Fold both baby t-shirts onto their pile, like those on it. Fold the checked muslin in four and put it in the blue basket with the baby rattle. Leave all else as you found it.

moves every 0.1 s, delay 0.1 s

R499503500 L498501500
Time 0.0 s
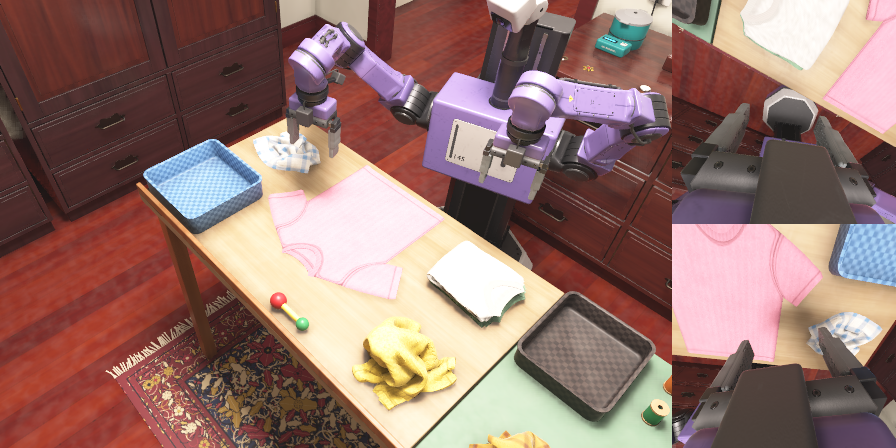C547 R487703500500600500412500548094e499682578 L589697459499600500412500548094e656672490

R499501500 L498499499
R499498500e511487492 L498496499e517499495
R498493500e511483492 L498491499e517494495
R498488500e510477491 L498485499e518488495
R498482499e510471491 L498480499e518483495
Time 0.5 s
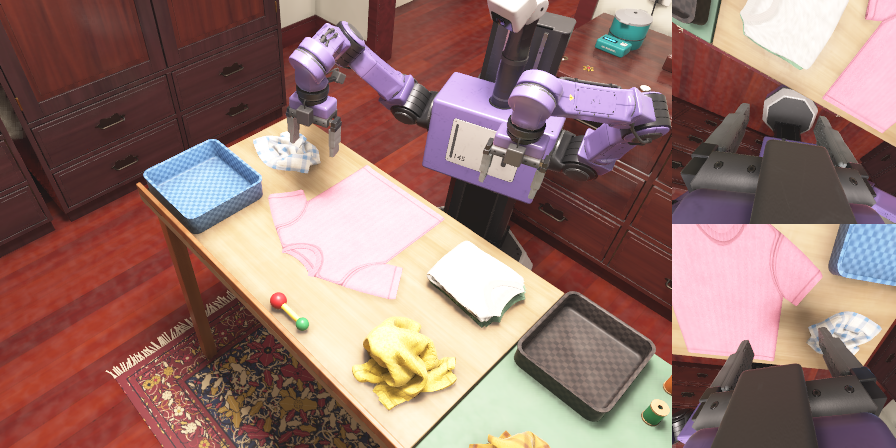C547 R487702500500600500412500548094e499681578 L589696459499600500412499548094e656671490

R499477499e511466491 L498475499e518478495
R499472499e512462491 L498470499e517474496
R499467500e514459490 L498465499e515472497
R498467500e514459490 L498465499e515472497
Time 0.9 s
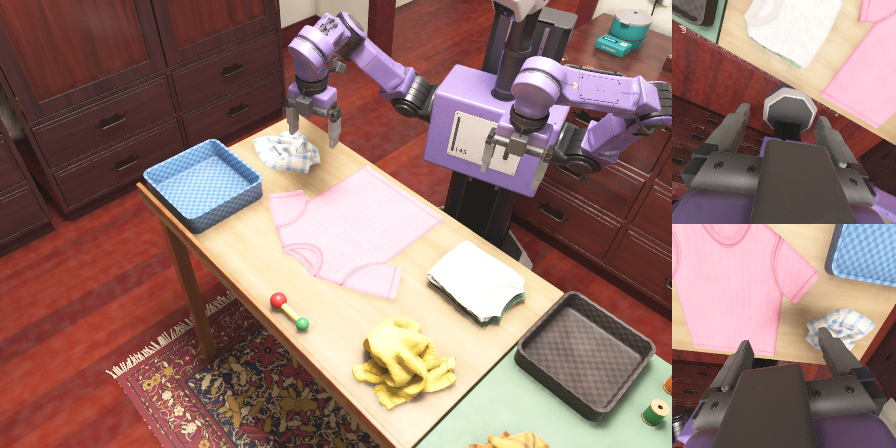C547 R487695500500600500412500548094e500675578 L589689459499600500412499548094e656665490

R498469500e513461490 L498467499e516473496
R498472500e512462491 L498470499e517474496
R498474499e510464492 L498472498e519474495
R498474499e510463492 L498472498e519474495
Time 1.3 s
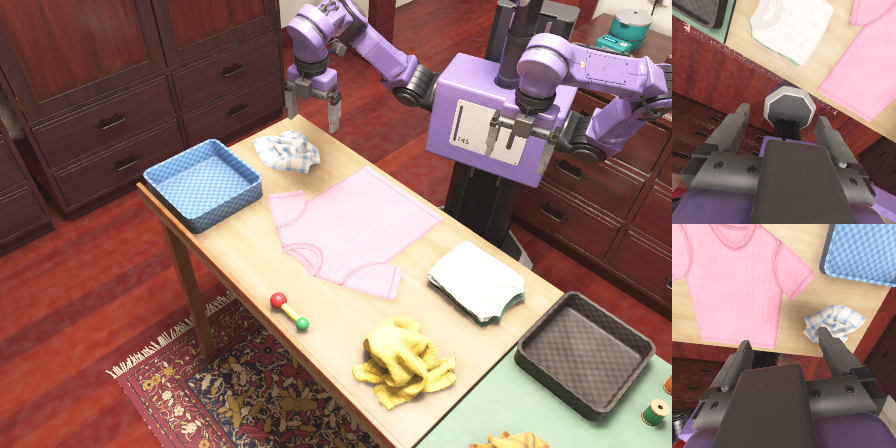C547 R487685500500600500412500548094e500665577 L589678459499600500412499548094e655655491

R498473499e511462492 L498471498e519473495
R498474500e511462492 L498471499e519473494
R499472500e511462492 L498470499e519473495
R499473500e511462492 L498471499e519474494
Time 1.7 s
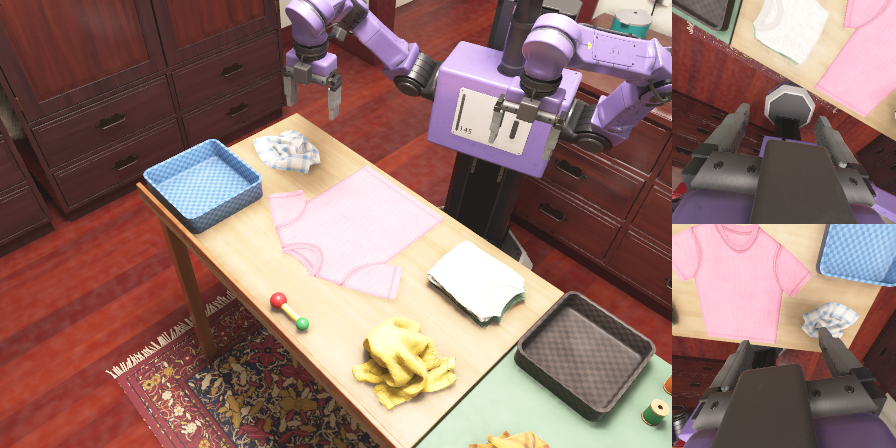C547 R487676500500600500412500548094e500656577 L589670459499600500412500548094e655646491

R499473500e511462492 L498471499e519474494
R498473499e512462491 L498471498e519474495
R498473499e511462491 L498471498e519474495
R498473499e511462491 L498471498e520474495
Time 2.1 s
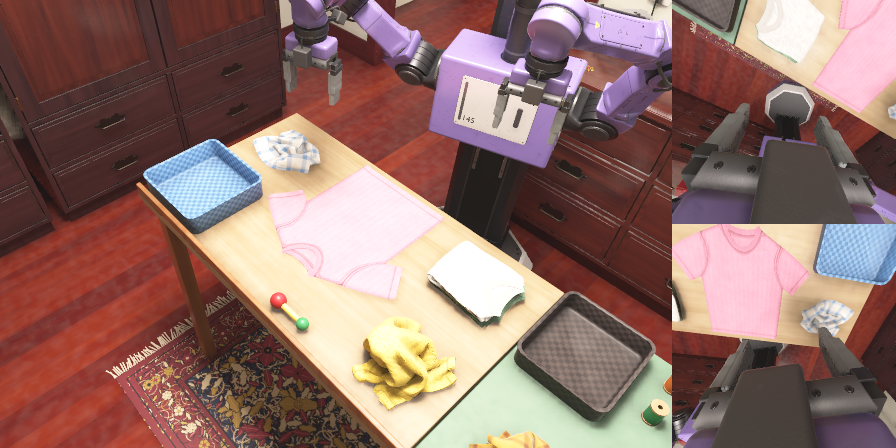C547 R488667500500600500412500548094e500647577 L589661459499600500412499548094e655637491

R498473500e511462491 L498470499e520473495
R498474500e511462492 L498471499e520474494
R498474500e511462492 L498472499e520474494
R498474499e511462491 L498472499e520474494
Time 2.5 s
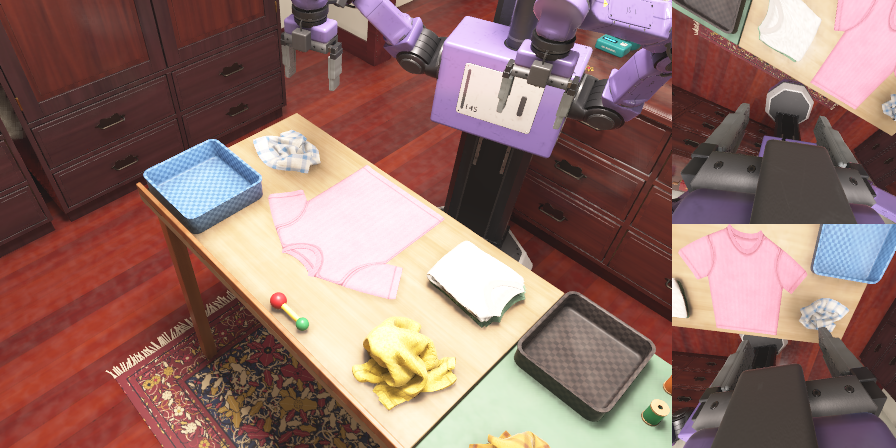C547 R488658500500600500412500548094e500638577 L589652459499600500412499548094e655628491

R498473499e512462491 L498471499e520474494
R498473499e512462491 L498471499e520474494
R498473500e512462491 L497471499e520474494
R498474500e511462492 L497472498e521474494
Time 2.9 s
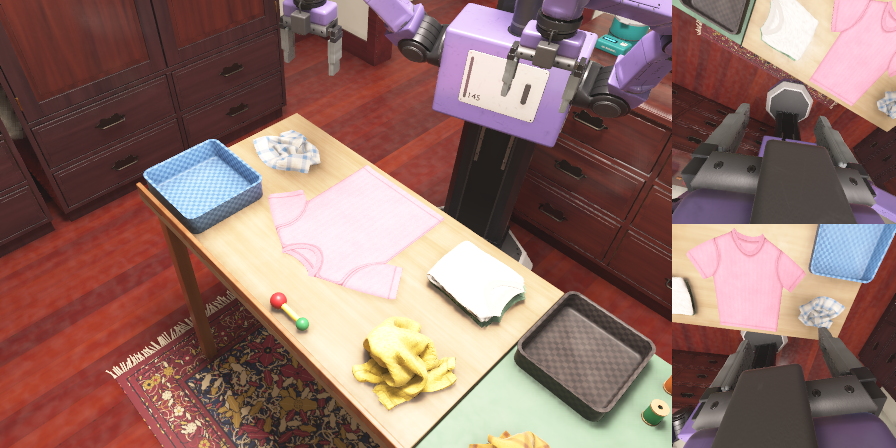C547 R487649500500600500412500548094e500630577 L589643459499600500412500548094e655620491

R498473500e511461491 L497471498e520474494
R498473499e511462491 L498471498e521474494
R498472499e512461490 L498470499e521474494
R498473499e512462491 L498471499e521474494
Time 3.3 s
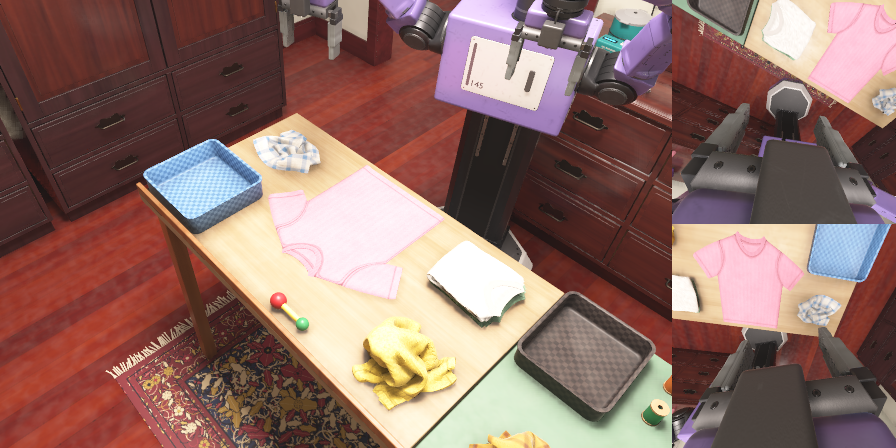C547 R487641500500600500412500548094e500621578 L589634459499600500412500548094e655611491

R498475499e511462491 L498472499e522474494
R498478499e509463493 L498475498e523475492
R498482499e508467493 L497480498e524479491
R498487500e509473493 L497485498e524485491
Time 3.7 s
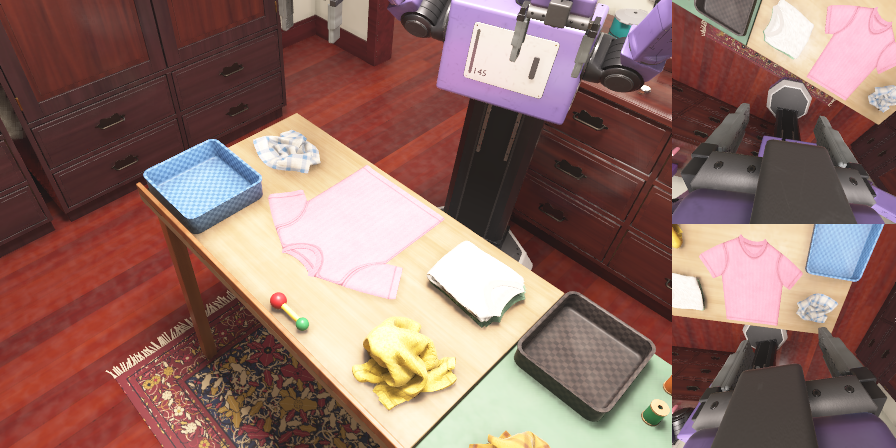C547 R488632500500600500412500548094e500612578 L589626459499600500412500548094e655602491

hold
hold
R498500499
hold
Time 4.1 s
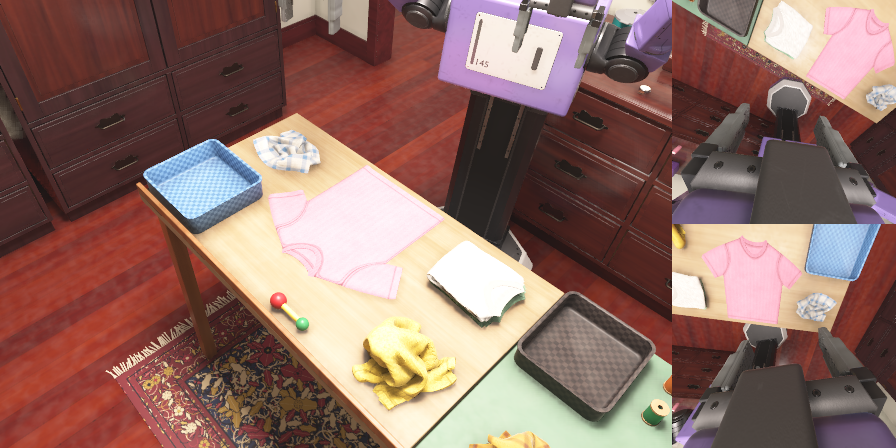C547 R488629500500600500412500548094e499608578 L589622459499600500412500548094e655597490

hold
hold
B503500499
B513500497
B528500493
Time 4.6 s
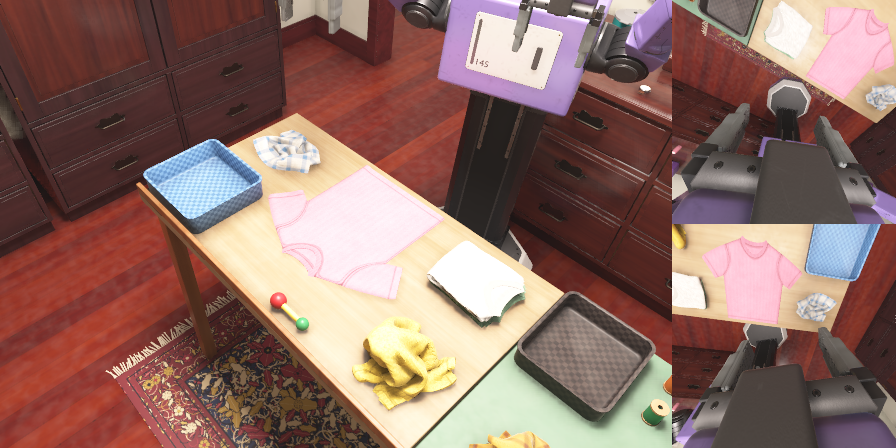C547 R487628500500600500412500548094e499608578 L589622459499600500412500548094e655597490

B544499487
B554499484
B557499487
B553500491
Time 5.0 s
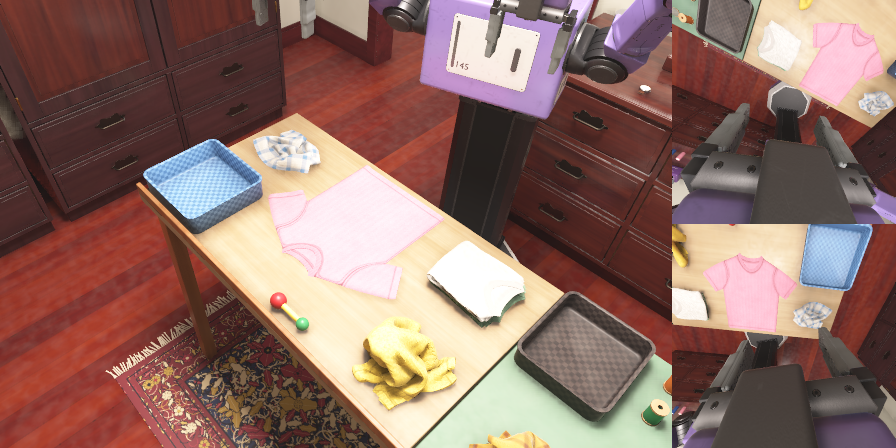C547 R474629491500600499414501551094e494607563 L574621446500600499414500551094e647599472

B544500493
B528500493
B510500492
B500500485
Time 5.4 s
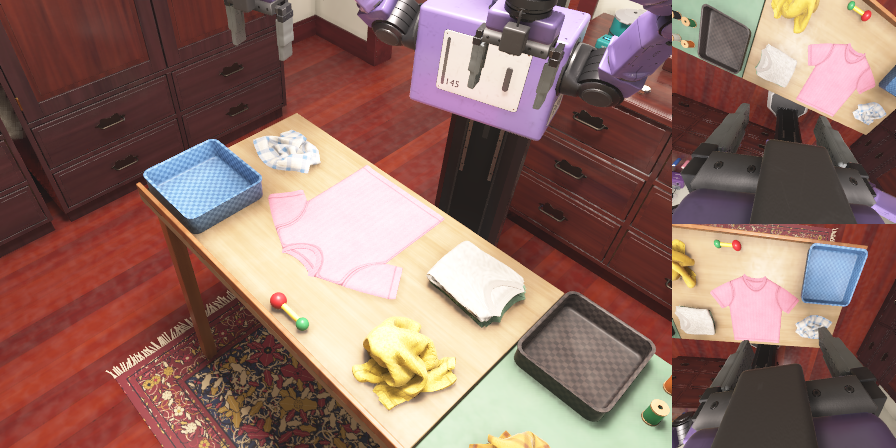C547 R465629478500600500415500553094e485607548 L564622431500600500415500553094e636600455

B498500469
R502498498 L503500498 B499500452
L495501499 B499500439
R491503501 L491501501 B500500434
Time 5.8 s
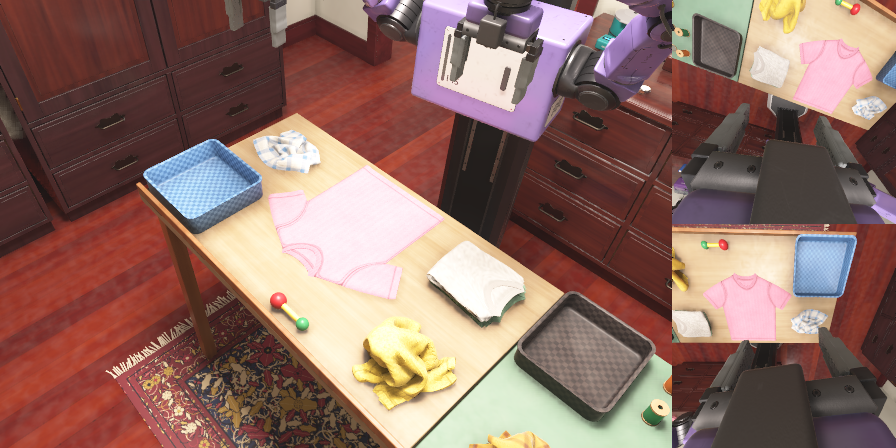C547 R462628491499600500420499560094e486607557 L556622434499600500421499561094e629600452

B500500438
B500500450
B500500468
B502500487
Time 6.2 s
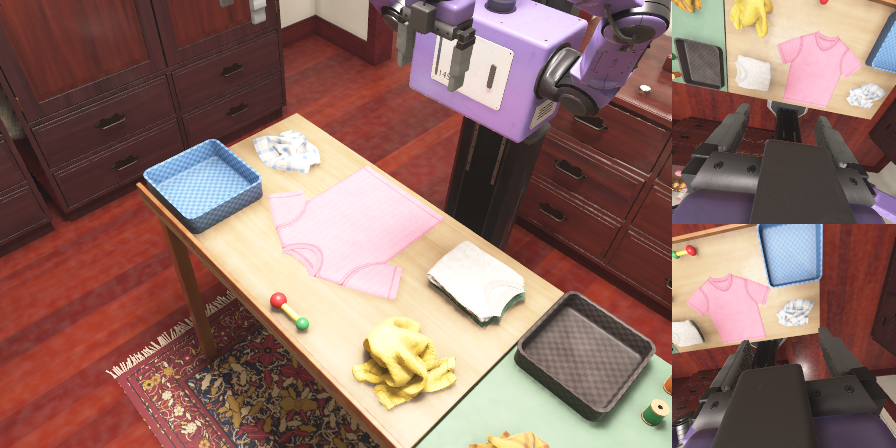C547 R453629515500600500431500573094e489607577 L537622444500600500432500573094e612600448

R499500495 L500501496
hold
hold
hold
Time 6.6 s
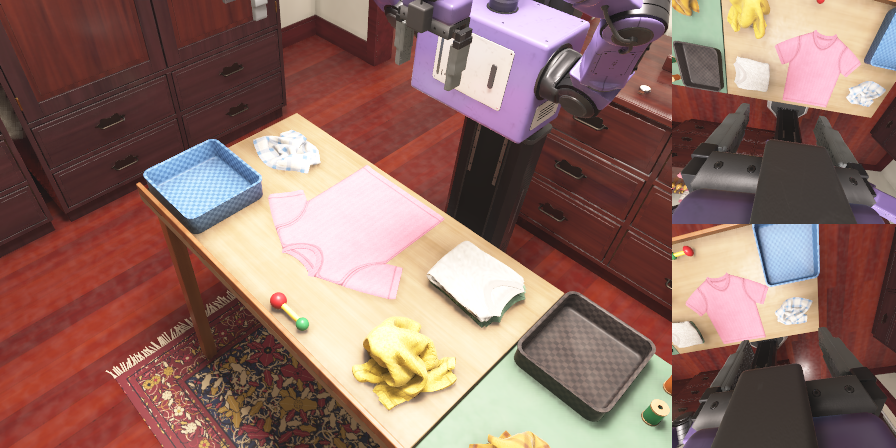C547 R453629516500600500432500574094e491607579 L536622444500600500433500574094e610600448

hold
hold
hold
hold
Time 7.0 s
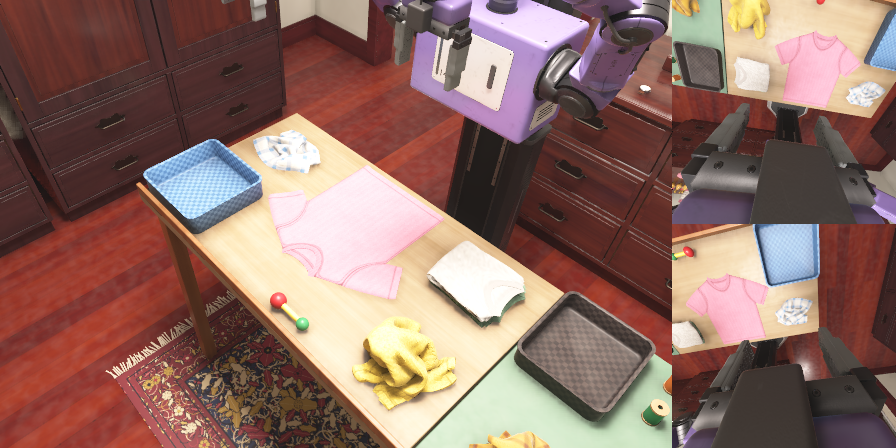C547 R453629516500600500432500574094e490607578 L536622444499600500433500574094e610600447

hold
hold
R499502498500499500460 L498503499500501500460
R500508495500497500460 L496509498500503500460
R501517491500493500460 L493518497500507500460
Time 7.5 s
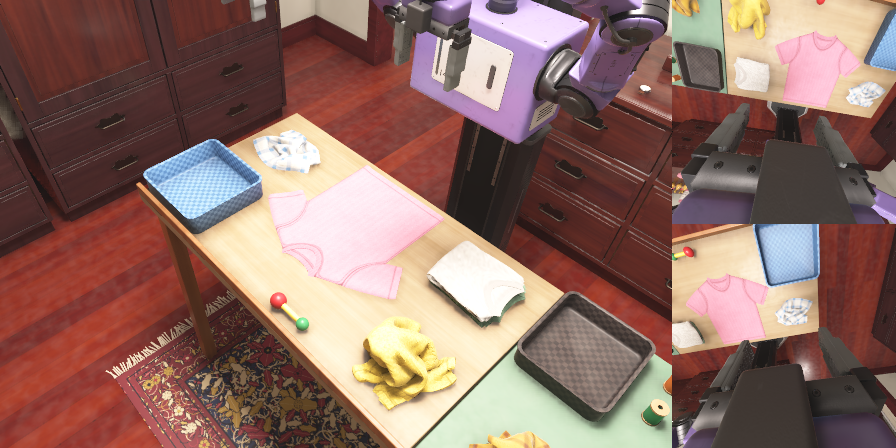C547 R453629516500600500432500573094e490607578 L536622444500600500433500574086e610600447

R502529486500487500478 L489531496500513500487
R504539481500482500500 L486542494500518500500
R505547477500478500500e486517518 L484551494500521500500e508519475
R507552475500476500500e484520515 L482555493500523500500e506523473
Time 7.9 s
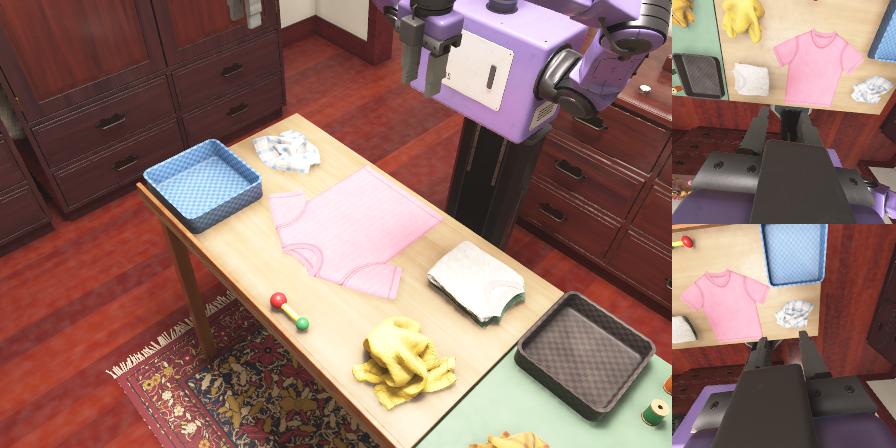C547 R454635513499600500425500566043e488609579 L534629443500600500441500581042e610603443

R507554474500475500500e484522513 L482557493500524500500e504525473
R508554474500475499500e485521510 L481558493500525500500e502526475
R508554475500475499500e486521508 L481558494500525500500
R508555475500475499500e487521506 L481559494500525500500
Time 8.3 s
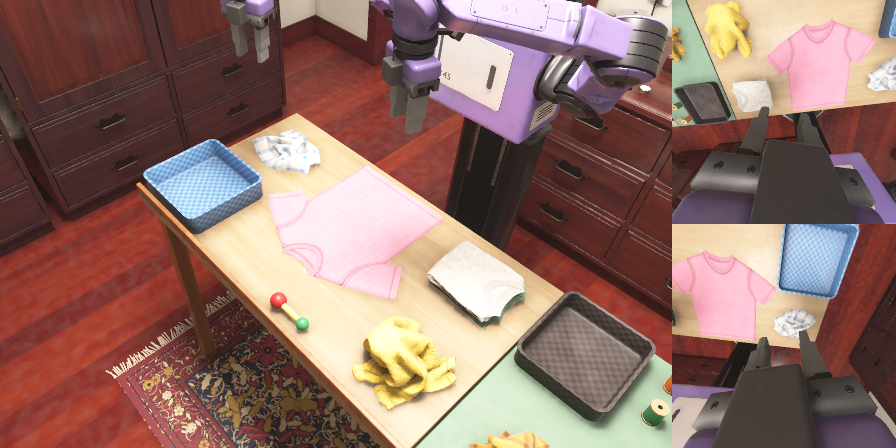C547 R457651506499600500411499545043e482617579 L529646441500600500463500593042e607612435

R508555474500475500500e488521504 L481559494501525500500
R507555474500475500500e488522501 L482559493501525500500
R508555474499475500500 L482559494500525500500
R508555474499475500500 L482559493500525500500
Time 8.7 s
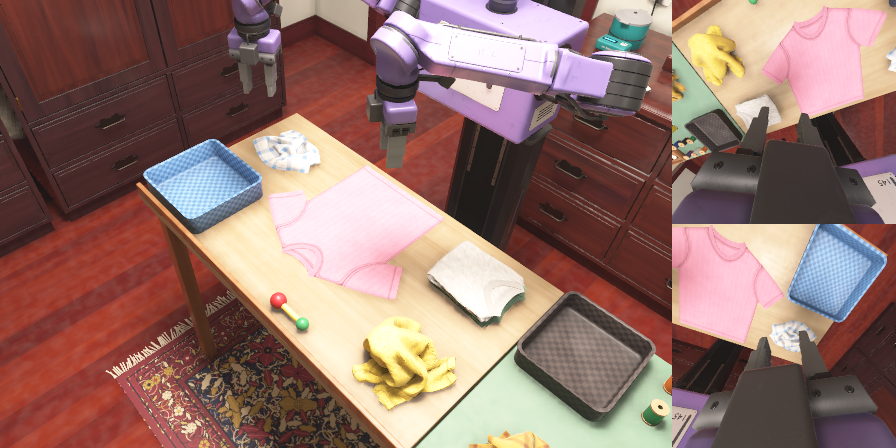C547 R460668498500600501402500520043e477624575 L524664440500600500488500599042e603622429

R508555474499475500500 L481559494500525501500
R508555474500475500500 L481559494500525501500e496531488
R508556474500475500500 L481559494500525500500e495532490
R508556474500475500500 L481559493500525500500
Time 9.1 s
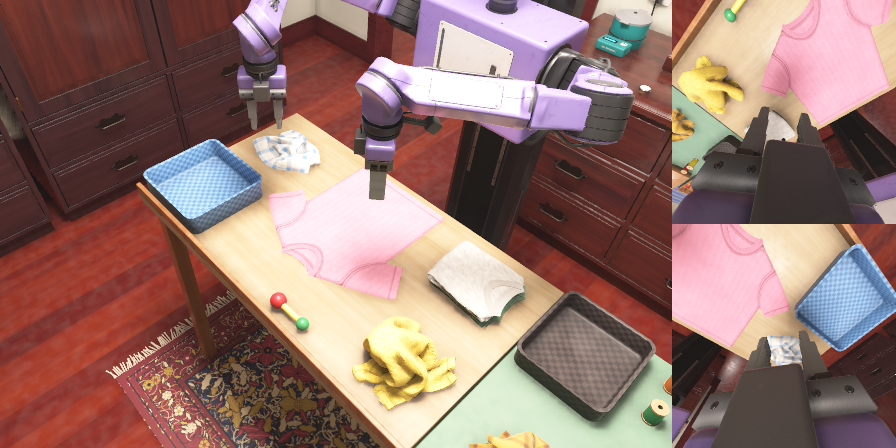C547 R463684491500600500400500493043e474632570 L519681438500600500515500599042e599633425

R507556474500474500500 L481560493500525500500
R507555474500474499500e495525490 L481559494500525500500
R508556474500475499500e496526489 L481560494500525501500e493531497
R508555474499475500500e497526488 L481559494500525501500e494532498
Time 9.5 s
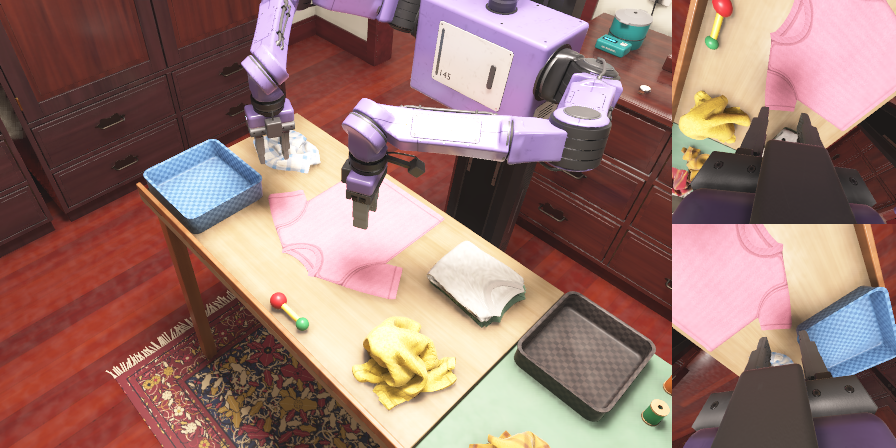C547 R466701484500600501406500466043e473641563 L514699436501600500540500592042e593644424

R508555475499476500500e499525488 L481558493500525501500e496532498
R507551476499477500500e500523488 L482555494500523500500e495528501
R506544479500480500500 L485548494500520500500e496522501
R504536483500484500500e501510497 L487538495500516500500e499516501
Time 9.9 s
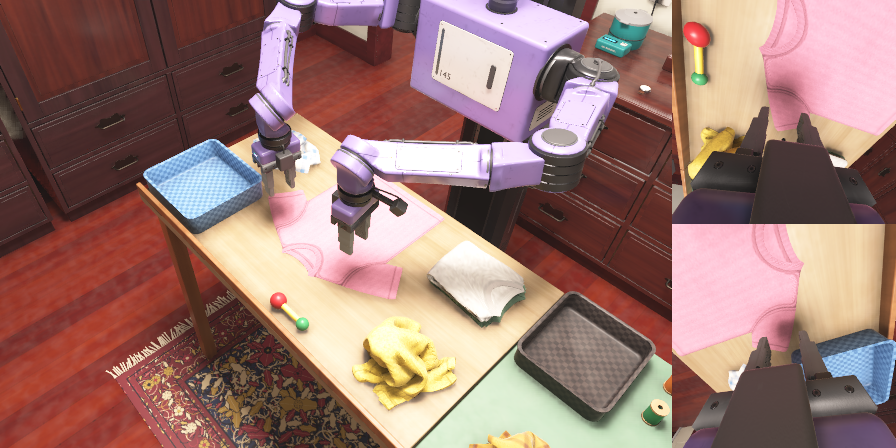C547 R469717477500600500418500443043e473651556 L509716435500600500563500578042e589656425

R502523488e500504500 L491525496
R500513493500495500500e498499507
hold
R499503498500499500500
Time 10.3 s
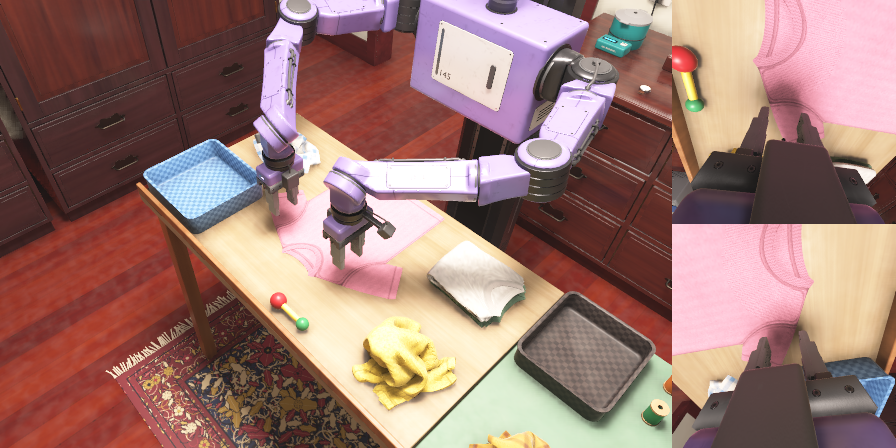C547 R470726473500600500426500433043e474656551 L506726434500600500573499568042e586662426

R498502498
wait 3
R497502497 L496502498
R496503496 L495503497
hold
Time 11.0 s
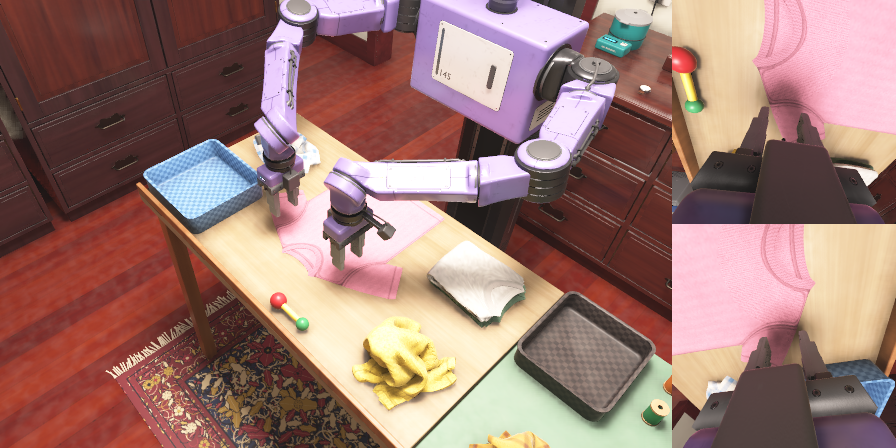C547 R470726473500600500427500432043e474656551 L506726434500600500573500568042e586662426

hold
R498502497
hold
hold
R498505497 L497505499
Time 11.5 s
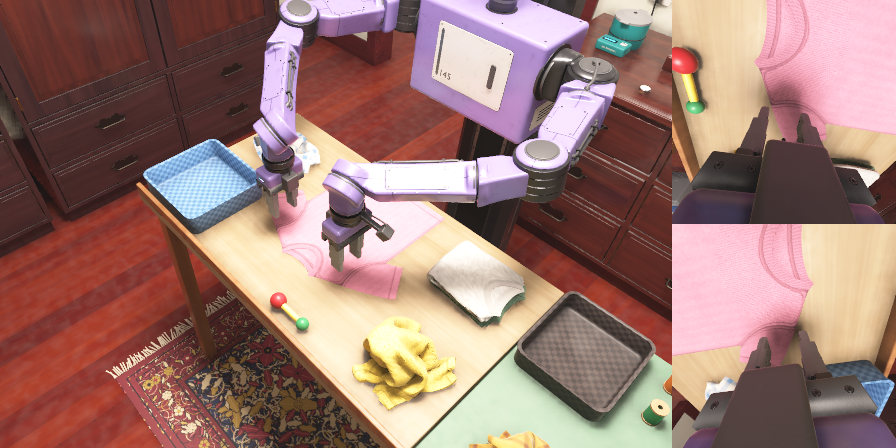C547 R470726472500600500427500432043e474657551 L506726433500600500573500568042e585662427

R499509497 L497509499
R499516497 L498516499500501500500
R500521497 L498521499
R500525497 L499525499
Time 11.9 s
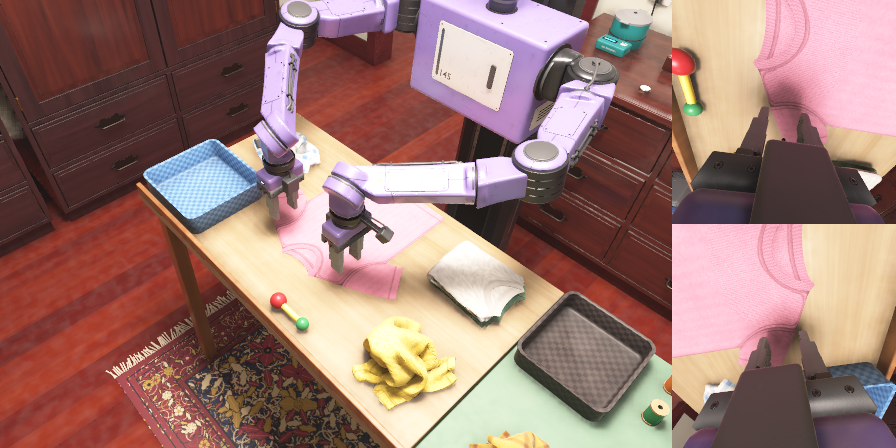C547 R470729472500600500427500432043e474657550 L506729434500600500573500568042e585663427

R500527497 L499527498
R500528497 L499527498
R500527497e497507509 L498527499
R500524498e497505508 L498523499
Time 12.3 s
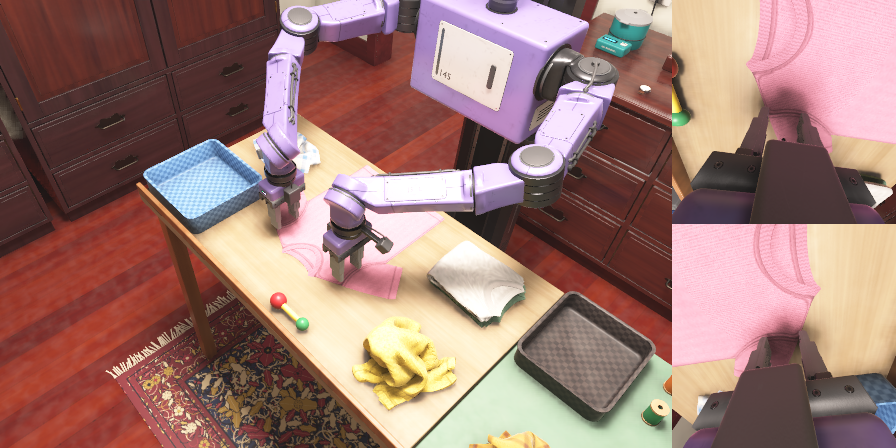C547 R471736472500600500427500432043e475660549 L506736434500600500573500568042e585666427

R499518498 L498519499e509503495
R499512498
L498508498
L498507498
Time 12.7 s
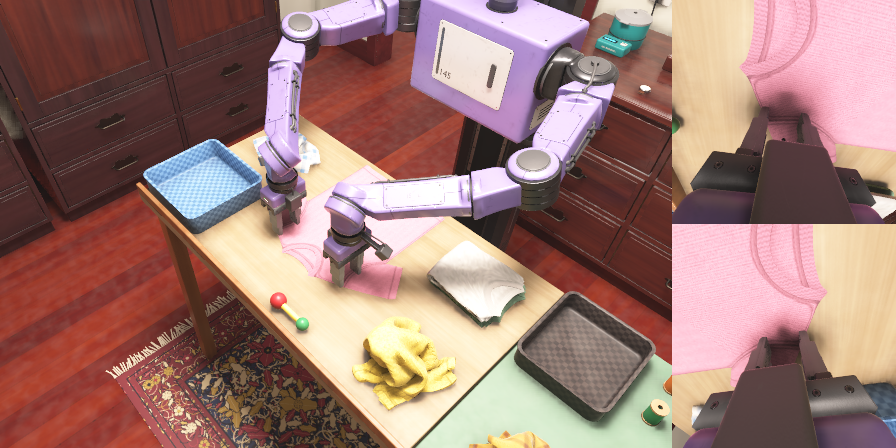C547 R471740472500600500427500432042e475664549 L506740434500600500574500568042e585669428

R498507497500500500500
hold
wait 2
R498507498500500500494 L497507498500500500494
R498507497 L498507498
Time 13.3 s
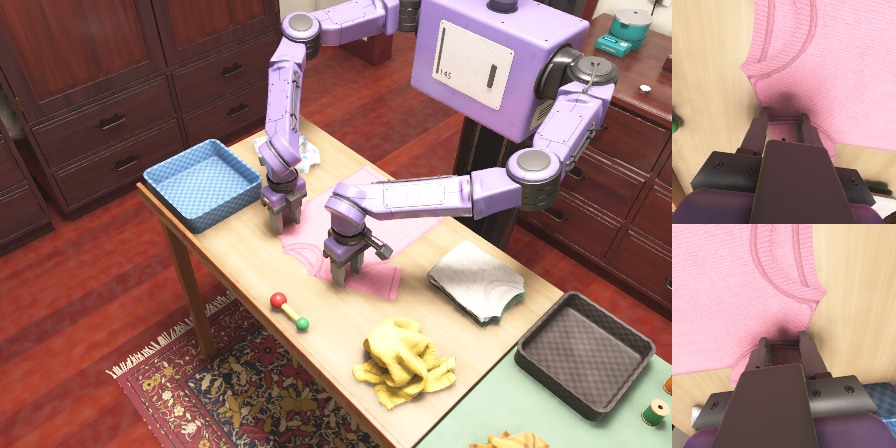C547 R471740472500600500427500432042e475664549 L506740434500600500574500568042e585669428

R498507497500500500494 L498507497500500500494
hold
R497507497500500500494 L497507497500500500494
hold
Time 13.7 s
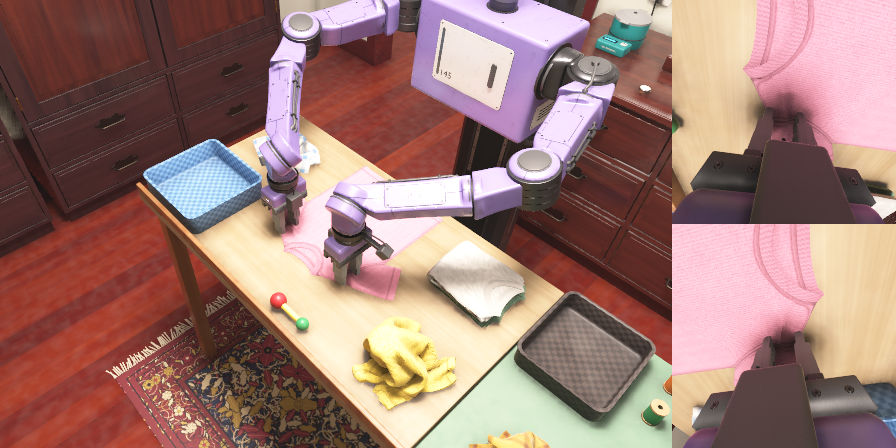C547 R471740472500600500427500432025e475664549 L506740434500600500574500568025e585669428

R497507497500500500494 L497507497500500500494
hold
R497507497500500500494 L497507496500500499494
hold
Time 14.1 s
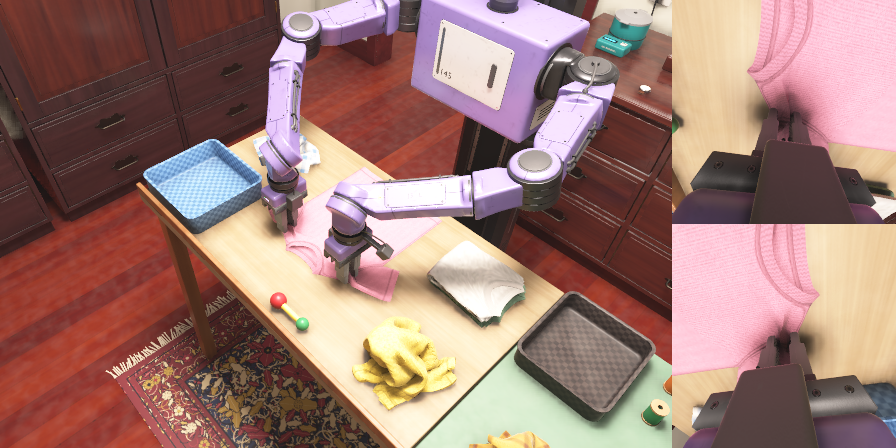C547 R471740472500600499427500432014e475664549 L506740434499600500574500567014e585669428

R497507497501500500495 L497507496499500499495
hold
R497507497501500500497 L497507497500499500497
L497507497500499500500
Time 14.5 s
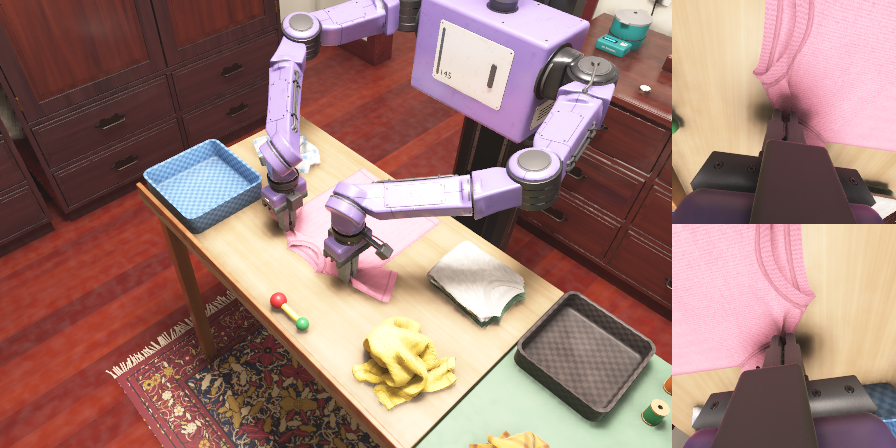C547 R471740472500600500427500432005e475664549 L506740434500600500574500567004e585669428

L498507497500499500497
hold
R497507497500500500497 L497507497500500499500
L497507497500500499504
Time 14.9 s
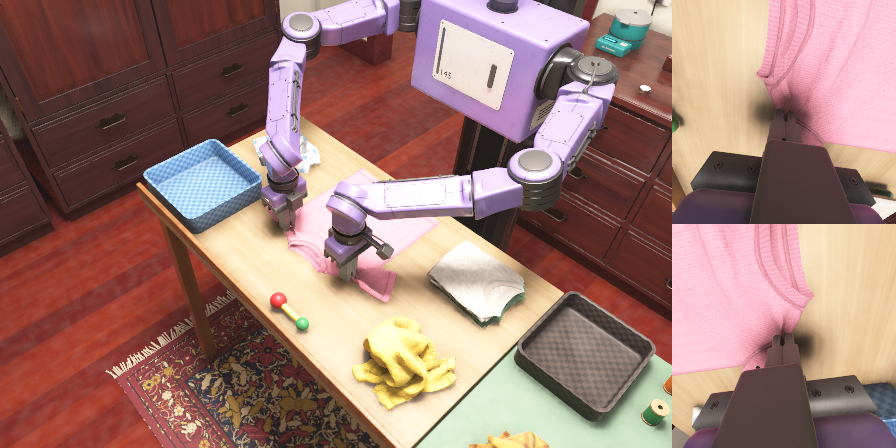C547 R471740472500600500427500432004e475664548 L506740434499600500573501568004e585669428

hold
R497506498501500500504
hold
L498506497
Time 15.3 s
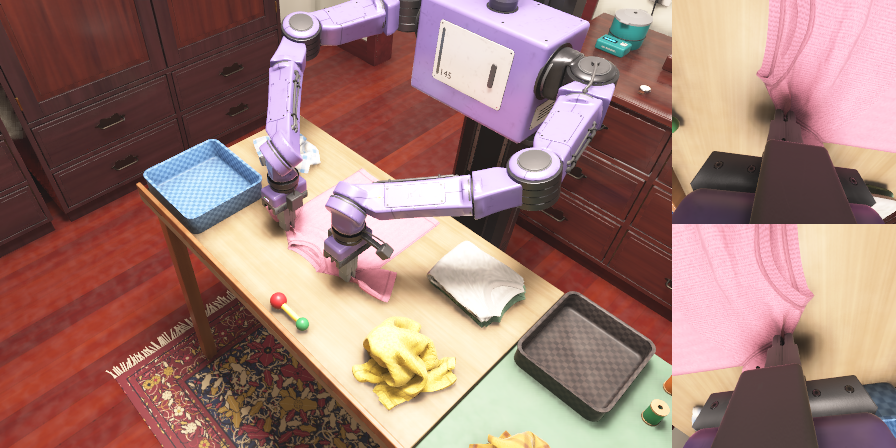C547 R471740472500600500427499432004e475664549 L506740434499600500573500568004e585669428

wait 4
R498500498500500500500 L498500497
R498492499499500501500 L499492498499500500500
R498481499498500502500 L499481498498500501500
R499469500498500502500 L500469499497500503500e517478486
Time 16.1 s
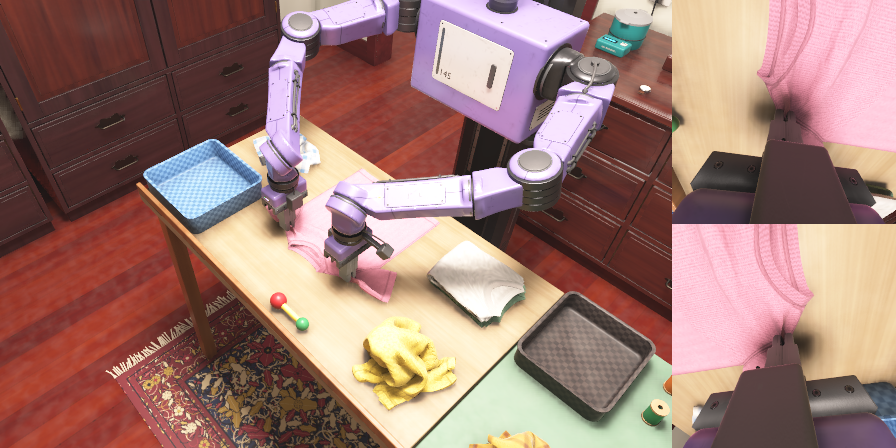C547 R471740472500600500427499432004e475663549 L506740434499600500573501568004e585668427

R499461500497500503500 L500461499497500503500
R499457500497500503500 L500457499497500504500
R498456499497500504500e494468521 L498456498497500504500
R498456498497500504500e495471522 L497455498496500504500
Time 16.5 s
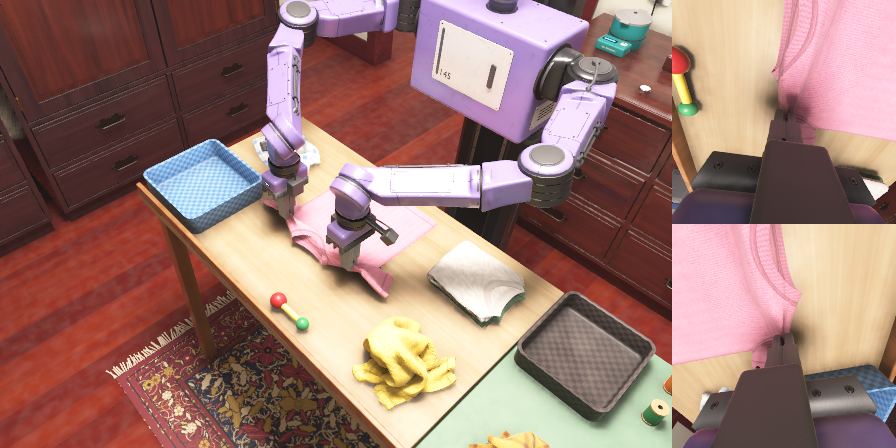C547 R471729472497600496427495432004e473657553 L507729434496600497573505568004e588663425

R497455497496500505500e496472521 L496455497495501504500
R496454496496500505500e497473522 L496454496495500505500
R494453494495500506500 L494454495495500505500
R492454493495500506500 L493454494495500506500
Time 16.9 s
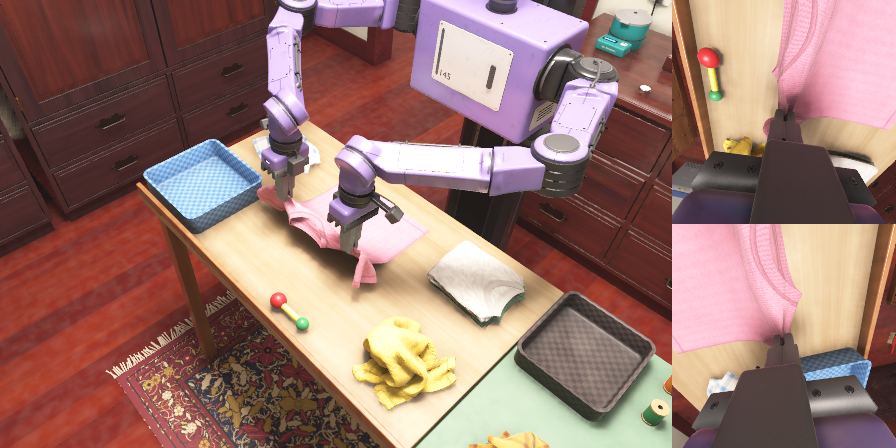C547 R471715472492599492427489432004e473650556 L507715434491599492573512567004e591656423

R491455492495500506500 L491454492494500506500e512473497
R490455491494500506500 L490454491494500506500e514475497
R490455490494500506500 L489455491494500506500
R489454490494500507500 L489455490494500506500
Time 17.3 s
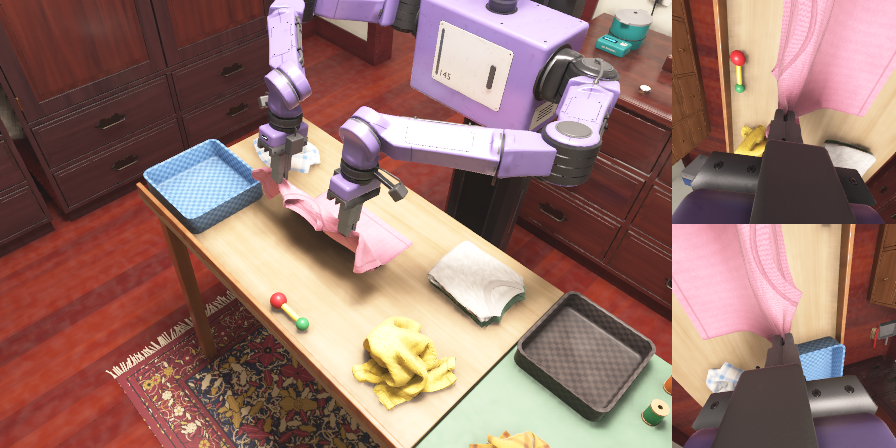C547 R469700470486598486428480433004e473644558 L505700432485598487572520567004e592649423

R488455489494500507500e503476513 L488455490494500507500
R488456489494500507500e503479512 L487456489494500507500
R486457487494500507500 L486457488493500507500
R485458486493500508500 L484457486493500507500
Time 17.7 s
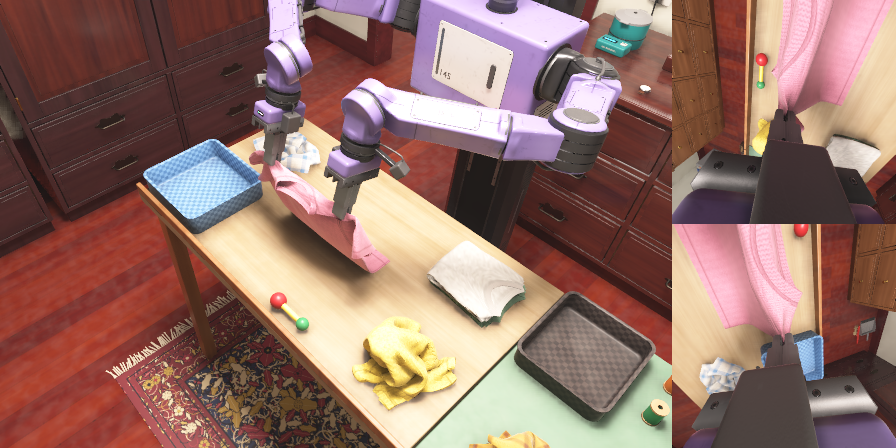C547 R466686467479596480430471435004e474638559 L502686429478596481570529565004e593643424

R482458484493500508500 L482458484492500508500e506480503
R481458482493500508500 L480458483492500508500e504482504
R480459480493500508500 L479460482493500508500
R479462480493500508500 L479462481493500508500
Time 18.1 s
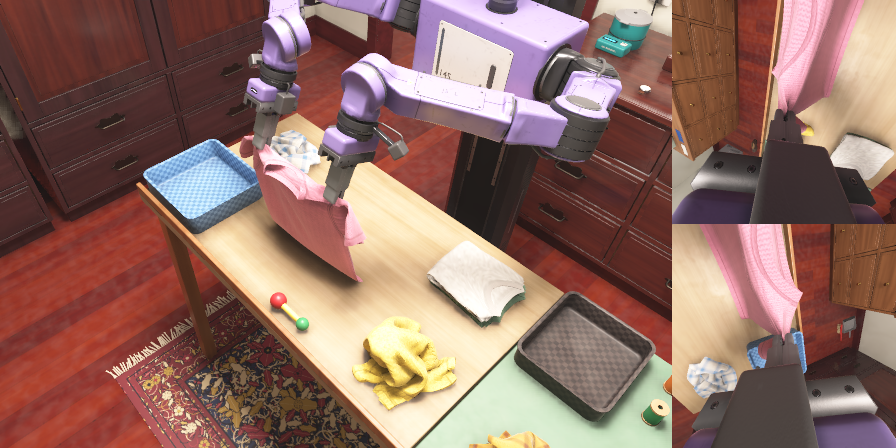C547 R462673463472592473433461437004e476634558 L498673425471592473568539562004e592639426

R481468482494500507500 L480469483494500507500
R484475485495500506500 L483475486495500506500
R489485490 L488485490
L493492494498500502500
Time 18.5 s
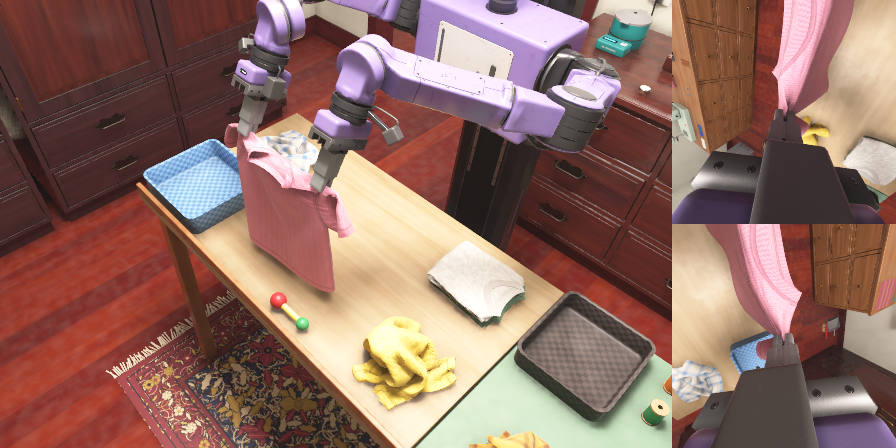C547 R456662458465588467436452440004e478631555 L492662420464588468564548560004e589636428

R496498496499500501500
hold
R498500498
hold
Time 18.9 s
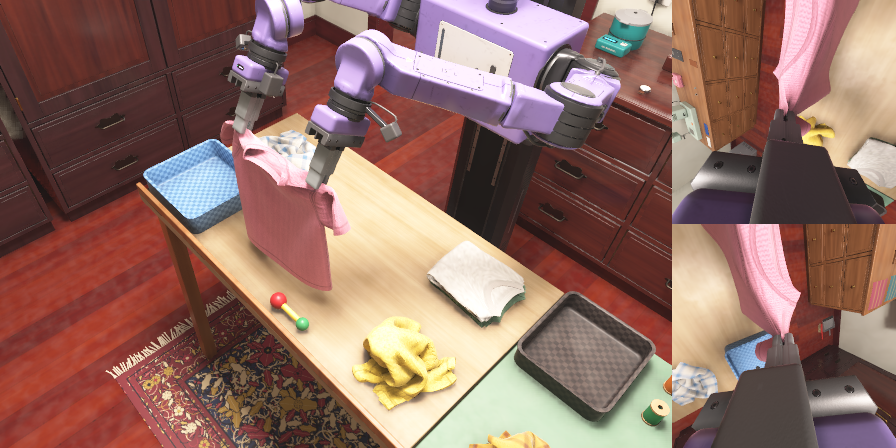C547 R455660457463587466437450441004e478631555 L491660419463586466564550559004e589635429

hold
hold
hold
hold
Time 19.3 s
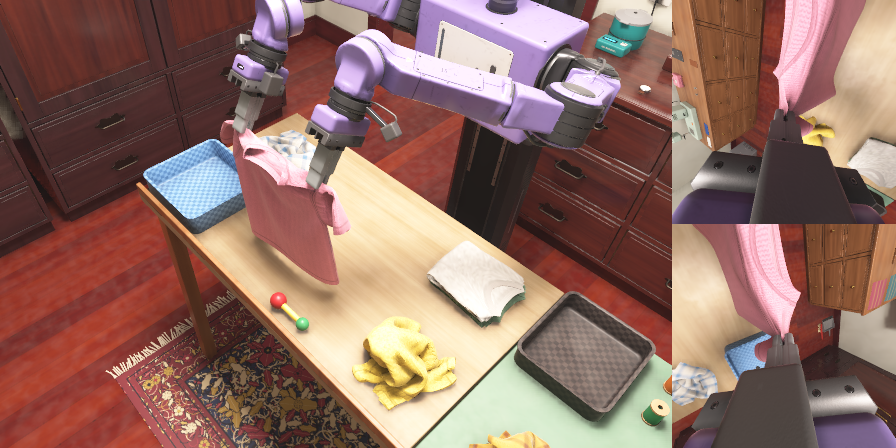C547 R455660457463587466437450441004e478631555 L491660419463586466564550559004e589635429

hold
hold
hold
hold
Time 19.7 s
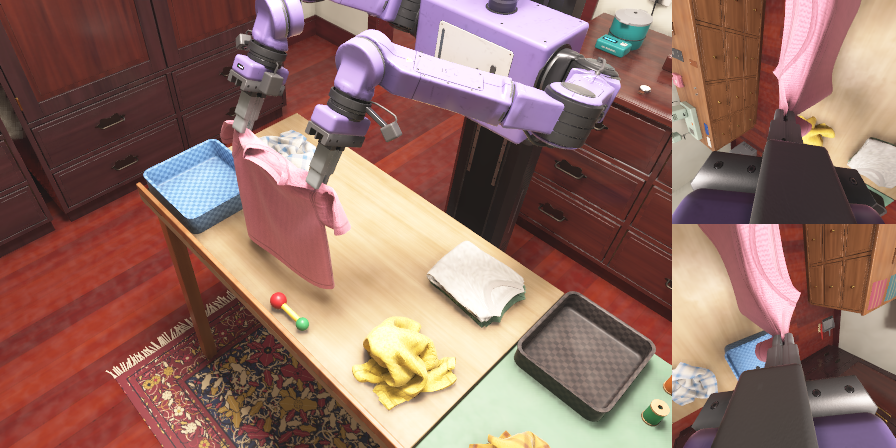C547 R455660457463587466437450441004e478631555 L491660419463586466564550559004e589635429

hold
hold
hold
hold
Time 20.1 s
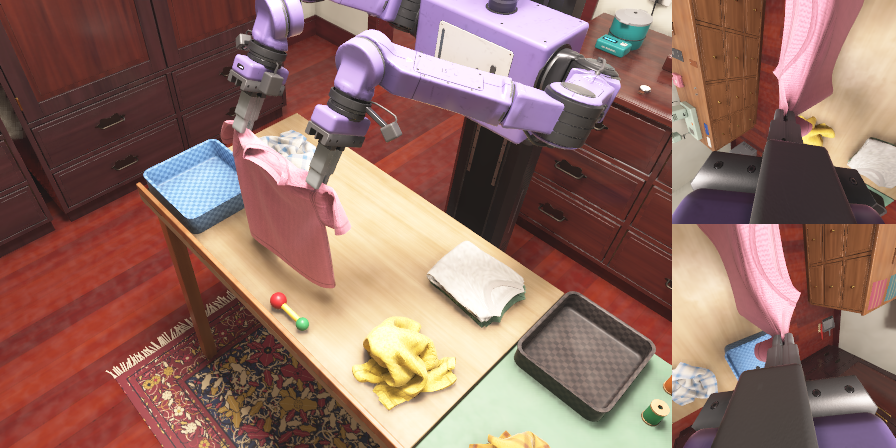C547 R455660457463587466437450441004e478631555 L491660419463586466564550559004e589635429

hold
hold
hold
hold
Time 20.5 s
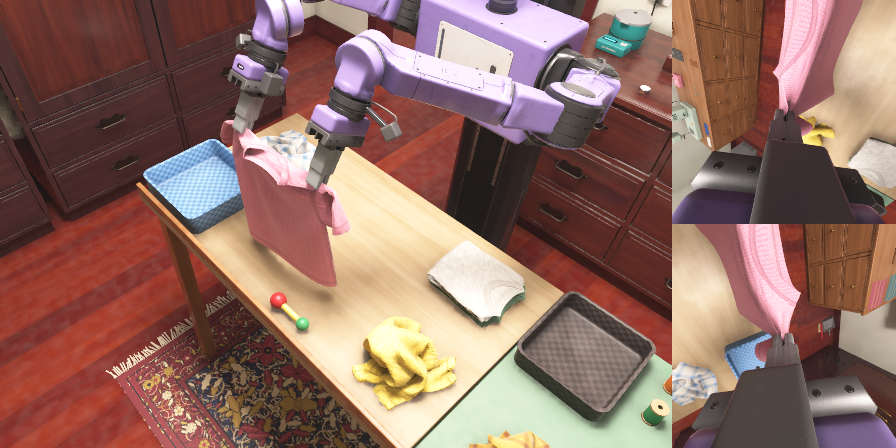C547 R455660457463587466437450441004e478631555 L491660419463586466564550559004e589635429

hold
hold
hold
hold
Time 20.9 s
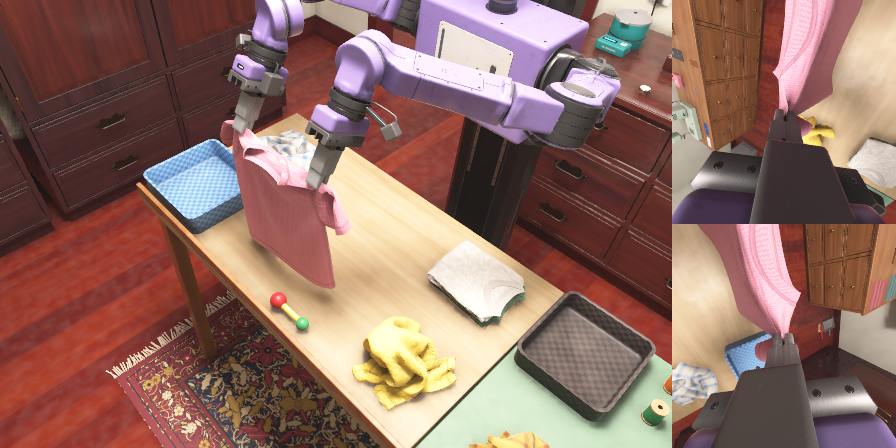C547 R455660457463587466437450441004e478631555 L491660419463586466564550559004e589635429

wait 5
R494505494 L493505494
R490509491499500501500e497501507 L489509490499500501500
R487517488498500502500 L486517487498500502500
R487523488498500503500 L486523487e508508493
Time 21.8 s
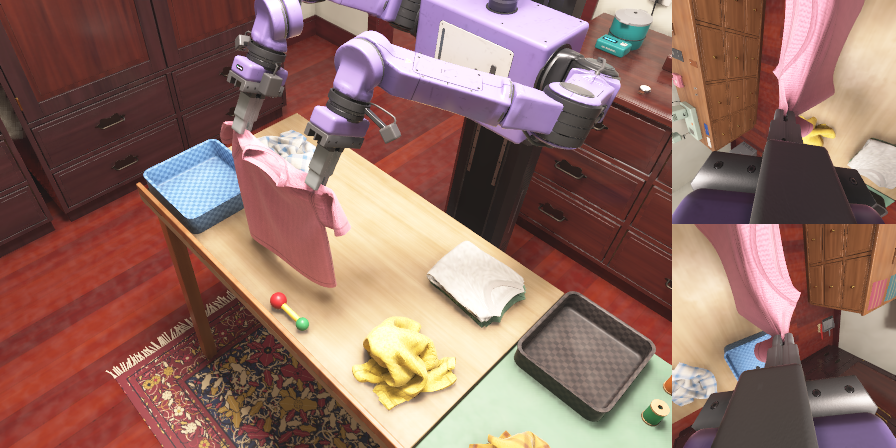C547 R455661457463587466437450441004e478631554 L490661419463586466564550559004e588636429

R494530494498500503500 L493530494498500502500e513509489
R502534501 L501534501498500502500e519509486
R509536508498500502500 L509536508e525506484
R513536512 L513537512499500501500e527505484
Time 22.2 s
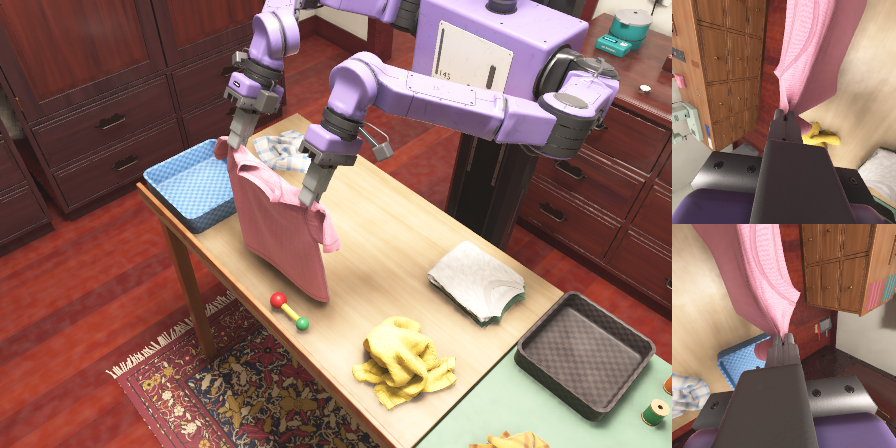C547 R452668455461585464438447442004e477635554 L488668416461585464562553558004e588640427

R515536514 L515536514e526505485
R516536515 L516535515
R517535516 L517535516
R518534516 L518534516
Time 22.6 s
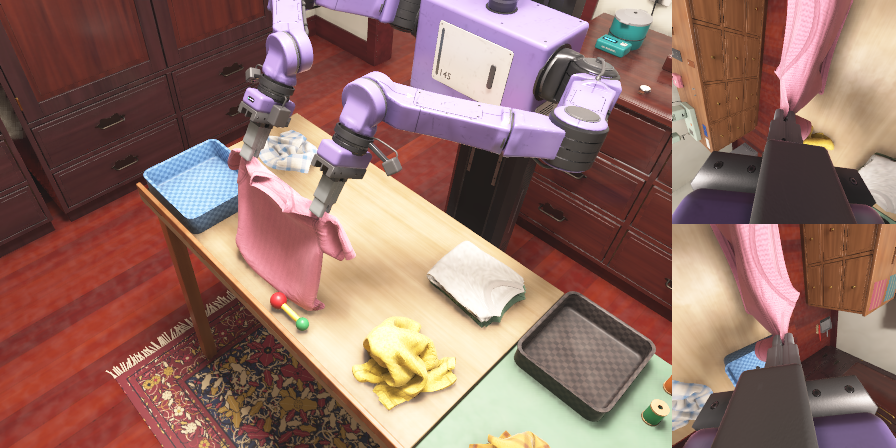C547 R457679459460584463439445443004e474638560 L493679421460584463562554557004e593644424

R519533517e494504526 L519533518
R520532518 L520533518
R520532519 L520532519
R521532519 L520532519e520504492
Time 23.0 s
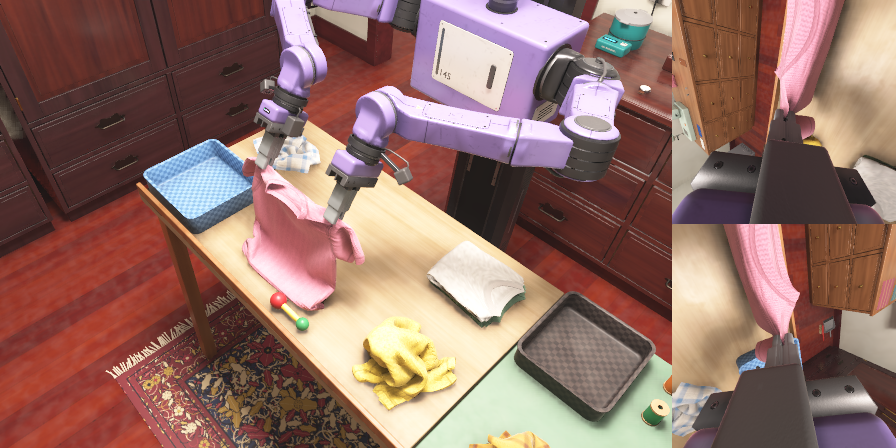C547 R463689465460584463439445443004e472641565 L499689426460584463562555557004e598646421

R521531519 L521531519
R521531519 L521531519
R521531519 L521531519
R521531519 L521531520
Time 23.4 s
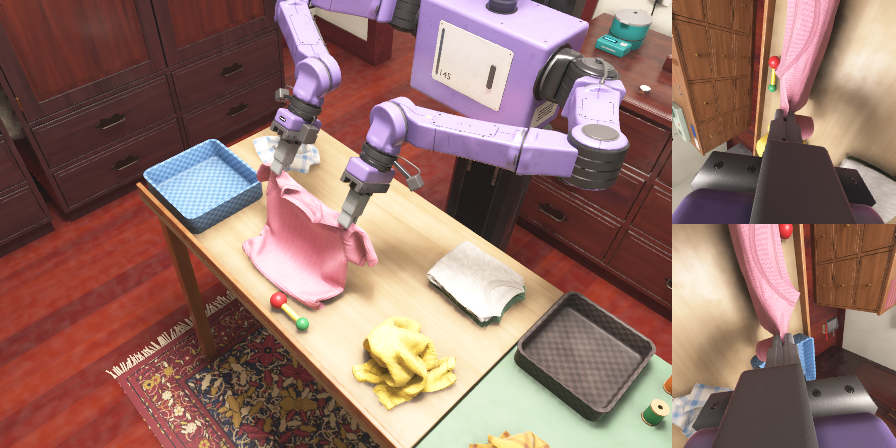C547 R470698471460584463439445443004e471643570 L505698432460584463562554557004e602649419

R521531519e498505517 L521530519
R521531519501500499500e498506515 L521530520
R521530520e498507515 L521530519e511506497
R521530520 L522530520e510506497
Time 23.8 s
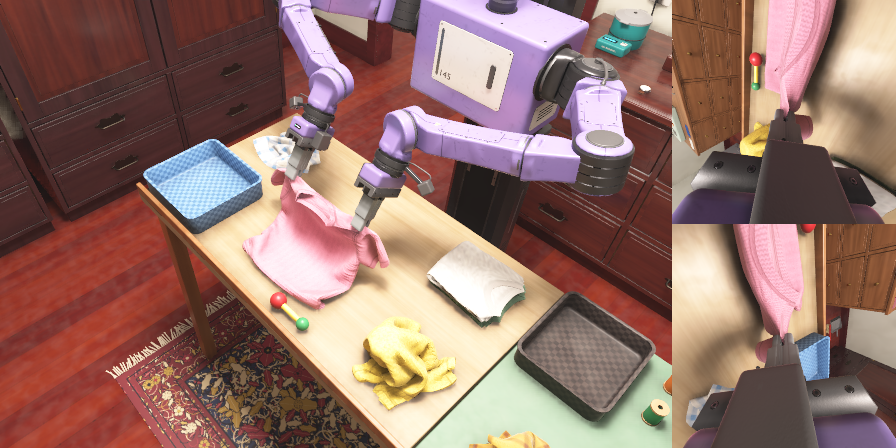C547 R476707477460584463439445443004e470646573 L512707439460584463562554557004e605651418

R522530520 L522530520e508507498
R522530520 L522530520501500499500e506505499
R523529520 L522529520e507506498
R523529521501500499500 L523529521
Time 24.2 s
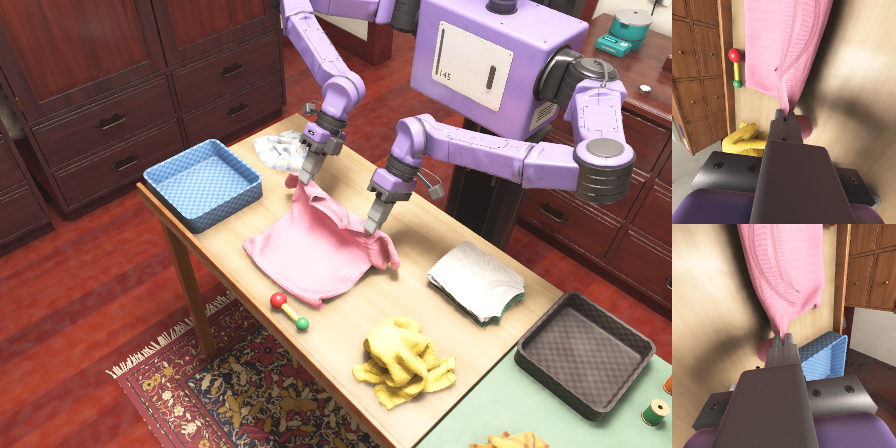C547 R483715484461584463438446443004e469649575 L519715445460584463562554557004e607655417

R523528521 L523528521
R523527522 L524528521
R524527522501500499500 L524527522501500499500
R524526522 L524526522
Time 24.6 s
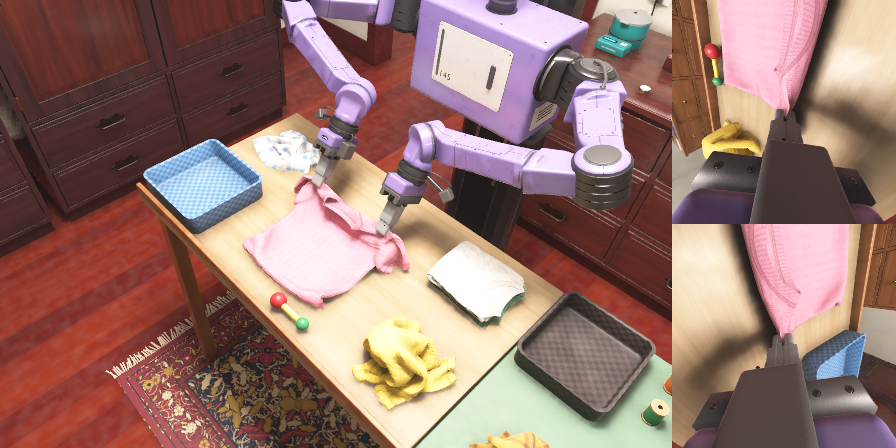C547 R491724490461585463438447442004e469652576 L526724452461585464562553557004e607658417

R524525522502500499500e499509502 L524525523501500498500e498509500
R525525523502500499500 L525525523501500498500e498512501
R525523523502500498500 L525524523501500498500
R524522522 L524522521501500498500
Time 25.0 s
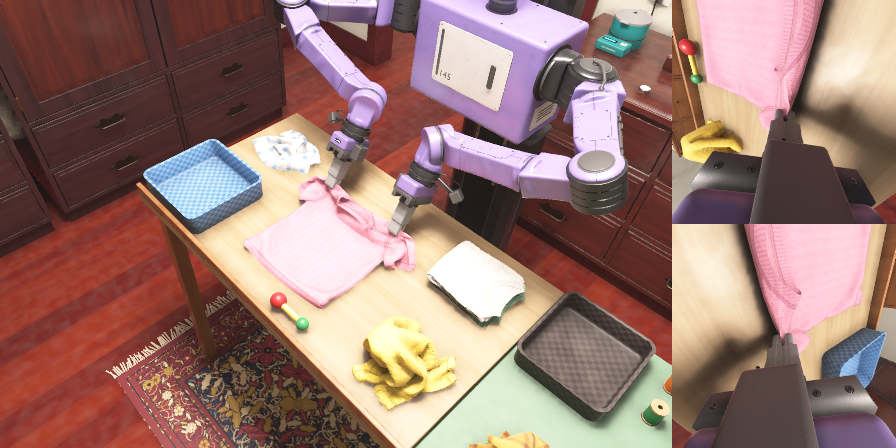C547 R498731497462585464438448442004e469655576 L534731459462585465563552558004e607661417

R520518519 L521518518
R516515515501500499500 L517515514501500498500
R509510509 L510510509501500499500
hold
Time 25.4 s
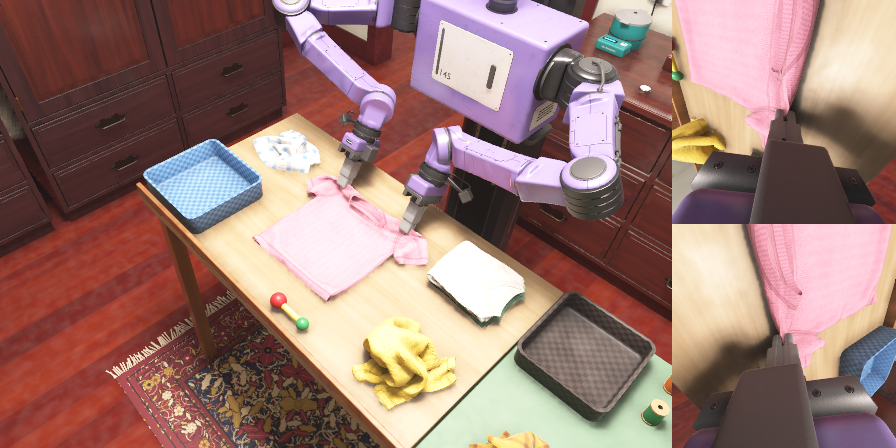C547 R505736504463586465437449441004e469658576 L541736465463586466564551558004e606664418

hold
hold
R499502500
hold
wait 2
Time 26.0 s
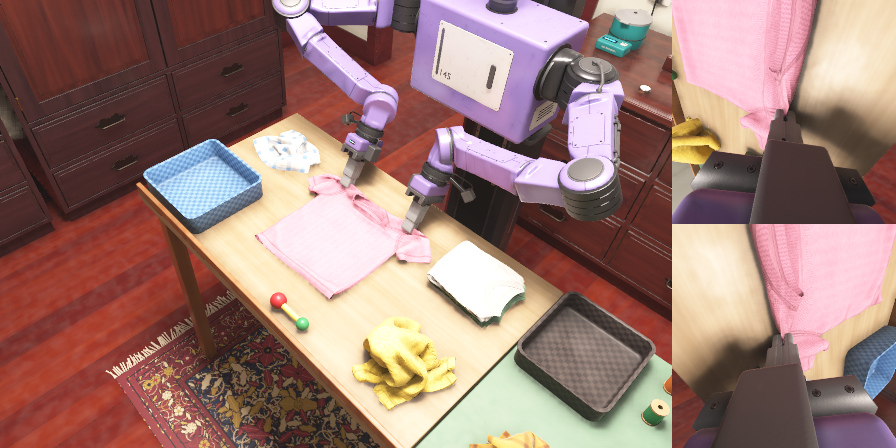C547 R507738505463586465437450441004e469659575 L542737467463587466564550559004e606664418

R499502500 L500503499
R499503500
hold
hold
R498502500
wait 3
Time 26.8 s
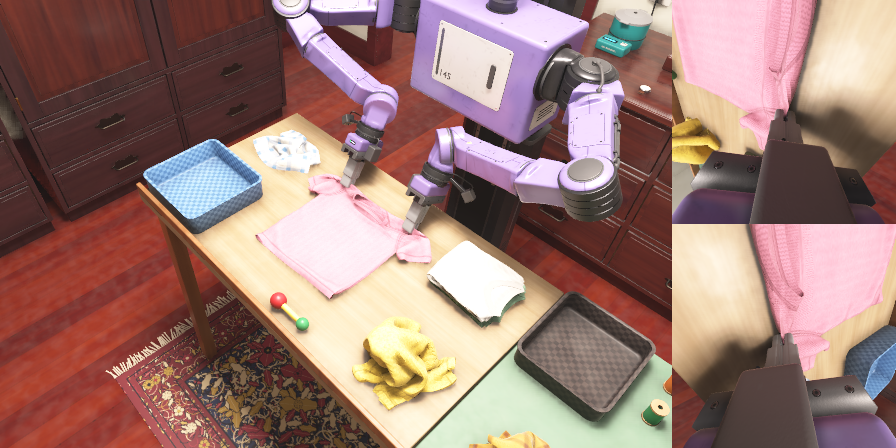C547 R507738505463586465437450441004e469659576 L542738467463587466564550559004e606665418

R499502499501500500524 L499502498500499500524
hold
hold
L499501499
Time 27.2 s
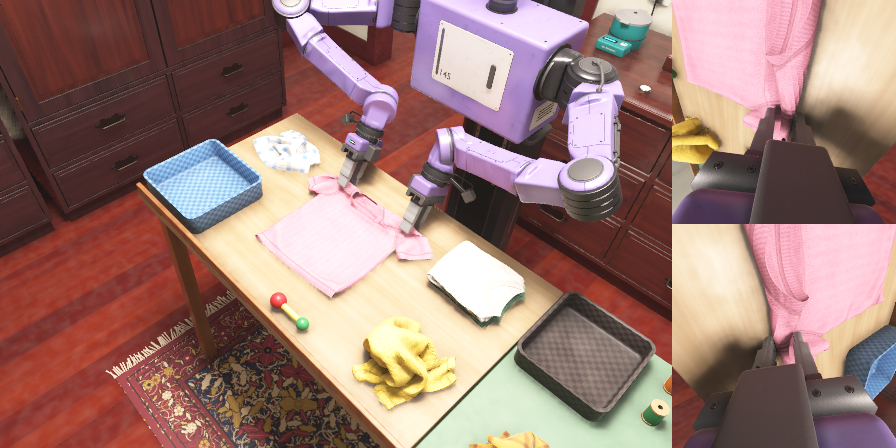C547 R507738505463587466437450441028e469659576 L543738467463587466563550559028e606665418

R499501499
hold
R499501500501501499500 L500501500501500499500
R501500501503501497500 L501501501502500497500
R503500502505501495500 L503500503504499494500
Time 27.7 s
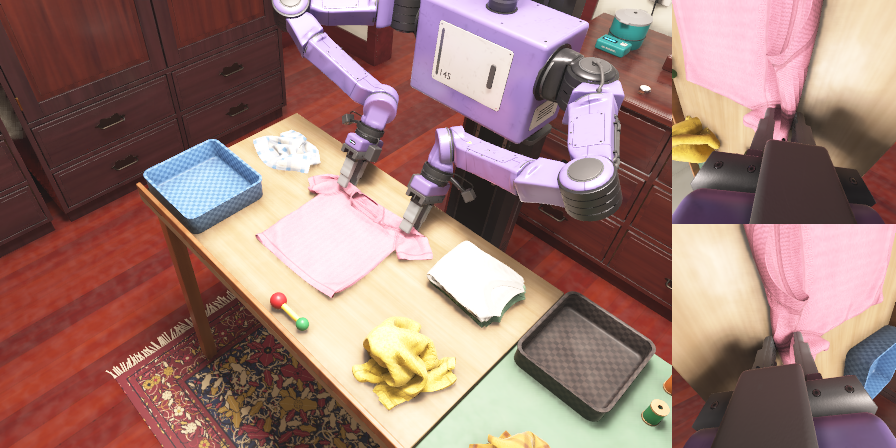C547 R507738505463587466437450441028e469658575 L543738467463587466563550559028e606664418

R505499505508500492500 L505500505507499492500
R508500507510500490500e500493506 L508499508510500489500e504494499
R511499510511500488500 L511499510511500488500
R513499512512500487500 L513499512512500487500
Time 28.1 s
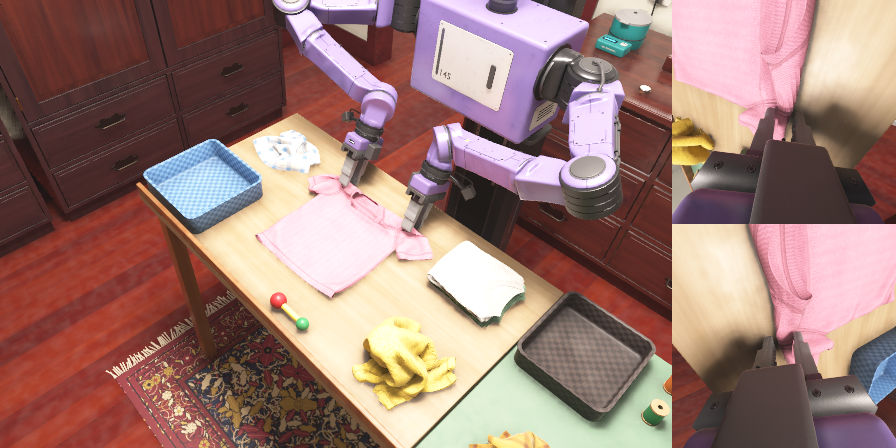C547 R508737507469591472433458438028e469657576 L544737468470591471566542562028e606663418

R515499513512500486500 L514499513512500487500
R516497514512500486500 L515497514512500487500
R518494516512500487500 L517494516512500487500
R518491516511500488500 L517491516512500488500e504491499
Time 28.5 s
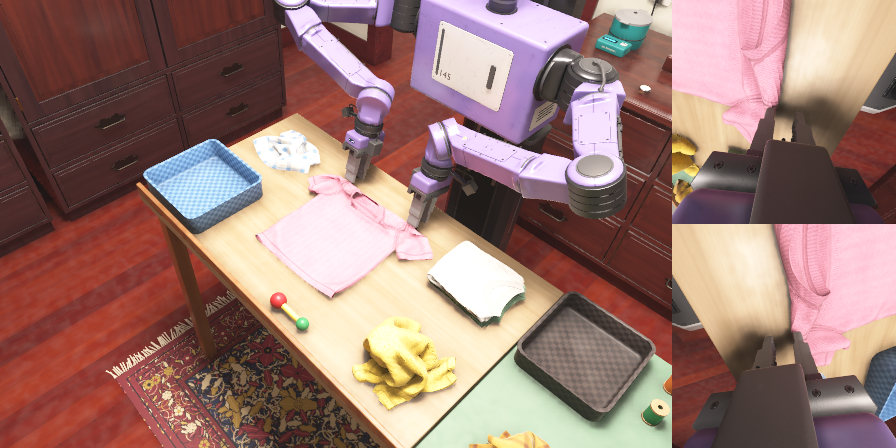C547 R513736511482597484429476434028e469655577 L549736472482597483571525566028e607662417

R516488514511500489500 L515488515511500488500e503489498
R511485509509500491500 L511486511509500490500e502489499
R506483505506500493500 L506483506506500493500e501487499
R502481501504500495500e501487508 L502482502504500495500
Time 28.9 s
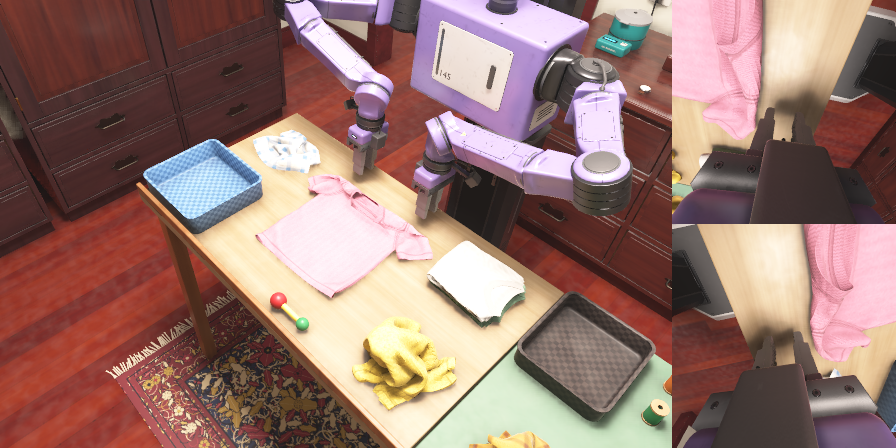C547 R518732516494600495427492432028e469652578 L554732477494600494573508568028e608660417

R500480499e502487508 L499479500
R498478498502500498500e502487508 L498478498502500498500
R497477497502500498500 L496476497502500498500
R496478496502500498500 L496478497502500498500
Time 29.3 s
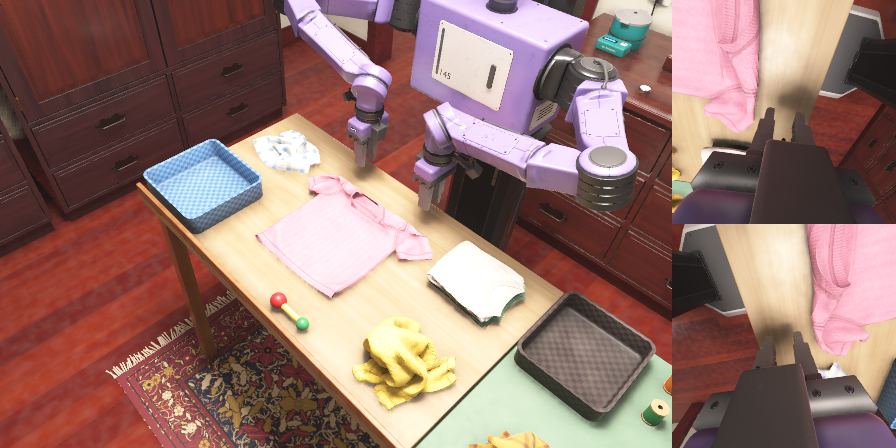C547 R519726516498600498427497432028e469650579 L554726478498600498573503568028e609657417

R496481496502500498500 L495481496
R496486496 L496487497501500499500
L497492498
L498497499
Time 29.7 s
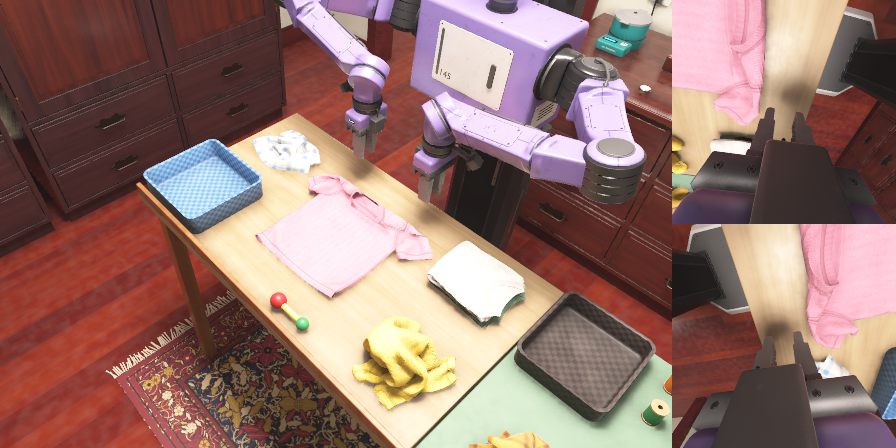C547 R518719516500600500427500432028e470646580 L554720477500600499573501568028e610653417

R499500498
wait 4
R500501498 L498501500
hold
hold
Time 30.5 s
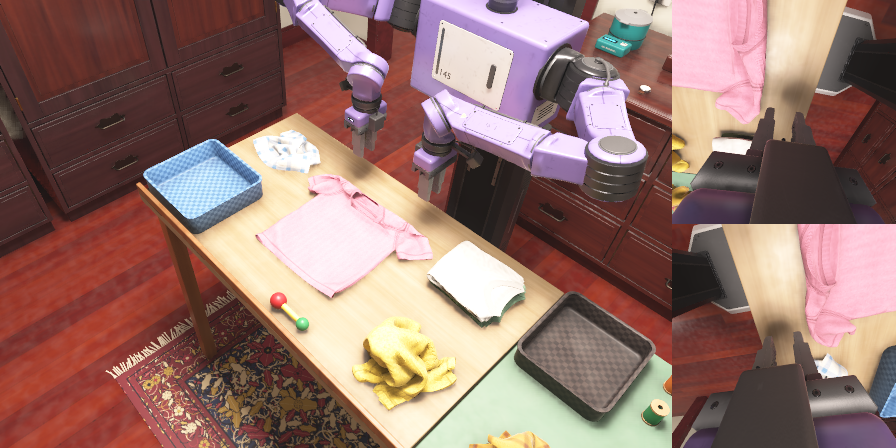C547 R517718515500600500427500432028e470646580 L553718477500600500573500569028e610652417

hold
R496501492501500499540 L491501497501500498540
R493502485503500497540 L483502495503500497540
R488503475504500495537 L472503492505500495540
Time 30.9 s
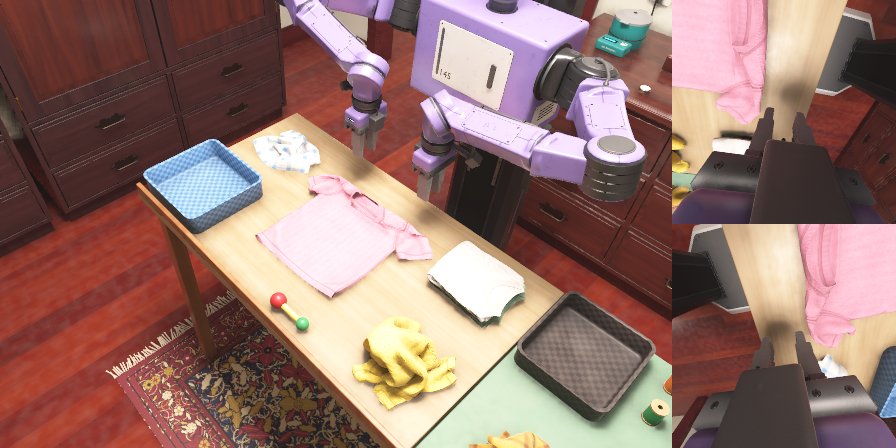C547 R517718515500600501427501432049e470645580 L553718477501600500573500569045e610652417

R485505468506500493500e501500479 L465505490506500494500e481502504
R483506464507500492500e501503476 L460506489507500493500e476504506
R483508464507500491500 L460508489508500492500
R484510467507500491500 L463510490508500491500
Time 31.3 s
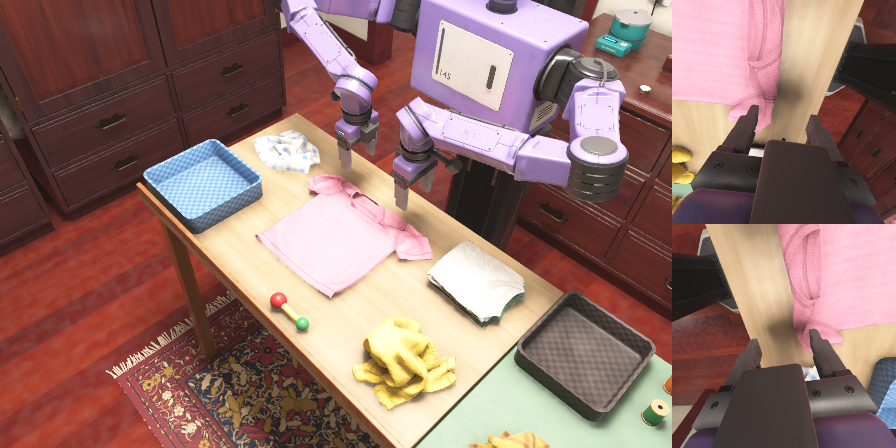C547 R513719506507599507427510432070e470646573 L543719474507600506572491568070e604654418

R486512470507500491500 L467512491509500491500
R488513475508500491500 L473514493508500491500
R491515480508500491500 L479515494508500492500
R494517486507500492500 L486517496507500493500
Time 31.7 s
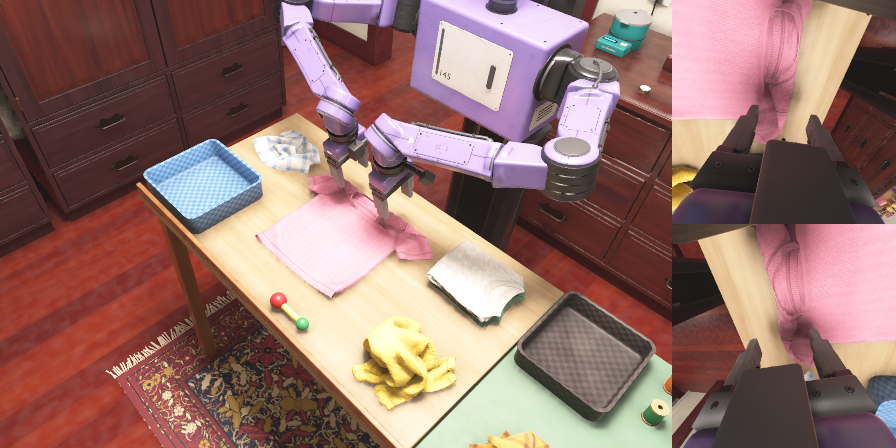C547 R509722497516597516429523434070e471649563 L533722471517597515571477567070e595657421

R496520492506500493500 L491519497507500494500
R497525496504500495500e500512497 L495524498505500495500e497512502
R498529498503500496500e499513499 L497529499504500496500e499515501
R499529498e499513501 L498529499e502515500
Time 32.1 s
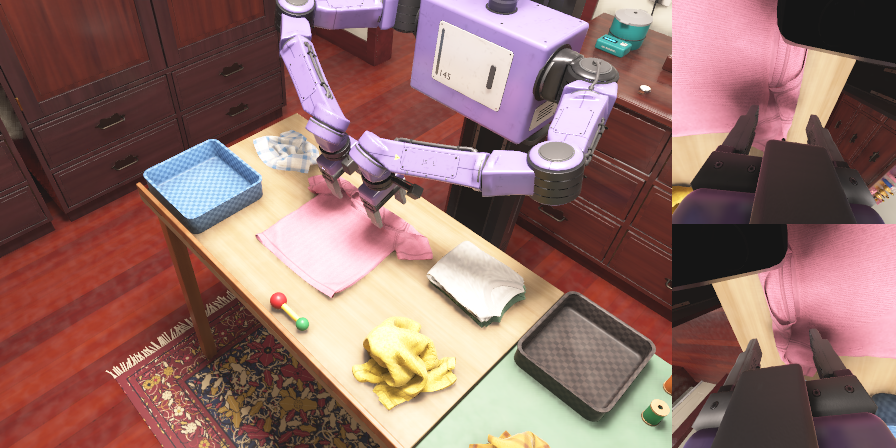C547 R508728495523595522431532435070e472653558 L531728471523595522569468565070e591661423

R499525498 L498526499
R499518498501500499500 L498518499501500499500
hold
hold
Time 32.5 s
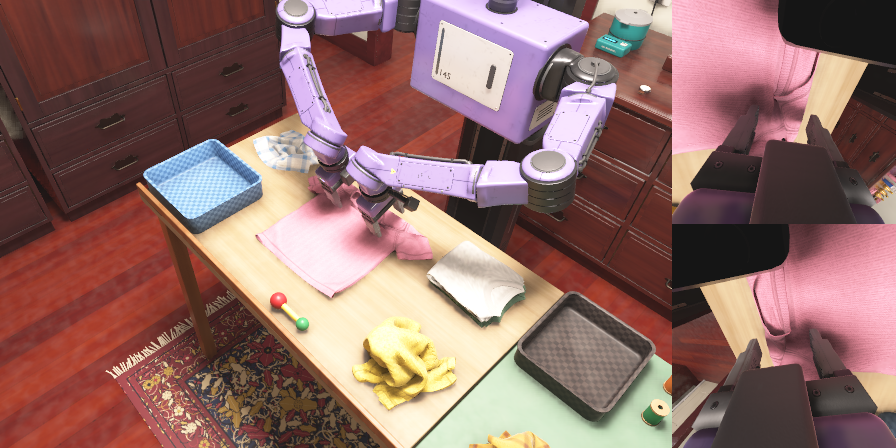C547 R508735495525594523431534436070e472658556 L531735471525594523569466564070e590666424

hold
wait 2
R500501500500501501500 L500502501
R502501502 L502502503
R505502505 L506502505
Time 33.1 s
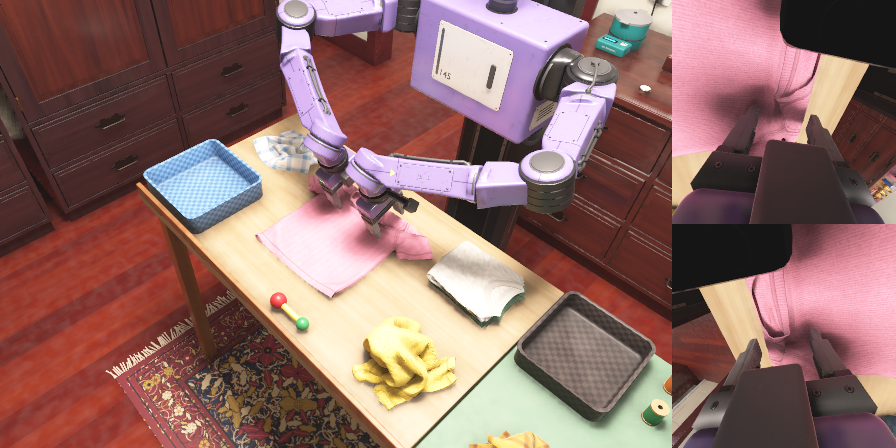C547 R508736495525594523431535436070e472659556 L531736471525594524569465564070e589667425

R509502508 L508502508
R511502509 L510502509
R512502510 L511502511
R512502510 L511501511
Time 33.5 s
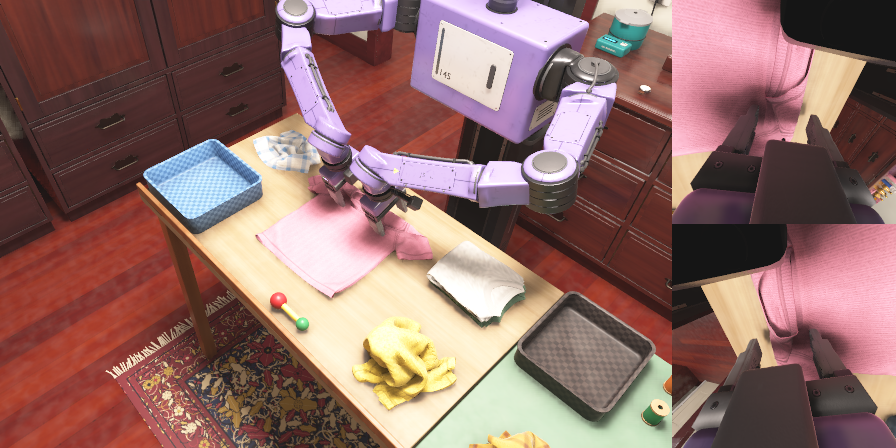C547 R511736497525594523431534437070e472658557 L533736473525594523569465564070e591666424

R512502511e497495512 L512501511
R512501511e497495512 L512501511500500501500
R512500511e497494514 L512501511e510497495
R513500510500500501500e497494511 L512501512499500501500e509496495
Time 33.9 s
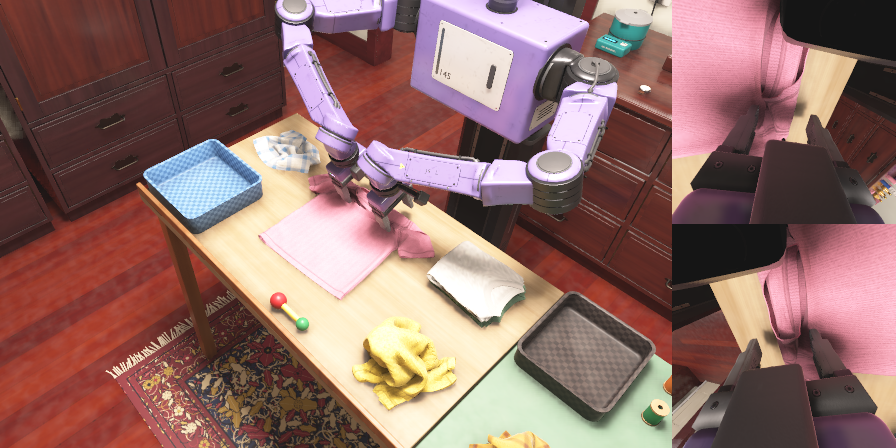C547 R515736501525594523431534437070e471658559 L537736476525594523569466564070e592666423

R513500510 L512500512e507495496
R512500510499500501500 L512499512e507494496
R512499511 L512499511e507493496
R512500511 L512500511500500500500e506495497
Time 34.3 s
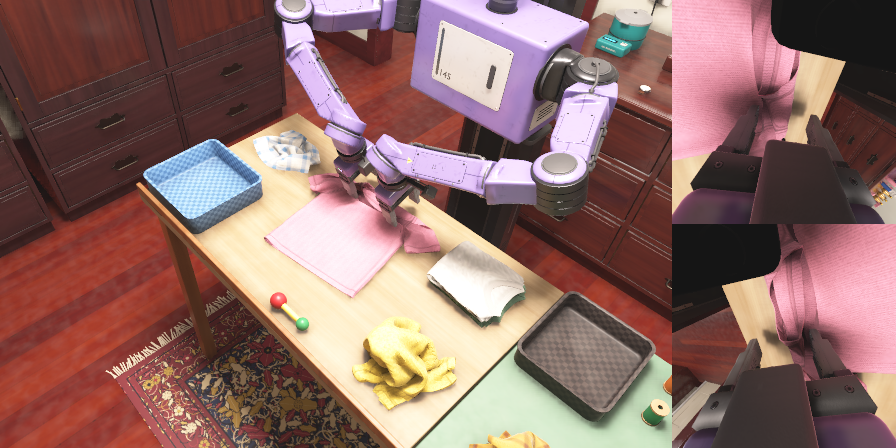C547 R519735504524594523430533436070e471658561 L541735480524594522569467564070e594666422

R512501511 L511501511499500501500e506496497
R512502510499500501500 L511502511
R512502510 L511503511499500501500
R513502511 L512503511499500501500
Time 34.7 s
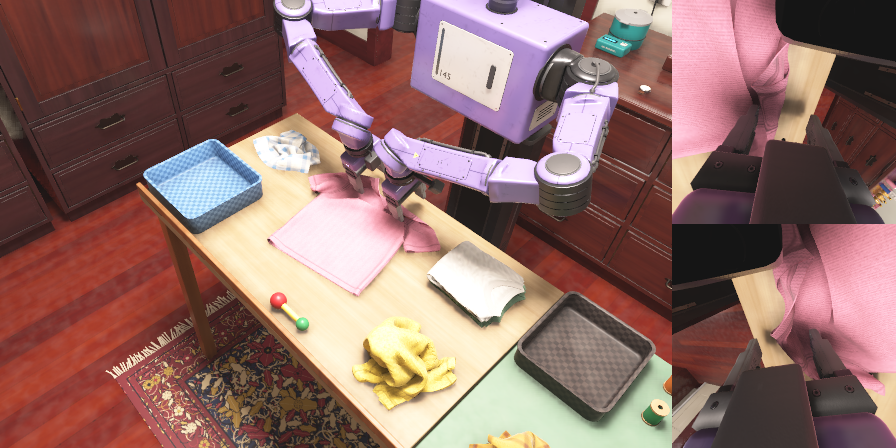C547 R523735508523595522430532436070e470657563 L545735484523595522569468565070e595666421

R513502511499500501500 L512503512499500501500
R512503511499500501500 L512502511499500501500
R512502511499500501500 L512502511499500501500
R513502511499500501500 L513501512499500501500
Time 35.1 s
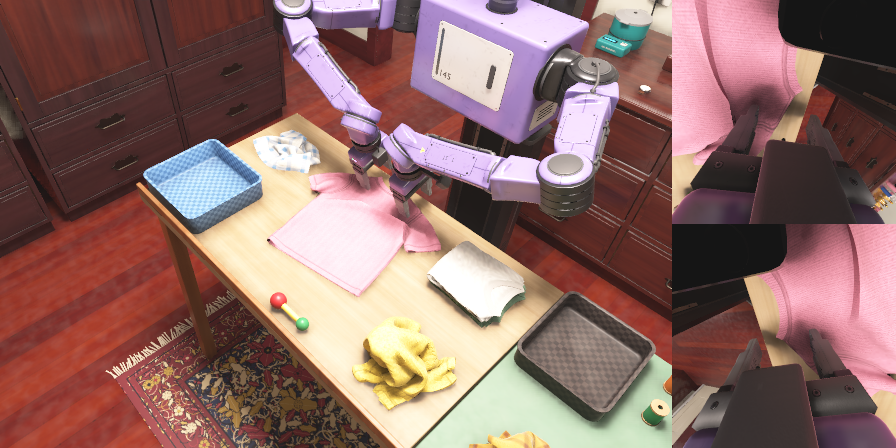C547 R527735512522595520430530436070e470656565 L549736488522595520570470565070e596665421

R514501512499500501500 L513501513499500501500
R515501512e499496504 L513501513e501497499
R513501512499499501500e499497504 L512500512499500501500e501498499
R510500508 L509500509e501497499
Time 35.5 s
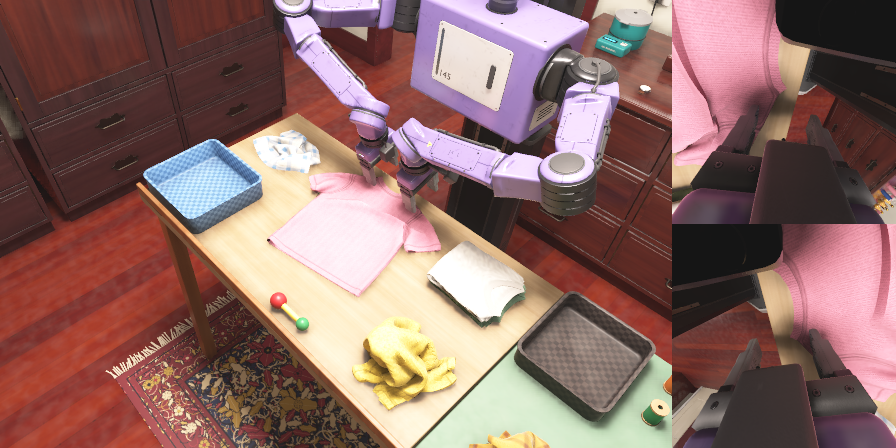C547 R531735516521596519429528435070e470656566 L553735492521596519570472565070e597664421

R505499504499500501500 L505499505
R502497501 L502497502499500501500
R500495499 L499495500
R499492499500500501500 L498492500
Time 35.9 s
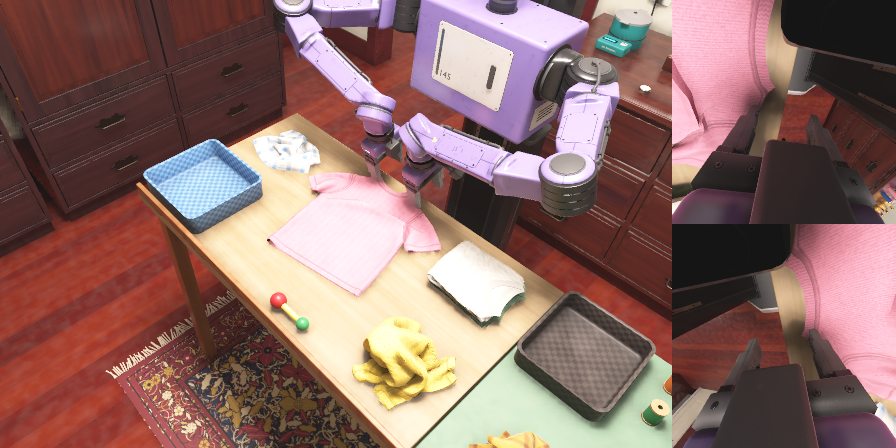C547 R534735518520596518429527435070e470656567 L556735494520596518570473566070e597665421

R499489499 L498489500
R499486498500500501500 L498486499500501501500
R498484498499500501500 L498484499
R498482497 L498482498499500501500
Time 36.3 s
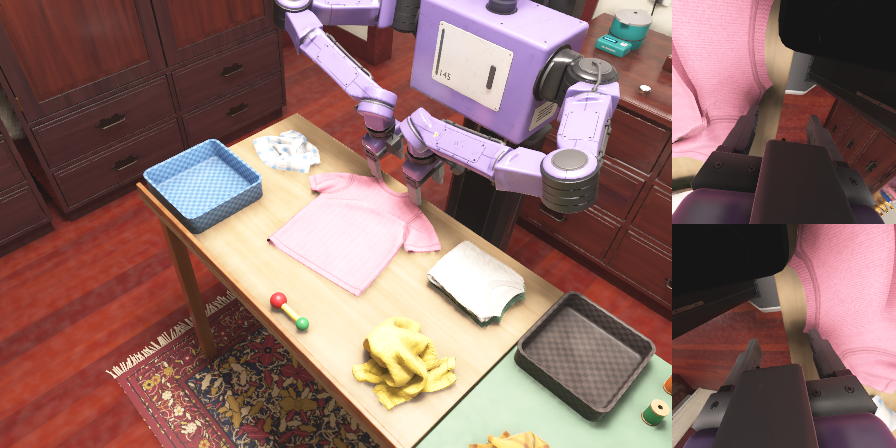C547 R534732518519597518429526435070e470653567 L556731494519597518571474566070e597662421

R497479497e502485504 L497480498e501483500
R497478497 L497478497e502483500
R497477497500500501500 L496477497499500500500
R497481497 L497480497
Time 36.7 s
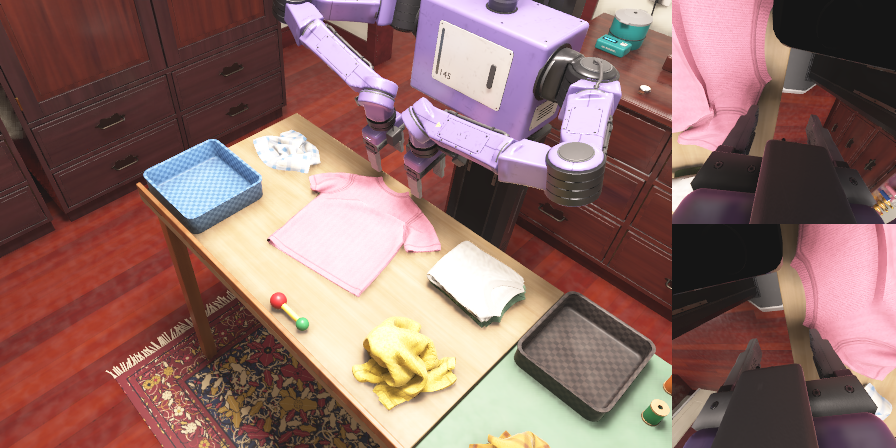C547 R533725518518597517429525435070e470650568 L556725494518597517571475566070e598658420

R498484497 L497484498
R498490498 L498490499
R499495498
hold
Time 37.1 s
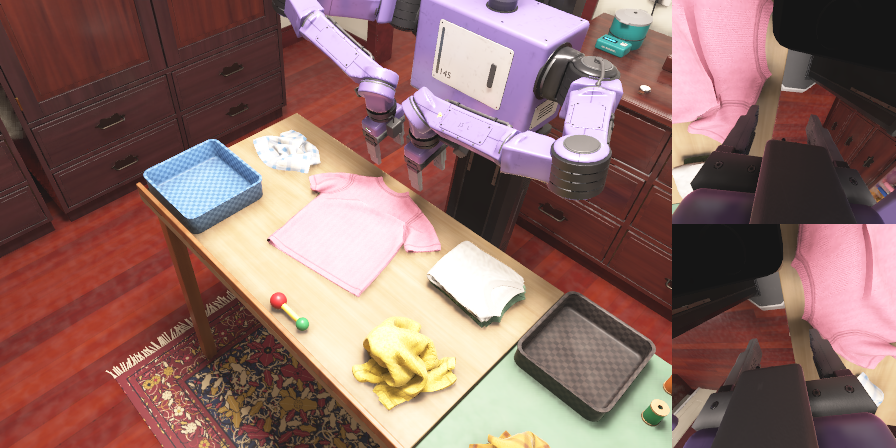C547 R532719517517597517428524435070e470646569 L555719493518597516571476566070e598654420

hold
hold
R501501495499502501494 L495501494499497501494
R502501491498505502500 L491501488498493501500
R504502484498509503494 L486501478497487502500
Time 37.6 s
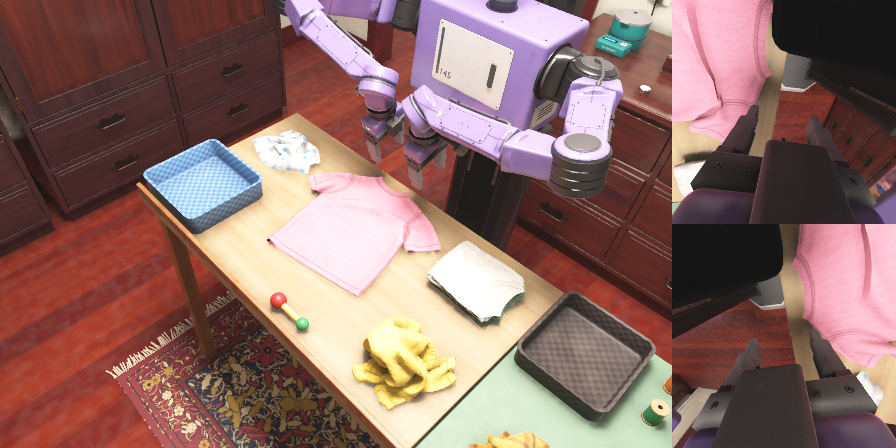C547 R533719517517597517428524435064e470646569 L555719493518597516571476566068e598654420

R506502479498512504500 L482500471496482502494e514491496
R508502475497515505494 L478500465495478503500e517490495
R509502472497516506500 L476500461494476503494e516490496
R509502471496517506494 L475500460493475503500e514487497
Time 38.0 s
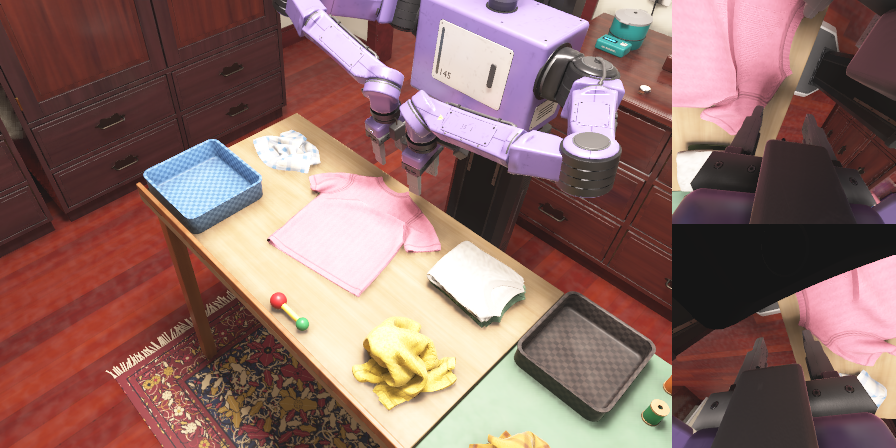C547 R534719512515598513421520442052e471644564 L551719486514598515560480578058e601653419

R509503470496517506500 L475501460493475503494e512488498
R509503469496518506494 L476501461493475503500e510488499
R510503469497518506500 L476501461493475503494e511488498
R510503468497518506494 L475501461493474503500e508488499
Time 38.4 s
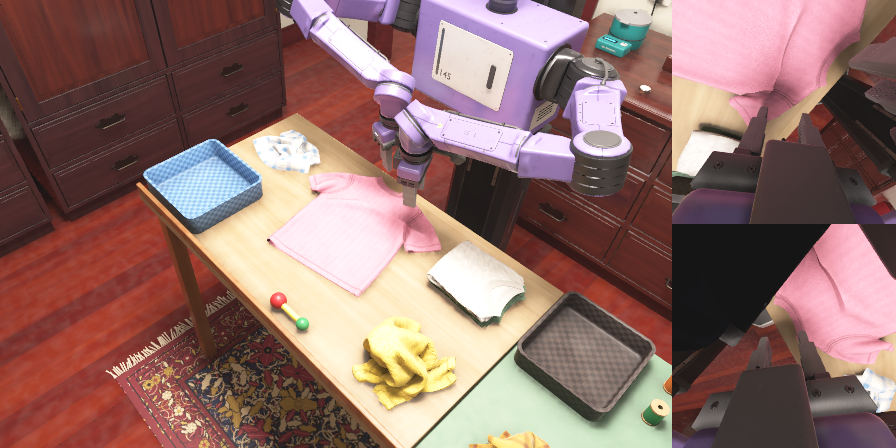C547 R537719503510599507410512457040e475641556 L544718474507599511538487592046e604651418

R510504468497517506500 L475501462493474503494e506487500
R510504468496517506500 L475501462493474503500e505488500
R510504468496518506500 L475501463494475503495e503489501
R510504468497519505500 L476502464495475502500e502490501
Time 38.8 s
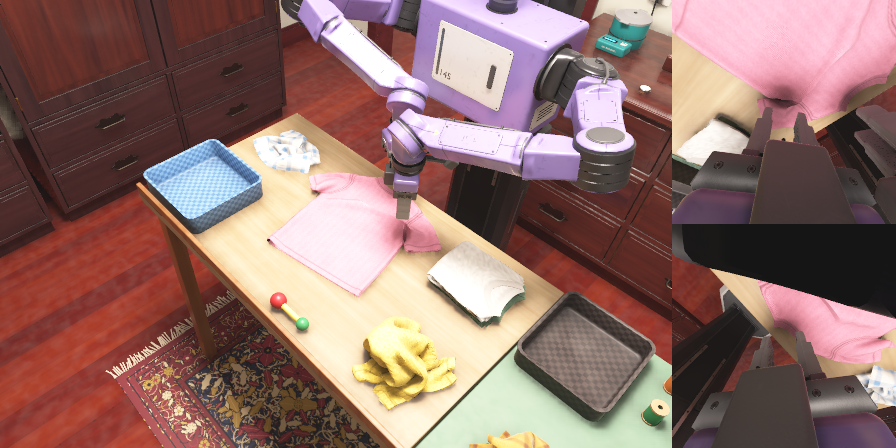C547 R541720494504600503403505475034e480638546 L537718462502600505511495599034e605649418

R511505467498521503500 L477504465497474501500e501492501
R512507467499522501497 L477506466498474501500e500494501
R512509466499523500500 L476509466499474501500
R512511466500523500500 L476512466500474500500
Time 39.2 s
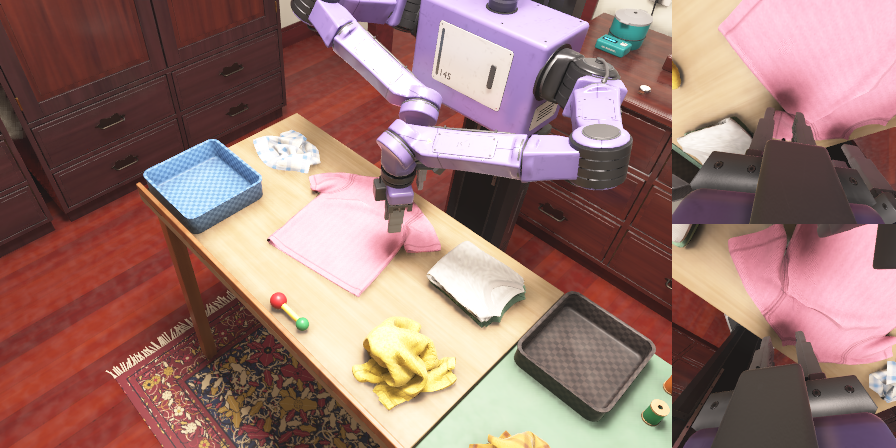C547 R544721485500600500400500495031e486636537 L530719451500600501484499599029e603648419

R513513465500523500500 L476515467500474500500
R513514465500523500500e526499474 L476517467500474500500
R513516464499523499500 L476519468500474500500e494502502
R513517464499523499500 L476521468499474500500e494505502
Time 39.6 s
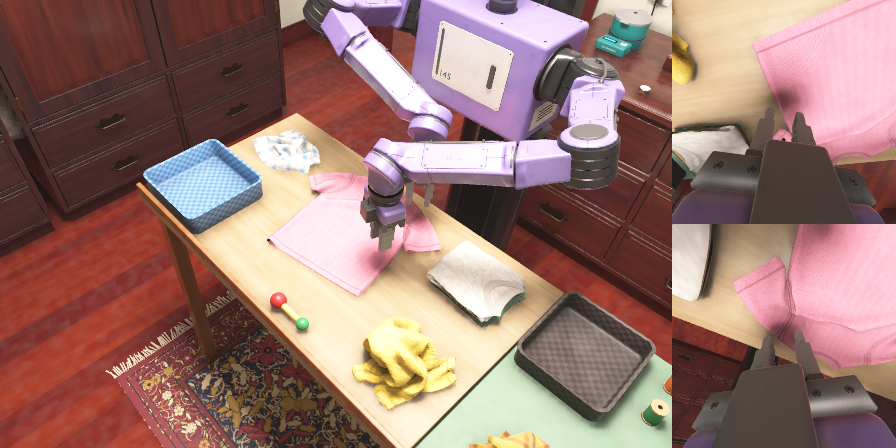C547 R548725475500600500402500520031e494637528 L523722442500600501458499591029e599649420

R513518464499523500500 L476523469499473500500
R513519464500522500500 L477524470499474500500
R513518465499521500500 L478524471500475501500
R511517469499518500500 L481521475500479501500
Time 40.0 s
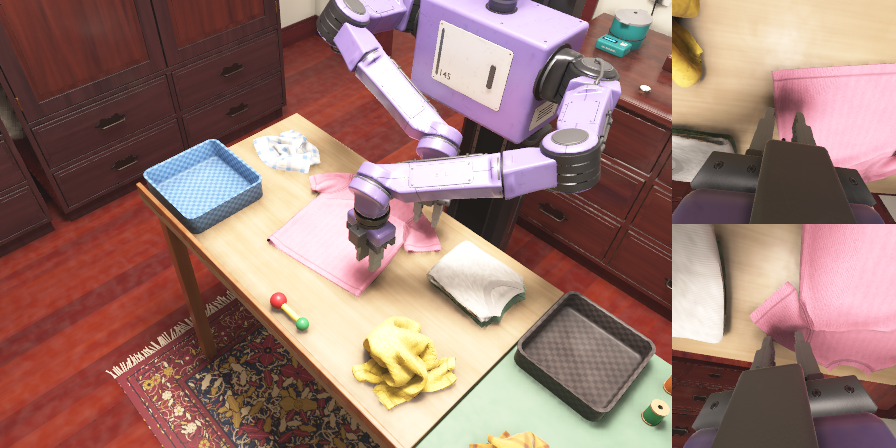C547 R552730464500600500410500543031e501641520 L517729432500600500434500575029e594653422

R508513475499515500500 L484518480500484501500
R505509483 L489512487500490500500
hold
hold
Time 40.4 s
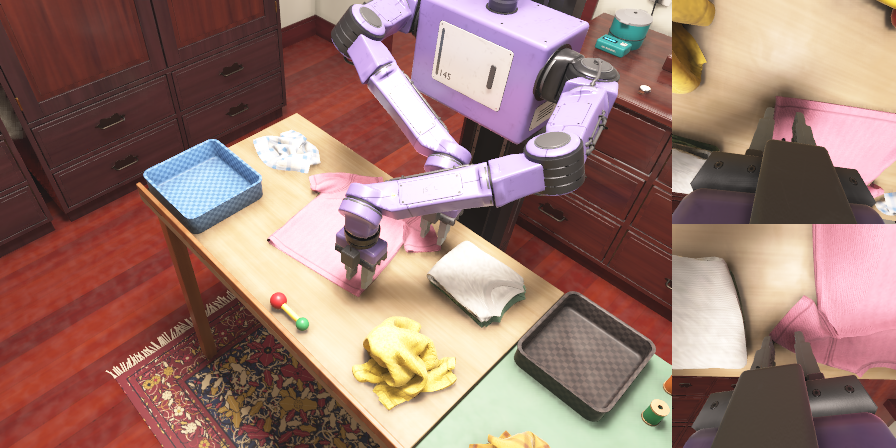C547 R555734456500600500419500558031e508644515 L512734426499600501421499561029e589656424

hold
hold
R499503498 L497504499
R499506498 L497506499
R499510499e501498500 L497510499499500500500
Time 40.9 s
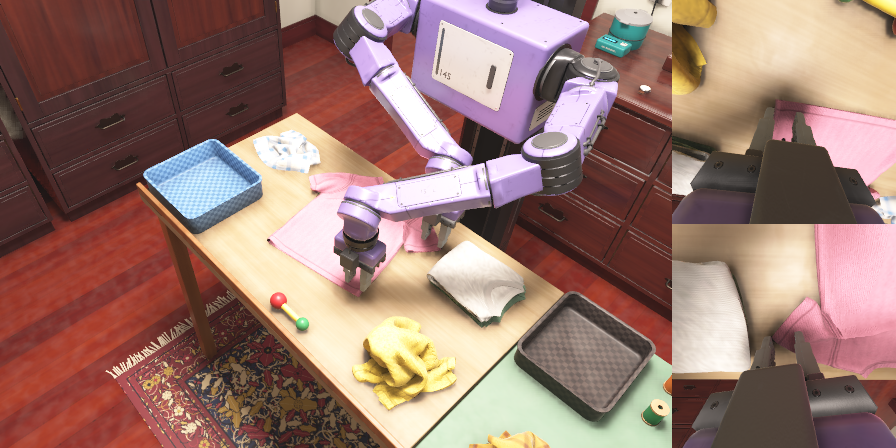C547 R556734456500600499419500559031e509645515 L512735425499600501420499560029e589656424

R499513499500501499500 L497513498
R499515499 L497515498
R499515498 L497516498
R499514498 L497514499
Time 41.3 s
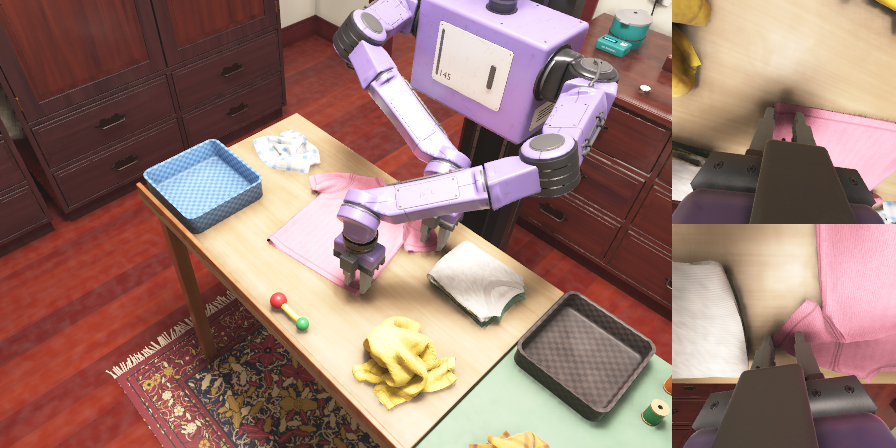C547 R555737456500600499420500560031e509647515 L512737426499600500420500560029e588658425

R499512498501500500500 L497512499
R499508498 L497508499
hold
hold
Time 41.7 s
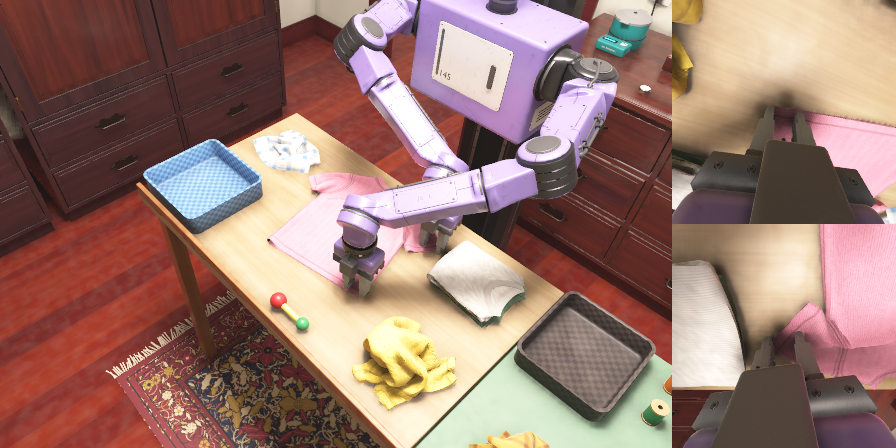C547 R555740456500600500420500560031e509649514 L511740426499600500420500560028e587659425

L497505499500500499500
hold
hold
R499505498500500500494 L497505498500500499494
hold
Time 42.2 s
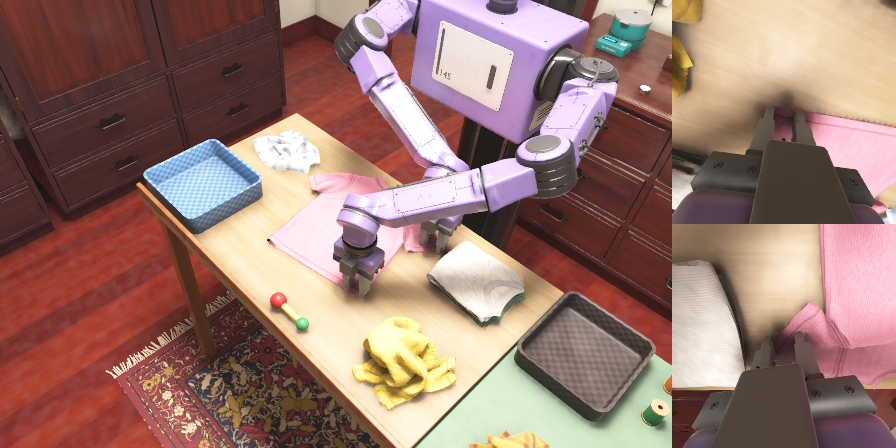C547 R555740456500600500420500560031e509649514 L511740426499600499420500560028e587659425

R499505498500500500494 L497505498500500499494
hold
R500505498500500499494 L498505498500500500494
hold
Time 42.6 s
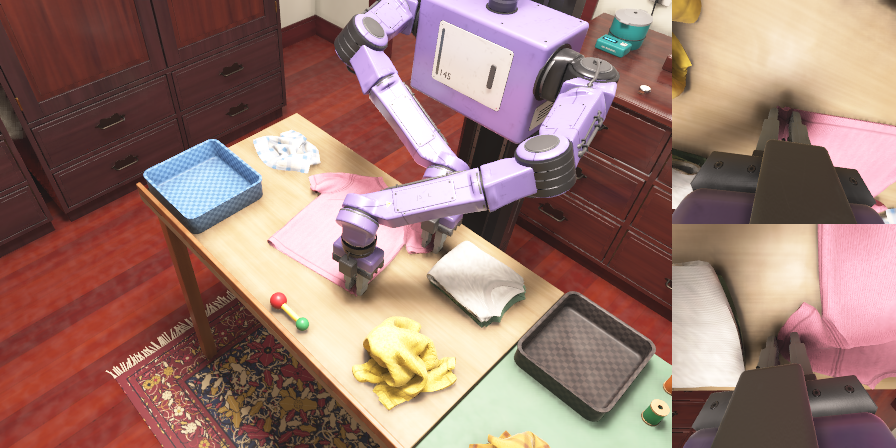C547 R555740456500600500420500560020e510649514 L511740426500600499420500560018e587659426

R500505498500500499495 L498505497500500500496
Le510496493
R500505498501500500497 L498505497500500499497
hold
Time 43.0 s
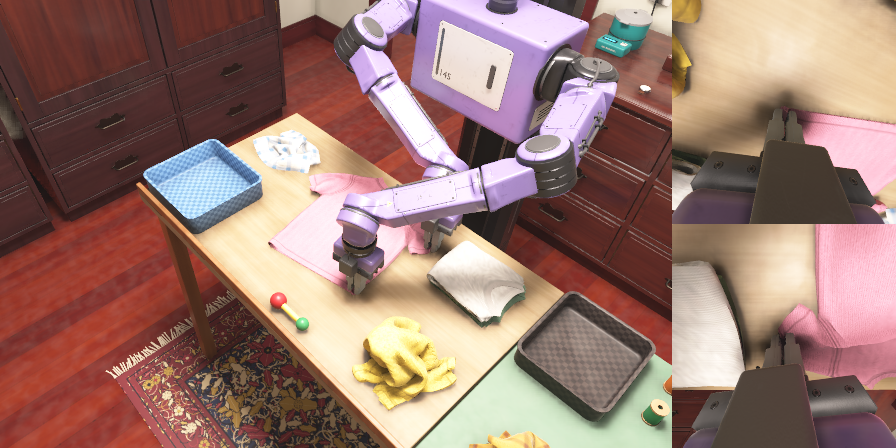C547 R555740456500600499420501560008e509649514 L511740426499600499420500560007e587659425

R499505498501500500497
hold
L498505498500500499497
R499505498500500500504
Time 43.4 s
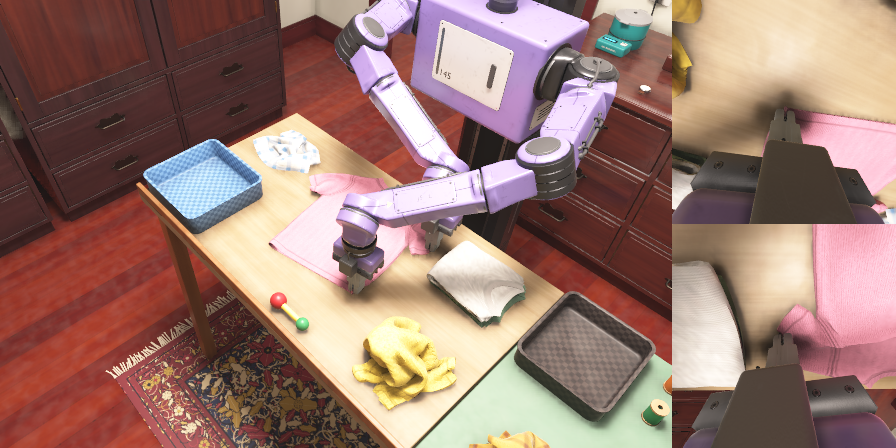C547 R555740456500600500420500560002e510649514 L511740426499600499420500560003e587660425

hold
L498505498501500500504
hold
hold
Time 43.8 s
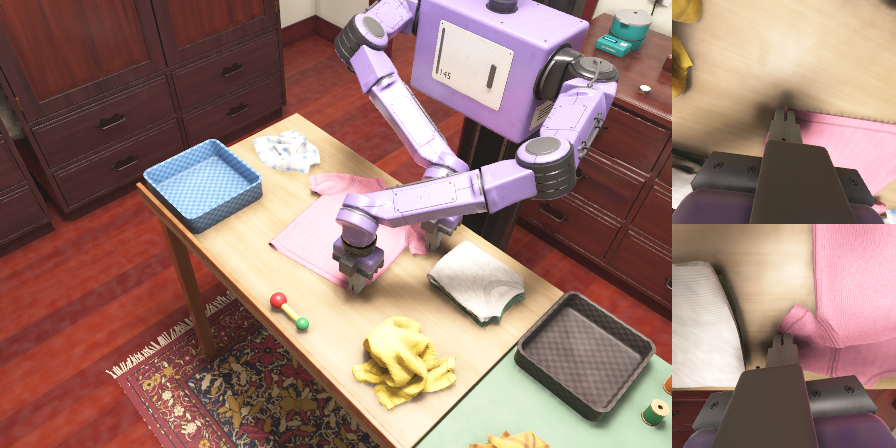C547 R555740456500600500420500560003e510649514 L511740426500600499420500559002e587660425

L498505498500500499500
R499504498
hold
hold
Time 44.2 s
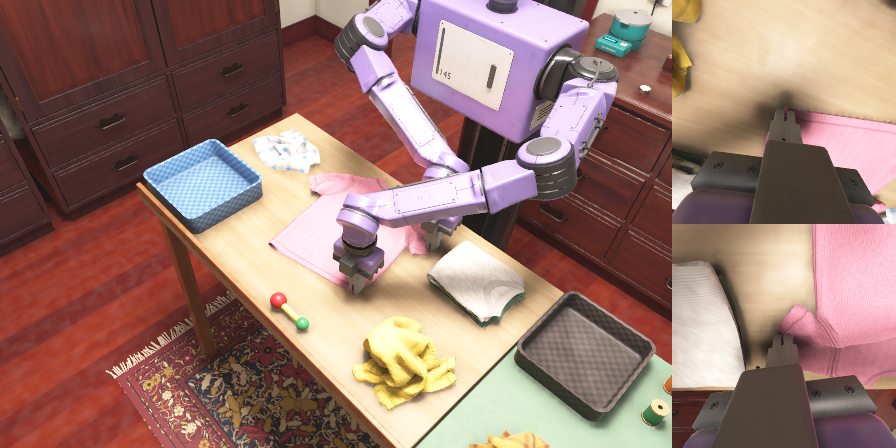C547 R555740456500600500420500560003e510649514 L511740426499600499420500559003e587660425

R501501500 L498502498
R503496503 L497499498
R506489507e499481504 L497494499
R507482510 L496489499
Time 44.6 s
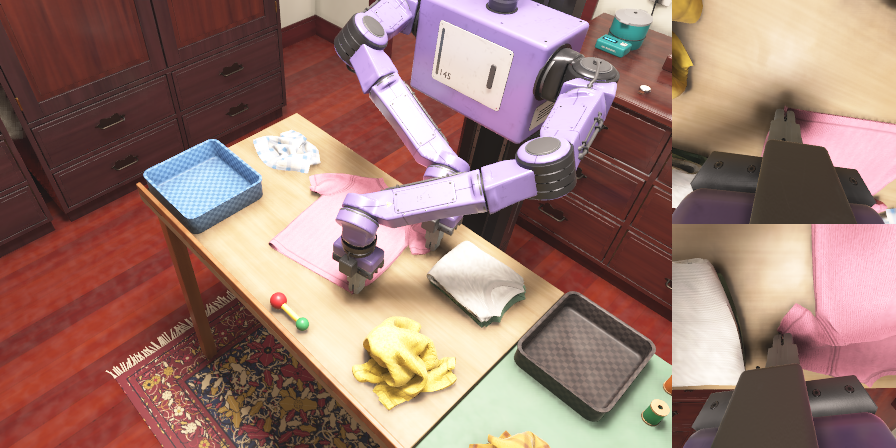C547 R556740456500600500420500560003e509648514 L511740426500600499420500559003e587660425

R506477512500500499500 L496487501
R503475513499500498500 L495487501499500499500
R499474514498500496500 L495490501499500498500
R495474515497500495500 L493491501498500497500
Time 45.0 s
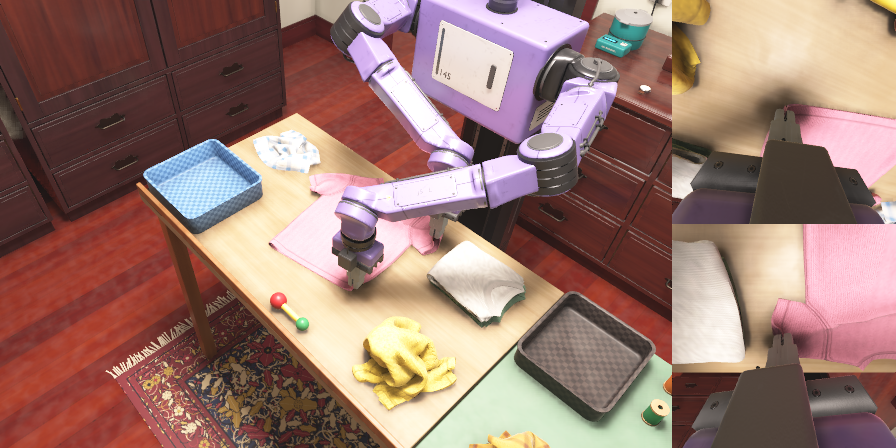C547 R558733460501600499420501560003e507643516 L511736426500600499420501560003e587658425

R492474516497500495500e478473524 L493493501498500496500
R490475517497500495500 L492494502497500496500
R487478517497500495500 L493496502497500496500
R485482517496499494500 L492497502497500496500
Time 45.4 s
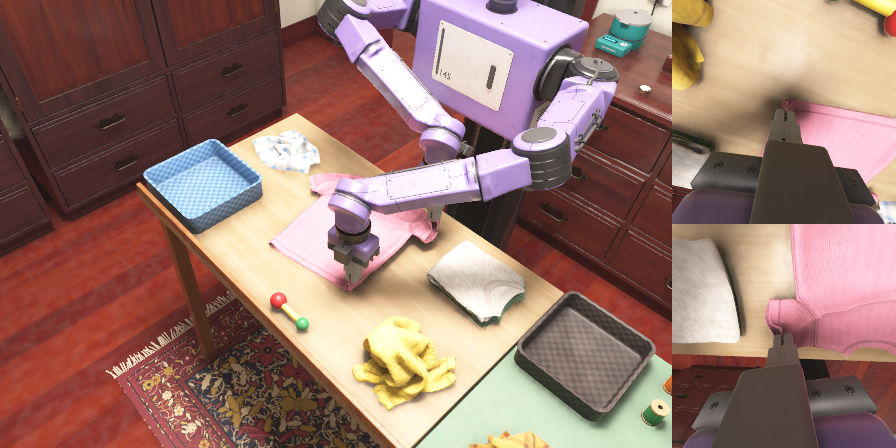C547 R555724466506600495420508560003e500637522 L509733427504600497420505560003e585656427

R482485517496499494500 L492498502497500496500
R480487517495500493500 L491498503497500496500
R477489518496500493500e473490537 L491498503496500495500
R476492518496500493500e473492539 L491499503496500495500
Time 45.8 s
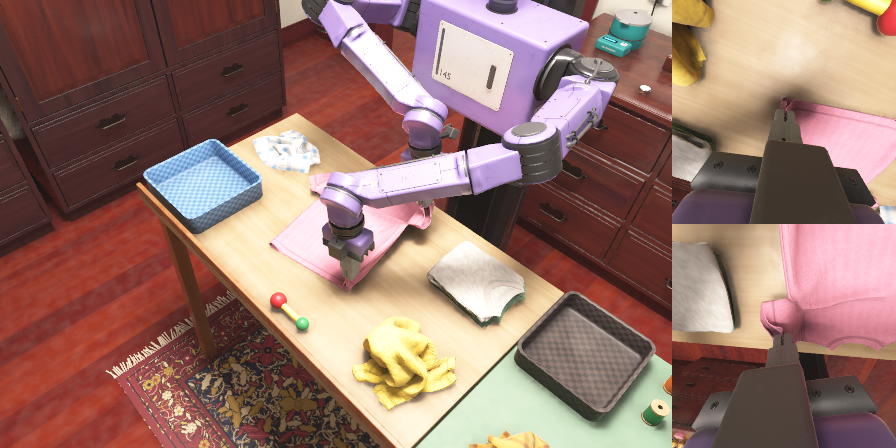C547 R550719471512599491421516559002e492634531 L508732429508599494420510559003e581655430

R475494518496500494500e473496540 L491500503496500495500
R474497518495500494500 L491501502496500495500
R475501518495500494500 L491502503496500495500
R475505517496500494500 L491503502496500495500
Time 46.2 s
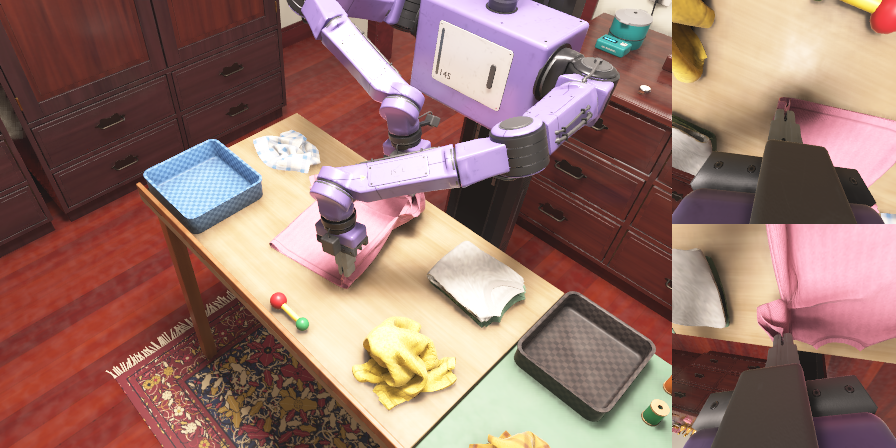C547 R543717477519597486422524558002e483635543 L506731430513599490421517559003e576655433

R475509517496500494500 L491504503497500496500
R475512517496500494500e482510541 L491506503497500496500
R476515517496500494500 L491507502497500496500
R477517516496500494500 L491508501496500495500
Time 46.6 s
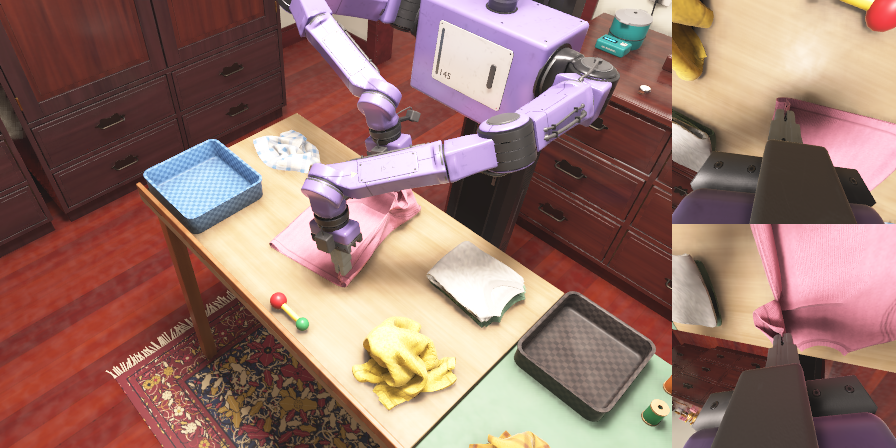C547 R535719483525595481424531557002e476638554 L504732431518597486422522558003e572656437

R478518514496500494500 L491508501496500496500
R480520512496500494500 L491508501497500496500
R482522511496500495500 L491509501497500496500
R484525510496500495500 L492509501497500496500
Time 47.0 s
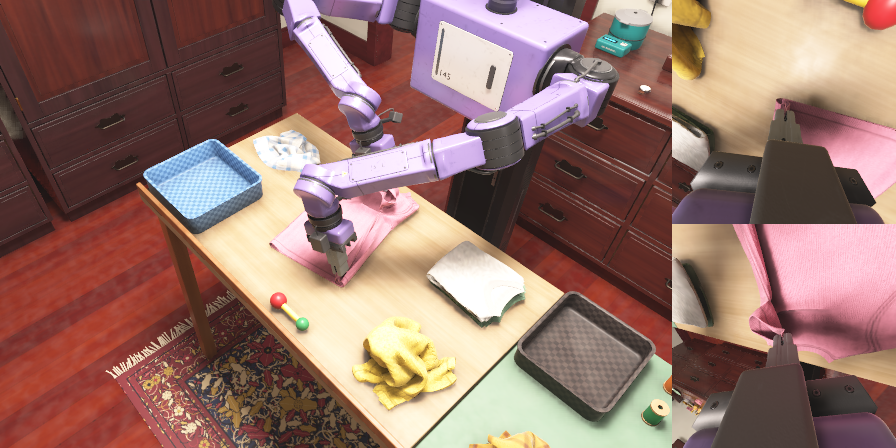C547 R529724487531592477426539555002e471644565 L503733432522596483423528557003e568658442

R485527509496500495500e495518526 L492511500497500496500
R487528507497500495500e495519525 L492511500497500497500
R489526506497500496500 L493510499
R492522504498500497500 L493509499498500498500
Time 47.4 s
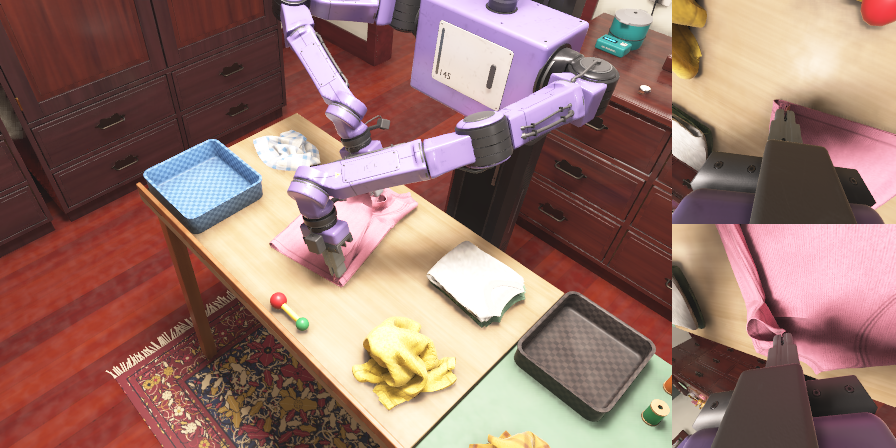C547 R525732490536589474428545553002e469651571 L502736433526595480424532556003e565661447

R495515502
hold
hold
R498502499
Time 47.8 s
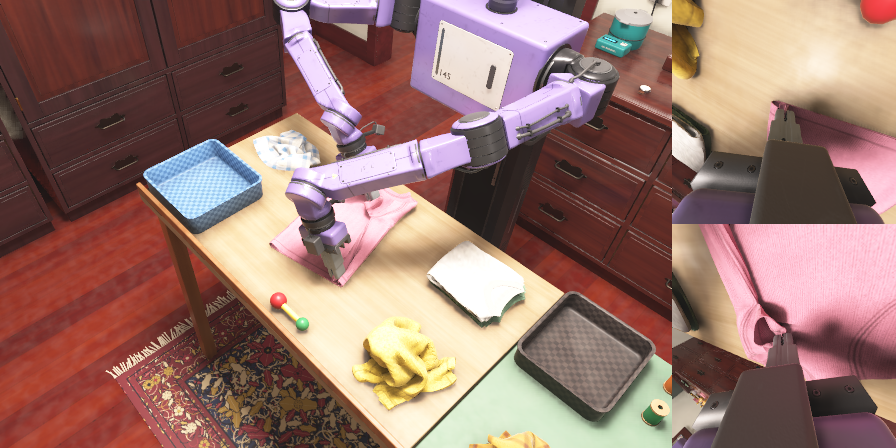C547 R524736492538588472429547553002e469655574 L501737433527594479424534556003e563663449

hold
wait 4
R498502499500500500522 L495502498500500500522
R498501498
hold
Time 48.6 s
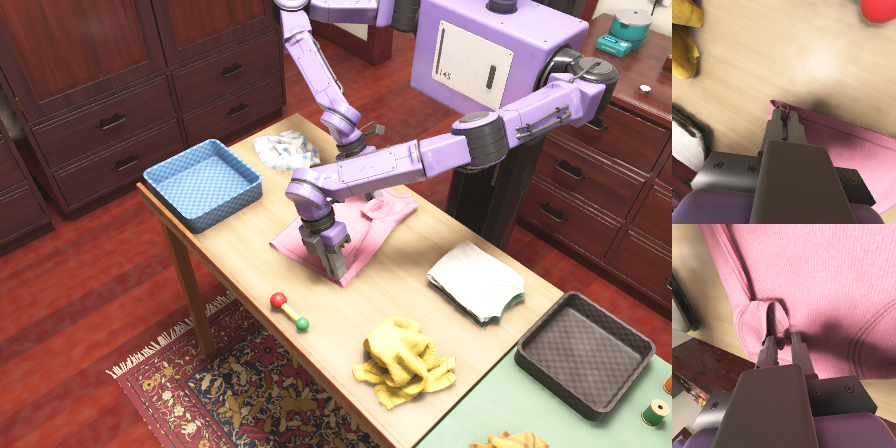C547 R524736492538588472429547553024e469655574 L501737433527594479424534556024e563663449

hold
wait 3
R498502499502500502500 L495503498502500501500
R498503500504500504500 L496503498504500504500
R497504500506500508500 L496503499506500507500e520481470
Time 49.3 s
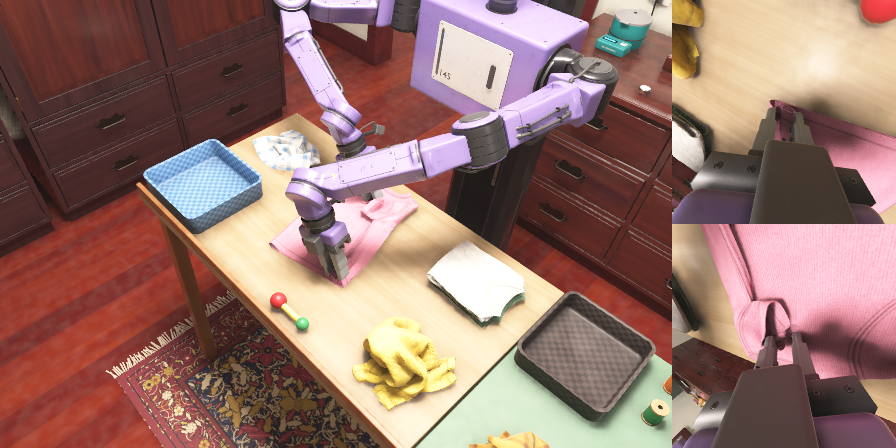C547 R523736492537589472429546553024e469655574 L501737433526594479424533556025e563663449

R496504500509500512500 L496502499508500510500e526481464
R495504500511500515500 L496502501510500512500
R493503501512500516500 L494502501511500513500
R491502503512500517500 L492502503512500513500
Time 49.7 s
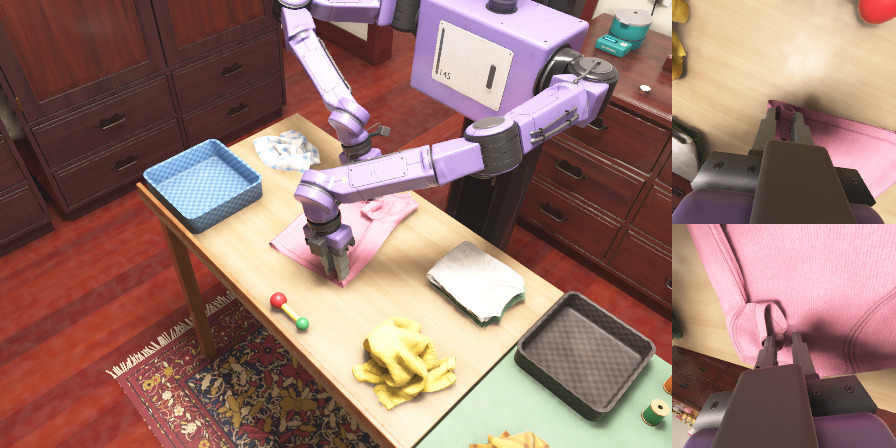C547 R523737492526595481424533556024e470651568 L501737433517598487421521558025e568661442

R488502506513500517500e511472474 L490501504512500514500
R485501509513500517500 L487501507511500514500
R482501512513500516500 L484500508511500514500
R479499513511500515500 L481500510509500512500
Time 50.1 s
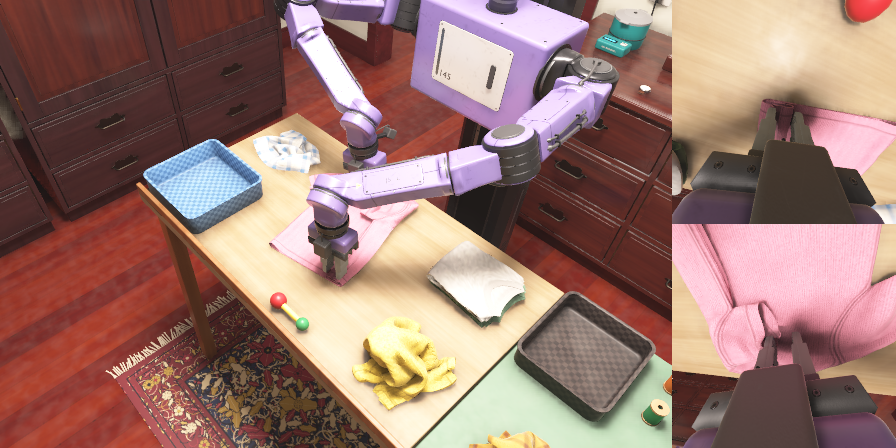C547 R519737494509599493420511559024e473644558 L499737435502600499420502560025e575660435

R478499515510500513500 L479499511508500509500
R477497515508500510500 L479498512506500507500
R477496515506500508500e503483508 L480496511504500505500
R479494513 L484495510
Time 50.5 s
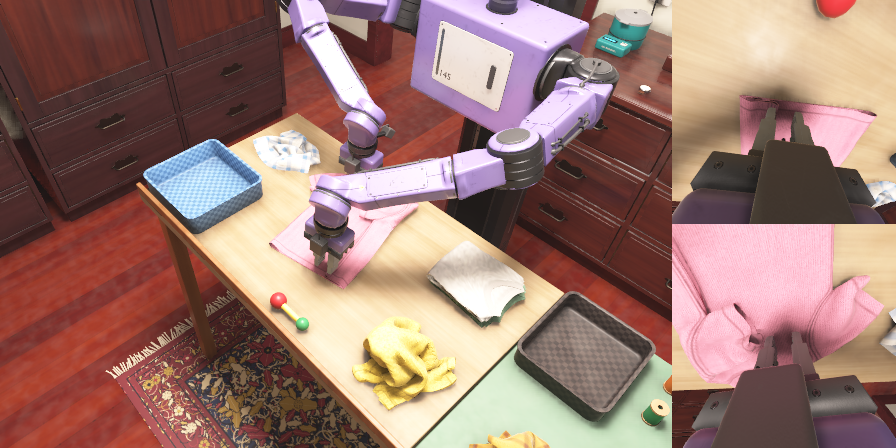C547 R513736499495600503420494560024e476639555 L494736439492599507420489559025e576661433

R481492511502500502500 L487493508500500501500
R483489509 L489490506499500499500
R483486507500500499500 L491488504498500498500e502485498
R484483506 L492486504498500497500
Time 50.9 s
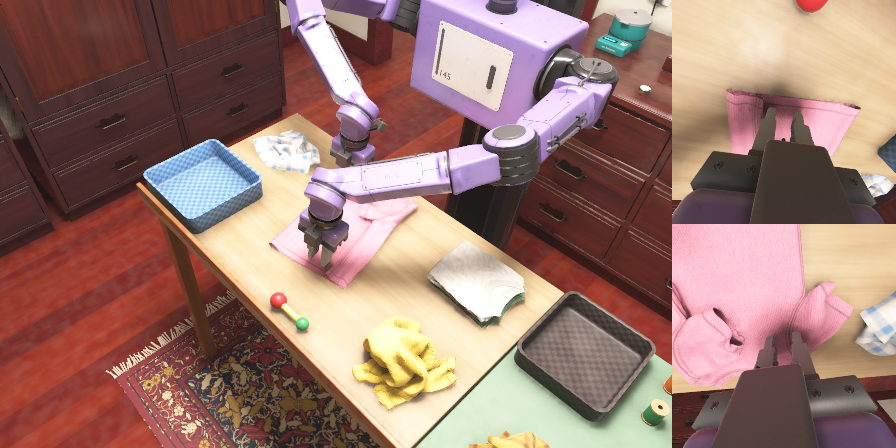C547 R507733503493600505420491560024e475636559 L491733442491599508420488559025e574660435

R485480504499500499500 L494484503
R486477503499500499500e500485530 L495482502498500498500
R488476502 L496482502498500498500
R490478500500500499500 L497483502
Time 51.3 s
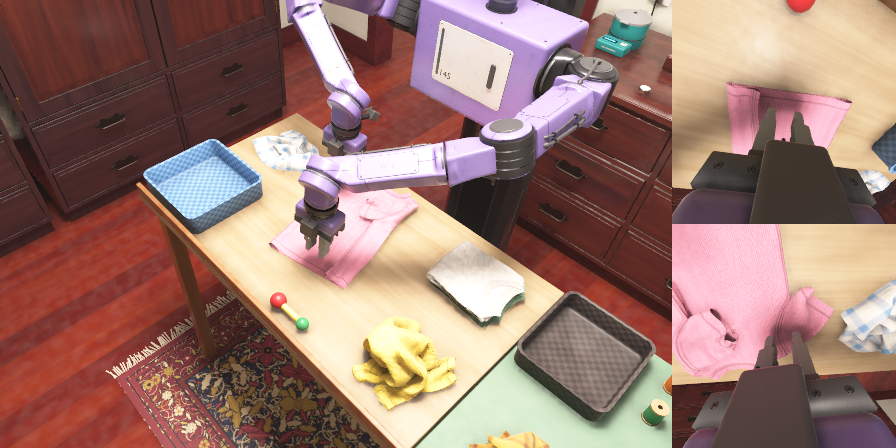C547 R503727504494600504420492560024e474634566 L490728443493600506420491559025e573658437

R492482499500500499500 L497487501499500498500
R494489499 L497492500
L497496499
hold
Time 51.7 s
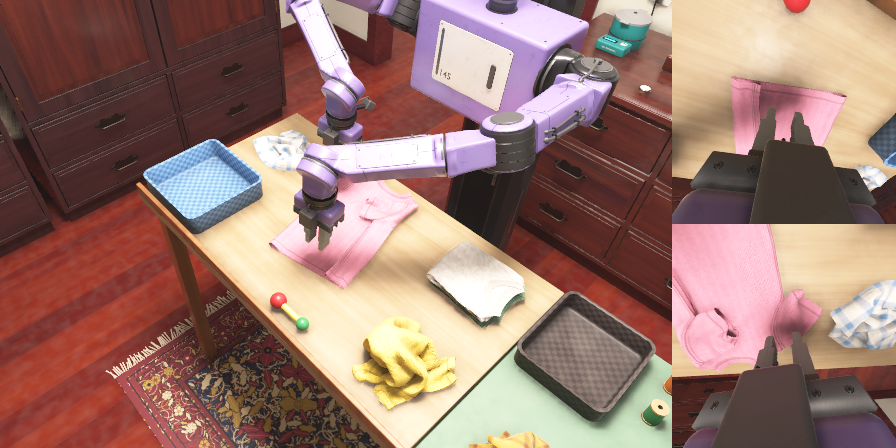C547 R501721505495600504420493560024e474632570 L490724444494600504420493559025e572655437

L497501498
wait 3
L496502499 B500500500
B500500491
B500500474
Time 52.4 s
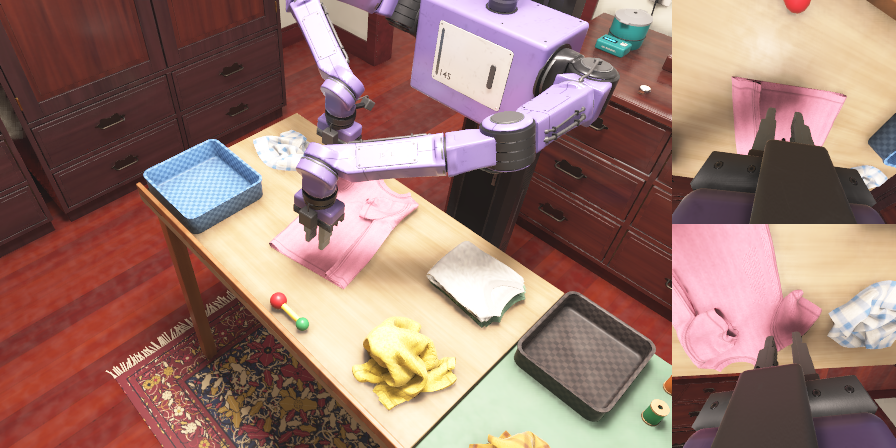C547 R501721505495600504420493560024e474631571 L490723444495600504420493559025e572655437

R499501500 L495501500 B501500454
R498502501 L494501501 B500499440
R497502501 B499499434
B497499439
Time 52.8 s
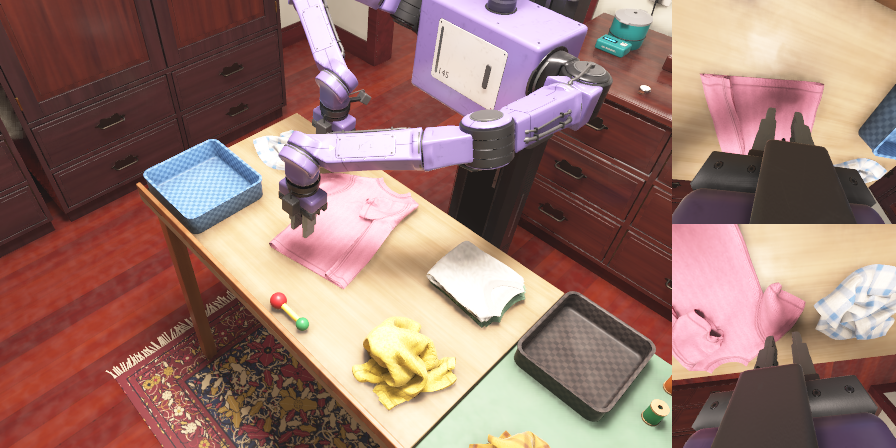C547 R496721515495600505427493568024e477631583 L479723455495600505427493568025e560655440

B496499451
B496499470
R500501497 L498502497
R499501496
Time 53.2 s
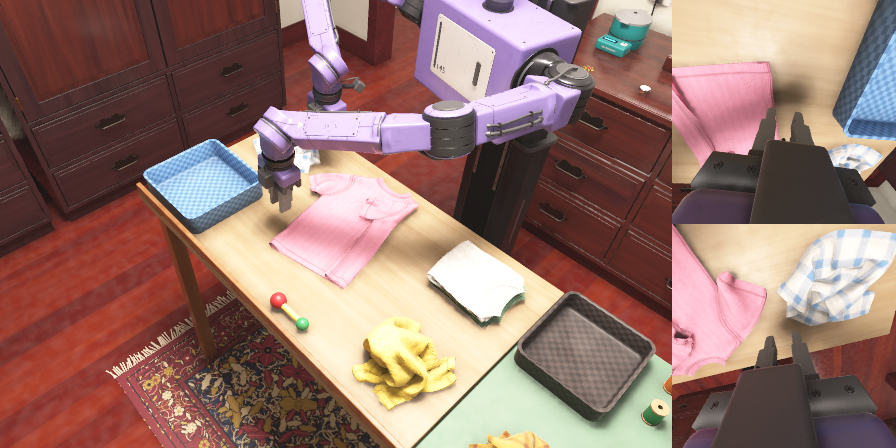C547 R493721530496600505437494577024e484631599 L468723473496600505437493577025e546655447

L497503497
hold
L497501499
hold
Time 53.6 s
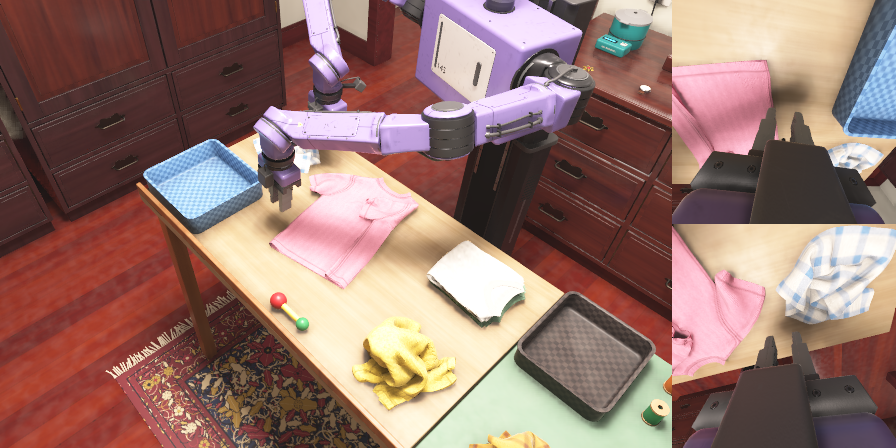C547 R494721529496600505437493577024e485631599 L469723473496600506437493577025e546655446

hold
hold
R497505495500497500508 L497505495500498500504 B500500500
R496508490499493499500 L497508491499496499500
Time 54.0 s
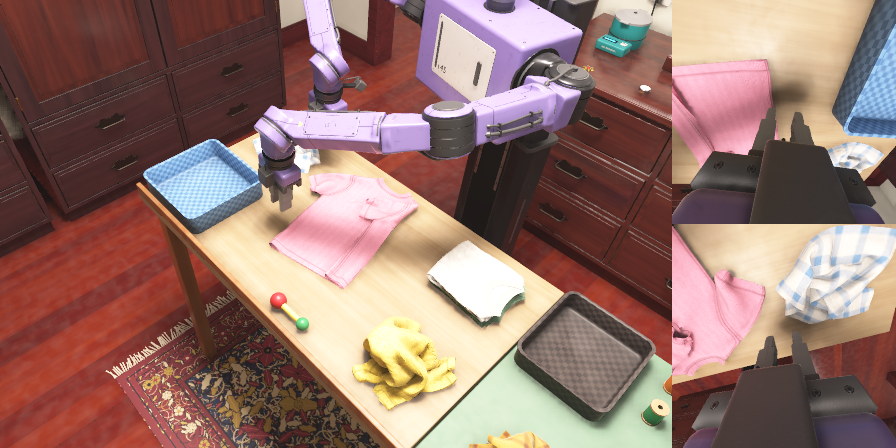C547 R494721529496600505437493577024e485631599 L469723473496600506437493577025e547655446

R493513483499488498500 L496513485499494499500
R491516477499484498500 L495516480498491498500
R489520472498481497500 L494519475498490498500
R488521470498479497500 L494521473497488497500
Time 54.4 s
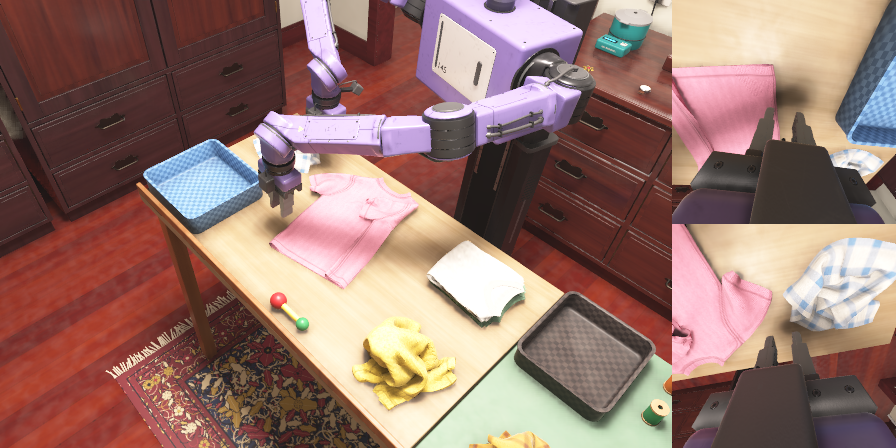C547 R493723526496600504430495571033e483634596 L469726470496600505433494574029e547656446

R488522470498478497500e494517485 L493521472497488498500
R489521471498479498500e495517486 L493520473497488498500
R490519474498482498500 L494518477498490498500
R492515479498486499500 L494514481498492498500
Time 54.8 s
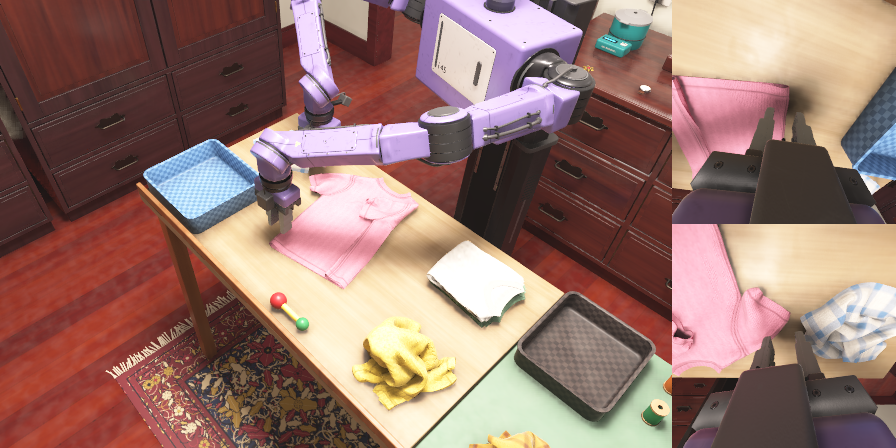C547 R489729517499600502416498554032e481640589 L468731462499600501424498565029e546659448

R494510486498491499500 L494510487499495499500
hold
hold
R499502498 L495502498
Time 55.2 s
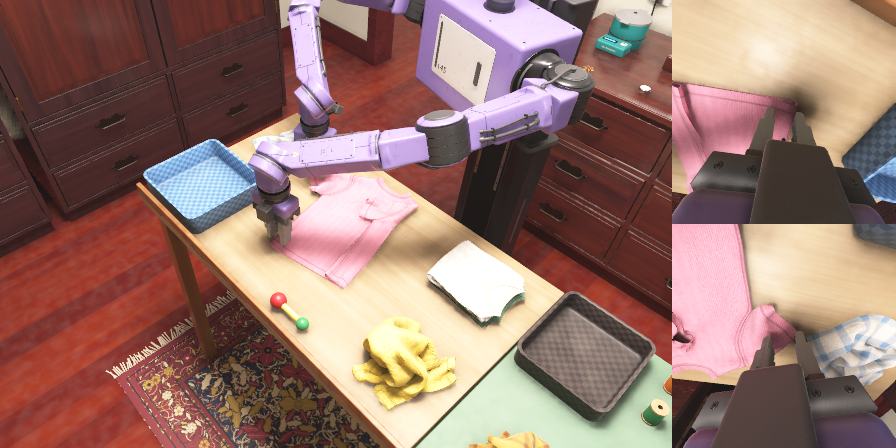C547 R488733512500600500410500543032e480644586 L468735457500600500420500560029e545661449

hold
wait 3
R498504499 L495504499
R498507499 L495506499
R499512500501500500500 L495510499
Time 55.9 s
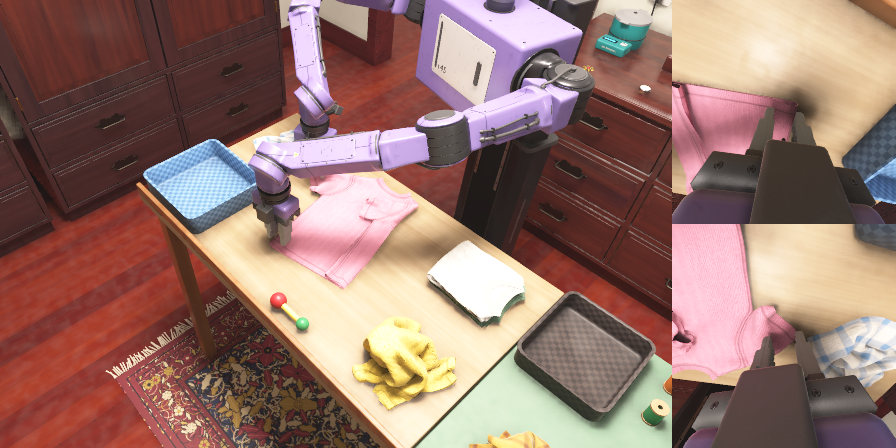C547 R488733512500600500409500542032e480645586 L468735457500600500420500559029e545661449

R500515500 L495513499
R500518500 L495515499
R500519500 L495516499
R499517500 L495514499
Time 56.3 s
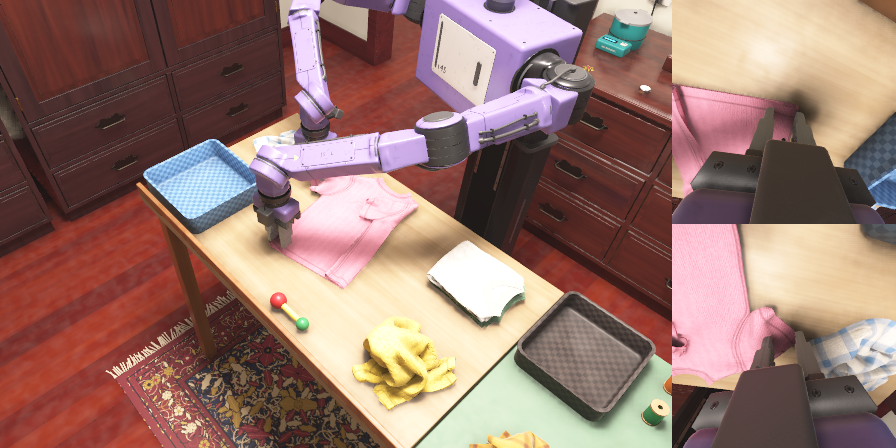C547 R488737512500600500409500542032e480646585 L468737457500600500420500559029e545663449

R499514500 L495512499
hold
hold
hold
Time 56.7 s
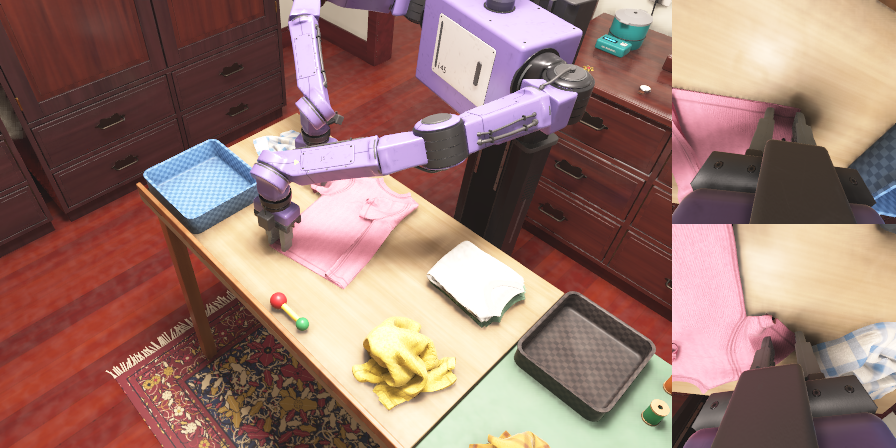C547 R488740513500600500409500542032e480648584 L468740458500600500420500559029e545664450

hold
R498505499501500500494 L494506498500500499494
hold
R498505499501500500494 L494506498500500500494
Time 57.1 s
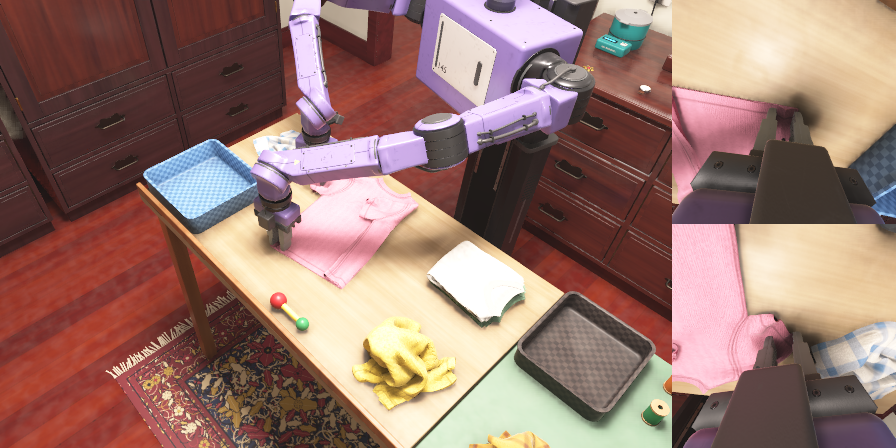C547 R488740513500600500409500542027e480648584 L468740457500600500420500559023e545664450

hold
R498505499500500500494 L494505499500500500494
Re500497507
R498505499500500500495 L494506499500500499497e508492486
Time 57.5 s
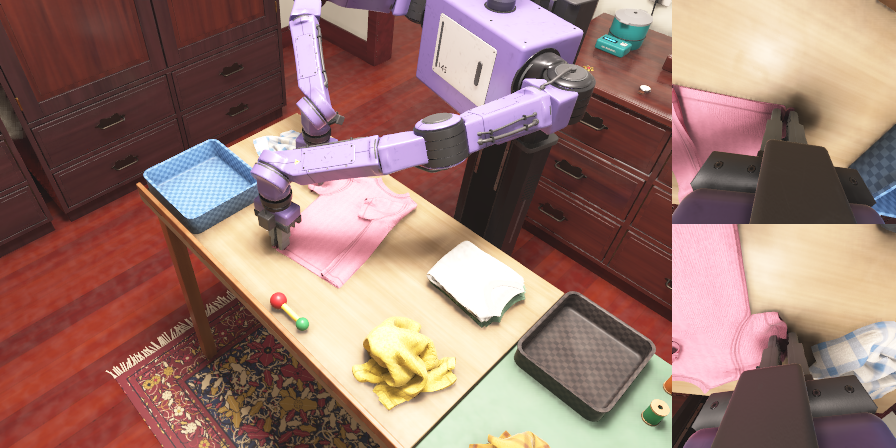C547 R488740513499600500409499542015e480648584 L468740457500600500419500559011e545664450

Le506491487
R498505499501500499497 L494506498500500500497
hold
R498505499501500499497
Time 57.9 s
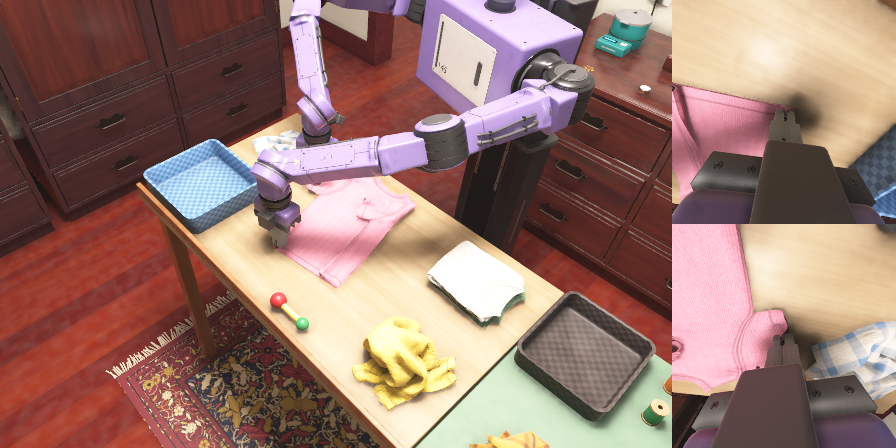C547 R488740513499600500409499542005e480649584 L468740458500600499420500559003e545665450

hold
L494506498501500499497
hold
hold
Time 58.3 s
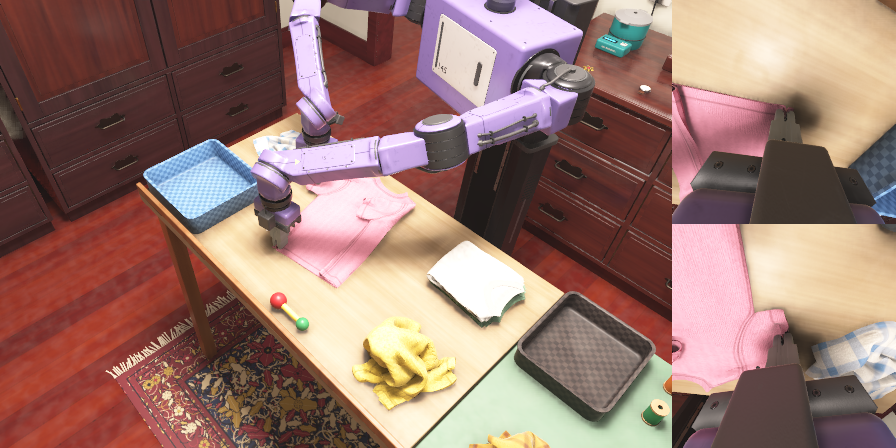C547 R488740513500600500409500542003e480649584 L468740458500600500420500559002e545665450

R497505499500500500504 L494506498500500500504
hold
hold
hold
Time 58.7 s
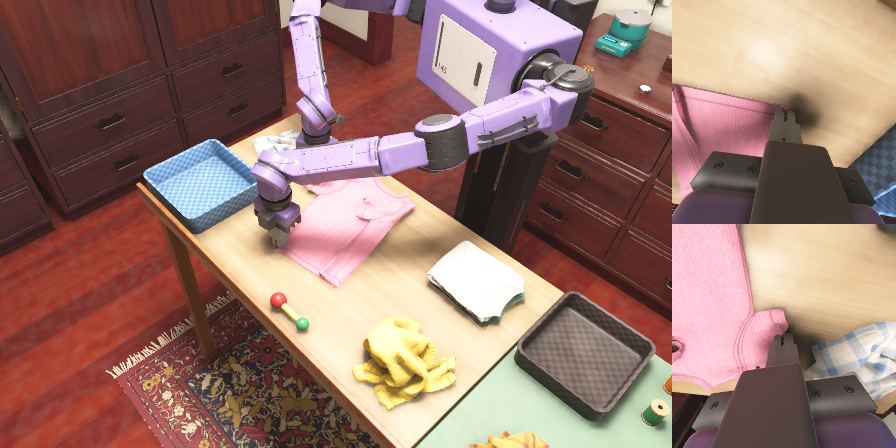C547 R488740513500600500409500542003e480649584 L468740458500600500420500559003e545665450

L494505498
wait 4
R498500499 L494502498
R499494500 L494498498
R501486499501501500500 L495492497
R503479498501502500500 L496487497
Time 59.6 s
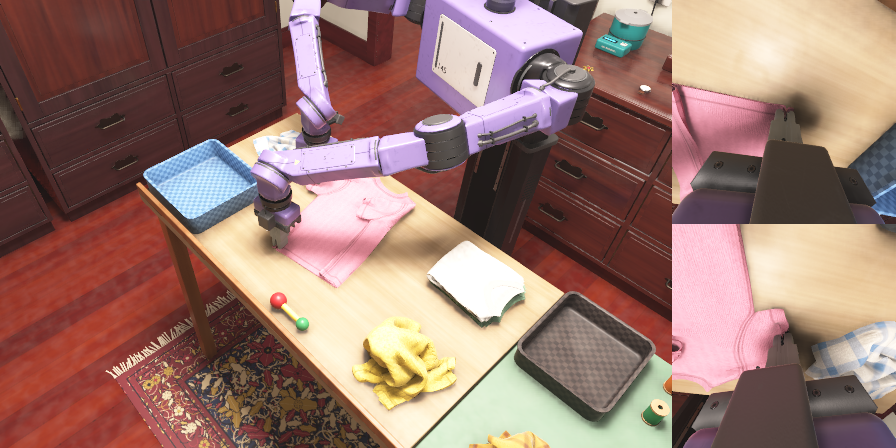C547 R488740513500600500409500542003e480648585 L468740457500600500420500559003e545665450

R506474497502503501500 L497485497501500501500
R508472495502504503500 L499486496
R511472493503504505500e508469495 L500488495502500502500
R513473490504505506500e509469490 L501490494503500503500
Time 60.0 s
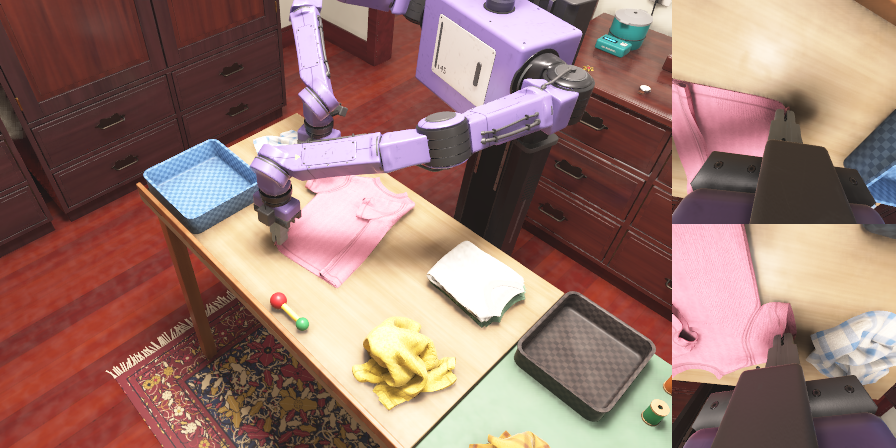C547 R490732512499600501411498545003e481643584 L469735457499600500420499559003e546661447

R516476488505505506500 L502492494504500504500e522481467
R517478486505505506500 L503493494504500504500
R520482485505505507500 L503495493504500504500
R521485484505506507500 L503496493504500504500
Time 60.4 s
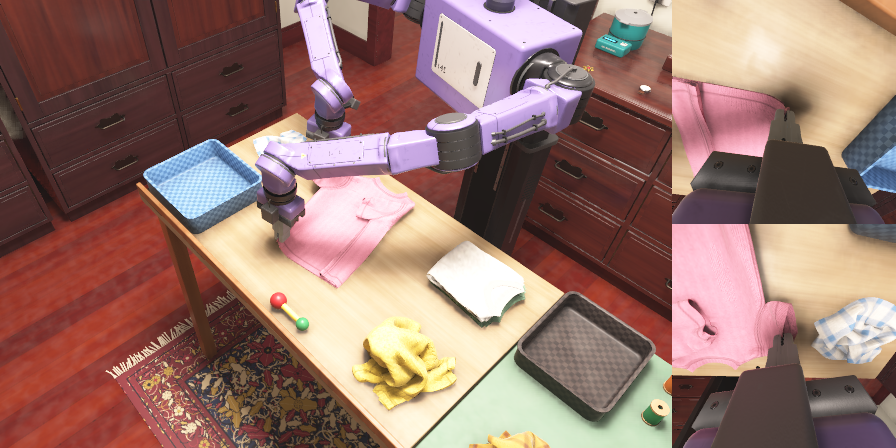C547 R495724509492600506413491549003e483636579 L470732456495600504420494559003e550658441

R522488482504507507500 L504498493504500505500
R524490481504507507500 L504498493504500505500
R524493480504507508500e524477464 L504499493504500505500
R524497479504506508500 L504500493504500505500
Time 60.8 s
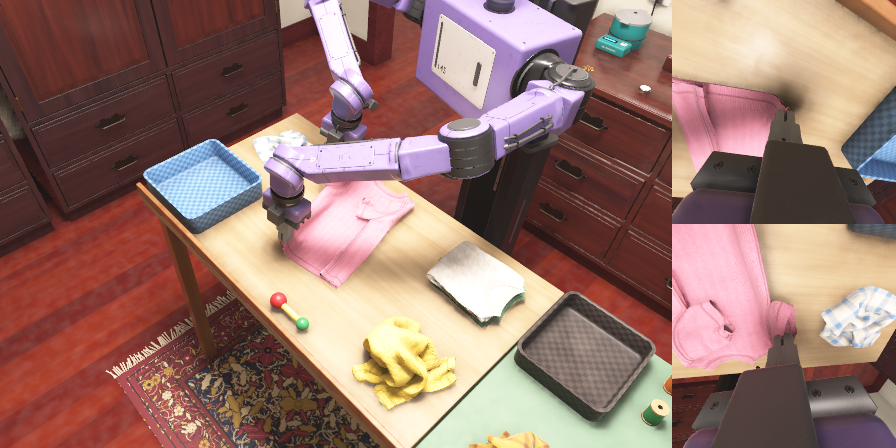C547 R502719505485598511418482554003e488630569 L472731454490599508420488559003e554657435

R525502480504506508500 L504502493504500505500
R525506480503507508500 L504504492504500505500
R525509480503507508500 L504506493504500505500
R524512480503507508500e531493462 L504507493504500505500
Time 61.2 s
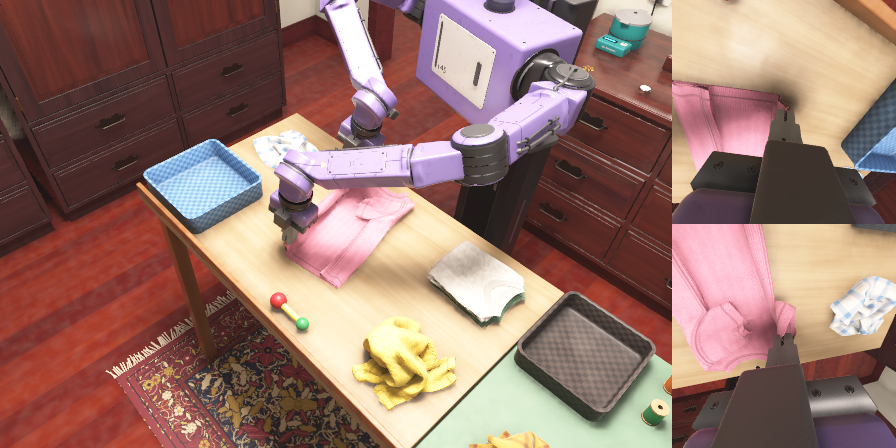C547 R509719499478596516424472558003e495627557 L475730452485598511421481558003e559656430

R522515481503507507500 L503508494504500505500
R521517482503506507500 L503508494504500505500
R518520484503506507500 L502510495504500505500
R517522485503505508500e526509470 L502510495503500504500
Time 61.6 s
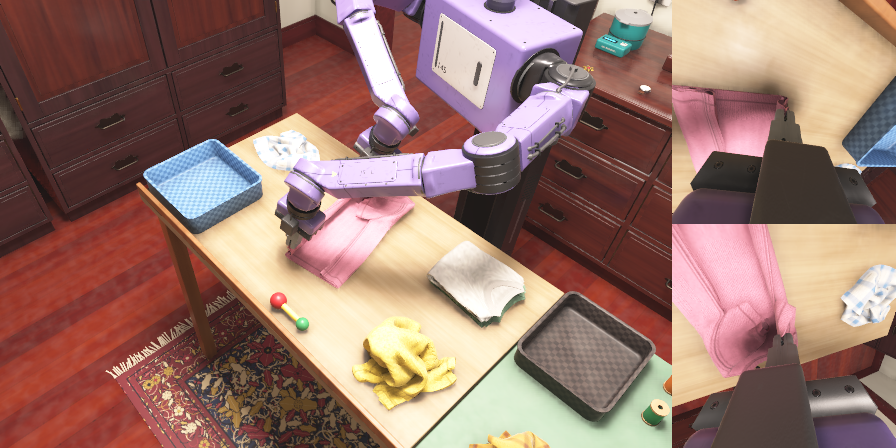C547 R517722494471593522431464563003e503628546 L477732451480597516422474557003e563657426

R514525487502505508500e520516474 L502512495503500504500
R512526488502504507500e514522478 L501512495503500504500
R509525490502504506500e512520482 L500512496
R507521493e510515486 L499510497502500502500
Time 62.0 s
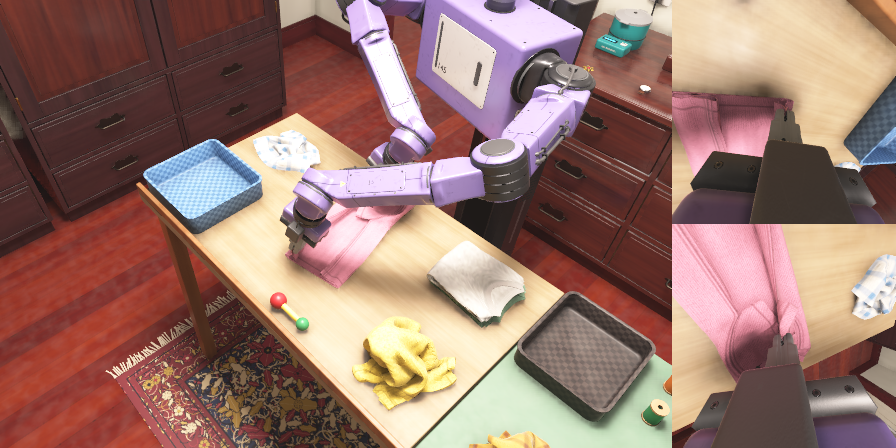C547 R522729490465590526438457565003e509634537 L478735449475595519424469556003e567659424

R504514495501502503500e508507491
hold
R500504498 L498503498
hold
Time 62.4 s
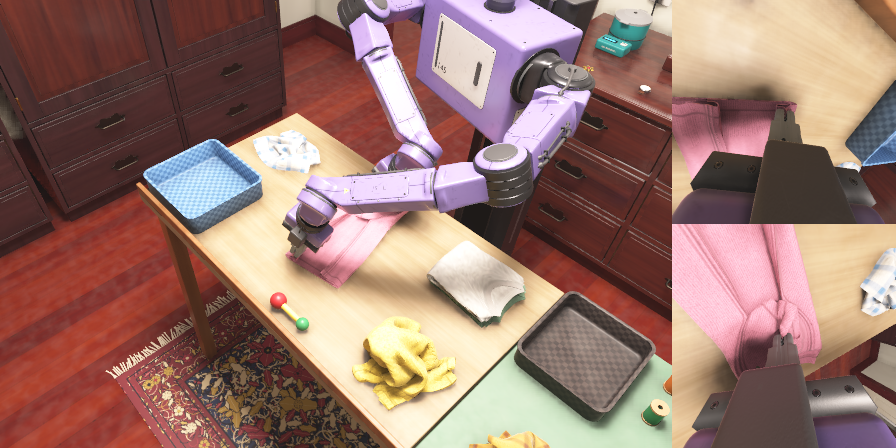C547 R523734488462588528441453566003e510640533 L478737449473594520424466556003e568661423

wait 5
L497502498
hold
hold
hold
R499502499500500500522 L497502498500500500522
Re501495501
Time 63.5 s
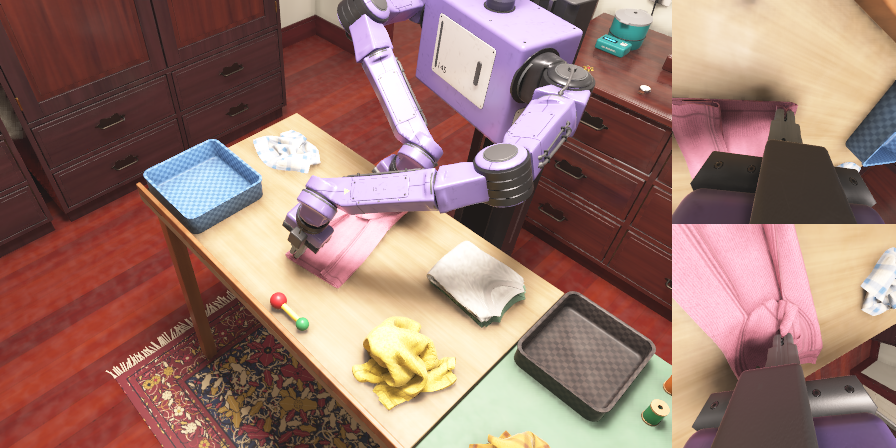C547 R523734488462588528441453566003e510640533 L479737449473594520424467556003e568661423

hold
hold
hold
hold
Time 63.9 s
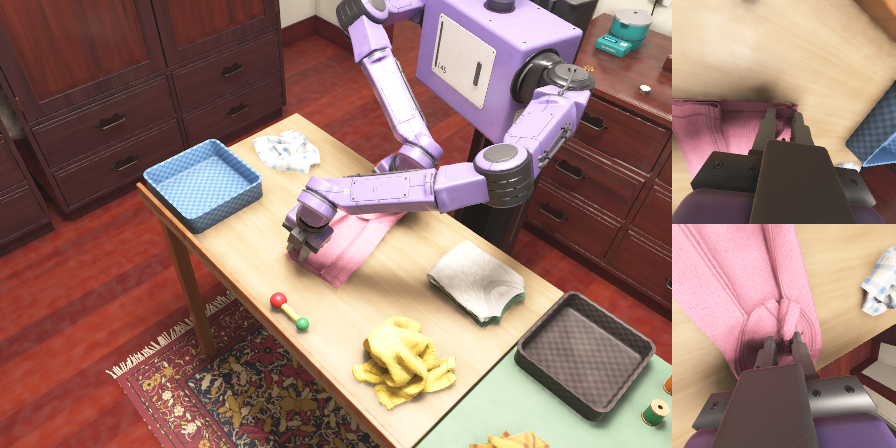C547 R523734488462588528441453566025e510641533 L478737449473594520424466556025e568661423

hold
hold
hold
hold
L498502499
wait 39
R499501498e502493501
Re500496501
R499501498499500499500 L497502498499500499500e509494494
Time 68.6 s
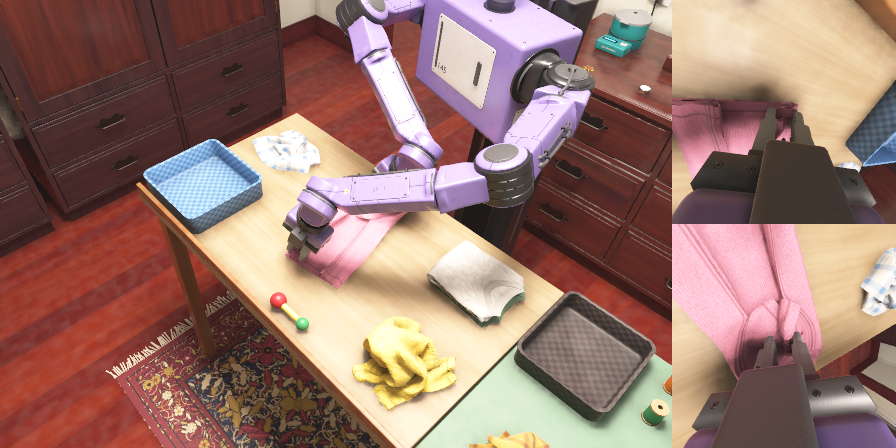C547 R523734488462588528441453566025e510641534 L479737449473594520424466556025e568661423

R500503498498500497500 L497502498498500498500
R500504497495500494500e489496510 L498503497496500495500
R501505496493500490500e482499516 L498503497494500493500
R501504495490500487500 L499503496492500490500
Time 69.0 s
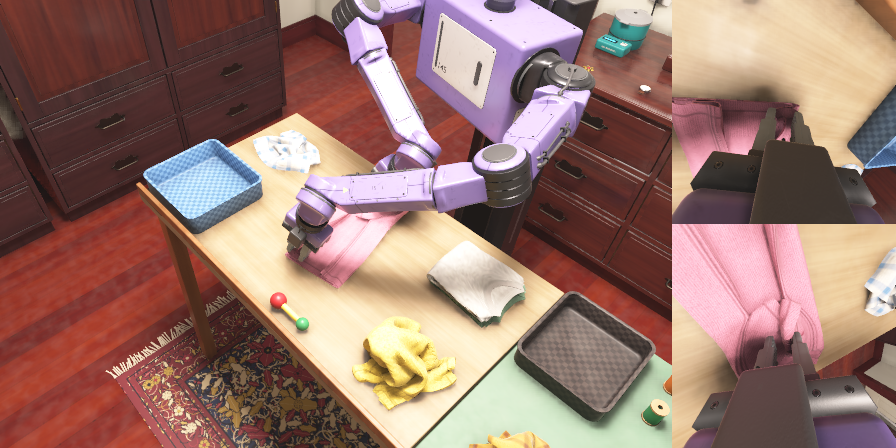C547 R524734488465590526440457567025e507643535 L479737448476595518423470557025e567661423

R501504495489500485500 L499503497491500488500
R503503495488500485500 L500503495490500487500
R506503494488500484500e481496522 L502503495490500487500
R508502492488500484500 L504502493489500487500
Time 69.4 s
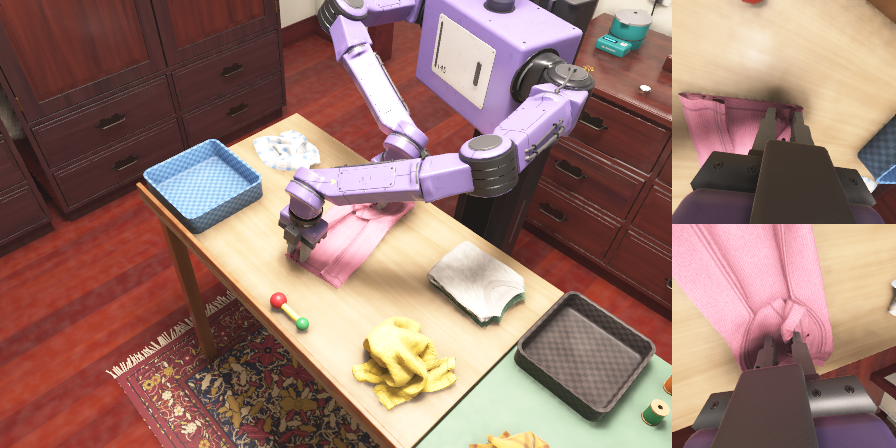C547 R524735487479597516435474571025e499645542 L479737448487599510421484559025e562659427

R511502489488500484500 L506501492489500487500
R514501487489500485500 L508500490490500487500
R517501485490500486500 L510499489492500489500
R519500484491500487500 L512498487494500491500
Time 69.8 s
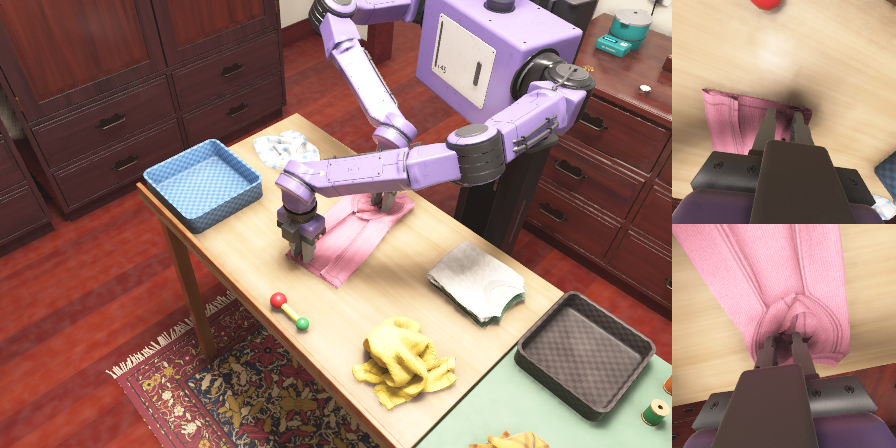C547 R528735484495600504432494573025e494647548 L482737446501600499420501559025e557657432

R521499483492500488500e495506506 L513497486496500494500
R517497484494499492500e498504502 L513495486498502496500
R512495488497497496500e501498499 L511493488500504499500
R507492491499495500500 L510490489501506501500
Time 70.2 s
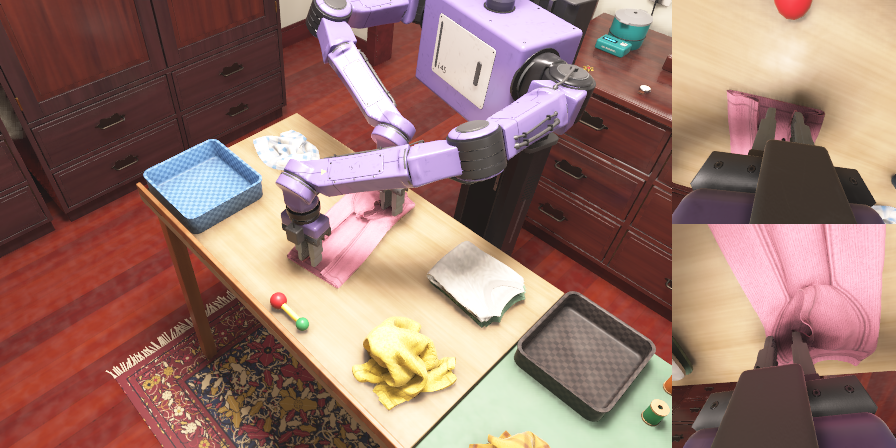C547 R534734480507600496432508573025e492651550 L487736442507600495420509560025e557655432

R504489494501493502500 L509488490502507502500e528484476
R502485495502493503500 L508484491503507503500
R501482496502492504500 L506481492503507503500
R500478496502493504500 L505479492503507503500
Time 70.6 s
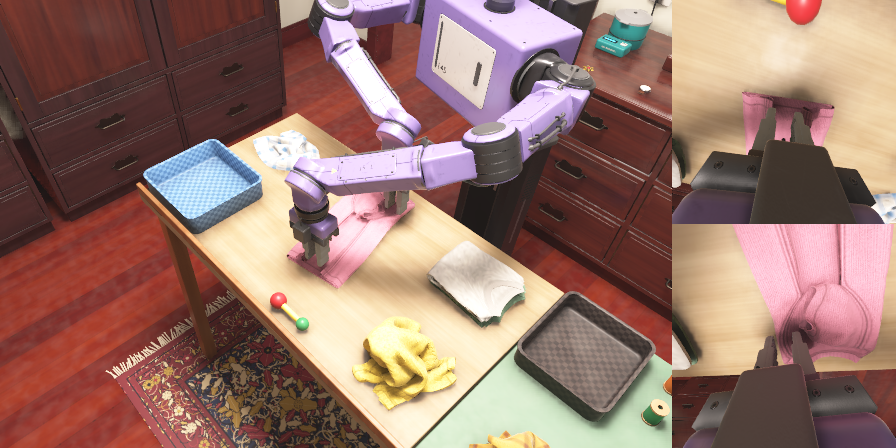C547 R536731478505600497427506568025e493650548 L490731439504600496425506565025e562653428

R499476497502493504500 L504478493503507503500
R498476497502494503500 L503478493503506503500
R498479498502494502500 L502481495502506502500
R498485498502496502500e505484499 L500486496
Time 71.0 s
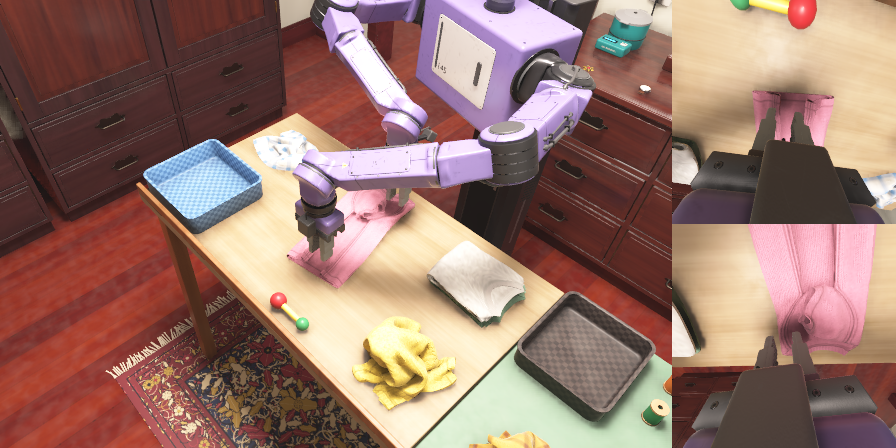C547 R536723478501600499422502563025e495645547 L492724437500600499429501571025e567650424

R499491498
L498498498501501500500
hold
hold
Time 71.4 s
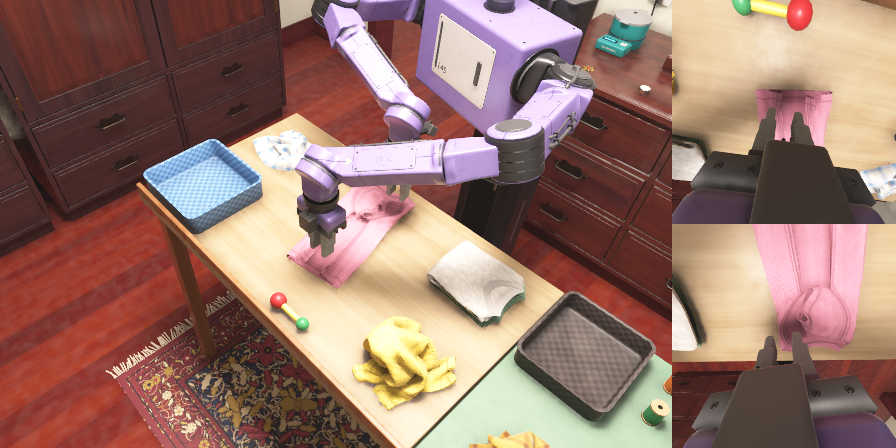C547 R536720478500600500420500560025e495643547 L493721437500600500431500573025e569648423

hold
hold
R497502504500500499540 L498503502500499500540
R496502509500500499540 L498504504500498500540e510495494
R493503517500499500540 L499506508500496500540
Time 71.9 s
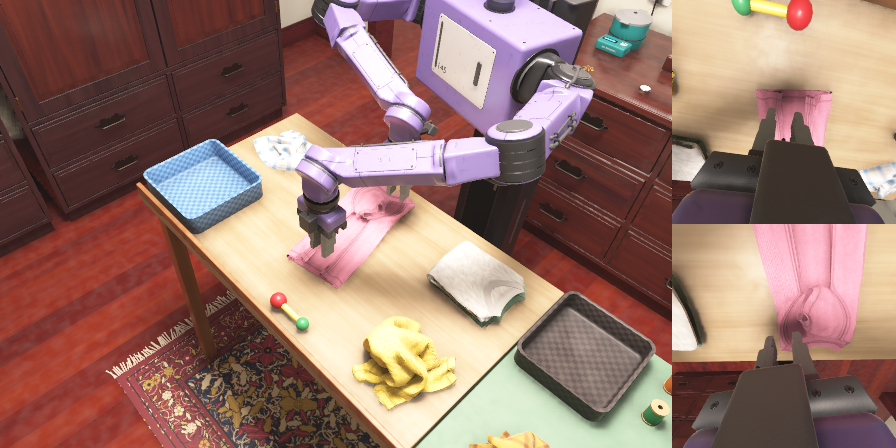C547 R536720478500600500420500560030e495643547 L493721437499600500431499573030e570648422

R492504523500499500534 L499508511500495499534
R491506527e488489523 L499510513500494499500
R491507529e488491524 L499511514500494499500
R491509528e489493523 L499512513500494500500
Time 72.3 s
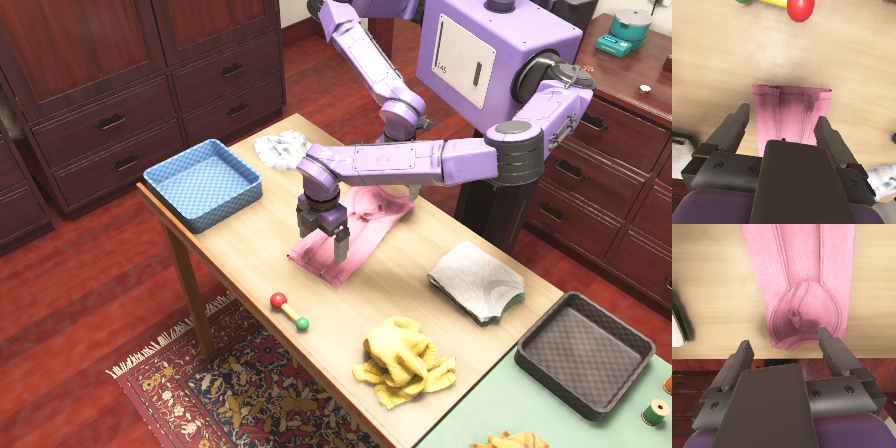C547 R534721484500600500420500560094e492642552 L493723440500600500428500570094e569648423

R492511526500499499500 L499513511500494500500
R494512522 L499514510500493500500
R495514518 L499515508500493500500
R496514514 L499516506500493499500
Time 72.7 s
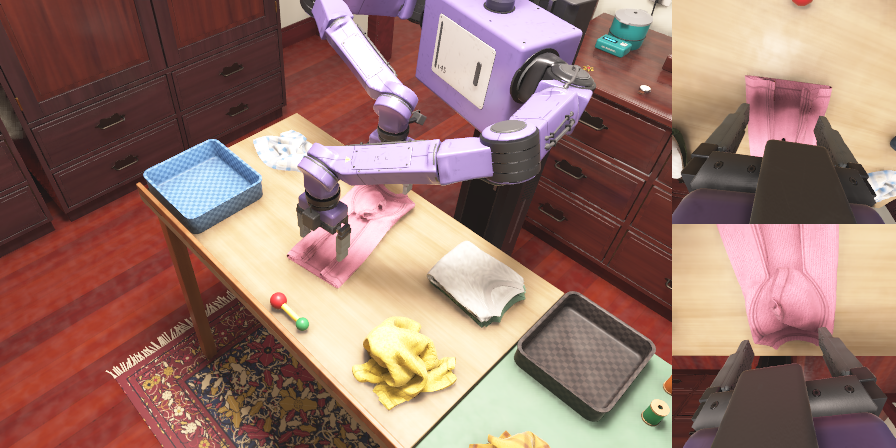C547 R531723492500600500419500559094e488642559 L494726444500600500424500565094e568649423

R497515510 L498516504500494499500
R498517506501499500500 L498517502500495499500
R499519503e500503498 L498517500500497500500
R500521501e501506495 L498518499
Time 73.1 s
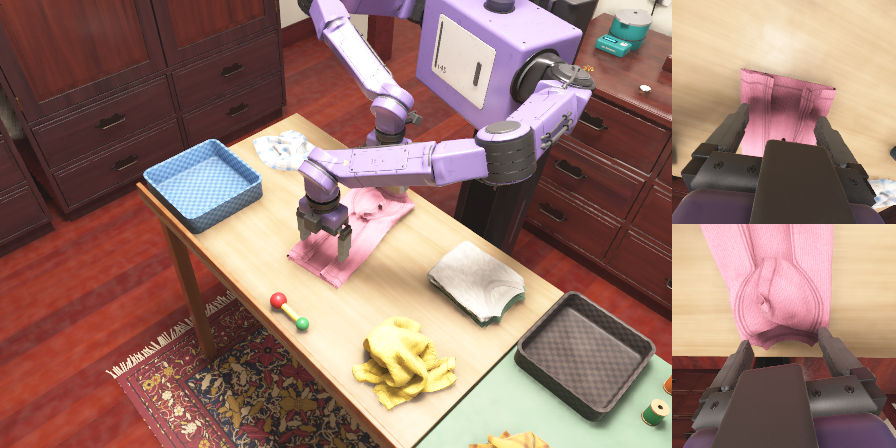C547 R530727497500600500419500559094e486643562 L494730446501600500420501559094e566650424

R500524500 L498519499
R500526499 L498520499e507504494
R500527499 L497520499
R500525499 L497517499
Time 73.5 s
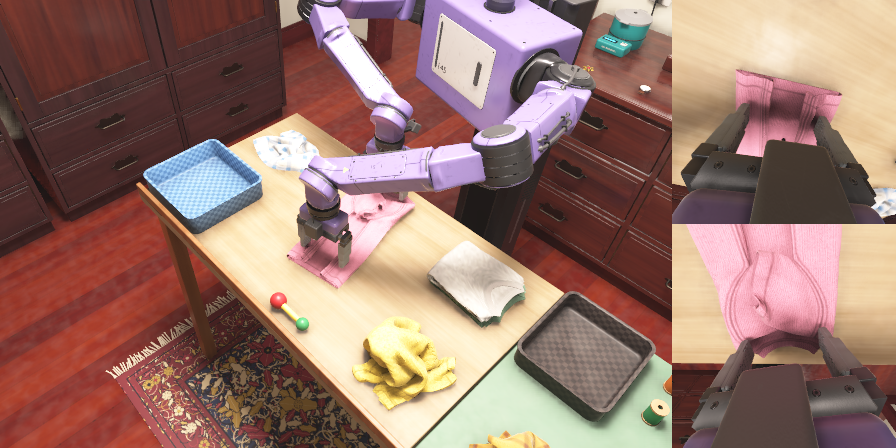C547 R530734497500600501419500558094e486648560 L494736446500600500419500558094e566652425

R500521499 L497515499
hold
R499508499
hold
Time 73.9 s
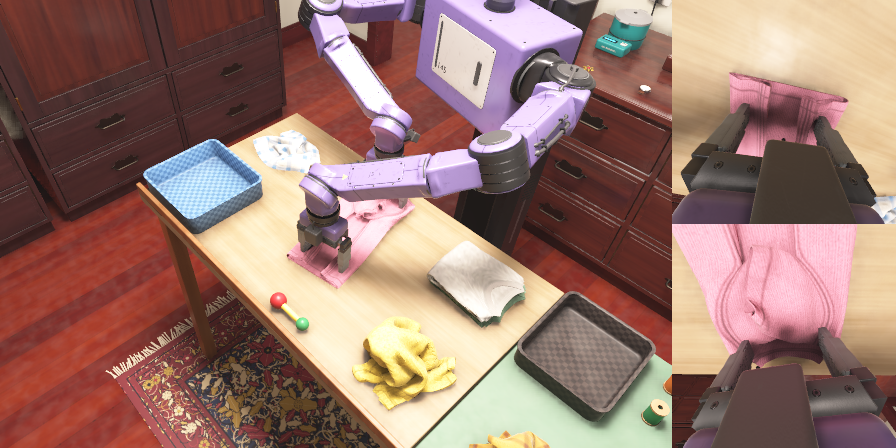C547 R531740497500600500419500558094e486651559 L494740446500600500419500558094e565655425

hold
hold
R499506499500500499500 L497505497
L496505496
L495505494
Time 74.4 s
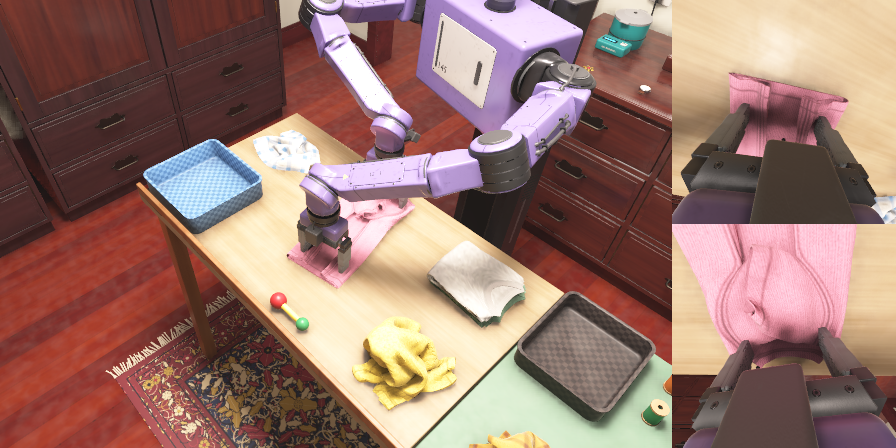C547 R531740497500600500419500558094e487651559 L494740446500600500419500558094e565655425

L493504492
L492504490
L491505489
L491505489
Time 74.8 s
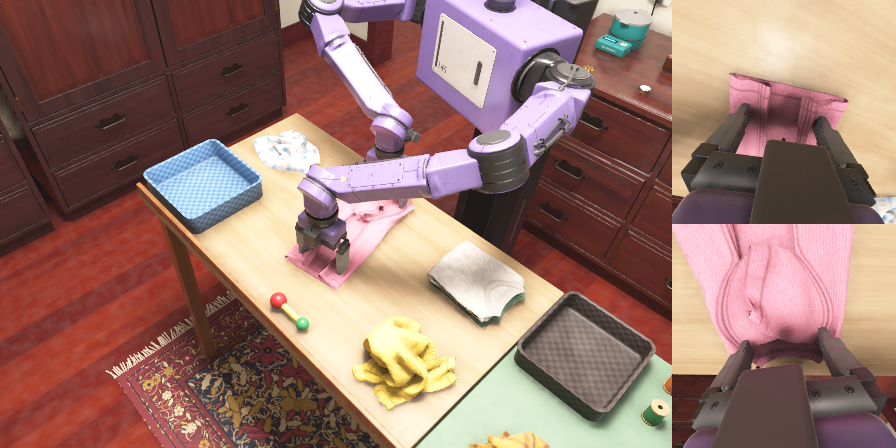C547 R531740497500600500419500558094e486651559 L493740445500600500419500558094e565656425

L491505489
L492505489
L493505491
hold
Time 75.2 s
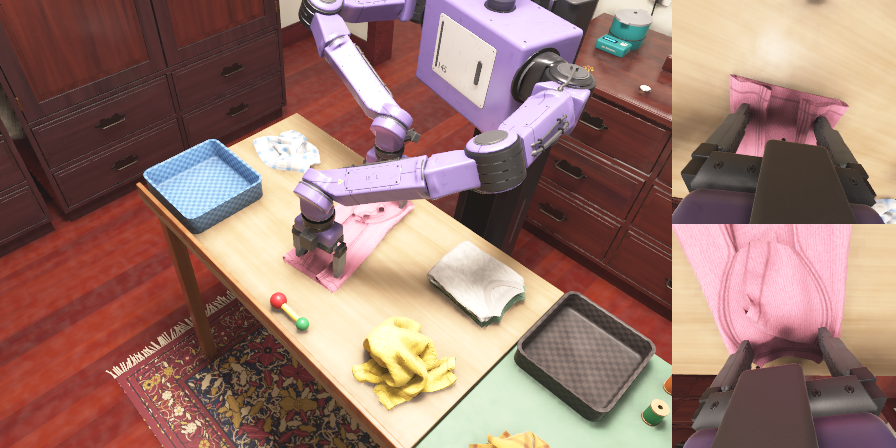C547 R531740497500600500419500558094e486651559 L491740443500600500419500558094e564656426

hold
hold
L496504496
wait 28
R499498499e500492502 L498498497
R499490499e501488502 L498491498
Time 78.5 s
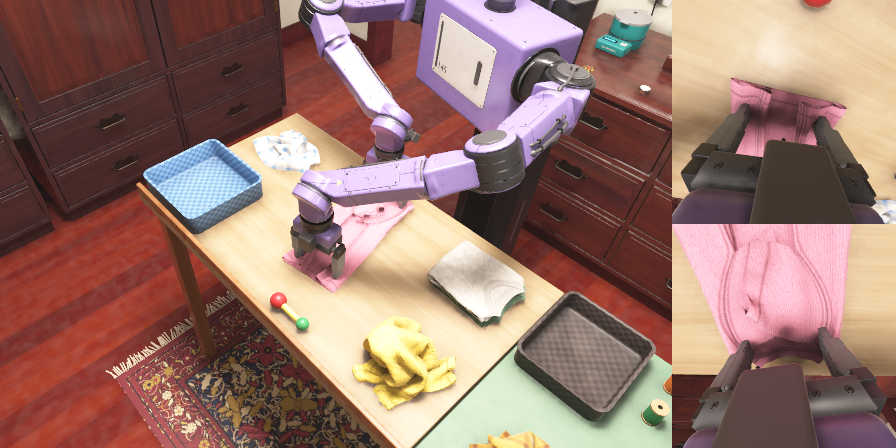C547 R531740497500600500419500558094e486651559 L491740442500600500419500558094e563656426

R499478499e501480505 L499482500
R499468499e501475507 L500473502499502500500
R499465499500495500500 L500470503500507500500
R497467499500489500500 L499470503500513500500
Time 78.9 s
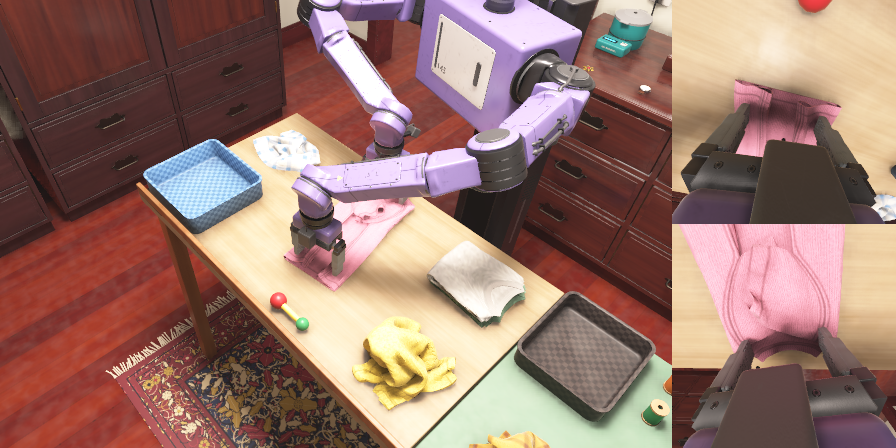C547 R531735497501600500419500558094e486648560 L491735442500600500419500559094e564654425

R493471498500483500500 L498473502500518499500
R488474497500480500500 L496475502500521499500e513483493
R484477497500478500500e497490512 L496477502500523499500e512487494
R480480497500478500500e497494513 L495478502500524500500e512490492
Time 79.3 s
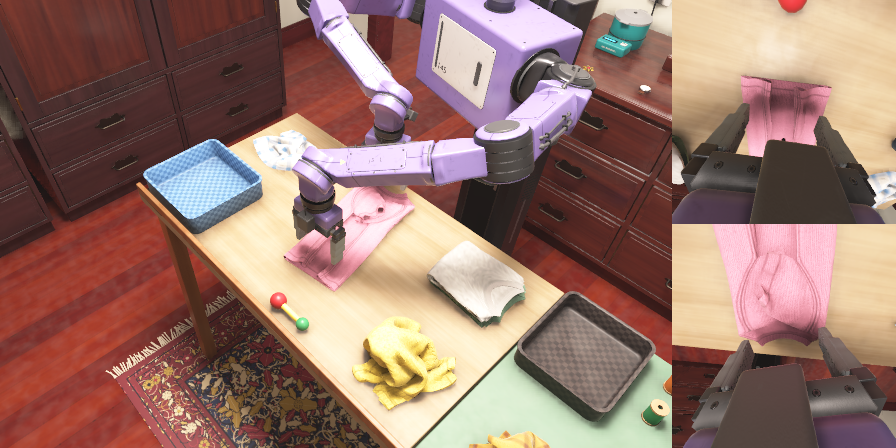C547 R529725497500600500412500547094e486643563 L491726443500600500429500570094e566650425

R477484497500478500500 L495481502500524500500
R475488496500479500500 L495485502500522500500
R476493496500482500500 L495490502500519500500
R480497497501486500500 L496494502500515499500
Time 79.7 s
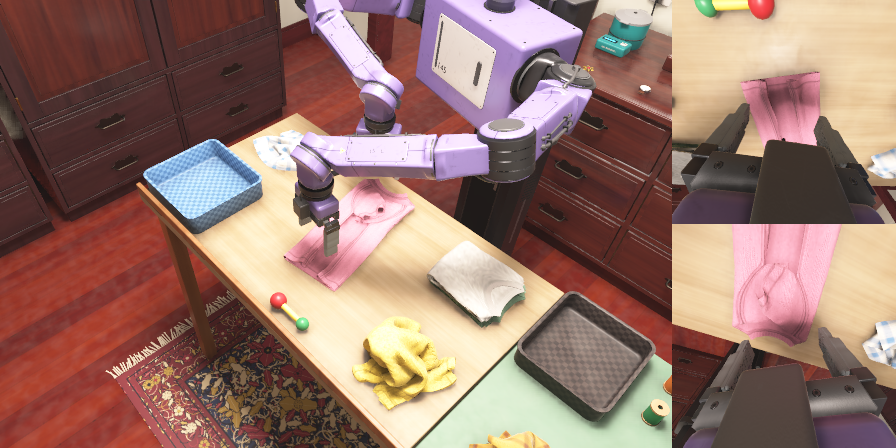C547 R523719496500600500403500525094e484644568 L490719444500600500449500586094e566649424

R487499498500491500500 L496498501
hold
R497501498 L497501499500502500500
hold
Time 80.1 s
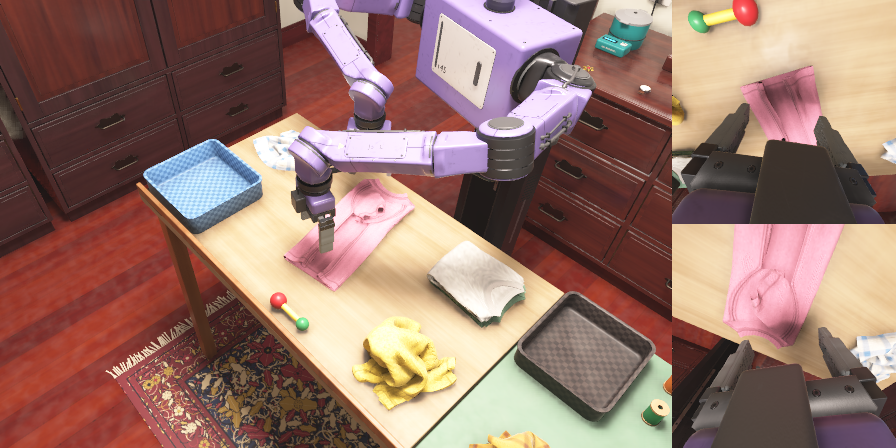C547 R518717496500600500401500513094e483645569 L490717445500600499460501592094e566648425

hold
hold
B500500501
B500500511
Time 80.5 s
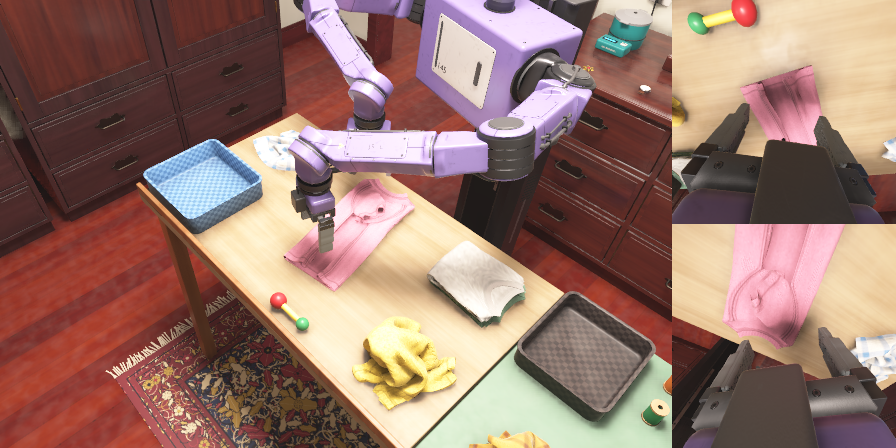C547 R518717496500600500401500512094e483645569 L490717445500600499461501592094e566648425

B500500528
L499502498 B500500547
B500500559
L500502496 B500500563
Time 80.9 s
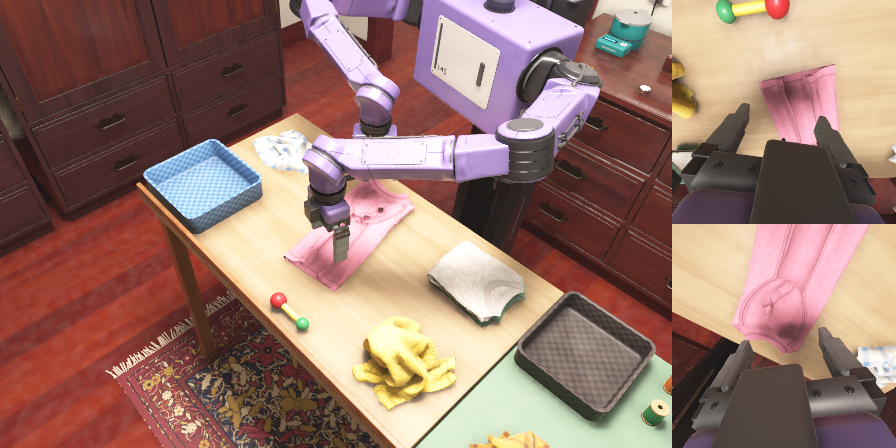C547 R523717489500600500400500503094e482645562 L499717436500600499453501588094e574648423

R500501498 B500500559
B500500547
R499501499 L497501500 B500500528
hold
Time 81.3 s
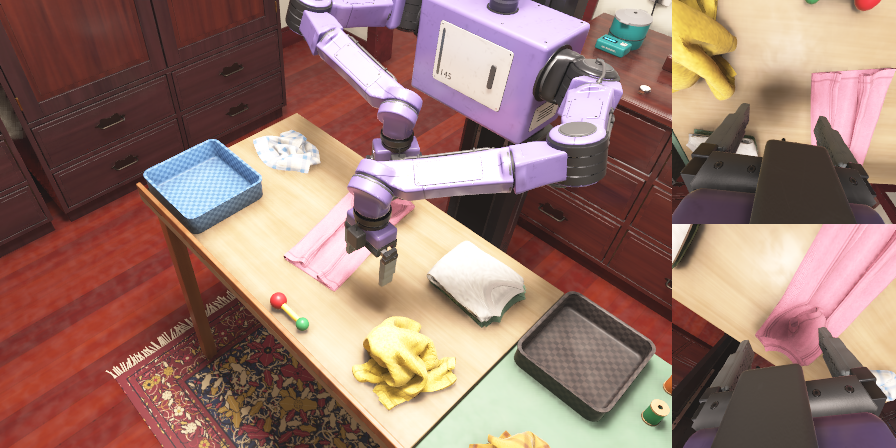C547 R533717479500600500401500488094e481645543 L518717422500600500440500580094e595648421

R498501500 L495502501
R497502499 L495503499
R498502498
hold
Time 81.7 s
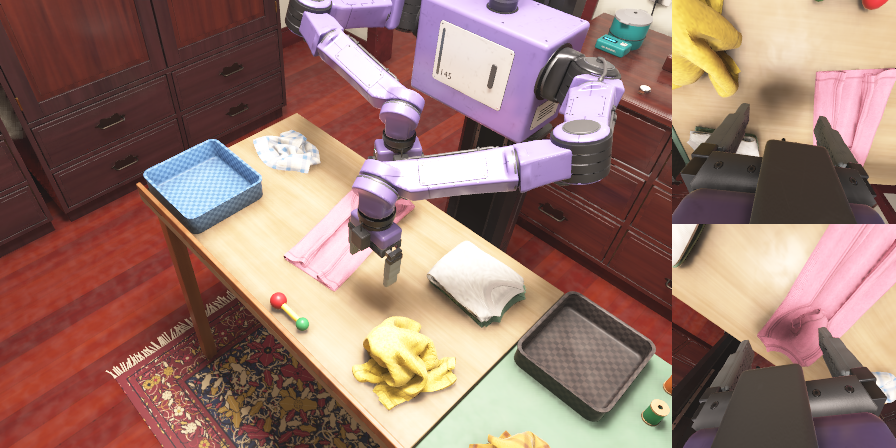C547 R533717479500600500401500487094e481645541 L518717422500600500439501579094e597648422

hold
hold
hold
hold
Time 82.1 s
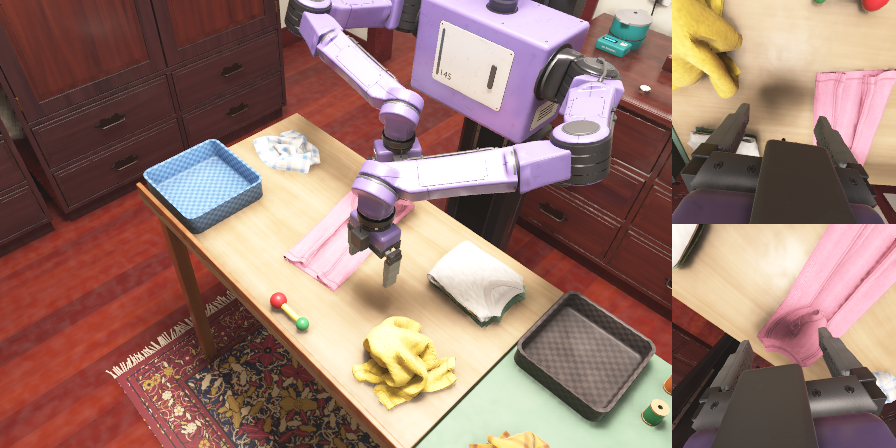C547 R533717478500600500401500487094e481645541 L518717422500600500439501579094e597648421

L498501498
hold
hold
R494503497500498500494 L496503500500503500494 B500500500
R488505493500496500500 L494505501500507500500
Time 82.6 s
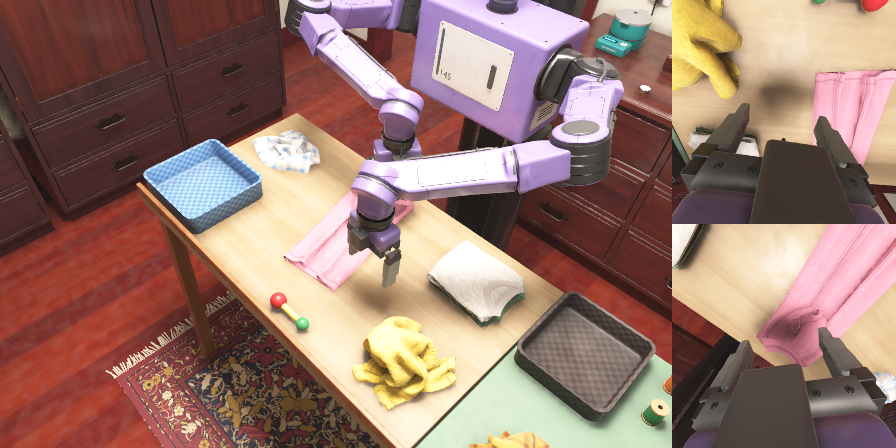C547 R533717478500600500401500487094e481645541 L518717422500600500439501580094e597648421

R479507488500492500494 L491507502500513500494
R472508484500489500500 L489509503500518500500
R467509481500487500494e496510504 L487510504500522500494
R464510479500486500500 L486511504500524500500
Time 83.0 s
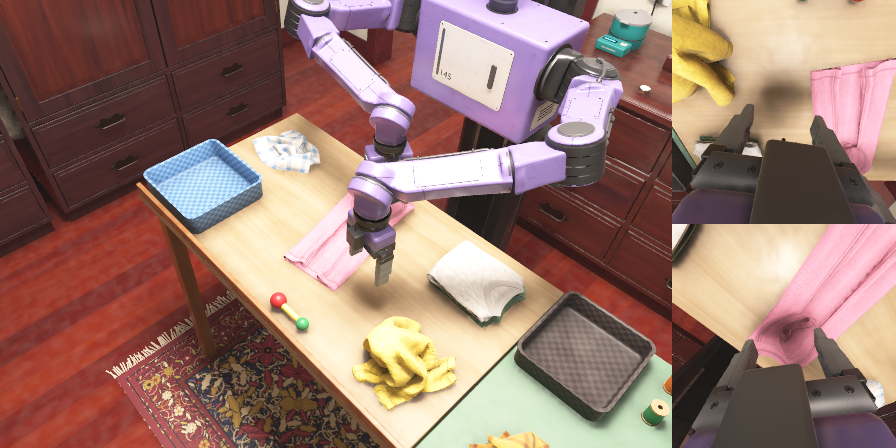C547 R527719475500600500402500479076e480647541 L516719423500600499450500587076e595649422

R462510478500485500494 L486511504500525500494
R462510477500485500500 L485510504500525500500e498504500
R462510478500484500494 L485511505500525500494e499504500
R462511477500484500500 L485511505500525500500e498506500
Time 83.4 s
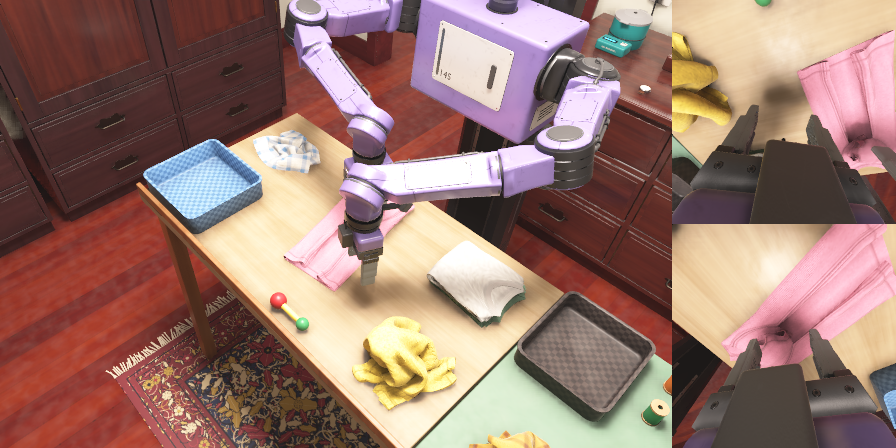C547 R516722469500600500407500464064e479652541 L513721424500600499475501597064e592652423

R461511478500484500494 L484511505500525500494
R461511477500485500500 L485511504500525500500
R461511477499485500494e500509498 L485511504500525500494
R462511477499485501500 L485511504500525500500
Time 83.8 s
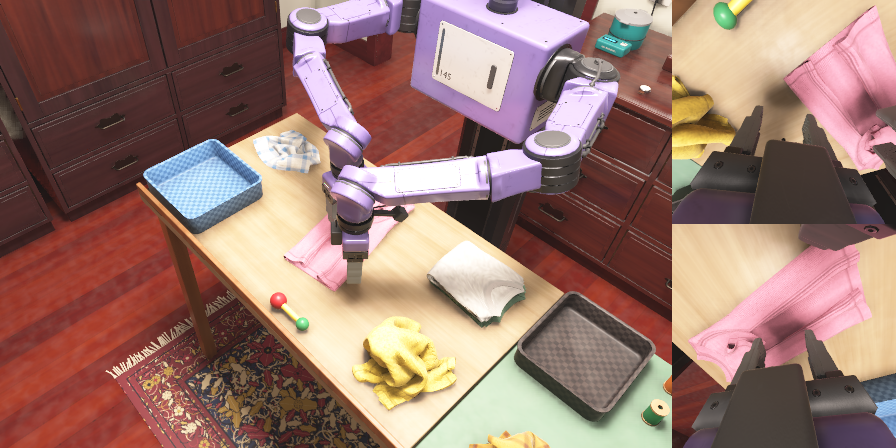C547 R505724463501600501414501449052e480657540 L509724426500600500501500600052e588656425

R461511477499485501494 L485511504500525500494
R461510477500485501500 L484511505500525500500e497504501
R461511477500485500494 L484510504500525500494
R461511476500485500500 L484511505500525500500
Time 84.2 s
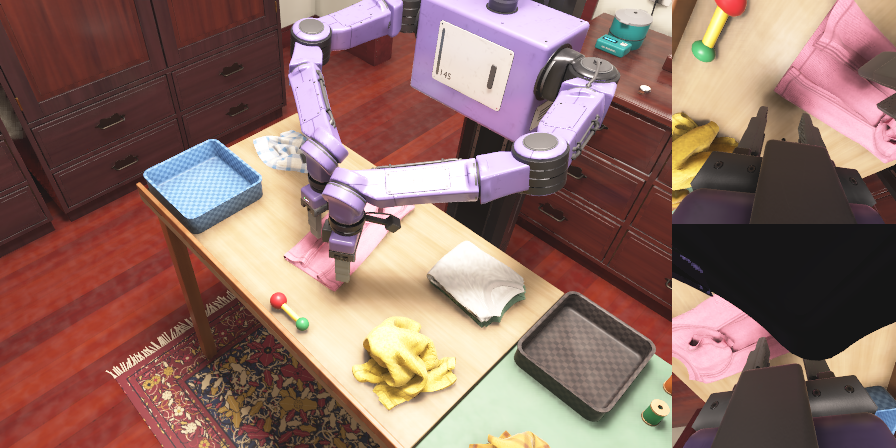C547 R493727456500600500423500436040e482661536 L505727428500600500527500596040e585659427

R461510475499485500494 L484510504500524500494
R462510475499485501500e510506489 L485510504500523500500
R467509478499488501496 L487509503500520500496
R474508481499490501500 L489508502500516500500
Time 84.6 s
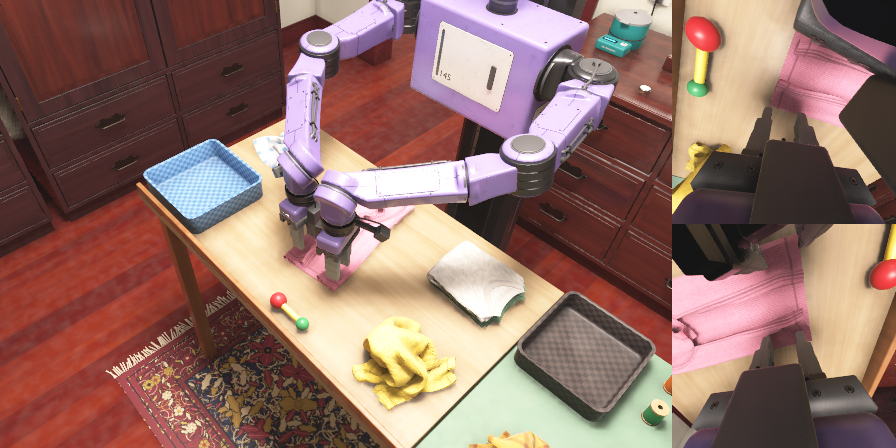C547 R482730450501600500434501425030e487665530 L501730430500600500551500586030e581662430

R482506486 L492505500500510500500
L494504500
hold
hold
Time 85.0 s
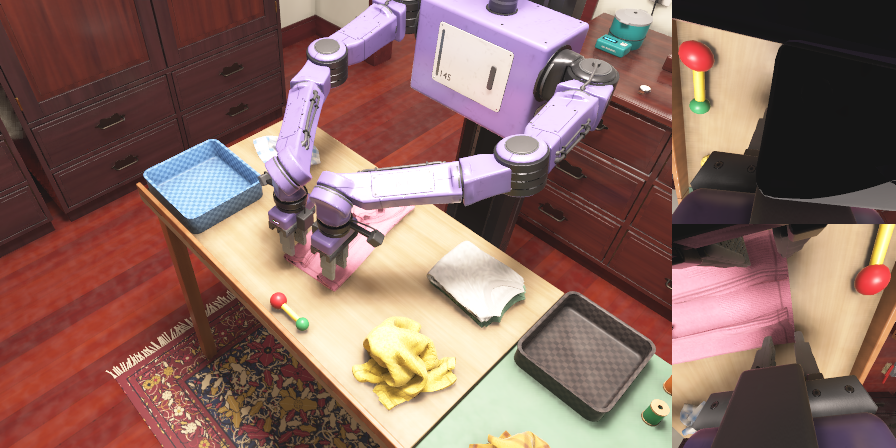C547 R477731447500600500440500420030e492668526 L499731431500600500560500580030e579664432

hold
hold
R497505495501500500506 L497505498500500500506
R498508496 L497509498
R498514497 L497514498
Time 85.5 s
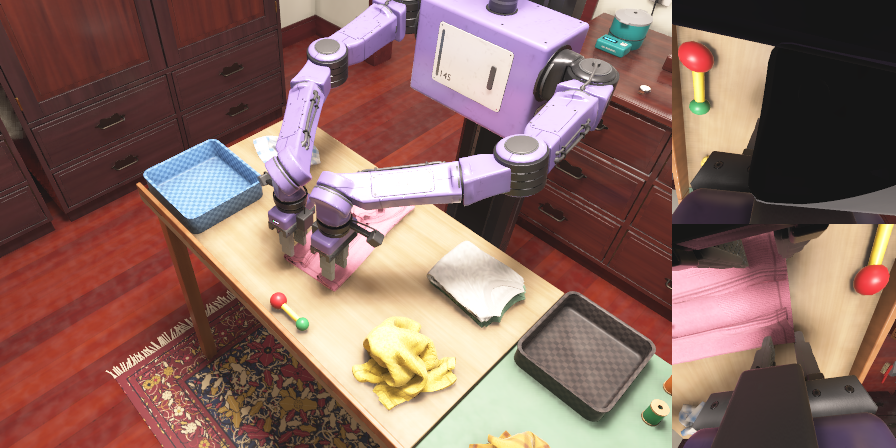C547 R477731447500600499440500420036e492668526 L499731431500600500560500580036e579664432

R499518497 L497518498e509503493
R498521497 L497521499
R498522497 L496522499
R498520496 L496520499
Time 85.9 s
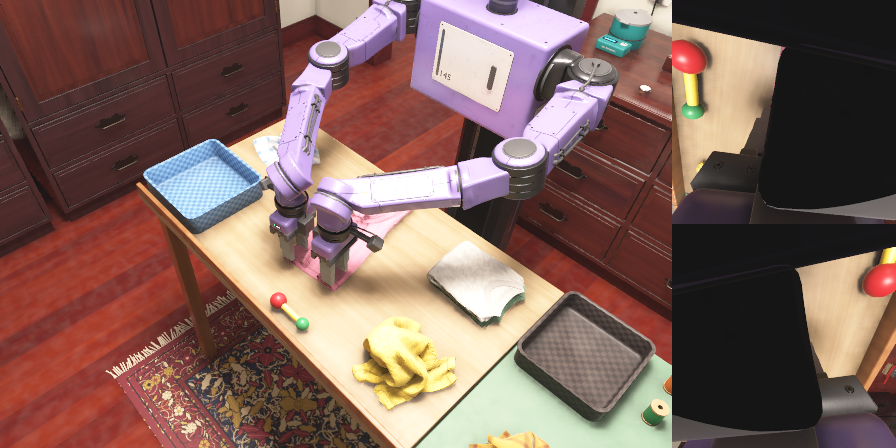C547 R478735448500600500440500420036e493669525 L500735431500600500560500580036e579666432

R498517496 L496517498
R498512496
hold
hold
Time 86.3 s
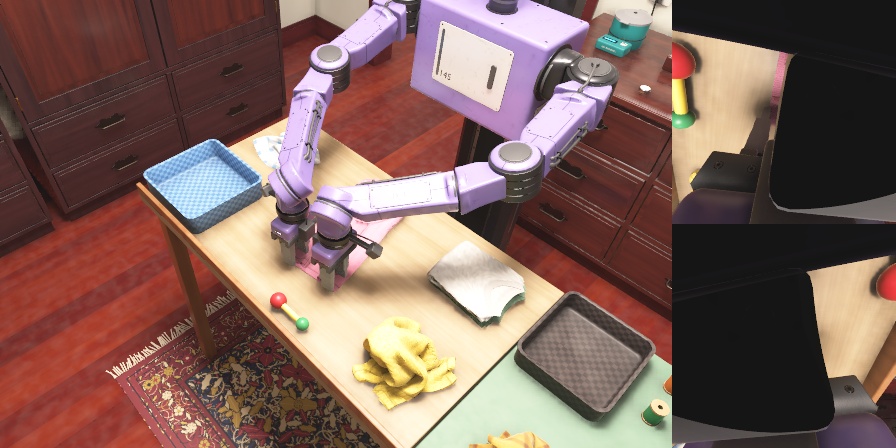C547 R478740448500600500440500420036e493671525 L499740431500600500560500580036e578669433

L497506498
L497506498501500499500
hold
hold
hold
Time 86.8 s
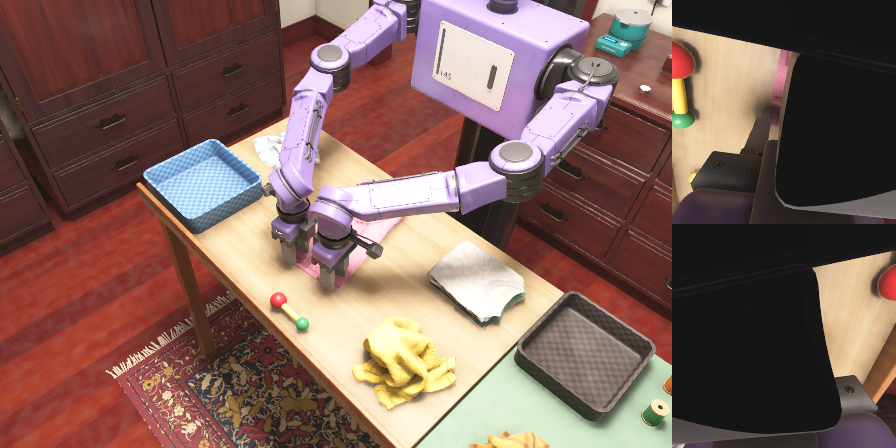C547 R478740448500600500440500420036e493671525 L499740431499600500560500580036e578669433

R497505495500500500494 L497506498500500499494
hold
R496505495500500500494 L497505498500500499494
hold
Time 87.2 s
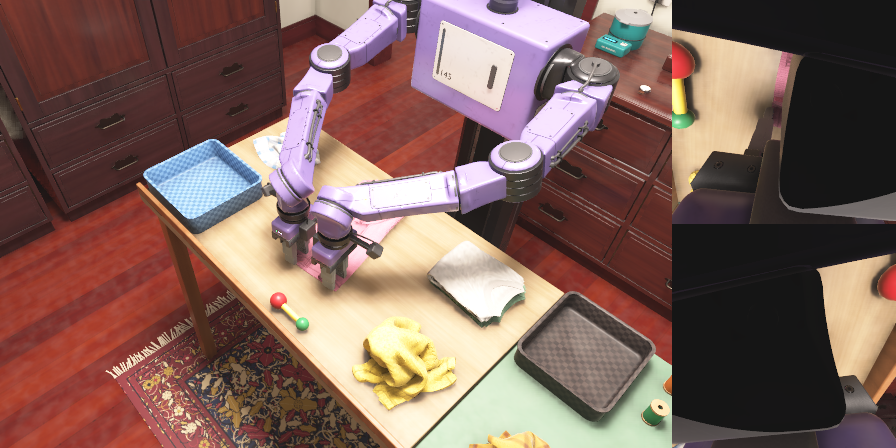C547 R478740448500600500440500420030e493671526 L500740431500600500560500580030e578669433

R496506494501500500494 L496506498501500500494
hold
R496506494501500500494 L496506497501500500494
hold
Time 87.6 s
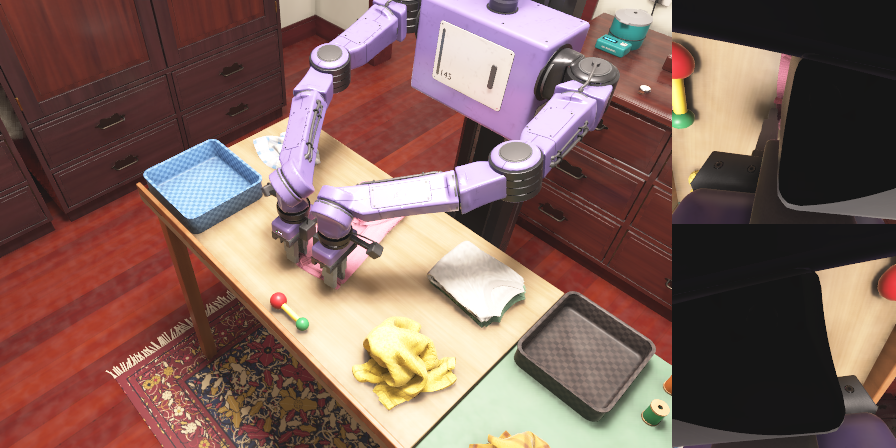C547 R478740448500600500440500420019e493671525 L500740431499600500560500580019e578669433

R496505494500500500496 L497506497500500499495
hold
R496505494500500500497 L497506498500500499497
hold
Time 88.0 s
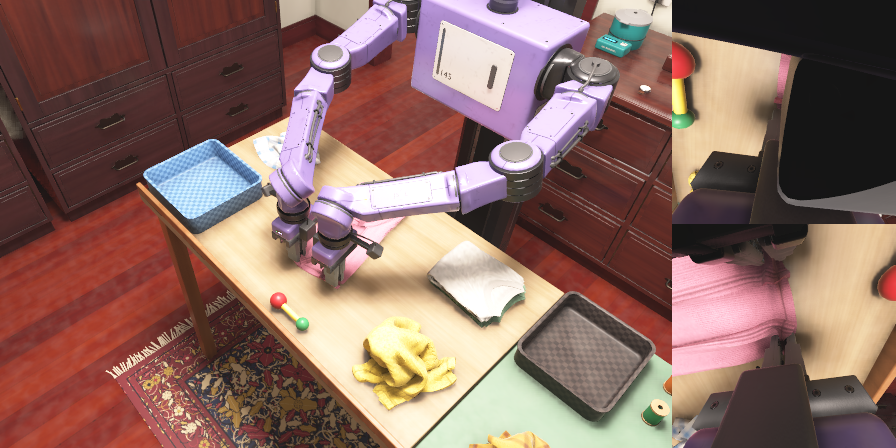C547 R478740448500600500440500420010e494671525 L499740431499600500560500580009e578669433

R496506495500500500497
hold
L497506498500500499497
hold
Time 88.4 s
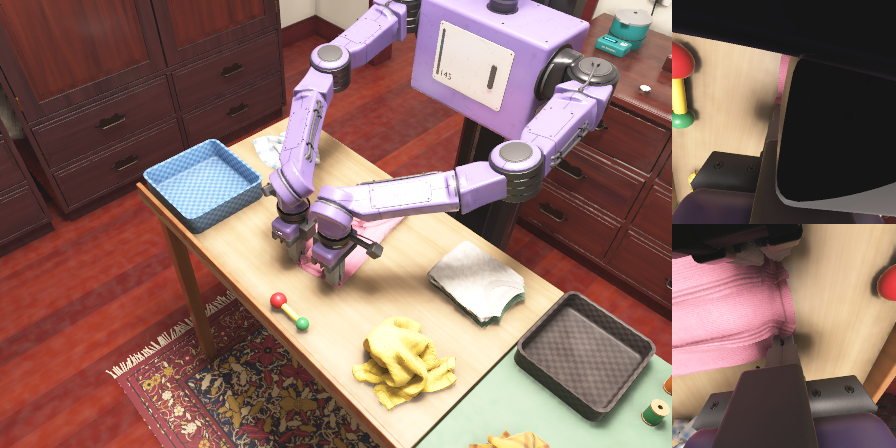C547 R478740448500600500439500420004e493671525 L500740431499600500560500580007e578669433

hold
R496505495501499500504
hold
hold
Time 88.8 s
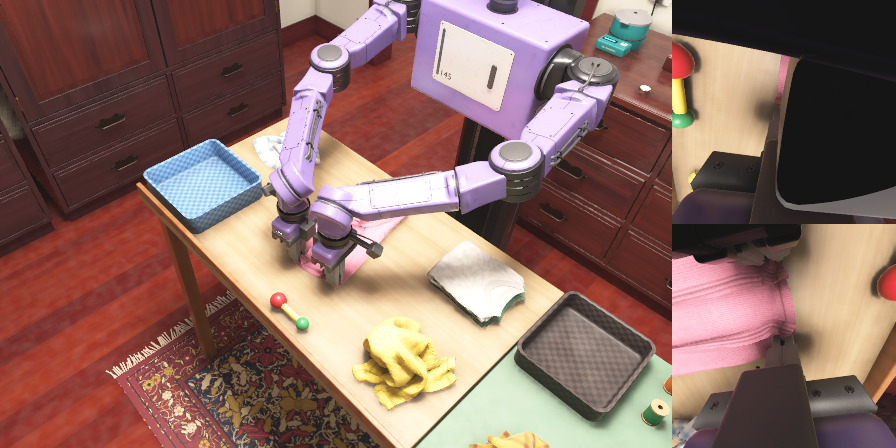C547 R478740448500600500440500420004e493671525 L500740431500600500560500580006e578669433

hold
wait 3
R497500495e486495513 L497500498
R497494495 L497495498
R498486496 L499486500
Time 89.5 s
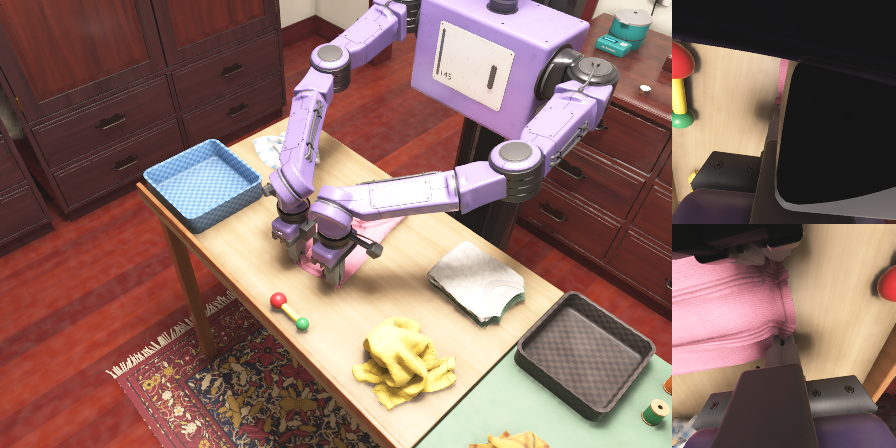C547 R478740448500600500440500420004e493671525 L500740431500600500560500580006e578669433

R498478498 L500478502500500500500
R502472502499500501500 L503472505499500501500e519477482
R505470506498500501500 L505470508498500502500e521475481
R508470511497500502500 L508471512497500502500e525475480
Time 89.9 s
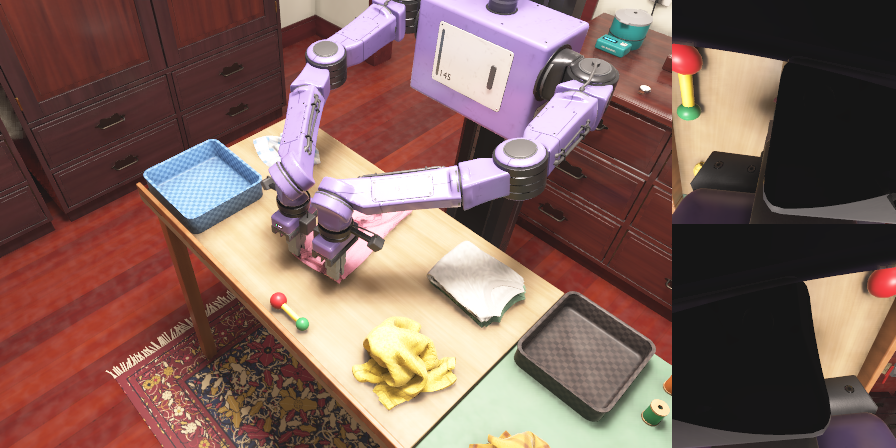C547 R479734449499600500440500420004e491669527 L500734432500600500560500580006e579665431

R511472515497500502500 L510472515497500502500
R513475518497500502500 L513475517497500502500
R515478519497500502500e474478538 L514477519497500502500
R516482520497500502500e477482536 L515481520497500502500
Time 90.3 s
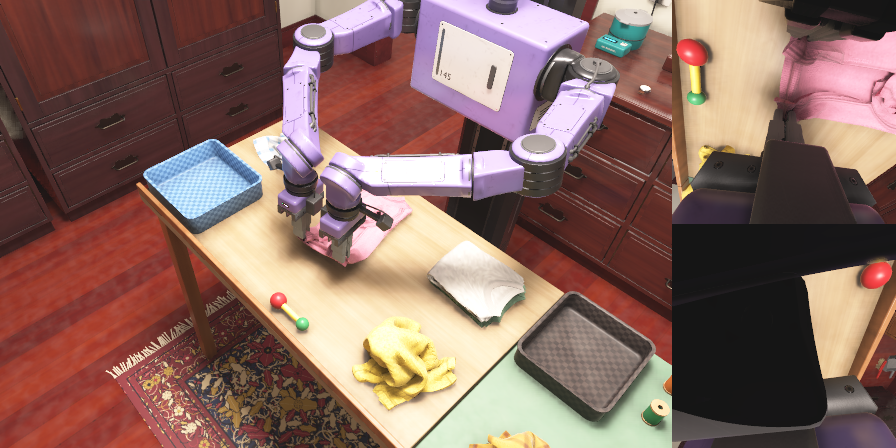C547 R482724453497600496440495420004e483663535 L504725436497600497560504580006e585660427

R516484521497500502500 L515484522497500502500
R517486523497500502500 L516486523496500502500
R518487524497500502500 L517487524496500503500e521481490
R519488525497500502500 L519489525496500503504
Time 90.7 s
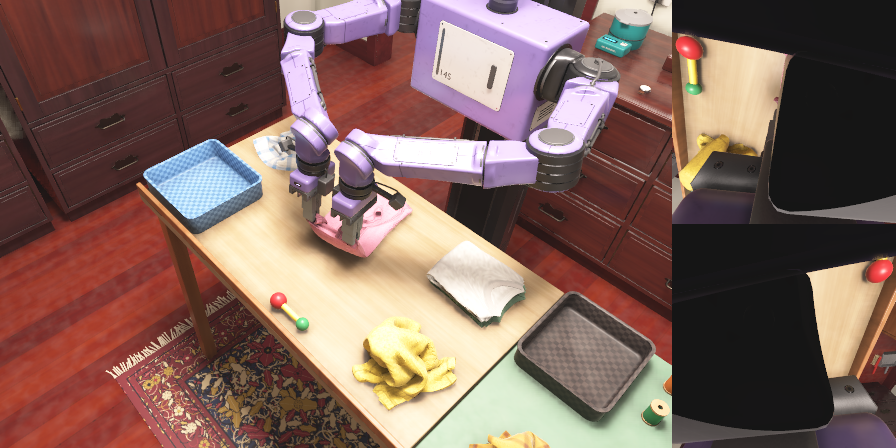C547 R487718460494600493440491420004e477659544 L509719443494600493560509580006e589654425

R520490526497500502500 L520490526497500503500
R520492526497500503500e489485531 L520492526497500502500
R520496526497500503500 L520495527497500502500
R520498526497500503500 L519498527497500502500
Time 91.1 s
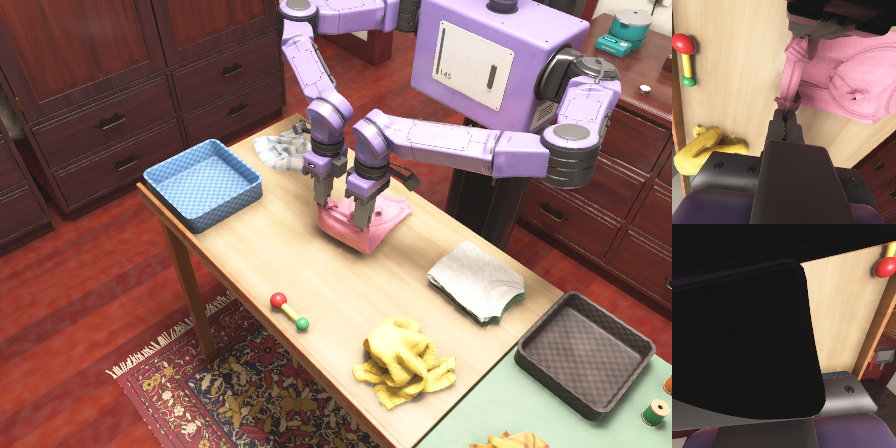C547 R493715468491599489440486421004e474655552 L515715451491599489559515579006e593650423

R520501526497500502500 L519501527497500502500e509486498
R521505526 L520505527497500502500
R521508526498500501500e494495525 L520508527
R521511526498500501500 L520510527498500501500
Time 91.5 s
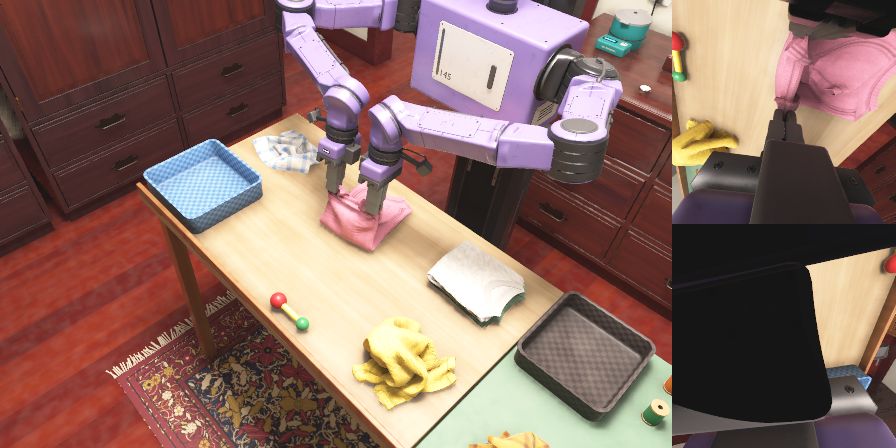C547 R500714477488598485441481422004e472654559 L521714460489598485559519579006e595648422

R520512526498500502500 L520512527498500501500
R519514526498500502500 L519514527498500502500
R519515525498500502500 L518516525498500502500e496493503
R518517523e497501515 L517517524e494495504
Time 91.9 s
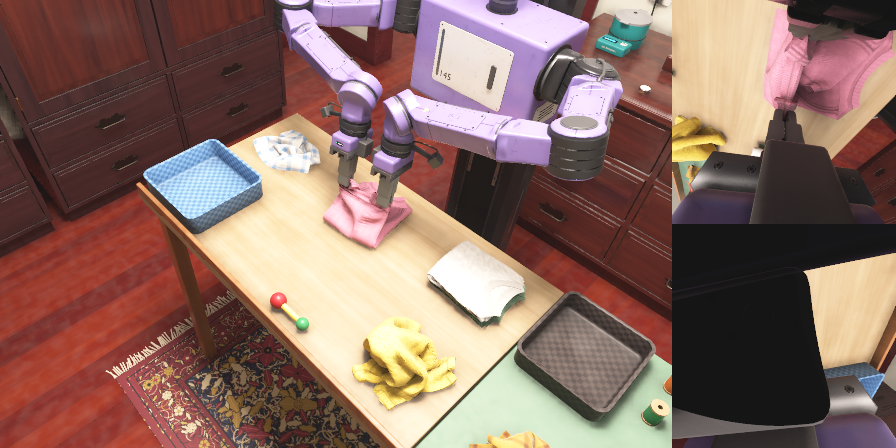C547 R506717485487598483441478422004e470654564 L528717468487598483559522578006e595647423

R517519521 L516519522e492499504
R515522520 L515522520499500500500e490500505
R514525518 L514525519e489503505
R513528517 L512528518
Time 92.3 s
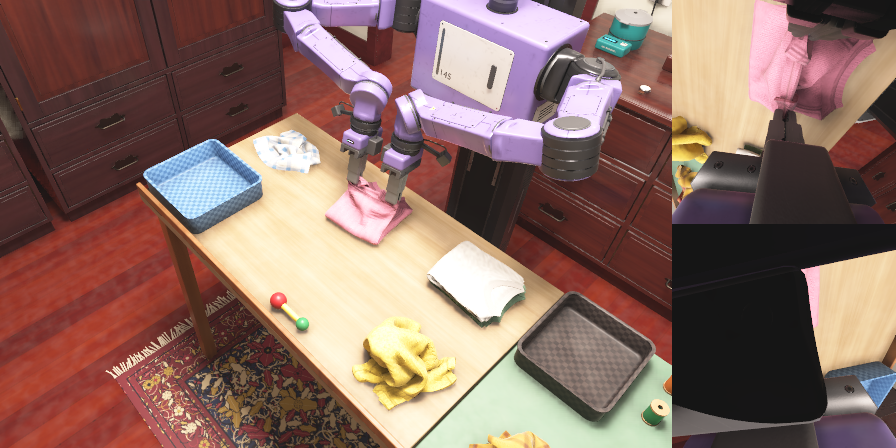C547 R511722492486597482441477422004e470656568 L533722475486597481558523578006e593648423

R512529515 L511529516
R509526512 L509526513
R507522509 L507522510
R504515505
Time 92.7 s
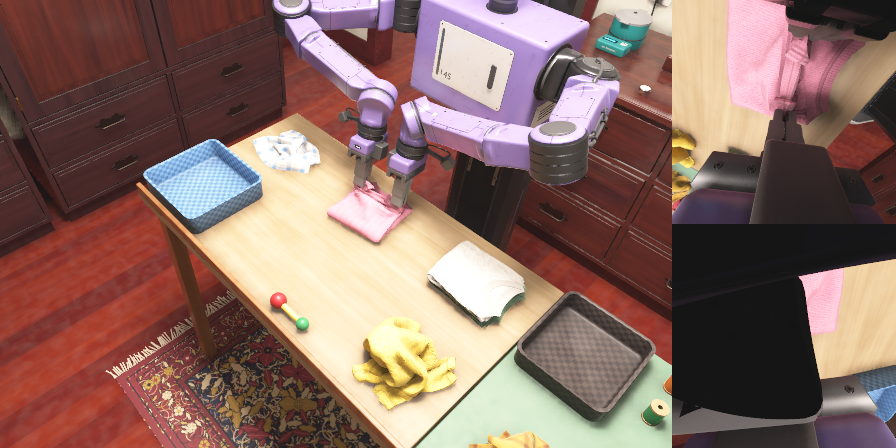C547 R515730498486597482441477422004e469660569 L537730481486597481558524578006e589651425

L501509503
hold
hold
hold
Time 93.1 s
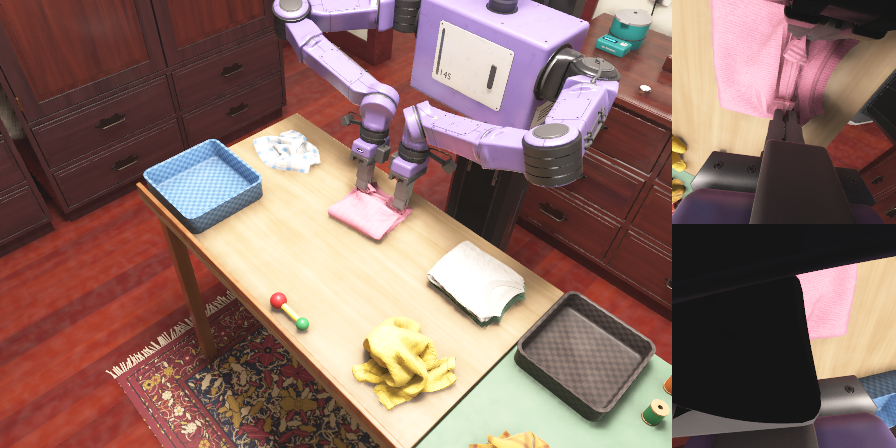C547 R517733499486597482441477422004e469661569 L538734482486597481558524578006e588653425

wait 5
R499501499499500500524 L499501500500500500522
hold
hold
hold
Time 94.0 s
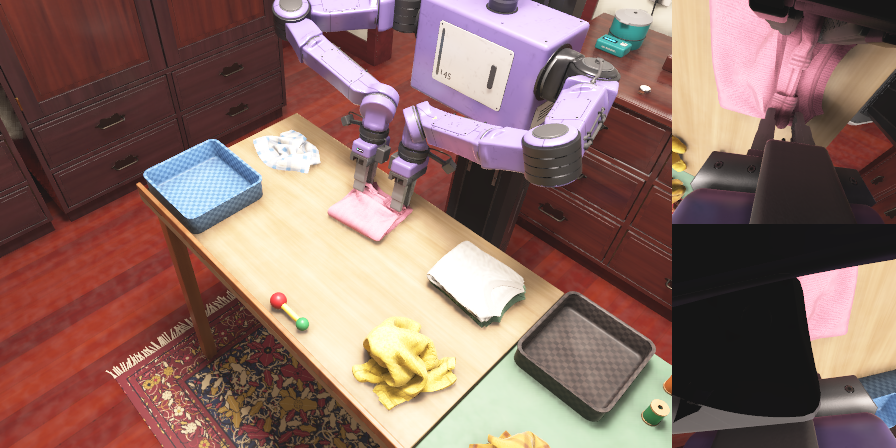C547 R517733499486597481441476422028e469661569 L538734482486597481558524578028e588653425

L498501499
L498500499
R499502499502500499500 L498501499501500499500
R498503498503500498500 L498502499503500498500
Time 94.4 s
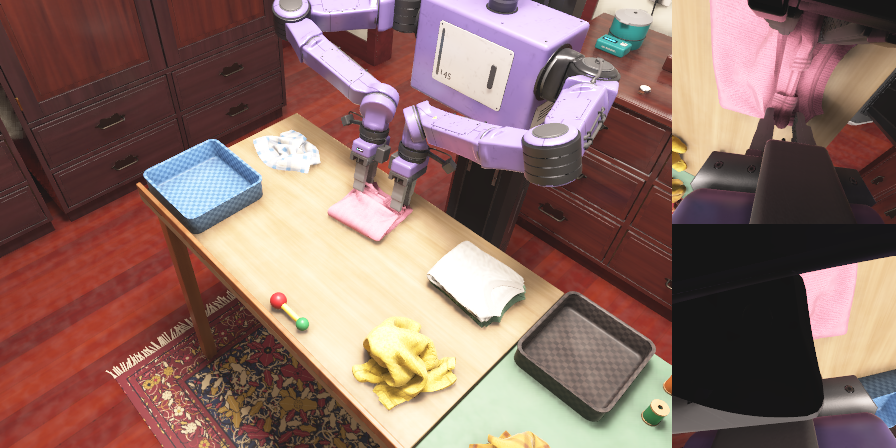C547 R517733499486597481441476423028e469661569 L538733482486597481558524578028e588653425

R498503498506500496500e500498498 L499503499506500496500
R499504498508500493500 L499503499509500493500e509504494
R500504499511500491500 L501503500512500491500
R502504502513500490500 L502503502513500490500
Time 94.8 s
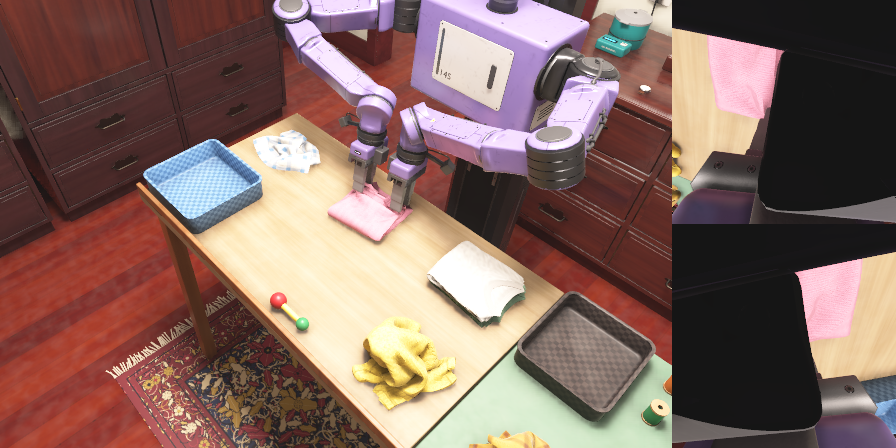C547 R517734499490599487441483421028e470662569 L538734482490599487559517579028e589654425

R504502505514500489500 L504502506514501489500
R507502509514500489500 L506502510515500489500
R509501512514500489500 L509502514514500489500
R511501514513500490500 L510501515513500490500
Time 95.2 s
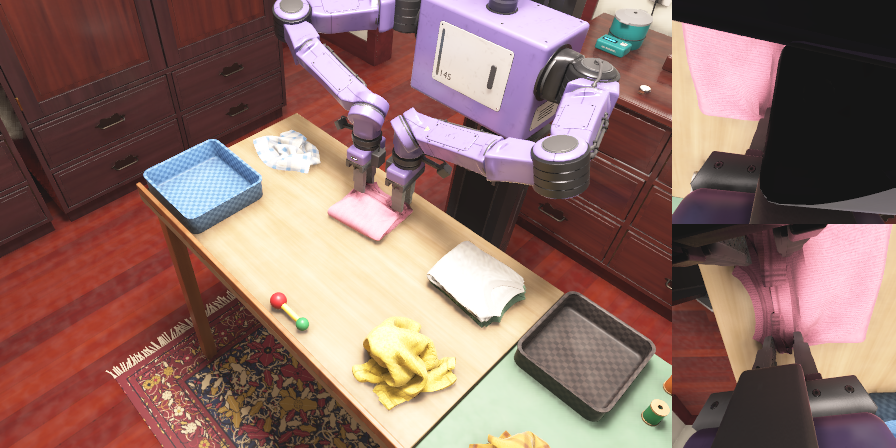C547 R518734501501600501440501420028e470661566 L540734484501600502560498580028e592657423

R512501515511500492500 L512501516511500492500e503504498
R513502516509500493500 L512501517509500493500
R513502517507500495500e498498507 L513501518507500495500
R514501518505500496500e499498507 L513501518505500496500
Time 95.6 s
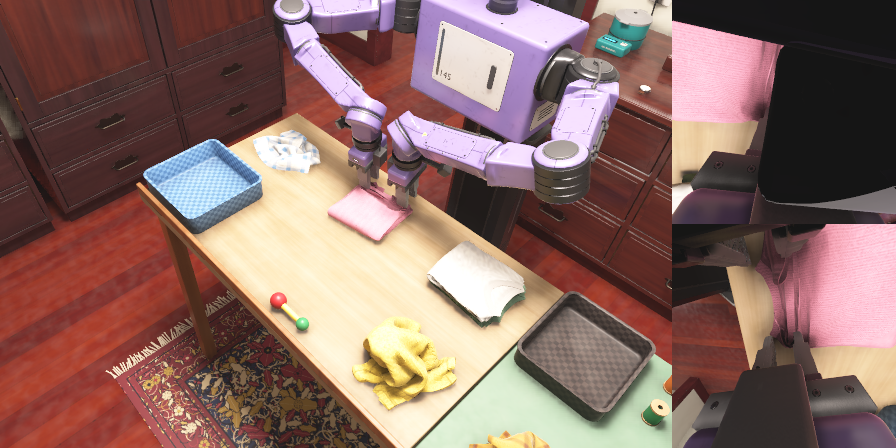C547 R522734506509599512440516421028e470661565 L544734489510599513559484579028e593659422

R513500518e499499509 L513500519
R513499517e499495508 L513499518
R510497514e499493508 L510497514
R507495509e499491506 L506495508
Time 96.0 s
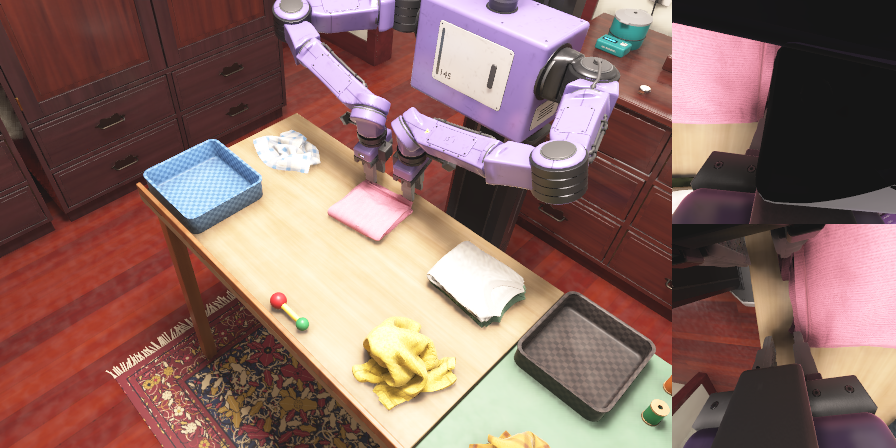C547 R526734512512598516441520422028e470661567 L548734495512598516559480578028e592660423

R503492503500500500500e499489504 L502492504500500500500
R500489500e498489504 L500489501499500501500
R499485499499500501500 L499485499
R499482498 L498481499
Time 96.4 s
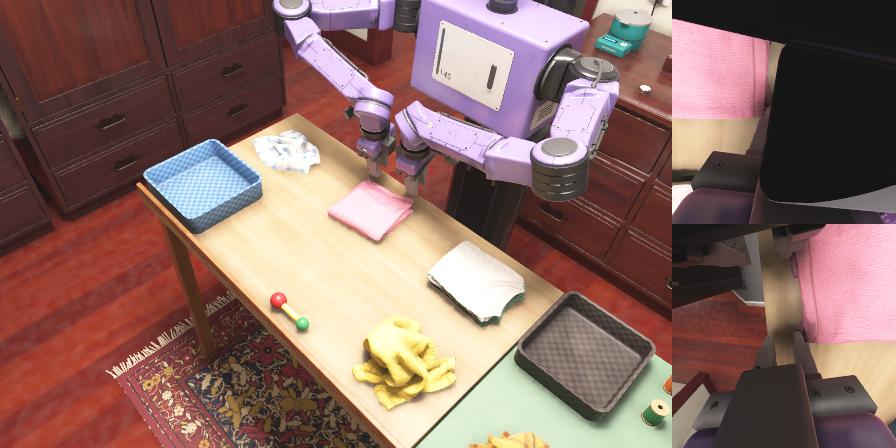C547 R527731514512598516441520422028e470660568 L549731497512598516559480578028e592658423

R499479498 L498479498499500501500
R499477498499500501500 L497477498e502479500
R498477498 L498478498e502480501
R498480498 L498480498499500500500e501481502
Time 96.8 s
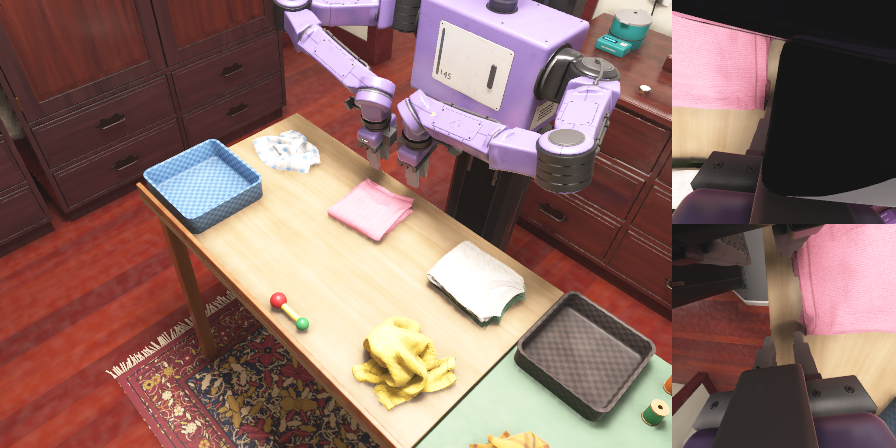C547 R527724513511598514441518422028e469656569 L549724496510598515559482578028e593654423

R499486498 L498485499e500485502
R499492498
hold
hold
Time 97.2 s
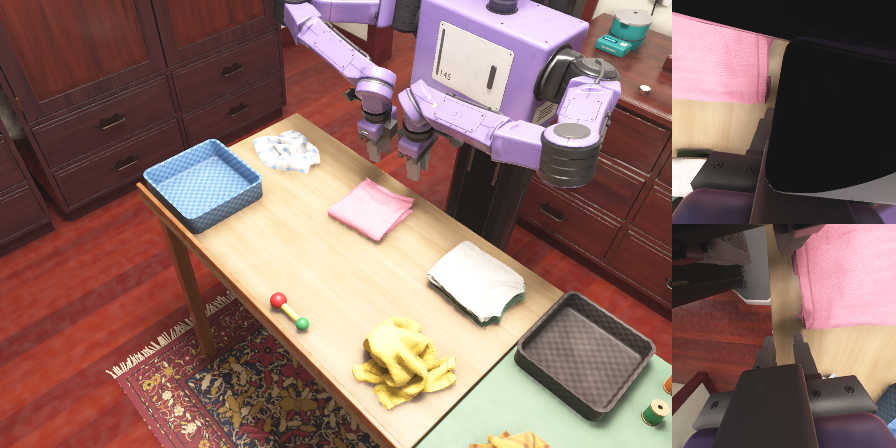C547 R527719513510599514441517421028e470653570 L549719496511598514559483579028e593651423

L499501500
hold
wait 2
R497501495499503501540 L501501497
R495501491499507501540 L503501494500501500500
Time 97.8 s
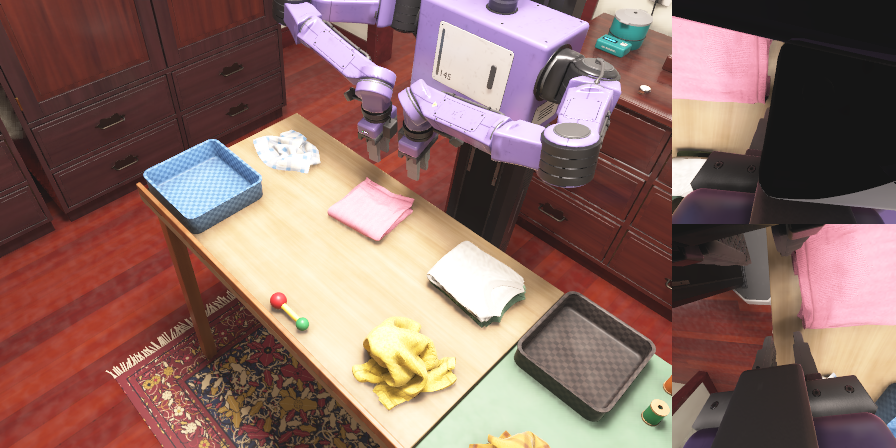C547 R527719513510598514441517421033e470652569 L549719496511598514559482579028e593651423

R491502486498513503540 L507501489499501500500
R489502481498518503526 L510501486
R487502477497522504500e501493497 L513500483499501501500
R485502474497524505500 L514500483499501501500
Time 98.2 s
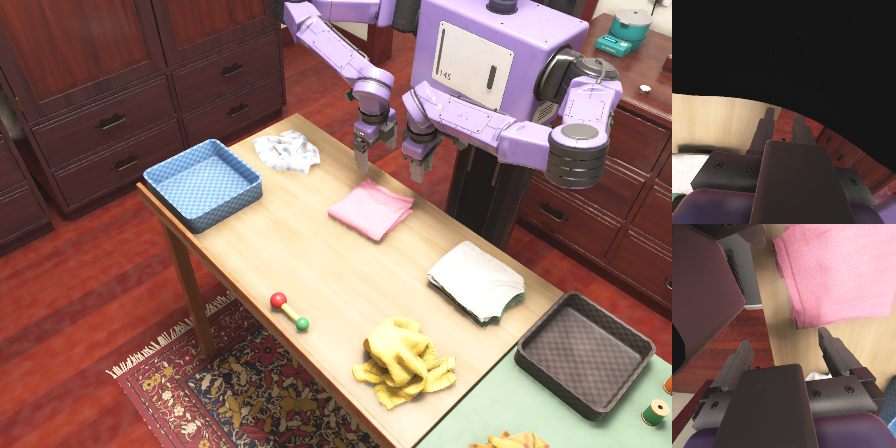C547 R525719509509599511430514430094e470651569 L552719493511599513560483578028e596650422

R485503473497525505500 L514500483499501500500
R484503472497525505500 L513500483499501500500e521496494
R485503471497525505500 L513500483498501500500
R485503471497525505500 L512501484
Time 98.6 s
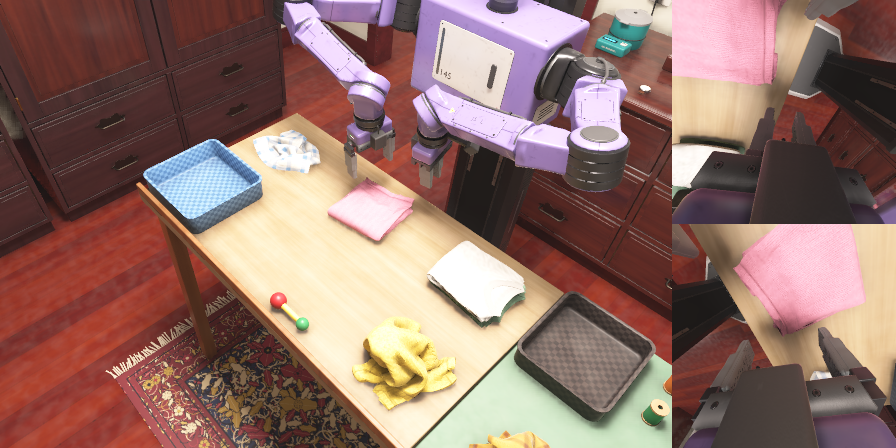C547 R520720502506600506414508450094e470650566 L556718488510599512561484578028e603649419

R485504470496525505500e504491488 L512501485498502500500
R485504470496526505500 L511501486
R485504469497526504500 L510501487499502500500
R485504468498526503500 L509501487
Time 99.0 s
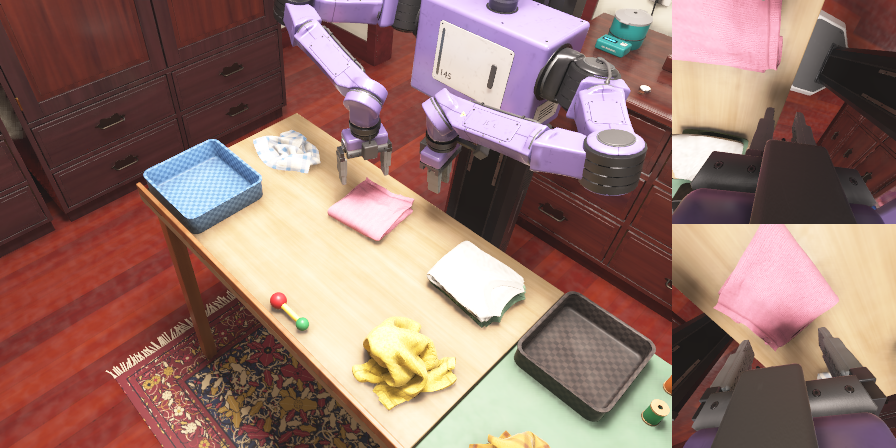C547 R516720493502600501403502475094e471649561 L560718484510599510562486577028e609650417

R485504465499526502500 L509501487499501501500
R486505462499526501500e508493479 L509501488499502501500
R486506459499526500500e509496477 L509501488
R486507458500526500500e511497474 L508501489499502501500
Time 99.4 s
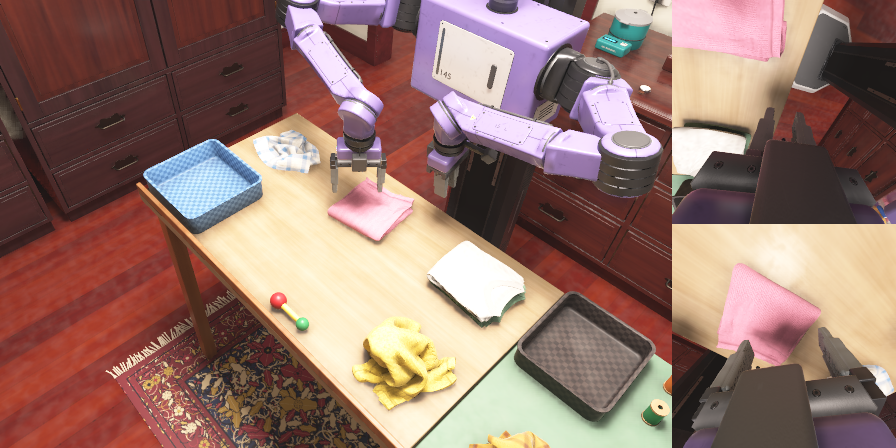C547 R512721483500600500400500502094e474647554 L564718480509599509563487576028e615649416

R486508457500526500500 L507501489
R486509458500526500500 L507502489499502501500
R488511461499526500500 L506502490
R490512466499526500500 L506502491500502501500
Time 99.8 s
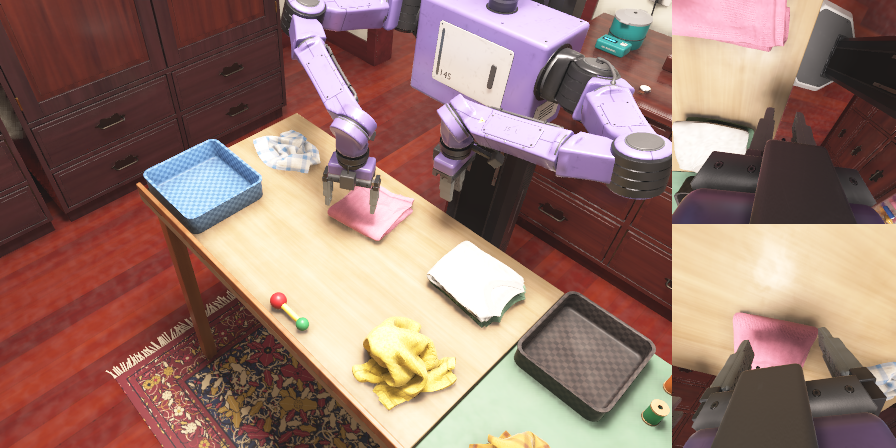C547 R508723470500600500404500529094e478649545 L566718477508599508565489575028e620650416

R492514473499525500500e509497486 L504501493500502500500
R494517480500524500500e506500491 L503501494500502500500
R496525488500518500500 L502501496
R498532494500512500500 L501501497
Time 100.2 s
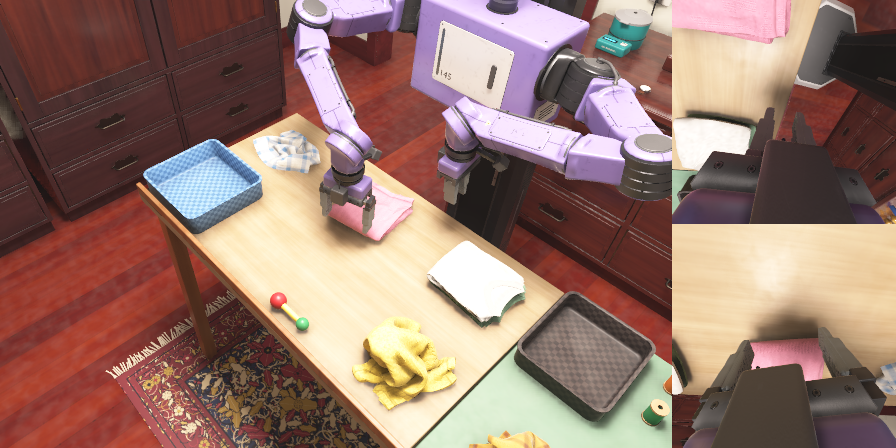C547 R506727463500600500416500554094e482650538 L568718475508599507567489574028e624650415

R499536498
R501534500 L499501498
R501524500499501500500
hold
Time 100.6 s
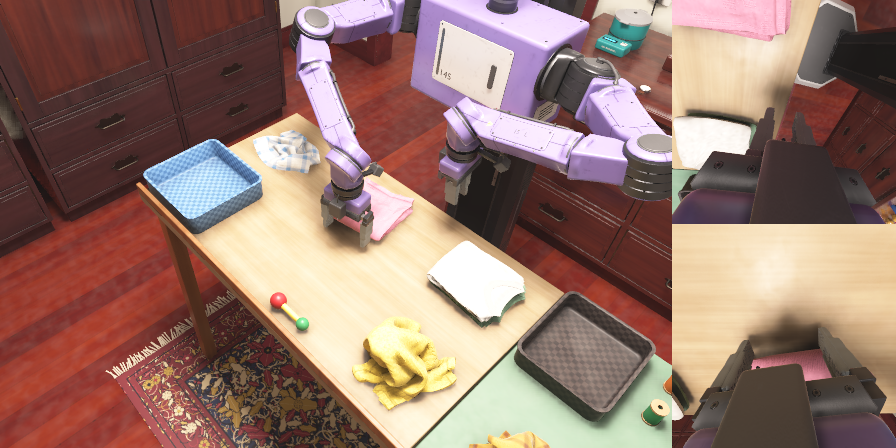C547 R506737462500600500420500560094e483655535 L569718475508599507567489574028e625650415

hold
hold
hold
R500503500501500500500
R501504503
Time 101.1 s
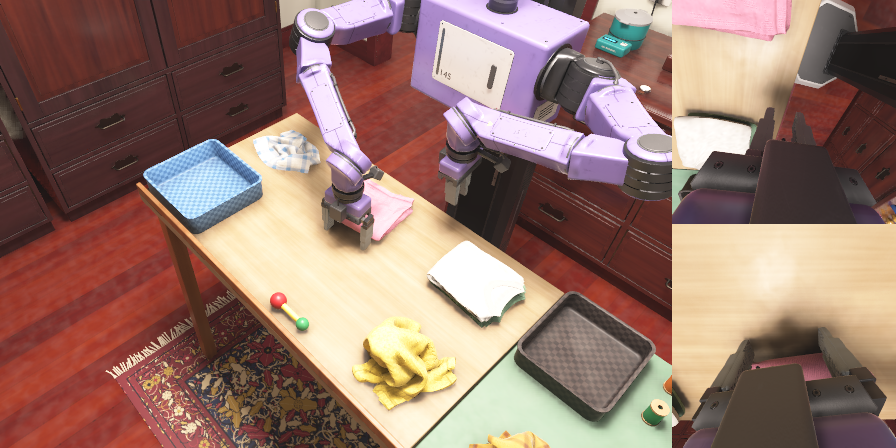C547 R507739463500600499420500560094e483656535 L569718474508599507567489574028e625650415

R504504507e494493509
R507503511 Le504499500
R510502514500502500500
R511502515500504500500
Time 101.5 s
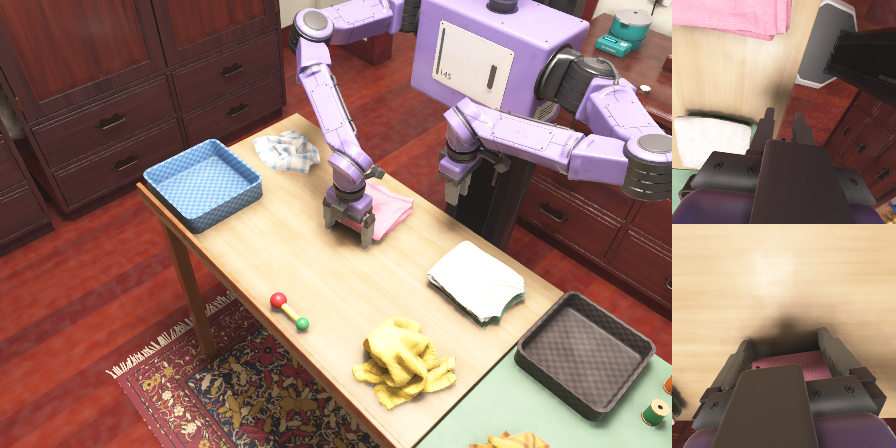C547 R508740465500600500420500560094e482656536 L569718474508599507567489574028e625650415

R512501516500505500500
R512501516501506499500
R513501516501506499500
R512502516501506500500
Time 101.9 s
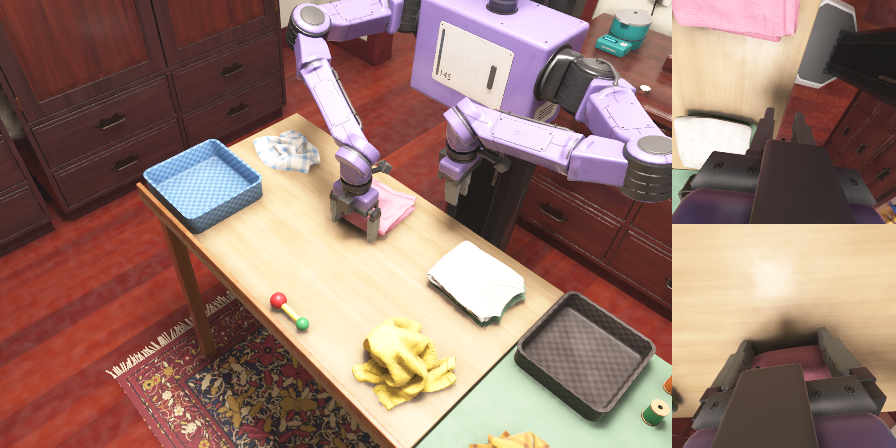C547 R512740470500600500423500563094e480654539 L569718474508599507567489574028e625651415

R513502516500506500500
R513502515500505500500
R514502515500505500500e496488509
R514501515500504499500
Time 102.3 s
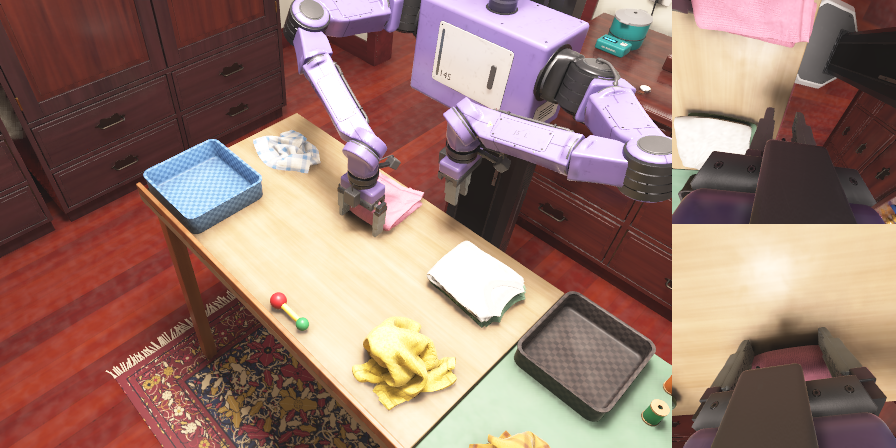C547 R516740475500600500427500568094e480651541 L569718474508599507567489574028e625651415

R514501515500504499500
R513501514501504500500
R512501511501504500500
R509502508
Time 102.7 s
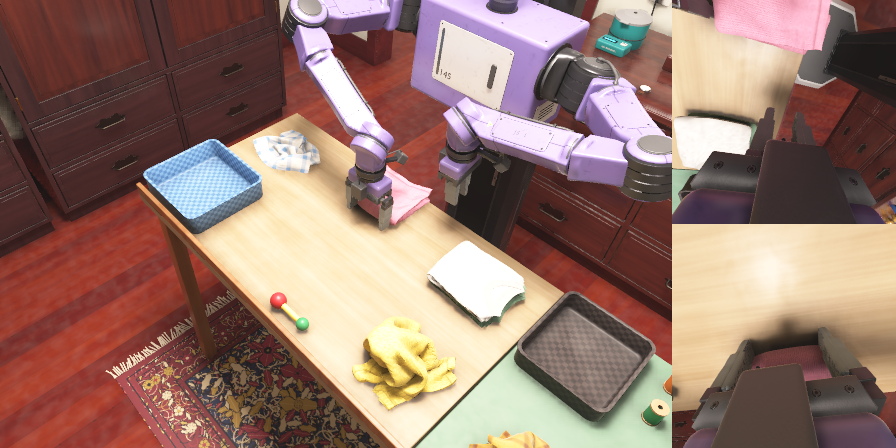C547 R520740480500600500430500571094e479650543 L568718474508599507567489574028e625651415

R506502504
hold
hold
hold
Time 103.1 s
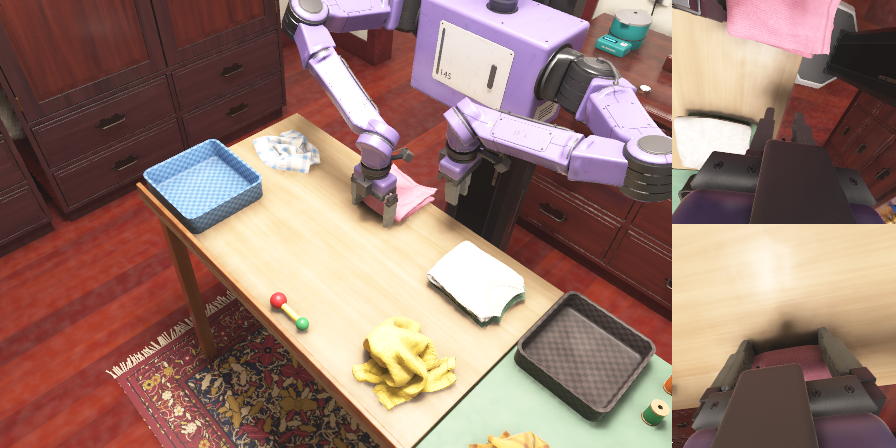C547 R522740483500600500432500573094e479649542 L569718474508599507567489574028e625651415

hold
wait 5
R496494497
R493486495
R489474497499497500500e496480515
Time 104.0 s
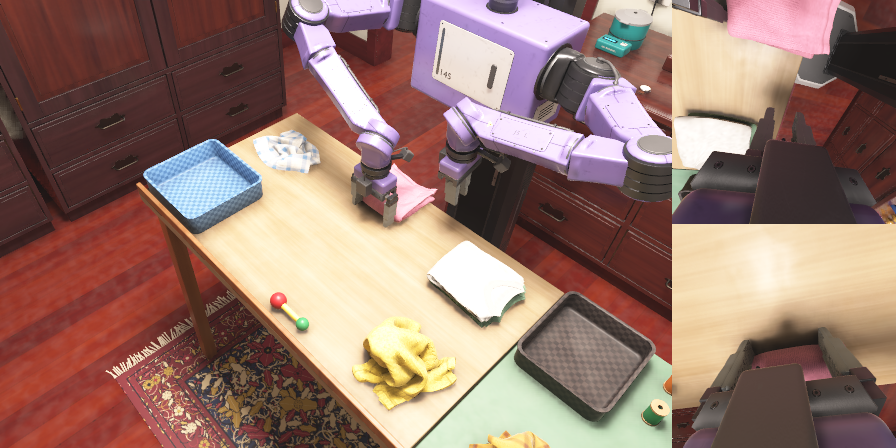C547 R522739483500600500432500573094e479649542 L569718474508599507567489574028e625651415

R486466502499493500500e494477522
R481459510500489500500e490475533
R477458518500486500500 L499501500
R474462524500484499500
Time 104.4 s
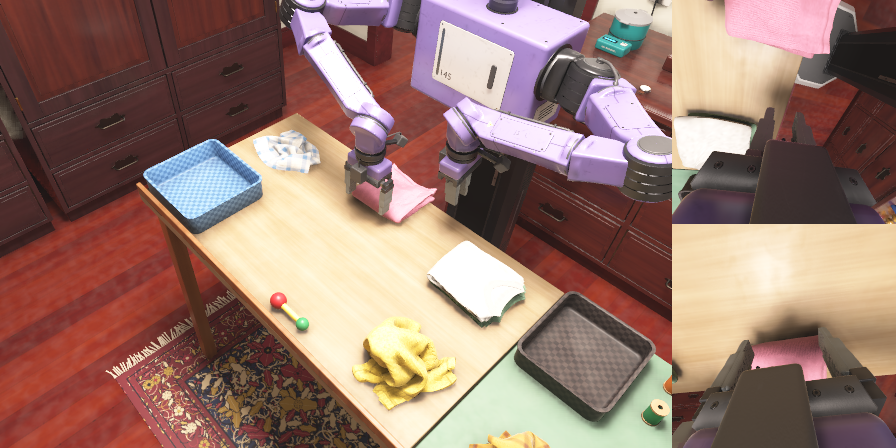C547 R518728484500600500427500568094e477644547 L569718474508599507567489574028e625651415

R472470528500482499500
R471476530501481500500e490487551
R469480532501481500500e491493554
R468483534501481500500e493497556
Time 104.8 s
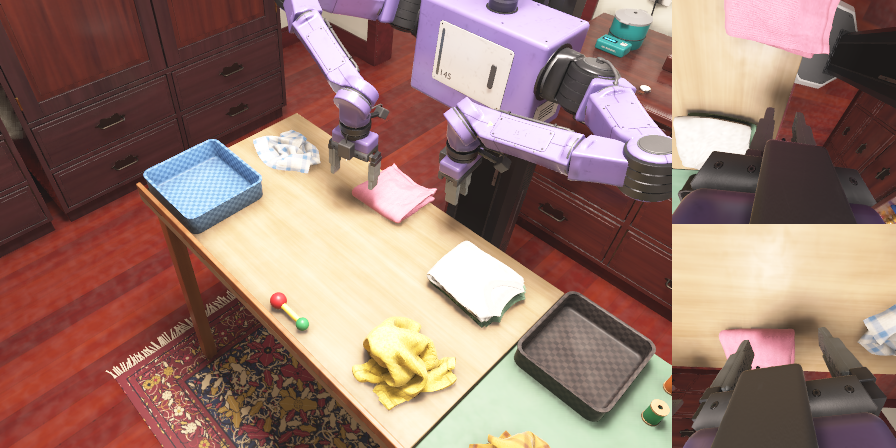C547 R510718492500600499416501554094e473640561 L569718475508599507567489574028e625651415

R466485536501481500500e495499560
R464488539501480500500e498501563
R463490542501480500500e501506567
R462492544500481500500
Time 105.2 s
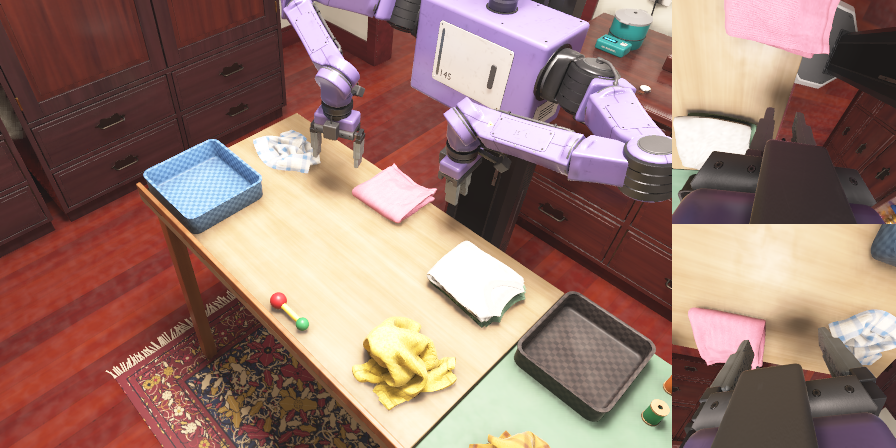C547 R499713504500600499406500535094e471641576 L569718474508599507567489574028e625651415

R463495543500482500500
R467497539501485500500
R473500531501488500500
R482501520501492500500
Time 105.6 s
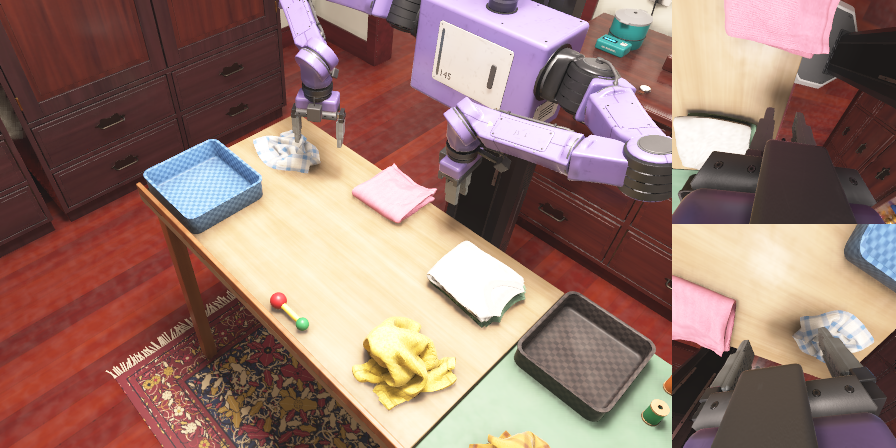C547 R489711517500600499402501518094e472645594 L569718475508599507567489574028e625651415

hold
hold
hold
hold
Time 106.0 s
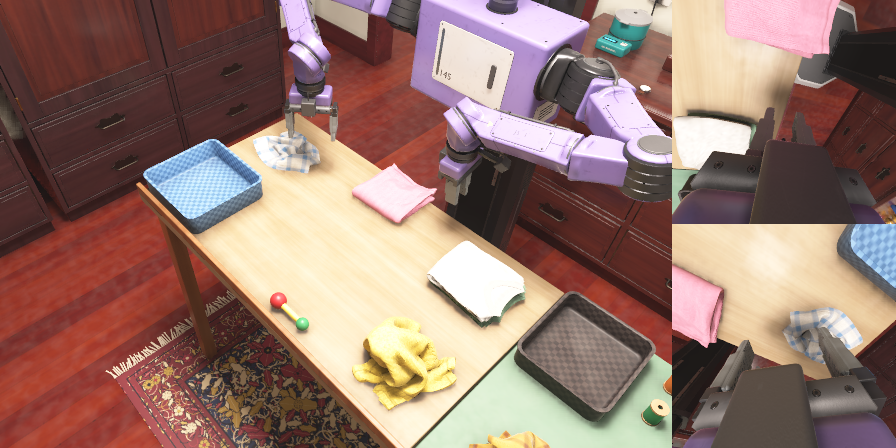C547 R486711520500600500401500512094e473646600 L569718474508599507567489574028e625651415

hold
B497500500
B485500500
B469500500
R501500501 B454500500
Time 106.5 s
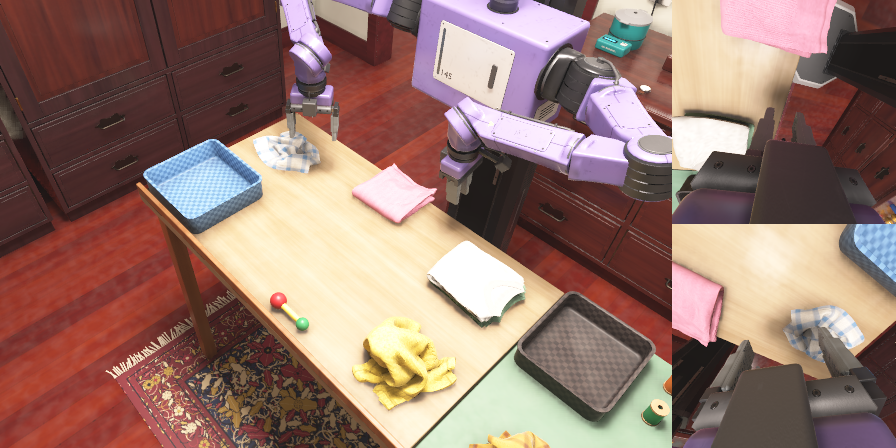C547 R487711522501600500401501512094e475646601 L570719476508599508567489574028e626651417

L502500502499500501500 B442500500
B437500500
B440500500
B449500500
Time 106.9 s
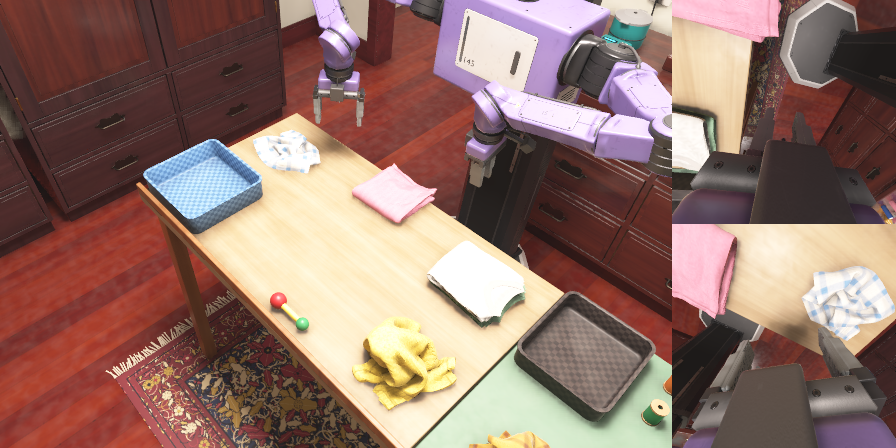C547 R504711538500600500401500512094e490646615 L588718492507599507567490574028e641651430

B463500500
B479500500
hold
hold
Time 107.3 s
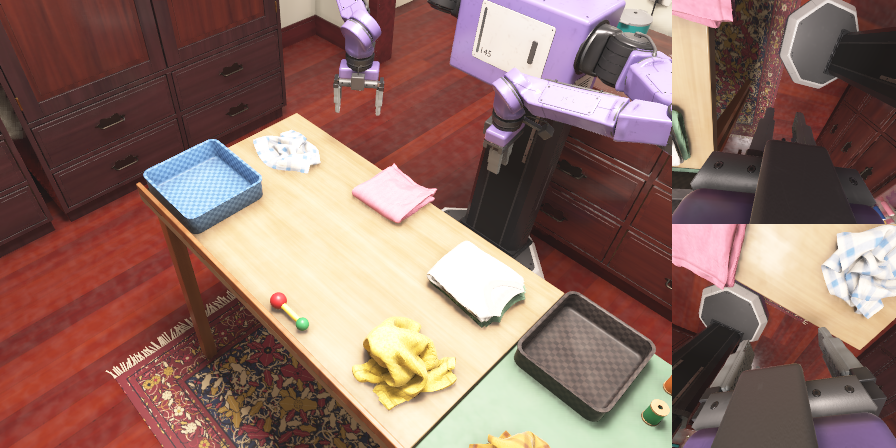C547 R515711547500600499401500512094e502646626 L598718501507600506567491574028e653651441

hold
hold
hold
L492501502499501501534
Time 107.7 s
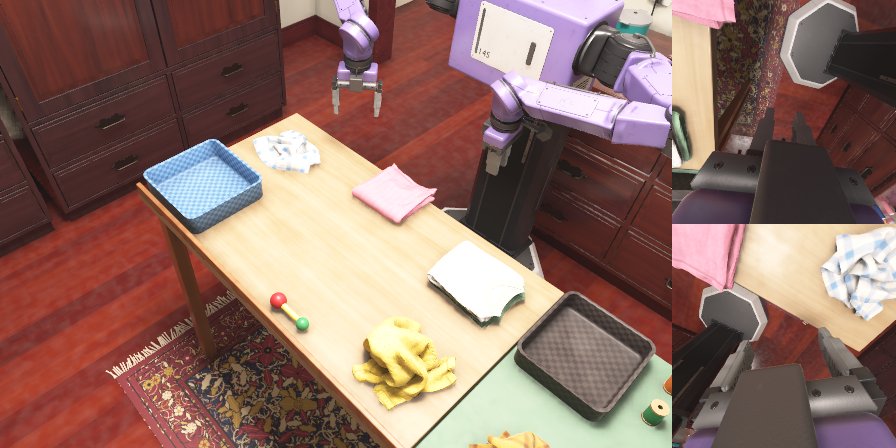C547 R514711547500600500401500512094e501646626 L597718500507599507567490574028e653651441

L481502503498502502500
L467503507496503504500
L456504510495504506500
L451505514494505507500e449494509
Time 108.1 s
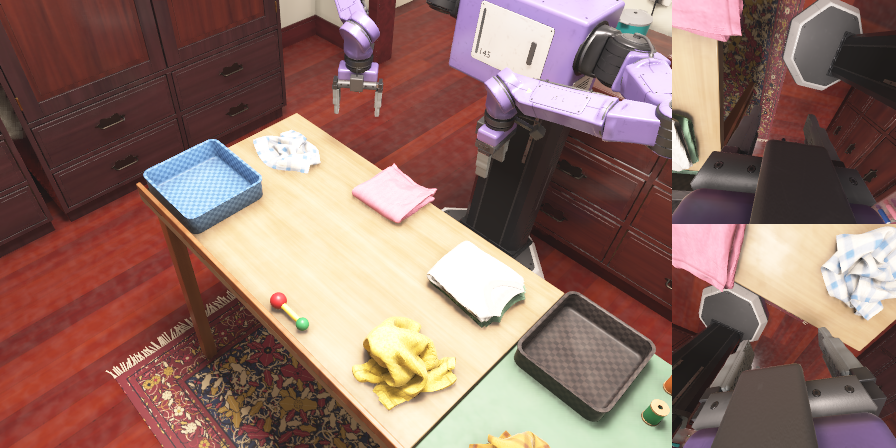C547 R514711547500600500401500512094e502646626 L591719502505600504569493572062e649650442

R499502499 L450506516493505509500e449494512
L453508517491505511500e450495515
L456509517488504514500e451493518
L459513518486502517500
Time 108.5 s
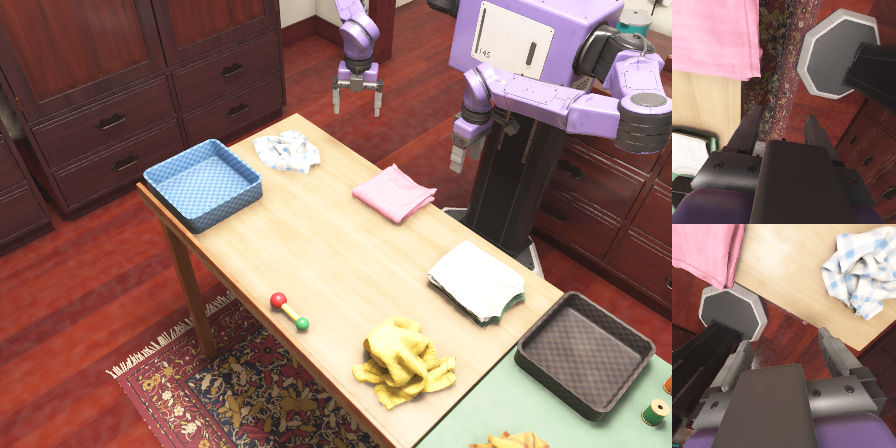C547 R514711547500600500401500512094e502646626 L577720506497600496572505569062e633650444

L461516518484501519500
L464519517483501521500
L467521515482501521500e449494533
L471522512482500521500e450496537
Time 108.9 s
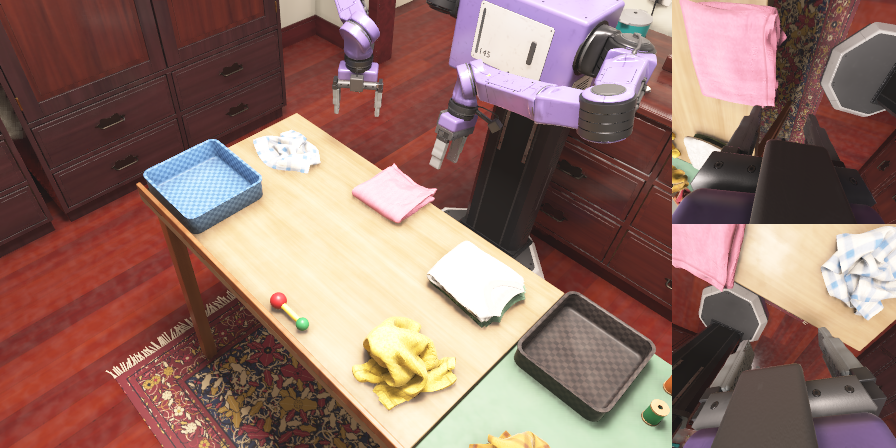C547 R514711547500600500401500512094e501646626 L566725511478595479570530565062e618649451

L474523509482500521500e452499539
L478525505482500521500e455500540
L481525503483500520500e459505540
L485523500486500517500e466506537
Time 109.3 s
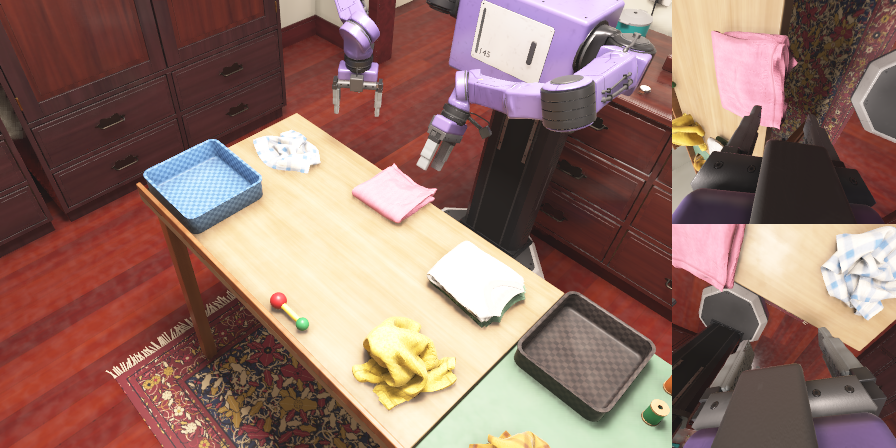C547 R514711547500600500401500512094e501646626 L558732514460583461561556556062e604651460

L489519499489501513500
L493513499493501508500
hold
L498504499499500502500
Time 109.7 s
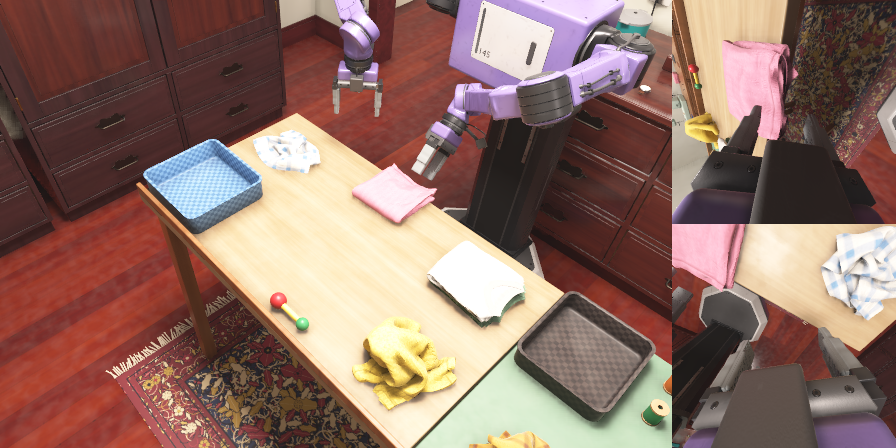C547 R514711547500600500401500512094e502646626 L555737514449571452553570548062e596653469

hold
hold
hold
L496504498
L493506496
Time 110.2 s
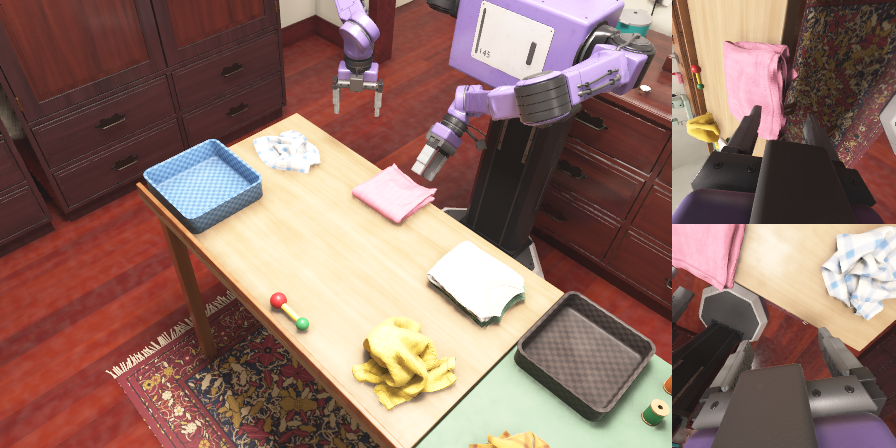C547 R514711547500600500401500512094e502646626 L555737514448571452552571548062e596654470

L490509494
L487509492
L485508489
L484505487
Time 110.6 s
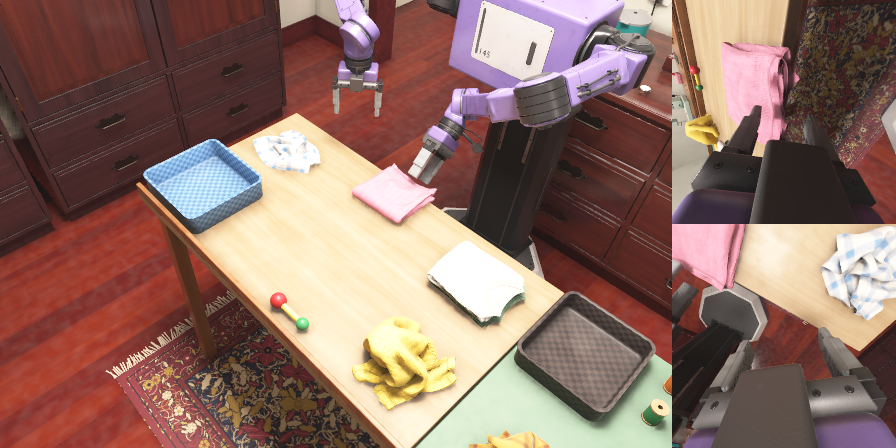C547 R514711547500600500401500512094e502646626 L553739513448571452552571548062e596655469

L484503486
L484501486e502495498
L486500487e502495498
L488499489e502495498
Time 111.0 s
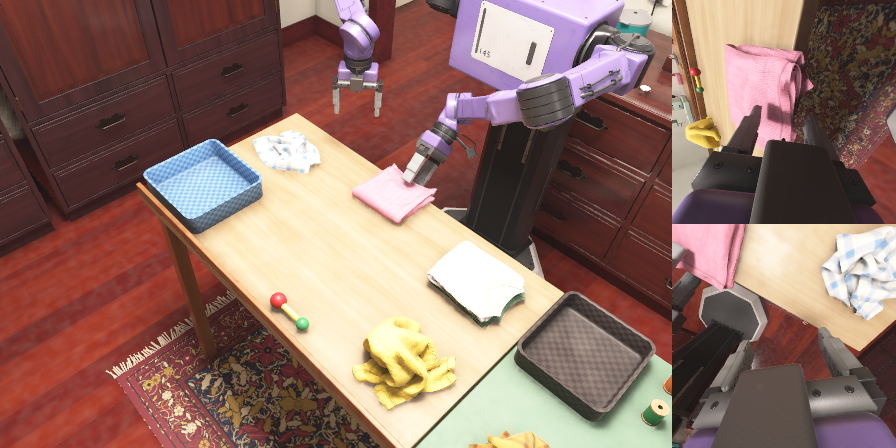C547 R514711547500600500401500512094e502646626 L548740509448571452552571548062e597654468

Le500496501
L495501496
hold
hold
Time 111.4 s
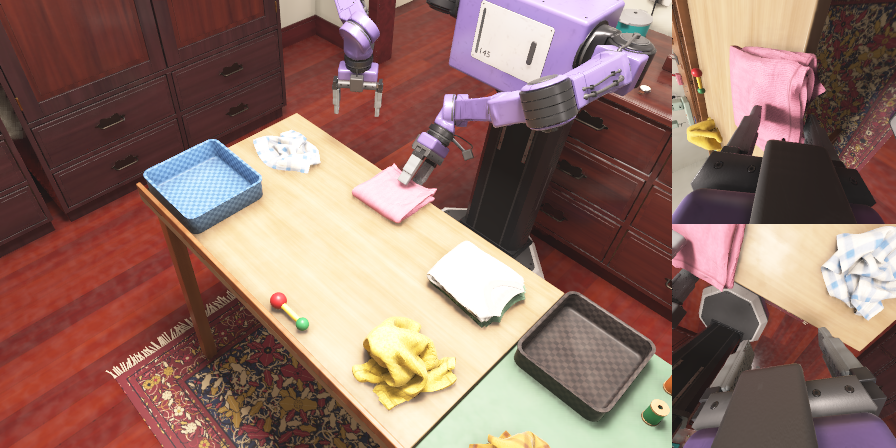C547 R514711547500600500401500512094e501646626 L546739507448571452552571548062e598654467

hold
L499502499500500500494
hold
hold
L499502499500500500494
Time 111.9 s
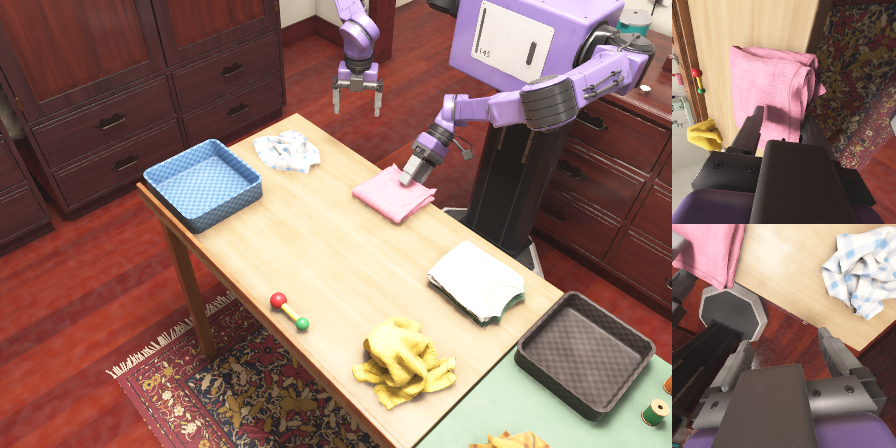C547 R514711547500600500401500512094e501646626 L546739507448571452552571548056e598654467

hold
L498502499500500500494
hold
L498501499500500500494
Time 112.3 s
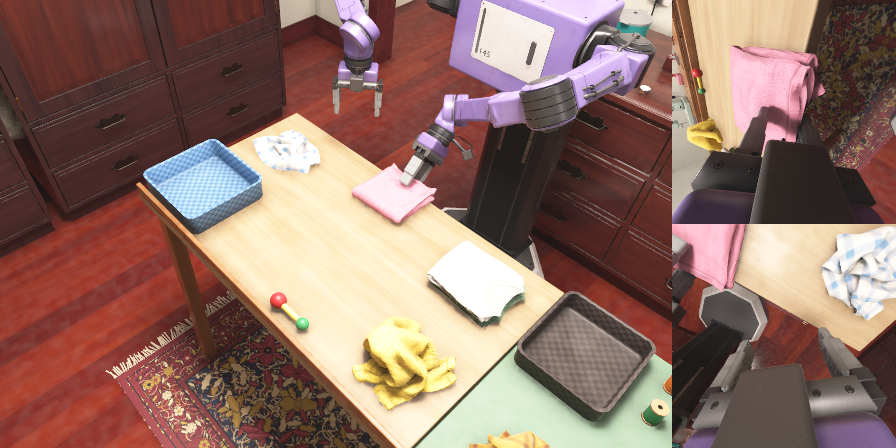C547 R514711547500600500401500512094e501646626 L546739507448570452552571548044e598654467

hold
L499501499500500500494
L499502499
L499502499500499499494
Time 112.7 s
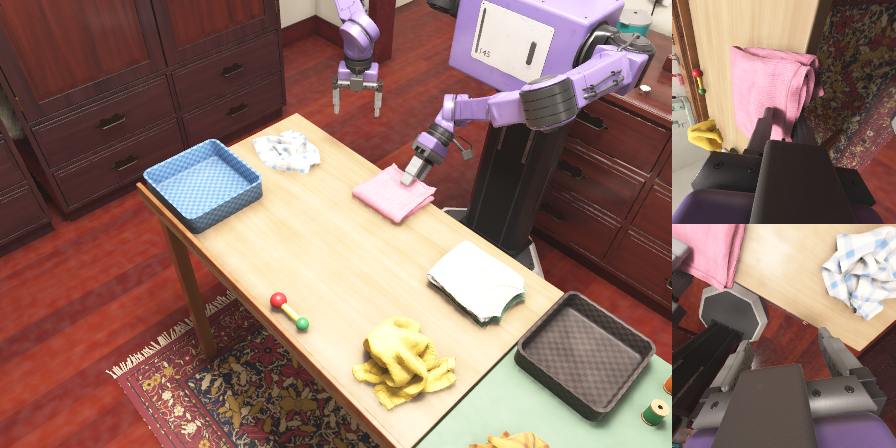C547 R514711547500600500401500512094e501646626 L546739507448570452552571548032e598654467

hold
L499502499500500500494
L499502499501500500500
L499502499501500500494
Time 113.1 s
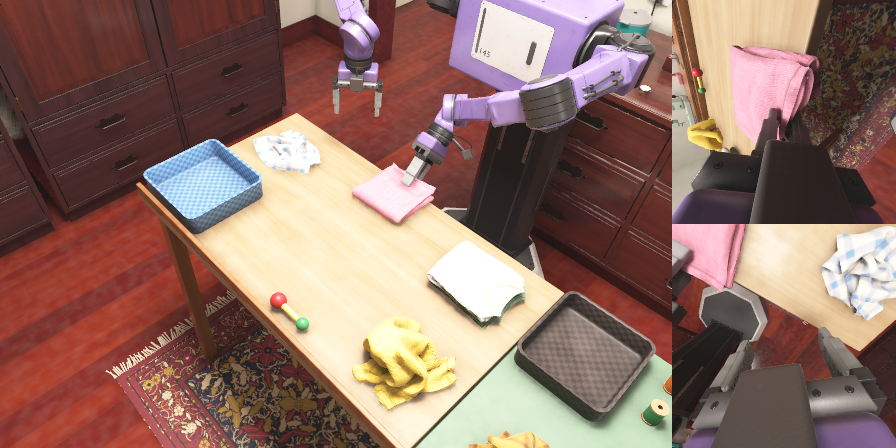C547 R514711547500600500401500512094e501646626 L546739507448570451552571548020e598654467

hold
L498502499500500500495
hold
L498502499500500500497
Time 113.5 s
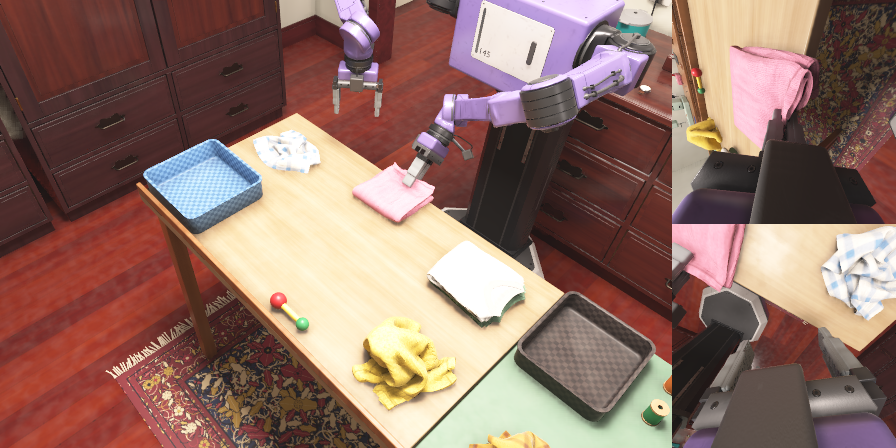C547 R514711547500600500401500512094e501646626 L546739507448571452552571548009e598654467

hold
hold
hold
L499502499500500500497
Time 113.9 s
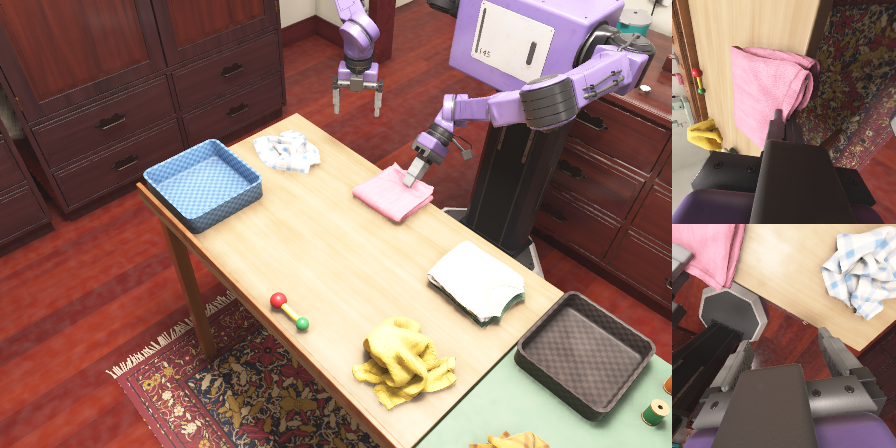C547 R514711547500600500401500512094e501646626 L546739507448571452552571548006e598654467

hold
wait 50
L499501499
L498497499501500499500
L498491499502500498500
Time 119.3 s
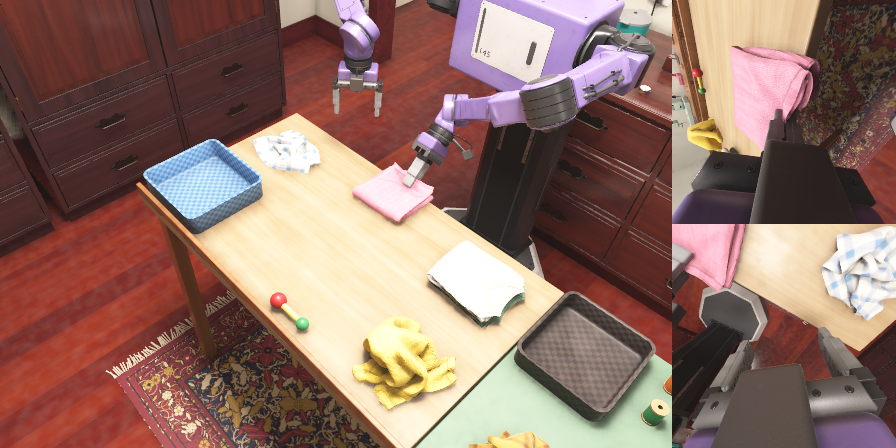C547 R514711547500600500401500512094e501646626 L546739507448570452552571548006e598654467

L496482497503500497500e507484494
L495475496504500496500e510480492
L494470494504500495500e513477490
L493468492505499494500
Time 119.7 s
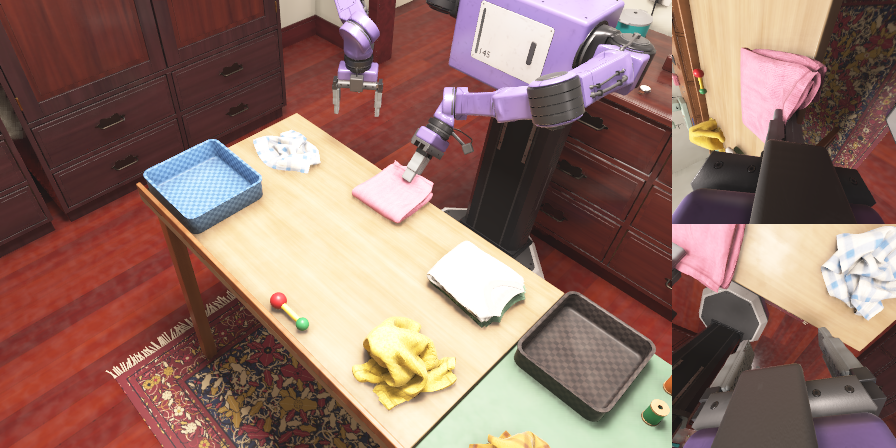C547 R514711547500600500401500512094e502646626 L545733506450573454554568550006e600651465

L492468491507498492500
L490468489510496490500
L488468488513495488500e518479489
L487467486514494487500e518482489
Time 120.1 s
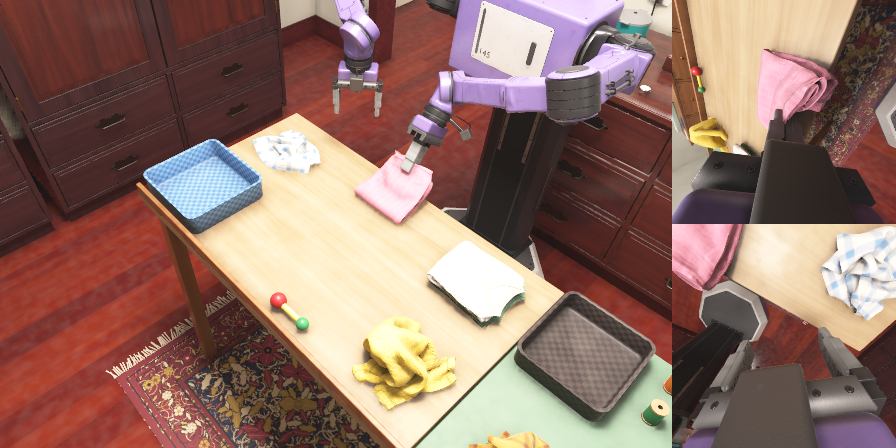C547 R514711547500600500401500512094e502646626 L543723503458580459558559556006e605646461

L485468485514494487504
L485469483514494487500
L485471483514494487500
L487473483514493487500
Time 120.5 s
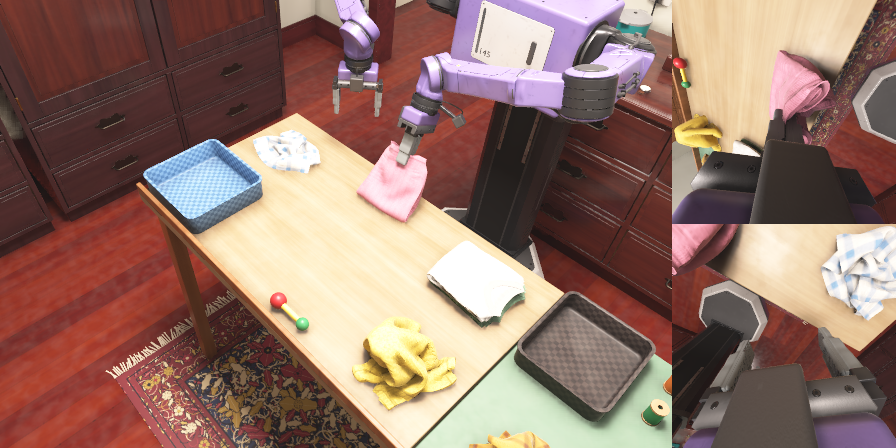C547 R514711547500600500401500512094e501646626 L539713499472591469561542567006e610643457

L489477483513491489500
L492479483512488492500e507488499
L495482481511484494500
L498482479510481496500
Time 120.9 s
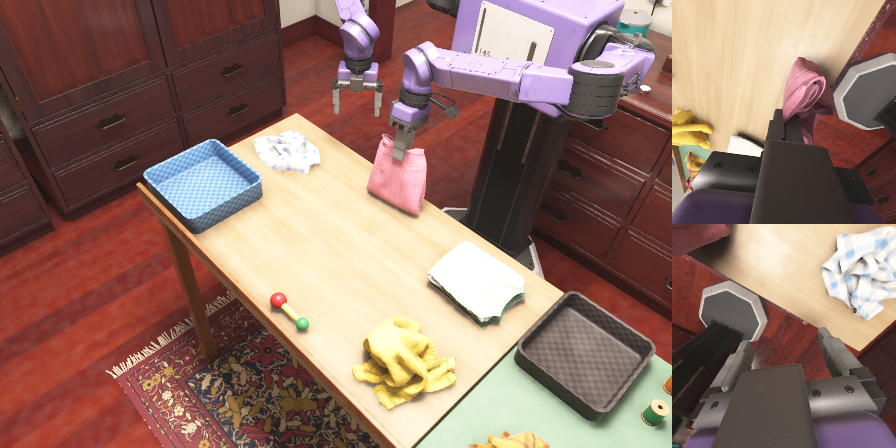C547 R514711547500600500401500512094e502646626 L537705494485597480557526578006e611641457

L502484476509480496500
L505484473508479497500
L509486471508479497500
L511487469508479497500e525486489
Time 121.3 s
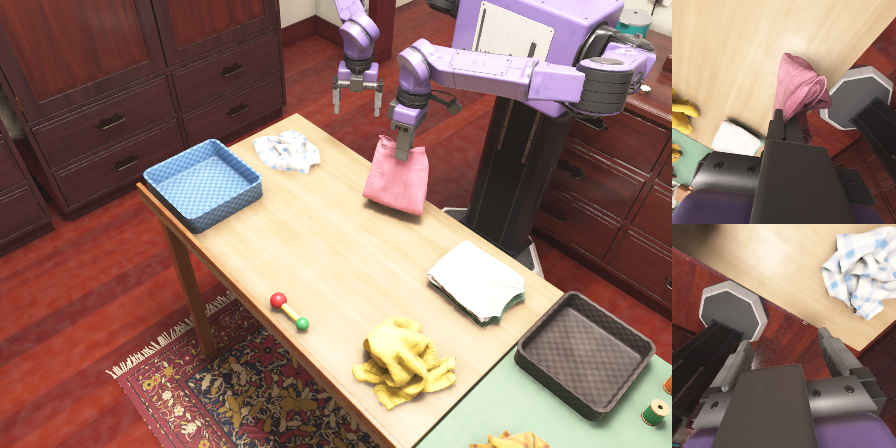C547 R514711547500600500401500512094e502646626 L538700487492599487540516590006e614639456

L512488468508479496500e526487489
L513490468508479496500e526490489
L513493468508479496500
L513495469508479497500
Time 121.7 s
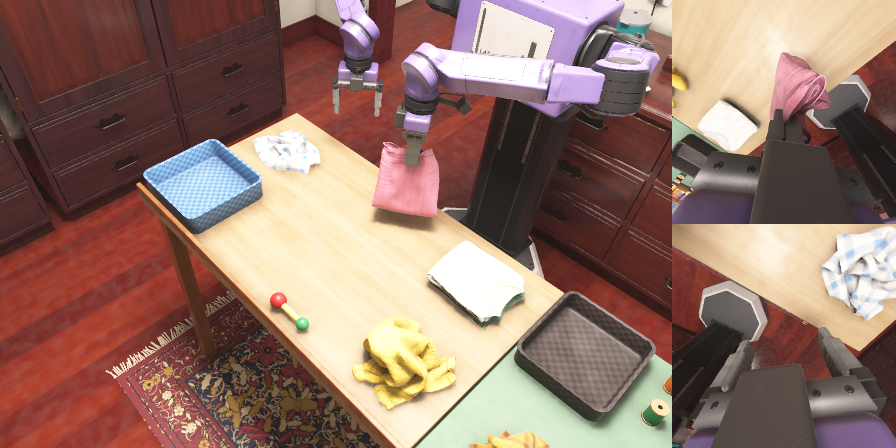C547 R514711547500600500401500512094e502646626 L542696477498600494520507598006e619637453

L513497469509479498500
L512499470510480500500
L512500470511480502500
L512501470511481503500e538502485
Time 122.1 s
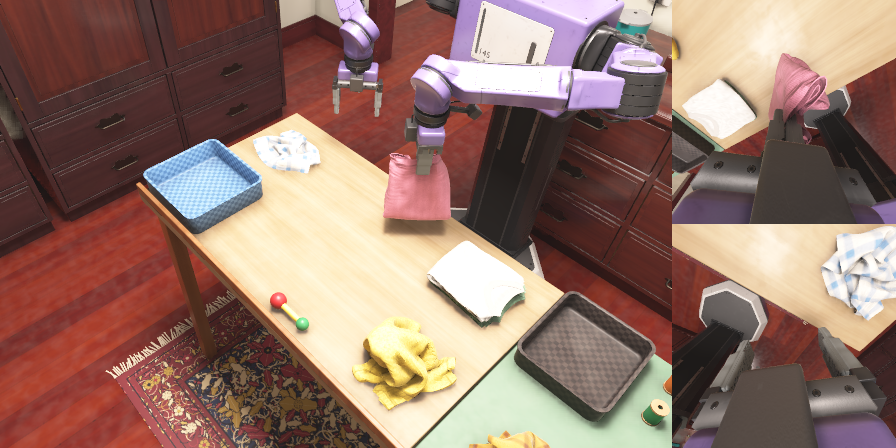C547 R514711547500600500401500512094e502646626 L546695469499600503498497600006e625637450

L512501469512480503500e540505485
L512501468512481503500
L513501468512480503500
L513500468511481503500
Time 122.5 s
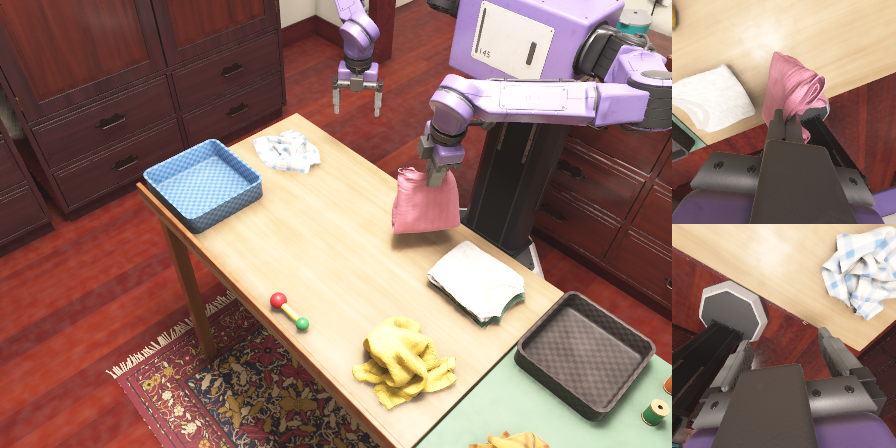C547 R514711547500600500401500512094e502646626 L551695459494599515478484596006e633640446

L514500469511480503500
L515500469511481503500
L516500470512480503500
L516500472512481504500
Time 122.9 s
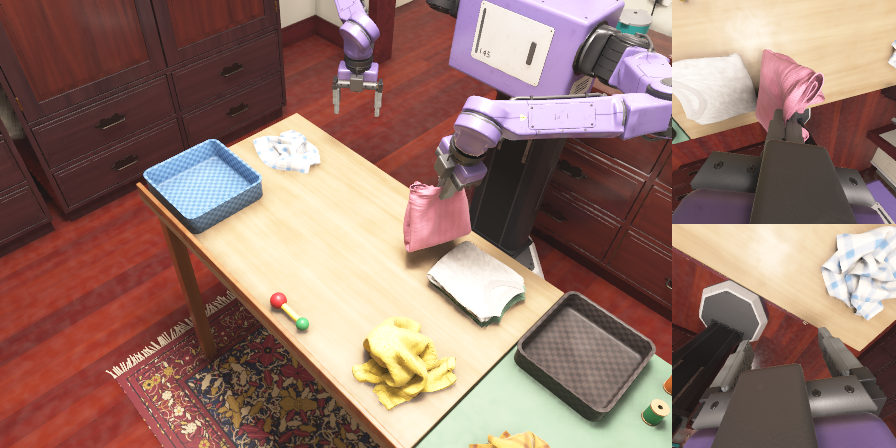C547 R514711547500600500401500512094e502646626 L556694450487596524460473587006e642641444

L516500473513483505500e545511495
L516501475514486507500e546514496
L516502476515488509500e548515498
L516503477516490511500
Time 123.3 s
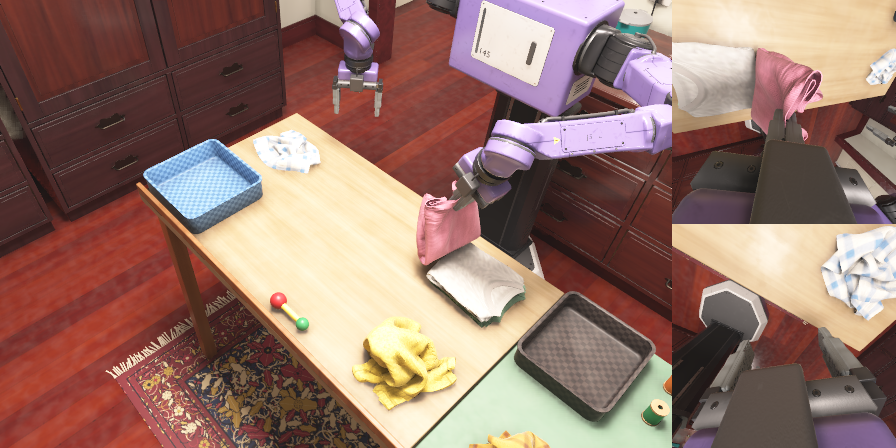C547 R514711547500600500401500512094e502646626 L561694443476591534447459574006e651645442

L515504478516491512500
L514505480515492512500
L512505482513493511500
L509504486511495509500
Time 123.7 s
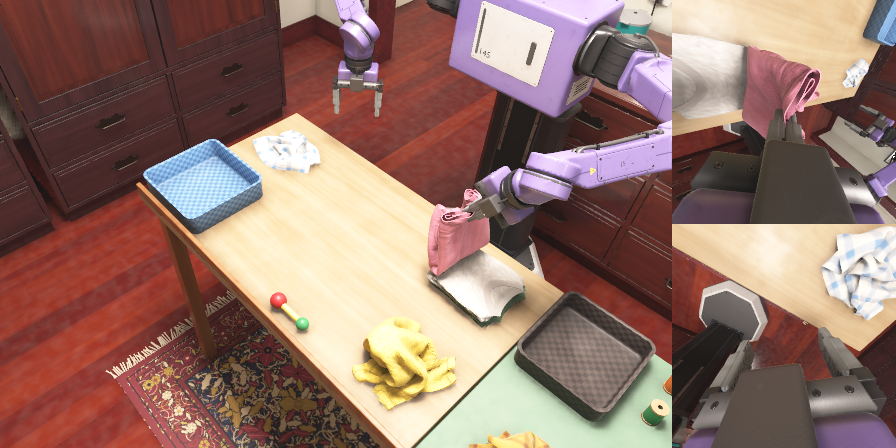C547 R514711547500600500401500512094e502646626 L566695437462581545447441561006e660650442

L506503490
L502502493504498503500
hold
hold
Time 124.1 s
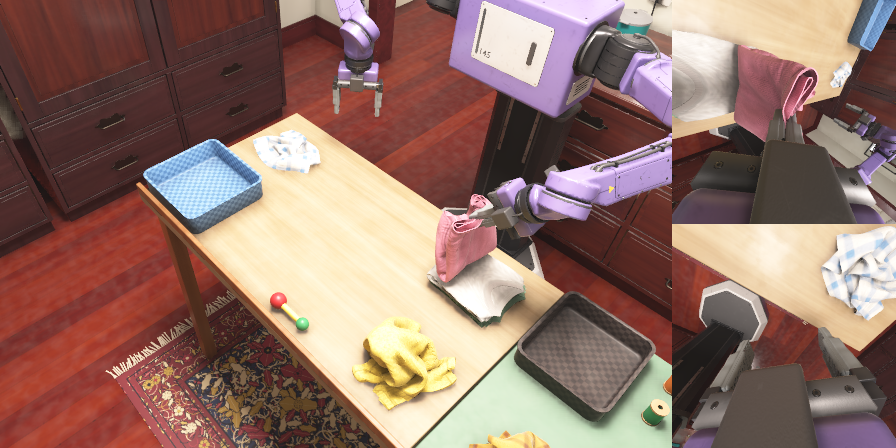C547 R514711547500600500401500512094e502646626 L568695434455575549449433555006e665652442

hold
hold
hold
hold
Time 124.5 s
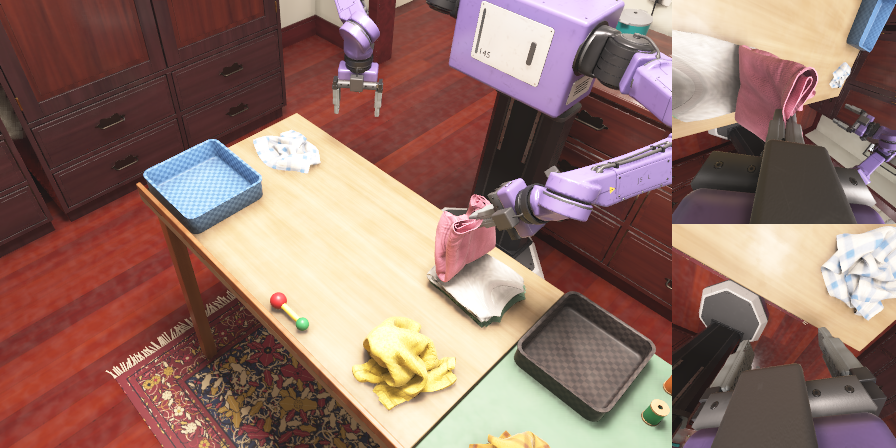C547 R514711547500600500401500512094e502646626 L568695434454574549449433554006e665653442

L499502498
hold
hold
hold
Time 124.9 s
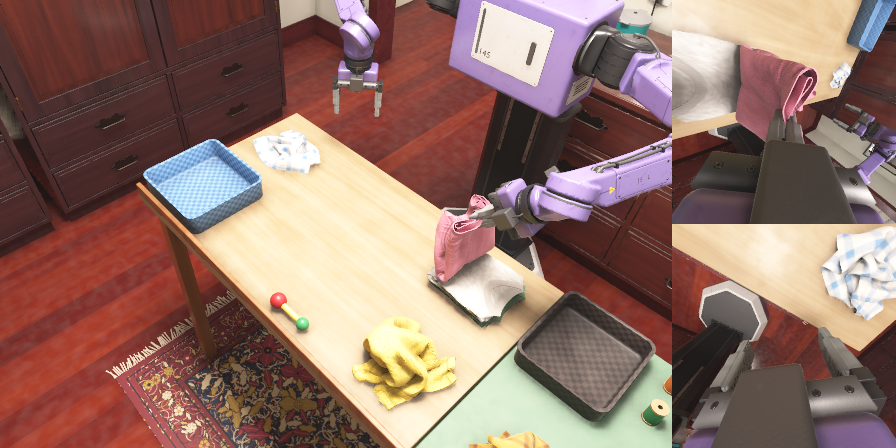C547 R514711547500600500401500512094e502646626 L568696434454574549449433554006e665653442

hold
hold
hold
hold
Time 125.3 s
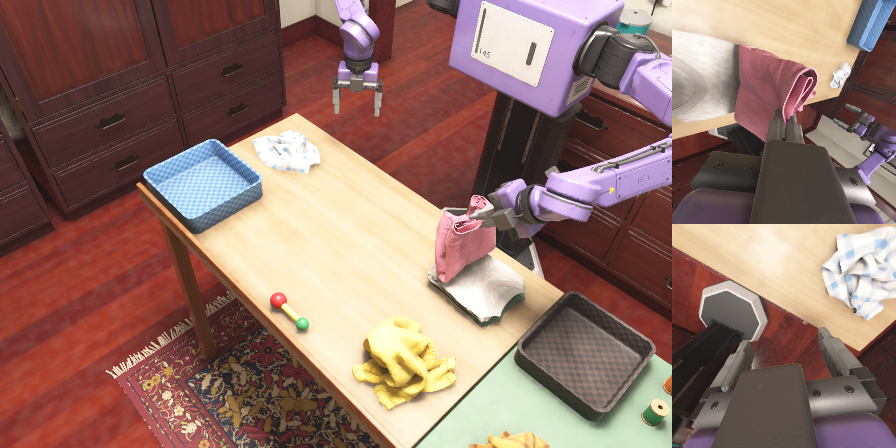C547 R514711547500600500401500512094e502646626 L569696434454574549449433554006e665653442

hold
L495502502500501500500
L491503506500502500500
L486505511500503500500
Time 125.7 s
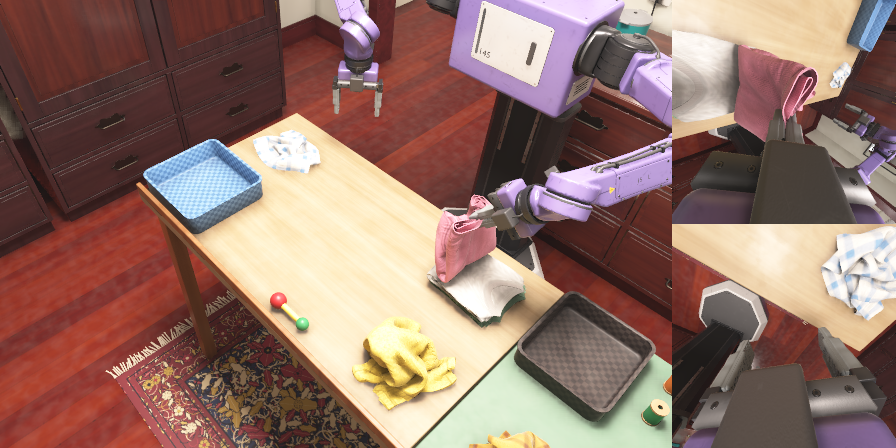C547 R514711547500600500401500512094e502646626 L568696434455574549449433554006e665653442

L484507513500504500500
L485510513500505500500
L488512510501505500500
L494514504
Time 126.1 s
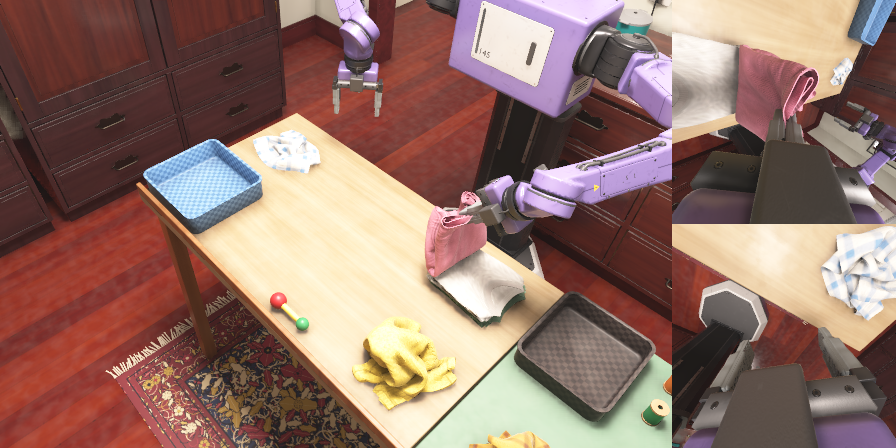C547 R514711547500600500401500512094e502646626 L564697439457575551452433557006e662652442

L500516498
L505518493500501500500
L508518489
L511516486
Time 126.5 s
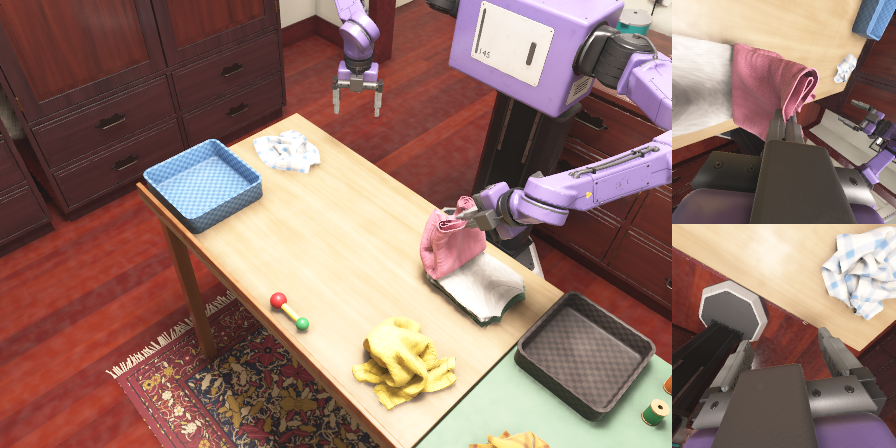C547 R514711547500600500401500512094e502646626 L564702439458574552453433558006e660654441

L512514484
L513513483501500500500
L514512482e523505503
L514512482
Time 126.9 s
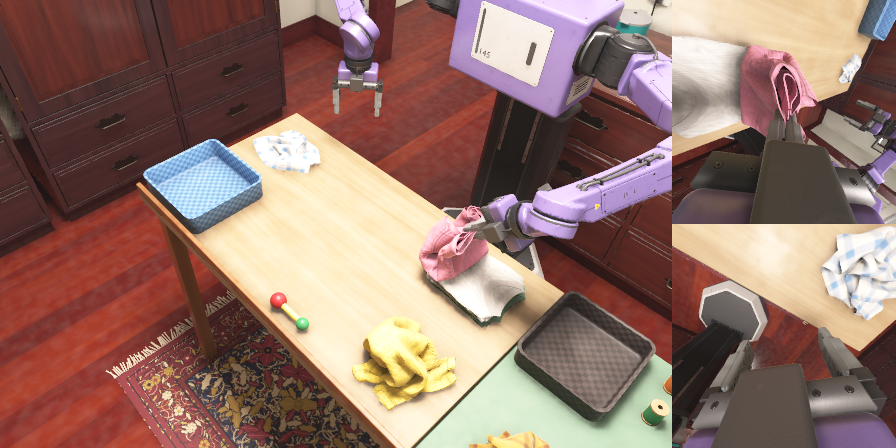C547 R514711547500600500401500512094e502646626 L568706435458574552453433558006e662655442

L514511482
L514512482501500501500
L513512483
L513514484
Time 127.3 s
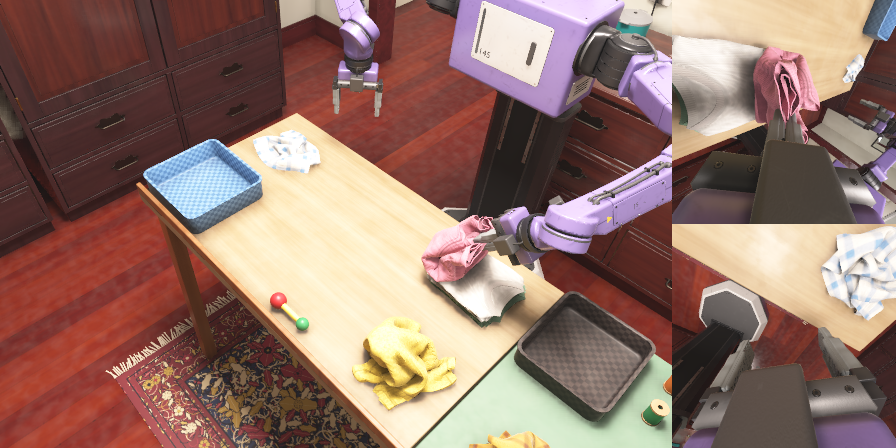C547 R514711547500600500401500512094e502646626 L573709430457573553454432557006e663657442

L512516485
L511518485501500500500
L510519486
L510519486
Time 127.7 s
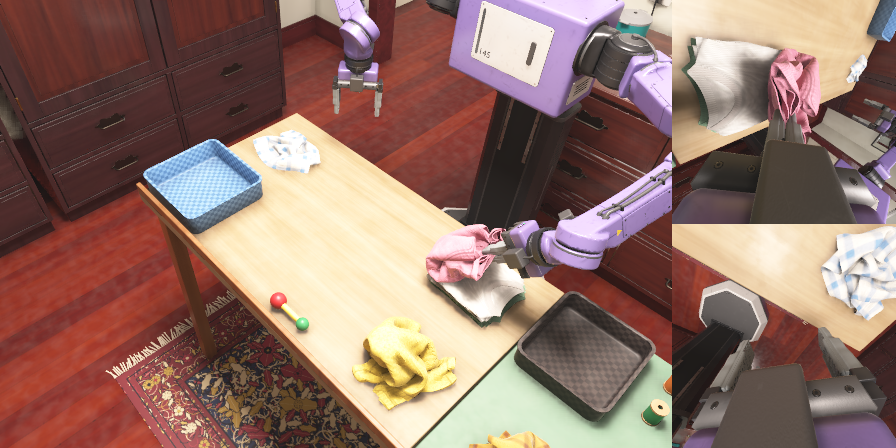C547 R514711547500600500401500512094e502646626 L577713426457573553454431557006e664658442

L509520487
L509520488
L508521489501500500500
L507522490
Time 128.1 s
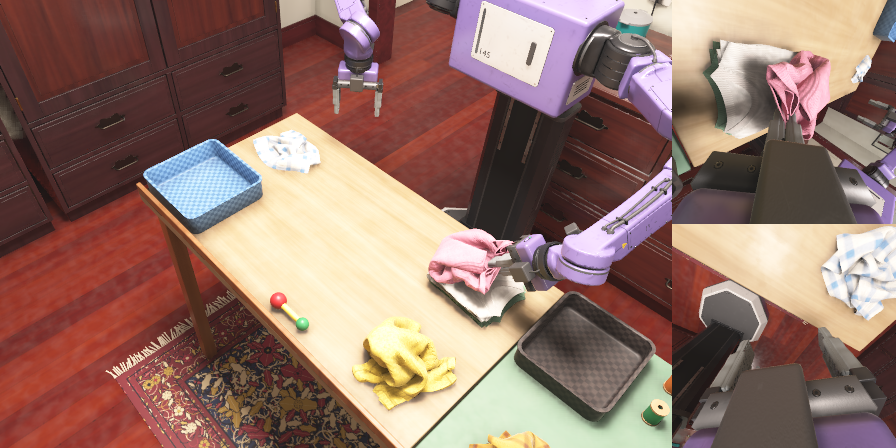C547 R514711547500600500401500512094e502646626 L580718423457573554454431556006e664660442

L506523490
L505523491500500500500
L505523492
L504520493
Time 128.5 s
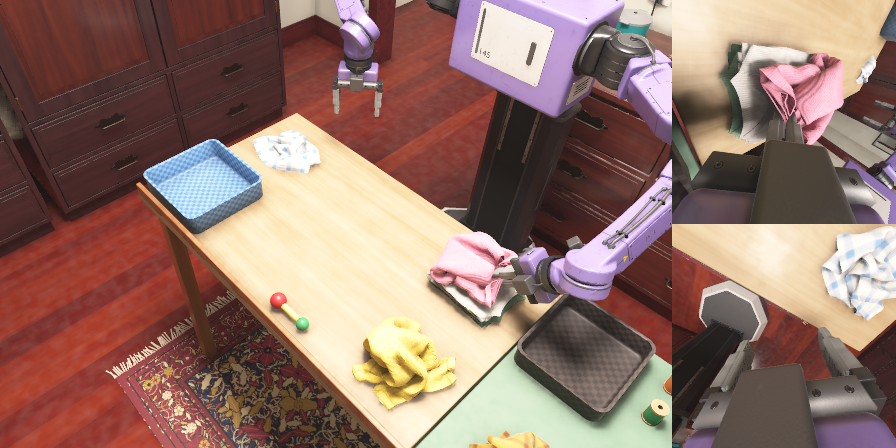C547 R514711547500600500401500512094e502646626 L582725421457572554455431556006e663662442

L503516494
L501511495
hold
hold
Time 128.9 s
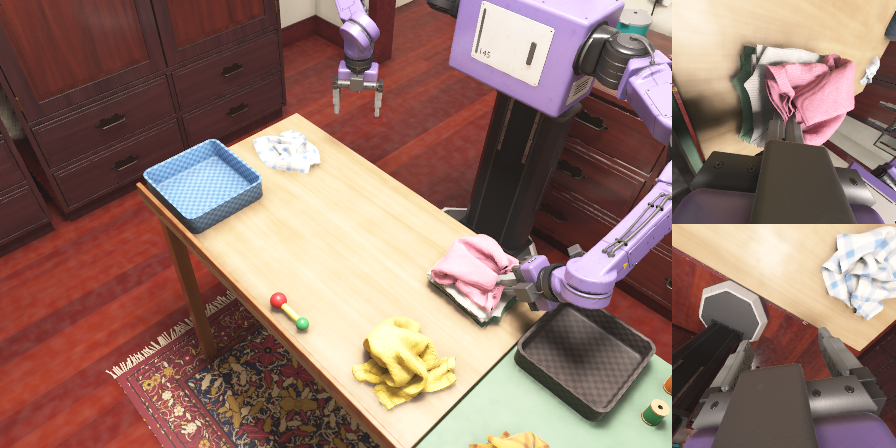C547 R514711547500600500401500512094e502646626 L584729420456572554455431556006e662664442

hold
hold
hold
hold
L498502498500500500516
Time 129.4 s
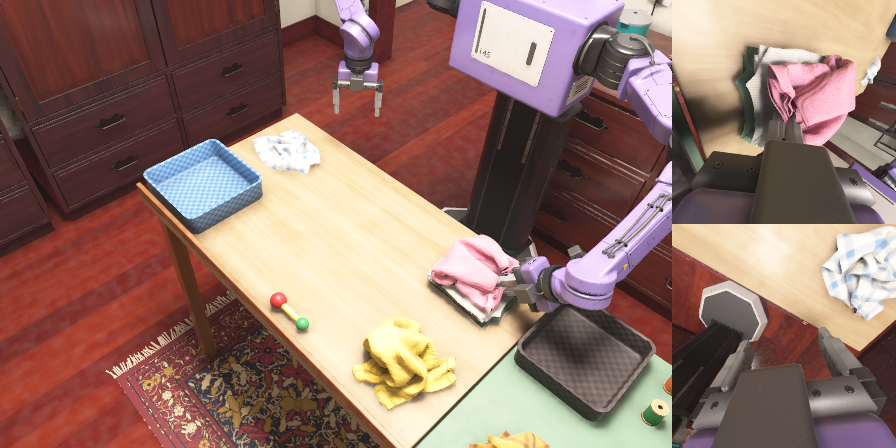C547 R514711547500600500401500512094e502646626 L584729420457572554455431556006e662664442

hold
L498501497
L500503496
L501502494
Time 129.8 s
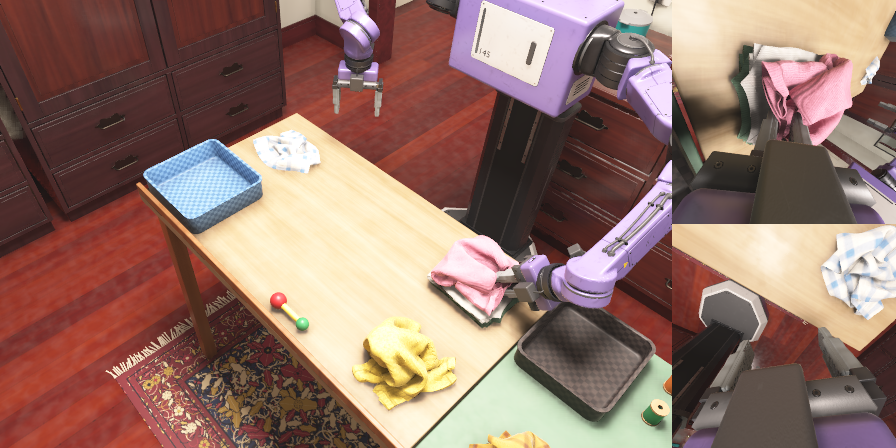C547 R514711547500600500401500512094e502646626 L584728420456572554455431556021e662664442

L504501491
L508499486
L512496483499500499500
L515493481499500498500
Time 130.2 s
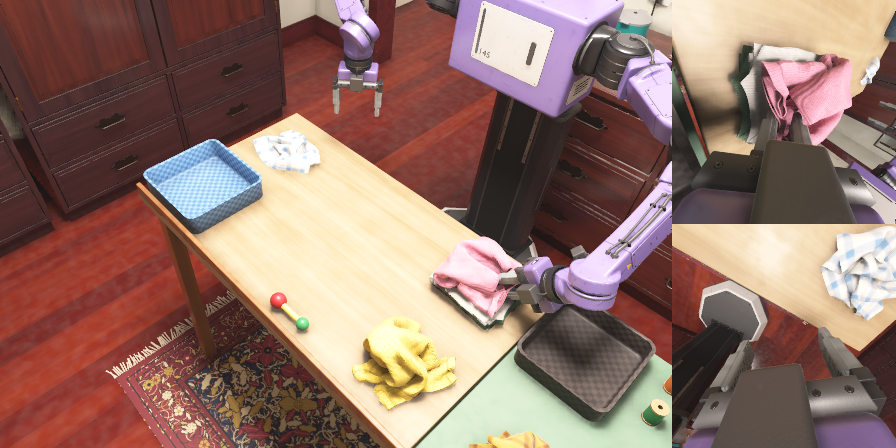C547 R514711547500600500401500512094e502646626 L585728418456572554455431556022e662664442

L515491481498500497500e522494503
L514488483496500496500
L513486485493500494500
L511482488491500493500
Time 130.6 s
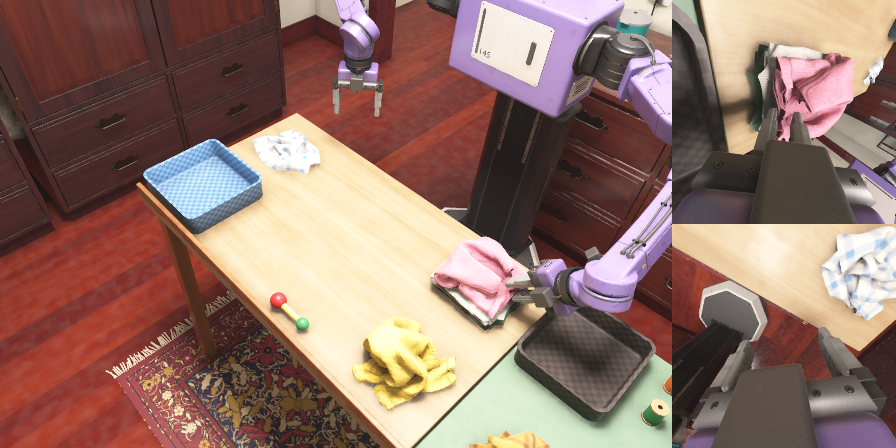C547 R514711547500600500401500512094e502646626 L590725414458575552453434558022e664663442

L509479491490500492500
L507477493489500491500
L504477496488500490500
L503478498488500490500
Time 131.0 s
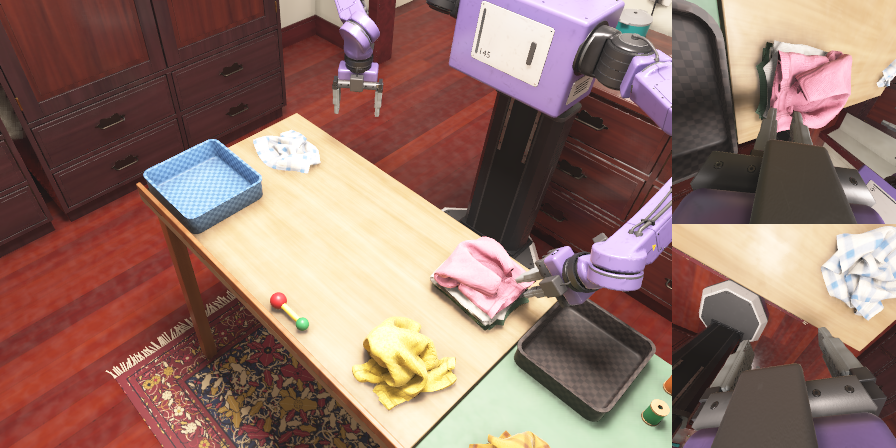C547 R514711547500600500401500512094e502646626 L593718412465583543448444565022e667659442

L500480501487501490500
L498480504487500490500
L496480506487500489500
L494481509488500489500
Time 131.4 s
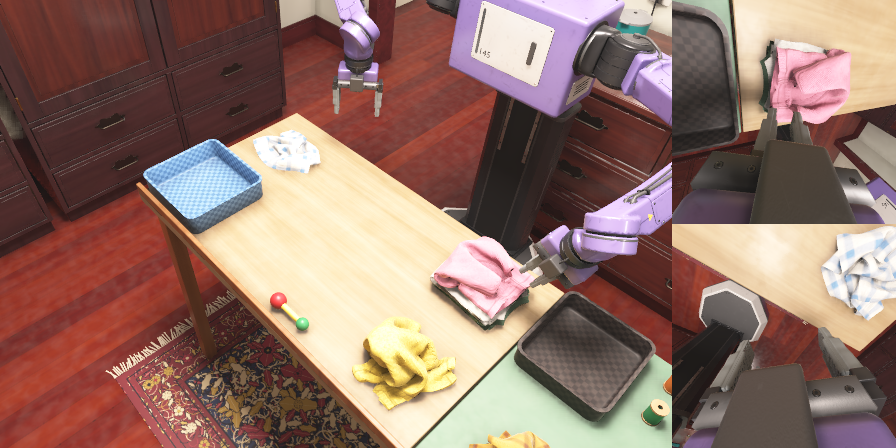C547 R514711547500600500401500512094e502646626 L594711413474591531443459571022e670655443

L493482511488500490500
L492486510490500492500
L493489509492500493500
L495494505495500496500
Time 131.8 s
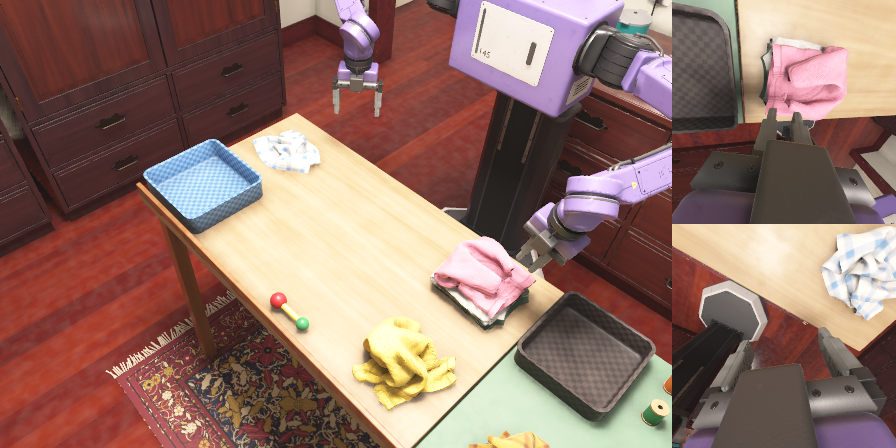C547 R514711547500600500401500512094e501646626 L592705416484597520439475575022e670651443

hold
hold
hold
hold
L497502499499504499494
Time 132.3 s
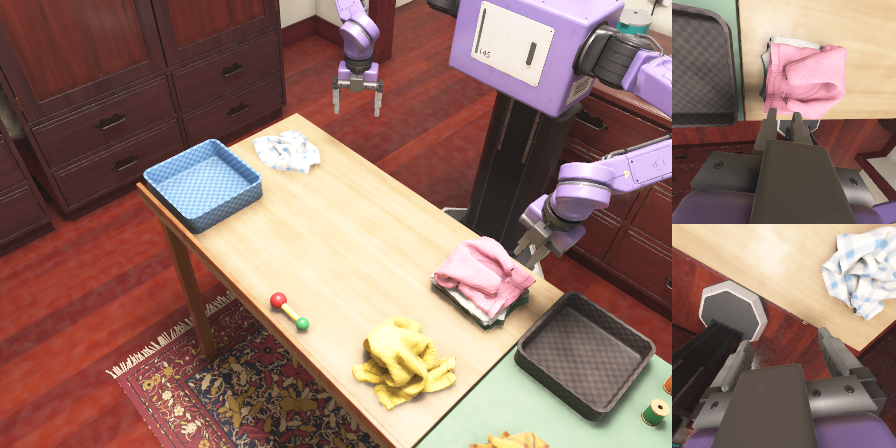C547 R514711547500600500401500512094e502646626 L591704417487598516439479576022e670650443

L496502499499508499500
L494504500497514499494
L493505500496518499500
L492506501495522499497e506502501
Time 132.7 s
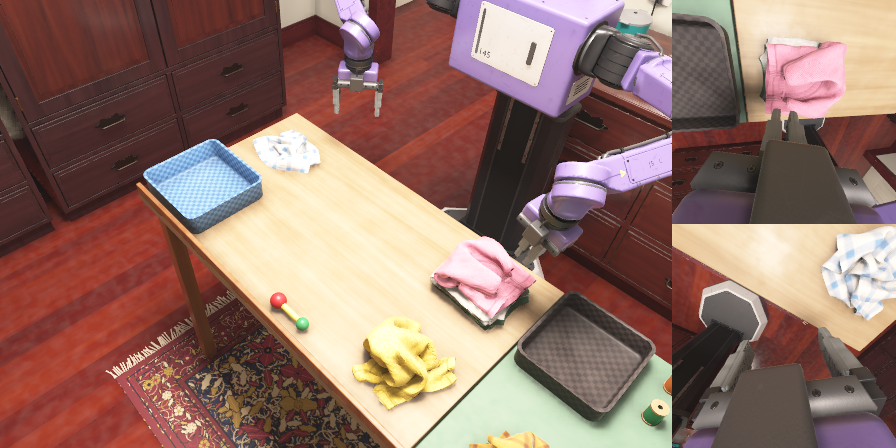C547 R514711547500600500401500512094e502646626 L590704418489598516445481581011e669649443

L491507501494524498500e506504501
L491508501494526498497e503503500
L491509500494526498500
L492509500494526498500
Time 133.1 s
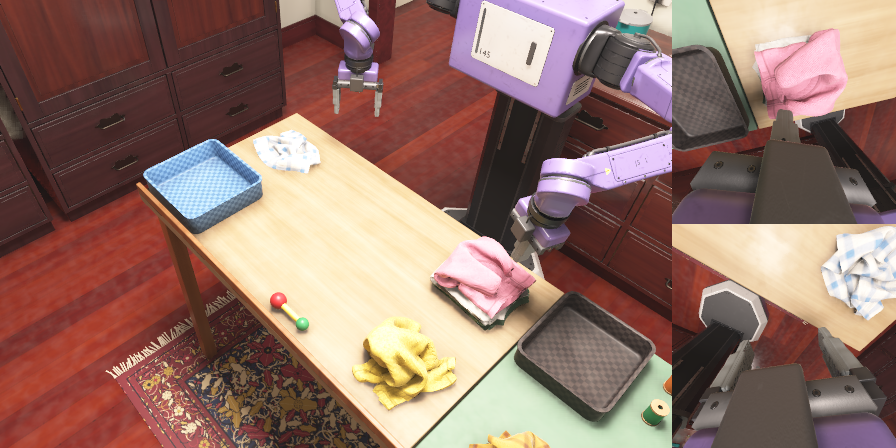C547 R514711547500600500401500512094e502646626 L588706419494599512467487594000e665650442

L492509500494526499500
L492509501494526499500
L492510500494526499500
L492510500494526498500
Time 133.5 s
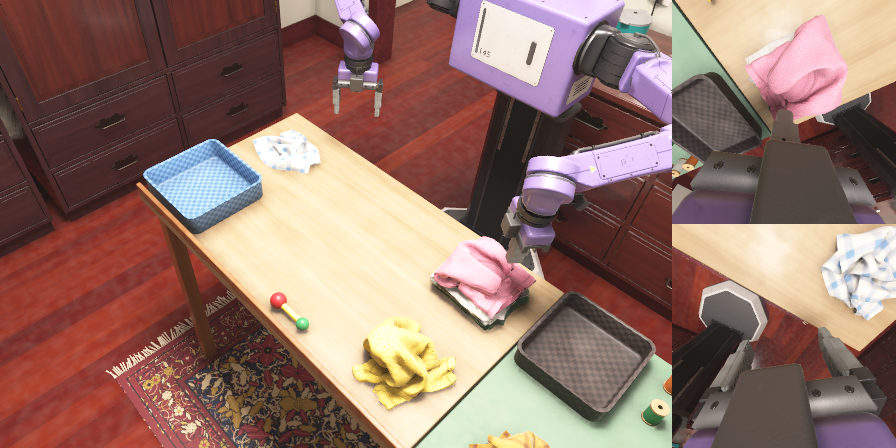C547 R514711547500600500401500512094e501646626 L586708419498600506494493600000e663651442

L492510500494526498500
L492510501496526499500
L493511502497527500500
L493511502499527500500e512505501
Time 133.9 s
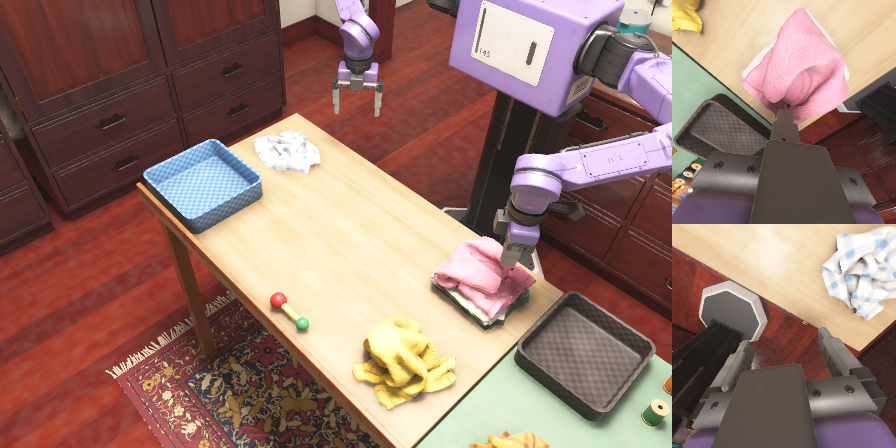C547 R514711547500600500401500512094e501646626 L584711420500600501521499598000e660651442

L493512502500527500500e511506501
L492512502500527500500e511506501
L492513502500526500500e511505501
L493514502500526500500e509505500
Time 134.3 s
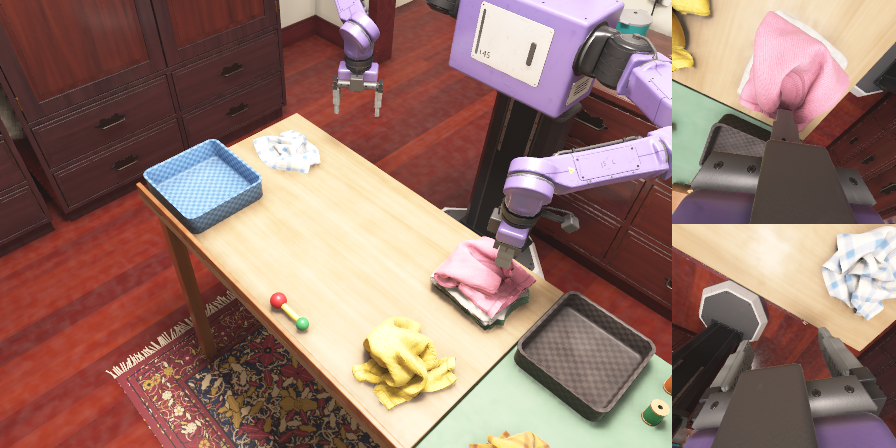C547 R514711547500600500401500512094e502647626 L582714421500600500548500587000e659654441

L495516501500526500500
L496518500500522500500
L498521499500516500500
L498525499
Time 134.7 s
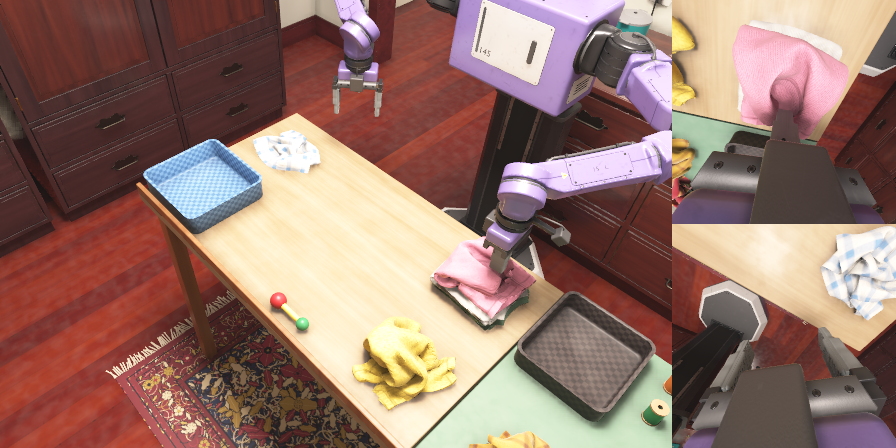C547 R514711547500600500401500512094e501646626 L581718422500600500569500572000e658656441

L498527498500504500500
L499526498
L499522498500501500500
L499515499
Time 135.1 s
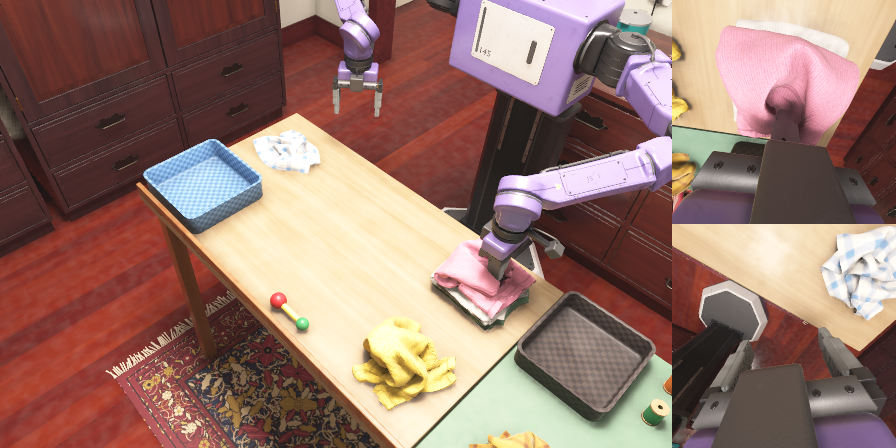C547 R514711547500600500401500512094e501646626 L581725422500600500573500568000e657658441

hold
hold
hold
hold
hold
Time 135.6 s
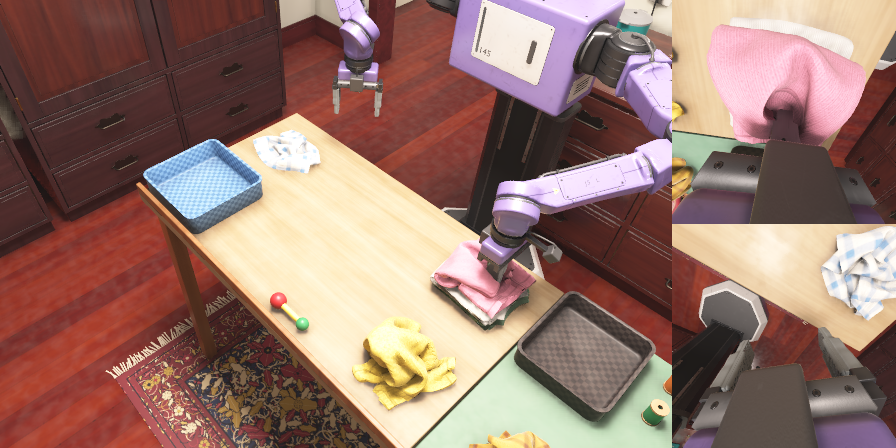C547 R514711547500600500401500512094e501646626 L581728422500600500574500568000e657659441

hold
L498502498500500500540
L498502498500500500540
L498502498500500500540
L499502498501500500540
L499502498501500500540
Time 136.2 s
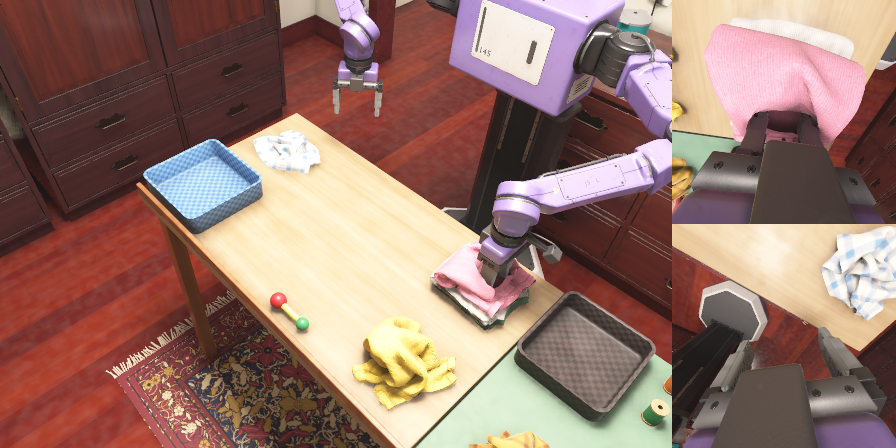C547 R514711547500600500401500512094e501646626 L581728422500600500574500568043e657659441

L499502498500500500522
hold
hold
hold
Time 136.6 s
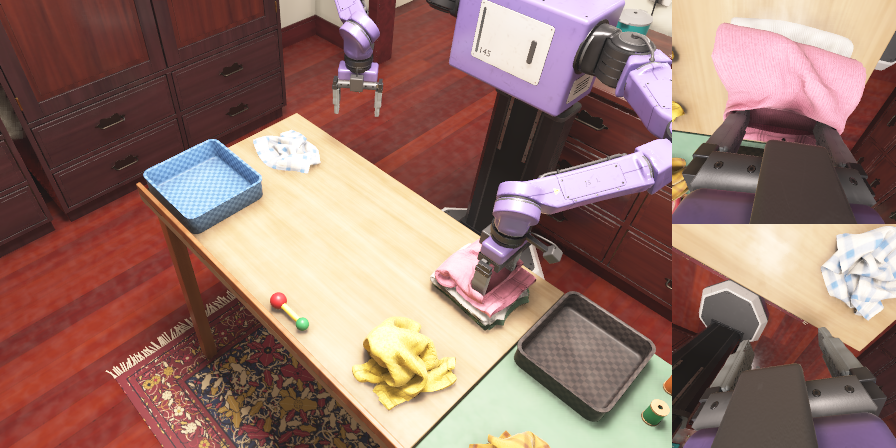C547 R514711547500600500401500512094e501646626 L581728422500600500574500568093e657659441

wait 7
L499502497
L500502496
L502501494
L504500492
L505500491501499500500
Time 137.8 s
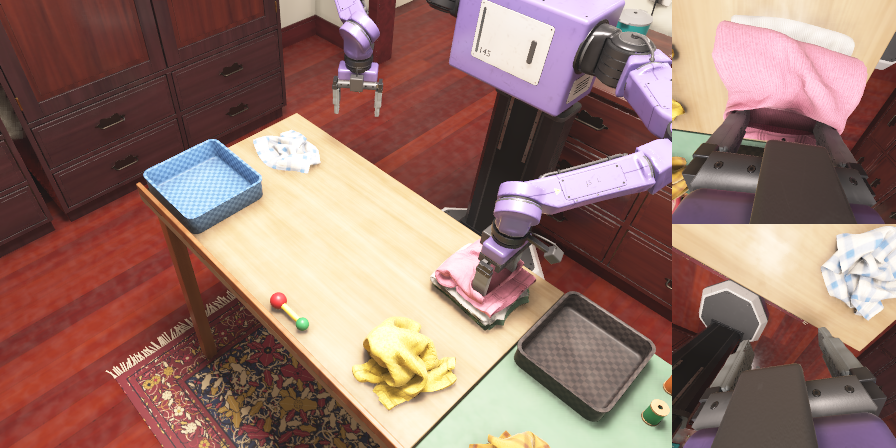C547 R514711547500600500401500512094e501646626 L582728421500600500574500568093e657659441

L505500490
L505501489
L505502489
L505503490
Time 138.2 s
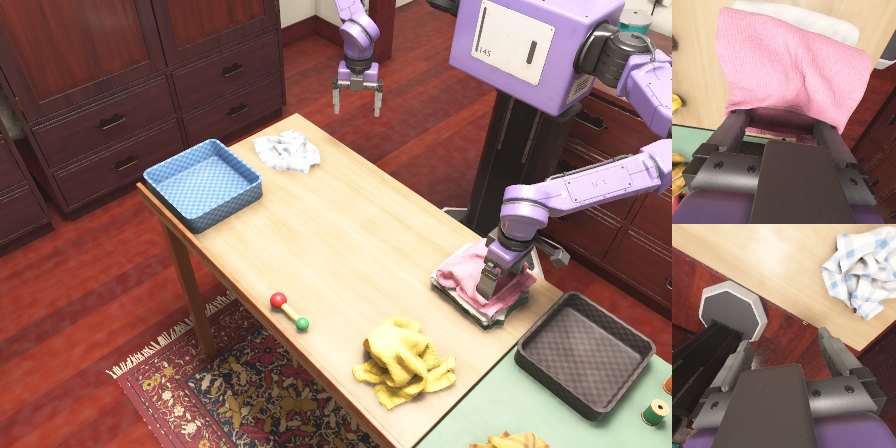C547 R514711547500600500401500512094e501646626 L584727419500600501573500568093e659659441

L505503491e519500502
L504503492
L503503493
hold
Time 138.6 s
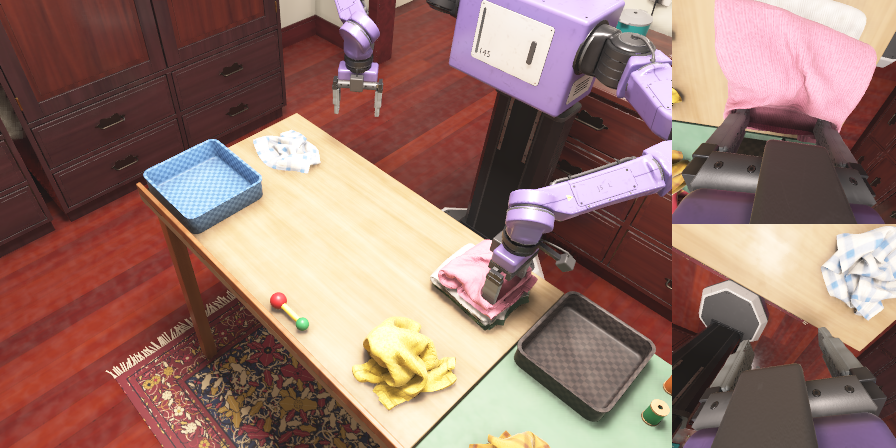C547 R514711547500600500401500512094e501646626 L585727417500600501573500568093e660660441

hold
L500502497
L499502497
hold
hold
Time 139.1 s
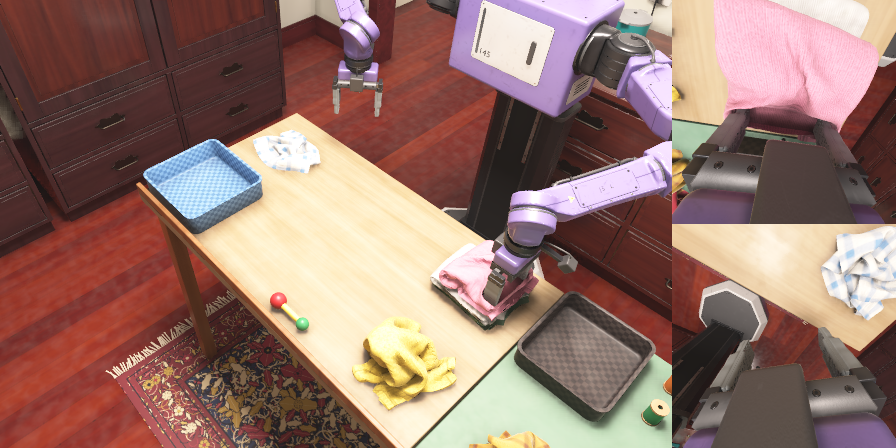C547 R514711547500600500401500512094e502646626 L586728416500600501573500568093e660660441

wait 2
L499502498
hold
L499502498500500500494
hold
L499501498500500500494
hold
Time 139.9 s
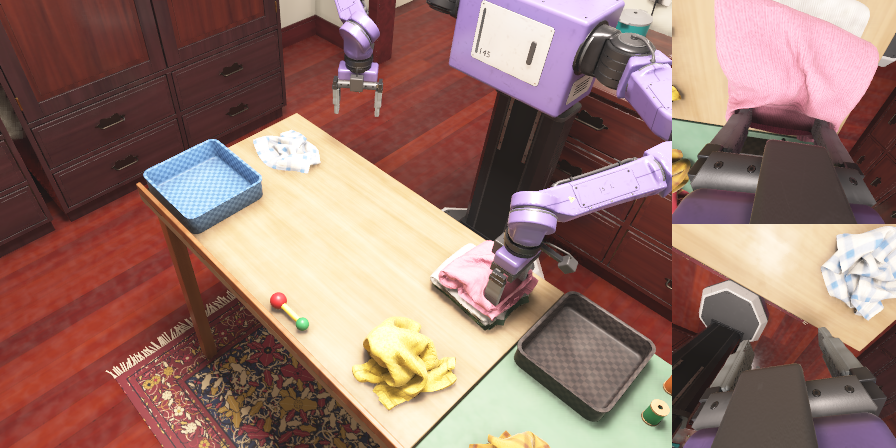C547 R514711547500600500401500512094e501646626 L586728416500600501573500568087e660660441

L499500498500500500494
hold
L498500498500500500494
L499500497
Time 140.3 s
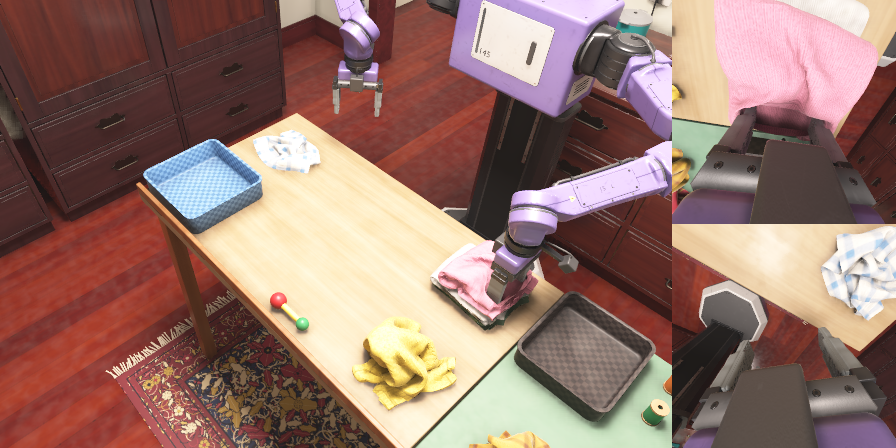C547 R514711547500600500401500512094e501646626 L586727416500600501573500568076e660660441

L500499496499501499494
L502497494
L504493492499501500494
L504490493500500500500
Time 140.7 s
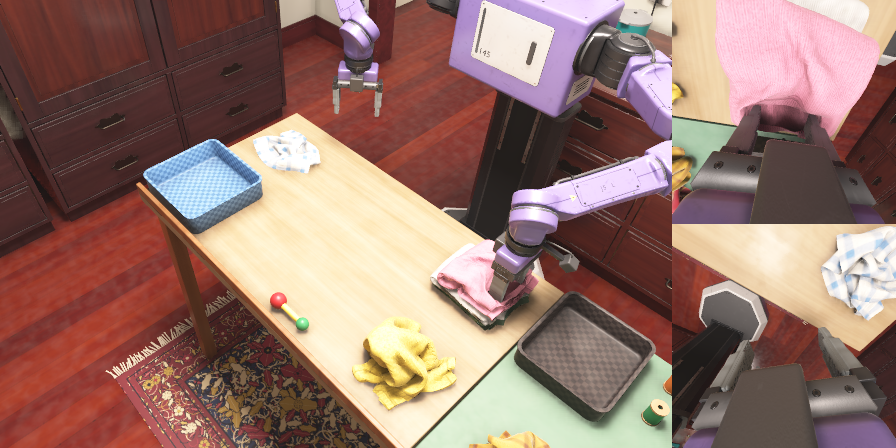C547 R514711547500600500401500512094e501646626 L586726415500600500573500568064e660659441

L503487494
L501485497
L500484499
L499483502
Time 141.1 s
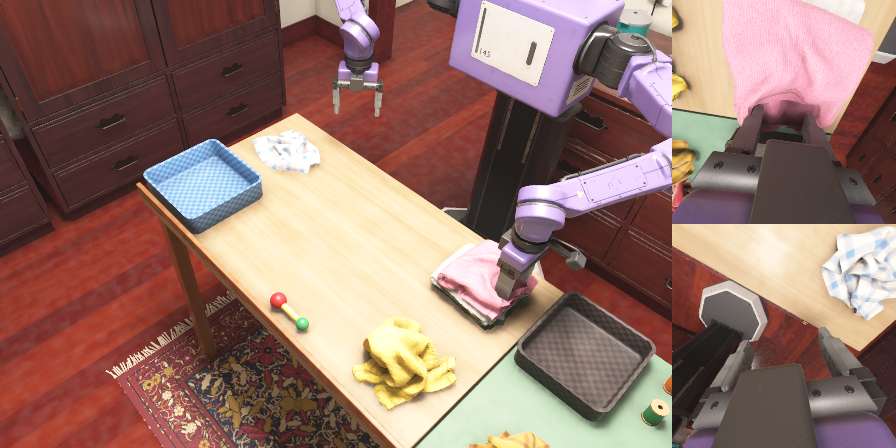C547 R514711547500600500401500512094e501646626 L588722414500600500573500568058e662658441

L499483503
L498482503
L497483503
L496483503
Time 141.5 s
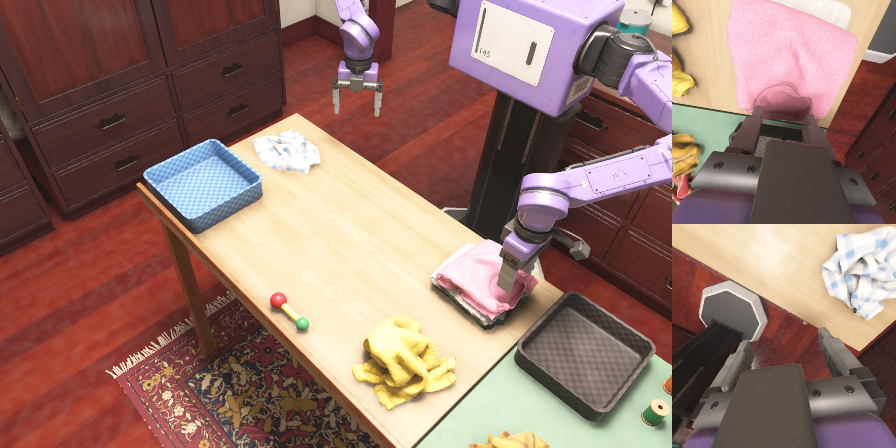C547 R514711547500600500401500512094e501646626 L588717415500600500573500568058e663656442

L495484504
L494485505
L492485506e511494502
L491486506e511496502
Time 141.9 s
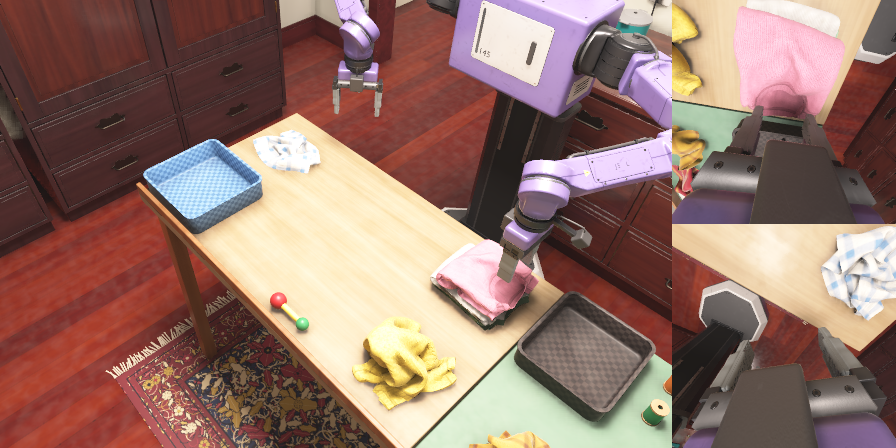C547 R514711547500600500401500512094e501646626 L587711417500600500573500568058e663654442

L490487507
L490489506
L492491505
L494494503
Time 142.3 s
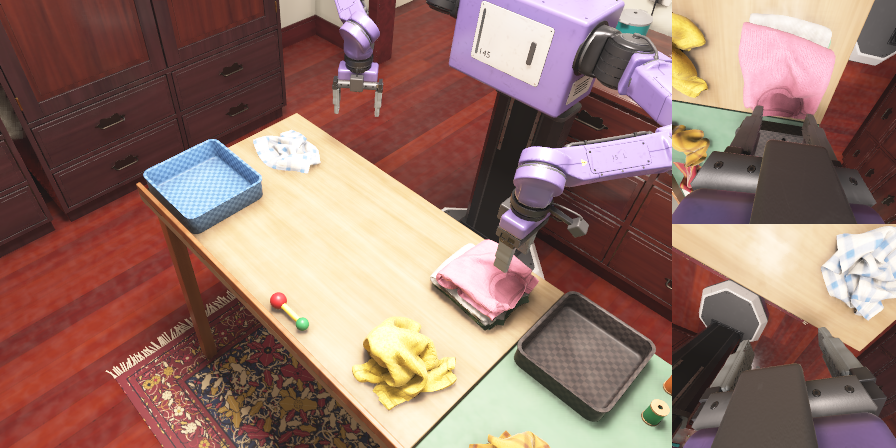C547 R514711547500600500401500512094e502646626 L585707419500600500573500568058e661653442

hold
hold
L498502499
hold
hold
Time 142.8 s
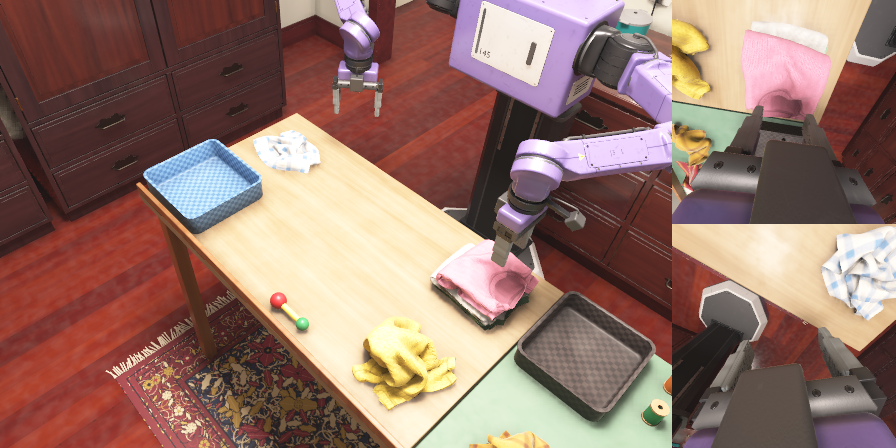C547 R514711547500600500401500512094e502646626 L583705420500600500573500568058e660652442

hold
L499501499 B501500500
L499501500 B502500501
R499502498 L501501501 B504500502
R499502497 L502502502 B505500503
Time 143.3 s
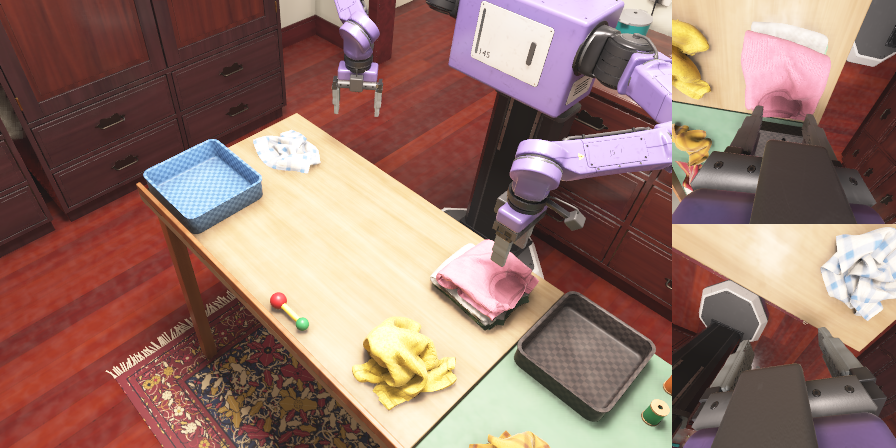C547 R513711546500600500401500512094e501646626 L583705420500600500573500568058e660652441

L503502504500501500500 B507500503
R499501496500499500500 L503502505 B508500504
L503502507 B509500504
L503502509 B510500505
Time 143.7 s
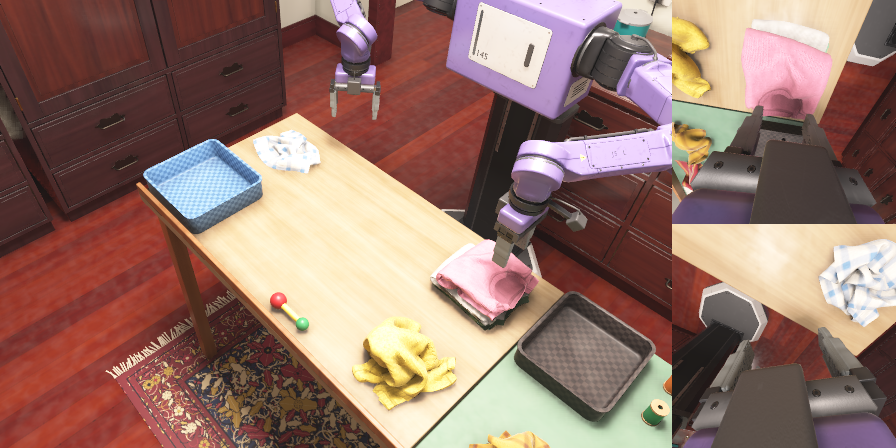C547 R512711543500600500401500511094e499646623 L584705420500600499573500568058e661652440

R499502497 L504502510500501500500 B512500506
L504501511 B513500506
R499502497 L504502512501502500500 B514500506
L504502513 B514500507
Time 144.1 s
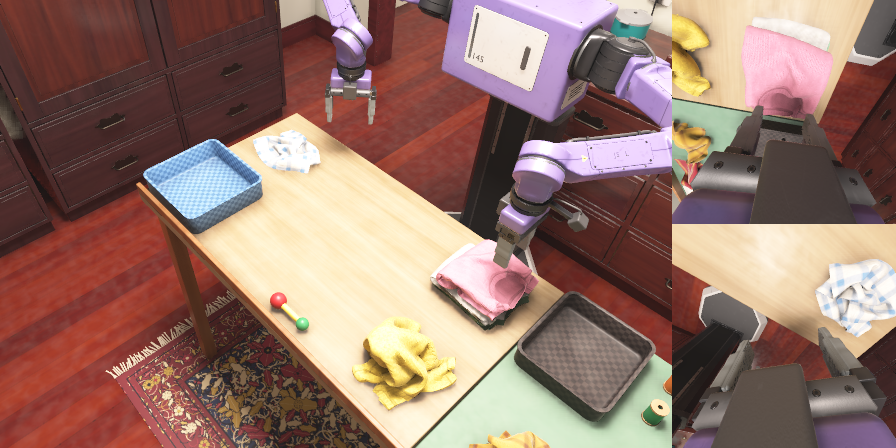C547 R509711537500600500400500509094e494646617 L584705419500600499573501569058e662652438

R499501498 L505501515501502499500 B515500508
R499501497 L506501515 B516500508
L505501516500502500500 B517500507
L504502516500502500500 B517500508
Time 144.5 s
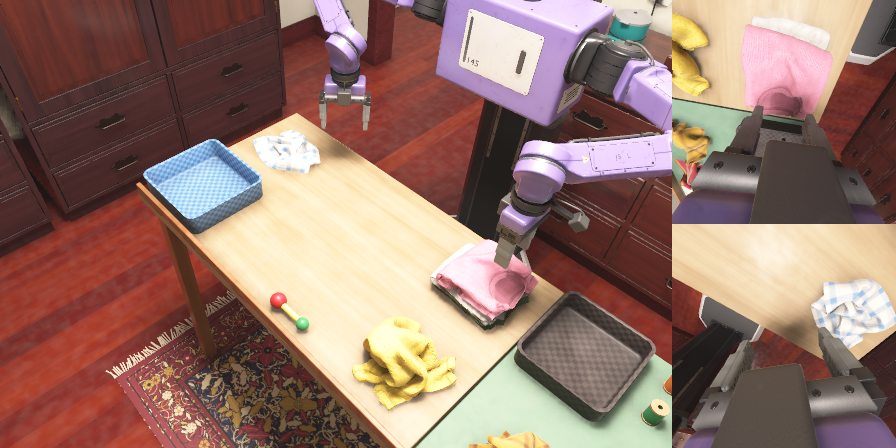C547 R505711530500600499400500507094e489646610 L585705419500600500572500569058e663652435

L504502517500502500500 B518500508
L505502518500502500500 B518500509
R499502498500499500500 L506502518500502500500 B518500509
R499502498 L505502518501502500500 B518500509
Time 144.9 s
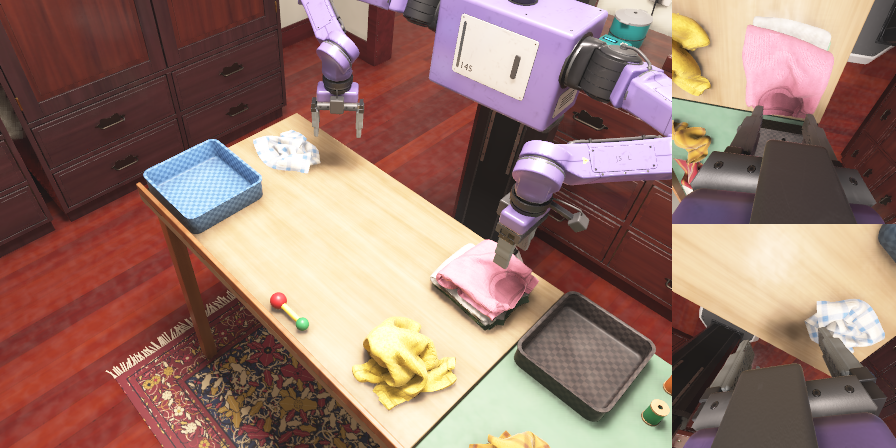C547 R501711522500600500400500505094e483646602 L584705419500600499572501569058e664652432

L505501518501502500500 B518500508
L504501518501503499500 B518500508
L504501517 B517500508
L504501517500503500500 B517500508
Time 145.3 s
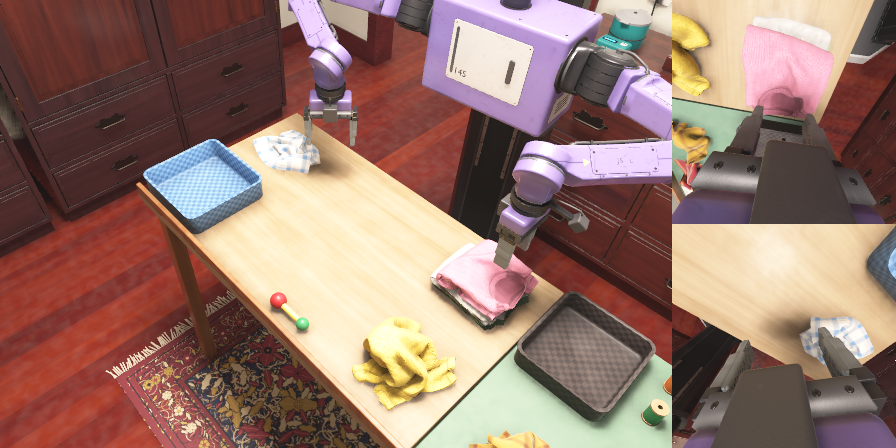C547 R496711514500600499400500501094e477646593 L584705419500600500572500569058e664652429

L504502517500502500500 B516500508
L504501517500502500500 B516500509
L505502515 B517500511
R499502497 L505502513 B516500510
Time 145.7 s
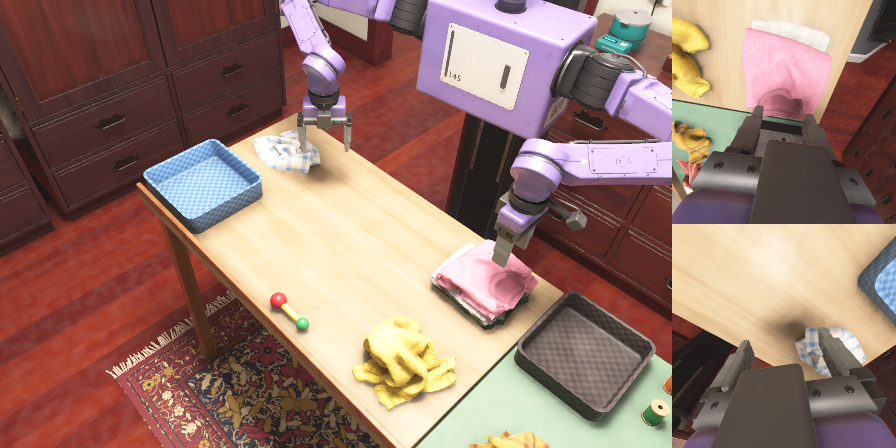C547 R493711508500600499400500500094e472646587 L584705420500600499573501568058e664652426

R499502497 L503503512501502500500 B514500508
R499502499 L501502512 B512500505
R499501503500501500500 L500501513500503500500 B510500503
R498501504 L498500511 B509500503
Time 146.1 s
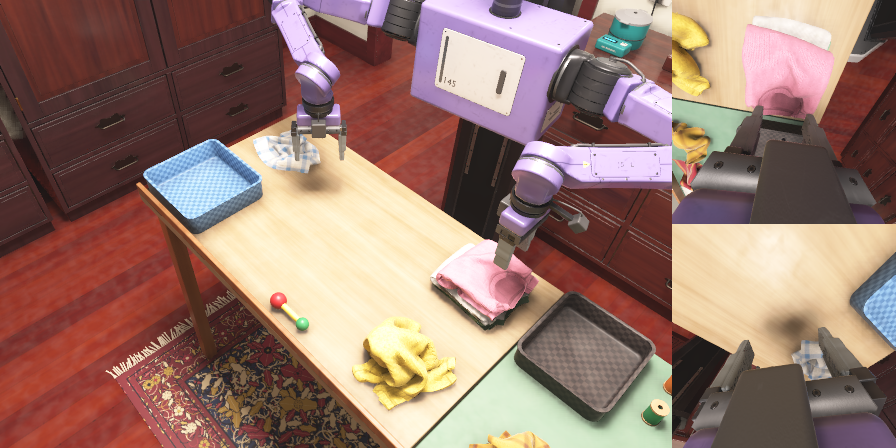C547 R490711501500600500400500497094e467646578 L584705419500600500572500569058e665652424

L498501509500502500500 B507500503
L498501507 B506500502
R498501500 L499502505501501500500 B505500502
L499501505 B504500502
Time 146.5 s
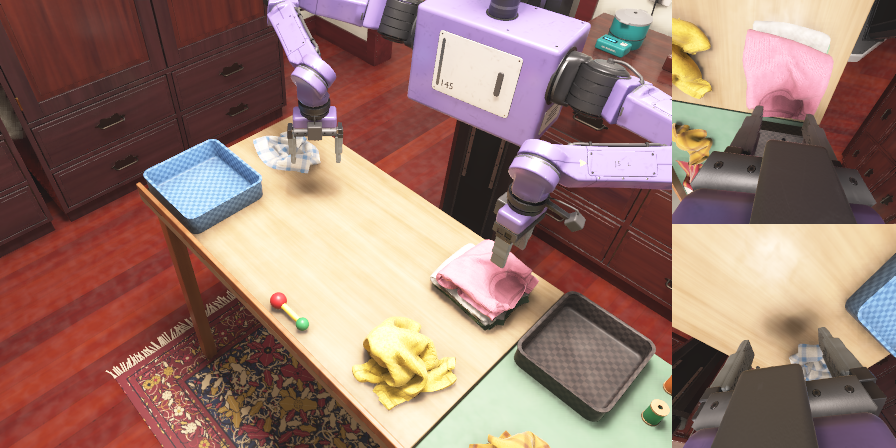C547 R488711498500600499400500497094e465646576 L583705420500600499573501568058e664652422

Le510504505 B503500501
R499502500500501500500 L498501502500501500500
R498502501 L498502500
L497502499500501500500
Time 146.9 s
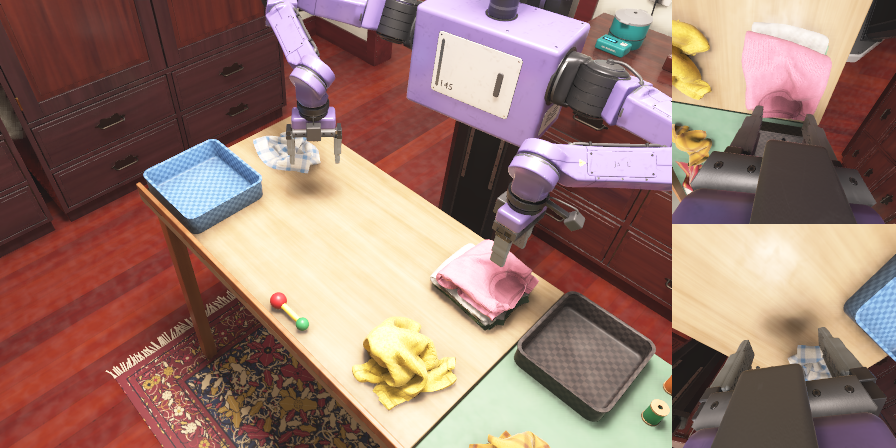C547 R488711498500600499400500497094e464646575 L583705420500600500573500568058e664652421

hold
hold
hold
hold
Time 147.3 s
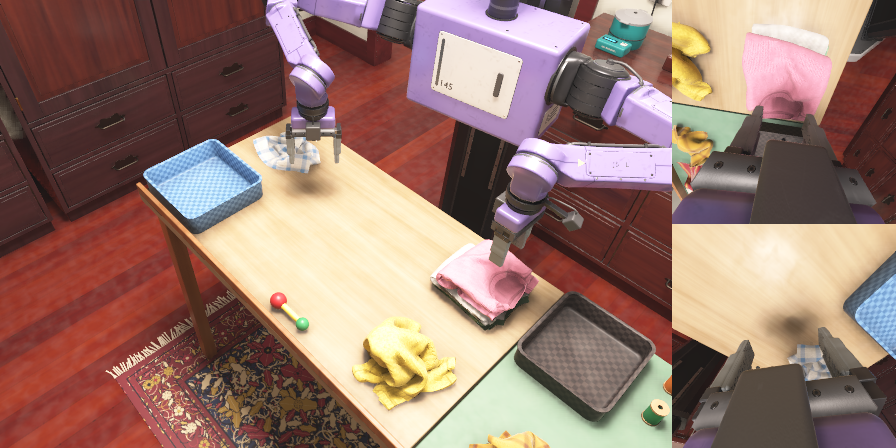C547 R487711498500600499400500498094e464646575 L583705420500600500574500567058e664653421

hold
R504501495500499500500 L500502498500500500536
R509501491500498500500 L500503497
R516501484500496500500 L502504496
R522500480500495500500 L503504495
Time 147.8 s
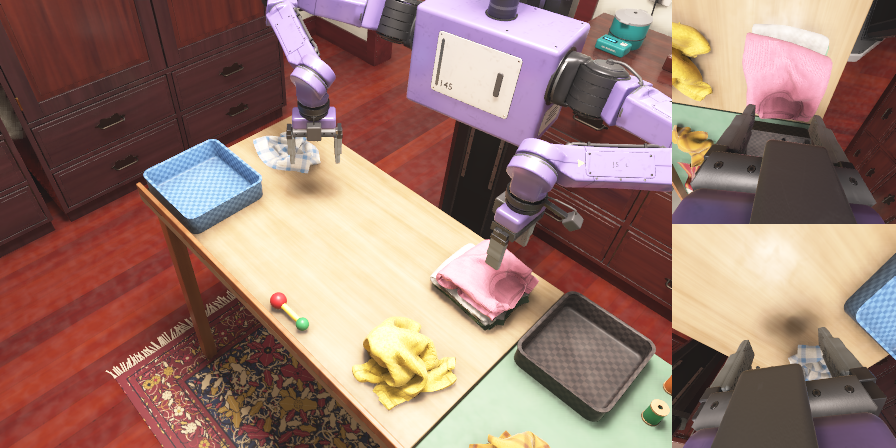C547 R488711497500600499400500497094e464646574 L583705420500600499574501567093e664653421

R527500476500493500500 L504504494
R530499473500493500500 L504504493
R531499472500492500500e502488469 L504505493
R532499471500492500500e503489468 L504505493
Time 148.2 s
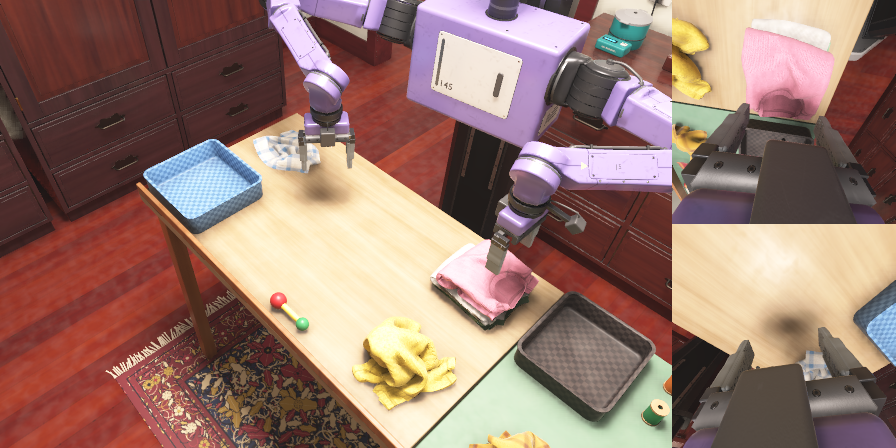C547 R496711491500600499400500491094e464643565 L584706419500600499574501567094e665653422

R532500471500492499500e505490467 L504505494
R532500472500492499500e507489466 L504505494
R532500472500492499500e508490467 L504506494
R532501472500492500500e510490466 L503506494500499500500
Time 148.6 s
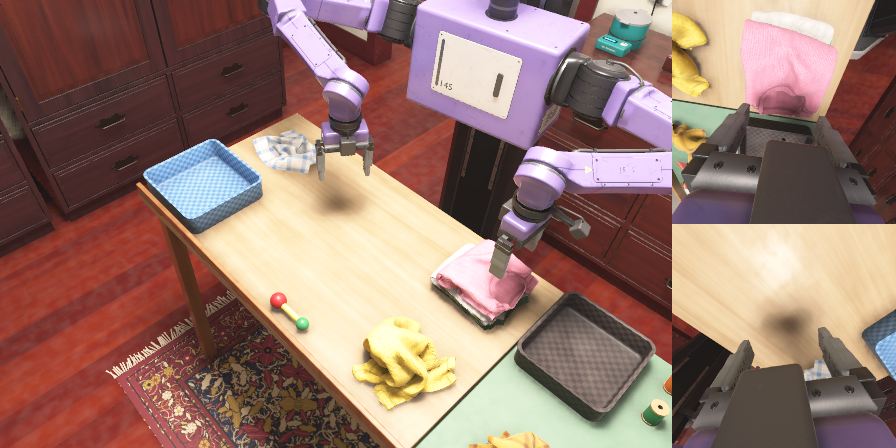C547 R506710483500600500401500483094e465640552 L585707417500600499574501567094e666654422

R532501472500493500500e512490466 L503506495
R532501472500493500500e514490465 L503506495
R533501472500493500500e514491467 L503506495
R533501472500492499500 L502506496
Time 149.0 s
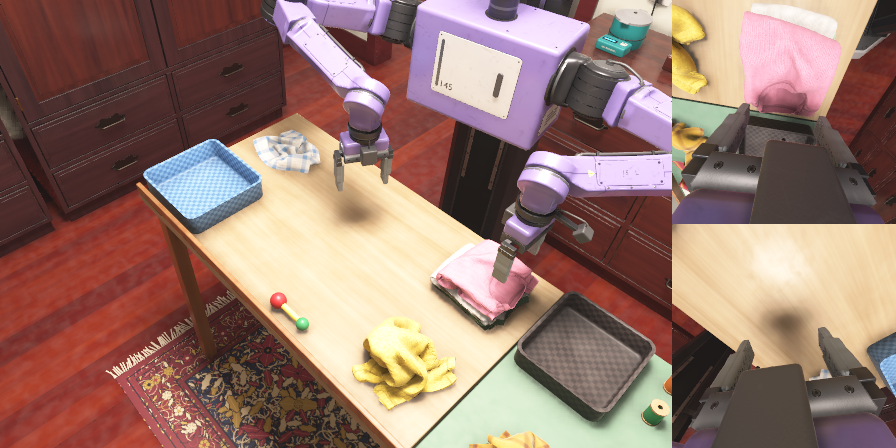C547 R516710475499600500403499475094e468639540 L587708416500600499573501568094e667655423

R533501472500492499500 L501506496
R532501472500492499500 L501507496
R532501472499492500500e521492469 L501507496
R533501472499492500500e522495469 L501507497
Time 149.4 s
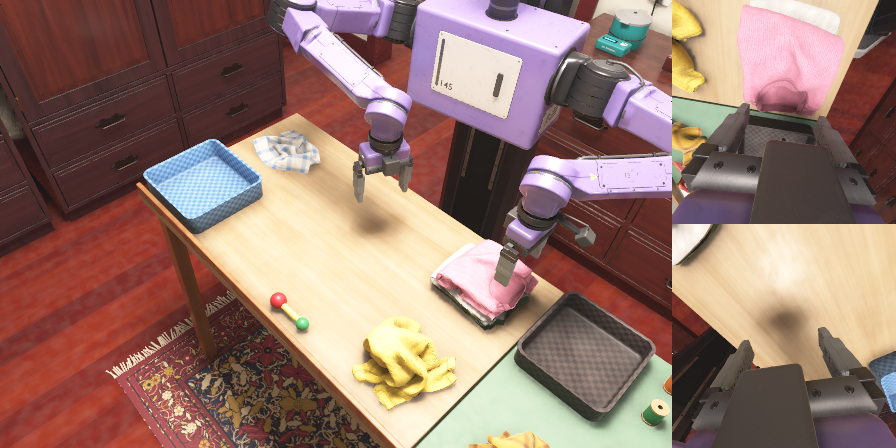C547 R526710467500600501406500467094e474639528 L588710415500600499573501568094e668655423

R534501472499492500500e523496470 L500506498
R535502470500491500500e526497469 L500506498
R538502468500491500500e530497467 L499506497
R540503466500491499500e533498467 L499506497
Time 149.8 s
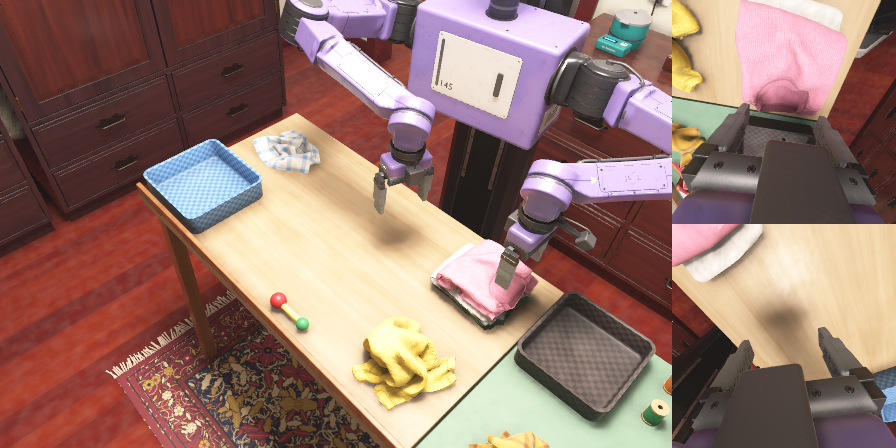C547 R536710459499600500409500459094e481640518 L588711415500600499573501568094e668655424

R542503465500491499500e536500467 L499506497
R542504465499491500500e538500469 L499507498
R542504465499491500500e540502470 L500507498
R542505466499491500500e541502473 L500507498
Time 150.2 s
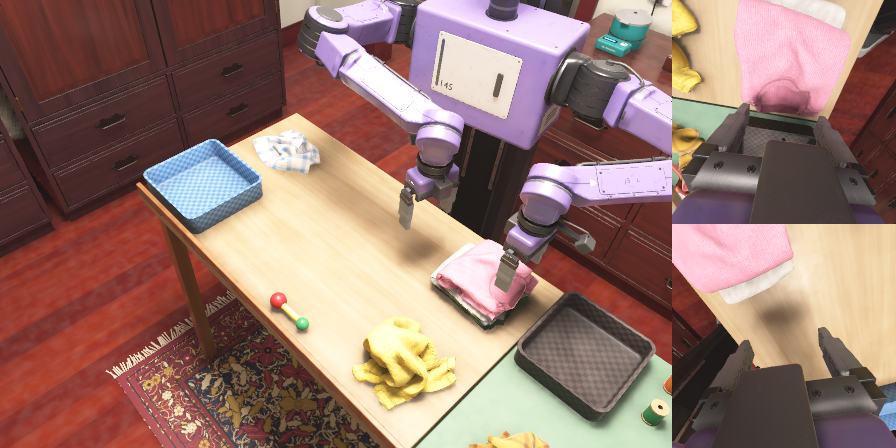C547 R549710449500600501413500451094e491642507 L588713414500600499573501568094e668656424

R539506467499490500500e541505475 L500507498
R537507469500490499500 L499508498
R532508472499490499500 L499509498
R527508476499491499500 L499510498
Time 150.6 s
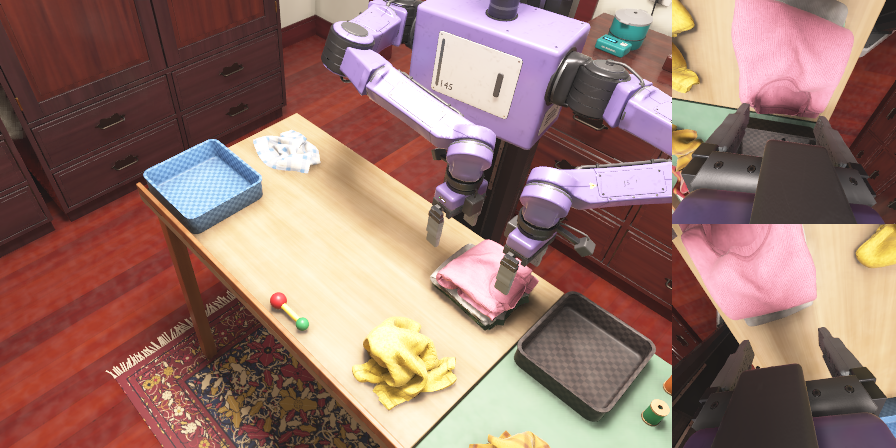C547 R561712440499600501419500442094e504646498 L589714414500600499573501568094e669656424

R520509481499491500500 L499511498
R514510486499491500500 L499513498
R508516491 L499518499
R504523494500496500500e505506498 L498524499
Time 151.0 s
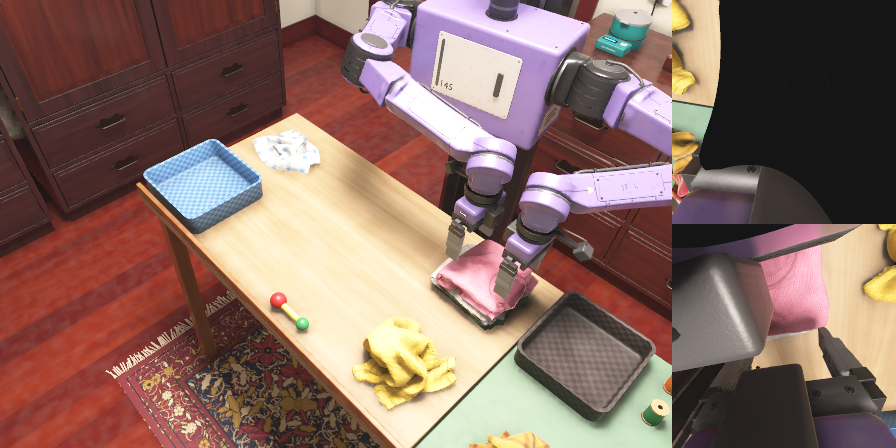C547 R569714434500600500425500434094e513649494 L589717414500600499573501568094e668657424

R501532497e501511499 L498532499
R500538497e501513499 L498536499
R500538498e501512499 L499536499
R500533498e501510499 L499530499501500500500
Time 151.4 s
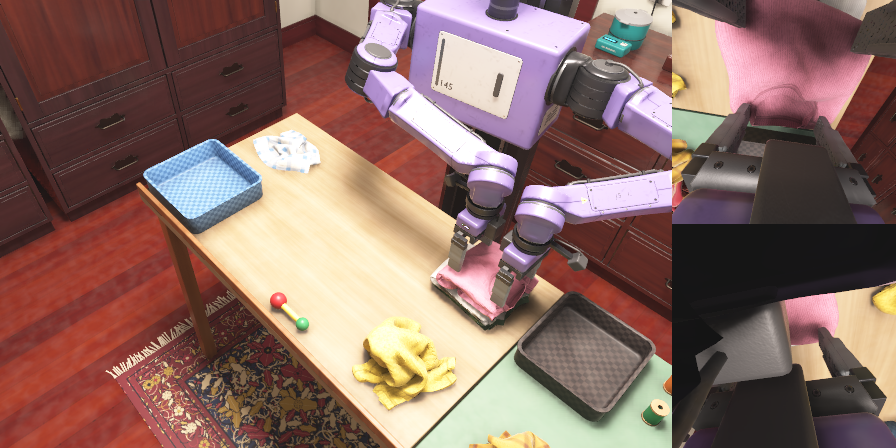C547 R570722433500600500427500432094e515654493 L589725414500600499573500568094e668658423

R500522498 L499521499
hold
hold
R498508496
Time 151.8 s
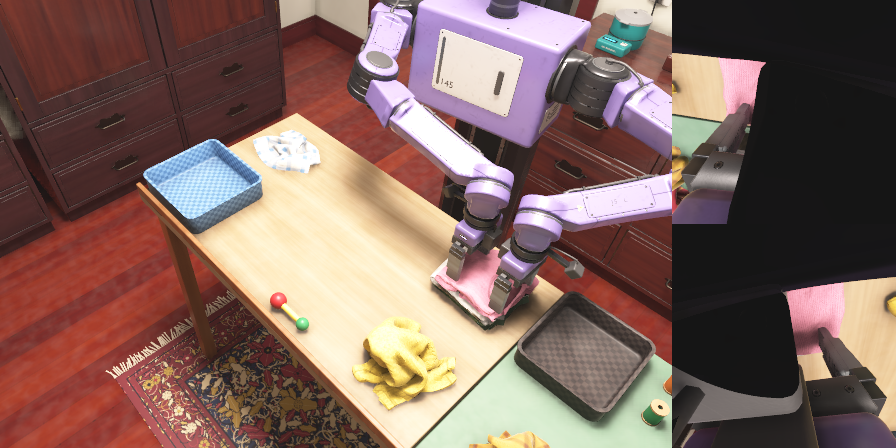C547 R570728433500600500427500432094e516658493 L589729414499600499573501568094e667658423

R498508497
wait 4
R497508498
R496508499
R495508500
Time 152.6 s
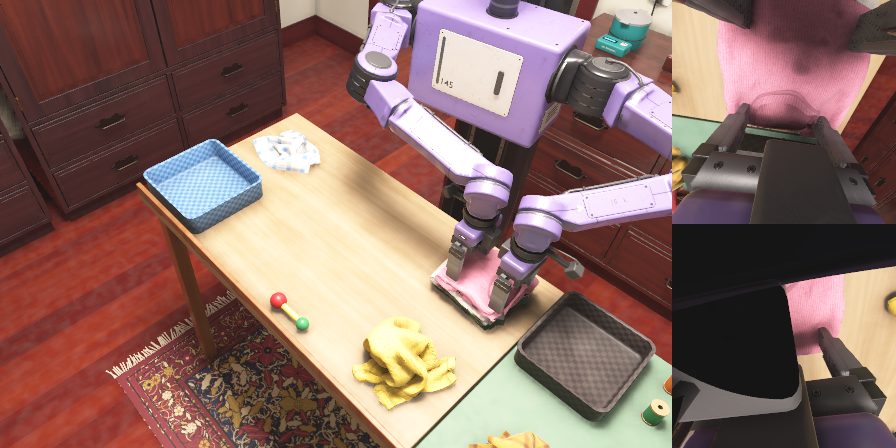C547 R570728433500600499427500432094e515658493 L589729414499600499574501568094e667659423

R493508502
R492509503
R490509504
R490509505
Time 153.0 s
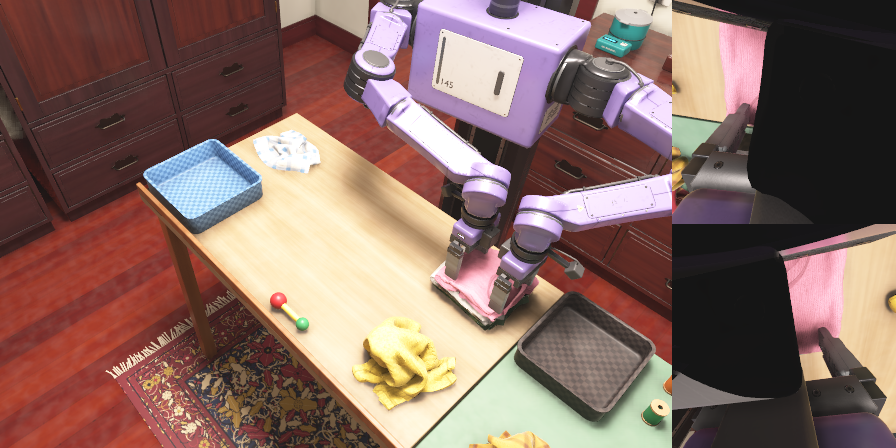C547 R569729434501600499427500432094e513658494 L589729414499600500574501568094e667659423

R490509505
R490509504
R491509503
hold
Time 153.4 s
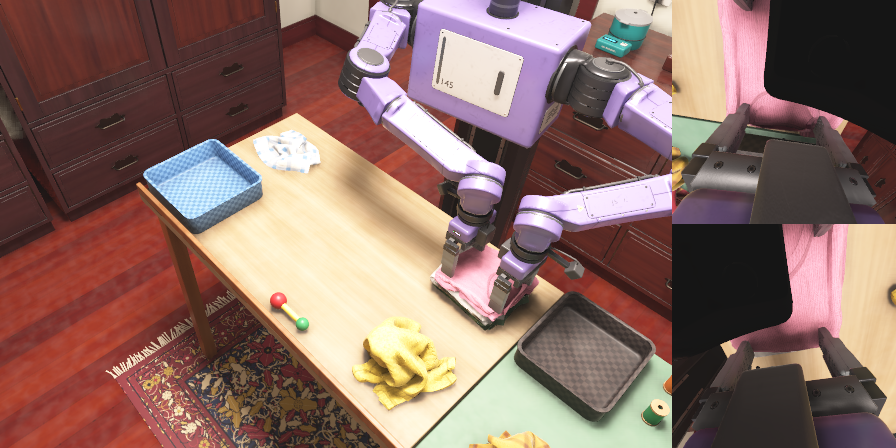C547 R568729436501600499427500432094e511657495 L589729414499600500574501568094e667659423

hold
hold
hold
hold
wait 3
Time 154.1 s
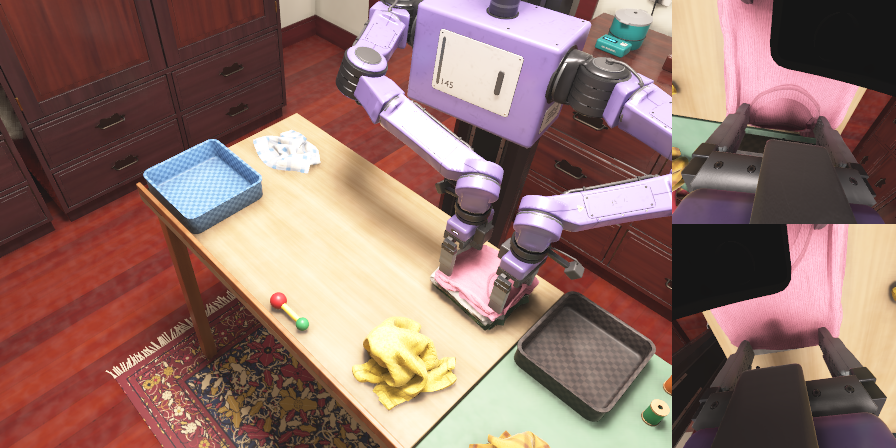C547 R567729437501600499427500432094e510657495 L589729414499600500574501568094e667659423

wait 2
R496504498502500501494 L499510499500500499494
R497499498 L499503499
R497492498502500501494 L499494499500499499494
R498484498501501501500 L499484499
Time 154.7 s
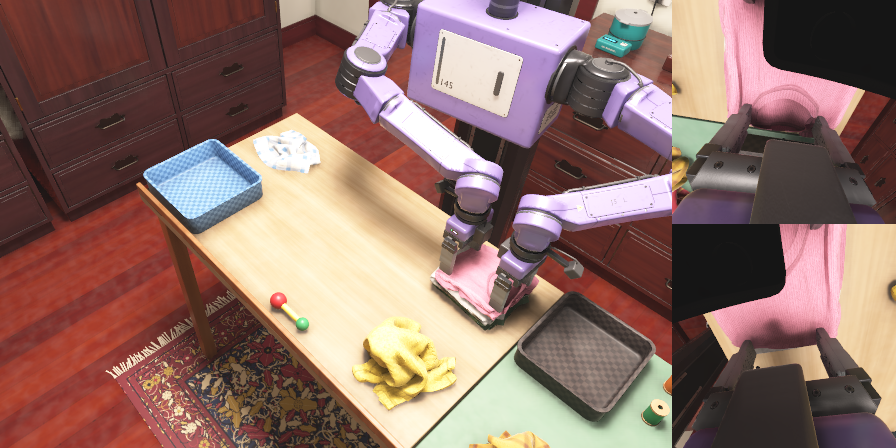C547 R567728437500600499427500431083e510657495 L588729414499600500574501568084e667659423

R497477500501503500494e495477504 L499475498500497499494
R494472504500505500500e491474506 L497469498500494499500
R487470509500507500494e484472510 L492468497500492500494
R481469513500508500500e478469514 L488470496500490500500
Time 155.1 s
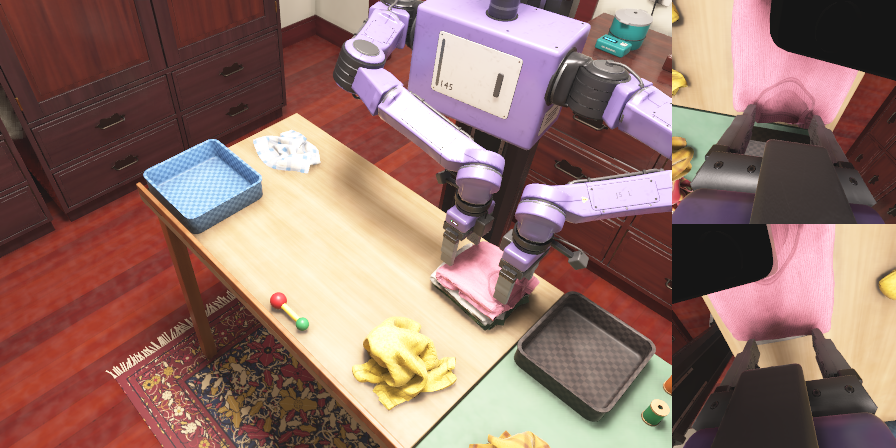C547 R566721438500600500425500434071e509653496 L588721414500600500571500570071e667657423

R476472515500509500494e475469517 L485473494501489500494
R474476517501509500500e474471519 L484476493500488499500
R474482516501509500494 L483479492500485500494
R475486514501510500500 L483481491500482500500
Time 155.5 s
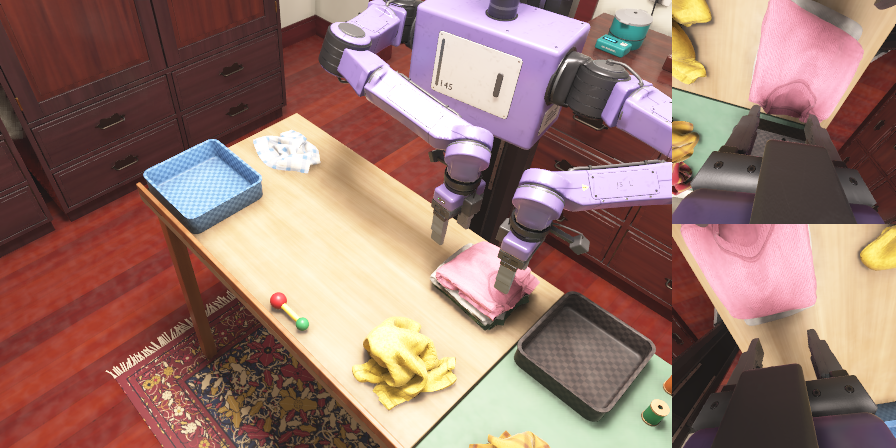C547 R559712442500600499419499441059e501646500 L584712412500600500562500578059e665655422

R475490512500510500494 L484484490500479500494
R475492511500511500500 L484485490500477500500
R475493510500511500500 L483485490500476500497e496493499
R474493509501511500500 L482485489500476500500e496492499
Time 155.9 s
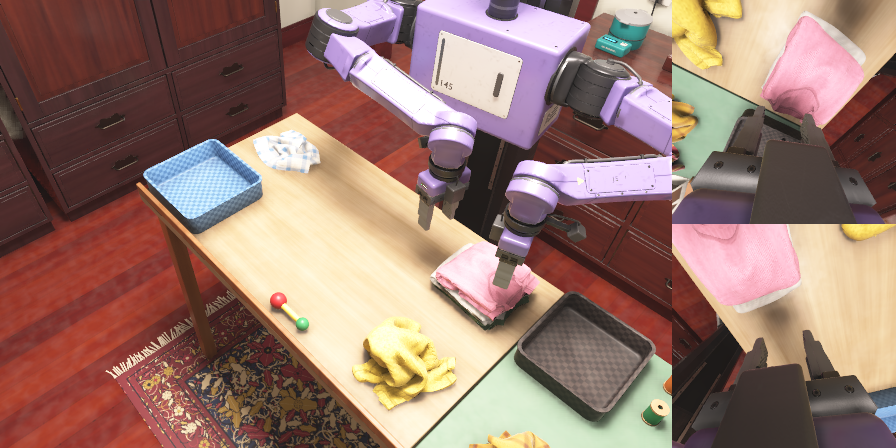C547 R551709447500600499413499450053e495641505 L580707410500600500544500590050e660652420

R473494508501511500500 L482486489500476500500e495492499
R473494507501510500500 L481487488500477500500e495491499
R472495506500510500497 L481488487500477500500
R472495505500510500500e484488520 L481489486500477500500
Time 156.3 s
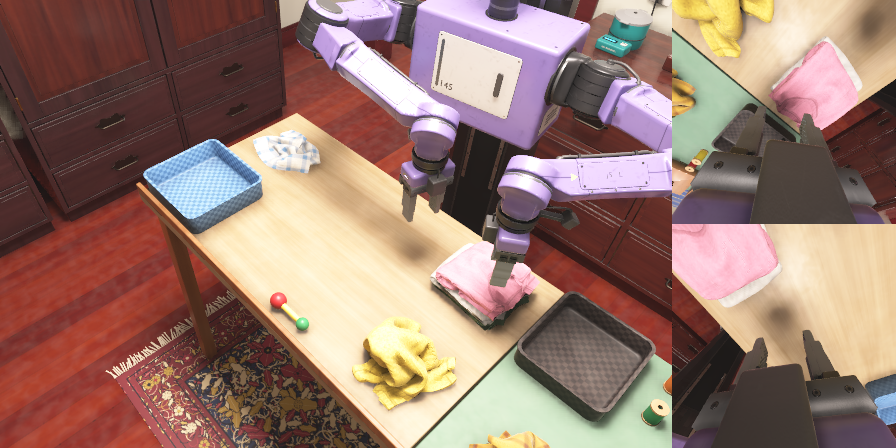C547 R543706449500600500408500460052e490638510 L575702407500600500520500598050e655649418

R471496504500511500500 L480490486500476500500
R470497504500511500500 L479491486500476500500
R470498503501511500500 L478492485500476500500
R470498502500511500500 L478493484500477500500
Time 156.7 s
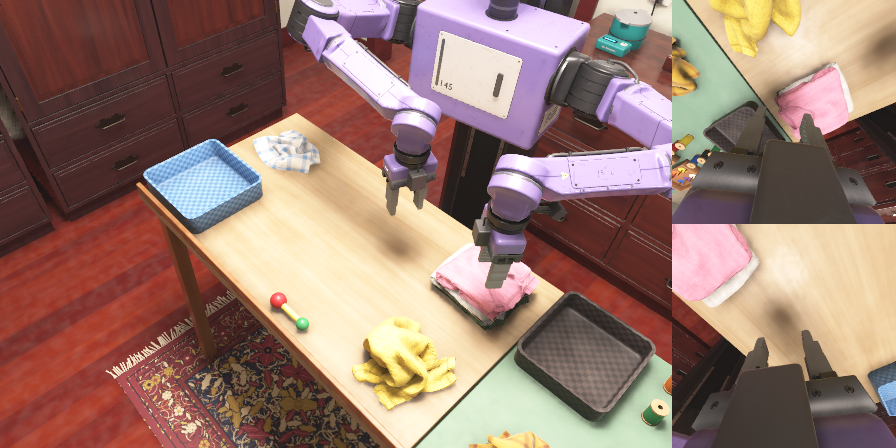C547 R535704451500600499404499471050e485637515 L569698403500600500495500600050e649646416

R470499501500510500500 L479495483500477500500
R471499500500510500500e488492519 L480497483500478500500
R475500500500508500500 L482498485500481500500
R480501499501507500500 L485500488500485500500e499496501
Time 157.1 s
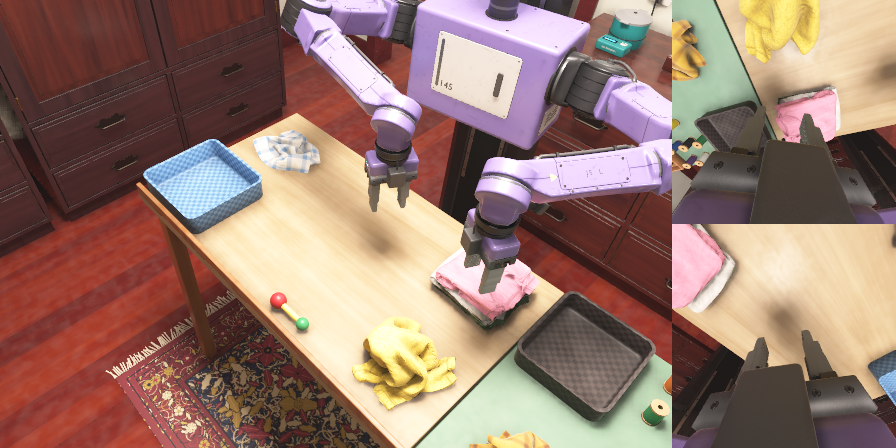C547 R526704452500600500402499481050e481636519 L563696398500600500471500596050e642643415

R487501498
L494502495
L498502496
hold
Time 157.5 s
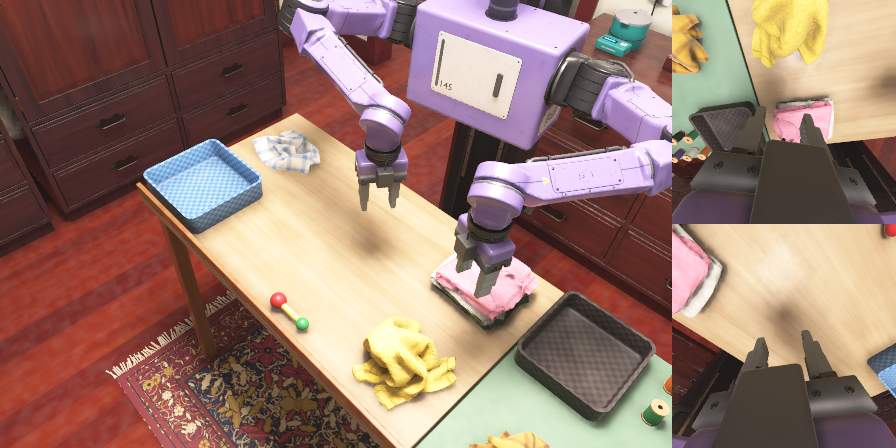C547 R522703452500600500401500486050e480636521 L560696396500600500461500592050e638643415

L499501498
hold
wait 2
L497505493500498500494
L496509487500496500500
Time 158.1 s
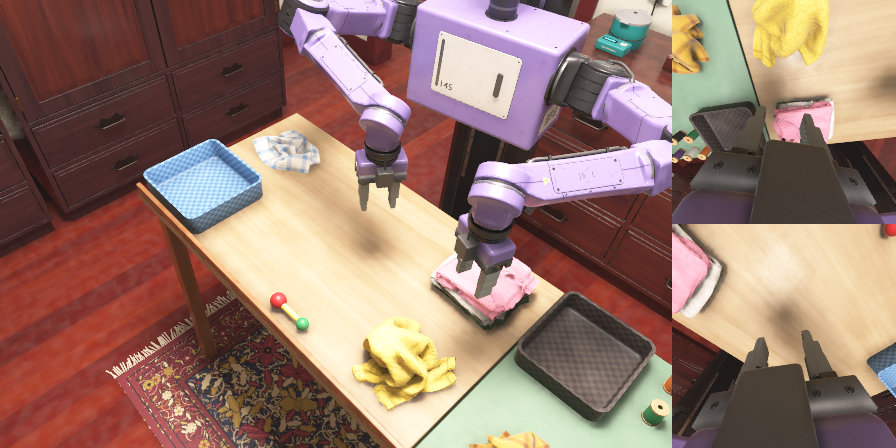C547 R522703452499600500401499486050e480636521 L561696396500600500461500592050e638643415

L493516478500493500494
L492522471500490500500
L491528468500488500494
L491531466500487500500
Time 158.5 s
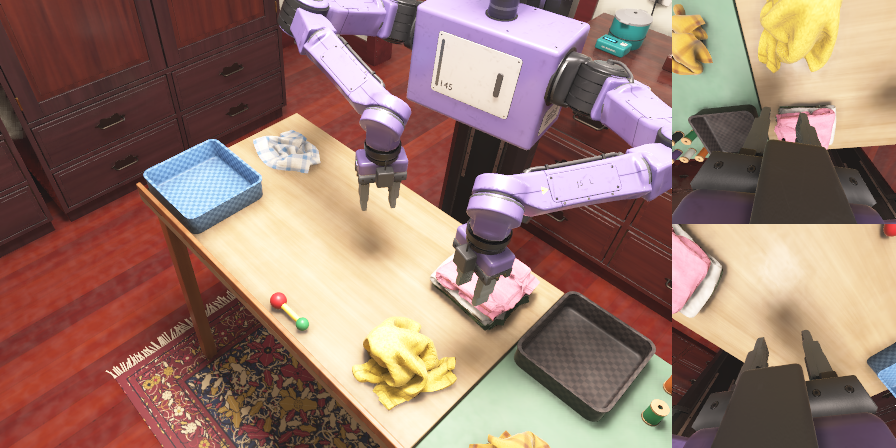C547 R522703452499600500401499486050e480636521 L559699391500600500456500590038e636644414

L491533467500487500496
L491534469500487501500e498511498
L491536471500487501500e498513498
L491537474500487501500
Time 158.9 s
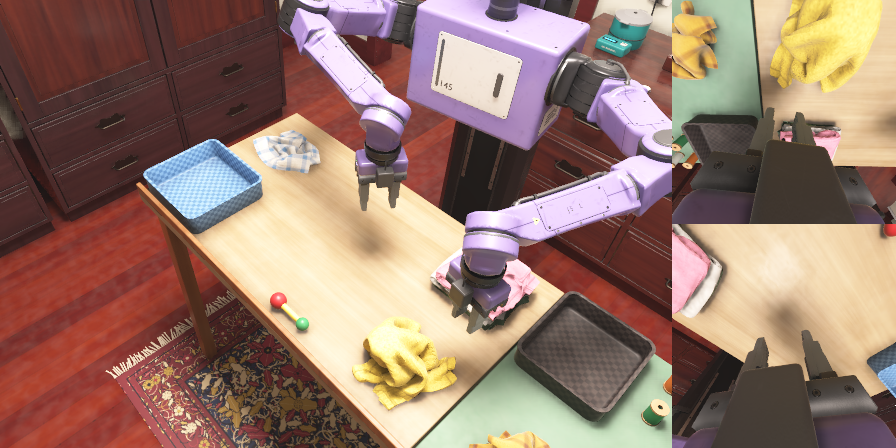C547 R522703452499600500401499486050e480636521 L557708382500600500444500583028e630648414

L491538476500488500500
L491539479500490500500
L492540482499493500500
L492540485
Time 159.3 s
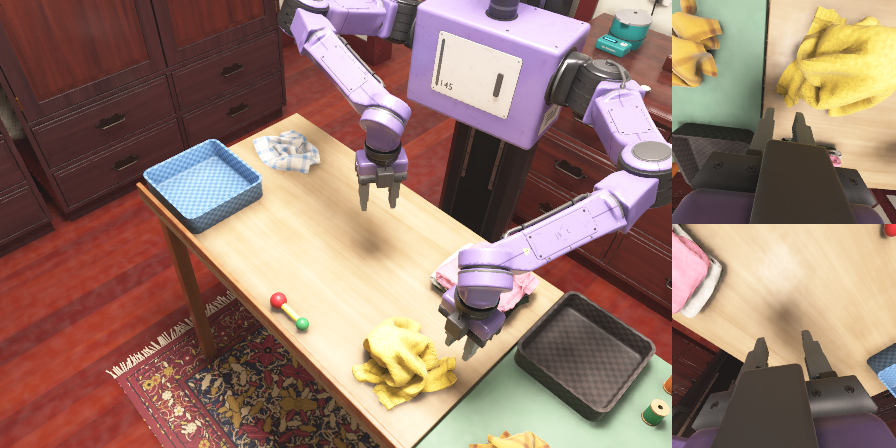C547 R522703452499600500401499486050e480636521 L555719375500600501434499575028e624653413

L494535487
Re499492506 L494528490e507508499
L496519492
hold
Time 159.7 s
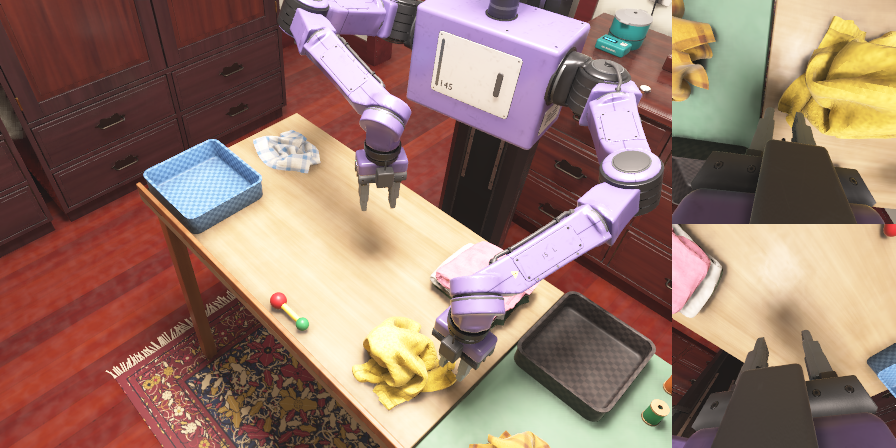C547 R522703452499600500401499486050e480636521 L554730372500600500431500573028e619658414

hold
L498503497
hold
hold
hold
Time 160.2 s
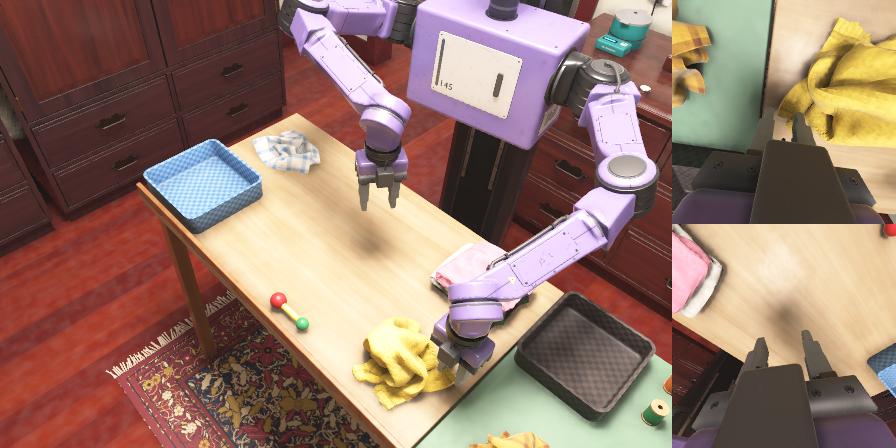C547 R522703452499600500401499486050e480636521 L553732371499600500432500573028e618660414

L498505497
L498508497
L498513497
L498516496
L498519496500501499500
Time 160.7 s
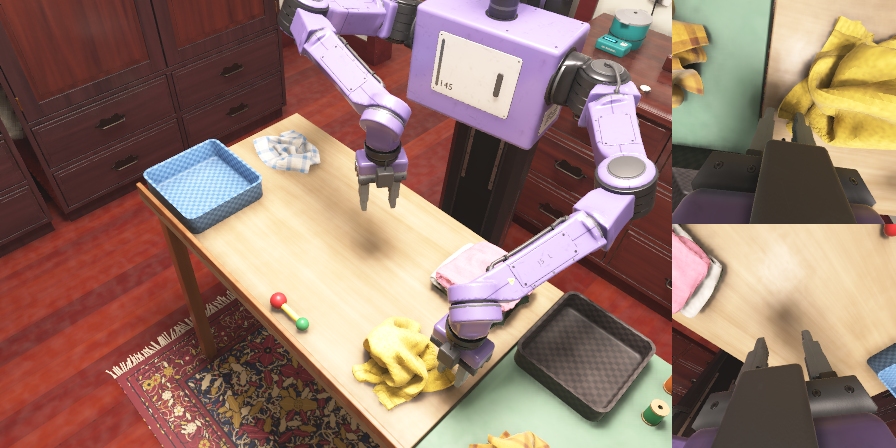C547 R522703452499600500401499486050e480636521 L553733371499600500431500573028e618661414

L498520496
L498518497
L498515497
L498510496
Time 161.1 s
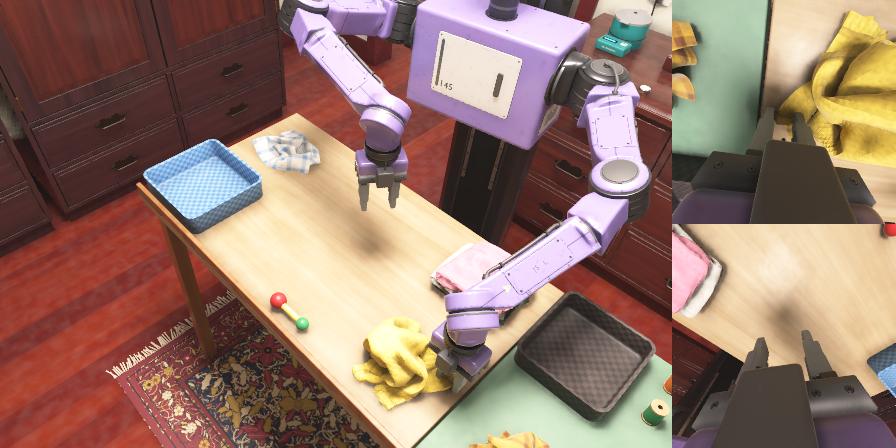C547 R522703452499600500401499486050e480636521 L553739371500600500432500573028e617663414

hold
hold
hold
hold
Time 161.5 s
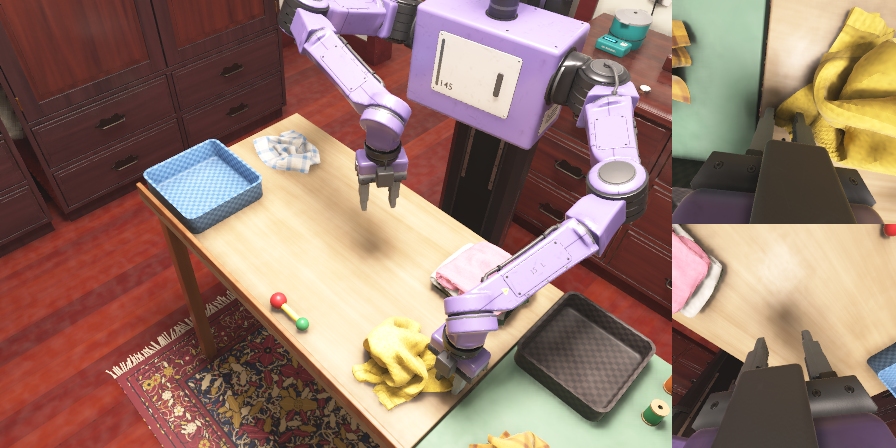C547 R522703452499600500401499486050e480636521 L553740371500600500432500574028e616664414

L498504496500500500494
hold
L498504496500500499494
hold
L498504496500499499494
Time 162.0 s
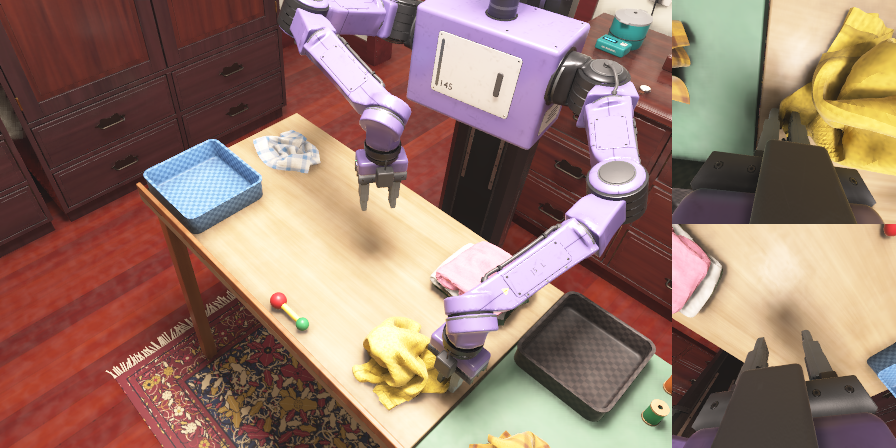C547 R522703452499600500401499486050e480637521 L553740371500600500432500574017e616664414

hold
L499504496500500500497
hold
L499504496500500500497
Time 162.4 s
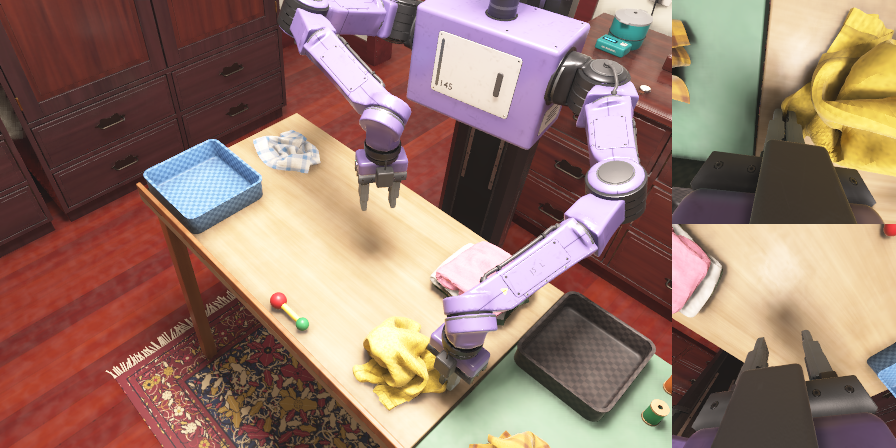C547 R522703452499600500401499486050e480636521 L553740371500600500432500573007e616664414

hold
hold
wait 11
R497501502499499499500 L497497496
R494500507499497499500 L496488497499500500500
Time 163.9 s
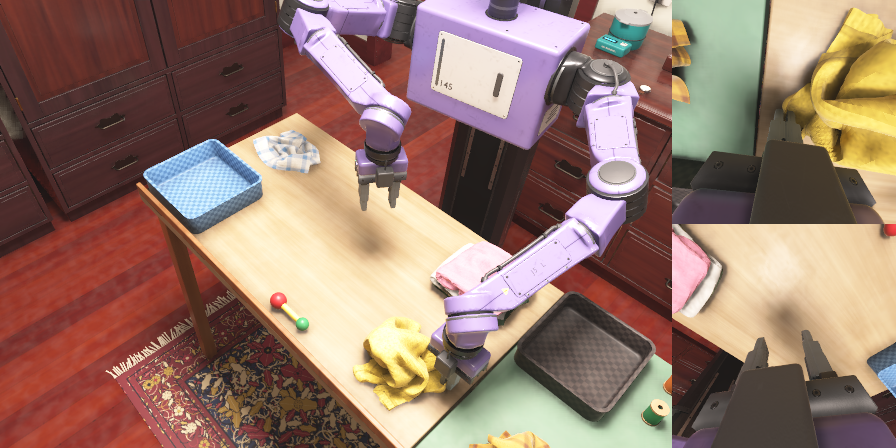C547 R522703452499600500401499486050e480636521 L553740371500600500432500573004e616664414

R490499514498495498500 L493476498499500501500
R487498520497494498500 L491464499498500502500e526477495
R485497525497493497500 L489457500498500503500e526474496
R484497528497492497500 L488452501497500503500e526471497
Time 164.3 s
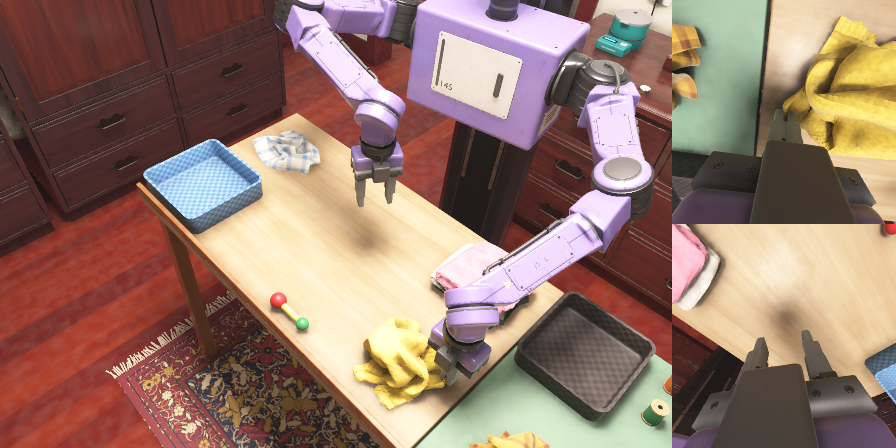C547 R520703456501600498402501482050e476636526 L552734371499600499432500573004e618661414

R483497528497491497500 L488451501497500503500e524469498
R483498528497491497500 L487450502497500503500e522469499
R484497527496492497500 L487450504497501503500e523472500
R485497527495492496500 L487450505496502504500
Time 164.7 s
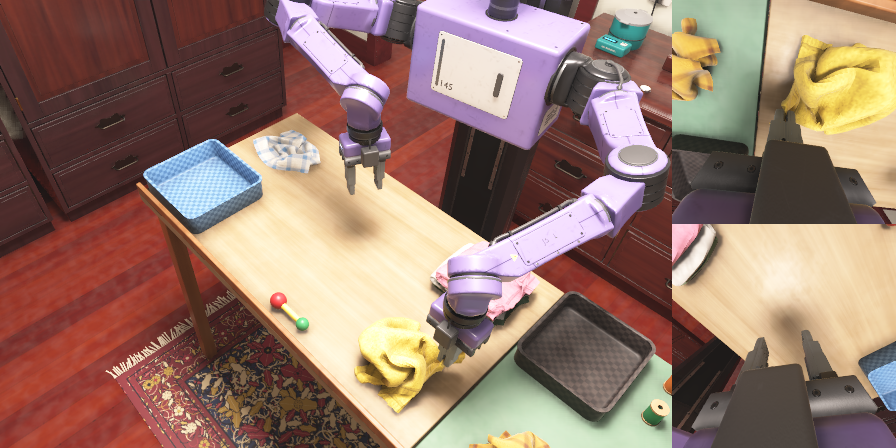C547 R515702465504600495404503474050e470638537 L549719372495600496432500573004e620654414

R486497527494493496500 L488451506495504505500
R486497526493494496500 L487451506493505505500
R486497525493494496500 L486451507493506506500
R486497525493494496500 L486451508493506506500
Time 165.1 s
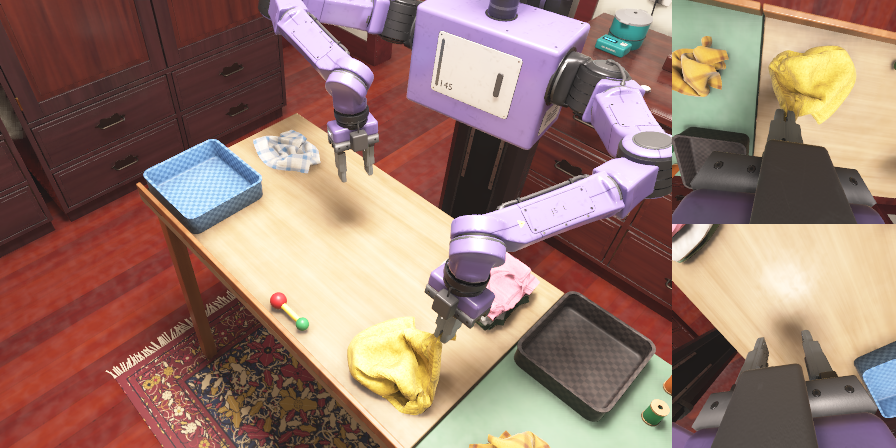C547 R510700473509599489406504466050e465641550 L546704375490599491434501575004e623648414

R487497524493494496500 L485451508493506506500e523477504
R487497524493494496500 L485451509493505506500e521479504
R488496524492494496500 L484451510492505506500
R488496524492495495500 L483451510492506506500
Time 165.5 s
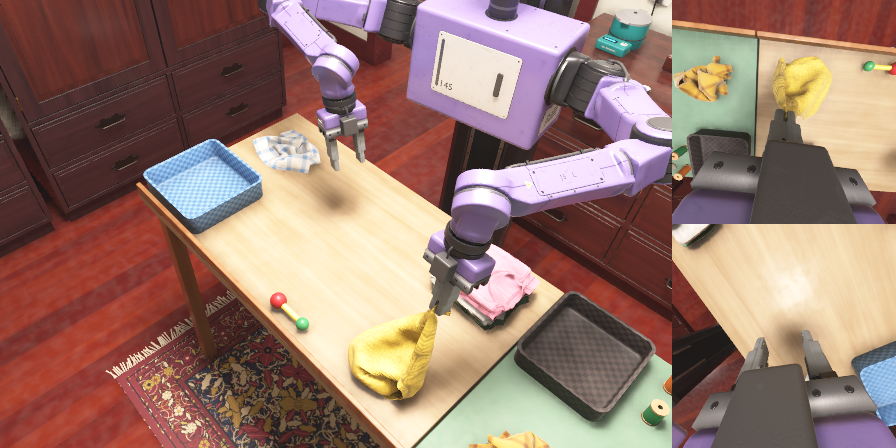C547 R506699481514597482409505460050e463644565 L542688378483597484439503579004e626642415

R488497524492495495500 L483451511492506506500
R488497523492495495500 L482451512492506507500
R489496523491495496500 L482451512491506507500e514480506
R489495523490495496500 L482450513490506507500e514482506
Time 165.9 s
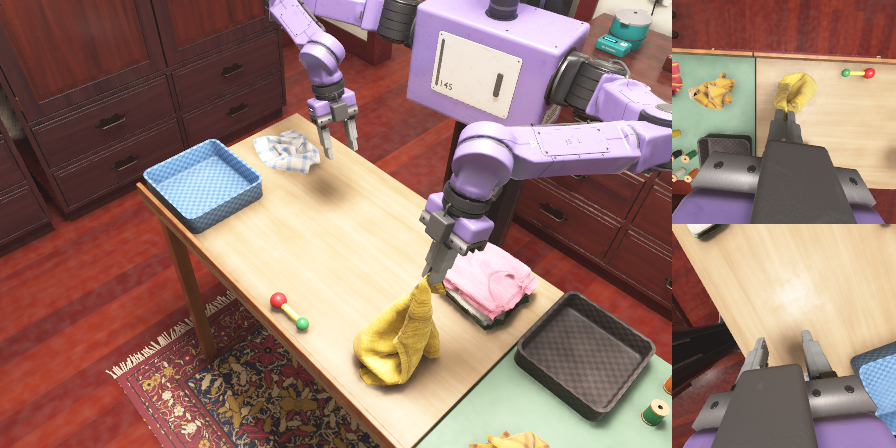C547 R503698489520595474411506454050e464649579 L537673382476594477443506582004e626636416

R489494524489496496500 L483448514490506507500
R489494524488496496500 L484446515489506507500
R489494525487496496500 L484446517489506507500
R490494524487496496500 L484447518489506508500
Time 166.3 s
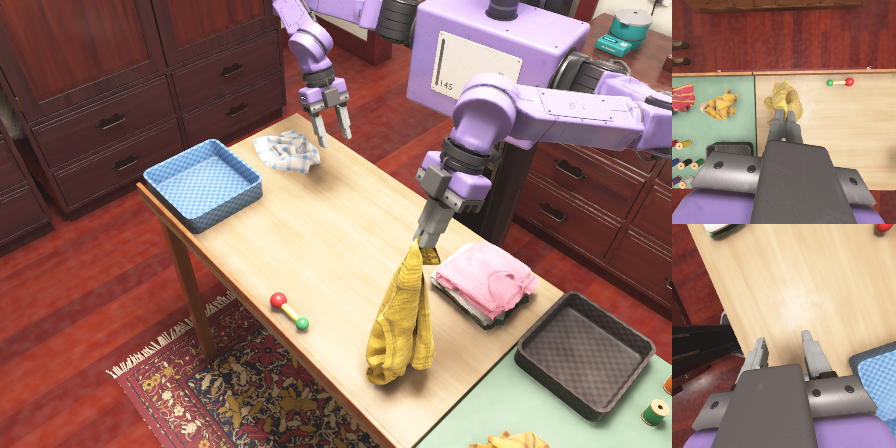C547 R500695496525590465414504450050e469654595 L533657386467589469448511585004e626631418

R490494523487497496500 L484450520489505508500e511478510
R490495521488497495500 L484454522489505507500e510481509
R491495519488496495500 L483459523489505507500
R491497517488497495500 L483464525489506507500
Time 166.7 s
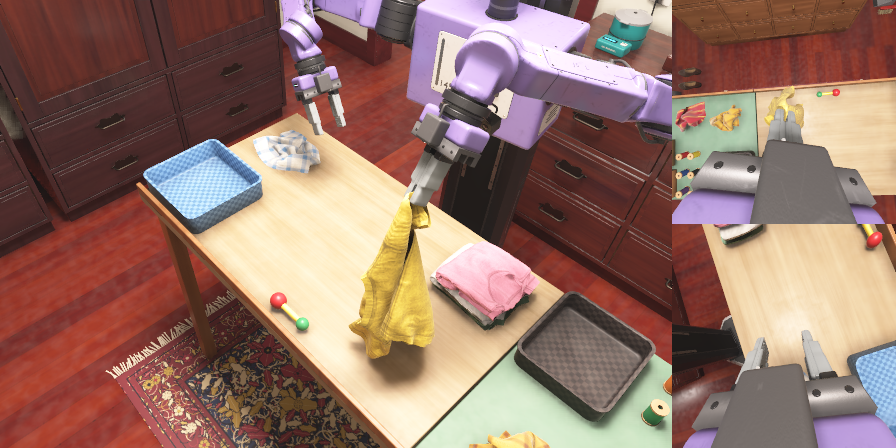C547 R497693504530583454416500446050e478660609 L528641393459582461452517586004e626626421

R491498515489499496500e543518538 L482472528492506507500
R492499513490502495500 L482477532495507506500
R492499512491505495500 L482482536498507505500
R491500511492506495500 L483484538499507505500
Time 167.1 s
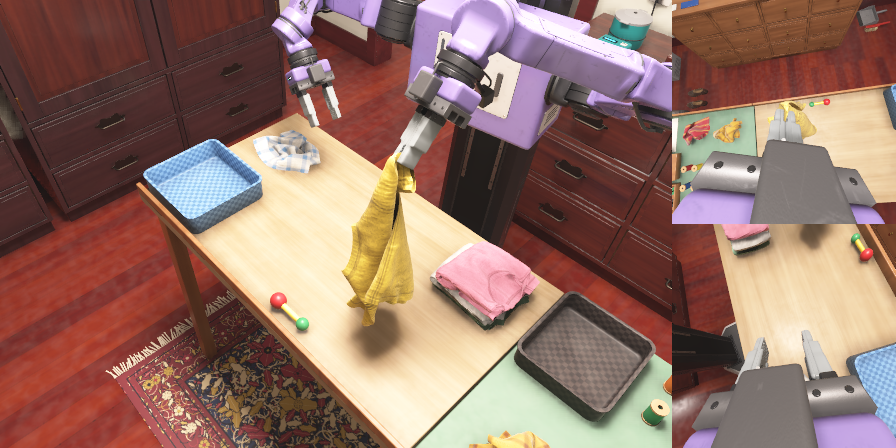C547 R494692509535576445417498445050e487664618 L523631401451575456455522587004e625622423

R491499510492507495500 L483485543499507505500e503486509
R492499510492507495500 L483487546500508504500
R492500509492507495500 L483488550500508504500
R493500507492507494500 L483490552500508504500
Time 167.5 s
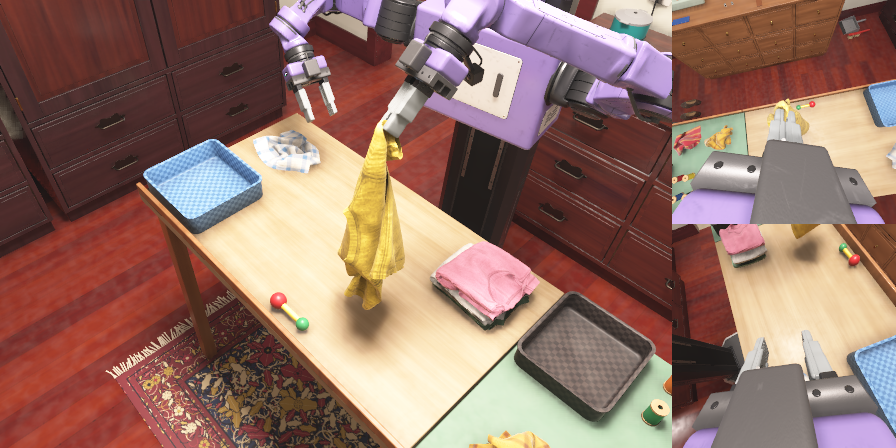C547 R492691513535569436413498451050e495668624 L518626414444571458461521590004e624619425

R493500505493507494500 L483492554500507504500e499482512
R494500504493506495500 L484495553500507504500e498483512
R494500503494505496500 L486497546500506504500e498485511
R495500501495504497500 L489498537500505503500e500486510
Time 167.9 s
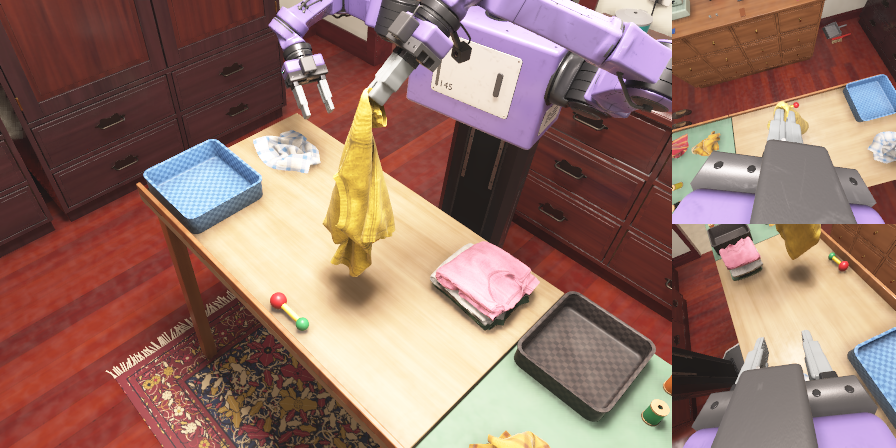C547 R490691516533561428410499457050e503671627 L514623430438569463467520592004e621616427

L492499524
hold
R499501499499501499500
hold
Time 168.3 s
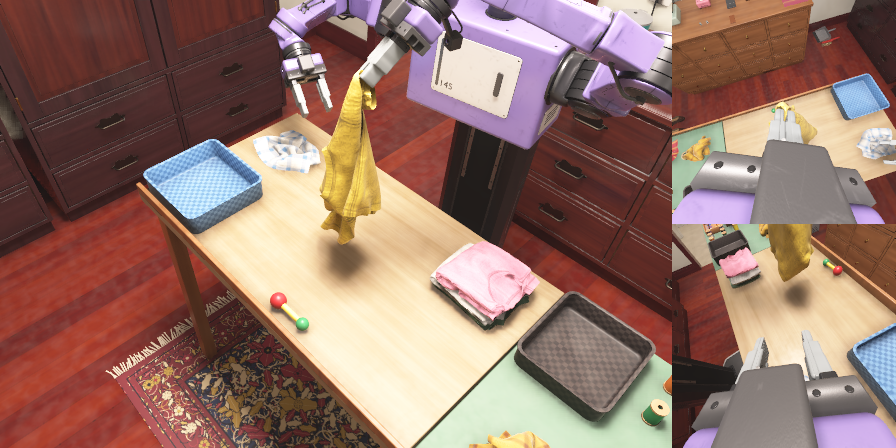C547 R489691516532557425408500460050e506673628 L511622440435567465470519593004e619614429

hold
hold
hold
hold
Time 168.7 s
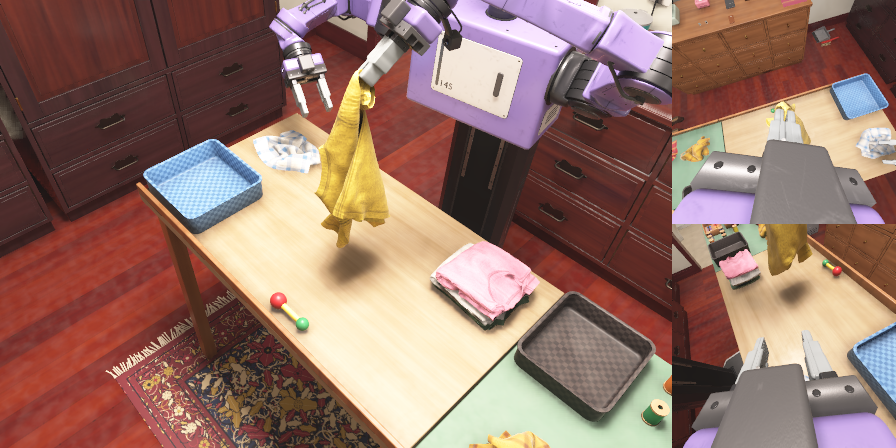C547 R490691516532557424408500461050e507673629 L511622440435567465470519594004e618614429

hold
L498501499
hold
hold
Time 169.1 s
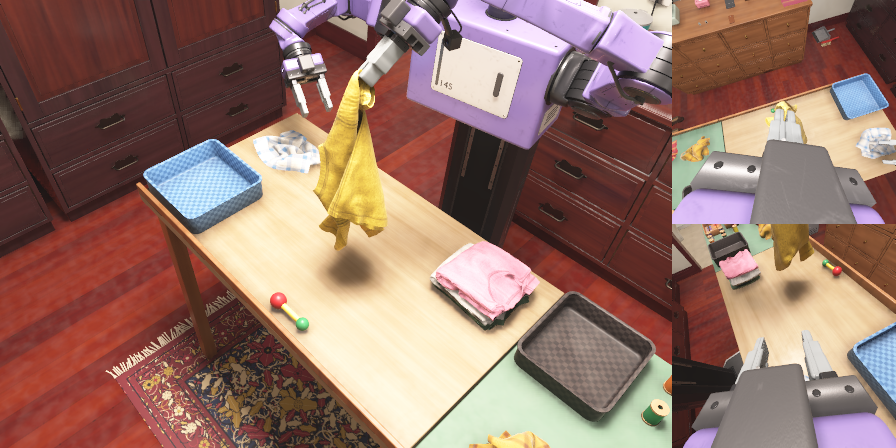C547 R490691516532557424408500461050e507673629 L511622440435567465470519594004e618614429

hold
hold
hold
hold
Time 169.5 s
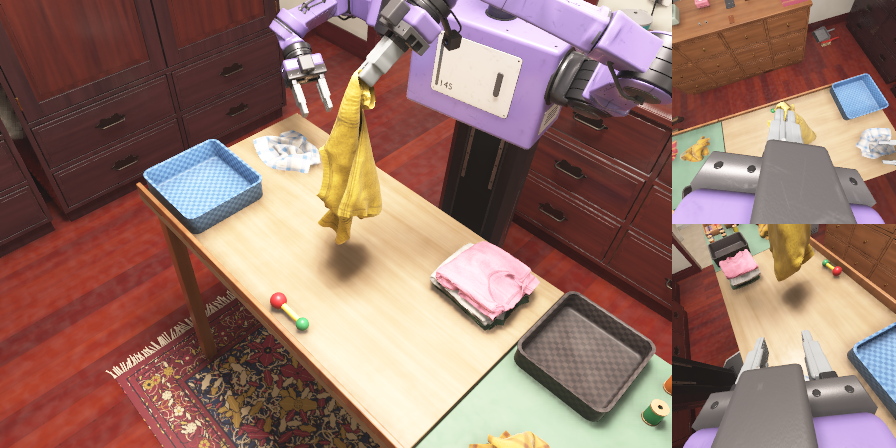C547 R490691516532557424408500461050e507673629 L511622440435567465470519594004e618614429

hold
hold
hold
hold
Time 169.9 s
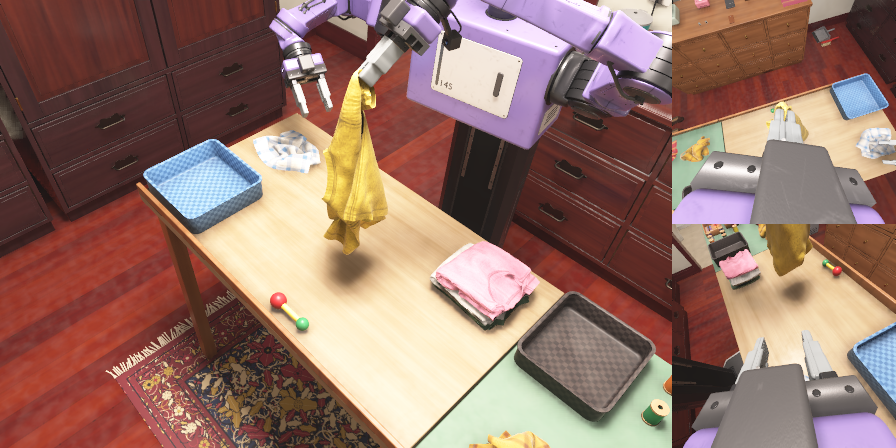C547 R490691516532557424408500461050e507673629 L511622440435567465470519594004e618614429

hold
hold
hold
hold
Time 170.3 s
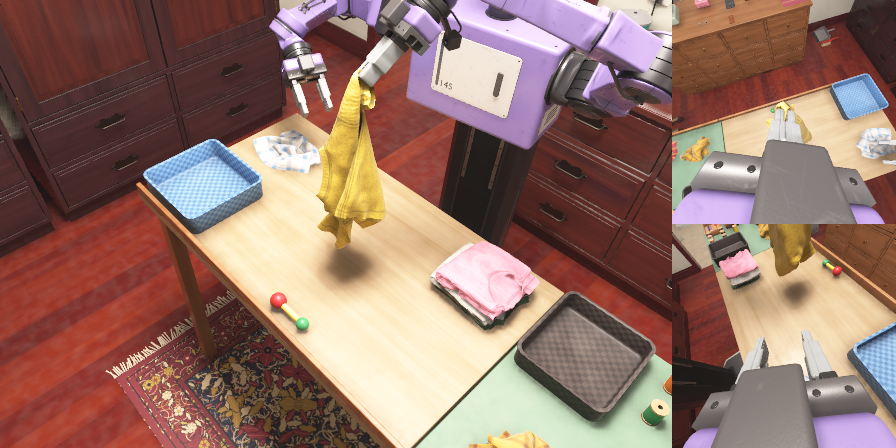C547 R490691516532557424408500461050e507673629 L511622440435567465470519594004e618614429

hold
hold
hold
hold
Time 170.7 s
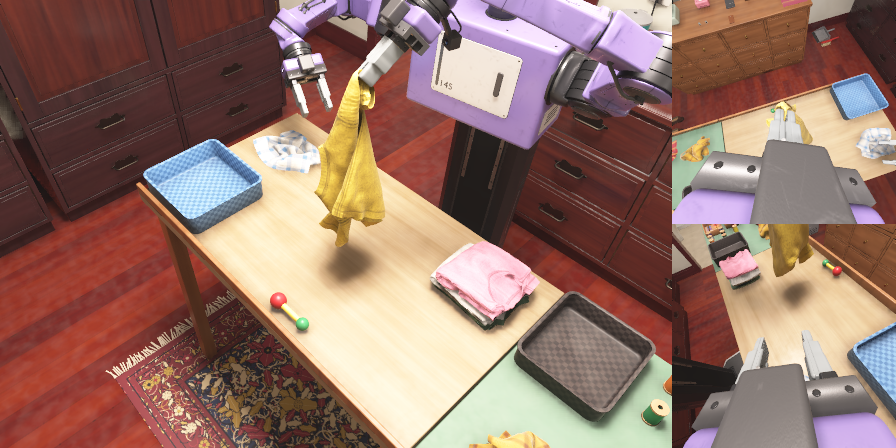C547 R490691516532557424408500461050e507673629 L511622440435567465470519594004e618614429

hold
hold
hold
hold
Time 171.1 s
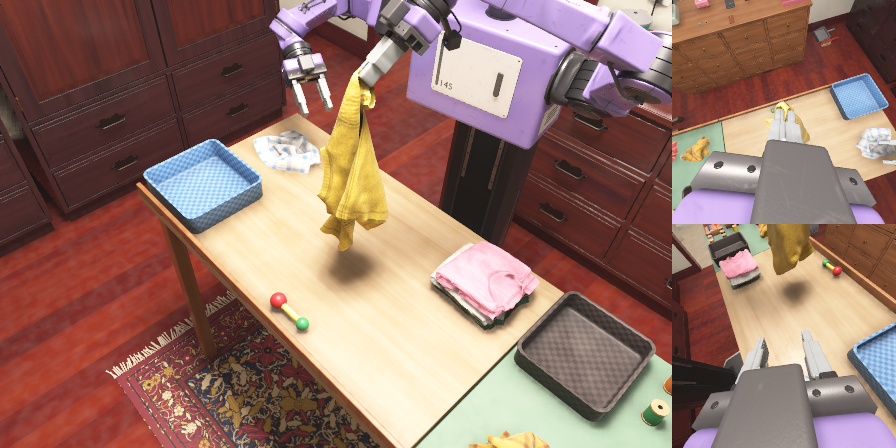C547 R490691516532557424408500461050e507673629 L511622440435567465470519594004e618614429

hold
hold
hold
hold
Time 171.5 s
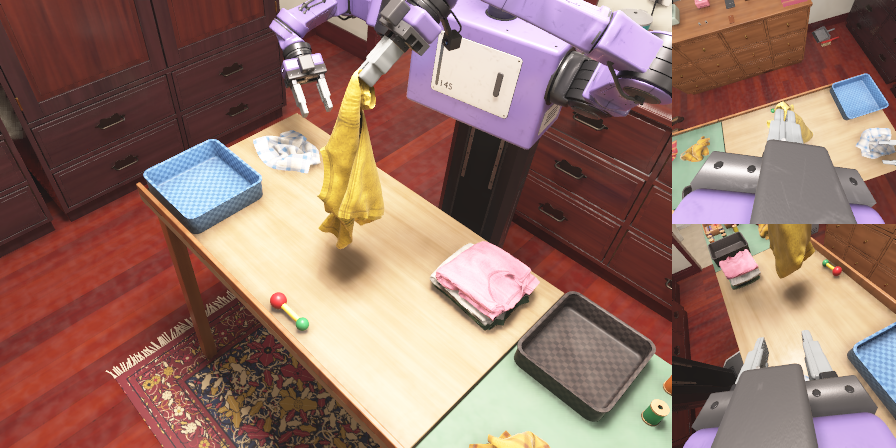C547 R490691516532557424408500461050e507673629 L511622440435567465470519594004e618614429

hold
hold
hold
hold
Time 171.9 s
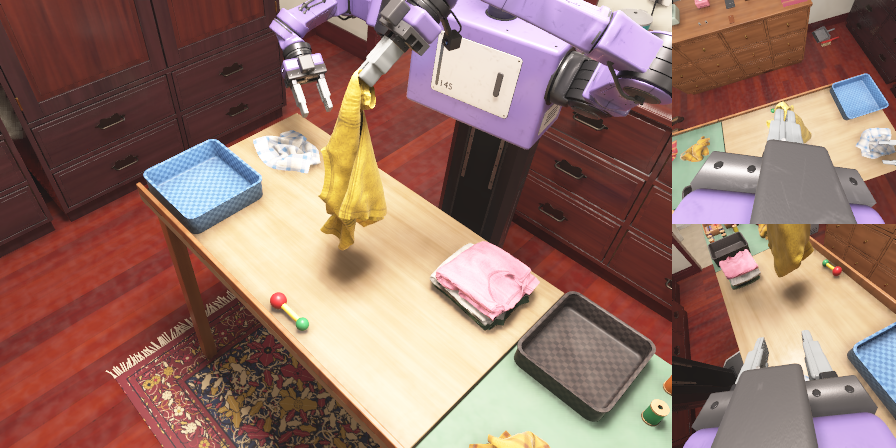C547 R490691516532557424408500461050e507673629 L511622440435567465470519594004e618614429

hold
hold
hold
hold
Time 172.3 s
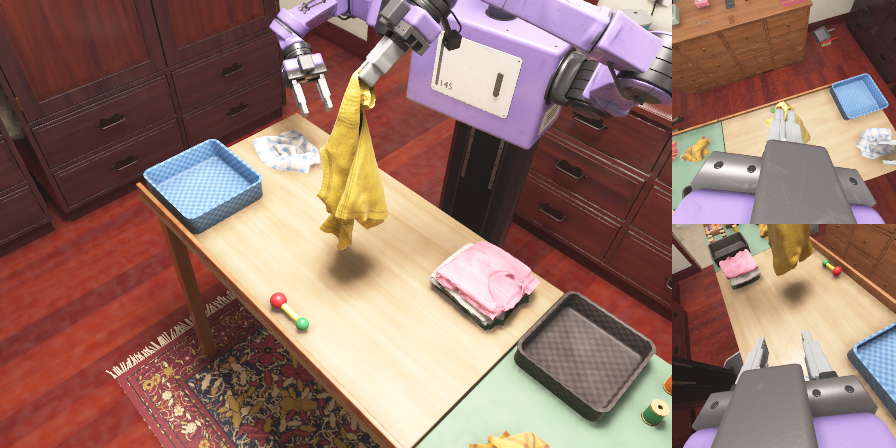C547 R490691516532557424408500461050e507673629 L511622440435567465470519594004e618614429

hold
hold
hold
R497501495500500500495 L500500498500502500500
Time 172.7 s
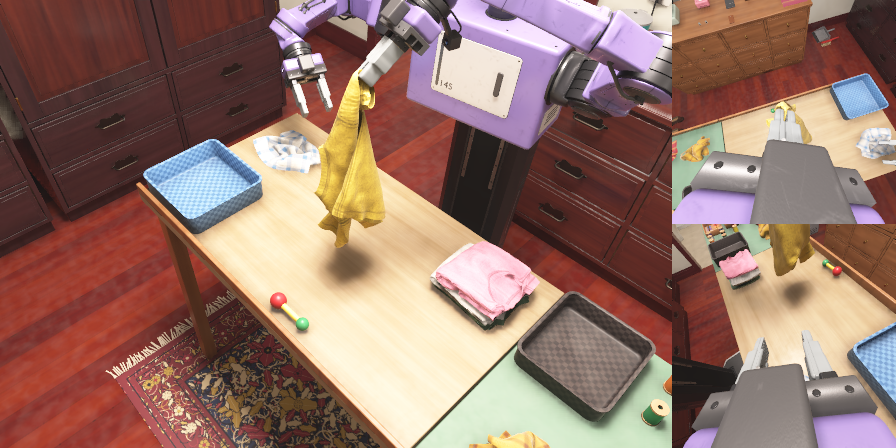C547 R490691516532557424408500461050e507673629 L511622440435567465470519594004e618614429

R495501491 L501500497500505500500
R493502485501499500500 L502500494500509500500
R491502481 L503501492501512500500
R491502477 L503501490501515500500
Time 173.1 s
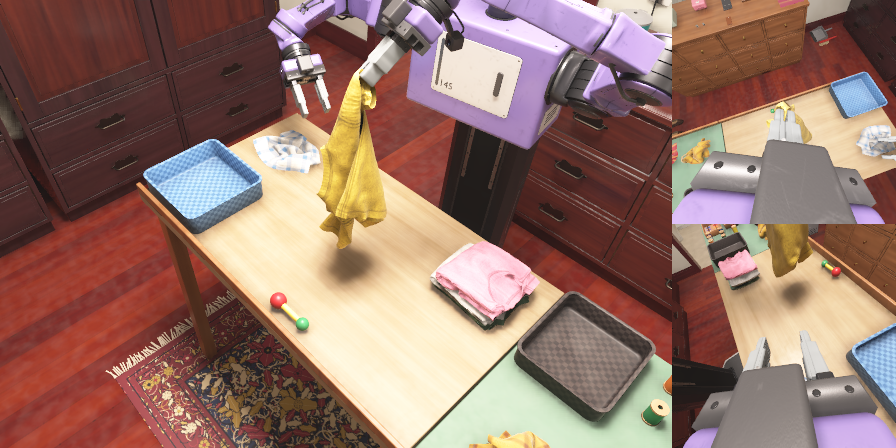C547 R489690515532557424408500461045e504672628 L511622440433567468474520594004e619615428

R491501474 L504501490501516500500
R492501473500499500500 L505500490500517500500
R493501473 L505500490500517500500e517515490
R494501473501499500500 L505500490500517500500e515515490
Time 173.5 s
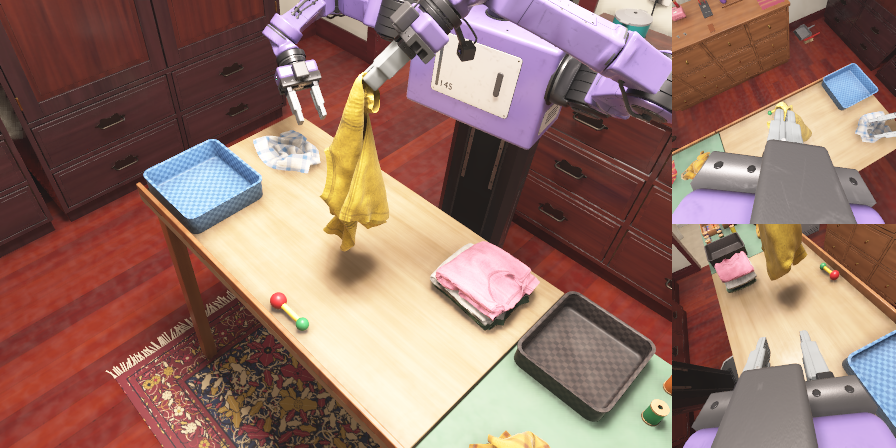C547 R486691508533558425408500460045e495670623 L513622437429567479489519598004e623620424

R495501473 L505501490500517500500
R496501472501499501500 L505501490500517500500
R497501472 L505501491500517500500
R499501472500499500500 L505500491500517501500
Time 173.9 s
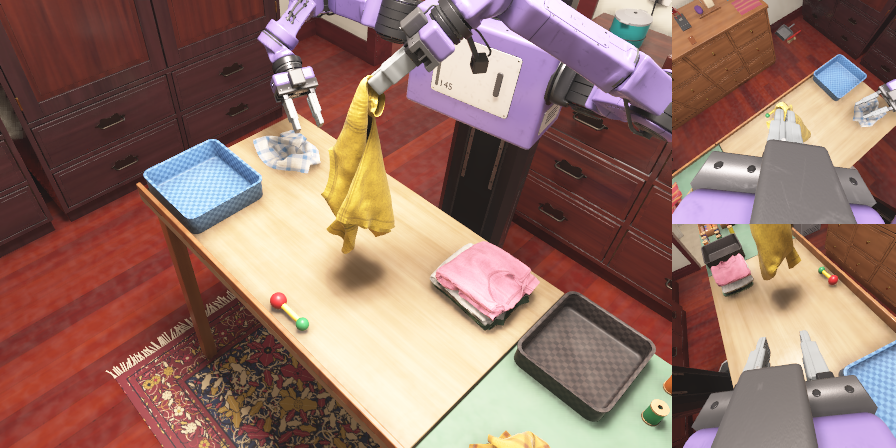C547 R485691500534559426409501459045e487666618 L515622435427567492507519598004e625626420

R500501472 L505500491500517500500
R501500472499499499500 L505500490501517500500
R503499472498499499500 L505501491501517500500
R504499471497498499500 L505501491500517500500
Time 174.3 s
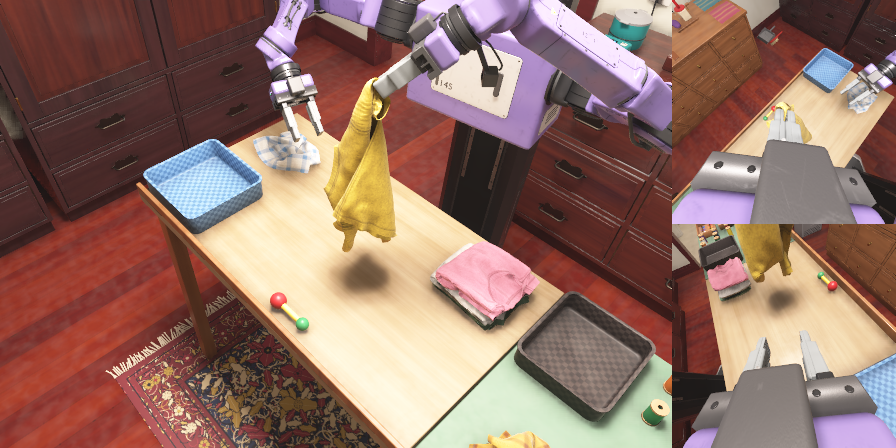C547 R485690492534559427409500458045e480662611 L517622432426567505524519595004e626630419

R506499470496498498500 L505501491500517500500e505508497
R507499469496498498500 L505501491500517500500e503508497
R508499469496499498500 L505501491500517500500
R509498468496499498500 L505501491500517500500
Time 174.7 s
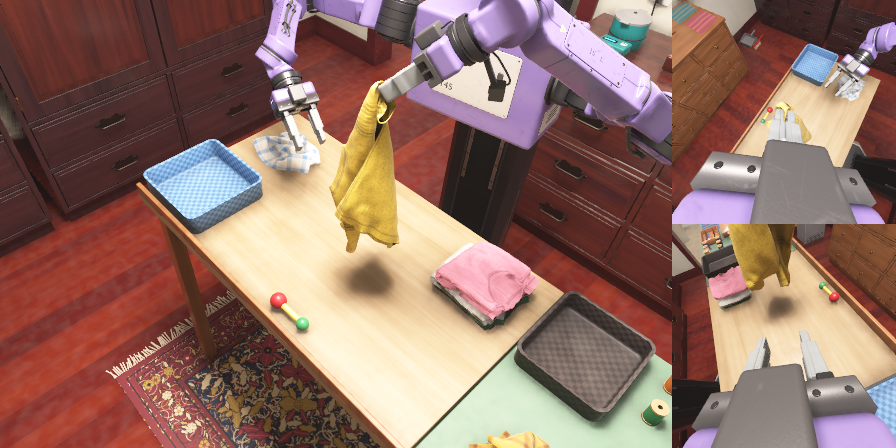C547 R487690483537556425410500456045e474659604 L519622430428567518540519589003e625634417

R510498468496499498500 L505501491500517500500
R512498467496499498500 L505500492500517500500
R513498467496499498500 L505500491500516500500
R513498467496499498500 L505501492500516500500
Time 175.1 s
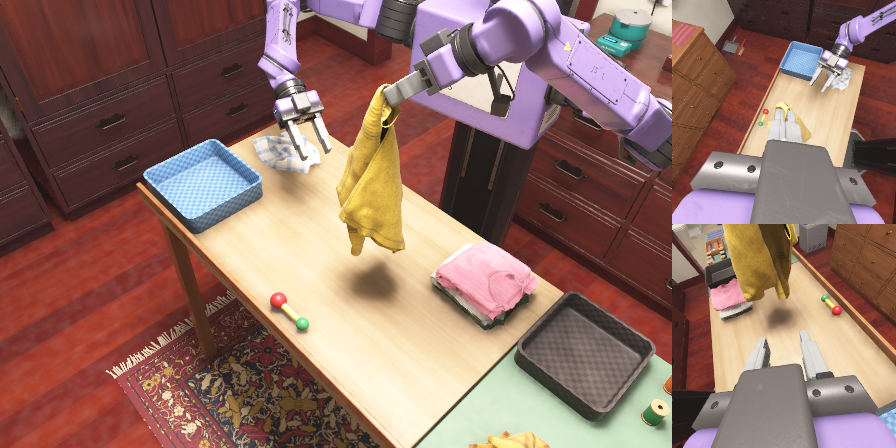C547 R491689474539552424411500455045e470655596 L521622428432567530556520581003e623636417

R513498468497498498500 L504500492501515500500
R512498473 L504500493501513500500
R509499478498499499500 L502500494500511500500
R506500486 L501500495500507500500
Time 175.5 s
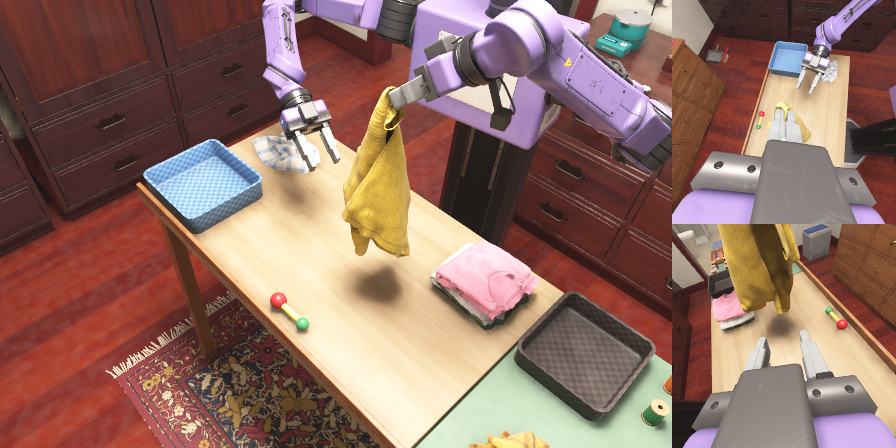C547 R495687464541549423412500453045e466652586 L523622426438567541568519571003e619636417

hold
L499500498
hold
hold
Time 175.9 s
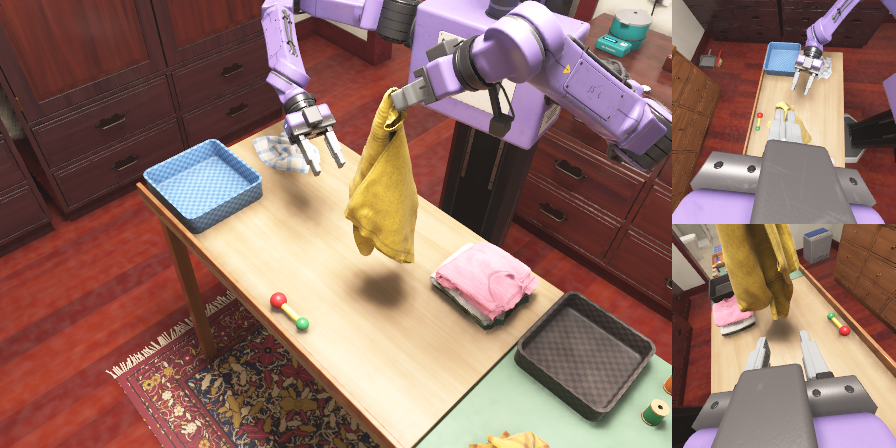C547 R497687461541547422412500453045e465651583 L524622425441567545572519567003e618636417

hold
hold
hold
R497502499
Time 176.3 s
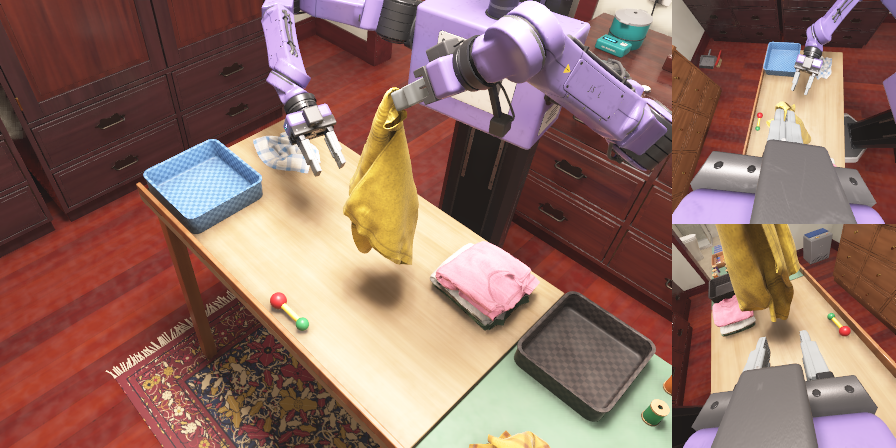C547 R497687461541547422412500453045e465651583 L524622425441567545572519567003e618636417

R496502499
hold
hold
hold
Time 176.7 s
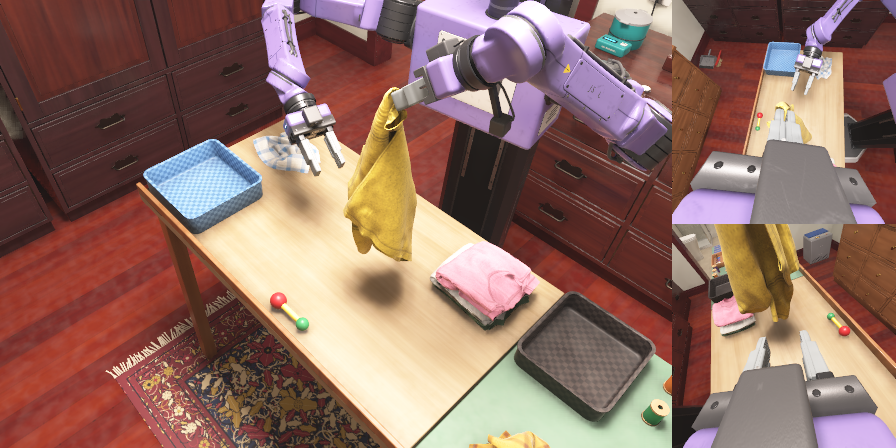C547 R497687461541547422412500453045e465652583 L524622425441567545572519567003e618636417

hold
hold
hold
hold
hold
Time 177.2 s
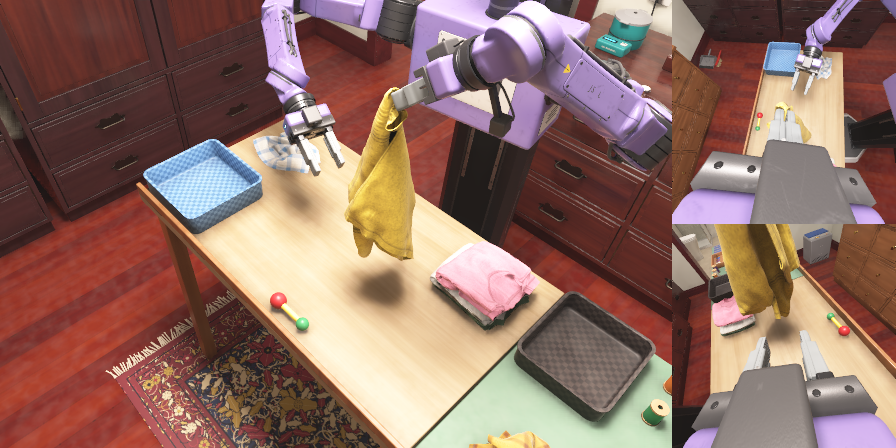C547 R497687461541547422412500453045e465652583 L524622425441567545572519567003e618636417

hold
hold
hold
hold
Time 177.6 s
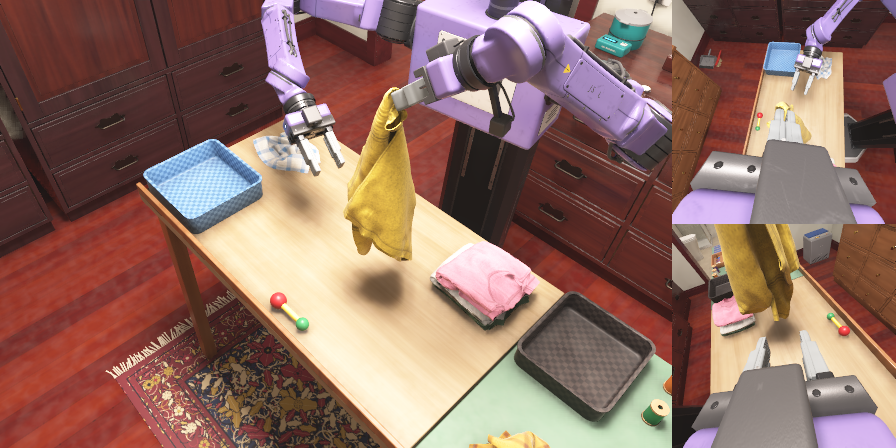C547 R497687461541547422412500453045e465652583 L524622425441567545572519567003e618636417

hold
hold
hold
R498502499
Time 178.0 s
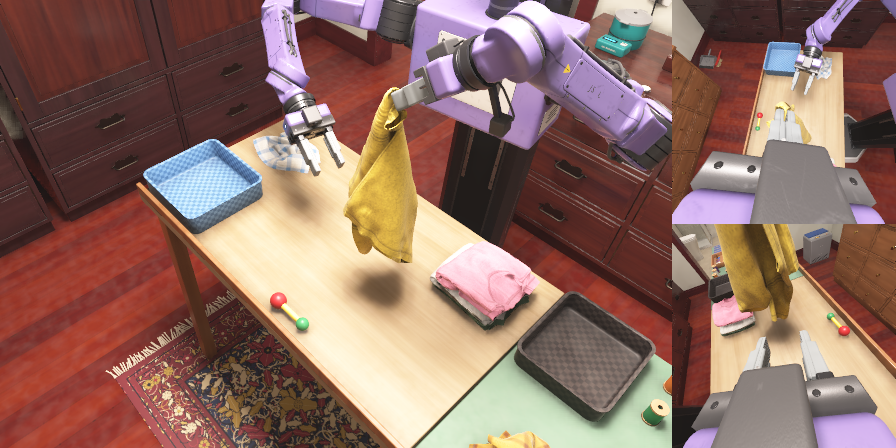C547 R497687461541547422412500453045e465652583 L524622425441567545572519567003e618636417

hold
R497501498500499500494
R495498494499498499500
R493494488499497499500
R491490481498495499500
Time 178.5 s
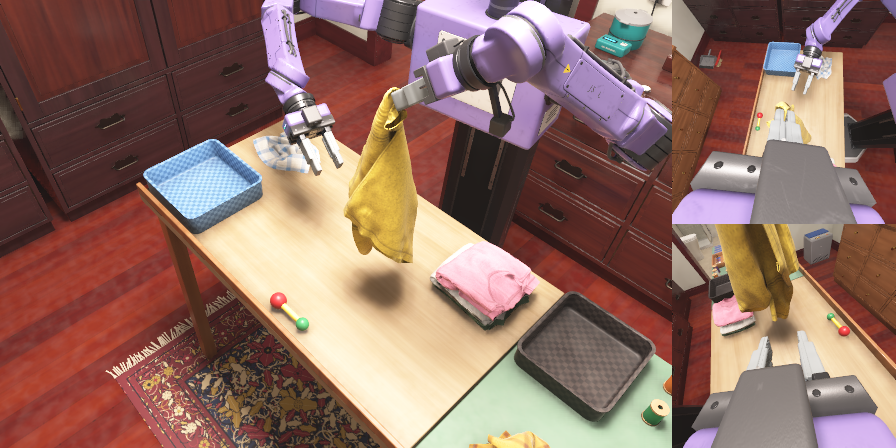C547 R497687461542547422412500453039e465652583 L524622425441567544572519567003e618636417

R491487476498494498500
R491484472497492498500
R493483469497492498500
R495484468496492498500
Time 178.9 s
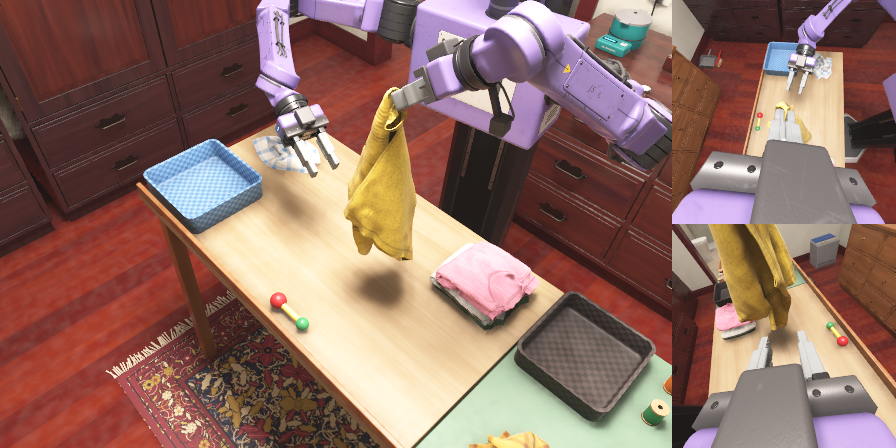C547 R495683455547545424415500448039e464651577 L524622425441567544572519567003e618636417

R497485467497492498500
R499486467497492498500
R502488467497491498500
R505489467497492498500
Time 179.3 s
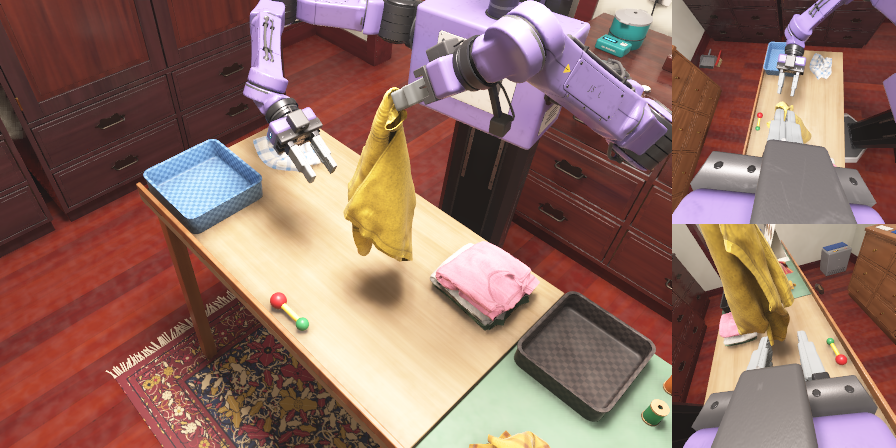C547 R494678446555541427420500440039e462651566 L524622425441567544572519567003e618636417

R507492469498492498500
R507493473498494498500
R505496479499495499500
R503498487
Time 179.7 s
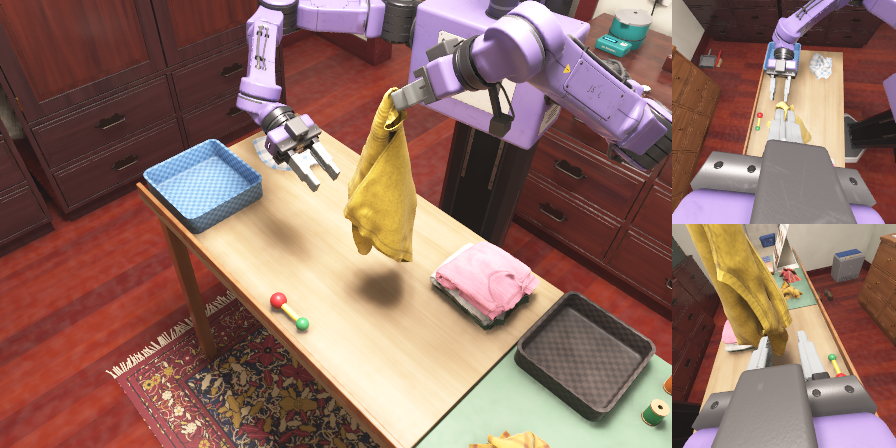C547 R496674437562538431425500433039e463652555 L524622425441567544572519567003e618636417

hold
hold
hold
R499503495
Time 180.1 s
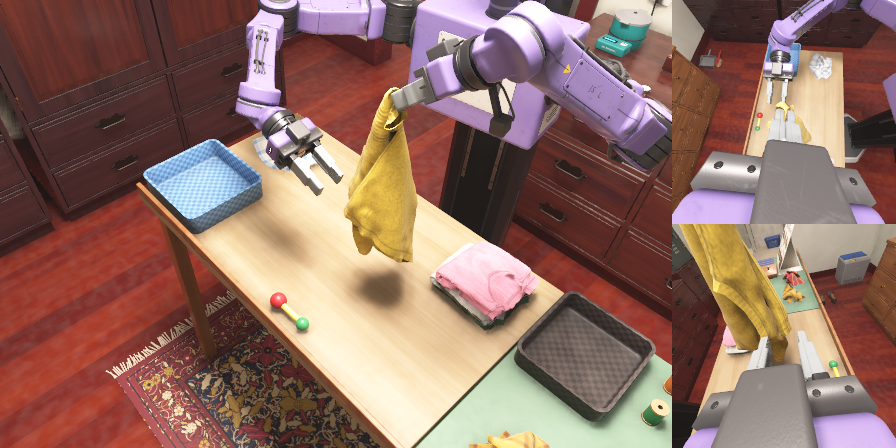C547 R498673434563538432427500432039e463652551 L524622425441567545572519567003e618636417

R500504492
R502506488
R505507485500501500500
R507508483
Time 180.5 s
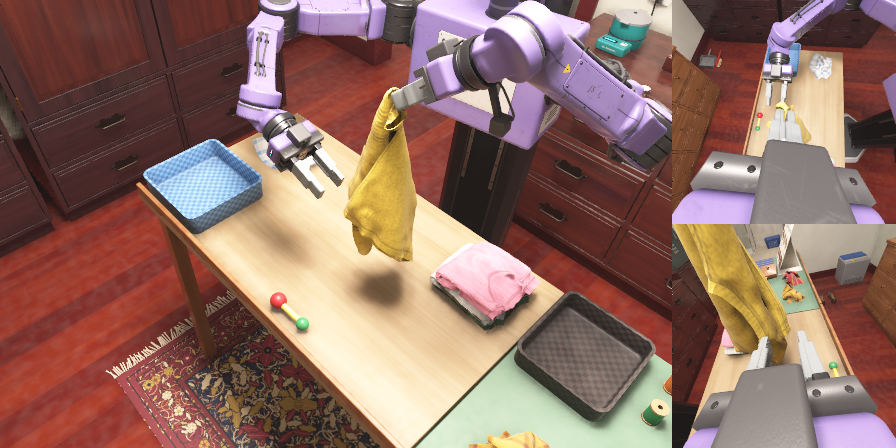C547 R498674432563538432427500432039e463652550 L524622425441567544572519567003e618636417

R508508482
R509508482
R510508483e501498496
R512508483e501498496
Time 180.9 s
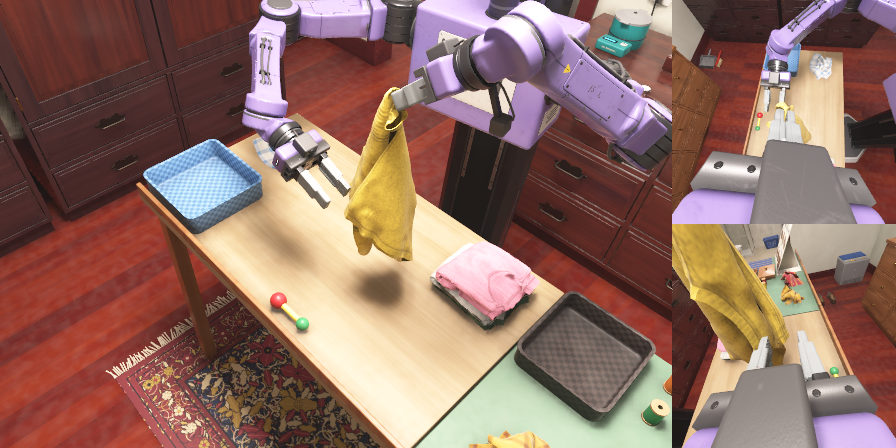C547 R501676427563537432427500432039e464653546 L524622425441567544572519567003e618636417

R512507483
R511506483
R511506484
R509505486
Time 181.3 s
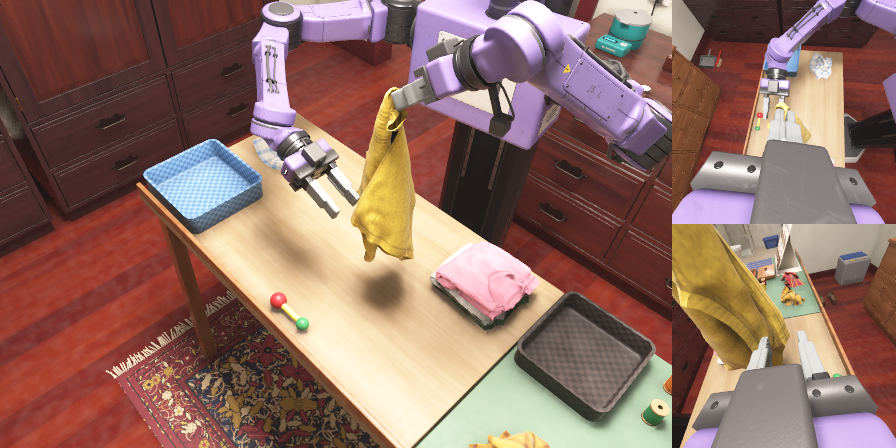C547 R506678423563537432427500432039e466654541 L524622425441567544572519567003e618636417

R507504488
hold
R501503495
hold
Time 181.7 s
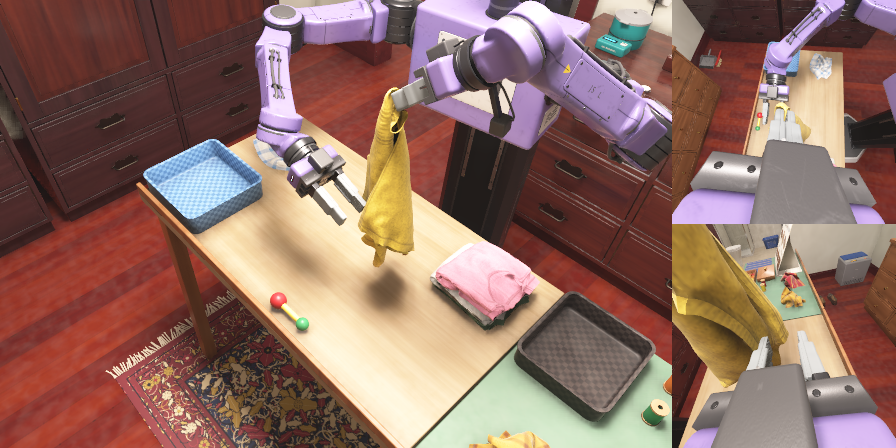C547 R508679420563537432426500432039e467654538 L524622425441567545572519567003e618636417

R499502497
hold
hold
hold
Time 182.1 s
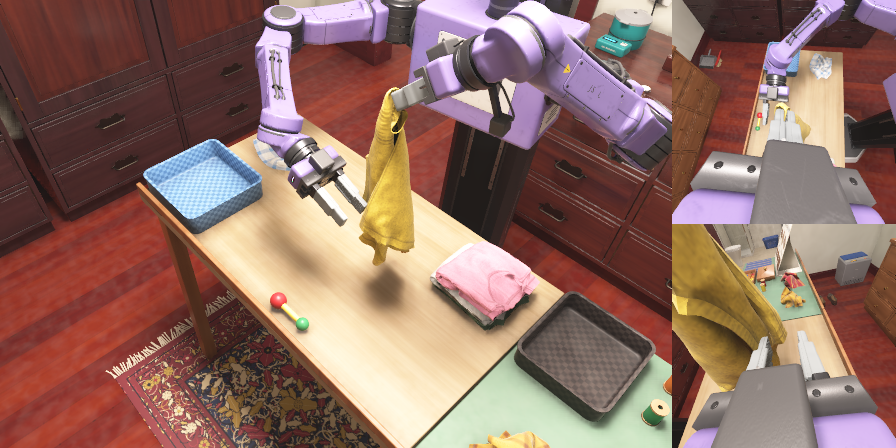C547 R508679420563537432426500432039e467654537 L524622425441567545572519567003e618636417

hold
hold
hold
hold
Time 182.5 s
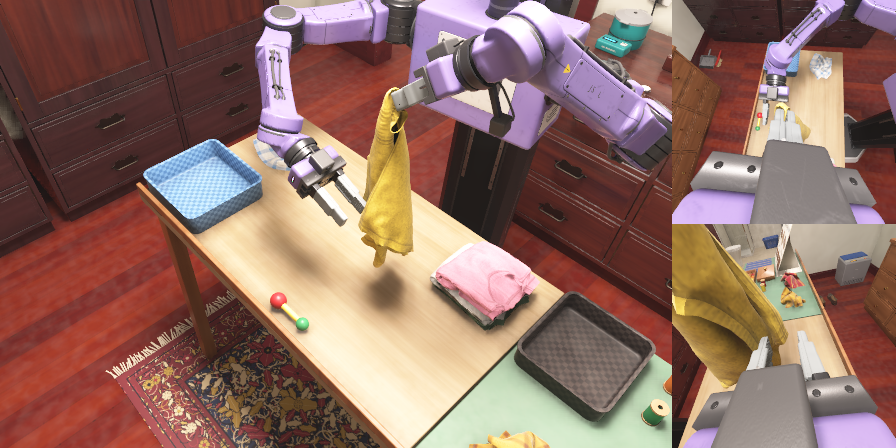C547 R508679420563537432426500432039e467654537 L524622425441567545572519567003e618636417

hold
hold
hold
hold
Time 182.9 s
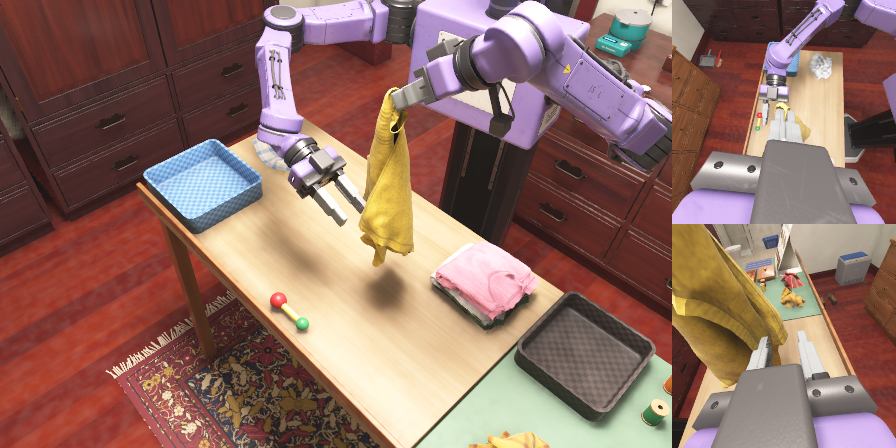C547 R508679420563537432426500432039e467654537 L524622425441567545572519567003e618636417

hold
hold
hold
hold
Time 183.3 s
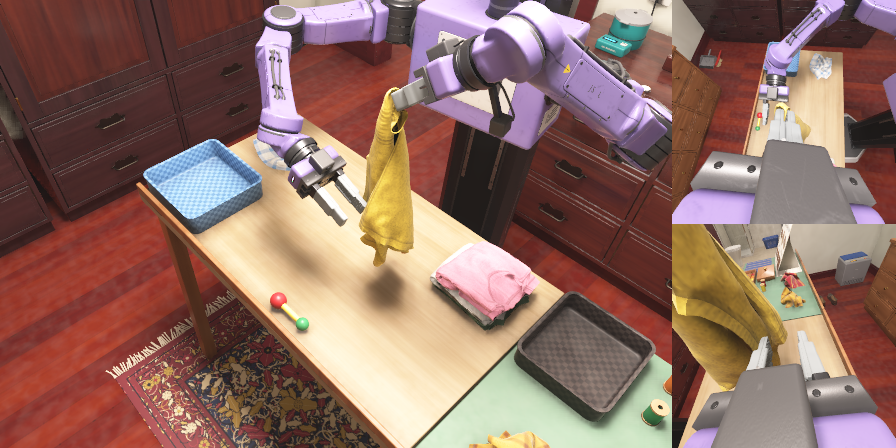C547 R508679420563537432426500432039e467654537 L524622425441567545572519567003e618636417

R499501497500500500494
hold
hold
R498501498500500500494
hold
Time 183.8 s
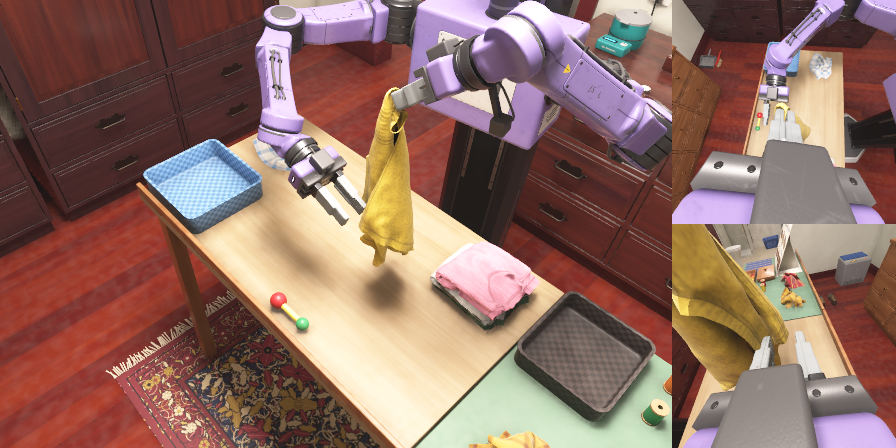C547 R509679420563537432426500432033e467654537 L524622425441567545572519567003e618636417

R498502498500500499494
hold
R498502498500500500494
hold
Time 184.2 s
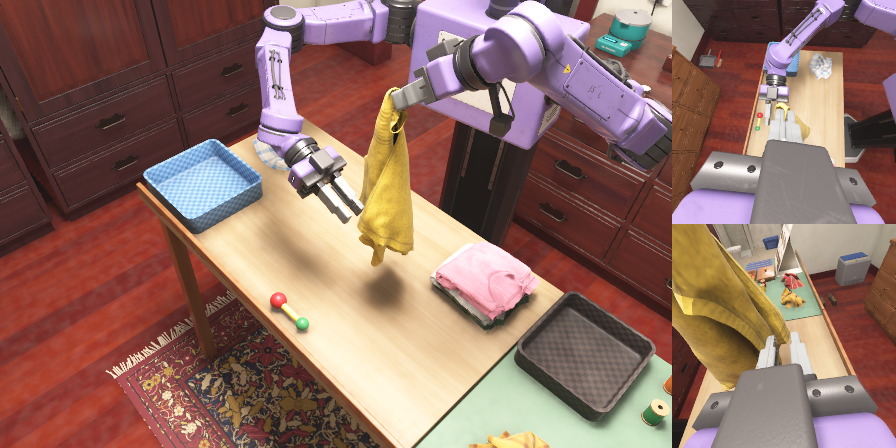C547 R509679420563537432426500432021e467654537 L524622425441567545572519567003e618636417

R498501498500500500495
hold
R498501498500500500497
hold
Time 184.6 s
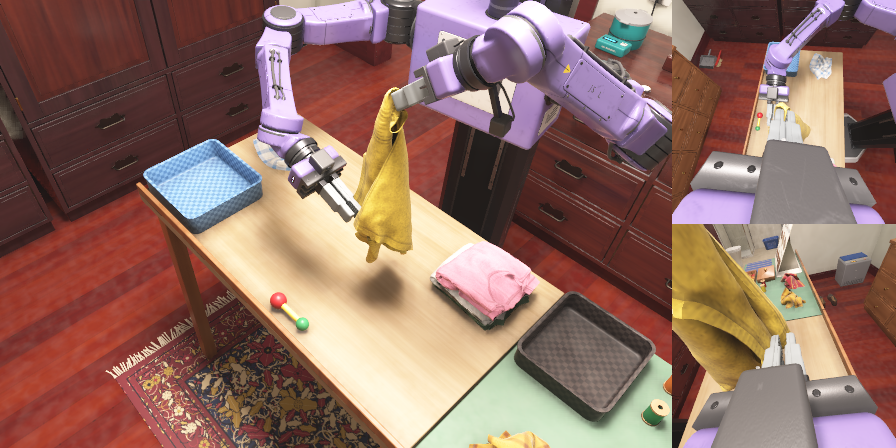C547 R508679420563537432426500432009e467654537 L524622425441567545572519567003e618636417

R498502498500500500497
hold
hold
hold
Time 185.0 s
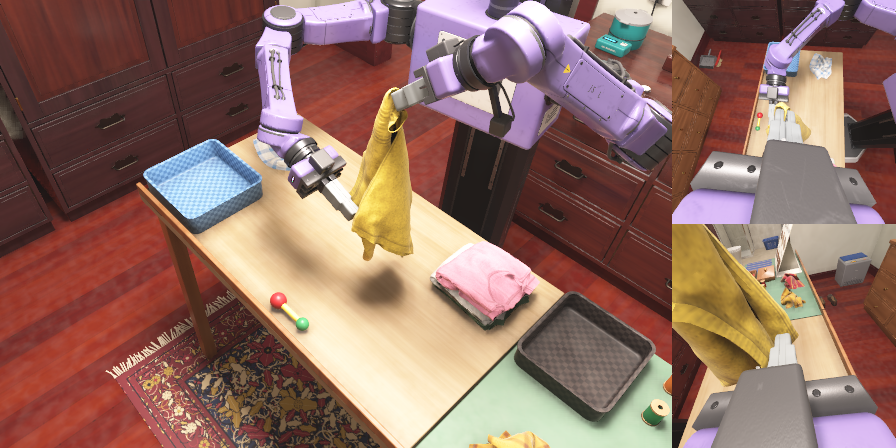C547 R508679420563537432426500432000e467654537 L524622425441567545572519567003e618636417

hold
hold
hold
hold
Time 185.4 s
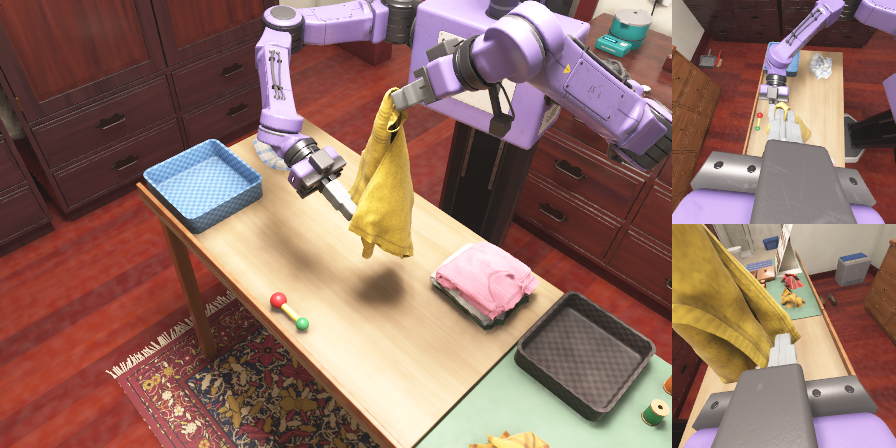C547 R508679420563537432426500432000e467654537 L524622425441567545572519567003e618636417

hold
hold
hold
hold
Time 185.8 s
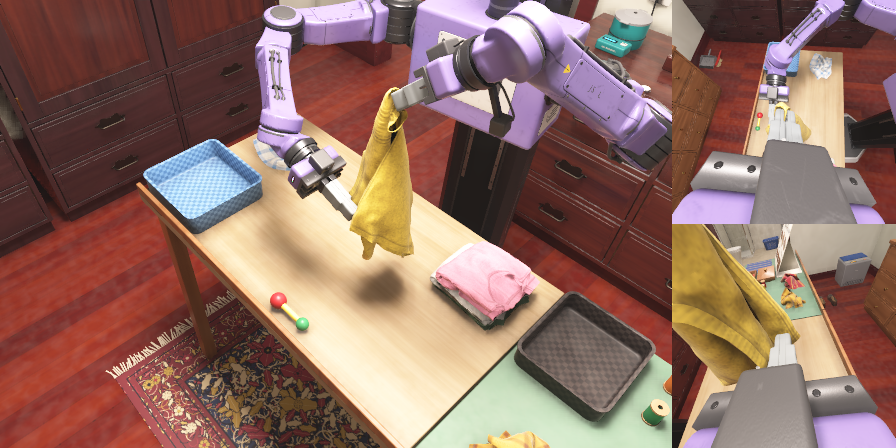C547 R508679420563537432426500432000e467654537 L524622425441567545572519567003e618636417

hold
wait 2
R494499502501500501532
R489497508502500501500 L497501499
R482494516504500502500
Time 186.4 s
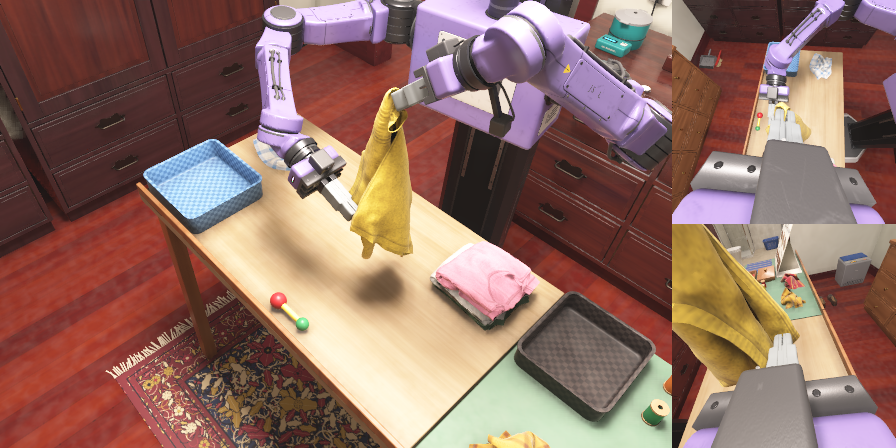C547 R508679420563537432426500432016e467654538 L524622425441567545572519567003e618636417

R477494523505500502500 L496502500
R473495528506500503500 L496502500
R473496530507501503500 L496503500
R475499528508501503500 L496504499
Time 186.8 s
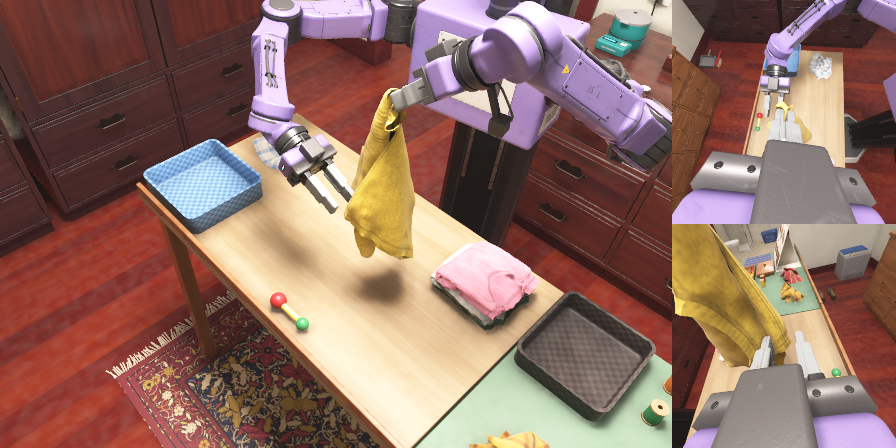C547 R503677426562541433426501433032e465651543 L523622425441567545572519567003e618636417

R477502527510503504500 L496507499
R478507526513505505500 L496511499
R480513526517508506500 L496517499e513509495
R481519526520510506500e502475530 L496523499
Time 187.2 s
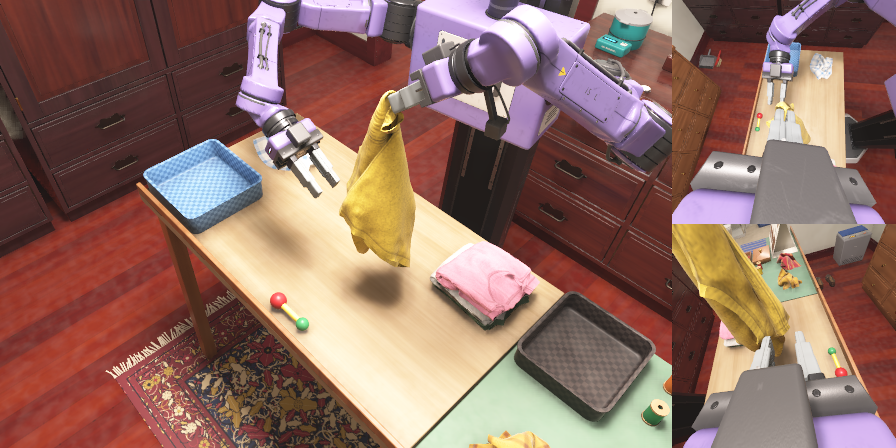C547 R496676435558550436424504435032e464646551 L523624426441567544572519567003e618637417

R483525526522511506500 L496528499
R485528524522511506500 L496532498
R488529521522511507500 L496533498
R492528517521512506500 L496532498
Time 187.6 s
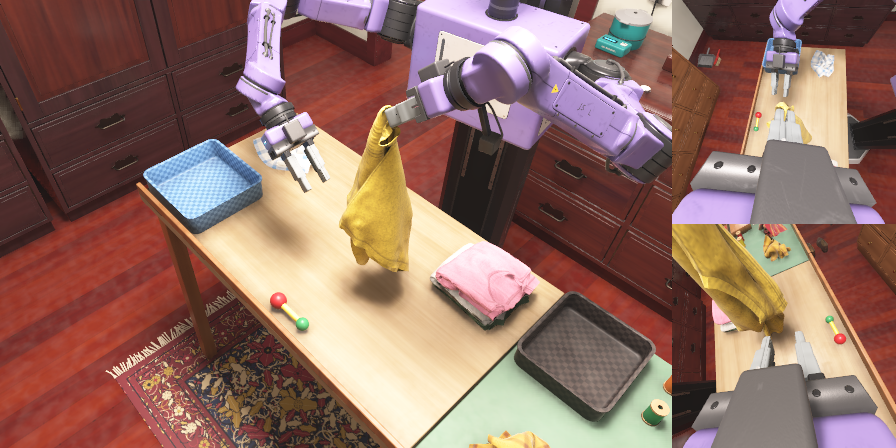C547 R491682444548566442417512445032e465640555 L522631426441567544572519567003e620642415

R495527512521513506500 L497529497
R497525508520515505500 L498525495
R499524504519516505500 L499522493
R499523503519517505500 L501519491
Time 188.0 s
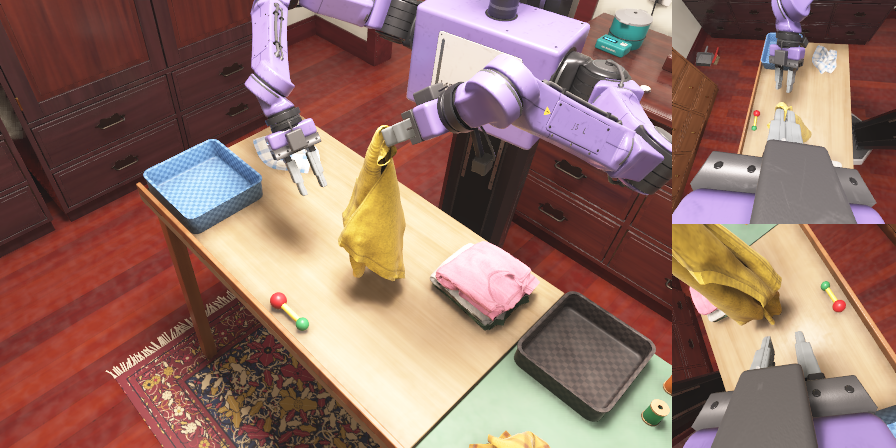C547 R489691449537580453410517460032e467634553 L521640426441567545572519567003e622647414

R500522502518517505500 L502519490
R500522501518517505500 L504518488e519509498
R501521500518517505500 L505518486e519510498
R501521500518517505500 L506519485
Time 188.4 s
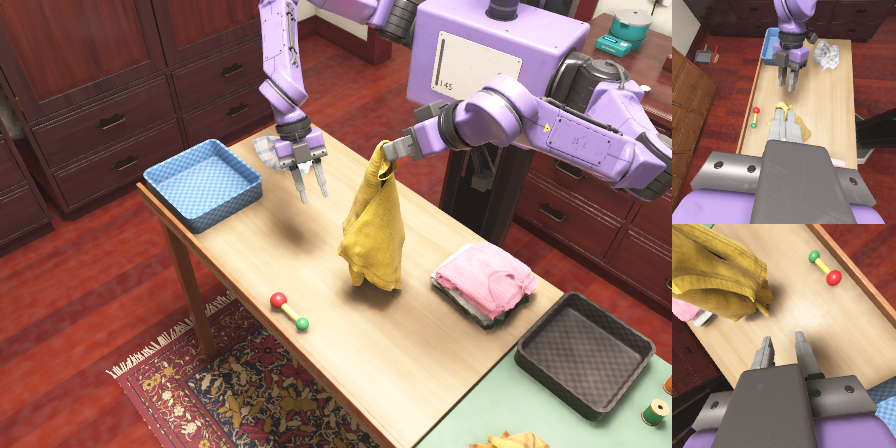C547 R490697450525590464404518480032e471627547 L522646423441567544572519567003e624650414

R502520499518517505500 L507519484
R502519499516518504500 L508522483
R502517497513518504500e520480483 L509523481
R503517496511518504500e519482485 L511525479
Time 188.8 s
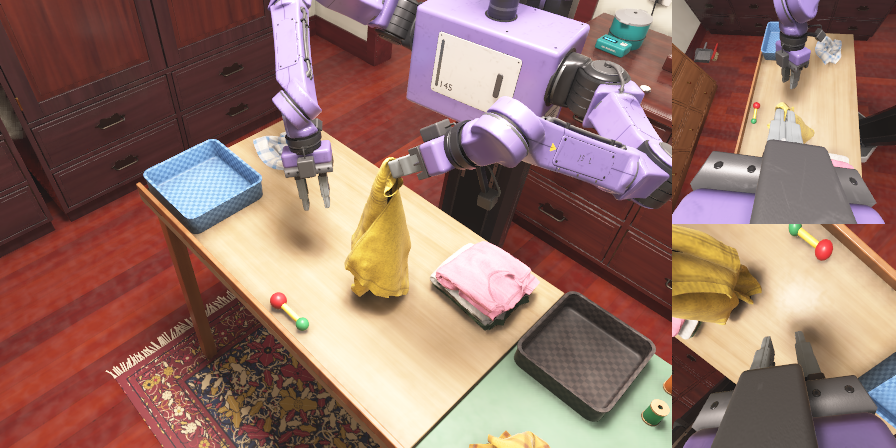C547 R491703450515596478401515501032e478622537 L525652419441567545572519567003e627653413

R504517495511518504500 L513526477
R505517495511518504500 L515527474
R506516494511518504500 L517528472
R506515493510518504500e519486490 L518529471e527512501
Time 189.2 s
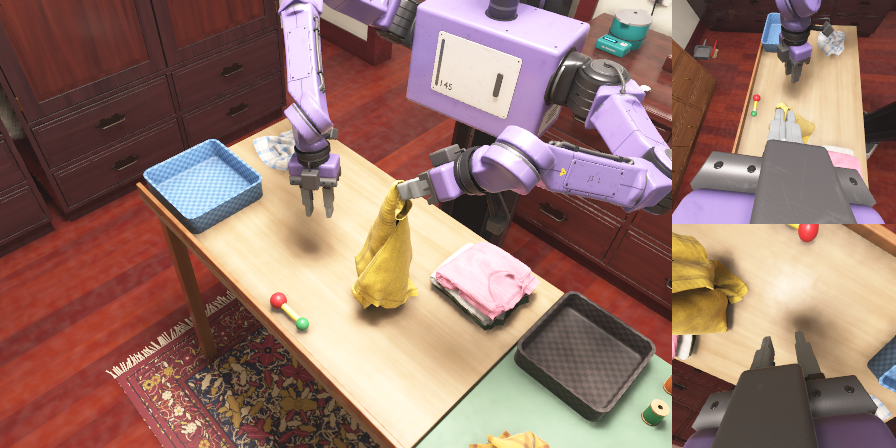C547 R492708450507599487403510521032e483620529 L529659413441567545572519567003e631657413

R506514493509517504500e523488483 L518528471
R505512493508515503500 L516525474
R503510494507511503500 L513520478
R502506495504507502500 L508513485
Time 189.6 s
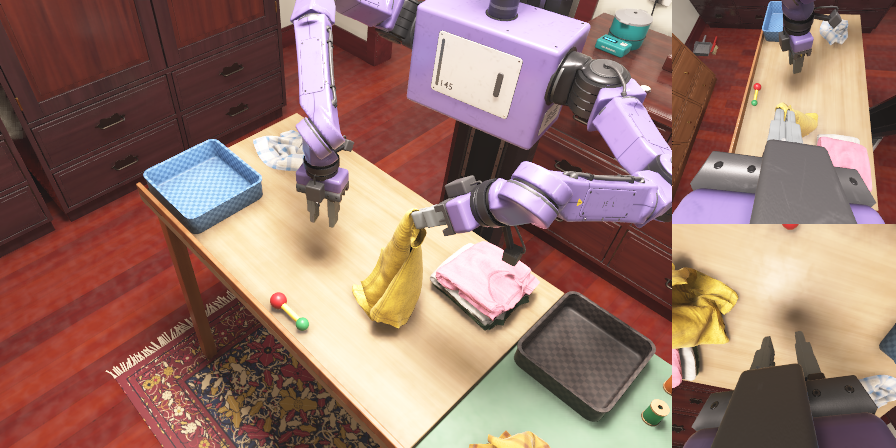C547 R494712448502600497408503540032e489620521 L535668405441567545572519567003e635661413

hold
hold
L499502498
hold
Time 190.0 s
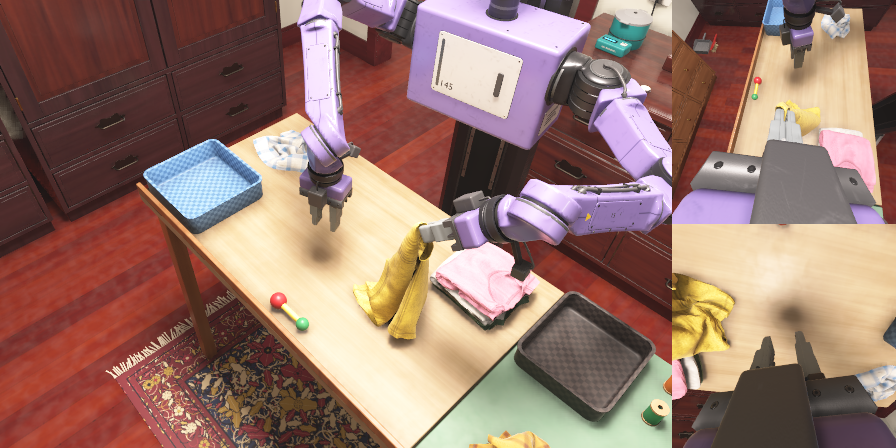C547 R495713448500600500411500545032e492621518 L537671402441567545572519567003e636662413

hold
hold
hold
hold
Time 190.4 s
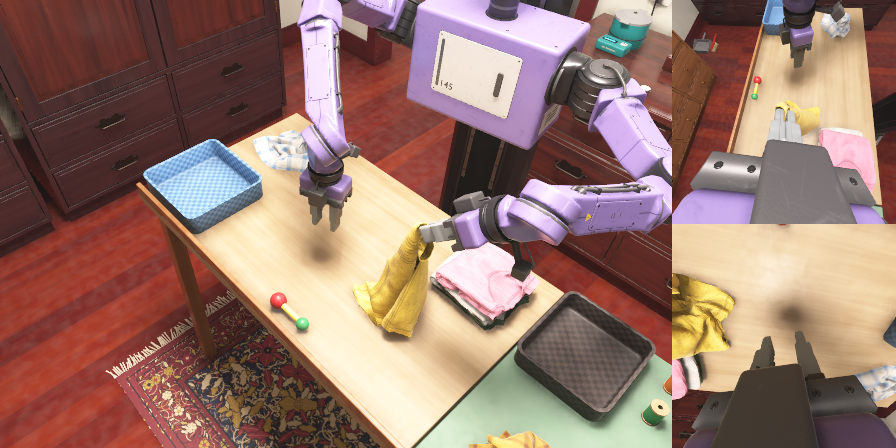C547 R495713448500600500411500545032e492621518 L538671402441567545572519567003e637662413

hold
hold
hold
hold
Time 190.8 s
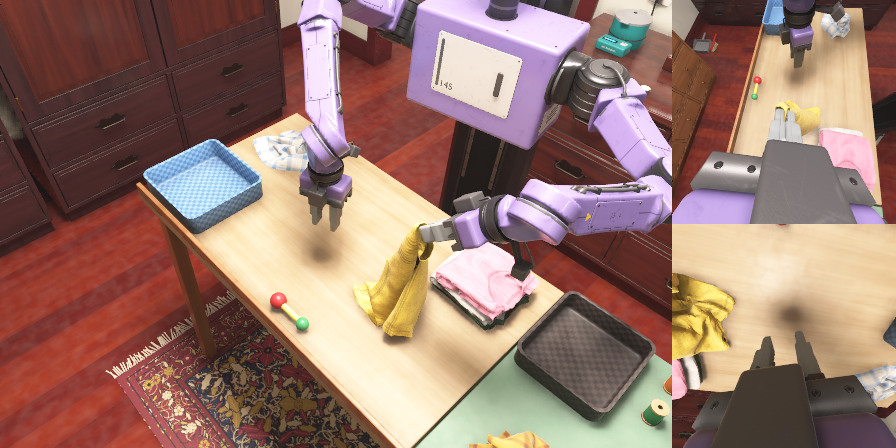C547 R495713448500600500411500545032e492621518 L537671402441567545572519567003e637662413

hold
hold
hold
hold
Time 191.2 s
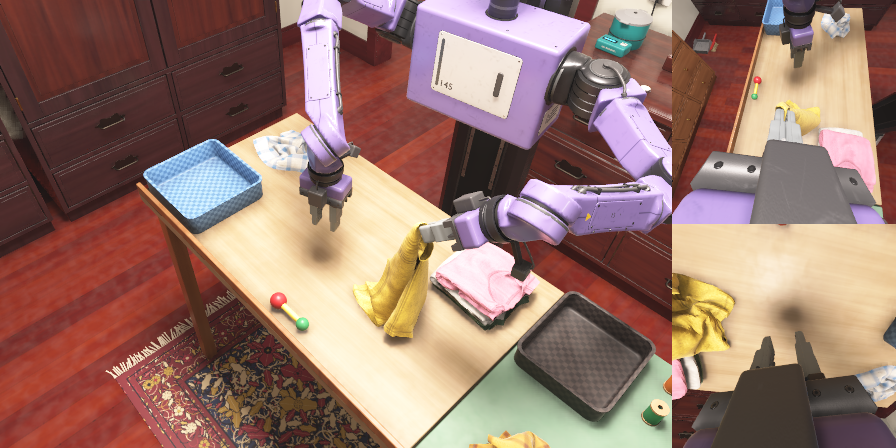C547 R495713448500600500411500545032e492621518 L537671402441567545572519567003e637662413

hold
hold
hold
hold
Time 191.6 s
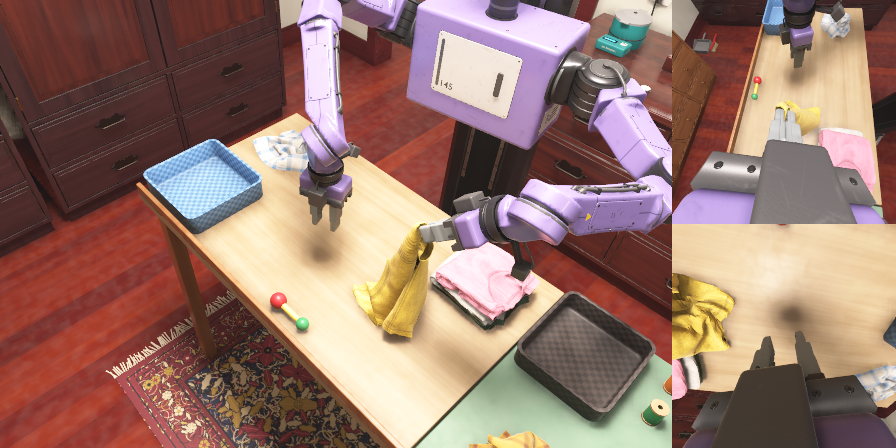C547 R495713448500600500411500545032e492621518 L537671402441567545572519567003e637662413

hold
hold
hold
hold
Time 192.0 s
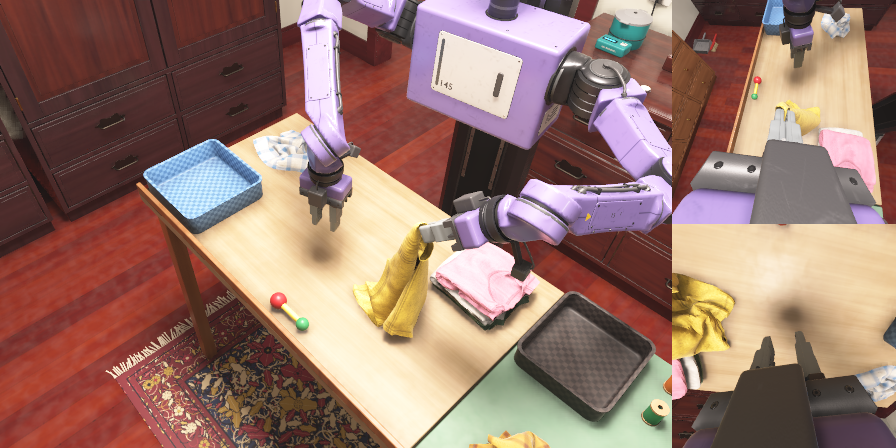C547 R495713448500600500411500545032e492621518 L537671402441567545572519567003e637662413

hold
R501503494501497500500
R505504489501493500500
R509507483501487499500
R513510477500481499500 L498501497
R515513474500477499500
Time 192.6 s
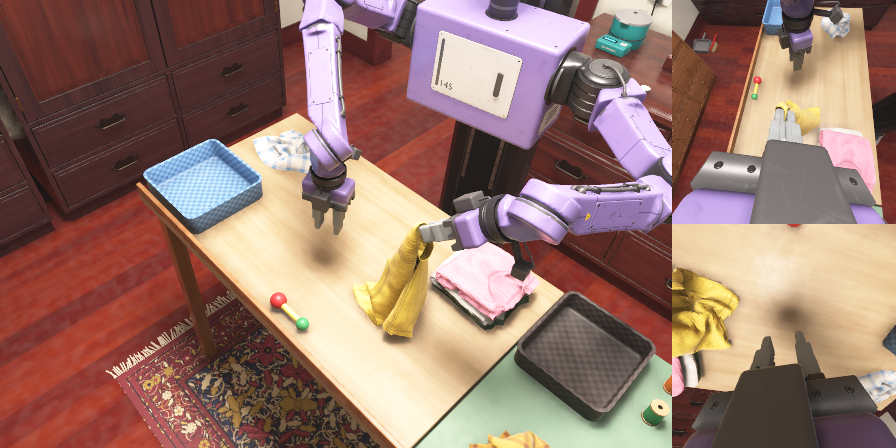C547 R497714445500600501407500538032e493622516 L537671402441567544572519567003e637662413

R517515471500475500500
R517517471500474500500
R517518471500474500500
R516520472499474499500
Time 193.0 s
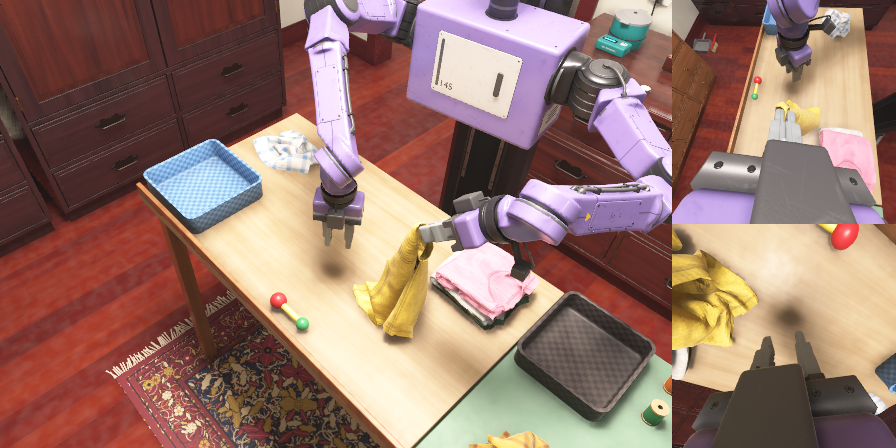C547 R502718437500600501401500513032e495629510 L537671402441567544572519567003e637662413

R516521472499475499500e507515489
R516523472499477499500e508517488
R515524473500479500500
R514526474500481500500
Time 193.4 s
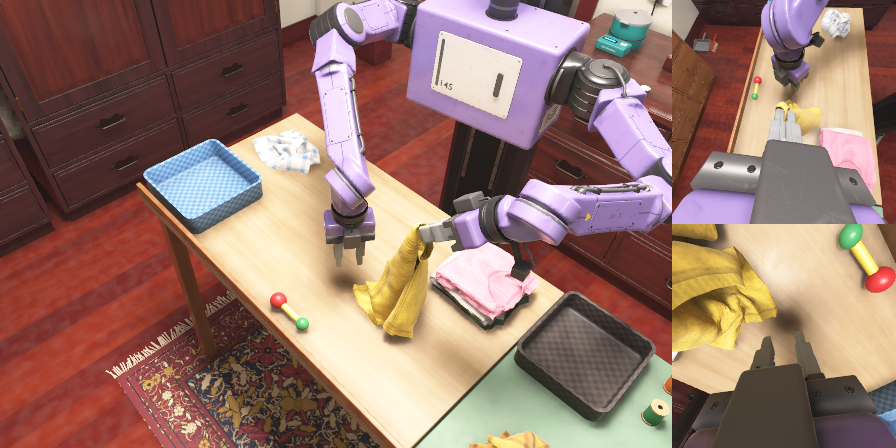C547 R507724430501600501401501486032e498638504 L537671402441567544572519567003e637662413

R512528475499483500500
R510526478499486500500
R507522482499489500500
R504514487
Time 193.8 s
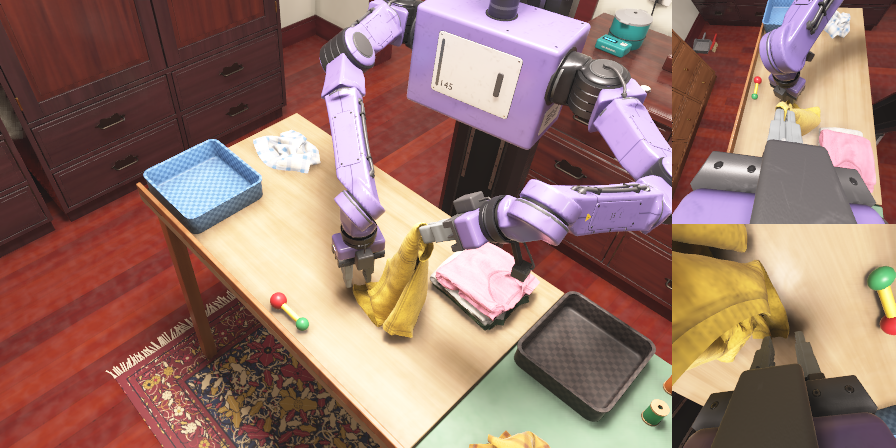C547 R512732424501600501405501469032e503649499 L537671402441567544572519567003e637662413

hold
R500504494
hold
hold
hold
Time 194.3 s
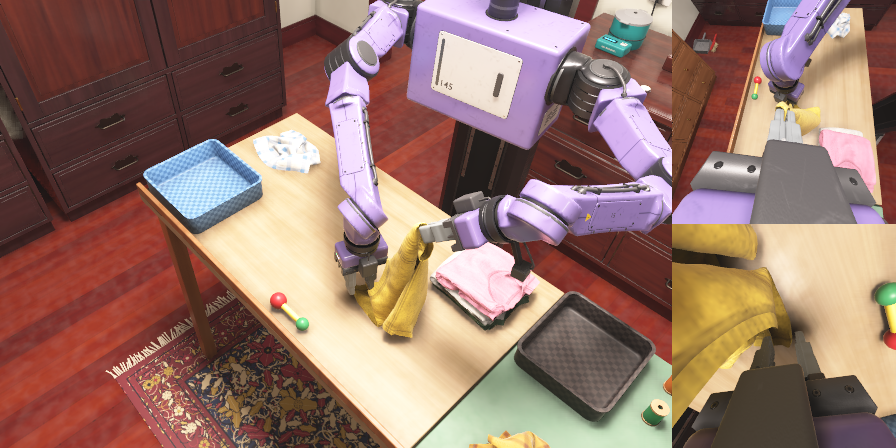C547 R513734422501600500406501465032e505652497 L537671402441567545572519567003e637662413

hold
R498504496500499500500
R498507496
R498511496
R498514495500500501500
R499516495
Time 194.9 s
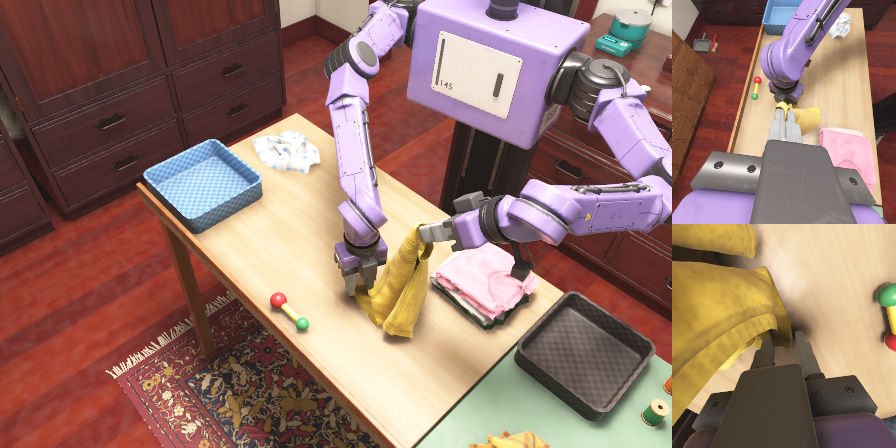C547 R513735422501600500407501464032e505653497 L537671402441567545572519567003e637662413

R499516495
R500515495
R499512495500499500500
R498509495
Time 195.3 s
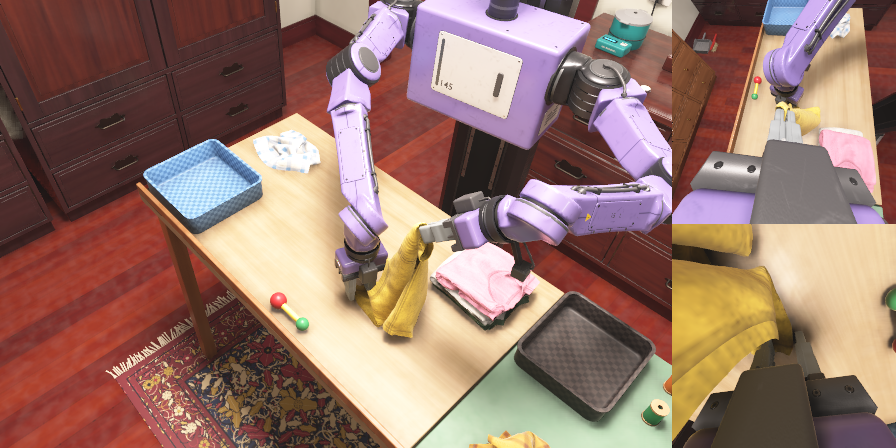C547 R513739422500600500407500464032e506656496 L537671402441567545572519567003e637662413

hold
hold
hold
hold
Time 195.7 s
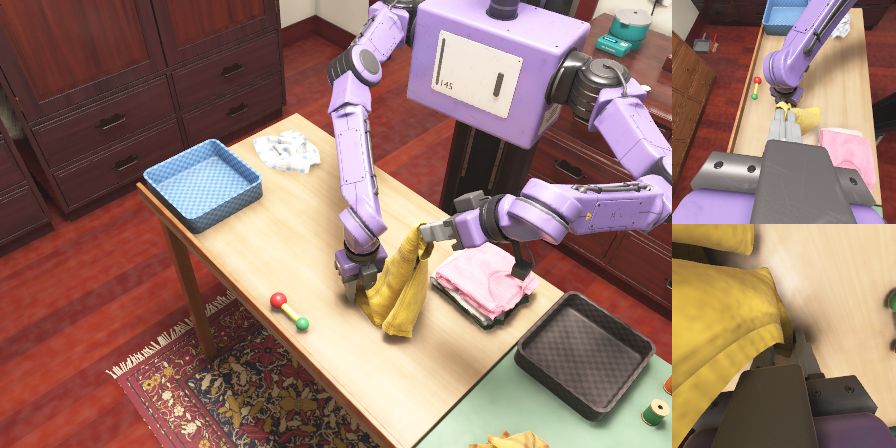C547 R513740422500600500407500464033e506657496 L538671402441567544572519567003e637662413

hold
hold
R498506496500500501494
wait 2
R498506496500500501494
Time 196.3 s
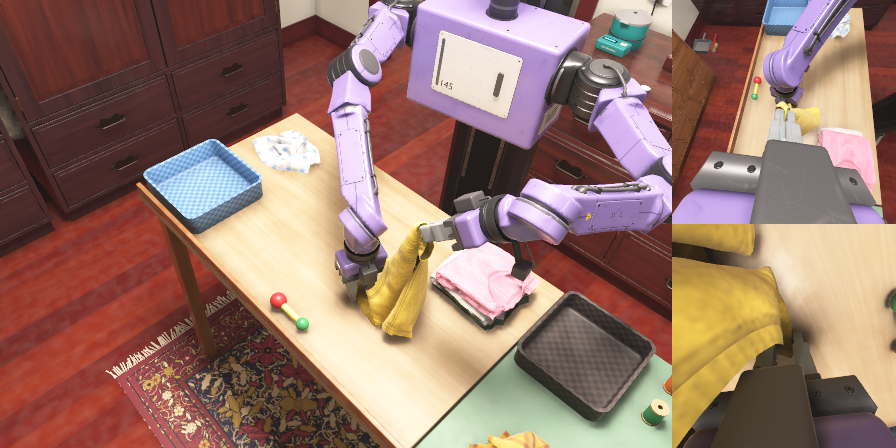C547 R513740422500600500407500464027e506656496 L538671402441567544572519567003e637662413

hold
R498506495500500500494
hold
R497506495500500500495
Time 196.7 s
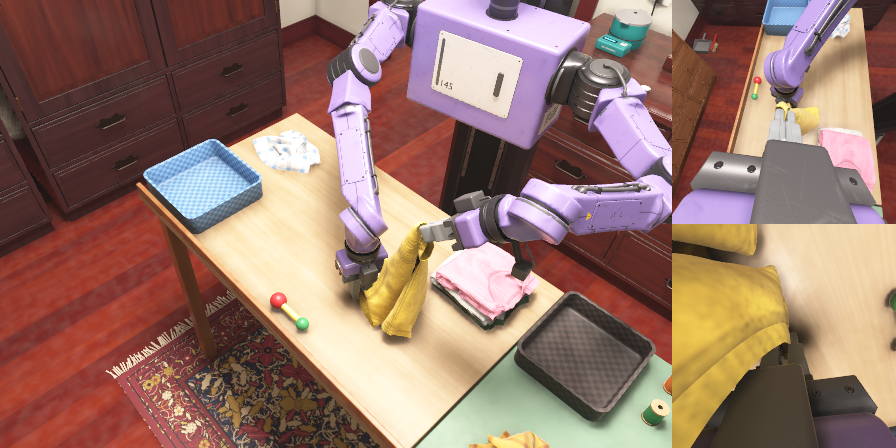C547 R513740422500600500407500464015e506656496 L538671402441567544572519567003e637662413

hold
R497506496501500501497
hold
R498506496501500501497
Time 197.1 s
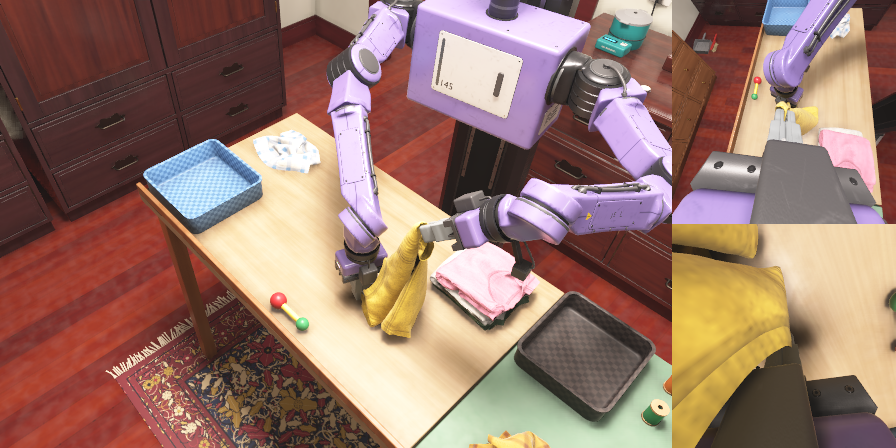C547 R513740422500600500407500464005e506656496 L538671402441567544572519567003e637662413

hold
hold
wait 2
R498506496500500500504
hold
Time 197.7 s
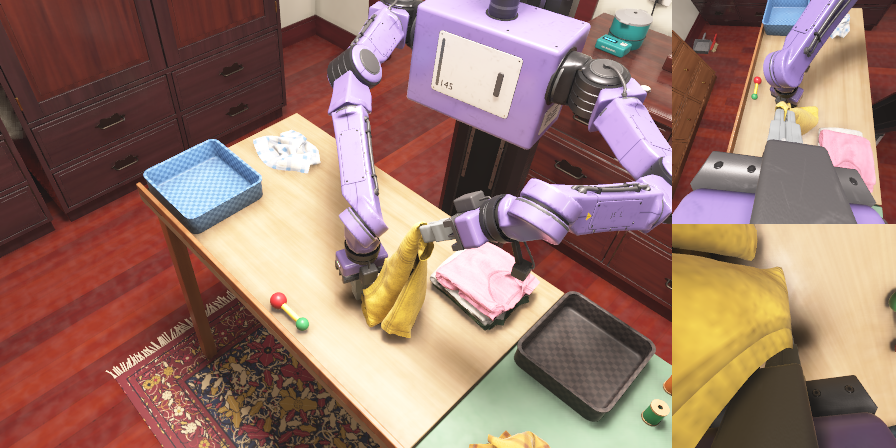C547 R513740422500600500407500464004e506656496 L538671402441567544572519567003e637662413

hold
hold
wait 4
R496499499499499500500 L498498498
R495491502498498499500 L498495498501500499500
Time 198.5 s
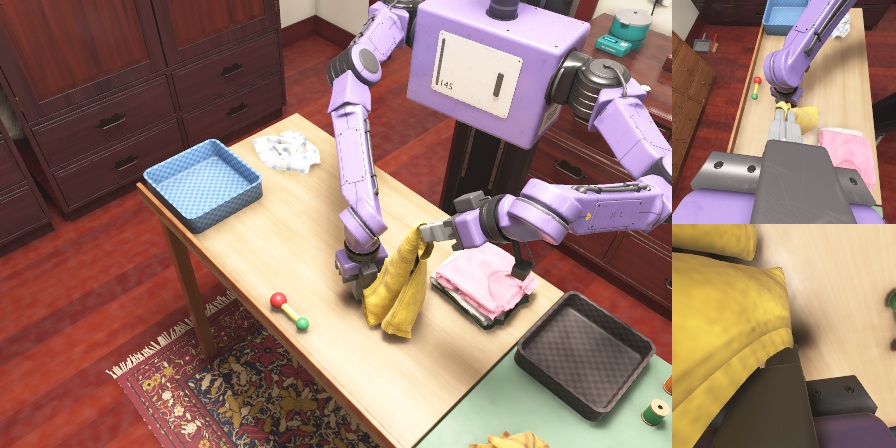C547 R513740422500600500407500464004e506656496 L538671402441567544572519567003e637662413

R492478507496496498500e470455522 L497490499501501498500
R491466510494495496500 L497486500502501497500
R489457514492494495500 L497483501502501496500
R488454516492493495500 L497482501502500496500
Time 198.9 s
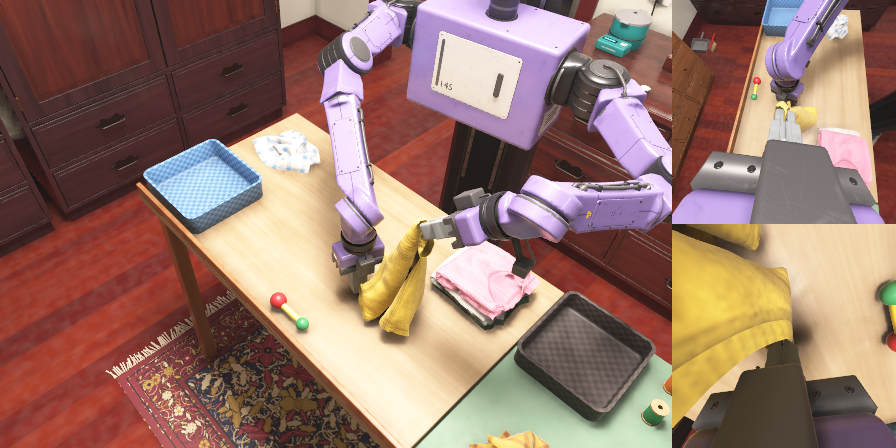C547 R511735424501600496408500461004e500649500 L537668402442568545573518567003e635660413

R487453518491493494500 L497484501503500496500
R485454518492493494500 L496485501503500496500
R484455519492493494500 L496487501502500496500
R483455520492493494500 L495488501502500496500
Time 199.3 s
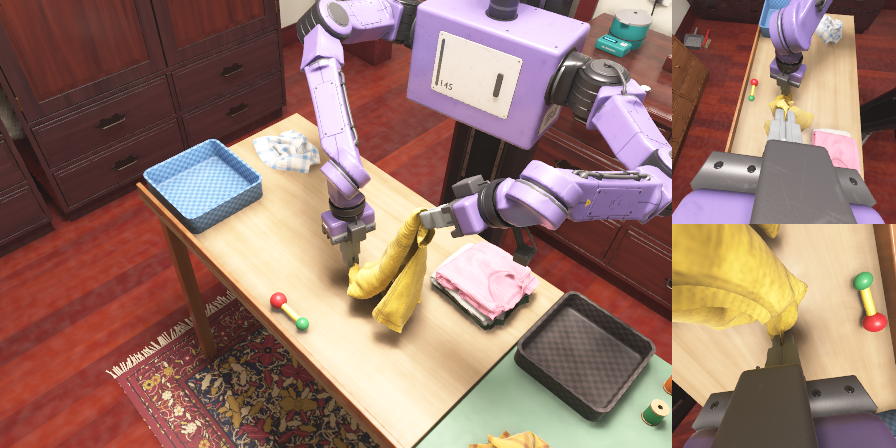C547 R507721430507599487411501455004e489637510 L537663403445569547573513567003e632657413

R482456521492494495500e471470554 L495489501
R481456522492494495500e473474556 L495490502501500497500
R479457523493494494500 L495490502
R478458524493494494500 L495490503500500498500
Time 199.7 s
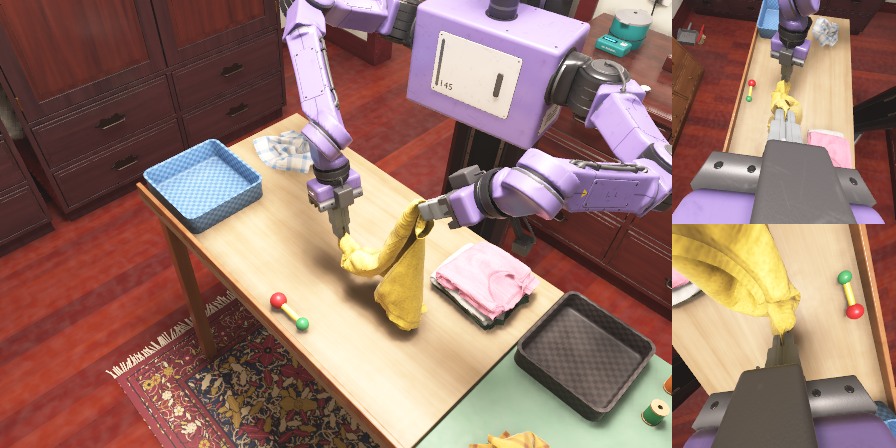C547 R502707437514597479414501449004e481630524 L536659404447570548574509567003e630654413

R477458525493495494500 L495491504500500498500
R476459526493495495500 L494491504500500498500
R476460526493495495500 L494492504501500497500
R475461527493495495500 L493493504
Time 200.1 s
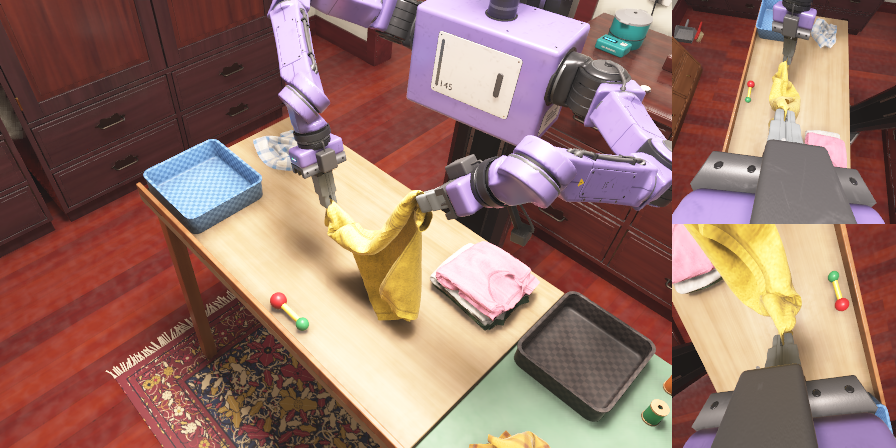C547 R496693445521594472417502444004e474627538 L535656406449571548574508567003e628652413

R475462527493495494500 L493494505501500497500
R474463528493495494500e489503557 L493496506
R474465529493495494500 L492497506500500498500
R474466530493495495500 L492498507500500498500
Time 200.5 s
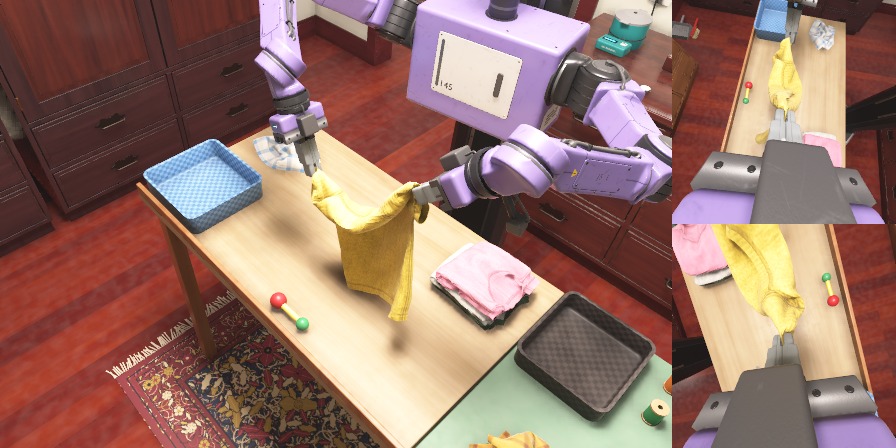C547 R489681453527590466420502440004e470627552 L534654408451572549574505567003e626650414

R473467530494495495500 L491499507500499497500
R472468531494496496500 L490500509e507498500
R471470532495497496500 L489500510500500497500
R471471533494497496500 L487501512
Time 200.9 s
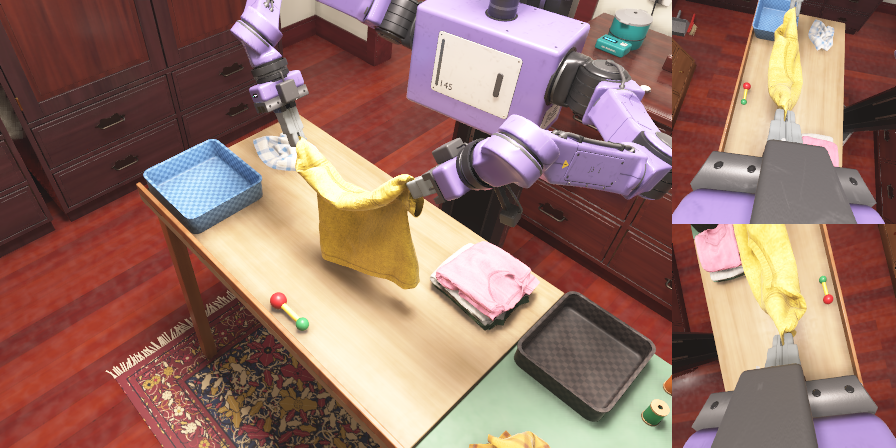C547 R481670463534586461423501436004e468629564 L532653411452573548573503568003e624648414

R470472534495497495500 L486500513499500498500
R470473535494497495500 L485500514499500498500
R470475535495497495500 L485500515499500497500
R471476533495497496500 L485501515
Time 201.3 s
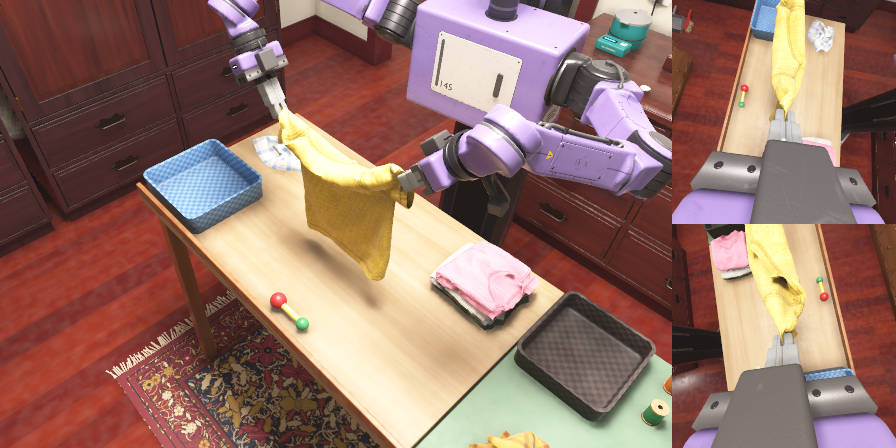C547 R472661474539582457425501434004e468632574 L528653415454575548574502568003e621648414

R475481528496498497500 L486501513500500498500
R479485522497498497500 L488501510
R487492514 L492501505500500499500
R492496507
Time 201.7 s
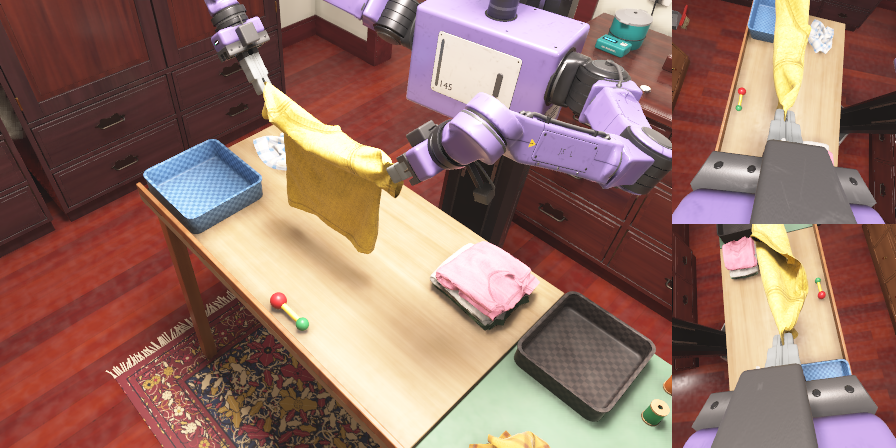C547 R464654483543578454427500432004e468634580 L524653420456576547574501568003e618647415

hold
hold
L498500498
hold
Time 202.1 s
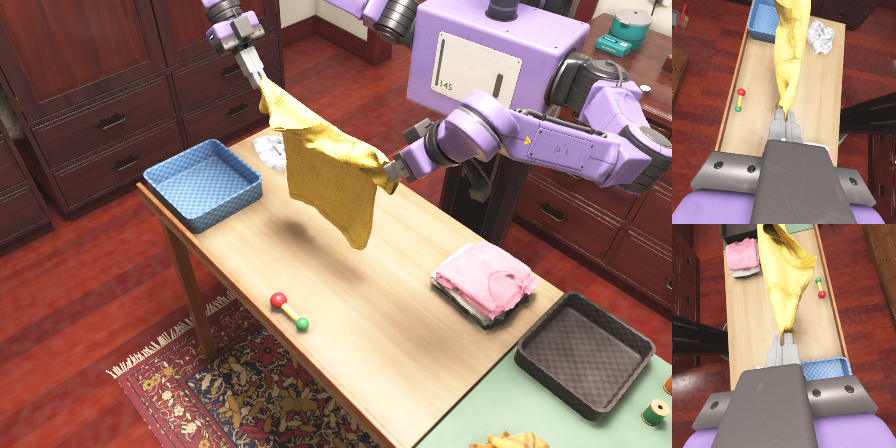C547 R463653485544577454427500432004e468635581 L523653421456576547573500568003e618647415

hold
hold
hold
hold
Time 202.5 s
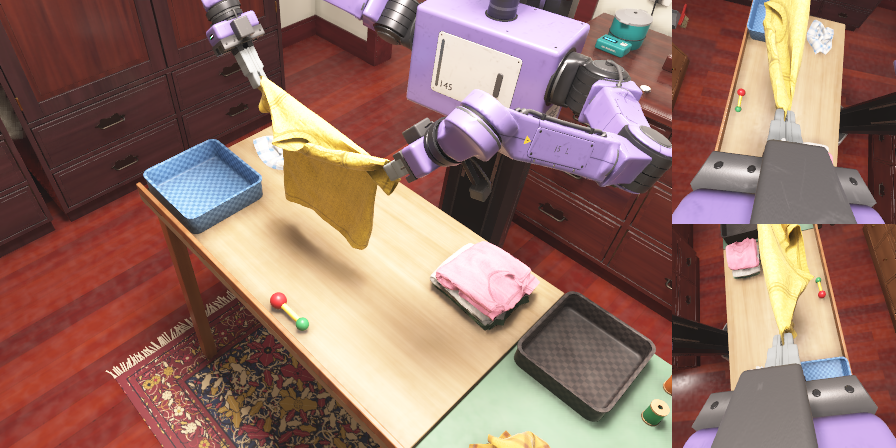C547 R463653485544577454427500432004e468635581 L523653421456576547573500568003e618646415

hold
hold
hold
hold
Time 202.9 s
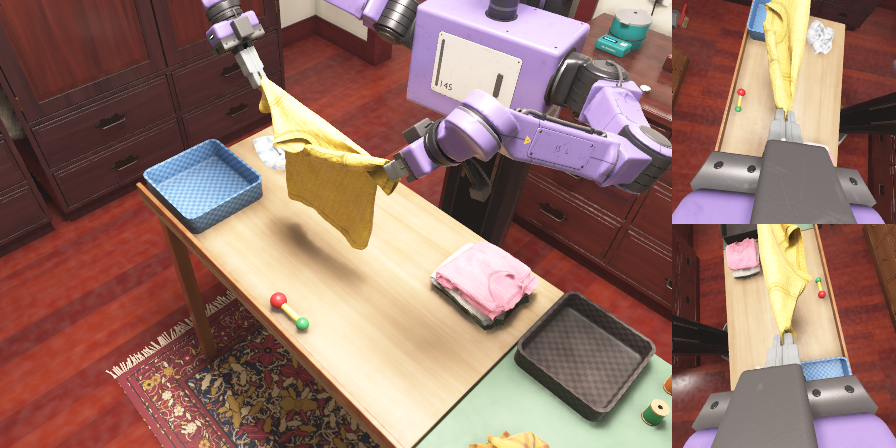C547 R463653485544577454427500432004e468635581 L523653421456576547574500568003e618646415

hold
hold
hold
hold
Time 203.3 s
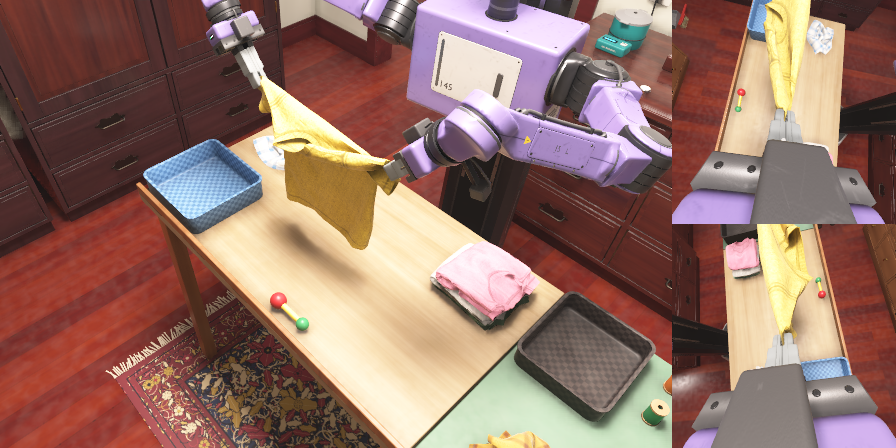C547 R463653485544577454427500432004e468635581 L523653421456576547574500568003e618646415

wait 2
R498501498
R499501496500499500500 L500501497 B500500499
R499501495 L501501496500499500500 B500500495
R500501493 L503501495 B500500490
R501501493500499500500 L503501495 B500500484
R501501491500498500500 L505501495500498499500 B500500480
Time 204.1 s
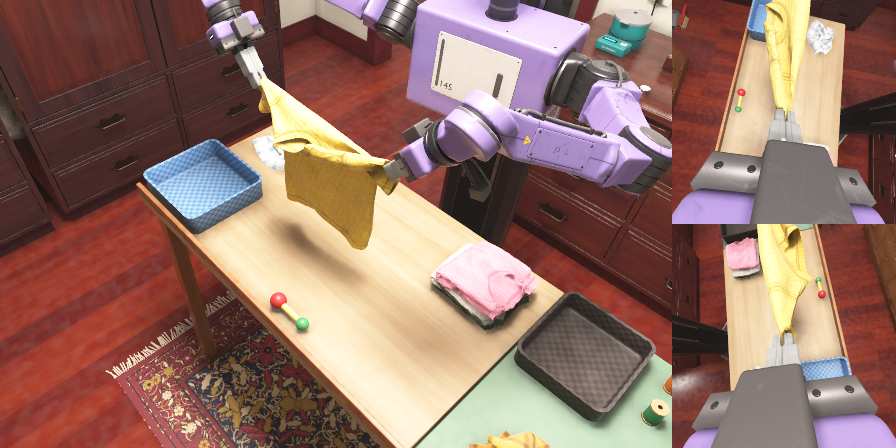C547 R463653486544577454427500432004e469634581 L523653421456576547574500568003e617647415

R502501489 L507500493e520501497 B501500477
R503501485500497500500e500501502 L510500491500497500500 B501500476
R505501481500496500500 L513501488501496500500 B501500475
R506501478500495500500 L516501486501495500500 B500500476
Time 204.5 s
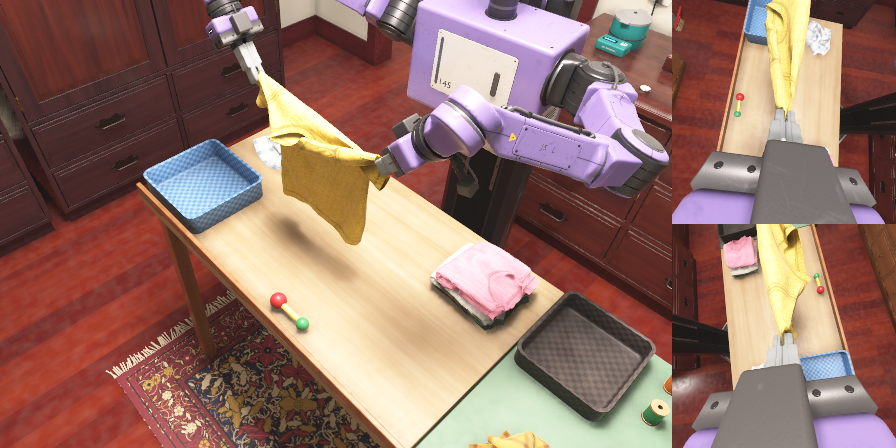C547 R461653490542577452424500435004e471633586 L519653424458577549576500565003e613647413

R507500476500495500500 L518501485501495500500 B500500479
R507500475500495499500 L519500485500495500500 B500500483
R507501474500495500500 L519501485500495500500 B499500487
R506501475500495500500 L518501485500496499500 B499499491
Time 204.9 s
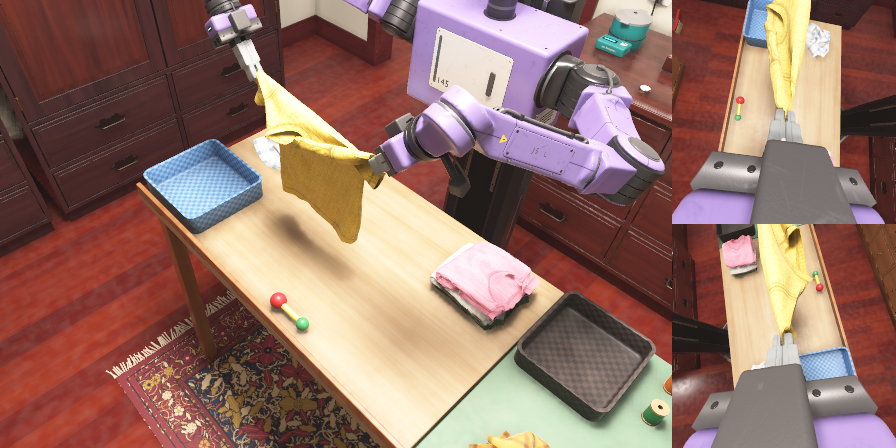C547 R460653492541577452424500435004e472632587 L517653424458576549576500564003e611648410

R505501478500496500500 L516501487500496499500 B499499495
R504500482499496500500 L514500489
R503501485 L510501491500497500500
R501501489 L507501492
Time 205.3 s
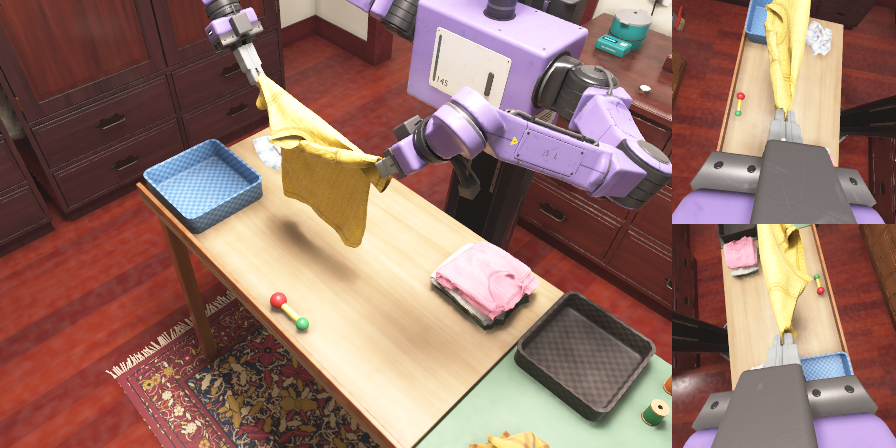C547 R462653488542577453426500433004e473630583 L521653422457577548575500566003e615648409

R501501492500498500500 L504501495
R499501495
hold
hold
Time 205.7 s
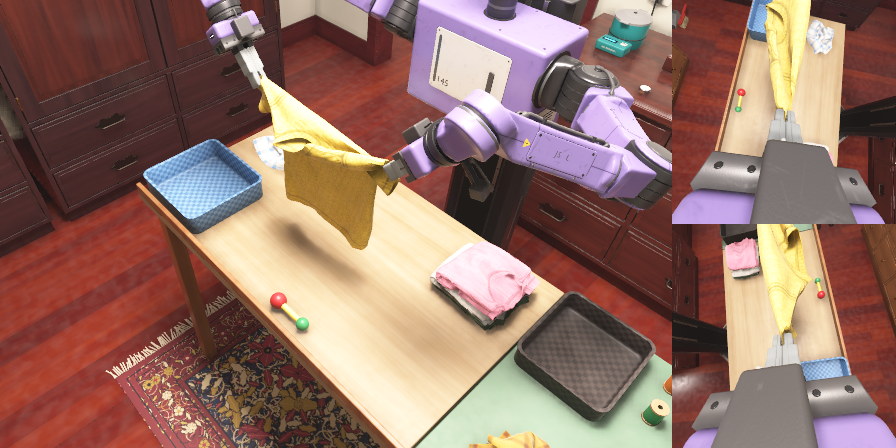C547 R463653485543577453427500432004e473630581 L523653421456576547574500568003e618649409

hold
hold
L499502499 B500500500
hold
hold
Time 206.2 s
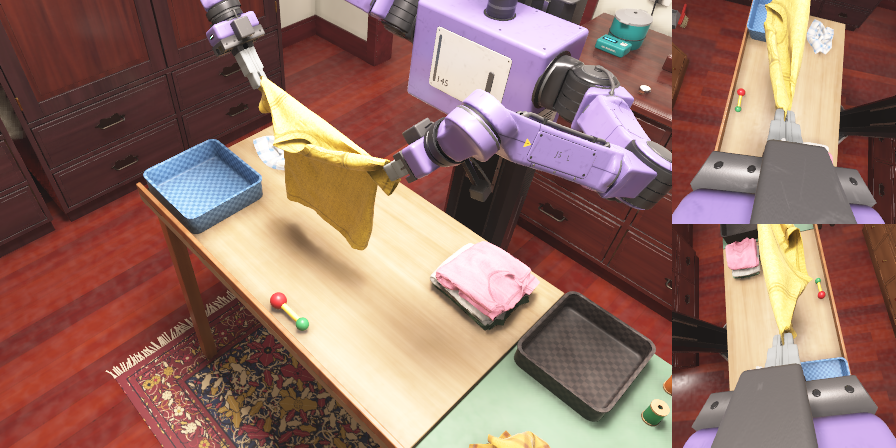C547 R463653485544577453427500431004e473630580 L523653421456576547573500568003e618649409

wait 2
R496503497500500503500 L495502496497500500500
R493504495500501506500 L492503494493499500500
R488507491500501512500 L487505491488499501500
R483509489500502516500 L483508488484498502500
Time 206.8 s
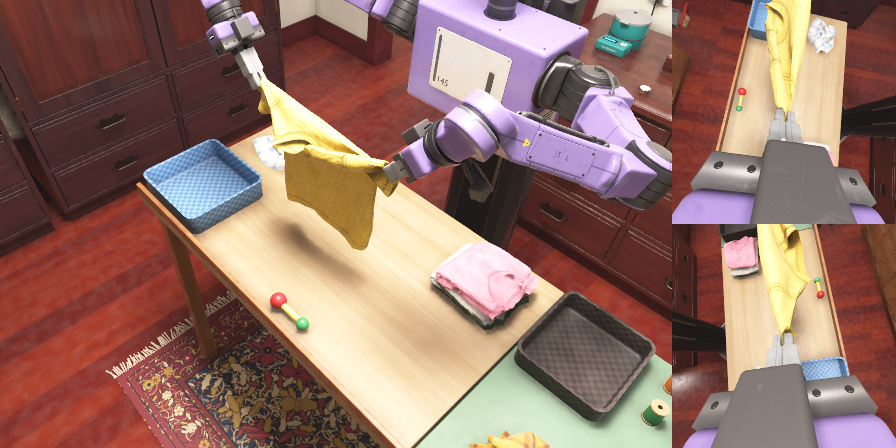C547 R462653485542578453427498431004e473630580 L523654420456578545573502568003e618649409

R480512486500502519500 L481511486481498502500
R479514485499503521500 L479514484479497502500
R478516485499503522500 L478516483478497502500
R477518485499503523500 L478518483477497502500
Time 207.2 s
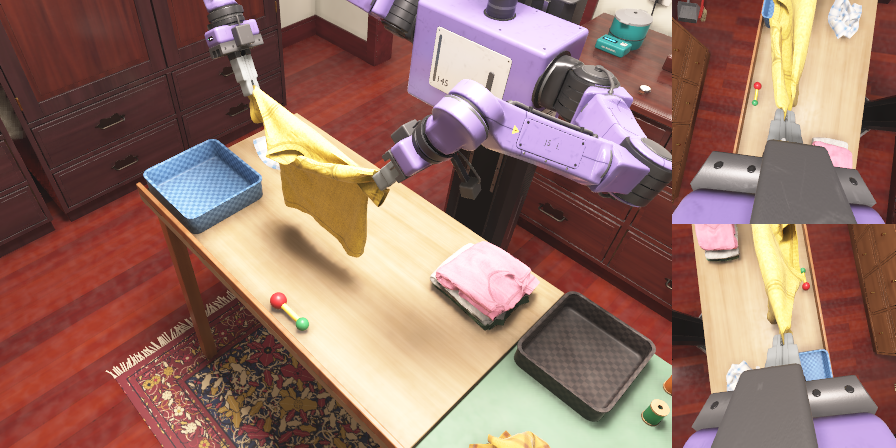C547 R458657481527584453427485433004e473628579 L518657417454584530572515568003e615647409

R477519484500504522500 L478519482477496502500e502499500
R476521483501504522500 L478520481478496501500e501501500
R476523481502505521500 L477523480479495501500e498502500
R476526480502506520500 L477526478480494500500
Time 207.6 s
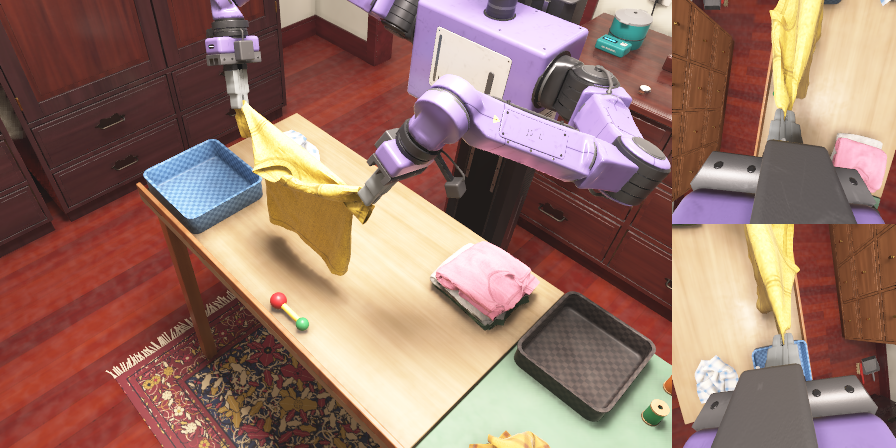C547 R451662477505587452430468436004e474627578 L512662412452587508569532565003e612648409

R477529480502507519500 L478529479481493499500
R480532482503507518500 L481531482481493499500
R486533488503506516500 L487533487484494498500
R493533494503505513500e502495507 L494533494487495498500e507504498
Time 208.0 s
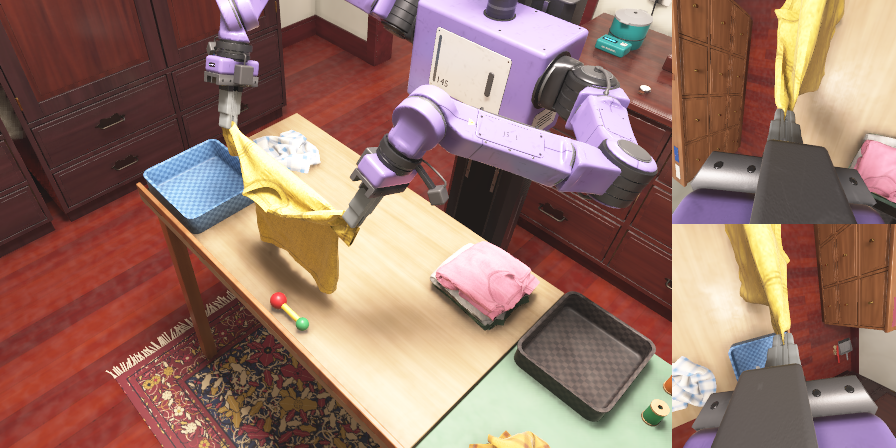C547 R445670471484587454434456439004e474626574 L506670406453587487565544561003e608649410

R500534502504505509500e502497513 L502534500491496497500e512506497
R506534507504504506500 L507534505494496497500
R509534511504503504500 L511534509496497497500
R511533512503502503500 L512533511497498497500
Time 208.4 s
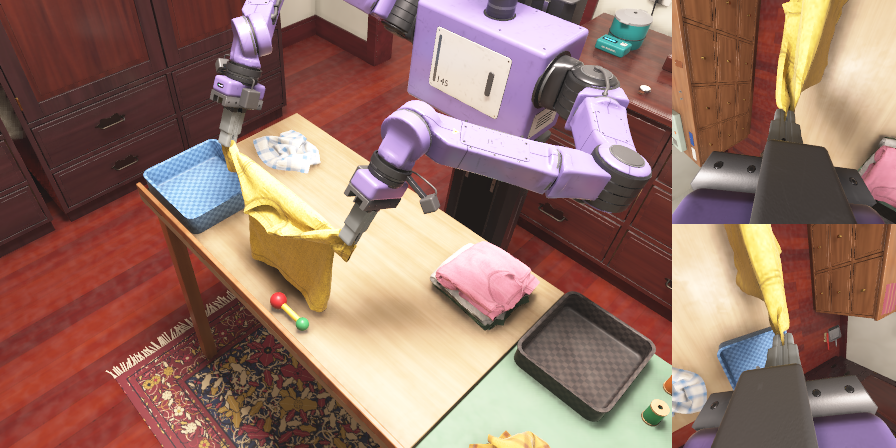C547 R444680471471586458437450441004e474626572 L505680405457586474564550559003e608652410

R513531513503502502500 L514532512498498497500
R515530513 L515530513
R516529514502501500500 L516529514499499498500e519506497
R517528515502501500500 L517528516500499498500e520506497
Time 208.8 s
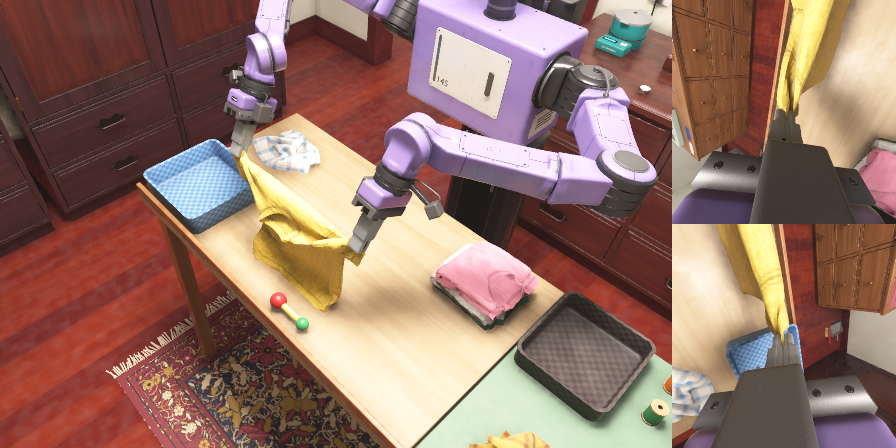C547 R448689475468586461437450441004e474627574 L510690409460587470563550559003e611654409

R518527516503501500500e502501523 L518528517500499498500
R519527517 L518527518500499498500
R519527518503501500500 L519526518499499498500
R520526519 L519526518499499497500
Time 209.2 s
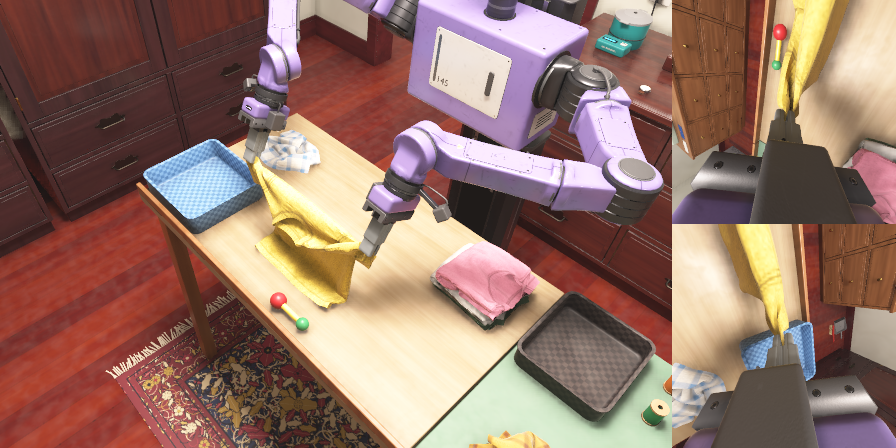C547 R454698480467587464436451440004e473628577 L515698415461587470564549560003e615657408

R520526519502501500500 L520526518
R520525519502501500500 L521526518
R520525519502501500500 L521525519500499498500
R520525518502501500500 L521526518500499498500
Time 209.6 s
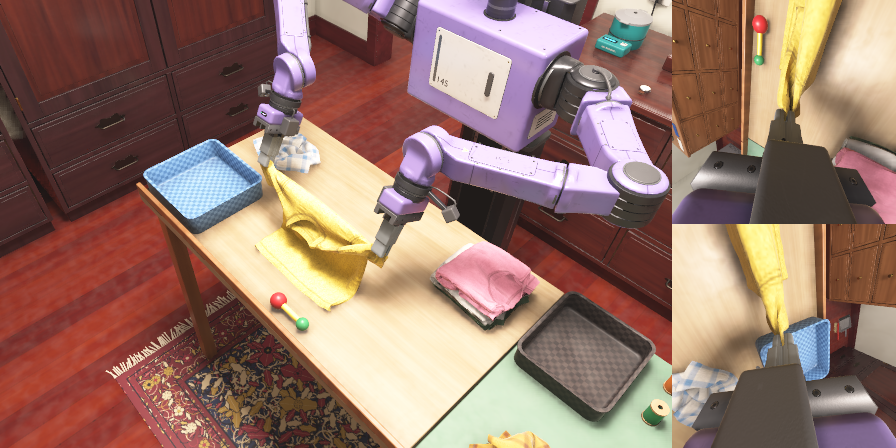C547 R461705486466588466436452440004e473629580 L522705421463588468564548560003e618659408

R520526518502501500500e501505519 L520526518500499498500
R519527518502501499500 L519527518501500497500
R519527518503500498500 L519526518e515506500
R519527518503500498500 L519527518502500497500e514506500
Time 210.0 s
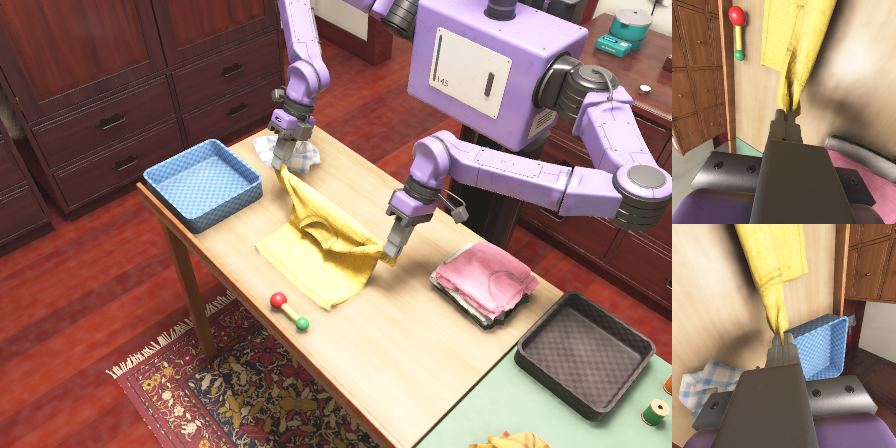C547 R467712492466588468435453440004e473631583 L528712426465588468564547560003e621660408

R519527518503500498500 L519527518502500497500e514508500
R519527518502500498500 L519527518502500497500
R519527518502500498500 L520527518502500497500
R520527518502500497500 L520527518502500497500
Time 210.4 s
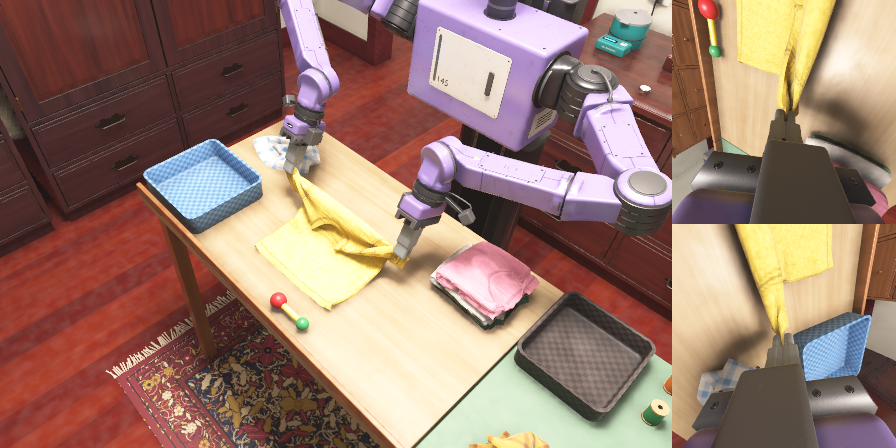C547 R473720498468590470434456439004e472633584 L534720432468590470566544561003e623663408

R520526518503500497500 L520526518503500498500
R520526518 L520526519503500497500
R520525519503500497500e500511514 L521525519503500497500
R521524519503500497500e500512515 L521524519503500497500
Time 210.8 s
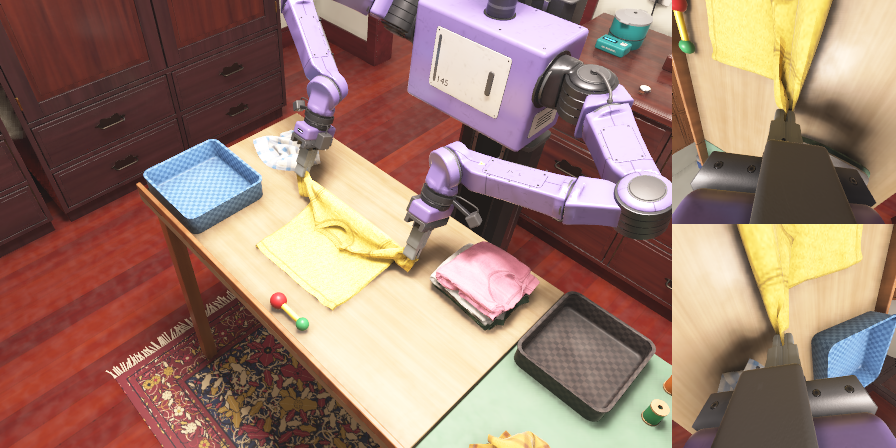C547 R480728504470591472433459438004e471635585 L541728438470591472567541562003e625666408

R521523520503500497500 L521522519503500497500
R521521519503500497500 L521521519503500496500
R518517516503500497500 L518517516
R514513513503500497500 L515514513502500497500
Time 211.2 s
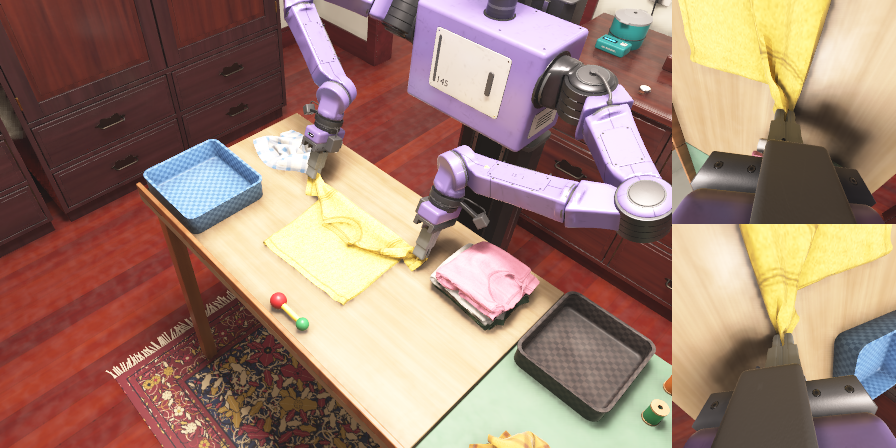C547 R486734510473593474432463437004e470639586 L547734444473593475568537563003e627668409

R508509508 L509510508
R504506504
L501503501501500499500
Le506502501
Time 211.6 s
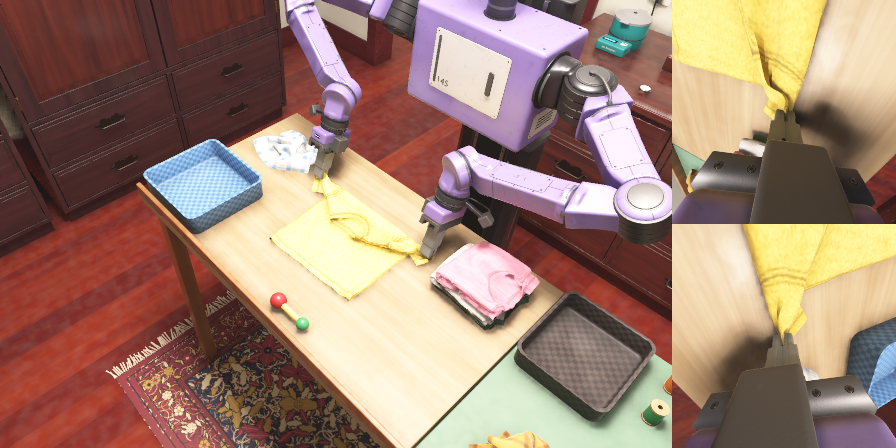C547 R490737514475594476431466436004e470640586 L551737448475594476569535564003e627669409

hold
hold
hold
hold
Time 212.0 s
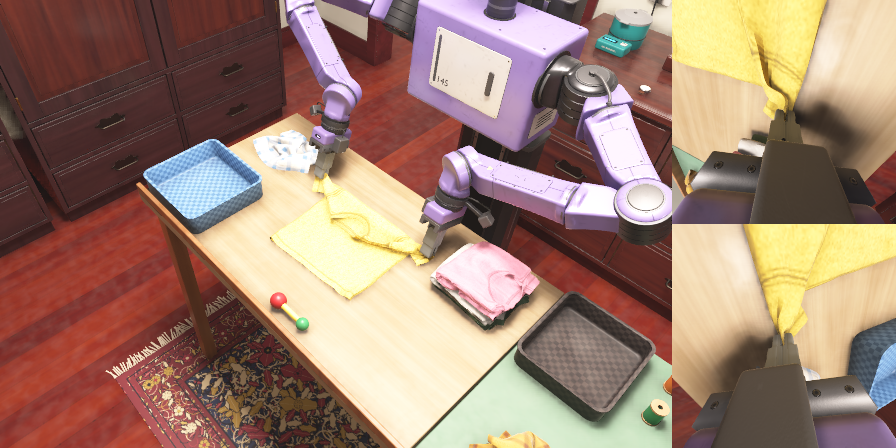C547 R490737514475594476431466436004e470640586 L551737448475594477569534564003e628670409

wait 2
L500503499
R499503500
hold
L500503499
hold
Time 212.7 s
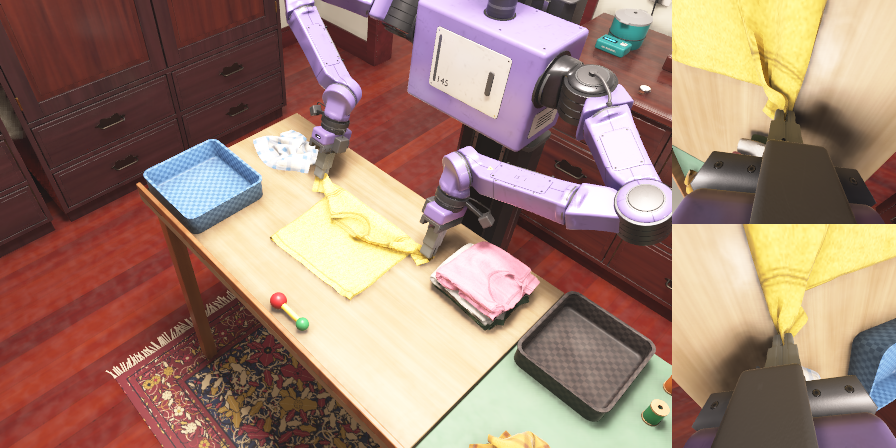C547 R490738514475594476431466436004e470640586 L551738448475594477569534564003e628670409

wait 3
R499502499500500500521 L499502499500500500521
hold
R499501499
L499501499
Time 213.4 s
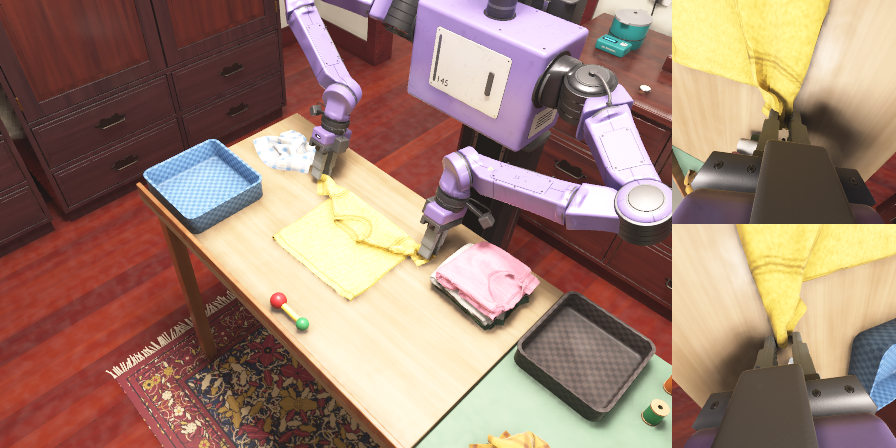C547 R490738514475594476431466436025e470640586 L552738448475594477569534564024e628670409

hold
hold
hold
hold
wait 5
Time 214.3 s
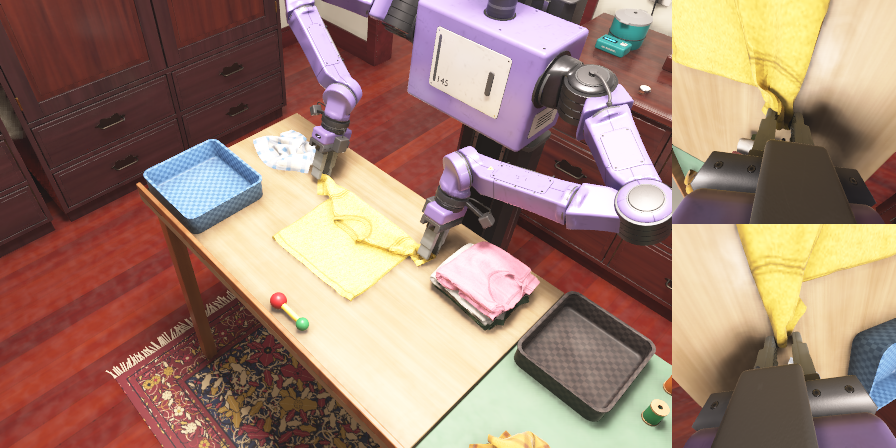C547 R490737514475594476431466436025e470640586 L552738448475594477569534564024e628670409

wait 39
R498501499501500500500 L499501499
R498497499503500498500 L499497499502500498500
R499492499504500496500 L499492499504500496500
R499485499507501493500 L499484499506500493500
R499478498509501491500 L498478499509500490500
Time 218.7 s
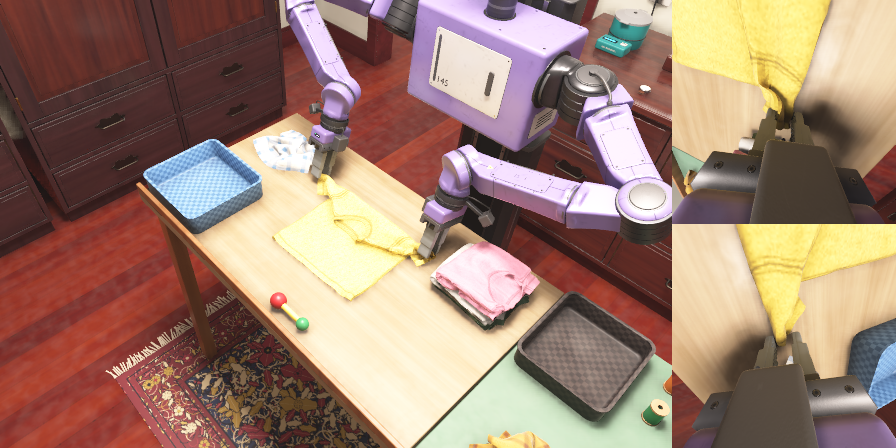C547 R490736514477595479431469435025e470639586 L551736448477595479569531565024e628669409

R499474494511501489500e509478504 L494473500510500488500
R499472490512500488500e508478499 L491472501511500487500
R500476488511500488500 L488476501510500489500
R500480488509500490500 L489481501509500491500
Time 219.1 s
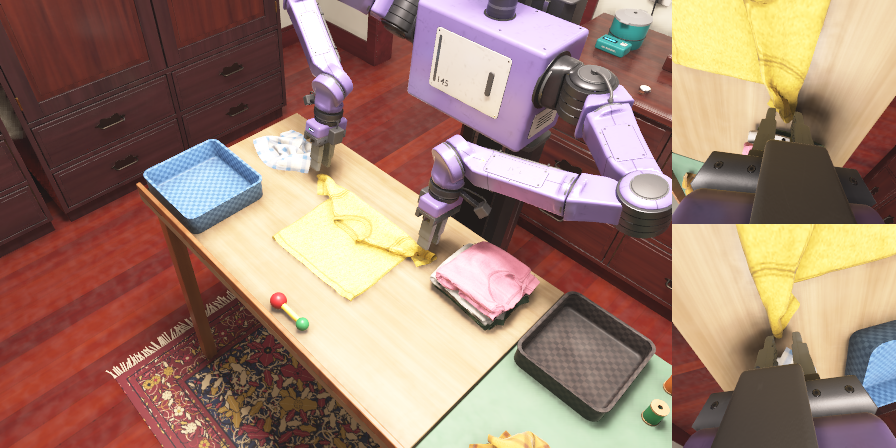C547 R490728513487599489428483433025e472633585 L550728448488599488572516567024e625665408

R501488491 L491488501506500494500
hold
R500499497501500498500
hold
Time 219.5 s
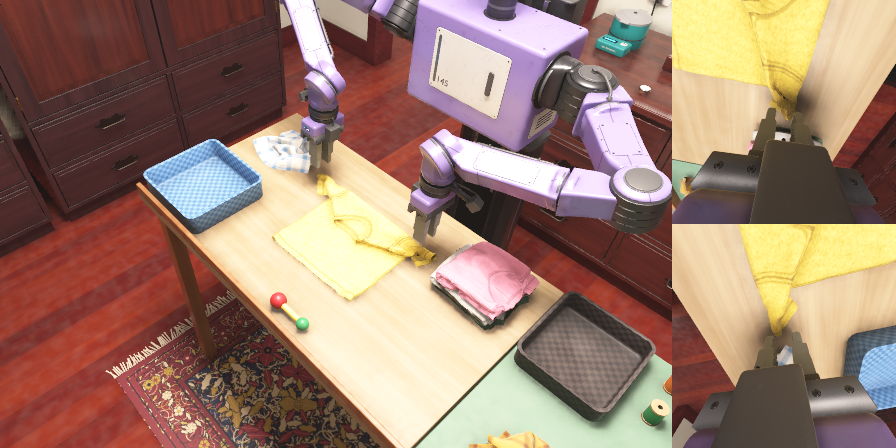C547 R491724511494600496427493432025e473630581 L548724449495600495573507568024e621662408

hold
hold
R503500492501500499540 L492501504501500499540
R506499485502500498540 L485500509502500498540
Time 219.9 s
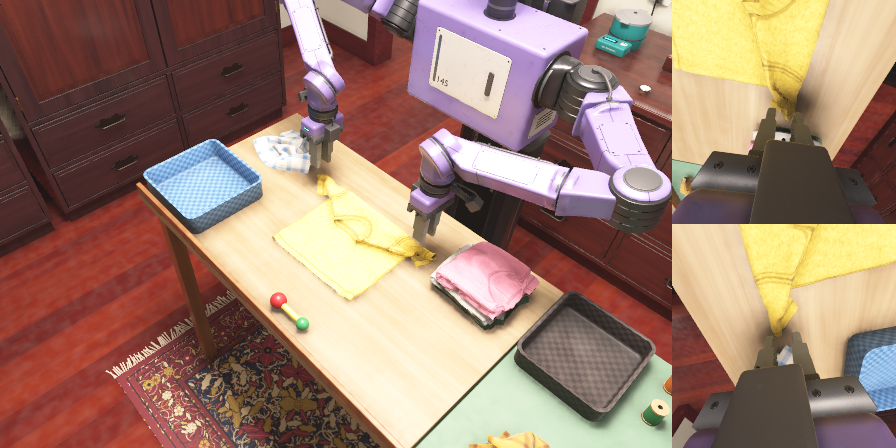C547 R491723510495600496427493432025e473630581 L548723449495600495573507568025e620661408

R511498475504500496540 L474498516504500495531e468497503
R514498468506500494516 L466498521506500494500e458496506
R516498463507500492500 L460498524507500492500e451496509
R516498461507500491500 L459498524508501492500
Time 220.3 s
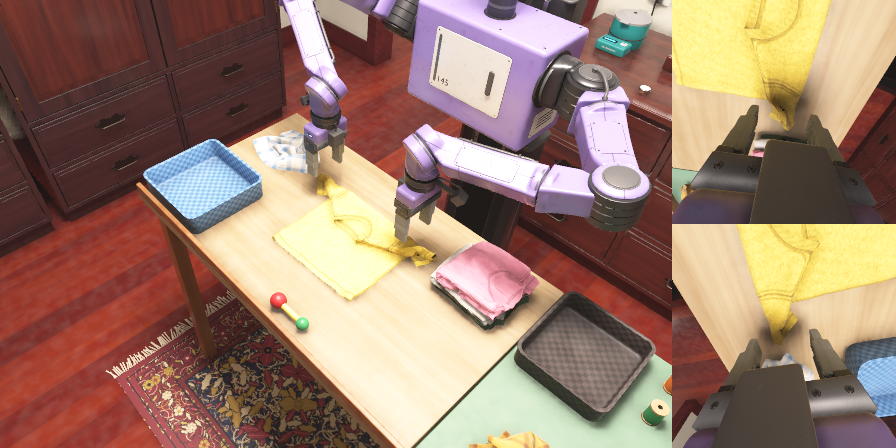C547 R494722504499600500427499432071e473628573 L541723454499600499573501568070e612661409

R514498463507500491500 L461498521508501492500
R511499465507500491500 L463498518508500492500
R507499468507500491500 L467499513508500492500
R504500472507500491500 L470500508508500492500
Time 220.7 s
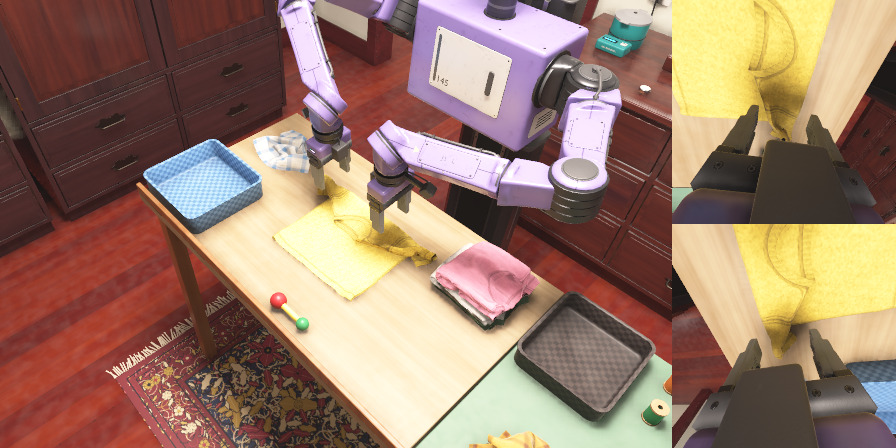C547 R499722493508599508427511433071e474628559 L529722460509599507573489567070e596661413

R499501476508500491500e503505482 L475501502509500492500
R495503481508500490500e501509485 L479503498509500491500
R492510485510500489500e500514485 L484510495510500490500
R491518487510500488500 L486517492511500488500
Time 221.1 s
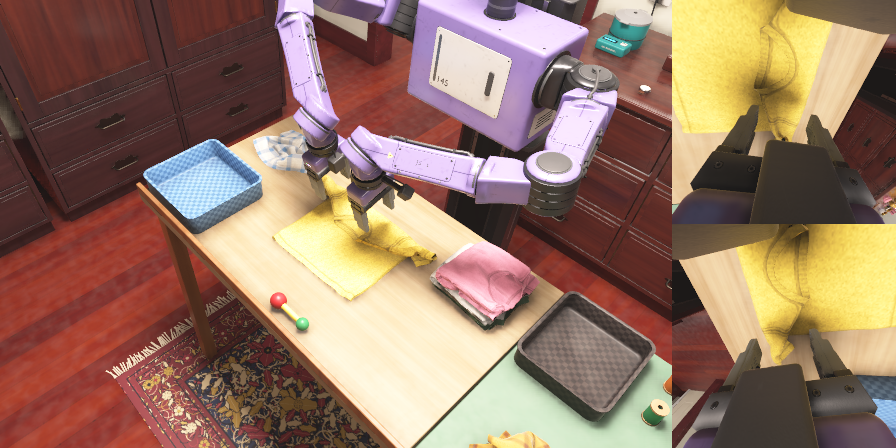C547 R499722486517597516429524434071e475632549 L522722461518597516571476566070e587661417

R491522489510500489500 L489522492510500489500
R492522491508500491500 L491522493509500491500e493512506
R494516494505500494500 L493516495
L496510497503500497500
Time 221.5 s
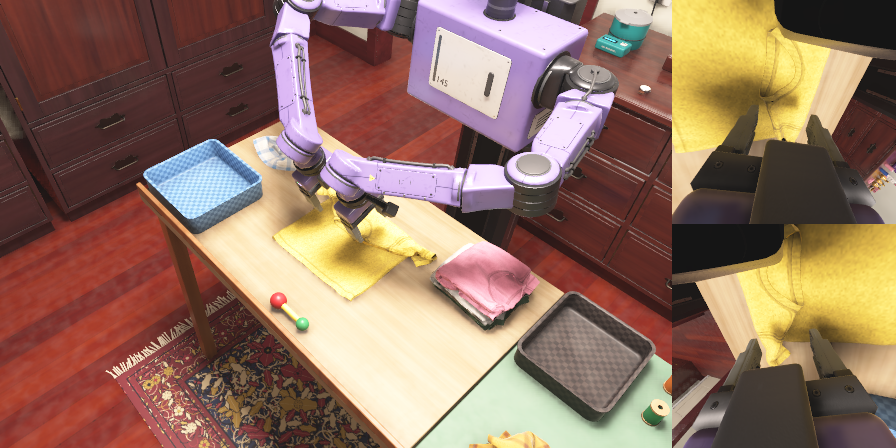C547 R496727484528592526432539437071e475640542 L519727459528592526568461562070e581665421

R498505498501500499500
hold
hold
hold
hold
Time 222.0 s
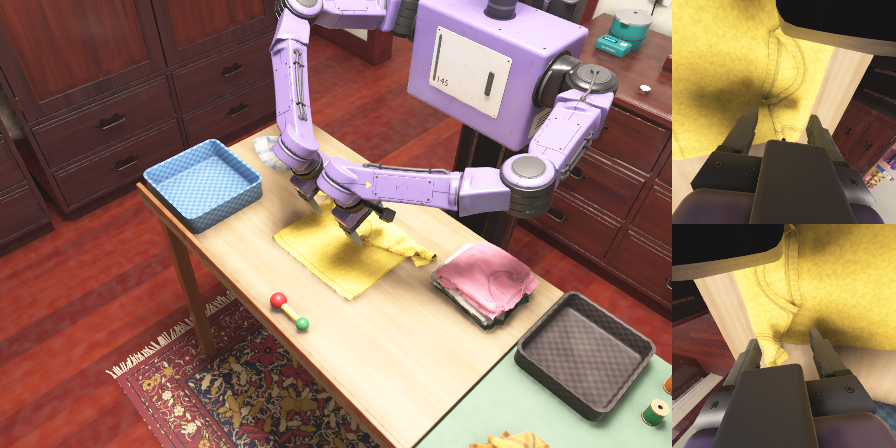C547 R496729483530591527433540438071e475642540 L519729459530591528567459562070e580667422

hold
R499501498 L497501499
hold
R498501497
L497501499
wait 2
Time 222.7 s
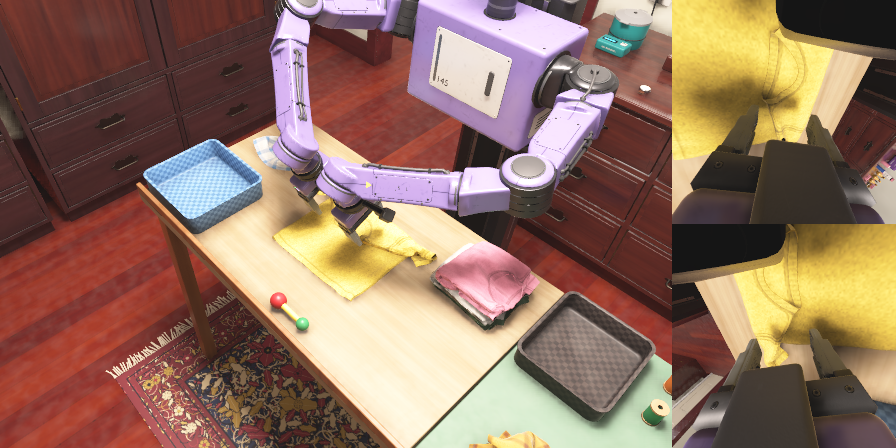C547 R496728483530592527433540438071e475642540 L519728459530591528567459562070e580667422

hold
R499504499 L498505499499500501500
R500507499499500501500 L498508500498500502500
R501512500497500503500 L499512501497500503500
R501516501496500504500 L500515501496500504500
R501518501495500505500 L501518501496500505500
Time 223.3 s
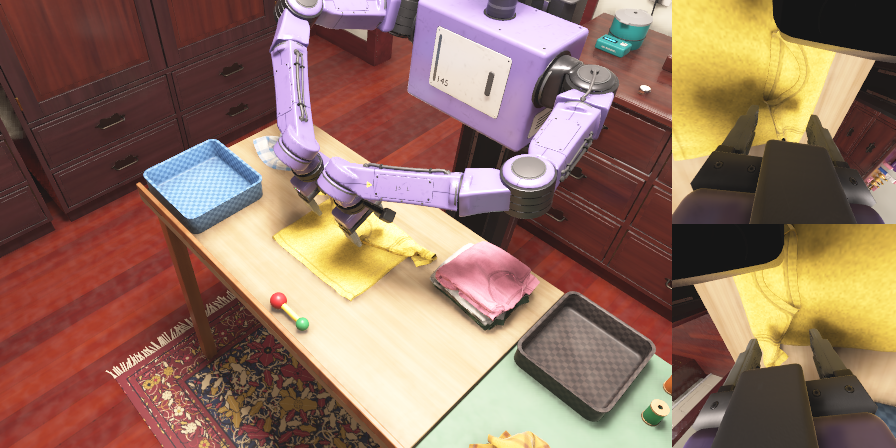C547 R496730483529592527433539437071e475642540 L519730459528592526568461562070e580668422

R501519501495500505500 L501519501495500506500
R501517501496500505500 L500517501496500505500
R501514500497500504500 L500514501496499504500
R500510500 L499510500
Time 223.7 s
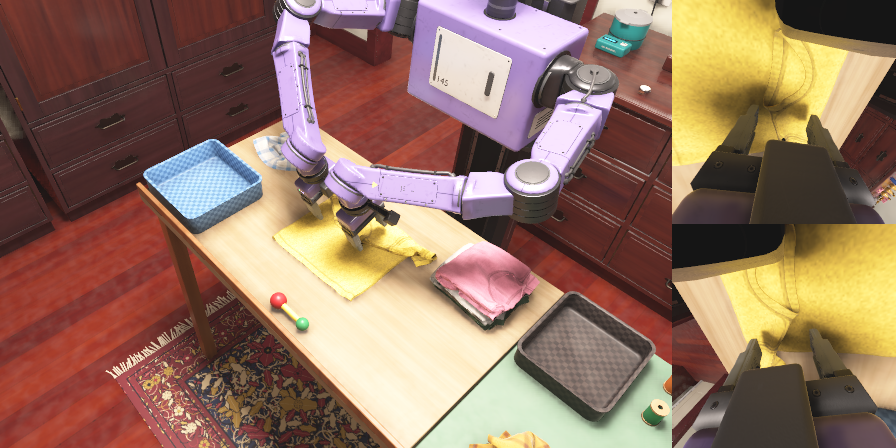C547 R497735484524595522431532436071e475643541 L520735460523595522570468564070e583670421

hold
hold
hold
hold
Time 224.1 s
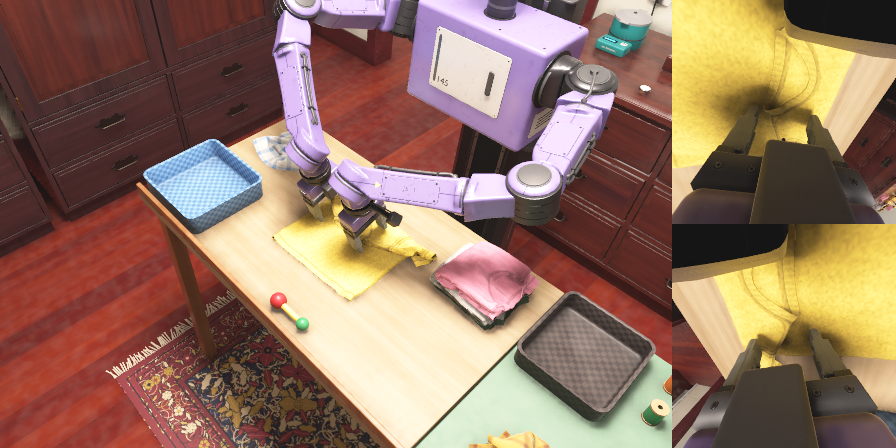C547 R497737485522595520430530435071e474643541 L520737460521596520570471565070e583670421

R501502500 L500502501e507498495
R503502502 L503502504e509498494
R507502506 L507502507e510498493
R510501509 L510501510
R513501511 L512502511
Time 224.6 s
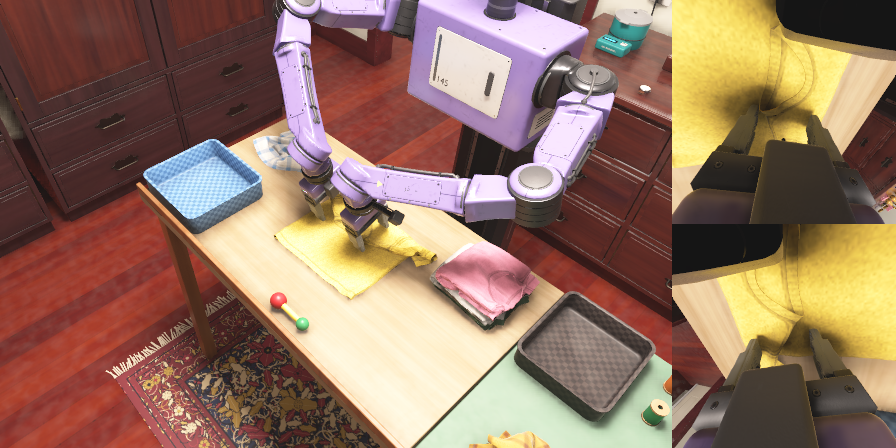C547 R499737486522596520430530435071e474642542 L521737461521596520570471565070e584671420

R514501512e497488515 L513501513501500499500
R515501513501500499500 L514500514502500498500
R515499514502500498500 L514499514502500497500
R515497514503500497500 L514498514503500497500
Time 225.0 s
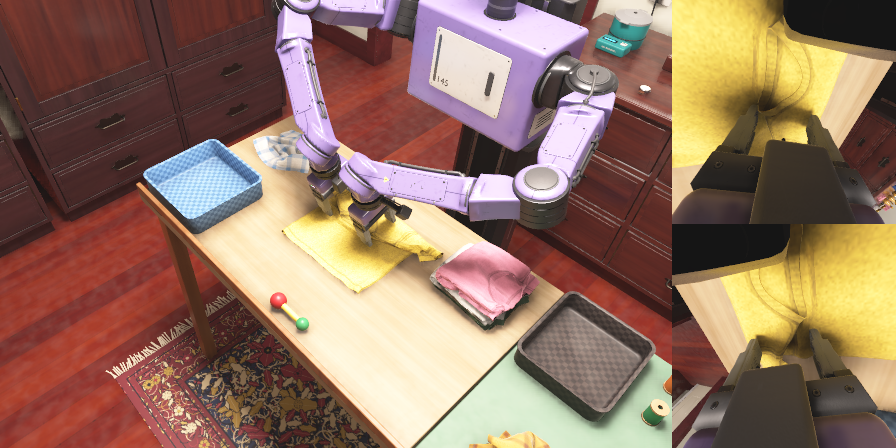C547 R503737490522595520430530435071e474641544 L526737465522595521570470565070e586671419

R515496513504500496500 L514496514503500496500e509495494
R514494512504500496500 L514494514504500496500
R514492512504500496500 L514492513504501496500
R514491512504500496500 L514491513504501496500
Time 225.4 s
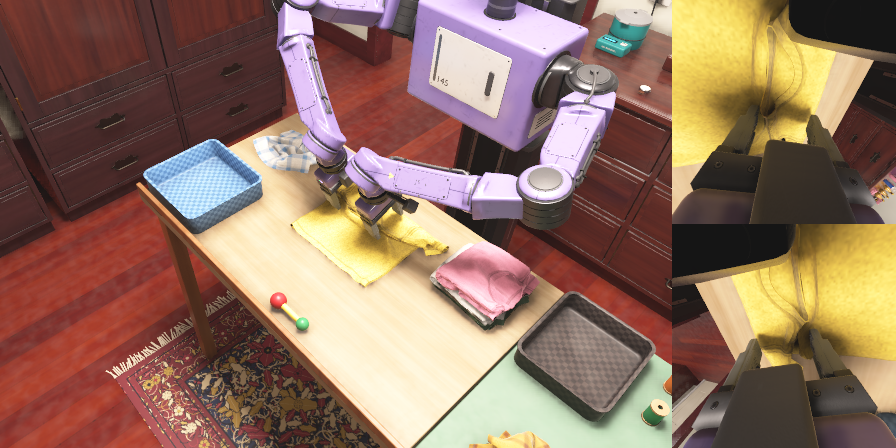C547 R508735494525594524431535436071e473640546 L531735470525594524568466564070e587670418

R514490513504500496500 L514491513503500496500
R514491513503500496500 L514491513503500496500
R514491513503500496500 L513491513503500496500
R514491513503500496500 L513491513504500496500e507492495
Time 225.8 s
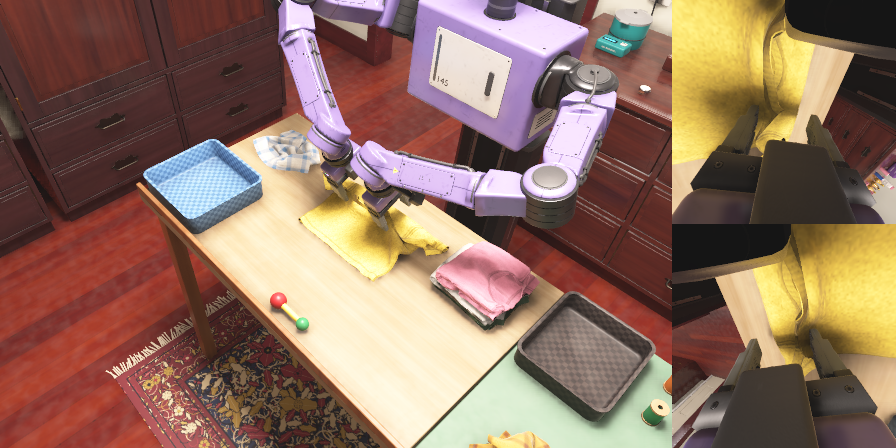C547 R513732499529592527433539438071e473638548 L535732474529592526567461563070e589668417

R515492513503500496500 L513492514e508495495
R515493512503500497500 L514494514503500497500
R515496513503500497500 L514495514503500497500
R515498513503500497500e499493511 L515498514503500497500
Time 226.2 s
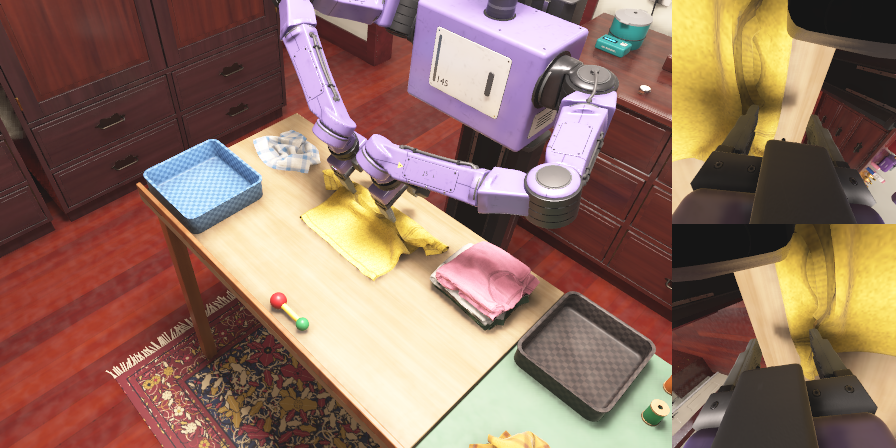C547 R517729503532590529434544439071e473636550 L540729479532590529566457561070e590668416

R515500513e499494511 L515500514
R515501513502500498500 L515502514502500498500
R515503513502500498500 L515503514502500498500
R515503514502500498500 L515503514502500498500
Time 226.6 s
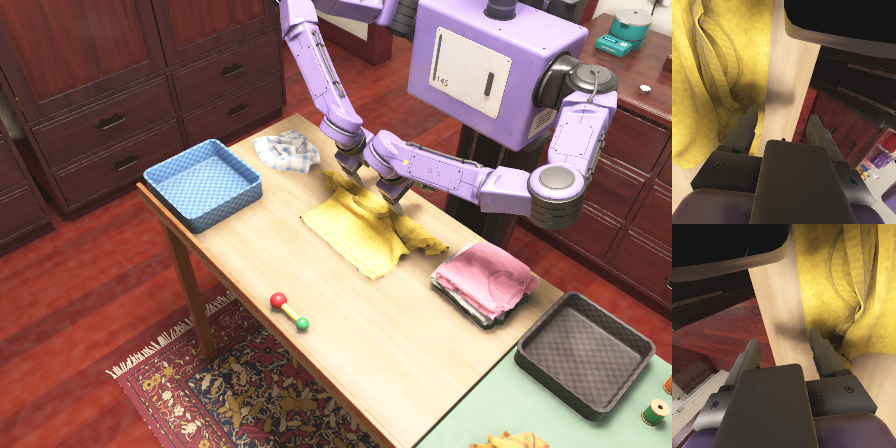C547 R522728508534589531435546440071e473636552 L545728483534589532565454560070e591668416

R515504513502500498500 L515504514502500498500
R515505513 L514506514e505503498
R514507513 L514508513501500498500
R514509512501500499500 L513509513
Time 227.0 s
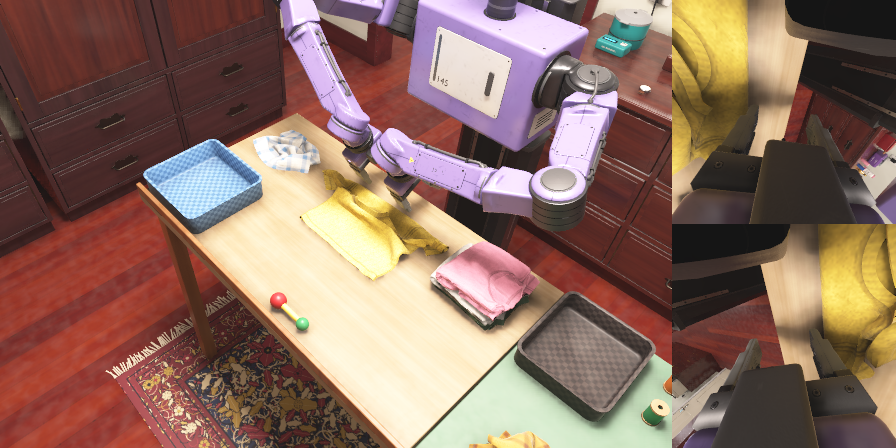C547 R527729512536587533436549441071e473635552 L550729488535588533564452560070e592668415

R514509512 L514509513501500498500
R515509513501500499500 L515508514
R516507514e500498504 L515507515
R513505512e500497505 L512505512
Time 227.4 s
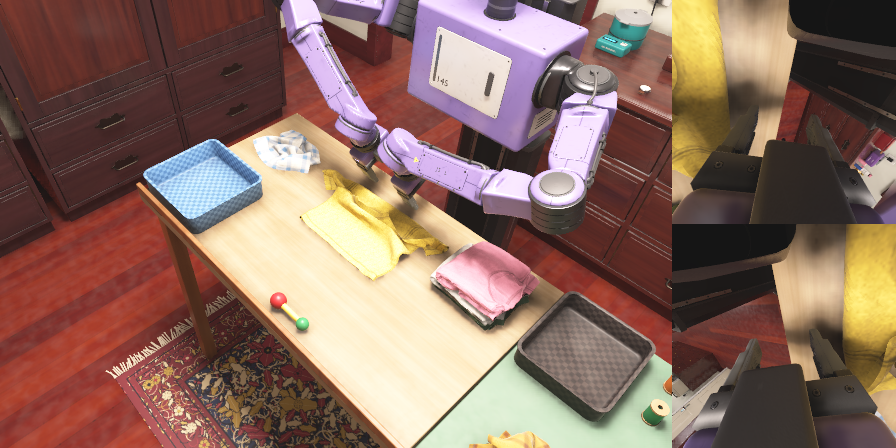C547 R532731516536587534436549441071e472636552 L554732492537587534563450559070e592670415

R509503508e500495505 L509503509
R504499504 L504500504500500501500
R501496500500500500500 L501496501
R499491498499500501500 L499491499499500501500e501492498
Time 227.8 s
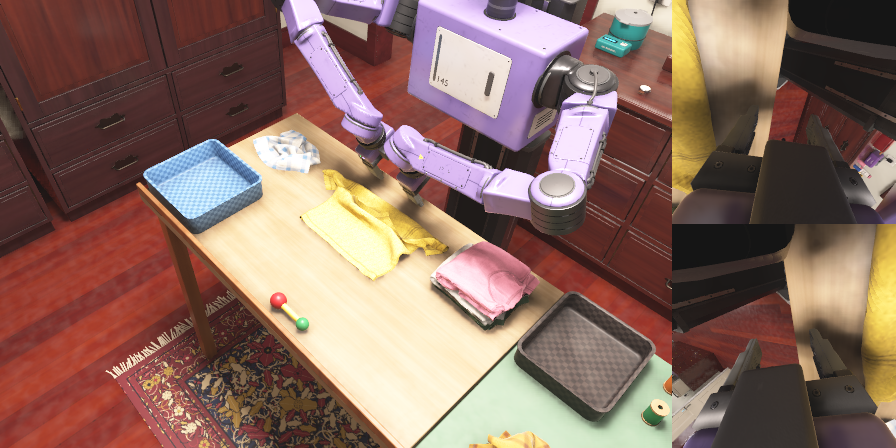C547 R535732519536587534436550441071e472637553 L557732495536587534563450559070e593671415

R498487497 L498487499e500490498
R498483497 L497483498499500501500e500487498
R497479497 L495479497499500501500e499482498
R496475496499500501500 L495475496e499479498
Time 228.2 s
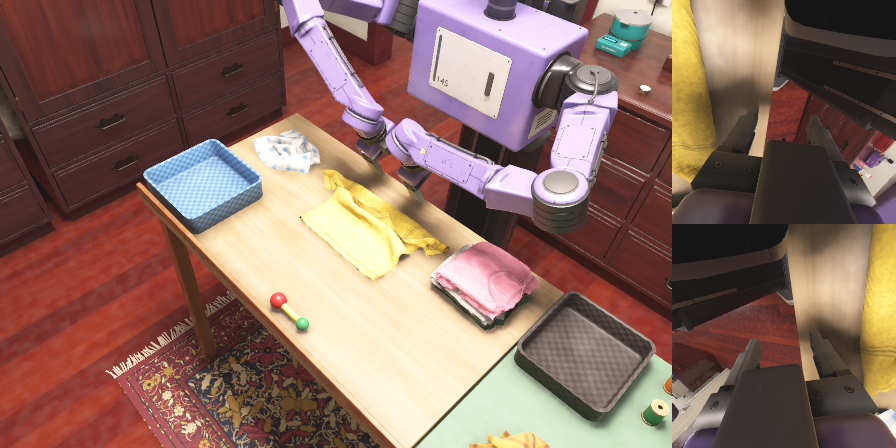C547 R534728519536587533436549441071e473634554 L557728495535588533564452560070e593669415

R495473495 L494473495e499477498
R495475495 L495475496e500479498
R496479495 L495479497500500501500e500482499
R497487496 L496487497e500487500
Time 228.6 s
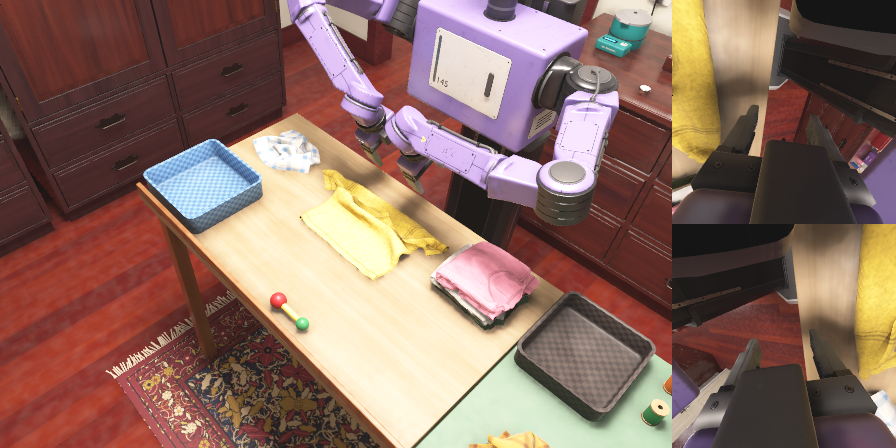C547 R533719518535588532435547440071e474630558 L556720493535588532564452560070e593664414

Le500491500
L498498499
hold
hold
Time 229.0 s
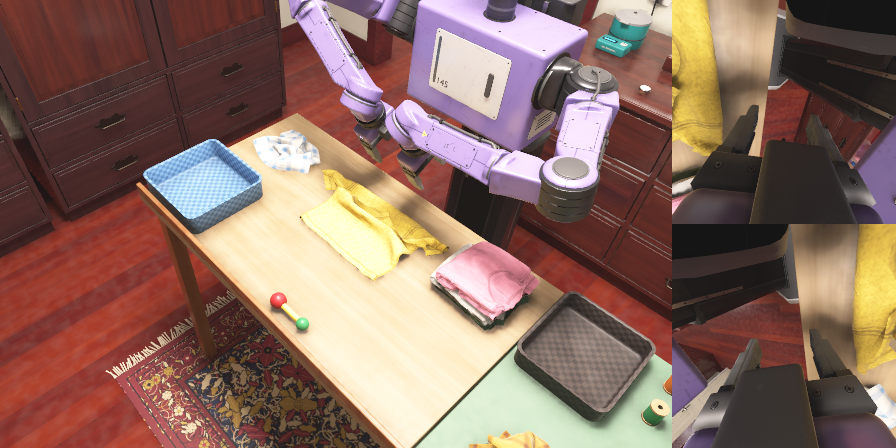C547 R533717518535588532435547440071e474628560 L555717493534588532565453560070e593662414

hold
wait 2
R491501493498500502494 L494502491498500501494
R483501487496500504500e502492507 L488502481496500503500e505493498
R470502477493500508494e503488506 L480503467493500507494e509491496
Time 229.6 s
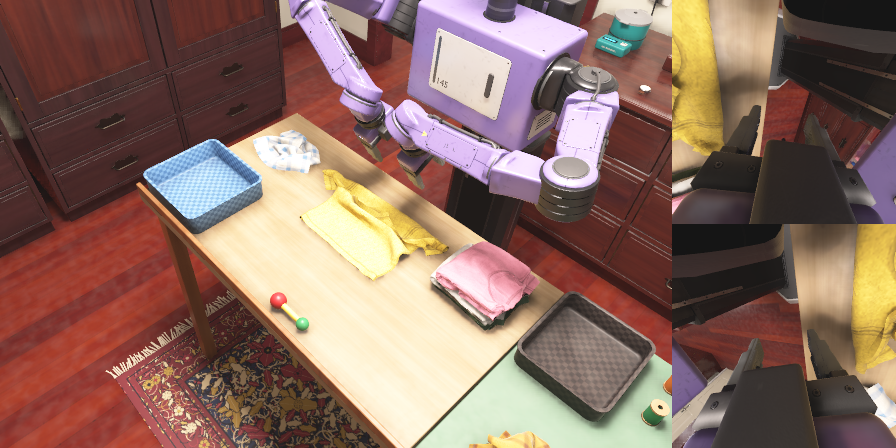C547 R532717517534589531435546440065e474628560 L555717492534589532565454560064e593661414

R461503470491500510500e504488505 L473503457491500510500e513490495
R453504464489500512494e505488505 L469504449489501512494e515489494
R450504461488500513500e504490506 L466504444488501513500e515490494
R449504460488500514494e503492505 L465504442487500513494e515491495
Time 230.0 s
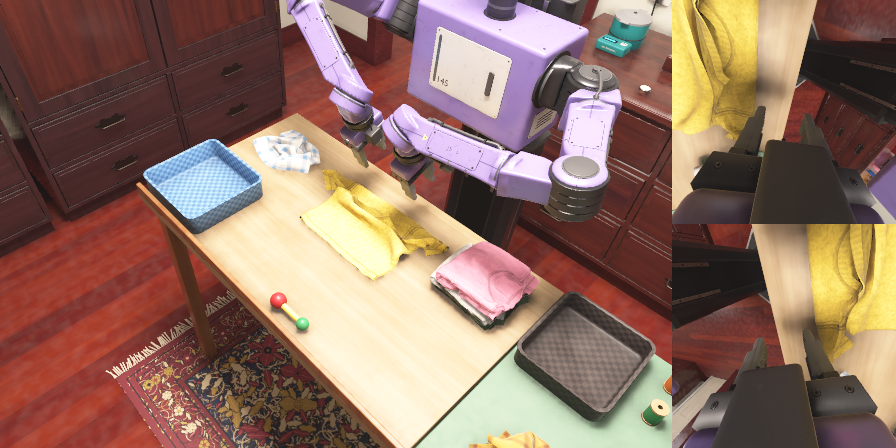C547 R521717509525594523431534436053e474627560 L548718480525594523569466564052e596660413

R449505460488500513500 L464505442488500512500e513494495
R450508461490500512494 L465508443489500511494e512497495
R452512462491499510500e501498502 L466512444491500509500e511502497
R453517463493500508494e500504493 L467517445492500508494e509506497
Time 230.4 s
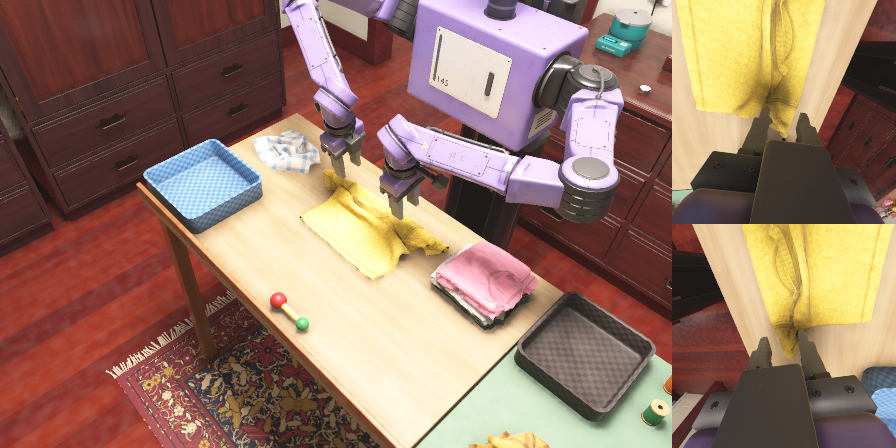C547 R506719497512599512428517433041e474627559 L538719462513599511572483567040e600659412

R455522464493500507500e498507491 L467522446493500507500e507509497
R457527465494500507500e497510489 L468527448494500507500e506512499
R460530467494500507500e497512489 L470530451494500506500e504513499
R466528472495500506500 L474529459495500506500
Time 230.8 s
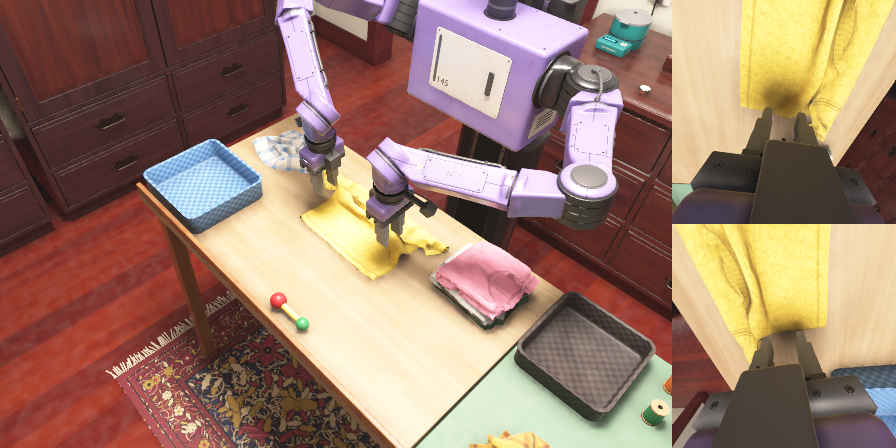C547 R493725486505600505427507432035e474631554 L528725446506600504573493568034e600663412

R473524477495500505500 L479525467496500505500
R482516485497500503497 L486517479
hold
hold
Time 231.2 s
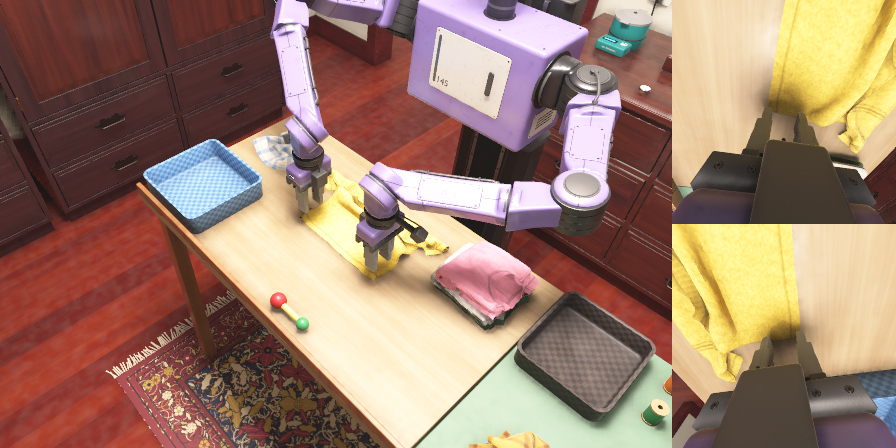C547 R485731480500600500427500432032e473637549 L523732436501600500573499568034e600668412

L498503499499500500500
L498502499
hold
hold
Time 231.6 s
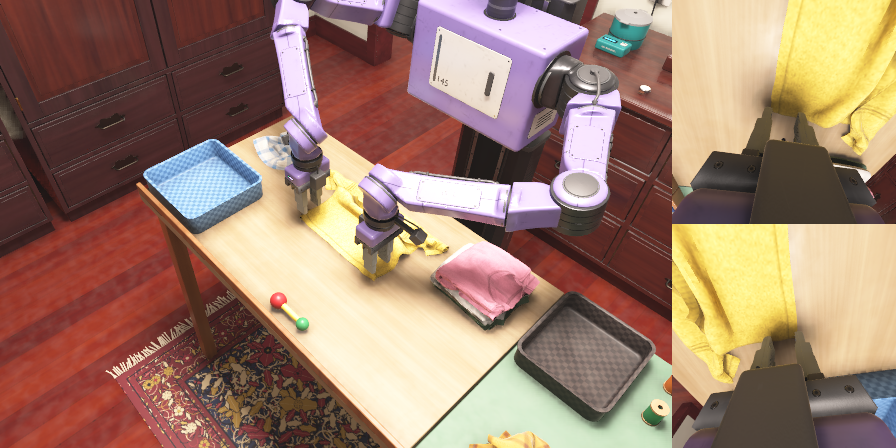C547 R484732480500600500427500432032e473637549 L522732436501600500573500568034e599668412

hold
R499505498 L499505499
R499508498 L499508499
R498514498 L499513499
R498518498 L498517499501500500500
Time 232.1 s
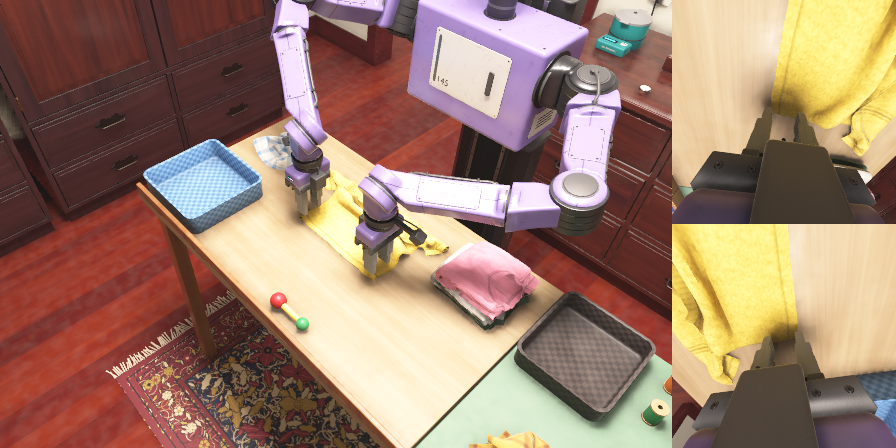C547 R484733480500600500427500432032e473637549 L522733436501600499573500568034e599668412

R497521498 L498520499
R497521498 L498521499e509506498
R497518498 L499518498e510507498
R498515499 L499515499e509505498
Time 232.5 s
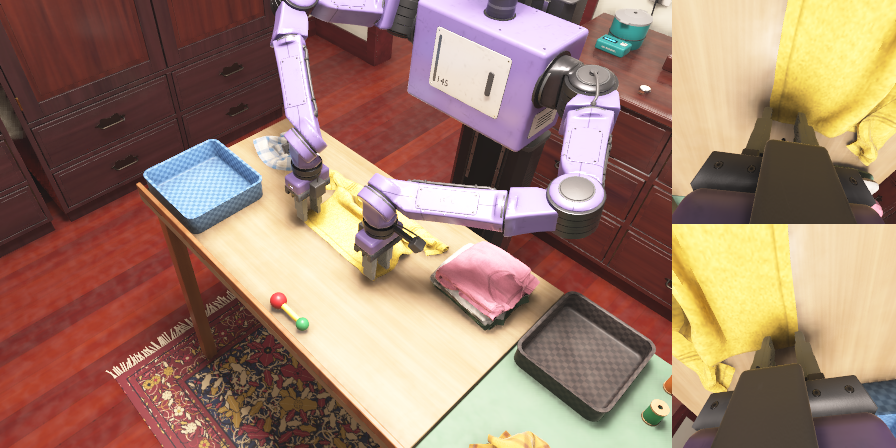C547 R484738479500600500427500432032e473640547 L522738436501600500573499568034e599670413

R498510498 L498510499500500501500
L498507499500500500497
hold
hold
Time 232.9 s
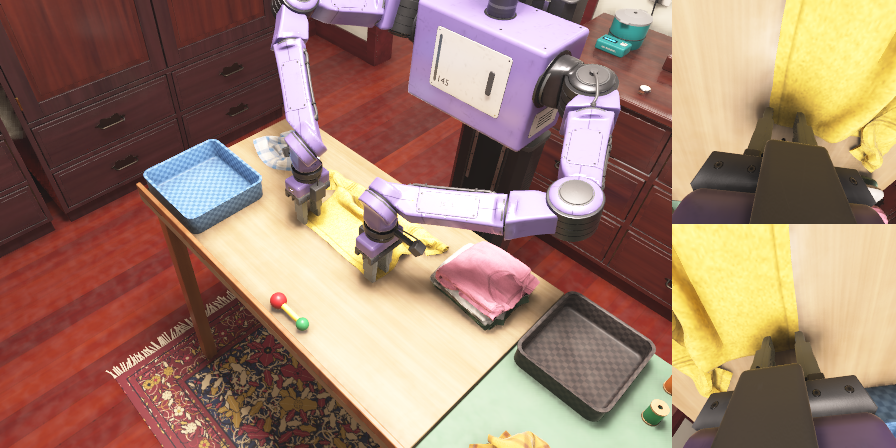C547 R484740480500600500427500432032e473642546 L522740436500600500573500568031e599673413

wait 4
R499505498500500500494 L498505498500500500494
hold
hold
R498505499501500500494 L499505499501500500494
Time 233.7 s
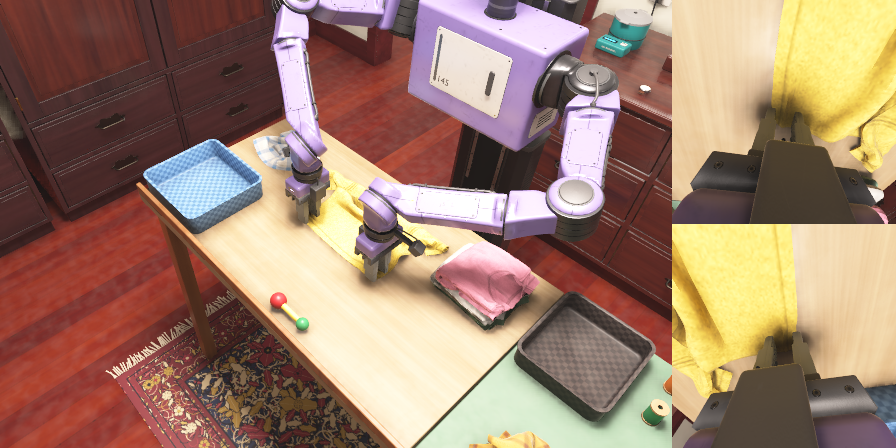C547 R484740479500600499427499432026e473642546 L522740436500600500573500568025e599673413

hold
R498505499501500500494 L499505499500500499494
L499505498500500499500
R498505499500500500495 L498505498500500499495
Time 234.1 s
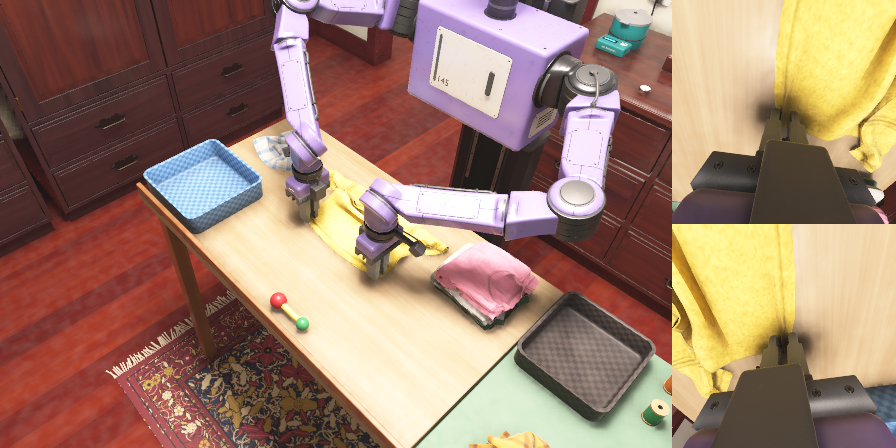C547 R484740479499600500427499432015e473641546 L522740436499600501573500568014e600673413

hold
R498505499501500500497 L498505498500500500497
hold
R498505498501500499497 L499506499500500499497
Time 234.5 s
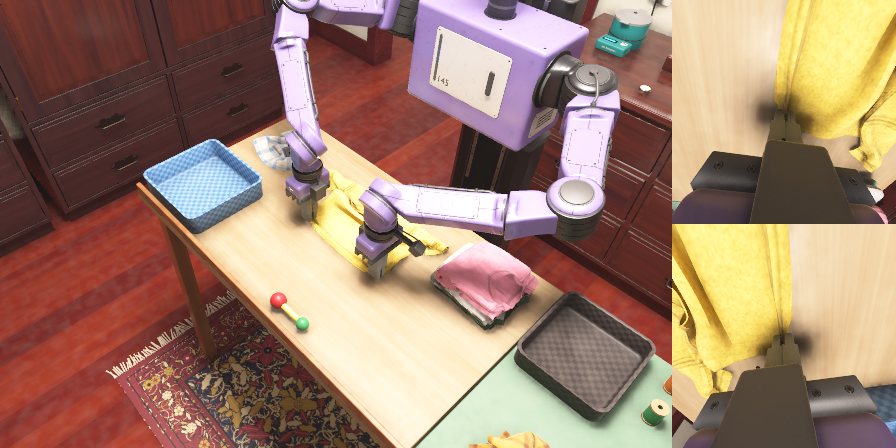C547 R484740479499600499427499432005e473641546 L522740436500600501573500568003e599673413

hold
hold
L499505498500500499504
hold
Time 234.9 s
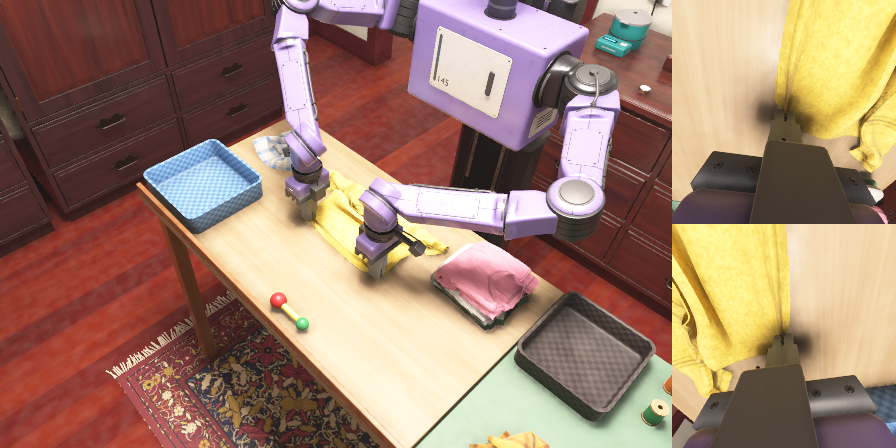C547 R484740479500600500427500432003e473642546 L522740436500600500573500568003e599673413

R498505499500500500504
hold
hold
R498505499501500500500
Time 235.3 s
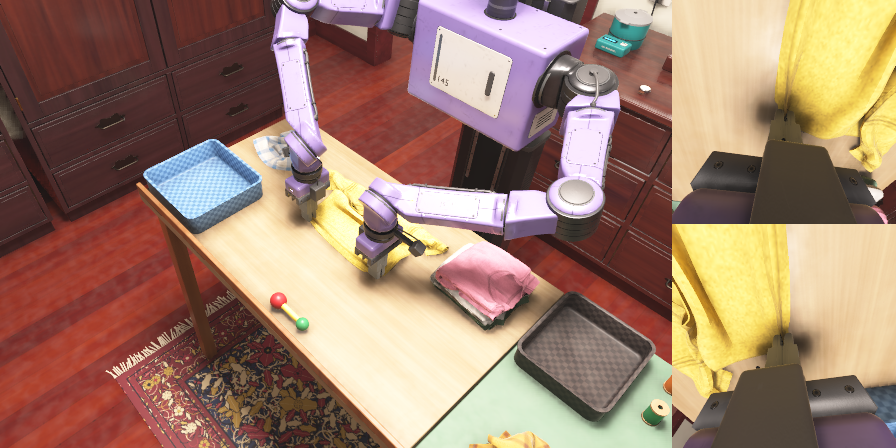C547 R484740479500600499427499432004e473642546 L522740436500600500573500568003e599673413

hold
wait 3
R499499500 L499499500
R499492501 L500492501
R500481502e500479518 L501481502
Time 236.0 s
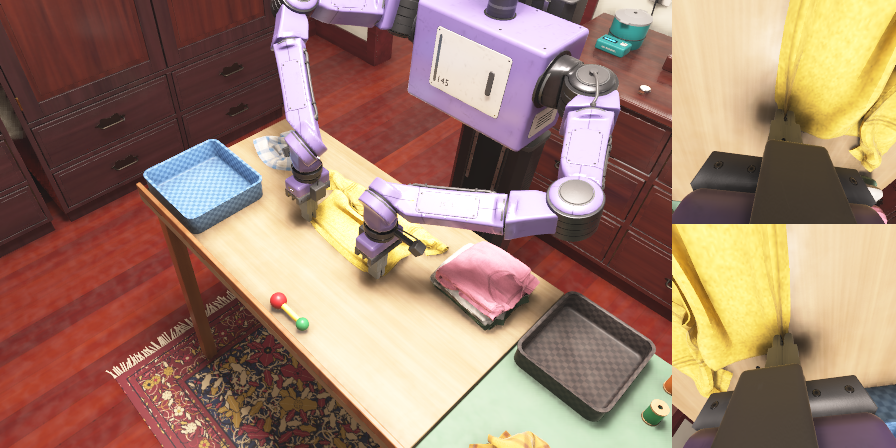C547 R484740480500600500427500432004e473641546 L522740436500600500573500568003e599672413

R501470504e501474522 L501470504
R502462505e502471526 L502462506
R503459506 L503459508
R503458507 L504458508500500500500
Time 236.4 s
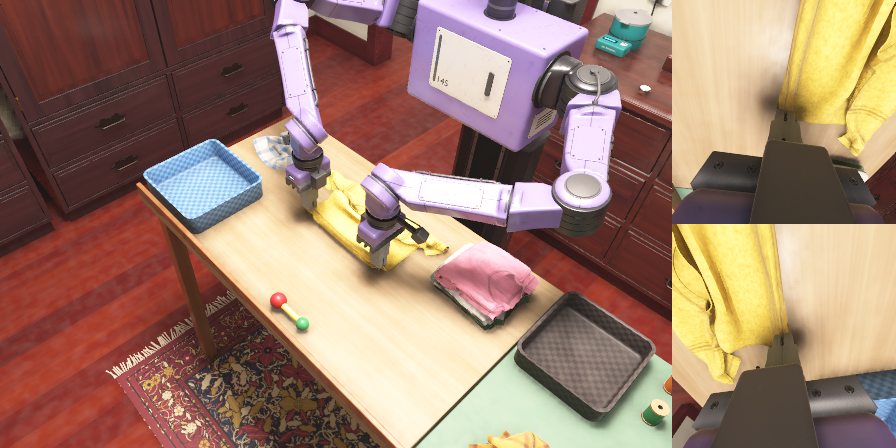C547 R485731481500600499427499432004e473637550 L523731438500600500573500568003e600668412

R504458508500500500500 L505458508e513472494
R505458509500500501500 L506458509499500501500e512474495
R505458509499500502500 L506458510
R506458509e509471532 L507459511498500502500
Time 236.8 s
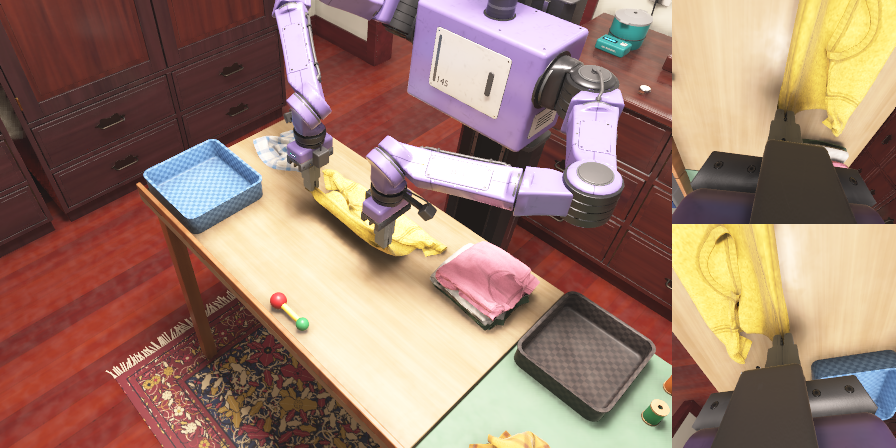C547 R486717484499600499427499432004e474630556 L525717441499600500573501568003e602661411

R507459510499500502500e509474534 L507459511
R508459511499500501500 L508459512498500502500
R509459511498500502500 L508459512
R509460512 L509459513498501501500
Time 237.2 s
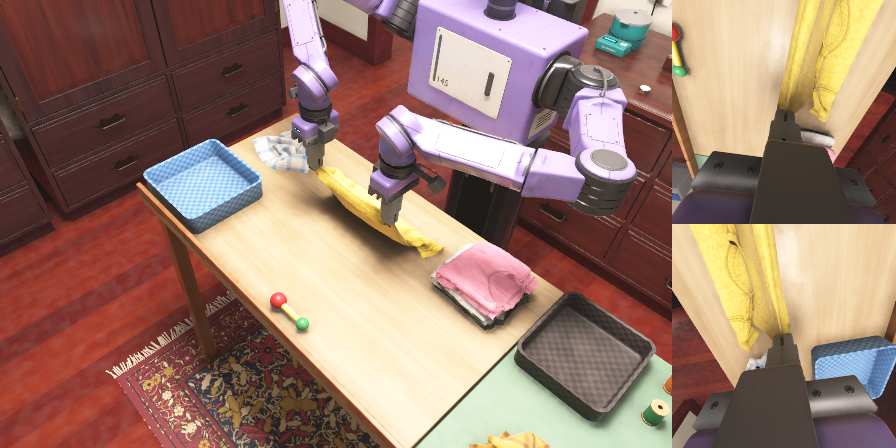C547 R489704488497600497427496432004e476623563 L528704444497600498573504568003e604654411

R510460513499500502500 L510460514499500501500e512470501
R510460513499500501500 L511460514499500502500
R511460513499500502500 L511460514499500502500
R511460513499500502500 L511460514498500502500
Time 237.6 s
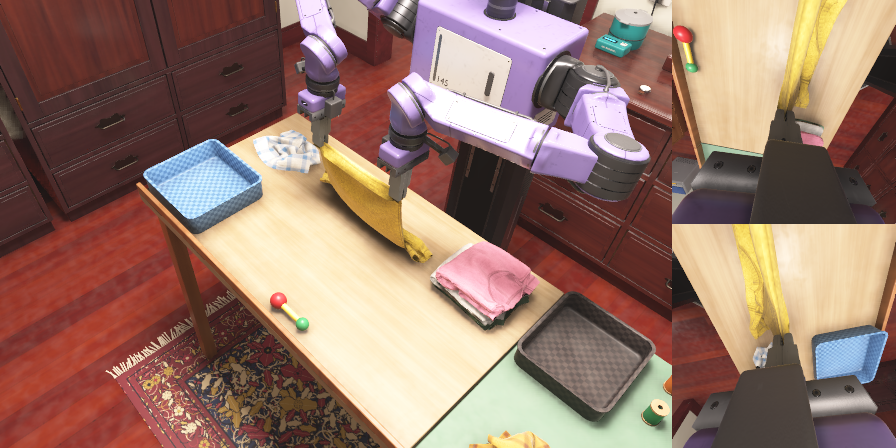C547 R492692492495600495427493432004e479617570 L531691449495600496573506568003e605647411

R512460513499500502500e516484534 L511460514
R512461514499500501500 L512461515498500501500
R512461514499500501500 L512461515e513469507
R513461514499500501500 L512461515499500501500
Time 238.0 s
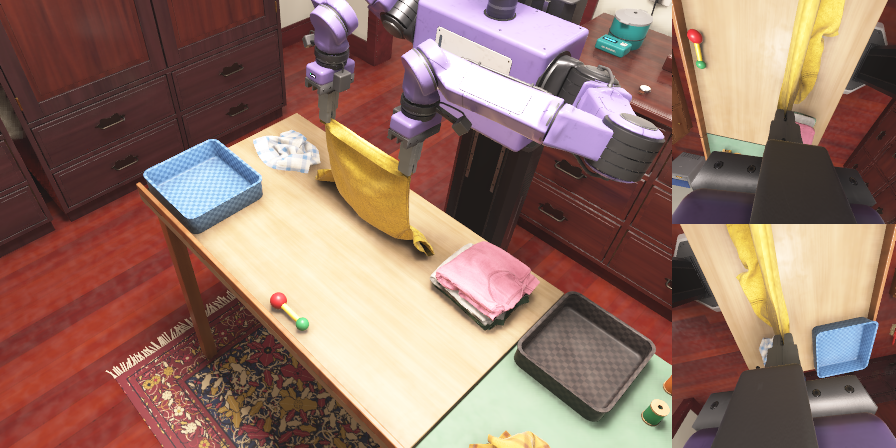C547 R496679496493600494427491432004e483613577 L535679453493600494573509568003e608638412

R514461514499500501500e515491532 L513461515499500501500
R515462515499500501500e509498530 L514461516499500501500
R515462516499500501500e505503528 L515462517499500501500
R516463517499500501500e505503526 L515462517499501501500
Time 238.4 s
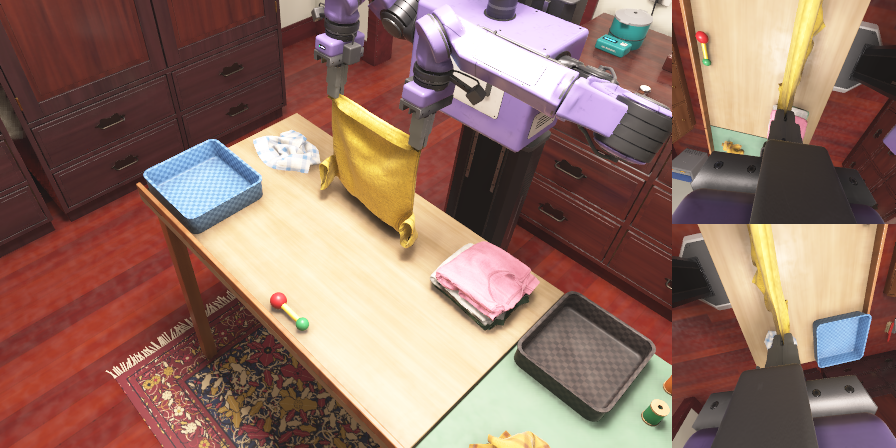C547 R500667501492599492427489432004e486611584 L540667458492599493573511568003e610631415

R516464517499500502500e505503524 L516463517499500501500
R517465517e504503521 L517465517499500501500
R518468516499500501500e503504517 L517468517499500501500
R516473514e502503514 L515474515
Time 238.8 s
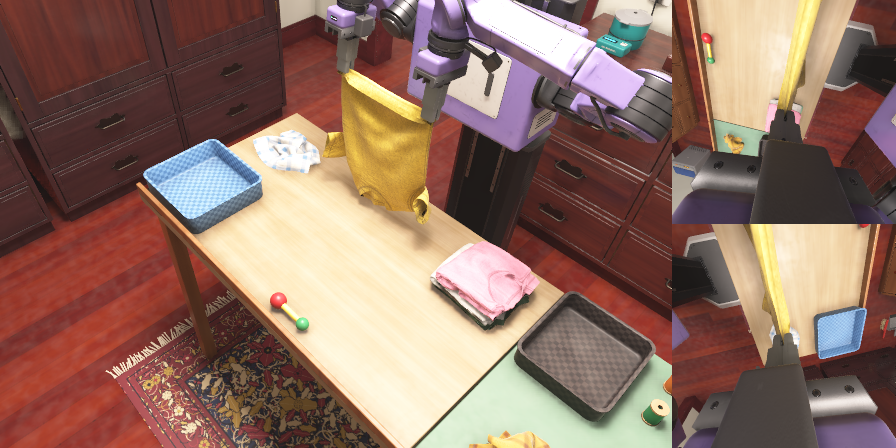C547 R505655507490599491427486433004e485612589 L545655464490599491573513568003e613623418

R513480511e504501513 L512480512
L507488508
R504495502
R501499500
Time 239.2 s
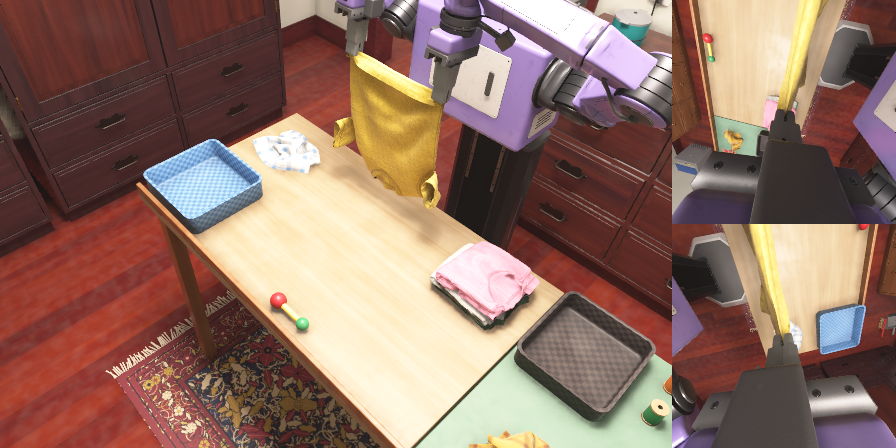C547 R509649511490599490427486433004e485614590 L549649468490599491573514567003e616618420

L499500499
hold
hold
hold
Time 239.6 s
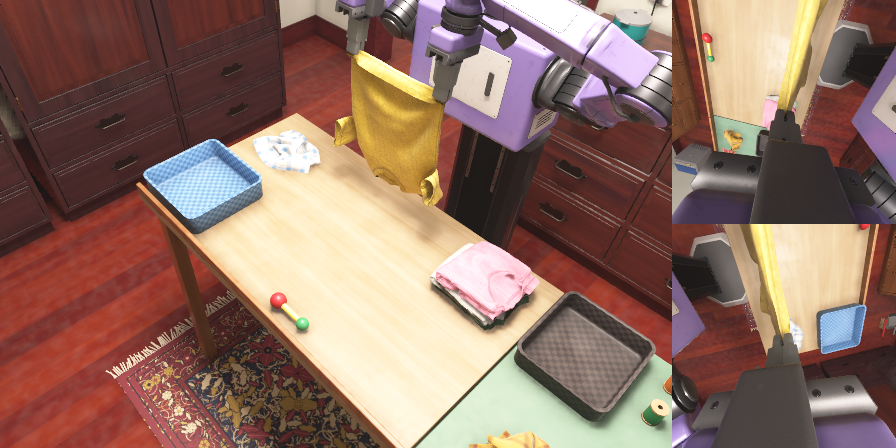C547 R510649511490599490427486433004e485614590 L549648468490599491573513567003e616618421

hold
L499500499
hold
hold
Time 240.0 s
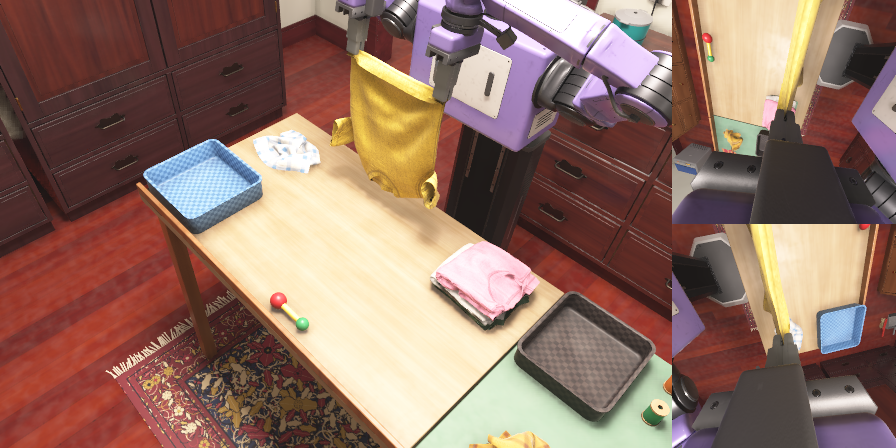C547 R510649511490599490427486433004e485614590 L549648468490599491573513567003e616618421

hold
hold
hold
hold
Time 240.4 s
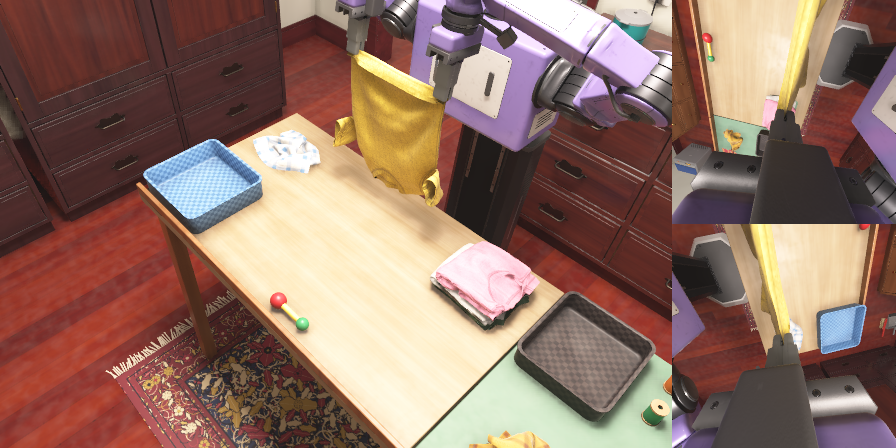C547 R510649511490599490427486433004e485614590 L550648468490599491573513567003e616617421

hold
hold
hold
hold
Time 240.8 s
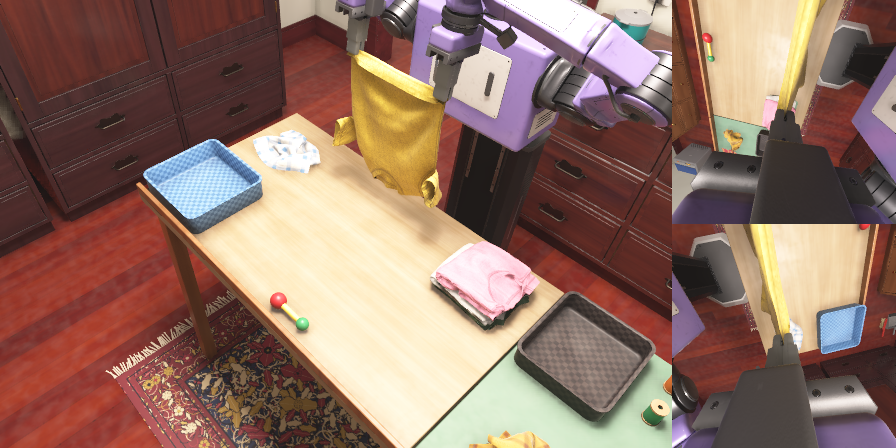C547 R510649511490599490427486433004e485614590 L550648468490599491573513567003e616617421

hold
hold
hold
hold
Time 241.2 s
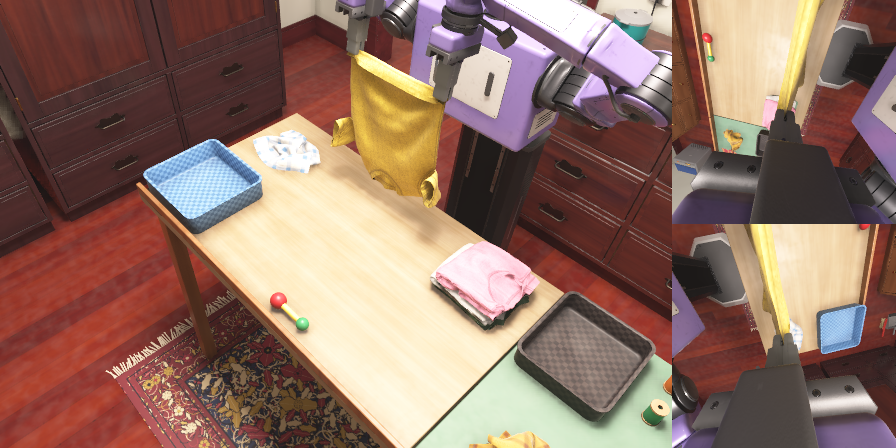C547 R510649511490599490427486433004e485614590 L550648468490599491573513567003e616617421

hold
hold
hold
hold
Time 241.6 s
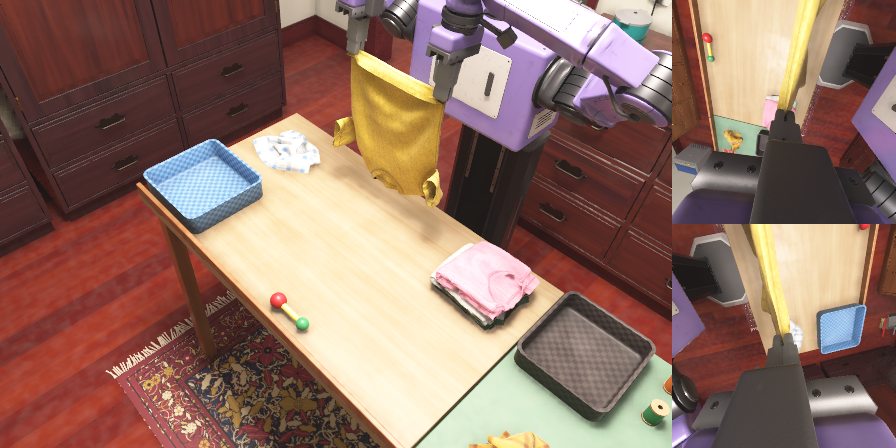C547 R510649511490599490427486433004e485614590 L550648468490599491573513567003e616617421

hold
hold
hold
hold
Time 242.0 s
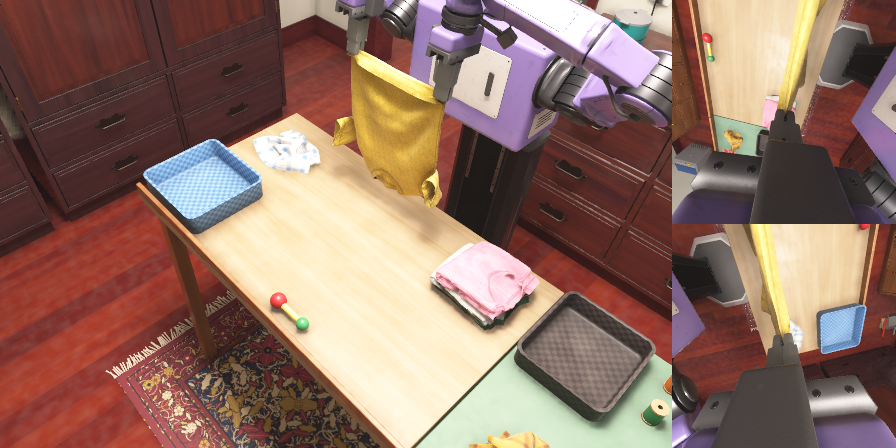C547 R510649511490599490427486433004e485614590 L550648468490599491573513567003e616617421

hold
hold
hold
hold
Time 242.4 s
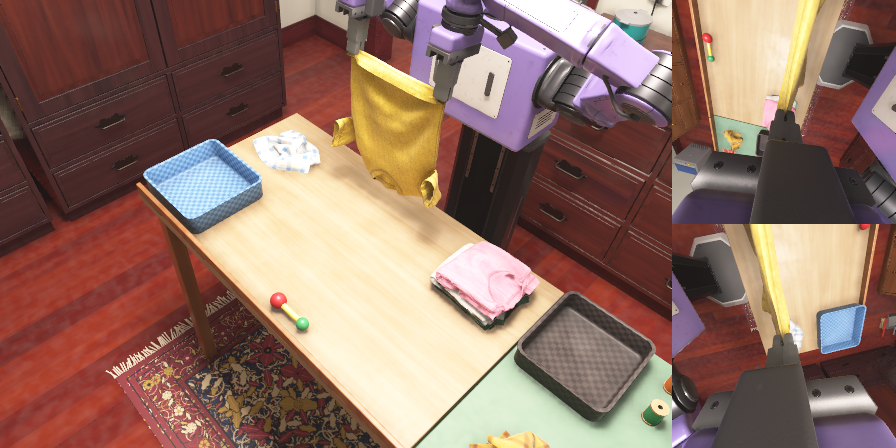C547 R510649511490599490427486433004e485614590 L550648468490599491573513567003e616617421

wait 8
R502505501501500500500 L502505503
R506509504502500499500 L505510506501500499500
R509516508503500497500 L509518510503500498500
R511522509504500496500 L510524511504500496500
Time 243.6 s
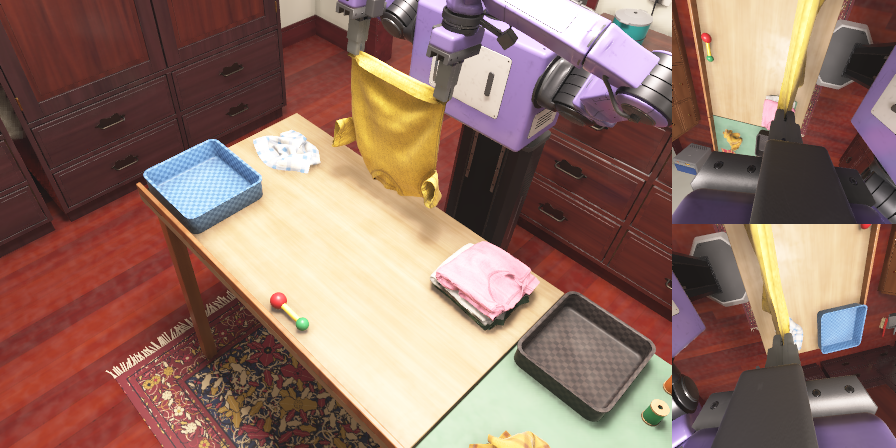C547 R510650512490599491427486433004e485614591 L550649469490599491573513567003e616618421

R508527507504500495500 L508529509504500495500
R503530502505500495500 L503531504504500495500e500508495
R495532495504500495500 L495532497504500495500
R489533490504500495500 L489533491505500496500
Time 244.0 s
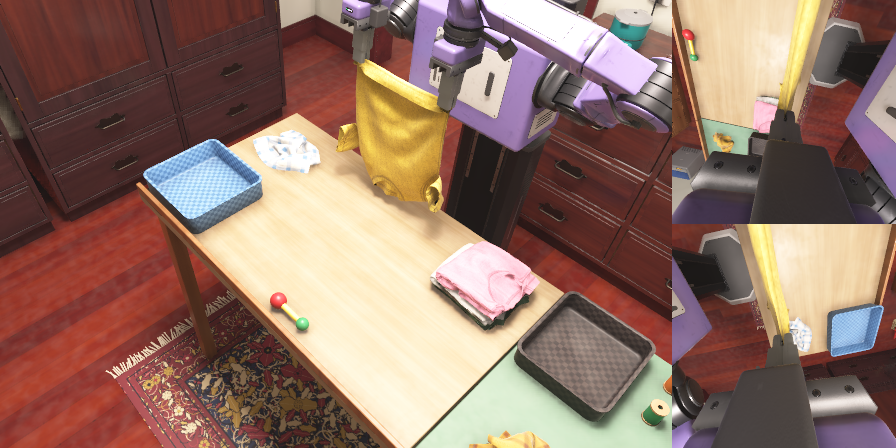C547 R513656514494600495427492432004e484615591 L553657472494600494573508568003e616620419

R485533485504500496500 L484532486504500496500
R483532484503500496500 L482532484504500497500
R483531483502500497500e491510493 L482531484503500497500
R482530483502500498500e491511494 L482531484
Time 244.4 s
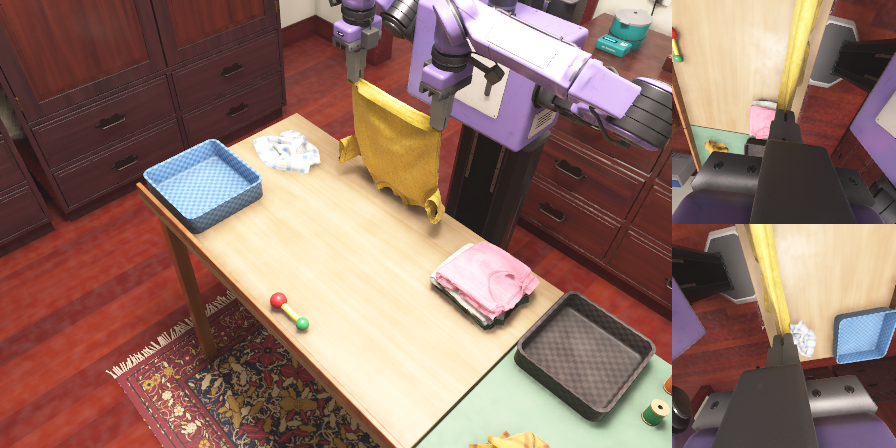C547 R510666511499600500427499432004e480618587 L550666468499600499573501568003e613626416

R482530483501500498500 L481530484
R481529482 L481529483501500499500
R482529482501500499500 L480529483501500499500e495515495
R481528482501500499500 L480529483501500499500
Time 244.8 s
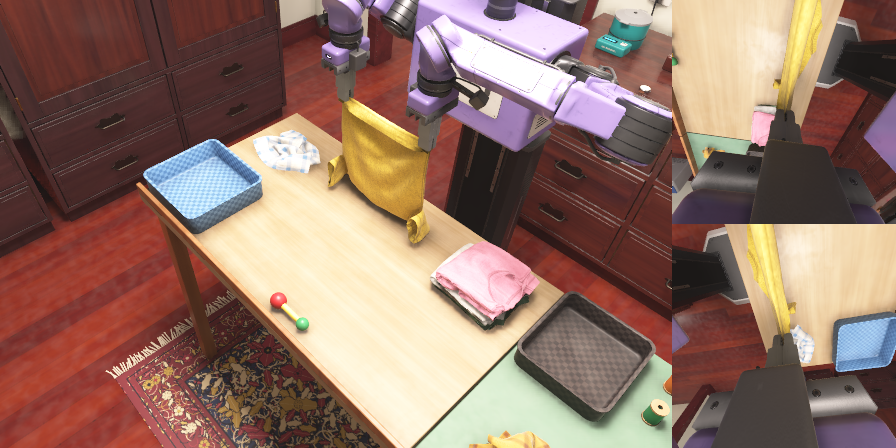C547 R505675506501600501427502432004e477623583 L545675464501600501573499568003e610632414

R481529482 L480529482501500499500
R480529481501500499500 L480528482502500499500
R480528481501500498500 L479528482
R480528481 L479528482502500499500
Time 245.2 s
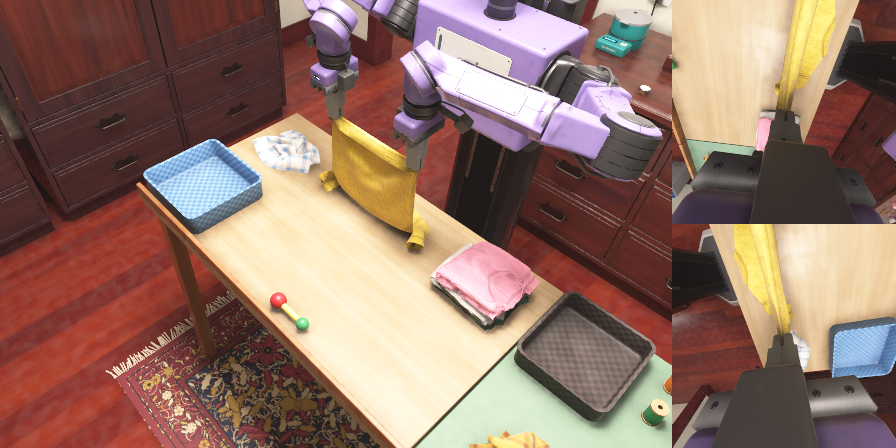C547 R499684501502600503427503432004e474626578 L539684458502600502573497568003e607639412

R480528481501500499500 L479528482501500499500
R480528481501500499500e495511492 L479528481501500499500e495513498
R480528481501500499500 L479528482501500499500e494514499
R480528481501500499500 L480528482501500499500e495514499
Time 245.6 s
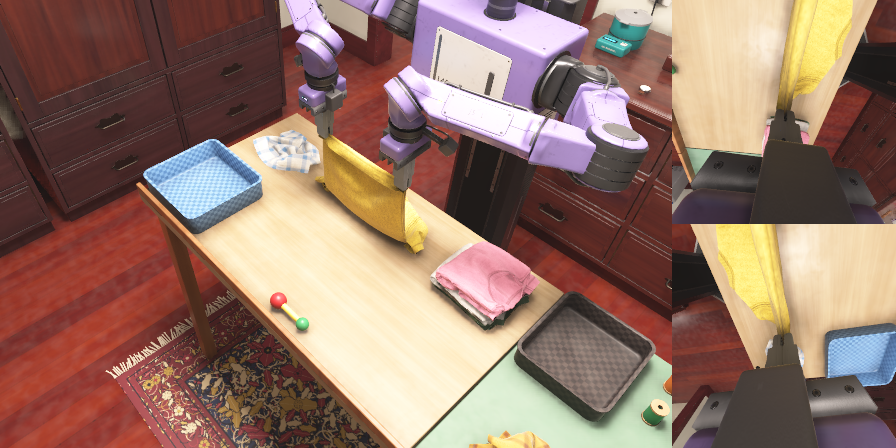C547 R493692496504600504427505432004e472629572 L533692453504600504573495568003e603644412

R480529481 L480529482e496513499
R480529482 L480529482e495512500
R480529482 L480529482e496511500
R480529482 L480529482e496513500
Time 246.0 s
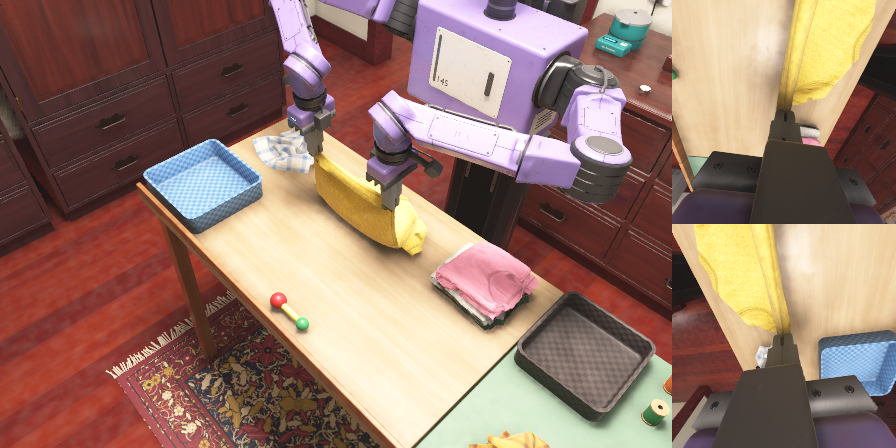C547 R488700490505600505427507432004e470634566 L527700448505600505573493568003e600650412

R480529482 L480529482500500500500
R480530481 L480530482
R481530481 L480530482
R480530481 L479530482
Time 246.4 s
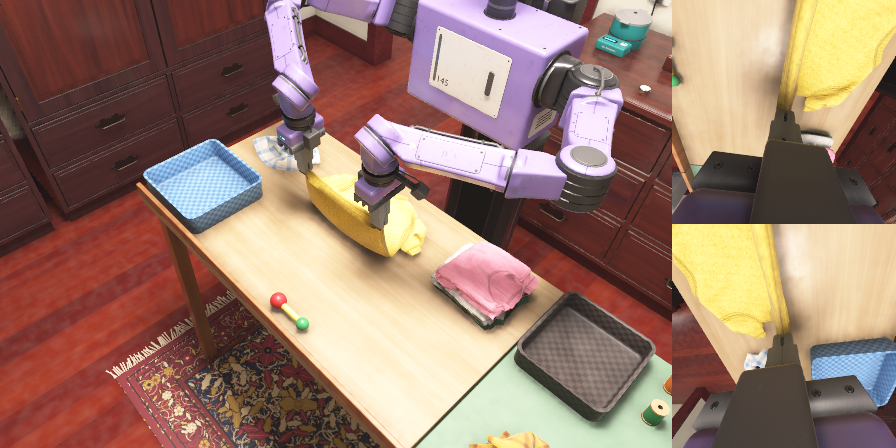C547 R482709485505600505427507432004e470639561 L522709443505600505573493568003e596655413

R480529482 L479529482
R480529482 L479529482
R480529482e499513493 L479529482e495513503
R480529481 L479529482
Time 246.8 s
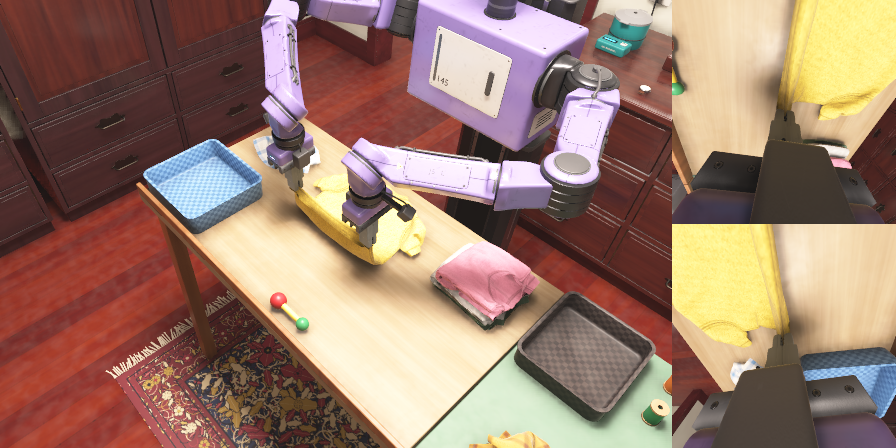C547 R476717480505600505427507432004e469643555 L516717437505600505573493568003e592660415

R479529480 L479529481499500501500
R478529480499500501500 L478529481
R478528480498500502500 L478528480498500502500
R478528480497500503500 L477528480497500503500
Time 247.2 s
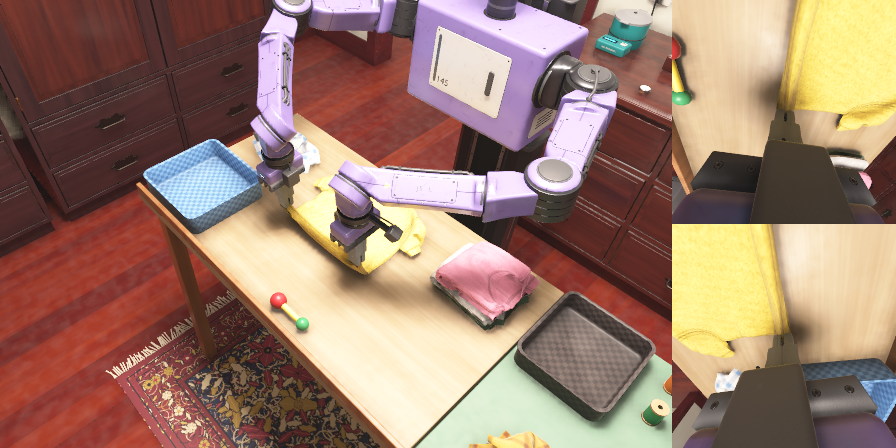C547 R471726475505600505427507432004e470650549 L510726432505600505573493568003e588665417

R478527480497500503500 L477527480497500504500e497510503
R478526480497500504500 L478526481497500504500e498510503
R481522482497500503500 L480522483e500507502
R484518485 L484518486498500502500e500504501
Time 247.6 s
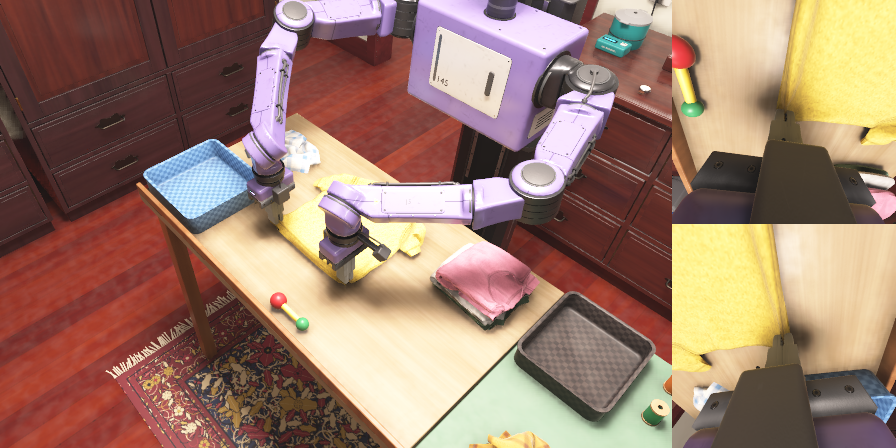C547 R465733469502600502427503432004e472655544 L504733426502600502573497568003e583670420

R489512490 L488512490
R493507494499500501500 L492507494499500501500
hold
L497502498
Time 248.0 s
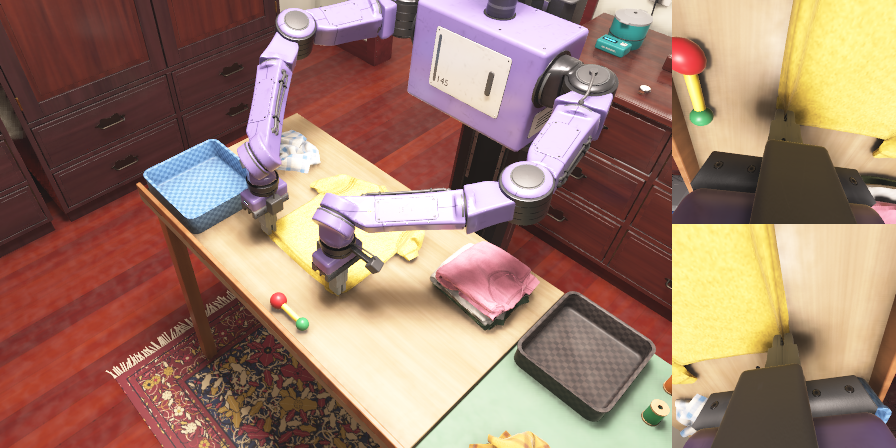C547 R461737466500600500427500432004e473658541 L501738423500600500573499568003e581672423

hold
hold
R498502498500500500529 L497502498500500500525
hold
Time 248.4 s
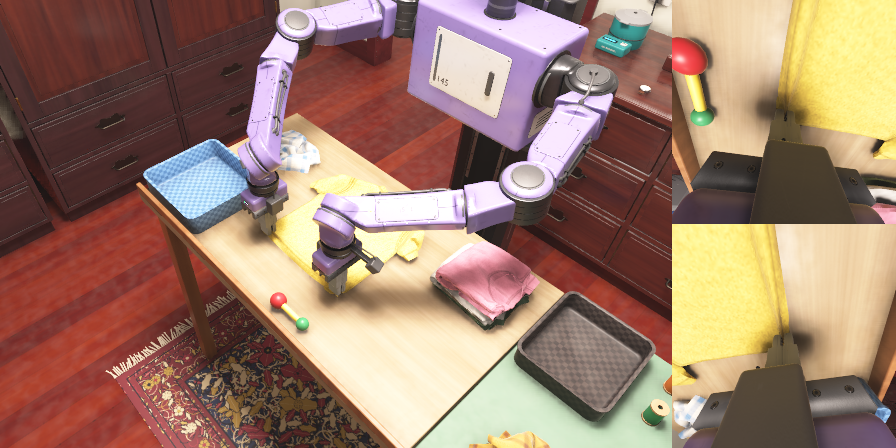C547 R461738466500600500427500432004e473658541 L501738423500600500573500568003e581672423

hold
L497501498
hold
R498501497
R497501497 L496501498
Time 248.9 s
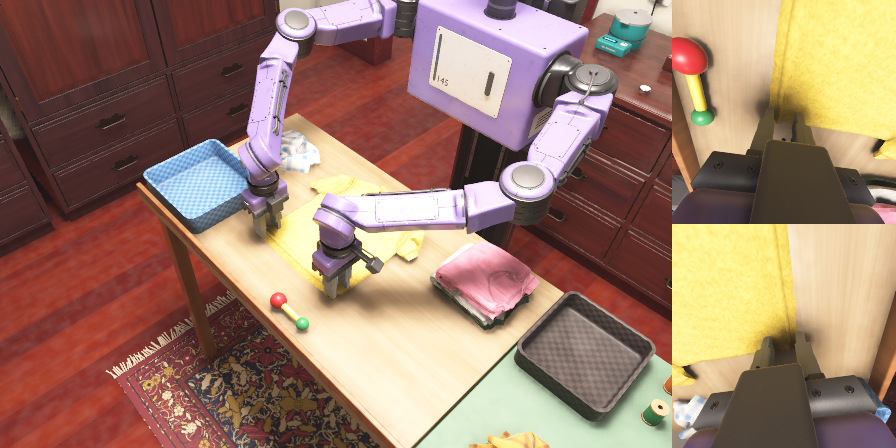C547 R461738466500600500427500432033e473658541 L501737423500600500573500568028e581672423

R494500493 L493500494
R490497490501501500500 L490497490500499500500
R487490487501504500500 L487490486500496500500
R487482487501508500500 L486483485500492500500
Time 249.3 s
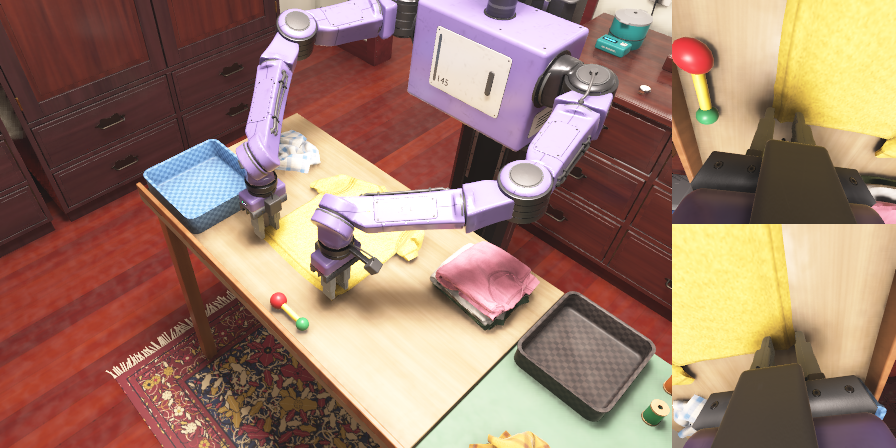C547 R460737465500600500427500432033e473658540 L500737422500600500573500568028e580672423

R493476492500514500500e496480509 L490478488500486500500
R503473498500519500500 L496477492499481500500
R514473505500523500500 L501477496500477500500e515482485
R523473510500525500500 L504479499500475500500
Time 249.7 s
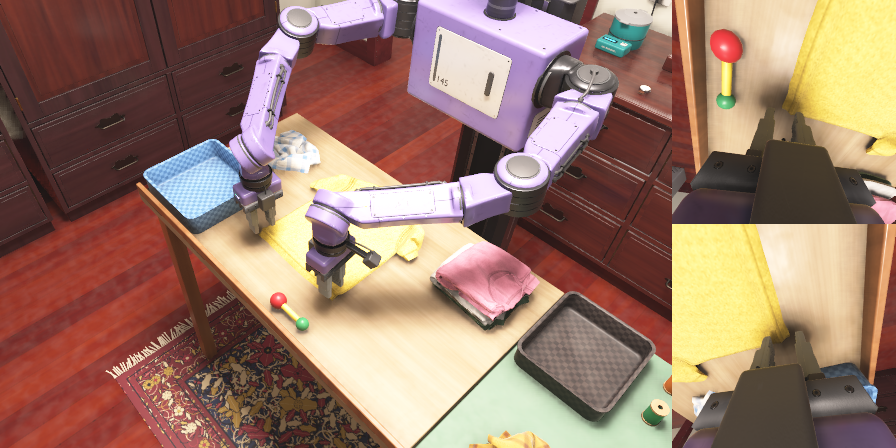C547 R459729463500600500417500444033e474656538 L498730419500600500563500578028e578668424

R530476514500525500500 L506481499500474500500
R534478516500525500500 L506484500500475499500
R536483516501525499500 L506486501500475499500
R537487515501525499500e499467525 L505489502500475499500
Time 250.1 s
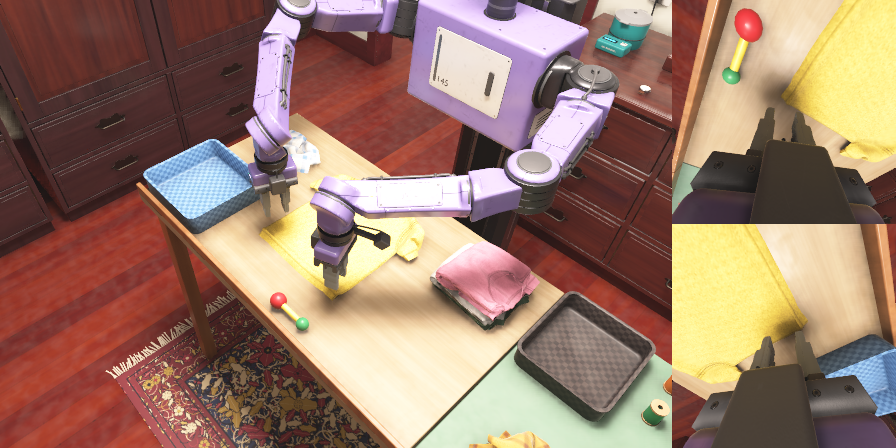C547 R468721467499600500406499467033e472647544 L500724419500600499539501592028e581664422

R536493513501524499500e500472521 L503491502500475500500
R536496511500523499500e501475518 L503495502501475500500e516487489
R536498509500522499500e503476514 L502495502501475500500e515487490
R536499507500521499500e505475510 L501497502501475500500e515488491
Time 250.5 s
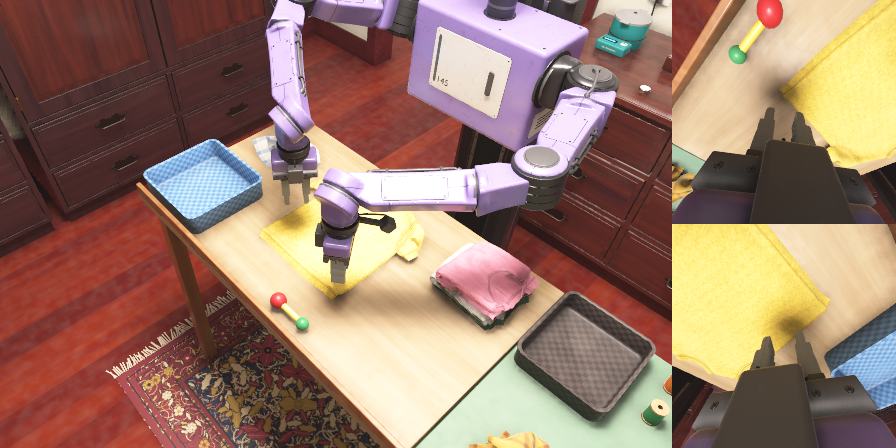C547 R479718472500600500400500492033e472640548 L502720420500600500514500599028e582661420

R538500505501520500500e507475505 L501496502500475500500
R539500503501520500500e508476502 L501497502500475500500
R541500502501520500500 L501497502500475500500
R542500501500520500500 L501498501500476500500
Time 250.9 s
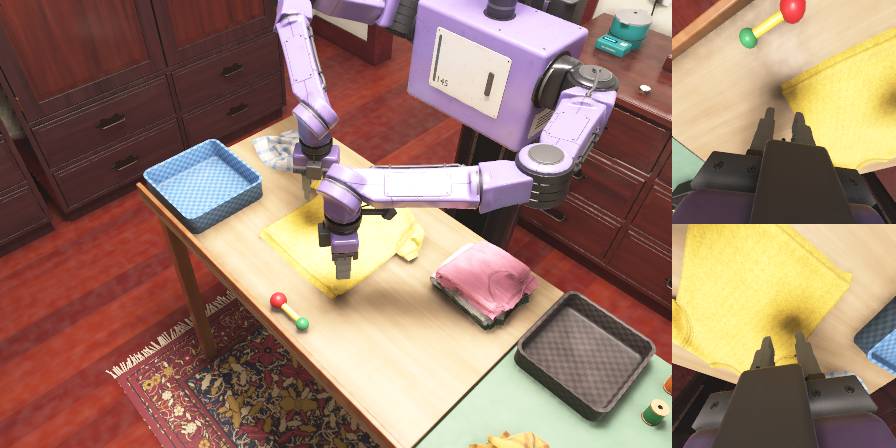C547 R491718474499600500401499513033e474635548 L503719421500600500487500599028e584659419

R543500500500520499500 L501498501500476500500
R545501498500520499500 L501498501500476500500
R546501497500520499500e518475487 L501499502500475500500e513486493
R547501496500520500500e520476485 L501500502500476500500
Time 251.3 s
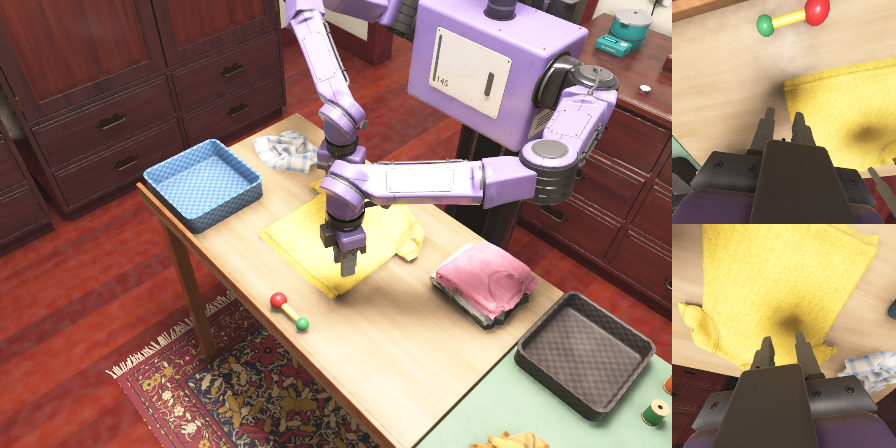C547 R505717474500600500406500534033e478630544 L505718422500600500462500593028e585656419

R547501495500520500500 L500500501500476500500
R546501495500519500500 L500500500500477500500
R540501495500516499500 L499501500501481500500
R532501495500512499500 L499501500501485500500
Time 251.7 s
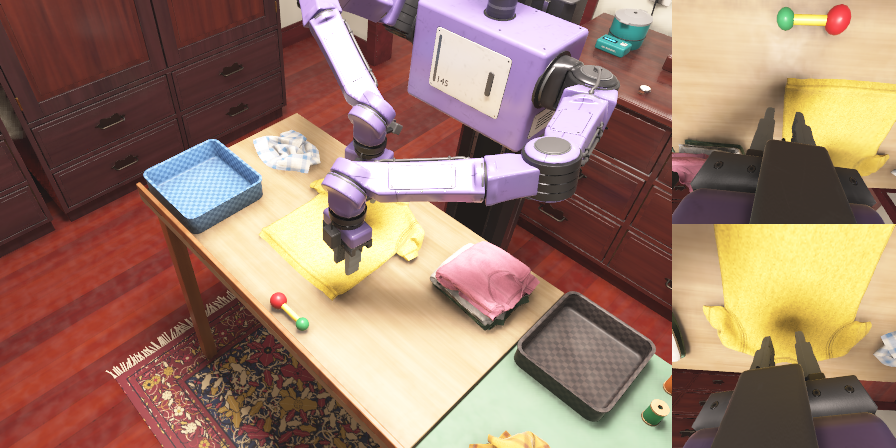C547 R519717474499600500415499553033e484625538 L505717423500600499440500580028e585654418

R520501496500508499500 L498501500501490500500
hold
hold
hold
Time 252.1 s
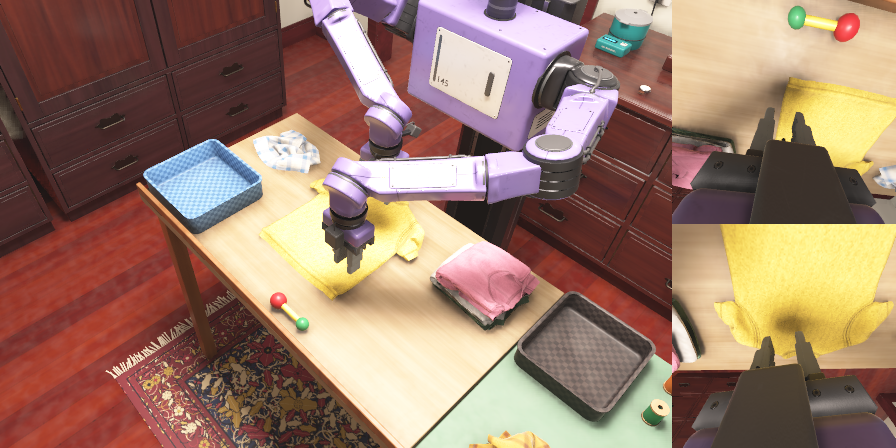C547 R526717473500600500420500560033e488622534 L506717423500600500432500573028e586653418

hold
hold
L498502498
hold
R500501498 L498503498
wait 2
L497502498
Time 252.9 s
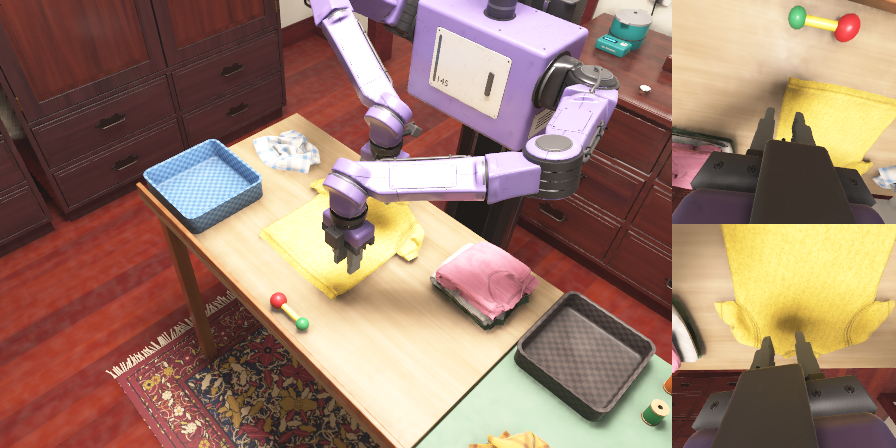C547 R526717473500600500420500560033e488622534 L506717423500600500432500573028e586653418

hold
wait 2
R503504496500501500504 L496504499
R508507494500503500500 L495508499
R515512489500505500500e514495487 L494513499
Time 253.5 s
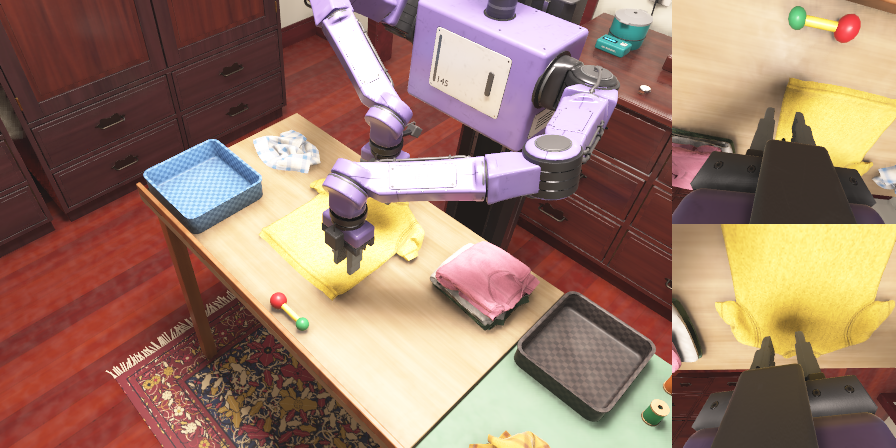C547 R526717473500600500420500561037e488622533 L506718423500600500432500573028e585653418

R520516486500507500500e518497482 L492517498
R525519483500508500500e521499477 L491520498
R527520482500509500500 L490522498e500505499
R529521481500509500500 L490524499500501499500e502507499
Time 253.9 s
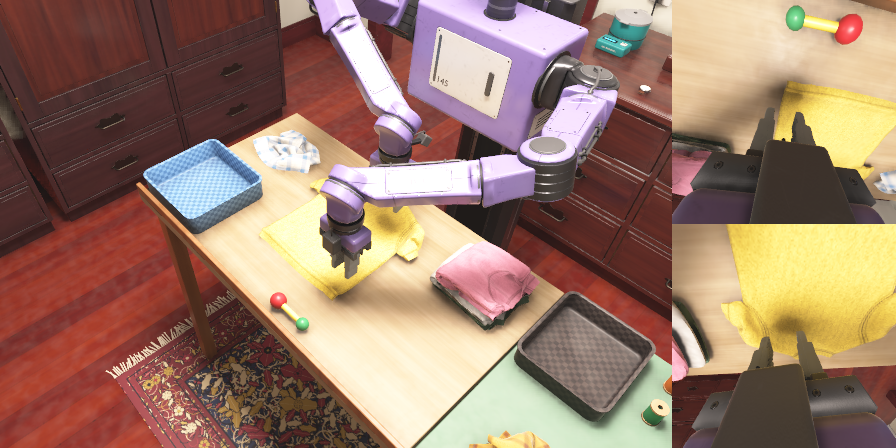C547 R531721470500600500424500565037e492624528 L504721423500600500432500573028e584655419

R529522481500509500500 L490524499
R528521481500509500500 L490523499
R527520482499509500500 L490522498499500500500
R523517484499508500500 L491519499
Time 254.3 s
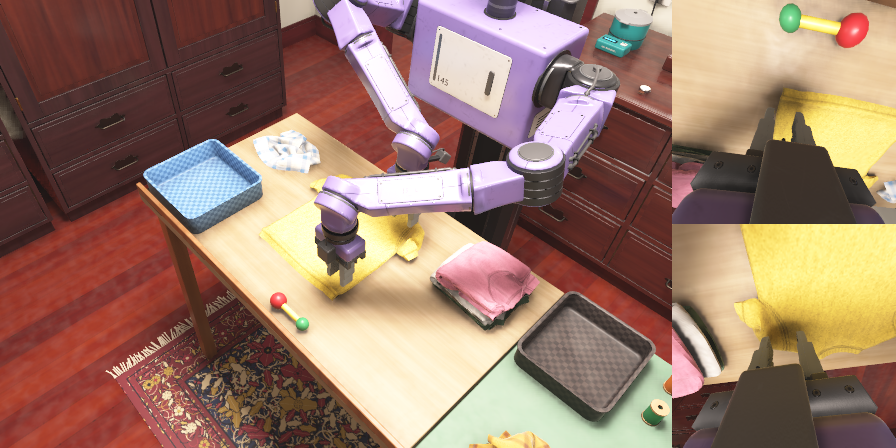C547 R540727464499600501431499572037e499627519 L502728423501600500432500573028e581660421

R518514487499506500500 L492516499
R511509491
R506506495
hold
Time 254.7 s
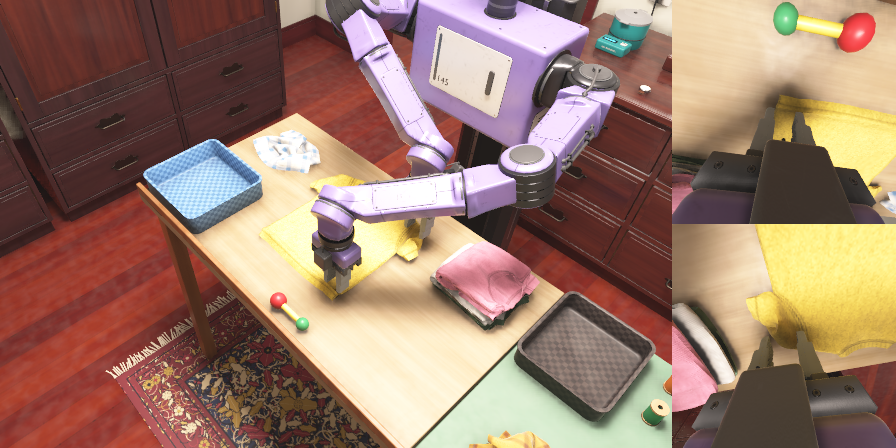C547 R547732461499600500437499577037e505629513 L500733423500600500432501573028e579662423

hold
hold
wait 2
R499503498e502494503 L497504498
R499507498e503496502 L497507498
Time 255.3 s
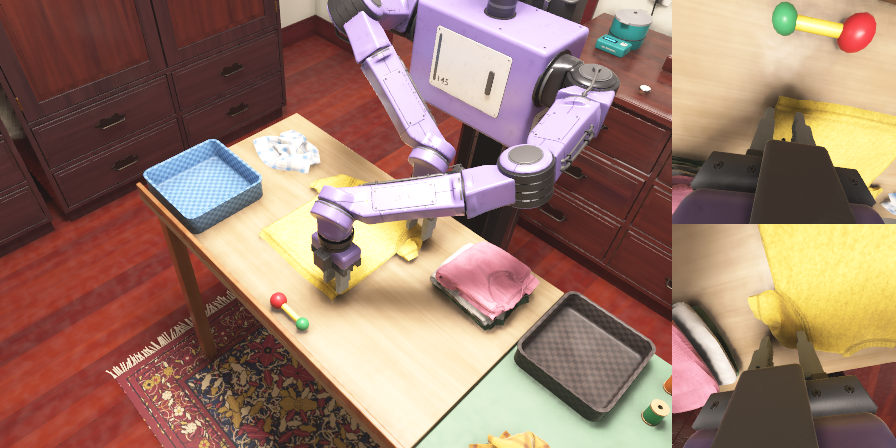C547 R547732460499600500437500577037e506630513 L500733423500600500432501573028e579662423

R499511498500501499500 L497512498
R499515498 L497515498
R499518498 L497518499
R500519498 L497518499501500500500
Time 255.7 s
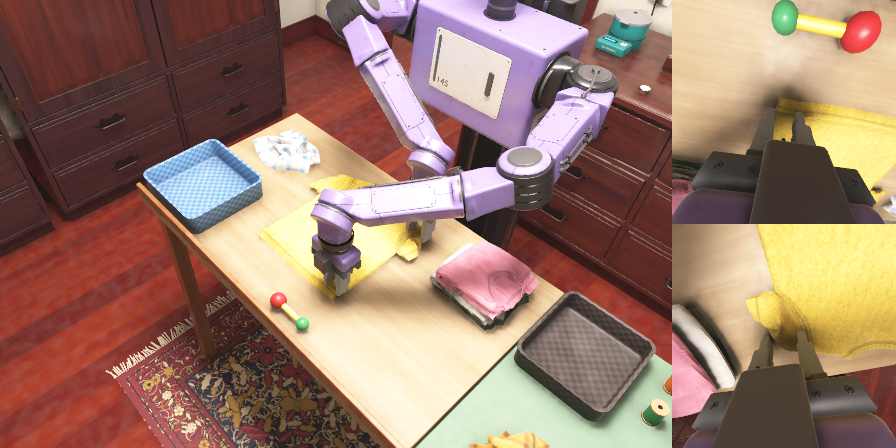C547 R547735460500600500437500578037e505632513 L500735423500600500432501573028e579664423

R500517498 L497517499
R499514498 L496514498
L496510498
hold
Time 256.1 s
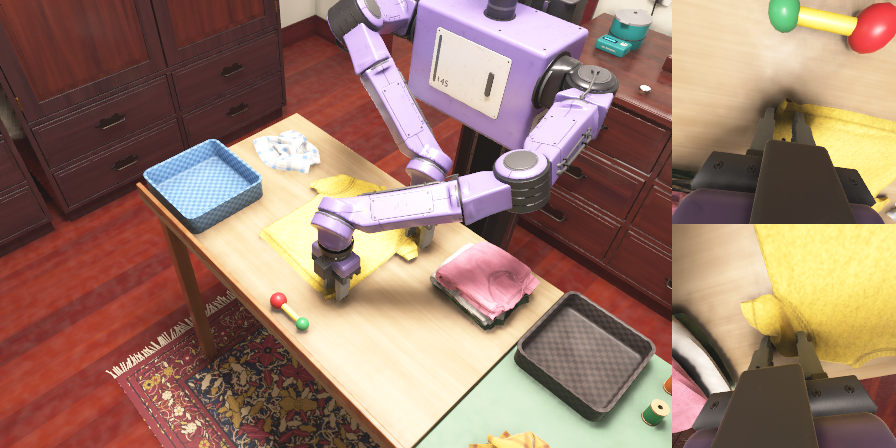C547 R547739460500600500437500578037e506635511 L500740423500600500432500573028e578666424

hold
hold
R499502498501500500494 L497506498500500500494
hold
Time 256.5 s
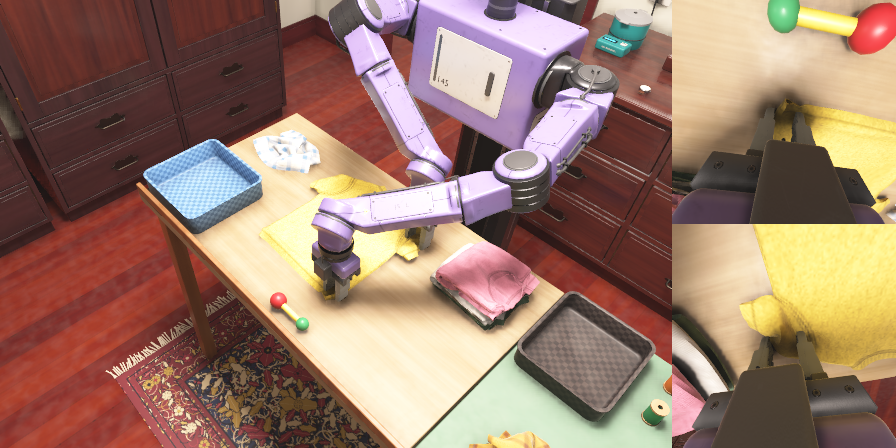C547 R547740460500600500437500578036e506635511 L500740423500600501432499573028e578666424

R499502497500500499494
R500502497500500499500 L498505497500500499494
R500502497500500499494
L498505497500500499494
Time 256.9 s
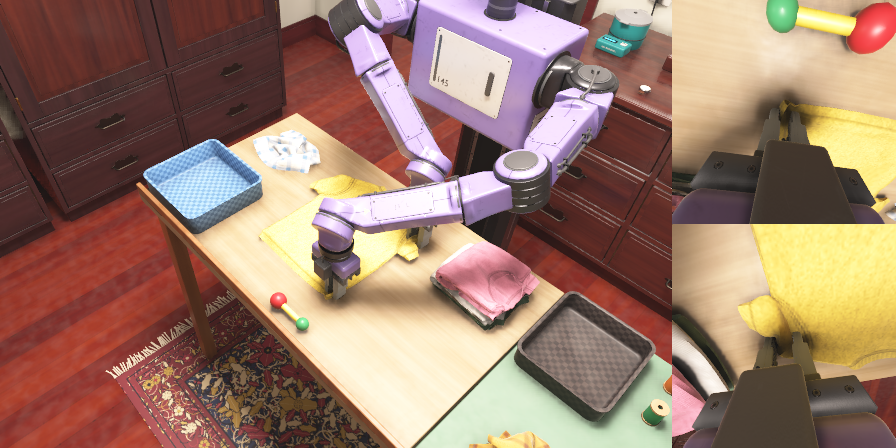C547 R547740460500600500437500578020e506635511 L500740424499600501432499573016e578666424

R499502498500500500494
L498505497499500499497
R499502498500500500495
L497506498500500499497
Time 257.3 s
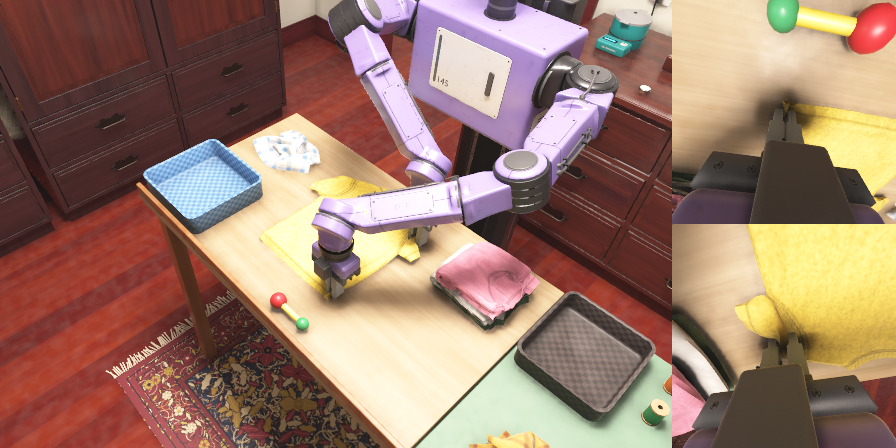C547 R547740460500600500437500578008e506635511 L500740424499600500432499573006e578666424

R499502497500500500497
hold
hold
hold
R499502498500500499497 L497505498500500500504
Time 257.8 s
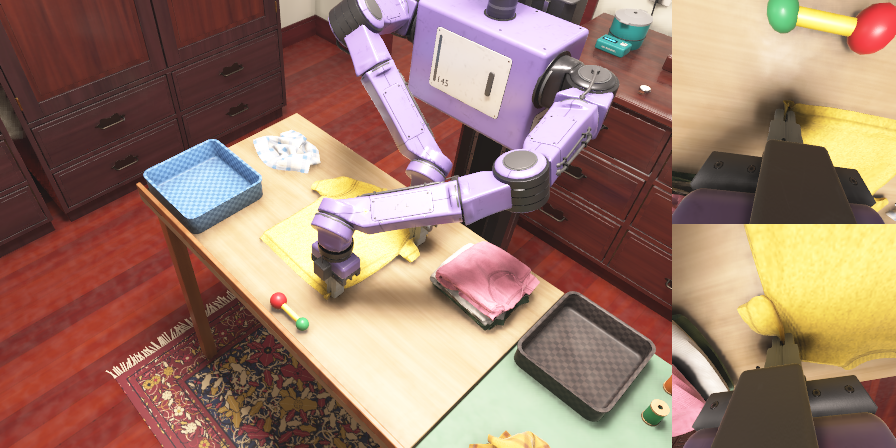C547 R547740460500600500437500578005e506635511 L500740423500600501432499573004e578666424

hold
hold
R499502498500500500504
hold
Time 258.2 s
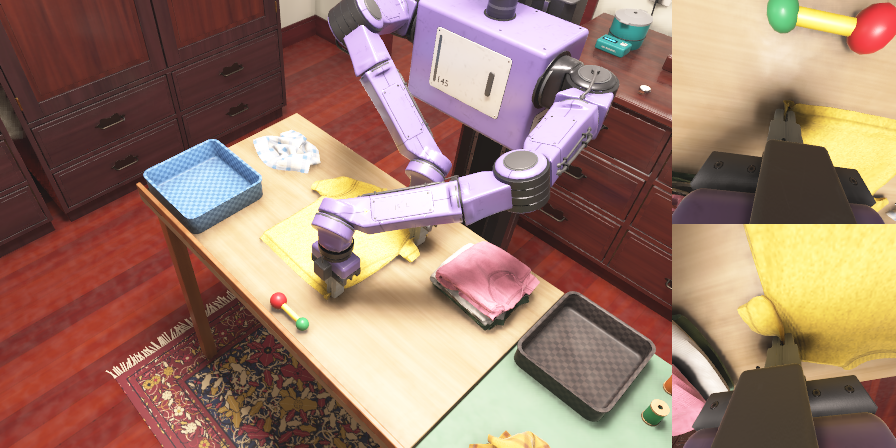C547 R547740460501600500438500578004e506635511 L500740423499600501432499573004e578666424

hold
hold
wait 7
R499498498 L497501498
R499494498500499500500 L497497498
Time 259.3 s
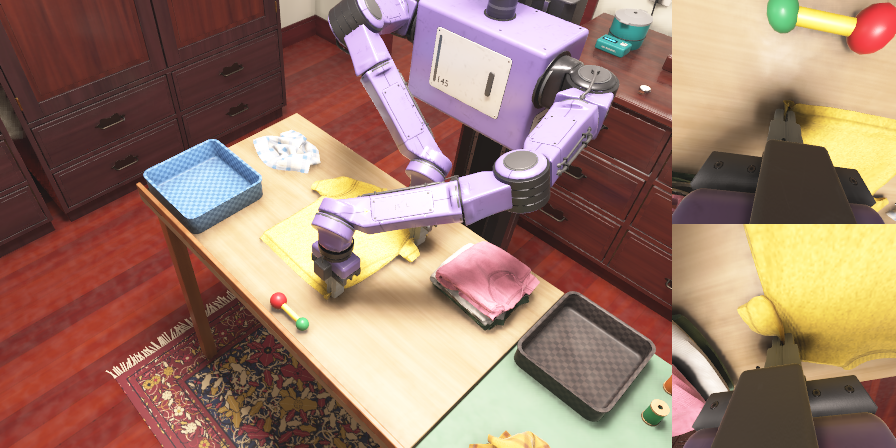C547 R547740460500600500438500578005e506635511 L500740423499600501432499574004e578666424

R499487499 L496491499
R498482501499498499500e497480510 L495485500499500499500e509485492
R497479503497498497500 L494483502498500498500
R495478505495498494500 L493484504497500497500
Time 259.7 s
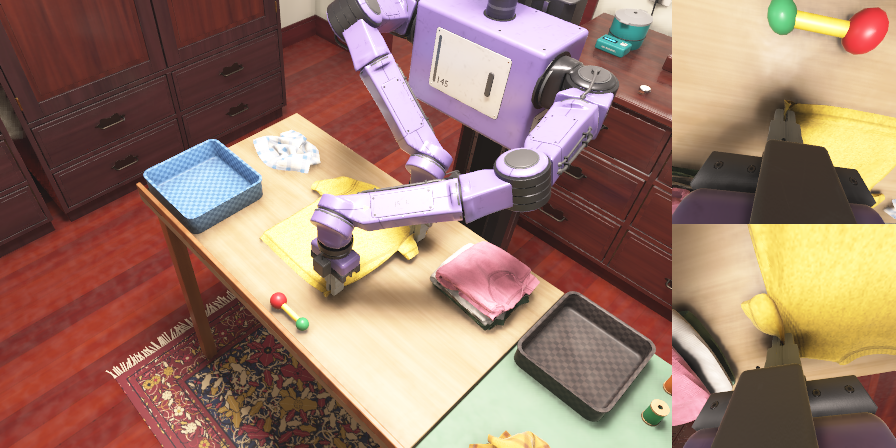C547 R547736461500600500437501577005e506633512 L500737424500600500432500573004e578665423

R492479508493498493500 L491487505496500496500
R489481510491498492500 L490489506495500496500
R487485513490498491500 L489491506495500495500
R486489514489498490500 L489493506494500495500
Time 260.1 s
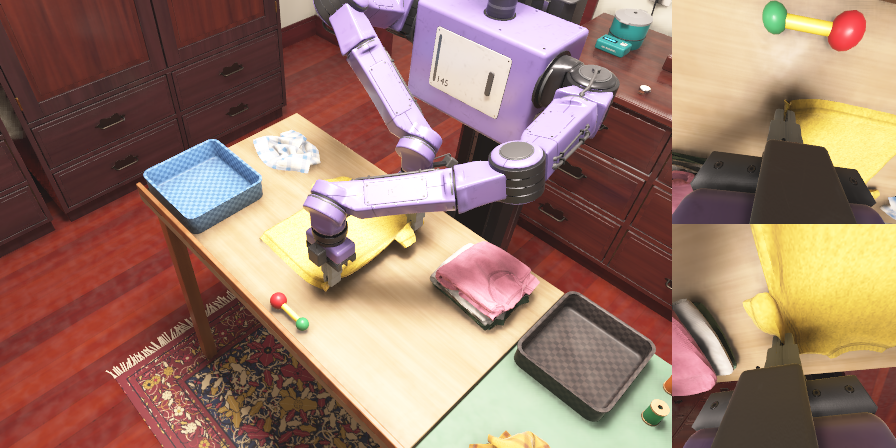C547 R545730463507599492435511576005e499628519 L498732426503600496432505573004e575662425

R485492515489497490500e471487540 L489496506494500494500
R485495516489497490500 L488498507493500494500
R485498516489497490500 L487500507493500494500
R484501515488497490500 L487502507493500494500
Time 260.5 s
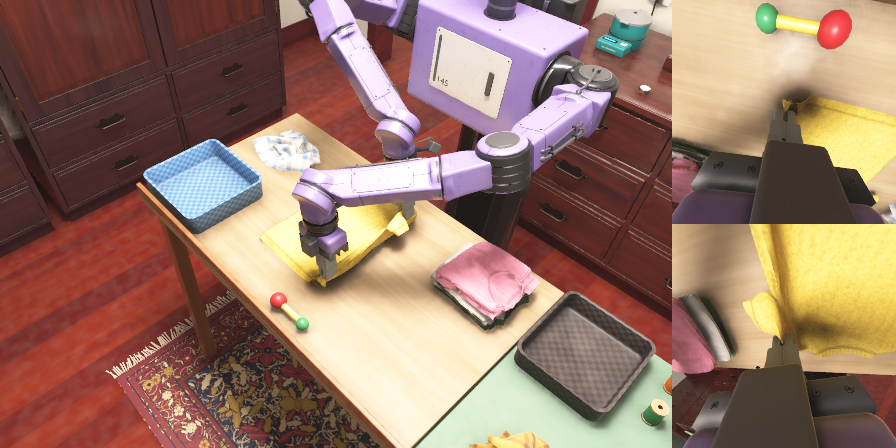C547 R540727468518597481435526572005e488627530 L496730428509599490433514573004e570661430

R484506515488497490500 L488505507494500495500
R484509514488497491500 L488508507495500495500
R485512513489498492500e480507535 L488511506495500496500
R486514511490498492500e482510532 L488512505495500496500
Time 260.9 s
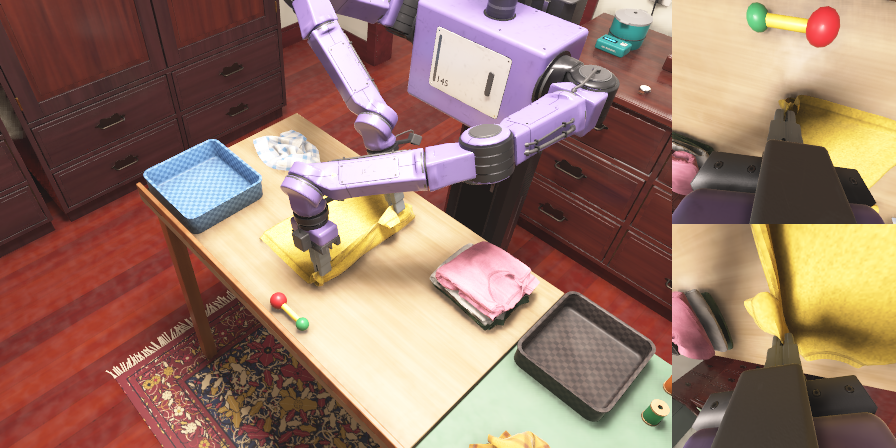C547 R536728474528591470436541565005e479630541 L493731431515598484434522572004e564661437

R487516509491498493500e484512529 L488514505496500497500
R487518508491497494500e487512525 L489515504497500497500
R489517505492498496500e490510521 L490514503497500498500
R491515503494498497500 L491512501
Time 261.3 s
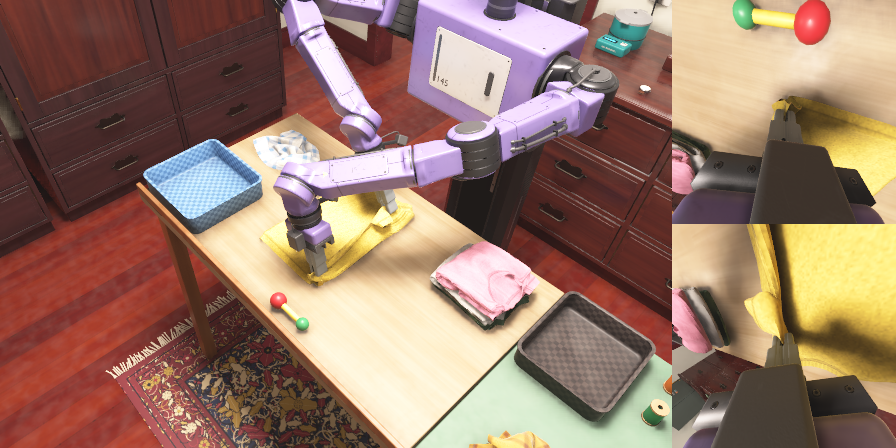C547 R532733477535585462438552559005e473636550 L491735433518596480435527571004e560665444

R494510501 L492509500
hold
hold
hold
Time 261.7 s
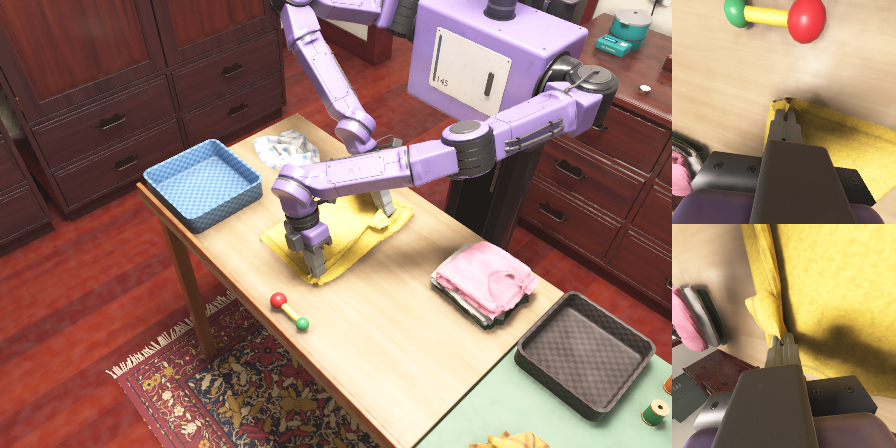C547 R532736478537583459439555556005e471640552 L491737433519596478435529570004e558667447

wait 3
R495500498
L495503499
R495500498500500499500
hold
R496501498 L494502498
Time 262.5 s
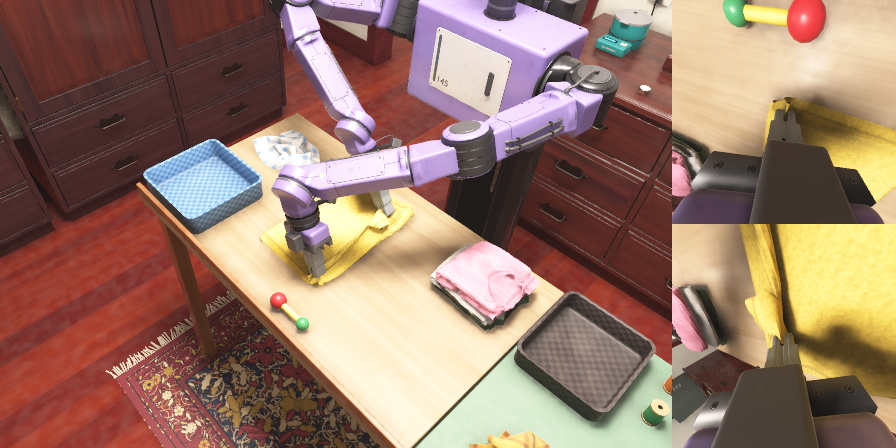C547 R531736478537583459439555556005e471640553 L491737433519596478435529570004e559667447

hold
hold
hold
R496500498500500500520 L494503498500500499520
L494502498
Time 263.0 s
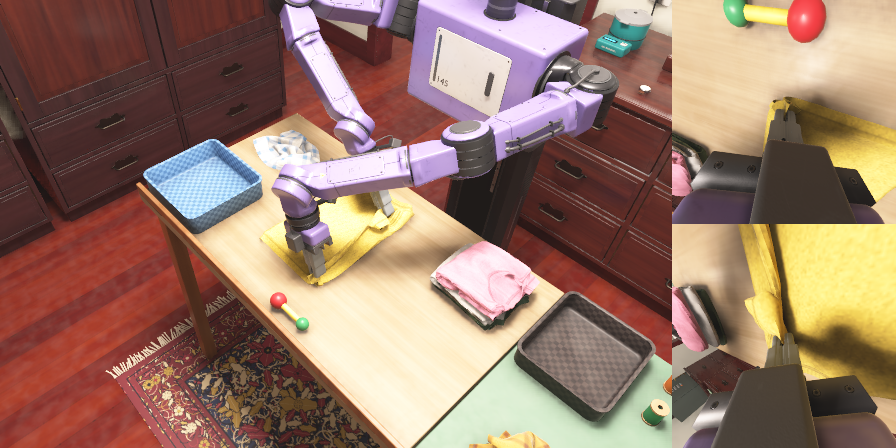C547 R531736478538583459439556556005e471640553 L491737433519596478435529570004e559667447

hold
hold
hold
hold
hold
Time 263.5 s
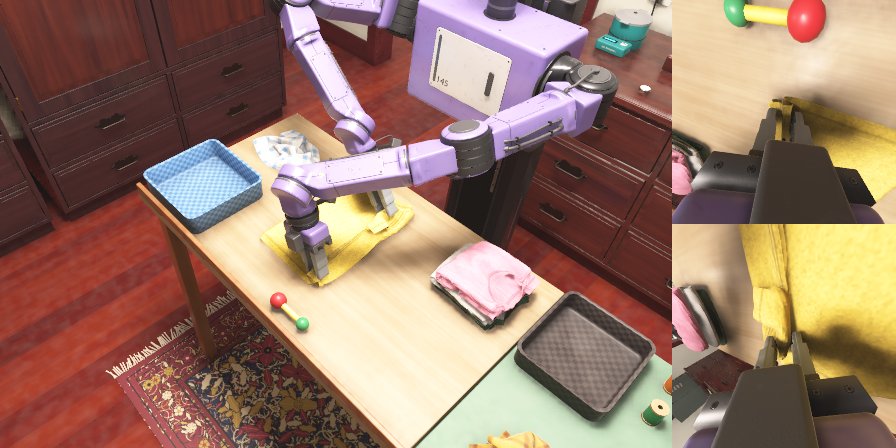C547 R531736478537583458439556556025e471640553 L491737433520596478435529570024e558667447

hold
R496500498
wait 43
R496500498502500501500 L494503498501500501500
R497501497504500502500 L494503499502500502500
R497501497506500505500 L494504499503500503500
R498502496509500507500 L494504500505500504500
R497503497512501509500 L494504500507500505500
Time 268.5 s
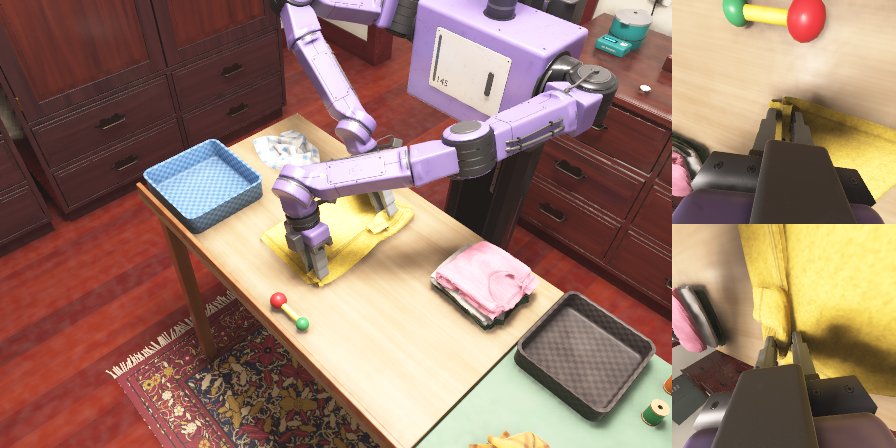C547 R531736478536585461438553558025e472639551 L491737433518596480435527571024e559666446

R496503499514501511500 L494503500508500506500
R495502500515501512500 L493502500508500507500
R494502501515501512500 L493502501509500507500e521491470
R491501502515502512500 L492502502510500508500
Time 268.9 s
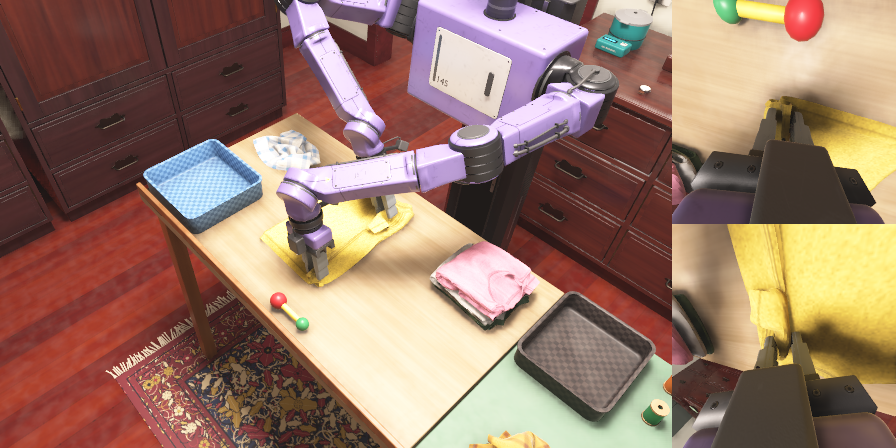C547 R531737478526592472434539564025e476634543 L490737434513598487433518572024e562665441

R488501505515502512500 L491502505511500509500
R484500507514503512500 L488501506512500510500
R482500510514502512500 L487501508512500510500
R480500511513502512500 L486500510510499509500
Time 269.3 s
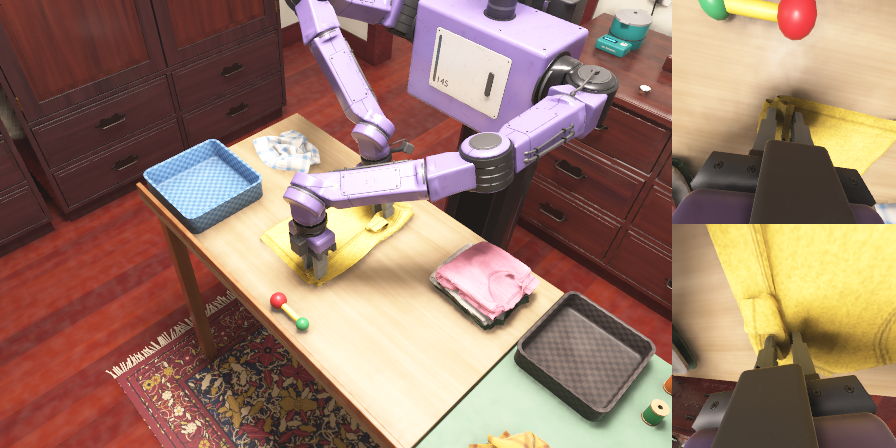C547 R528737480514598486432520570025e482629537 L489737436503600497432504573024e566666436

R479500513512501511500e516480494 L484500512508500508500
R478499514511501510500 L483499512506500506500
R477499514510500509500 L483498513505500505500
R479498514508500507500 L484497511
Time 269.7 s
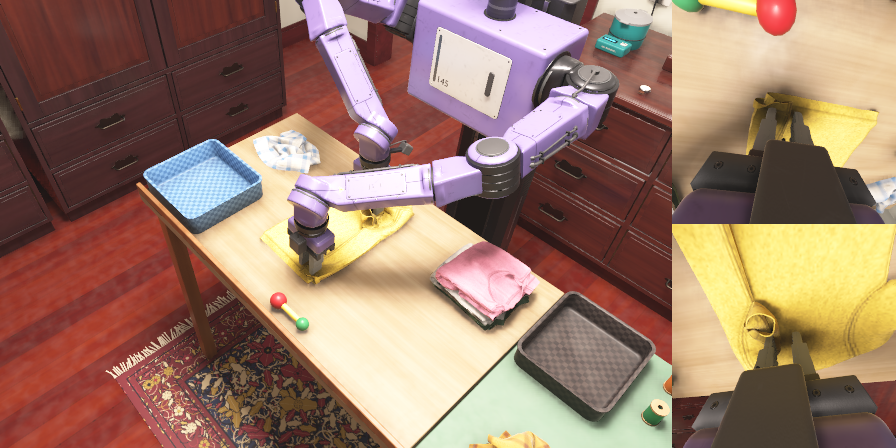C547 R522736484502600499431502573025e486626534 L486737439494600507432491573024e568667434

R481496512 L487496508
R484493511 L489494505500500500500
R486491510 L490493504499500499500
R487488510e497483524 L491491504
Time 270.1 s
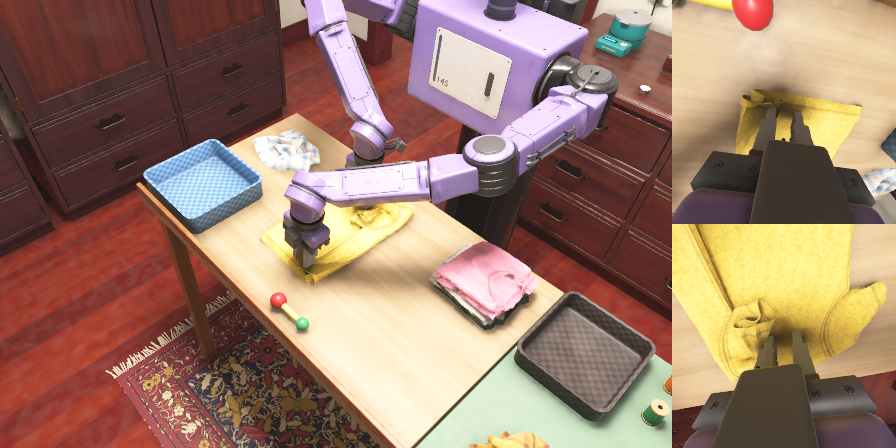C547 R516735488496600505432493573025e487623535 L483735443492599510432487572024e566666435

R488485510e497482526 L492490504498500498500
R488482509 L493487503
R489480508 L494485503498500498500
R490478507 L494484502498500498500e505485493
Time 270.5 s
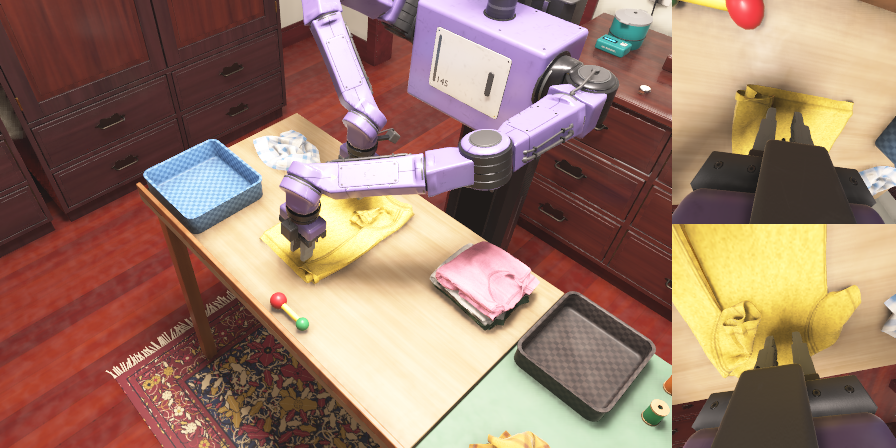C547 R512731492495600505432493573025e484621541 L481731444493599508432490573024e564665437

R491477507 L495484501e504485492
R493478506 L495485500
R494480503 L496487499499500499500
R496486502 L496491500499500499500
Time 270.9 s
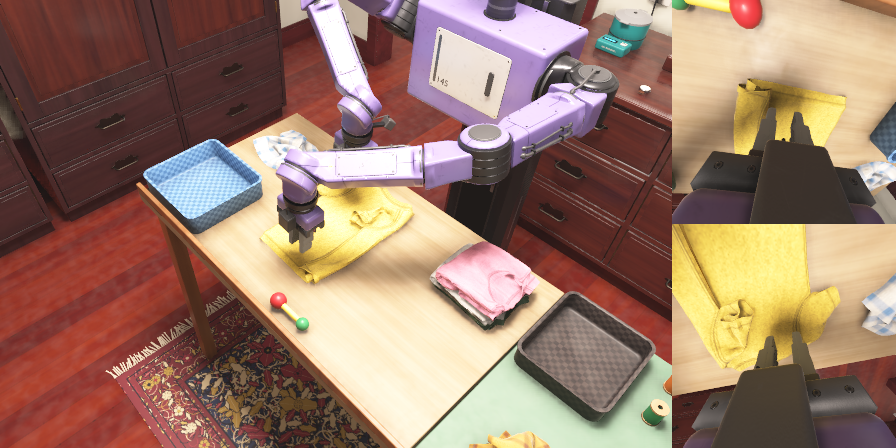C547 R510723495495600505432493573025e484617548 L481726445495600506432492573024e563662438

R498492500 L496495499
hold
hold
hold
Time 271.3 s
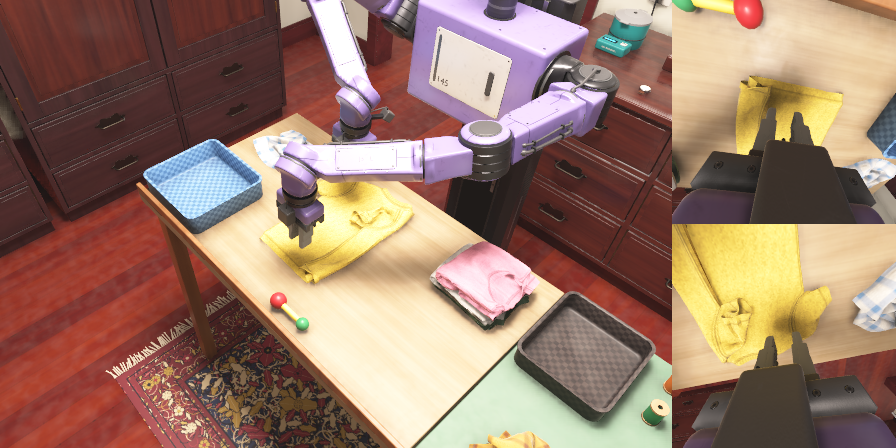C547 R509720495495600505432493573025e484615551 L481723446496600505432493573024e563661438

R499501498
hold
R499501498
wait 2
R499501498 B500500495
B500500482
B500500463
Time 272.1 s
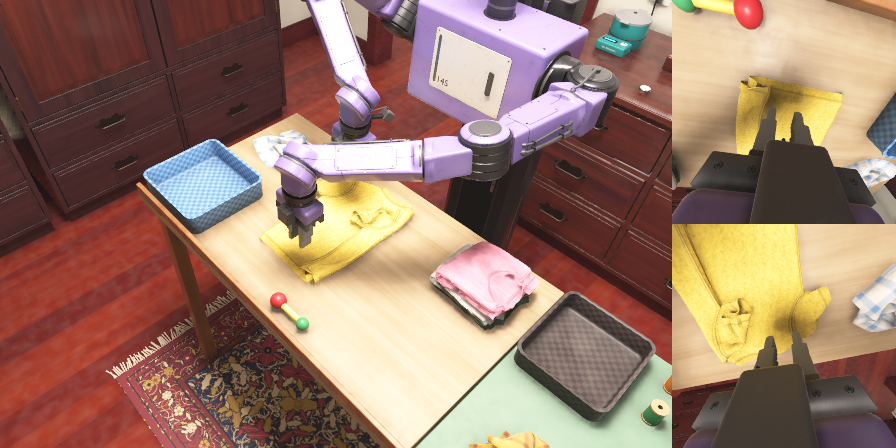C547 R509719495495600506432493573025e484615551 L481723446496600505432493573024e563661439

B500500446
L494501502 B500500437
R499501500 B501500437
B502500446
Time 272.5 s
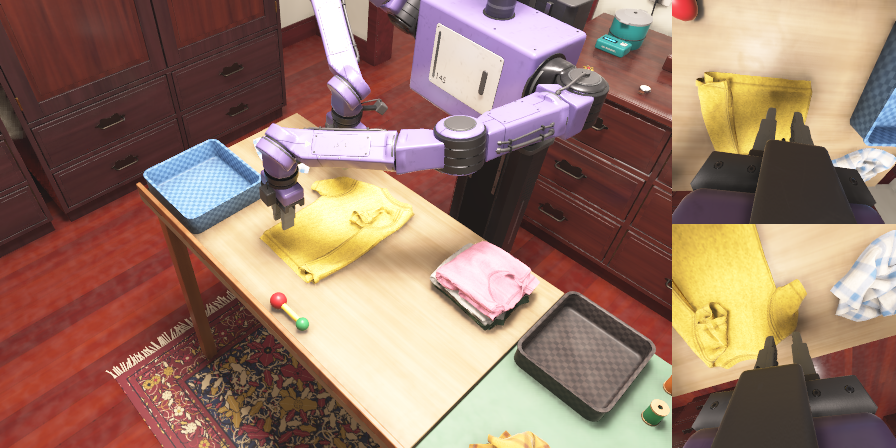C547 R504719508496600506442493581025e487615566 L469723462497600506443493582024e550661444

B501500458
L496502497 B499500476
hold
R500501498 L497501497
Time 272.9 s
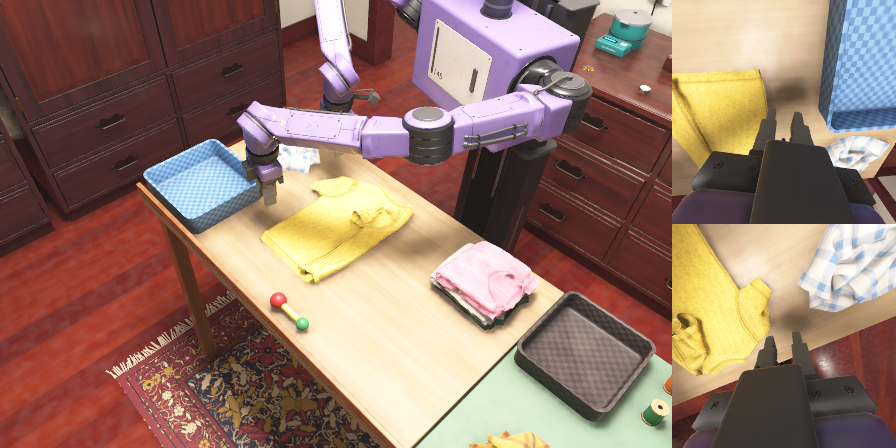C547 R500719519497600506453493588025e491615579 L460723478498600506453493588024e538661450

hold
hold
hold
hold
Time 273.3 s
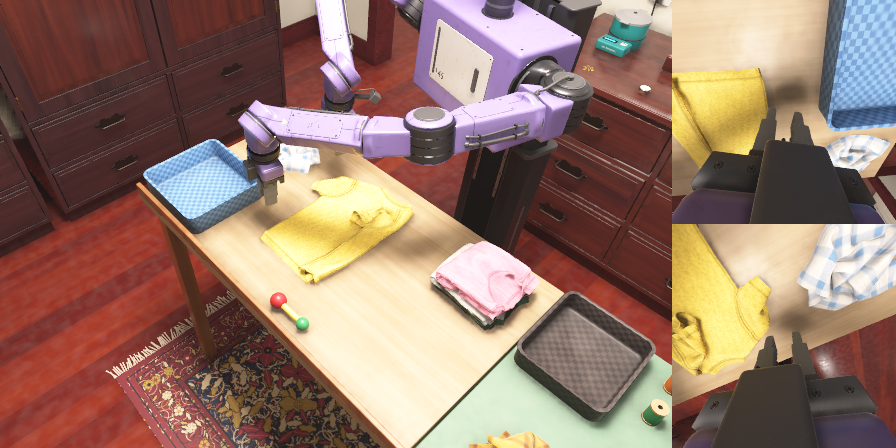C547 R501719519497600507453493588025e491615579 L461723478497600506453493588024e539661450

hold
hold
hold
R498503499500499500512 L496502499500500500504
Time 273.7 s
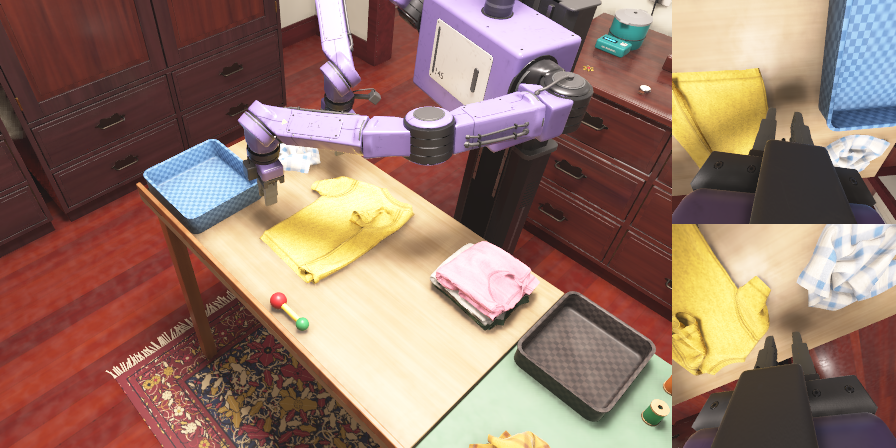C547 R501719519497600507453493588025e491615579 L461723478497600506453493588024e539661450

R499506496500497499500 L496505495499498500500
R500510492499493499500 L497509490499495499500
R500517485498488498500 L497515483498491499500
R500522480497483498500 L497520477497487498500
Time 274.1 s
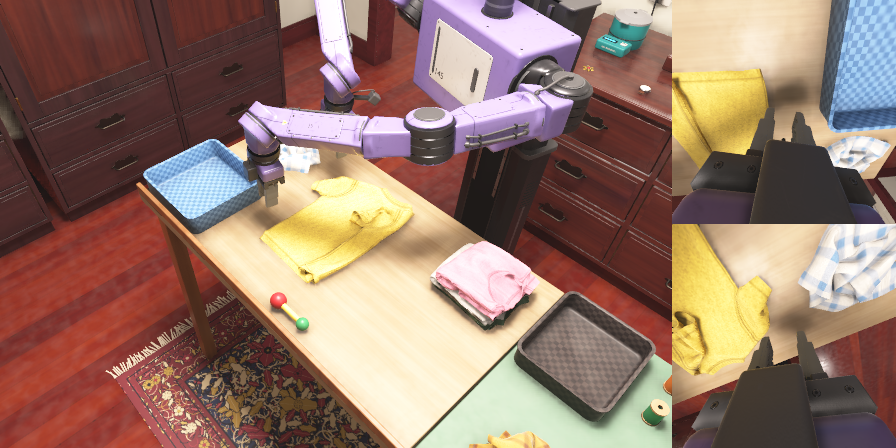C547 R501721518497600506451493587037e491616578 L461724477497600506452494587028e539661449

R501526477496479498500 L498523473497485498500
R501527476496478497500e491518489 L498523472497485498500
R501524479496481498500e492516491 L498521475497486498500
R501520482497485498500 L497517480497489498500
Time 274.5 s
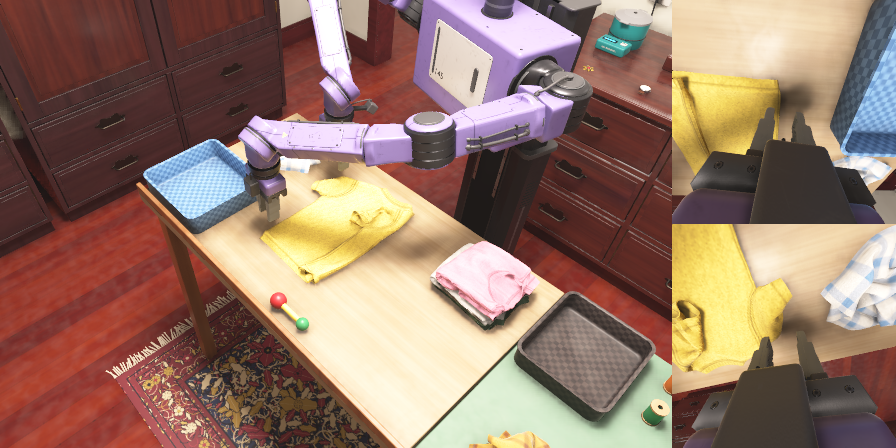C547 R501727512499600503435497576037e487622573 L462730470499600502440497580028e539662448

R500513488498490499500 L496511487498493499500
L496507493
hold
R499502498
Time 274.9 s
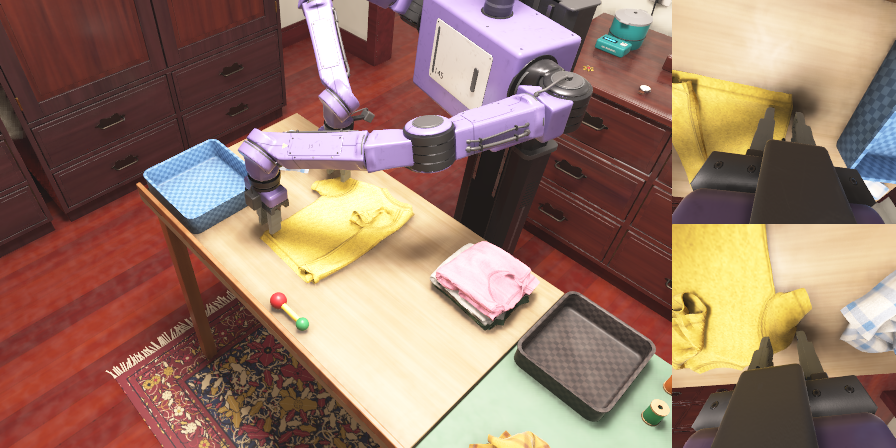C547 R502732508500600500425500566037e485628571 L462733465500600500432500574028e540664448

hold
hold
R498504498500502500500 L495504499
R498507498500504500500 L495507498
R499512498500508500500 L495512498
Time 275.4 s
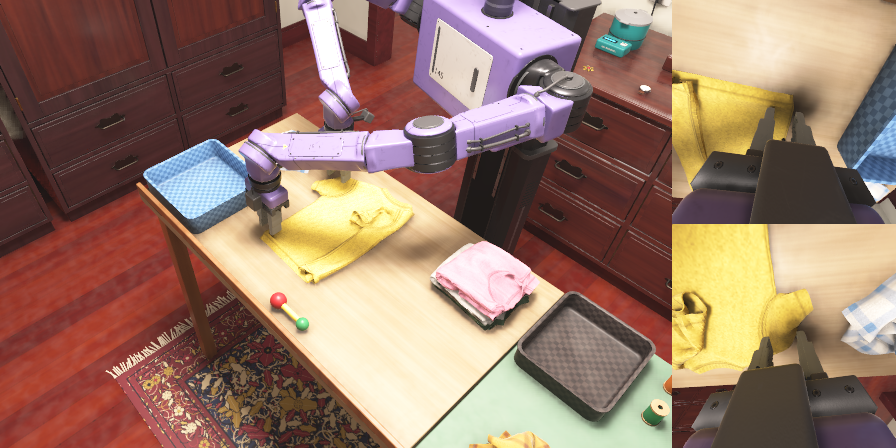C547 R502733508500600500425500566037e485628571 L463734465500600500432500573028e540664448

R499516497500510500500 L495515497500500499500
R499519497500512500500 L495518497
R499519496500512500500 L496518497e504501489
R498517497500511500500 L495516497
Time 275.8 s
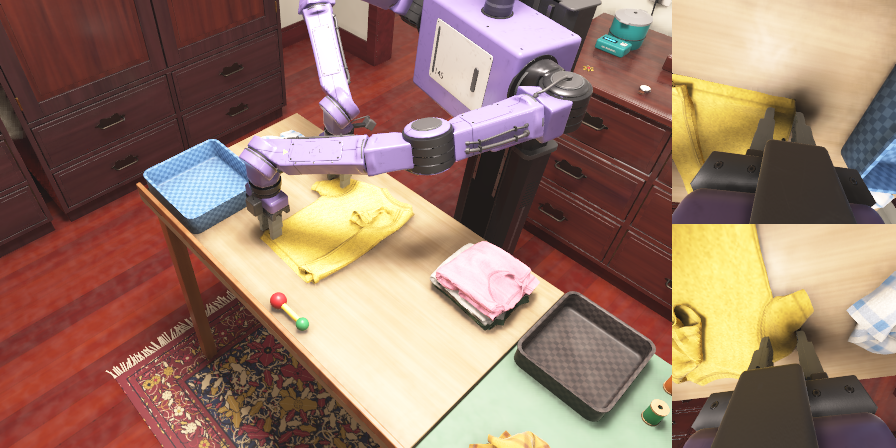C547 R502737508500600500432500574037e485629568 L463738464500600500432500573028e539666449

R499514497499509500500 L495513498
L495509498
R499506498
hold
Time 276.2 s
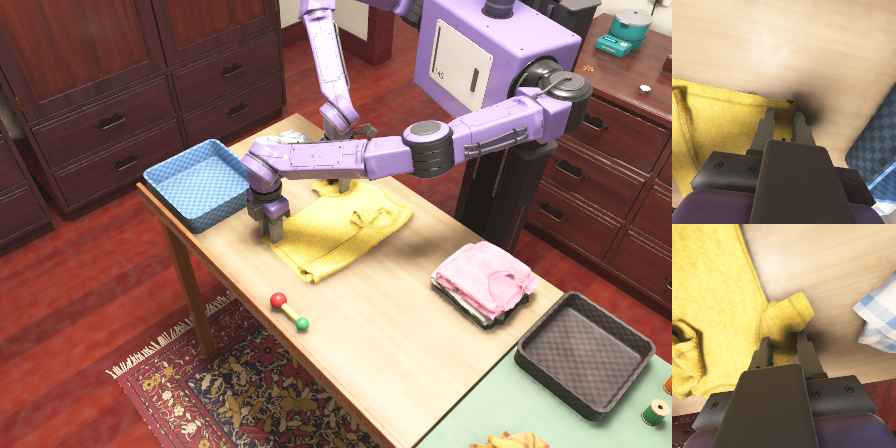C547 R502740507500600499439500580037e485630565 L463740464500600500432500573028e539668449

hold
R498504498501500499500
hold
hold
hold
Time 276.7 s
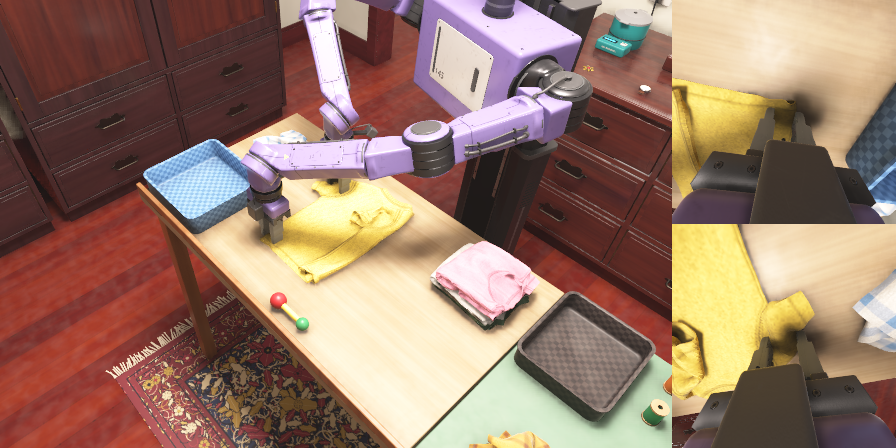C547 R502740507500600500440500580037e485630565 L463740464500600500432500573028e539668449

R498504499500500500494 L494506499500499500494
hold
R499504499500500500494 L494505499500499500494
hold
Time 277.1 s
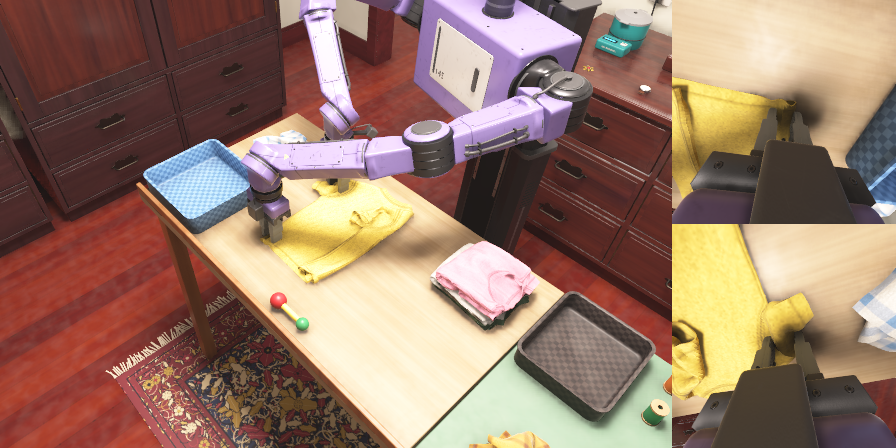C547 R502740507500600499440500580025e485630565 L463740464500600499432501573016e540668449

R498504499500500499494 L494506499501500500494
hold
R498504499500500499494 L494506499501500500497
hold
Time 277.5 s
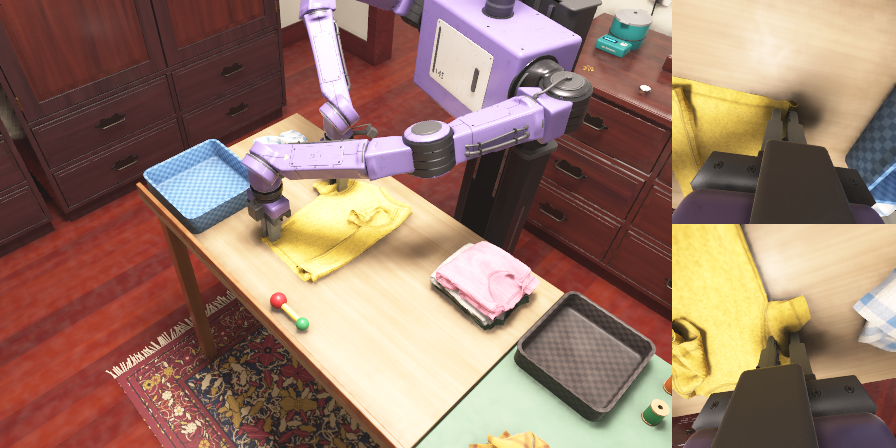C547 R502740507500600499440501580014e485630565 L463740464500600500432500573006e540668449

R498504498501500500496 L494506499500500499497
hold
R498504498501499500497
hold
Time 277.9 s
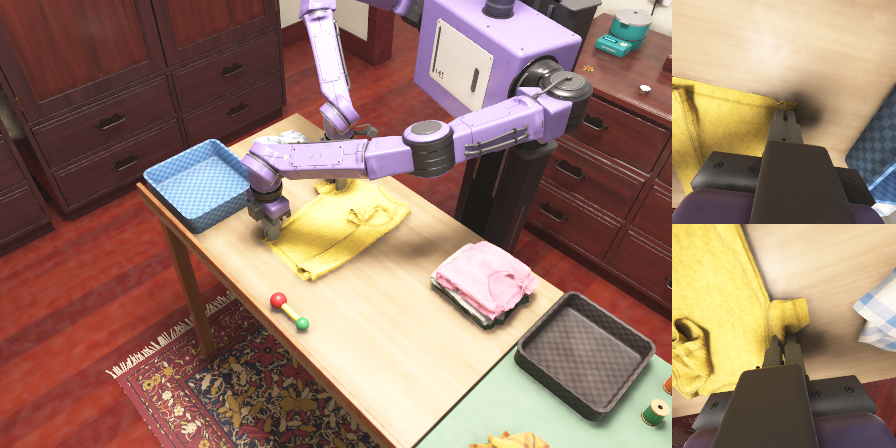C547 R502740507500600500440500580006e485630565 L463740464500600500432500573004e540668449

R498504499500499499497
L494506499500500500504
hold
R498504499500500500504
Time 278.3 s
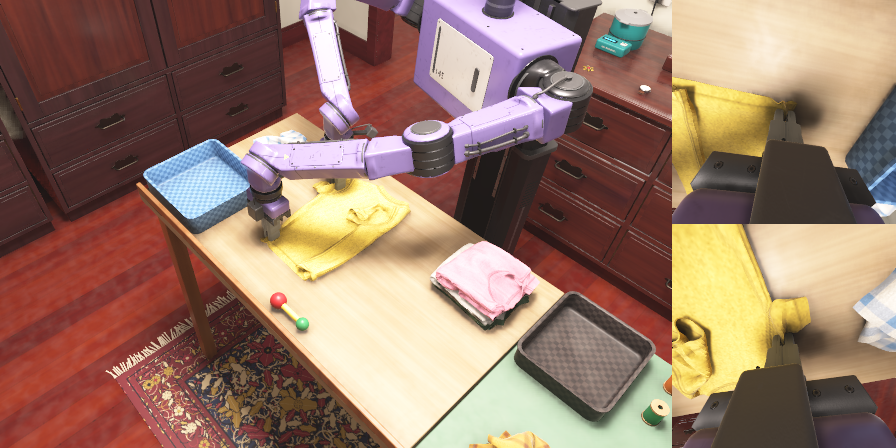C547 R502740507500600499440501580005e485630565 L463740464500600499432501573004e539668449

hold
hold
hold
L494505499
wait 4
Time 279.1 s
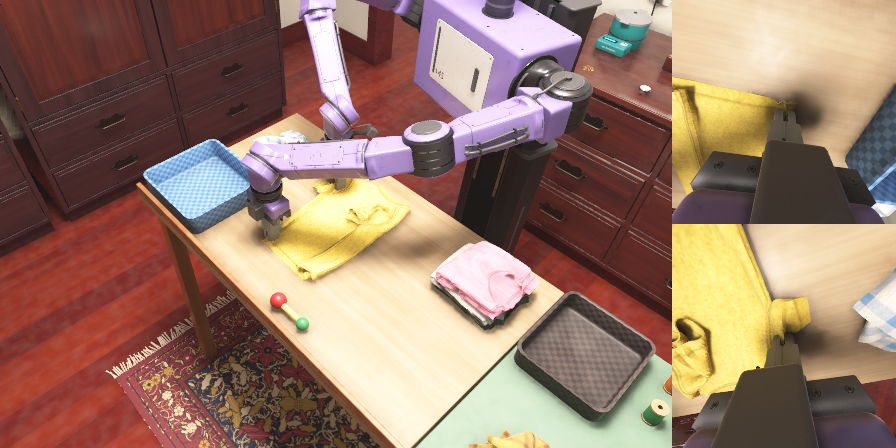C547 R502740507500600499440501580005e485630565 L463740464500600499432500573004e540668449

R499500499 L494502499
R499496499501499499500e503489506 L494497499
R499490498e504486509 L495492499
R500484497501498500500e506482509 L496487498
R502480496503497502500 L497485498502500501500
R504478494505497505500 L499485497503500502500
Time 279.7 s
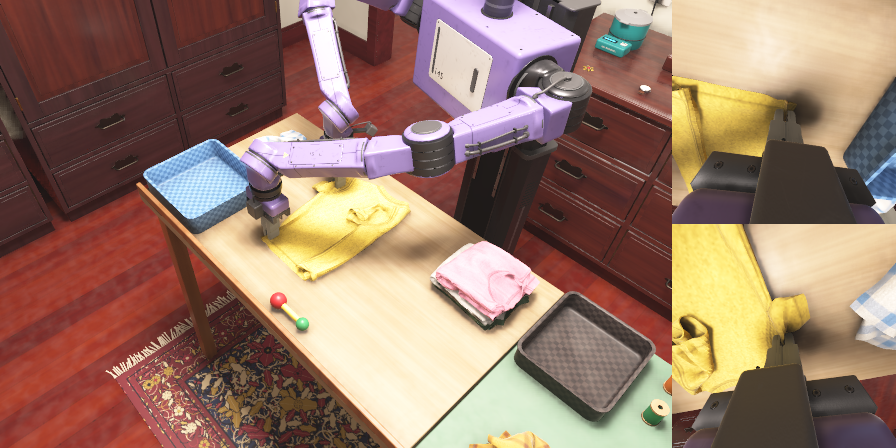C547 R502738507500600500440500580005e485629567 L463738463500600499431500573004e540666448

R507479492507497506500 L500487495504500503500
R509481489509497508500 L502489493505500503500
R511485487510496508500 L503492492505500504500
R512488485510496508500 L503494492506500505500
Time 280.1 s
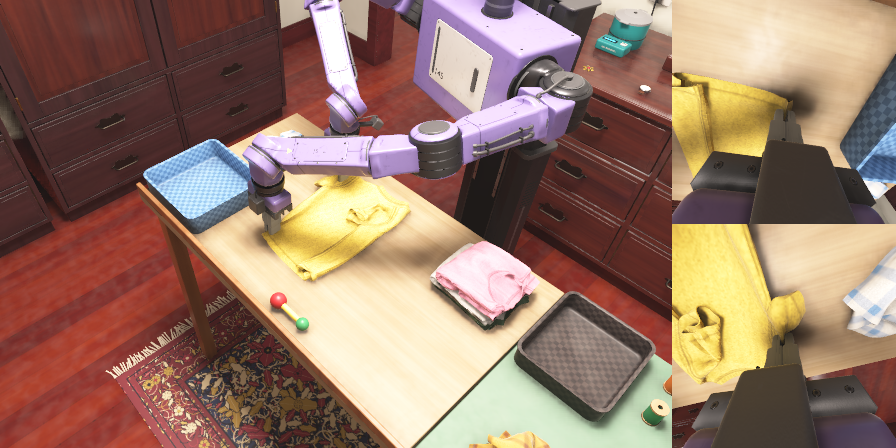C547 R504731505495600506437492578005e489624563 L464733463497600503432496573004e542663442

R513492484510495508500e527485467 L504496491507500506500
R515494483510495508500e528488467 L505497491507500506500
R515498483510495508500 L505499491507500506500
R515501482510495507500 L505502491507500506500
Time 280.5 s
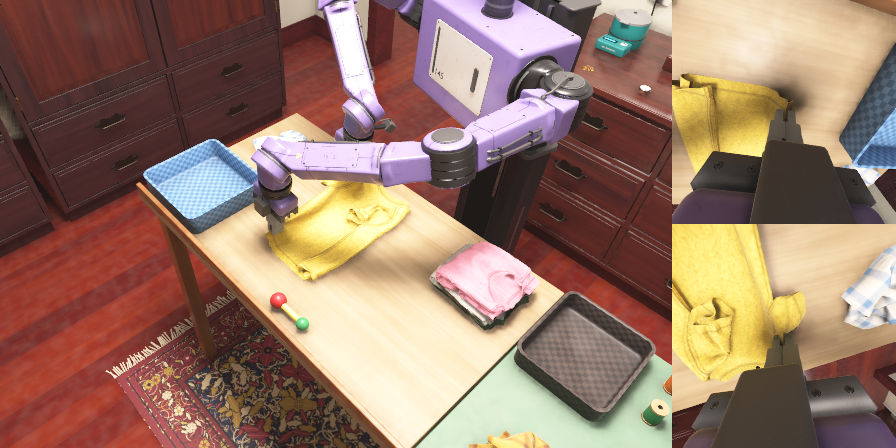C547 R508727501485598516435479573005e496621552 L466731460492599509432488572004e547662434

R515506482510496507500 L504504491507500506500e526498469
R514510482509496506500 L504507492507500505500e525501472
R513513484509496506500 L503509492506500505500
R511515485508496505500e521511472 L503511493506500505500
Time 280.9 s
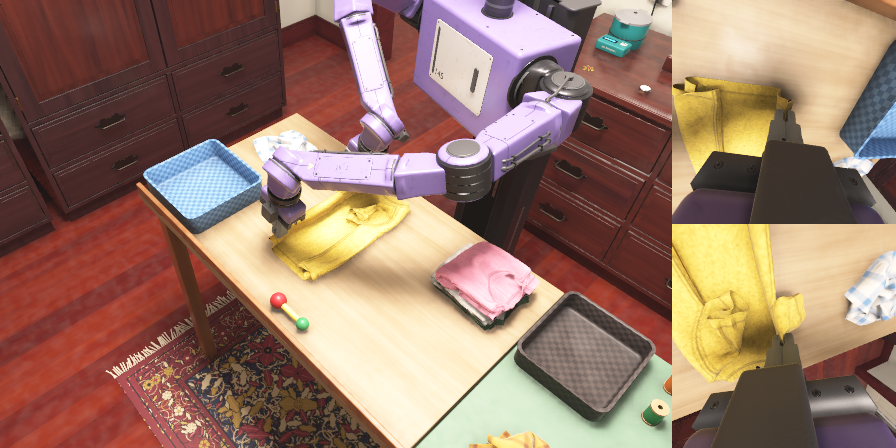C547 R513728496477594525434466567005e503623541 L469731458485598516433478571004e553663427

R510517487508495505500e513517477 L502513493506500505500
R508519489507495504500e506521482 L502514494505500505500
R506518491505496503500e504518487 L501513495505500504500
R504516493504497502500e503514491 L500512496
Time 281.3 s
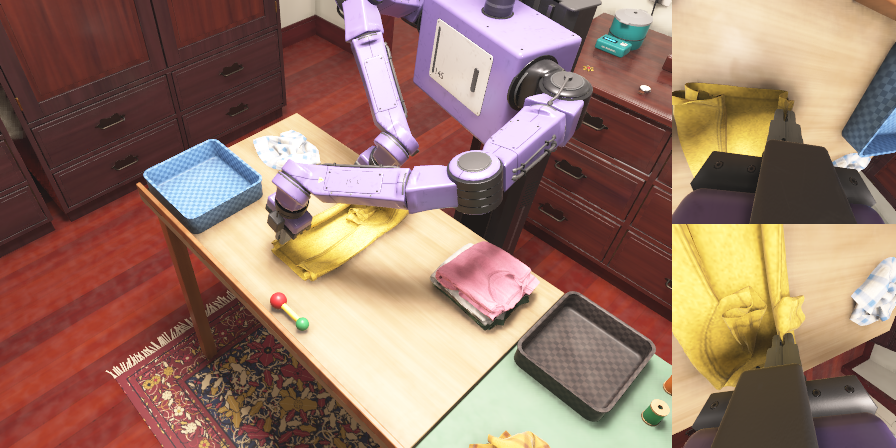C547 R516732493471590532433457561005e507630533 L470734456480595522434470569004e557666423

L499508497502500502500
R501507497
hold
hold
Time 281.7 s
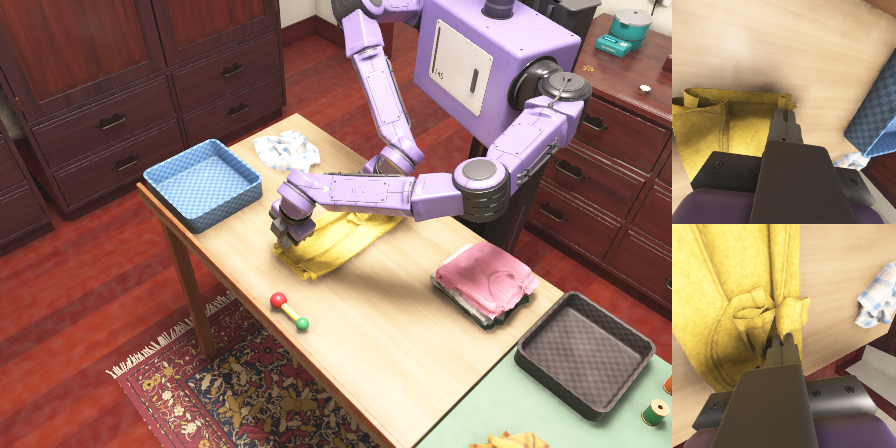C547 R517736491468588534433454558005e507635530 L471737455477594525435467569004e559668421

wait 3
R500502499
hold
hold
R500502499500500500520 L497502499500500500520
Re500495502
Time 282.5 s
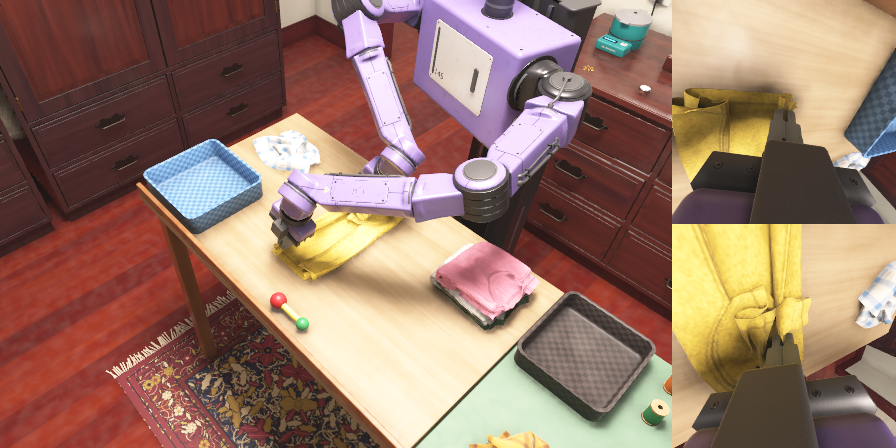C547 R518736491468588534433454557005e507636530 L471737455477594525435466569004e559668421

hold
hold
L497501499
R499501498e499495503
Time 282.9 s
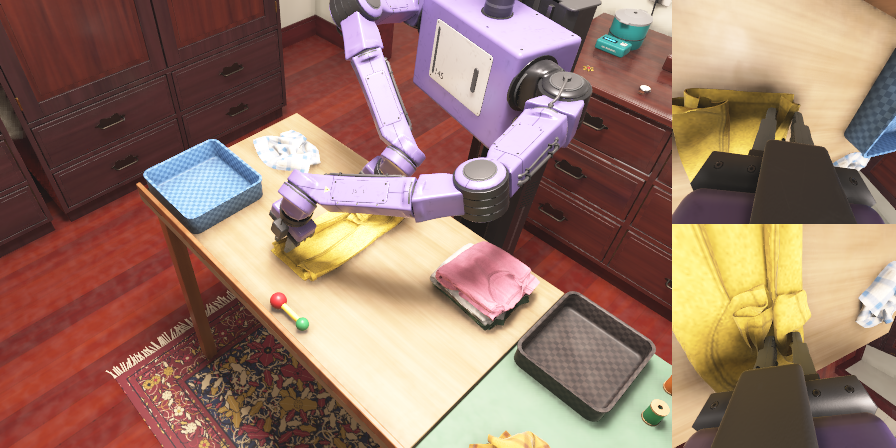C547 R518736491468588534433454558025e506637530 L471737455477594525435466569024e559668421

R499501498499500499500e496496505 L497501499499500499500
R499502499497500497500 L497502498498501498500
R498503499495501495500 L497503498496501496500
R499503499492501493500 L498503497493501494500
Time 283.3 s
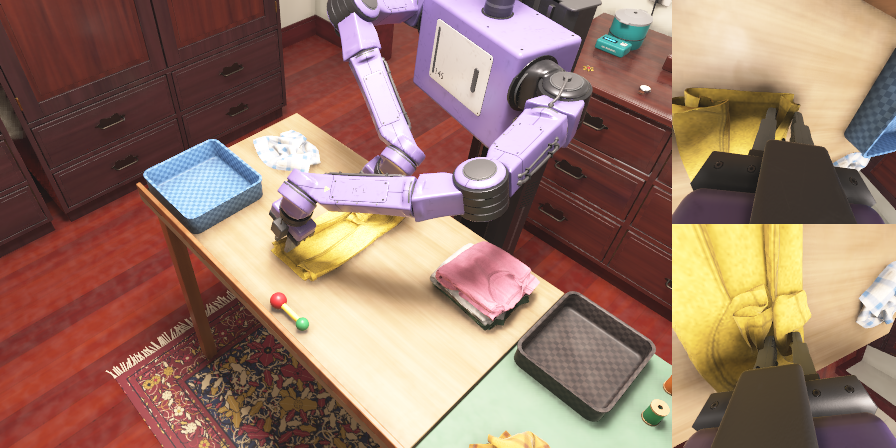C547 R518736491469589533432455558025e504638531 L471736455478594524435467569024e559667421

R499502497490502491500 L498503496491500492500
R500502497488502490500 L498502496490500491500
R500502495487503489500 L499502495489500490500
R501502493487503489500 L500501495488500490500
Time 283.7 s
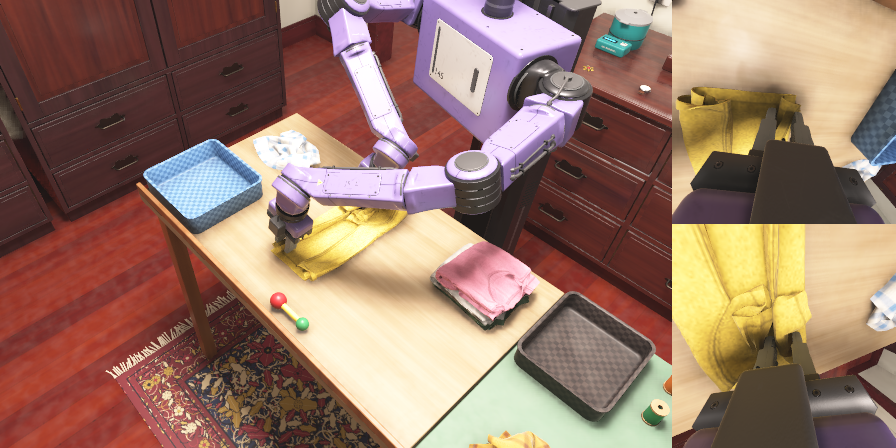C547 R518736491477594525430466563025e499637537 L471737455485597517434477571024e555665424

R503501489487504489500 L501501494488500489500e493484508
R506500485487505489500 L503500492488500489500e493487507
R508500481487505489500 L505500490488500489500
R509500478488505489500 L506499488489500490500
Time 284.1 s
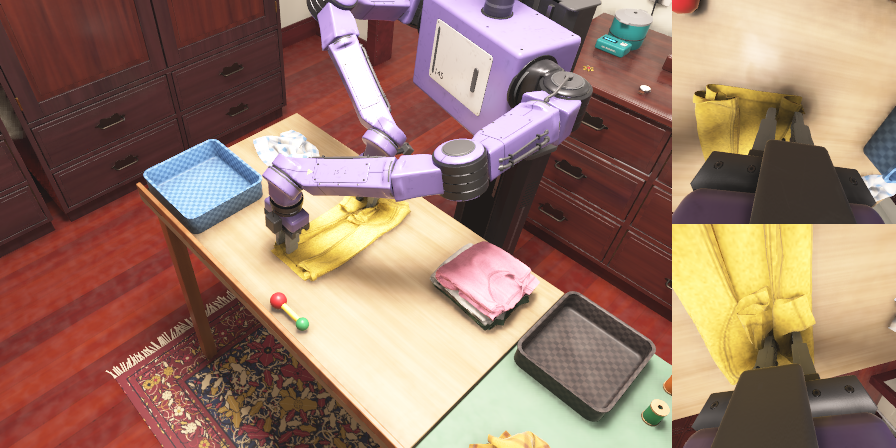C547 R519736489488598513430483569025e493638544 L473737453495600505432493573024e550663430

R510499476489503490500 L508499487491501492500
R511499475490502491500 L509498485494500494500
R510498477492500493500 L510497485496501496500
R507496482494498495500 L509496485498503498500
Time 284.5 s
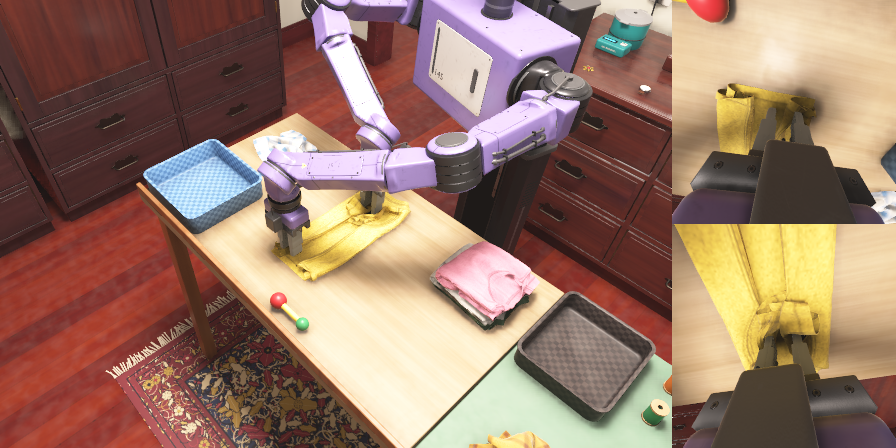C547 R522736482499600501432499573025e490641546 L476736450505600495432507573024e548662432

R504494488497495497500 L508495488500505499500
R501492495499493499500 L506493489502507501500
R500489498500491500500 L505490491503509501500
R499485500501491501500 L504487491503509502500
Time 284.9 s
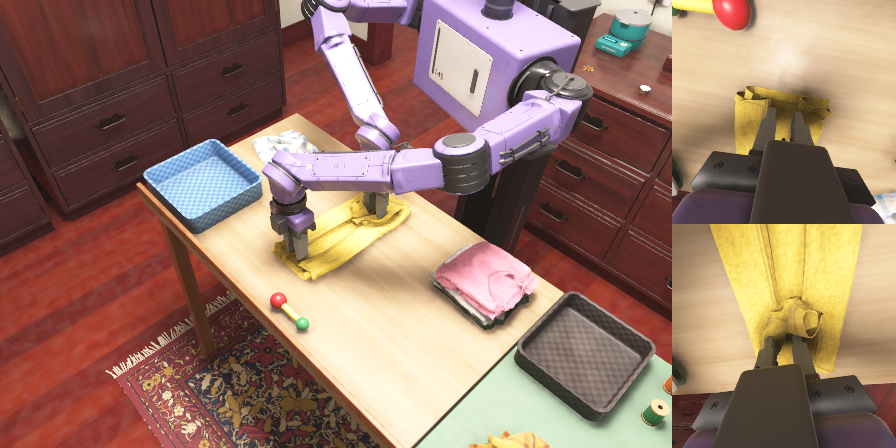C547 R524734478504600496429505570025e490642547 L479734446506600494436509576024e551659429

R498482501502490502500 L504485492503510502500
R498479502502490502500 L503483492503510502500e523486478
R497477503502490502500e502480507 L503482493503510502500e522487479
R497475504502491502500 L502480494503510502500e521486481
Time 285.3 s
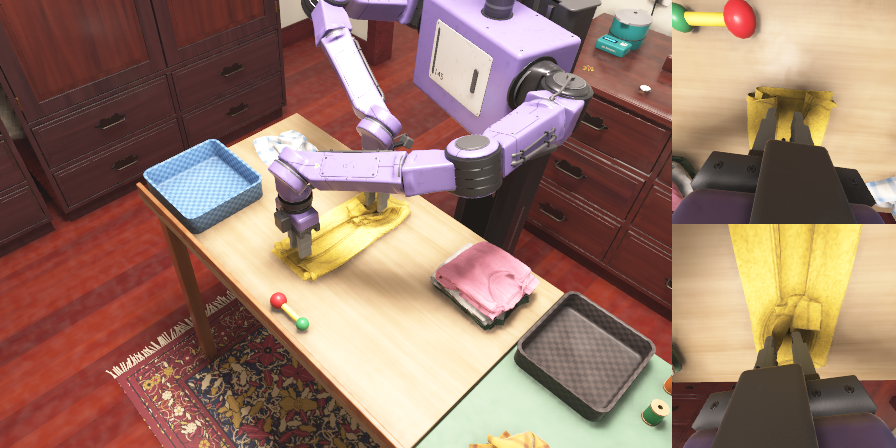C547 R524729479502600498422503563025e490639548 L481729444503600496443505582024e555657424

R497476505502492502500 L500481496503508502500e518486484
R497479505501493501500 L499483497503507501500e517488486
R498485504501495501500 L499488498502505501500e515489488
hold
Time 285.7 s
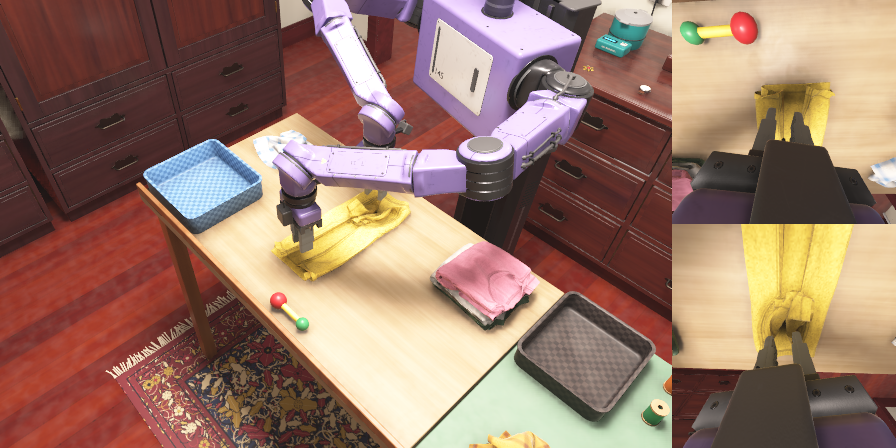C547 R523721481500600500417501556025e490635550 L483723442500600499451501587024e559655421

hold
hold
hold
hold
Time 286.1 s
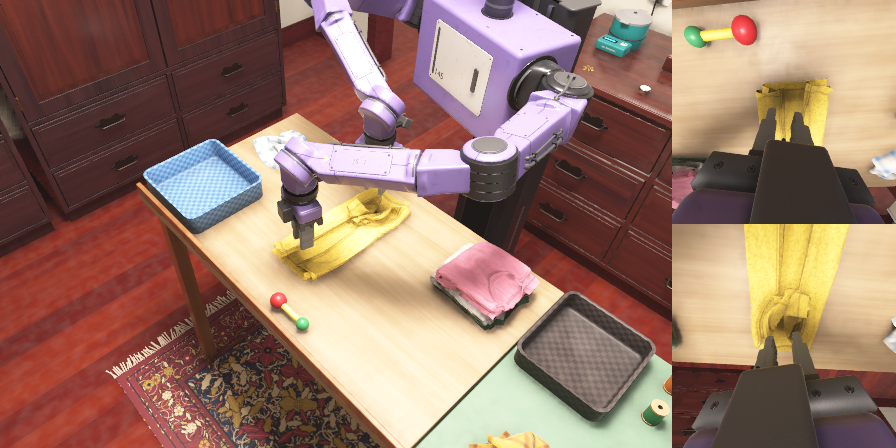C547 R523719481500600500415500553025e490634551 L483721442500600500454500589024e559655420

hold
hold
L496502499
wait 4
R499501499500496499526
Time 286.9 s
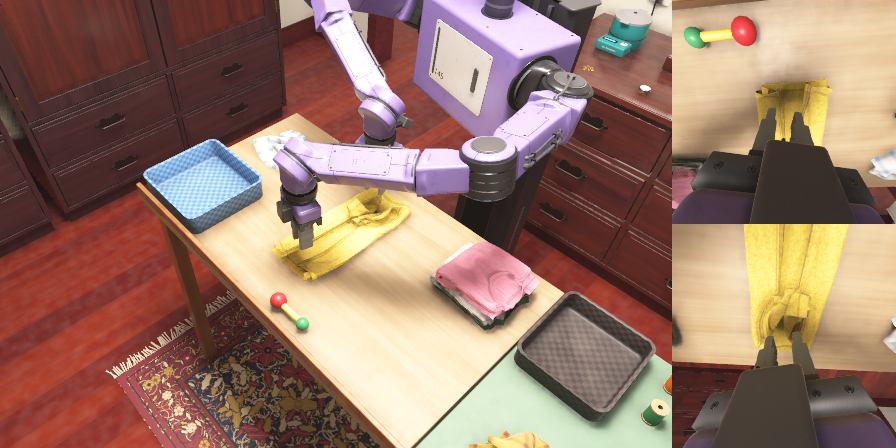C547 R523719481500600500415500553025e490634551 L483721442500600500454500589024e559655420

R499501499500492499500
R498501500500487500500
R498502500500483500500
R498503500500479500500
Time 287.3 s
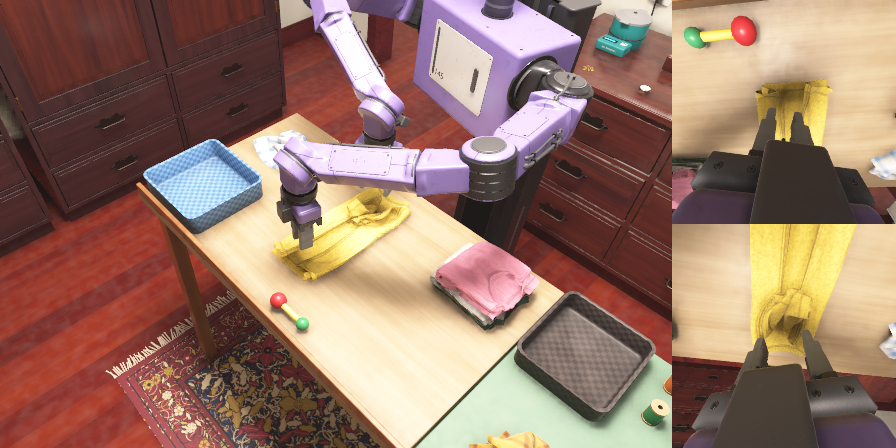C547 R523719482500600500411500546051e489635551 L483721442500600500454500589024e559655420

R498504501500477500500e496503505
R497505501500475500500
R497505501500475500500
R497506501500475500500
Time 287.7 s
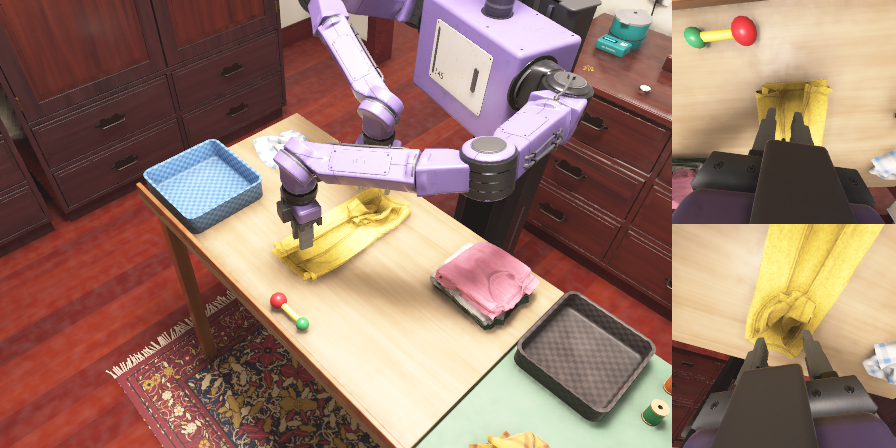C547 R523720482500600500403500523051e488638552 L483721442500600500454500589024e559655420

R497507501500475500500
R498507501500475500500e496505505
R498508500500475499500
R497508500499476499500
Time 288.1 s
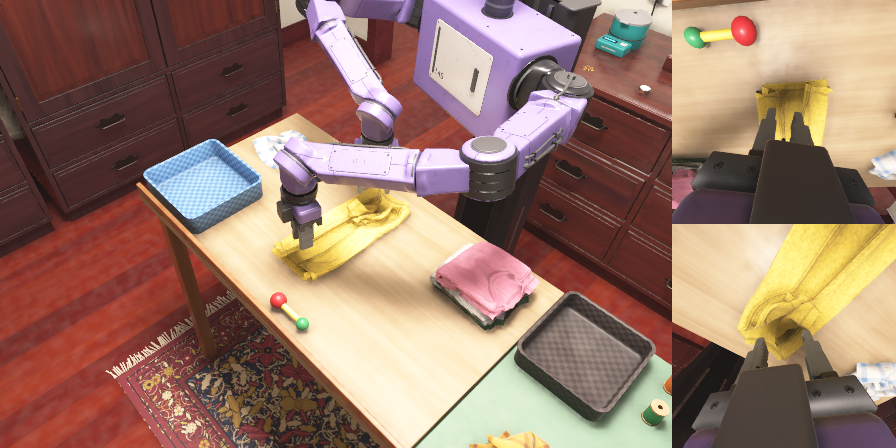C547 R522721483500600500400500497051e486641553 L483721442500600500454500589024e559655420

R497509501500476500500
R497509501500476500500
R498510501500475500500e497507504
R497510501500475500500e497508504
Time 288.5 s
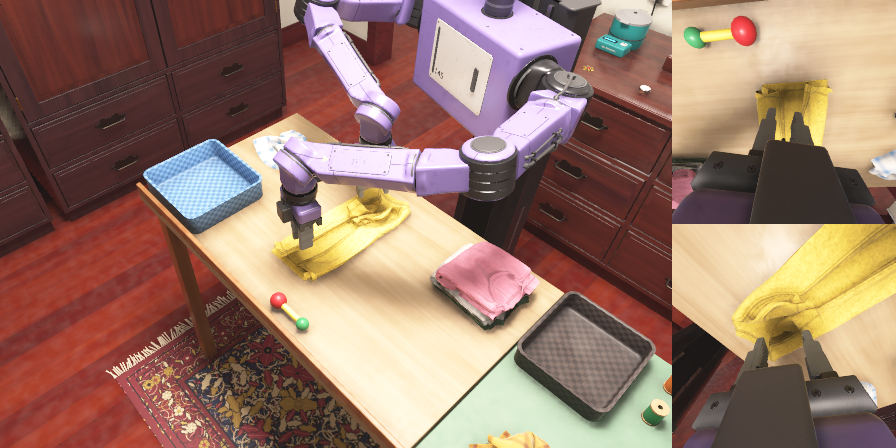C547 R521723484500600500404500472051e485645554 L483721442500600500454500589024e559655420

R497511501500475500500e497509504
R497511501500478500500 L497501499
R497512501500480500500
R497515500500484500500
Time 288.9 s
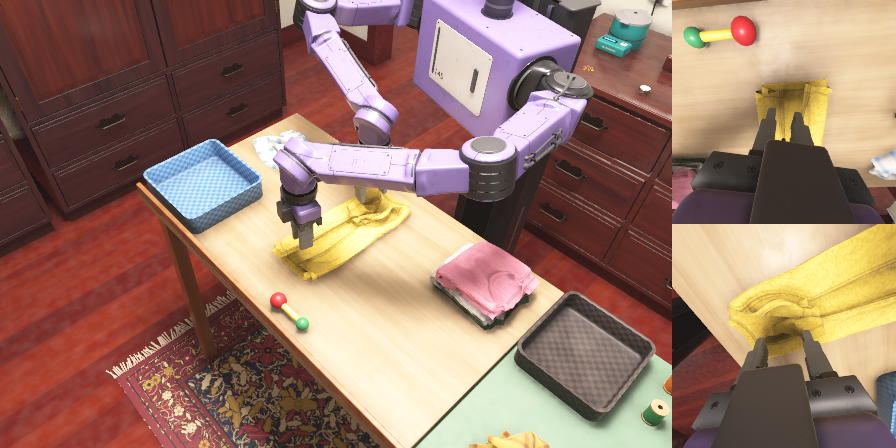C547 R521726484500600500414500448051e483650555 L483721442500600500454500589024e559655420

R497518500500488500500
R497521500500490500500
R497522501500491500500e499508501
R497520502500492500500e498509503
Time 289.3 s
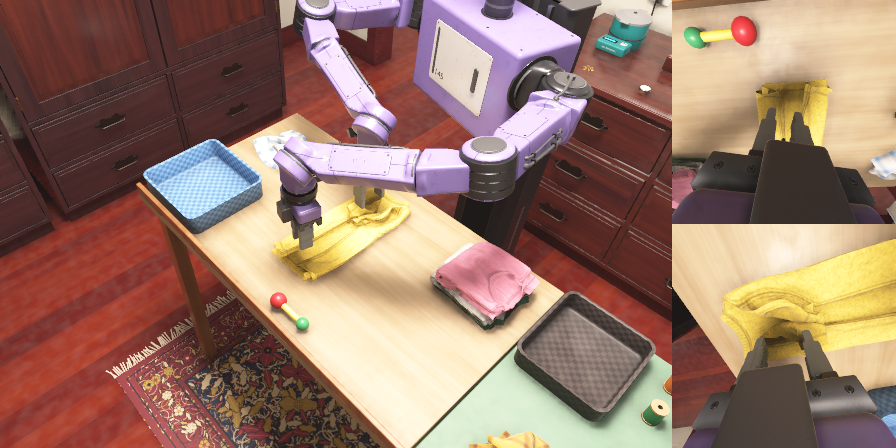C547 R520731485500600500422500437051e483654556 L483721442500600500454500589024e559655420

R496517503499494500500e498507504
R493512506499496500500
R490509509
R488505511
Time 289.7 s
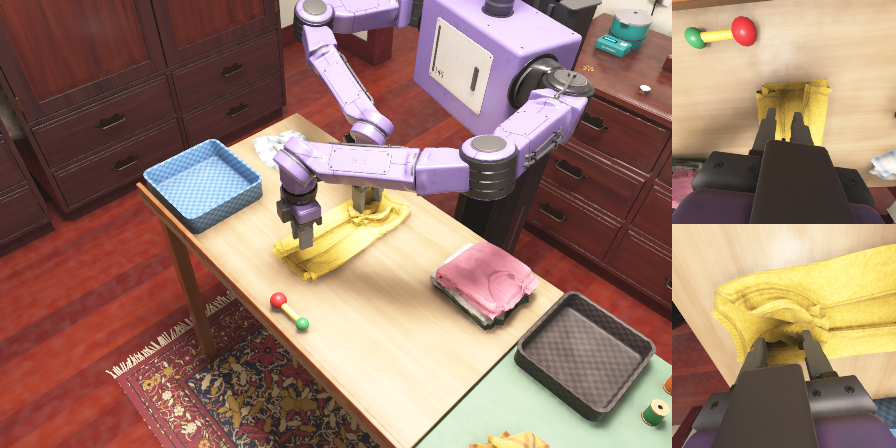C547 R519736486500600500427500432051e482658557 L483721442500600500454500589024e559654420

R487502511
R490497508
R493492504
R495486501
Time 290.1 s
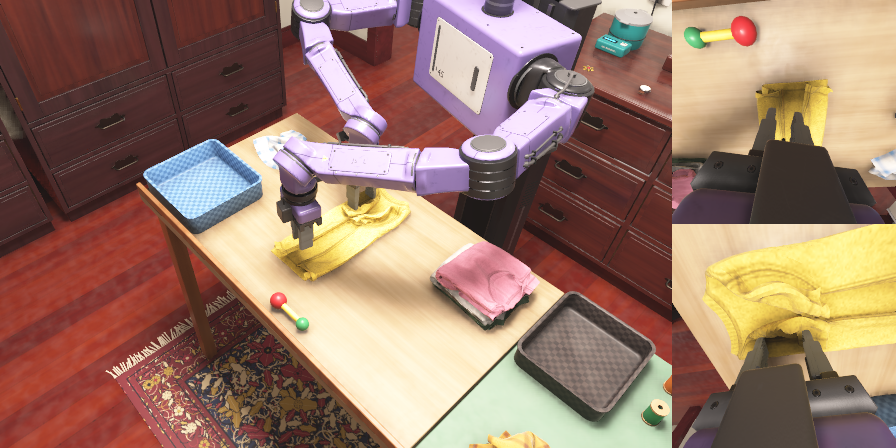C547 R516736490500600499427500432051e481658561 L483721442500600500454500589024e559654420

R496483499e500484503
R496482498e500483504
R496483498e500485504
R495484498
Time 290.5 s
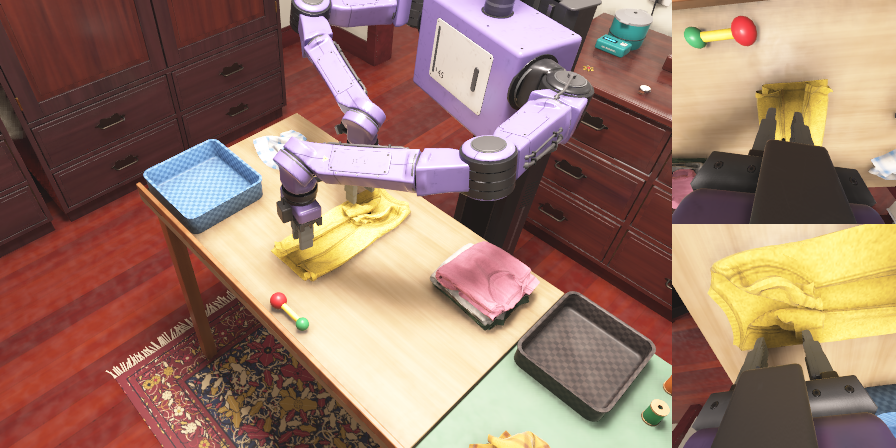C547 R515731490500600499427500432051e480655563 L483721442500600500454500589024e559655420

R493485499
R491485499
R490485499
R488486500
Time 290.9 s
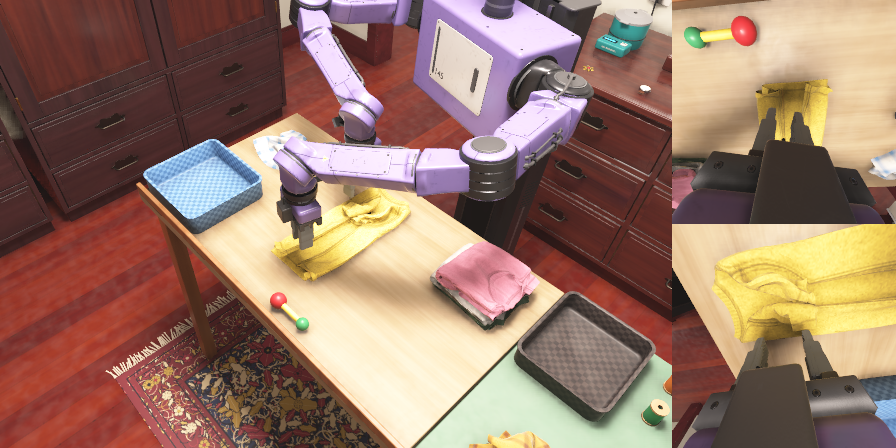C547 R513726490500600499427500432051e480652564 L483721442500600500454500589024e559655420

R487487500
R486487500
R486488500
R487490500
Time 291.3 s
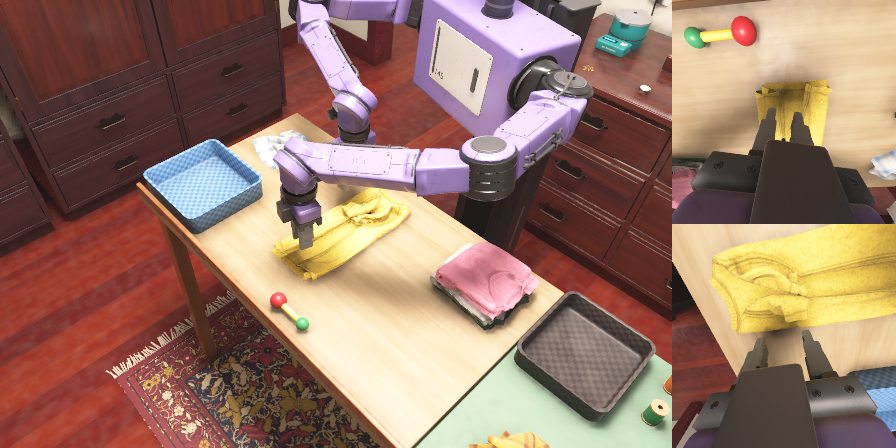C547 R509721490500600499427500432051e480649566 L483721442500600500454500589024e559655420

R489493500e500492506
hold
hold
hold
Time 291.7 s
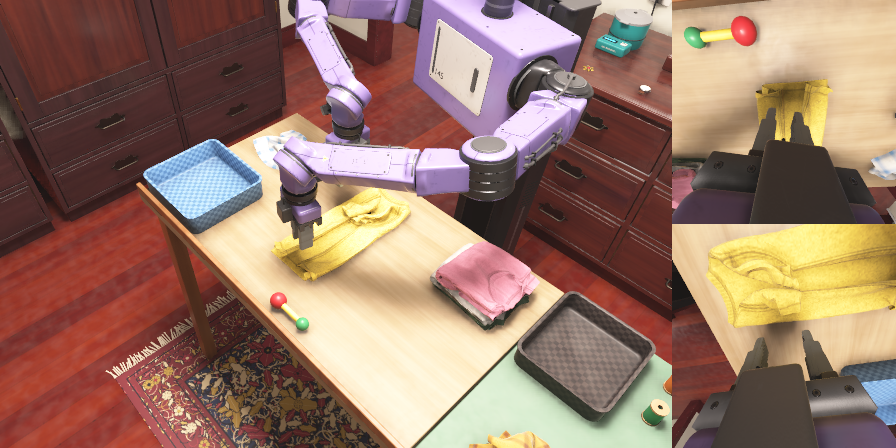C547 R507718491500600500427500432051e480648567 L483721442500600500454500589024e559655420

hold
B500500501
B500500511
B500500528
L498502497 B500500547
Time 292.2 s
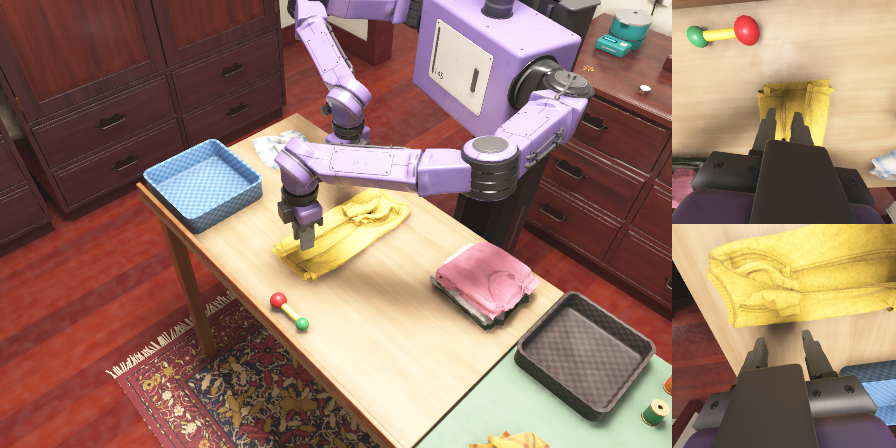C547 R507718489500600499428500430051e479649567 L484721441500600500452500588024e560655420

R500501496 L499502496 B500500560
L500502496 B500500565
R500501497 B500500561
B502500553
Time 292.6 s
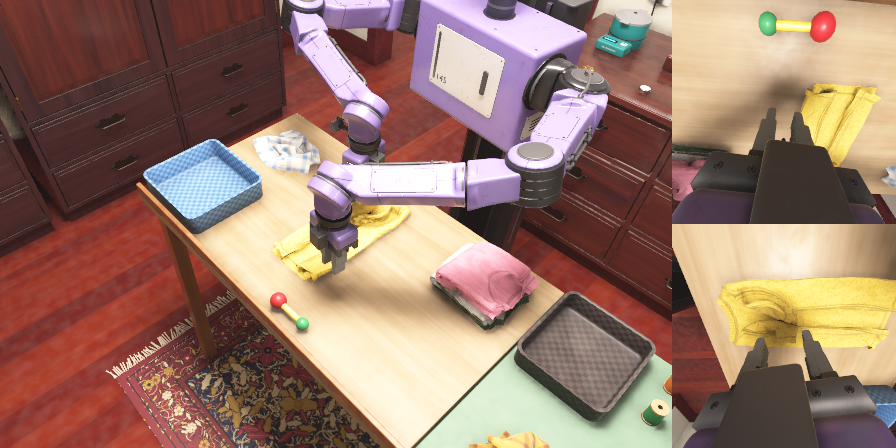C547 R516718476500600500440500420051e477649550 L502721424500600500439500579024e578655417

B502500536
R498502498 L496502498 B501500516
R497502499 L495502500
R498501501
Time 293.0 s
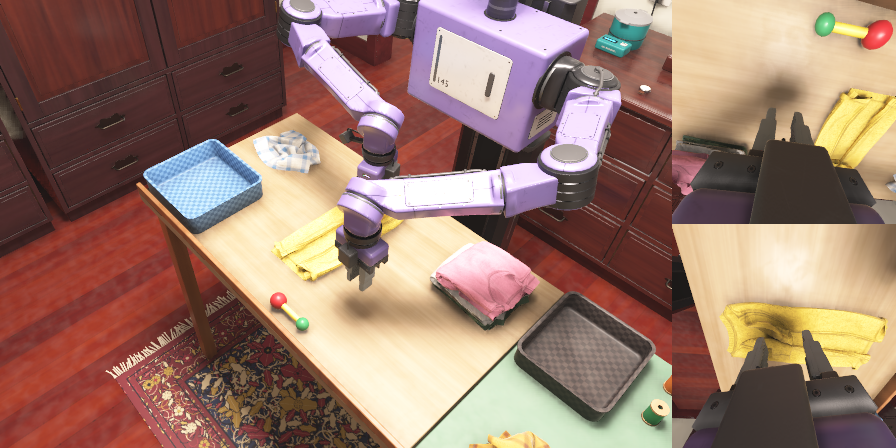C547 R522718468500600500447500415051e476649536 L512721415500600500432499573024e592655415

hold
hold
hold
hold
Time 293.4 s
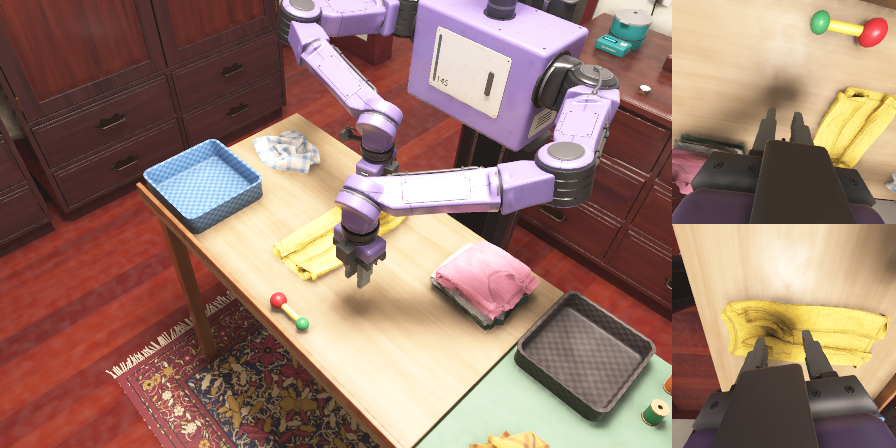C547 R521718470500600499447500415051e476649537 L511721417500600500432500574024e591655415

hold
R495503499500501500494 L496502501500504500514
R490504497 L494503502500508500500
R482506494500502500494 L491505504500514500500
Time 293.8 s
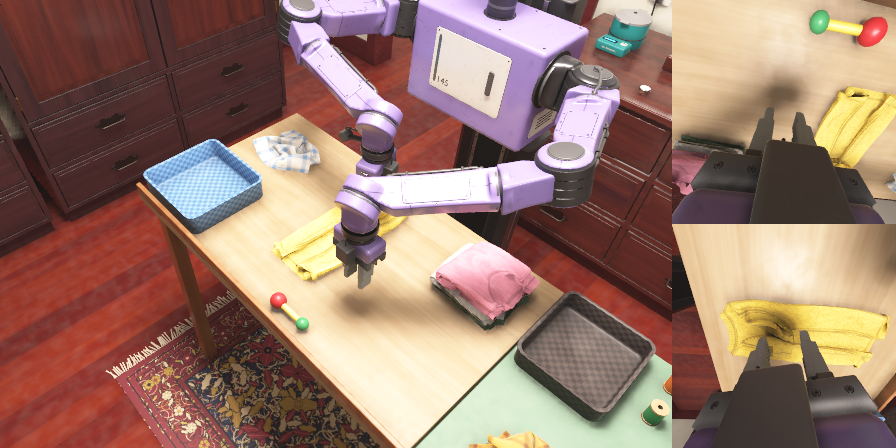C547 R521718470500600499447500415045e476649537 L511721417500600500434500575038e591655415

R477506492500503500500 L488506506500519500500
R472507491500504500500 L486507508500523500500
R469508490500505500500e496500509 L485507509500526500500e497502500
R468508490500505500500e496500509 L484507509500527500500e498502500
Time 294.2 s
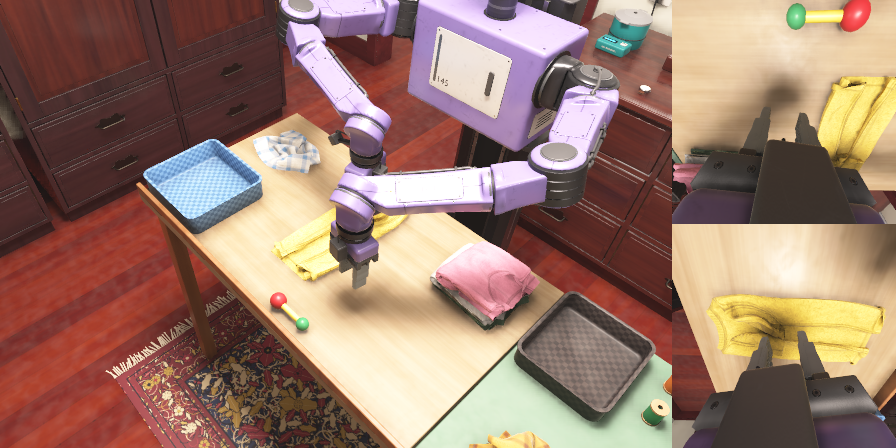C547 R515720468500600499444500417039e475649538 L508722419500600500449500586038e588656417

R468508489500505500500e496502508 L484507509500528500500e497503501
R468508489500505500500 L484507510500527500500e497503501
R468509489500504500500 L484507510500527500500
R467508489500504500500 L484507510500527500500
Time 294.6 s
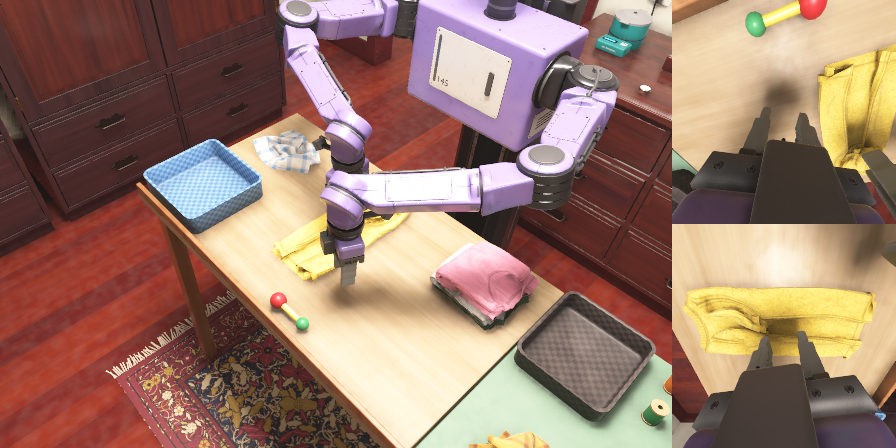C547 R505722465500600500440500420039e474652539 L504724423500600500476500597038e584659419

R467508490500504500500 L484507509500528500500
R467508490500505500500 L484507509500528500500
R468509490500505500500 L484507509500528500500e495502503
R468509489500505500500e498501504 L483507510500527500500e497503503
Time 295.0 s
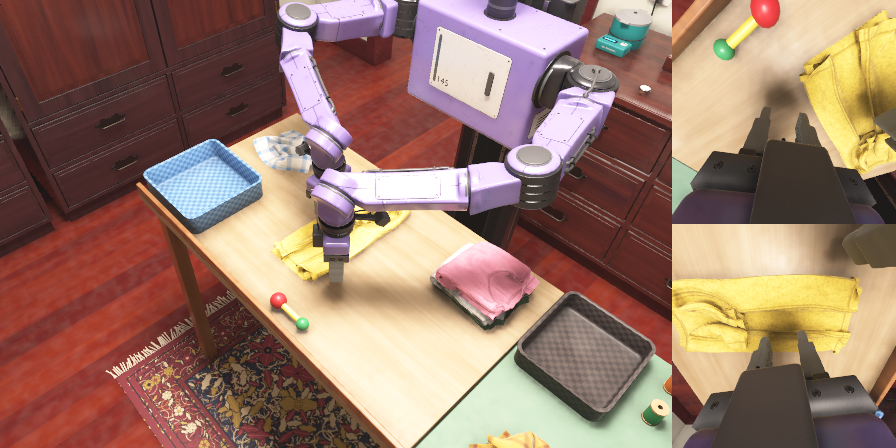C547 R495724462501600500436500423039e474654540 L500725426500600500505500600038e580661421

R468509489500505500500e498502504 L483507509500527500500e497503503
R468509489500505501500e498502503 L483507509500527500500e496502503
R467508489500505501500e499501504 L483507509500527500500e495502504
R467508488500504501500 L483507510500527500500
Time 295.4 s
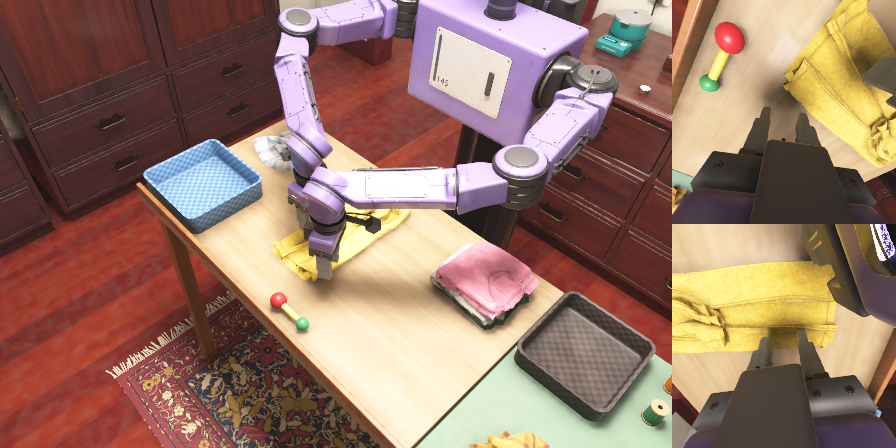C547 R486726460500600500432500426039e474656539 L496727429500600500534500594038e576664425

R467508489500504500500 L483507510500527500500
R468509489500504500500 L483507509499527500500
R469508489500505500500 L483507508499526500500
R473507490 L485506507500522500500
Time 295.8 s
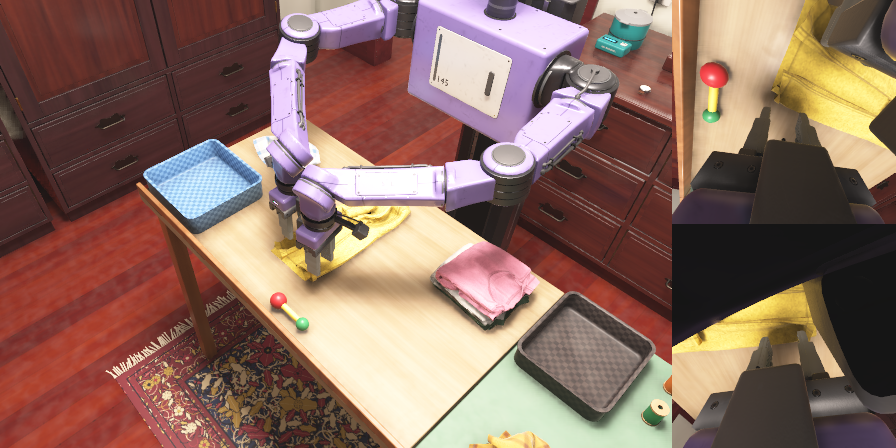C547 R477728457500600500429500429039e475659536 L492729432500600500559500581038e572666429

R478506492500503500500 L488505506500517500500
R486504493 L491504503500511500500
R491503495
hold
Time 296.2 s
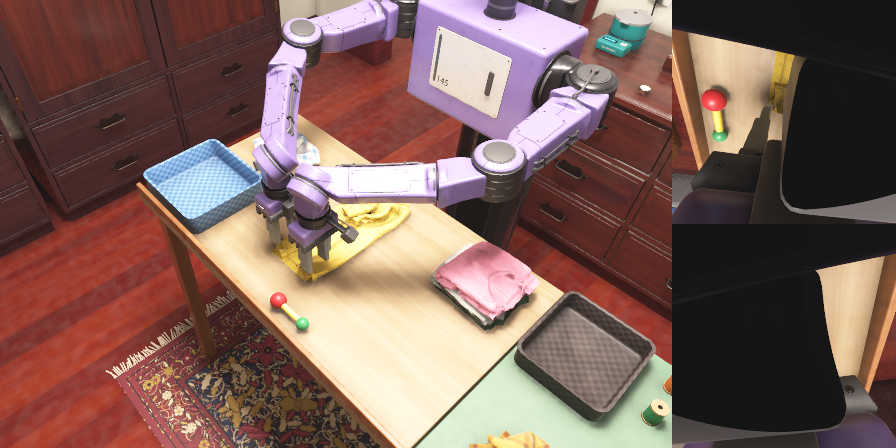C547 R471730455501600500427500432039e477660534 L489730435500600500572500569038e569667432

R497502497
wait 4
R497501497
hold
hold
hold
R498504496 L496504499
R498508496 L496507499e508501491
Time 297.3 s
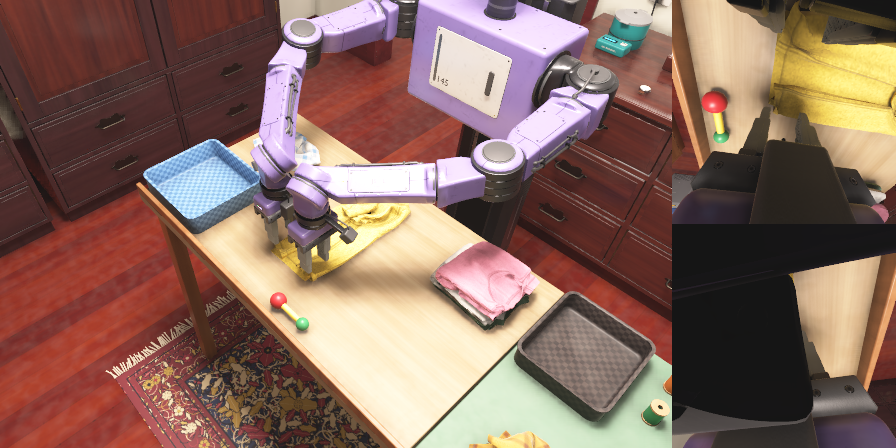C547 R470730455500600500427500432039e477660533 L489730435500600500573500568038e569667432

R498512496 L495512499e509502492
R498516497 L495516498
R498518497 L495518498
R499520497e495502508 L495520498
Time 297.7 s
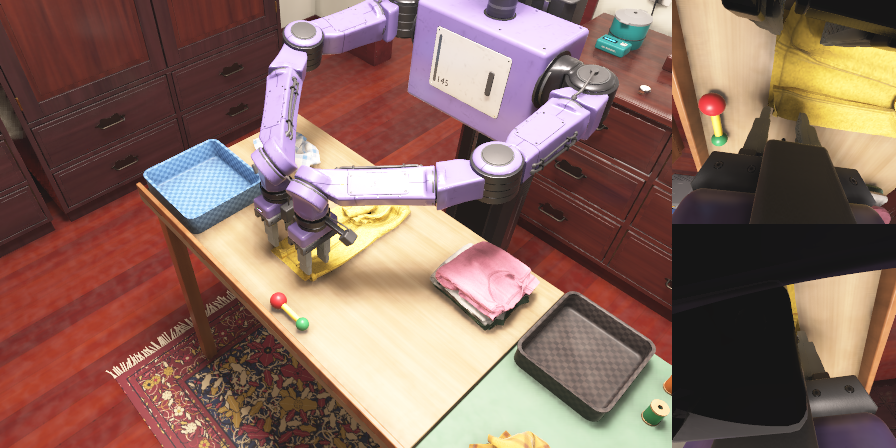C547 R470732455500600500427500432039e478662533 L489732435500600500573500568038e569669433

R499521496e496503507 L495520498
R498520496500501501500e495504509 L495520498
R498517496e495499507 L495517498
R498514496e494499510 L496515499
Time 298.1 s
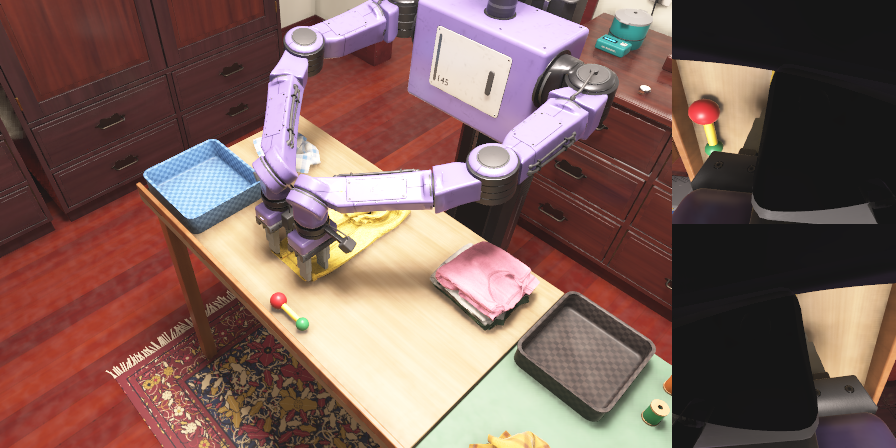C547 R470737454500600500427500432039e478665532 L488737435500600500573500568038e568671434

R498509496e494495509 L495509499500500501500
R498507497
L496505498
hold
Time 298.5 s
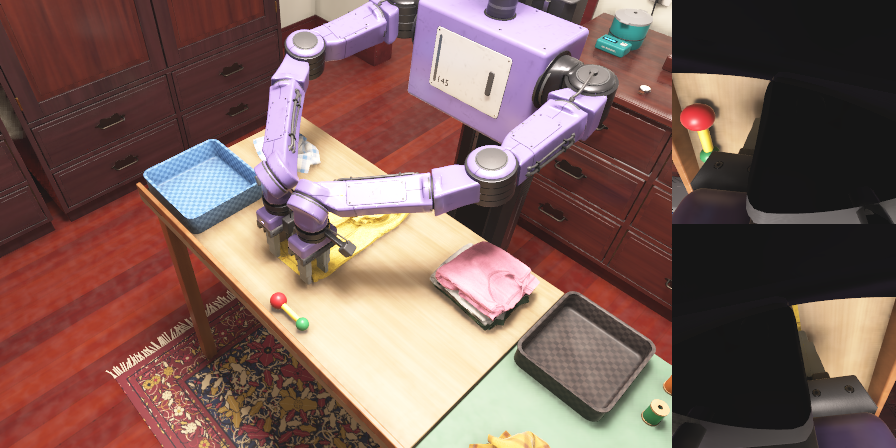C547 R470740454499600500426499432039e479666532 L488740435500600500573500568038e568673435

hold
hold
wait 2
R497505497500499500494 L495505498500500499494
hold
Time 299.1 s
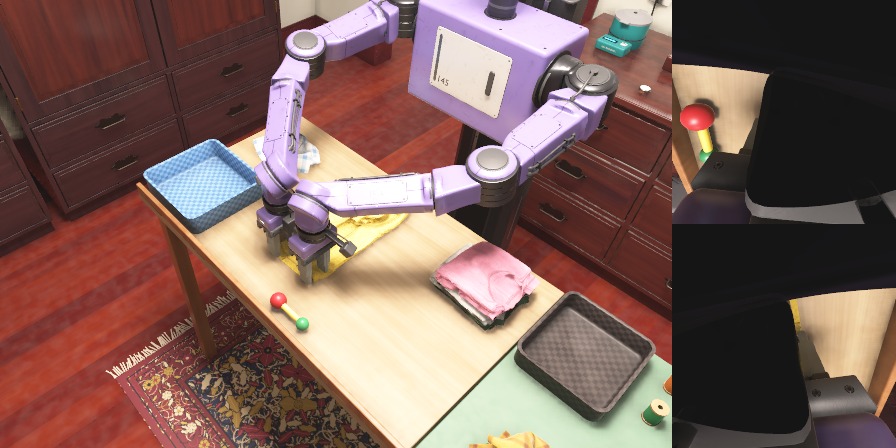C547 R470740454500600500426499432039e479666532 L488740435499600500573501568038e568673435

R497505497500500500494 L495505498500500500494
L495505497500500500500
R497505497501500500494 L495505497500500500494
hold
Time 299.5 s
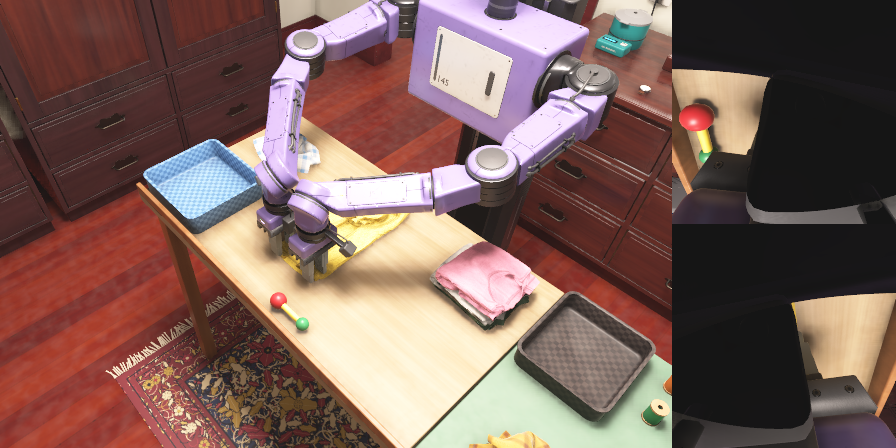C547 R470740454500600499426499432023e479666532 L489740435500600500573500568021e568673435

R497505497501500500494 L495505497500500500494
hold
R497505497500500500494 L495505497500500500495
hold
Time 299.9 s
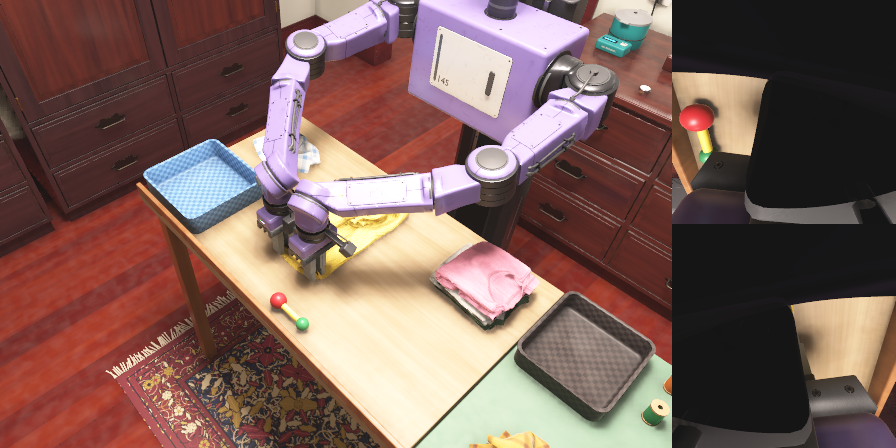C547 R470740454499600500426500432013e479666532 L488740435500600500573500568011e568673435

R497506497500500500496 L495505497500500500497
hold
R497506497501500500497 L495505497500500500497
hold
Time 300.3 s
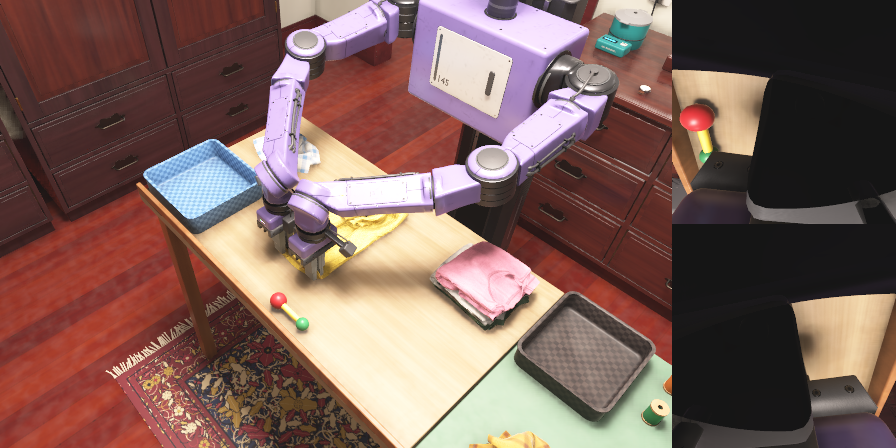C547 R470740454499600499426499432007e479666532 L488740435499600500573500568007e568673435

hold
hold
R497506497500500500497
hold
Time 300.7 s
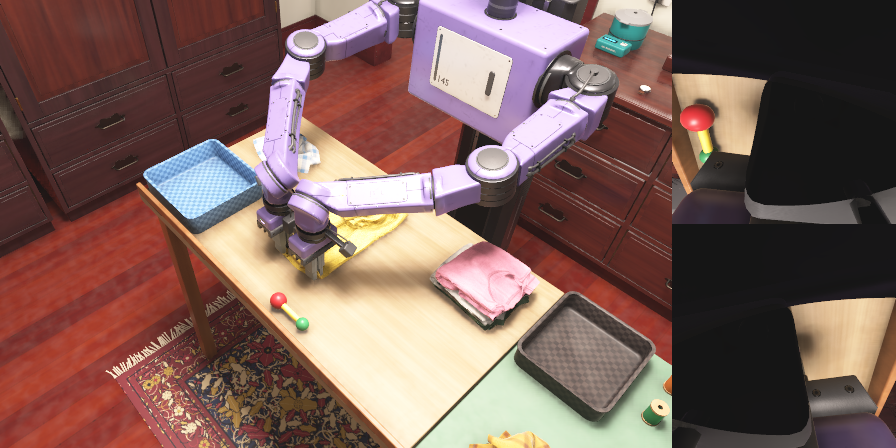C547 R470740454499600500426499432007e479666532 L488740435499600500573500568007e568673435

hold
hold
R497505497
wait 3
R498500497 L496500497
R498494498 L497493497
R500485499 L499484498
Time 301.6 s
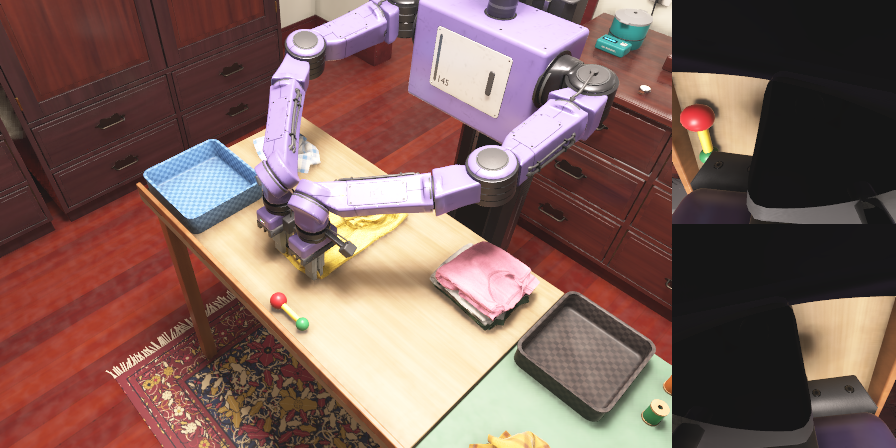C547 R471740454499600499426499433007e479666532 L488740435499600500573500568007e568673435

R502476500 L502476500499500500500e516482478
R506470504499500501500 L506470503498500501500e519480475
R509468507498499502500 L510468507498500502500
R513469511498499503500 L513468510497500503500
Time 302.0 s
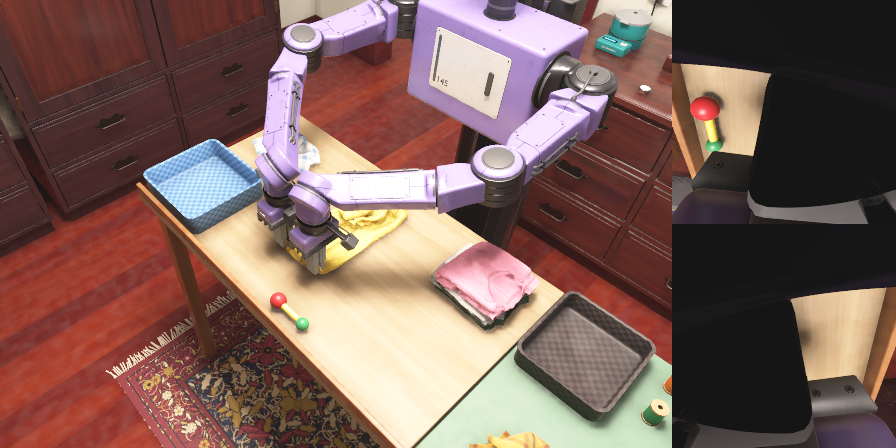C547 R471733455499600499426499433007e477662534 L490733436499600500573501568007e570670431

R516471513497500503500e485470532 L516471514497500503500
R519475516497500503500e486474533 L518475516497500503500
R520479518497500503500e487477534 L520479518497500503500
R521482519498500503500e489478533 L522482519497500503500
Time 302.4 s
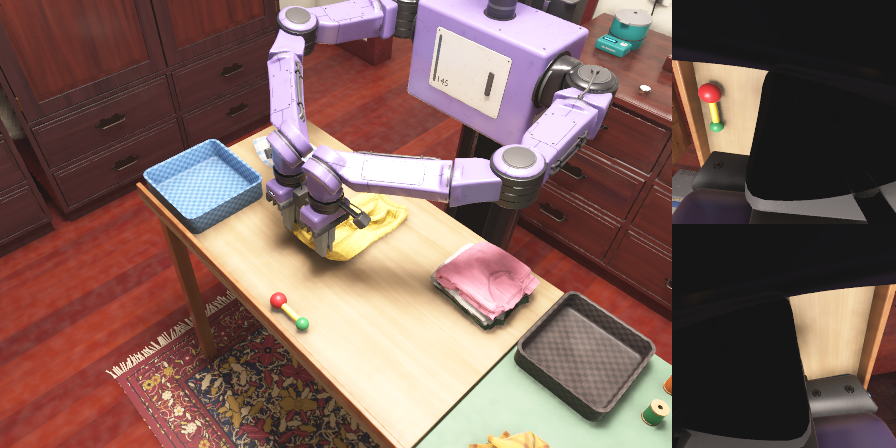C547 R476724459496600496427494432007e473655540 L494724439495600496573506568007e576664425

R523484520498500503500 L523484521497500503500
R525487522498500503500 L525487523e523483484
R526489523498500504500 L526489524498500502500
R527492524498500503500 L527492524498500502500
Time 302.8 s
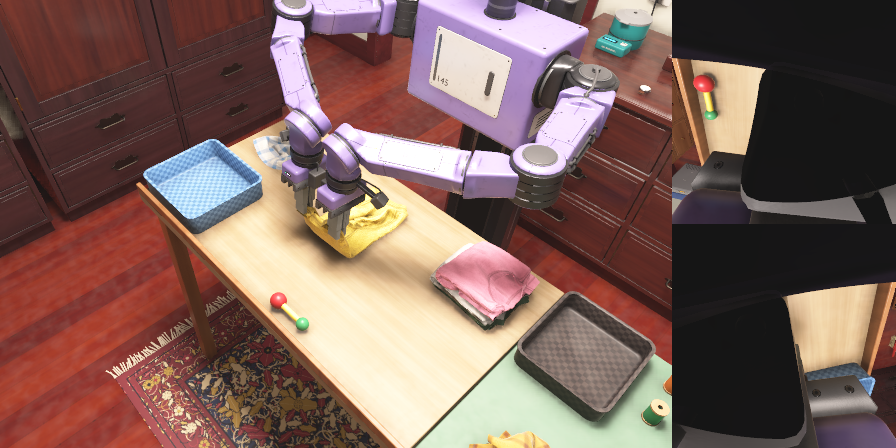C547 R483718465492599493427489433007e471651548 L502718446492599493573511568007e582660420

R527494524497500503500 L527494524497500503500
R527498524e497486524 L527498524e517485490
R528502524498500502500e497489522 L527502524498500502500e515488492
R527506524499500502500e498491519 L527506524498500502500e512491493
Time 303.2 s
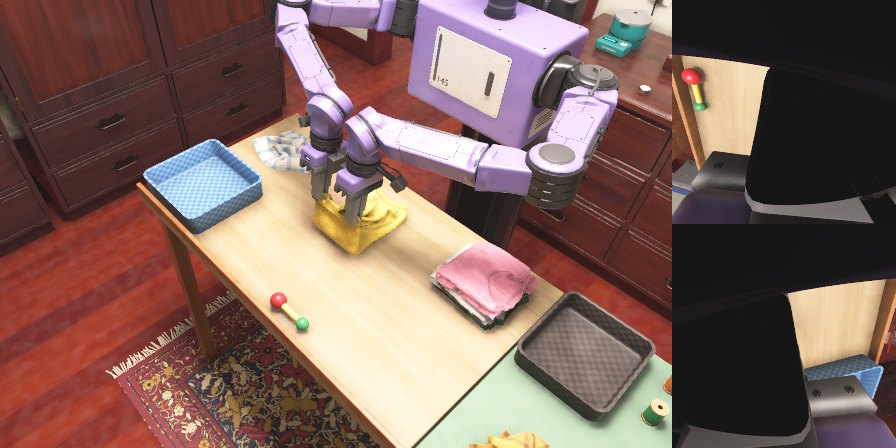C547 R492715473489599489427485433007e469647554 L510715454488599490572515567007e587657417

R528509524499500502500e498492516 L527509525e510492496
R527512524499499502500 L527512525498500502500e507493497
R527514523498499502500 L526514524e505494498
R525517522 L525516523498500501500e505495497
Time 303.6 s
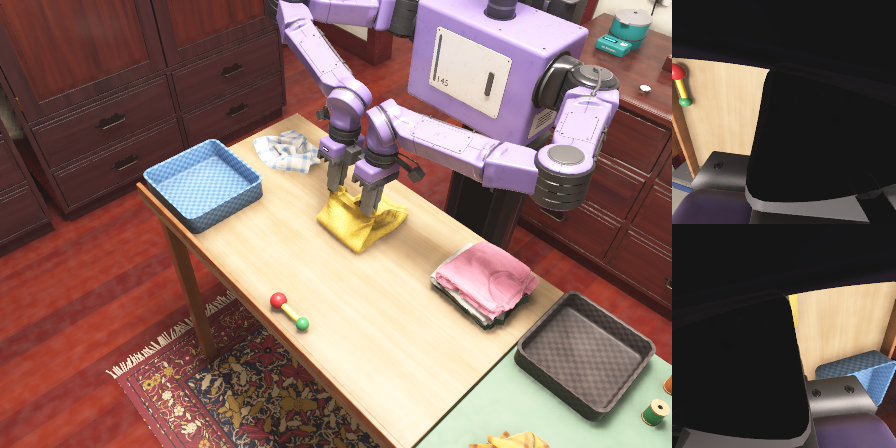C547 R501717481486598488428482433007e469646558 L519717461486598488572518567007e590656416

R524519521499500501500 L523518521499500501500
R522521519 L521521520
R520524518500500501500 L520524518
R518528516 L518528517
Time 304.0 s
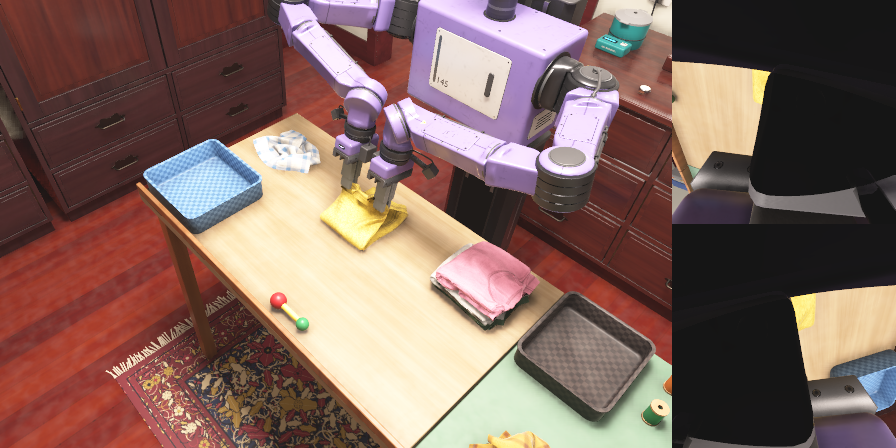C547 R508722488485598486428479434007e468647560 L526722468485598486571521567007e591657415

R517530515 L516530515
R513528512e499502496 L512527513e495509502
R510523509e499506496 L509523509e496508501
R506515505 L505515506e497506502
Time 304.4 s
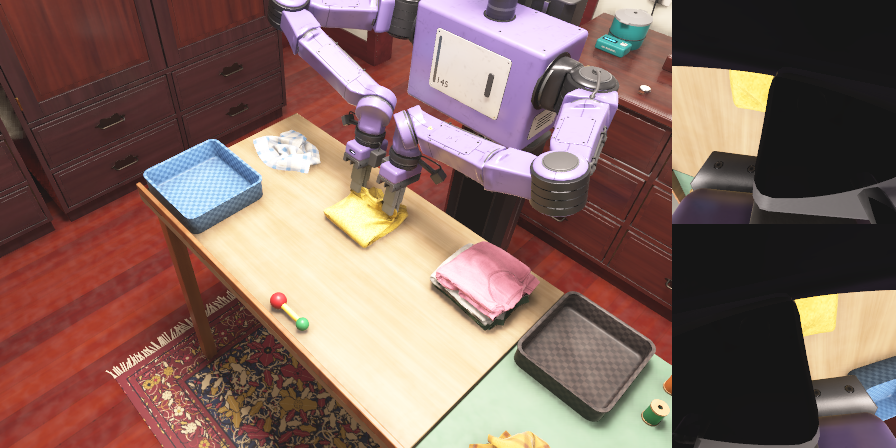C547 R514730493484598486428479433007e468650558 L532730474485598486571521567007e590660416

R503509502 L503509502e498499501
Le498496501
hold
hold
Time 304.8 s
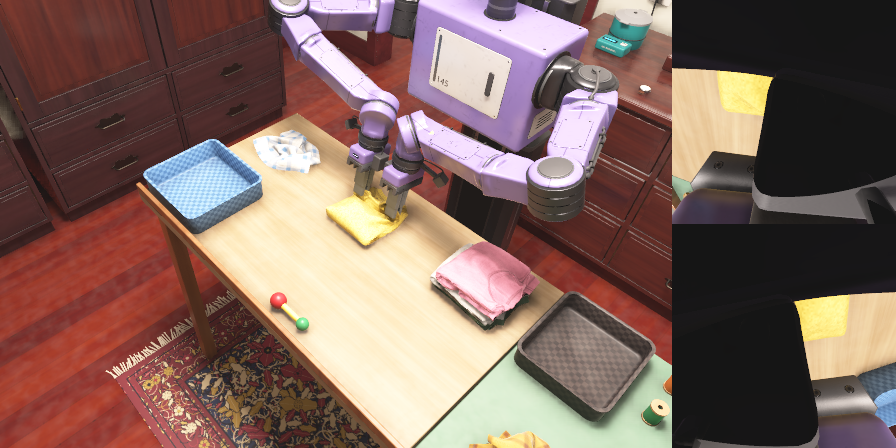C547 R515733494484598486428479433007e468652558 L534733475485598486572521567007e590663416

hold
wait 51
R499502499500500500524 L498502499500500500523
hold
hold
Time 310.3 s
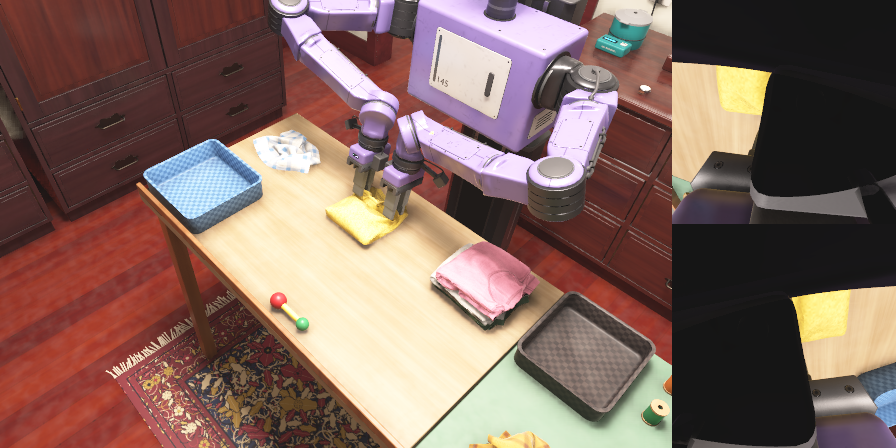C547 R515733494484598486428479433027e468652558 L534733475485598486571521567030e590663416

R499501499
L499501500
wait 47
R499501498501500499500 L498501499501500499500
R499501498502500497500 L498502499502500497500
R499502499505500495500 L498502499504500495500
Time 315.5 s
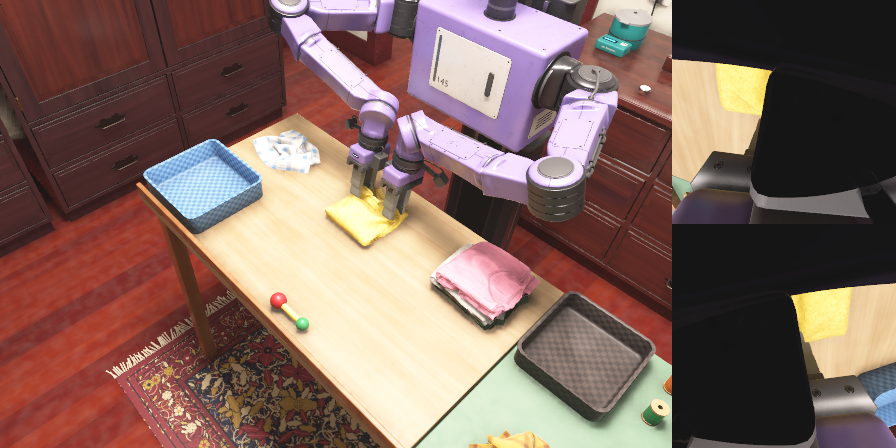C547 R515733494484598486428479433031e468652558 L534733475485598486572521567030e590663416

R499502500507500492500 L499503499507500492500
R500502501509500490500 L500502500509500490500
R503501503511500488500 L502502502511500488500
R506501505512500487500 L505501506512500487500e503501498
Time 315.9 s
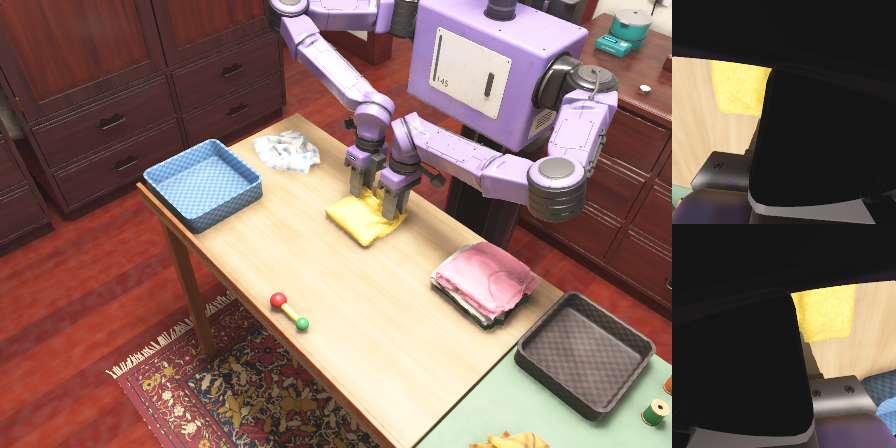C547 R515733495491599492427488432031e468652558 L534733475491599492573512568030e590663416

R510501509512500486500 L509502509512500487500
R513502511512500487500e499499502 L513502512512500487500
R515502513510500489500e499500503 L515502514510500489500
R516502514509500491500e499501503 L515501515509500491500
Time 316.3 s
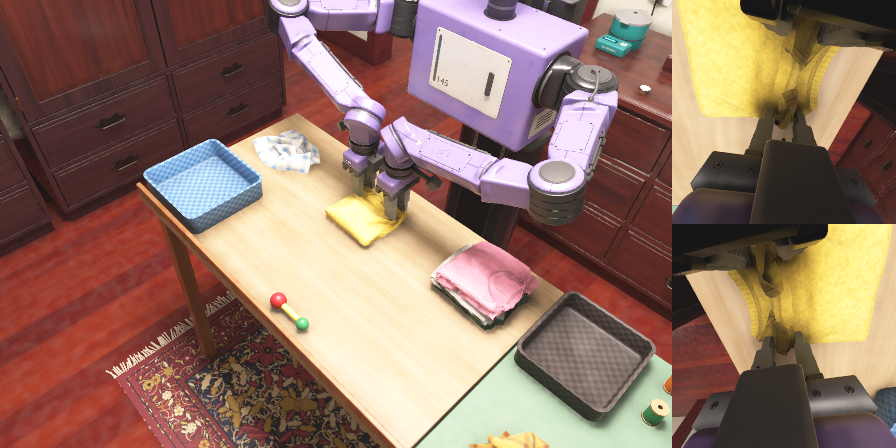C547 R518733497505600504427506432031e468653558 L536734477505600504573494568030e590665416

R516502514507500493500 L516502515507500492500
R517502515505500494500 L517502516506500494500
R518501516504500495500 L517501516504500495500
R517499515 L516500515
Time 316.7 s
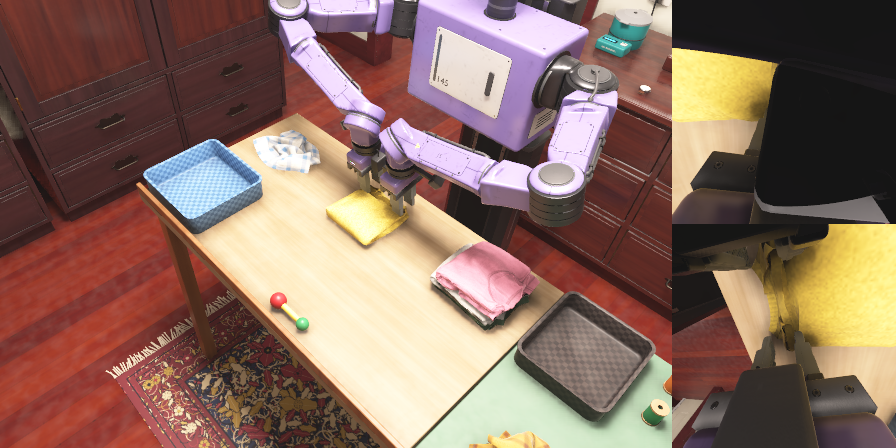C547 R523734502513598512428518433031e468654558 L541734482513598513572482567030e591666416

R514497513502500498500 L514498513502500498500e500496500
R510496509 L510496510
R505494504 L505493505500500500500
R502491501500500500500 L501491502
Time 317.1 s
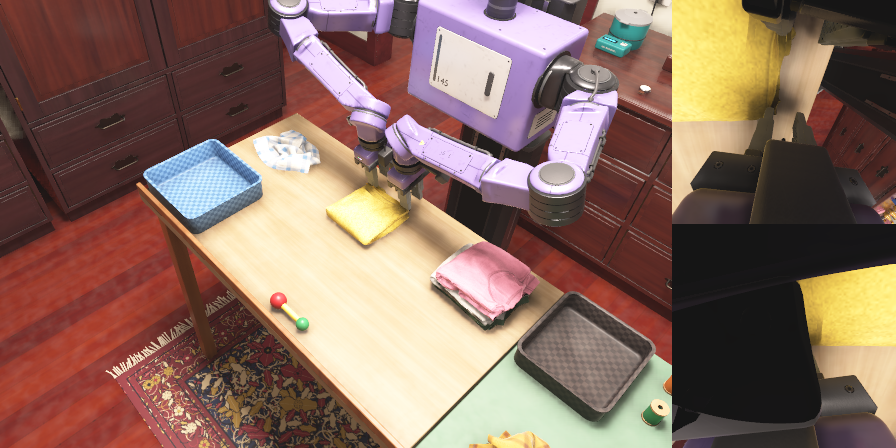C547 R528733507516598515428521434031e468654559 L546733487516598515571478567030e591666416

R500488499499500501500 L499488500499500501500
R499485498 L498485499499500501500
R498482497499500502500e500485506 L497481498499500501500
R498479497499500502500 L497479498499500501500
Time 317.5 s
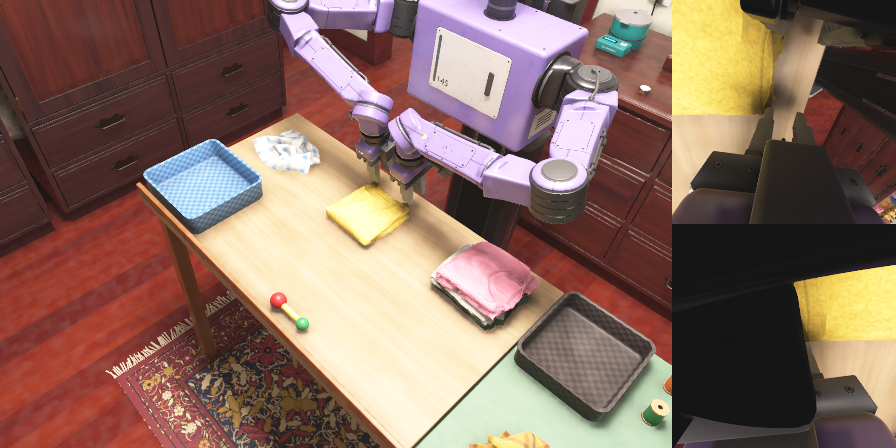C547 R528729507515598514428521434031e468651559 L547729487515598514571479567030e591663415

R497476497 L496477497498500502500
R497477497499500501500 L496477497e500481500
R497480496499500501500 L496479497
R498485497 L497485498
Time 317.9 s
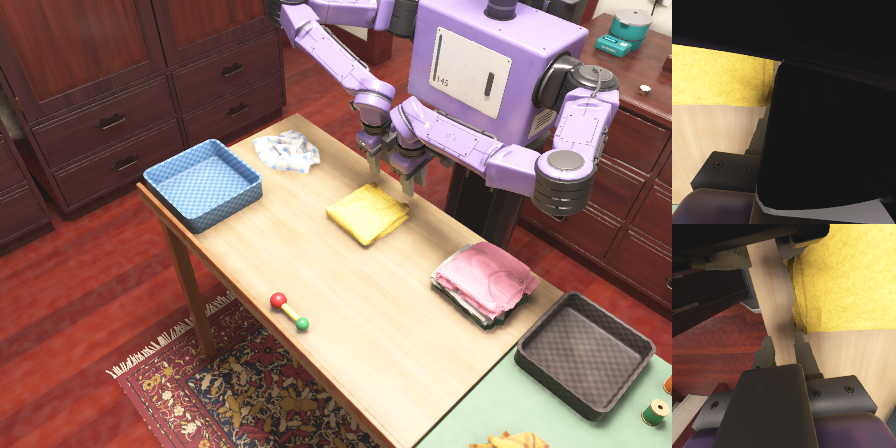C547 R528722507513598513428518433031e468647561 L546722487513598512572482567030e591658415

R498492497e501491505 L498492498
hold
hold
L498500500
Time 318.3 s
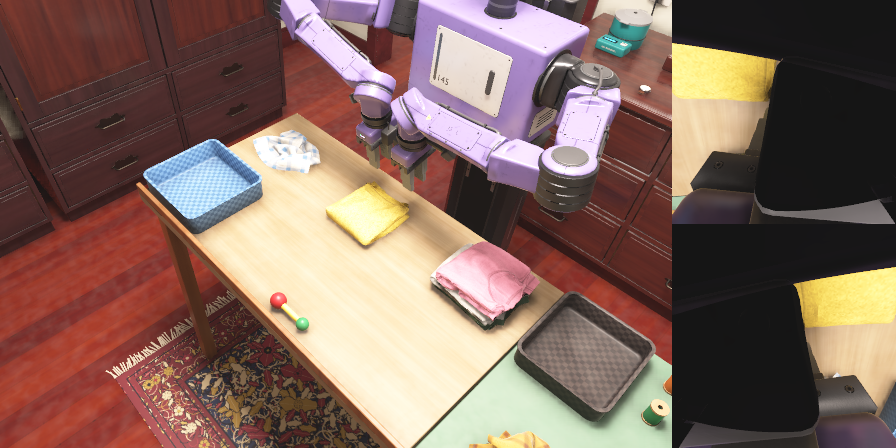C547 R527718506513598512428517433031e468645561 L546718486513598512572482567030e592657415

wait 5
L499501500
hold
hold
B497500500
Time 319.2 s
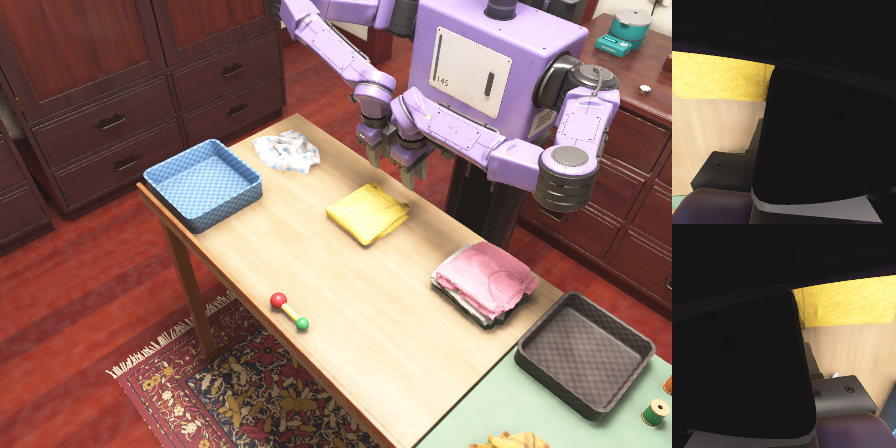C547 R527718506513598512428518433031e468645561 L546718486513598512572482567030e591656415

B486500500
B471500500
B456500500
B447500500
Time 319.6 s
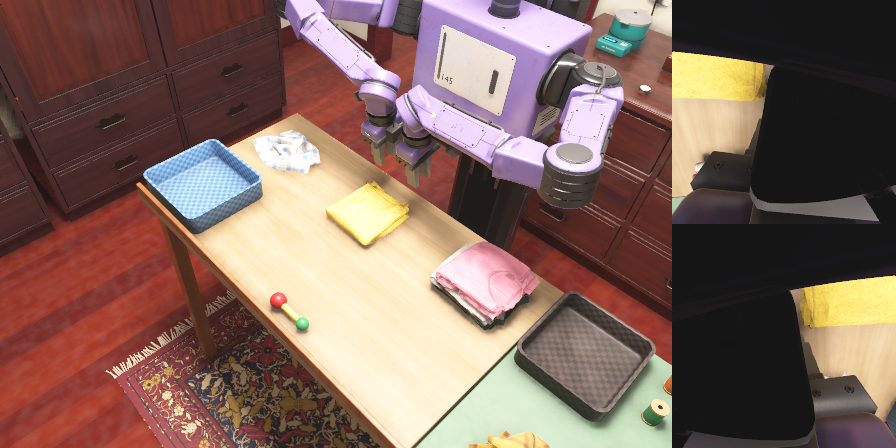C547 R532718511513598513428518433031e472645565 L551718491514598512572482567030e596656419

B442500500
B443500500
B451500500
B465500500
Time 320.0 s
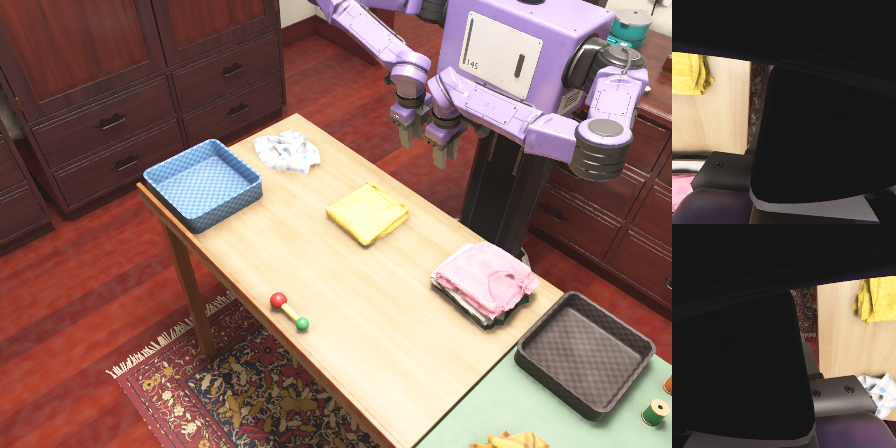C547 R550718527513598512428517433031e489645580 L569718507513598512572482567030e612656434

B481500500
hold
hold
hold
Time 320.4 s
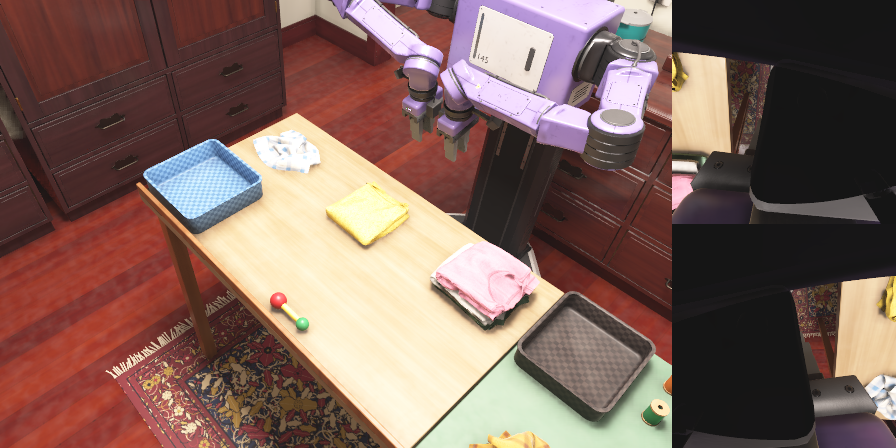C547 R555718532512598512428517433031e496645587 L574718512513598512572483567030e619656440

hold
hold
hold
hold
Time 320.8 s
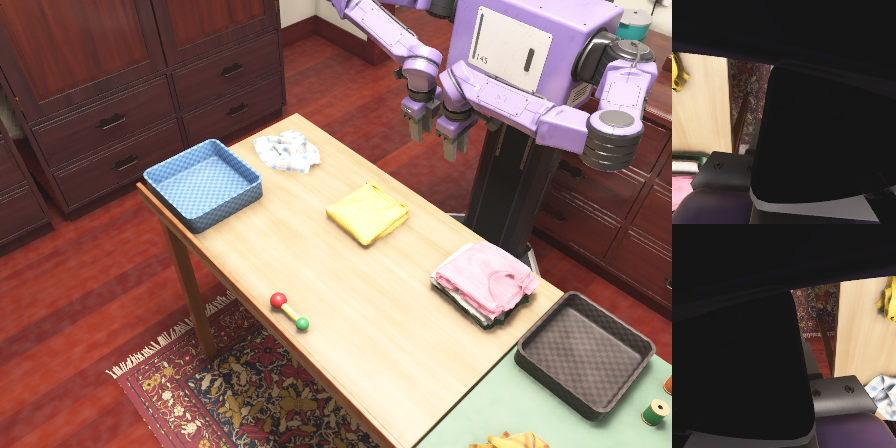C547 R555718532512598512428517433031e496645587 L574718512513598512572482567030e619656440

R493502493499496500540 L501500491500498499500
R488501487498492500540 L505497483500496499500
R480500477497486500538 L511493471500493499500
R474499468496482500500e501502493 L514490461500491498500e541487486
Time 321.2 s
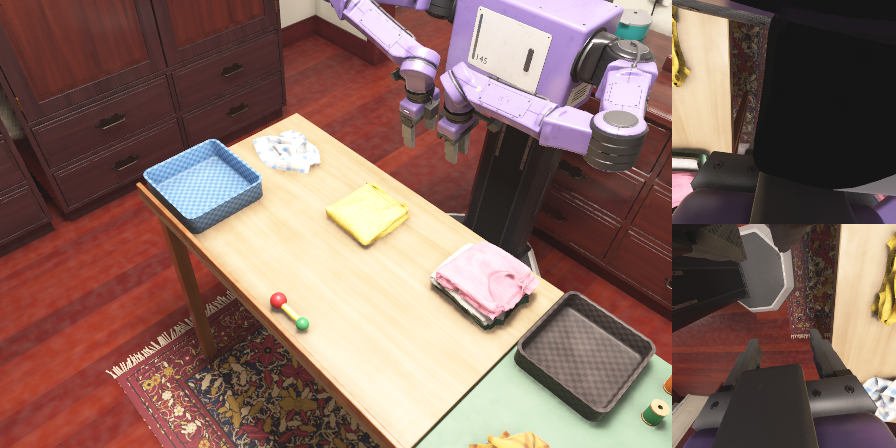C547 R553718530512599511431517430080e496645586 L574717509513598512570482569030e621656440

R470500462496478501500e501504490 L518488453499489497500e550487484
R468500460495476501500e501506489 L521487450499488497500e554488488
R469500461495474501500e501506489 L524487450499488497500e559488490
R470500462494474501500 L527487452499488497500e561489493
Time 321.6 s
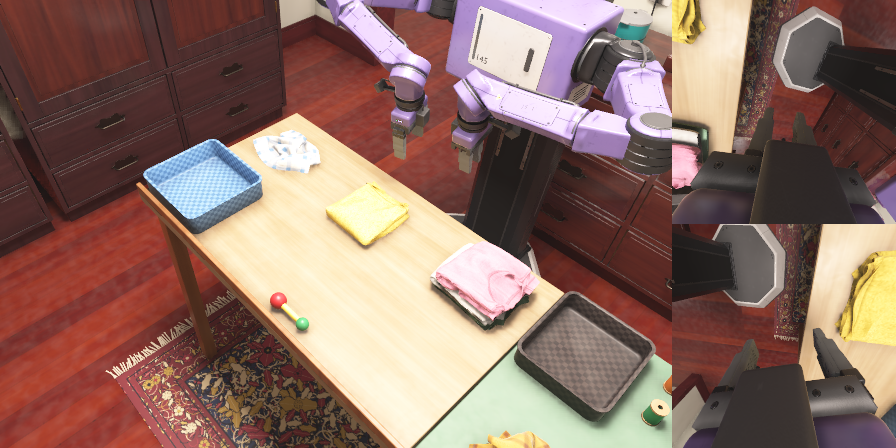C547 R545718519509599510448513415080e496648583 L580713496514598513561481577030e634654435

R473501464494473501500 L530488454499488497500
R475502465495473501500 L533489456499488497500
R477503467496473501500 L534490457498488498500
R479503468497473501500 L536491457498488498500
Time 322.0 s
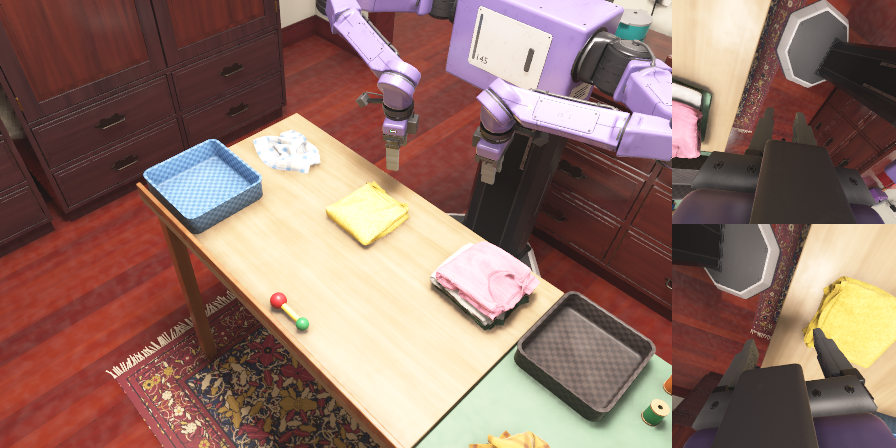C547 R537717508506600507474508404080e497651578 L590709482515598514551480584030e651652434

R480504469497474501500e503508488 L536492458497488499500
R480505470497473502500 L536493458497488499500
R482506471496473502500 L536493458497488499500
R483507472496473502500 L536493458498488498500
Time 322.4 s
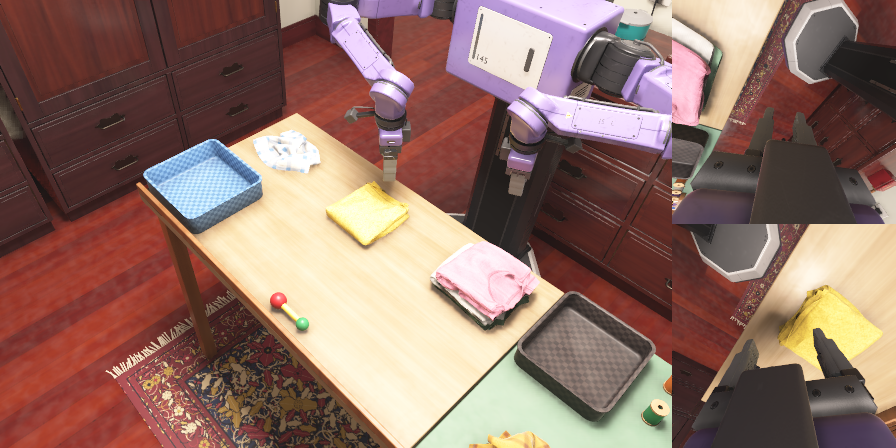C547 R531718499504600505502505400080e498655573 L601706469513598513539482590030e669652436

R484507473496473501500 L537493458498488498500
R485508475497474501500 L537493457498489498500
R486507477497474501500e502507495 L538493456497489499500
R487508479497475501500e502508495 L538493456497488499500
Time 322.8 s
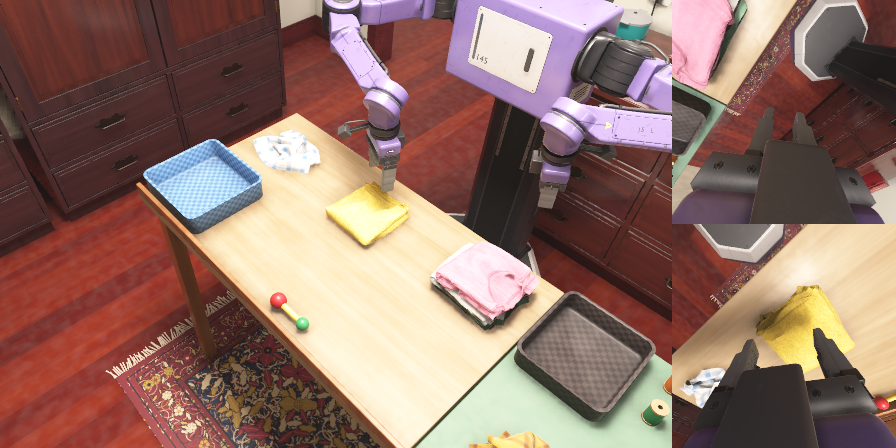C547 R526720492501600502530502405080e500659568 L613704456513598513528484595030e685654442

R488509481498478501500e502509496 L541493458497487500500
R489511483499482501500 L545493461497487501500
R490513484499484501500 L550493466497486502500e551522549
R491514485499486500500 L556493470496486502500e550522555
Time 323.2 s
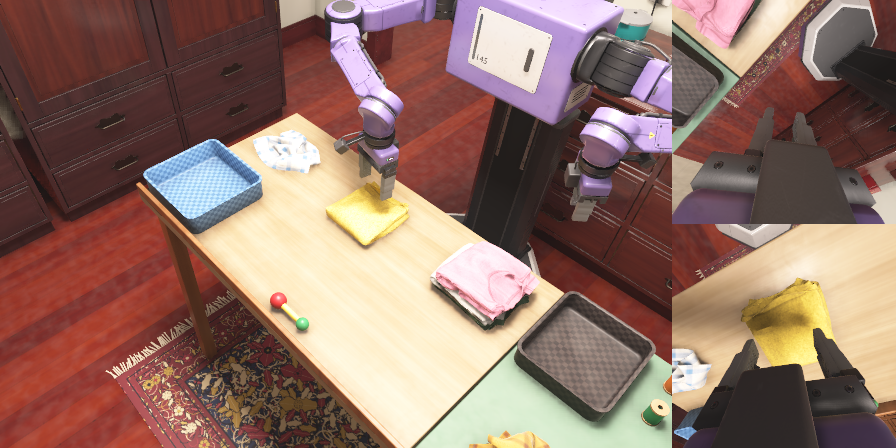C547 R523722486500600501551500414080e501663565 L626701444510599512515487598030e697659450

R492515486499486500500 L559493474496486502500
R493516488500487500500 L560493478496487502500
R494514490500489500500 L553495482497489502500
R496512493500491500500 L543496486498491501500
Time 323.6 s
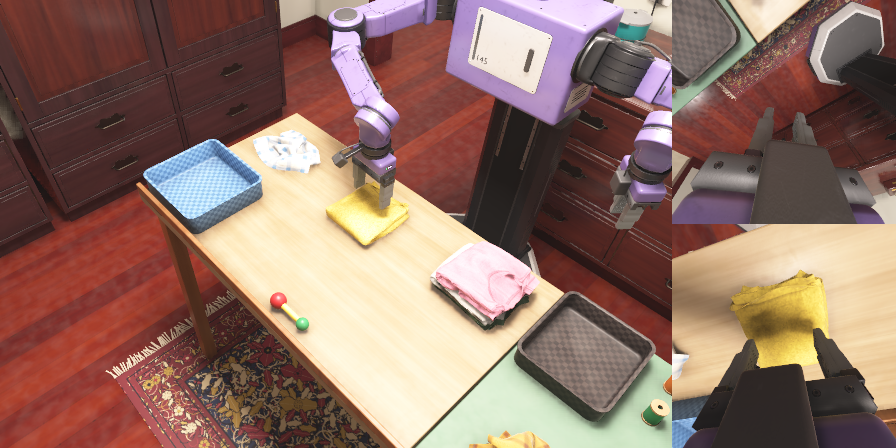C547 R521726483500600500563500423080e503667562 L644698437506599509501491600030e709665464

R497509495 L527498490
L514500494499497500500
hold
hold
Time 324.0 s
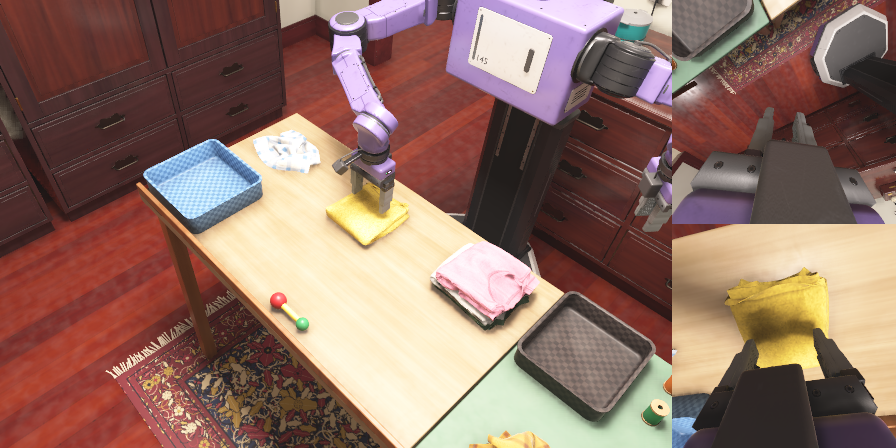C547 R521729482500600500568500427080e504669561 L653697434504600508495492600030e714667472

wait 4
L498502498
hold
hold
R499505498 L499502498
R499508498
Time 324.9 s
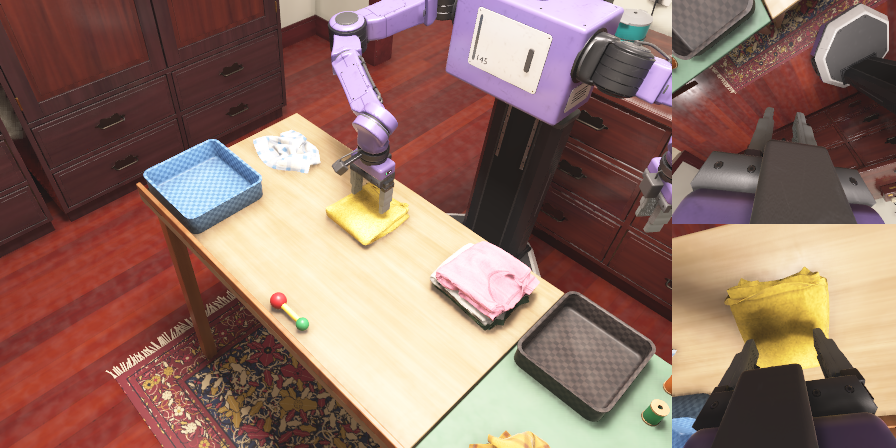C547 R520729482500600500568500427080e504669561 L653697434504600507495493600030e714667472

R499514498
R499518497
R499521497
R499522497e498507507
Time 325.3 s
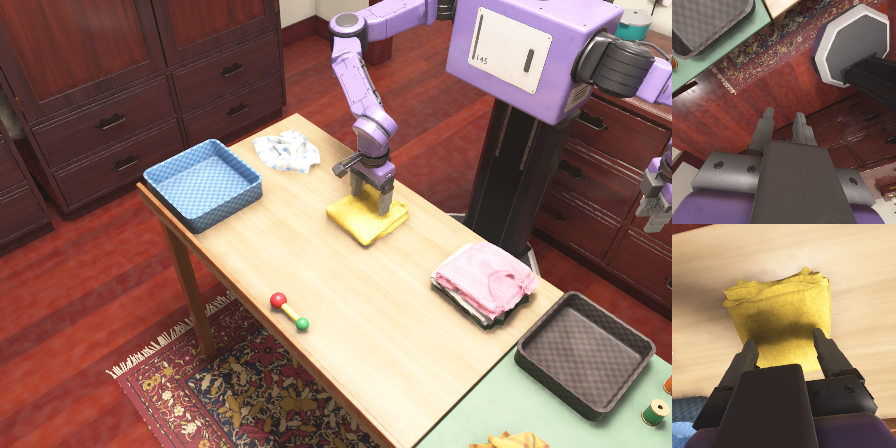C547 R520731482500600500568500427080e504670561 L653697434504600507495493600030e714667472

R499520498
R499516498
R499511498
hold
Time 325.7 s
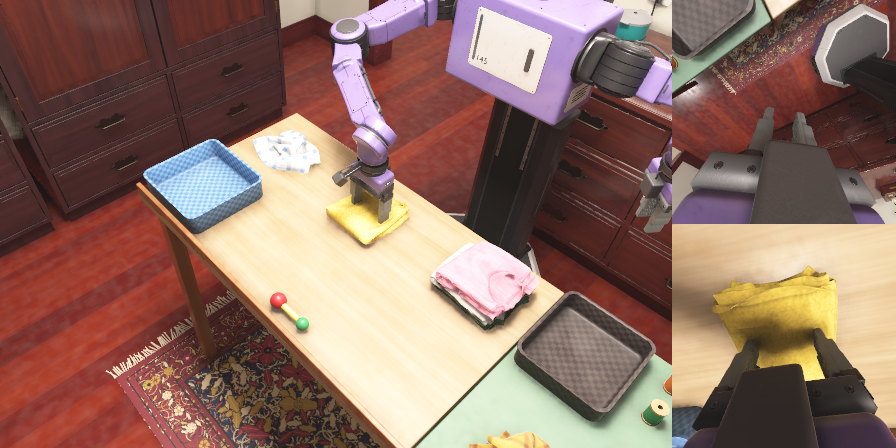C547 R521737482500600500568500427080e505673561 L653697434504600507495493600030e714667472

hold
hold
R499503498500503500500
R499503498500507500500
R499503498500513500500
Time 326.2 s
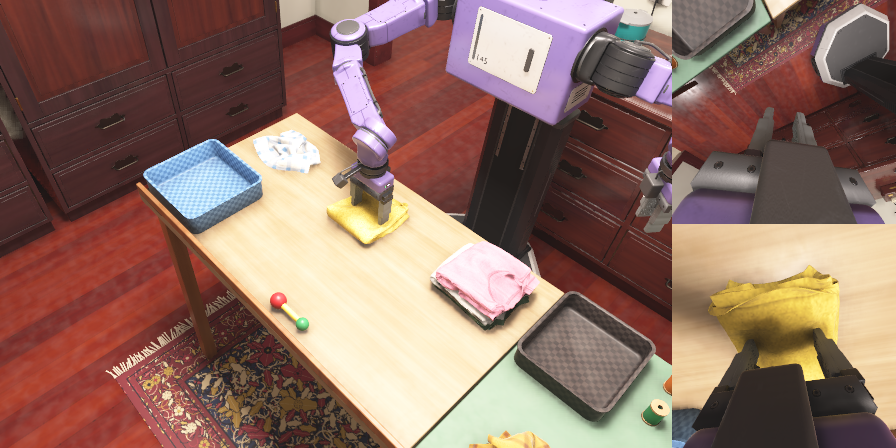C547 R521738481500600500568500427080e505674561 L653697434504600507495493600030e714667472

R500503498500518500500
R500503498500522500500e495492506
R500503498500524500500
R500503499500525500500
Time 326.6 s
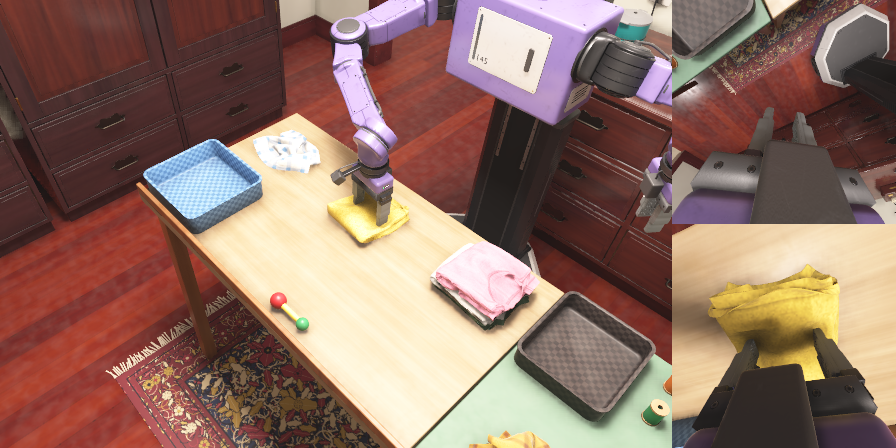C547 R521738481500600500556500417080e505672561 L653697434504600507495493600030e714667472

R500503499500526499500
R500503499500526499500e494491508
R500503499501526499500
R499503499501526500500
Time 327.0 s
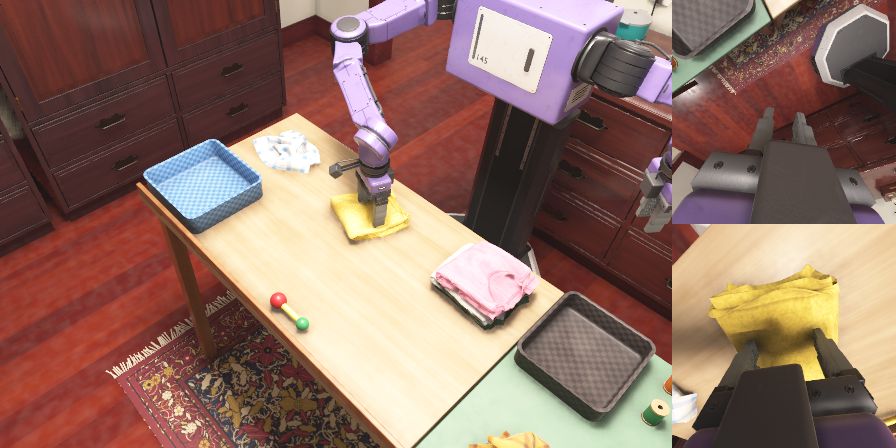C547 R521738482500600499532499405080e505671561 L653697434504600507495493600030e714667472

R499503499501526500500
R500503499500526500500e495491505
R500503499500525500500
R501503499500525500500
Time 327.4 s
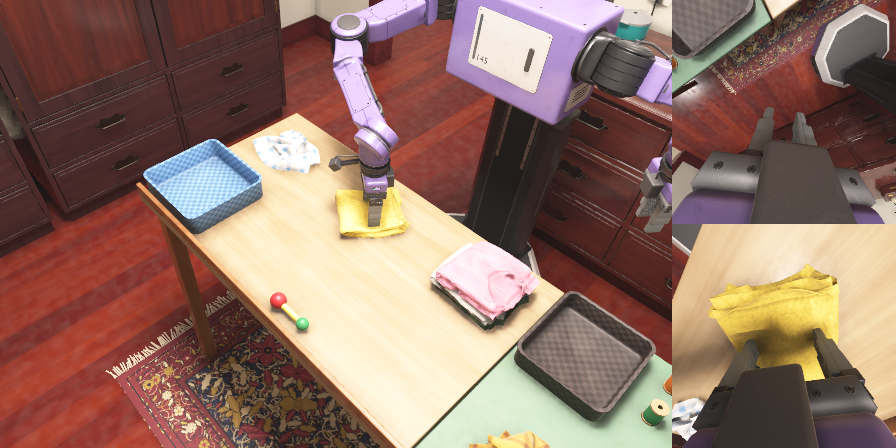C547 R522738482500600500506500400080e505670560 L653697434504600507495493600030e714667472

R500503499500525500500
R501503499501526500500e496490504
R501503499501526500500
R501503499500526500500
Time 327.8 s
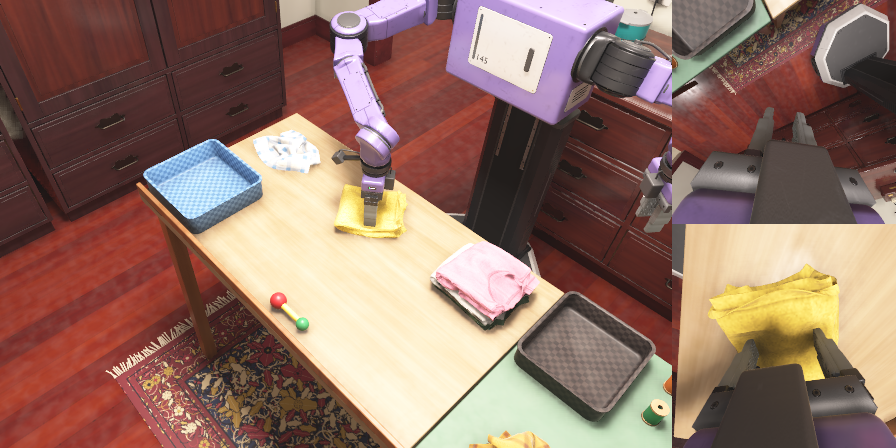C547 R522738482500600500479499402080e505669560 L653697434504600507495493600030e714667472

R501503499500526500500
R501503499500526499500e495491507
R501503499500525499500
R501502499500525499500
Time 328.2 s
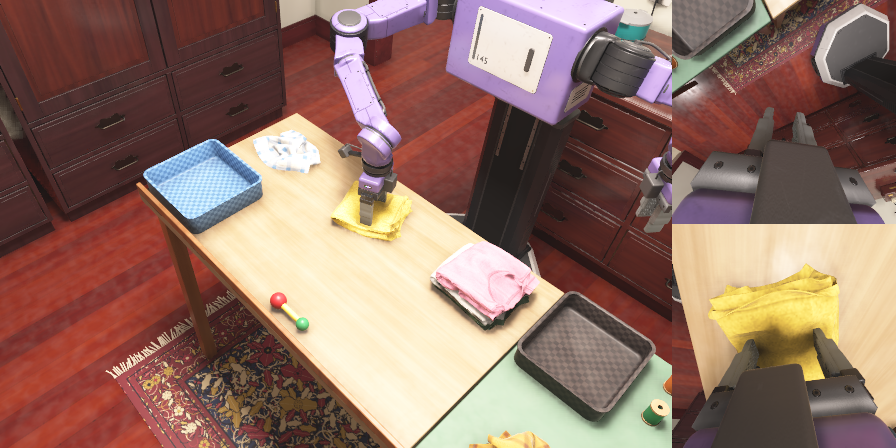C547 R523738482500600500454499411080e504667560 L653697434504600507495493600030e714667472

R500503499501524500500
R500502499501521500500
R500503499501516500500
R500503499500510500500
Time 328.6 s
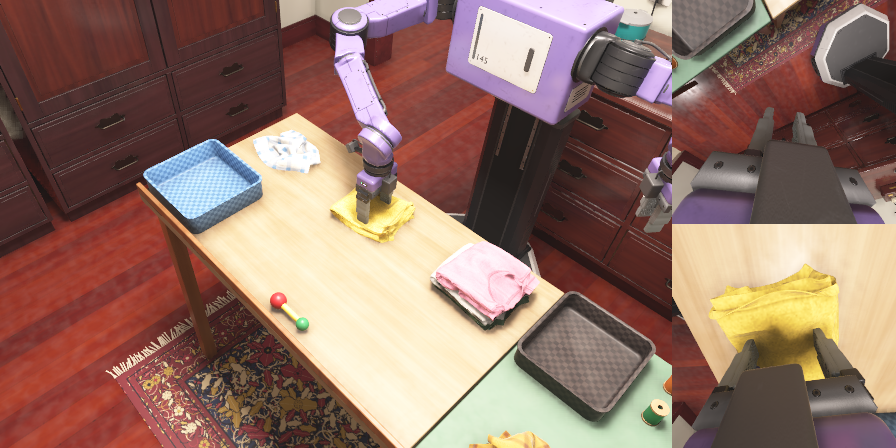C547 R524738483500600500433500426080e504666560 L653697434504600507495493600030e714667472

hold
hold
hold
hold
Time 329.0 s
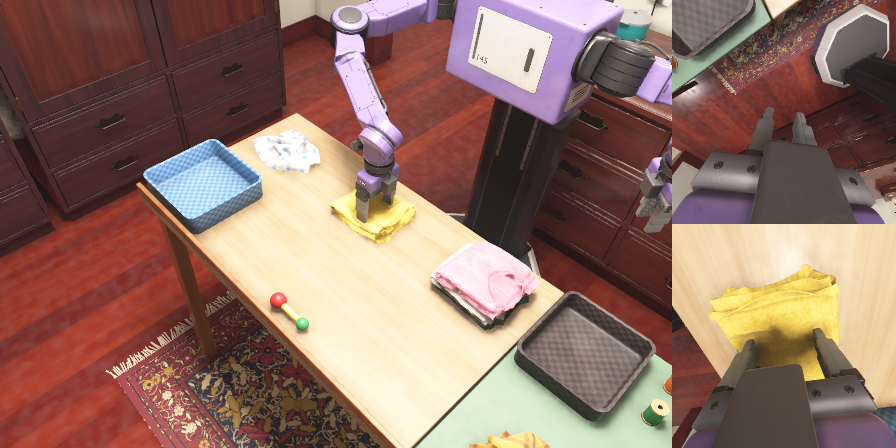C547 R524738483500600500427499432080e504665560 L653697434504600507495493600030e714667472

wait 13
R499503498500504499500
R499503498500508499500
R499502498501513499500e496494507
R500502499501518500500
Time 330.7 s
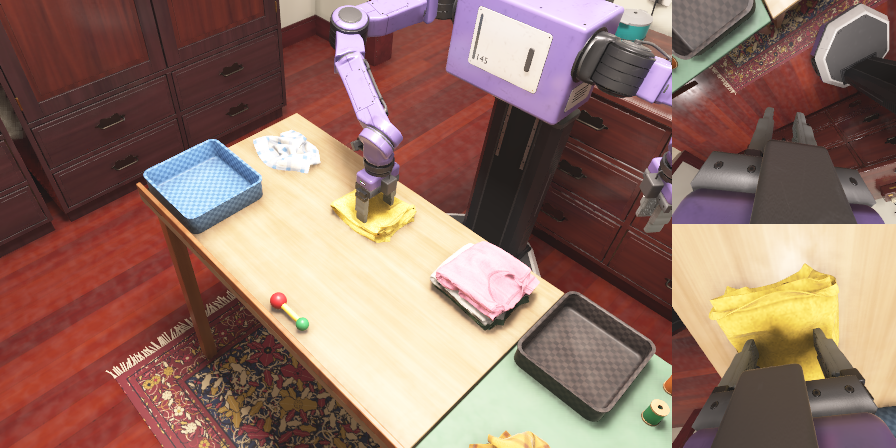C547 R524738483500600499425500434080e504665560 L653697434504600507495493600030e714667472

R501503499501522500500
R501503500500524500500
R502503500500525500500
R502503501500526500500
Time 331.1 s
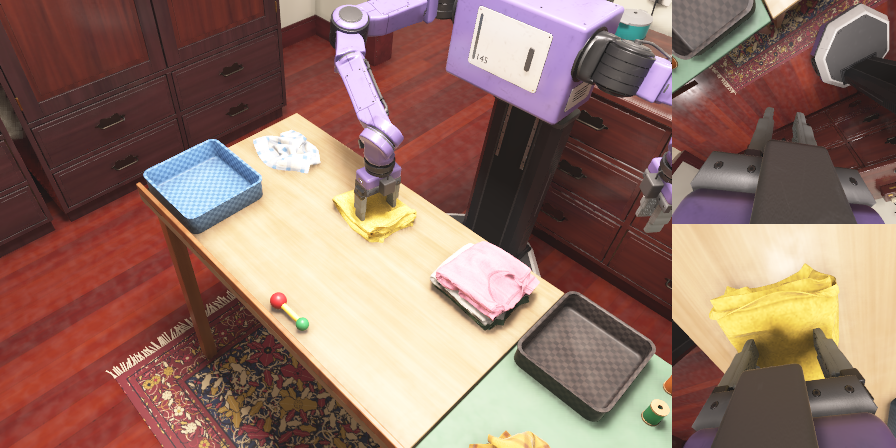C547 R524738483500600500413500450080e505664559 L653697434504600507495493600030e714667472

R503503501500526500500e496488505
R503503501500526499500
R503503501500526499500
R503502502500526499500
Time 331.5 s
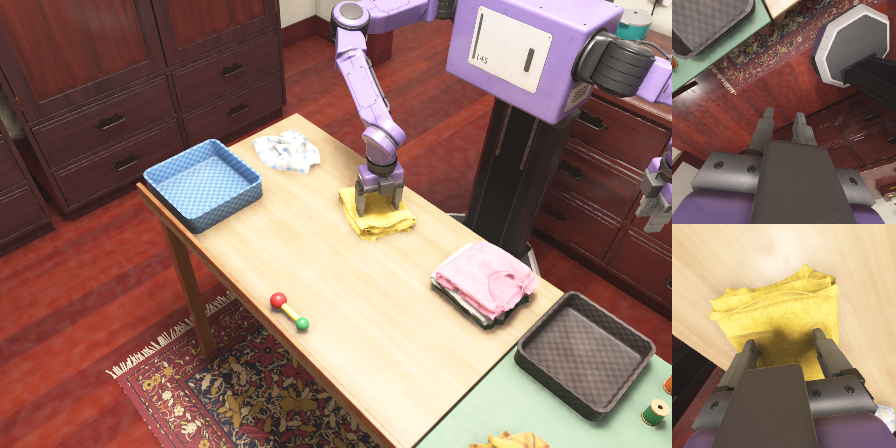C547 R526738484500600499403499475080e504662559 L653697434504600507495493600030e714667472

R504502502501526500500e496486505
R504502502501526500500e497488505
R505503502501526500500
R505503503500526499500
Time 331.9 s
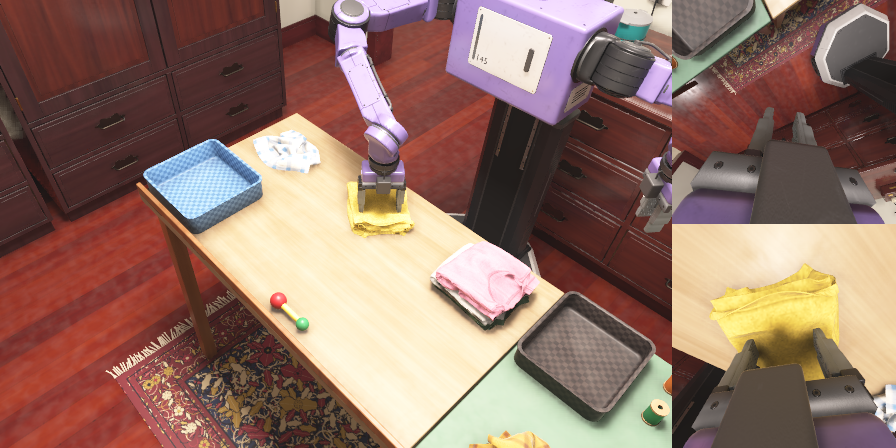C547 R527738485500600500400500503080e504660559 L653697434504600507495493600030e714667472

R505503503500526499500
R506502503500526499500
R506503504500526500500e497485506
R508503505500526500500e497485506
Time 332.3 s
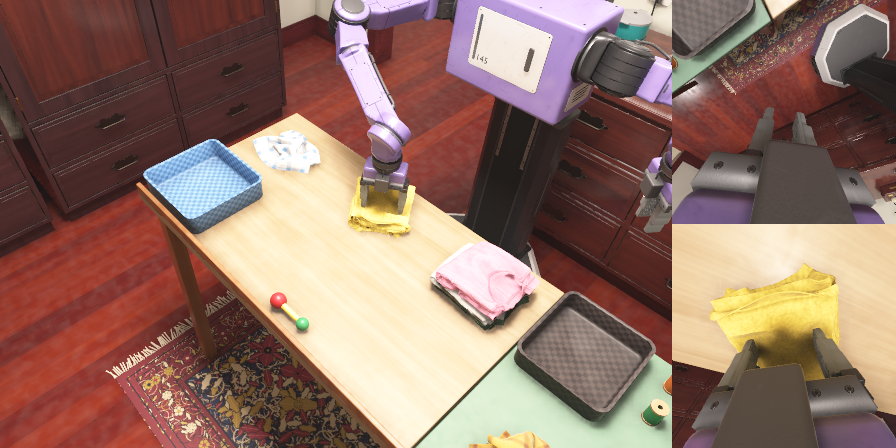C547 R529738486500600500404500530080e504658560 L653697434504600507495493600030e714667472

R508503505500526500500e497484507
R509502506500526499500e497484507
R510503507500524499500e497485507
R511502508500522499500
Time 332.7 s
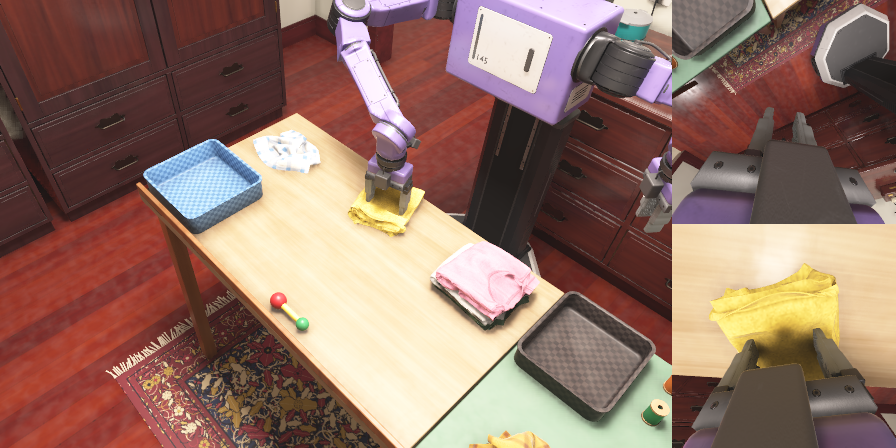C547 R531738488499600500416500554080e504656560 L653697434504600507495493600030e714667472

R513503511500517500500
R515503512500513500500
R515502512500509499500
R513502510500506499500
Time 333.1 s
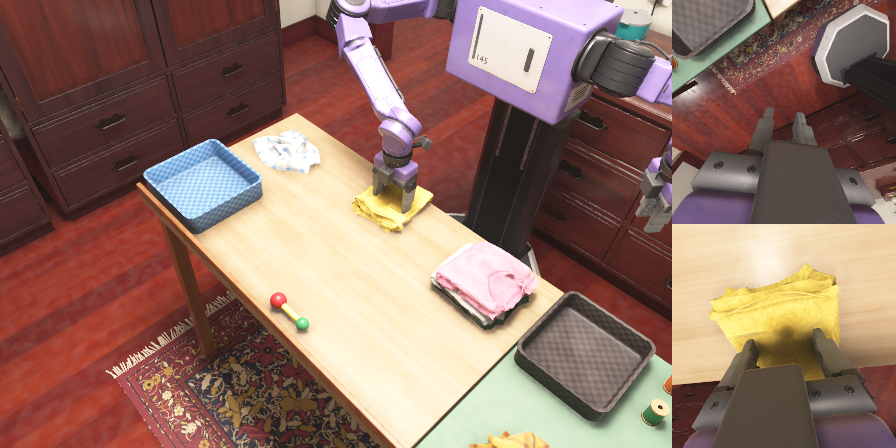C547 R535738491500600500429500570080e504653561 L653697434504600508495493600030e714667472

hold
hold
hold
hold
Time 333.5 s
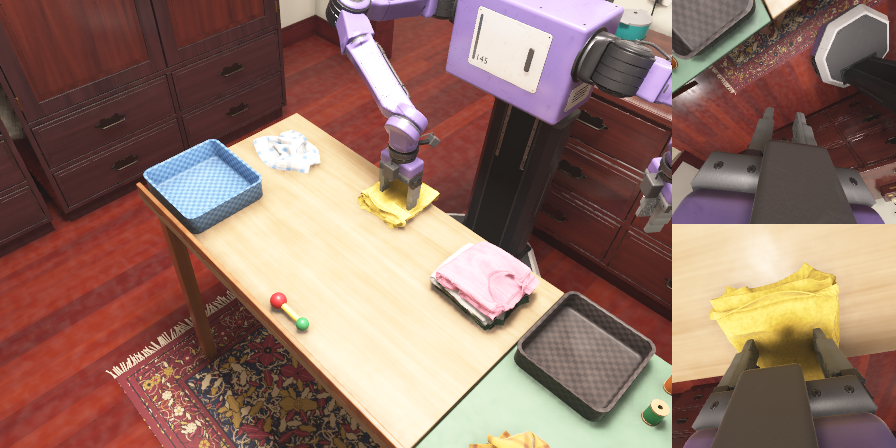C547 R539738494500600499433500574080e504651561 L653697434504600507495493600030e714667472

hold
R500502499500500500500
hold
hold
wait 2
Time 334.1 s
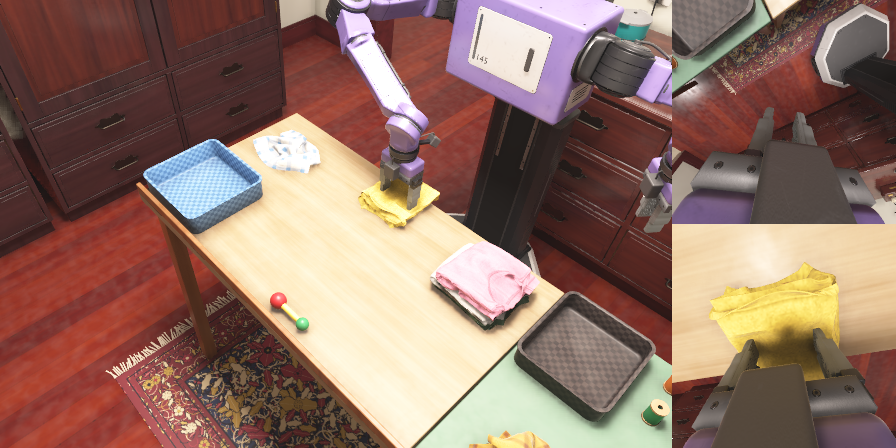C547 R539738494500600500433500575080e504651561 L653697434504600507495493600030e714667472

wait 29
R499501498
R499494498500499500500
R499486498499497501500e498485508
R499477499499495502500e498480510
R500472499498493503500e498478511
R500475500498488505500
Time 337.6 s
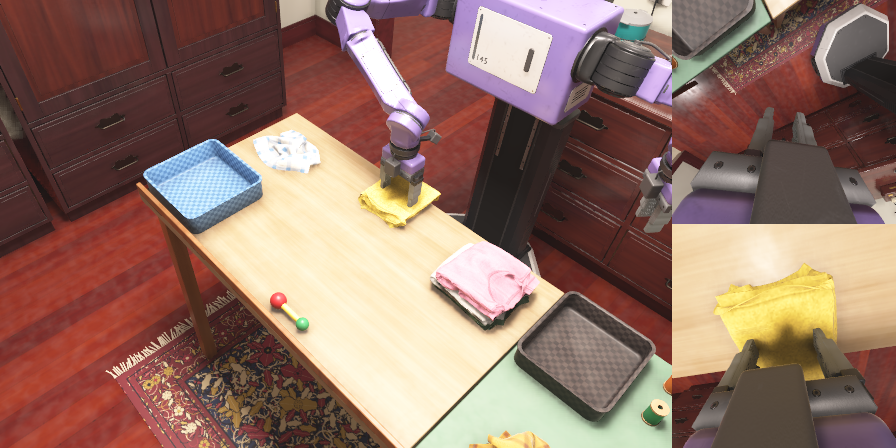C547 R539735494499600499432500573080e503649562 L653697434504600508495493600030e714667472

R502482502497482506500
R503489503497478507500
R505493505497476508500
R507495507498476508500e499487508
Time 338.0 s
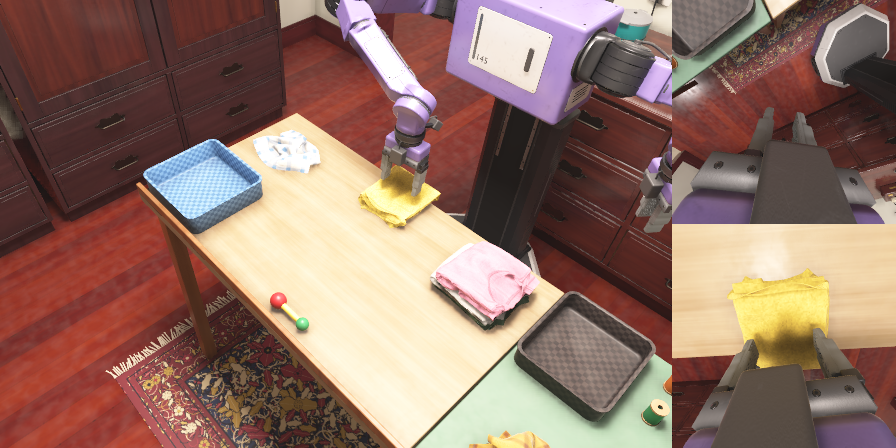C547 R539728495494600495421498562080e503645564 L653697434504600508495493600030e714667472

R508496508498476509500e500488506
R509497509497476509500e499491507
R510498509497476509500
R510499509497476509500
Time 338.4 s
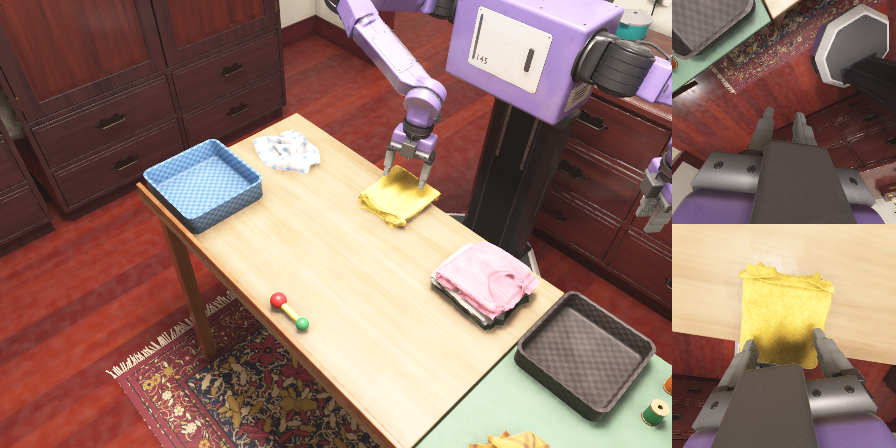C547 R542726498486599490409491540080e503644566 L653697434504600508495493600030e714667472

R510500509498476509500
R510501509498476510500
R509501508499477511500e504489498
R509502508499478513500e506488494
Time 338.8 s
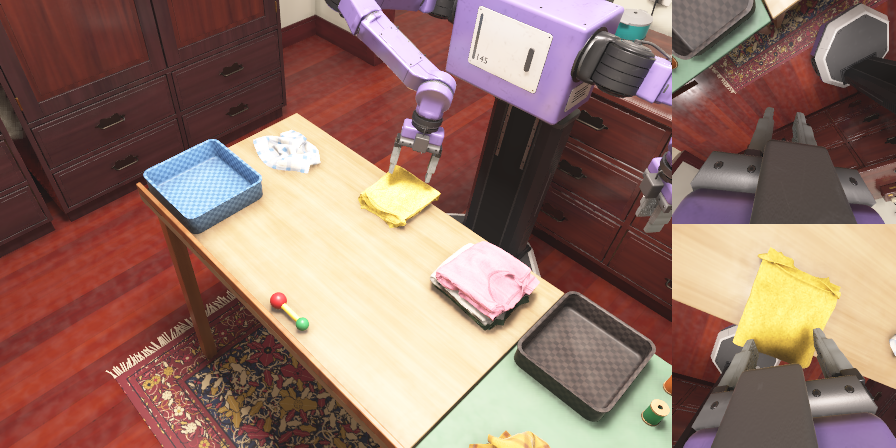C547 R545725501480596483403483516080e502642567 L653697434504600508495493600030e714667472

R509503508500479514500e508488490
R509505508500479515500
R509506508500479515500
R509507508500479515500
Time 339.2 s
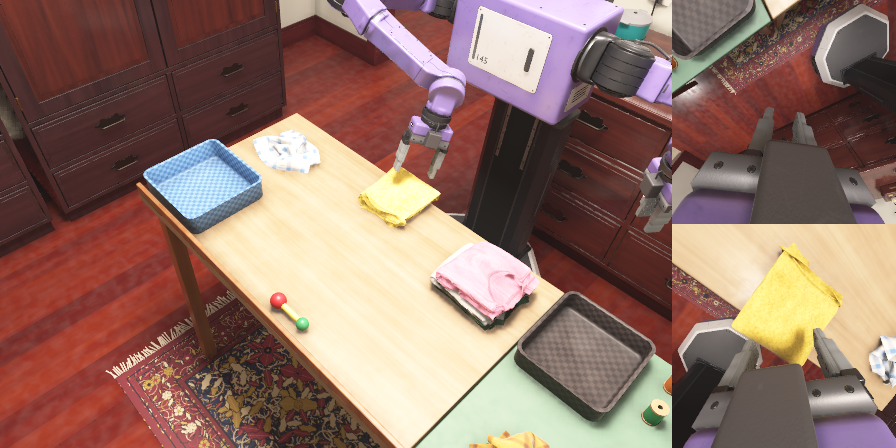C547 R548726504471593476405469494080e504641565 L653697434504600507495493600030e714667472

R509508508500479515500
R509510507500479515500e516492479
R509511506499479516500e516495477
R508514505499480516500
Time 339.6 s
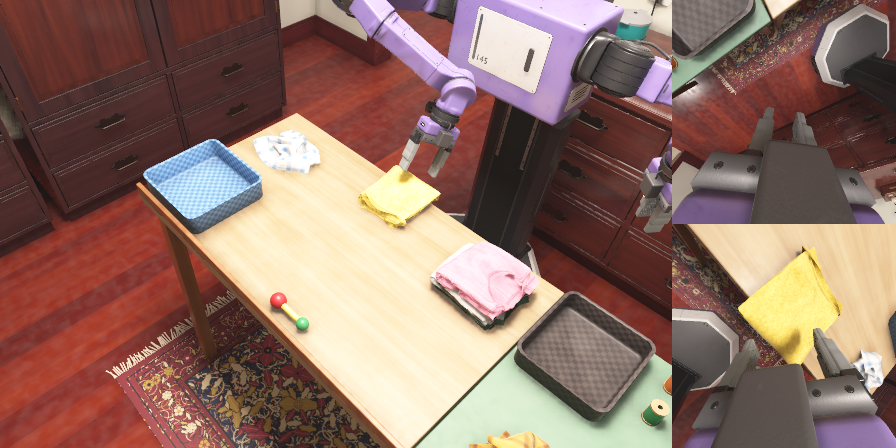C547 R551727507463587469415454474080e507640560 L653697434504600507495493600030e714667472

R507517505499481517500
R505525504499482518500
R503531502499484519500
R498528498498487516500
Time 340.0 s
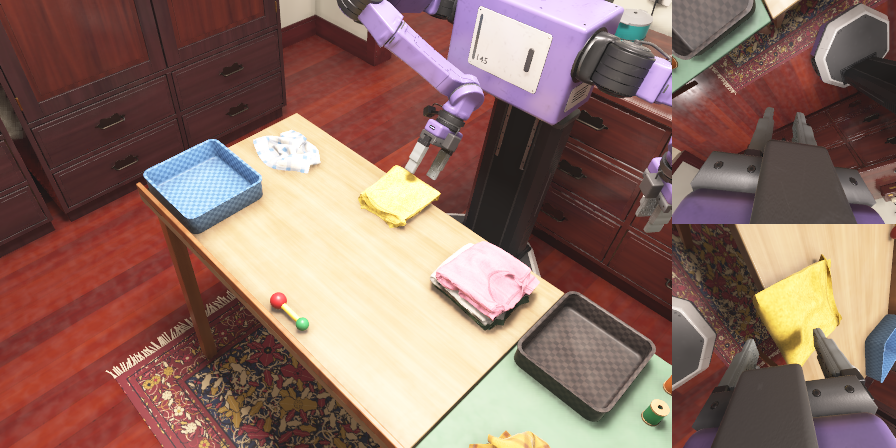C547 R553732509455579459432440458080e511641553 L653697434504600507495493600030e714667472

R492520492498491512500
R486511487499495507500e510504490
R482506484
R485504486
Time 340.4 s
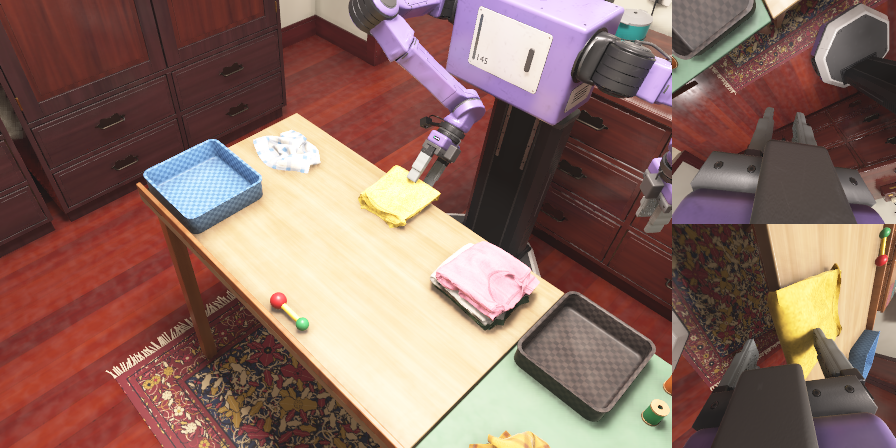C547 R552739507449571452447430452080e517644545 L653697434504600507495493600030e714667472

hold
R495502495
R498501498500500500500
hold
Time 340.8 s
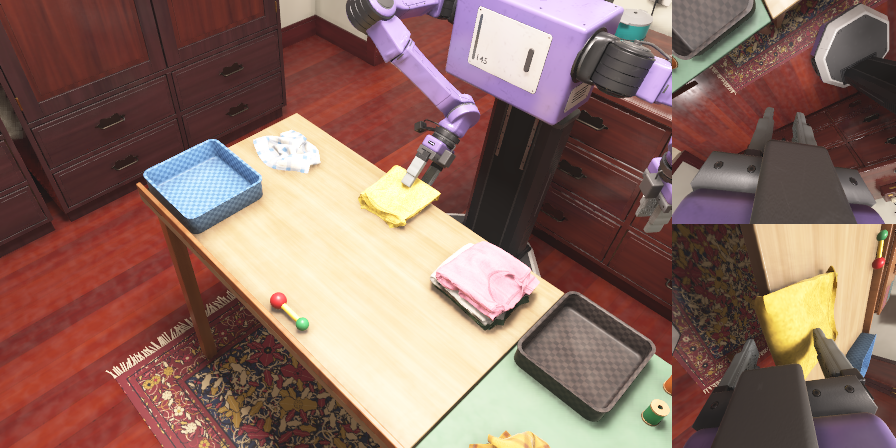C547 R549739504448571452448429452080e516645546 L653697434504600507495493600030e714667472

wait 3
R499502499
hold
R499502500
hold
hold
R499502499
hold
hold
R499502499500500500497
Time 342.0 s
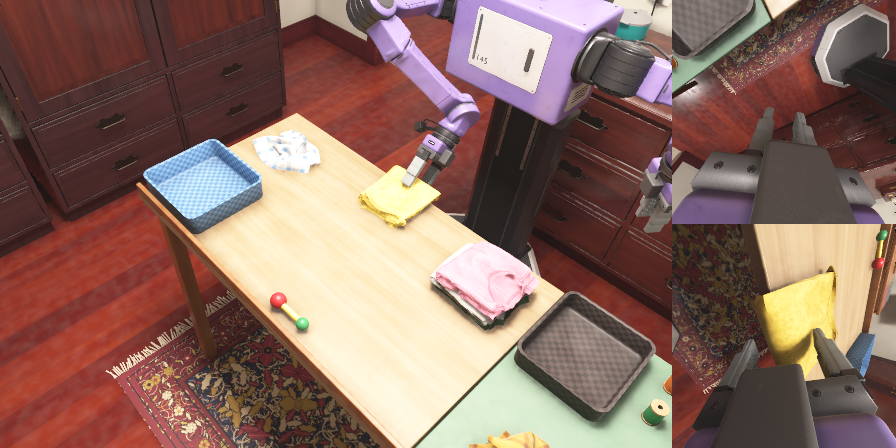C547 R549739504448571452448429452080e516644546 L653697434504600507495493600030e714667472

R499502499500500500497
R499502499500500500497
hold
R498502499500500500497
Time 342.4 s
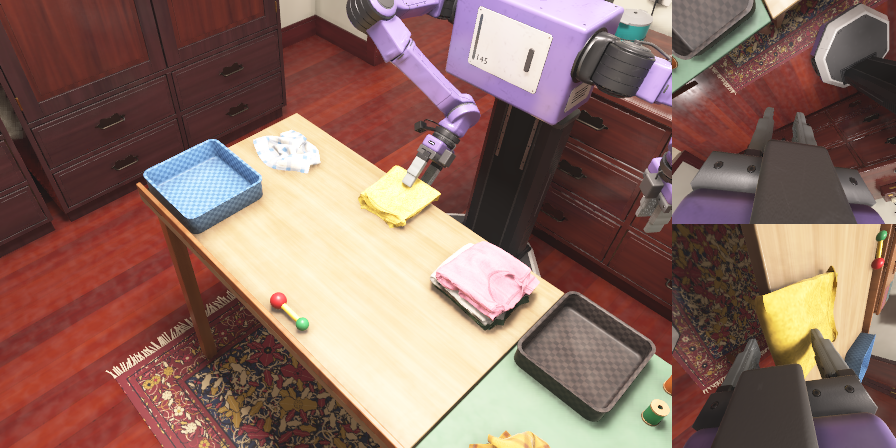C547 R549739504448570452448429452074e516644546 L653697434504600507495493600030e714667472

hold
R498501499500500500497
hold
R499501498500500500497
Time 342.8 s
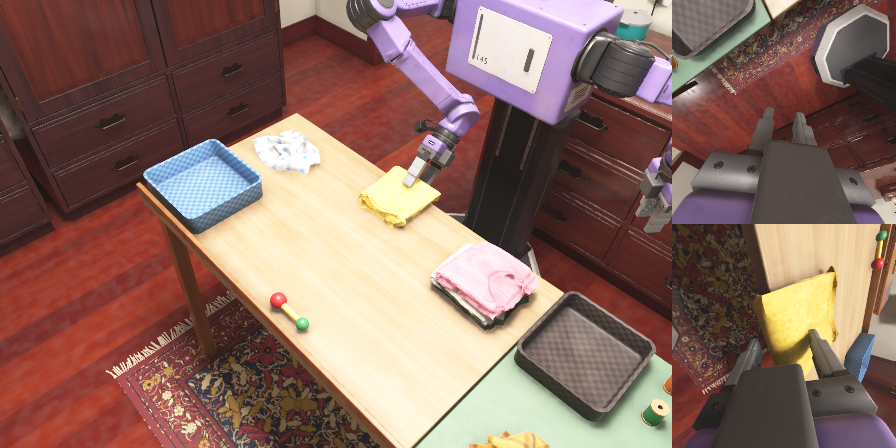C547 R549739504448570451449429452068e516644546 L653697434504600507495493600030e714667472

R499502498
R499502498500500499497
R499502499
R499502499501500499497
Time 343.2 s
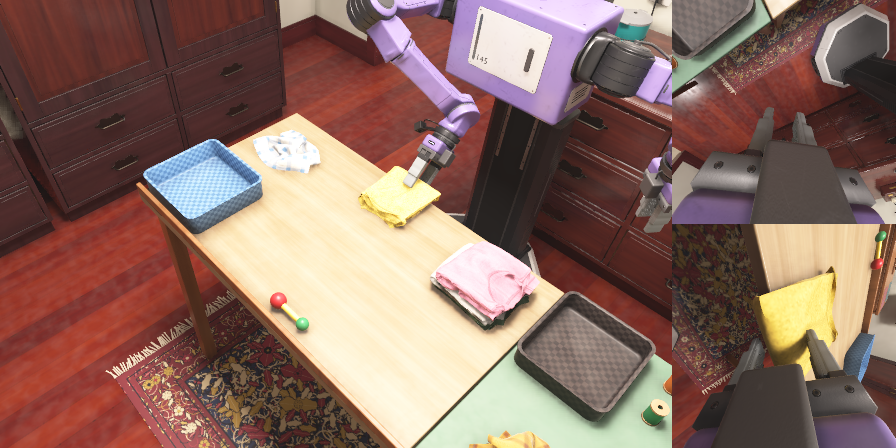C547 R549739504448570451449429452062e516644546 L653697434504600507495493600030e714667472

hold
R499502499500500500497
hold
R499502499500501500497
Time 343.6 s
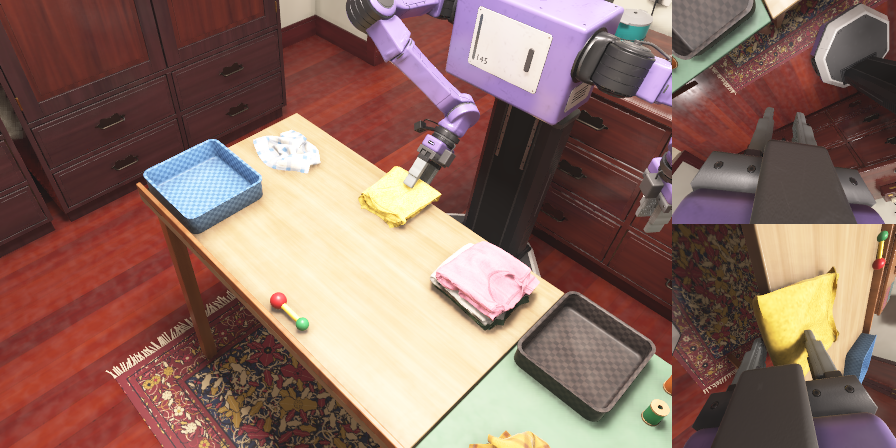C547 R549739504449571452448430452056e516644546 L653697434504600507495493600030e714667472

hold
R499502499500500500497
R499502499500500500500
R498502499500500500497
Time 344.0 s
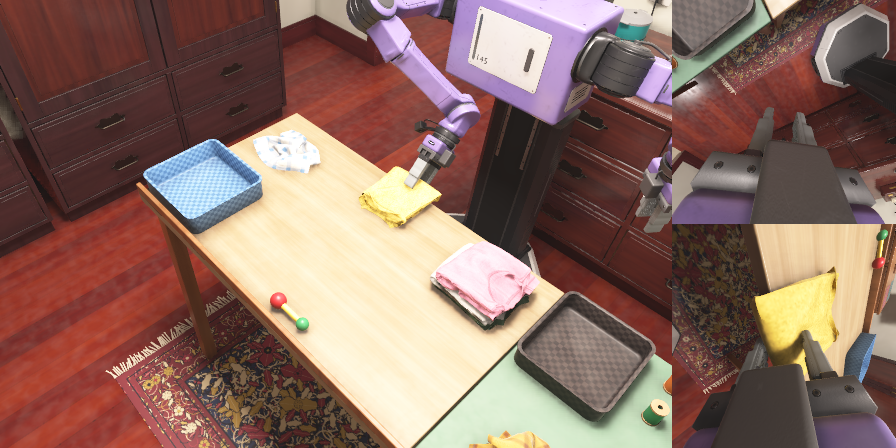C547 R549739504448571452448429452050e516644546 L653697434504600507495493600030e714667472

hold
R498501499500500500497
hold
R499501499500500500497
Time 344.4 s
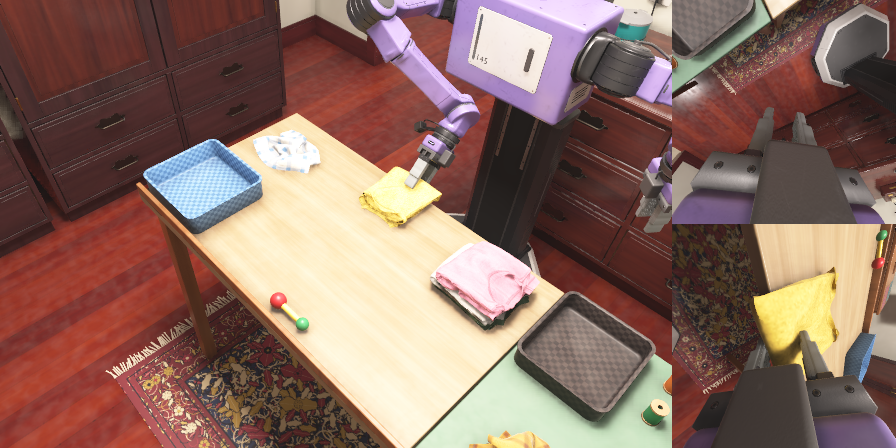C547 R549739504448571452448429452045e516644546 L653697434504600507495493600030e714667472

hold
R499502499500500500497
hold
R499502499500500500497
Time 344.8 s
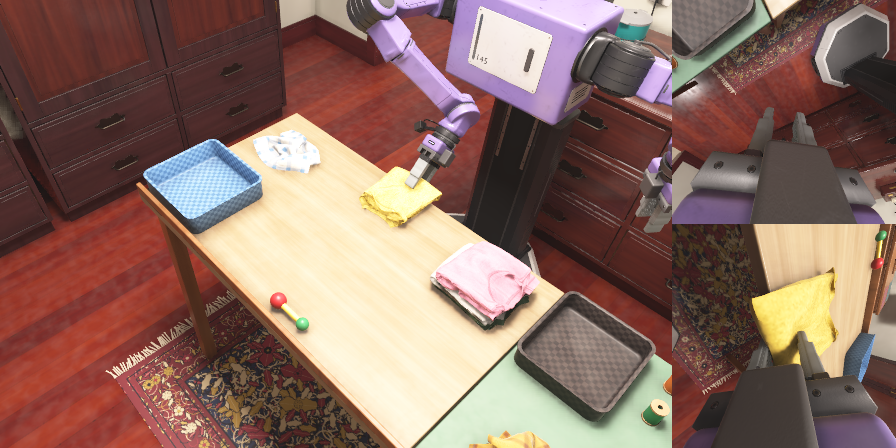C547 R549739504448570451449429452039e516644546 L653697434504600507495493600030e714667472

hold
R499502499501500499497
hold
R499502499500500499497
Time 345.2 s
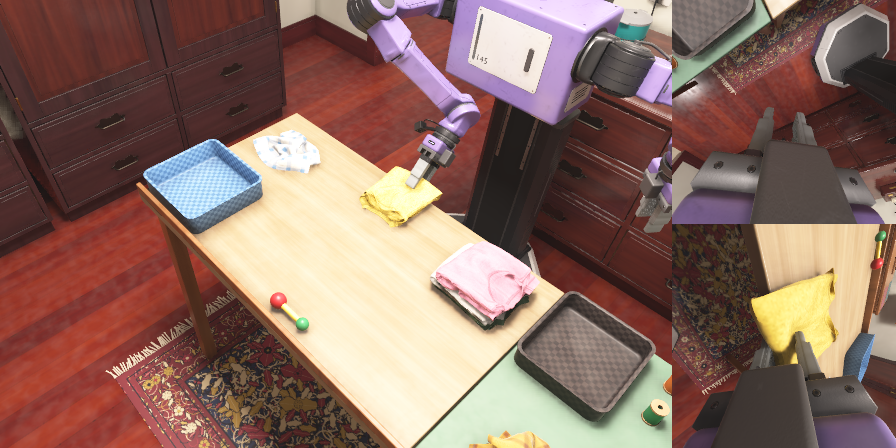C547 R549739504448570451449429452033e516644546 L653697434504600507495493600030e714667472

R499502499500500500500
R499502499500500500497
hold
R498502498500501500497
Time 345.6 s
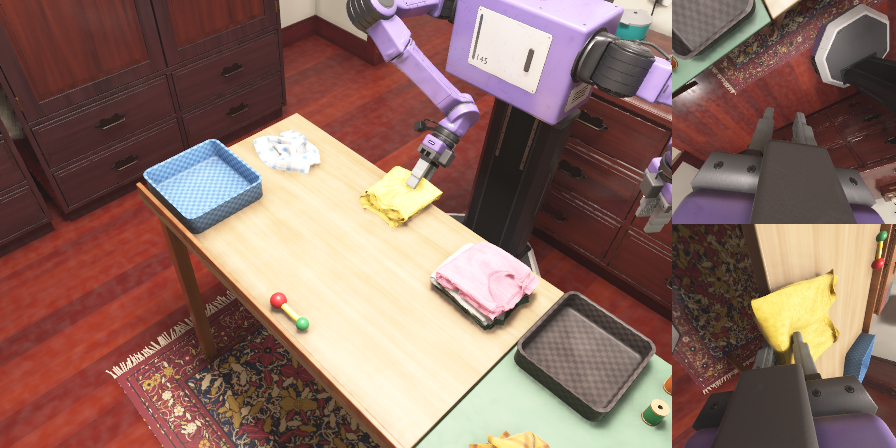C547 R549739505448571451448429452027e516644546 L653697434504600507495493600030e714667472

hold
R498502498500500500497
R499502499
R499502499500500500497
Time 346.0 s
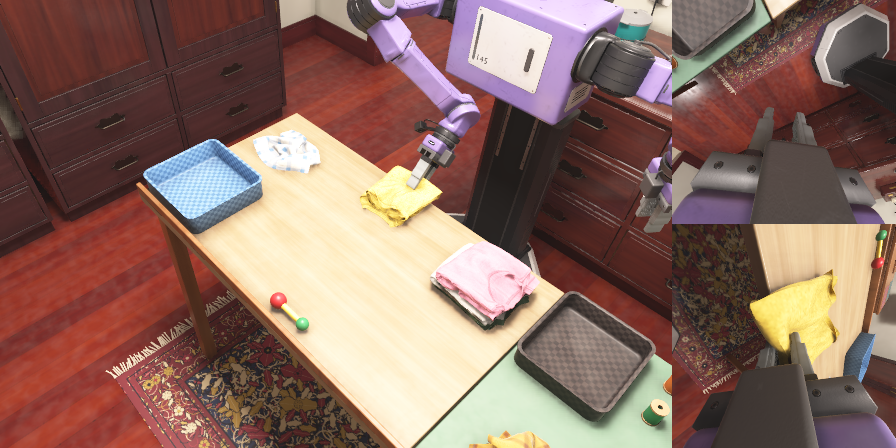C547 R549739504448570452448429452022e517644546 L653697434504600507495493600030e714667472

hold
R499502499500500500497
hold
R499502499501500499497
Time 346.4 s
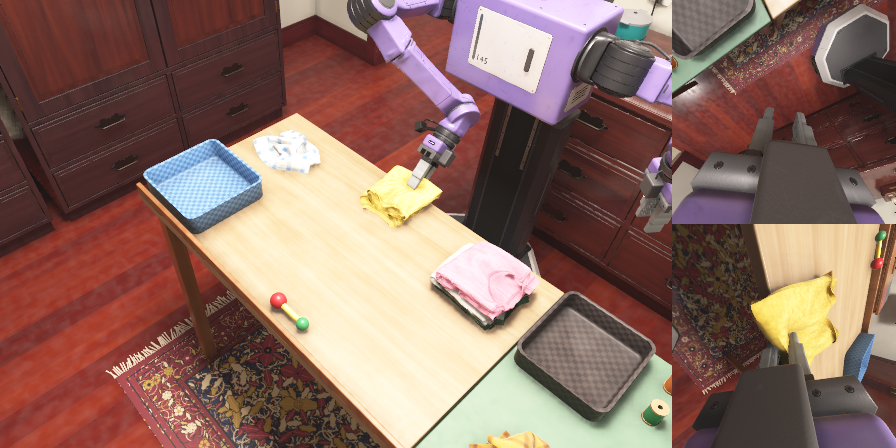C547 R549739504448570451449429452017e517644546 L653697434504600507495493600030e714667472

hold
R498502499501500499497
hold
R498503499500500500497
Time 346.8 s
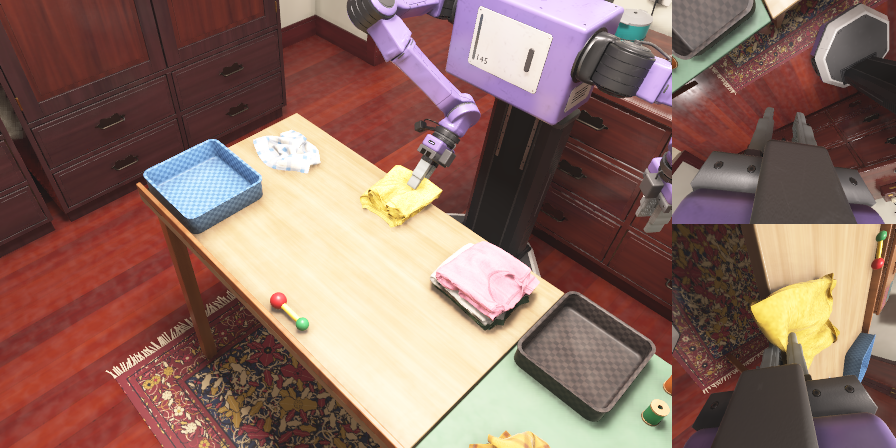C547 R549739504448571452448429452013e516644546 L653697434504600507495493600030e714667472

hold
R499503499500500500497
hold
hold
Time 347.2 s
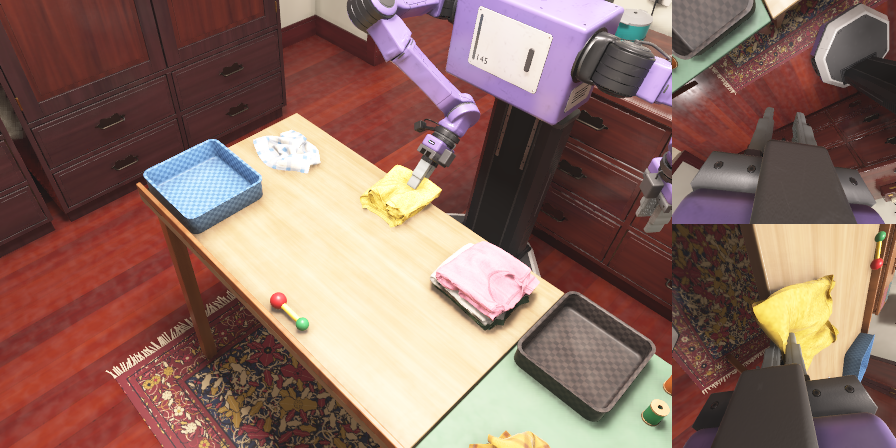C547 R549739504448570451449429452010e517644546 L653697434504600507495493600030e714667472

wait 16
R498497498503500497500
R496491497505501495500e493487511
R494481495508501491500e486479523
R493473494510501488500e482474532
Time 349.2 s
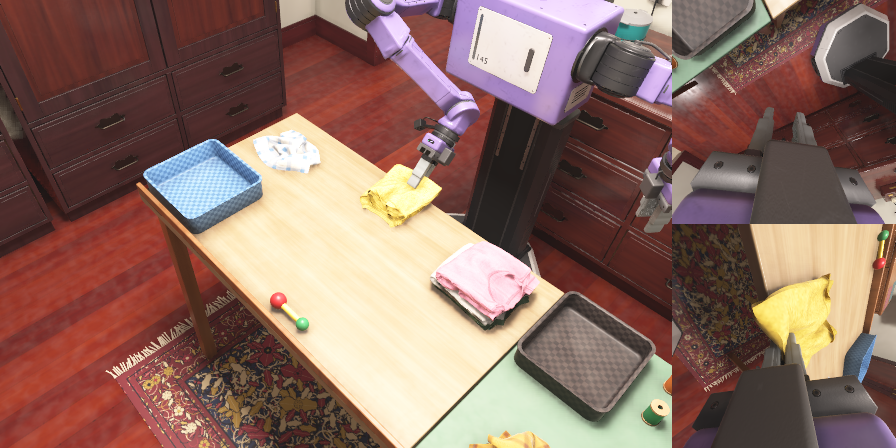C547 R549737504450573453447431450010e516643547 L653697434504600508495493600030e714667472

R492468492512500486497e482471537
R492465491514500485500e484471538
R491464490514499484500e487475537
R492463490514499484500e490478534
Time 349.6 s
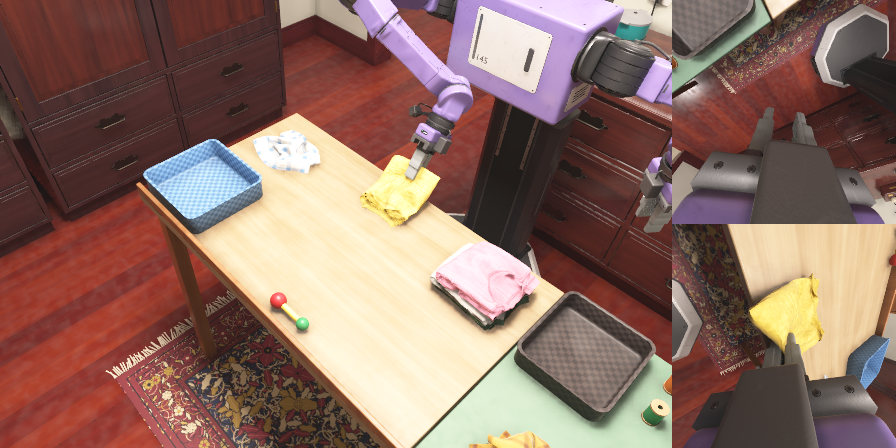C547 R546728502460584464438446443009e509637558 L653697434504600507495493600030e714667472

R493462490514500484500e493481529
R494462491514501484500
R495459492513504484500
R496457492512507484500
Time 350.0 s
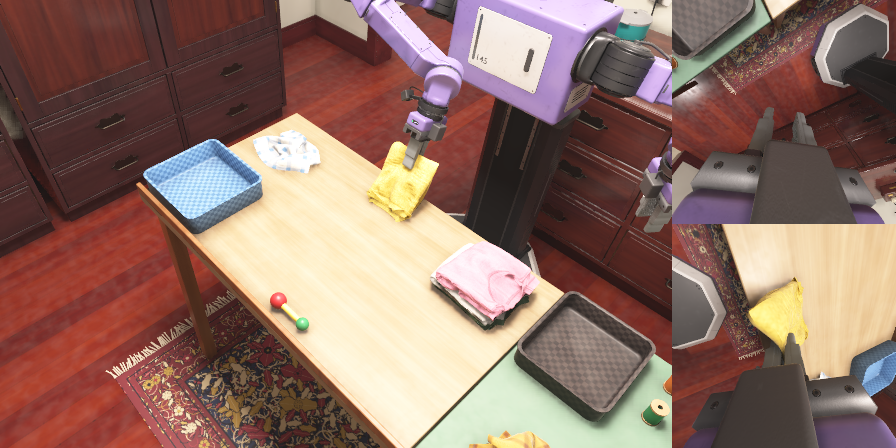C547 R544716500475594477431466436009e505633567 L653697434504600507495493600030e714667472

R498456493511509484500e504479513
R500458494511510484500e505481510
R502463496508512485500e506482508
R503470496506515488500e506481508
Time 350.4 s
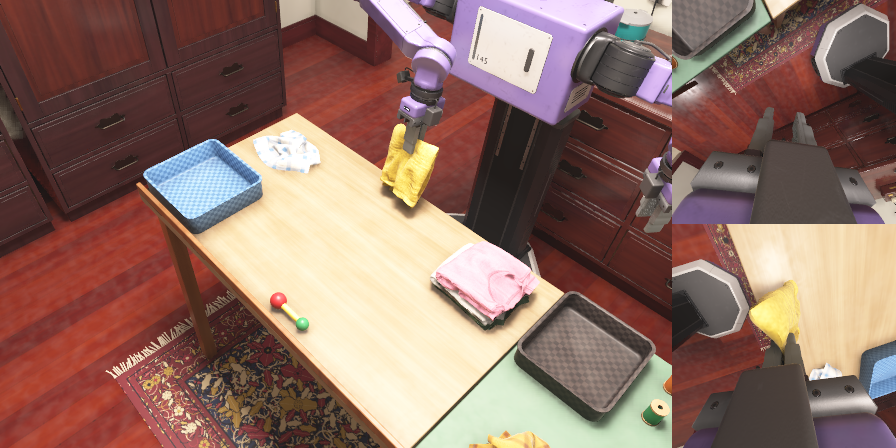C547 R544702498489599490421485440009e505629570 L653697434504600507495493600030e714667472

R505475497503518490500
R506479497501519492500
R507482498500520493500
R507483499499521494500
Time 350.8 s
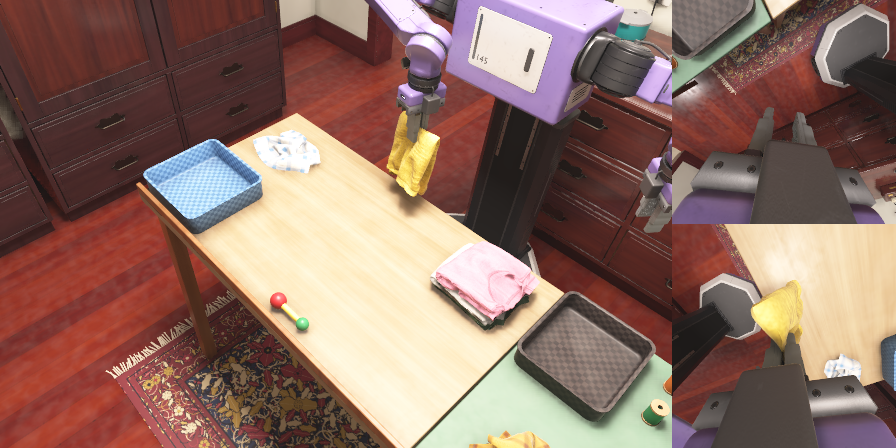C547 R545694498498600495411496455009e507626571 L653697434504600507495493600030e714667472

R508485499499521494500
R509486499499521494500e507482512
R509488499499521494500
R510489499499521494500
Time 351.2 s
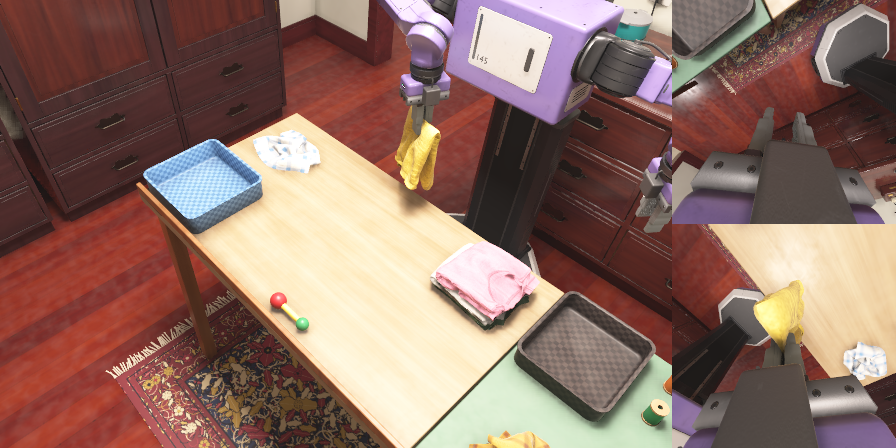C547 R548689498503600494403501476009e509622573 L653697434504600507495493600030e714667472

R510490499499521494500
R510491499499520494500
R509493498499520493500
R509494498499520493500e505487513
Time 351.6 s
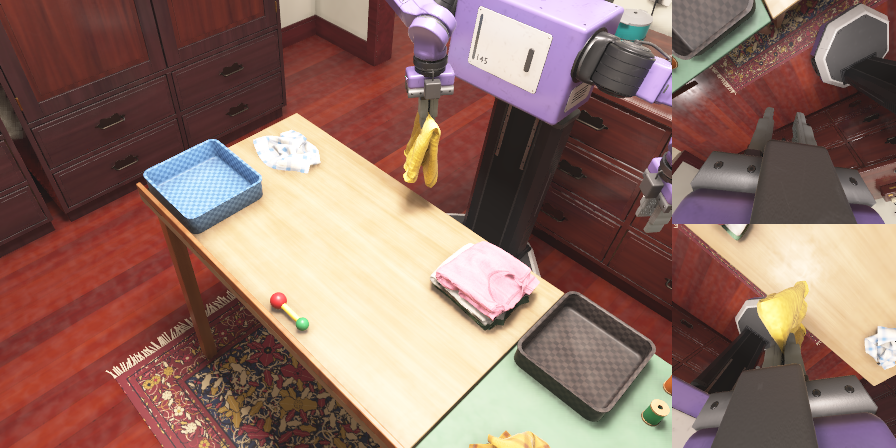C547 R551686498507599491400507497009e510619575 L653697434504600507495493600030e714667472

R508495498499520492500
R508495498499520492500
R508495497499520492500
R508496497499520492500
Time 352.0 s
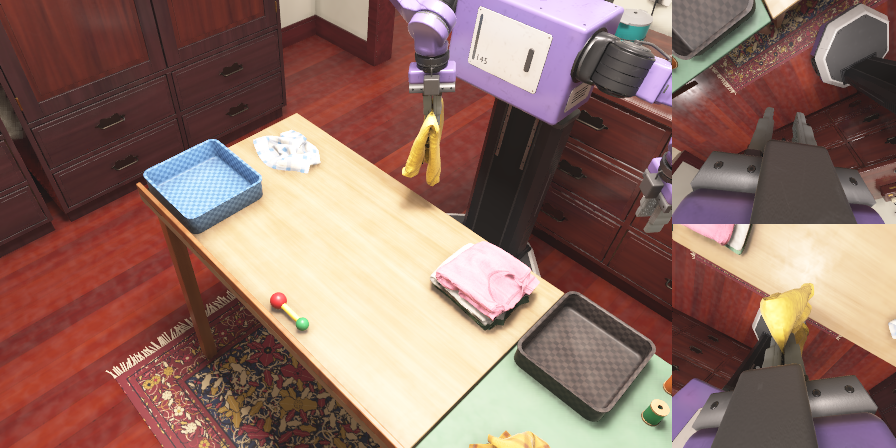C547 R554684498513598488403515518009e510617576 L653697434504600508495493600030e714667472

R509496497499520491500
R509496497499520491500e503489515
R508496497499520491500e503490516
R508497497499520491500
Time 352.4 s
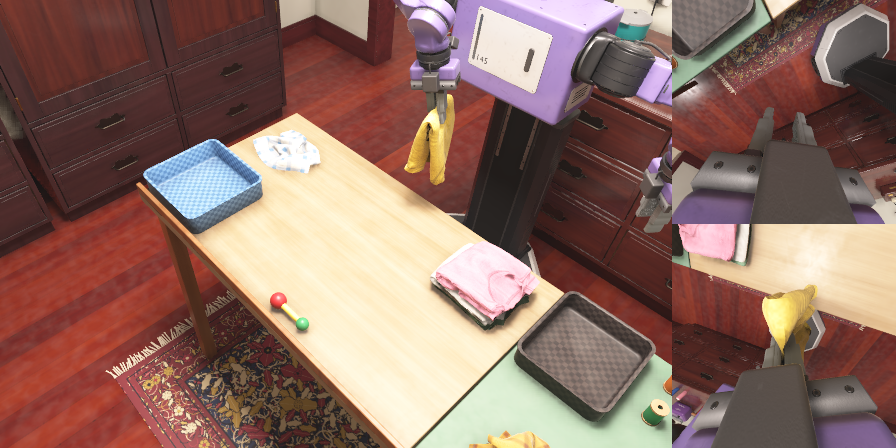C547 R557682497518597484410523538009e511615578 L653697434504600508495493600030e714667472

R508498497499520491500
R508498497498519491500
R507498497498519492500
R507499497499518492500
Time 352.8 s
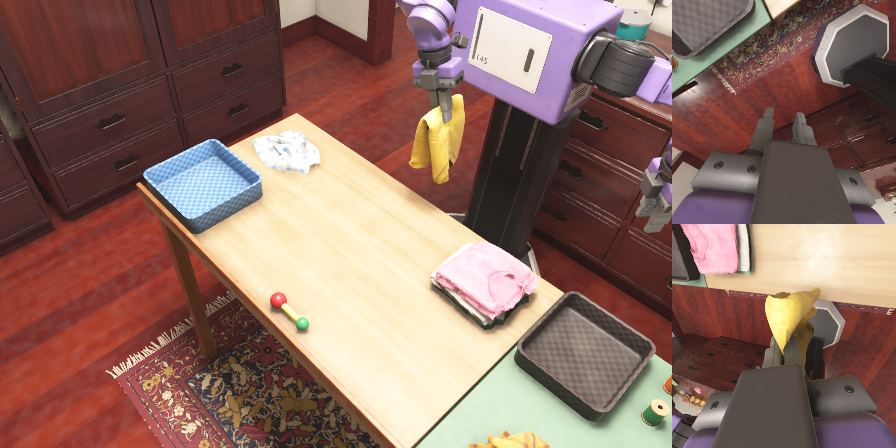C547 R560681497523595478423532555008e511614581 L653697434504600508495493600030e714667472

R506499497499516493500
R505499497499513494500
hold
hold
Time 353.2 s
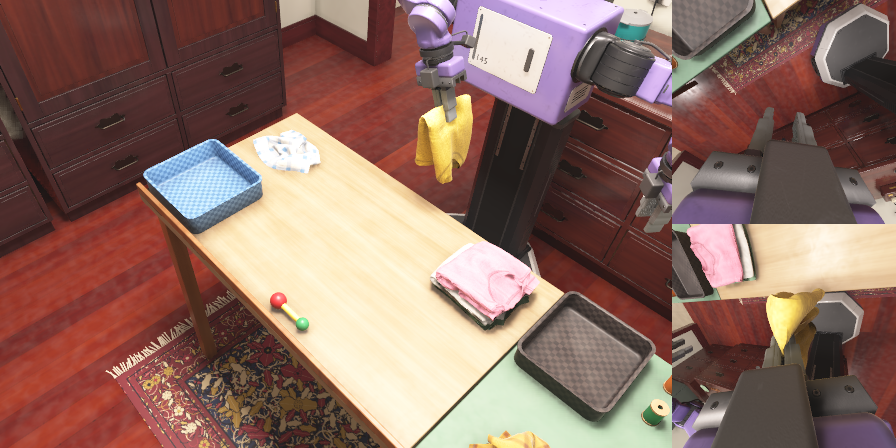C547 R562681496526593473435537566008e512612583 L653697434504600507495493600030e714667472

hold
hold
hold
hold
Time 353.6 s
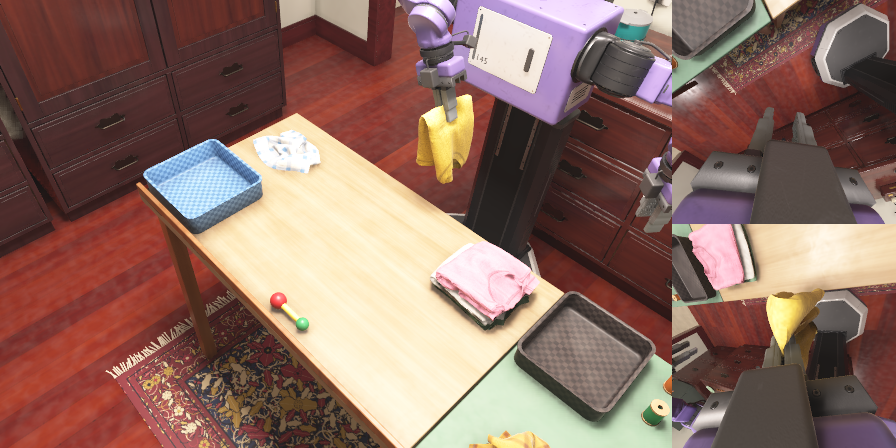C547 R562681496526593472437538568008e512612583 L653697434504600507495493600030e714667472

hold
R499500498
hold
hold
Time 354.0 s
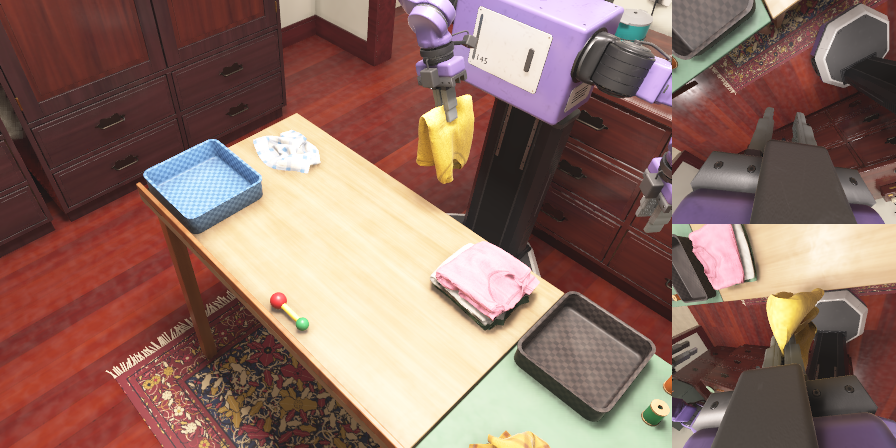C547 R562681496526593472437538568008e512612583 L653697434504600507495493600030e714667472

hold
hold
hold
hold
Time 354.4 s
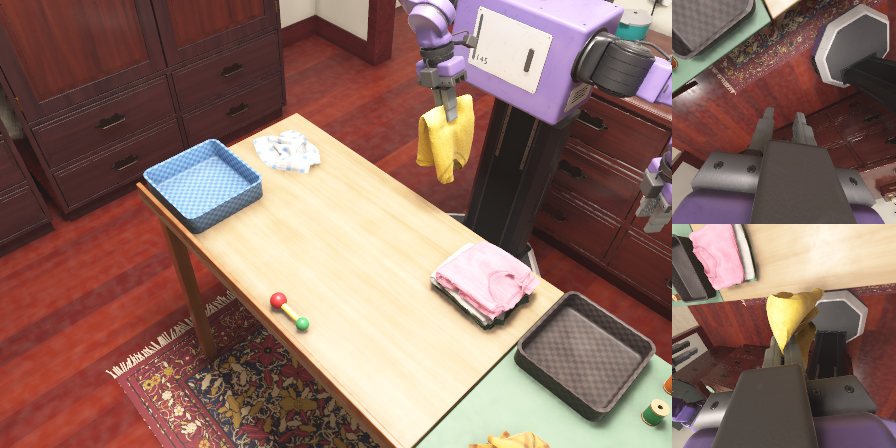C547 R562681496526593472437538568008e513612583 L653697434504600507495493600030e714667472

hold
hold
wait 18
B501500500
B508500500
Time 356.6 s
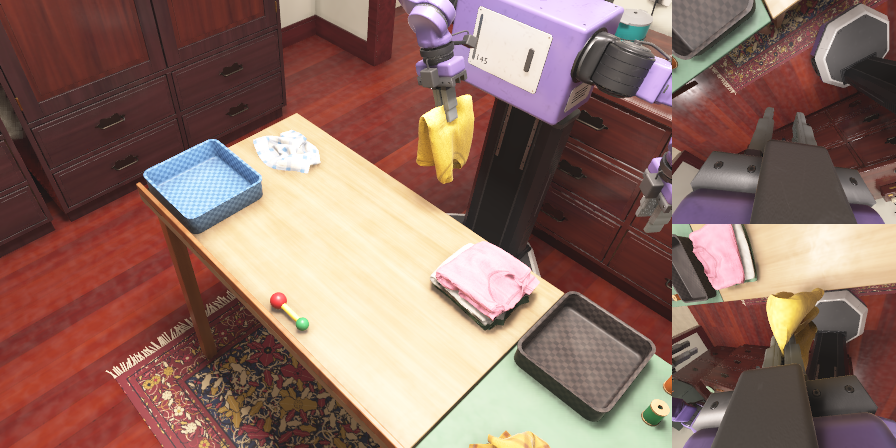C547 R562681496526593472437538568008e513612583 L653697434504600507495493600030e714667472

B522500500
L497502497 B539500500
B551500501
B558500501
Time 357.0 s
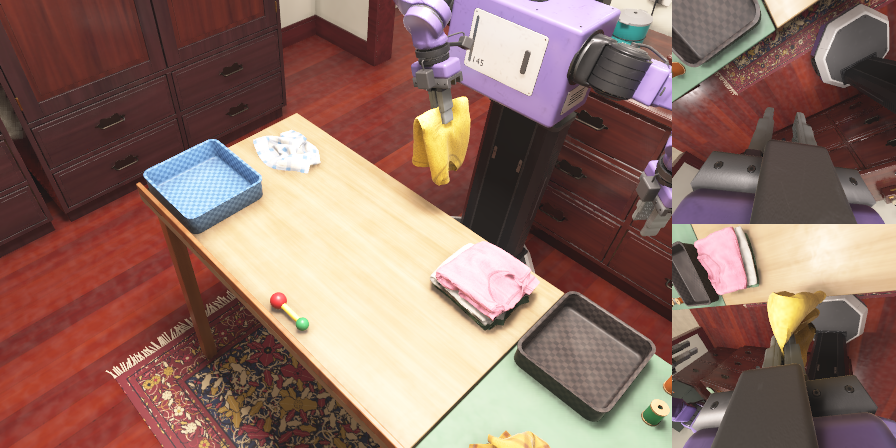C547 R557680492525593472437538567008e507612578 L648697430504600507495493600030e708667467

B558500501
B553500501
B543500501
B530500500
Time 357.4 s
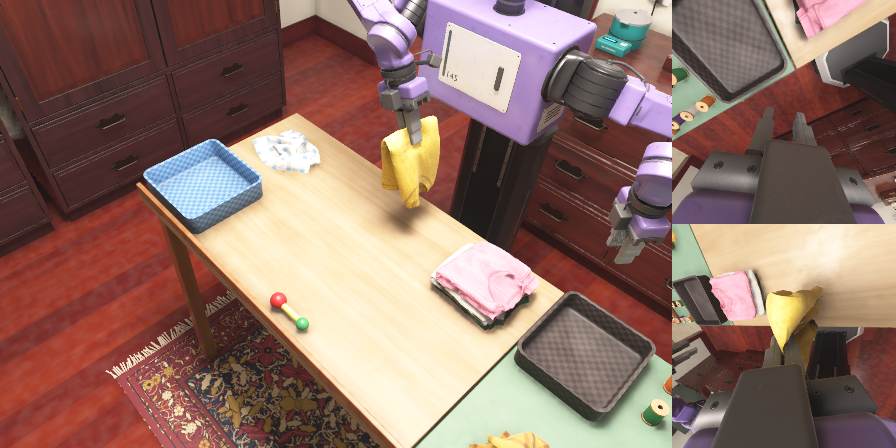C547 R539681475526593473437538568008e490612562 L630697413505600508495492600030e692667452

hold
hold
hold
hold
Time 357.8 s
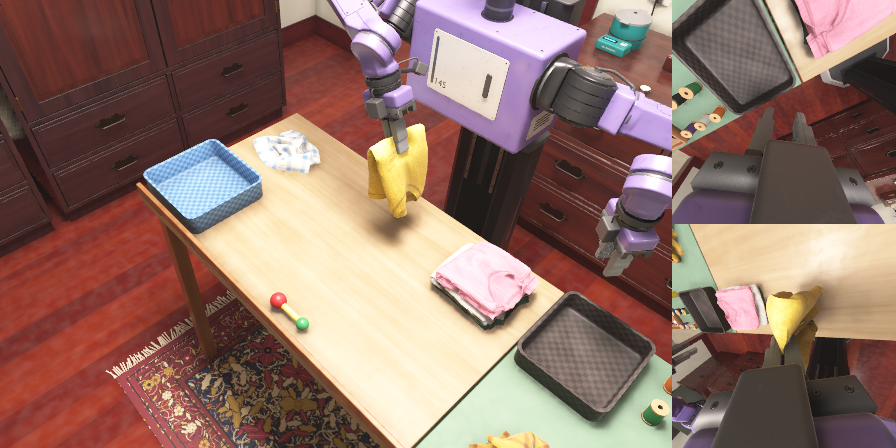C547 R533681469526593473437538568008e484612557 L624697407505600508495492600030e686667446

hold
hold
hold
hold
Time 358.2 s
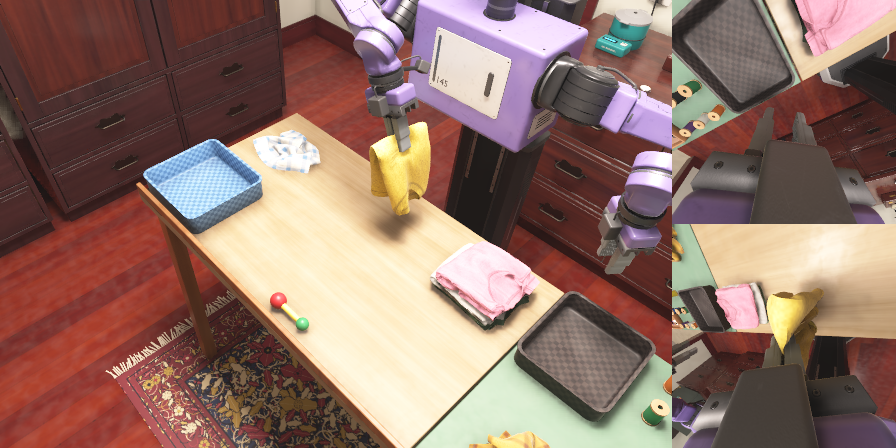C547 R534681470526593472437538567008e484612557 L625697408504600508495493600030e686667447

R499501500
hold
hold
hold
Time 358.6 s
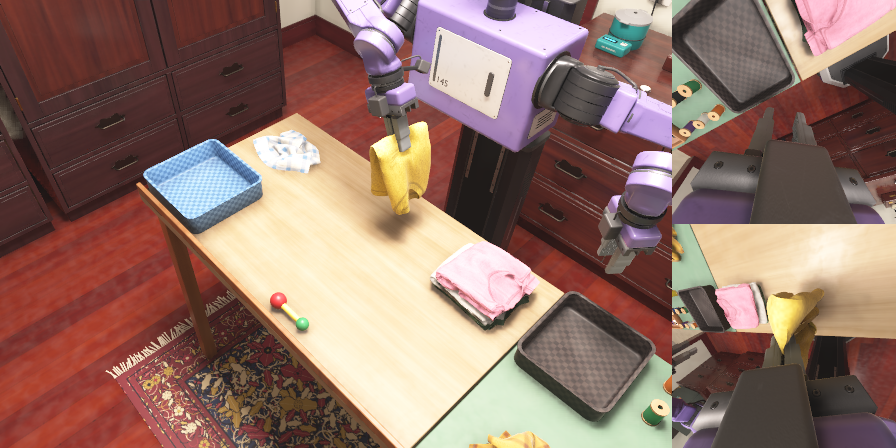C547 R534681470526593472437538567008e484612557 L626697408504600507495493600030e686667447

hold
R500501499
hold
hold
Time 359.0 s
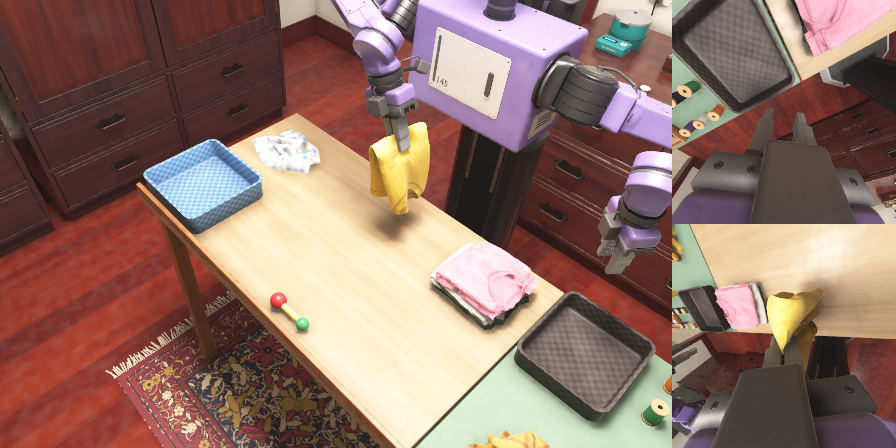C547 R534681470526593472437538567008e484612557 L625697408504600507495493600030e686667447

hold
hold
hold
hold
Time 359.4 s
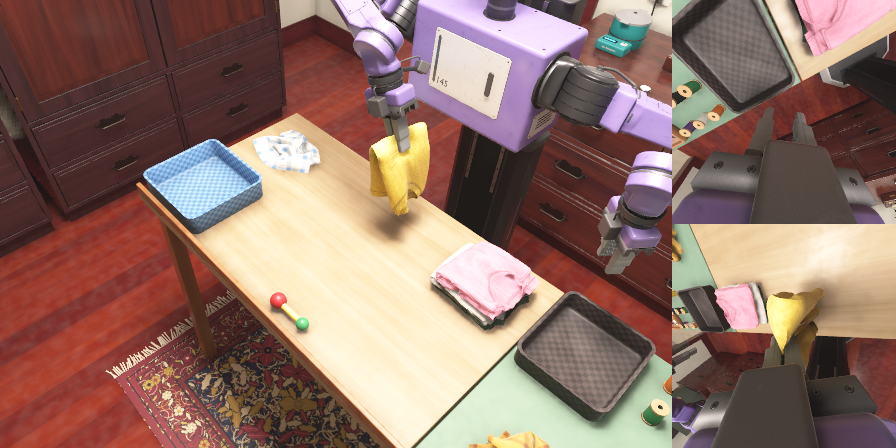C547 R534681470526593472437538567008e484612557 L625697408504600507495493600030e686667447

hold
hold
hold
hold
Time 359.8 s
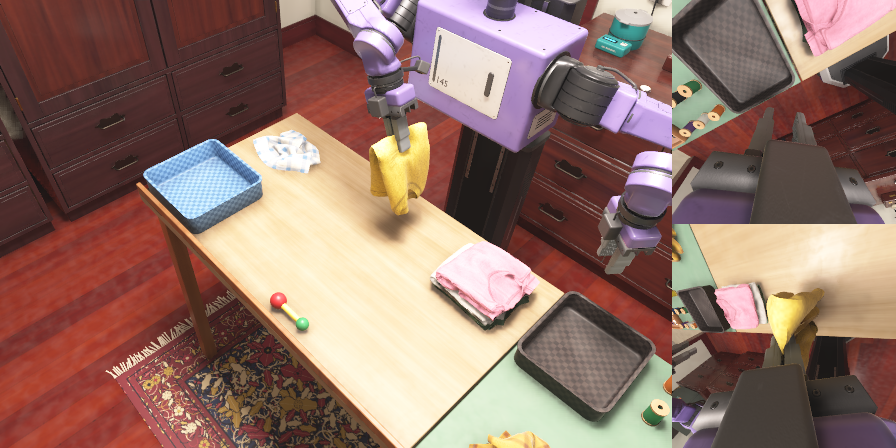C547 R534681470526593472437538567008e484612557 L625697408504600507495493600030e686667447

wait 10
R504500494499500499500
R509499489498500498500
R517499481496500496500
R522499475495501495500
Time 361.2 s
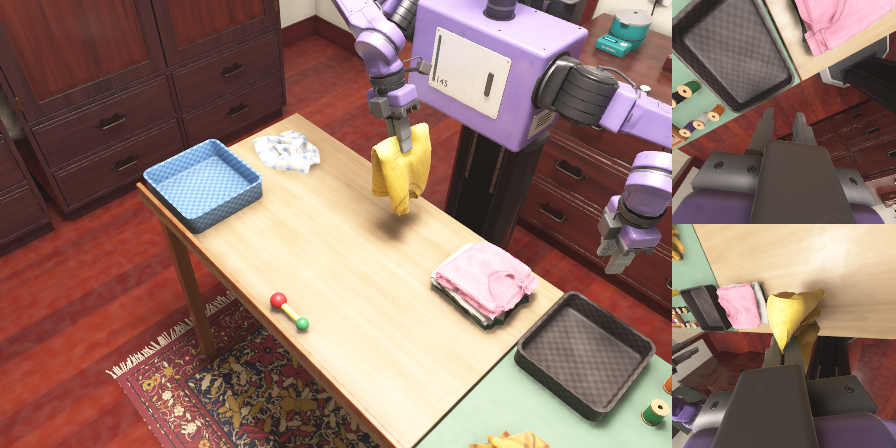C547 R536681469527592471437539567008e485612556 L625697408504600507495493600030e686667447

R527499470494501494500
R530499467493501493500e511495481
R532498466492500493500e512497479
R532498465492500493500
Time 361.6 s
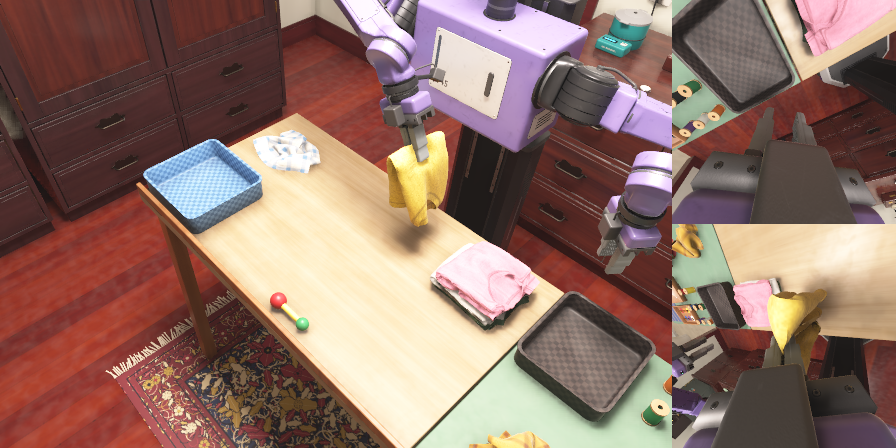C547 R544680461532588466440547565008e487612550 L625697408504600507495493600030e686667447

R531499465492500493500
R531499465492500492500
R531501465492500492500
R531501464491500492500
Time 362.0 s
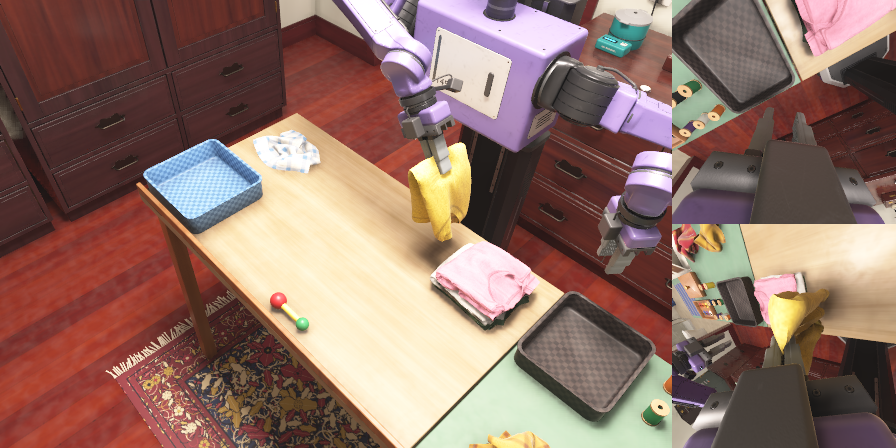C547 R554680451538583459443556561008e489614541 L625697408504600507495493600030e686667447

R531503464491500492500e517499477
R531504464491500492500e518500477
R531506464491500492500e519501477
R530507464491500492500e521501477
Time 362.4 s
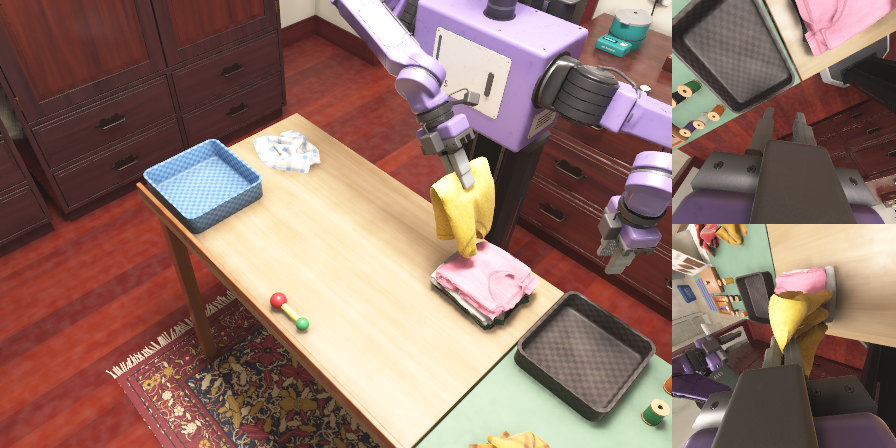C547 R564681440544576453448565556008e493617533 L625697408504600507495493600030e686667447

R530507465491500492500e523501477
R530507465492500492500e524501477
R530508465492500492500e526502477
R530510466492501493500e527503477
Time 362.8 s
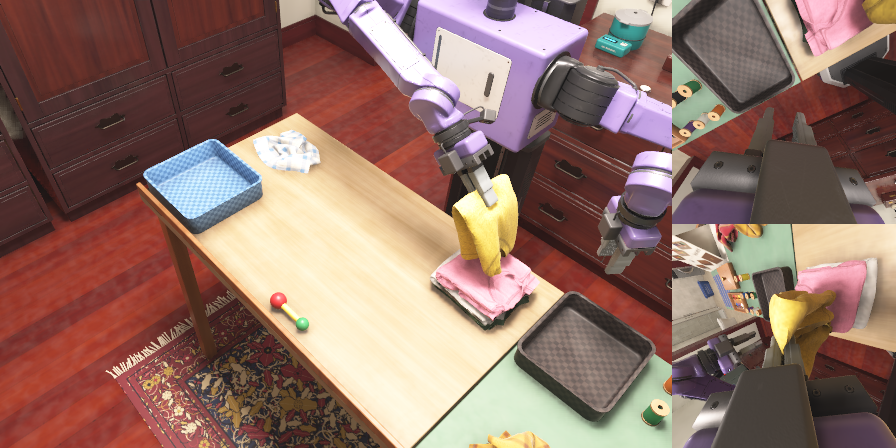C547 R573683430550568447453573550008e497622524 L625697408504600507495493600030e686667447

R529511467492501493500e527503478
R527511469492500493500e527503480
R522510473493500494500e525501483
R517509477494500495500
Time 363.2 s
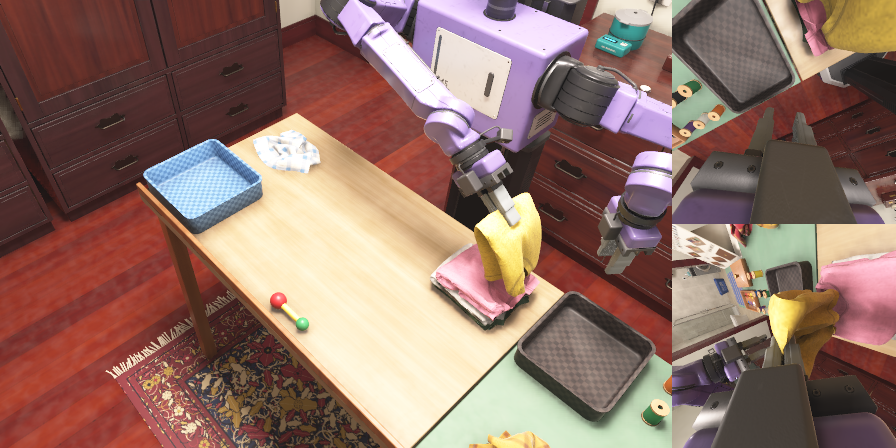C547 R582686421555560442459580544008e502628516 L625697408504600507495493600030e686667447

R510506484
hold
hold
R500500497
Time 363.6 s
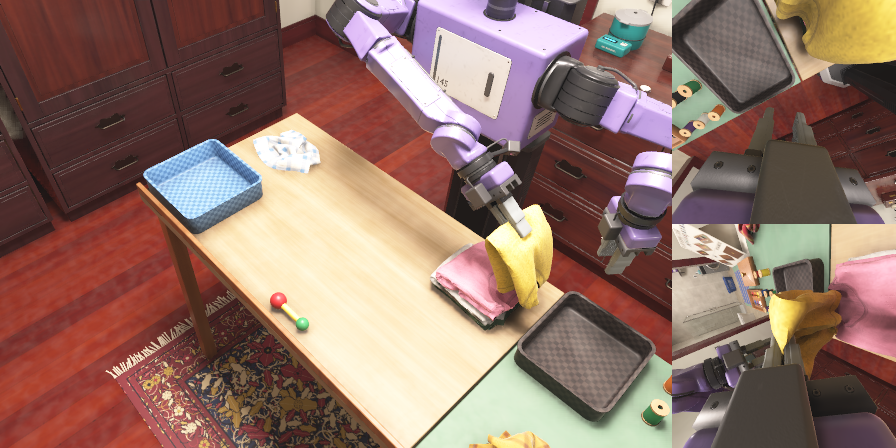C547 R586688417556556440462583541008e505633512 L625697408504600507495493600030e686667447

hold
hold
hold
hold
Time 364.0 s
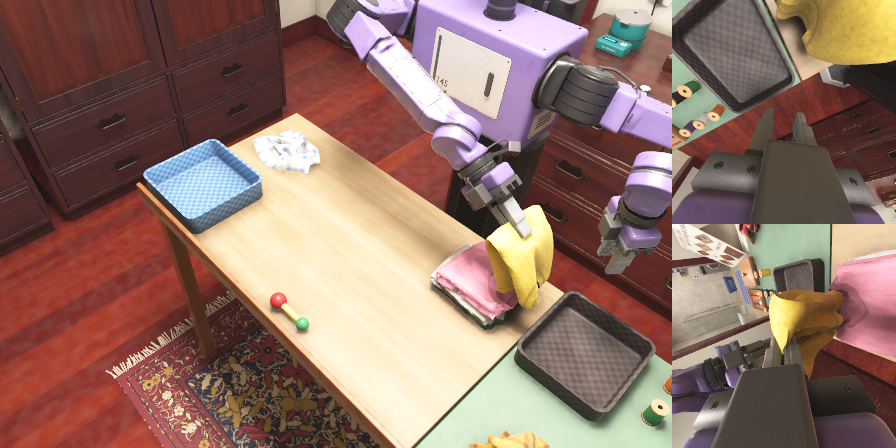C547 R586688417556556439462583541008e505633511 L625697408504600508495493600030e686667447

hold
R498499497
hold
hold
hold
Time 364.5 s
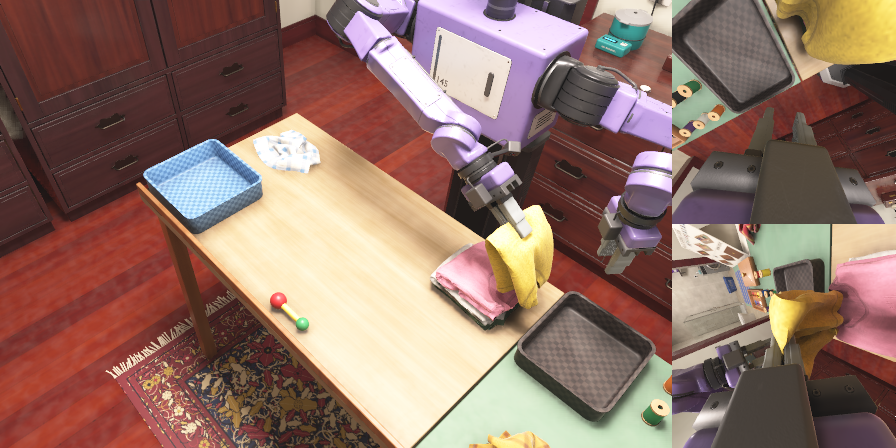C547 R586688416556556439462583541008e505633511 L625697408504600507495493600030e686667447

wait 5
R503500494
R507500490499500499500
R511502486
R513503483
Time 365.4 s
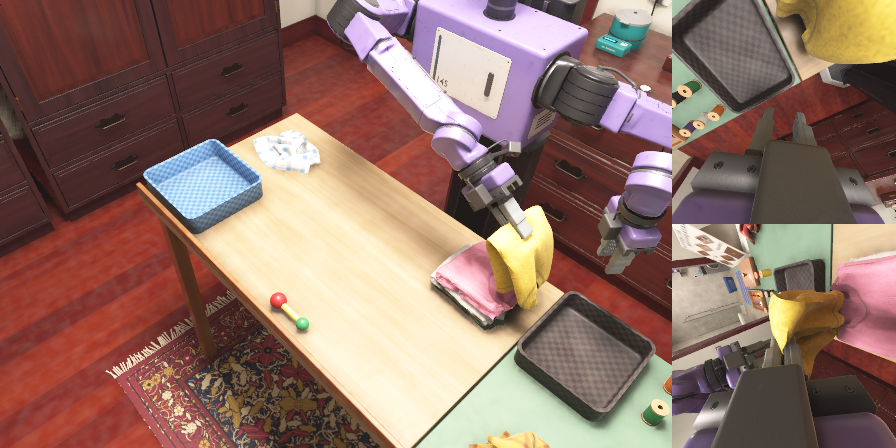C547 R587688416556556439462583541008e506633511 L625697408504600507495493600030e686667447

R511505485498500499500
R507507488498500498500
R502512494
R497516499498500498500
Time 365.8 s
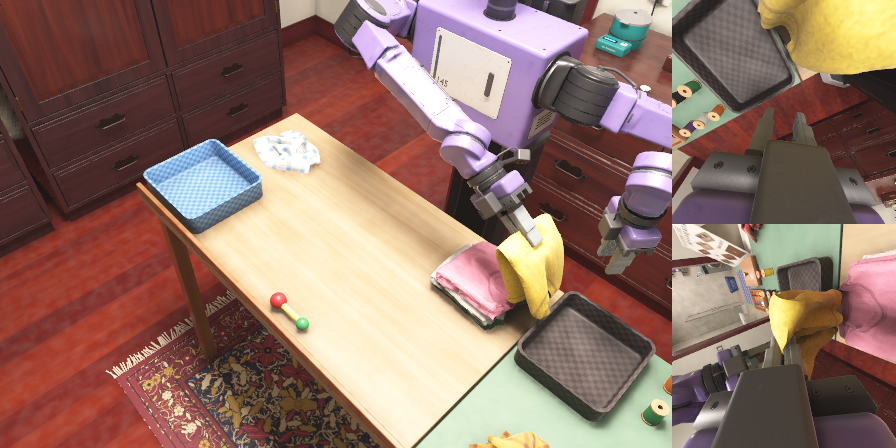C547 R590690412557555439463584540008e510636508 L625697408504600507495493600030e686667447

R493517503498500498500
R491515507498500498500
R488511510498500498500
R485509513498500498500
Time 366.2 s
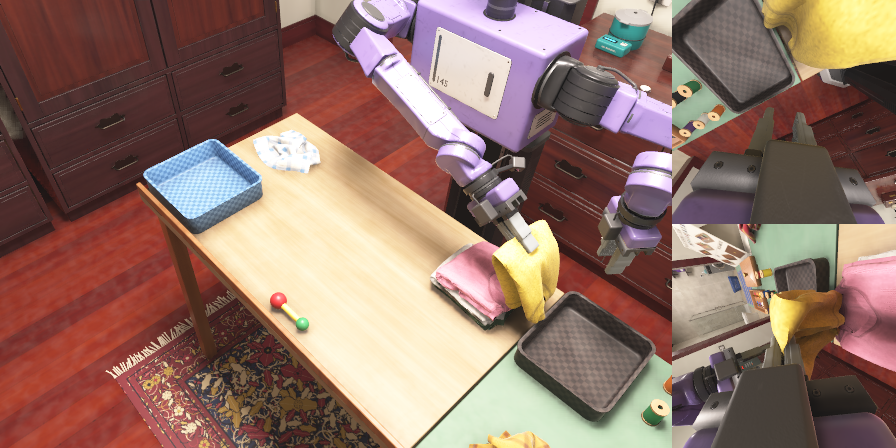C547 R589694413558553438464585539008e508638508 L625697408504600508495493600030e686667447

R484507514498499498500
R484508514498499498500
R485509513498499498500
R486510512498500498500
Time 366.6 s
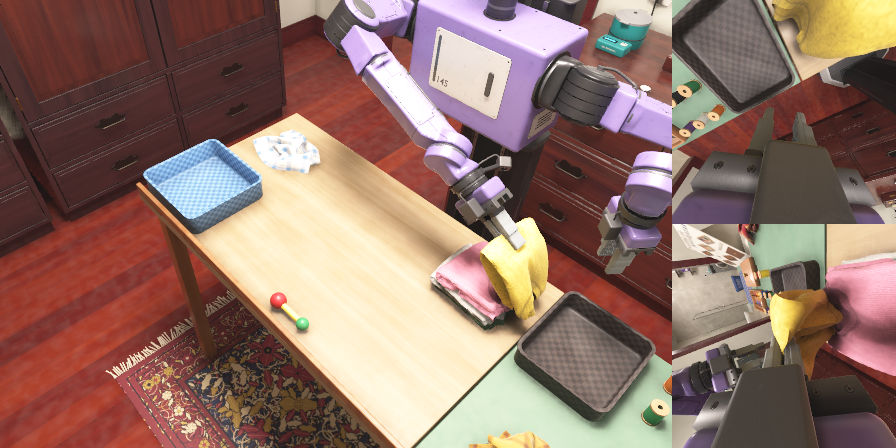C547 R585697417559551437466586537008e503638511 L625697408504600508495493600030e686667447

R486510512498500498500
R486511512498500498500
R487511511498499497500
R488512510498499497500
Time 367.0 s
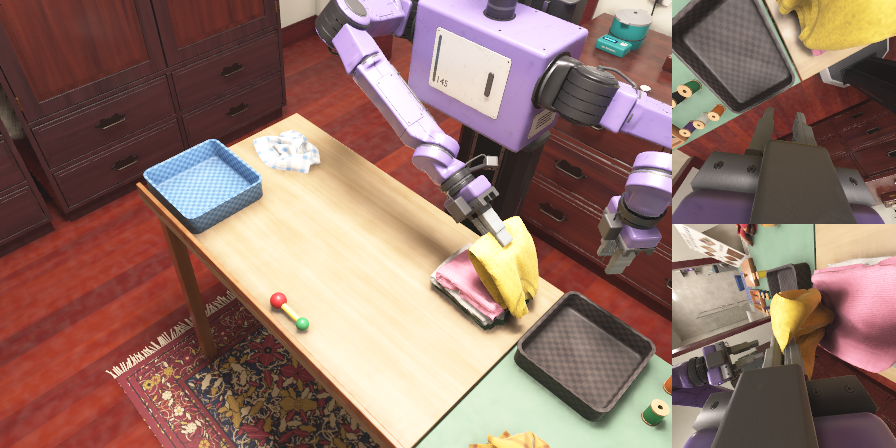C547 R581700422559548435467588535008e499637514 L625697408504600508495493600030e686667447

R489511508498499498500
R492509506
R495505503499500499500
hold
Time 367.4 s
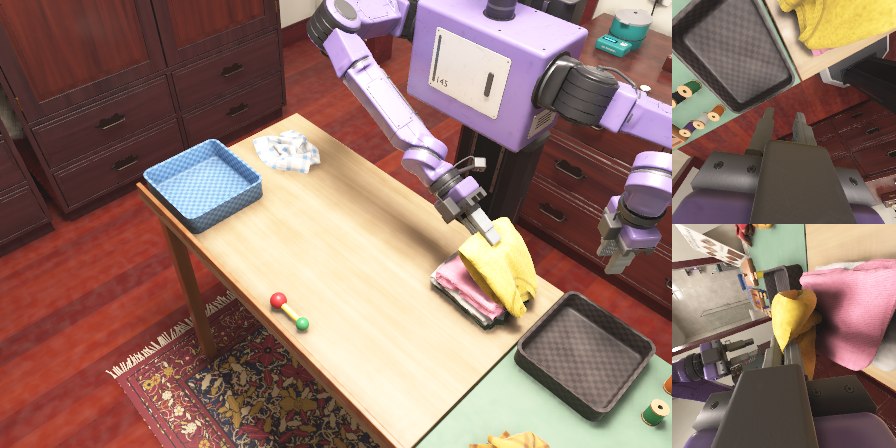C547 R577704425560546435469589534008e495640516 L625697408504600508495493600030e686667447

hold
hold
R499500497
hold
hold
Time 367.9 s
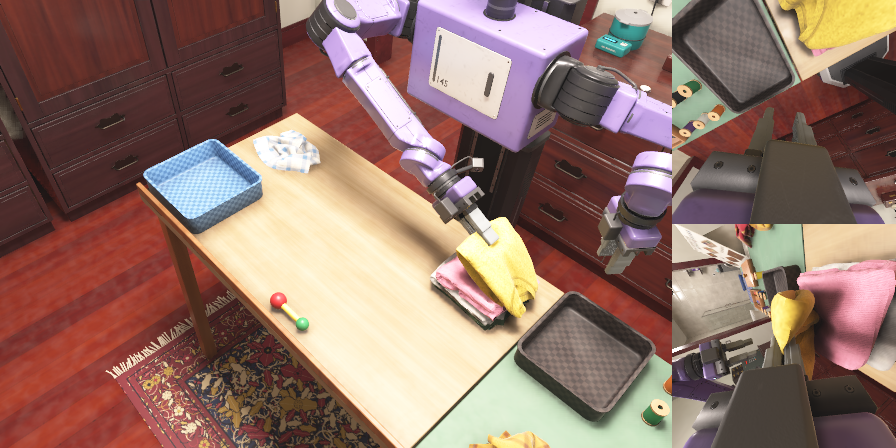C547 R577704426560546434469589534008e495640516 L625697408504600508495493600030e686667447

R498502499499499499500
R496504501
R493508504498499498500
R491511505498499498500
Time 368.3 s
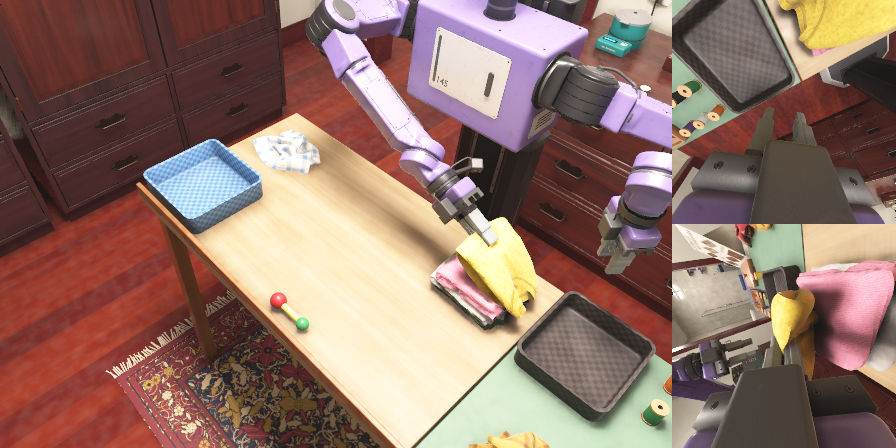C547 R576705426560545434469589533008e494641516 L625697408504600508495493600030e686667447

R490515507497499497500
R490516507497499497500e500491503
R489517508e501491502
R489518508498499497500
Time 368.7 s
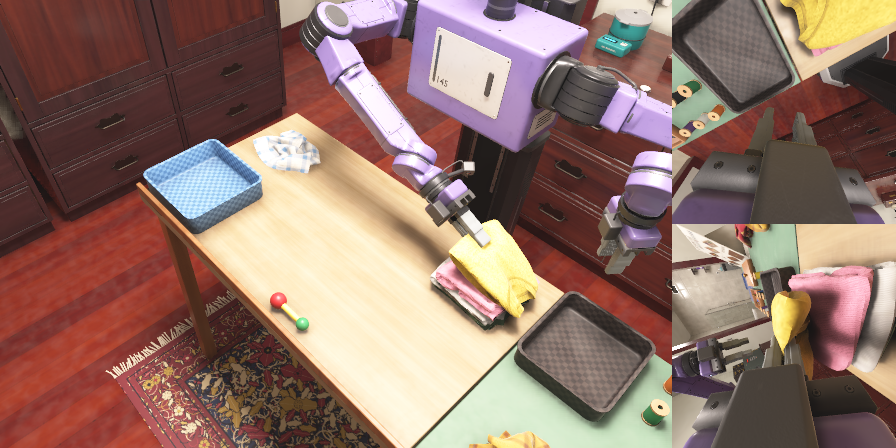C547 R574709429561542433471591531008e491645518 L625697408504600508495493600030e686667447

R489519508498499497500
R489519507
R489518507498499498500
R490518506498500498500e501493500
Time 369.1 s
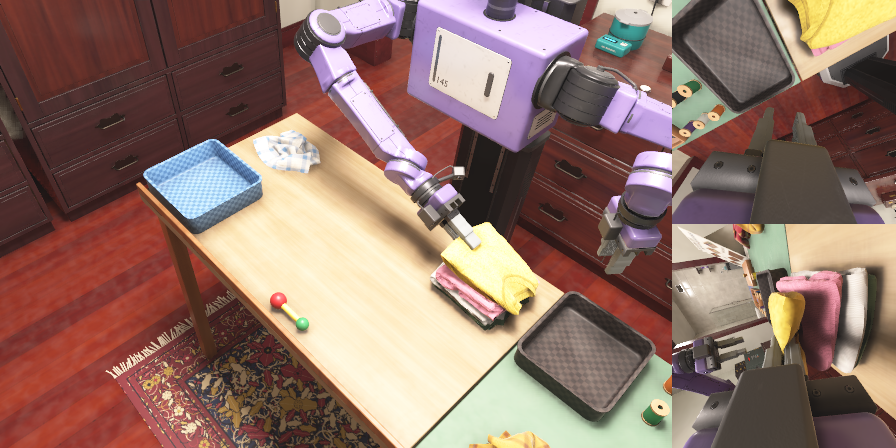C547 R571714432563540433473592529008e487650520 L625697408504600508495493600030e686667447

R492516505e503492498
R493513503e504490497
R494509501e505487497
R496505499499499499500e505485497
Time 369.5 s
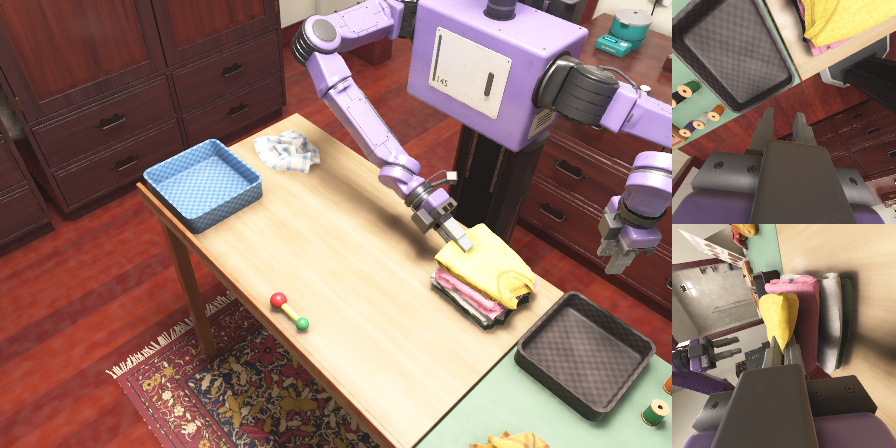C547 R568719434563538432474593528008e485653521 L625697408504600507495493600030e686667447

R497503498
hold
hold
hold
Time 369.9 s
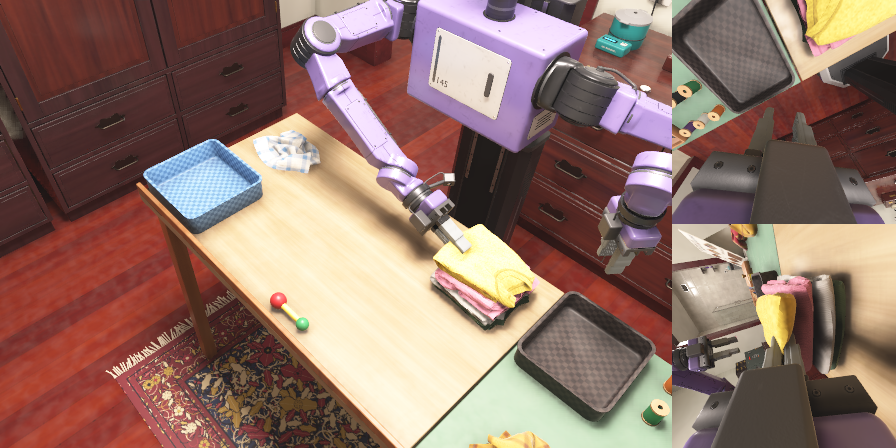C547 R568720435563537432474593527008e485654522 L625697408504600508495493600030e686667447

hold
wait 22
R498499497500499499516
R499499497501499499500
R499498496
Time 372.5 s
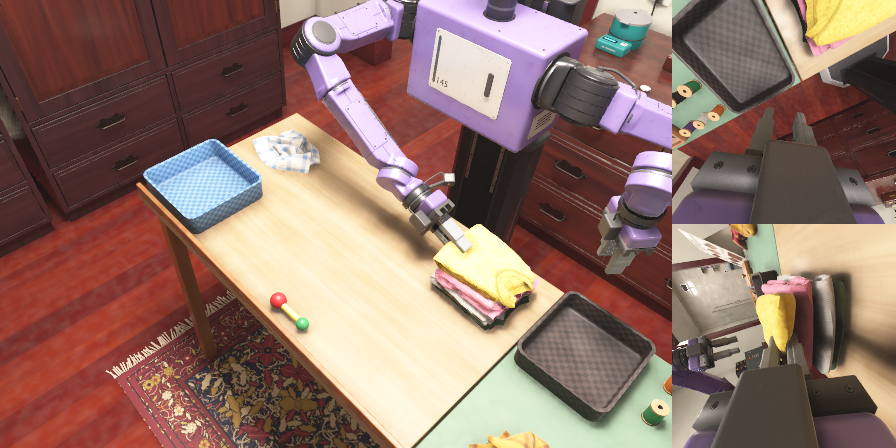C547 R568720435563537432474593527024e485654522 L625697408504600508495493600030e686667447

R500499496
hold
hold
hold
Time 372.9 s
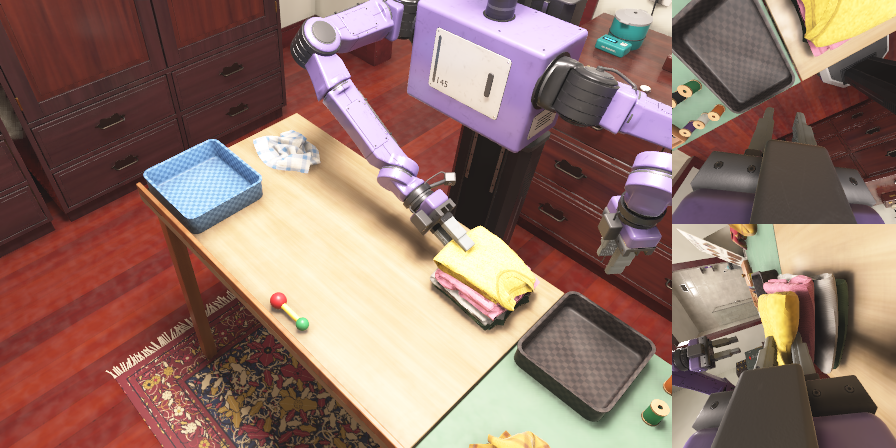C547 R568720435563538432475593528024e485654522 L625697408504600507495493600030e686667447

R498500497
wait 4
R498501498
hold
hold
hold
R496501499
R493501502
R490501506
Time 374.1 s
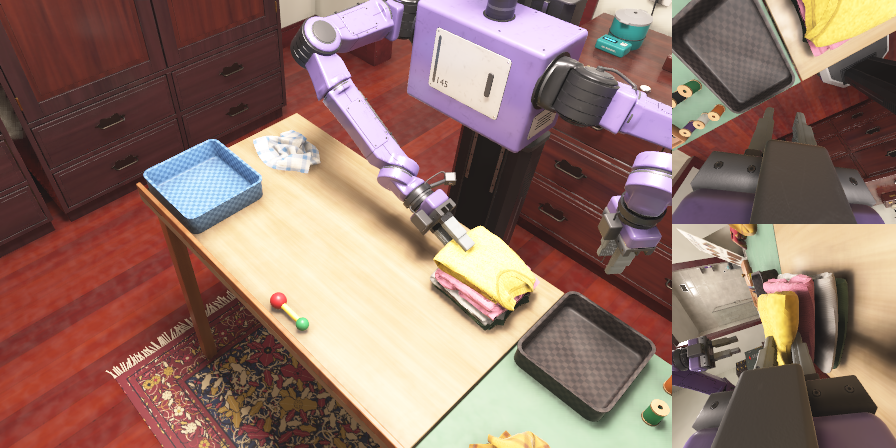C547 R568720435563538432475593528024e485654522 L625697408504600507495493600030e686667447

R487500509
R484500512
R482499514
R481498515501500500500
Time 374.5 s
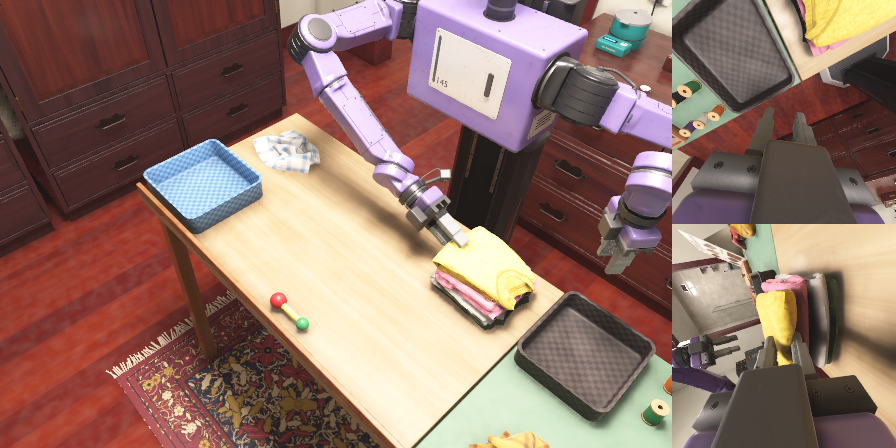C547 R566720438563538432475593528024e483653525 L625697408504600508495493600030e686667447

R481497515502500501500
R484496512504499503500
R487494508505499504500
R492491503506499505500
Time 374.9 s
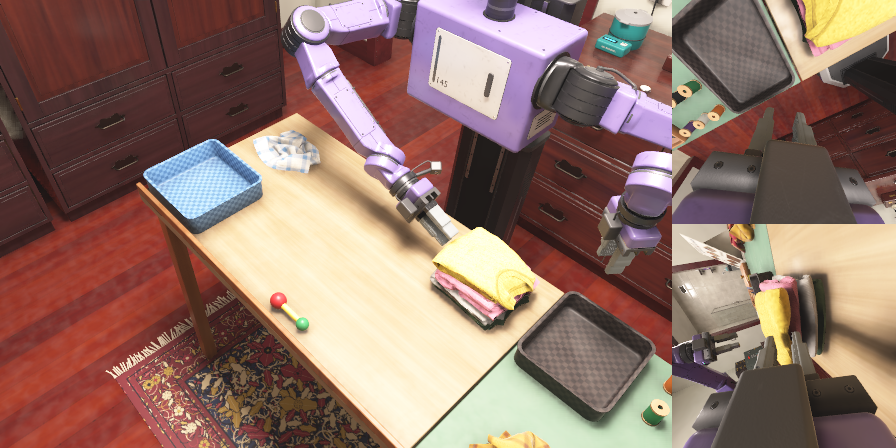C547 R561719443562540432474592529024e479651530 L625697408504600508495493600030e686667447

R495487500508499506500
R496483499508499507500
R497480499509499507500
R497481499507499507500
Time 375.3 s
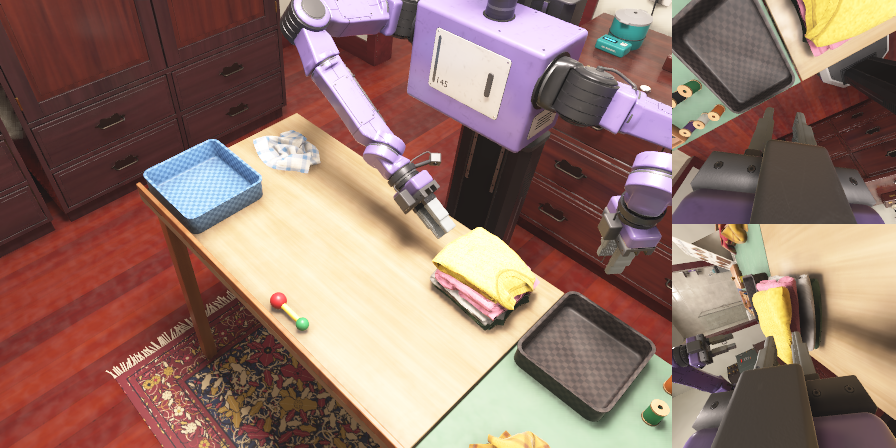C547 R559716445560548436468588536024e480644531 L625697408504600508495493600030e686667447

R498483499506499505500
R498489498
hold
hold
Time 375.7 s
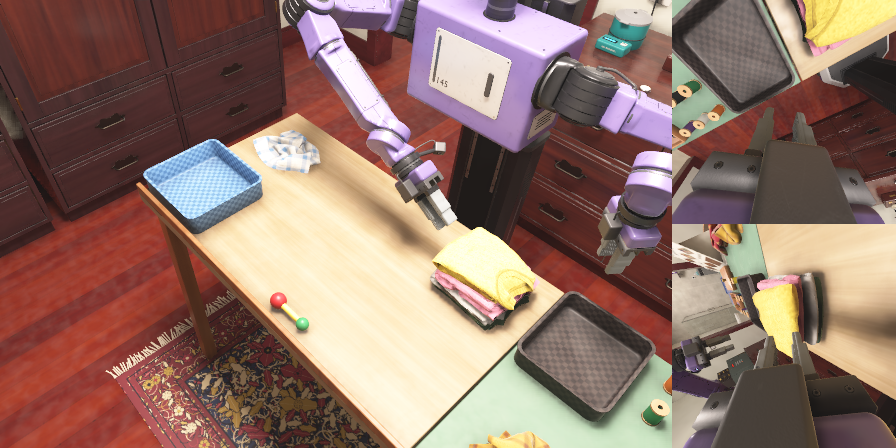C547 R559711445556556440462583542024e481637532 L625697408504600507495493600030e686667447

R499498497500499500500
hold
hold
L494502499500503500494
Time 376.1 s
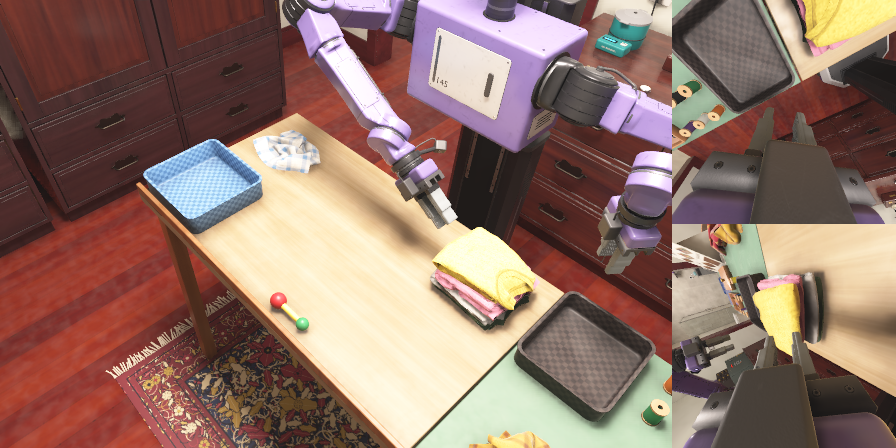C547 R559710445556557440461582542024e481636532 L625697408504600507495493600030e686667447

L488502499500507500500
L480503498500513501494
L473504498500517502500
L468505498499521503495
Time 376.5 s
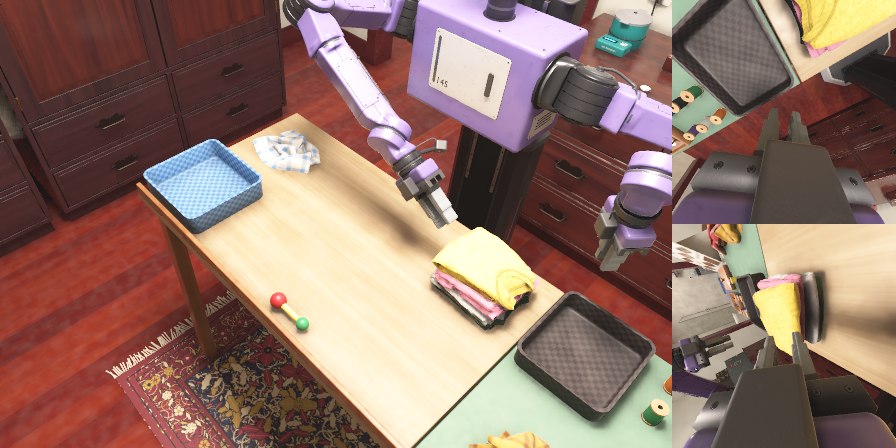C547 R559710445556557440461582542024e481636532 L623697408505600507500493600018e685667445

L466506500499523503500
L464507500499524503500
L463508501499524503500
L463509502499525502500
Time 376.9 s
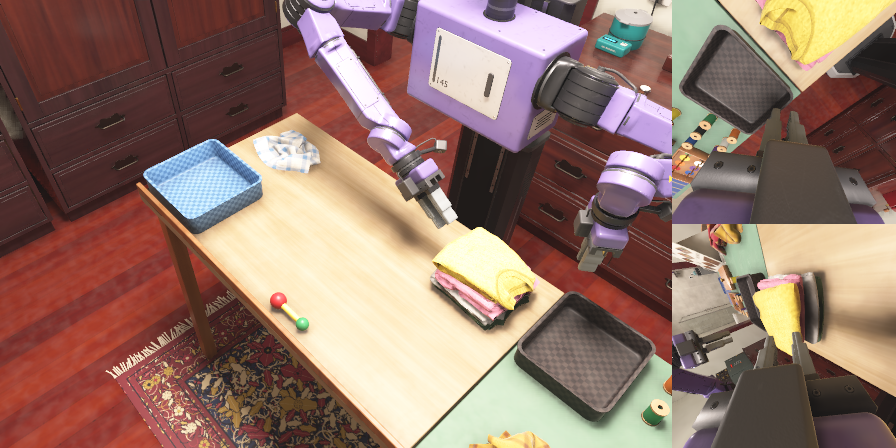C547 R559710445556557440461582542024e482636532 L614698408503600505523494597013e681667438

L463511503499525502500
L463513504499525502500
L463515504498524503500
L463516505498523503500
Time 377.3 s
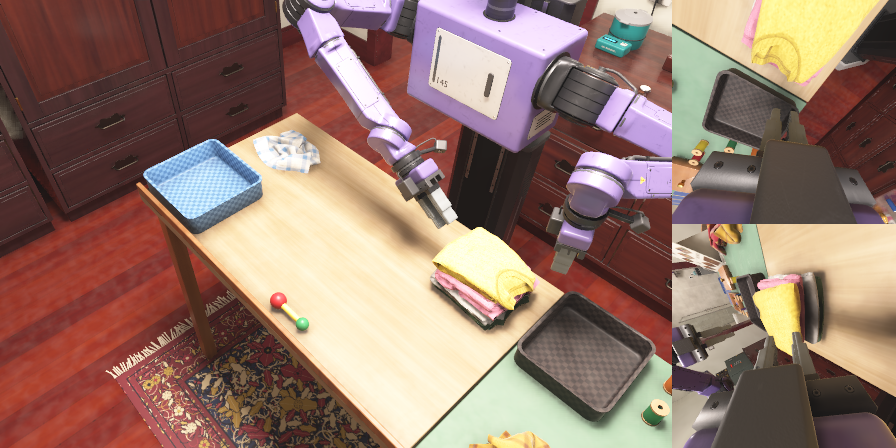C547 R559710445556557440461582542024e482636532 L603701409503600503548496588013e675665431

L465516505498522503500
L470515505498519502500
L476513504499516502500
L484509503
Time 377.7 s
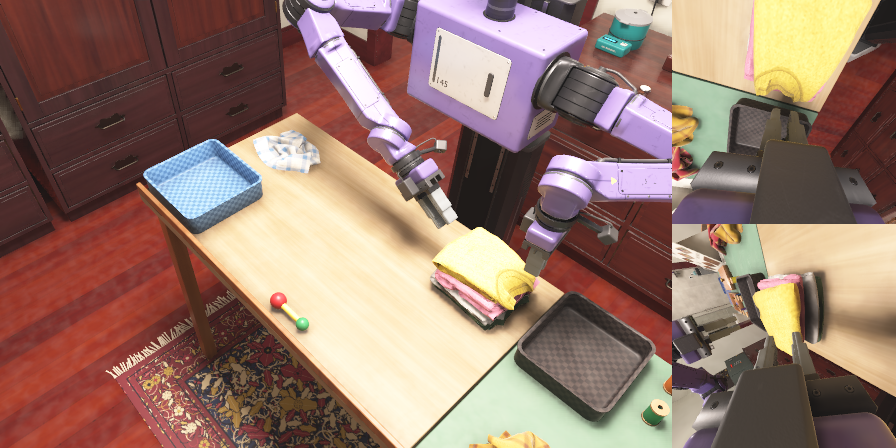C547 R559710445556557440461582542024e482636532 L593705411501600501567499574013e670661426

hold
L495504500500502500500
hold
hold
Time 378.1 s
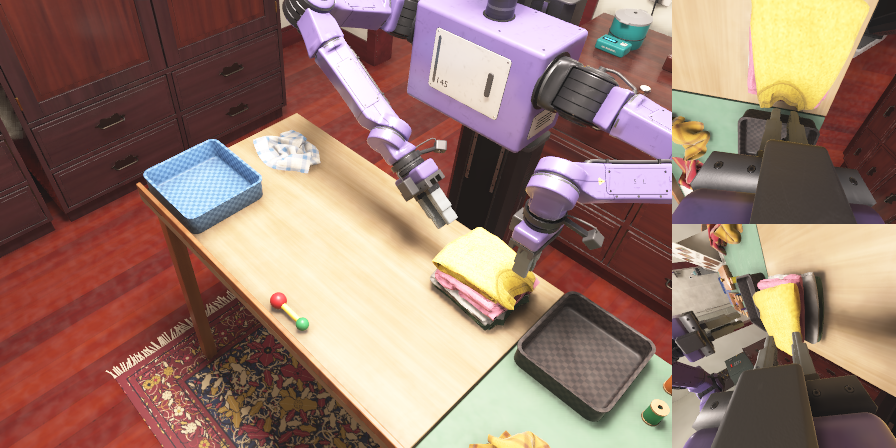C547 R559710445556557440461582542024e481636532 L589707412500600500573500568013e668660424

hold
L496505501
L494509503
L491515506
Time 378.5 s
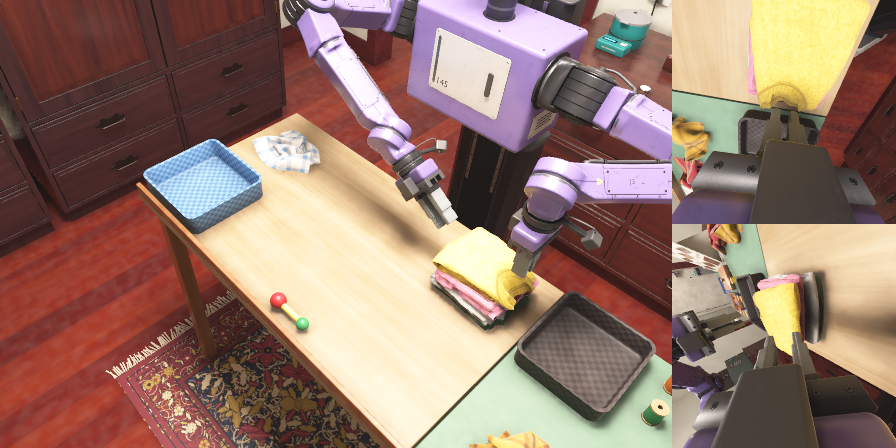C547 R559710445556557440461582542024e481636532 L589708412500600500573500568013e668660424

L489519507
L489524507
L491527507
L493528506
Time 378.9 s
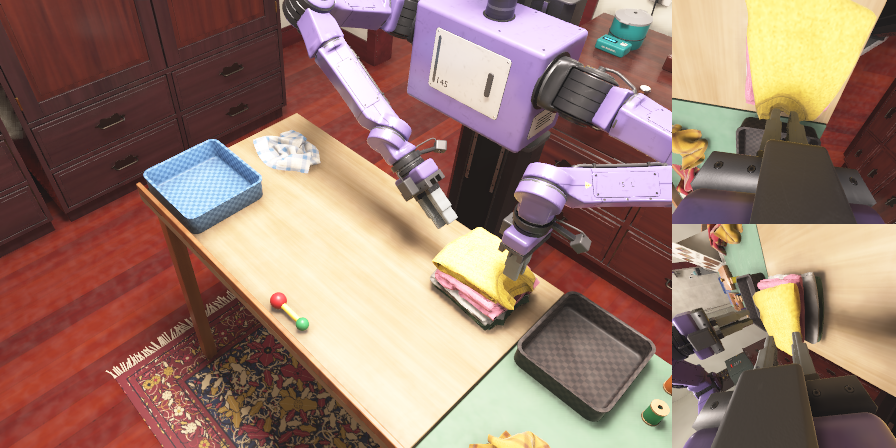C547 R559710445556557440461582542024e481636532 L586713414501600500573500568013e666659422

L494528505
L495525503
L497521501
L498514500
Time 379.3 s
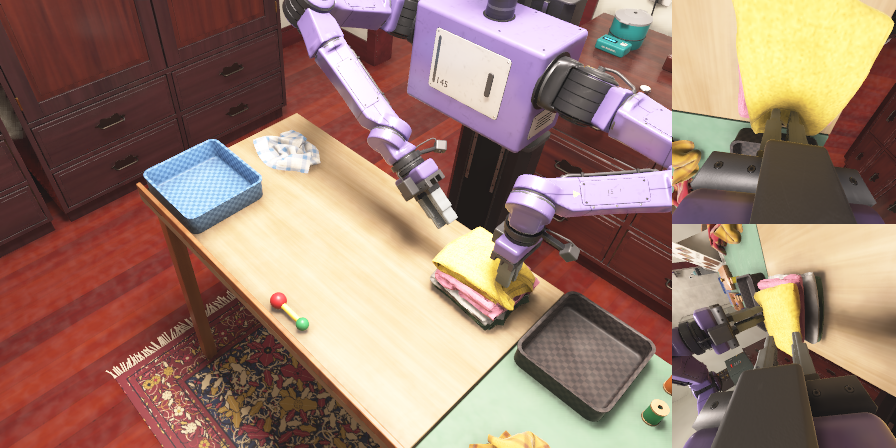C547 R559710445556557440461582542024e481636532 L585721416501600500573500568013e664659421

hold
hold
L498503499
hold
hold
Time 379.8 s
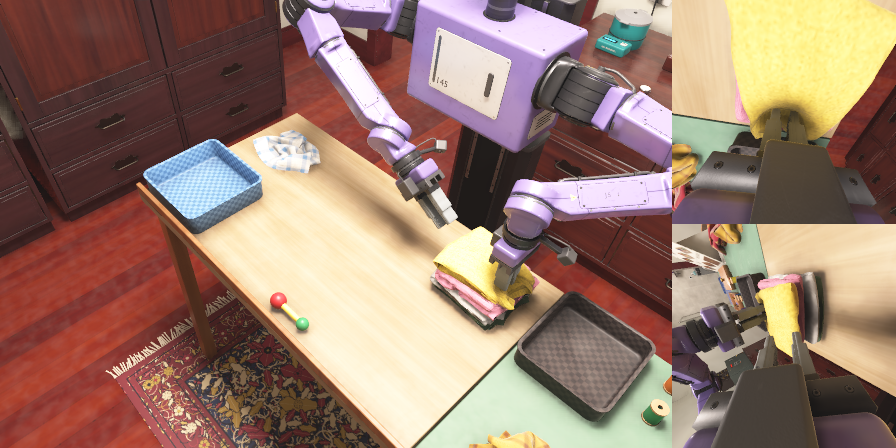C547 R559710445556557440461582542024e481636532 L584723416500600500573500568013e664659421

hold
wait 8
L499502499501500500540
L499502499501500500540
L499502499500500500540
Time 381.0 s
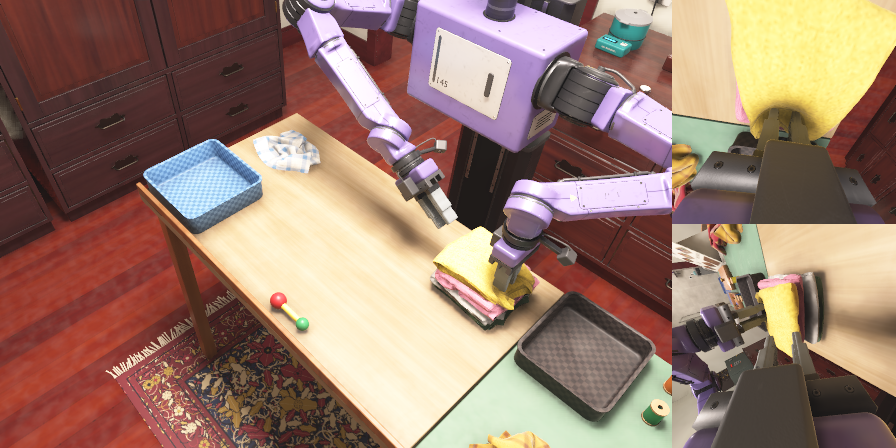C547 R559710445556557440461582542024e481636532 L584723416500600500573500568033e664659421

L498502499500500500532
hold
hold
hold
hold
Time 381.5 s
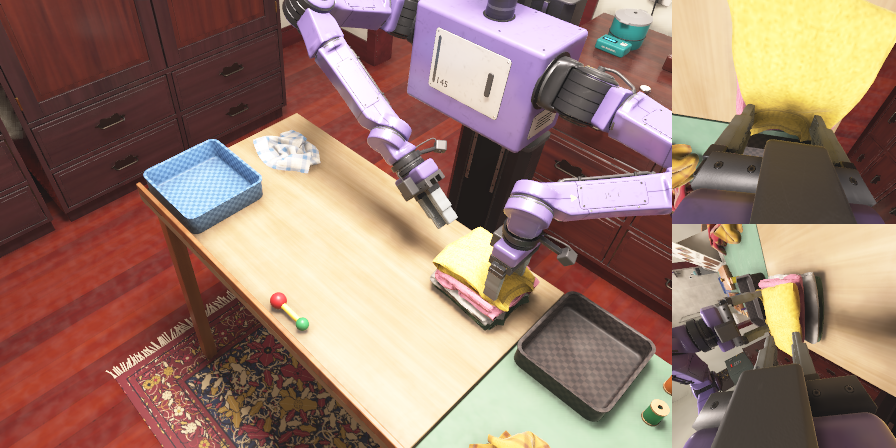C547 R559710445556557440461582542024e481636532 L584723416500600500573500568080e664659421

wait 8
L499498499
L499492499
L499484499
L498477499
L498472499
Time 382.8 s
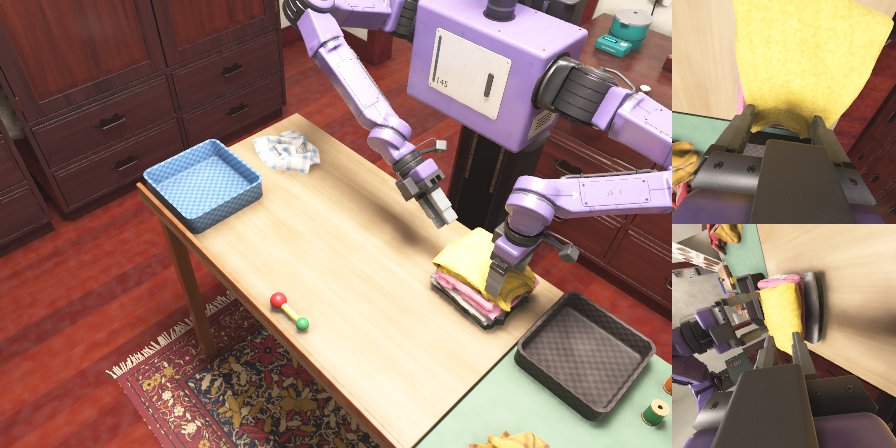C547 R559710445556557440461582542024e481636532 L585720416500600500573500568080e664659421

L498471499
L499475499
L499480499
L499488499
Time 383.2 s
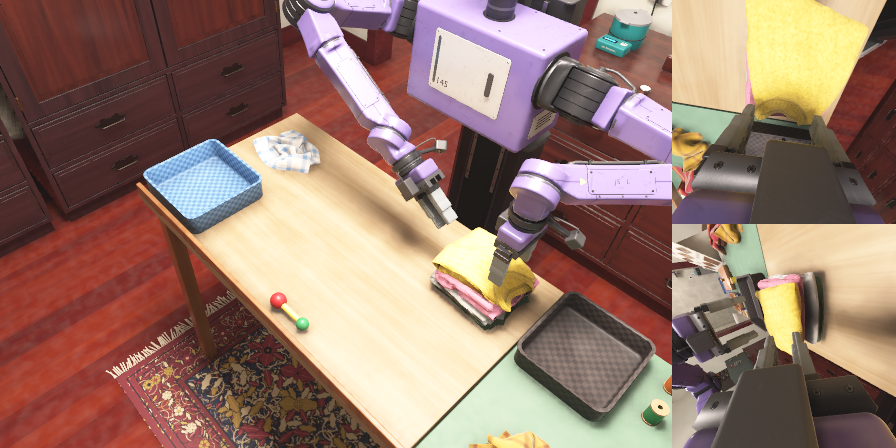C547 R559710445556557440461582542024e481636532 L585711416500600500573500568080e665658421

hold
hold
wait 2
L498502499
hold
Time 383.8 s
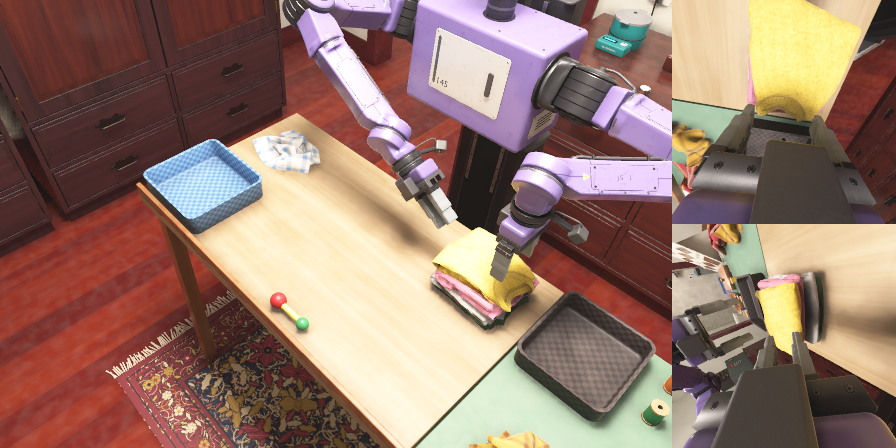C547 R559710445556557440461582542024e481636532 L585708416500600500573500568080e665658421

B500500499
B500500492
B500500476
R497499497 B500500457
L496502500 B500500442
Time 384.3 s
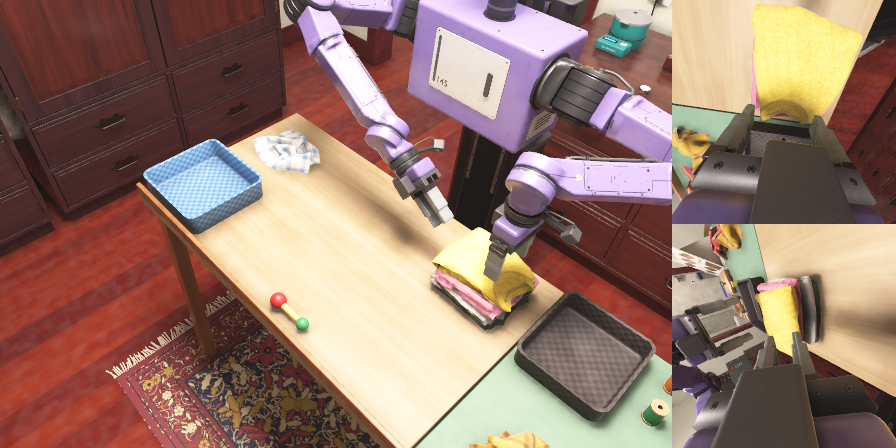C547 R555710446554557438463582544024e481636535 L580708416500600500576500565080e662658420

B501500434
B501500432
R498499498 B501500436
B500500443
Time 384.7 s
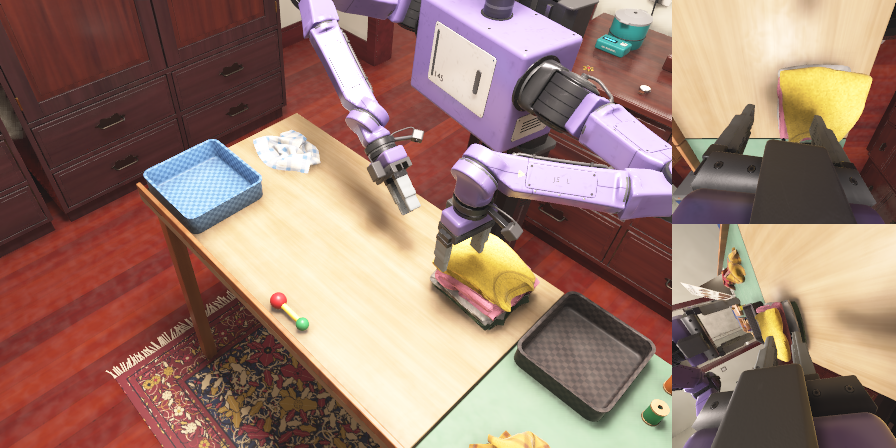C547 R539710455541557429472582550024e482637555 L557708421500600500587500550080e639657409

B500500457
B500500475
R499500497 L499501499
L500502498
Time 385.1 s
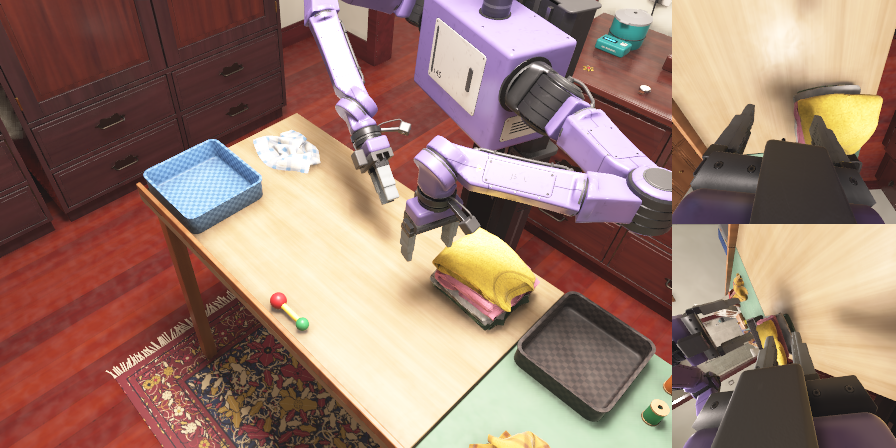C547 R530710462534557425477582552024e485637569 L545708426500600500591500540080e622657404

R499500496
hold
hold
hold
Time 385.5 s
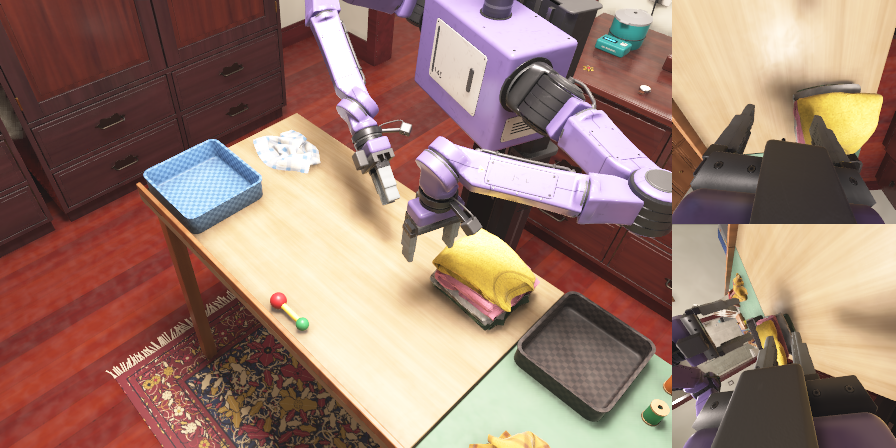C547 R530710461534557425477582552024e485636569 L545708425500600500591500541080e623657404

hold
hold
R494499503501497502508 L497501501500498500494
R488498509501494505500 L495500503500496500500
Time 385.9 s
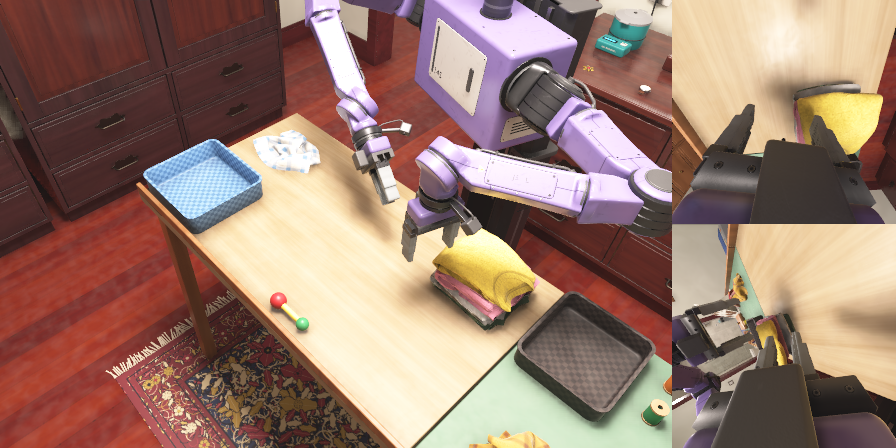C547 R530710461534557425477582552027e485636569 L545708425500600500591500541080e623658404

R480498518503490509500 L491499507500492500500
R475498526504487513500 L488498512500489500494
R470498532504485516500 L485498516500487500500
R467499535505483517500 L484498519500486500494
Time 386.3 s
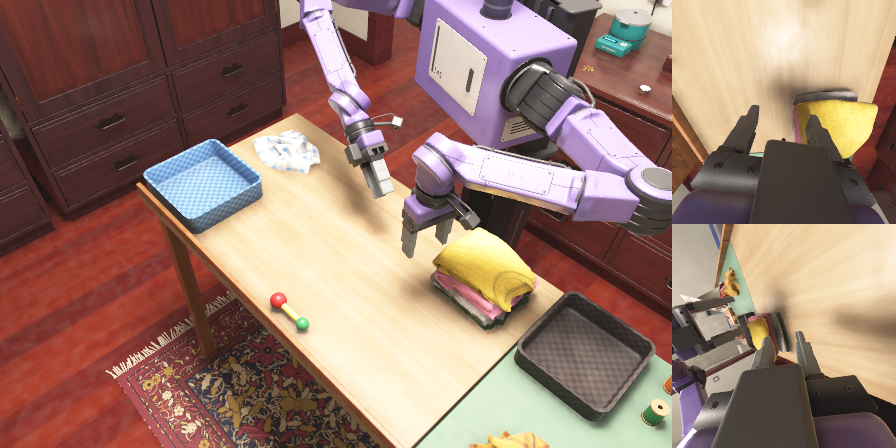C547 R526709467535563430464578552032e482643576 L543707428500600500588500548068e621656404

R466499537505482518500 L482499521500485500500
R464499538506482518500e501495539 L481499524501485500494
R463500539506482519500 L479499526501485500500
R462500540506482519500 L478500528501485500494
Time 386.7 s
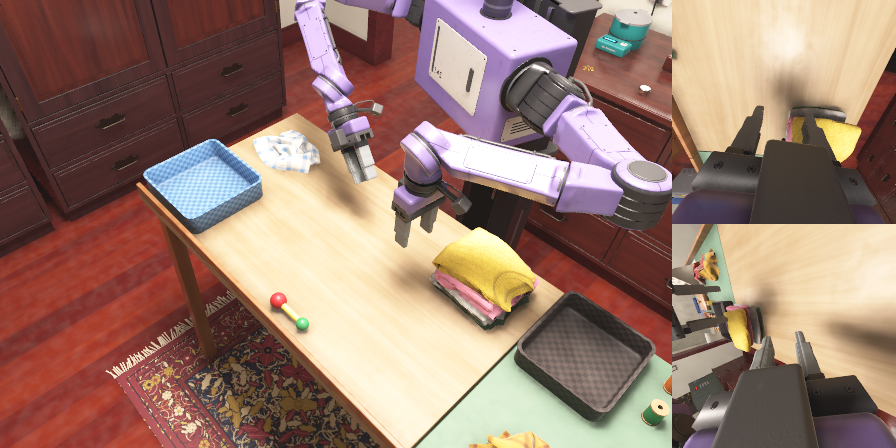C547 R516708479534572440442566546032e481646588 L538707434500600499579501561056e614652402

R461501540505482519500 L477500530500484500500
R460501540505482519500 L476501531500484500494
R460502540506482518500e508490533 L475501532500485500500
R459503541507482518500e509491532 L473501534501486500494
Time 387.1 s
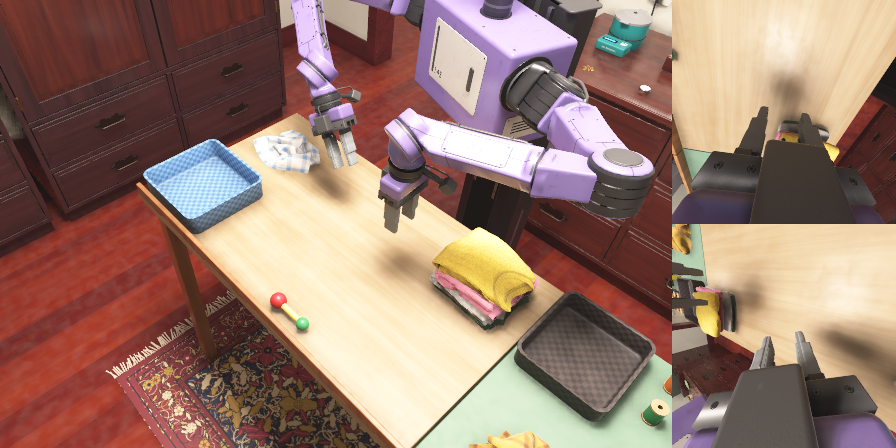C547 R505708491529581449422551536032e482645597 L532706443500600499568500573044e603646402

R458504542507483516500e509494530 L472501537501488500500
R458504543508483514500e510493530 L470502540501489500494
R457504545509484512500e510494529 L467503545500491500500
R456505546510484512500 L465504549500492500500e451481520
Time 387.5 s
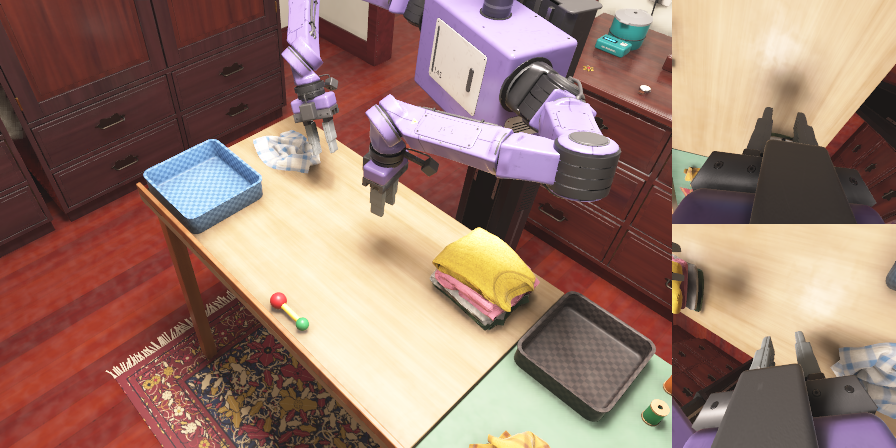C547 R493709504523589460409534524032e483645605 L524706455500600500558500582032e589640405

R454505547510485511500 L463505554500492500500e447482526
R454506547510484511500 L461505557501492501500e447484531
R454507546510484511500 L460507559501492501500e448484536
R455507546510484511500 L460507560501492501500e449486541
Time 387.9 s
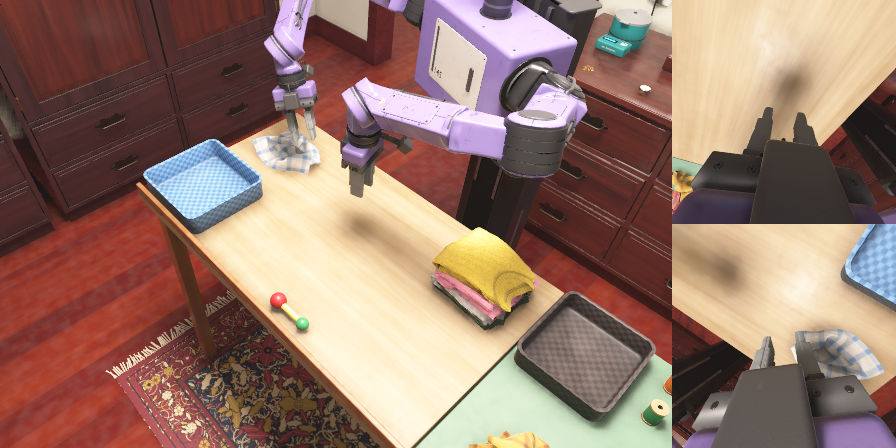C547 R480710518518594472403522510032e485644611 L513707471501600499551500586032e570636412

R455507544510485511500 L461508560501492500500e452489544
R456507543510485511500 L462508559500492500500e455492546
R459509540509485510500 L463510558501492501500e460494547
R461510539509485509500 L465513556500491501500e464497548
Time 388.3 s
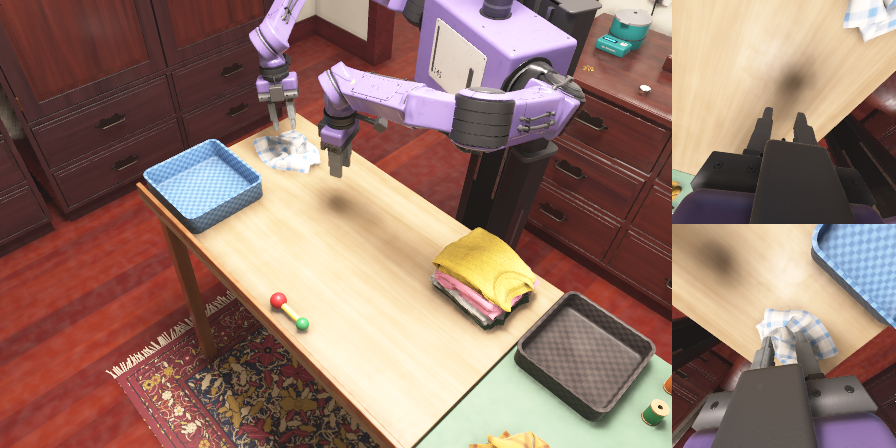C547 R467712532511598484401510495032e487645615 L501709489501600499543500590032e553634426

R464514536508485507500 L466517554500491501500e468500548
R465518535508485506500 L468522553500490501500e470504550
R467522532507486505500 L469526551501490501500e473507550
R469524530507487504500 L472528548501491501500e477510547
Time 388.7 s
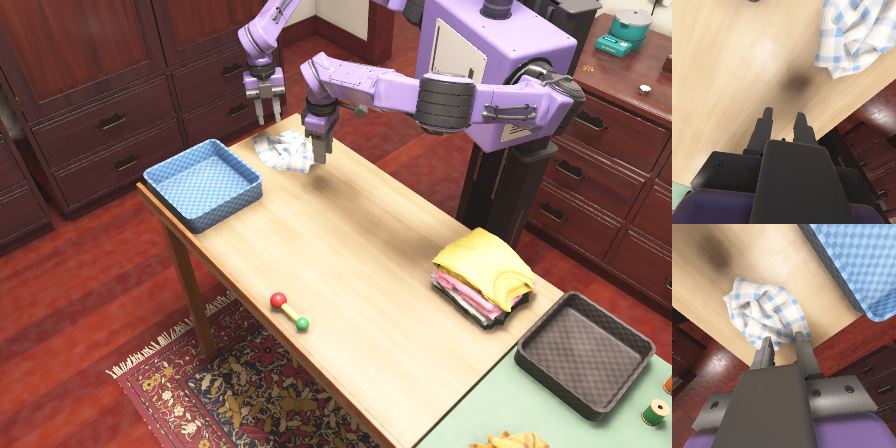C547 R456715543505600493402503480032e487647617 L491714505501600499534500594032e541636441

R474521524506489504500 L476526541501492501500
R480518519505491503500 L481522533501494501500
R487512511503494502500 L487515521500496501500
hold
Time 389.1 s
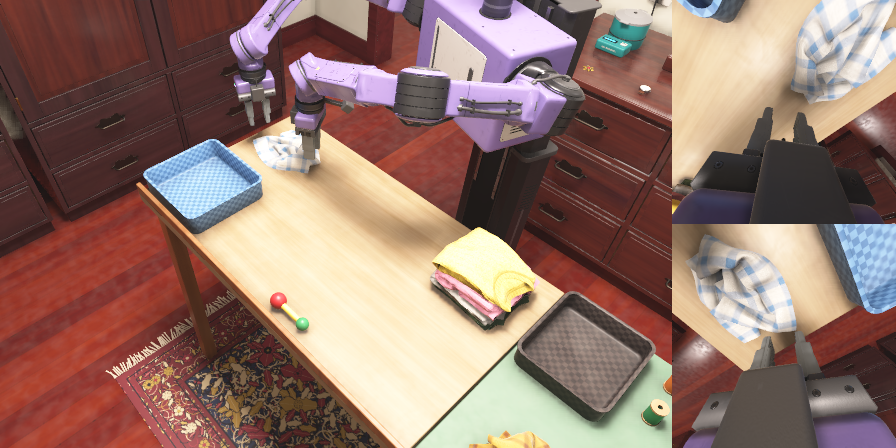C547 R449721550501600499405501469032e487649618 L485721518500600500526500597032e534642455

L495504504500499500500
hold
hold
hold
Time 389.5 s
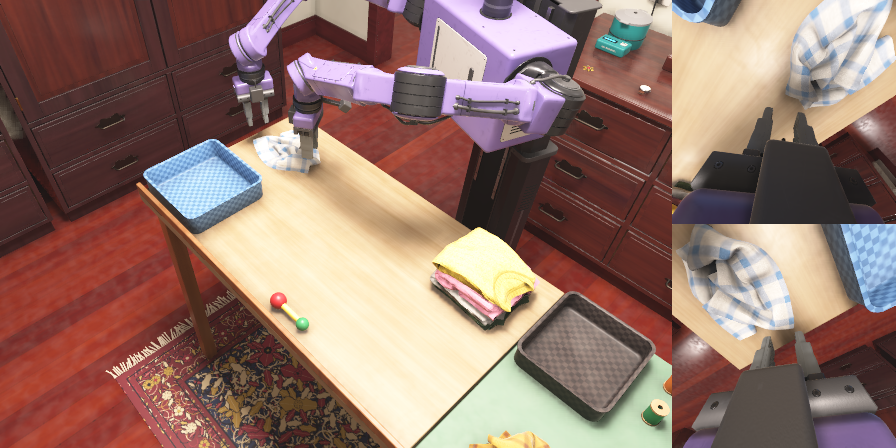C547 R448722551501600500406501467032e487650618 L484722519500600500524500597032e532643458

R498506499500501500497 L497506498
R499511499500502500497 L495511497
R499519498500504500500 L493519495500501500500
R500525497500506500500 L492524494
R499530497500507501500 L492529494e499508498
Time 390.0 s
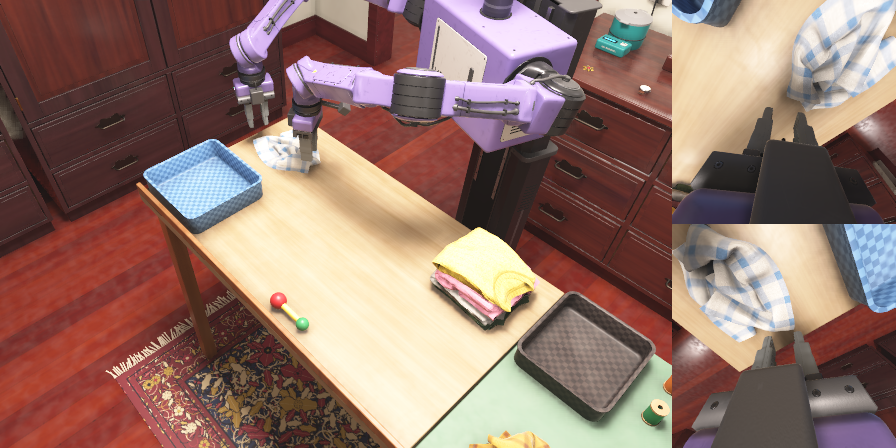C547 R448724551500600500405500469029e487650618 L483725519500600500524500597032e532645458

R499533498500508501500 L492532495500501500500e499511498
R499534498 L493532496
R498533499500504500500 L494532498
R498528499 L495527498
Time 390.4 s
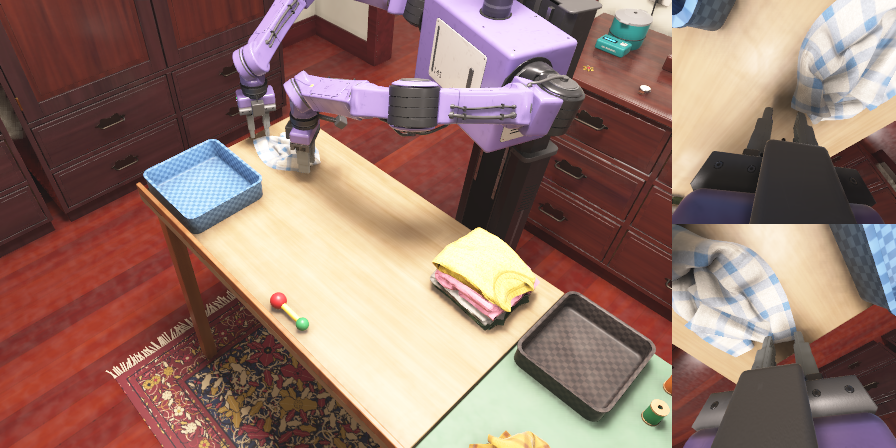C547 R448733551500600500403500476029e486653616 L481733517500600500526500597032e531651459

R498523499 L497522500
L497514500
R499509500 L498508500
hold
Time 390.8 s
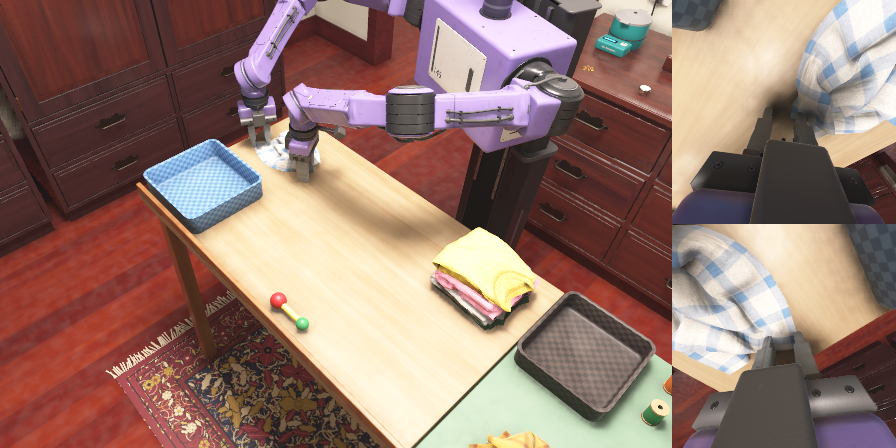C547 R448740551500600500403500477029e485655615 L481740517500600500526500597033e531655460

R498506500
L498504500500501500500
hold
hold
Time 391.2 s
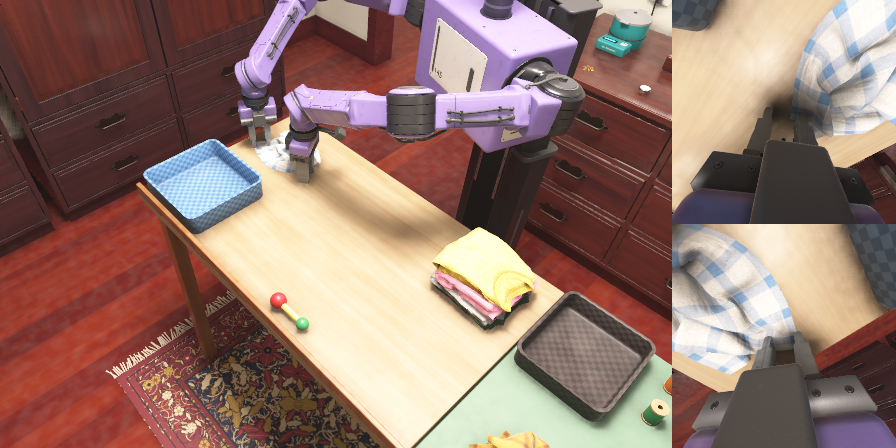C547 R448740551499600500403499477029e485656615 L481740517500600500526500597032e531655460

R498506500500500500494 L498504498
L498504495500500499500
R498506500501500500494 L498504492
L497504488
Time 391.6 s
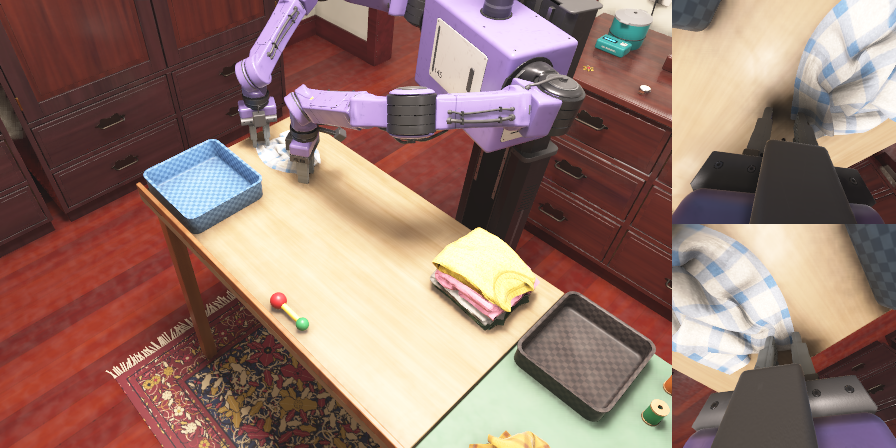C547 R448740551499600499403499477018e485656615 L481740516499600501526500596033e531655459

R498506500501500499494 L497504486
L496504484
R498505500500500499496 L497504484e504492486
L497504485e504491487
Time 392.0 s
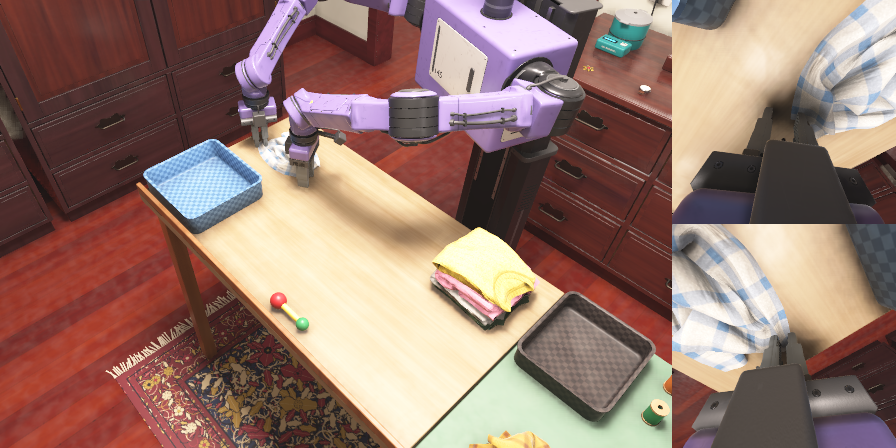C547 R448740551499600500403499477008e485655615 L481740512500600501526499596033e531654457

R498505500500500499497 L497504486
L497504489
R498505500501500500497 L497504492
hold
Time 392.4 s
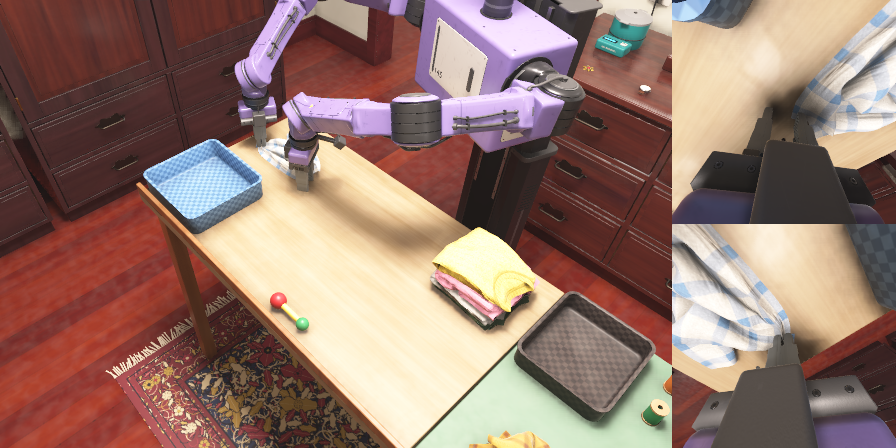C547 R448740550500600500403499477002e485655615 L481740509500600501526499596033e532654454

hold
R498505500500500499504
hold
hold
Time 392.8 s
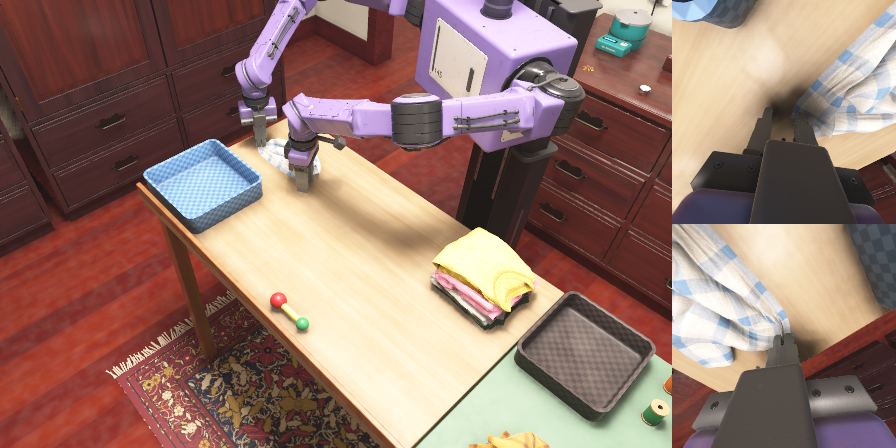C547 R448740550499600500403499477003e485655615 L481740508500600501526499596033e532654453

hold
hold
L498499499499499500494
L498494499499498500500
L498489500499494500493
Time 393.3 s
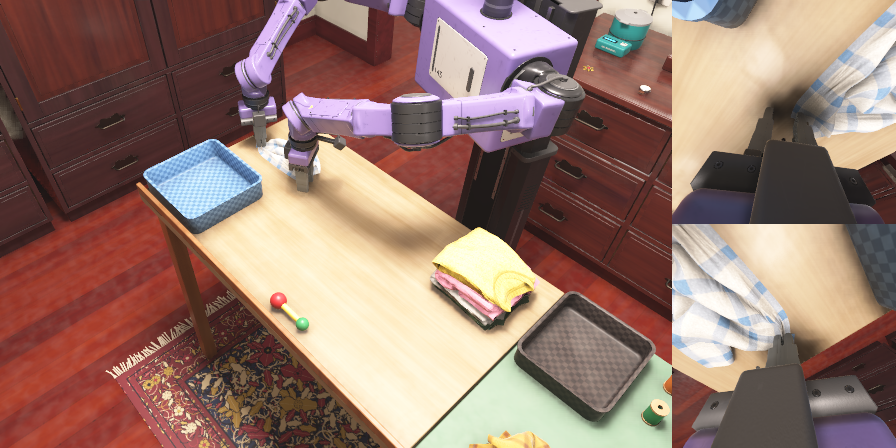C547 R448740550499600500403499477003e485655615 L481740508500600501526499597027e532654453

L497486502500491500500
L497487503500485499500
L497490504500481499500e503479501
L497493504500477499500e503480502
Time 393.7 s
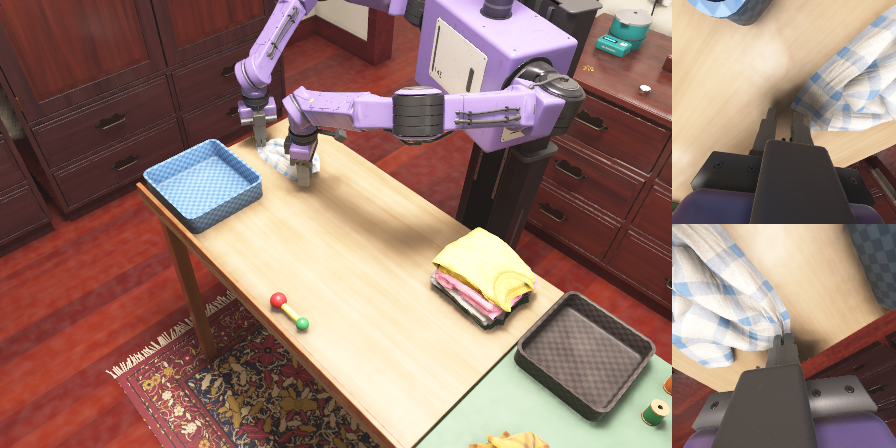C547 R448740550500600500403499477003e485655615 L481736509500600500516500599024e533651453

L498495504500476500500e503480502
L498496504500475500500e503479503
L498497505500475500500
L498498505500476500500
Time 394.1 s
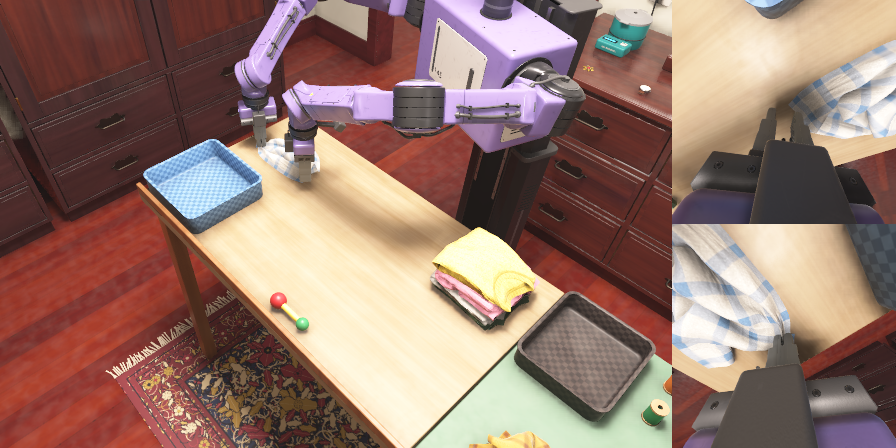C547 R448740550500600500403499477003e485656615 L481734510500600500491500600024e533648455

L498499505500477500500
L498500505500480500500
L498501504500484499500
hold
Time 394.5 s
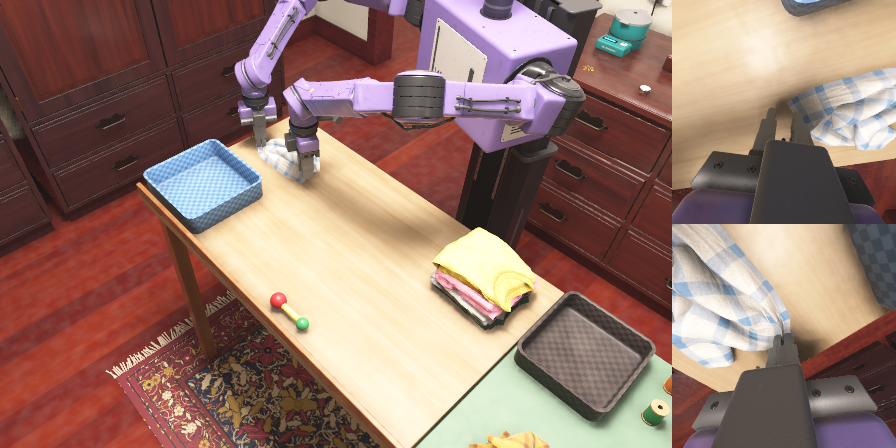C547 R448740550500600500403499477003e485655615 L481733511500600500467500595024e532645457

hold
L497502500500498500500
hold
hold
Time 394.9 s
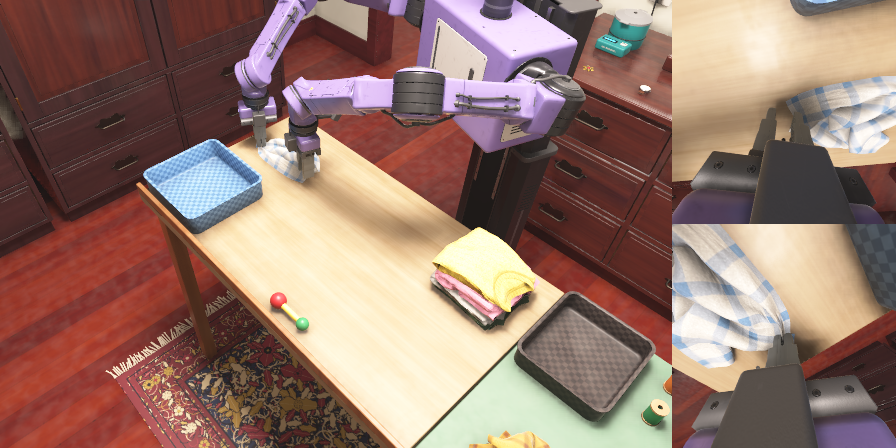C547 R448740550500600500403499477003e485655615 L481733512500600500461500592024e532644458

hold
hold
hold
L497502501
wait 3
L494504503501502500500
L491506505503505501500
L488510507504509501500e500505496
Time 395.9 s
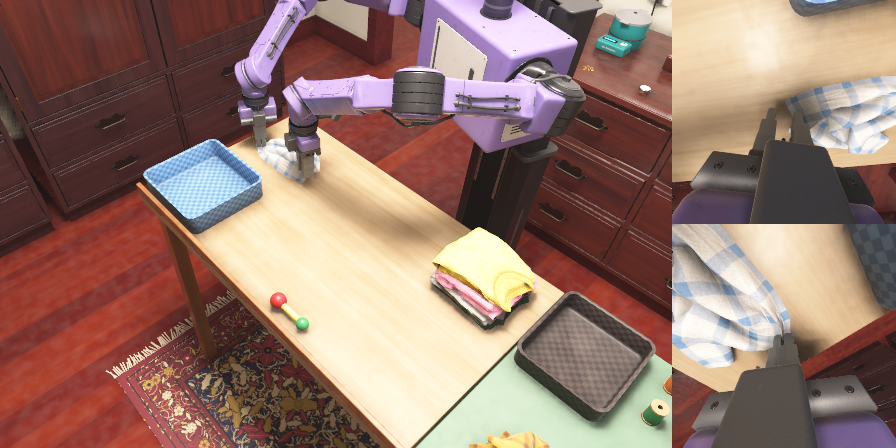C547 R448740550500600500403499477003e485655615 L481733512500600500462500592024e532644459

L487514508506511501500
L488517507505510501500
L491519505504508501500
L494519503
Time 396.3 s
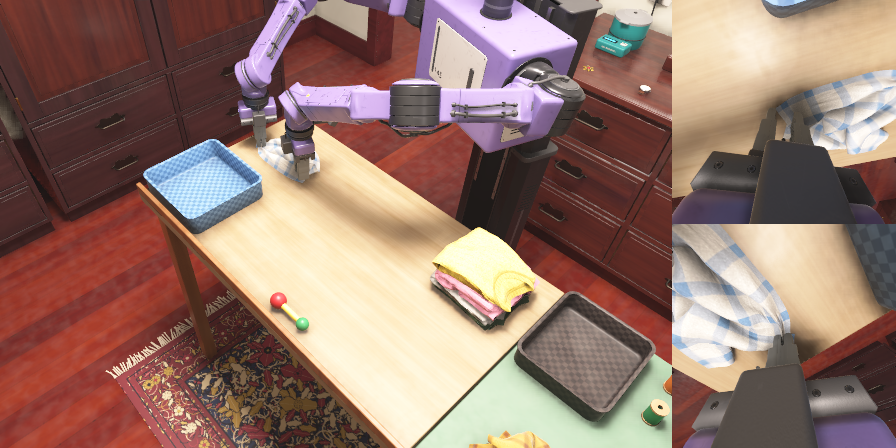C547 R448740550500600500403499477003e485656615 L478737514499600505471494596024e531650458

L496516501
L496512500
hold
L497505500
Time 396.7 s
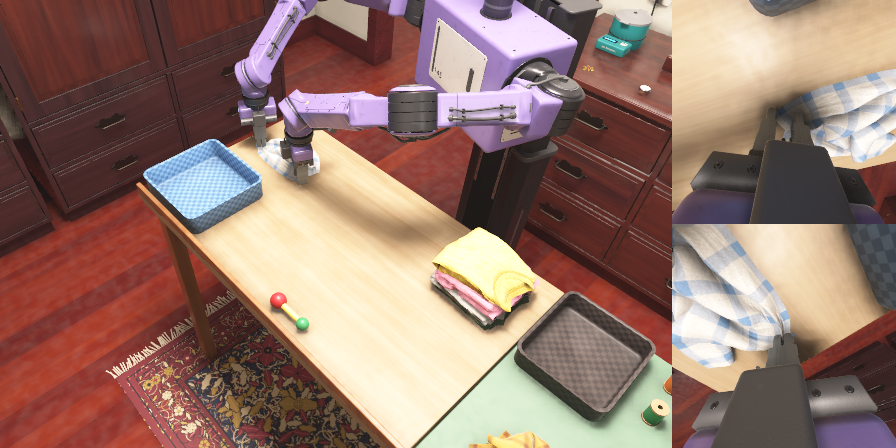C547 R448740550500600500403499477003e485656615 L477740515498600507474493596024e531653458

hold
hold
L497505500500500500494
hold
L497505500500500500494
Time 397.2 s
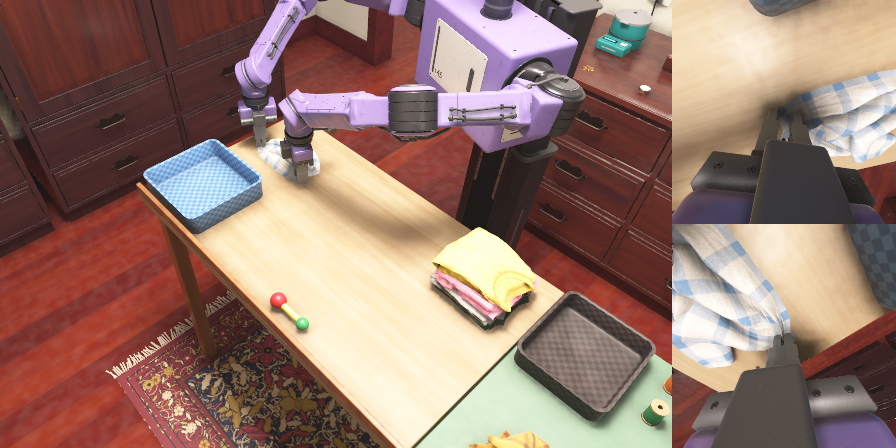C547 R448740550499600500403499477003e485656615 L477740515498600507474493596018e531653459

hold
L497505499500500500496
hold
L498505499500500500497
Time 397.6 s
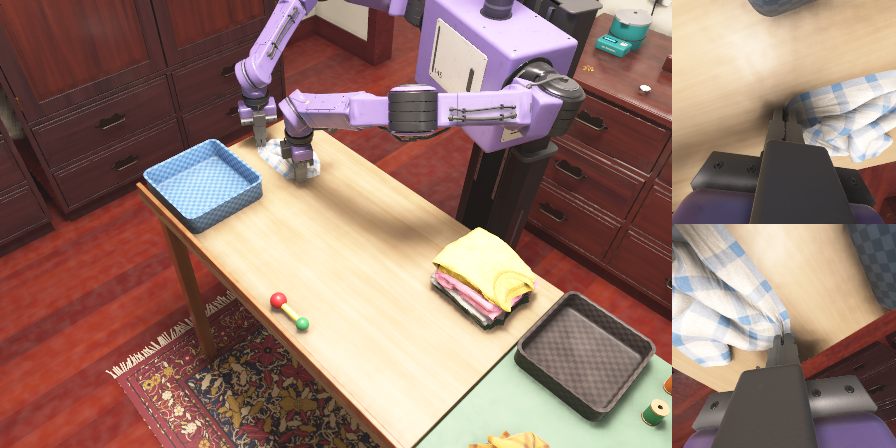C547 R448740550499600500403499477003e485656615 L477740515498600507475493596007e531653459

hold
hold
hold
hold
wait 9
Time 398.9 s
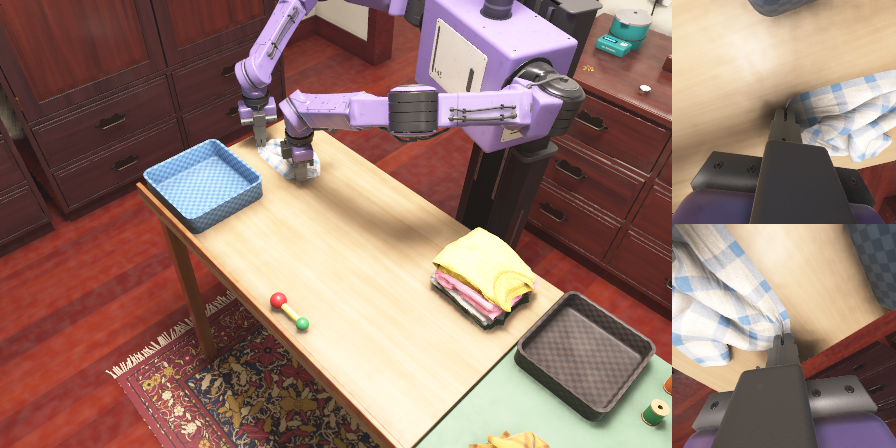C547 R448740550499600500403499477003e485656615 L477740515498600507475492596002e531653458

R497499500501499500500 L498498499499501499500
R497491500501498500500 L498491499499502499500
R497480499501496500500e509491518 L499479499498503499500
R498468498500494500500 L499468499498504499497
R499460497500492500500 L501460498497506499500e507466494
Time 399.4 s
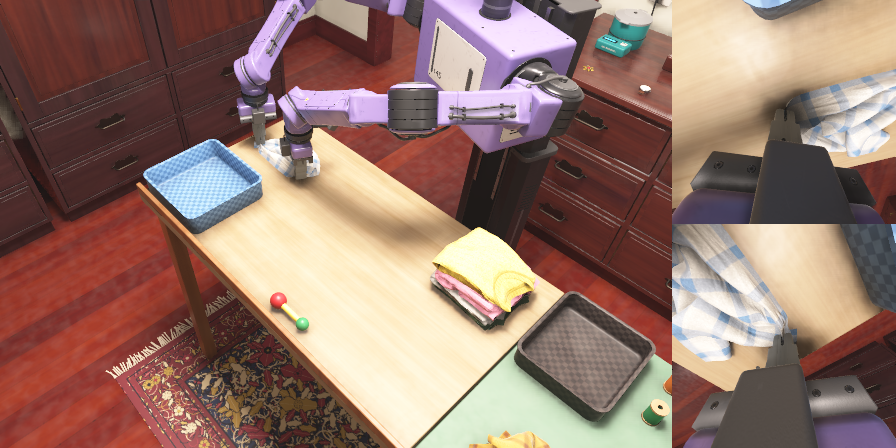C547 R448737550499600500403499475003e486655615 L477737515498600506476494597002e531651458

R499456496500490500500 L502456497497507500500e509464492
R499455495500489499500 L503455496497507500504e510464491
R500454494500489499500 L503454495498508499500e512464490
R502453493500488499500 L504453494498508499500e513464490
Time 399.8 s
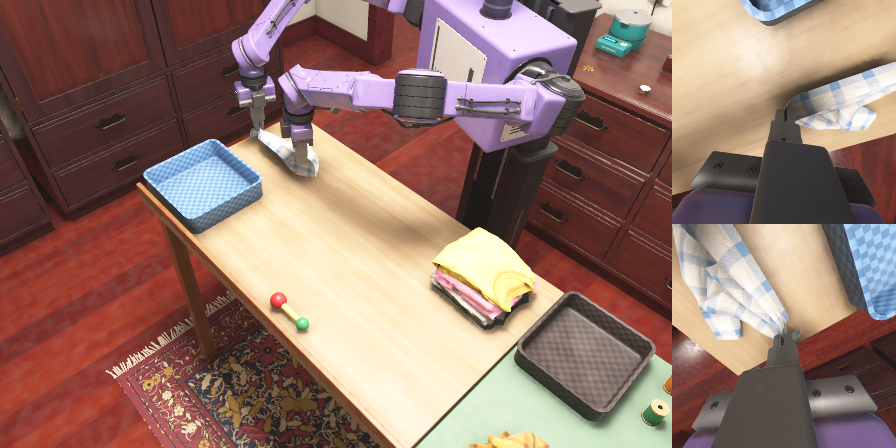C547 R448723550499600500406499465003e487651617 L479723514499600503483497598002e533644456

R504453492501488500500 L506453493499509499500e515463489
R505454491501488500500 L507454491498508499500e516465488
R506455489501488500500 L508455490498508499500e517466488
R507458488500489499500 L509458488498508499500e518468486
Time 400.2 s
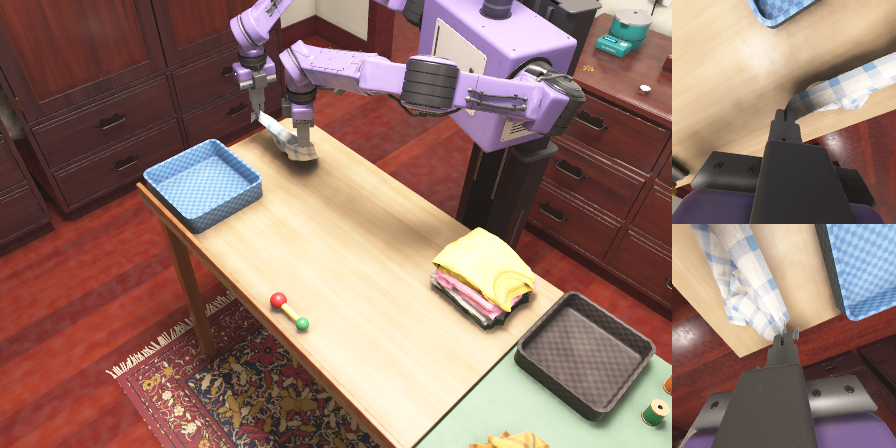C547 R450708547499600500411499454003e488646618 L481709512500600502492498600002e536636454

R508460486500490499500 L510459487499508499500e520469485
R510461483500491499500 L512461484499507500500e522469482
R512462479500493500500 L514462481500506500500e525470479
R515463475500493500500 L517463476500505500500e528470475
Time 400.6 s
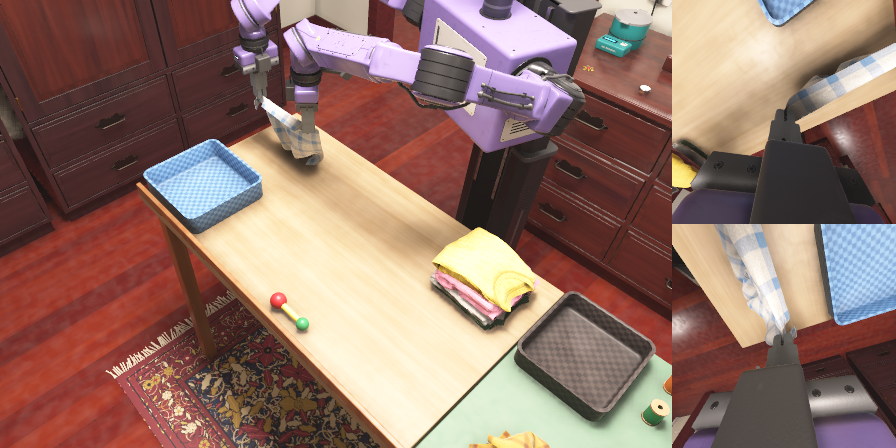C547 R453696544500600500417500445003e488641616 L485696508500600500500500600002e540629450

R518464472500494500500 L519464472500504499500e531472473
R520466468500494500500 L521466470500504499500e534474471
R522469466500494499500 L522469468500504499500e535477470
R522474465500494499500 L523474466500505499500e537480469
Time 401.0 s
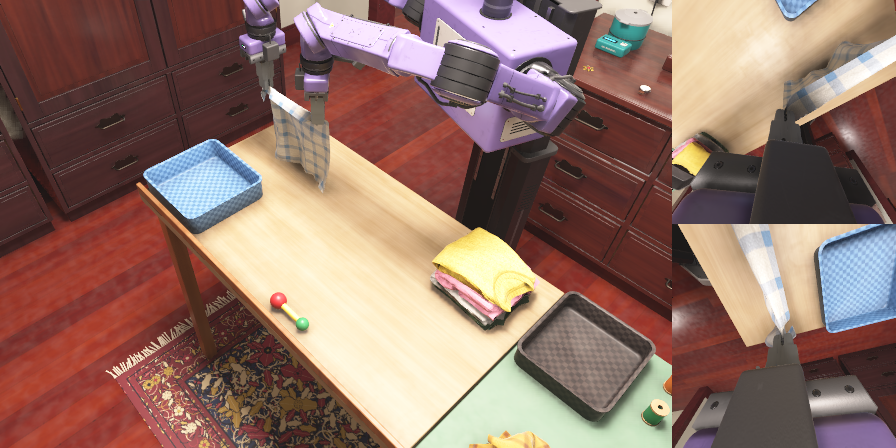C547 R459684535499600500421499439003e488635611 L491684499499600500504500600002e547623442

R522480464500494499500 L523479465e537484469
R521486463 L523486465500504499500
R521491463500497500500 L522490464
R520494461500498500500 L521494463
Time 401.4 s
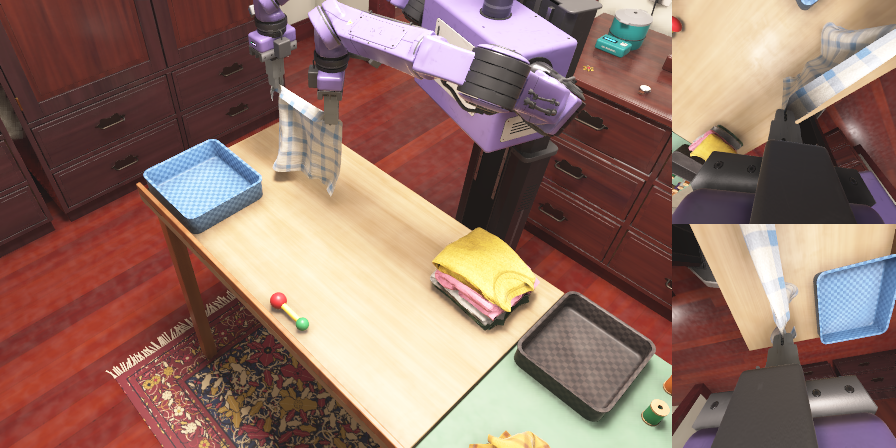C547 R466678525500600500424500435003e488630603 L499678489500600501508499600002e556620433

R520495460500498500500 L520495461500502500500e539497470
R520496458500498500500 L520497459e540500470
R519497456 L519497457500502500500e541503470
R519498455500498500500 L518498456500502499500e542504473
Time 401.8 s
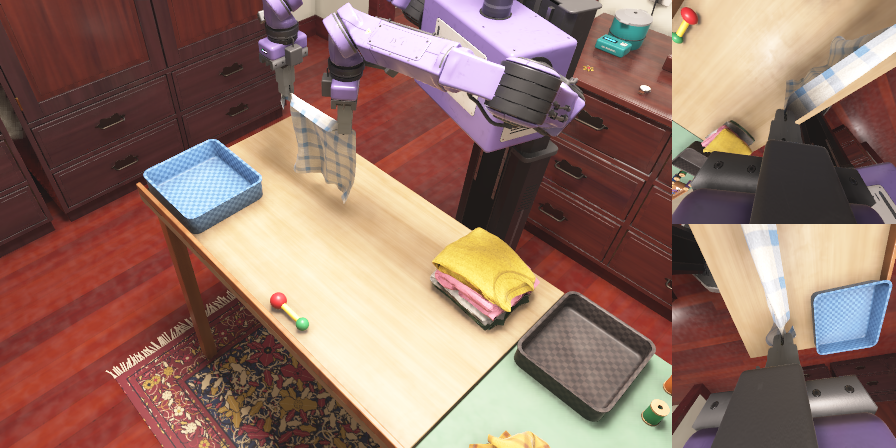C547 R473676513500600500425500433003e488626594 L505676477499600501510499599002e566621424

R518499456 L517499457e541505475
R515500462 L515500462
R511500469 L511500470499501499500
R507501479 L507501480
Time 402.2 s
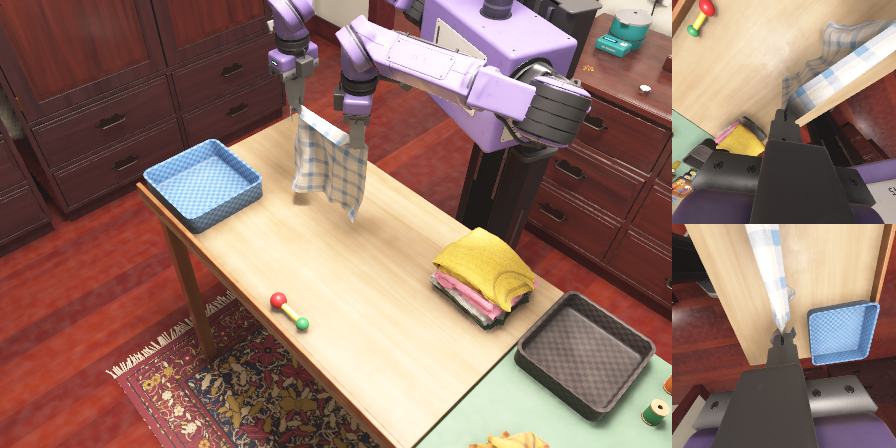C547 R479675500500600501426500432003e489624582 L511675465500600501512499599002e575623416

L502501490
hold
R498501498500499500500
R498501499
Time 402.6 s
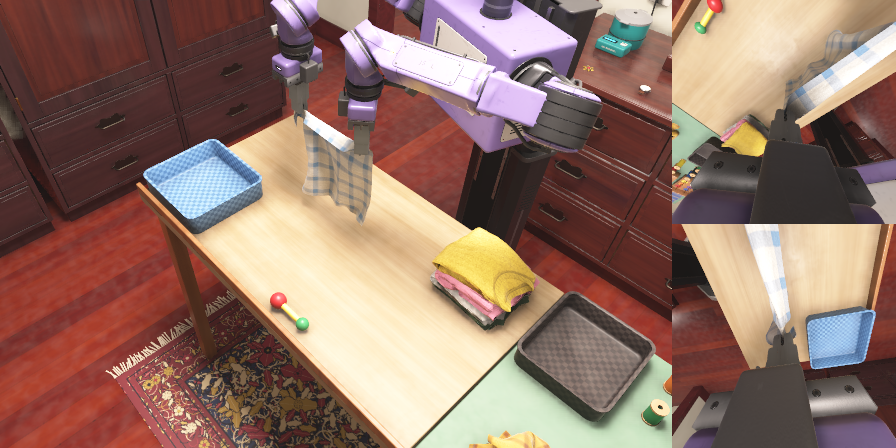C547 R480675497500600500426500432003e489624577 L513675461500600500512500599002e579624414

hold
hold
hold
L499500499
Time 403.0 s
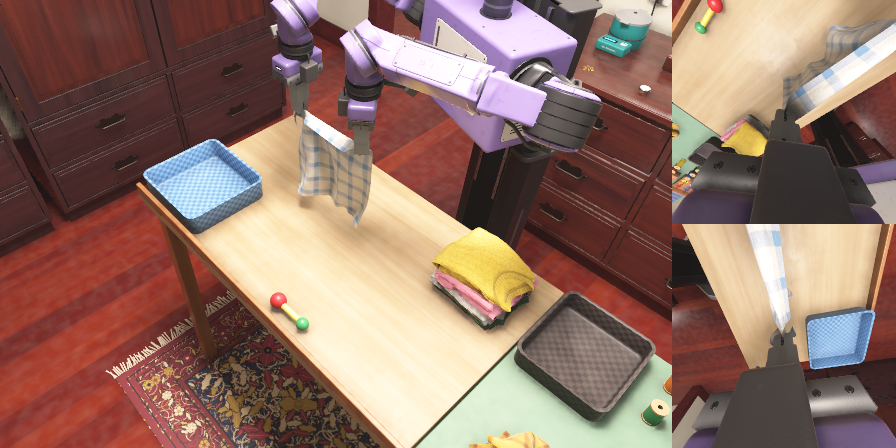C547 R480675497499600500427500432003e489624577 L513675461500600500512500599002e579624414

hold
hold
hold
hold
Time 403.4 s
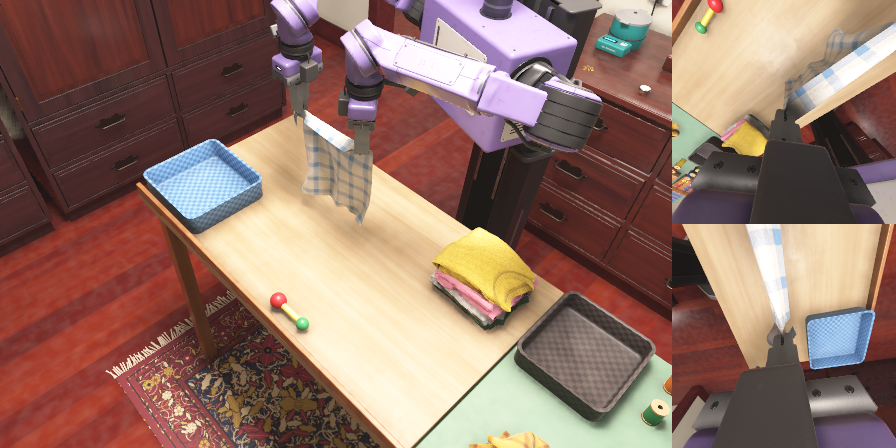C547 R480675497499600500427500432003e489624577 L513675461500600500512500599002e579624414

hold
hold
hold
hold
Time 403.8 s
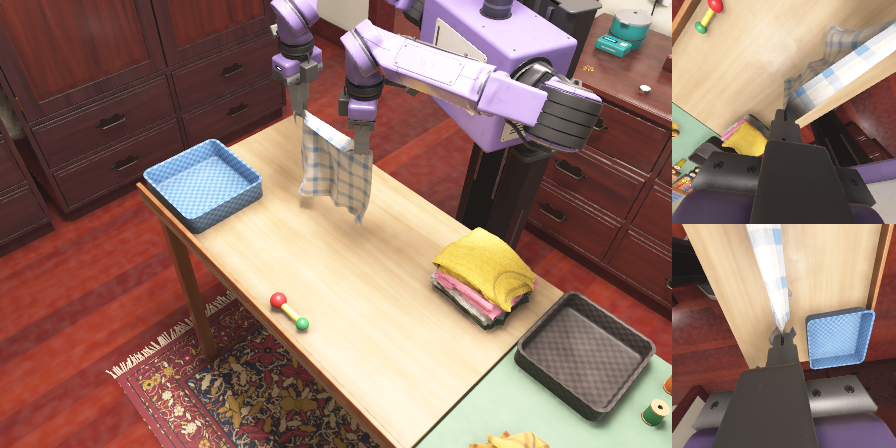C547 R480675497499600500427500432003e489624577 L513675461500600500512500599002e579624414

hold
hold
hold
hold
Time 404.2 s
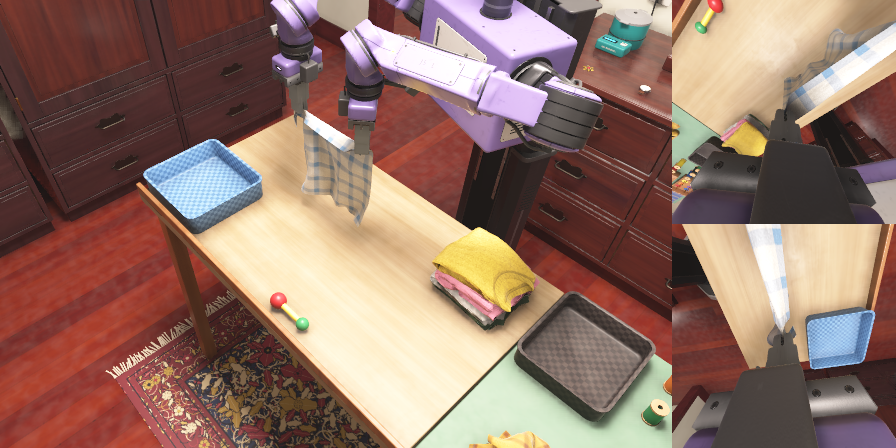C547 R480675497499600500427500432003e489624577 L513675461500600500512500599002e579624414

hold
hold
hold
R498501498
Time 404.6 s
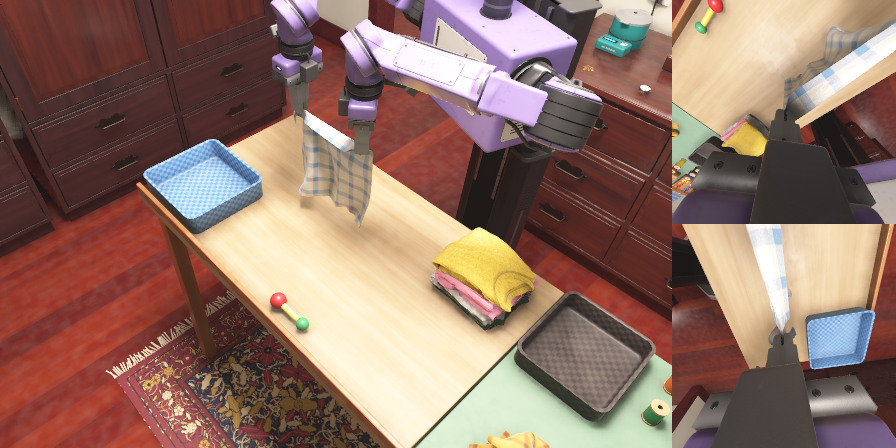C547 R480675497499600500427500432003e489624577 L513675461500600500512500599002e579624414

R495501496 L496501497
R491501492e502497502 L492501494
R486502488 L487502489
R481502483 L482503484
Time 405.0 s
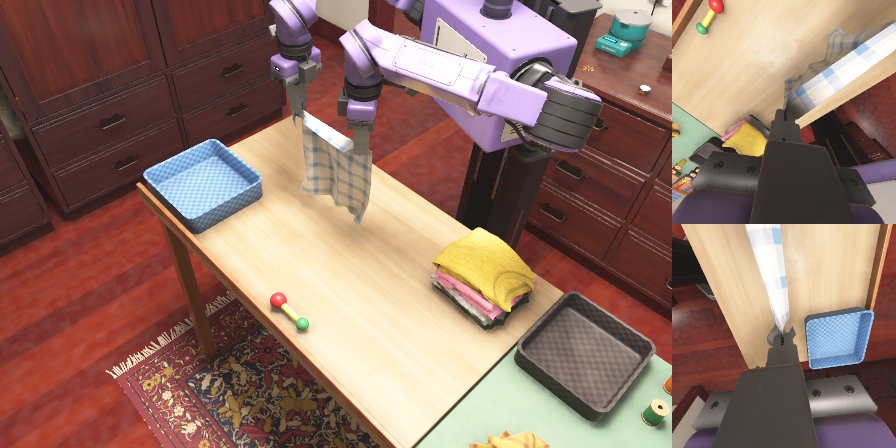C547 R479675496500600500427500432003e489624577 L512675460500600500512500599002e579624414

R478503480 L479503481
R476503478499500500500 L477503479
R476504477 L476504479e502503497
R475504477 L476505479
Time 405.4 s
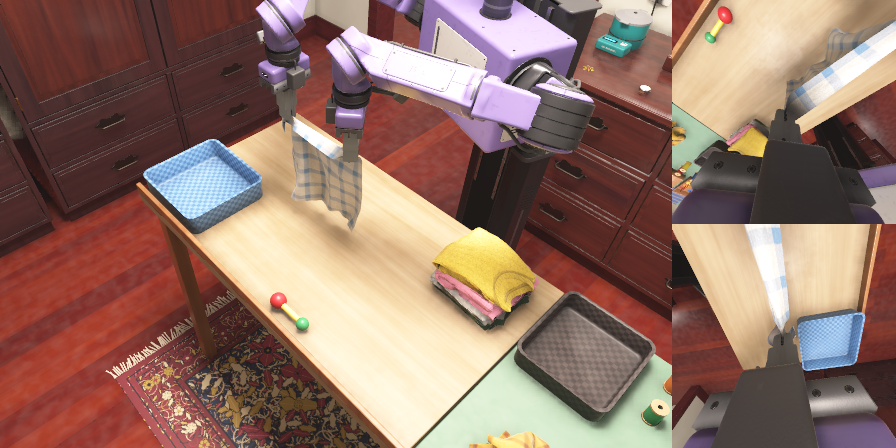C547 R474675491500600500427500432003e489626571 L506675455501600500512500599002e577625415

R473504476 L475506478
R472505475500500500500 L474506477
R471506473 L472507476
R471508473 L473509476
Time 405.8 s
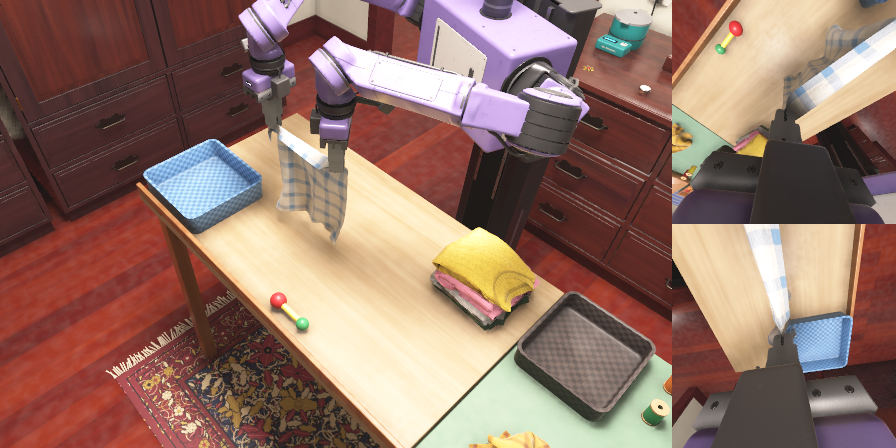C547 R466676484501600500427500432003e490630562 L499676448501600500512500599002e573627415

R476511478e506508482 L478511481500500501500
R483514485 L485514488
R494519495 L495519497e511506491
R503523504 L504523505
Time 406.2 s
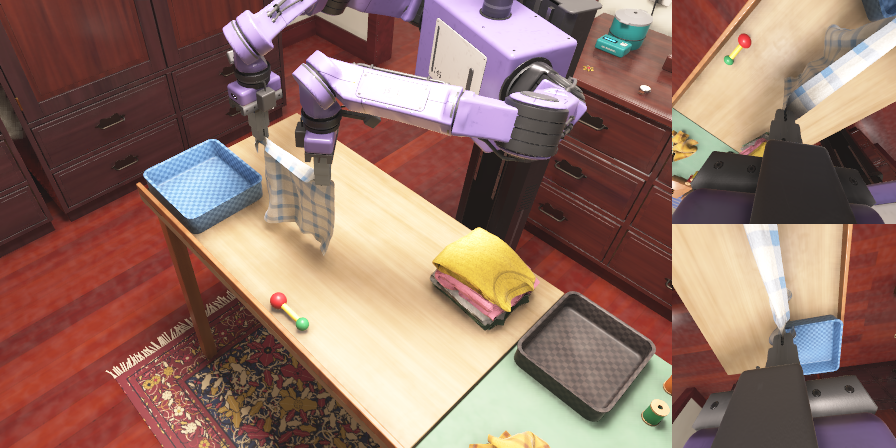C547 R460680478500600500427500432003e493635551 L494680443500600500512500599002e569630416

R510526510 L510526510
R513525513 L513525513
R515524514 L515524514
R515522514 L516522515
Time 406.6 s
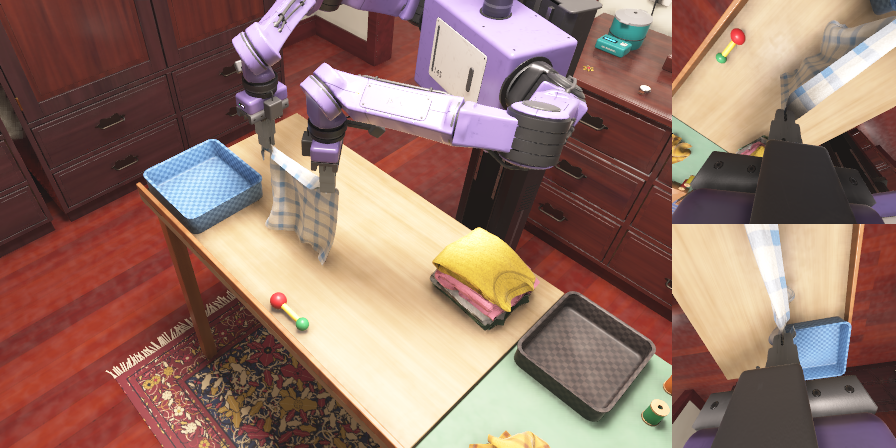C547 R464687481500600500427499432003e490636557 L497687446500600500512500599002e570632414

R516521515 L517521516
R517520516e492492534 L517521516
R517520516 L517520517
R517520516 L517520517e516503492
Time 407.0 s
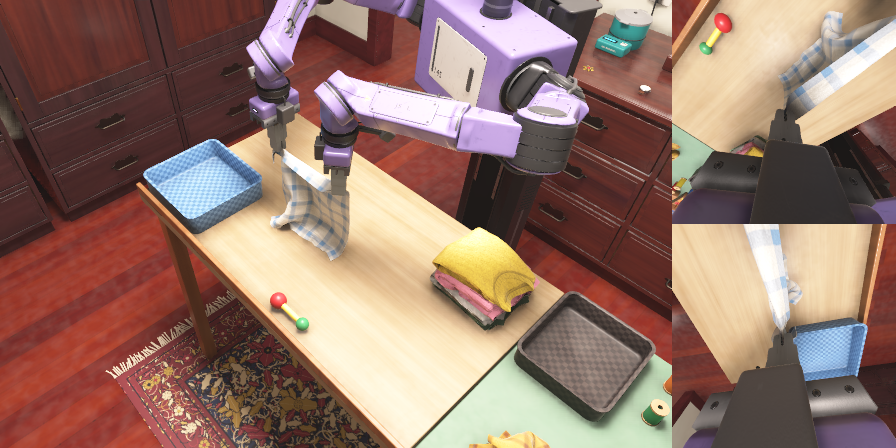C547 R469693486500600500427499432003e487635564 L502693451499600500512500599002e573634412

R517520516 L517520517
R517521516 L517521516
R517521515 L517521516
R516522515 L516522516
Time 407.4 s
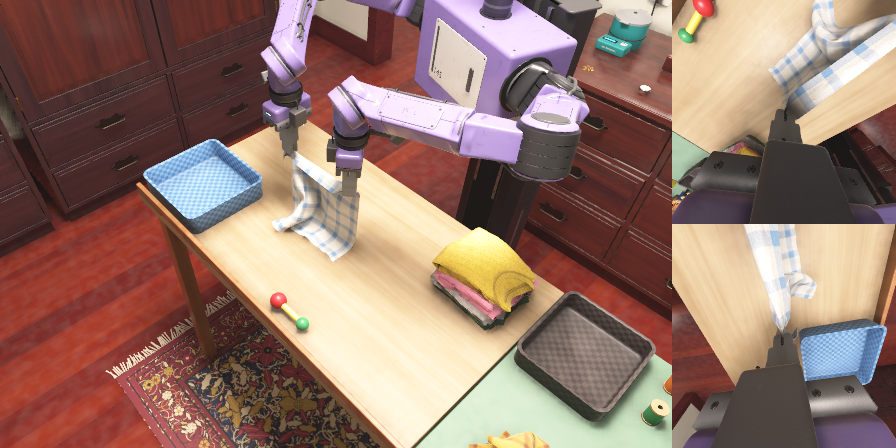C547 R475699492500600500427499432003e485636571 L508699456499600500512500599002e574636411

R516522515 L516522516
R516522515 L516522516
R516522515 L516522516
R516522515e498498521 L516522516e508504496
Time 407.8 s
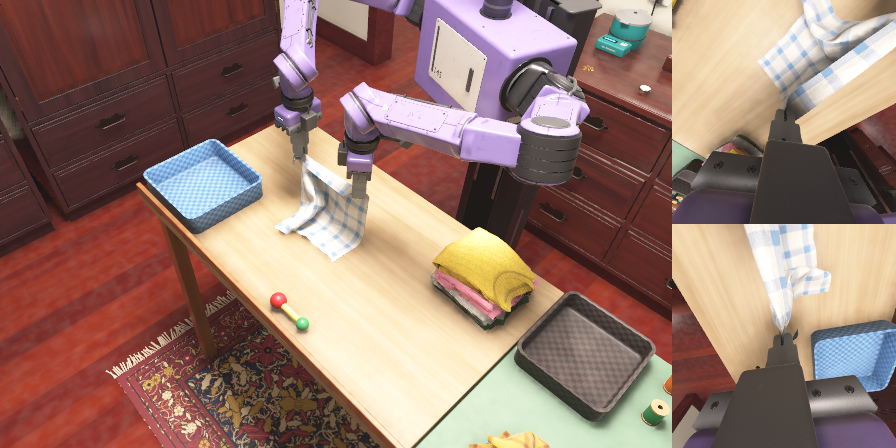C547 R480705497500600500427500432003e484637576 L513705461500600500512500599002e575637410

R516521514 L515522515
R515521513 L515521514
R512518511 L512518512
R509515509 L510514509
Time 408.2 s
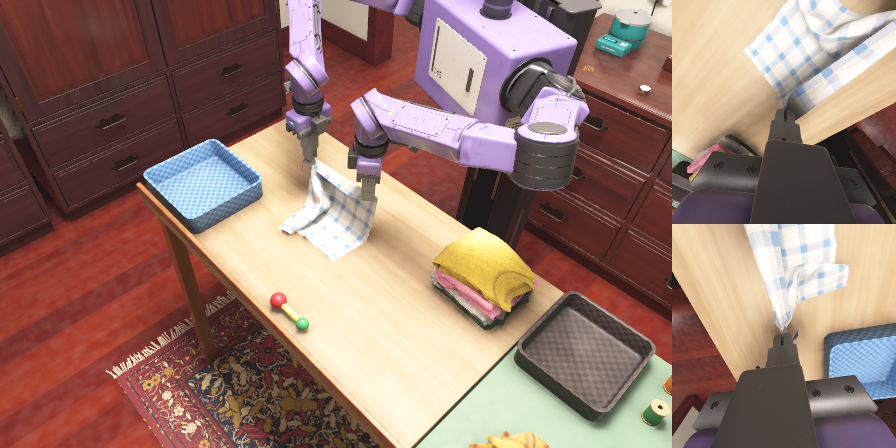C547 R485711501500600500427500432003e483638581 L518711466500600500512500599002e575639409

R505509505 L506510506
hold
R500503500
R499502499
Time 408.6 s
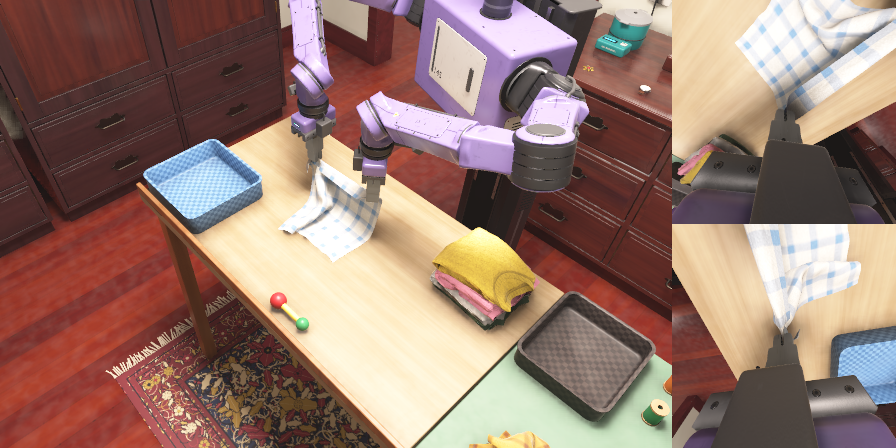C547 R488714503500600500427500432003e482639582 L521714468500600500512500599002e575640409

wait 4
R498501498
hold
hold
hold
R496504496499500500500 L497504498499501500500
R493507494499500501500 L495506496499501501500
R488510489497500503500 L491510493498500502500
R484512486496500505500 L488512490497500503500
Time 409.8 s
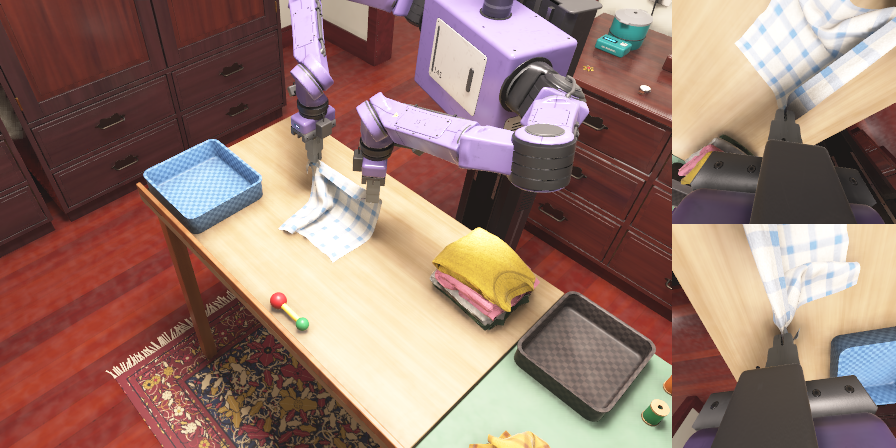C547 R487715503500600499427499432003e482639582 L520715468499600500513500599002e574640409

R481512483496500505500e499503499 L484512487496500503500
R480512481496499505500 L482511484495500503500
R478510479496498505500 L480510482495500503500e502501499
R478510478496497505500 L479509482496500502500e502502499
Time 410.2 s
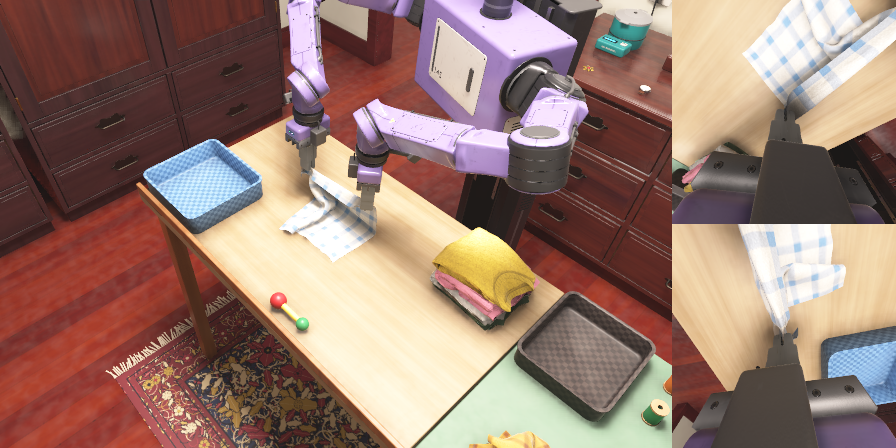C547 R482718498495600495427493432003e482642580 L517718464496600496513504599002e573641410

R478509478496497505500 L478509482496500502500
R479510478496497505500 L478510482496500502500
R480511478496497505500 L479512483496500501500
R482513478496496504500 L480514483496500501500
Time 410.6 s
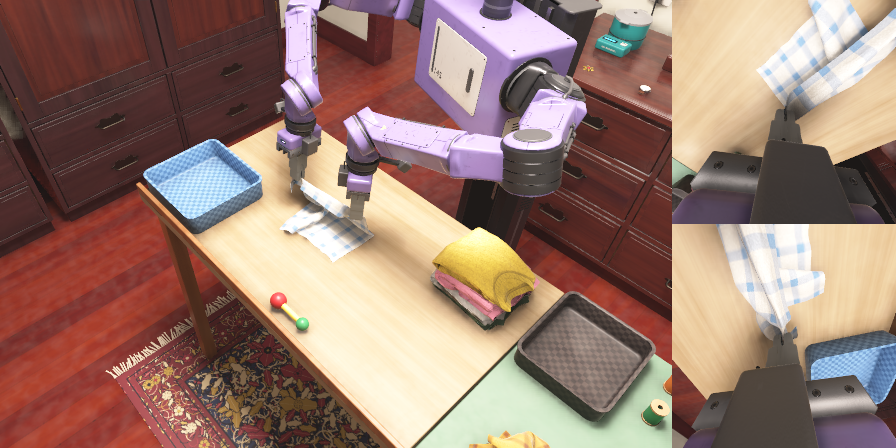C547 R476720492490599491430487430003e482646576 L511720459494599492512509599002e571643410

R483515477497496504500 L480516484496500501500
R484516477497496504500 L481517484496500501500
R485517478497496504500 L482519486496500500500e497506500
R486518478498496504500 L483520486e496506501
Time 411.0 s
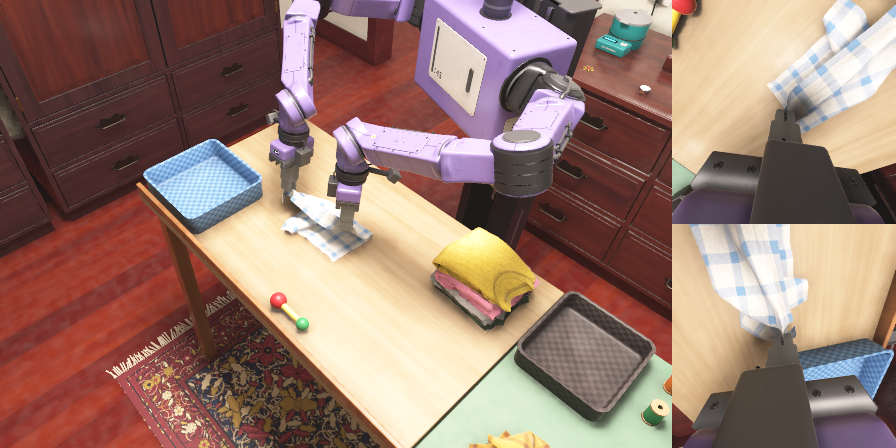C547 R471724486487598488433482428003e482649571 L505724454493599488512513598002e568644411

R488518479498496503500 L484521488497500499500e496506501
R489517480499496503500 L485521488
R491515483499497503500 L488520490498500499500
R493512486499497502500 L490516492
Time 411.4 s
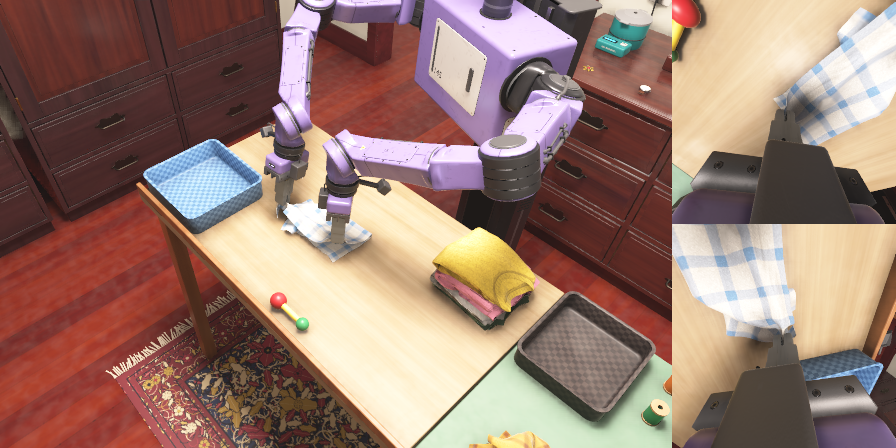C547 R468729480484598485437478426003e483653566 L501730450494599485512516598002e564648413

R495509491 L493511495499500499500
hold
hold
hold
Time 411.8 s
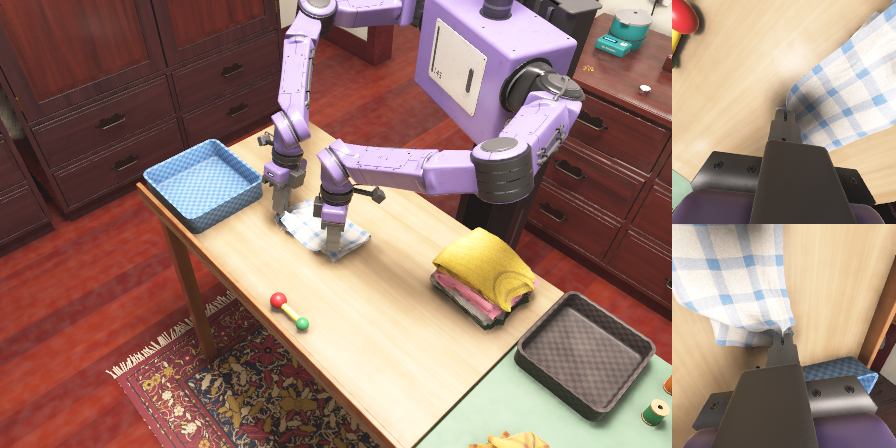C547 R467732477483597484439477424003e484656563 L498734448495599484512517598002e562650414

hold
R499503497 L498504500
R500505497501500499500 L498505500501500500500
R502508496502500499500 L499508500502500499500
R504511496503499498500e500499501 L499509500
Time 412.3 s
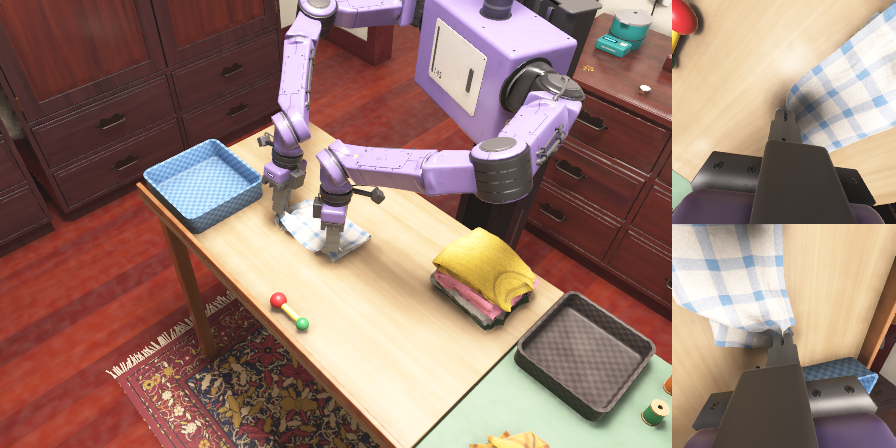C547 R467732476483597484439477424003e484656563 L498734449495599484512517598002e562650414

R506513495503499497500e501499497 L500511501503500499500
R507513494503499497500e501499498 L499512501503500499500
R507513494504499496500 L499512502504500499500
R508512494504498496500 L499511501504500499500
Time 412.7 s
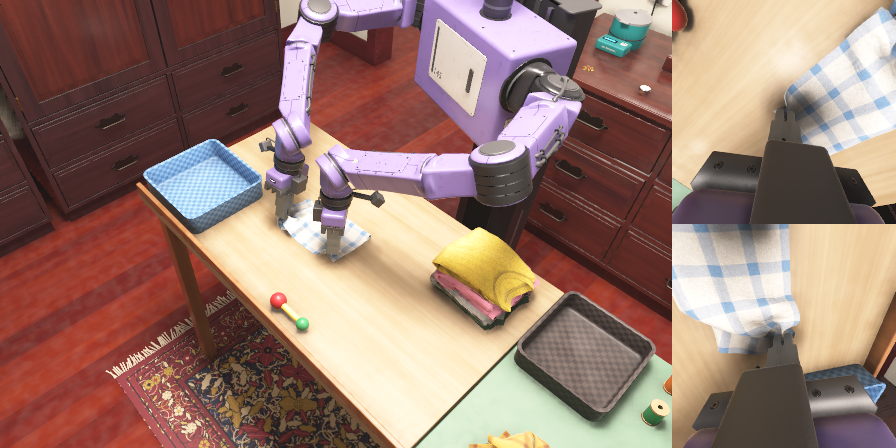C547 R469735476485598487439480423003e485658560 L499737449496599486512514598002e562652413

R508512494505498495500 L500511501504500499500
R509511494504498495500 L500511500504500499500
R507509495504499496500 L500510500504500499500
R506508495503499496500 L499508500
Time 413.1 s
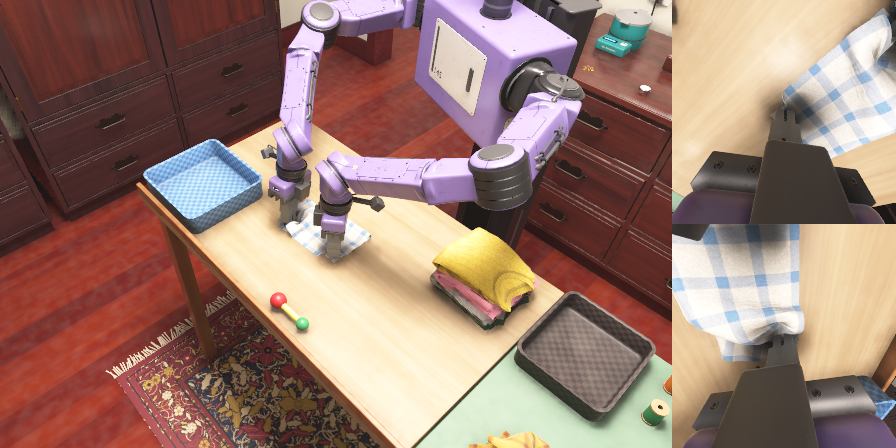C547 R472738475490599491440487421003e486661557 L499739449497599491512510599002e562653413

L499507500502500499500
hold
hold
R498503498501500500500
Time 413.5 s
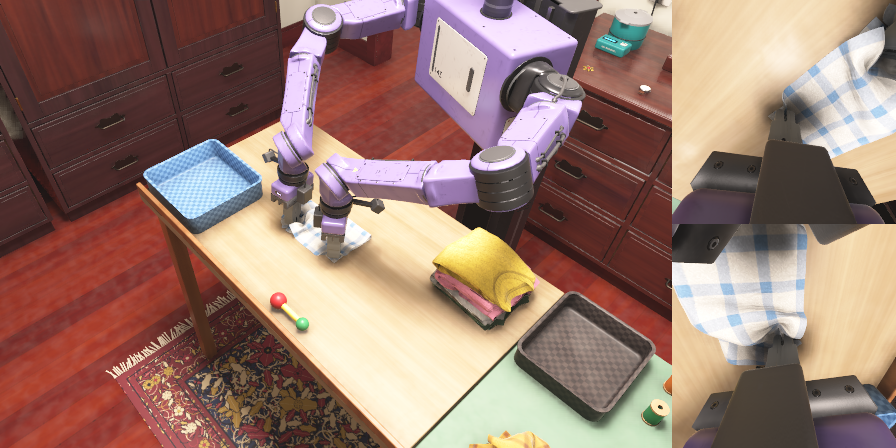C547 R474740474493600493440491421003e487662555 L499740450497600493512508599002e563654413

hold
hold
R496503499
R495504501500501500500
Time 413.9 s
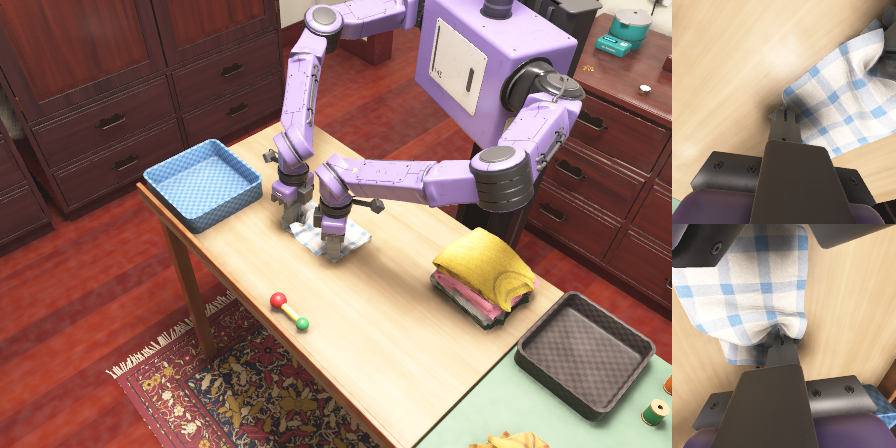C547 R474740474493600494440491421003e487662554 L499740450497600493512507599002e563654413

R493504505500503499500
R492504508500504499500
R491504511501505499500
R491504512501505499500
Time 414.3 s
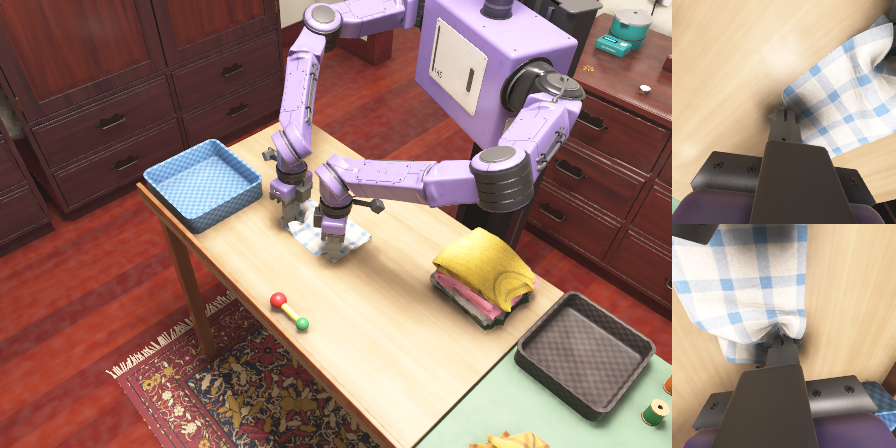C547 R473740476494600494438491422003e487661556 L499740450497600493512507599002e563654413

R490504512501506499500
R490504513501506499500e492491519
R491504513501506498500
R491503513501506498500
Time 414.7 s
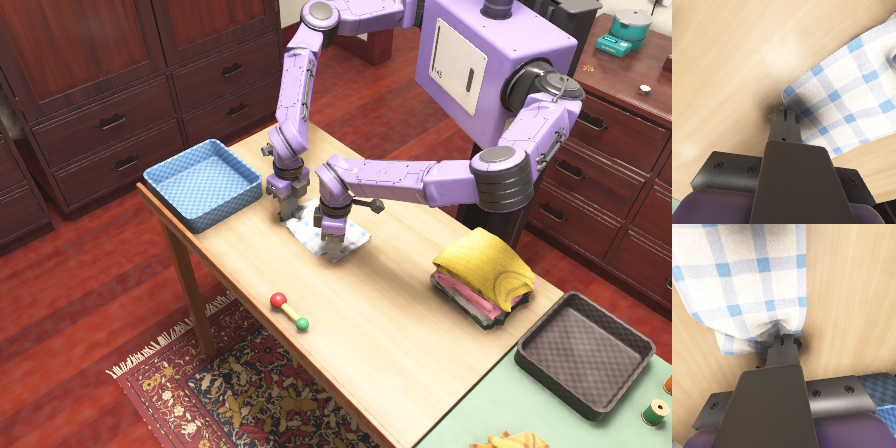C547 R471740480494600495433492426003e485660559 L499740450497600493512507599002e563654413

R492503512501506498500
R493503511501505499500
R494503510501504499500
R494503508501504499500
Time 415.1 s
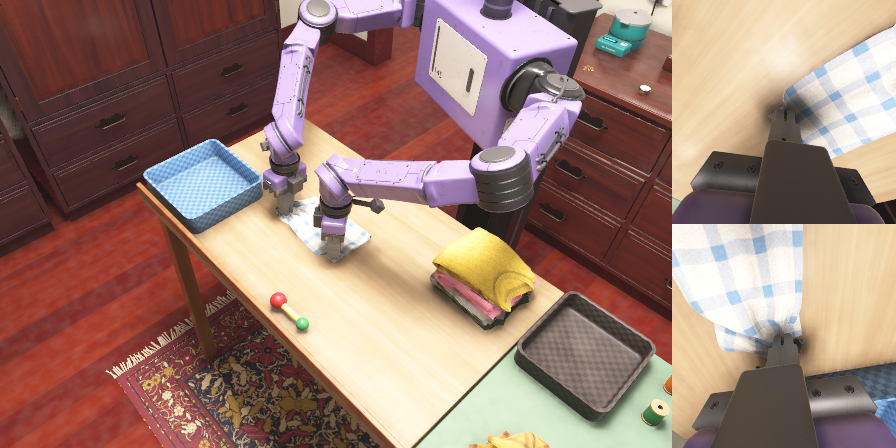C547 R470740484496600496429494430003e484660562 L499740450497600493512507599002e563654413

hold
hold
hold
hold
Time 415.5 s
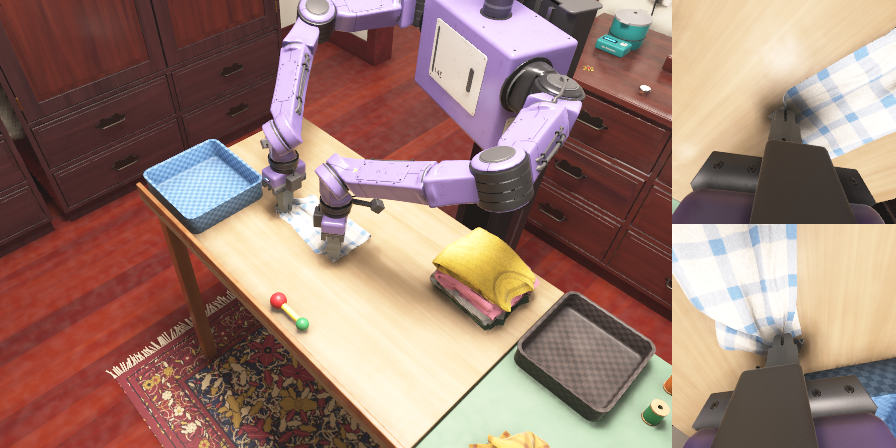C547 R469740486496600496427495432003e483660564 L499740450497600493512507599002e563654413

R495503499501500500536 L499505497500500499522
R494502498 L499504497
R494501496 L499503496501500498500
R494501495501500499500 L498502495
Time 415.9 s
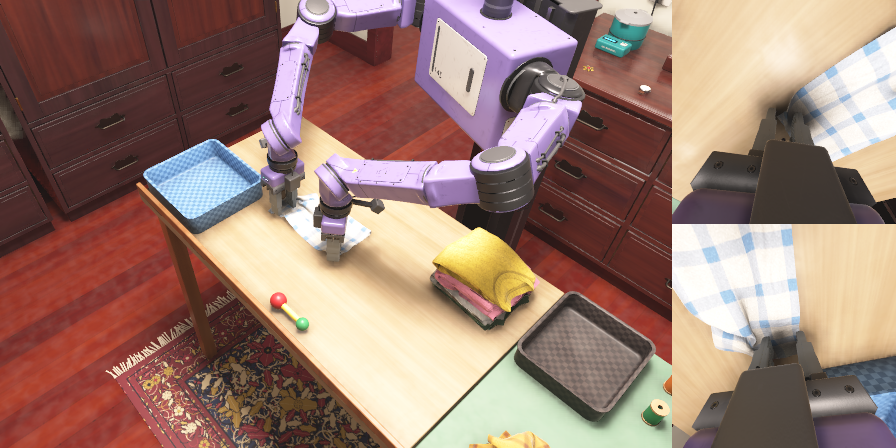C547 R468740486496600496426495432038e483660564 L499740450497600494512507599024e563654413

R493500494 L498501494501500499500
R492500493501500499500 L498501493501500499500
R491501493501500499500 L497501493
R491501493501500499500 L497501494502500500500
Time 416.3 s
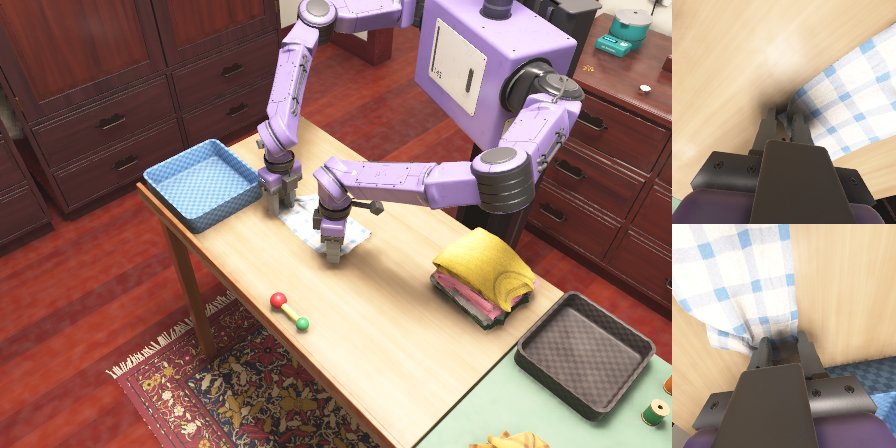C547 R467739485497600497426496432039e484660562 L499740448498600495512505599024e564654412

R492502493 L497501495
R493502494501500499500 L498501496
hold
hold
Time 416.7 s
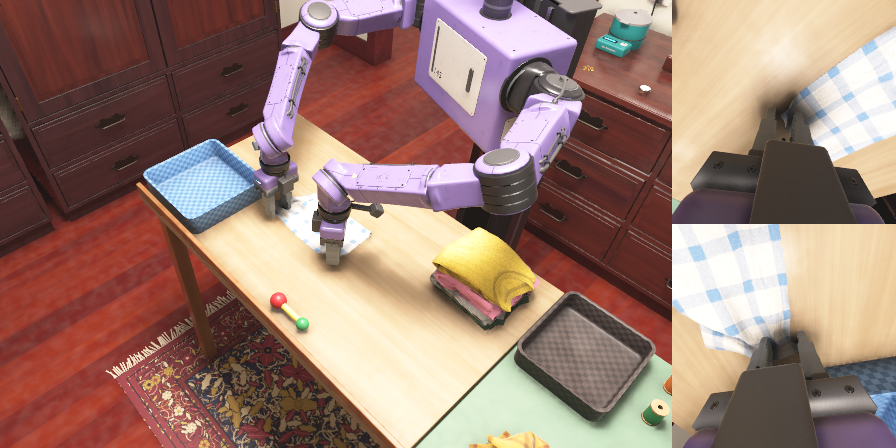C547 R465739484498600498426498432039e485661560 L499739447498600496512504599024e565654412

L498502499500500499500
hold
hold
hold
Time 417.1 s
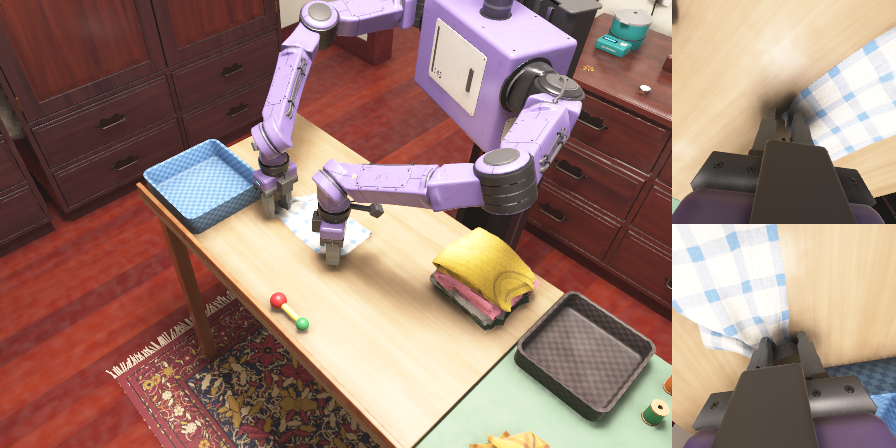C547 R465739484499600499426498432039e485661559 L499739447499600497512504599024e565654412

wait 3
L498503499e510499494
Le509498495
hold
hold
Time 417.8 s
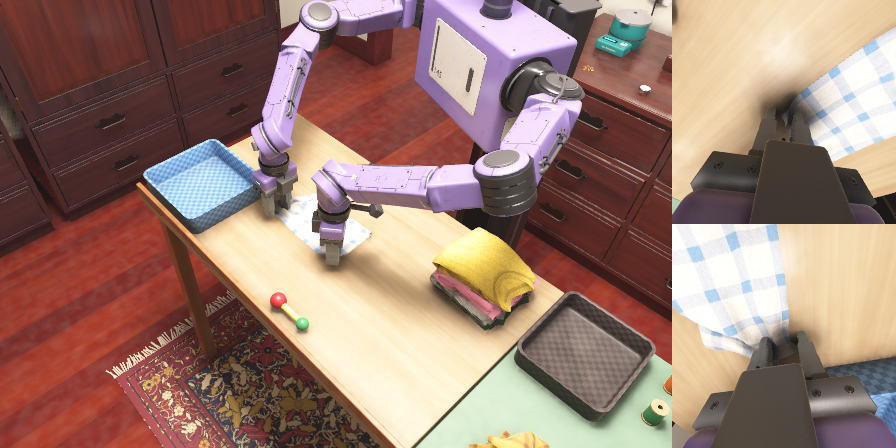C547 R465739484498600499426498432039e485661559 L499740447499600497512504599024e565655412

hold
hold
R498495498 L498495499501500500500
R498488498 L499488499
R498480498501501499500 L499480501502500499500
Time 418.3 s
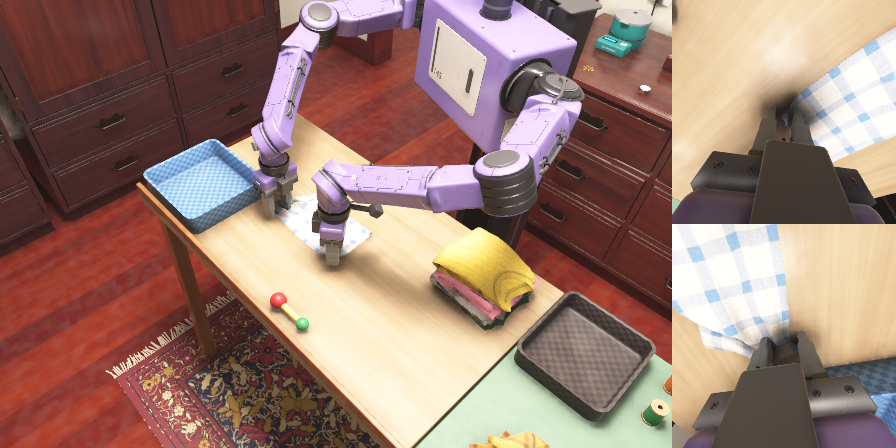C547 R465739484499600499426498432039e485661559 L499739447499600497512503599024e565655412

R500475499501504499500 L501476503503501499500
R508473503501510499500e495471517 L506474510503503499500
R516474508501516499500 L512476517502506499500e517483493
R525479513501521499500 L516481523501507499500e515486494
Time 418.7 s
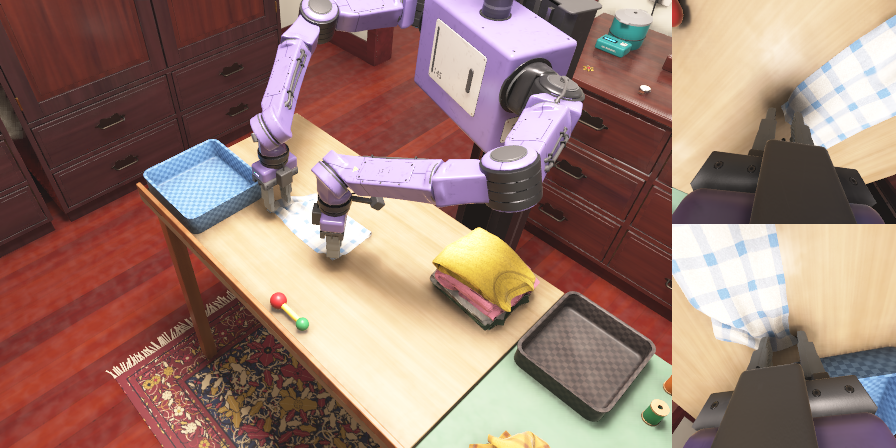C547 R466732484499600499424499435039e485657560 L500733447499600499513501599024e567651411

R529485515500524499500 L519488527500508499500e514489494
R530493515500525499500 L518493527500508500500
R529499514500525499500 L517499526500507500500
R527503512501525499500 L515502524500506500500
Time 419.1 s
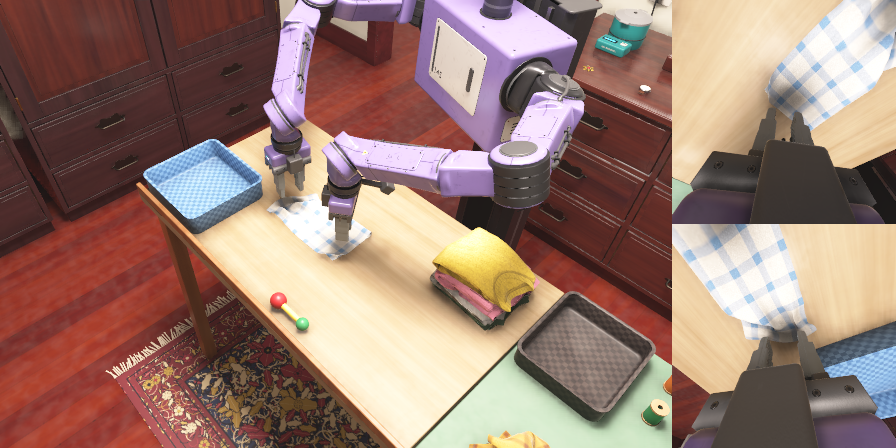C547 R474726488499600499411499454039e483649566 L505727455500600500521500598024e568649410

R524504510501523499500 L514505522500506499500
R520505507500520499500 L511505518500505499500
R515505505500516500500 L508506514
R509504502500510500500e501488508 L504504509500503500500
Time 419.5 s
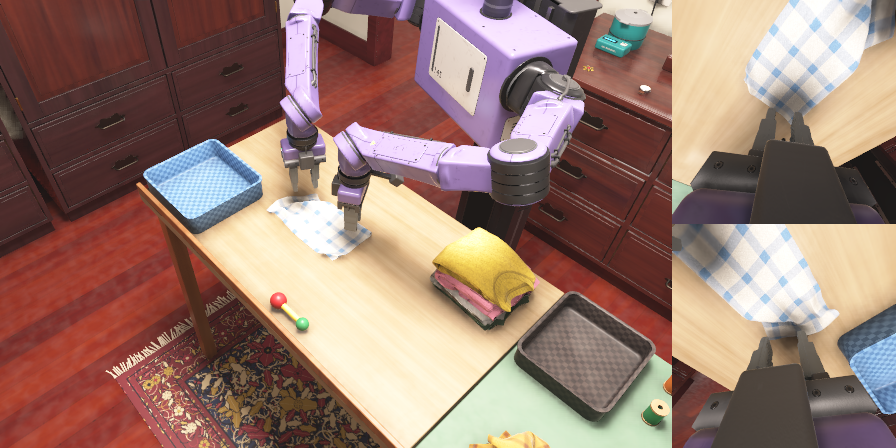C547 R482727492500600500403500478039e483644569 L510727462500600499527501596024e568648411

Re501491506
L499502501
hold
hold
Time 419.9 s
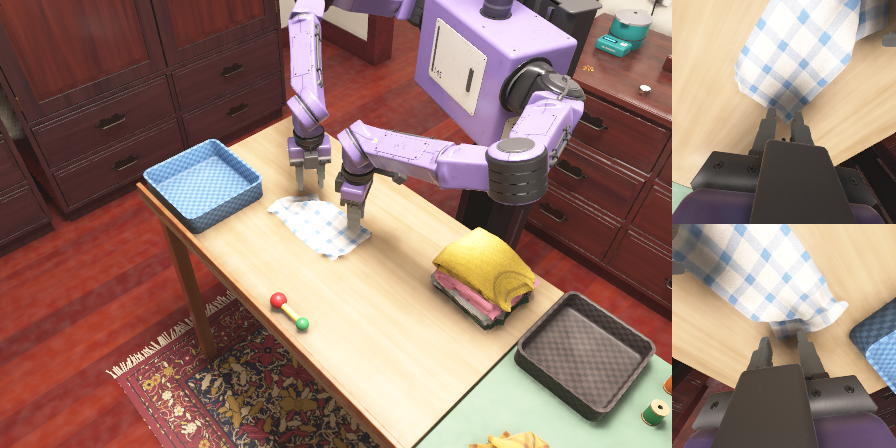C547 R485727493499600500401499486039e483644569 L511728465500600499530501595024e567648411

hold
R498502499500504500494
R498502499500508500500 L498503500501501500500
R498502499500514500494 L499504500501502500500
R499502499500519500500 L499504499501503499500
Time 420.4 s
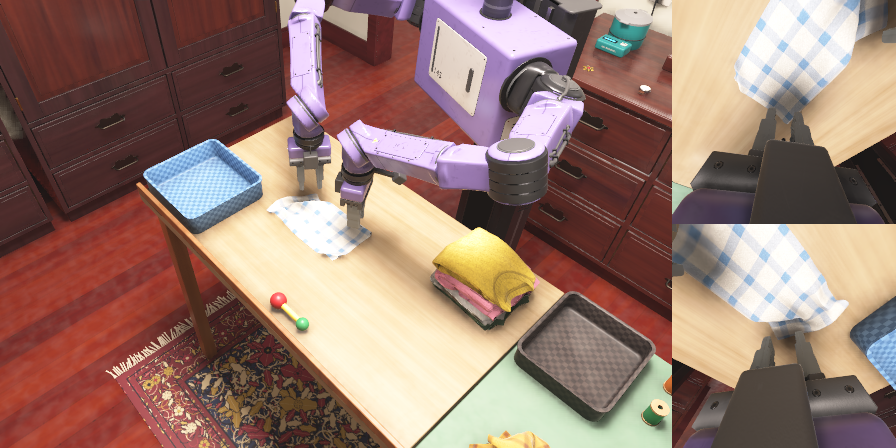C547 R485727493499600500401499489033e483643569 L511728464500600500530501595024e567648411

R499503499500523499500 L499504499500503499500
R499504500500525499500e504483502 L499505499500504499500
R499504500500526499500e504484501 L499506500500504500500
R498504500500527500500e504484502 L499506500500504500500
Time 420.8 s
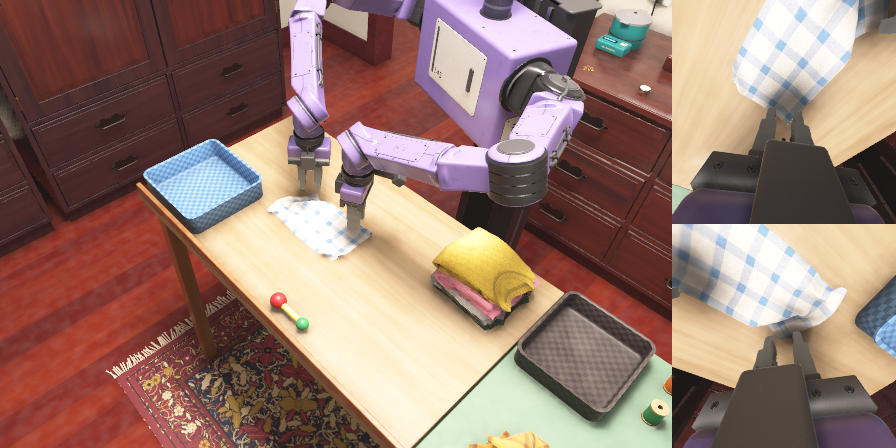C547 R485728493500600500401500511026e484641568 L512729464500600500533500594024e567649411

R499505500501527500500e504485501 L499506500500504500500
R499505500501527500500 L499506499500504500500
R499506499500527500500 L499506499500505500500
R499506499500527500500 L499506499500504500500
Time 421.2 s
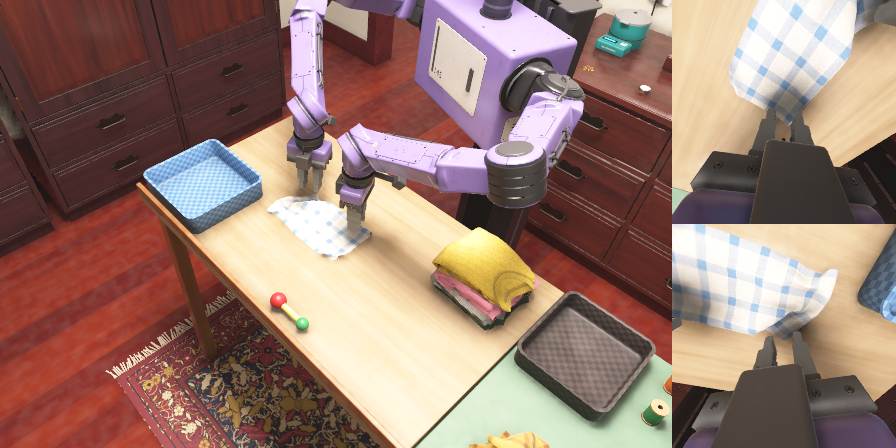C547 R485729494500600500408500538026e485640567 L512730465500600500537500593024e567649411

R499506499500527500500 L499506500500504500500
R499506500500527499500 L500507500500504500500
R499507500500527499500e506484500 L499507500500505500500e507502496
R499507500500527500500e506484500 L499507500500505500500
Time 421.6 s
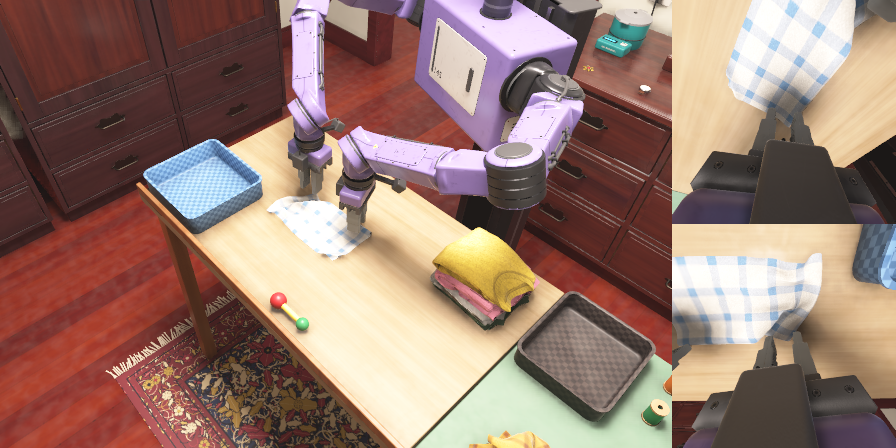C547 R485730494500600500422500563026e486637566 L512732464500600500541500591024e567650411

R499507500500527500500e506484500 L499507500501505499500
R499508500500527500500e506484499 L499507500500505499500
R499509500500527500500 L500508499500505500500
R499510499500526500500 L500509500500505500500
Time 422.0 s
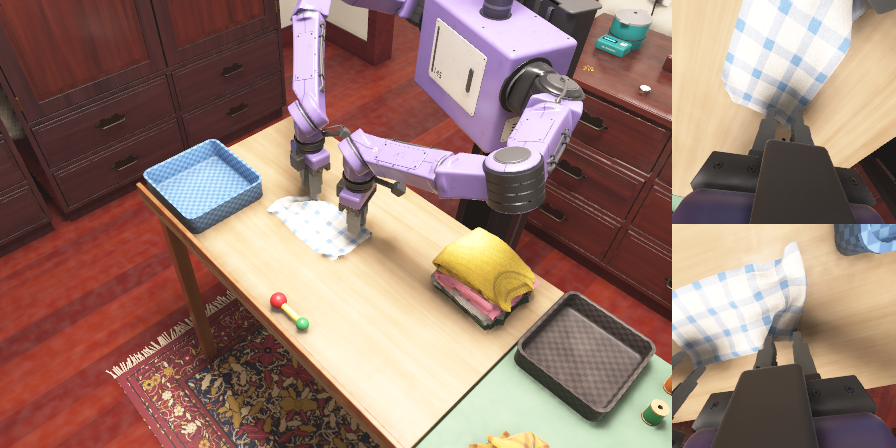C547 R485732495500600500443500582026e487636564 L512733465500600500546499589024e567652410

R499512500500525500500 L500510500500505500500
R499513499500522500500 L499512500500505500500
R498516499500516500500 L499514500500504500500
R498518498500510500500 L499516500500504500500
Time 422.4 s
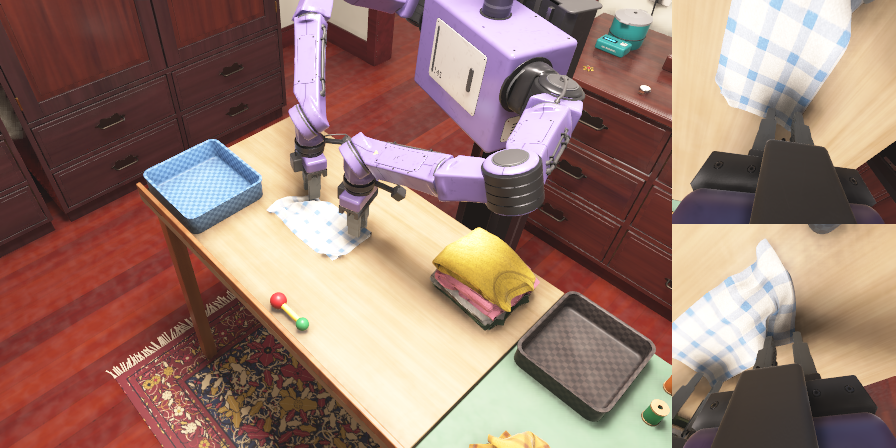C547 R486735495500600500467500595026e488635562 L513736465500600500551500586024e567653410

R498518498e502497499 L499515500
R498516498 L499513500500502500500
L499509500
R499507499 L498506500500501500500
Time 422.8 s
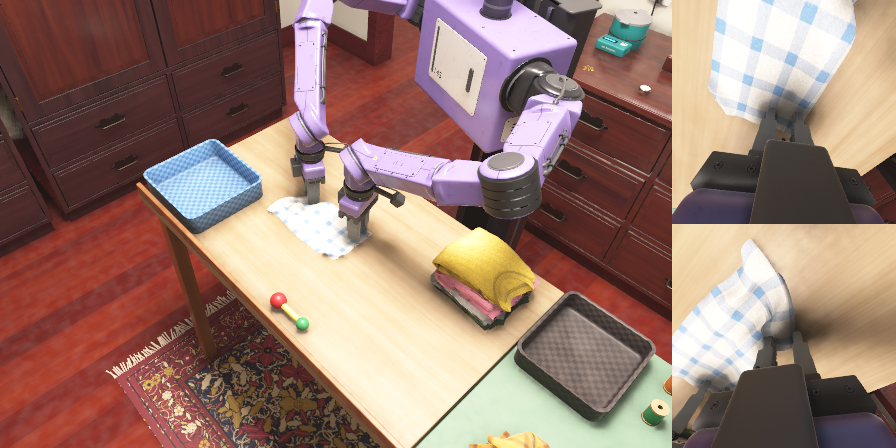C547 R485740495500600500476500597026e488637560 L513740465500600500553500585024e566655411

hold
hold
hold
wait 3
R499504499501500499494
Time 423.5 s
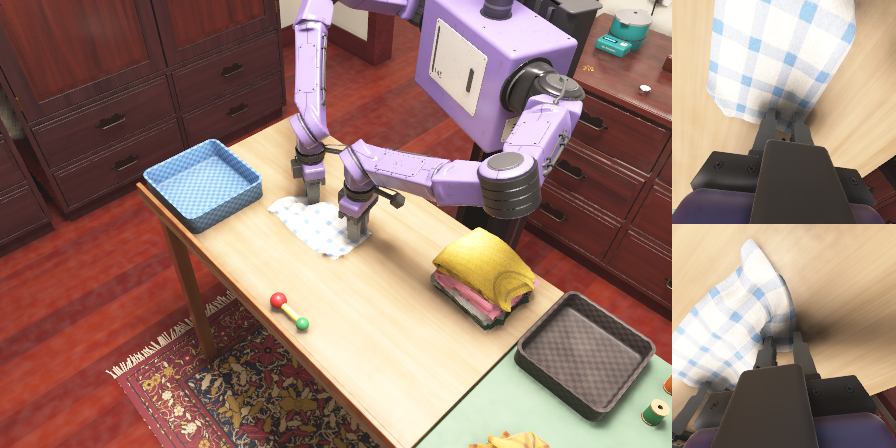C547 R485740495500600500476500597026e488637560 L513740465500600500554500584024e566656411

hold
R498504498501500500494
hold
R498504499500500500494
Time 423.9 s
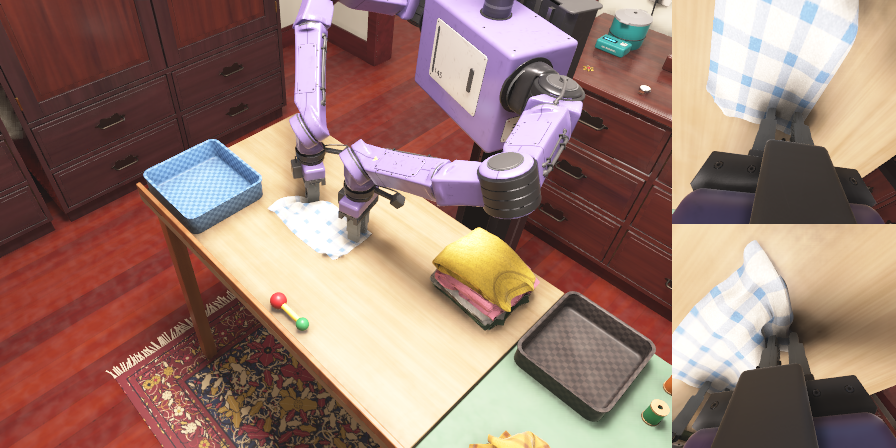C547 R486740495500600500476500597017e488638560 L513740465500600500554500584024e566656411

hold
R498504499500500499497
hold
R498504499501500500497
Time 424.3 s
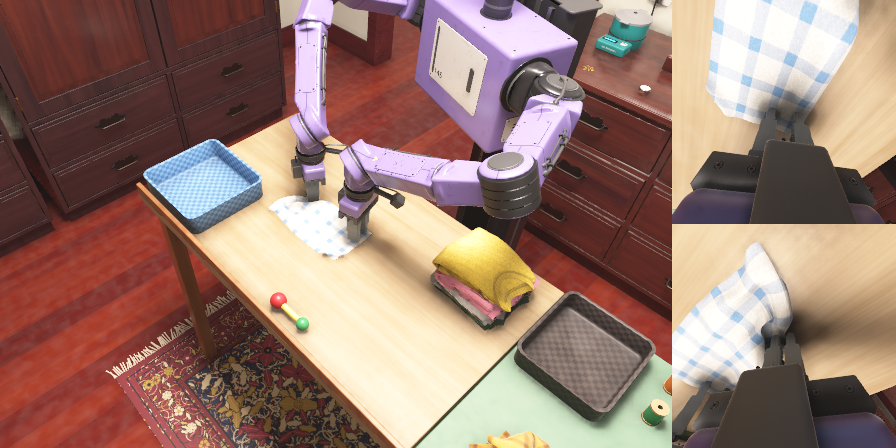C547 R486740495500600500476500597009e488637560 L513740465500600500554500584024e566656411

hold
R498504498501499500497
hold
hold
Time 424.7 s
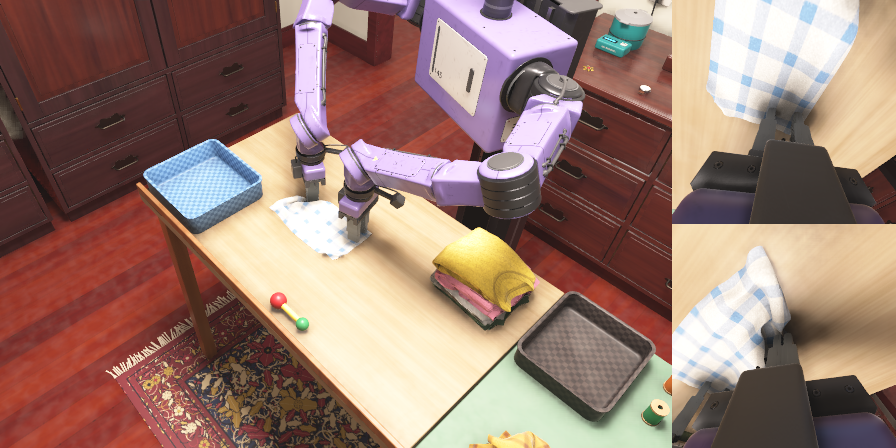C547 R486740495500600500476500597002e488637560 L513740465500600500554500584024e566656411

R498504499500500500504
hold
hold
hold
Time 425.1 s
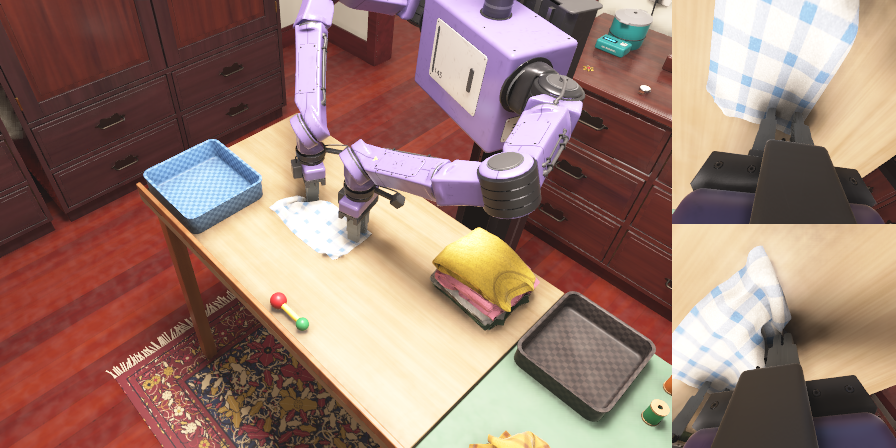C547 R486740495500600500476500597002e488637560 L513740465500600500554500584024e566656411

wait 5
R498502499500497499500
R498501500500494499500
R498499501500489499500
R498497502500486500500
R497496503500483500500
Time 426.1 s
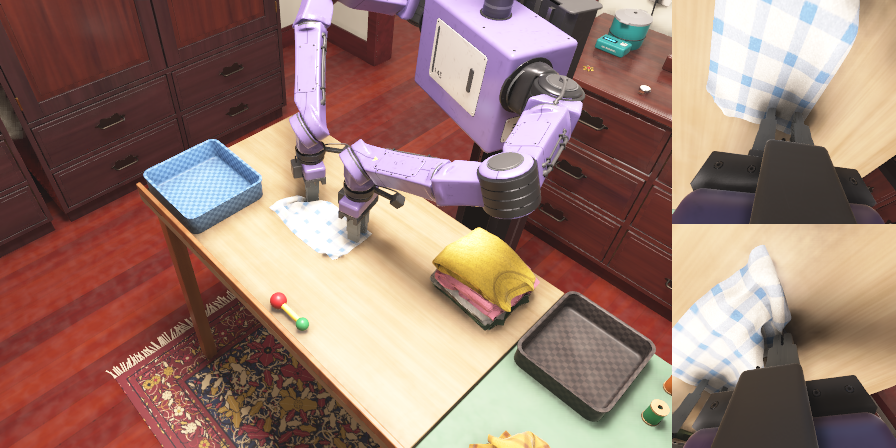C547 R486740495500600500472500596002e488637560 L513740465500600500554500584024e566656411

R497497503500481500500e498490513
R496499504500480500500
R497501504500480500500
R497501504500480500500
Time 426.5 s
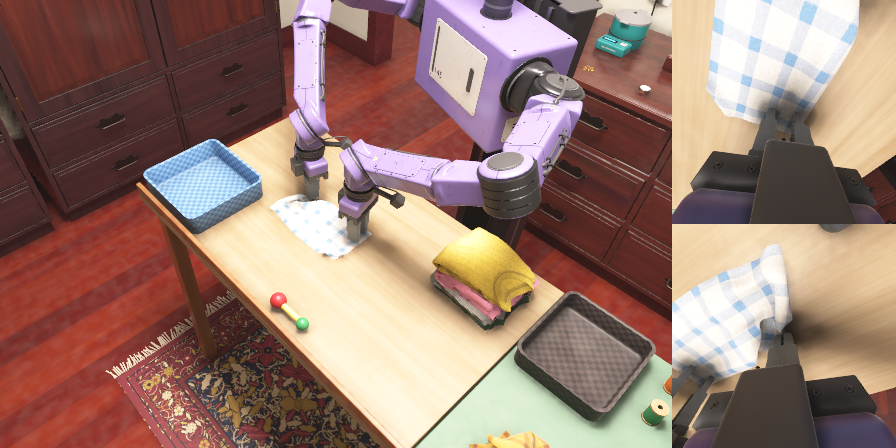C547 R485739497500600500454500589002e487638563 L513740465500600500554500584024e566655411

R497501503500481500500
R497501502501484500500
R497502502501487500500
R497502501
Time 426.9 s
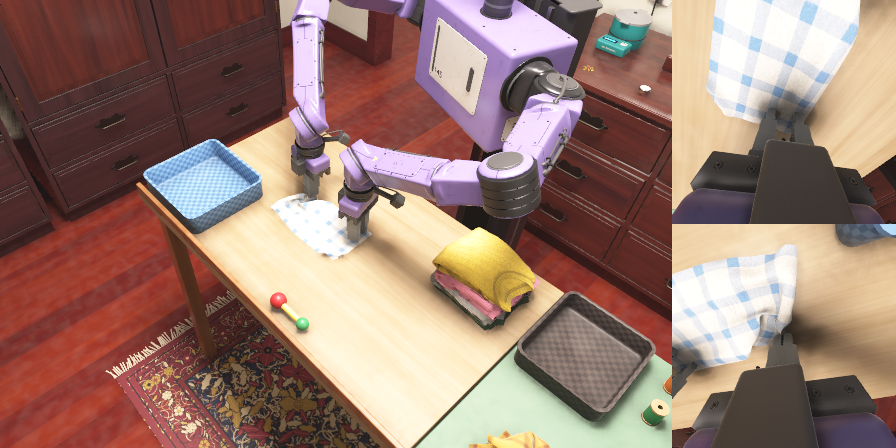C547 R485738498500600500438500578002e486638566 L513740465500600500554500584024e566655411

hold
hold
hold
hold
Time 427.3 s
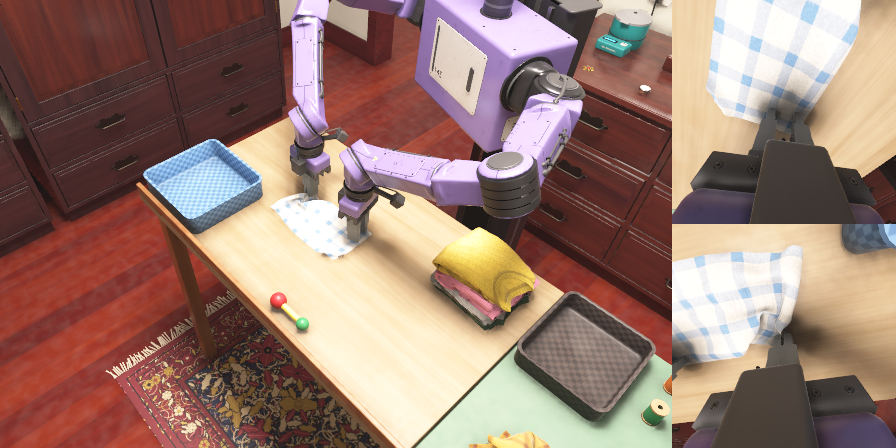C547 R485738499500600500432500574002e485639566 L513740465500600500554500584024e566655411

R497502499e501491508
R496502500
R495502502
R494501503
R494501505
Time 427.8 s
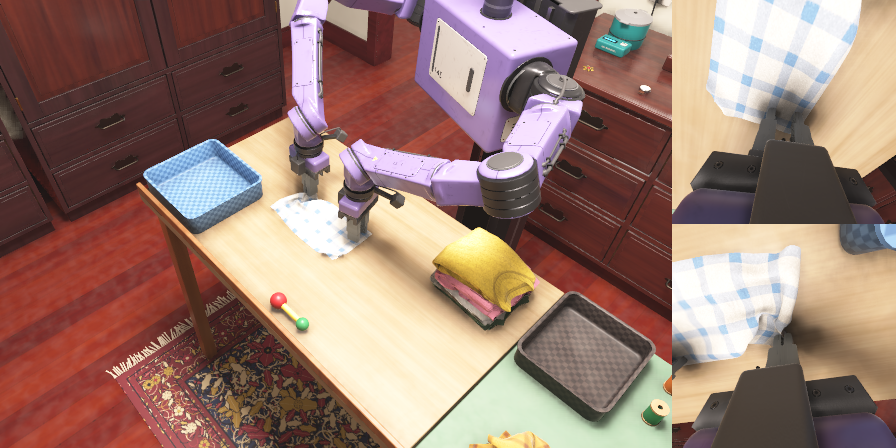C547 R484738500500600500432500574002e485639567 L513740465500600500554500584024e566655411

R493501505
R493502506
R493502505
R493502504
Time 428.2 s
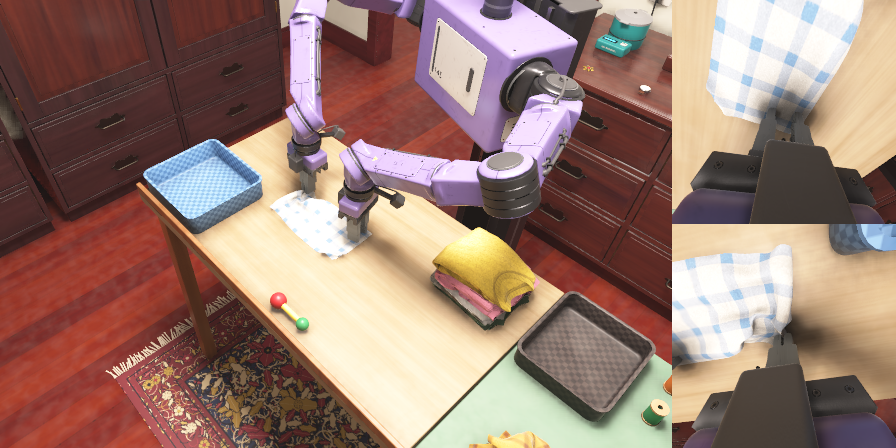C547 R483738502500600500432500574002e485639569 L513740465500600500554500584024e566655411

R494501503
hold
hold
R497502499
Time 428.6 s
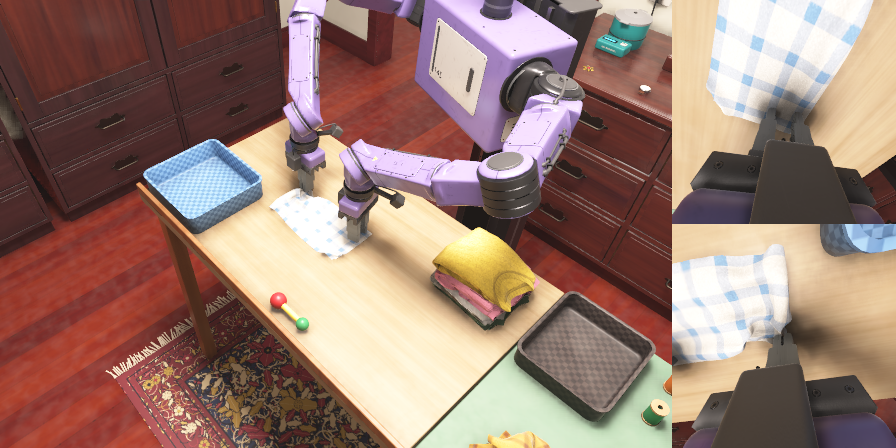C547 R482738503500600500432500574002e484639570 L513740465500600500554500584024e566655411

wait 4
R498503498
hold
hold
R497502498499499501500 L498497499501502500506
R498502499498499502500 L497490499501505500500
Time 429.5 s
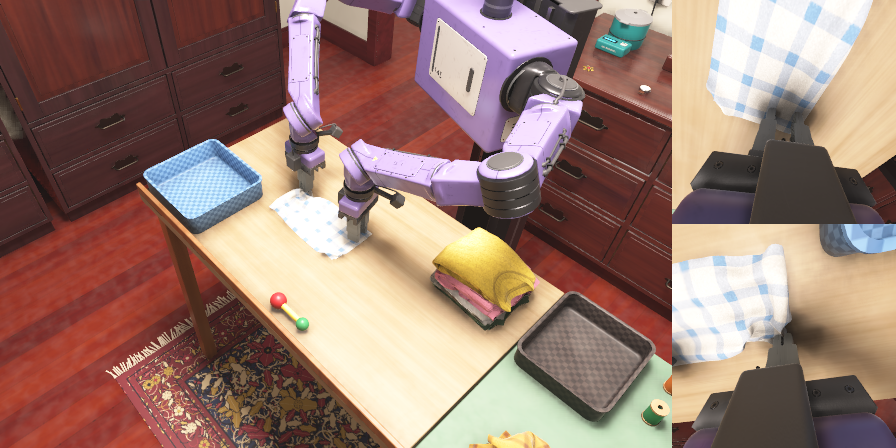C547 R482738503500600500432500574002e484639570 L513740465500600500554500584024e566655411

R498502499496499503500 L495481499500510500500e510489495
R499501499495500504500 L492475500500515500500
R499501499495500504500 L487474499500520500500
R499501498496500504500 L483477499500524500500
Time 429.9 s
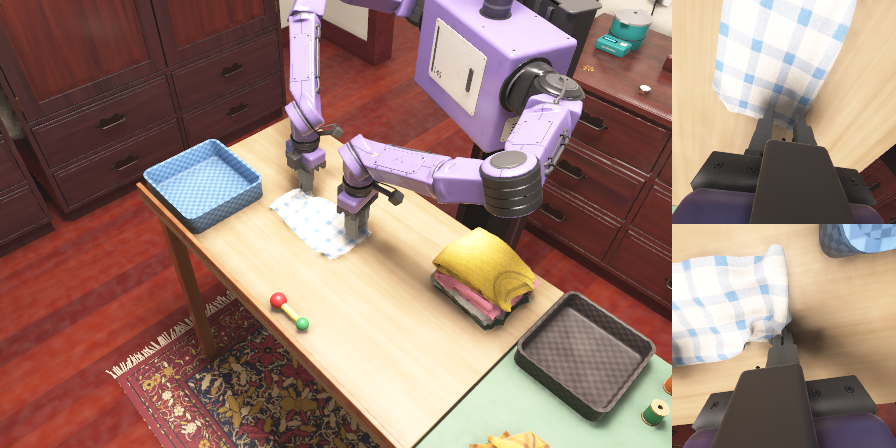C547 R481738503497600497432500573002e484638571 L512735465500600500561500579030e567654410

R498501498496500504500 L477480498500526500500
R498501498496500504500e504485508 L473483498500527500500e496493503
R498501499496500504500 L471486498500528500500e493496505
R498501499496500504500 L470489499500528499500e491499506
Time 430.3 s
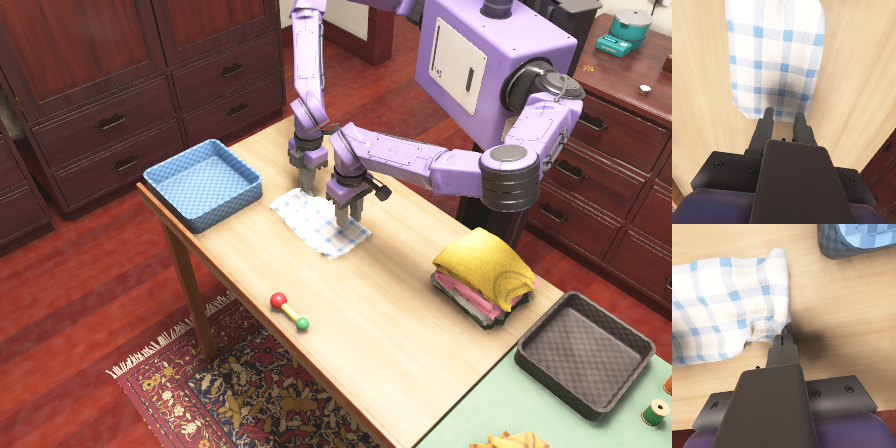C547 R481738503493599493432500573002e485636572 L506728464500600500579500561030e565652412

R498501499497500504500 L470492500500528500500
R498501498497500504500 L470496501500528500500
R499501498497500504500 L471499502501528500500
R499501498497500503500 L470501502501527500500
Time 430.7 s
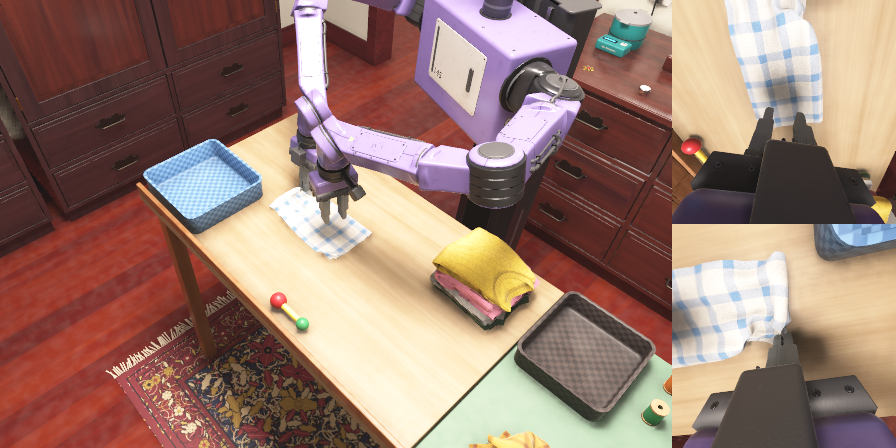C547 R481738503488599489432500573002e485635574 L498725464500600500594499535030e560653415

R499501499497500503500 L469501503501527500500
R498501499498500503500 L469502504501527500500e487507510
R498501499498500503500 L468502505501528500500
R498501499498499503500 L468502506502528500500
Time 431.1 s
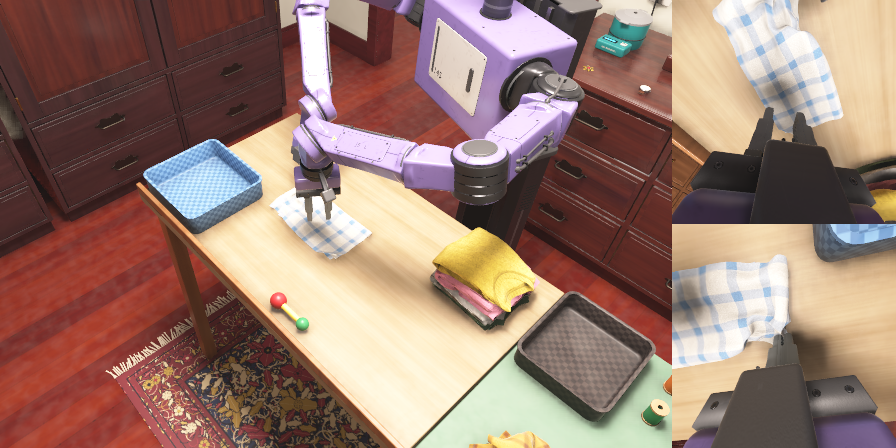C547 R481738503485598486432500574002e485633574 L489725465501600501600499507030e554656419

R499502498497500502500 L469502508502528500500
R498501498497500502500 L470502512501528500500
R498501499497500502500 L471502516501527500500
R498501499498500503500 L472502520501527500500e486504518
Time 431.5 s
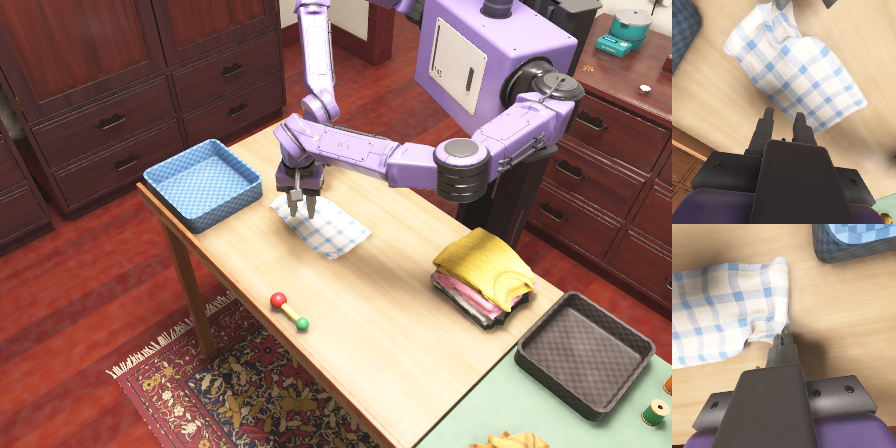C547 R481738503482597483432500573002e486632574 L481725467502600503597498477030e548659425

R498501499498500503500 L473505524502527500500
L473508528503527500500
R498501498498500502500 L474513532503527500500
L474515535503526500500
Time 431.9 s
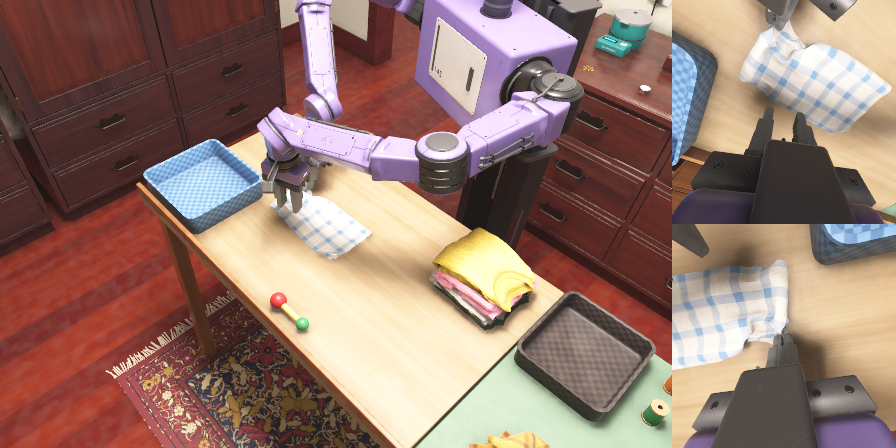C547 R481738503479596481432500573002e486631574 L473726474503600504587499451030e542663433

L478516532502522500500
R499501499499500501500 L481513527501517500500e491507521
L487510518501511500500e496503510
hold
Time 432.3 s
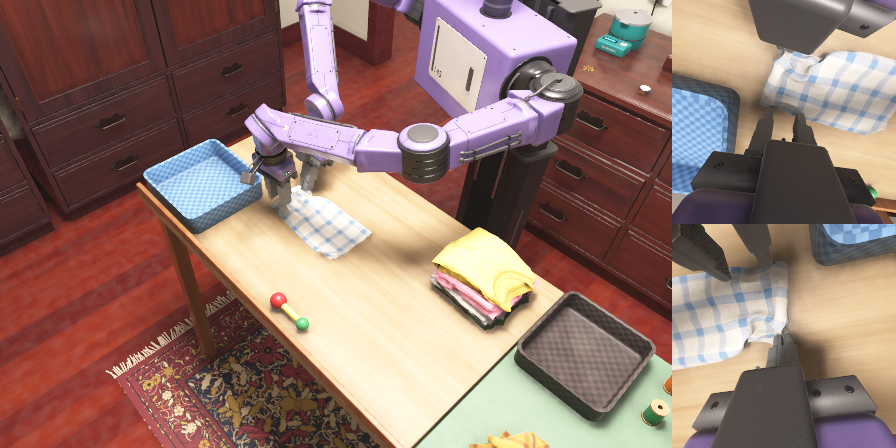C547 R481738503478595480432500574002e486630574 L467729484505600505572500431030e536666445

hold
hold
hold
hold
R498502499
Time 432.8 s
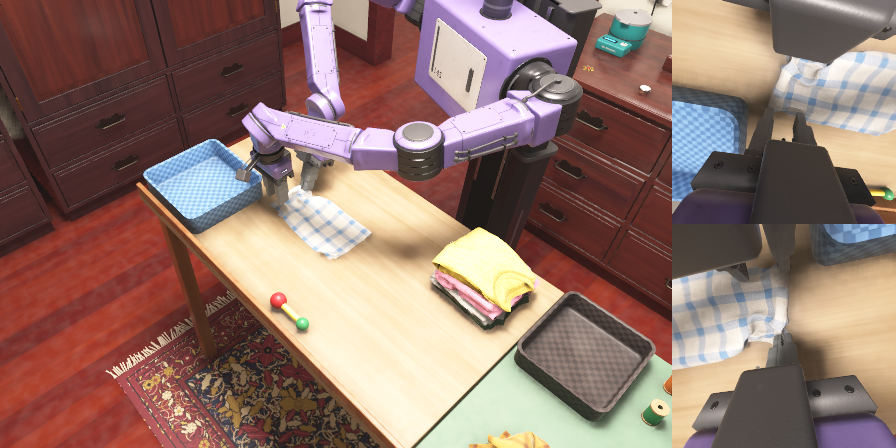C547 R481738503477595479432500574002e487630574 L465730486505600505568500427030e535668448

L497503499499500500528
L498505499499500501500
L500509499498500502500
L502512499498500502500
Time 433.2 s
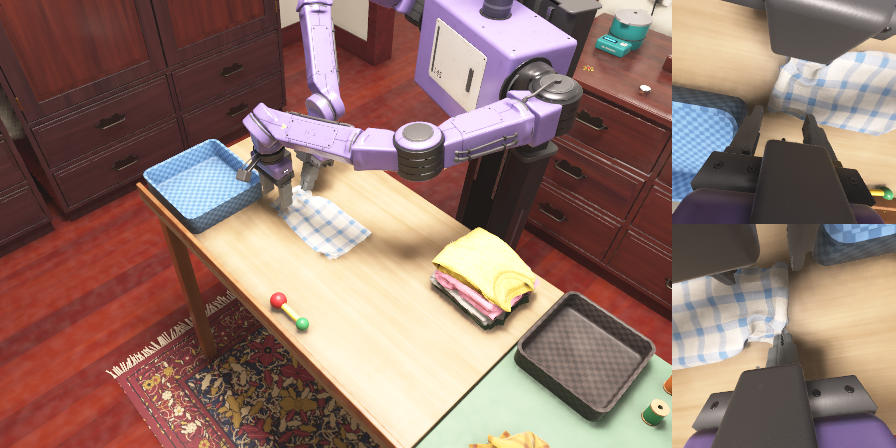C547 R481738503477595479432500574002e487630574 L466731486505600505568500427058e535668448

L502516498497500503500
L501518498
L499519498498500502500
L498520499
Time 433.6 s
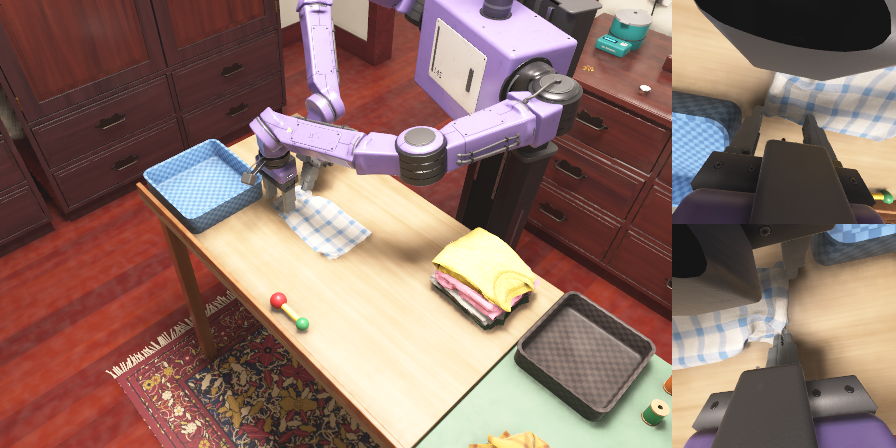C547 R481738503477595479432500574002e486631574 L467735486502600502568500427058e536669445

L497518499
L497516500
L497512500
hold
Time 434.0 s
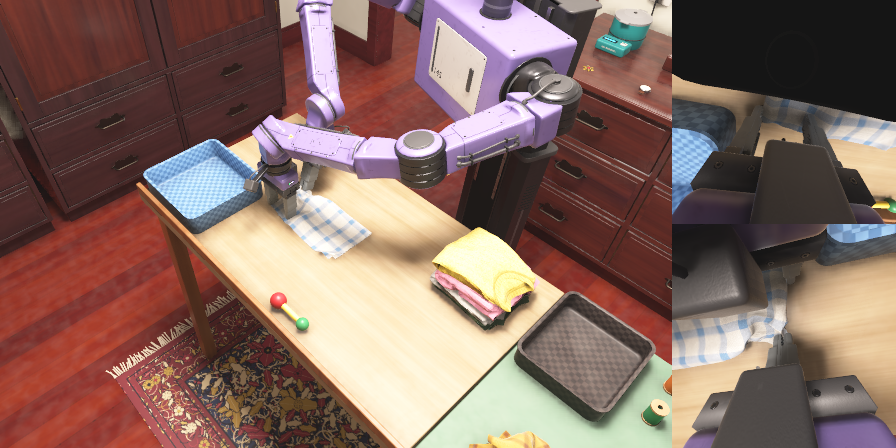C547 R481738503477595479432500574002e487631574 L467740486501600501568500427058e536671446

hold
hold
L498505499500500500494
L499505498e505499487
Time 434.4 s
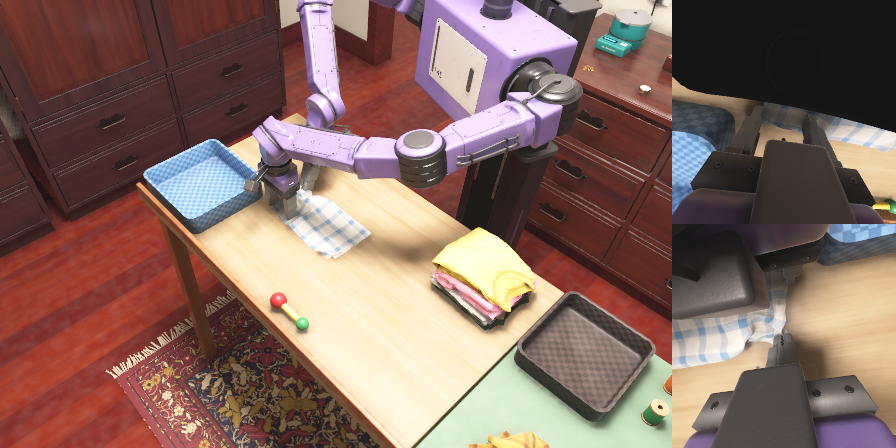C547 R481738503477595479432500574002e486631574 L467740486501600501568500427055e536671446

L500505496500500500494e507498484
L501505494
L502504493501500500494
L504504492
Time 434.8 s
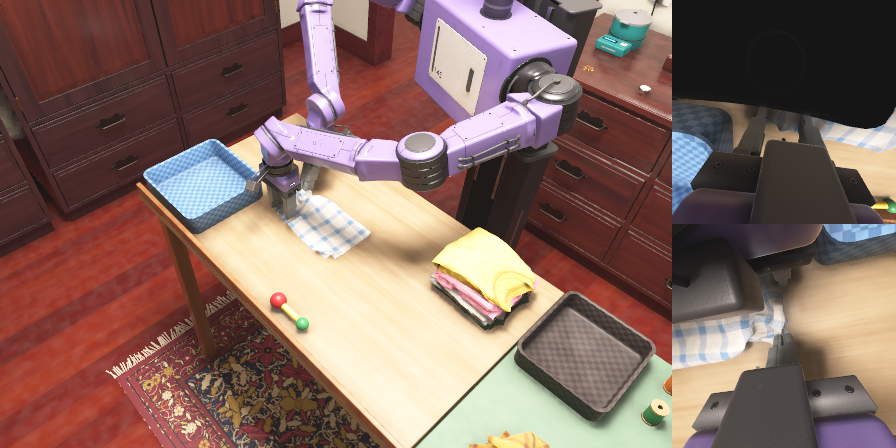C547 R481738503477595479432500574002e487631574 L468740485501600500568499427040e536672445

L504504491501500500494
R498501498 L504505491
L504505492500500499494
L503505493
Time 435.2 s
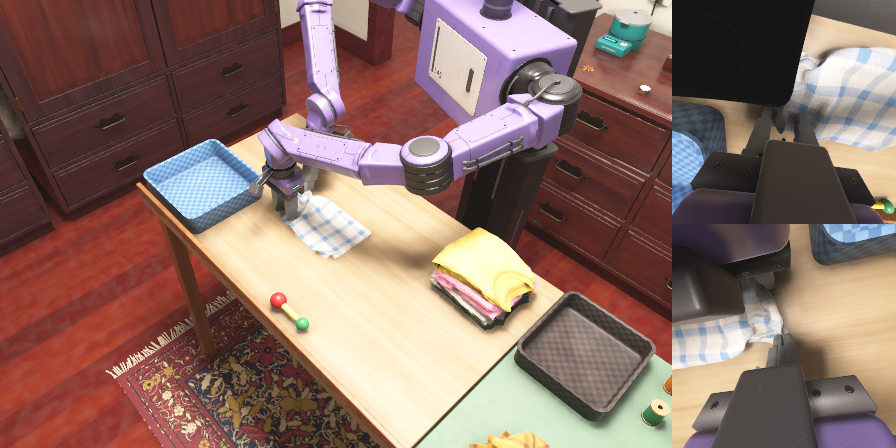C547 R481738503477595479432500574002e487631574 L470740483501600501568500427028e538672441

L502505494500500499494
hold
L499505497500500500494
hold
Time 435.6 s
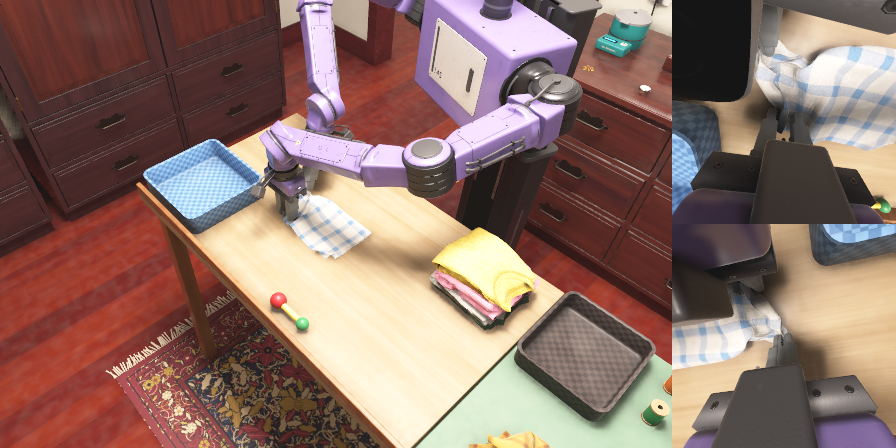C547 R481738503477595479432500574002e487631574 L472740481501600501568500427017e539671440

L497505499500500500494
hold
L497505499500500499496
hold
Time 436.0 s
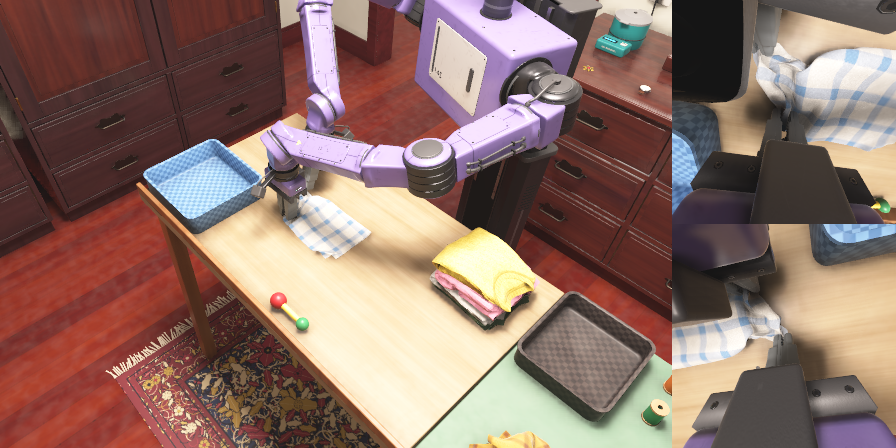C547 R481738503477595479432500574002e487631574 L472740481501600501568500427010e539671439

hold
hold
L498505499500500500497
L498504499
R498497498 L498501498
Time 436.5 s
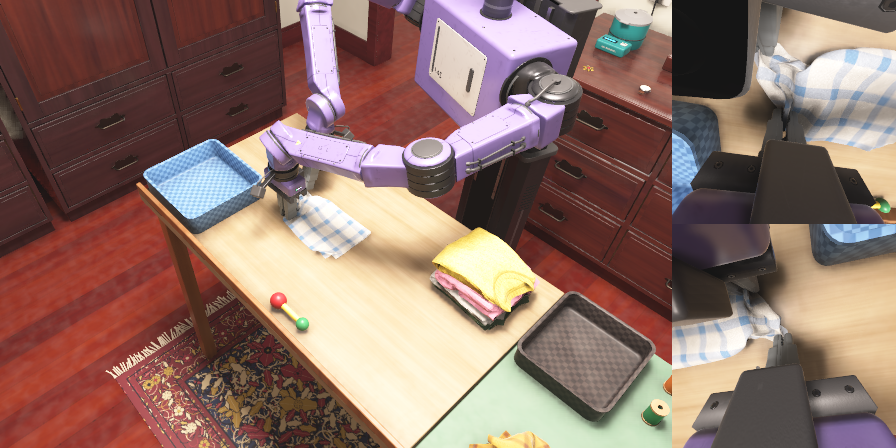C547 R481738503477595479432500574002e487631574 L472740481501600501568500427010e539671440

R499493497501499499500 L498496497501500499500
R501486495 L499490496502500498500
R503481494502499498500 L499484495502500498500
R506478492 L501481494502500498500
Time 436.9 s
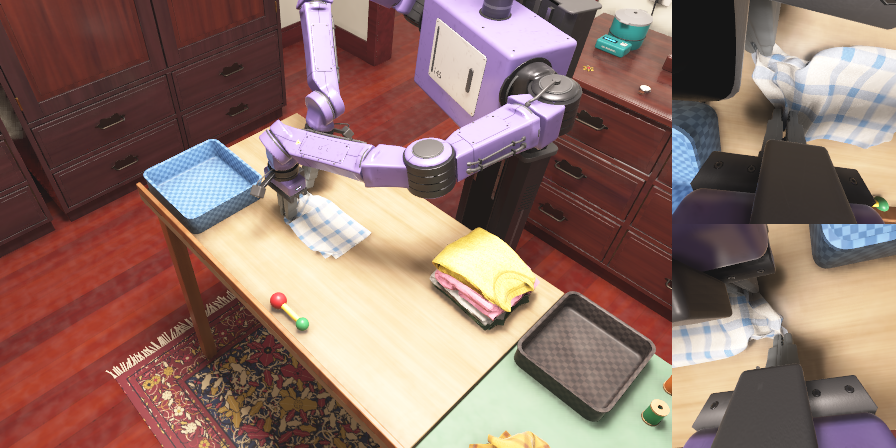C547 R482735502478595480432500573002e487630574 L472738481502600502568500427010e539670439

R508476490503500499500e511478501 L502481493503500499500e510487480
R509477488504500501500 L503483492503500501500
R511478485504500502500 L504486491504500502500
R512480483504500503500 L506488489504500503500
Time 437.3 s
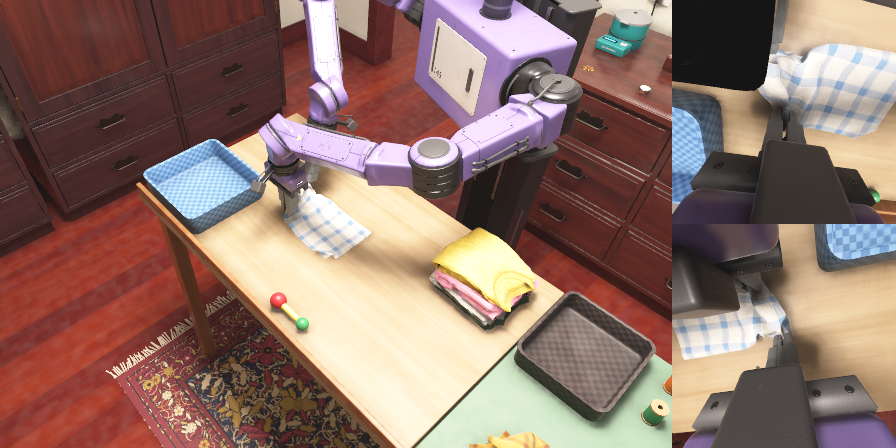C547 R484728500479596482432498573002e489626574 L473732479502600505568502427010e541668436

R514482482504500503500 L507490489504500503500
R514485482504500504500 L507491488504500504500
R515488481505500504500 L507493488505500504500
R516490481505500505500e521482475 L508495487505500505500
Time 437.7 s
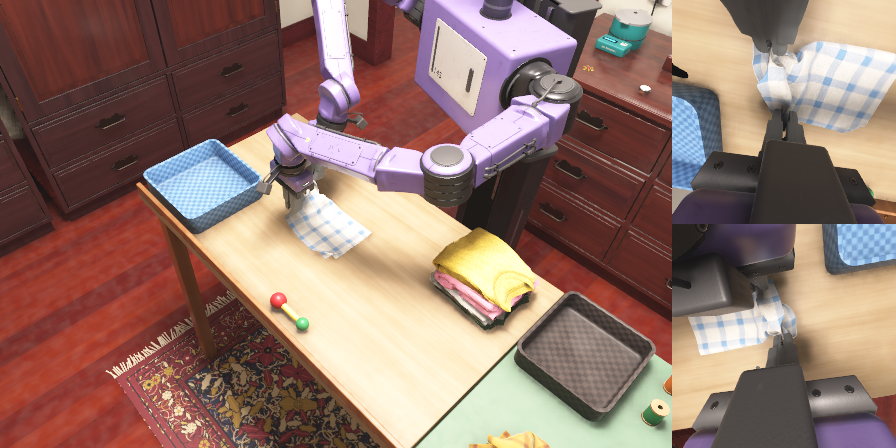C547 R489722495475596486432493573002e493622569 L476729475498600509568507427010e545667429

R517491480506500505500 L509496487506500505500
R517493479506500505500 L509497487506500505500
R517495479506499505500 L509497487506500504500e528500474
R515497481505499504500 L508499488505500504500
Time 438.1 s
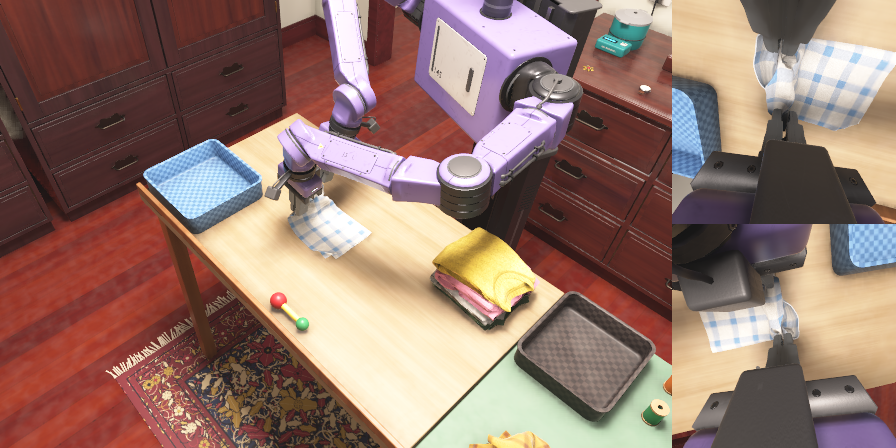C547 R494719489470595492433484572002e497619560 L479727472493599515567516428010e551666422

R512499485 L506500490
R507500490502500502500 L503501494502500502500
L500501497
hold
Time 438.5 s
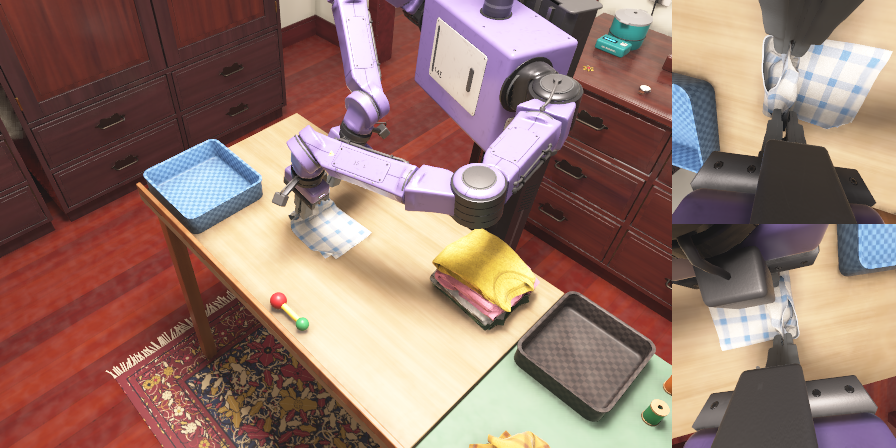C547 R498718485467594496433479571002e502619553 L482726469490598518567520428010e557668418

hold
hold
hold
hold
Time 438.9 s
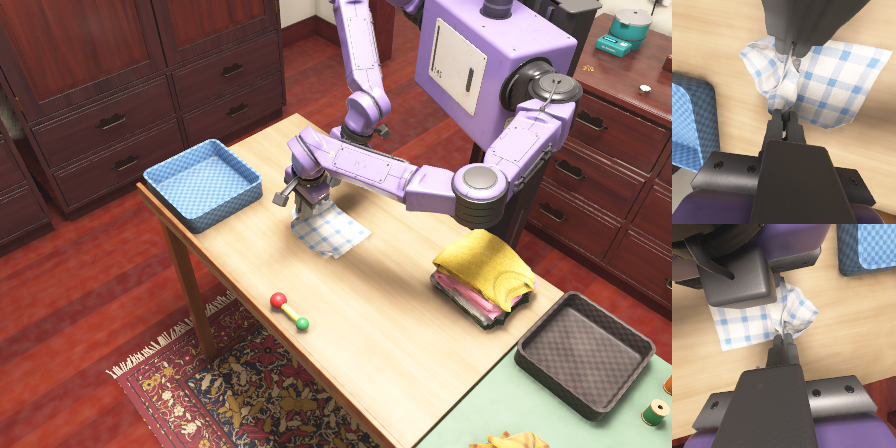C547 R498718485466594496433479571002e502619552 L482726469490598518567521428010e557668417

R500501498
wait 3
R499501499
hold
hold
Re498497507
Re485510513
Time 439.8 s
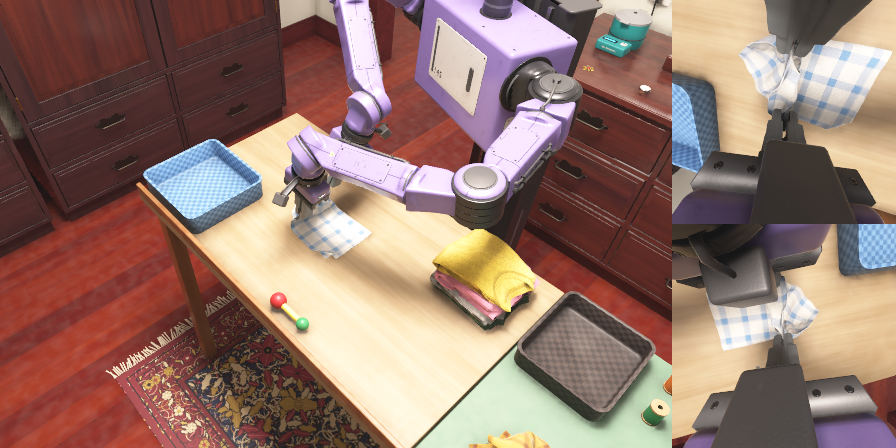C547 R498718485466594496433479571002e502618552 L482726469490598518567521428010e557668417

Re474524518
Re469534520
R498501498e469540519
Re472545517
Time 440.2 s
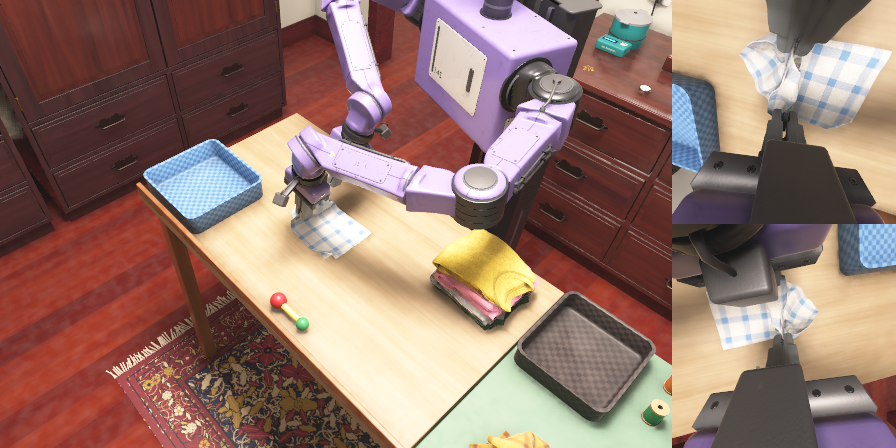C547 R499718485466594496433479571002e495626556 L482726469490598518567521428010e557668417

Re476548515
Re480551514
Re484554513
Re489556510
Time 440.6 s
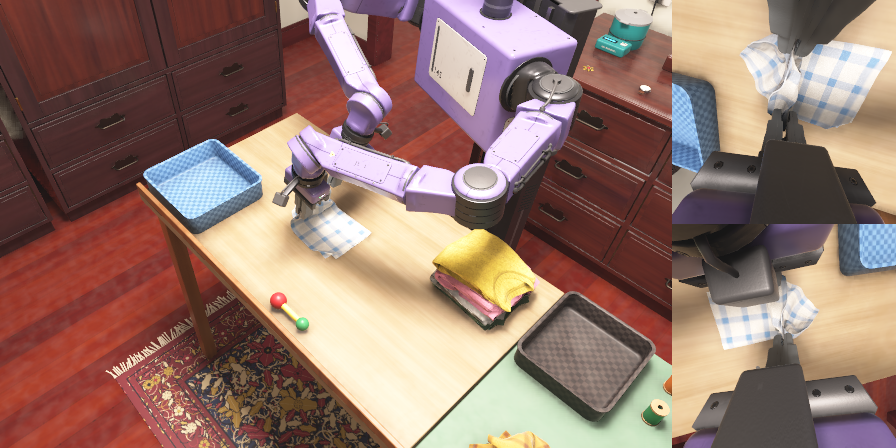C547 R499718485466594496433479571002e486643561 L482726469490598518567521428010e557668417

Re494555508
R500502497e499543502 L499502498
R502503494501500501500e502525496 L501502496501500501500
R507504490502500502500 L503503493502500502500
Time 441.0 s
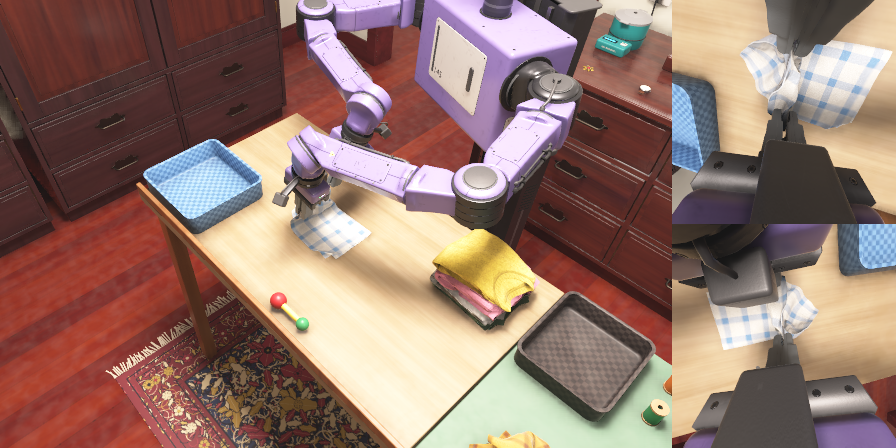C547 R499718485466594496433479571002e483662564 L482726469490598518567521428010e557668417

R511505486503500503500 L506504491504500503500
R514507482504500504500 L508505488504500503500
R516509480504500504500 L509505487505500504500
R516511480505500504500e515491468 L508506487505500504500
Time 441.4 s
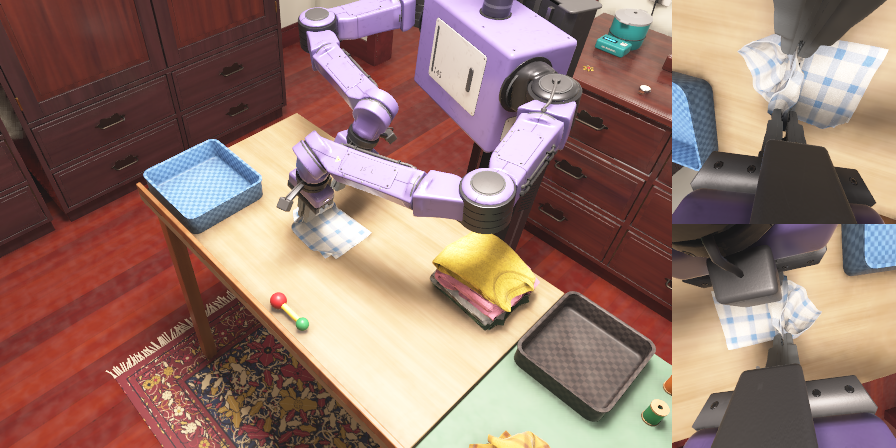C547 R501719482464593498434476571002e486665559 L484727467487597521566524429010e561669415

R516512481505500504500 L508507487505500504500
R516513481505500504500 L508509488505500504500
R515515481505500504500 L508510487505500504500
R515517481505500505500 L508511488505500504500
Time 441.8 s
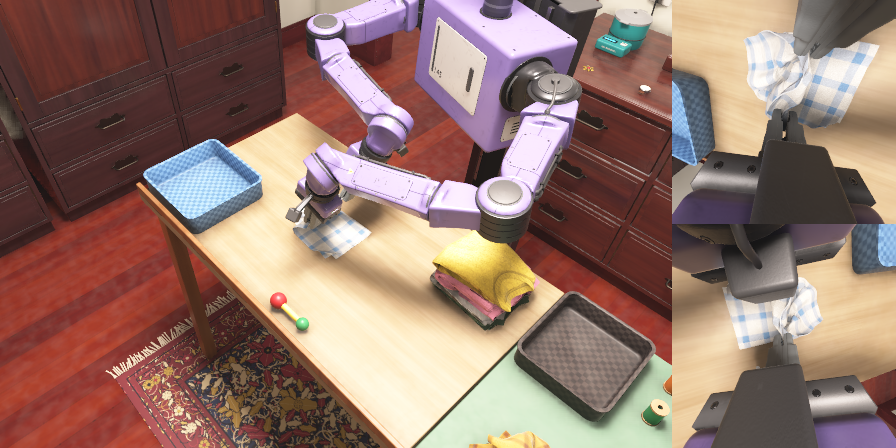C547 R507722476460592503435469569002e490664549 L487728463483595526565531430010e568670411

R514519482505500505500e522500471 L508513488505500505500
R513520483504500505500e521506474 L506513489505500505500e532506488
R511522485504500504500e521510477 L506515491505500504500
R509523487503500503500e518510482 L504515492504500503500
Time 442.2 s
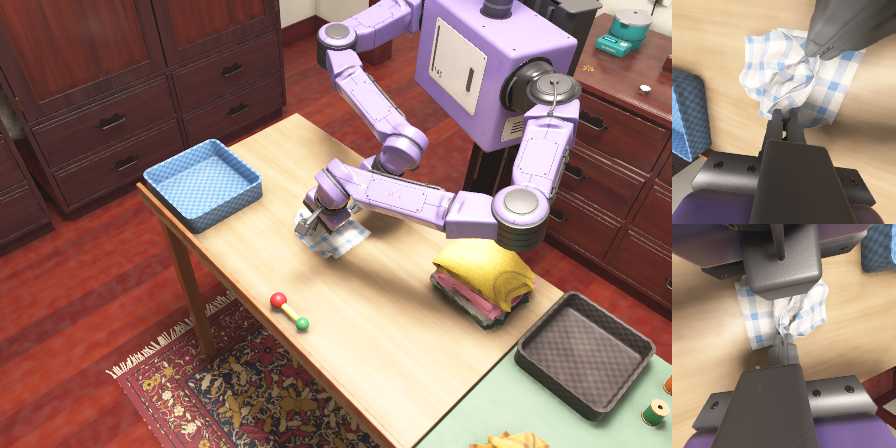C547 R511726471455589508437462568002e497666540 L490731460478593531563538432010e575672408

R507524489503500503500 L503516493503500503500
R506523491 L502515494503500502500
R504521493502499502500 L501514495
R503516495 L500511496502500501500
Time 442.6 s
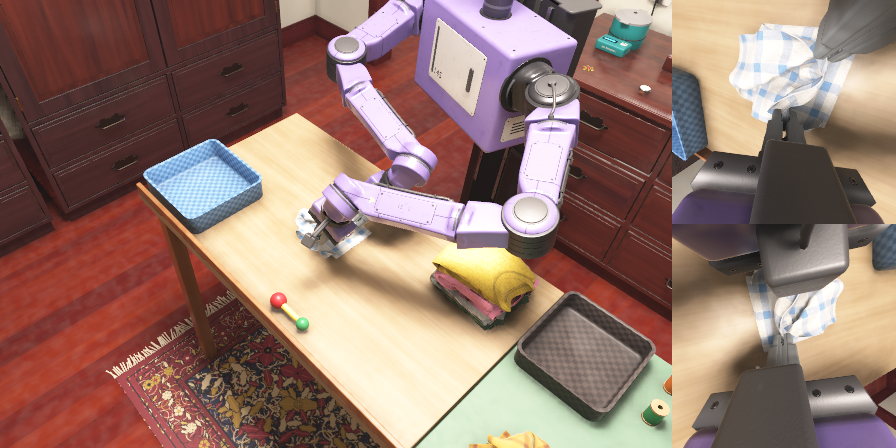C547 R514733468452587512439457567002e503671535 L492735457475590534562542433010e579675407

L499507498
hold
hold
R499502499
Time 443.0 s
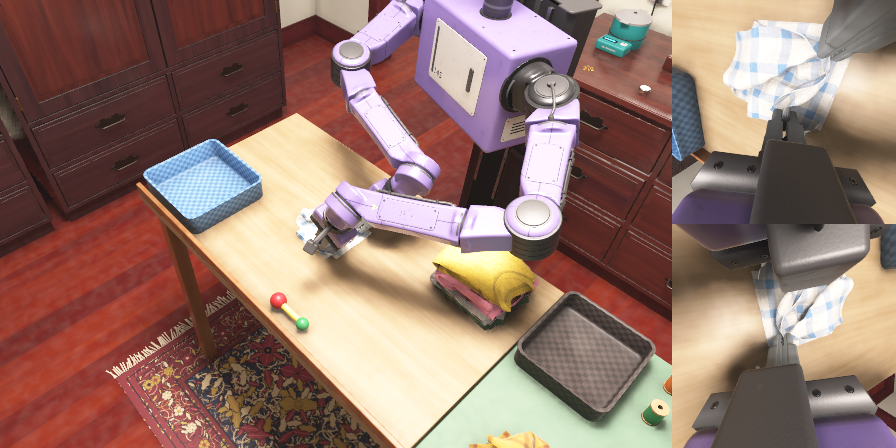C547 R515737467451586512439456566002e505672534 L492738457474590536561544434010e580676407

hold
hold
R499502498500500500520 L498502499500500500517
hold
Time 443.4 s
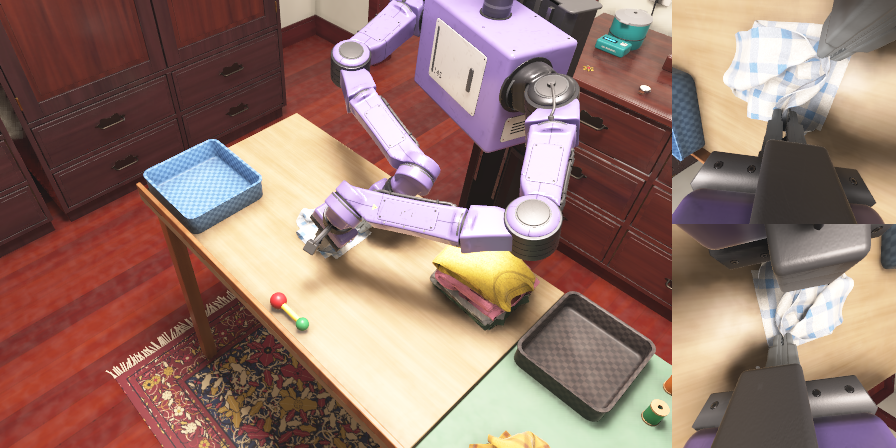C547 R515737467451586512439456566002e504672534 L492738457474590536561544434011e580676407

hold
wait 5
R500502497498501497500 L499502497498500498500
R501503496496501495500 L501502495495500496500
R503503493493501492500e492502508 L505502491492500493500
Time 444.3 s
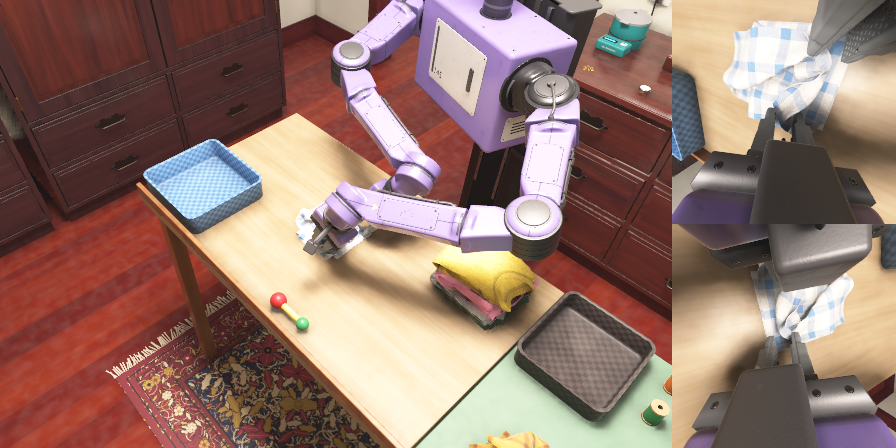C547 R515737467451586512439456566022e505672534 L492738457474590536561544434027e580676407

R505504491490501490500 L509502487490500491500
R507503489489501488500 L513503482488500489500
R509502487489500488500 L516502478488500488500
R510502487490500488500 L518502476488500489500
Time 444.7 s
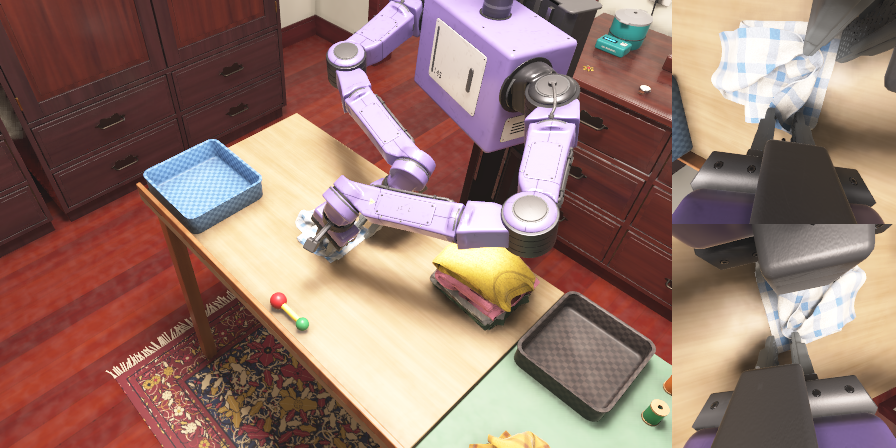C547 R517737465459591505436468570022e502675537 L495738454482594527564533431027e578674407

R510501487491500489500 L518501475489499490500
R508498491492501489500e493503510 L515498478491497491500e513490493
R506493495493501490500e491501511 L512494481493494492500
R502486501494501491500e487497515 L507487485495491493500
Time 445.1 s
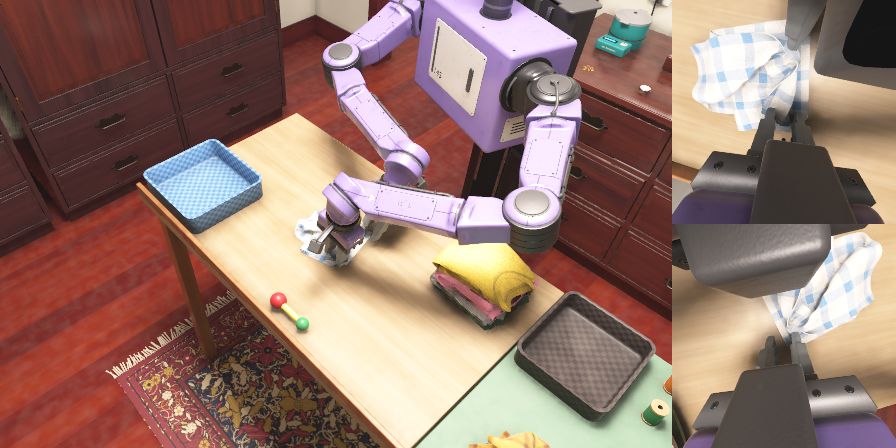C547 R520737462471596496433483572022e500677540 L501738447492598516568517428027e578670406

R499480505495500492500e485492516 L504482487496489494500
R497478508496499493500e484488516 L502479489496487495500
R496479509497498494500e485488516 L501480490496486495500
R494482510499497495500e487489514 L501482491497485496500
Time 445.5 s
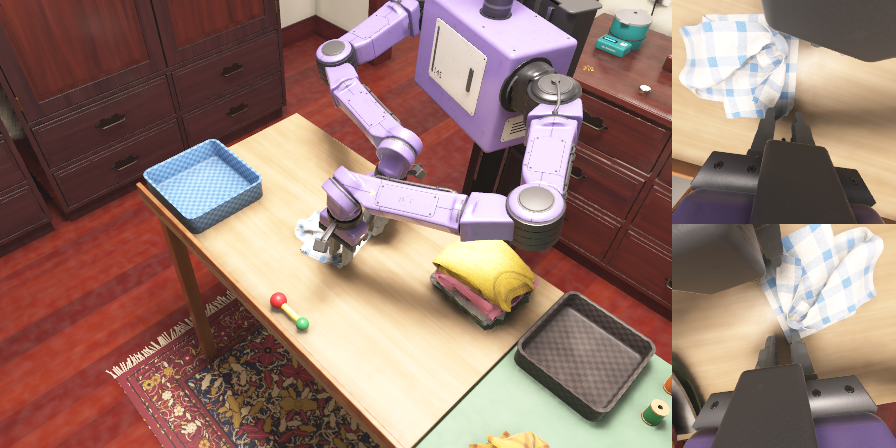C547 R521732463480597490432493573022e496677544 L503733442497599510576509435027e579668406

R492485510501495496500 L500485492497484497500
R490488512502494497500 L501487493498483498500
R488489512502493497500 L500487493498483499500
R486490514502493498500 L500488493498483499500
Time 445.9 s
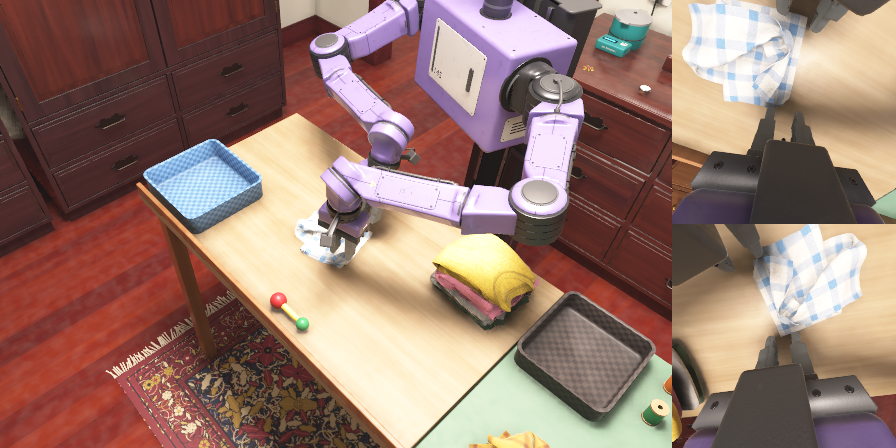C547 R519726467485598489429497570022e492675549 L504727440499600507585505448027e579665405

R485491515502493498500e489492517 L500488494498483499500
R484492517503493498500e489493518 L500489494498483498500
R483493518503493497500 L500490495497483499500
R482494519503492498500 L500491495497483499500
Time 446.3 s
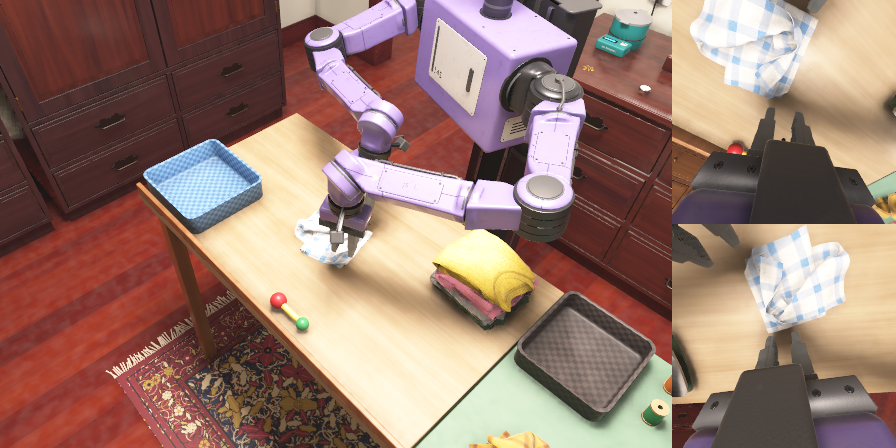C547 R515723471487599490424497565022e489674554 L505723438499600505594503465027e579662405

R481494520502493498500 L499492496498483499500
R480496521502493498500e489494525 L499493496498483499500
R480498521502494498500e491496523 L499495497498484499500
R482500519502494498500 L499497497498486499500
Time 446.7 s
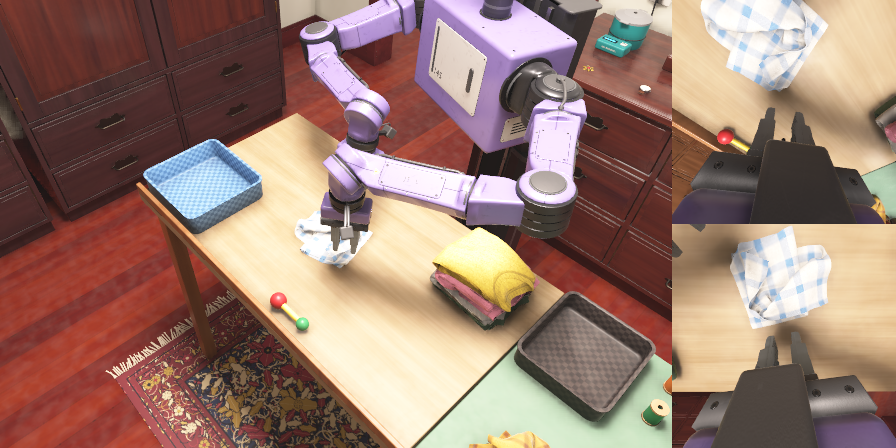C547 R509720478490599491419497558022e486674561 L505720437499600502598501482027e580659405

R485500515502495498500 L498498498499489499500
R490501509 L498500498499493499500
L498501499
hold
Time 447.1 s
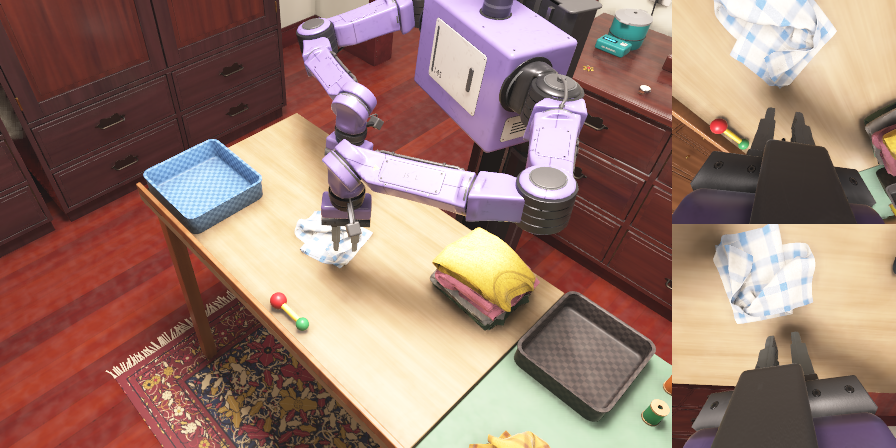C547 R505720483493599492416498554022e484674567 L505718437500600500600500495027e579658405

hold
R498501499
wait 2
R498502499500498500500 L501501501500496500500
R497502500501496500500 L504502502500492500500
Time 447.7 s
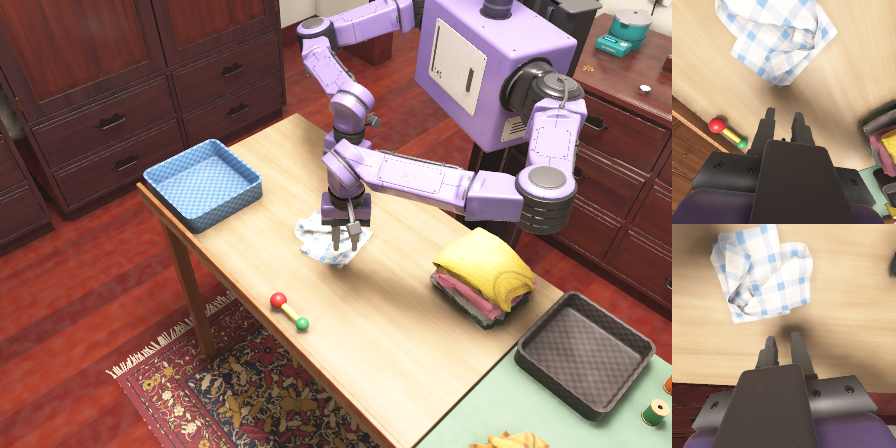C547 R504720484493599493415498553022e484674567 L505718437500600500600500496027e579658405

R495502501501493500500 L508502505500486500500
R493502503502491500500 L511502507500482500500e520496494
R491502504502489499500 L513502510500478500500e521495494
R490502505502488499500 L515502512501475500500e520495495
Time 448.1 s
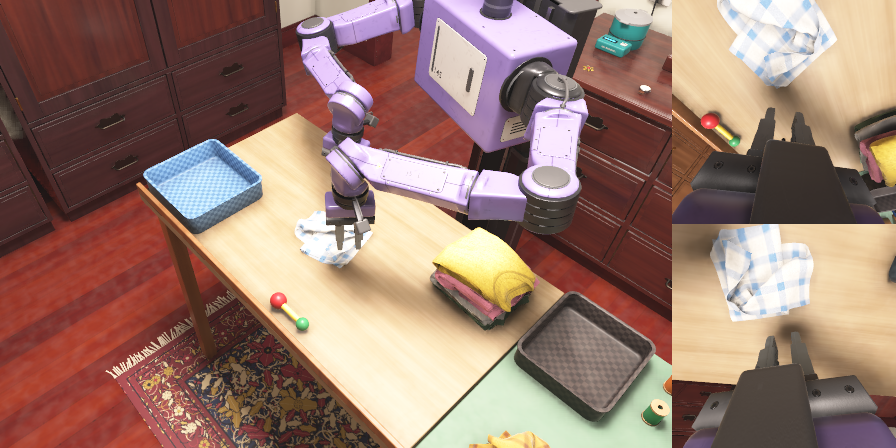C547 R503720484493600493413497548022e484674568 L507718438500600500600500508027e580657404

R489502505502487499500 L516503513501474500500e520496495
R489502505502487499500 L516503514501474499500
R489503505502487500500e499501507 L516503515500474499500
R488504506502487500500e498500509 L517504515500474499500
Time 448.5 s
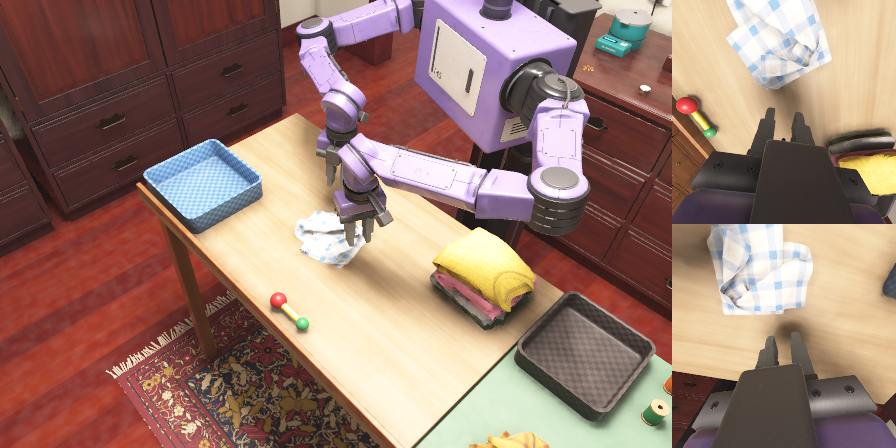C547 R501720486495600495407497536022e484675569 L513719442500600500594500534027e584657404

R487504506502486500500e498501509 L517504516500474500500
R486503506502485499500e498500510 L517504516500473500500
R486504506502483499500 L516504518500473500500
R486505507502481498500 L515505520501473499500
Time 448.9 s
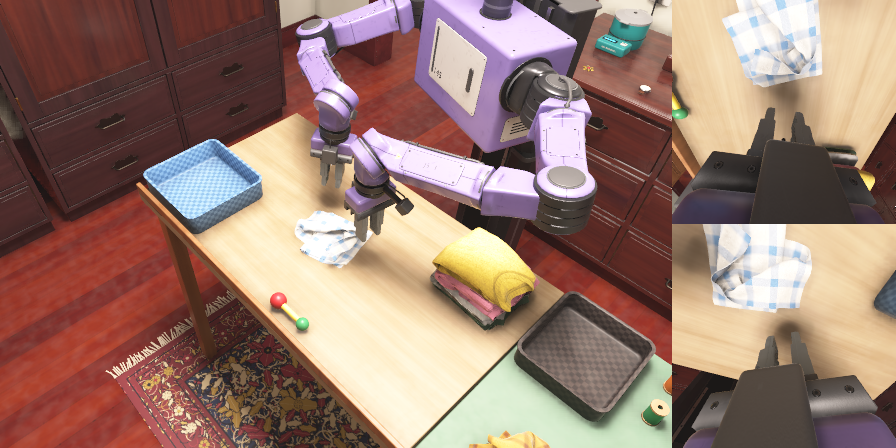C547 R497721488496600496403497522022e484677571 L518719447500600500581500558027e586656403

R485506508502479498500 L514507522501474499500
R483506508502478498500e498501511 L513508524500474499500
R483506508502479499500e499503510 L513509525500475500500
R483506508502480499500e499503511 L511508525500476500500
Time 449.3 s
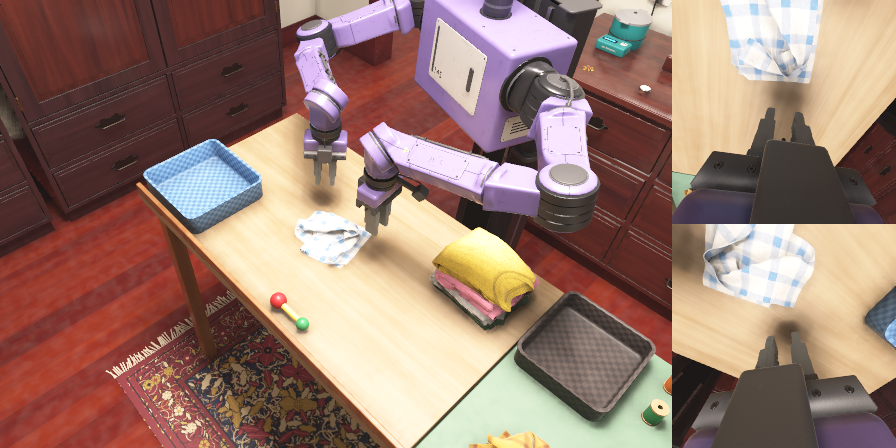C547 R493722491498600498400498502022e484679574 L523721453500600500562500578027e586654403

R485505506502483499500e499502509 L510507522500479500500
R487505505502486499500 L507506518500483500500
L504505512
hold
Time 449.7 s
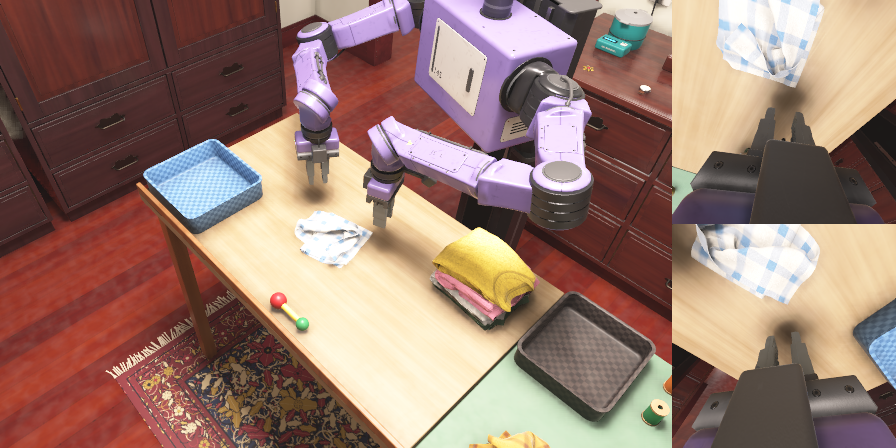C547 R489723493500600500402500482022e484681575 L526723461500600500542500591027e584654404

R497502500500498500500
hold
hold
hold
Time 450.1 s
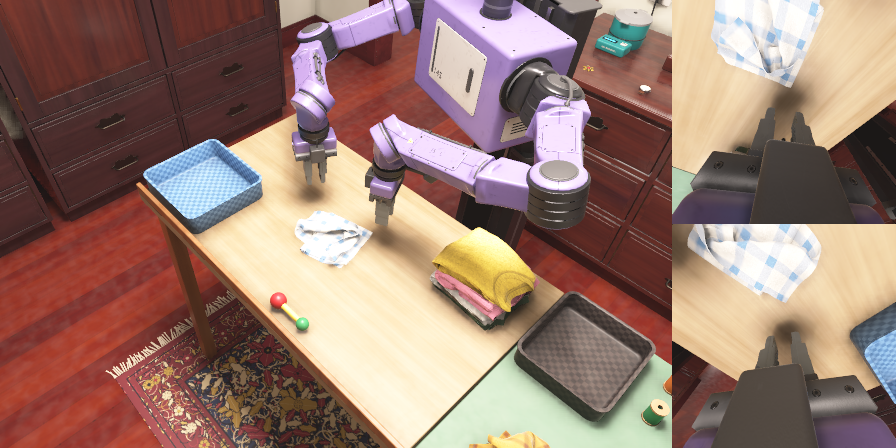C547 R488723494500600500402500478022e484682575 L527723462500600500538500593027e583654404

R498501500 L496501499501496499494
R497501503500499500500 L493501498501492499500
R497501507500498500500 L488502497500486500494
R496501511500497500500 L483502497500482500500
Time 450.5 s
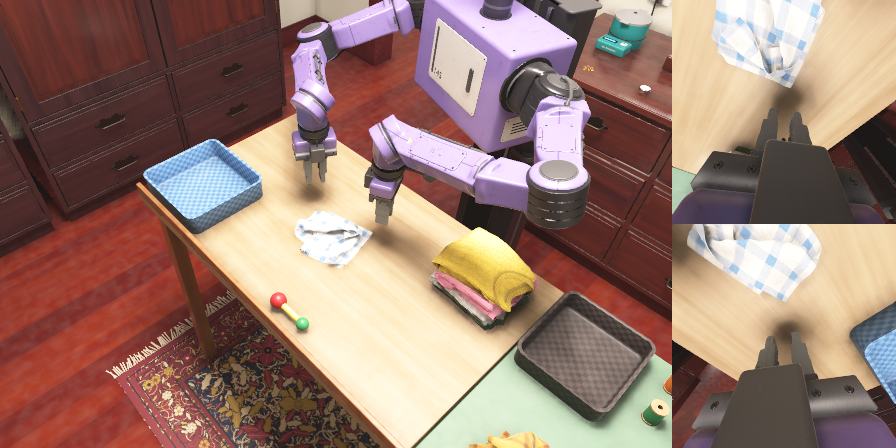C547 R488723494500600500402500478022e484682576 L527723462500600500535500594021e583653404

R495500513500497500500 L480502497500479500495e495496502
R494500515500497500500 L477502496500477500500
R494500516500496500500e498497521 L476502496500475500500
R494500516500496500500e498498522 L475503495500475500500
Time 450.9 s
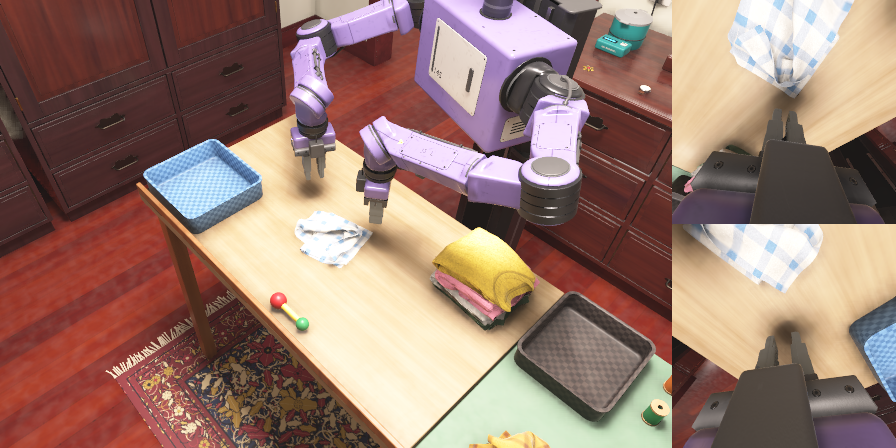C547 R487723498500600500403500475022e484681580 L522723461500600500516500599009e579653405

R494500517500496500500 L475503496500475500500
R494500517500496500500 L474503495500475500500
R494500517500496500500 L474503496500475500503
R494500517500496500500 L473504495499474500503
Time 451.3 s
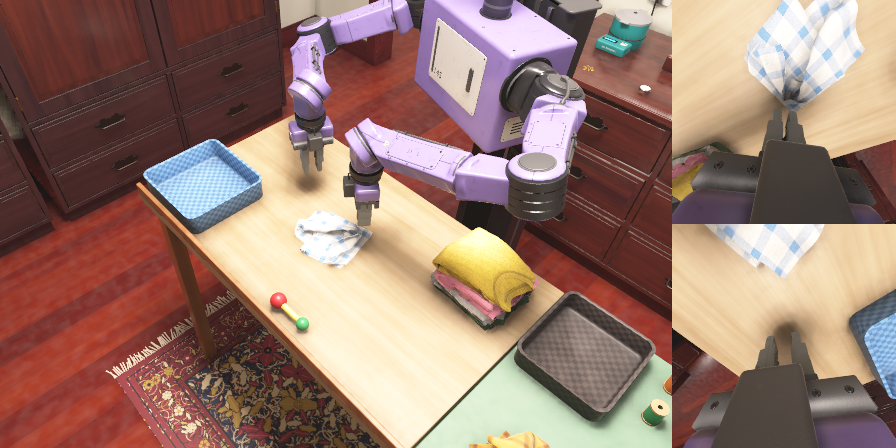C547 R485722504500600500404499471022e483682585 L515724460500600500489500599009e574652407

R494500517501496500500 L472507495499475499496e487494507
R494499518501496499500 L471509495498475499500e488496506
R494500518501496499500 L470512495499475499500
R494500518500496499500e502497524 L470513495498475500500
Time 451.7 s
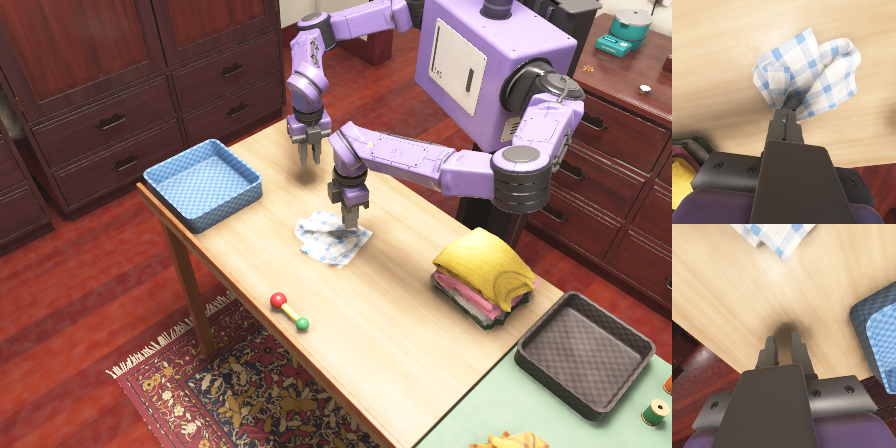C547 R484722510499600500406499467022e483681591 L507725459501600500463501593006e568651410

R494500518500497500500e502497524 L470515495498475500500
R494500518500497500500e503498524 L471515495498476500500
R495500515500497500500e502495521 L474514495499480499504
R495500512e502495518 L479512496499484500504
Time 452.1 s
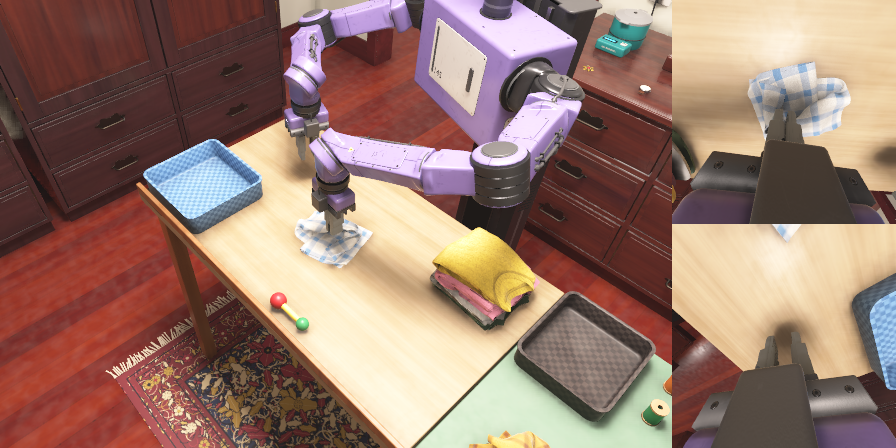C547 R483721515500600500407500463022e484682596 L498729457502600498440503580006e561652414

R496500506500498500500e501495514 L485508497500490500500
R497501503e500494510 L491505498500495500497
L495503499
hold
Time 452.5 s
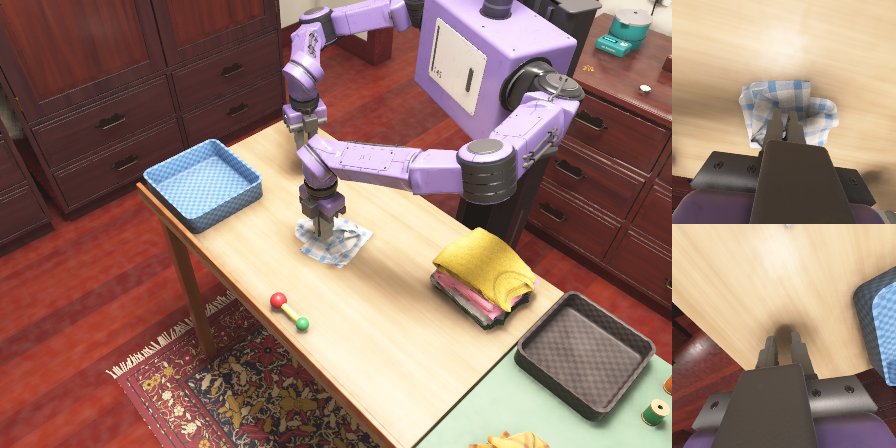C547 R482721519500600500408500461022e485682599 L493731456503600498429504571008e557653417

hold
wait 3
L500504501
L501508502500499500500
L503513503
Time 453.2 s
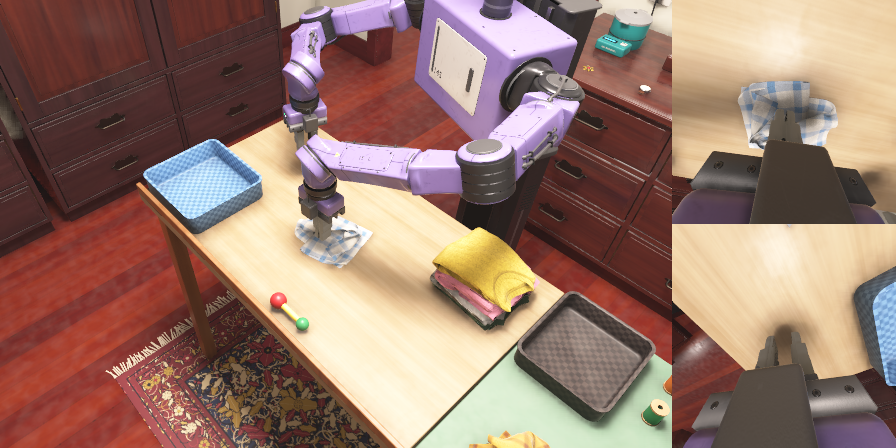C547 R482721519500600500408500461022e484682600 L493732456503600498429503571003e557653417

L504517504
L503520503499499501500
L501521502
L500519500
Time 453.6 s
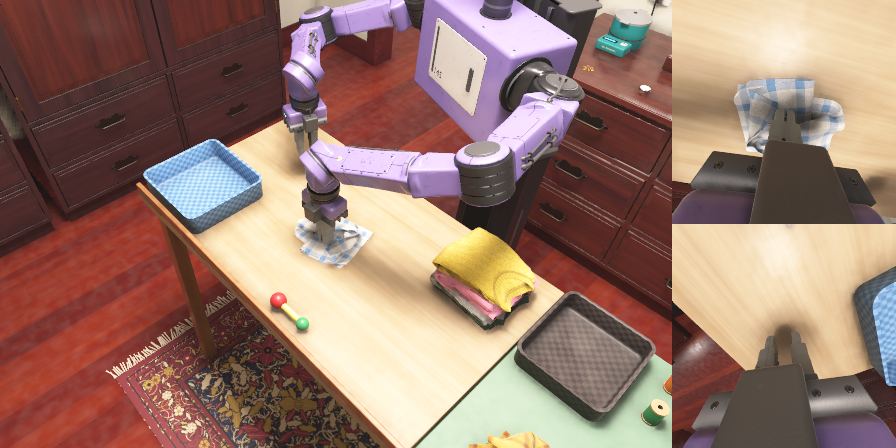C547 R482721519500600500408500461022e484682600 L495736458502600498428503570003e557654417

L499516500
L498511500
hold
hold
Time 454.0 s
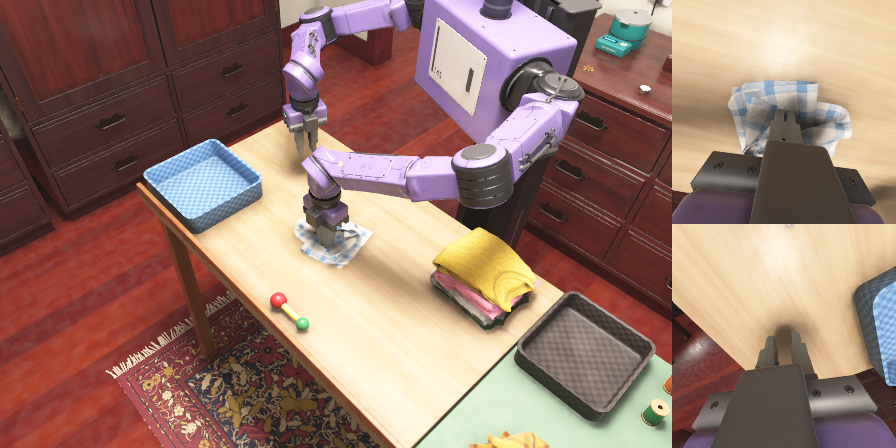C547 R482721519500600500408500461022e484682600 L495740458502600497428503570003e557656417

hold
hold
L503504495501500499540e513498490
L508504490501500499540
L513504485500500499540
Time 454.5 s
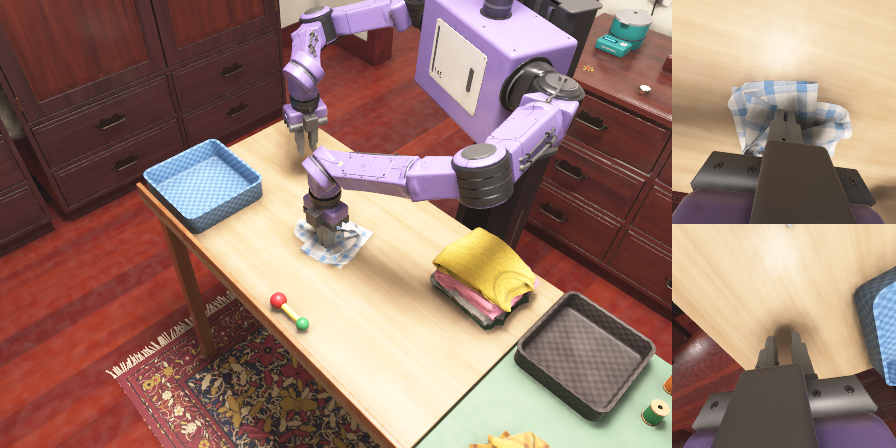C547 R482721519500600500408500461022e484682600 L495740458502600497428503570017e557656417

L515504482500500500540
L517504481500500499537
L516504482
L512504486
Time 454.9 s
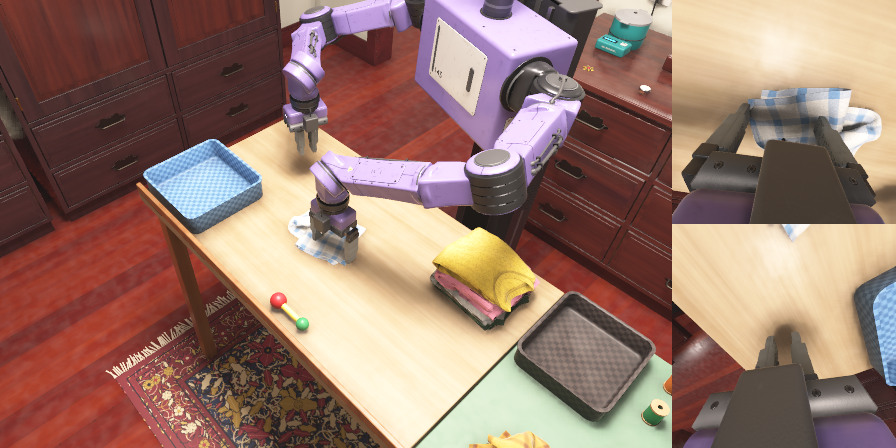C547 R482721519500600500408500461022e485682600 L500740453501600498428502570094e562656413

hold
hold
L501504497
hold
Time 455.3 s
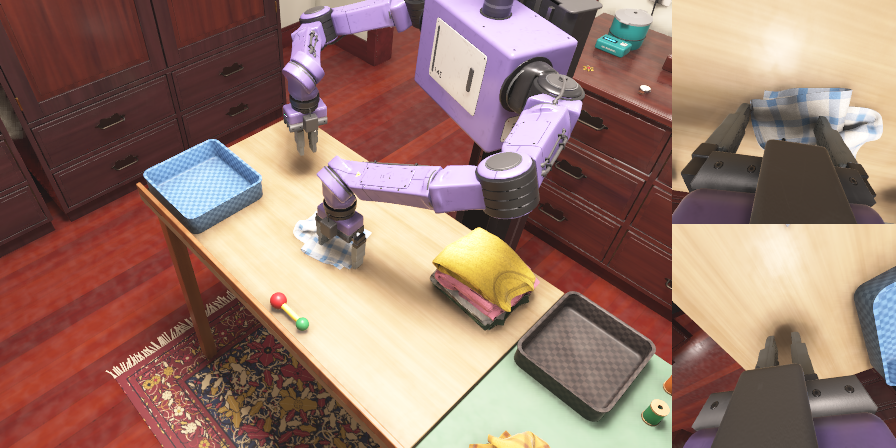C547 R482721519500600500408500461022e485682600 L503740450501600498428502570094e566656411

L500504498499500499500
hold
hold
L500498497
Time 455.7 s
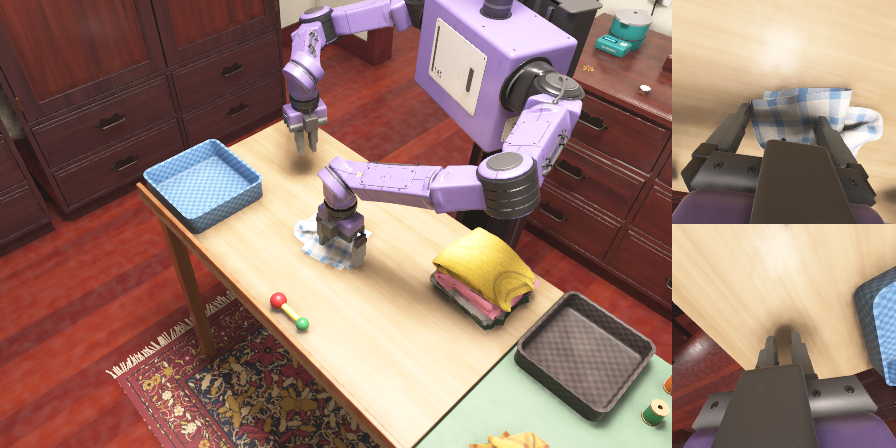C547 R482721519500600500408500461022e484682600 L503740450501600498428502569094e566656411

L501492497
L500483497500501499500e513488494
L498476501500503500500e515486493
L494472510501507501500
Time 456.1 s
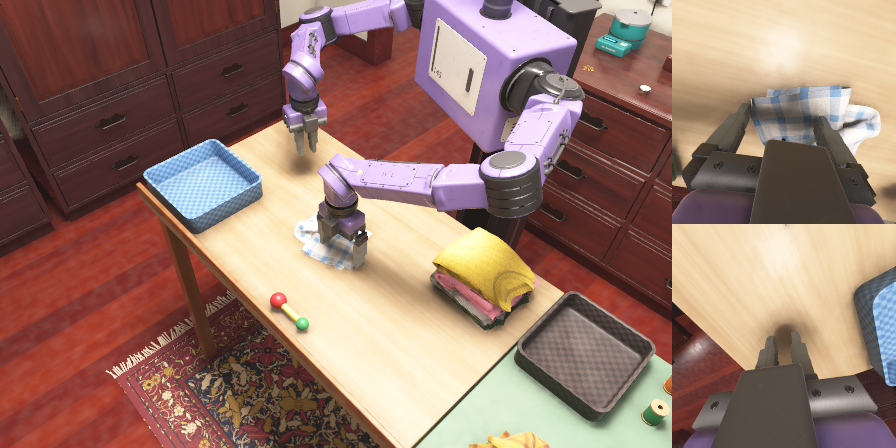C547 R482721519500600500408500461022e484682600 L504737450502600498428503570094e567654410

L491473518502510501500
L490480517
L493489511501505500500
hold
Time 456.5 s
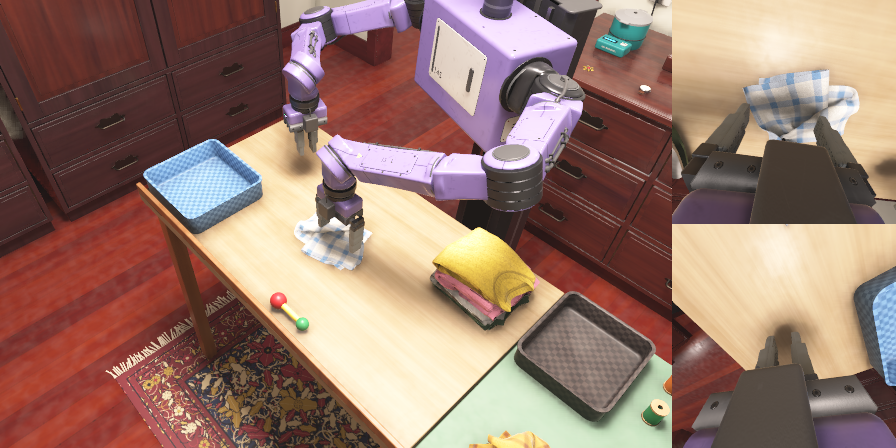C547 R482721519500600500408500461022e484682600 L502729454500600499434501575094e566651411

hold
hold
L498502500
L497502502500501500494
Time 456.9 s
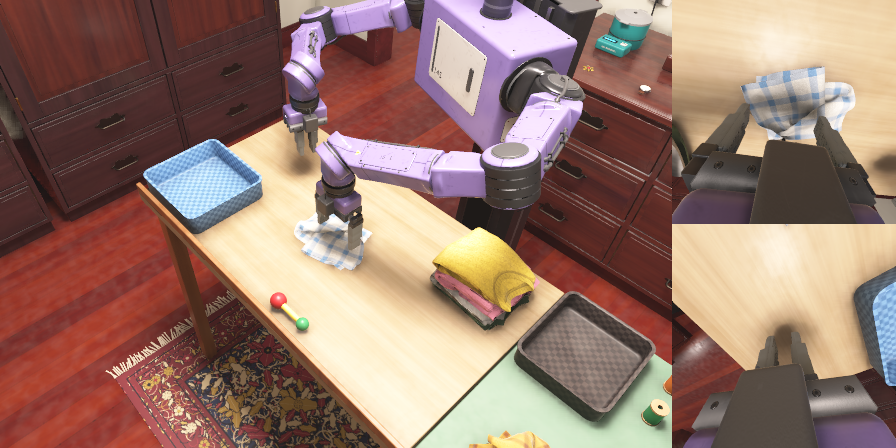C547 R482721519500600500408500461022e484682600 L502728455500600499435501576094e566651411

L493501510500504500500
L489499519501507501494
L485499528501510501500e487496509
L483500534501510500494e483497512
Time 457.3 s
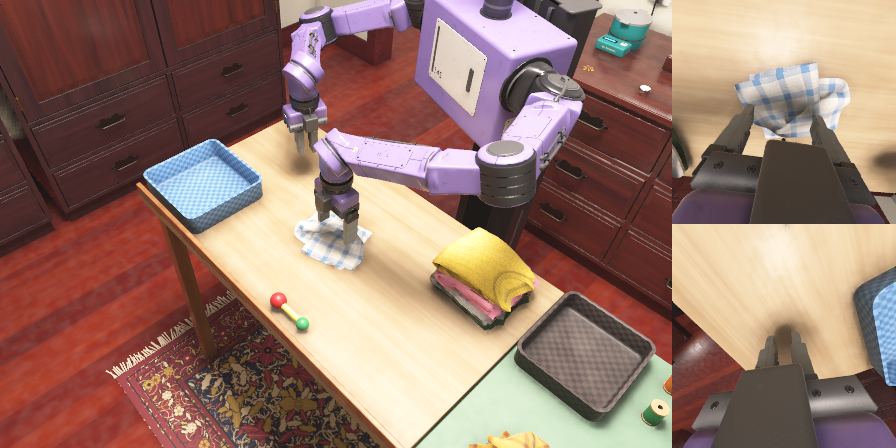C547 R482721519500600500408500461022e484682600 L500728458500600499438500579082e564651412

L482501536500511500500e480497515
L482502537500510500494e479496517
L481502537500510500500e479497518
L481503536500510500494
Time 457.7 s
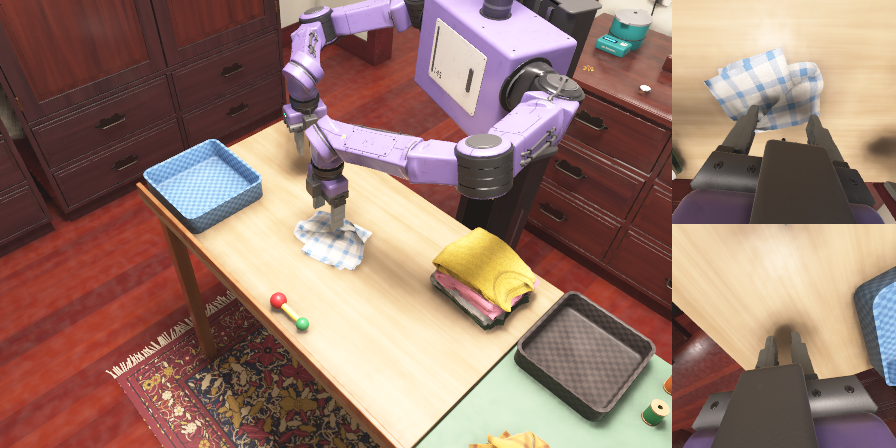C547 R482721519500600500408500461022e484682600 L495727469500600500448500585070e556651418

L482506534500509500500
L483511531500507500494
L485513525501505500500
L488513519501503500494
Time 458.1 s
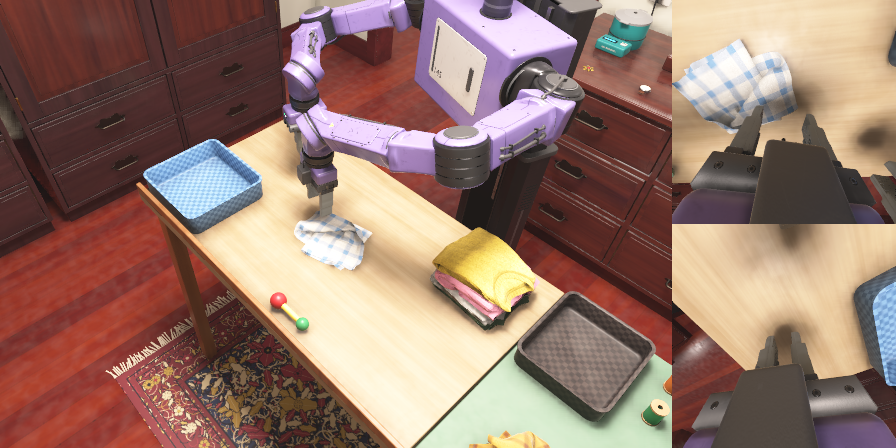C547 R482721519500600500408500461022e484682600 L490729479500600499456501590058e548653425

L492510512
L495506506500501501494
hold
L497502501500500500494
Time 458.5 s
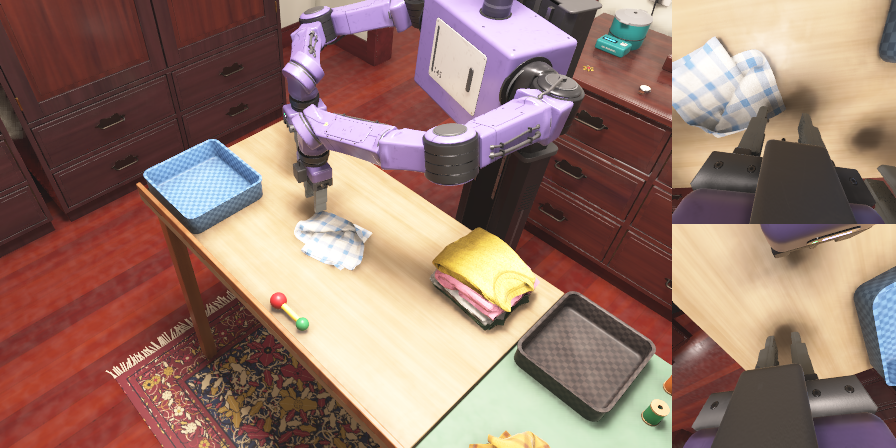C547 R482721519500600500408500461022e484682600 L488731483500600500457500590046e545654429

hold
L498502500500500500494
hold
L498502500500500500494
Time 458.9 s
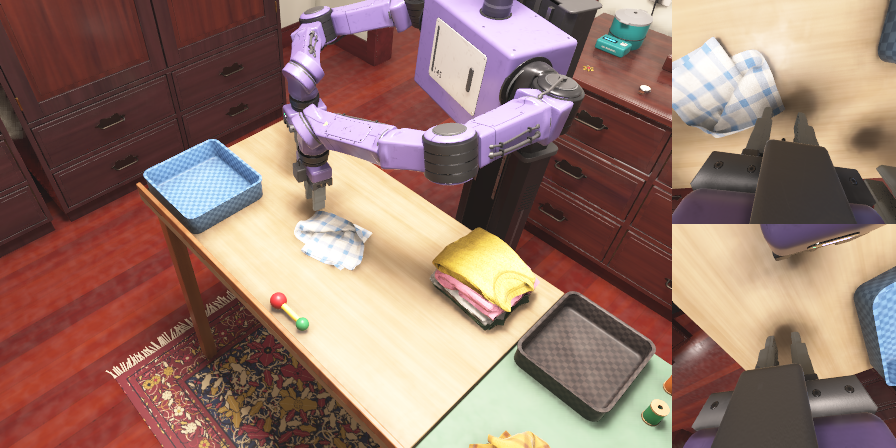C547 R482721519500600500408500461022e484682600 L488731483500600500458500591034e545654429

hold
L498502499500500500495
L499504498500501500500
L501508496500503499500e506497493
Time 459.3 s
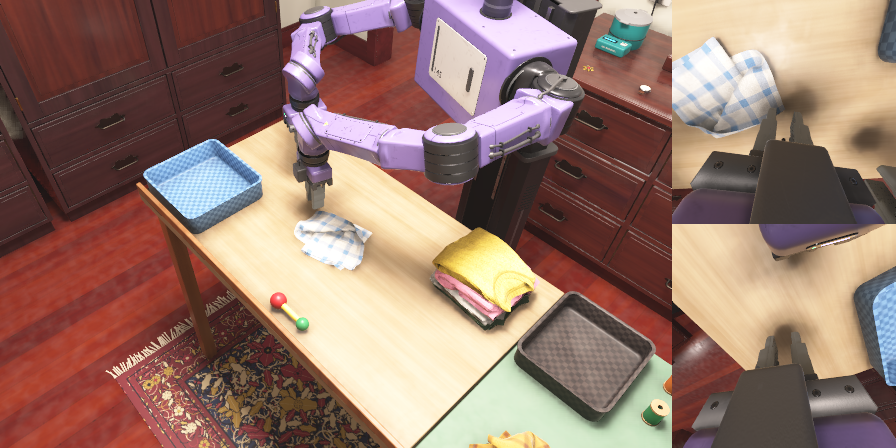C547 R482721519500600500408500461022e484682600 L488732483500600500458500591023e545654429

L503513495499505499500e506500493
L503517494498506499500e506502493
L502520495498505499500e504503495
L500521497499504499500e503503496
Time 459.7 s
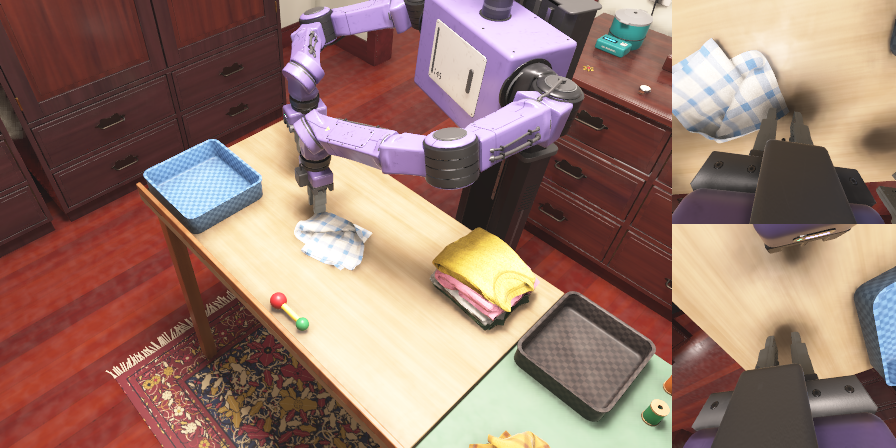C547 R482721519500600500408500461022e484682600 L489735482500600499462501592023e545656428

L500520499e502503497
L499517499
hold
L498507499
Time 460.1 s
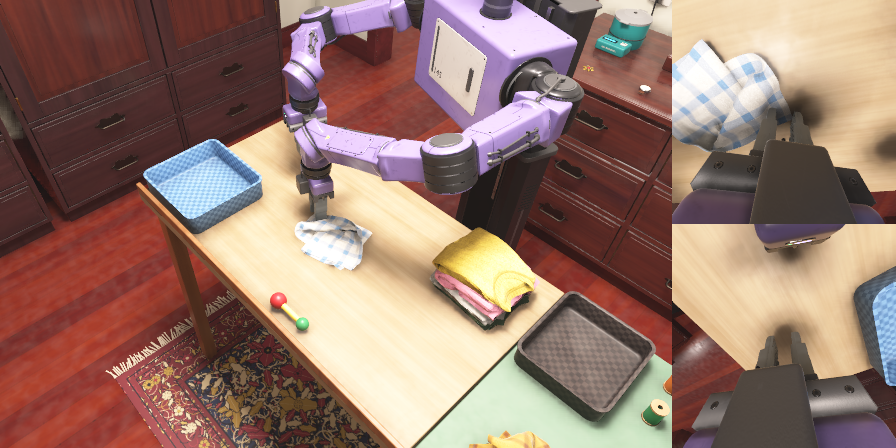C547 R482721519500600500408500461022e484682600 L490740481501600498464502593023e545659429

hold
hold
hold
L498504499500500500494
hold
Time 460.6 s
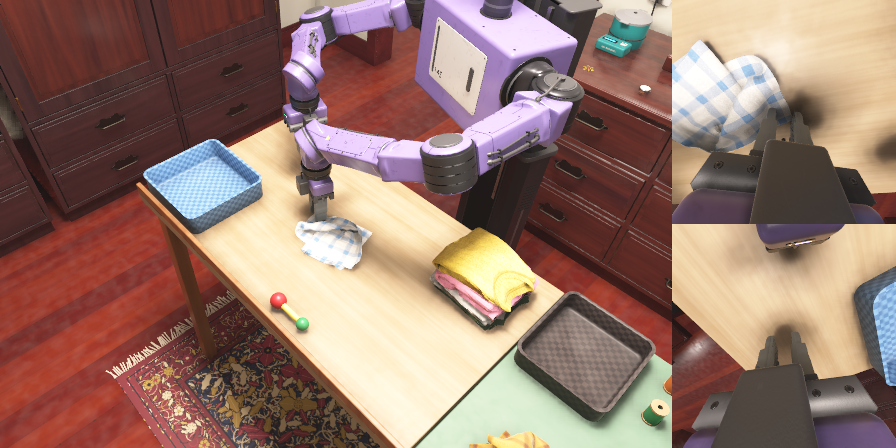C547 R482721519500600500408500461022e485682600 L490740481501600498464502593023e545660429

L499504498500500500494
L499504497
L499505496500500500497
L499505495
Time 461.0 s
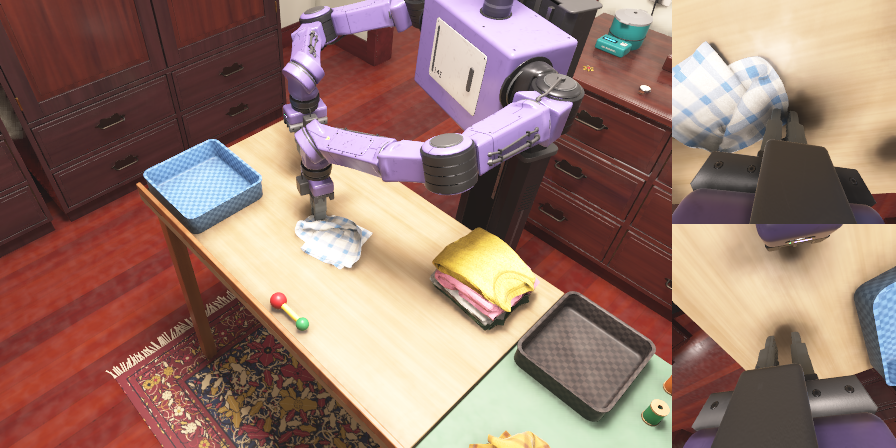C547 R482721519500600500408500461022e485682600 L490740481501600498464503593007e545660429

L500505495500500500497
L500505494
hold
hold
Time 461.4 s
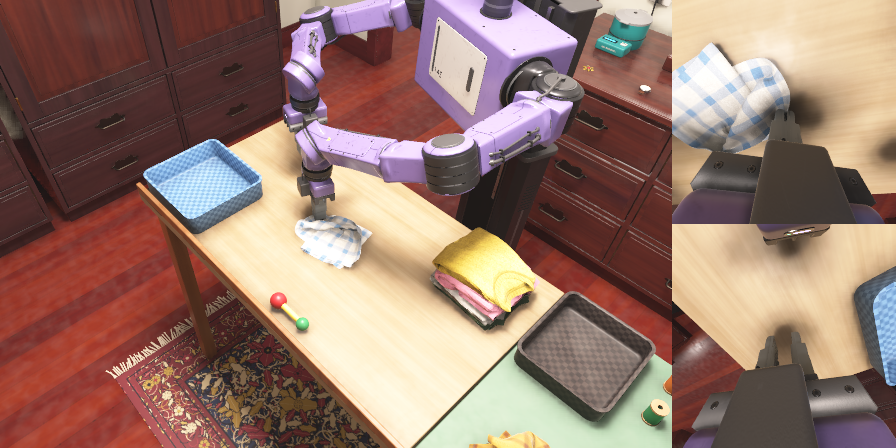C547 R482721519500600500408500461022e485682600 L490740480501600498464503593002e545659428

L498505497500500500497
L498505498
hold
L498505498500500500504
hold
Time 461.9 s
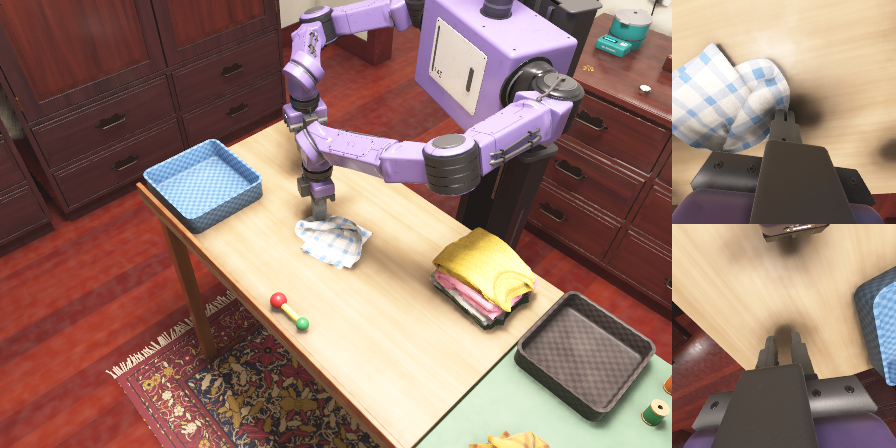C547 R482721519500600500408500461022e485682600 L490740480501600498464503593002e546659428

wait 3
L498501497
L499497496
L499492495
L500486494502500501500
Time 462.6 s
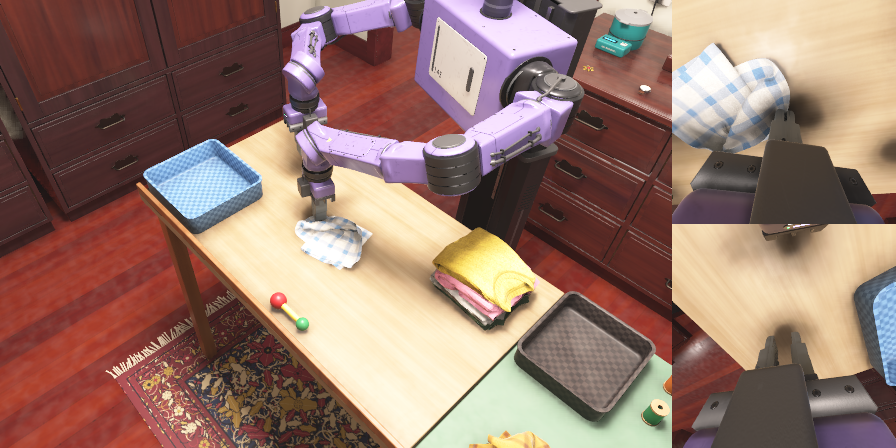C547 R482721519500600500408500461022e485682600 L490740479501600498465503593002e546659427

L500482492503500501500e515485484
L500481489504500501500e518487481
L500482487504500501500e520489480
L500484485504500501500
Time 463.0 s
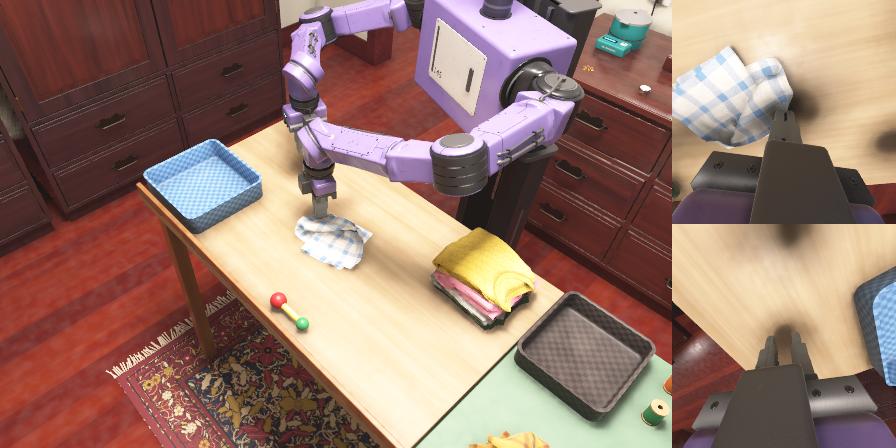C547 R482721519500600500408500461022e484682600 L491735477500600500464500593002e549657424

L500487486504500501500
L499491488
L499495492503500500500
L498498495
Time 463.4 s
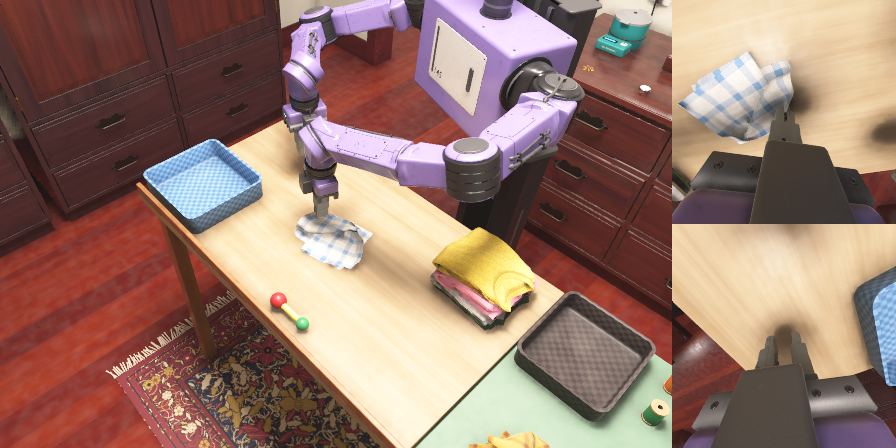C547 R482721519500600500408500461022e484682600 L492730473499600504465496593002e553656420

hold
hold
hold
L498500496501500500500
L499498493502500501500
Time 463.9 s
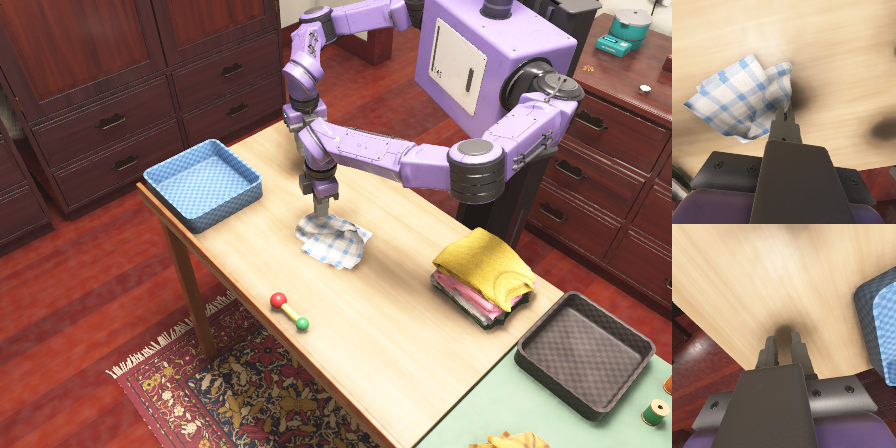C547 R482721519500600500408500461022e484682600 L492729472499600506465494593002e554655419

L500496487505499501500
L501494483507499502500
L501494479509498502500
L501494478509498503500
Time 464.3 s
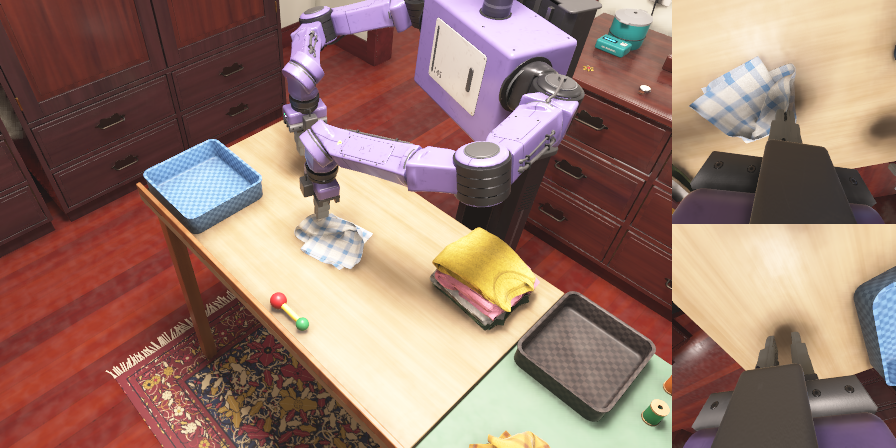C547 R482721519500600500408500461022e484682600 L492728469497600509464491593002e557655417

L502496477509498503500
L502497477509498503500e535503479
L502499477510498503500e535507480
L502501476510498503500
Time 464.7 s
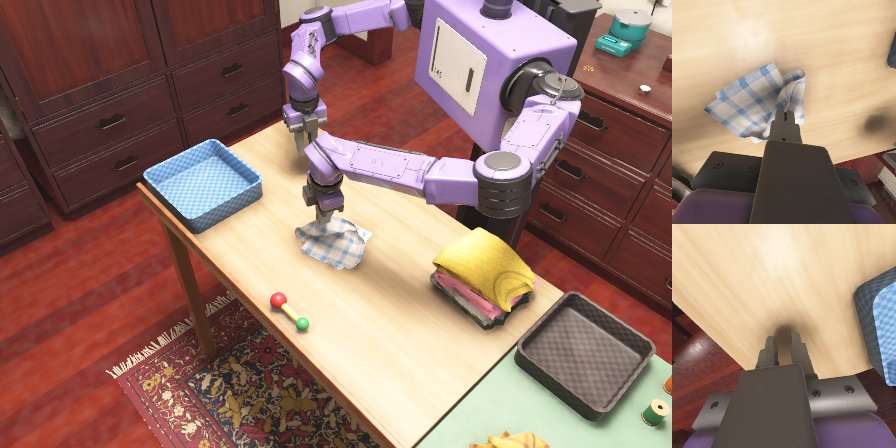C547 R482721519500600500408500461022e484682600 L493726462494598518463481591002e565656411

L503504475511498503500
L503507475511498503500
L503508476511498504500
L503509476510498504500
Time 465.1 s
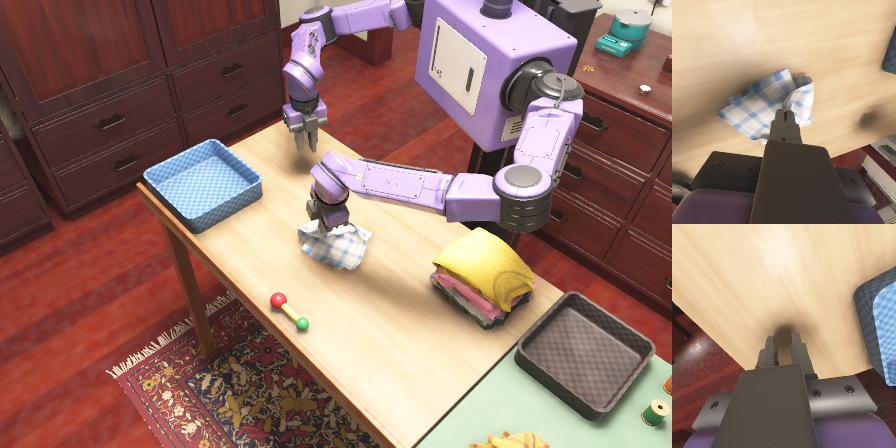C547 R482721519500600500408500461022e485681600 L495726455490595529462469587002e573660407

L504510477510498504500
L504511478510498504500
L505512479510498504500
L505514480510497504500
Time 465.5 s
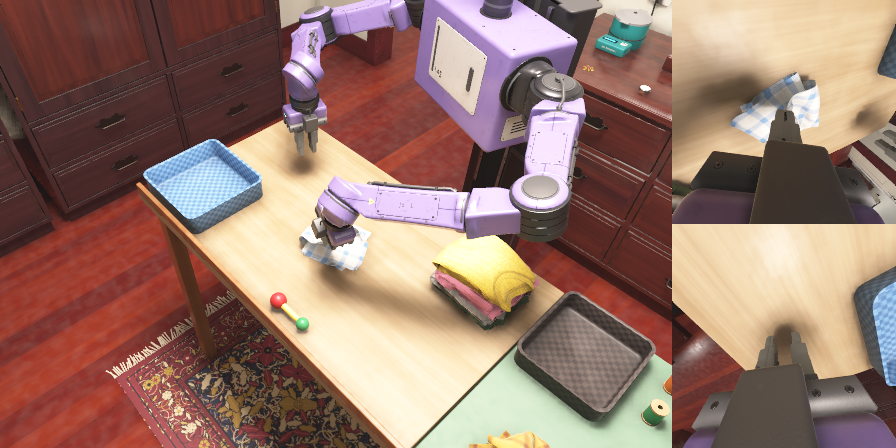C547 R482721519500600500408500461022e485681600 L496728449485591539462459583002e580663405

L505516481509497503500
L505517483509498503500
L504515486507498502500
L503513488506498502500
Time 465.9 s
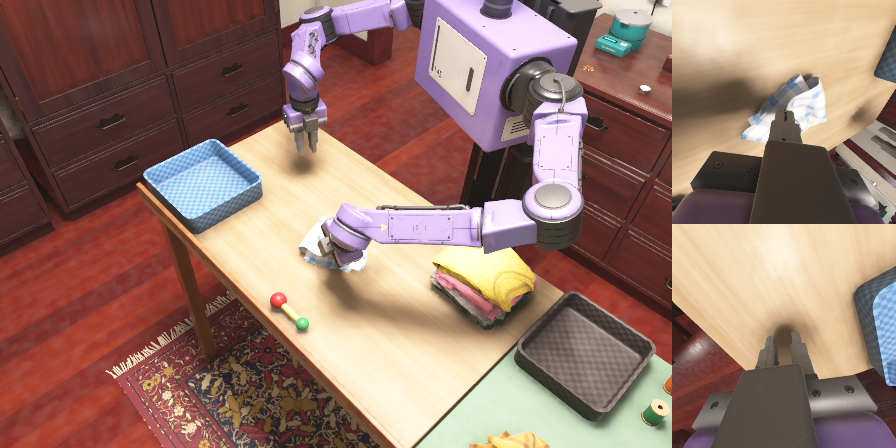C547 R482721519500600500408500461022e485681600 L498732443481586547461449577002e585665404

hold
hold
hold
hold
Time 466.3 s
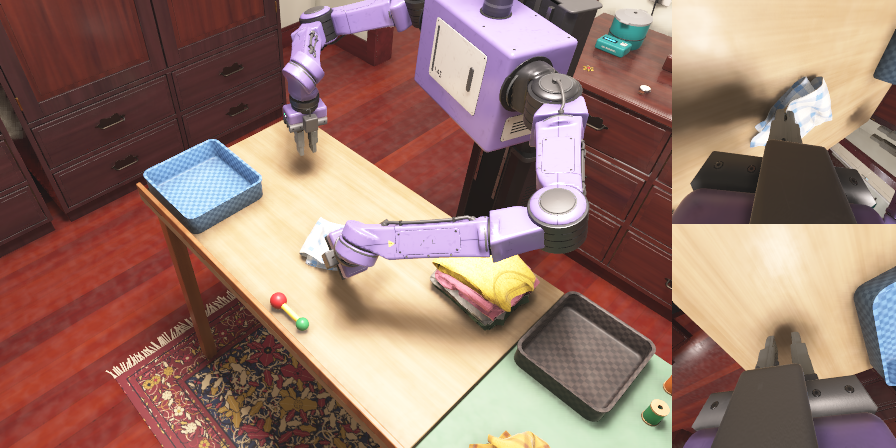C547 R482721519500600500408500461022e485681600 L500735441478583551461445574002e587667403

hold
hold
R503501493500504500538
R508501486499508500500
R516501475498514500500e496496487
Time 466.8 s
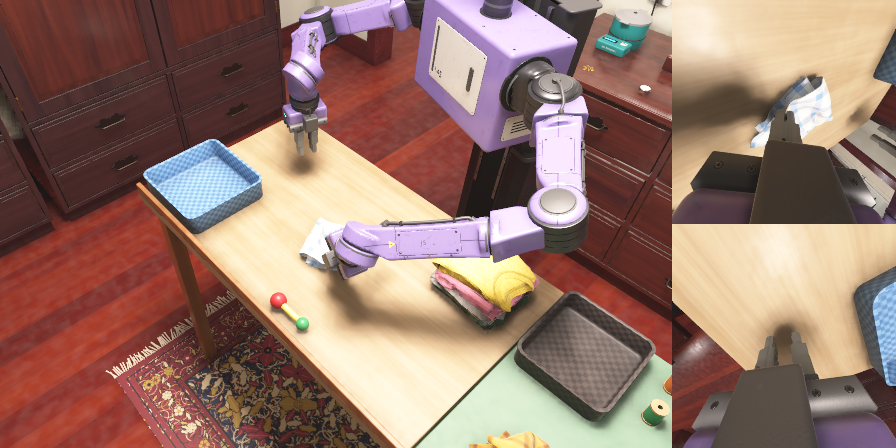C547 R482721519500600500408500461037e485681599 L500735441478583551461444574002e588667403

R522502467497519501500e495496480
R527502460496523501500e495495473
R529502456496525501500e495493468
R531501454495525501500e496491465
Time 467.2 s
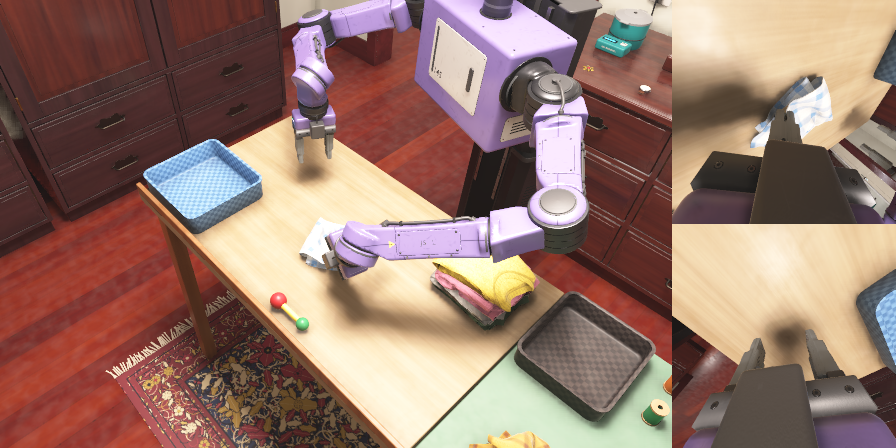C547 R488721510499600498403498478060e483681593 L500735441478583551461445574002e588667403

R531502453495525501500e498493463
R532503452493524501500e501496462
R532505452492524500500e503498463
R533507451490523500500e506500463
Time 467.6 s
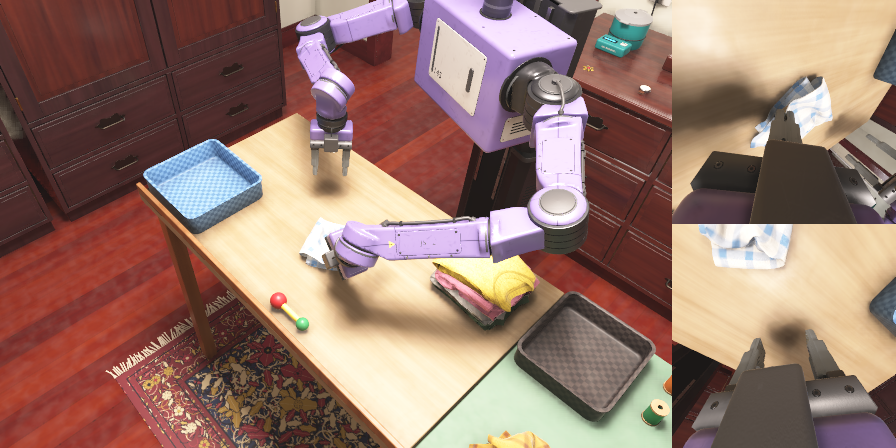C547 R498721497496600493400497504060e483681581 L500735441478583551461445574002e588667403

R533509451490522501500e508501462
R532510452490522501500e510502462
R530511454491521501500e512503462
R525511460492518500500
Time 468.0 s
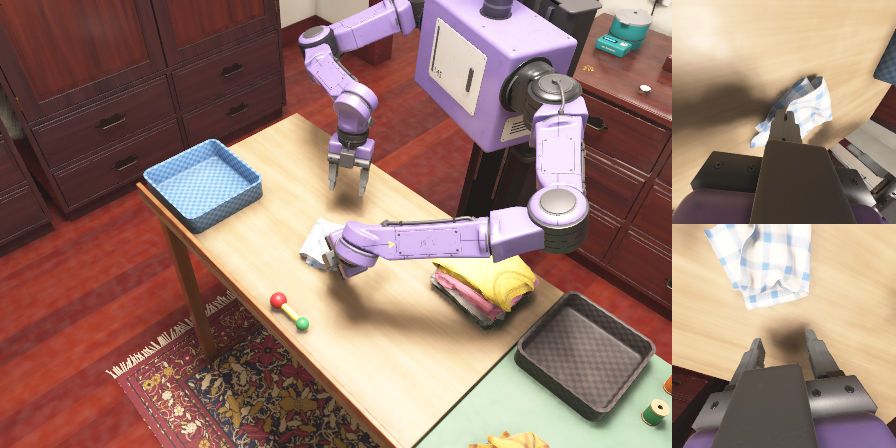C547 R508723482493599485404497528060e486682569 L499735441478583551461445574002e588667403

R520509467493514500500
R512507479
hold
hold
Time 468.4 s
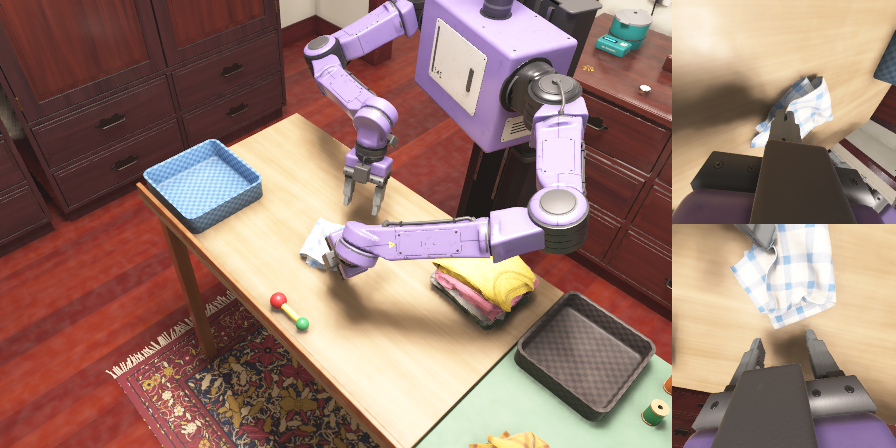C547 R516725472490597480410500544060e489683560 L500735440478583551461445574002e588667403

hold
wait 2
R496503498501499500500
R492505499502498499500
R487508499505495498500
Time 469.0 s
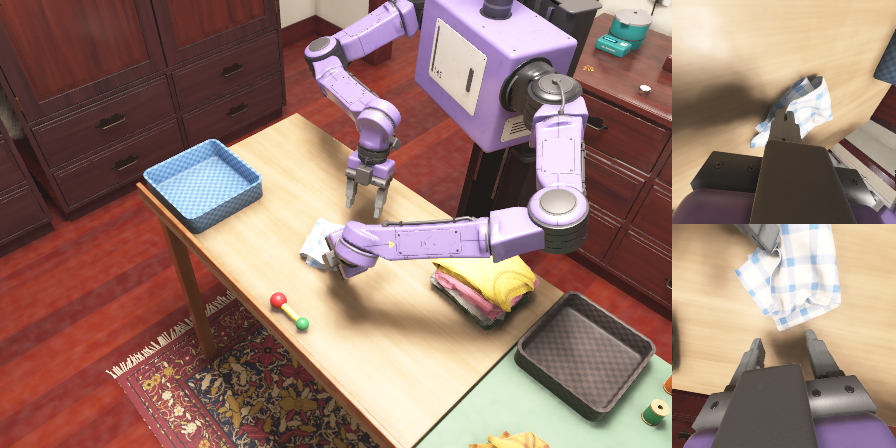C547 R516726471489597479411500545060e490684559 L500735441478583551461444574002e588667403

R483510499506493497500e500499498
R481512499508492497500e501499496
R482514499508491497500
R484516499509490497500
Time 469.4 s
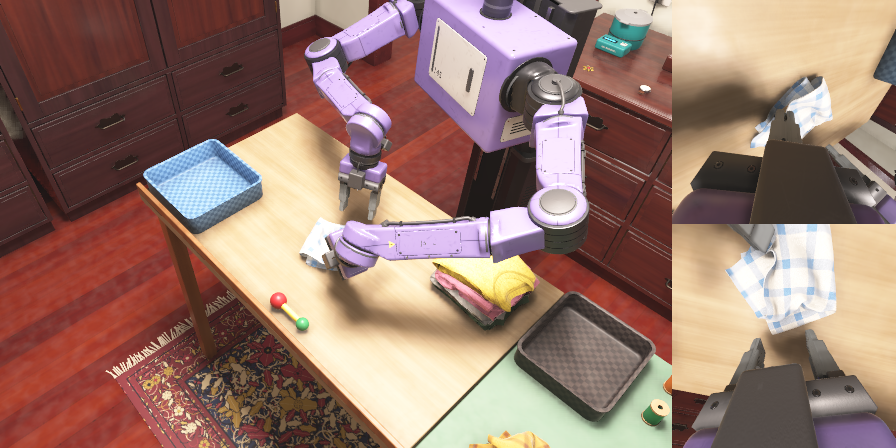C547 R512728471493598484408500540060e490684559 L500735441478583551461445574002e588667403

R487518499509490496500
R490519498507492497500
R493520498506495498500
R495521498504496499500e504505496
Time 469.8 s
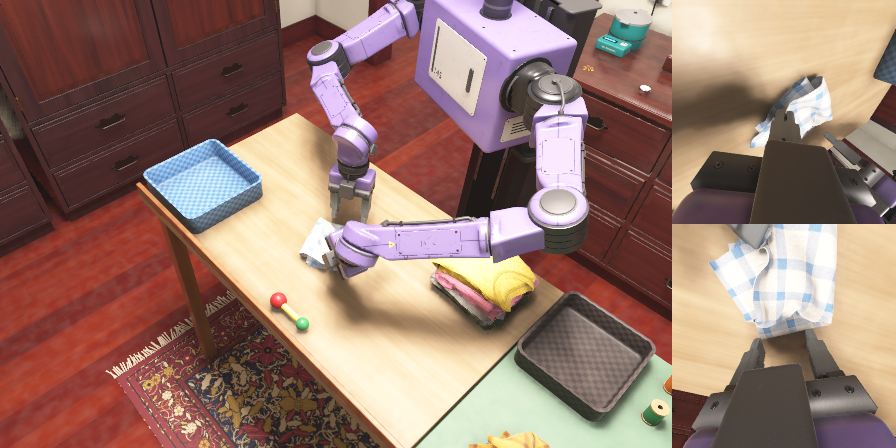C547 R508733471497600492405500531060e492685556 L500735441478583551461445574002e588667403

R496522498504497499500e505506497
R497520498503498499500
R497517498
R498511498501499499500
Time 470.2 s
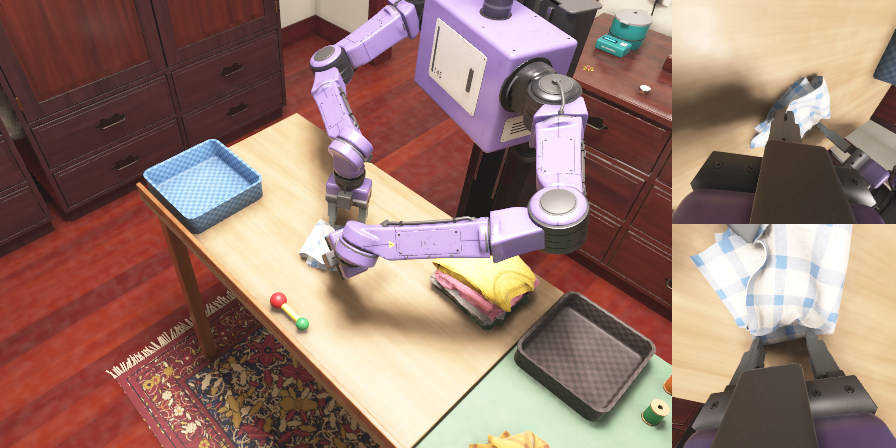C547 R507739471499600497404500527060e494687554 L500735441478583551461444574002e588667403

hold
hold
R498504499501500500500
hold
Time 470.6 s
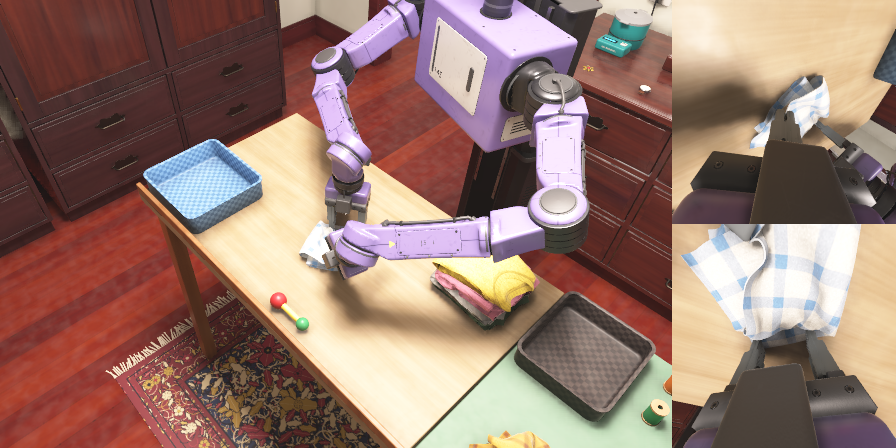C547 R507740471500600497403501526060e494688554 L500735441478583551461445574002e588667403

hold
L500502498
L502502498
L505503497500499501500
L508503497500498501500
L509504498500497501500
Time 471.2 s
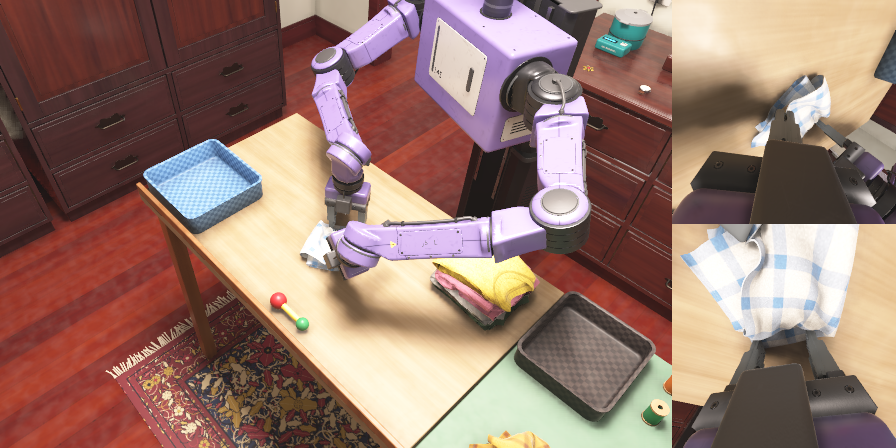C547 R507740471500600498404501526060e494687554 L500735440478583551461444574002e589667403

L510504499500497501500
L510504499500497501500
L511504499500497501500
L511505500500497501500
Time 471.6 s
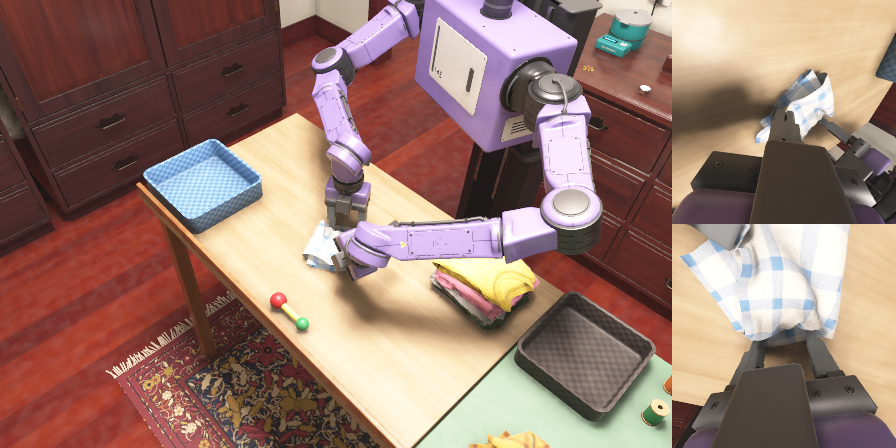C547 R507740471500600498404501526060e494687554 L504736440475583550460444573002e593667402

L510505501
L508505501500498500500
L506504501500498500500
hold
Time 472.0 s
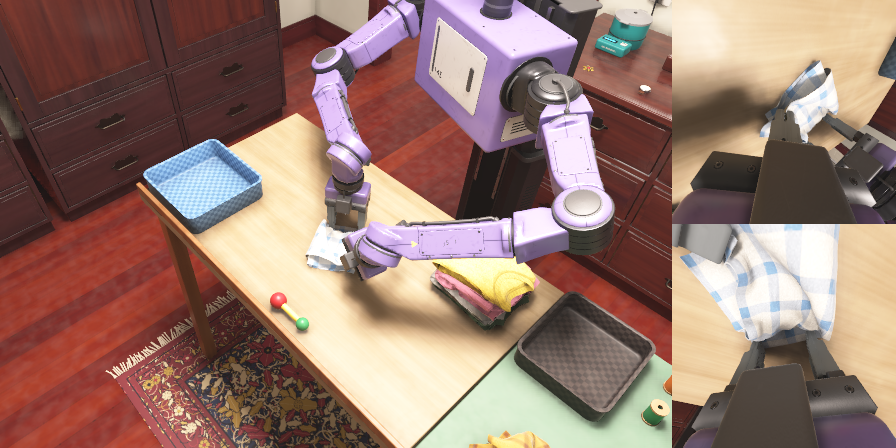C547 R507740471500600498404501526060e494687554 L507736441473583549458444571002e597666402

hold
hold
hold
R498500499 L498503499498500499500
R498496499 L497503499496500498500
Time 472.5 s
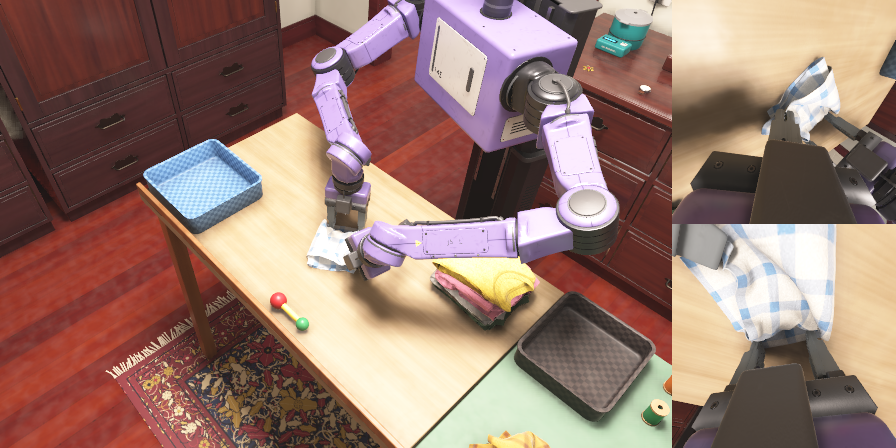C547 R507740471500600498404501526060e494687554 L509737441472583549457444571002e599666402

R498490499 L496504499493500496500e508497499
R499484498 L496504498491500495500
R503481495497500501500 L497505498490500494500
R507480492495500502500e495491503 L497505497490500494500
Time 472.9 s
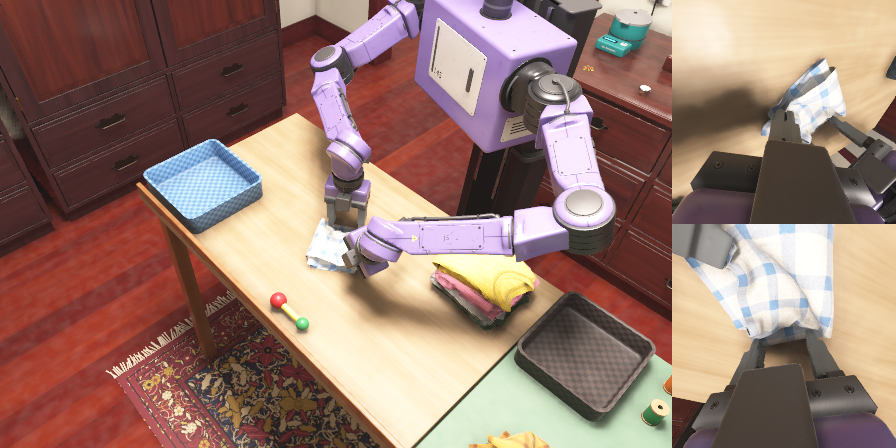C547 R507738471500600498404500526060e494686553 L508737441475586544456449574002e597666402

R512483489493500502500 L498505497491500494500
R516486487492500502500 L498506497491500495500
R519490486492500502500 L498506497492500495500
R519493486492500502500 L498507497492500496500
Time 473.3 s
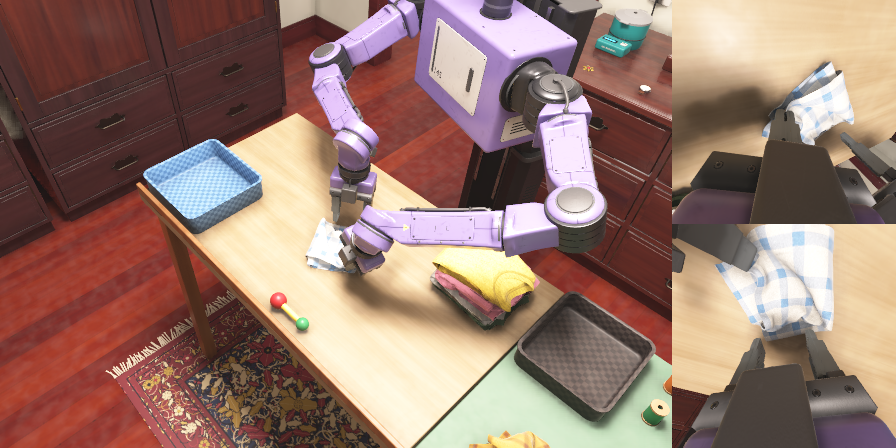C547 R510732468497600492403500526060e493684554 L508738440480591535453460578002e593665402

R517496487493500502500e501499497 L498507498493500496500
R513499489495500501500e502502498
R509500492e502501497 L499505499496500498500
R504501495498500500500e500499499 L499505499498500499500
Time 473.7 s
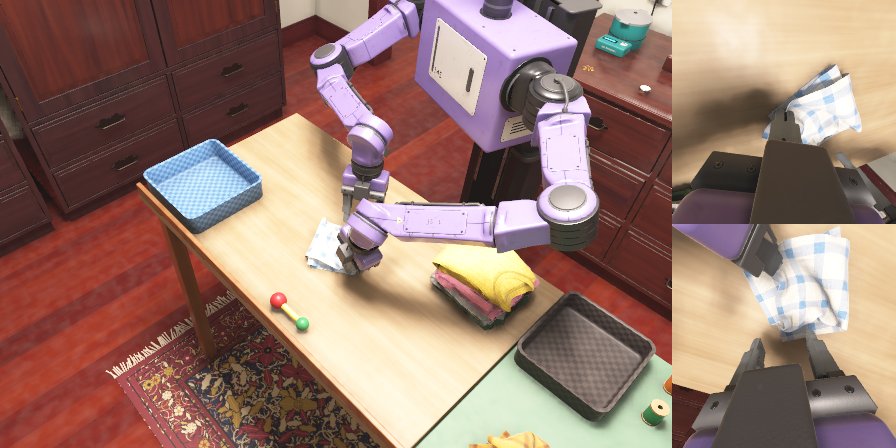C547 R516730465495599485404500526060e494685553 L508739440484595528452467581002e590664402

hold
hold
hold
hold
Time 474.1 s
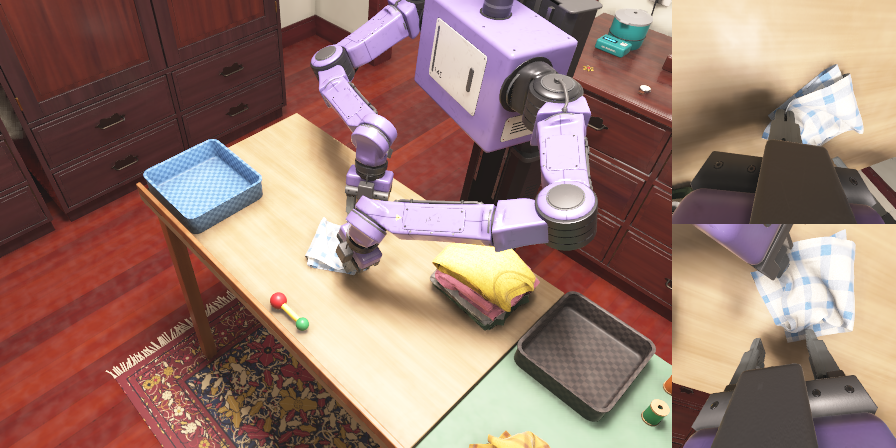C547 R517729464495598483404500526060e494686552 L508739440484595526451469582002e590664402

hold
R498502498
R498503498
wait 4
R495501497498500501494 L498505499502500500500
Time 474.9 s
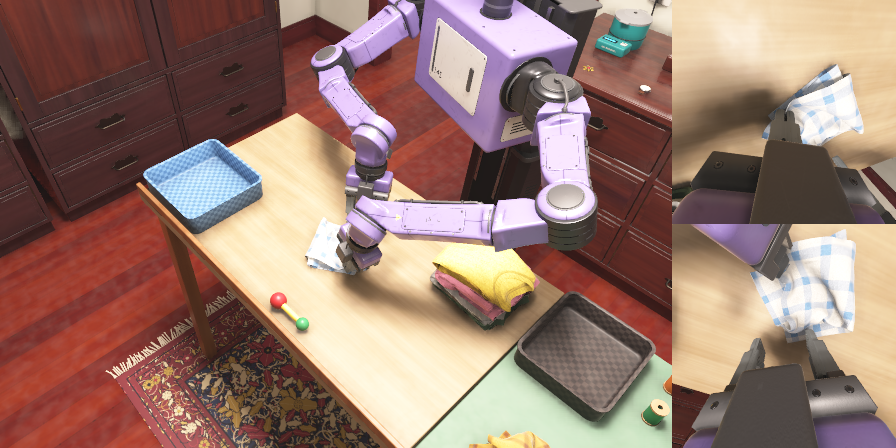C547 R517730464495598483404500526060e494686553 L508739440484595526451469582002e590664402

R490500495495500501500 L498505499504500501500
R484499492491500502494 L499504499507500503500
R480499489488500503500 L499504499509500505500
R478500486485500504494e495509518 L499504499510500506500
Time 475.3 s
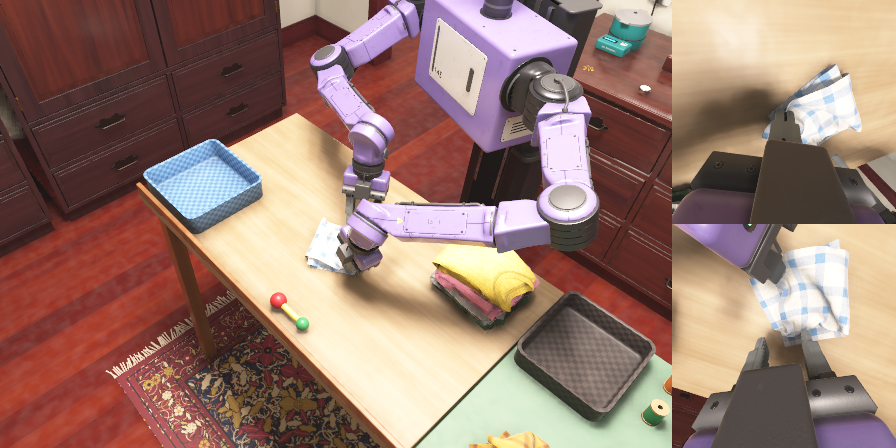C547 R514729463494597477404500526048e493686554 L508739440483594530452465581002e590665402

R479500484483500505500e497512518 L498504499511500506500
R480503481482500505494e499515518 L499504499512500506500
R482506479481500506500e501516518 L499504499512500506500
R484510479481500506494 L499504499511500506500
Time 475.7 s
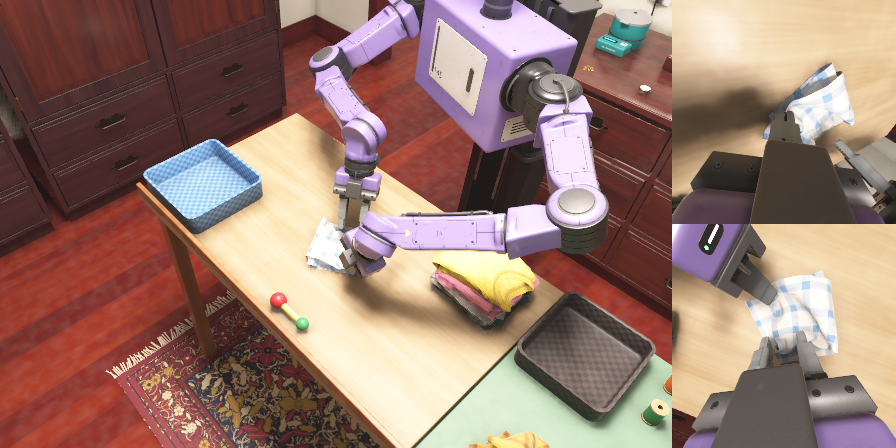C547 R508729458489591461404500526036e493690559 L508739440477589540455453576002e594666402

R488513481482500505500 L498504499510500506500
R492517485487500503494 L498504499507500504500
R494520490
R497520493 L498505499
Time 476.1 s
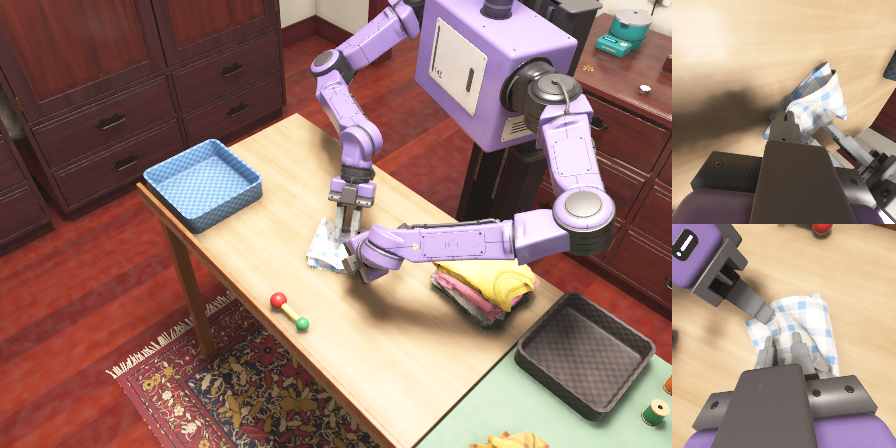C547 R505732453485583446404500527024e494695563 L508739440472583549458444571002e597667402

R497518496
R498513497
hold
hold
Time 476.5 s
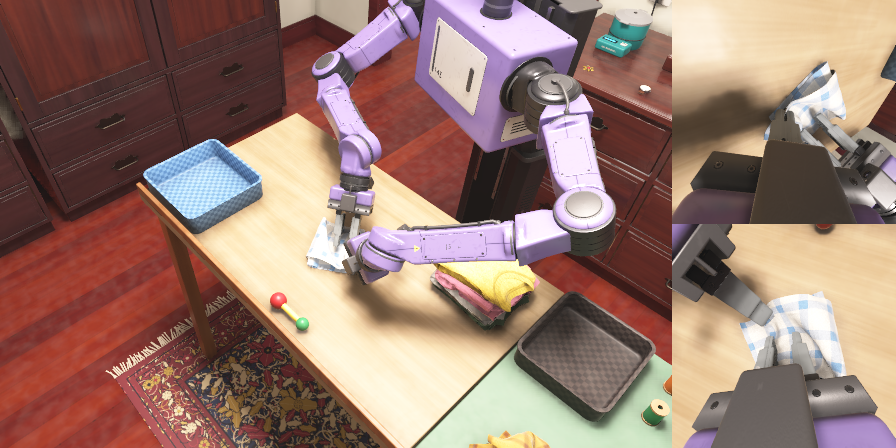C547 R505737452485582444404500527024e495696564 L508739440472582549458443571002e598667402

hold
hold
R500503501e500504505
R501503504e500504507
R502503509e499504511
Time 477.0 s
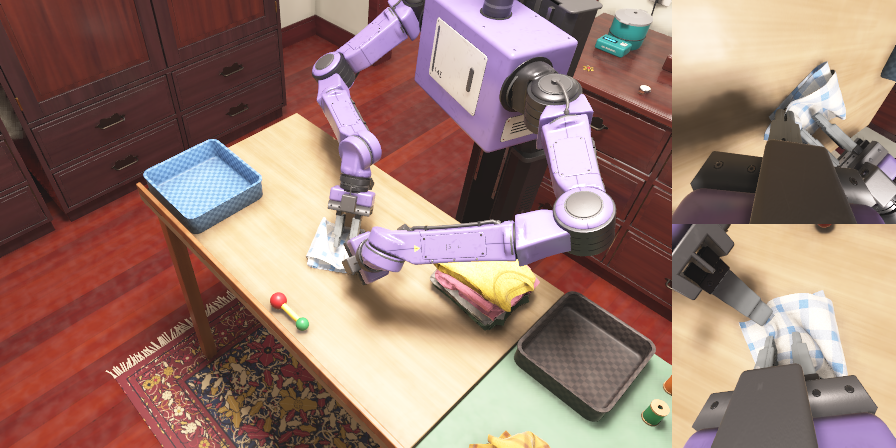C547 R505737452485582444404500527024e495697564 L508739440472582549458443571002e598667402

R503502512e497503514
R504502515
R505502516
R505503517
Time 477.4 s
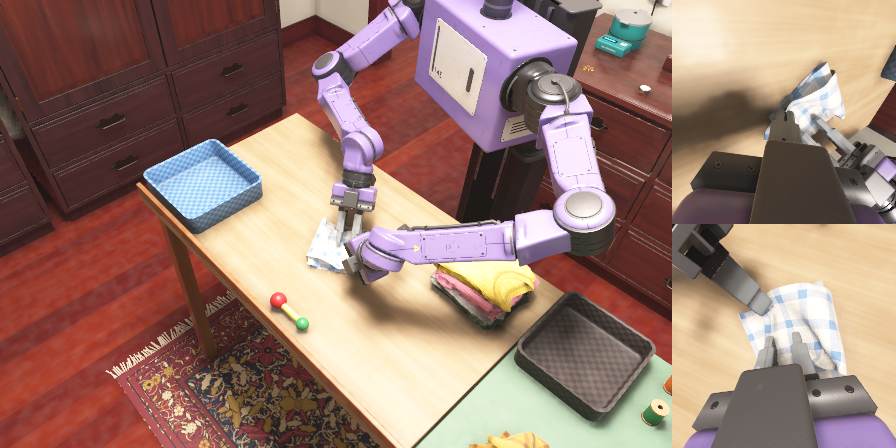C547 R506737456485582444404500527024e494698567 L508739440472582549458443571002e598667402

R505503517
R506503517
R506503517
R506503518e499504517
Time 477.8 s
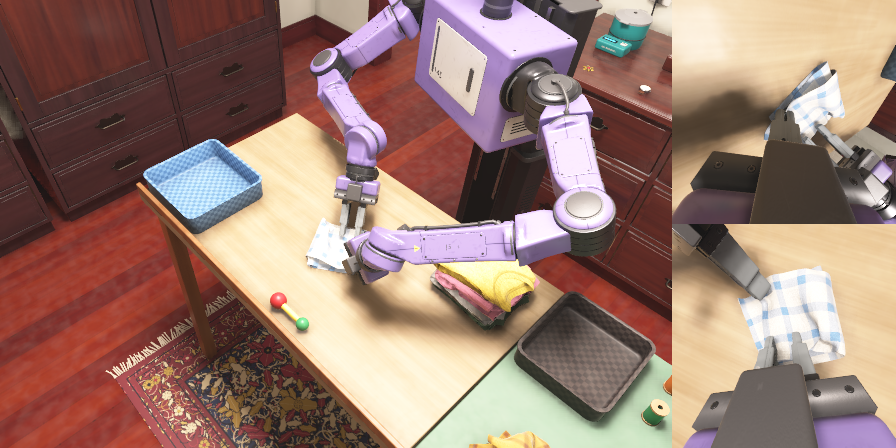C547 R509737462485582444404500527024e493698572 L508739440472582549458443571002e598667402

R506503518e500505518
R506503518
R506502517
R505501516502500500500
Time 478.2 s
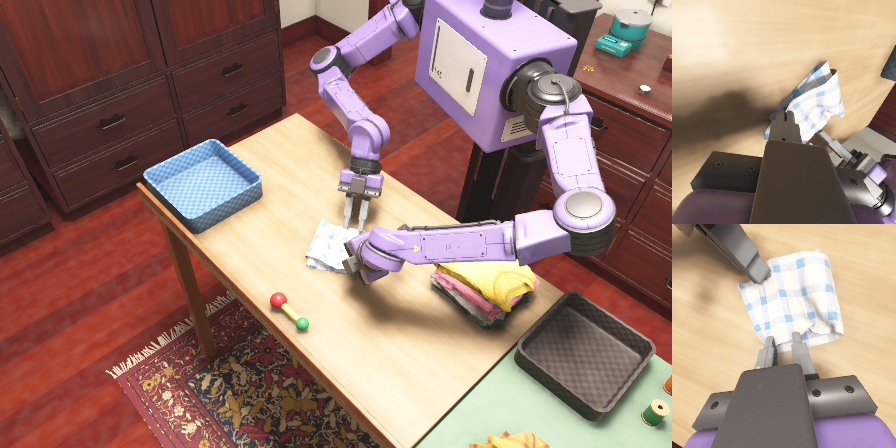C547 R511737468485582444404500527024e493699577 L508739440472582549458443571002e598667402

R505499515503499499500
R503495514505499499500
R502491512506500498500
R500488509507500498500
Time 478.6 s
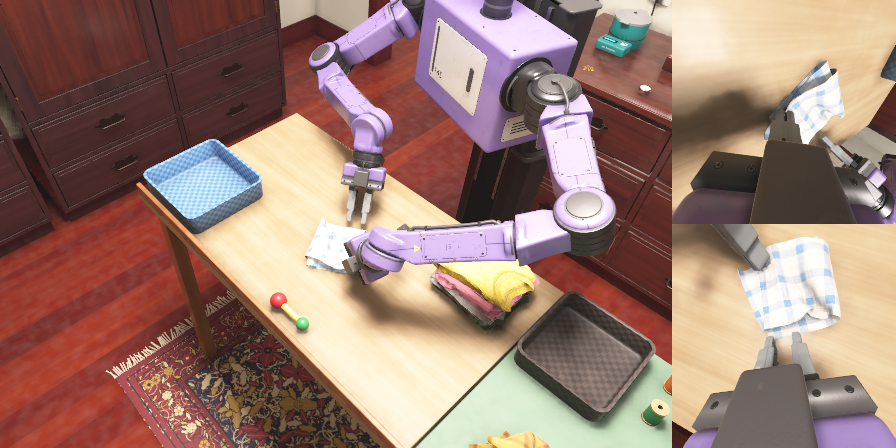C547 R513736473485583447403500526024e492699580 L508739440472582549458443571002e598667402

R499486506508500498500e494489492
R499485504508500497500e495489489
R499485503508500498500
R498487502507500498500
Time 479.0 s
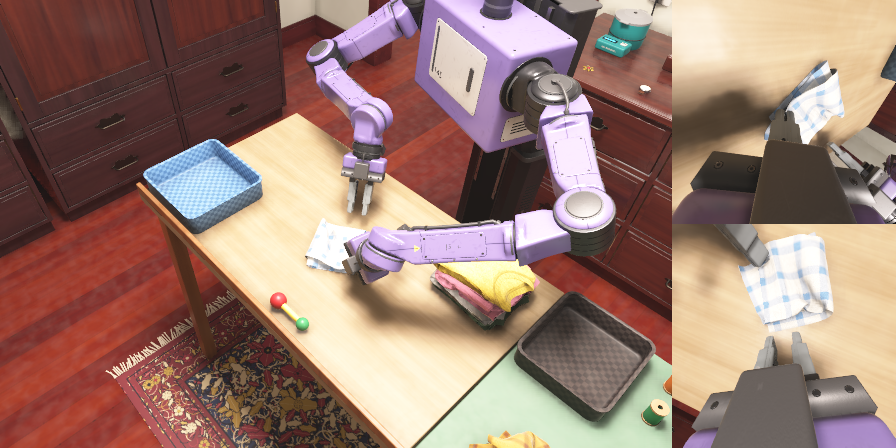C547 R513731475487587453404500526024e490696579 L508739440472582549458443571002e598667402

R499490501506500498500
R498494500
hold
hold
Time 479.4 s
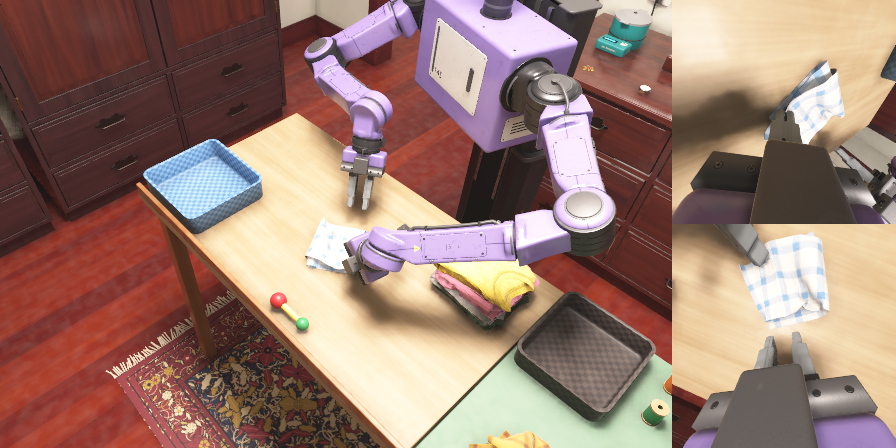C547 R513728476489590458404500526024e489693576 L508739440472582549458443571002e598667402

hold
hold
L498504499501500500514
L498502499
L500505497
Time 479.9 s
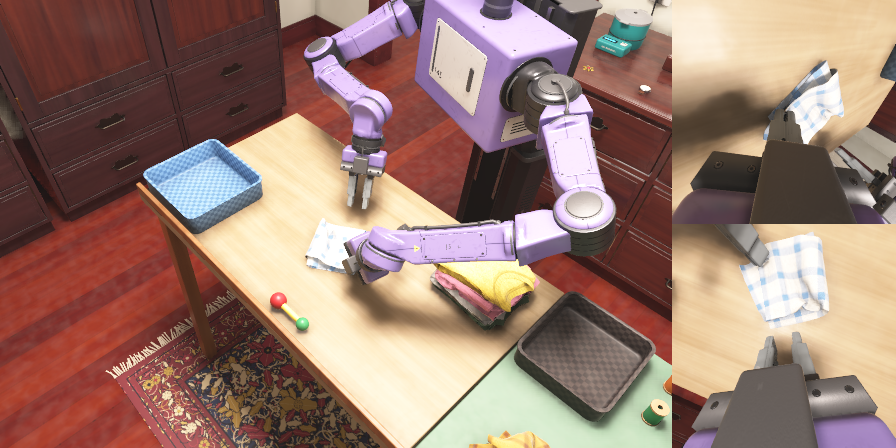C547 R513727476489590459404500526024e489692576 L507738441471582550458442570015e598667402

L501504496
hold
hold
hold
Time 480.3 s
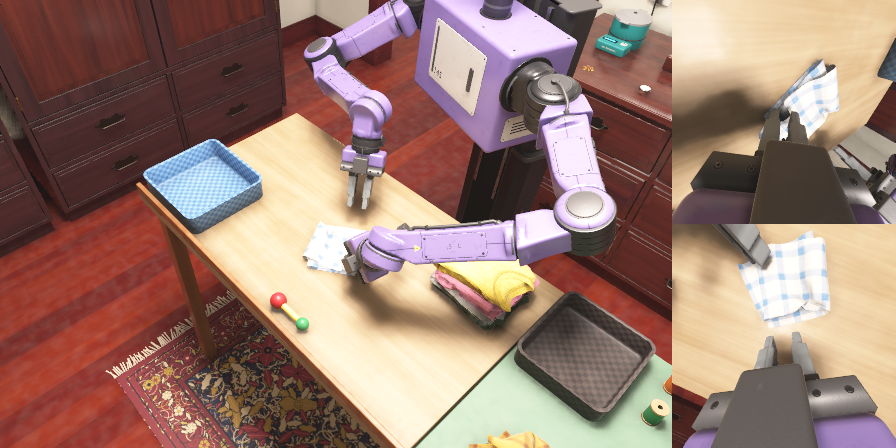C547 R513727476489590459404500526024e489692576 L508738440471582550458442570015e598667402

hold
L501504493
L504503488499500499500
L509501479496500498500
L513497474493500496500
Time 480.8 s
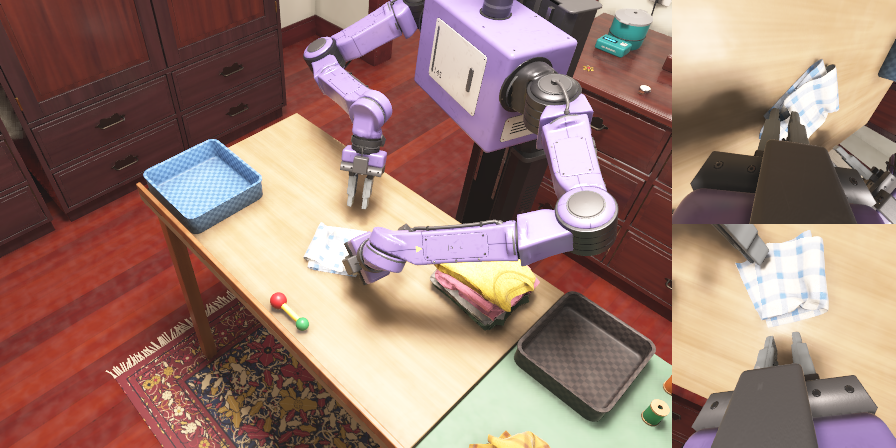C547 R513727476489590459404500526024e489692576 L508738439471582550458442570015e599667402

L514490474489503495500
L514482479486507495500
L514473485483510496500
L513468490482512496500
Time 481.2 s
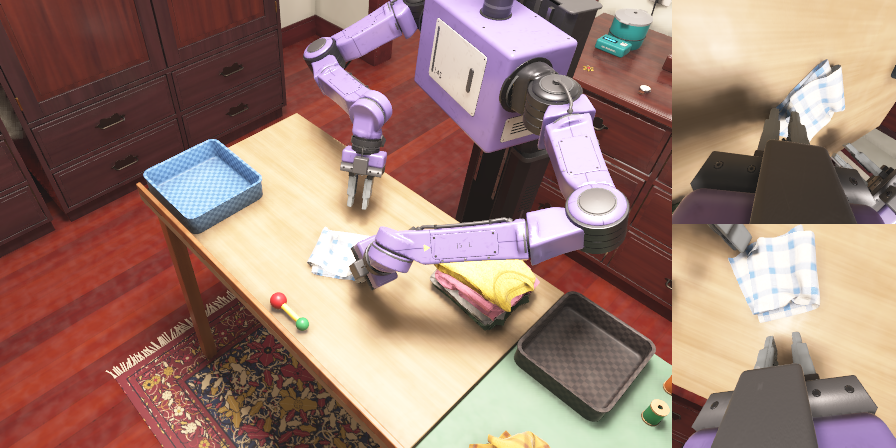C547 R513727476489590459404500526024e489692576 L513735432476587543457451576016e602664401

L513466494482513496500e520488501
L514466495483514496500e518491501
L515470498485514496500
L516473501489513496500
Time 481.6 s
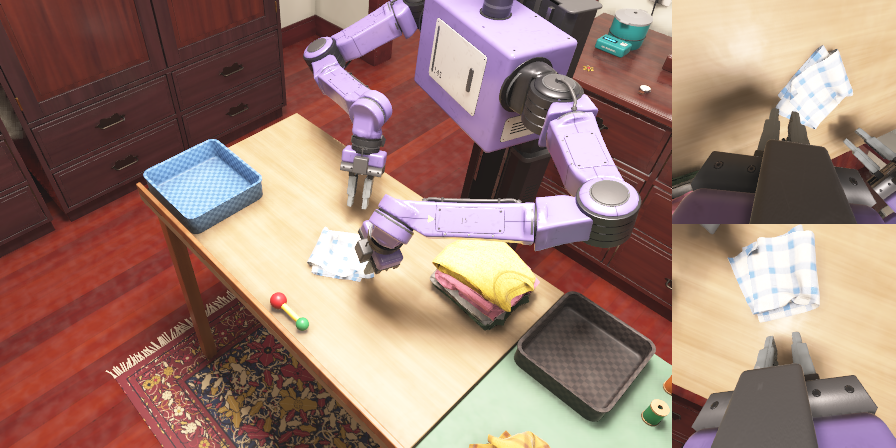C547 R513727476489590459404500526024e489692576 L517725430484594528467468589016e604661401

L518476505492513496500
L520477508493513495500
L524479512494513495500
L526481515494513495500
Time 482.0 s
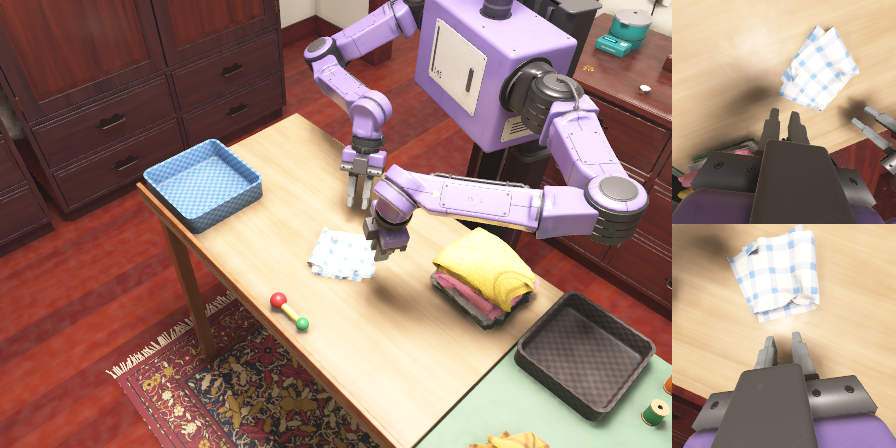C547 R513727476489590459404500526024e489692576 L523716431491598520478479595016e606659401

L529483518494513495500
L530484520494513496500
L532486522495512496500
L532489522495512496500
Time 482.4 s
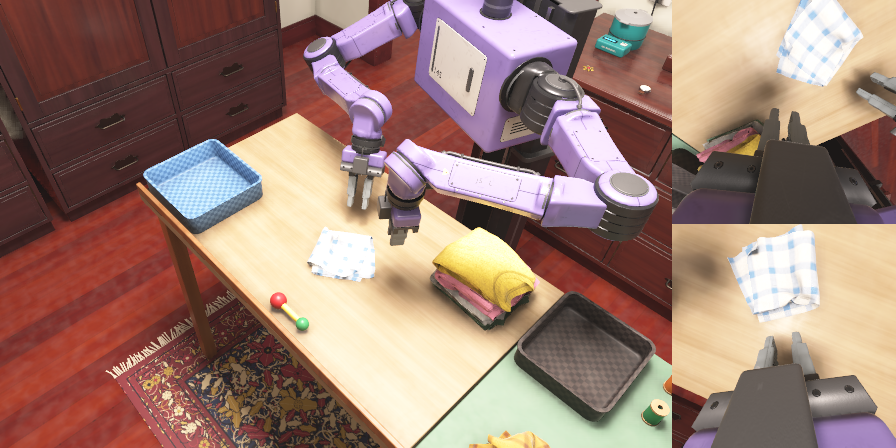C547 R513727476489590459404500526024e489692576 L532710436498599514491486599016e609657402

L528492520496510496500
L522496517497508496500
L514498511
hold
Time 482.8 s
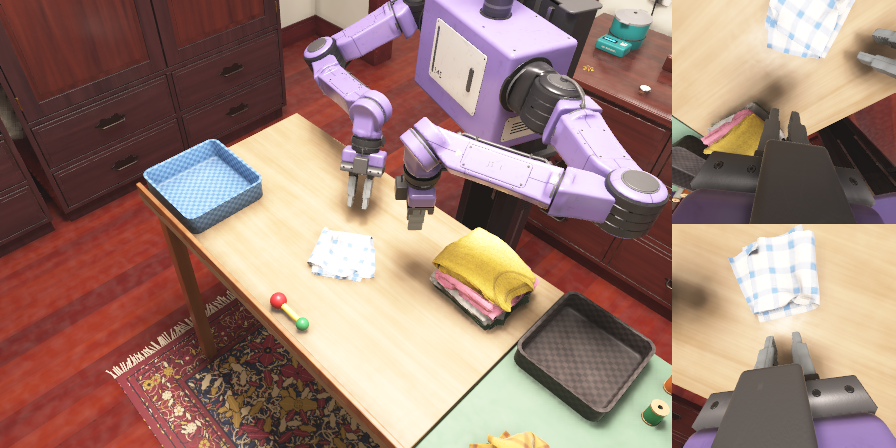C547 R513727476489590459404500526024e489692576 L541706443502600509502491600016e612656402

L502501502500501499500
hold
hold
R497501500501500500500 L492502499499498500494
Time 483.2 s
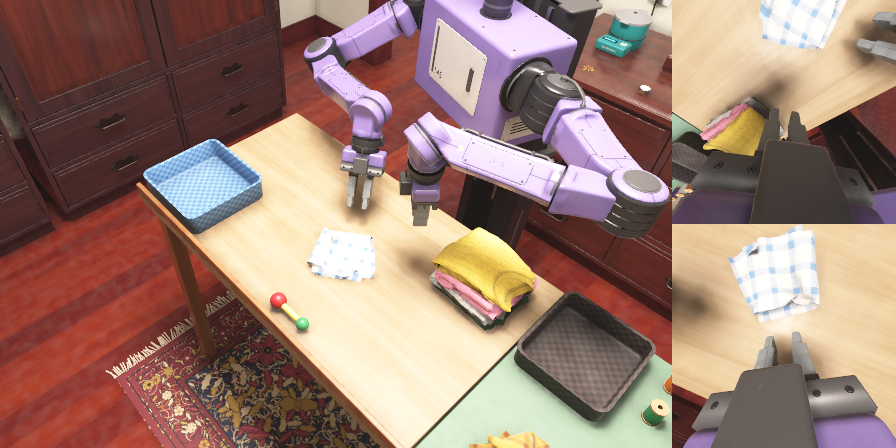C547 R513727476489590459404500526024e489692576 L543706444504600508504492600016e612656402

R495500502502500499500 L485504499498496500500
R492498505504501499500 L475506497497493501497
R489498507505501498500 L468509497496491501500
R487497508505501498500e495491502 L462512496495489501500e475500499
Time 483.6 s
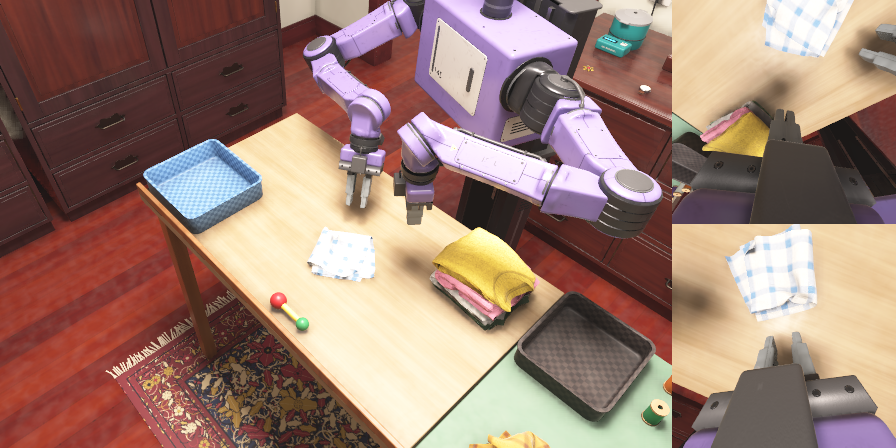C547 R512727477489591461404500527024e488691576 L539707444503600506499494600003e609656402

R485497509506501498500e495491503 L461515496494488501500
R484496510506501497500e495490504 L460517496493488501500
R484496510506502497500e494488504 L461518497493488501500
R484497510506502497500e494488504 L462520497494488501500
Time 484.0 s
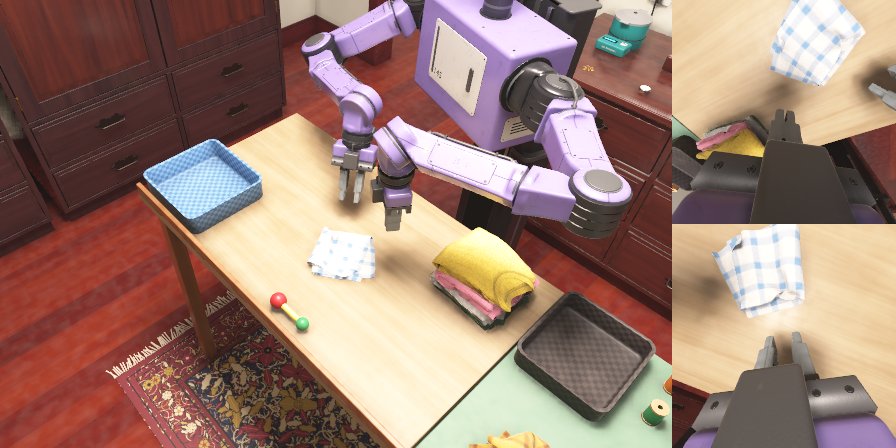C547 R508725480491594466404501528024e487689576 L528711443503600500487500599003e598656401

R484497510506502498500e494488504 L464522498496488501500
R484497510506501498500 L464525499497489501500
R484497510506501498500 L464527499498490501500
R484498510506502498500 L465531500499490501500
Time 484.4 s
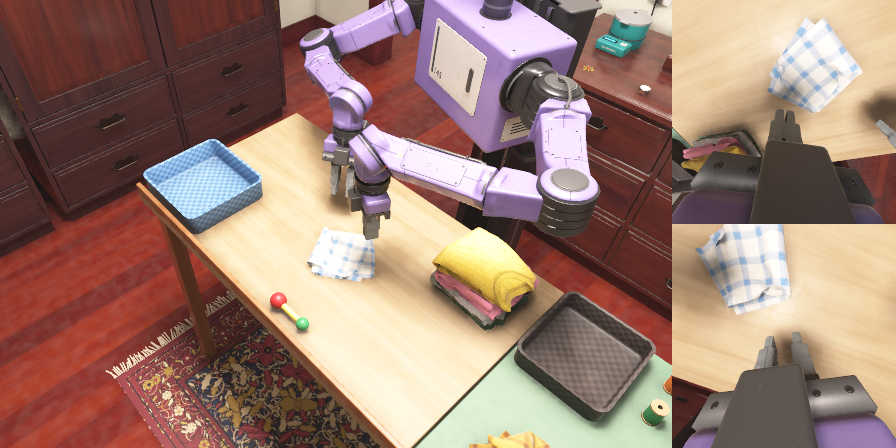C547 R503724483492596472405501530024e486687578 L517717442502600495475505597003e587657403

R483498511505502498500 L468533501500491501500
R483498511505502498500 L474536500500491501500
R483497511505502498500e495489508 L480538500500492501500e493513504
R482497512506501498500e495487506 L487538500500494501500e499514502
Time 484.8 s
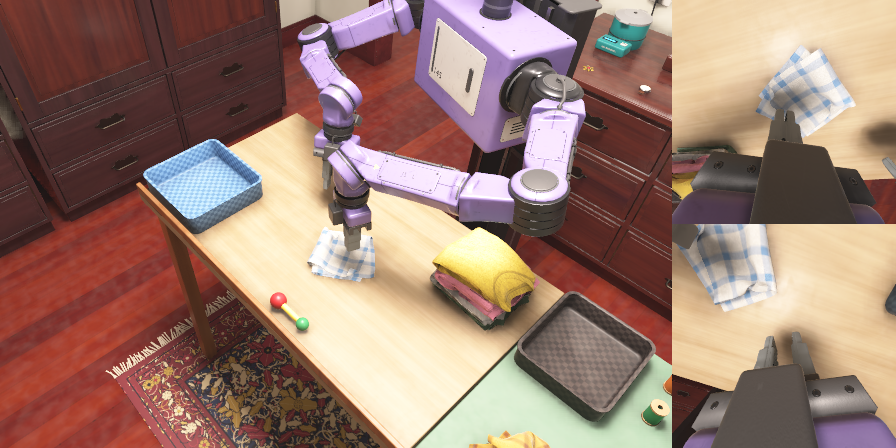C547 R498723487494597478405501532024e485684579 L508727442503600495466506594003e577660405

R482496512507501498500e495486505 L493538500500496501500
R483497511507500498500e495485504 L496533499
R486498508506500498500e496488503 L498528499
R491499505 L498519499
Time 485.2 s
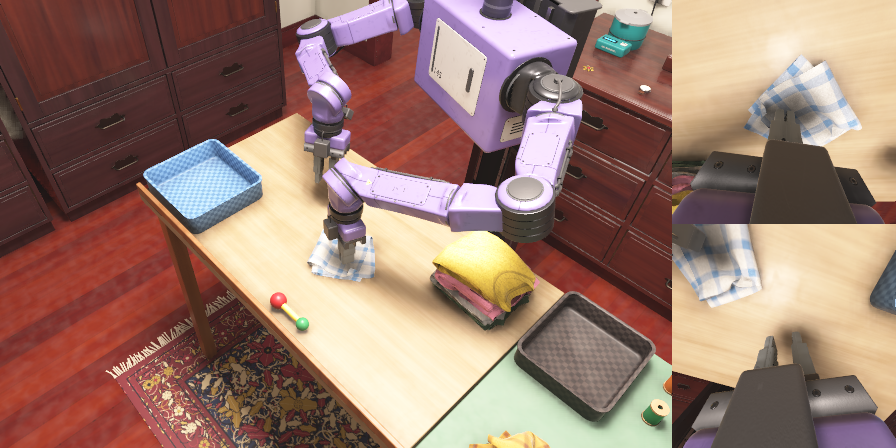C547 R493721491496599484405501532024e484682580 L506737443502600495461505592003e574665407

hold
hold
R498502499
hold
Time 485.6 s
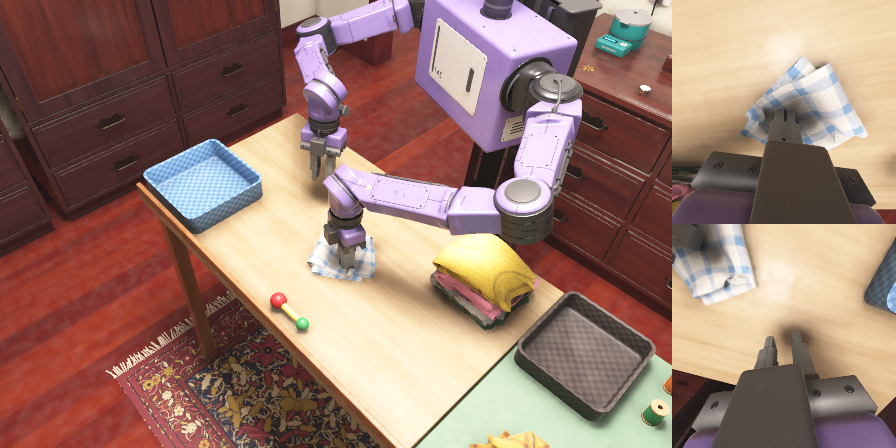C547 R492721492496599487405501532024e483680580 L506740443501600495461505592003e574666407

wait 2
L501504494500500500540
L503504489500500499540
L505504485500500499540
L505504484
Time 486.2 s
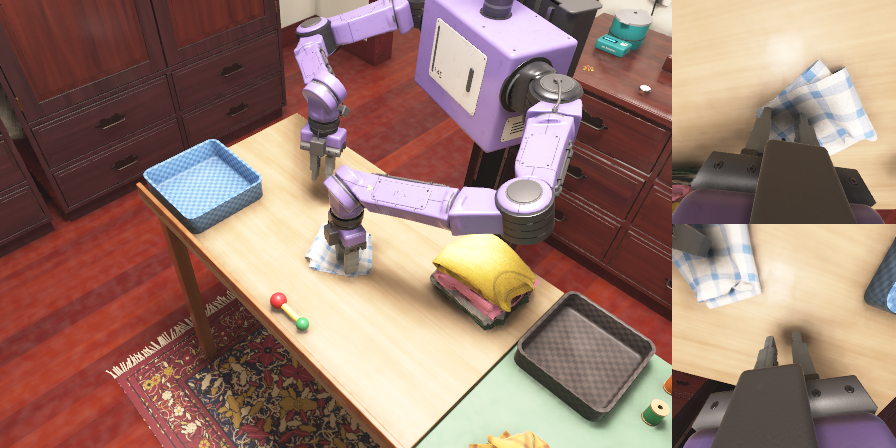C547 R492721492496599487405501532024e483680580 L506740441501600495461505592043e575666407

L505504485
L504504486
hold
hold
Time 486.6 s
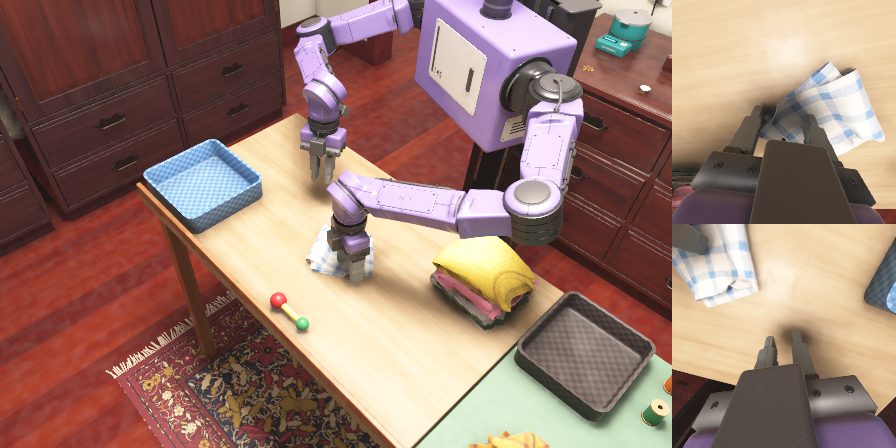C547 R492721492497599487405501532024e483681580 L508739438501600496461505592060e578666406

hold
hold
L499498497
L500490497
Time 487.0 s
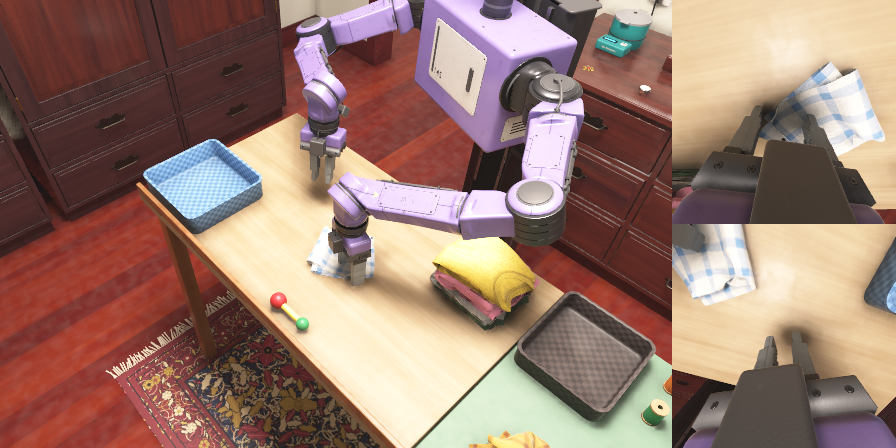C547 R492721492496599487405501532024e483680580 L508739437502600496461505592060e578666405

L500480498500501500500
L501471499500502500500e519486493
L507467498501505500500e524485492
L514465498502508500500e534486490
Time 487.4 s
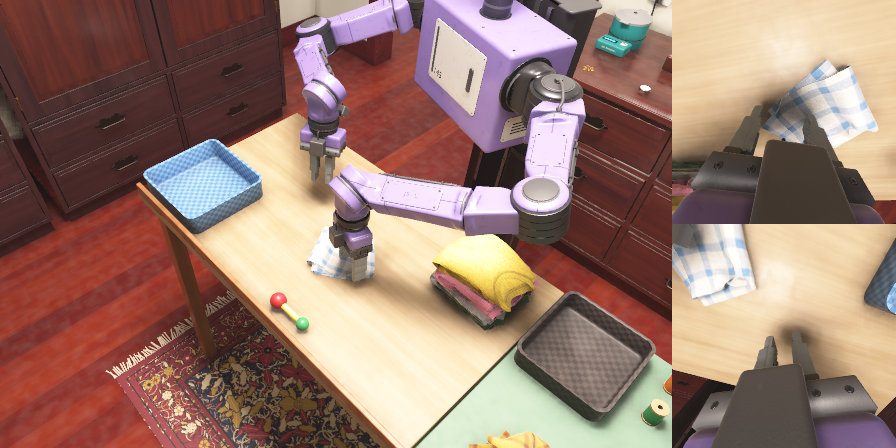C547 R492721492497599487405501532024e483680580 L509733436501600495462505592060e580663405

L524467496503510500500
L531468496503510501500
L535470497503511500500
L536472500503511500500
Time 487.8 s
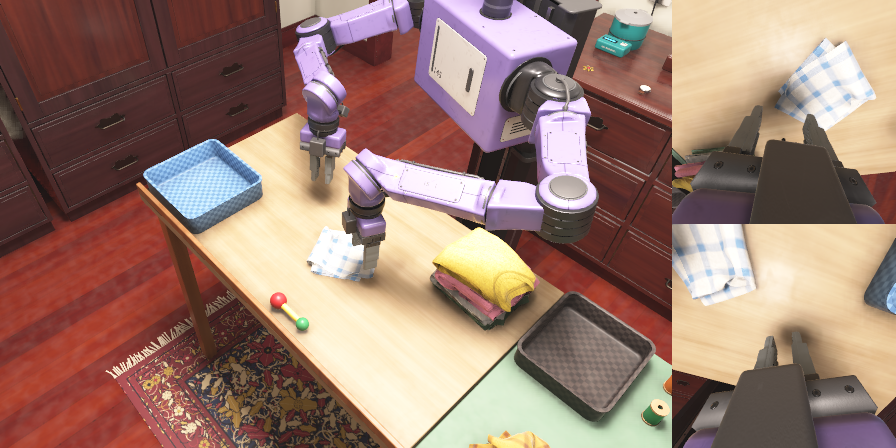C547 R492721492497599487405501532024e483680580 L517723435500600498471502596060e588660403

L536474503504512499500
L535475506504513499500
L536477509505513498500
L537478511505514498500
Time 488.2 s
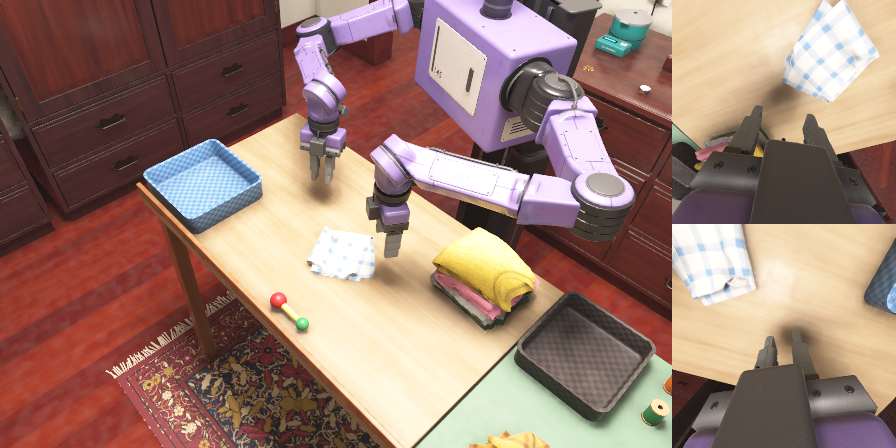C547 R492721492497599487405501532024e483680580 L528714436500600501483499599060e600657401

L537479513505513497500
L536481514504513497500
L530485514503511498500
L524490512503509498500
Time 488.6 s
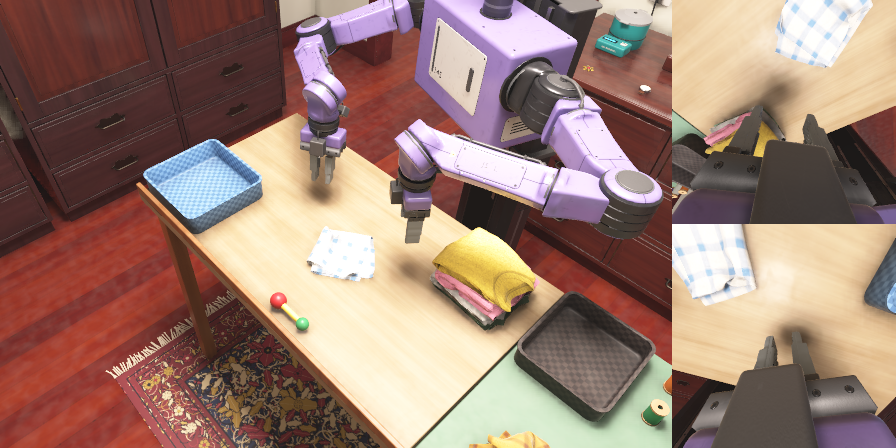C547 R492721492497599487405501532024e483680580 L539707440502600506497494600060e610656402

L515494508
hold
hold
hold
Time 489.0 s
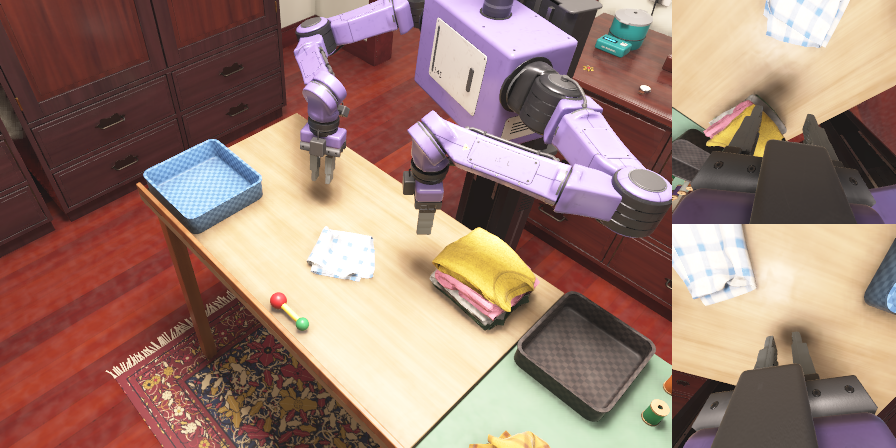C547 R492721492497599487405501532024e483680580 L544704443504600507503492600060e614656402

hold
B500500501
B501500508
B504500521
L499502499 B507500538
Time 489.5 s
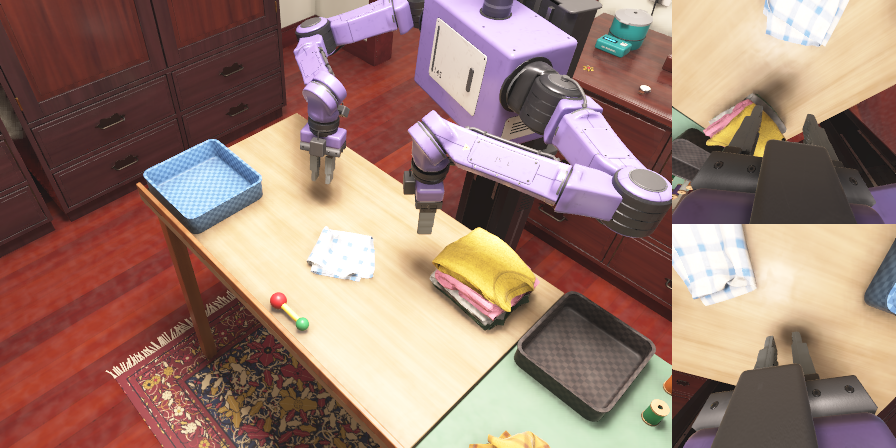C547 R492721491497599487405501532024e483680579 L545704443504600508503492600060e615656402

R499502497 B509500553
B511501564
B512501572
L500501499 B514501578
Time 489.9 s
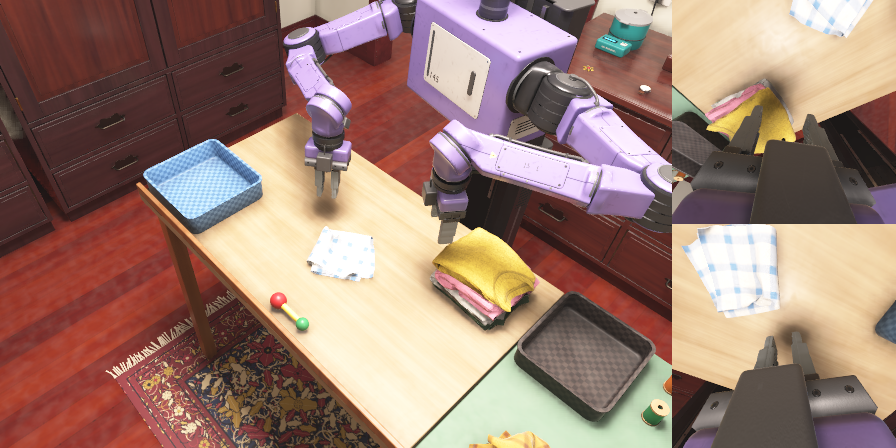C547 R496721477498599486402501519024e476680563 L555705436503600508490492599060e630656405

R499501498 B515501580
B514501574
B511501567
L499501500 B509501557
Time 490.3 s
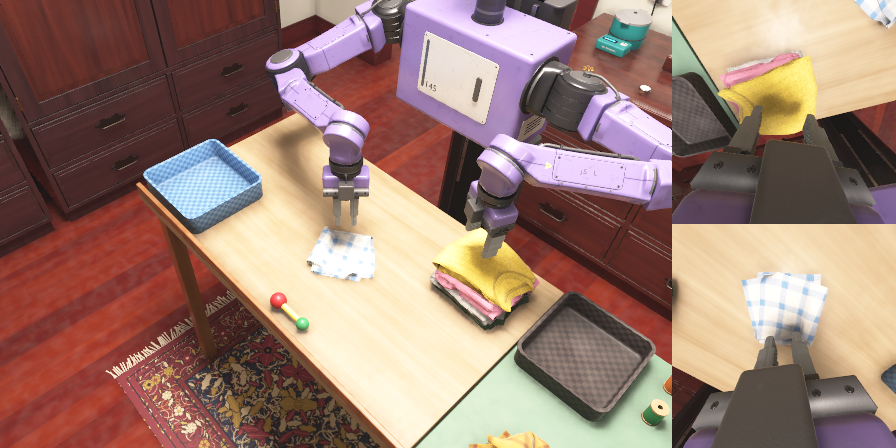C547 R507721454501599486400501497024e468680534 L573705427501600509468492594060e653656414

B507500544
L498501500 B505500529
R498502499 B502500514
R497502499 L496501499
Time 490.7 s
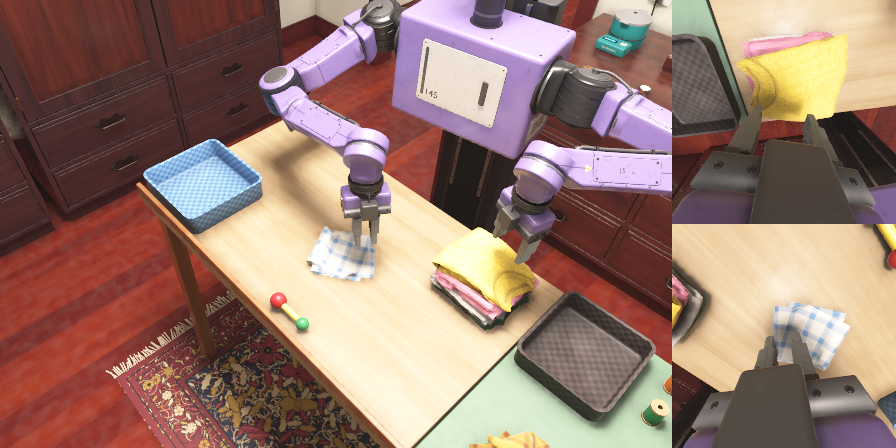C547 R516721442503599487401501484024e467680515 L586705424500600509456492589060e666656421

hold
L498501500
hold
hold
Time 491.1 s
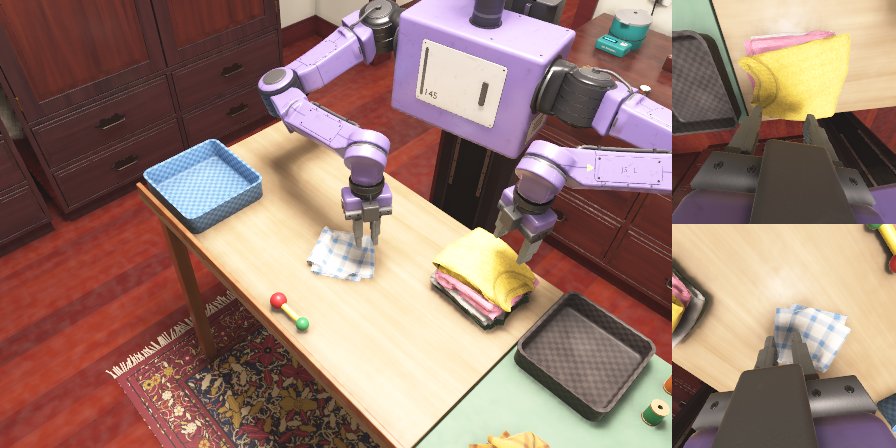C547 R516721442503599487401501483024e466680515 L586704424500600509455492589060e667656421

hold
hold
R494502502501503499510 L499502499
R489503504502507498500
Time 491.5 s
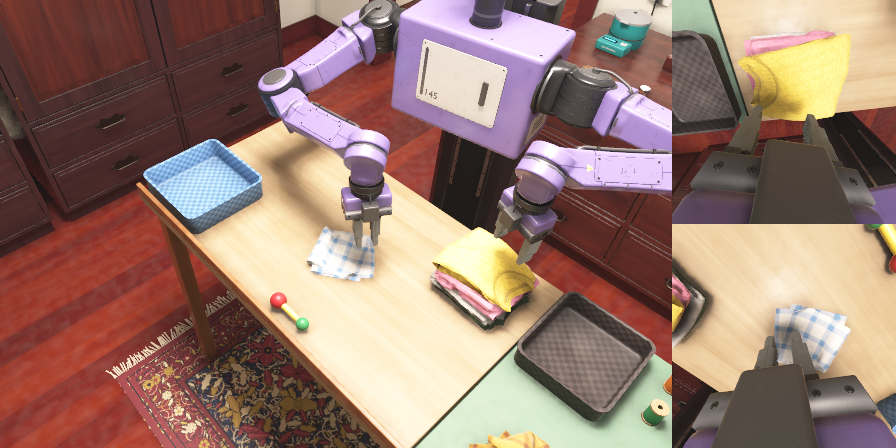C547 R516721441503599487401501483024e466680515 L586705424500600509455492589060e667656421

R481504508503513497500
R474505512503517496500e485493522
R469507514504521496500e484494526
R467509516505523495500e484496529
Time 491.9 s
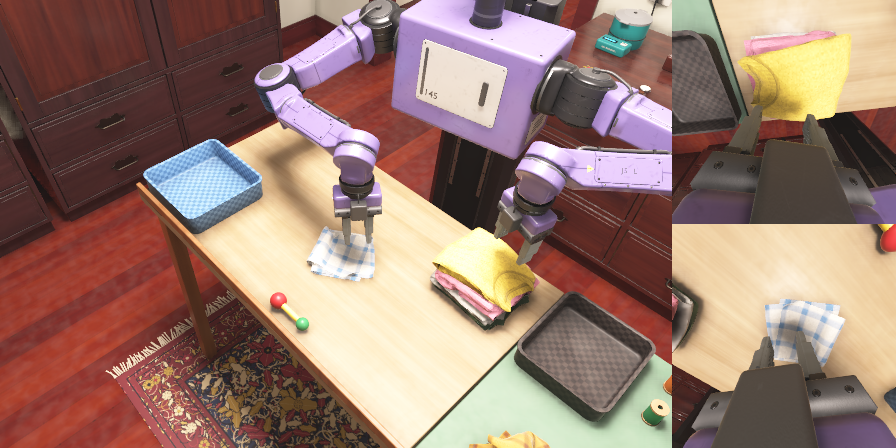C547 R511721444505599489400504496034e464679518 L586705424500600509455492589060e667656421

R466511515505522496500
R466513515505520496500
R467516514505517497500
R469519514506514498500e490499526
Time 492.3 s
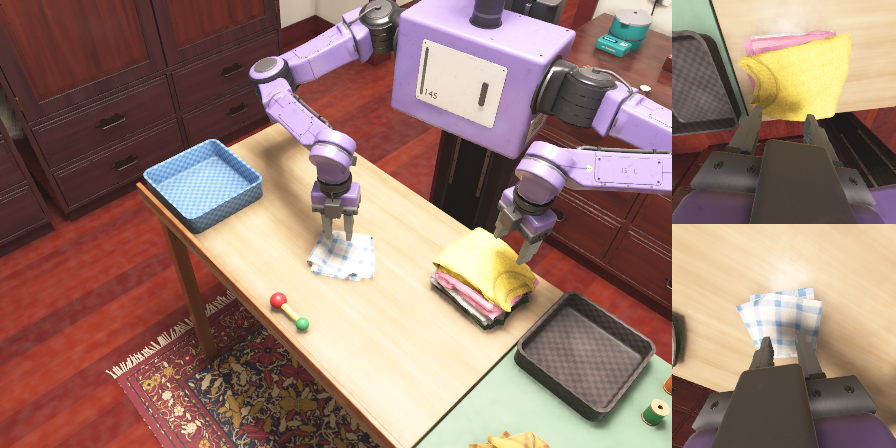C547 R501724449507599492402508519034e460679525 L586705424500600509455492589060e667656421

R473520511505511498500
R479517509504508499500
R486513505
hold
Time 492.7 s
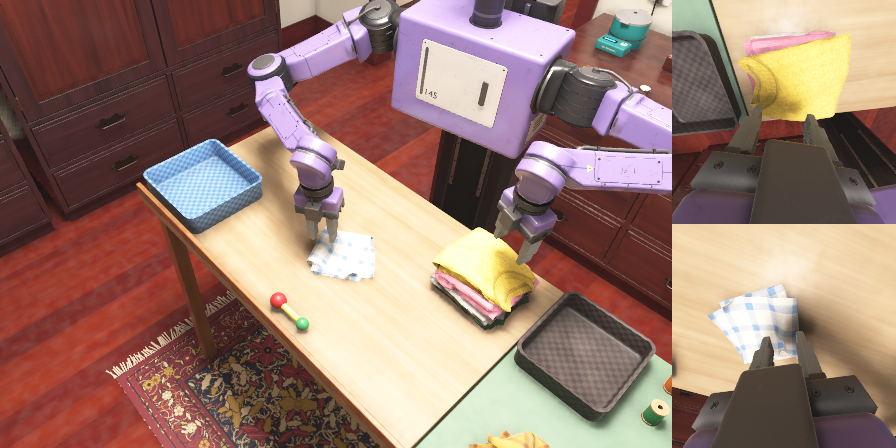C547 R493729453508600497405509531034e459680531 L586705424500600509455492589060e667656421

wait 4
R499501498
hold
R499500498
hold
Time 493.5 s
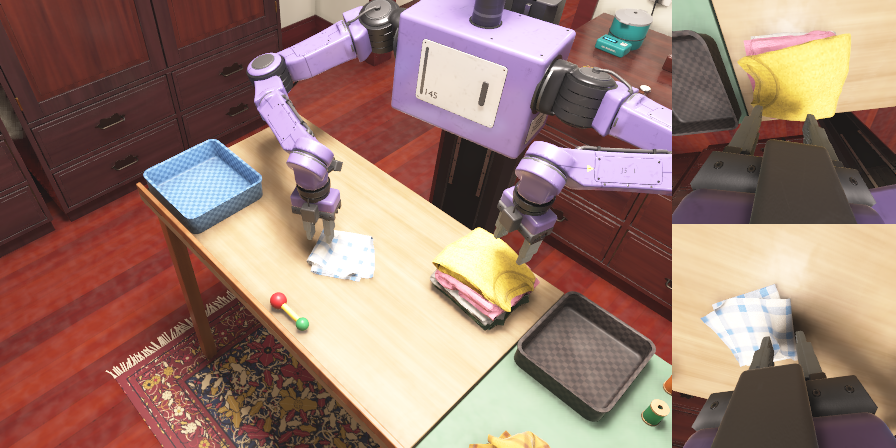C547 R492730454508600497406509532034e458680532 L586705424500600509455492589060e667656421

hold
hold
R499504498
R499507497
R499512495
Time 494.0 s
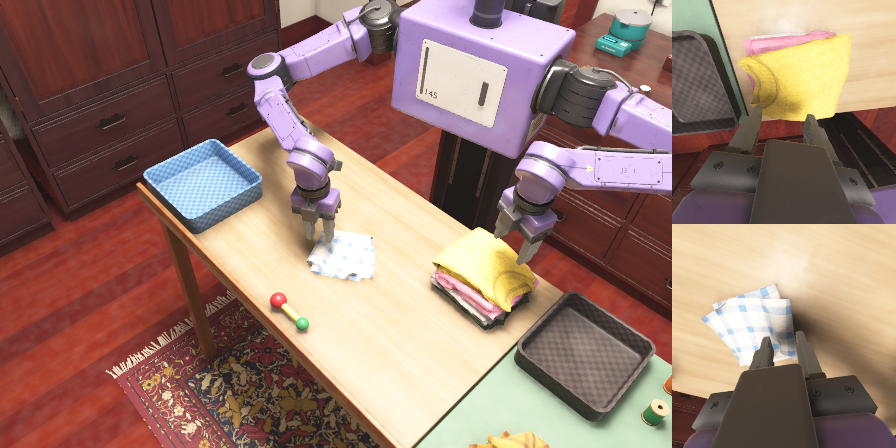C547 R492730454508600497406508532034e458680532 L586705424500600509455492589060e667656421

R499515495
R500518495
R499519496500501499500e500507506
R499520497
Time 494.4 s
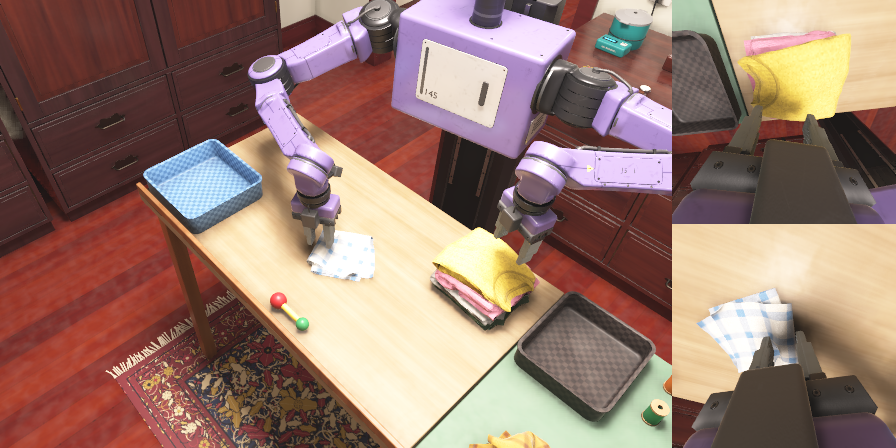C547 R492734453508600497406509532034e459682531 L586705424500600509455492589060e667656421

R499519497
R499517498500500500500
R499514498
hold
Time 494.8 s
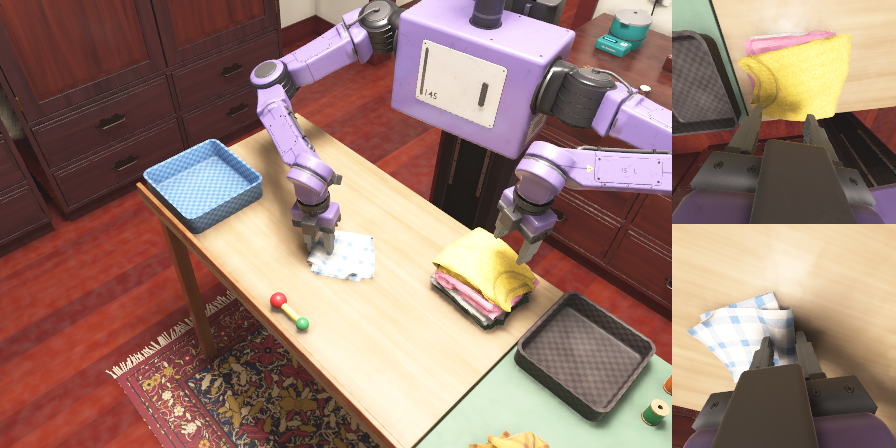C547 R492740453509600497406509533034e460685531 L586705424500600509455492589060e667656421

R499506498
hold
hold
R500504498500500500495
R501504497
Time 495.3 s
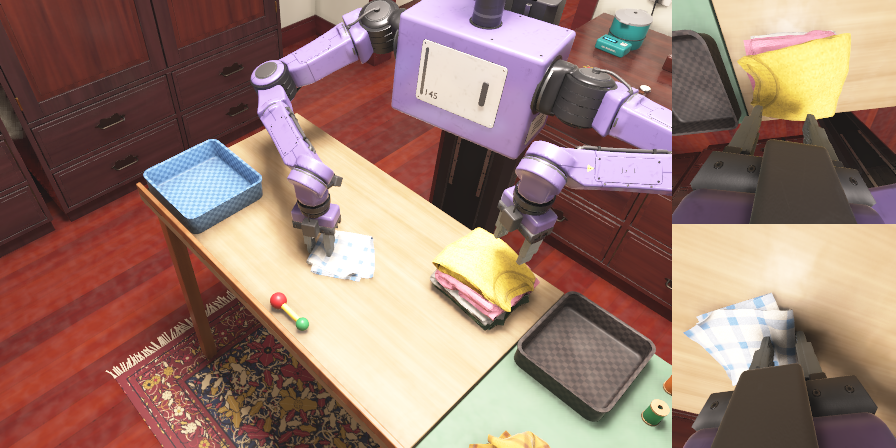C547 R492740453508600497406509533034e460685531 L586705424500600509455492589060e667656421

R503504497
R504504497500500499495
R505504496
R505504496500500500495
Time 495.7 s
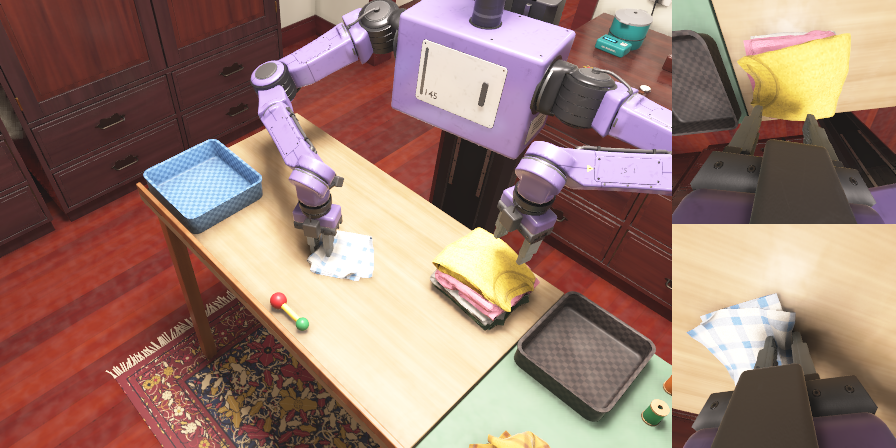C547 R493740452508600497406509533025e460685531 L586705424500600509455492589060e667656421

R505504496
R505504497500500500495
R504504497
R502504498501500500495
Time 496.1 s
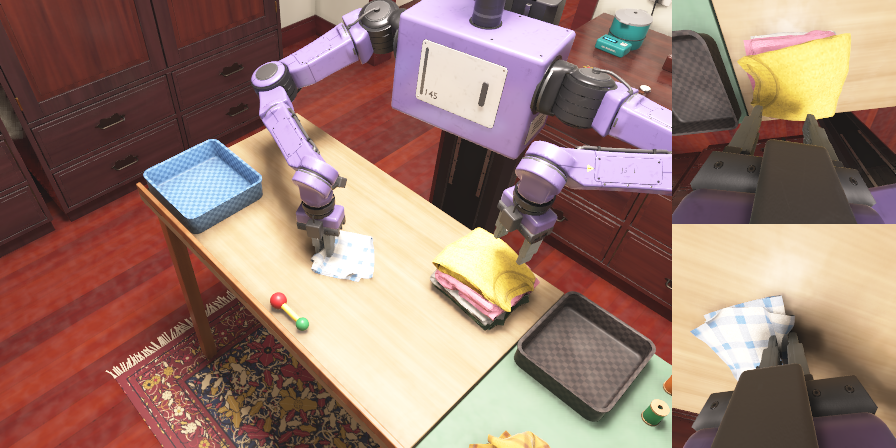C547 R494740452508600497406509533015e461685530 L586705424500600509455492589060e667656421

hold
R500505498501500500497
hold
R500505498500500500497
R500505499500500500505
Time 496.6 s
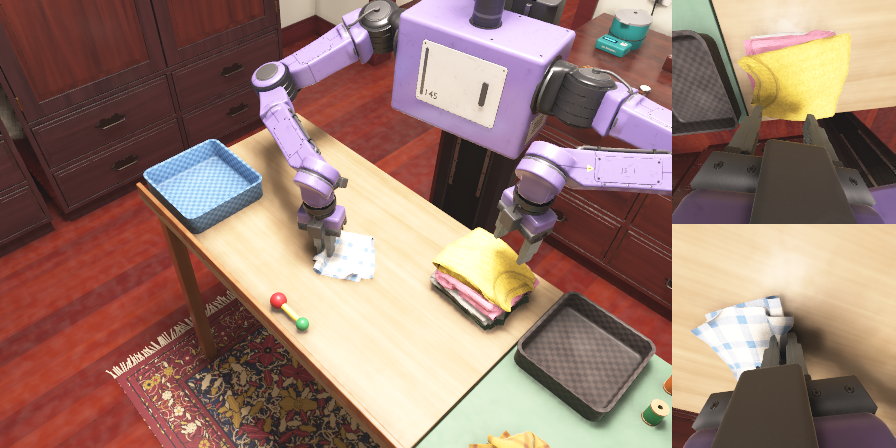C547 R495740451508600497406509533012e461685529 L586705424500600509455492589060e667656421

hold
hold
hold
R500500498e497498507
R501494498e497497506
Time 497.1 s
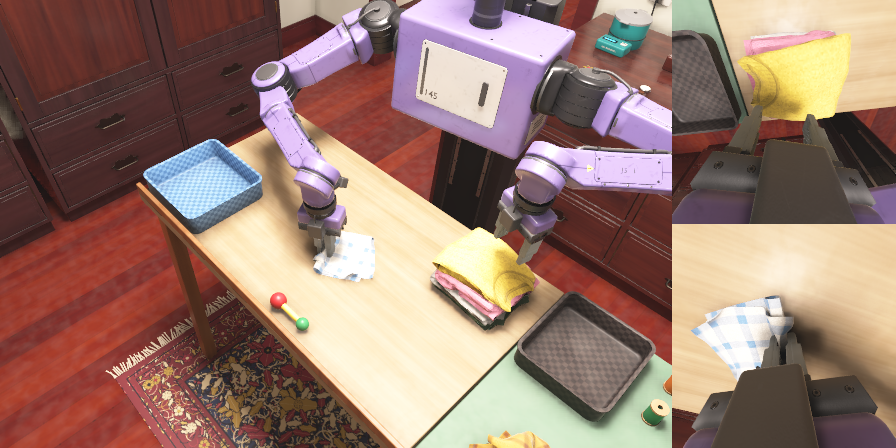C547 R495740451508600497406508533012e461685529 L586705424500600509455492589060e667656421

R502486497
R503478497
R504472496500500500505
R506470496501500500500
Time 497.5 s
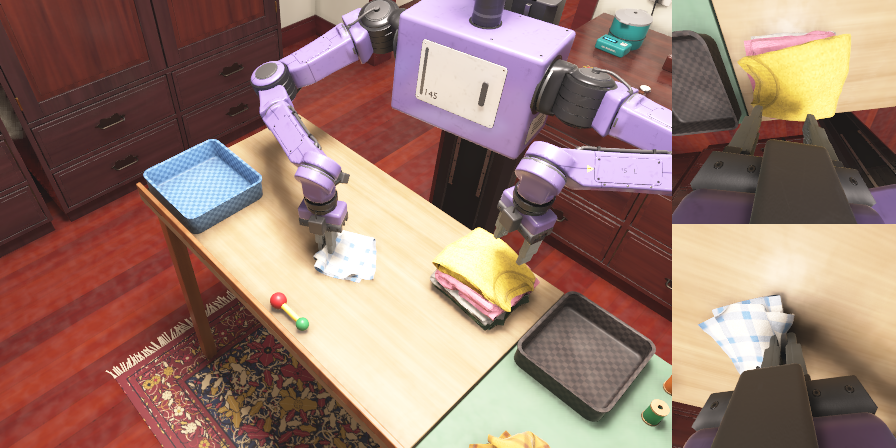C547 R496736451508600497406509533011e461684529 L586705424500600509455492589060e667656421

R507469495501500501500e494479497
R509469495501500502500e496479494
R509469495501500502500e496478494
R508468495501500502500e496476494
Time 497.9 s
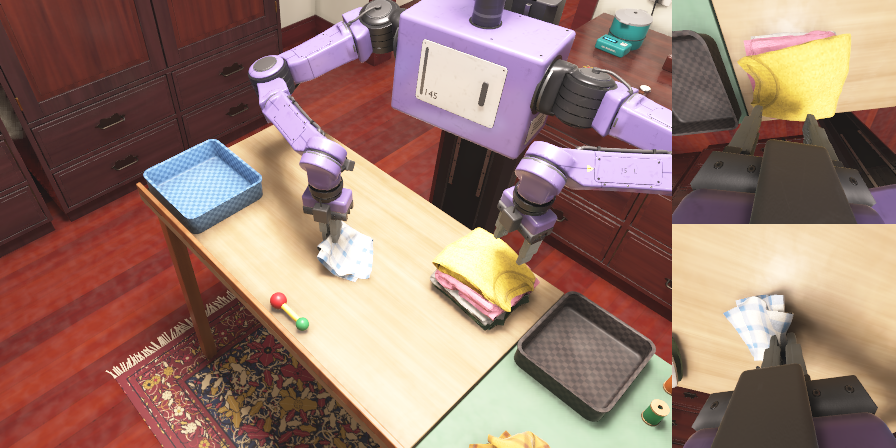C547 R498726450507600497406507533011e460679526 L586705424500600509455492589060e667656421

R506468496501501503500e496473494
R504468497502502503500e497473494
R503468497502503504500
R501470497502504503500
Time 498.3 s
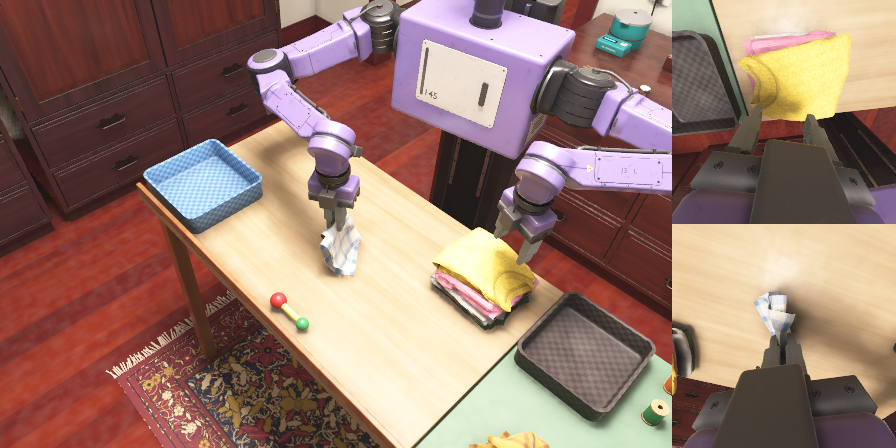C547 R500715450504600499406504534011e460673523 L586705424500600509455492589060e667656421

R501474497501504503500
R500479498501503502500
hold
hold
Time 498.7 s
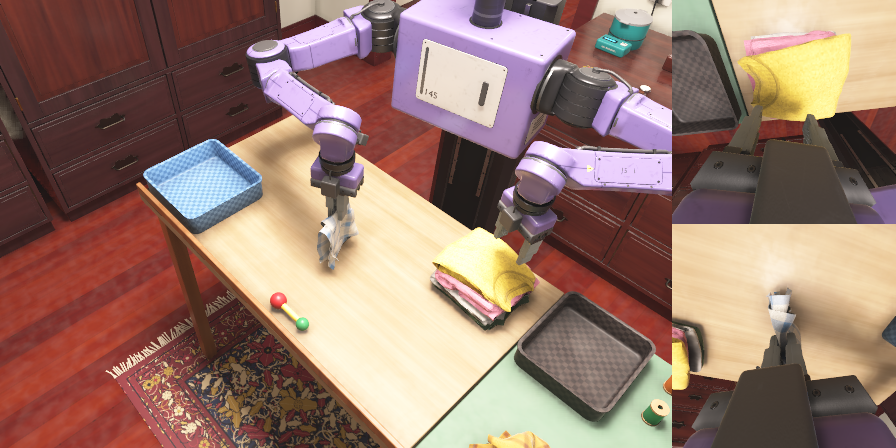C547 R501707449500600500407501537011e460666520 L586705424500600509455492589060e667656421

R499499498
hold
hold
hold
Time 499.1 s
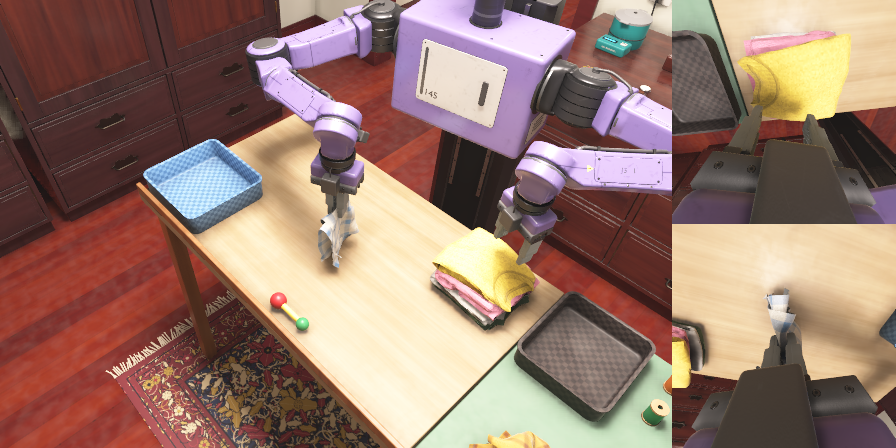C547 R501706449500600500407500538011e460664520 L586705424500600509455492589060e667656421

hold
hold
hold
hold
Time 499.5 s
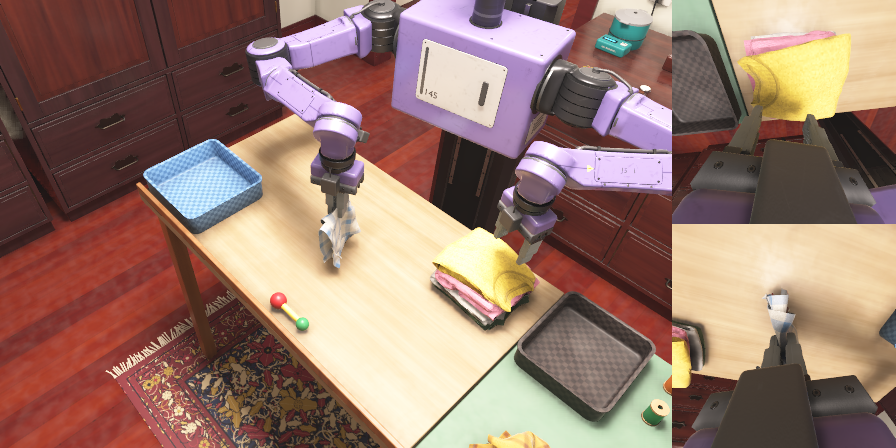C547 R501706449500600500407500538011e460664520 L586705424500600509455492589060e667656421

hold
hold
hold
hold
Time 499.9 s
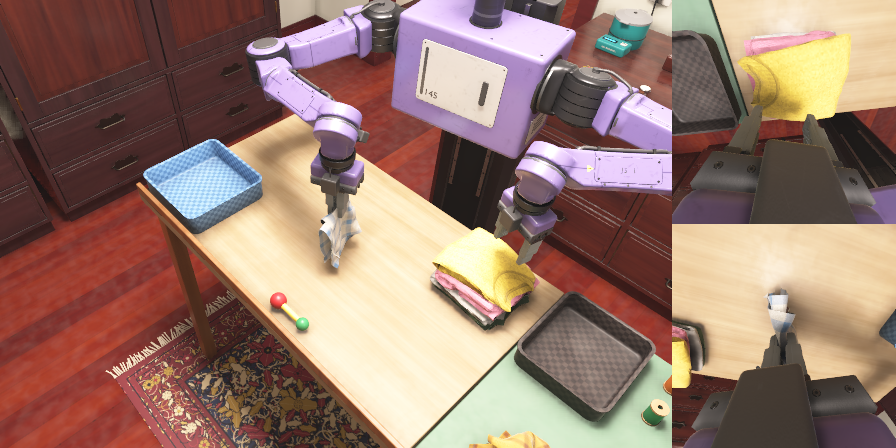C547 R501706449500600500407500538011e460664520 L586705424500600509455492589060e667656421

hold
hold
hold
hold
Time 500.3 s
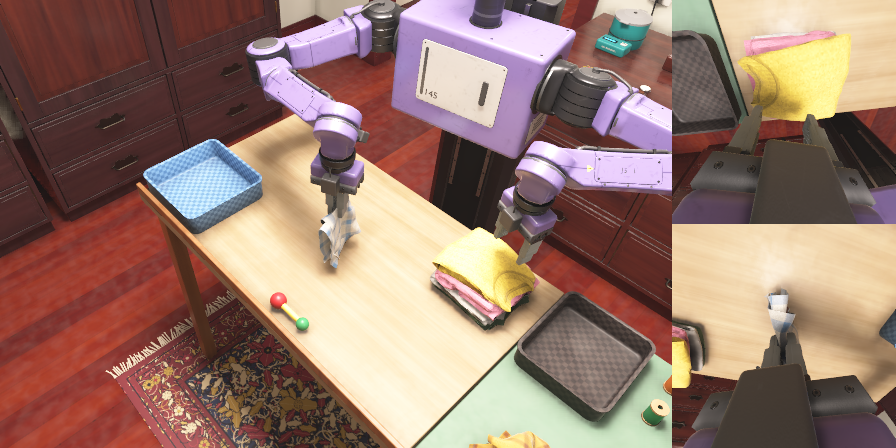C547 R501706449500600500407500538011e460664520 L586705424500600509455492589060e667656421

hold
hold
hold
hold
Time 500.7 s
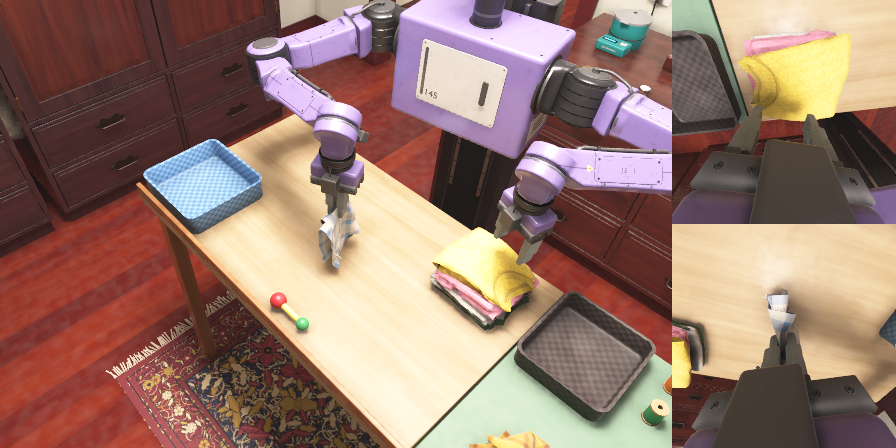C547 R501706449500600500407500538011e460664520 L586705424500600509455492589060e667656421

hold
hold
hold
hold
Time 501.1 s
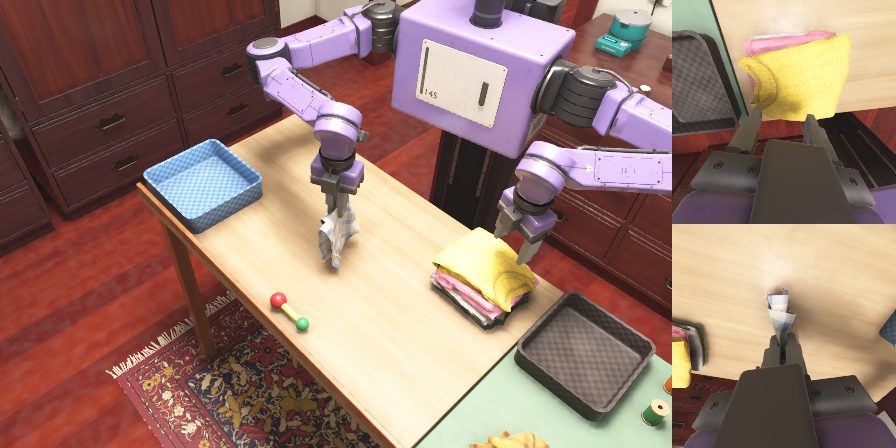C547 R501706449500600500407500538011e460664520 L586705424500600509455492589060e667656421

hold
hold
hold
hold
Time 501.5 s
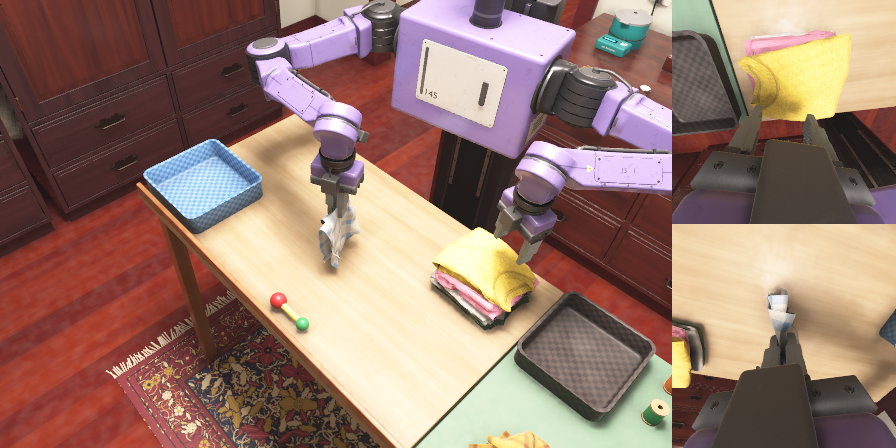C547 R501706449500600500407500538011e460664520 L586705424500600509455492589060e667656421

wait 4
R495497499500501500500
R491493501500502500500
R484487503500503500500e492488515
R479483505500504500500
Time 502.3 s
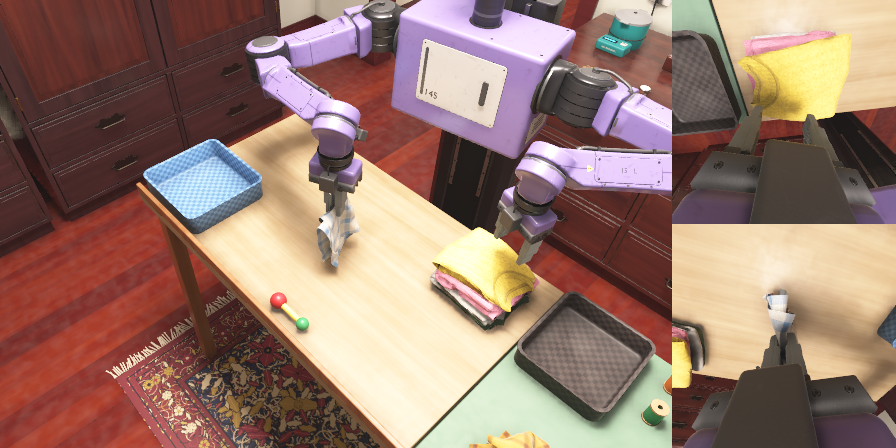C547 R499705450500600500408500539011e460663520 L586705424500600509455492589060e667656421

R474480507500505500500
R471479508500506500500
R470479509500507500500
R469480509501507500500e491482524
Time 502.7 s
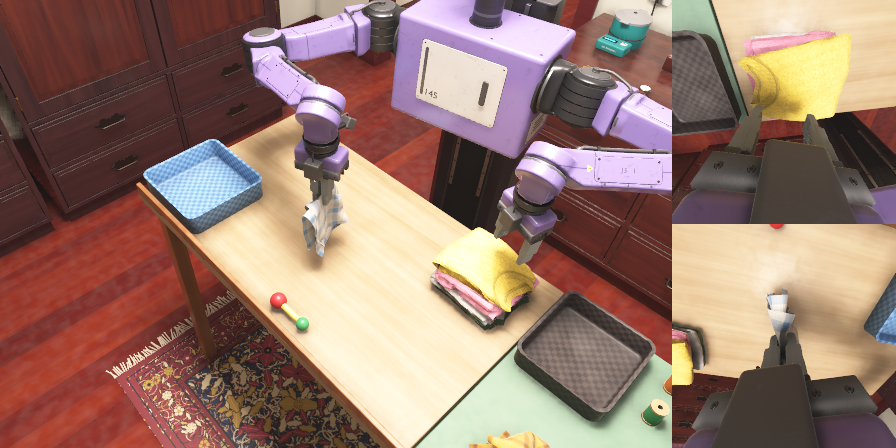C547 R492698452500600500410500544011e458660524 L586705424500600509455492589060e667656421

R469482510501507500500e491486526
R469485510501506500500
R468488510500506500500
R468491511500506500500
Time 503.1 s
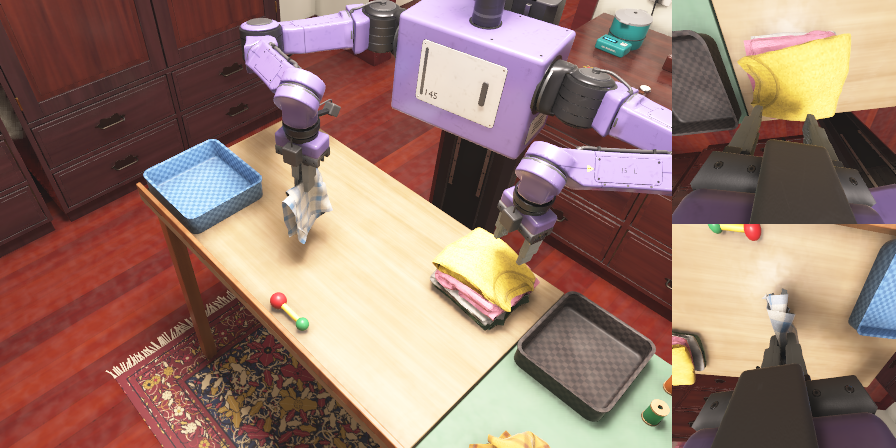C547 R483693456500600500413500550011e455657530 L586705424500600509455492589060e667656421

R467494511500506500500
R466496512500506500500
R466497512500507500500e494495528
R465498513500507500500e494498530
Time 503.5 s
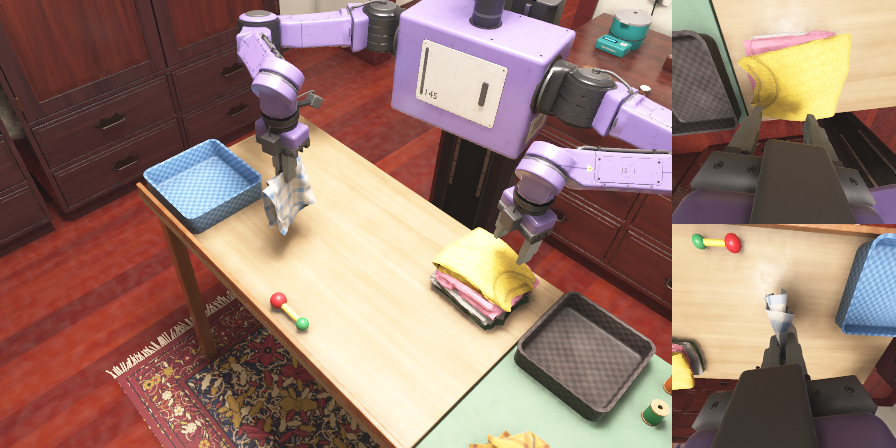C547 R473690460500600500417500555011e454655535 L586705424500600509455492589060e667656421

R465499514500507500500
R464499514500506501500
R464499514500506501500
R464499515500506501500
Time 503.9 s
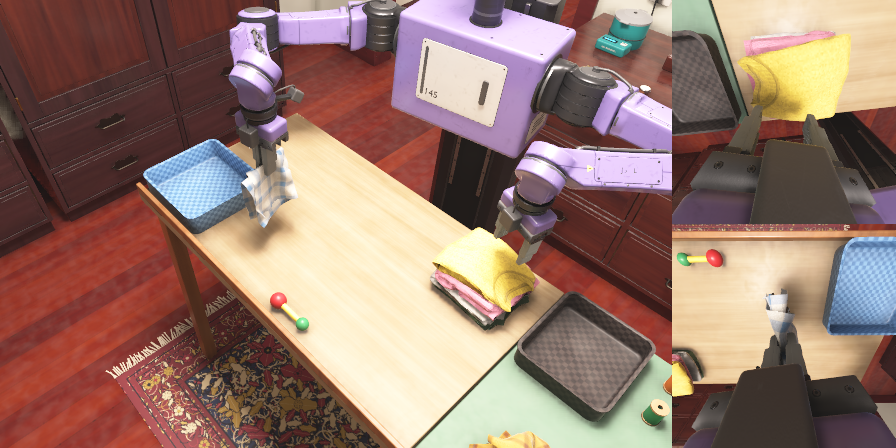C547 R463689464500600500421500561011e452656541 L586705424500600509455492589060e667656421

R464499515500507500500e497498529
R465500516500507500500 Le510503508
R465500516500507500500
R465501516501506500500
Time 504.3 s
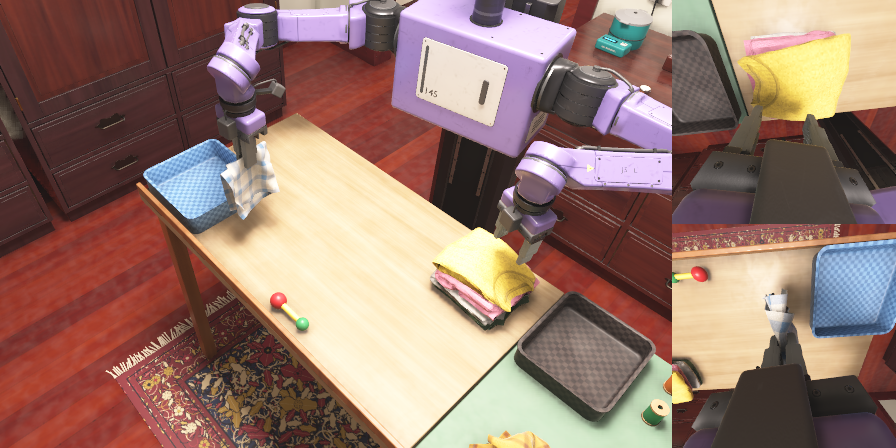C547 R452689469500600500425500566011e452656547 L586705424500600509455492589060e667655421

R465501517501505500500
R465502518500505500500
R464504520
R463506521500503500500
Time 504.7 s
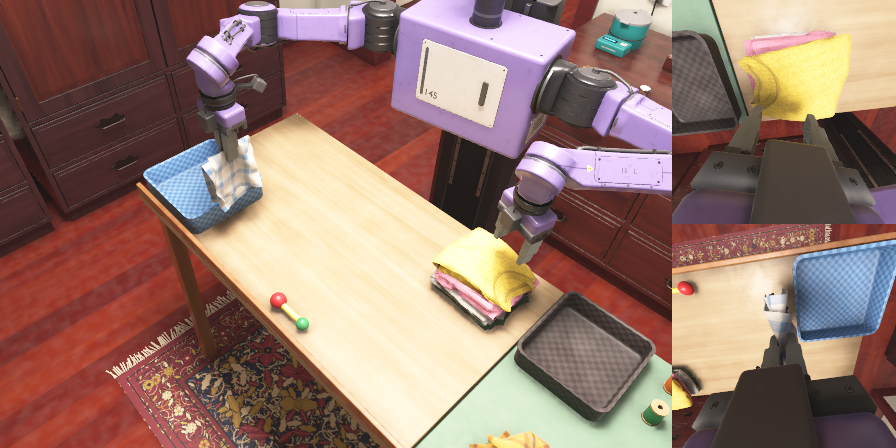C547 R442689475500600500429500571011e451657551 L586705424500600509455492589060e667656421

R464509521500502500500
R465512521500502500500
R469514519500502500500
R475516516500502500500
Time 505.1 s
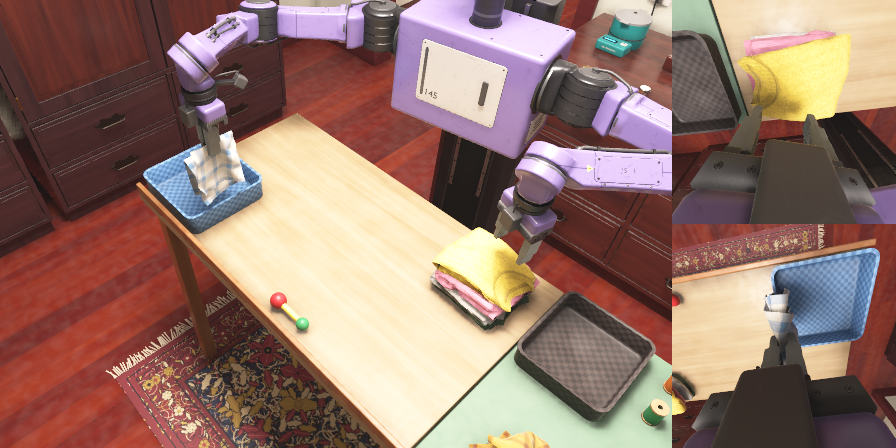C547 R432691482500600500431500572011e451657556 L586705424500600509455492589060e667656421

R482521511e502507524
R488526507
R491533504
R493537503
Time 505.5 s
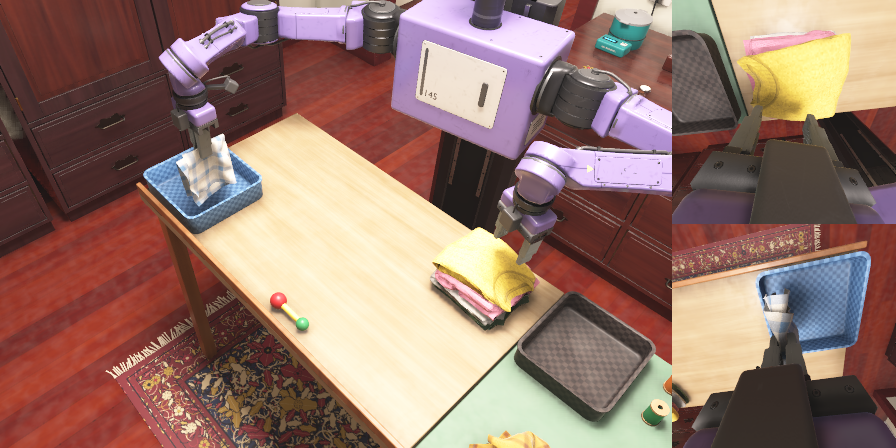C547 R427697486500600500432500573011e452660559 L586705424500600509455492589060e667657421

R492538505499500500500
R490536508498500499500
R486531512497500498500
R482529516497500497500
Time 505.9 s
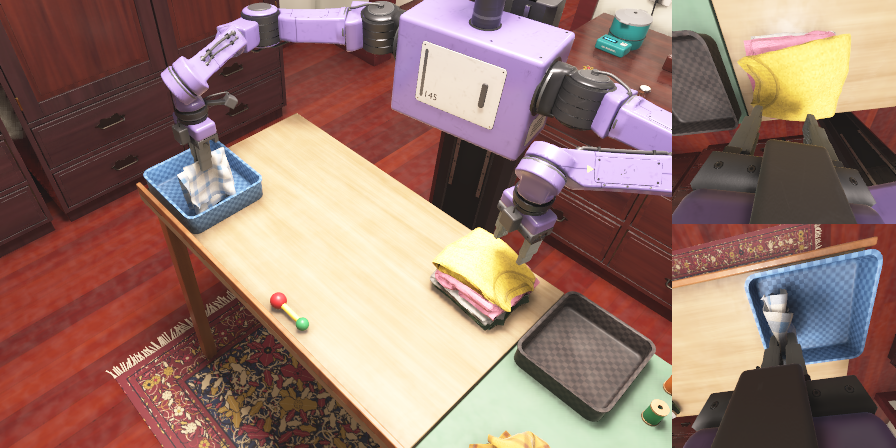C547 R424708488501600499432501573011e452663562 L586705424500600509455492589060e667657421

R480527518496500497500
R479526519496500497500
R480526518497500497500
R481524518497500497500
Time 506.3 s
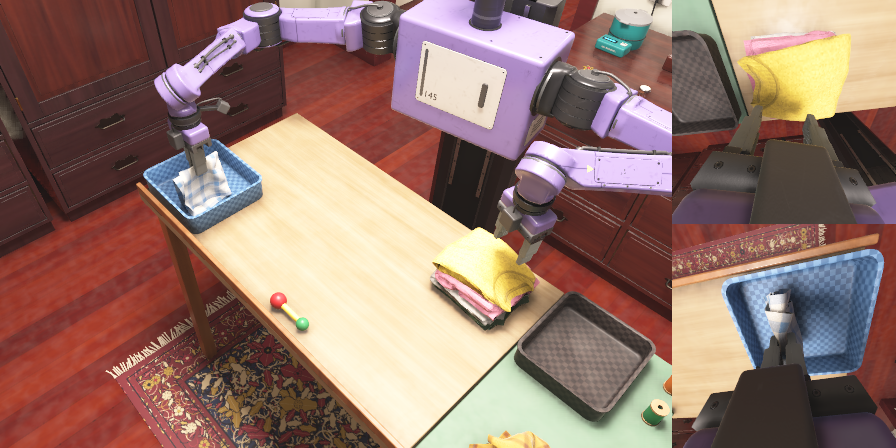C547 R419716493504600495432506573011e453665567 L586705424500600509455492589060e667657421

R484521515
R486516512498500498500
R490511507
hold
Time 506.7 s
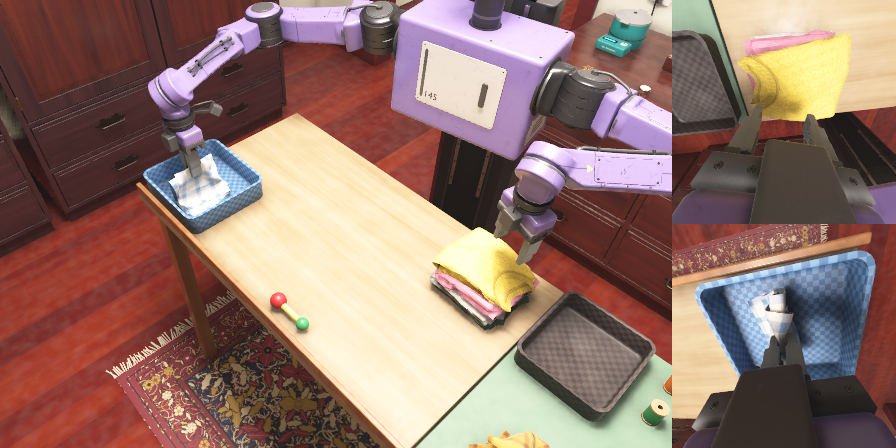C547 R415722498506600493432510573011e453666569 L586705424500600509455492589060e667657421

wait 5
R498502499
hold
hold
R496504501
R494506503
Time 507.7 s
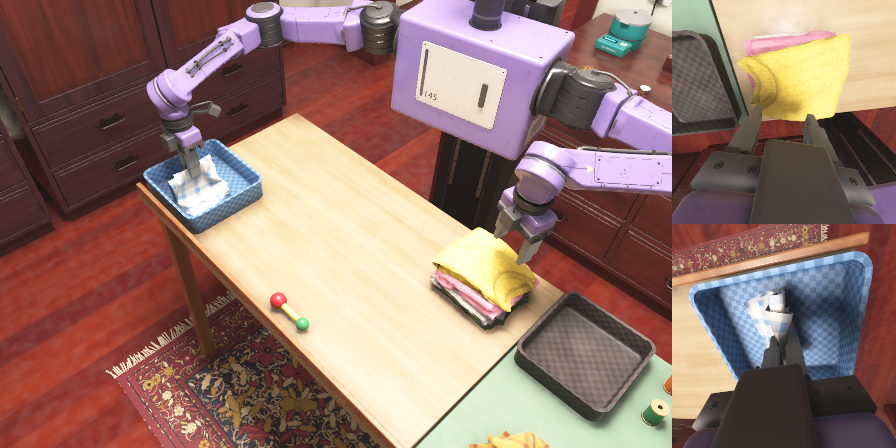C547 R414723499507599493432510573011e453666570 L586705424500600509455492589060e667657421

R492510507
R490513509
R489515511e506500520
R488516512501500501500e505501518
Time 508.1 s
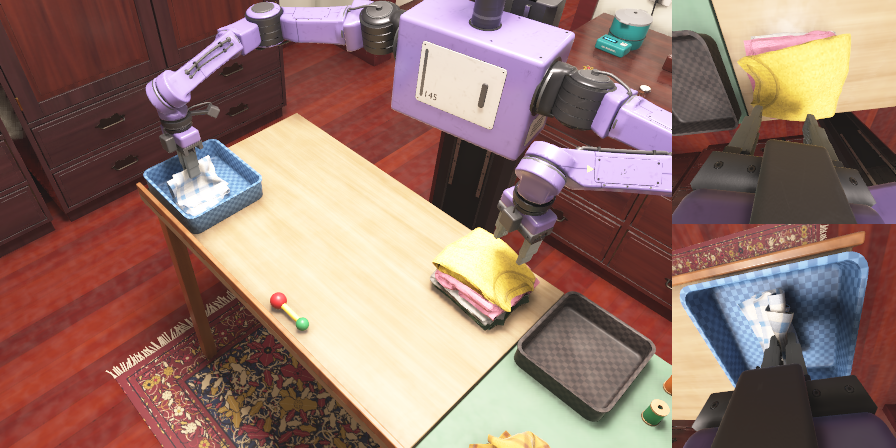C547 R413725501507599493432510573011e454666570 L586705424500600509455492589060e667657421

R487517513
R487518513
R486518514502501501500
R486518514502501502500
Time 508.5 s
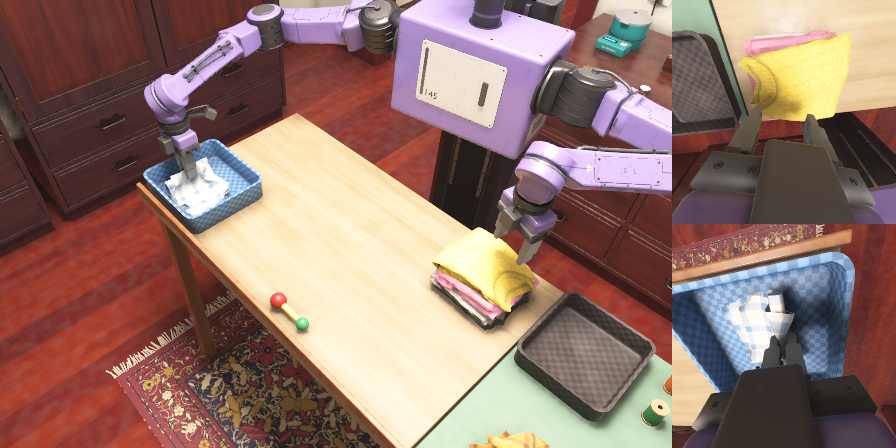C547 R409729505506600494432509573011e454668571 L586705424500600509455492589060e667656421

R487518513
R490519510502500502500
R493517506502500502500
R495515503502500502500
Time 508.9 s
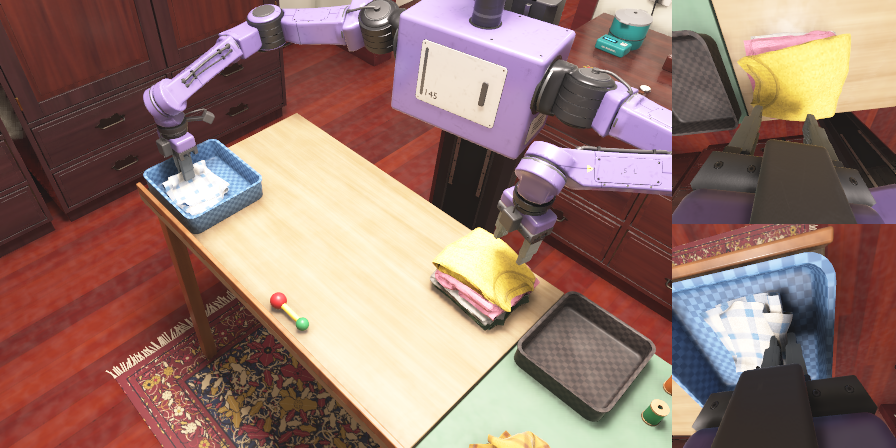C547 R406734509505600495432507573011e454669572 L586705424500600509455492589060e667656421

R496510500
R497507499501500501500
hold
hold
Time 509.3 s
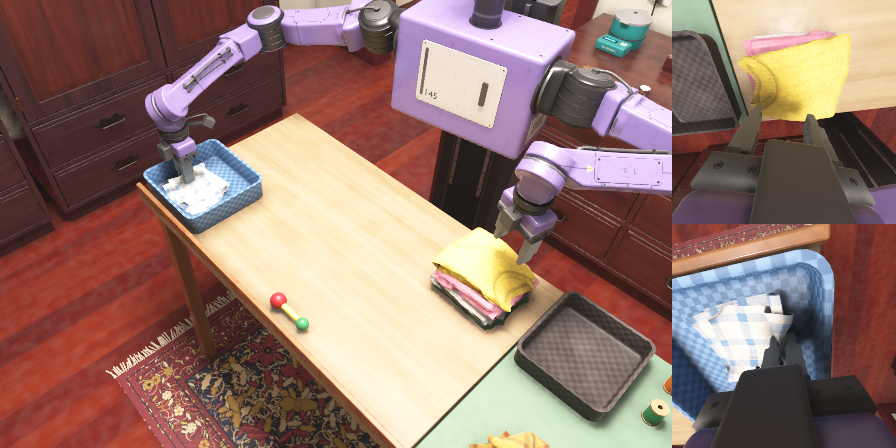C547 R405738510503600497432504573011e454670572 L586705424500600509455492589060e667656421

R498502499
hold
R498501499500500500519
R498500499501500501500
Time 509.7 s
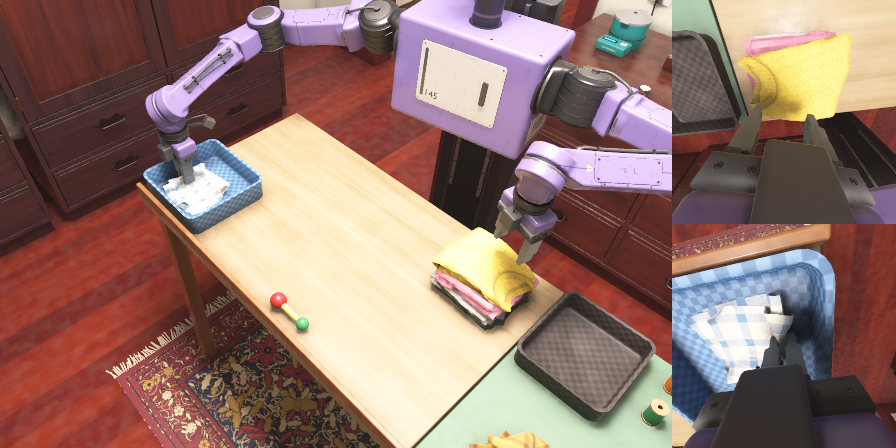C547 R405738510502600497432504573014e454670572 L586705424500600509455492589060e667656421

R497499499502500501500
hold
R497499499
hold
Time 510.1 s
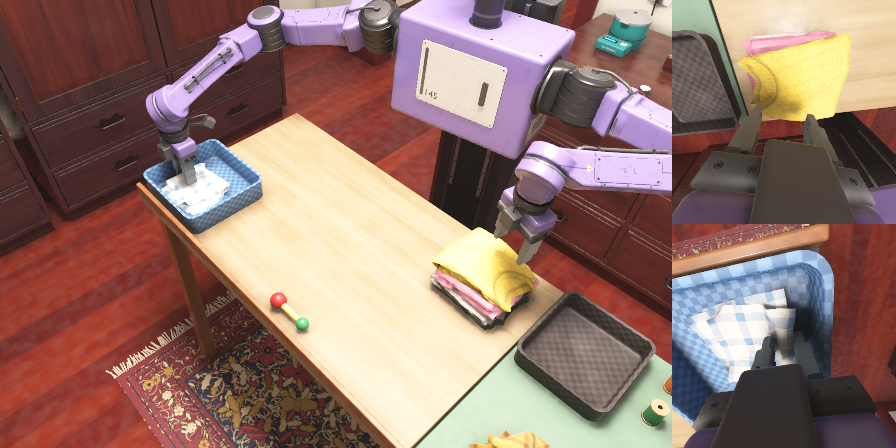C547 R405737510502600499432502573030e454670571 L586705424500600509455492589060e667656421

R498500499
hold
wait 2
R498497499
R497493499
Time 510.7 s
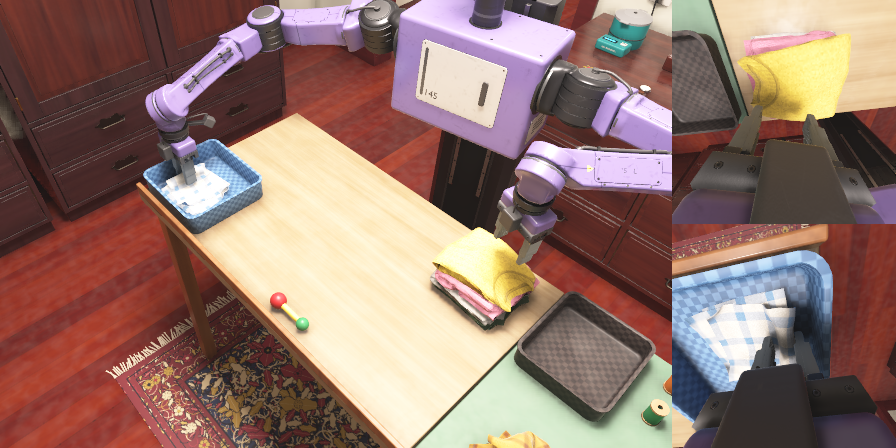C547 R405737510502600499432502573030e454669571 L586705424500600509455492589060e667656421

R497486499
R497480499
R498475499
R498472498
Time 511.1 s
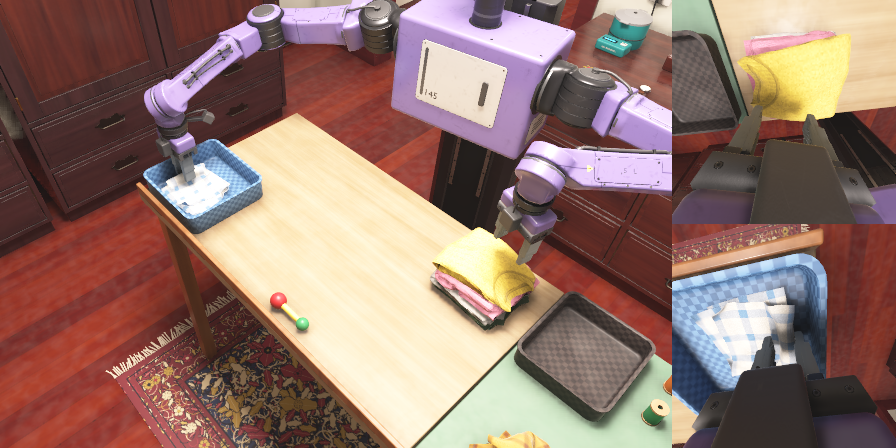C547 R405733510502600499432502573030e454668572 L586705424500600509455492589060e667656421

R500471497500499500500
R500470496
R502472495
R502475494500498500500
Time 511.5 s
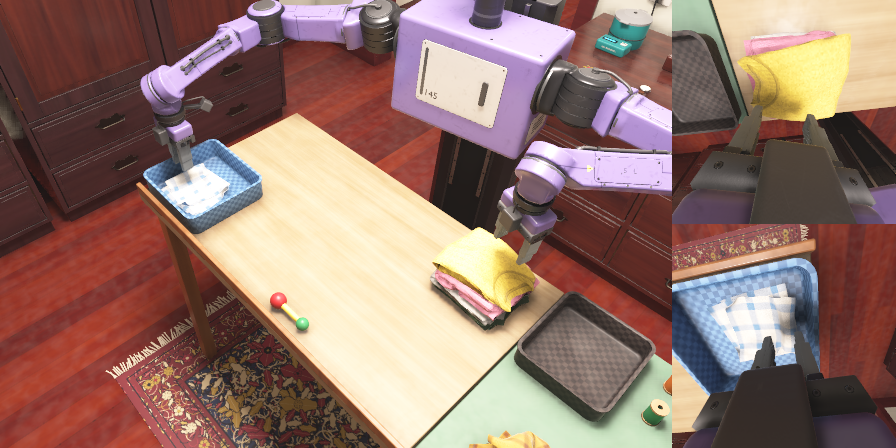C547 R405724510501600499432502573030e454666573 L586705424500600509455492589060e667656421

R505479490501495500500e504493513
R507482486501491501500e502496509
R510485481501489501500
R511488478501489501500
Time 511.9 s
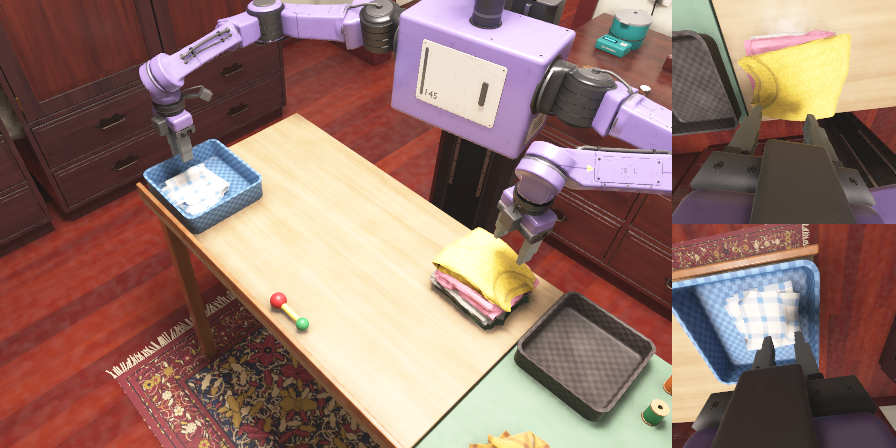C547 R407716508501600499429501570030e454664572 L586705424500600509455492589060e667656421

R511491478501490500500
R509494481501492500500
R505497486
R502500492
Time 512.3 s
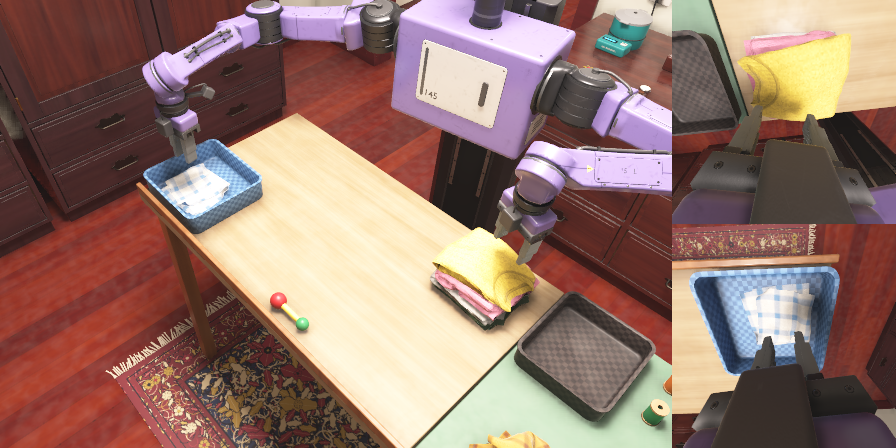C547 R411713502500600500422500562030e453665569 L586705424500600509455492589060e667656421

hold
hold
hold
R503501492499497501497
R509500484499493501497
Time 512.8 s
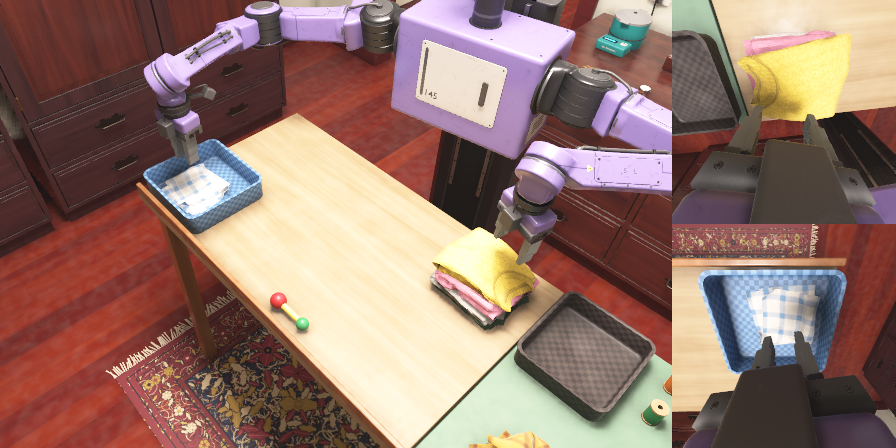C547 R412712500500600501420500560030e453665568 L586705424500600509455492589060e667656421

R518499472499487502500
R526498463498483502500
R532498455498480503500e499502494
R535499451498478503500
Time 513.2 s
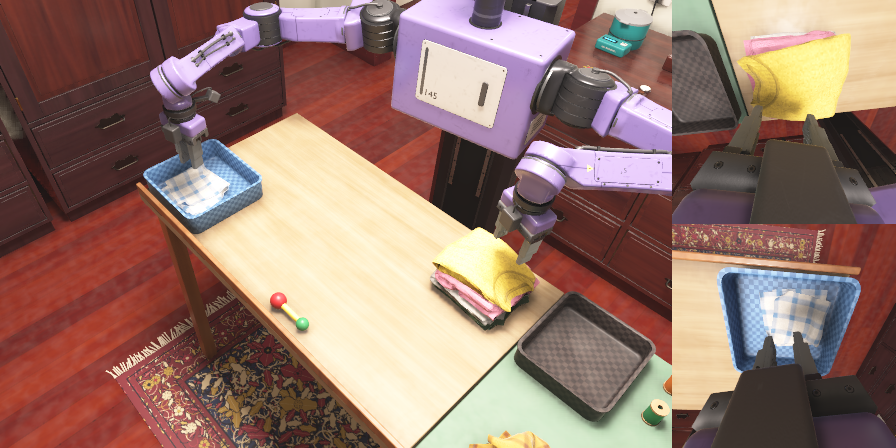C547 R417712494498600499414499552027e453665566 L586705424500600509455492589060e667656421

R536500448498477504500
R536501447498476504500
R536500447498476504500e499503480
R537501447498476504500e500505479
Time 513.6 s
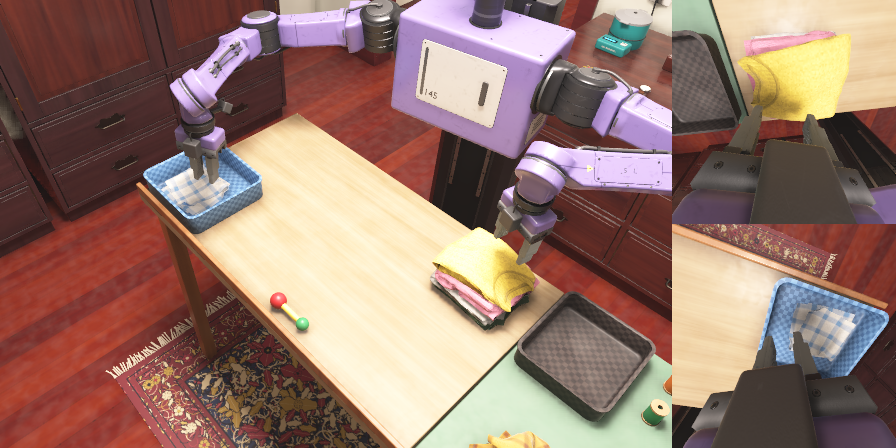C547 R428711480495600497405496530027e452667558 L586705424500600509455492589060e667656421

R537502447498475504500
R536503446499475505500
R535504446499475505500
R535505445499475505500e505502468
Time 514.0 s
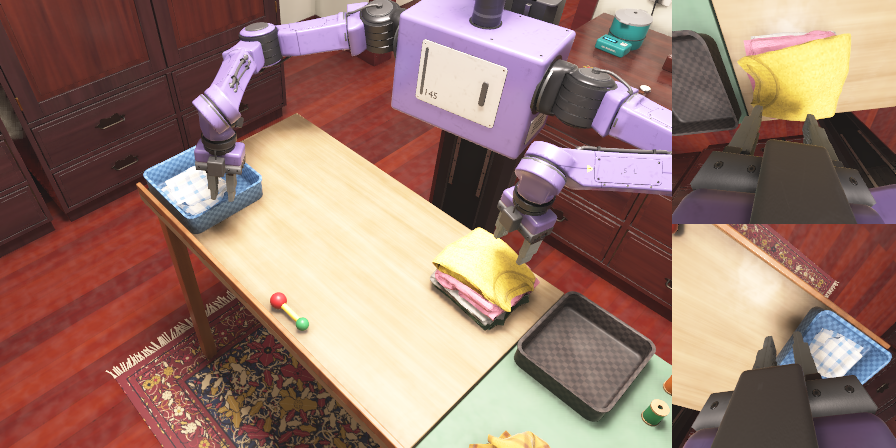C547 R440711464492599493400492505027e452669547 L586705424500600509455492589060e667656421

R535507445499475506500e507504467
R535508445499475506500e510507464
R535509445499475506500e512507465
R535510446499475506500e514506464
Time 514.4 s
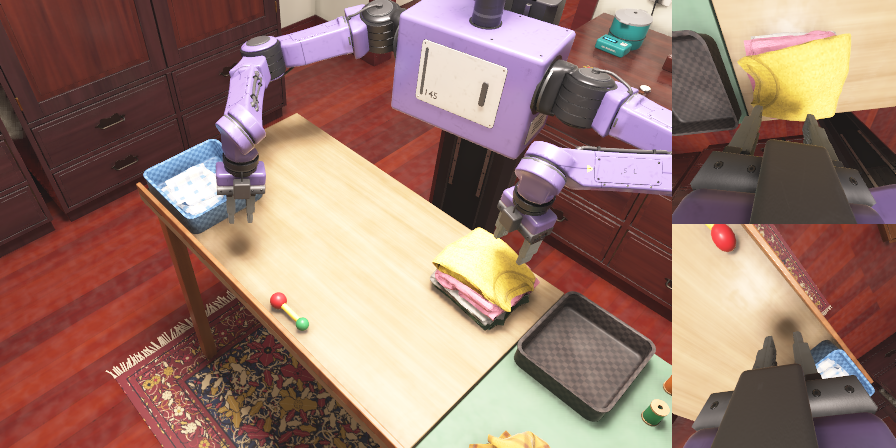C547 R451712448488599490403486479027e455671533 L586705424500600509455492589060e667656421

R535511446499476506500e515503466
R535512447499477506500e517503466
R535515448500480506500e520503466
R534519449500483505500e523505466
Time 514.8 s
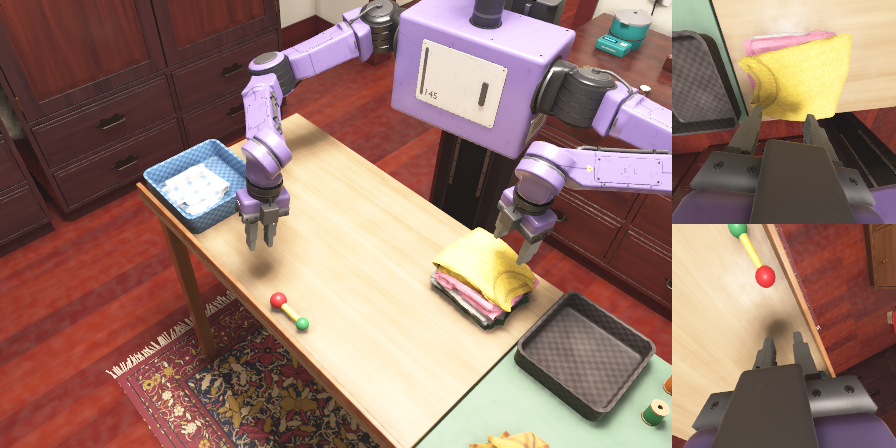C547 R462715432485598487413481455027e462674519 L586705424500600509455492589060e667656421

R534523451500485505500e524505470
R532526454499486505500e524506472
R527525461499488504500e520504478
R520521468499491503500e516505485
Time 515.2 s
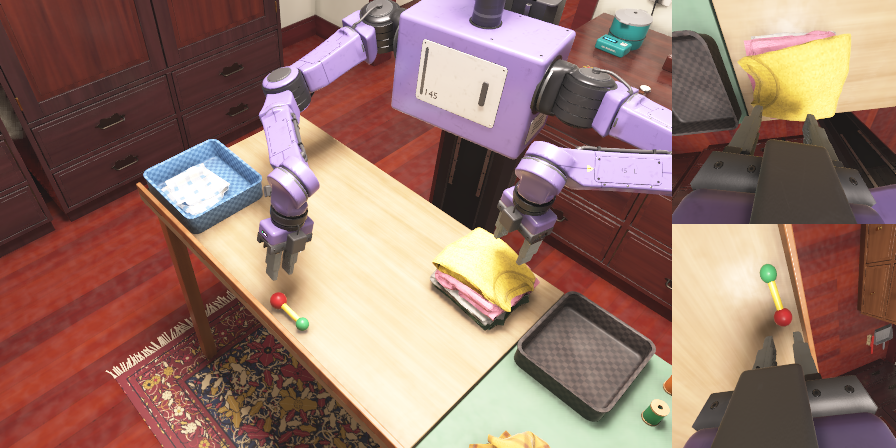C547 R473721418482597484424476440027e471676507 L586705424500600509455492589060e667656421

R512515479e508503492
R506509487
hold
hold
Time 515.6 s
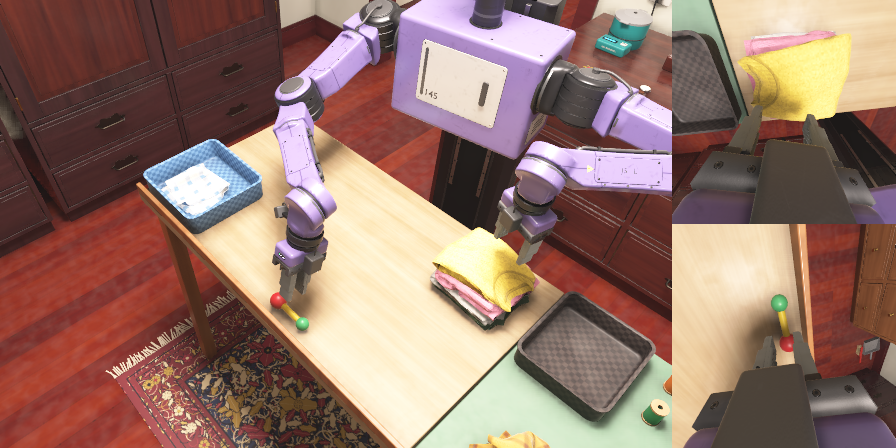C547 R479726411481597482429474434027e478677501 L586705424500600509455492589060e667656421

hold
hold
hold
hold
R499502496
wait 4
R498505495501500499500
R497509493502499498500
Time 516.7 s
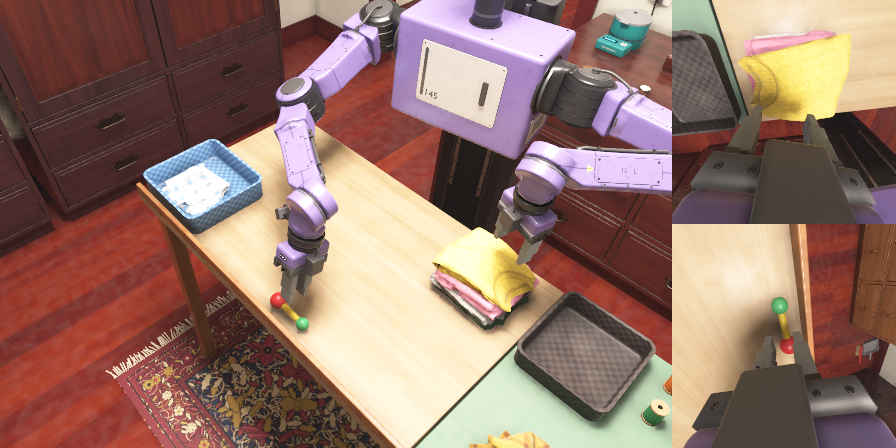C547 R479726411481596482429474435027e478678501 L586705424500600509455492589060e667656421

R496514490503499497500
R495519489504499496500
R494522488505500496500
R494524489504500496500
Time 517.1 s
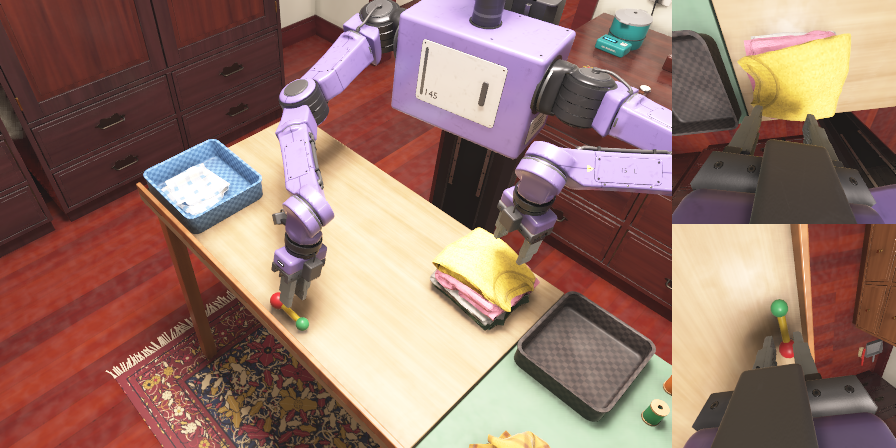C547 R478729409483597484429477433027e481677499 L586705424500600509455492589060e667656421

R495525490503500497500
R495525491
R495522492
R496518493
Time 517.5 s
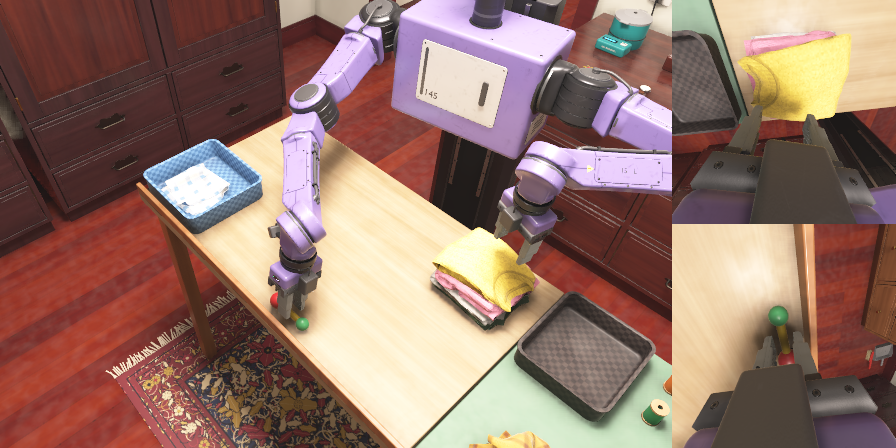C547 R477736408487598488428482432027e486678495 L586705424500600509455492589060e667656421

R497512493
hold
hold
hold
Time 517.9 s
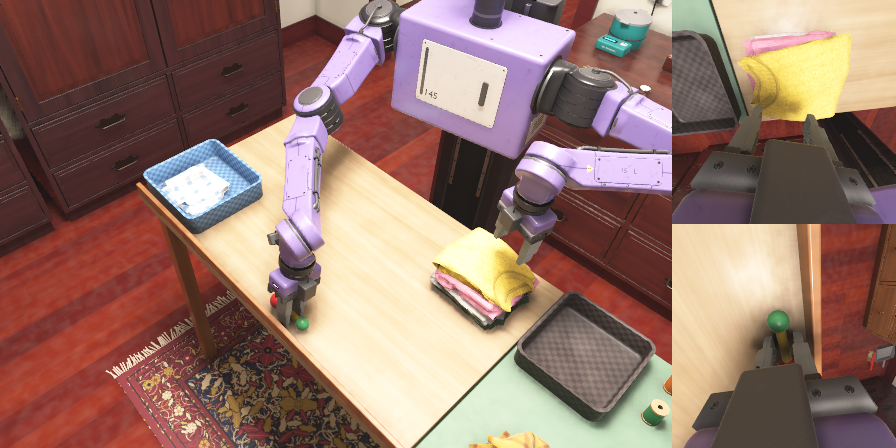C547 R477739407487598488428482432027e488678494 L586705424500600509455492589060e667656421

hold
R498503494500500500497
hold
hold
R498503495500500500497
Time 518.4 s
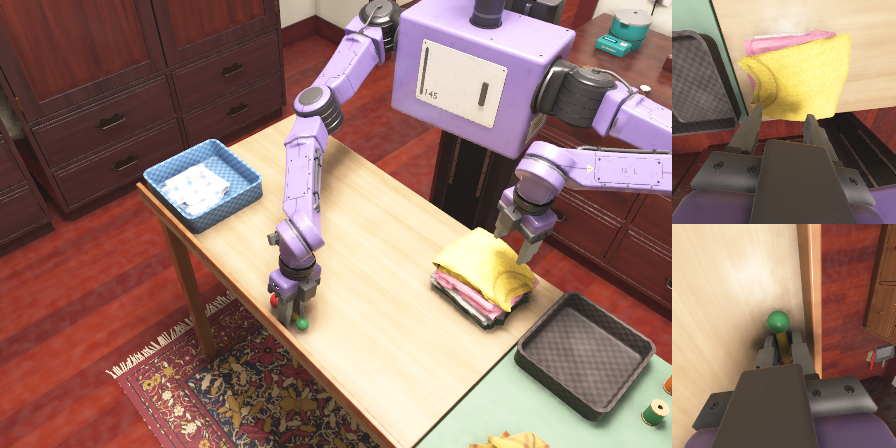C547 R477740407487598488428482432024e488679494 L586705424500600509455492589060e667656421

hold
R498503495500500500497
hold
R498503494500500499497
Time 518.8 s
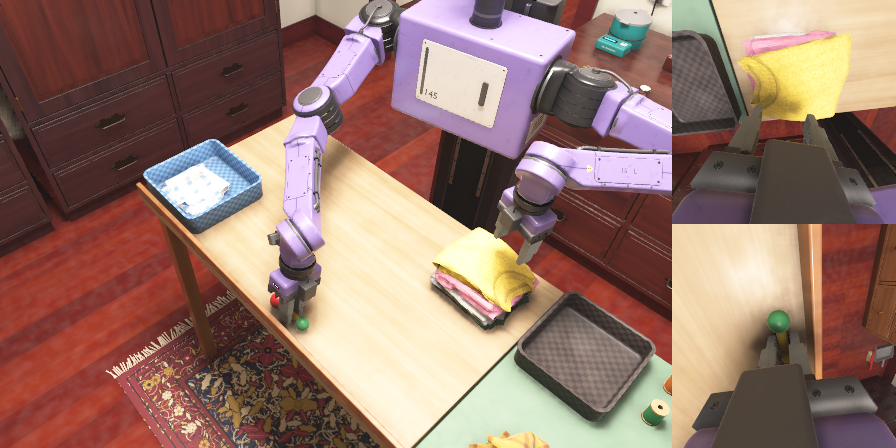C547 R477740407487598488429482432018e488679494 L586705424500600509455492589060e667656421

hold
R498502494500500499497
R498502494500500500500
R498502494500500500497
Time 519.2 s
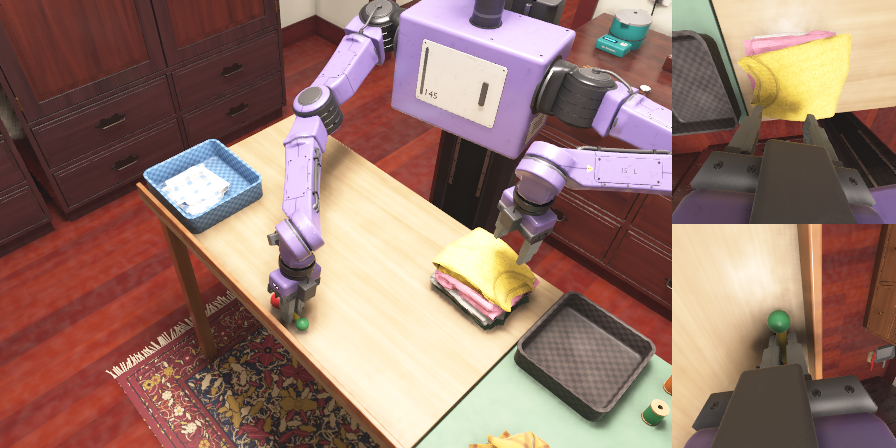C547 R477740407487598488428482432013e488679494 L586705424500600509455492589060e667656421

hold
R498503494500500500497
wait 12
R498495495e485501510
R499487496e482498511
R501476498e478495512
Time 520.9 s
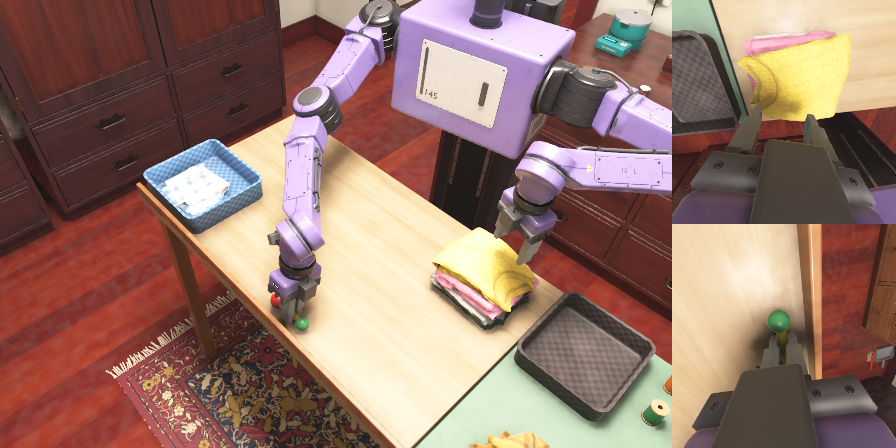C547 R477739407487598487429482432012e488679494 L586705424500600509455492589060e667656421

R502469500500501500500e475491514
R501465504500505499500e473490516
R498464509500509498500e470488519
R492465517500514497500e466490525
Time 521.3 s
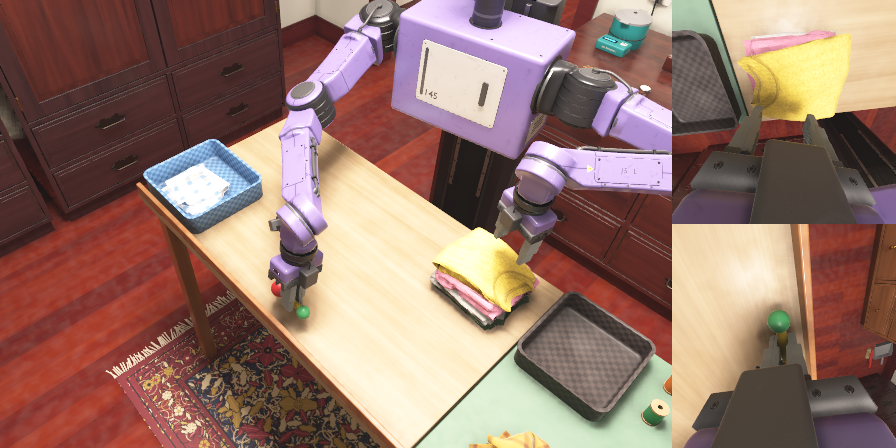C547 R478729409487598487427482434012e484677496 L586705424500600509455492589060e667656421

R486467525500517496500e462491531
R480470532500519496500
R476475537500519496500
R475482538500520496500
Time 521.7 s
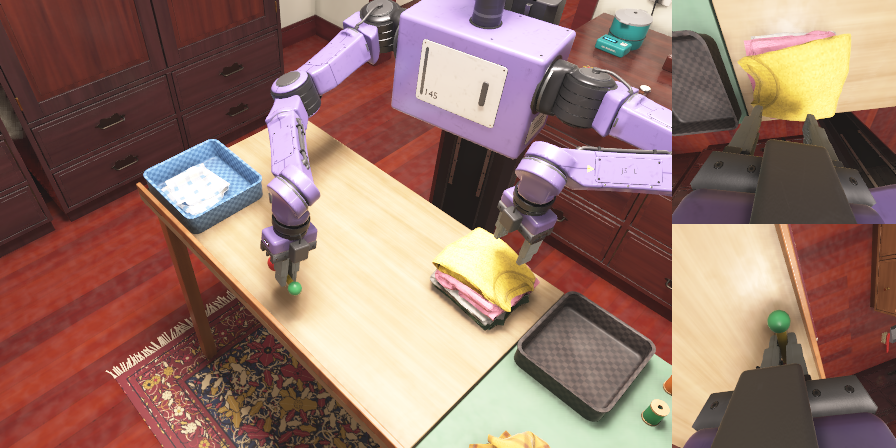C547 R474719417488599489416484448012e475674502 L586705424500600509455492589060e667656421

R476489538500520496500e464493544
R477495537500521496500e468495544
R478498536500522496500e472497543
R478499536500522496500
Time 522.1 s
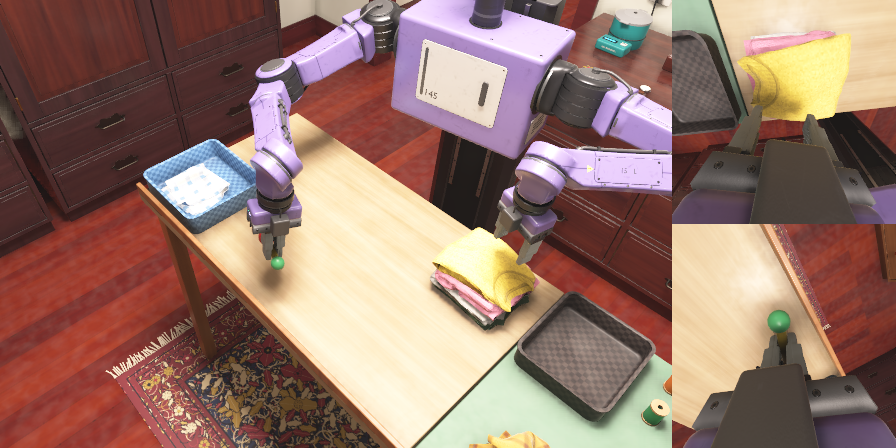C547 R467714429489599490407487467012e466673513 L586705424500600509455492589060e667656421

R479500536501522496500
R479500536501522497500
R479501536501522497500e480491544
R479501536500522497500e482492545
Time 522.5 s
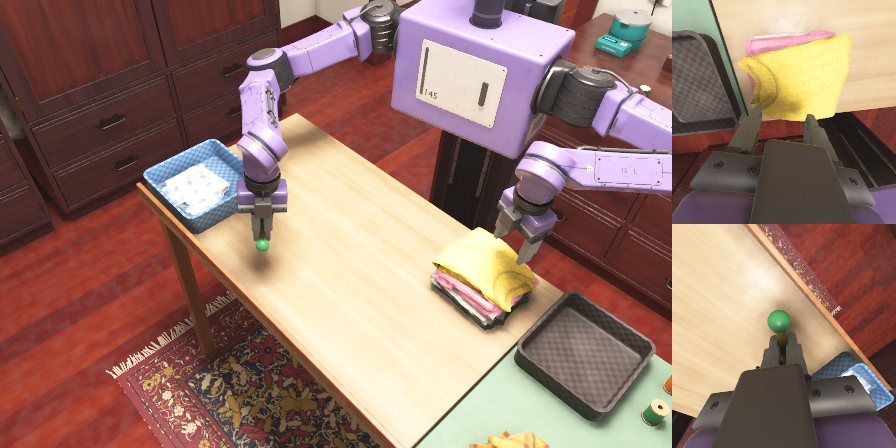C547 R461714441491599493401490489012e460672523 L586705424500600509455492589060e667656421

R478501536500522497500e484493546
R478500536500522497500e486492545
R478501537500522496500
R478501537500522496500
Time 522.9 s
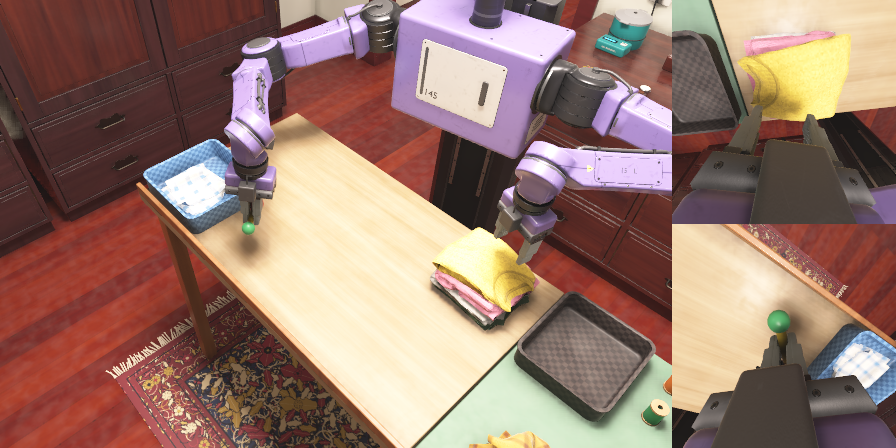C547 R455714452492600494401493512012e455671534 L586705424500600509455492589060e667656421

R478501537500522496500
R478501537501522497500
R478501538501522497500e495489547
R477502540501521497500e497490549
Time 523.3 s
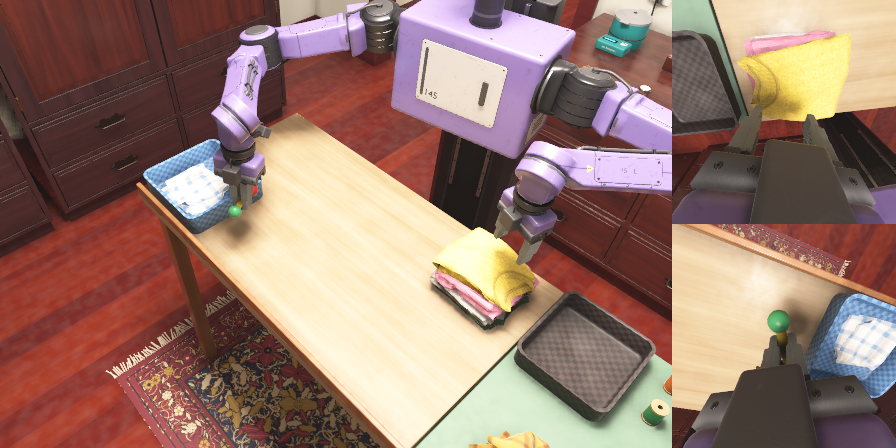C547 R448713464495600496406497535012e453669545 L586705424500600509455492589060e667656421

R475504543501521497500e500493553
R473507546501520497500
R473509547502520497500
R474512543502519497500
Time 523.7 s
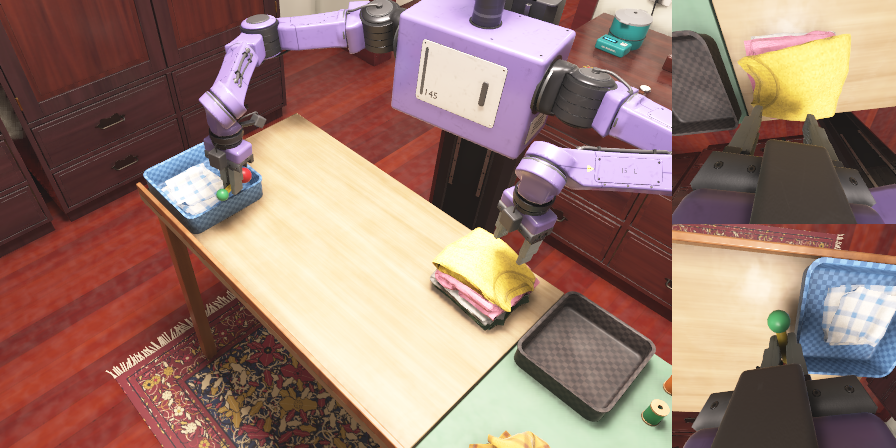C547 R441714477497600497416499555012e452668557 L586705424500600509455492589060e667656421

R479516537502519497500
R484522525502515498500
R490527515502511499500
R494529506501507499500
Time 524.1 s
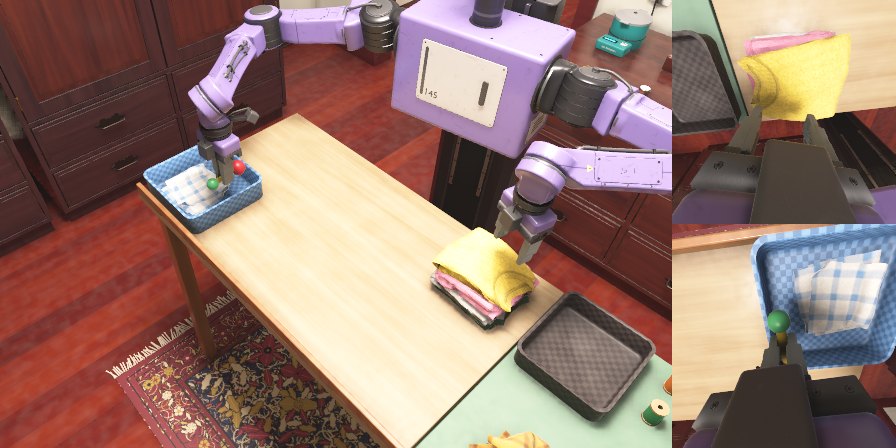C547 R435719489499600499428500569012e453666566 L586705424500600509455492589060e667656421

R496528502
R497521500500502500500
hold
hold
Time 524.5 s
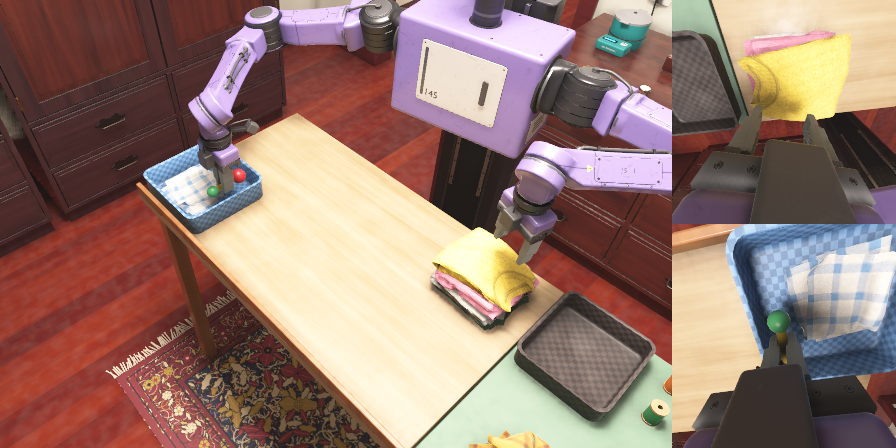C547 R434726490500600500431500573012e453668567 L586705424500600509455492589060e667656421

hold
hold
R498504499
R499507499
R499512499e503501514
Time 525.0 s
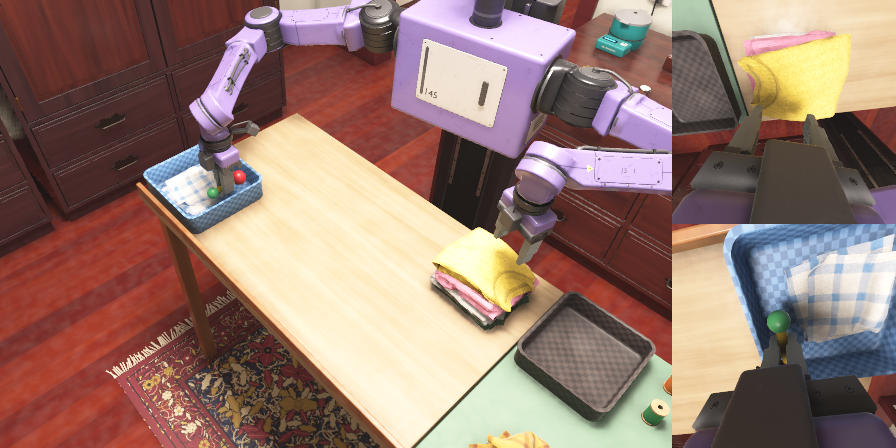C547 R434727490500600500431500573012e453668567 L586705424500600509455492589060e667656421

R499516498
R499519498500501499500
R499520499
R499521499
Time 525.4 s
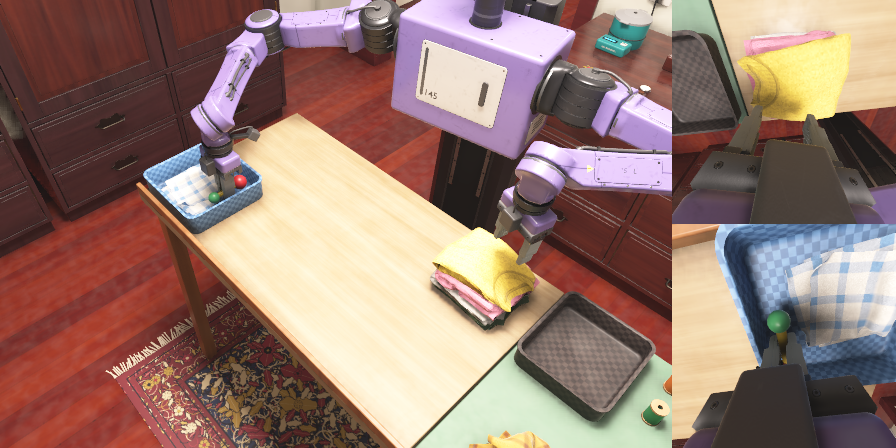C547 R434732490500600500432500573012e453670567 L586705424500600509455492589060e667656421

R499520499
R499518499
R499514498
R499510498
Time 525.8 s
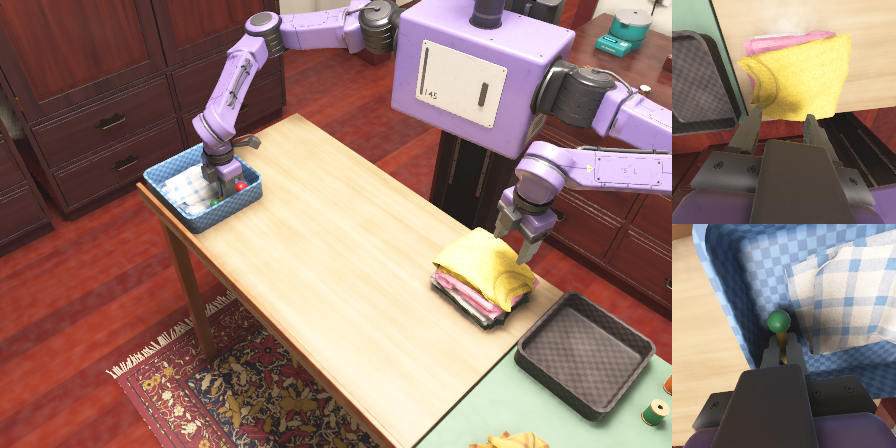C547 R435737490500600500432500573012e454671567 L586705424500600509455492589060e667656421

hold
hold
R498502499
hold
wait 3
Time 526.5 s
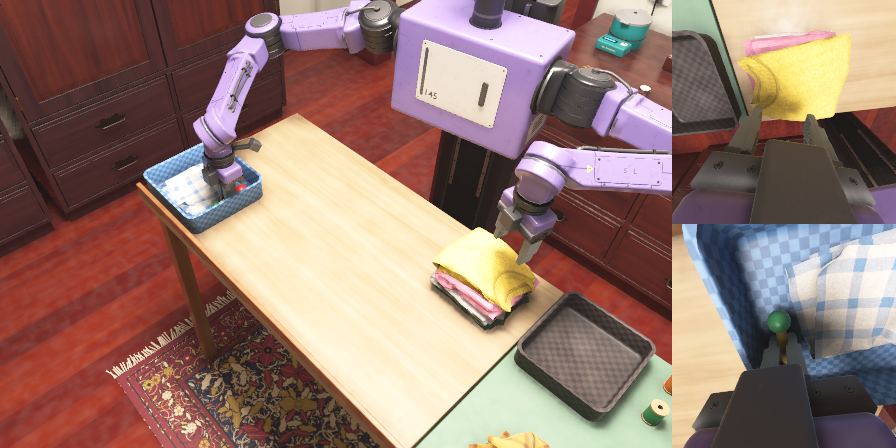C547 R435739490500600500432500573012e454672566 L586705424500600509455492589060e667656421

R498501499
hold
hold
R498501499500500500512
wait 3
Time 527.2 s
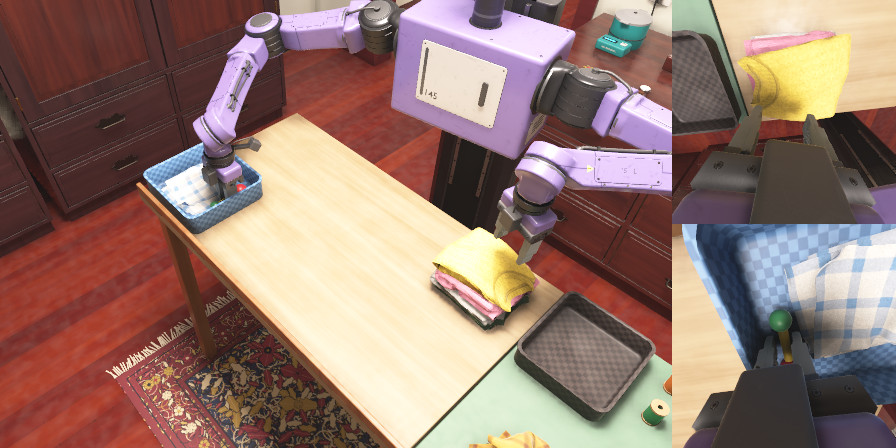C547 R434738490500600500432500573024e454672566 L586705424500600509455492589060e667656421

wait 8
R498498499
R498493499
R498485499
R499478498
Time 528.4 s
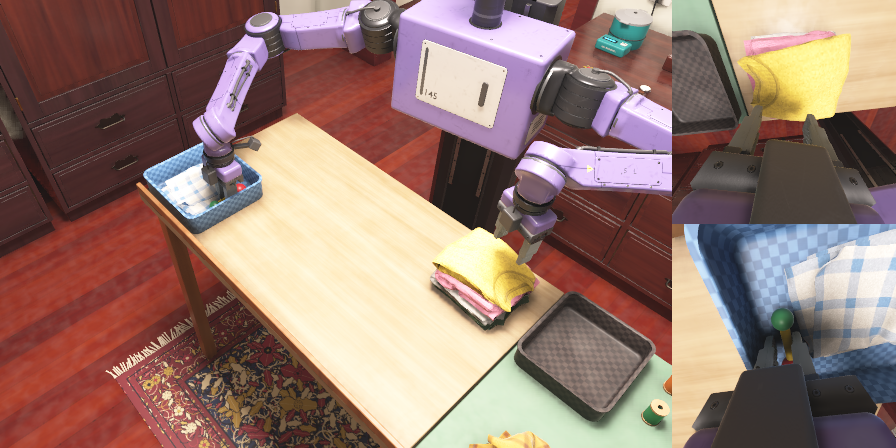C547 R434738490500600500432500573024e454671567 L586705424500600509455492589060e667656421

R499473498
R499470499
R499469499
R499469499e503490518
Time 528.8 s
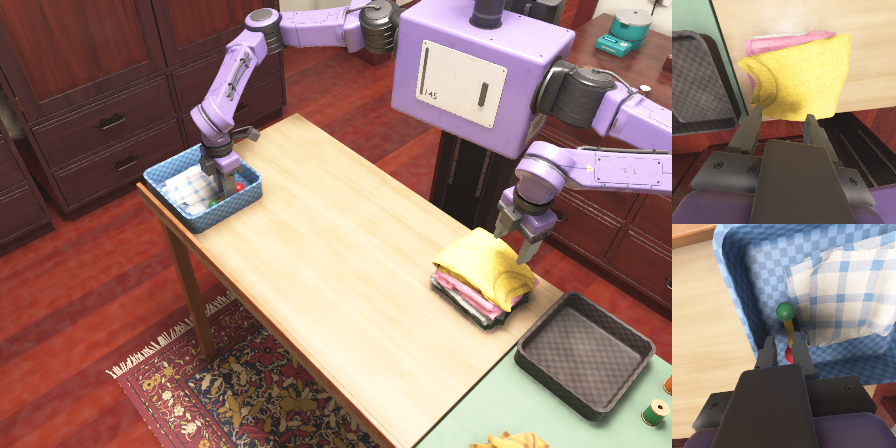C547 R434730490500600500432500573024e453669567 L586705424500600509455492589060e667656421

R500470499
R500471500
R500475500
R500481500
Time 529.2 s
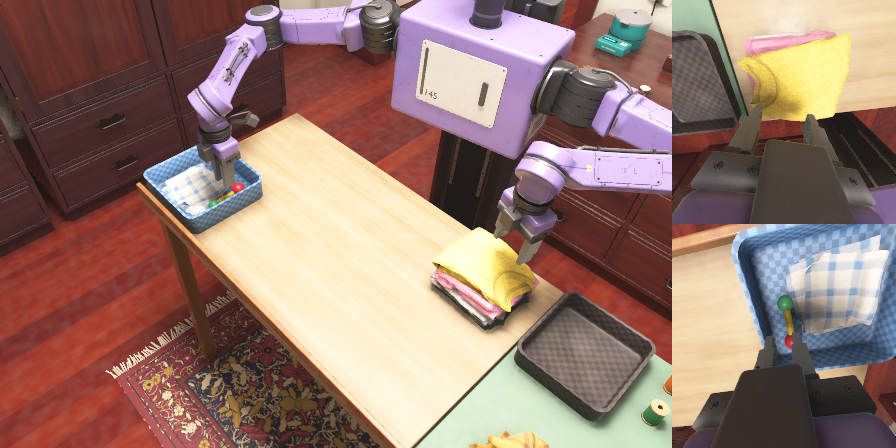C547 R435720490500600500432500573024e453667568 L586705424500600509455492589060e667656421

R500489499
hold
hold
hold
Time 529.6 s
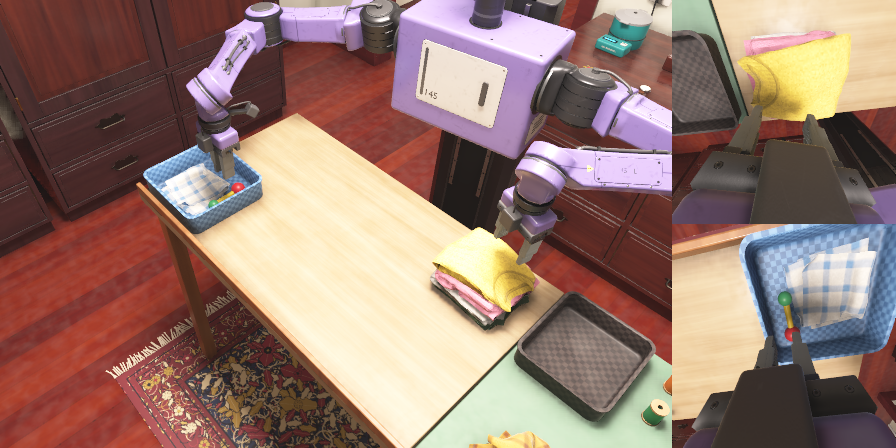C547 R435715491500600500432500573024e453665568 L586705424500600509455492589060e667656421

R498501499
hold
R499500499500500500540 L498500499500500500534
R503495500500499500540 L497495499
R508487501500499500540 L496488499
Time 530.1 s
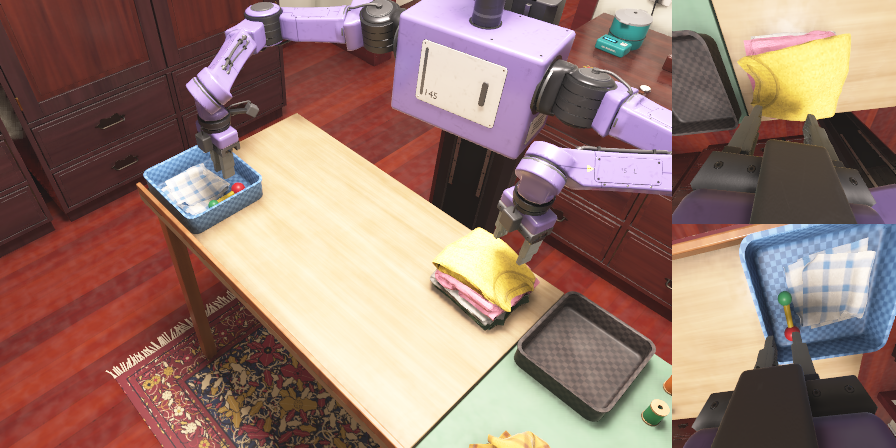C547 R435715491500600500432500573036e453665568 L586705424500600509455492589074e667656421

R515477503500498500530 L495478500
R523468505500497500500 L494471501
R529464506500496500500 L494467502
R534462506500496500500 L493466502
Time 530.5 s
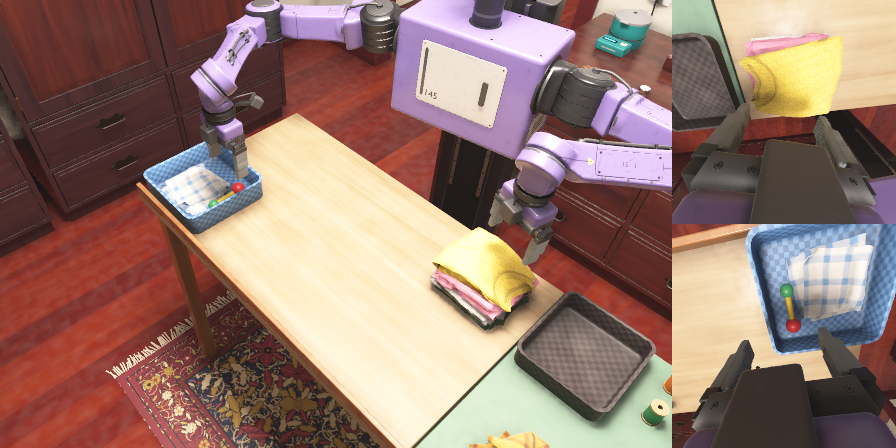C547 R439709492500600500431500572094e453663570 L585699424500600508455492589094e665655420

R538463506500496500500 L494468503
R541465506 L494470503
R544467505500497500500 L495473504
R546469504500497500500 L495476505
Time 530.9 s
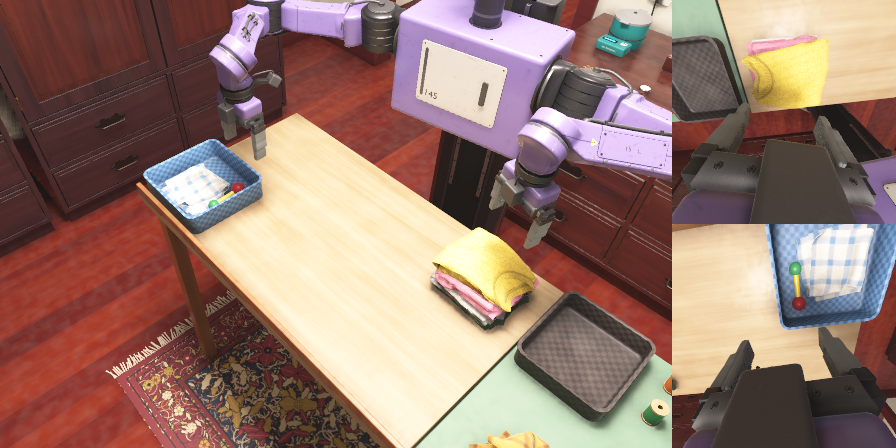C547 R450697494499600499428500569094e454659573 L583689425500600508455492589094e663652419

R547472503501497499500e502491508 L495479505
R547475502501497499500 L496482505
R541481501 L497486504
R533486500 L497490504
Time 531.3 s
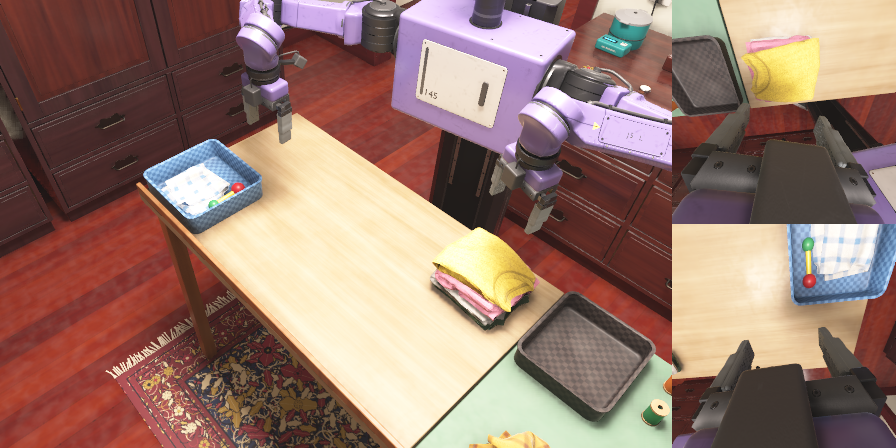C547 R465687496499600500426500567094e454657573 L582681427500600508455492589094e661649418

R522492500500499499500
L498498501
hold
hold
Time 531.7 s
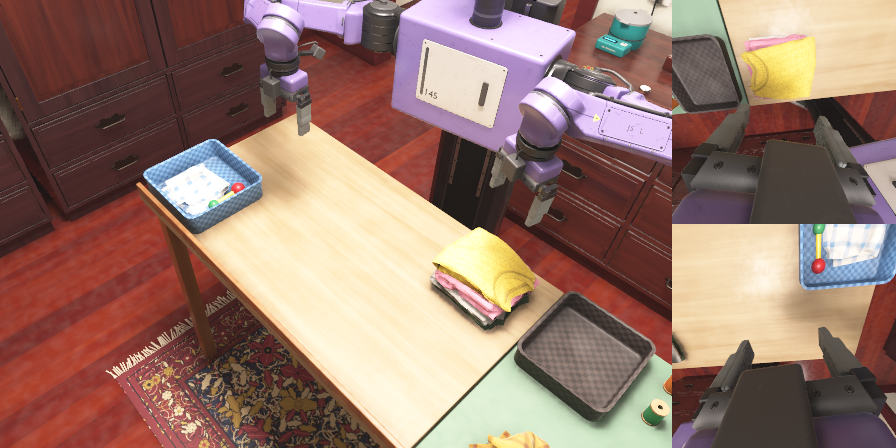C547 R473683496499600500425500566094e453655571 L582679428500600508455492589094e660647418

hold
hold
hold
R499501498
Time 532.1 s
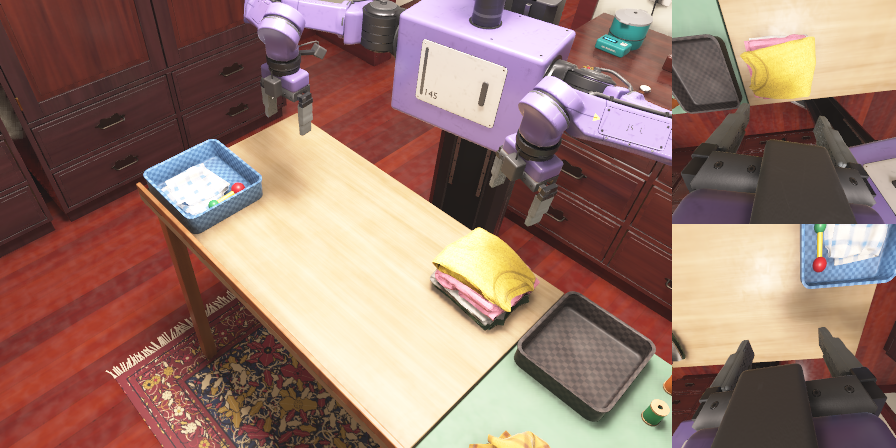C547 R474683496500600500425500566094e453655571 L582678428500600508455492589094e660647418

hold
hold
R499501498
hold
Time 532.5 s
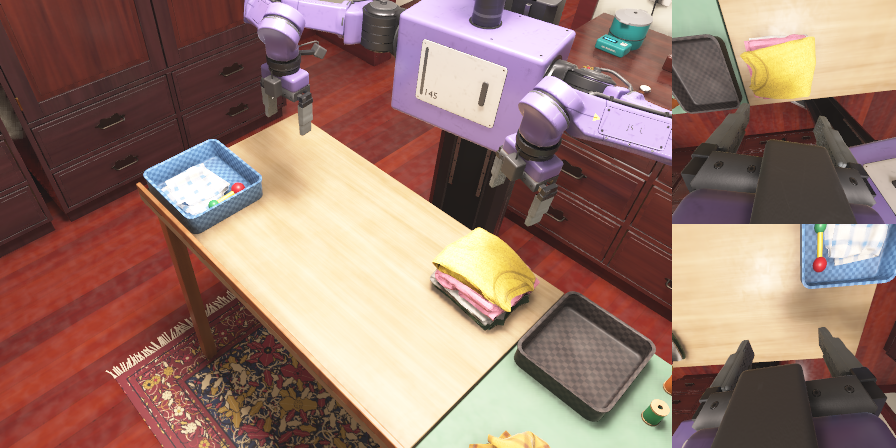C547 R474683496500600500425500566094e453655571 L582678428500600508455492589094e660647418

hold
R499501498
done
